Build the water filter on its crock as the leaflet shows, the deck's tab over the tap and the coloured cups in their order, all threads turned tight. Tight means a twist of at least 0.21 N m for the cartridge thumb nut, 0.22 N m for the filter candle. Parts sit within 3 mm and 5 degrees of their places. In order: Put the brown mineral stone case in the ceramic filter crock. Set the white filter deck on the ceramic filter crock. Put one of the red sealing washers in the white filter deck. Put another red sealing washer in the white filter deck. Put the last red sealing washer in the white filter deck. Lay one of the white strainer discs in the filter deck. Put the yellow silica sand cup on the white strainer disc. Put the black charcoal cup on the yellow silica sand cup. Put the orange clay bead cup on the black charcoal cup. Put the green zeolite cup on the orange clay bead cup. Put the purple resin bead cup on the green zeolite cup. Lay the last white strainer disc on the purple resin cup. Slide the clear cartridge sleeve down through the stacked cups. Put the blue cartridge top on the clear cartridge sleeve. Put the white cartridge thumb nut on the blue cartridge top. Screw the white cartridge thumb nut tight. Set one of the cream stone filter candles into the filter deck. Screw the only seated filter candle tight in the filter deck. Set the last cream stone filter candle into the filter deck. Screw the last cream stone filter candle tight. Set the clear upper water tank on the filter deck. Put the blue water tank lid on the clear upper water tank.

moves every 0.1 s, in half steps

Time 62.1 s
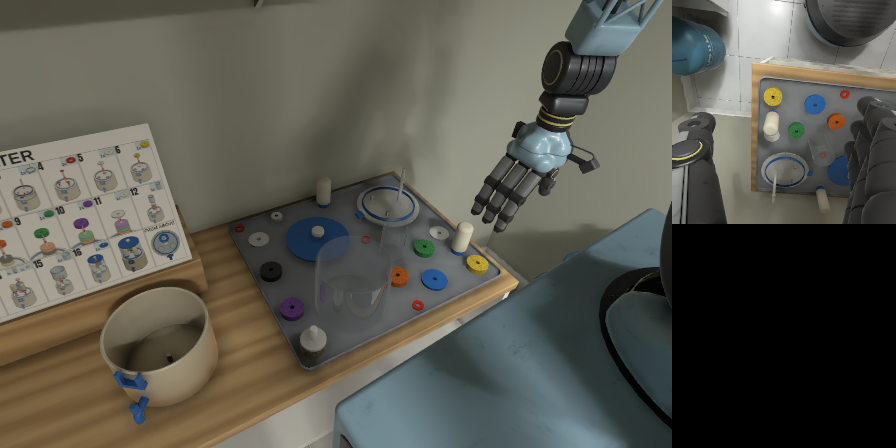C541 R599628418500600500416499445152t500408676i530590678m500590678r470590678e597451375

hold
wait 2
Re500500496
R500498500
Re500502489
Re499504487
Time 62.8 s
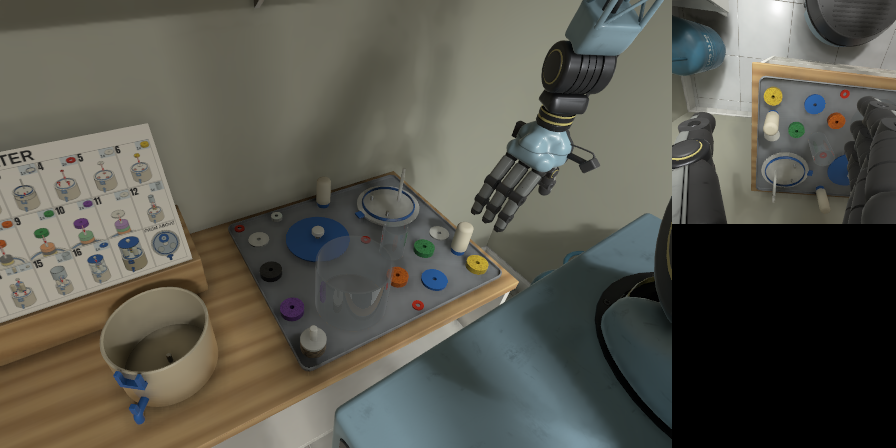C541 R599628418500600500416499445152t500408676i530590678m500590678r470590678e597451374

Re499506487
R500498500e498504484
Re498506484
Re499508482
Re498508479
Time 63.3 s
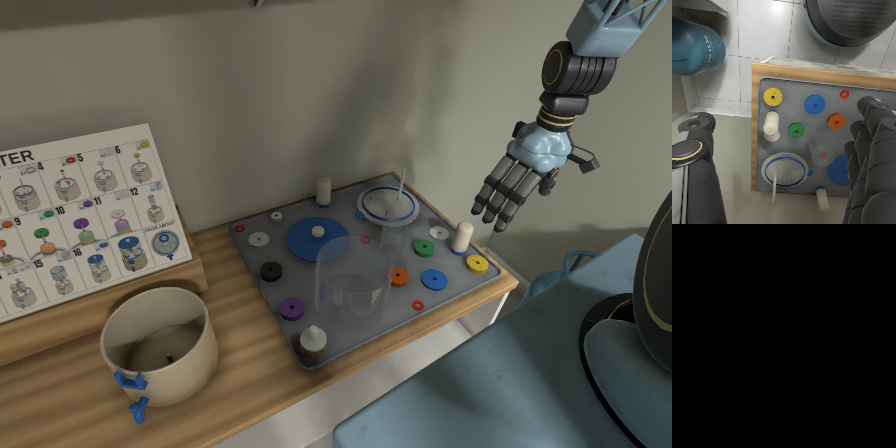C541 R599628418500600500416500445152t500408676i530590678m500590678r470590678e596453370

Re499510478
Re498512475
Re499512473
Re497514472
Re497514472
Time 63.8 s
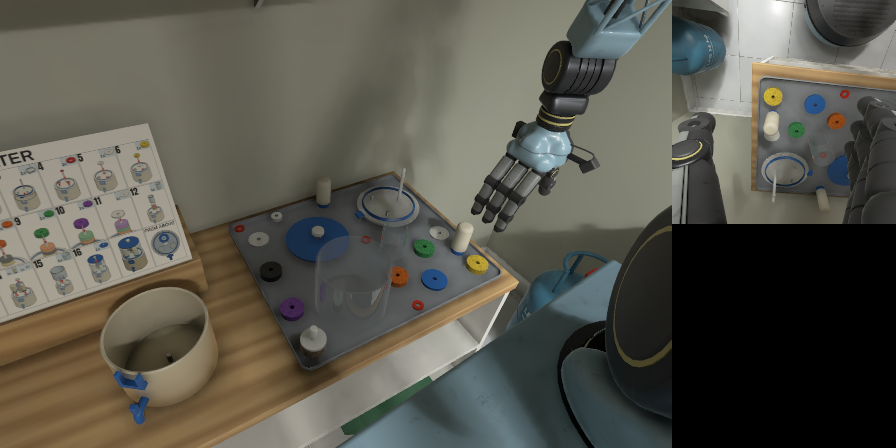C541 R599628418500600500416500445152t500408676i530590678m500590678r470590678e596456363

Re497516472
Re497516472
Re497518472
Re495518472
Re495520472
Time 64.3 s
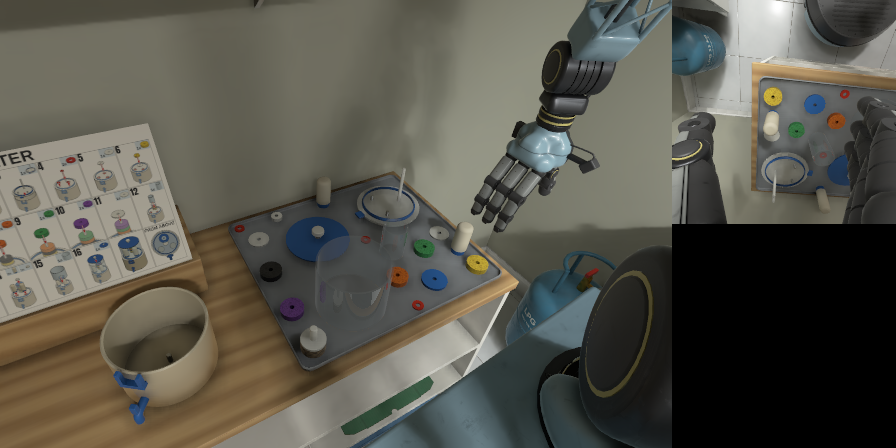C541 R599628418500600500416500445152t500408676i530590678m500590678r470590678e594460356

R501500498e495520472
Re495520472
Re494522473
Re494522473
Re492522473
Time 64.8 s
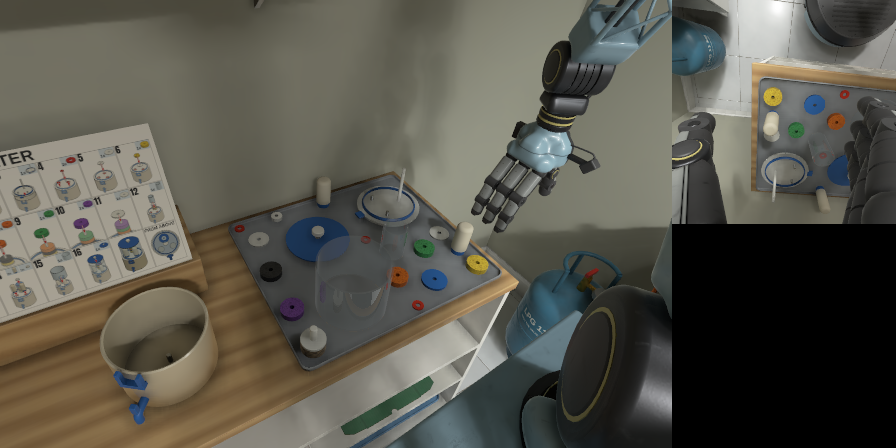C541 R599628417500600500416499445152t500408676i530590678m500590678r470590678e593465348

R500502500e492524474
Re492524474
Re493524475
Re493524475
Re492524474
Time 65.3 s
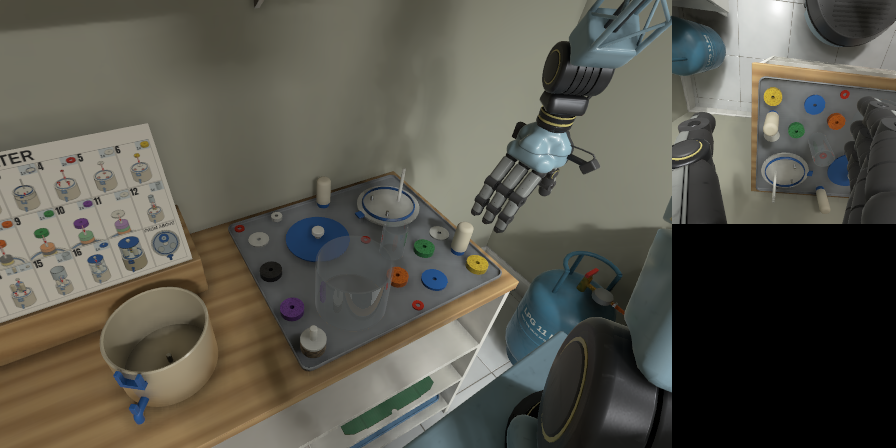C541 R599628417499600500416499445152t500408676i530590678m500590678r470590678e591472341

Re492526474
Re492528474
R500502500e491528476
Re491528476
Re491528476
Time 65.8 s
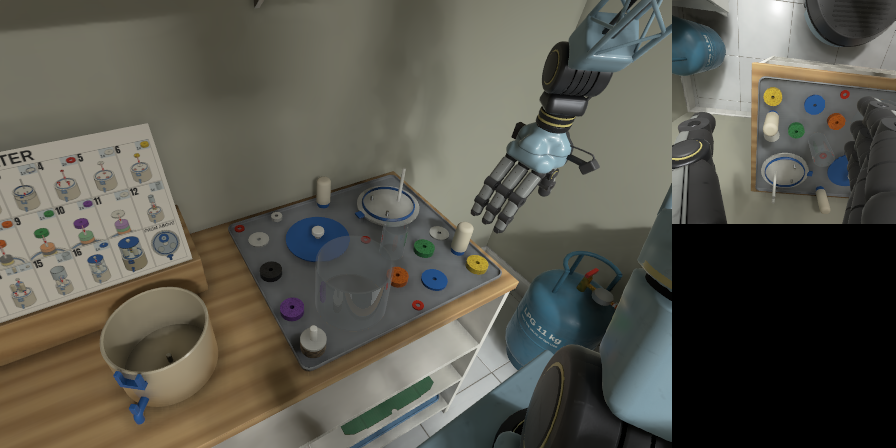C541 R599628418499600500416499445152t500408676i530590678m500590678r470590678e588479334

Re491528476
Re491526481
Re494522484
R500502500e495518487
Re496516489
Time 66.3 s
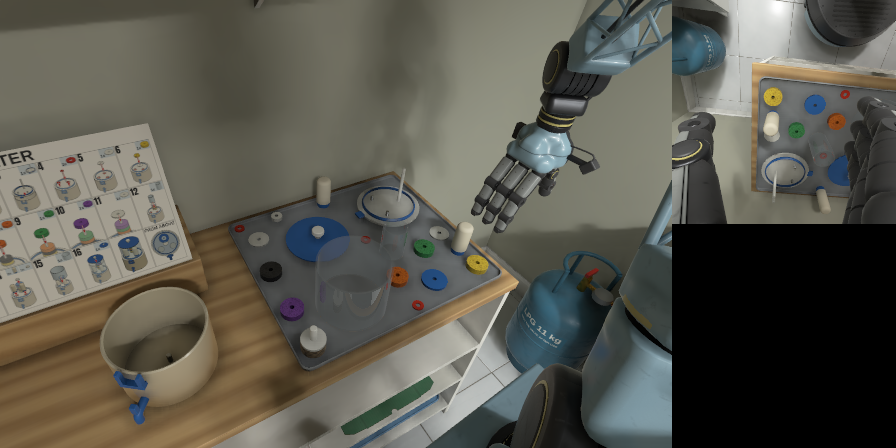C541 R599628418499600500416499445152t500408676i530590678m500590678r470590678e586485328

Re495514491
hold
Re498510495
hold
hold
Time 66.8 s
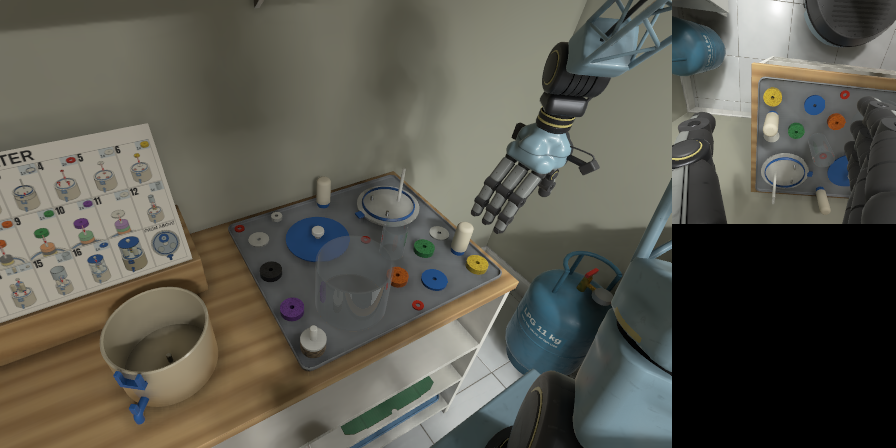C541 R599628418499600500416499445152t500408676i530590678m500590678r470590678e585488327

hold
hold
R489504495500504500500t500501500i500499500m500499500r500499500
R476506489500508500500t500504500i500495500m500495500r500495500
R465508485500510500500t500508500i500492500m500492500r500492500
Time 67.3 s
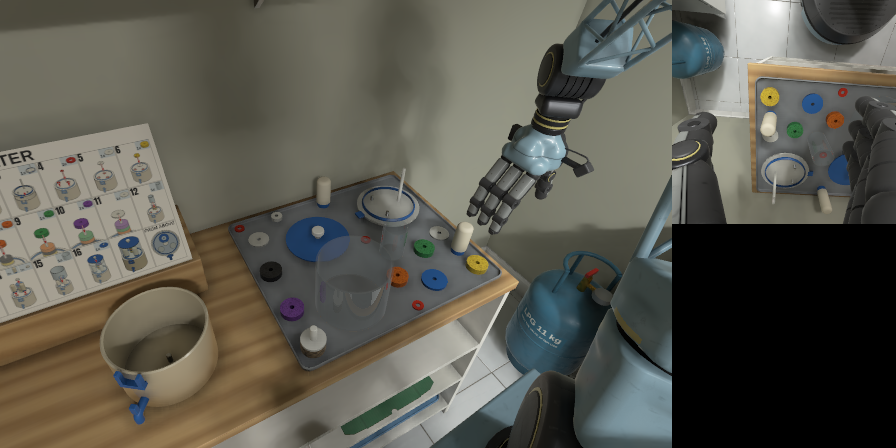C541 R596629416499600500414499448152t500411676i530586679m500586679r470586679e584487326

R459510480500512500500t500510500i500491500m500491500r500491500
R453510477500516500500t500510499i500490499m500490499r500490499
R448510475500516500500t500509499i500490499m500490499r500490499
R443512475500518500500t500507500i500490500m500490500r500490500
R440514473500518500500t500506500i500490500m500490500r500490500
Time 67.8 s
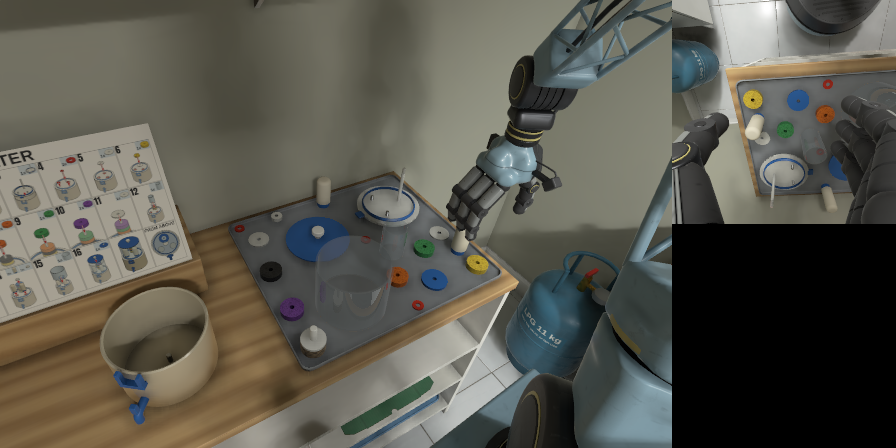C541 R582632410500600500407500462123t500424676i530570678m500570678r470570678e578485323

R439512471500518500500t500507500i500489500m500489500r500489500
R440512471500520500500t500507500i500489500m500489500r500489500
R440512471499520502500t500508499i500489500m500489500r500489500
R440514473499518502500t500508499i500489500m500489500r500489500
R440512473499518502500t500509500i500489500m500489500r500489500
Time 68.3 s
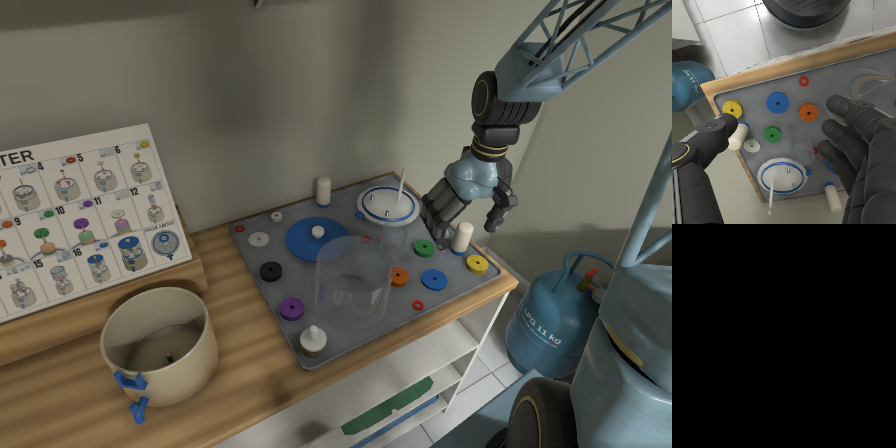C541 R566635402500600500402500479095t500435676i530553678m500553678r470553678e572484320

R439512471500518500500t500510500i500489500m500489500r500489500
R440512471500518500500t500511500i500489500m500489500r500489500
R440512471499518502500t500511500i500488500m500488500r500488500
R440512473499520502500t500510500i500488500m500488500r500488500
R440514473500520500500t500510500i500495500m500495500r500495500
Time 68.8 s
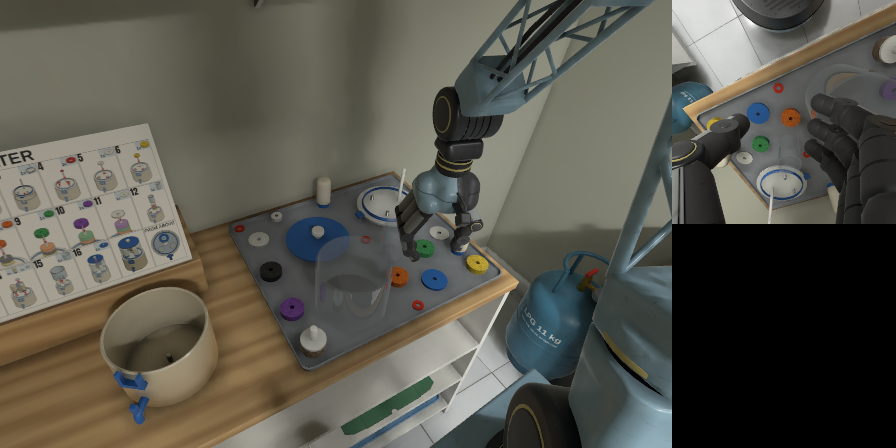C541 R549639395500600500400500498064t500449676i530536678m500536678r470536678e567483319

R438514472500518500500t500511500i500495500m500495500r500495500
R440512471501518503500t500512500i500496500m500496500r500496500
R440512471501518503500t500512500
R440512473499518502500t500503500
R438514472499520502500t500510498i500494499m500494499r500494499
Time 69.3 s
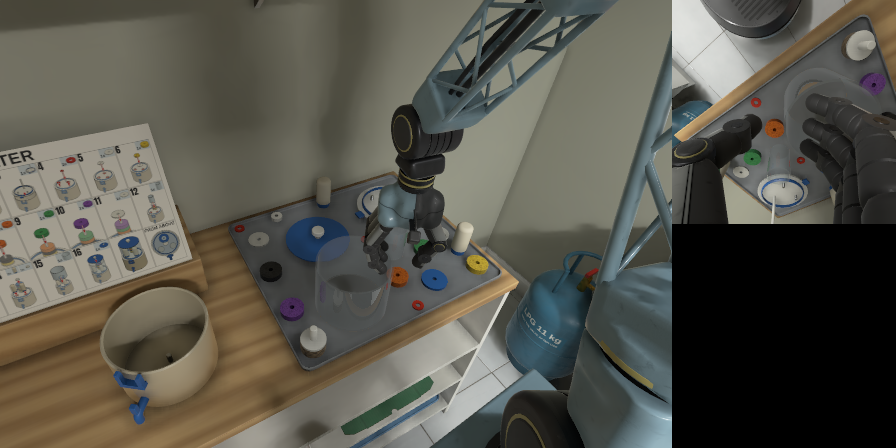C541 R533642387500600500401500515046t500462676i530532678m500532678r470532678e561483318

R440514471500520500500t500503500i500499500m500499500r500499500
R440512471500518500500t500504499i500499500m500499500r500499500
R438512473499518502500t500500501i500502500m500502500r500502500
R440512473499520502500i500502500m500502500r500502500
R440512473499520502500
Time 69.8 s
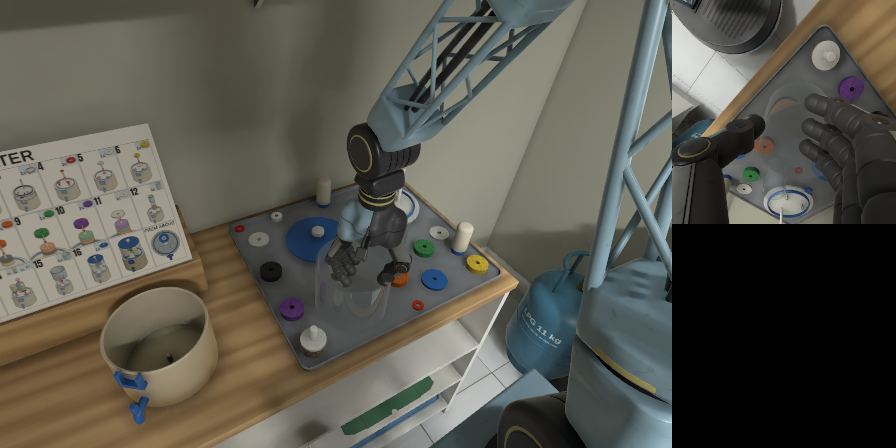C541 R516646379501600500406501533042t500466676i530531678m500531678r470531678e555484320

R440512473499518502500
R440512473499518502500
R441516474500518500500
R443522475500518500500
R451534478499518502500
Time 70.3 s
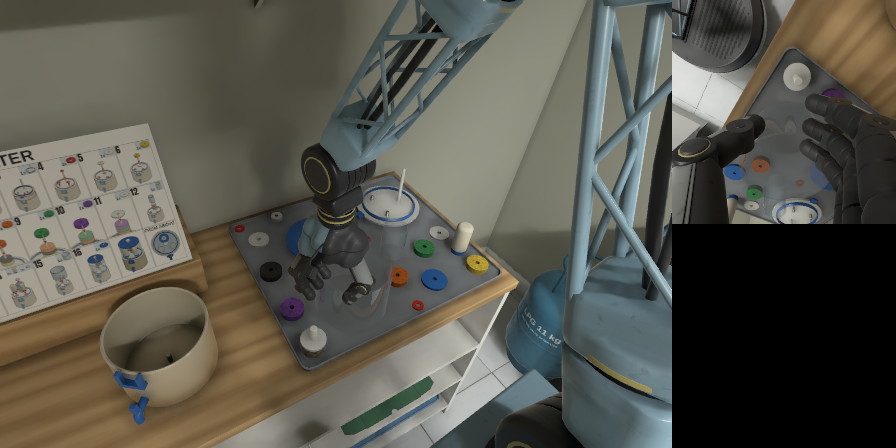C541 R501651372501600500413501549042t500466676i530532678m500532678r470531678e546486322

R461542480501518503500
R473546486501516503500
R483548490500514500500
R489546495500508500500
R492540499
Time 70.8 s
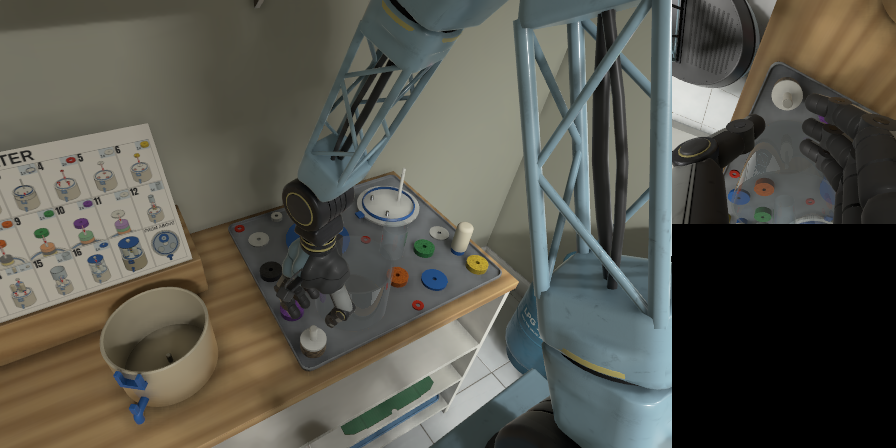C541 R495663370501600499419501559042t500466676i530532678m500532678r470531678e536491331

R495534498
R499530497
R500526500
R500520500
hold
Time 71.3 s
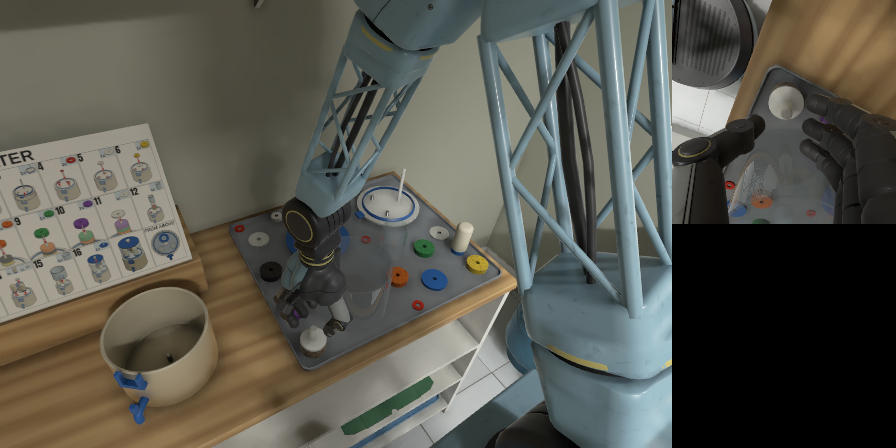C541 R494670369500600500419501559042t500466676i530532678m500532678r470531678e531495337

hold
hold
R500500500
R500502500
R499510497
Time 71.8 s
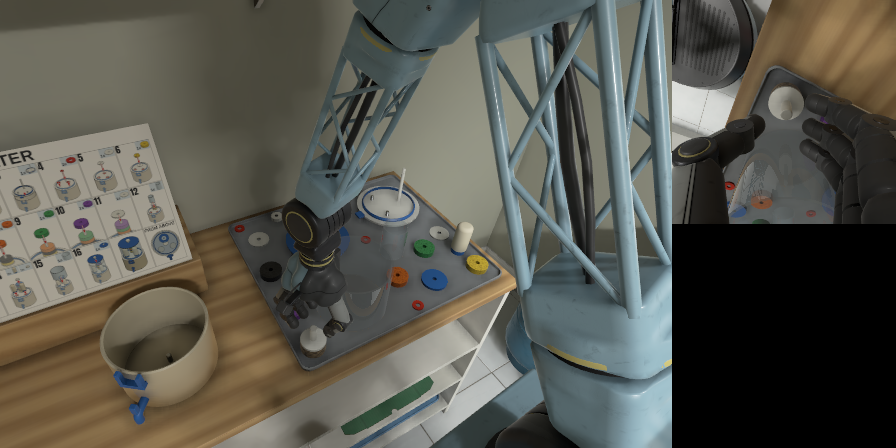C541 R494671369500600500419500559042t500466676i530532678m500532678r470531678e530495337

R497518497499500502500t500503499i500499500m500499500r500499500
R495528496t500506499i500496500m500496500r500496500
R499532497t500506500
R498530499i500496500m500496500r500496500
R500524500t500501500i500499500m500499500r500499500
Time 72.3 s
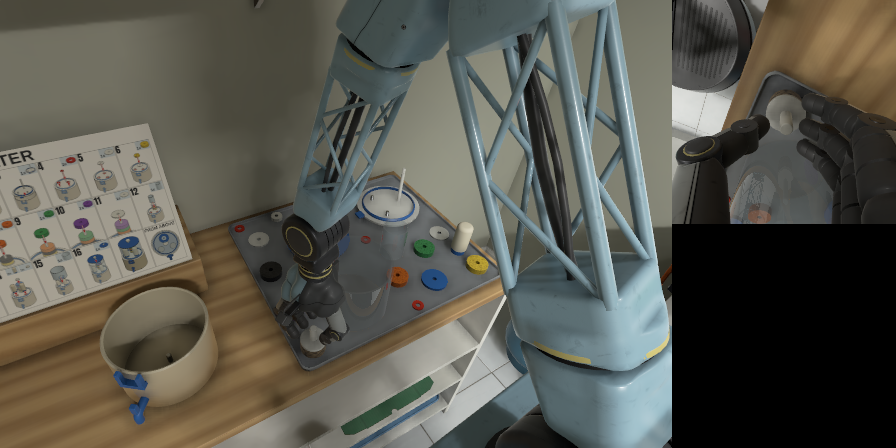C541 R494678368500600499419500559032t500472676i530527678m500527678r470527678e526500342

R500516500t500505499i500497500m500497500r500497500
R500510500t500501500i500498500m500498500r500498500
Rt500504499
Rt500499500
Rt500501500i500499500m500499500r500499500
Rt500504500i500496500m500496500r500496500
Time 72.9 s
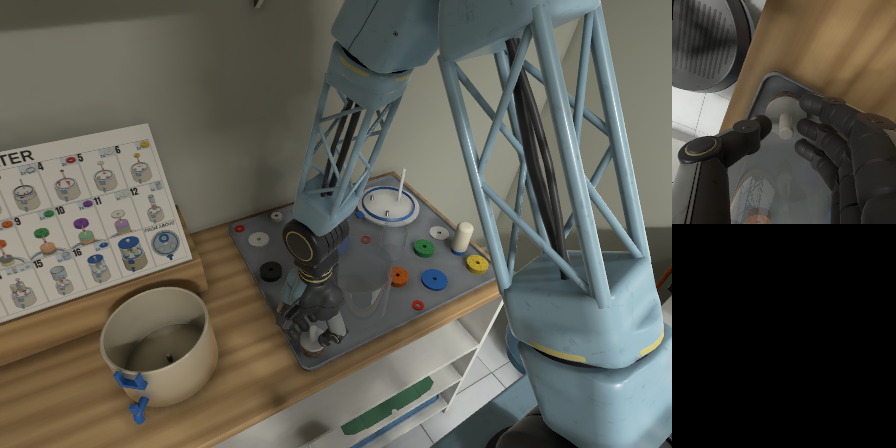C541 R494680368500600499419500559027t500474675i530525678m500525678r470525678e524501343

hold
Ri500496500m500496500r500496500
Rt500504500i500496500m500496500r500496500
Ri500496500m500496500r500496500
Rt500503500i500496500m500496500r500496500
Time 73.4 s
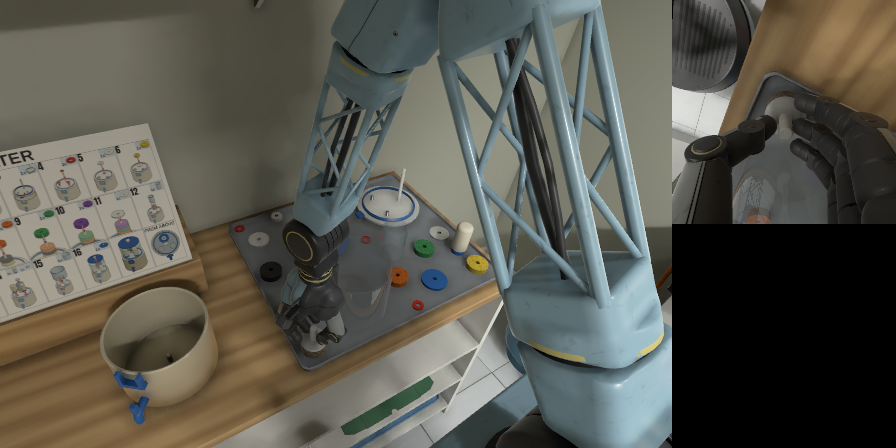C541 R494680369500600499419500559016t500480675i530519678m500519678r470519678e524501343

Rt500503500i500496500m500496500r500496500
Rt500503500i500496500m500496500r500496500
Rt500499500i500496500m500501500r500496500
Ri500496500r500496500
Ri500496500r500496500
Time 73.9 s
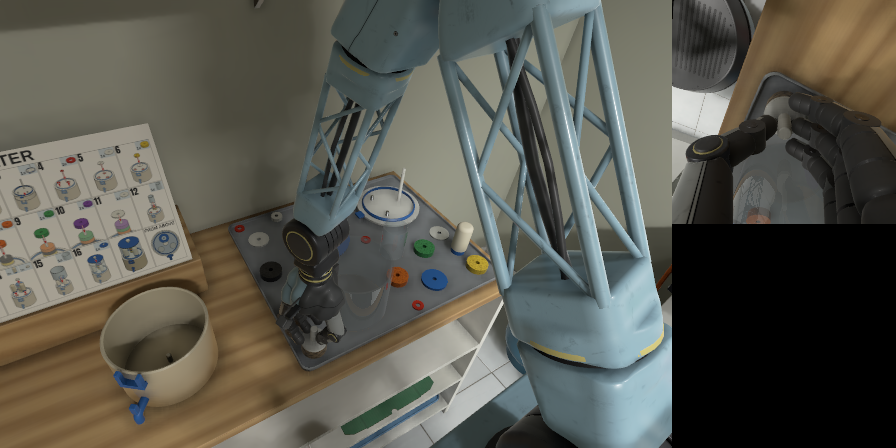C541 R494680369500600499419500559015t500480675i530513678m500519678r470513678e524501343

Ri500496500r500496500
Ri500496500r500496500
Rt500499500i500496500r500496500
Rt500502500i500500499m500498500r500500499
Rt500507498i500498499m500496499r500498499
Rt500502500i500498500m500497500r500498500
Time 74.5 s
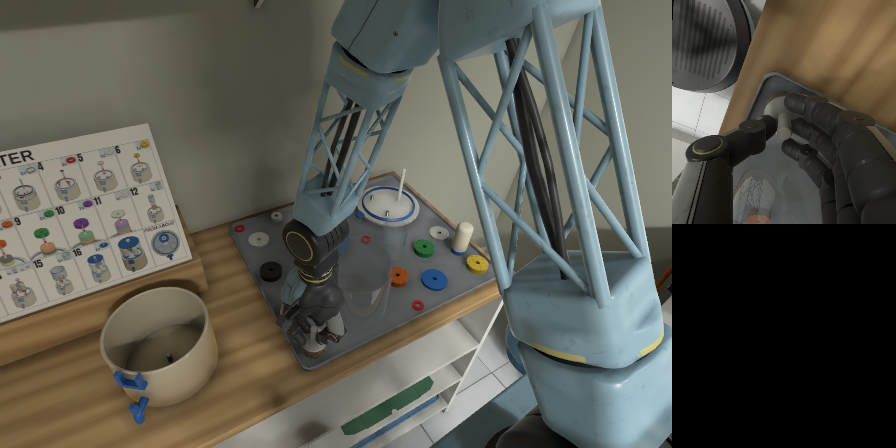C541 R494680368500600499419500559013t500481675i530509677m500518678r470508677e524501343

Rt500499501i500501501m500499500r500501501
Rt500503499i500500499m500497499r500500499
Rt500508497i500498499m500494498r500498499
Rt500510495i500496498r500496498
Rt500509497m500493498
R500494500t500508497m500492497
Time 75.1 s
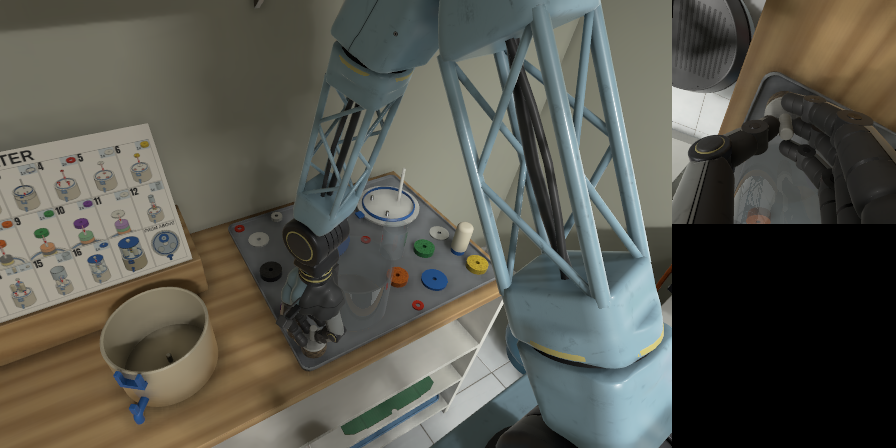C541 R494680369500600500419500559011t500484674i530505676m500518678r470505676e524501343

R500488500
R500480500i500499500m500491497r500499500
R500472500m500490497
R500466500e530482476
R501464498e530482476
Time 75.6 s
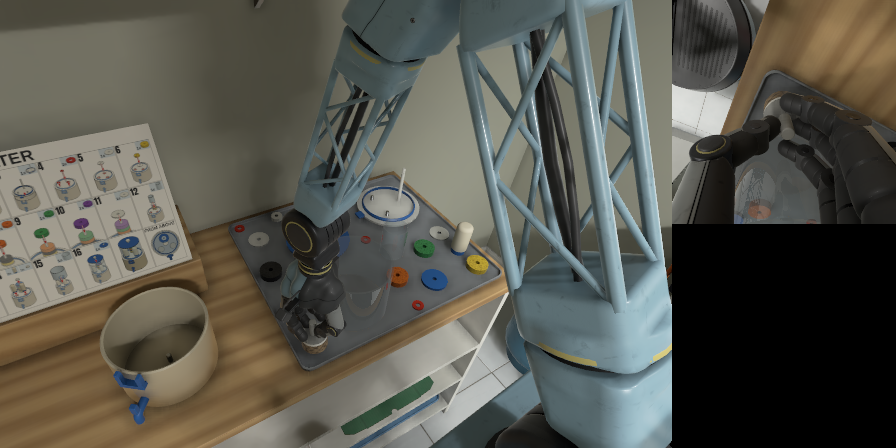C541 R493674368500600500419500559011t500485674i530504676m500519679r470504676e529498339

R502478501e519488487
R500492500e505496498
Re499500502
hold
R500494500
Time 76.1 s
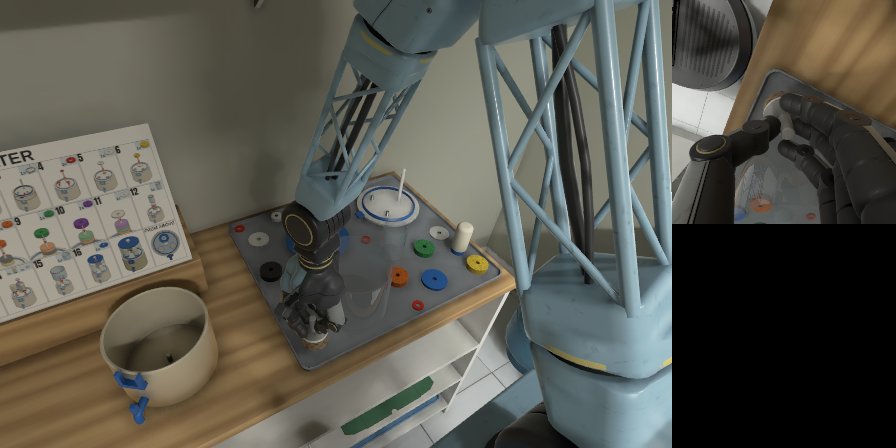C541 R494671368500600499419500559011t500485674i530504676m500519679r470504676e531496337

R497476501
R491452500500502500500
R476430496502512501500
R453422492502522501500t500506498i500499500m500489496r500499500
R429428488501532503500
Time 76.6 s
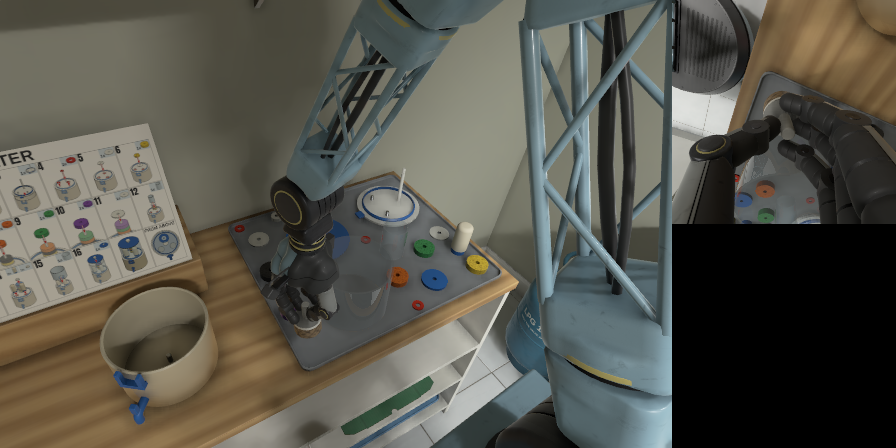C541 R488658368499600501424499565011t500485674i530504676m500519679r470504676e536490327

R412442487501540503500
R402458485503542503500
R393468485503544503500
R391476485503544503500
R391480485505542504500
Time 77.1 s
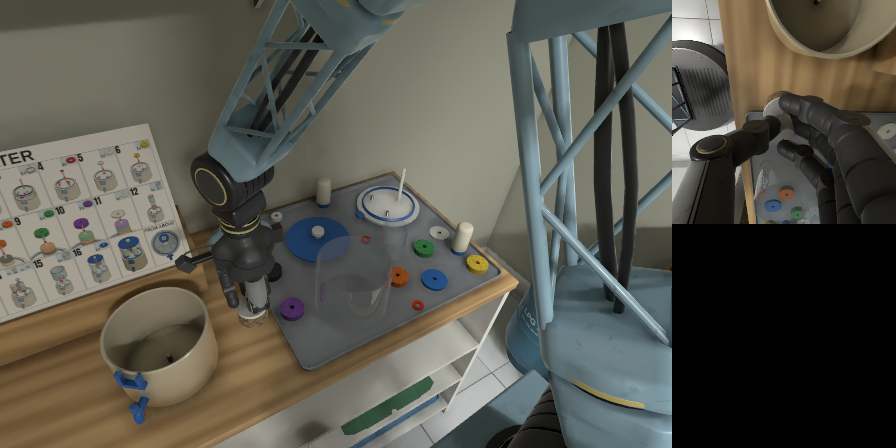C541 R461646364497600504456495589011t500485674i530503676m500519679r470503676e527489318

R390484482505542502500
R389482484505542502500
R395486486505542502500
R404486486504538502500
R416488487504532502500
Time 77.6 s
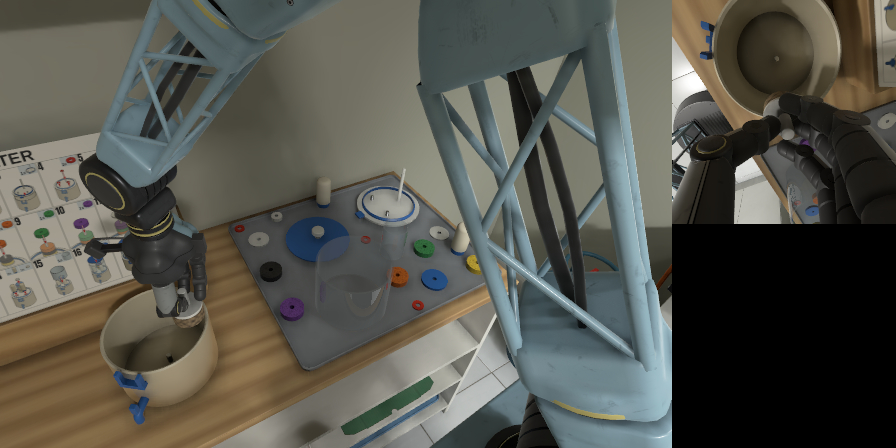C541 R433642359499600509492491599011t500485674i530503676m500519679r470503676e510495313

R430492491504526502500
R447496492504520502500
R461500494501512503500m500488496
R479500497501506503500
hold
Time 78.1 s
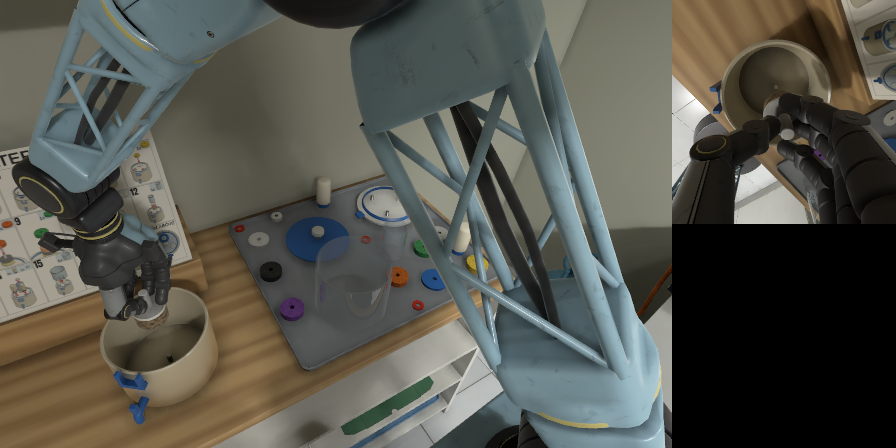C541 R420642357500599511509489599011t500485675i530503676m500519679r470503676e502499311

hold
hold
R501516498498500499500
R500536496498502499500
R499556497496502498500e475524522
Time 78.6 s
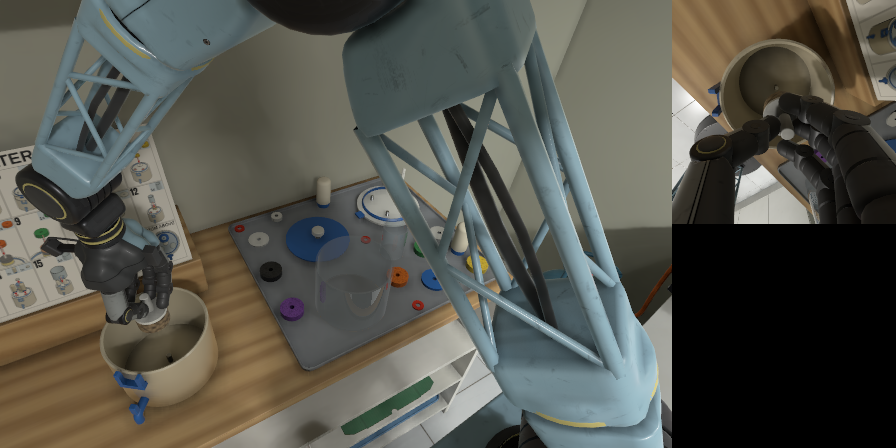C541 R420645357500599510509490599011t500485675i530503676m500519679r470503676e500500312

R501566498
R502574501497502501500
R501576498
R501570498
R500560500
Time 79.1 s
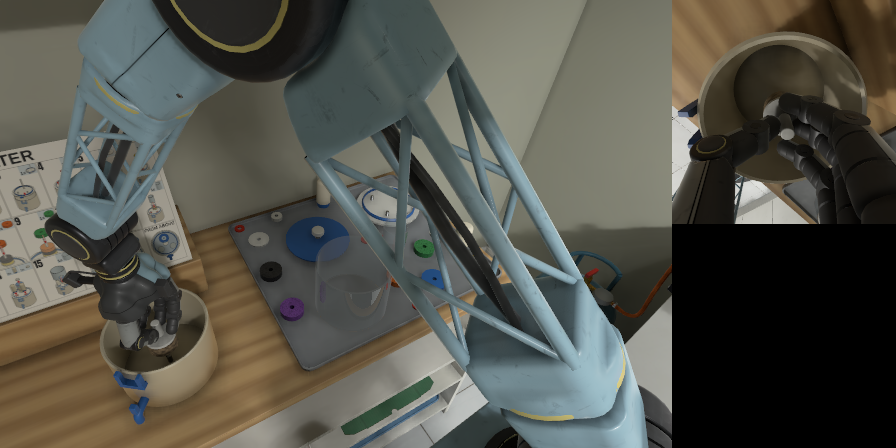C541 R420665357501600508511492599011t500485675i530503676m500519679r470503676e490509317

R500546500
R500536500
R500518500
hold
R502498501
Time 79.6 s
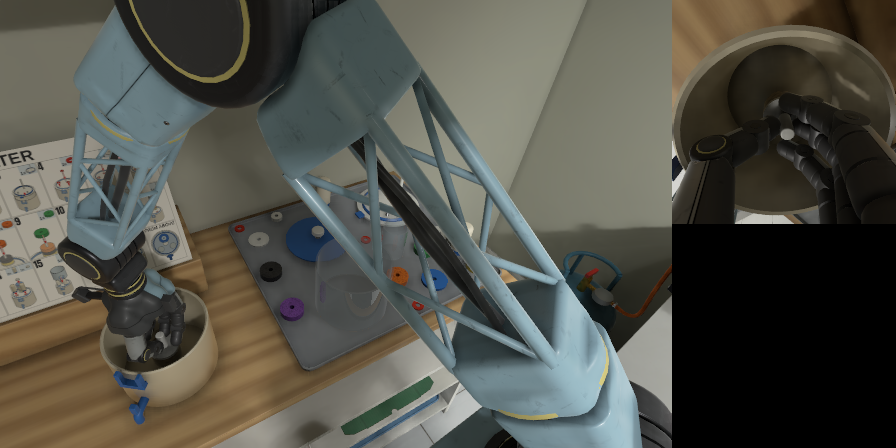C541 R420673357501600508511492599011t500485675i530503676m500519679r470503676e486513319

hold
hold
Rt500506498m500487495
R501502498
R500506500
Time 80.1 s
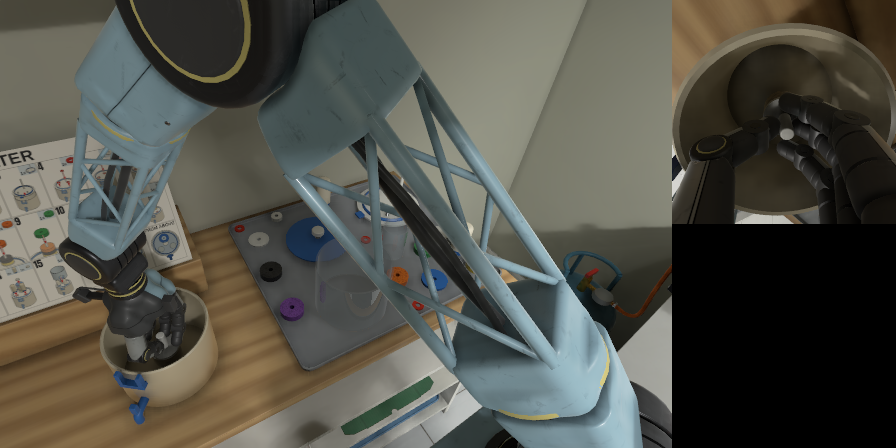C541 R420673356500600508511492599011t500484675i530503676m500518679r470503676e486513319

R500508500
R500508500
R500508500
R500510500
R500510500
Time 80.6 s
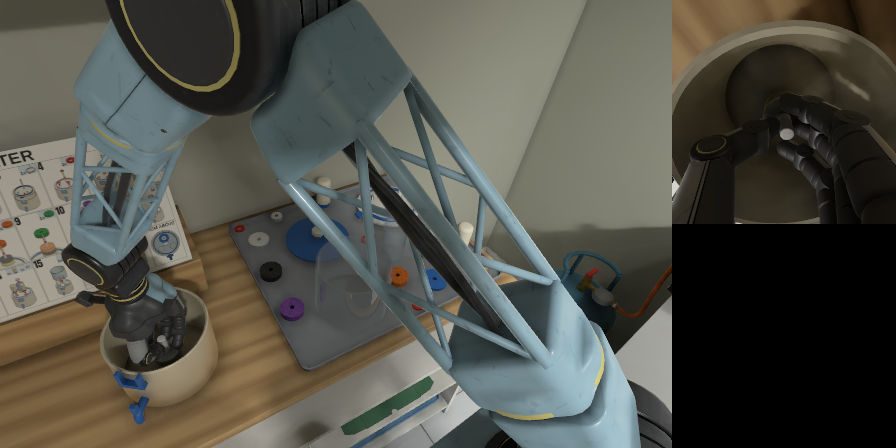C541 R420676357500600508511492599011t500484675i530503676m500518679r470503676e484515319

R502508501
R502508501
R502510501
R500510500
R500510500
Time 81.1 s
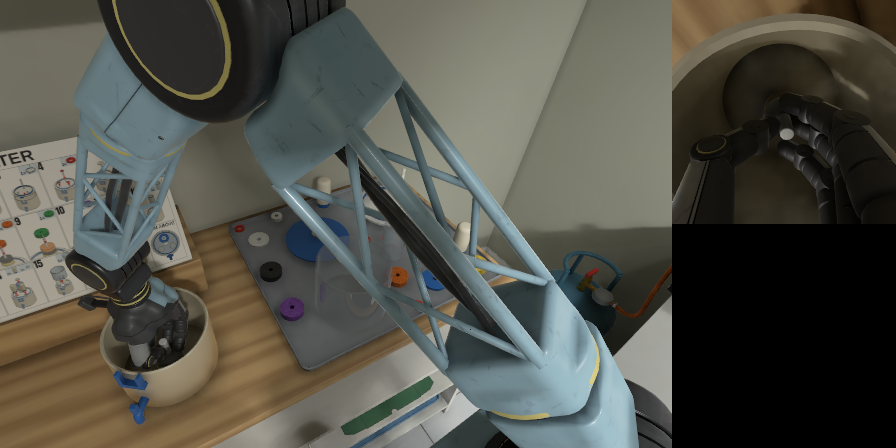C541 R420679357501600508511492599011t500484675i530503676m500518679r470503676e483516320

R500508500
R500506500
R500498500
hold
hold
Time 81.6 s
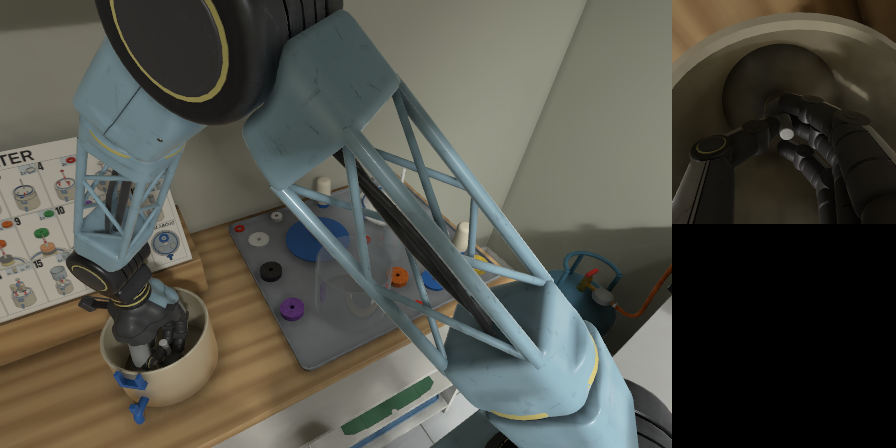C541 R420679357500600508511492599011t500484675i530503676m500518678r470503676e482517320

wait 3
Rt500504499m500492497
Rt500501500m500498499
Rt500499500m500501500
Ri500501500r500501500
Rt500499500i500502500r500502500
Rt500499500m500501500
Rt500496499i500505500m500504499r500505500
Rt500490500i500512501m500507499r500512501
Rt500492501i500516502m500505500r500516502
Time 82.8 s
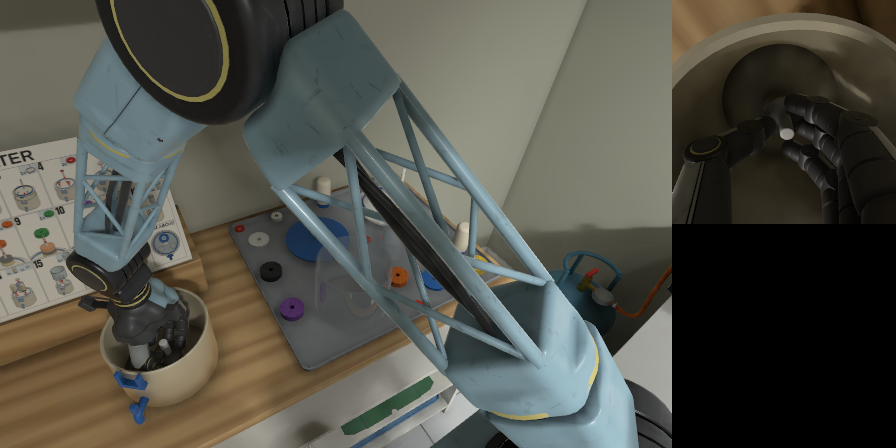C541 R420679357500600508511492599024t500477675i530511676m500525678r470511676e482517320

Rt500495501i500513502m500502500r500513502
R500490500i500508501r500508501
R500464500t500496500i500507501m500503500r500507501
R502436501t500492500i500509500m500507500r500509500
R503412499t500489500i500511500m500510500r500511500
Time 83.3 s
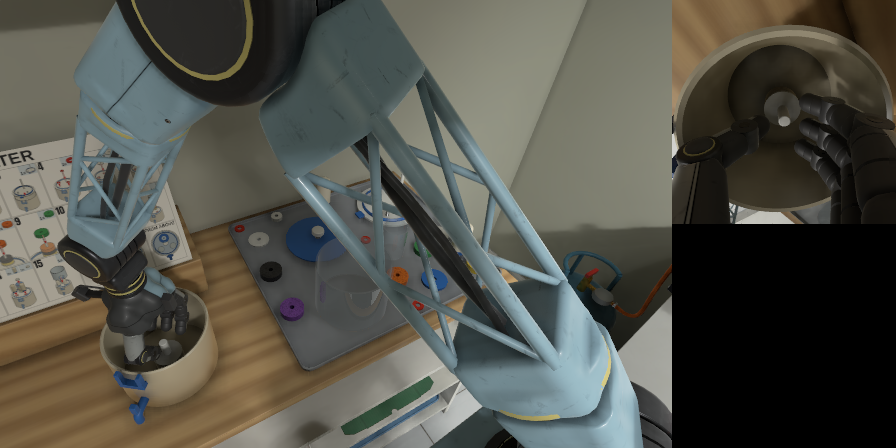C541 R420670357500600508511492599037t500470676i530527678m500530678r470527678e486513318

R504398502t500490500i500510500m500509500r500510500
R509394509t500494500m500505500
R525408527501502498500m500501500
R552442556499508497500
R573474576498514499500i500501500r500501500
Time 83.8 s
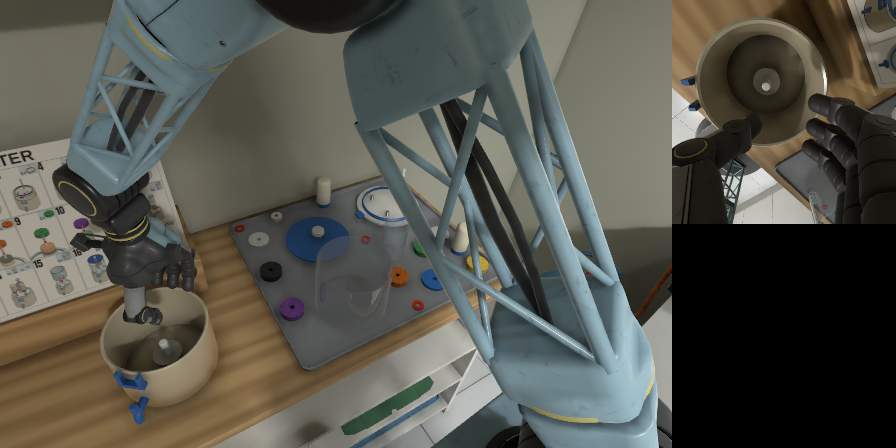C541 R428648365501600509514491599050t500463676i530535678m500536678r470535678e501501315

R582492587498516499500
R583496585498518499500
R583500585498518499500
R585502586498518499500
R583502585498518499500
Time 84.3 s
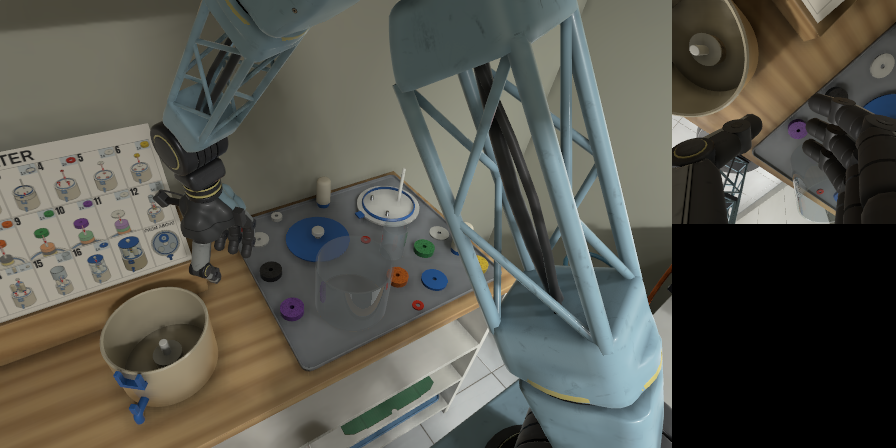C541 R450647388502600506530493595050t500462676i530535678m500536678r470535678e510499324

R581502584498516499500
R583502585500516500500
R585502586499518502500
R583500585499518502500e533506545
R583500585500518500500
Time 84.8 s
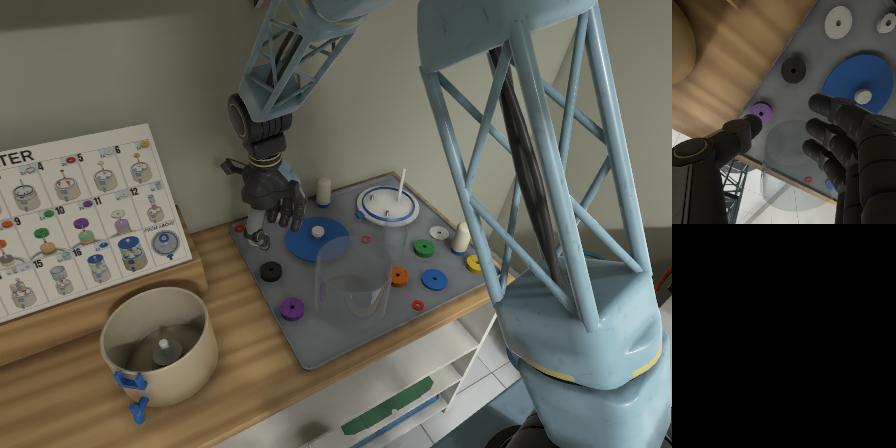C541 R472648411502600504545495589050t500462676i530535678m500536678r470535678e518500335

R583500585500518500500
R581502584498516499500
R583502585498516499500
R582502587500518500500
R581500584500518500500
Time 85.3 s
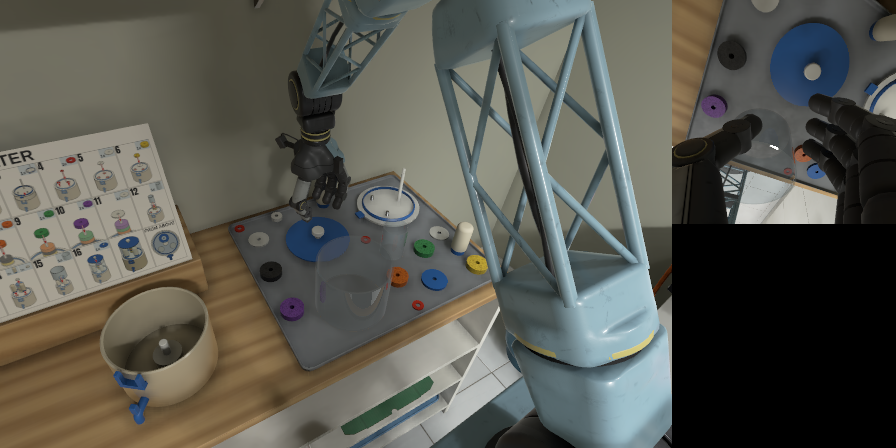C541 R494648434502600503559497581050t500462676i530535678m500536678r470535678e524504347

R583502585499518502500
R583502585499516502500
R583502585500516500500
R581500584500518500500
R583502585502518501500
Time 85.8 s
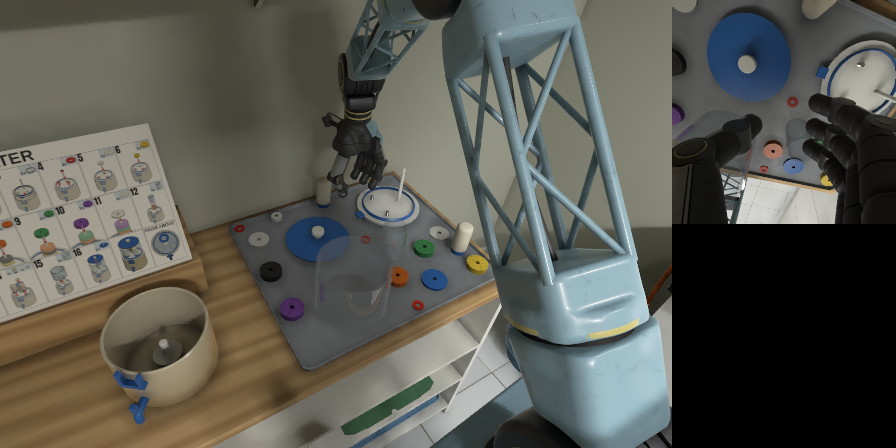C541 R516648457502600501571498570050t500462676i530535678m500536678r470535678e531511361

R585502586502518501500
R583502585499518502500
R581502584499516502500
R581504584500516500500
R578504580502516501500
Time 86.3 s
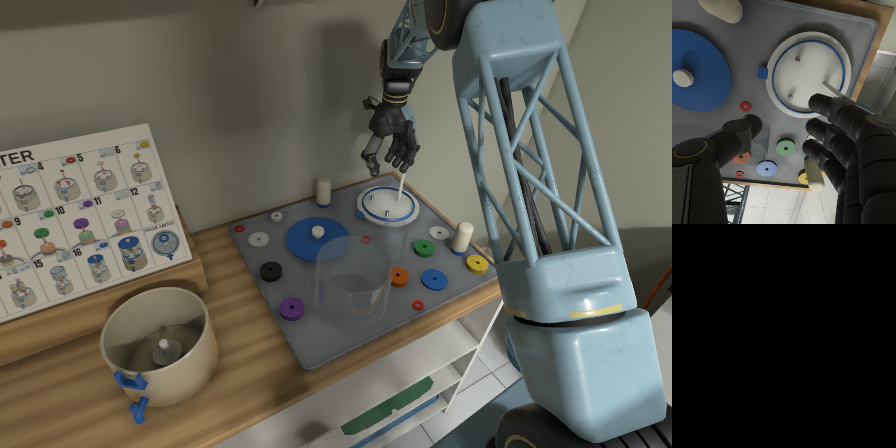C541 R538649480501600500581499558050t500462676i530535678m500536678r470535678e540523376

R571508573502516501500e540548548
R562512562502514501500
R550516550502510501500
R533520534500506500500
R519520521
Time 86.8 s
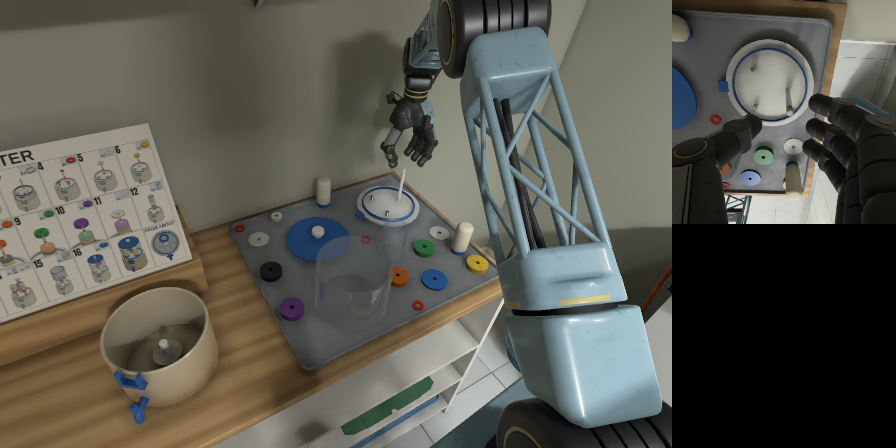C541 R551653493500600499587500550050t500462676i530535678m500536678r470535678e548536387

R509512509
hold
hold
hold
R498518499
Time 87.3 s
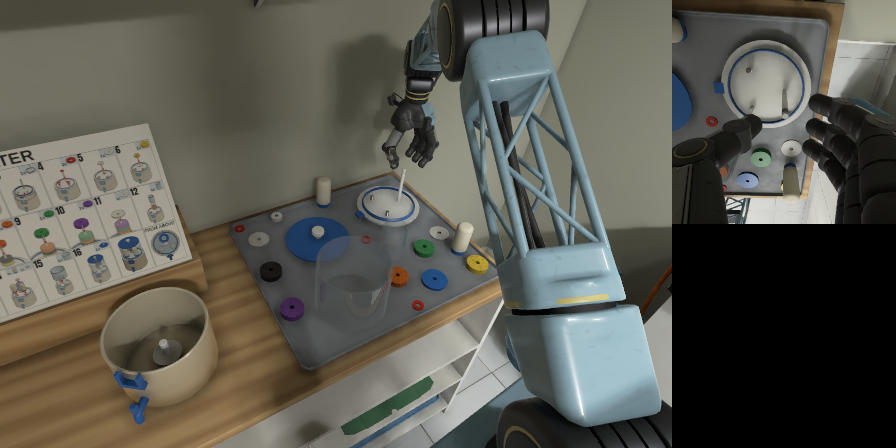C541 R552654494500600500587500550050t500462676i530535678m500536678r470535678e548537388

R496540498
R496564498
R498574499502500501500t500502500i500499500m500498500r500499500
R498576499t500505500i500495500m500495500r500495500
R500570500i500492500m500495500r500492500
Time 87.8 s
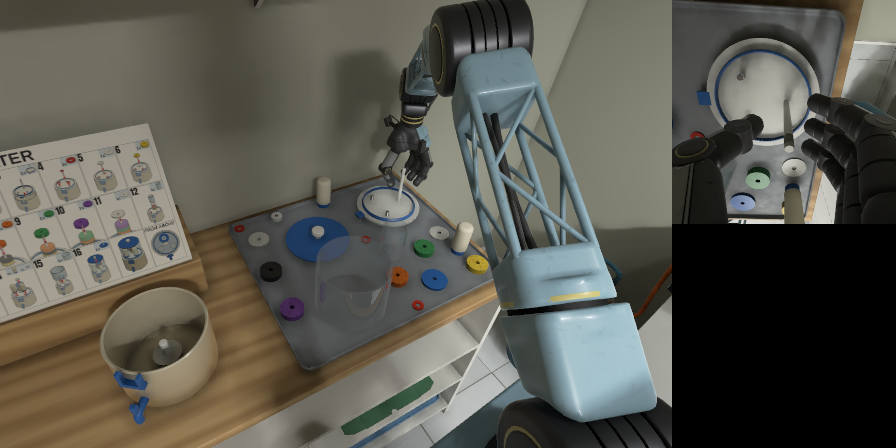C541 R552672494500600500587500550045t500465676i530533678m500533678r470533678e548544392

R500558500t500505500i500495500m500495500r500495500
R500542500t500505500i500495500m500495500r500495500
R499522497t500505500m500495500
Rt500502500i500499500m500499500r500499500
Rt500505498i500497499m500497499r500497499
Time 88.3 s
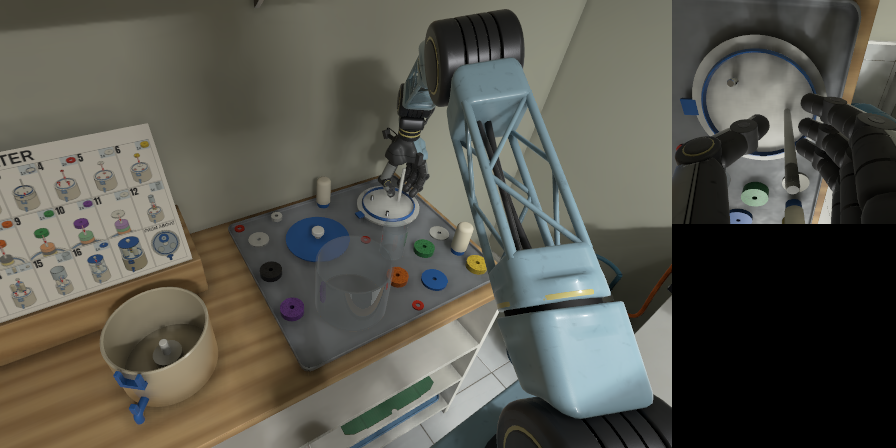C541 R552680494500600500587500550033t500471676i530527678m500527678r470527678e548549395

Rt500500501i500501500m500499500r500501500
Rt500501500i500499500m500499500r500499500
R502506501t500498500i500502500m500502500r500502500
R503510503t500501500i500499500m500499500r500499500
R503512503t500502500i500500501r500500501
R502508501t500506499i500497500m500497500r500497500
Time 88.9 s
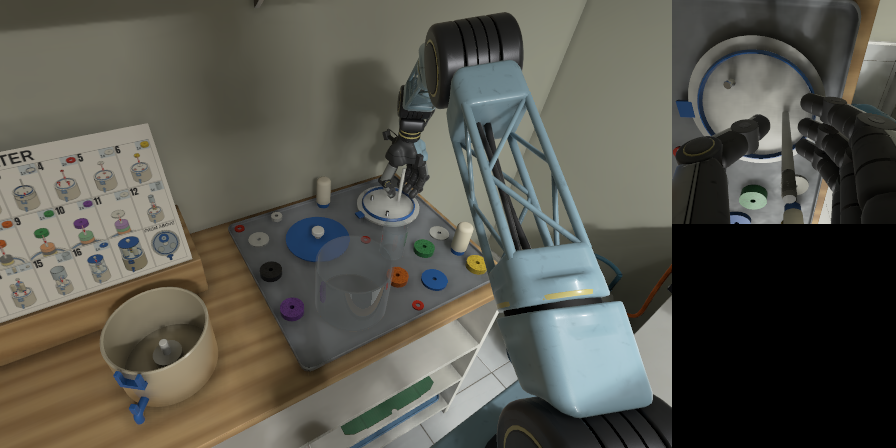C541 R552682494500600500587500550030t500472675i530526678m500526678r470526678e548551395

Rt500499500i500501500m500501500r500501500
Rt500499500i500499500m500500501r500499500
Rt500500501i500499500m500499500r500499500
Rt500504501i500495500m500495500r500495500
Rm500494500
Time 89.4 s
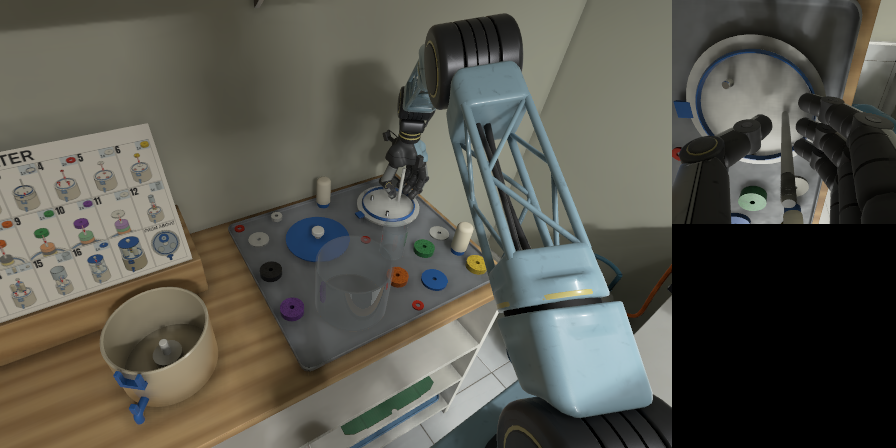C541 R552682494500600500587500550025t500475676i530523678m500523678r470523678e548551395

Rt500505500i500495500m500495500r500495500
Rt500506500i500495500m500495500r500495500
Rt500506500i500495500m500495500r500495500
Rt500505500i500495500m500495500r500495500
Rt500505500i500495500m500495500r500495500
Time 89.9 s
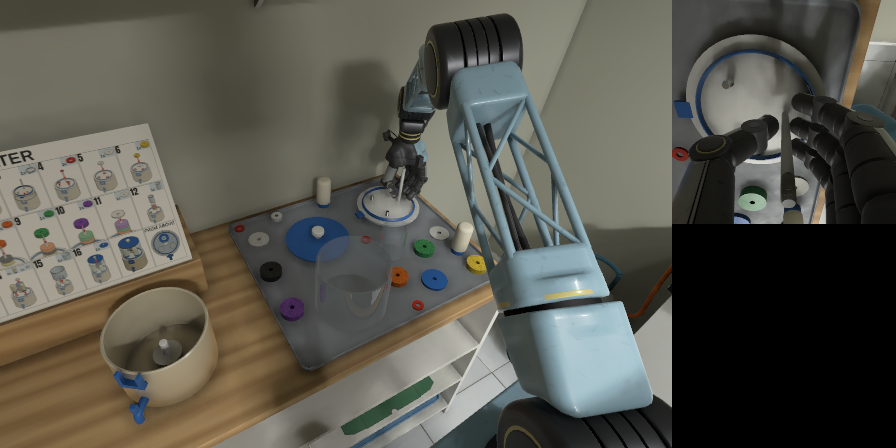C541 R552682494500600500587500550010t500482676i530516678m500516678r470516678e548551395

Rt500505500i500495500m500499500r500495500
Rt500505500i500495500r500495500
Rt500500499i500495500r500495500
Ri500495500r500495500
Rt500504499i500499500m500497499r500499500
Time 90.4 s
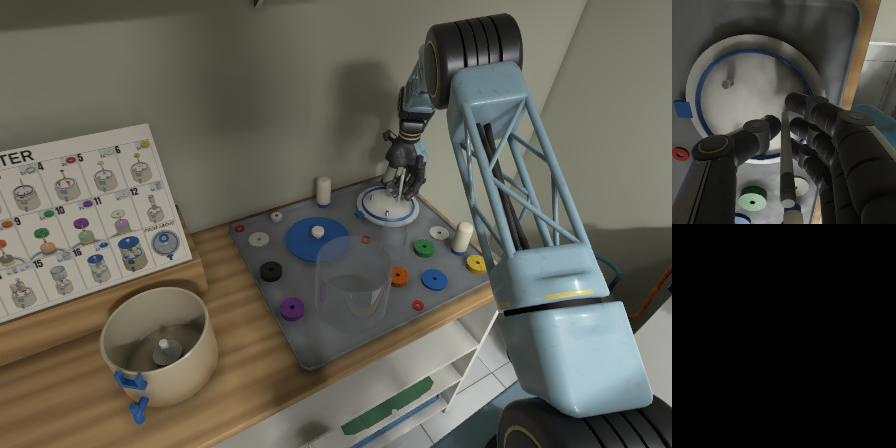C541 R552682494500600500587500550009t500484676i530509678m500516679r470509678e548551395

Rt500513496i500497498m500493498r500497498
Rt500519492i500494496m500489496r500494496
R500500500t500519491i500493496m500487495r500493496
Ri500494497m500485494r500494497
R500494500i500497499m500483494r500497499
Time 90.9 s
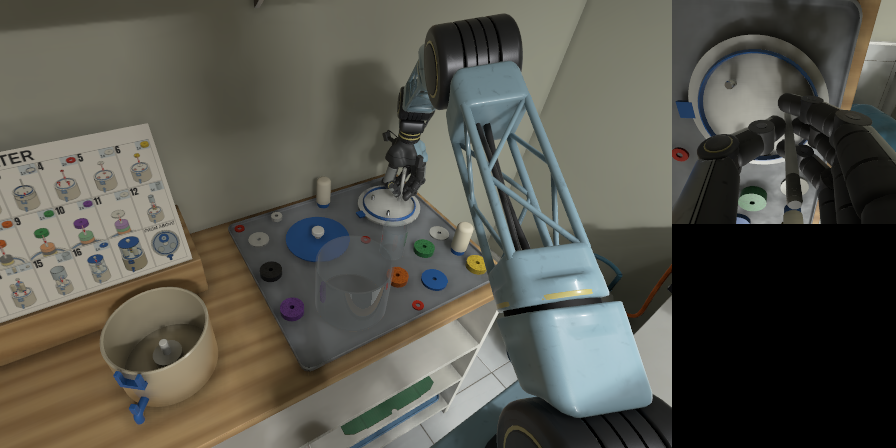C541 R552682494500600500587500550004t500491675i530502674m500518679r470502674e548551395

R500488500t500515493
R500478500
R500470500m500482493
R500462500
R500462500
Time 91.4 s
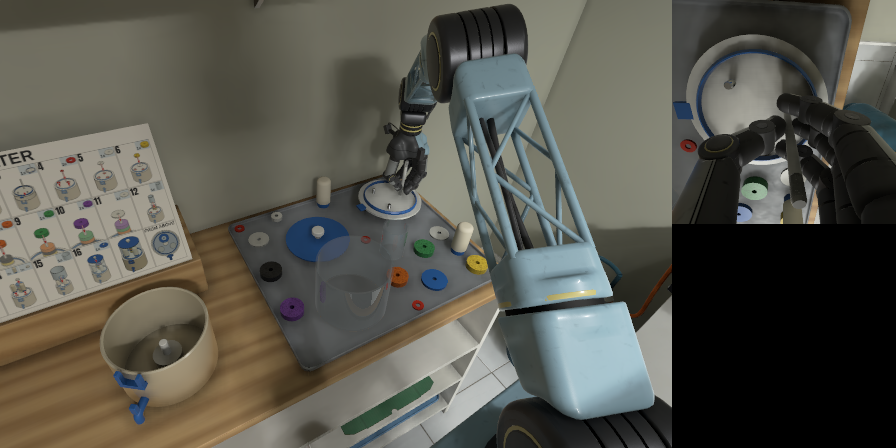C541 R552675494500600501587500550004t500491675i530501674m500518679r470501674e548547394

R501476498
hold
R500498500
hold
hold
hold
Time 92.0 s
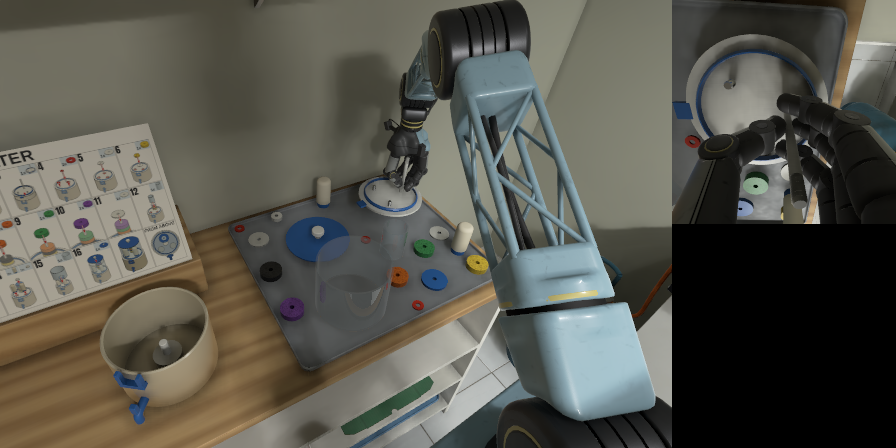C541 R552673494500600500587500550004t500491675i530501674m500518679r470501674e548546393

R500484500
R498466499
R495446496
R493436490
R487424485497498501500
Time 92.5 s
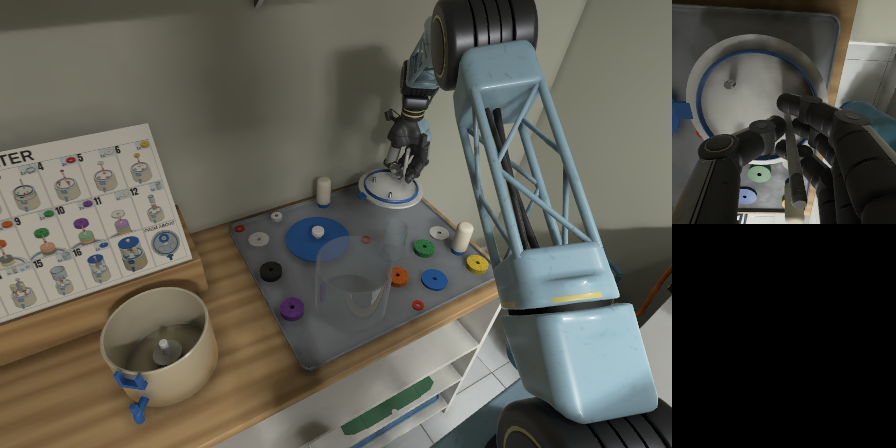C541 R551664493500600501587500550004t500491675i530501674m500518679r470501674e547540390

R479418478497494501500
R464420467498490499500
R454428456500488500500
R444442444499486502500t500514493i500499500m500481492r500499500
R438460438497486501500
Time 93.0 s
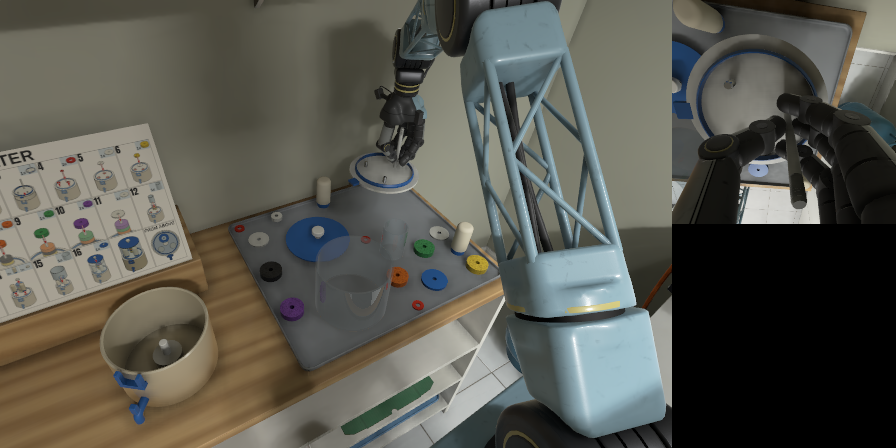C541 R541644483499600501582500558004t500491675i530501674m500518679r470501674e544525378

R431478434497486501500
R427488433497484501500
R430494430497484501500
R430496430497486501500
R428498431497486501500
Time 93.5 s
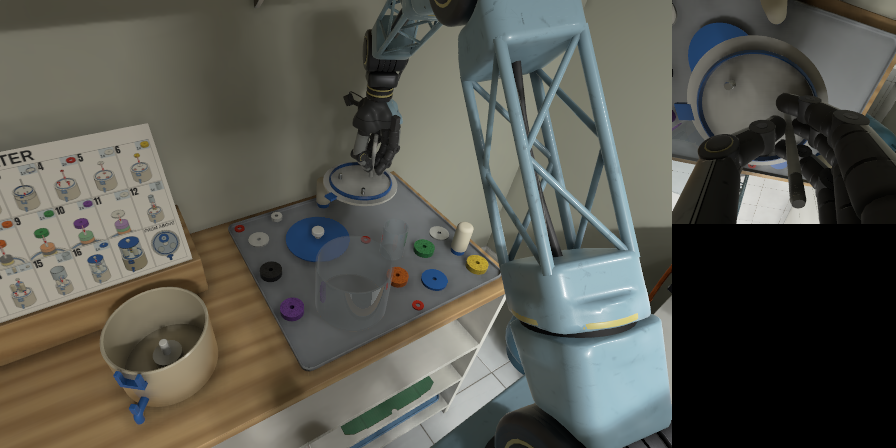C541 R523641465499600499573501568004t500491675i530500674m500518679r470500674e537514365

R428498431497486501500
R430500430497486501500
R430500432500486500500
R430498432500486500500
R428498431497486501500
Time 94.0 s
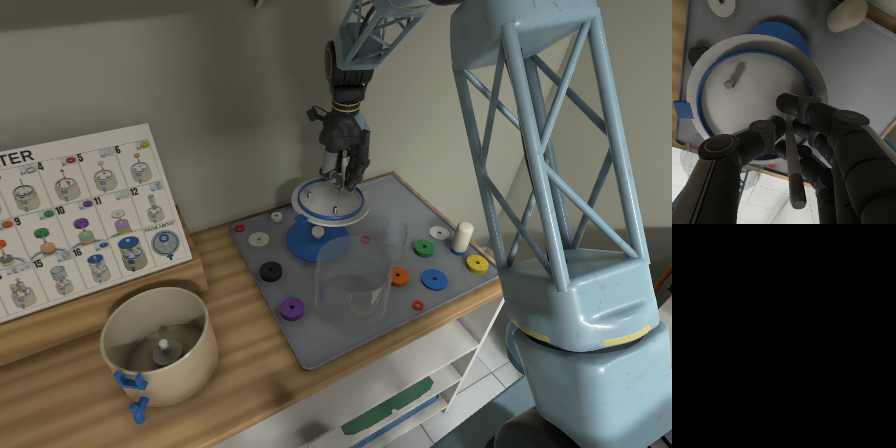C541 R503641447499600500563501577004t500491675i530500674m500518679r470500674e531506354

R430498430497486501500
R430500432497486501500
R428498431497484501500
R430498432497484501500
R431498432497486501500
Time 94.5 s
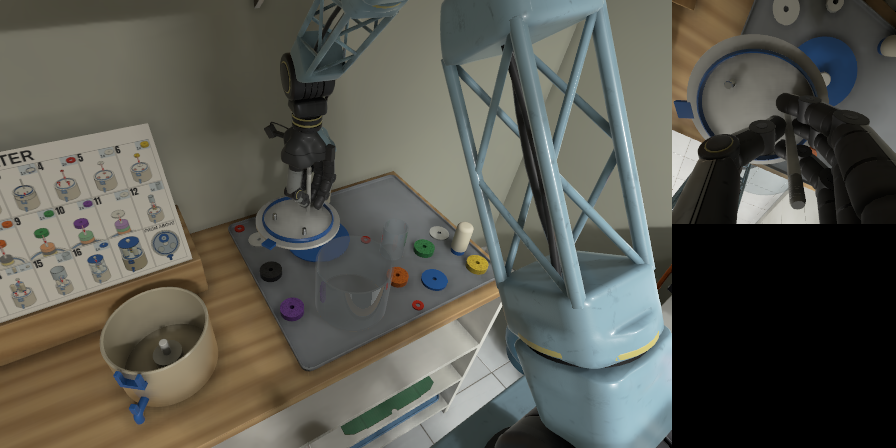C541 R484641428499600498552502585004t500491675i530500674m500518679r470500674e525502345

R430498432497486501500
R428498431499486502500e486490472
R430500430499486502500e485492474
R430498432497486501500m500480492e483494475
R430498432498486499500e478496475
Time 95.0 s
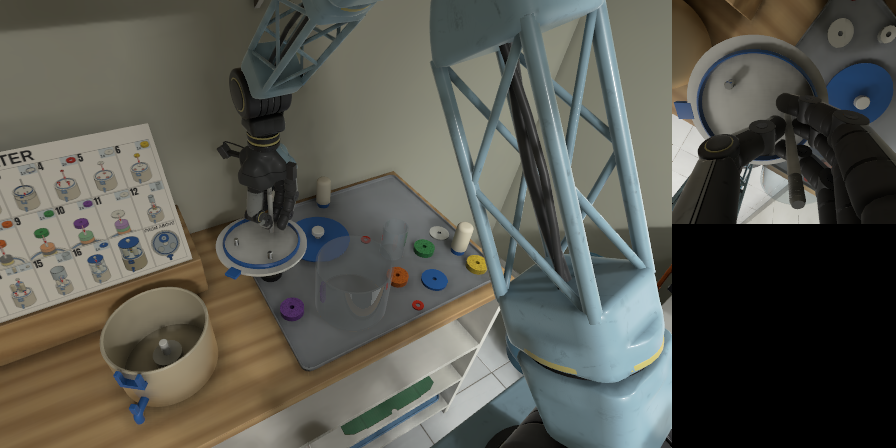C541 R465641409499600497540503591004t500491675i530500674m500518679r470500674e521500337

R430498432498486499500e478498475
R430498432499486502500e477498477
R430498432499486502500e477500479
R430500432497486501500e476502481
R428500431497486501500e474504480
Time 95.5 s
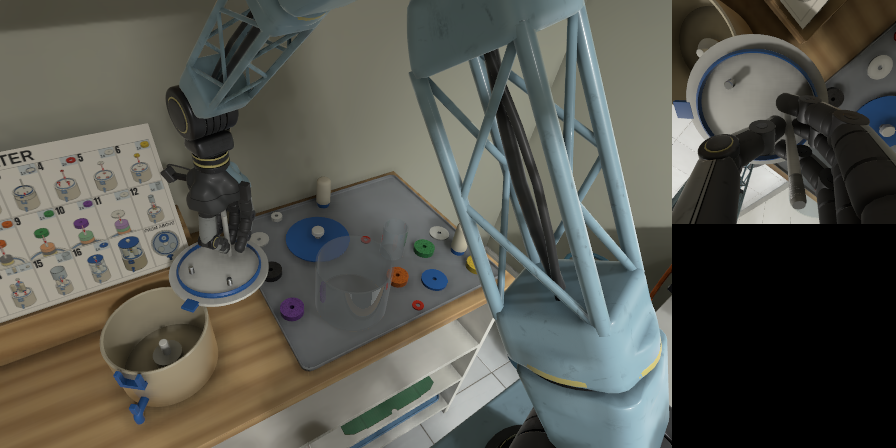C541 R446641390499600496528504596004t500491675i530500674m500518679r470500674e514500331

R429500434499486502500e474504480
R434500436499486502500e475506482
R440502438497486501500e475508487
R445502447498488499500e474508489
R450504454500490500500e476508489
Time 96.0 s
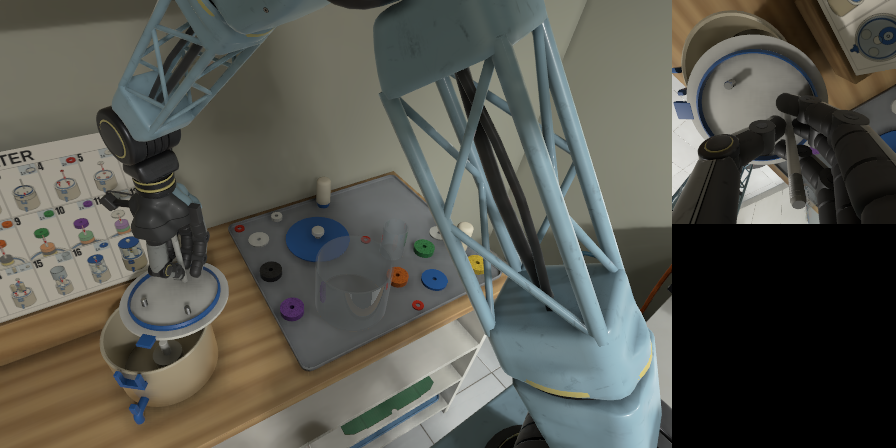C541 R429642374500600496516504599004t500491675i530500674m500518679r470500674e507501326

R459506460499492502500e480508491
R469508467499494502500e483508495
R477510477t500513494m500479492e486508498
R484514486e488510501
R492508492
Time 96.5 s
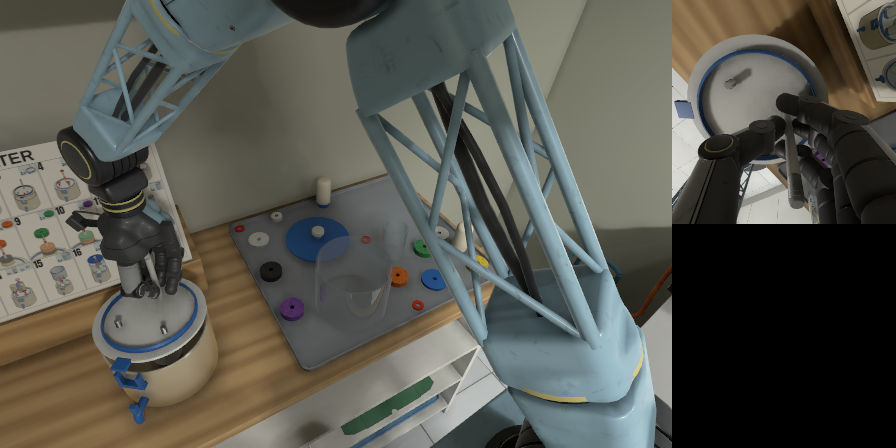C541 R421645366500600496511504599004t500491675i530500674m500518679r470500674e502504324

R499502497
hold
hold
hold
R500502500505498498500
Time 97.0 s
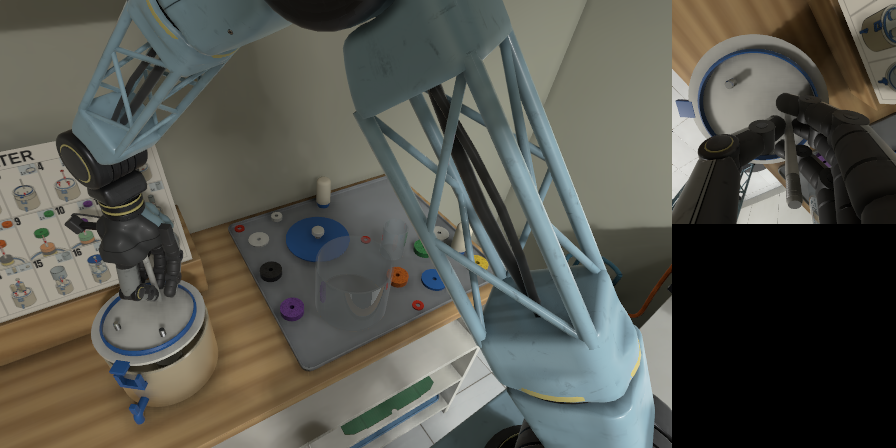C541 R421645365499600496511505599004t500491675i530500674m500518679r470500674e502504324

R500506500510498498500
R499510497
R501510498503500499500
R502510501
R500508500
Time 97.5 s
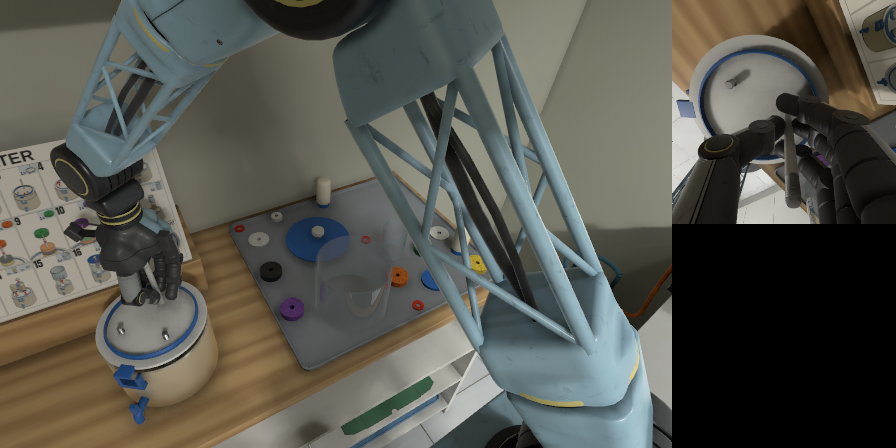C541 R421648365501600500511500599004t500491675i530500674m500518679r470500674e499505322

R500508500
R502510501
R502510501
R502510501
R502510501
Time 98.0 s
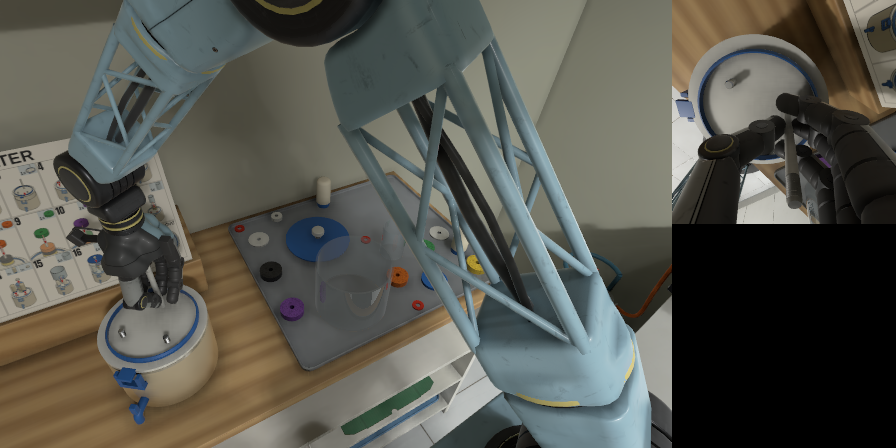C541 R421651366501600500511499599004t500491675i530500674m500518679r470500674e498506323

R500510500
R500508500
R500506500
R500498500
hold
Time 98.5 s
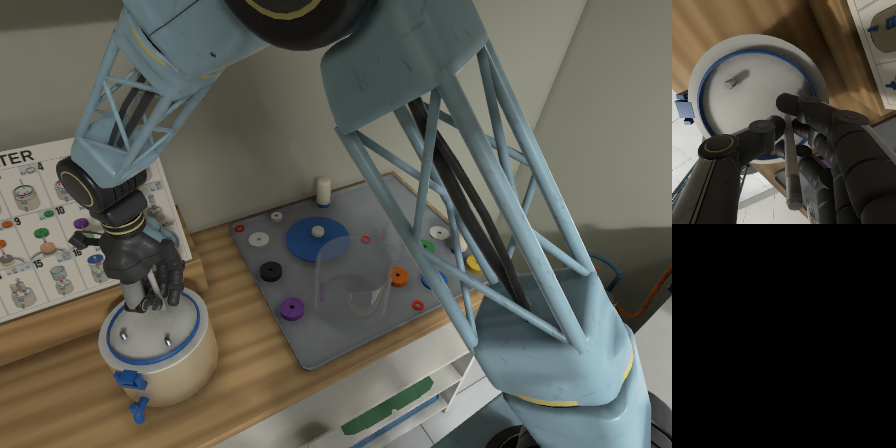C541 R421652366501600501511499599004t500491675i530500674m500518679r470500674e497506323

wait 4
Rt500511495m500483493
Rt500504498m500493498
Rt500499500m500500501
Ri500501500m500501500r500501500
Rt500499500i500502500r500502500
Rm500501499
Rt500498499i500503500m500502499r500503500
Rt500492500i500510502m500506500r500510502
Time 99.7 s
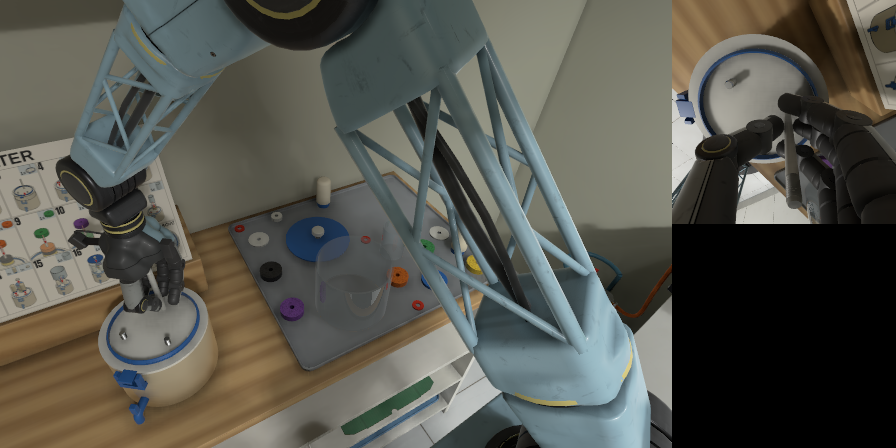C541 R421652366501600500511500599010t500487675i530503674m500521679r470503674e498506324

R502488501t500488500i500516503m500508499r500516503
R502468501t500487500i500518503m500509499r500518503
R500446500t500491500i500513502m500505499r500513502
R501430498i500508501m500501500r500508501
R500424500i500504501m500498500r500504501
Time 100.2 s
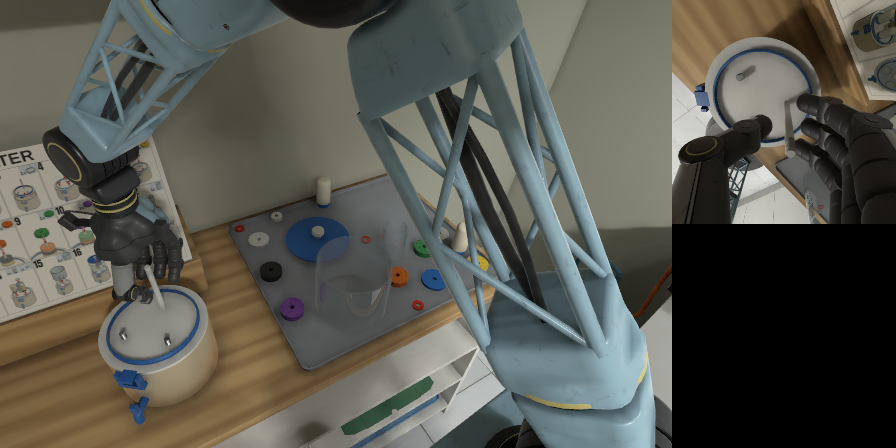C541 R421640365501600500511499599032t500474675i530523677m500529678r470523677e502502321

R500428500m500497501
R500436500500500500500m500497500
R500446500m500497500
R500464500
R499484502m500498500
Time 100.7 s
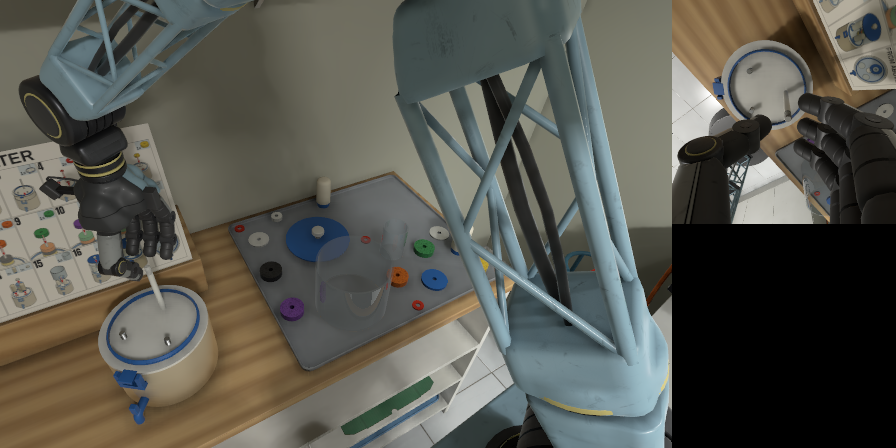C541 R421626366500600501511499599029t500473675i530524678m500525678r470524678e509497317

hold
hold
hold
Rt500496502i500506502m500503501r500506502
Rt500481506i500523504m500519505r500523504
Rt500457507i500557502m500539505r500557502
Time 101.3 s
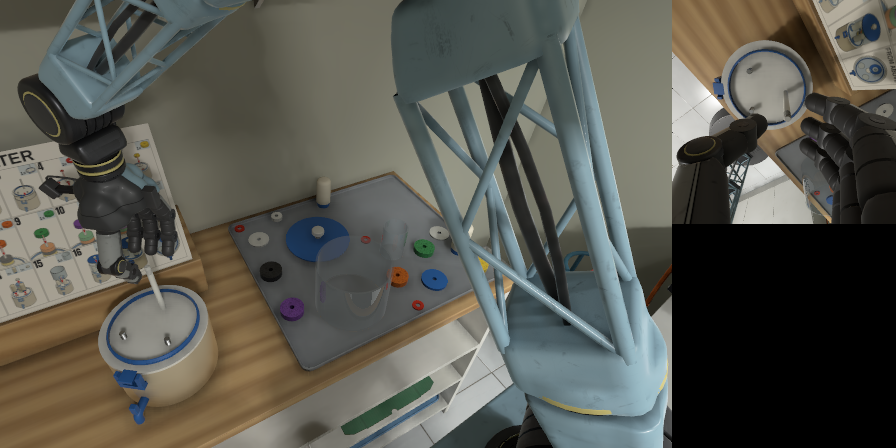C541 R421626366501600501511499599049t500463680i530539682m500536682r470539682e508497317

Rt500443500i500578488m500555500r500578488
Rt500452495i500567480m500544496r500567480
Rm500528494
Rt500486495i500516490r500516490
Ri500512491r500512491
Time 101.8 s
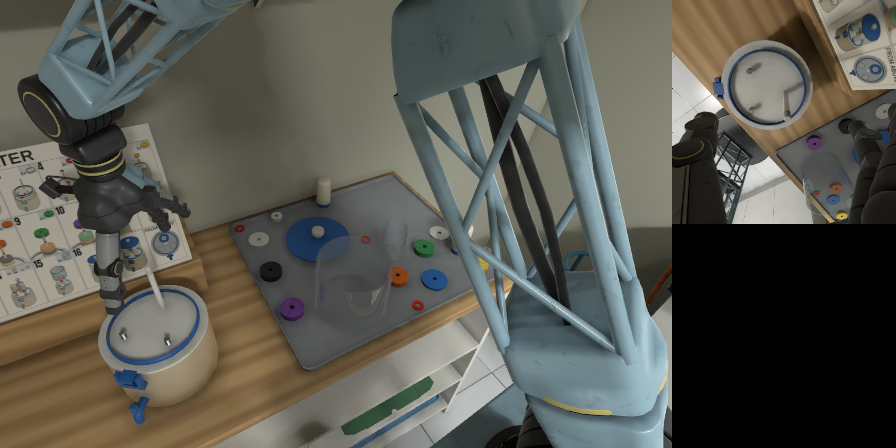C541 R421626366501600501511499599152t500410677i530617663m500589679r470617663e508497317

Ri500509493r500509493
R508500501500494500500t500502499m500497500r500506495
R518502504500486500500t500506500m500494500
R532504507500476500500t500509500m500491500
R542506510500468500500t500510499m500490499
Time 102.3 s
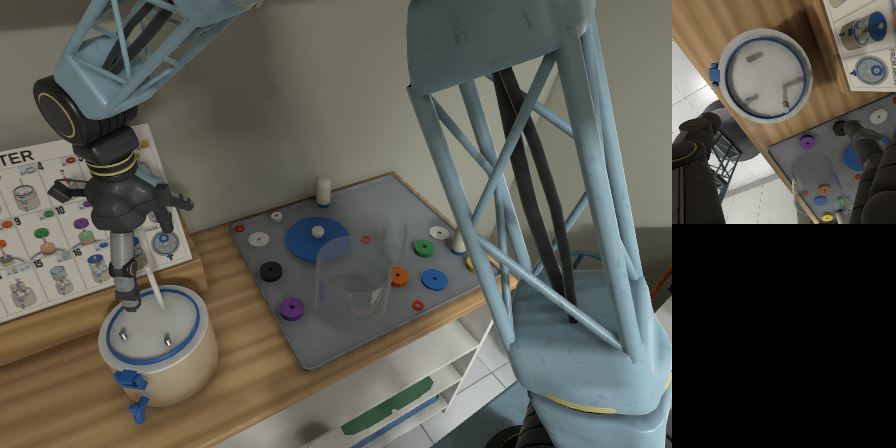C541 R425627367500600501497499600142t500416677i530625657m500581679r470624657e511496317

R550508511500462500500t500509499m500490499
R555508513500456500500t500508499m500490499
R560510513500454500500t500507500m500490500
R562510514501454498500t500506500m500490500
R562510514501452498500t500507500m500489500
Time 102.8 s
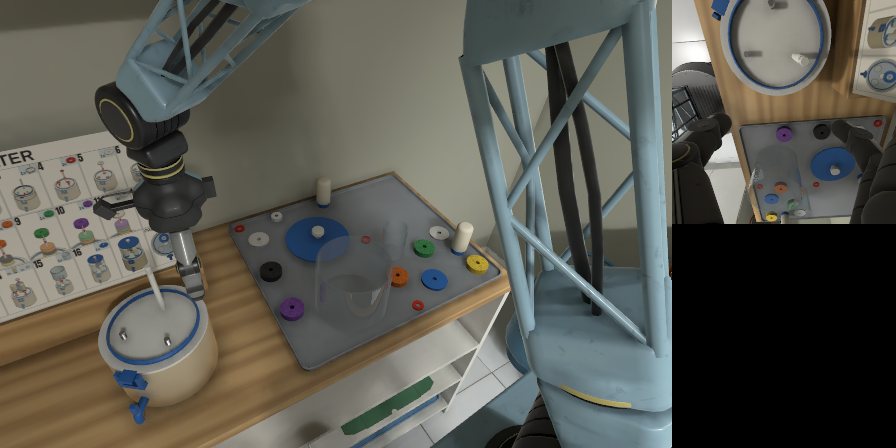C541 R441629370500600501457499590114t500427676i530625657m500565678r470625657e520493319

R563510517499452497500t500508499m500489500
R563510517498454499500t500508499m500489500
R561510516498454499500t500508500m500489501
R562510512500452500500t500508500m500488500
R562510514501452498500t500509500m500488500
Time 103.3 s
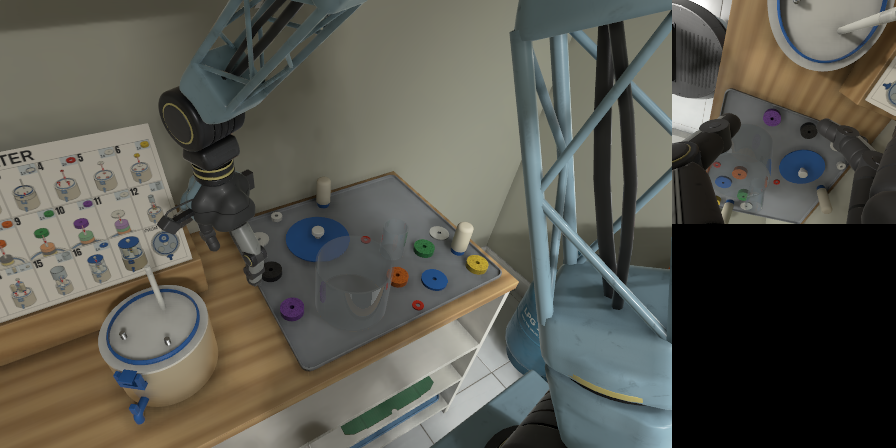C541 R457632375499600501421499562086t500439676i530625657m500547678r470625657e530490321

R562510514501452498500t500510500m500488500
R561510516499454497500t500510500m500489500
R561510516498454499500t500509500m500489500
R563510515500452500500t500509500m500488500
R562510514501452498500t500510500m500488500
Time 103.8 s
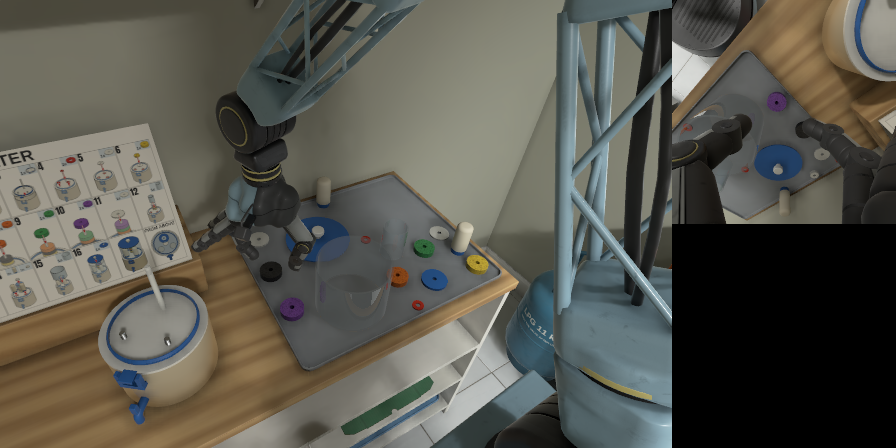C541 R474635379499600501402499521055t500452676i530625657m500530678r470625657e539488322

R562510514501452498500t500511500m500495500
R561510516499452497500t500512500m500495500
R562510514498454499500t500512500
R561510516500454500500t500512500m500497500
R562510514501452498500t500512500
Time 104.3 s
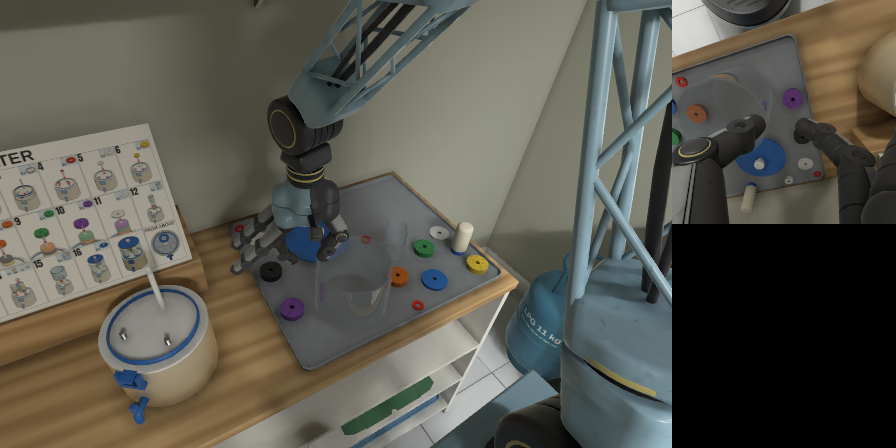C541 R490638383499600500403499477032t500468676i530625657m500523678r470625657e547486322

R562510514501452498500t500504499i500499501m500492498r500499501
R562510514501452498500t500501500i500500499m500499500r500500499
R561510516501452498500t500502500m500501500
R562510514499454497500t500504499i500500499m500497499r500500499
R561510516498454499500t500510497i500499501m500486495r500499501
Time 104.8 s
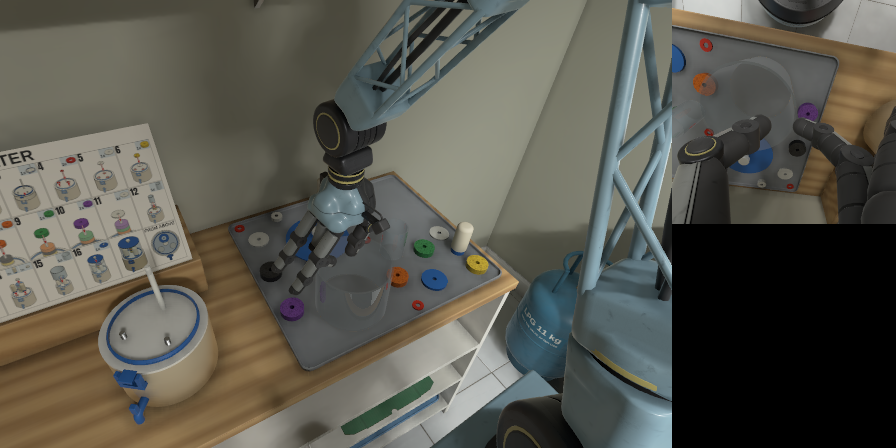C541 R507640387500600500423500437022t500474675i530620661m500519677r470620661e554486323

R561510516500452500500t500502500i500505496m500502500r500505496
R563510515501454498500i500503497r500503497
R564510513501460498500i500505496m500509503r500505496
R568512515500472500500i500505496r500505496
R575514518500486500500i500505496r500505496
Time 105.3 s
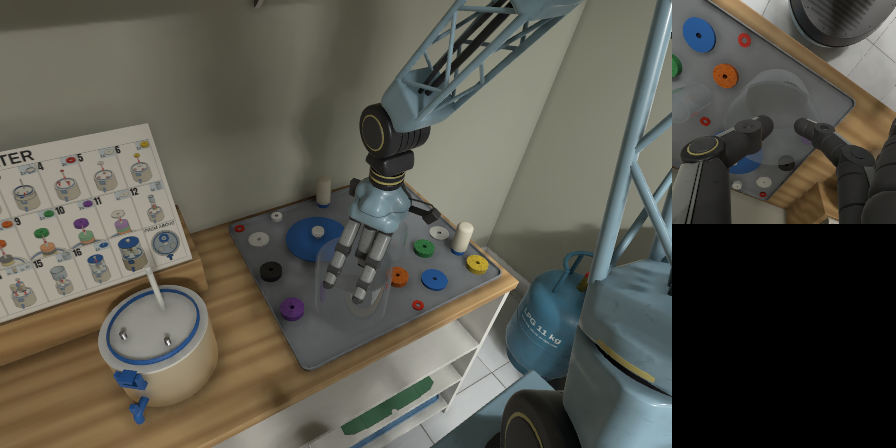C541 R524643391499600500449500414023t500476675i530623658m500522678r470623658e561486325

R579518520
R579526520
R575536518e530512531
R569544517e531516540
R562554514i500502498
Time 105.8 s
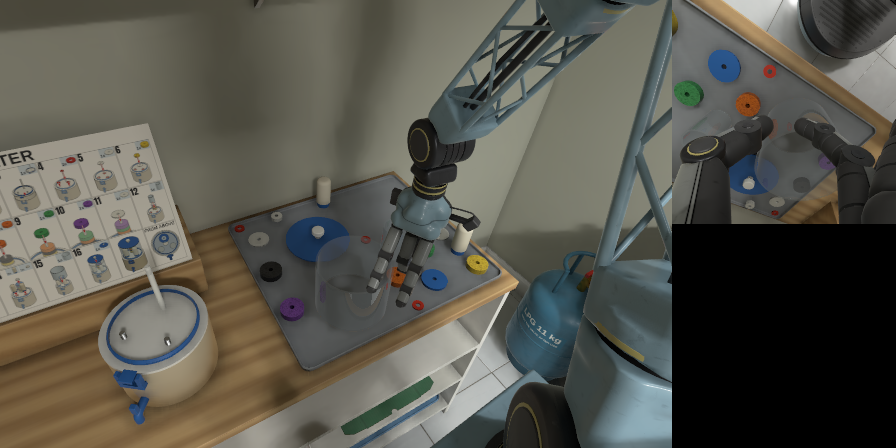C541 R544653396499600500450500413023t500476675i530623658m500522678r470623658e569489331

R552564512
R540570509
R530570507
R522568505
R514564504
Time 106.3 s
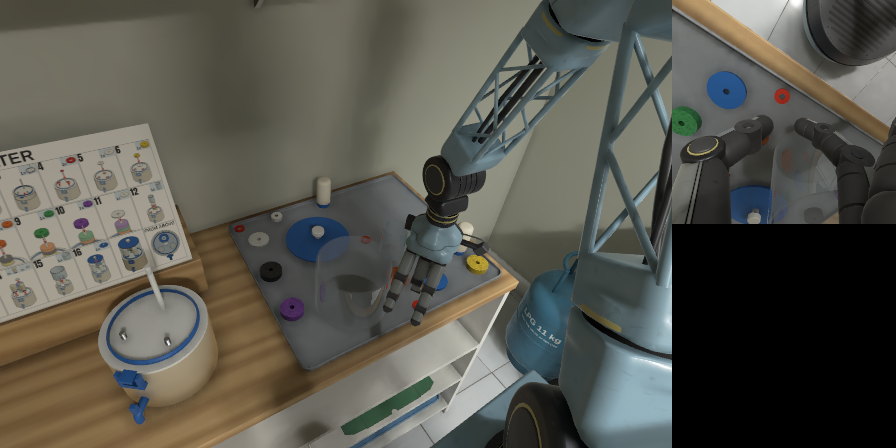C541 R554672399499600500450500414023t500475675i530623659m500522678r470623658e573497348

R508556501
R504546500
R503538499
R502530501
R500520500
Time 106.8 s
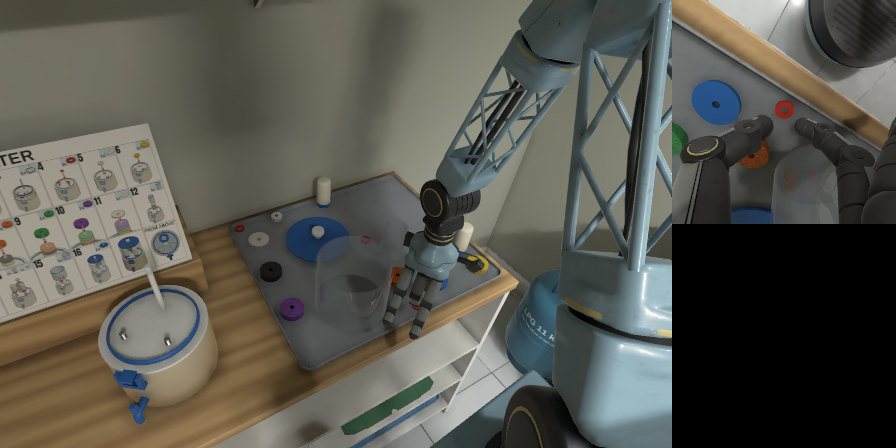C541 R555683399500600500450500414023t500475675i530623659m500522678r470623658e571505359

R500508500
hold
R500500500
hold
R501502498i500502498m500499500
R501506498500502500500t500503499i500500499m500494498r500499500
R501510498t500501500i500502498m500499500r500502498
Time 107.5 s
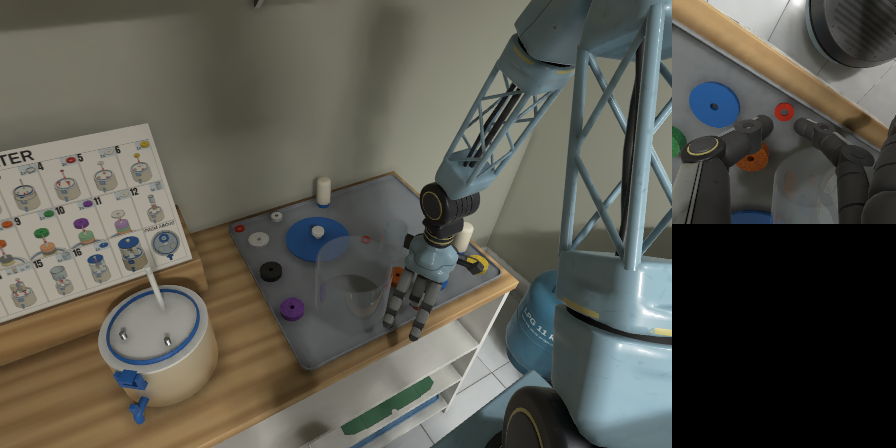C541 R555684399500600500449500414022t500476675i530622660m500521678r470622659e570506360

R501512498t500501500m500498500r500502498
R501510498t500503499i500502499m500495498r500501499
R500510500t500500501i500505496m500501501r500505496
R500510500i500503497m500503501
R500510500t500499501r500505496
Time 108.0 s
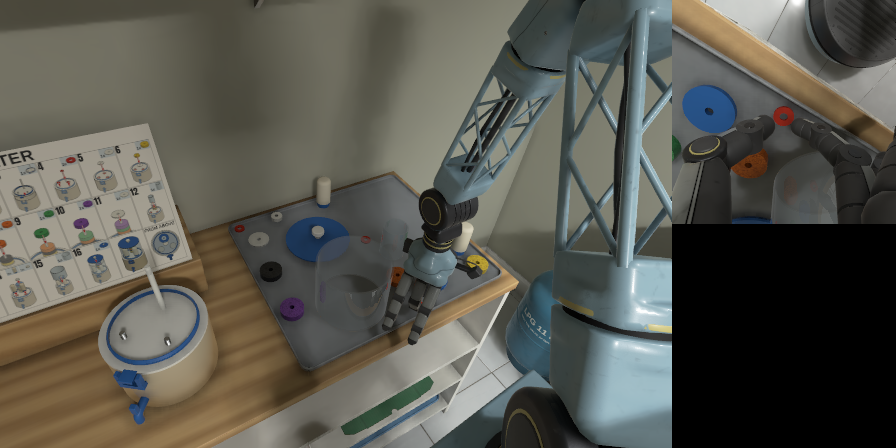C541 R555687399500600500449500414019t500477676i530624658m500519678r470622659e569508363

R500510500i500501499r500503497
R500510500
R500510500
R500508500
R500506500
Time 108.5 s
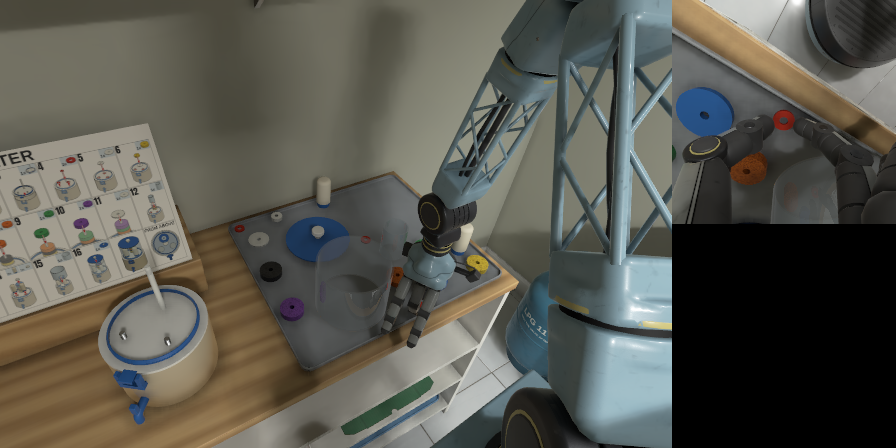C541 R555690399500600500449500414021t500477676i530624657m500521678r470625657e568509365

R500506500
R500506500
R500508500
R500500500
hold
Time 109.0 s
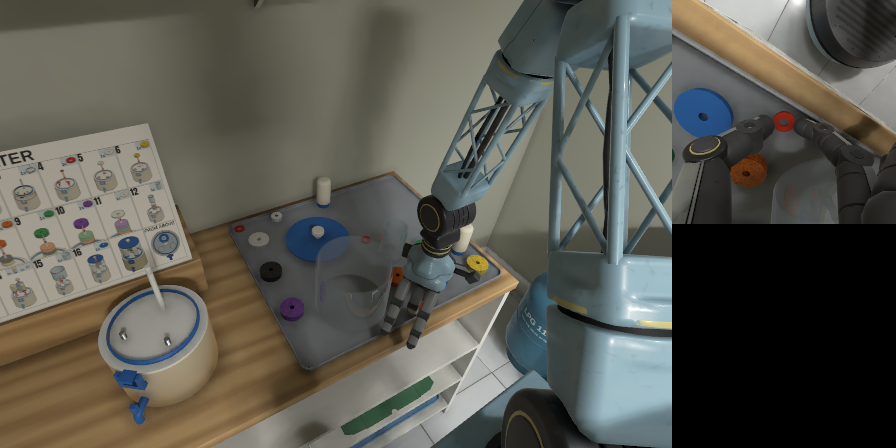C541 R555690399500600501449501414021t500477676i530624657m500521678r470625657e567510366

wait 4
Rt500503500m500498500
Rt500505500m500495500
Rt500505500
Rt500505500m500495500
Rt500505500m500495500
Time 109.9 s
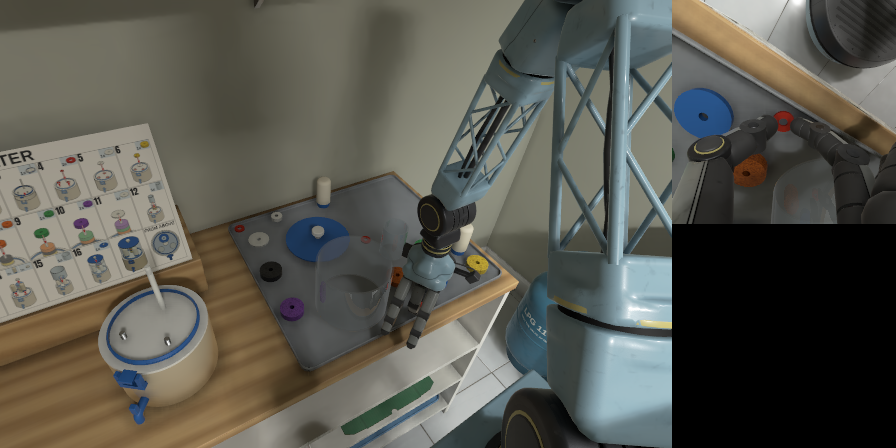C541 R555690399500600501449500414013t500481676i530624657m500517678r470625657e568510366

Rt500505500m500500499
Rt500505500m500501500
Rt500506500
Rt500506500
Rt500502499m500498499
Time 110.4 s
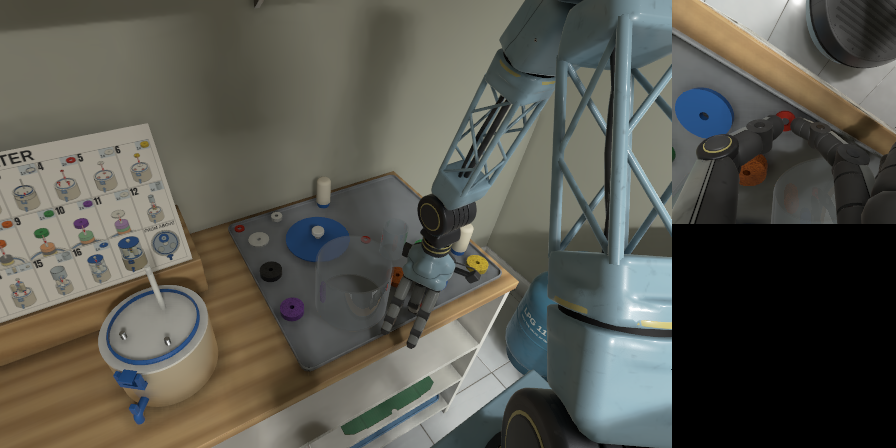C541 R555690399500600501449500414006t500488676i530624657m500518678r470625657e568510366

Rt500504498i500498502m500492497r500497503
Rt500505497i500493506m500489496r500493506
Rr500493506
Ri500492506r500492506
Rt500505498i500492506r500492506
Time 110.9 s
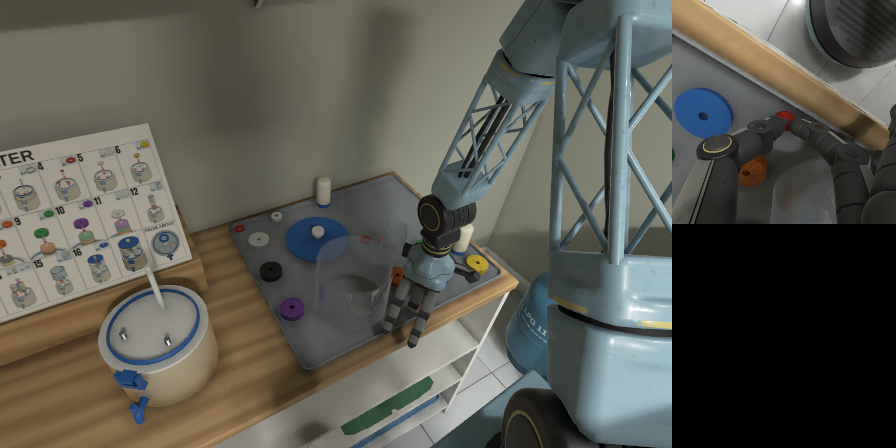C541 R555690398500600500449500414004t500489675i530616664m500516677r470616664e568510366

Ri500492506r500492506
R500500500i500492505r500492505
R500496500i500492505r500492505
R500490500i500492505r500492505
R500478500i500492505r500492505
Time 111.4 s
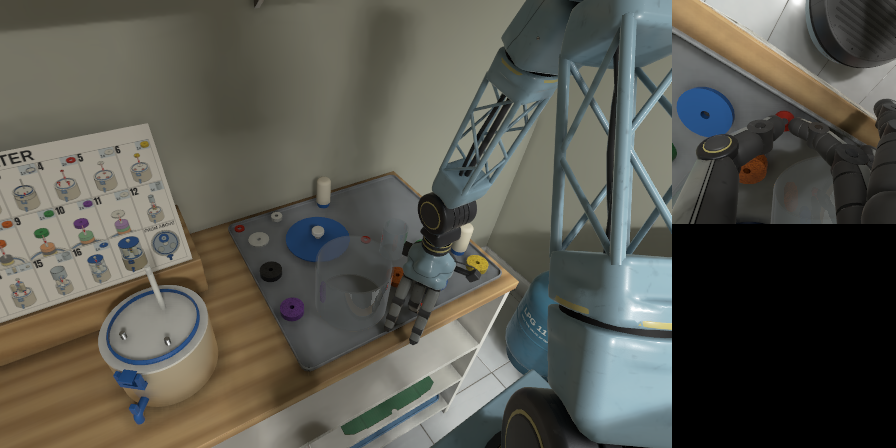C541 R555689399500600500449500414003t500489675i530604672m500515678r470604672e568509365

R500470500
R500464500498500499500
R500468500
R500482500
hold
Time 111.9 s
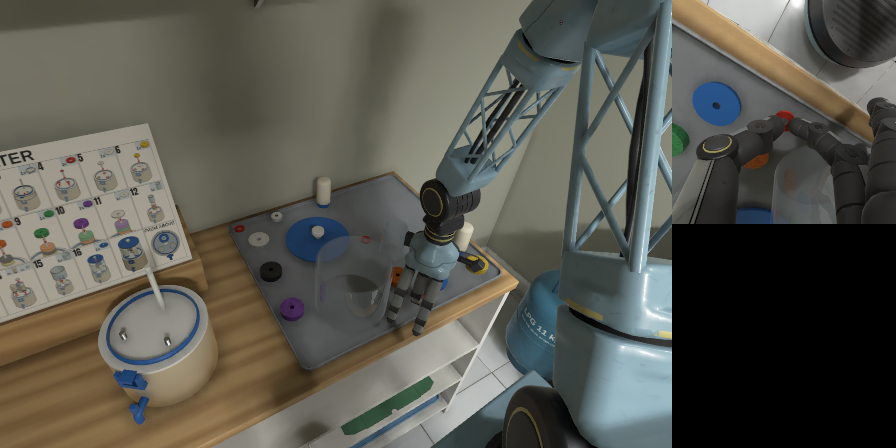C541 R555682398500600500449500414003t500489675i530599675m500515678r470600675e571504359

hold
hold
R495486476500502500500
R491472452
R486460428500504500500
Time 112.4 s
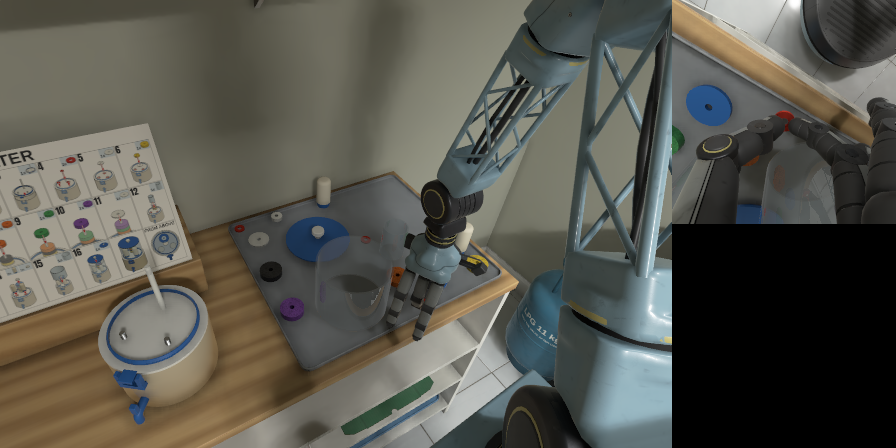C541 R554678392500600500448500415003t500489675i530599675m500515678r470600675e570501354

R481454415500506500500
R467450411500508500500
R448448414500508500500
R427454428497508501500
R410462442497506501500
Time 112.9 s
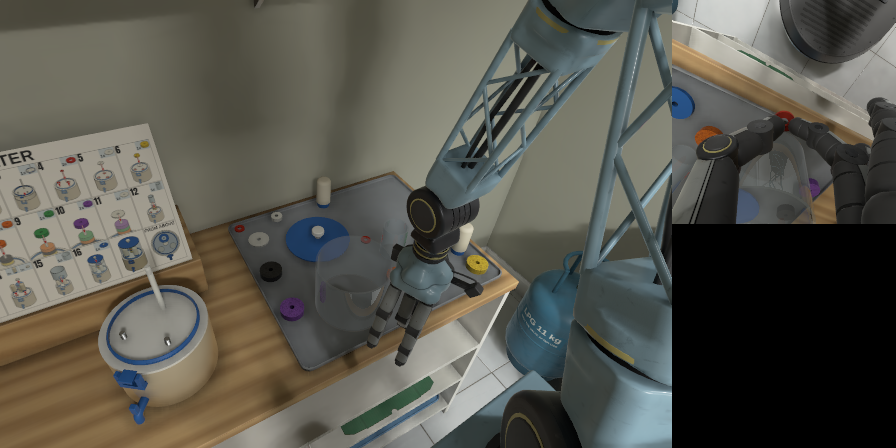C541 R540665370500600501442501419003t500489675i530599675m500515678r470600675e563489332

R400468454497506501500
R393472461497506501500
R389474469497508501500
R387478474497508501500
R384478475499506502500
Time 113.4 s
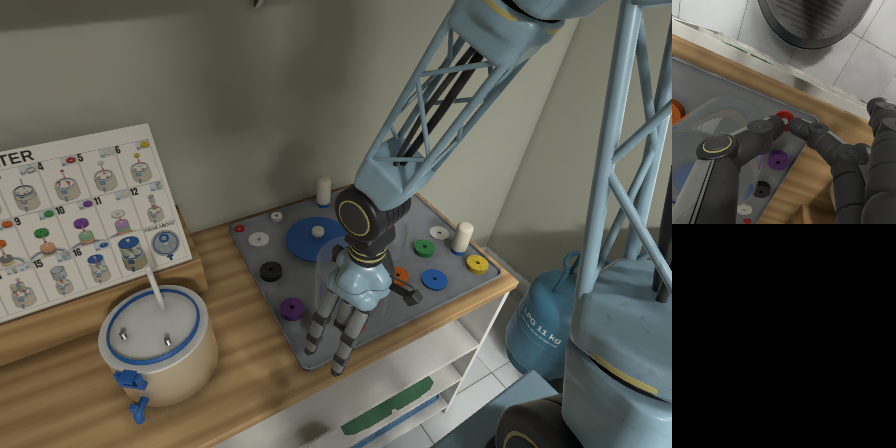C541 R511657360501600500437501423003t500489675i530599675m500515677r470600675e551486322

R383480479499506502500
R384480481499508502500
R385482484499508502500
R385482484499506502500
R385482484499506502500
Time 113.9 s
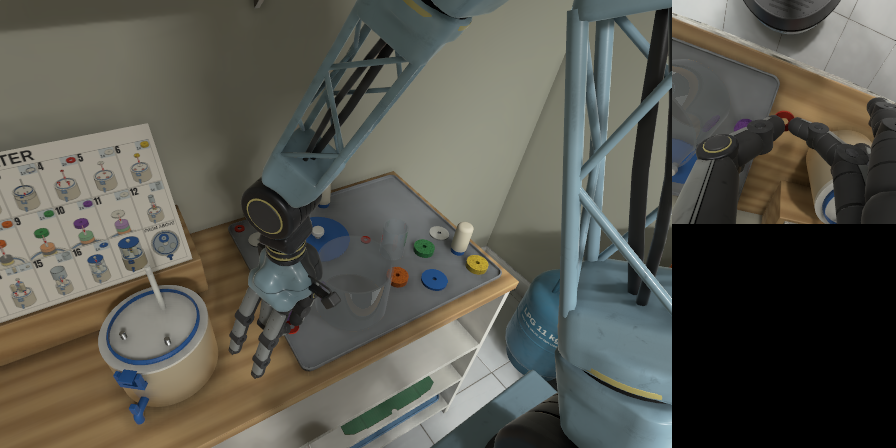C541 R480652355501600500432501427003t500489675i530599675m500515677r470600675e540487322

R385482484499506502500
R385482484499506502500e447516507
R385482484499508502500e445518506
R385484484499508502500e444522508
R390484486499506502500
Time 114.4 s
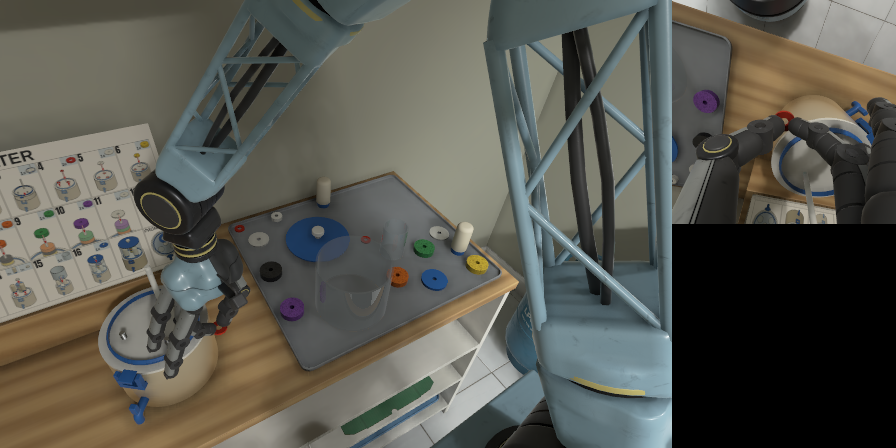C541 R449647351501600499427500432003t500489675i530599675m500515677r470600675e525492324

R396486487499506502500
R412496487499506502500
R426508489
R450520493502502501500
R473526497
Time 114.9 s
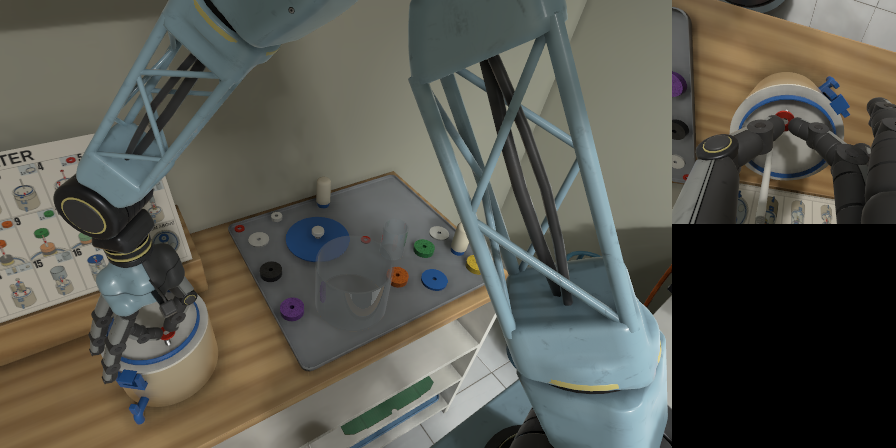C541 R430649348501600499424501435003t500489675i530599675m500515677r470600675e512499326

R490518498
hold
R502500501499500502500
hold
hold
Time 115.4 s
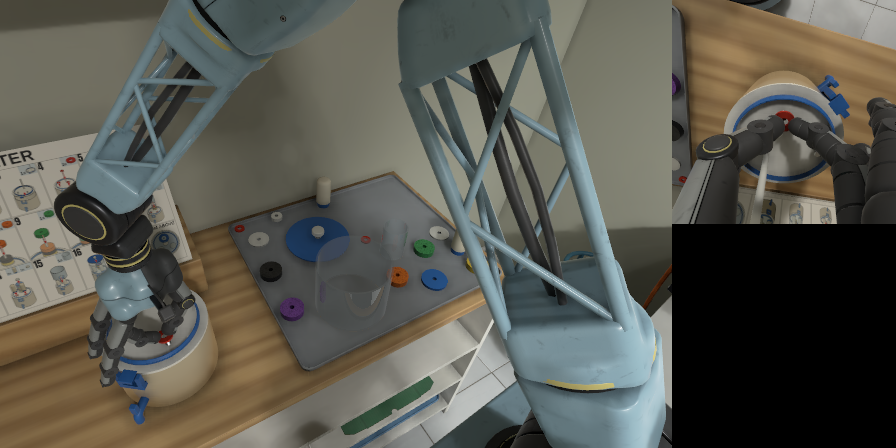C541 R429651348500600499424500435003t500489675i530599675m500515677r470600675e510500327

R501504503
R501508503
R501510503
R499510502
R500508500
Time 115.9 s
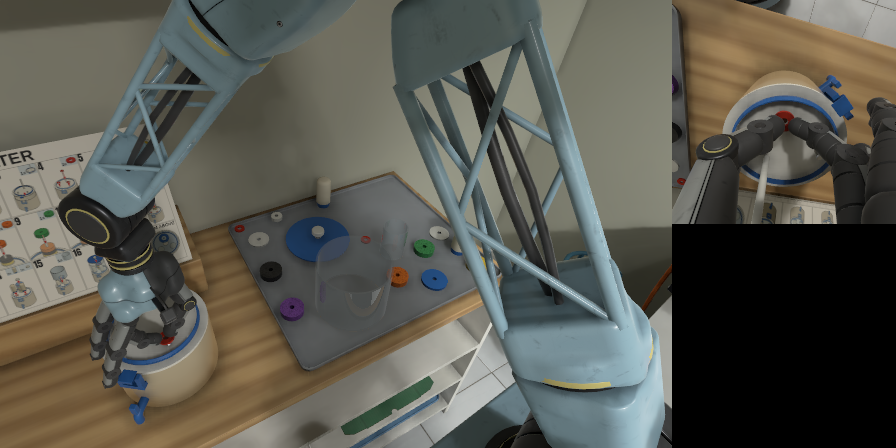C541 R429653348500600499424500435003t500489675i530599675m500515677r470600675e509501328

R500508500
R502510501
R502510501
hold
hold
hold
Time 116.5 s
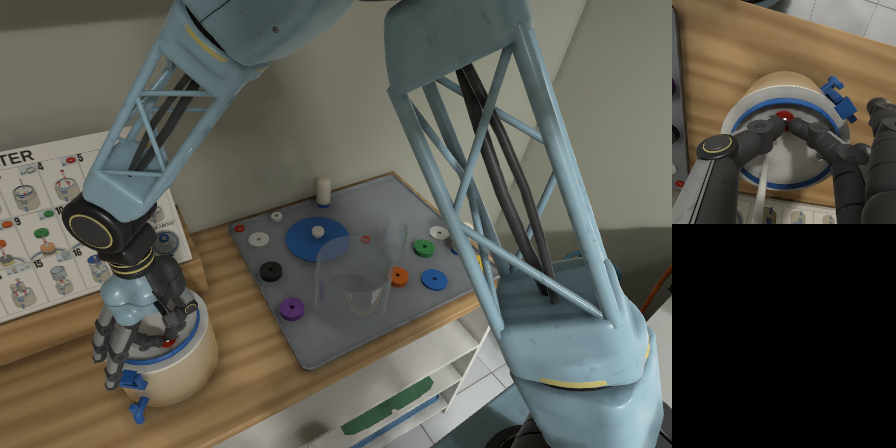C541 R429655348500600499424500435003t500489675i530599675m500515677r470600675e508502329

Rt500503498i500502499m500492497r500502499
R500498500t500497500i500512493m500498499r500512493
Rt500490500i500515491m500504500r500515490
Rt500488501i500520485m500507501r500521485
Rr500516488
Ri500509492
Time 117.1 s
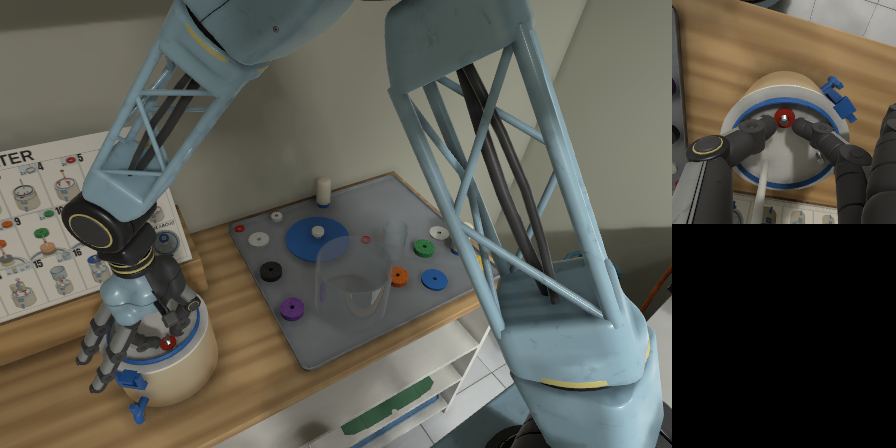C541 R429655348500600499424500435019t500478676i530617664m500520678r470621660e508502329

R500496500t500498500m500501500
R501476503t500496500i500507494m500503500
R509454510499498502500t500493500m500507500
R527450532498490504500t500490500m500510500
R547464556500480504500t500489500i500503497m500511500
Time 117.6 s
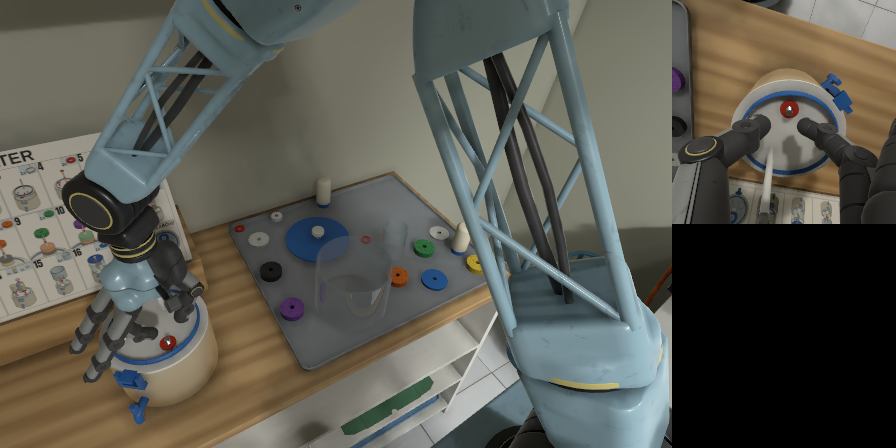C541 R432647351499600499426498432033t500471676i530623659m500527678r470625657e515498328

R559494574499472506500t500488500m500511500
R564520578497466507500t500488500i500502498m500511500
R564534583497464507500t500488500i500504497m500511500
R562538582497462507500m500508500
R557542584497462507500i500502498
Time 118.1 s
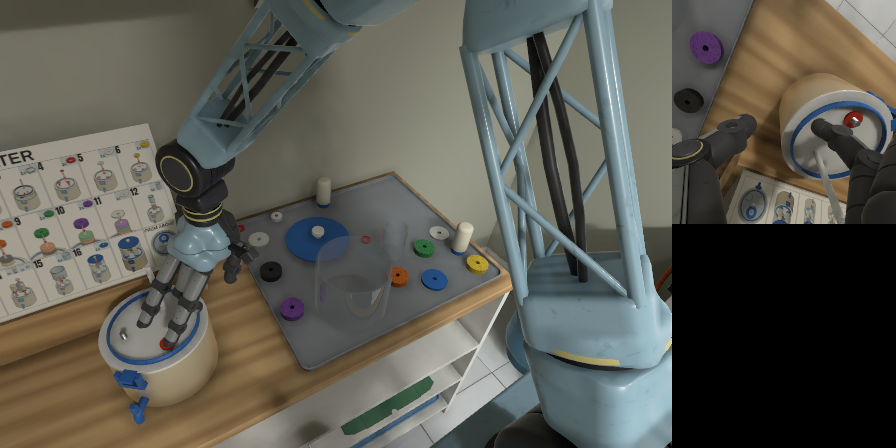C541 R448651372493600496451493413065t500455676i530624657m500543678r470625657e528500342

R549544592497462507500
R537544599496462509500
R525544601496462509500
R510544605495462507500
R497546606495462507500
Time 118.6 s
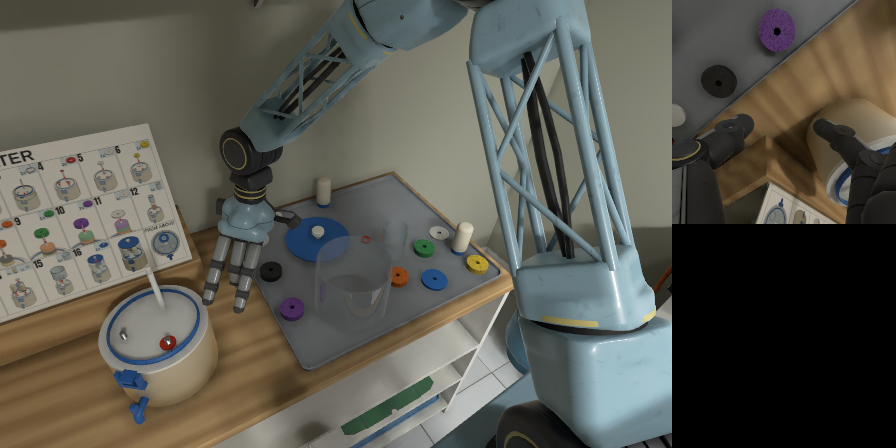C541 R456663398488599488486486402069t500453676i530625657m500545678r470625657e539515367

R483544604495462507500
R476540599493464506500
R465538598496474505500
R459538598
R459536593
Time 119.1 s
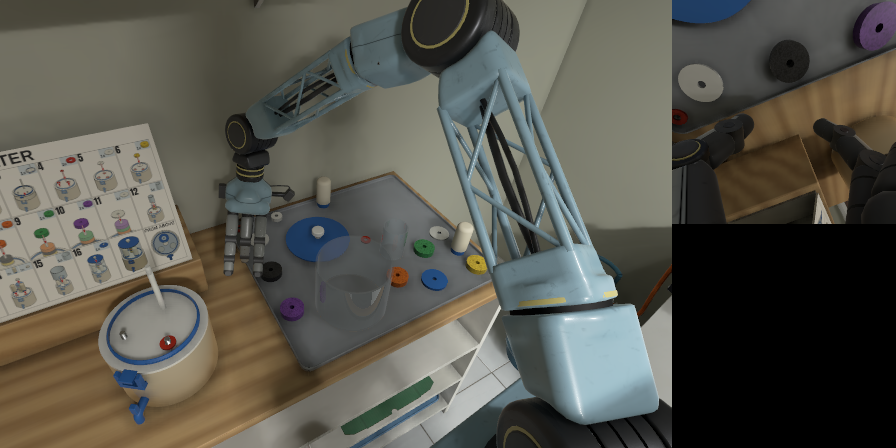C541 R449674426488597479513480403069t500453676i530625657m500545678r470625657e538541388

R459534589
R463530578
R468526567
R475518552
R480514539
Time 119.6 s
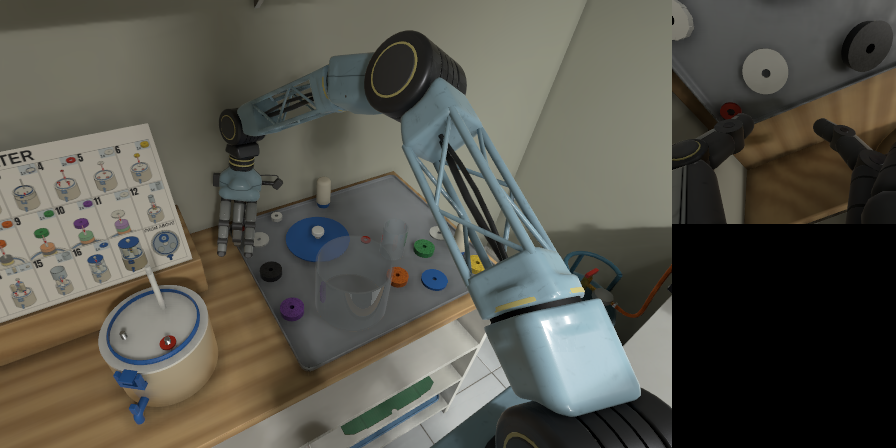C541 R441681445488597479513480403069t500453676i530625657m500545678r470625657e529560395

R488508523
R494502508
hold
hold
hold
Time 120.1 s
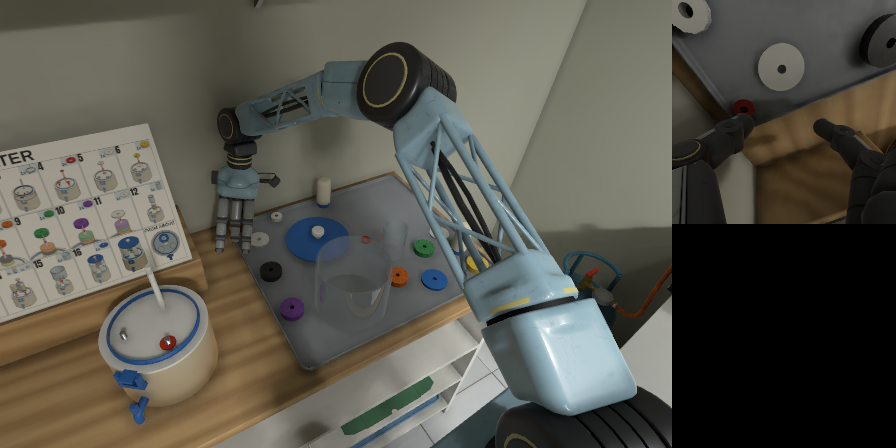C541 R439683448488597480512481402069t500453676i530625657m500545678r470625657e527563395

R498502499
R498506499503500499500
R498510499
R498510499
R499510502
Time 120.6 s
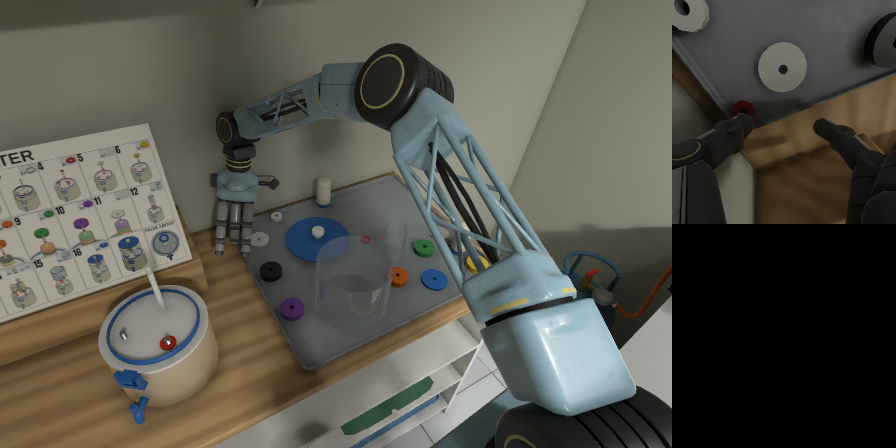C541 R439685448489598481512482402069t500453676i530625657m500545678r470625657e526563395

R500510500
R500510500
R500510500
R500508500
R501508498
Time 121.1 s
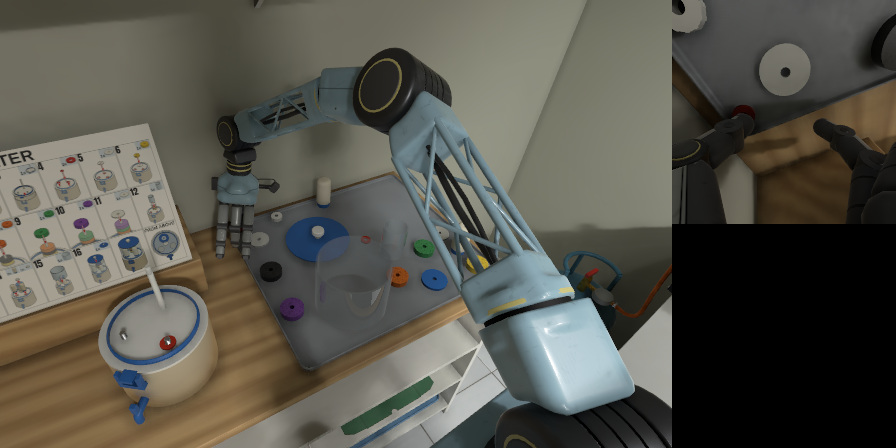C541 R439687449489598481512483402069t500453676i530625657m500545678r470625657e526565396

R500506500
R500506500
R500500500
hold
Rt500499500
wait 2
Rt500499500
hold
R500504500t500499499
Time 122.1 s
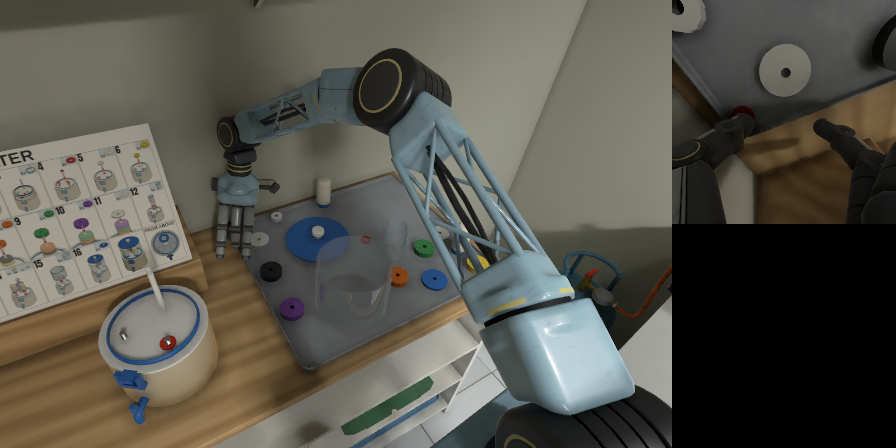C541 R439687449488598481512483402069t500453676i530625657m500545678r470625657e526565396

R503504499
R507504499t500498500
R514504502
R524502504
R528504506
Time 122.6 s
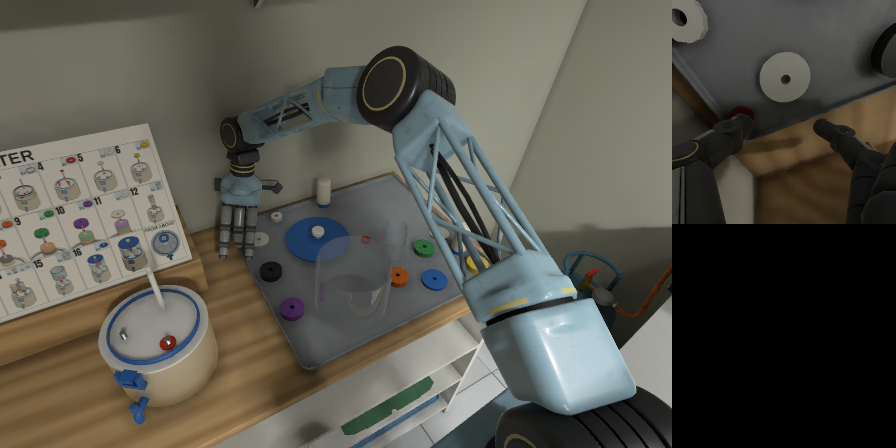C541 R441688449488598482512483402070t500452675i530625657m500545678r470625657e528564396

R523504503
R514500502
R508494501
R504484502
R500470500t500501500
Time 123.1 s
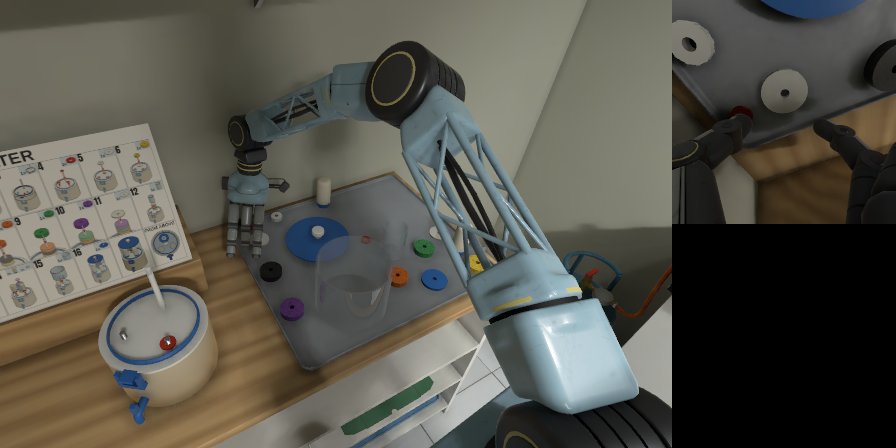C541 R445686450488598481512483402071t500451676i530625657m500545678r470625657e531562396

R500468500
R501482498
R500496500
hold
hold
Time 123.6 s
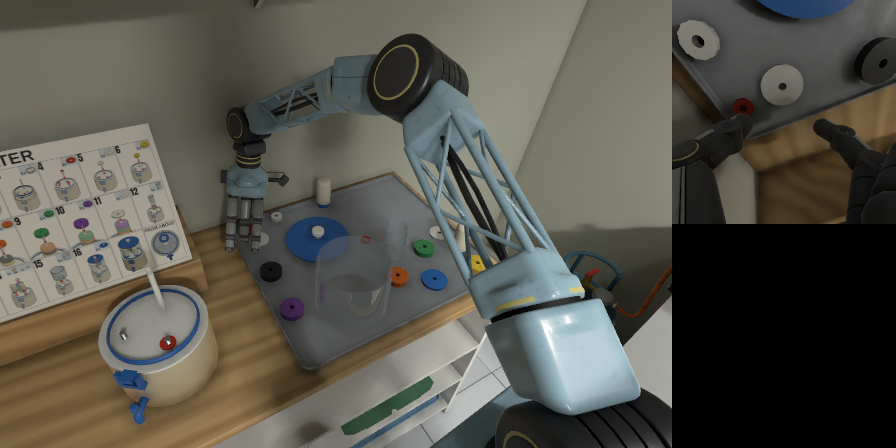C541 R445682450488598481512483402070t500452676i530625657m500545678r470625657e531560396

R500474500t500503500m500497500
R502446501500502500500t500506500m500494500
R501428503503516499500t500509500m500490500
R500428504505532498500t500511500m500489500
R498434510508550497500t500512500m500488500
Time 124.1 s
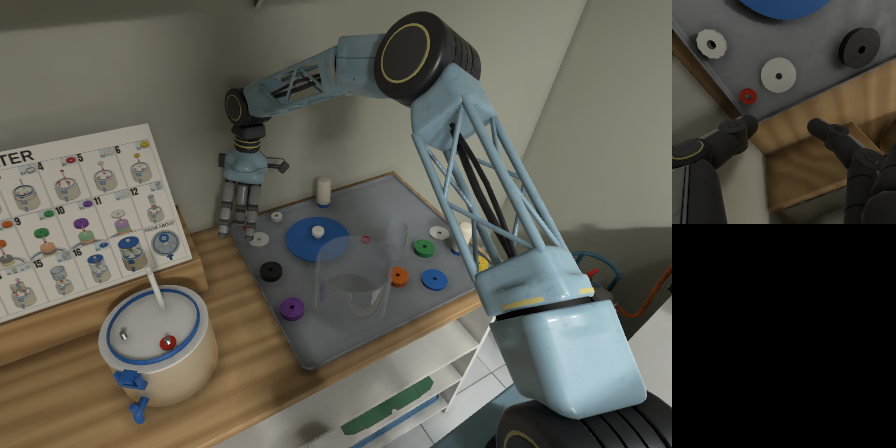C541 R445669450487598485500484401053t500459676i530625657m500536678r470625657e532550392

R497442516509562495500t500512500m500489500
R496462529508568492500t500512500m500494500
R492486538508568492500t500505500m500494500
R493518536507566490500t500505500
R495538526507566490500i500499501m500495499r500499501
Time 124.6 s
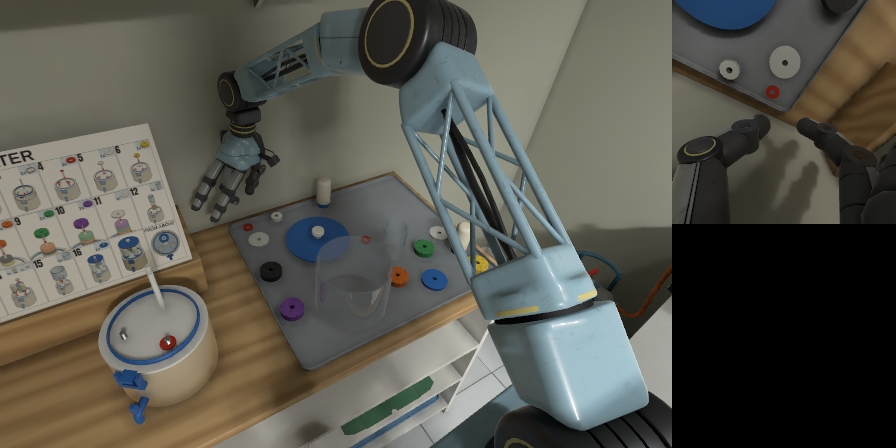C541 R443662458489599499442493419029t500472676i530625657m500524678r470625657e524542384

R495552515507564490500t500506498i500494505m500492497r500494505
R498554510504558491500t500502500i500499500m500499500r500500499
R499562506502536495500i500501499r500502498
R500570504t500499501
R499562502
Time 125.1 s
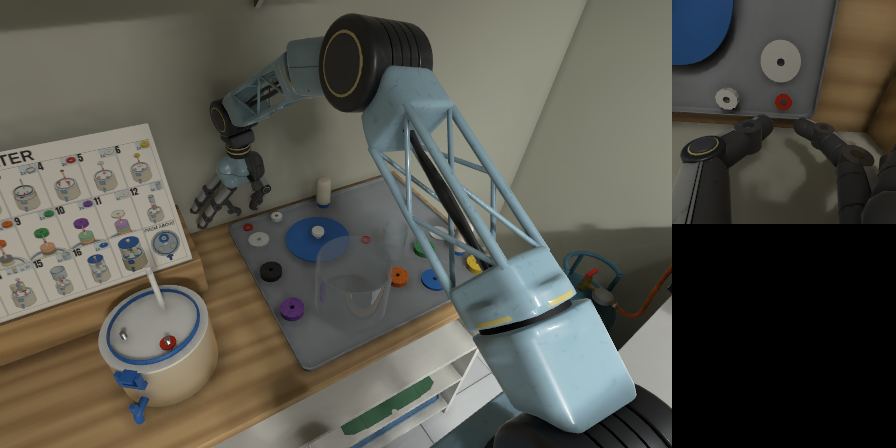C541 R443678461497600504414499448023t500475676i530624657m500522678r470625657e513550383

R499544502m500501500
R500522500
hold
R500500500
hold
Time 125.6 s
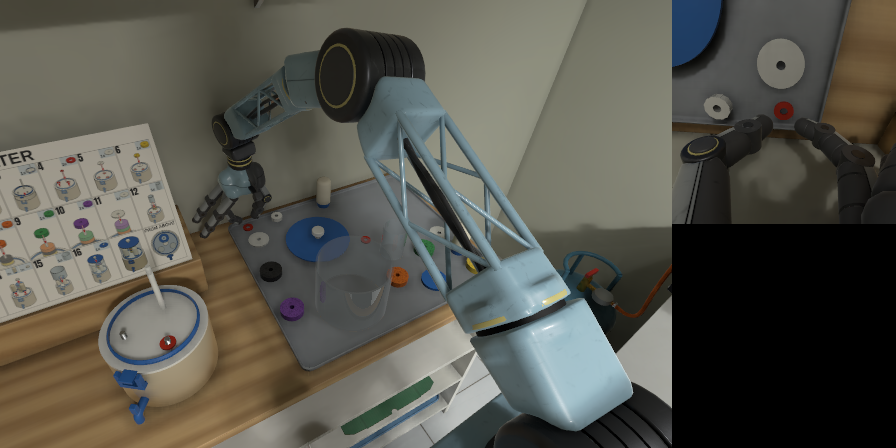C541 R443684461497600505415500448024t500475676i530624657m500522678r470625656e511553385

Rt500502500m500499500
R501504498t500503499i500499501m500496499r500498502
R501508498501502498500t500501500i500501500m500499500r500500501
R501510498
R498510499500500500500
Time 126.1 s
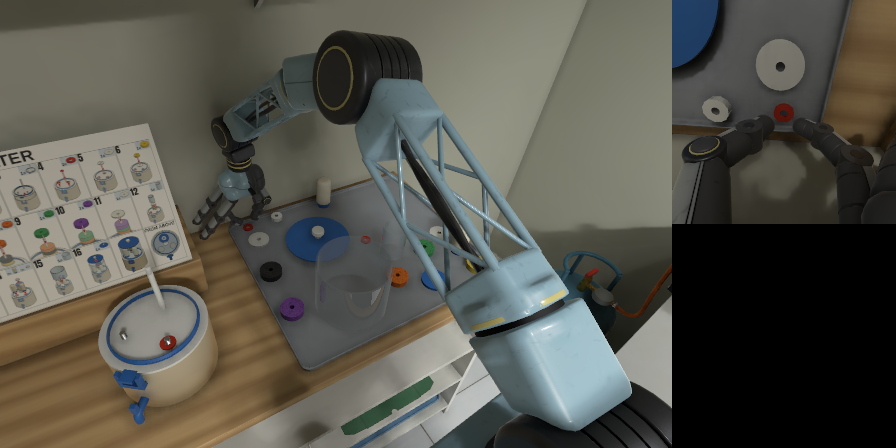C541 R443686461497600505414500449021t500477676i530625656m500521678r470625657e511554385

R500510500
R502510501
R501510498
R501510498
R500510500
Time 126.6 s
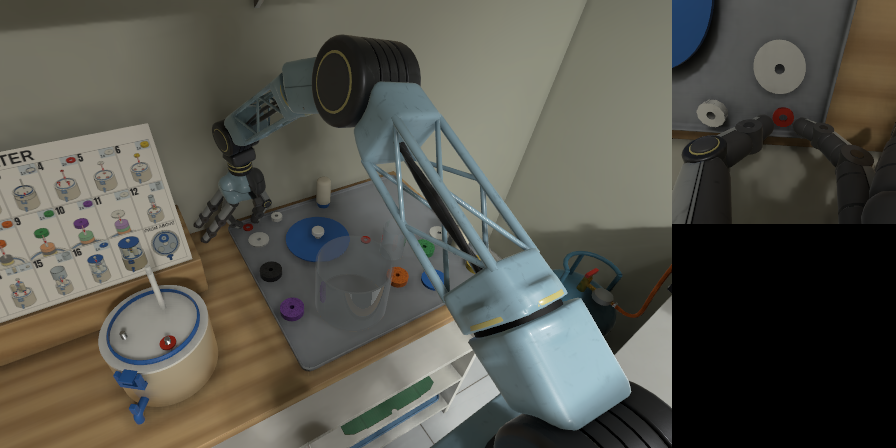C541 R443688461497600505414500448021t500476676i530624658m500521678r470624658e510556385

R500510500
R500508500
R500508500
R500506500
R500506500
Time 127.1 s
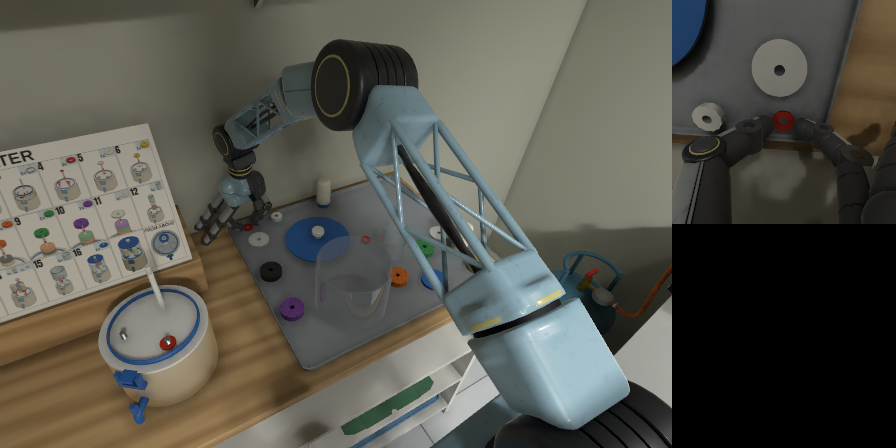C541 R443690461497600505414500448021t500476676i530624658m500521678r470624658e510557386

R500500500
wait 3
Rt500501500
hold
Rt500503500m500497500
Rt500505500m500495500
hold
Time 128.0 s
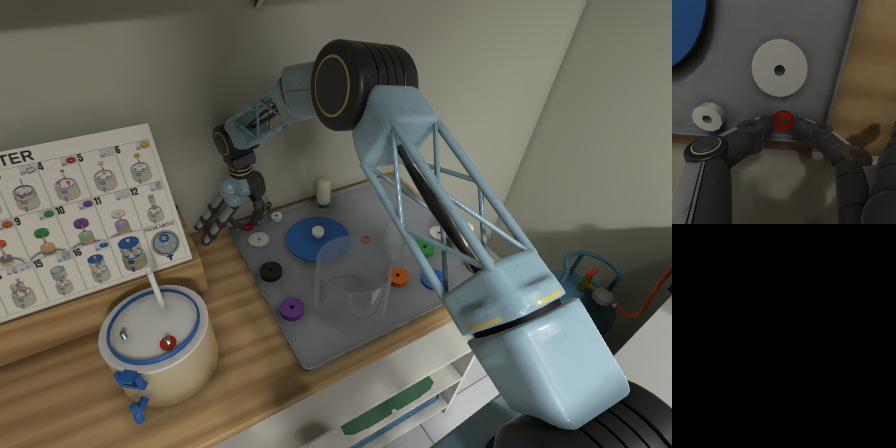C541 R443690461497600505414500448017t500479676i530624658m500519678r470624658e510557386

Rt500505500m500495500
Rt500505500m500495500
Rt500505500m500495500
Rt500505500m500494500
Rt500505500m500494500
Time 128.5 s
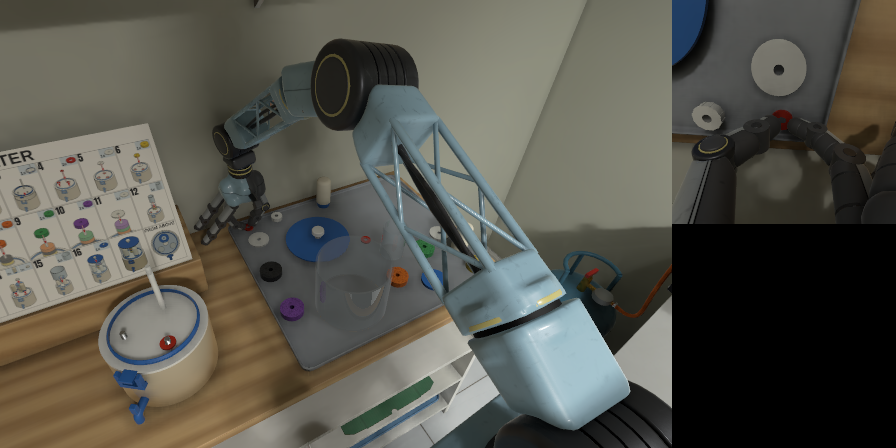C541 R443690461497600505414500448005t500485676i530624658m500513678r470624658e510557386

Rt500501500m500494500
Rt500502499m500496498
Rt500505497i500498502m500492496r500498501
Rt500507497i500493506m500490495r500493506
Ri500490508r500491508
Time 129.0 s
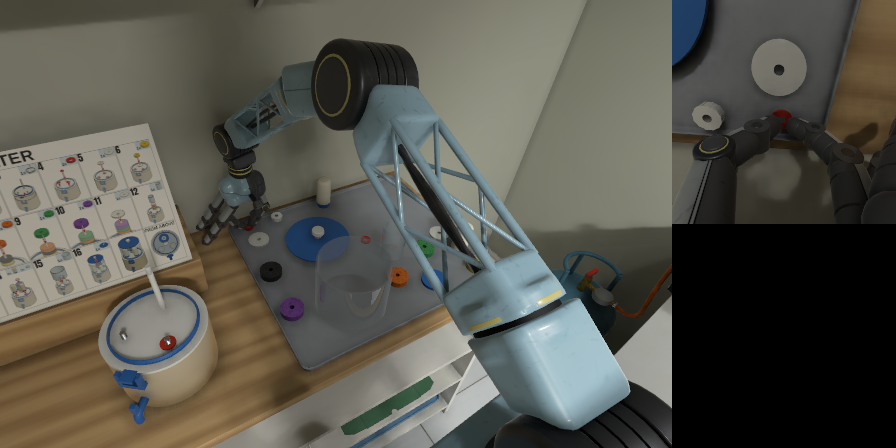C541 R443690461497600505414500448004t500485676i530620661m500513678r470617663e510557386

Ri500491507m500490496r500492506
Ri500492506r500494505
Ri500492505r500494504
R502502501i500492505
R502496501
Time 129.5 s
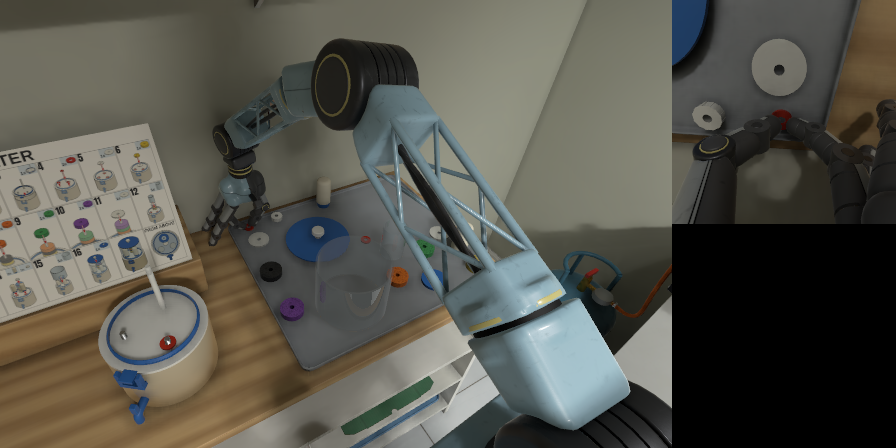C541 R443690461497600505414500448004t500485676i530607671m500513679r470604673e510557386

R502488501i500493504r500502498
R500476500
R501468498
R500464500i500496502
R500470500
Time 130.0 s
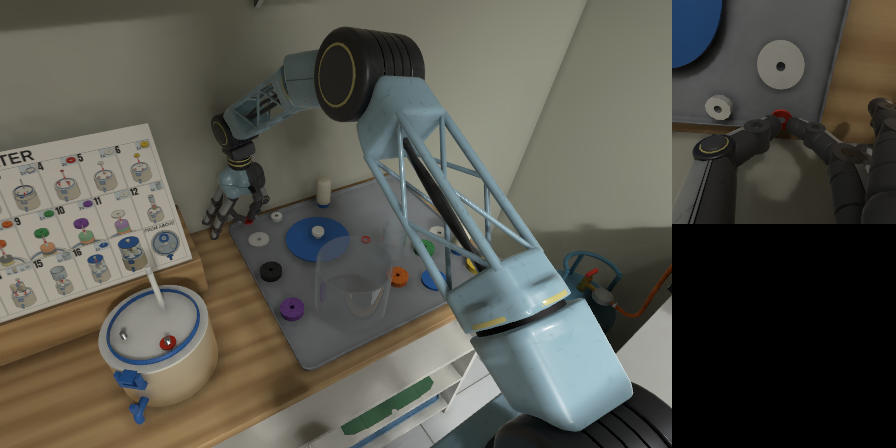C541 R443683461497600505414500448004t500485676i530599675m500512679r470602674e511553384

R500484500
R500496500
Ri500498501
hold
R501488498
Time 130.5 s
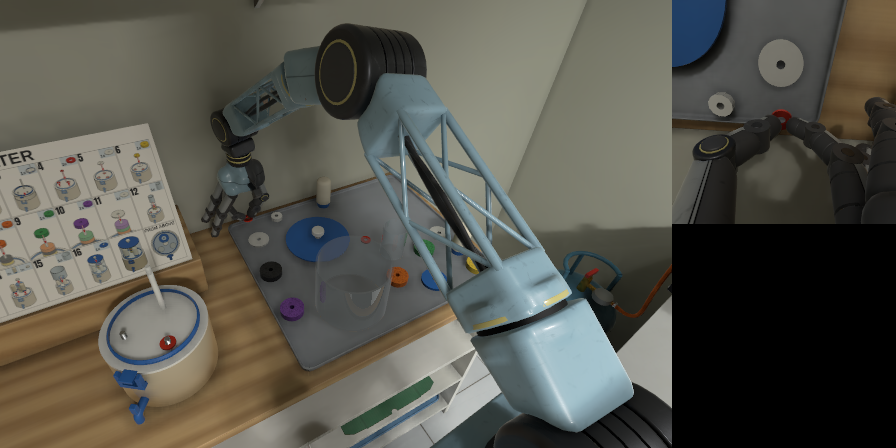C541 R443682461497600505414500448004t500485676i530597676m500512679r470602674e512552384

R501464498
R502434495500502500500
R506408492500506500500
R513396481498514499500
R521394468498524499500
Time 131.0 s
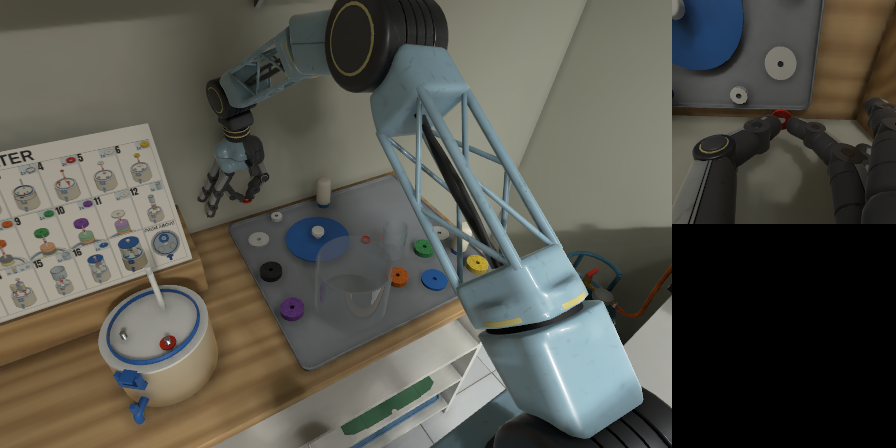C541 R445660458497600505411500455004t500485676i530597676m500512679r470602674e515540378

R532408447498532499500
R546430426496534498500
R557452411496534498500
R562466405496534498500
R562472400496534498500
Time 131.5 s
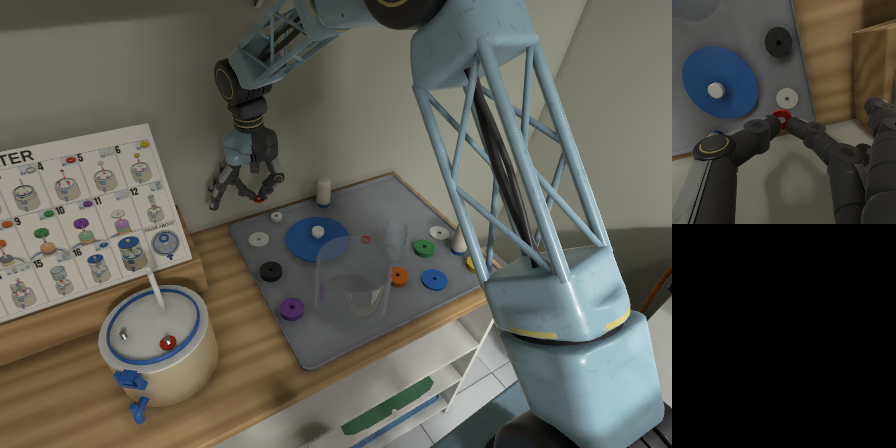C541 R458645437499600505401500484004t500485676i530597676m500512679r470602674e523516361

R560474400496534498500
R552474396496534498500
R541472391496534498500
R523470388495534498500
R502470387494534499500
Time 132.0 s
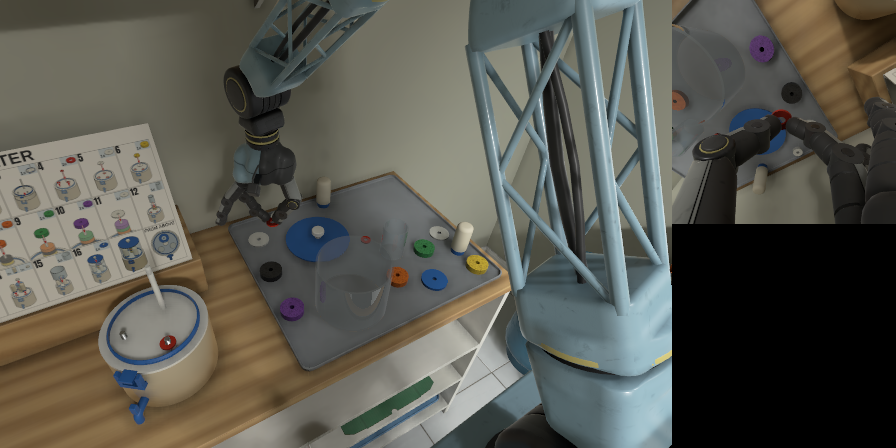C541 R468637408501600503401500516004t500485676i530597676m500512679r470602674e529498340

R481470391496536500500
R458470396496536498500
R440470403496534498500
R424472414496532500500
R415474421497532501500
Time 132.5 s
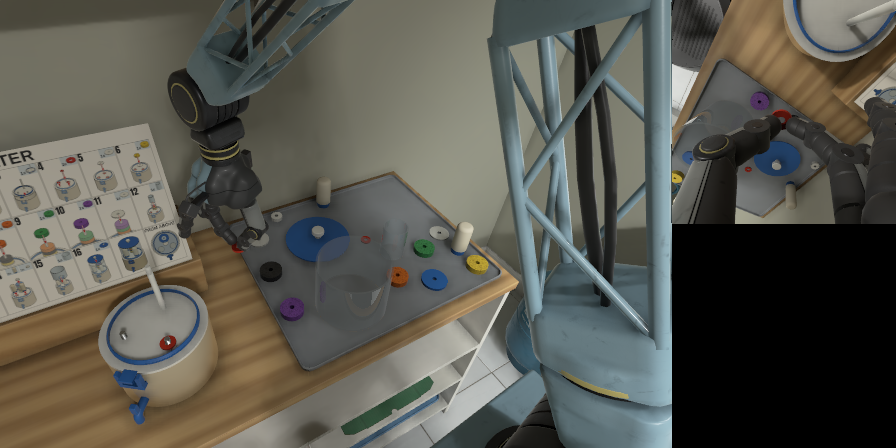C541 R454629382501600500412501547004t500485676i530597676m500512679r470602674e528491323

R409478429497528501500
R403478433497520501500
R400478438497510501500
R400478438
R403480437
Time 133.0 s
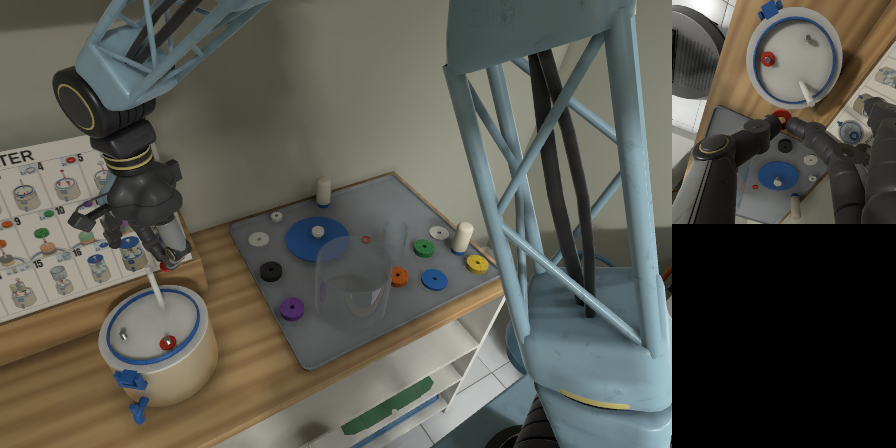C541 R428623364501600499418501558004t500485676i530597676m500512679r470602674e517494318

R404492440
R411520443
R426554454
R450582469
R474590484
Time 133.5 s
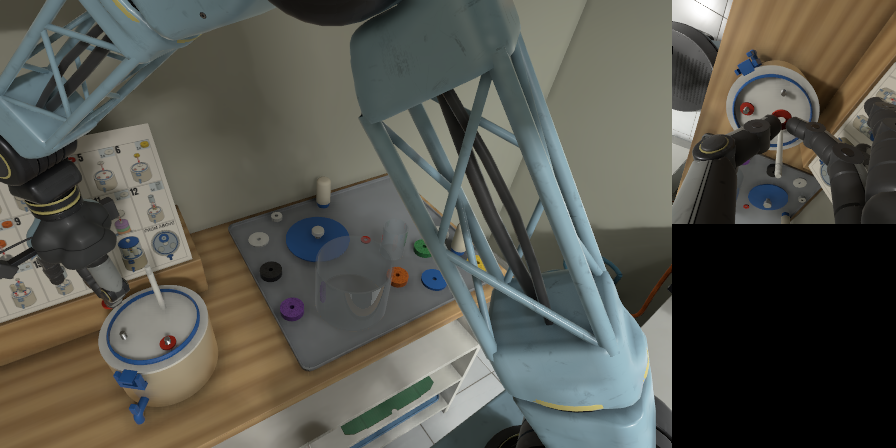C541 R409635352502600499418502557004t500485676i530597676m500512679r470602674e502502319

R490586493
R497572497
R500554500
R502534501
R502516501
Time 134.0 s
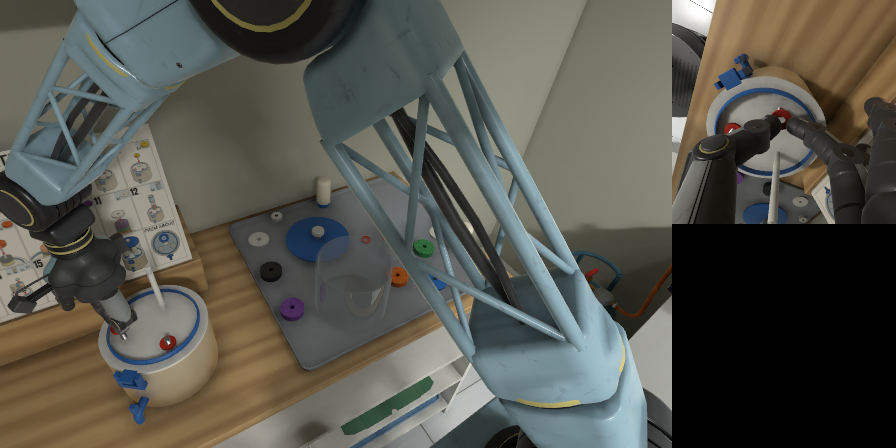C541 R408650351501600499418501557004t500485676i530597676m500512679r470602674e494508322

hold
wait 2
R500500500
R501504498
R503508499
R503510499502498501500
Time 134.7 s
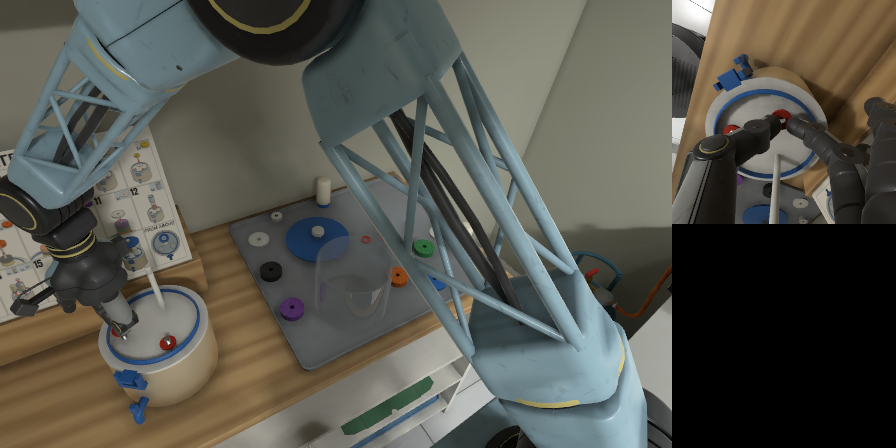C541 R408651351501600499418501557004t500485676i530597676m500512679r470602674e493509322

R500510500
R500510500
R500510500
R500508500
R500506500
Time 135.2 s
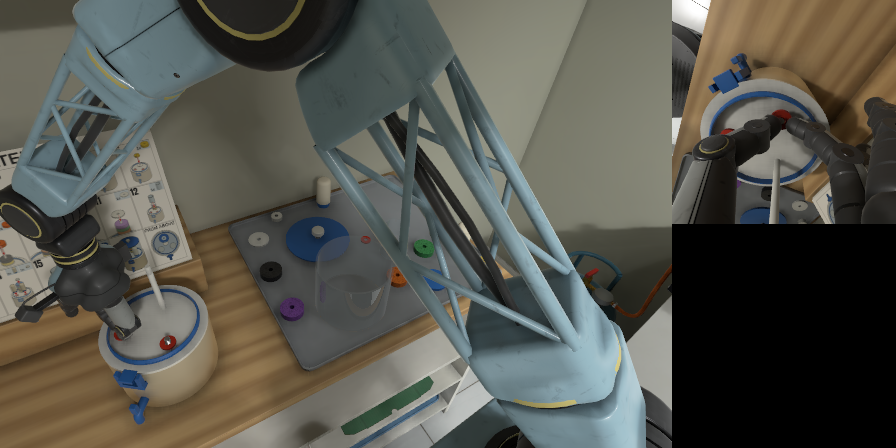C541 R408654351500600500418500557004t500485676i530597676m500512679r470602674e492510322

hold
hold
hold
Rt500506497i500501499m500491496r500510494
R500498500t500501499i500512493m500498498r500508495
Rt500494499i500521487m500506499r500514490
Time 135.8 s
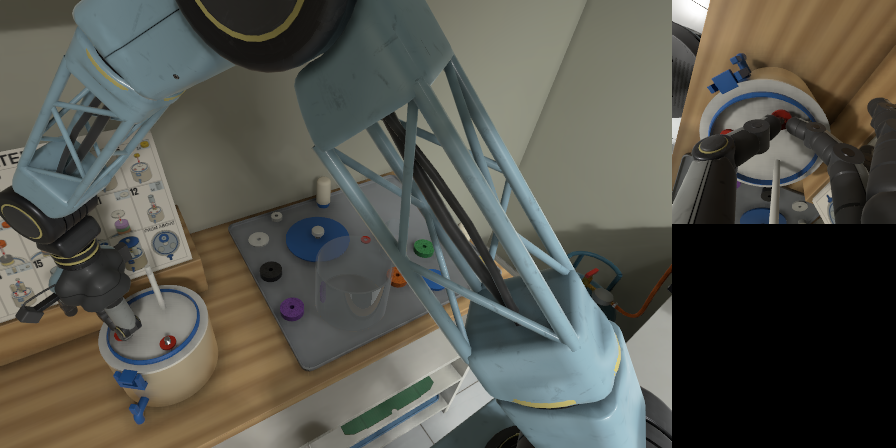C541 R408654351500600500418500557005t500484676i530603672m500513678r470607671e492510322

Rt500492500i500522485m500509500r500518486
Rt500492500i500515488m500509501
Ri500510492
R502496501t500498500m500502500
R502484501r500502498
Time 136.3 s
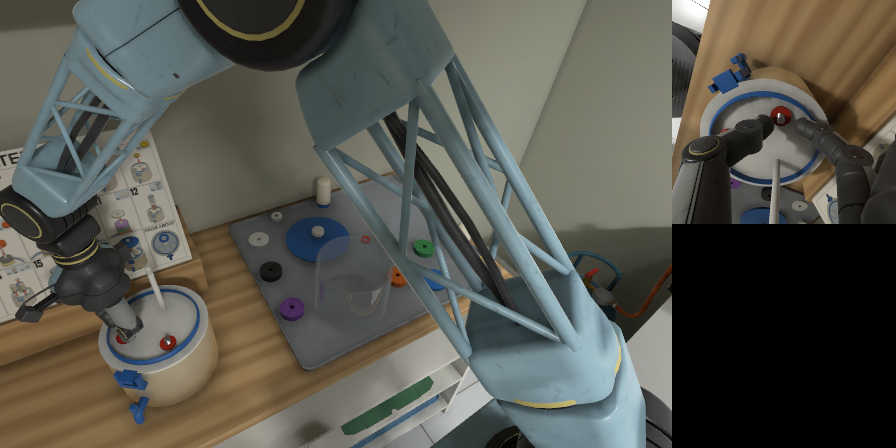C541 R408654351500600500418500557022t500476676i530625656m500522678r470623658e492509322

R500474500
R500480500
Rr500503497
hold
hold
Rt500499500
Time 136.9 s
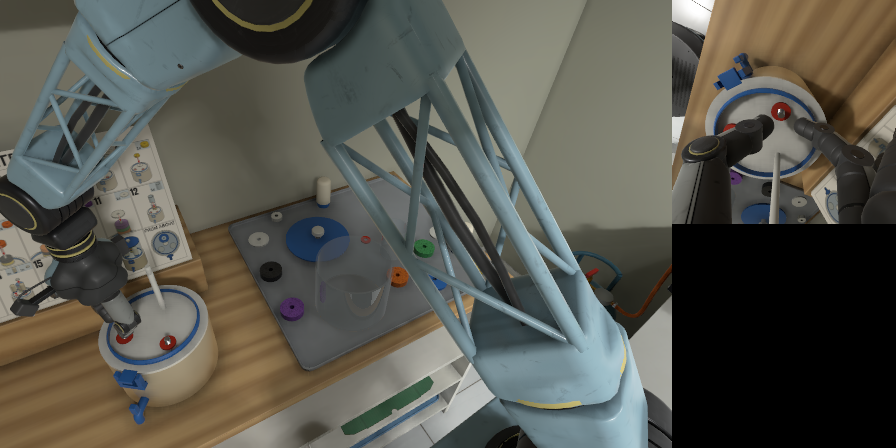C541 R408651351500600500418500557022t500476676i530625657m500522678r470622659e494508322

Rt500490504m500510503
Rt500468507m500532506
Rt500446504m500548504
Rt500442497m500556497
Rm500540494
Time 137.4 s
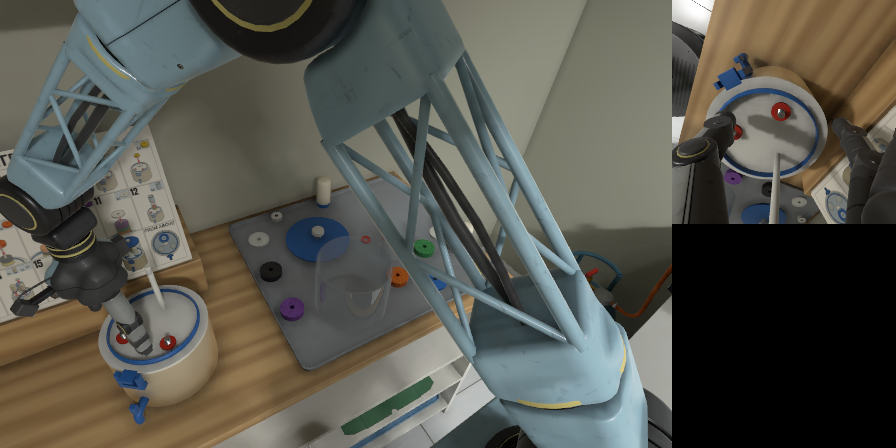C541 R408651351500600500418500557133t500422681i530625657m500578682r470622659e494508322

hold
Rt500490496m500507497
Rt500496498
R502498501t500499498m500499499r500502498
R509490509500502500500t500504499m500495500
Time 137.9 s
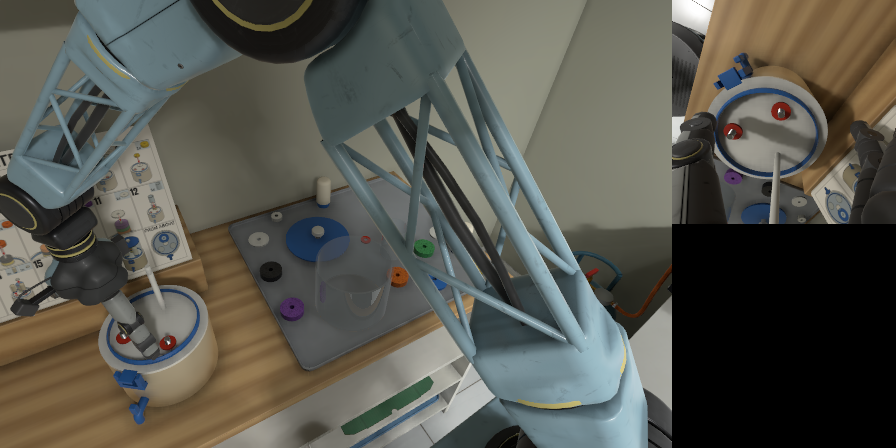C541 R409650351500600500418500557152t500409676i530625657m500589678r470622660e494508322

R521482518500504500500t500507499m500492500
R535482529499508502500t500509500m500490500r500503497
R545488537499512502500t500510500m500490500
R554492546500514500500t500509500m500490500
R561494551500516500500t500508500m500490500
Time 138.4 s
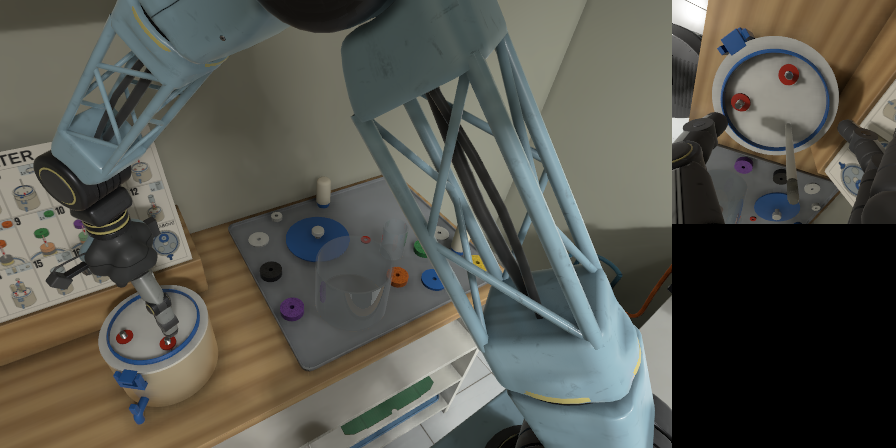C541 R419647361499600500423500564127t500423677i530625657m500573678r470621661e501504323

R563496554500516500500t500506500m500490500
R565498555500516500500t500506500m500489500
R563498554500516500500t500507499m500489500
R563498554500516500500t500508499m500489500
R563500554501516498500t500508499m500489500
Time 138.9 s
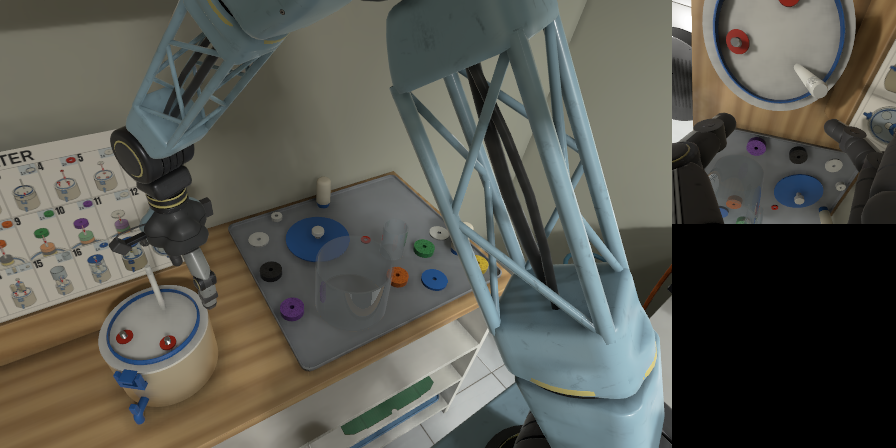C541 R437647376499600500434499575100t500433676i530625657m500557678r470621661e510500327

R563500554501516498500t500508500m500489500
R563500554500516500500t500508500m500489495
R565498555502516501500t500509500m500488490
R563500554502516501500t500510500m500489486
R562500552500516500500t500510500m500490487
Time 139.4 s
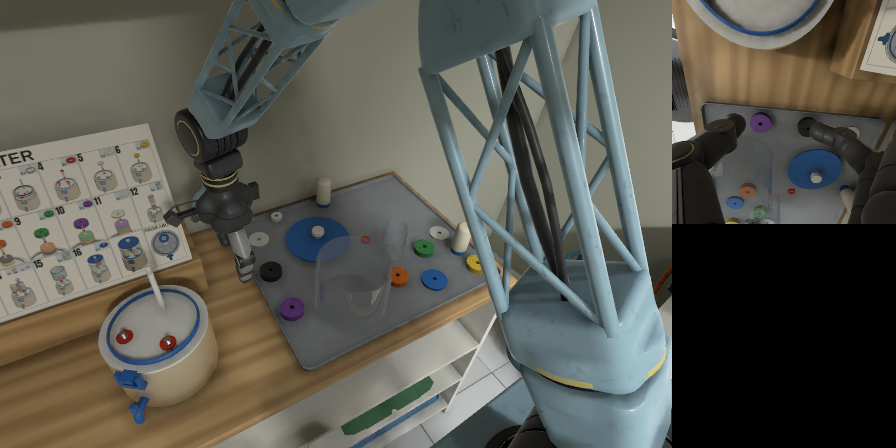C541 R454647390498600501446499584069t500445676i530625657m500537666r470621661e517498331

R563500554501516498500t500509498m500491492
R564500557501516498500t500510493m500491496
R562500554500516500500t500511488m500498499
R563500554502516501500t500511484m500497499
R565500555502516501500t500510488m500498500
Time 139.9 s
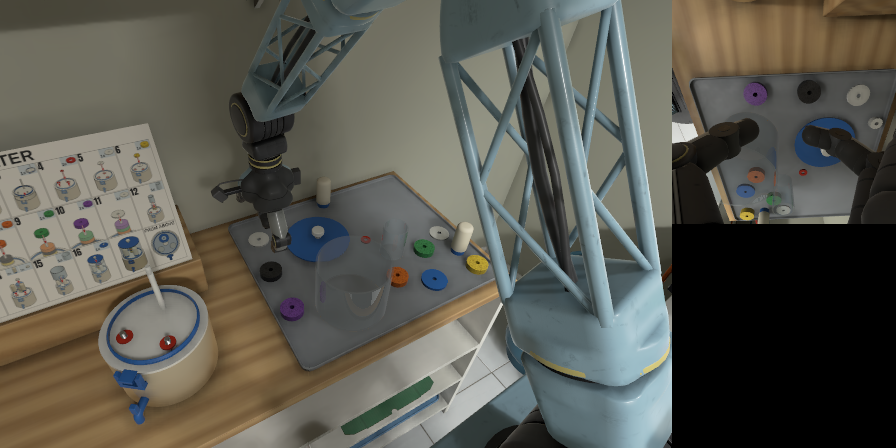C541 R471647405499600501459498591043t500463662i530625657m500529660r470621661e523498335

R563498554502516501500t500509493
R563498554501516498500t500506499m500499500
R563500554501516498500t500496505i500498501m500496499r500503497
R562502554500516500500t500494503i500499500m500499500r500504496
R563500554502516501500t500498499
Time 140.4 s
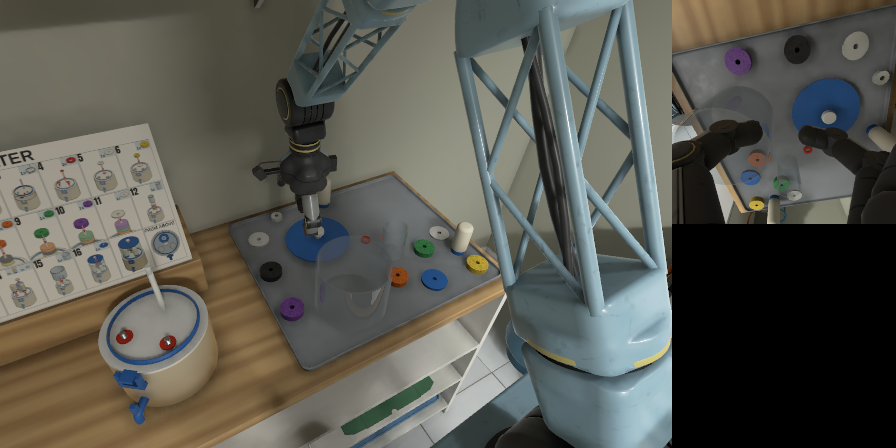C541 R488647420499600502474498596038t500464660i530623658m500526660r470620661e528499341

R565498555503516499500t500502497i500502499m500502500
R562498554503516499500t500503498m500501500
R562500553500516500500
R563502554500516500500t500504500
R563506554502516501500t500503499i500498501m500498499r500504496
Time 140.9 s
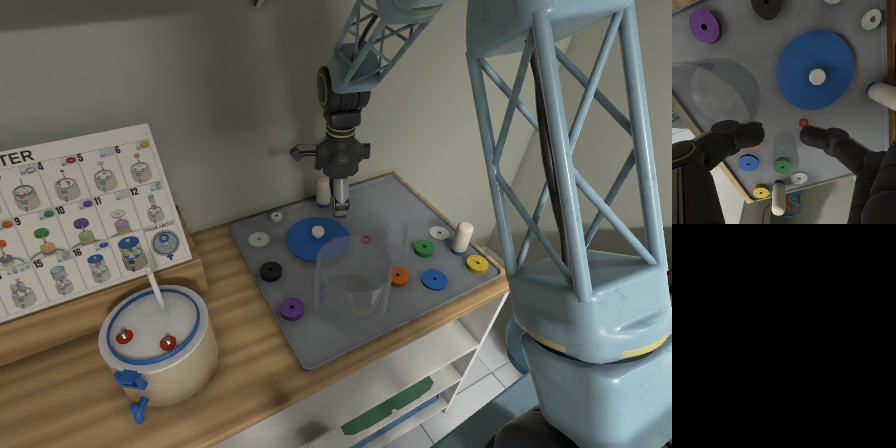C541 R505647435499600502489497599035t500468658i530625657m500527660r470620661e533502348

R562514552503516499500t500502500i500499500m500501500r500505496
R559524550503516499500m500499500
R553538548500516500500t500502500i500502499m500501500
R549550543502516501500
R543560536503516499500m500501500
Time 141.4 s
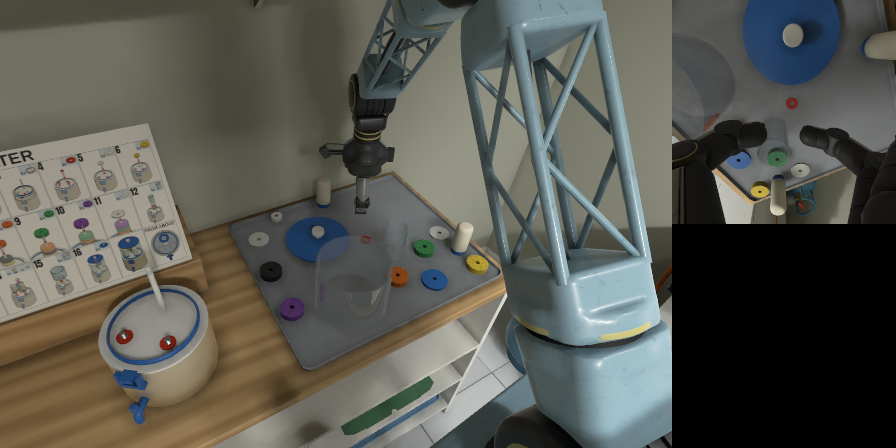C541 R519657448500600503504497600033t500470658i530626656m500527660r470623659e535508359

R534568528503516499500
R525572522502516501500r500502498
R520574515
R515572511
R508566508r500503497
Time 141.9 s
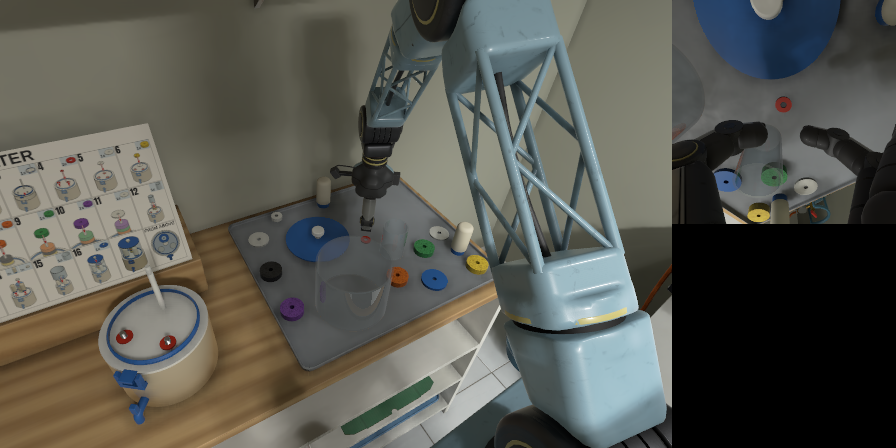C541 R525676453500600503512497599033t500471658i530625657m500527660r470622659e535520371

R505558504
R504550502
R502542501
R502534501
R500526500
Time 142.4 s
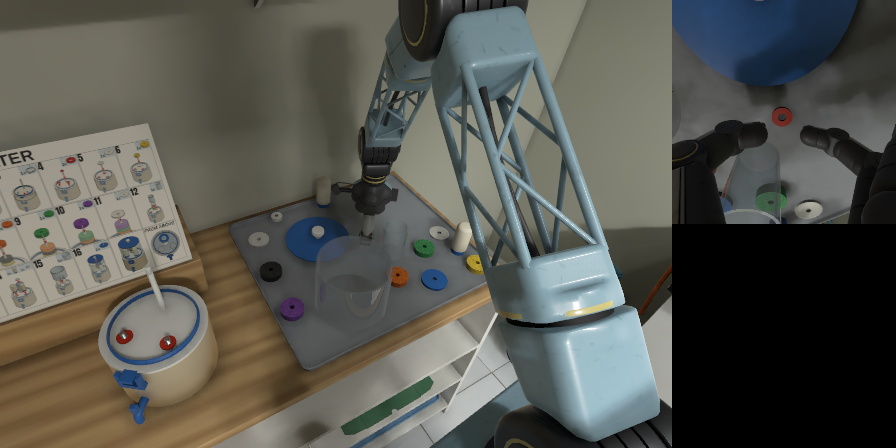C541 R526688453500600504512496599033t500471658i530625657m500527660r470623659e534527377

R500514500
hold
hold
hold
R500502500501502498500m500499500
R502506501
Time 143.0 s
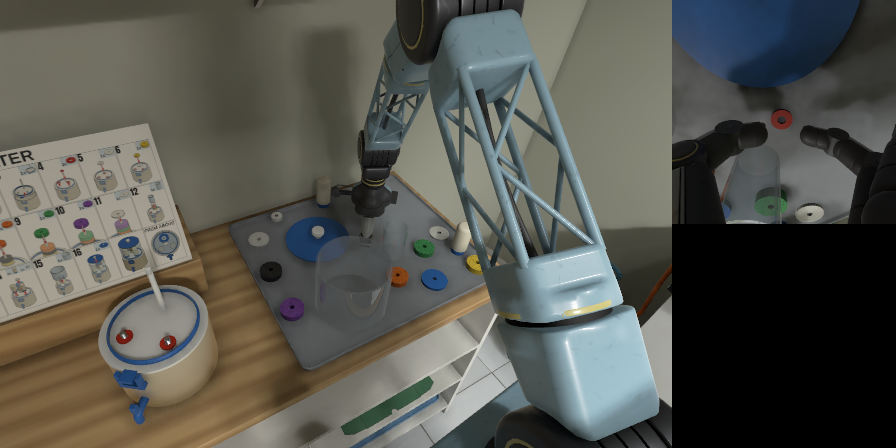C541 R526689453501600504513496599033t500471658i530625657m500527660r470623659e534529378

R500510500
R502510501498500499500
R500510500
R500510500
R500510500
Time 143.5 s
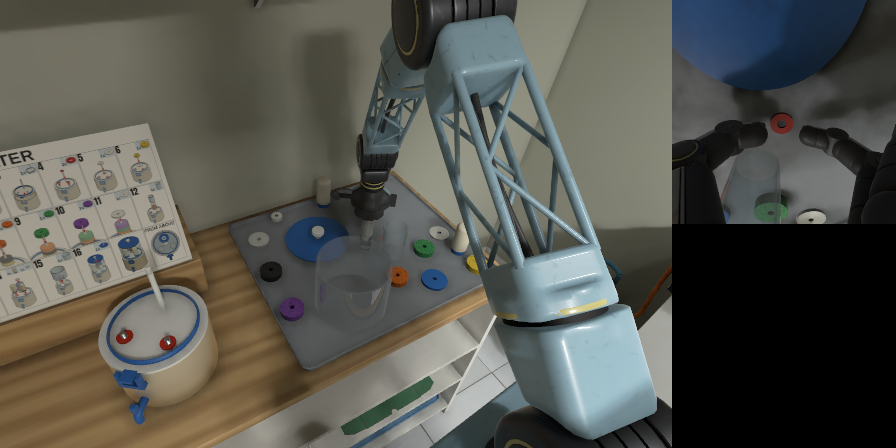C541 R526692454501600504513496599032t500471658i530625657m500526660r470623659e533531380

R500510500
R500512500
R500512500
R500510500
R500506500
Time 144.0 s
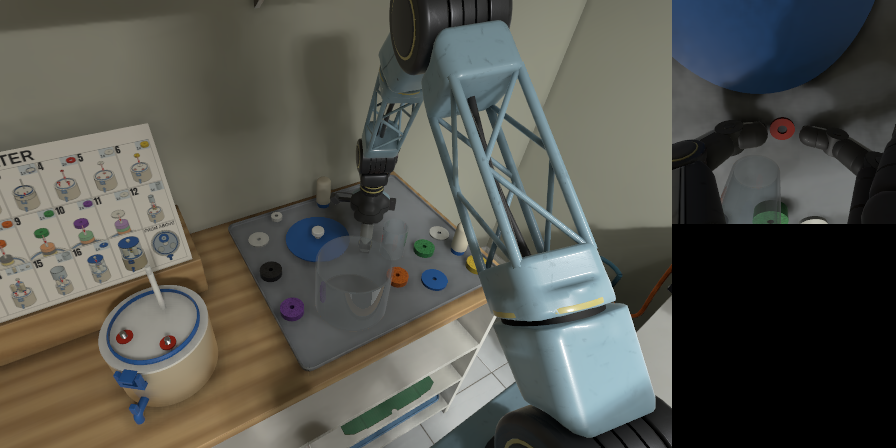C541 R526695453501600503513496599032t500471658i530625657m500526660r470623659e532533381

R500506500
R500506500
R500500500
hold
Rt500500501
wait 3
Rt500501501r500502498
Rt500504500m500496500
Rt500505500
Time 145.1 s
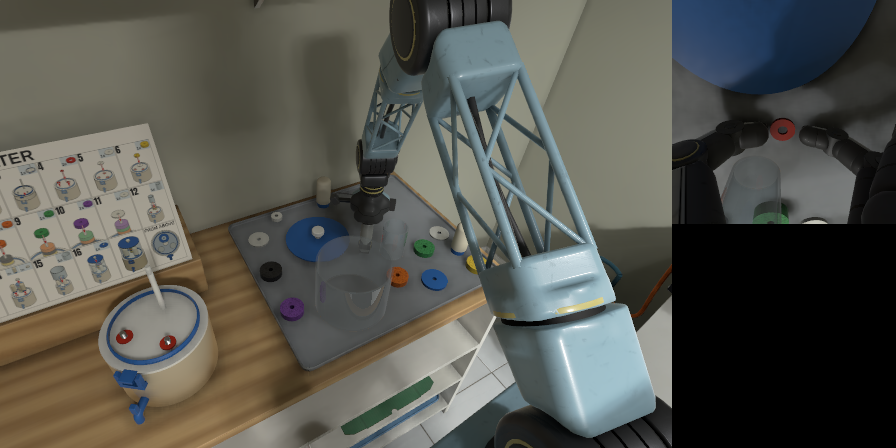C541 R526695453501600503513496599030t500472658i530625657m500525660r470622660e532533381

Rm500496501
Rt500503500m500496500
Rt500503500m500495500
Rt500503500m500495500
Rt500499500m500499500
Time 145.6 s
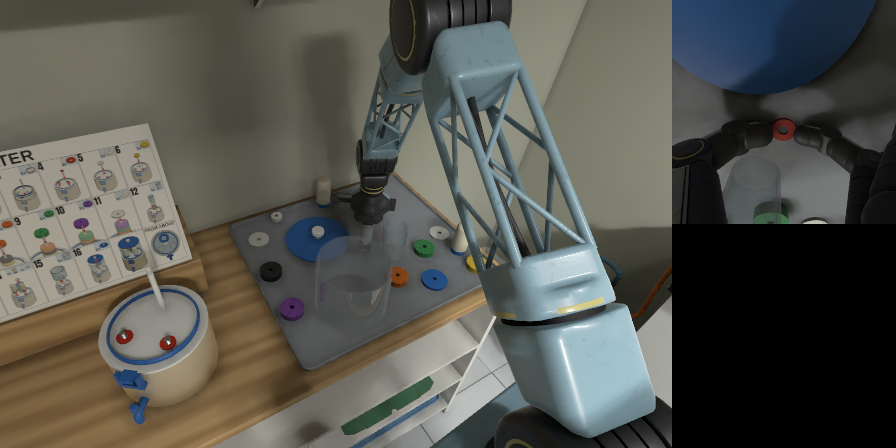C541 R526695453501600504513496599020t500477658i530625657m500520660r470622660e532533381

Rt500500499i500499501m500497498r500502498
Rt500502498i500496504m500495497r500499501
R500500500i500491508m500495497r500494505
R500496500t500504499i500491507m500494498r500492506
R500490500i500492506r500491507
R500480500i500492506r500493505
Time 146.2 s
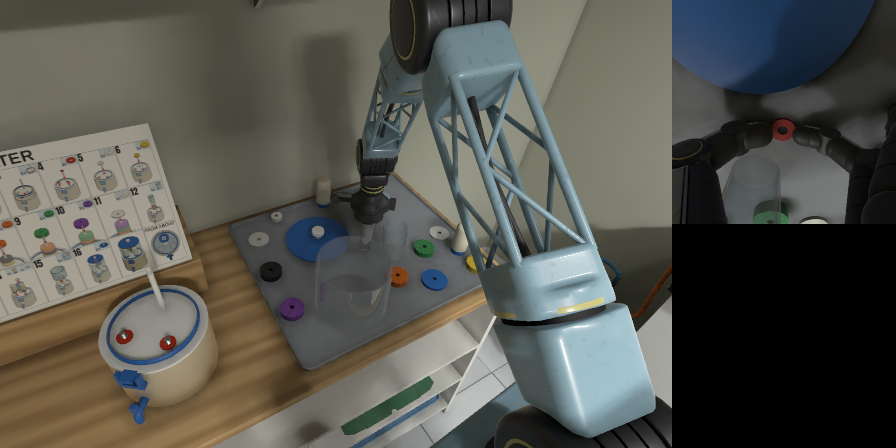C541 R526695453501600504513496599020t500476658i530614665m500519660r470613667e533532381

R500472500i500492505m500494497r500494504
R500468500i500492505r500497502
R501466498r500497502
R501474498i500494503r500496502
hold
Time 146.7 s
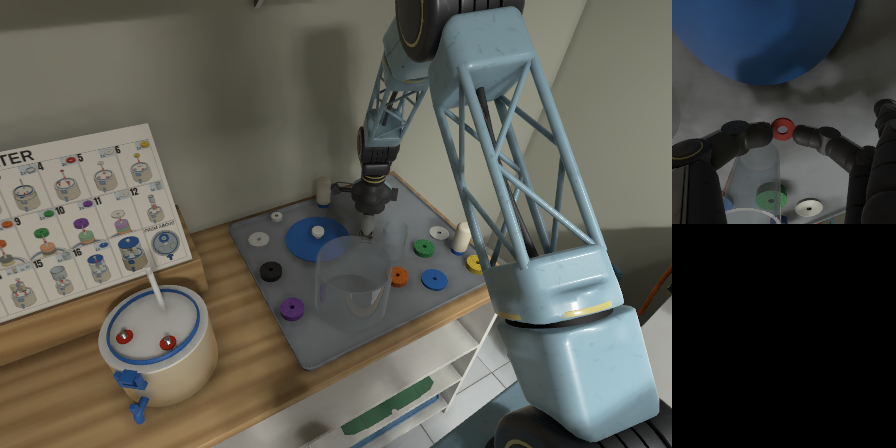C541 R526687453501600504513496599020t500476658i530604672m500519660r470606671e533527377

Ri500494503
Ri500494503r500496502
R500498500r500495502
R498480499
R495454496t500504498i500497501r500495502
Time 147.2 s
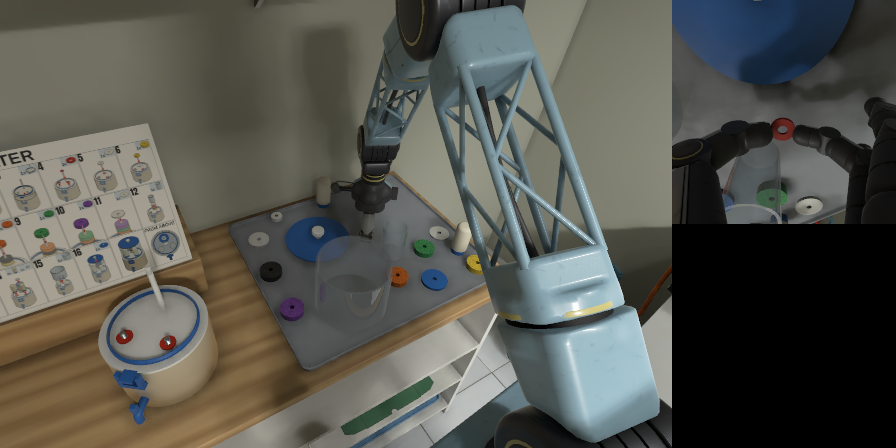C541 R526685453501600504513496599020t500476658i530597676m500519660r470599674e533526376

R488426488r500495502
R478412481
R460410467
R446416454
R432428441
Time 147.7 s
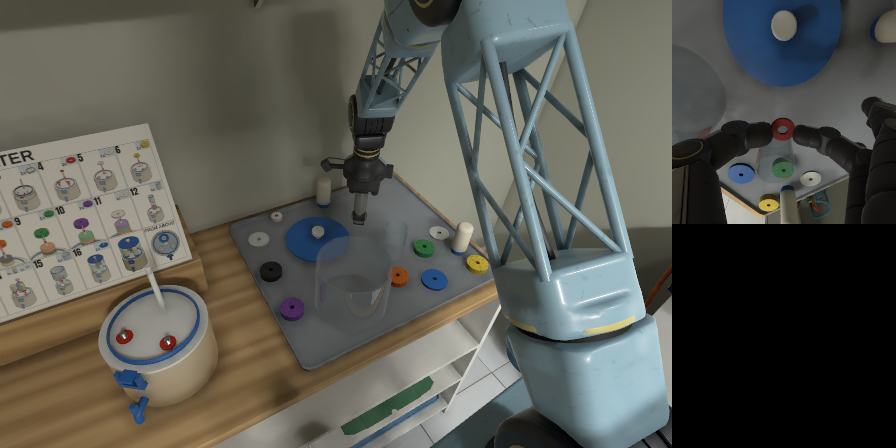C541 R518663446501600504513496599019t500476658i530594676m500519660r470595676e531512362

R424444436
R419458431497498501500
R416466428496498500500
R414470427
R414472427
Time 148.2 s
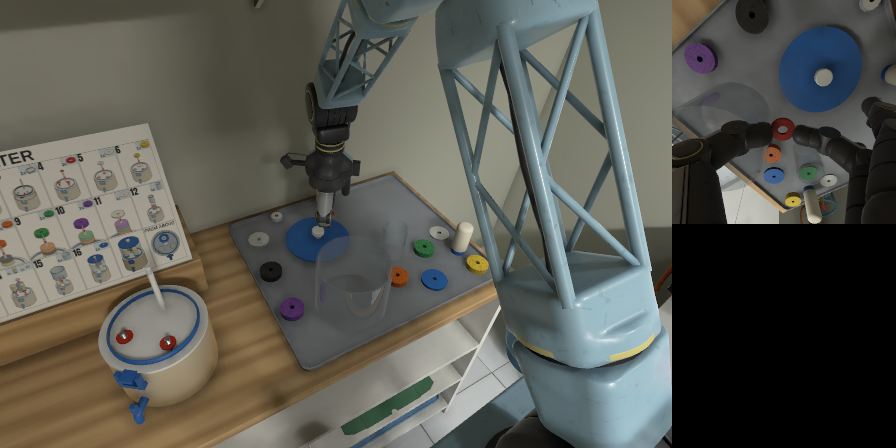C541 R496652428501600503512497599019t500476658i530594676m500519660r470595676e524503345

R414472427
R414472427
R414472427
R414470427497500501500
R416470428
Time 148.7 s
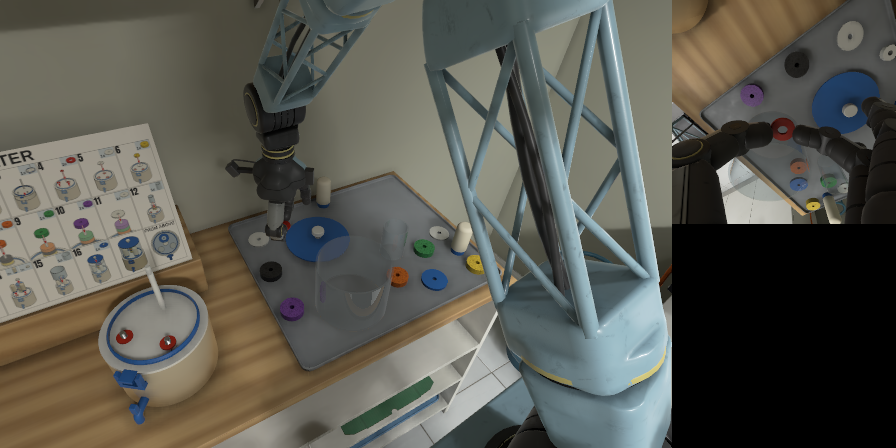C541 R473644408501600503512497599019t500476658i530594676m500519660r470595676e518498331

R416472428497498501500
R414472427
R414472427
R414472427
R416472428497500501500
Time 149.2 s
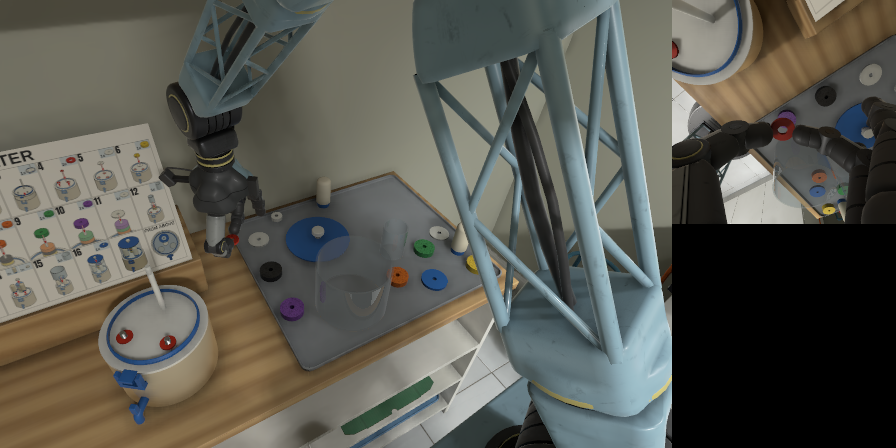C541 R450636388501600502512498599019t500476658i530594676m500519660r470595676e513496320

R419474431
R422476435
R432478441498498499500
R441482450
R455490463
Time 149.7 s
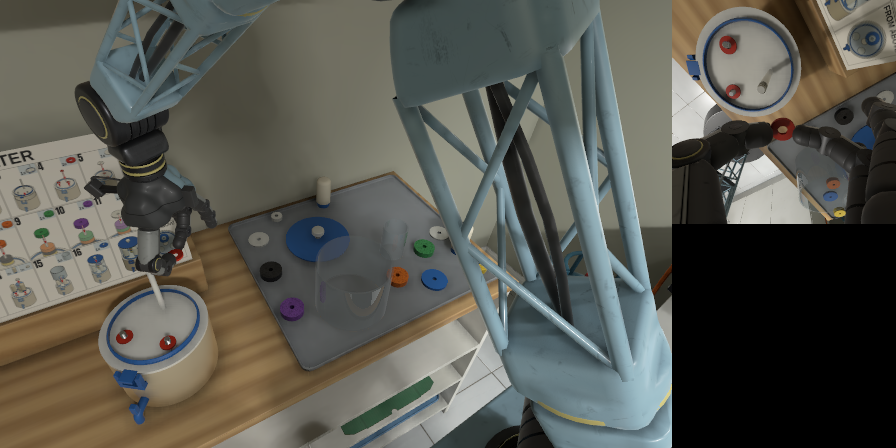C541 R431630371501600501511499599019t500476658i530594676m500519660r470595676e508496313

R465496471499500502500
R481500483
hold
R500500500
hold
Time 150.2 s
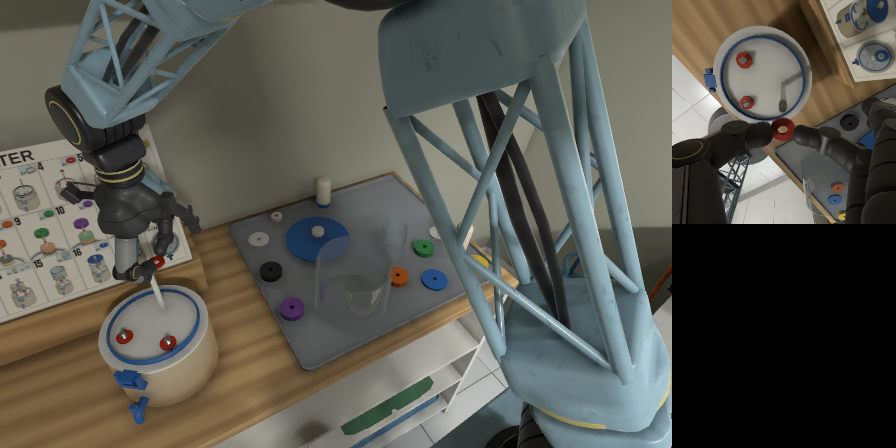C541 R426629367501600500511500599019t500476658i530594676m500519660r470595676e506497311

hold
R497500501
R493502501
R488502501
R488502501
R489502500499498502500
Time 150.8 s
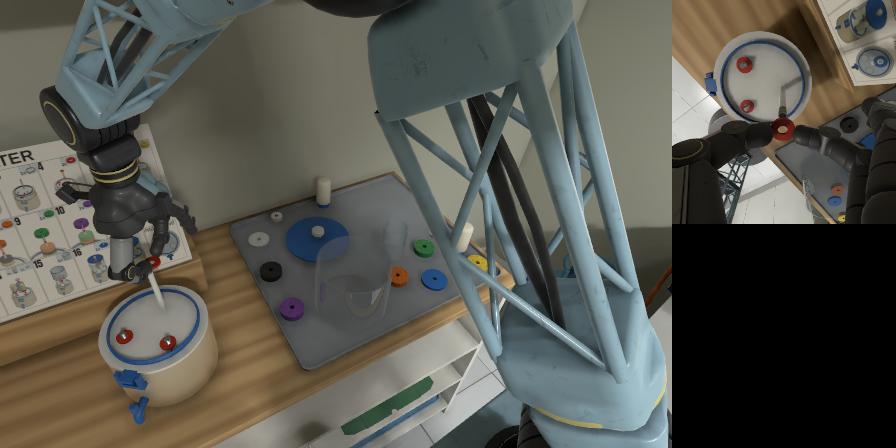C541 R424630367501600500511500599019t500476658i530594676m500519660r470595676e505498312

R489502500
R490502502
R491504500
R494506499
R497508501
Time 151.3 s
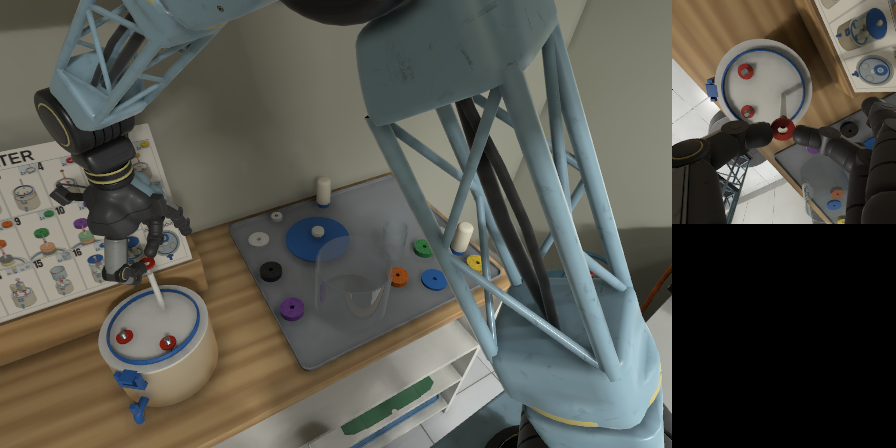C541 R421631367500600500510500599019t500476658i530594676m500519660r470595676e503499313

R500510500
R502510501
R500508500
R500508500
hold
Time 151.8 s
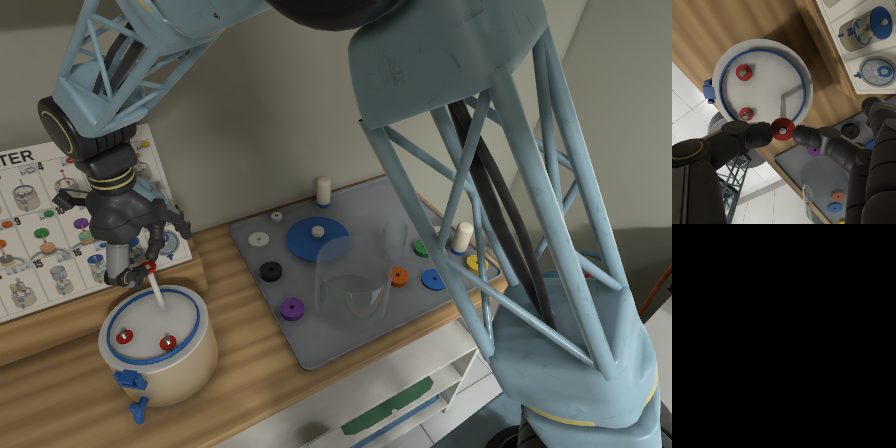C541 R421634367500600500510500599019t500476658i530594676m500519660r470595676e502500313

hold
hold
R500514500
R500530500
R500542500
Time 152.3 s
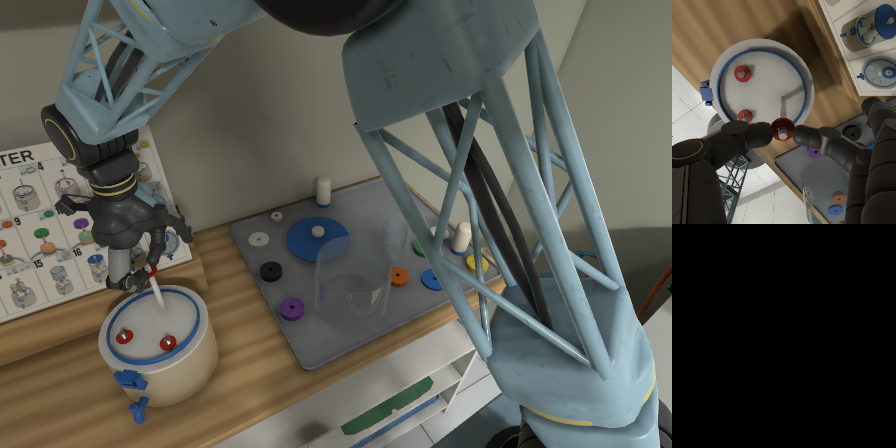C541 R421637367500600500510500599019t500476658i530594676m500519660r470595676e501501314

R502546501
R502546501
R500546500
R500546500
R500544500
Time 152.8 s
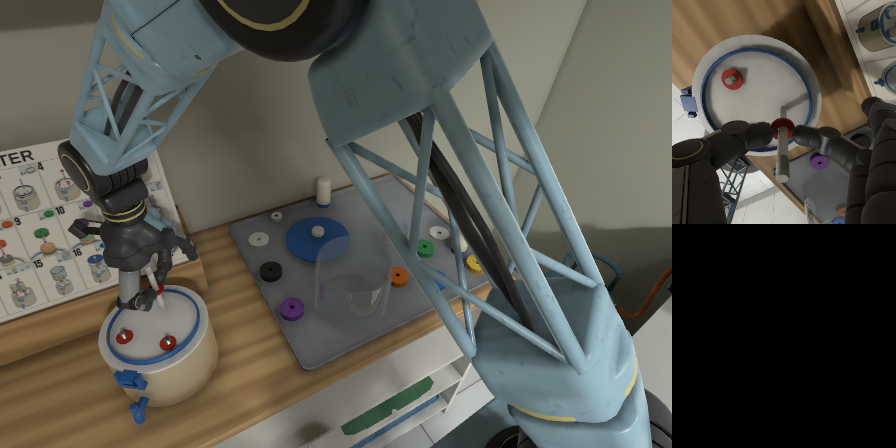C541 R421649367500600500510500599019t500476658i530594676m500519660r470595676e495505317

R502540501
R502534501
R500526500
R500518500t500503498m500496498
R500508500t500501499m500498499
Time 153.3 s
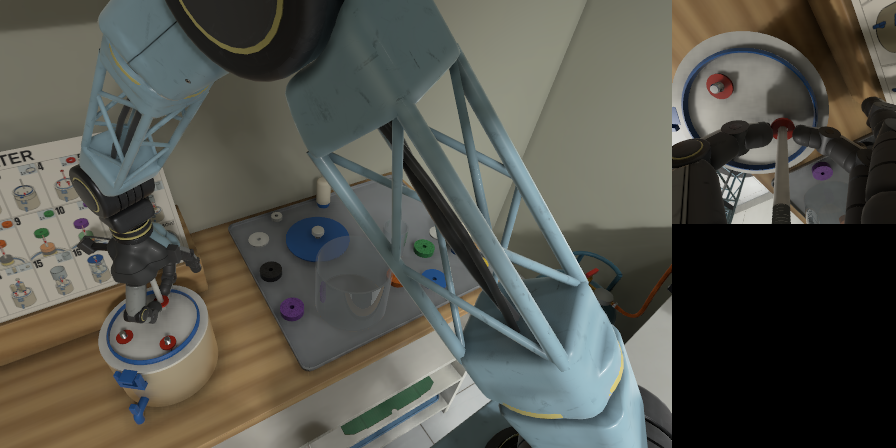C541 R421658367500600500510500599020t500476658i530594676m500519660r470595676e491509319

Rt500499500m500501500
hold
Rt500498500m500502500
Rt500497500i500511494m500504500r500511494
Rt500494500i500517491m500507500r500520489
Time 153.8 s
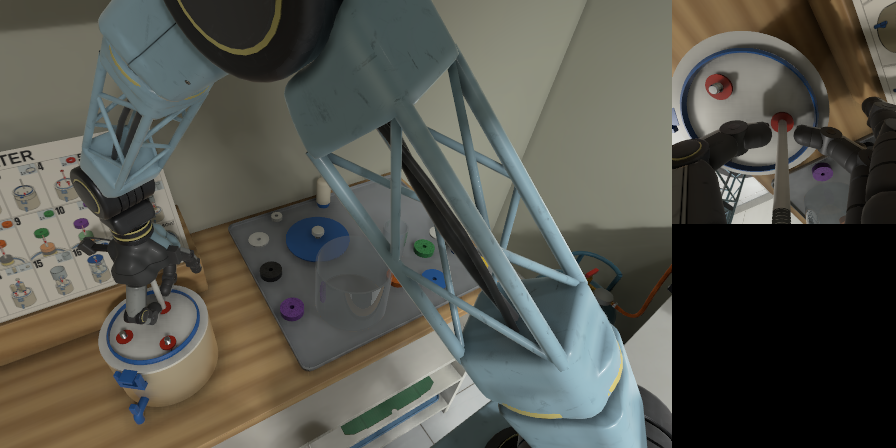C541 R421658367500600500510500599023t500475658i530596675m500521660r470597675e491509319

Rt500496500i500517490r500520488
Ri500516490r500517488
R500488500i500513490r500511491
R503466499i500510492r500508494
R503442499i500506495
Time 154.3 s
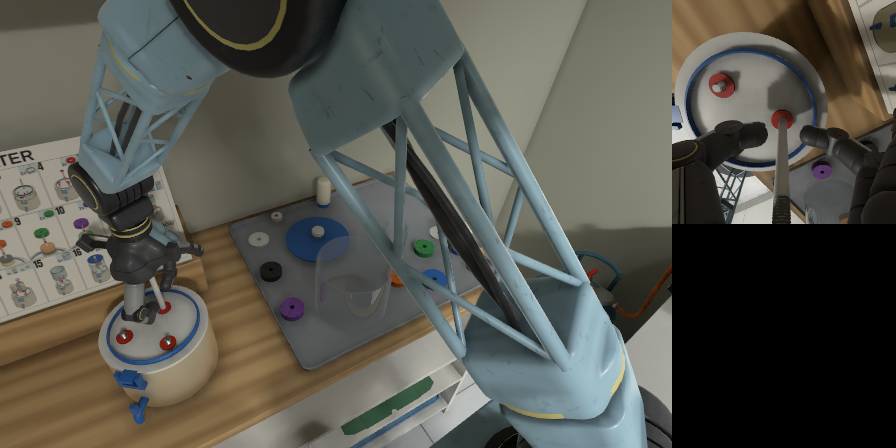C541 R421655367500600500510500599033t500471658i530621660m500527660r470622659e493507318

R500424500i500504497r500502498
R499414502
R500416500
R500424500
R500438500r500501500
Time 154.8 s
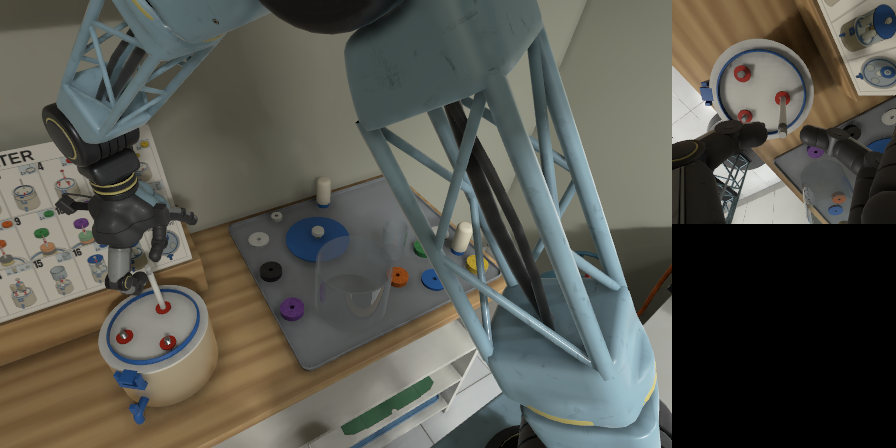C541 R421634367499600500510500599033t500470658i530625657m500527660r470624657e502500313

R500458500
R500480500
hold
hold
Rt500499502i500499501m500502502r500498501
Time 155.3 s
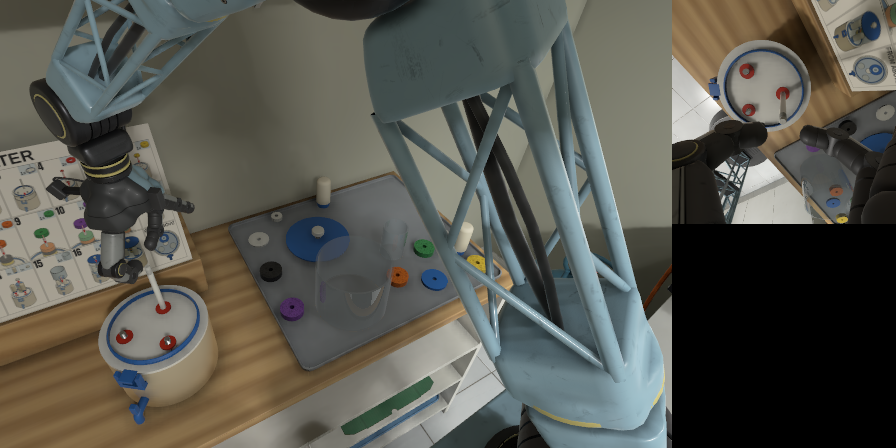C541 R421628367500600500510500599033t500470658i530625657m500527660r470625657e504498312

Rt500487512i500492507m500514511r500491507
Rt500467520i500484512m500536519r500486511
Rt500449517i500476516m500553515r500480513
Rt500455508i500479513m500546506r500478511
Rt500472500i500482509m500527499
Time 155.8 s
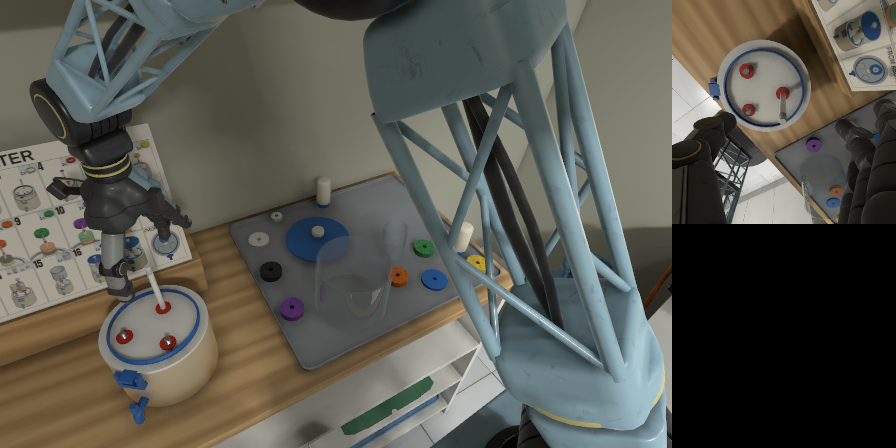C541 R421628367500600500510500599133t500424680i530602673m500580680r470598676e504498312

Rt500484496m500511498
Rt500492497
hold
R504502502t500500499i500496500m500497500r500497500
R511508509t500505500i500492500m500493500r500493500
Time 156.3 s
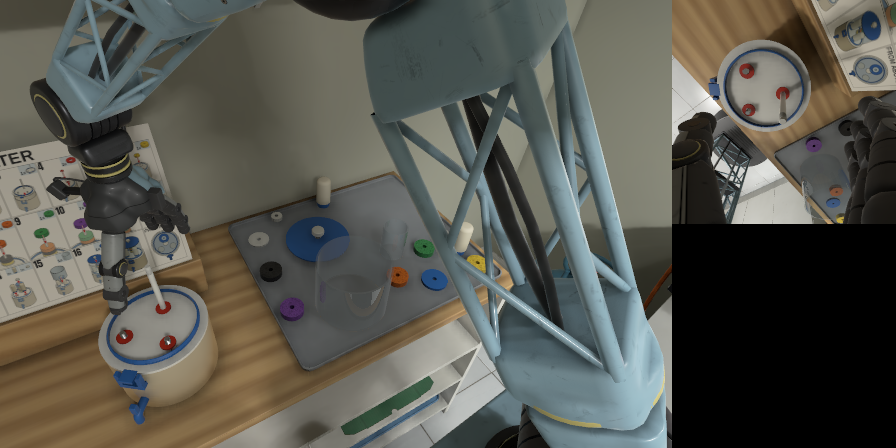C541 R421628367500600500510500599152t500409676i530590678m500590679r470589678e504498312

R520514515t500509500i500490500m500491500r500491500
R524518519t500510500i500490500m500490500r500490500
R528520521t500509499i500490499m500490499r500490499
R533524525t500508499i500490499m500490499r500490499
R537526530t500507500i500490500m500490500r500490500
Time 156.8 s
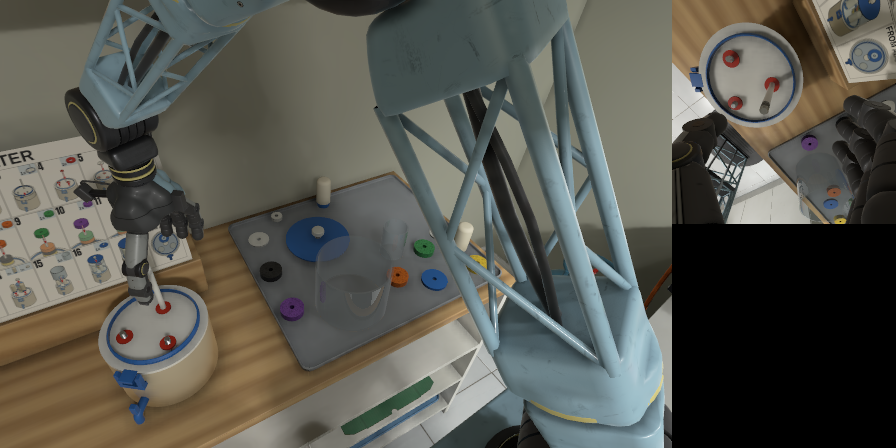C541 R428633373500600500510500599127t500423676i530573678m500573678r470573678e505498315

R541528531t500506500i500490500m500490500r500490500
R542530534t500507500i500489500m500490500r500489500
R539530535503500499500t500508499i500489500m500489499r500489500
R538530539t500508499i500489500m500489500r500489500
R534530541t500509499i500489500m500489500r500489500
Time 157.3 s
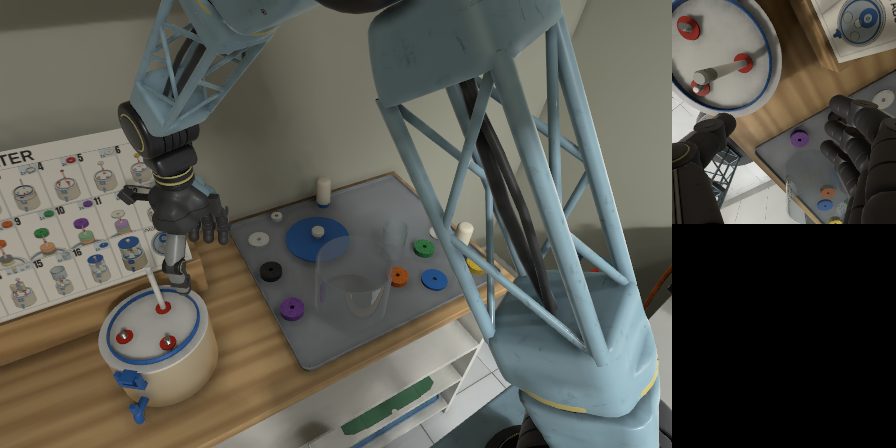C541 R438641382500600501510499599100t500433676i530557678m500557678r470557678e506500320

R532528547t500509500i500489500m500489500r500489500
R527528547t500510500i500489500m500488500r500489500
R525526548502500501500t500510500i500488500m500488500r500488500
R521526551t500510500i500489500m500489500r500489500
R520524555t500510500i500495500m500495500r500495500
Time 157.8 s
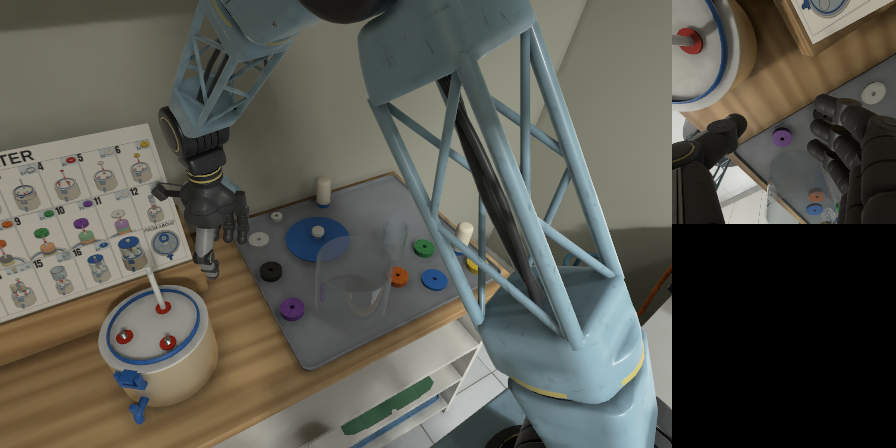C541 R445649395500600501510499599070t500446676i530540678m500540678r470540678e505504329

R517524556503498499500t500511500i500496500m500496500r500496500
R514522557t500512500
R512522556t500501500i500499500m500499500r500499500
R510522557t500503500i500497500m500497500r500497500
R510522557t500502500i500499500m500499500r500499500
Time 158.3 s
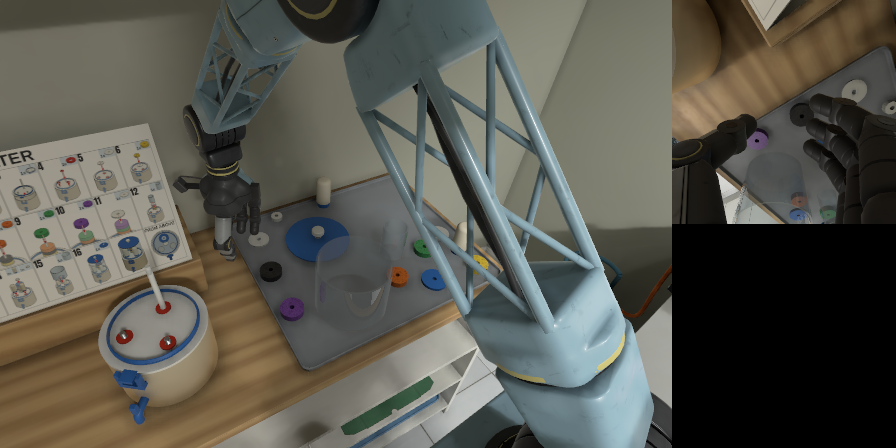C541 R449655410500600502509498600056t500456676i530536678m500536678r470536678e503510339

R507520558t500505500
R507520558502500501500t500505500
R505520559t500502500i500499500m500499500r500499500
R505518559i500501500m500501500r500501500
R505518559503500499500t500502500
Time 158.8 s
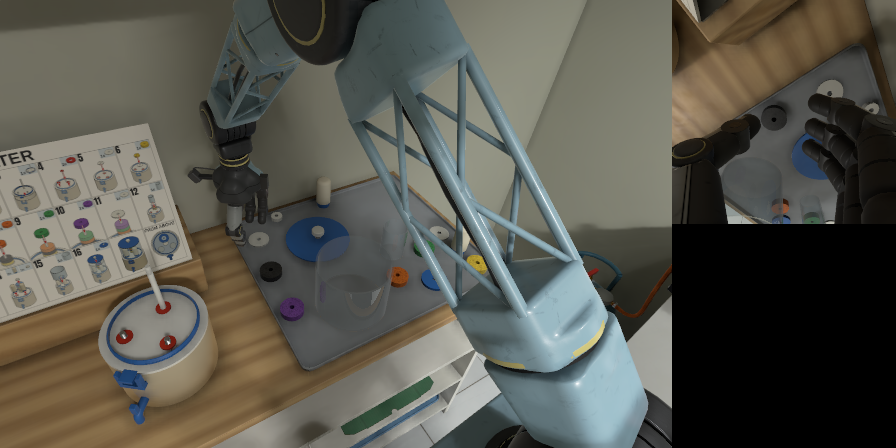C541 R451661426500600502509498600051t500460676i530535678m500535678r470535678e502518349

R503520558i500501500m500501500r500501500
R504524556
R504528554502500501500
R506530551
R505532544
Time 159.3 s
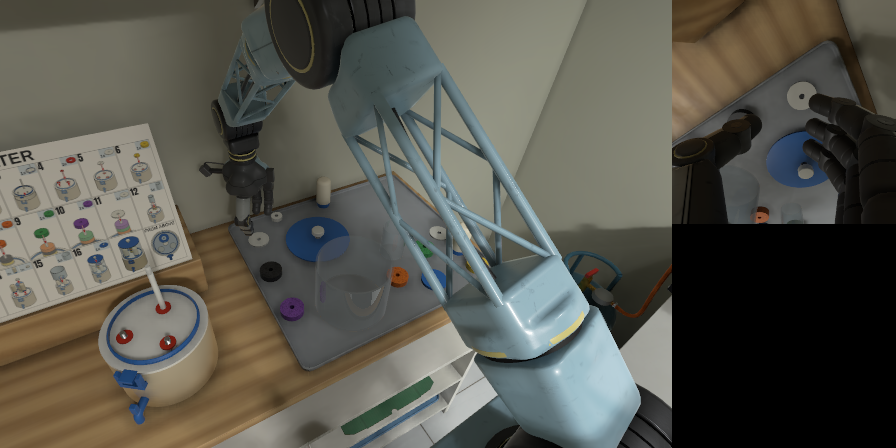C541 R452668441501600503509497600050t500462676i530536678m500536678r470536678e500528359

R504536537502498501500
R502536529
R501536522
R500534515
R500532511502500501500
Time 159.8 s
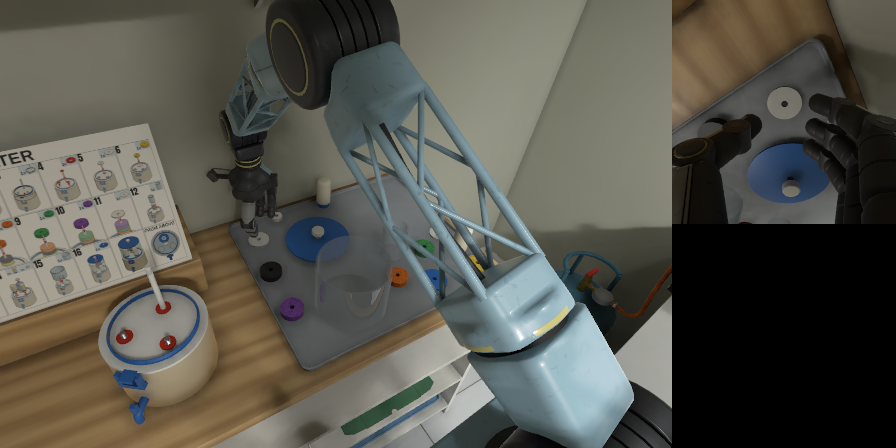C541 R452677448501600503508497600050t500462676i530536678m500536678r470536678e498537366

R501528507
R503524503
R501520503
R499514502
hold
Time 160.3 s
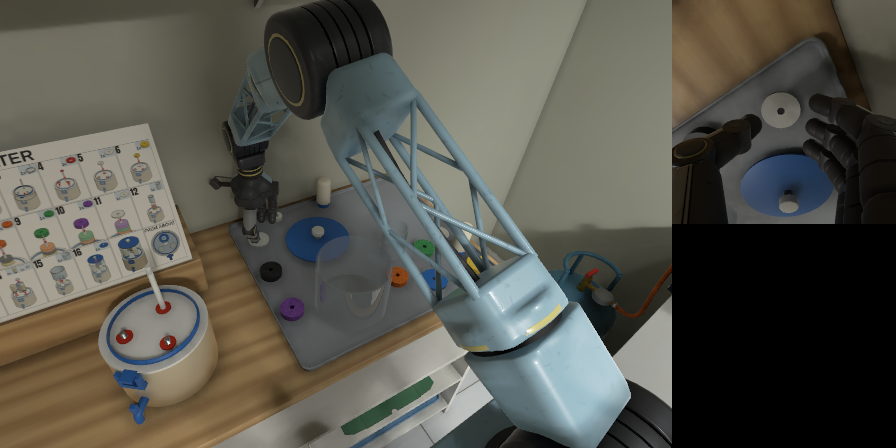C541 R452683450500600504508496600050t500462676i530536678m500536678r470536678e497541368

hold
hold
R501502498
R500506496503502499500t500504499i500499500m500498500r500498500
R498508495t500502500i500498500
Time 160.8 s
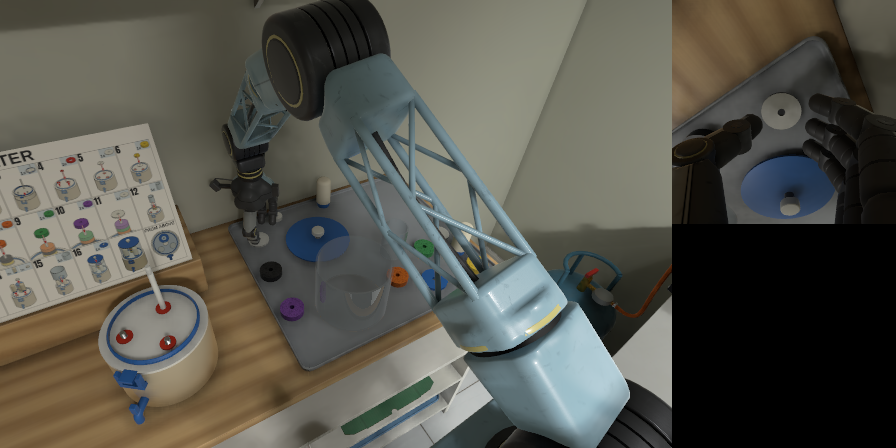C541 R452684449501600505509495599048t500464676i530535678m500535678r470535678e497541368

R497508497t500503500
R500510500t500499500i500499500
R500510500t500499500
R498508499
R500508500
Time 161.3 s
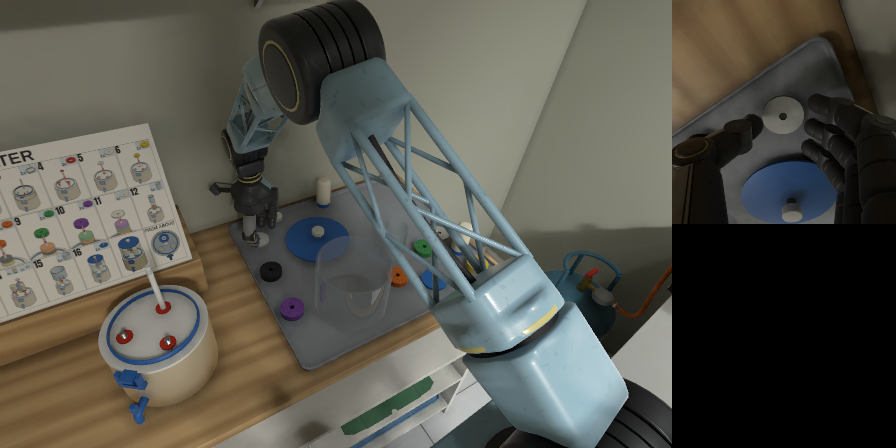C541 R452687449501600505509495599047t500464676i530534678m500534678r470534678e496543368

R500510500
R500510500
R500508500
R500508500
R500508500
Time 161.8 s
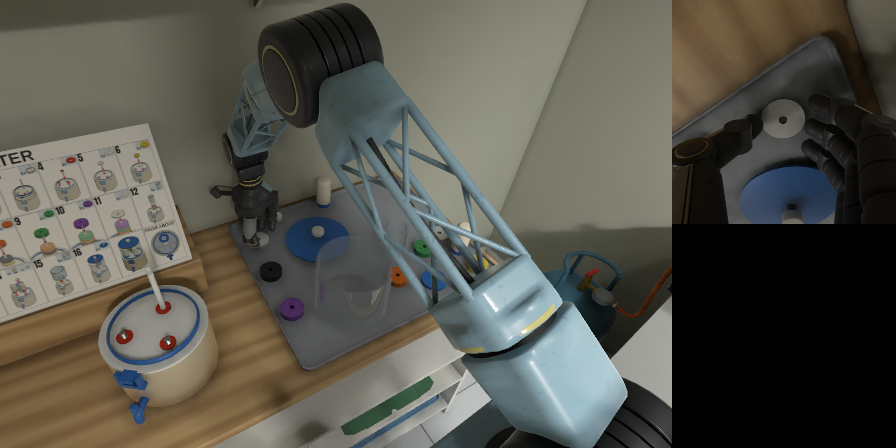C541 R452689449501600505509495599047t500464676i530534678m500534678r470534678e495544369

R500508500
R500506500
R501506498
R500500500
hold
hold
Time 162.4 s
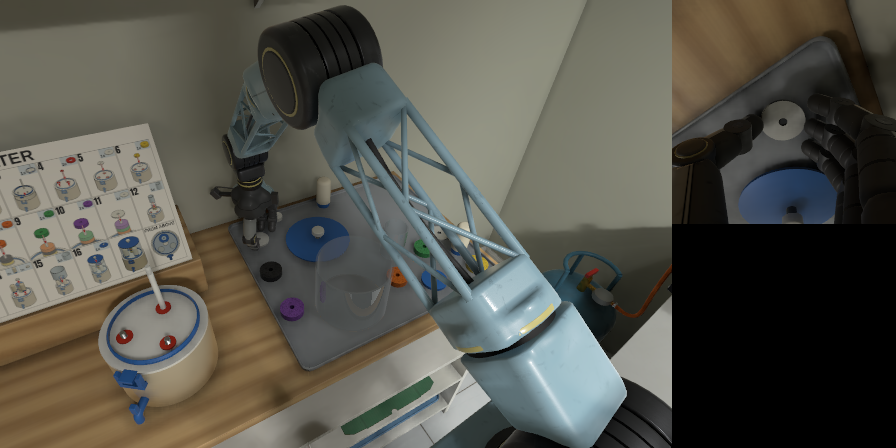C541 R452690449501600505509495599047t500464675i530534678m500534678r470534678e495545369

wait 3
R501500498t500502500i500497500m500497500r500497500
Rt500506500i500494500m500494500r500494500
Rt500509500i500491500m500491500r500491500
Rt500511500i500489500m500489500r500489500
Rt500511500i500489500m500501500r500488500
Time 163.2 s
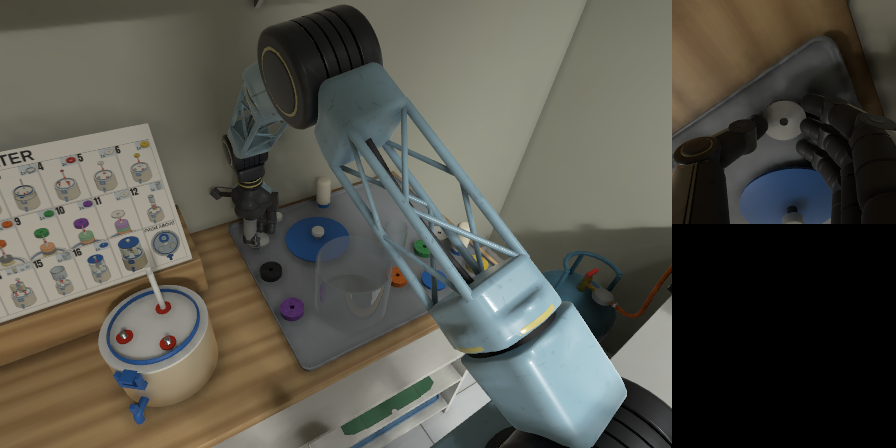C541 R452690449501600505509495599035t500471676i530525678m500529679r470525678e495545369

Rt500512500i500489500m500501499r500488500
Rt500511500i500495500r500495500
R502504501t500498500i500495500r500495500
Rt500501499i500500499m500496499r500499499
Rt500504498i500498499m500494499r500497499
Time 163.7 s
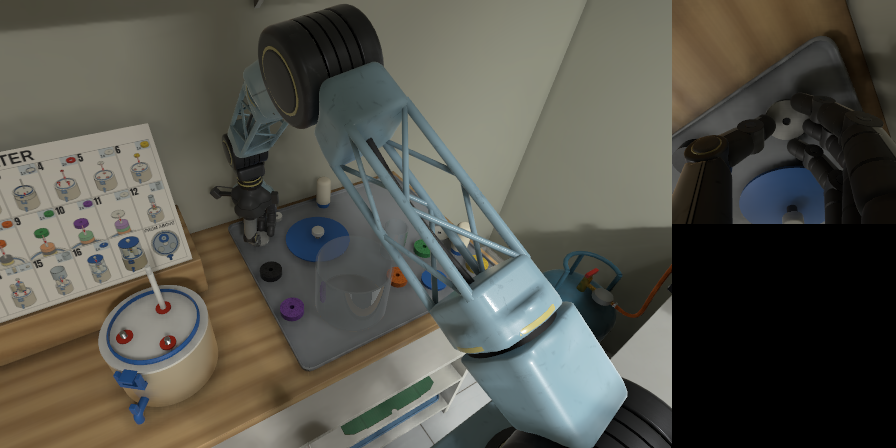C541 R452690449501600505509495599031t500478676i530515678m500532679r470515678e495544369

Rt500509497i500497499m500493498r500496498
Rt500510497i500497499m500492498
R500502500
R500496500
R500488500r500495498
R500476500
R500468500t500506498i500501500m500493499r500497499
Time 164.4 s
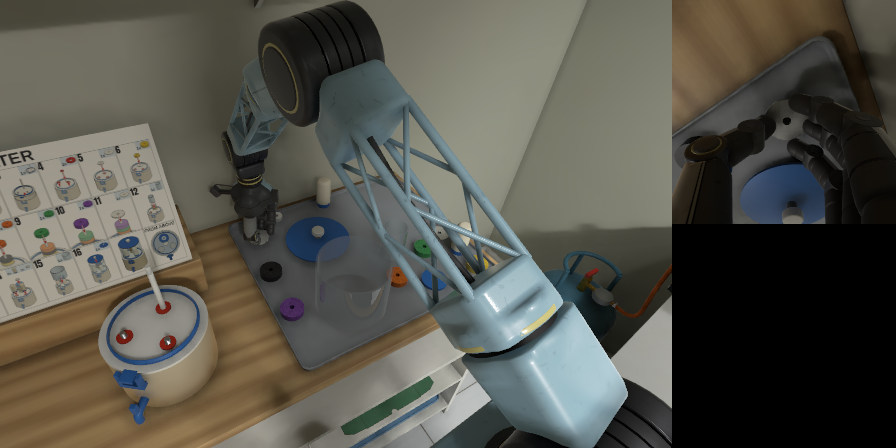C541 R452687449501600505509495599030t500479676i530513677m500532679r470515678e496543368

R500464500
R500470500
R502484501
hold
hold
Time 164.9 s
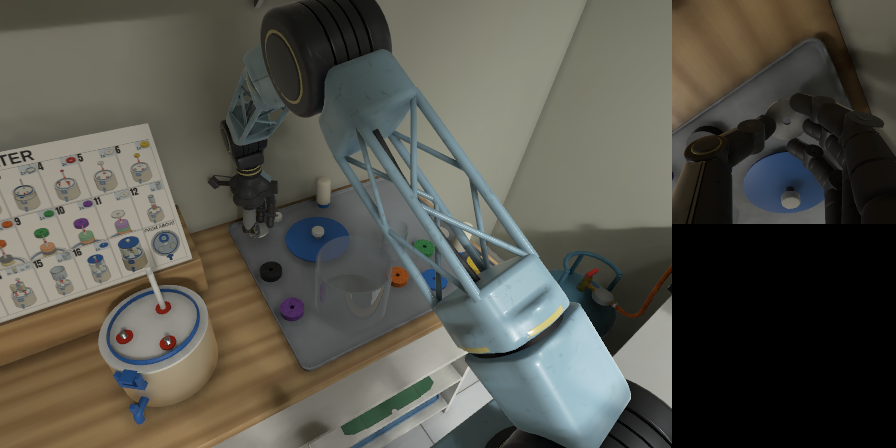C541 R452682449501600505509495599030t500479676i530515677m500532679r470515678e497539366

hold
R500474491
R498448479
R496430455
R495432432
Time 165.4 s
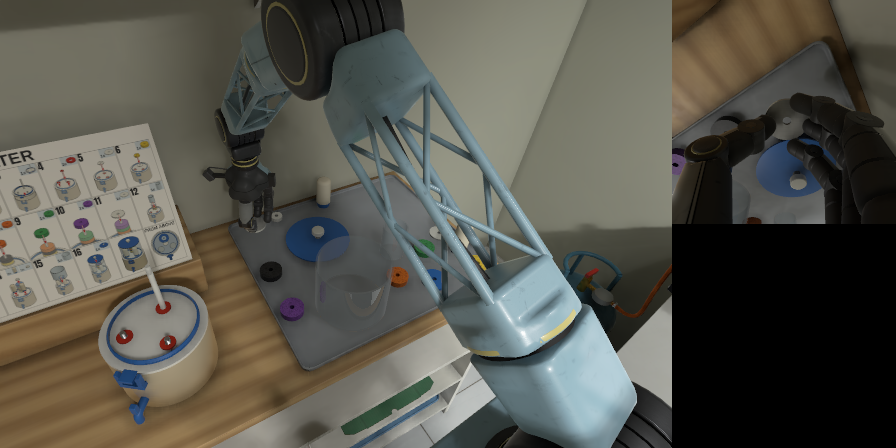C541 R451671442500600505509495599030t500479676i530515677m500532679r470515678e498532361

R495436412498500499500t500507498i500499500m500493498
R494440401t500508497i500498500r500496499
R494444395496500500500t500509497m500492498
R493448392
R492448394
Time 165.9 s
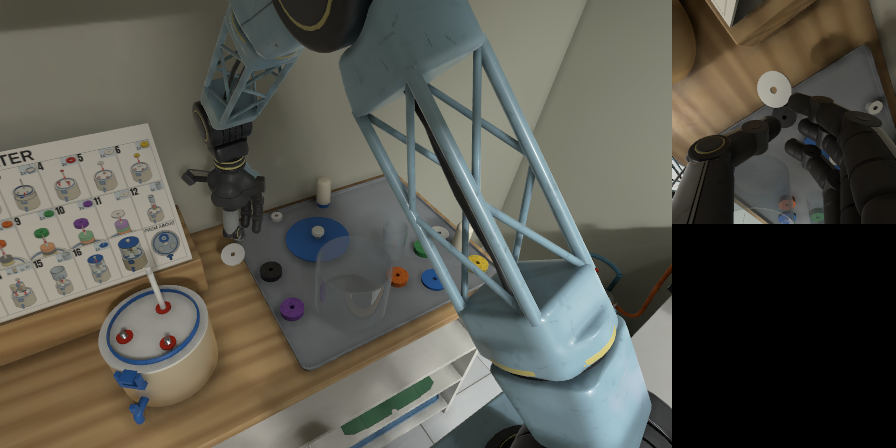C541 R450655415500600504509496599017t500485673i530513677m500526677r470512677e502513342

R487446396496502498500t500505498i500498499m500496499r500497499
R482444402t500495503i500502501m500501501r500501501
R486464437t500498503i500498501m500498501r500498501
Rt500499503m500497501r500498501
Rt500503501i500497501m500496500r500496500
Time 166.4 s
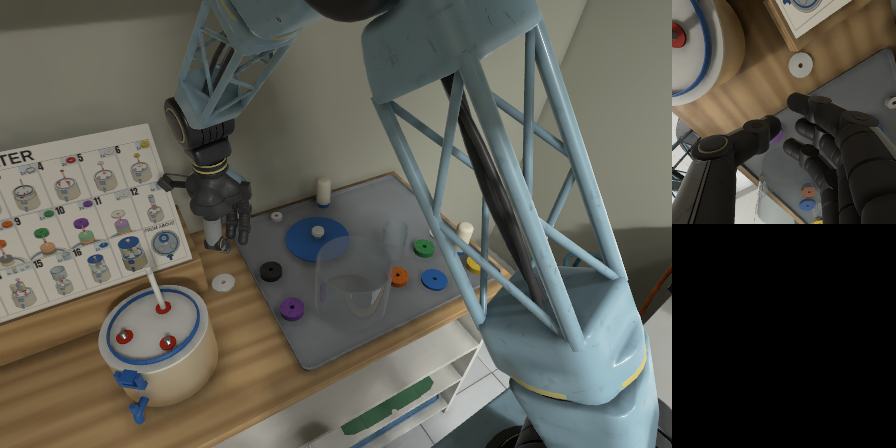C541 R447646399500600503510497599014t500485676i530511678m500523678r470510678e506503328

Rt500504500i500496500m500495500r500496500
Rt500505500i500495500m500495500
Rt500496500i500505500m500495500r500507500
R501502507502502501500t500491500i500510500m500499500r500512500
R499504513502506501500t500487500i500514500m500505500r500514500
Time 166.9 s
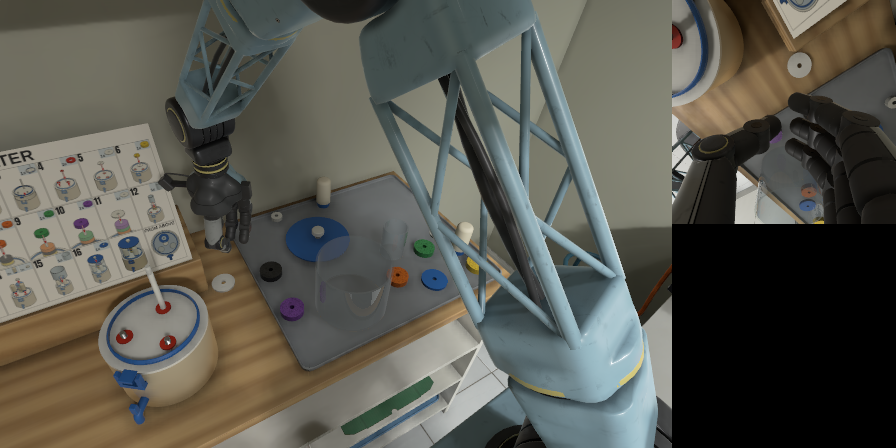C541 R447646400500600504511496599011t500483676i530515678m500517678r470515678e506503329

R497504516501506503500t500487500i500513500m500509500r500513500
R498504519503506503500t500487500i500512500m500511500r500512500
R500504520503508503500t500488500i500512500m500511500r500512500
R497506521503510503500t500488500i500512500m500512500r500512500
R498508525504510502500t500488500i500512500m500512500r500512500
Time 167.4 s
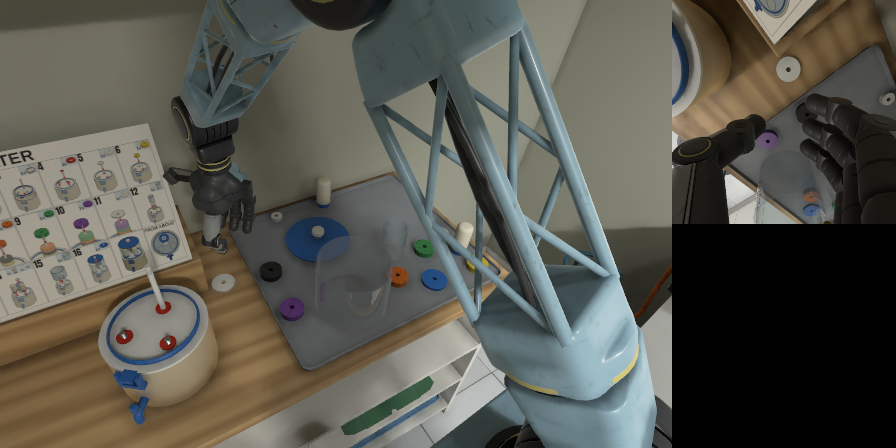C541 R446648405498600506519495598046t500465676i530534678m500534678r470534678e505505331

R497506527504510502500t500488500i500511500m500512500r500511500
R497506527505510504500t500488500i500511500m500511500r500511500
R496508529505510504500t500488500i500511500m500511500r500511500
R495510531505512504500t500488500i500512500m500511500r500512500
R494512533505514504500t500487500i500512500m500512500r500512500
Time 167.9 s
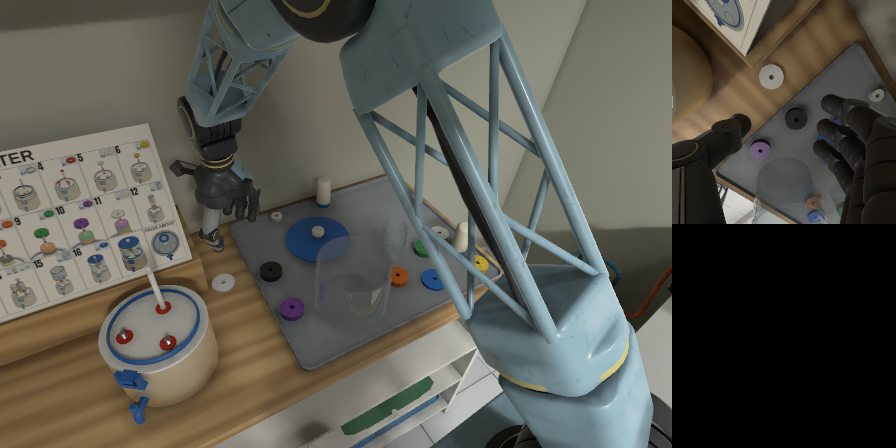C541 R445650413496599510529492595080t500448676i530551678m500551678r470551678e502508333

R497516531505514504500t500487500i500512500m500512500r500512500
R499520528505512502500t500489500i500510500m500510500r500510500
R496522524507512503500
R496526520507512505500
R498530519505512504500
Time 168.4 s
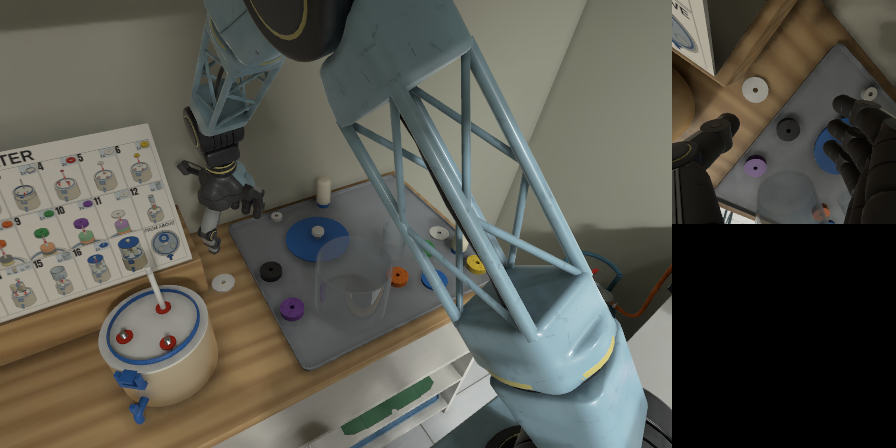C541 R444656420494599515541489591103t500436676i530562678m500562678r470562678e498512336

R501532518504508502500
R498532514
R497532512
R500532511
R499532508
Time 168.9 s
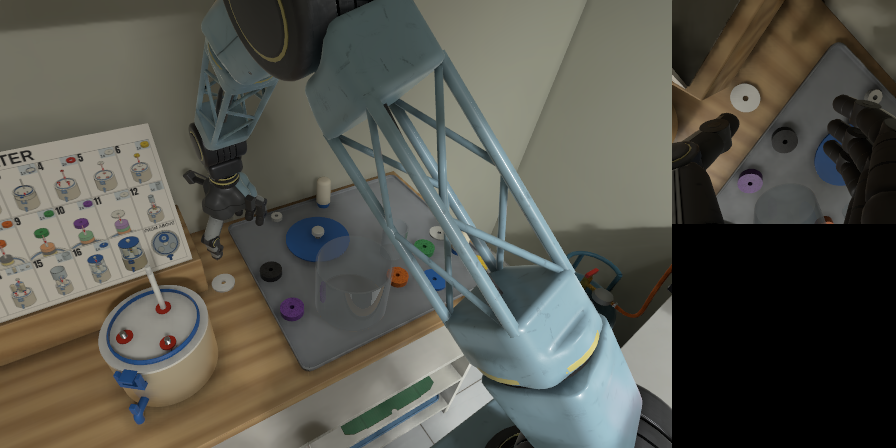C541 R443665424494599516543488590104t500435676i530563678m500562678r470563678e494518340

R498530505
R500530504
R500528504
R500526504
R499524502
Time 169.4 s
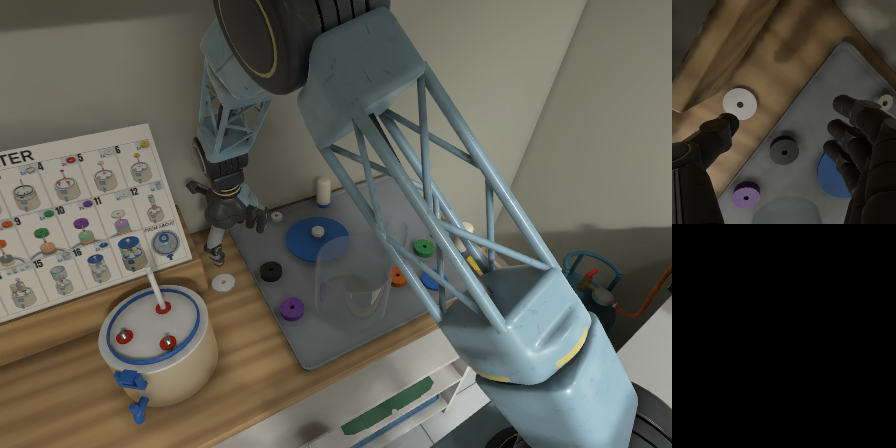C541 R443673425494599516543488590104t500435676i530563678m500562678r470563678e492522344

R500524500
R500522500
R501520503
R501520503
R500518500
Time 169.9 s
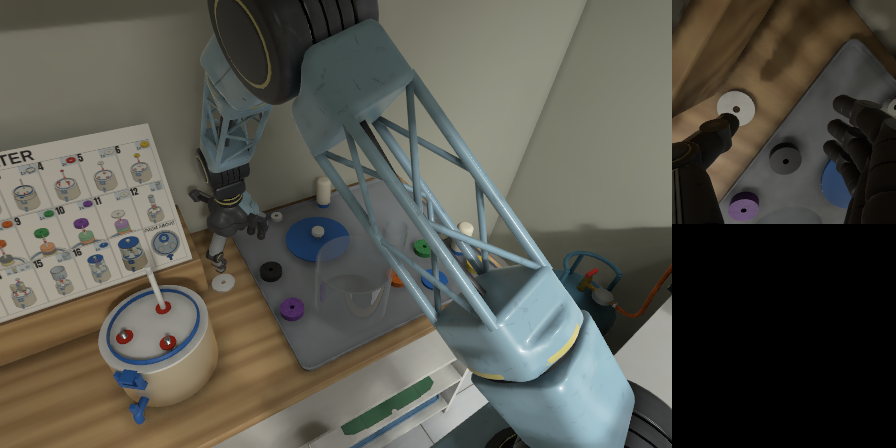C541 R443679425494599516543488590104t500435676i530563678m500562678r470563678e490526346

R500516500
R500514500
R502512501
R500510500
R500510500
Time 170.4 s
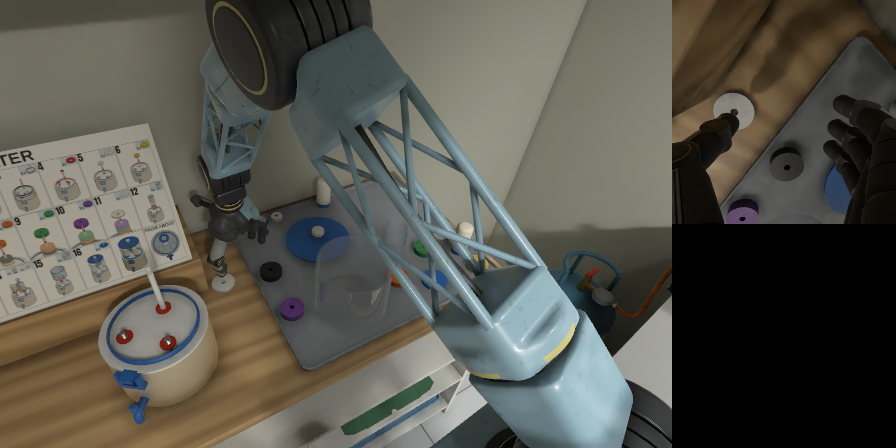C541 R443682425494599516543488590104t500435676i530563678m500562678r470563678e489528348

R500508500
R500504500
hold
R500500500
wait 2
R501504503
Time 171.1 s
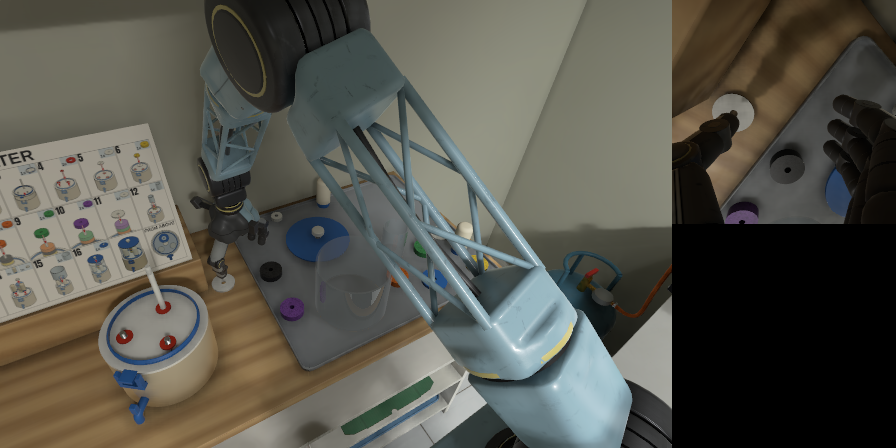C541 R443683425494599516543488590104t500435676i530563678m500562678r470563678e489528348

R503508503
R501512503
R500510500
R500510500500502500500
R500510500
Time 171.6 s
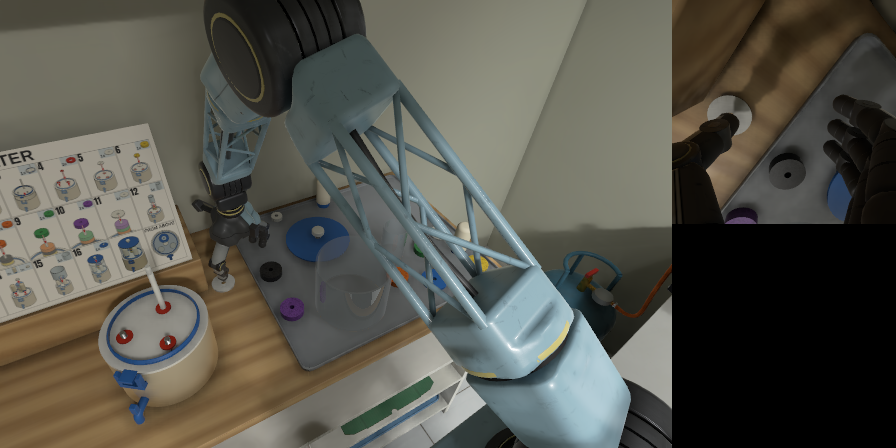C541 R443686426494599516543488589104t500435676i530563678m500562678r470563678e488530349

R500510500
R500508500
R500508500
R500508500
R500506500
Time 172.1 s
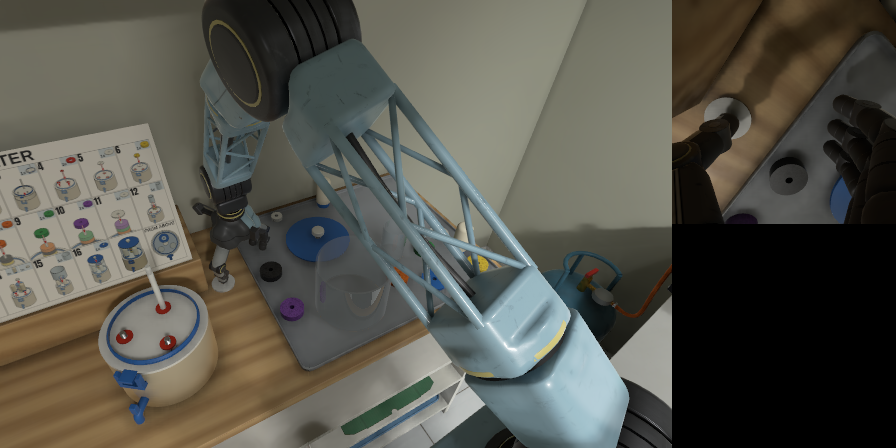C541 R443688426494599516544488589104t500435676i530563678m500562678r470563678e487532350

R500500500
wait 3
Rt500499499
hold
hold
R502502501
R502504501
R503504499t500500501
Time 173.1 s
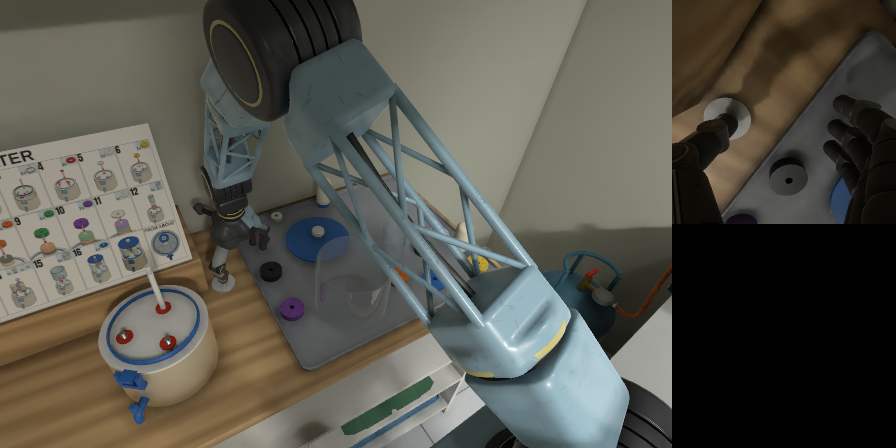C541 R443689426494599516544488589105t500434675i530563678m500562678r470563678e487532350

R505504498
R511502496t500501501
R515504496
R520504494
R524504491
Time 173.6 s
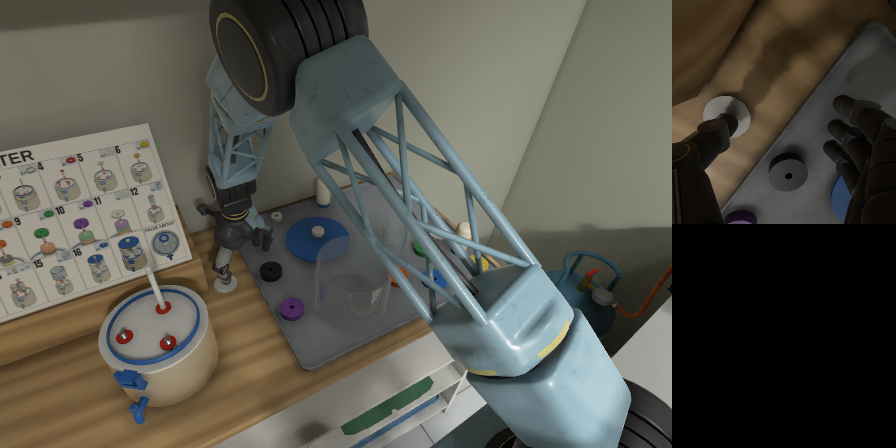C541 R446689425494599515544489589105t500434676i530563678m500562678r470563678e489530351

R524504491
R520504494
R516504494
R511504496
R508498497t500501500
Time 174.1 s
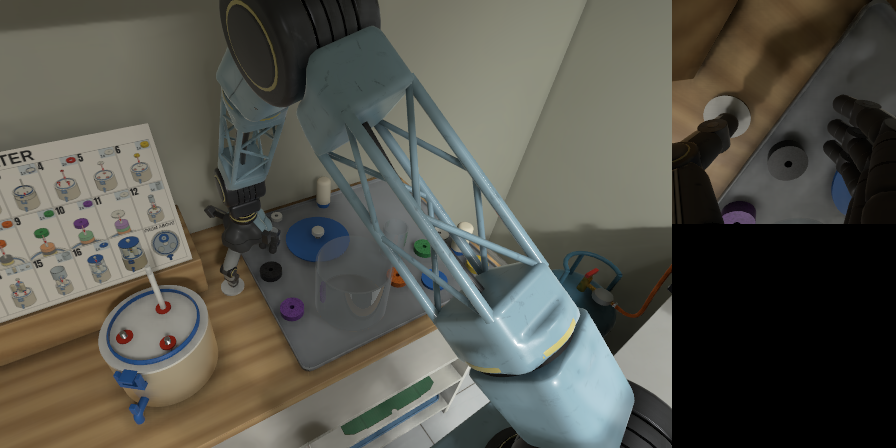C541 R450689423494599515544489589105t500434676i530563678m500562678r470563678e491528351

R505492498
R503480499
R500468500
R500472500
hold
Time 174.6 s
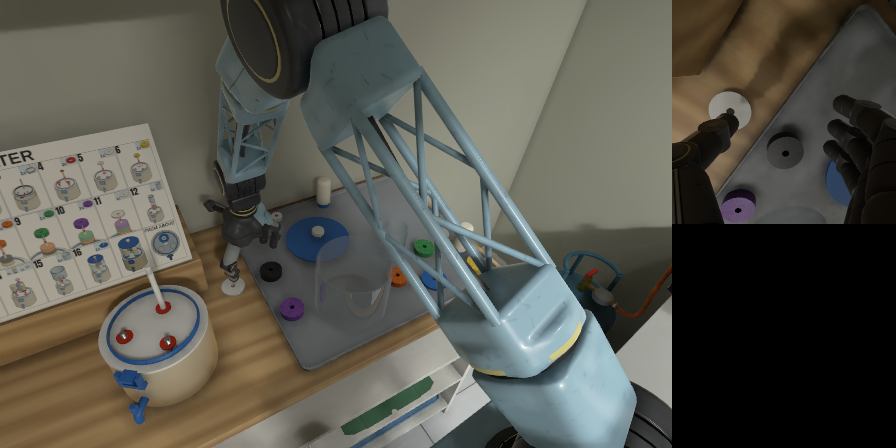C541 R451683423494599516544488589104t500435676i530563678m500562678r470563678e492525348

hold
hold
hold
R500482500t500502500i500498500m500498500r500498500
R500466500t500506500i500494500m500495500r500494500
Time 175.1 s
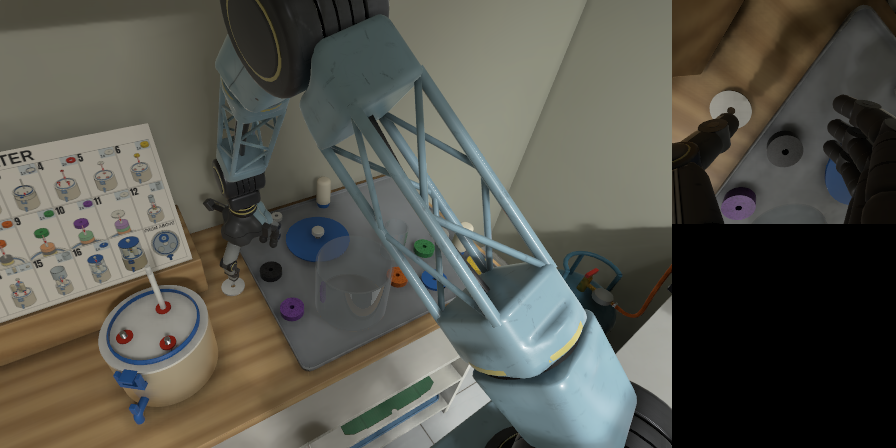C541 R451682423494599516544488589103t500435676i530562678m500562678r470562678e493524347

R499448497t500509500i500491500m500491500r500491500
R499440497498498499500t500511500i500489500m500489500r500489500
R496438494498488499500i500489500m500489500r500489500
R495444491496476498500t500506500i500489500m500489500r500489500
R491460485495466496500t500505500i500489500m500489500r500488500
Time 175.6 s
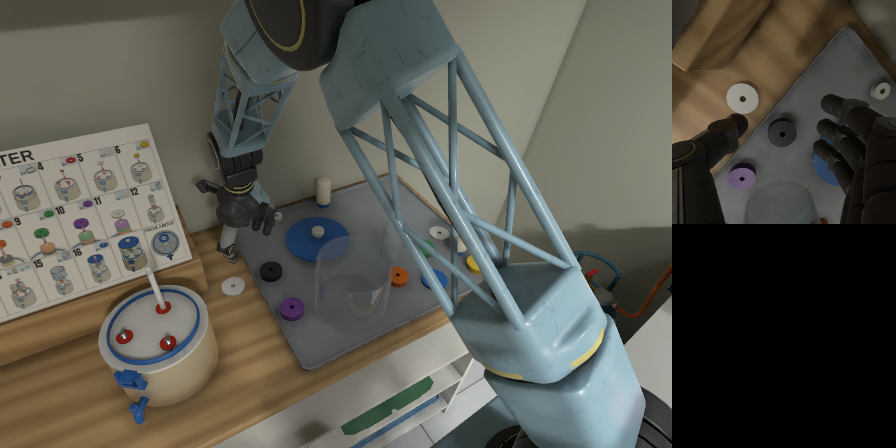C541 R450667422493599514535489593078t500447676i530547678m500548678r470547678e499516343

R487480481494458493500t500507500i500488500m500488500r500488500
R485504476494454493500t500509500i500495500m500495500r500495500
R486522476494452493500t500511500i500495500m500495500r500495500
R488532482494452493500t500501500i500499500m500498500r500499500
R489534484496454494500t500503499i500495499m500495499r500495499
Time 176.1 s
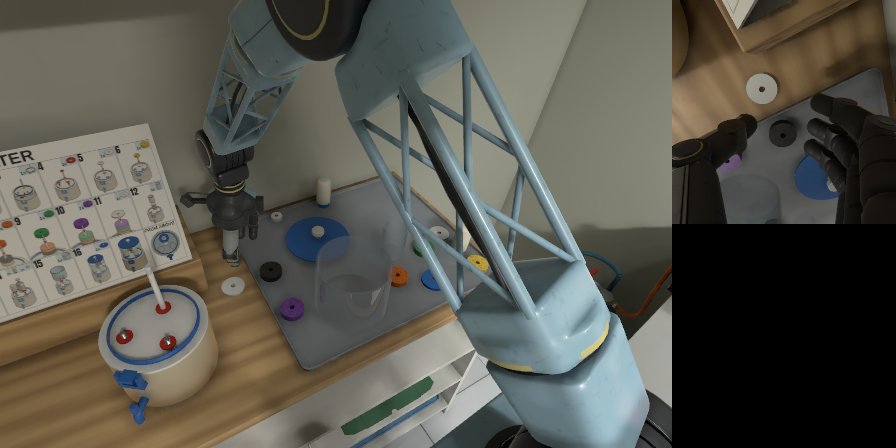C541 R446668416495600507493492599057t500457676i530537678m500537678r470537678e501517347

R489534484496456494500t500502500i500498500m500498500r500499500
R489532484498460495500t500505500i500499500
R489534484498466495500t500505500
R492534483500476496500t500502500i500499500m500499500r500499500
R490534483501488498500t500505499i500497499m500497499r500497499
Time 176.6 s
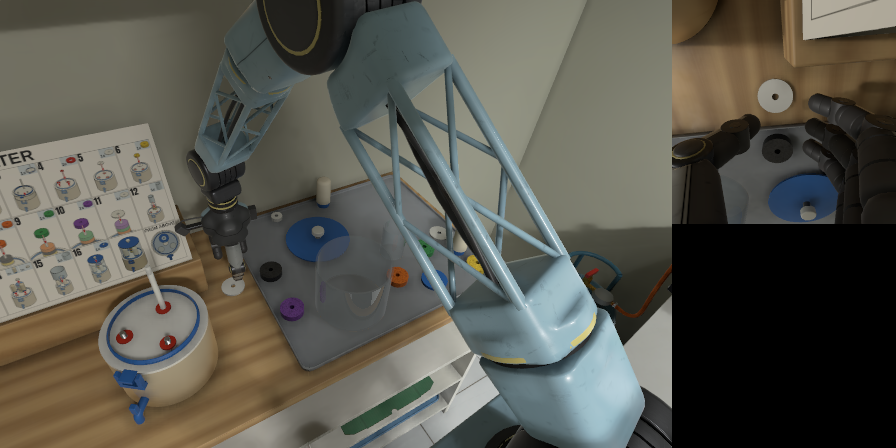C541 R444677412498600504460495592051t500461676i530535678m500535678r470536678e499522352

R490536483500496500500t500501500i500500501m500500499r500499500
R493532486t500501500i500501500m500501500r500501500
R496522489
R497512492i500501500
hold
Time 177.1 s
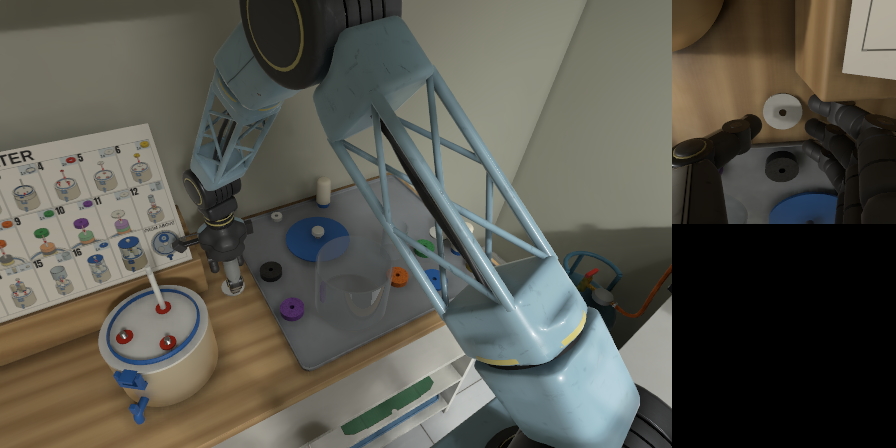C541 R442685408498600504458495591049t500462676i530535678m500535678r470535678e496526352

hold
hold
Rt500501500i500499500m500499500r500499500
R501504503t500502500
R503508503t500505500i500497500m500497500r500498500
R501510503t500500501i500499500m500500501r500500501
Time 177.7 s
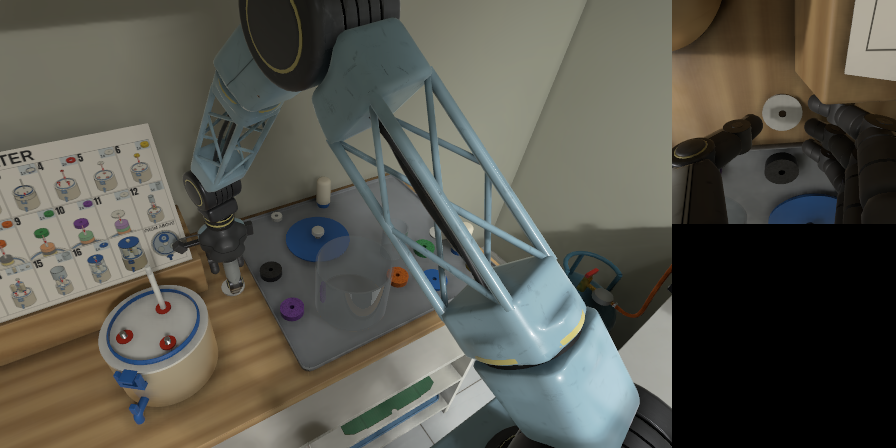C541 R442686409498600504458495591047t500464676i530534678m500534678r470534678e495526353

R500510500t500500501m500501500r500499500
R500510500t500499500m500501500
R502510501
R502510501
R500510500
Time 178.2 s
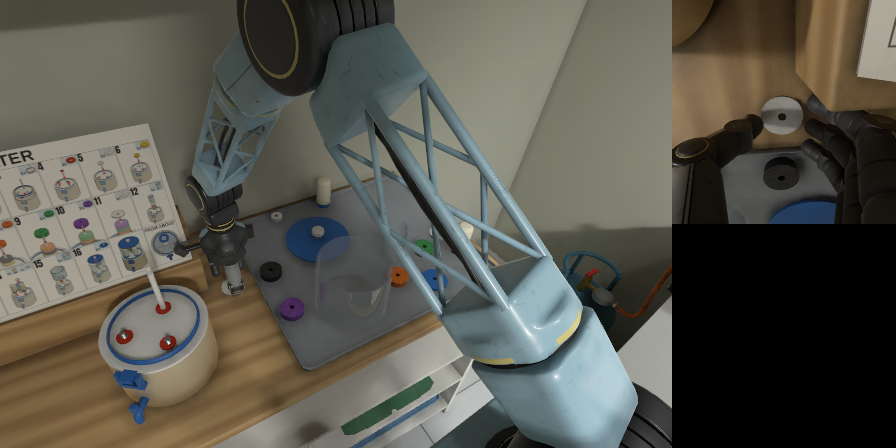C541 R442688409498600504458495591047t500464676i530534678m500534678r470534678e495528354

R500510500
R500510500
R500508500
R500506500
R500506500
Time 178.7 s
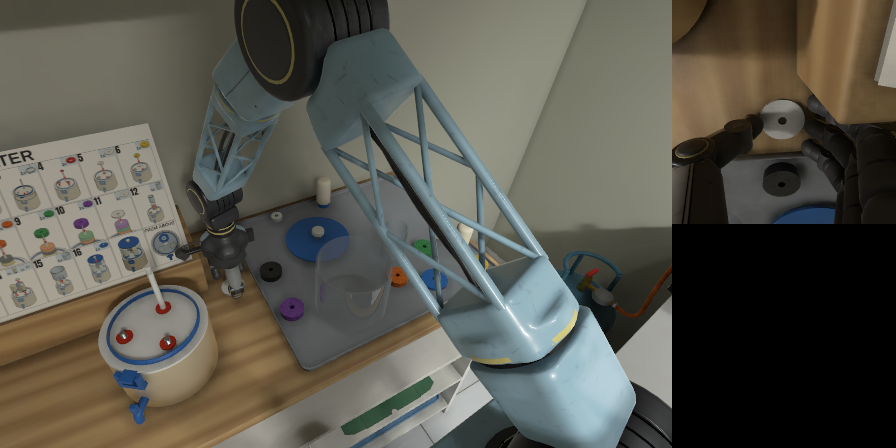C541 R442691409498600504458495591047t500464676i530534678m500534678r470534678e494530355

R500506500
R500500500
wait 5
Ri500499500m500499500
Rt500504500i500496500m500496500r500496500
Rt500507500i500492500m500492500r500493500
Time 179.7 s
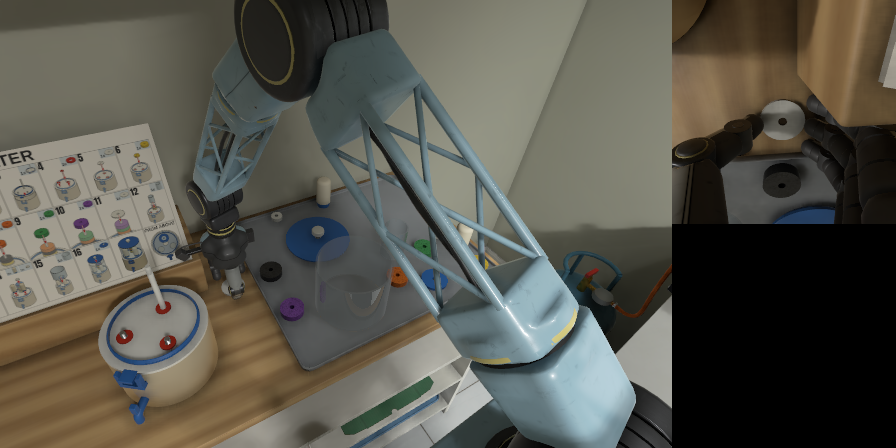C541 R442691409498600504458495591045t500464676i530533678m500533678r470533678e494530355

Rt500510500i500490500m500490500r500490500
Rt500511500i500489500m500489500r500489500
Rt500499500i500489500m500500499r500489500
Rt500501500i500493500m500497499
Rt500503499i500501499m500496498r500502499
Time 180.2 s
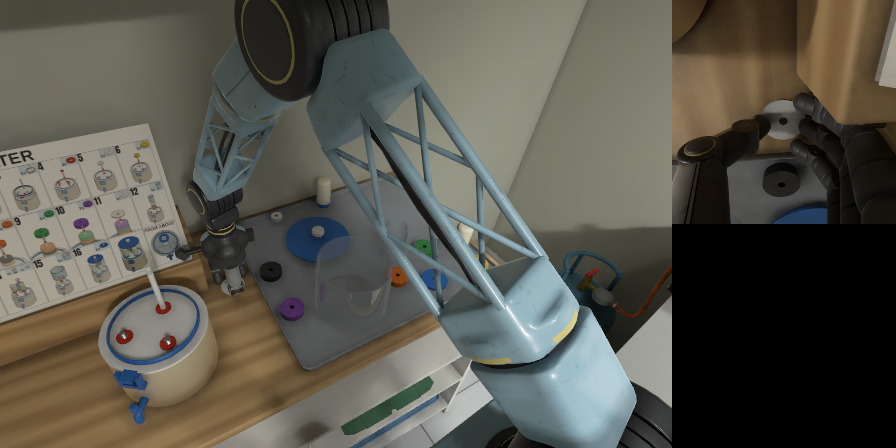C541 R442691409498600504458495591032t500472676i530518678m500527678r470518678e494530355

Rt500507498i500502499m500494499r500502499
Rt500509497i500500499m500492498r500501499
hold
R500500500
R500494500
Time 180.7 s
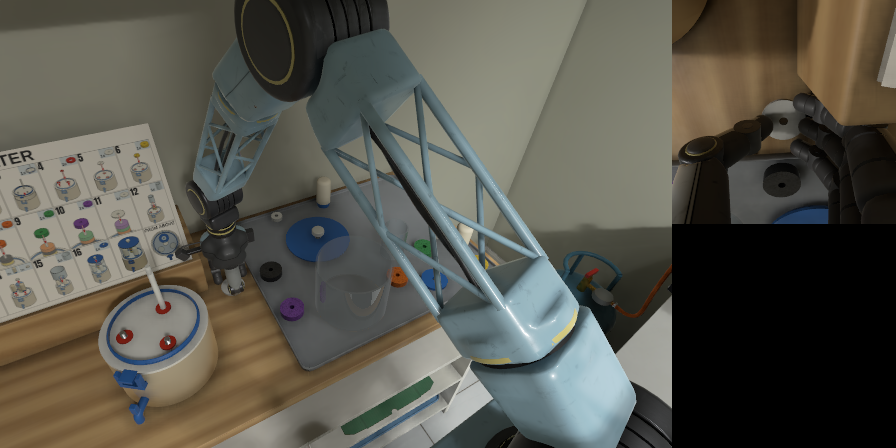C541 R442691409498600504458496591028t500476674i530518677m500527679r470520677e494530355

R500484500m500493498
R500472500
R503466499
R503466499
R500474500
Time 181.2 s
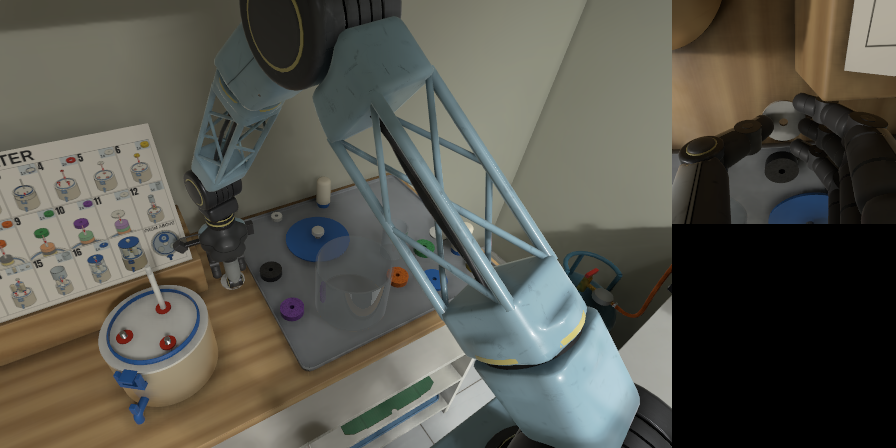C541 R442684409498600504458495591027t500476674i530518677m500527678r470519677e496525352

hold
hold
hold
R500472500
R501442498
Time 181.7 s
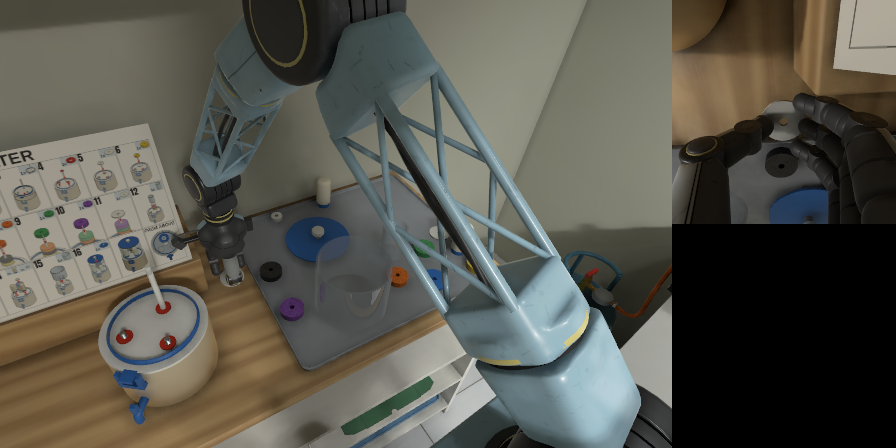C541 R442681409498600504458495591027t500476674i530518677m500527678r470519677e497523351

R499410497
R498396495
R494386493500502500500
R494382489498504499500
R490380483498514499500
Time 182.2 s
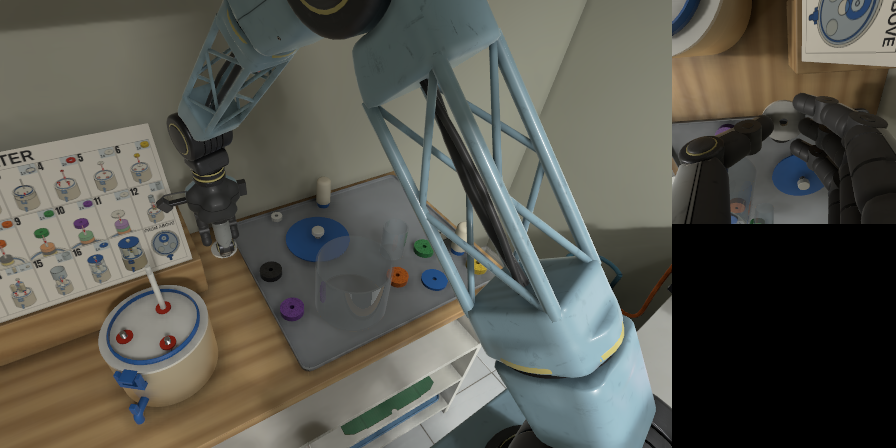C541 R441653407498600505460495591027t500476674i530518677m500527678r470519677e506509340

R487382475496524498500
R481386463496530498500
R475394452496530498500
R464416434496530498500
R455442414496530498500
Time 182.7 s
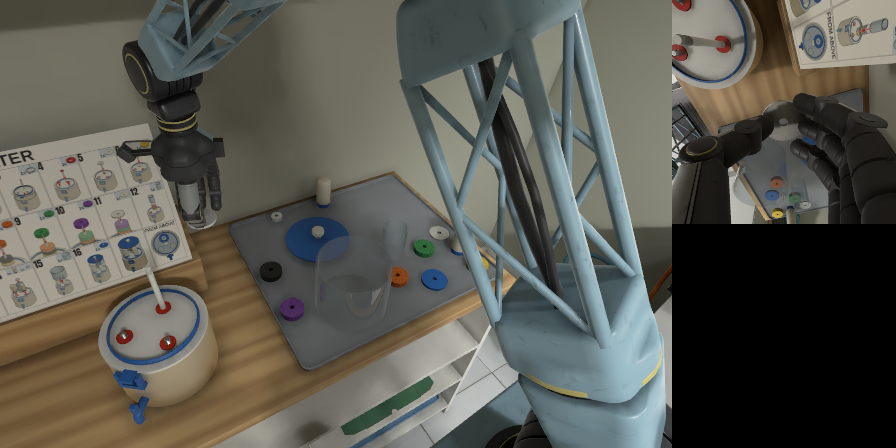C541 R436624395499600503484497599027t500476674i530518677m500527678r470519677e512498325

R451472404496528498500
R451492404496526500500
R455506414496524500500
R462512428498520499500
R472516448498512499500
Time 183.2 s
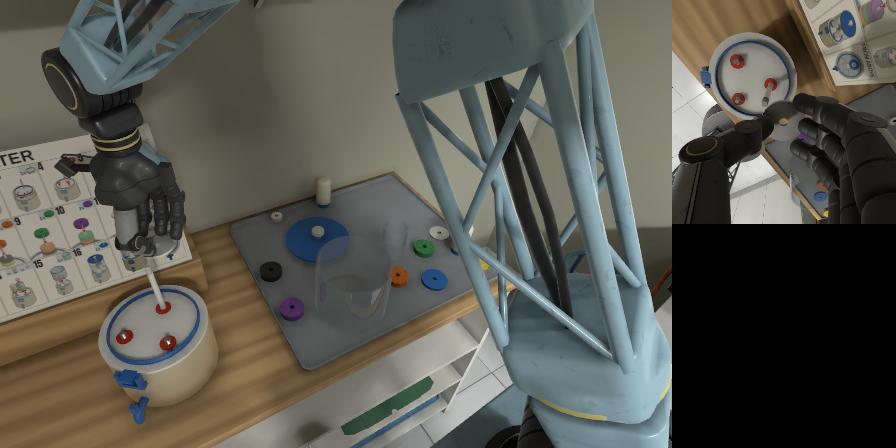C541 R423622372500600501507499600027t500476674i530518677m500527679r470519677e508497314

R482518466497506501500
R493514486
R498506495
hold
hold
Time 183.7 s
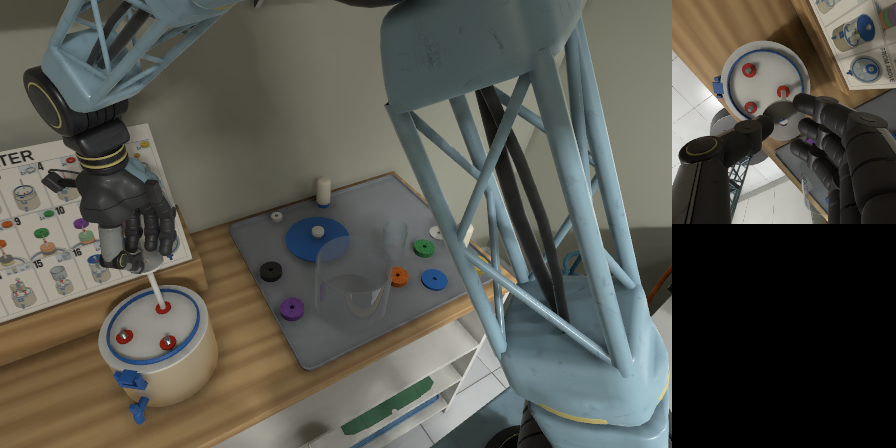C541 R421625367500600500510500599027t500476674i530518677m500527679r470519677e507497313

hold
R500502500
R500506500
R500510500
R500510500
R501508498
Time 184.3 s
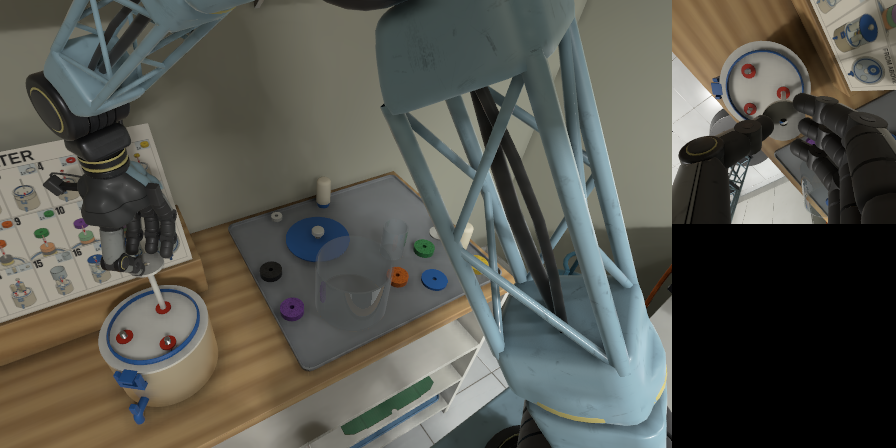C541 R421626367500600499510501599027t500476674i530518677m500527679r470519677e506498314

R501508498
R500508500
R500508500
hold
hold
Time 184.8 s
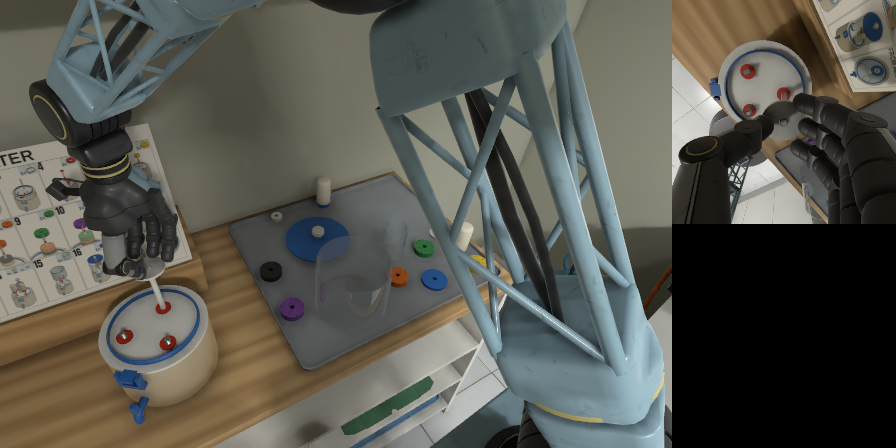C541 R421628367500600499510501599027t500476674i530518677m500527679r470519677e505498314

hold
R500514500
R500532500
R500544500
R500546500
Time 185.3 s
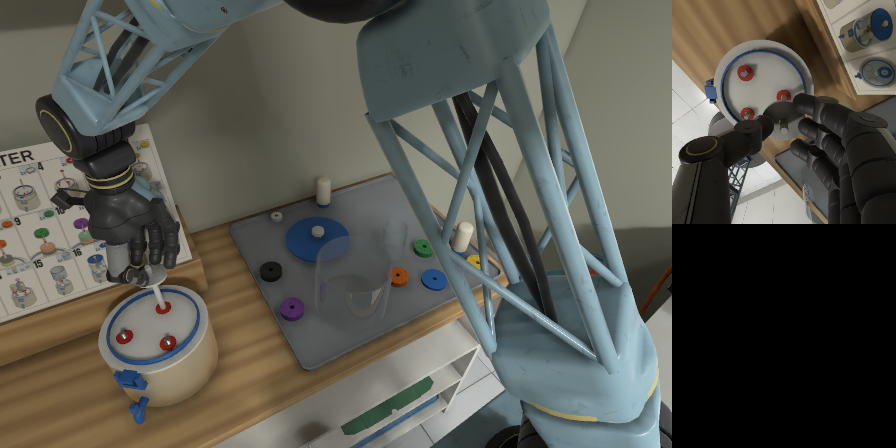C541 R421634367500600499510501599027t500476674i530518677m500527679r470519677e503500315

R500546500
R502548501
R502548501
R500546500502500501500
R500542500
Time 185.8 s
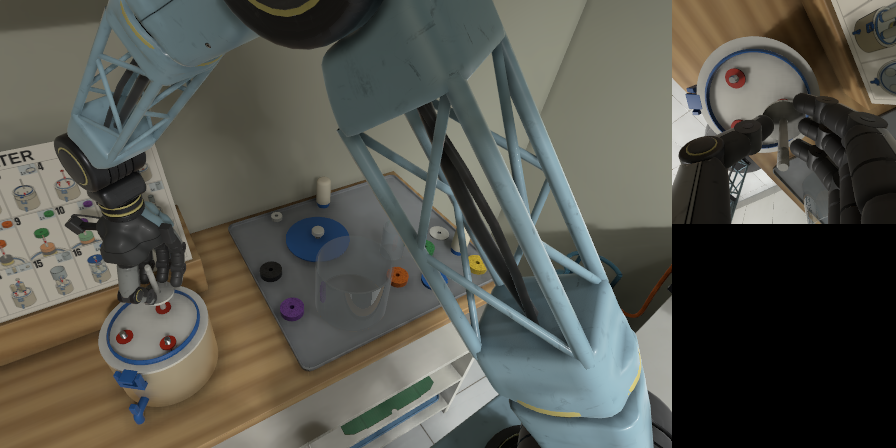C541 R421647367500600500510500599027t500476674i530518677m500527679r470519677e497504318

R500536500
R502528501
R501520498
Rt500501500i500505501m500497499r500504501
R500500500t500491501i500513501m500505499r500512501
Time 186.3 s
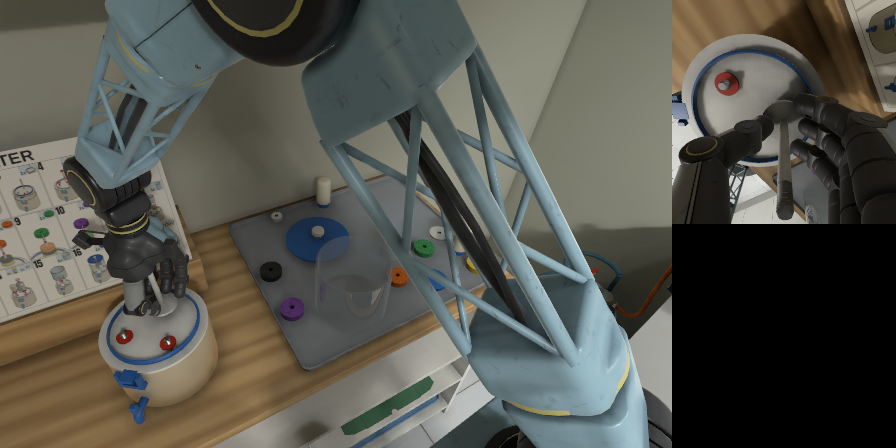C541 R421654367500600500510500599028t500476674i530519677m500527679r470520677e494507320

Rt500485502i500518501m500510500r500517501
Rt500485501i500515500m500511500
Rm500507500r500508500
hold
R502494501t500499500i500501500r500501500
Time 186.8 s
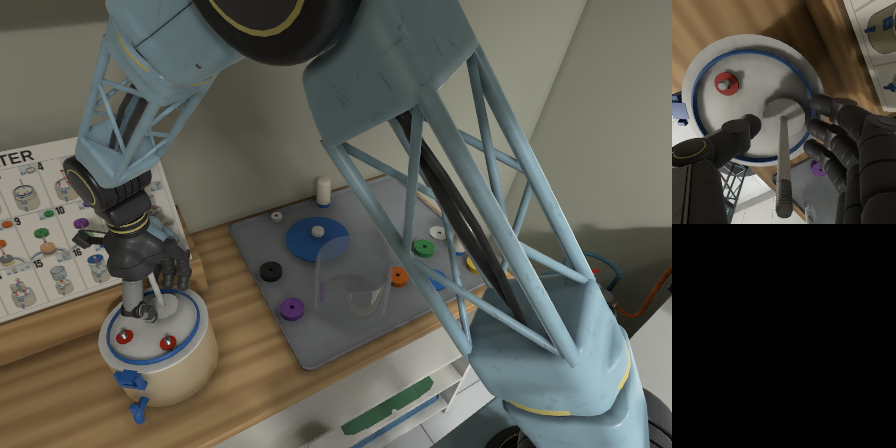C541 R421654367500600500510500599053t500461676i530537678m500537678r470537678e494507320

R500472500t500496500i500503500m500503500r500504500
R500444500t500493500i500507500m500507500r500507500
R501414498t500492500i500508500m500508500r500508500
R508402501
R536418514501492498500
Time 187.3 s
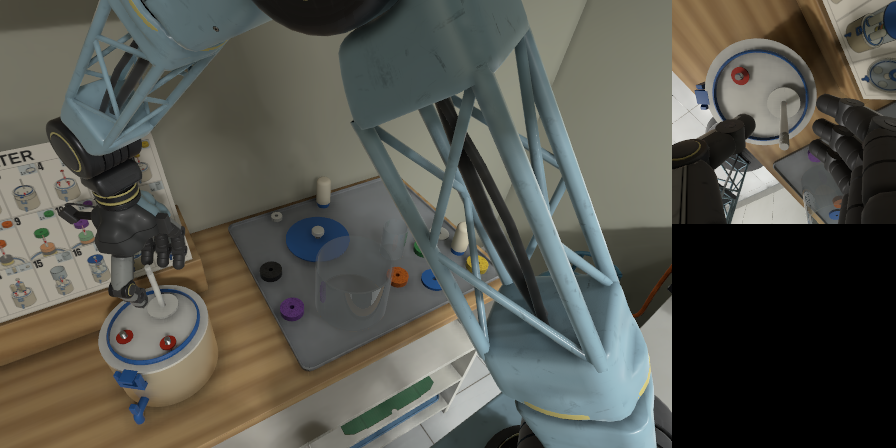C541 R421637367499600500510500599067t500454676i530545678m500545678r470544678e502500316

R571446527501480498500m500501500
R597480538501466498500
R610504542501454498500
R612518543503450499500
R615522542503450499500
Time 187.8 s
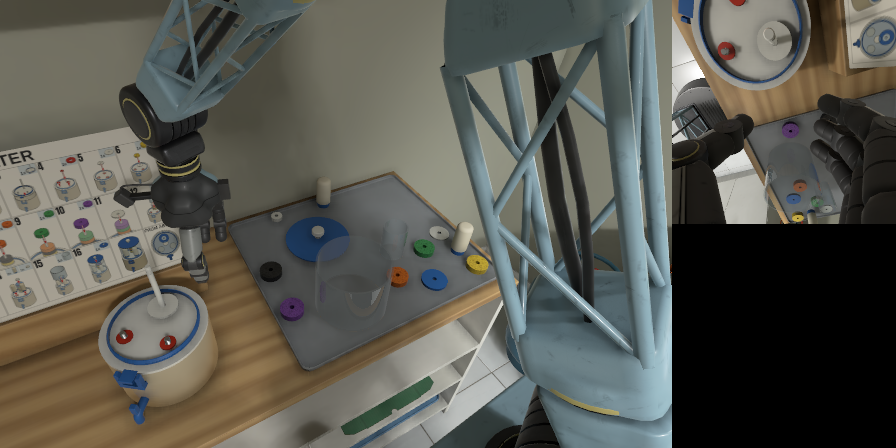C541 R446632377499600502477498597069t500453676i530545678m500545678r470545678e519492317

R616522540503450499500
R613522541502450501500
R612522543502450501500
R612520543503450499500
R611522540503450499500
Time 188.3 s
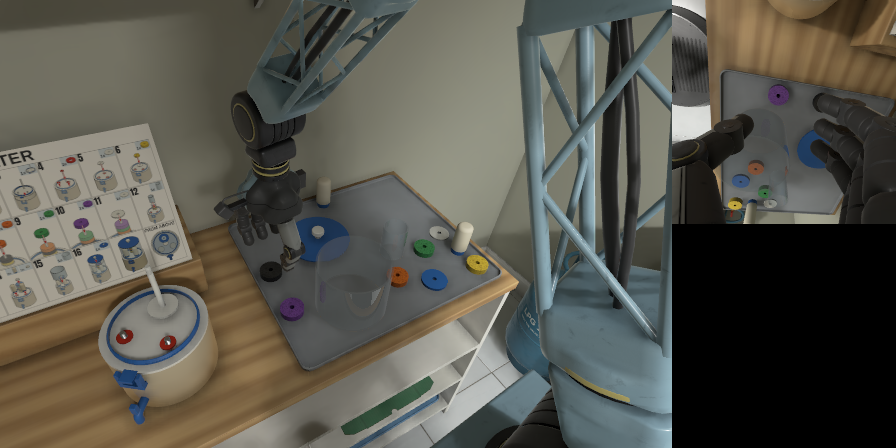C541 R476638388497600503435495576069t500453676i530545678m500545678r470545678e534489322

R607522541502450501500
R603520539502452501500
R601518538502456501500
R598518537502456501500
R598520537500456500500
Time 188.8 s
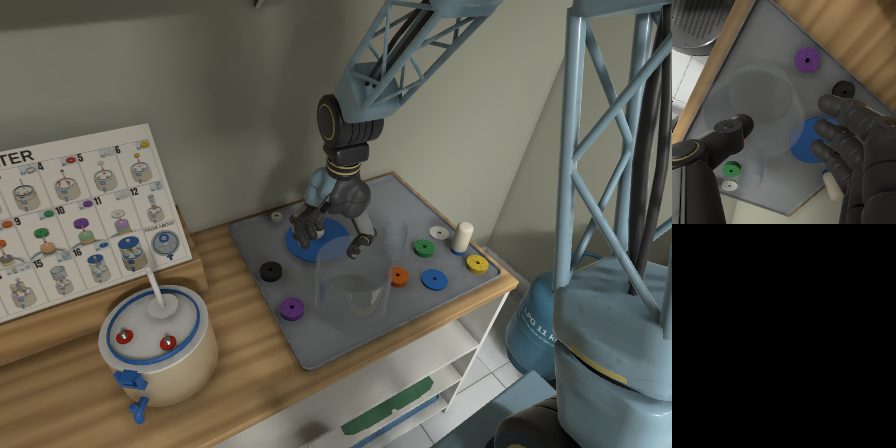C541 R504643399493600503409493541069t500453676i530545678m500545678r470545678e547488328

R598520537500456500500
R596520536502458501500
R594518535501458503500
R595518538499458502500
R597520538499456502500
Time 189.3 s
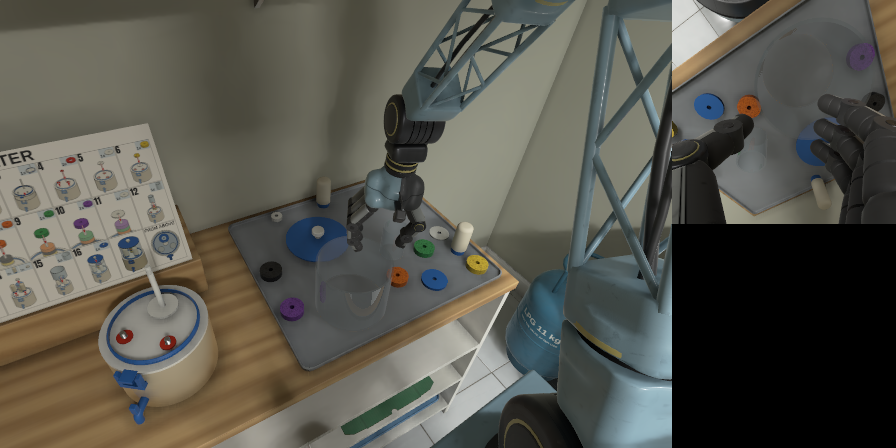C541 R530649409490600500400490502069t500453676i530545678m500545678r470545678e560491337

R601520538500466500500
R607520541500484500500
R610522542
R612524543501500498500
R610528542
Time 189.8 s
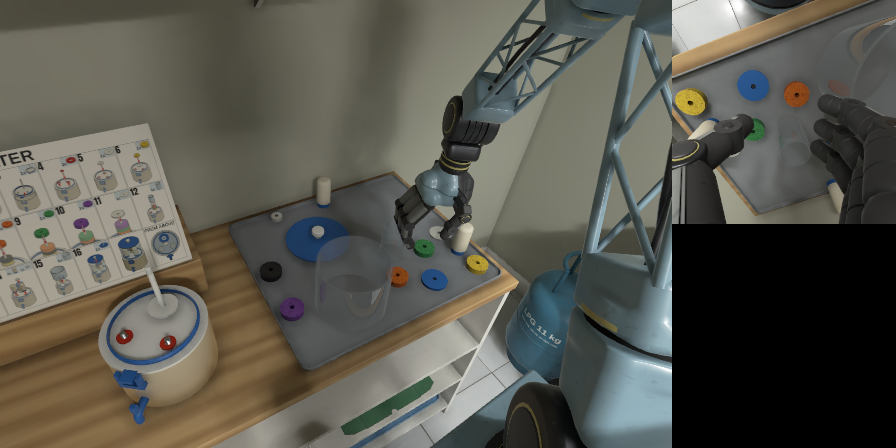C541 R558655420490599498402490486069t500453676i530545678m500545678r470545678e575497347

R607536541
R599550537
R588562533
R566568525
R543570517
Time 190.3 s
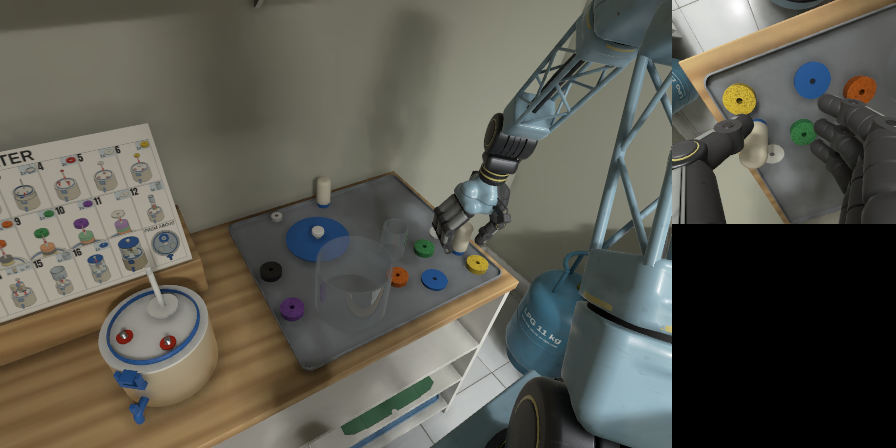C541 R583669430490599498402490486069t500453676i530545678m500545678r470545678e589508360

R524562511
R509550504
R502532501
hold
hold
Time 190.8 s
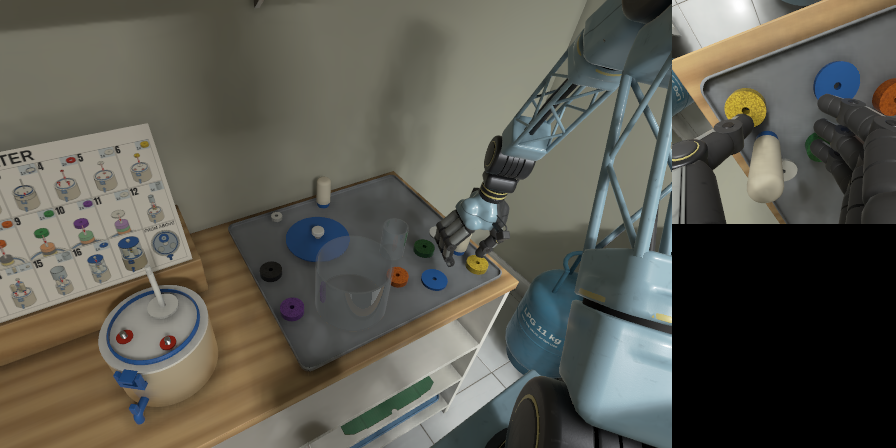C541 R586680431490600498401490486069t500453676i530545678m500545678r470545678e592515367

R500498500
hold
hold
R501504498
R502508496500498500500
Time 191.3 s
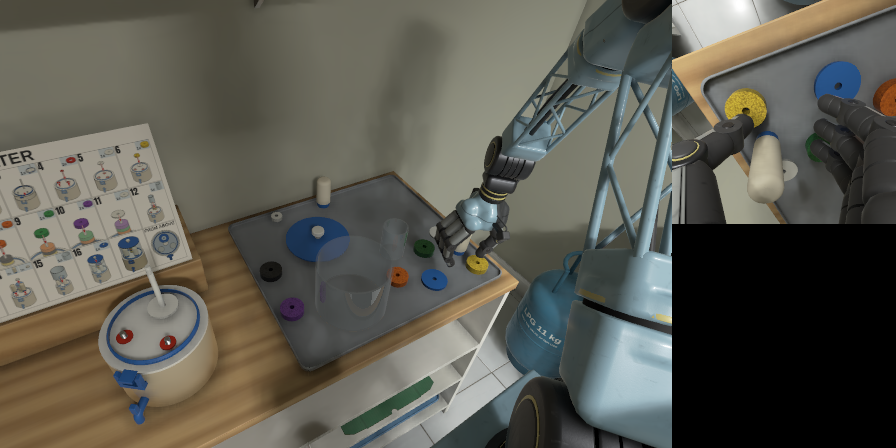C541 R587681431490600499401490486069t500453676i530545678m500545678r470545678e592515367

R502510496
R501510498
R500510500
R500512500
R498510499
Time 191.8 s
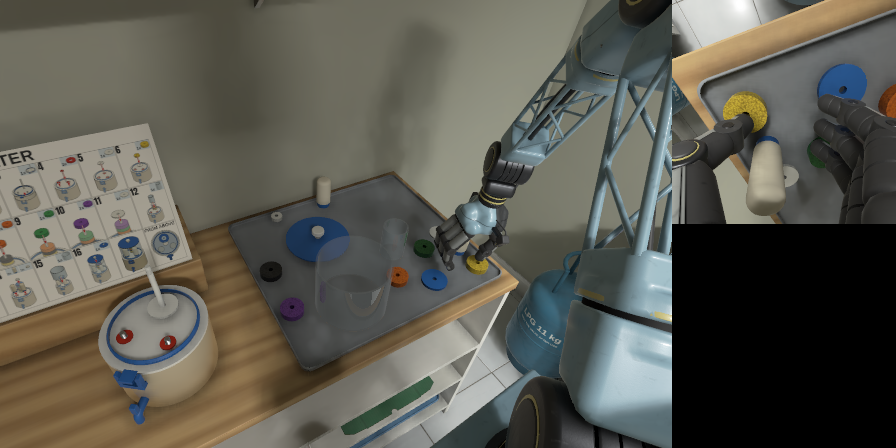C541 R587684430490600498402490485069t500453676i530545678m500545678r470545678e593516368

R498510499
R500508500
R500508500
R500506500
R500506500
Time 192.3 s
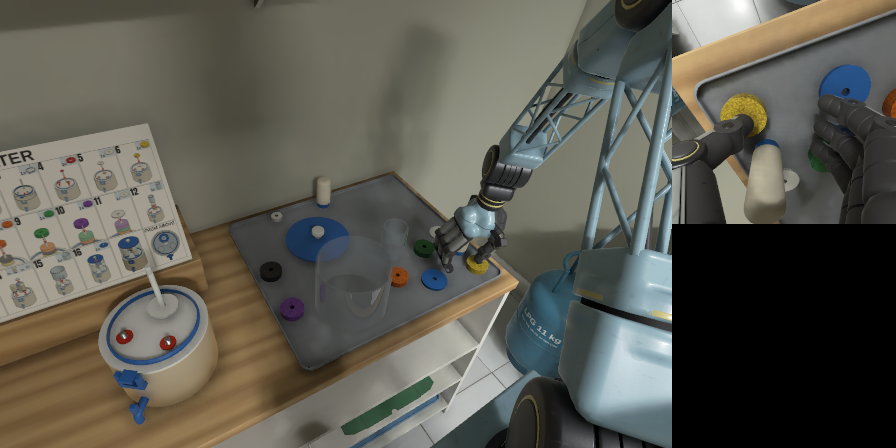C541 R587686430491600498402491485069t500453676i530545678m500545678r470545678e593518370

R500500500
hold
hold
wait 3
R500502500
R498504499
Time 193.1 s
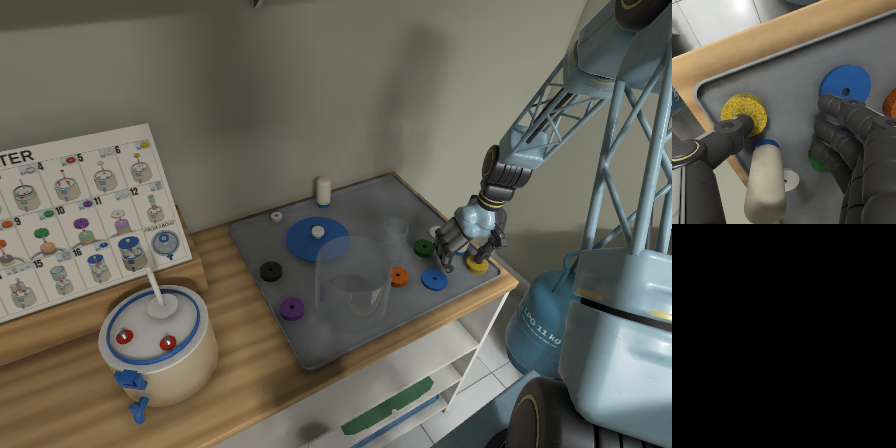C541 R587685430491600498402491485069t500453676i530545678m500545678r470545678e593518370

R495504498t500499501
R489504495
R483504490
R477504488
R477504488
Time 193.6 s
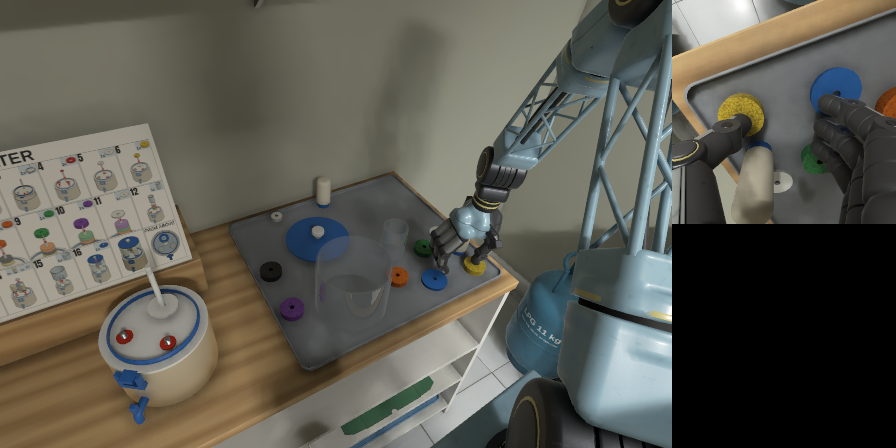C541 R583685429491600499401491485072t500450676i530545678m500545678r470545678e590517369

R483504490t500502500
R492498494
R497490497t500503500
R498476499t500502500
R498468499
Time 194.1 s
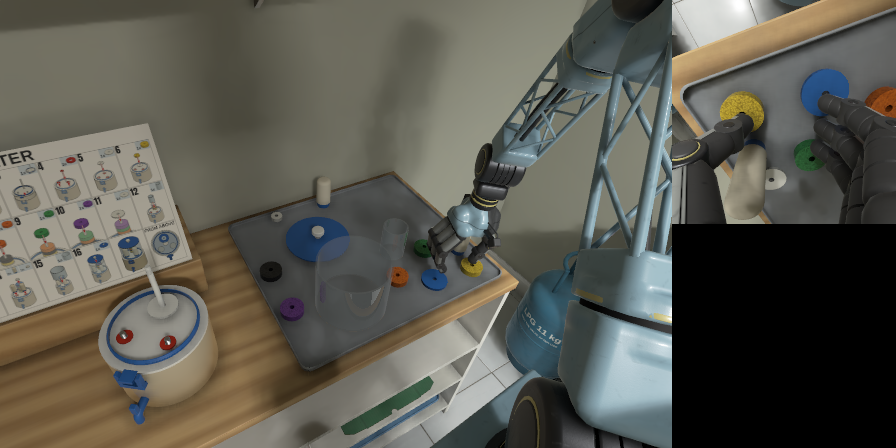C541 R581682428491600499402491485070t500452676i530545678m500545678r470545678e589515368

R500476500t500500499
hold
hold
hold
R519500502502504496500t500501500i500499500m500499500r500499500
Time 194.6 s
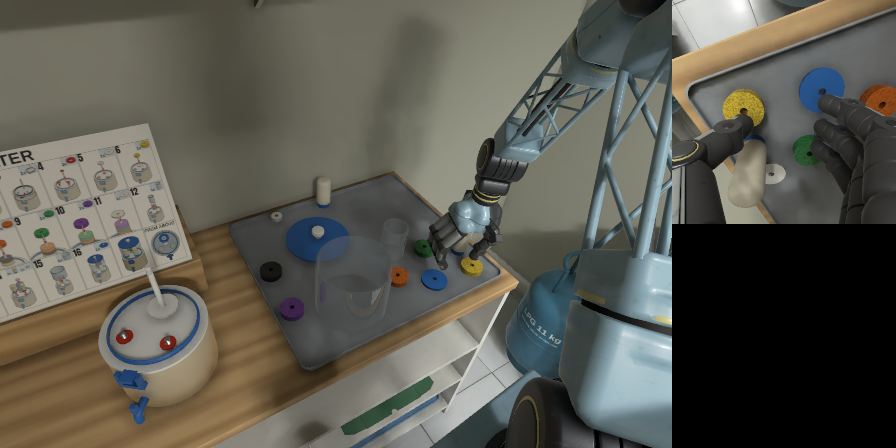C541 R582680428491600499402491486070t500452675i530545678m500545678r470545678e589513366

R540500504501508492500t500503500
R550502507500510489500t500501500
R548506506500510489500t500503500i500498500m500498500r500498500
R535514505501508492500t500500501i500499500m500499500r500499500
R523520503501504494500
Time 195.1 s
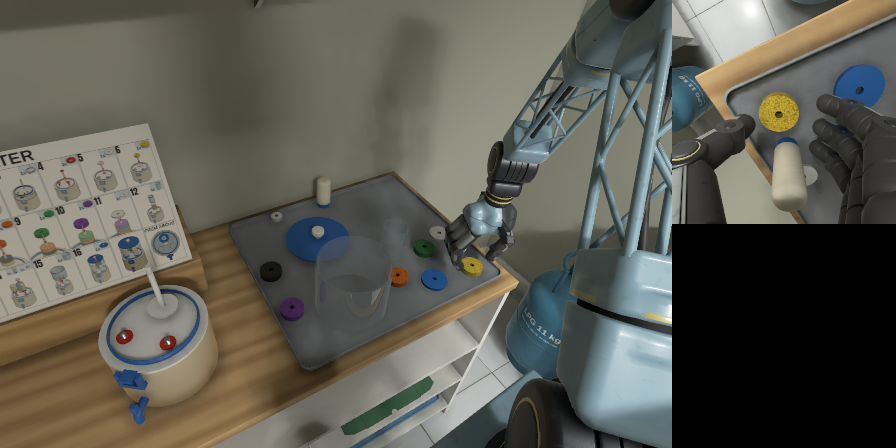C541 R593682429498600500400498494066t500454676i530544678m500544678r470544678e588514367

R510514502t500499500
hold
hold
hold
R498508499
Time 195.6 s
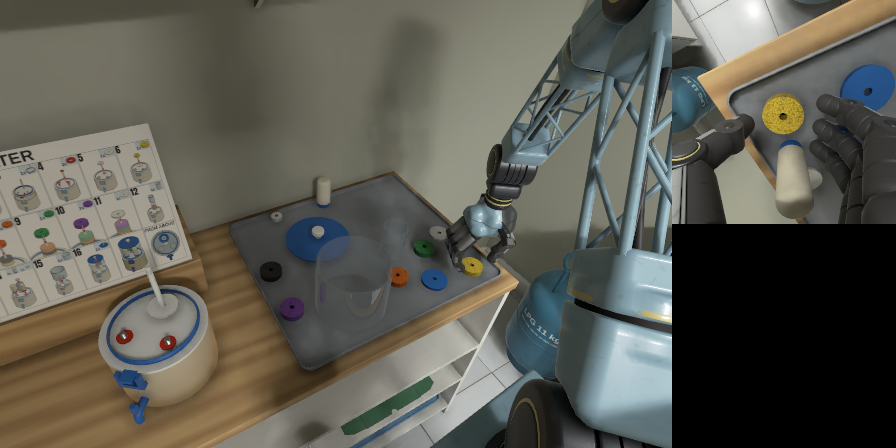C541 R594684430500600500400499494067t500454676i530544678m500544678r470544678e587515369

R500514500501500498500
R500520500t500503500i500498500m500498500r500498500
R499522502t500501500i500499500m500499500r500499500
R500520500t500503500i500498500m500498500r500498500
R500516500t500500501i500499500m500499500r500499500
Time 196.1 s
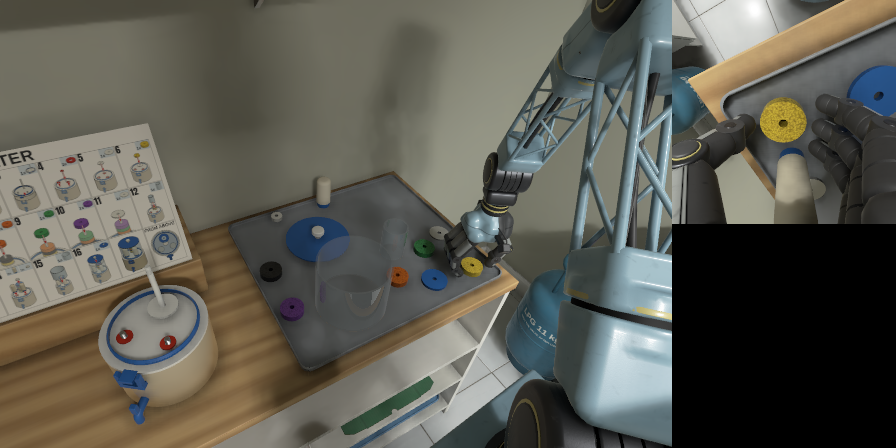C541 R594689430500600500400500494064t500455676i530543678m500543678r470543678e587518372

R498512499t500499500i500500501m500499500r500500501
R500508500t500499500i500501500m500501500r500501500
hold
hold
Rt500502500i500498500m500498500r500498500
Rt500505500i500494500m500494500r500494500
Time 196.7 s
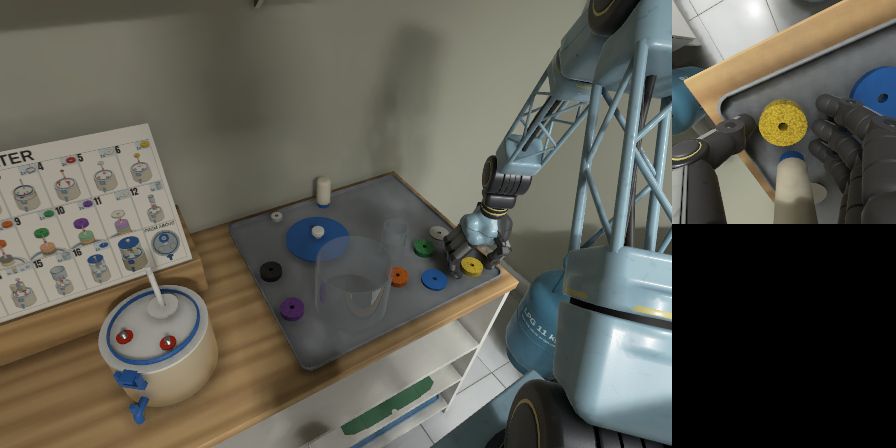C541 R594690430500600500400500494064t500455676i530543678m500542678r470542678e587519373

Rt500509500i500491500m500491500r500491500
Rt500511500i500489500m500489500r500489500
Rt500503500i500499500m500499500r500499500
Rt500505498i500499499m500498499r500499499
Rt500509497i500498499m500495498r500498499
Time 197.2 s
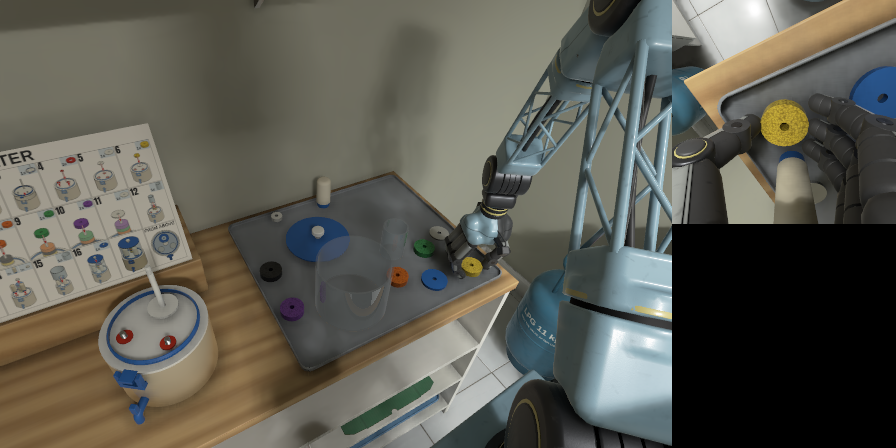C541 R594690430500600500400500494051t500463676i530535678m500537678r470535678e587519373

Rt500511497i500496499m500493498r500495499
Rt500510498i500495499m500490498r500495499
R500494500m500489498r500496499
R500488500i500497500m500488499r500497500
R500478500i500498500m500487498
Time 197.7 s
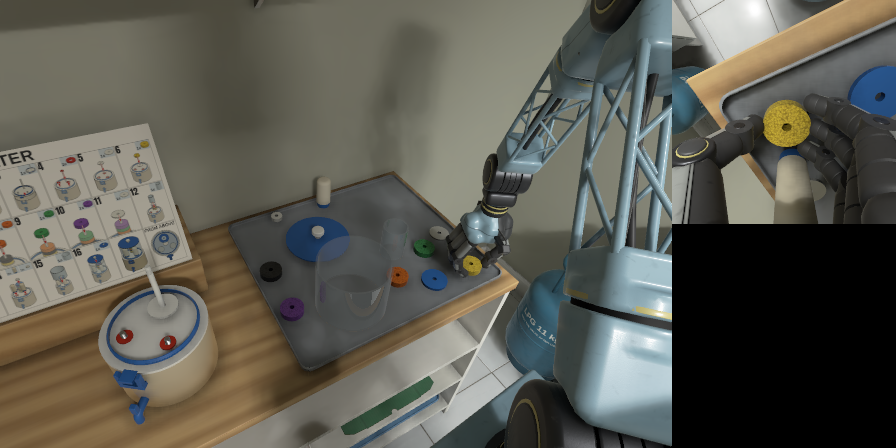C541 R594689430500600500400500494049t500466675i530529677m500538679r470529677e587519372

R498472499t500508499i500498500r500498500
R500466500t500509498i500498500m500486497
R500466500
R500478500
R500492500
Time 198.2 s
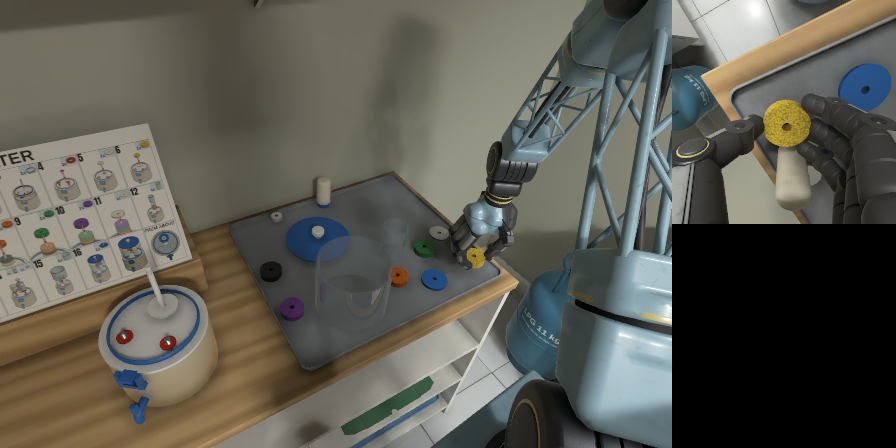C541 R594682430500600500400500494049t500466675i530527677m500538679r470527677e586514368

hold
hold
R495474498
R485446494500502500500
R463428486500512500500
R440426478500522500500
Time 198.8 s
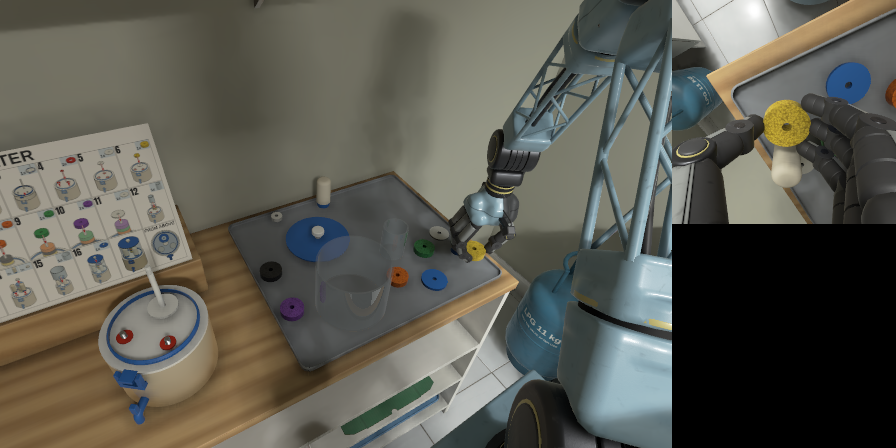C541 R590672428500600500400500497049t500466675i530527677m500538679r470527677e583508361

R419432471500526500500
R408440466500530500500
R401452463497532501500
R394460462497530501500
R394464462500530500500
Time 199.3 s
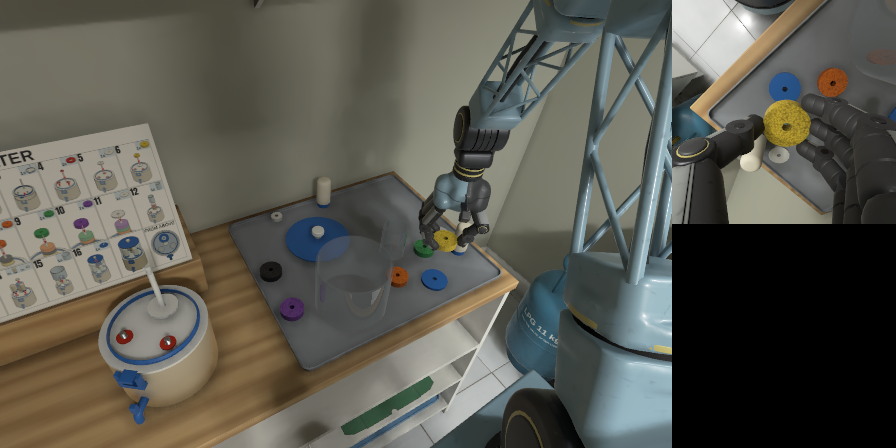C541 R566657419500600500403500524049t500466675i530527677m500538679r470527677e566496347

R393464461500530500500
R392464461499530502500
R396464463499530502500
R395466460497530501500
R394466462497530501500
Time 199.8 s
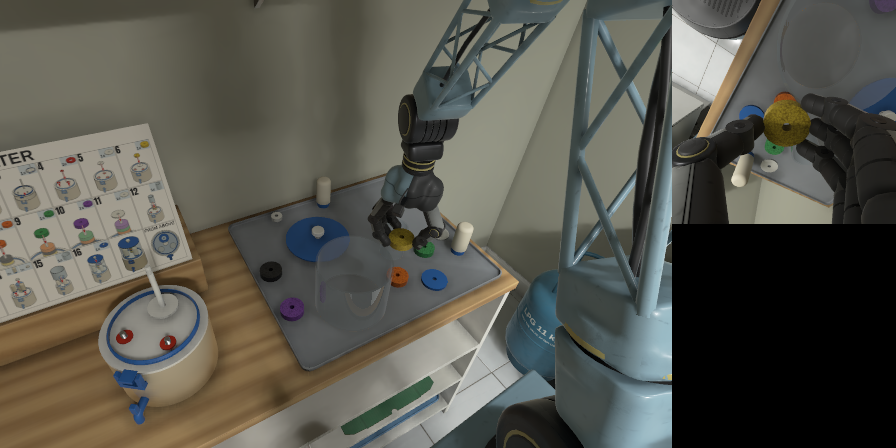C541 R537647408501600500414501551049t500466675i530527677m500538679r470527677e552490334

R394464464499532502500
R394464462499532502500
R394464462499530502500t500509498i500499500m500485497r500499500
R394466462499530502500
R394466462499530502500
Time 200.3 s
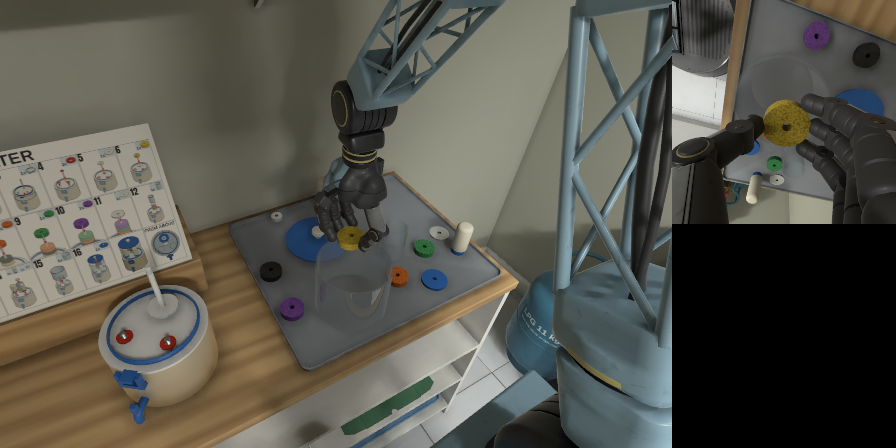C541 R508638398501600500432500574048t500466675i530526677m500538679r470527677e544487323

R394464462499530502500
R394464462499530502500
R394466462499530502500
R394466462500530500500e465502476
R394466462500530500500
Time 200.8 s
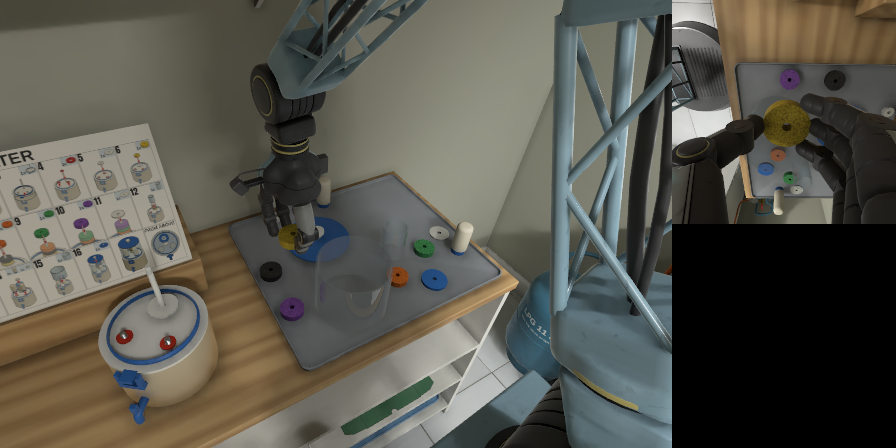C541 R480628388501600500456500590048t500466675i530526677m500538679r470526677e536487316

R393464461499530502500
R394464462499532502500
R396464463499532502500
R394464462499530502500
R392468463499530502500
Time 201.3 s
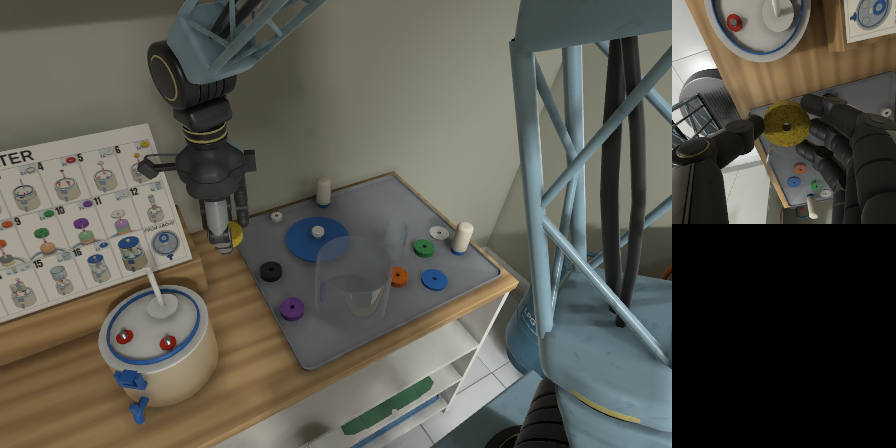C541 R451619377500600500484500599048t500466675i530526677m500538679r470526677e526488312

R392474463499530502500
R396486463500528500500
R404500464500526500500
R423522472501520503500
R445540480501512503500
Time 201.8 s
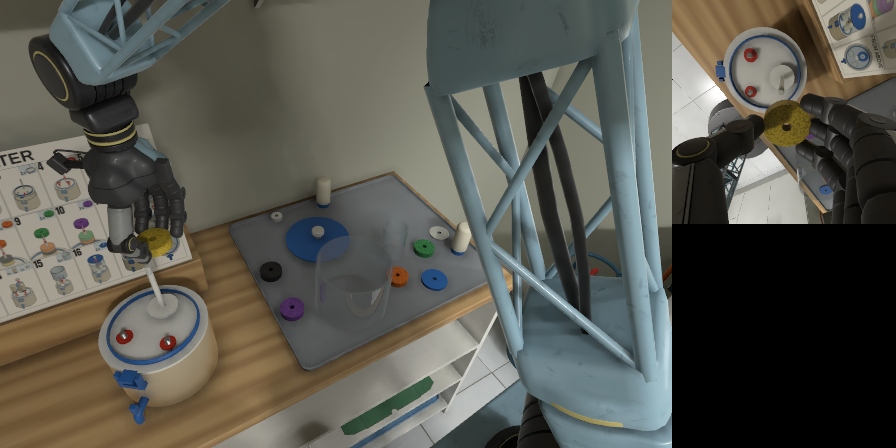C541 R425617367501600500508500600048t500466675i530526677m500538679r470526677e512494312

R472546490
R488540497499500502500
R498522499
hold
hold
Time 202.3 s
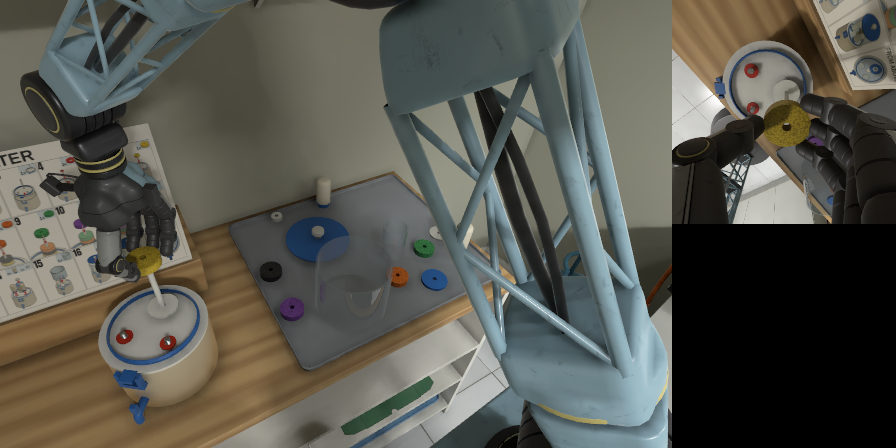C541 R421625366500600500510500599048t500466675i530526677m500538679r470526677e507497313

hold
hold
R501504503
R503508503
R501510503
R502508501t500509499m500484496
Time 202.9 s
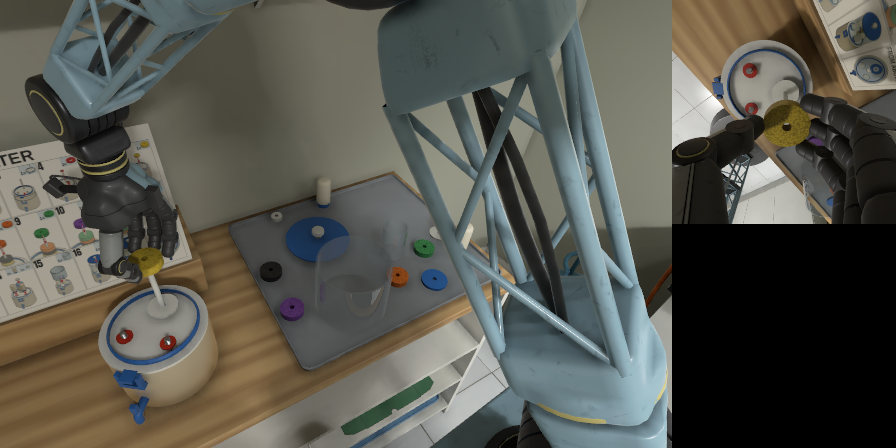C541 R421627366500600500510500599048t500466675i530526677m500538679r470526677e506498314

R500506500
R500508500
R500508500
R500508500
hold
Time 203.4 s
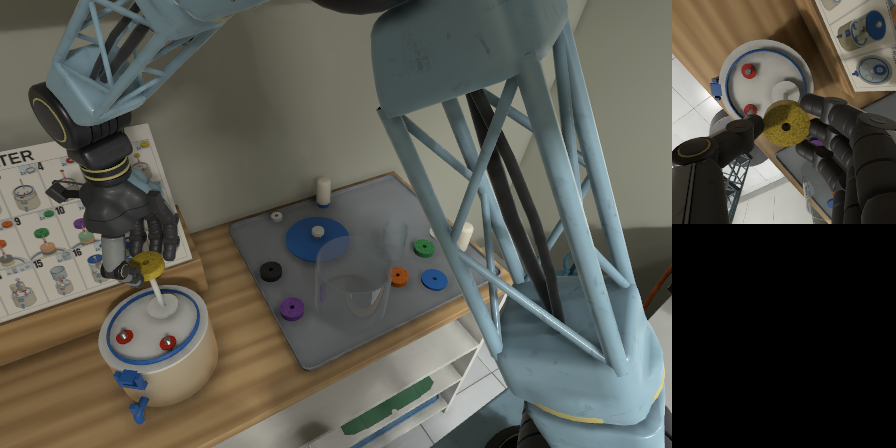C541 R421629366500600500510500599048t500466676i530526677m500537678r470526677e505498314

hold
hold
R500516500
R500536500
R500554500
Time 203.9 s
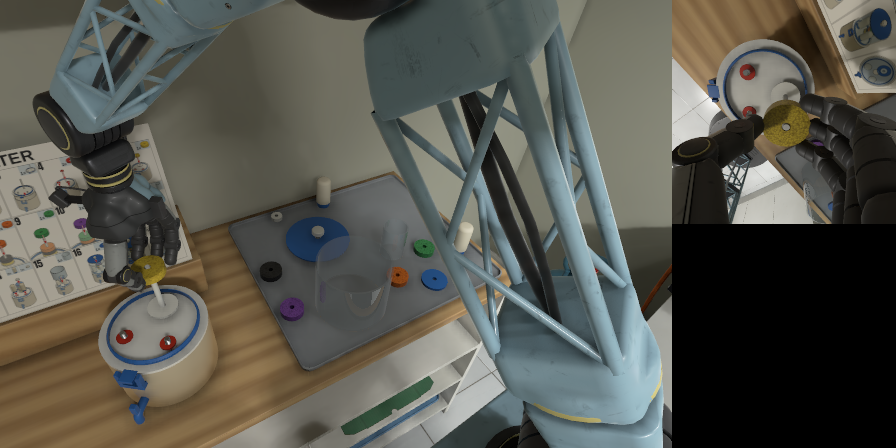C541 R421633366500600500510500599048t500466676i530526677m500537678r470526677e504499315

R500564500
R503566499
R503564499
R500552500502500501500
R500542500
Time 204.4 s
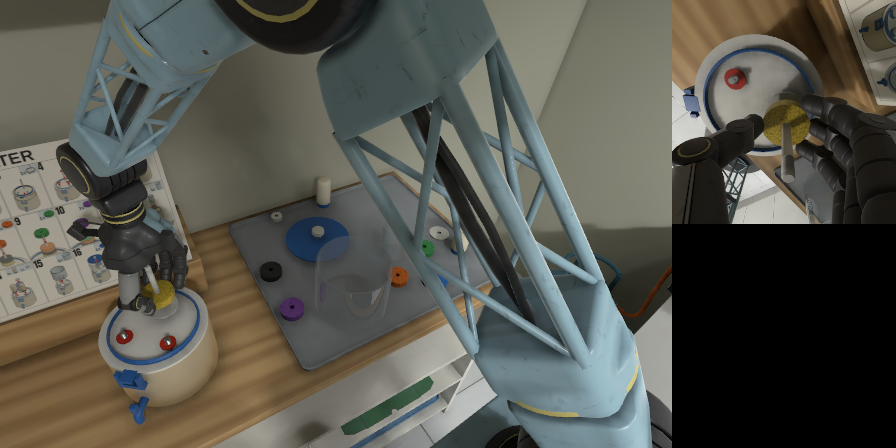C541 R421649366500600500510500599048t500466676i530526677m500537678r470526677e497505319

R500532500
R502522501t500507498m500488498r500499500
R502510501t500502499m500496499r500499500
R501500498t500499500m500501500r500501500
Ri500501500
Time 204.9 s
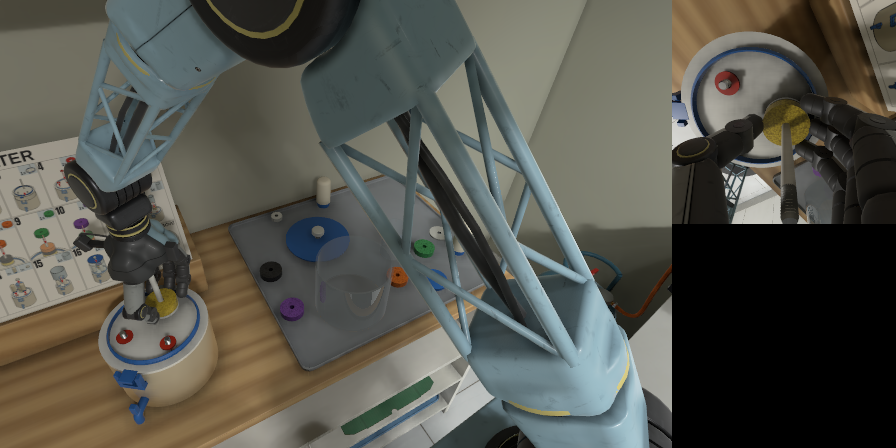C541 R421655366500600500510500599051t500464676i530526677m500538678r470526677e494507320

R500498500t500499500i500502500m500501500r500502500
Rt500499500r500502500
Rt500497500i500504500m500503500r500504500
Rt500494500i500510501m500506500r500510501
Rt500491500i500513501m500508500r500513501
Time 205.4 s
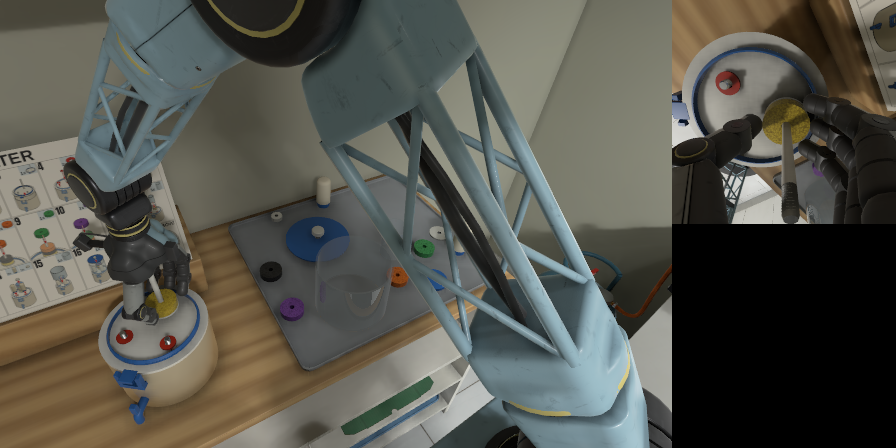C541 R421654366500600500510500599057t500462676i530531677m500542678r470531677e494507320

Rt500493500i500511501r500511501
R500498500t500499500i500503501m500498500r500503501
R500478500t500498500i500503500m500500499r500503500
R500450500t500498500i500503500m500501500r500503500
R502418501m500501500
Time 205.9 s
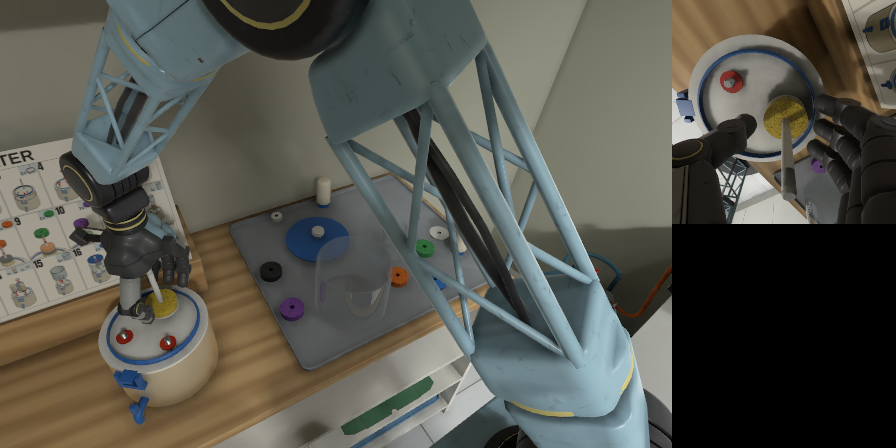C541 R421649366500600500510500599067t500456676i530542678m500546678r470542678e497505318

R504402502
R517426521498498499500m500498500
R537470545498496499500i500501500r500501500
R552522567498494499500m500498500
R559556574500492500500
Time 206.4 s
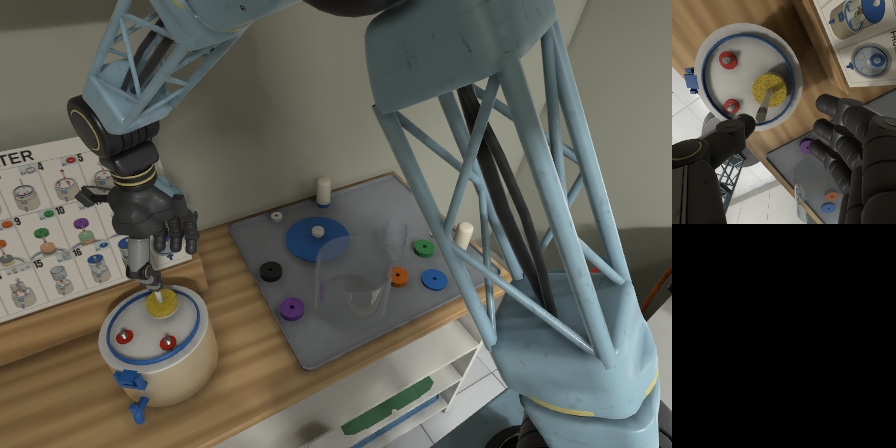C541 R428637374500600500508500600067t500455676i530543678m500545678r470544678e505500319

R561572575501490498500
R562576573501490498500
R560576572500490500500
R560578572502490501500
R559578574502488501500
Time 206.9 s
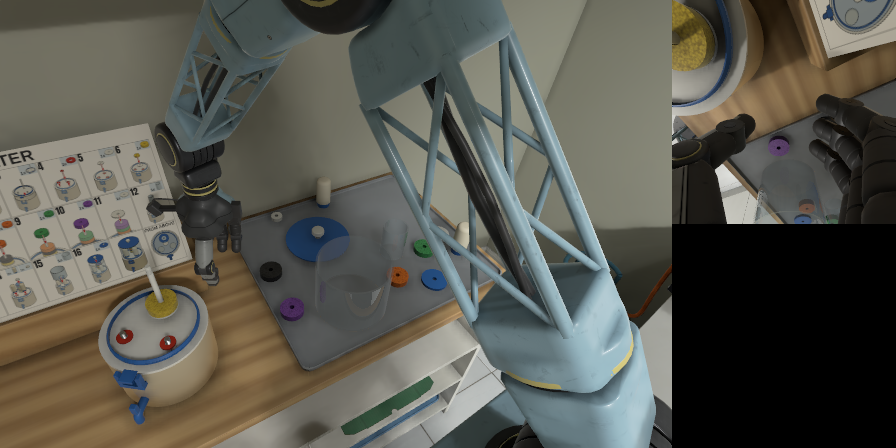C541 R444657394500600500498500600066t500454676i530544678m500544678r470544678e504508335

R560576572502488501500
R558574572500490500500
R555570568500492500500
R548562559502492501500
R542554549502492501500
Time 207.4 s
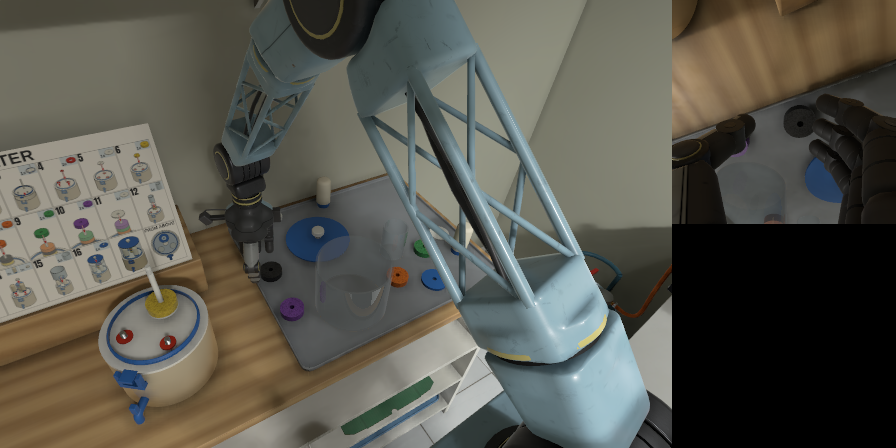C541 R458677413500600499488501599066t500454676i530544678m500544678r470544678e505519353

R533540539502494501500
R524530530502496501500
R514518517
hold
hold
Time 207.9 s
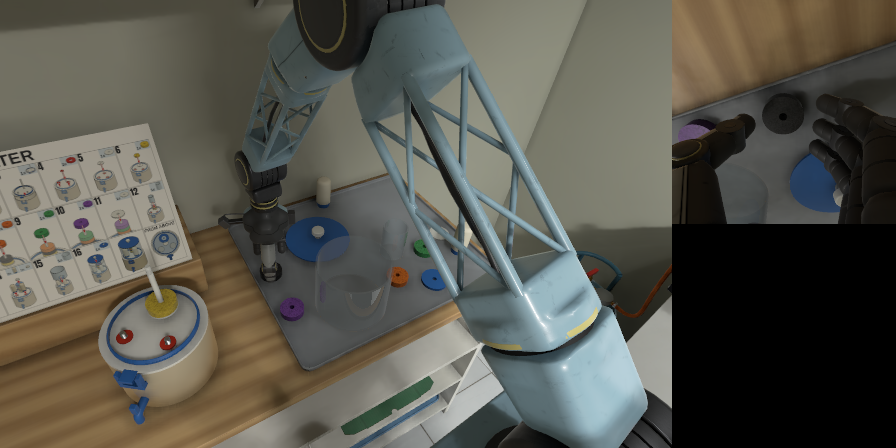C541 R464684420500600500485500599066t500454676i530544678m500544678r470544678e507524360

hold
R500504500
R500512500i500499500m500499500r500499500
R501518498
R501522498
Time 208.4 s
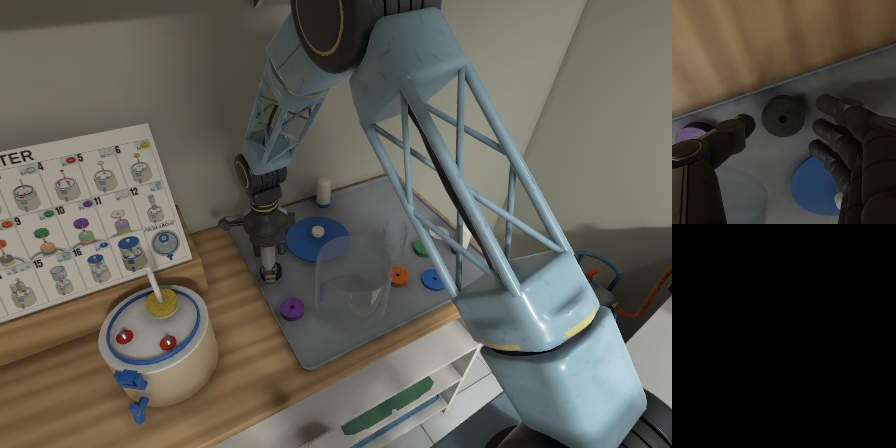C541 R464686420500600500485500599066t500454676i530543678m500544678r470543678e506525361

R501520498
R500516500
R500510500
R500506500
hold
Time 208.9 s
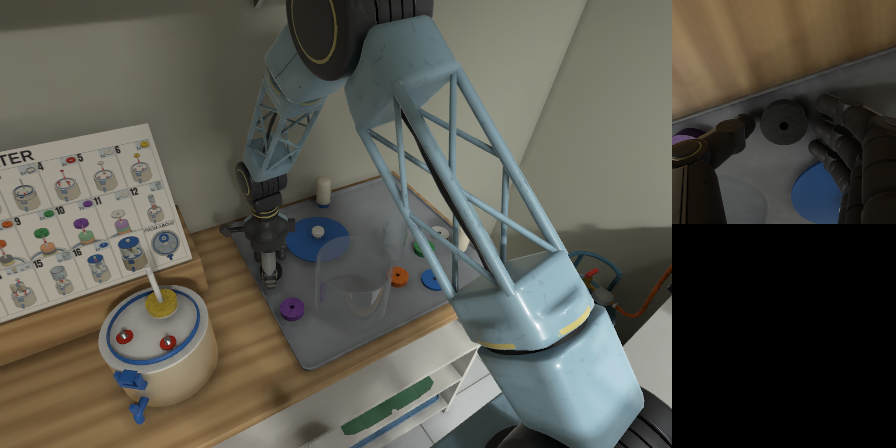C541 R464690419500600500485500599066t500454676i530543678m500544678r470543678e505527362

Rt500502500i500498500m500498500r500498500
R500500500t500505500i500495500m500495500r500495500
Rt500509500i500492500m500491500r500492500
Rt500511500i500490500m500489500r500490500
Rt500502500i500499500m500499500r500499500
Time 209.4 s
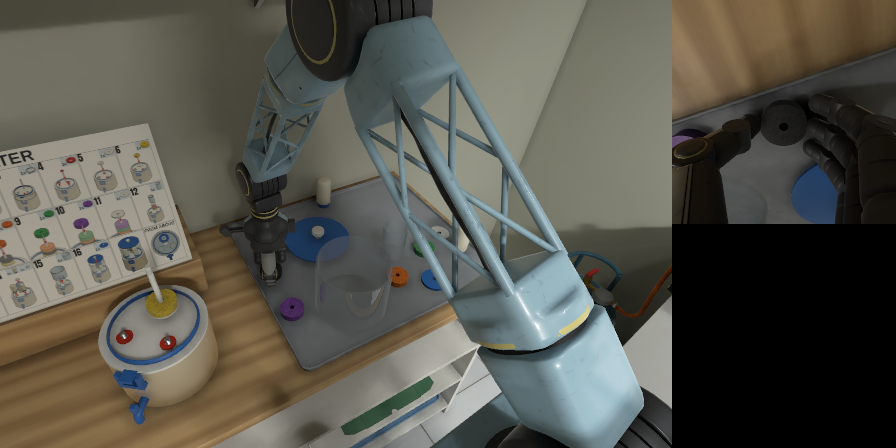C541 R464690419500600500485500599051t500462676i530534678m500536679r470534678e505528362

Rt500505498i500498499m500498499r500498499
Rt500509497i500497499m500495498r500497499
Rt500511497i500495499m500493498r500495499
hold
R500496500t500509499i500496500m500489499r500496500
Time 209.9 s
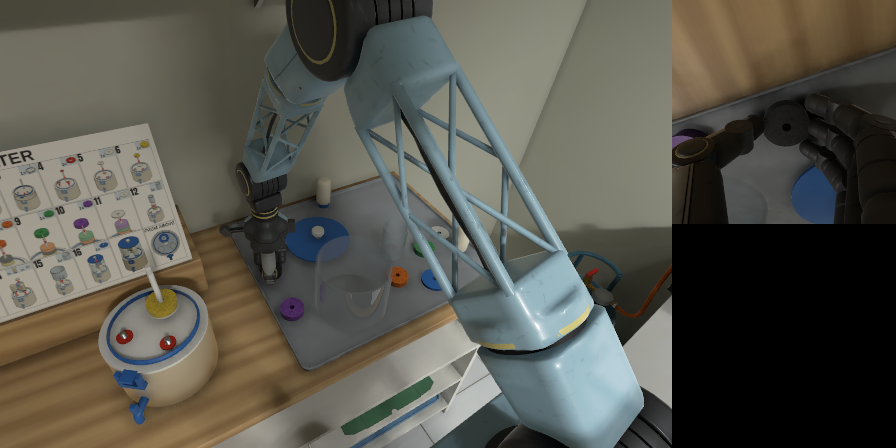C541 R464690419500600500485500599049t500466675i530531677m500538678r470531677e505528362

R500488500m500488498
R500478500i500497500m500487498r500497500
R500470500t500509498m500486497r500497499
R500466500i500498500r500498500
R503466499
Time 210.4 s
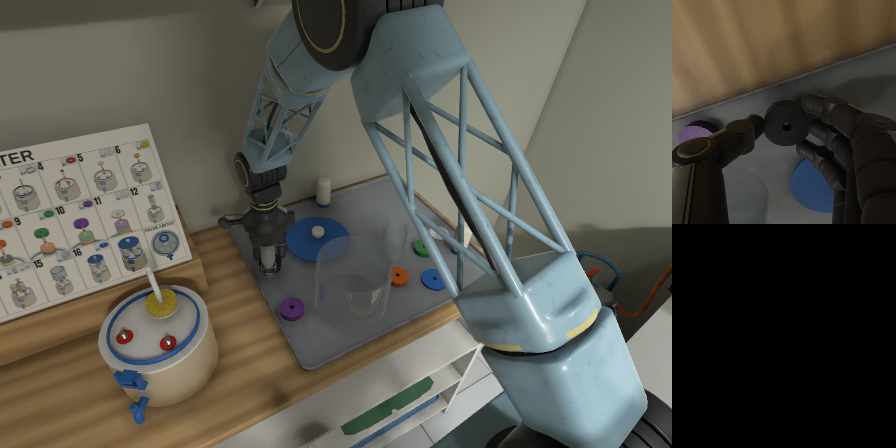C541 R464683419500600500485500599048t500467675i530527677m500538678r470527677e507524360

R502478501
hold
R500500500498500499500t500510498i500499500m500485498r500499500
hold
hold
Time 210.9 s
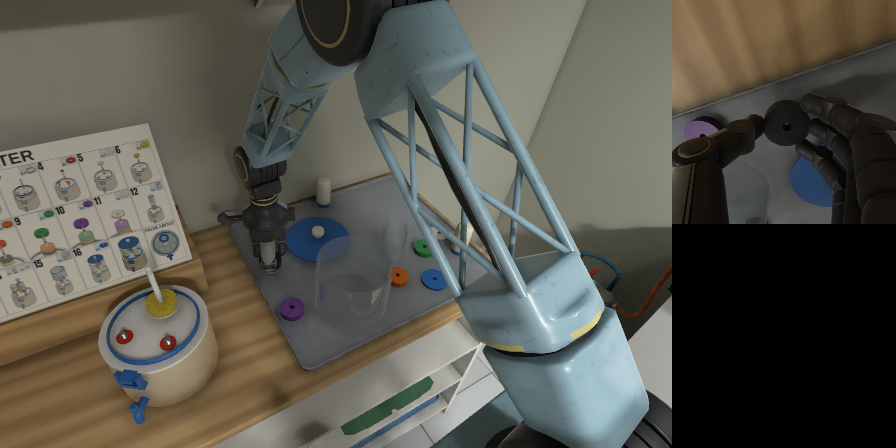C541 R464681419500600500485500599048t500467676i530526677m500538679r470526677e507522359

R487480485500502500500
R474460469500504500500
R460438452501506498500
R453426442500508500500
R450420436500510500500
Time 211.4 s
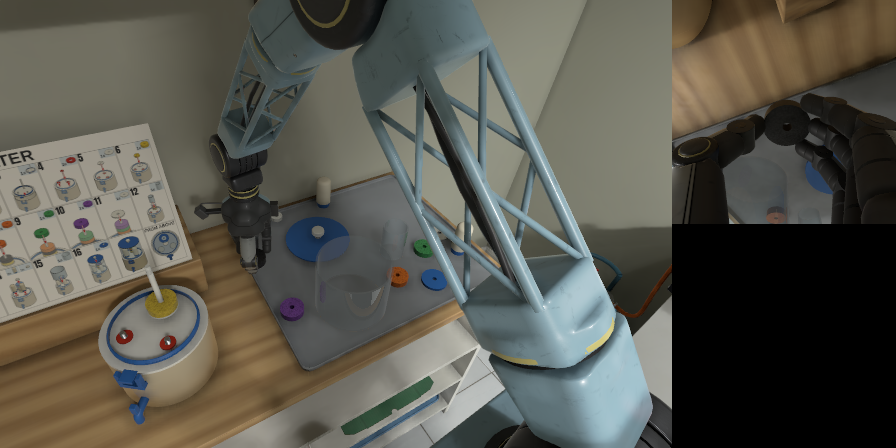C541 R455667409500600500491500600048t500467676i530526677m500538679r470526677e506515348

R449416433500510500500i500499500m500484497r500499500
R446414434498510499500
R446414435498510499500
R446416435498510499500
R447416433500508500500
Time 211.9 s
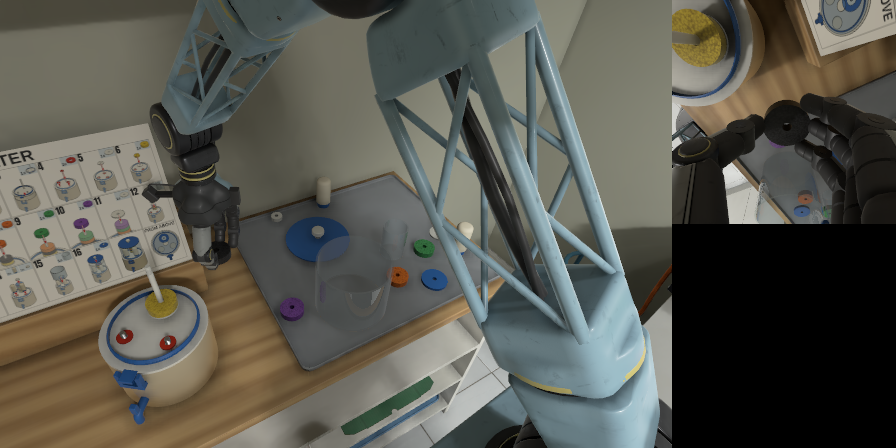C541 R441644391500600500500500600048t500467676i530526677m500538679r470525677e507503330

R444416434500508500500
R446416435498510499500
R446420435498510499500
R448430435498508499500
R452448440500506500500
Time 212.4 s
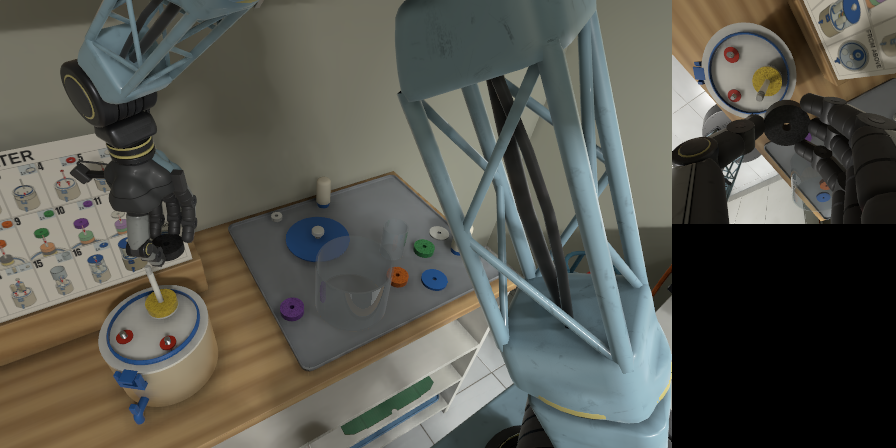C541 R427624373500600500508500600048t500467676i530526677m500538679r470525677e509496316

R457470448500504500500i500499499m500483496
R470500465
R484522482498502499500
R494520493
hold
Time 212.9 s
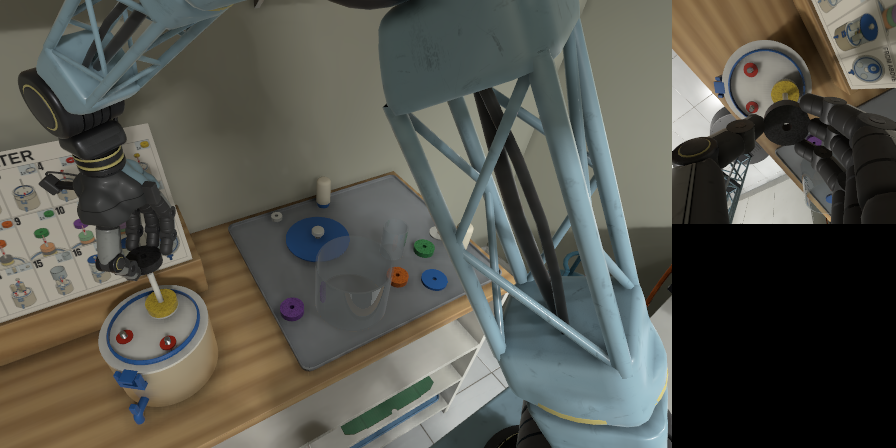C541 R421625366501600500510500599048t500467676i530525676m500538679r470525677e507497313

hold
hold
R499502502
R500504500
R502508501499500502500
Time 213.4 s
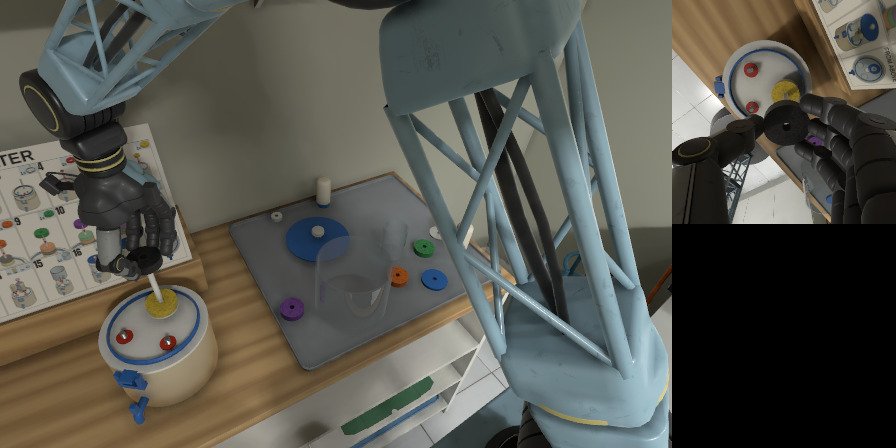C541 R421625366500600500510500599048t500467676i530525676m500538679r470525677e506497313

R501510503
R499510502
R498508499
R501508498
R503508499
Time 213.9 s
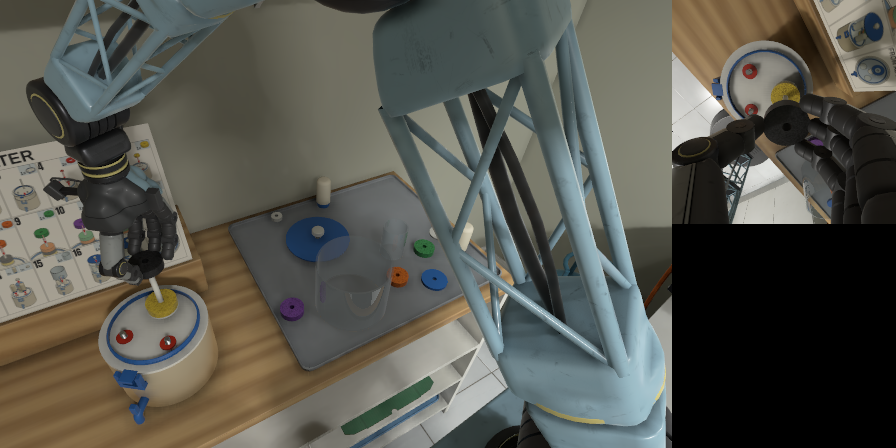C541 R421628366500600499510501599048t500467676i530525676m500538679r470525677e506498314

R500508500
R500506500
R500502500
hold
hold
R500514500
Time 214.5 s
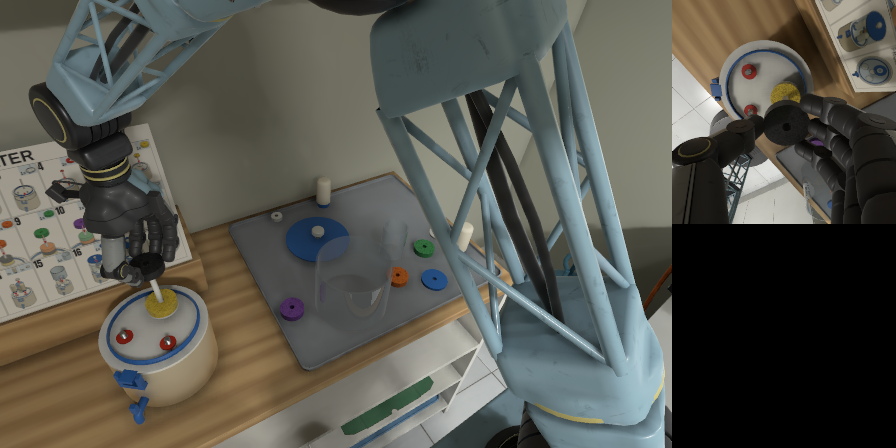C541 R421629366500600499510501599048t500467676i530525676m500538679r470525677e505498314

R500530500
R500548500
R500556500
R502556501
R502552501
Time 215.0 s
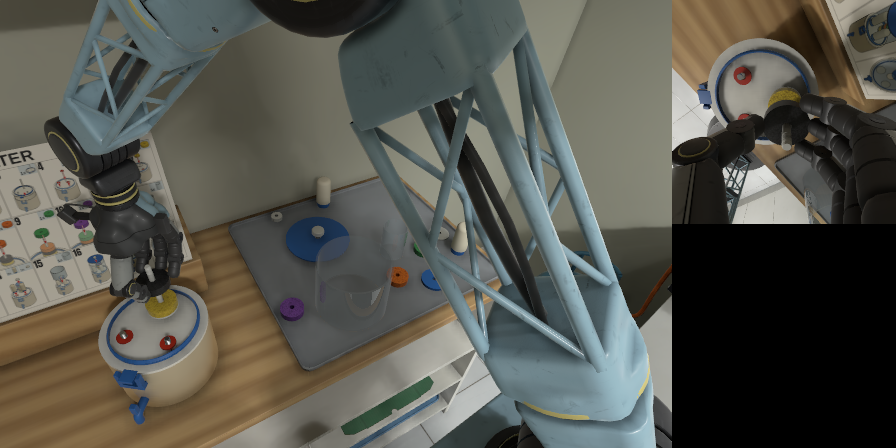C541 R421641366500600499510501599048t500467676i530525676m500538679r470525677e500502317

R500544500
R500538500502500501500i500500501
R500528500
R501518498t500508498m500487497
Rt500503499i500500499m500496499
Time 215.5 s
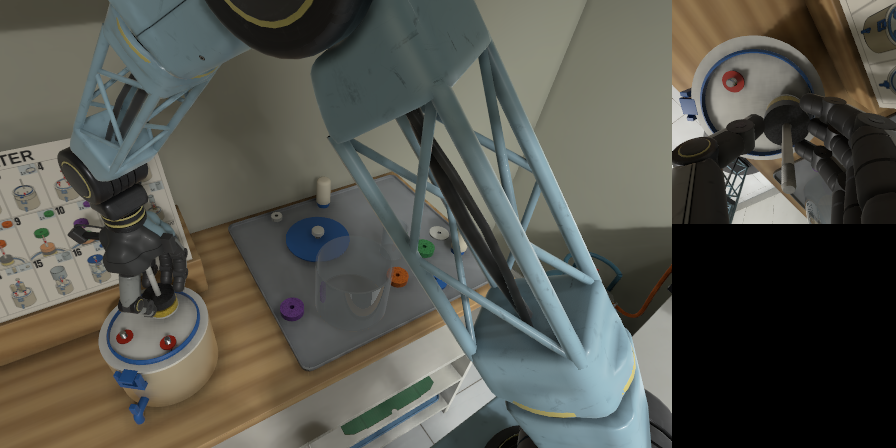C541 R421650366500600500510500599048t500467676i530526677m500538679r470525677e496506319

Rt500499500m500501500
Ri500501499r500501500
Rt500499500r500502500
Rt500499500i500502500m500501500
Rt500497500i500504500m500503500r500504500
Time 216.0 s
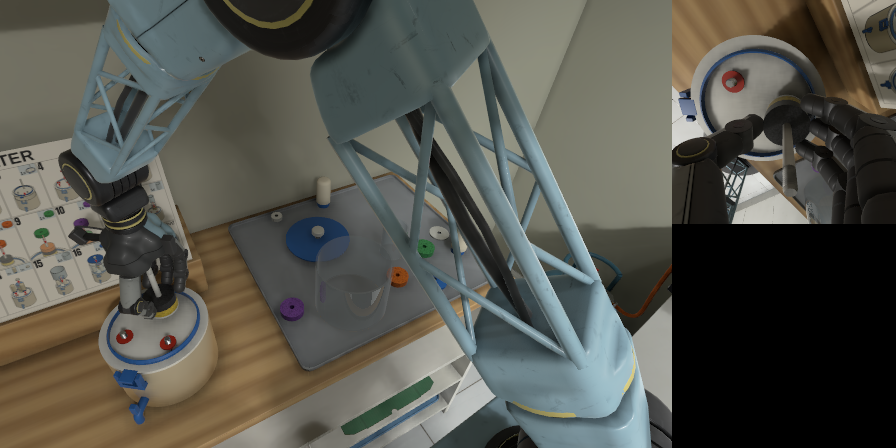C541 R421651366500600500510500599052t500465676i530527676m500540679r470526677e496505319

Rt500493500i500510501m500506500r500509501
Rt500490500i500513501m500508499r500514501
Rt500492500i500512501m500505499r500513501
Rm500501499
Rt500498500i500504501m500498500
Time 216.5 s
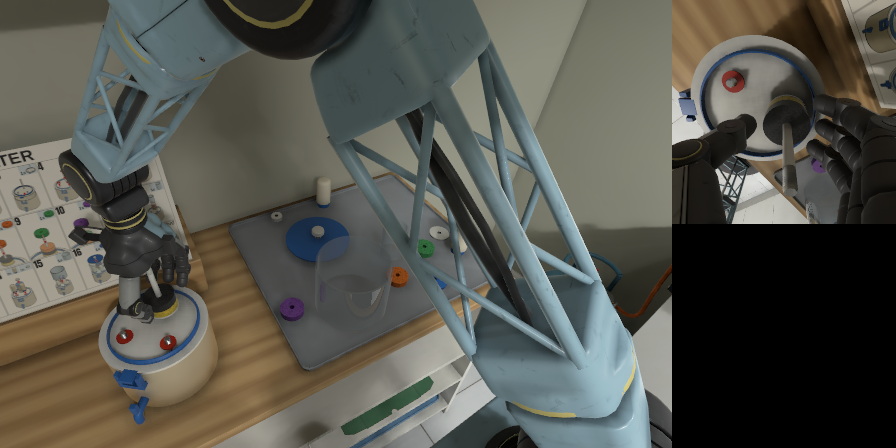C541 R421651366500600500510500599068t500456676i530541677m500547678r470541678e496505319

R502488501t500498500i500503501m500499500r500503500
R502464501m500499500r500502500
R500436500i500501500m500498500
R500410500
R515408506500506500500
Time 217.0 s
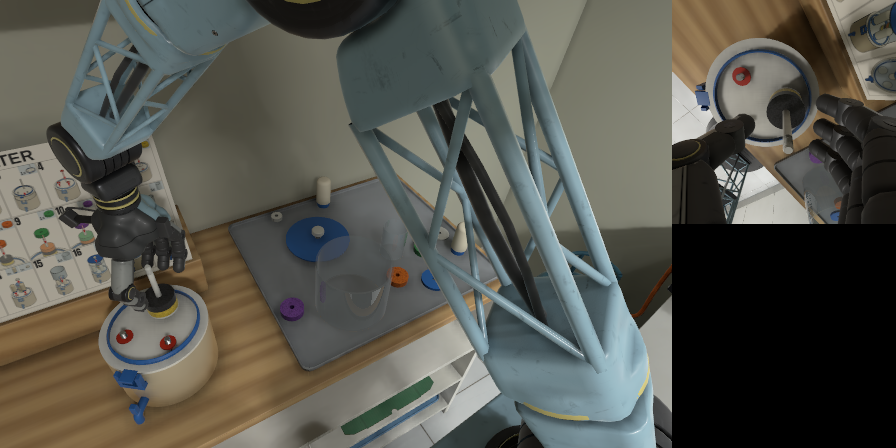C541 R421638366499600500510500599067t500454676i530544678m500545678r470544678e502501316

R548434521500520500500
R580470536498538499500
R601498544498552499500
R609514546498558499500
R611520545500560500500
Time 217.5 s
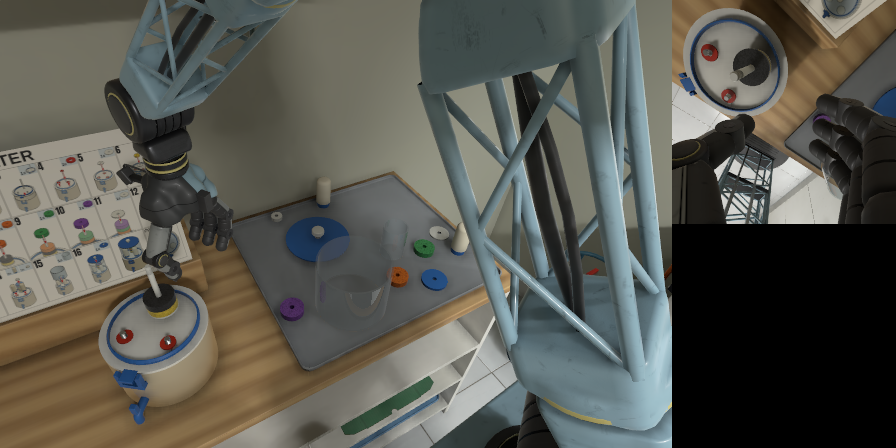C541 R442631375499600500545501589067t500454676i530544678m500544678r470544678e514494313

R611520547500560500500
R609518546500560500500
R609518546501560498500
R610518544499560497500
R611520545499562497500
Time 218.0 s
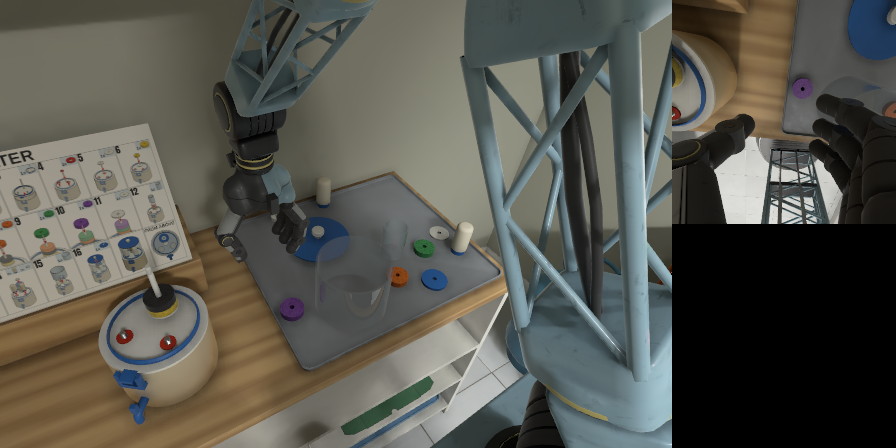C541 R471636388499600500586501551067t500454676i530544678m500544678r470544678e521491315

R611520547501562498500
R609520546500560500500
R610518544500560500500
R611518547501560498500
R610520544501560498500
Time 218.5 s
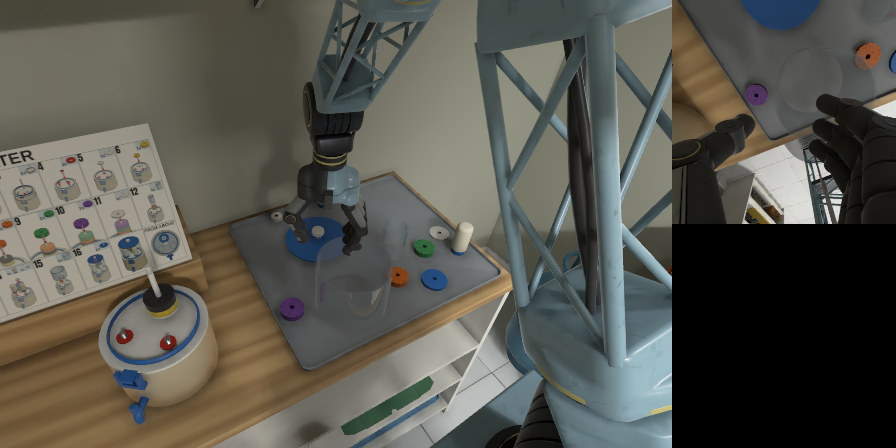C541 R501641400499600500600501496067t500454676i530544678m500544678r470544678e525491320

R609520546501552498500
R609518546501532498500
R609520546501514498500
R609522546
R600536542501502498500
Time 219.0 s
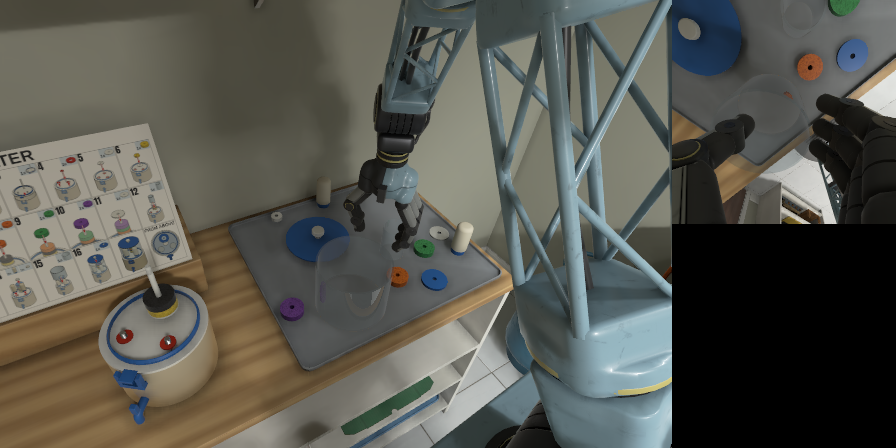C541 R530647413500600500595500469067t500454676i530544678m500544678r470544678e529494332

R578568532
R553594523
R533606515
R518600508
R507588503
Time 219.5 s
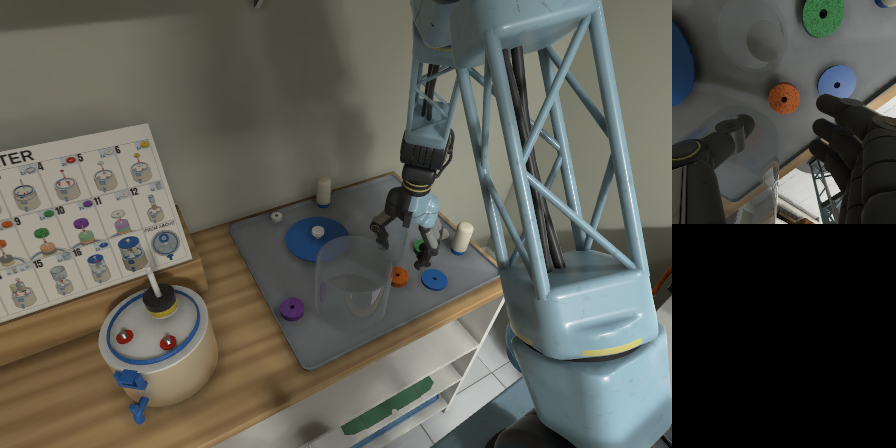C541 R544670419500600500595500468067t500454676i530544678m500544678r470544678e530506353

R502574501
R501556498
R501538498
R498518499
hold
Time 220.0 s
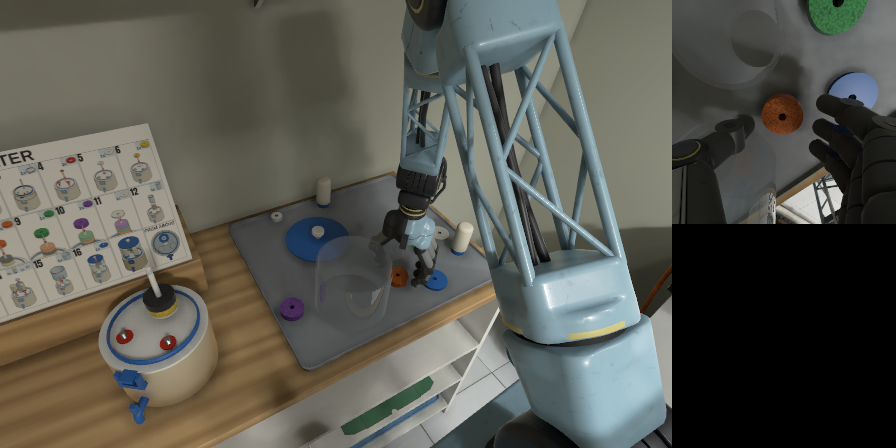C541 R544684419500600500595500469067t500454676i530544678m500544678r470544678e530514363

hold
hold
hold
R498506499
R498512499
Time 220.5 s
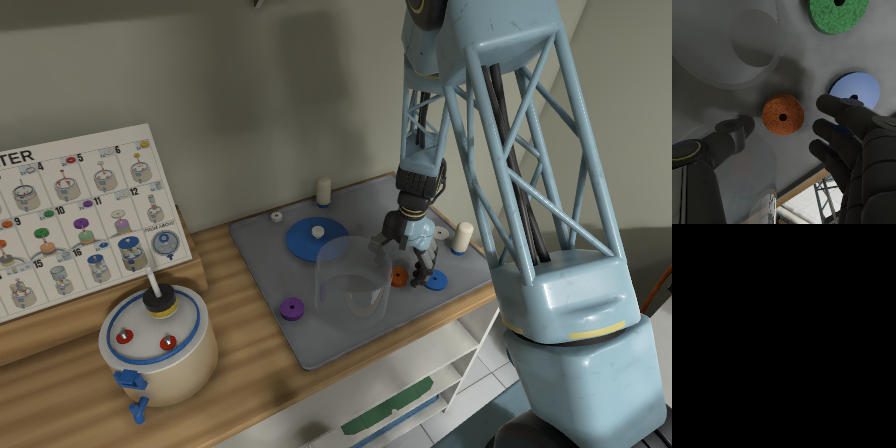C541 R544685419500600500595500468067t500454676i530544678m500544678r470544678e530514363

R497518501t500501500i500499500m500499500r500499500
R497520501
R500520500
R501516498
R500510500
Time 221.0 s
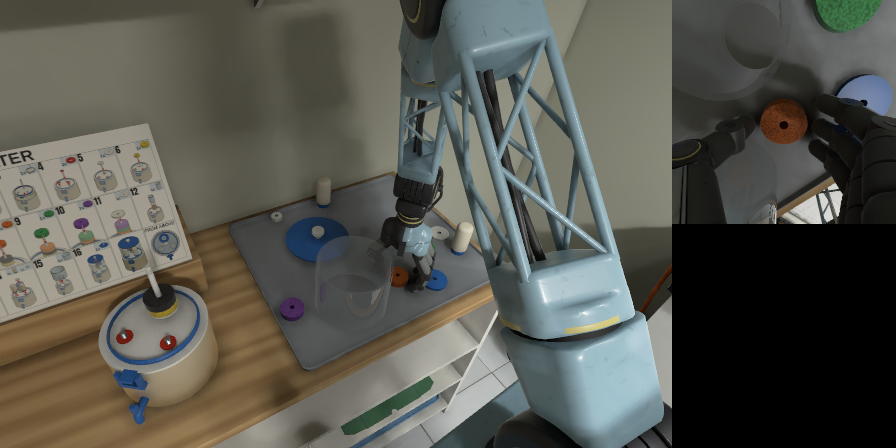C541 R544690419500600500595500469066t500454676i530543678m500543678r470543678e530517366

R500506500
hold
hold
Rt500502500i500498500m500498500r500498500
Rt500505500i500495500m500495500r500495500
Rt500508500i500491500m500492500r500492500
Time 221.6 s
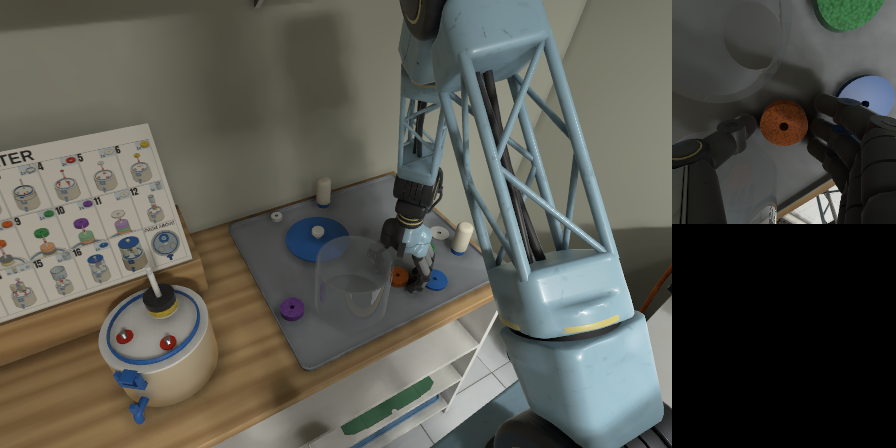C541 R544690419500600500595500469060t500457676i530540678m500541678r470540678e530517367

Rt500511500i500489500m500489500r500489500
Rt500502500i500499500m500499500r500499500
Rt500506499i500498499m500497499r500497499
Rt500509498i500497499m500495499r500497499
Rt500512497i500494499m500493499r500494499
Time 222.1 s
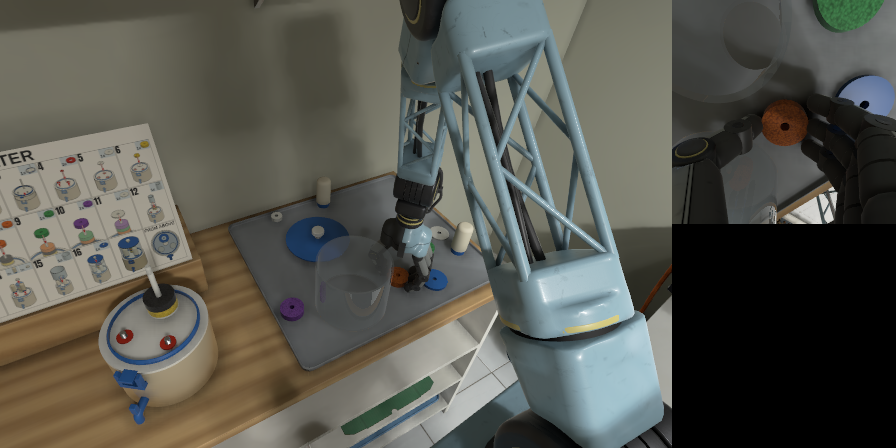C541 R544690419500600500595500469048t500465675i530533677m500536678r470532677e530517367

hold
R500494500t500510498i500495499m500489498r500495499e505496498
R500490500m500488498e505492493
R500480500m500487498e501486487
R500472500t500509498i500498500r500498500
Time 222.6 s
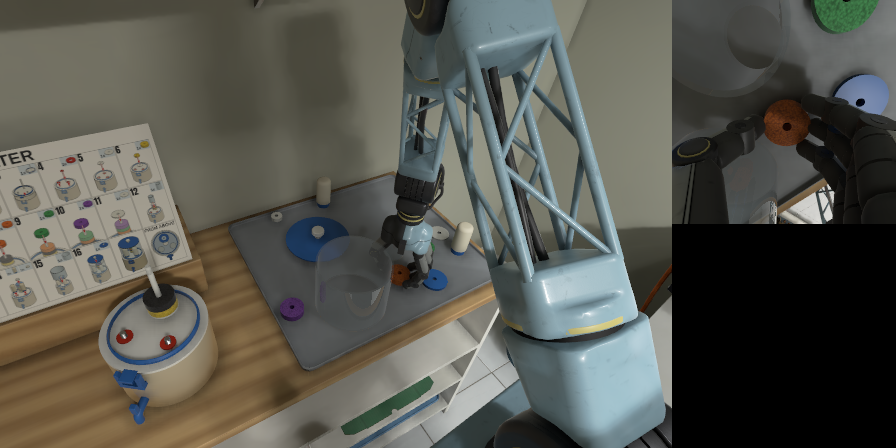C541 R544687419500600501595500469047t500467675i530527677m500538679r470527676e531516365

R500464500
R501466498m500486497
R498478499
hold
hold
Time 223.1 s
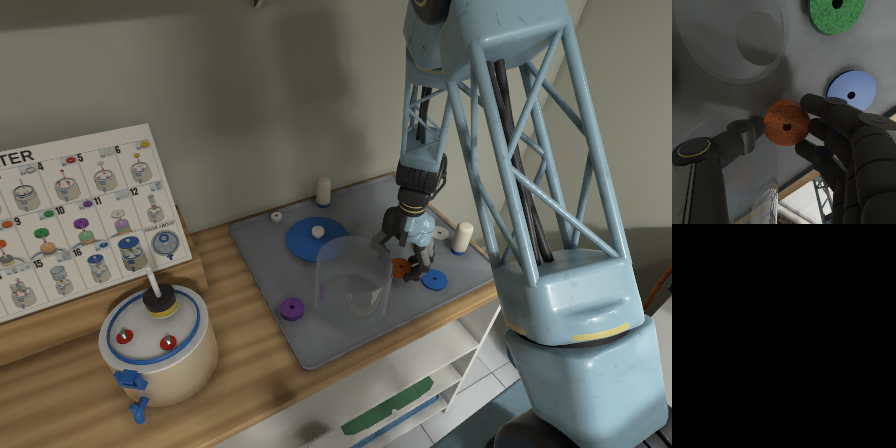C541 R544681419500600500595500469047t500467675i530526677m500538679r470526677e530512361

R502500501
hold
hold
R500474500
R498444499
R496416498
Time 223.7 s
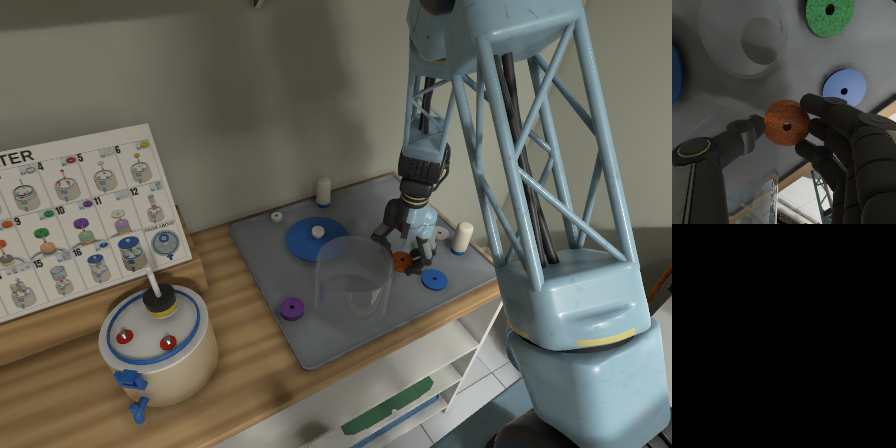C541 R544673419500600501595500469047t500467675i530526677m500538679r470526677e530509357

R493404497
R489394495
R485388494498496499500
R478388490498480499500i500499500m500485497r500499500
R468390488498466499500
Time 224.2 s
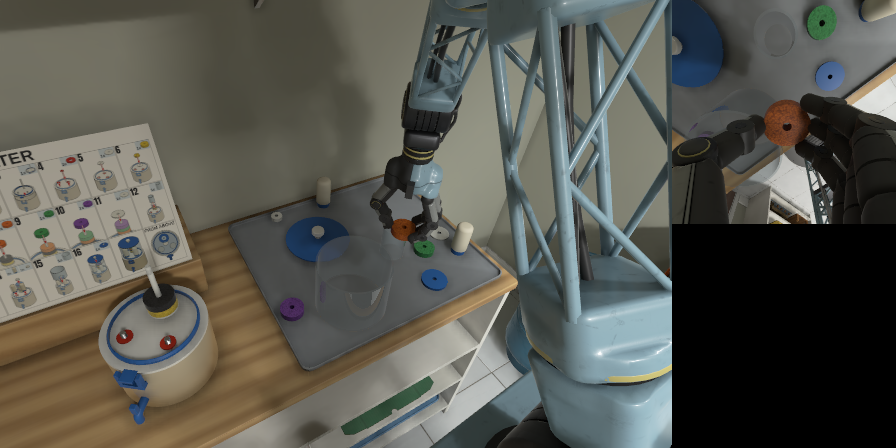C541 R540644417500600501597500478047t500467675i530526677m500538679r470525677e532495336

R457396483498460499500
R446402478498458499500
R428418470498458499500
R413438464498458499500
R400464458498458499500
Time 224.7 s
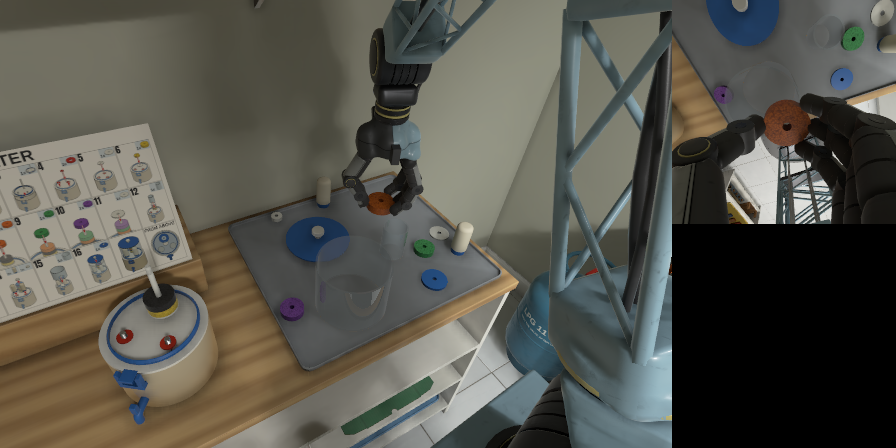C541 R521622409501600501599499516047t500467675i530525677m500538679r470525676e539486317

R397484457497460501500
R393494455499460502500
R393498455499458502500
R393498455500458500500
R392500457500460500500
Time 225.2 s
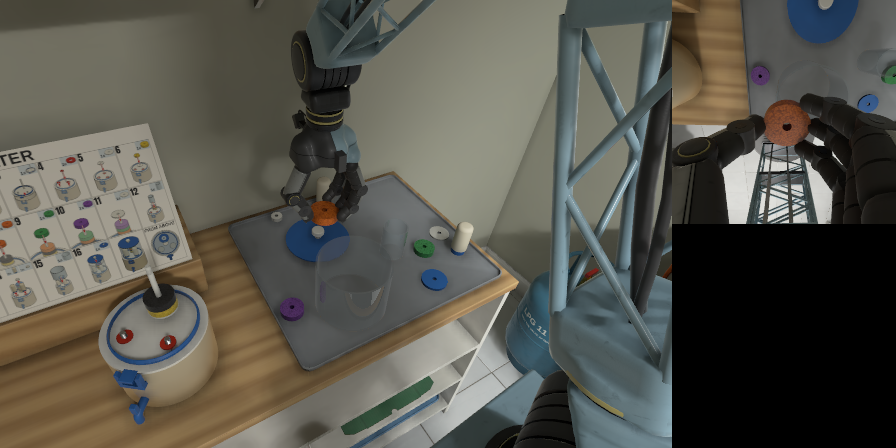C541 R493621397501600501586499552047t500467675i530525677m500538679r470525676e536485311

R393500455499460502500
R393500455499460502500
R393500455499460502500
R393500455499458502500
R395500456499460502500
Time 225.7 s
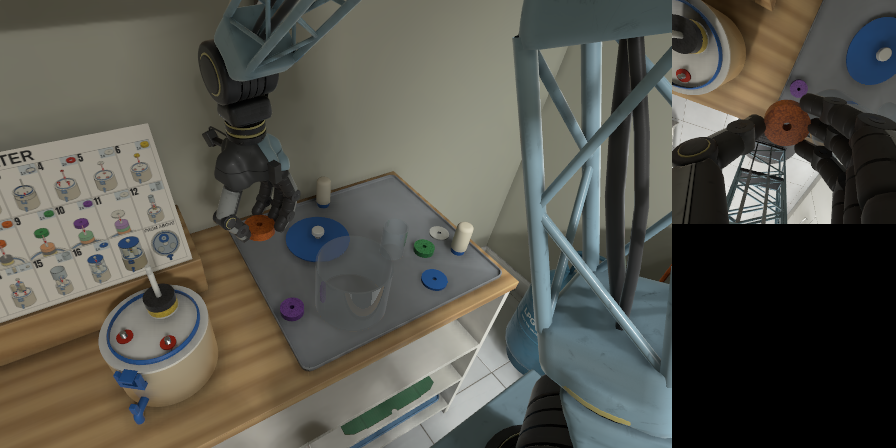C541 R464621385500600500560500580047t500467675i530525677m500538679r470525676e528487310

R395498456500460500500
R393500455500460500500
R393500455499460502500
R399502457499462502500
R406502461499464502500
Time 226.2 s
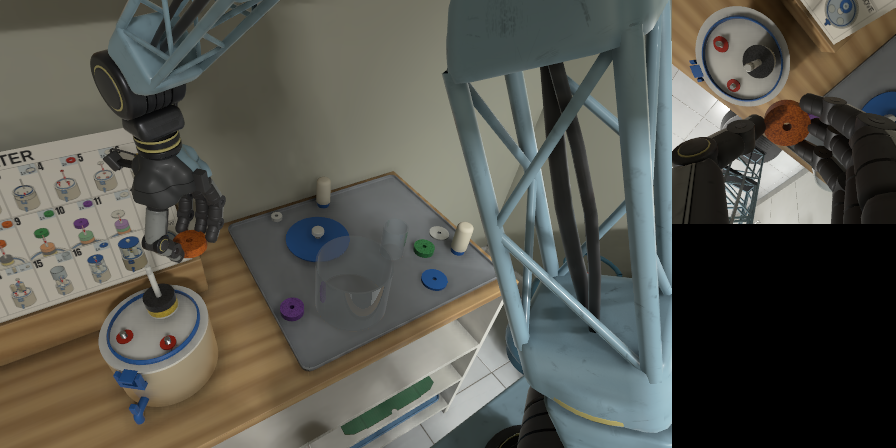C541 R436622373501600500527500596047t500467675i530525677m500538679r470525676e516492311

R417506465499468502500
R432508472500474500500
R452512481500484500500
R465514485499490502500
R482510492t500508499m500484496
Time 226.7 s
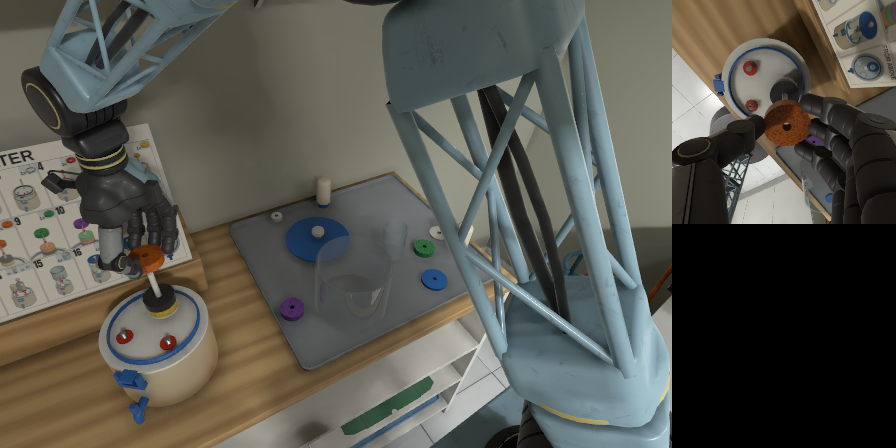C541 R421625366501600500510500600047t500467675i530525677m500538679r470525676e507497313

hold
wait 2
Rt500510498i500499500
hold
R502502501
R501506503
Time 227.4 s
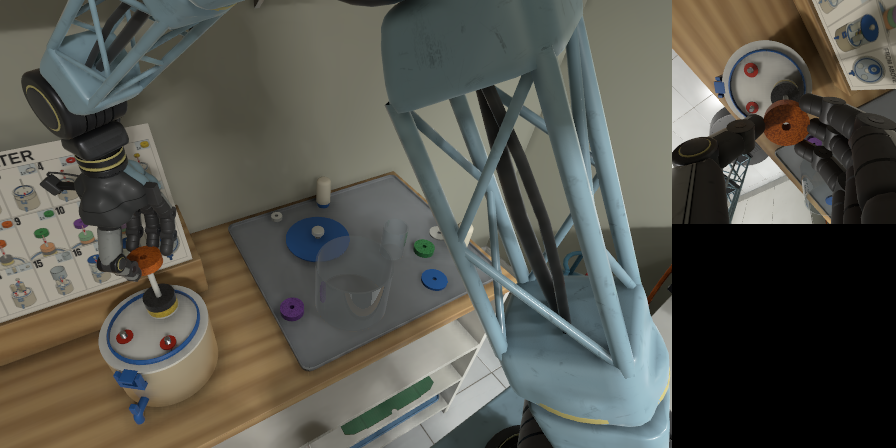C541 R421625366500600500510500600047t500467676i530525677m500537678r470525676e507497313

R501508503500502500500
R500508500
R501508498
R500508500
R500508500
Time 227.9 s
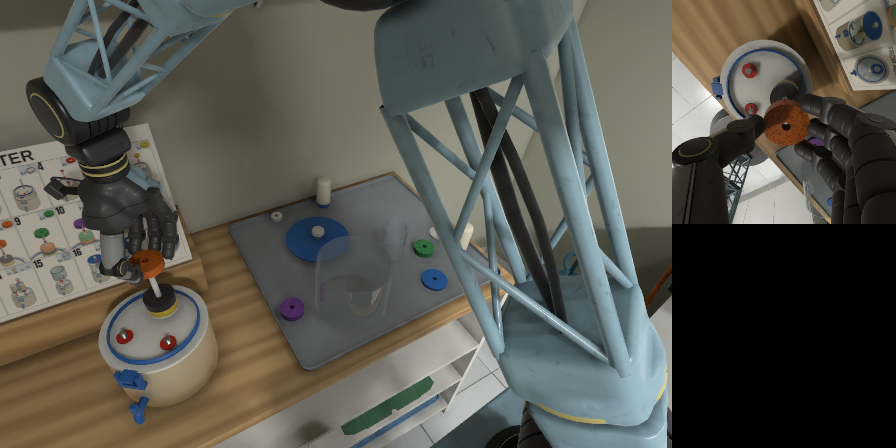C541 R421627366500600500511500599047t500467676i530525677m500537678r470525676e506498314

R500508500
hold
hold
hold
R502516501
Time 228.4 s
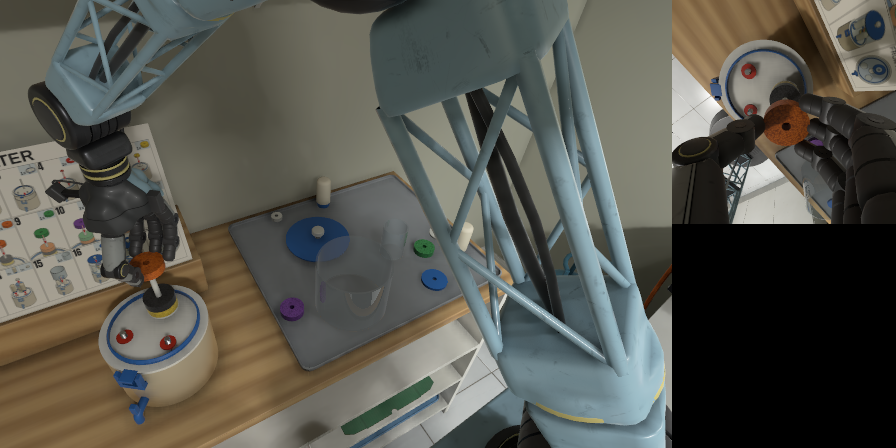C541 R421629366500600500511500599047t500467676i530525677m500537678r470525676e505498314

R502536501
R500552500
R500556500
R501552498
R500544500
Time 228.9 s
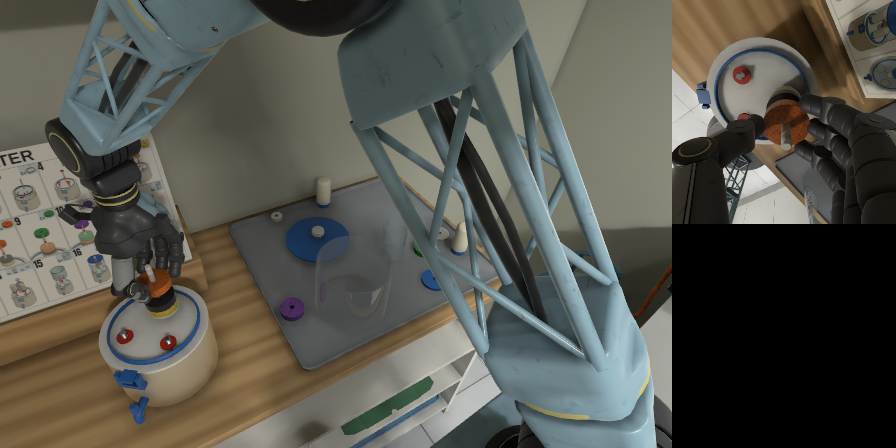C541 R421641366500600500511500599047t500467676i530525677m500537678r470525676e500502317

R500532500
R502522501t500508498m500489498
Rt500503499m500496499
Rt500499500i500501500m500501500
Rr500501500
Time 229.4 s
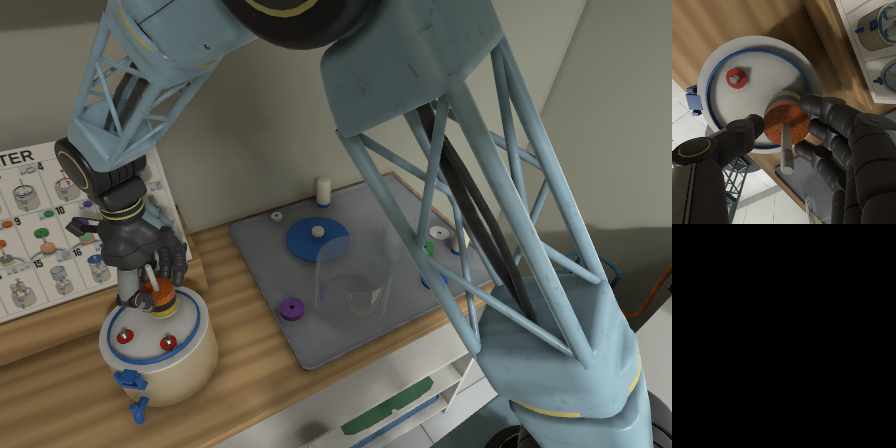C541 R421646366500600500511500599049t500466676i530525677m500538678r470525676e498504318

Rt500499500i500502500r500502500
Rt500499500m500501500
Rt500497500i500503500m500503500r500504500
Rt500493500i500509501m500507500r500510501
Rt500491500i500514501m500509500r500514501
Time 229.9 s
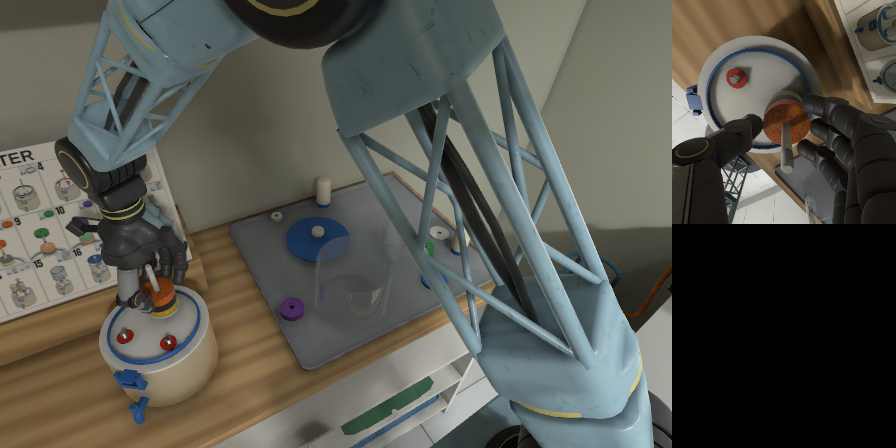C541 R421646366500600500511500599056t500462676i530529677m500542679r470530677e498504318

Rt500492500i500513501m500506500r500512501
Rm500502500r500508501
R500494500t500499499i500503500m500498499r500503500
R500472500t500498500i500503500m500500499r500503500
R500446500m500499500
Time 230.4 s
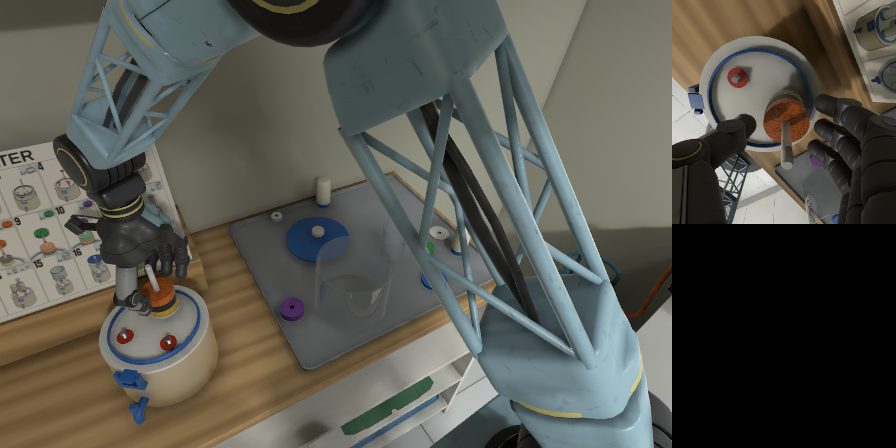C541 R421644366500600500511500599067t500455676i530542678m500546678r470542678e499503317

R506420501
R515410506500498500500m500498500
R550442526500494500500
R586484547501492498500
R607510560501490498500
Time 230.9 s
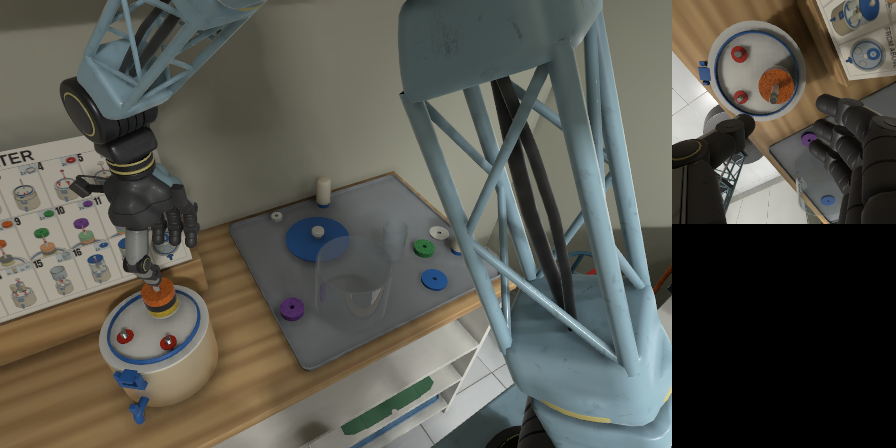C541 R431628372500600500507500600067t500454676i530543678m500545678r470544678e511495315

R608514558500490500500
R607516556498490499500
R606516558498488499500
R606516558501488498500
R607516556501490498500
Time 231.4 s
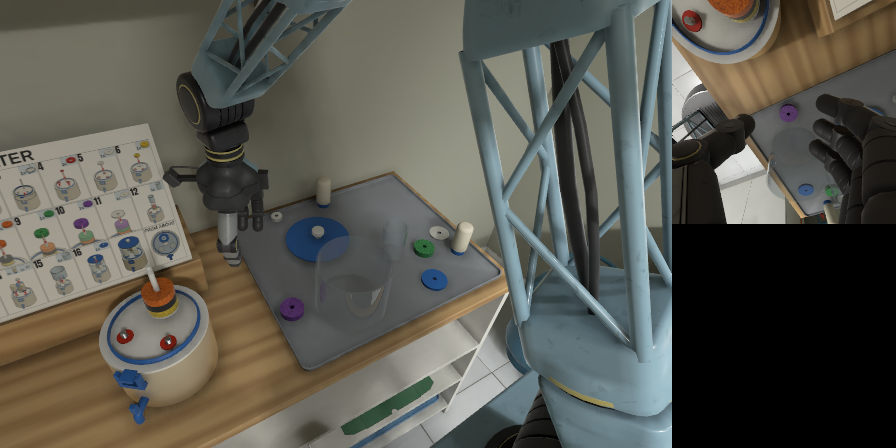C541 R460633388499600500496500600067t500454676i530543678m500544678r470544678e523492320

R605516553501490498500
R606516558500490500500
R606516556500490500500
R605514555501490498500
R605514555501488498500
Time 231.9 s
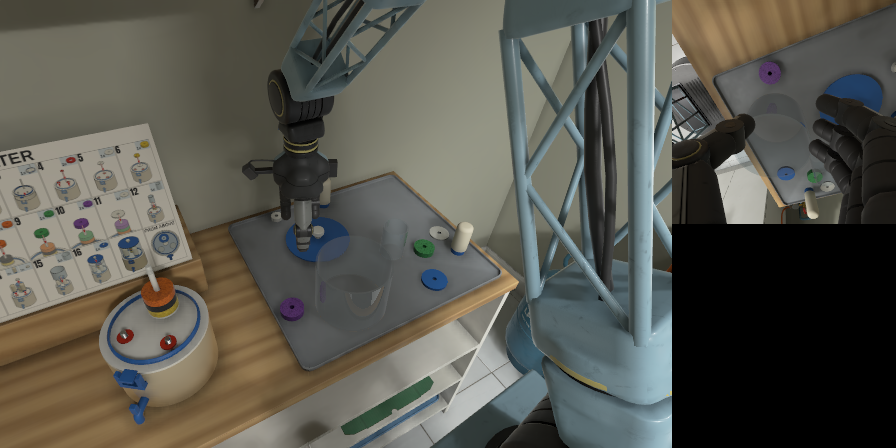C541 R488637403499600500486500599067t500454676i530543678m500544678r470544678e532491327

R604516557501488498500
R606516558501490498500
R604516557501490498500
R604514557500490500500
R607514556500490500500
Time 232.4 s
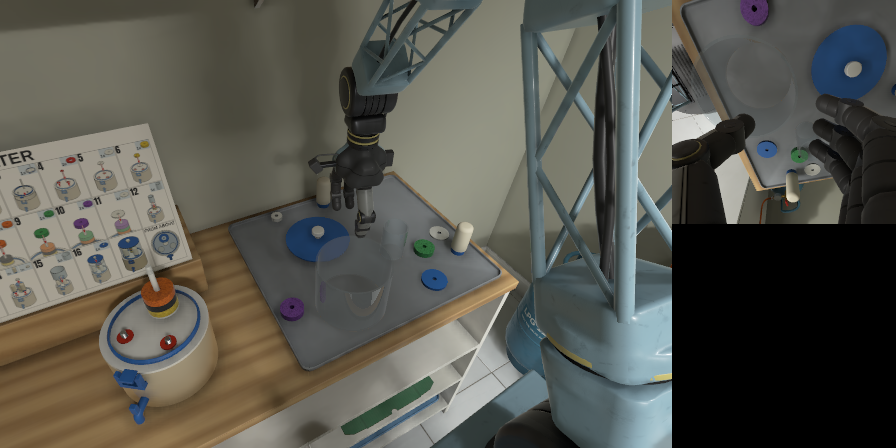C541 R516641418499600500476500597067t500454676i530543678m500544678r470544678e541493336

R607516556501488498500
R605516555501488498500
R604514557501490498500
R604516557501490498500
R604518557500490500500
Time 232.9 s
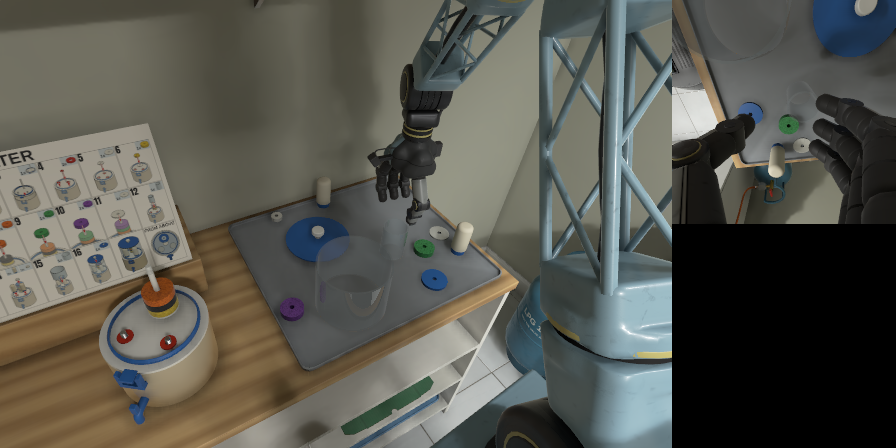C541 R544645434500600500466500594067t500454676i530543678m500544678r470544678e551498348

R599528553500490500500
R584556544503488499500
R560586533503488499500
R537602521503492499500
R521604512501494498500
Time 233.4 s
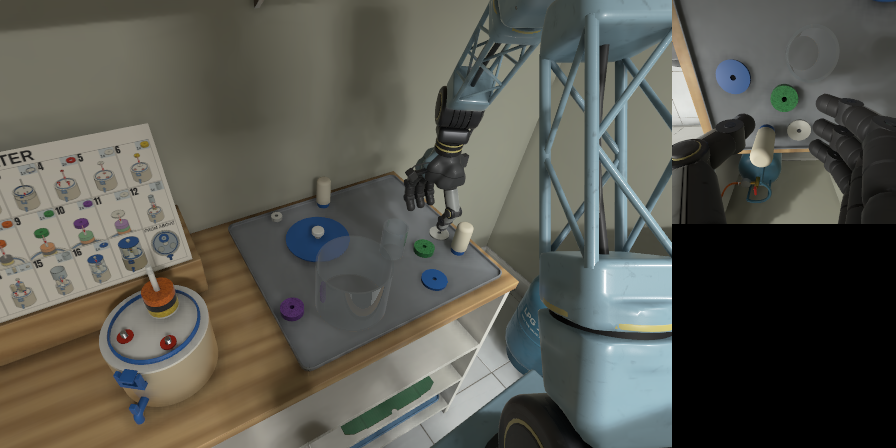C541 R564663445500600499457500590067t500454676i530543678m500544678r470544678e560509365

R507594503
R502580501
R500562500
R500544500502500501500
R500522500
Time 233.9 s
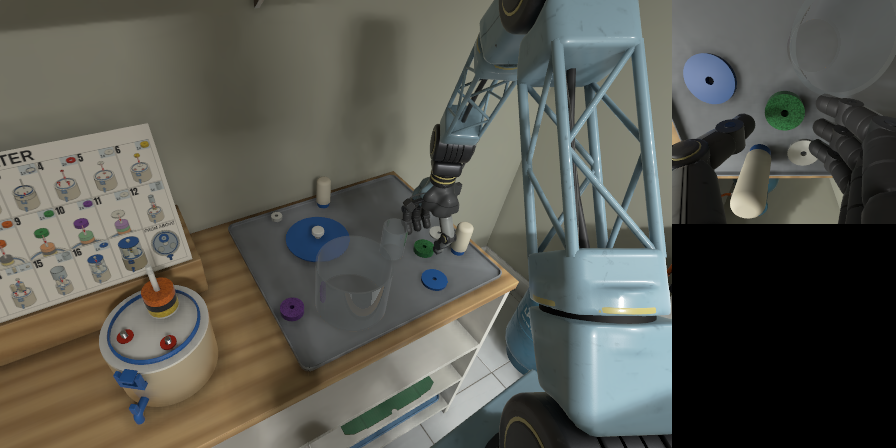C541 R565683445500600499455501590067t500454676i530543678m500544678r470544678e561520376

hold
hold
R498500499
hold
hold
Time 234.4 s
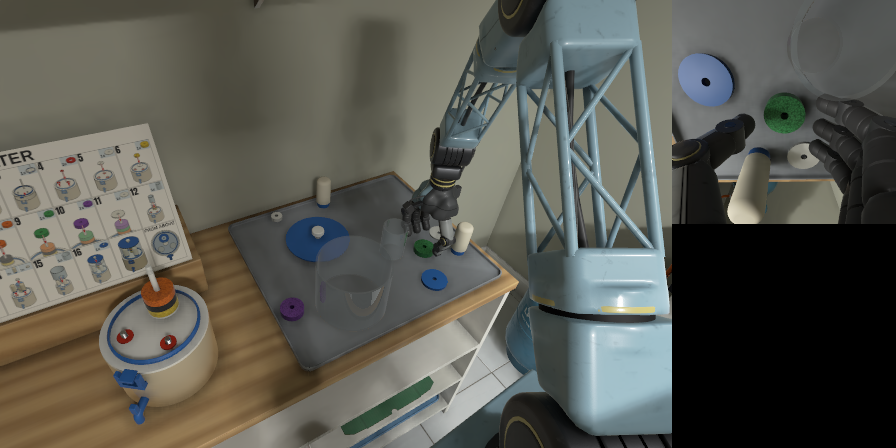C541 R565684445500600500456500590067t500454676i530543678m500544678r470544678e561520376

R498506499
R497512501t500501500i500499500m500499500r500499500
R497520501
R500522500
R500522500
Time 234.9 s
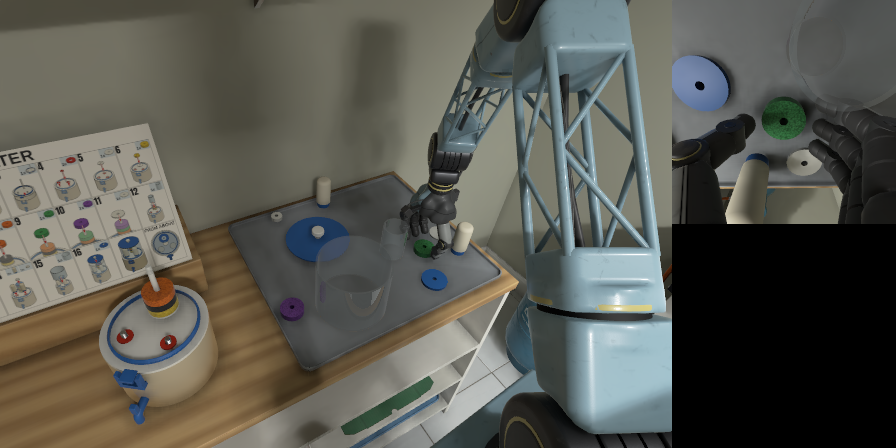C541 R565687445500600500456500590066t500455676i530543678m500544678r470543678e561523378

R499516502
R500510500
R500506500
hold
hold
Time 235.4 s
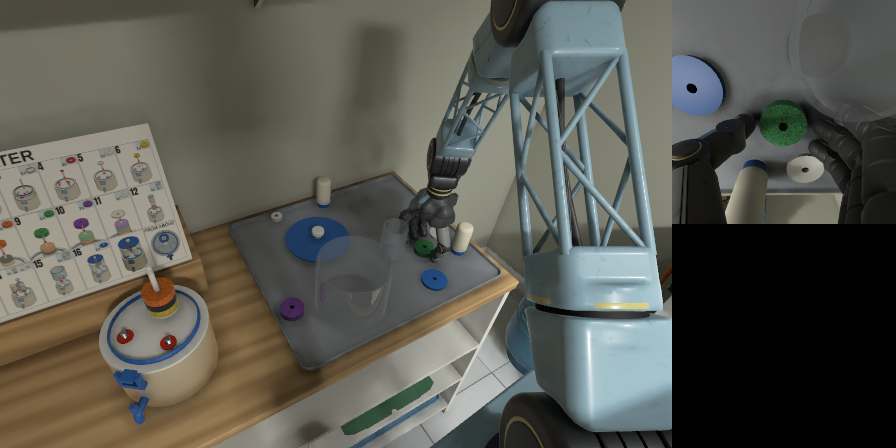C541 R565690445500600500456500590066t500455676i530543678m500544678r470543678e561524380

Rt500502500i500498500m500498500r500499500
Rt500505500i500495500m500495500r500495500
Rt500509500i500492500m500492500r500492500
Rt500511500i500490500m500490500r500489500
Rt500502499i500499500m500499500r500499500
Rt500506499i500497500m500497500r500498500
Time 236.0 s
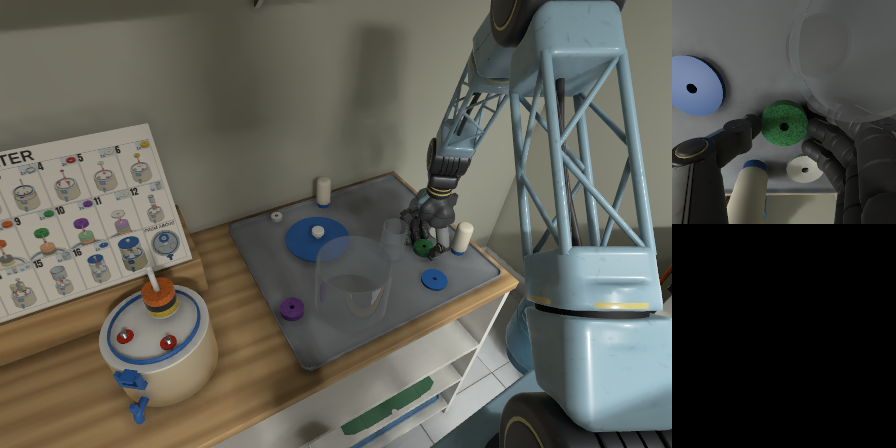C541 R565690445500600500456500590050t500463676i530534678m500536678r470534678e561524380

Rt500509498i500496499m500495499r500497499
Rt500512497i500494499m500493499r500494499
hold
R500496500t500510497i500496499m500490498r500496499
R500490500t500509498m500488498r500497500
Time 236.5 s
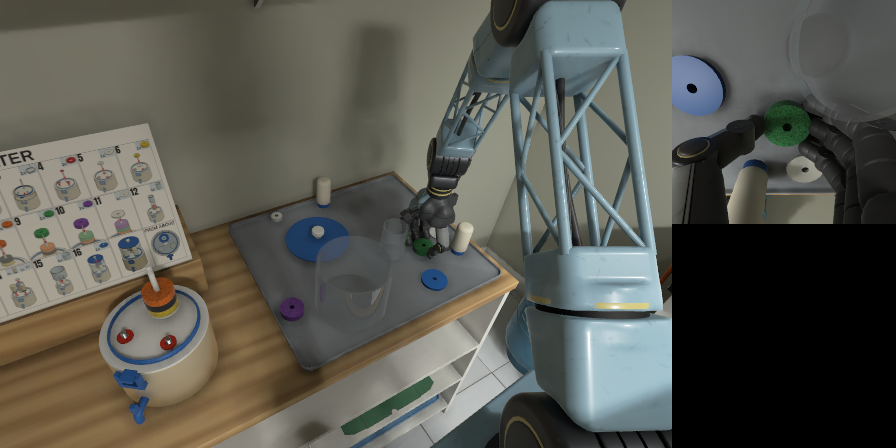C541 R565690445500600500456500590047t500468675i530529677m500538678r470530677e561524380

R500478500i500497500
R501470498m500487498r500498500
R500464500
R500466500
R500478500
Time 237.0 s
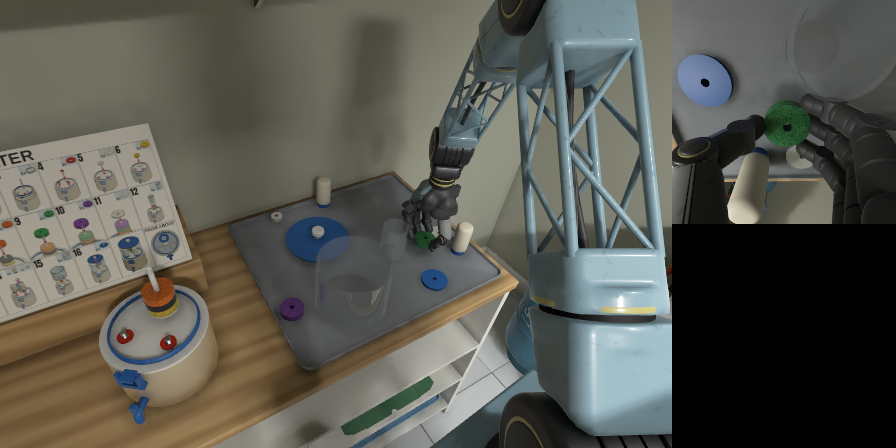C541 R565682445500600500456500590047t500468675i530526677m500538679r470527677e561520376

hold
hold
hold
R498472499
R498444499
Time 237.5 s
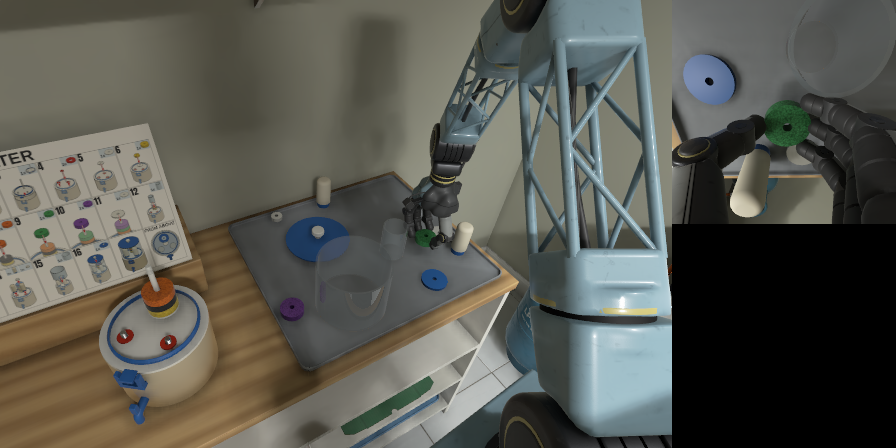C541 R565680445500600500456500590047t500468675i530526677m500538679r470527677e561518374

R497414497i500499500m500486497r500499500
R495400496
R490388493
R484384491498502499500
R475384487498506499500
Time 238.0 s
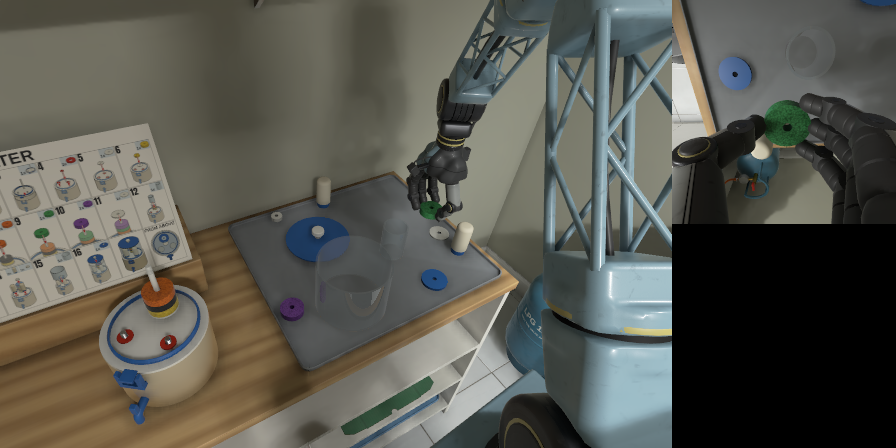C541 R563653444500600500456500590047t500468675i530525677m500538679r470526677e560504358

R468386484500510500500
R456394476500510500500
R442404468497510501500
R426422461497512501500
R413442455498512499500
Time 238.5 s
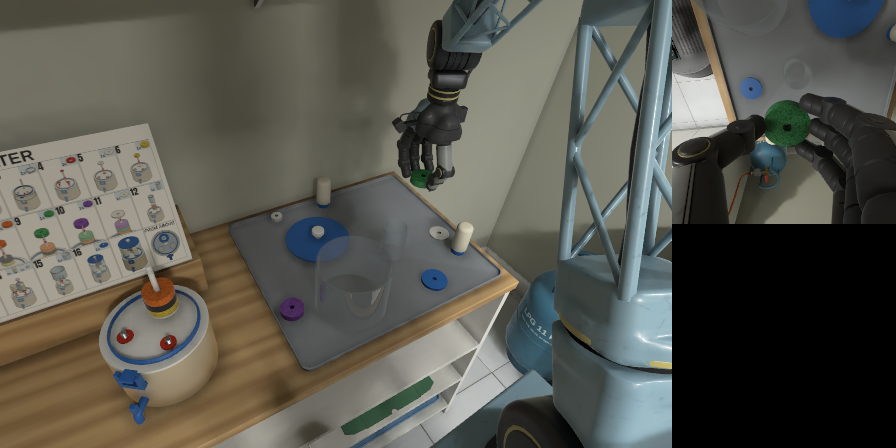C541 R550626437500600501465499594047t500468675i530525677m500538679r470526677e555492339

R401468447498510499500
R395488445500510500500
R394498442499510502500
R394500442499510502500
R396500443497512501500
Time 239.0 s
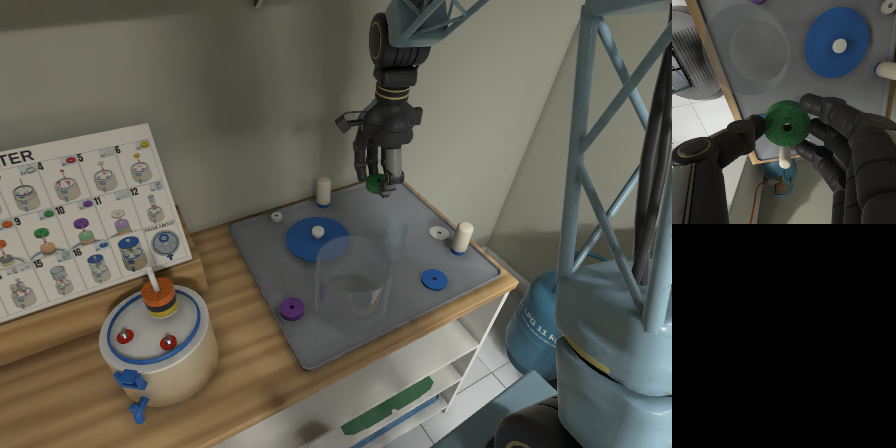C541 R522621422500600501474499597047t500468675i530525677m500538679r470526677e548488327

R396500443497512501500
R396500443499510502500
R396498443500510500500
R396498443500510500500
R395500445499510502500
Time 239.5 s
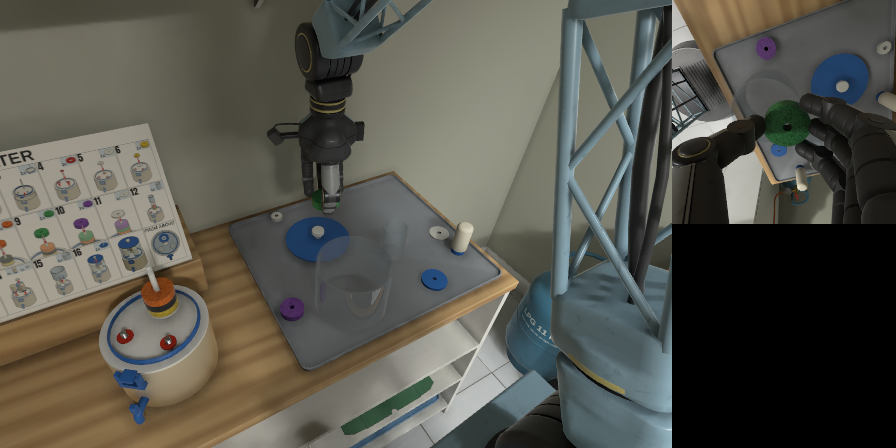C541 R494621406501600500484500599047t500468675i530525677m500538679r470526677e541487321

R395500445499510502500
R396500443499510502500
R394500442499510502500
R396500443499512502500
R395500445500512500500
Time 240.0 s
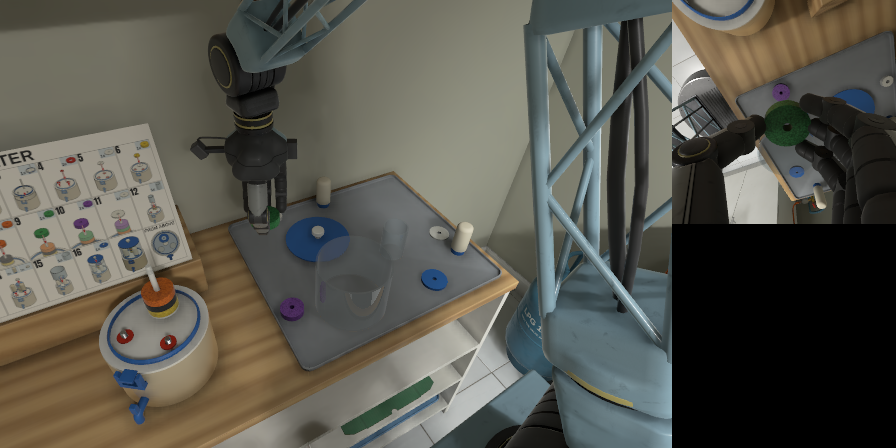C541 R466621391500600500495500600047t500468675i530525677m500538679r470526677e532488319

R393498444500510500500
R394500442499510502500
R398502444499510502500t500508499m500485497
R401502447501510503500
R404504449501510503500
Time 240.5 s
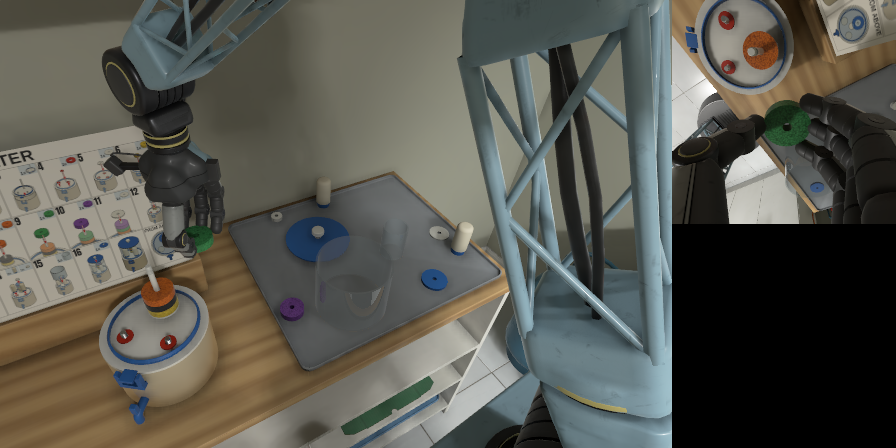C541 R438622375501600500505500600047t500468675i530525677m500537679r470526677e519492317

R417504455499508502500
R434508462499506502500t500510498i500499500r500499500
R450512474499504502500
R467514481
R482510492
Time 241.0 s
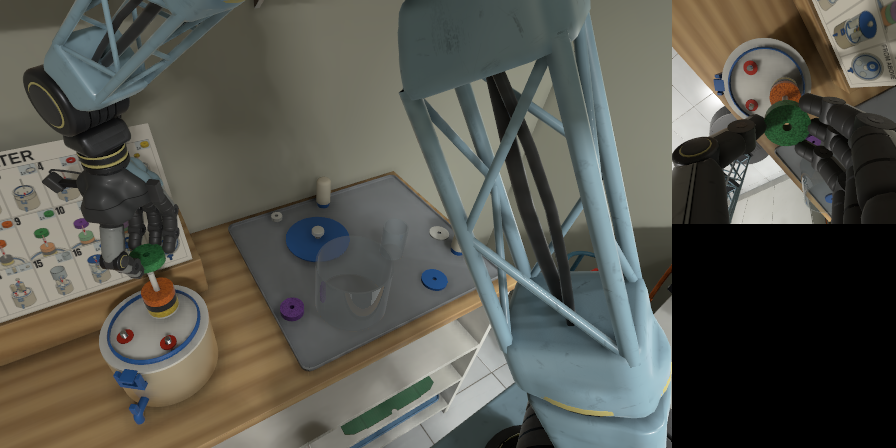C541 R421624366500600500510500600046t500468676i530525677m500538679r470525677e509497316

hold
hold
hold
hold
hold
R502502501500502500500
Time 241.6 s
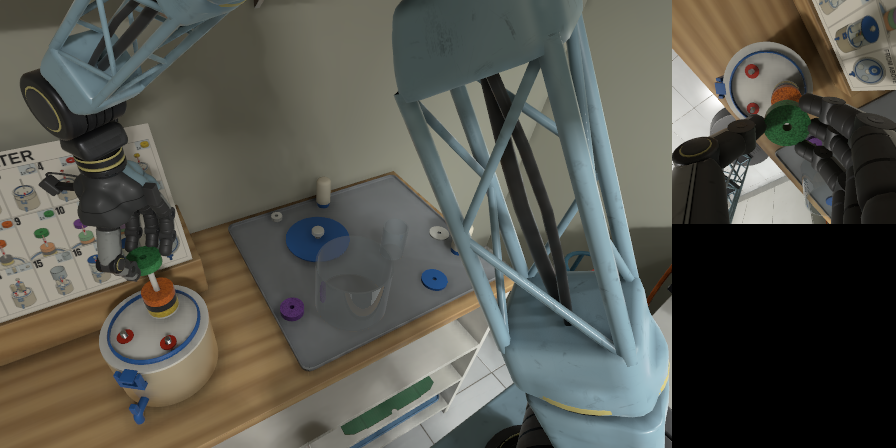C541 R421625366500600500510500600046t500468676i530525677m500538679r470525677e509497317

R504506502
R504510500
R502510501
R500508500
R500508500
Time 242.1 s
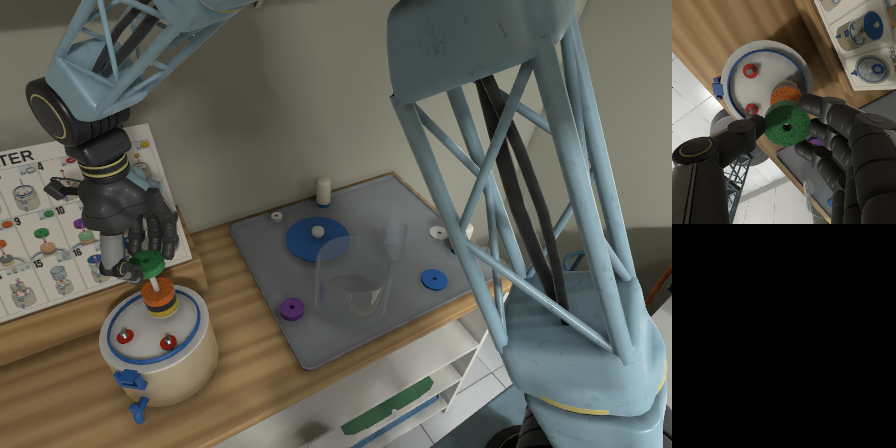C541 R421628366500600500511500599046t500468676i530525677m500538679r470525677e508497317

R500508500
R500506500
R500504500
hold
hold
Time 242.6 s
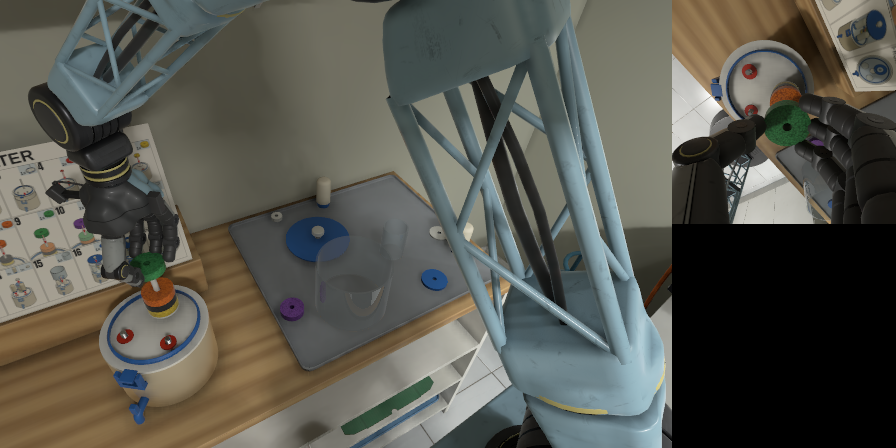C541 R421629366500600500511500599046t500468676i530525677m500538679r470525677e507498317

R500512500m500484496
R500528500
R500540500501500498500
R502544501
R503540499
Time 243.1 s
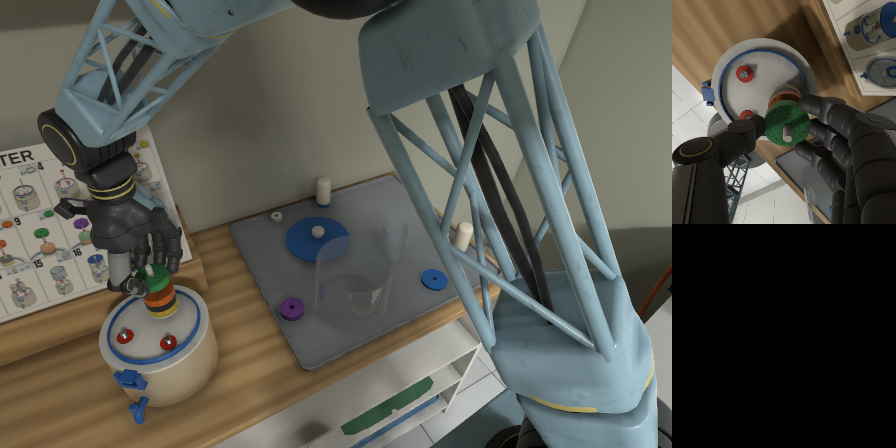C541 R421638366501600500511500599046t500468676i530525677m500537679r470525677e504500319

R503534499
R500526500
R500518500t500507499m500488498
Rt500502499m500496499
Rt500500499m500501500
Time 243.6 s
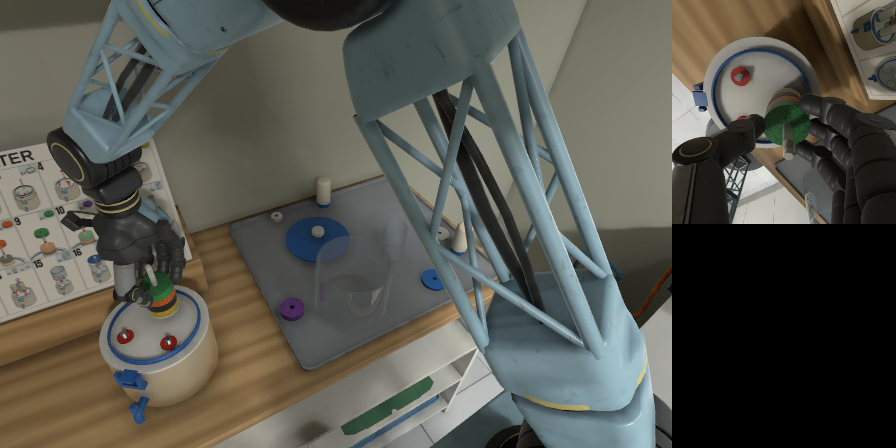C541 R421643366501600500511500599048t500467676i530524677m500538679r470525677e501502320

Rt500499500i500501500r500501500
Ri500502500m500501500r500502500
R500498500t500499500
Rt500497500i500504500m500503500r500504500
Rt500493500i500510501m500507500r500509501
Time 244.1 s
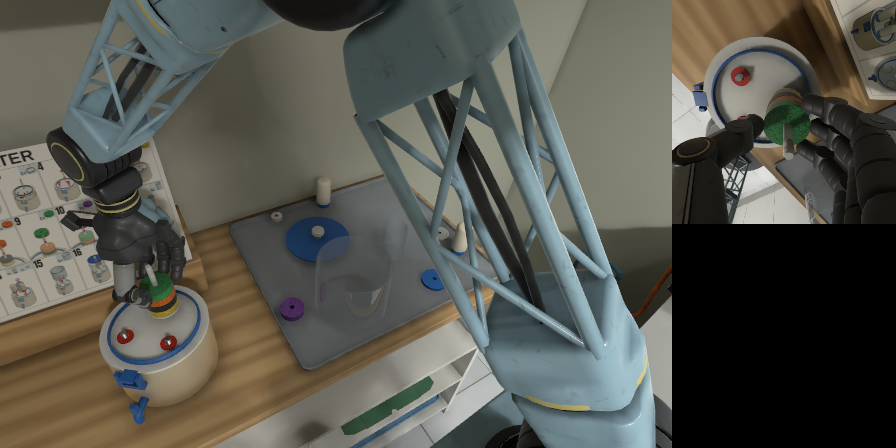C541 R421643366501600500511500599053t500464676i530528677m500541679r470528677e501502320

Rt500491500i500514501m500508500r500513501
Rt500492500i500513501r500512501
Rr500508501
R500498500t500499500i500502500m500498499r500503500
R500478500t500497500i500503500m500500499r500503500
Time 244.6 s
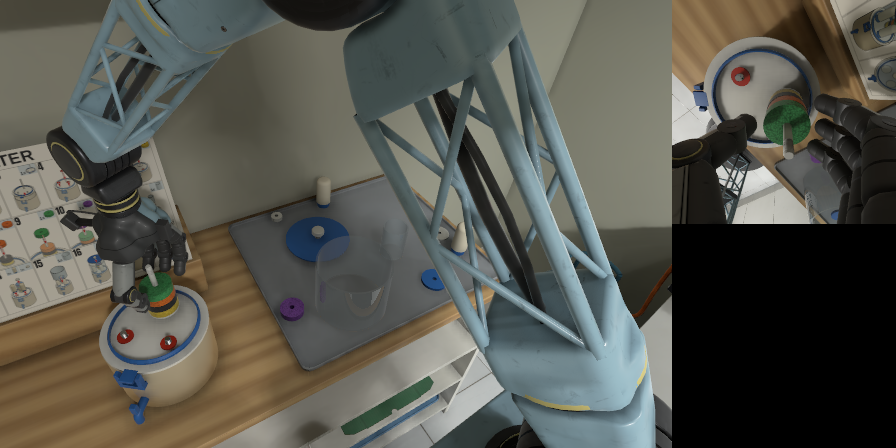C541 R421642366501600500511500599067t500456676i530541678m500546678r470541678e501502320

R502454501
R521452507m500500501
R545474518500496500500m500498500
R566514529500492500500m500497500r500501500
R580552536500486500500
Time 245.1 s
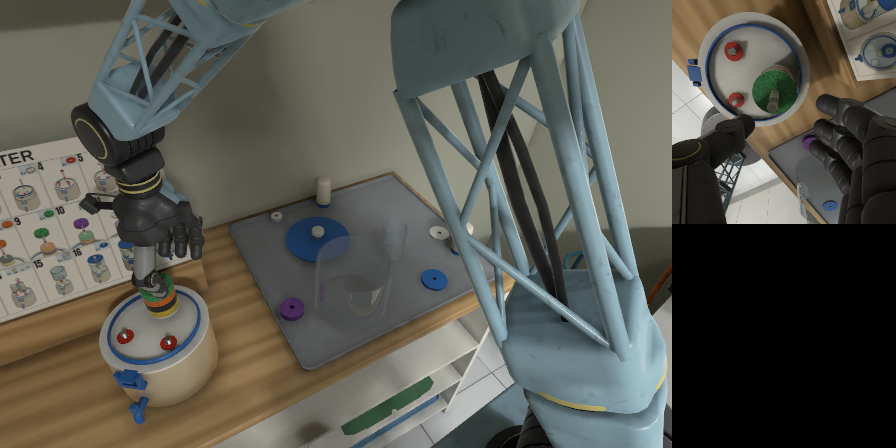C541 R432638370500600500506500600068t500454676i530544678m500545678r470543678e509498319

R585574535500484500500
R585578535500484500500
R584578533500484500500
R584578533500484500500
R583578535501484498500
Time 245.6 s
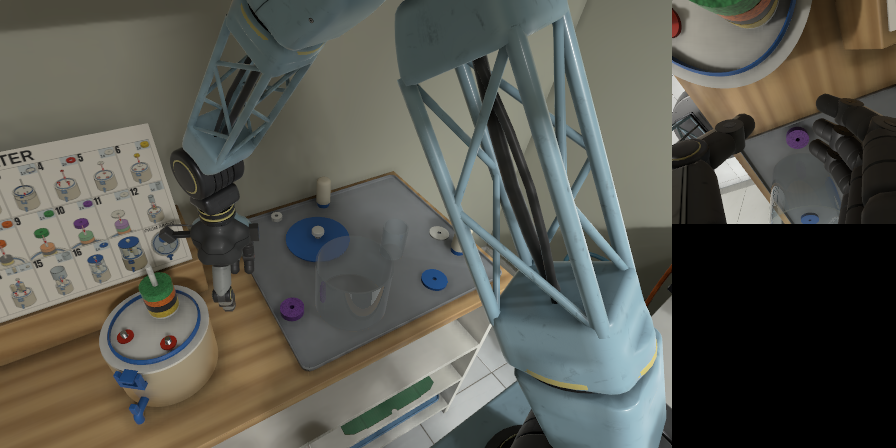C541 R454659380500600500491500600067t500454676i530544678m500544678r470544678e512500330

R583576535501484498500
R579576533500484500500
R578572532500486500500
R568564528500488500500
R558554523500490500500
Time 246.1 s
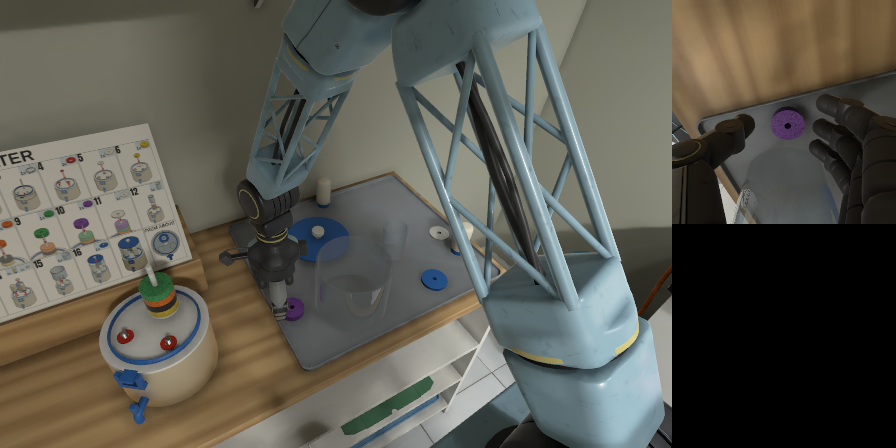C541 R474678389500600500478500597067t500454676i530544678m500544678r470544678e514507345

R544540519502490501500
R534530513
R519518506500496500500
hold
R502500501
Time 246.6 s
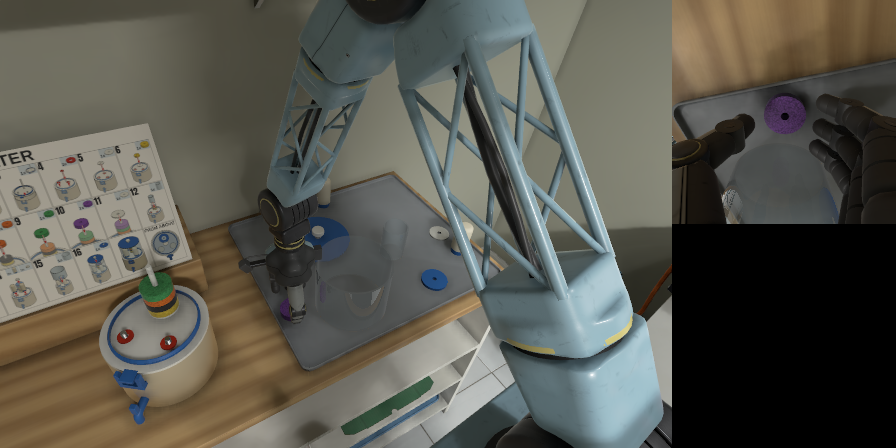C541 R480684391500600500473500596067t500454676i530544678m500544678r470544678e516511352

hold
hold
R499506502
R499512502501500498500t500501500i500499500m500499500r500499500
R499518502
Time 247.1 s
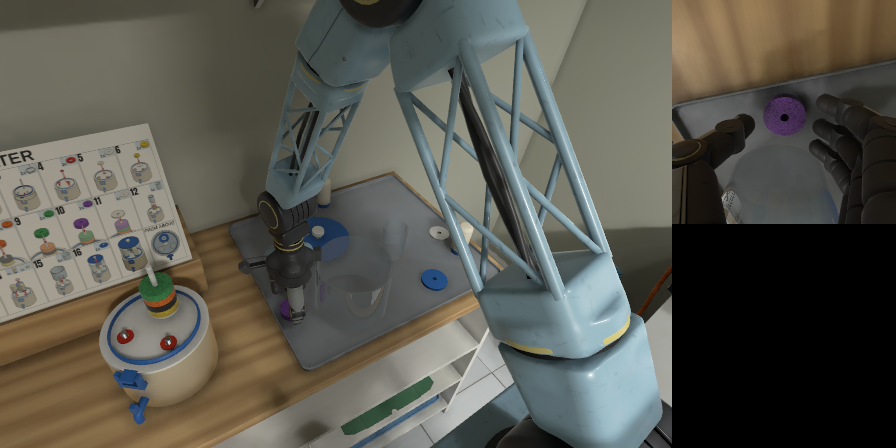C541 R480685391501600500473500596067t500454676i530543678m500544678r470544678e515512352

R497520501
R500520500
R500518500
R500512500
R500506500
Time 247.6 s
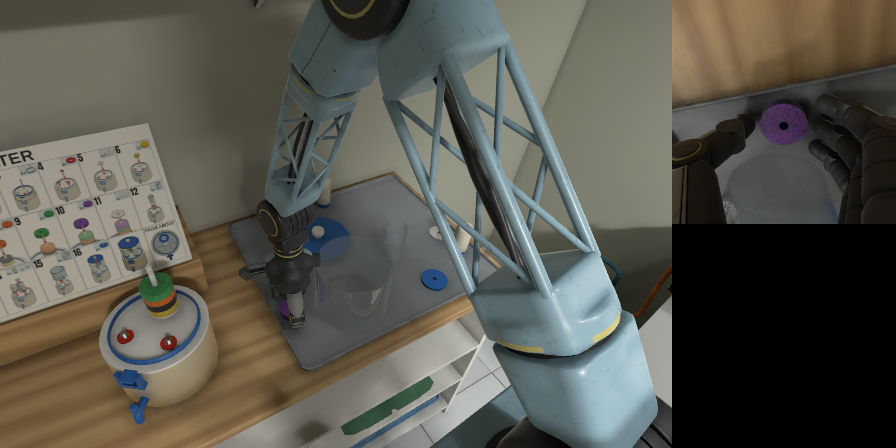C541 R480690392501600500473500596066t500454676i530543678m500544678r470543678e513515354

hold
hold
Rt500503500i500497500m500497500r500497500
Rt500506500i500494500m500494500r500494500
Rt500510500i500491500m500491500r500491500
Rt500511500i500490500m500489500r500489500
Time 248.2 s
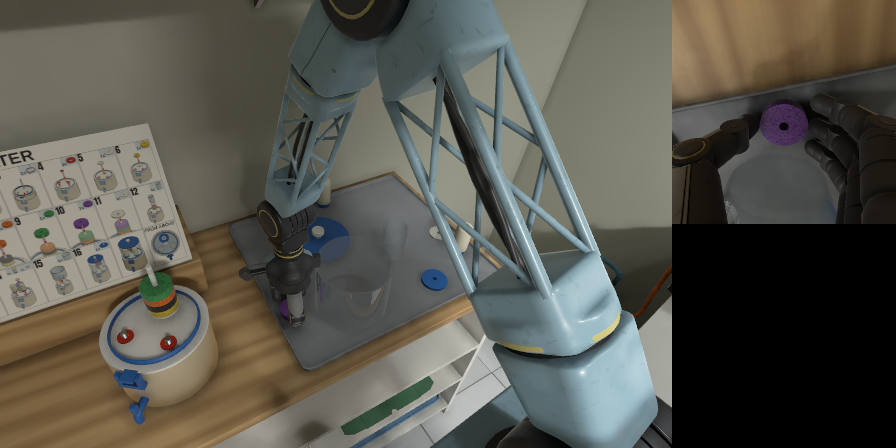C541 R480690391501600500473500596053t500461676i530536678m500537678r470536678e512515354

Rt500503499i500499500m500499500r500499500
Rt500505498i500499499m500497499r500500499
Rt500509497i500498499m500494498r500499499
Rt500510497m500493498r500497499
R500498500t500510498i500496499m500490498r500495499
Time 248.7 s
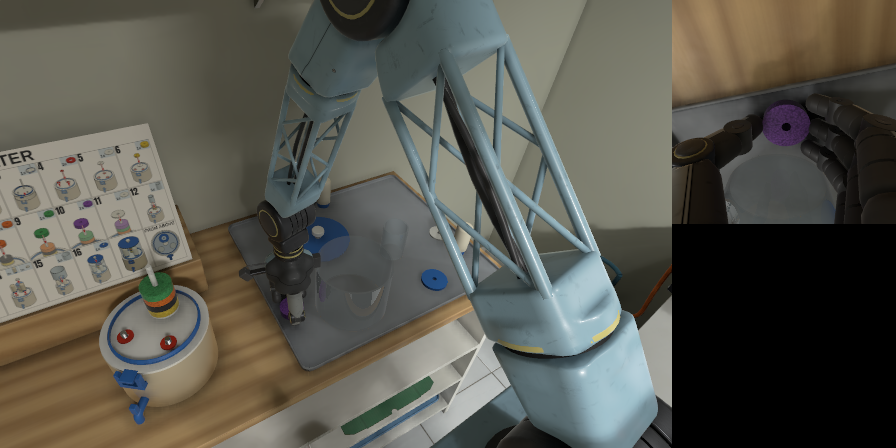C541 R480690391501600500473500596051t500465675i530532677m500539678r470532677e512515354

R500494500i500496500r500496500
R500486500m500488498
R500476500t500509499m500487498r500498500
R500468500i500498500
R500466500m500486498r500498500
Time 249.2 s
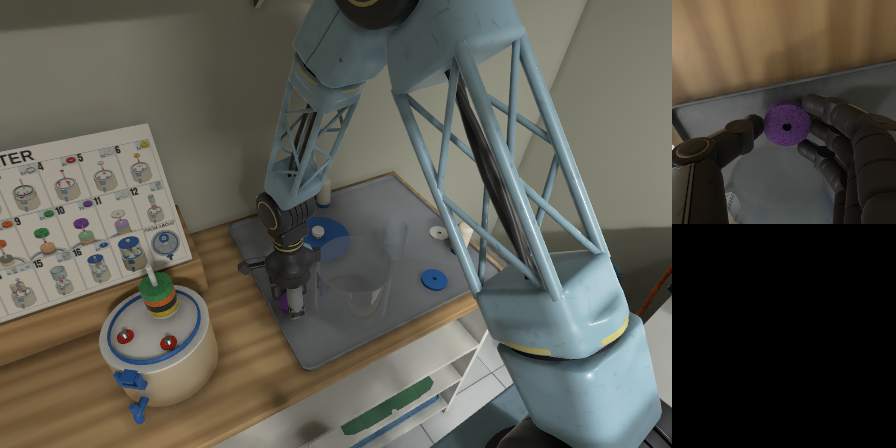C541 R480684391501600500473500596050t500466675i530528677m500539678r470529677e514512352

R502470501e522482490
R502482501t500510498i500499500m500485498r500498500
hold
R498500499
hold
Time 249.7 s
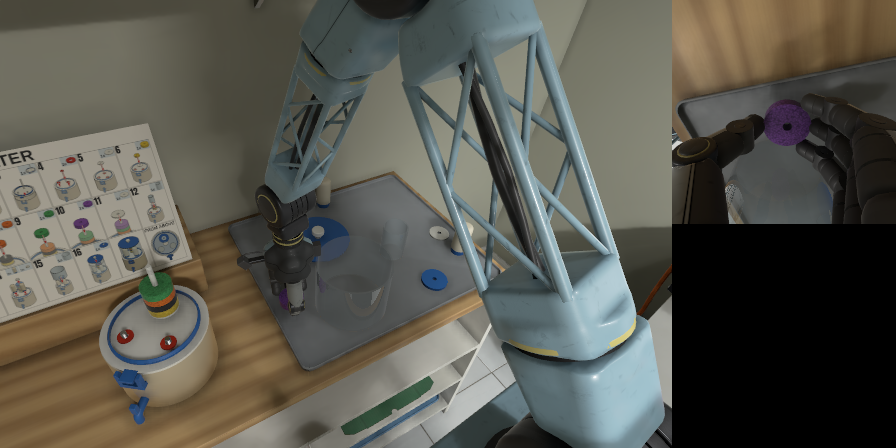C541 R480681392501600500473500596050t500466676i530527677m500539679r470527677e517510351

R498490499
R491468496500502500500i500499500m500484497r500499500
R480442491500504500500
R463422484500510500500
R447414477500514500500
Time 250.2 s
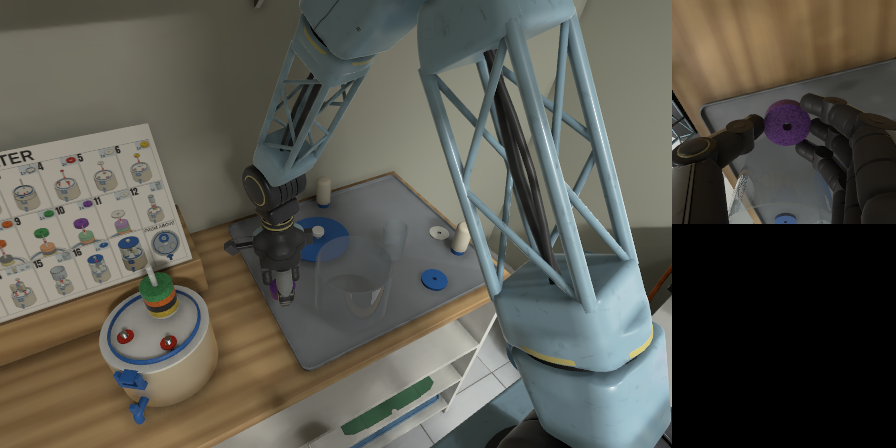C541 R474668389500600500478500598050t500466676i530526677m500539679r470526677e520504343

R432414470500514500500
R426414469500516500500
R422418468498516499500
R421420467498516499500
R419420466500516500500
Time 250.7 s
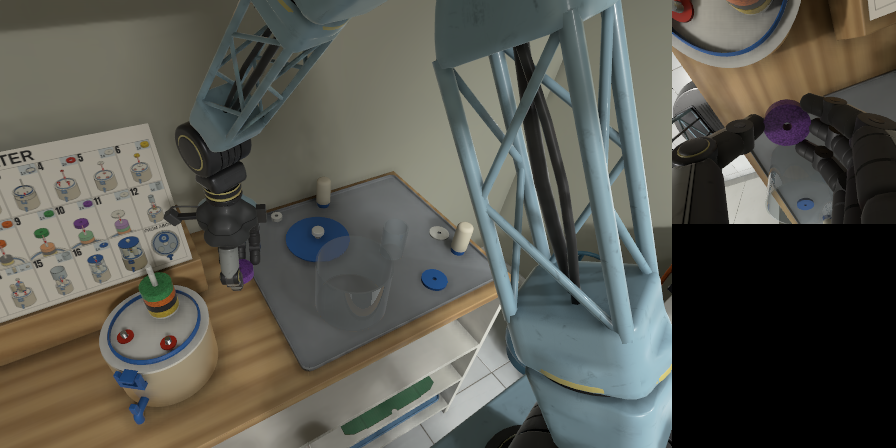C541 R454645380501600500493500600050t500466676i530526677m500539679r470526677e519496327

R419420466500514500500
R419420466500514500500
R419424466499516502500
R421430465499516502500
R424442469498512499500
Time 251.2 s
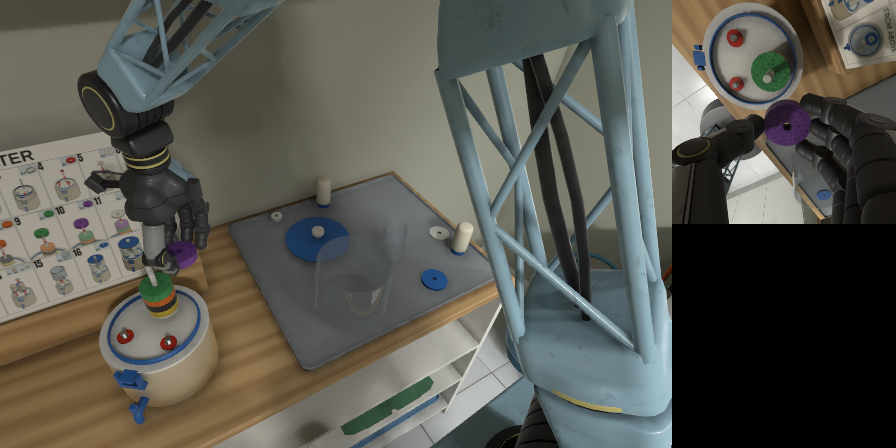C541 R432625371500600501507499600050t500466676i530526677m500539679r470526677e516494318

R430460471498510499500
R442486477
R465512485499502502500
R483524495
R495516498
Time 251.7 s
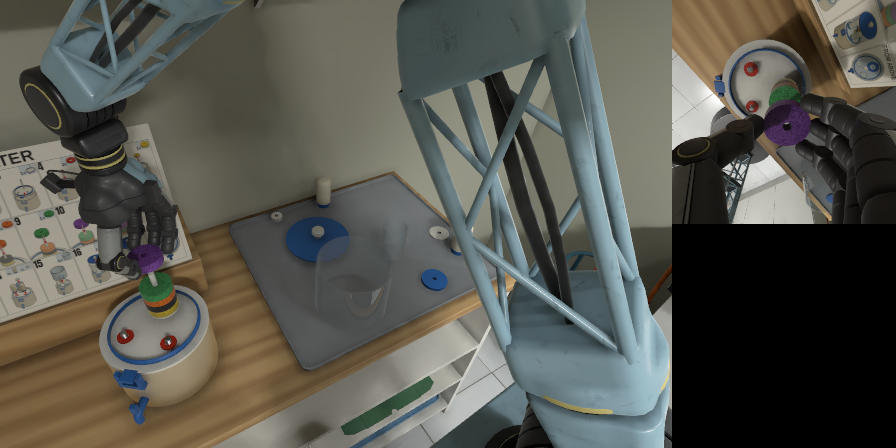C541 R421625366501600500511500599050t500466676i530526677m500539679r470526677e509497317

hold
hold
hold
R499502502
R502506501502500501500
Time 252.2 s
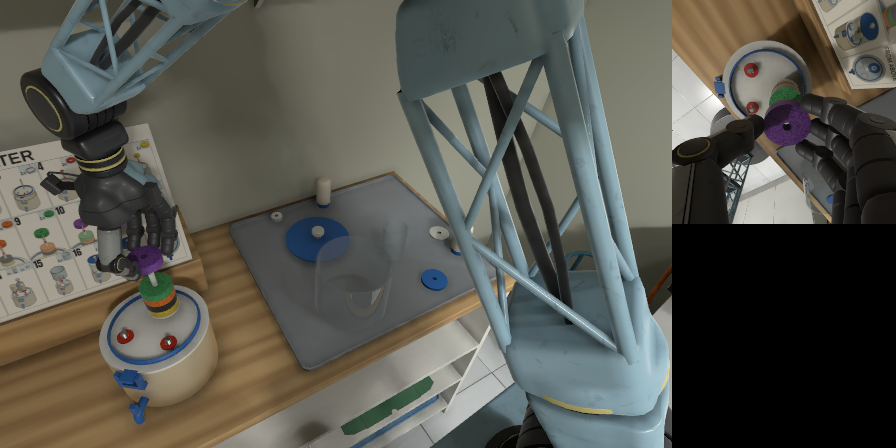C541 R421625366500600500511500599050t500466676i530526677m500539679r470526677e509497317

R502508501
R502508501
R500508500
R500510500
R500508500
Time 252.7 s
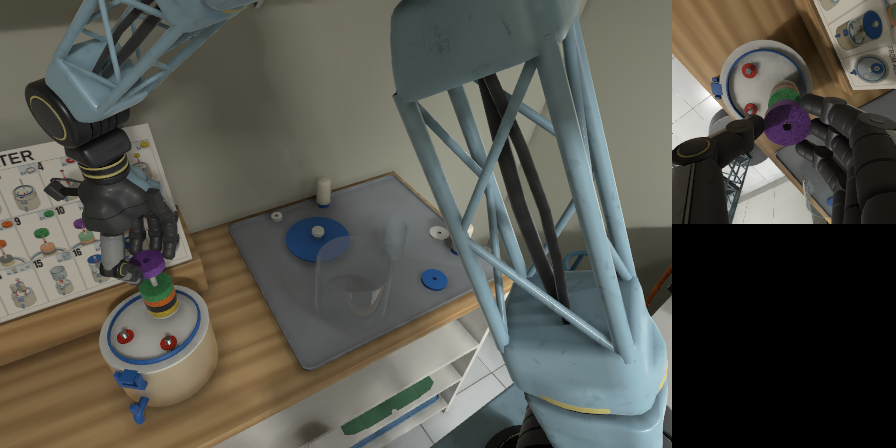C541 R421628366500600500511500599050t500466676i530526677m500539679r470526677e508497317

R502508501
R502508501
hold
R500500500
hold
Rm500483496
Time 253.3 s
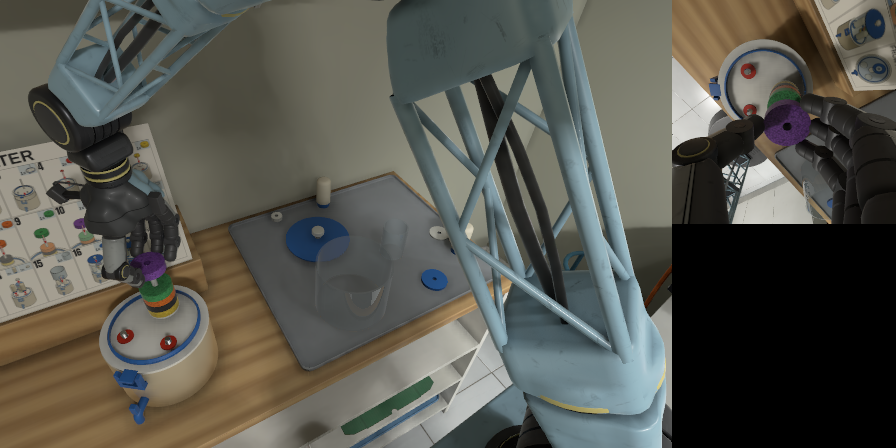C541 R421629366500600500511500599050t500466676i530526677m500539679r470526677e508498318

R500504500
R500520500
R500532500
R500538500
R502534501
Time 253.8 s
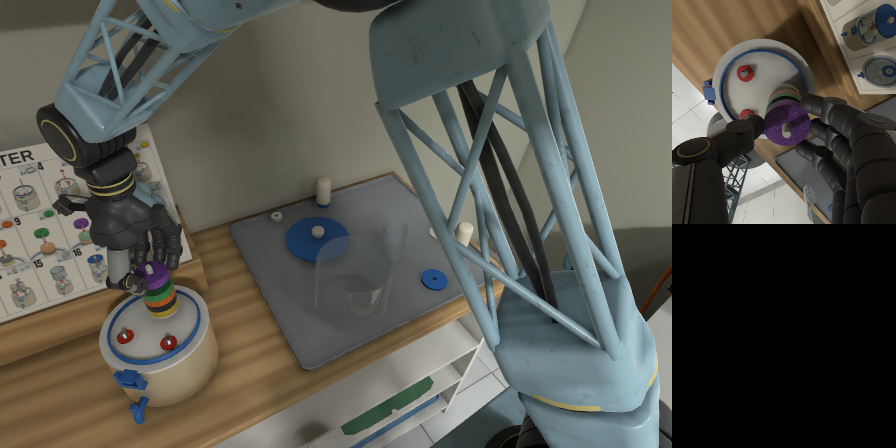C541 R421636366500600500511500599050t500466676i530526677m500539679r470526677e505500319

R502526501
R500516500t500506499m500490498
Rt500501500m500498500
Rt500499500i500501500m500501500r500501500
hold
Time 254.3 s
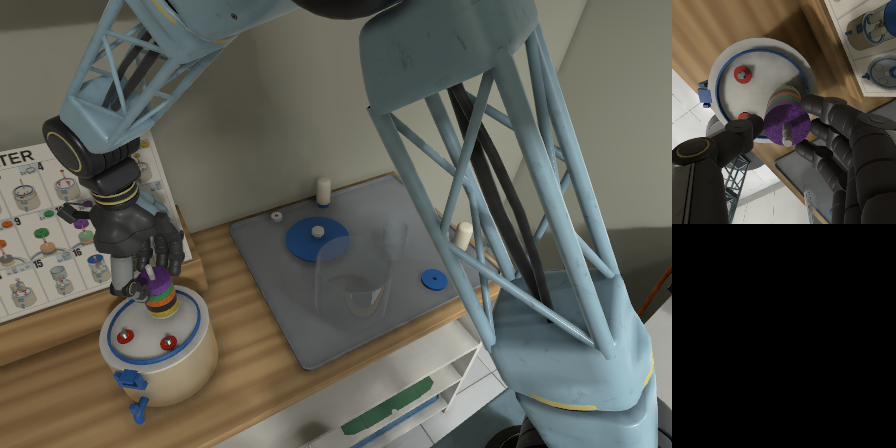C541 R421639366500600501511499599053t500464676i530526677m500541679r470526677e504501320

Rt500499500i500502500m500501500r500502500
Ri500502500r500502500
Rt500496500i500505500m500504500r500505500
Rt500491500i500512501m500507500r500512501
Rt500491500i500513501r500513501
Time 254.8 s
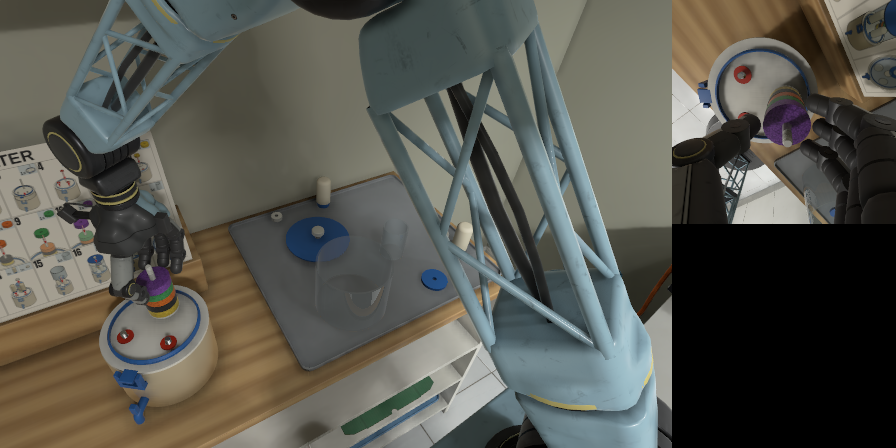C541 R421639366500600501511500599063t500459676i530535678m500546679r470535678e504501320

Rt500494500i500510501r500510501
Rm500500499
R500482500i500503500m500498499r500503500
R502458501
R525452513500496500500m500498500
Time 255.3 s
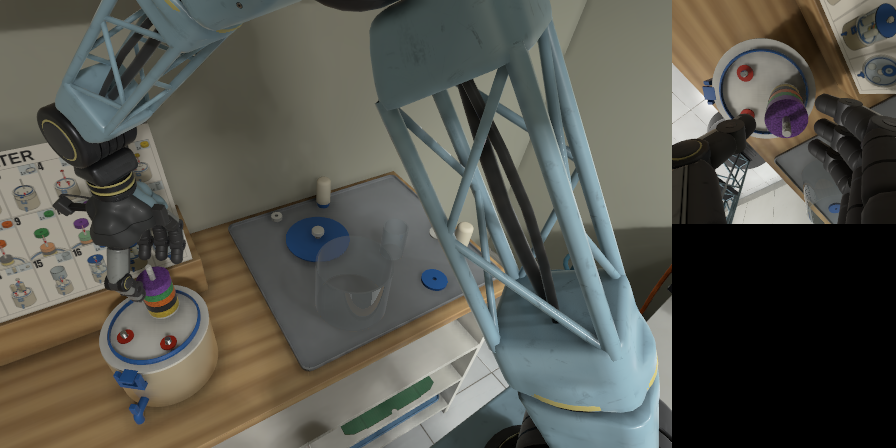C541 R422633366500600501510499599067t500455676i530543678m500546678r470543678e506499319

R559466535500492500500t500501500i500499500m500499500r500499500
R584490552500484500500t500504500i500496500m500497500r500496500
R596506560500478500500t500505500i500495500m500495500r500495500
R599516559501474498500t500505500i500495500r500495500
R599520559501474498500t500505500i500496500m500495500r500495500
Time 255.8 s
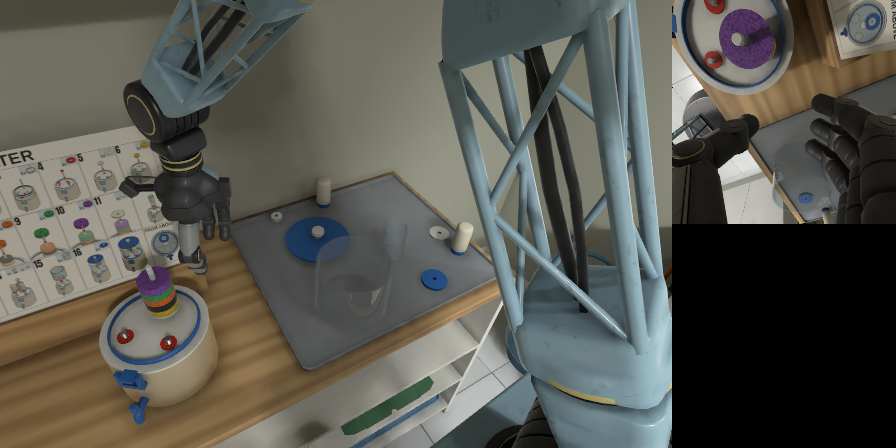C541 R445633381500600501492499600058t500460676i530538678m500541678r470538678e518494322

R599522559501474498500i500497500m500495500r500497500
R600522560501474498500t500501500i500499500m500499500r500499500
R600522560500474500500t500504499i500497500m500498500r500498500
R600522560500474500500t500501500i500499500m500497500r500499500e545498533
R600522560503474499500e545500533
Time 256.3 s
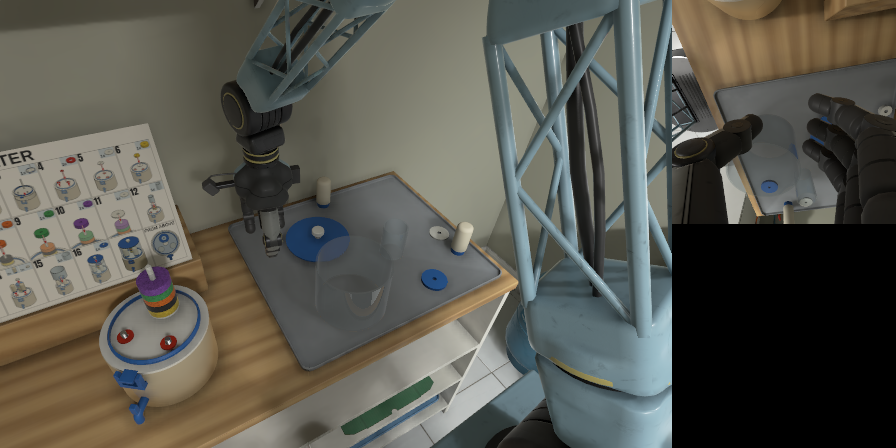C541 R472639397499600501468499595050t500463676i530535678m500537678r470535678e529493329

R599522559503474499500m500498500
R597522558503474499500
R599524559501474498500
R600524560500474500500
R600522560500474500500
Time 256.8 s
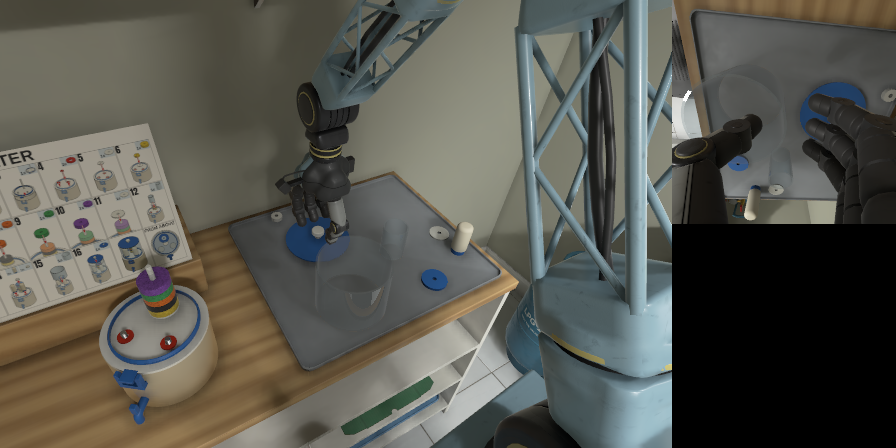C541 R498645413498600502445498584050t500463676i530535678m500536678r470535678e541494339

R600522560502474501500
R598522561503474499500
R598522561503476499500
R599522559500476500500
R599522559500474500500
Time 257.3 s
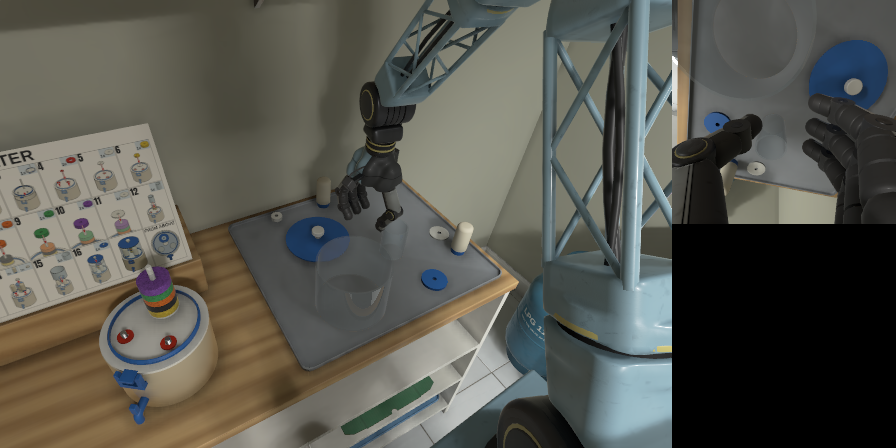C541 R525651430497600502427497568050t500463676i530535678m500535678r470535678e554499350

R599522559502474501500
R598522561503474499500
R599524559503474499500
R598524561500474500500
R598524561500474500500
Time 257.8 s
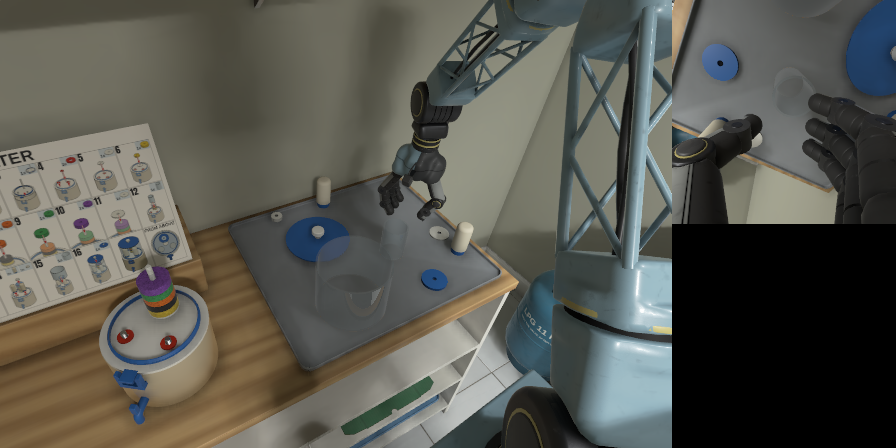C541 R551658446496600501412496548050t500463676i530535678m500535678r470535678e569506362

R598530561502474501500
R593538556502474501500
R585550551502476501500
R574564546502476501500
R555570533502482501500
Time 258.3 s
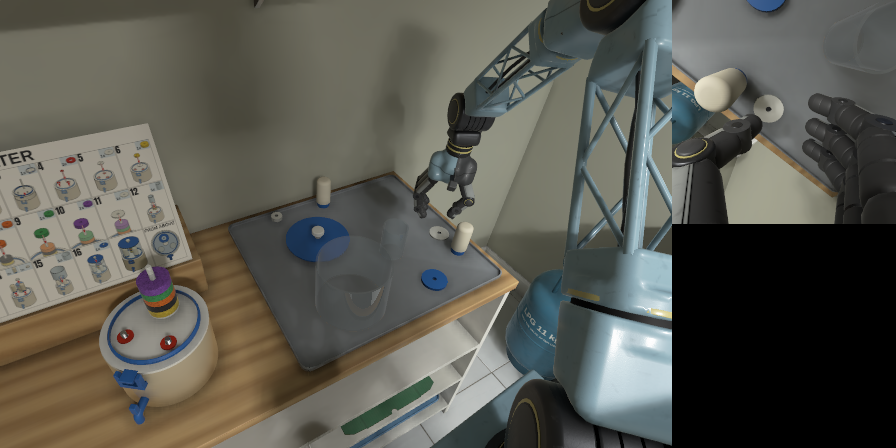C541 R574671460494600501404494526050t500463676i530535678m500535678r470535678e586520374

R534568522503490499500
R517558512503496499500
R507548505
R504532502
hold
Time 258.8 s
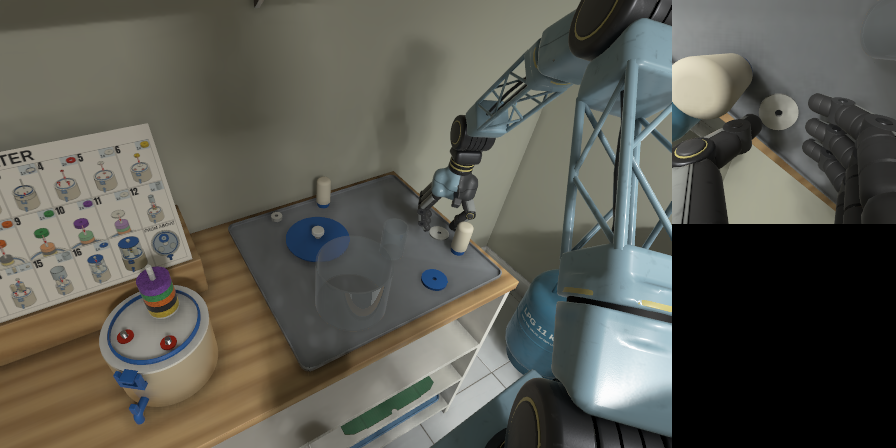C541 R578684463494600501403494523050t500463676i530535678m500535678r470535678e590530381

hold
hold
Rt500501500i500499500
R502502501m500499500r500499500
R506504501498498499500
R509506500
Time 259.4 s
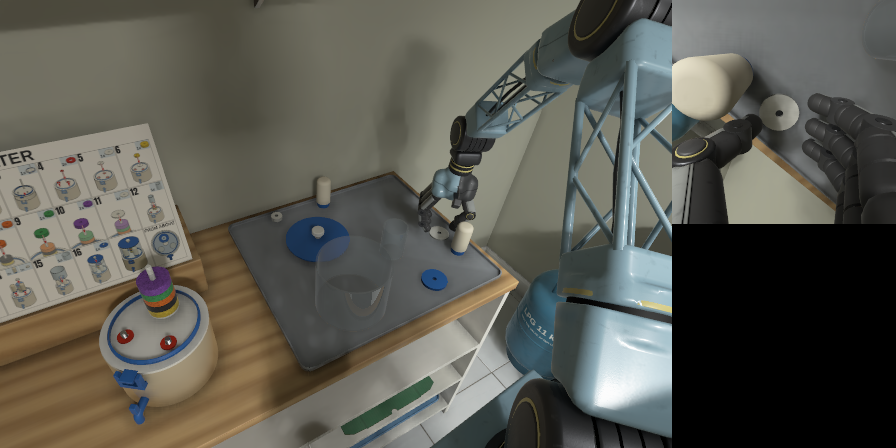C541 R579684463495600501403495523048t500463676i530534678m500535678r470535678e590531381

R504508500m500499500
R501510498
R500510500501500498500
R500510500
R500510500
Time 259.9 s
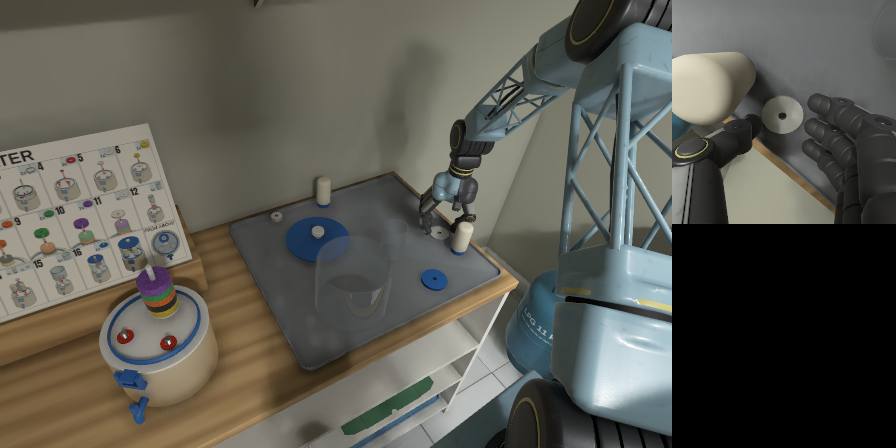C541 R579687463496600501403496522048t500463676i530534678m500534678r470534678e590532383

R500510500
R500510500
R500510500
R500508500
R500508500
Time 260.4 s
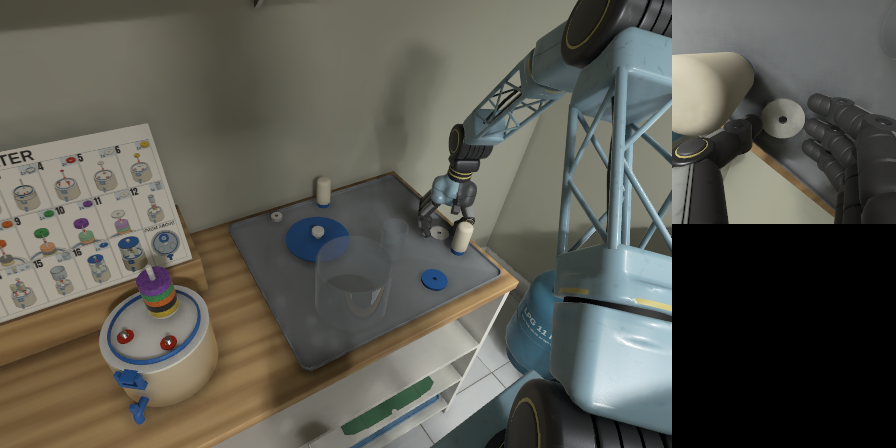C541 R579689463496600501403496522048t500463676i530534678m500534678r470534678e590534384

R500508500
R500508500
R500500500
hold
hold
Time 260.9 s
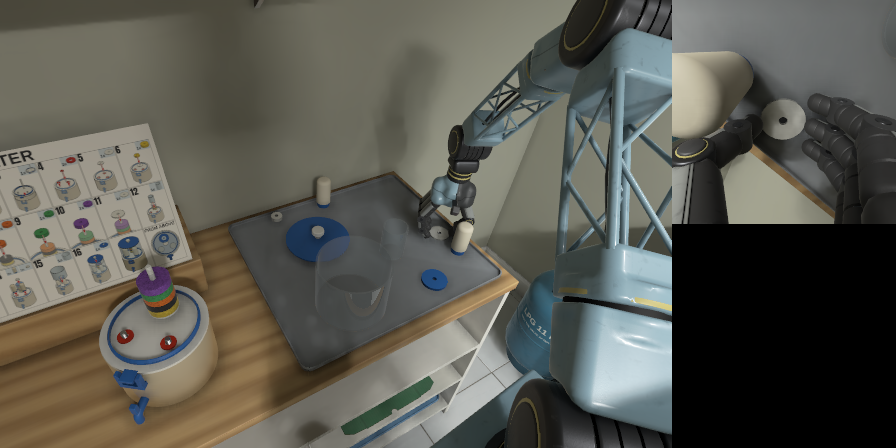C541 R579690463496600501403496522047t500464676i530534678m500534678r470534678e590534384

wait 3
Rt500502500i500498500m500499500r500498500
Rt500505500i500495500m500495500r500495500
Rt500508500i500492500m500492500r500492500
Rt500511500i500490500m500489500r500490500
Rt500499500i500489500m500488500r500489500
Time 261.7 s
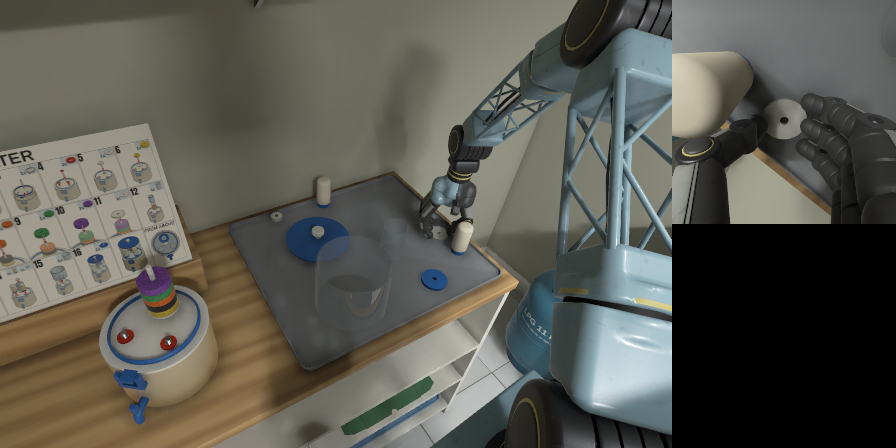C541 R579690463496600501403496522035t500471676i530525678m500529679r470525678e590534384

R501502498t500497500i500488500m500500499r500488500
Rt500502500i500497500m500497499r500497500
Rt500507499i500501499m500497498r500502499
Rt500511498i500501499m500494499r500501499
R498504499t500512497i500499499m500492498r500499499
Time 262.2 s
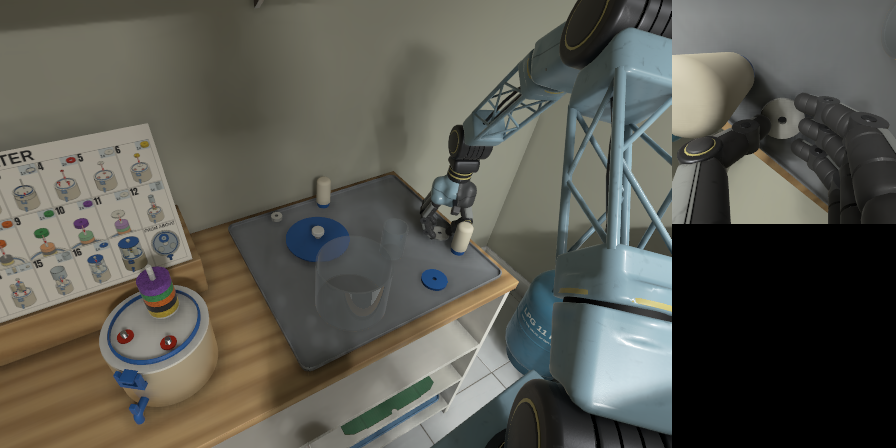C541 R580690463496600501403496522031t500473675i530520678m500528679r470520677e590534384

Ri500498499
R498500499
R498494499
R500482500
R500470500
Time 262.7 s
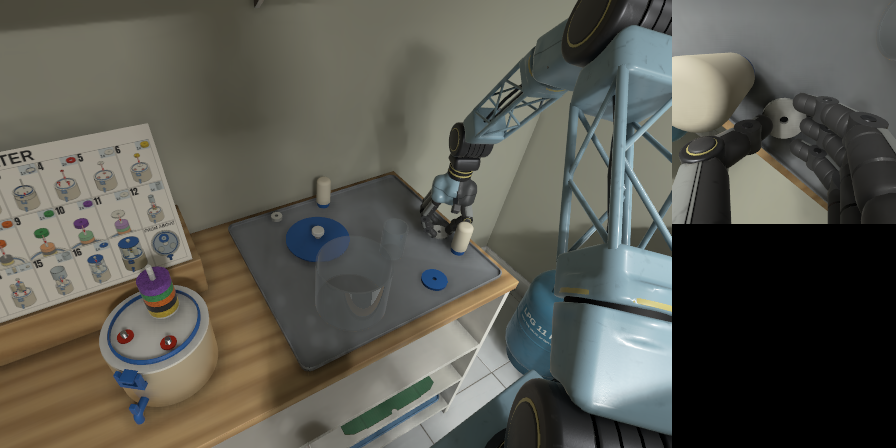C541 R579687462496600501403496522031t500475675i530518677m500529679r470519677e590533383

R500464500
R500464500
R500478500
R500492500
hold
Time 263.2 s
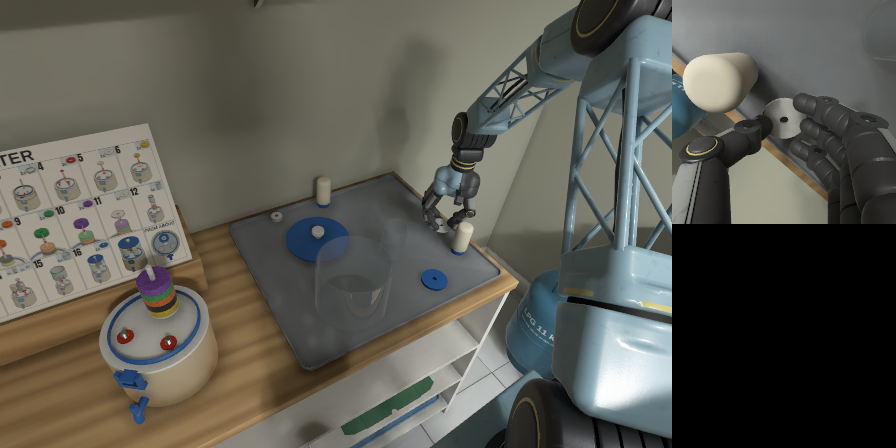C541 R579682462496600501403496522031t500475675i530518677m500529679r470519677e590529380

hold
R495474498
R486448492500502500500
R466428478500510500500
R445424467500518500500
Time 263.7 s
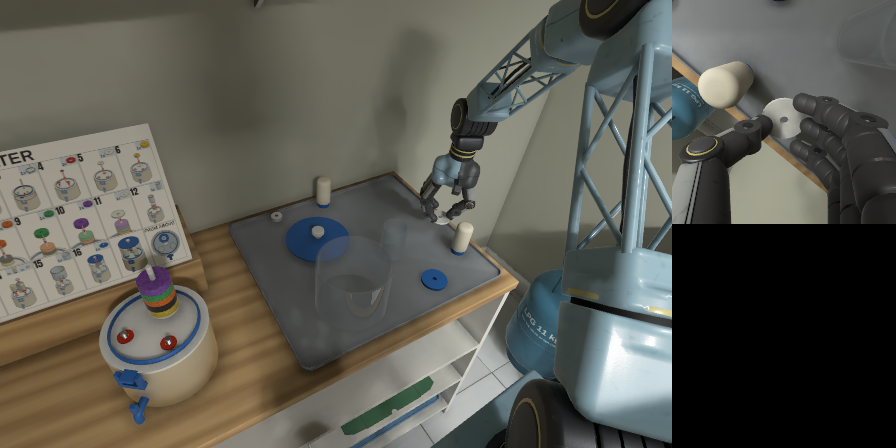C541 R574670459496600501404495527031t500475675i530518677m500529679r470519677e587522375

R425430456498522499500
R416440448498524499500
R409452444498526499500
R405458443498526499500
R403462442498526499500
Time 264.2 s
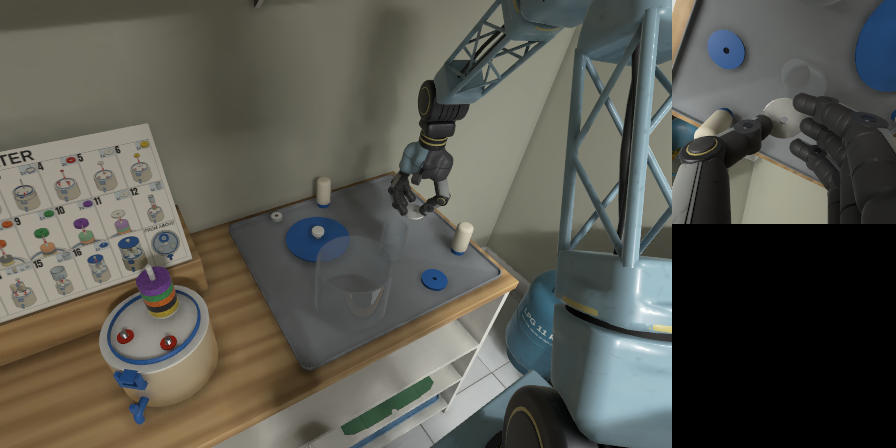C541 R551656445497600502413496549031t500475675i530518677m500529679r470519677e571507362

R406464441498526499500
R403466442497524501500
R403464442499524502500
R403464442500526500500
R403464442498526499500
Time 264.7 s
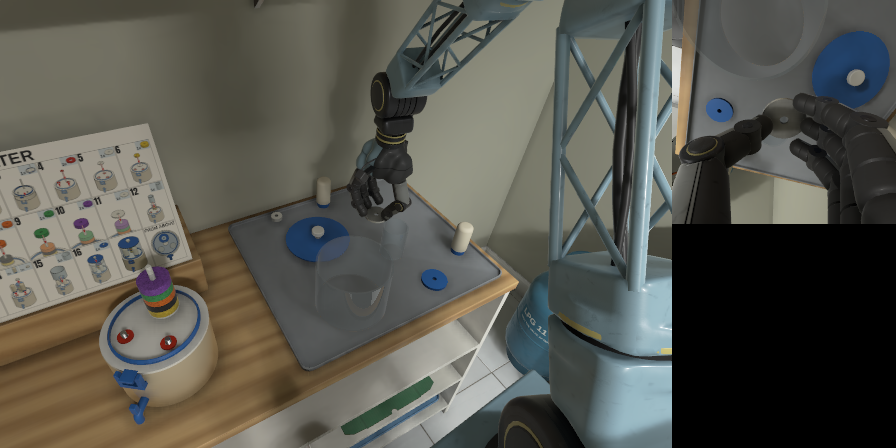C541 R525646429498600503427497568031t500475675i530518677m500529679r470519677e556498349

R403464442497526501500
R405464443497526501500
R405464443498524499500
R403466442498524499500
R403464442497526501500
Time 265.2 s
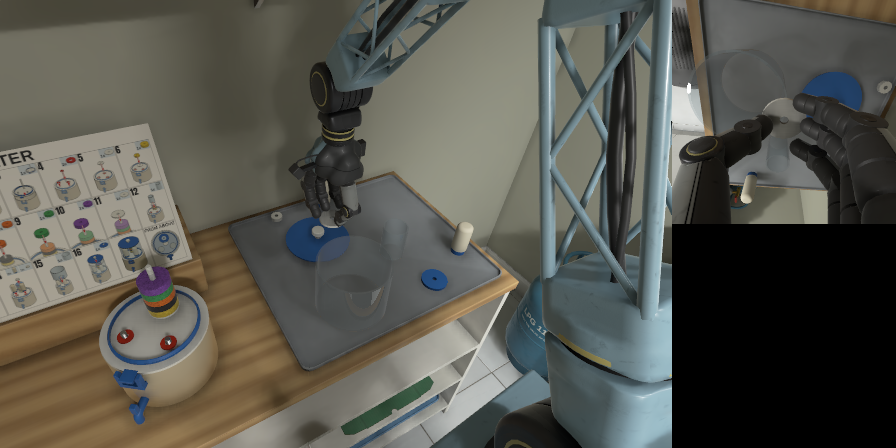C541 R499637413499600502445498584031t500475675i530518677m500529679r470519677e544492336

R405464443499526502500
R402464444500524500500
R401466443498524499500
R403464442497526501500
R405464443497526501500
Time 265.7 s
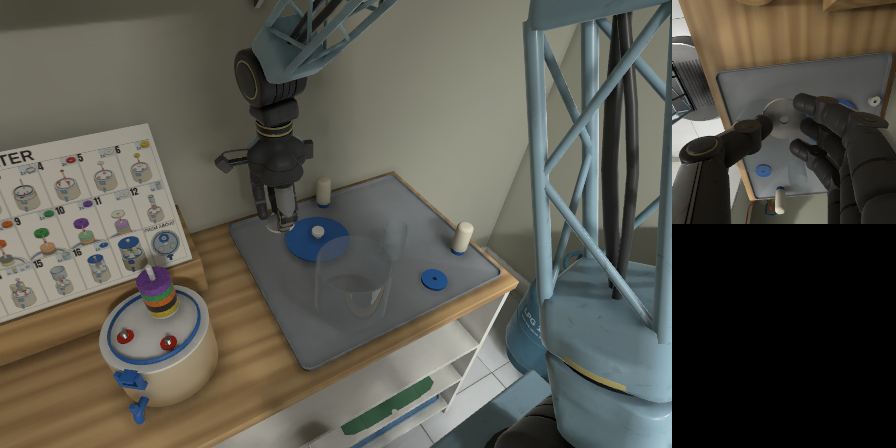C541 R473627398500600501467499594031t500475675i530518677m500529679r470519677e536490326

R405464443499526502500
R403466442497524501500
R403464442497524501500
R402464444498526499500
R403468442500526500500
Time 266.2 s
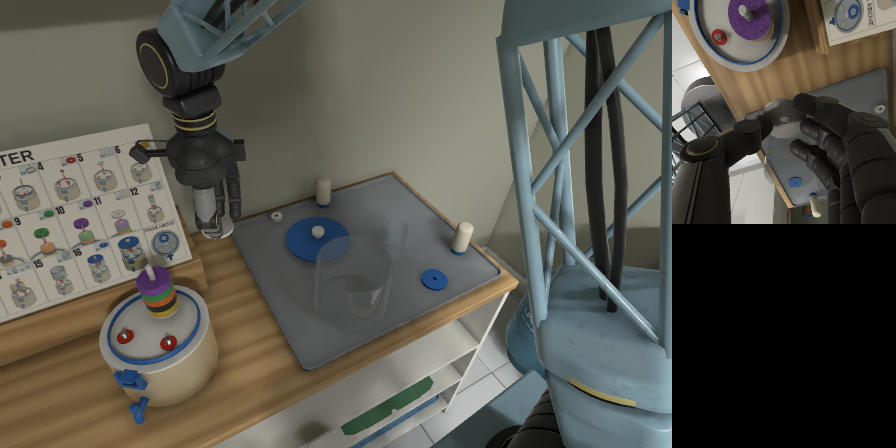C541 R447617382501600500491500600031t500475675i530518677m500529679r470519677e528490320

R403472442499524502500
R407484444499524502500
R412500448499522502500
R428524460499516502500
R449540471499510502500
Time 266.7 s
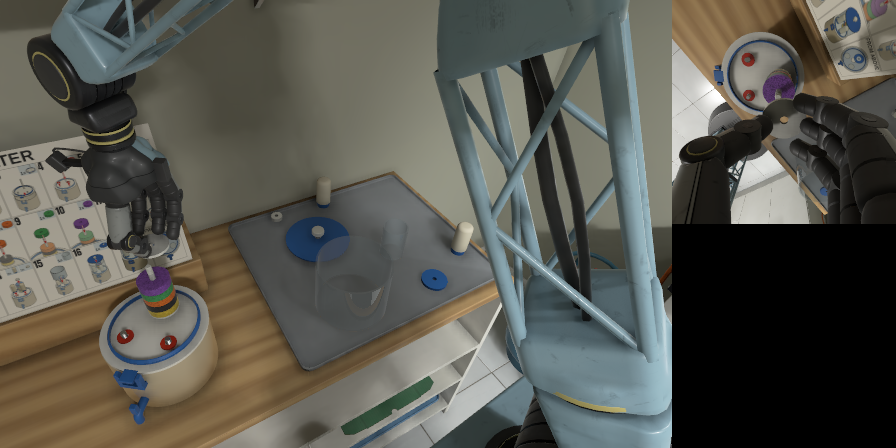C541 R424617368500600500510500600031t500475675i530518677m500529679r470519677e516494317

R474546484
R490540493
R498522499
hold
hold
hold
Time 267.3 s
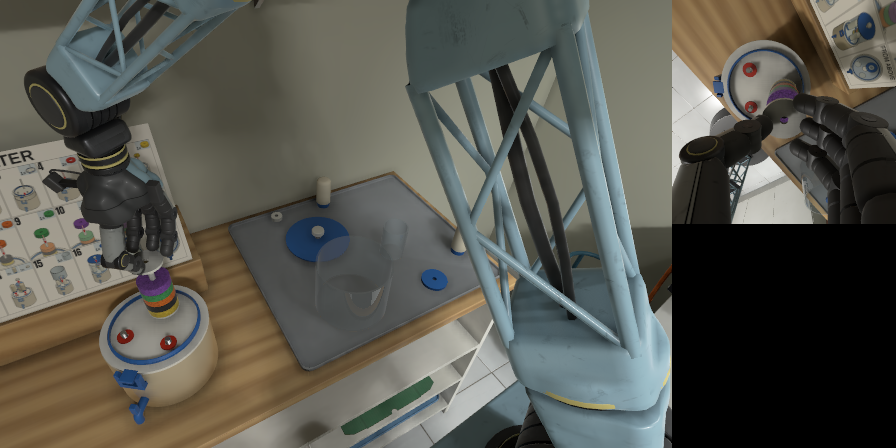C541 R422624367500600500511500599031t500475675i530518677m500529679r470519677e511497319

R502502501
R502506501
R503508499
R502510501
R500510500
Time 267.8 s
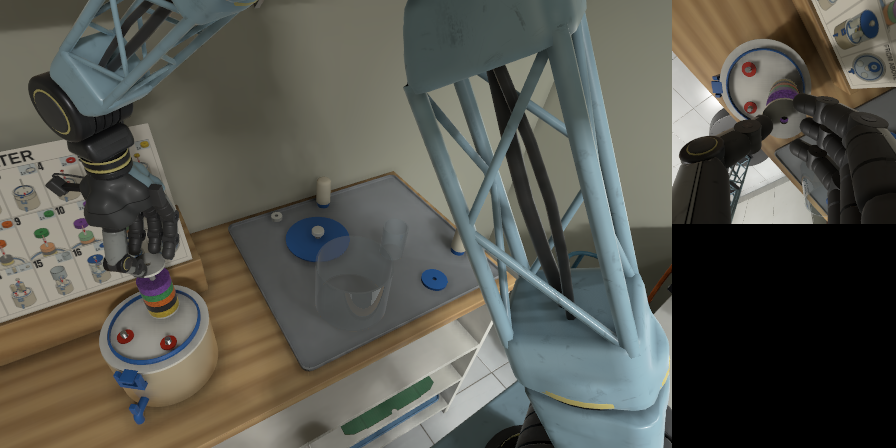C541 R422626367500600500510500599031t500475675i530518677m500529679r470519677e511497319

R500510500e498504510
R500508500
R502508501500500500500
R501506498
hold
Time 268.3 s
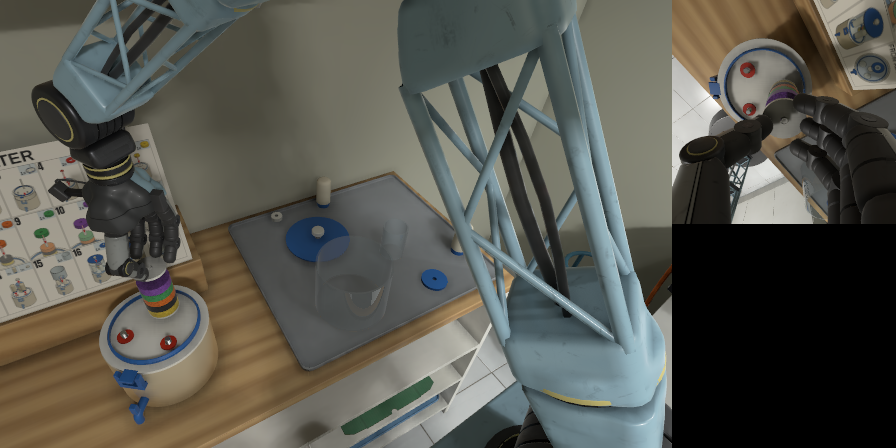C541 R422628367500600500511500599031t500475675i530518677m500529679r470519677e510498321

R500500500
hold
hold
R500514500
R500528500
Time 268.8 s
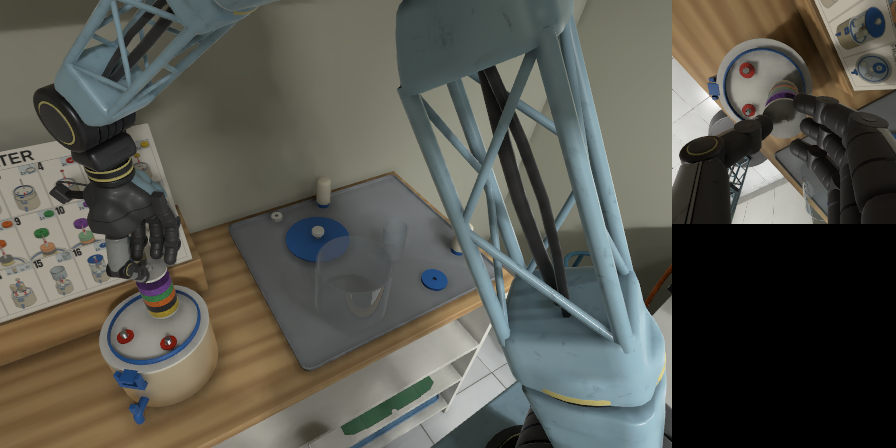C541 R422630367500600500511500599031t500475675i530518677m500529679r470519677e510498321

R500530500
R500522500
R503510499t500502499i500505501m500495498r500504500
Rt500492500i500513501m500502499r500512501
Rt500486500i500518501m500508499r500518501
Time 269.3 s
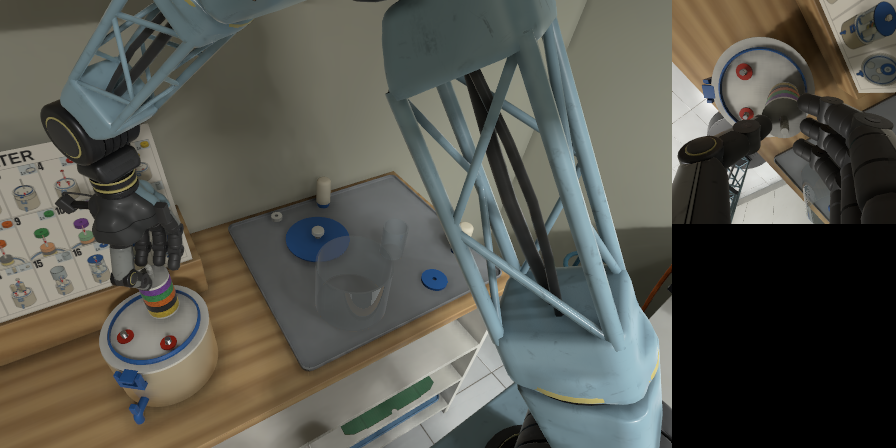C541 R422634367500600500511500599034t500472675i530526678m500530678r470526678e508499322

Rt500486501i500515501m500509500
hold
Rm500503500
R502496501i500501500m500501500
R512482507t500496500i500503500m500503500r500504500
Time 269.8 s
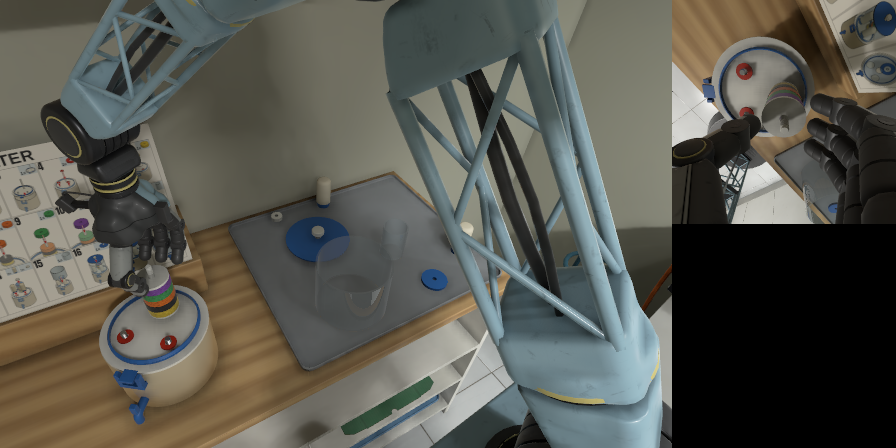C541 R422634367500600500511500599054t500461676i530537678m500538678r470537678e508499322

R528468517t500493500i500507500m500507500r500507500
R555476533t500490500i500510500m500510500r500510500
R578492550t500488500i500511500m500511500r500511500
R594508559t500489500i500510500m500510500r500510500
R600512562
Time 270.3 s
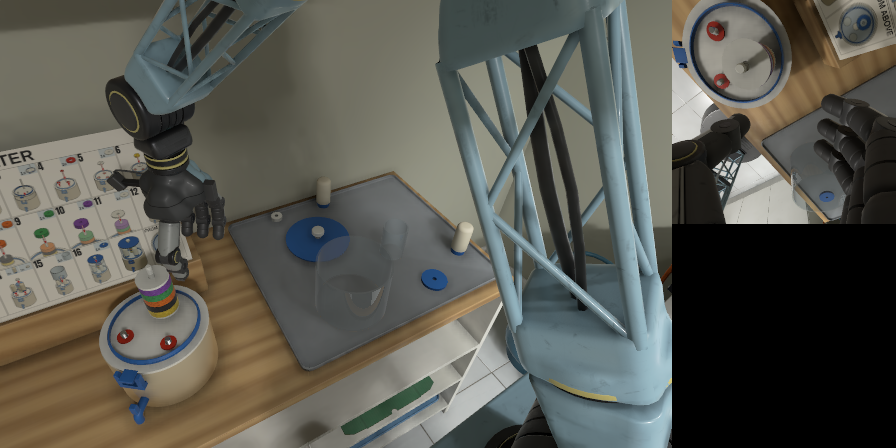C541 R441631379499600500510500599081t500447676i530551678m500551679r470551678e518495323

R600516562
R599518563499500497500
R600518562
R598518561
R600518560
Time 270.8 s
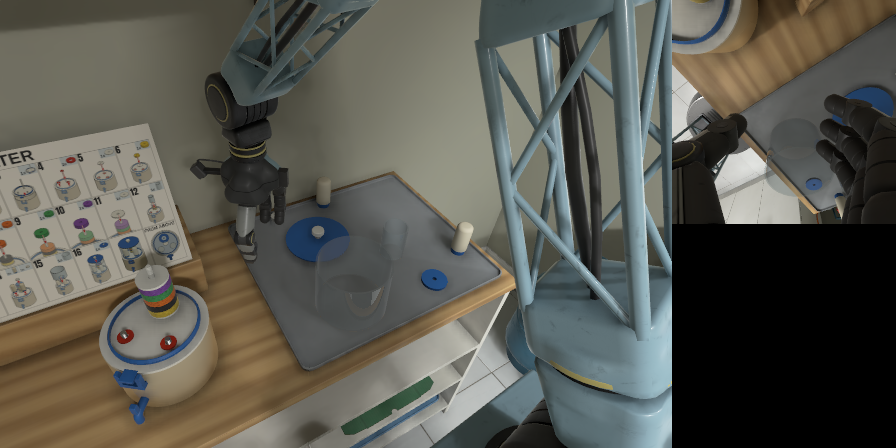C541 R467636395500600499510501599085t500445676i530553678m500553678r470553678e527493328

R600518562
R598518561
R598518561
R598518561
R600518562
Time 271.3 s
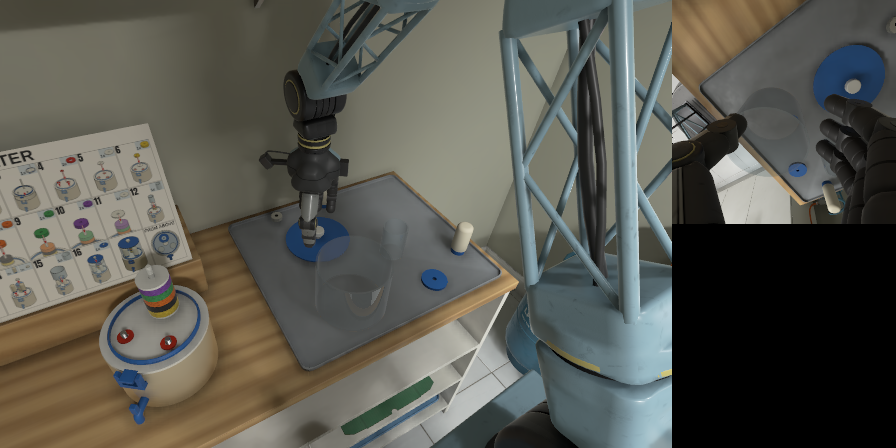C541 R494641412500600499510501599085t500445676i530553678m500553678r470553678e536494335

R600518562e537510536
R598518561
R598520561
R597520563
R598522561
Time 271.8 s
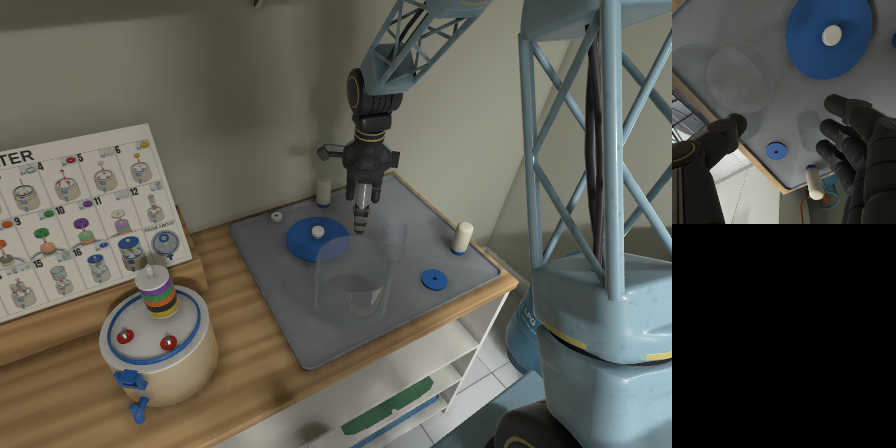C541 R520646429500600499510501599085t500445676i530553678m500553678r470553678e545498346

R596528560
R588538554
R577548549
R560554537
R541554525
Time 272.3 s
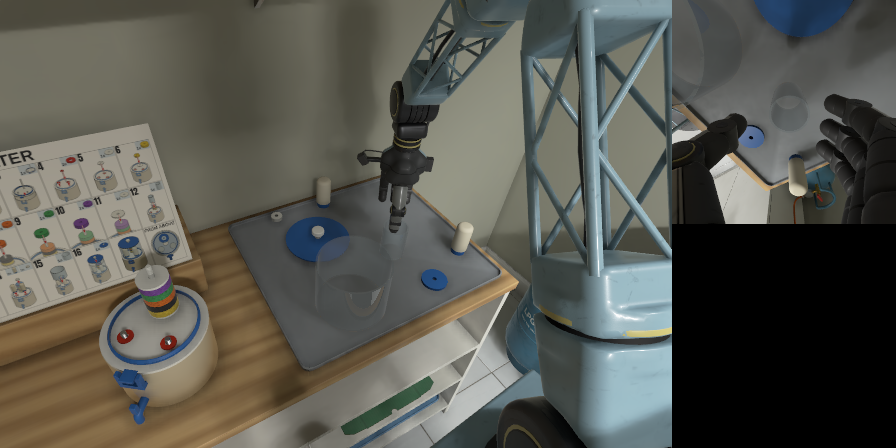C541 R540658442500600499510501599085t500445676i530553678m500553678r470553678e553506359

R522548514
R510540507
R504524502
hold
hold
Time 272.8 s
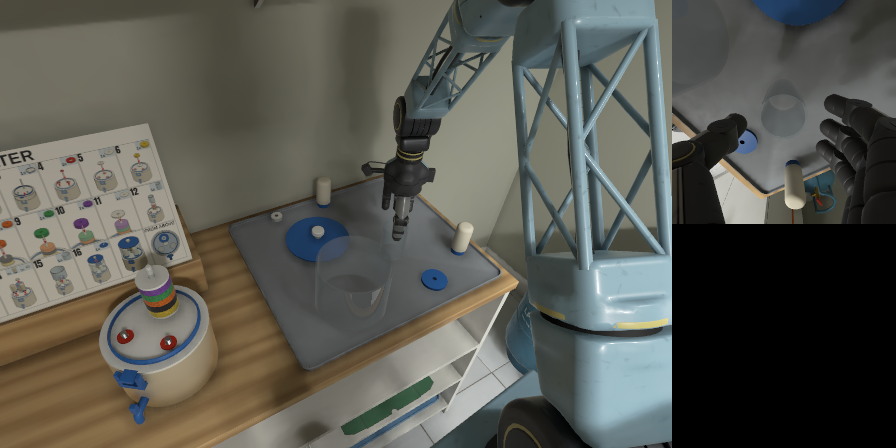C541 R543665443500600499510501599085t500445676i530553678m500553678r470553678e553510365

hold
R501518498
R502536496t500502500i500499500m500499500r500498500
R501552498t500501500i500500499m500500499r500499500
R501556498t500504500i500498500m500498500r500498500
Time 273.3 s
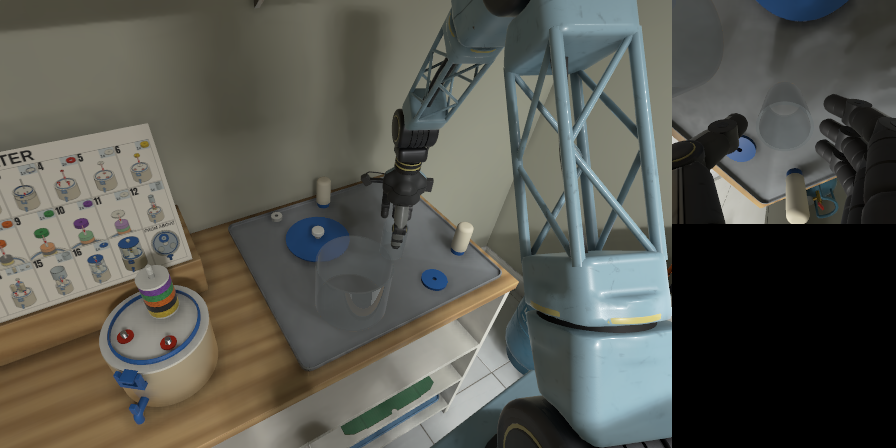C541 R543673443500600499511501599084t500445676i530552678m500552678r470552678e553513369

R500550500503500499500t500501500i500499500m500499500
R500538500t500501500r500499500
R498520499t500505500i500497500m500497500r500497500
Rt500501500i500499500m500499500r500499500
R500500500t500502500i500498500m500499500r500499500
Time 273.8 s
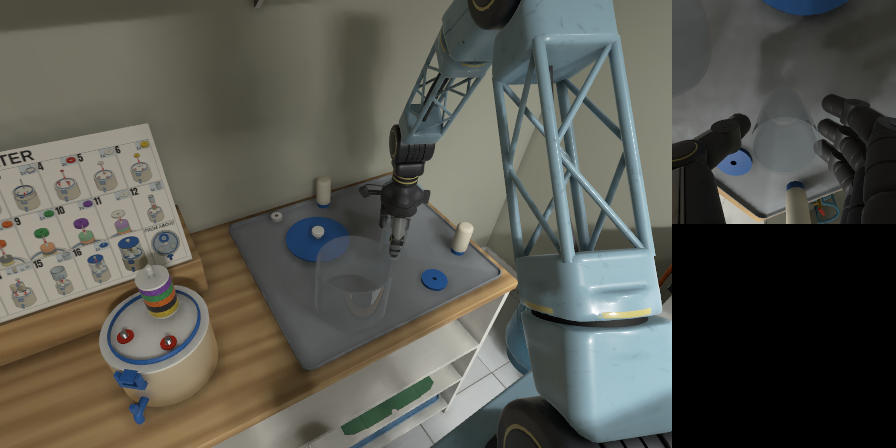C541 R543680443500600500511500599078t500449676i530550678m500550678r470550678e551518373

Rt500499500m500499500
Rt500498500i500501500m500501500r500501500
R502506501t500495500i500504500m500503500r500504500
R502512501497500501500t500500499i500499500m500499500r500499500
R500512500t500501500i500499500
R500508500500500500500i500498500r500498500
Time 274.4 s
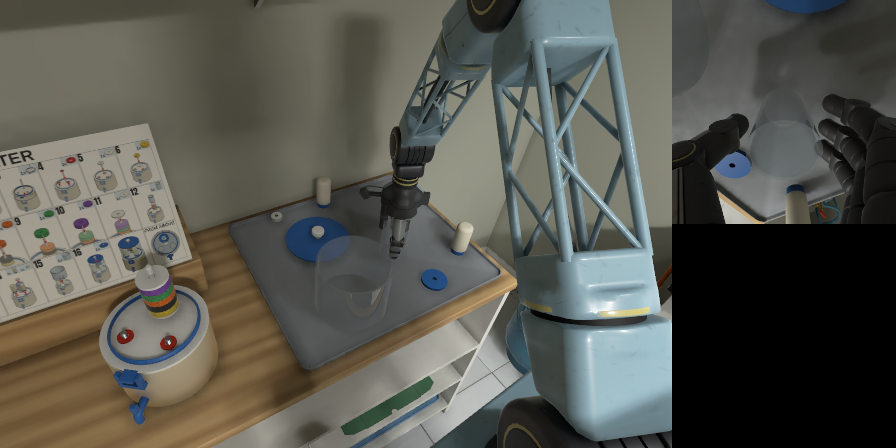C541 R543682443500600499511501599080t500447676i530550678m500550678r470550678e552519374

hold
R500502500
hold
Rt500503500i500497500m500497500r500497500
Rt500507500i500493500m500493500r500493500
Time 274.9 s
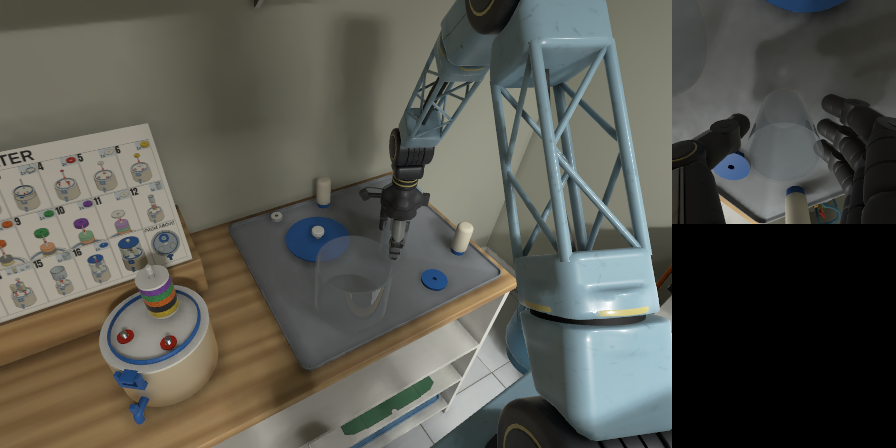C541 R543683443500600500511500599077t500449676i530549678m500549678r470549678e552519375

Rt500510500i500490500m500490500r500490500
Rt500511500i500489500m500490500r500489500
Rt500504500i500498500m500498500r500498500
Rt500506498i500498499m500497499r500498499
Rt500510498i500497499m500494499r500497499
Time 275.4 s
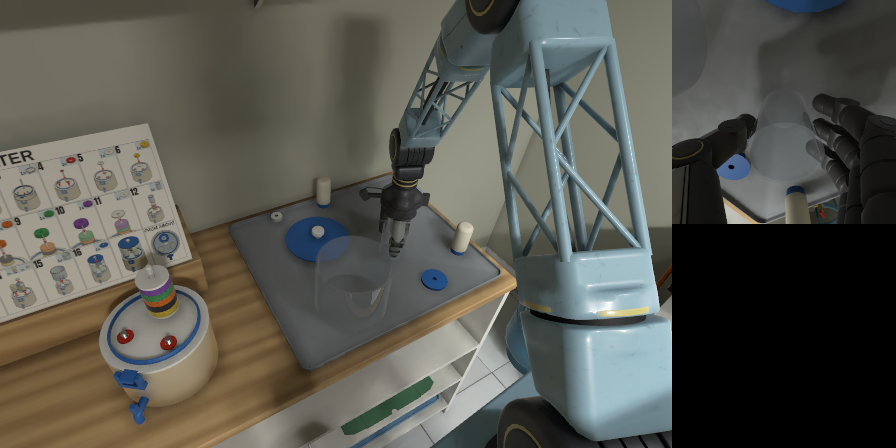C541 R543683443500600500511500599062t500457676i530540678m500542678r470540678e552519375

Rt500510498m500493499
R501498498t500511498i500495499m500489498r500495499
R501492498i500495499m500488498r500495499
R500484500i500496500m500487498r500496500
R500474500m500486498
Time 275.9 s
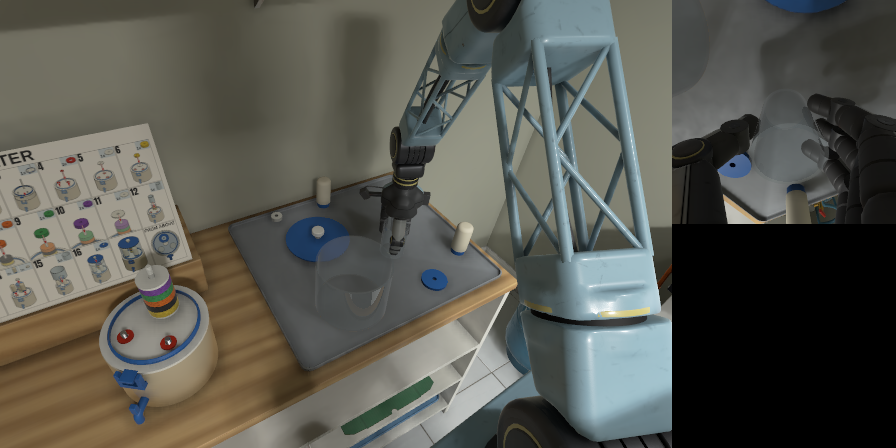C541 R543681443500600500511500599059t500460675i530533677m500543678r470533677e552518374

R500468500t500510498
R500462500i500498500r500499500
R500470500
hold
hold
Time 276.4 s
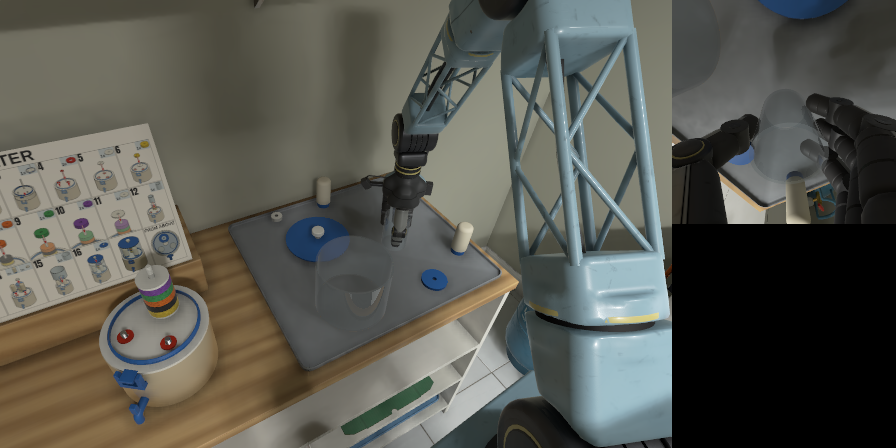C541 R543674443500600500511500599059t500460675i530532677m500543678r470532677e552514370

hold
R496472498e508484486
R492442494
R477416483
R457410474
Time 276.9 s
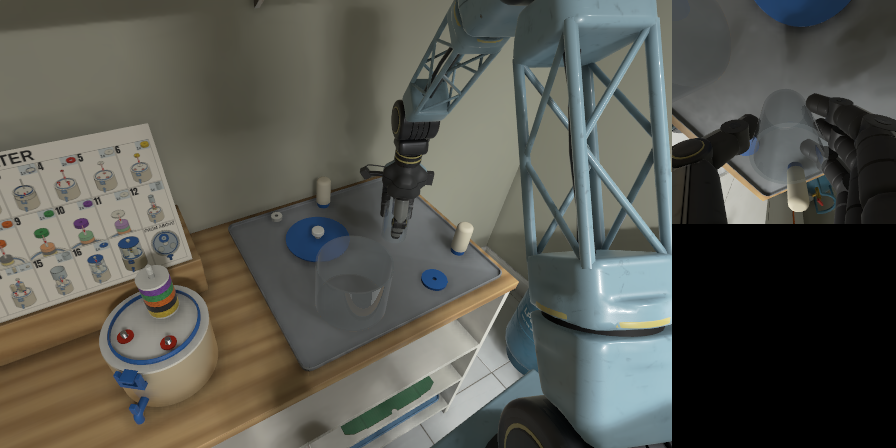C541 R541664441500600500511500599059t500460675i530532677m500543678r470532677e553508363

R437412464
R425420452
R415432445
R409442444
R406450441
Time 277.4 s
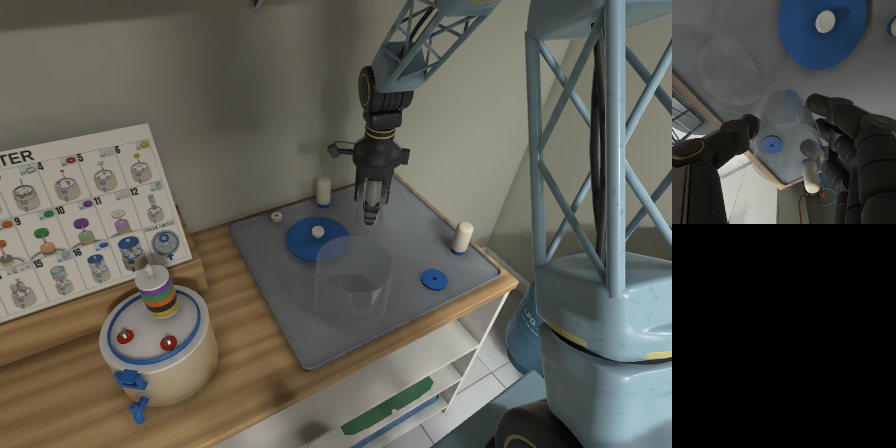C541 R520643428500600500511500599059t500460675i530532677m500543678r470532677e546497345

R404454440500500500500
R402454439
R401454441
R403454442499500502500
R404454440
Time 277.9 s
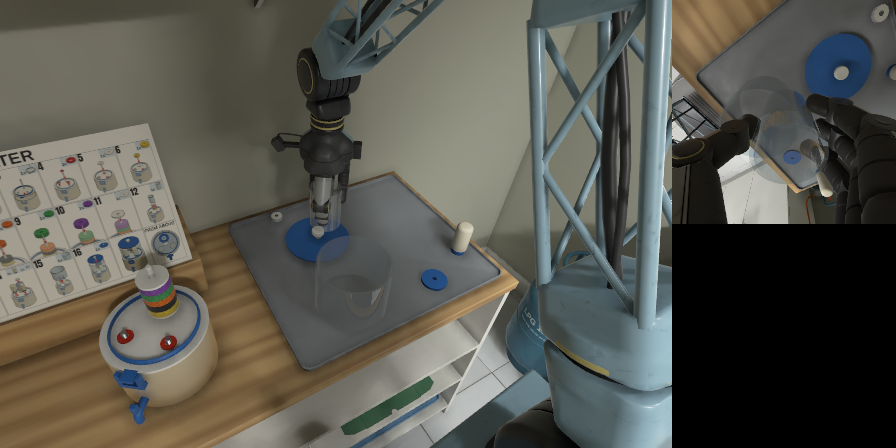C541 R494631412500600501511499599059t500460675i530532677m500543678r470532677e540491331

R404454440
R403454442
R404456440
R404456440500500500500
R404454440
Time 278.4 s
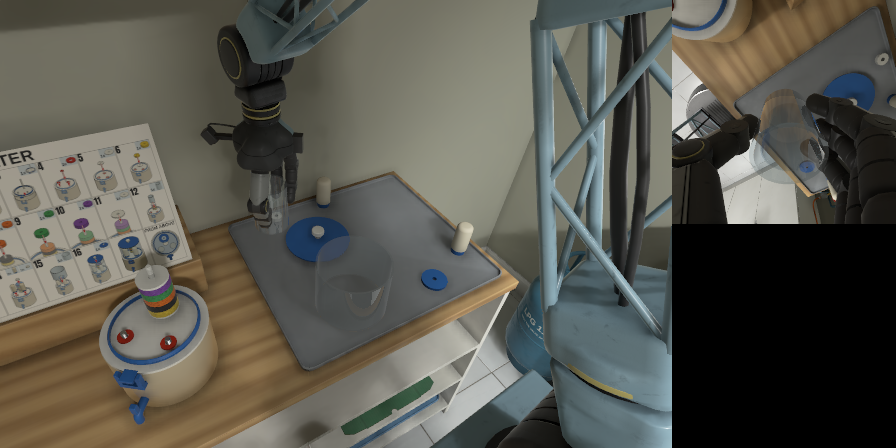C541 R468619396500600501511499599059t500460675i530532677m500543678r470532677e535488321

R404454440t500511499m500485498r500499500
R403454442
R401456441
R402460439
R402466439
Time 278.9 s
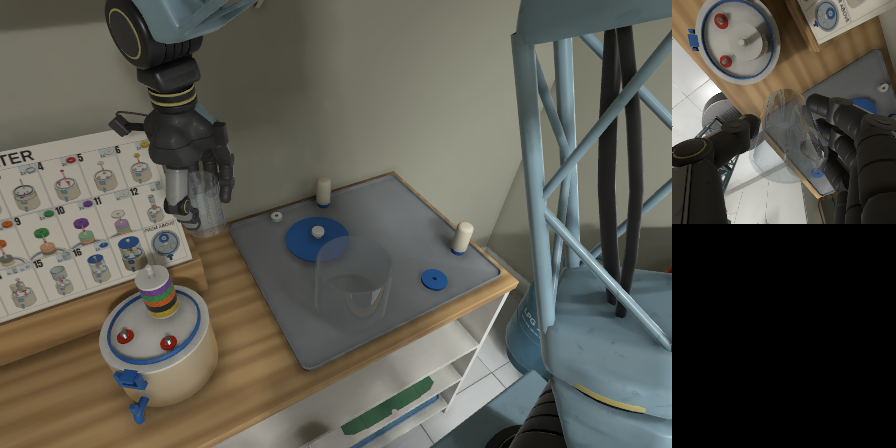C541 R442607379501600501511499599059t500461676i530532677m500543678r470532677e528489316

R404486440501500503500
R411512445
R435538460e459522514
R460556476
R483556490
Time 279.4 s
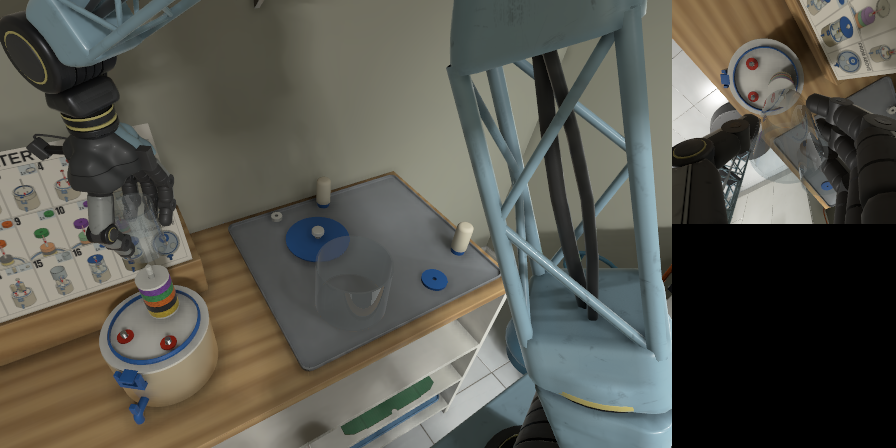C541 R422612367500600502511498599059t500461676i530532677m500543678r470532677e517494318

R493544495
R499524497
R502508501500500500500
R502498501
hold
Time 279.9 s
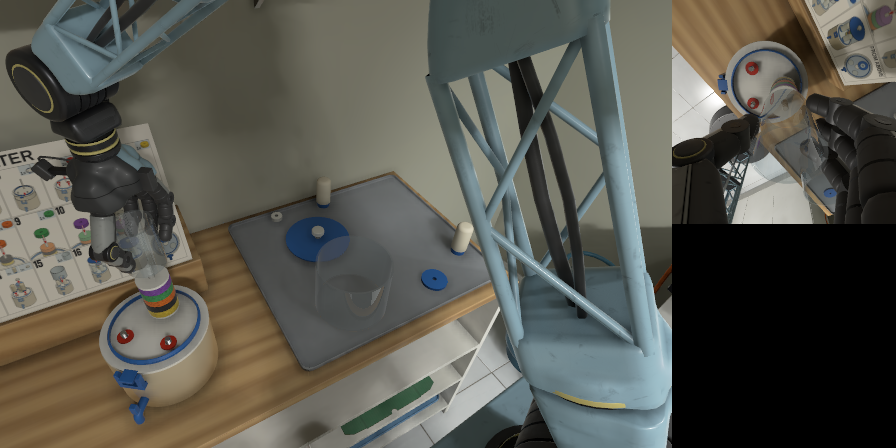C541 R421618366500600502511498599059t500461676i530532677m500543678r470532677e514495319

hold
hold
R500502500
R499506502
R501510503
R502510501
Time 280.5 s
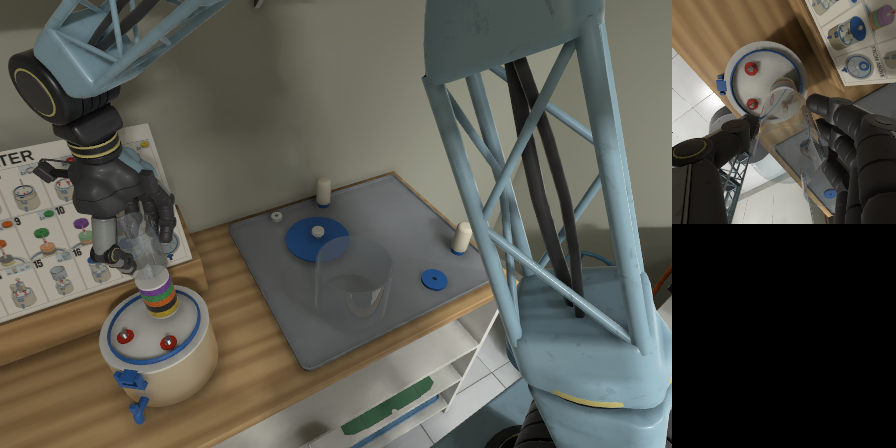C541 R421619366500600502511498599059t500461676i530532677m500543678r470532677e514495319

R500508500
R500508500
R500510500
R503510499
R503510499
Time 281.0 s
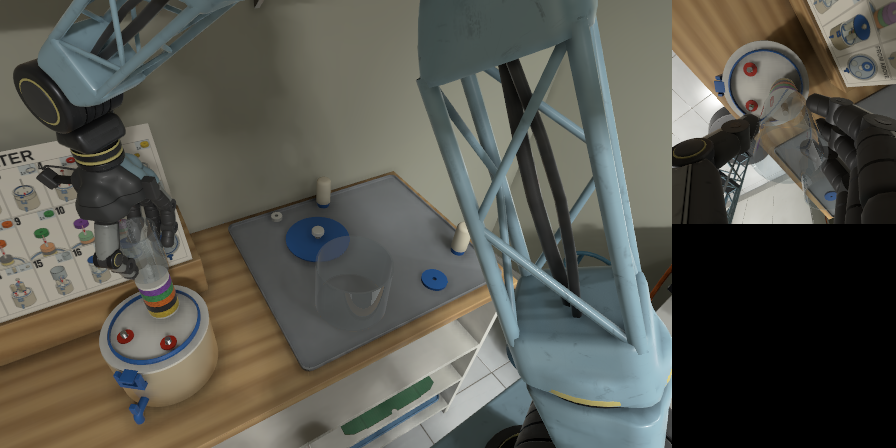C541 R421622366500600502511498599059t500461676i530532677m500543678r470532677e513496320

R500510500
R500510500
R500510500
R500510500
R500510500
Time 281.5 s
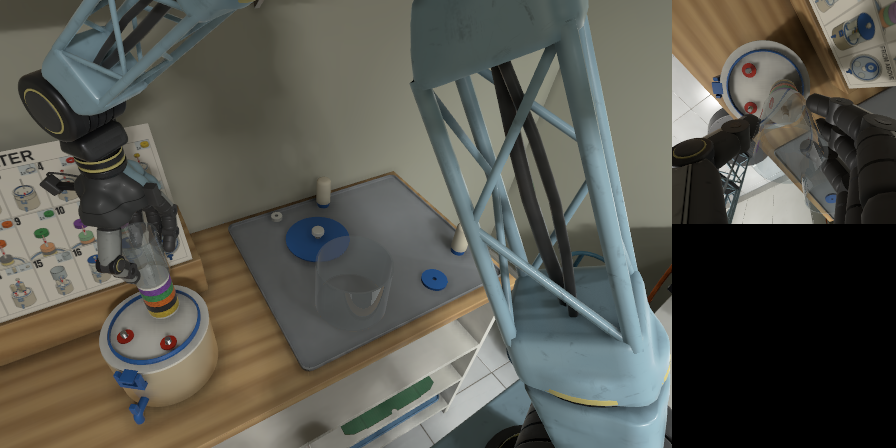C541 R421625366500600502511498599059t500461676i530532677m500543678r470532677e512497320

R502510501
R502510501
R500510500
R500510500
R500510500
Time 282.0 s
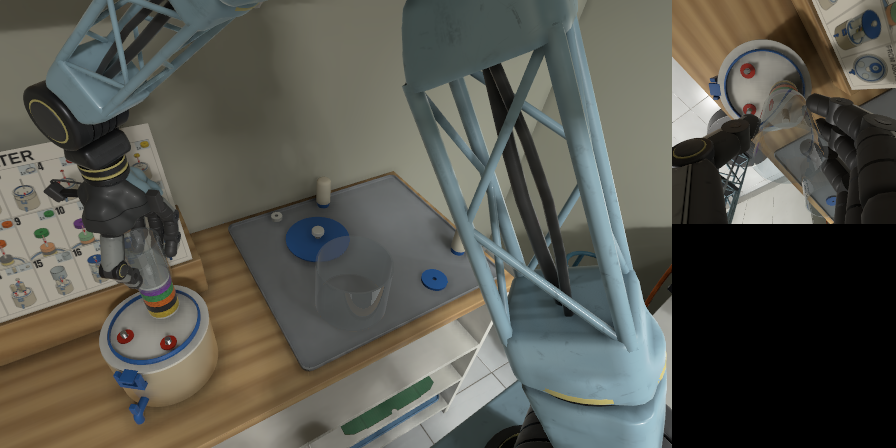C541 R421628366500600502511498599059t500461676i530532677m500543678r470532677e511498321

R500508500
R500506500
hold
hold
hold
R500512500
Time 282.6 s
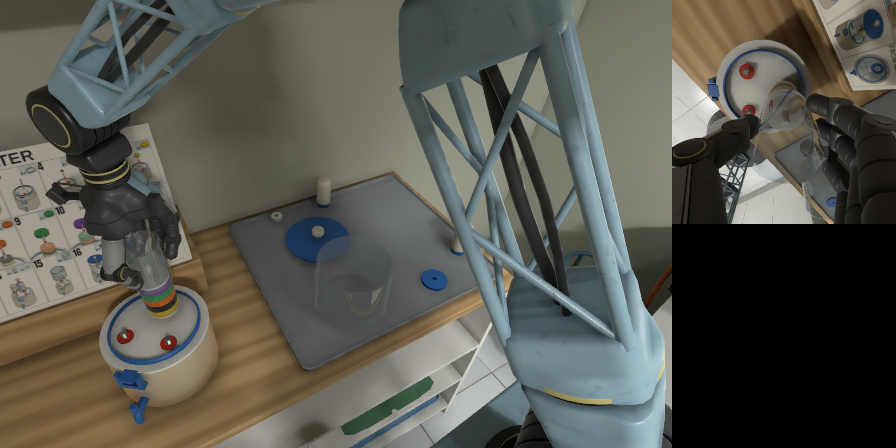C541 R421629366500600502511498599059t500461676i530532677m500543678r470532677e510498321

R500524500
R500534500
R500536500
R503538499
R500540500
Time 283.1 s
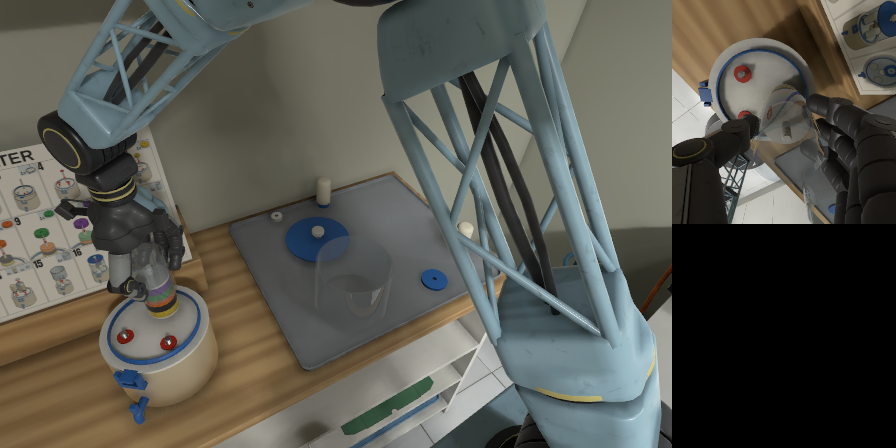C541 R421638366500600502511498599059t500461676i530532677m500543678r470532677e507501324

R500540500
R500538500
R501532498
R501526498
R500520500
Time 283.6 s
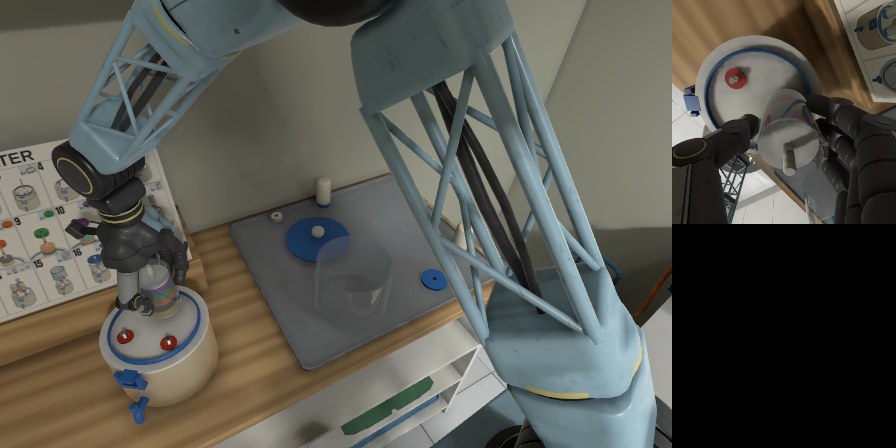C541 R421647366500600502511498599059t500461676i530532677m500543678r470532677e502504326

R502514501t500508499m500488499
Rt500503500i500499500m500496500
R500500500t500499500i500501500m500501500r500501500
hold
Rt500499500i500501500m500501500r500502500
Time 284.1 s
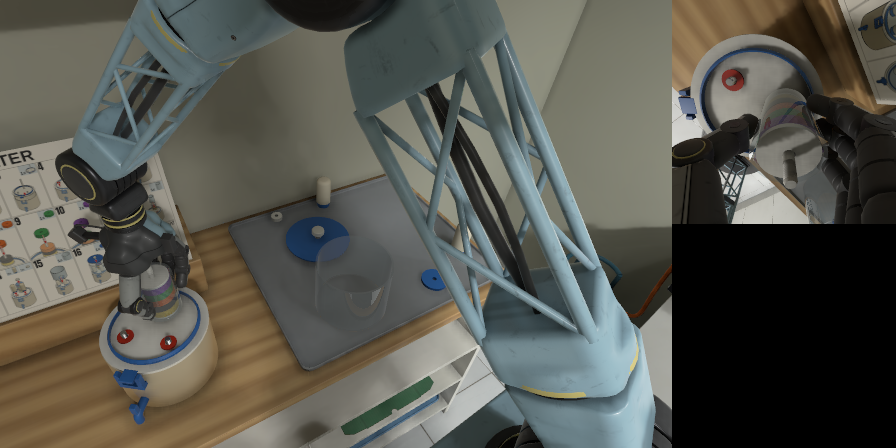C541 R421649366500600502511498599063t500459676i530533677m500545679r470533677e502505326

Ri500502500r500502500
Rt500497500i500504500m500503500r500504500
Rt500493499i500509500m500507499r500509500
Rt500490499i500513500m500509499r500513500
Rt500493500m500506500r500511501
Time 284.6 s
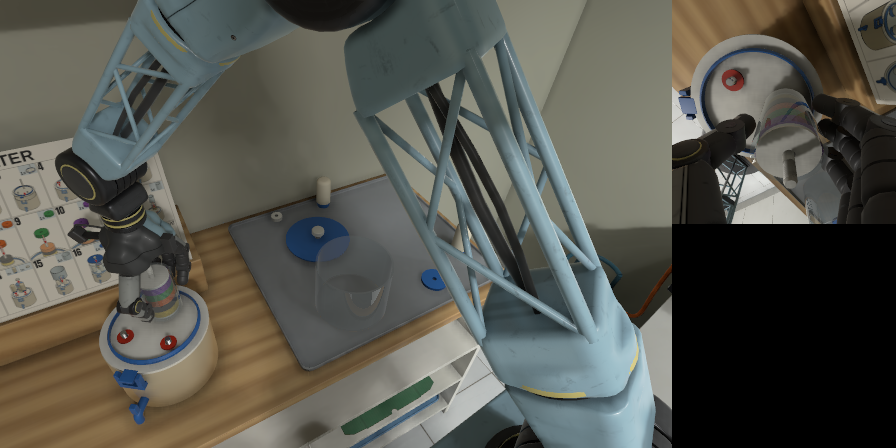C541 R421649366500600502511498599075t500453676i530542677m500551678r470541677e502505326

R500488500t500496500i500507501m500502500
R500462500m500499500
R502432501m500497500
R504410500m500497500r500501500
R525416509498500499500m500497500
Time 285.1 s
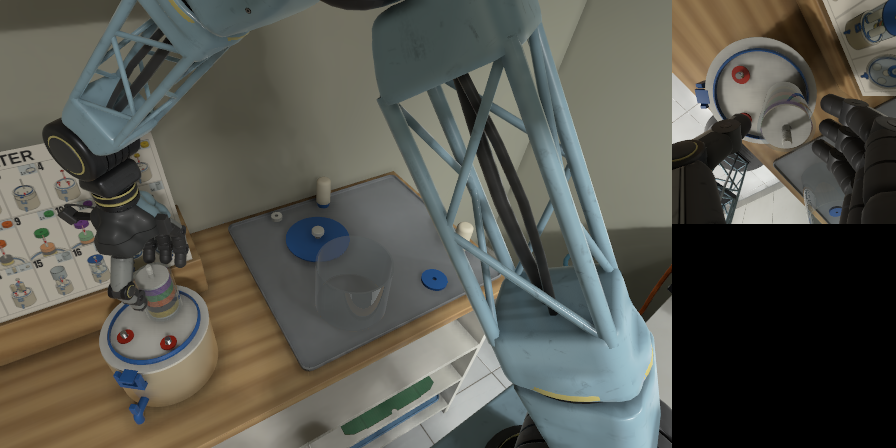C541 R422636366500600502511498599079t500450676i530549678m500552678r470548678e507500323

R566450523m500497500
R602486536t500503500i500497500r500497500
R614506539t500505500i500495500m500495500r500495500
R612514539i500495500m500495500
R612518539m500495500
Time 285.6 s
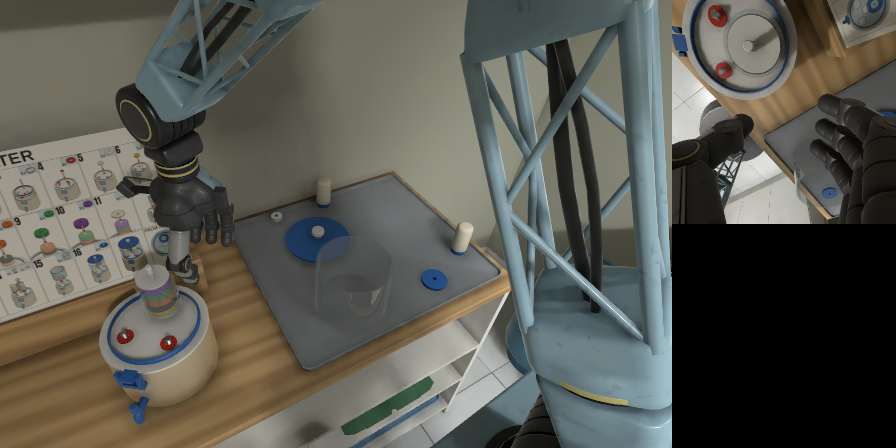C541 R446631375500600501511499599070t500453676i530545678m500546678r470544678e523492321

R612520539t500503500m500499500
R611520540t500501500m500499500e548488510
R610520538m500498500
R612520539
R610520538
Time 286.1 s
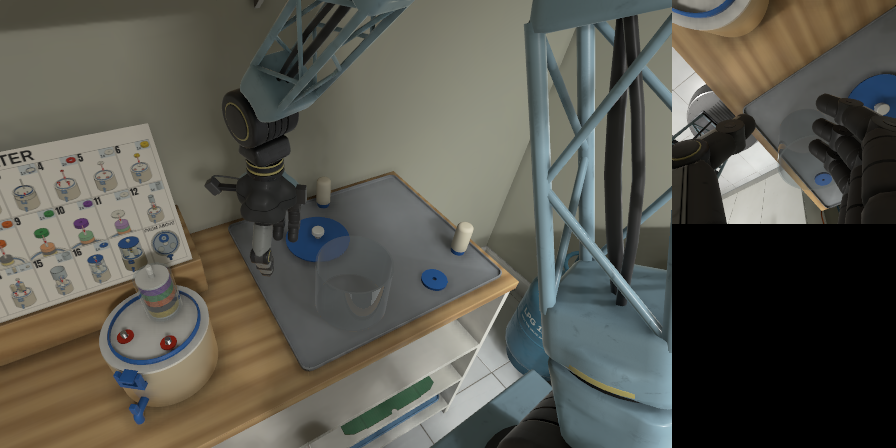C541 R476637386500600501511499599066t500455676i530544678m500544678r470543678e535489323

R609520540
R611520540498500499500
R612520539
R610520538
R610520538
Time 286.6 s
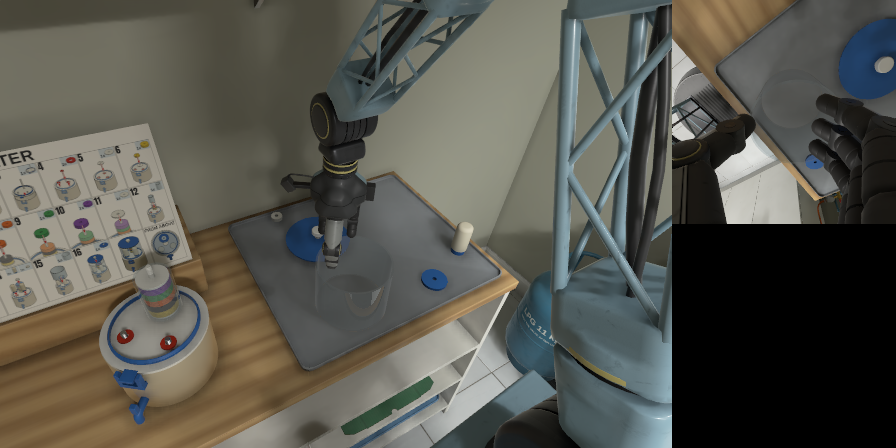C541 R505642397499600500511500599065t500455676i530544678m500543678r470543678e544488326

R610520538501500498500
R609520540
R610520538
R612520539
R610524538
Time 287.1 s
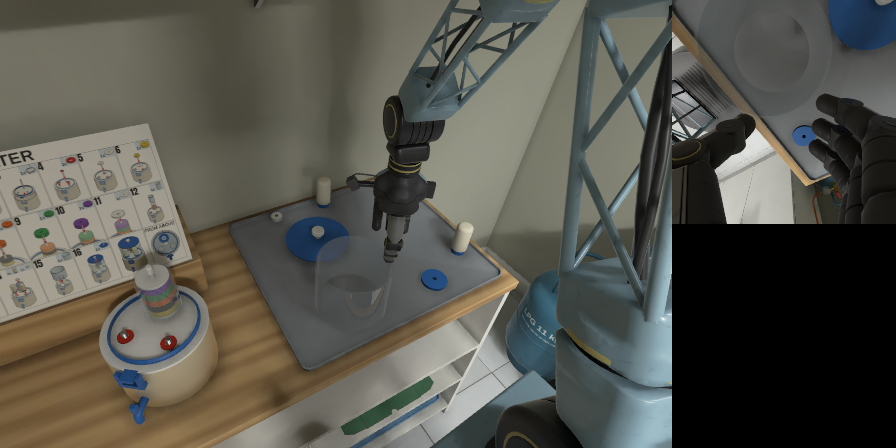C541 R535648407499600500510500599065t500455676i530544678m500543678r470543678e553490334

R606530538
R602542536
R595560533
R580576527499498497500e539540574
R560586522e533548578
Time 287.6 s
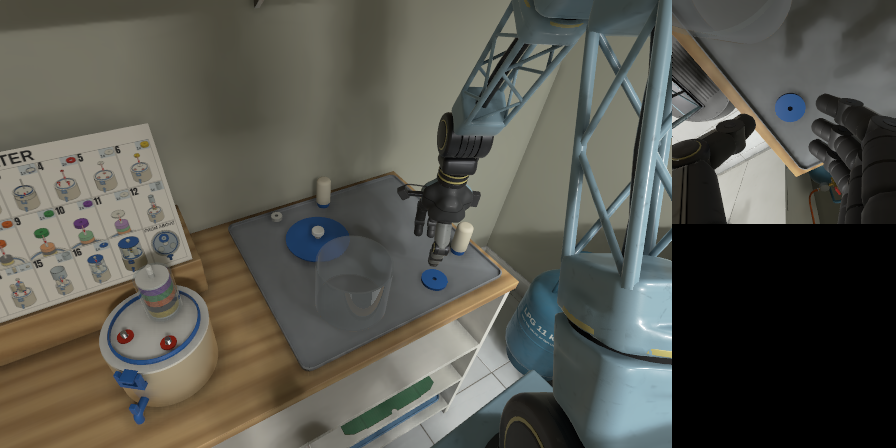C541 R561662416500600499510501600065t500455676i530544678m500543678r470543678e564498349

R541588516e522550573
R523582508e512548562
R510568502502500501500e504540550
R504552502e501532538
R502534501
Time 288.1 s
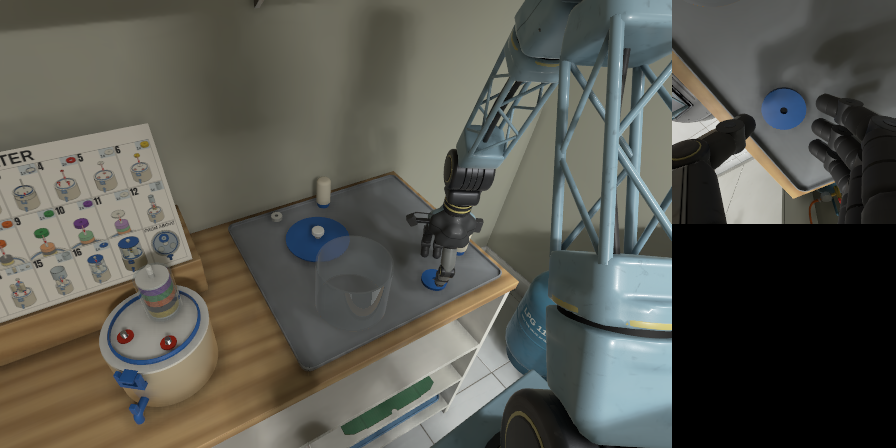C541 R568682419499600499510501600065t500455676i530544678m500543678r470543678e568509365

R500516500
hold
hold
hold
R500502500t500502500i500499500m500499500r500499500
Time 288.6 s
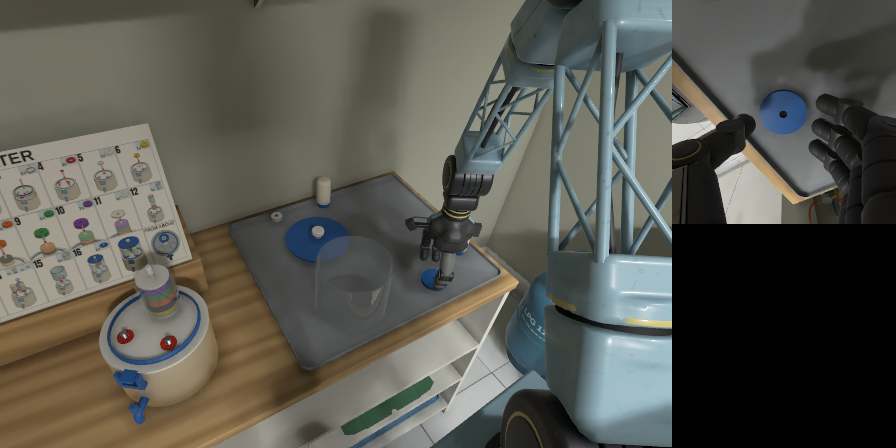C541 R568684419500600500510500600065t500455676i530544678m500543678r470543678e568511366

R499506497t500505499i500497499m500497499r500497499
R499510497501500498500t500501500i500499500m500499500r500499500
R500510500
R500510500
R500510500
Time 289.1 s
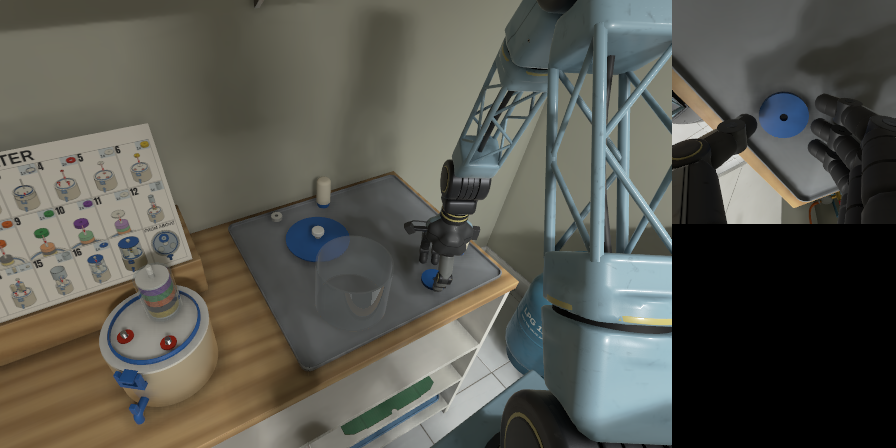C541 R568687419500600500510500600062t500456676i530543678m500542678r470542678e567512368

R500510500
R500510500
R500510500
R500510500
R500510500
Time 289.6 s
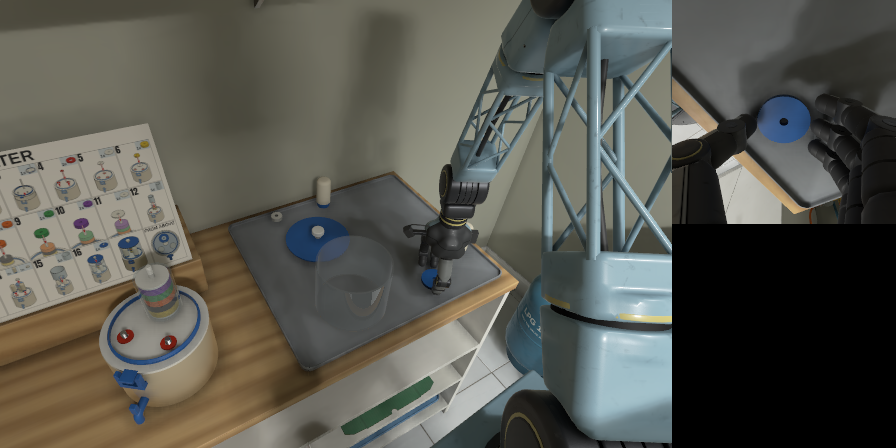C541 R568690419500600500510500600062t500456676i530543678m500542678r470542678e567514370

R500508500
R500506500
R500506500
R500500500
hold
hold
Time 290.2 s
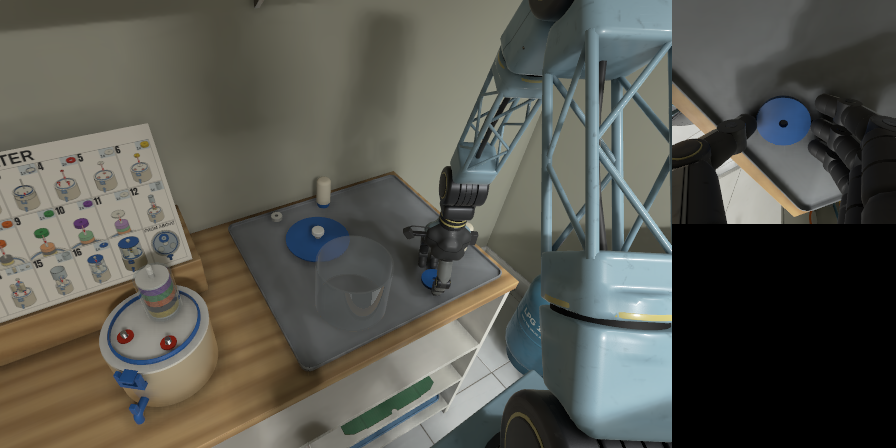C541 R568690419500600500510500600062t500456676i530543678m500542678r470542678e567515371

hold
Ri500499500
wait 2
R500496500
R500494500t500501500i500498500m500498500r500498500
R500494500t500505500i500495500m500495500r500495500
Rt500508500i500492500m500492500r500492500
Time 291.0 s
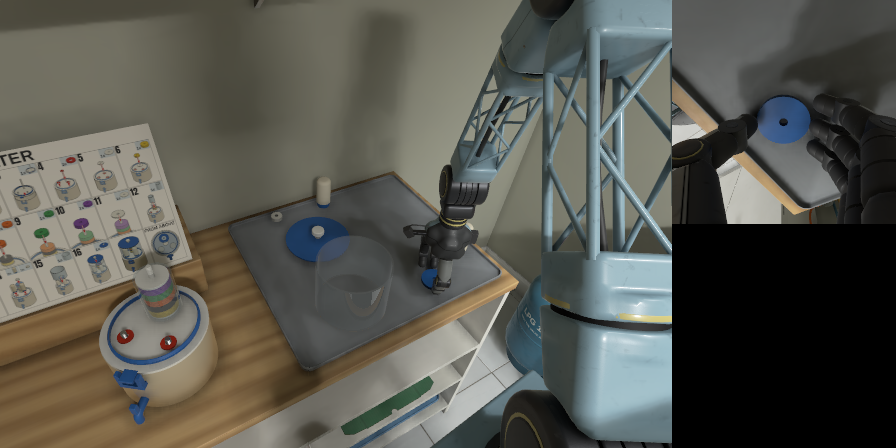C541 R568689419500600500510500600057t500458676i530539678m500539678r470540678e567514370

Rt500511500i500490500m500489500r500490500
Rt500512500i500489500m500488500r500489500
Rt500504500i500488500m500499500r500488500
Ri500493500m500498499r500493500
Rt500506499i500498499m500494499r500498499
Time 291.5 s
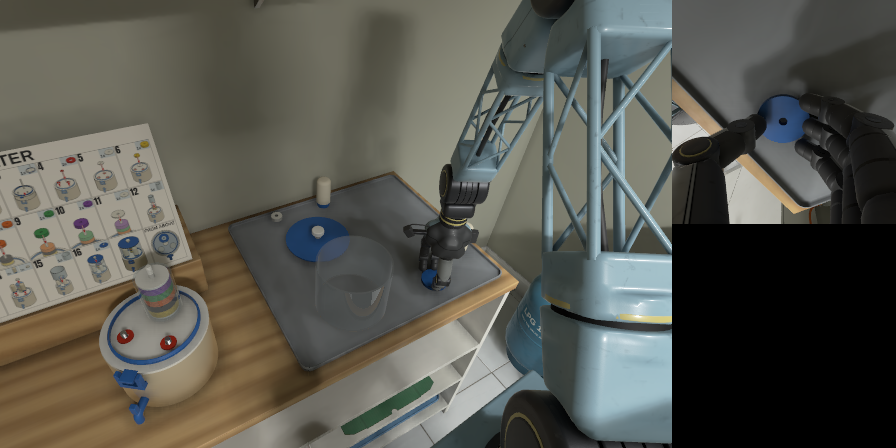C541 R568689419500600500510500600041t500467676i530525678m500532678r470525678e567514370

Rt500512497i500497498m500491498r500498498
Rt500516496i500496498m500489498r500496498
Rt500513496
R500498500
R500494500
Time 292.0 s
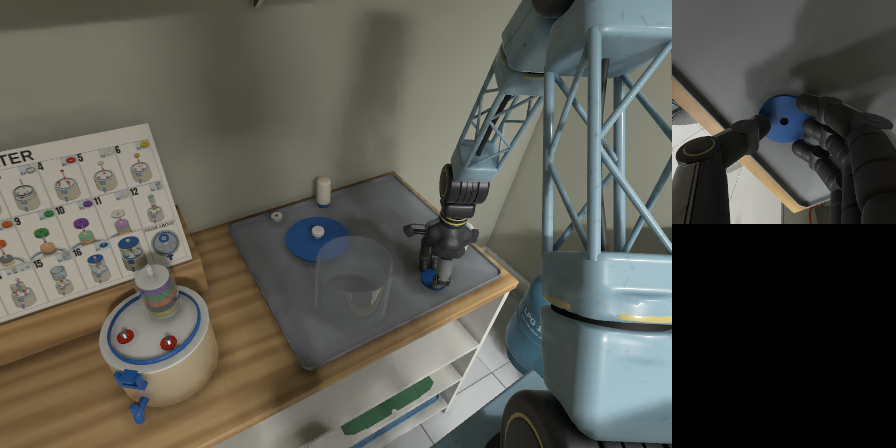C541 R568689419500600500510500600035t500473675i530521676m500532679r470522676e567514370

R500482500
R501472498
R501466498
R500466500
R500476500
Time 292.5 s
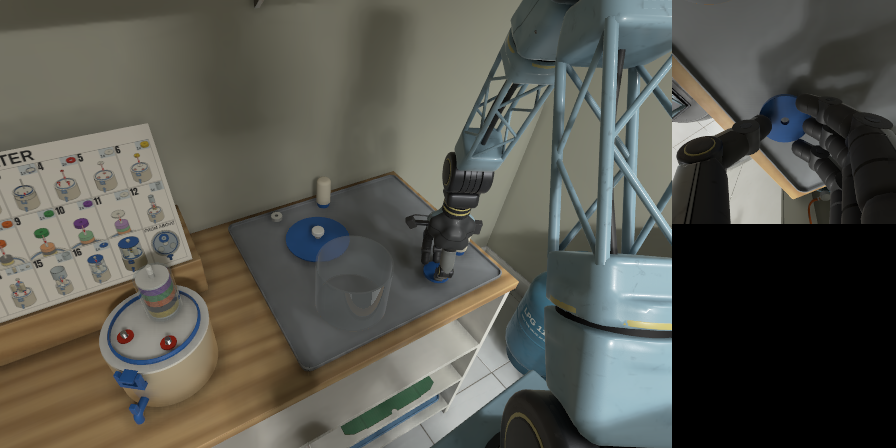C541 R568681419500600500510500600035t500474675i530521676m500532679r470521676e567509365

hold
hold
hold
R494478489
R486452476
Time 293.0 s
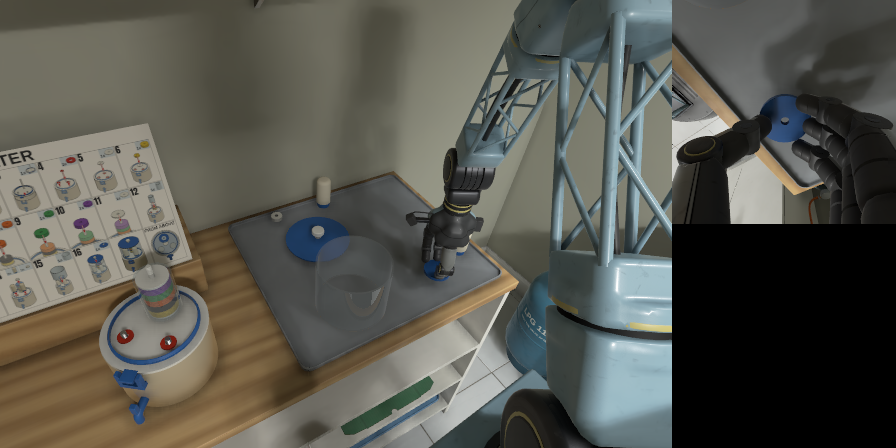C541 R567678417500600500510500600035t500474675i530521676m500532679r470521676e566507362

R476434455
R469430436
R463430425
R454430421
R441434426
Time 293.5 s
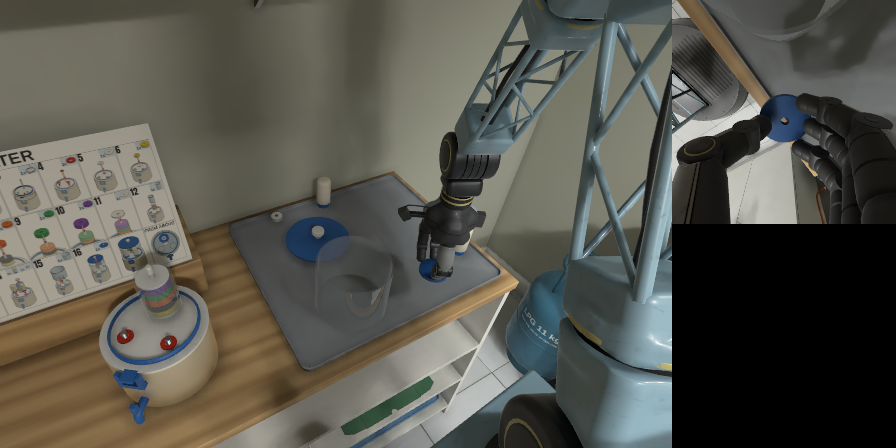C541 R557659399501600501510499600035t500474675i530521676m500532679r470521676e561492339

R427438433497502501500
R414444442
R405450452
R400456460
R395460465
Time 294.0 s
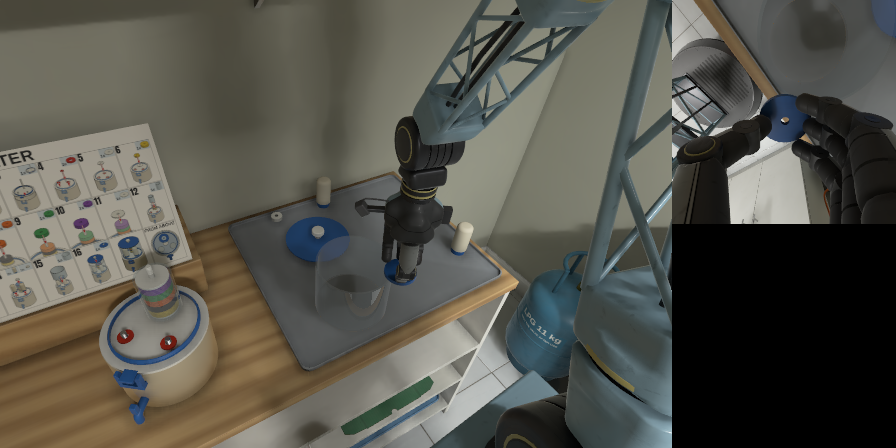C541 R533645385501600501511499599035t500474675i530521676m500532679r470521676e555484318

R391464469
R389466475
R387468478499500502500
R387470478
R388472481
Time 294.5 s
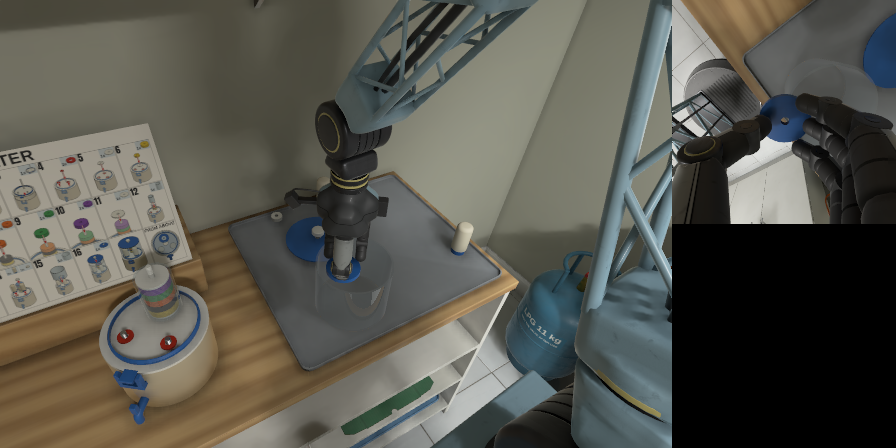C541 R503636378501600500511499599035t500474675i530521676m500532679r470521676e549483311

R387474483
R386474485
R385474484
R385474484
R386476487
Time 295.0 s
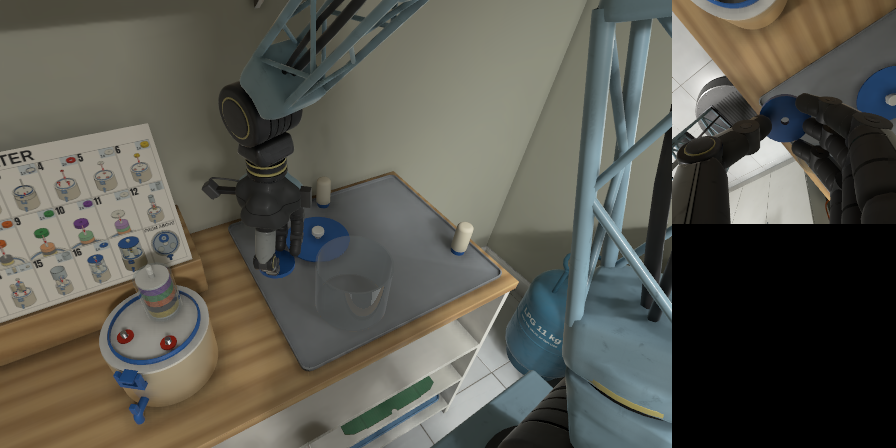C541 R473629374501600500511500599035t500474675i530521676m500532679r470521676e540485313

R386474487
R386474485
R386474485e455518522
R386476485e453520523
R390478486e450522519
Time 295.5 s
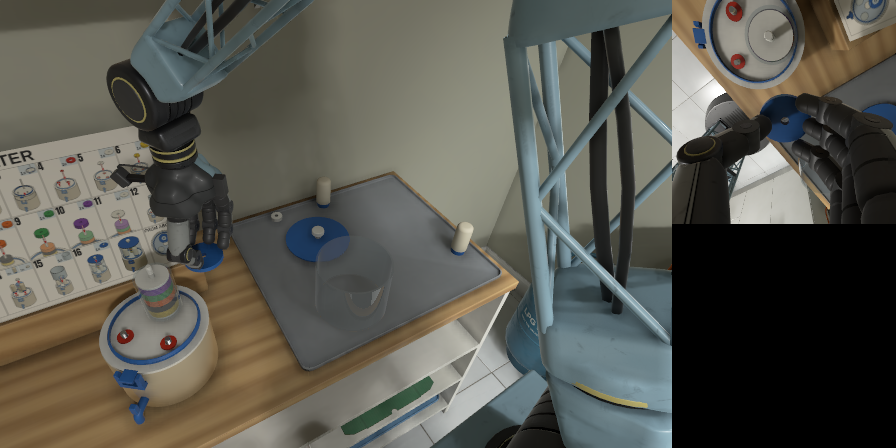C541 R442622369501600500511500599035t500474675i530521676m500532679r470521676e527490318

R395480486e449524517
R409490488
R427502492
R452516494
R473524497
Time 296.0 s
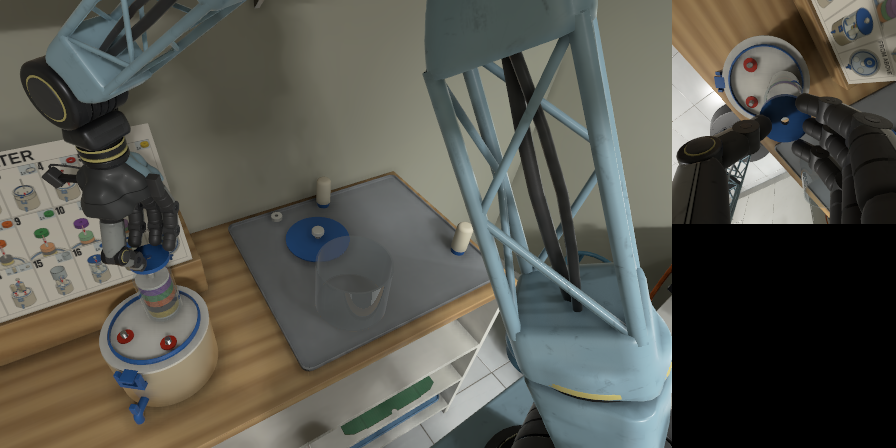C541 R422622367501600500511500599035t500474675i530521676m500532679r470521676e515496323

R490518498501502503500
R498506499
hold
hold
hold
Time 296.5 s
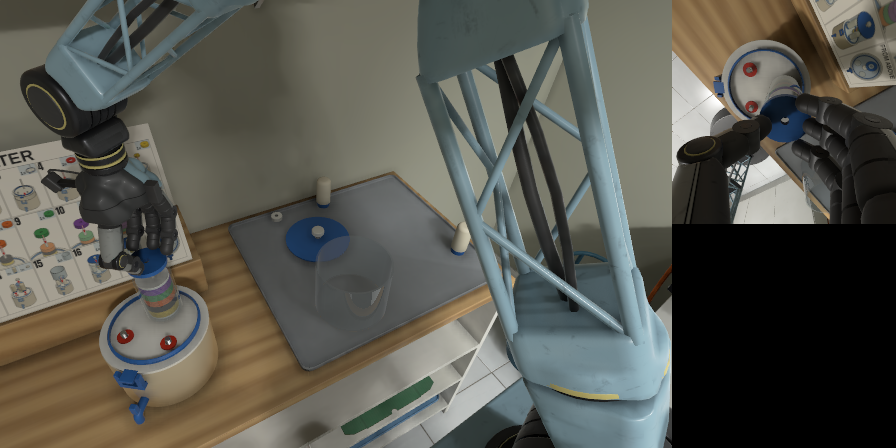C541 R422624367500600500511500599035t500474675i530521676m500532679r470521676e513497323

R500504500
R502508501500498500500
R502510501
R500508500
R500508500
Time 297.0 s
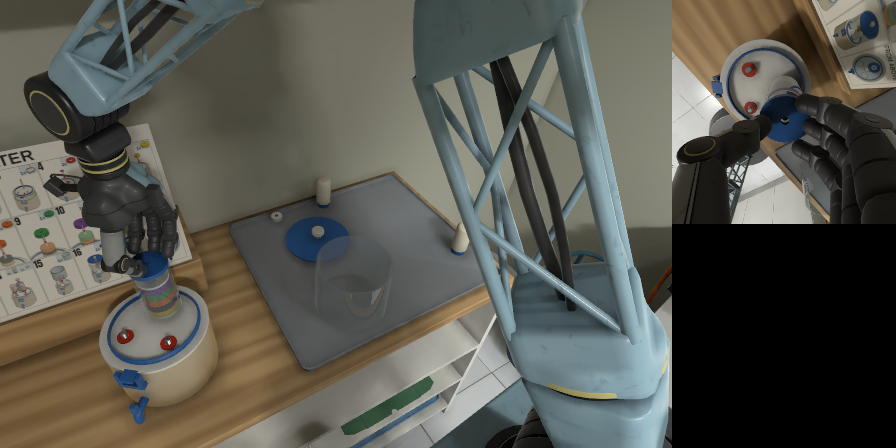C541 R422626367500600500511500599035t500474675i530521676m500532679r470521676e513498324

R500508500
R500508500
R500506500
R502504501
R502502501
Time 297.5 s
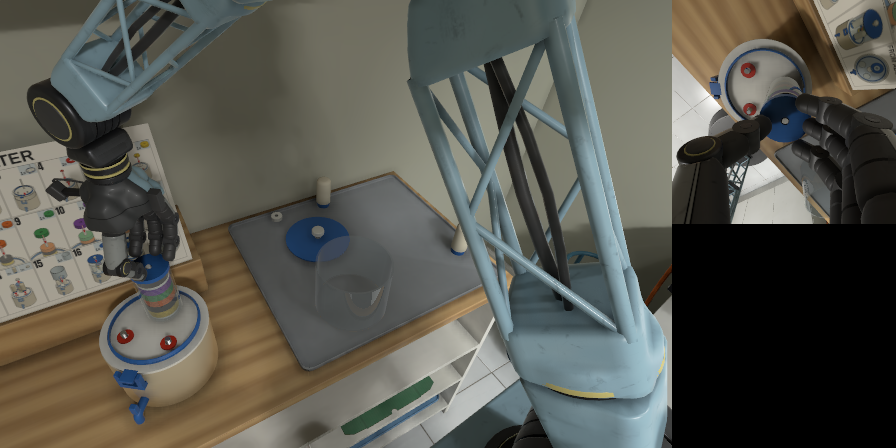C541 R422628367500600500511500599035t500474675i530521676m500532679r470521676e512498324

hold
hold
R500512500
R500522500
R500524500
R502518501t500509497
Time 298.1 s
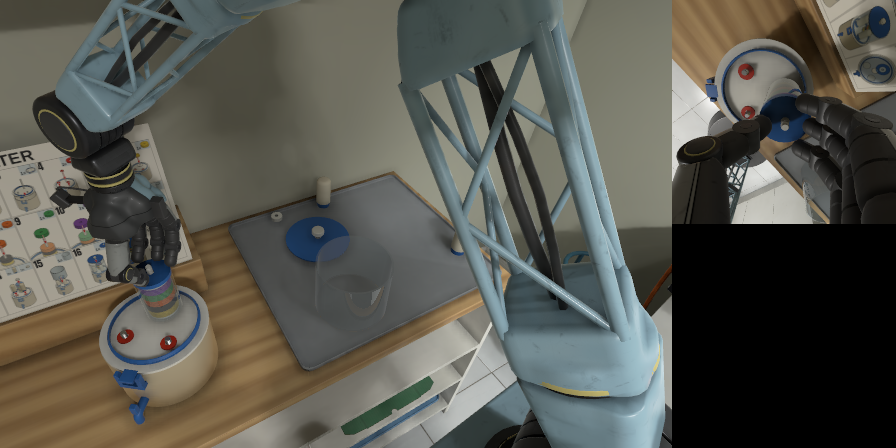C541 R422632367500600500511500599035t500474675i530521676m500532679r470521676e511499325

Rt500503499i500505501m500494498r500505501
Rt500491501i500515502m500503499r500514502
Rt500482501i500520502m500510499r500520502
R501500498t500481501i500517501m500512500r500517501
Rt500485500m500510500
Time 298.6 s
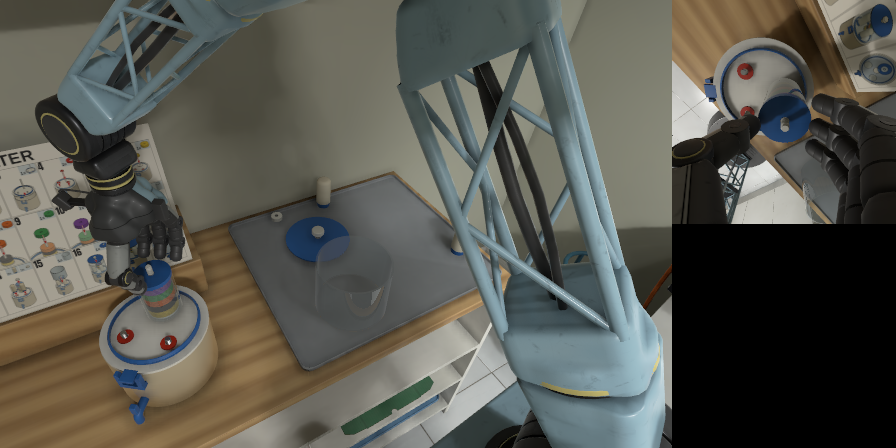C541 R422632367500600500511500599060t500458676i530541678m500541678r470541678e510499325

Rt500494500m500504500r500504500
R500496500m500501500
R500480500
R500466500m500499500
R502472501
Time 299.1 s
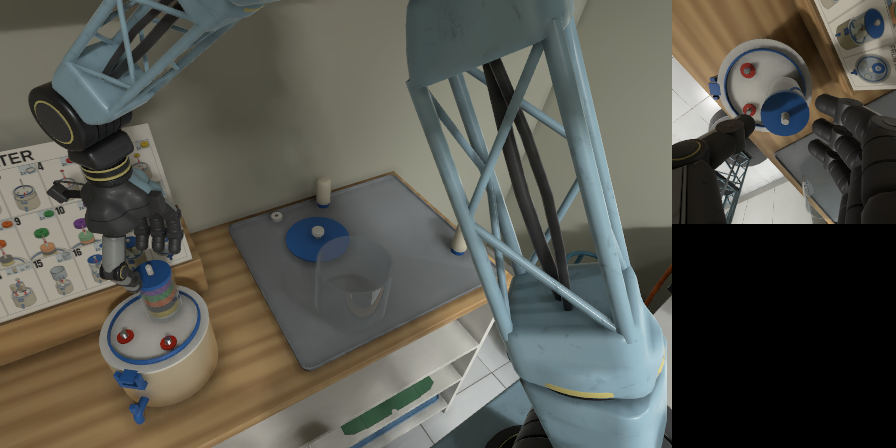C541 R422628367500600500511500599066t500454676i530543678m500543678r470543678e512498324

hold
hold
hold
Ri500501500r500501500
Rt500493503i500512502m500507502r500512502
Rt500478505i500535501m500522504r500535501
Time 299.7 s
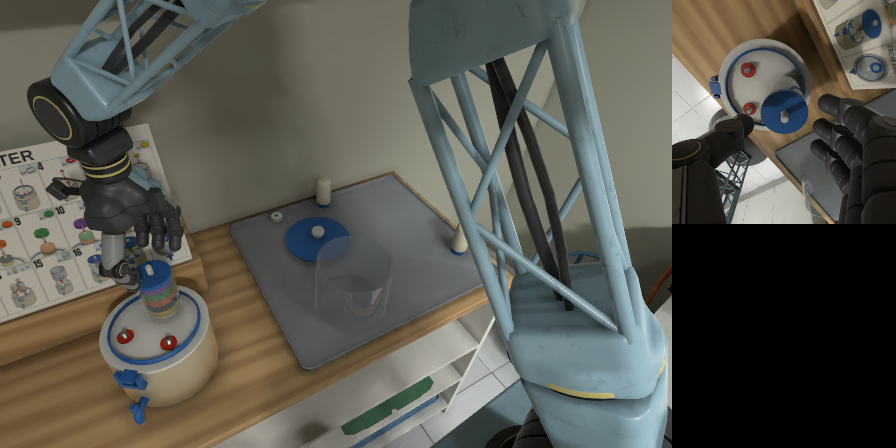C541 R422627367500600500511500599073t500451677i530550680m500547680r470550680e512498324

Rt500463502i500561490m500535502r500561490
Rt500461498i500563480m500534499r500563480
Rt500475497i500545479m500526496r500545479
Rt500488497i500522486r500523485
Rt500493497i500509493
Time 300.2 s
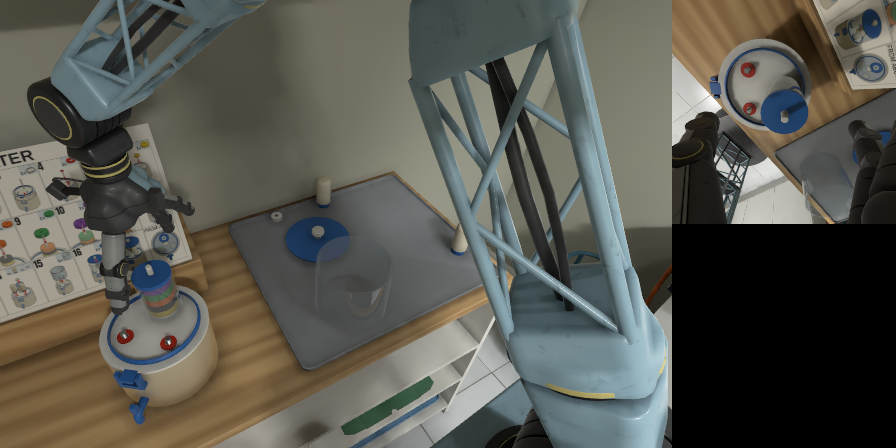C541 R422627367500600500511500599152t500411678i530623659m500589679r470622659e512498324

Rt500496498
R502502501
R514508513
R529516528
R546526544
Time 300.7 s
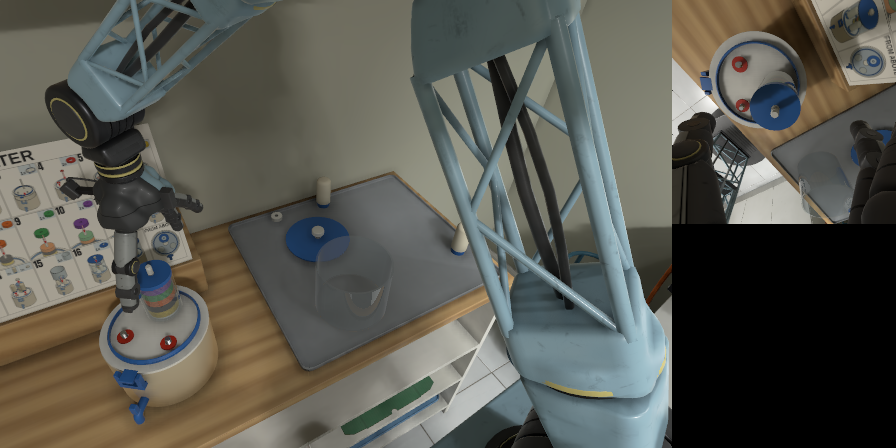C541 R426630371500600500511500599152t500408676i530624658m500590678r470624657e513498325

R558534552
R564538559
R567538562t500502500m500499500
R568540565t500505500m500495500
R568540565500496500500t500508500m500492500e523510543
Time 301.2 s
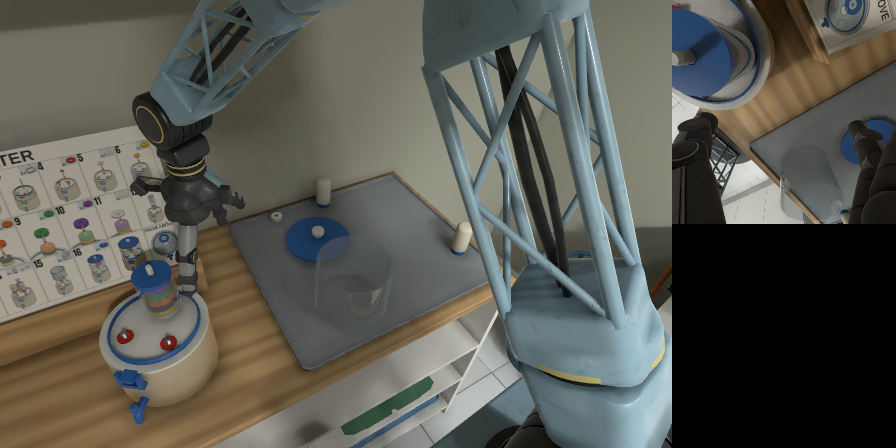C541 R443640387500600500510500599151t500412676i530624658m500586679r470624657e517499332

R559538559500476500500t500510499m500491499
R550532555503454499500t500510499m500490499
R542532554503444499500t500509499m500490499
R537532554503442499500t500507500m500490500
R533534558504442502500t500506500m500490500
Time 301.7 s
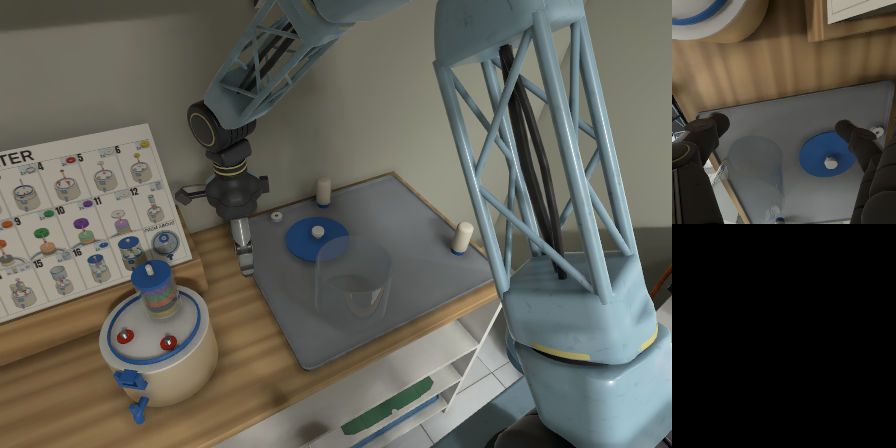C541 R455650403500600501466499594122t500425676i530624658m500570678r470624657e523503345

R529534559504442502500t500507500m500489500
R524534563502444501500t500507500m500489500
R519534565502444501500t500508500m500489500
R513536565502442501500t500508500m500489500
R507534564503442503500t500508500m500489500
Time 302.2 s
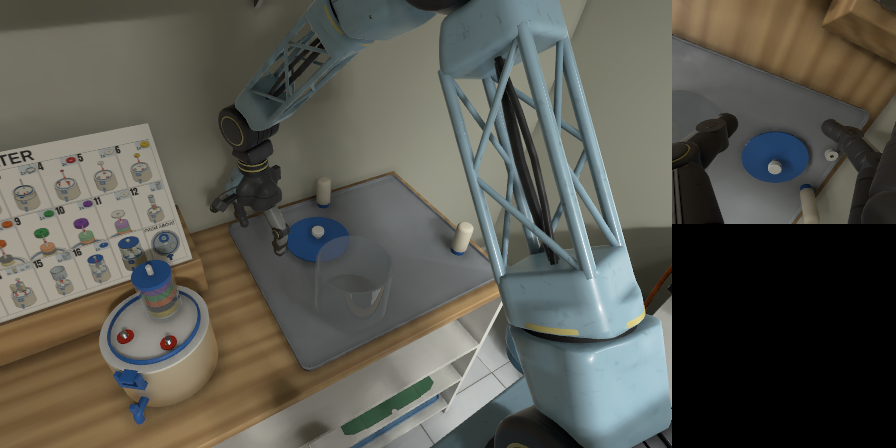C541 R460659420497600502422497562094t500435676i530624658m500553678r470624657e530512361

R501534566503444503500t500509500m500495500
R499534567503444503500t500509500m500495500
R492534567501442503500t500509500m500496499e525560566
R488534567501442503500t500509500e524566565
R486532566501444503500t500505499m500498500e520568559
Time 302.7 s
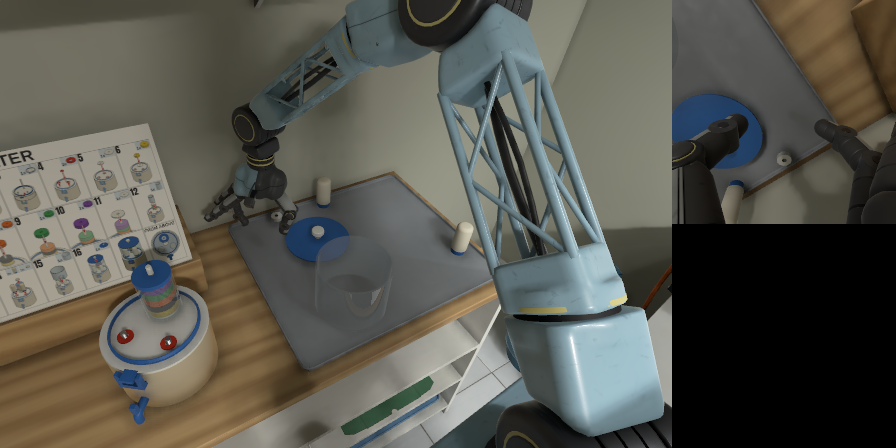C541 R459668438494600500401494513075t500447676i530624658m500546677r470624657e536528378

R482532564501444503500t500501500i500499500m500493499r500499501e515572555
R482532566501442503500t500501500i500501499m500500499r500501500
R483532567501444503500t500504499
R484530561501448503500t500505500i500502498m500496500r500499501
R483526554501452503500t500501500i500503497m500501500r500499500
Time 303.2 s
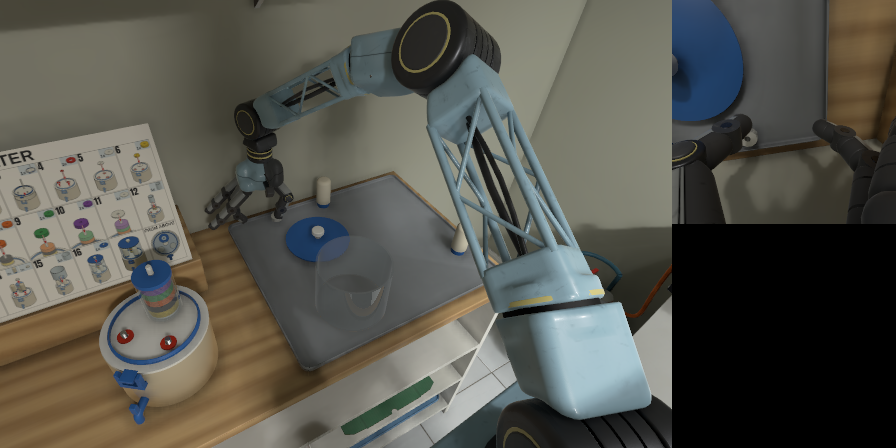C541 R454676455493600496408492462068t500451675i530622660m500542676r470624657e538548392

R486524546501460503500t500502500i500502498m500499500
R489520539501466503500t500501499i500505496m500503500r500501499
R493514532501474503500
R494510524502480501500i500503498m500502500
R496506514
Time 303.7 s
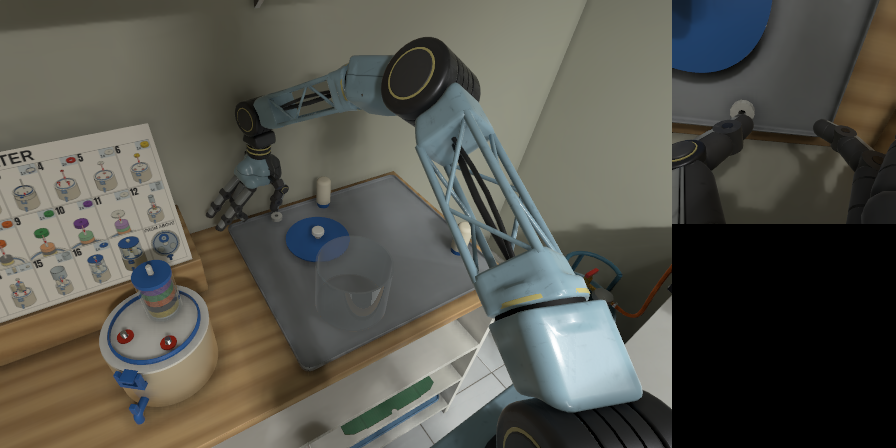C541 R452681463492600494421490439069t500453675i530626656m500545676r470625657e536562398

R497502503500496500500
hold
hold
R500500500
R504502502500502500500
R507504505
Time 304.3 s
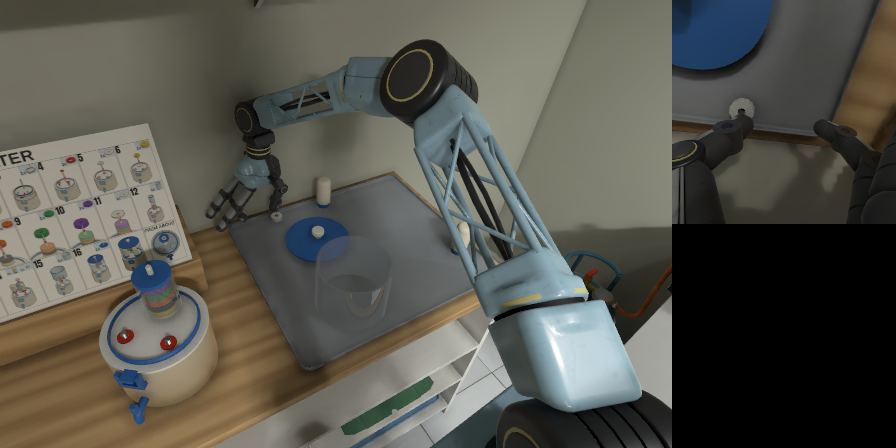C541 R452681464492600494421490439069t500453675i530624658m500545676r470625657e536563398

R508506506
R505508504
R502510501
R500510500
R500510500
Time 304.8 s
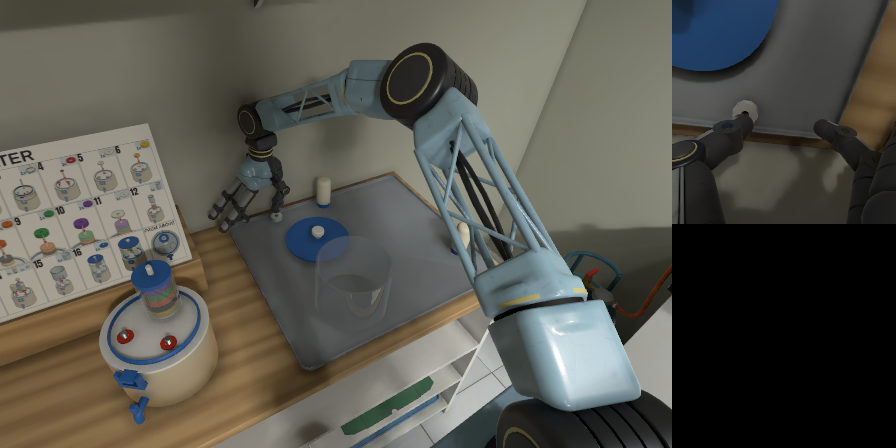C541 R453683465492600494421490439069t500453675i530624658m500545676r470625657e536564398

R500510500
R501510498
R501508498
R500506500
R500506500
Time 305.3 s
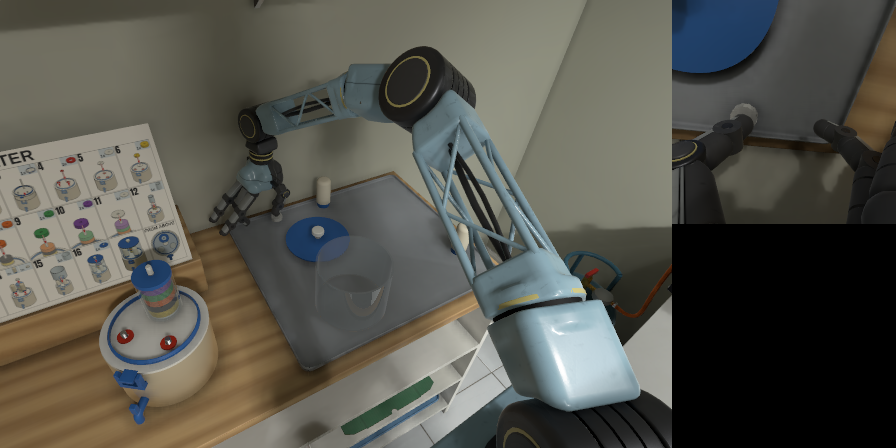C541 R453686464492600494421490439069t500453675i530624658m500545676r470625657e536566399

R500506500
R500500500
hold
hold
Rt500499500
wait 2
R500502500
R503504499
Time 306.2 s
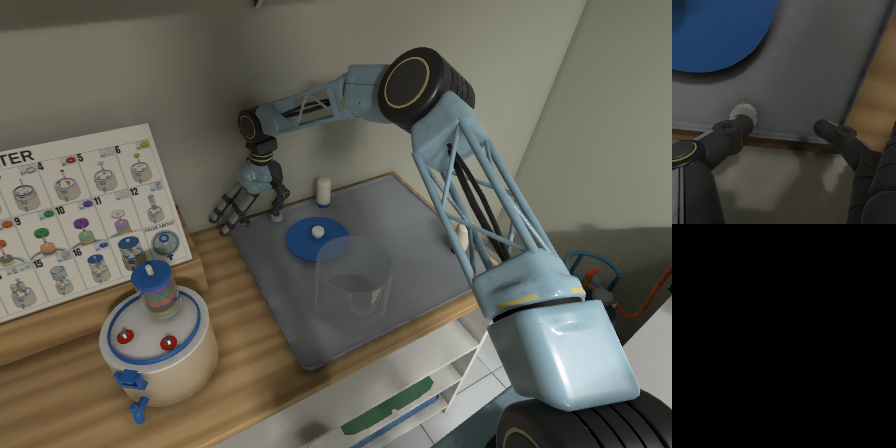C541 R453686465492600494421490439069t500453674i530624658m500545676r470625657e536566399

R505504498
R508504497
R511504494
R514504493499502502500
R514504493
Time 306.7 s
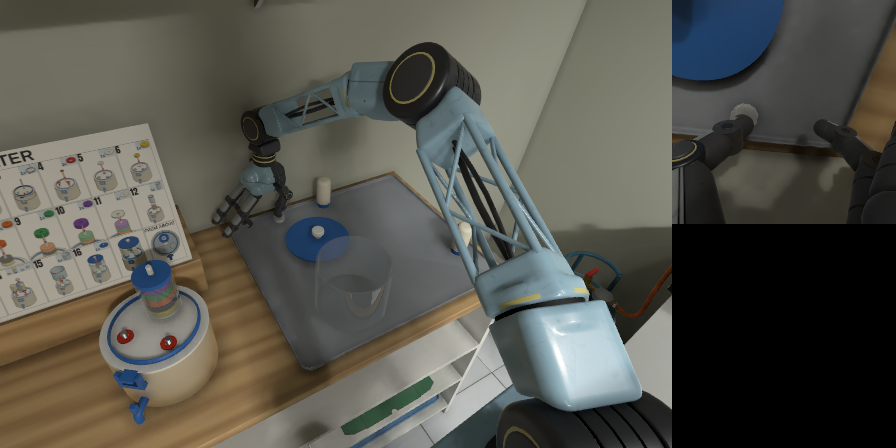C541 R455686463492600495421491440069t500453674i530624658m500545676r470625657e537564399

R511502494
R506496496t500498500
R503488499
R500474500
R500468500500500500500t500500501
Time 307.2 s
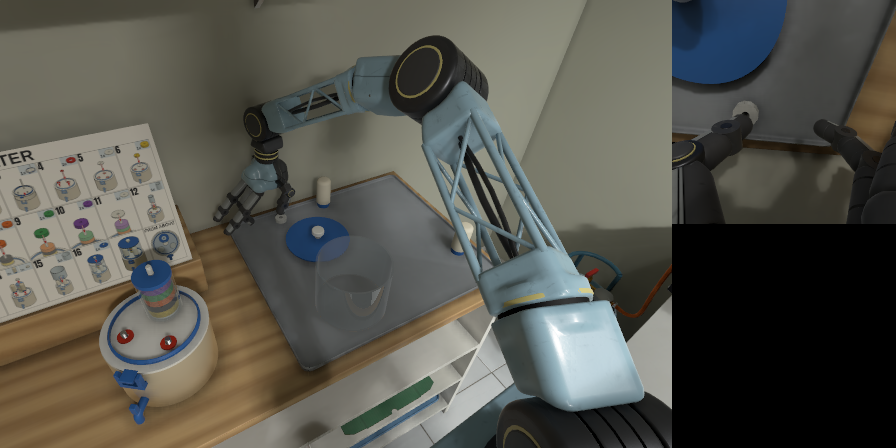C541 R456682463492600494421490440070t500452674i530624658m500545676r470625657e539561398

R500478500t500501500
R500492500t500501500
hold
hold
R507506503501494498500t500502497m500499497
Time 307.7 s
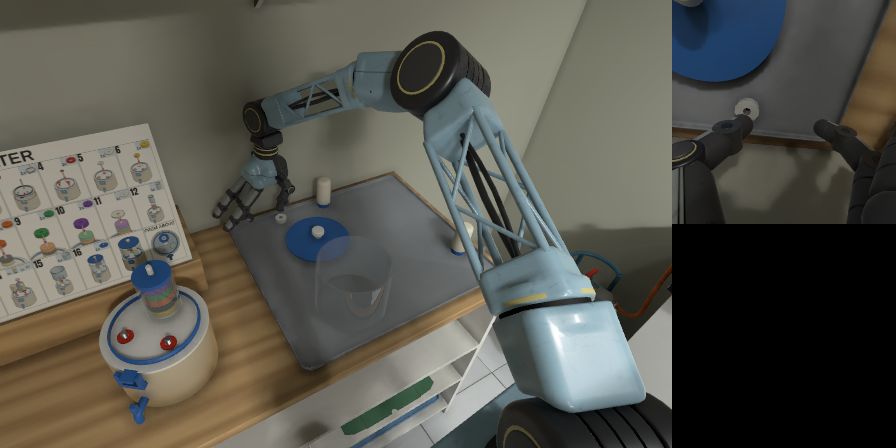C541 R456680463492600494421490439069t500452674i530624658m500545676r470625657e540560398

R513514510502490496500t500505492m500495492
R520518515503486497500t500508488m500492488
R521518516503484497500t500510486m500491487
R521518516504484495500t500508490m500496492
R520518515504484495500m500496496
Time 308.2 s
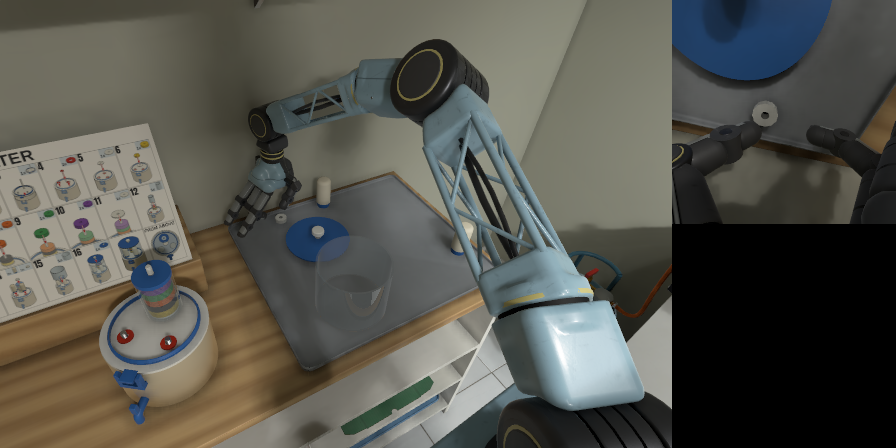C541 R462685467496600496430495429046t500465659i530624658m500534661r470625657e540563399

R518516514503486497500t500501504m500499500r500499501
R517514512503488497500t500497508i500498502m500494498r500495504
R513512510503490497500t500495504i500501499m500499500r500501500
R510508507502492496500t500499497
R507504505501496498500t500501496m500499499r500502498
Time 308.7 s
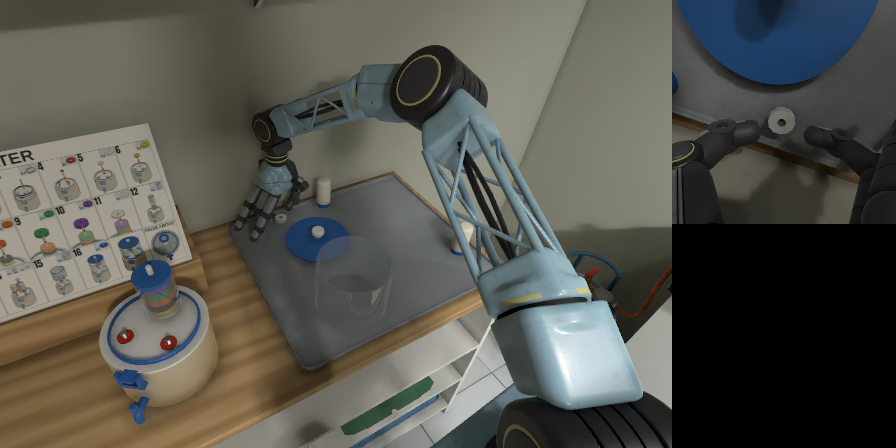C541 R465689470499600498437498422045t500463660i530623658m500531660r470625657e541565400

Rt500504497i500499501m500494498r500495504
Rt500502498i500501498m500501500r500501500
Ri500502498
Rt500499499
R501504498t500501500
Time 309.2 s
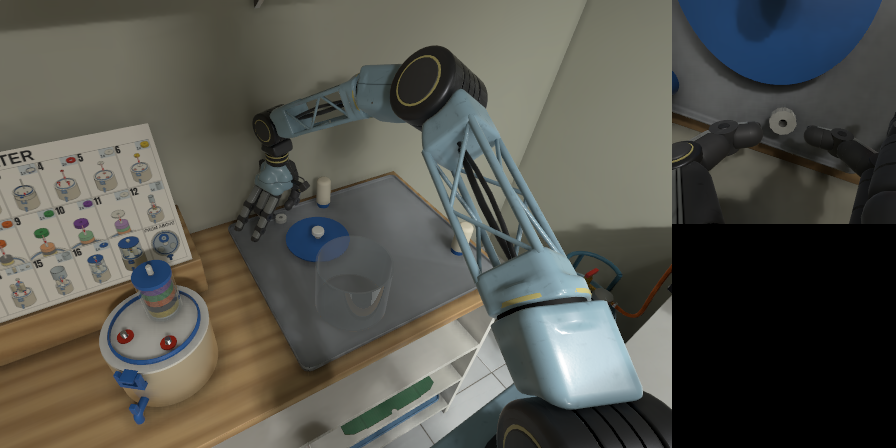C541 R465689470499600498437498422043t500465658i530622660m500532660r470625657e540565400

R501508498t500501500i500504496
R500510500t500501500
R500508500
R500508500i500503497
R500508500i500503497
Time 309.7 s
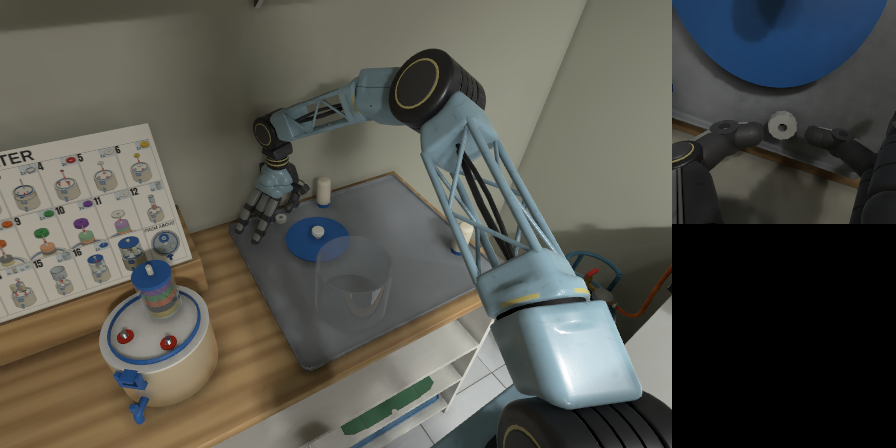C541 R465691470499600498437498422042t500466658i530621660m500532660r470625657e540567400

R500510500
R500510500
R500510500i500503497
R500510500
R501510498
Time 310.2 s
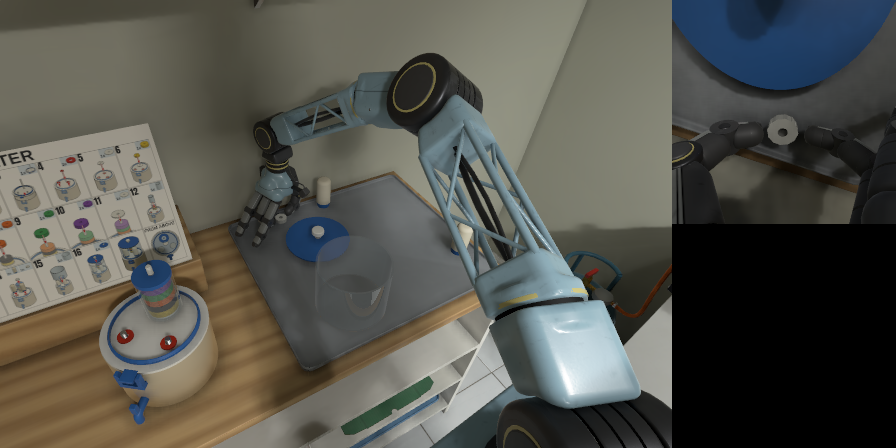C541 R465694470499600498437498422042t500466658i530620661m500532660r470625657e540568401

R501508498i500503497
R500508500
R500508500i500503497
R500506500i500503497
R500500500i500505495
Ri500508493
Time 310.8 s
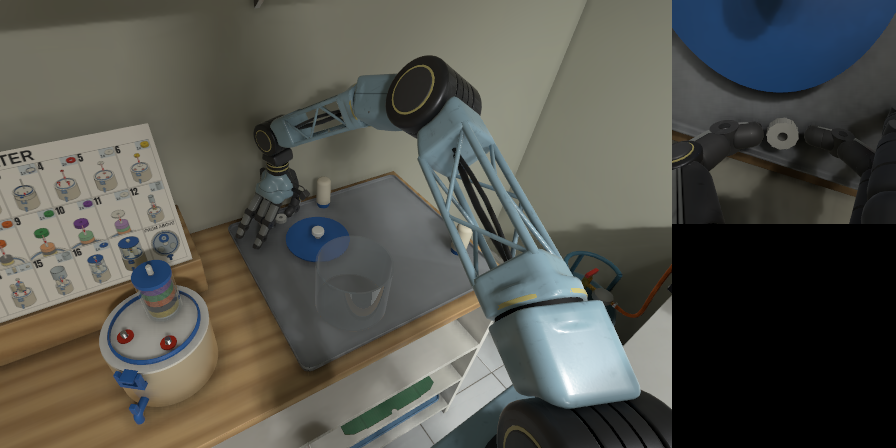C541 R465695470499600498437498422042t500466658i530619662m500532660r470625657e539569401

Ri500507494
hold
Ri500502498
hold
Rt500502500m500498500
Rt500506500m500495500
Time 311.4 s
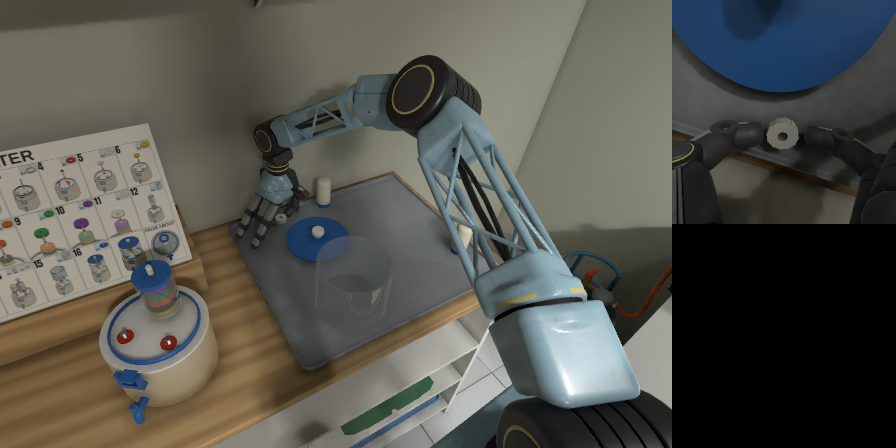C541 R465695470499600498437498422042t500467658i530625657m500532660r470625657e539569401

Rt500509500m500492500
Rt500511500m500490500
Rt500510500m500489500
Rt500497500i500499501m500499499
Rt500497498i500496503m500495497r500497503
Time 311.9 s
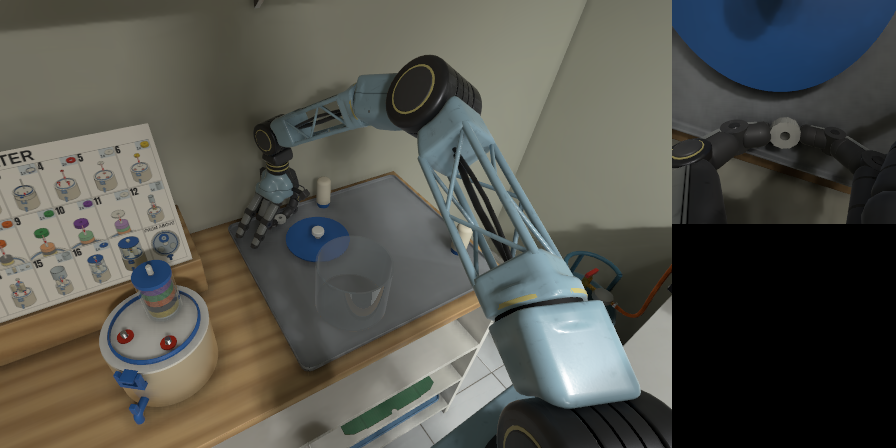C541 R465695470499600498437498422027t500474659i530625657m500525661r470625657e539569401

R500502500t500500497i500493506m500492495r500493506
Rt500503498i500493506m500491496r500493506
R500494500t500506498i500492506m500491497r500492506
R500488500t500507498i500492506r500492506
R500478500i500492506r500492506
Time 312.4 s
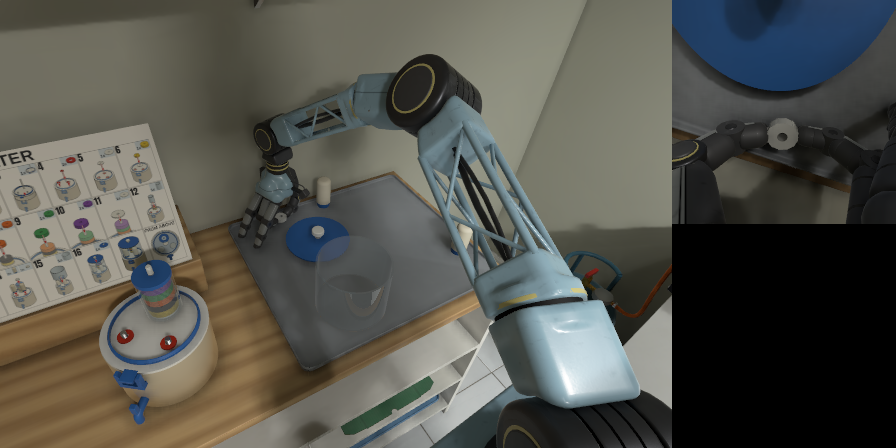C541 R465694470499600498437498422026t500473657i530614665m500522659r470615665e540569401

R501470498i500492505r500492505
R501466498i500492505r500492505
R502466501i500492505r500492505
R500478500i500492505m500491496r500492505
R500492500r500493504
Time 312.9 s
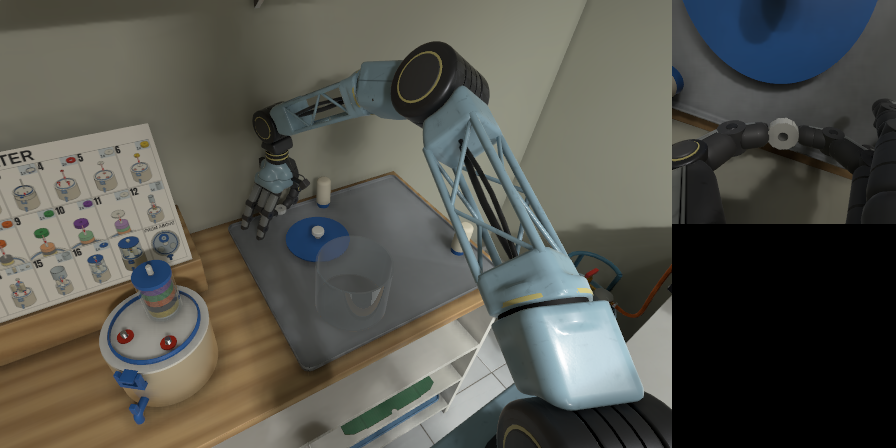C541 R465687470499600498437498422026t500473657i530602673m500523660r470603673e541564399

hold
hold
R495478487500494500500
R487454470500486500500r500498501
R477440444500474500500
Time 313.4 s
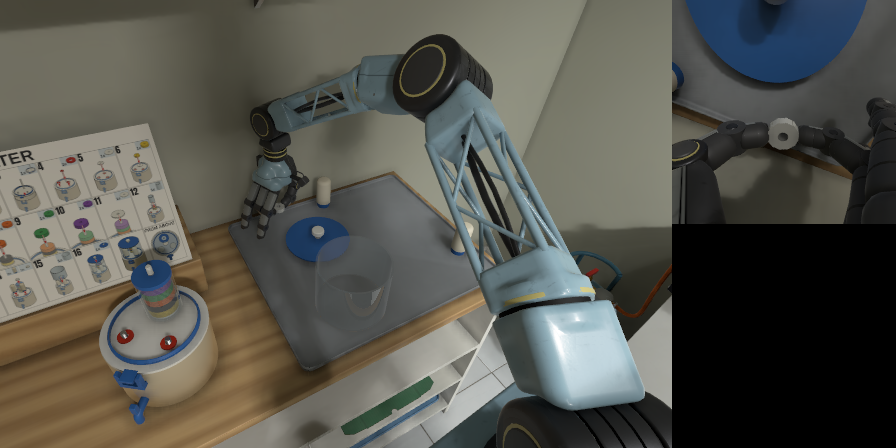C541 R464682467499600498441498419026t500473657i530599675m500523660r470598675e541559398

R467444422500464500500
R460446408500458500500
R457444400500456500500e506442472
R458444398498454499500
R457446400498454499500
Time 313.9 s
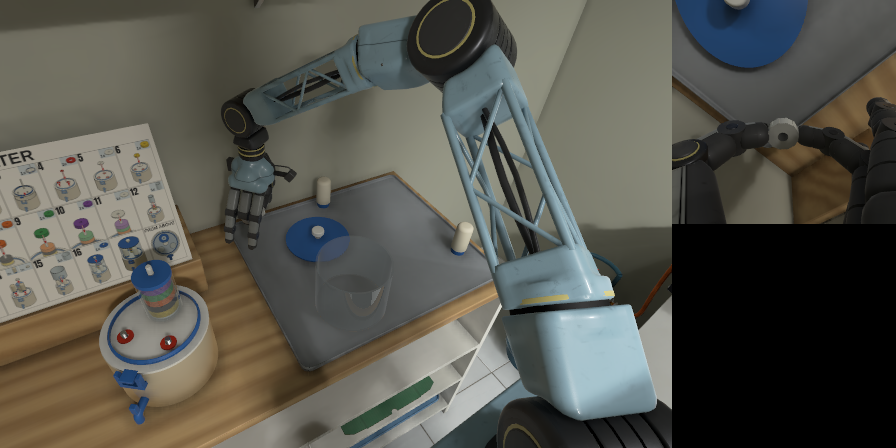C541 R454667443499600499476499403026t500473657i530599675m500523660r470597676e542543390

R457446400498454499500
R456446397498454499500
R457446400498456499500
R457446400498456499500e493468475
R457446400498454499500e493470477
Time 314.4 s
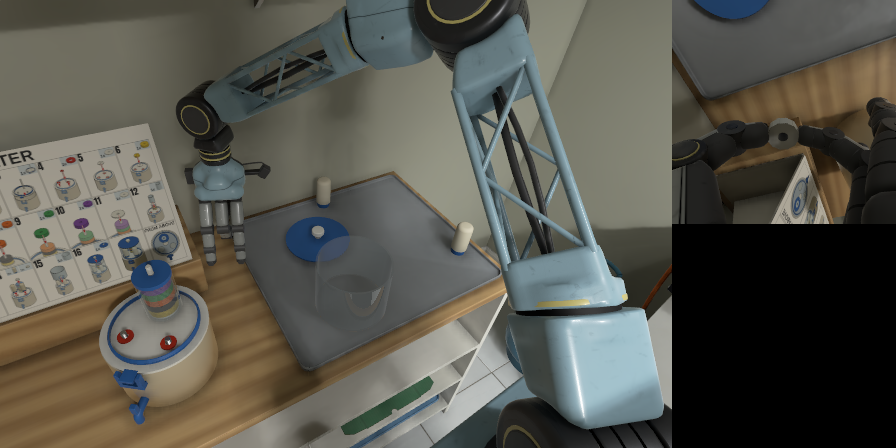C541 R442652416500600500518500402026t500473657i530599675m500523660r470597676e541531382

R457448400498454499500e489472475
R455446399500456500500e485474474
R457446400500456500500
R458446403498454499500
R459448401498454499500
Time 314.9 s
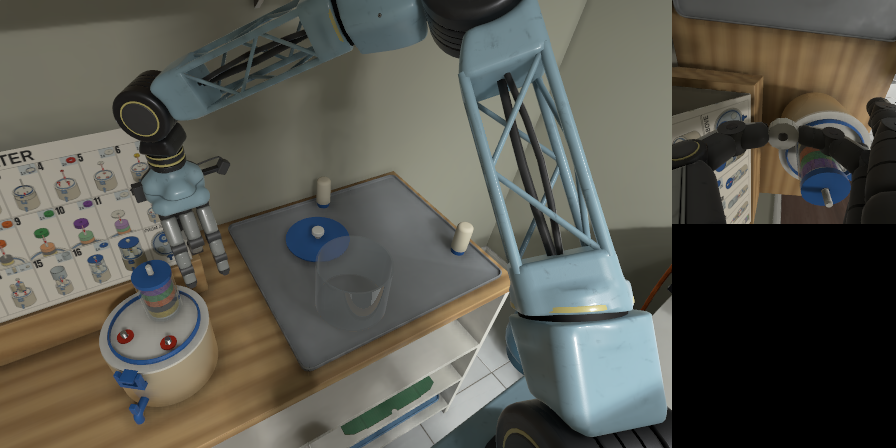C541 R431638389500600500557500418026t500473657i530599675m500523660r470597676e537523374

R458450403498458499500
R460450408500460500500
R464464418500464500500
R471480432498470499500
R479502454498482499500
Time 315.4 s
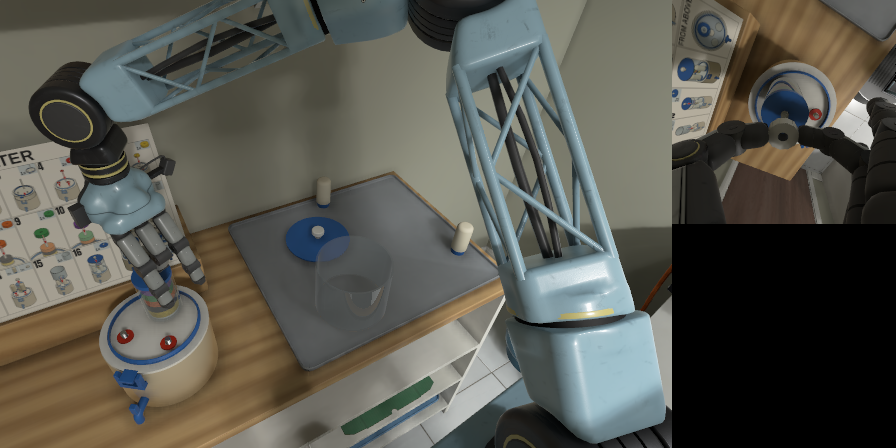C541 R421627366500600500582500443026t500473657i530599675m500523660r470597676e531520369

R488520473e485512509
R495518487
hold
R500498500499500502500
hold
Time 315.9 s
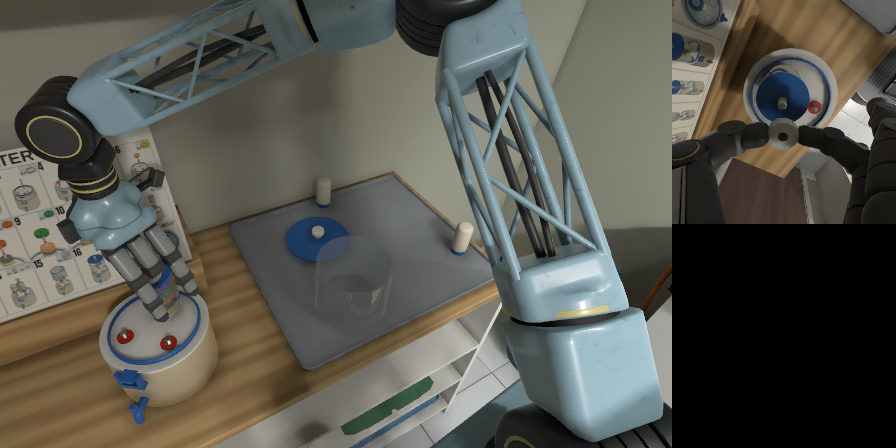C541 R419630362500600500584500446026t500473657i530599675m500523660r470597676e528521370

hold
R502500501
R503502503
R505502509
R506502511
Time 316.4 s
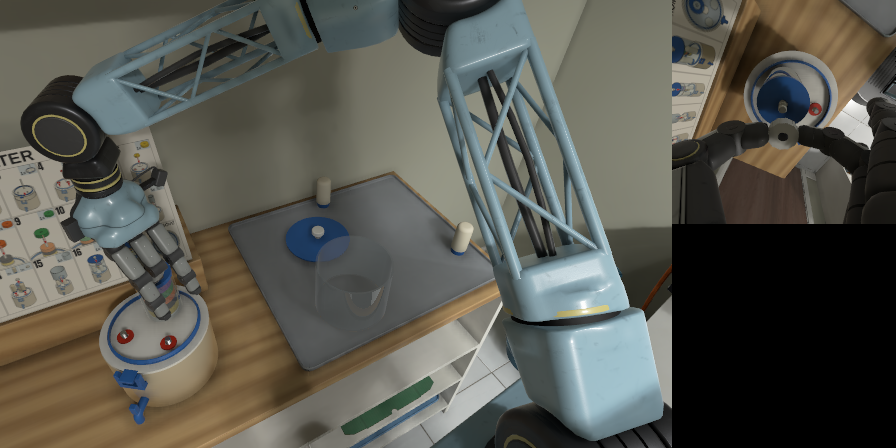C541 R420630363500600500584500446026t500473657i530599675m500523660r470597676e529521370

R506502511
R507502510
R507502510
R505502509
R504502511
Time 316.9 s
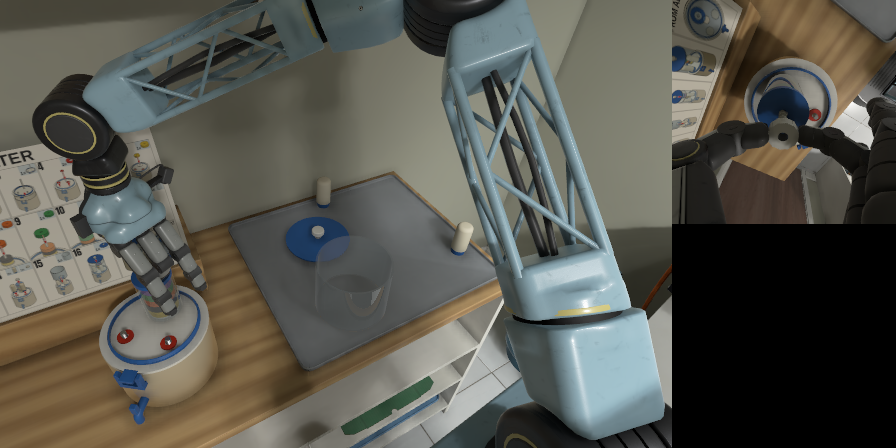C541 R421631366500600500584500446026t500473657i530599675m500523660r470597676e530522371

R504502511501500498500
R505502509
R503506503
R502510501
R500512500
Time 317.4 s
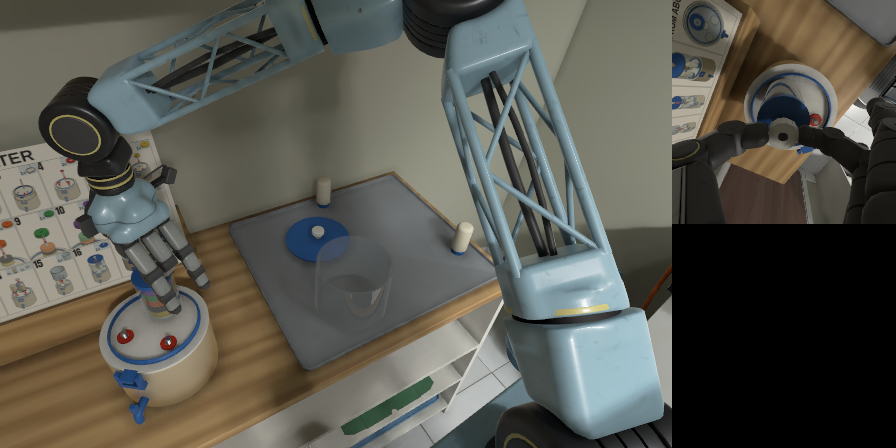C541 R422632367501600500584500446026t500473657i530599675m500523660r470597676e530522372

R500512500
R500510500
R501510498
R501510498
R500510500
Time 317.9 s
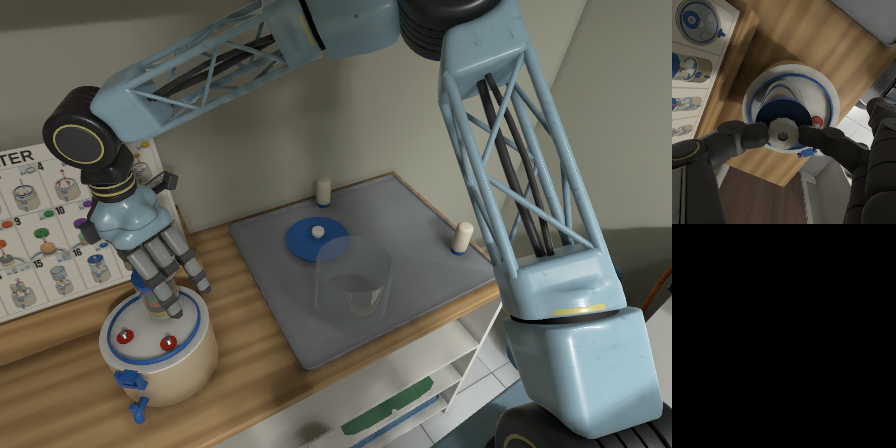C541 R422635367501600500584500446026t500473657i530599675m500523659r470597676e530523372

R500508500
R500500500
R500498500
hold
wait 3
R500500500500538500500t500506498m500489496
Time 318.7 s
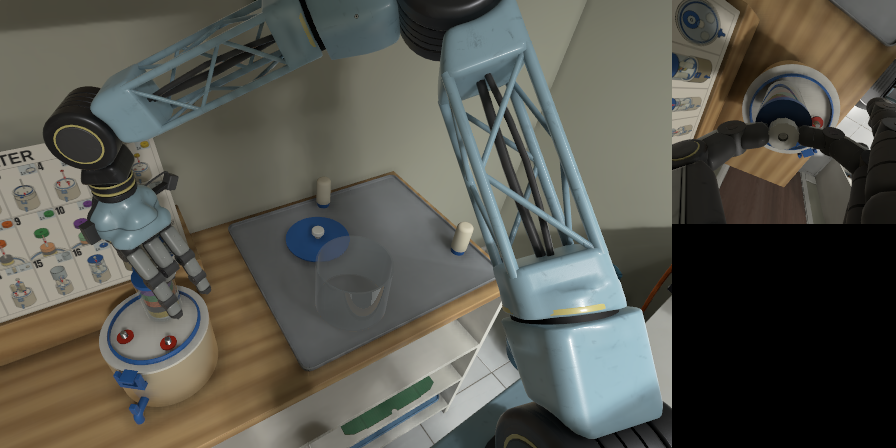C541 R422635367501600500584500446026t500473657i530599675m500523659r470597676e530523372

R500500500499576502500t500507497m500487495
R500500500502592501500t500508497
R500500500500594500500
R500500500500594500500
R499500502502594501500e486474463
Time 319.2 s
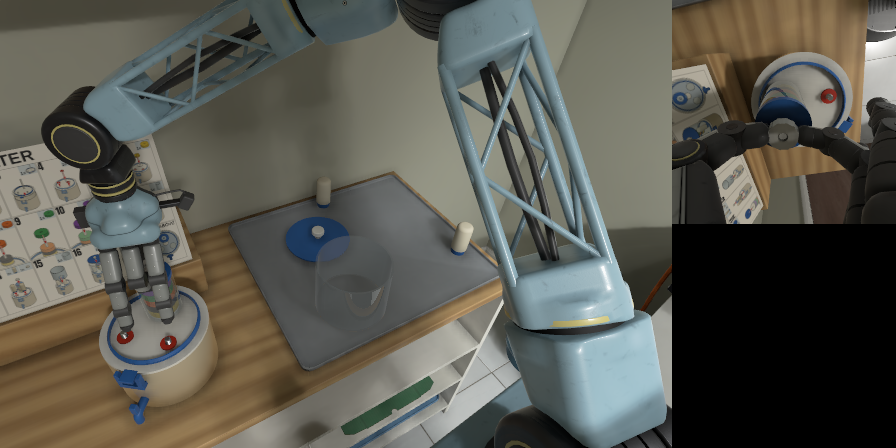C541 R422635367501600499519499402025t500474657i530599675m500522659r470597676e526515362

R499500502502594501500
R499500502499594502500
R499500502499594502500
R499500502500594500500
R499498502500594500500
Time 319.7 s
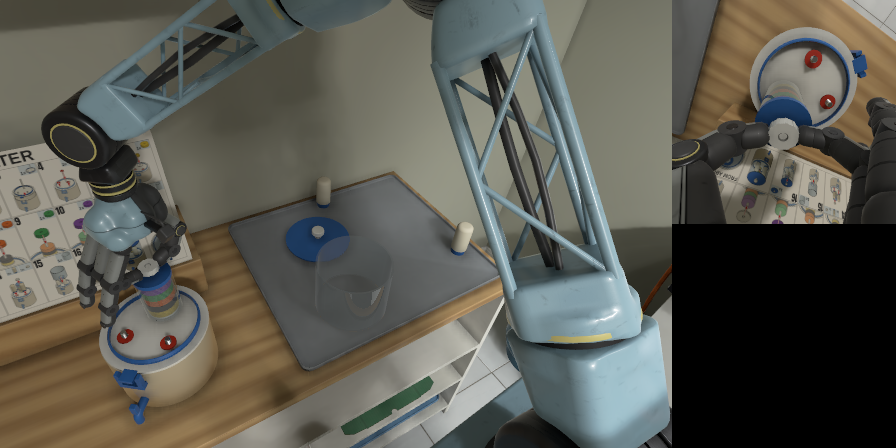C541 R421635367500600499436500423025t500474657i530599675m500522659r470597676e521509352

R499498502502594501500
R501500503502594501500
R502500501500596500500
R501498503500596500500e487488470
R501498503500594500500
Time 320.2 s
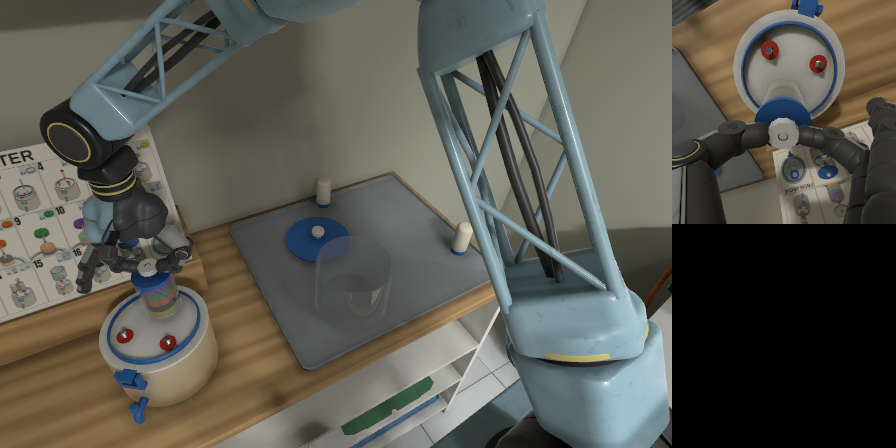C541 R421635368500600500400500502025t500474657i530599675m500522660r470597676e517504342

R501498503499594502500
R501498503501594503500
R502500501502594501500
R502500501500596500500
R501498503500596500500
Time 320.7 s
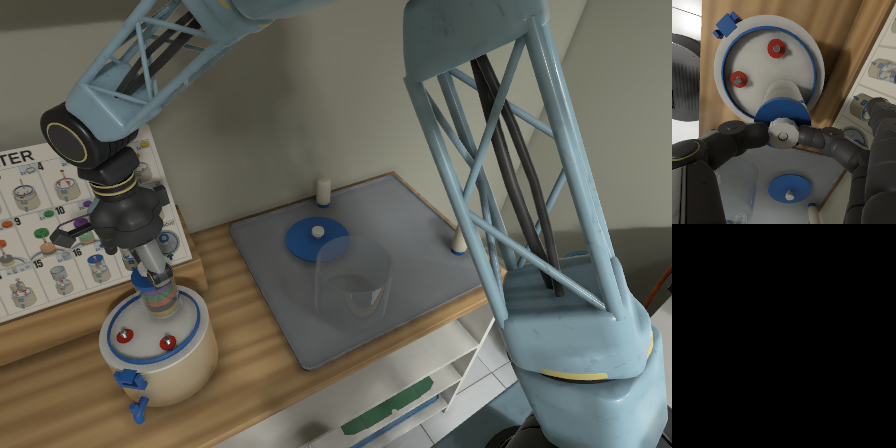C541 R421636368500600500439500579025t500474657i530599675m500522660r470597676e512502332

R503498503499594502500
R502500501499592502500
R502500501500592500500
R502500501500590500500
R503500499500590500500e488496477
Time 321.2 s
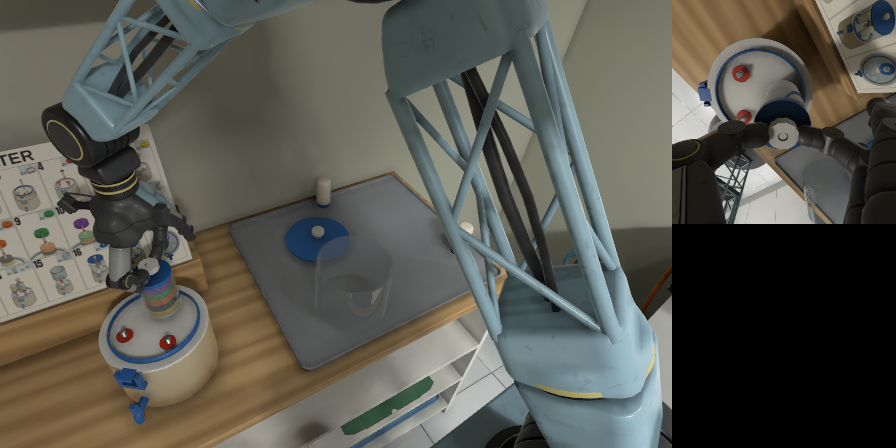C541 R422636368500600500521500598025t500474657i530599675m500522660r470597676e508500324

R504498502500592500500
R504500502500592500500
R503500499502590501500
R503500499502590501500
R502500501500590500500
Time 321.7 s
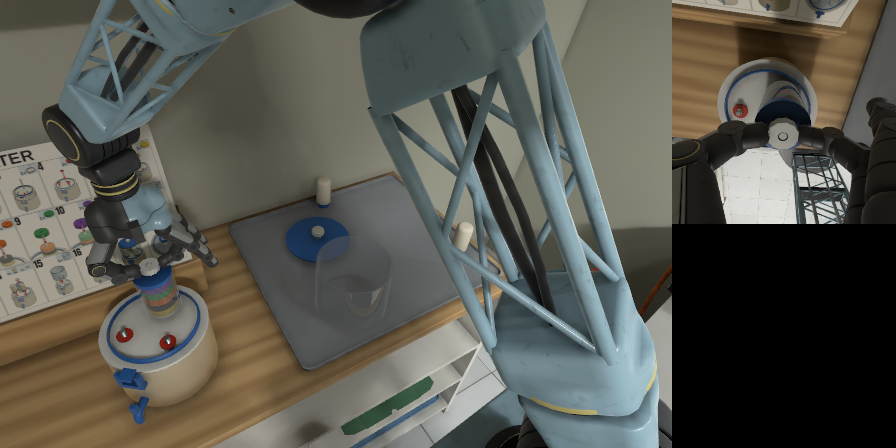C541 R422636368500600501588500548025t500474657i530599675m500522660r470597676e504500317

R502500501499592502500
R500500500500592500500
R503500499500588500500
R500500500500560500500
R502498501500524500500
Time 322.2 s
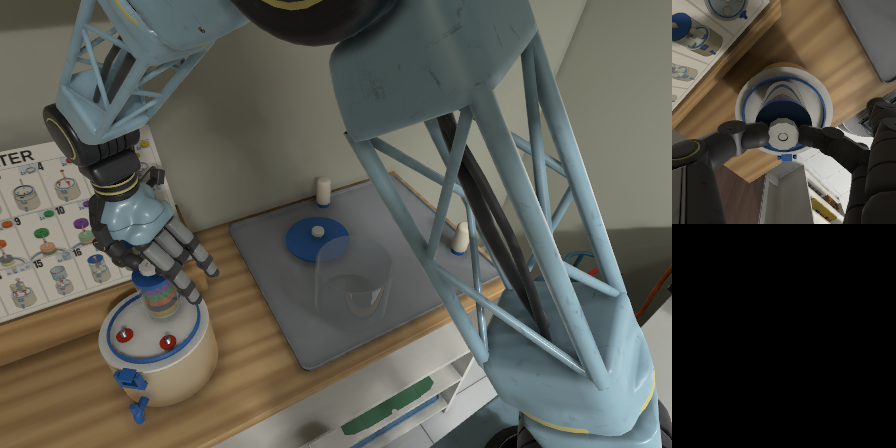C541 R422636367500600500596500474025t500474657i530599675m500522660r470597676e499501311

hold
hold
Rt500507497m500489495
R500498500500500500500t500503499m500495498
R500496500t500499500m500499500
R500496500500490500500m500501500
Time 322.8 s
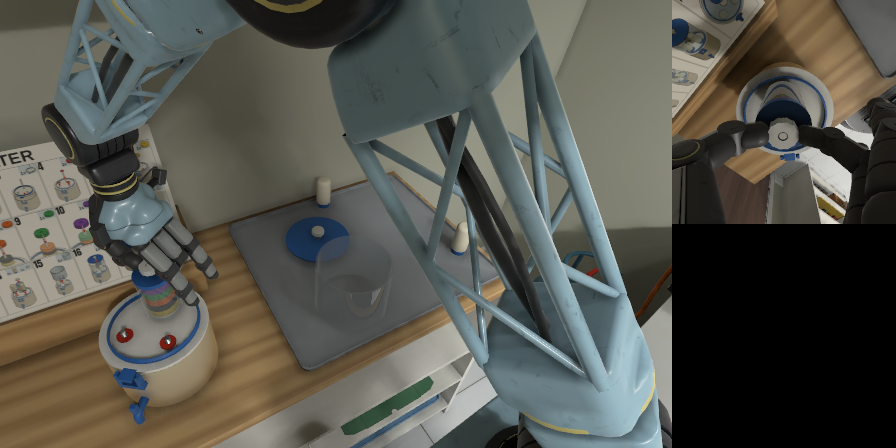C541 R422635367501600500596499472027t500473658i530599675m500523660r470597676e499501310

R502498501500458500500
R501502503500424500500t500500499m500501499e520498529
R500502500500408500500t500498499m500502499
R500500500500408500500t500494500i500506497m500507500r500506497
R501500498500408500500t500493501i500514491r500516491
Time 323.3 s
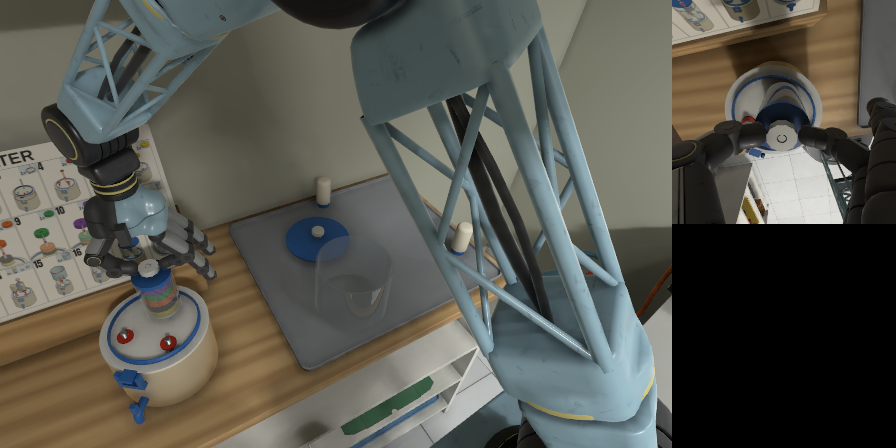C541 R422636368501600501593499536033t500469657i530601674m500526660r470598675e503500316

R500500500500408500500t500496500i500518488r500516490
R499500502498408499500t500499500i500516488r500513491
R498500499498410499500t500501500i500512491r500509493
R500500500500410500500i500507494r500511491
R500500500500410500500t500501500i500504496
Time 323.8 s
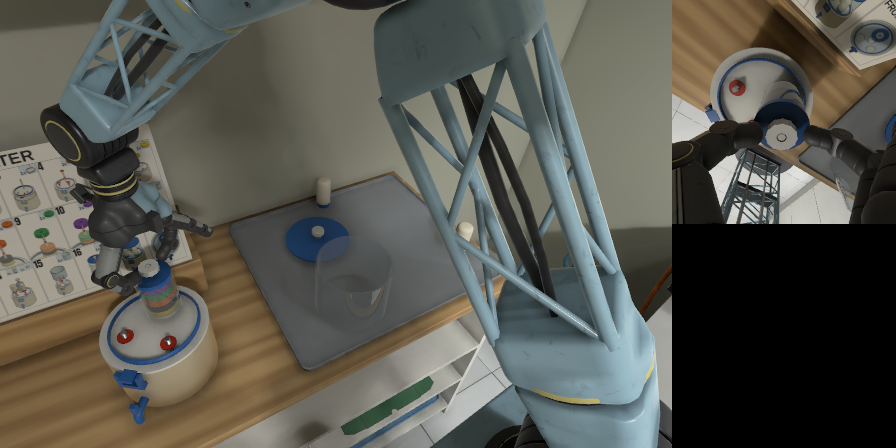C541 R421636368500600501534499594041t500466658i530622659m500531660r470619662e507500323

R500500500500410500500i500502498
R500500500498410499500e520504535
R500500500498408499500i500501499r500501499
R499500502500406500500r500501499
R498500499500406500500
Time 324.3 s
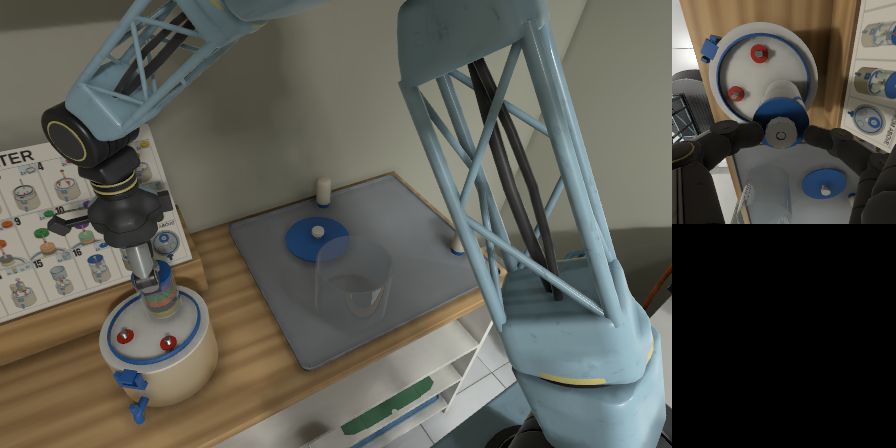C541 R421636368500600500450500587041t500467658i530624657m500531660r470624657e512502331

R499500497500406500500
R500500500500406500500
R500500500501406498500
R501500498499406497500e517512540
R501502498498406499500
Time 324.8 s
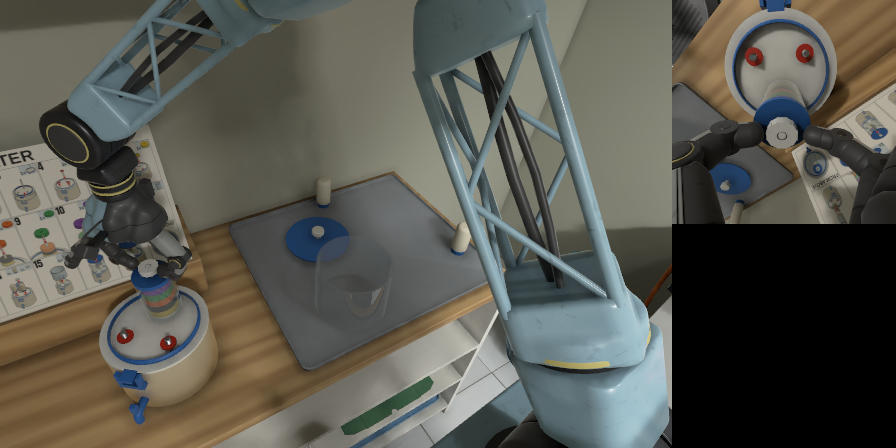C541 R421636367500600500401500515041t500467658i530624657m500531660r470625657e516504340

R502500501500406500500
R501500498500406500500
R499500497501406498500
R500502500501406498500
R500500500498406499500
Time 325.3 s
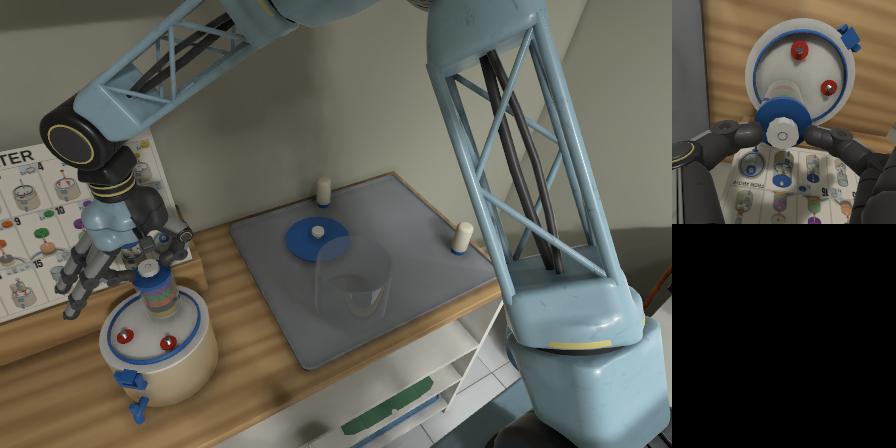C541 R421636367500600500426500433041t500467658i530624657m500531660r470625657e520507349

R501500498498406499500e521524546
R502500501500406500500
R502502501500404500500
R501500498501404498500
R500500500501406498500
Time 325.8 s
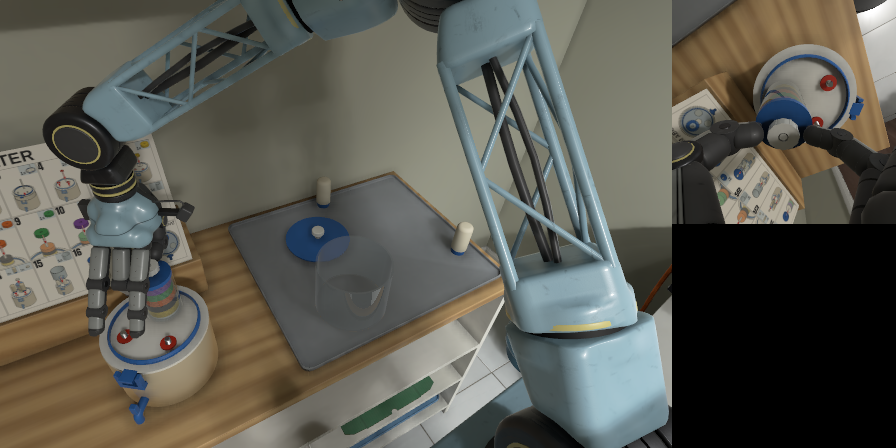C541 R422635367500600500507500400041t500467658i530624657m500531660r470625657e525514361

R500502500500406500500e516534542
R502502501500408500500
R502500501501408498500
R501500498501416498500t500502500m500498500
R500500500500448500500t500506500m500495500
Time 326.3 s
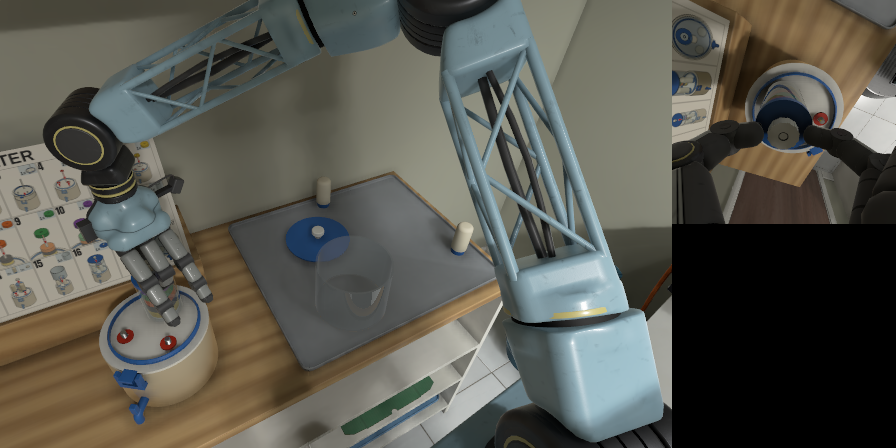C541 R422635367500600500580500439040t500467658i530624657m500531660r470625657e529522371

Rm500495500
R501500498500498500500m500495500
R501500498t500503500m500495500
Rt500498500m500499500
Rt500500499i500498502m500497498r500498502
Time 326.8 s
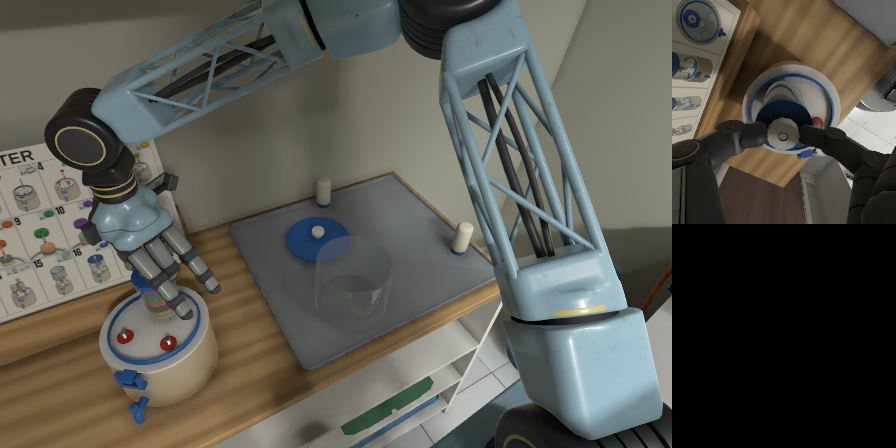C541 R422635367500600500584500446030t500471658i530624657m500524660r470625657e530523372

R500500500t500504498i500495505m500492496r500493506
R500500500500506500500t500507497i500493506m500488494r500493506
R500500500500538500500i500492506r500492506e495492491
R500498500500574500500t500508497i500492506m500488495r500492506
R499498502499590502500i500492506r500492506
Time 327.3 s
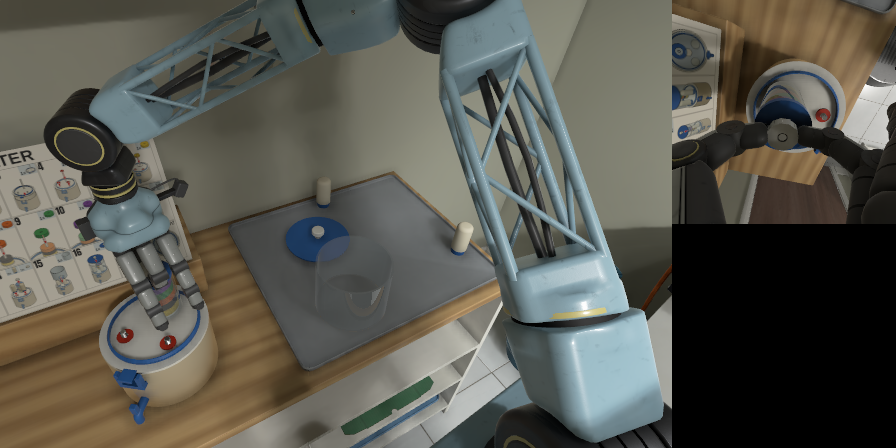C541 R422636367500600500560500420026t500473657i530614665m500522659r470614666e528521369

R498498499499594502500t500508497i500492505r500492505
R500498500500594500500t500508497i500492505m500487495r500492505
R500498500500594500500i500492505r500492505
R500498500499596502500i500492505r500492505
R500498500499596502500i500492504r500493504e485476465
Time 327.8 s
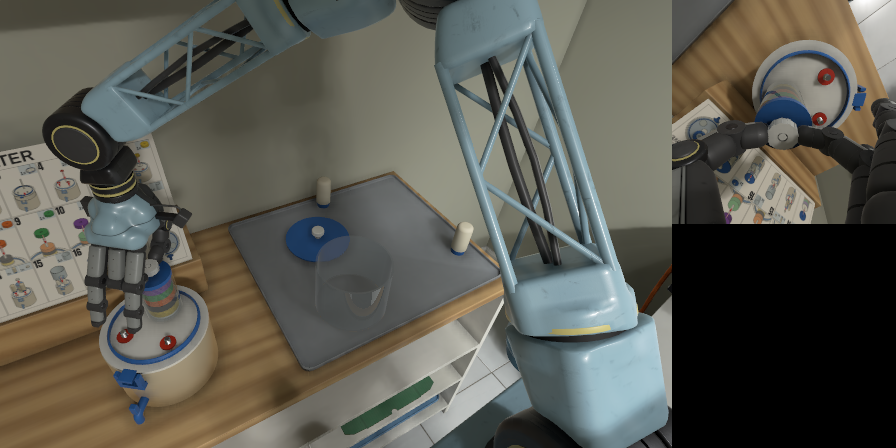C541 R421636367500600499475499403025t500473657i530602673m500522659r470602674e524512358

R500498500500594500500
R499500502500594500500
R499498502502594501500i500497501r500498501
R499498502502594501500
R500498500500596500500
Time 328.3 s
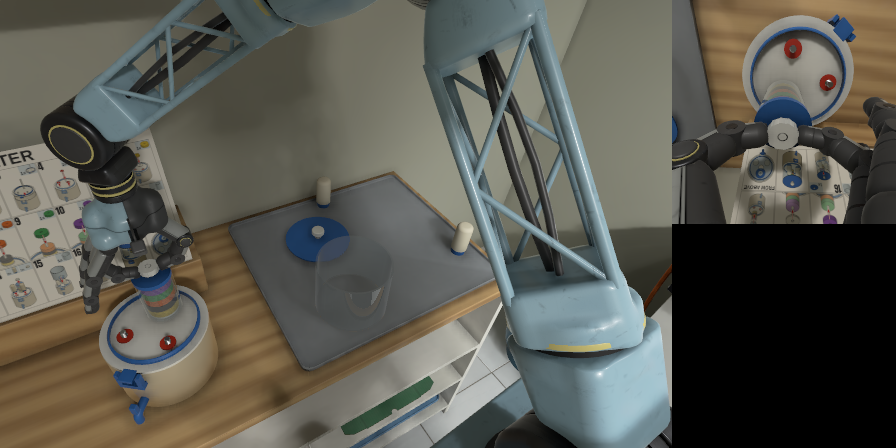C541 R421636367500600500409500459025t500473657i530595676m500522660r470598675e519506347

R502498501500596500500
R501498503500594500500e488488468
R501498503499594502500
R501498503499594502500
R500498500502594501500
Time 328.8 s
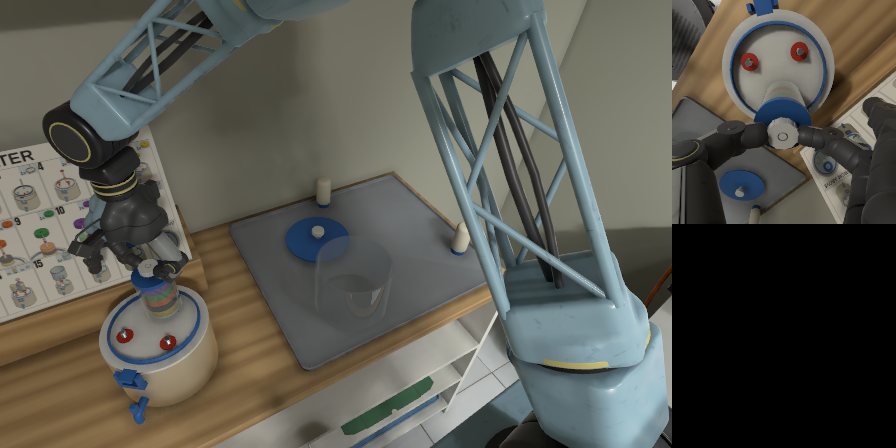C541 R421636368500600500411500545025t500473657i530595676m500522660r470598676e515503338

R500498500502596501500
R502498501500596500500
R502498501500594500500
R502498501500594500500
R502498501499594502500
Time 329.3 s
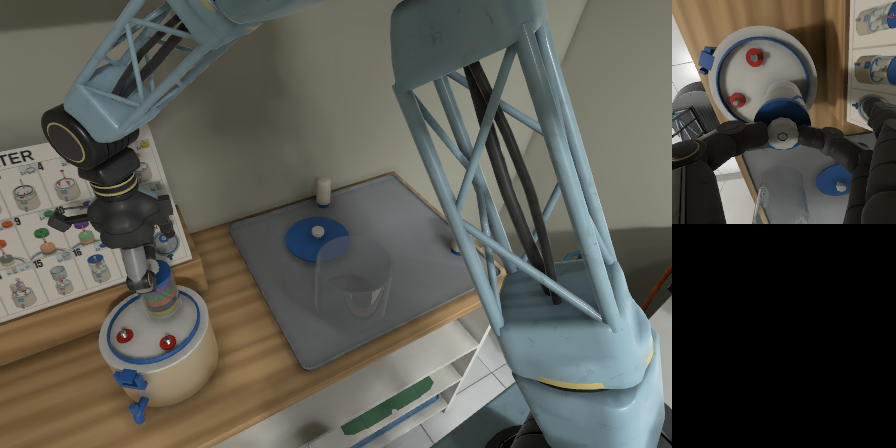C541 R421636368500600500479500598025t500473657i530595676m500522660r470598676e510501329

R502498501500594500500e489496475
R502498501500594500500
R502498501500592500500
R502498501502590501500
R502498501502590501500
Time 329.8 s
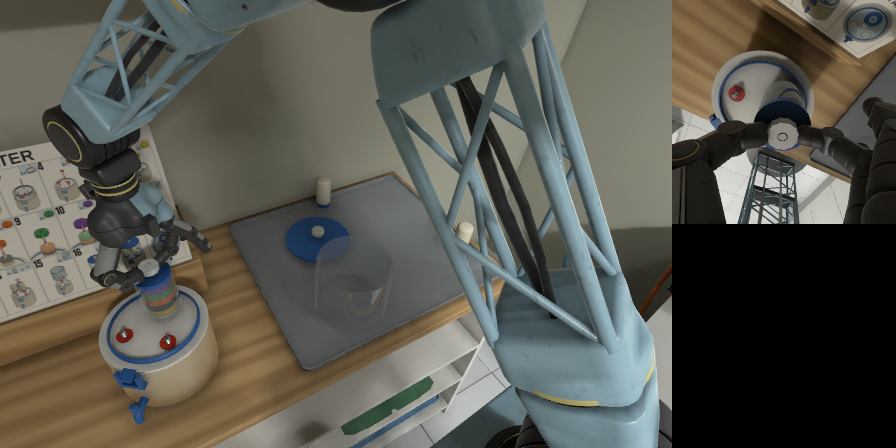C541 R422636368500600500561500579025t500473657i530595676m500522660r470598676e506500322

R502498501500592500500
R502498501500592500500
R500498500500592500500
R501498498500590500500
R500498500500590500500
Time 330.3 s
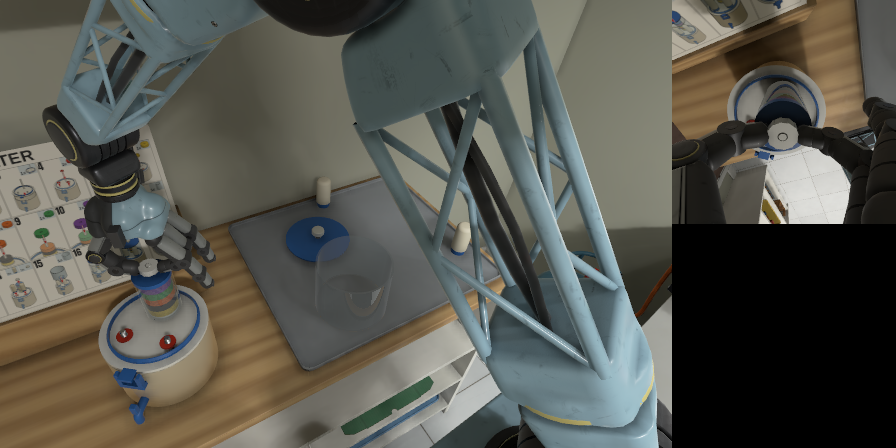C541 R422636367500600500600500505025t500473657i530595676m500522660r470597676e501501314

R502498501500586500500
R502498501502556501500
R502498501502522501500
R502498501500504500500
hold
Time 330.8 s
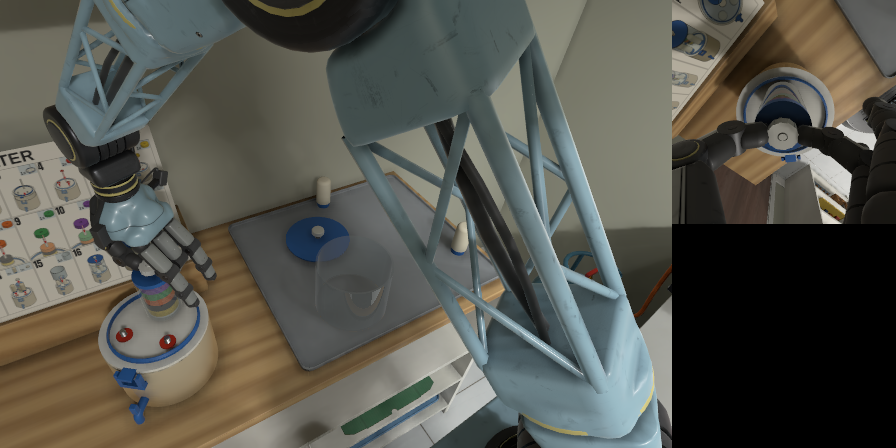C541 R422636367500600500596500471025t500473657i530595676m500522660r470597676e499501310

Rt500507497m500490495r500499500
R500498500t500503499m500496498
R500496500t500499500m500500501r500501500
R501496498500498500500m500501500r500501500e506496507
R500496500500492500500t500499500
R502498501500460500500t500499500m500500499
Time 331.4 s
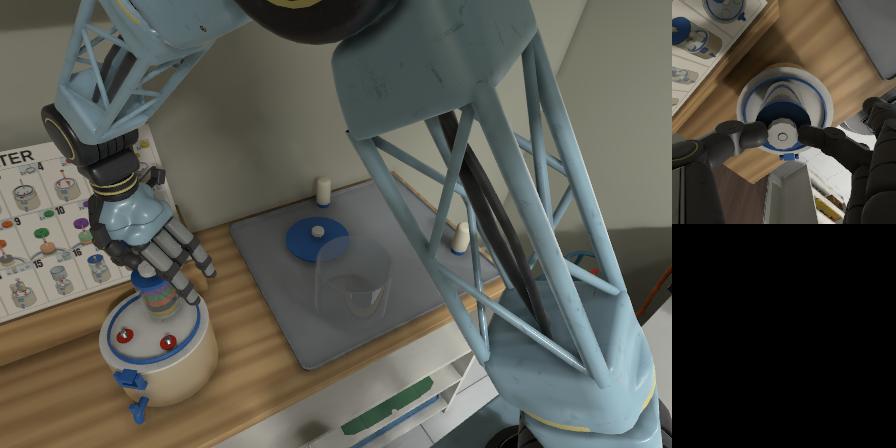C541 R422636367501600500597500477029t500471658i530595676m500524661r470598676e500500311

R500502500500426500500t500497499m500502499
R502502501500410500500t500493500i500508496m500507499r500507496
R501502503500408500500i500516491r500515491
R500500500500408500500t500498500i500517490r500516490
R498500499500408500500i500516489m500501500r500515490
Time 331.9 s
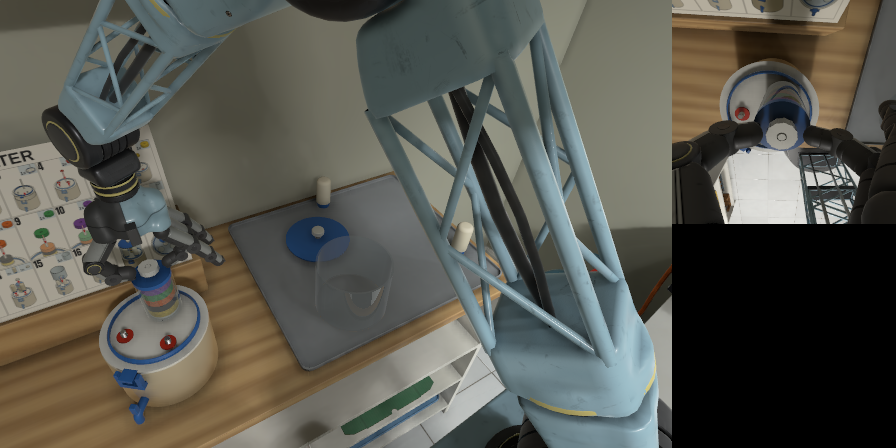C541 R422636367500600501582499557042t500466657i530611667m500531660r470612667e503500317

R500500500500408500500i500512491r500513490
R499500502498410499500i500509493r500509492
R499498502498410499500r500505495
R499500502500410500500i500504497r500505496
R500500500500408500500i500503498r500505496e520504533
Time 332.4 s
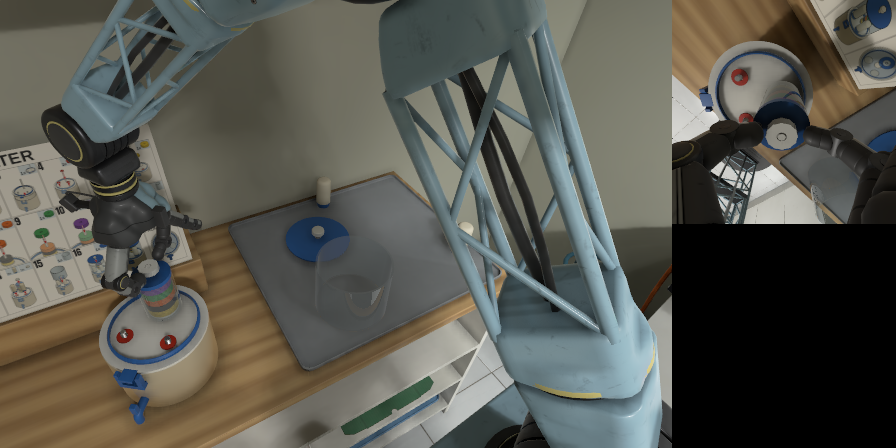C541 R421636368500600500510500599041t500467657i530623658m500530660r470621661e507500325

R501500498500406500500i500503498
R500500500500406500500r500503497
R500500500501406498500
R500500500501406498500
R500500500498406499500
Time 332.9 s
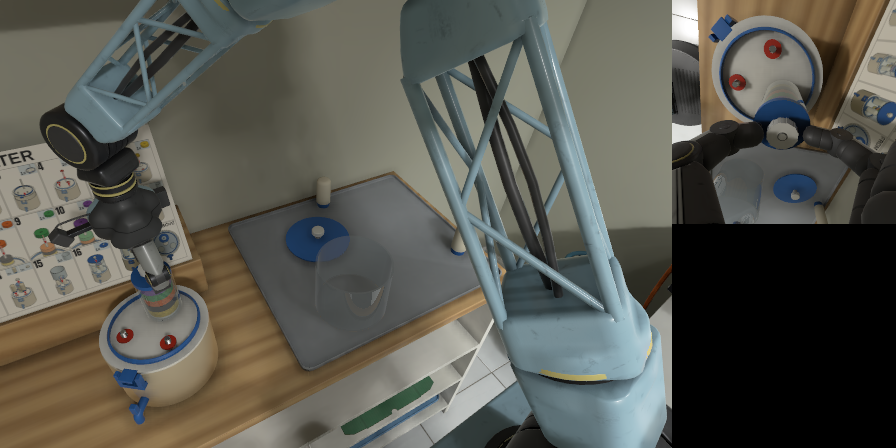C541 R421636368500600501429499570041t500467657i530625657m500530660r470625657e512502333

R501500498498406499500
R500500500500406500500
R498502499500406500500e518512539
R501500498501406498500
R500500500501406498500
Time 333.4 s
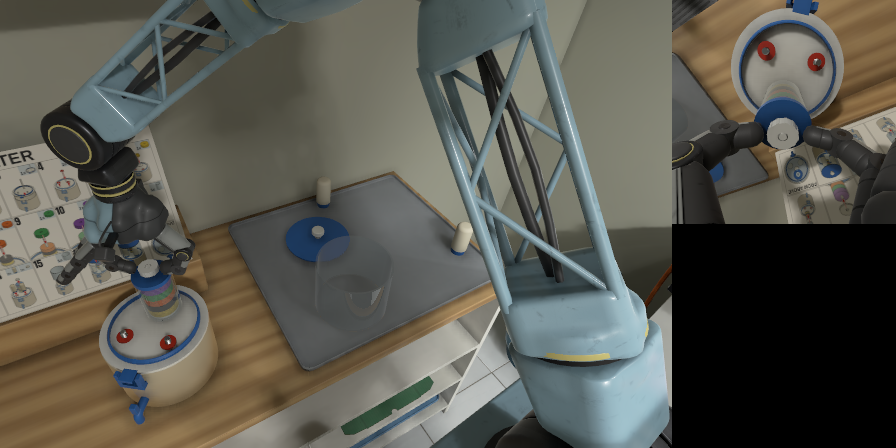C541 R421636368500600500401500489041t500467657i530625657m500530660r470625657e517504342

R501500498498406499500
R500502500498406499500
R502500501500406500500e519520541
R501500498501404498500
R501500498501404498500
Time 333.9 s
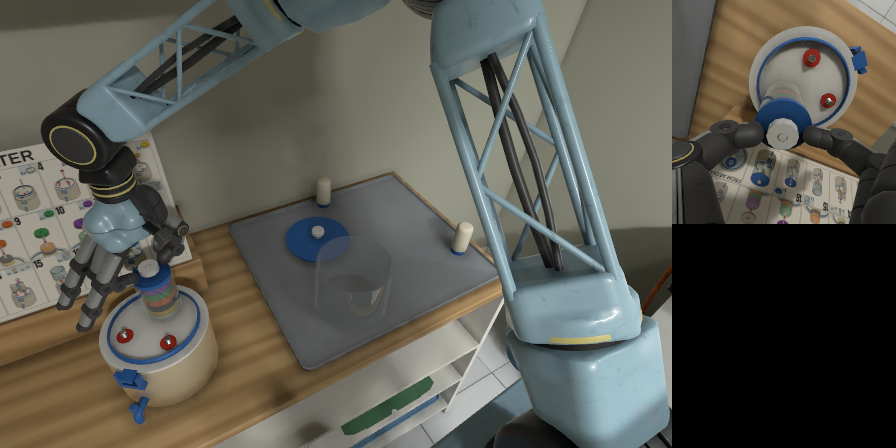C541 R421636367500600500447500415040t500467657i530625657m500530660r470625657e522509352

R501502498500406500500
R501500498500406500500
R502500501499406497500e517530545
R502500501499406497500
R502502501500406500500
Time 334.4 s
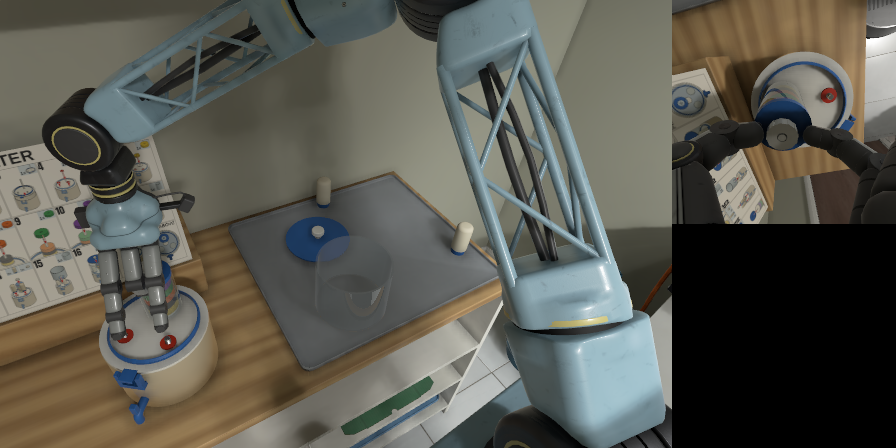C541 R422636367500600500532500405040t500467657i530625657m500530660r470625657e526516363

R500500500500406500500
R500500500500408500500e514536543
R500502500500416500500t500502500m500499500
R502502501500448500500t500506500m500496500
hold
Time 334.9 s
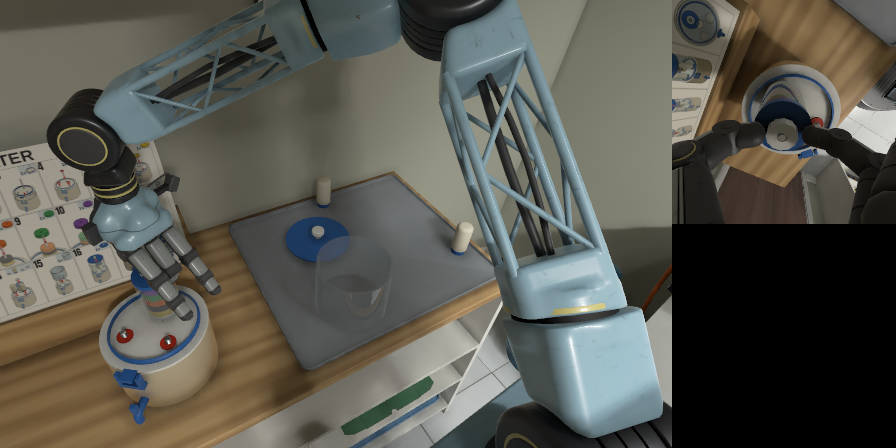C541 R422636367500600500584500447035t500470657i530625657m500528660r470625657e530524373

Rm500496501
Rt500503501m500496501
Rt500497500m500495500
Rt500499500i500499501m500499499r500499501
Rt500502498i500496504m500496497r500495504
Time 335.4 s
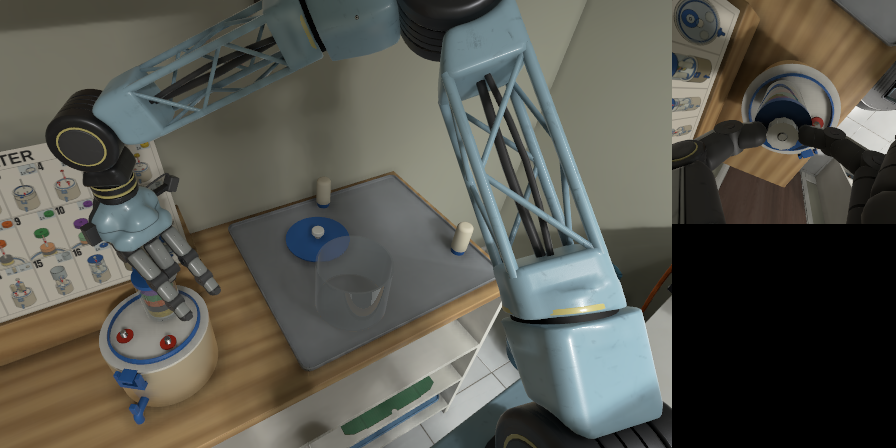C541 R422636367500600500584500446030t500470658i530625657m500524660r470624657e530524373

R502498501500506500500t500504498i500493506m500494497r500493506
R500498500500538500500i500492507r500492506
R500498500500572500500t500505499i500490508m500493498r500492506
R500498500500590500500t500506499i500493505m500493498r500492506
R500498500500594500500t500506498i500494504m500491497r500492505e486470463
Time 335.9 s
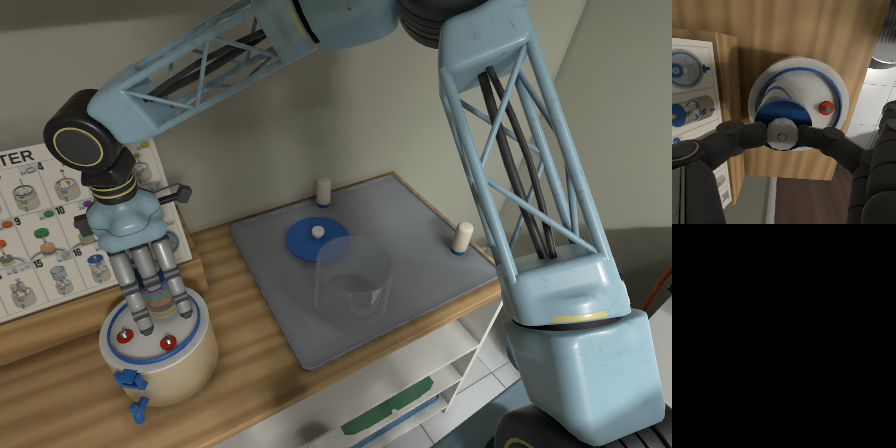C541 R422636367500600500544500410027t500472658i530611668m500523660r470612667e527519367

R500498500500594500500t500507498m500490496r500492505
R500500500499594502500t500508497i500495503m500488495r500492505
R500498500501596503500i500494503m500488494r500492505
R500498500500596500500t500509496i500494503m500487494r500492505
R500498500500594500500i500495503r500492504
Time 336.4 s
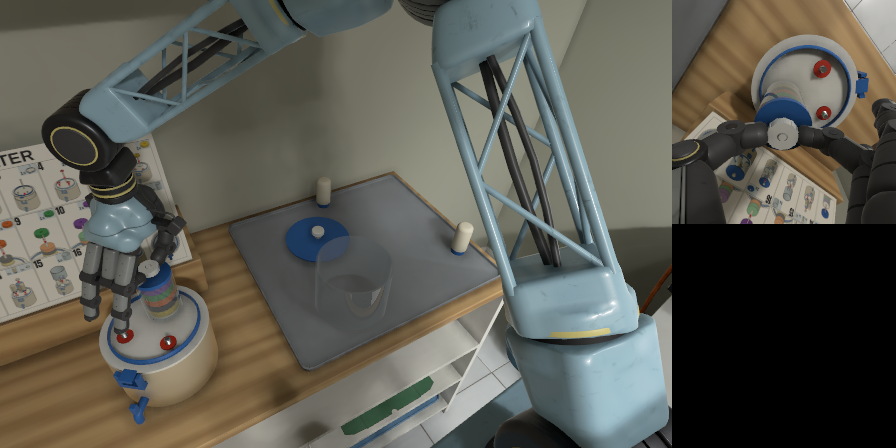C541 R421636367500600499458500409026t500473658i530603672m500522659r470600674e523511356

R500498500500594500500i500494503e485480465
R500498500502594501500
R499498502502594501500r500498501
R499498502499594502500i500497501
R499498502499596502500
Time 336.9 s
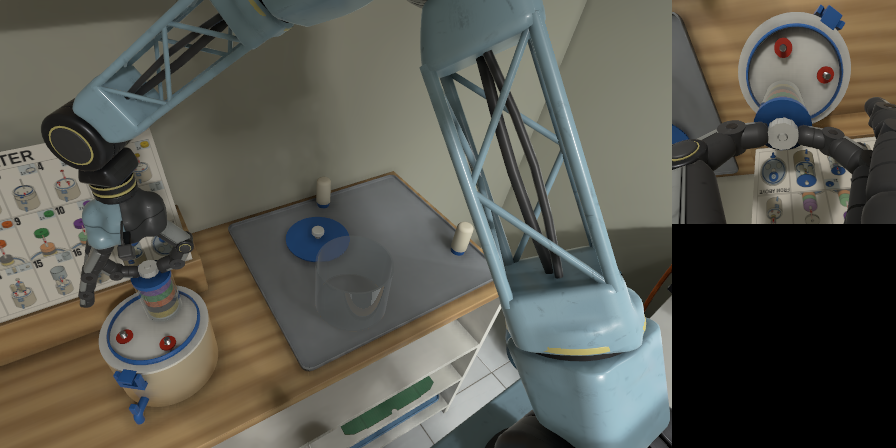C541 R421636367500600499403500475026t500473657i530596676m500522660r470595676e518506346

R501498503500596500500
R500498500500594500500
R500498500500594500500
R502496501502594501500e487490470
R502496501502594501500
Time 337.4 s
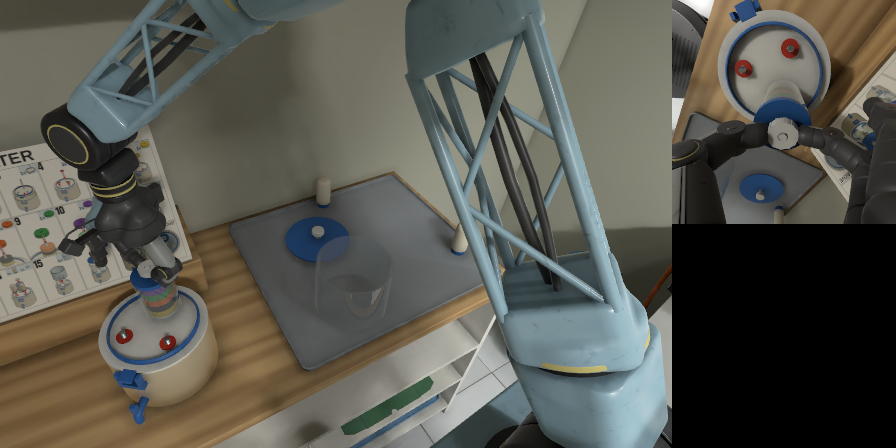C541 R421636368500600500420500560026t500473657i530596676m500522660r470595676e514503337

R502498501499594502500
R502498501499596502500
R502496501500596500500
R502496501500594500500
R500498500500594500500
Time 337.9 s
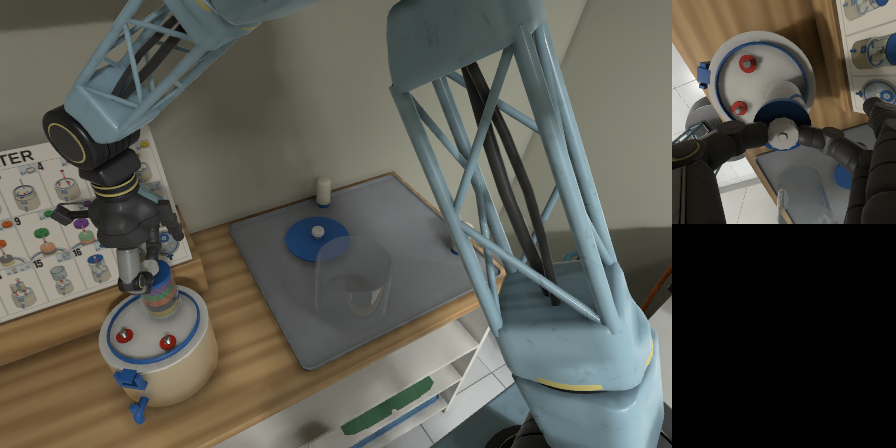C541 R421636368500600500497500600026t500473657i530596676m500522660r470595676e509501328

R502498501500594500500
R502498501502592501500
R502496501502590501500
R501498498500590500500
R501498498500592500500
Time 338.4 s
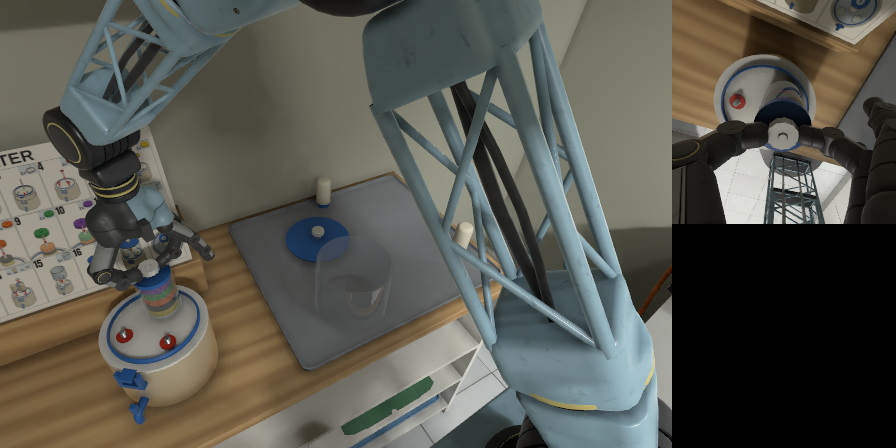C541 R421637367500600500574500567026t500473657i530596676m500522660r470595676e505500320

R500496500500592500500
R502496501500590500500e490500478
R500498500500590500500
R501498498500592500500
R501498498502588501500
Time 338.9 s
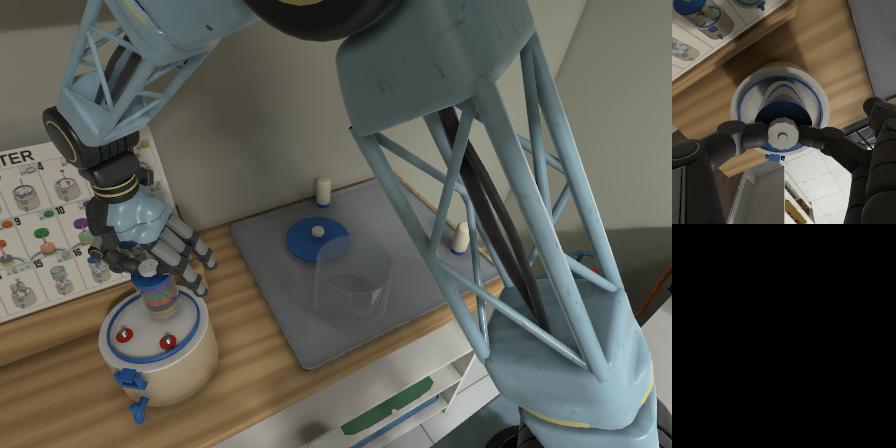C541 R421637367500600500599499488026t500473658i530596676m500522660r470595676e500501313

R500498500502556501500
R502496501500520500500
hold
hold
hold
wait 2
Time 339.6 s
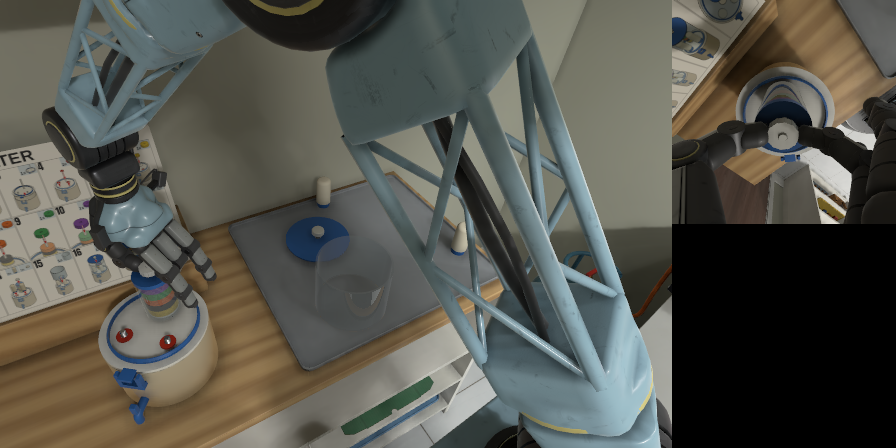C541 R422637367501600500596499472026t500473658i530596676m500522660r470595676e499501311

R502494501
hold
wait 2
Rt500507498i500499500m500489495
R500494500t500503499m500495498
Rt500499500i500501500m500499500
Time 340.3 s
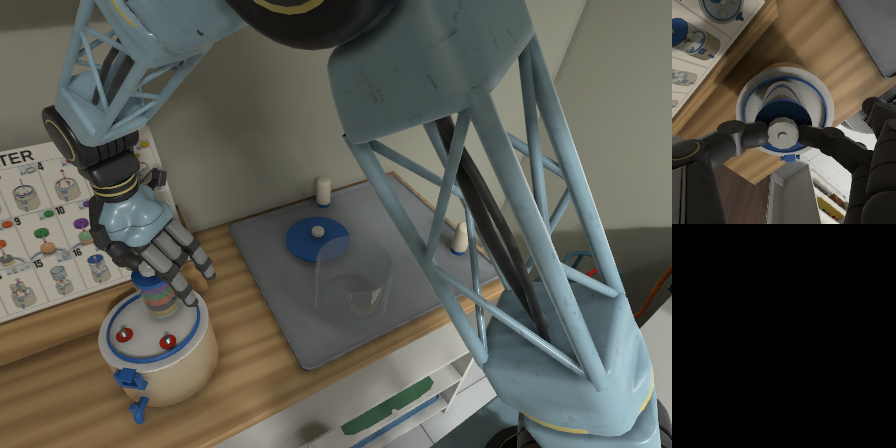C541 R422636367501600500596499472027t500473658i530595676m500523661r470595676e499501311

R500494500500490500500i500501500m500500499
R502496501500458500500t500499499m500500499
R502502501500424500500t500499499m500501499
R500504500500408500500t500497500m500503500
R500502500500406500500t500494500i500508496m500507500r500508496
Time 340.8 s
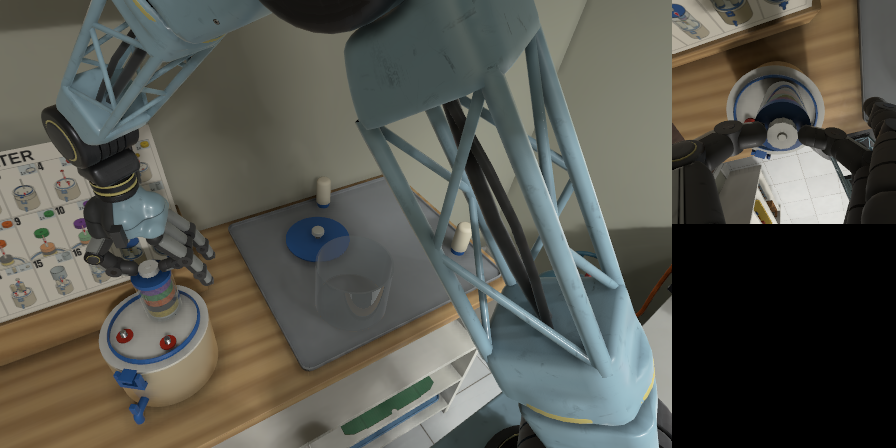C541 R421636367500600501596499528033t500470658i530596676m500525660r470595676e502500314

R500500500500408500500t500494501i500517491r500517491
R502500501500410500500t500498500i500517490r500519489
R499500502500410500500i500515490r500516489
R500498500500410500500i500511491r500512491e520502535
R500498500498410499500t500501500i500510492r500510492
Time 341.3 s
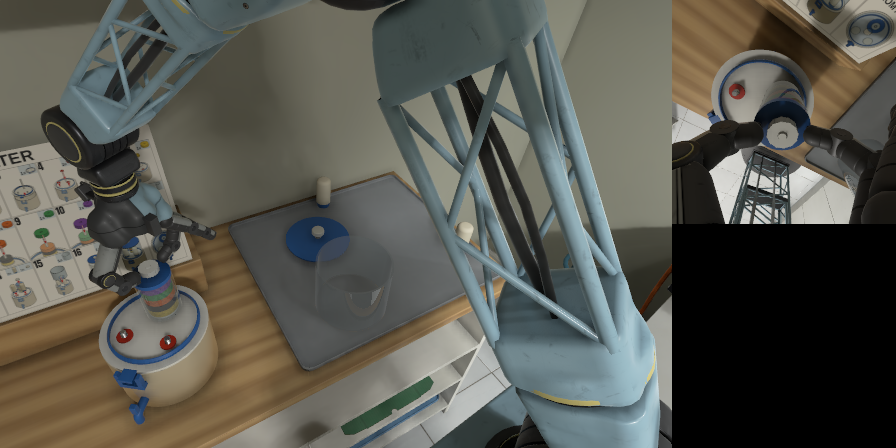C541 R421636368500600501542499591041t500467658i530619662m500531660r470620661e506500322

R499500502498408499500
R498500499500406500500i500504497r500503497
R500500500500406500500
R500500500500406500500
R500502500500406500500i500501499r500501499
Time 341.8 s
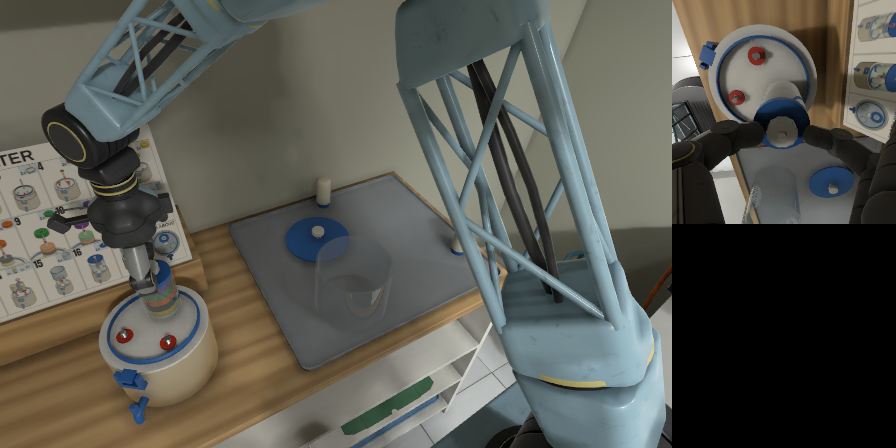C541 R421636368499600500456499590040t500467658i530623658m500531660r470624657e511501330

R501502498501406498500
R501500498501406498500i500502498
R500498500498406499500e518510539
R500500500498406499500
R500500500500406500500
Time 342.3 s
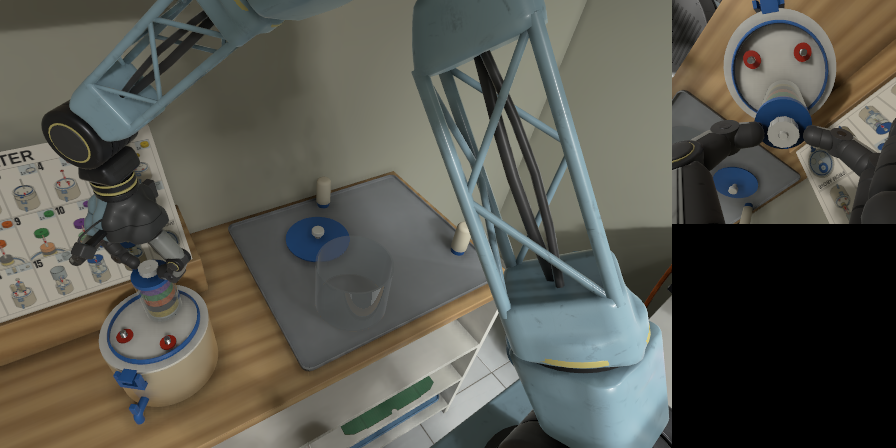C541 R421636368500600500403500522040t500467658i530623659m500531660r470624657e515503339

R499500497501406498500
R500500500501406498500
R502502501498406499500e518518543
R501502498498406499500
R500500500500406500500
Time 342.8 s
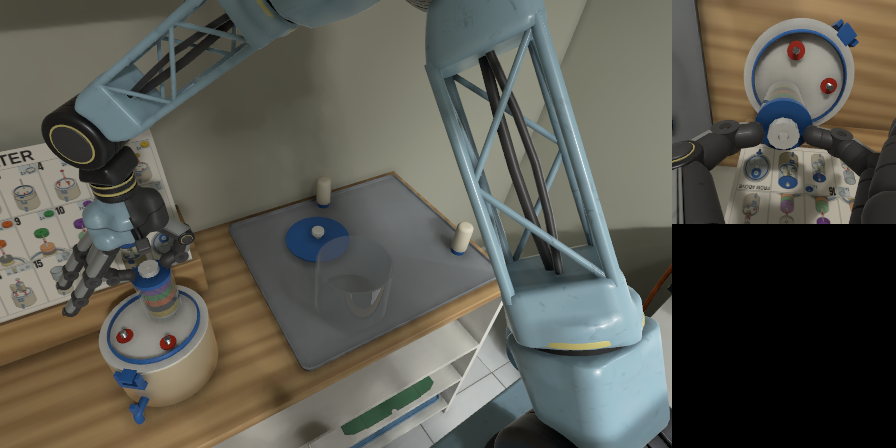C541 R421636367500600500421500438040t500467658i530623659m500531660r470624657e520507348

R501500498500406500500
R503500499500406500500e519522541
R503500499501406498500
R500500500501406498500
R500500500500404500500
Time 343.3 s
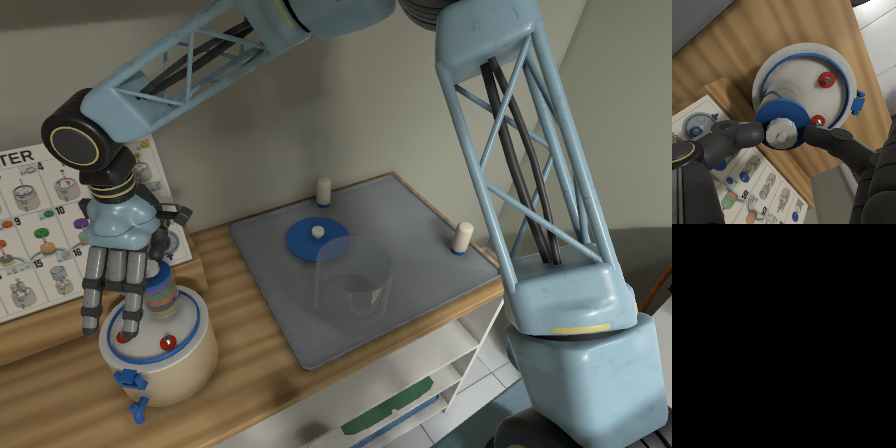C541 R421636367500600500499500400040t500467658i530623659m500531660r470624657e524513359

R502502501500404500500
R502502501501406498500e517534547
R500500500501408498500
R502500501498410499500
R502500501498418499500t500503500i500502498m500498500
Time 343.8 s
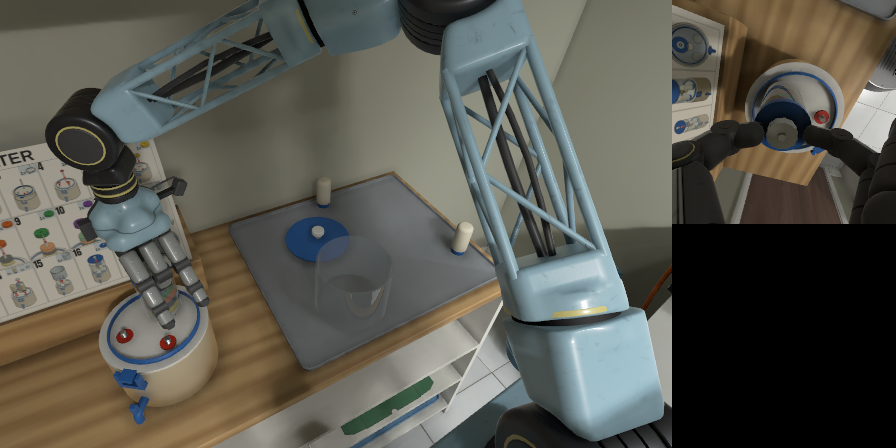C541 R422636367500600500576500435040t500467658i530623659m500531660r470624657e529521370

R500500500500450500500t500505500m500495500
Rt500505500
Rt500504500m500495500
Rt500498500m500495500
Rt500499499m500499499
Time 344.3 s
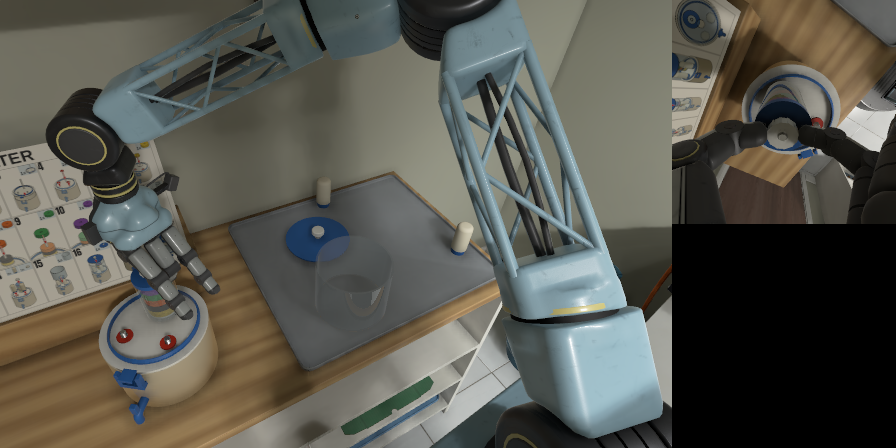C541 R422636368500600500584500446030t500471658i530622659m500524660r470624657e530523373

Rt500502498i500500499m500496497r500496504
Rt500508497i500496503m500489495r500493506
R500500500500508500500t500509497i500493505m500487495r500493506
R500500500500542500500i500494505m500489496r500492506
R500500500500576500500t500508498i500496503m500489496r500492506
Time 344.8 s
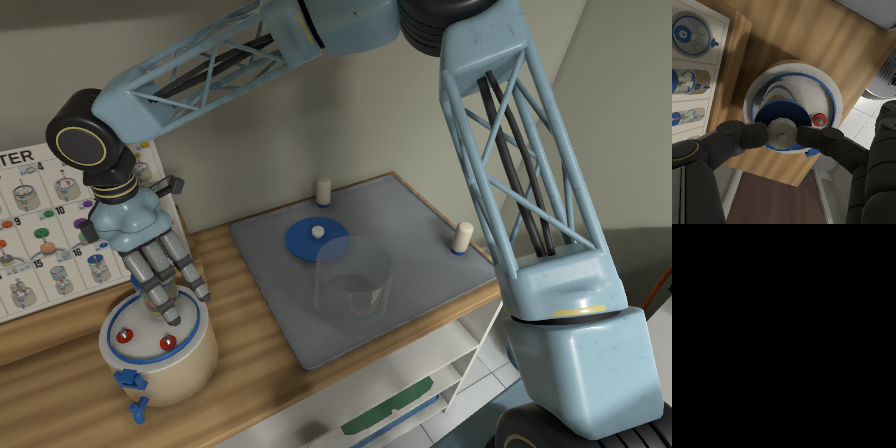C541 R422636367500600500571500430025t500473657i530611668m500521658r470616664e529522371

R500500500500590500500t500508497i500498501r500492506
R500500500500594500500i500498501m500488495r500492505e488472464
R500500500500594500500t500508497i500498501r500492505
R500498500500594500500i500495503r500493504
R500498500501596503500i500495503r500493504
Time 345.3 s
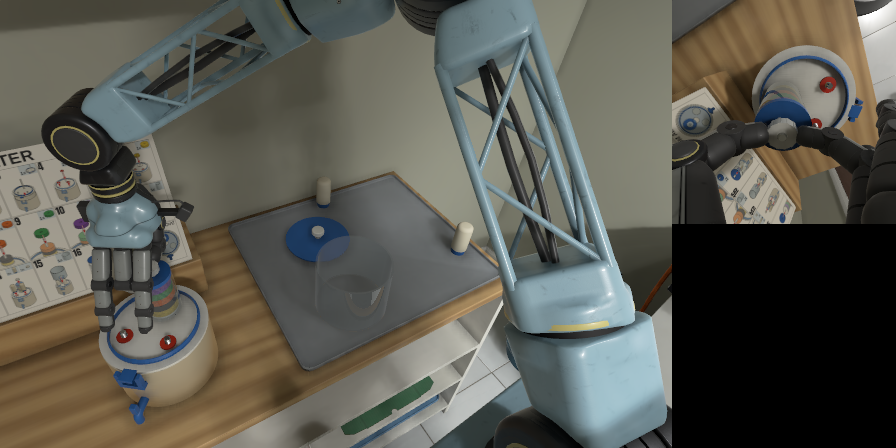C541 R421636367501600499491500400025t500473657i530606671m500522659r470604672e525514360

R500498500501596503500
R500498500500594500500i500496502r500495502
R499500502500594500500
R499498502500594500500i500497501r500497501e485482465
R500498500500596500500i500497501r500496501
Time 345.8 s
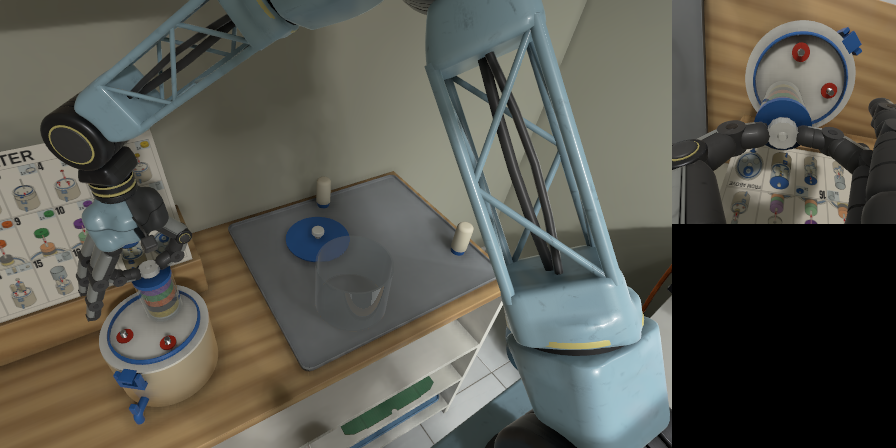C541 R421636367500600499417500445025t500473657i530600674m500522659r470597675e520508349

R499498502502596501500i500496501
R499498502502594501500i500496502
R501498503499594502500
R501498503499594502500
R502498501500594500500e487490470
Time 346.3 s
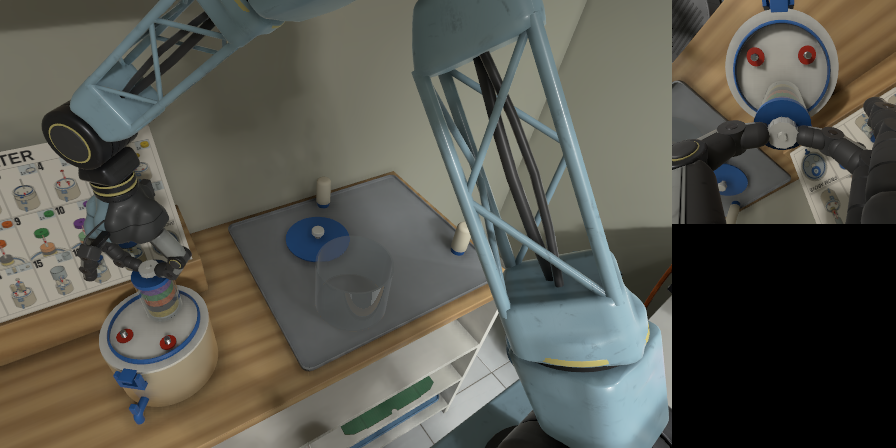C541 R421636368500600500405500530025t500473657i530596676m500522659r470594676e515504339

R500498500500596500500
R502498501502596501500
R502498501502594501500
R502498501499594502500
R502496501499594502500
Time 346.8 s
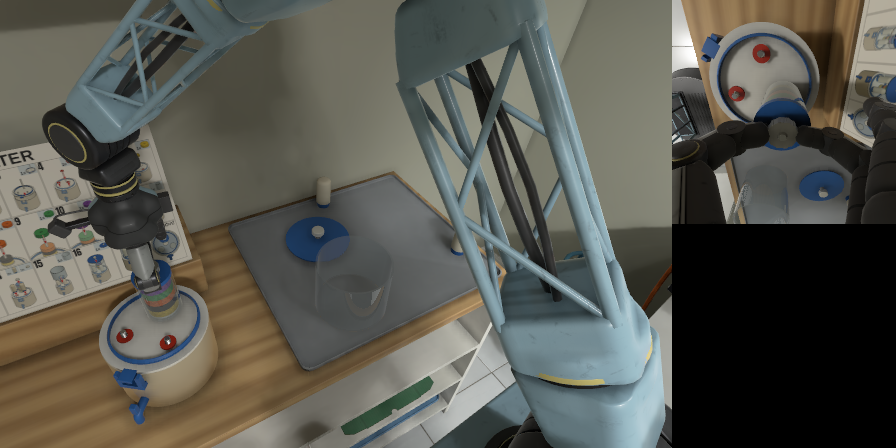C541 R421636368499600500464500593025t500473657i530596676m500522659r470594676e511502331

R502496501500594500500
R500498500500594500500
R502498501500594500500
R502496501500592500500
R501498498502590501500e488496477
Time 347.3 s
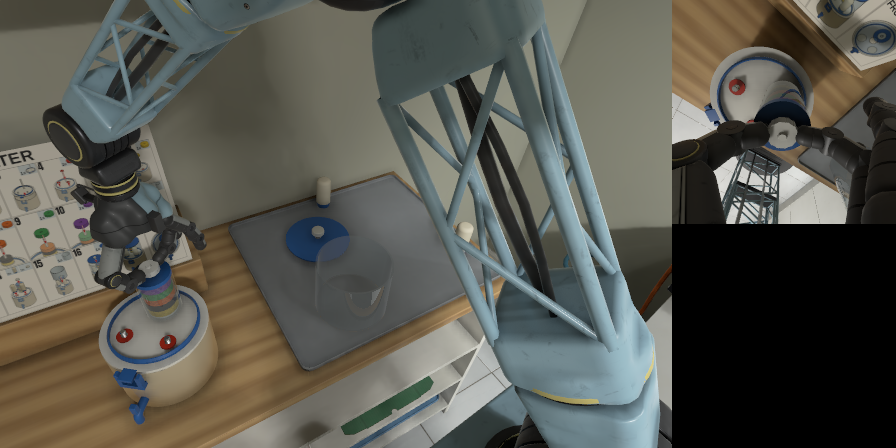C541 R421636368500600500548500587025t500473658i530596676m500522659r470594676e506501323

R501498498502590501500
R503496499500592500500
R500496500500592500500
R500498500500590500500
R503496499500590500500
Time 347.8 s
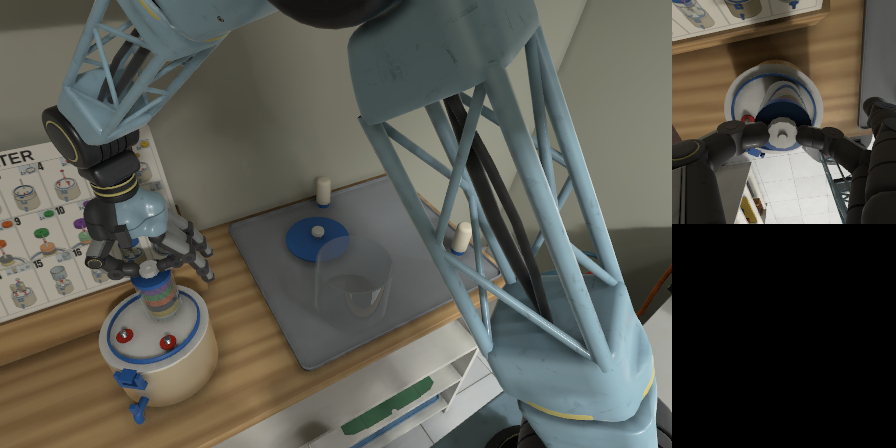C541 R422636367500600500598500521025t500473658i530596676m500522659r470594676e502500316

R503496499500592500500
R500496500502586501500
R500498500502552501500
R500498500500518500500
hold
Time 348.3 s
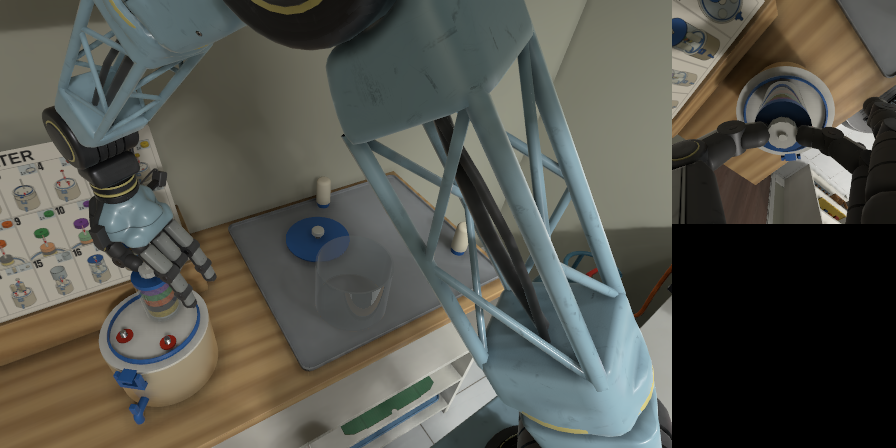C541 R421636367500600500596500471025t500473658i530596676m500522659r470594676e499501311

hold
hold
R502496501t500506497i500499500m500491496
R501494498t500502499m500497499
R501494498500498500500t500499500i500501500m500501500
R500494500500490500500i500501500
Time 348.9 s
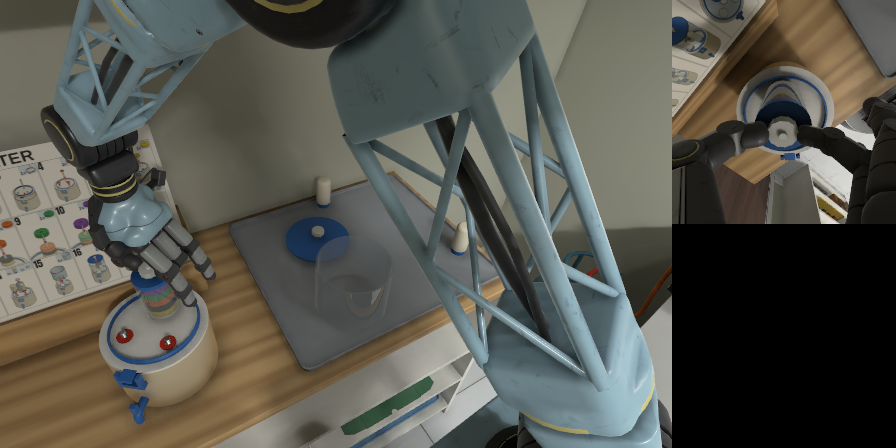C541 R421636367501600500596499473028t500472658i530596676m500524660r470594676e499501310

R502498501500458500500t500499499m500500499
R502502501500424500500t500499500m500500499
R500504500500408500500t500496500i500503498m500504500r500504498
R500502500500406500500t500493501i500513493m500507500r500513494
R500500500500408500500t500495500i500517490r500520489
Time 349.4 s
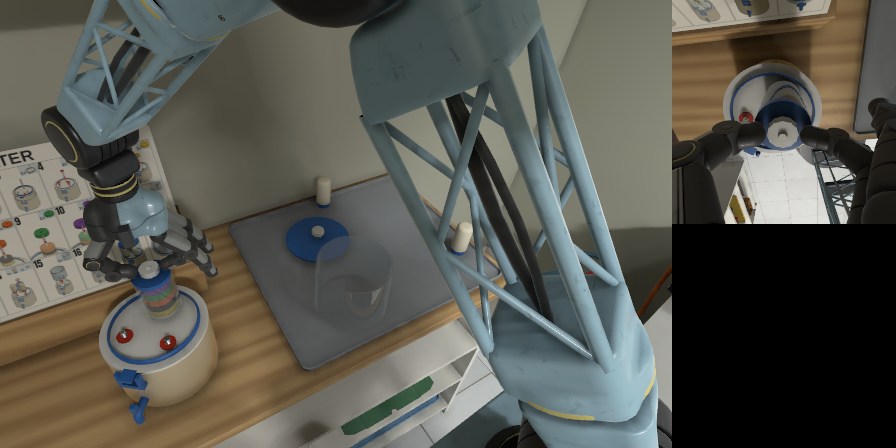C541 R422636367500600501590499544038t500467658i530604672m500529660r470602672e502500316

R501498503500410500500t500498500i500516490r500516490
R499500502500410500500i500515489m500501500r500514490e520502535
R499500502500410500500t500501500i500512491r500512491
R499500502500410500500i500508493r500509493
R500500500498408499500
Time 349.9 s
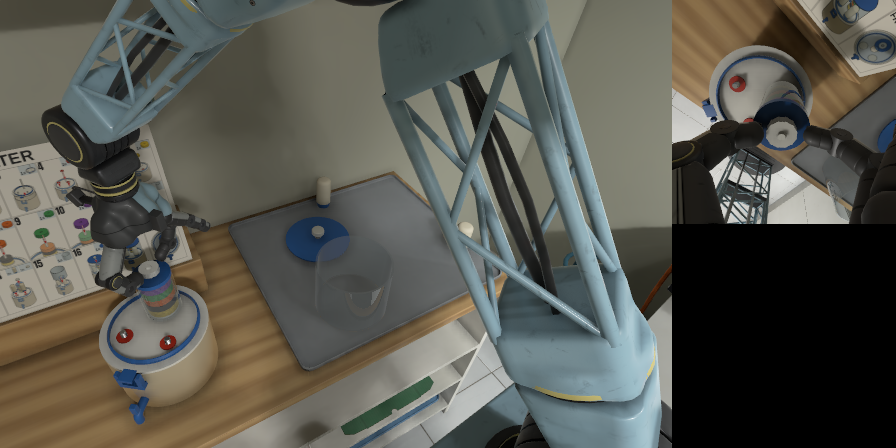C541 R421636368500600501526499597040t500467658i530623659m500531660r470623658e507500324

R500500500498408499500i500502498r500502498
R500500500500410500500
R499500497500410500500r500501499
R499500497501408498500r500501500
R499500502501406498500
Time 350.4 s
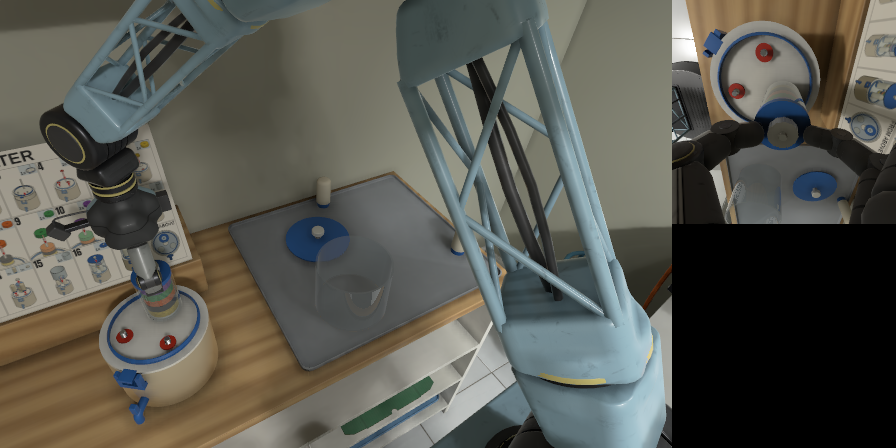C541 R421636368500600501443499582040t500467658i530625657m500531660r470626656e511501331

R500500500498406499500
R500500500498410499500t500502500m500499500e520508539
R500500500500440500500t500505500m500495500
Rt500505500
R501500498500498500500t500504500m500495500
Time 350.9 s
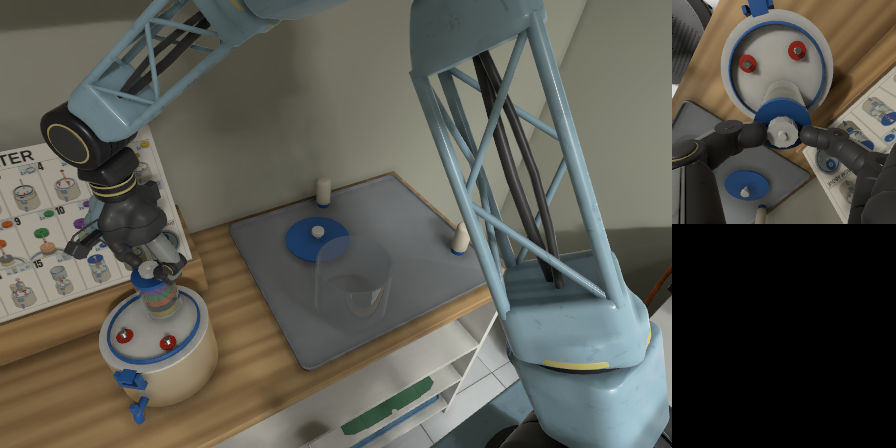C541 R421636367500600500409500541032t500471658i530625657m500526660r470625657e514503338

Rt500503500m500495500
Rt500498500m500499500
Rt500501499i500497503m500496498r500498501
Rt500504498i500493506m500492496r500495505
R500500500500504500500t500507496i500493506m500488494r500493506
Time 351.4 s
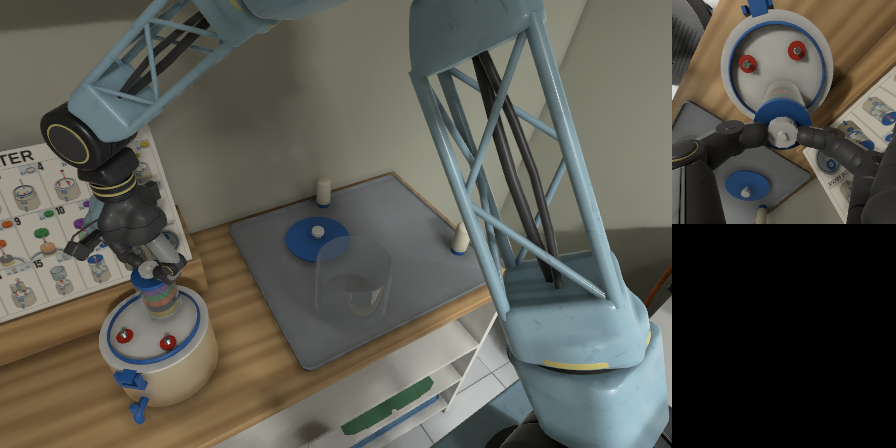C541 R421636368500600500409500542027t500472657i530620661m500522659r470621660e514503338

R502498501500534500500t500506497i500492506m500490495r500492506
R502498501500570500500t500508497i500492506m500488495r500492506
R500498500499590502500i500492506r500492506
R502498501499594502500t500508497i500492505r500492505
R502498501500592500500i500492505r500492505
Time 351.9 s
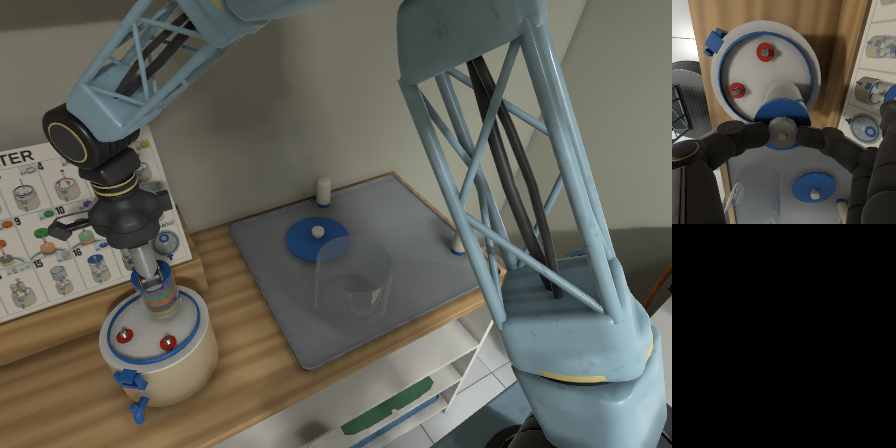C541 R421636368500600500457500590026t500473657i530608669m500522659r470608669e511502332

R502498501500592500500i500492505m500488495r500492505
R502498501502592501500t500508497i500492505r500492505
R502498501502574501500
R500498500500538500500
R500498500500510500500
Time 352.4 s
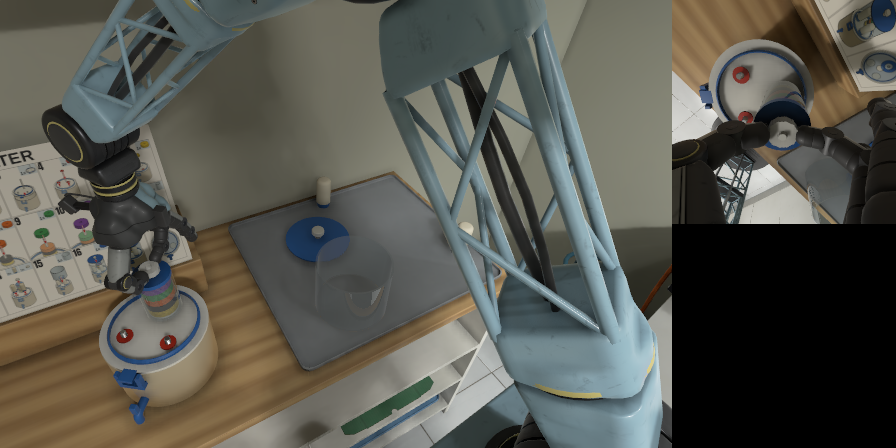C541 R421636368500600500516500599025t500473657i530600675m500522659r470600675e508500325

hold
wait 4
R500500500
hold
hold
R500500500500514500500
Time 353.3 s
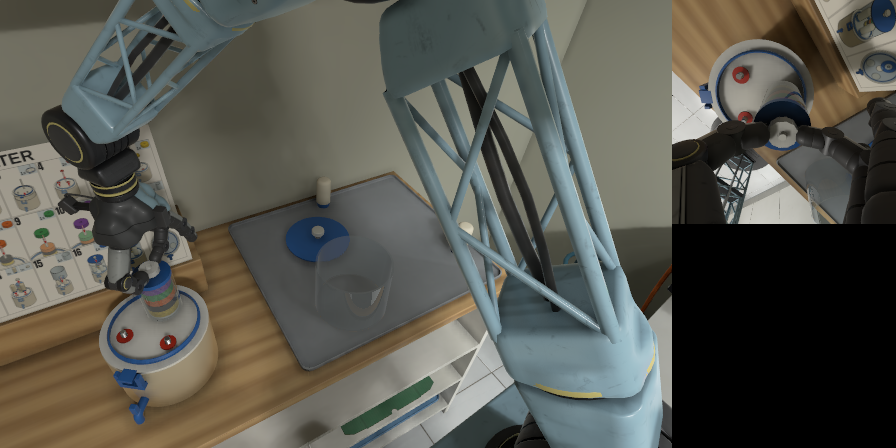C541 R421636368500600500516500599025t500473657i530599675m500522659r470599675e508500325

R500500500500526500500t500512495i500500499m500481491r500500499
R500498500500530500500t500514493m500478488
R500498500500530500500t500515493i500499500m500477488r500499500
R500498500500530500500i500496502r500496502e500500496
R500498500500530500500
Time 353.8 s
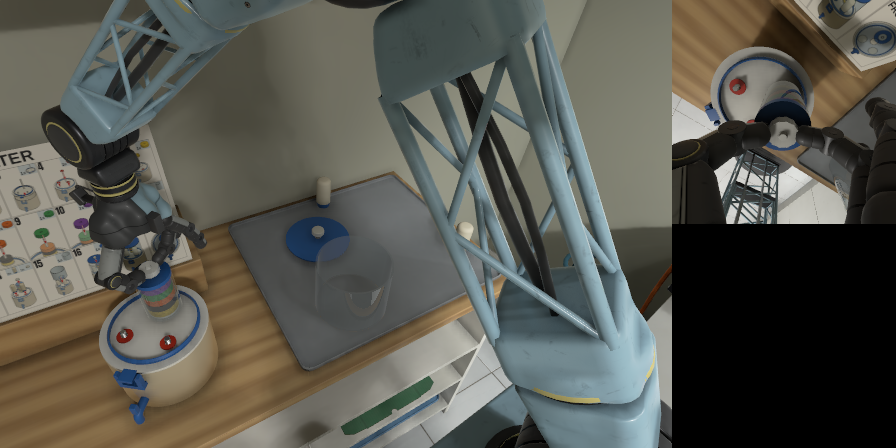C541 R421636367500600500543500590024t500474657i530597675m500522659r470597675e506500323

R502500501500530500500
R500500500500530500500
R500498500500532500500
R500498500500532500500
R500500500500530500500
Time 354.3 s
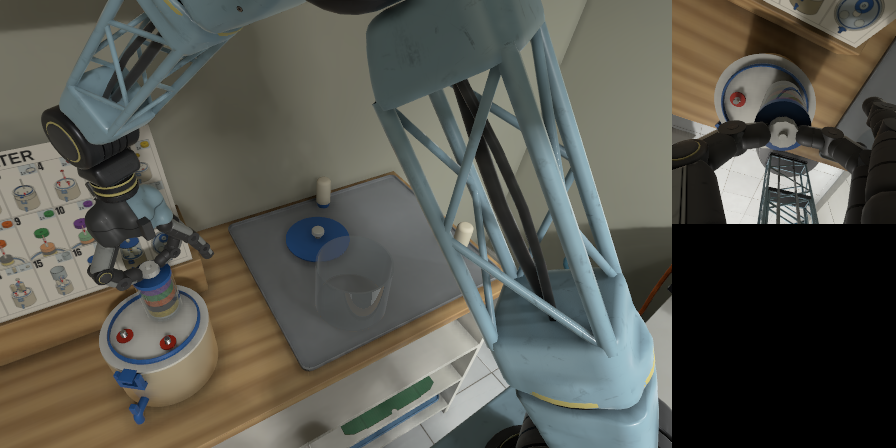C541 R421636367500600500567500575024t500474657i530595676m500522659r470595676e505500321

R500500500500530500500
R502498501500530500500
R502498501500530500500
R500498500500532500500
R500500500500530500500
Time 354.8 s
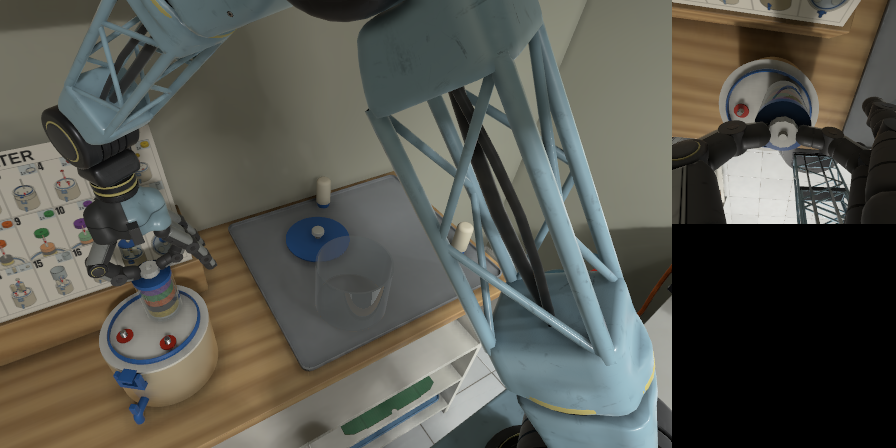C541 R421636367500600500585500553025t500474657i530595676m500522660r470595676e504500318

R500500500500522500500
R502498501500516500500
R500500500500496500500
hold
hold
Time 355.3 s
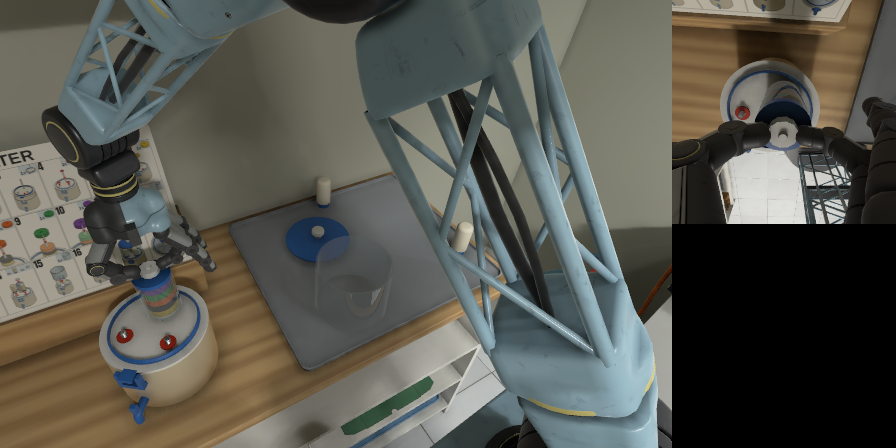C541 R421636367500600500586500550024t500474657i530595676m500522660r470595676e503500317

hold
hold
R500500500500510500500
R500500500500518500500
R500500500500514500500
hold
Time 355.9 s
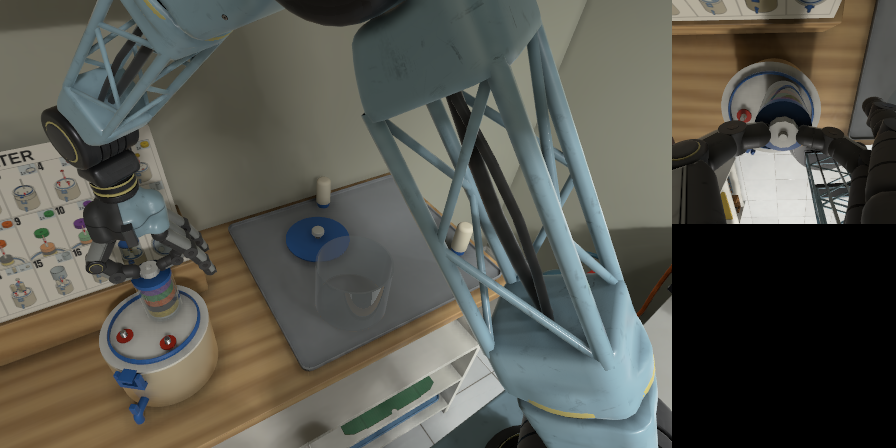C541 R421636367500600500590500543025t500474657i530595676m500522660r470595676e503500317

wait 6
Rt500508497m500487494
Rt500499500m500499500
Rm500500501
Rm500499500
R500500500t500499500m500500499
Rm500500499
Rt500495500i500502499m500505499r500502499
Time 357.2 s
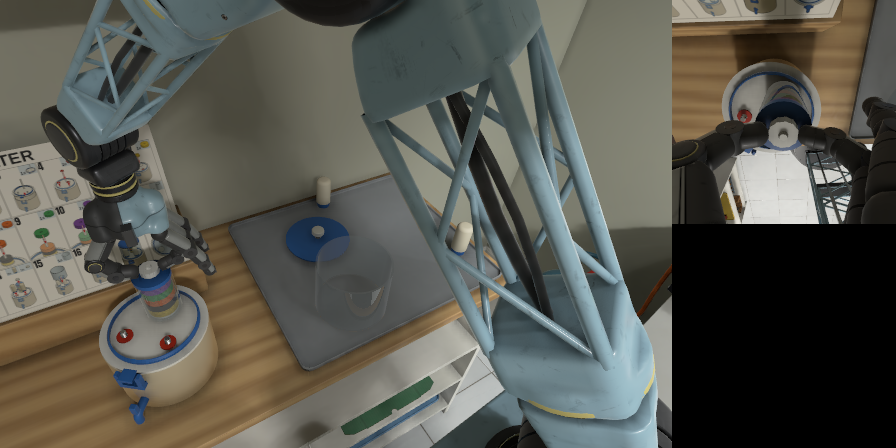C541 R421636367500600500590500543029t500472658i530595676m500524660r470595676e503500317

Rt500492500i500515492m500509500r500515492
Ri500522487r500522487
Rt500497500i500521486m500504500r500521486
Ri500514490r500514490
R502492501t500501500i500509493m500499500r500509493
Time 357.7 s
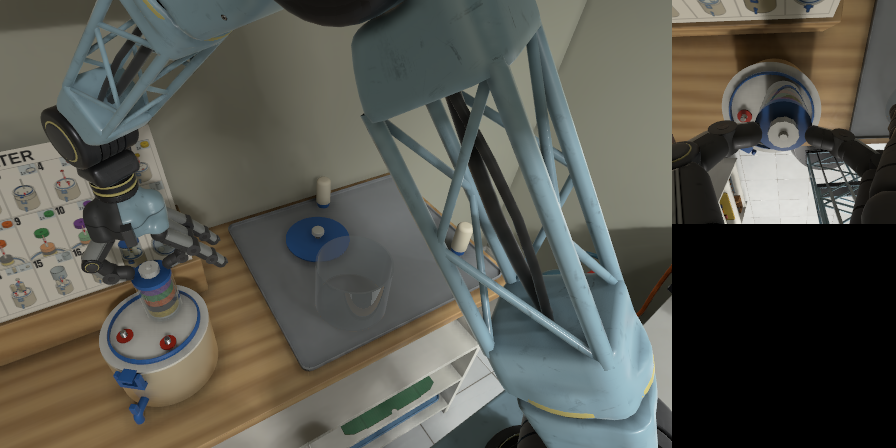C541 R421636367500600500590500543044t500465657i530619662m500532660r470619662e503500317

R502470501i500505496r500505496
R500452500i500502498r500502498
R501446498i500501499r500501499
R500458500i500501499r500501499
R499476502i500503497r500503497
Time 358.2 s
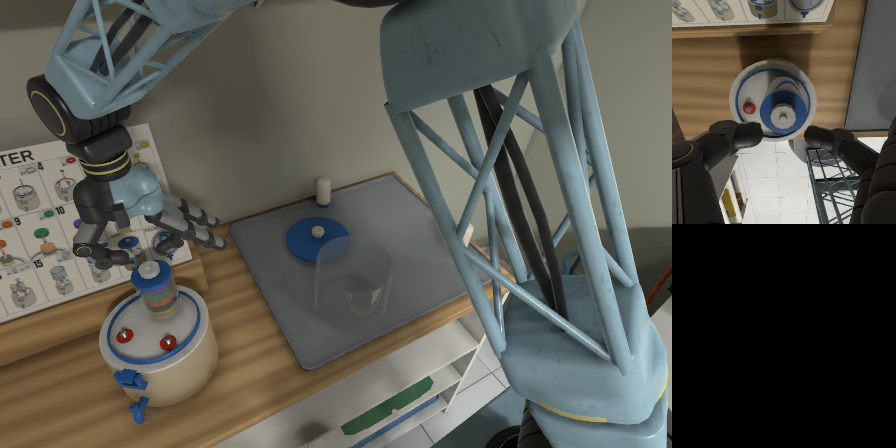C541 R421626367500600500590500543042t500466657i530622659m500532660r470622659e507497314

hold
hold
hold
Rt500496506i500500499m500505505r500500499
Rt500482516i500493506m500521516r500493506
Rt500464520i500481513m500542519r500481513
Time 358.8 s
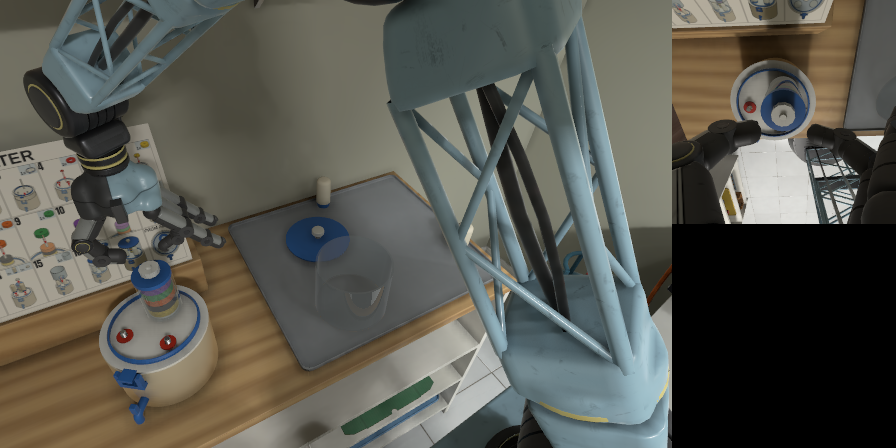C541 R421625367500600500590500543056t500460664i530618663m500539667r470618663e507497314

Rt500450512i500475514m500544512r500475514
Rt500460503i500479511m500535502r500479511
Ri500487506r500487506
Rt500490498m500508499
Ri500497501
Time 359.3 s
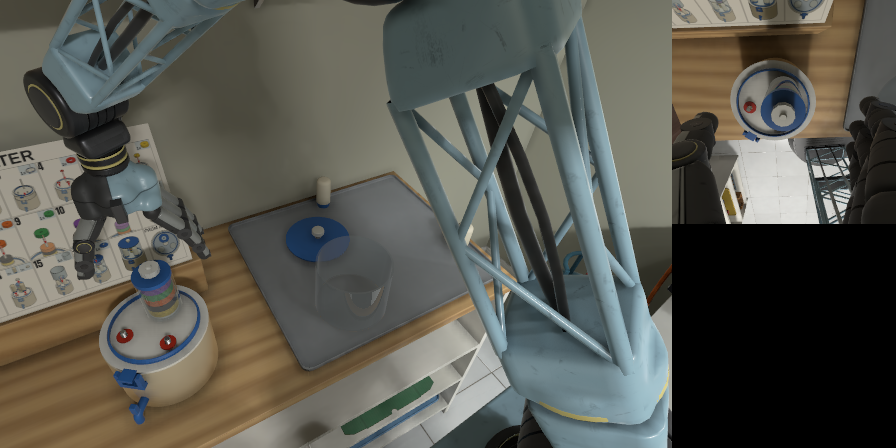C541 R421625367500600500590500543152t500410676i530592678m500590678r470592678e507497314

Rt500500499i500498501m500499500r500498501
R511486505t500505500i500495500m500495500r500495500
R524468511500498500500t500508500i500492500m500492500r500492500
R551468523500490500500t500510500i500490500m500490500r500490500
R575484533500480500500t500510499i500490499m500490499r500490499
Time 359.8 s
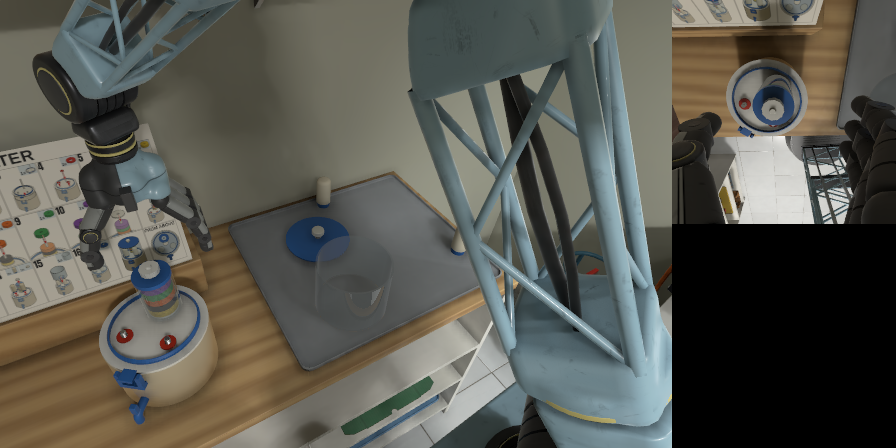C541 R427620370500600500589500546142t500416676i530582679m500581679r470582679e512494313

R591504542500474500500t500509499i500490499m500490499r500490499
R596514545500472500500t500507499i500490499m500490499r500490499
R599522544498472499500t500506500i500490500m500490500r500490500
R599526544499472497500t500506500i500490500m500490500r500490500
R599528544501472498500t500507500i500489500m500489500r500489500
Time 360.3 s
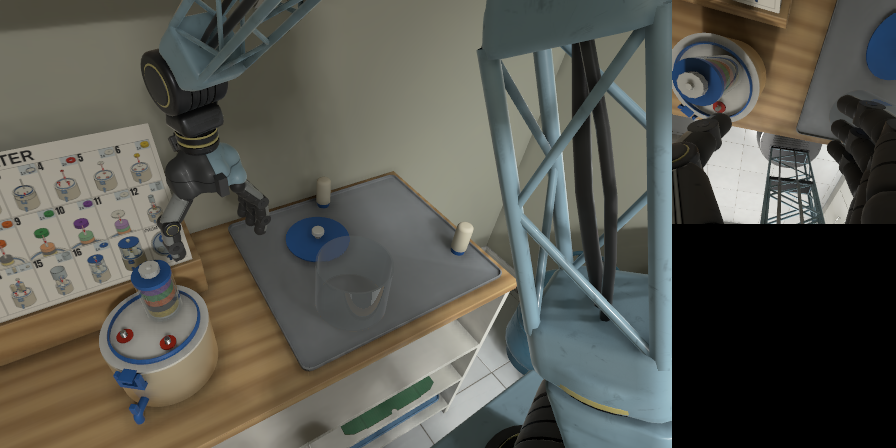C541 R452624382500600500574500567114t500427676i530566678m500565678r470566678e524490316

R596528545501472498500t500508500i500489500m500489500r500489500
R598528546500472500500t500509500i500489500m500489500r500489500
R598530546500472500500t500509500i500489500m500489500r500489500
R599528544501472498500t500509500i500489500m500488500r500488500
R597528543501472498500t500510500i500488500m500488500r500488500
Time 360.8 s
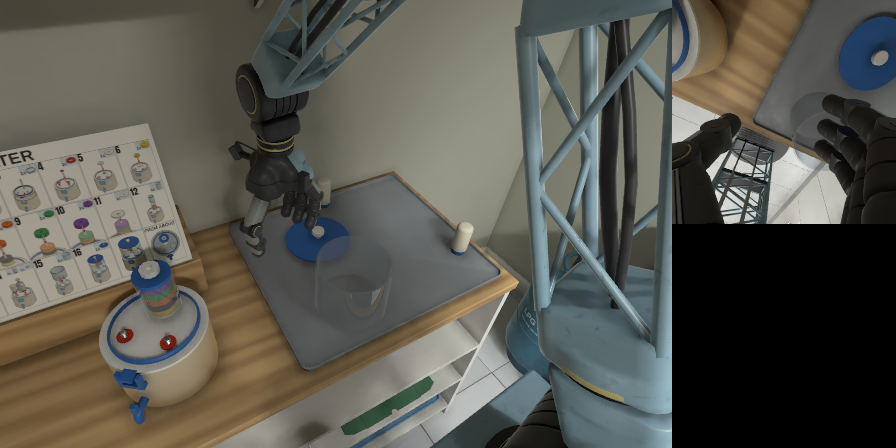C541 R479632394500600500554500584086t500439676i530549678m500548678r470549678e533489322

R596528545501472498500t500510500i500495500m500495500r500495500
R598528546501472498500t500510500i500495500m500495500r500495500
R599528544500472500500t500510500i500497500
R597528543500472500500t500511500i500497500r500497500
R598528546501472498500t500504500i500497500m500497500r500497500e536508538
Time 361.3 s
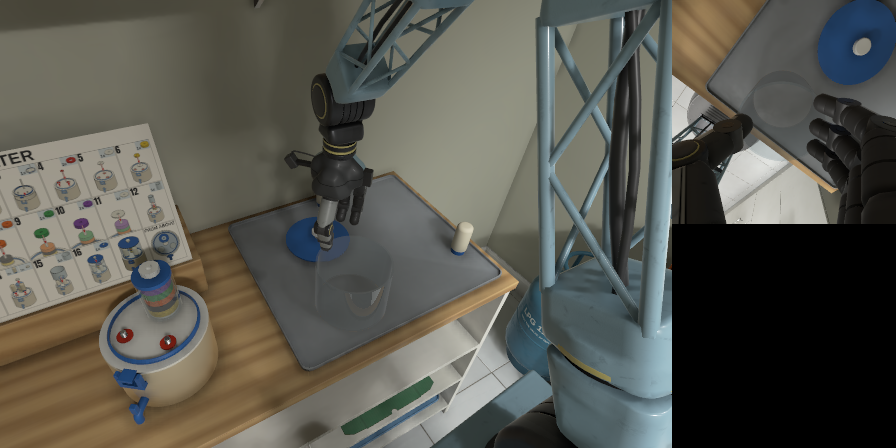C541 R505640406499600500529501596063t500453676i530541678m500540678r470541678e541490330

R598528546501472498500i500499500m500499500r500499500
R598528545501472498500t500502500
R597528543501472498500t500505499i500498500m500499500r500498500
R596528545500472500500t500513498i500494499m500494499r500494499
R596528545500470500500t500502500i500501500m500501500r500501500
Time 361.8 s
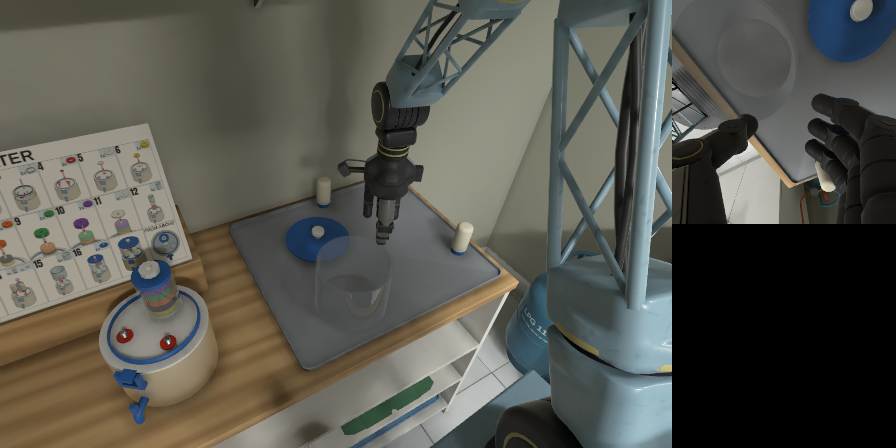C541 R531647418500600500503500600054t500460675i530538678m500537678r470537678e551494341

R598530546501470498500i500502500r500502500
R597528543501472498500
R597528543500472500500
R598528546500472500500
R598528546503472499500
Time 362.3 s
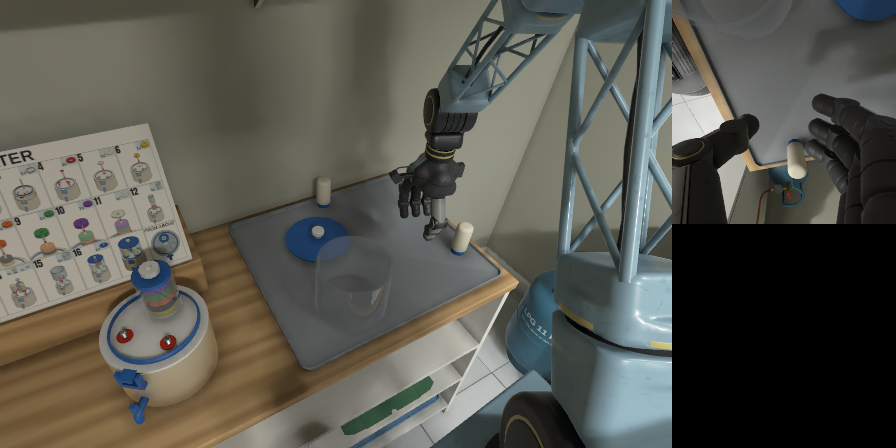C541 R557655431500600499476501597057t500459676i530539678m500539678r470539678e564500353

R596528545503472499500
R591526540501474498500
R587526541501476498500
R576522536501478498500
R564518528500482500500
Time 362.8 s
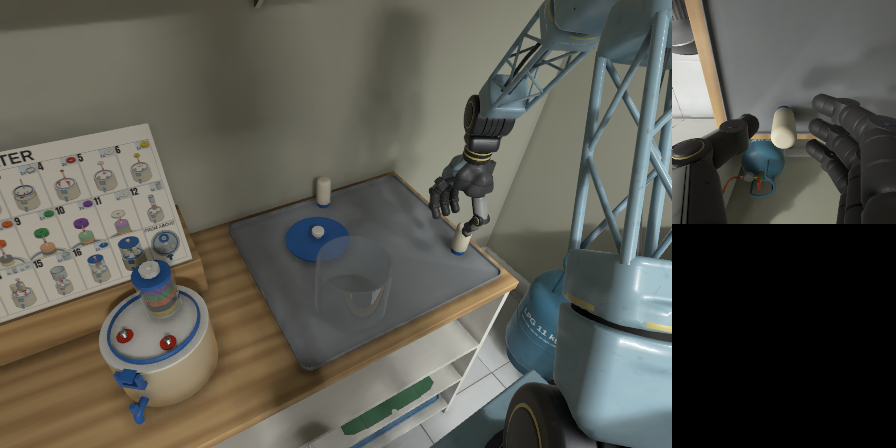C541 R581662442500600499453501588057t500459676i530539678m500539678r470539678e578508362

R549514522502486501500
R536512518503488499500
R521506512
R507502503500498500500
hold
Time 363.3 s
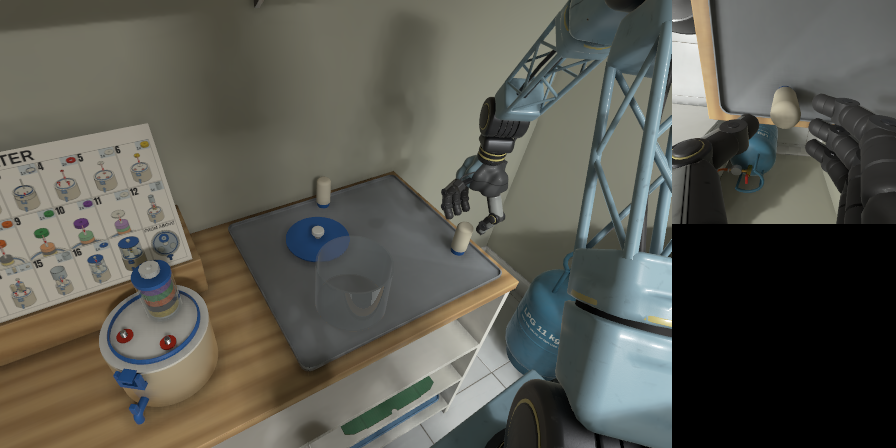C541 R590665446500600500446500584057t500459676i530539678m500539678r470539678e584511365

hold
R500506500
R500514500501500498500t500502500i500499500m500499500r500499500
R500522500i500500501
R498526499t500505499i500498500m500498500r500498500
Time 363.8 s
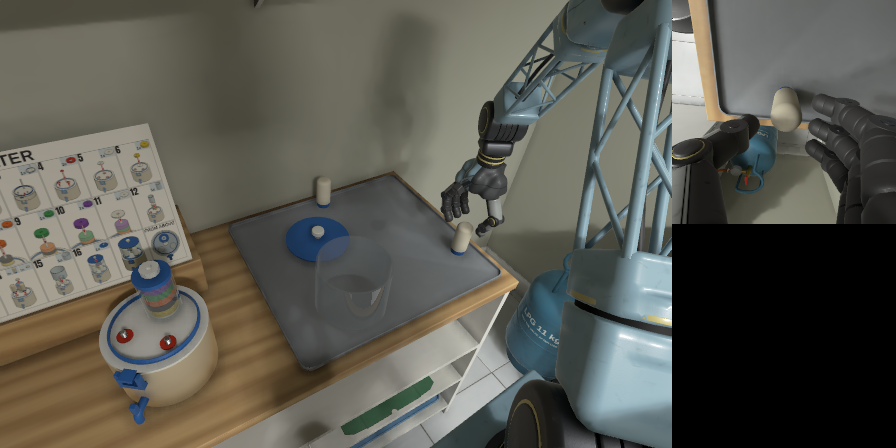C541 R590668446500600500446500584056t500460676i530539678m500539678r470539678e584513367

R500524500t500502500i500498500m500498500r500498500
R500520500t500504500
R500512500t500499500
R501506498i500499500
hold
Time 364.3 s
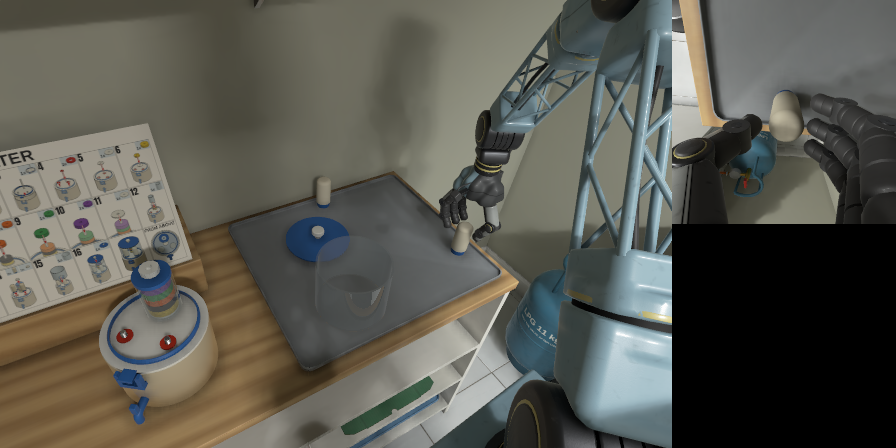C541 R590672446501600500446500584052t500462676i530537678m500537678r470537678e584515369

R500500500
Rt500501500i500498500m500499500r500499500
Rt500505500i500495500m500495500r500495500
Rt500509500i500492500m500492500r500492500
Rt500511500i500490500m500490500r500490500
Rt500511500i500489500m500489500r500489500
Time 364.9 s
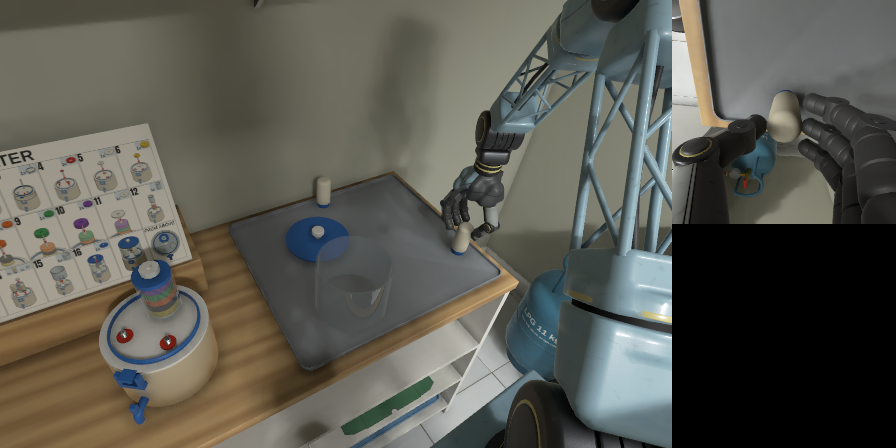C541 R590672446501600500446500584037t500469676i530528678m500530678r470528678e584515369

Rt500504500i500489500m500497500r500489500
Rt500501499i500501500m500498499r500501500
Rt500505498i500501499m500495498r500502499
Rt500510497i500500499m500492498r500501499
Rt500511497i500497499m500491498r500497499
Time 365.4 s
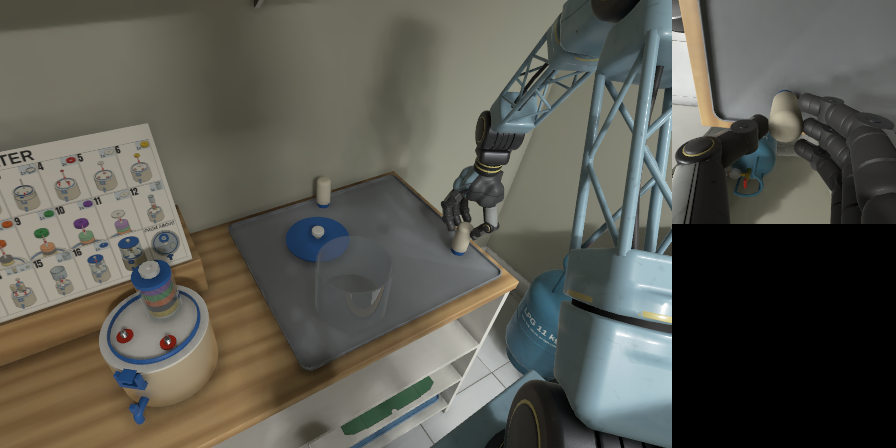C541 R590672446501600500446500584036t500472675i530523677m500531679r470524677e584515369

Rt500511497i500497499m500490498
R500496500i500497499m500488497r500497499
R500490500
R500478500i500498500m500487497r500498500
R500468500e505486483
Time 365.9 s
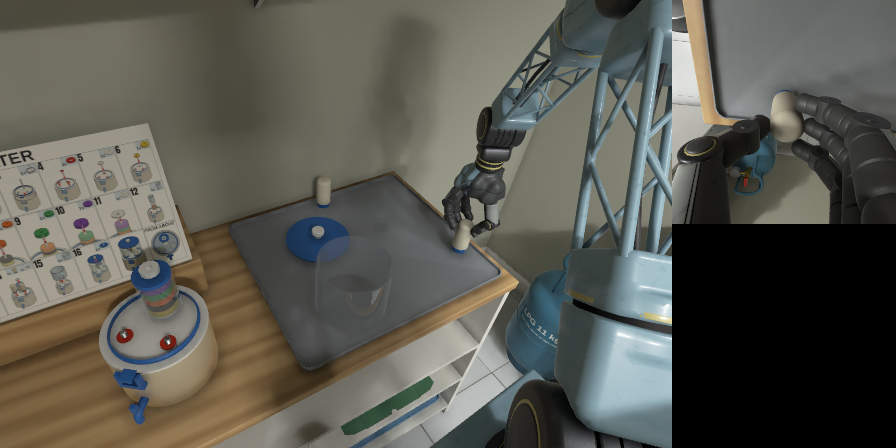C541 R590669446501600500446500584035t500473675i530520676m500532679r470521676e584514368

R498464499
R501466498
R500478500
R500492500
R500500500
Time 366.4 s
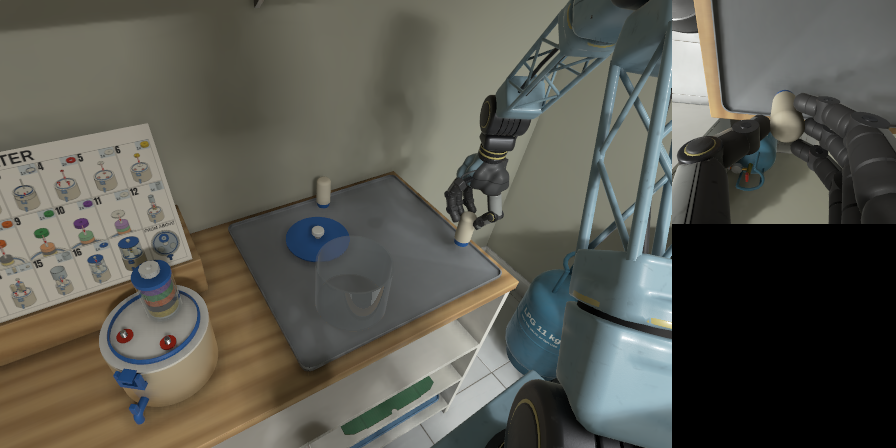C541 R590664446501600500446500584035t500473675i530519677m500532679r470520677e585511364

hold
R498494499
R498472499
R495446496
R485418489500492500500
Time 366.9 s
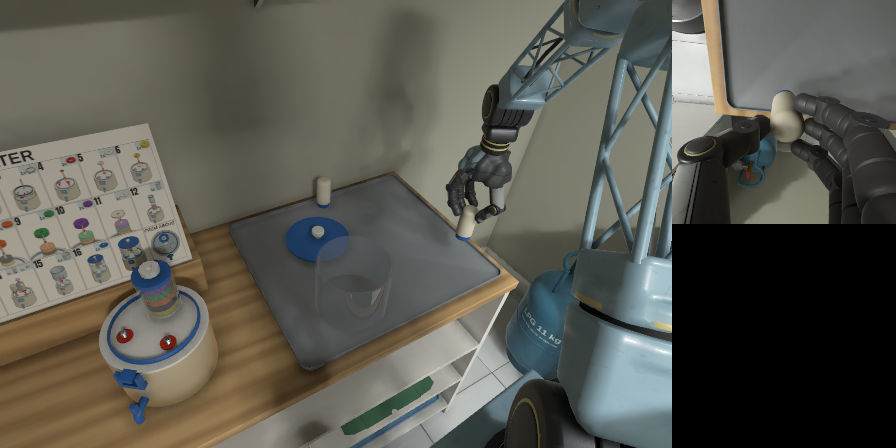C541 R589656445501600500445500584035t500473675i530519677m500532679r470520677e584508361

R473402482500480500500m500486497
R452404470500462500500
R434416457498444499500
R416440448498436499500
R405460443497434501500
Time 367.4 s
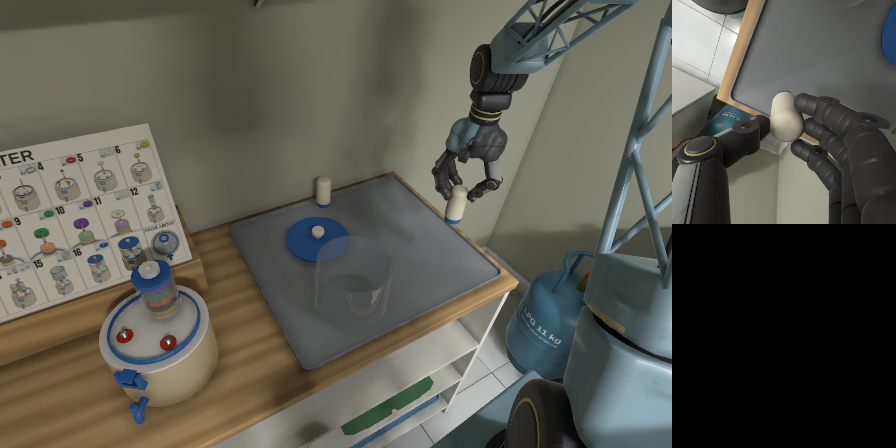C541 R572635435501600501414500552035t500473675i530519677m500532679r470520677e579495343

R399478438497434501500
R397490437499434502500
R395496436499434502500
R397496437500434500500
R397496437498434499500
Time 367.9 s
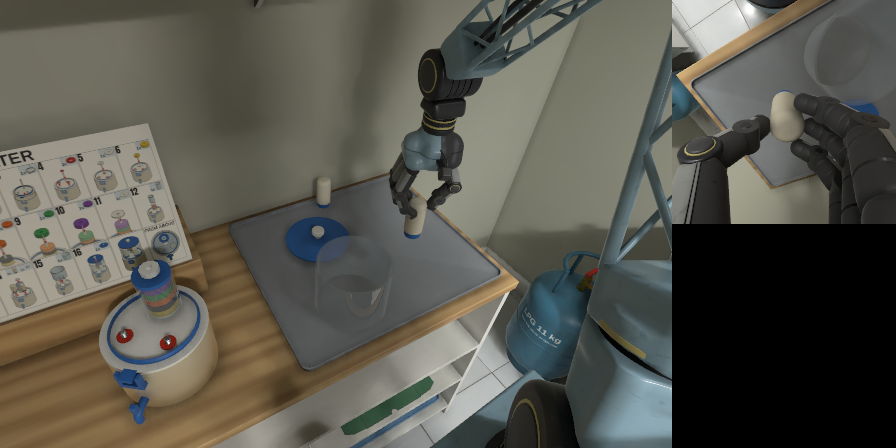C541 R545632418500600502400500492035t500473675i530519677m500532679r470520677e572489332

R398496435497434501500
R397496437499436502500e487490479
R398496435499436502500
R399496438497436501500
R397496437497436501500t500509498m500485496r500499500
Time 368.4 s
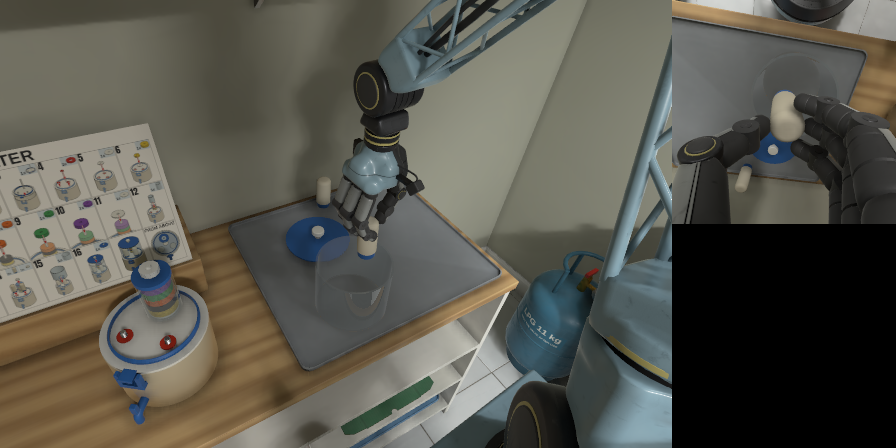C541 R517631400500600500423500437035t500473675i530519677m500532679r470520677e567486326

R397496437499434502500
R397496437499434502500
R397496437497436501500
R398496439497436501500
R399496438497436501500
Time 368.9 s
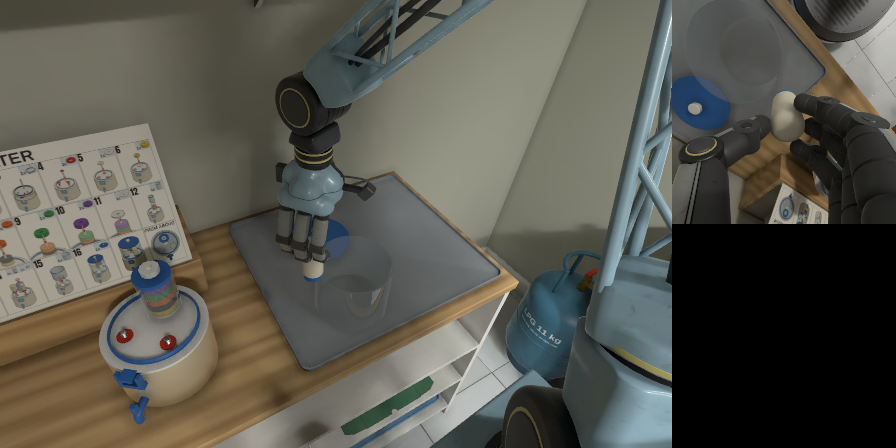C541 R489630383499600500473499404035t500473676i530519677m500532679r470519676e561487327

R398496435497434501500
R397496437499434502500
R396496439498436504500
R397496437497436501500
R397496437497436501500e461532555
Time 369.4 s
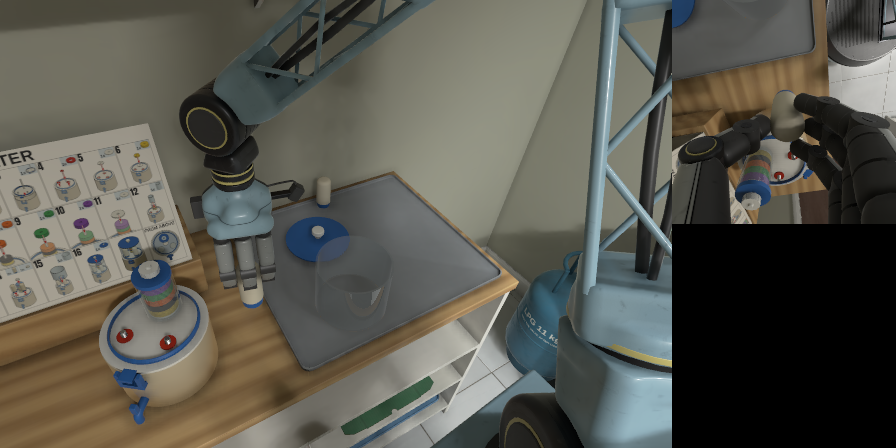C541 R461629366500600498534498406035t500474676i530519677m500532679r470519676e553491337

R395498436499436502500
R397498437499436502500
R400498438499436502500
R405502443499440502500
R420506449499450502500
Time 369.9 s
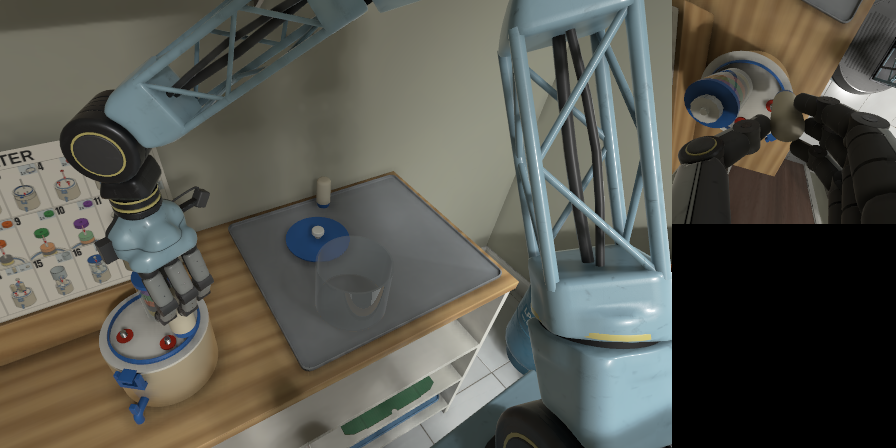C541 R435629349501600497580498440035t500474676i530519677m500532679r470519676e538502350

R434510457500460500500
R452516470500478500500
R468518479499492502500
R484512491
hold
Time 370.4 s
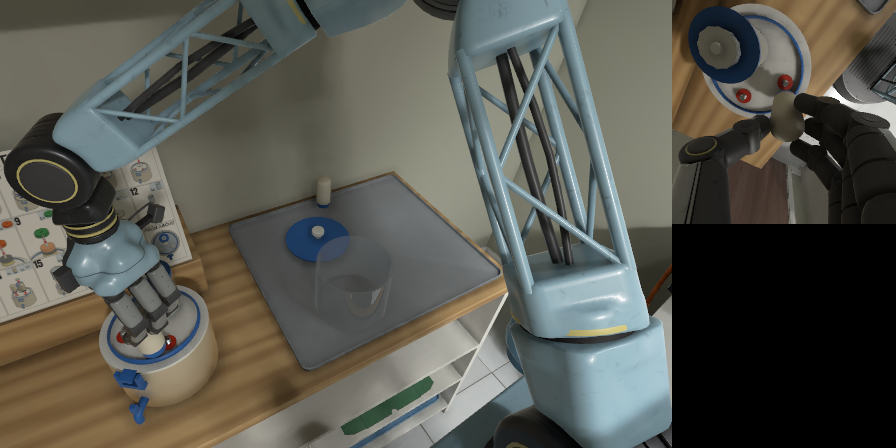C541 R425633343501600497588498452035t500473676i530519677m500532679r470519676e527509355

hold
hold
hold
R503500503
R505500509
R506500511
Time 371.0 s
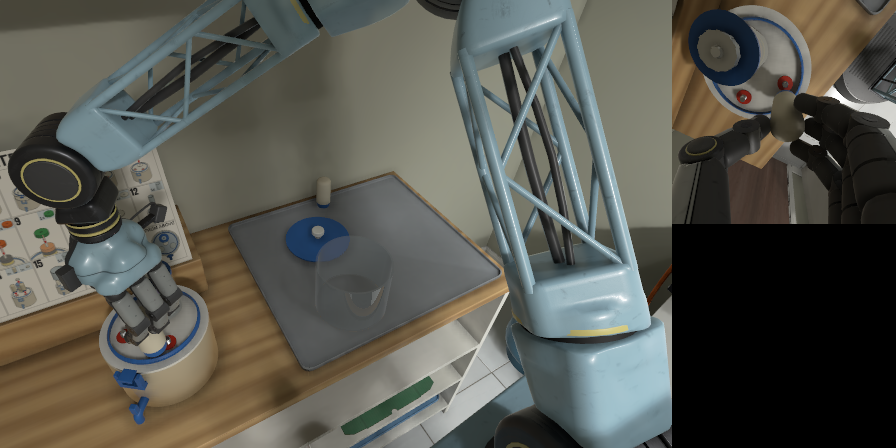C541 R426633344501600497588498452035t500473676i530519677m500532679r470519676e527508355

R507500510
R507502510
R507502510i500499500m500484496
R506500511
R507500510
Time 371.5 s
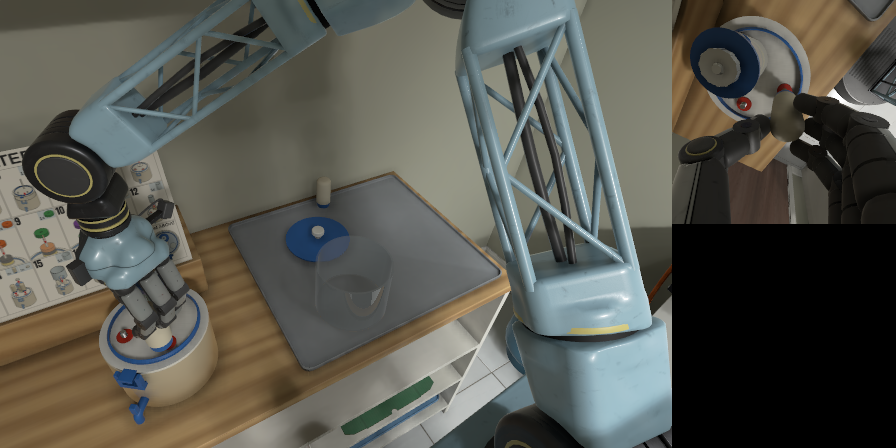C541 R427633347501600497588498452035t500473676i530518677m500532679r470519676e529508356

R507500510
R507500510
R503502508
R501506503
R500508500
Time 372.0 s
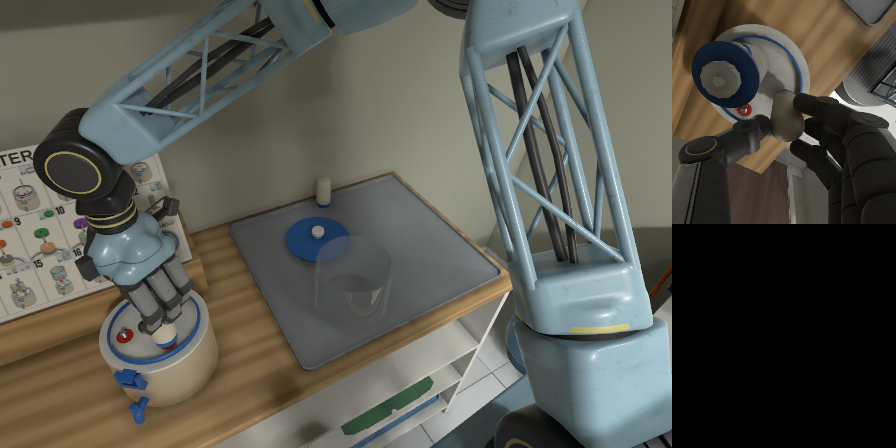C541 R429634349501600497588498452035t500473676i530518676m500532679r470519676e530509357

R500508500
R500508500
R500508500
R500506500
R500498500
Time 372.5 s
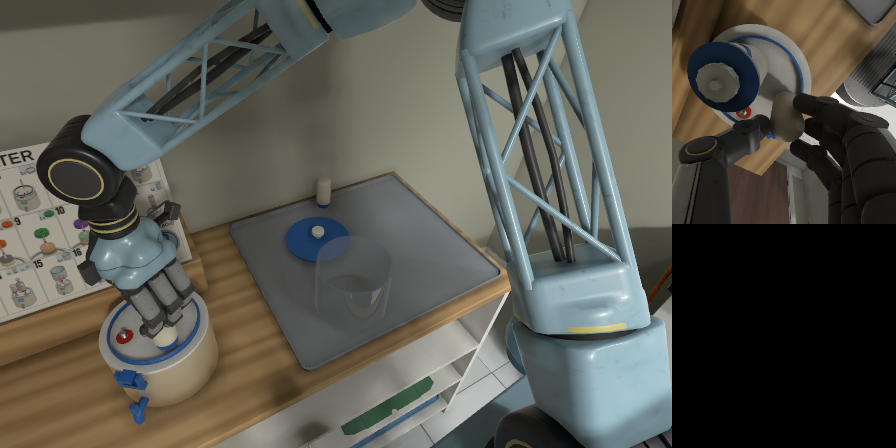C541 R428636349501600497588498452035t500473676i530518676m500532679r470519676e529509357

hold
hold
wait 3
R502500501504540502500
R502500501506578501500
R503498499504594500500
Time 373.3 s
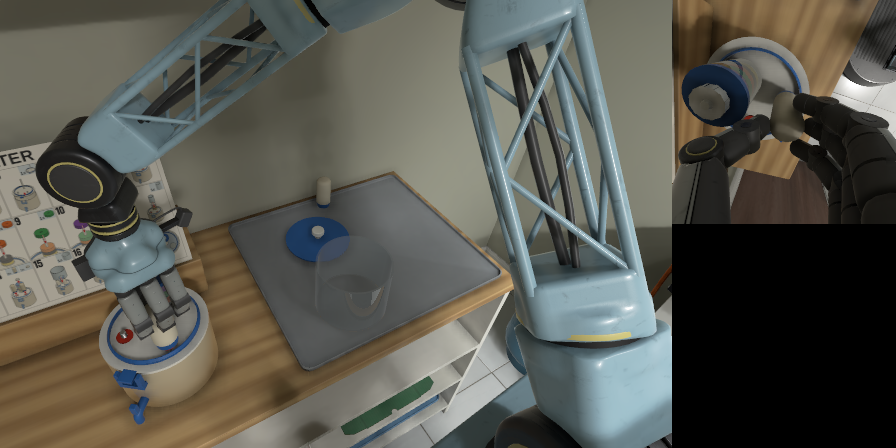C541 R429636349500600500564499424035t500473676i530518676m500532679r470519676e528506352

R502498501502596501500
R504498502502596501500
R504498500502596501500
R503498499499596502500
R503498499499596502500
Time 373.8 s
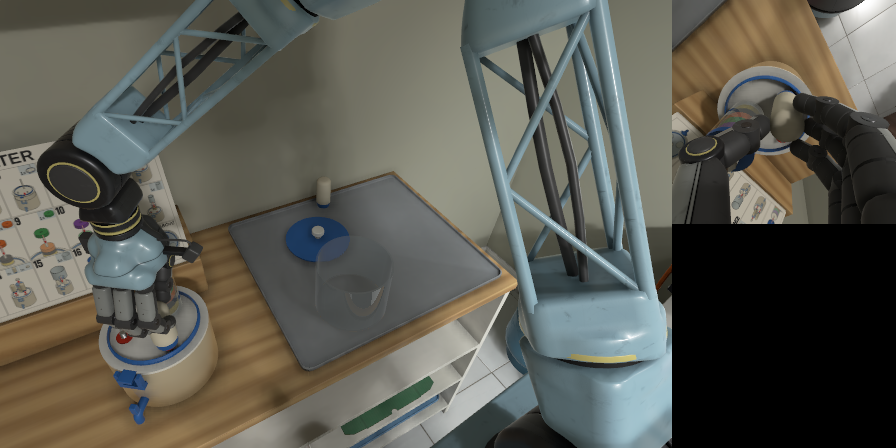C541 R429636349500600499480499402035t500473676i530518676m500532679r470519676e524500339

R503498499502596501500
R503498499502596501500
R501498498500594500500
R501498498500594500500
R501498498500592500500
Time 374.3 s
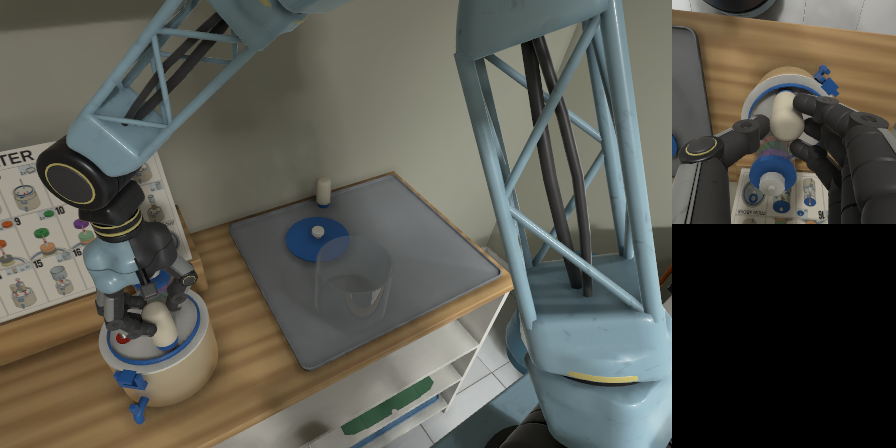C541 R430636348500600500411500454035t500473676i530518676m500531679r470519676e520496329

R501498498500592500500
R501498498500586500500
R501498498502554501500
hold
R500498500
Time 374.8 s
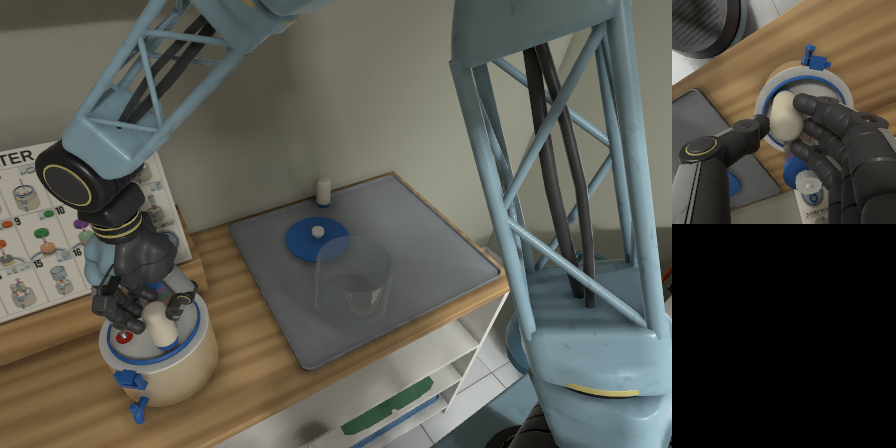C541 R430637348500600500400500502035t500473676i530518676m500531679r470519676e518495323

hold
R500498500500500500500t500507498m500488497
R497498501t500502499m500496499
R497496501t500499500m500501500
R497494501500496500500i500501500r500501500
R498492499500492500500i500502500m500501500r500502500
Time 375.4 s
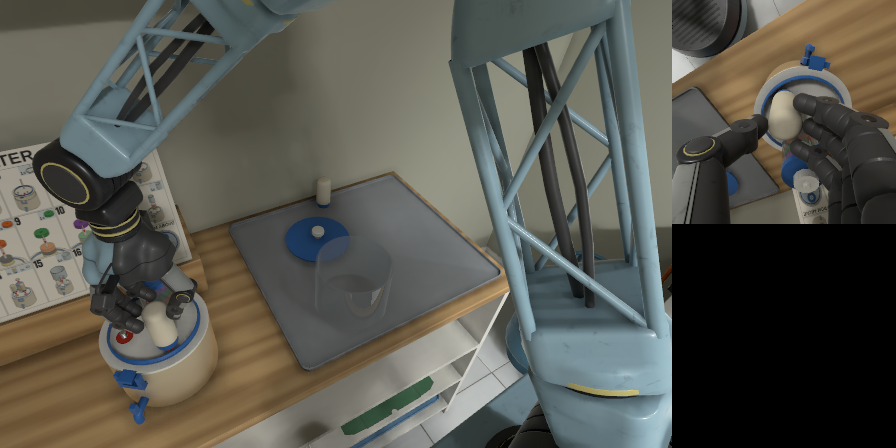C541 R430636348500600500400500500039t500470677i530518677m500532679r470519677e518495323

R500486500500488500500t500500499m500502500
R500478500500480500500t500498499i500504500m500504500r500504500
R500480500500452500500t500496500i500504500r500504500
R499486502498424499500t500497500i500508501m500501499r500507501
R501492503498412499500t500499500i500507501m500498499r500506501
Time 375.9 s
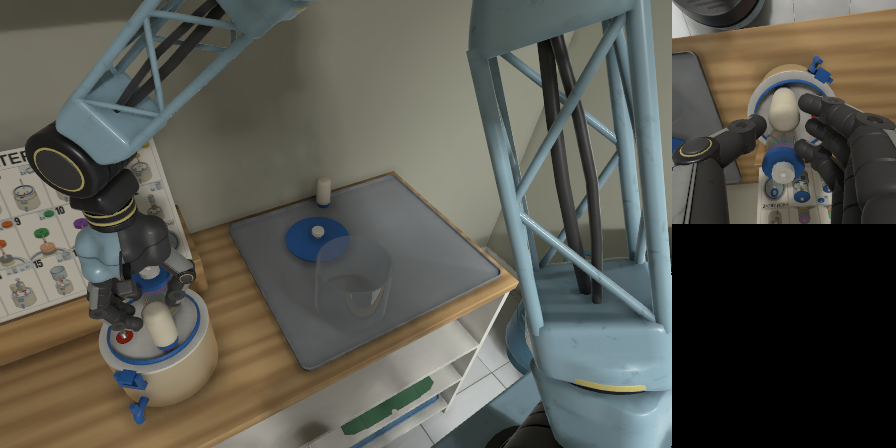C541 R429631348500600500410500457044t500468676i530525677m500535679r470526677e521494325

R501496503501408498500i500506501m500496499r500505501
R500498500501408498500m500496500
R497500501500408500500
R499502502500406500500m500498500e515514541
R502502501501406498500
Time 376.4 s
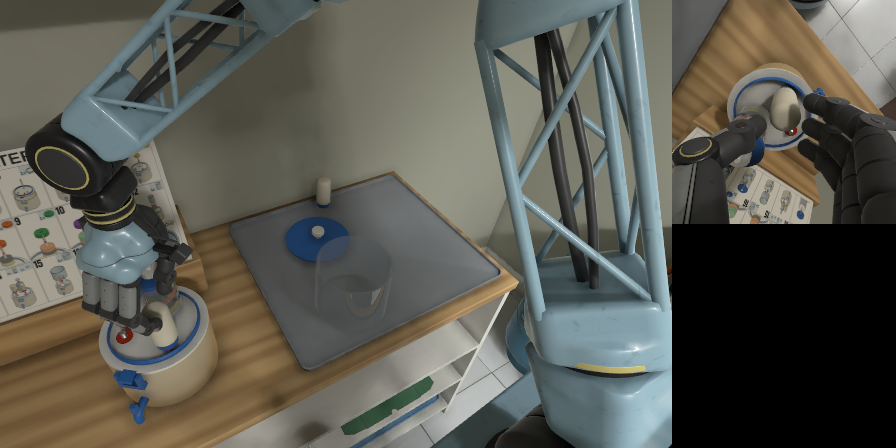C541 R429631348500600500475500403040t500468676i530529678m500531678r470529678e525497333

R500500500499406497500
R498502499498406499500
R500506500500404500500
R500510500500402500500
R498514499500402500500
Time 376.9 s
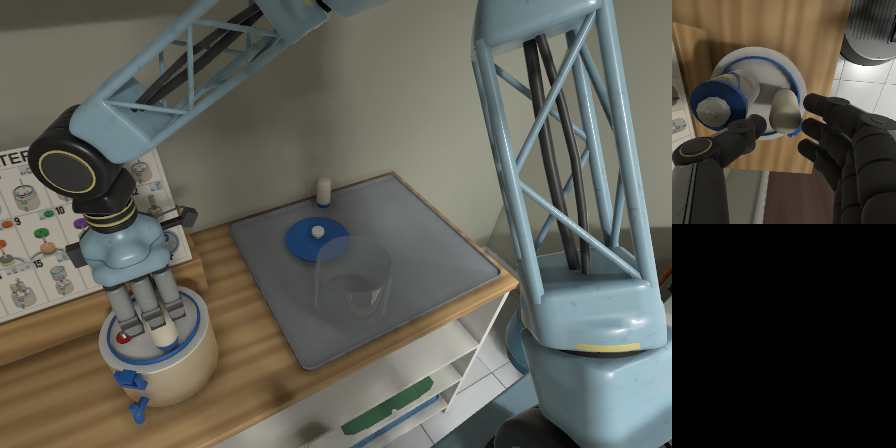C541 R429632349500600500560500420040t500468676i530529678m500531678r470529678e528501345

R498516499500402500500m500499500
R500512500500426500500t500504500i500497501m500495500r500497501
R501504498500466500500t500505500i500494501m500494500r500494501
Rt500505500i500495500m500499500r500495500
Rt500505500i500494500r500494500
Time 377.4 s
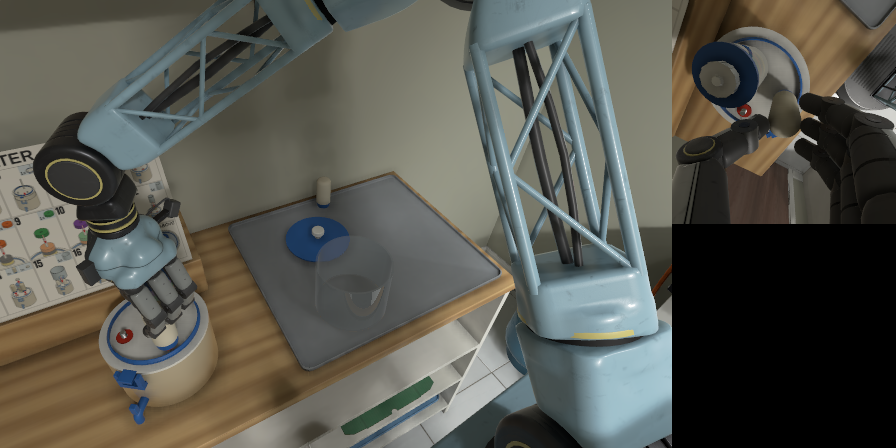C541 R429634348500600500588500452035t500471676i530525678m500530679r470524678e529506353

Rt500502499i500498499m500496499r500498499
Rt500504498i500498499m500494498r500498499
R500502500500526500500
R499502502500564500500t500505499i500498500m500493499r500498500
R500500500500588500500
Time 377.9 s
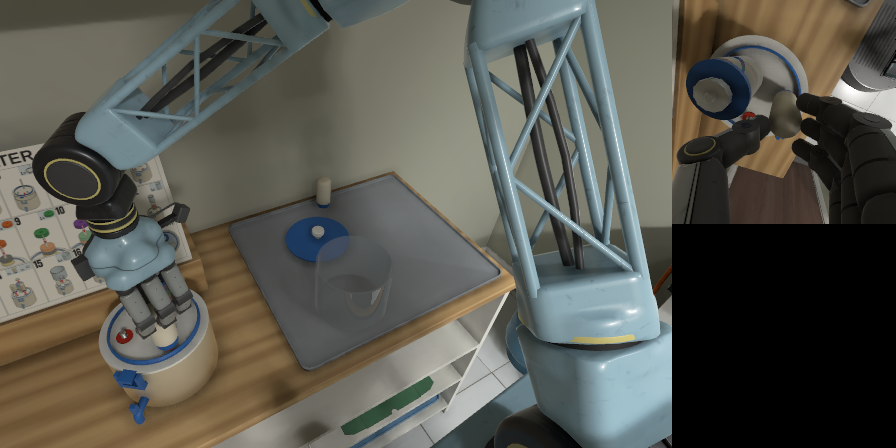C541 R429634349500600500569500428032t500473675i530521678m500529678r470521678e528504350

R502500501500596500500i500499500r500499500
R502502501500596500500
R501502503500596500500
R502502501500596500500
R502502501502594501500
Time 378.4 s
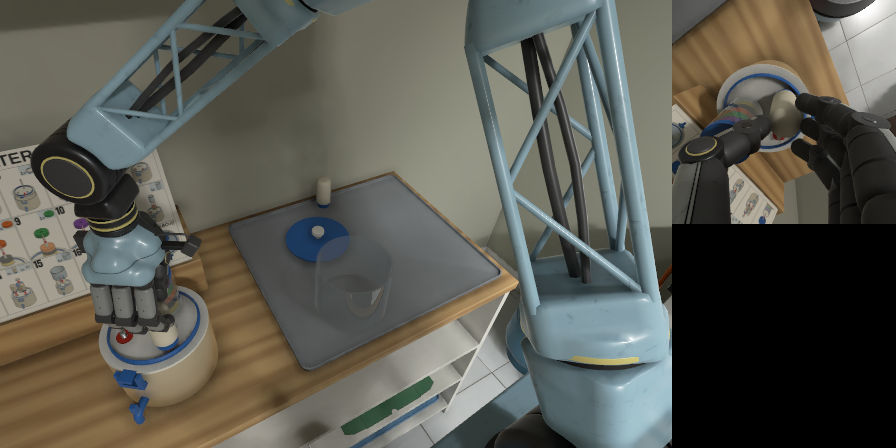C541 R429634348500600500487500401031t500474675i530521678m500529679r470521678e524499338

R502500501502594501500
R502500501499596502500
R502502501499596502500
R502502501500594500500
R501502498500594500500i500499500m500493498r500499500
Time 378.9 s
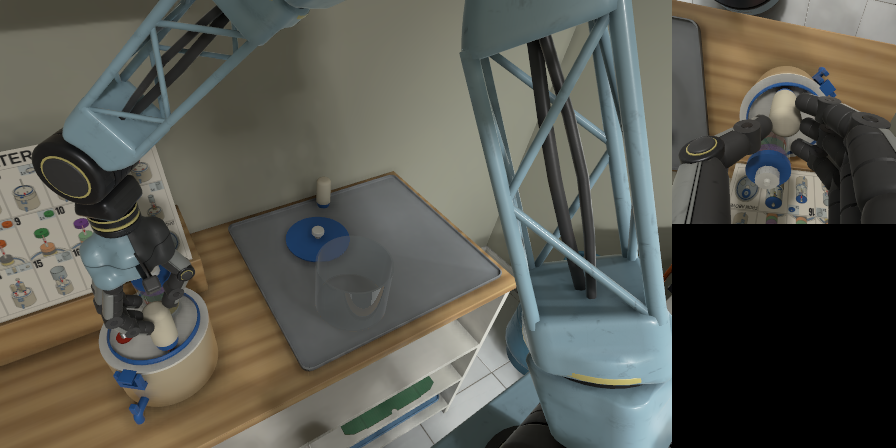C541 R429634348500600500415500448030t500474675i530521677m500528679r470521677e521496328

R501502498500594500500
R501500498500592500500
R501500498500590500500
R501502498500590500500
R501502498500592500500
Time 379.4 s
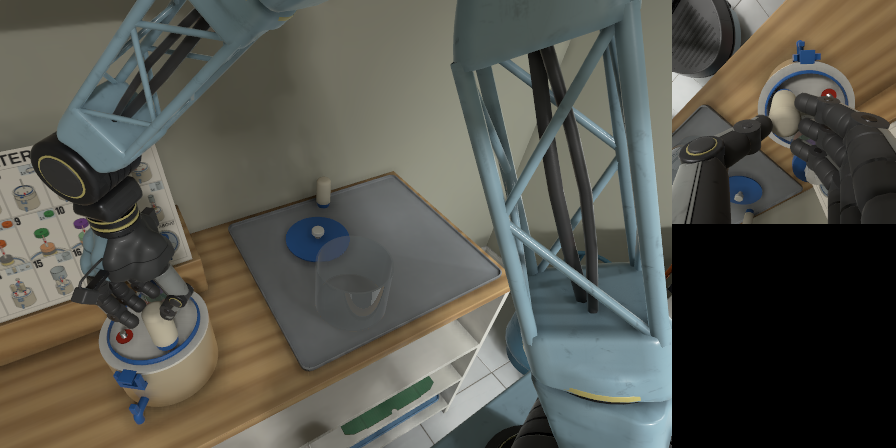C541 R429634348500600500405500531029t500475675i530520677m500527678r470520677e518494320

R498502499500592500500
R498502499502592501500
R500502500502592501500
R499502497500592500500
R498502499499590502500
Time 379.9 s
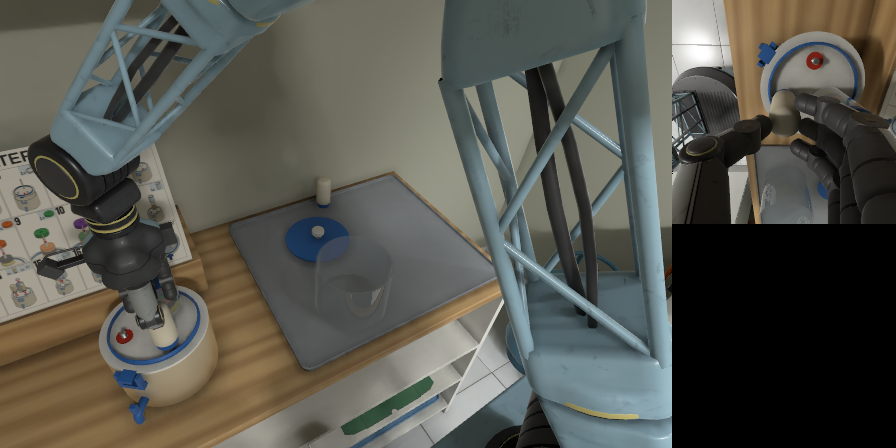C541 R429634348500600500461500592028t500475675i530520677m500526678r470520677e514493313

R498502499499590502500
R498502499500592500500
R498502499500592500500
R498502499500592500500
R498502499500592500500
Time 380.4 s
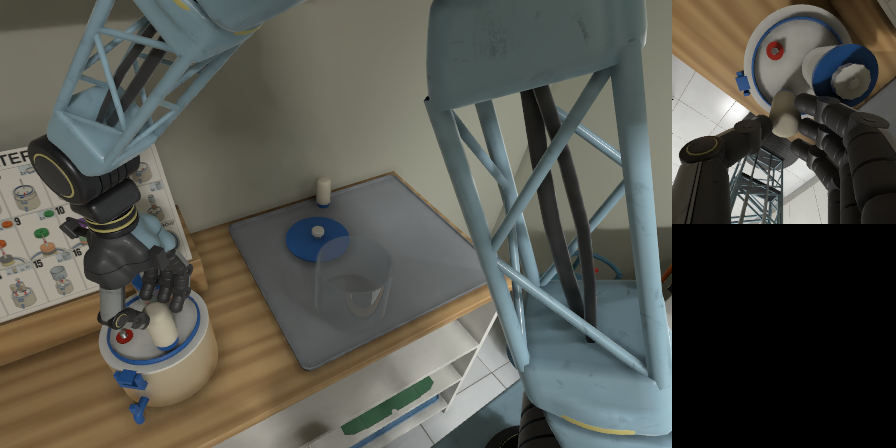C541 R429634348500600500544500590028t500475675i530520677m500526678r470520677e511493307

R498502499500590500500t500503499
R500502500500590500500
R500502500500592500500
R498502499500592500500
R500502500500592500500
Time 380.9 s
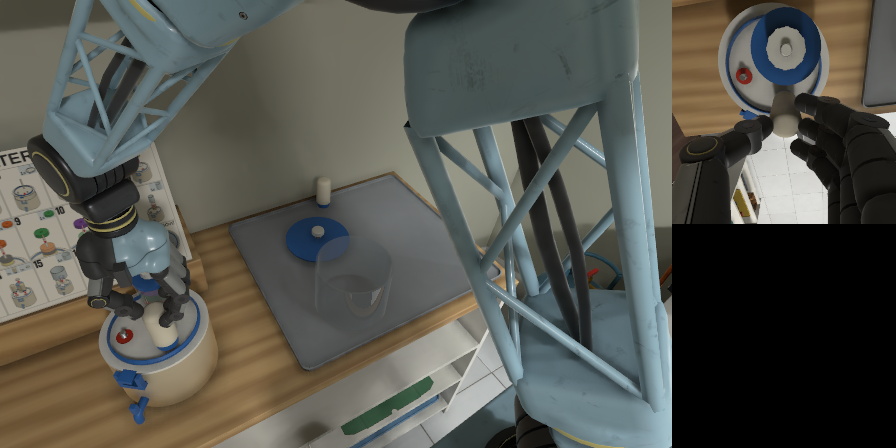C541 R429634348500600500597500525028t500476675i530520677m500527678r470520677e508494301

R500502500500590500500t500502500
R501502498500582500500m500494499
R499502497500550500500
hold
hold
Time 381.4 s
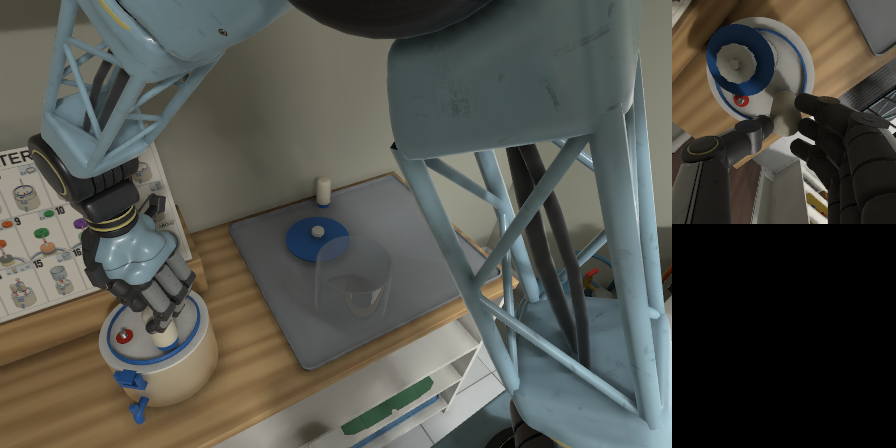C541 R429634348500600500597500478027t500476675i530520677m500526678r470520677e505495296

hold
R500502500t500501500m500498500
R500500500t500499500m500500501
R500492500500488500500i500501500m500501500r500501500
R500486500500472500500t500499500
R501484498500446500500t500498500i500502500m500501499r500502500
R503488499500424500500t500495500i500507500m500505500r500508500
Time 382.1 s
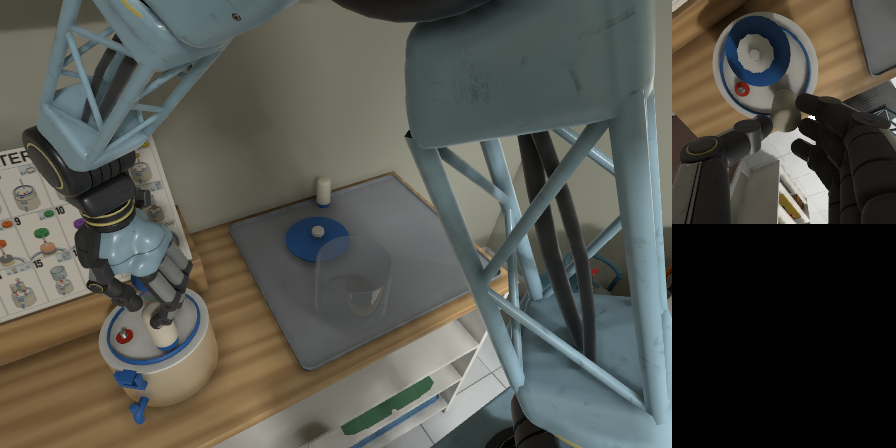C541 R429632348500600500600500507030t500474675i530521677m500528678r470521677e508494297

R501492498500412500500t500493500i500509500m500505500r500509500
R500498500500410500500
R500500500500410500500m500501500
R502500501500410500500m500499500
R503500499500410500500m500498500
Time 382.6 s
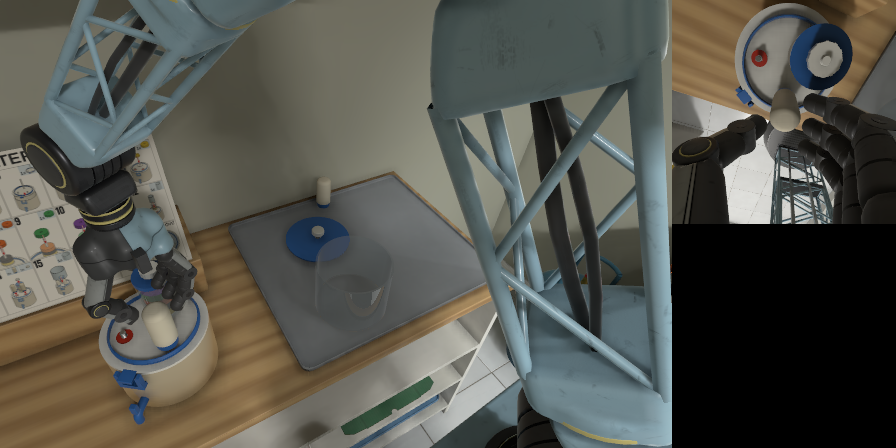C541 R429631348500600500561500579040t500468675i530530678m500531678r470529678e511493303

R503500499500410500500
R502500501500410500500e514498528
R500498500500410500500
R502498501500410500500
R503500499500410500500
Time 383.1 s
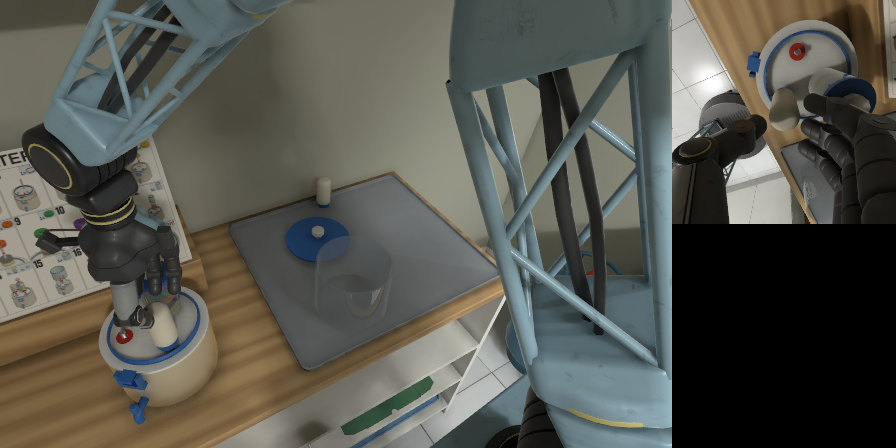C541 R429631348500600500482500598039t500468675i530530678m500530678r470529678e515492309

R502500501501412498500
R501500503501412498500
R500500500498410499500
R502500501498410499500
R501500503500410500500
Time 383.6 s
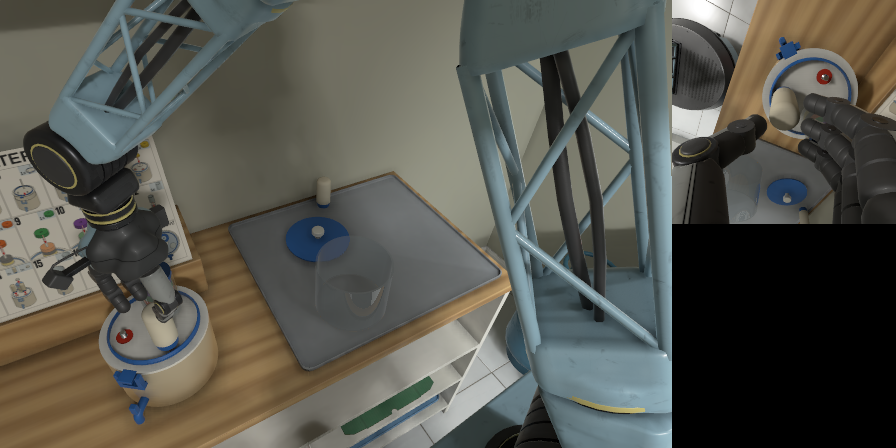C541 R429631348500600500415500552039t500468675i530530678m500530678r470529678e517492315

R500500500500410500500
R502500501500410500500
R501500503501410498500
R501502503501410498500
R500502500500412500500
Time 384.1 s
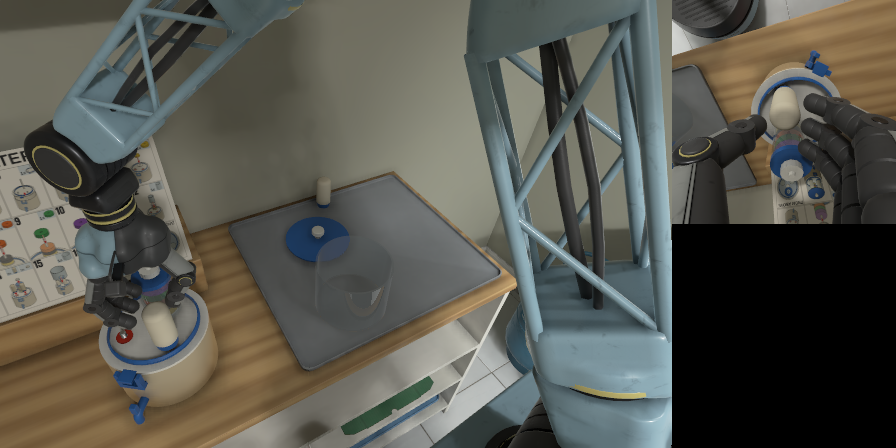C541 R429631348500600500404500470039t500468675i530530678m500530678r470529678e520493321

R500500500498410499500
R499498502501408498500
R499500502501408498500
R500502500500406500500
R499500502498406499500
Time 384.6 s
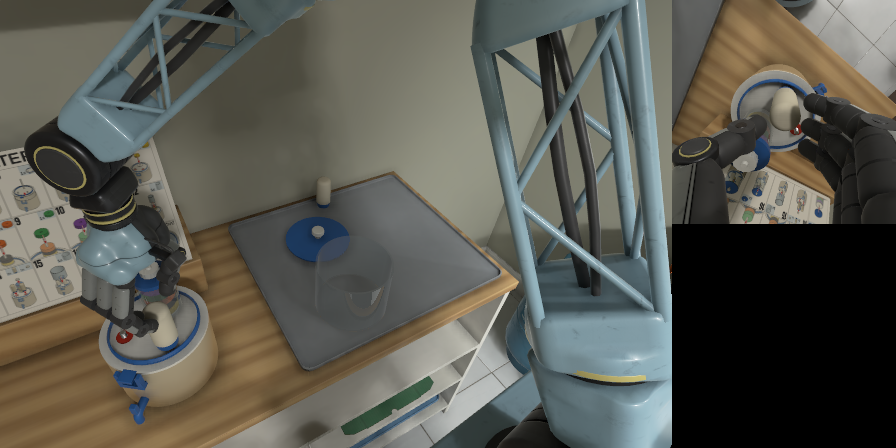C541 R429631348500600500461500408039t500468675i530530678m500530678r470529678e523495329

R499500502500408500500e514514541
R498502499500408500500
R500502500500406500500
R498506499501404498500
R498512499501402498500
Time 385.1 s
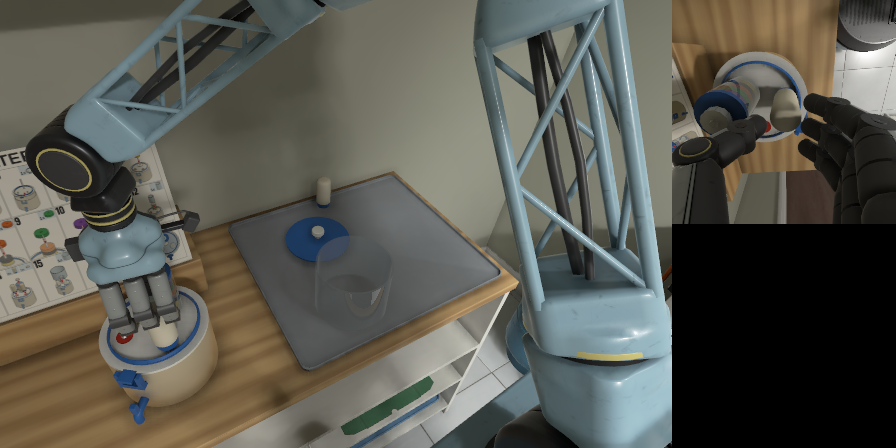C541 R429632349500600500546500411039t500468675i530530678m500530678r470529678e526499340

R500516500498402499500
R500518500498404499500m500499500
R500514500500432500500t500503500i500497500m500496500r500497500
R499506497500472500500t500507500i500493500m500495500r500493500
Rt500509501i500491501m500499500r500491501
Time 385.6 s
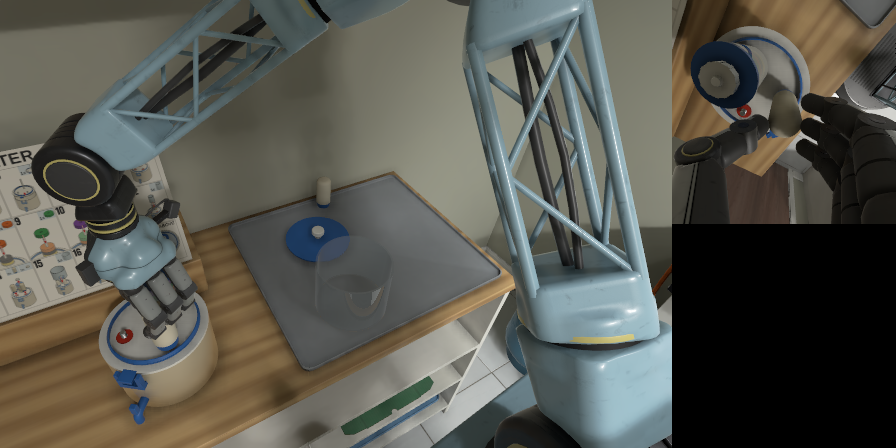C541 R429635348500600500588500452034t500472676i530526678m500529678r470525678e528505350

Rt500500499i500502500m500499499r500502500
R499502502500500500500t500500499i500504500m500497499r500504500
R502502501500502500500
R502500501500530500500t500505499i500496499m500491499r500496499
R502500501502568501500
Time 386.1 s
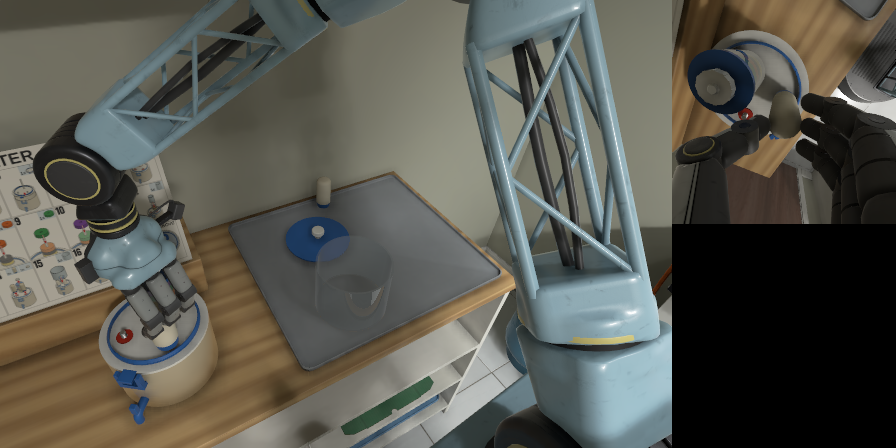C541 R429635349500600500579499439032t500473675i530525677m500529678r470525677e528504349

R500500500502590501500
R500500500499594502500
R499500502499594502500
R499502502500596500500
R500502500502596501500
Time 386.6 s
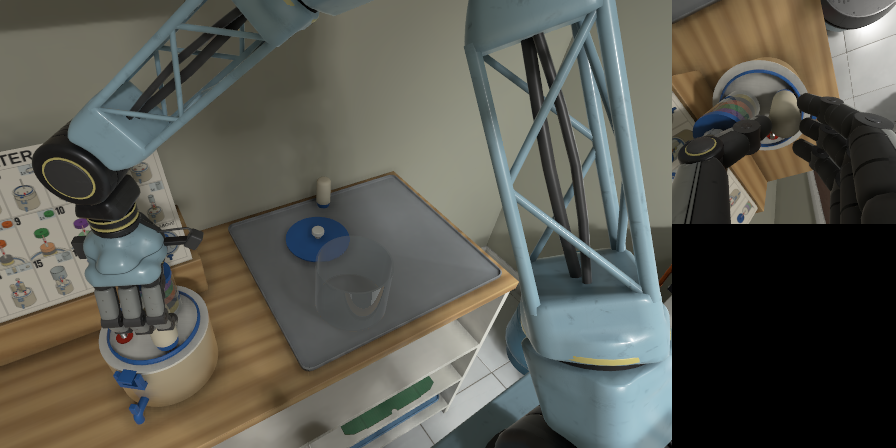C541 R429635348500600499503499400031t500474675i530523677m500528678r470522677e524499338

R501502503502596501500
R502500501500596500500
R499502502500594500500
R501502503500594500500
R502500501502592501500
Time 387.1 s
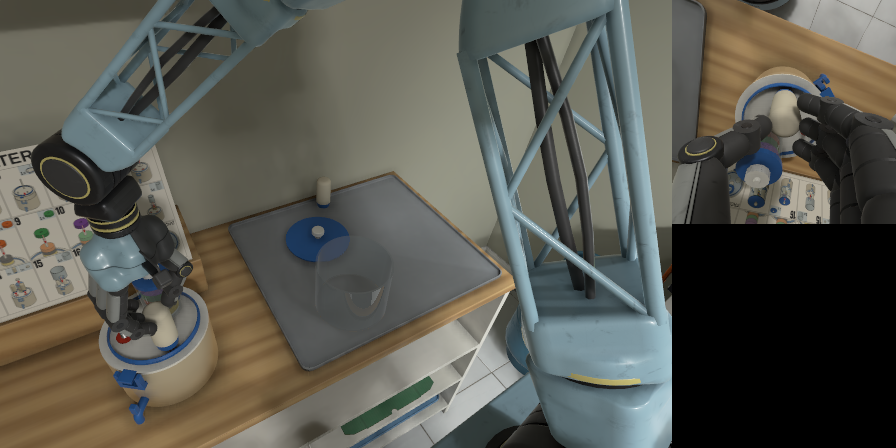C541 R429635348500600499424500435030t500474675i530523677m500528678r470522677e520496328

R500502500502592501500
R501502498500592500500
R502500501499592502500
R500502500499590502500
R501502498500590500500
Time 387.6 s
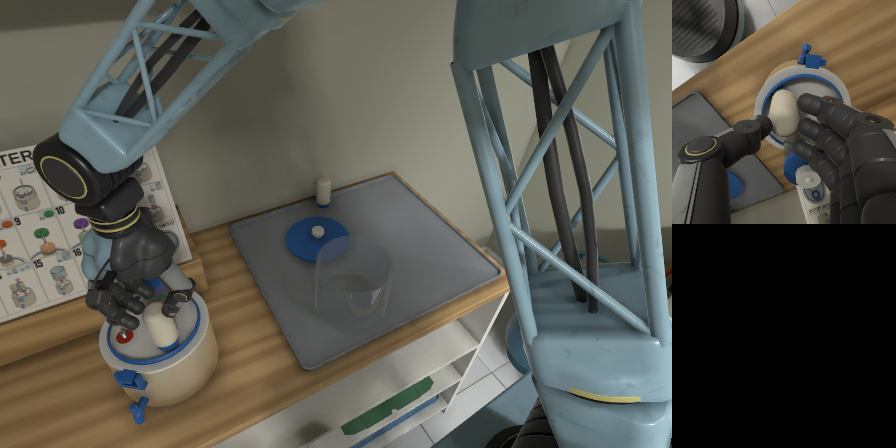C541 R429635348499600500401499514029t500474675i530523677m500526678r470522677e518494320

R501502498500592500500
R501502498500592500500
R501502498500592500500m500495499
R499502497500592500500
R499502497500590500500
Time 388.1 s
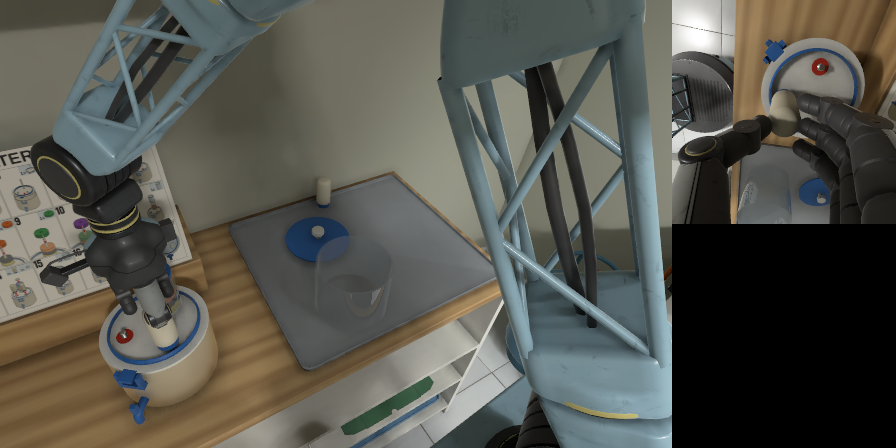C541 R429635348500600500446500584029t500475675i530523677m500526678r470522677e514493313

R499502497500590500500
R498502499500592500500
R498502499500592500500
R498502499500590500500
R498502499500590500500
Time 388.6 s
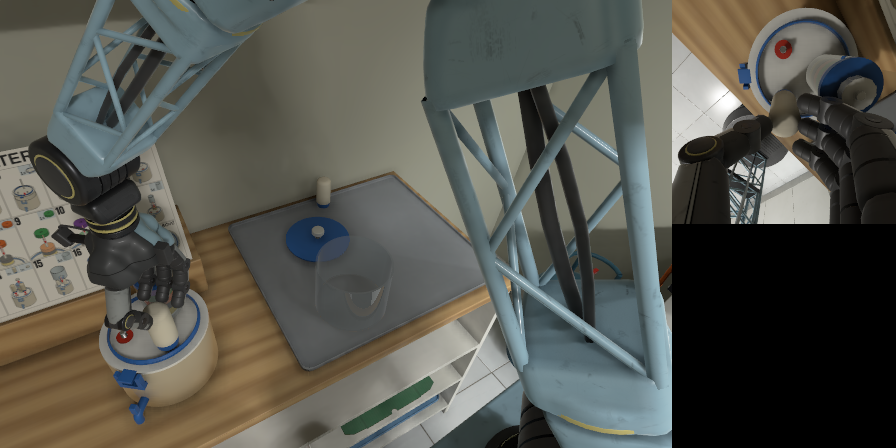C541 R429635348500600500528500596028t500475675i530523677m500526678r470522677e511493307

R498502499500592500500
R498502499500592500500
R499502497500592500500
R501502498500592500500t500502500
R501502498500590500500
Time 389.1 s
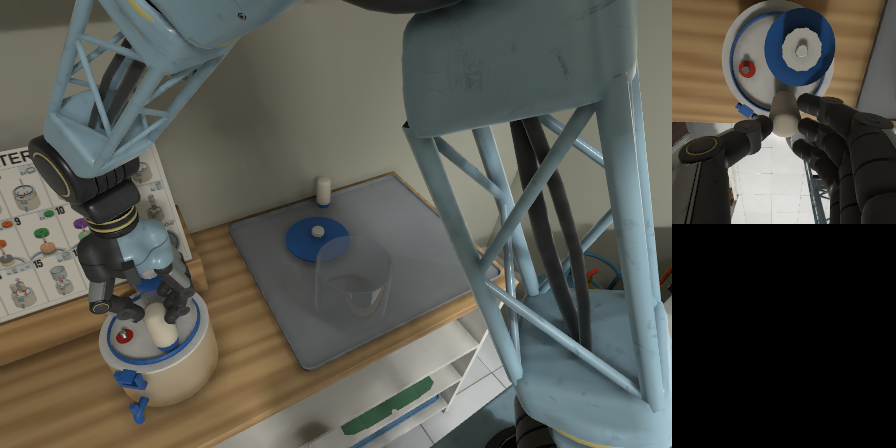C541 R429635348500600500591500541028t500475675i530522677m500526678r470522677e507494301

R500502500500590500500
R500502500500592500500
R498504499500584500500m500495499
R499504497500550500500
hold
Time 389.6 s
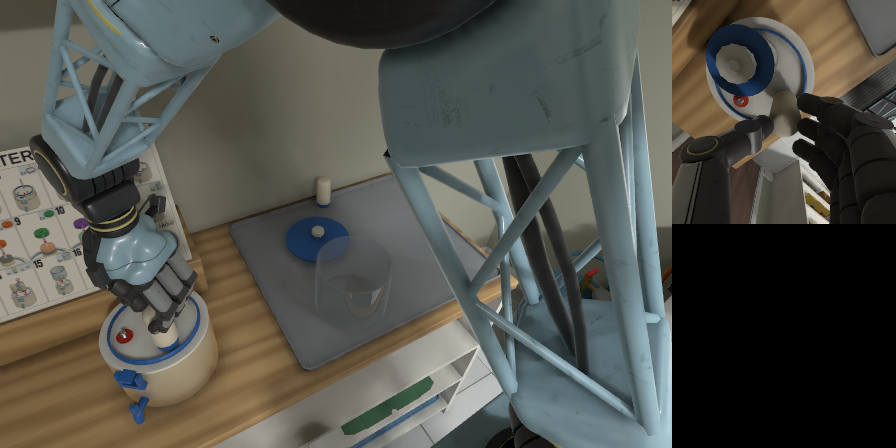C541 R429635348500600500597500477026t500476675i530522677m500526678r470522677e504495295

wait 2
R500502500m500498500
R500500500t500499500m500501500
R501492498500488500500i500501500r500501500
R501484498500472500500t500499500m500501500
R501482498500444500500t500497500i500503500m500502500r500503500
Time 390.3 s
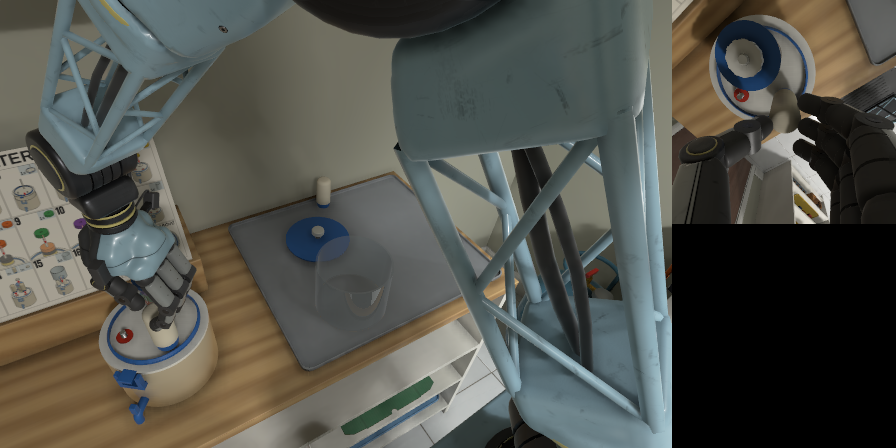C541 R429632348500600500600500492028t500475675i530523677m500527678r470523677e506494295

R500488500500420500500t500494501i500506501m500504500r500506501
R500492500500410500500t500494501i500506501m500503500r500506501
R501496498500408500500
R501498498500410500500t500497500
R502500501500410500500
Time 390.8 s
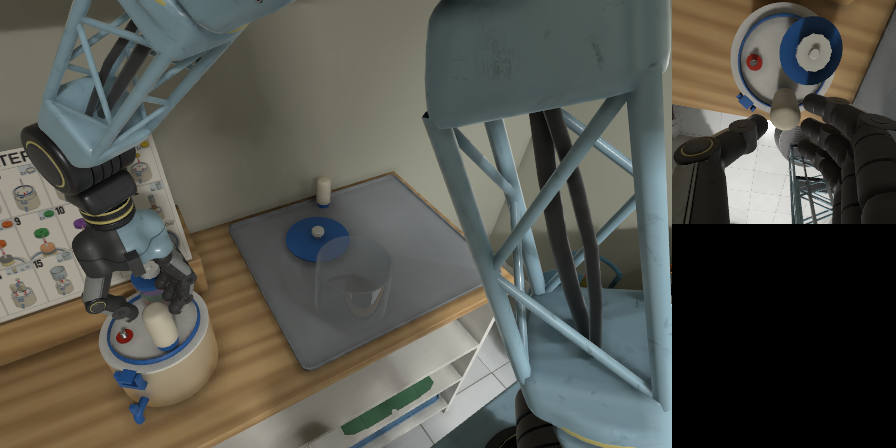C541 R429631348500600500573500569038t500469676i530529678m500530678r470529678e510493301

R502500501500410500500i500501500r500501500
R503500499500410500500
R501500498500410500500
R500500500500410500500
R502500501500410500500
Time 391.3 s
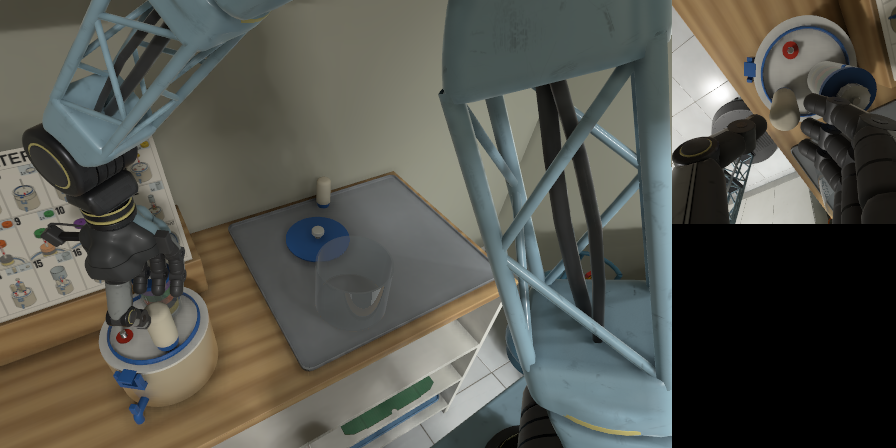C541 R429631348500600500497500600038t500468676i530530678m500530678r470530678e513492306

R502500501501410498500
R502500501501412498500
R500500500500412500500
R502500501498410499500
R502500501498410499500
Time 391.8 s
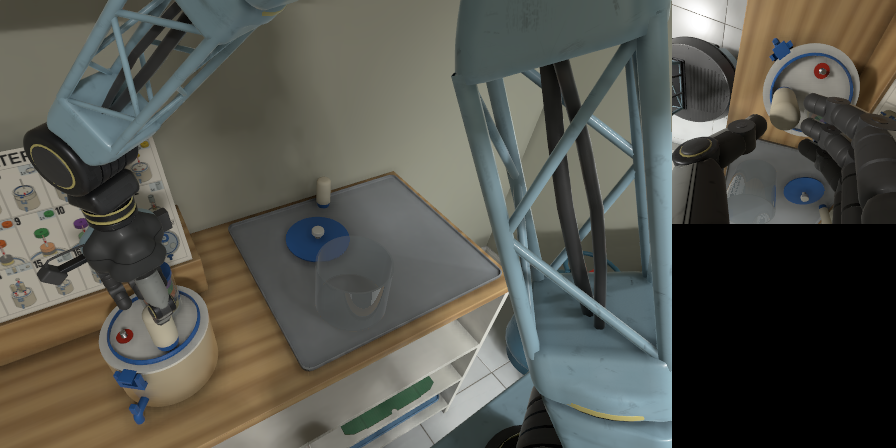C541 R429631348500600500423500564038t500468676i530530678m500530678r470530678e516492312

R501500503500410500500
R502500501500410500500
R502500501501410498500
R499500502501412498500
R499500502500412500500
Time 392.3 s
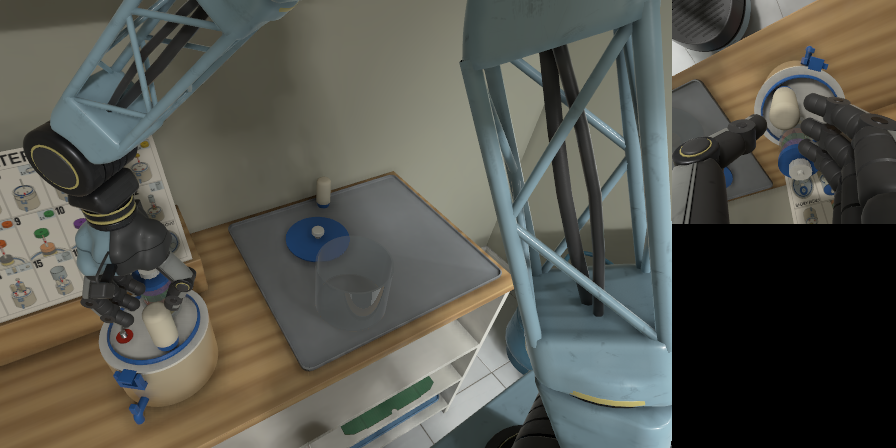C541 R429631348500600500401500486038t500468676i530530678m500530678r470530678e519493318

R501500503500410500500
R501500503500408500500
R499500502501408498500
R500500500501408498500
R500500500498406499500
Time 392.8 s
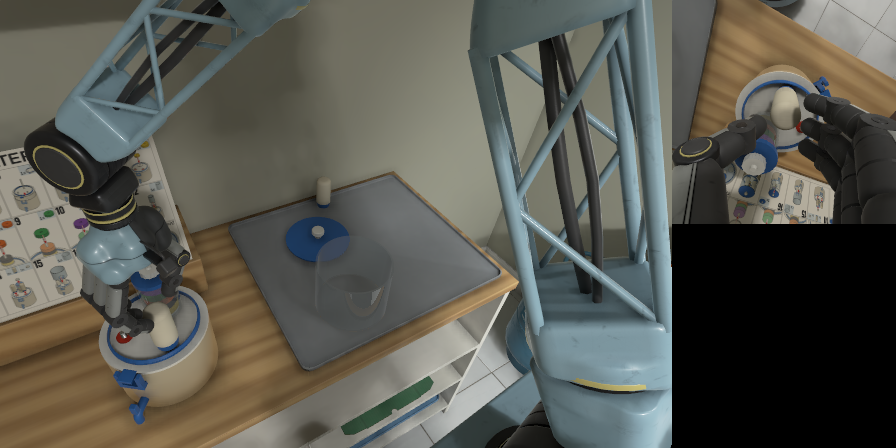C541 R429631348500600500447500415038t500468676i530530678m500530678r470530678e522494325

R500502500498406499500
R497502501500408500500
R498500499500408500500
R498502499501406498500
R500508500501404498500e510518546
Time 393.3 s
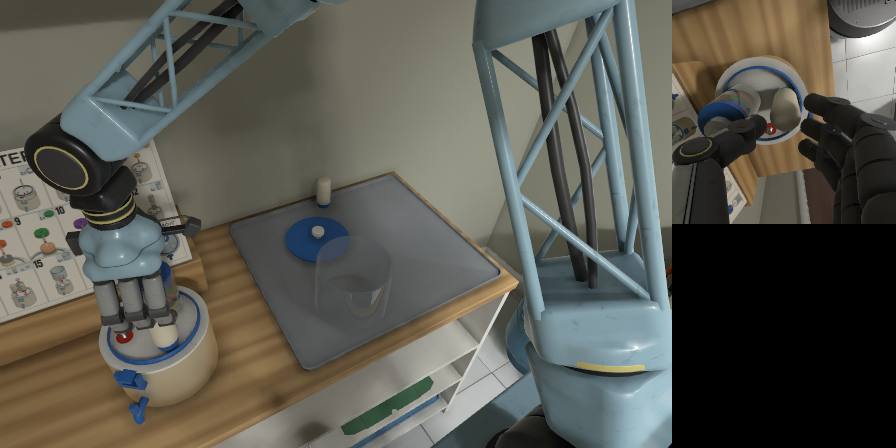C541 R429631349500600500531500405038t500468676i530530678m500530678r470530678e524497334

R498512499500402500500
R500516500498402499500
R501518498498406499500t500501500m500498500r500499500
R498514499500436500500t500504500i500496500m500495500r500496500
R500506500500474500500t500505500i500492500m500495500r500492500
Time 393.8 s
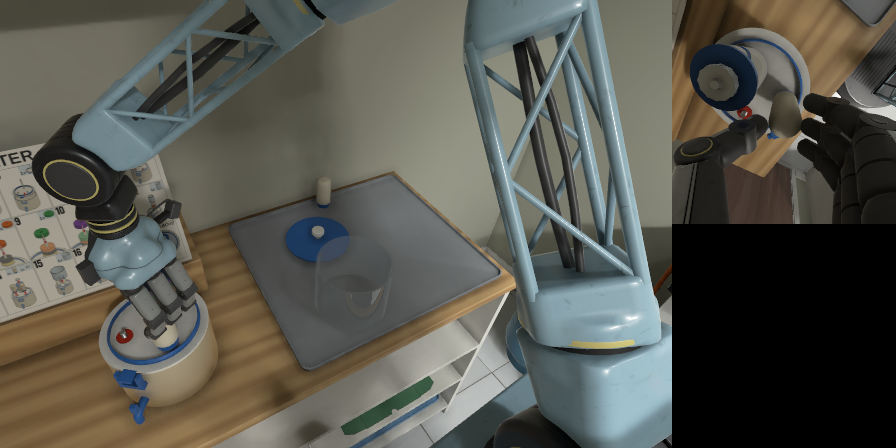C541 R429635348500600500588500452036t500470676i530528678m500529679r470528678e527503346

Rt500505500i500496500m500499500r500495500
Rt500505500i500495500r500495500
Rt500501500i500500501m500498499r500500501
R500502500t500503499i500498500m500494499r500499500
Ri500499499r500499499
R500502500500502500500t500505499i500497499m500493499r500497499
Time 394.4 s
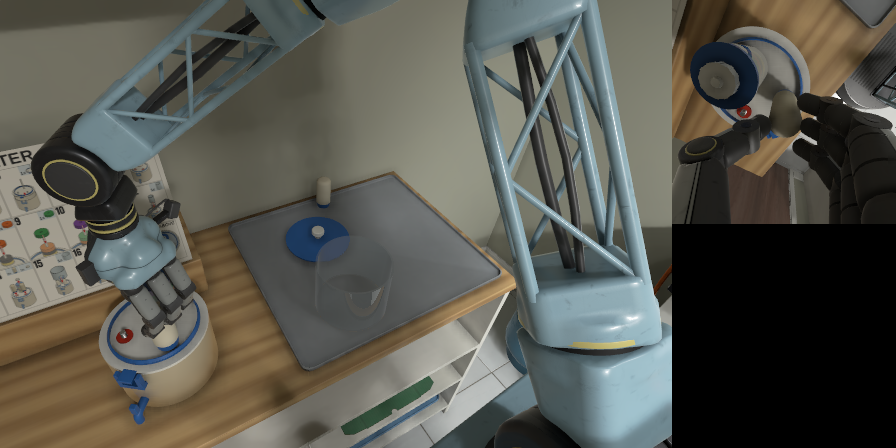C541 R429635348501600500587499451032t500473676i530522678m500529679r470522678e527503347

R500502500500532500500t500504499
R502502501502570501500i500499500r500499500
R502500501502592501500
R502500501499596502500
R501500503499596502500
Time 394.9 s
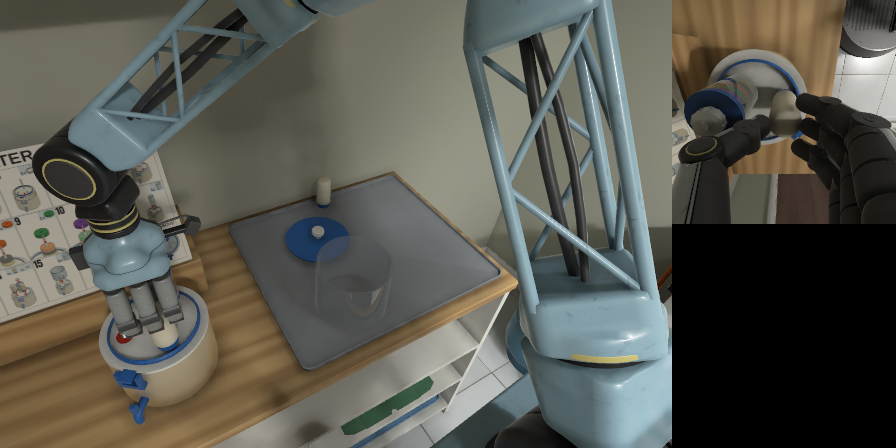C541 R429635349500600499537499407031t500474676i530521677m500528679r470521677e524499339

R502500501500596500500
R500500500502596501500
R500502500502596501500
R502500501500596500500
R502500501500594500500
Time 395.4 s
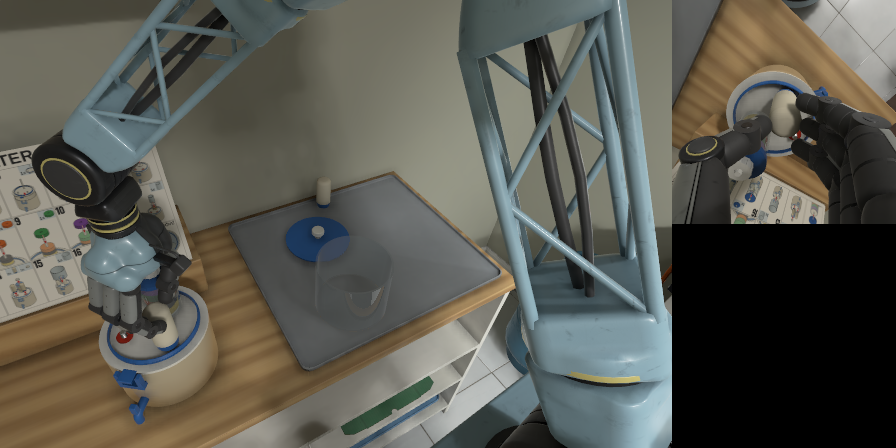C541 R429635349500600500450500413031t500474675i530521677m500528679r470521677e521496329

R502500501500592500500
R500500500499592502500
R500500500499592502500t500503499m500493498r500499500
R501500498500592500500i500499500
R501502498500592500500m500495499
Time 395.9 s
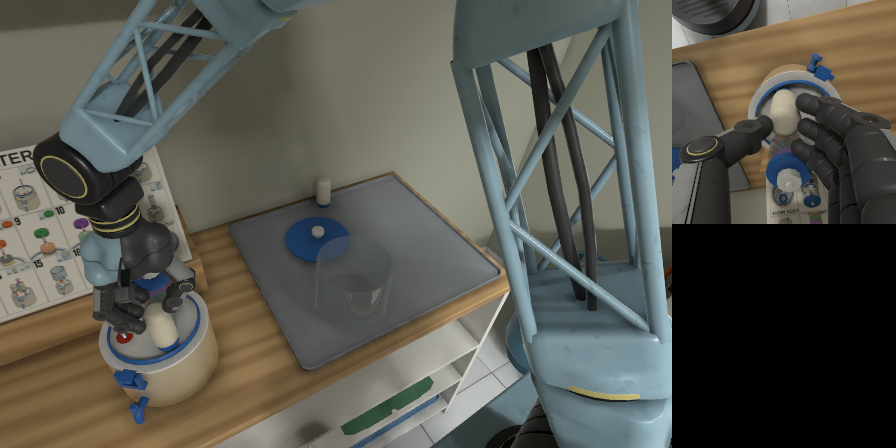C541 R429635348500600499402500482027t500476675i530521677m500526678r470520677e518494321

R501502498500592500500
R503502499500590500500
R501502498500590500500
R500502500500592500500t500503500
R500502500500592500500
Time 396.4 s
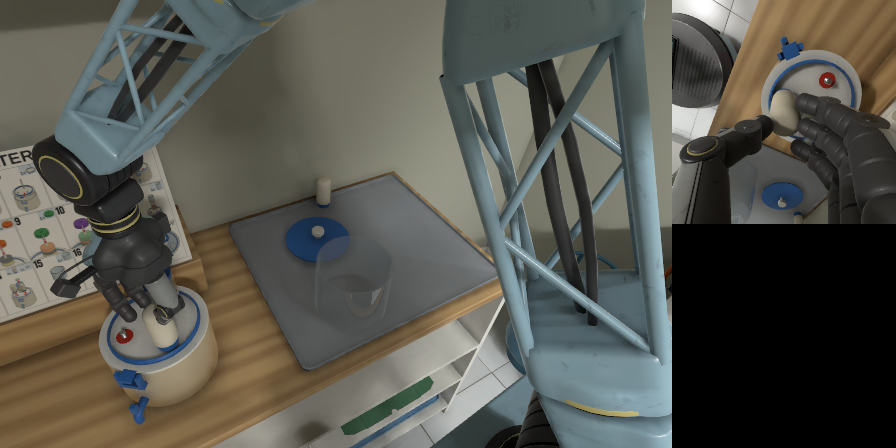C541 R429635348500600500422500562026t500476675i530520677m500526678r470520677e515493314

R500502500500592500500
R499502497500592500500m500495499
R498502499500590500500t500503499i500499500r500499500
R498502499500590500500
R498502499500592500500
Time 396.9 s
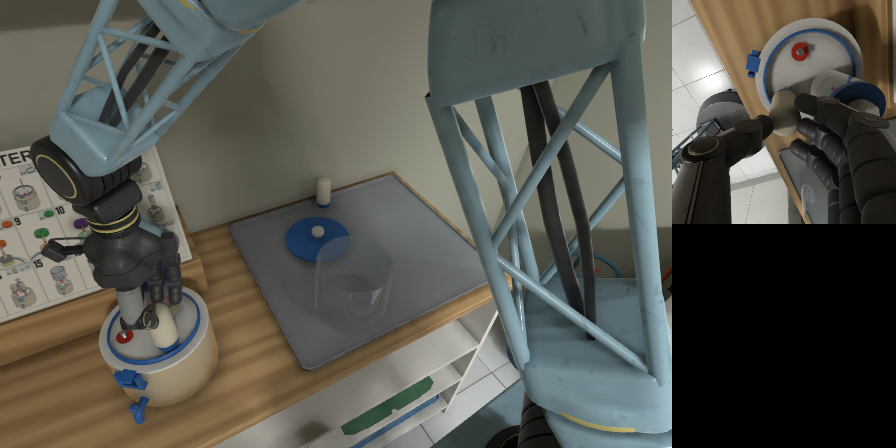C541 R429635348500600500496500600026t500476675i530520677m500525678r470519677e512493308

R500502500500592500500
R500502500500592500500
R500502500500590500500
R498502499500590500500
R498502499500592500500
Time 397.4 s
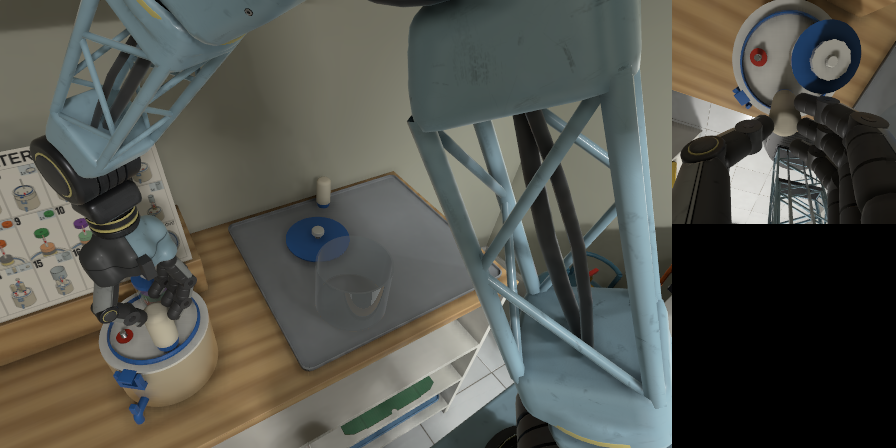C541 R429635348500600500573500569026t500476675i530519677m500525678r470519677e508494302

R499502502500592500500
R499502502500592500500
R500502500500592500500
R500502500500590500500
R500502500500580500500
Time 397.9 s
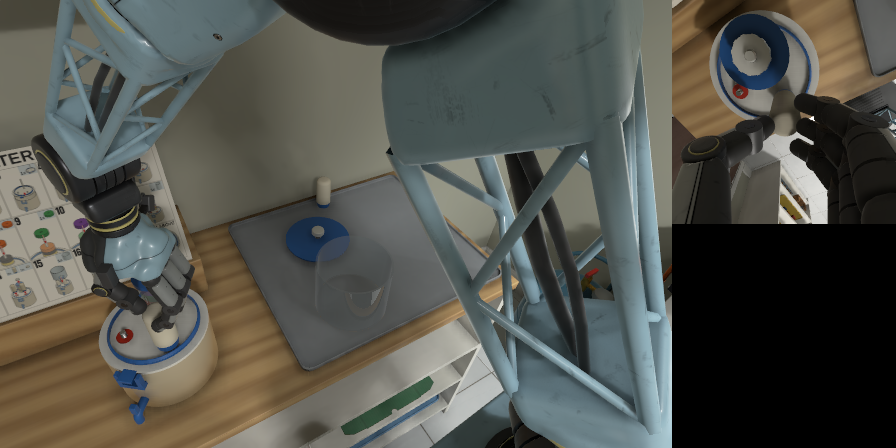C541 R429635348500600500600500491024t500477675i530519677m500524678r470519677e505495295

R500504500500546500500
hold
hold
R500502500
R500498500t500501500m500498500
R500490500500488500500t500499500m500501500
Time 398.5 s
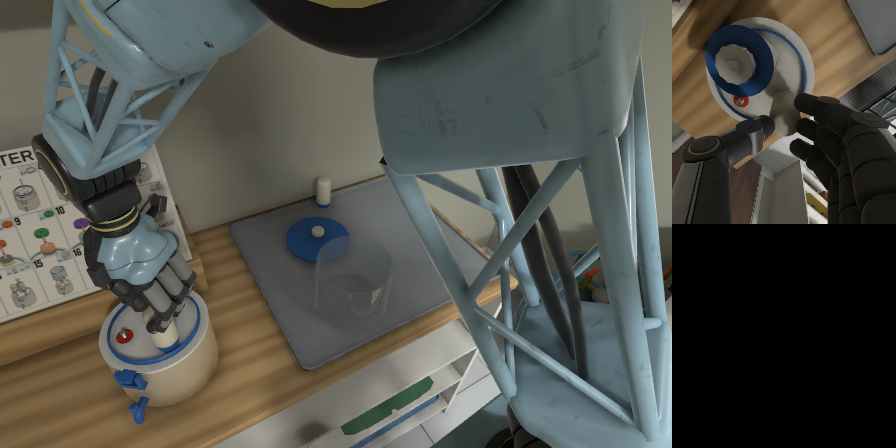C541 R429634348500600500598500478024t500477675i530519677m500524678r470519677e504495293

R499482497500472500500i500501500r500501500
R501482498500446500500t500498500i500503500m500502500r500503500
R501488498501420498500t500494500i500508500m500505500r500508500
R500494500501408498500t500492501i500509501m500507500r500510501
R500496500500408500500t500493501i500507501m500505500
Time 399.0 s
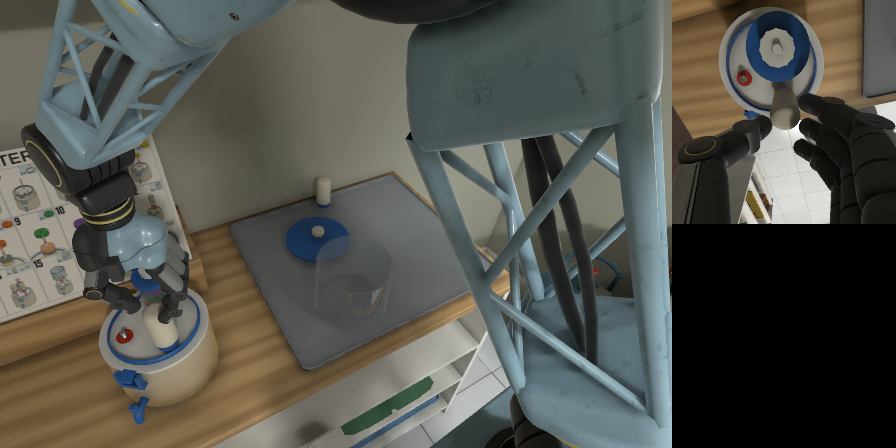C541 R429631348500600500594499533033t500473675i530526678m500529678r470526678e508493297

R503498499500410500500m500502500
R503500499500410500500i500502500m500499500r500502500
R501502498500410500500m500499500
R502500501500410500500t500499500
R502498501500412500500
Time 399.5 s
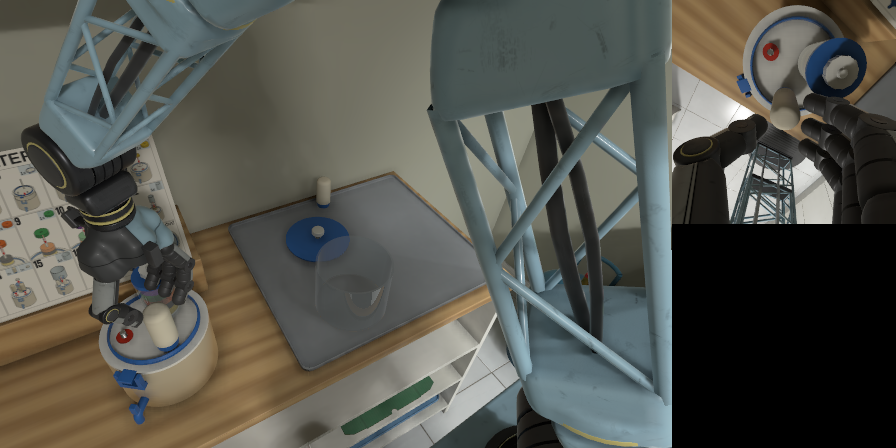C541 R429631348500600500538500593038t500469676i530530678m500530678r470530678e512492303

R502500501500412500500
R500500500500410500500
R500500500501410498500
R502498501501410498500
R502500501498410499500
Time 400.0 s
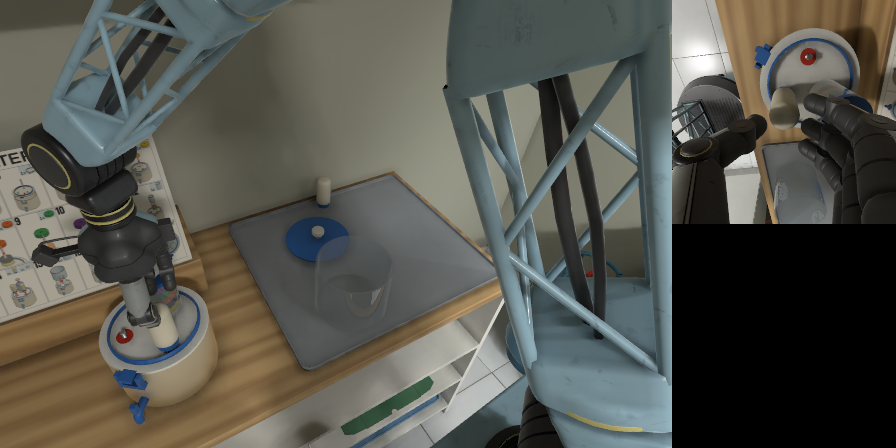C541 R429631348500600501456499590039t500468676i530530678m500530678r470530678e514492308

R502500501498410499500
R502500501500410500500
R502500501500410500500
R501500503500412500500
R501500503500412500500
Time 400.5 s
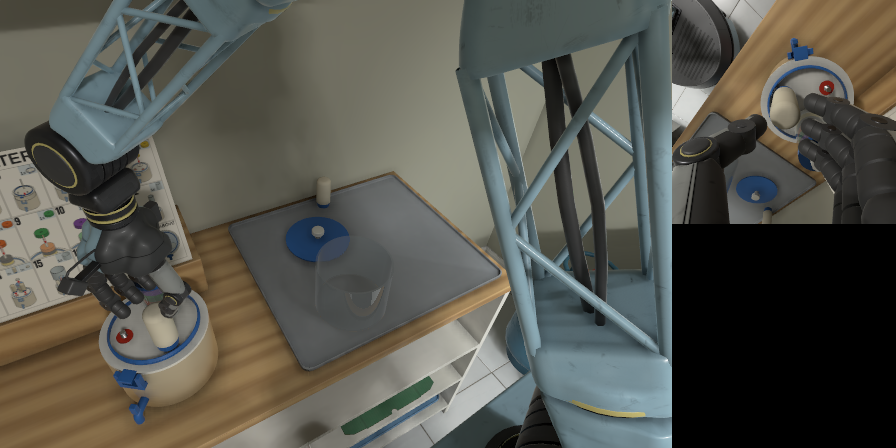C541 R430631348500600500404500527039t500468676i530530678m500530678r470530678e517492314

R500500500501410498500
R500500500501410498500
R499500502500410500500
R501500503500410500500
R501500503500410500500
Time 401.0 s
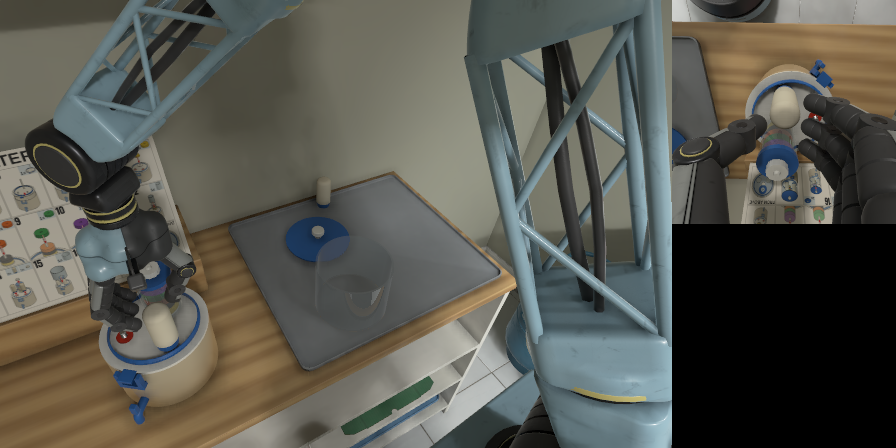C541 R430631348499600500416500446039t500468676i530530678m500530678r470530678e520493320

R499502502501410498500
R498500499501410498500
R498500499499408497500
R500500500498406499500
R499502502500406500500
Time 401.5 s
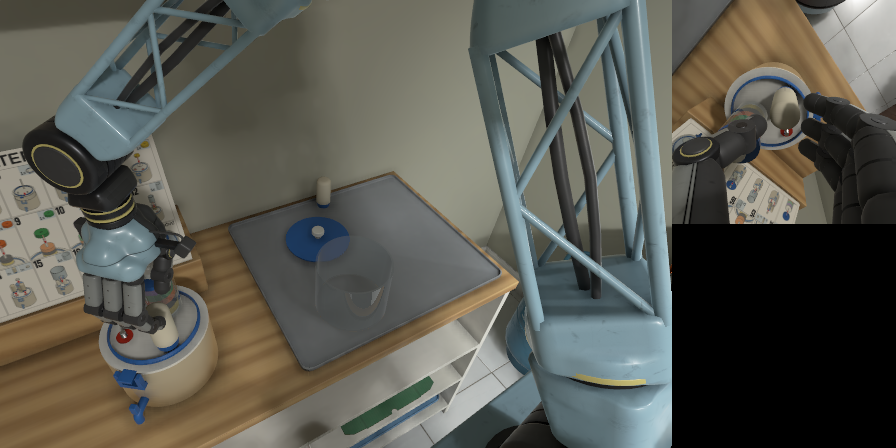C541 R429631349500600500486500401039t500468676i530530678m500530678r470530678e523495328

R500502500500406500500
R499508497500404500500
R498514499500404500500
R500516500501404498500
R500518500501404498500t500501500i500499500r500499500
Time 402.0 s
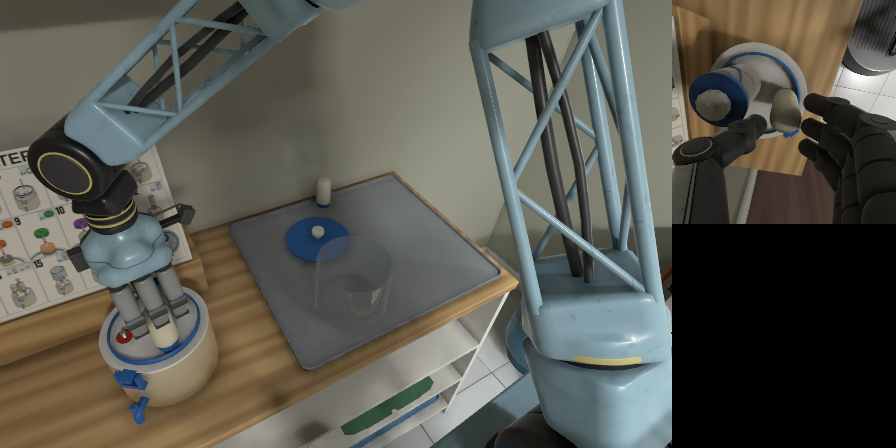C541 R429633349500600500569500427039t500468676i530530678m500530678r470530678e525499339

R498514499500432500500t500504500i500496500m500496500r500496500
R500508500500470500500t500505500i500495500m500493500r500495500
Rt500505500i500495500m500501500r500495500
Rt500505500i500495500m500501500r500495500
Rt500505500i500495500r500495500
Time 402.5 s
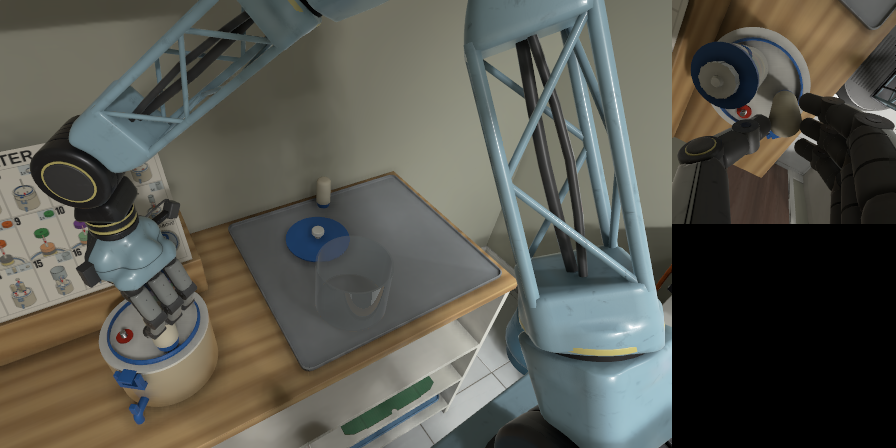C541 R429635349500600501588500452033t500473676i530524678m500529678r470524678e525501343

R500500500t500502500i500499500m500497500r500499500
Rt500503498i500500499m500495499r500500499
R500500500498502499500
R502500501499528502500t500505499i500498500m500494499r500498500
R502502501499566502500i500498500r500498500
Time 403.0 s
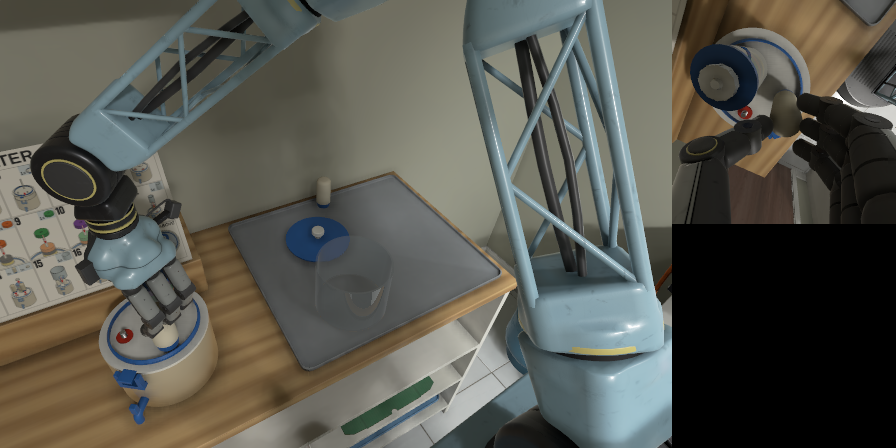C541 R429635349500600500584500445029t500476675i530522677m500528678r470522677e525501342

R501500498500590500500
R500500500500596500500
R502502501500596500500
R502502501500596500500
R500502500500596500500
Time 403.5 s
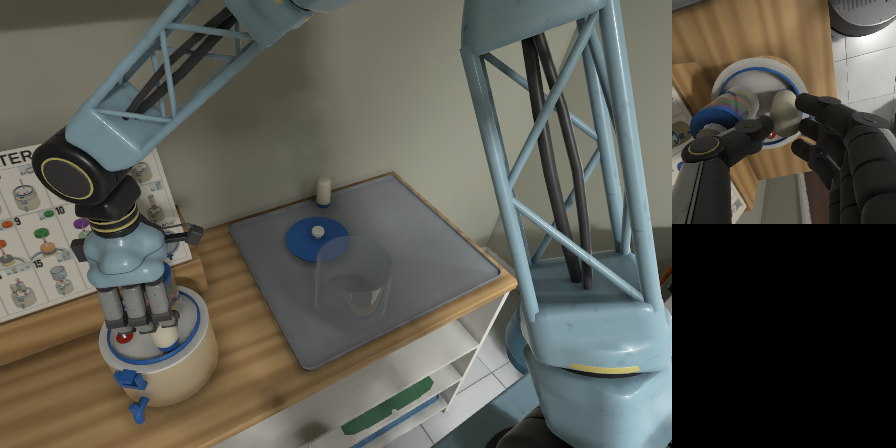C541 R429635349500600500513499401028t500476676i530521677m500527678r470521677e522497333

R503500499502596501500
R503500499502596501500
R500502500499596502500
R500502500499594502500
R500500500500592500500
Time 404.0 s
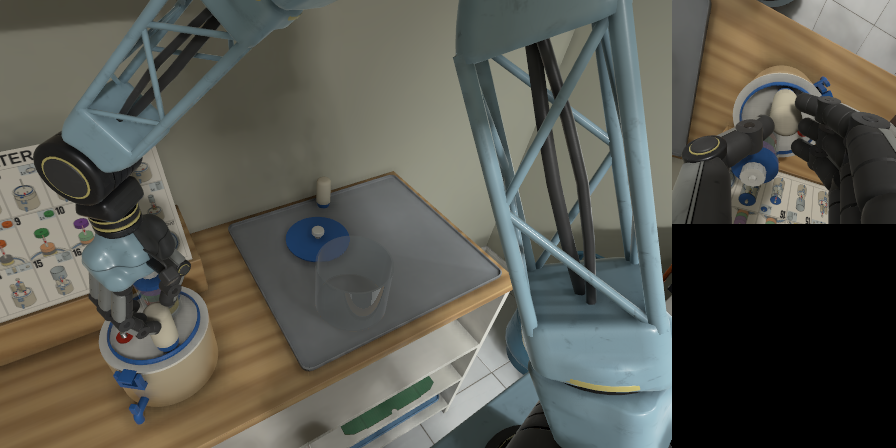C541 R429635349500600500431499428027t500477676i530521677m500527678r470521677e519495324

R501500498500592500500
R501502498500592500500t500503499i500499500m500495499r500499500
R501502498500590500500
R501502498500590500500
R501502498499592502500t500503499i500499500r500499500
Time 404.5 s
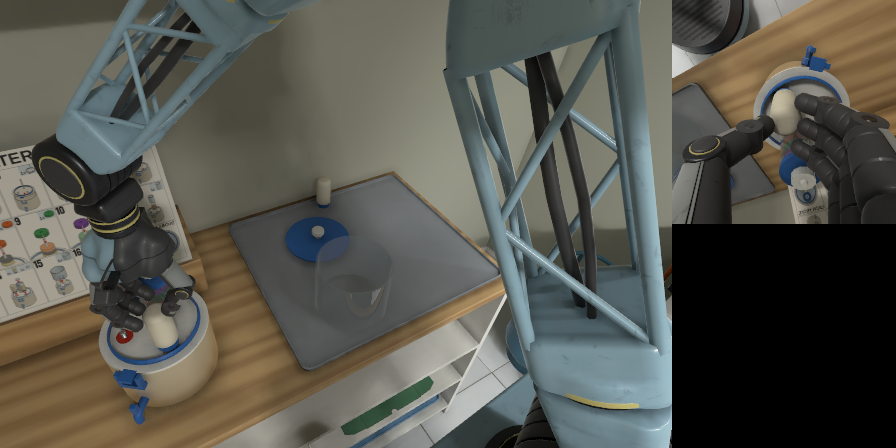C541 R430635348500600500400500505025t500477675i530520677m500526678r470520677e516494317

R499500497499592502500
R499500497500592500500
R498502499500590500500
R498502499500590500500
R498502499500592500500
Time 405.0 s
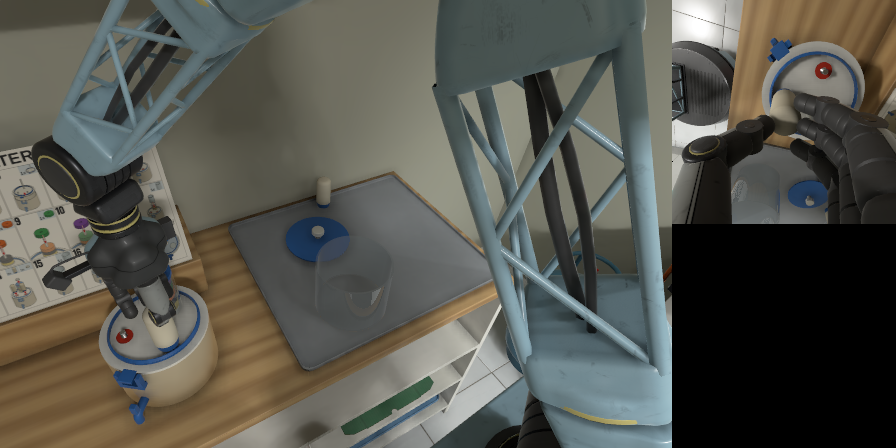C541 R429635348500600500438500579024t500477675i530519677m500525678r470519677e513493310

R498502499500592500500
R498500499502590501500
R498502499502590501500
R498502499500592500500t500503499e482502470
R499502502500592500500
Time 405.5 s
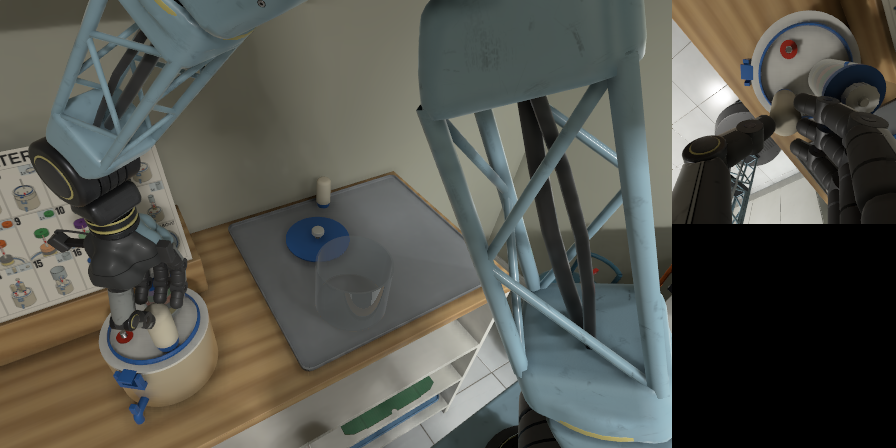C541 R429635348500600500519500598023t500478675i530519677m500525678r470519677e509493303

R499502502500592500500
R499502502500592500500
R499502502500592500500
R500502500500590500500
R502502501500590500500
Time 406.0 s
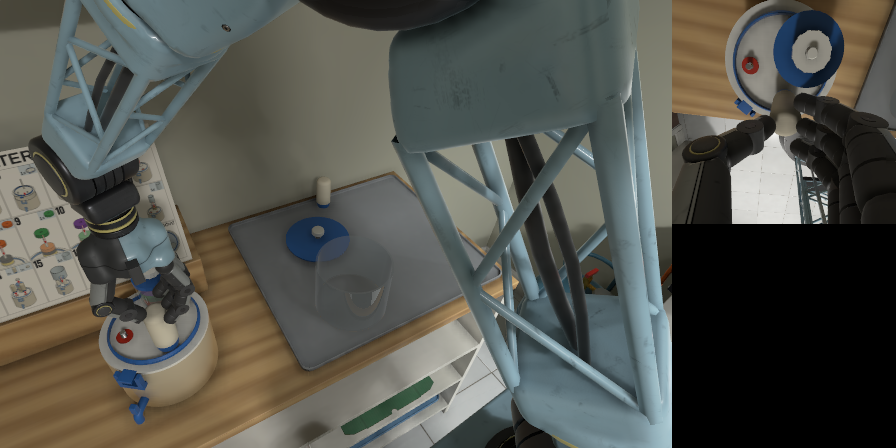C541 R429635348500600500587500550023t500478675i530519677m500524678r470519677e505494297

R502502501500592500500
R502502501500594500500
R502502501500584500500
R500502500500548500500
hold
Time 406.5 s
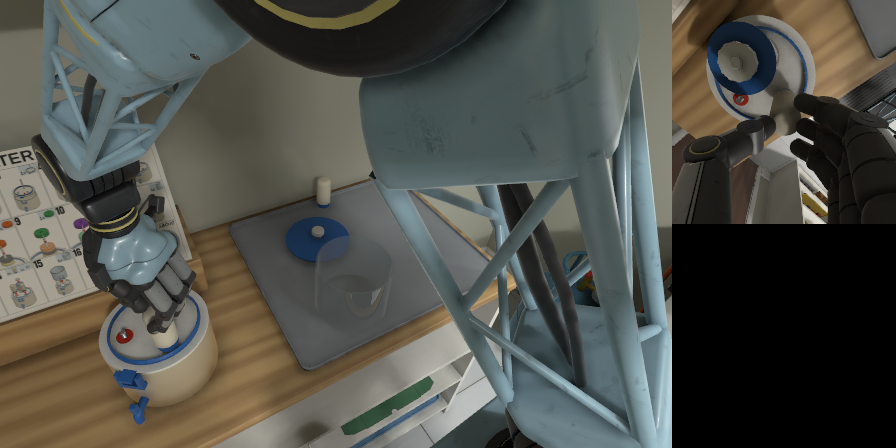C541 R429635348500600500598500479022t500479675i530519677m500524678r470519677e502496291

hold
R497502501
R497498501t500501500m500499500
R497490501500488500500t500499500m500499500
R498484499500472500500i500501500m500500499r500501500
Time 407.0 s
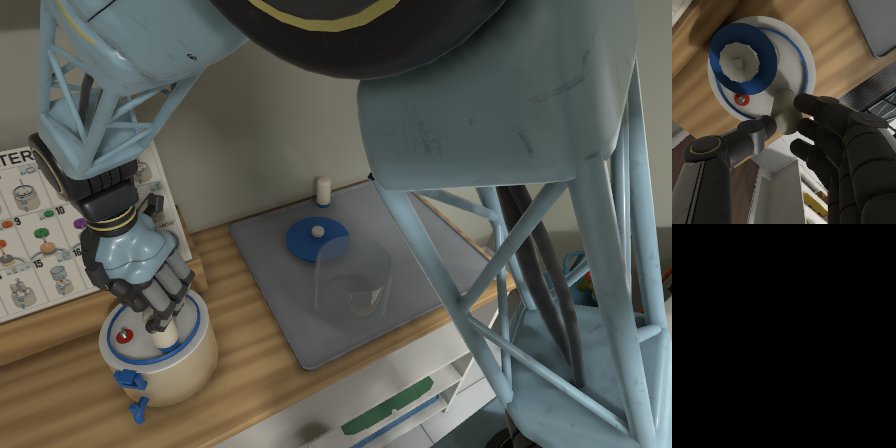C541 R428634348500600500598500482022t500479675i530519677m500525678r470519677e502495291

R501492498500446500500t500498500m500501500
R501504498500420500500t500494500i500506500m500505500r500506500
R501518498500410500500t500490501i500510501m500508501r500510501
R502528496500410500500t500488501i500512500m500511500r500512500
R502530496500418500500t500500501i500499500m500497500r500499500
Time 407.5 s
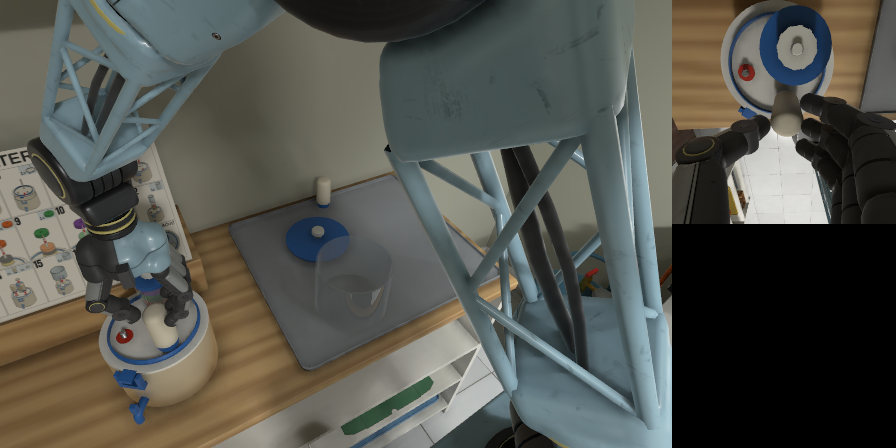C541 R428636347500600500587500549039t500470675i530528678m500532678r470528678e504495297

R501518498500450500500t500502500i500498500m500497500r500498500
R500506500t500507499i500495500m500494500r500495500
Rt500506498m500495499r500497499
Rt500506498i500497499m500493498r500497499
Rt500507498i500497499m500492498r500497499
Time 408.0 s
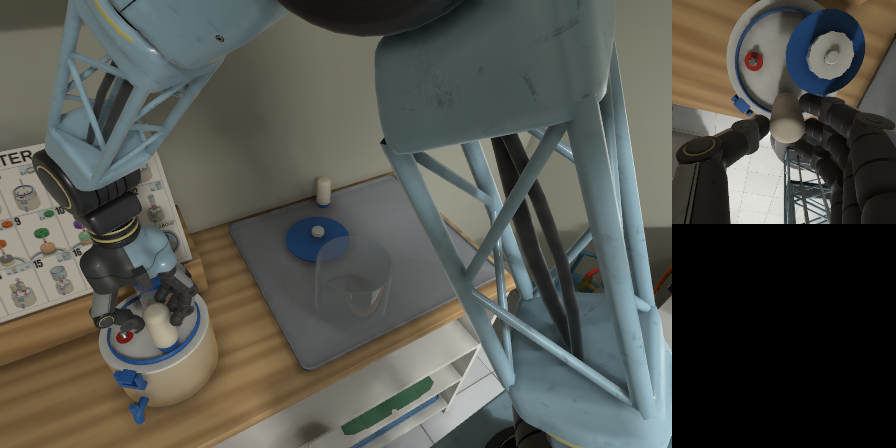C541 R428639347500600500575500567037t500473675i530523677m500533678r470523677e504495299

hold
Rt500508498i500498500m500491499r500498500
Ri500498500m500491498r500498500
R500500500500502500500t500509498i500498500m500490498r500498500
R500500500500514500500t500510497i500498499m500489497r500498499
R499500502500526500500
R499500502500530500500t500511496i500497499m500487497r500497499
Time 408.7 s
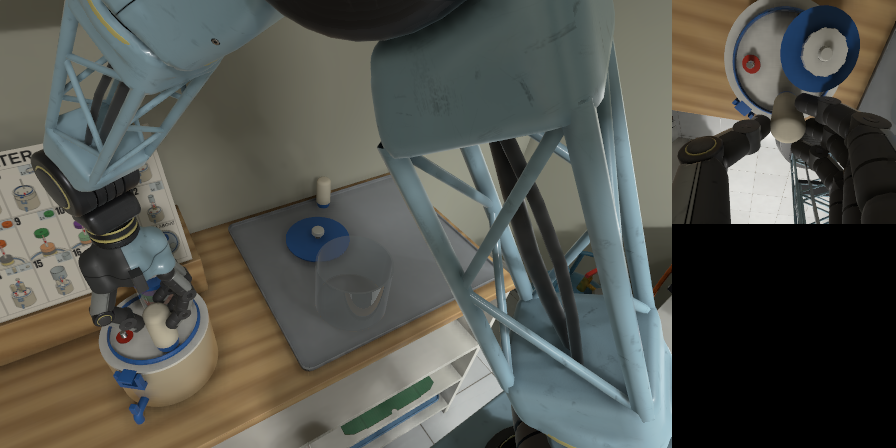C541 R428639347501600500581499559036t500474675i530520676m500533678r470520676e504496298

R501500503499532502500
R501500503499532502500t500513496m500486497
R501500503500532500500
R499500502500532500500t500514496i500498500m500485497r500498500
R499500502500532500500t500515495
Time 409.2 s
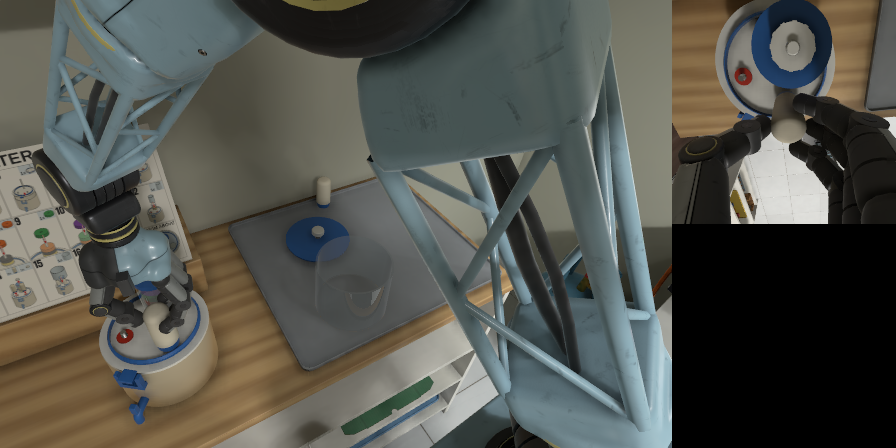C541 R428639348500600500595500533035t500475675i530517676m500534678r470518676e502496296

R501500503500532500500t500515495i500497500m500483497r500497500
R502500501500532500500t500516494m500482496
R502500501499532502500t500517494i500497499m500481495r500497499
R502500501499530502500
R502500501500530500500t500519493i500498499m500480495r500498499
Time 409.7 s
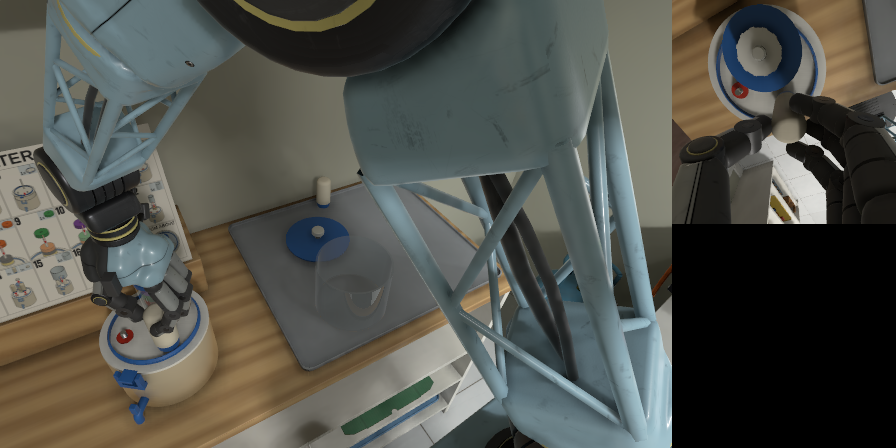C541 R428639348500600500600500503035t500475675i530514675m500534679r470514675e501497293

R502500501500532500500
R502500501500532500500
R502500501502528501500
R502500501502518501500
R503500499499506502500
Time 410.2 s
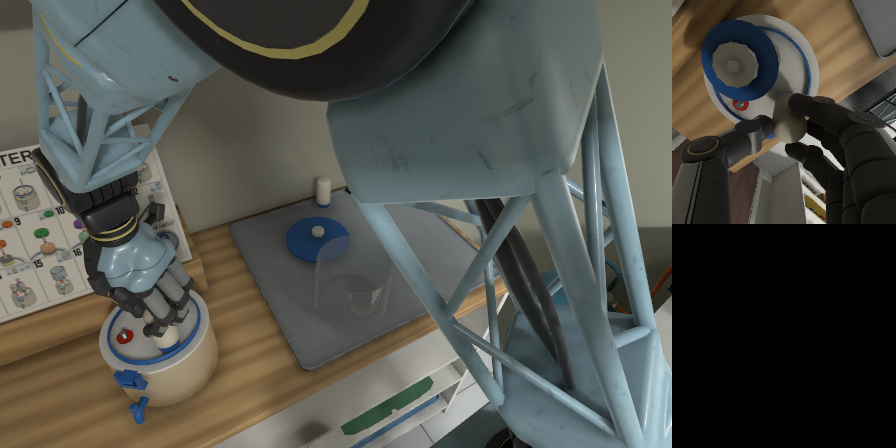C541 R428639348501600500598499478035t500476675i530513675m500534679r470513675e499498291

Rt500516494
Rt500518493m500479495
R503498499t500513496m500485497
Rt500504499m500496499
Rt500500499i500501500m500501500r500501500
R502496501500498500500t500500499
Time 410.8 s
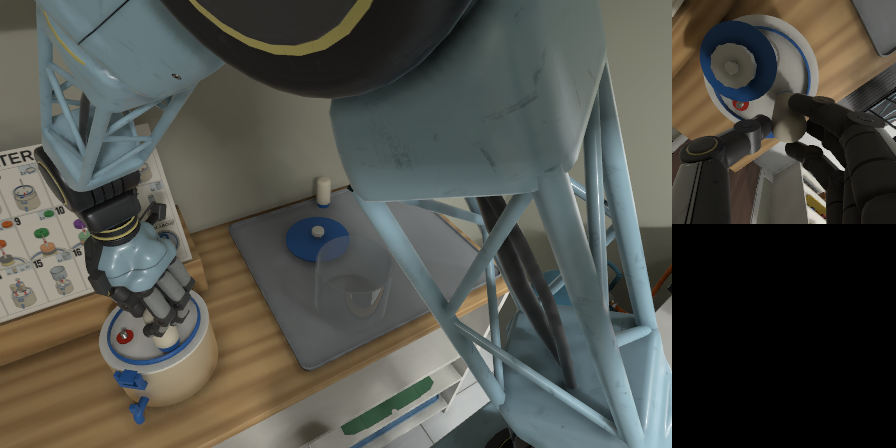C541 R428638348500600500598500478038t500474676i530513675m500535679r470513675e499497291

R502496501500488500500t500500499i500502500m500501500r500502500
R501500498500460500500t500500499i500502500m500501500r500502500
R502502496500434500500t500498500i500504500m500503500r500504500
R502502496500420500500t500493501i500512502m500506500r500512502
R502500496500416500500t500489500i500516502m500506499r500516502
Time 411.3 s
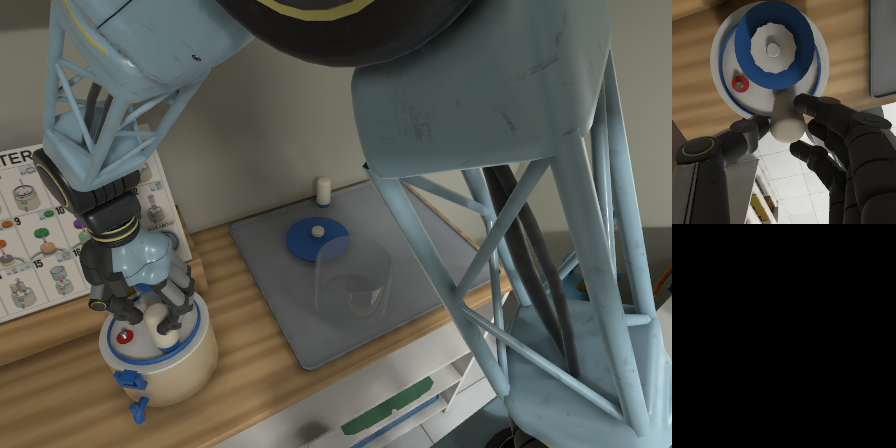C541 R428639348501600500596499528047t500470676i530521676m500540679r470522676e502496295

R501500498500416500500t500491500i500514502m500503499r500514502
R501500498500424500500t500503500i500500502m500495499r500500502
R501500498500454500500t500505500i500498501m500491500r500498501
Rt500509500m500489500r500497501
Rt500504500i500496500m500489500r500496500
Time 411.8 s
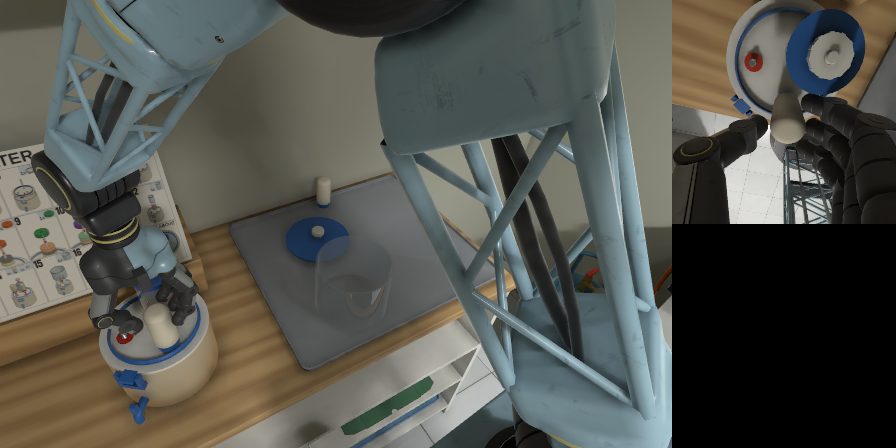C541 R428639347501600500574499567040t500470676i530527678m500534678r470527678e504495299

R500500500499500502500t500504500m500501500
Rt500501500i500499500m500499500r500499500
R500500500500500500500t500509497i500497499m500495498r500497499
Rt500516494i500494497m500489497r500493497
Rt500519493i500492497m500487497r500492497
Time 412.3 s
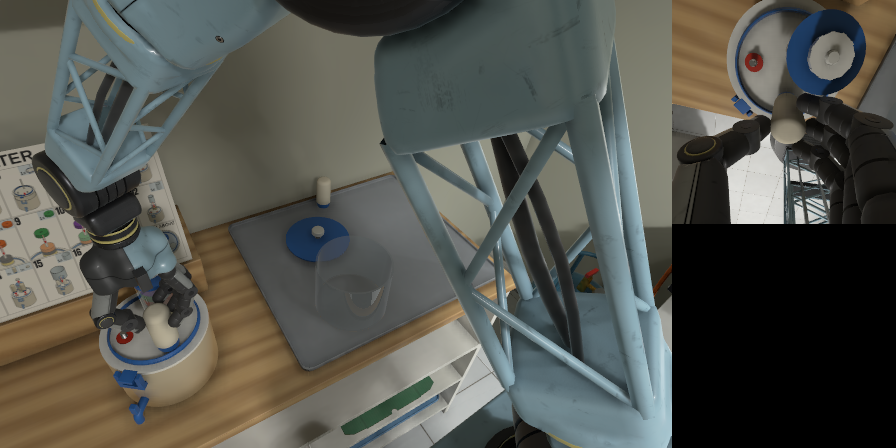C541 R428639347500600500574500567036t500475675i530521676m500534678r470520676e504495299

Rt500518494i500492498m500485497r500492498
hold
Rm500483496
Rm500482496
R502498501500504500500t500515495
R501498503500514500500t500516494i500499500r500499500
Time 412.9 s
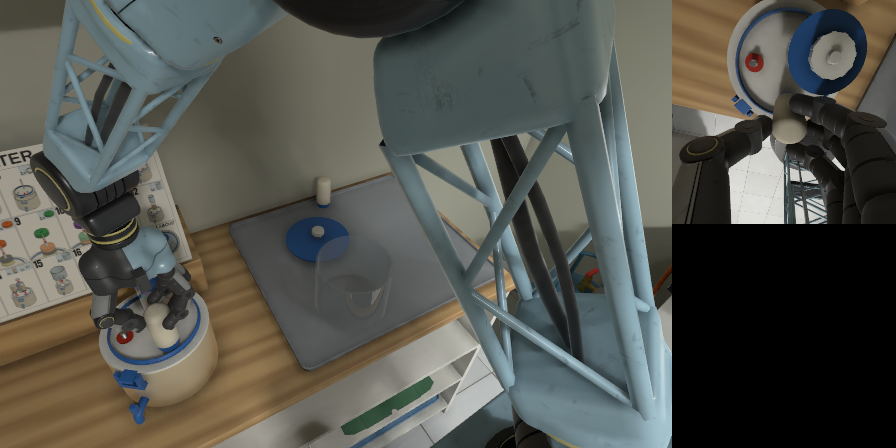C541 R428639347500600501575499566035t500476675i530514675m500535678r470514675e504495298

R501498503499526502500t500517494m500481496
R501498503499532502500i500498500r500498500
R501498503500534500500t500517494
R502500501500532500500
R502500501499532502500t500517494i500499500m500479495
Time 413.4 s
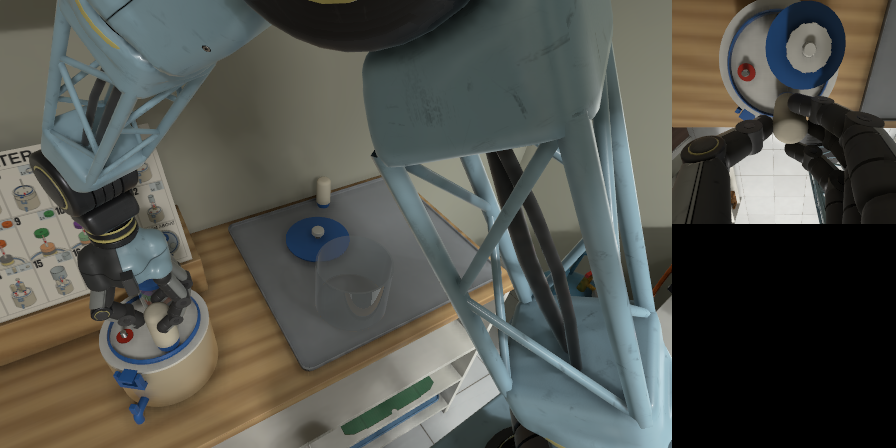C541 R428639347501600501590499544035t500477675i530512675m500535679r470512675e503496296

R501500503499534502500
R502500501500498500500
Rt500518493i500499500m500478495r500499500
hold
R502498501
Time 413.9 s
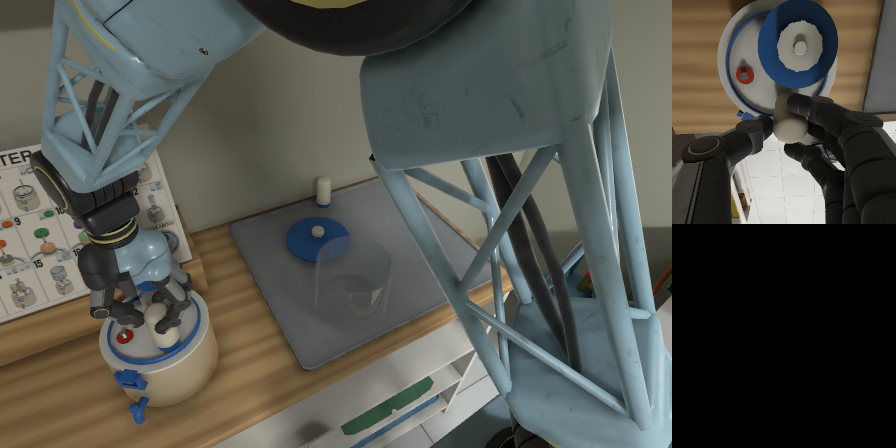C541 R428639347500600501592499540035t500477675i530511675m500535679r470511675e502496296

hold
hold
R502498501500508500500
R502498501500520500500
R502500501499520502500
hold
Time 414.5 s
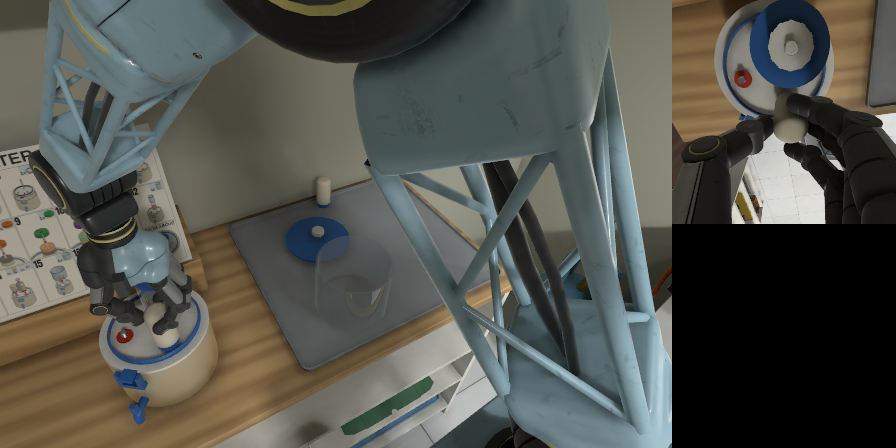C541 R428639347500600501595499530035t500477675i530511675m500535679r470511675e502496295

hold
hold
R502500501500512500500
R502498501500522500500
R502500501500518500500m500477494
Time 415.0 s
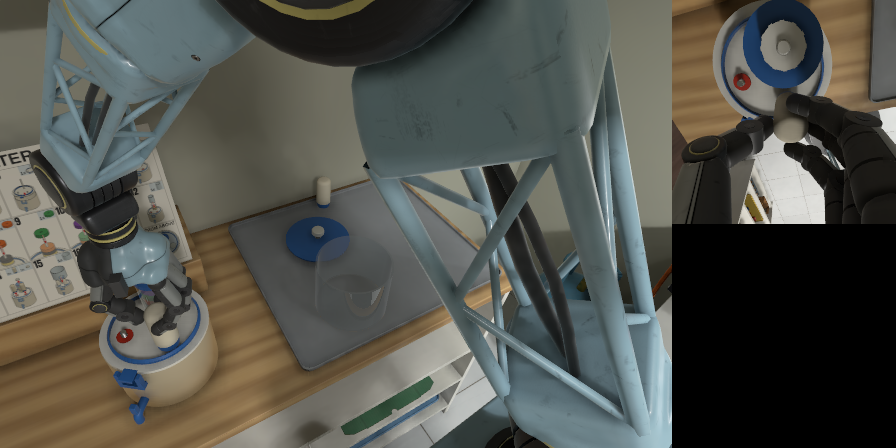C541 R428639347501600501597499523035t500478675i530511675m500536679r470511675e501496294

hold
hold
R504498502t500513495m500482496
R504496502t500504499m500494499
Rt500499500m500501500
R502494501i500501500r500501500
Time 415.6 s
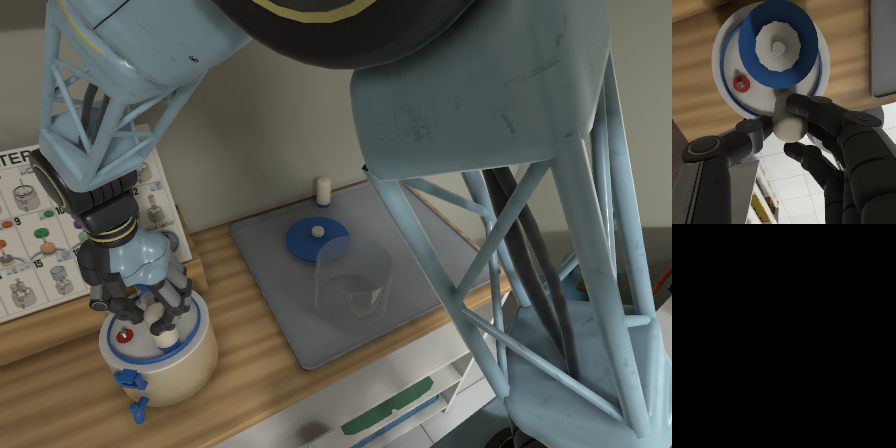C541 R428638348501600501598499520037t500476676i530510674m500536679r470511675e501496294

R502486501t500500499i500502500m500501500r500502500
R502476501t500500499i500502500m500501500
R503466499500502500500t500498499i500504500m500503499r500504500
R501464498t500493500i500511501m500506499r500511501
R500476500t500490501i500518503m500507500r500518503
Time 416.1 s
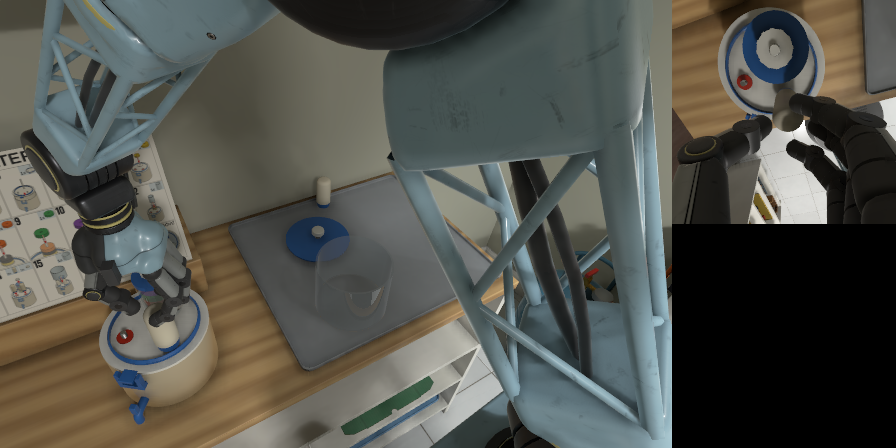C541 R428632348500600501598500519043t500473675i530516675m500540679r470516675e505494293

R500492500t500491501i500517503m500504500r500516503
Rm500501500r500511502
Ri500506501m500498499
R502496501t500497500i500504500m500499499r500504500
R505476509500494500500t500494500i500507500m500503499r500506500
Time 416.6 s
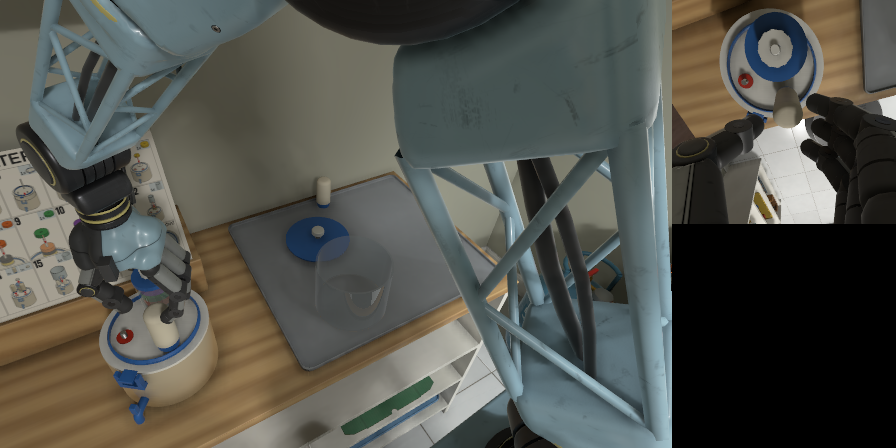C541 R428630348501600501598499519054t500464676i530533678m500542678r470533678e506494293

R509458519500486500500t500494500m500504500r500506500
R521464546500468500500m500502500
R534486572500448500500
R540508583500436500500m500498500
R542520584500434500500m500497500
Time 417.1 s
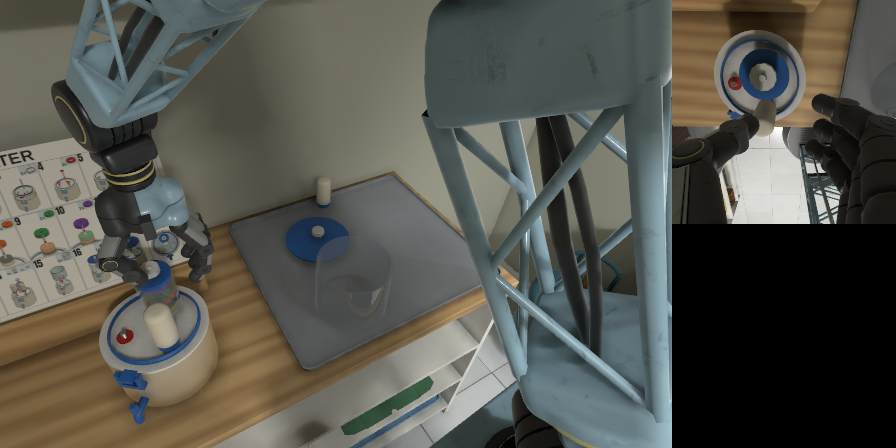C541 R434625362500600501585500552062t500459676i530539678m500545678r470539678e511492300

R540526583500434500500m500497500
R539526585500434500500m500497500
R543526587500434500500m500497500
R544524589500432500500
R541526590500432500500
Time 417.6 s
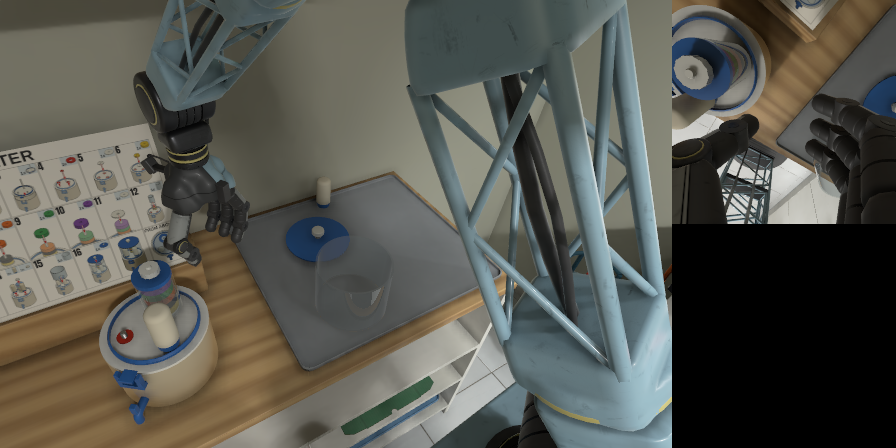C541 R445632385500600500538500592058t500459676i530539678m500541678r470539678e511495316

R542526588501432498500
R543526587502432501500
R542526588502430501500
R543526591500430500500
R542528588500432500500
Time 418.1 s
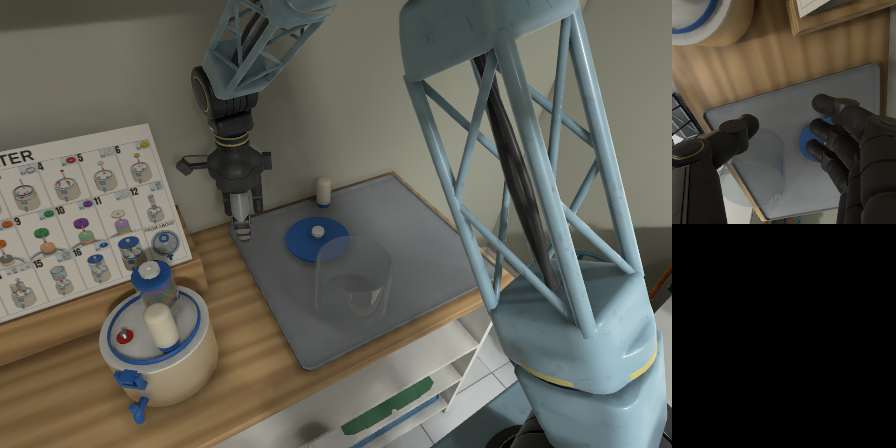C541 R456639409500600499475500597058t500459676i530539678m500540678r470539678e514501334

R542528588500432500500
R542526588502432501500
R544526589502430501500
R544526589501430498500
R542526588501432498500
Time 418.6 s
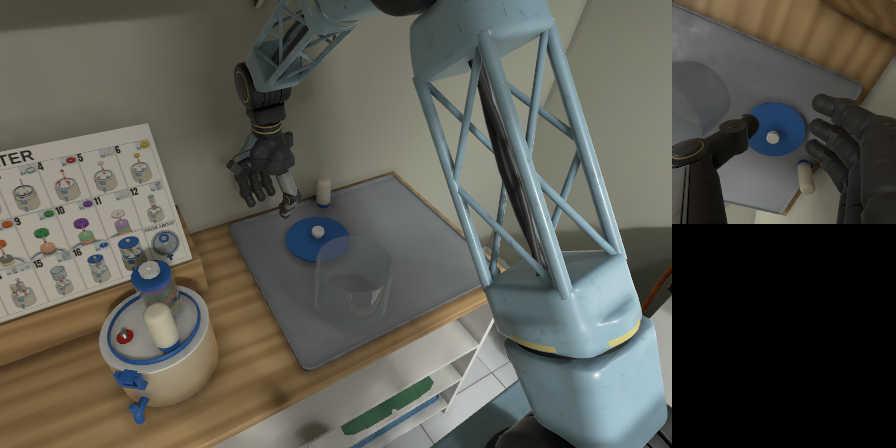C541 R468646433500600499421501562058t500459676i530539678m500540678r470539678e521510354

R539528589502432501500
R542528588502432501500
R544526589500432500500
R542526588500430500500
R542528588502430501500
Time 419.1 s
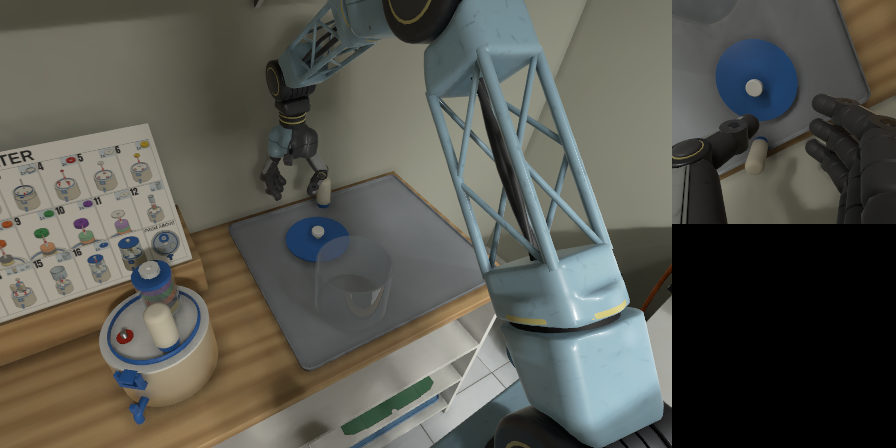C541 R479654457500600499400500502058t500459676i530539678m500540678r470539678e531523373

R542528588502432501500
R539526589500432500500
R538526587500432500500
R538526582502436501500
R534522572502444501500
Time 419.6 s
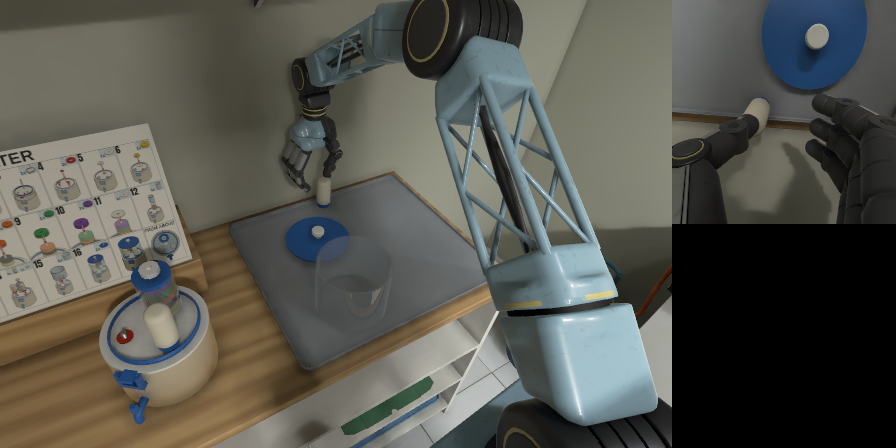C541 R490661480500600499418499442058t500459676i530539678m500540678r470539678e541541389

R529520563503452499500
R522516549503462499500
R515512535502472501500
R508504521502484501500
hold
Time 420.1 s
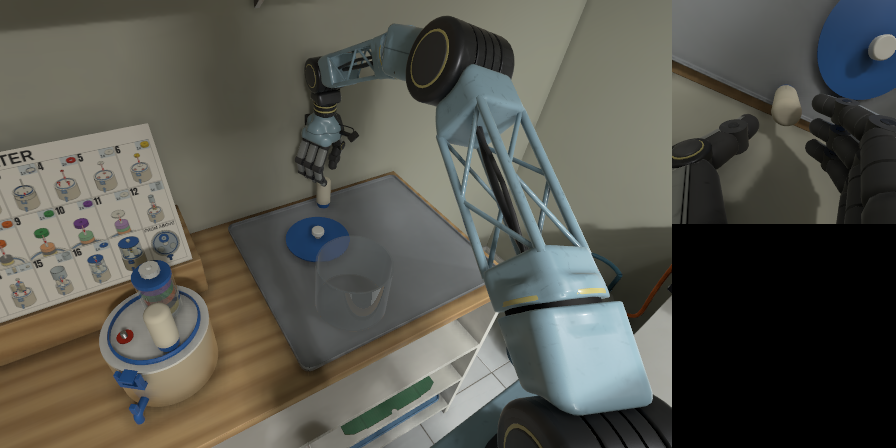C541 R495665492500600499441500420058t500459676i530539678m500540678r470539678e544553396

hold
R500498500
R500500500
R502506496
R502514495498500499500t500501500i500499500m500499500r500499500
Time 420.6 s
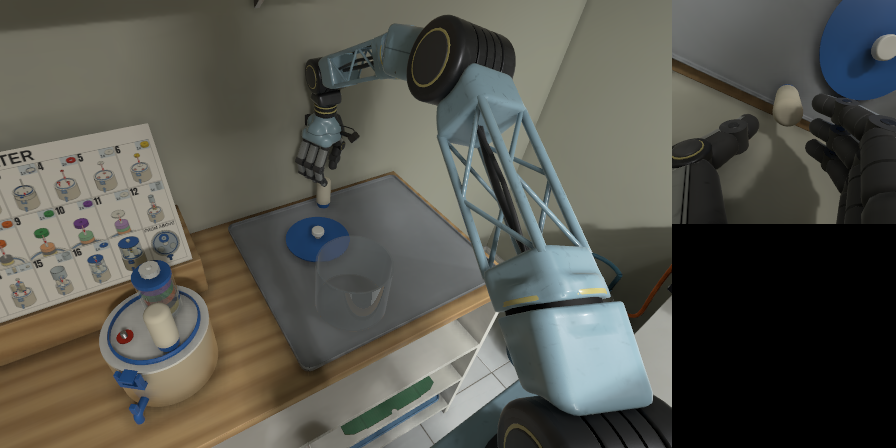C541 R496665492500600500441500420058t500459676i530539678m500540678r470539678e544552396

R502522495t500500501i500501500m500500501r500501500
R502526496t500503500i500499500m500498500r500499500
R501526498t500501500m500499500
R500524500i500500501r500500501
R500516500t500505499i500498500m500497500r500498500
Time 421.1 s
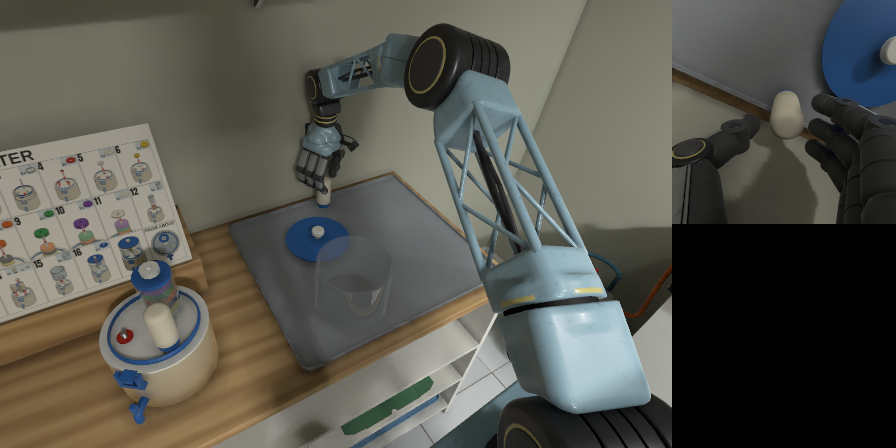C541 R496672492500600499441500420055t500460676i530539678m500539678r470539678e544555397

R500508500t500501500i500498500
Rt500504500
Rt500499500
Rt500502500i500498500m500497500r500498500
Rt500505500i500494500m500494500r500494500
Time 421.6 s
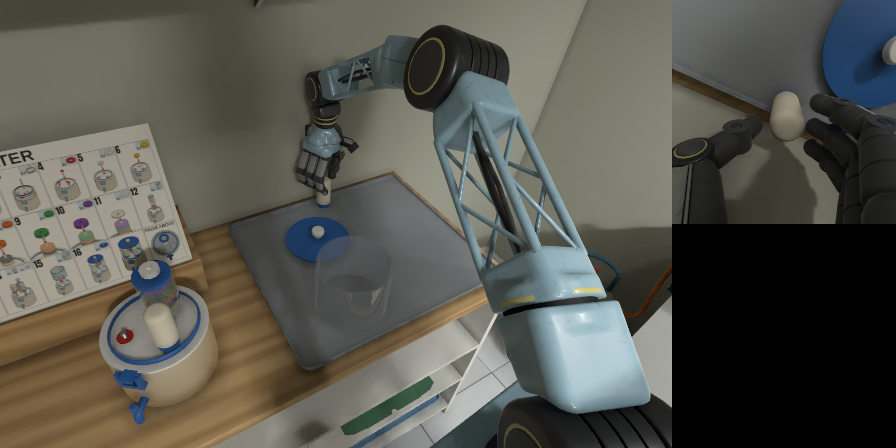C541 R496672492500600500441500420048t500463676i530536678m500535678r470536678e544556397

Rt500509500i500491500m500491500r500491500
Rt500511500i500489500m500489500r500489500
Rt500511500i500489500m500488500r500489500
Rt500498500i500489500m500500499r500489500
Rt500503499i500501500m500495498r500501500
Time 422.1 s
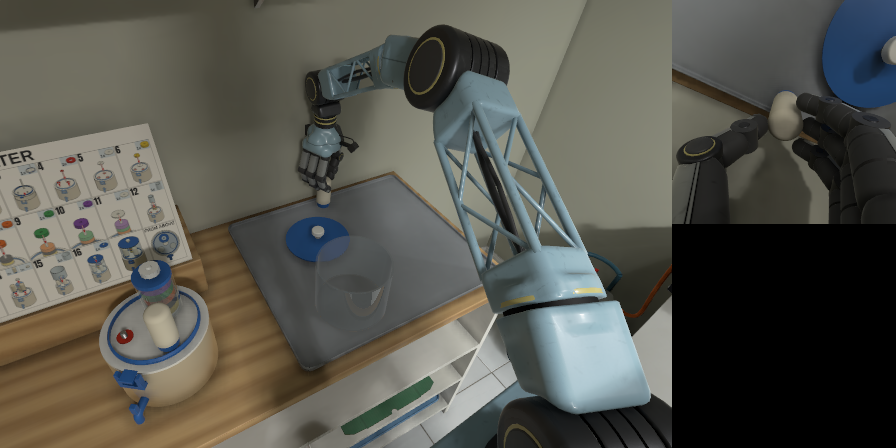C541 R496672492500600500441500420038t500469676i530521678m500531679r470521678e544556397

Rt500507497i500501499m500492497r500502499
Rt500513496i500500499m500491498r500501499
Ri500498499r500498499
R500498500i500497499m500489497r500497499
R500494500m500487496
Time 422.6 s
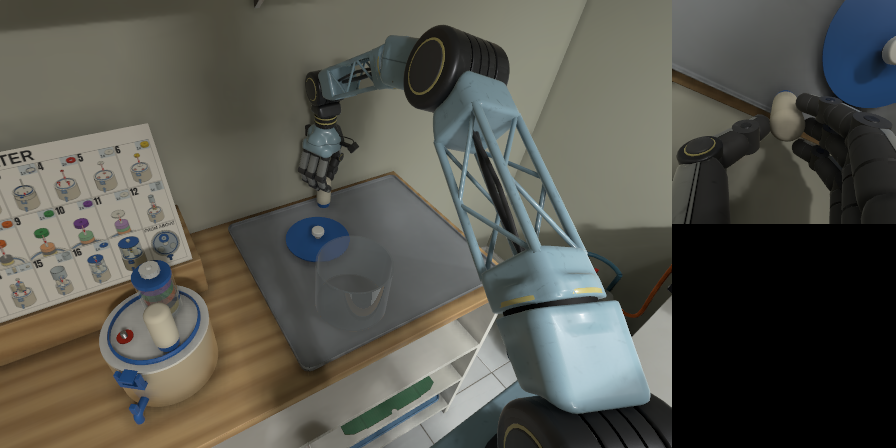C541 R496672492500600500441500420035t500473675i530521677m500532679r470521677e544556397

R500486500m500486497
R500474500
R501468498
R501464498
R500468500
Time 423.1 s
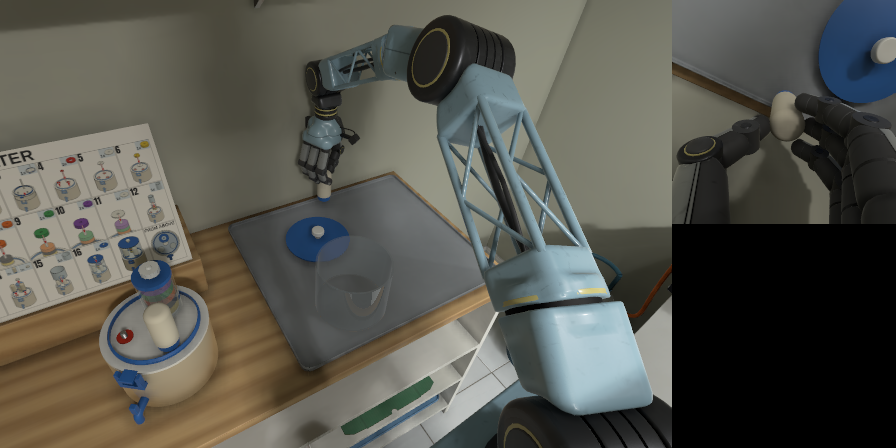C541 R496665492500600500441500420035t500473675i530520677m500532679r470521676e545553396

R500480500
hold
hold
hold
R494488478500494500500
R489478451500490500500
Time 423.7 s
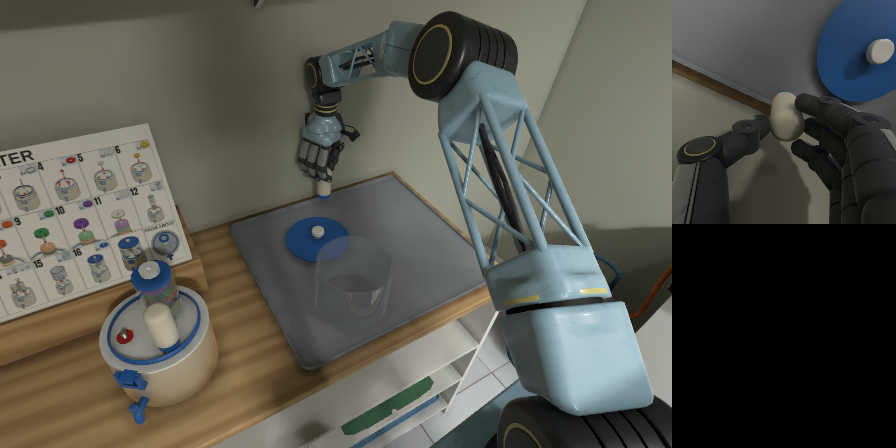C541 R495663490500600499442500419035t500473675i530520677m500532679r470521676e545550394

R483464425500486500500
R481458410500484500500
R478454401498482499500
R478450396498480499500
R476450395498480499500
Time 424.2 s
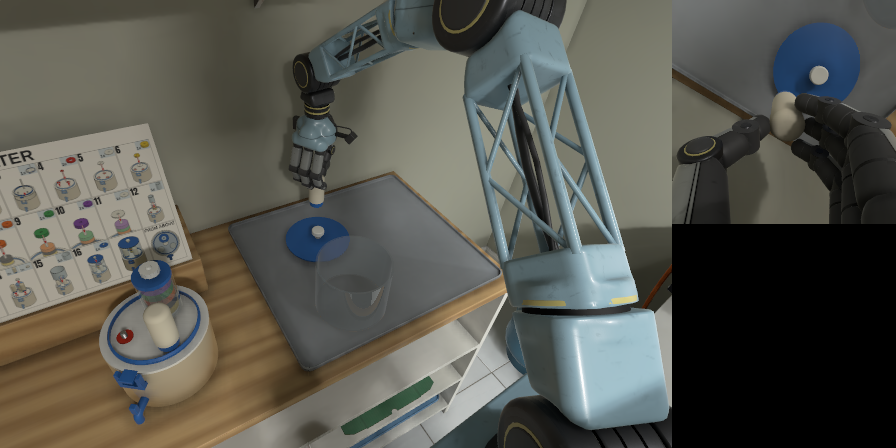C541 R490652467500600500455501411035t500473675i530520677m500532679r470521676e548528381

R476452395497480501500t500509498m500485496
R474452395496480500500
R472452396496480498500
R467452398498480499500
R461452400497480501500
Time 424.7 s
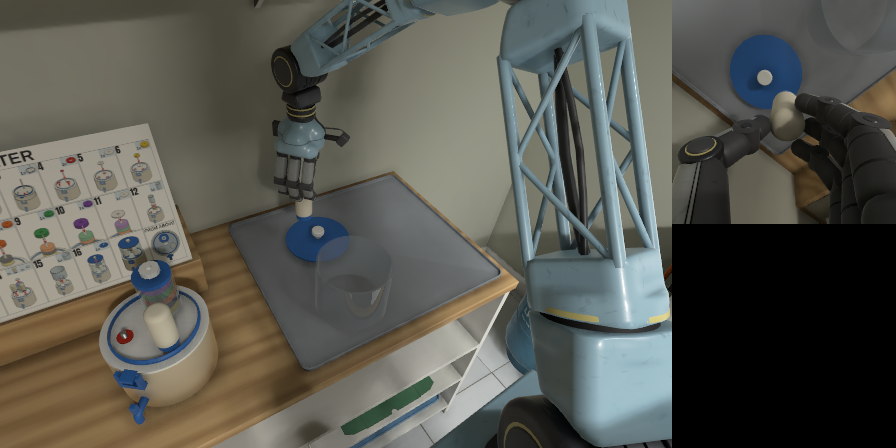C541 R483640439500600500473501404035t500473676i530520677m500532679r470521676e549510364

R458452403496480500500
R452454406496480498500
R445454408498480499500
R442454409498482499500
R439454412498482499500
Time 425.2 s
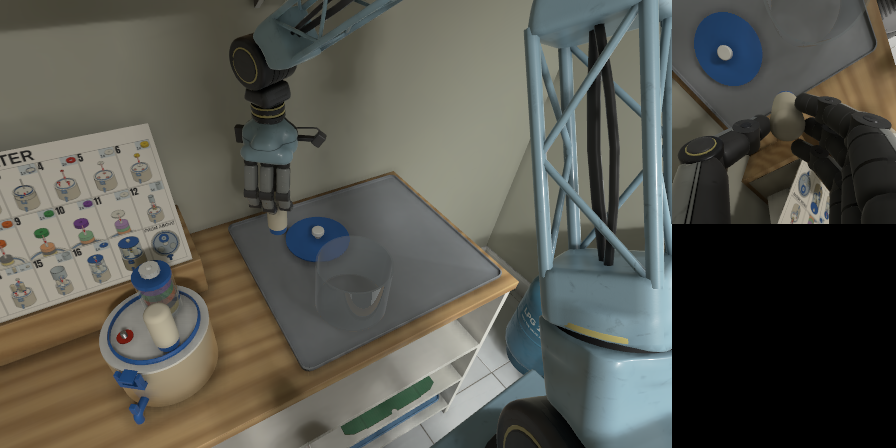C541 R470627413501600500490500400035t500473676i530520677m500532679r470521676e547499350

R433456414497480501500
R430458416497480501500
R429458418498480499500
R425458423498480499500
R420458423498480499500
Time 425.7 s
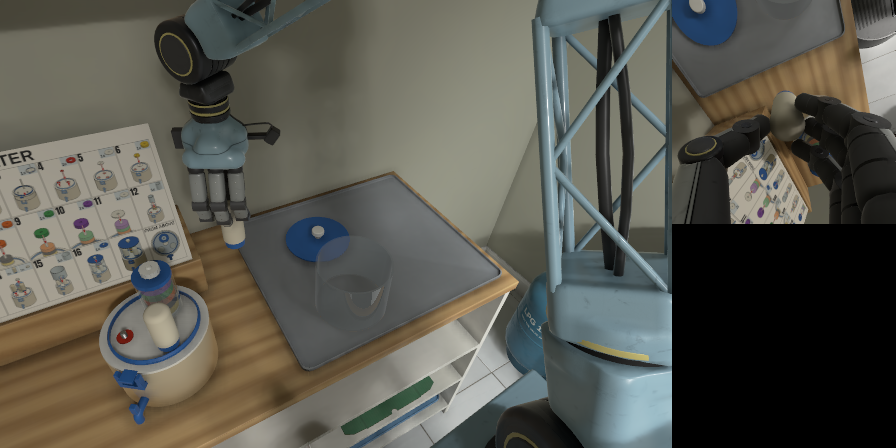C541 R451616391501600499509499400035t500473676i530520677m500532679r470521676e542495341

R419460425497480501500
R418462429497480501500
R418462429498480499500
R415462430500480500500
R416460428500480500500
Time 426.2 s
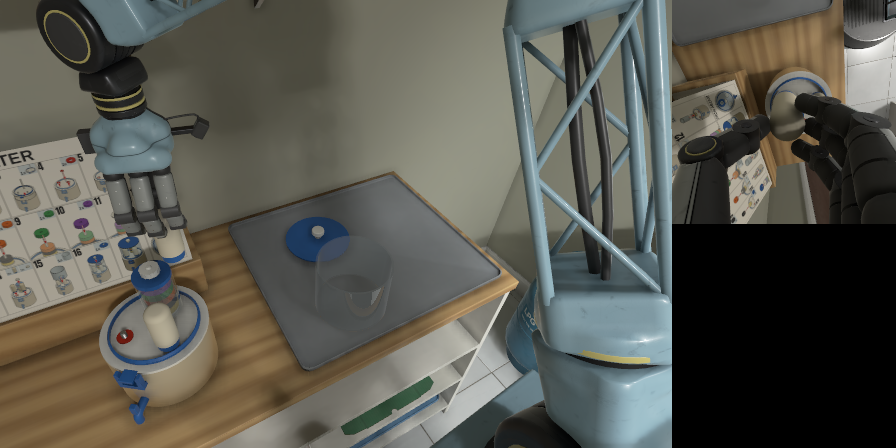C541 R429605371502600499527498404035t500473676i530520677m500532679r470521676e532496338

R416462428500482500500
R416474428499482502500
R418496429497480501500
R430536441498480499500
R445576456500482500500
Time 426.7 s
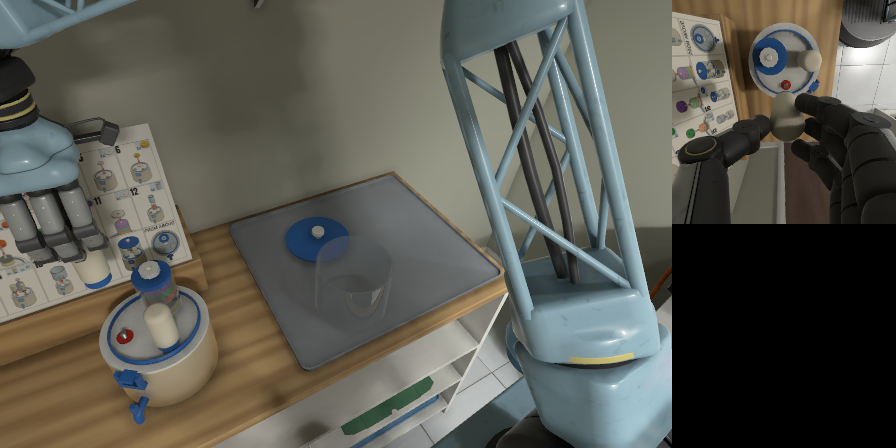C541 R407603352503600498544497410035t500473676i530520677m500532679r470521676e517502339

R466596472499488502500
R483596484
R494586493
R499576497
R501558498
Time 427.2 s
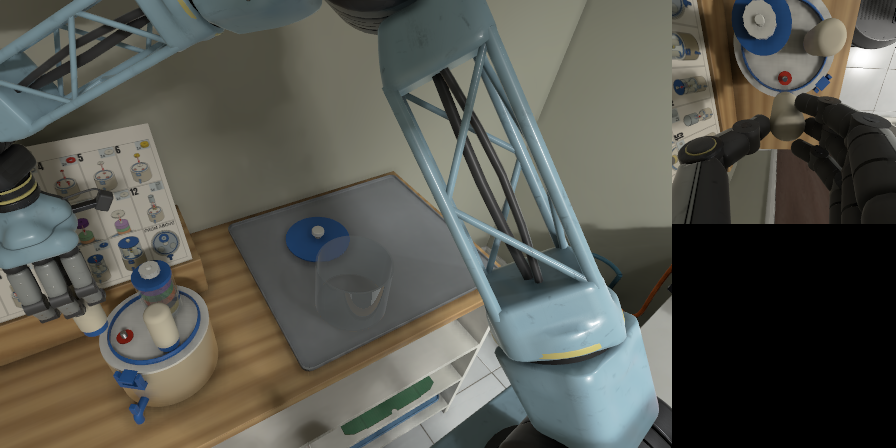C541 R402627348503600498549497413035t500473676i530520677m500532679r470521676e507511344

R502542501
R502522501
hold
hold
hold
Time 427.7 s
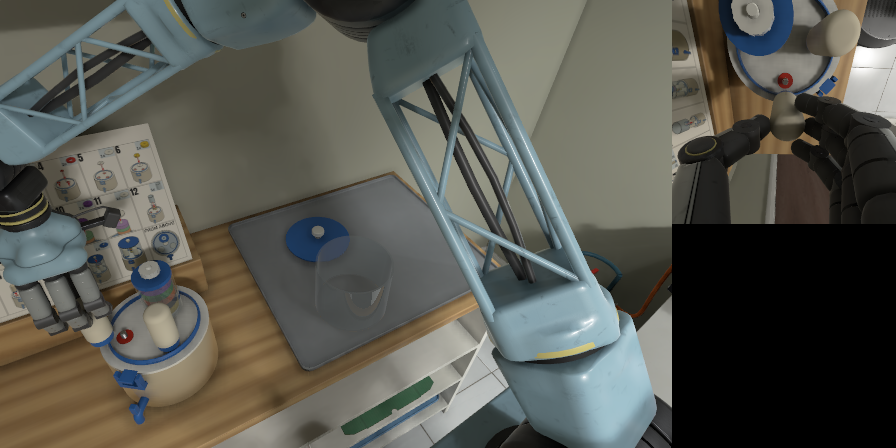C541 R402633347502600498549497413035t500473676i530520677m500532679r470521676e505513345

hold
R502500501
R507500503i500499500m500484495r500499500
R510500507
R510500507502498501500
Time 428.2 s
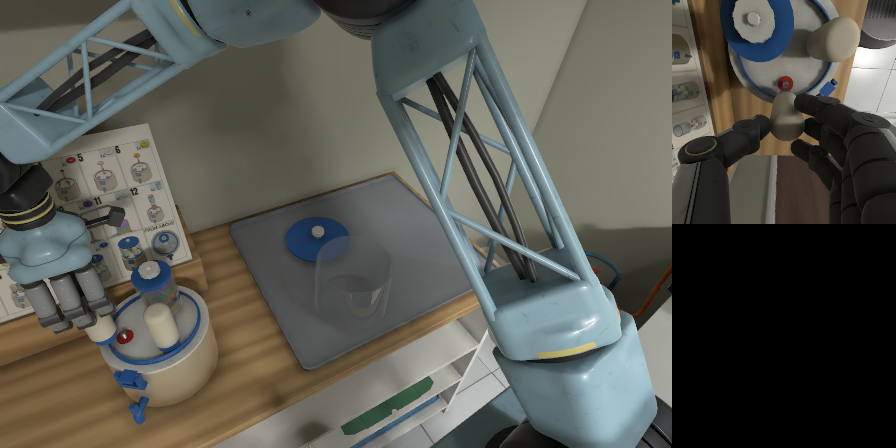C541 R403633349502600498549498413035t500473676i530519676m500532679r470520676e506512345

R511500505
R511500505
R510500507
R510500507
R511500505
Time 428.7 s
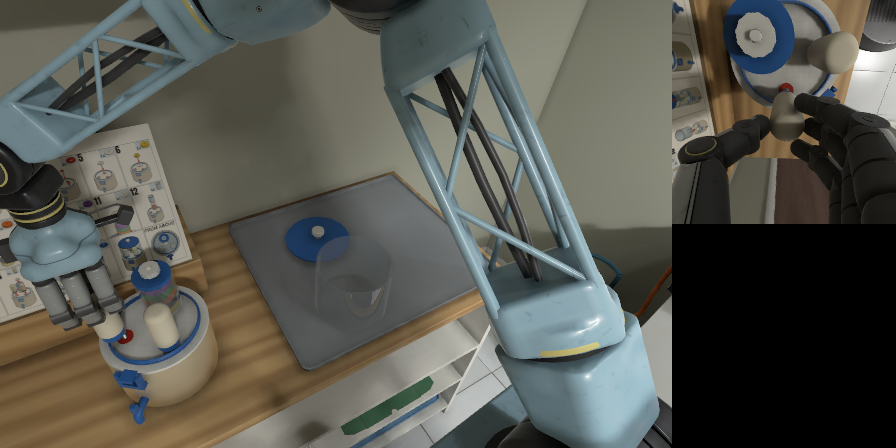C541 R406633350502600499550498413035t500473676i530519676m500532679r470520676e508511345

R511500505
R511500505
R510500507
R508502506
R504506502
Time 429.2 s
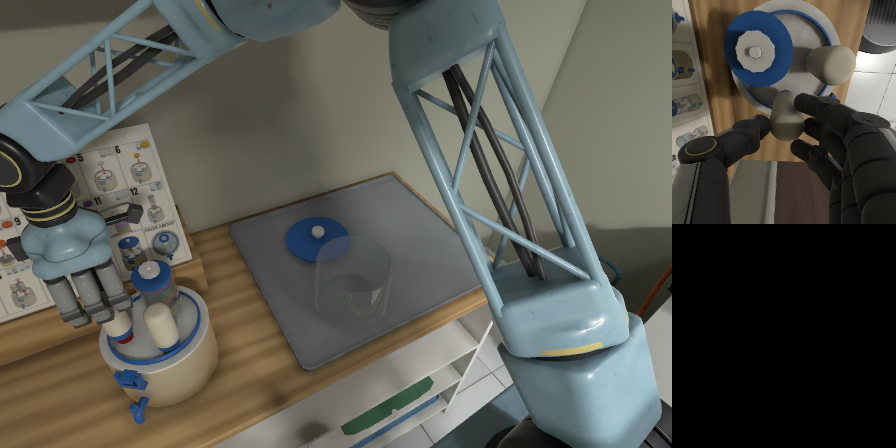C541 R408634351502600499550498413035t500473676i530519676m500532679r470520676e510510346

R500508500
R500508500
R502506501
R503506499
R501508498
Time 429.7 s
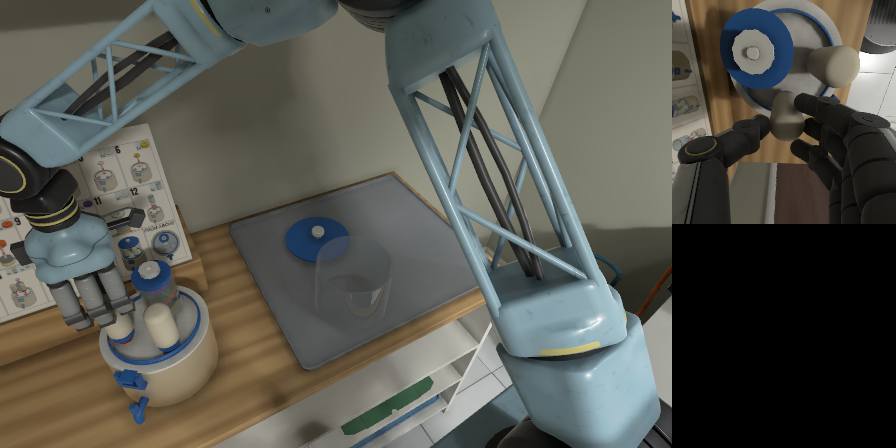C541 R409636351502600499550498413035t500473676i530519676m500532679r470520676e509511346

R500508500
R500506500
R500498500
hold
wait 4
R502500501502538501500
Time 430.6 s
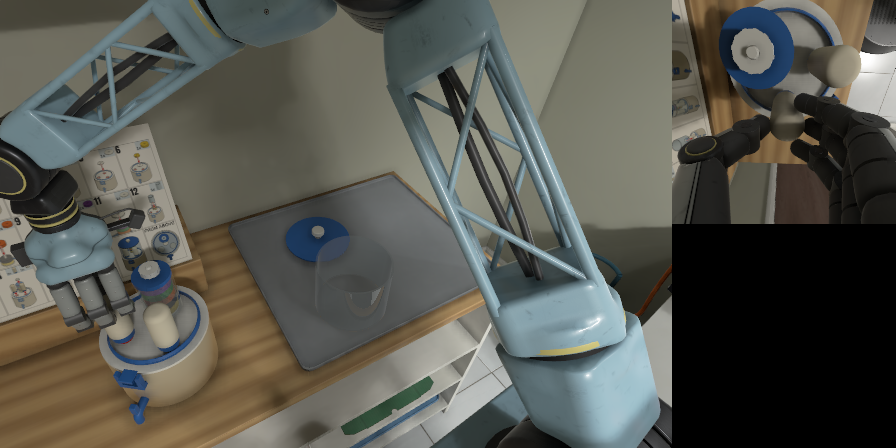C541 R408637351502600499550498413035t500473676i530519676m500532679r470520676e509511346

R504500502503576503500
R504498502503592503500
R504500502499594502500
R504500502499596502500
R504498502500596500500
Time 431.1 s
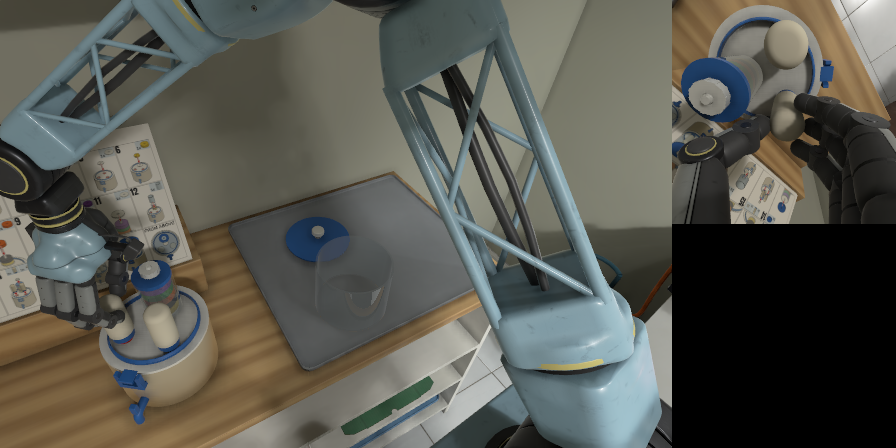C541 R409637352500600500472500404035t500473676i530519676m500532679r470520676e507506337

R502498501500596500500
R502498501500596500500
R503498499500594500500
R503498497500594500500
R503498497502596501500
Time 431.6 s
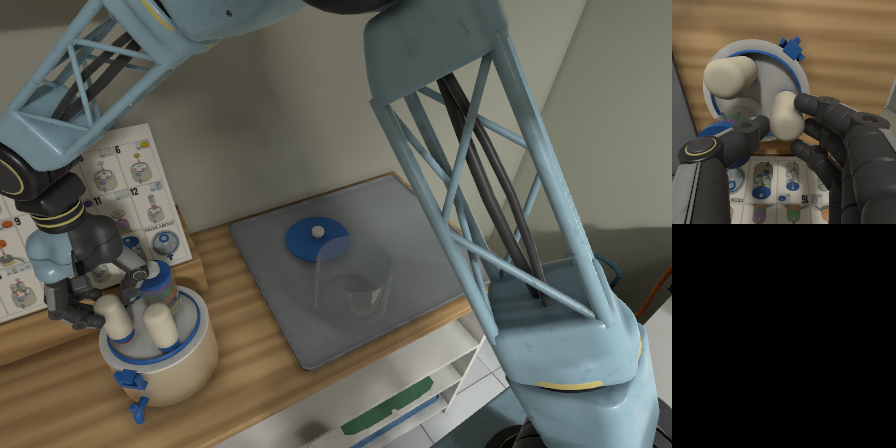C541 R410637351500600499408500462035t500473676i530519676m500532679r470520676e504504327

R503498499502596501500
R503498499499594502500
R501498498499594502500
R502498496500592500500
R500498496500592500500
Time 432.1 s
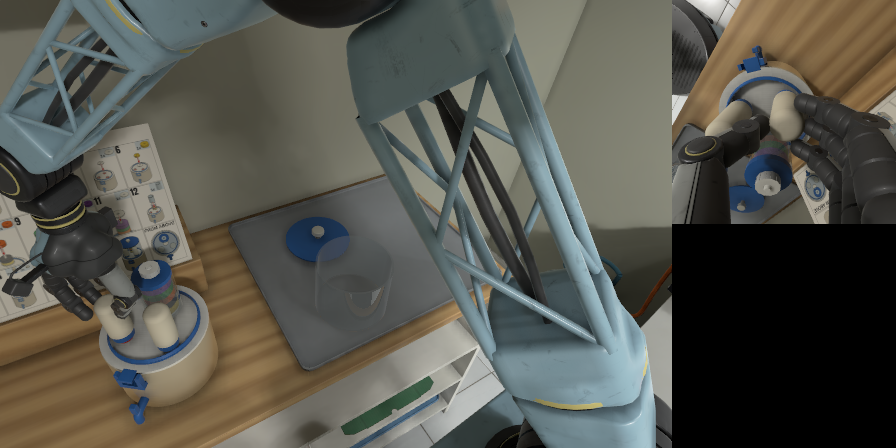C541 R410637351500600500412500547035t500473676i530519676m500532679r470520676e501502318

R499498497502592501500
R501498498502582501500
R501498498500550500500
hold
hold
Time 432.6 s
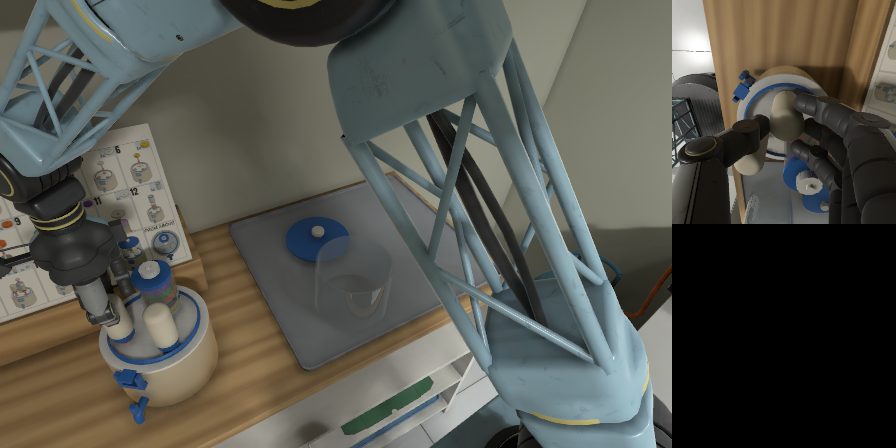C541 R410637350500600499451501587035t500473676i530519676m500532679r470520676e498502313

Rt500508498m500485496
R499498502t500504499m500493498
R497496501t500499500m500499500
R497494501502498501500i500501500m500501500r500501500
R497492501502494501500m500501500
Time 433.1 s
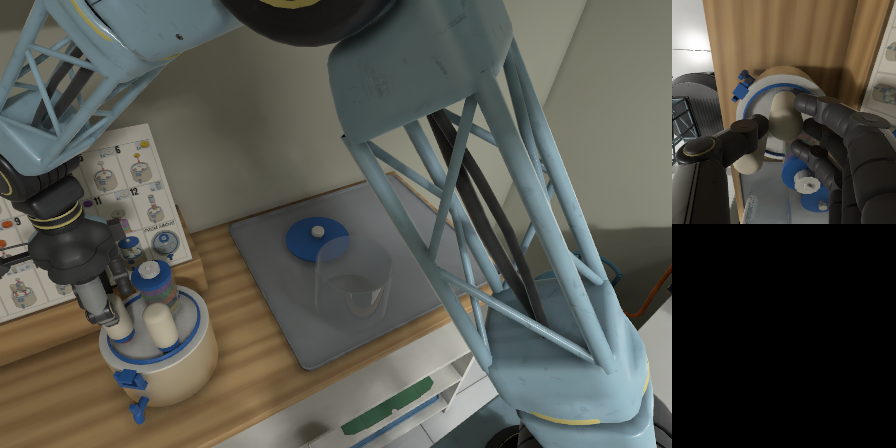C541 R409636350500600500450500587039t500470676i530519677m500532679r470520676e498502313

R500484500500488500500t500500499i500502500m500502500r500502500
R500476500500478500500t500499500i500503500m500502500r500503500
R502476501500450500500t500497500i500504500m500503500r500504500
R502482501500422500500i500507501m500500499r500506501
R501490503498408499500i500507501m500498499r500506501
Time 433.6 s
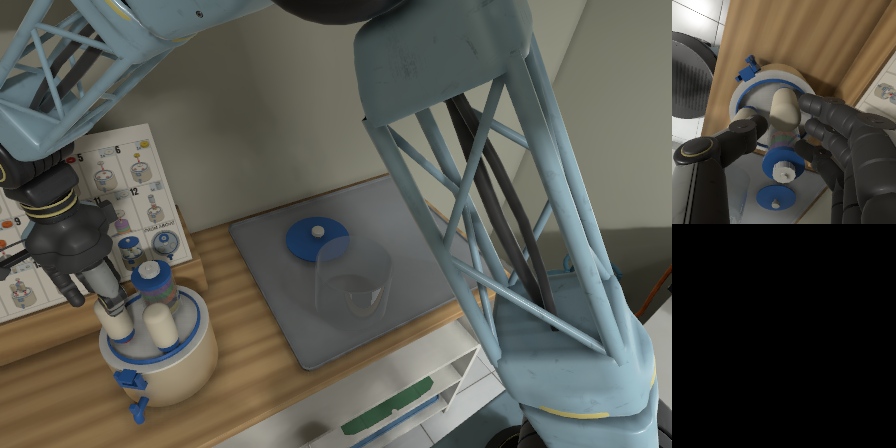C541 R409631350500600500417500556042t500469676i530525677m500534679r470526677e502500315

R499496502499406497500m500497499r500505501
R499500502501406498500i500503501m500497500r500503501
R500502500500406500500m500497500
R502500501500406500500
R501500503500406500500r500501500
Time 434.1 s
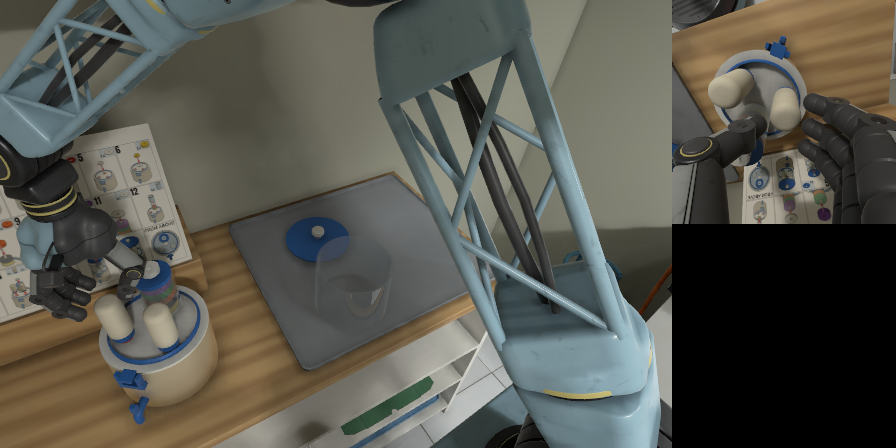C541 R409631351500600500404500471039t500468676i530530678m500531678r470529678e505501323

R500500500500406500500
R500500500500406500500
R499500502501406498500
R499500502501406498500
R498500499499406497500
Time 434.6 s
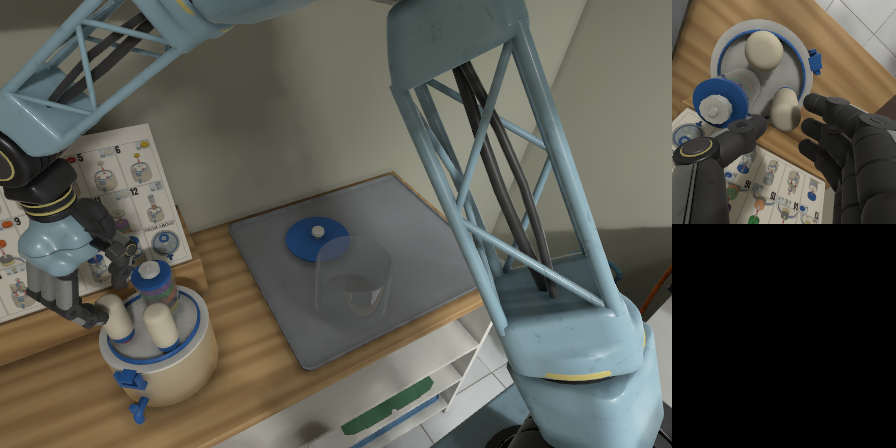C541 R409631351500600500462500408039t500468676i530530678m500530678r470530678e508503332

R500500500498406499500
R499500502500406500500
R500502500500408500500
R499504497500408500500
R498508499500406500500
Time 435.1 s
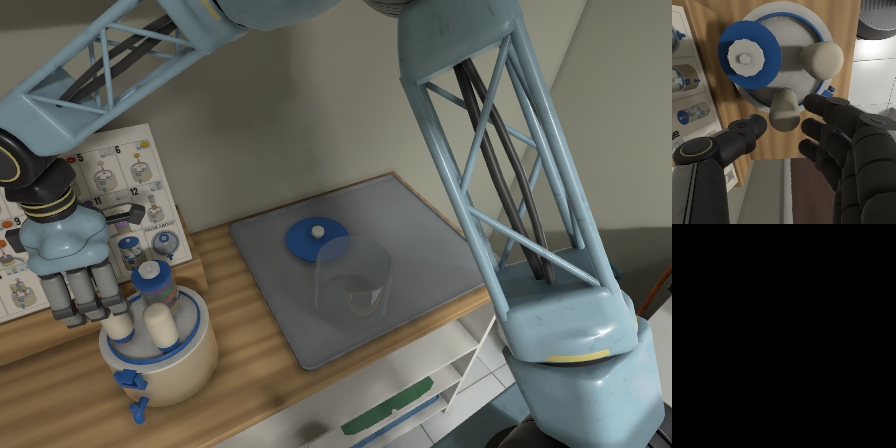C541 R409631351500600500546500411039t500468676i530530678m500530678r470530678e511507341

R500514500501404498500
R500516500501404498500
R501514498500422500500t500503500i500497500m500497500r500497500
R500506500500460500500t500505500i500495500m500493500r500494500
R500502500500488500500t500505500i500495500m500495500r500491500
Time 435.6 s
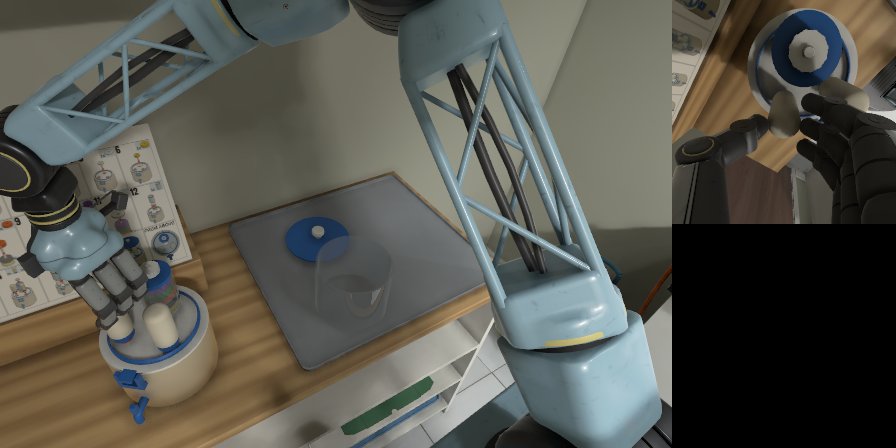C541 R409634351500600501590500456034t500471676i530526678m500528679r470526678e513512351

R498500499t500505500i500495500m500501500r500495500
Rt500499500i500495500r500495500
Rt500503499i500499500m500496499r500500499
Rt500505498i500500499m500494498r500499499
Rm500494499
R500500500500518500500i500499499
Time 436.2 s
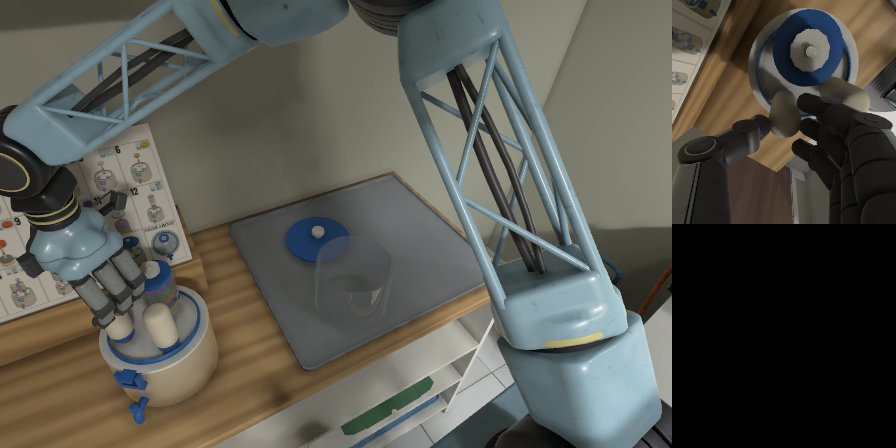C541 R409634351500600501590500456032t500473675i530523677m500528678r470521677e513512351

R500500500500556500500
R500500500499584502500m500494499
R502500501499594502500
R502500501500594500500
R502502501500594500500
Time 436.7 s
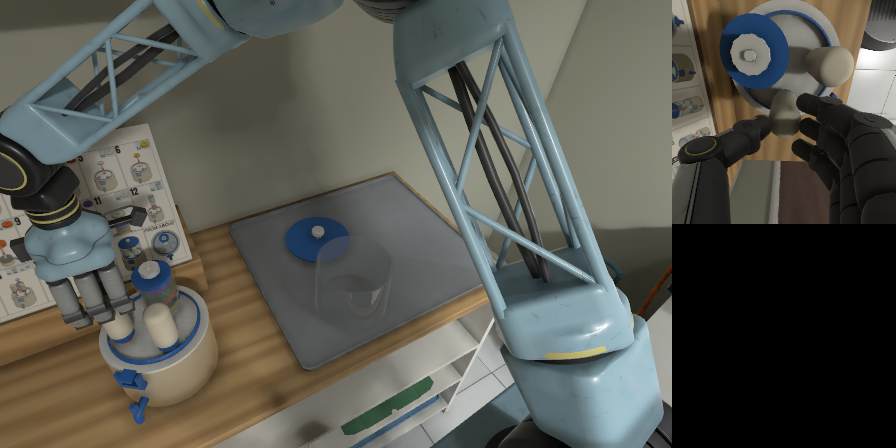C541 R409634351500600500540500408030t500474675i530522677m500528678r470521677e510508342

R502502501500596500500
R502500501500596500500
R502502501500594500500
R502502501501594503500
R502500501502594501500
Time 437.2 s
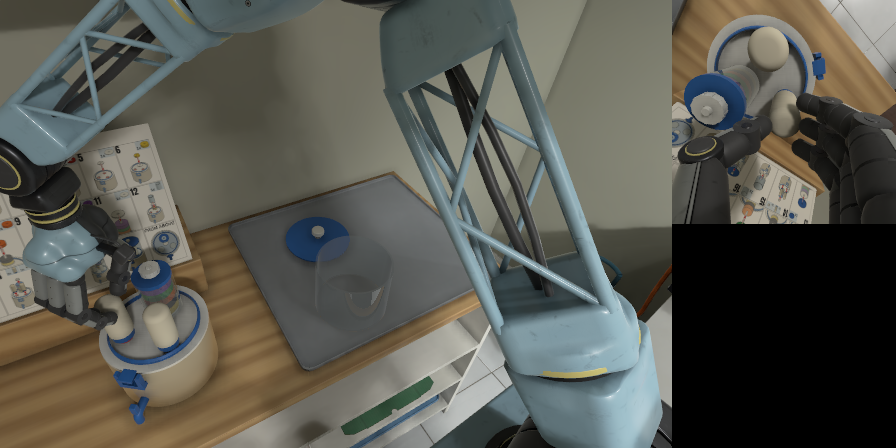C541 R409634351500600500454500411030t500474675i530522677m500528678r470521677e507504332

R502500501500594500500
R500502500500594500500
R503502499499594502500t500502500
R503502499499596502500
R503502499500596500500
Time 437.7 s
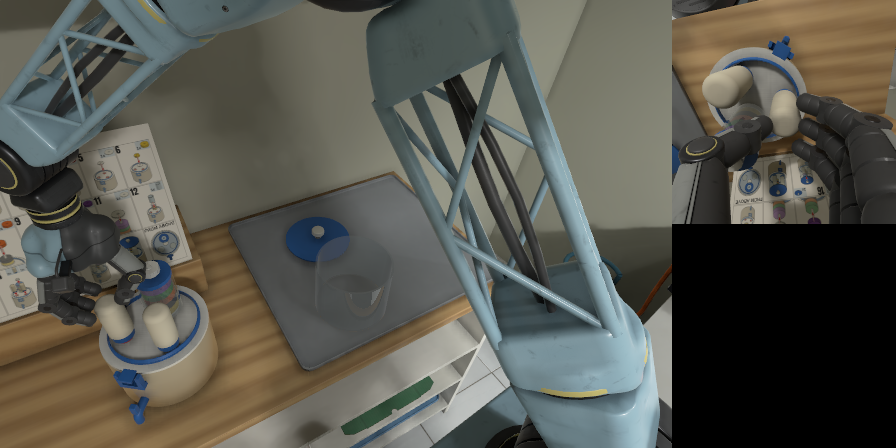C541 R409634351500600500402499480028t500475675i530522677m500527678r470521677e504502324

R501502498500594500500
R501502498500594500500m500495499
R502502501500594500500
R500502500500594500500
R501502498500594500500
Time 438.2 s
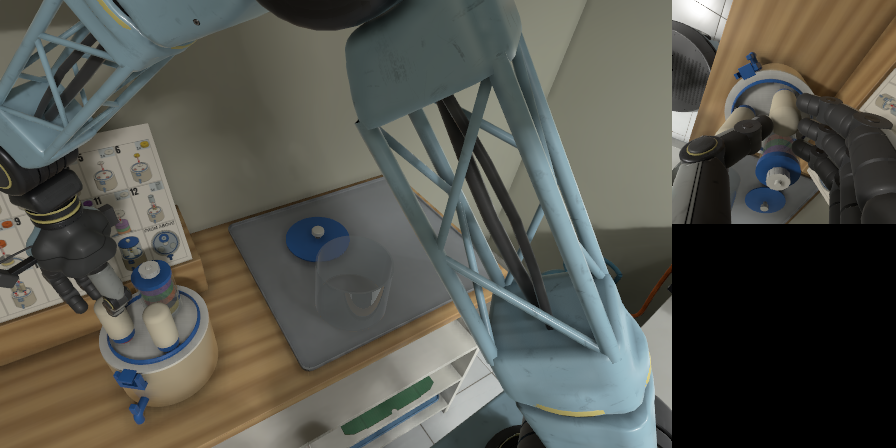C541 R409634351500600500422500563028t500475675i530522677m500526678r470521677e500501315

R501502498500594500500
R501502498500594500500
R498502499500594500500
R498502499500594500500
R500502500500594500500t500502500
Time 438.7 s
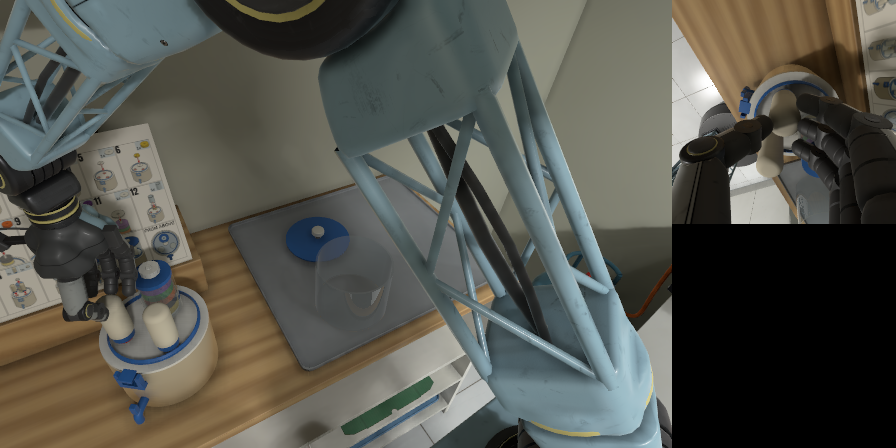C541 R409634350500600500499500600027t500475675i530522677m500526678r470521677e497502307

R500502500500596500500
R498502499500596500500r500499500
R498502499500594500500
R500502500500568500500m500496499
R500502500500532500500t500503499i500499500
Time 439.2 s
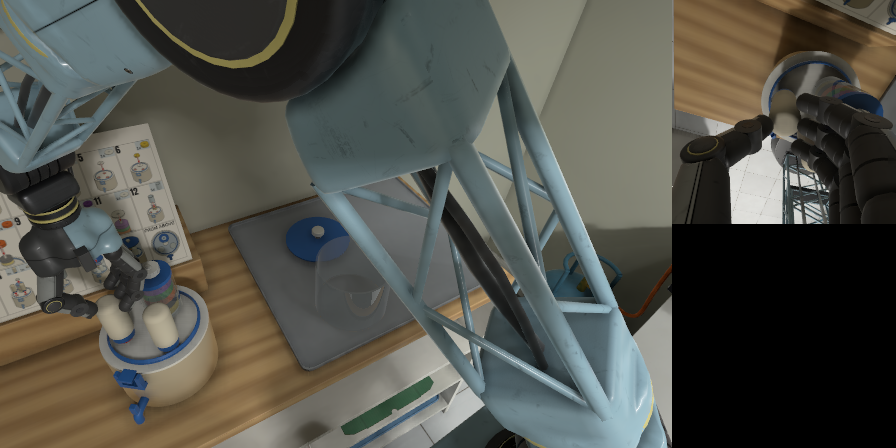C541 R409634350500600500572500569027t500476675i530522677m500526678r470521677e493503300

hold
hold
Rt500502499m500497499
R500498500500496500500t500501500m500499500
R501490498500488500500t500499500i500501500m500501500
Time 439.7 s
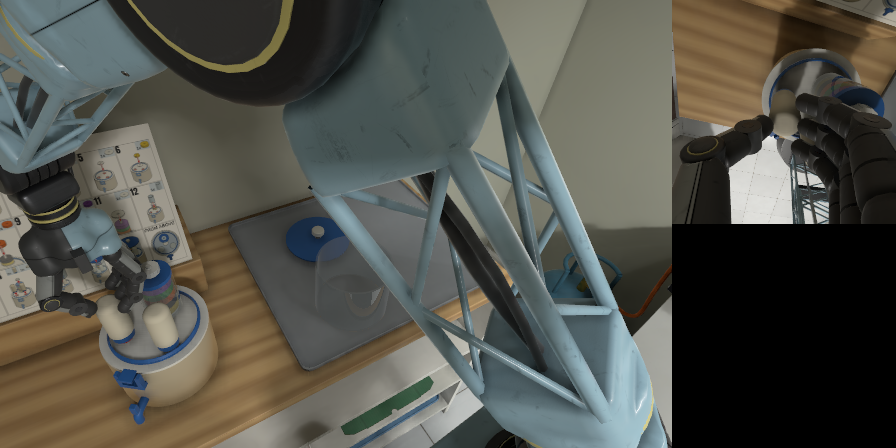C541 R409634350500600500574500567027t500476675i530521677m500526678r470520677e493503299

R501484498500474500500r500501500
R500484500500446500500t500497500i500503500m500502500r500503500
R500488500500420500500t500494501i500507501m500505500r500508501
R502492501500410500500t500493501i500507501r500508501
R503496499500408500500i500506501m500502500
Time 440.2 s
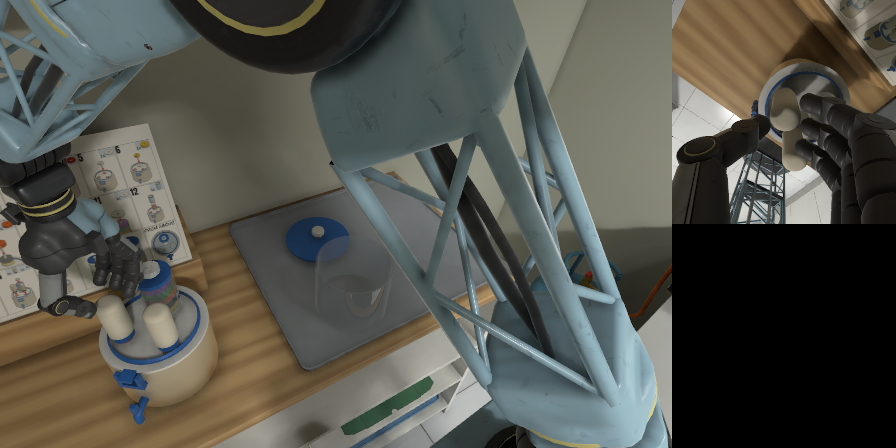C541 R409631350500600500529500596036t500471676i530527678m500530678r470527678e497501304

R502500501500408500500t500497500
R502502501500408500500r500502500
R502500501500408500500
R502498501500406500500
R502500501500406500500
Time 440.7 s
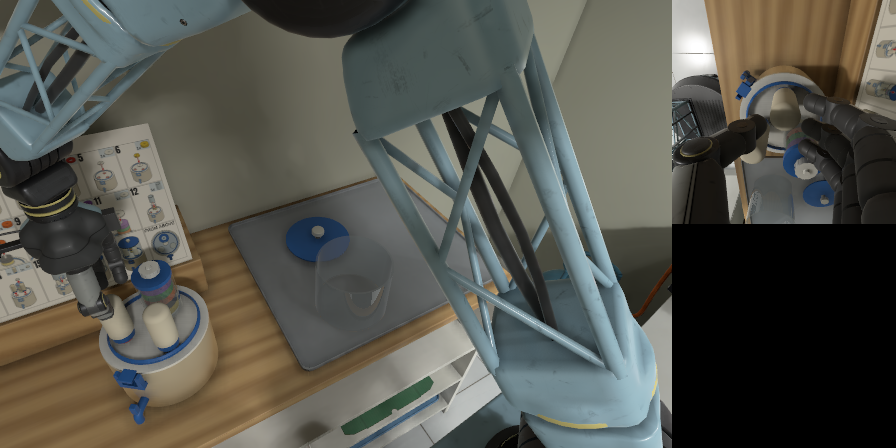C541 R409631350500600500445500584039t500468676i530530678m500530678r470530678e501500312

R502500501501408498500
R502500501501408498500
R500500500498408499500
R501500503498408499500
R501500503500408500500
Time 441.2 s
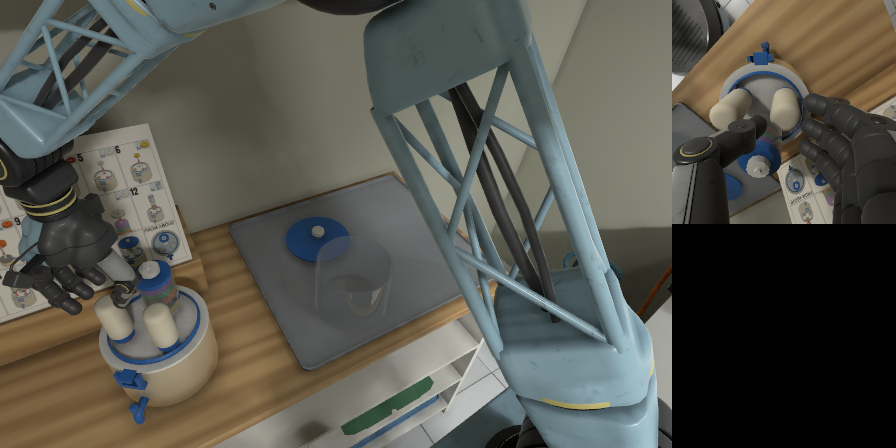C541 R410631351500600500401500512039t500468676i530530678m500530678r470530678e504501319

R500500500500408500500
R500500500501408498500
R499500502501408498500
R499500502500408500500
R499500502500408500500
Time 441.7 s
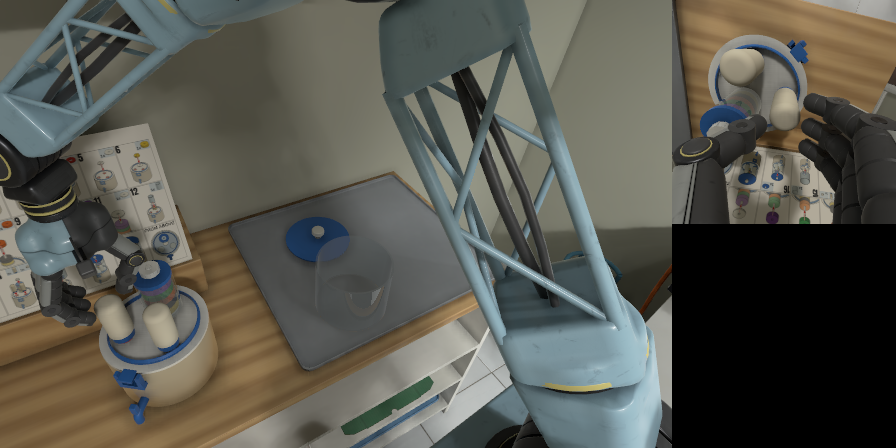C541 R409631351500600500426500432039t500468676i530530678m500530678r470530678e507502328

R501500503501408498500
R500500500501408498500
R498500499498408499500
R498500499498408499500
R499502502500406500500
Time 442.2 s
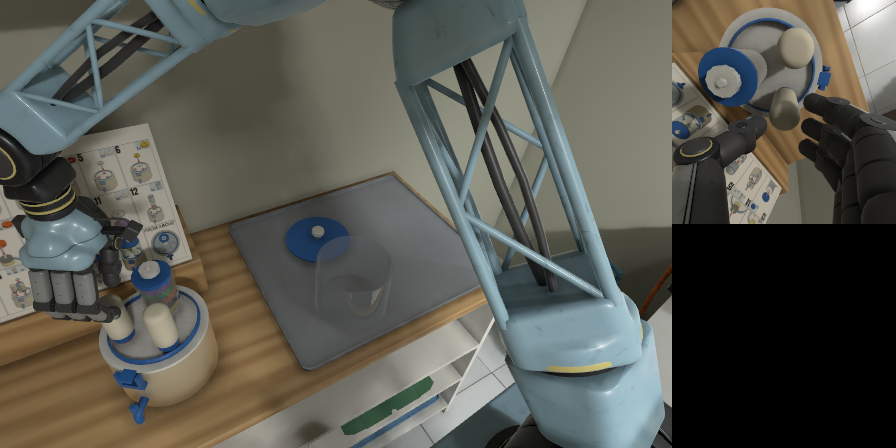C541 R409631351500600500504500400039t500468676i530530678m500530678r470530678e510505337

R500506500500406500500
R500510500500404500500
R498514499501404498500e504520535
R498518499501404498500e504522537
R499514497500422500500t500503500i500497500m500497500r500497500
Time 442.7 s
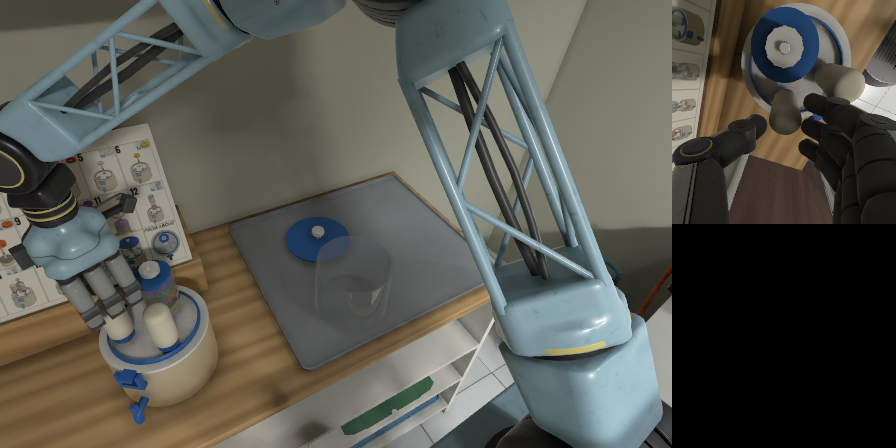C541 R409634351500600500581500441039t500468676i530530678m500530678r470530678e512510347

R502508501500460500500t500505500i500495500m500493500r500494500
Rt500505500i500495500m500495500r500491500
Rt500505500i500495500m500501500r500495500
Rt500499500i500495500r500495500
Rt500502499i500499500m500497499r500500499
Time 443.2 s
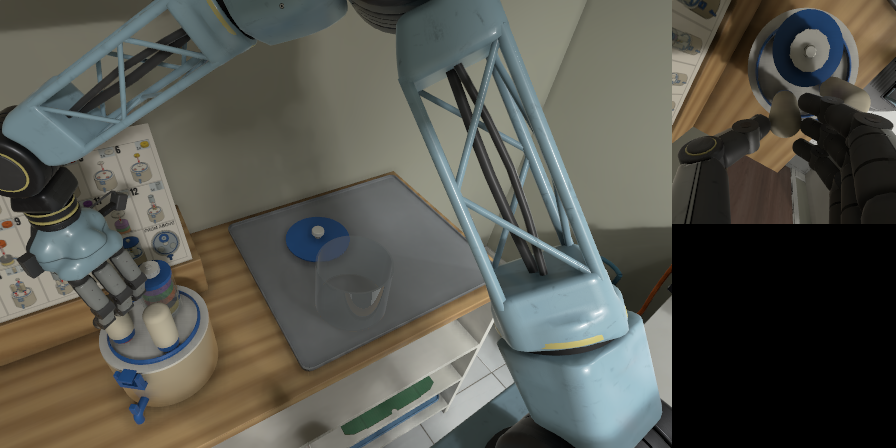C541 R409635351500600500590500456034t500472676i530523678m500530678r470522678e512511349

Rt500505498i500499499m500494498r500499499
Rm500494499
R500500500500518500500
R500500500500554500500
R502500501499582502500
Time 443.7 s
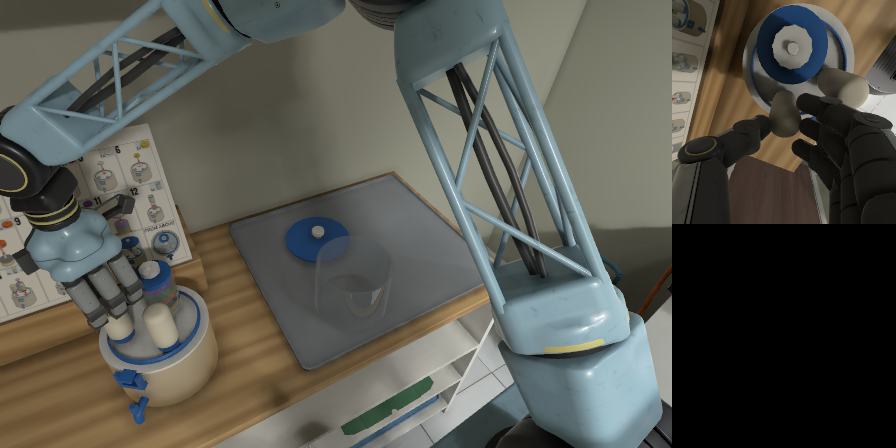C541 R409635351500600500575500434030t500474675i530522677m500528678r470521677e511510347

R502500501499594502500
R502500501500596500500
R502502501500596500500
R502502501500594500500
R502500501500594500500
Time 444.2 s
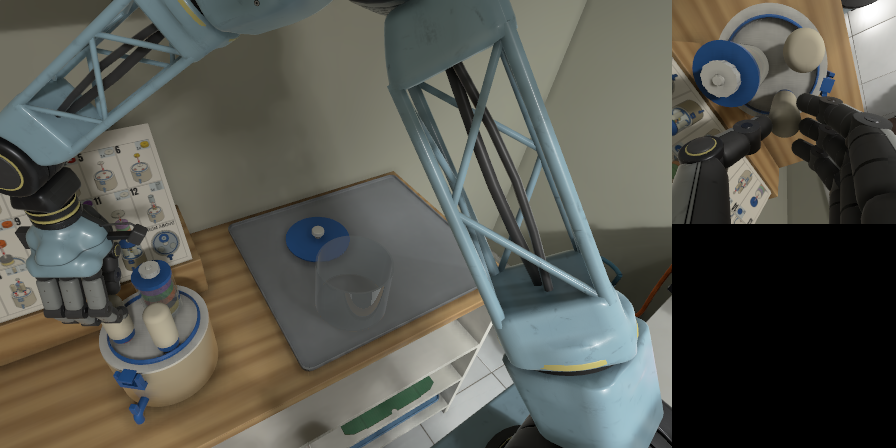C541 R409635351500600500496500400030t500475675i530522677m500527678r470521677e508506337

R502500501500594500500
R502500501500594500500t500502500
R503502499502594501500m500495499
R500502500502596501500
R500500500499596502500
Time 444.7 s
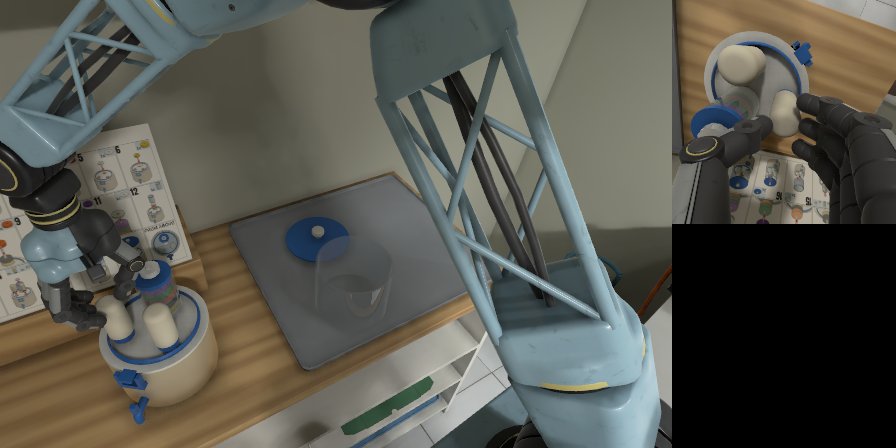C541 R409635351500600500420500440029t500475675i530522677m500527678r470521677e505503328

R502502501499594502500t500502500
R503502499500594500500r500499500
R501502498500594500500
R500502500500594500500
R501502498500594500500t500502499i500499500
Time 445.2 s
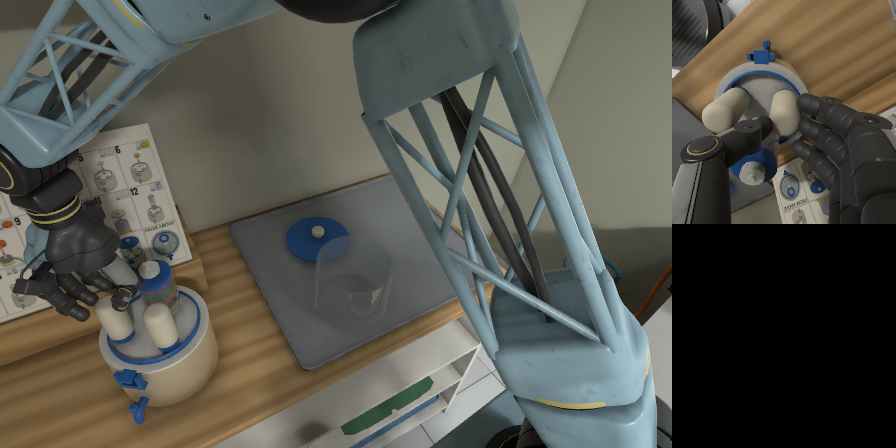C541 R409635351500600500403500523027t500476675i530522677m500526678r470521677e502502319

R501502498500594500500m500496499
R501502498500594500500
R500502500500594500500t500502500m500495499
R500502500500594500500
R500502500500594500500
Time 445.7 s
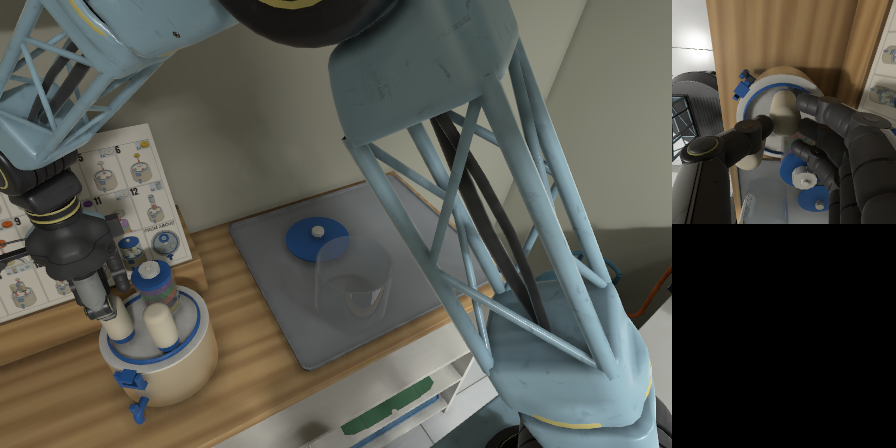C541 R409635350500600500456500590027t500476675i530521677m500526678r470520677e498501311

R501502498500594500500
R501502498500596500500r500499500
R500502500500596500500t500503499
R500502500500594500500
R498502499500594500500
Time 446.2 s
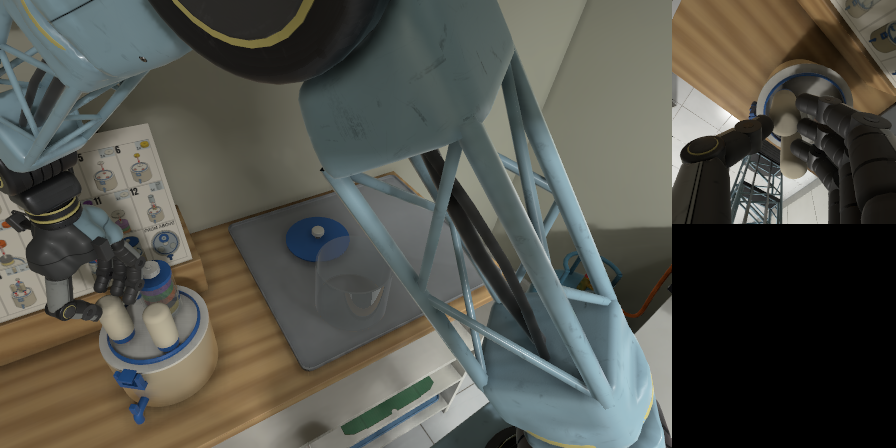C541 R409635350500600500542500591026t500476675i530521677m500525678r470520677e495502303

R498502499500594500500
R500502500500570500500
R500502500500532500500
hold
hold
Rt500502499m500497499
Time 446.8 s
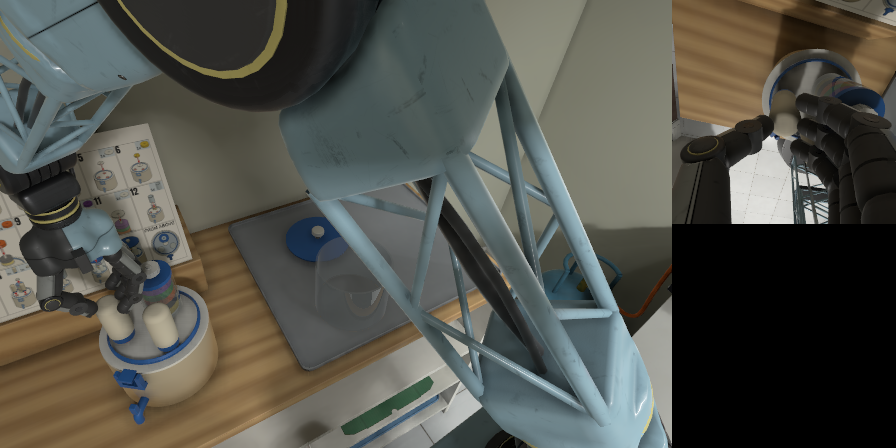C541 R409635350500600500575500566026t500476675i530521677m500525678r470520677e492503299

R501500498500496500500t500501500m500499500
R501492498500488500500t500499500m500501500
R501482498500474500500i500501500r500501500
R500482500500446500500t500498500i500502500m500501500r500502500
R502486501501420498500t500494500i500506500m500505500r500507500
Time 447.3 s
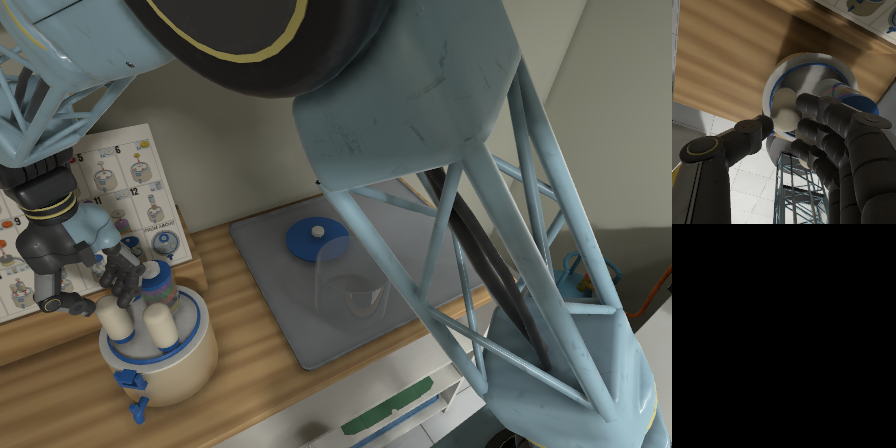C541 R409632350500600500559500581027t500476675i530522677m500526678r470520677e494501300

R502492501500410500500t500493501i500508501m500505500r500509501
R502496501500408500500t500494501
R502500501500408500500m500501500
R500500500500406500500m500499500r500502500
R502500501500406500500m500499500
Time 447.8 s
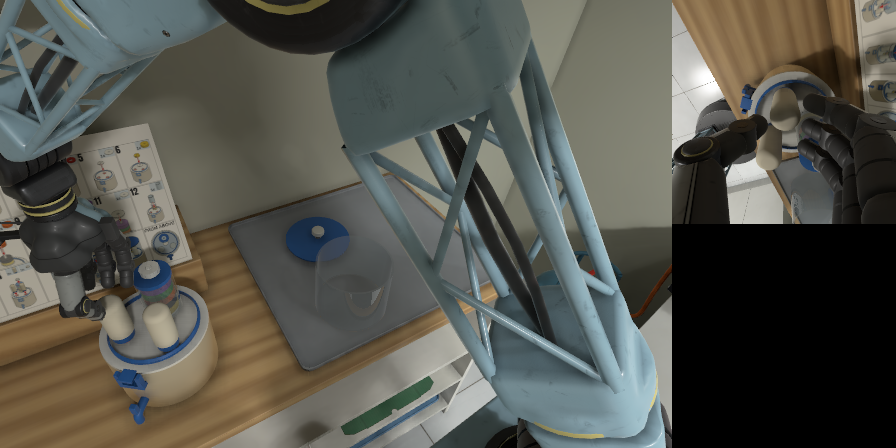C541 R409631350500600500477500597039t500469676i530529678m500531678r470529678e499500308

R504500502500408500500t500499500r500501500
R502500501501408498500
R502500501501408498500e508500521
R502500501500408500500
R502500501498408499500
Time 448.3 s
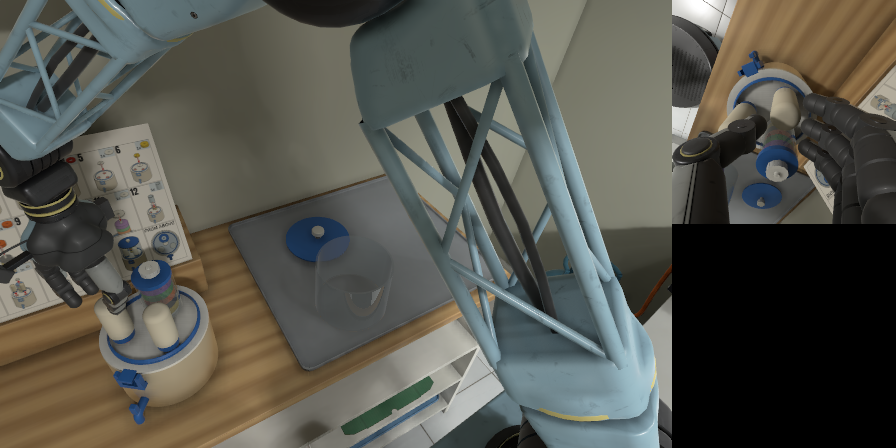C541 R409631350500600500411500545039t500468676i530529678m500530678r470530678e502500314

R501500503498408499500
R499500502500408500500
R499500502500408500500
R500500500501408498500
R499500502501408498500
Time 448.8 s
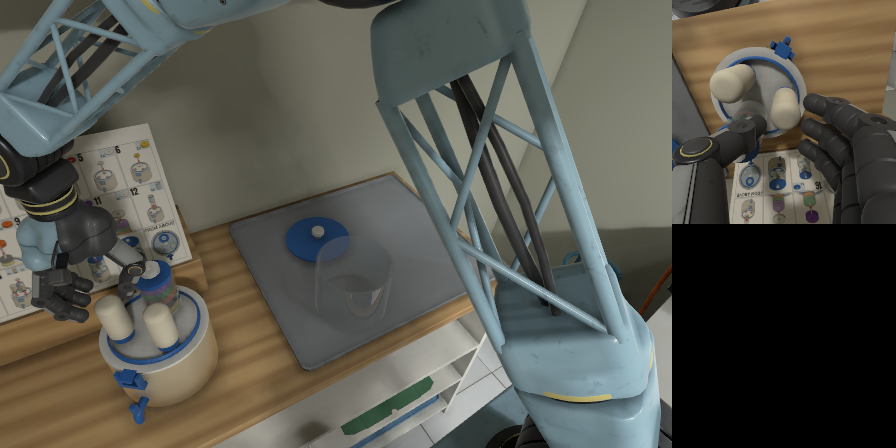C541 R409631351500600500408500461039t500468676i530529678m500530678r470530678e505501323

R499500502500408500500
R501500503500408500500
R502500501500408500500
R498500499500408500500
R498500499501408498500
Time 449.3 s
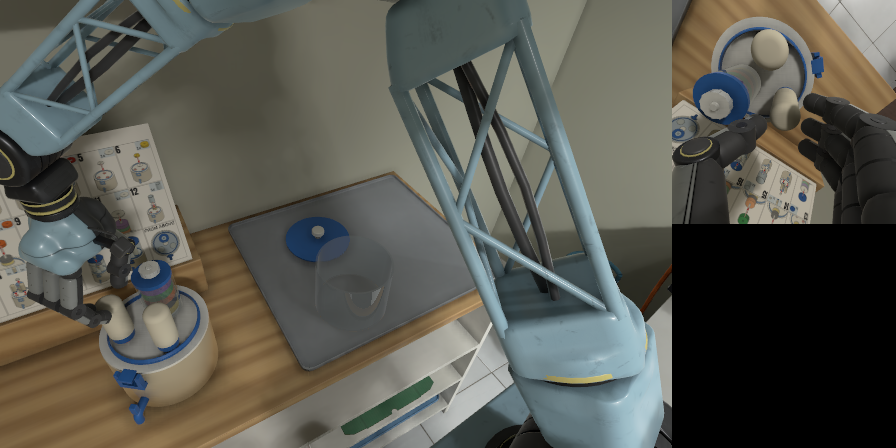C541 R409631351500600500470500405039t500468676i530529678m500530678r470530678e508503331

R499500502501408498500
R498502499498406499500
R500506500498406499500
R500512500500404500500
R499514497500404500500
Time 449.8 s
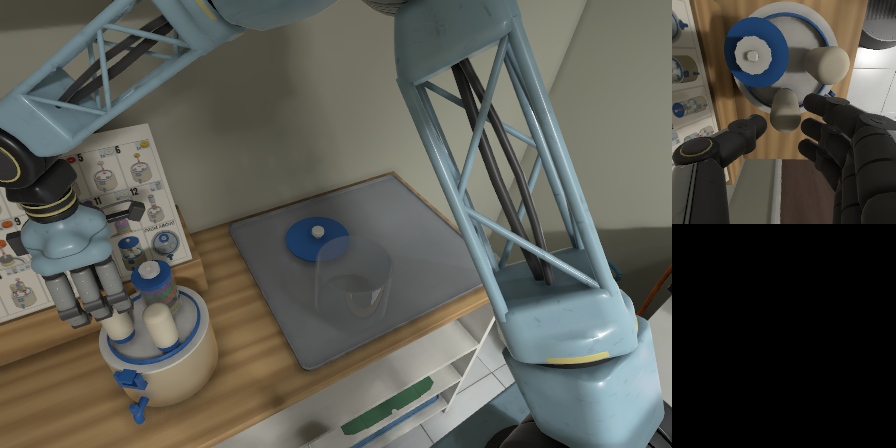C541 R409632351500600500554500416039t500468676i530529678m500530678r470530678e511507341

R501518498500404500500
R499516502500422500500t500503500i500497500m500497500r500498500
R500508500500460500500t500505500i500495500m500494500r500494500
Rt500505500i500495500m500499500r500491500
R500500500500500500500t500505500i500495500m500501500r500496500
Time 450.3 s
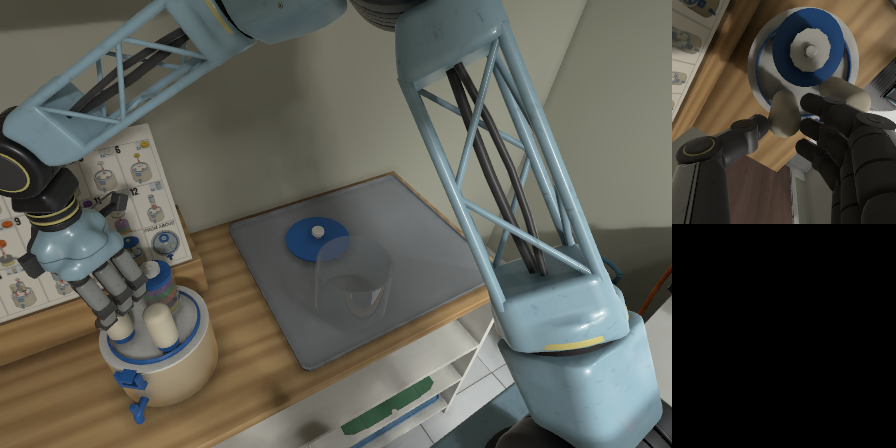C541 R409635351500600500590500456033t500472676i530525678m500528678r470525678e512511348

Rt500501500i500495500r500496500
Rt500502499i500499500m500497499r500501500
Rt500504498i500500499m500494499r500499499
Rm500495499
R500500500500518500500t500504499i500499499m500495499r500498500
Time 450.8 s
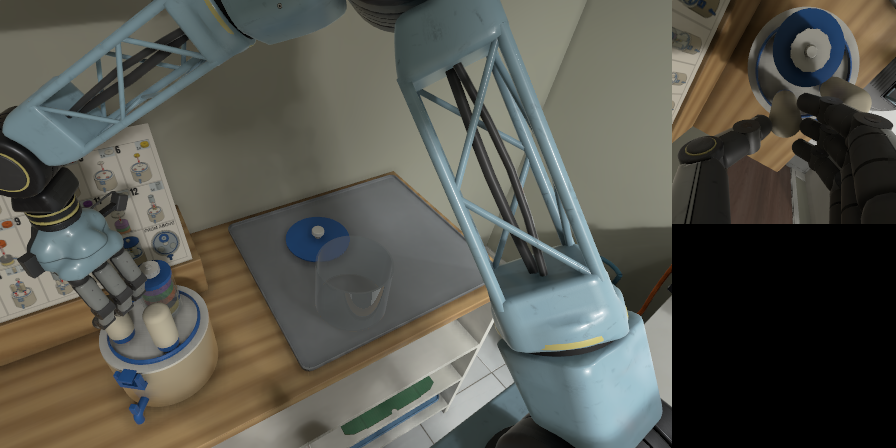C541 R409635351500600500589500455031t500474675i530522677m500529678r470522677e512511348

R502500501500556500500i500499500
R502500501500584500500
R502500501500594500500
R502502501500594500500
R502500501502594501500
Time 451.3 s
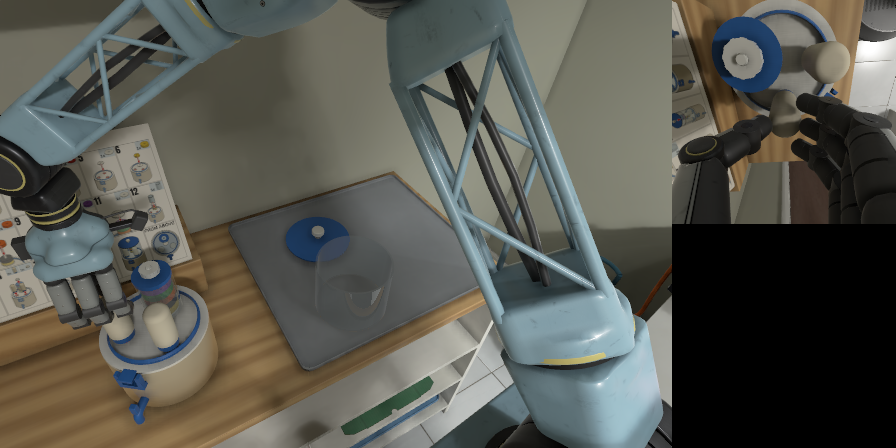C541 R409635351500600500531500405030t500475675i530522677m500528678r470521677e509507340

R502500501502594501500
R502502501500594500500
R502502501499596502500
R502500501499596502500
R501500498500594500500
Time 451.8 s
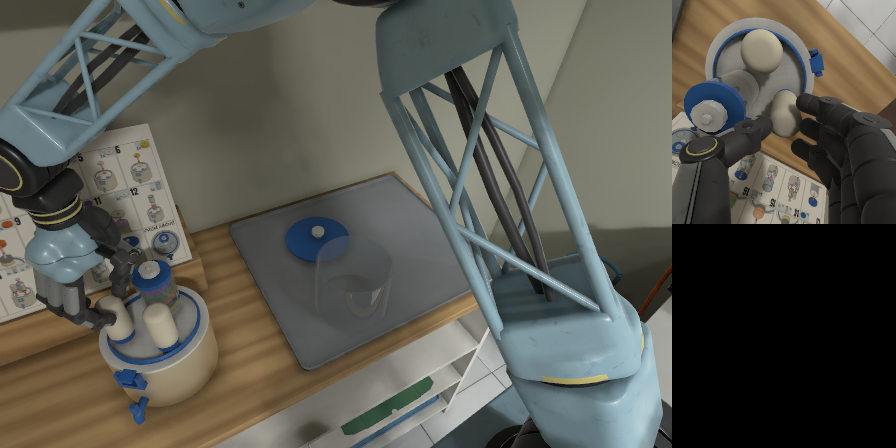C541 R409635351500600500446500416029t500475675i530522677m500528678r470521677e506504331

R501502498500594500500
R500502500500594500500
R503502499500594500500
R501502498500594500500
R501502498500594500500
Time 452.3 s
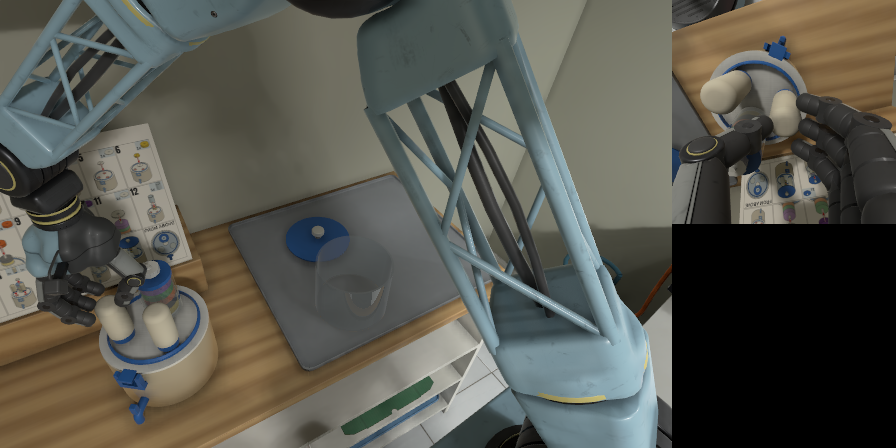C541 R409635351500600500401500488028t500476675i530522677m500527678r470521677e503502322

R500502500500594500500t500502500
R500502500500594500500m500496500
R500502500500594500500
R500502500502596501500i500499500e485498460
R500502500502596501500t500503499m500496499r500499500
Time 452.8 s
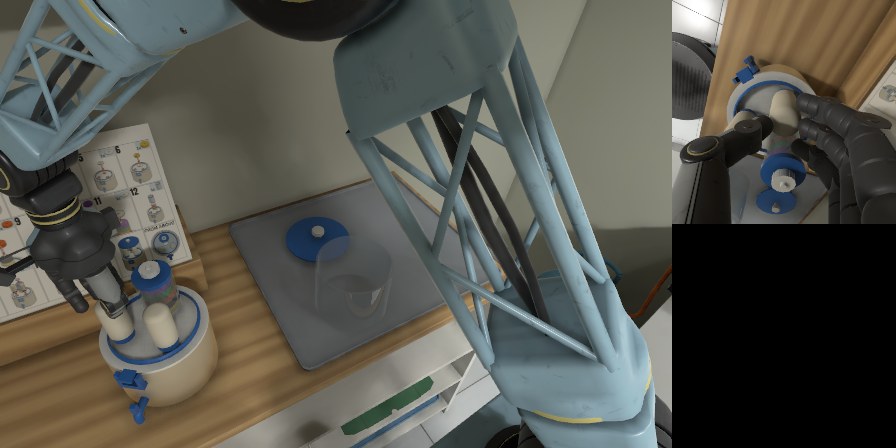C541 R409635350500600500428500570028t500476675i530521677m500526678r470521677e499501313

R501502498500594500500
R500502500500594500500
R500502500500594500500m500496499
R498502499500594500500
R500502500500594500500
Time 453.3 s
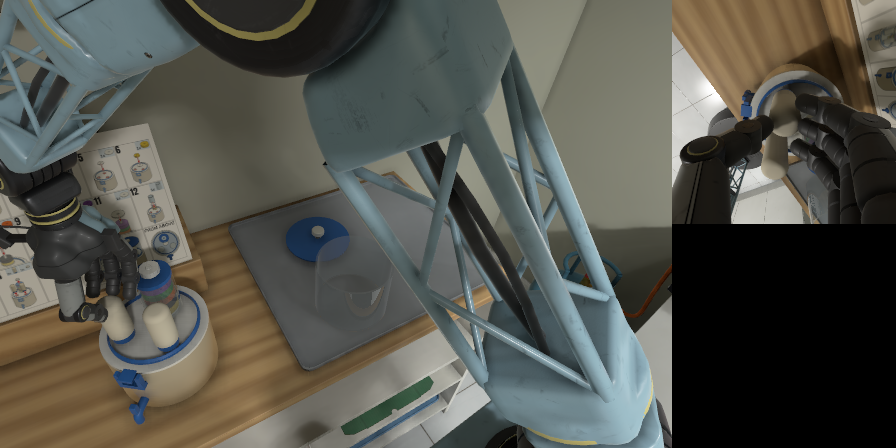C541 R409635350500600500508500600027t500476675i530521677m500526678r470520677e495502305

R500502500500594500500
R500502500502594501500
R500502500502594501500
R500502500500570500500
R500502500500532500500
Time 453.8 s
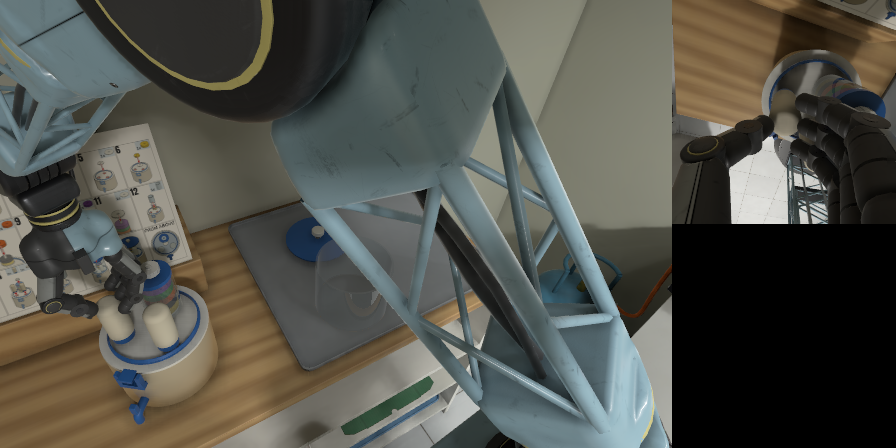C541 R409635350500600500574500567026t500477675i530521677m500526678r470520677e492503297

Rt500502500
R500502500500500500500
hold
Rt500501500m500498500
R500500500t500499500m500500501
R500494500500492500500i500501500m500501500r500501500
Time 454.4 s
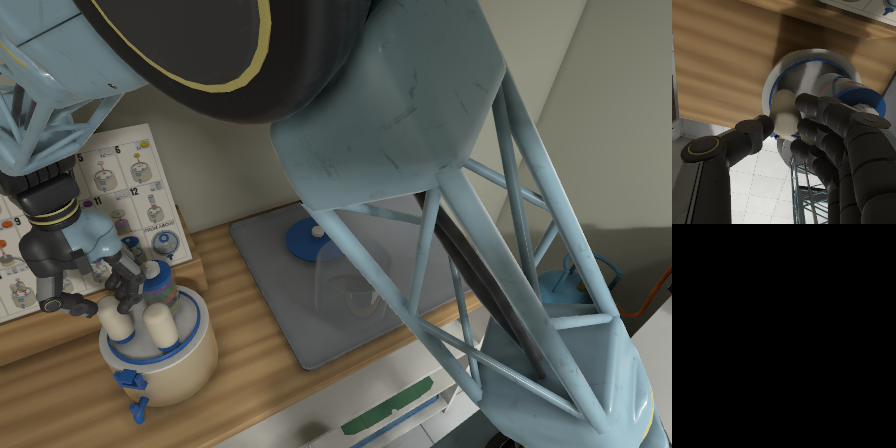C541 R409635350500600500575500567026t500476675i530521677m500526678r470520677e491503297

R500486500500480500500t500499500
R502482501500456500500t500498500i500502500m500501499r500502500
R502484501500430500500t500495500i500506500m500505500r500507500
R502490501500412500500t500493500i500508500m500506500r500509500
R502494501500408500500i500507501m500504501
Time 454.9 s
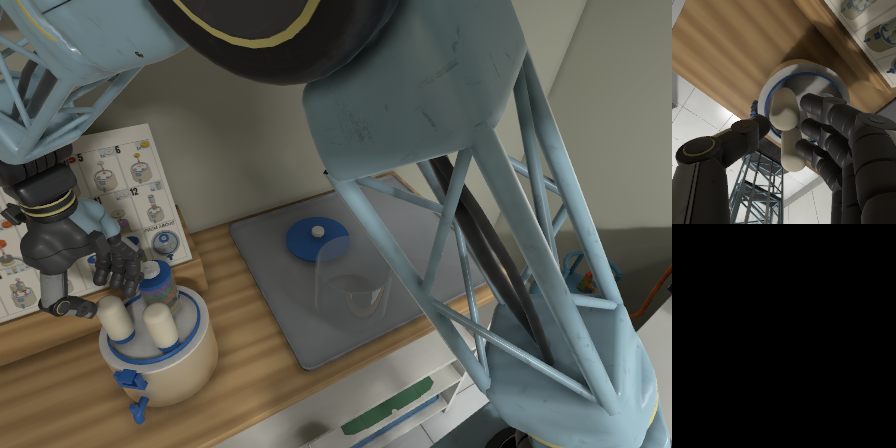C541 R409631350500600500527500596036t500471675i530527677m500531678r470527677e495501301

R502498501500408500500t500496501m500501501
R502500501501408498500m500499500
R502500501501406498500r500501501
R501500498500406500500
R502500501498408499500
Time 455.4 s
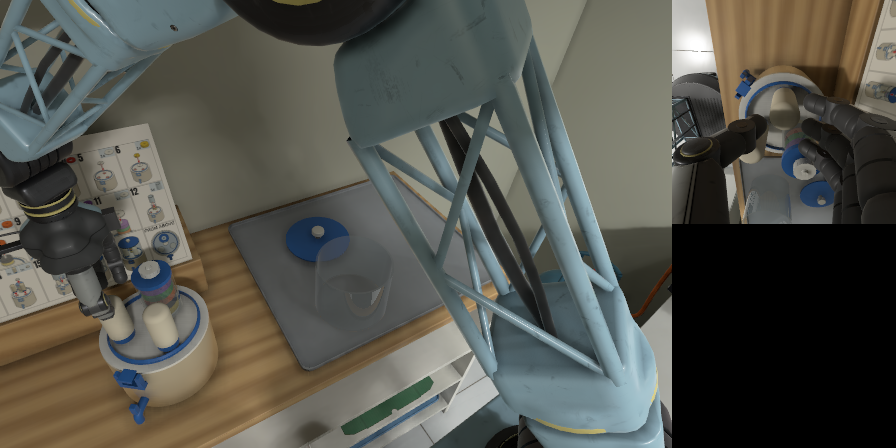C541 R409631350500600500443500582039t500468676i530530678m500531678r470530678e499500309

R502500501498408499500
R501500503500408500500e510500522
R502498501500408500500
R500498500501408498500
R501500503501408498500
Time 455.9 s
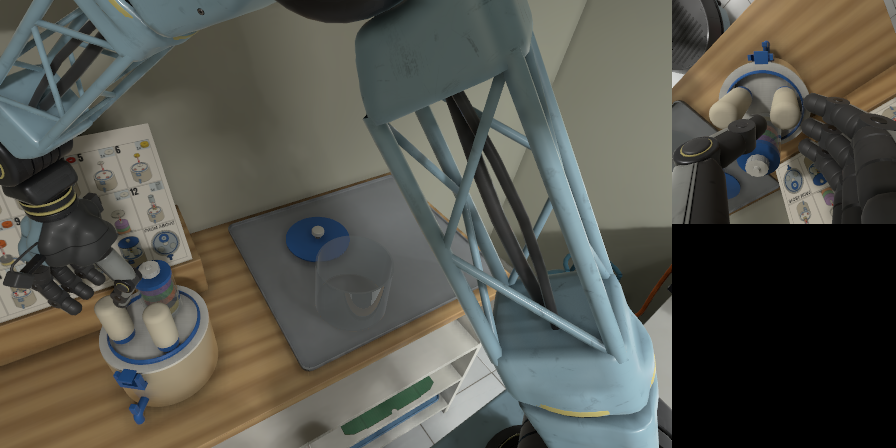C541 R409631351500600500401500511039t500468676i530530678m500530678r470530678e502500315

R501502503500408500500
R500500500500408500500
R499500502500408500500
R499500502501408498500
R499500502501408498500
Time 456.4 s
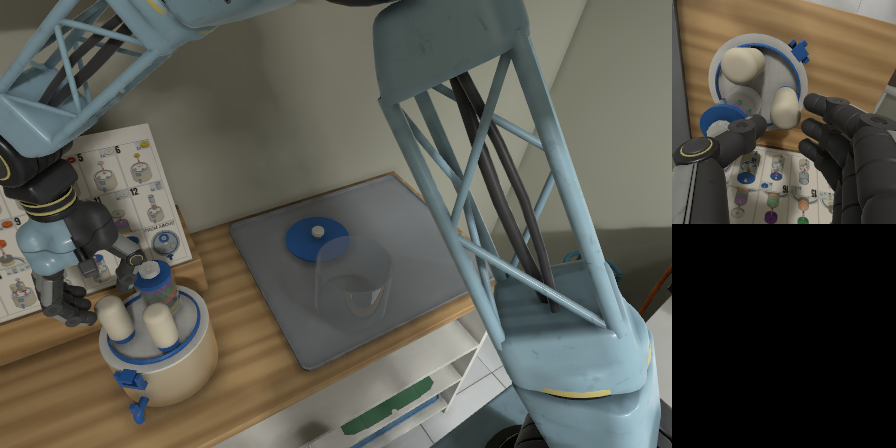C541 R409631351500600501428501431039t500468676i530530678m500530678r470530678e505501324

R500500500498408499500
R500500500498408499500
R500500500500408500500
R500500500500408500500
R500502500501408498500
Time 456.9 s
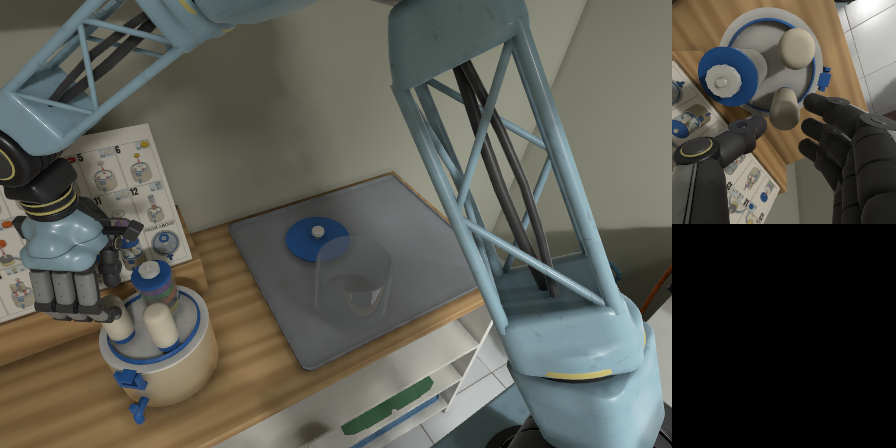C541 R409631351500600500506500400039t500468676i530530678m500530678r470530678e508503333

R499504502501406498500
R498508499500404500500
R500514500500404500500
R500518500500404500500
R499520497498410499500t500502500i500498500m500499500r500497500
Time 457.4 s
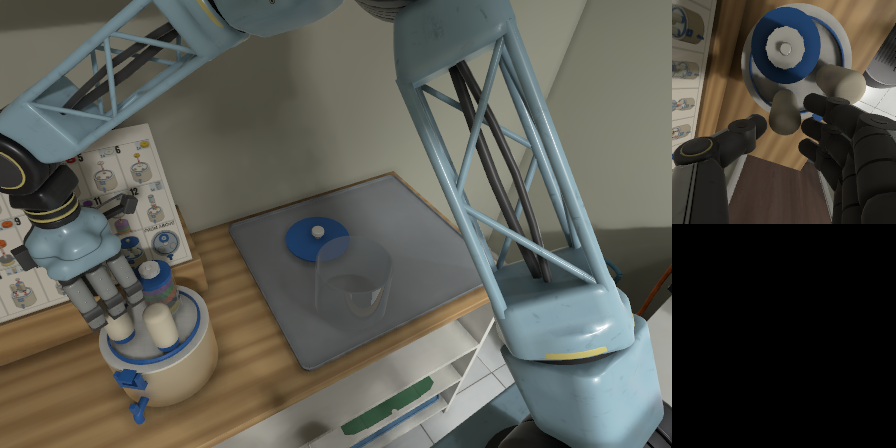C541 R409634351500600500581500442039t500468676i530530678m500530678r470530678e511508343

R500512500500444500500t500506500i500495500m500495500r500494500
R500504500500480500500i500495500m500492500
Rt500506500i500495500m500501500r500494500
Rt500500499i500495500m500501500r500494500
Rt500503499i500499500m500497499r500499499
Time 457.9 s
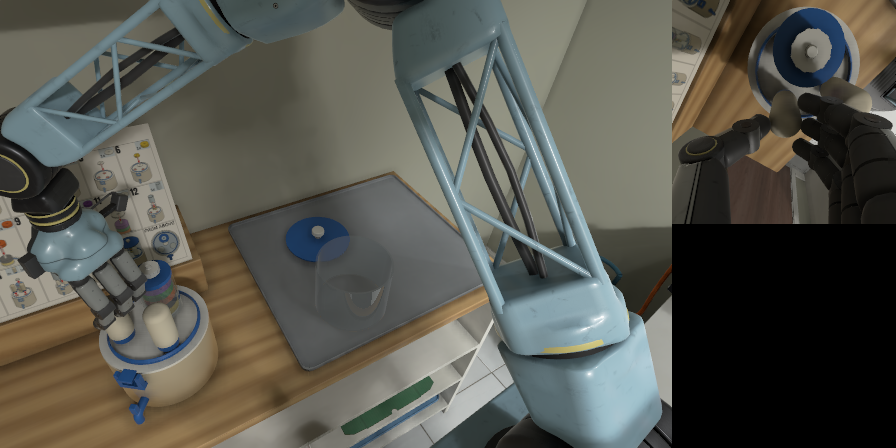C541 R409635351500600500590500456034t500472676i530523678m500530678r470522678e511510347

Rt500505498i500499499m500493499r500499499
Rm500494499
R500500500500506500500
R502500501500540500500t500505499
R502500501500576500500
R502502501500592500500m500495499
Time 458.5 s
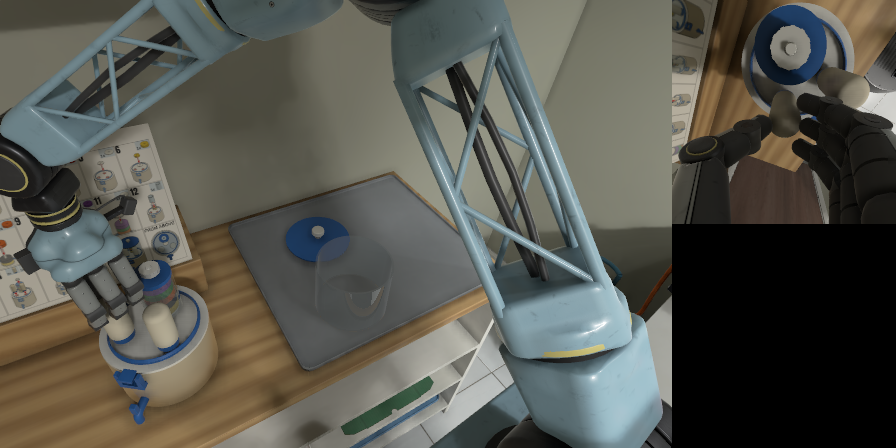C541 R409635351500600500574500433030t500475675i530522677m500528678r470522678e510508343

R502502501500594500500
R502502501500594500500r500499500
R502502501500596500500m500495499
R502502501500596500500
R502502501502594501500
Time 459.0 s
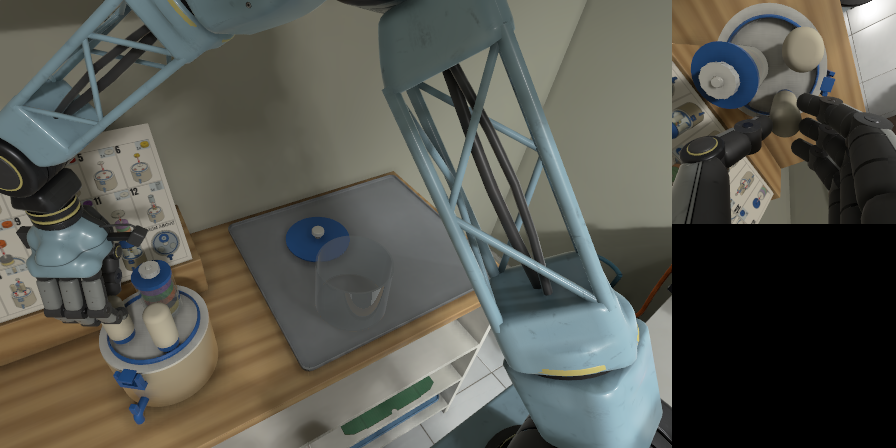C541 R409635351500600500494500400029t500475675i530522677m500528678r470521678e507505334

R502500501502594501500
R502500501499594502500
R502502501499594502500
R503502499500594500500i500499500
R501502498500596500500
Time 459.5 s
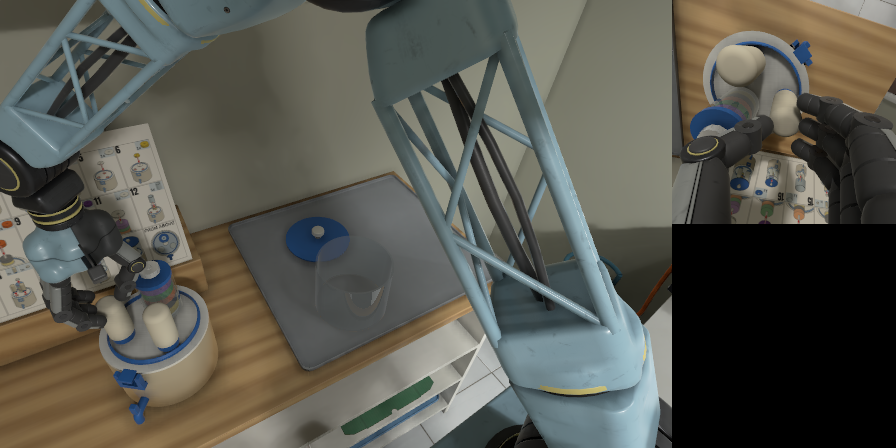C541 R409635351500600500419500441028t500476675i530522677m500527678r470521678e504502325

R500500500500596500500m500494499e483496460
R500500500500594500500
R501502498500594500500
R501502498500594500500r500499500
R501502498500594500500
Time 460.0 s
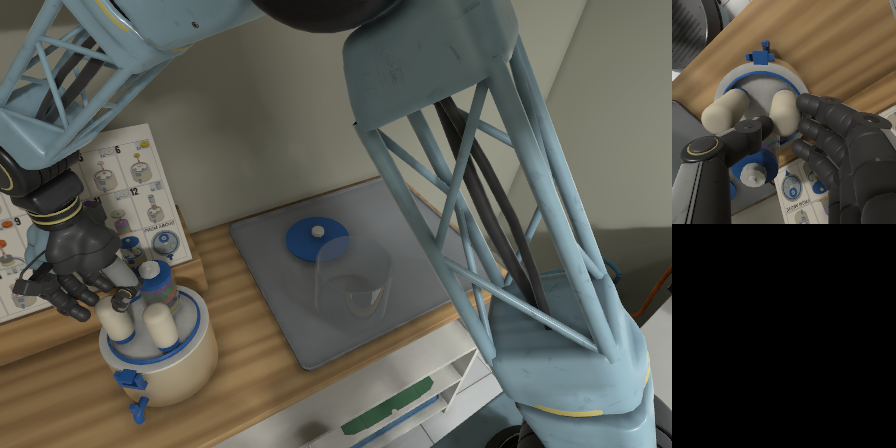C541 R409635351500600500403500525027t500476675i530521677m500526678r470521678e500502315

R500502500500594500500
R500502500500594500500
R501502498500594500500
R501500498500594500500
R500500500500594500500
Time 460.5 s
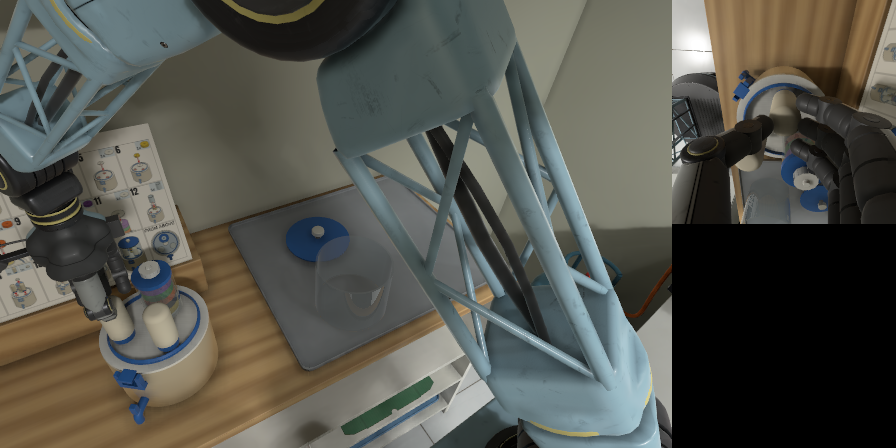C541 R409635350500600499458500591027t500476675i530521677m500526678r470520677e497502307

R498502499500596500500
R498502499500596500500t500503500i500499500
R498502499500594500500
R498502499500594500500
R500502500500594500500m500496499r500499500
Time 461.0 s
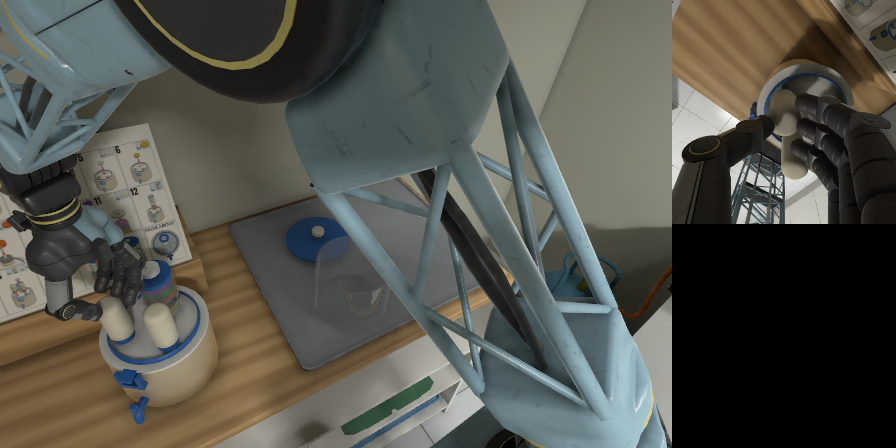C541 R409635350500600499544501590025t500477676i530521677m500525678r470520677e493503299

R500502500500582500500t500503499i500499500
R500502500500548500500
Rm500495499r500499500
hold
hold
Rt500502500m500497499
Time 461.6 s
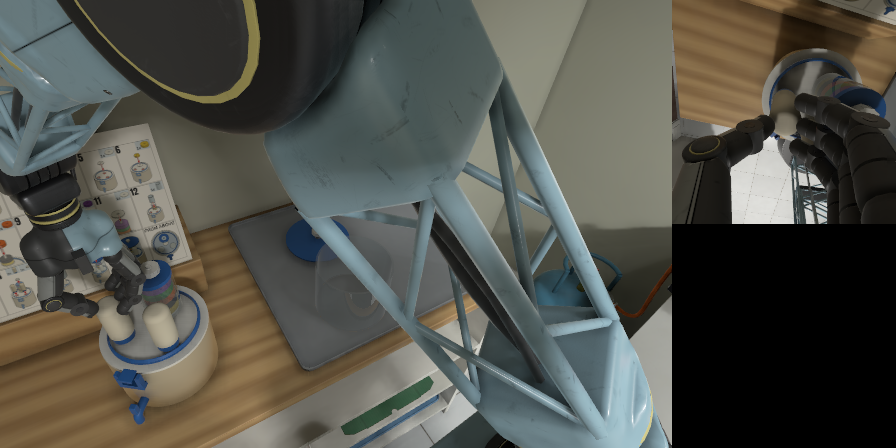C541 R409635350500600500575500566024t500477675i530520677m500525678r470518677e491504296

R500498500500496500500t500501500m500499500
R500490500500488500500t500499500i500501500m500501500r500501500
R500482500500474500500
R502482501500446500500t500497500i500502500m500502500r500503500
R503488499500420500500t500494500i500506500m500505500r500508500
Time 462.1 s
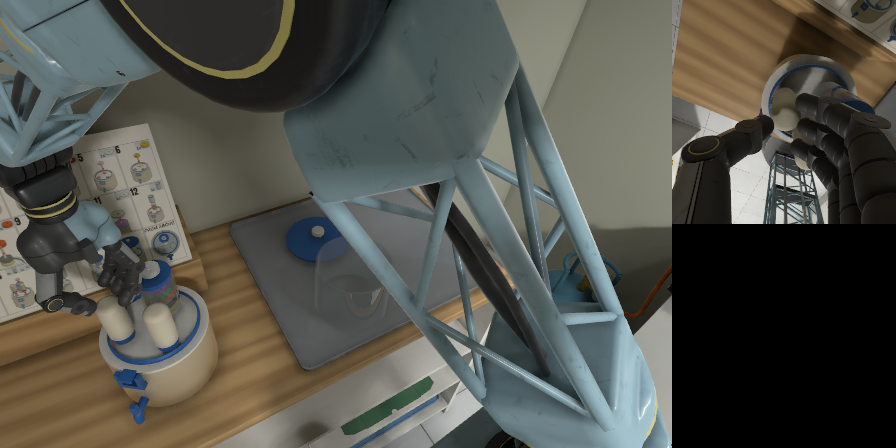C541 R409632350500600500553500585027t500476676i530521677m500526678r470520677e493502297

R502492501501410498500t500492500i500509501m500507500r500510501
R500496500500408500500m500505500
R500498500500408500500m500501500
R502500501500408500500t500498500r500502500e510496522
R503500499500410500500
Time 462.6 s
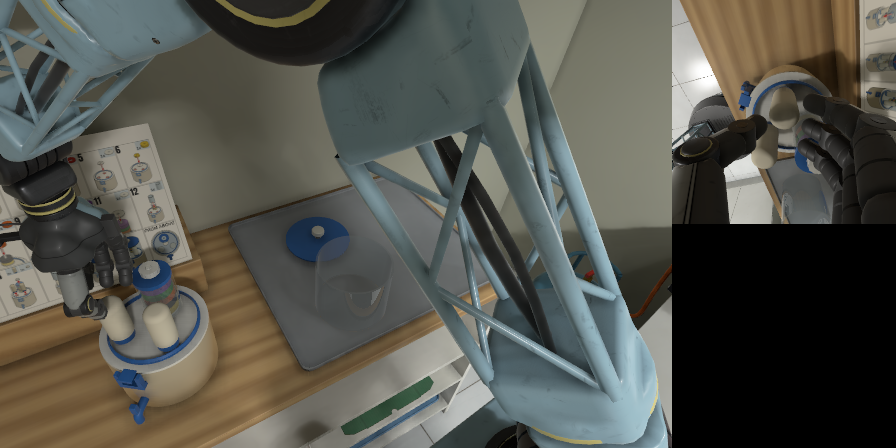C541 R409631350500600500470500595039t500468676i530529678m500531678r470529678e497501304

R503500499500410500500m500499500
R503500503500408500500
R501500503500408500500
R500500500501410498500
R502500501501410498500
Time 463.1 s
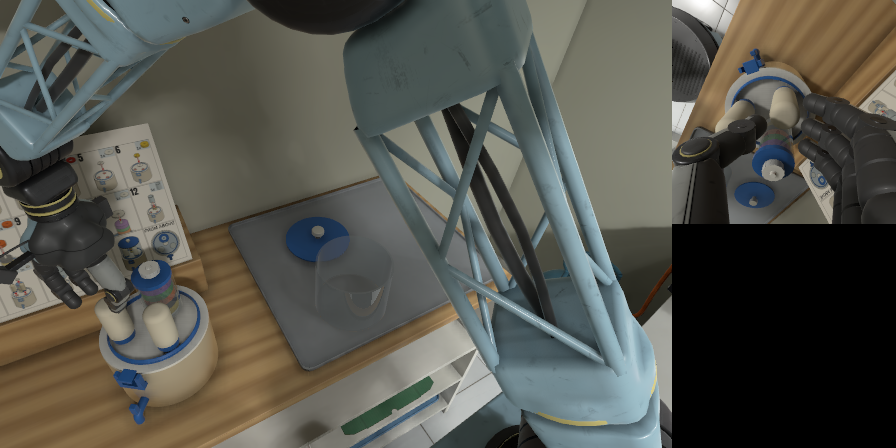C541 R409631350500600500408500540039t500468676i530529678m500530678r470530678e500500312

R502502501500408500500
R501508503498408499500
R500512500499408497500
R499516502500408500500
R500518500500406500500r500499500
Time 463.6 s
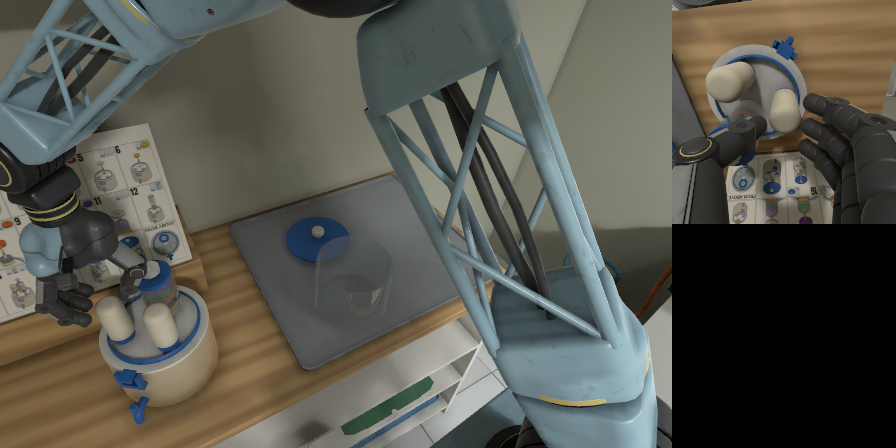C541 R409634351500600500410500456039t500468676i530529678m500530678r470530678e503501320

R502514501500430500500t500503500i500496500m500496500r500496500
R500506500500468500500t500505500i500495500m500493500r500495500
Ri500495500m500499500r500495500
Rt500504500i500495500m500501500r500495500
Rt500504500i500495500r500495500
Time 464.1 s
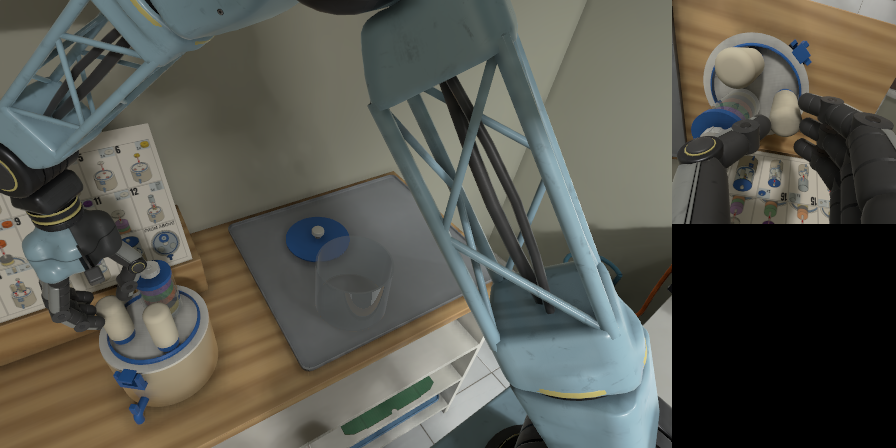C541 R409635351500600500423500436032t500473676i530523678m500528678r470523678e503502324

Rt500504500r500496500
Rt500501500i500500499m500499500r500499500
Rt500503499i500499499m500496499r500499499
R500502500500524500500
R500500500500562500500t500504499i500498500m500496499r500498499
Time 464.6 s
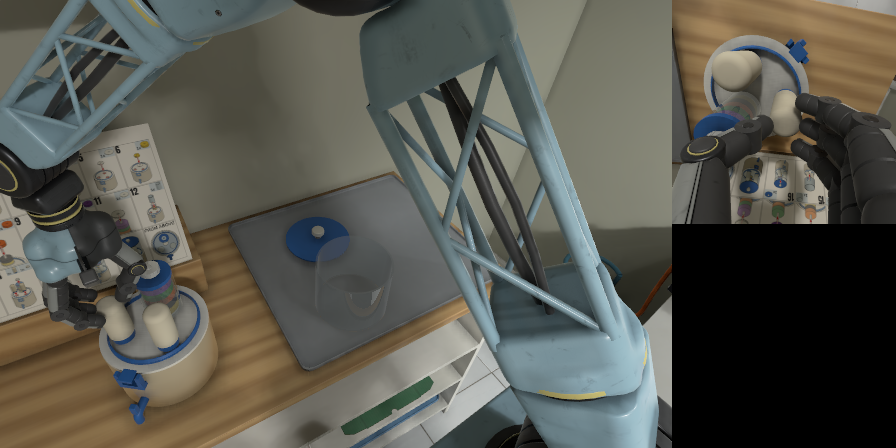C541 R409635351500600500415500447028t500476675i530521677m500528678r470520677e503502323

R500500500500586500500
R500500500500594500500
R501500498499594502500m500497500
R501502498499594502500
R500502500500594500500i500499500r500499500
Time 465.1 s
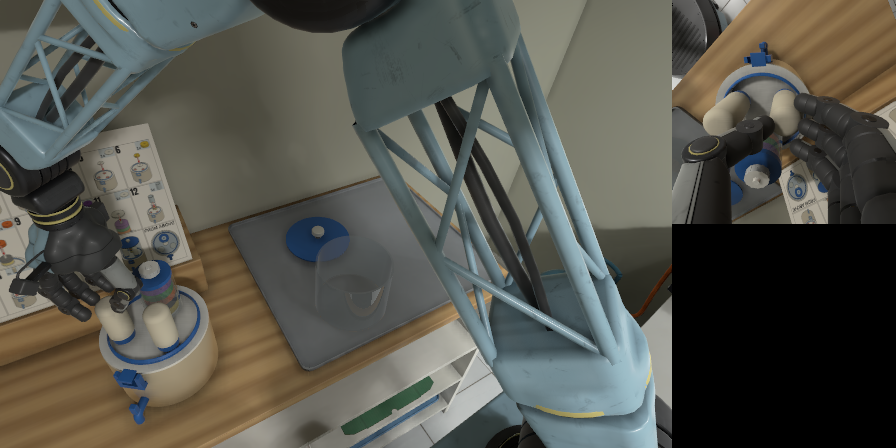C541 R409635351500600499405500531026t500477675i530519677m500526678r470519677e500501316

R500502500500592500500
R500502500500592500500m500497499
R500502500500594500500t500503499e482502461
R498502499500594500500
R497502497500594500500m500498500
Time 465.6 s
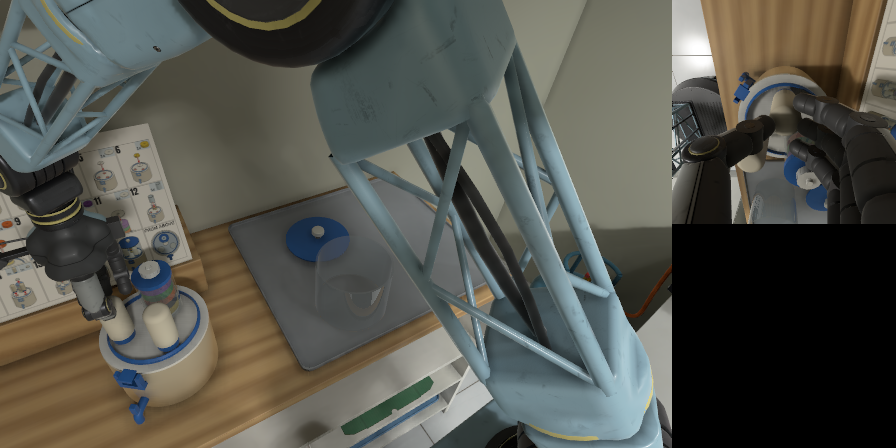C541 R409635350500600499462501593024t500478675i530518677m500526677r470518677e496502307

R498502499500594500500
R499502502500592500500
R499502502502592501500
R499502502502594501500
R499502502500594500500
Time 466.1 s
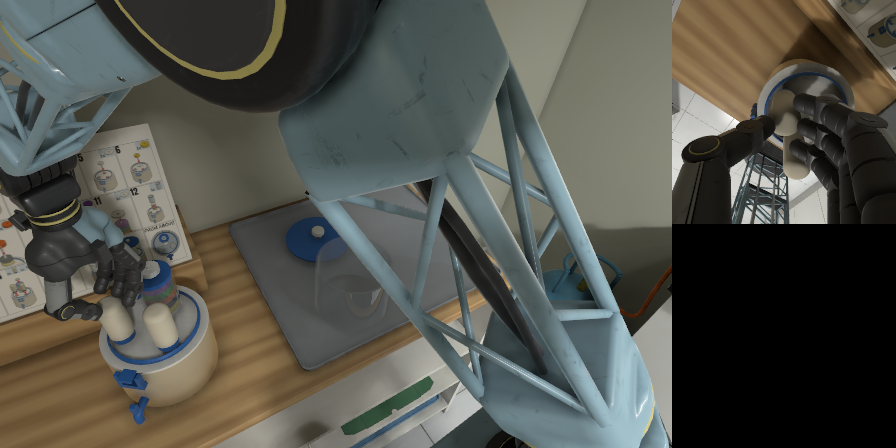C541 R409635350500600500547500588024t500478675i530518677m500525678r470518677e492503298

R499502502500584500500
R500502500500550500500
R502502501500518500500
R502502501t500502500
hold
R500502500t500501500
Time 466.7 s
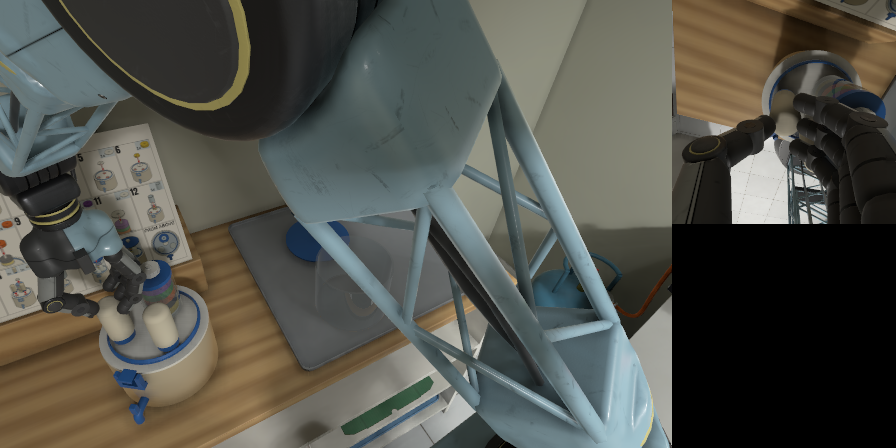C541 R409635350500600500572500569023t500478675i530518677m500525678r470518677e490504295

R499500497m500499500
R498498495500496500500t500499500m500501500
R498490495500486500500i500501500r500501500
R499482497500470500500t500498500i500502500m500501500r500502500
R501480498500442500500t500498500
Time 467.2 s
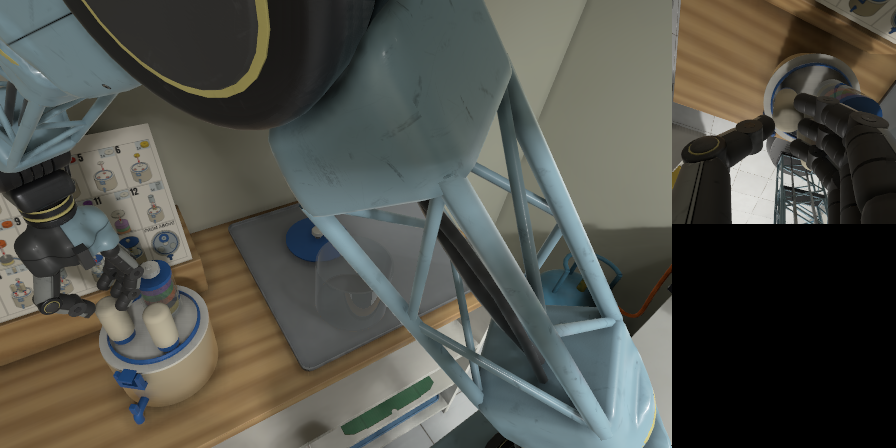C541 R408632349500600500560500580026t500477675i530519677m500527678r470519677e492503295

R504486502501420498500t500494500i500508500m500505500r500508500
R504494502501410498500t500490501i500511501m500508500r500511501
R503498499500408500500t500489501i500512501m500509500r500512501
R504498500500408500500
R504498502500408500500t500495500i500505500m500502500r500505500
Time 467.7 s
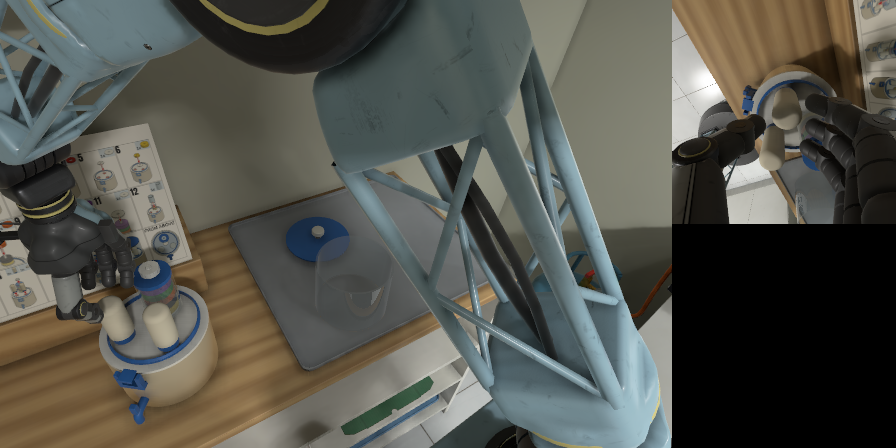C541 R409631350500600501480499598047t500466676i530532678m500536678r470532678e497500302

R504500502498408499500m500499500
R504500502499408497500m500498500
R504500502500408500500t500499500
R504500502500408500500
R505502504500408500500
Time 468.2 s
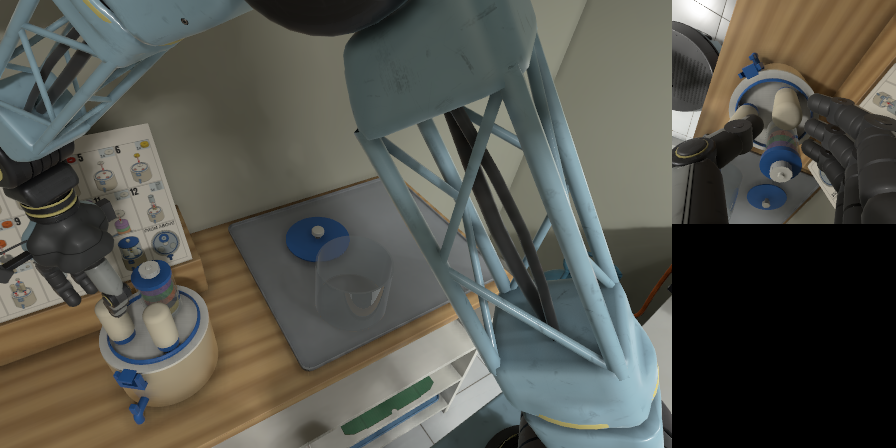C541 R410631350500600500413500549047t500464676i530534678m500534678r470534678e500500310

R502512505500408500500
R500522504501408498500e499510528
R500530504501408498500e496514529
R499536502500410500500t500501500i500499500m500499500e495514535
R501528503500436500500t500504500i500496500m500496500r500496500
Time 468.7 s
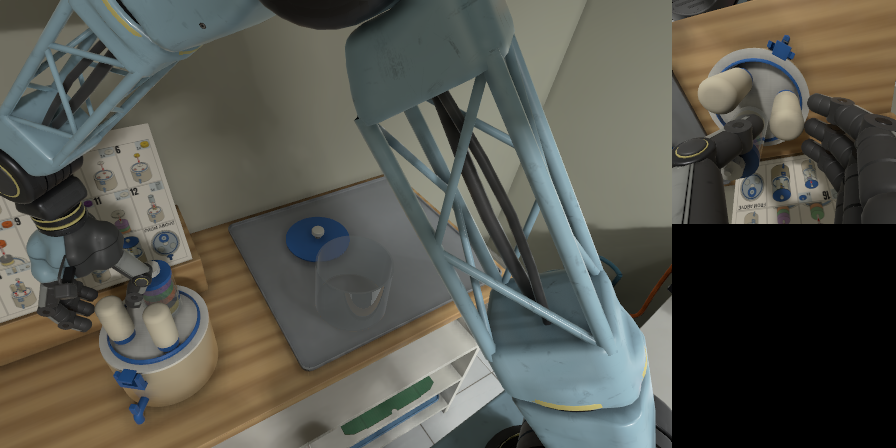C541 R410638351500600500405500468046t500464676i530534678m500534678r470534678e501502319

R502512501500474500500t500507500i500492500m500492500r500493500
Rt500505500i500495500m500499500r500490500
R502500501500500500500t500505500i500495500m500501500r500496500
Rt500505500i500495500r500496500
Rt500502499i500499500m500496499r500499500
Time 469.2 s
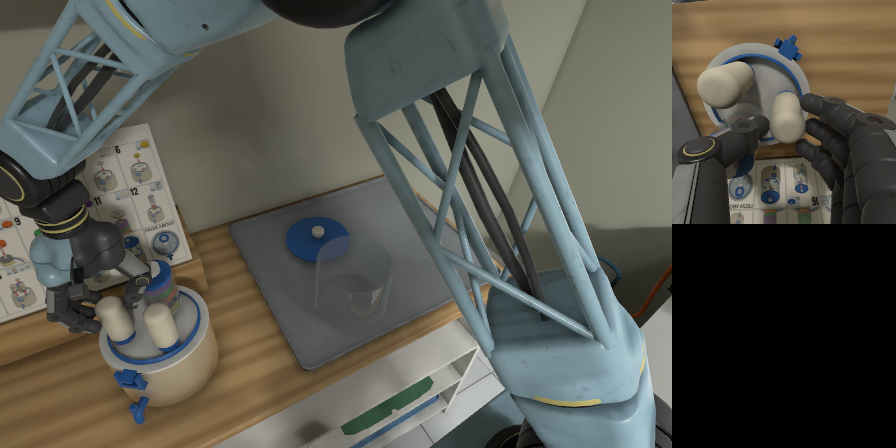C541 R410639351500600500408500462039t500472676i530525678m500534679r470525678e501503320

Rt500508497i500497499m500492498r500496499
Rt500515495i500494498m500488498r500493498
Rt500518493i500492497m500487497r500491497
Rm500486497
Rt500517494i500494499m500483496r500494499
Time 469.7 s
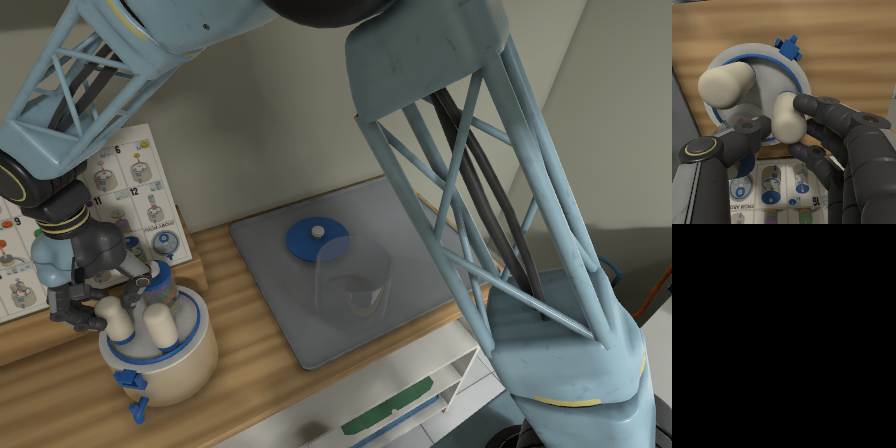C541 R410639351500600500407500462035t500475674i530518675m500534678r470516675e501503321

hold
Ri500498500r500498500
Rt500515495
Rt500513496i500501501m500484497r500501501
R498498499500510500500t500517494i500499500m500482496r500499500
R499498497500522500500
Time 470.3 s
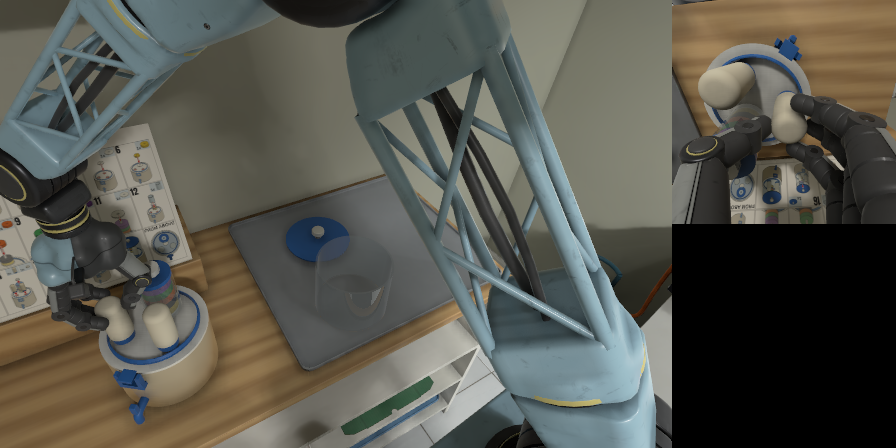C541 R410639351500600500406500465035t500476675i530515676m500534679r470514675e501503320

R499498497500528500500t500518493i500497499m500480495r500498499
R499498497500530500500r500498499
R498498499500530500500
R498498499500530500500
R498498499500530500500
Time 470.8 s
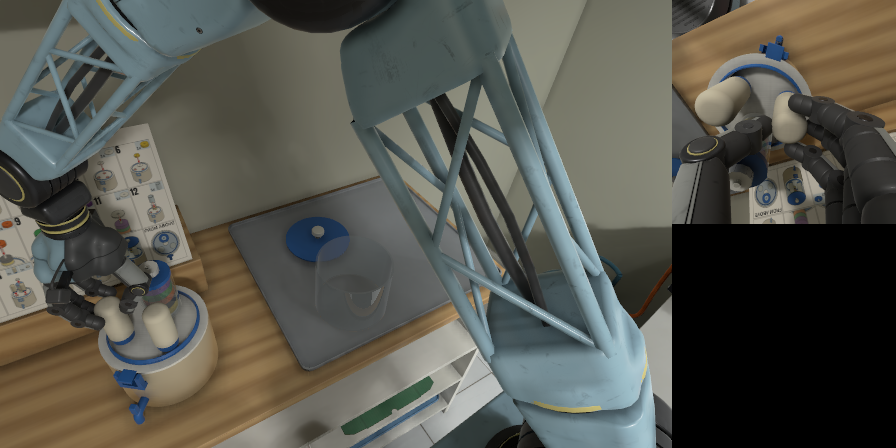C541 R410639351499600500400499491035t500476675i530513675m500534679r470512674e500502318

R498498499501532498500
R498498499501532498500
R498498499500530500500
R498498499500530500500
R498498499500530500500
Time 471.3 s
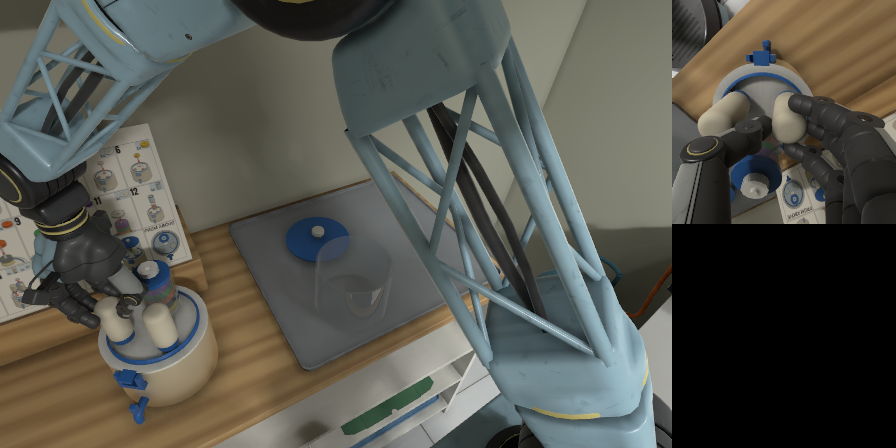C541 R410639350500600500402500519035t500476675i530513675m500534679r470512674e498502315

R498498499500530500500
R497498501500530500500
R497498501500532500500
R497498501500532500500
R497498501500530500500
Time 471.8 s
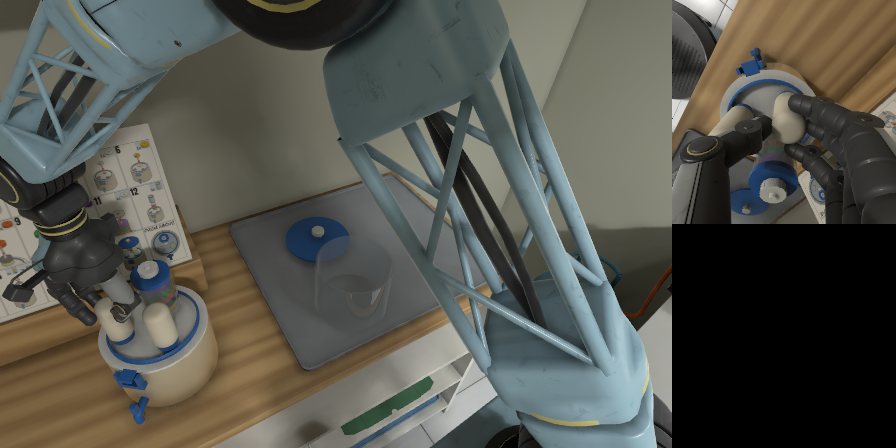C541 R410639350500600500411500546035t500476675i530513675m500534679r470512674e497502312

R497498501500530500500
R497498501500530500500
R497498501500530500500
R497498501500532500500
R499498502500532500500
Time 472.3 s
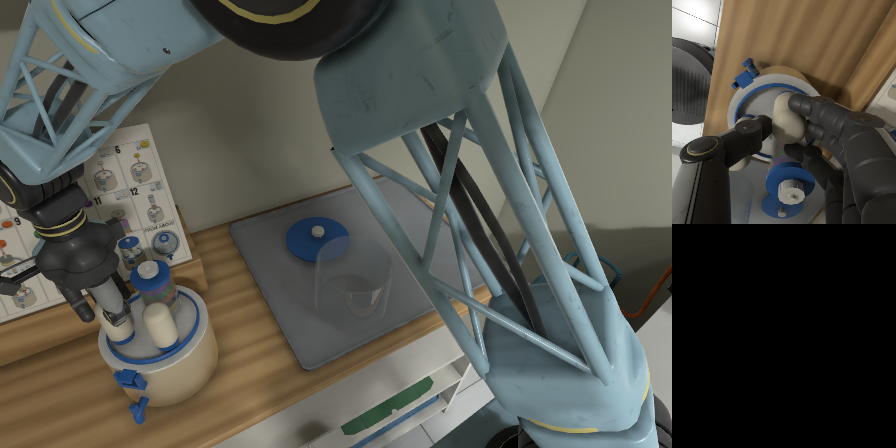C541 R410639350500600500427500569035t500476675i530513675m500534679r470512674e496502309

R499498502500530500500
R499498502500530500500
R499498502500522500500
hold
Rt500518494m500478495
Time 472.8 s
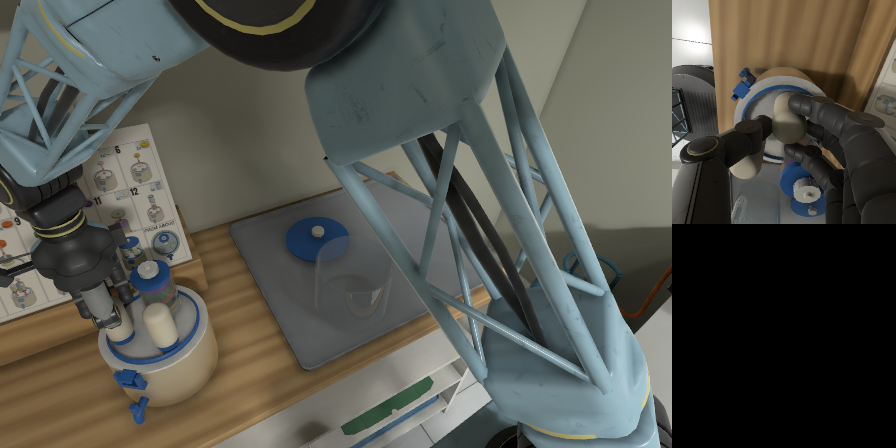C541 R410639349500600500443500582035t500476675i530513675m500534679r470512674e495502307

hold
Rt500516494m500481495
Rt500507498m500491498
R498496504t500500499i500501500m500499500
Rt500499500m500501500r500501500
R501496503500496500500
R501498503500472500500t500500499i500502500r500502500
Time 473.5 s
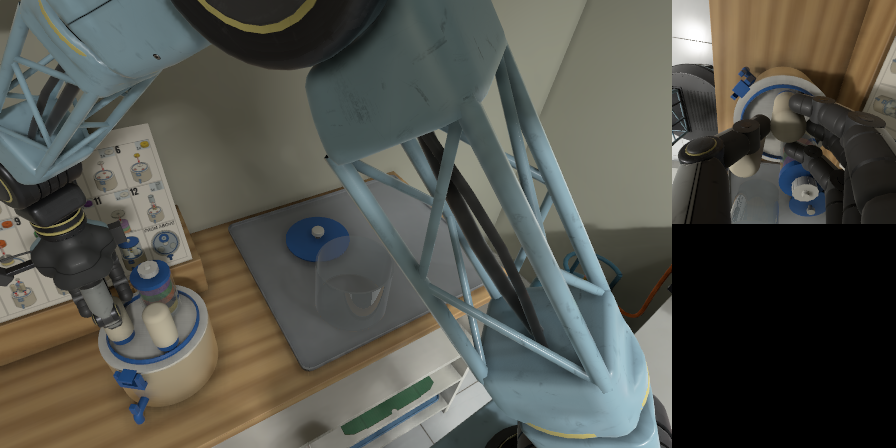C541 R410639350500600500440500580039t500473676i530514675m500536679r470512674e495502307

R503500503500440500500t500499499i500503500m500502499r500503500
R503502503500418500500t500495499i500508501m500505499r500508501
R503502503500410500500t500490500i500516502m500507499r500517502
R501500503501410498500i500515503m500504500r500517503
R501500503501410498500t500495501i500511502m500501500
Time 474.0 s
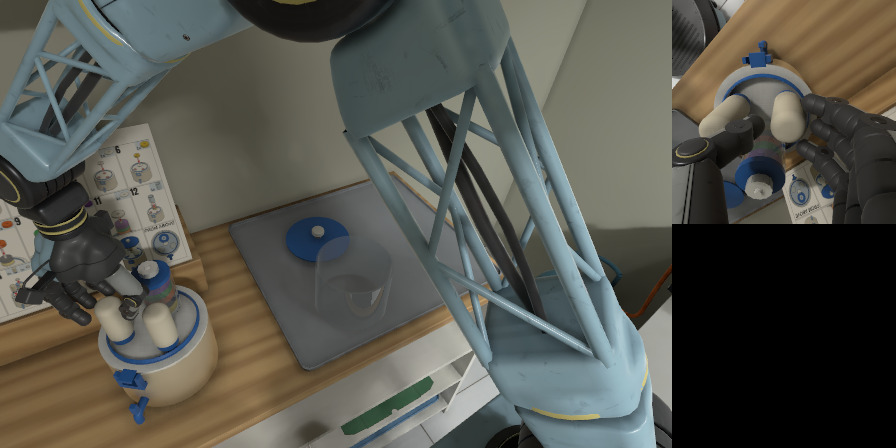C541 R410639350500600501401500515053t500465675i530529677m500542678r470529677e498502315

R501500503498410499500i500506501m500498500r500506502
R500500504498412499500i500500501m500499500r500501501e510504526
R500500504500438500500t500503500i500496500m500496500r500496500
R500500500500472500500t500507500i500495500m500493500r500495500
Ri500495500m500490500r500495500
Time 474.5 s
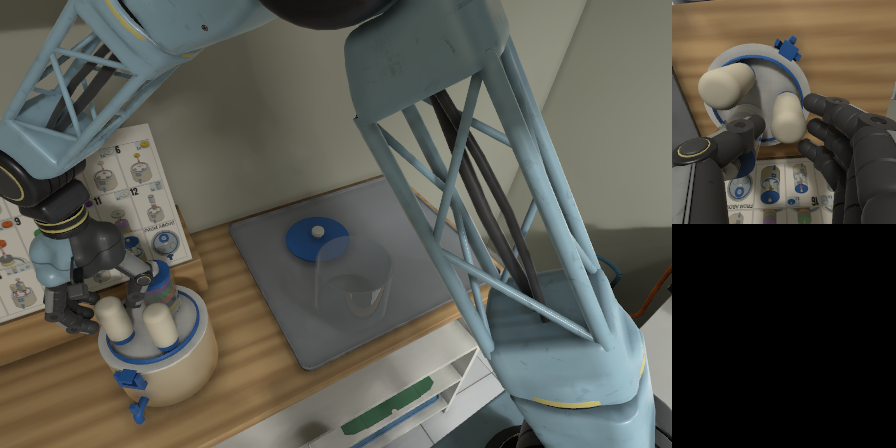C541 R410639351500600500408500462045t500468676i530529678m500536678r470529678e501503320

Ri500495500m500489500r500495500
Rt500505500i500496500m500500499r500496500
Rt500501500i500499500m500498499r500499500
Rt500506498i500498499m500496498r500498499
Rt500513495i500494498m500491498r500494498
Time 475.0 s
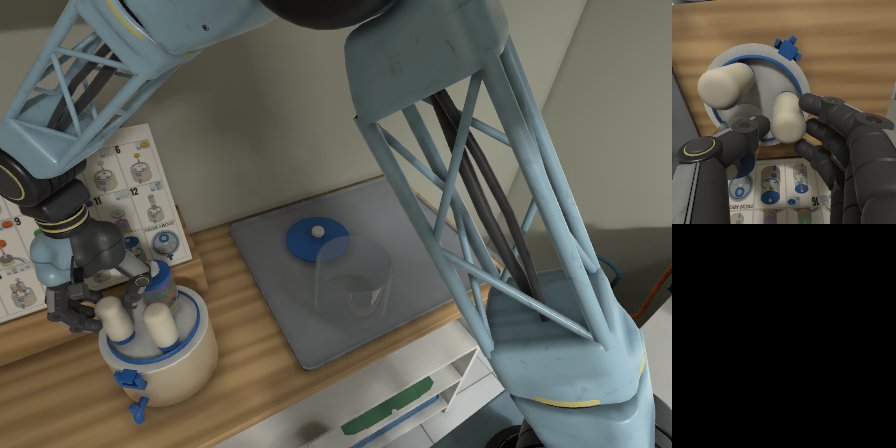C541 R410639351500600500407500462038t500473675i530524678m500534678r470524678e501503320

Rt500519493i500491497m500487497r500491497
Rt500517494
Rt500517494i500494498m500484497r500494498
hold
Rt500515495i500498500r500498500
Rt500513496
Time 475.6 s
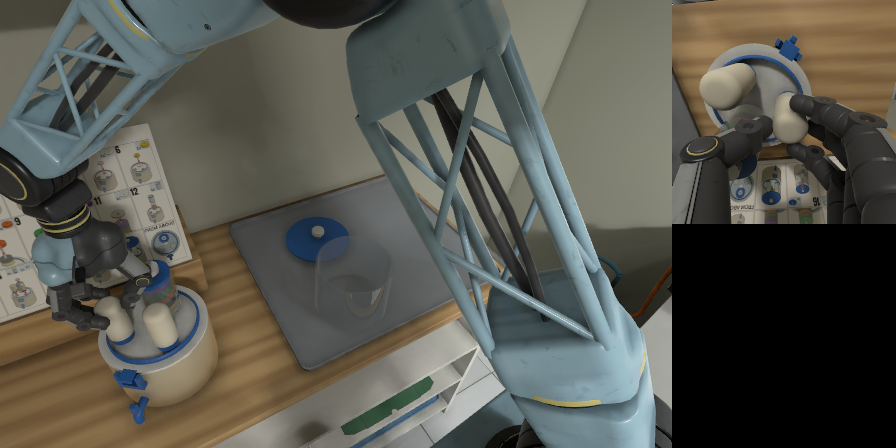C541 R410639351500600500407500462035t500477675i530514675m500535678r470514675e501503321

Ri500500501r500500501
R498498499501510498500t500516494i500499500m500482496r500499500
R499500497501522498500
R499500497500528500500t500517493i500497499m500480495r500498499
R499498497500530500500m500480496
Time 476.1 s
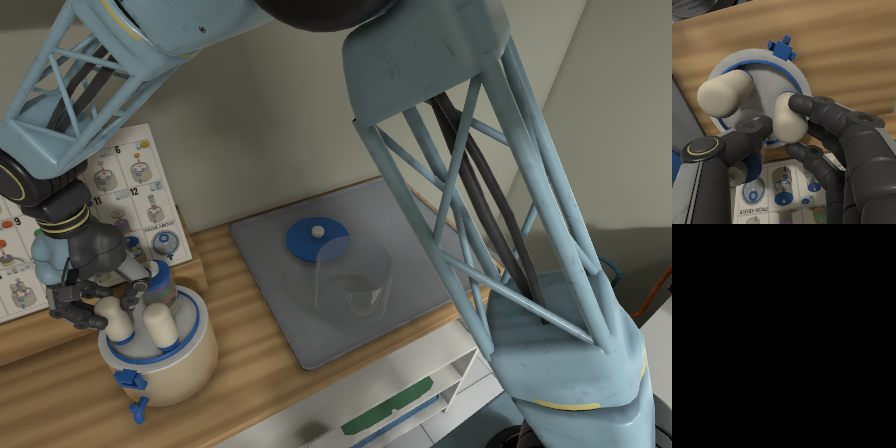C541 R410639351500600500403500477035t500477675i530513675m500535678r470513675e500503319

R499498497500530500500r500498500
R498498499500530500500
R498498499500530500500
R498500499500532500500
R498498499500532500500
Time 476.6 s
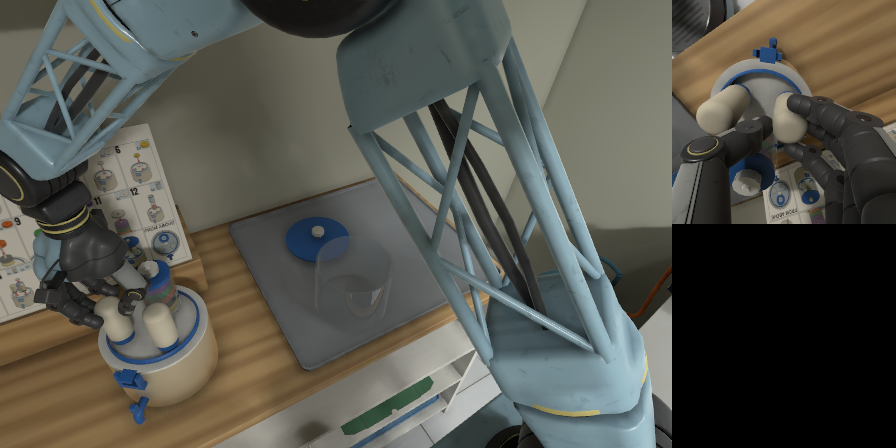C541 R410639351500600499400500505035t500477675i530511674m500535679r470512675e499502317

R498498499501530498500
R498498499501524498500
R500500500500496500500
hold
hold
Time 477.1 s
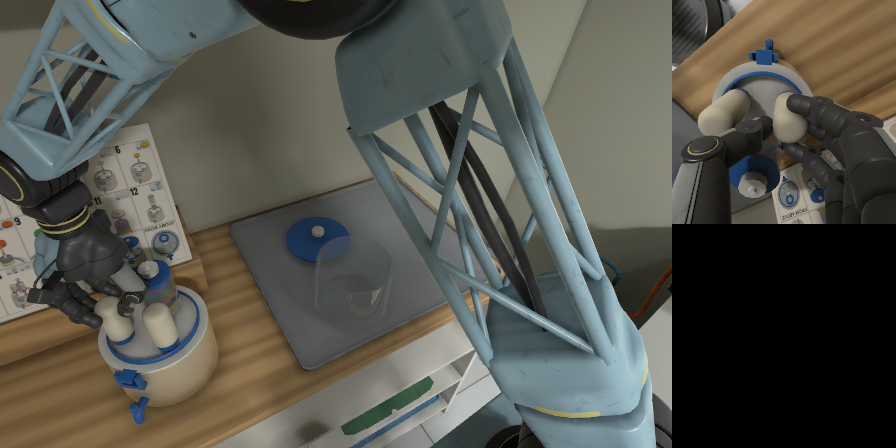C541 R410639351500600499401500511035t500477675i530511674m500535679r470512675e499502316

Rt500517494m500479495
hold
R500500500500502500500
R500500500500510500500
R500500500500518500500
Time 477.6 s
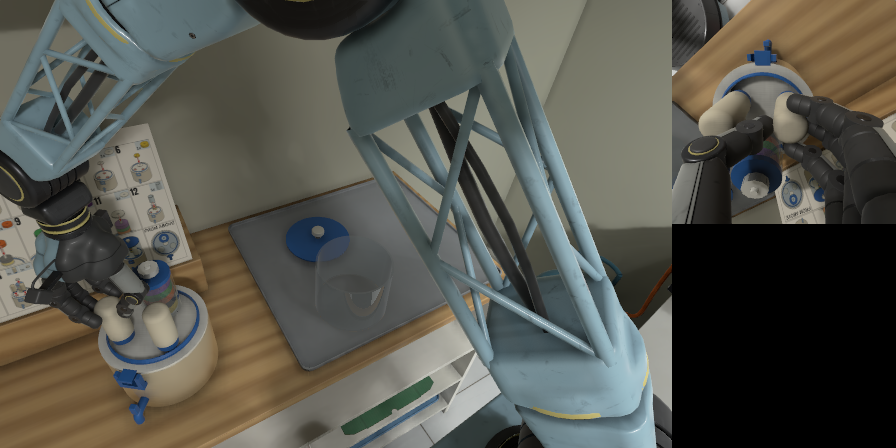C541 R411639350499600500401499516035t500477675i530511674m500535679r470512675e499502315

R500500500500514500500
hold
R499500502
hold
R499500502499504497500
R497500501498514499500
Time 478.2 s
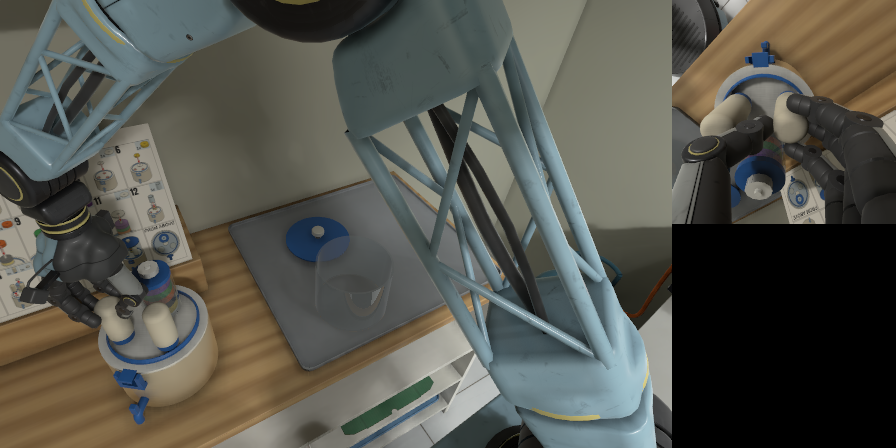C541 R410639350500600499402500522035t500477675i530511674m500535679r470512675e499502315

R498500499500524500500
R498500499500520500500
Rm500478494
R499500502
hold
Rt500513496m500482496
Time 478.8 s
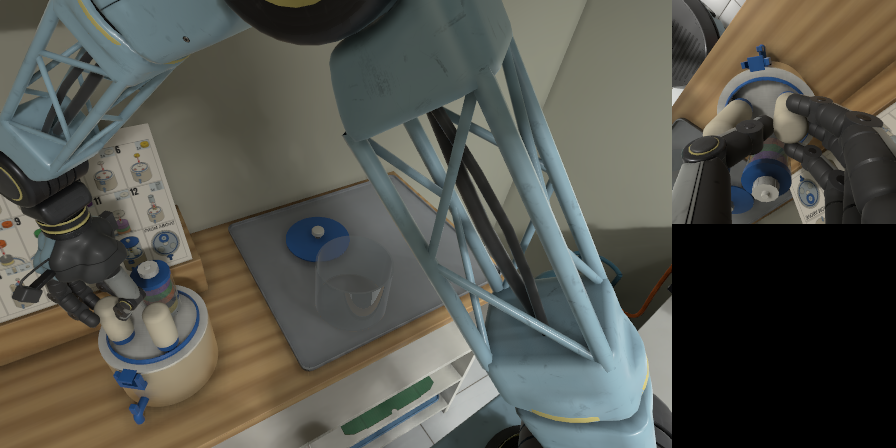C541 R410639350500600499405500531035t500477675i530511674m500535679r470512675e498502314

R499498502t500505498m500493499
Rt500499500m500501500
R499498502i500501500r500501500
R499496502i500502500m500501500r500502500
R500486500t500500499
R500476500t500498499i500504500m500502499r500503500
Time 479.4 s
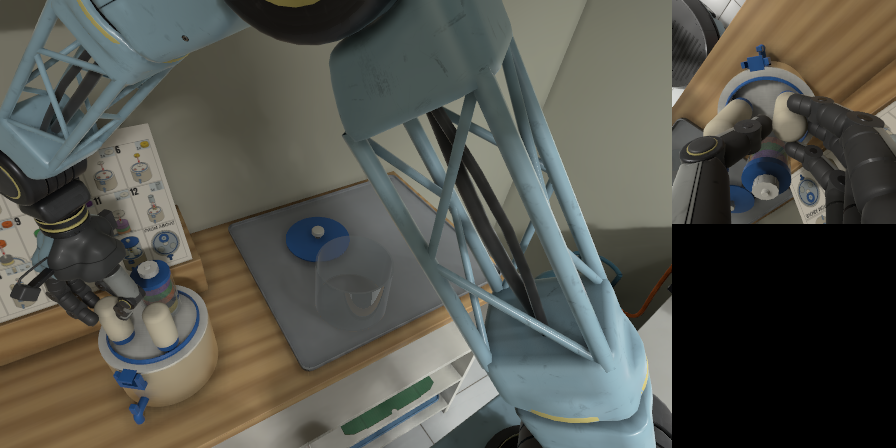C541 R410638350500600499405500532039t500475675i530512674m500537679r470513675e499502314

R500466500t500493500i500511502m500505500r500510502
R502464501t500489501i500518503m500507500r500518503
R502476501i500516503m500505499r500516502
Ri500511502m500501499r500511501
R500500500i500506501m500498499
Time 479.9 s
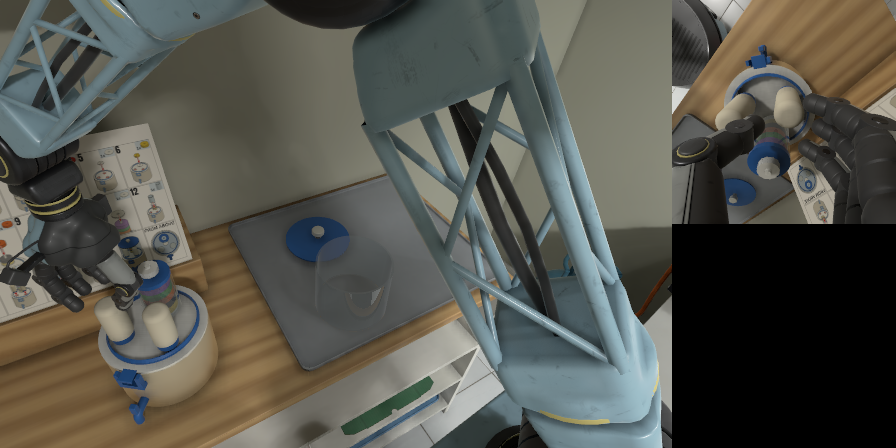C541 R410631350500600499405500532055t500465676i530531677m500543678r470531677e502500312

Rr500503501
R500498500m500497500
R500490500m500497500
R500482500m500497500
R500484500m500497500
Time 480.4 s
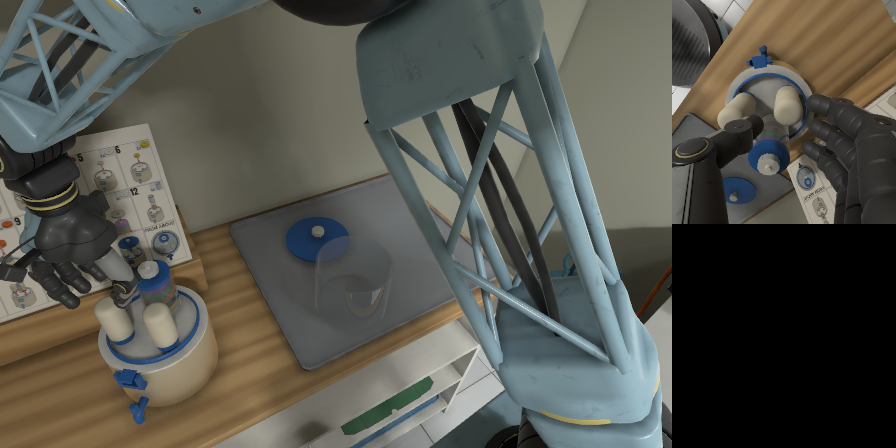C541 R410629350500600499405500532051t500464676i530533678m500539678r470534678e502499312

Rm500497500
Rm500497500
Rm500497500
Rt500499500i500501500
Rt500489503i500512502m500509502r500511502
Rt500460502i500536501m500534501r500536501
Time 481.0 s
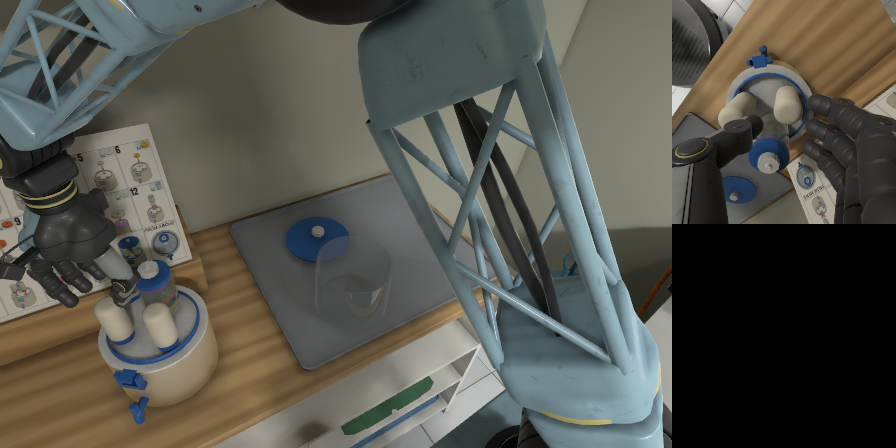C541 R410628350500600499405500532052t500462676i530536678m500537679r470536679e502499312

Rt500436492i500565492m500564492r500561493
Rt500436483i500562485m500562485r500565483
Rt500451479i500541486r500541486
Rt500472484i500526486m500526486r500527486
Rt500485490
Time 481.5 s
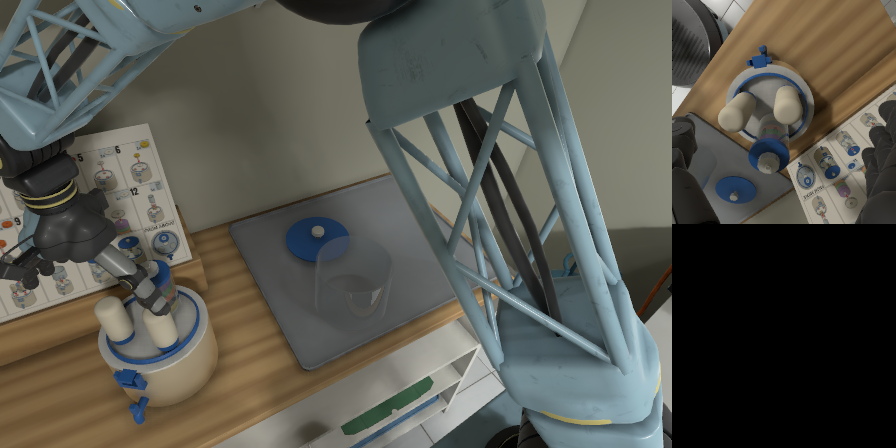C541 R410628350500600499405500532152t500388662i530611665m500610665r470610666e502499312

hold
Rt500499498
Rt500498497
R502498501t500502502i500499500m500498500r500499500
R507478503t500503503i500494503m500494503r500495502
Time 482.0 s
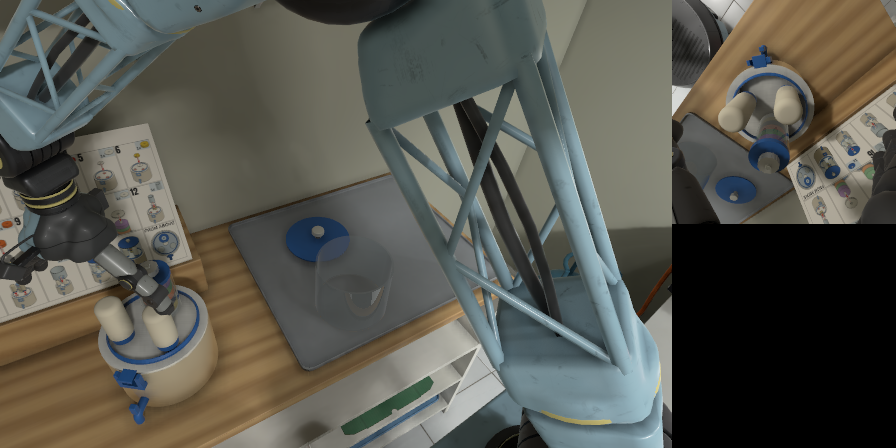C541 R410628350500600499405500532152t500382657i530618660m500618661r470618661e503499312

R518454508t500502502i500499501m500499501r500499501
R548450521t500500501i500499500m500499500r500500499
R576460536t500499500i500499500r500499500
R597484547500500500500t500507504i500495503m500495503r500495503
R604504551501498498500t500502502i500498501m500499501r500498501
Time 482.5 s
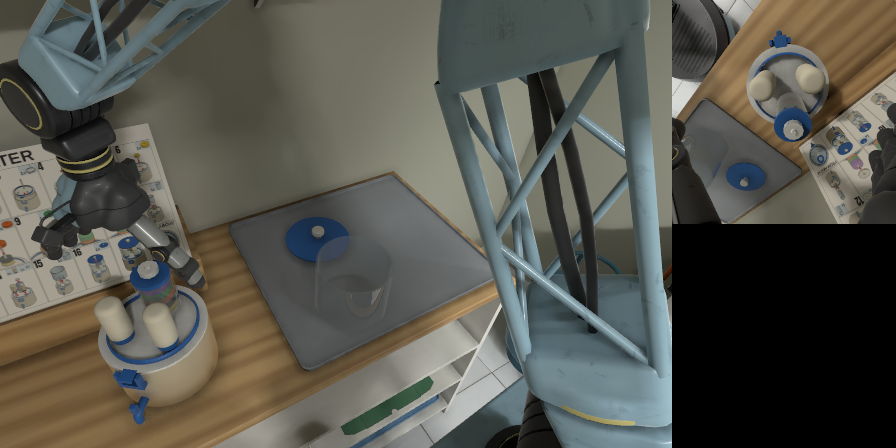C541 R425619358499600499405499532152t500385660i530613663m500613663r470613663e515492311

R604518551
R604524551t500498499
R604526551
R605528549500498500500
R604528551
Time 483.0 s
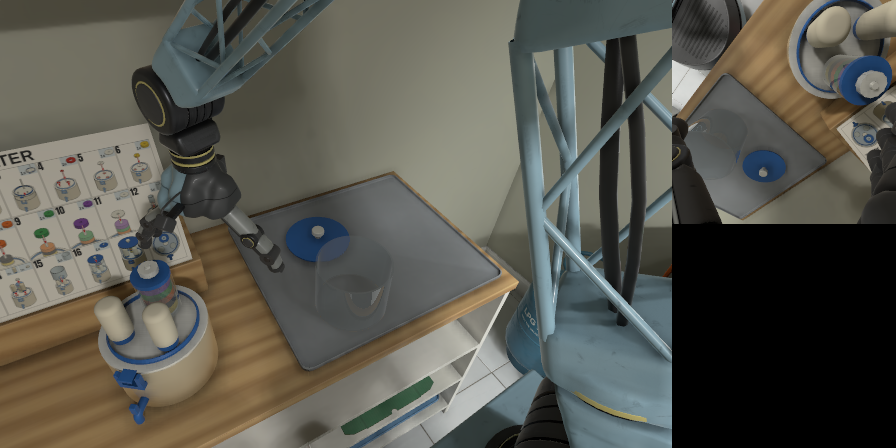C541 R453625371499600499405499530152t500385661i530612663m500613663r470612663e528488313

R606528551
R604528551501500498500
R605528549
R605528549501498498500
R604528551
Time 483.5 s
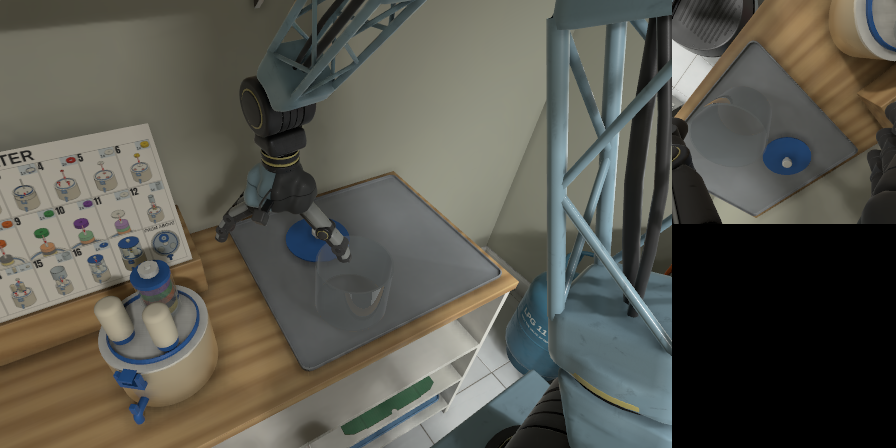C541 R481633385499600500404499529152t500385661i530612663m500613663r470612663e536487317

R603532550
R601536549501500498500
R594546544
R583552541e498516543
R565558531
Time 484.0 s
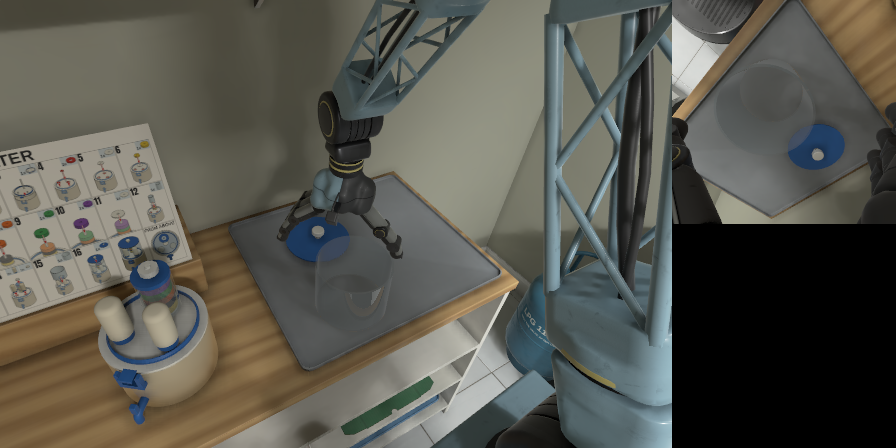C541 R507644398499600499404500528152t500385660i530612663m500613663r470612663e540489326

R545560522
R526554511501498498500
R511542505
R504524502
hold
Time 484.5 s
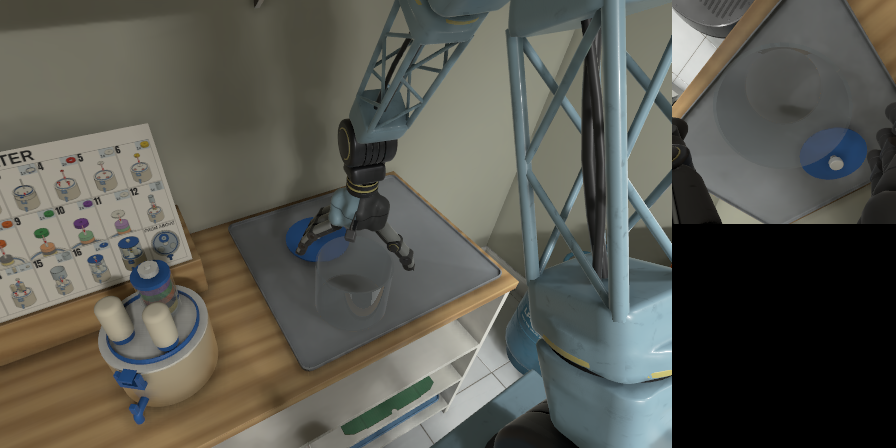C541 R514657401500600499404500527152t500385660i530612663m500613663r470612663e537494336

hold
hold
R499506497
R499514497t500503502i500498501m500499500r500498501
R499520497t500501501i500499500m500501499r500499500
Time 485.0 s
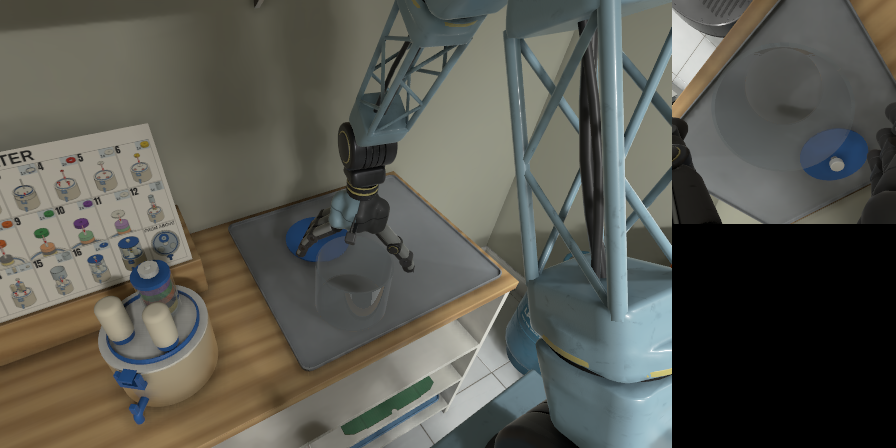C541 R514658401500600500404500527152t500386661i530612664m500613663r470612663e537494337

R501524498t500504503i500498501m500499500r500498501
R501524498t500501501r500499501
R500518500t500502501i500500501
R500512500t500506504i500497502m500497502r500497502
Rt500500501i500500501m500498501r500499500
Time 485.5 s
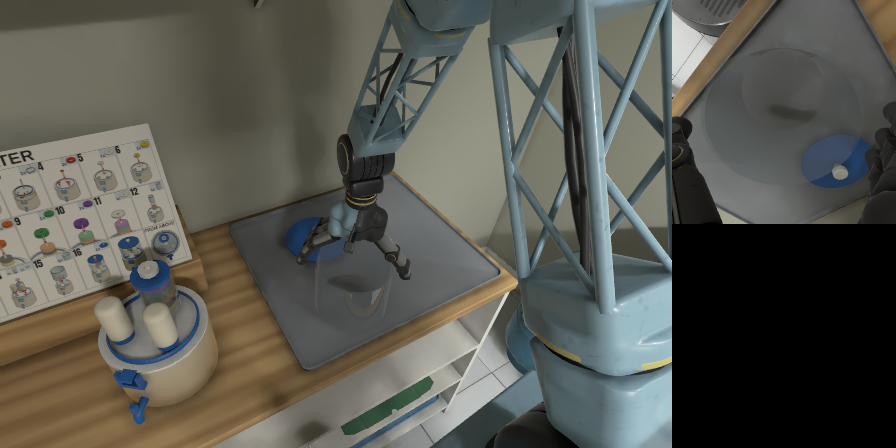C541 R514663401500600500404500527152t500389663i530610665m500611664r470610665e535497341

Rt500501501i500499501r500499501
R500500500t500505503i500496502m500496502r500497502
Rt500504503i500497503m500498502r500499502
Rt500506504i500494504m500496504r500496503
Rt500507506i500492506m500493506r500494505
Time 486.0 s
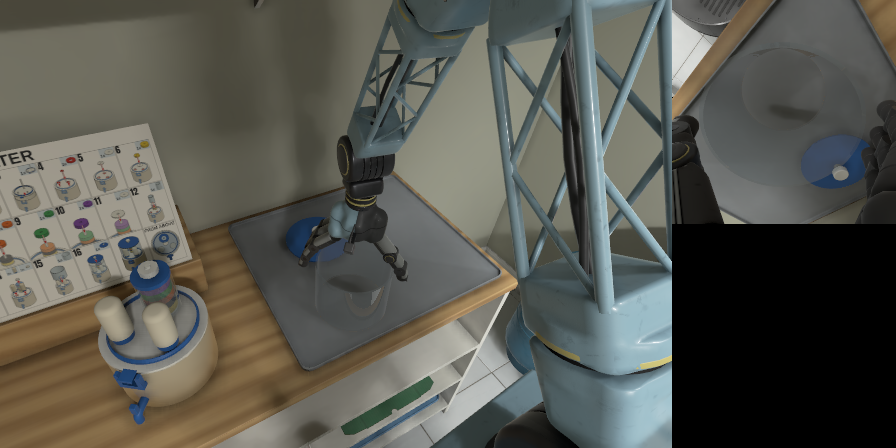C541 R514664401500600500404500527152t500394667i530605669m500607667r470606668e535497341

Rt500510507i500490507m500490507r500490507
Rt500511507i500489507m500489507r500489507
Rt500504502i500488506m500489507r500488507
Ri500489504m500495503r500489505
R500502500t500502501i500501500m500499501r500498501
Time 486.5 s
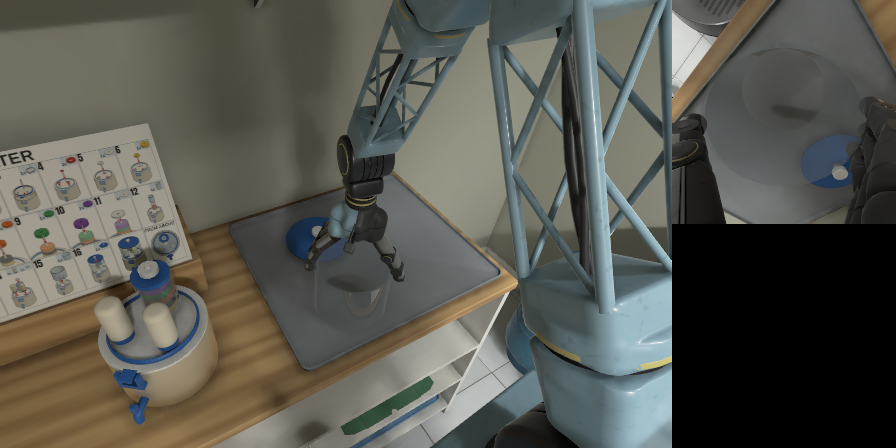C541 R514663401500600500404500527152t500399671i530591677m500597675r470591677e535497341

Rt500510505i500501500m500497501r500502499
Rt500518508i500498501m500493503r500499500
Rt500521508i500491503m500489504r500494502
Rr500493503
R498498499t500519507i500491504m500487505r500492503
R500490500t500518507
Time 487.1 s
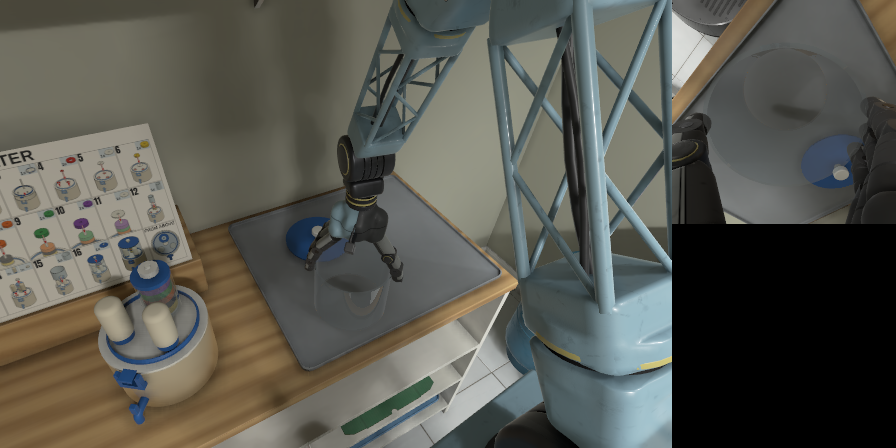C541 R514663401500600500404500527152t500404674i530593676m500598673r470593676e535497341

R500480500i500490504
R500468500502502501500
R500462500
R500462500500500500500
R500476500
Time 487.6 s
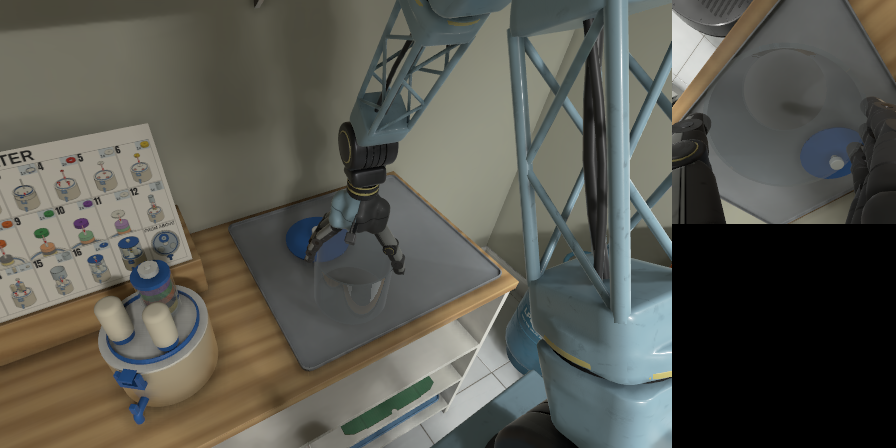C541 R514656401500600500404500528152t500404673i530593677m500598674r470592676e538493335

R500490500
hold
hold
R484484493
R465468485
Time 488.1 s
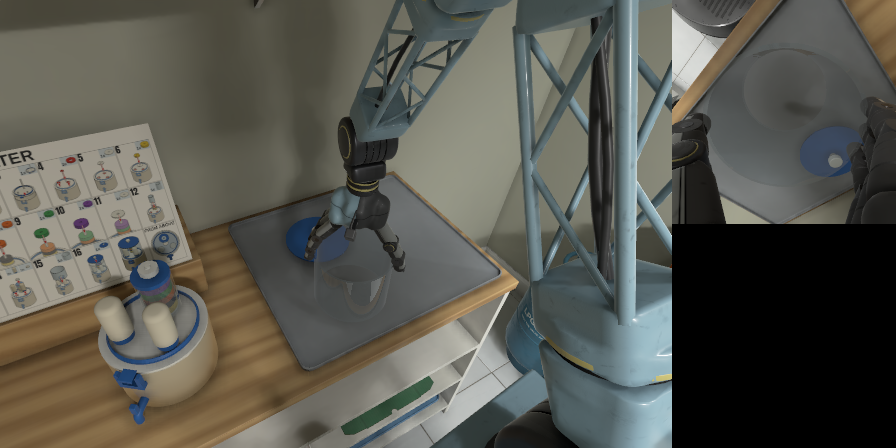C541 R513654400500600500404500528152t500404673i530593677m500598674r470592676e538492333

R450454476
R440446471
R432438470
R427432468
R424432464
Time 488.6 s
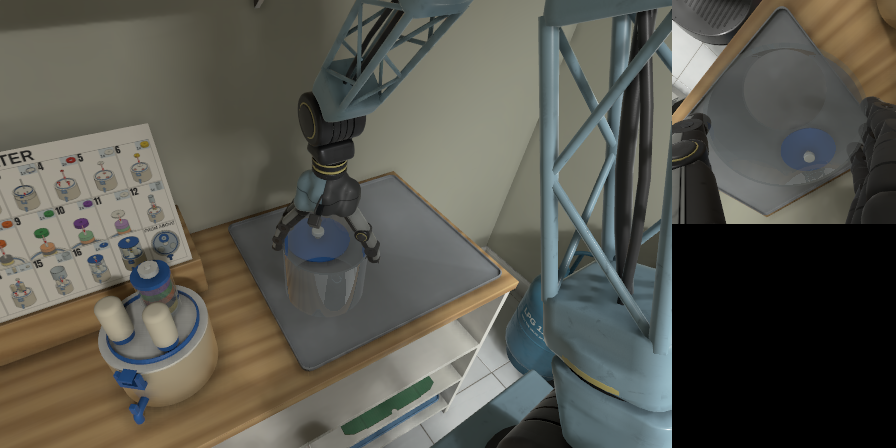C541 R496639393500600501404500528152t500404673i530593677m500598674r470592676e538488321

R424432464
R423432466t500517507i500491503m500486506
R425432467
R425432467
R425432467
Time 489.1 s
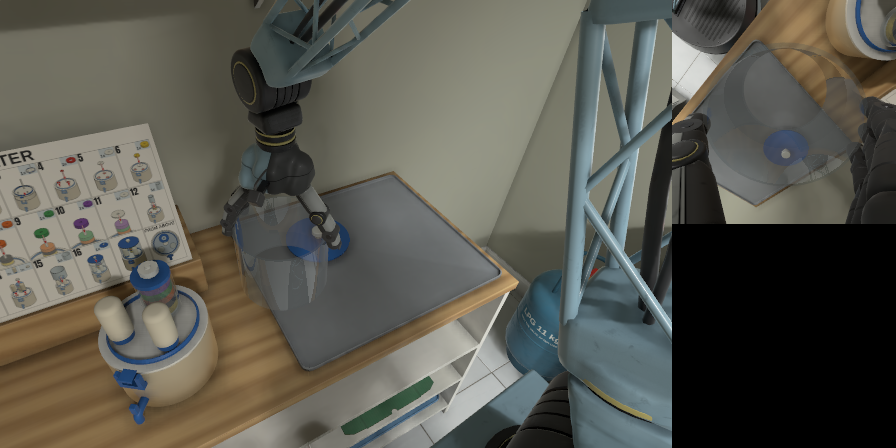C541 R476621383501600501404500528152t500403673i530592677m500598674r470592676e538485311

R423432466499498502500
R424430464
R424430464
R423432466
R423434466
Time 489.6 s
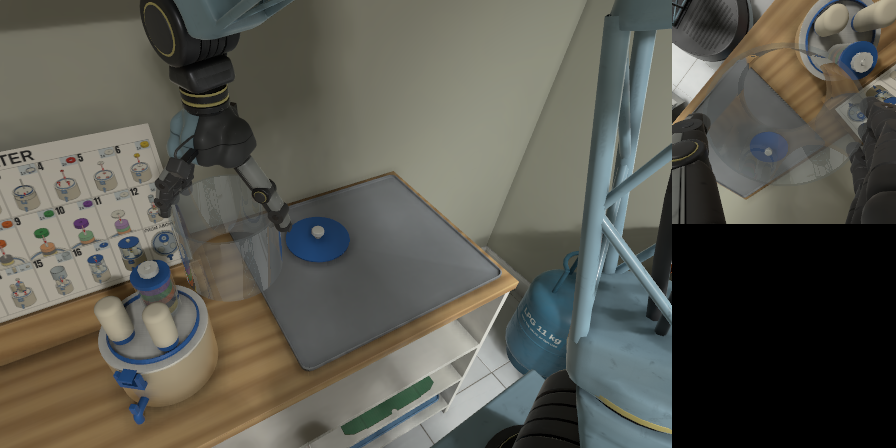C541 R455602373500600501404500527152t500403673i530592677m500598674r470592676e537484306

R425432467
R423432466
R423434466
R420444464
R418460462499500502500
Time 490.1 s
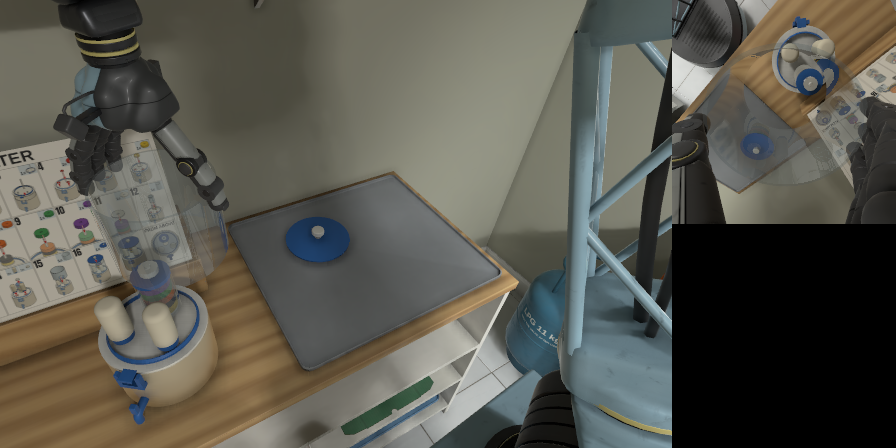C541 R434585364500600500404500527152t500403673i530592677m500598674r470592676e531485306

R428494466
R440524473e457514503
R462544483
R480550491
R495544498
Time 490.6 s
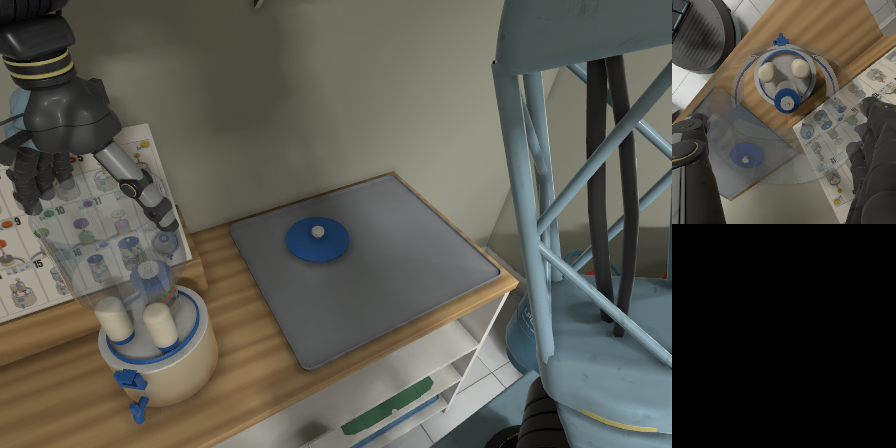C541 R420592357500600500404500527152t500403673i530592677m500598674r470592676e521489307

R500534500
R501520498
hold
hold
R502496501
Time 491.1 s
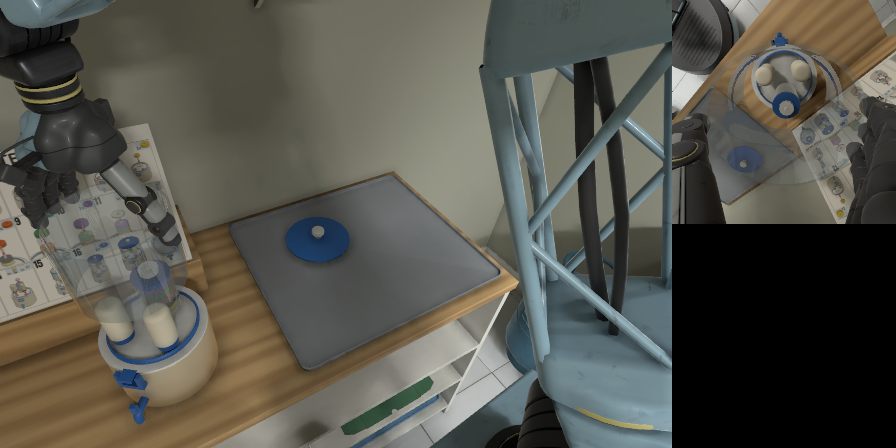C541 R420597357500600500404500527152t500403673i530592677m500598674r470592676e520490308

hold
hold
R500512500
R497528501499498497500
R497546501
R499558502
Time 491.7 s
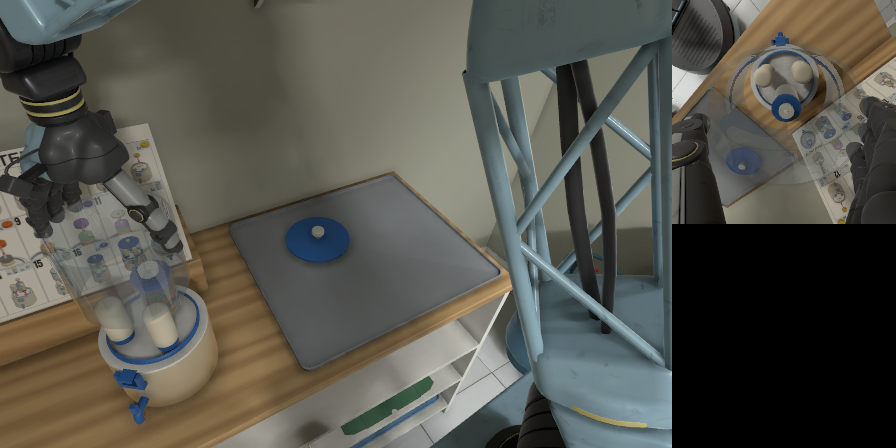C541 R420603357501600499404501526152t500403673i530592677m500598674r470592676e517491310

R503566499
R503566499
R500564500
R500558500
R502546501
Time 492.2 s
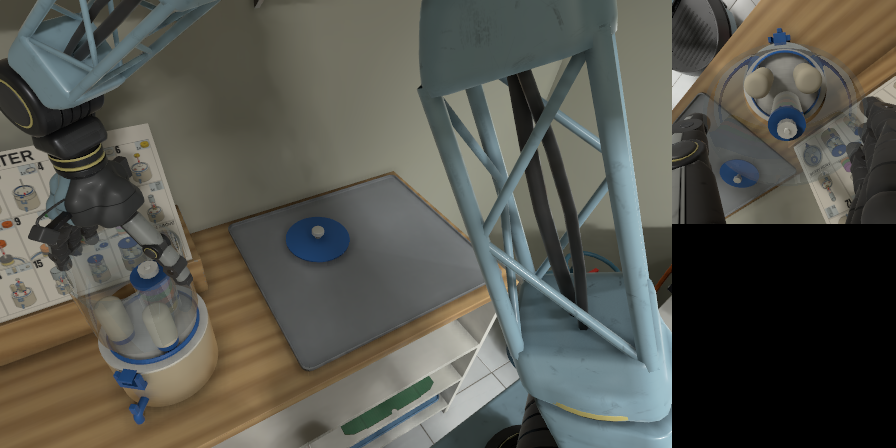C541 R420621358501600499404501527152t500403673i530592677m500598674r470592676e511495313

R503534499
R501516498
R501504498
hold
Rt500517507i500493503m500486506r500492503
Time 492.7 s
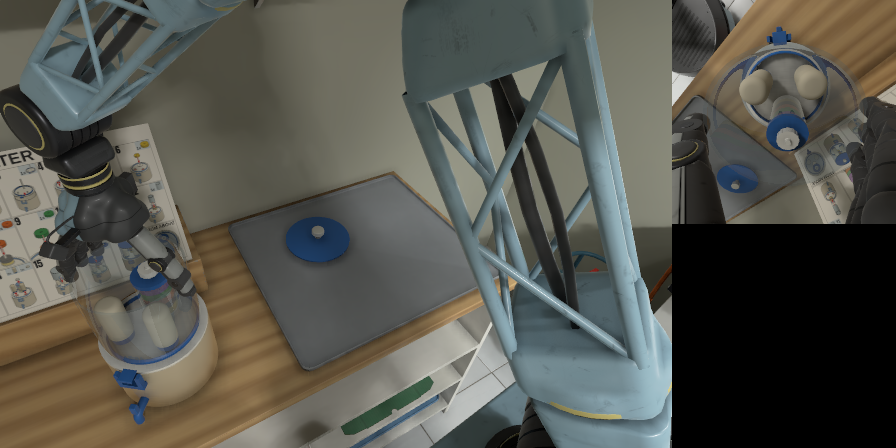C541 R420626357501600500404501527152t500403673i530592677m500598674r470592676e509496314

hold
R502500501
R501504503
R499508502
R500508500
R501508498
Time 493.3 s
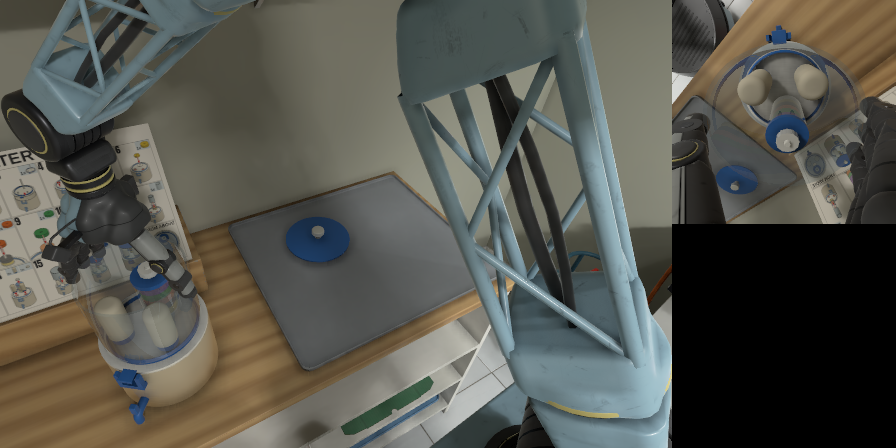C541 R420627358501600499404501527152t500403673i530592677m500598674r470592676e509496314

R500508500
R500508500
R500508500
R502506501
R502504501
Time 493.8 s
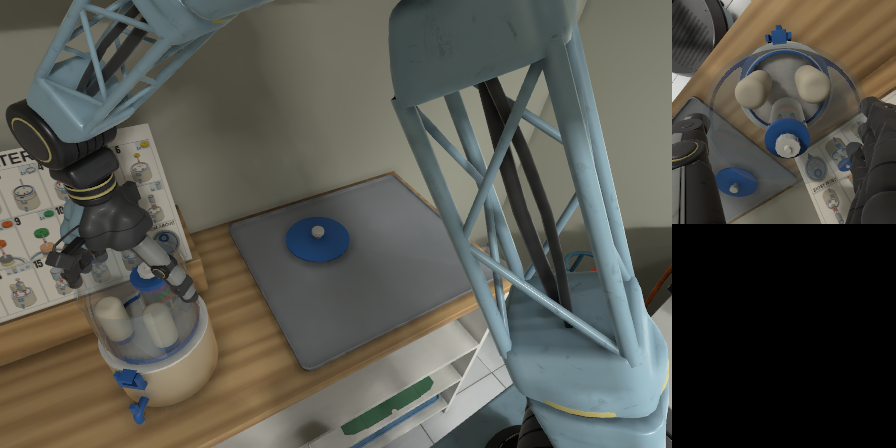C541 R420630358501600500404501527152t500403673i530592677m500598674r470592676e507497315

R500504500
R500506500
R500498500
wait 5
Rt500513506i500494503m500489505r500494503
Rt500505502i500498501m500496502r500498501
Rt500500499i500501500m500501500r500501500
hold
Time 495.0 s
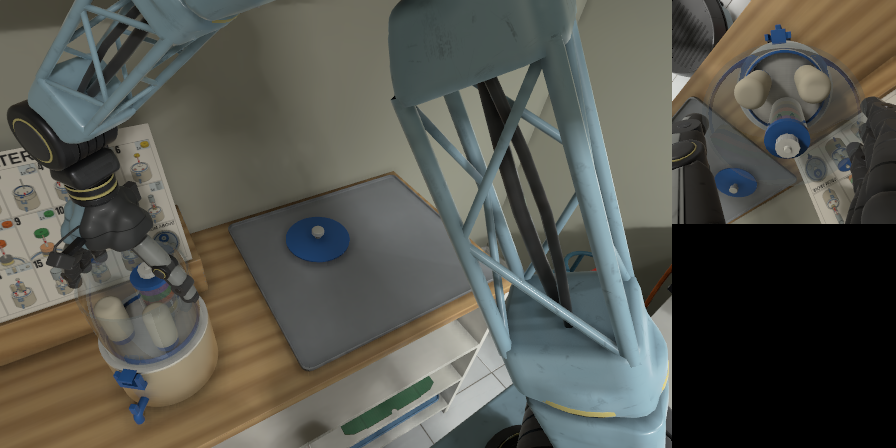C541 R420630358500600500404501527152t500401672i530594676m500599674r470593676e508497315

Rt500499500m500501499r500501500
Rt500499500i500501500r500501500
Rt500497499i500502499m500502498r500502499
Rt500494496i500507495m500506495r500506496
Rt500492494i500510493m500509493r500511493
Rt500494496m500507495
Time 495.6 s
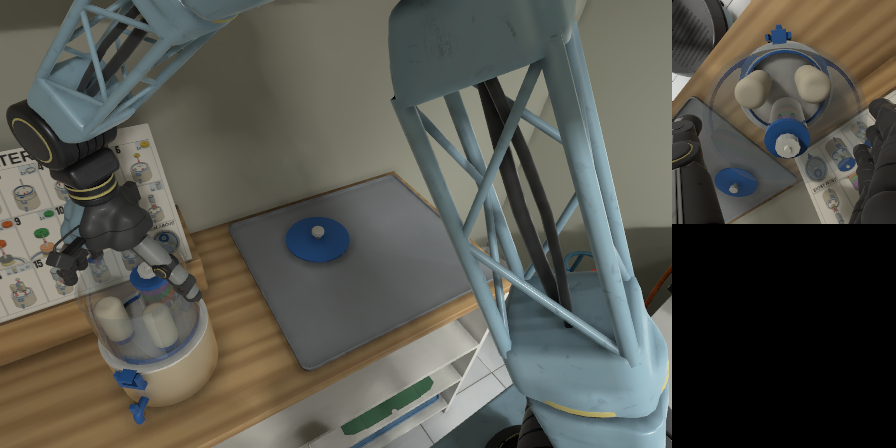C541 R420630358501600500404501527152t500395668i530602671m500606668r470602671e507497315

Rt500497498m500503498r500505496
R501488498m500499501
R501468498
R502456501m500497502
R502454501
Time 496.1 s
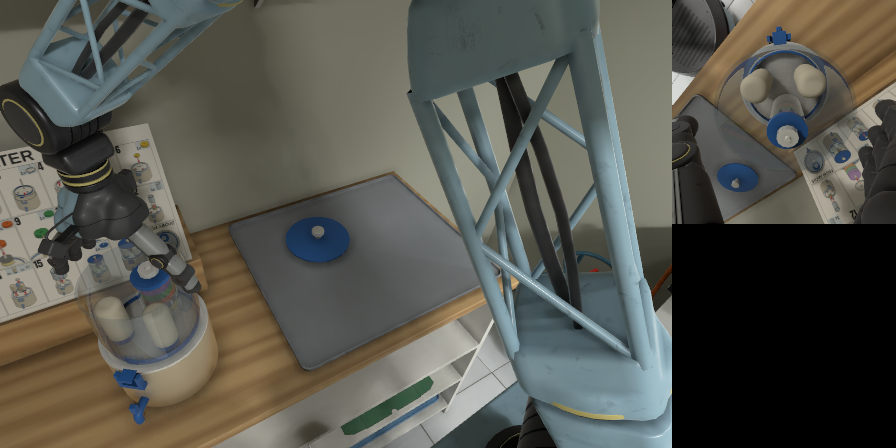C541 R420623358500600500404501527152t500393667i530605669m500606668r470604669e510495314

R500466500
R500484500
R500498500501502498500
hold
R500498500500500500500
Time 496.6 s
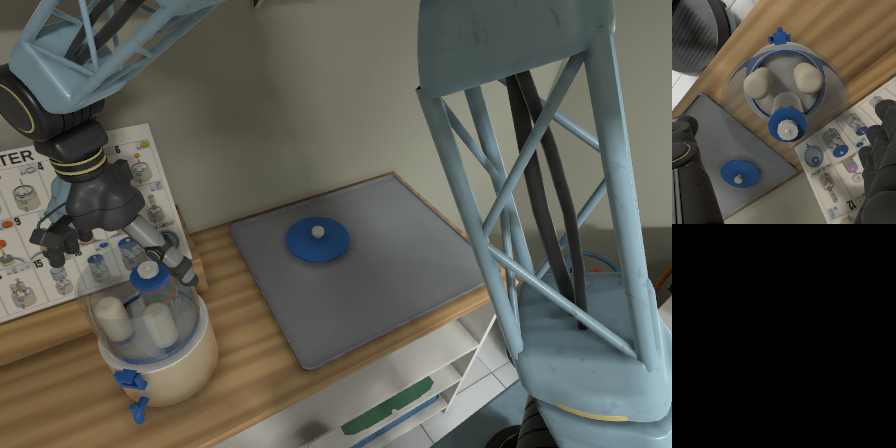C541 R420620357501600500404501527152t500393667i530605669m500605669r470604669e511494313

hold
Rt500501500i500499500
Rt500503502i500497502m500498502r500498502
Rt500507505i500493505m500493505r500494505
Rt500511507i500489507m500489507r500489507
Rt500512507i500488507m500488507r500488507
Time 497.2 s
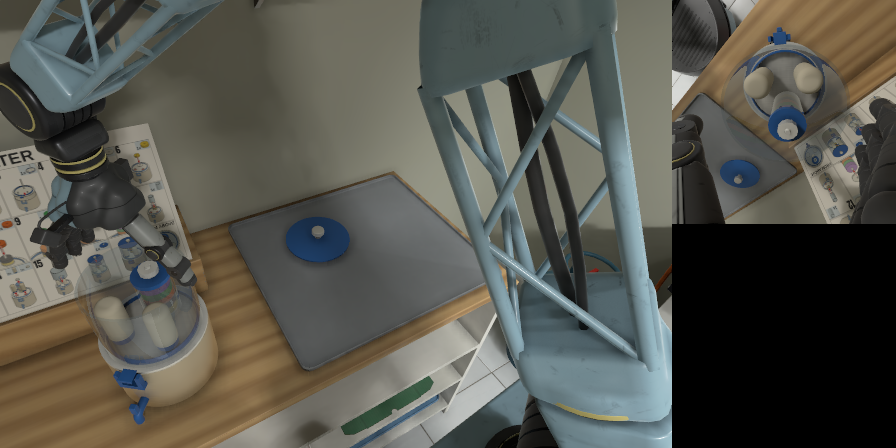C541 R420620358501600500404501527152t500398671i530599673m500599673r470599673e511494313

Rt500509505
hold
hold
Rr500499501
R500498500t500503500i500498500m500497500r500497500
R502484501t500506500i500494500m500494500r500493500
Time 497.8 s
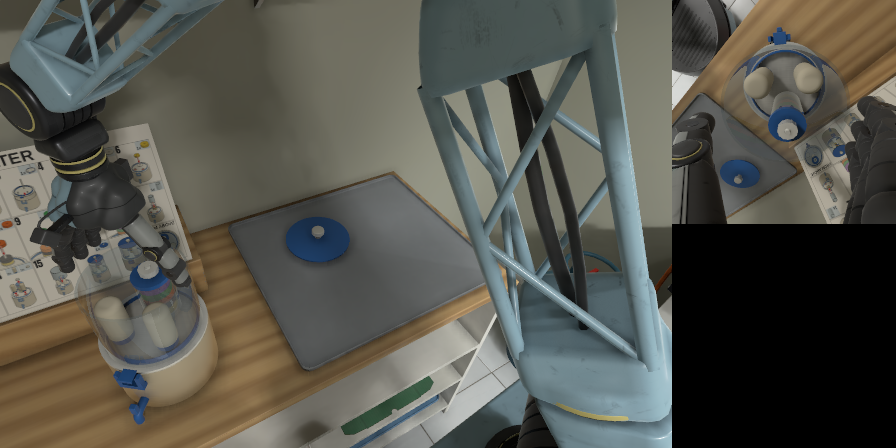C541 R420620358501600500404501527152t500408676i530590678m500590678r470590678e511494313

R502468501t500508500i500492500m500491500r500491500
R504454506t500509500i500491500m500490500r500490500
R510448513t500510500i500490500m500490500r500490500
R521450527t500509500i500490500m500490500r500490500
R533460539t500508500i500489500m500490500r500490500
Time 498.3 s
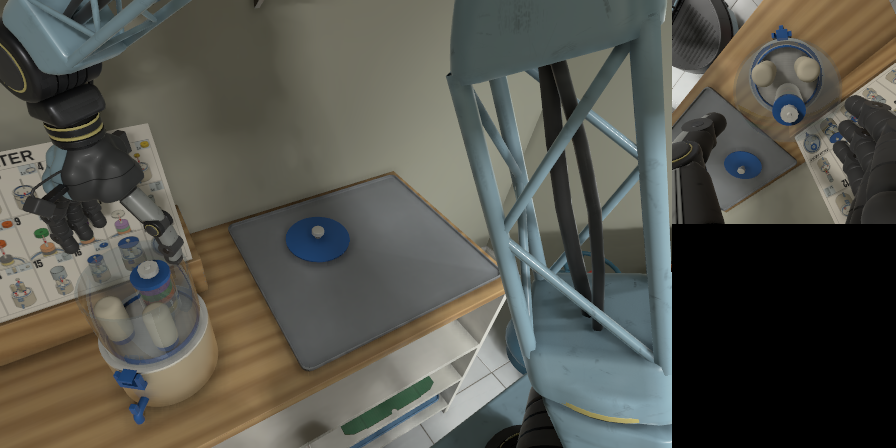C541 R422608361501600500404501527129t500422676i530574678m500574678r470574678e517492311

R543484552t500506500i500489500m500490500r500490500
R547508558t500506500i500489500m500489500r500489500
R546528560t500507500i500489500m500489500r500489500
R544538554t500508499i500489500m500489500r500489500
R543542552t500509499i500489500m500489500r500489500
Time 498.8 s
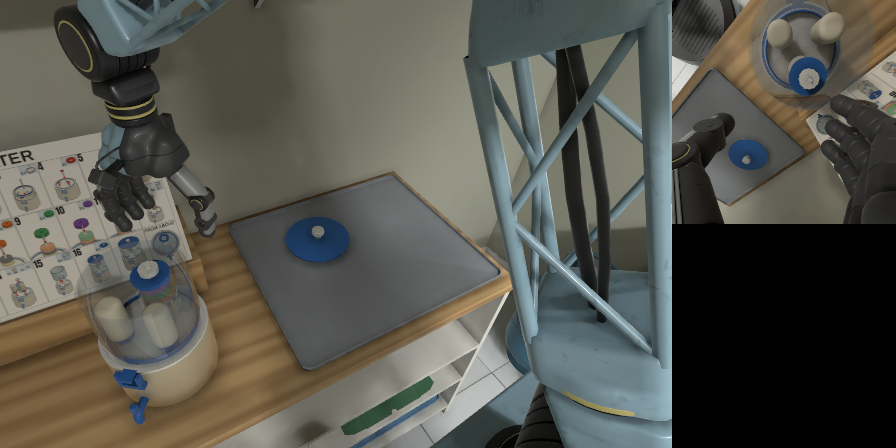C541 R434611375501600500404501527103t500432676i530558678m500558678r470557678e520491316

R543544552t500509500i500489500m500489500r500488500
R542544554t500510500i500489500m500488500r500488500
R543546552t500510500i500488500m500488500r500488500
R541546551t500511500i500488500m500488500r500489500
R539544550t500510500i500495500m500495500r500495500
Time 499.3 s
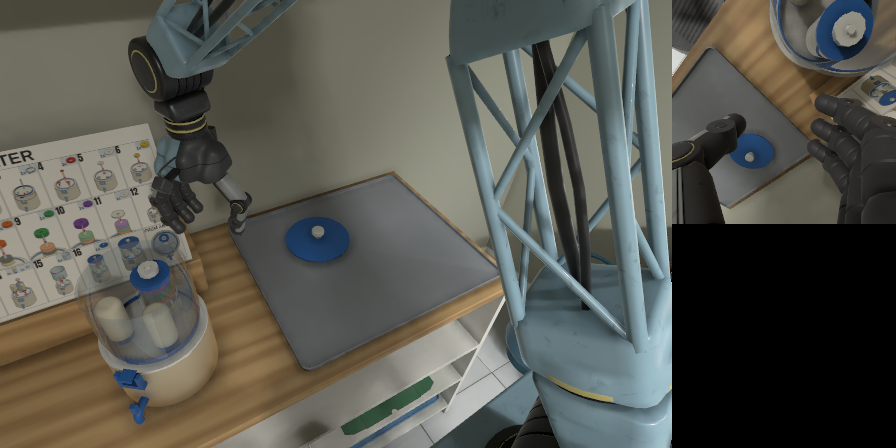C541 R445623389501600499404501527072t500445676i530540678m500540678r470540678e520494324

R541544551t500510500i500495500m500495500r500495500
R541546551502502501500t500511500i500496500
R543546552t500512500m500497500
R541544551t500502500m500498500r500498500
R541544551t500507498i500495499m500495499r500495499
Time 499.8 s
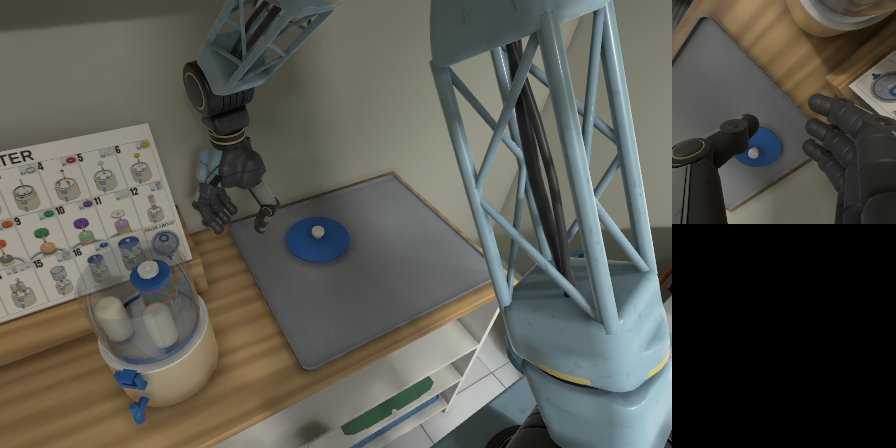C541 R456636403501600500404501528053t500459676i530535678m500535678r470535678e519498333

R541544551t500503500i500500499m500499500r500499500
R541546551t500503500i500499500m500499500r500499500
R540544553t500507499i500498500m500497500r500498500
R541544551t500502500i500501500m500501500r500502500
R541544551i500502500m500502500r500502500
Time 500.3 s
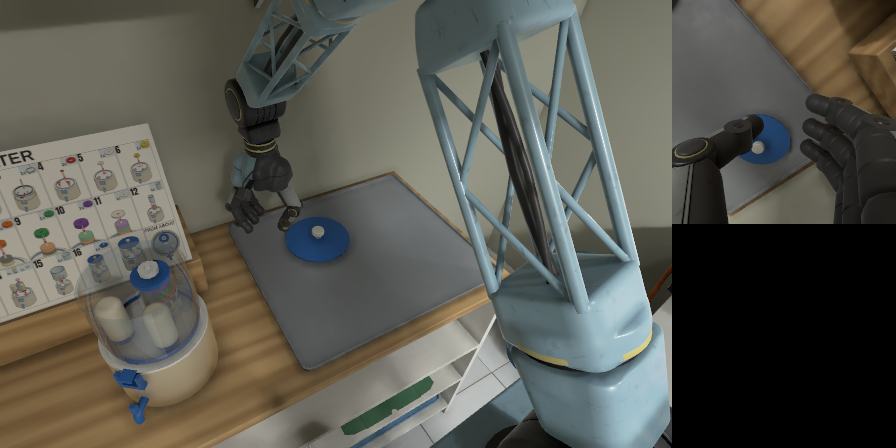C541 R467648417500600500404500528044t500465675i530532678m500532678r470532678e519504344

R541546551
R541546551
R541544551
R541544551t500499500
R541546551e501532542
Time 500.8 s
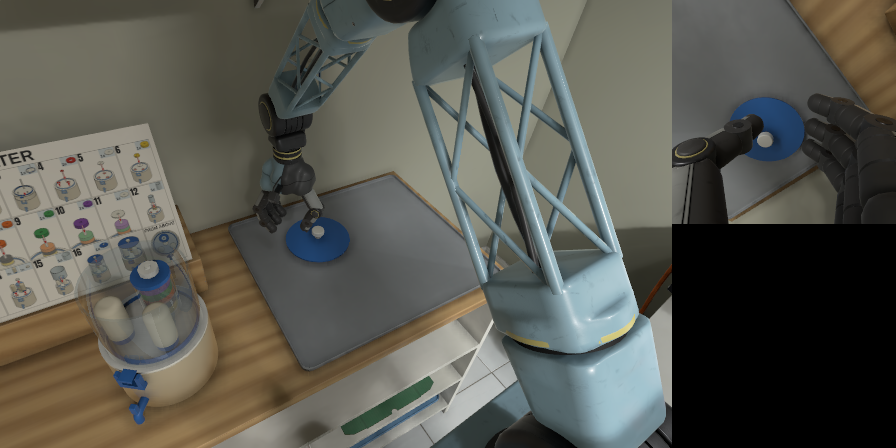C541 R478660431500600500404500528047t500464676i530534678m500534678r470534678e521512357

R541546551
R538542547
R537538545
R532534541
R528532536
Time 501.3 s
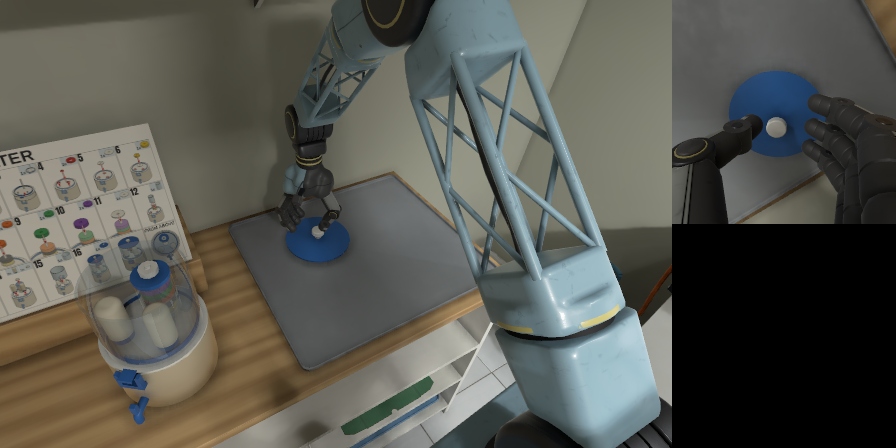C541 R488671444500600500404500528048t500463676i530534678m500534678r470534678e523521368

R524526530
R522524525
R517518521
R513514515
R507506510
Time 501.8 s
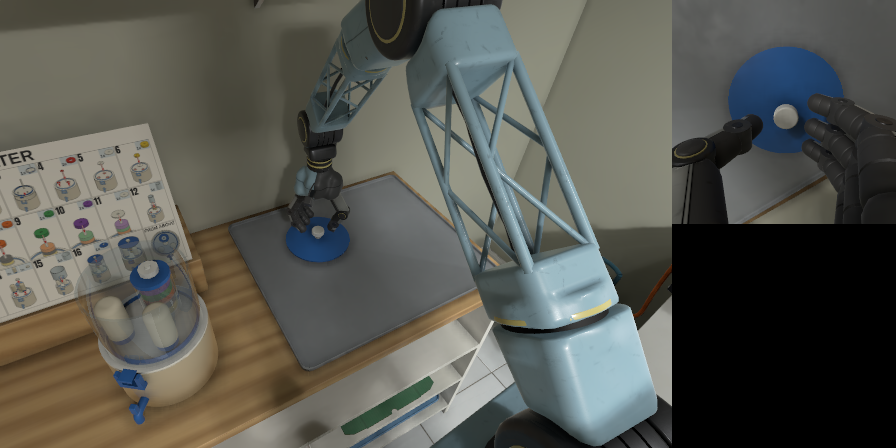C541 R493677450500600500404500528048t500463676i530534678m500534678r470534678e525526373

hold
hold
hold
R498508499
R499516497t500501500i500499500m500499500r500499500
R499524497t500502500
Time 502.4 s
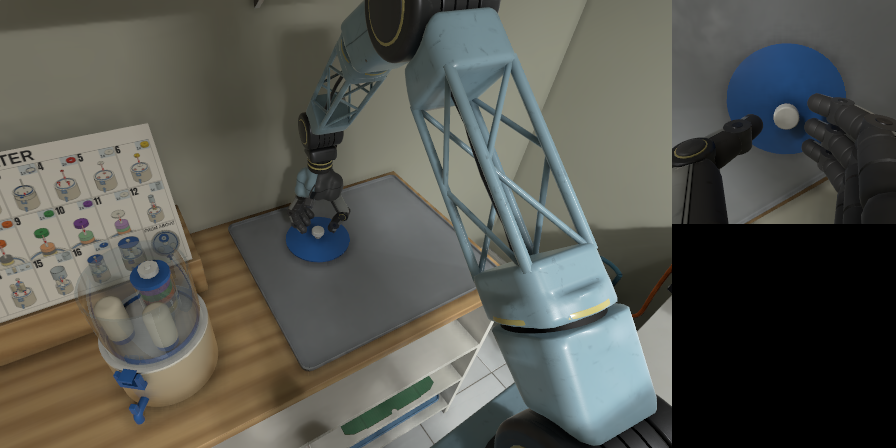C541 R493679450500600500404500528048t500463676i530534678m500534678r470534678e525527374

R500528500t500505499i500497500m500497500r500497500
R500528500t500500501i500501500m500501500r500500501
R500522500t500504500i500498500m500498500r500498500
R500512500t500499500i500500501m500499500r500499500
R500508500i500499500m500499500r500499500
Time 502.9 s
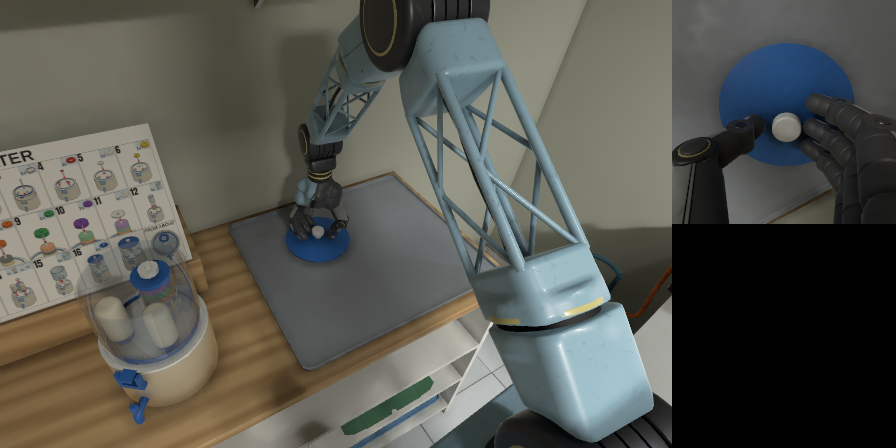C541 R493685450500600500404500528042t500467676i530532678m500532678r470532678e524531377

Rt500499500
hold
Rt500501500i500498500m500499500r500498500
Rt500505500i500495500m500495500r500494500
Rt500508500i500492500m500492500r500491500
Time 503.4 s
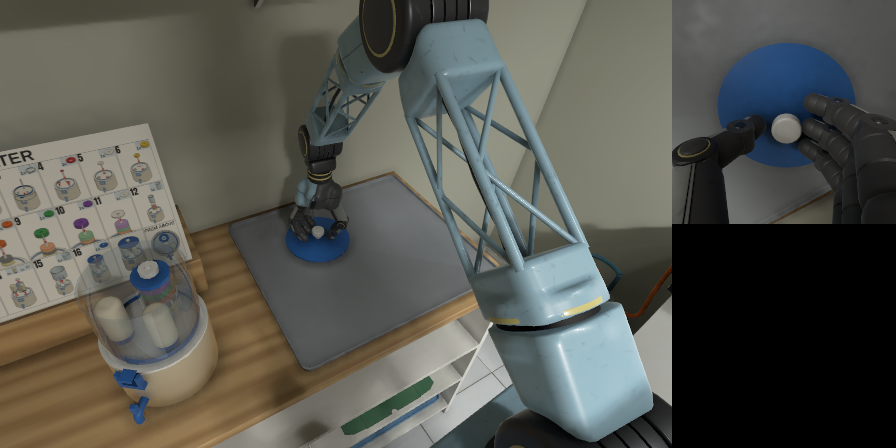C541 R493686450500600500404500528038t500468676i530529678m500530678r470529678e524531377

Rt500510500i500494500m500490500r500494500
Rt500504500i500495500m500502500r500494500
Rt500499500i500495500m500504500r500496500
Rt500502499i500499500m500497499r500499499
Rt500507498i500498499m500492499r500497499
Rt500512496i500497498m500490498r500496498
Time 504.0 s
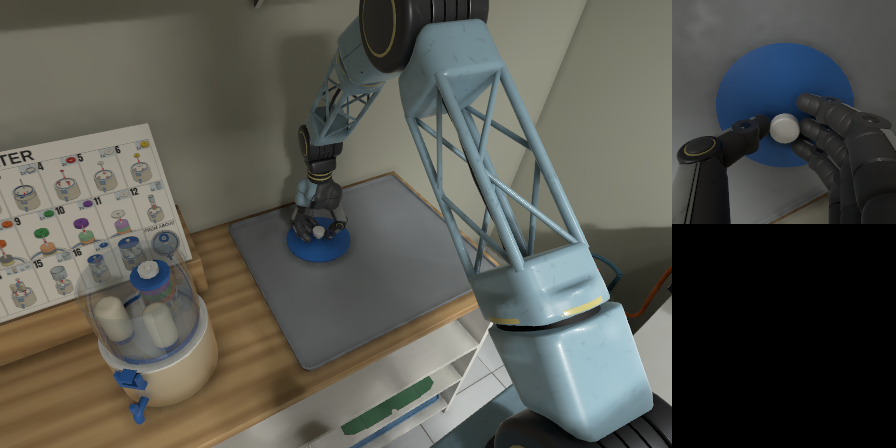C541 R493686450500600500404500528030t500474675i530522677m500527678r470521678e524531377

hold
Ri500497499m500491498r500497499
R500494500t500509497
R500488500m500490498
R500478500r500499500
R500470500m500488497
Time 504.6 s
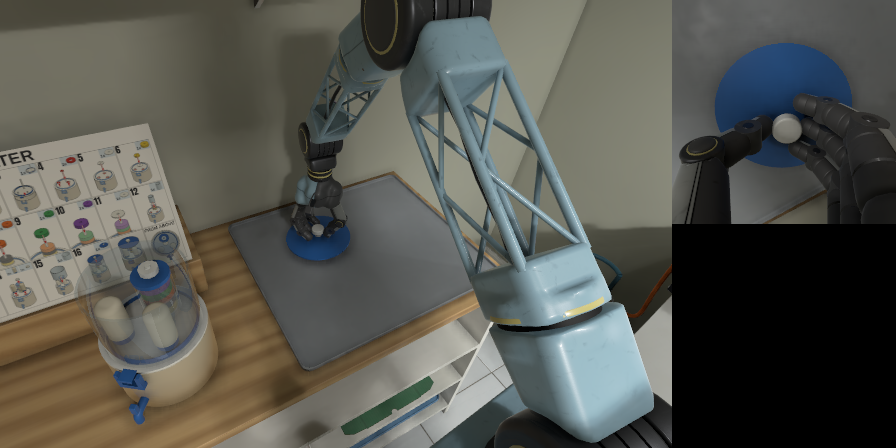C541 R493684450500600500404500528029t500476675i530518676m500528679r470517676e524530376

R500464500
R500464500
R500478500
hold
hold
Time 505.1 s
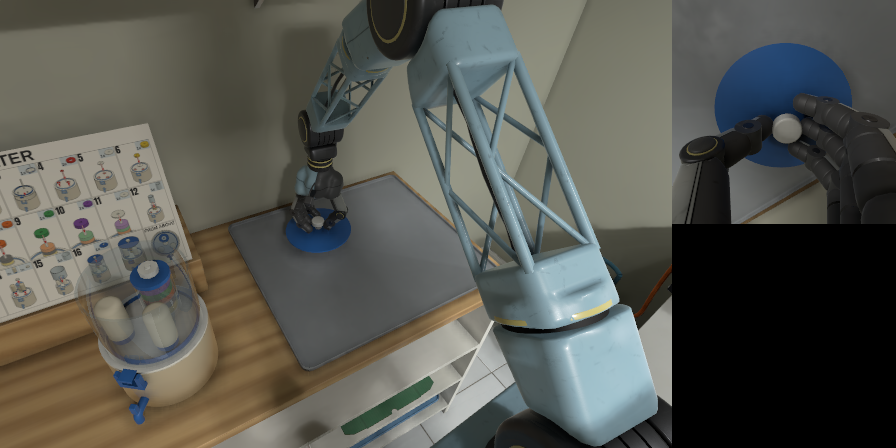C541 R493677450500600500404500528029t500476675i530518676m500528679r470517676e525526373

R499472497
R496440494
R488412484
R480402471
R468398459
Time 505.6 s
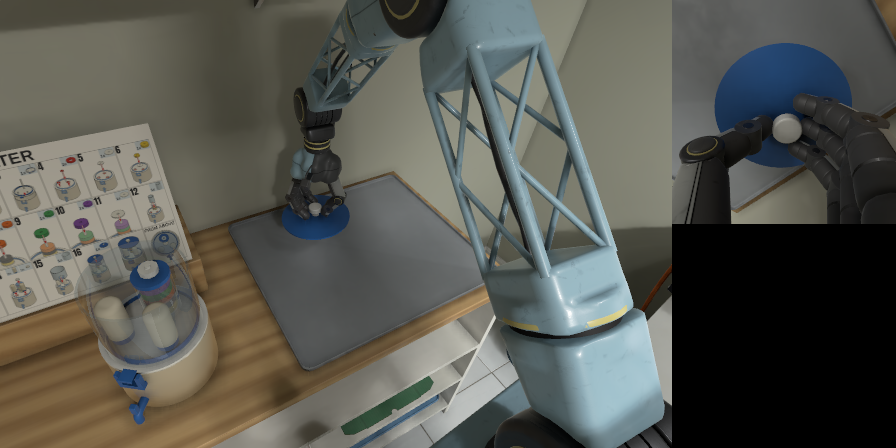C541 R490661447500600501404500528029t500476675i530518676m500528679r470517676e527517365

R460402447499500502500
R450412434
R444422425t500508498m500487496
R437432420499500502500
R434440416
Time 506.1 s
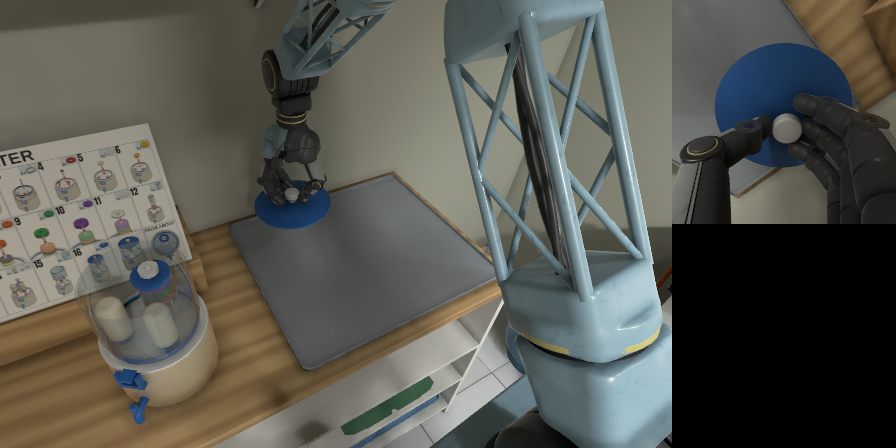C541 R477638429498600501404498528028t500476675i530518676m500528679r470517676e527502346

R434442416
R432442415499500502500
R432444415
R435442414
R434442416499498502500
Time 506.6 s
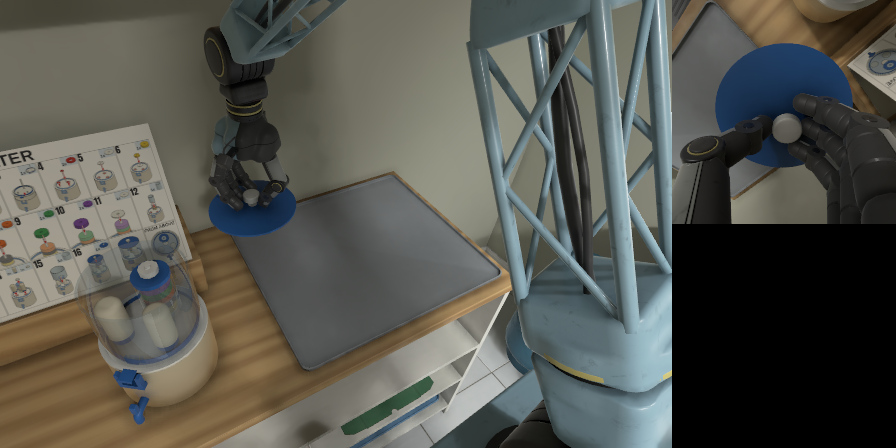C541 R459623406497600502404497528028t500476675i530518676m500528679r470517676e527494330

R434444416
R434444416499500502500
R432442415499500502500
R433442414
R434444416499500502500i500499500m500486496r500499500
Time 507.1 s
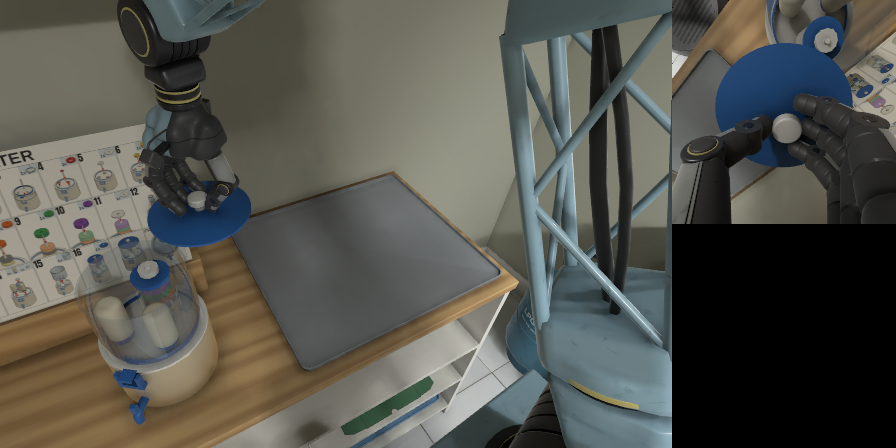C541 R441607383496600502404496527028t500476675i530518676m500528679r470517676e527489317

R431452415501500503500
R431464413
R434494416499500502500e476502474
R441528426
R459556449499498502500
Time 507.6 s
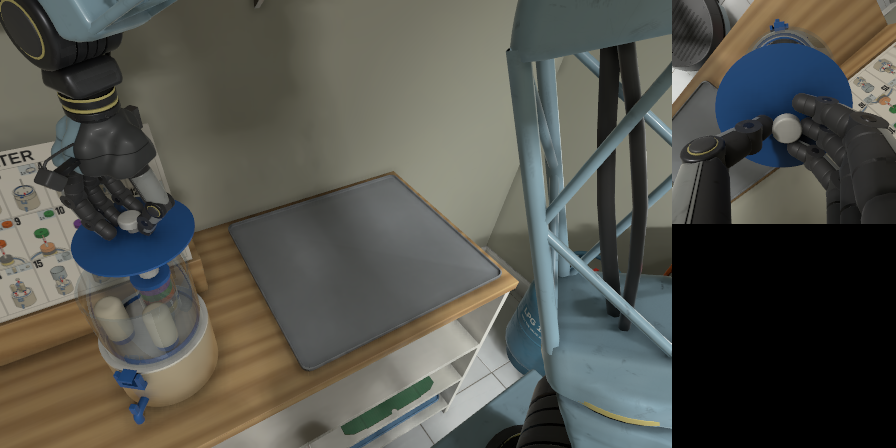C541 R424603361495600502404494528028t500476675i530517676m500528679r470516676e523489310

R479564473
R493558490499500502500
R498544495
R501524498
hold
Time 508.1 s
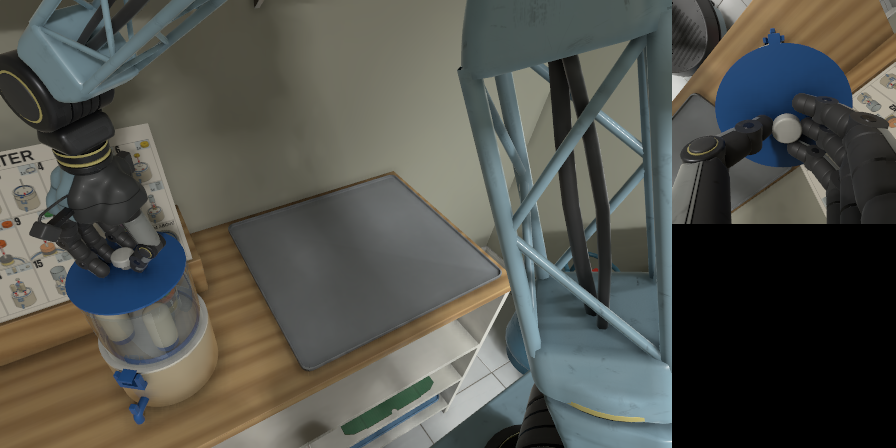C541 R420616357494600502404494527028t500476675i530517676m500528679r470516676e517491311

hold
hold
R500500500
R500504500
R502508501499500497500
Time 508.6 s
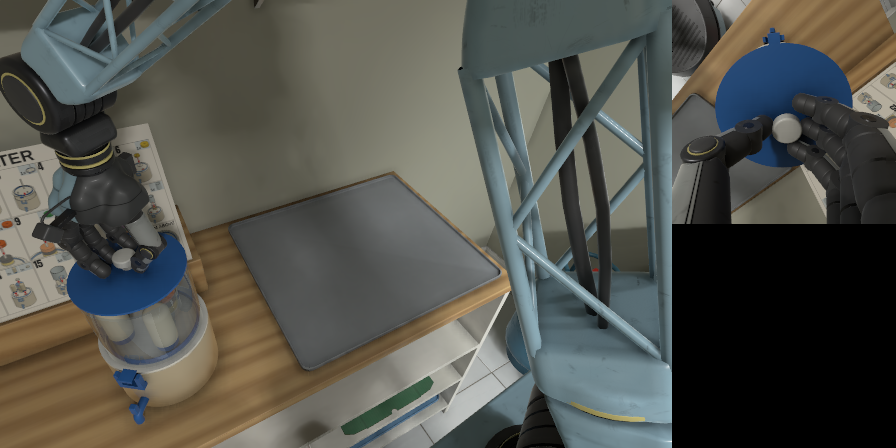C541 R421617357494600502404494527028t500476675i530517676m500528679r470516676e517491312

R502510501
R500510500t500507498m500485495
R500508500
R500508500
R500510500
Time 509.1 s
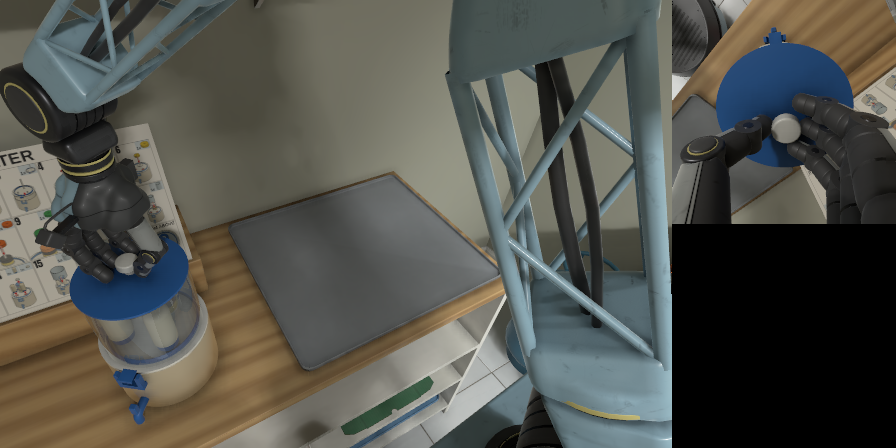C541 R420619357495600502404495527028t500476675i530517676m500527679r470516676e516492312

R502510501
R502508501
R500506500
R500506500
R500498500
hold
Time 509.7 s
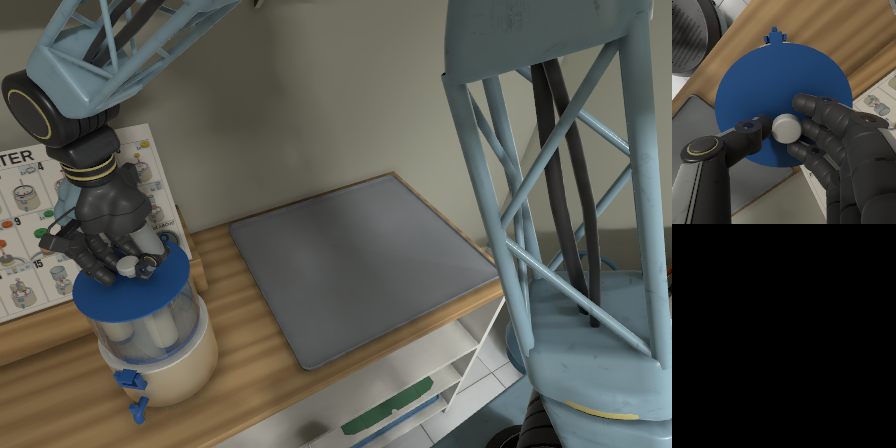C541 R421621357495600502404495527028t500476675i530517676m500528679r470516676e515493313

R500500500
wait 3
Rt500505499m500490497
R500498500t500501500m500498500
Rt500499500m500501500
Ri500501500r500501500
Rt500499499i500502500m500500499r500502500
Rt500499500m500501500
Rt500496500i500504500m500503500r500504500
Rt500498500i500503501m500501500r500504501
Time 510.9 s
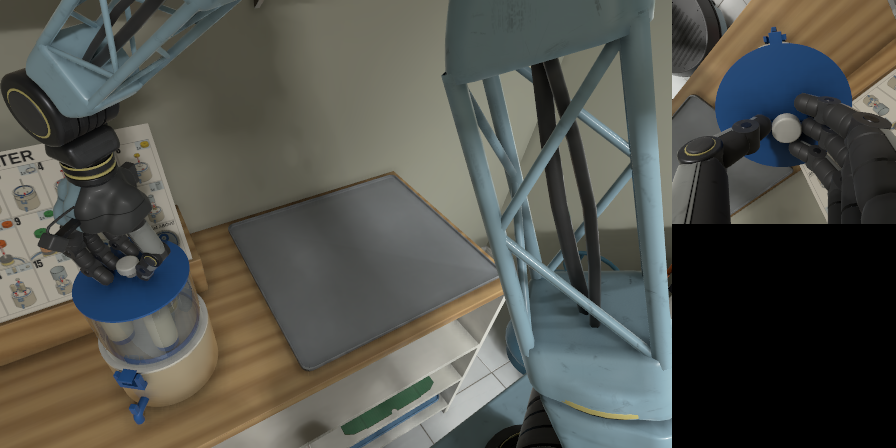C541 R421621357495600502404495527035t500473675i530520676m500531679r470519676e515493313

R500488500t500496500i500507501m500503499r500509501
R501472498t500493500i500510501m500505499r500512501
R507458488t500490500i500513501m500508499r500514501
R516450474t500488501i500513501m500510500r500513501
R523450462t500488500i500513500m500510500r500513500
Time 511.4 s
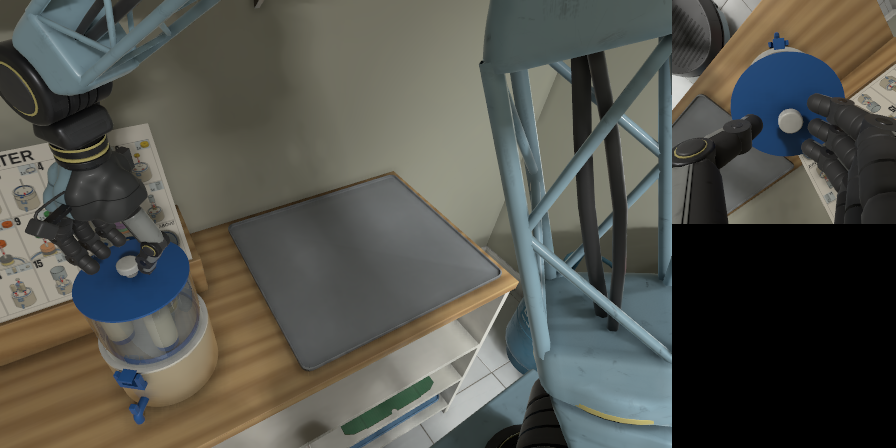C541 R423611353495600502404494527056t500461676i530536678m500540678r470536678e520490310

R527452453t500489500i500512500m500510500r500511500
R528458451m500506500
R527464453m500502500r500504500
R524470460m500499500
R519474467
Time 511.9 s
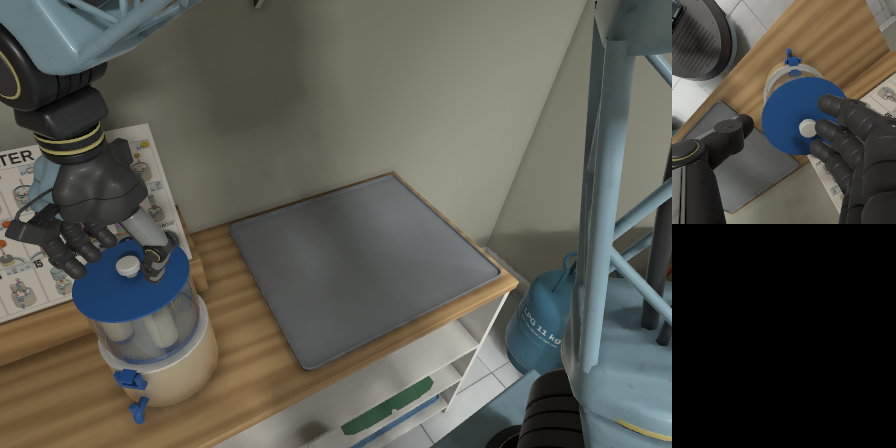C541 R430601342495600502404494527071t500453676i530545678m500547678r470545678e531484301

R516478474
R513484480
R508490486
hold
hold
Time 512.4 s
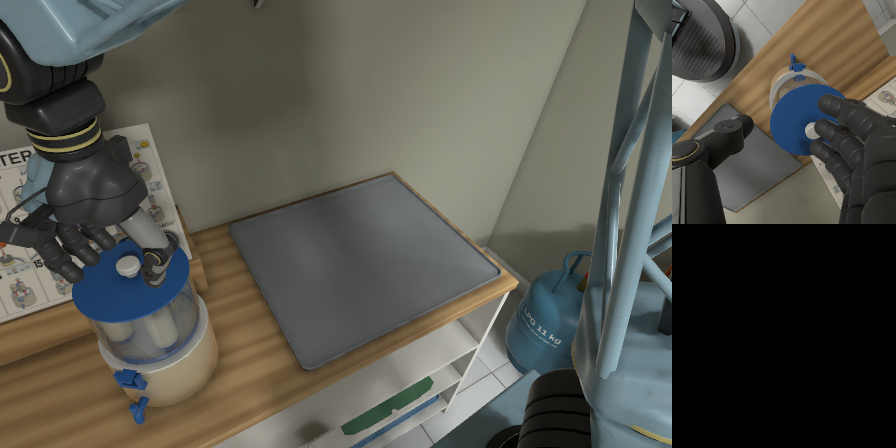C541 R432598338495600502404495527070t500453676i530545678m500546678r470545678e536483298

hold
hold
hold
hold
hold
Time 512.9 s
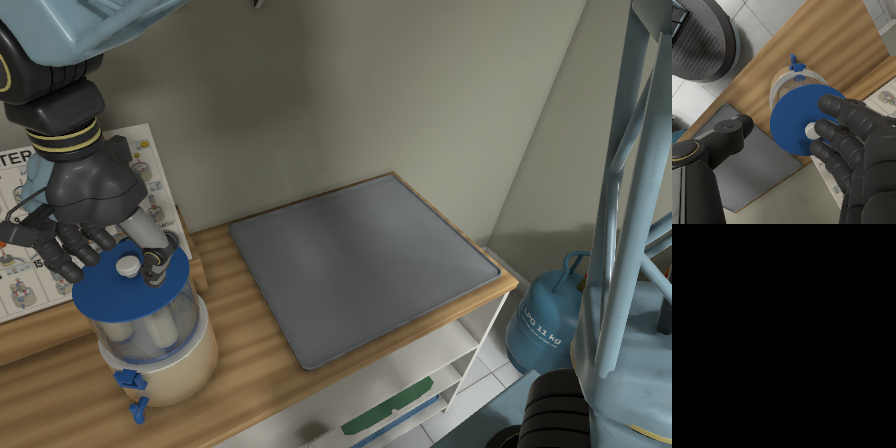C541 R432598338495600502404495527070t500453676i530545677m500546678r470545678e535483298

hold
hold
hold
hold
hold
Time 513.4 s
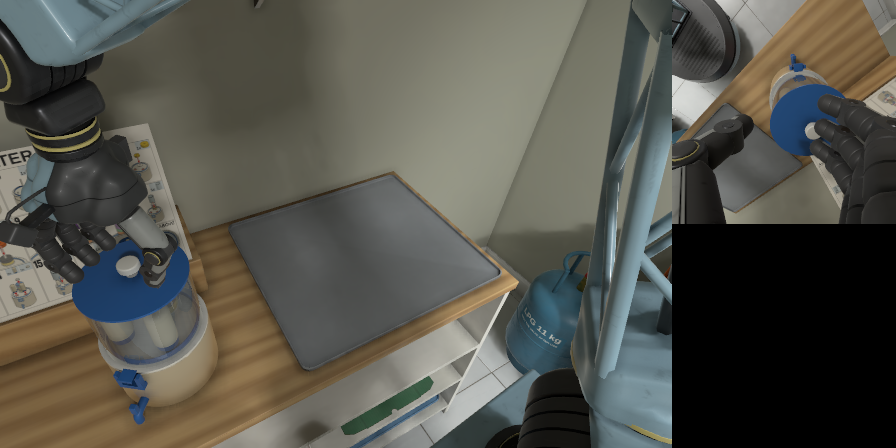C541 R432598338495600502404495527070t500453676i530545678m500546678r470545678e535483298

done
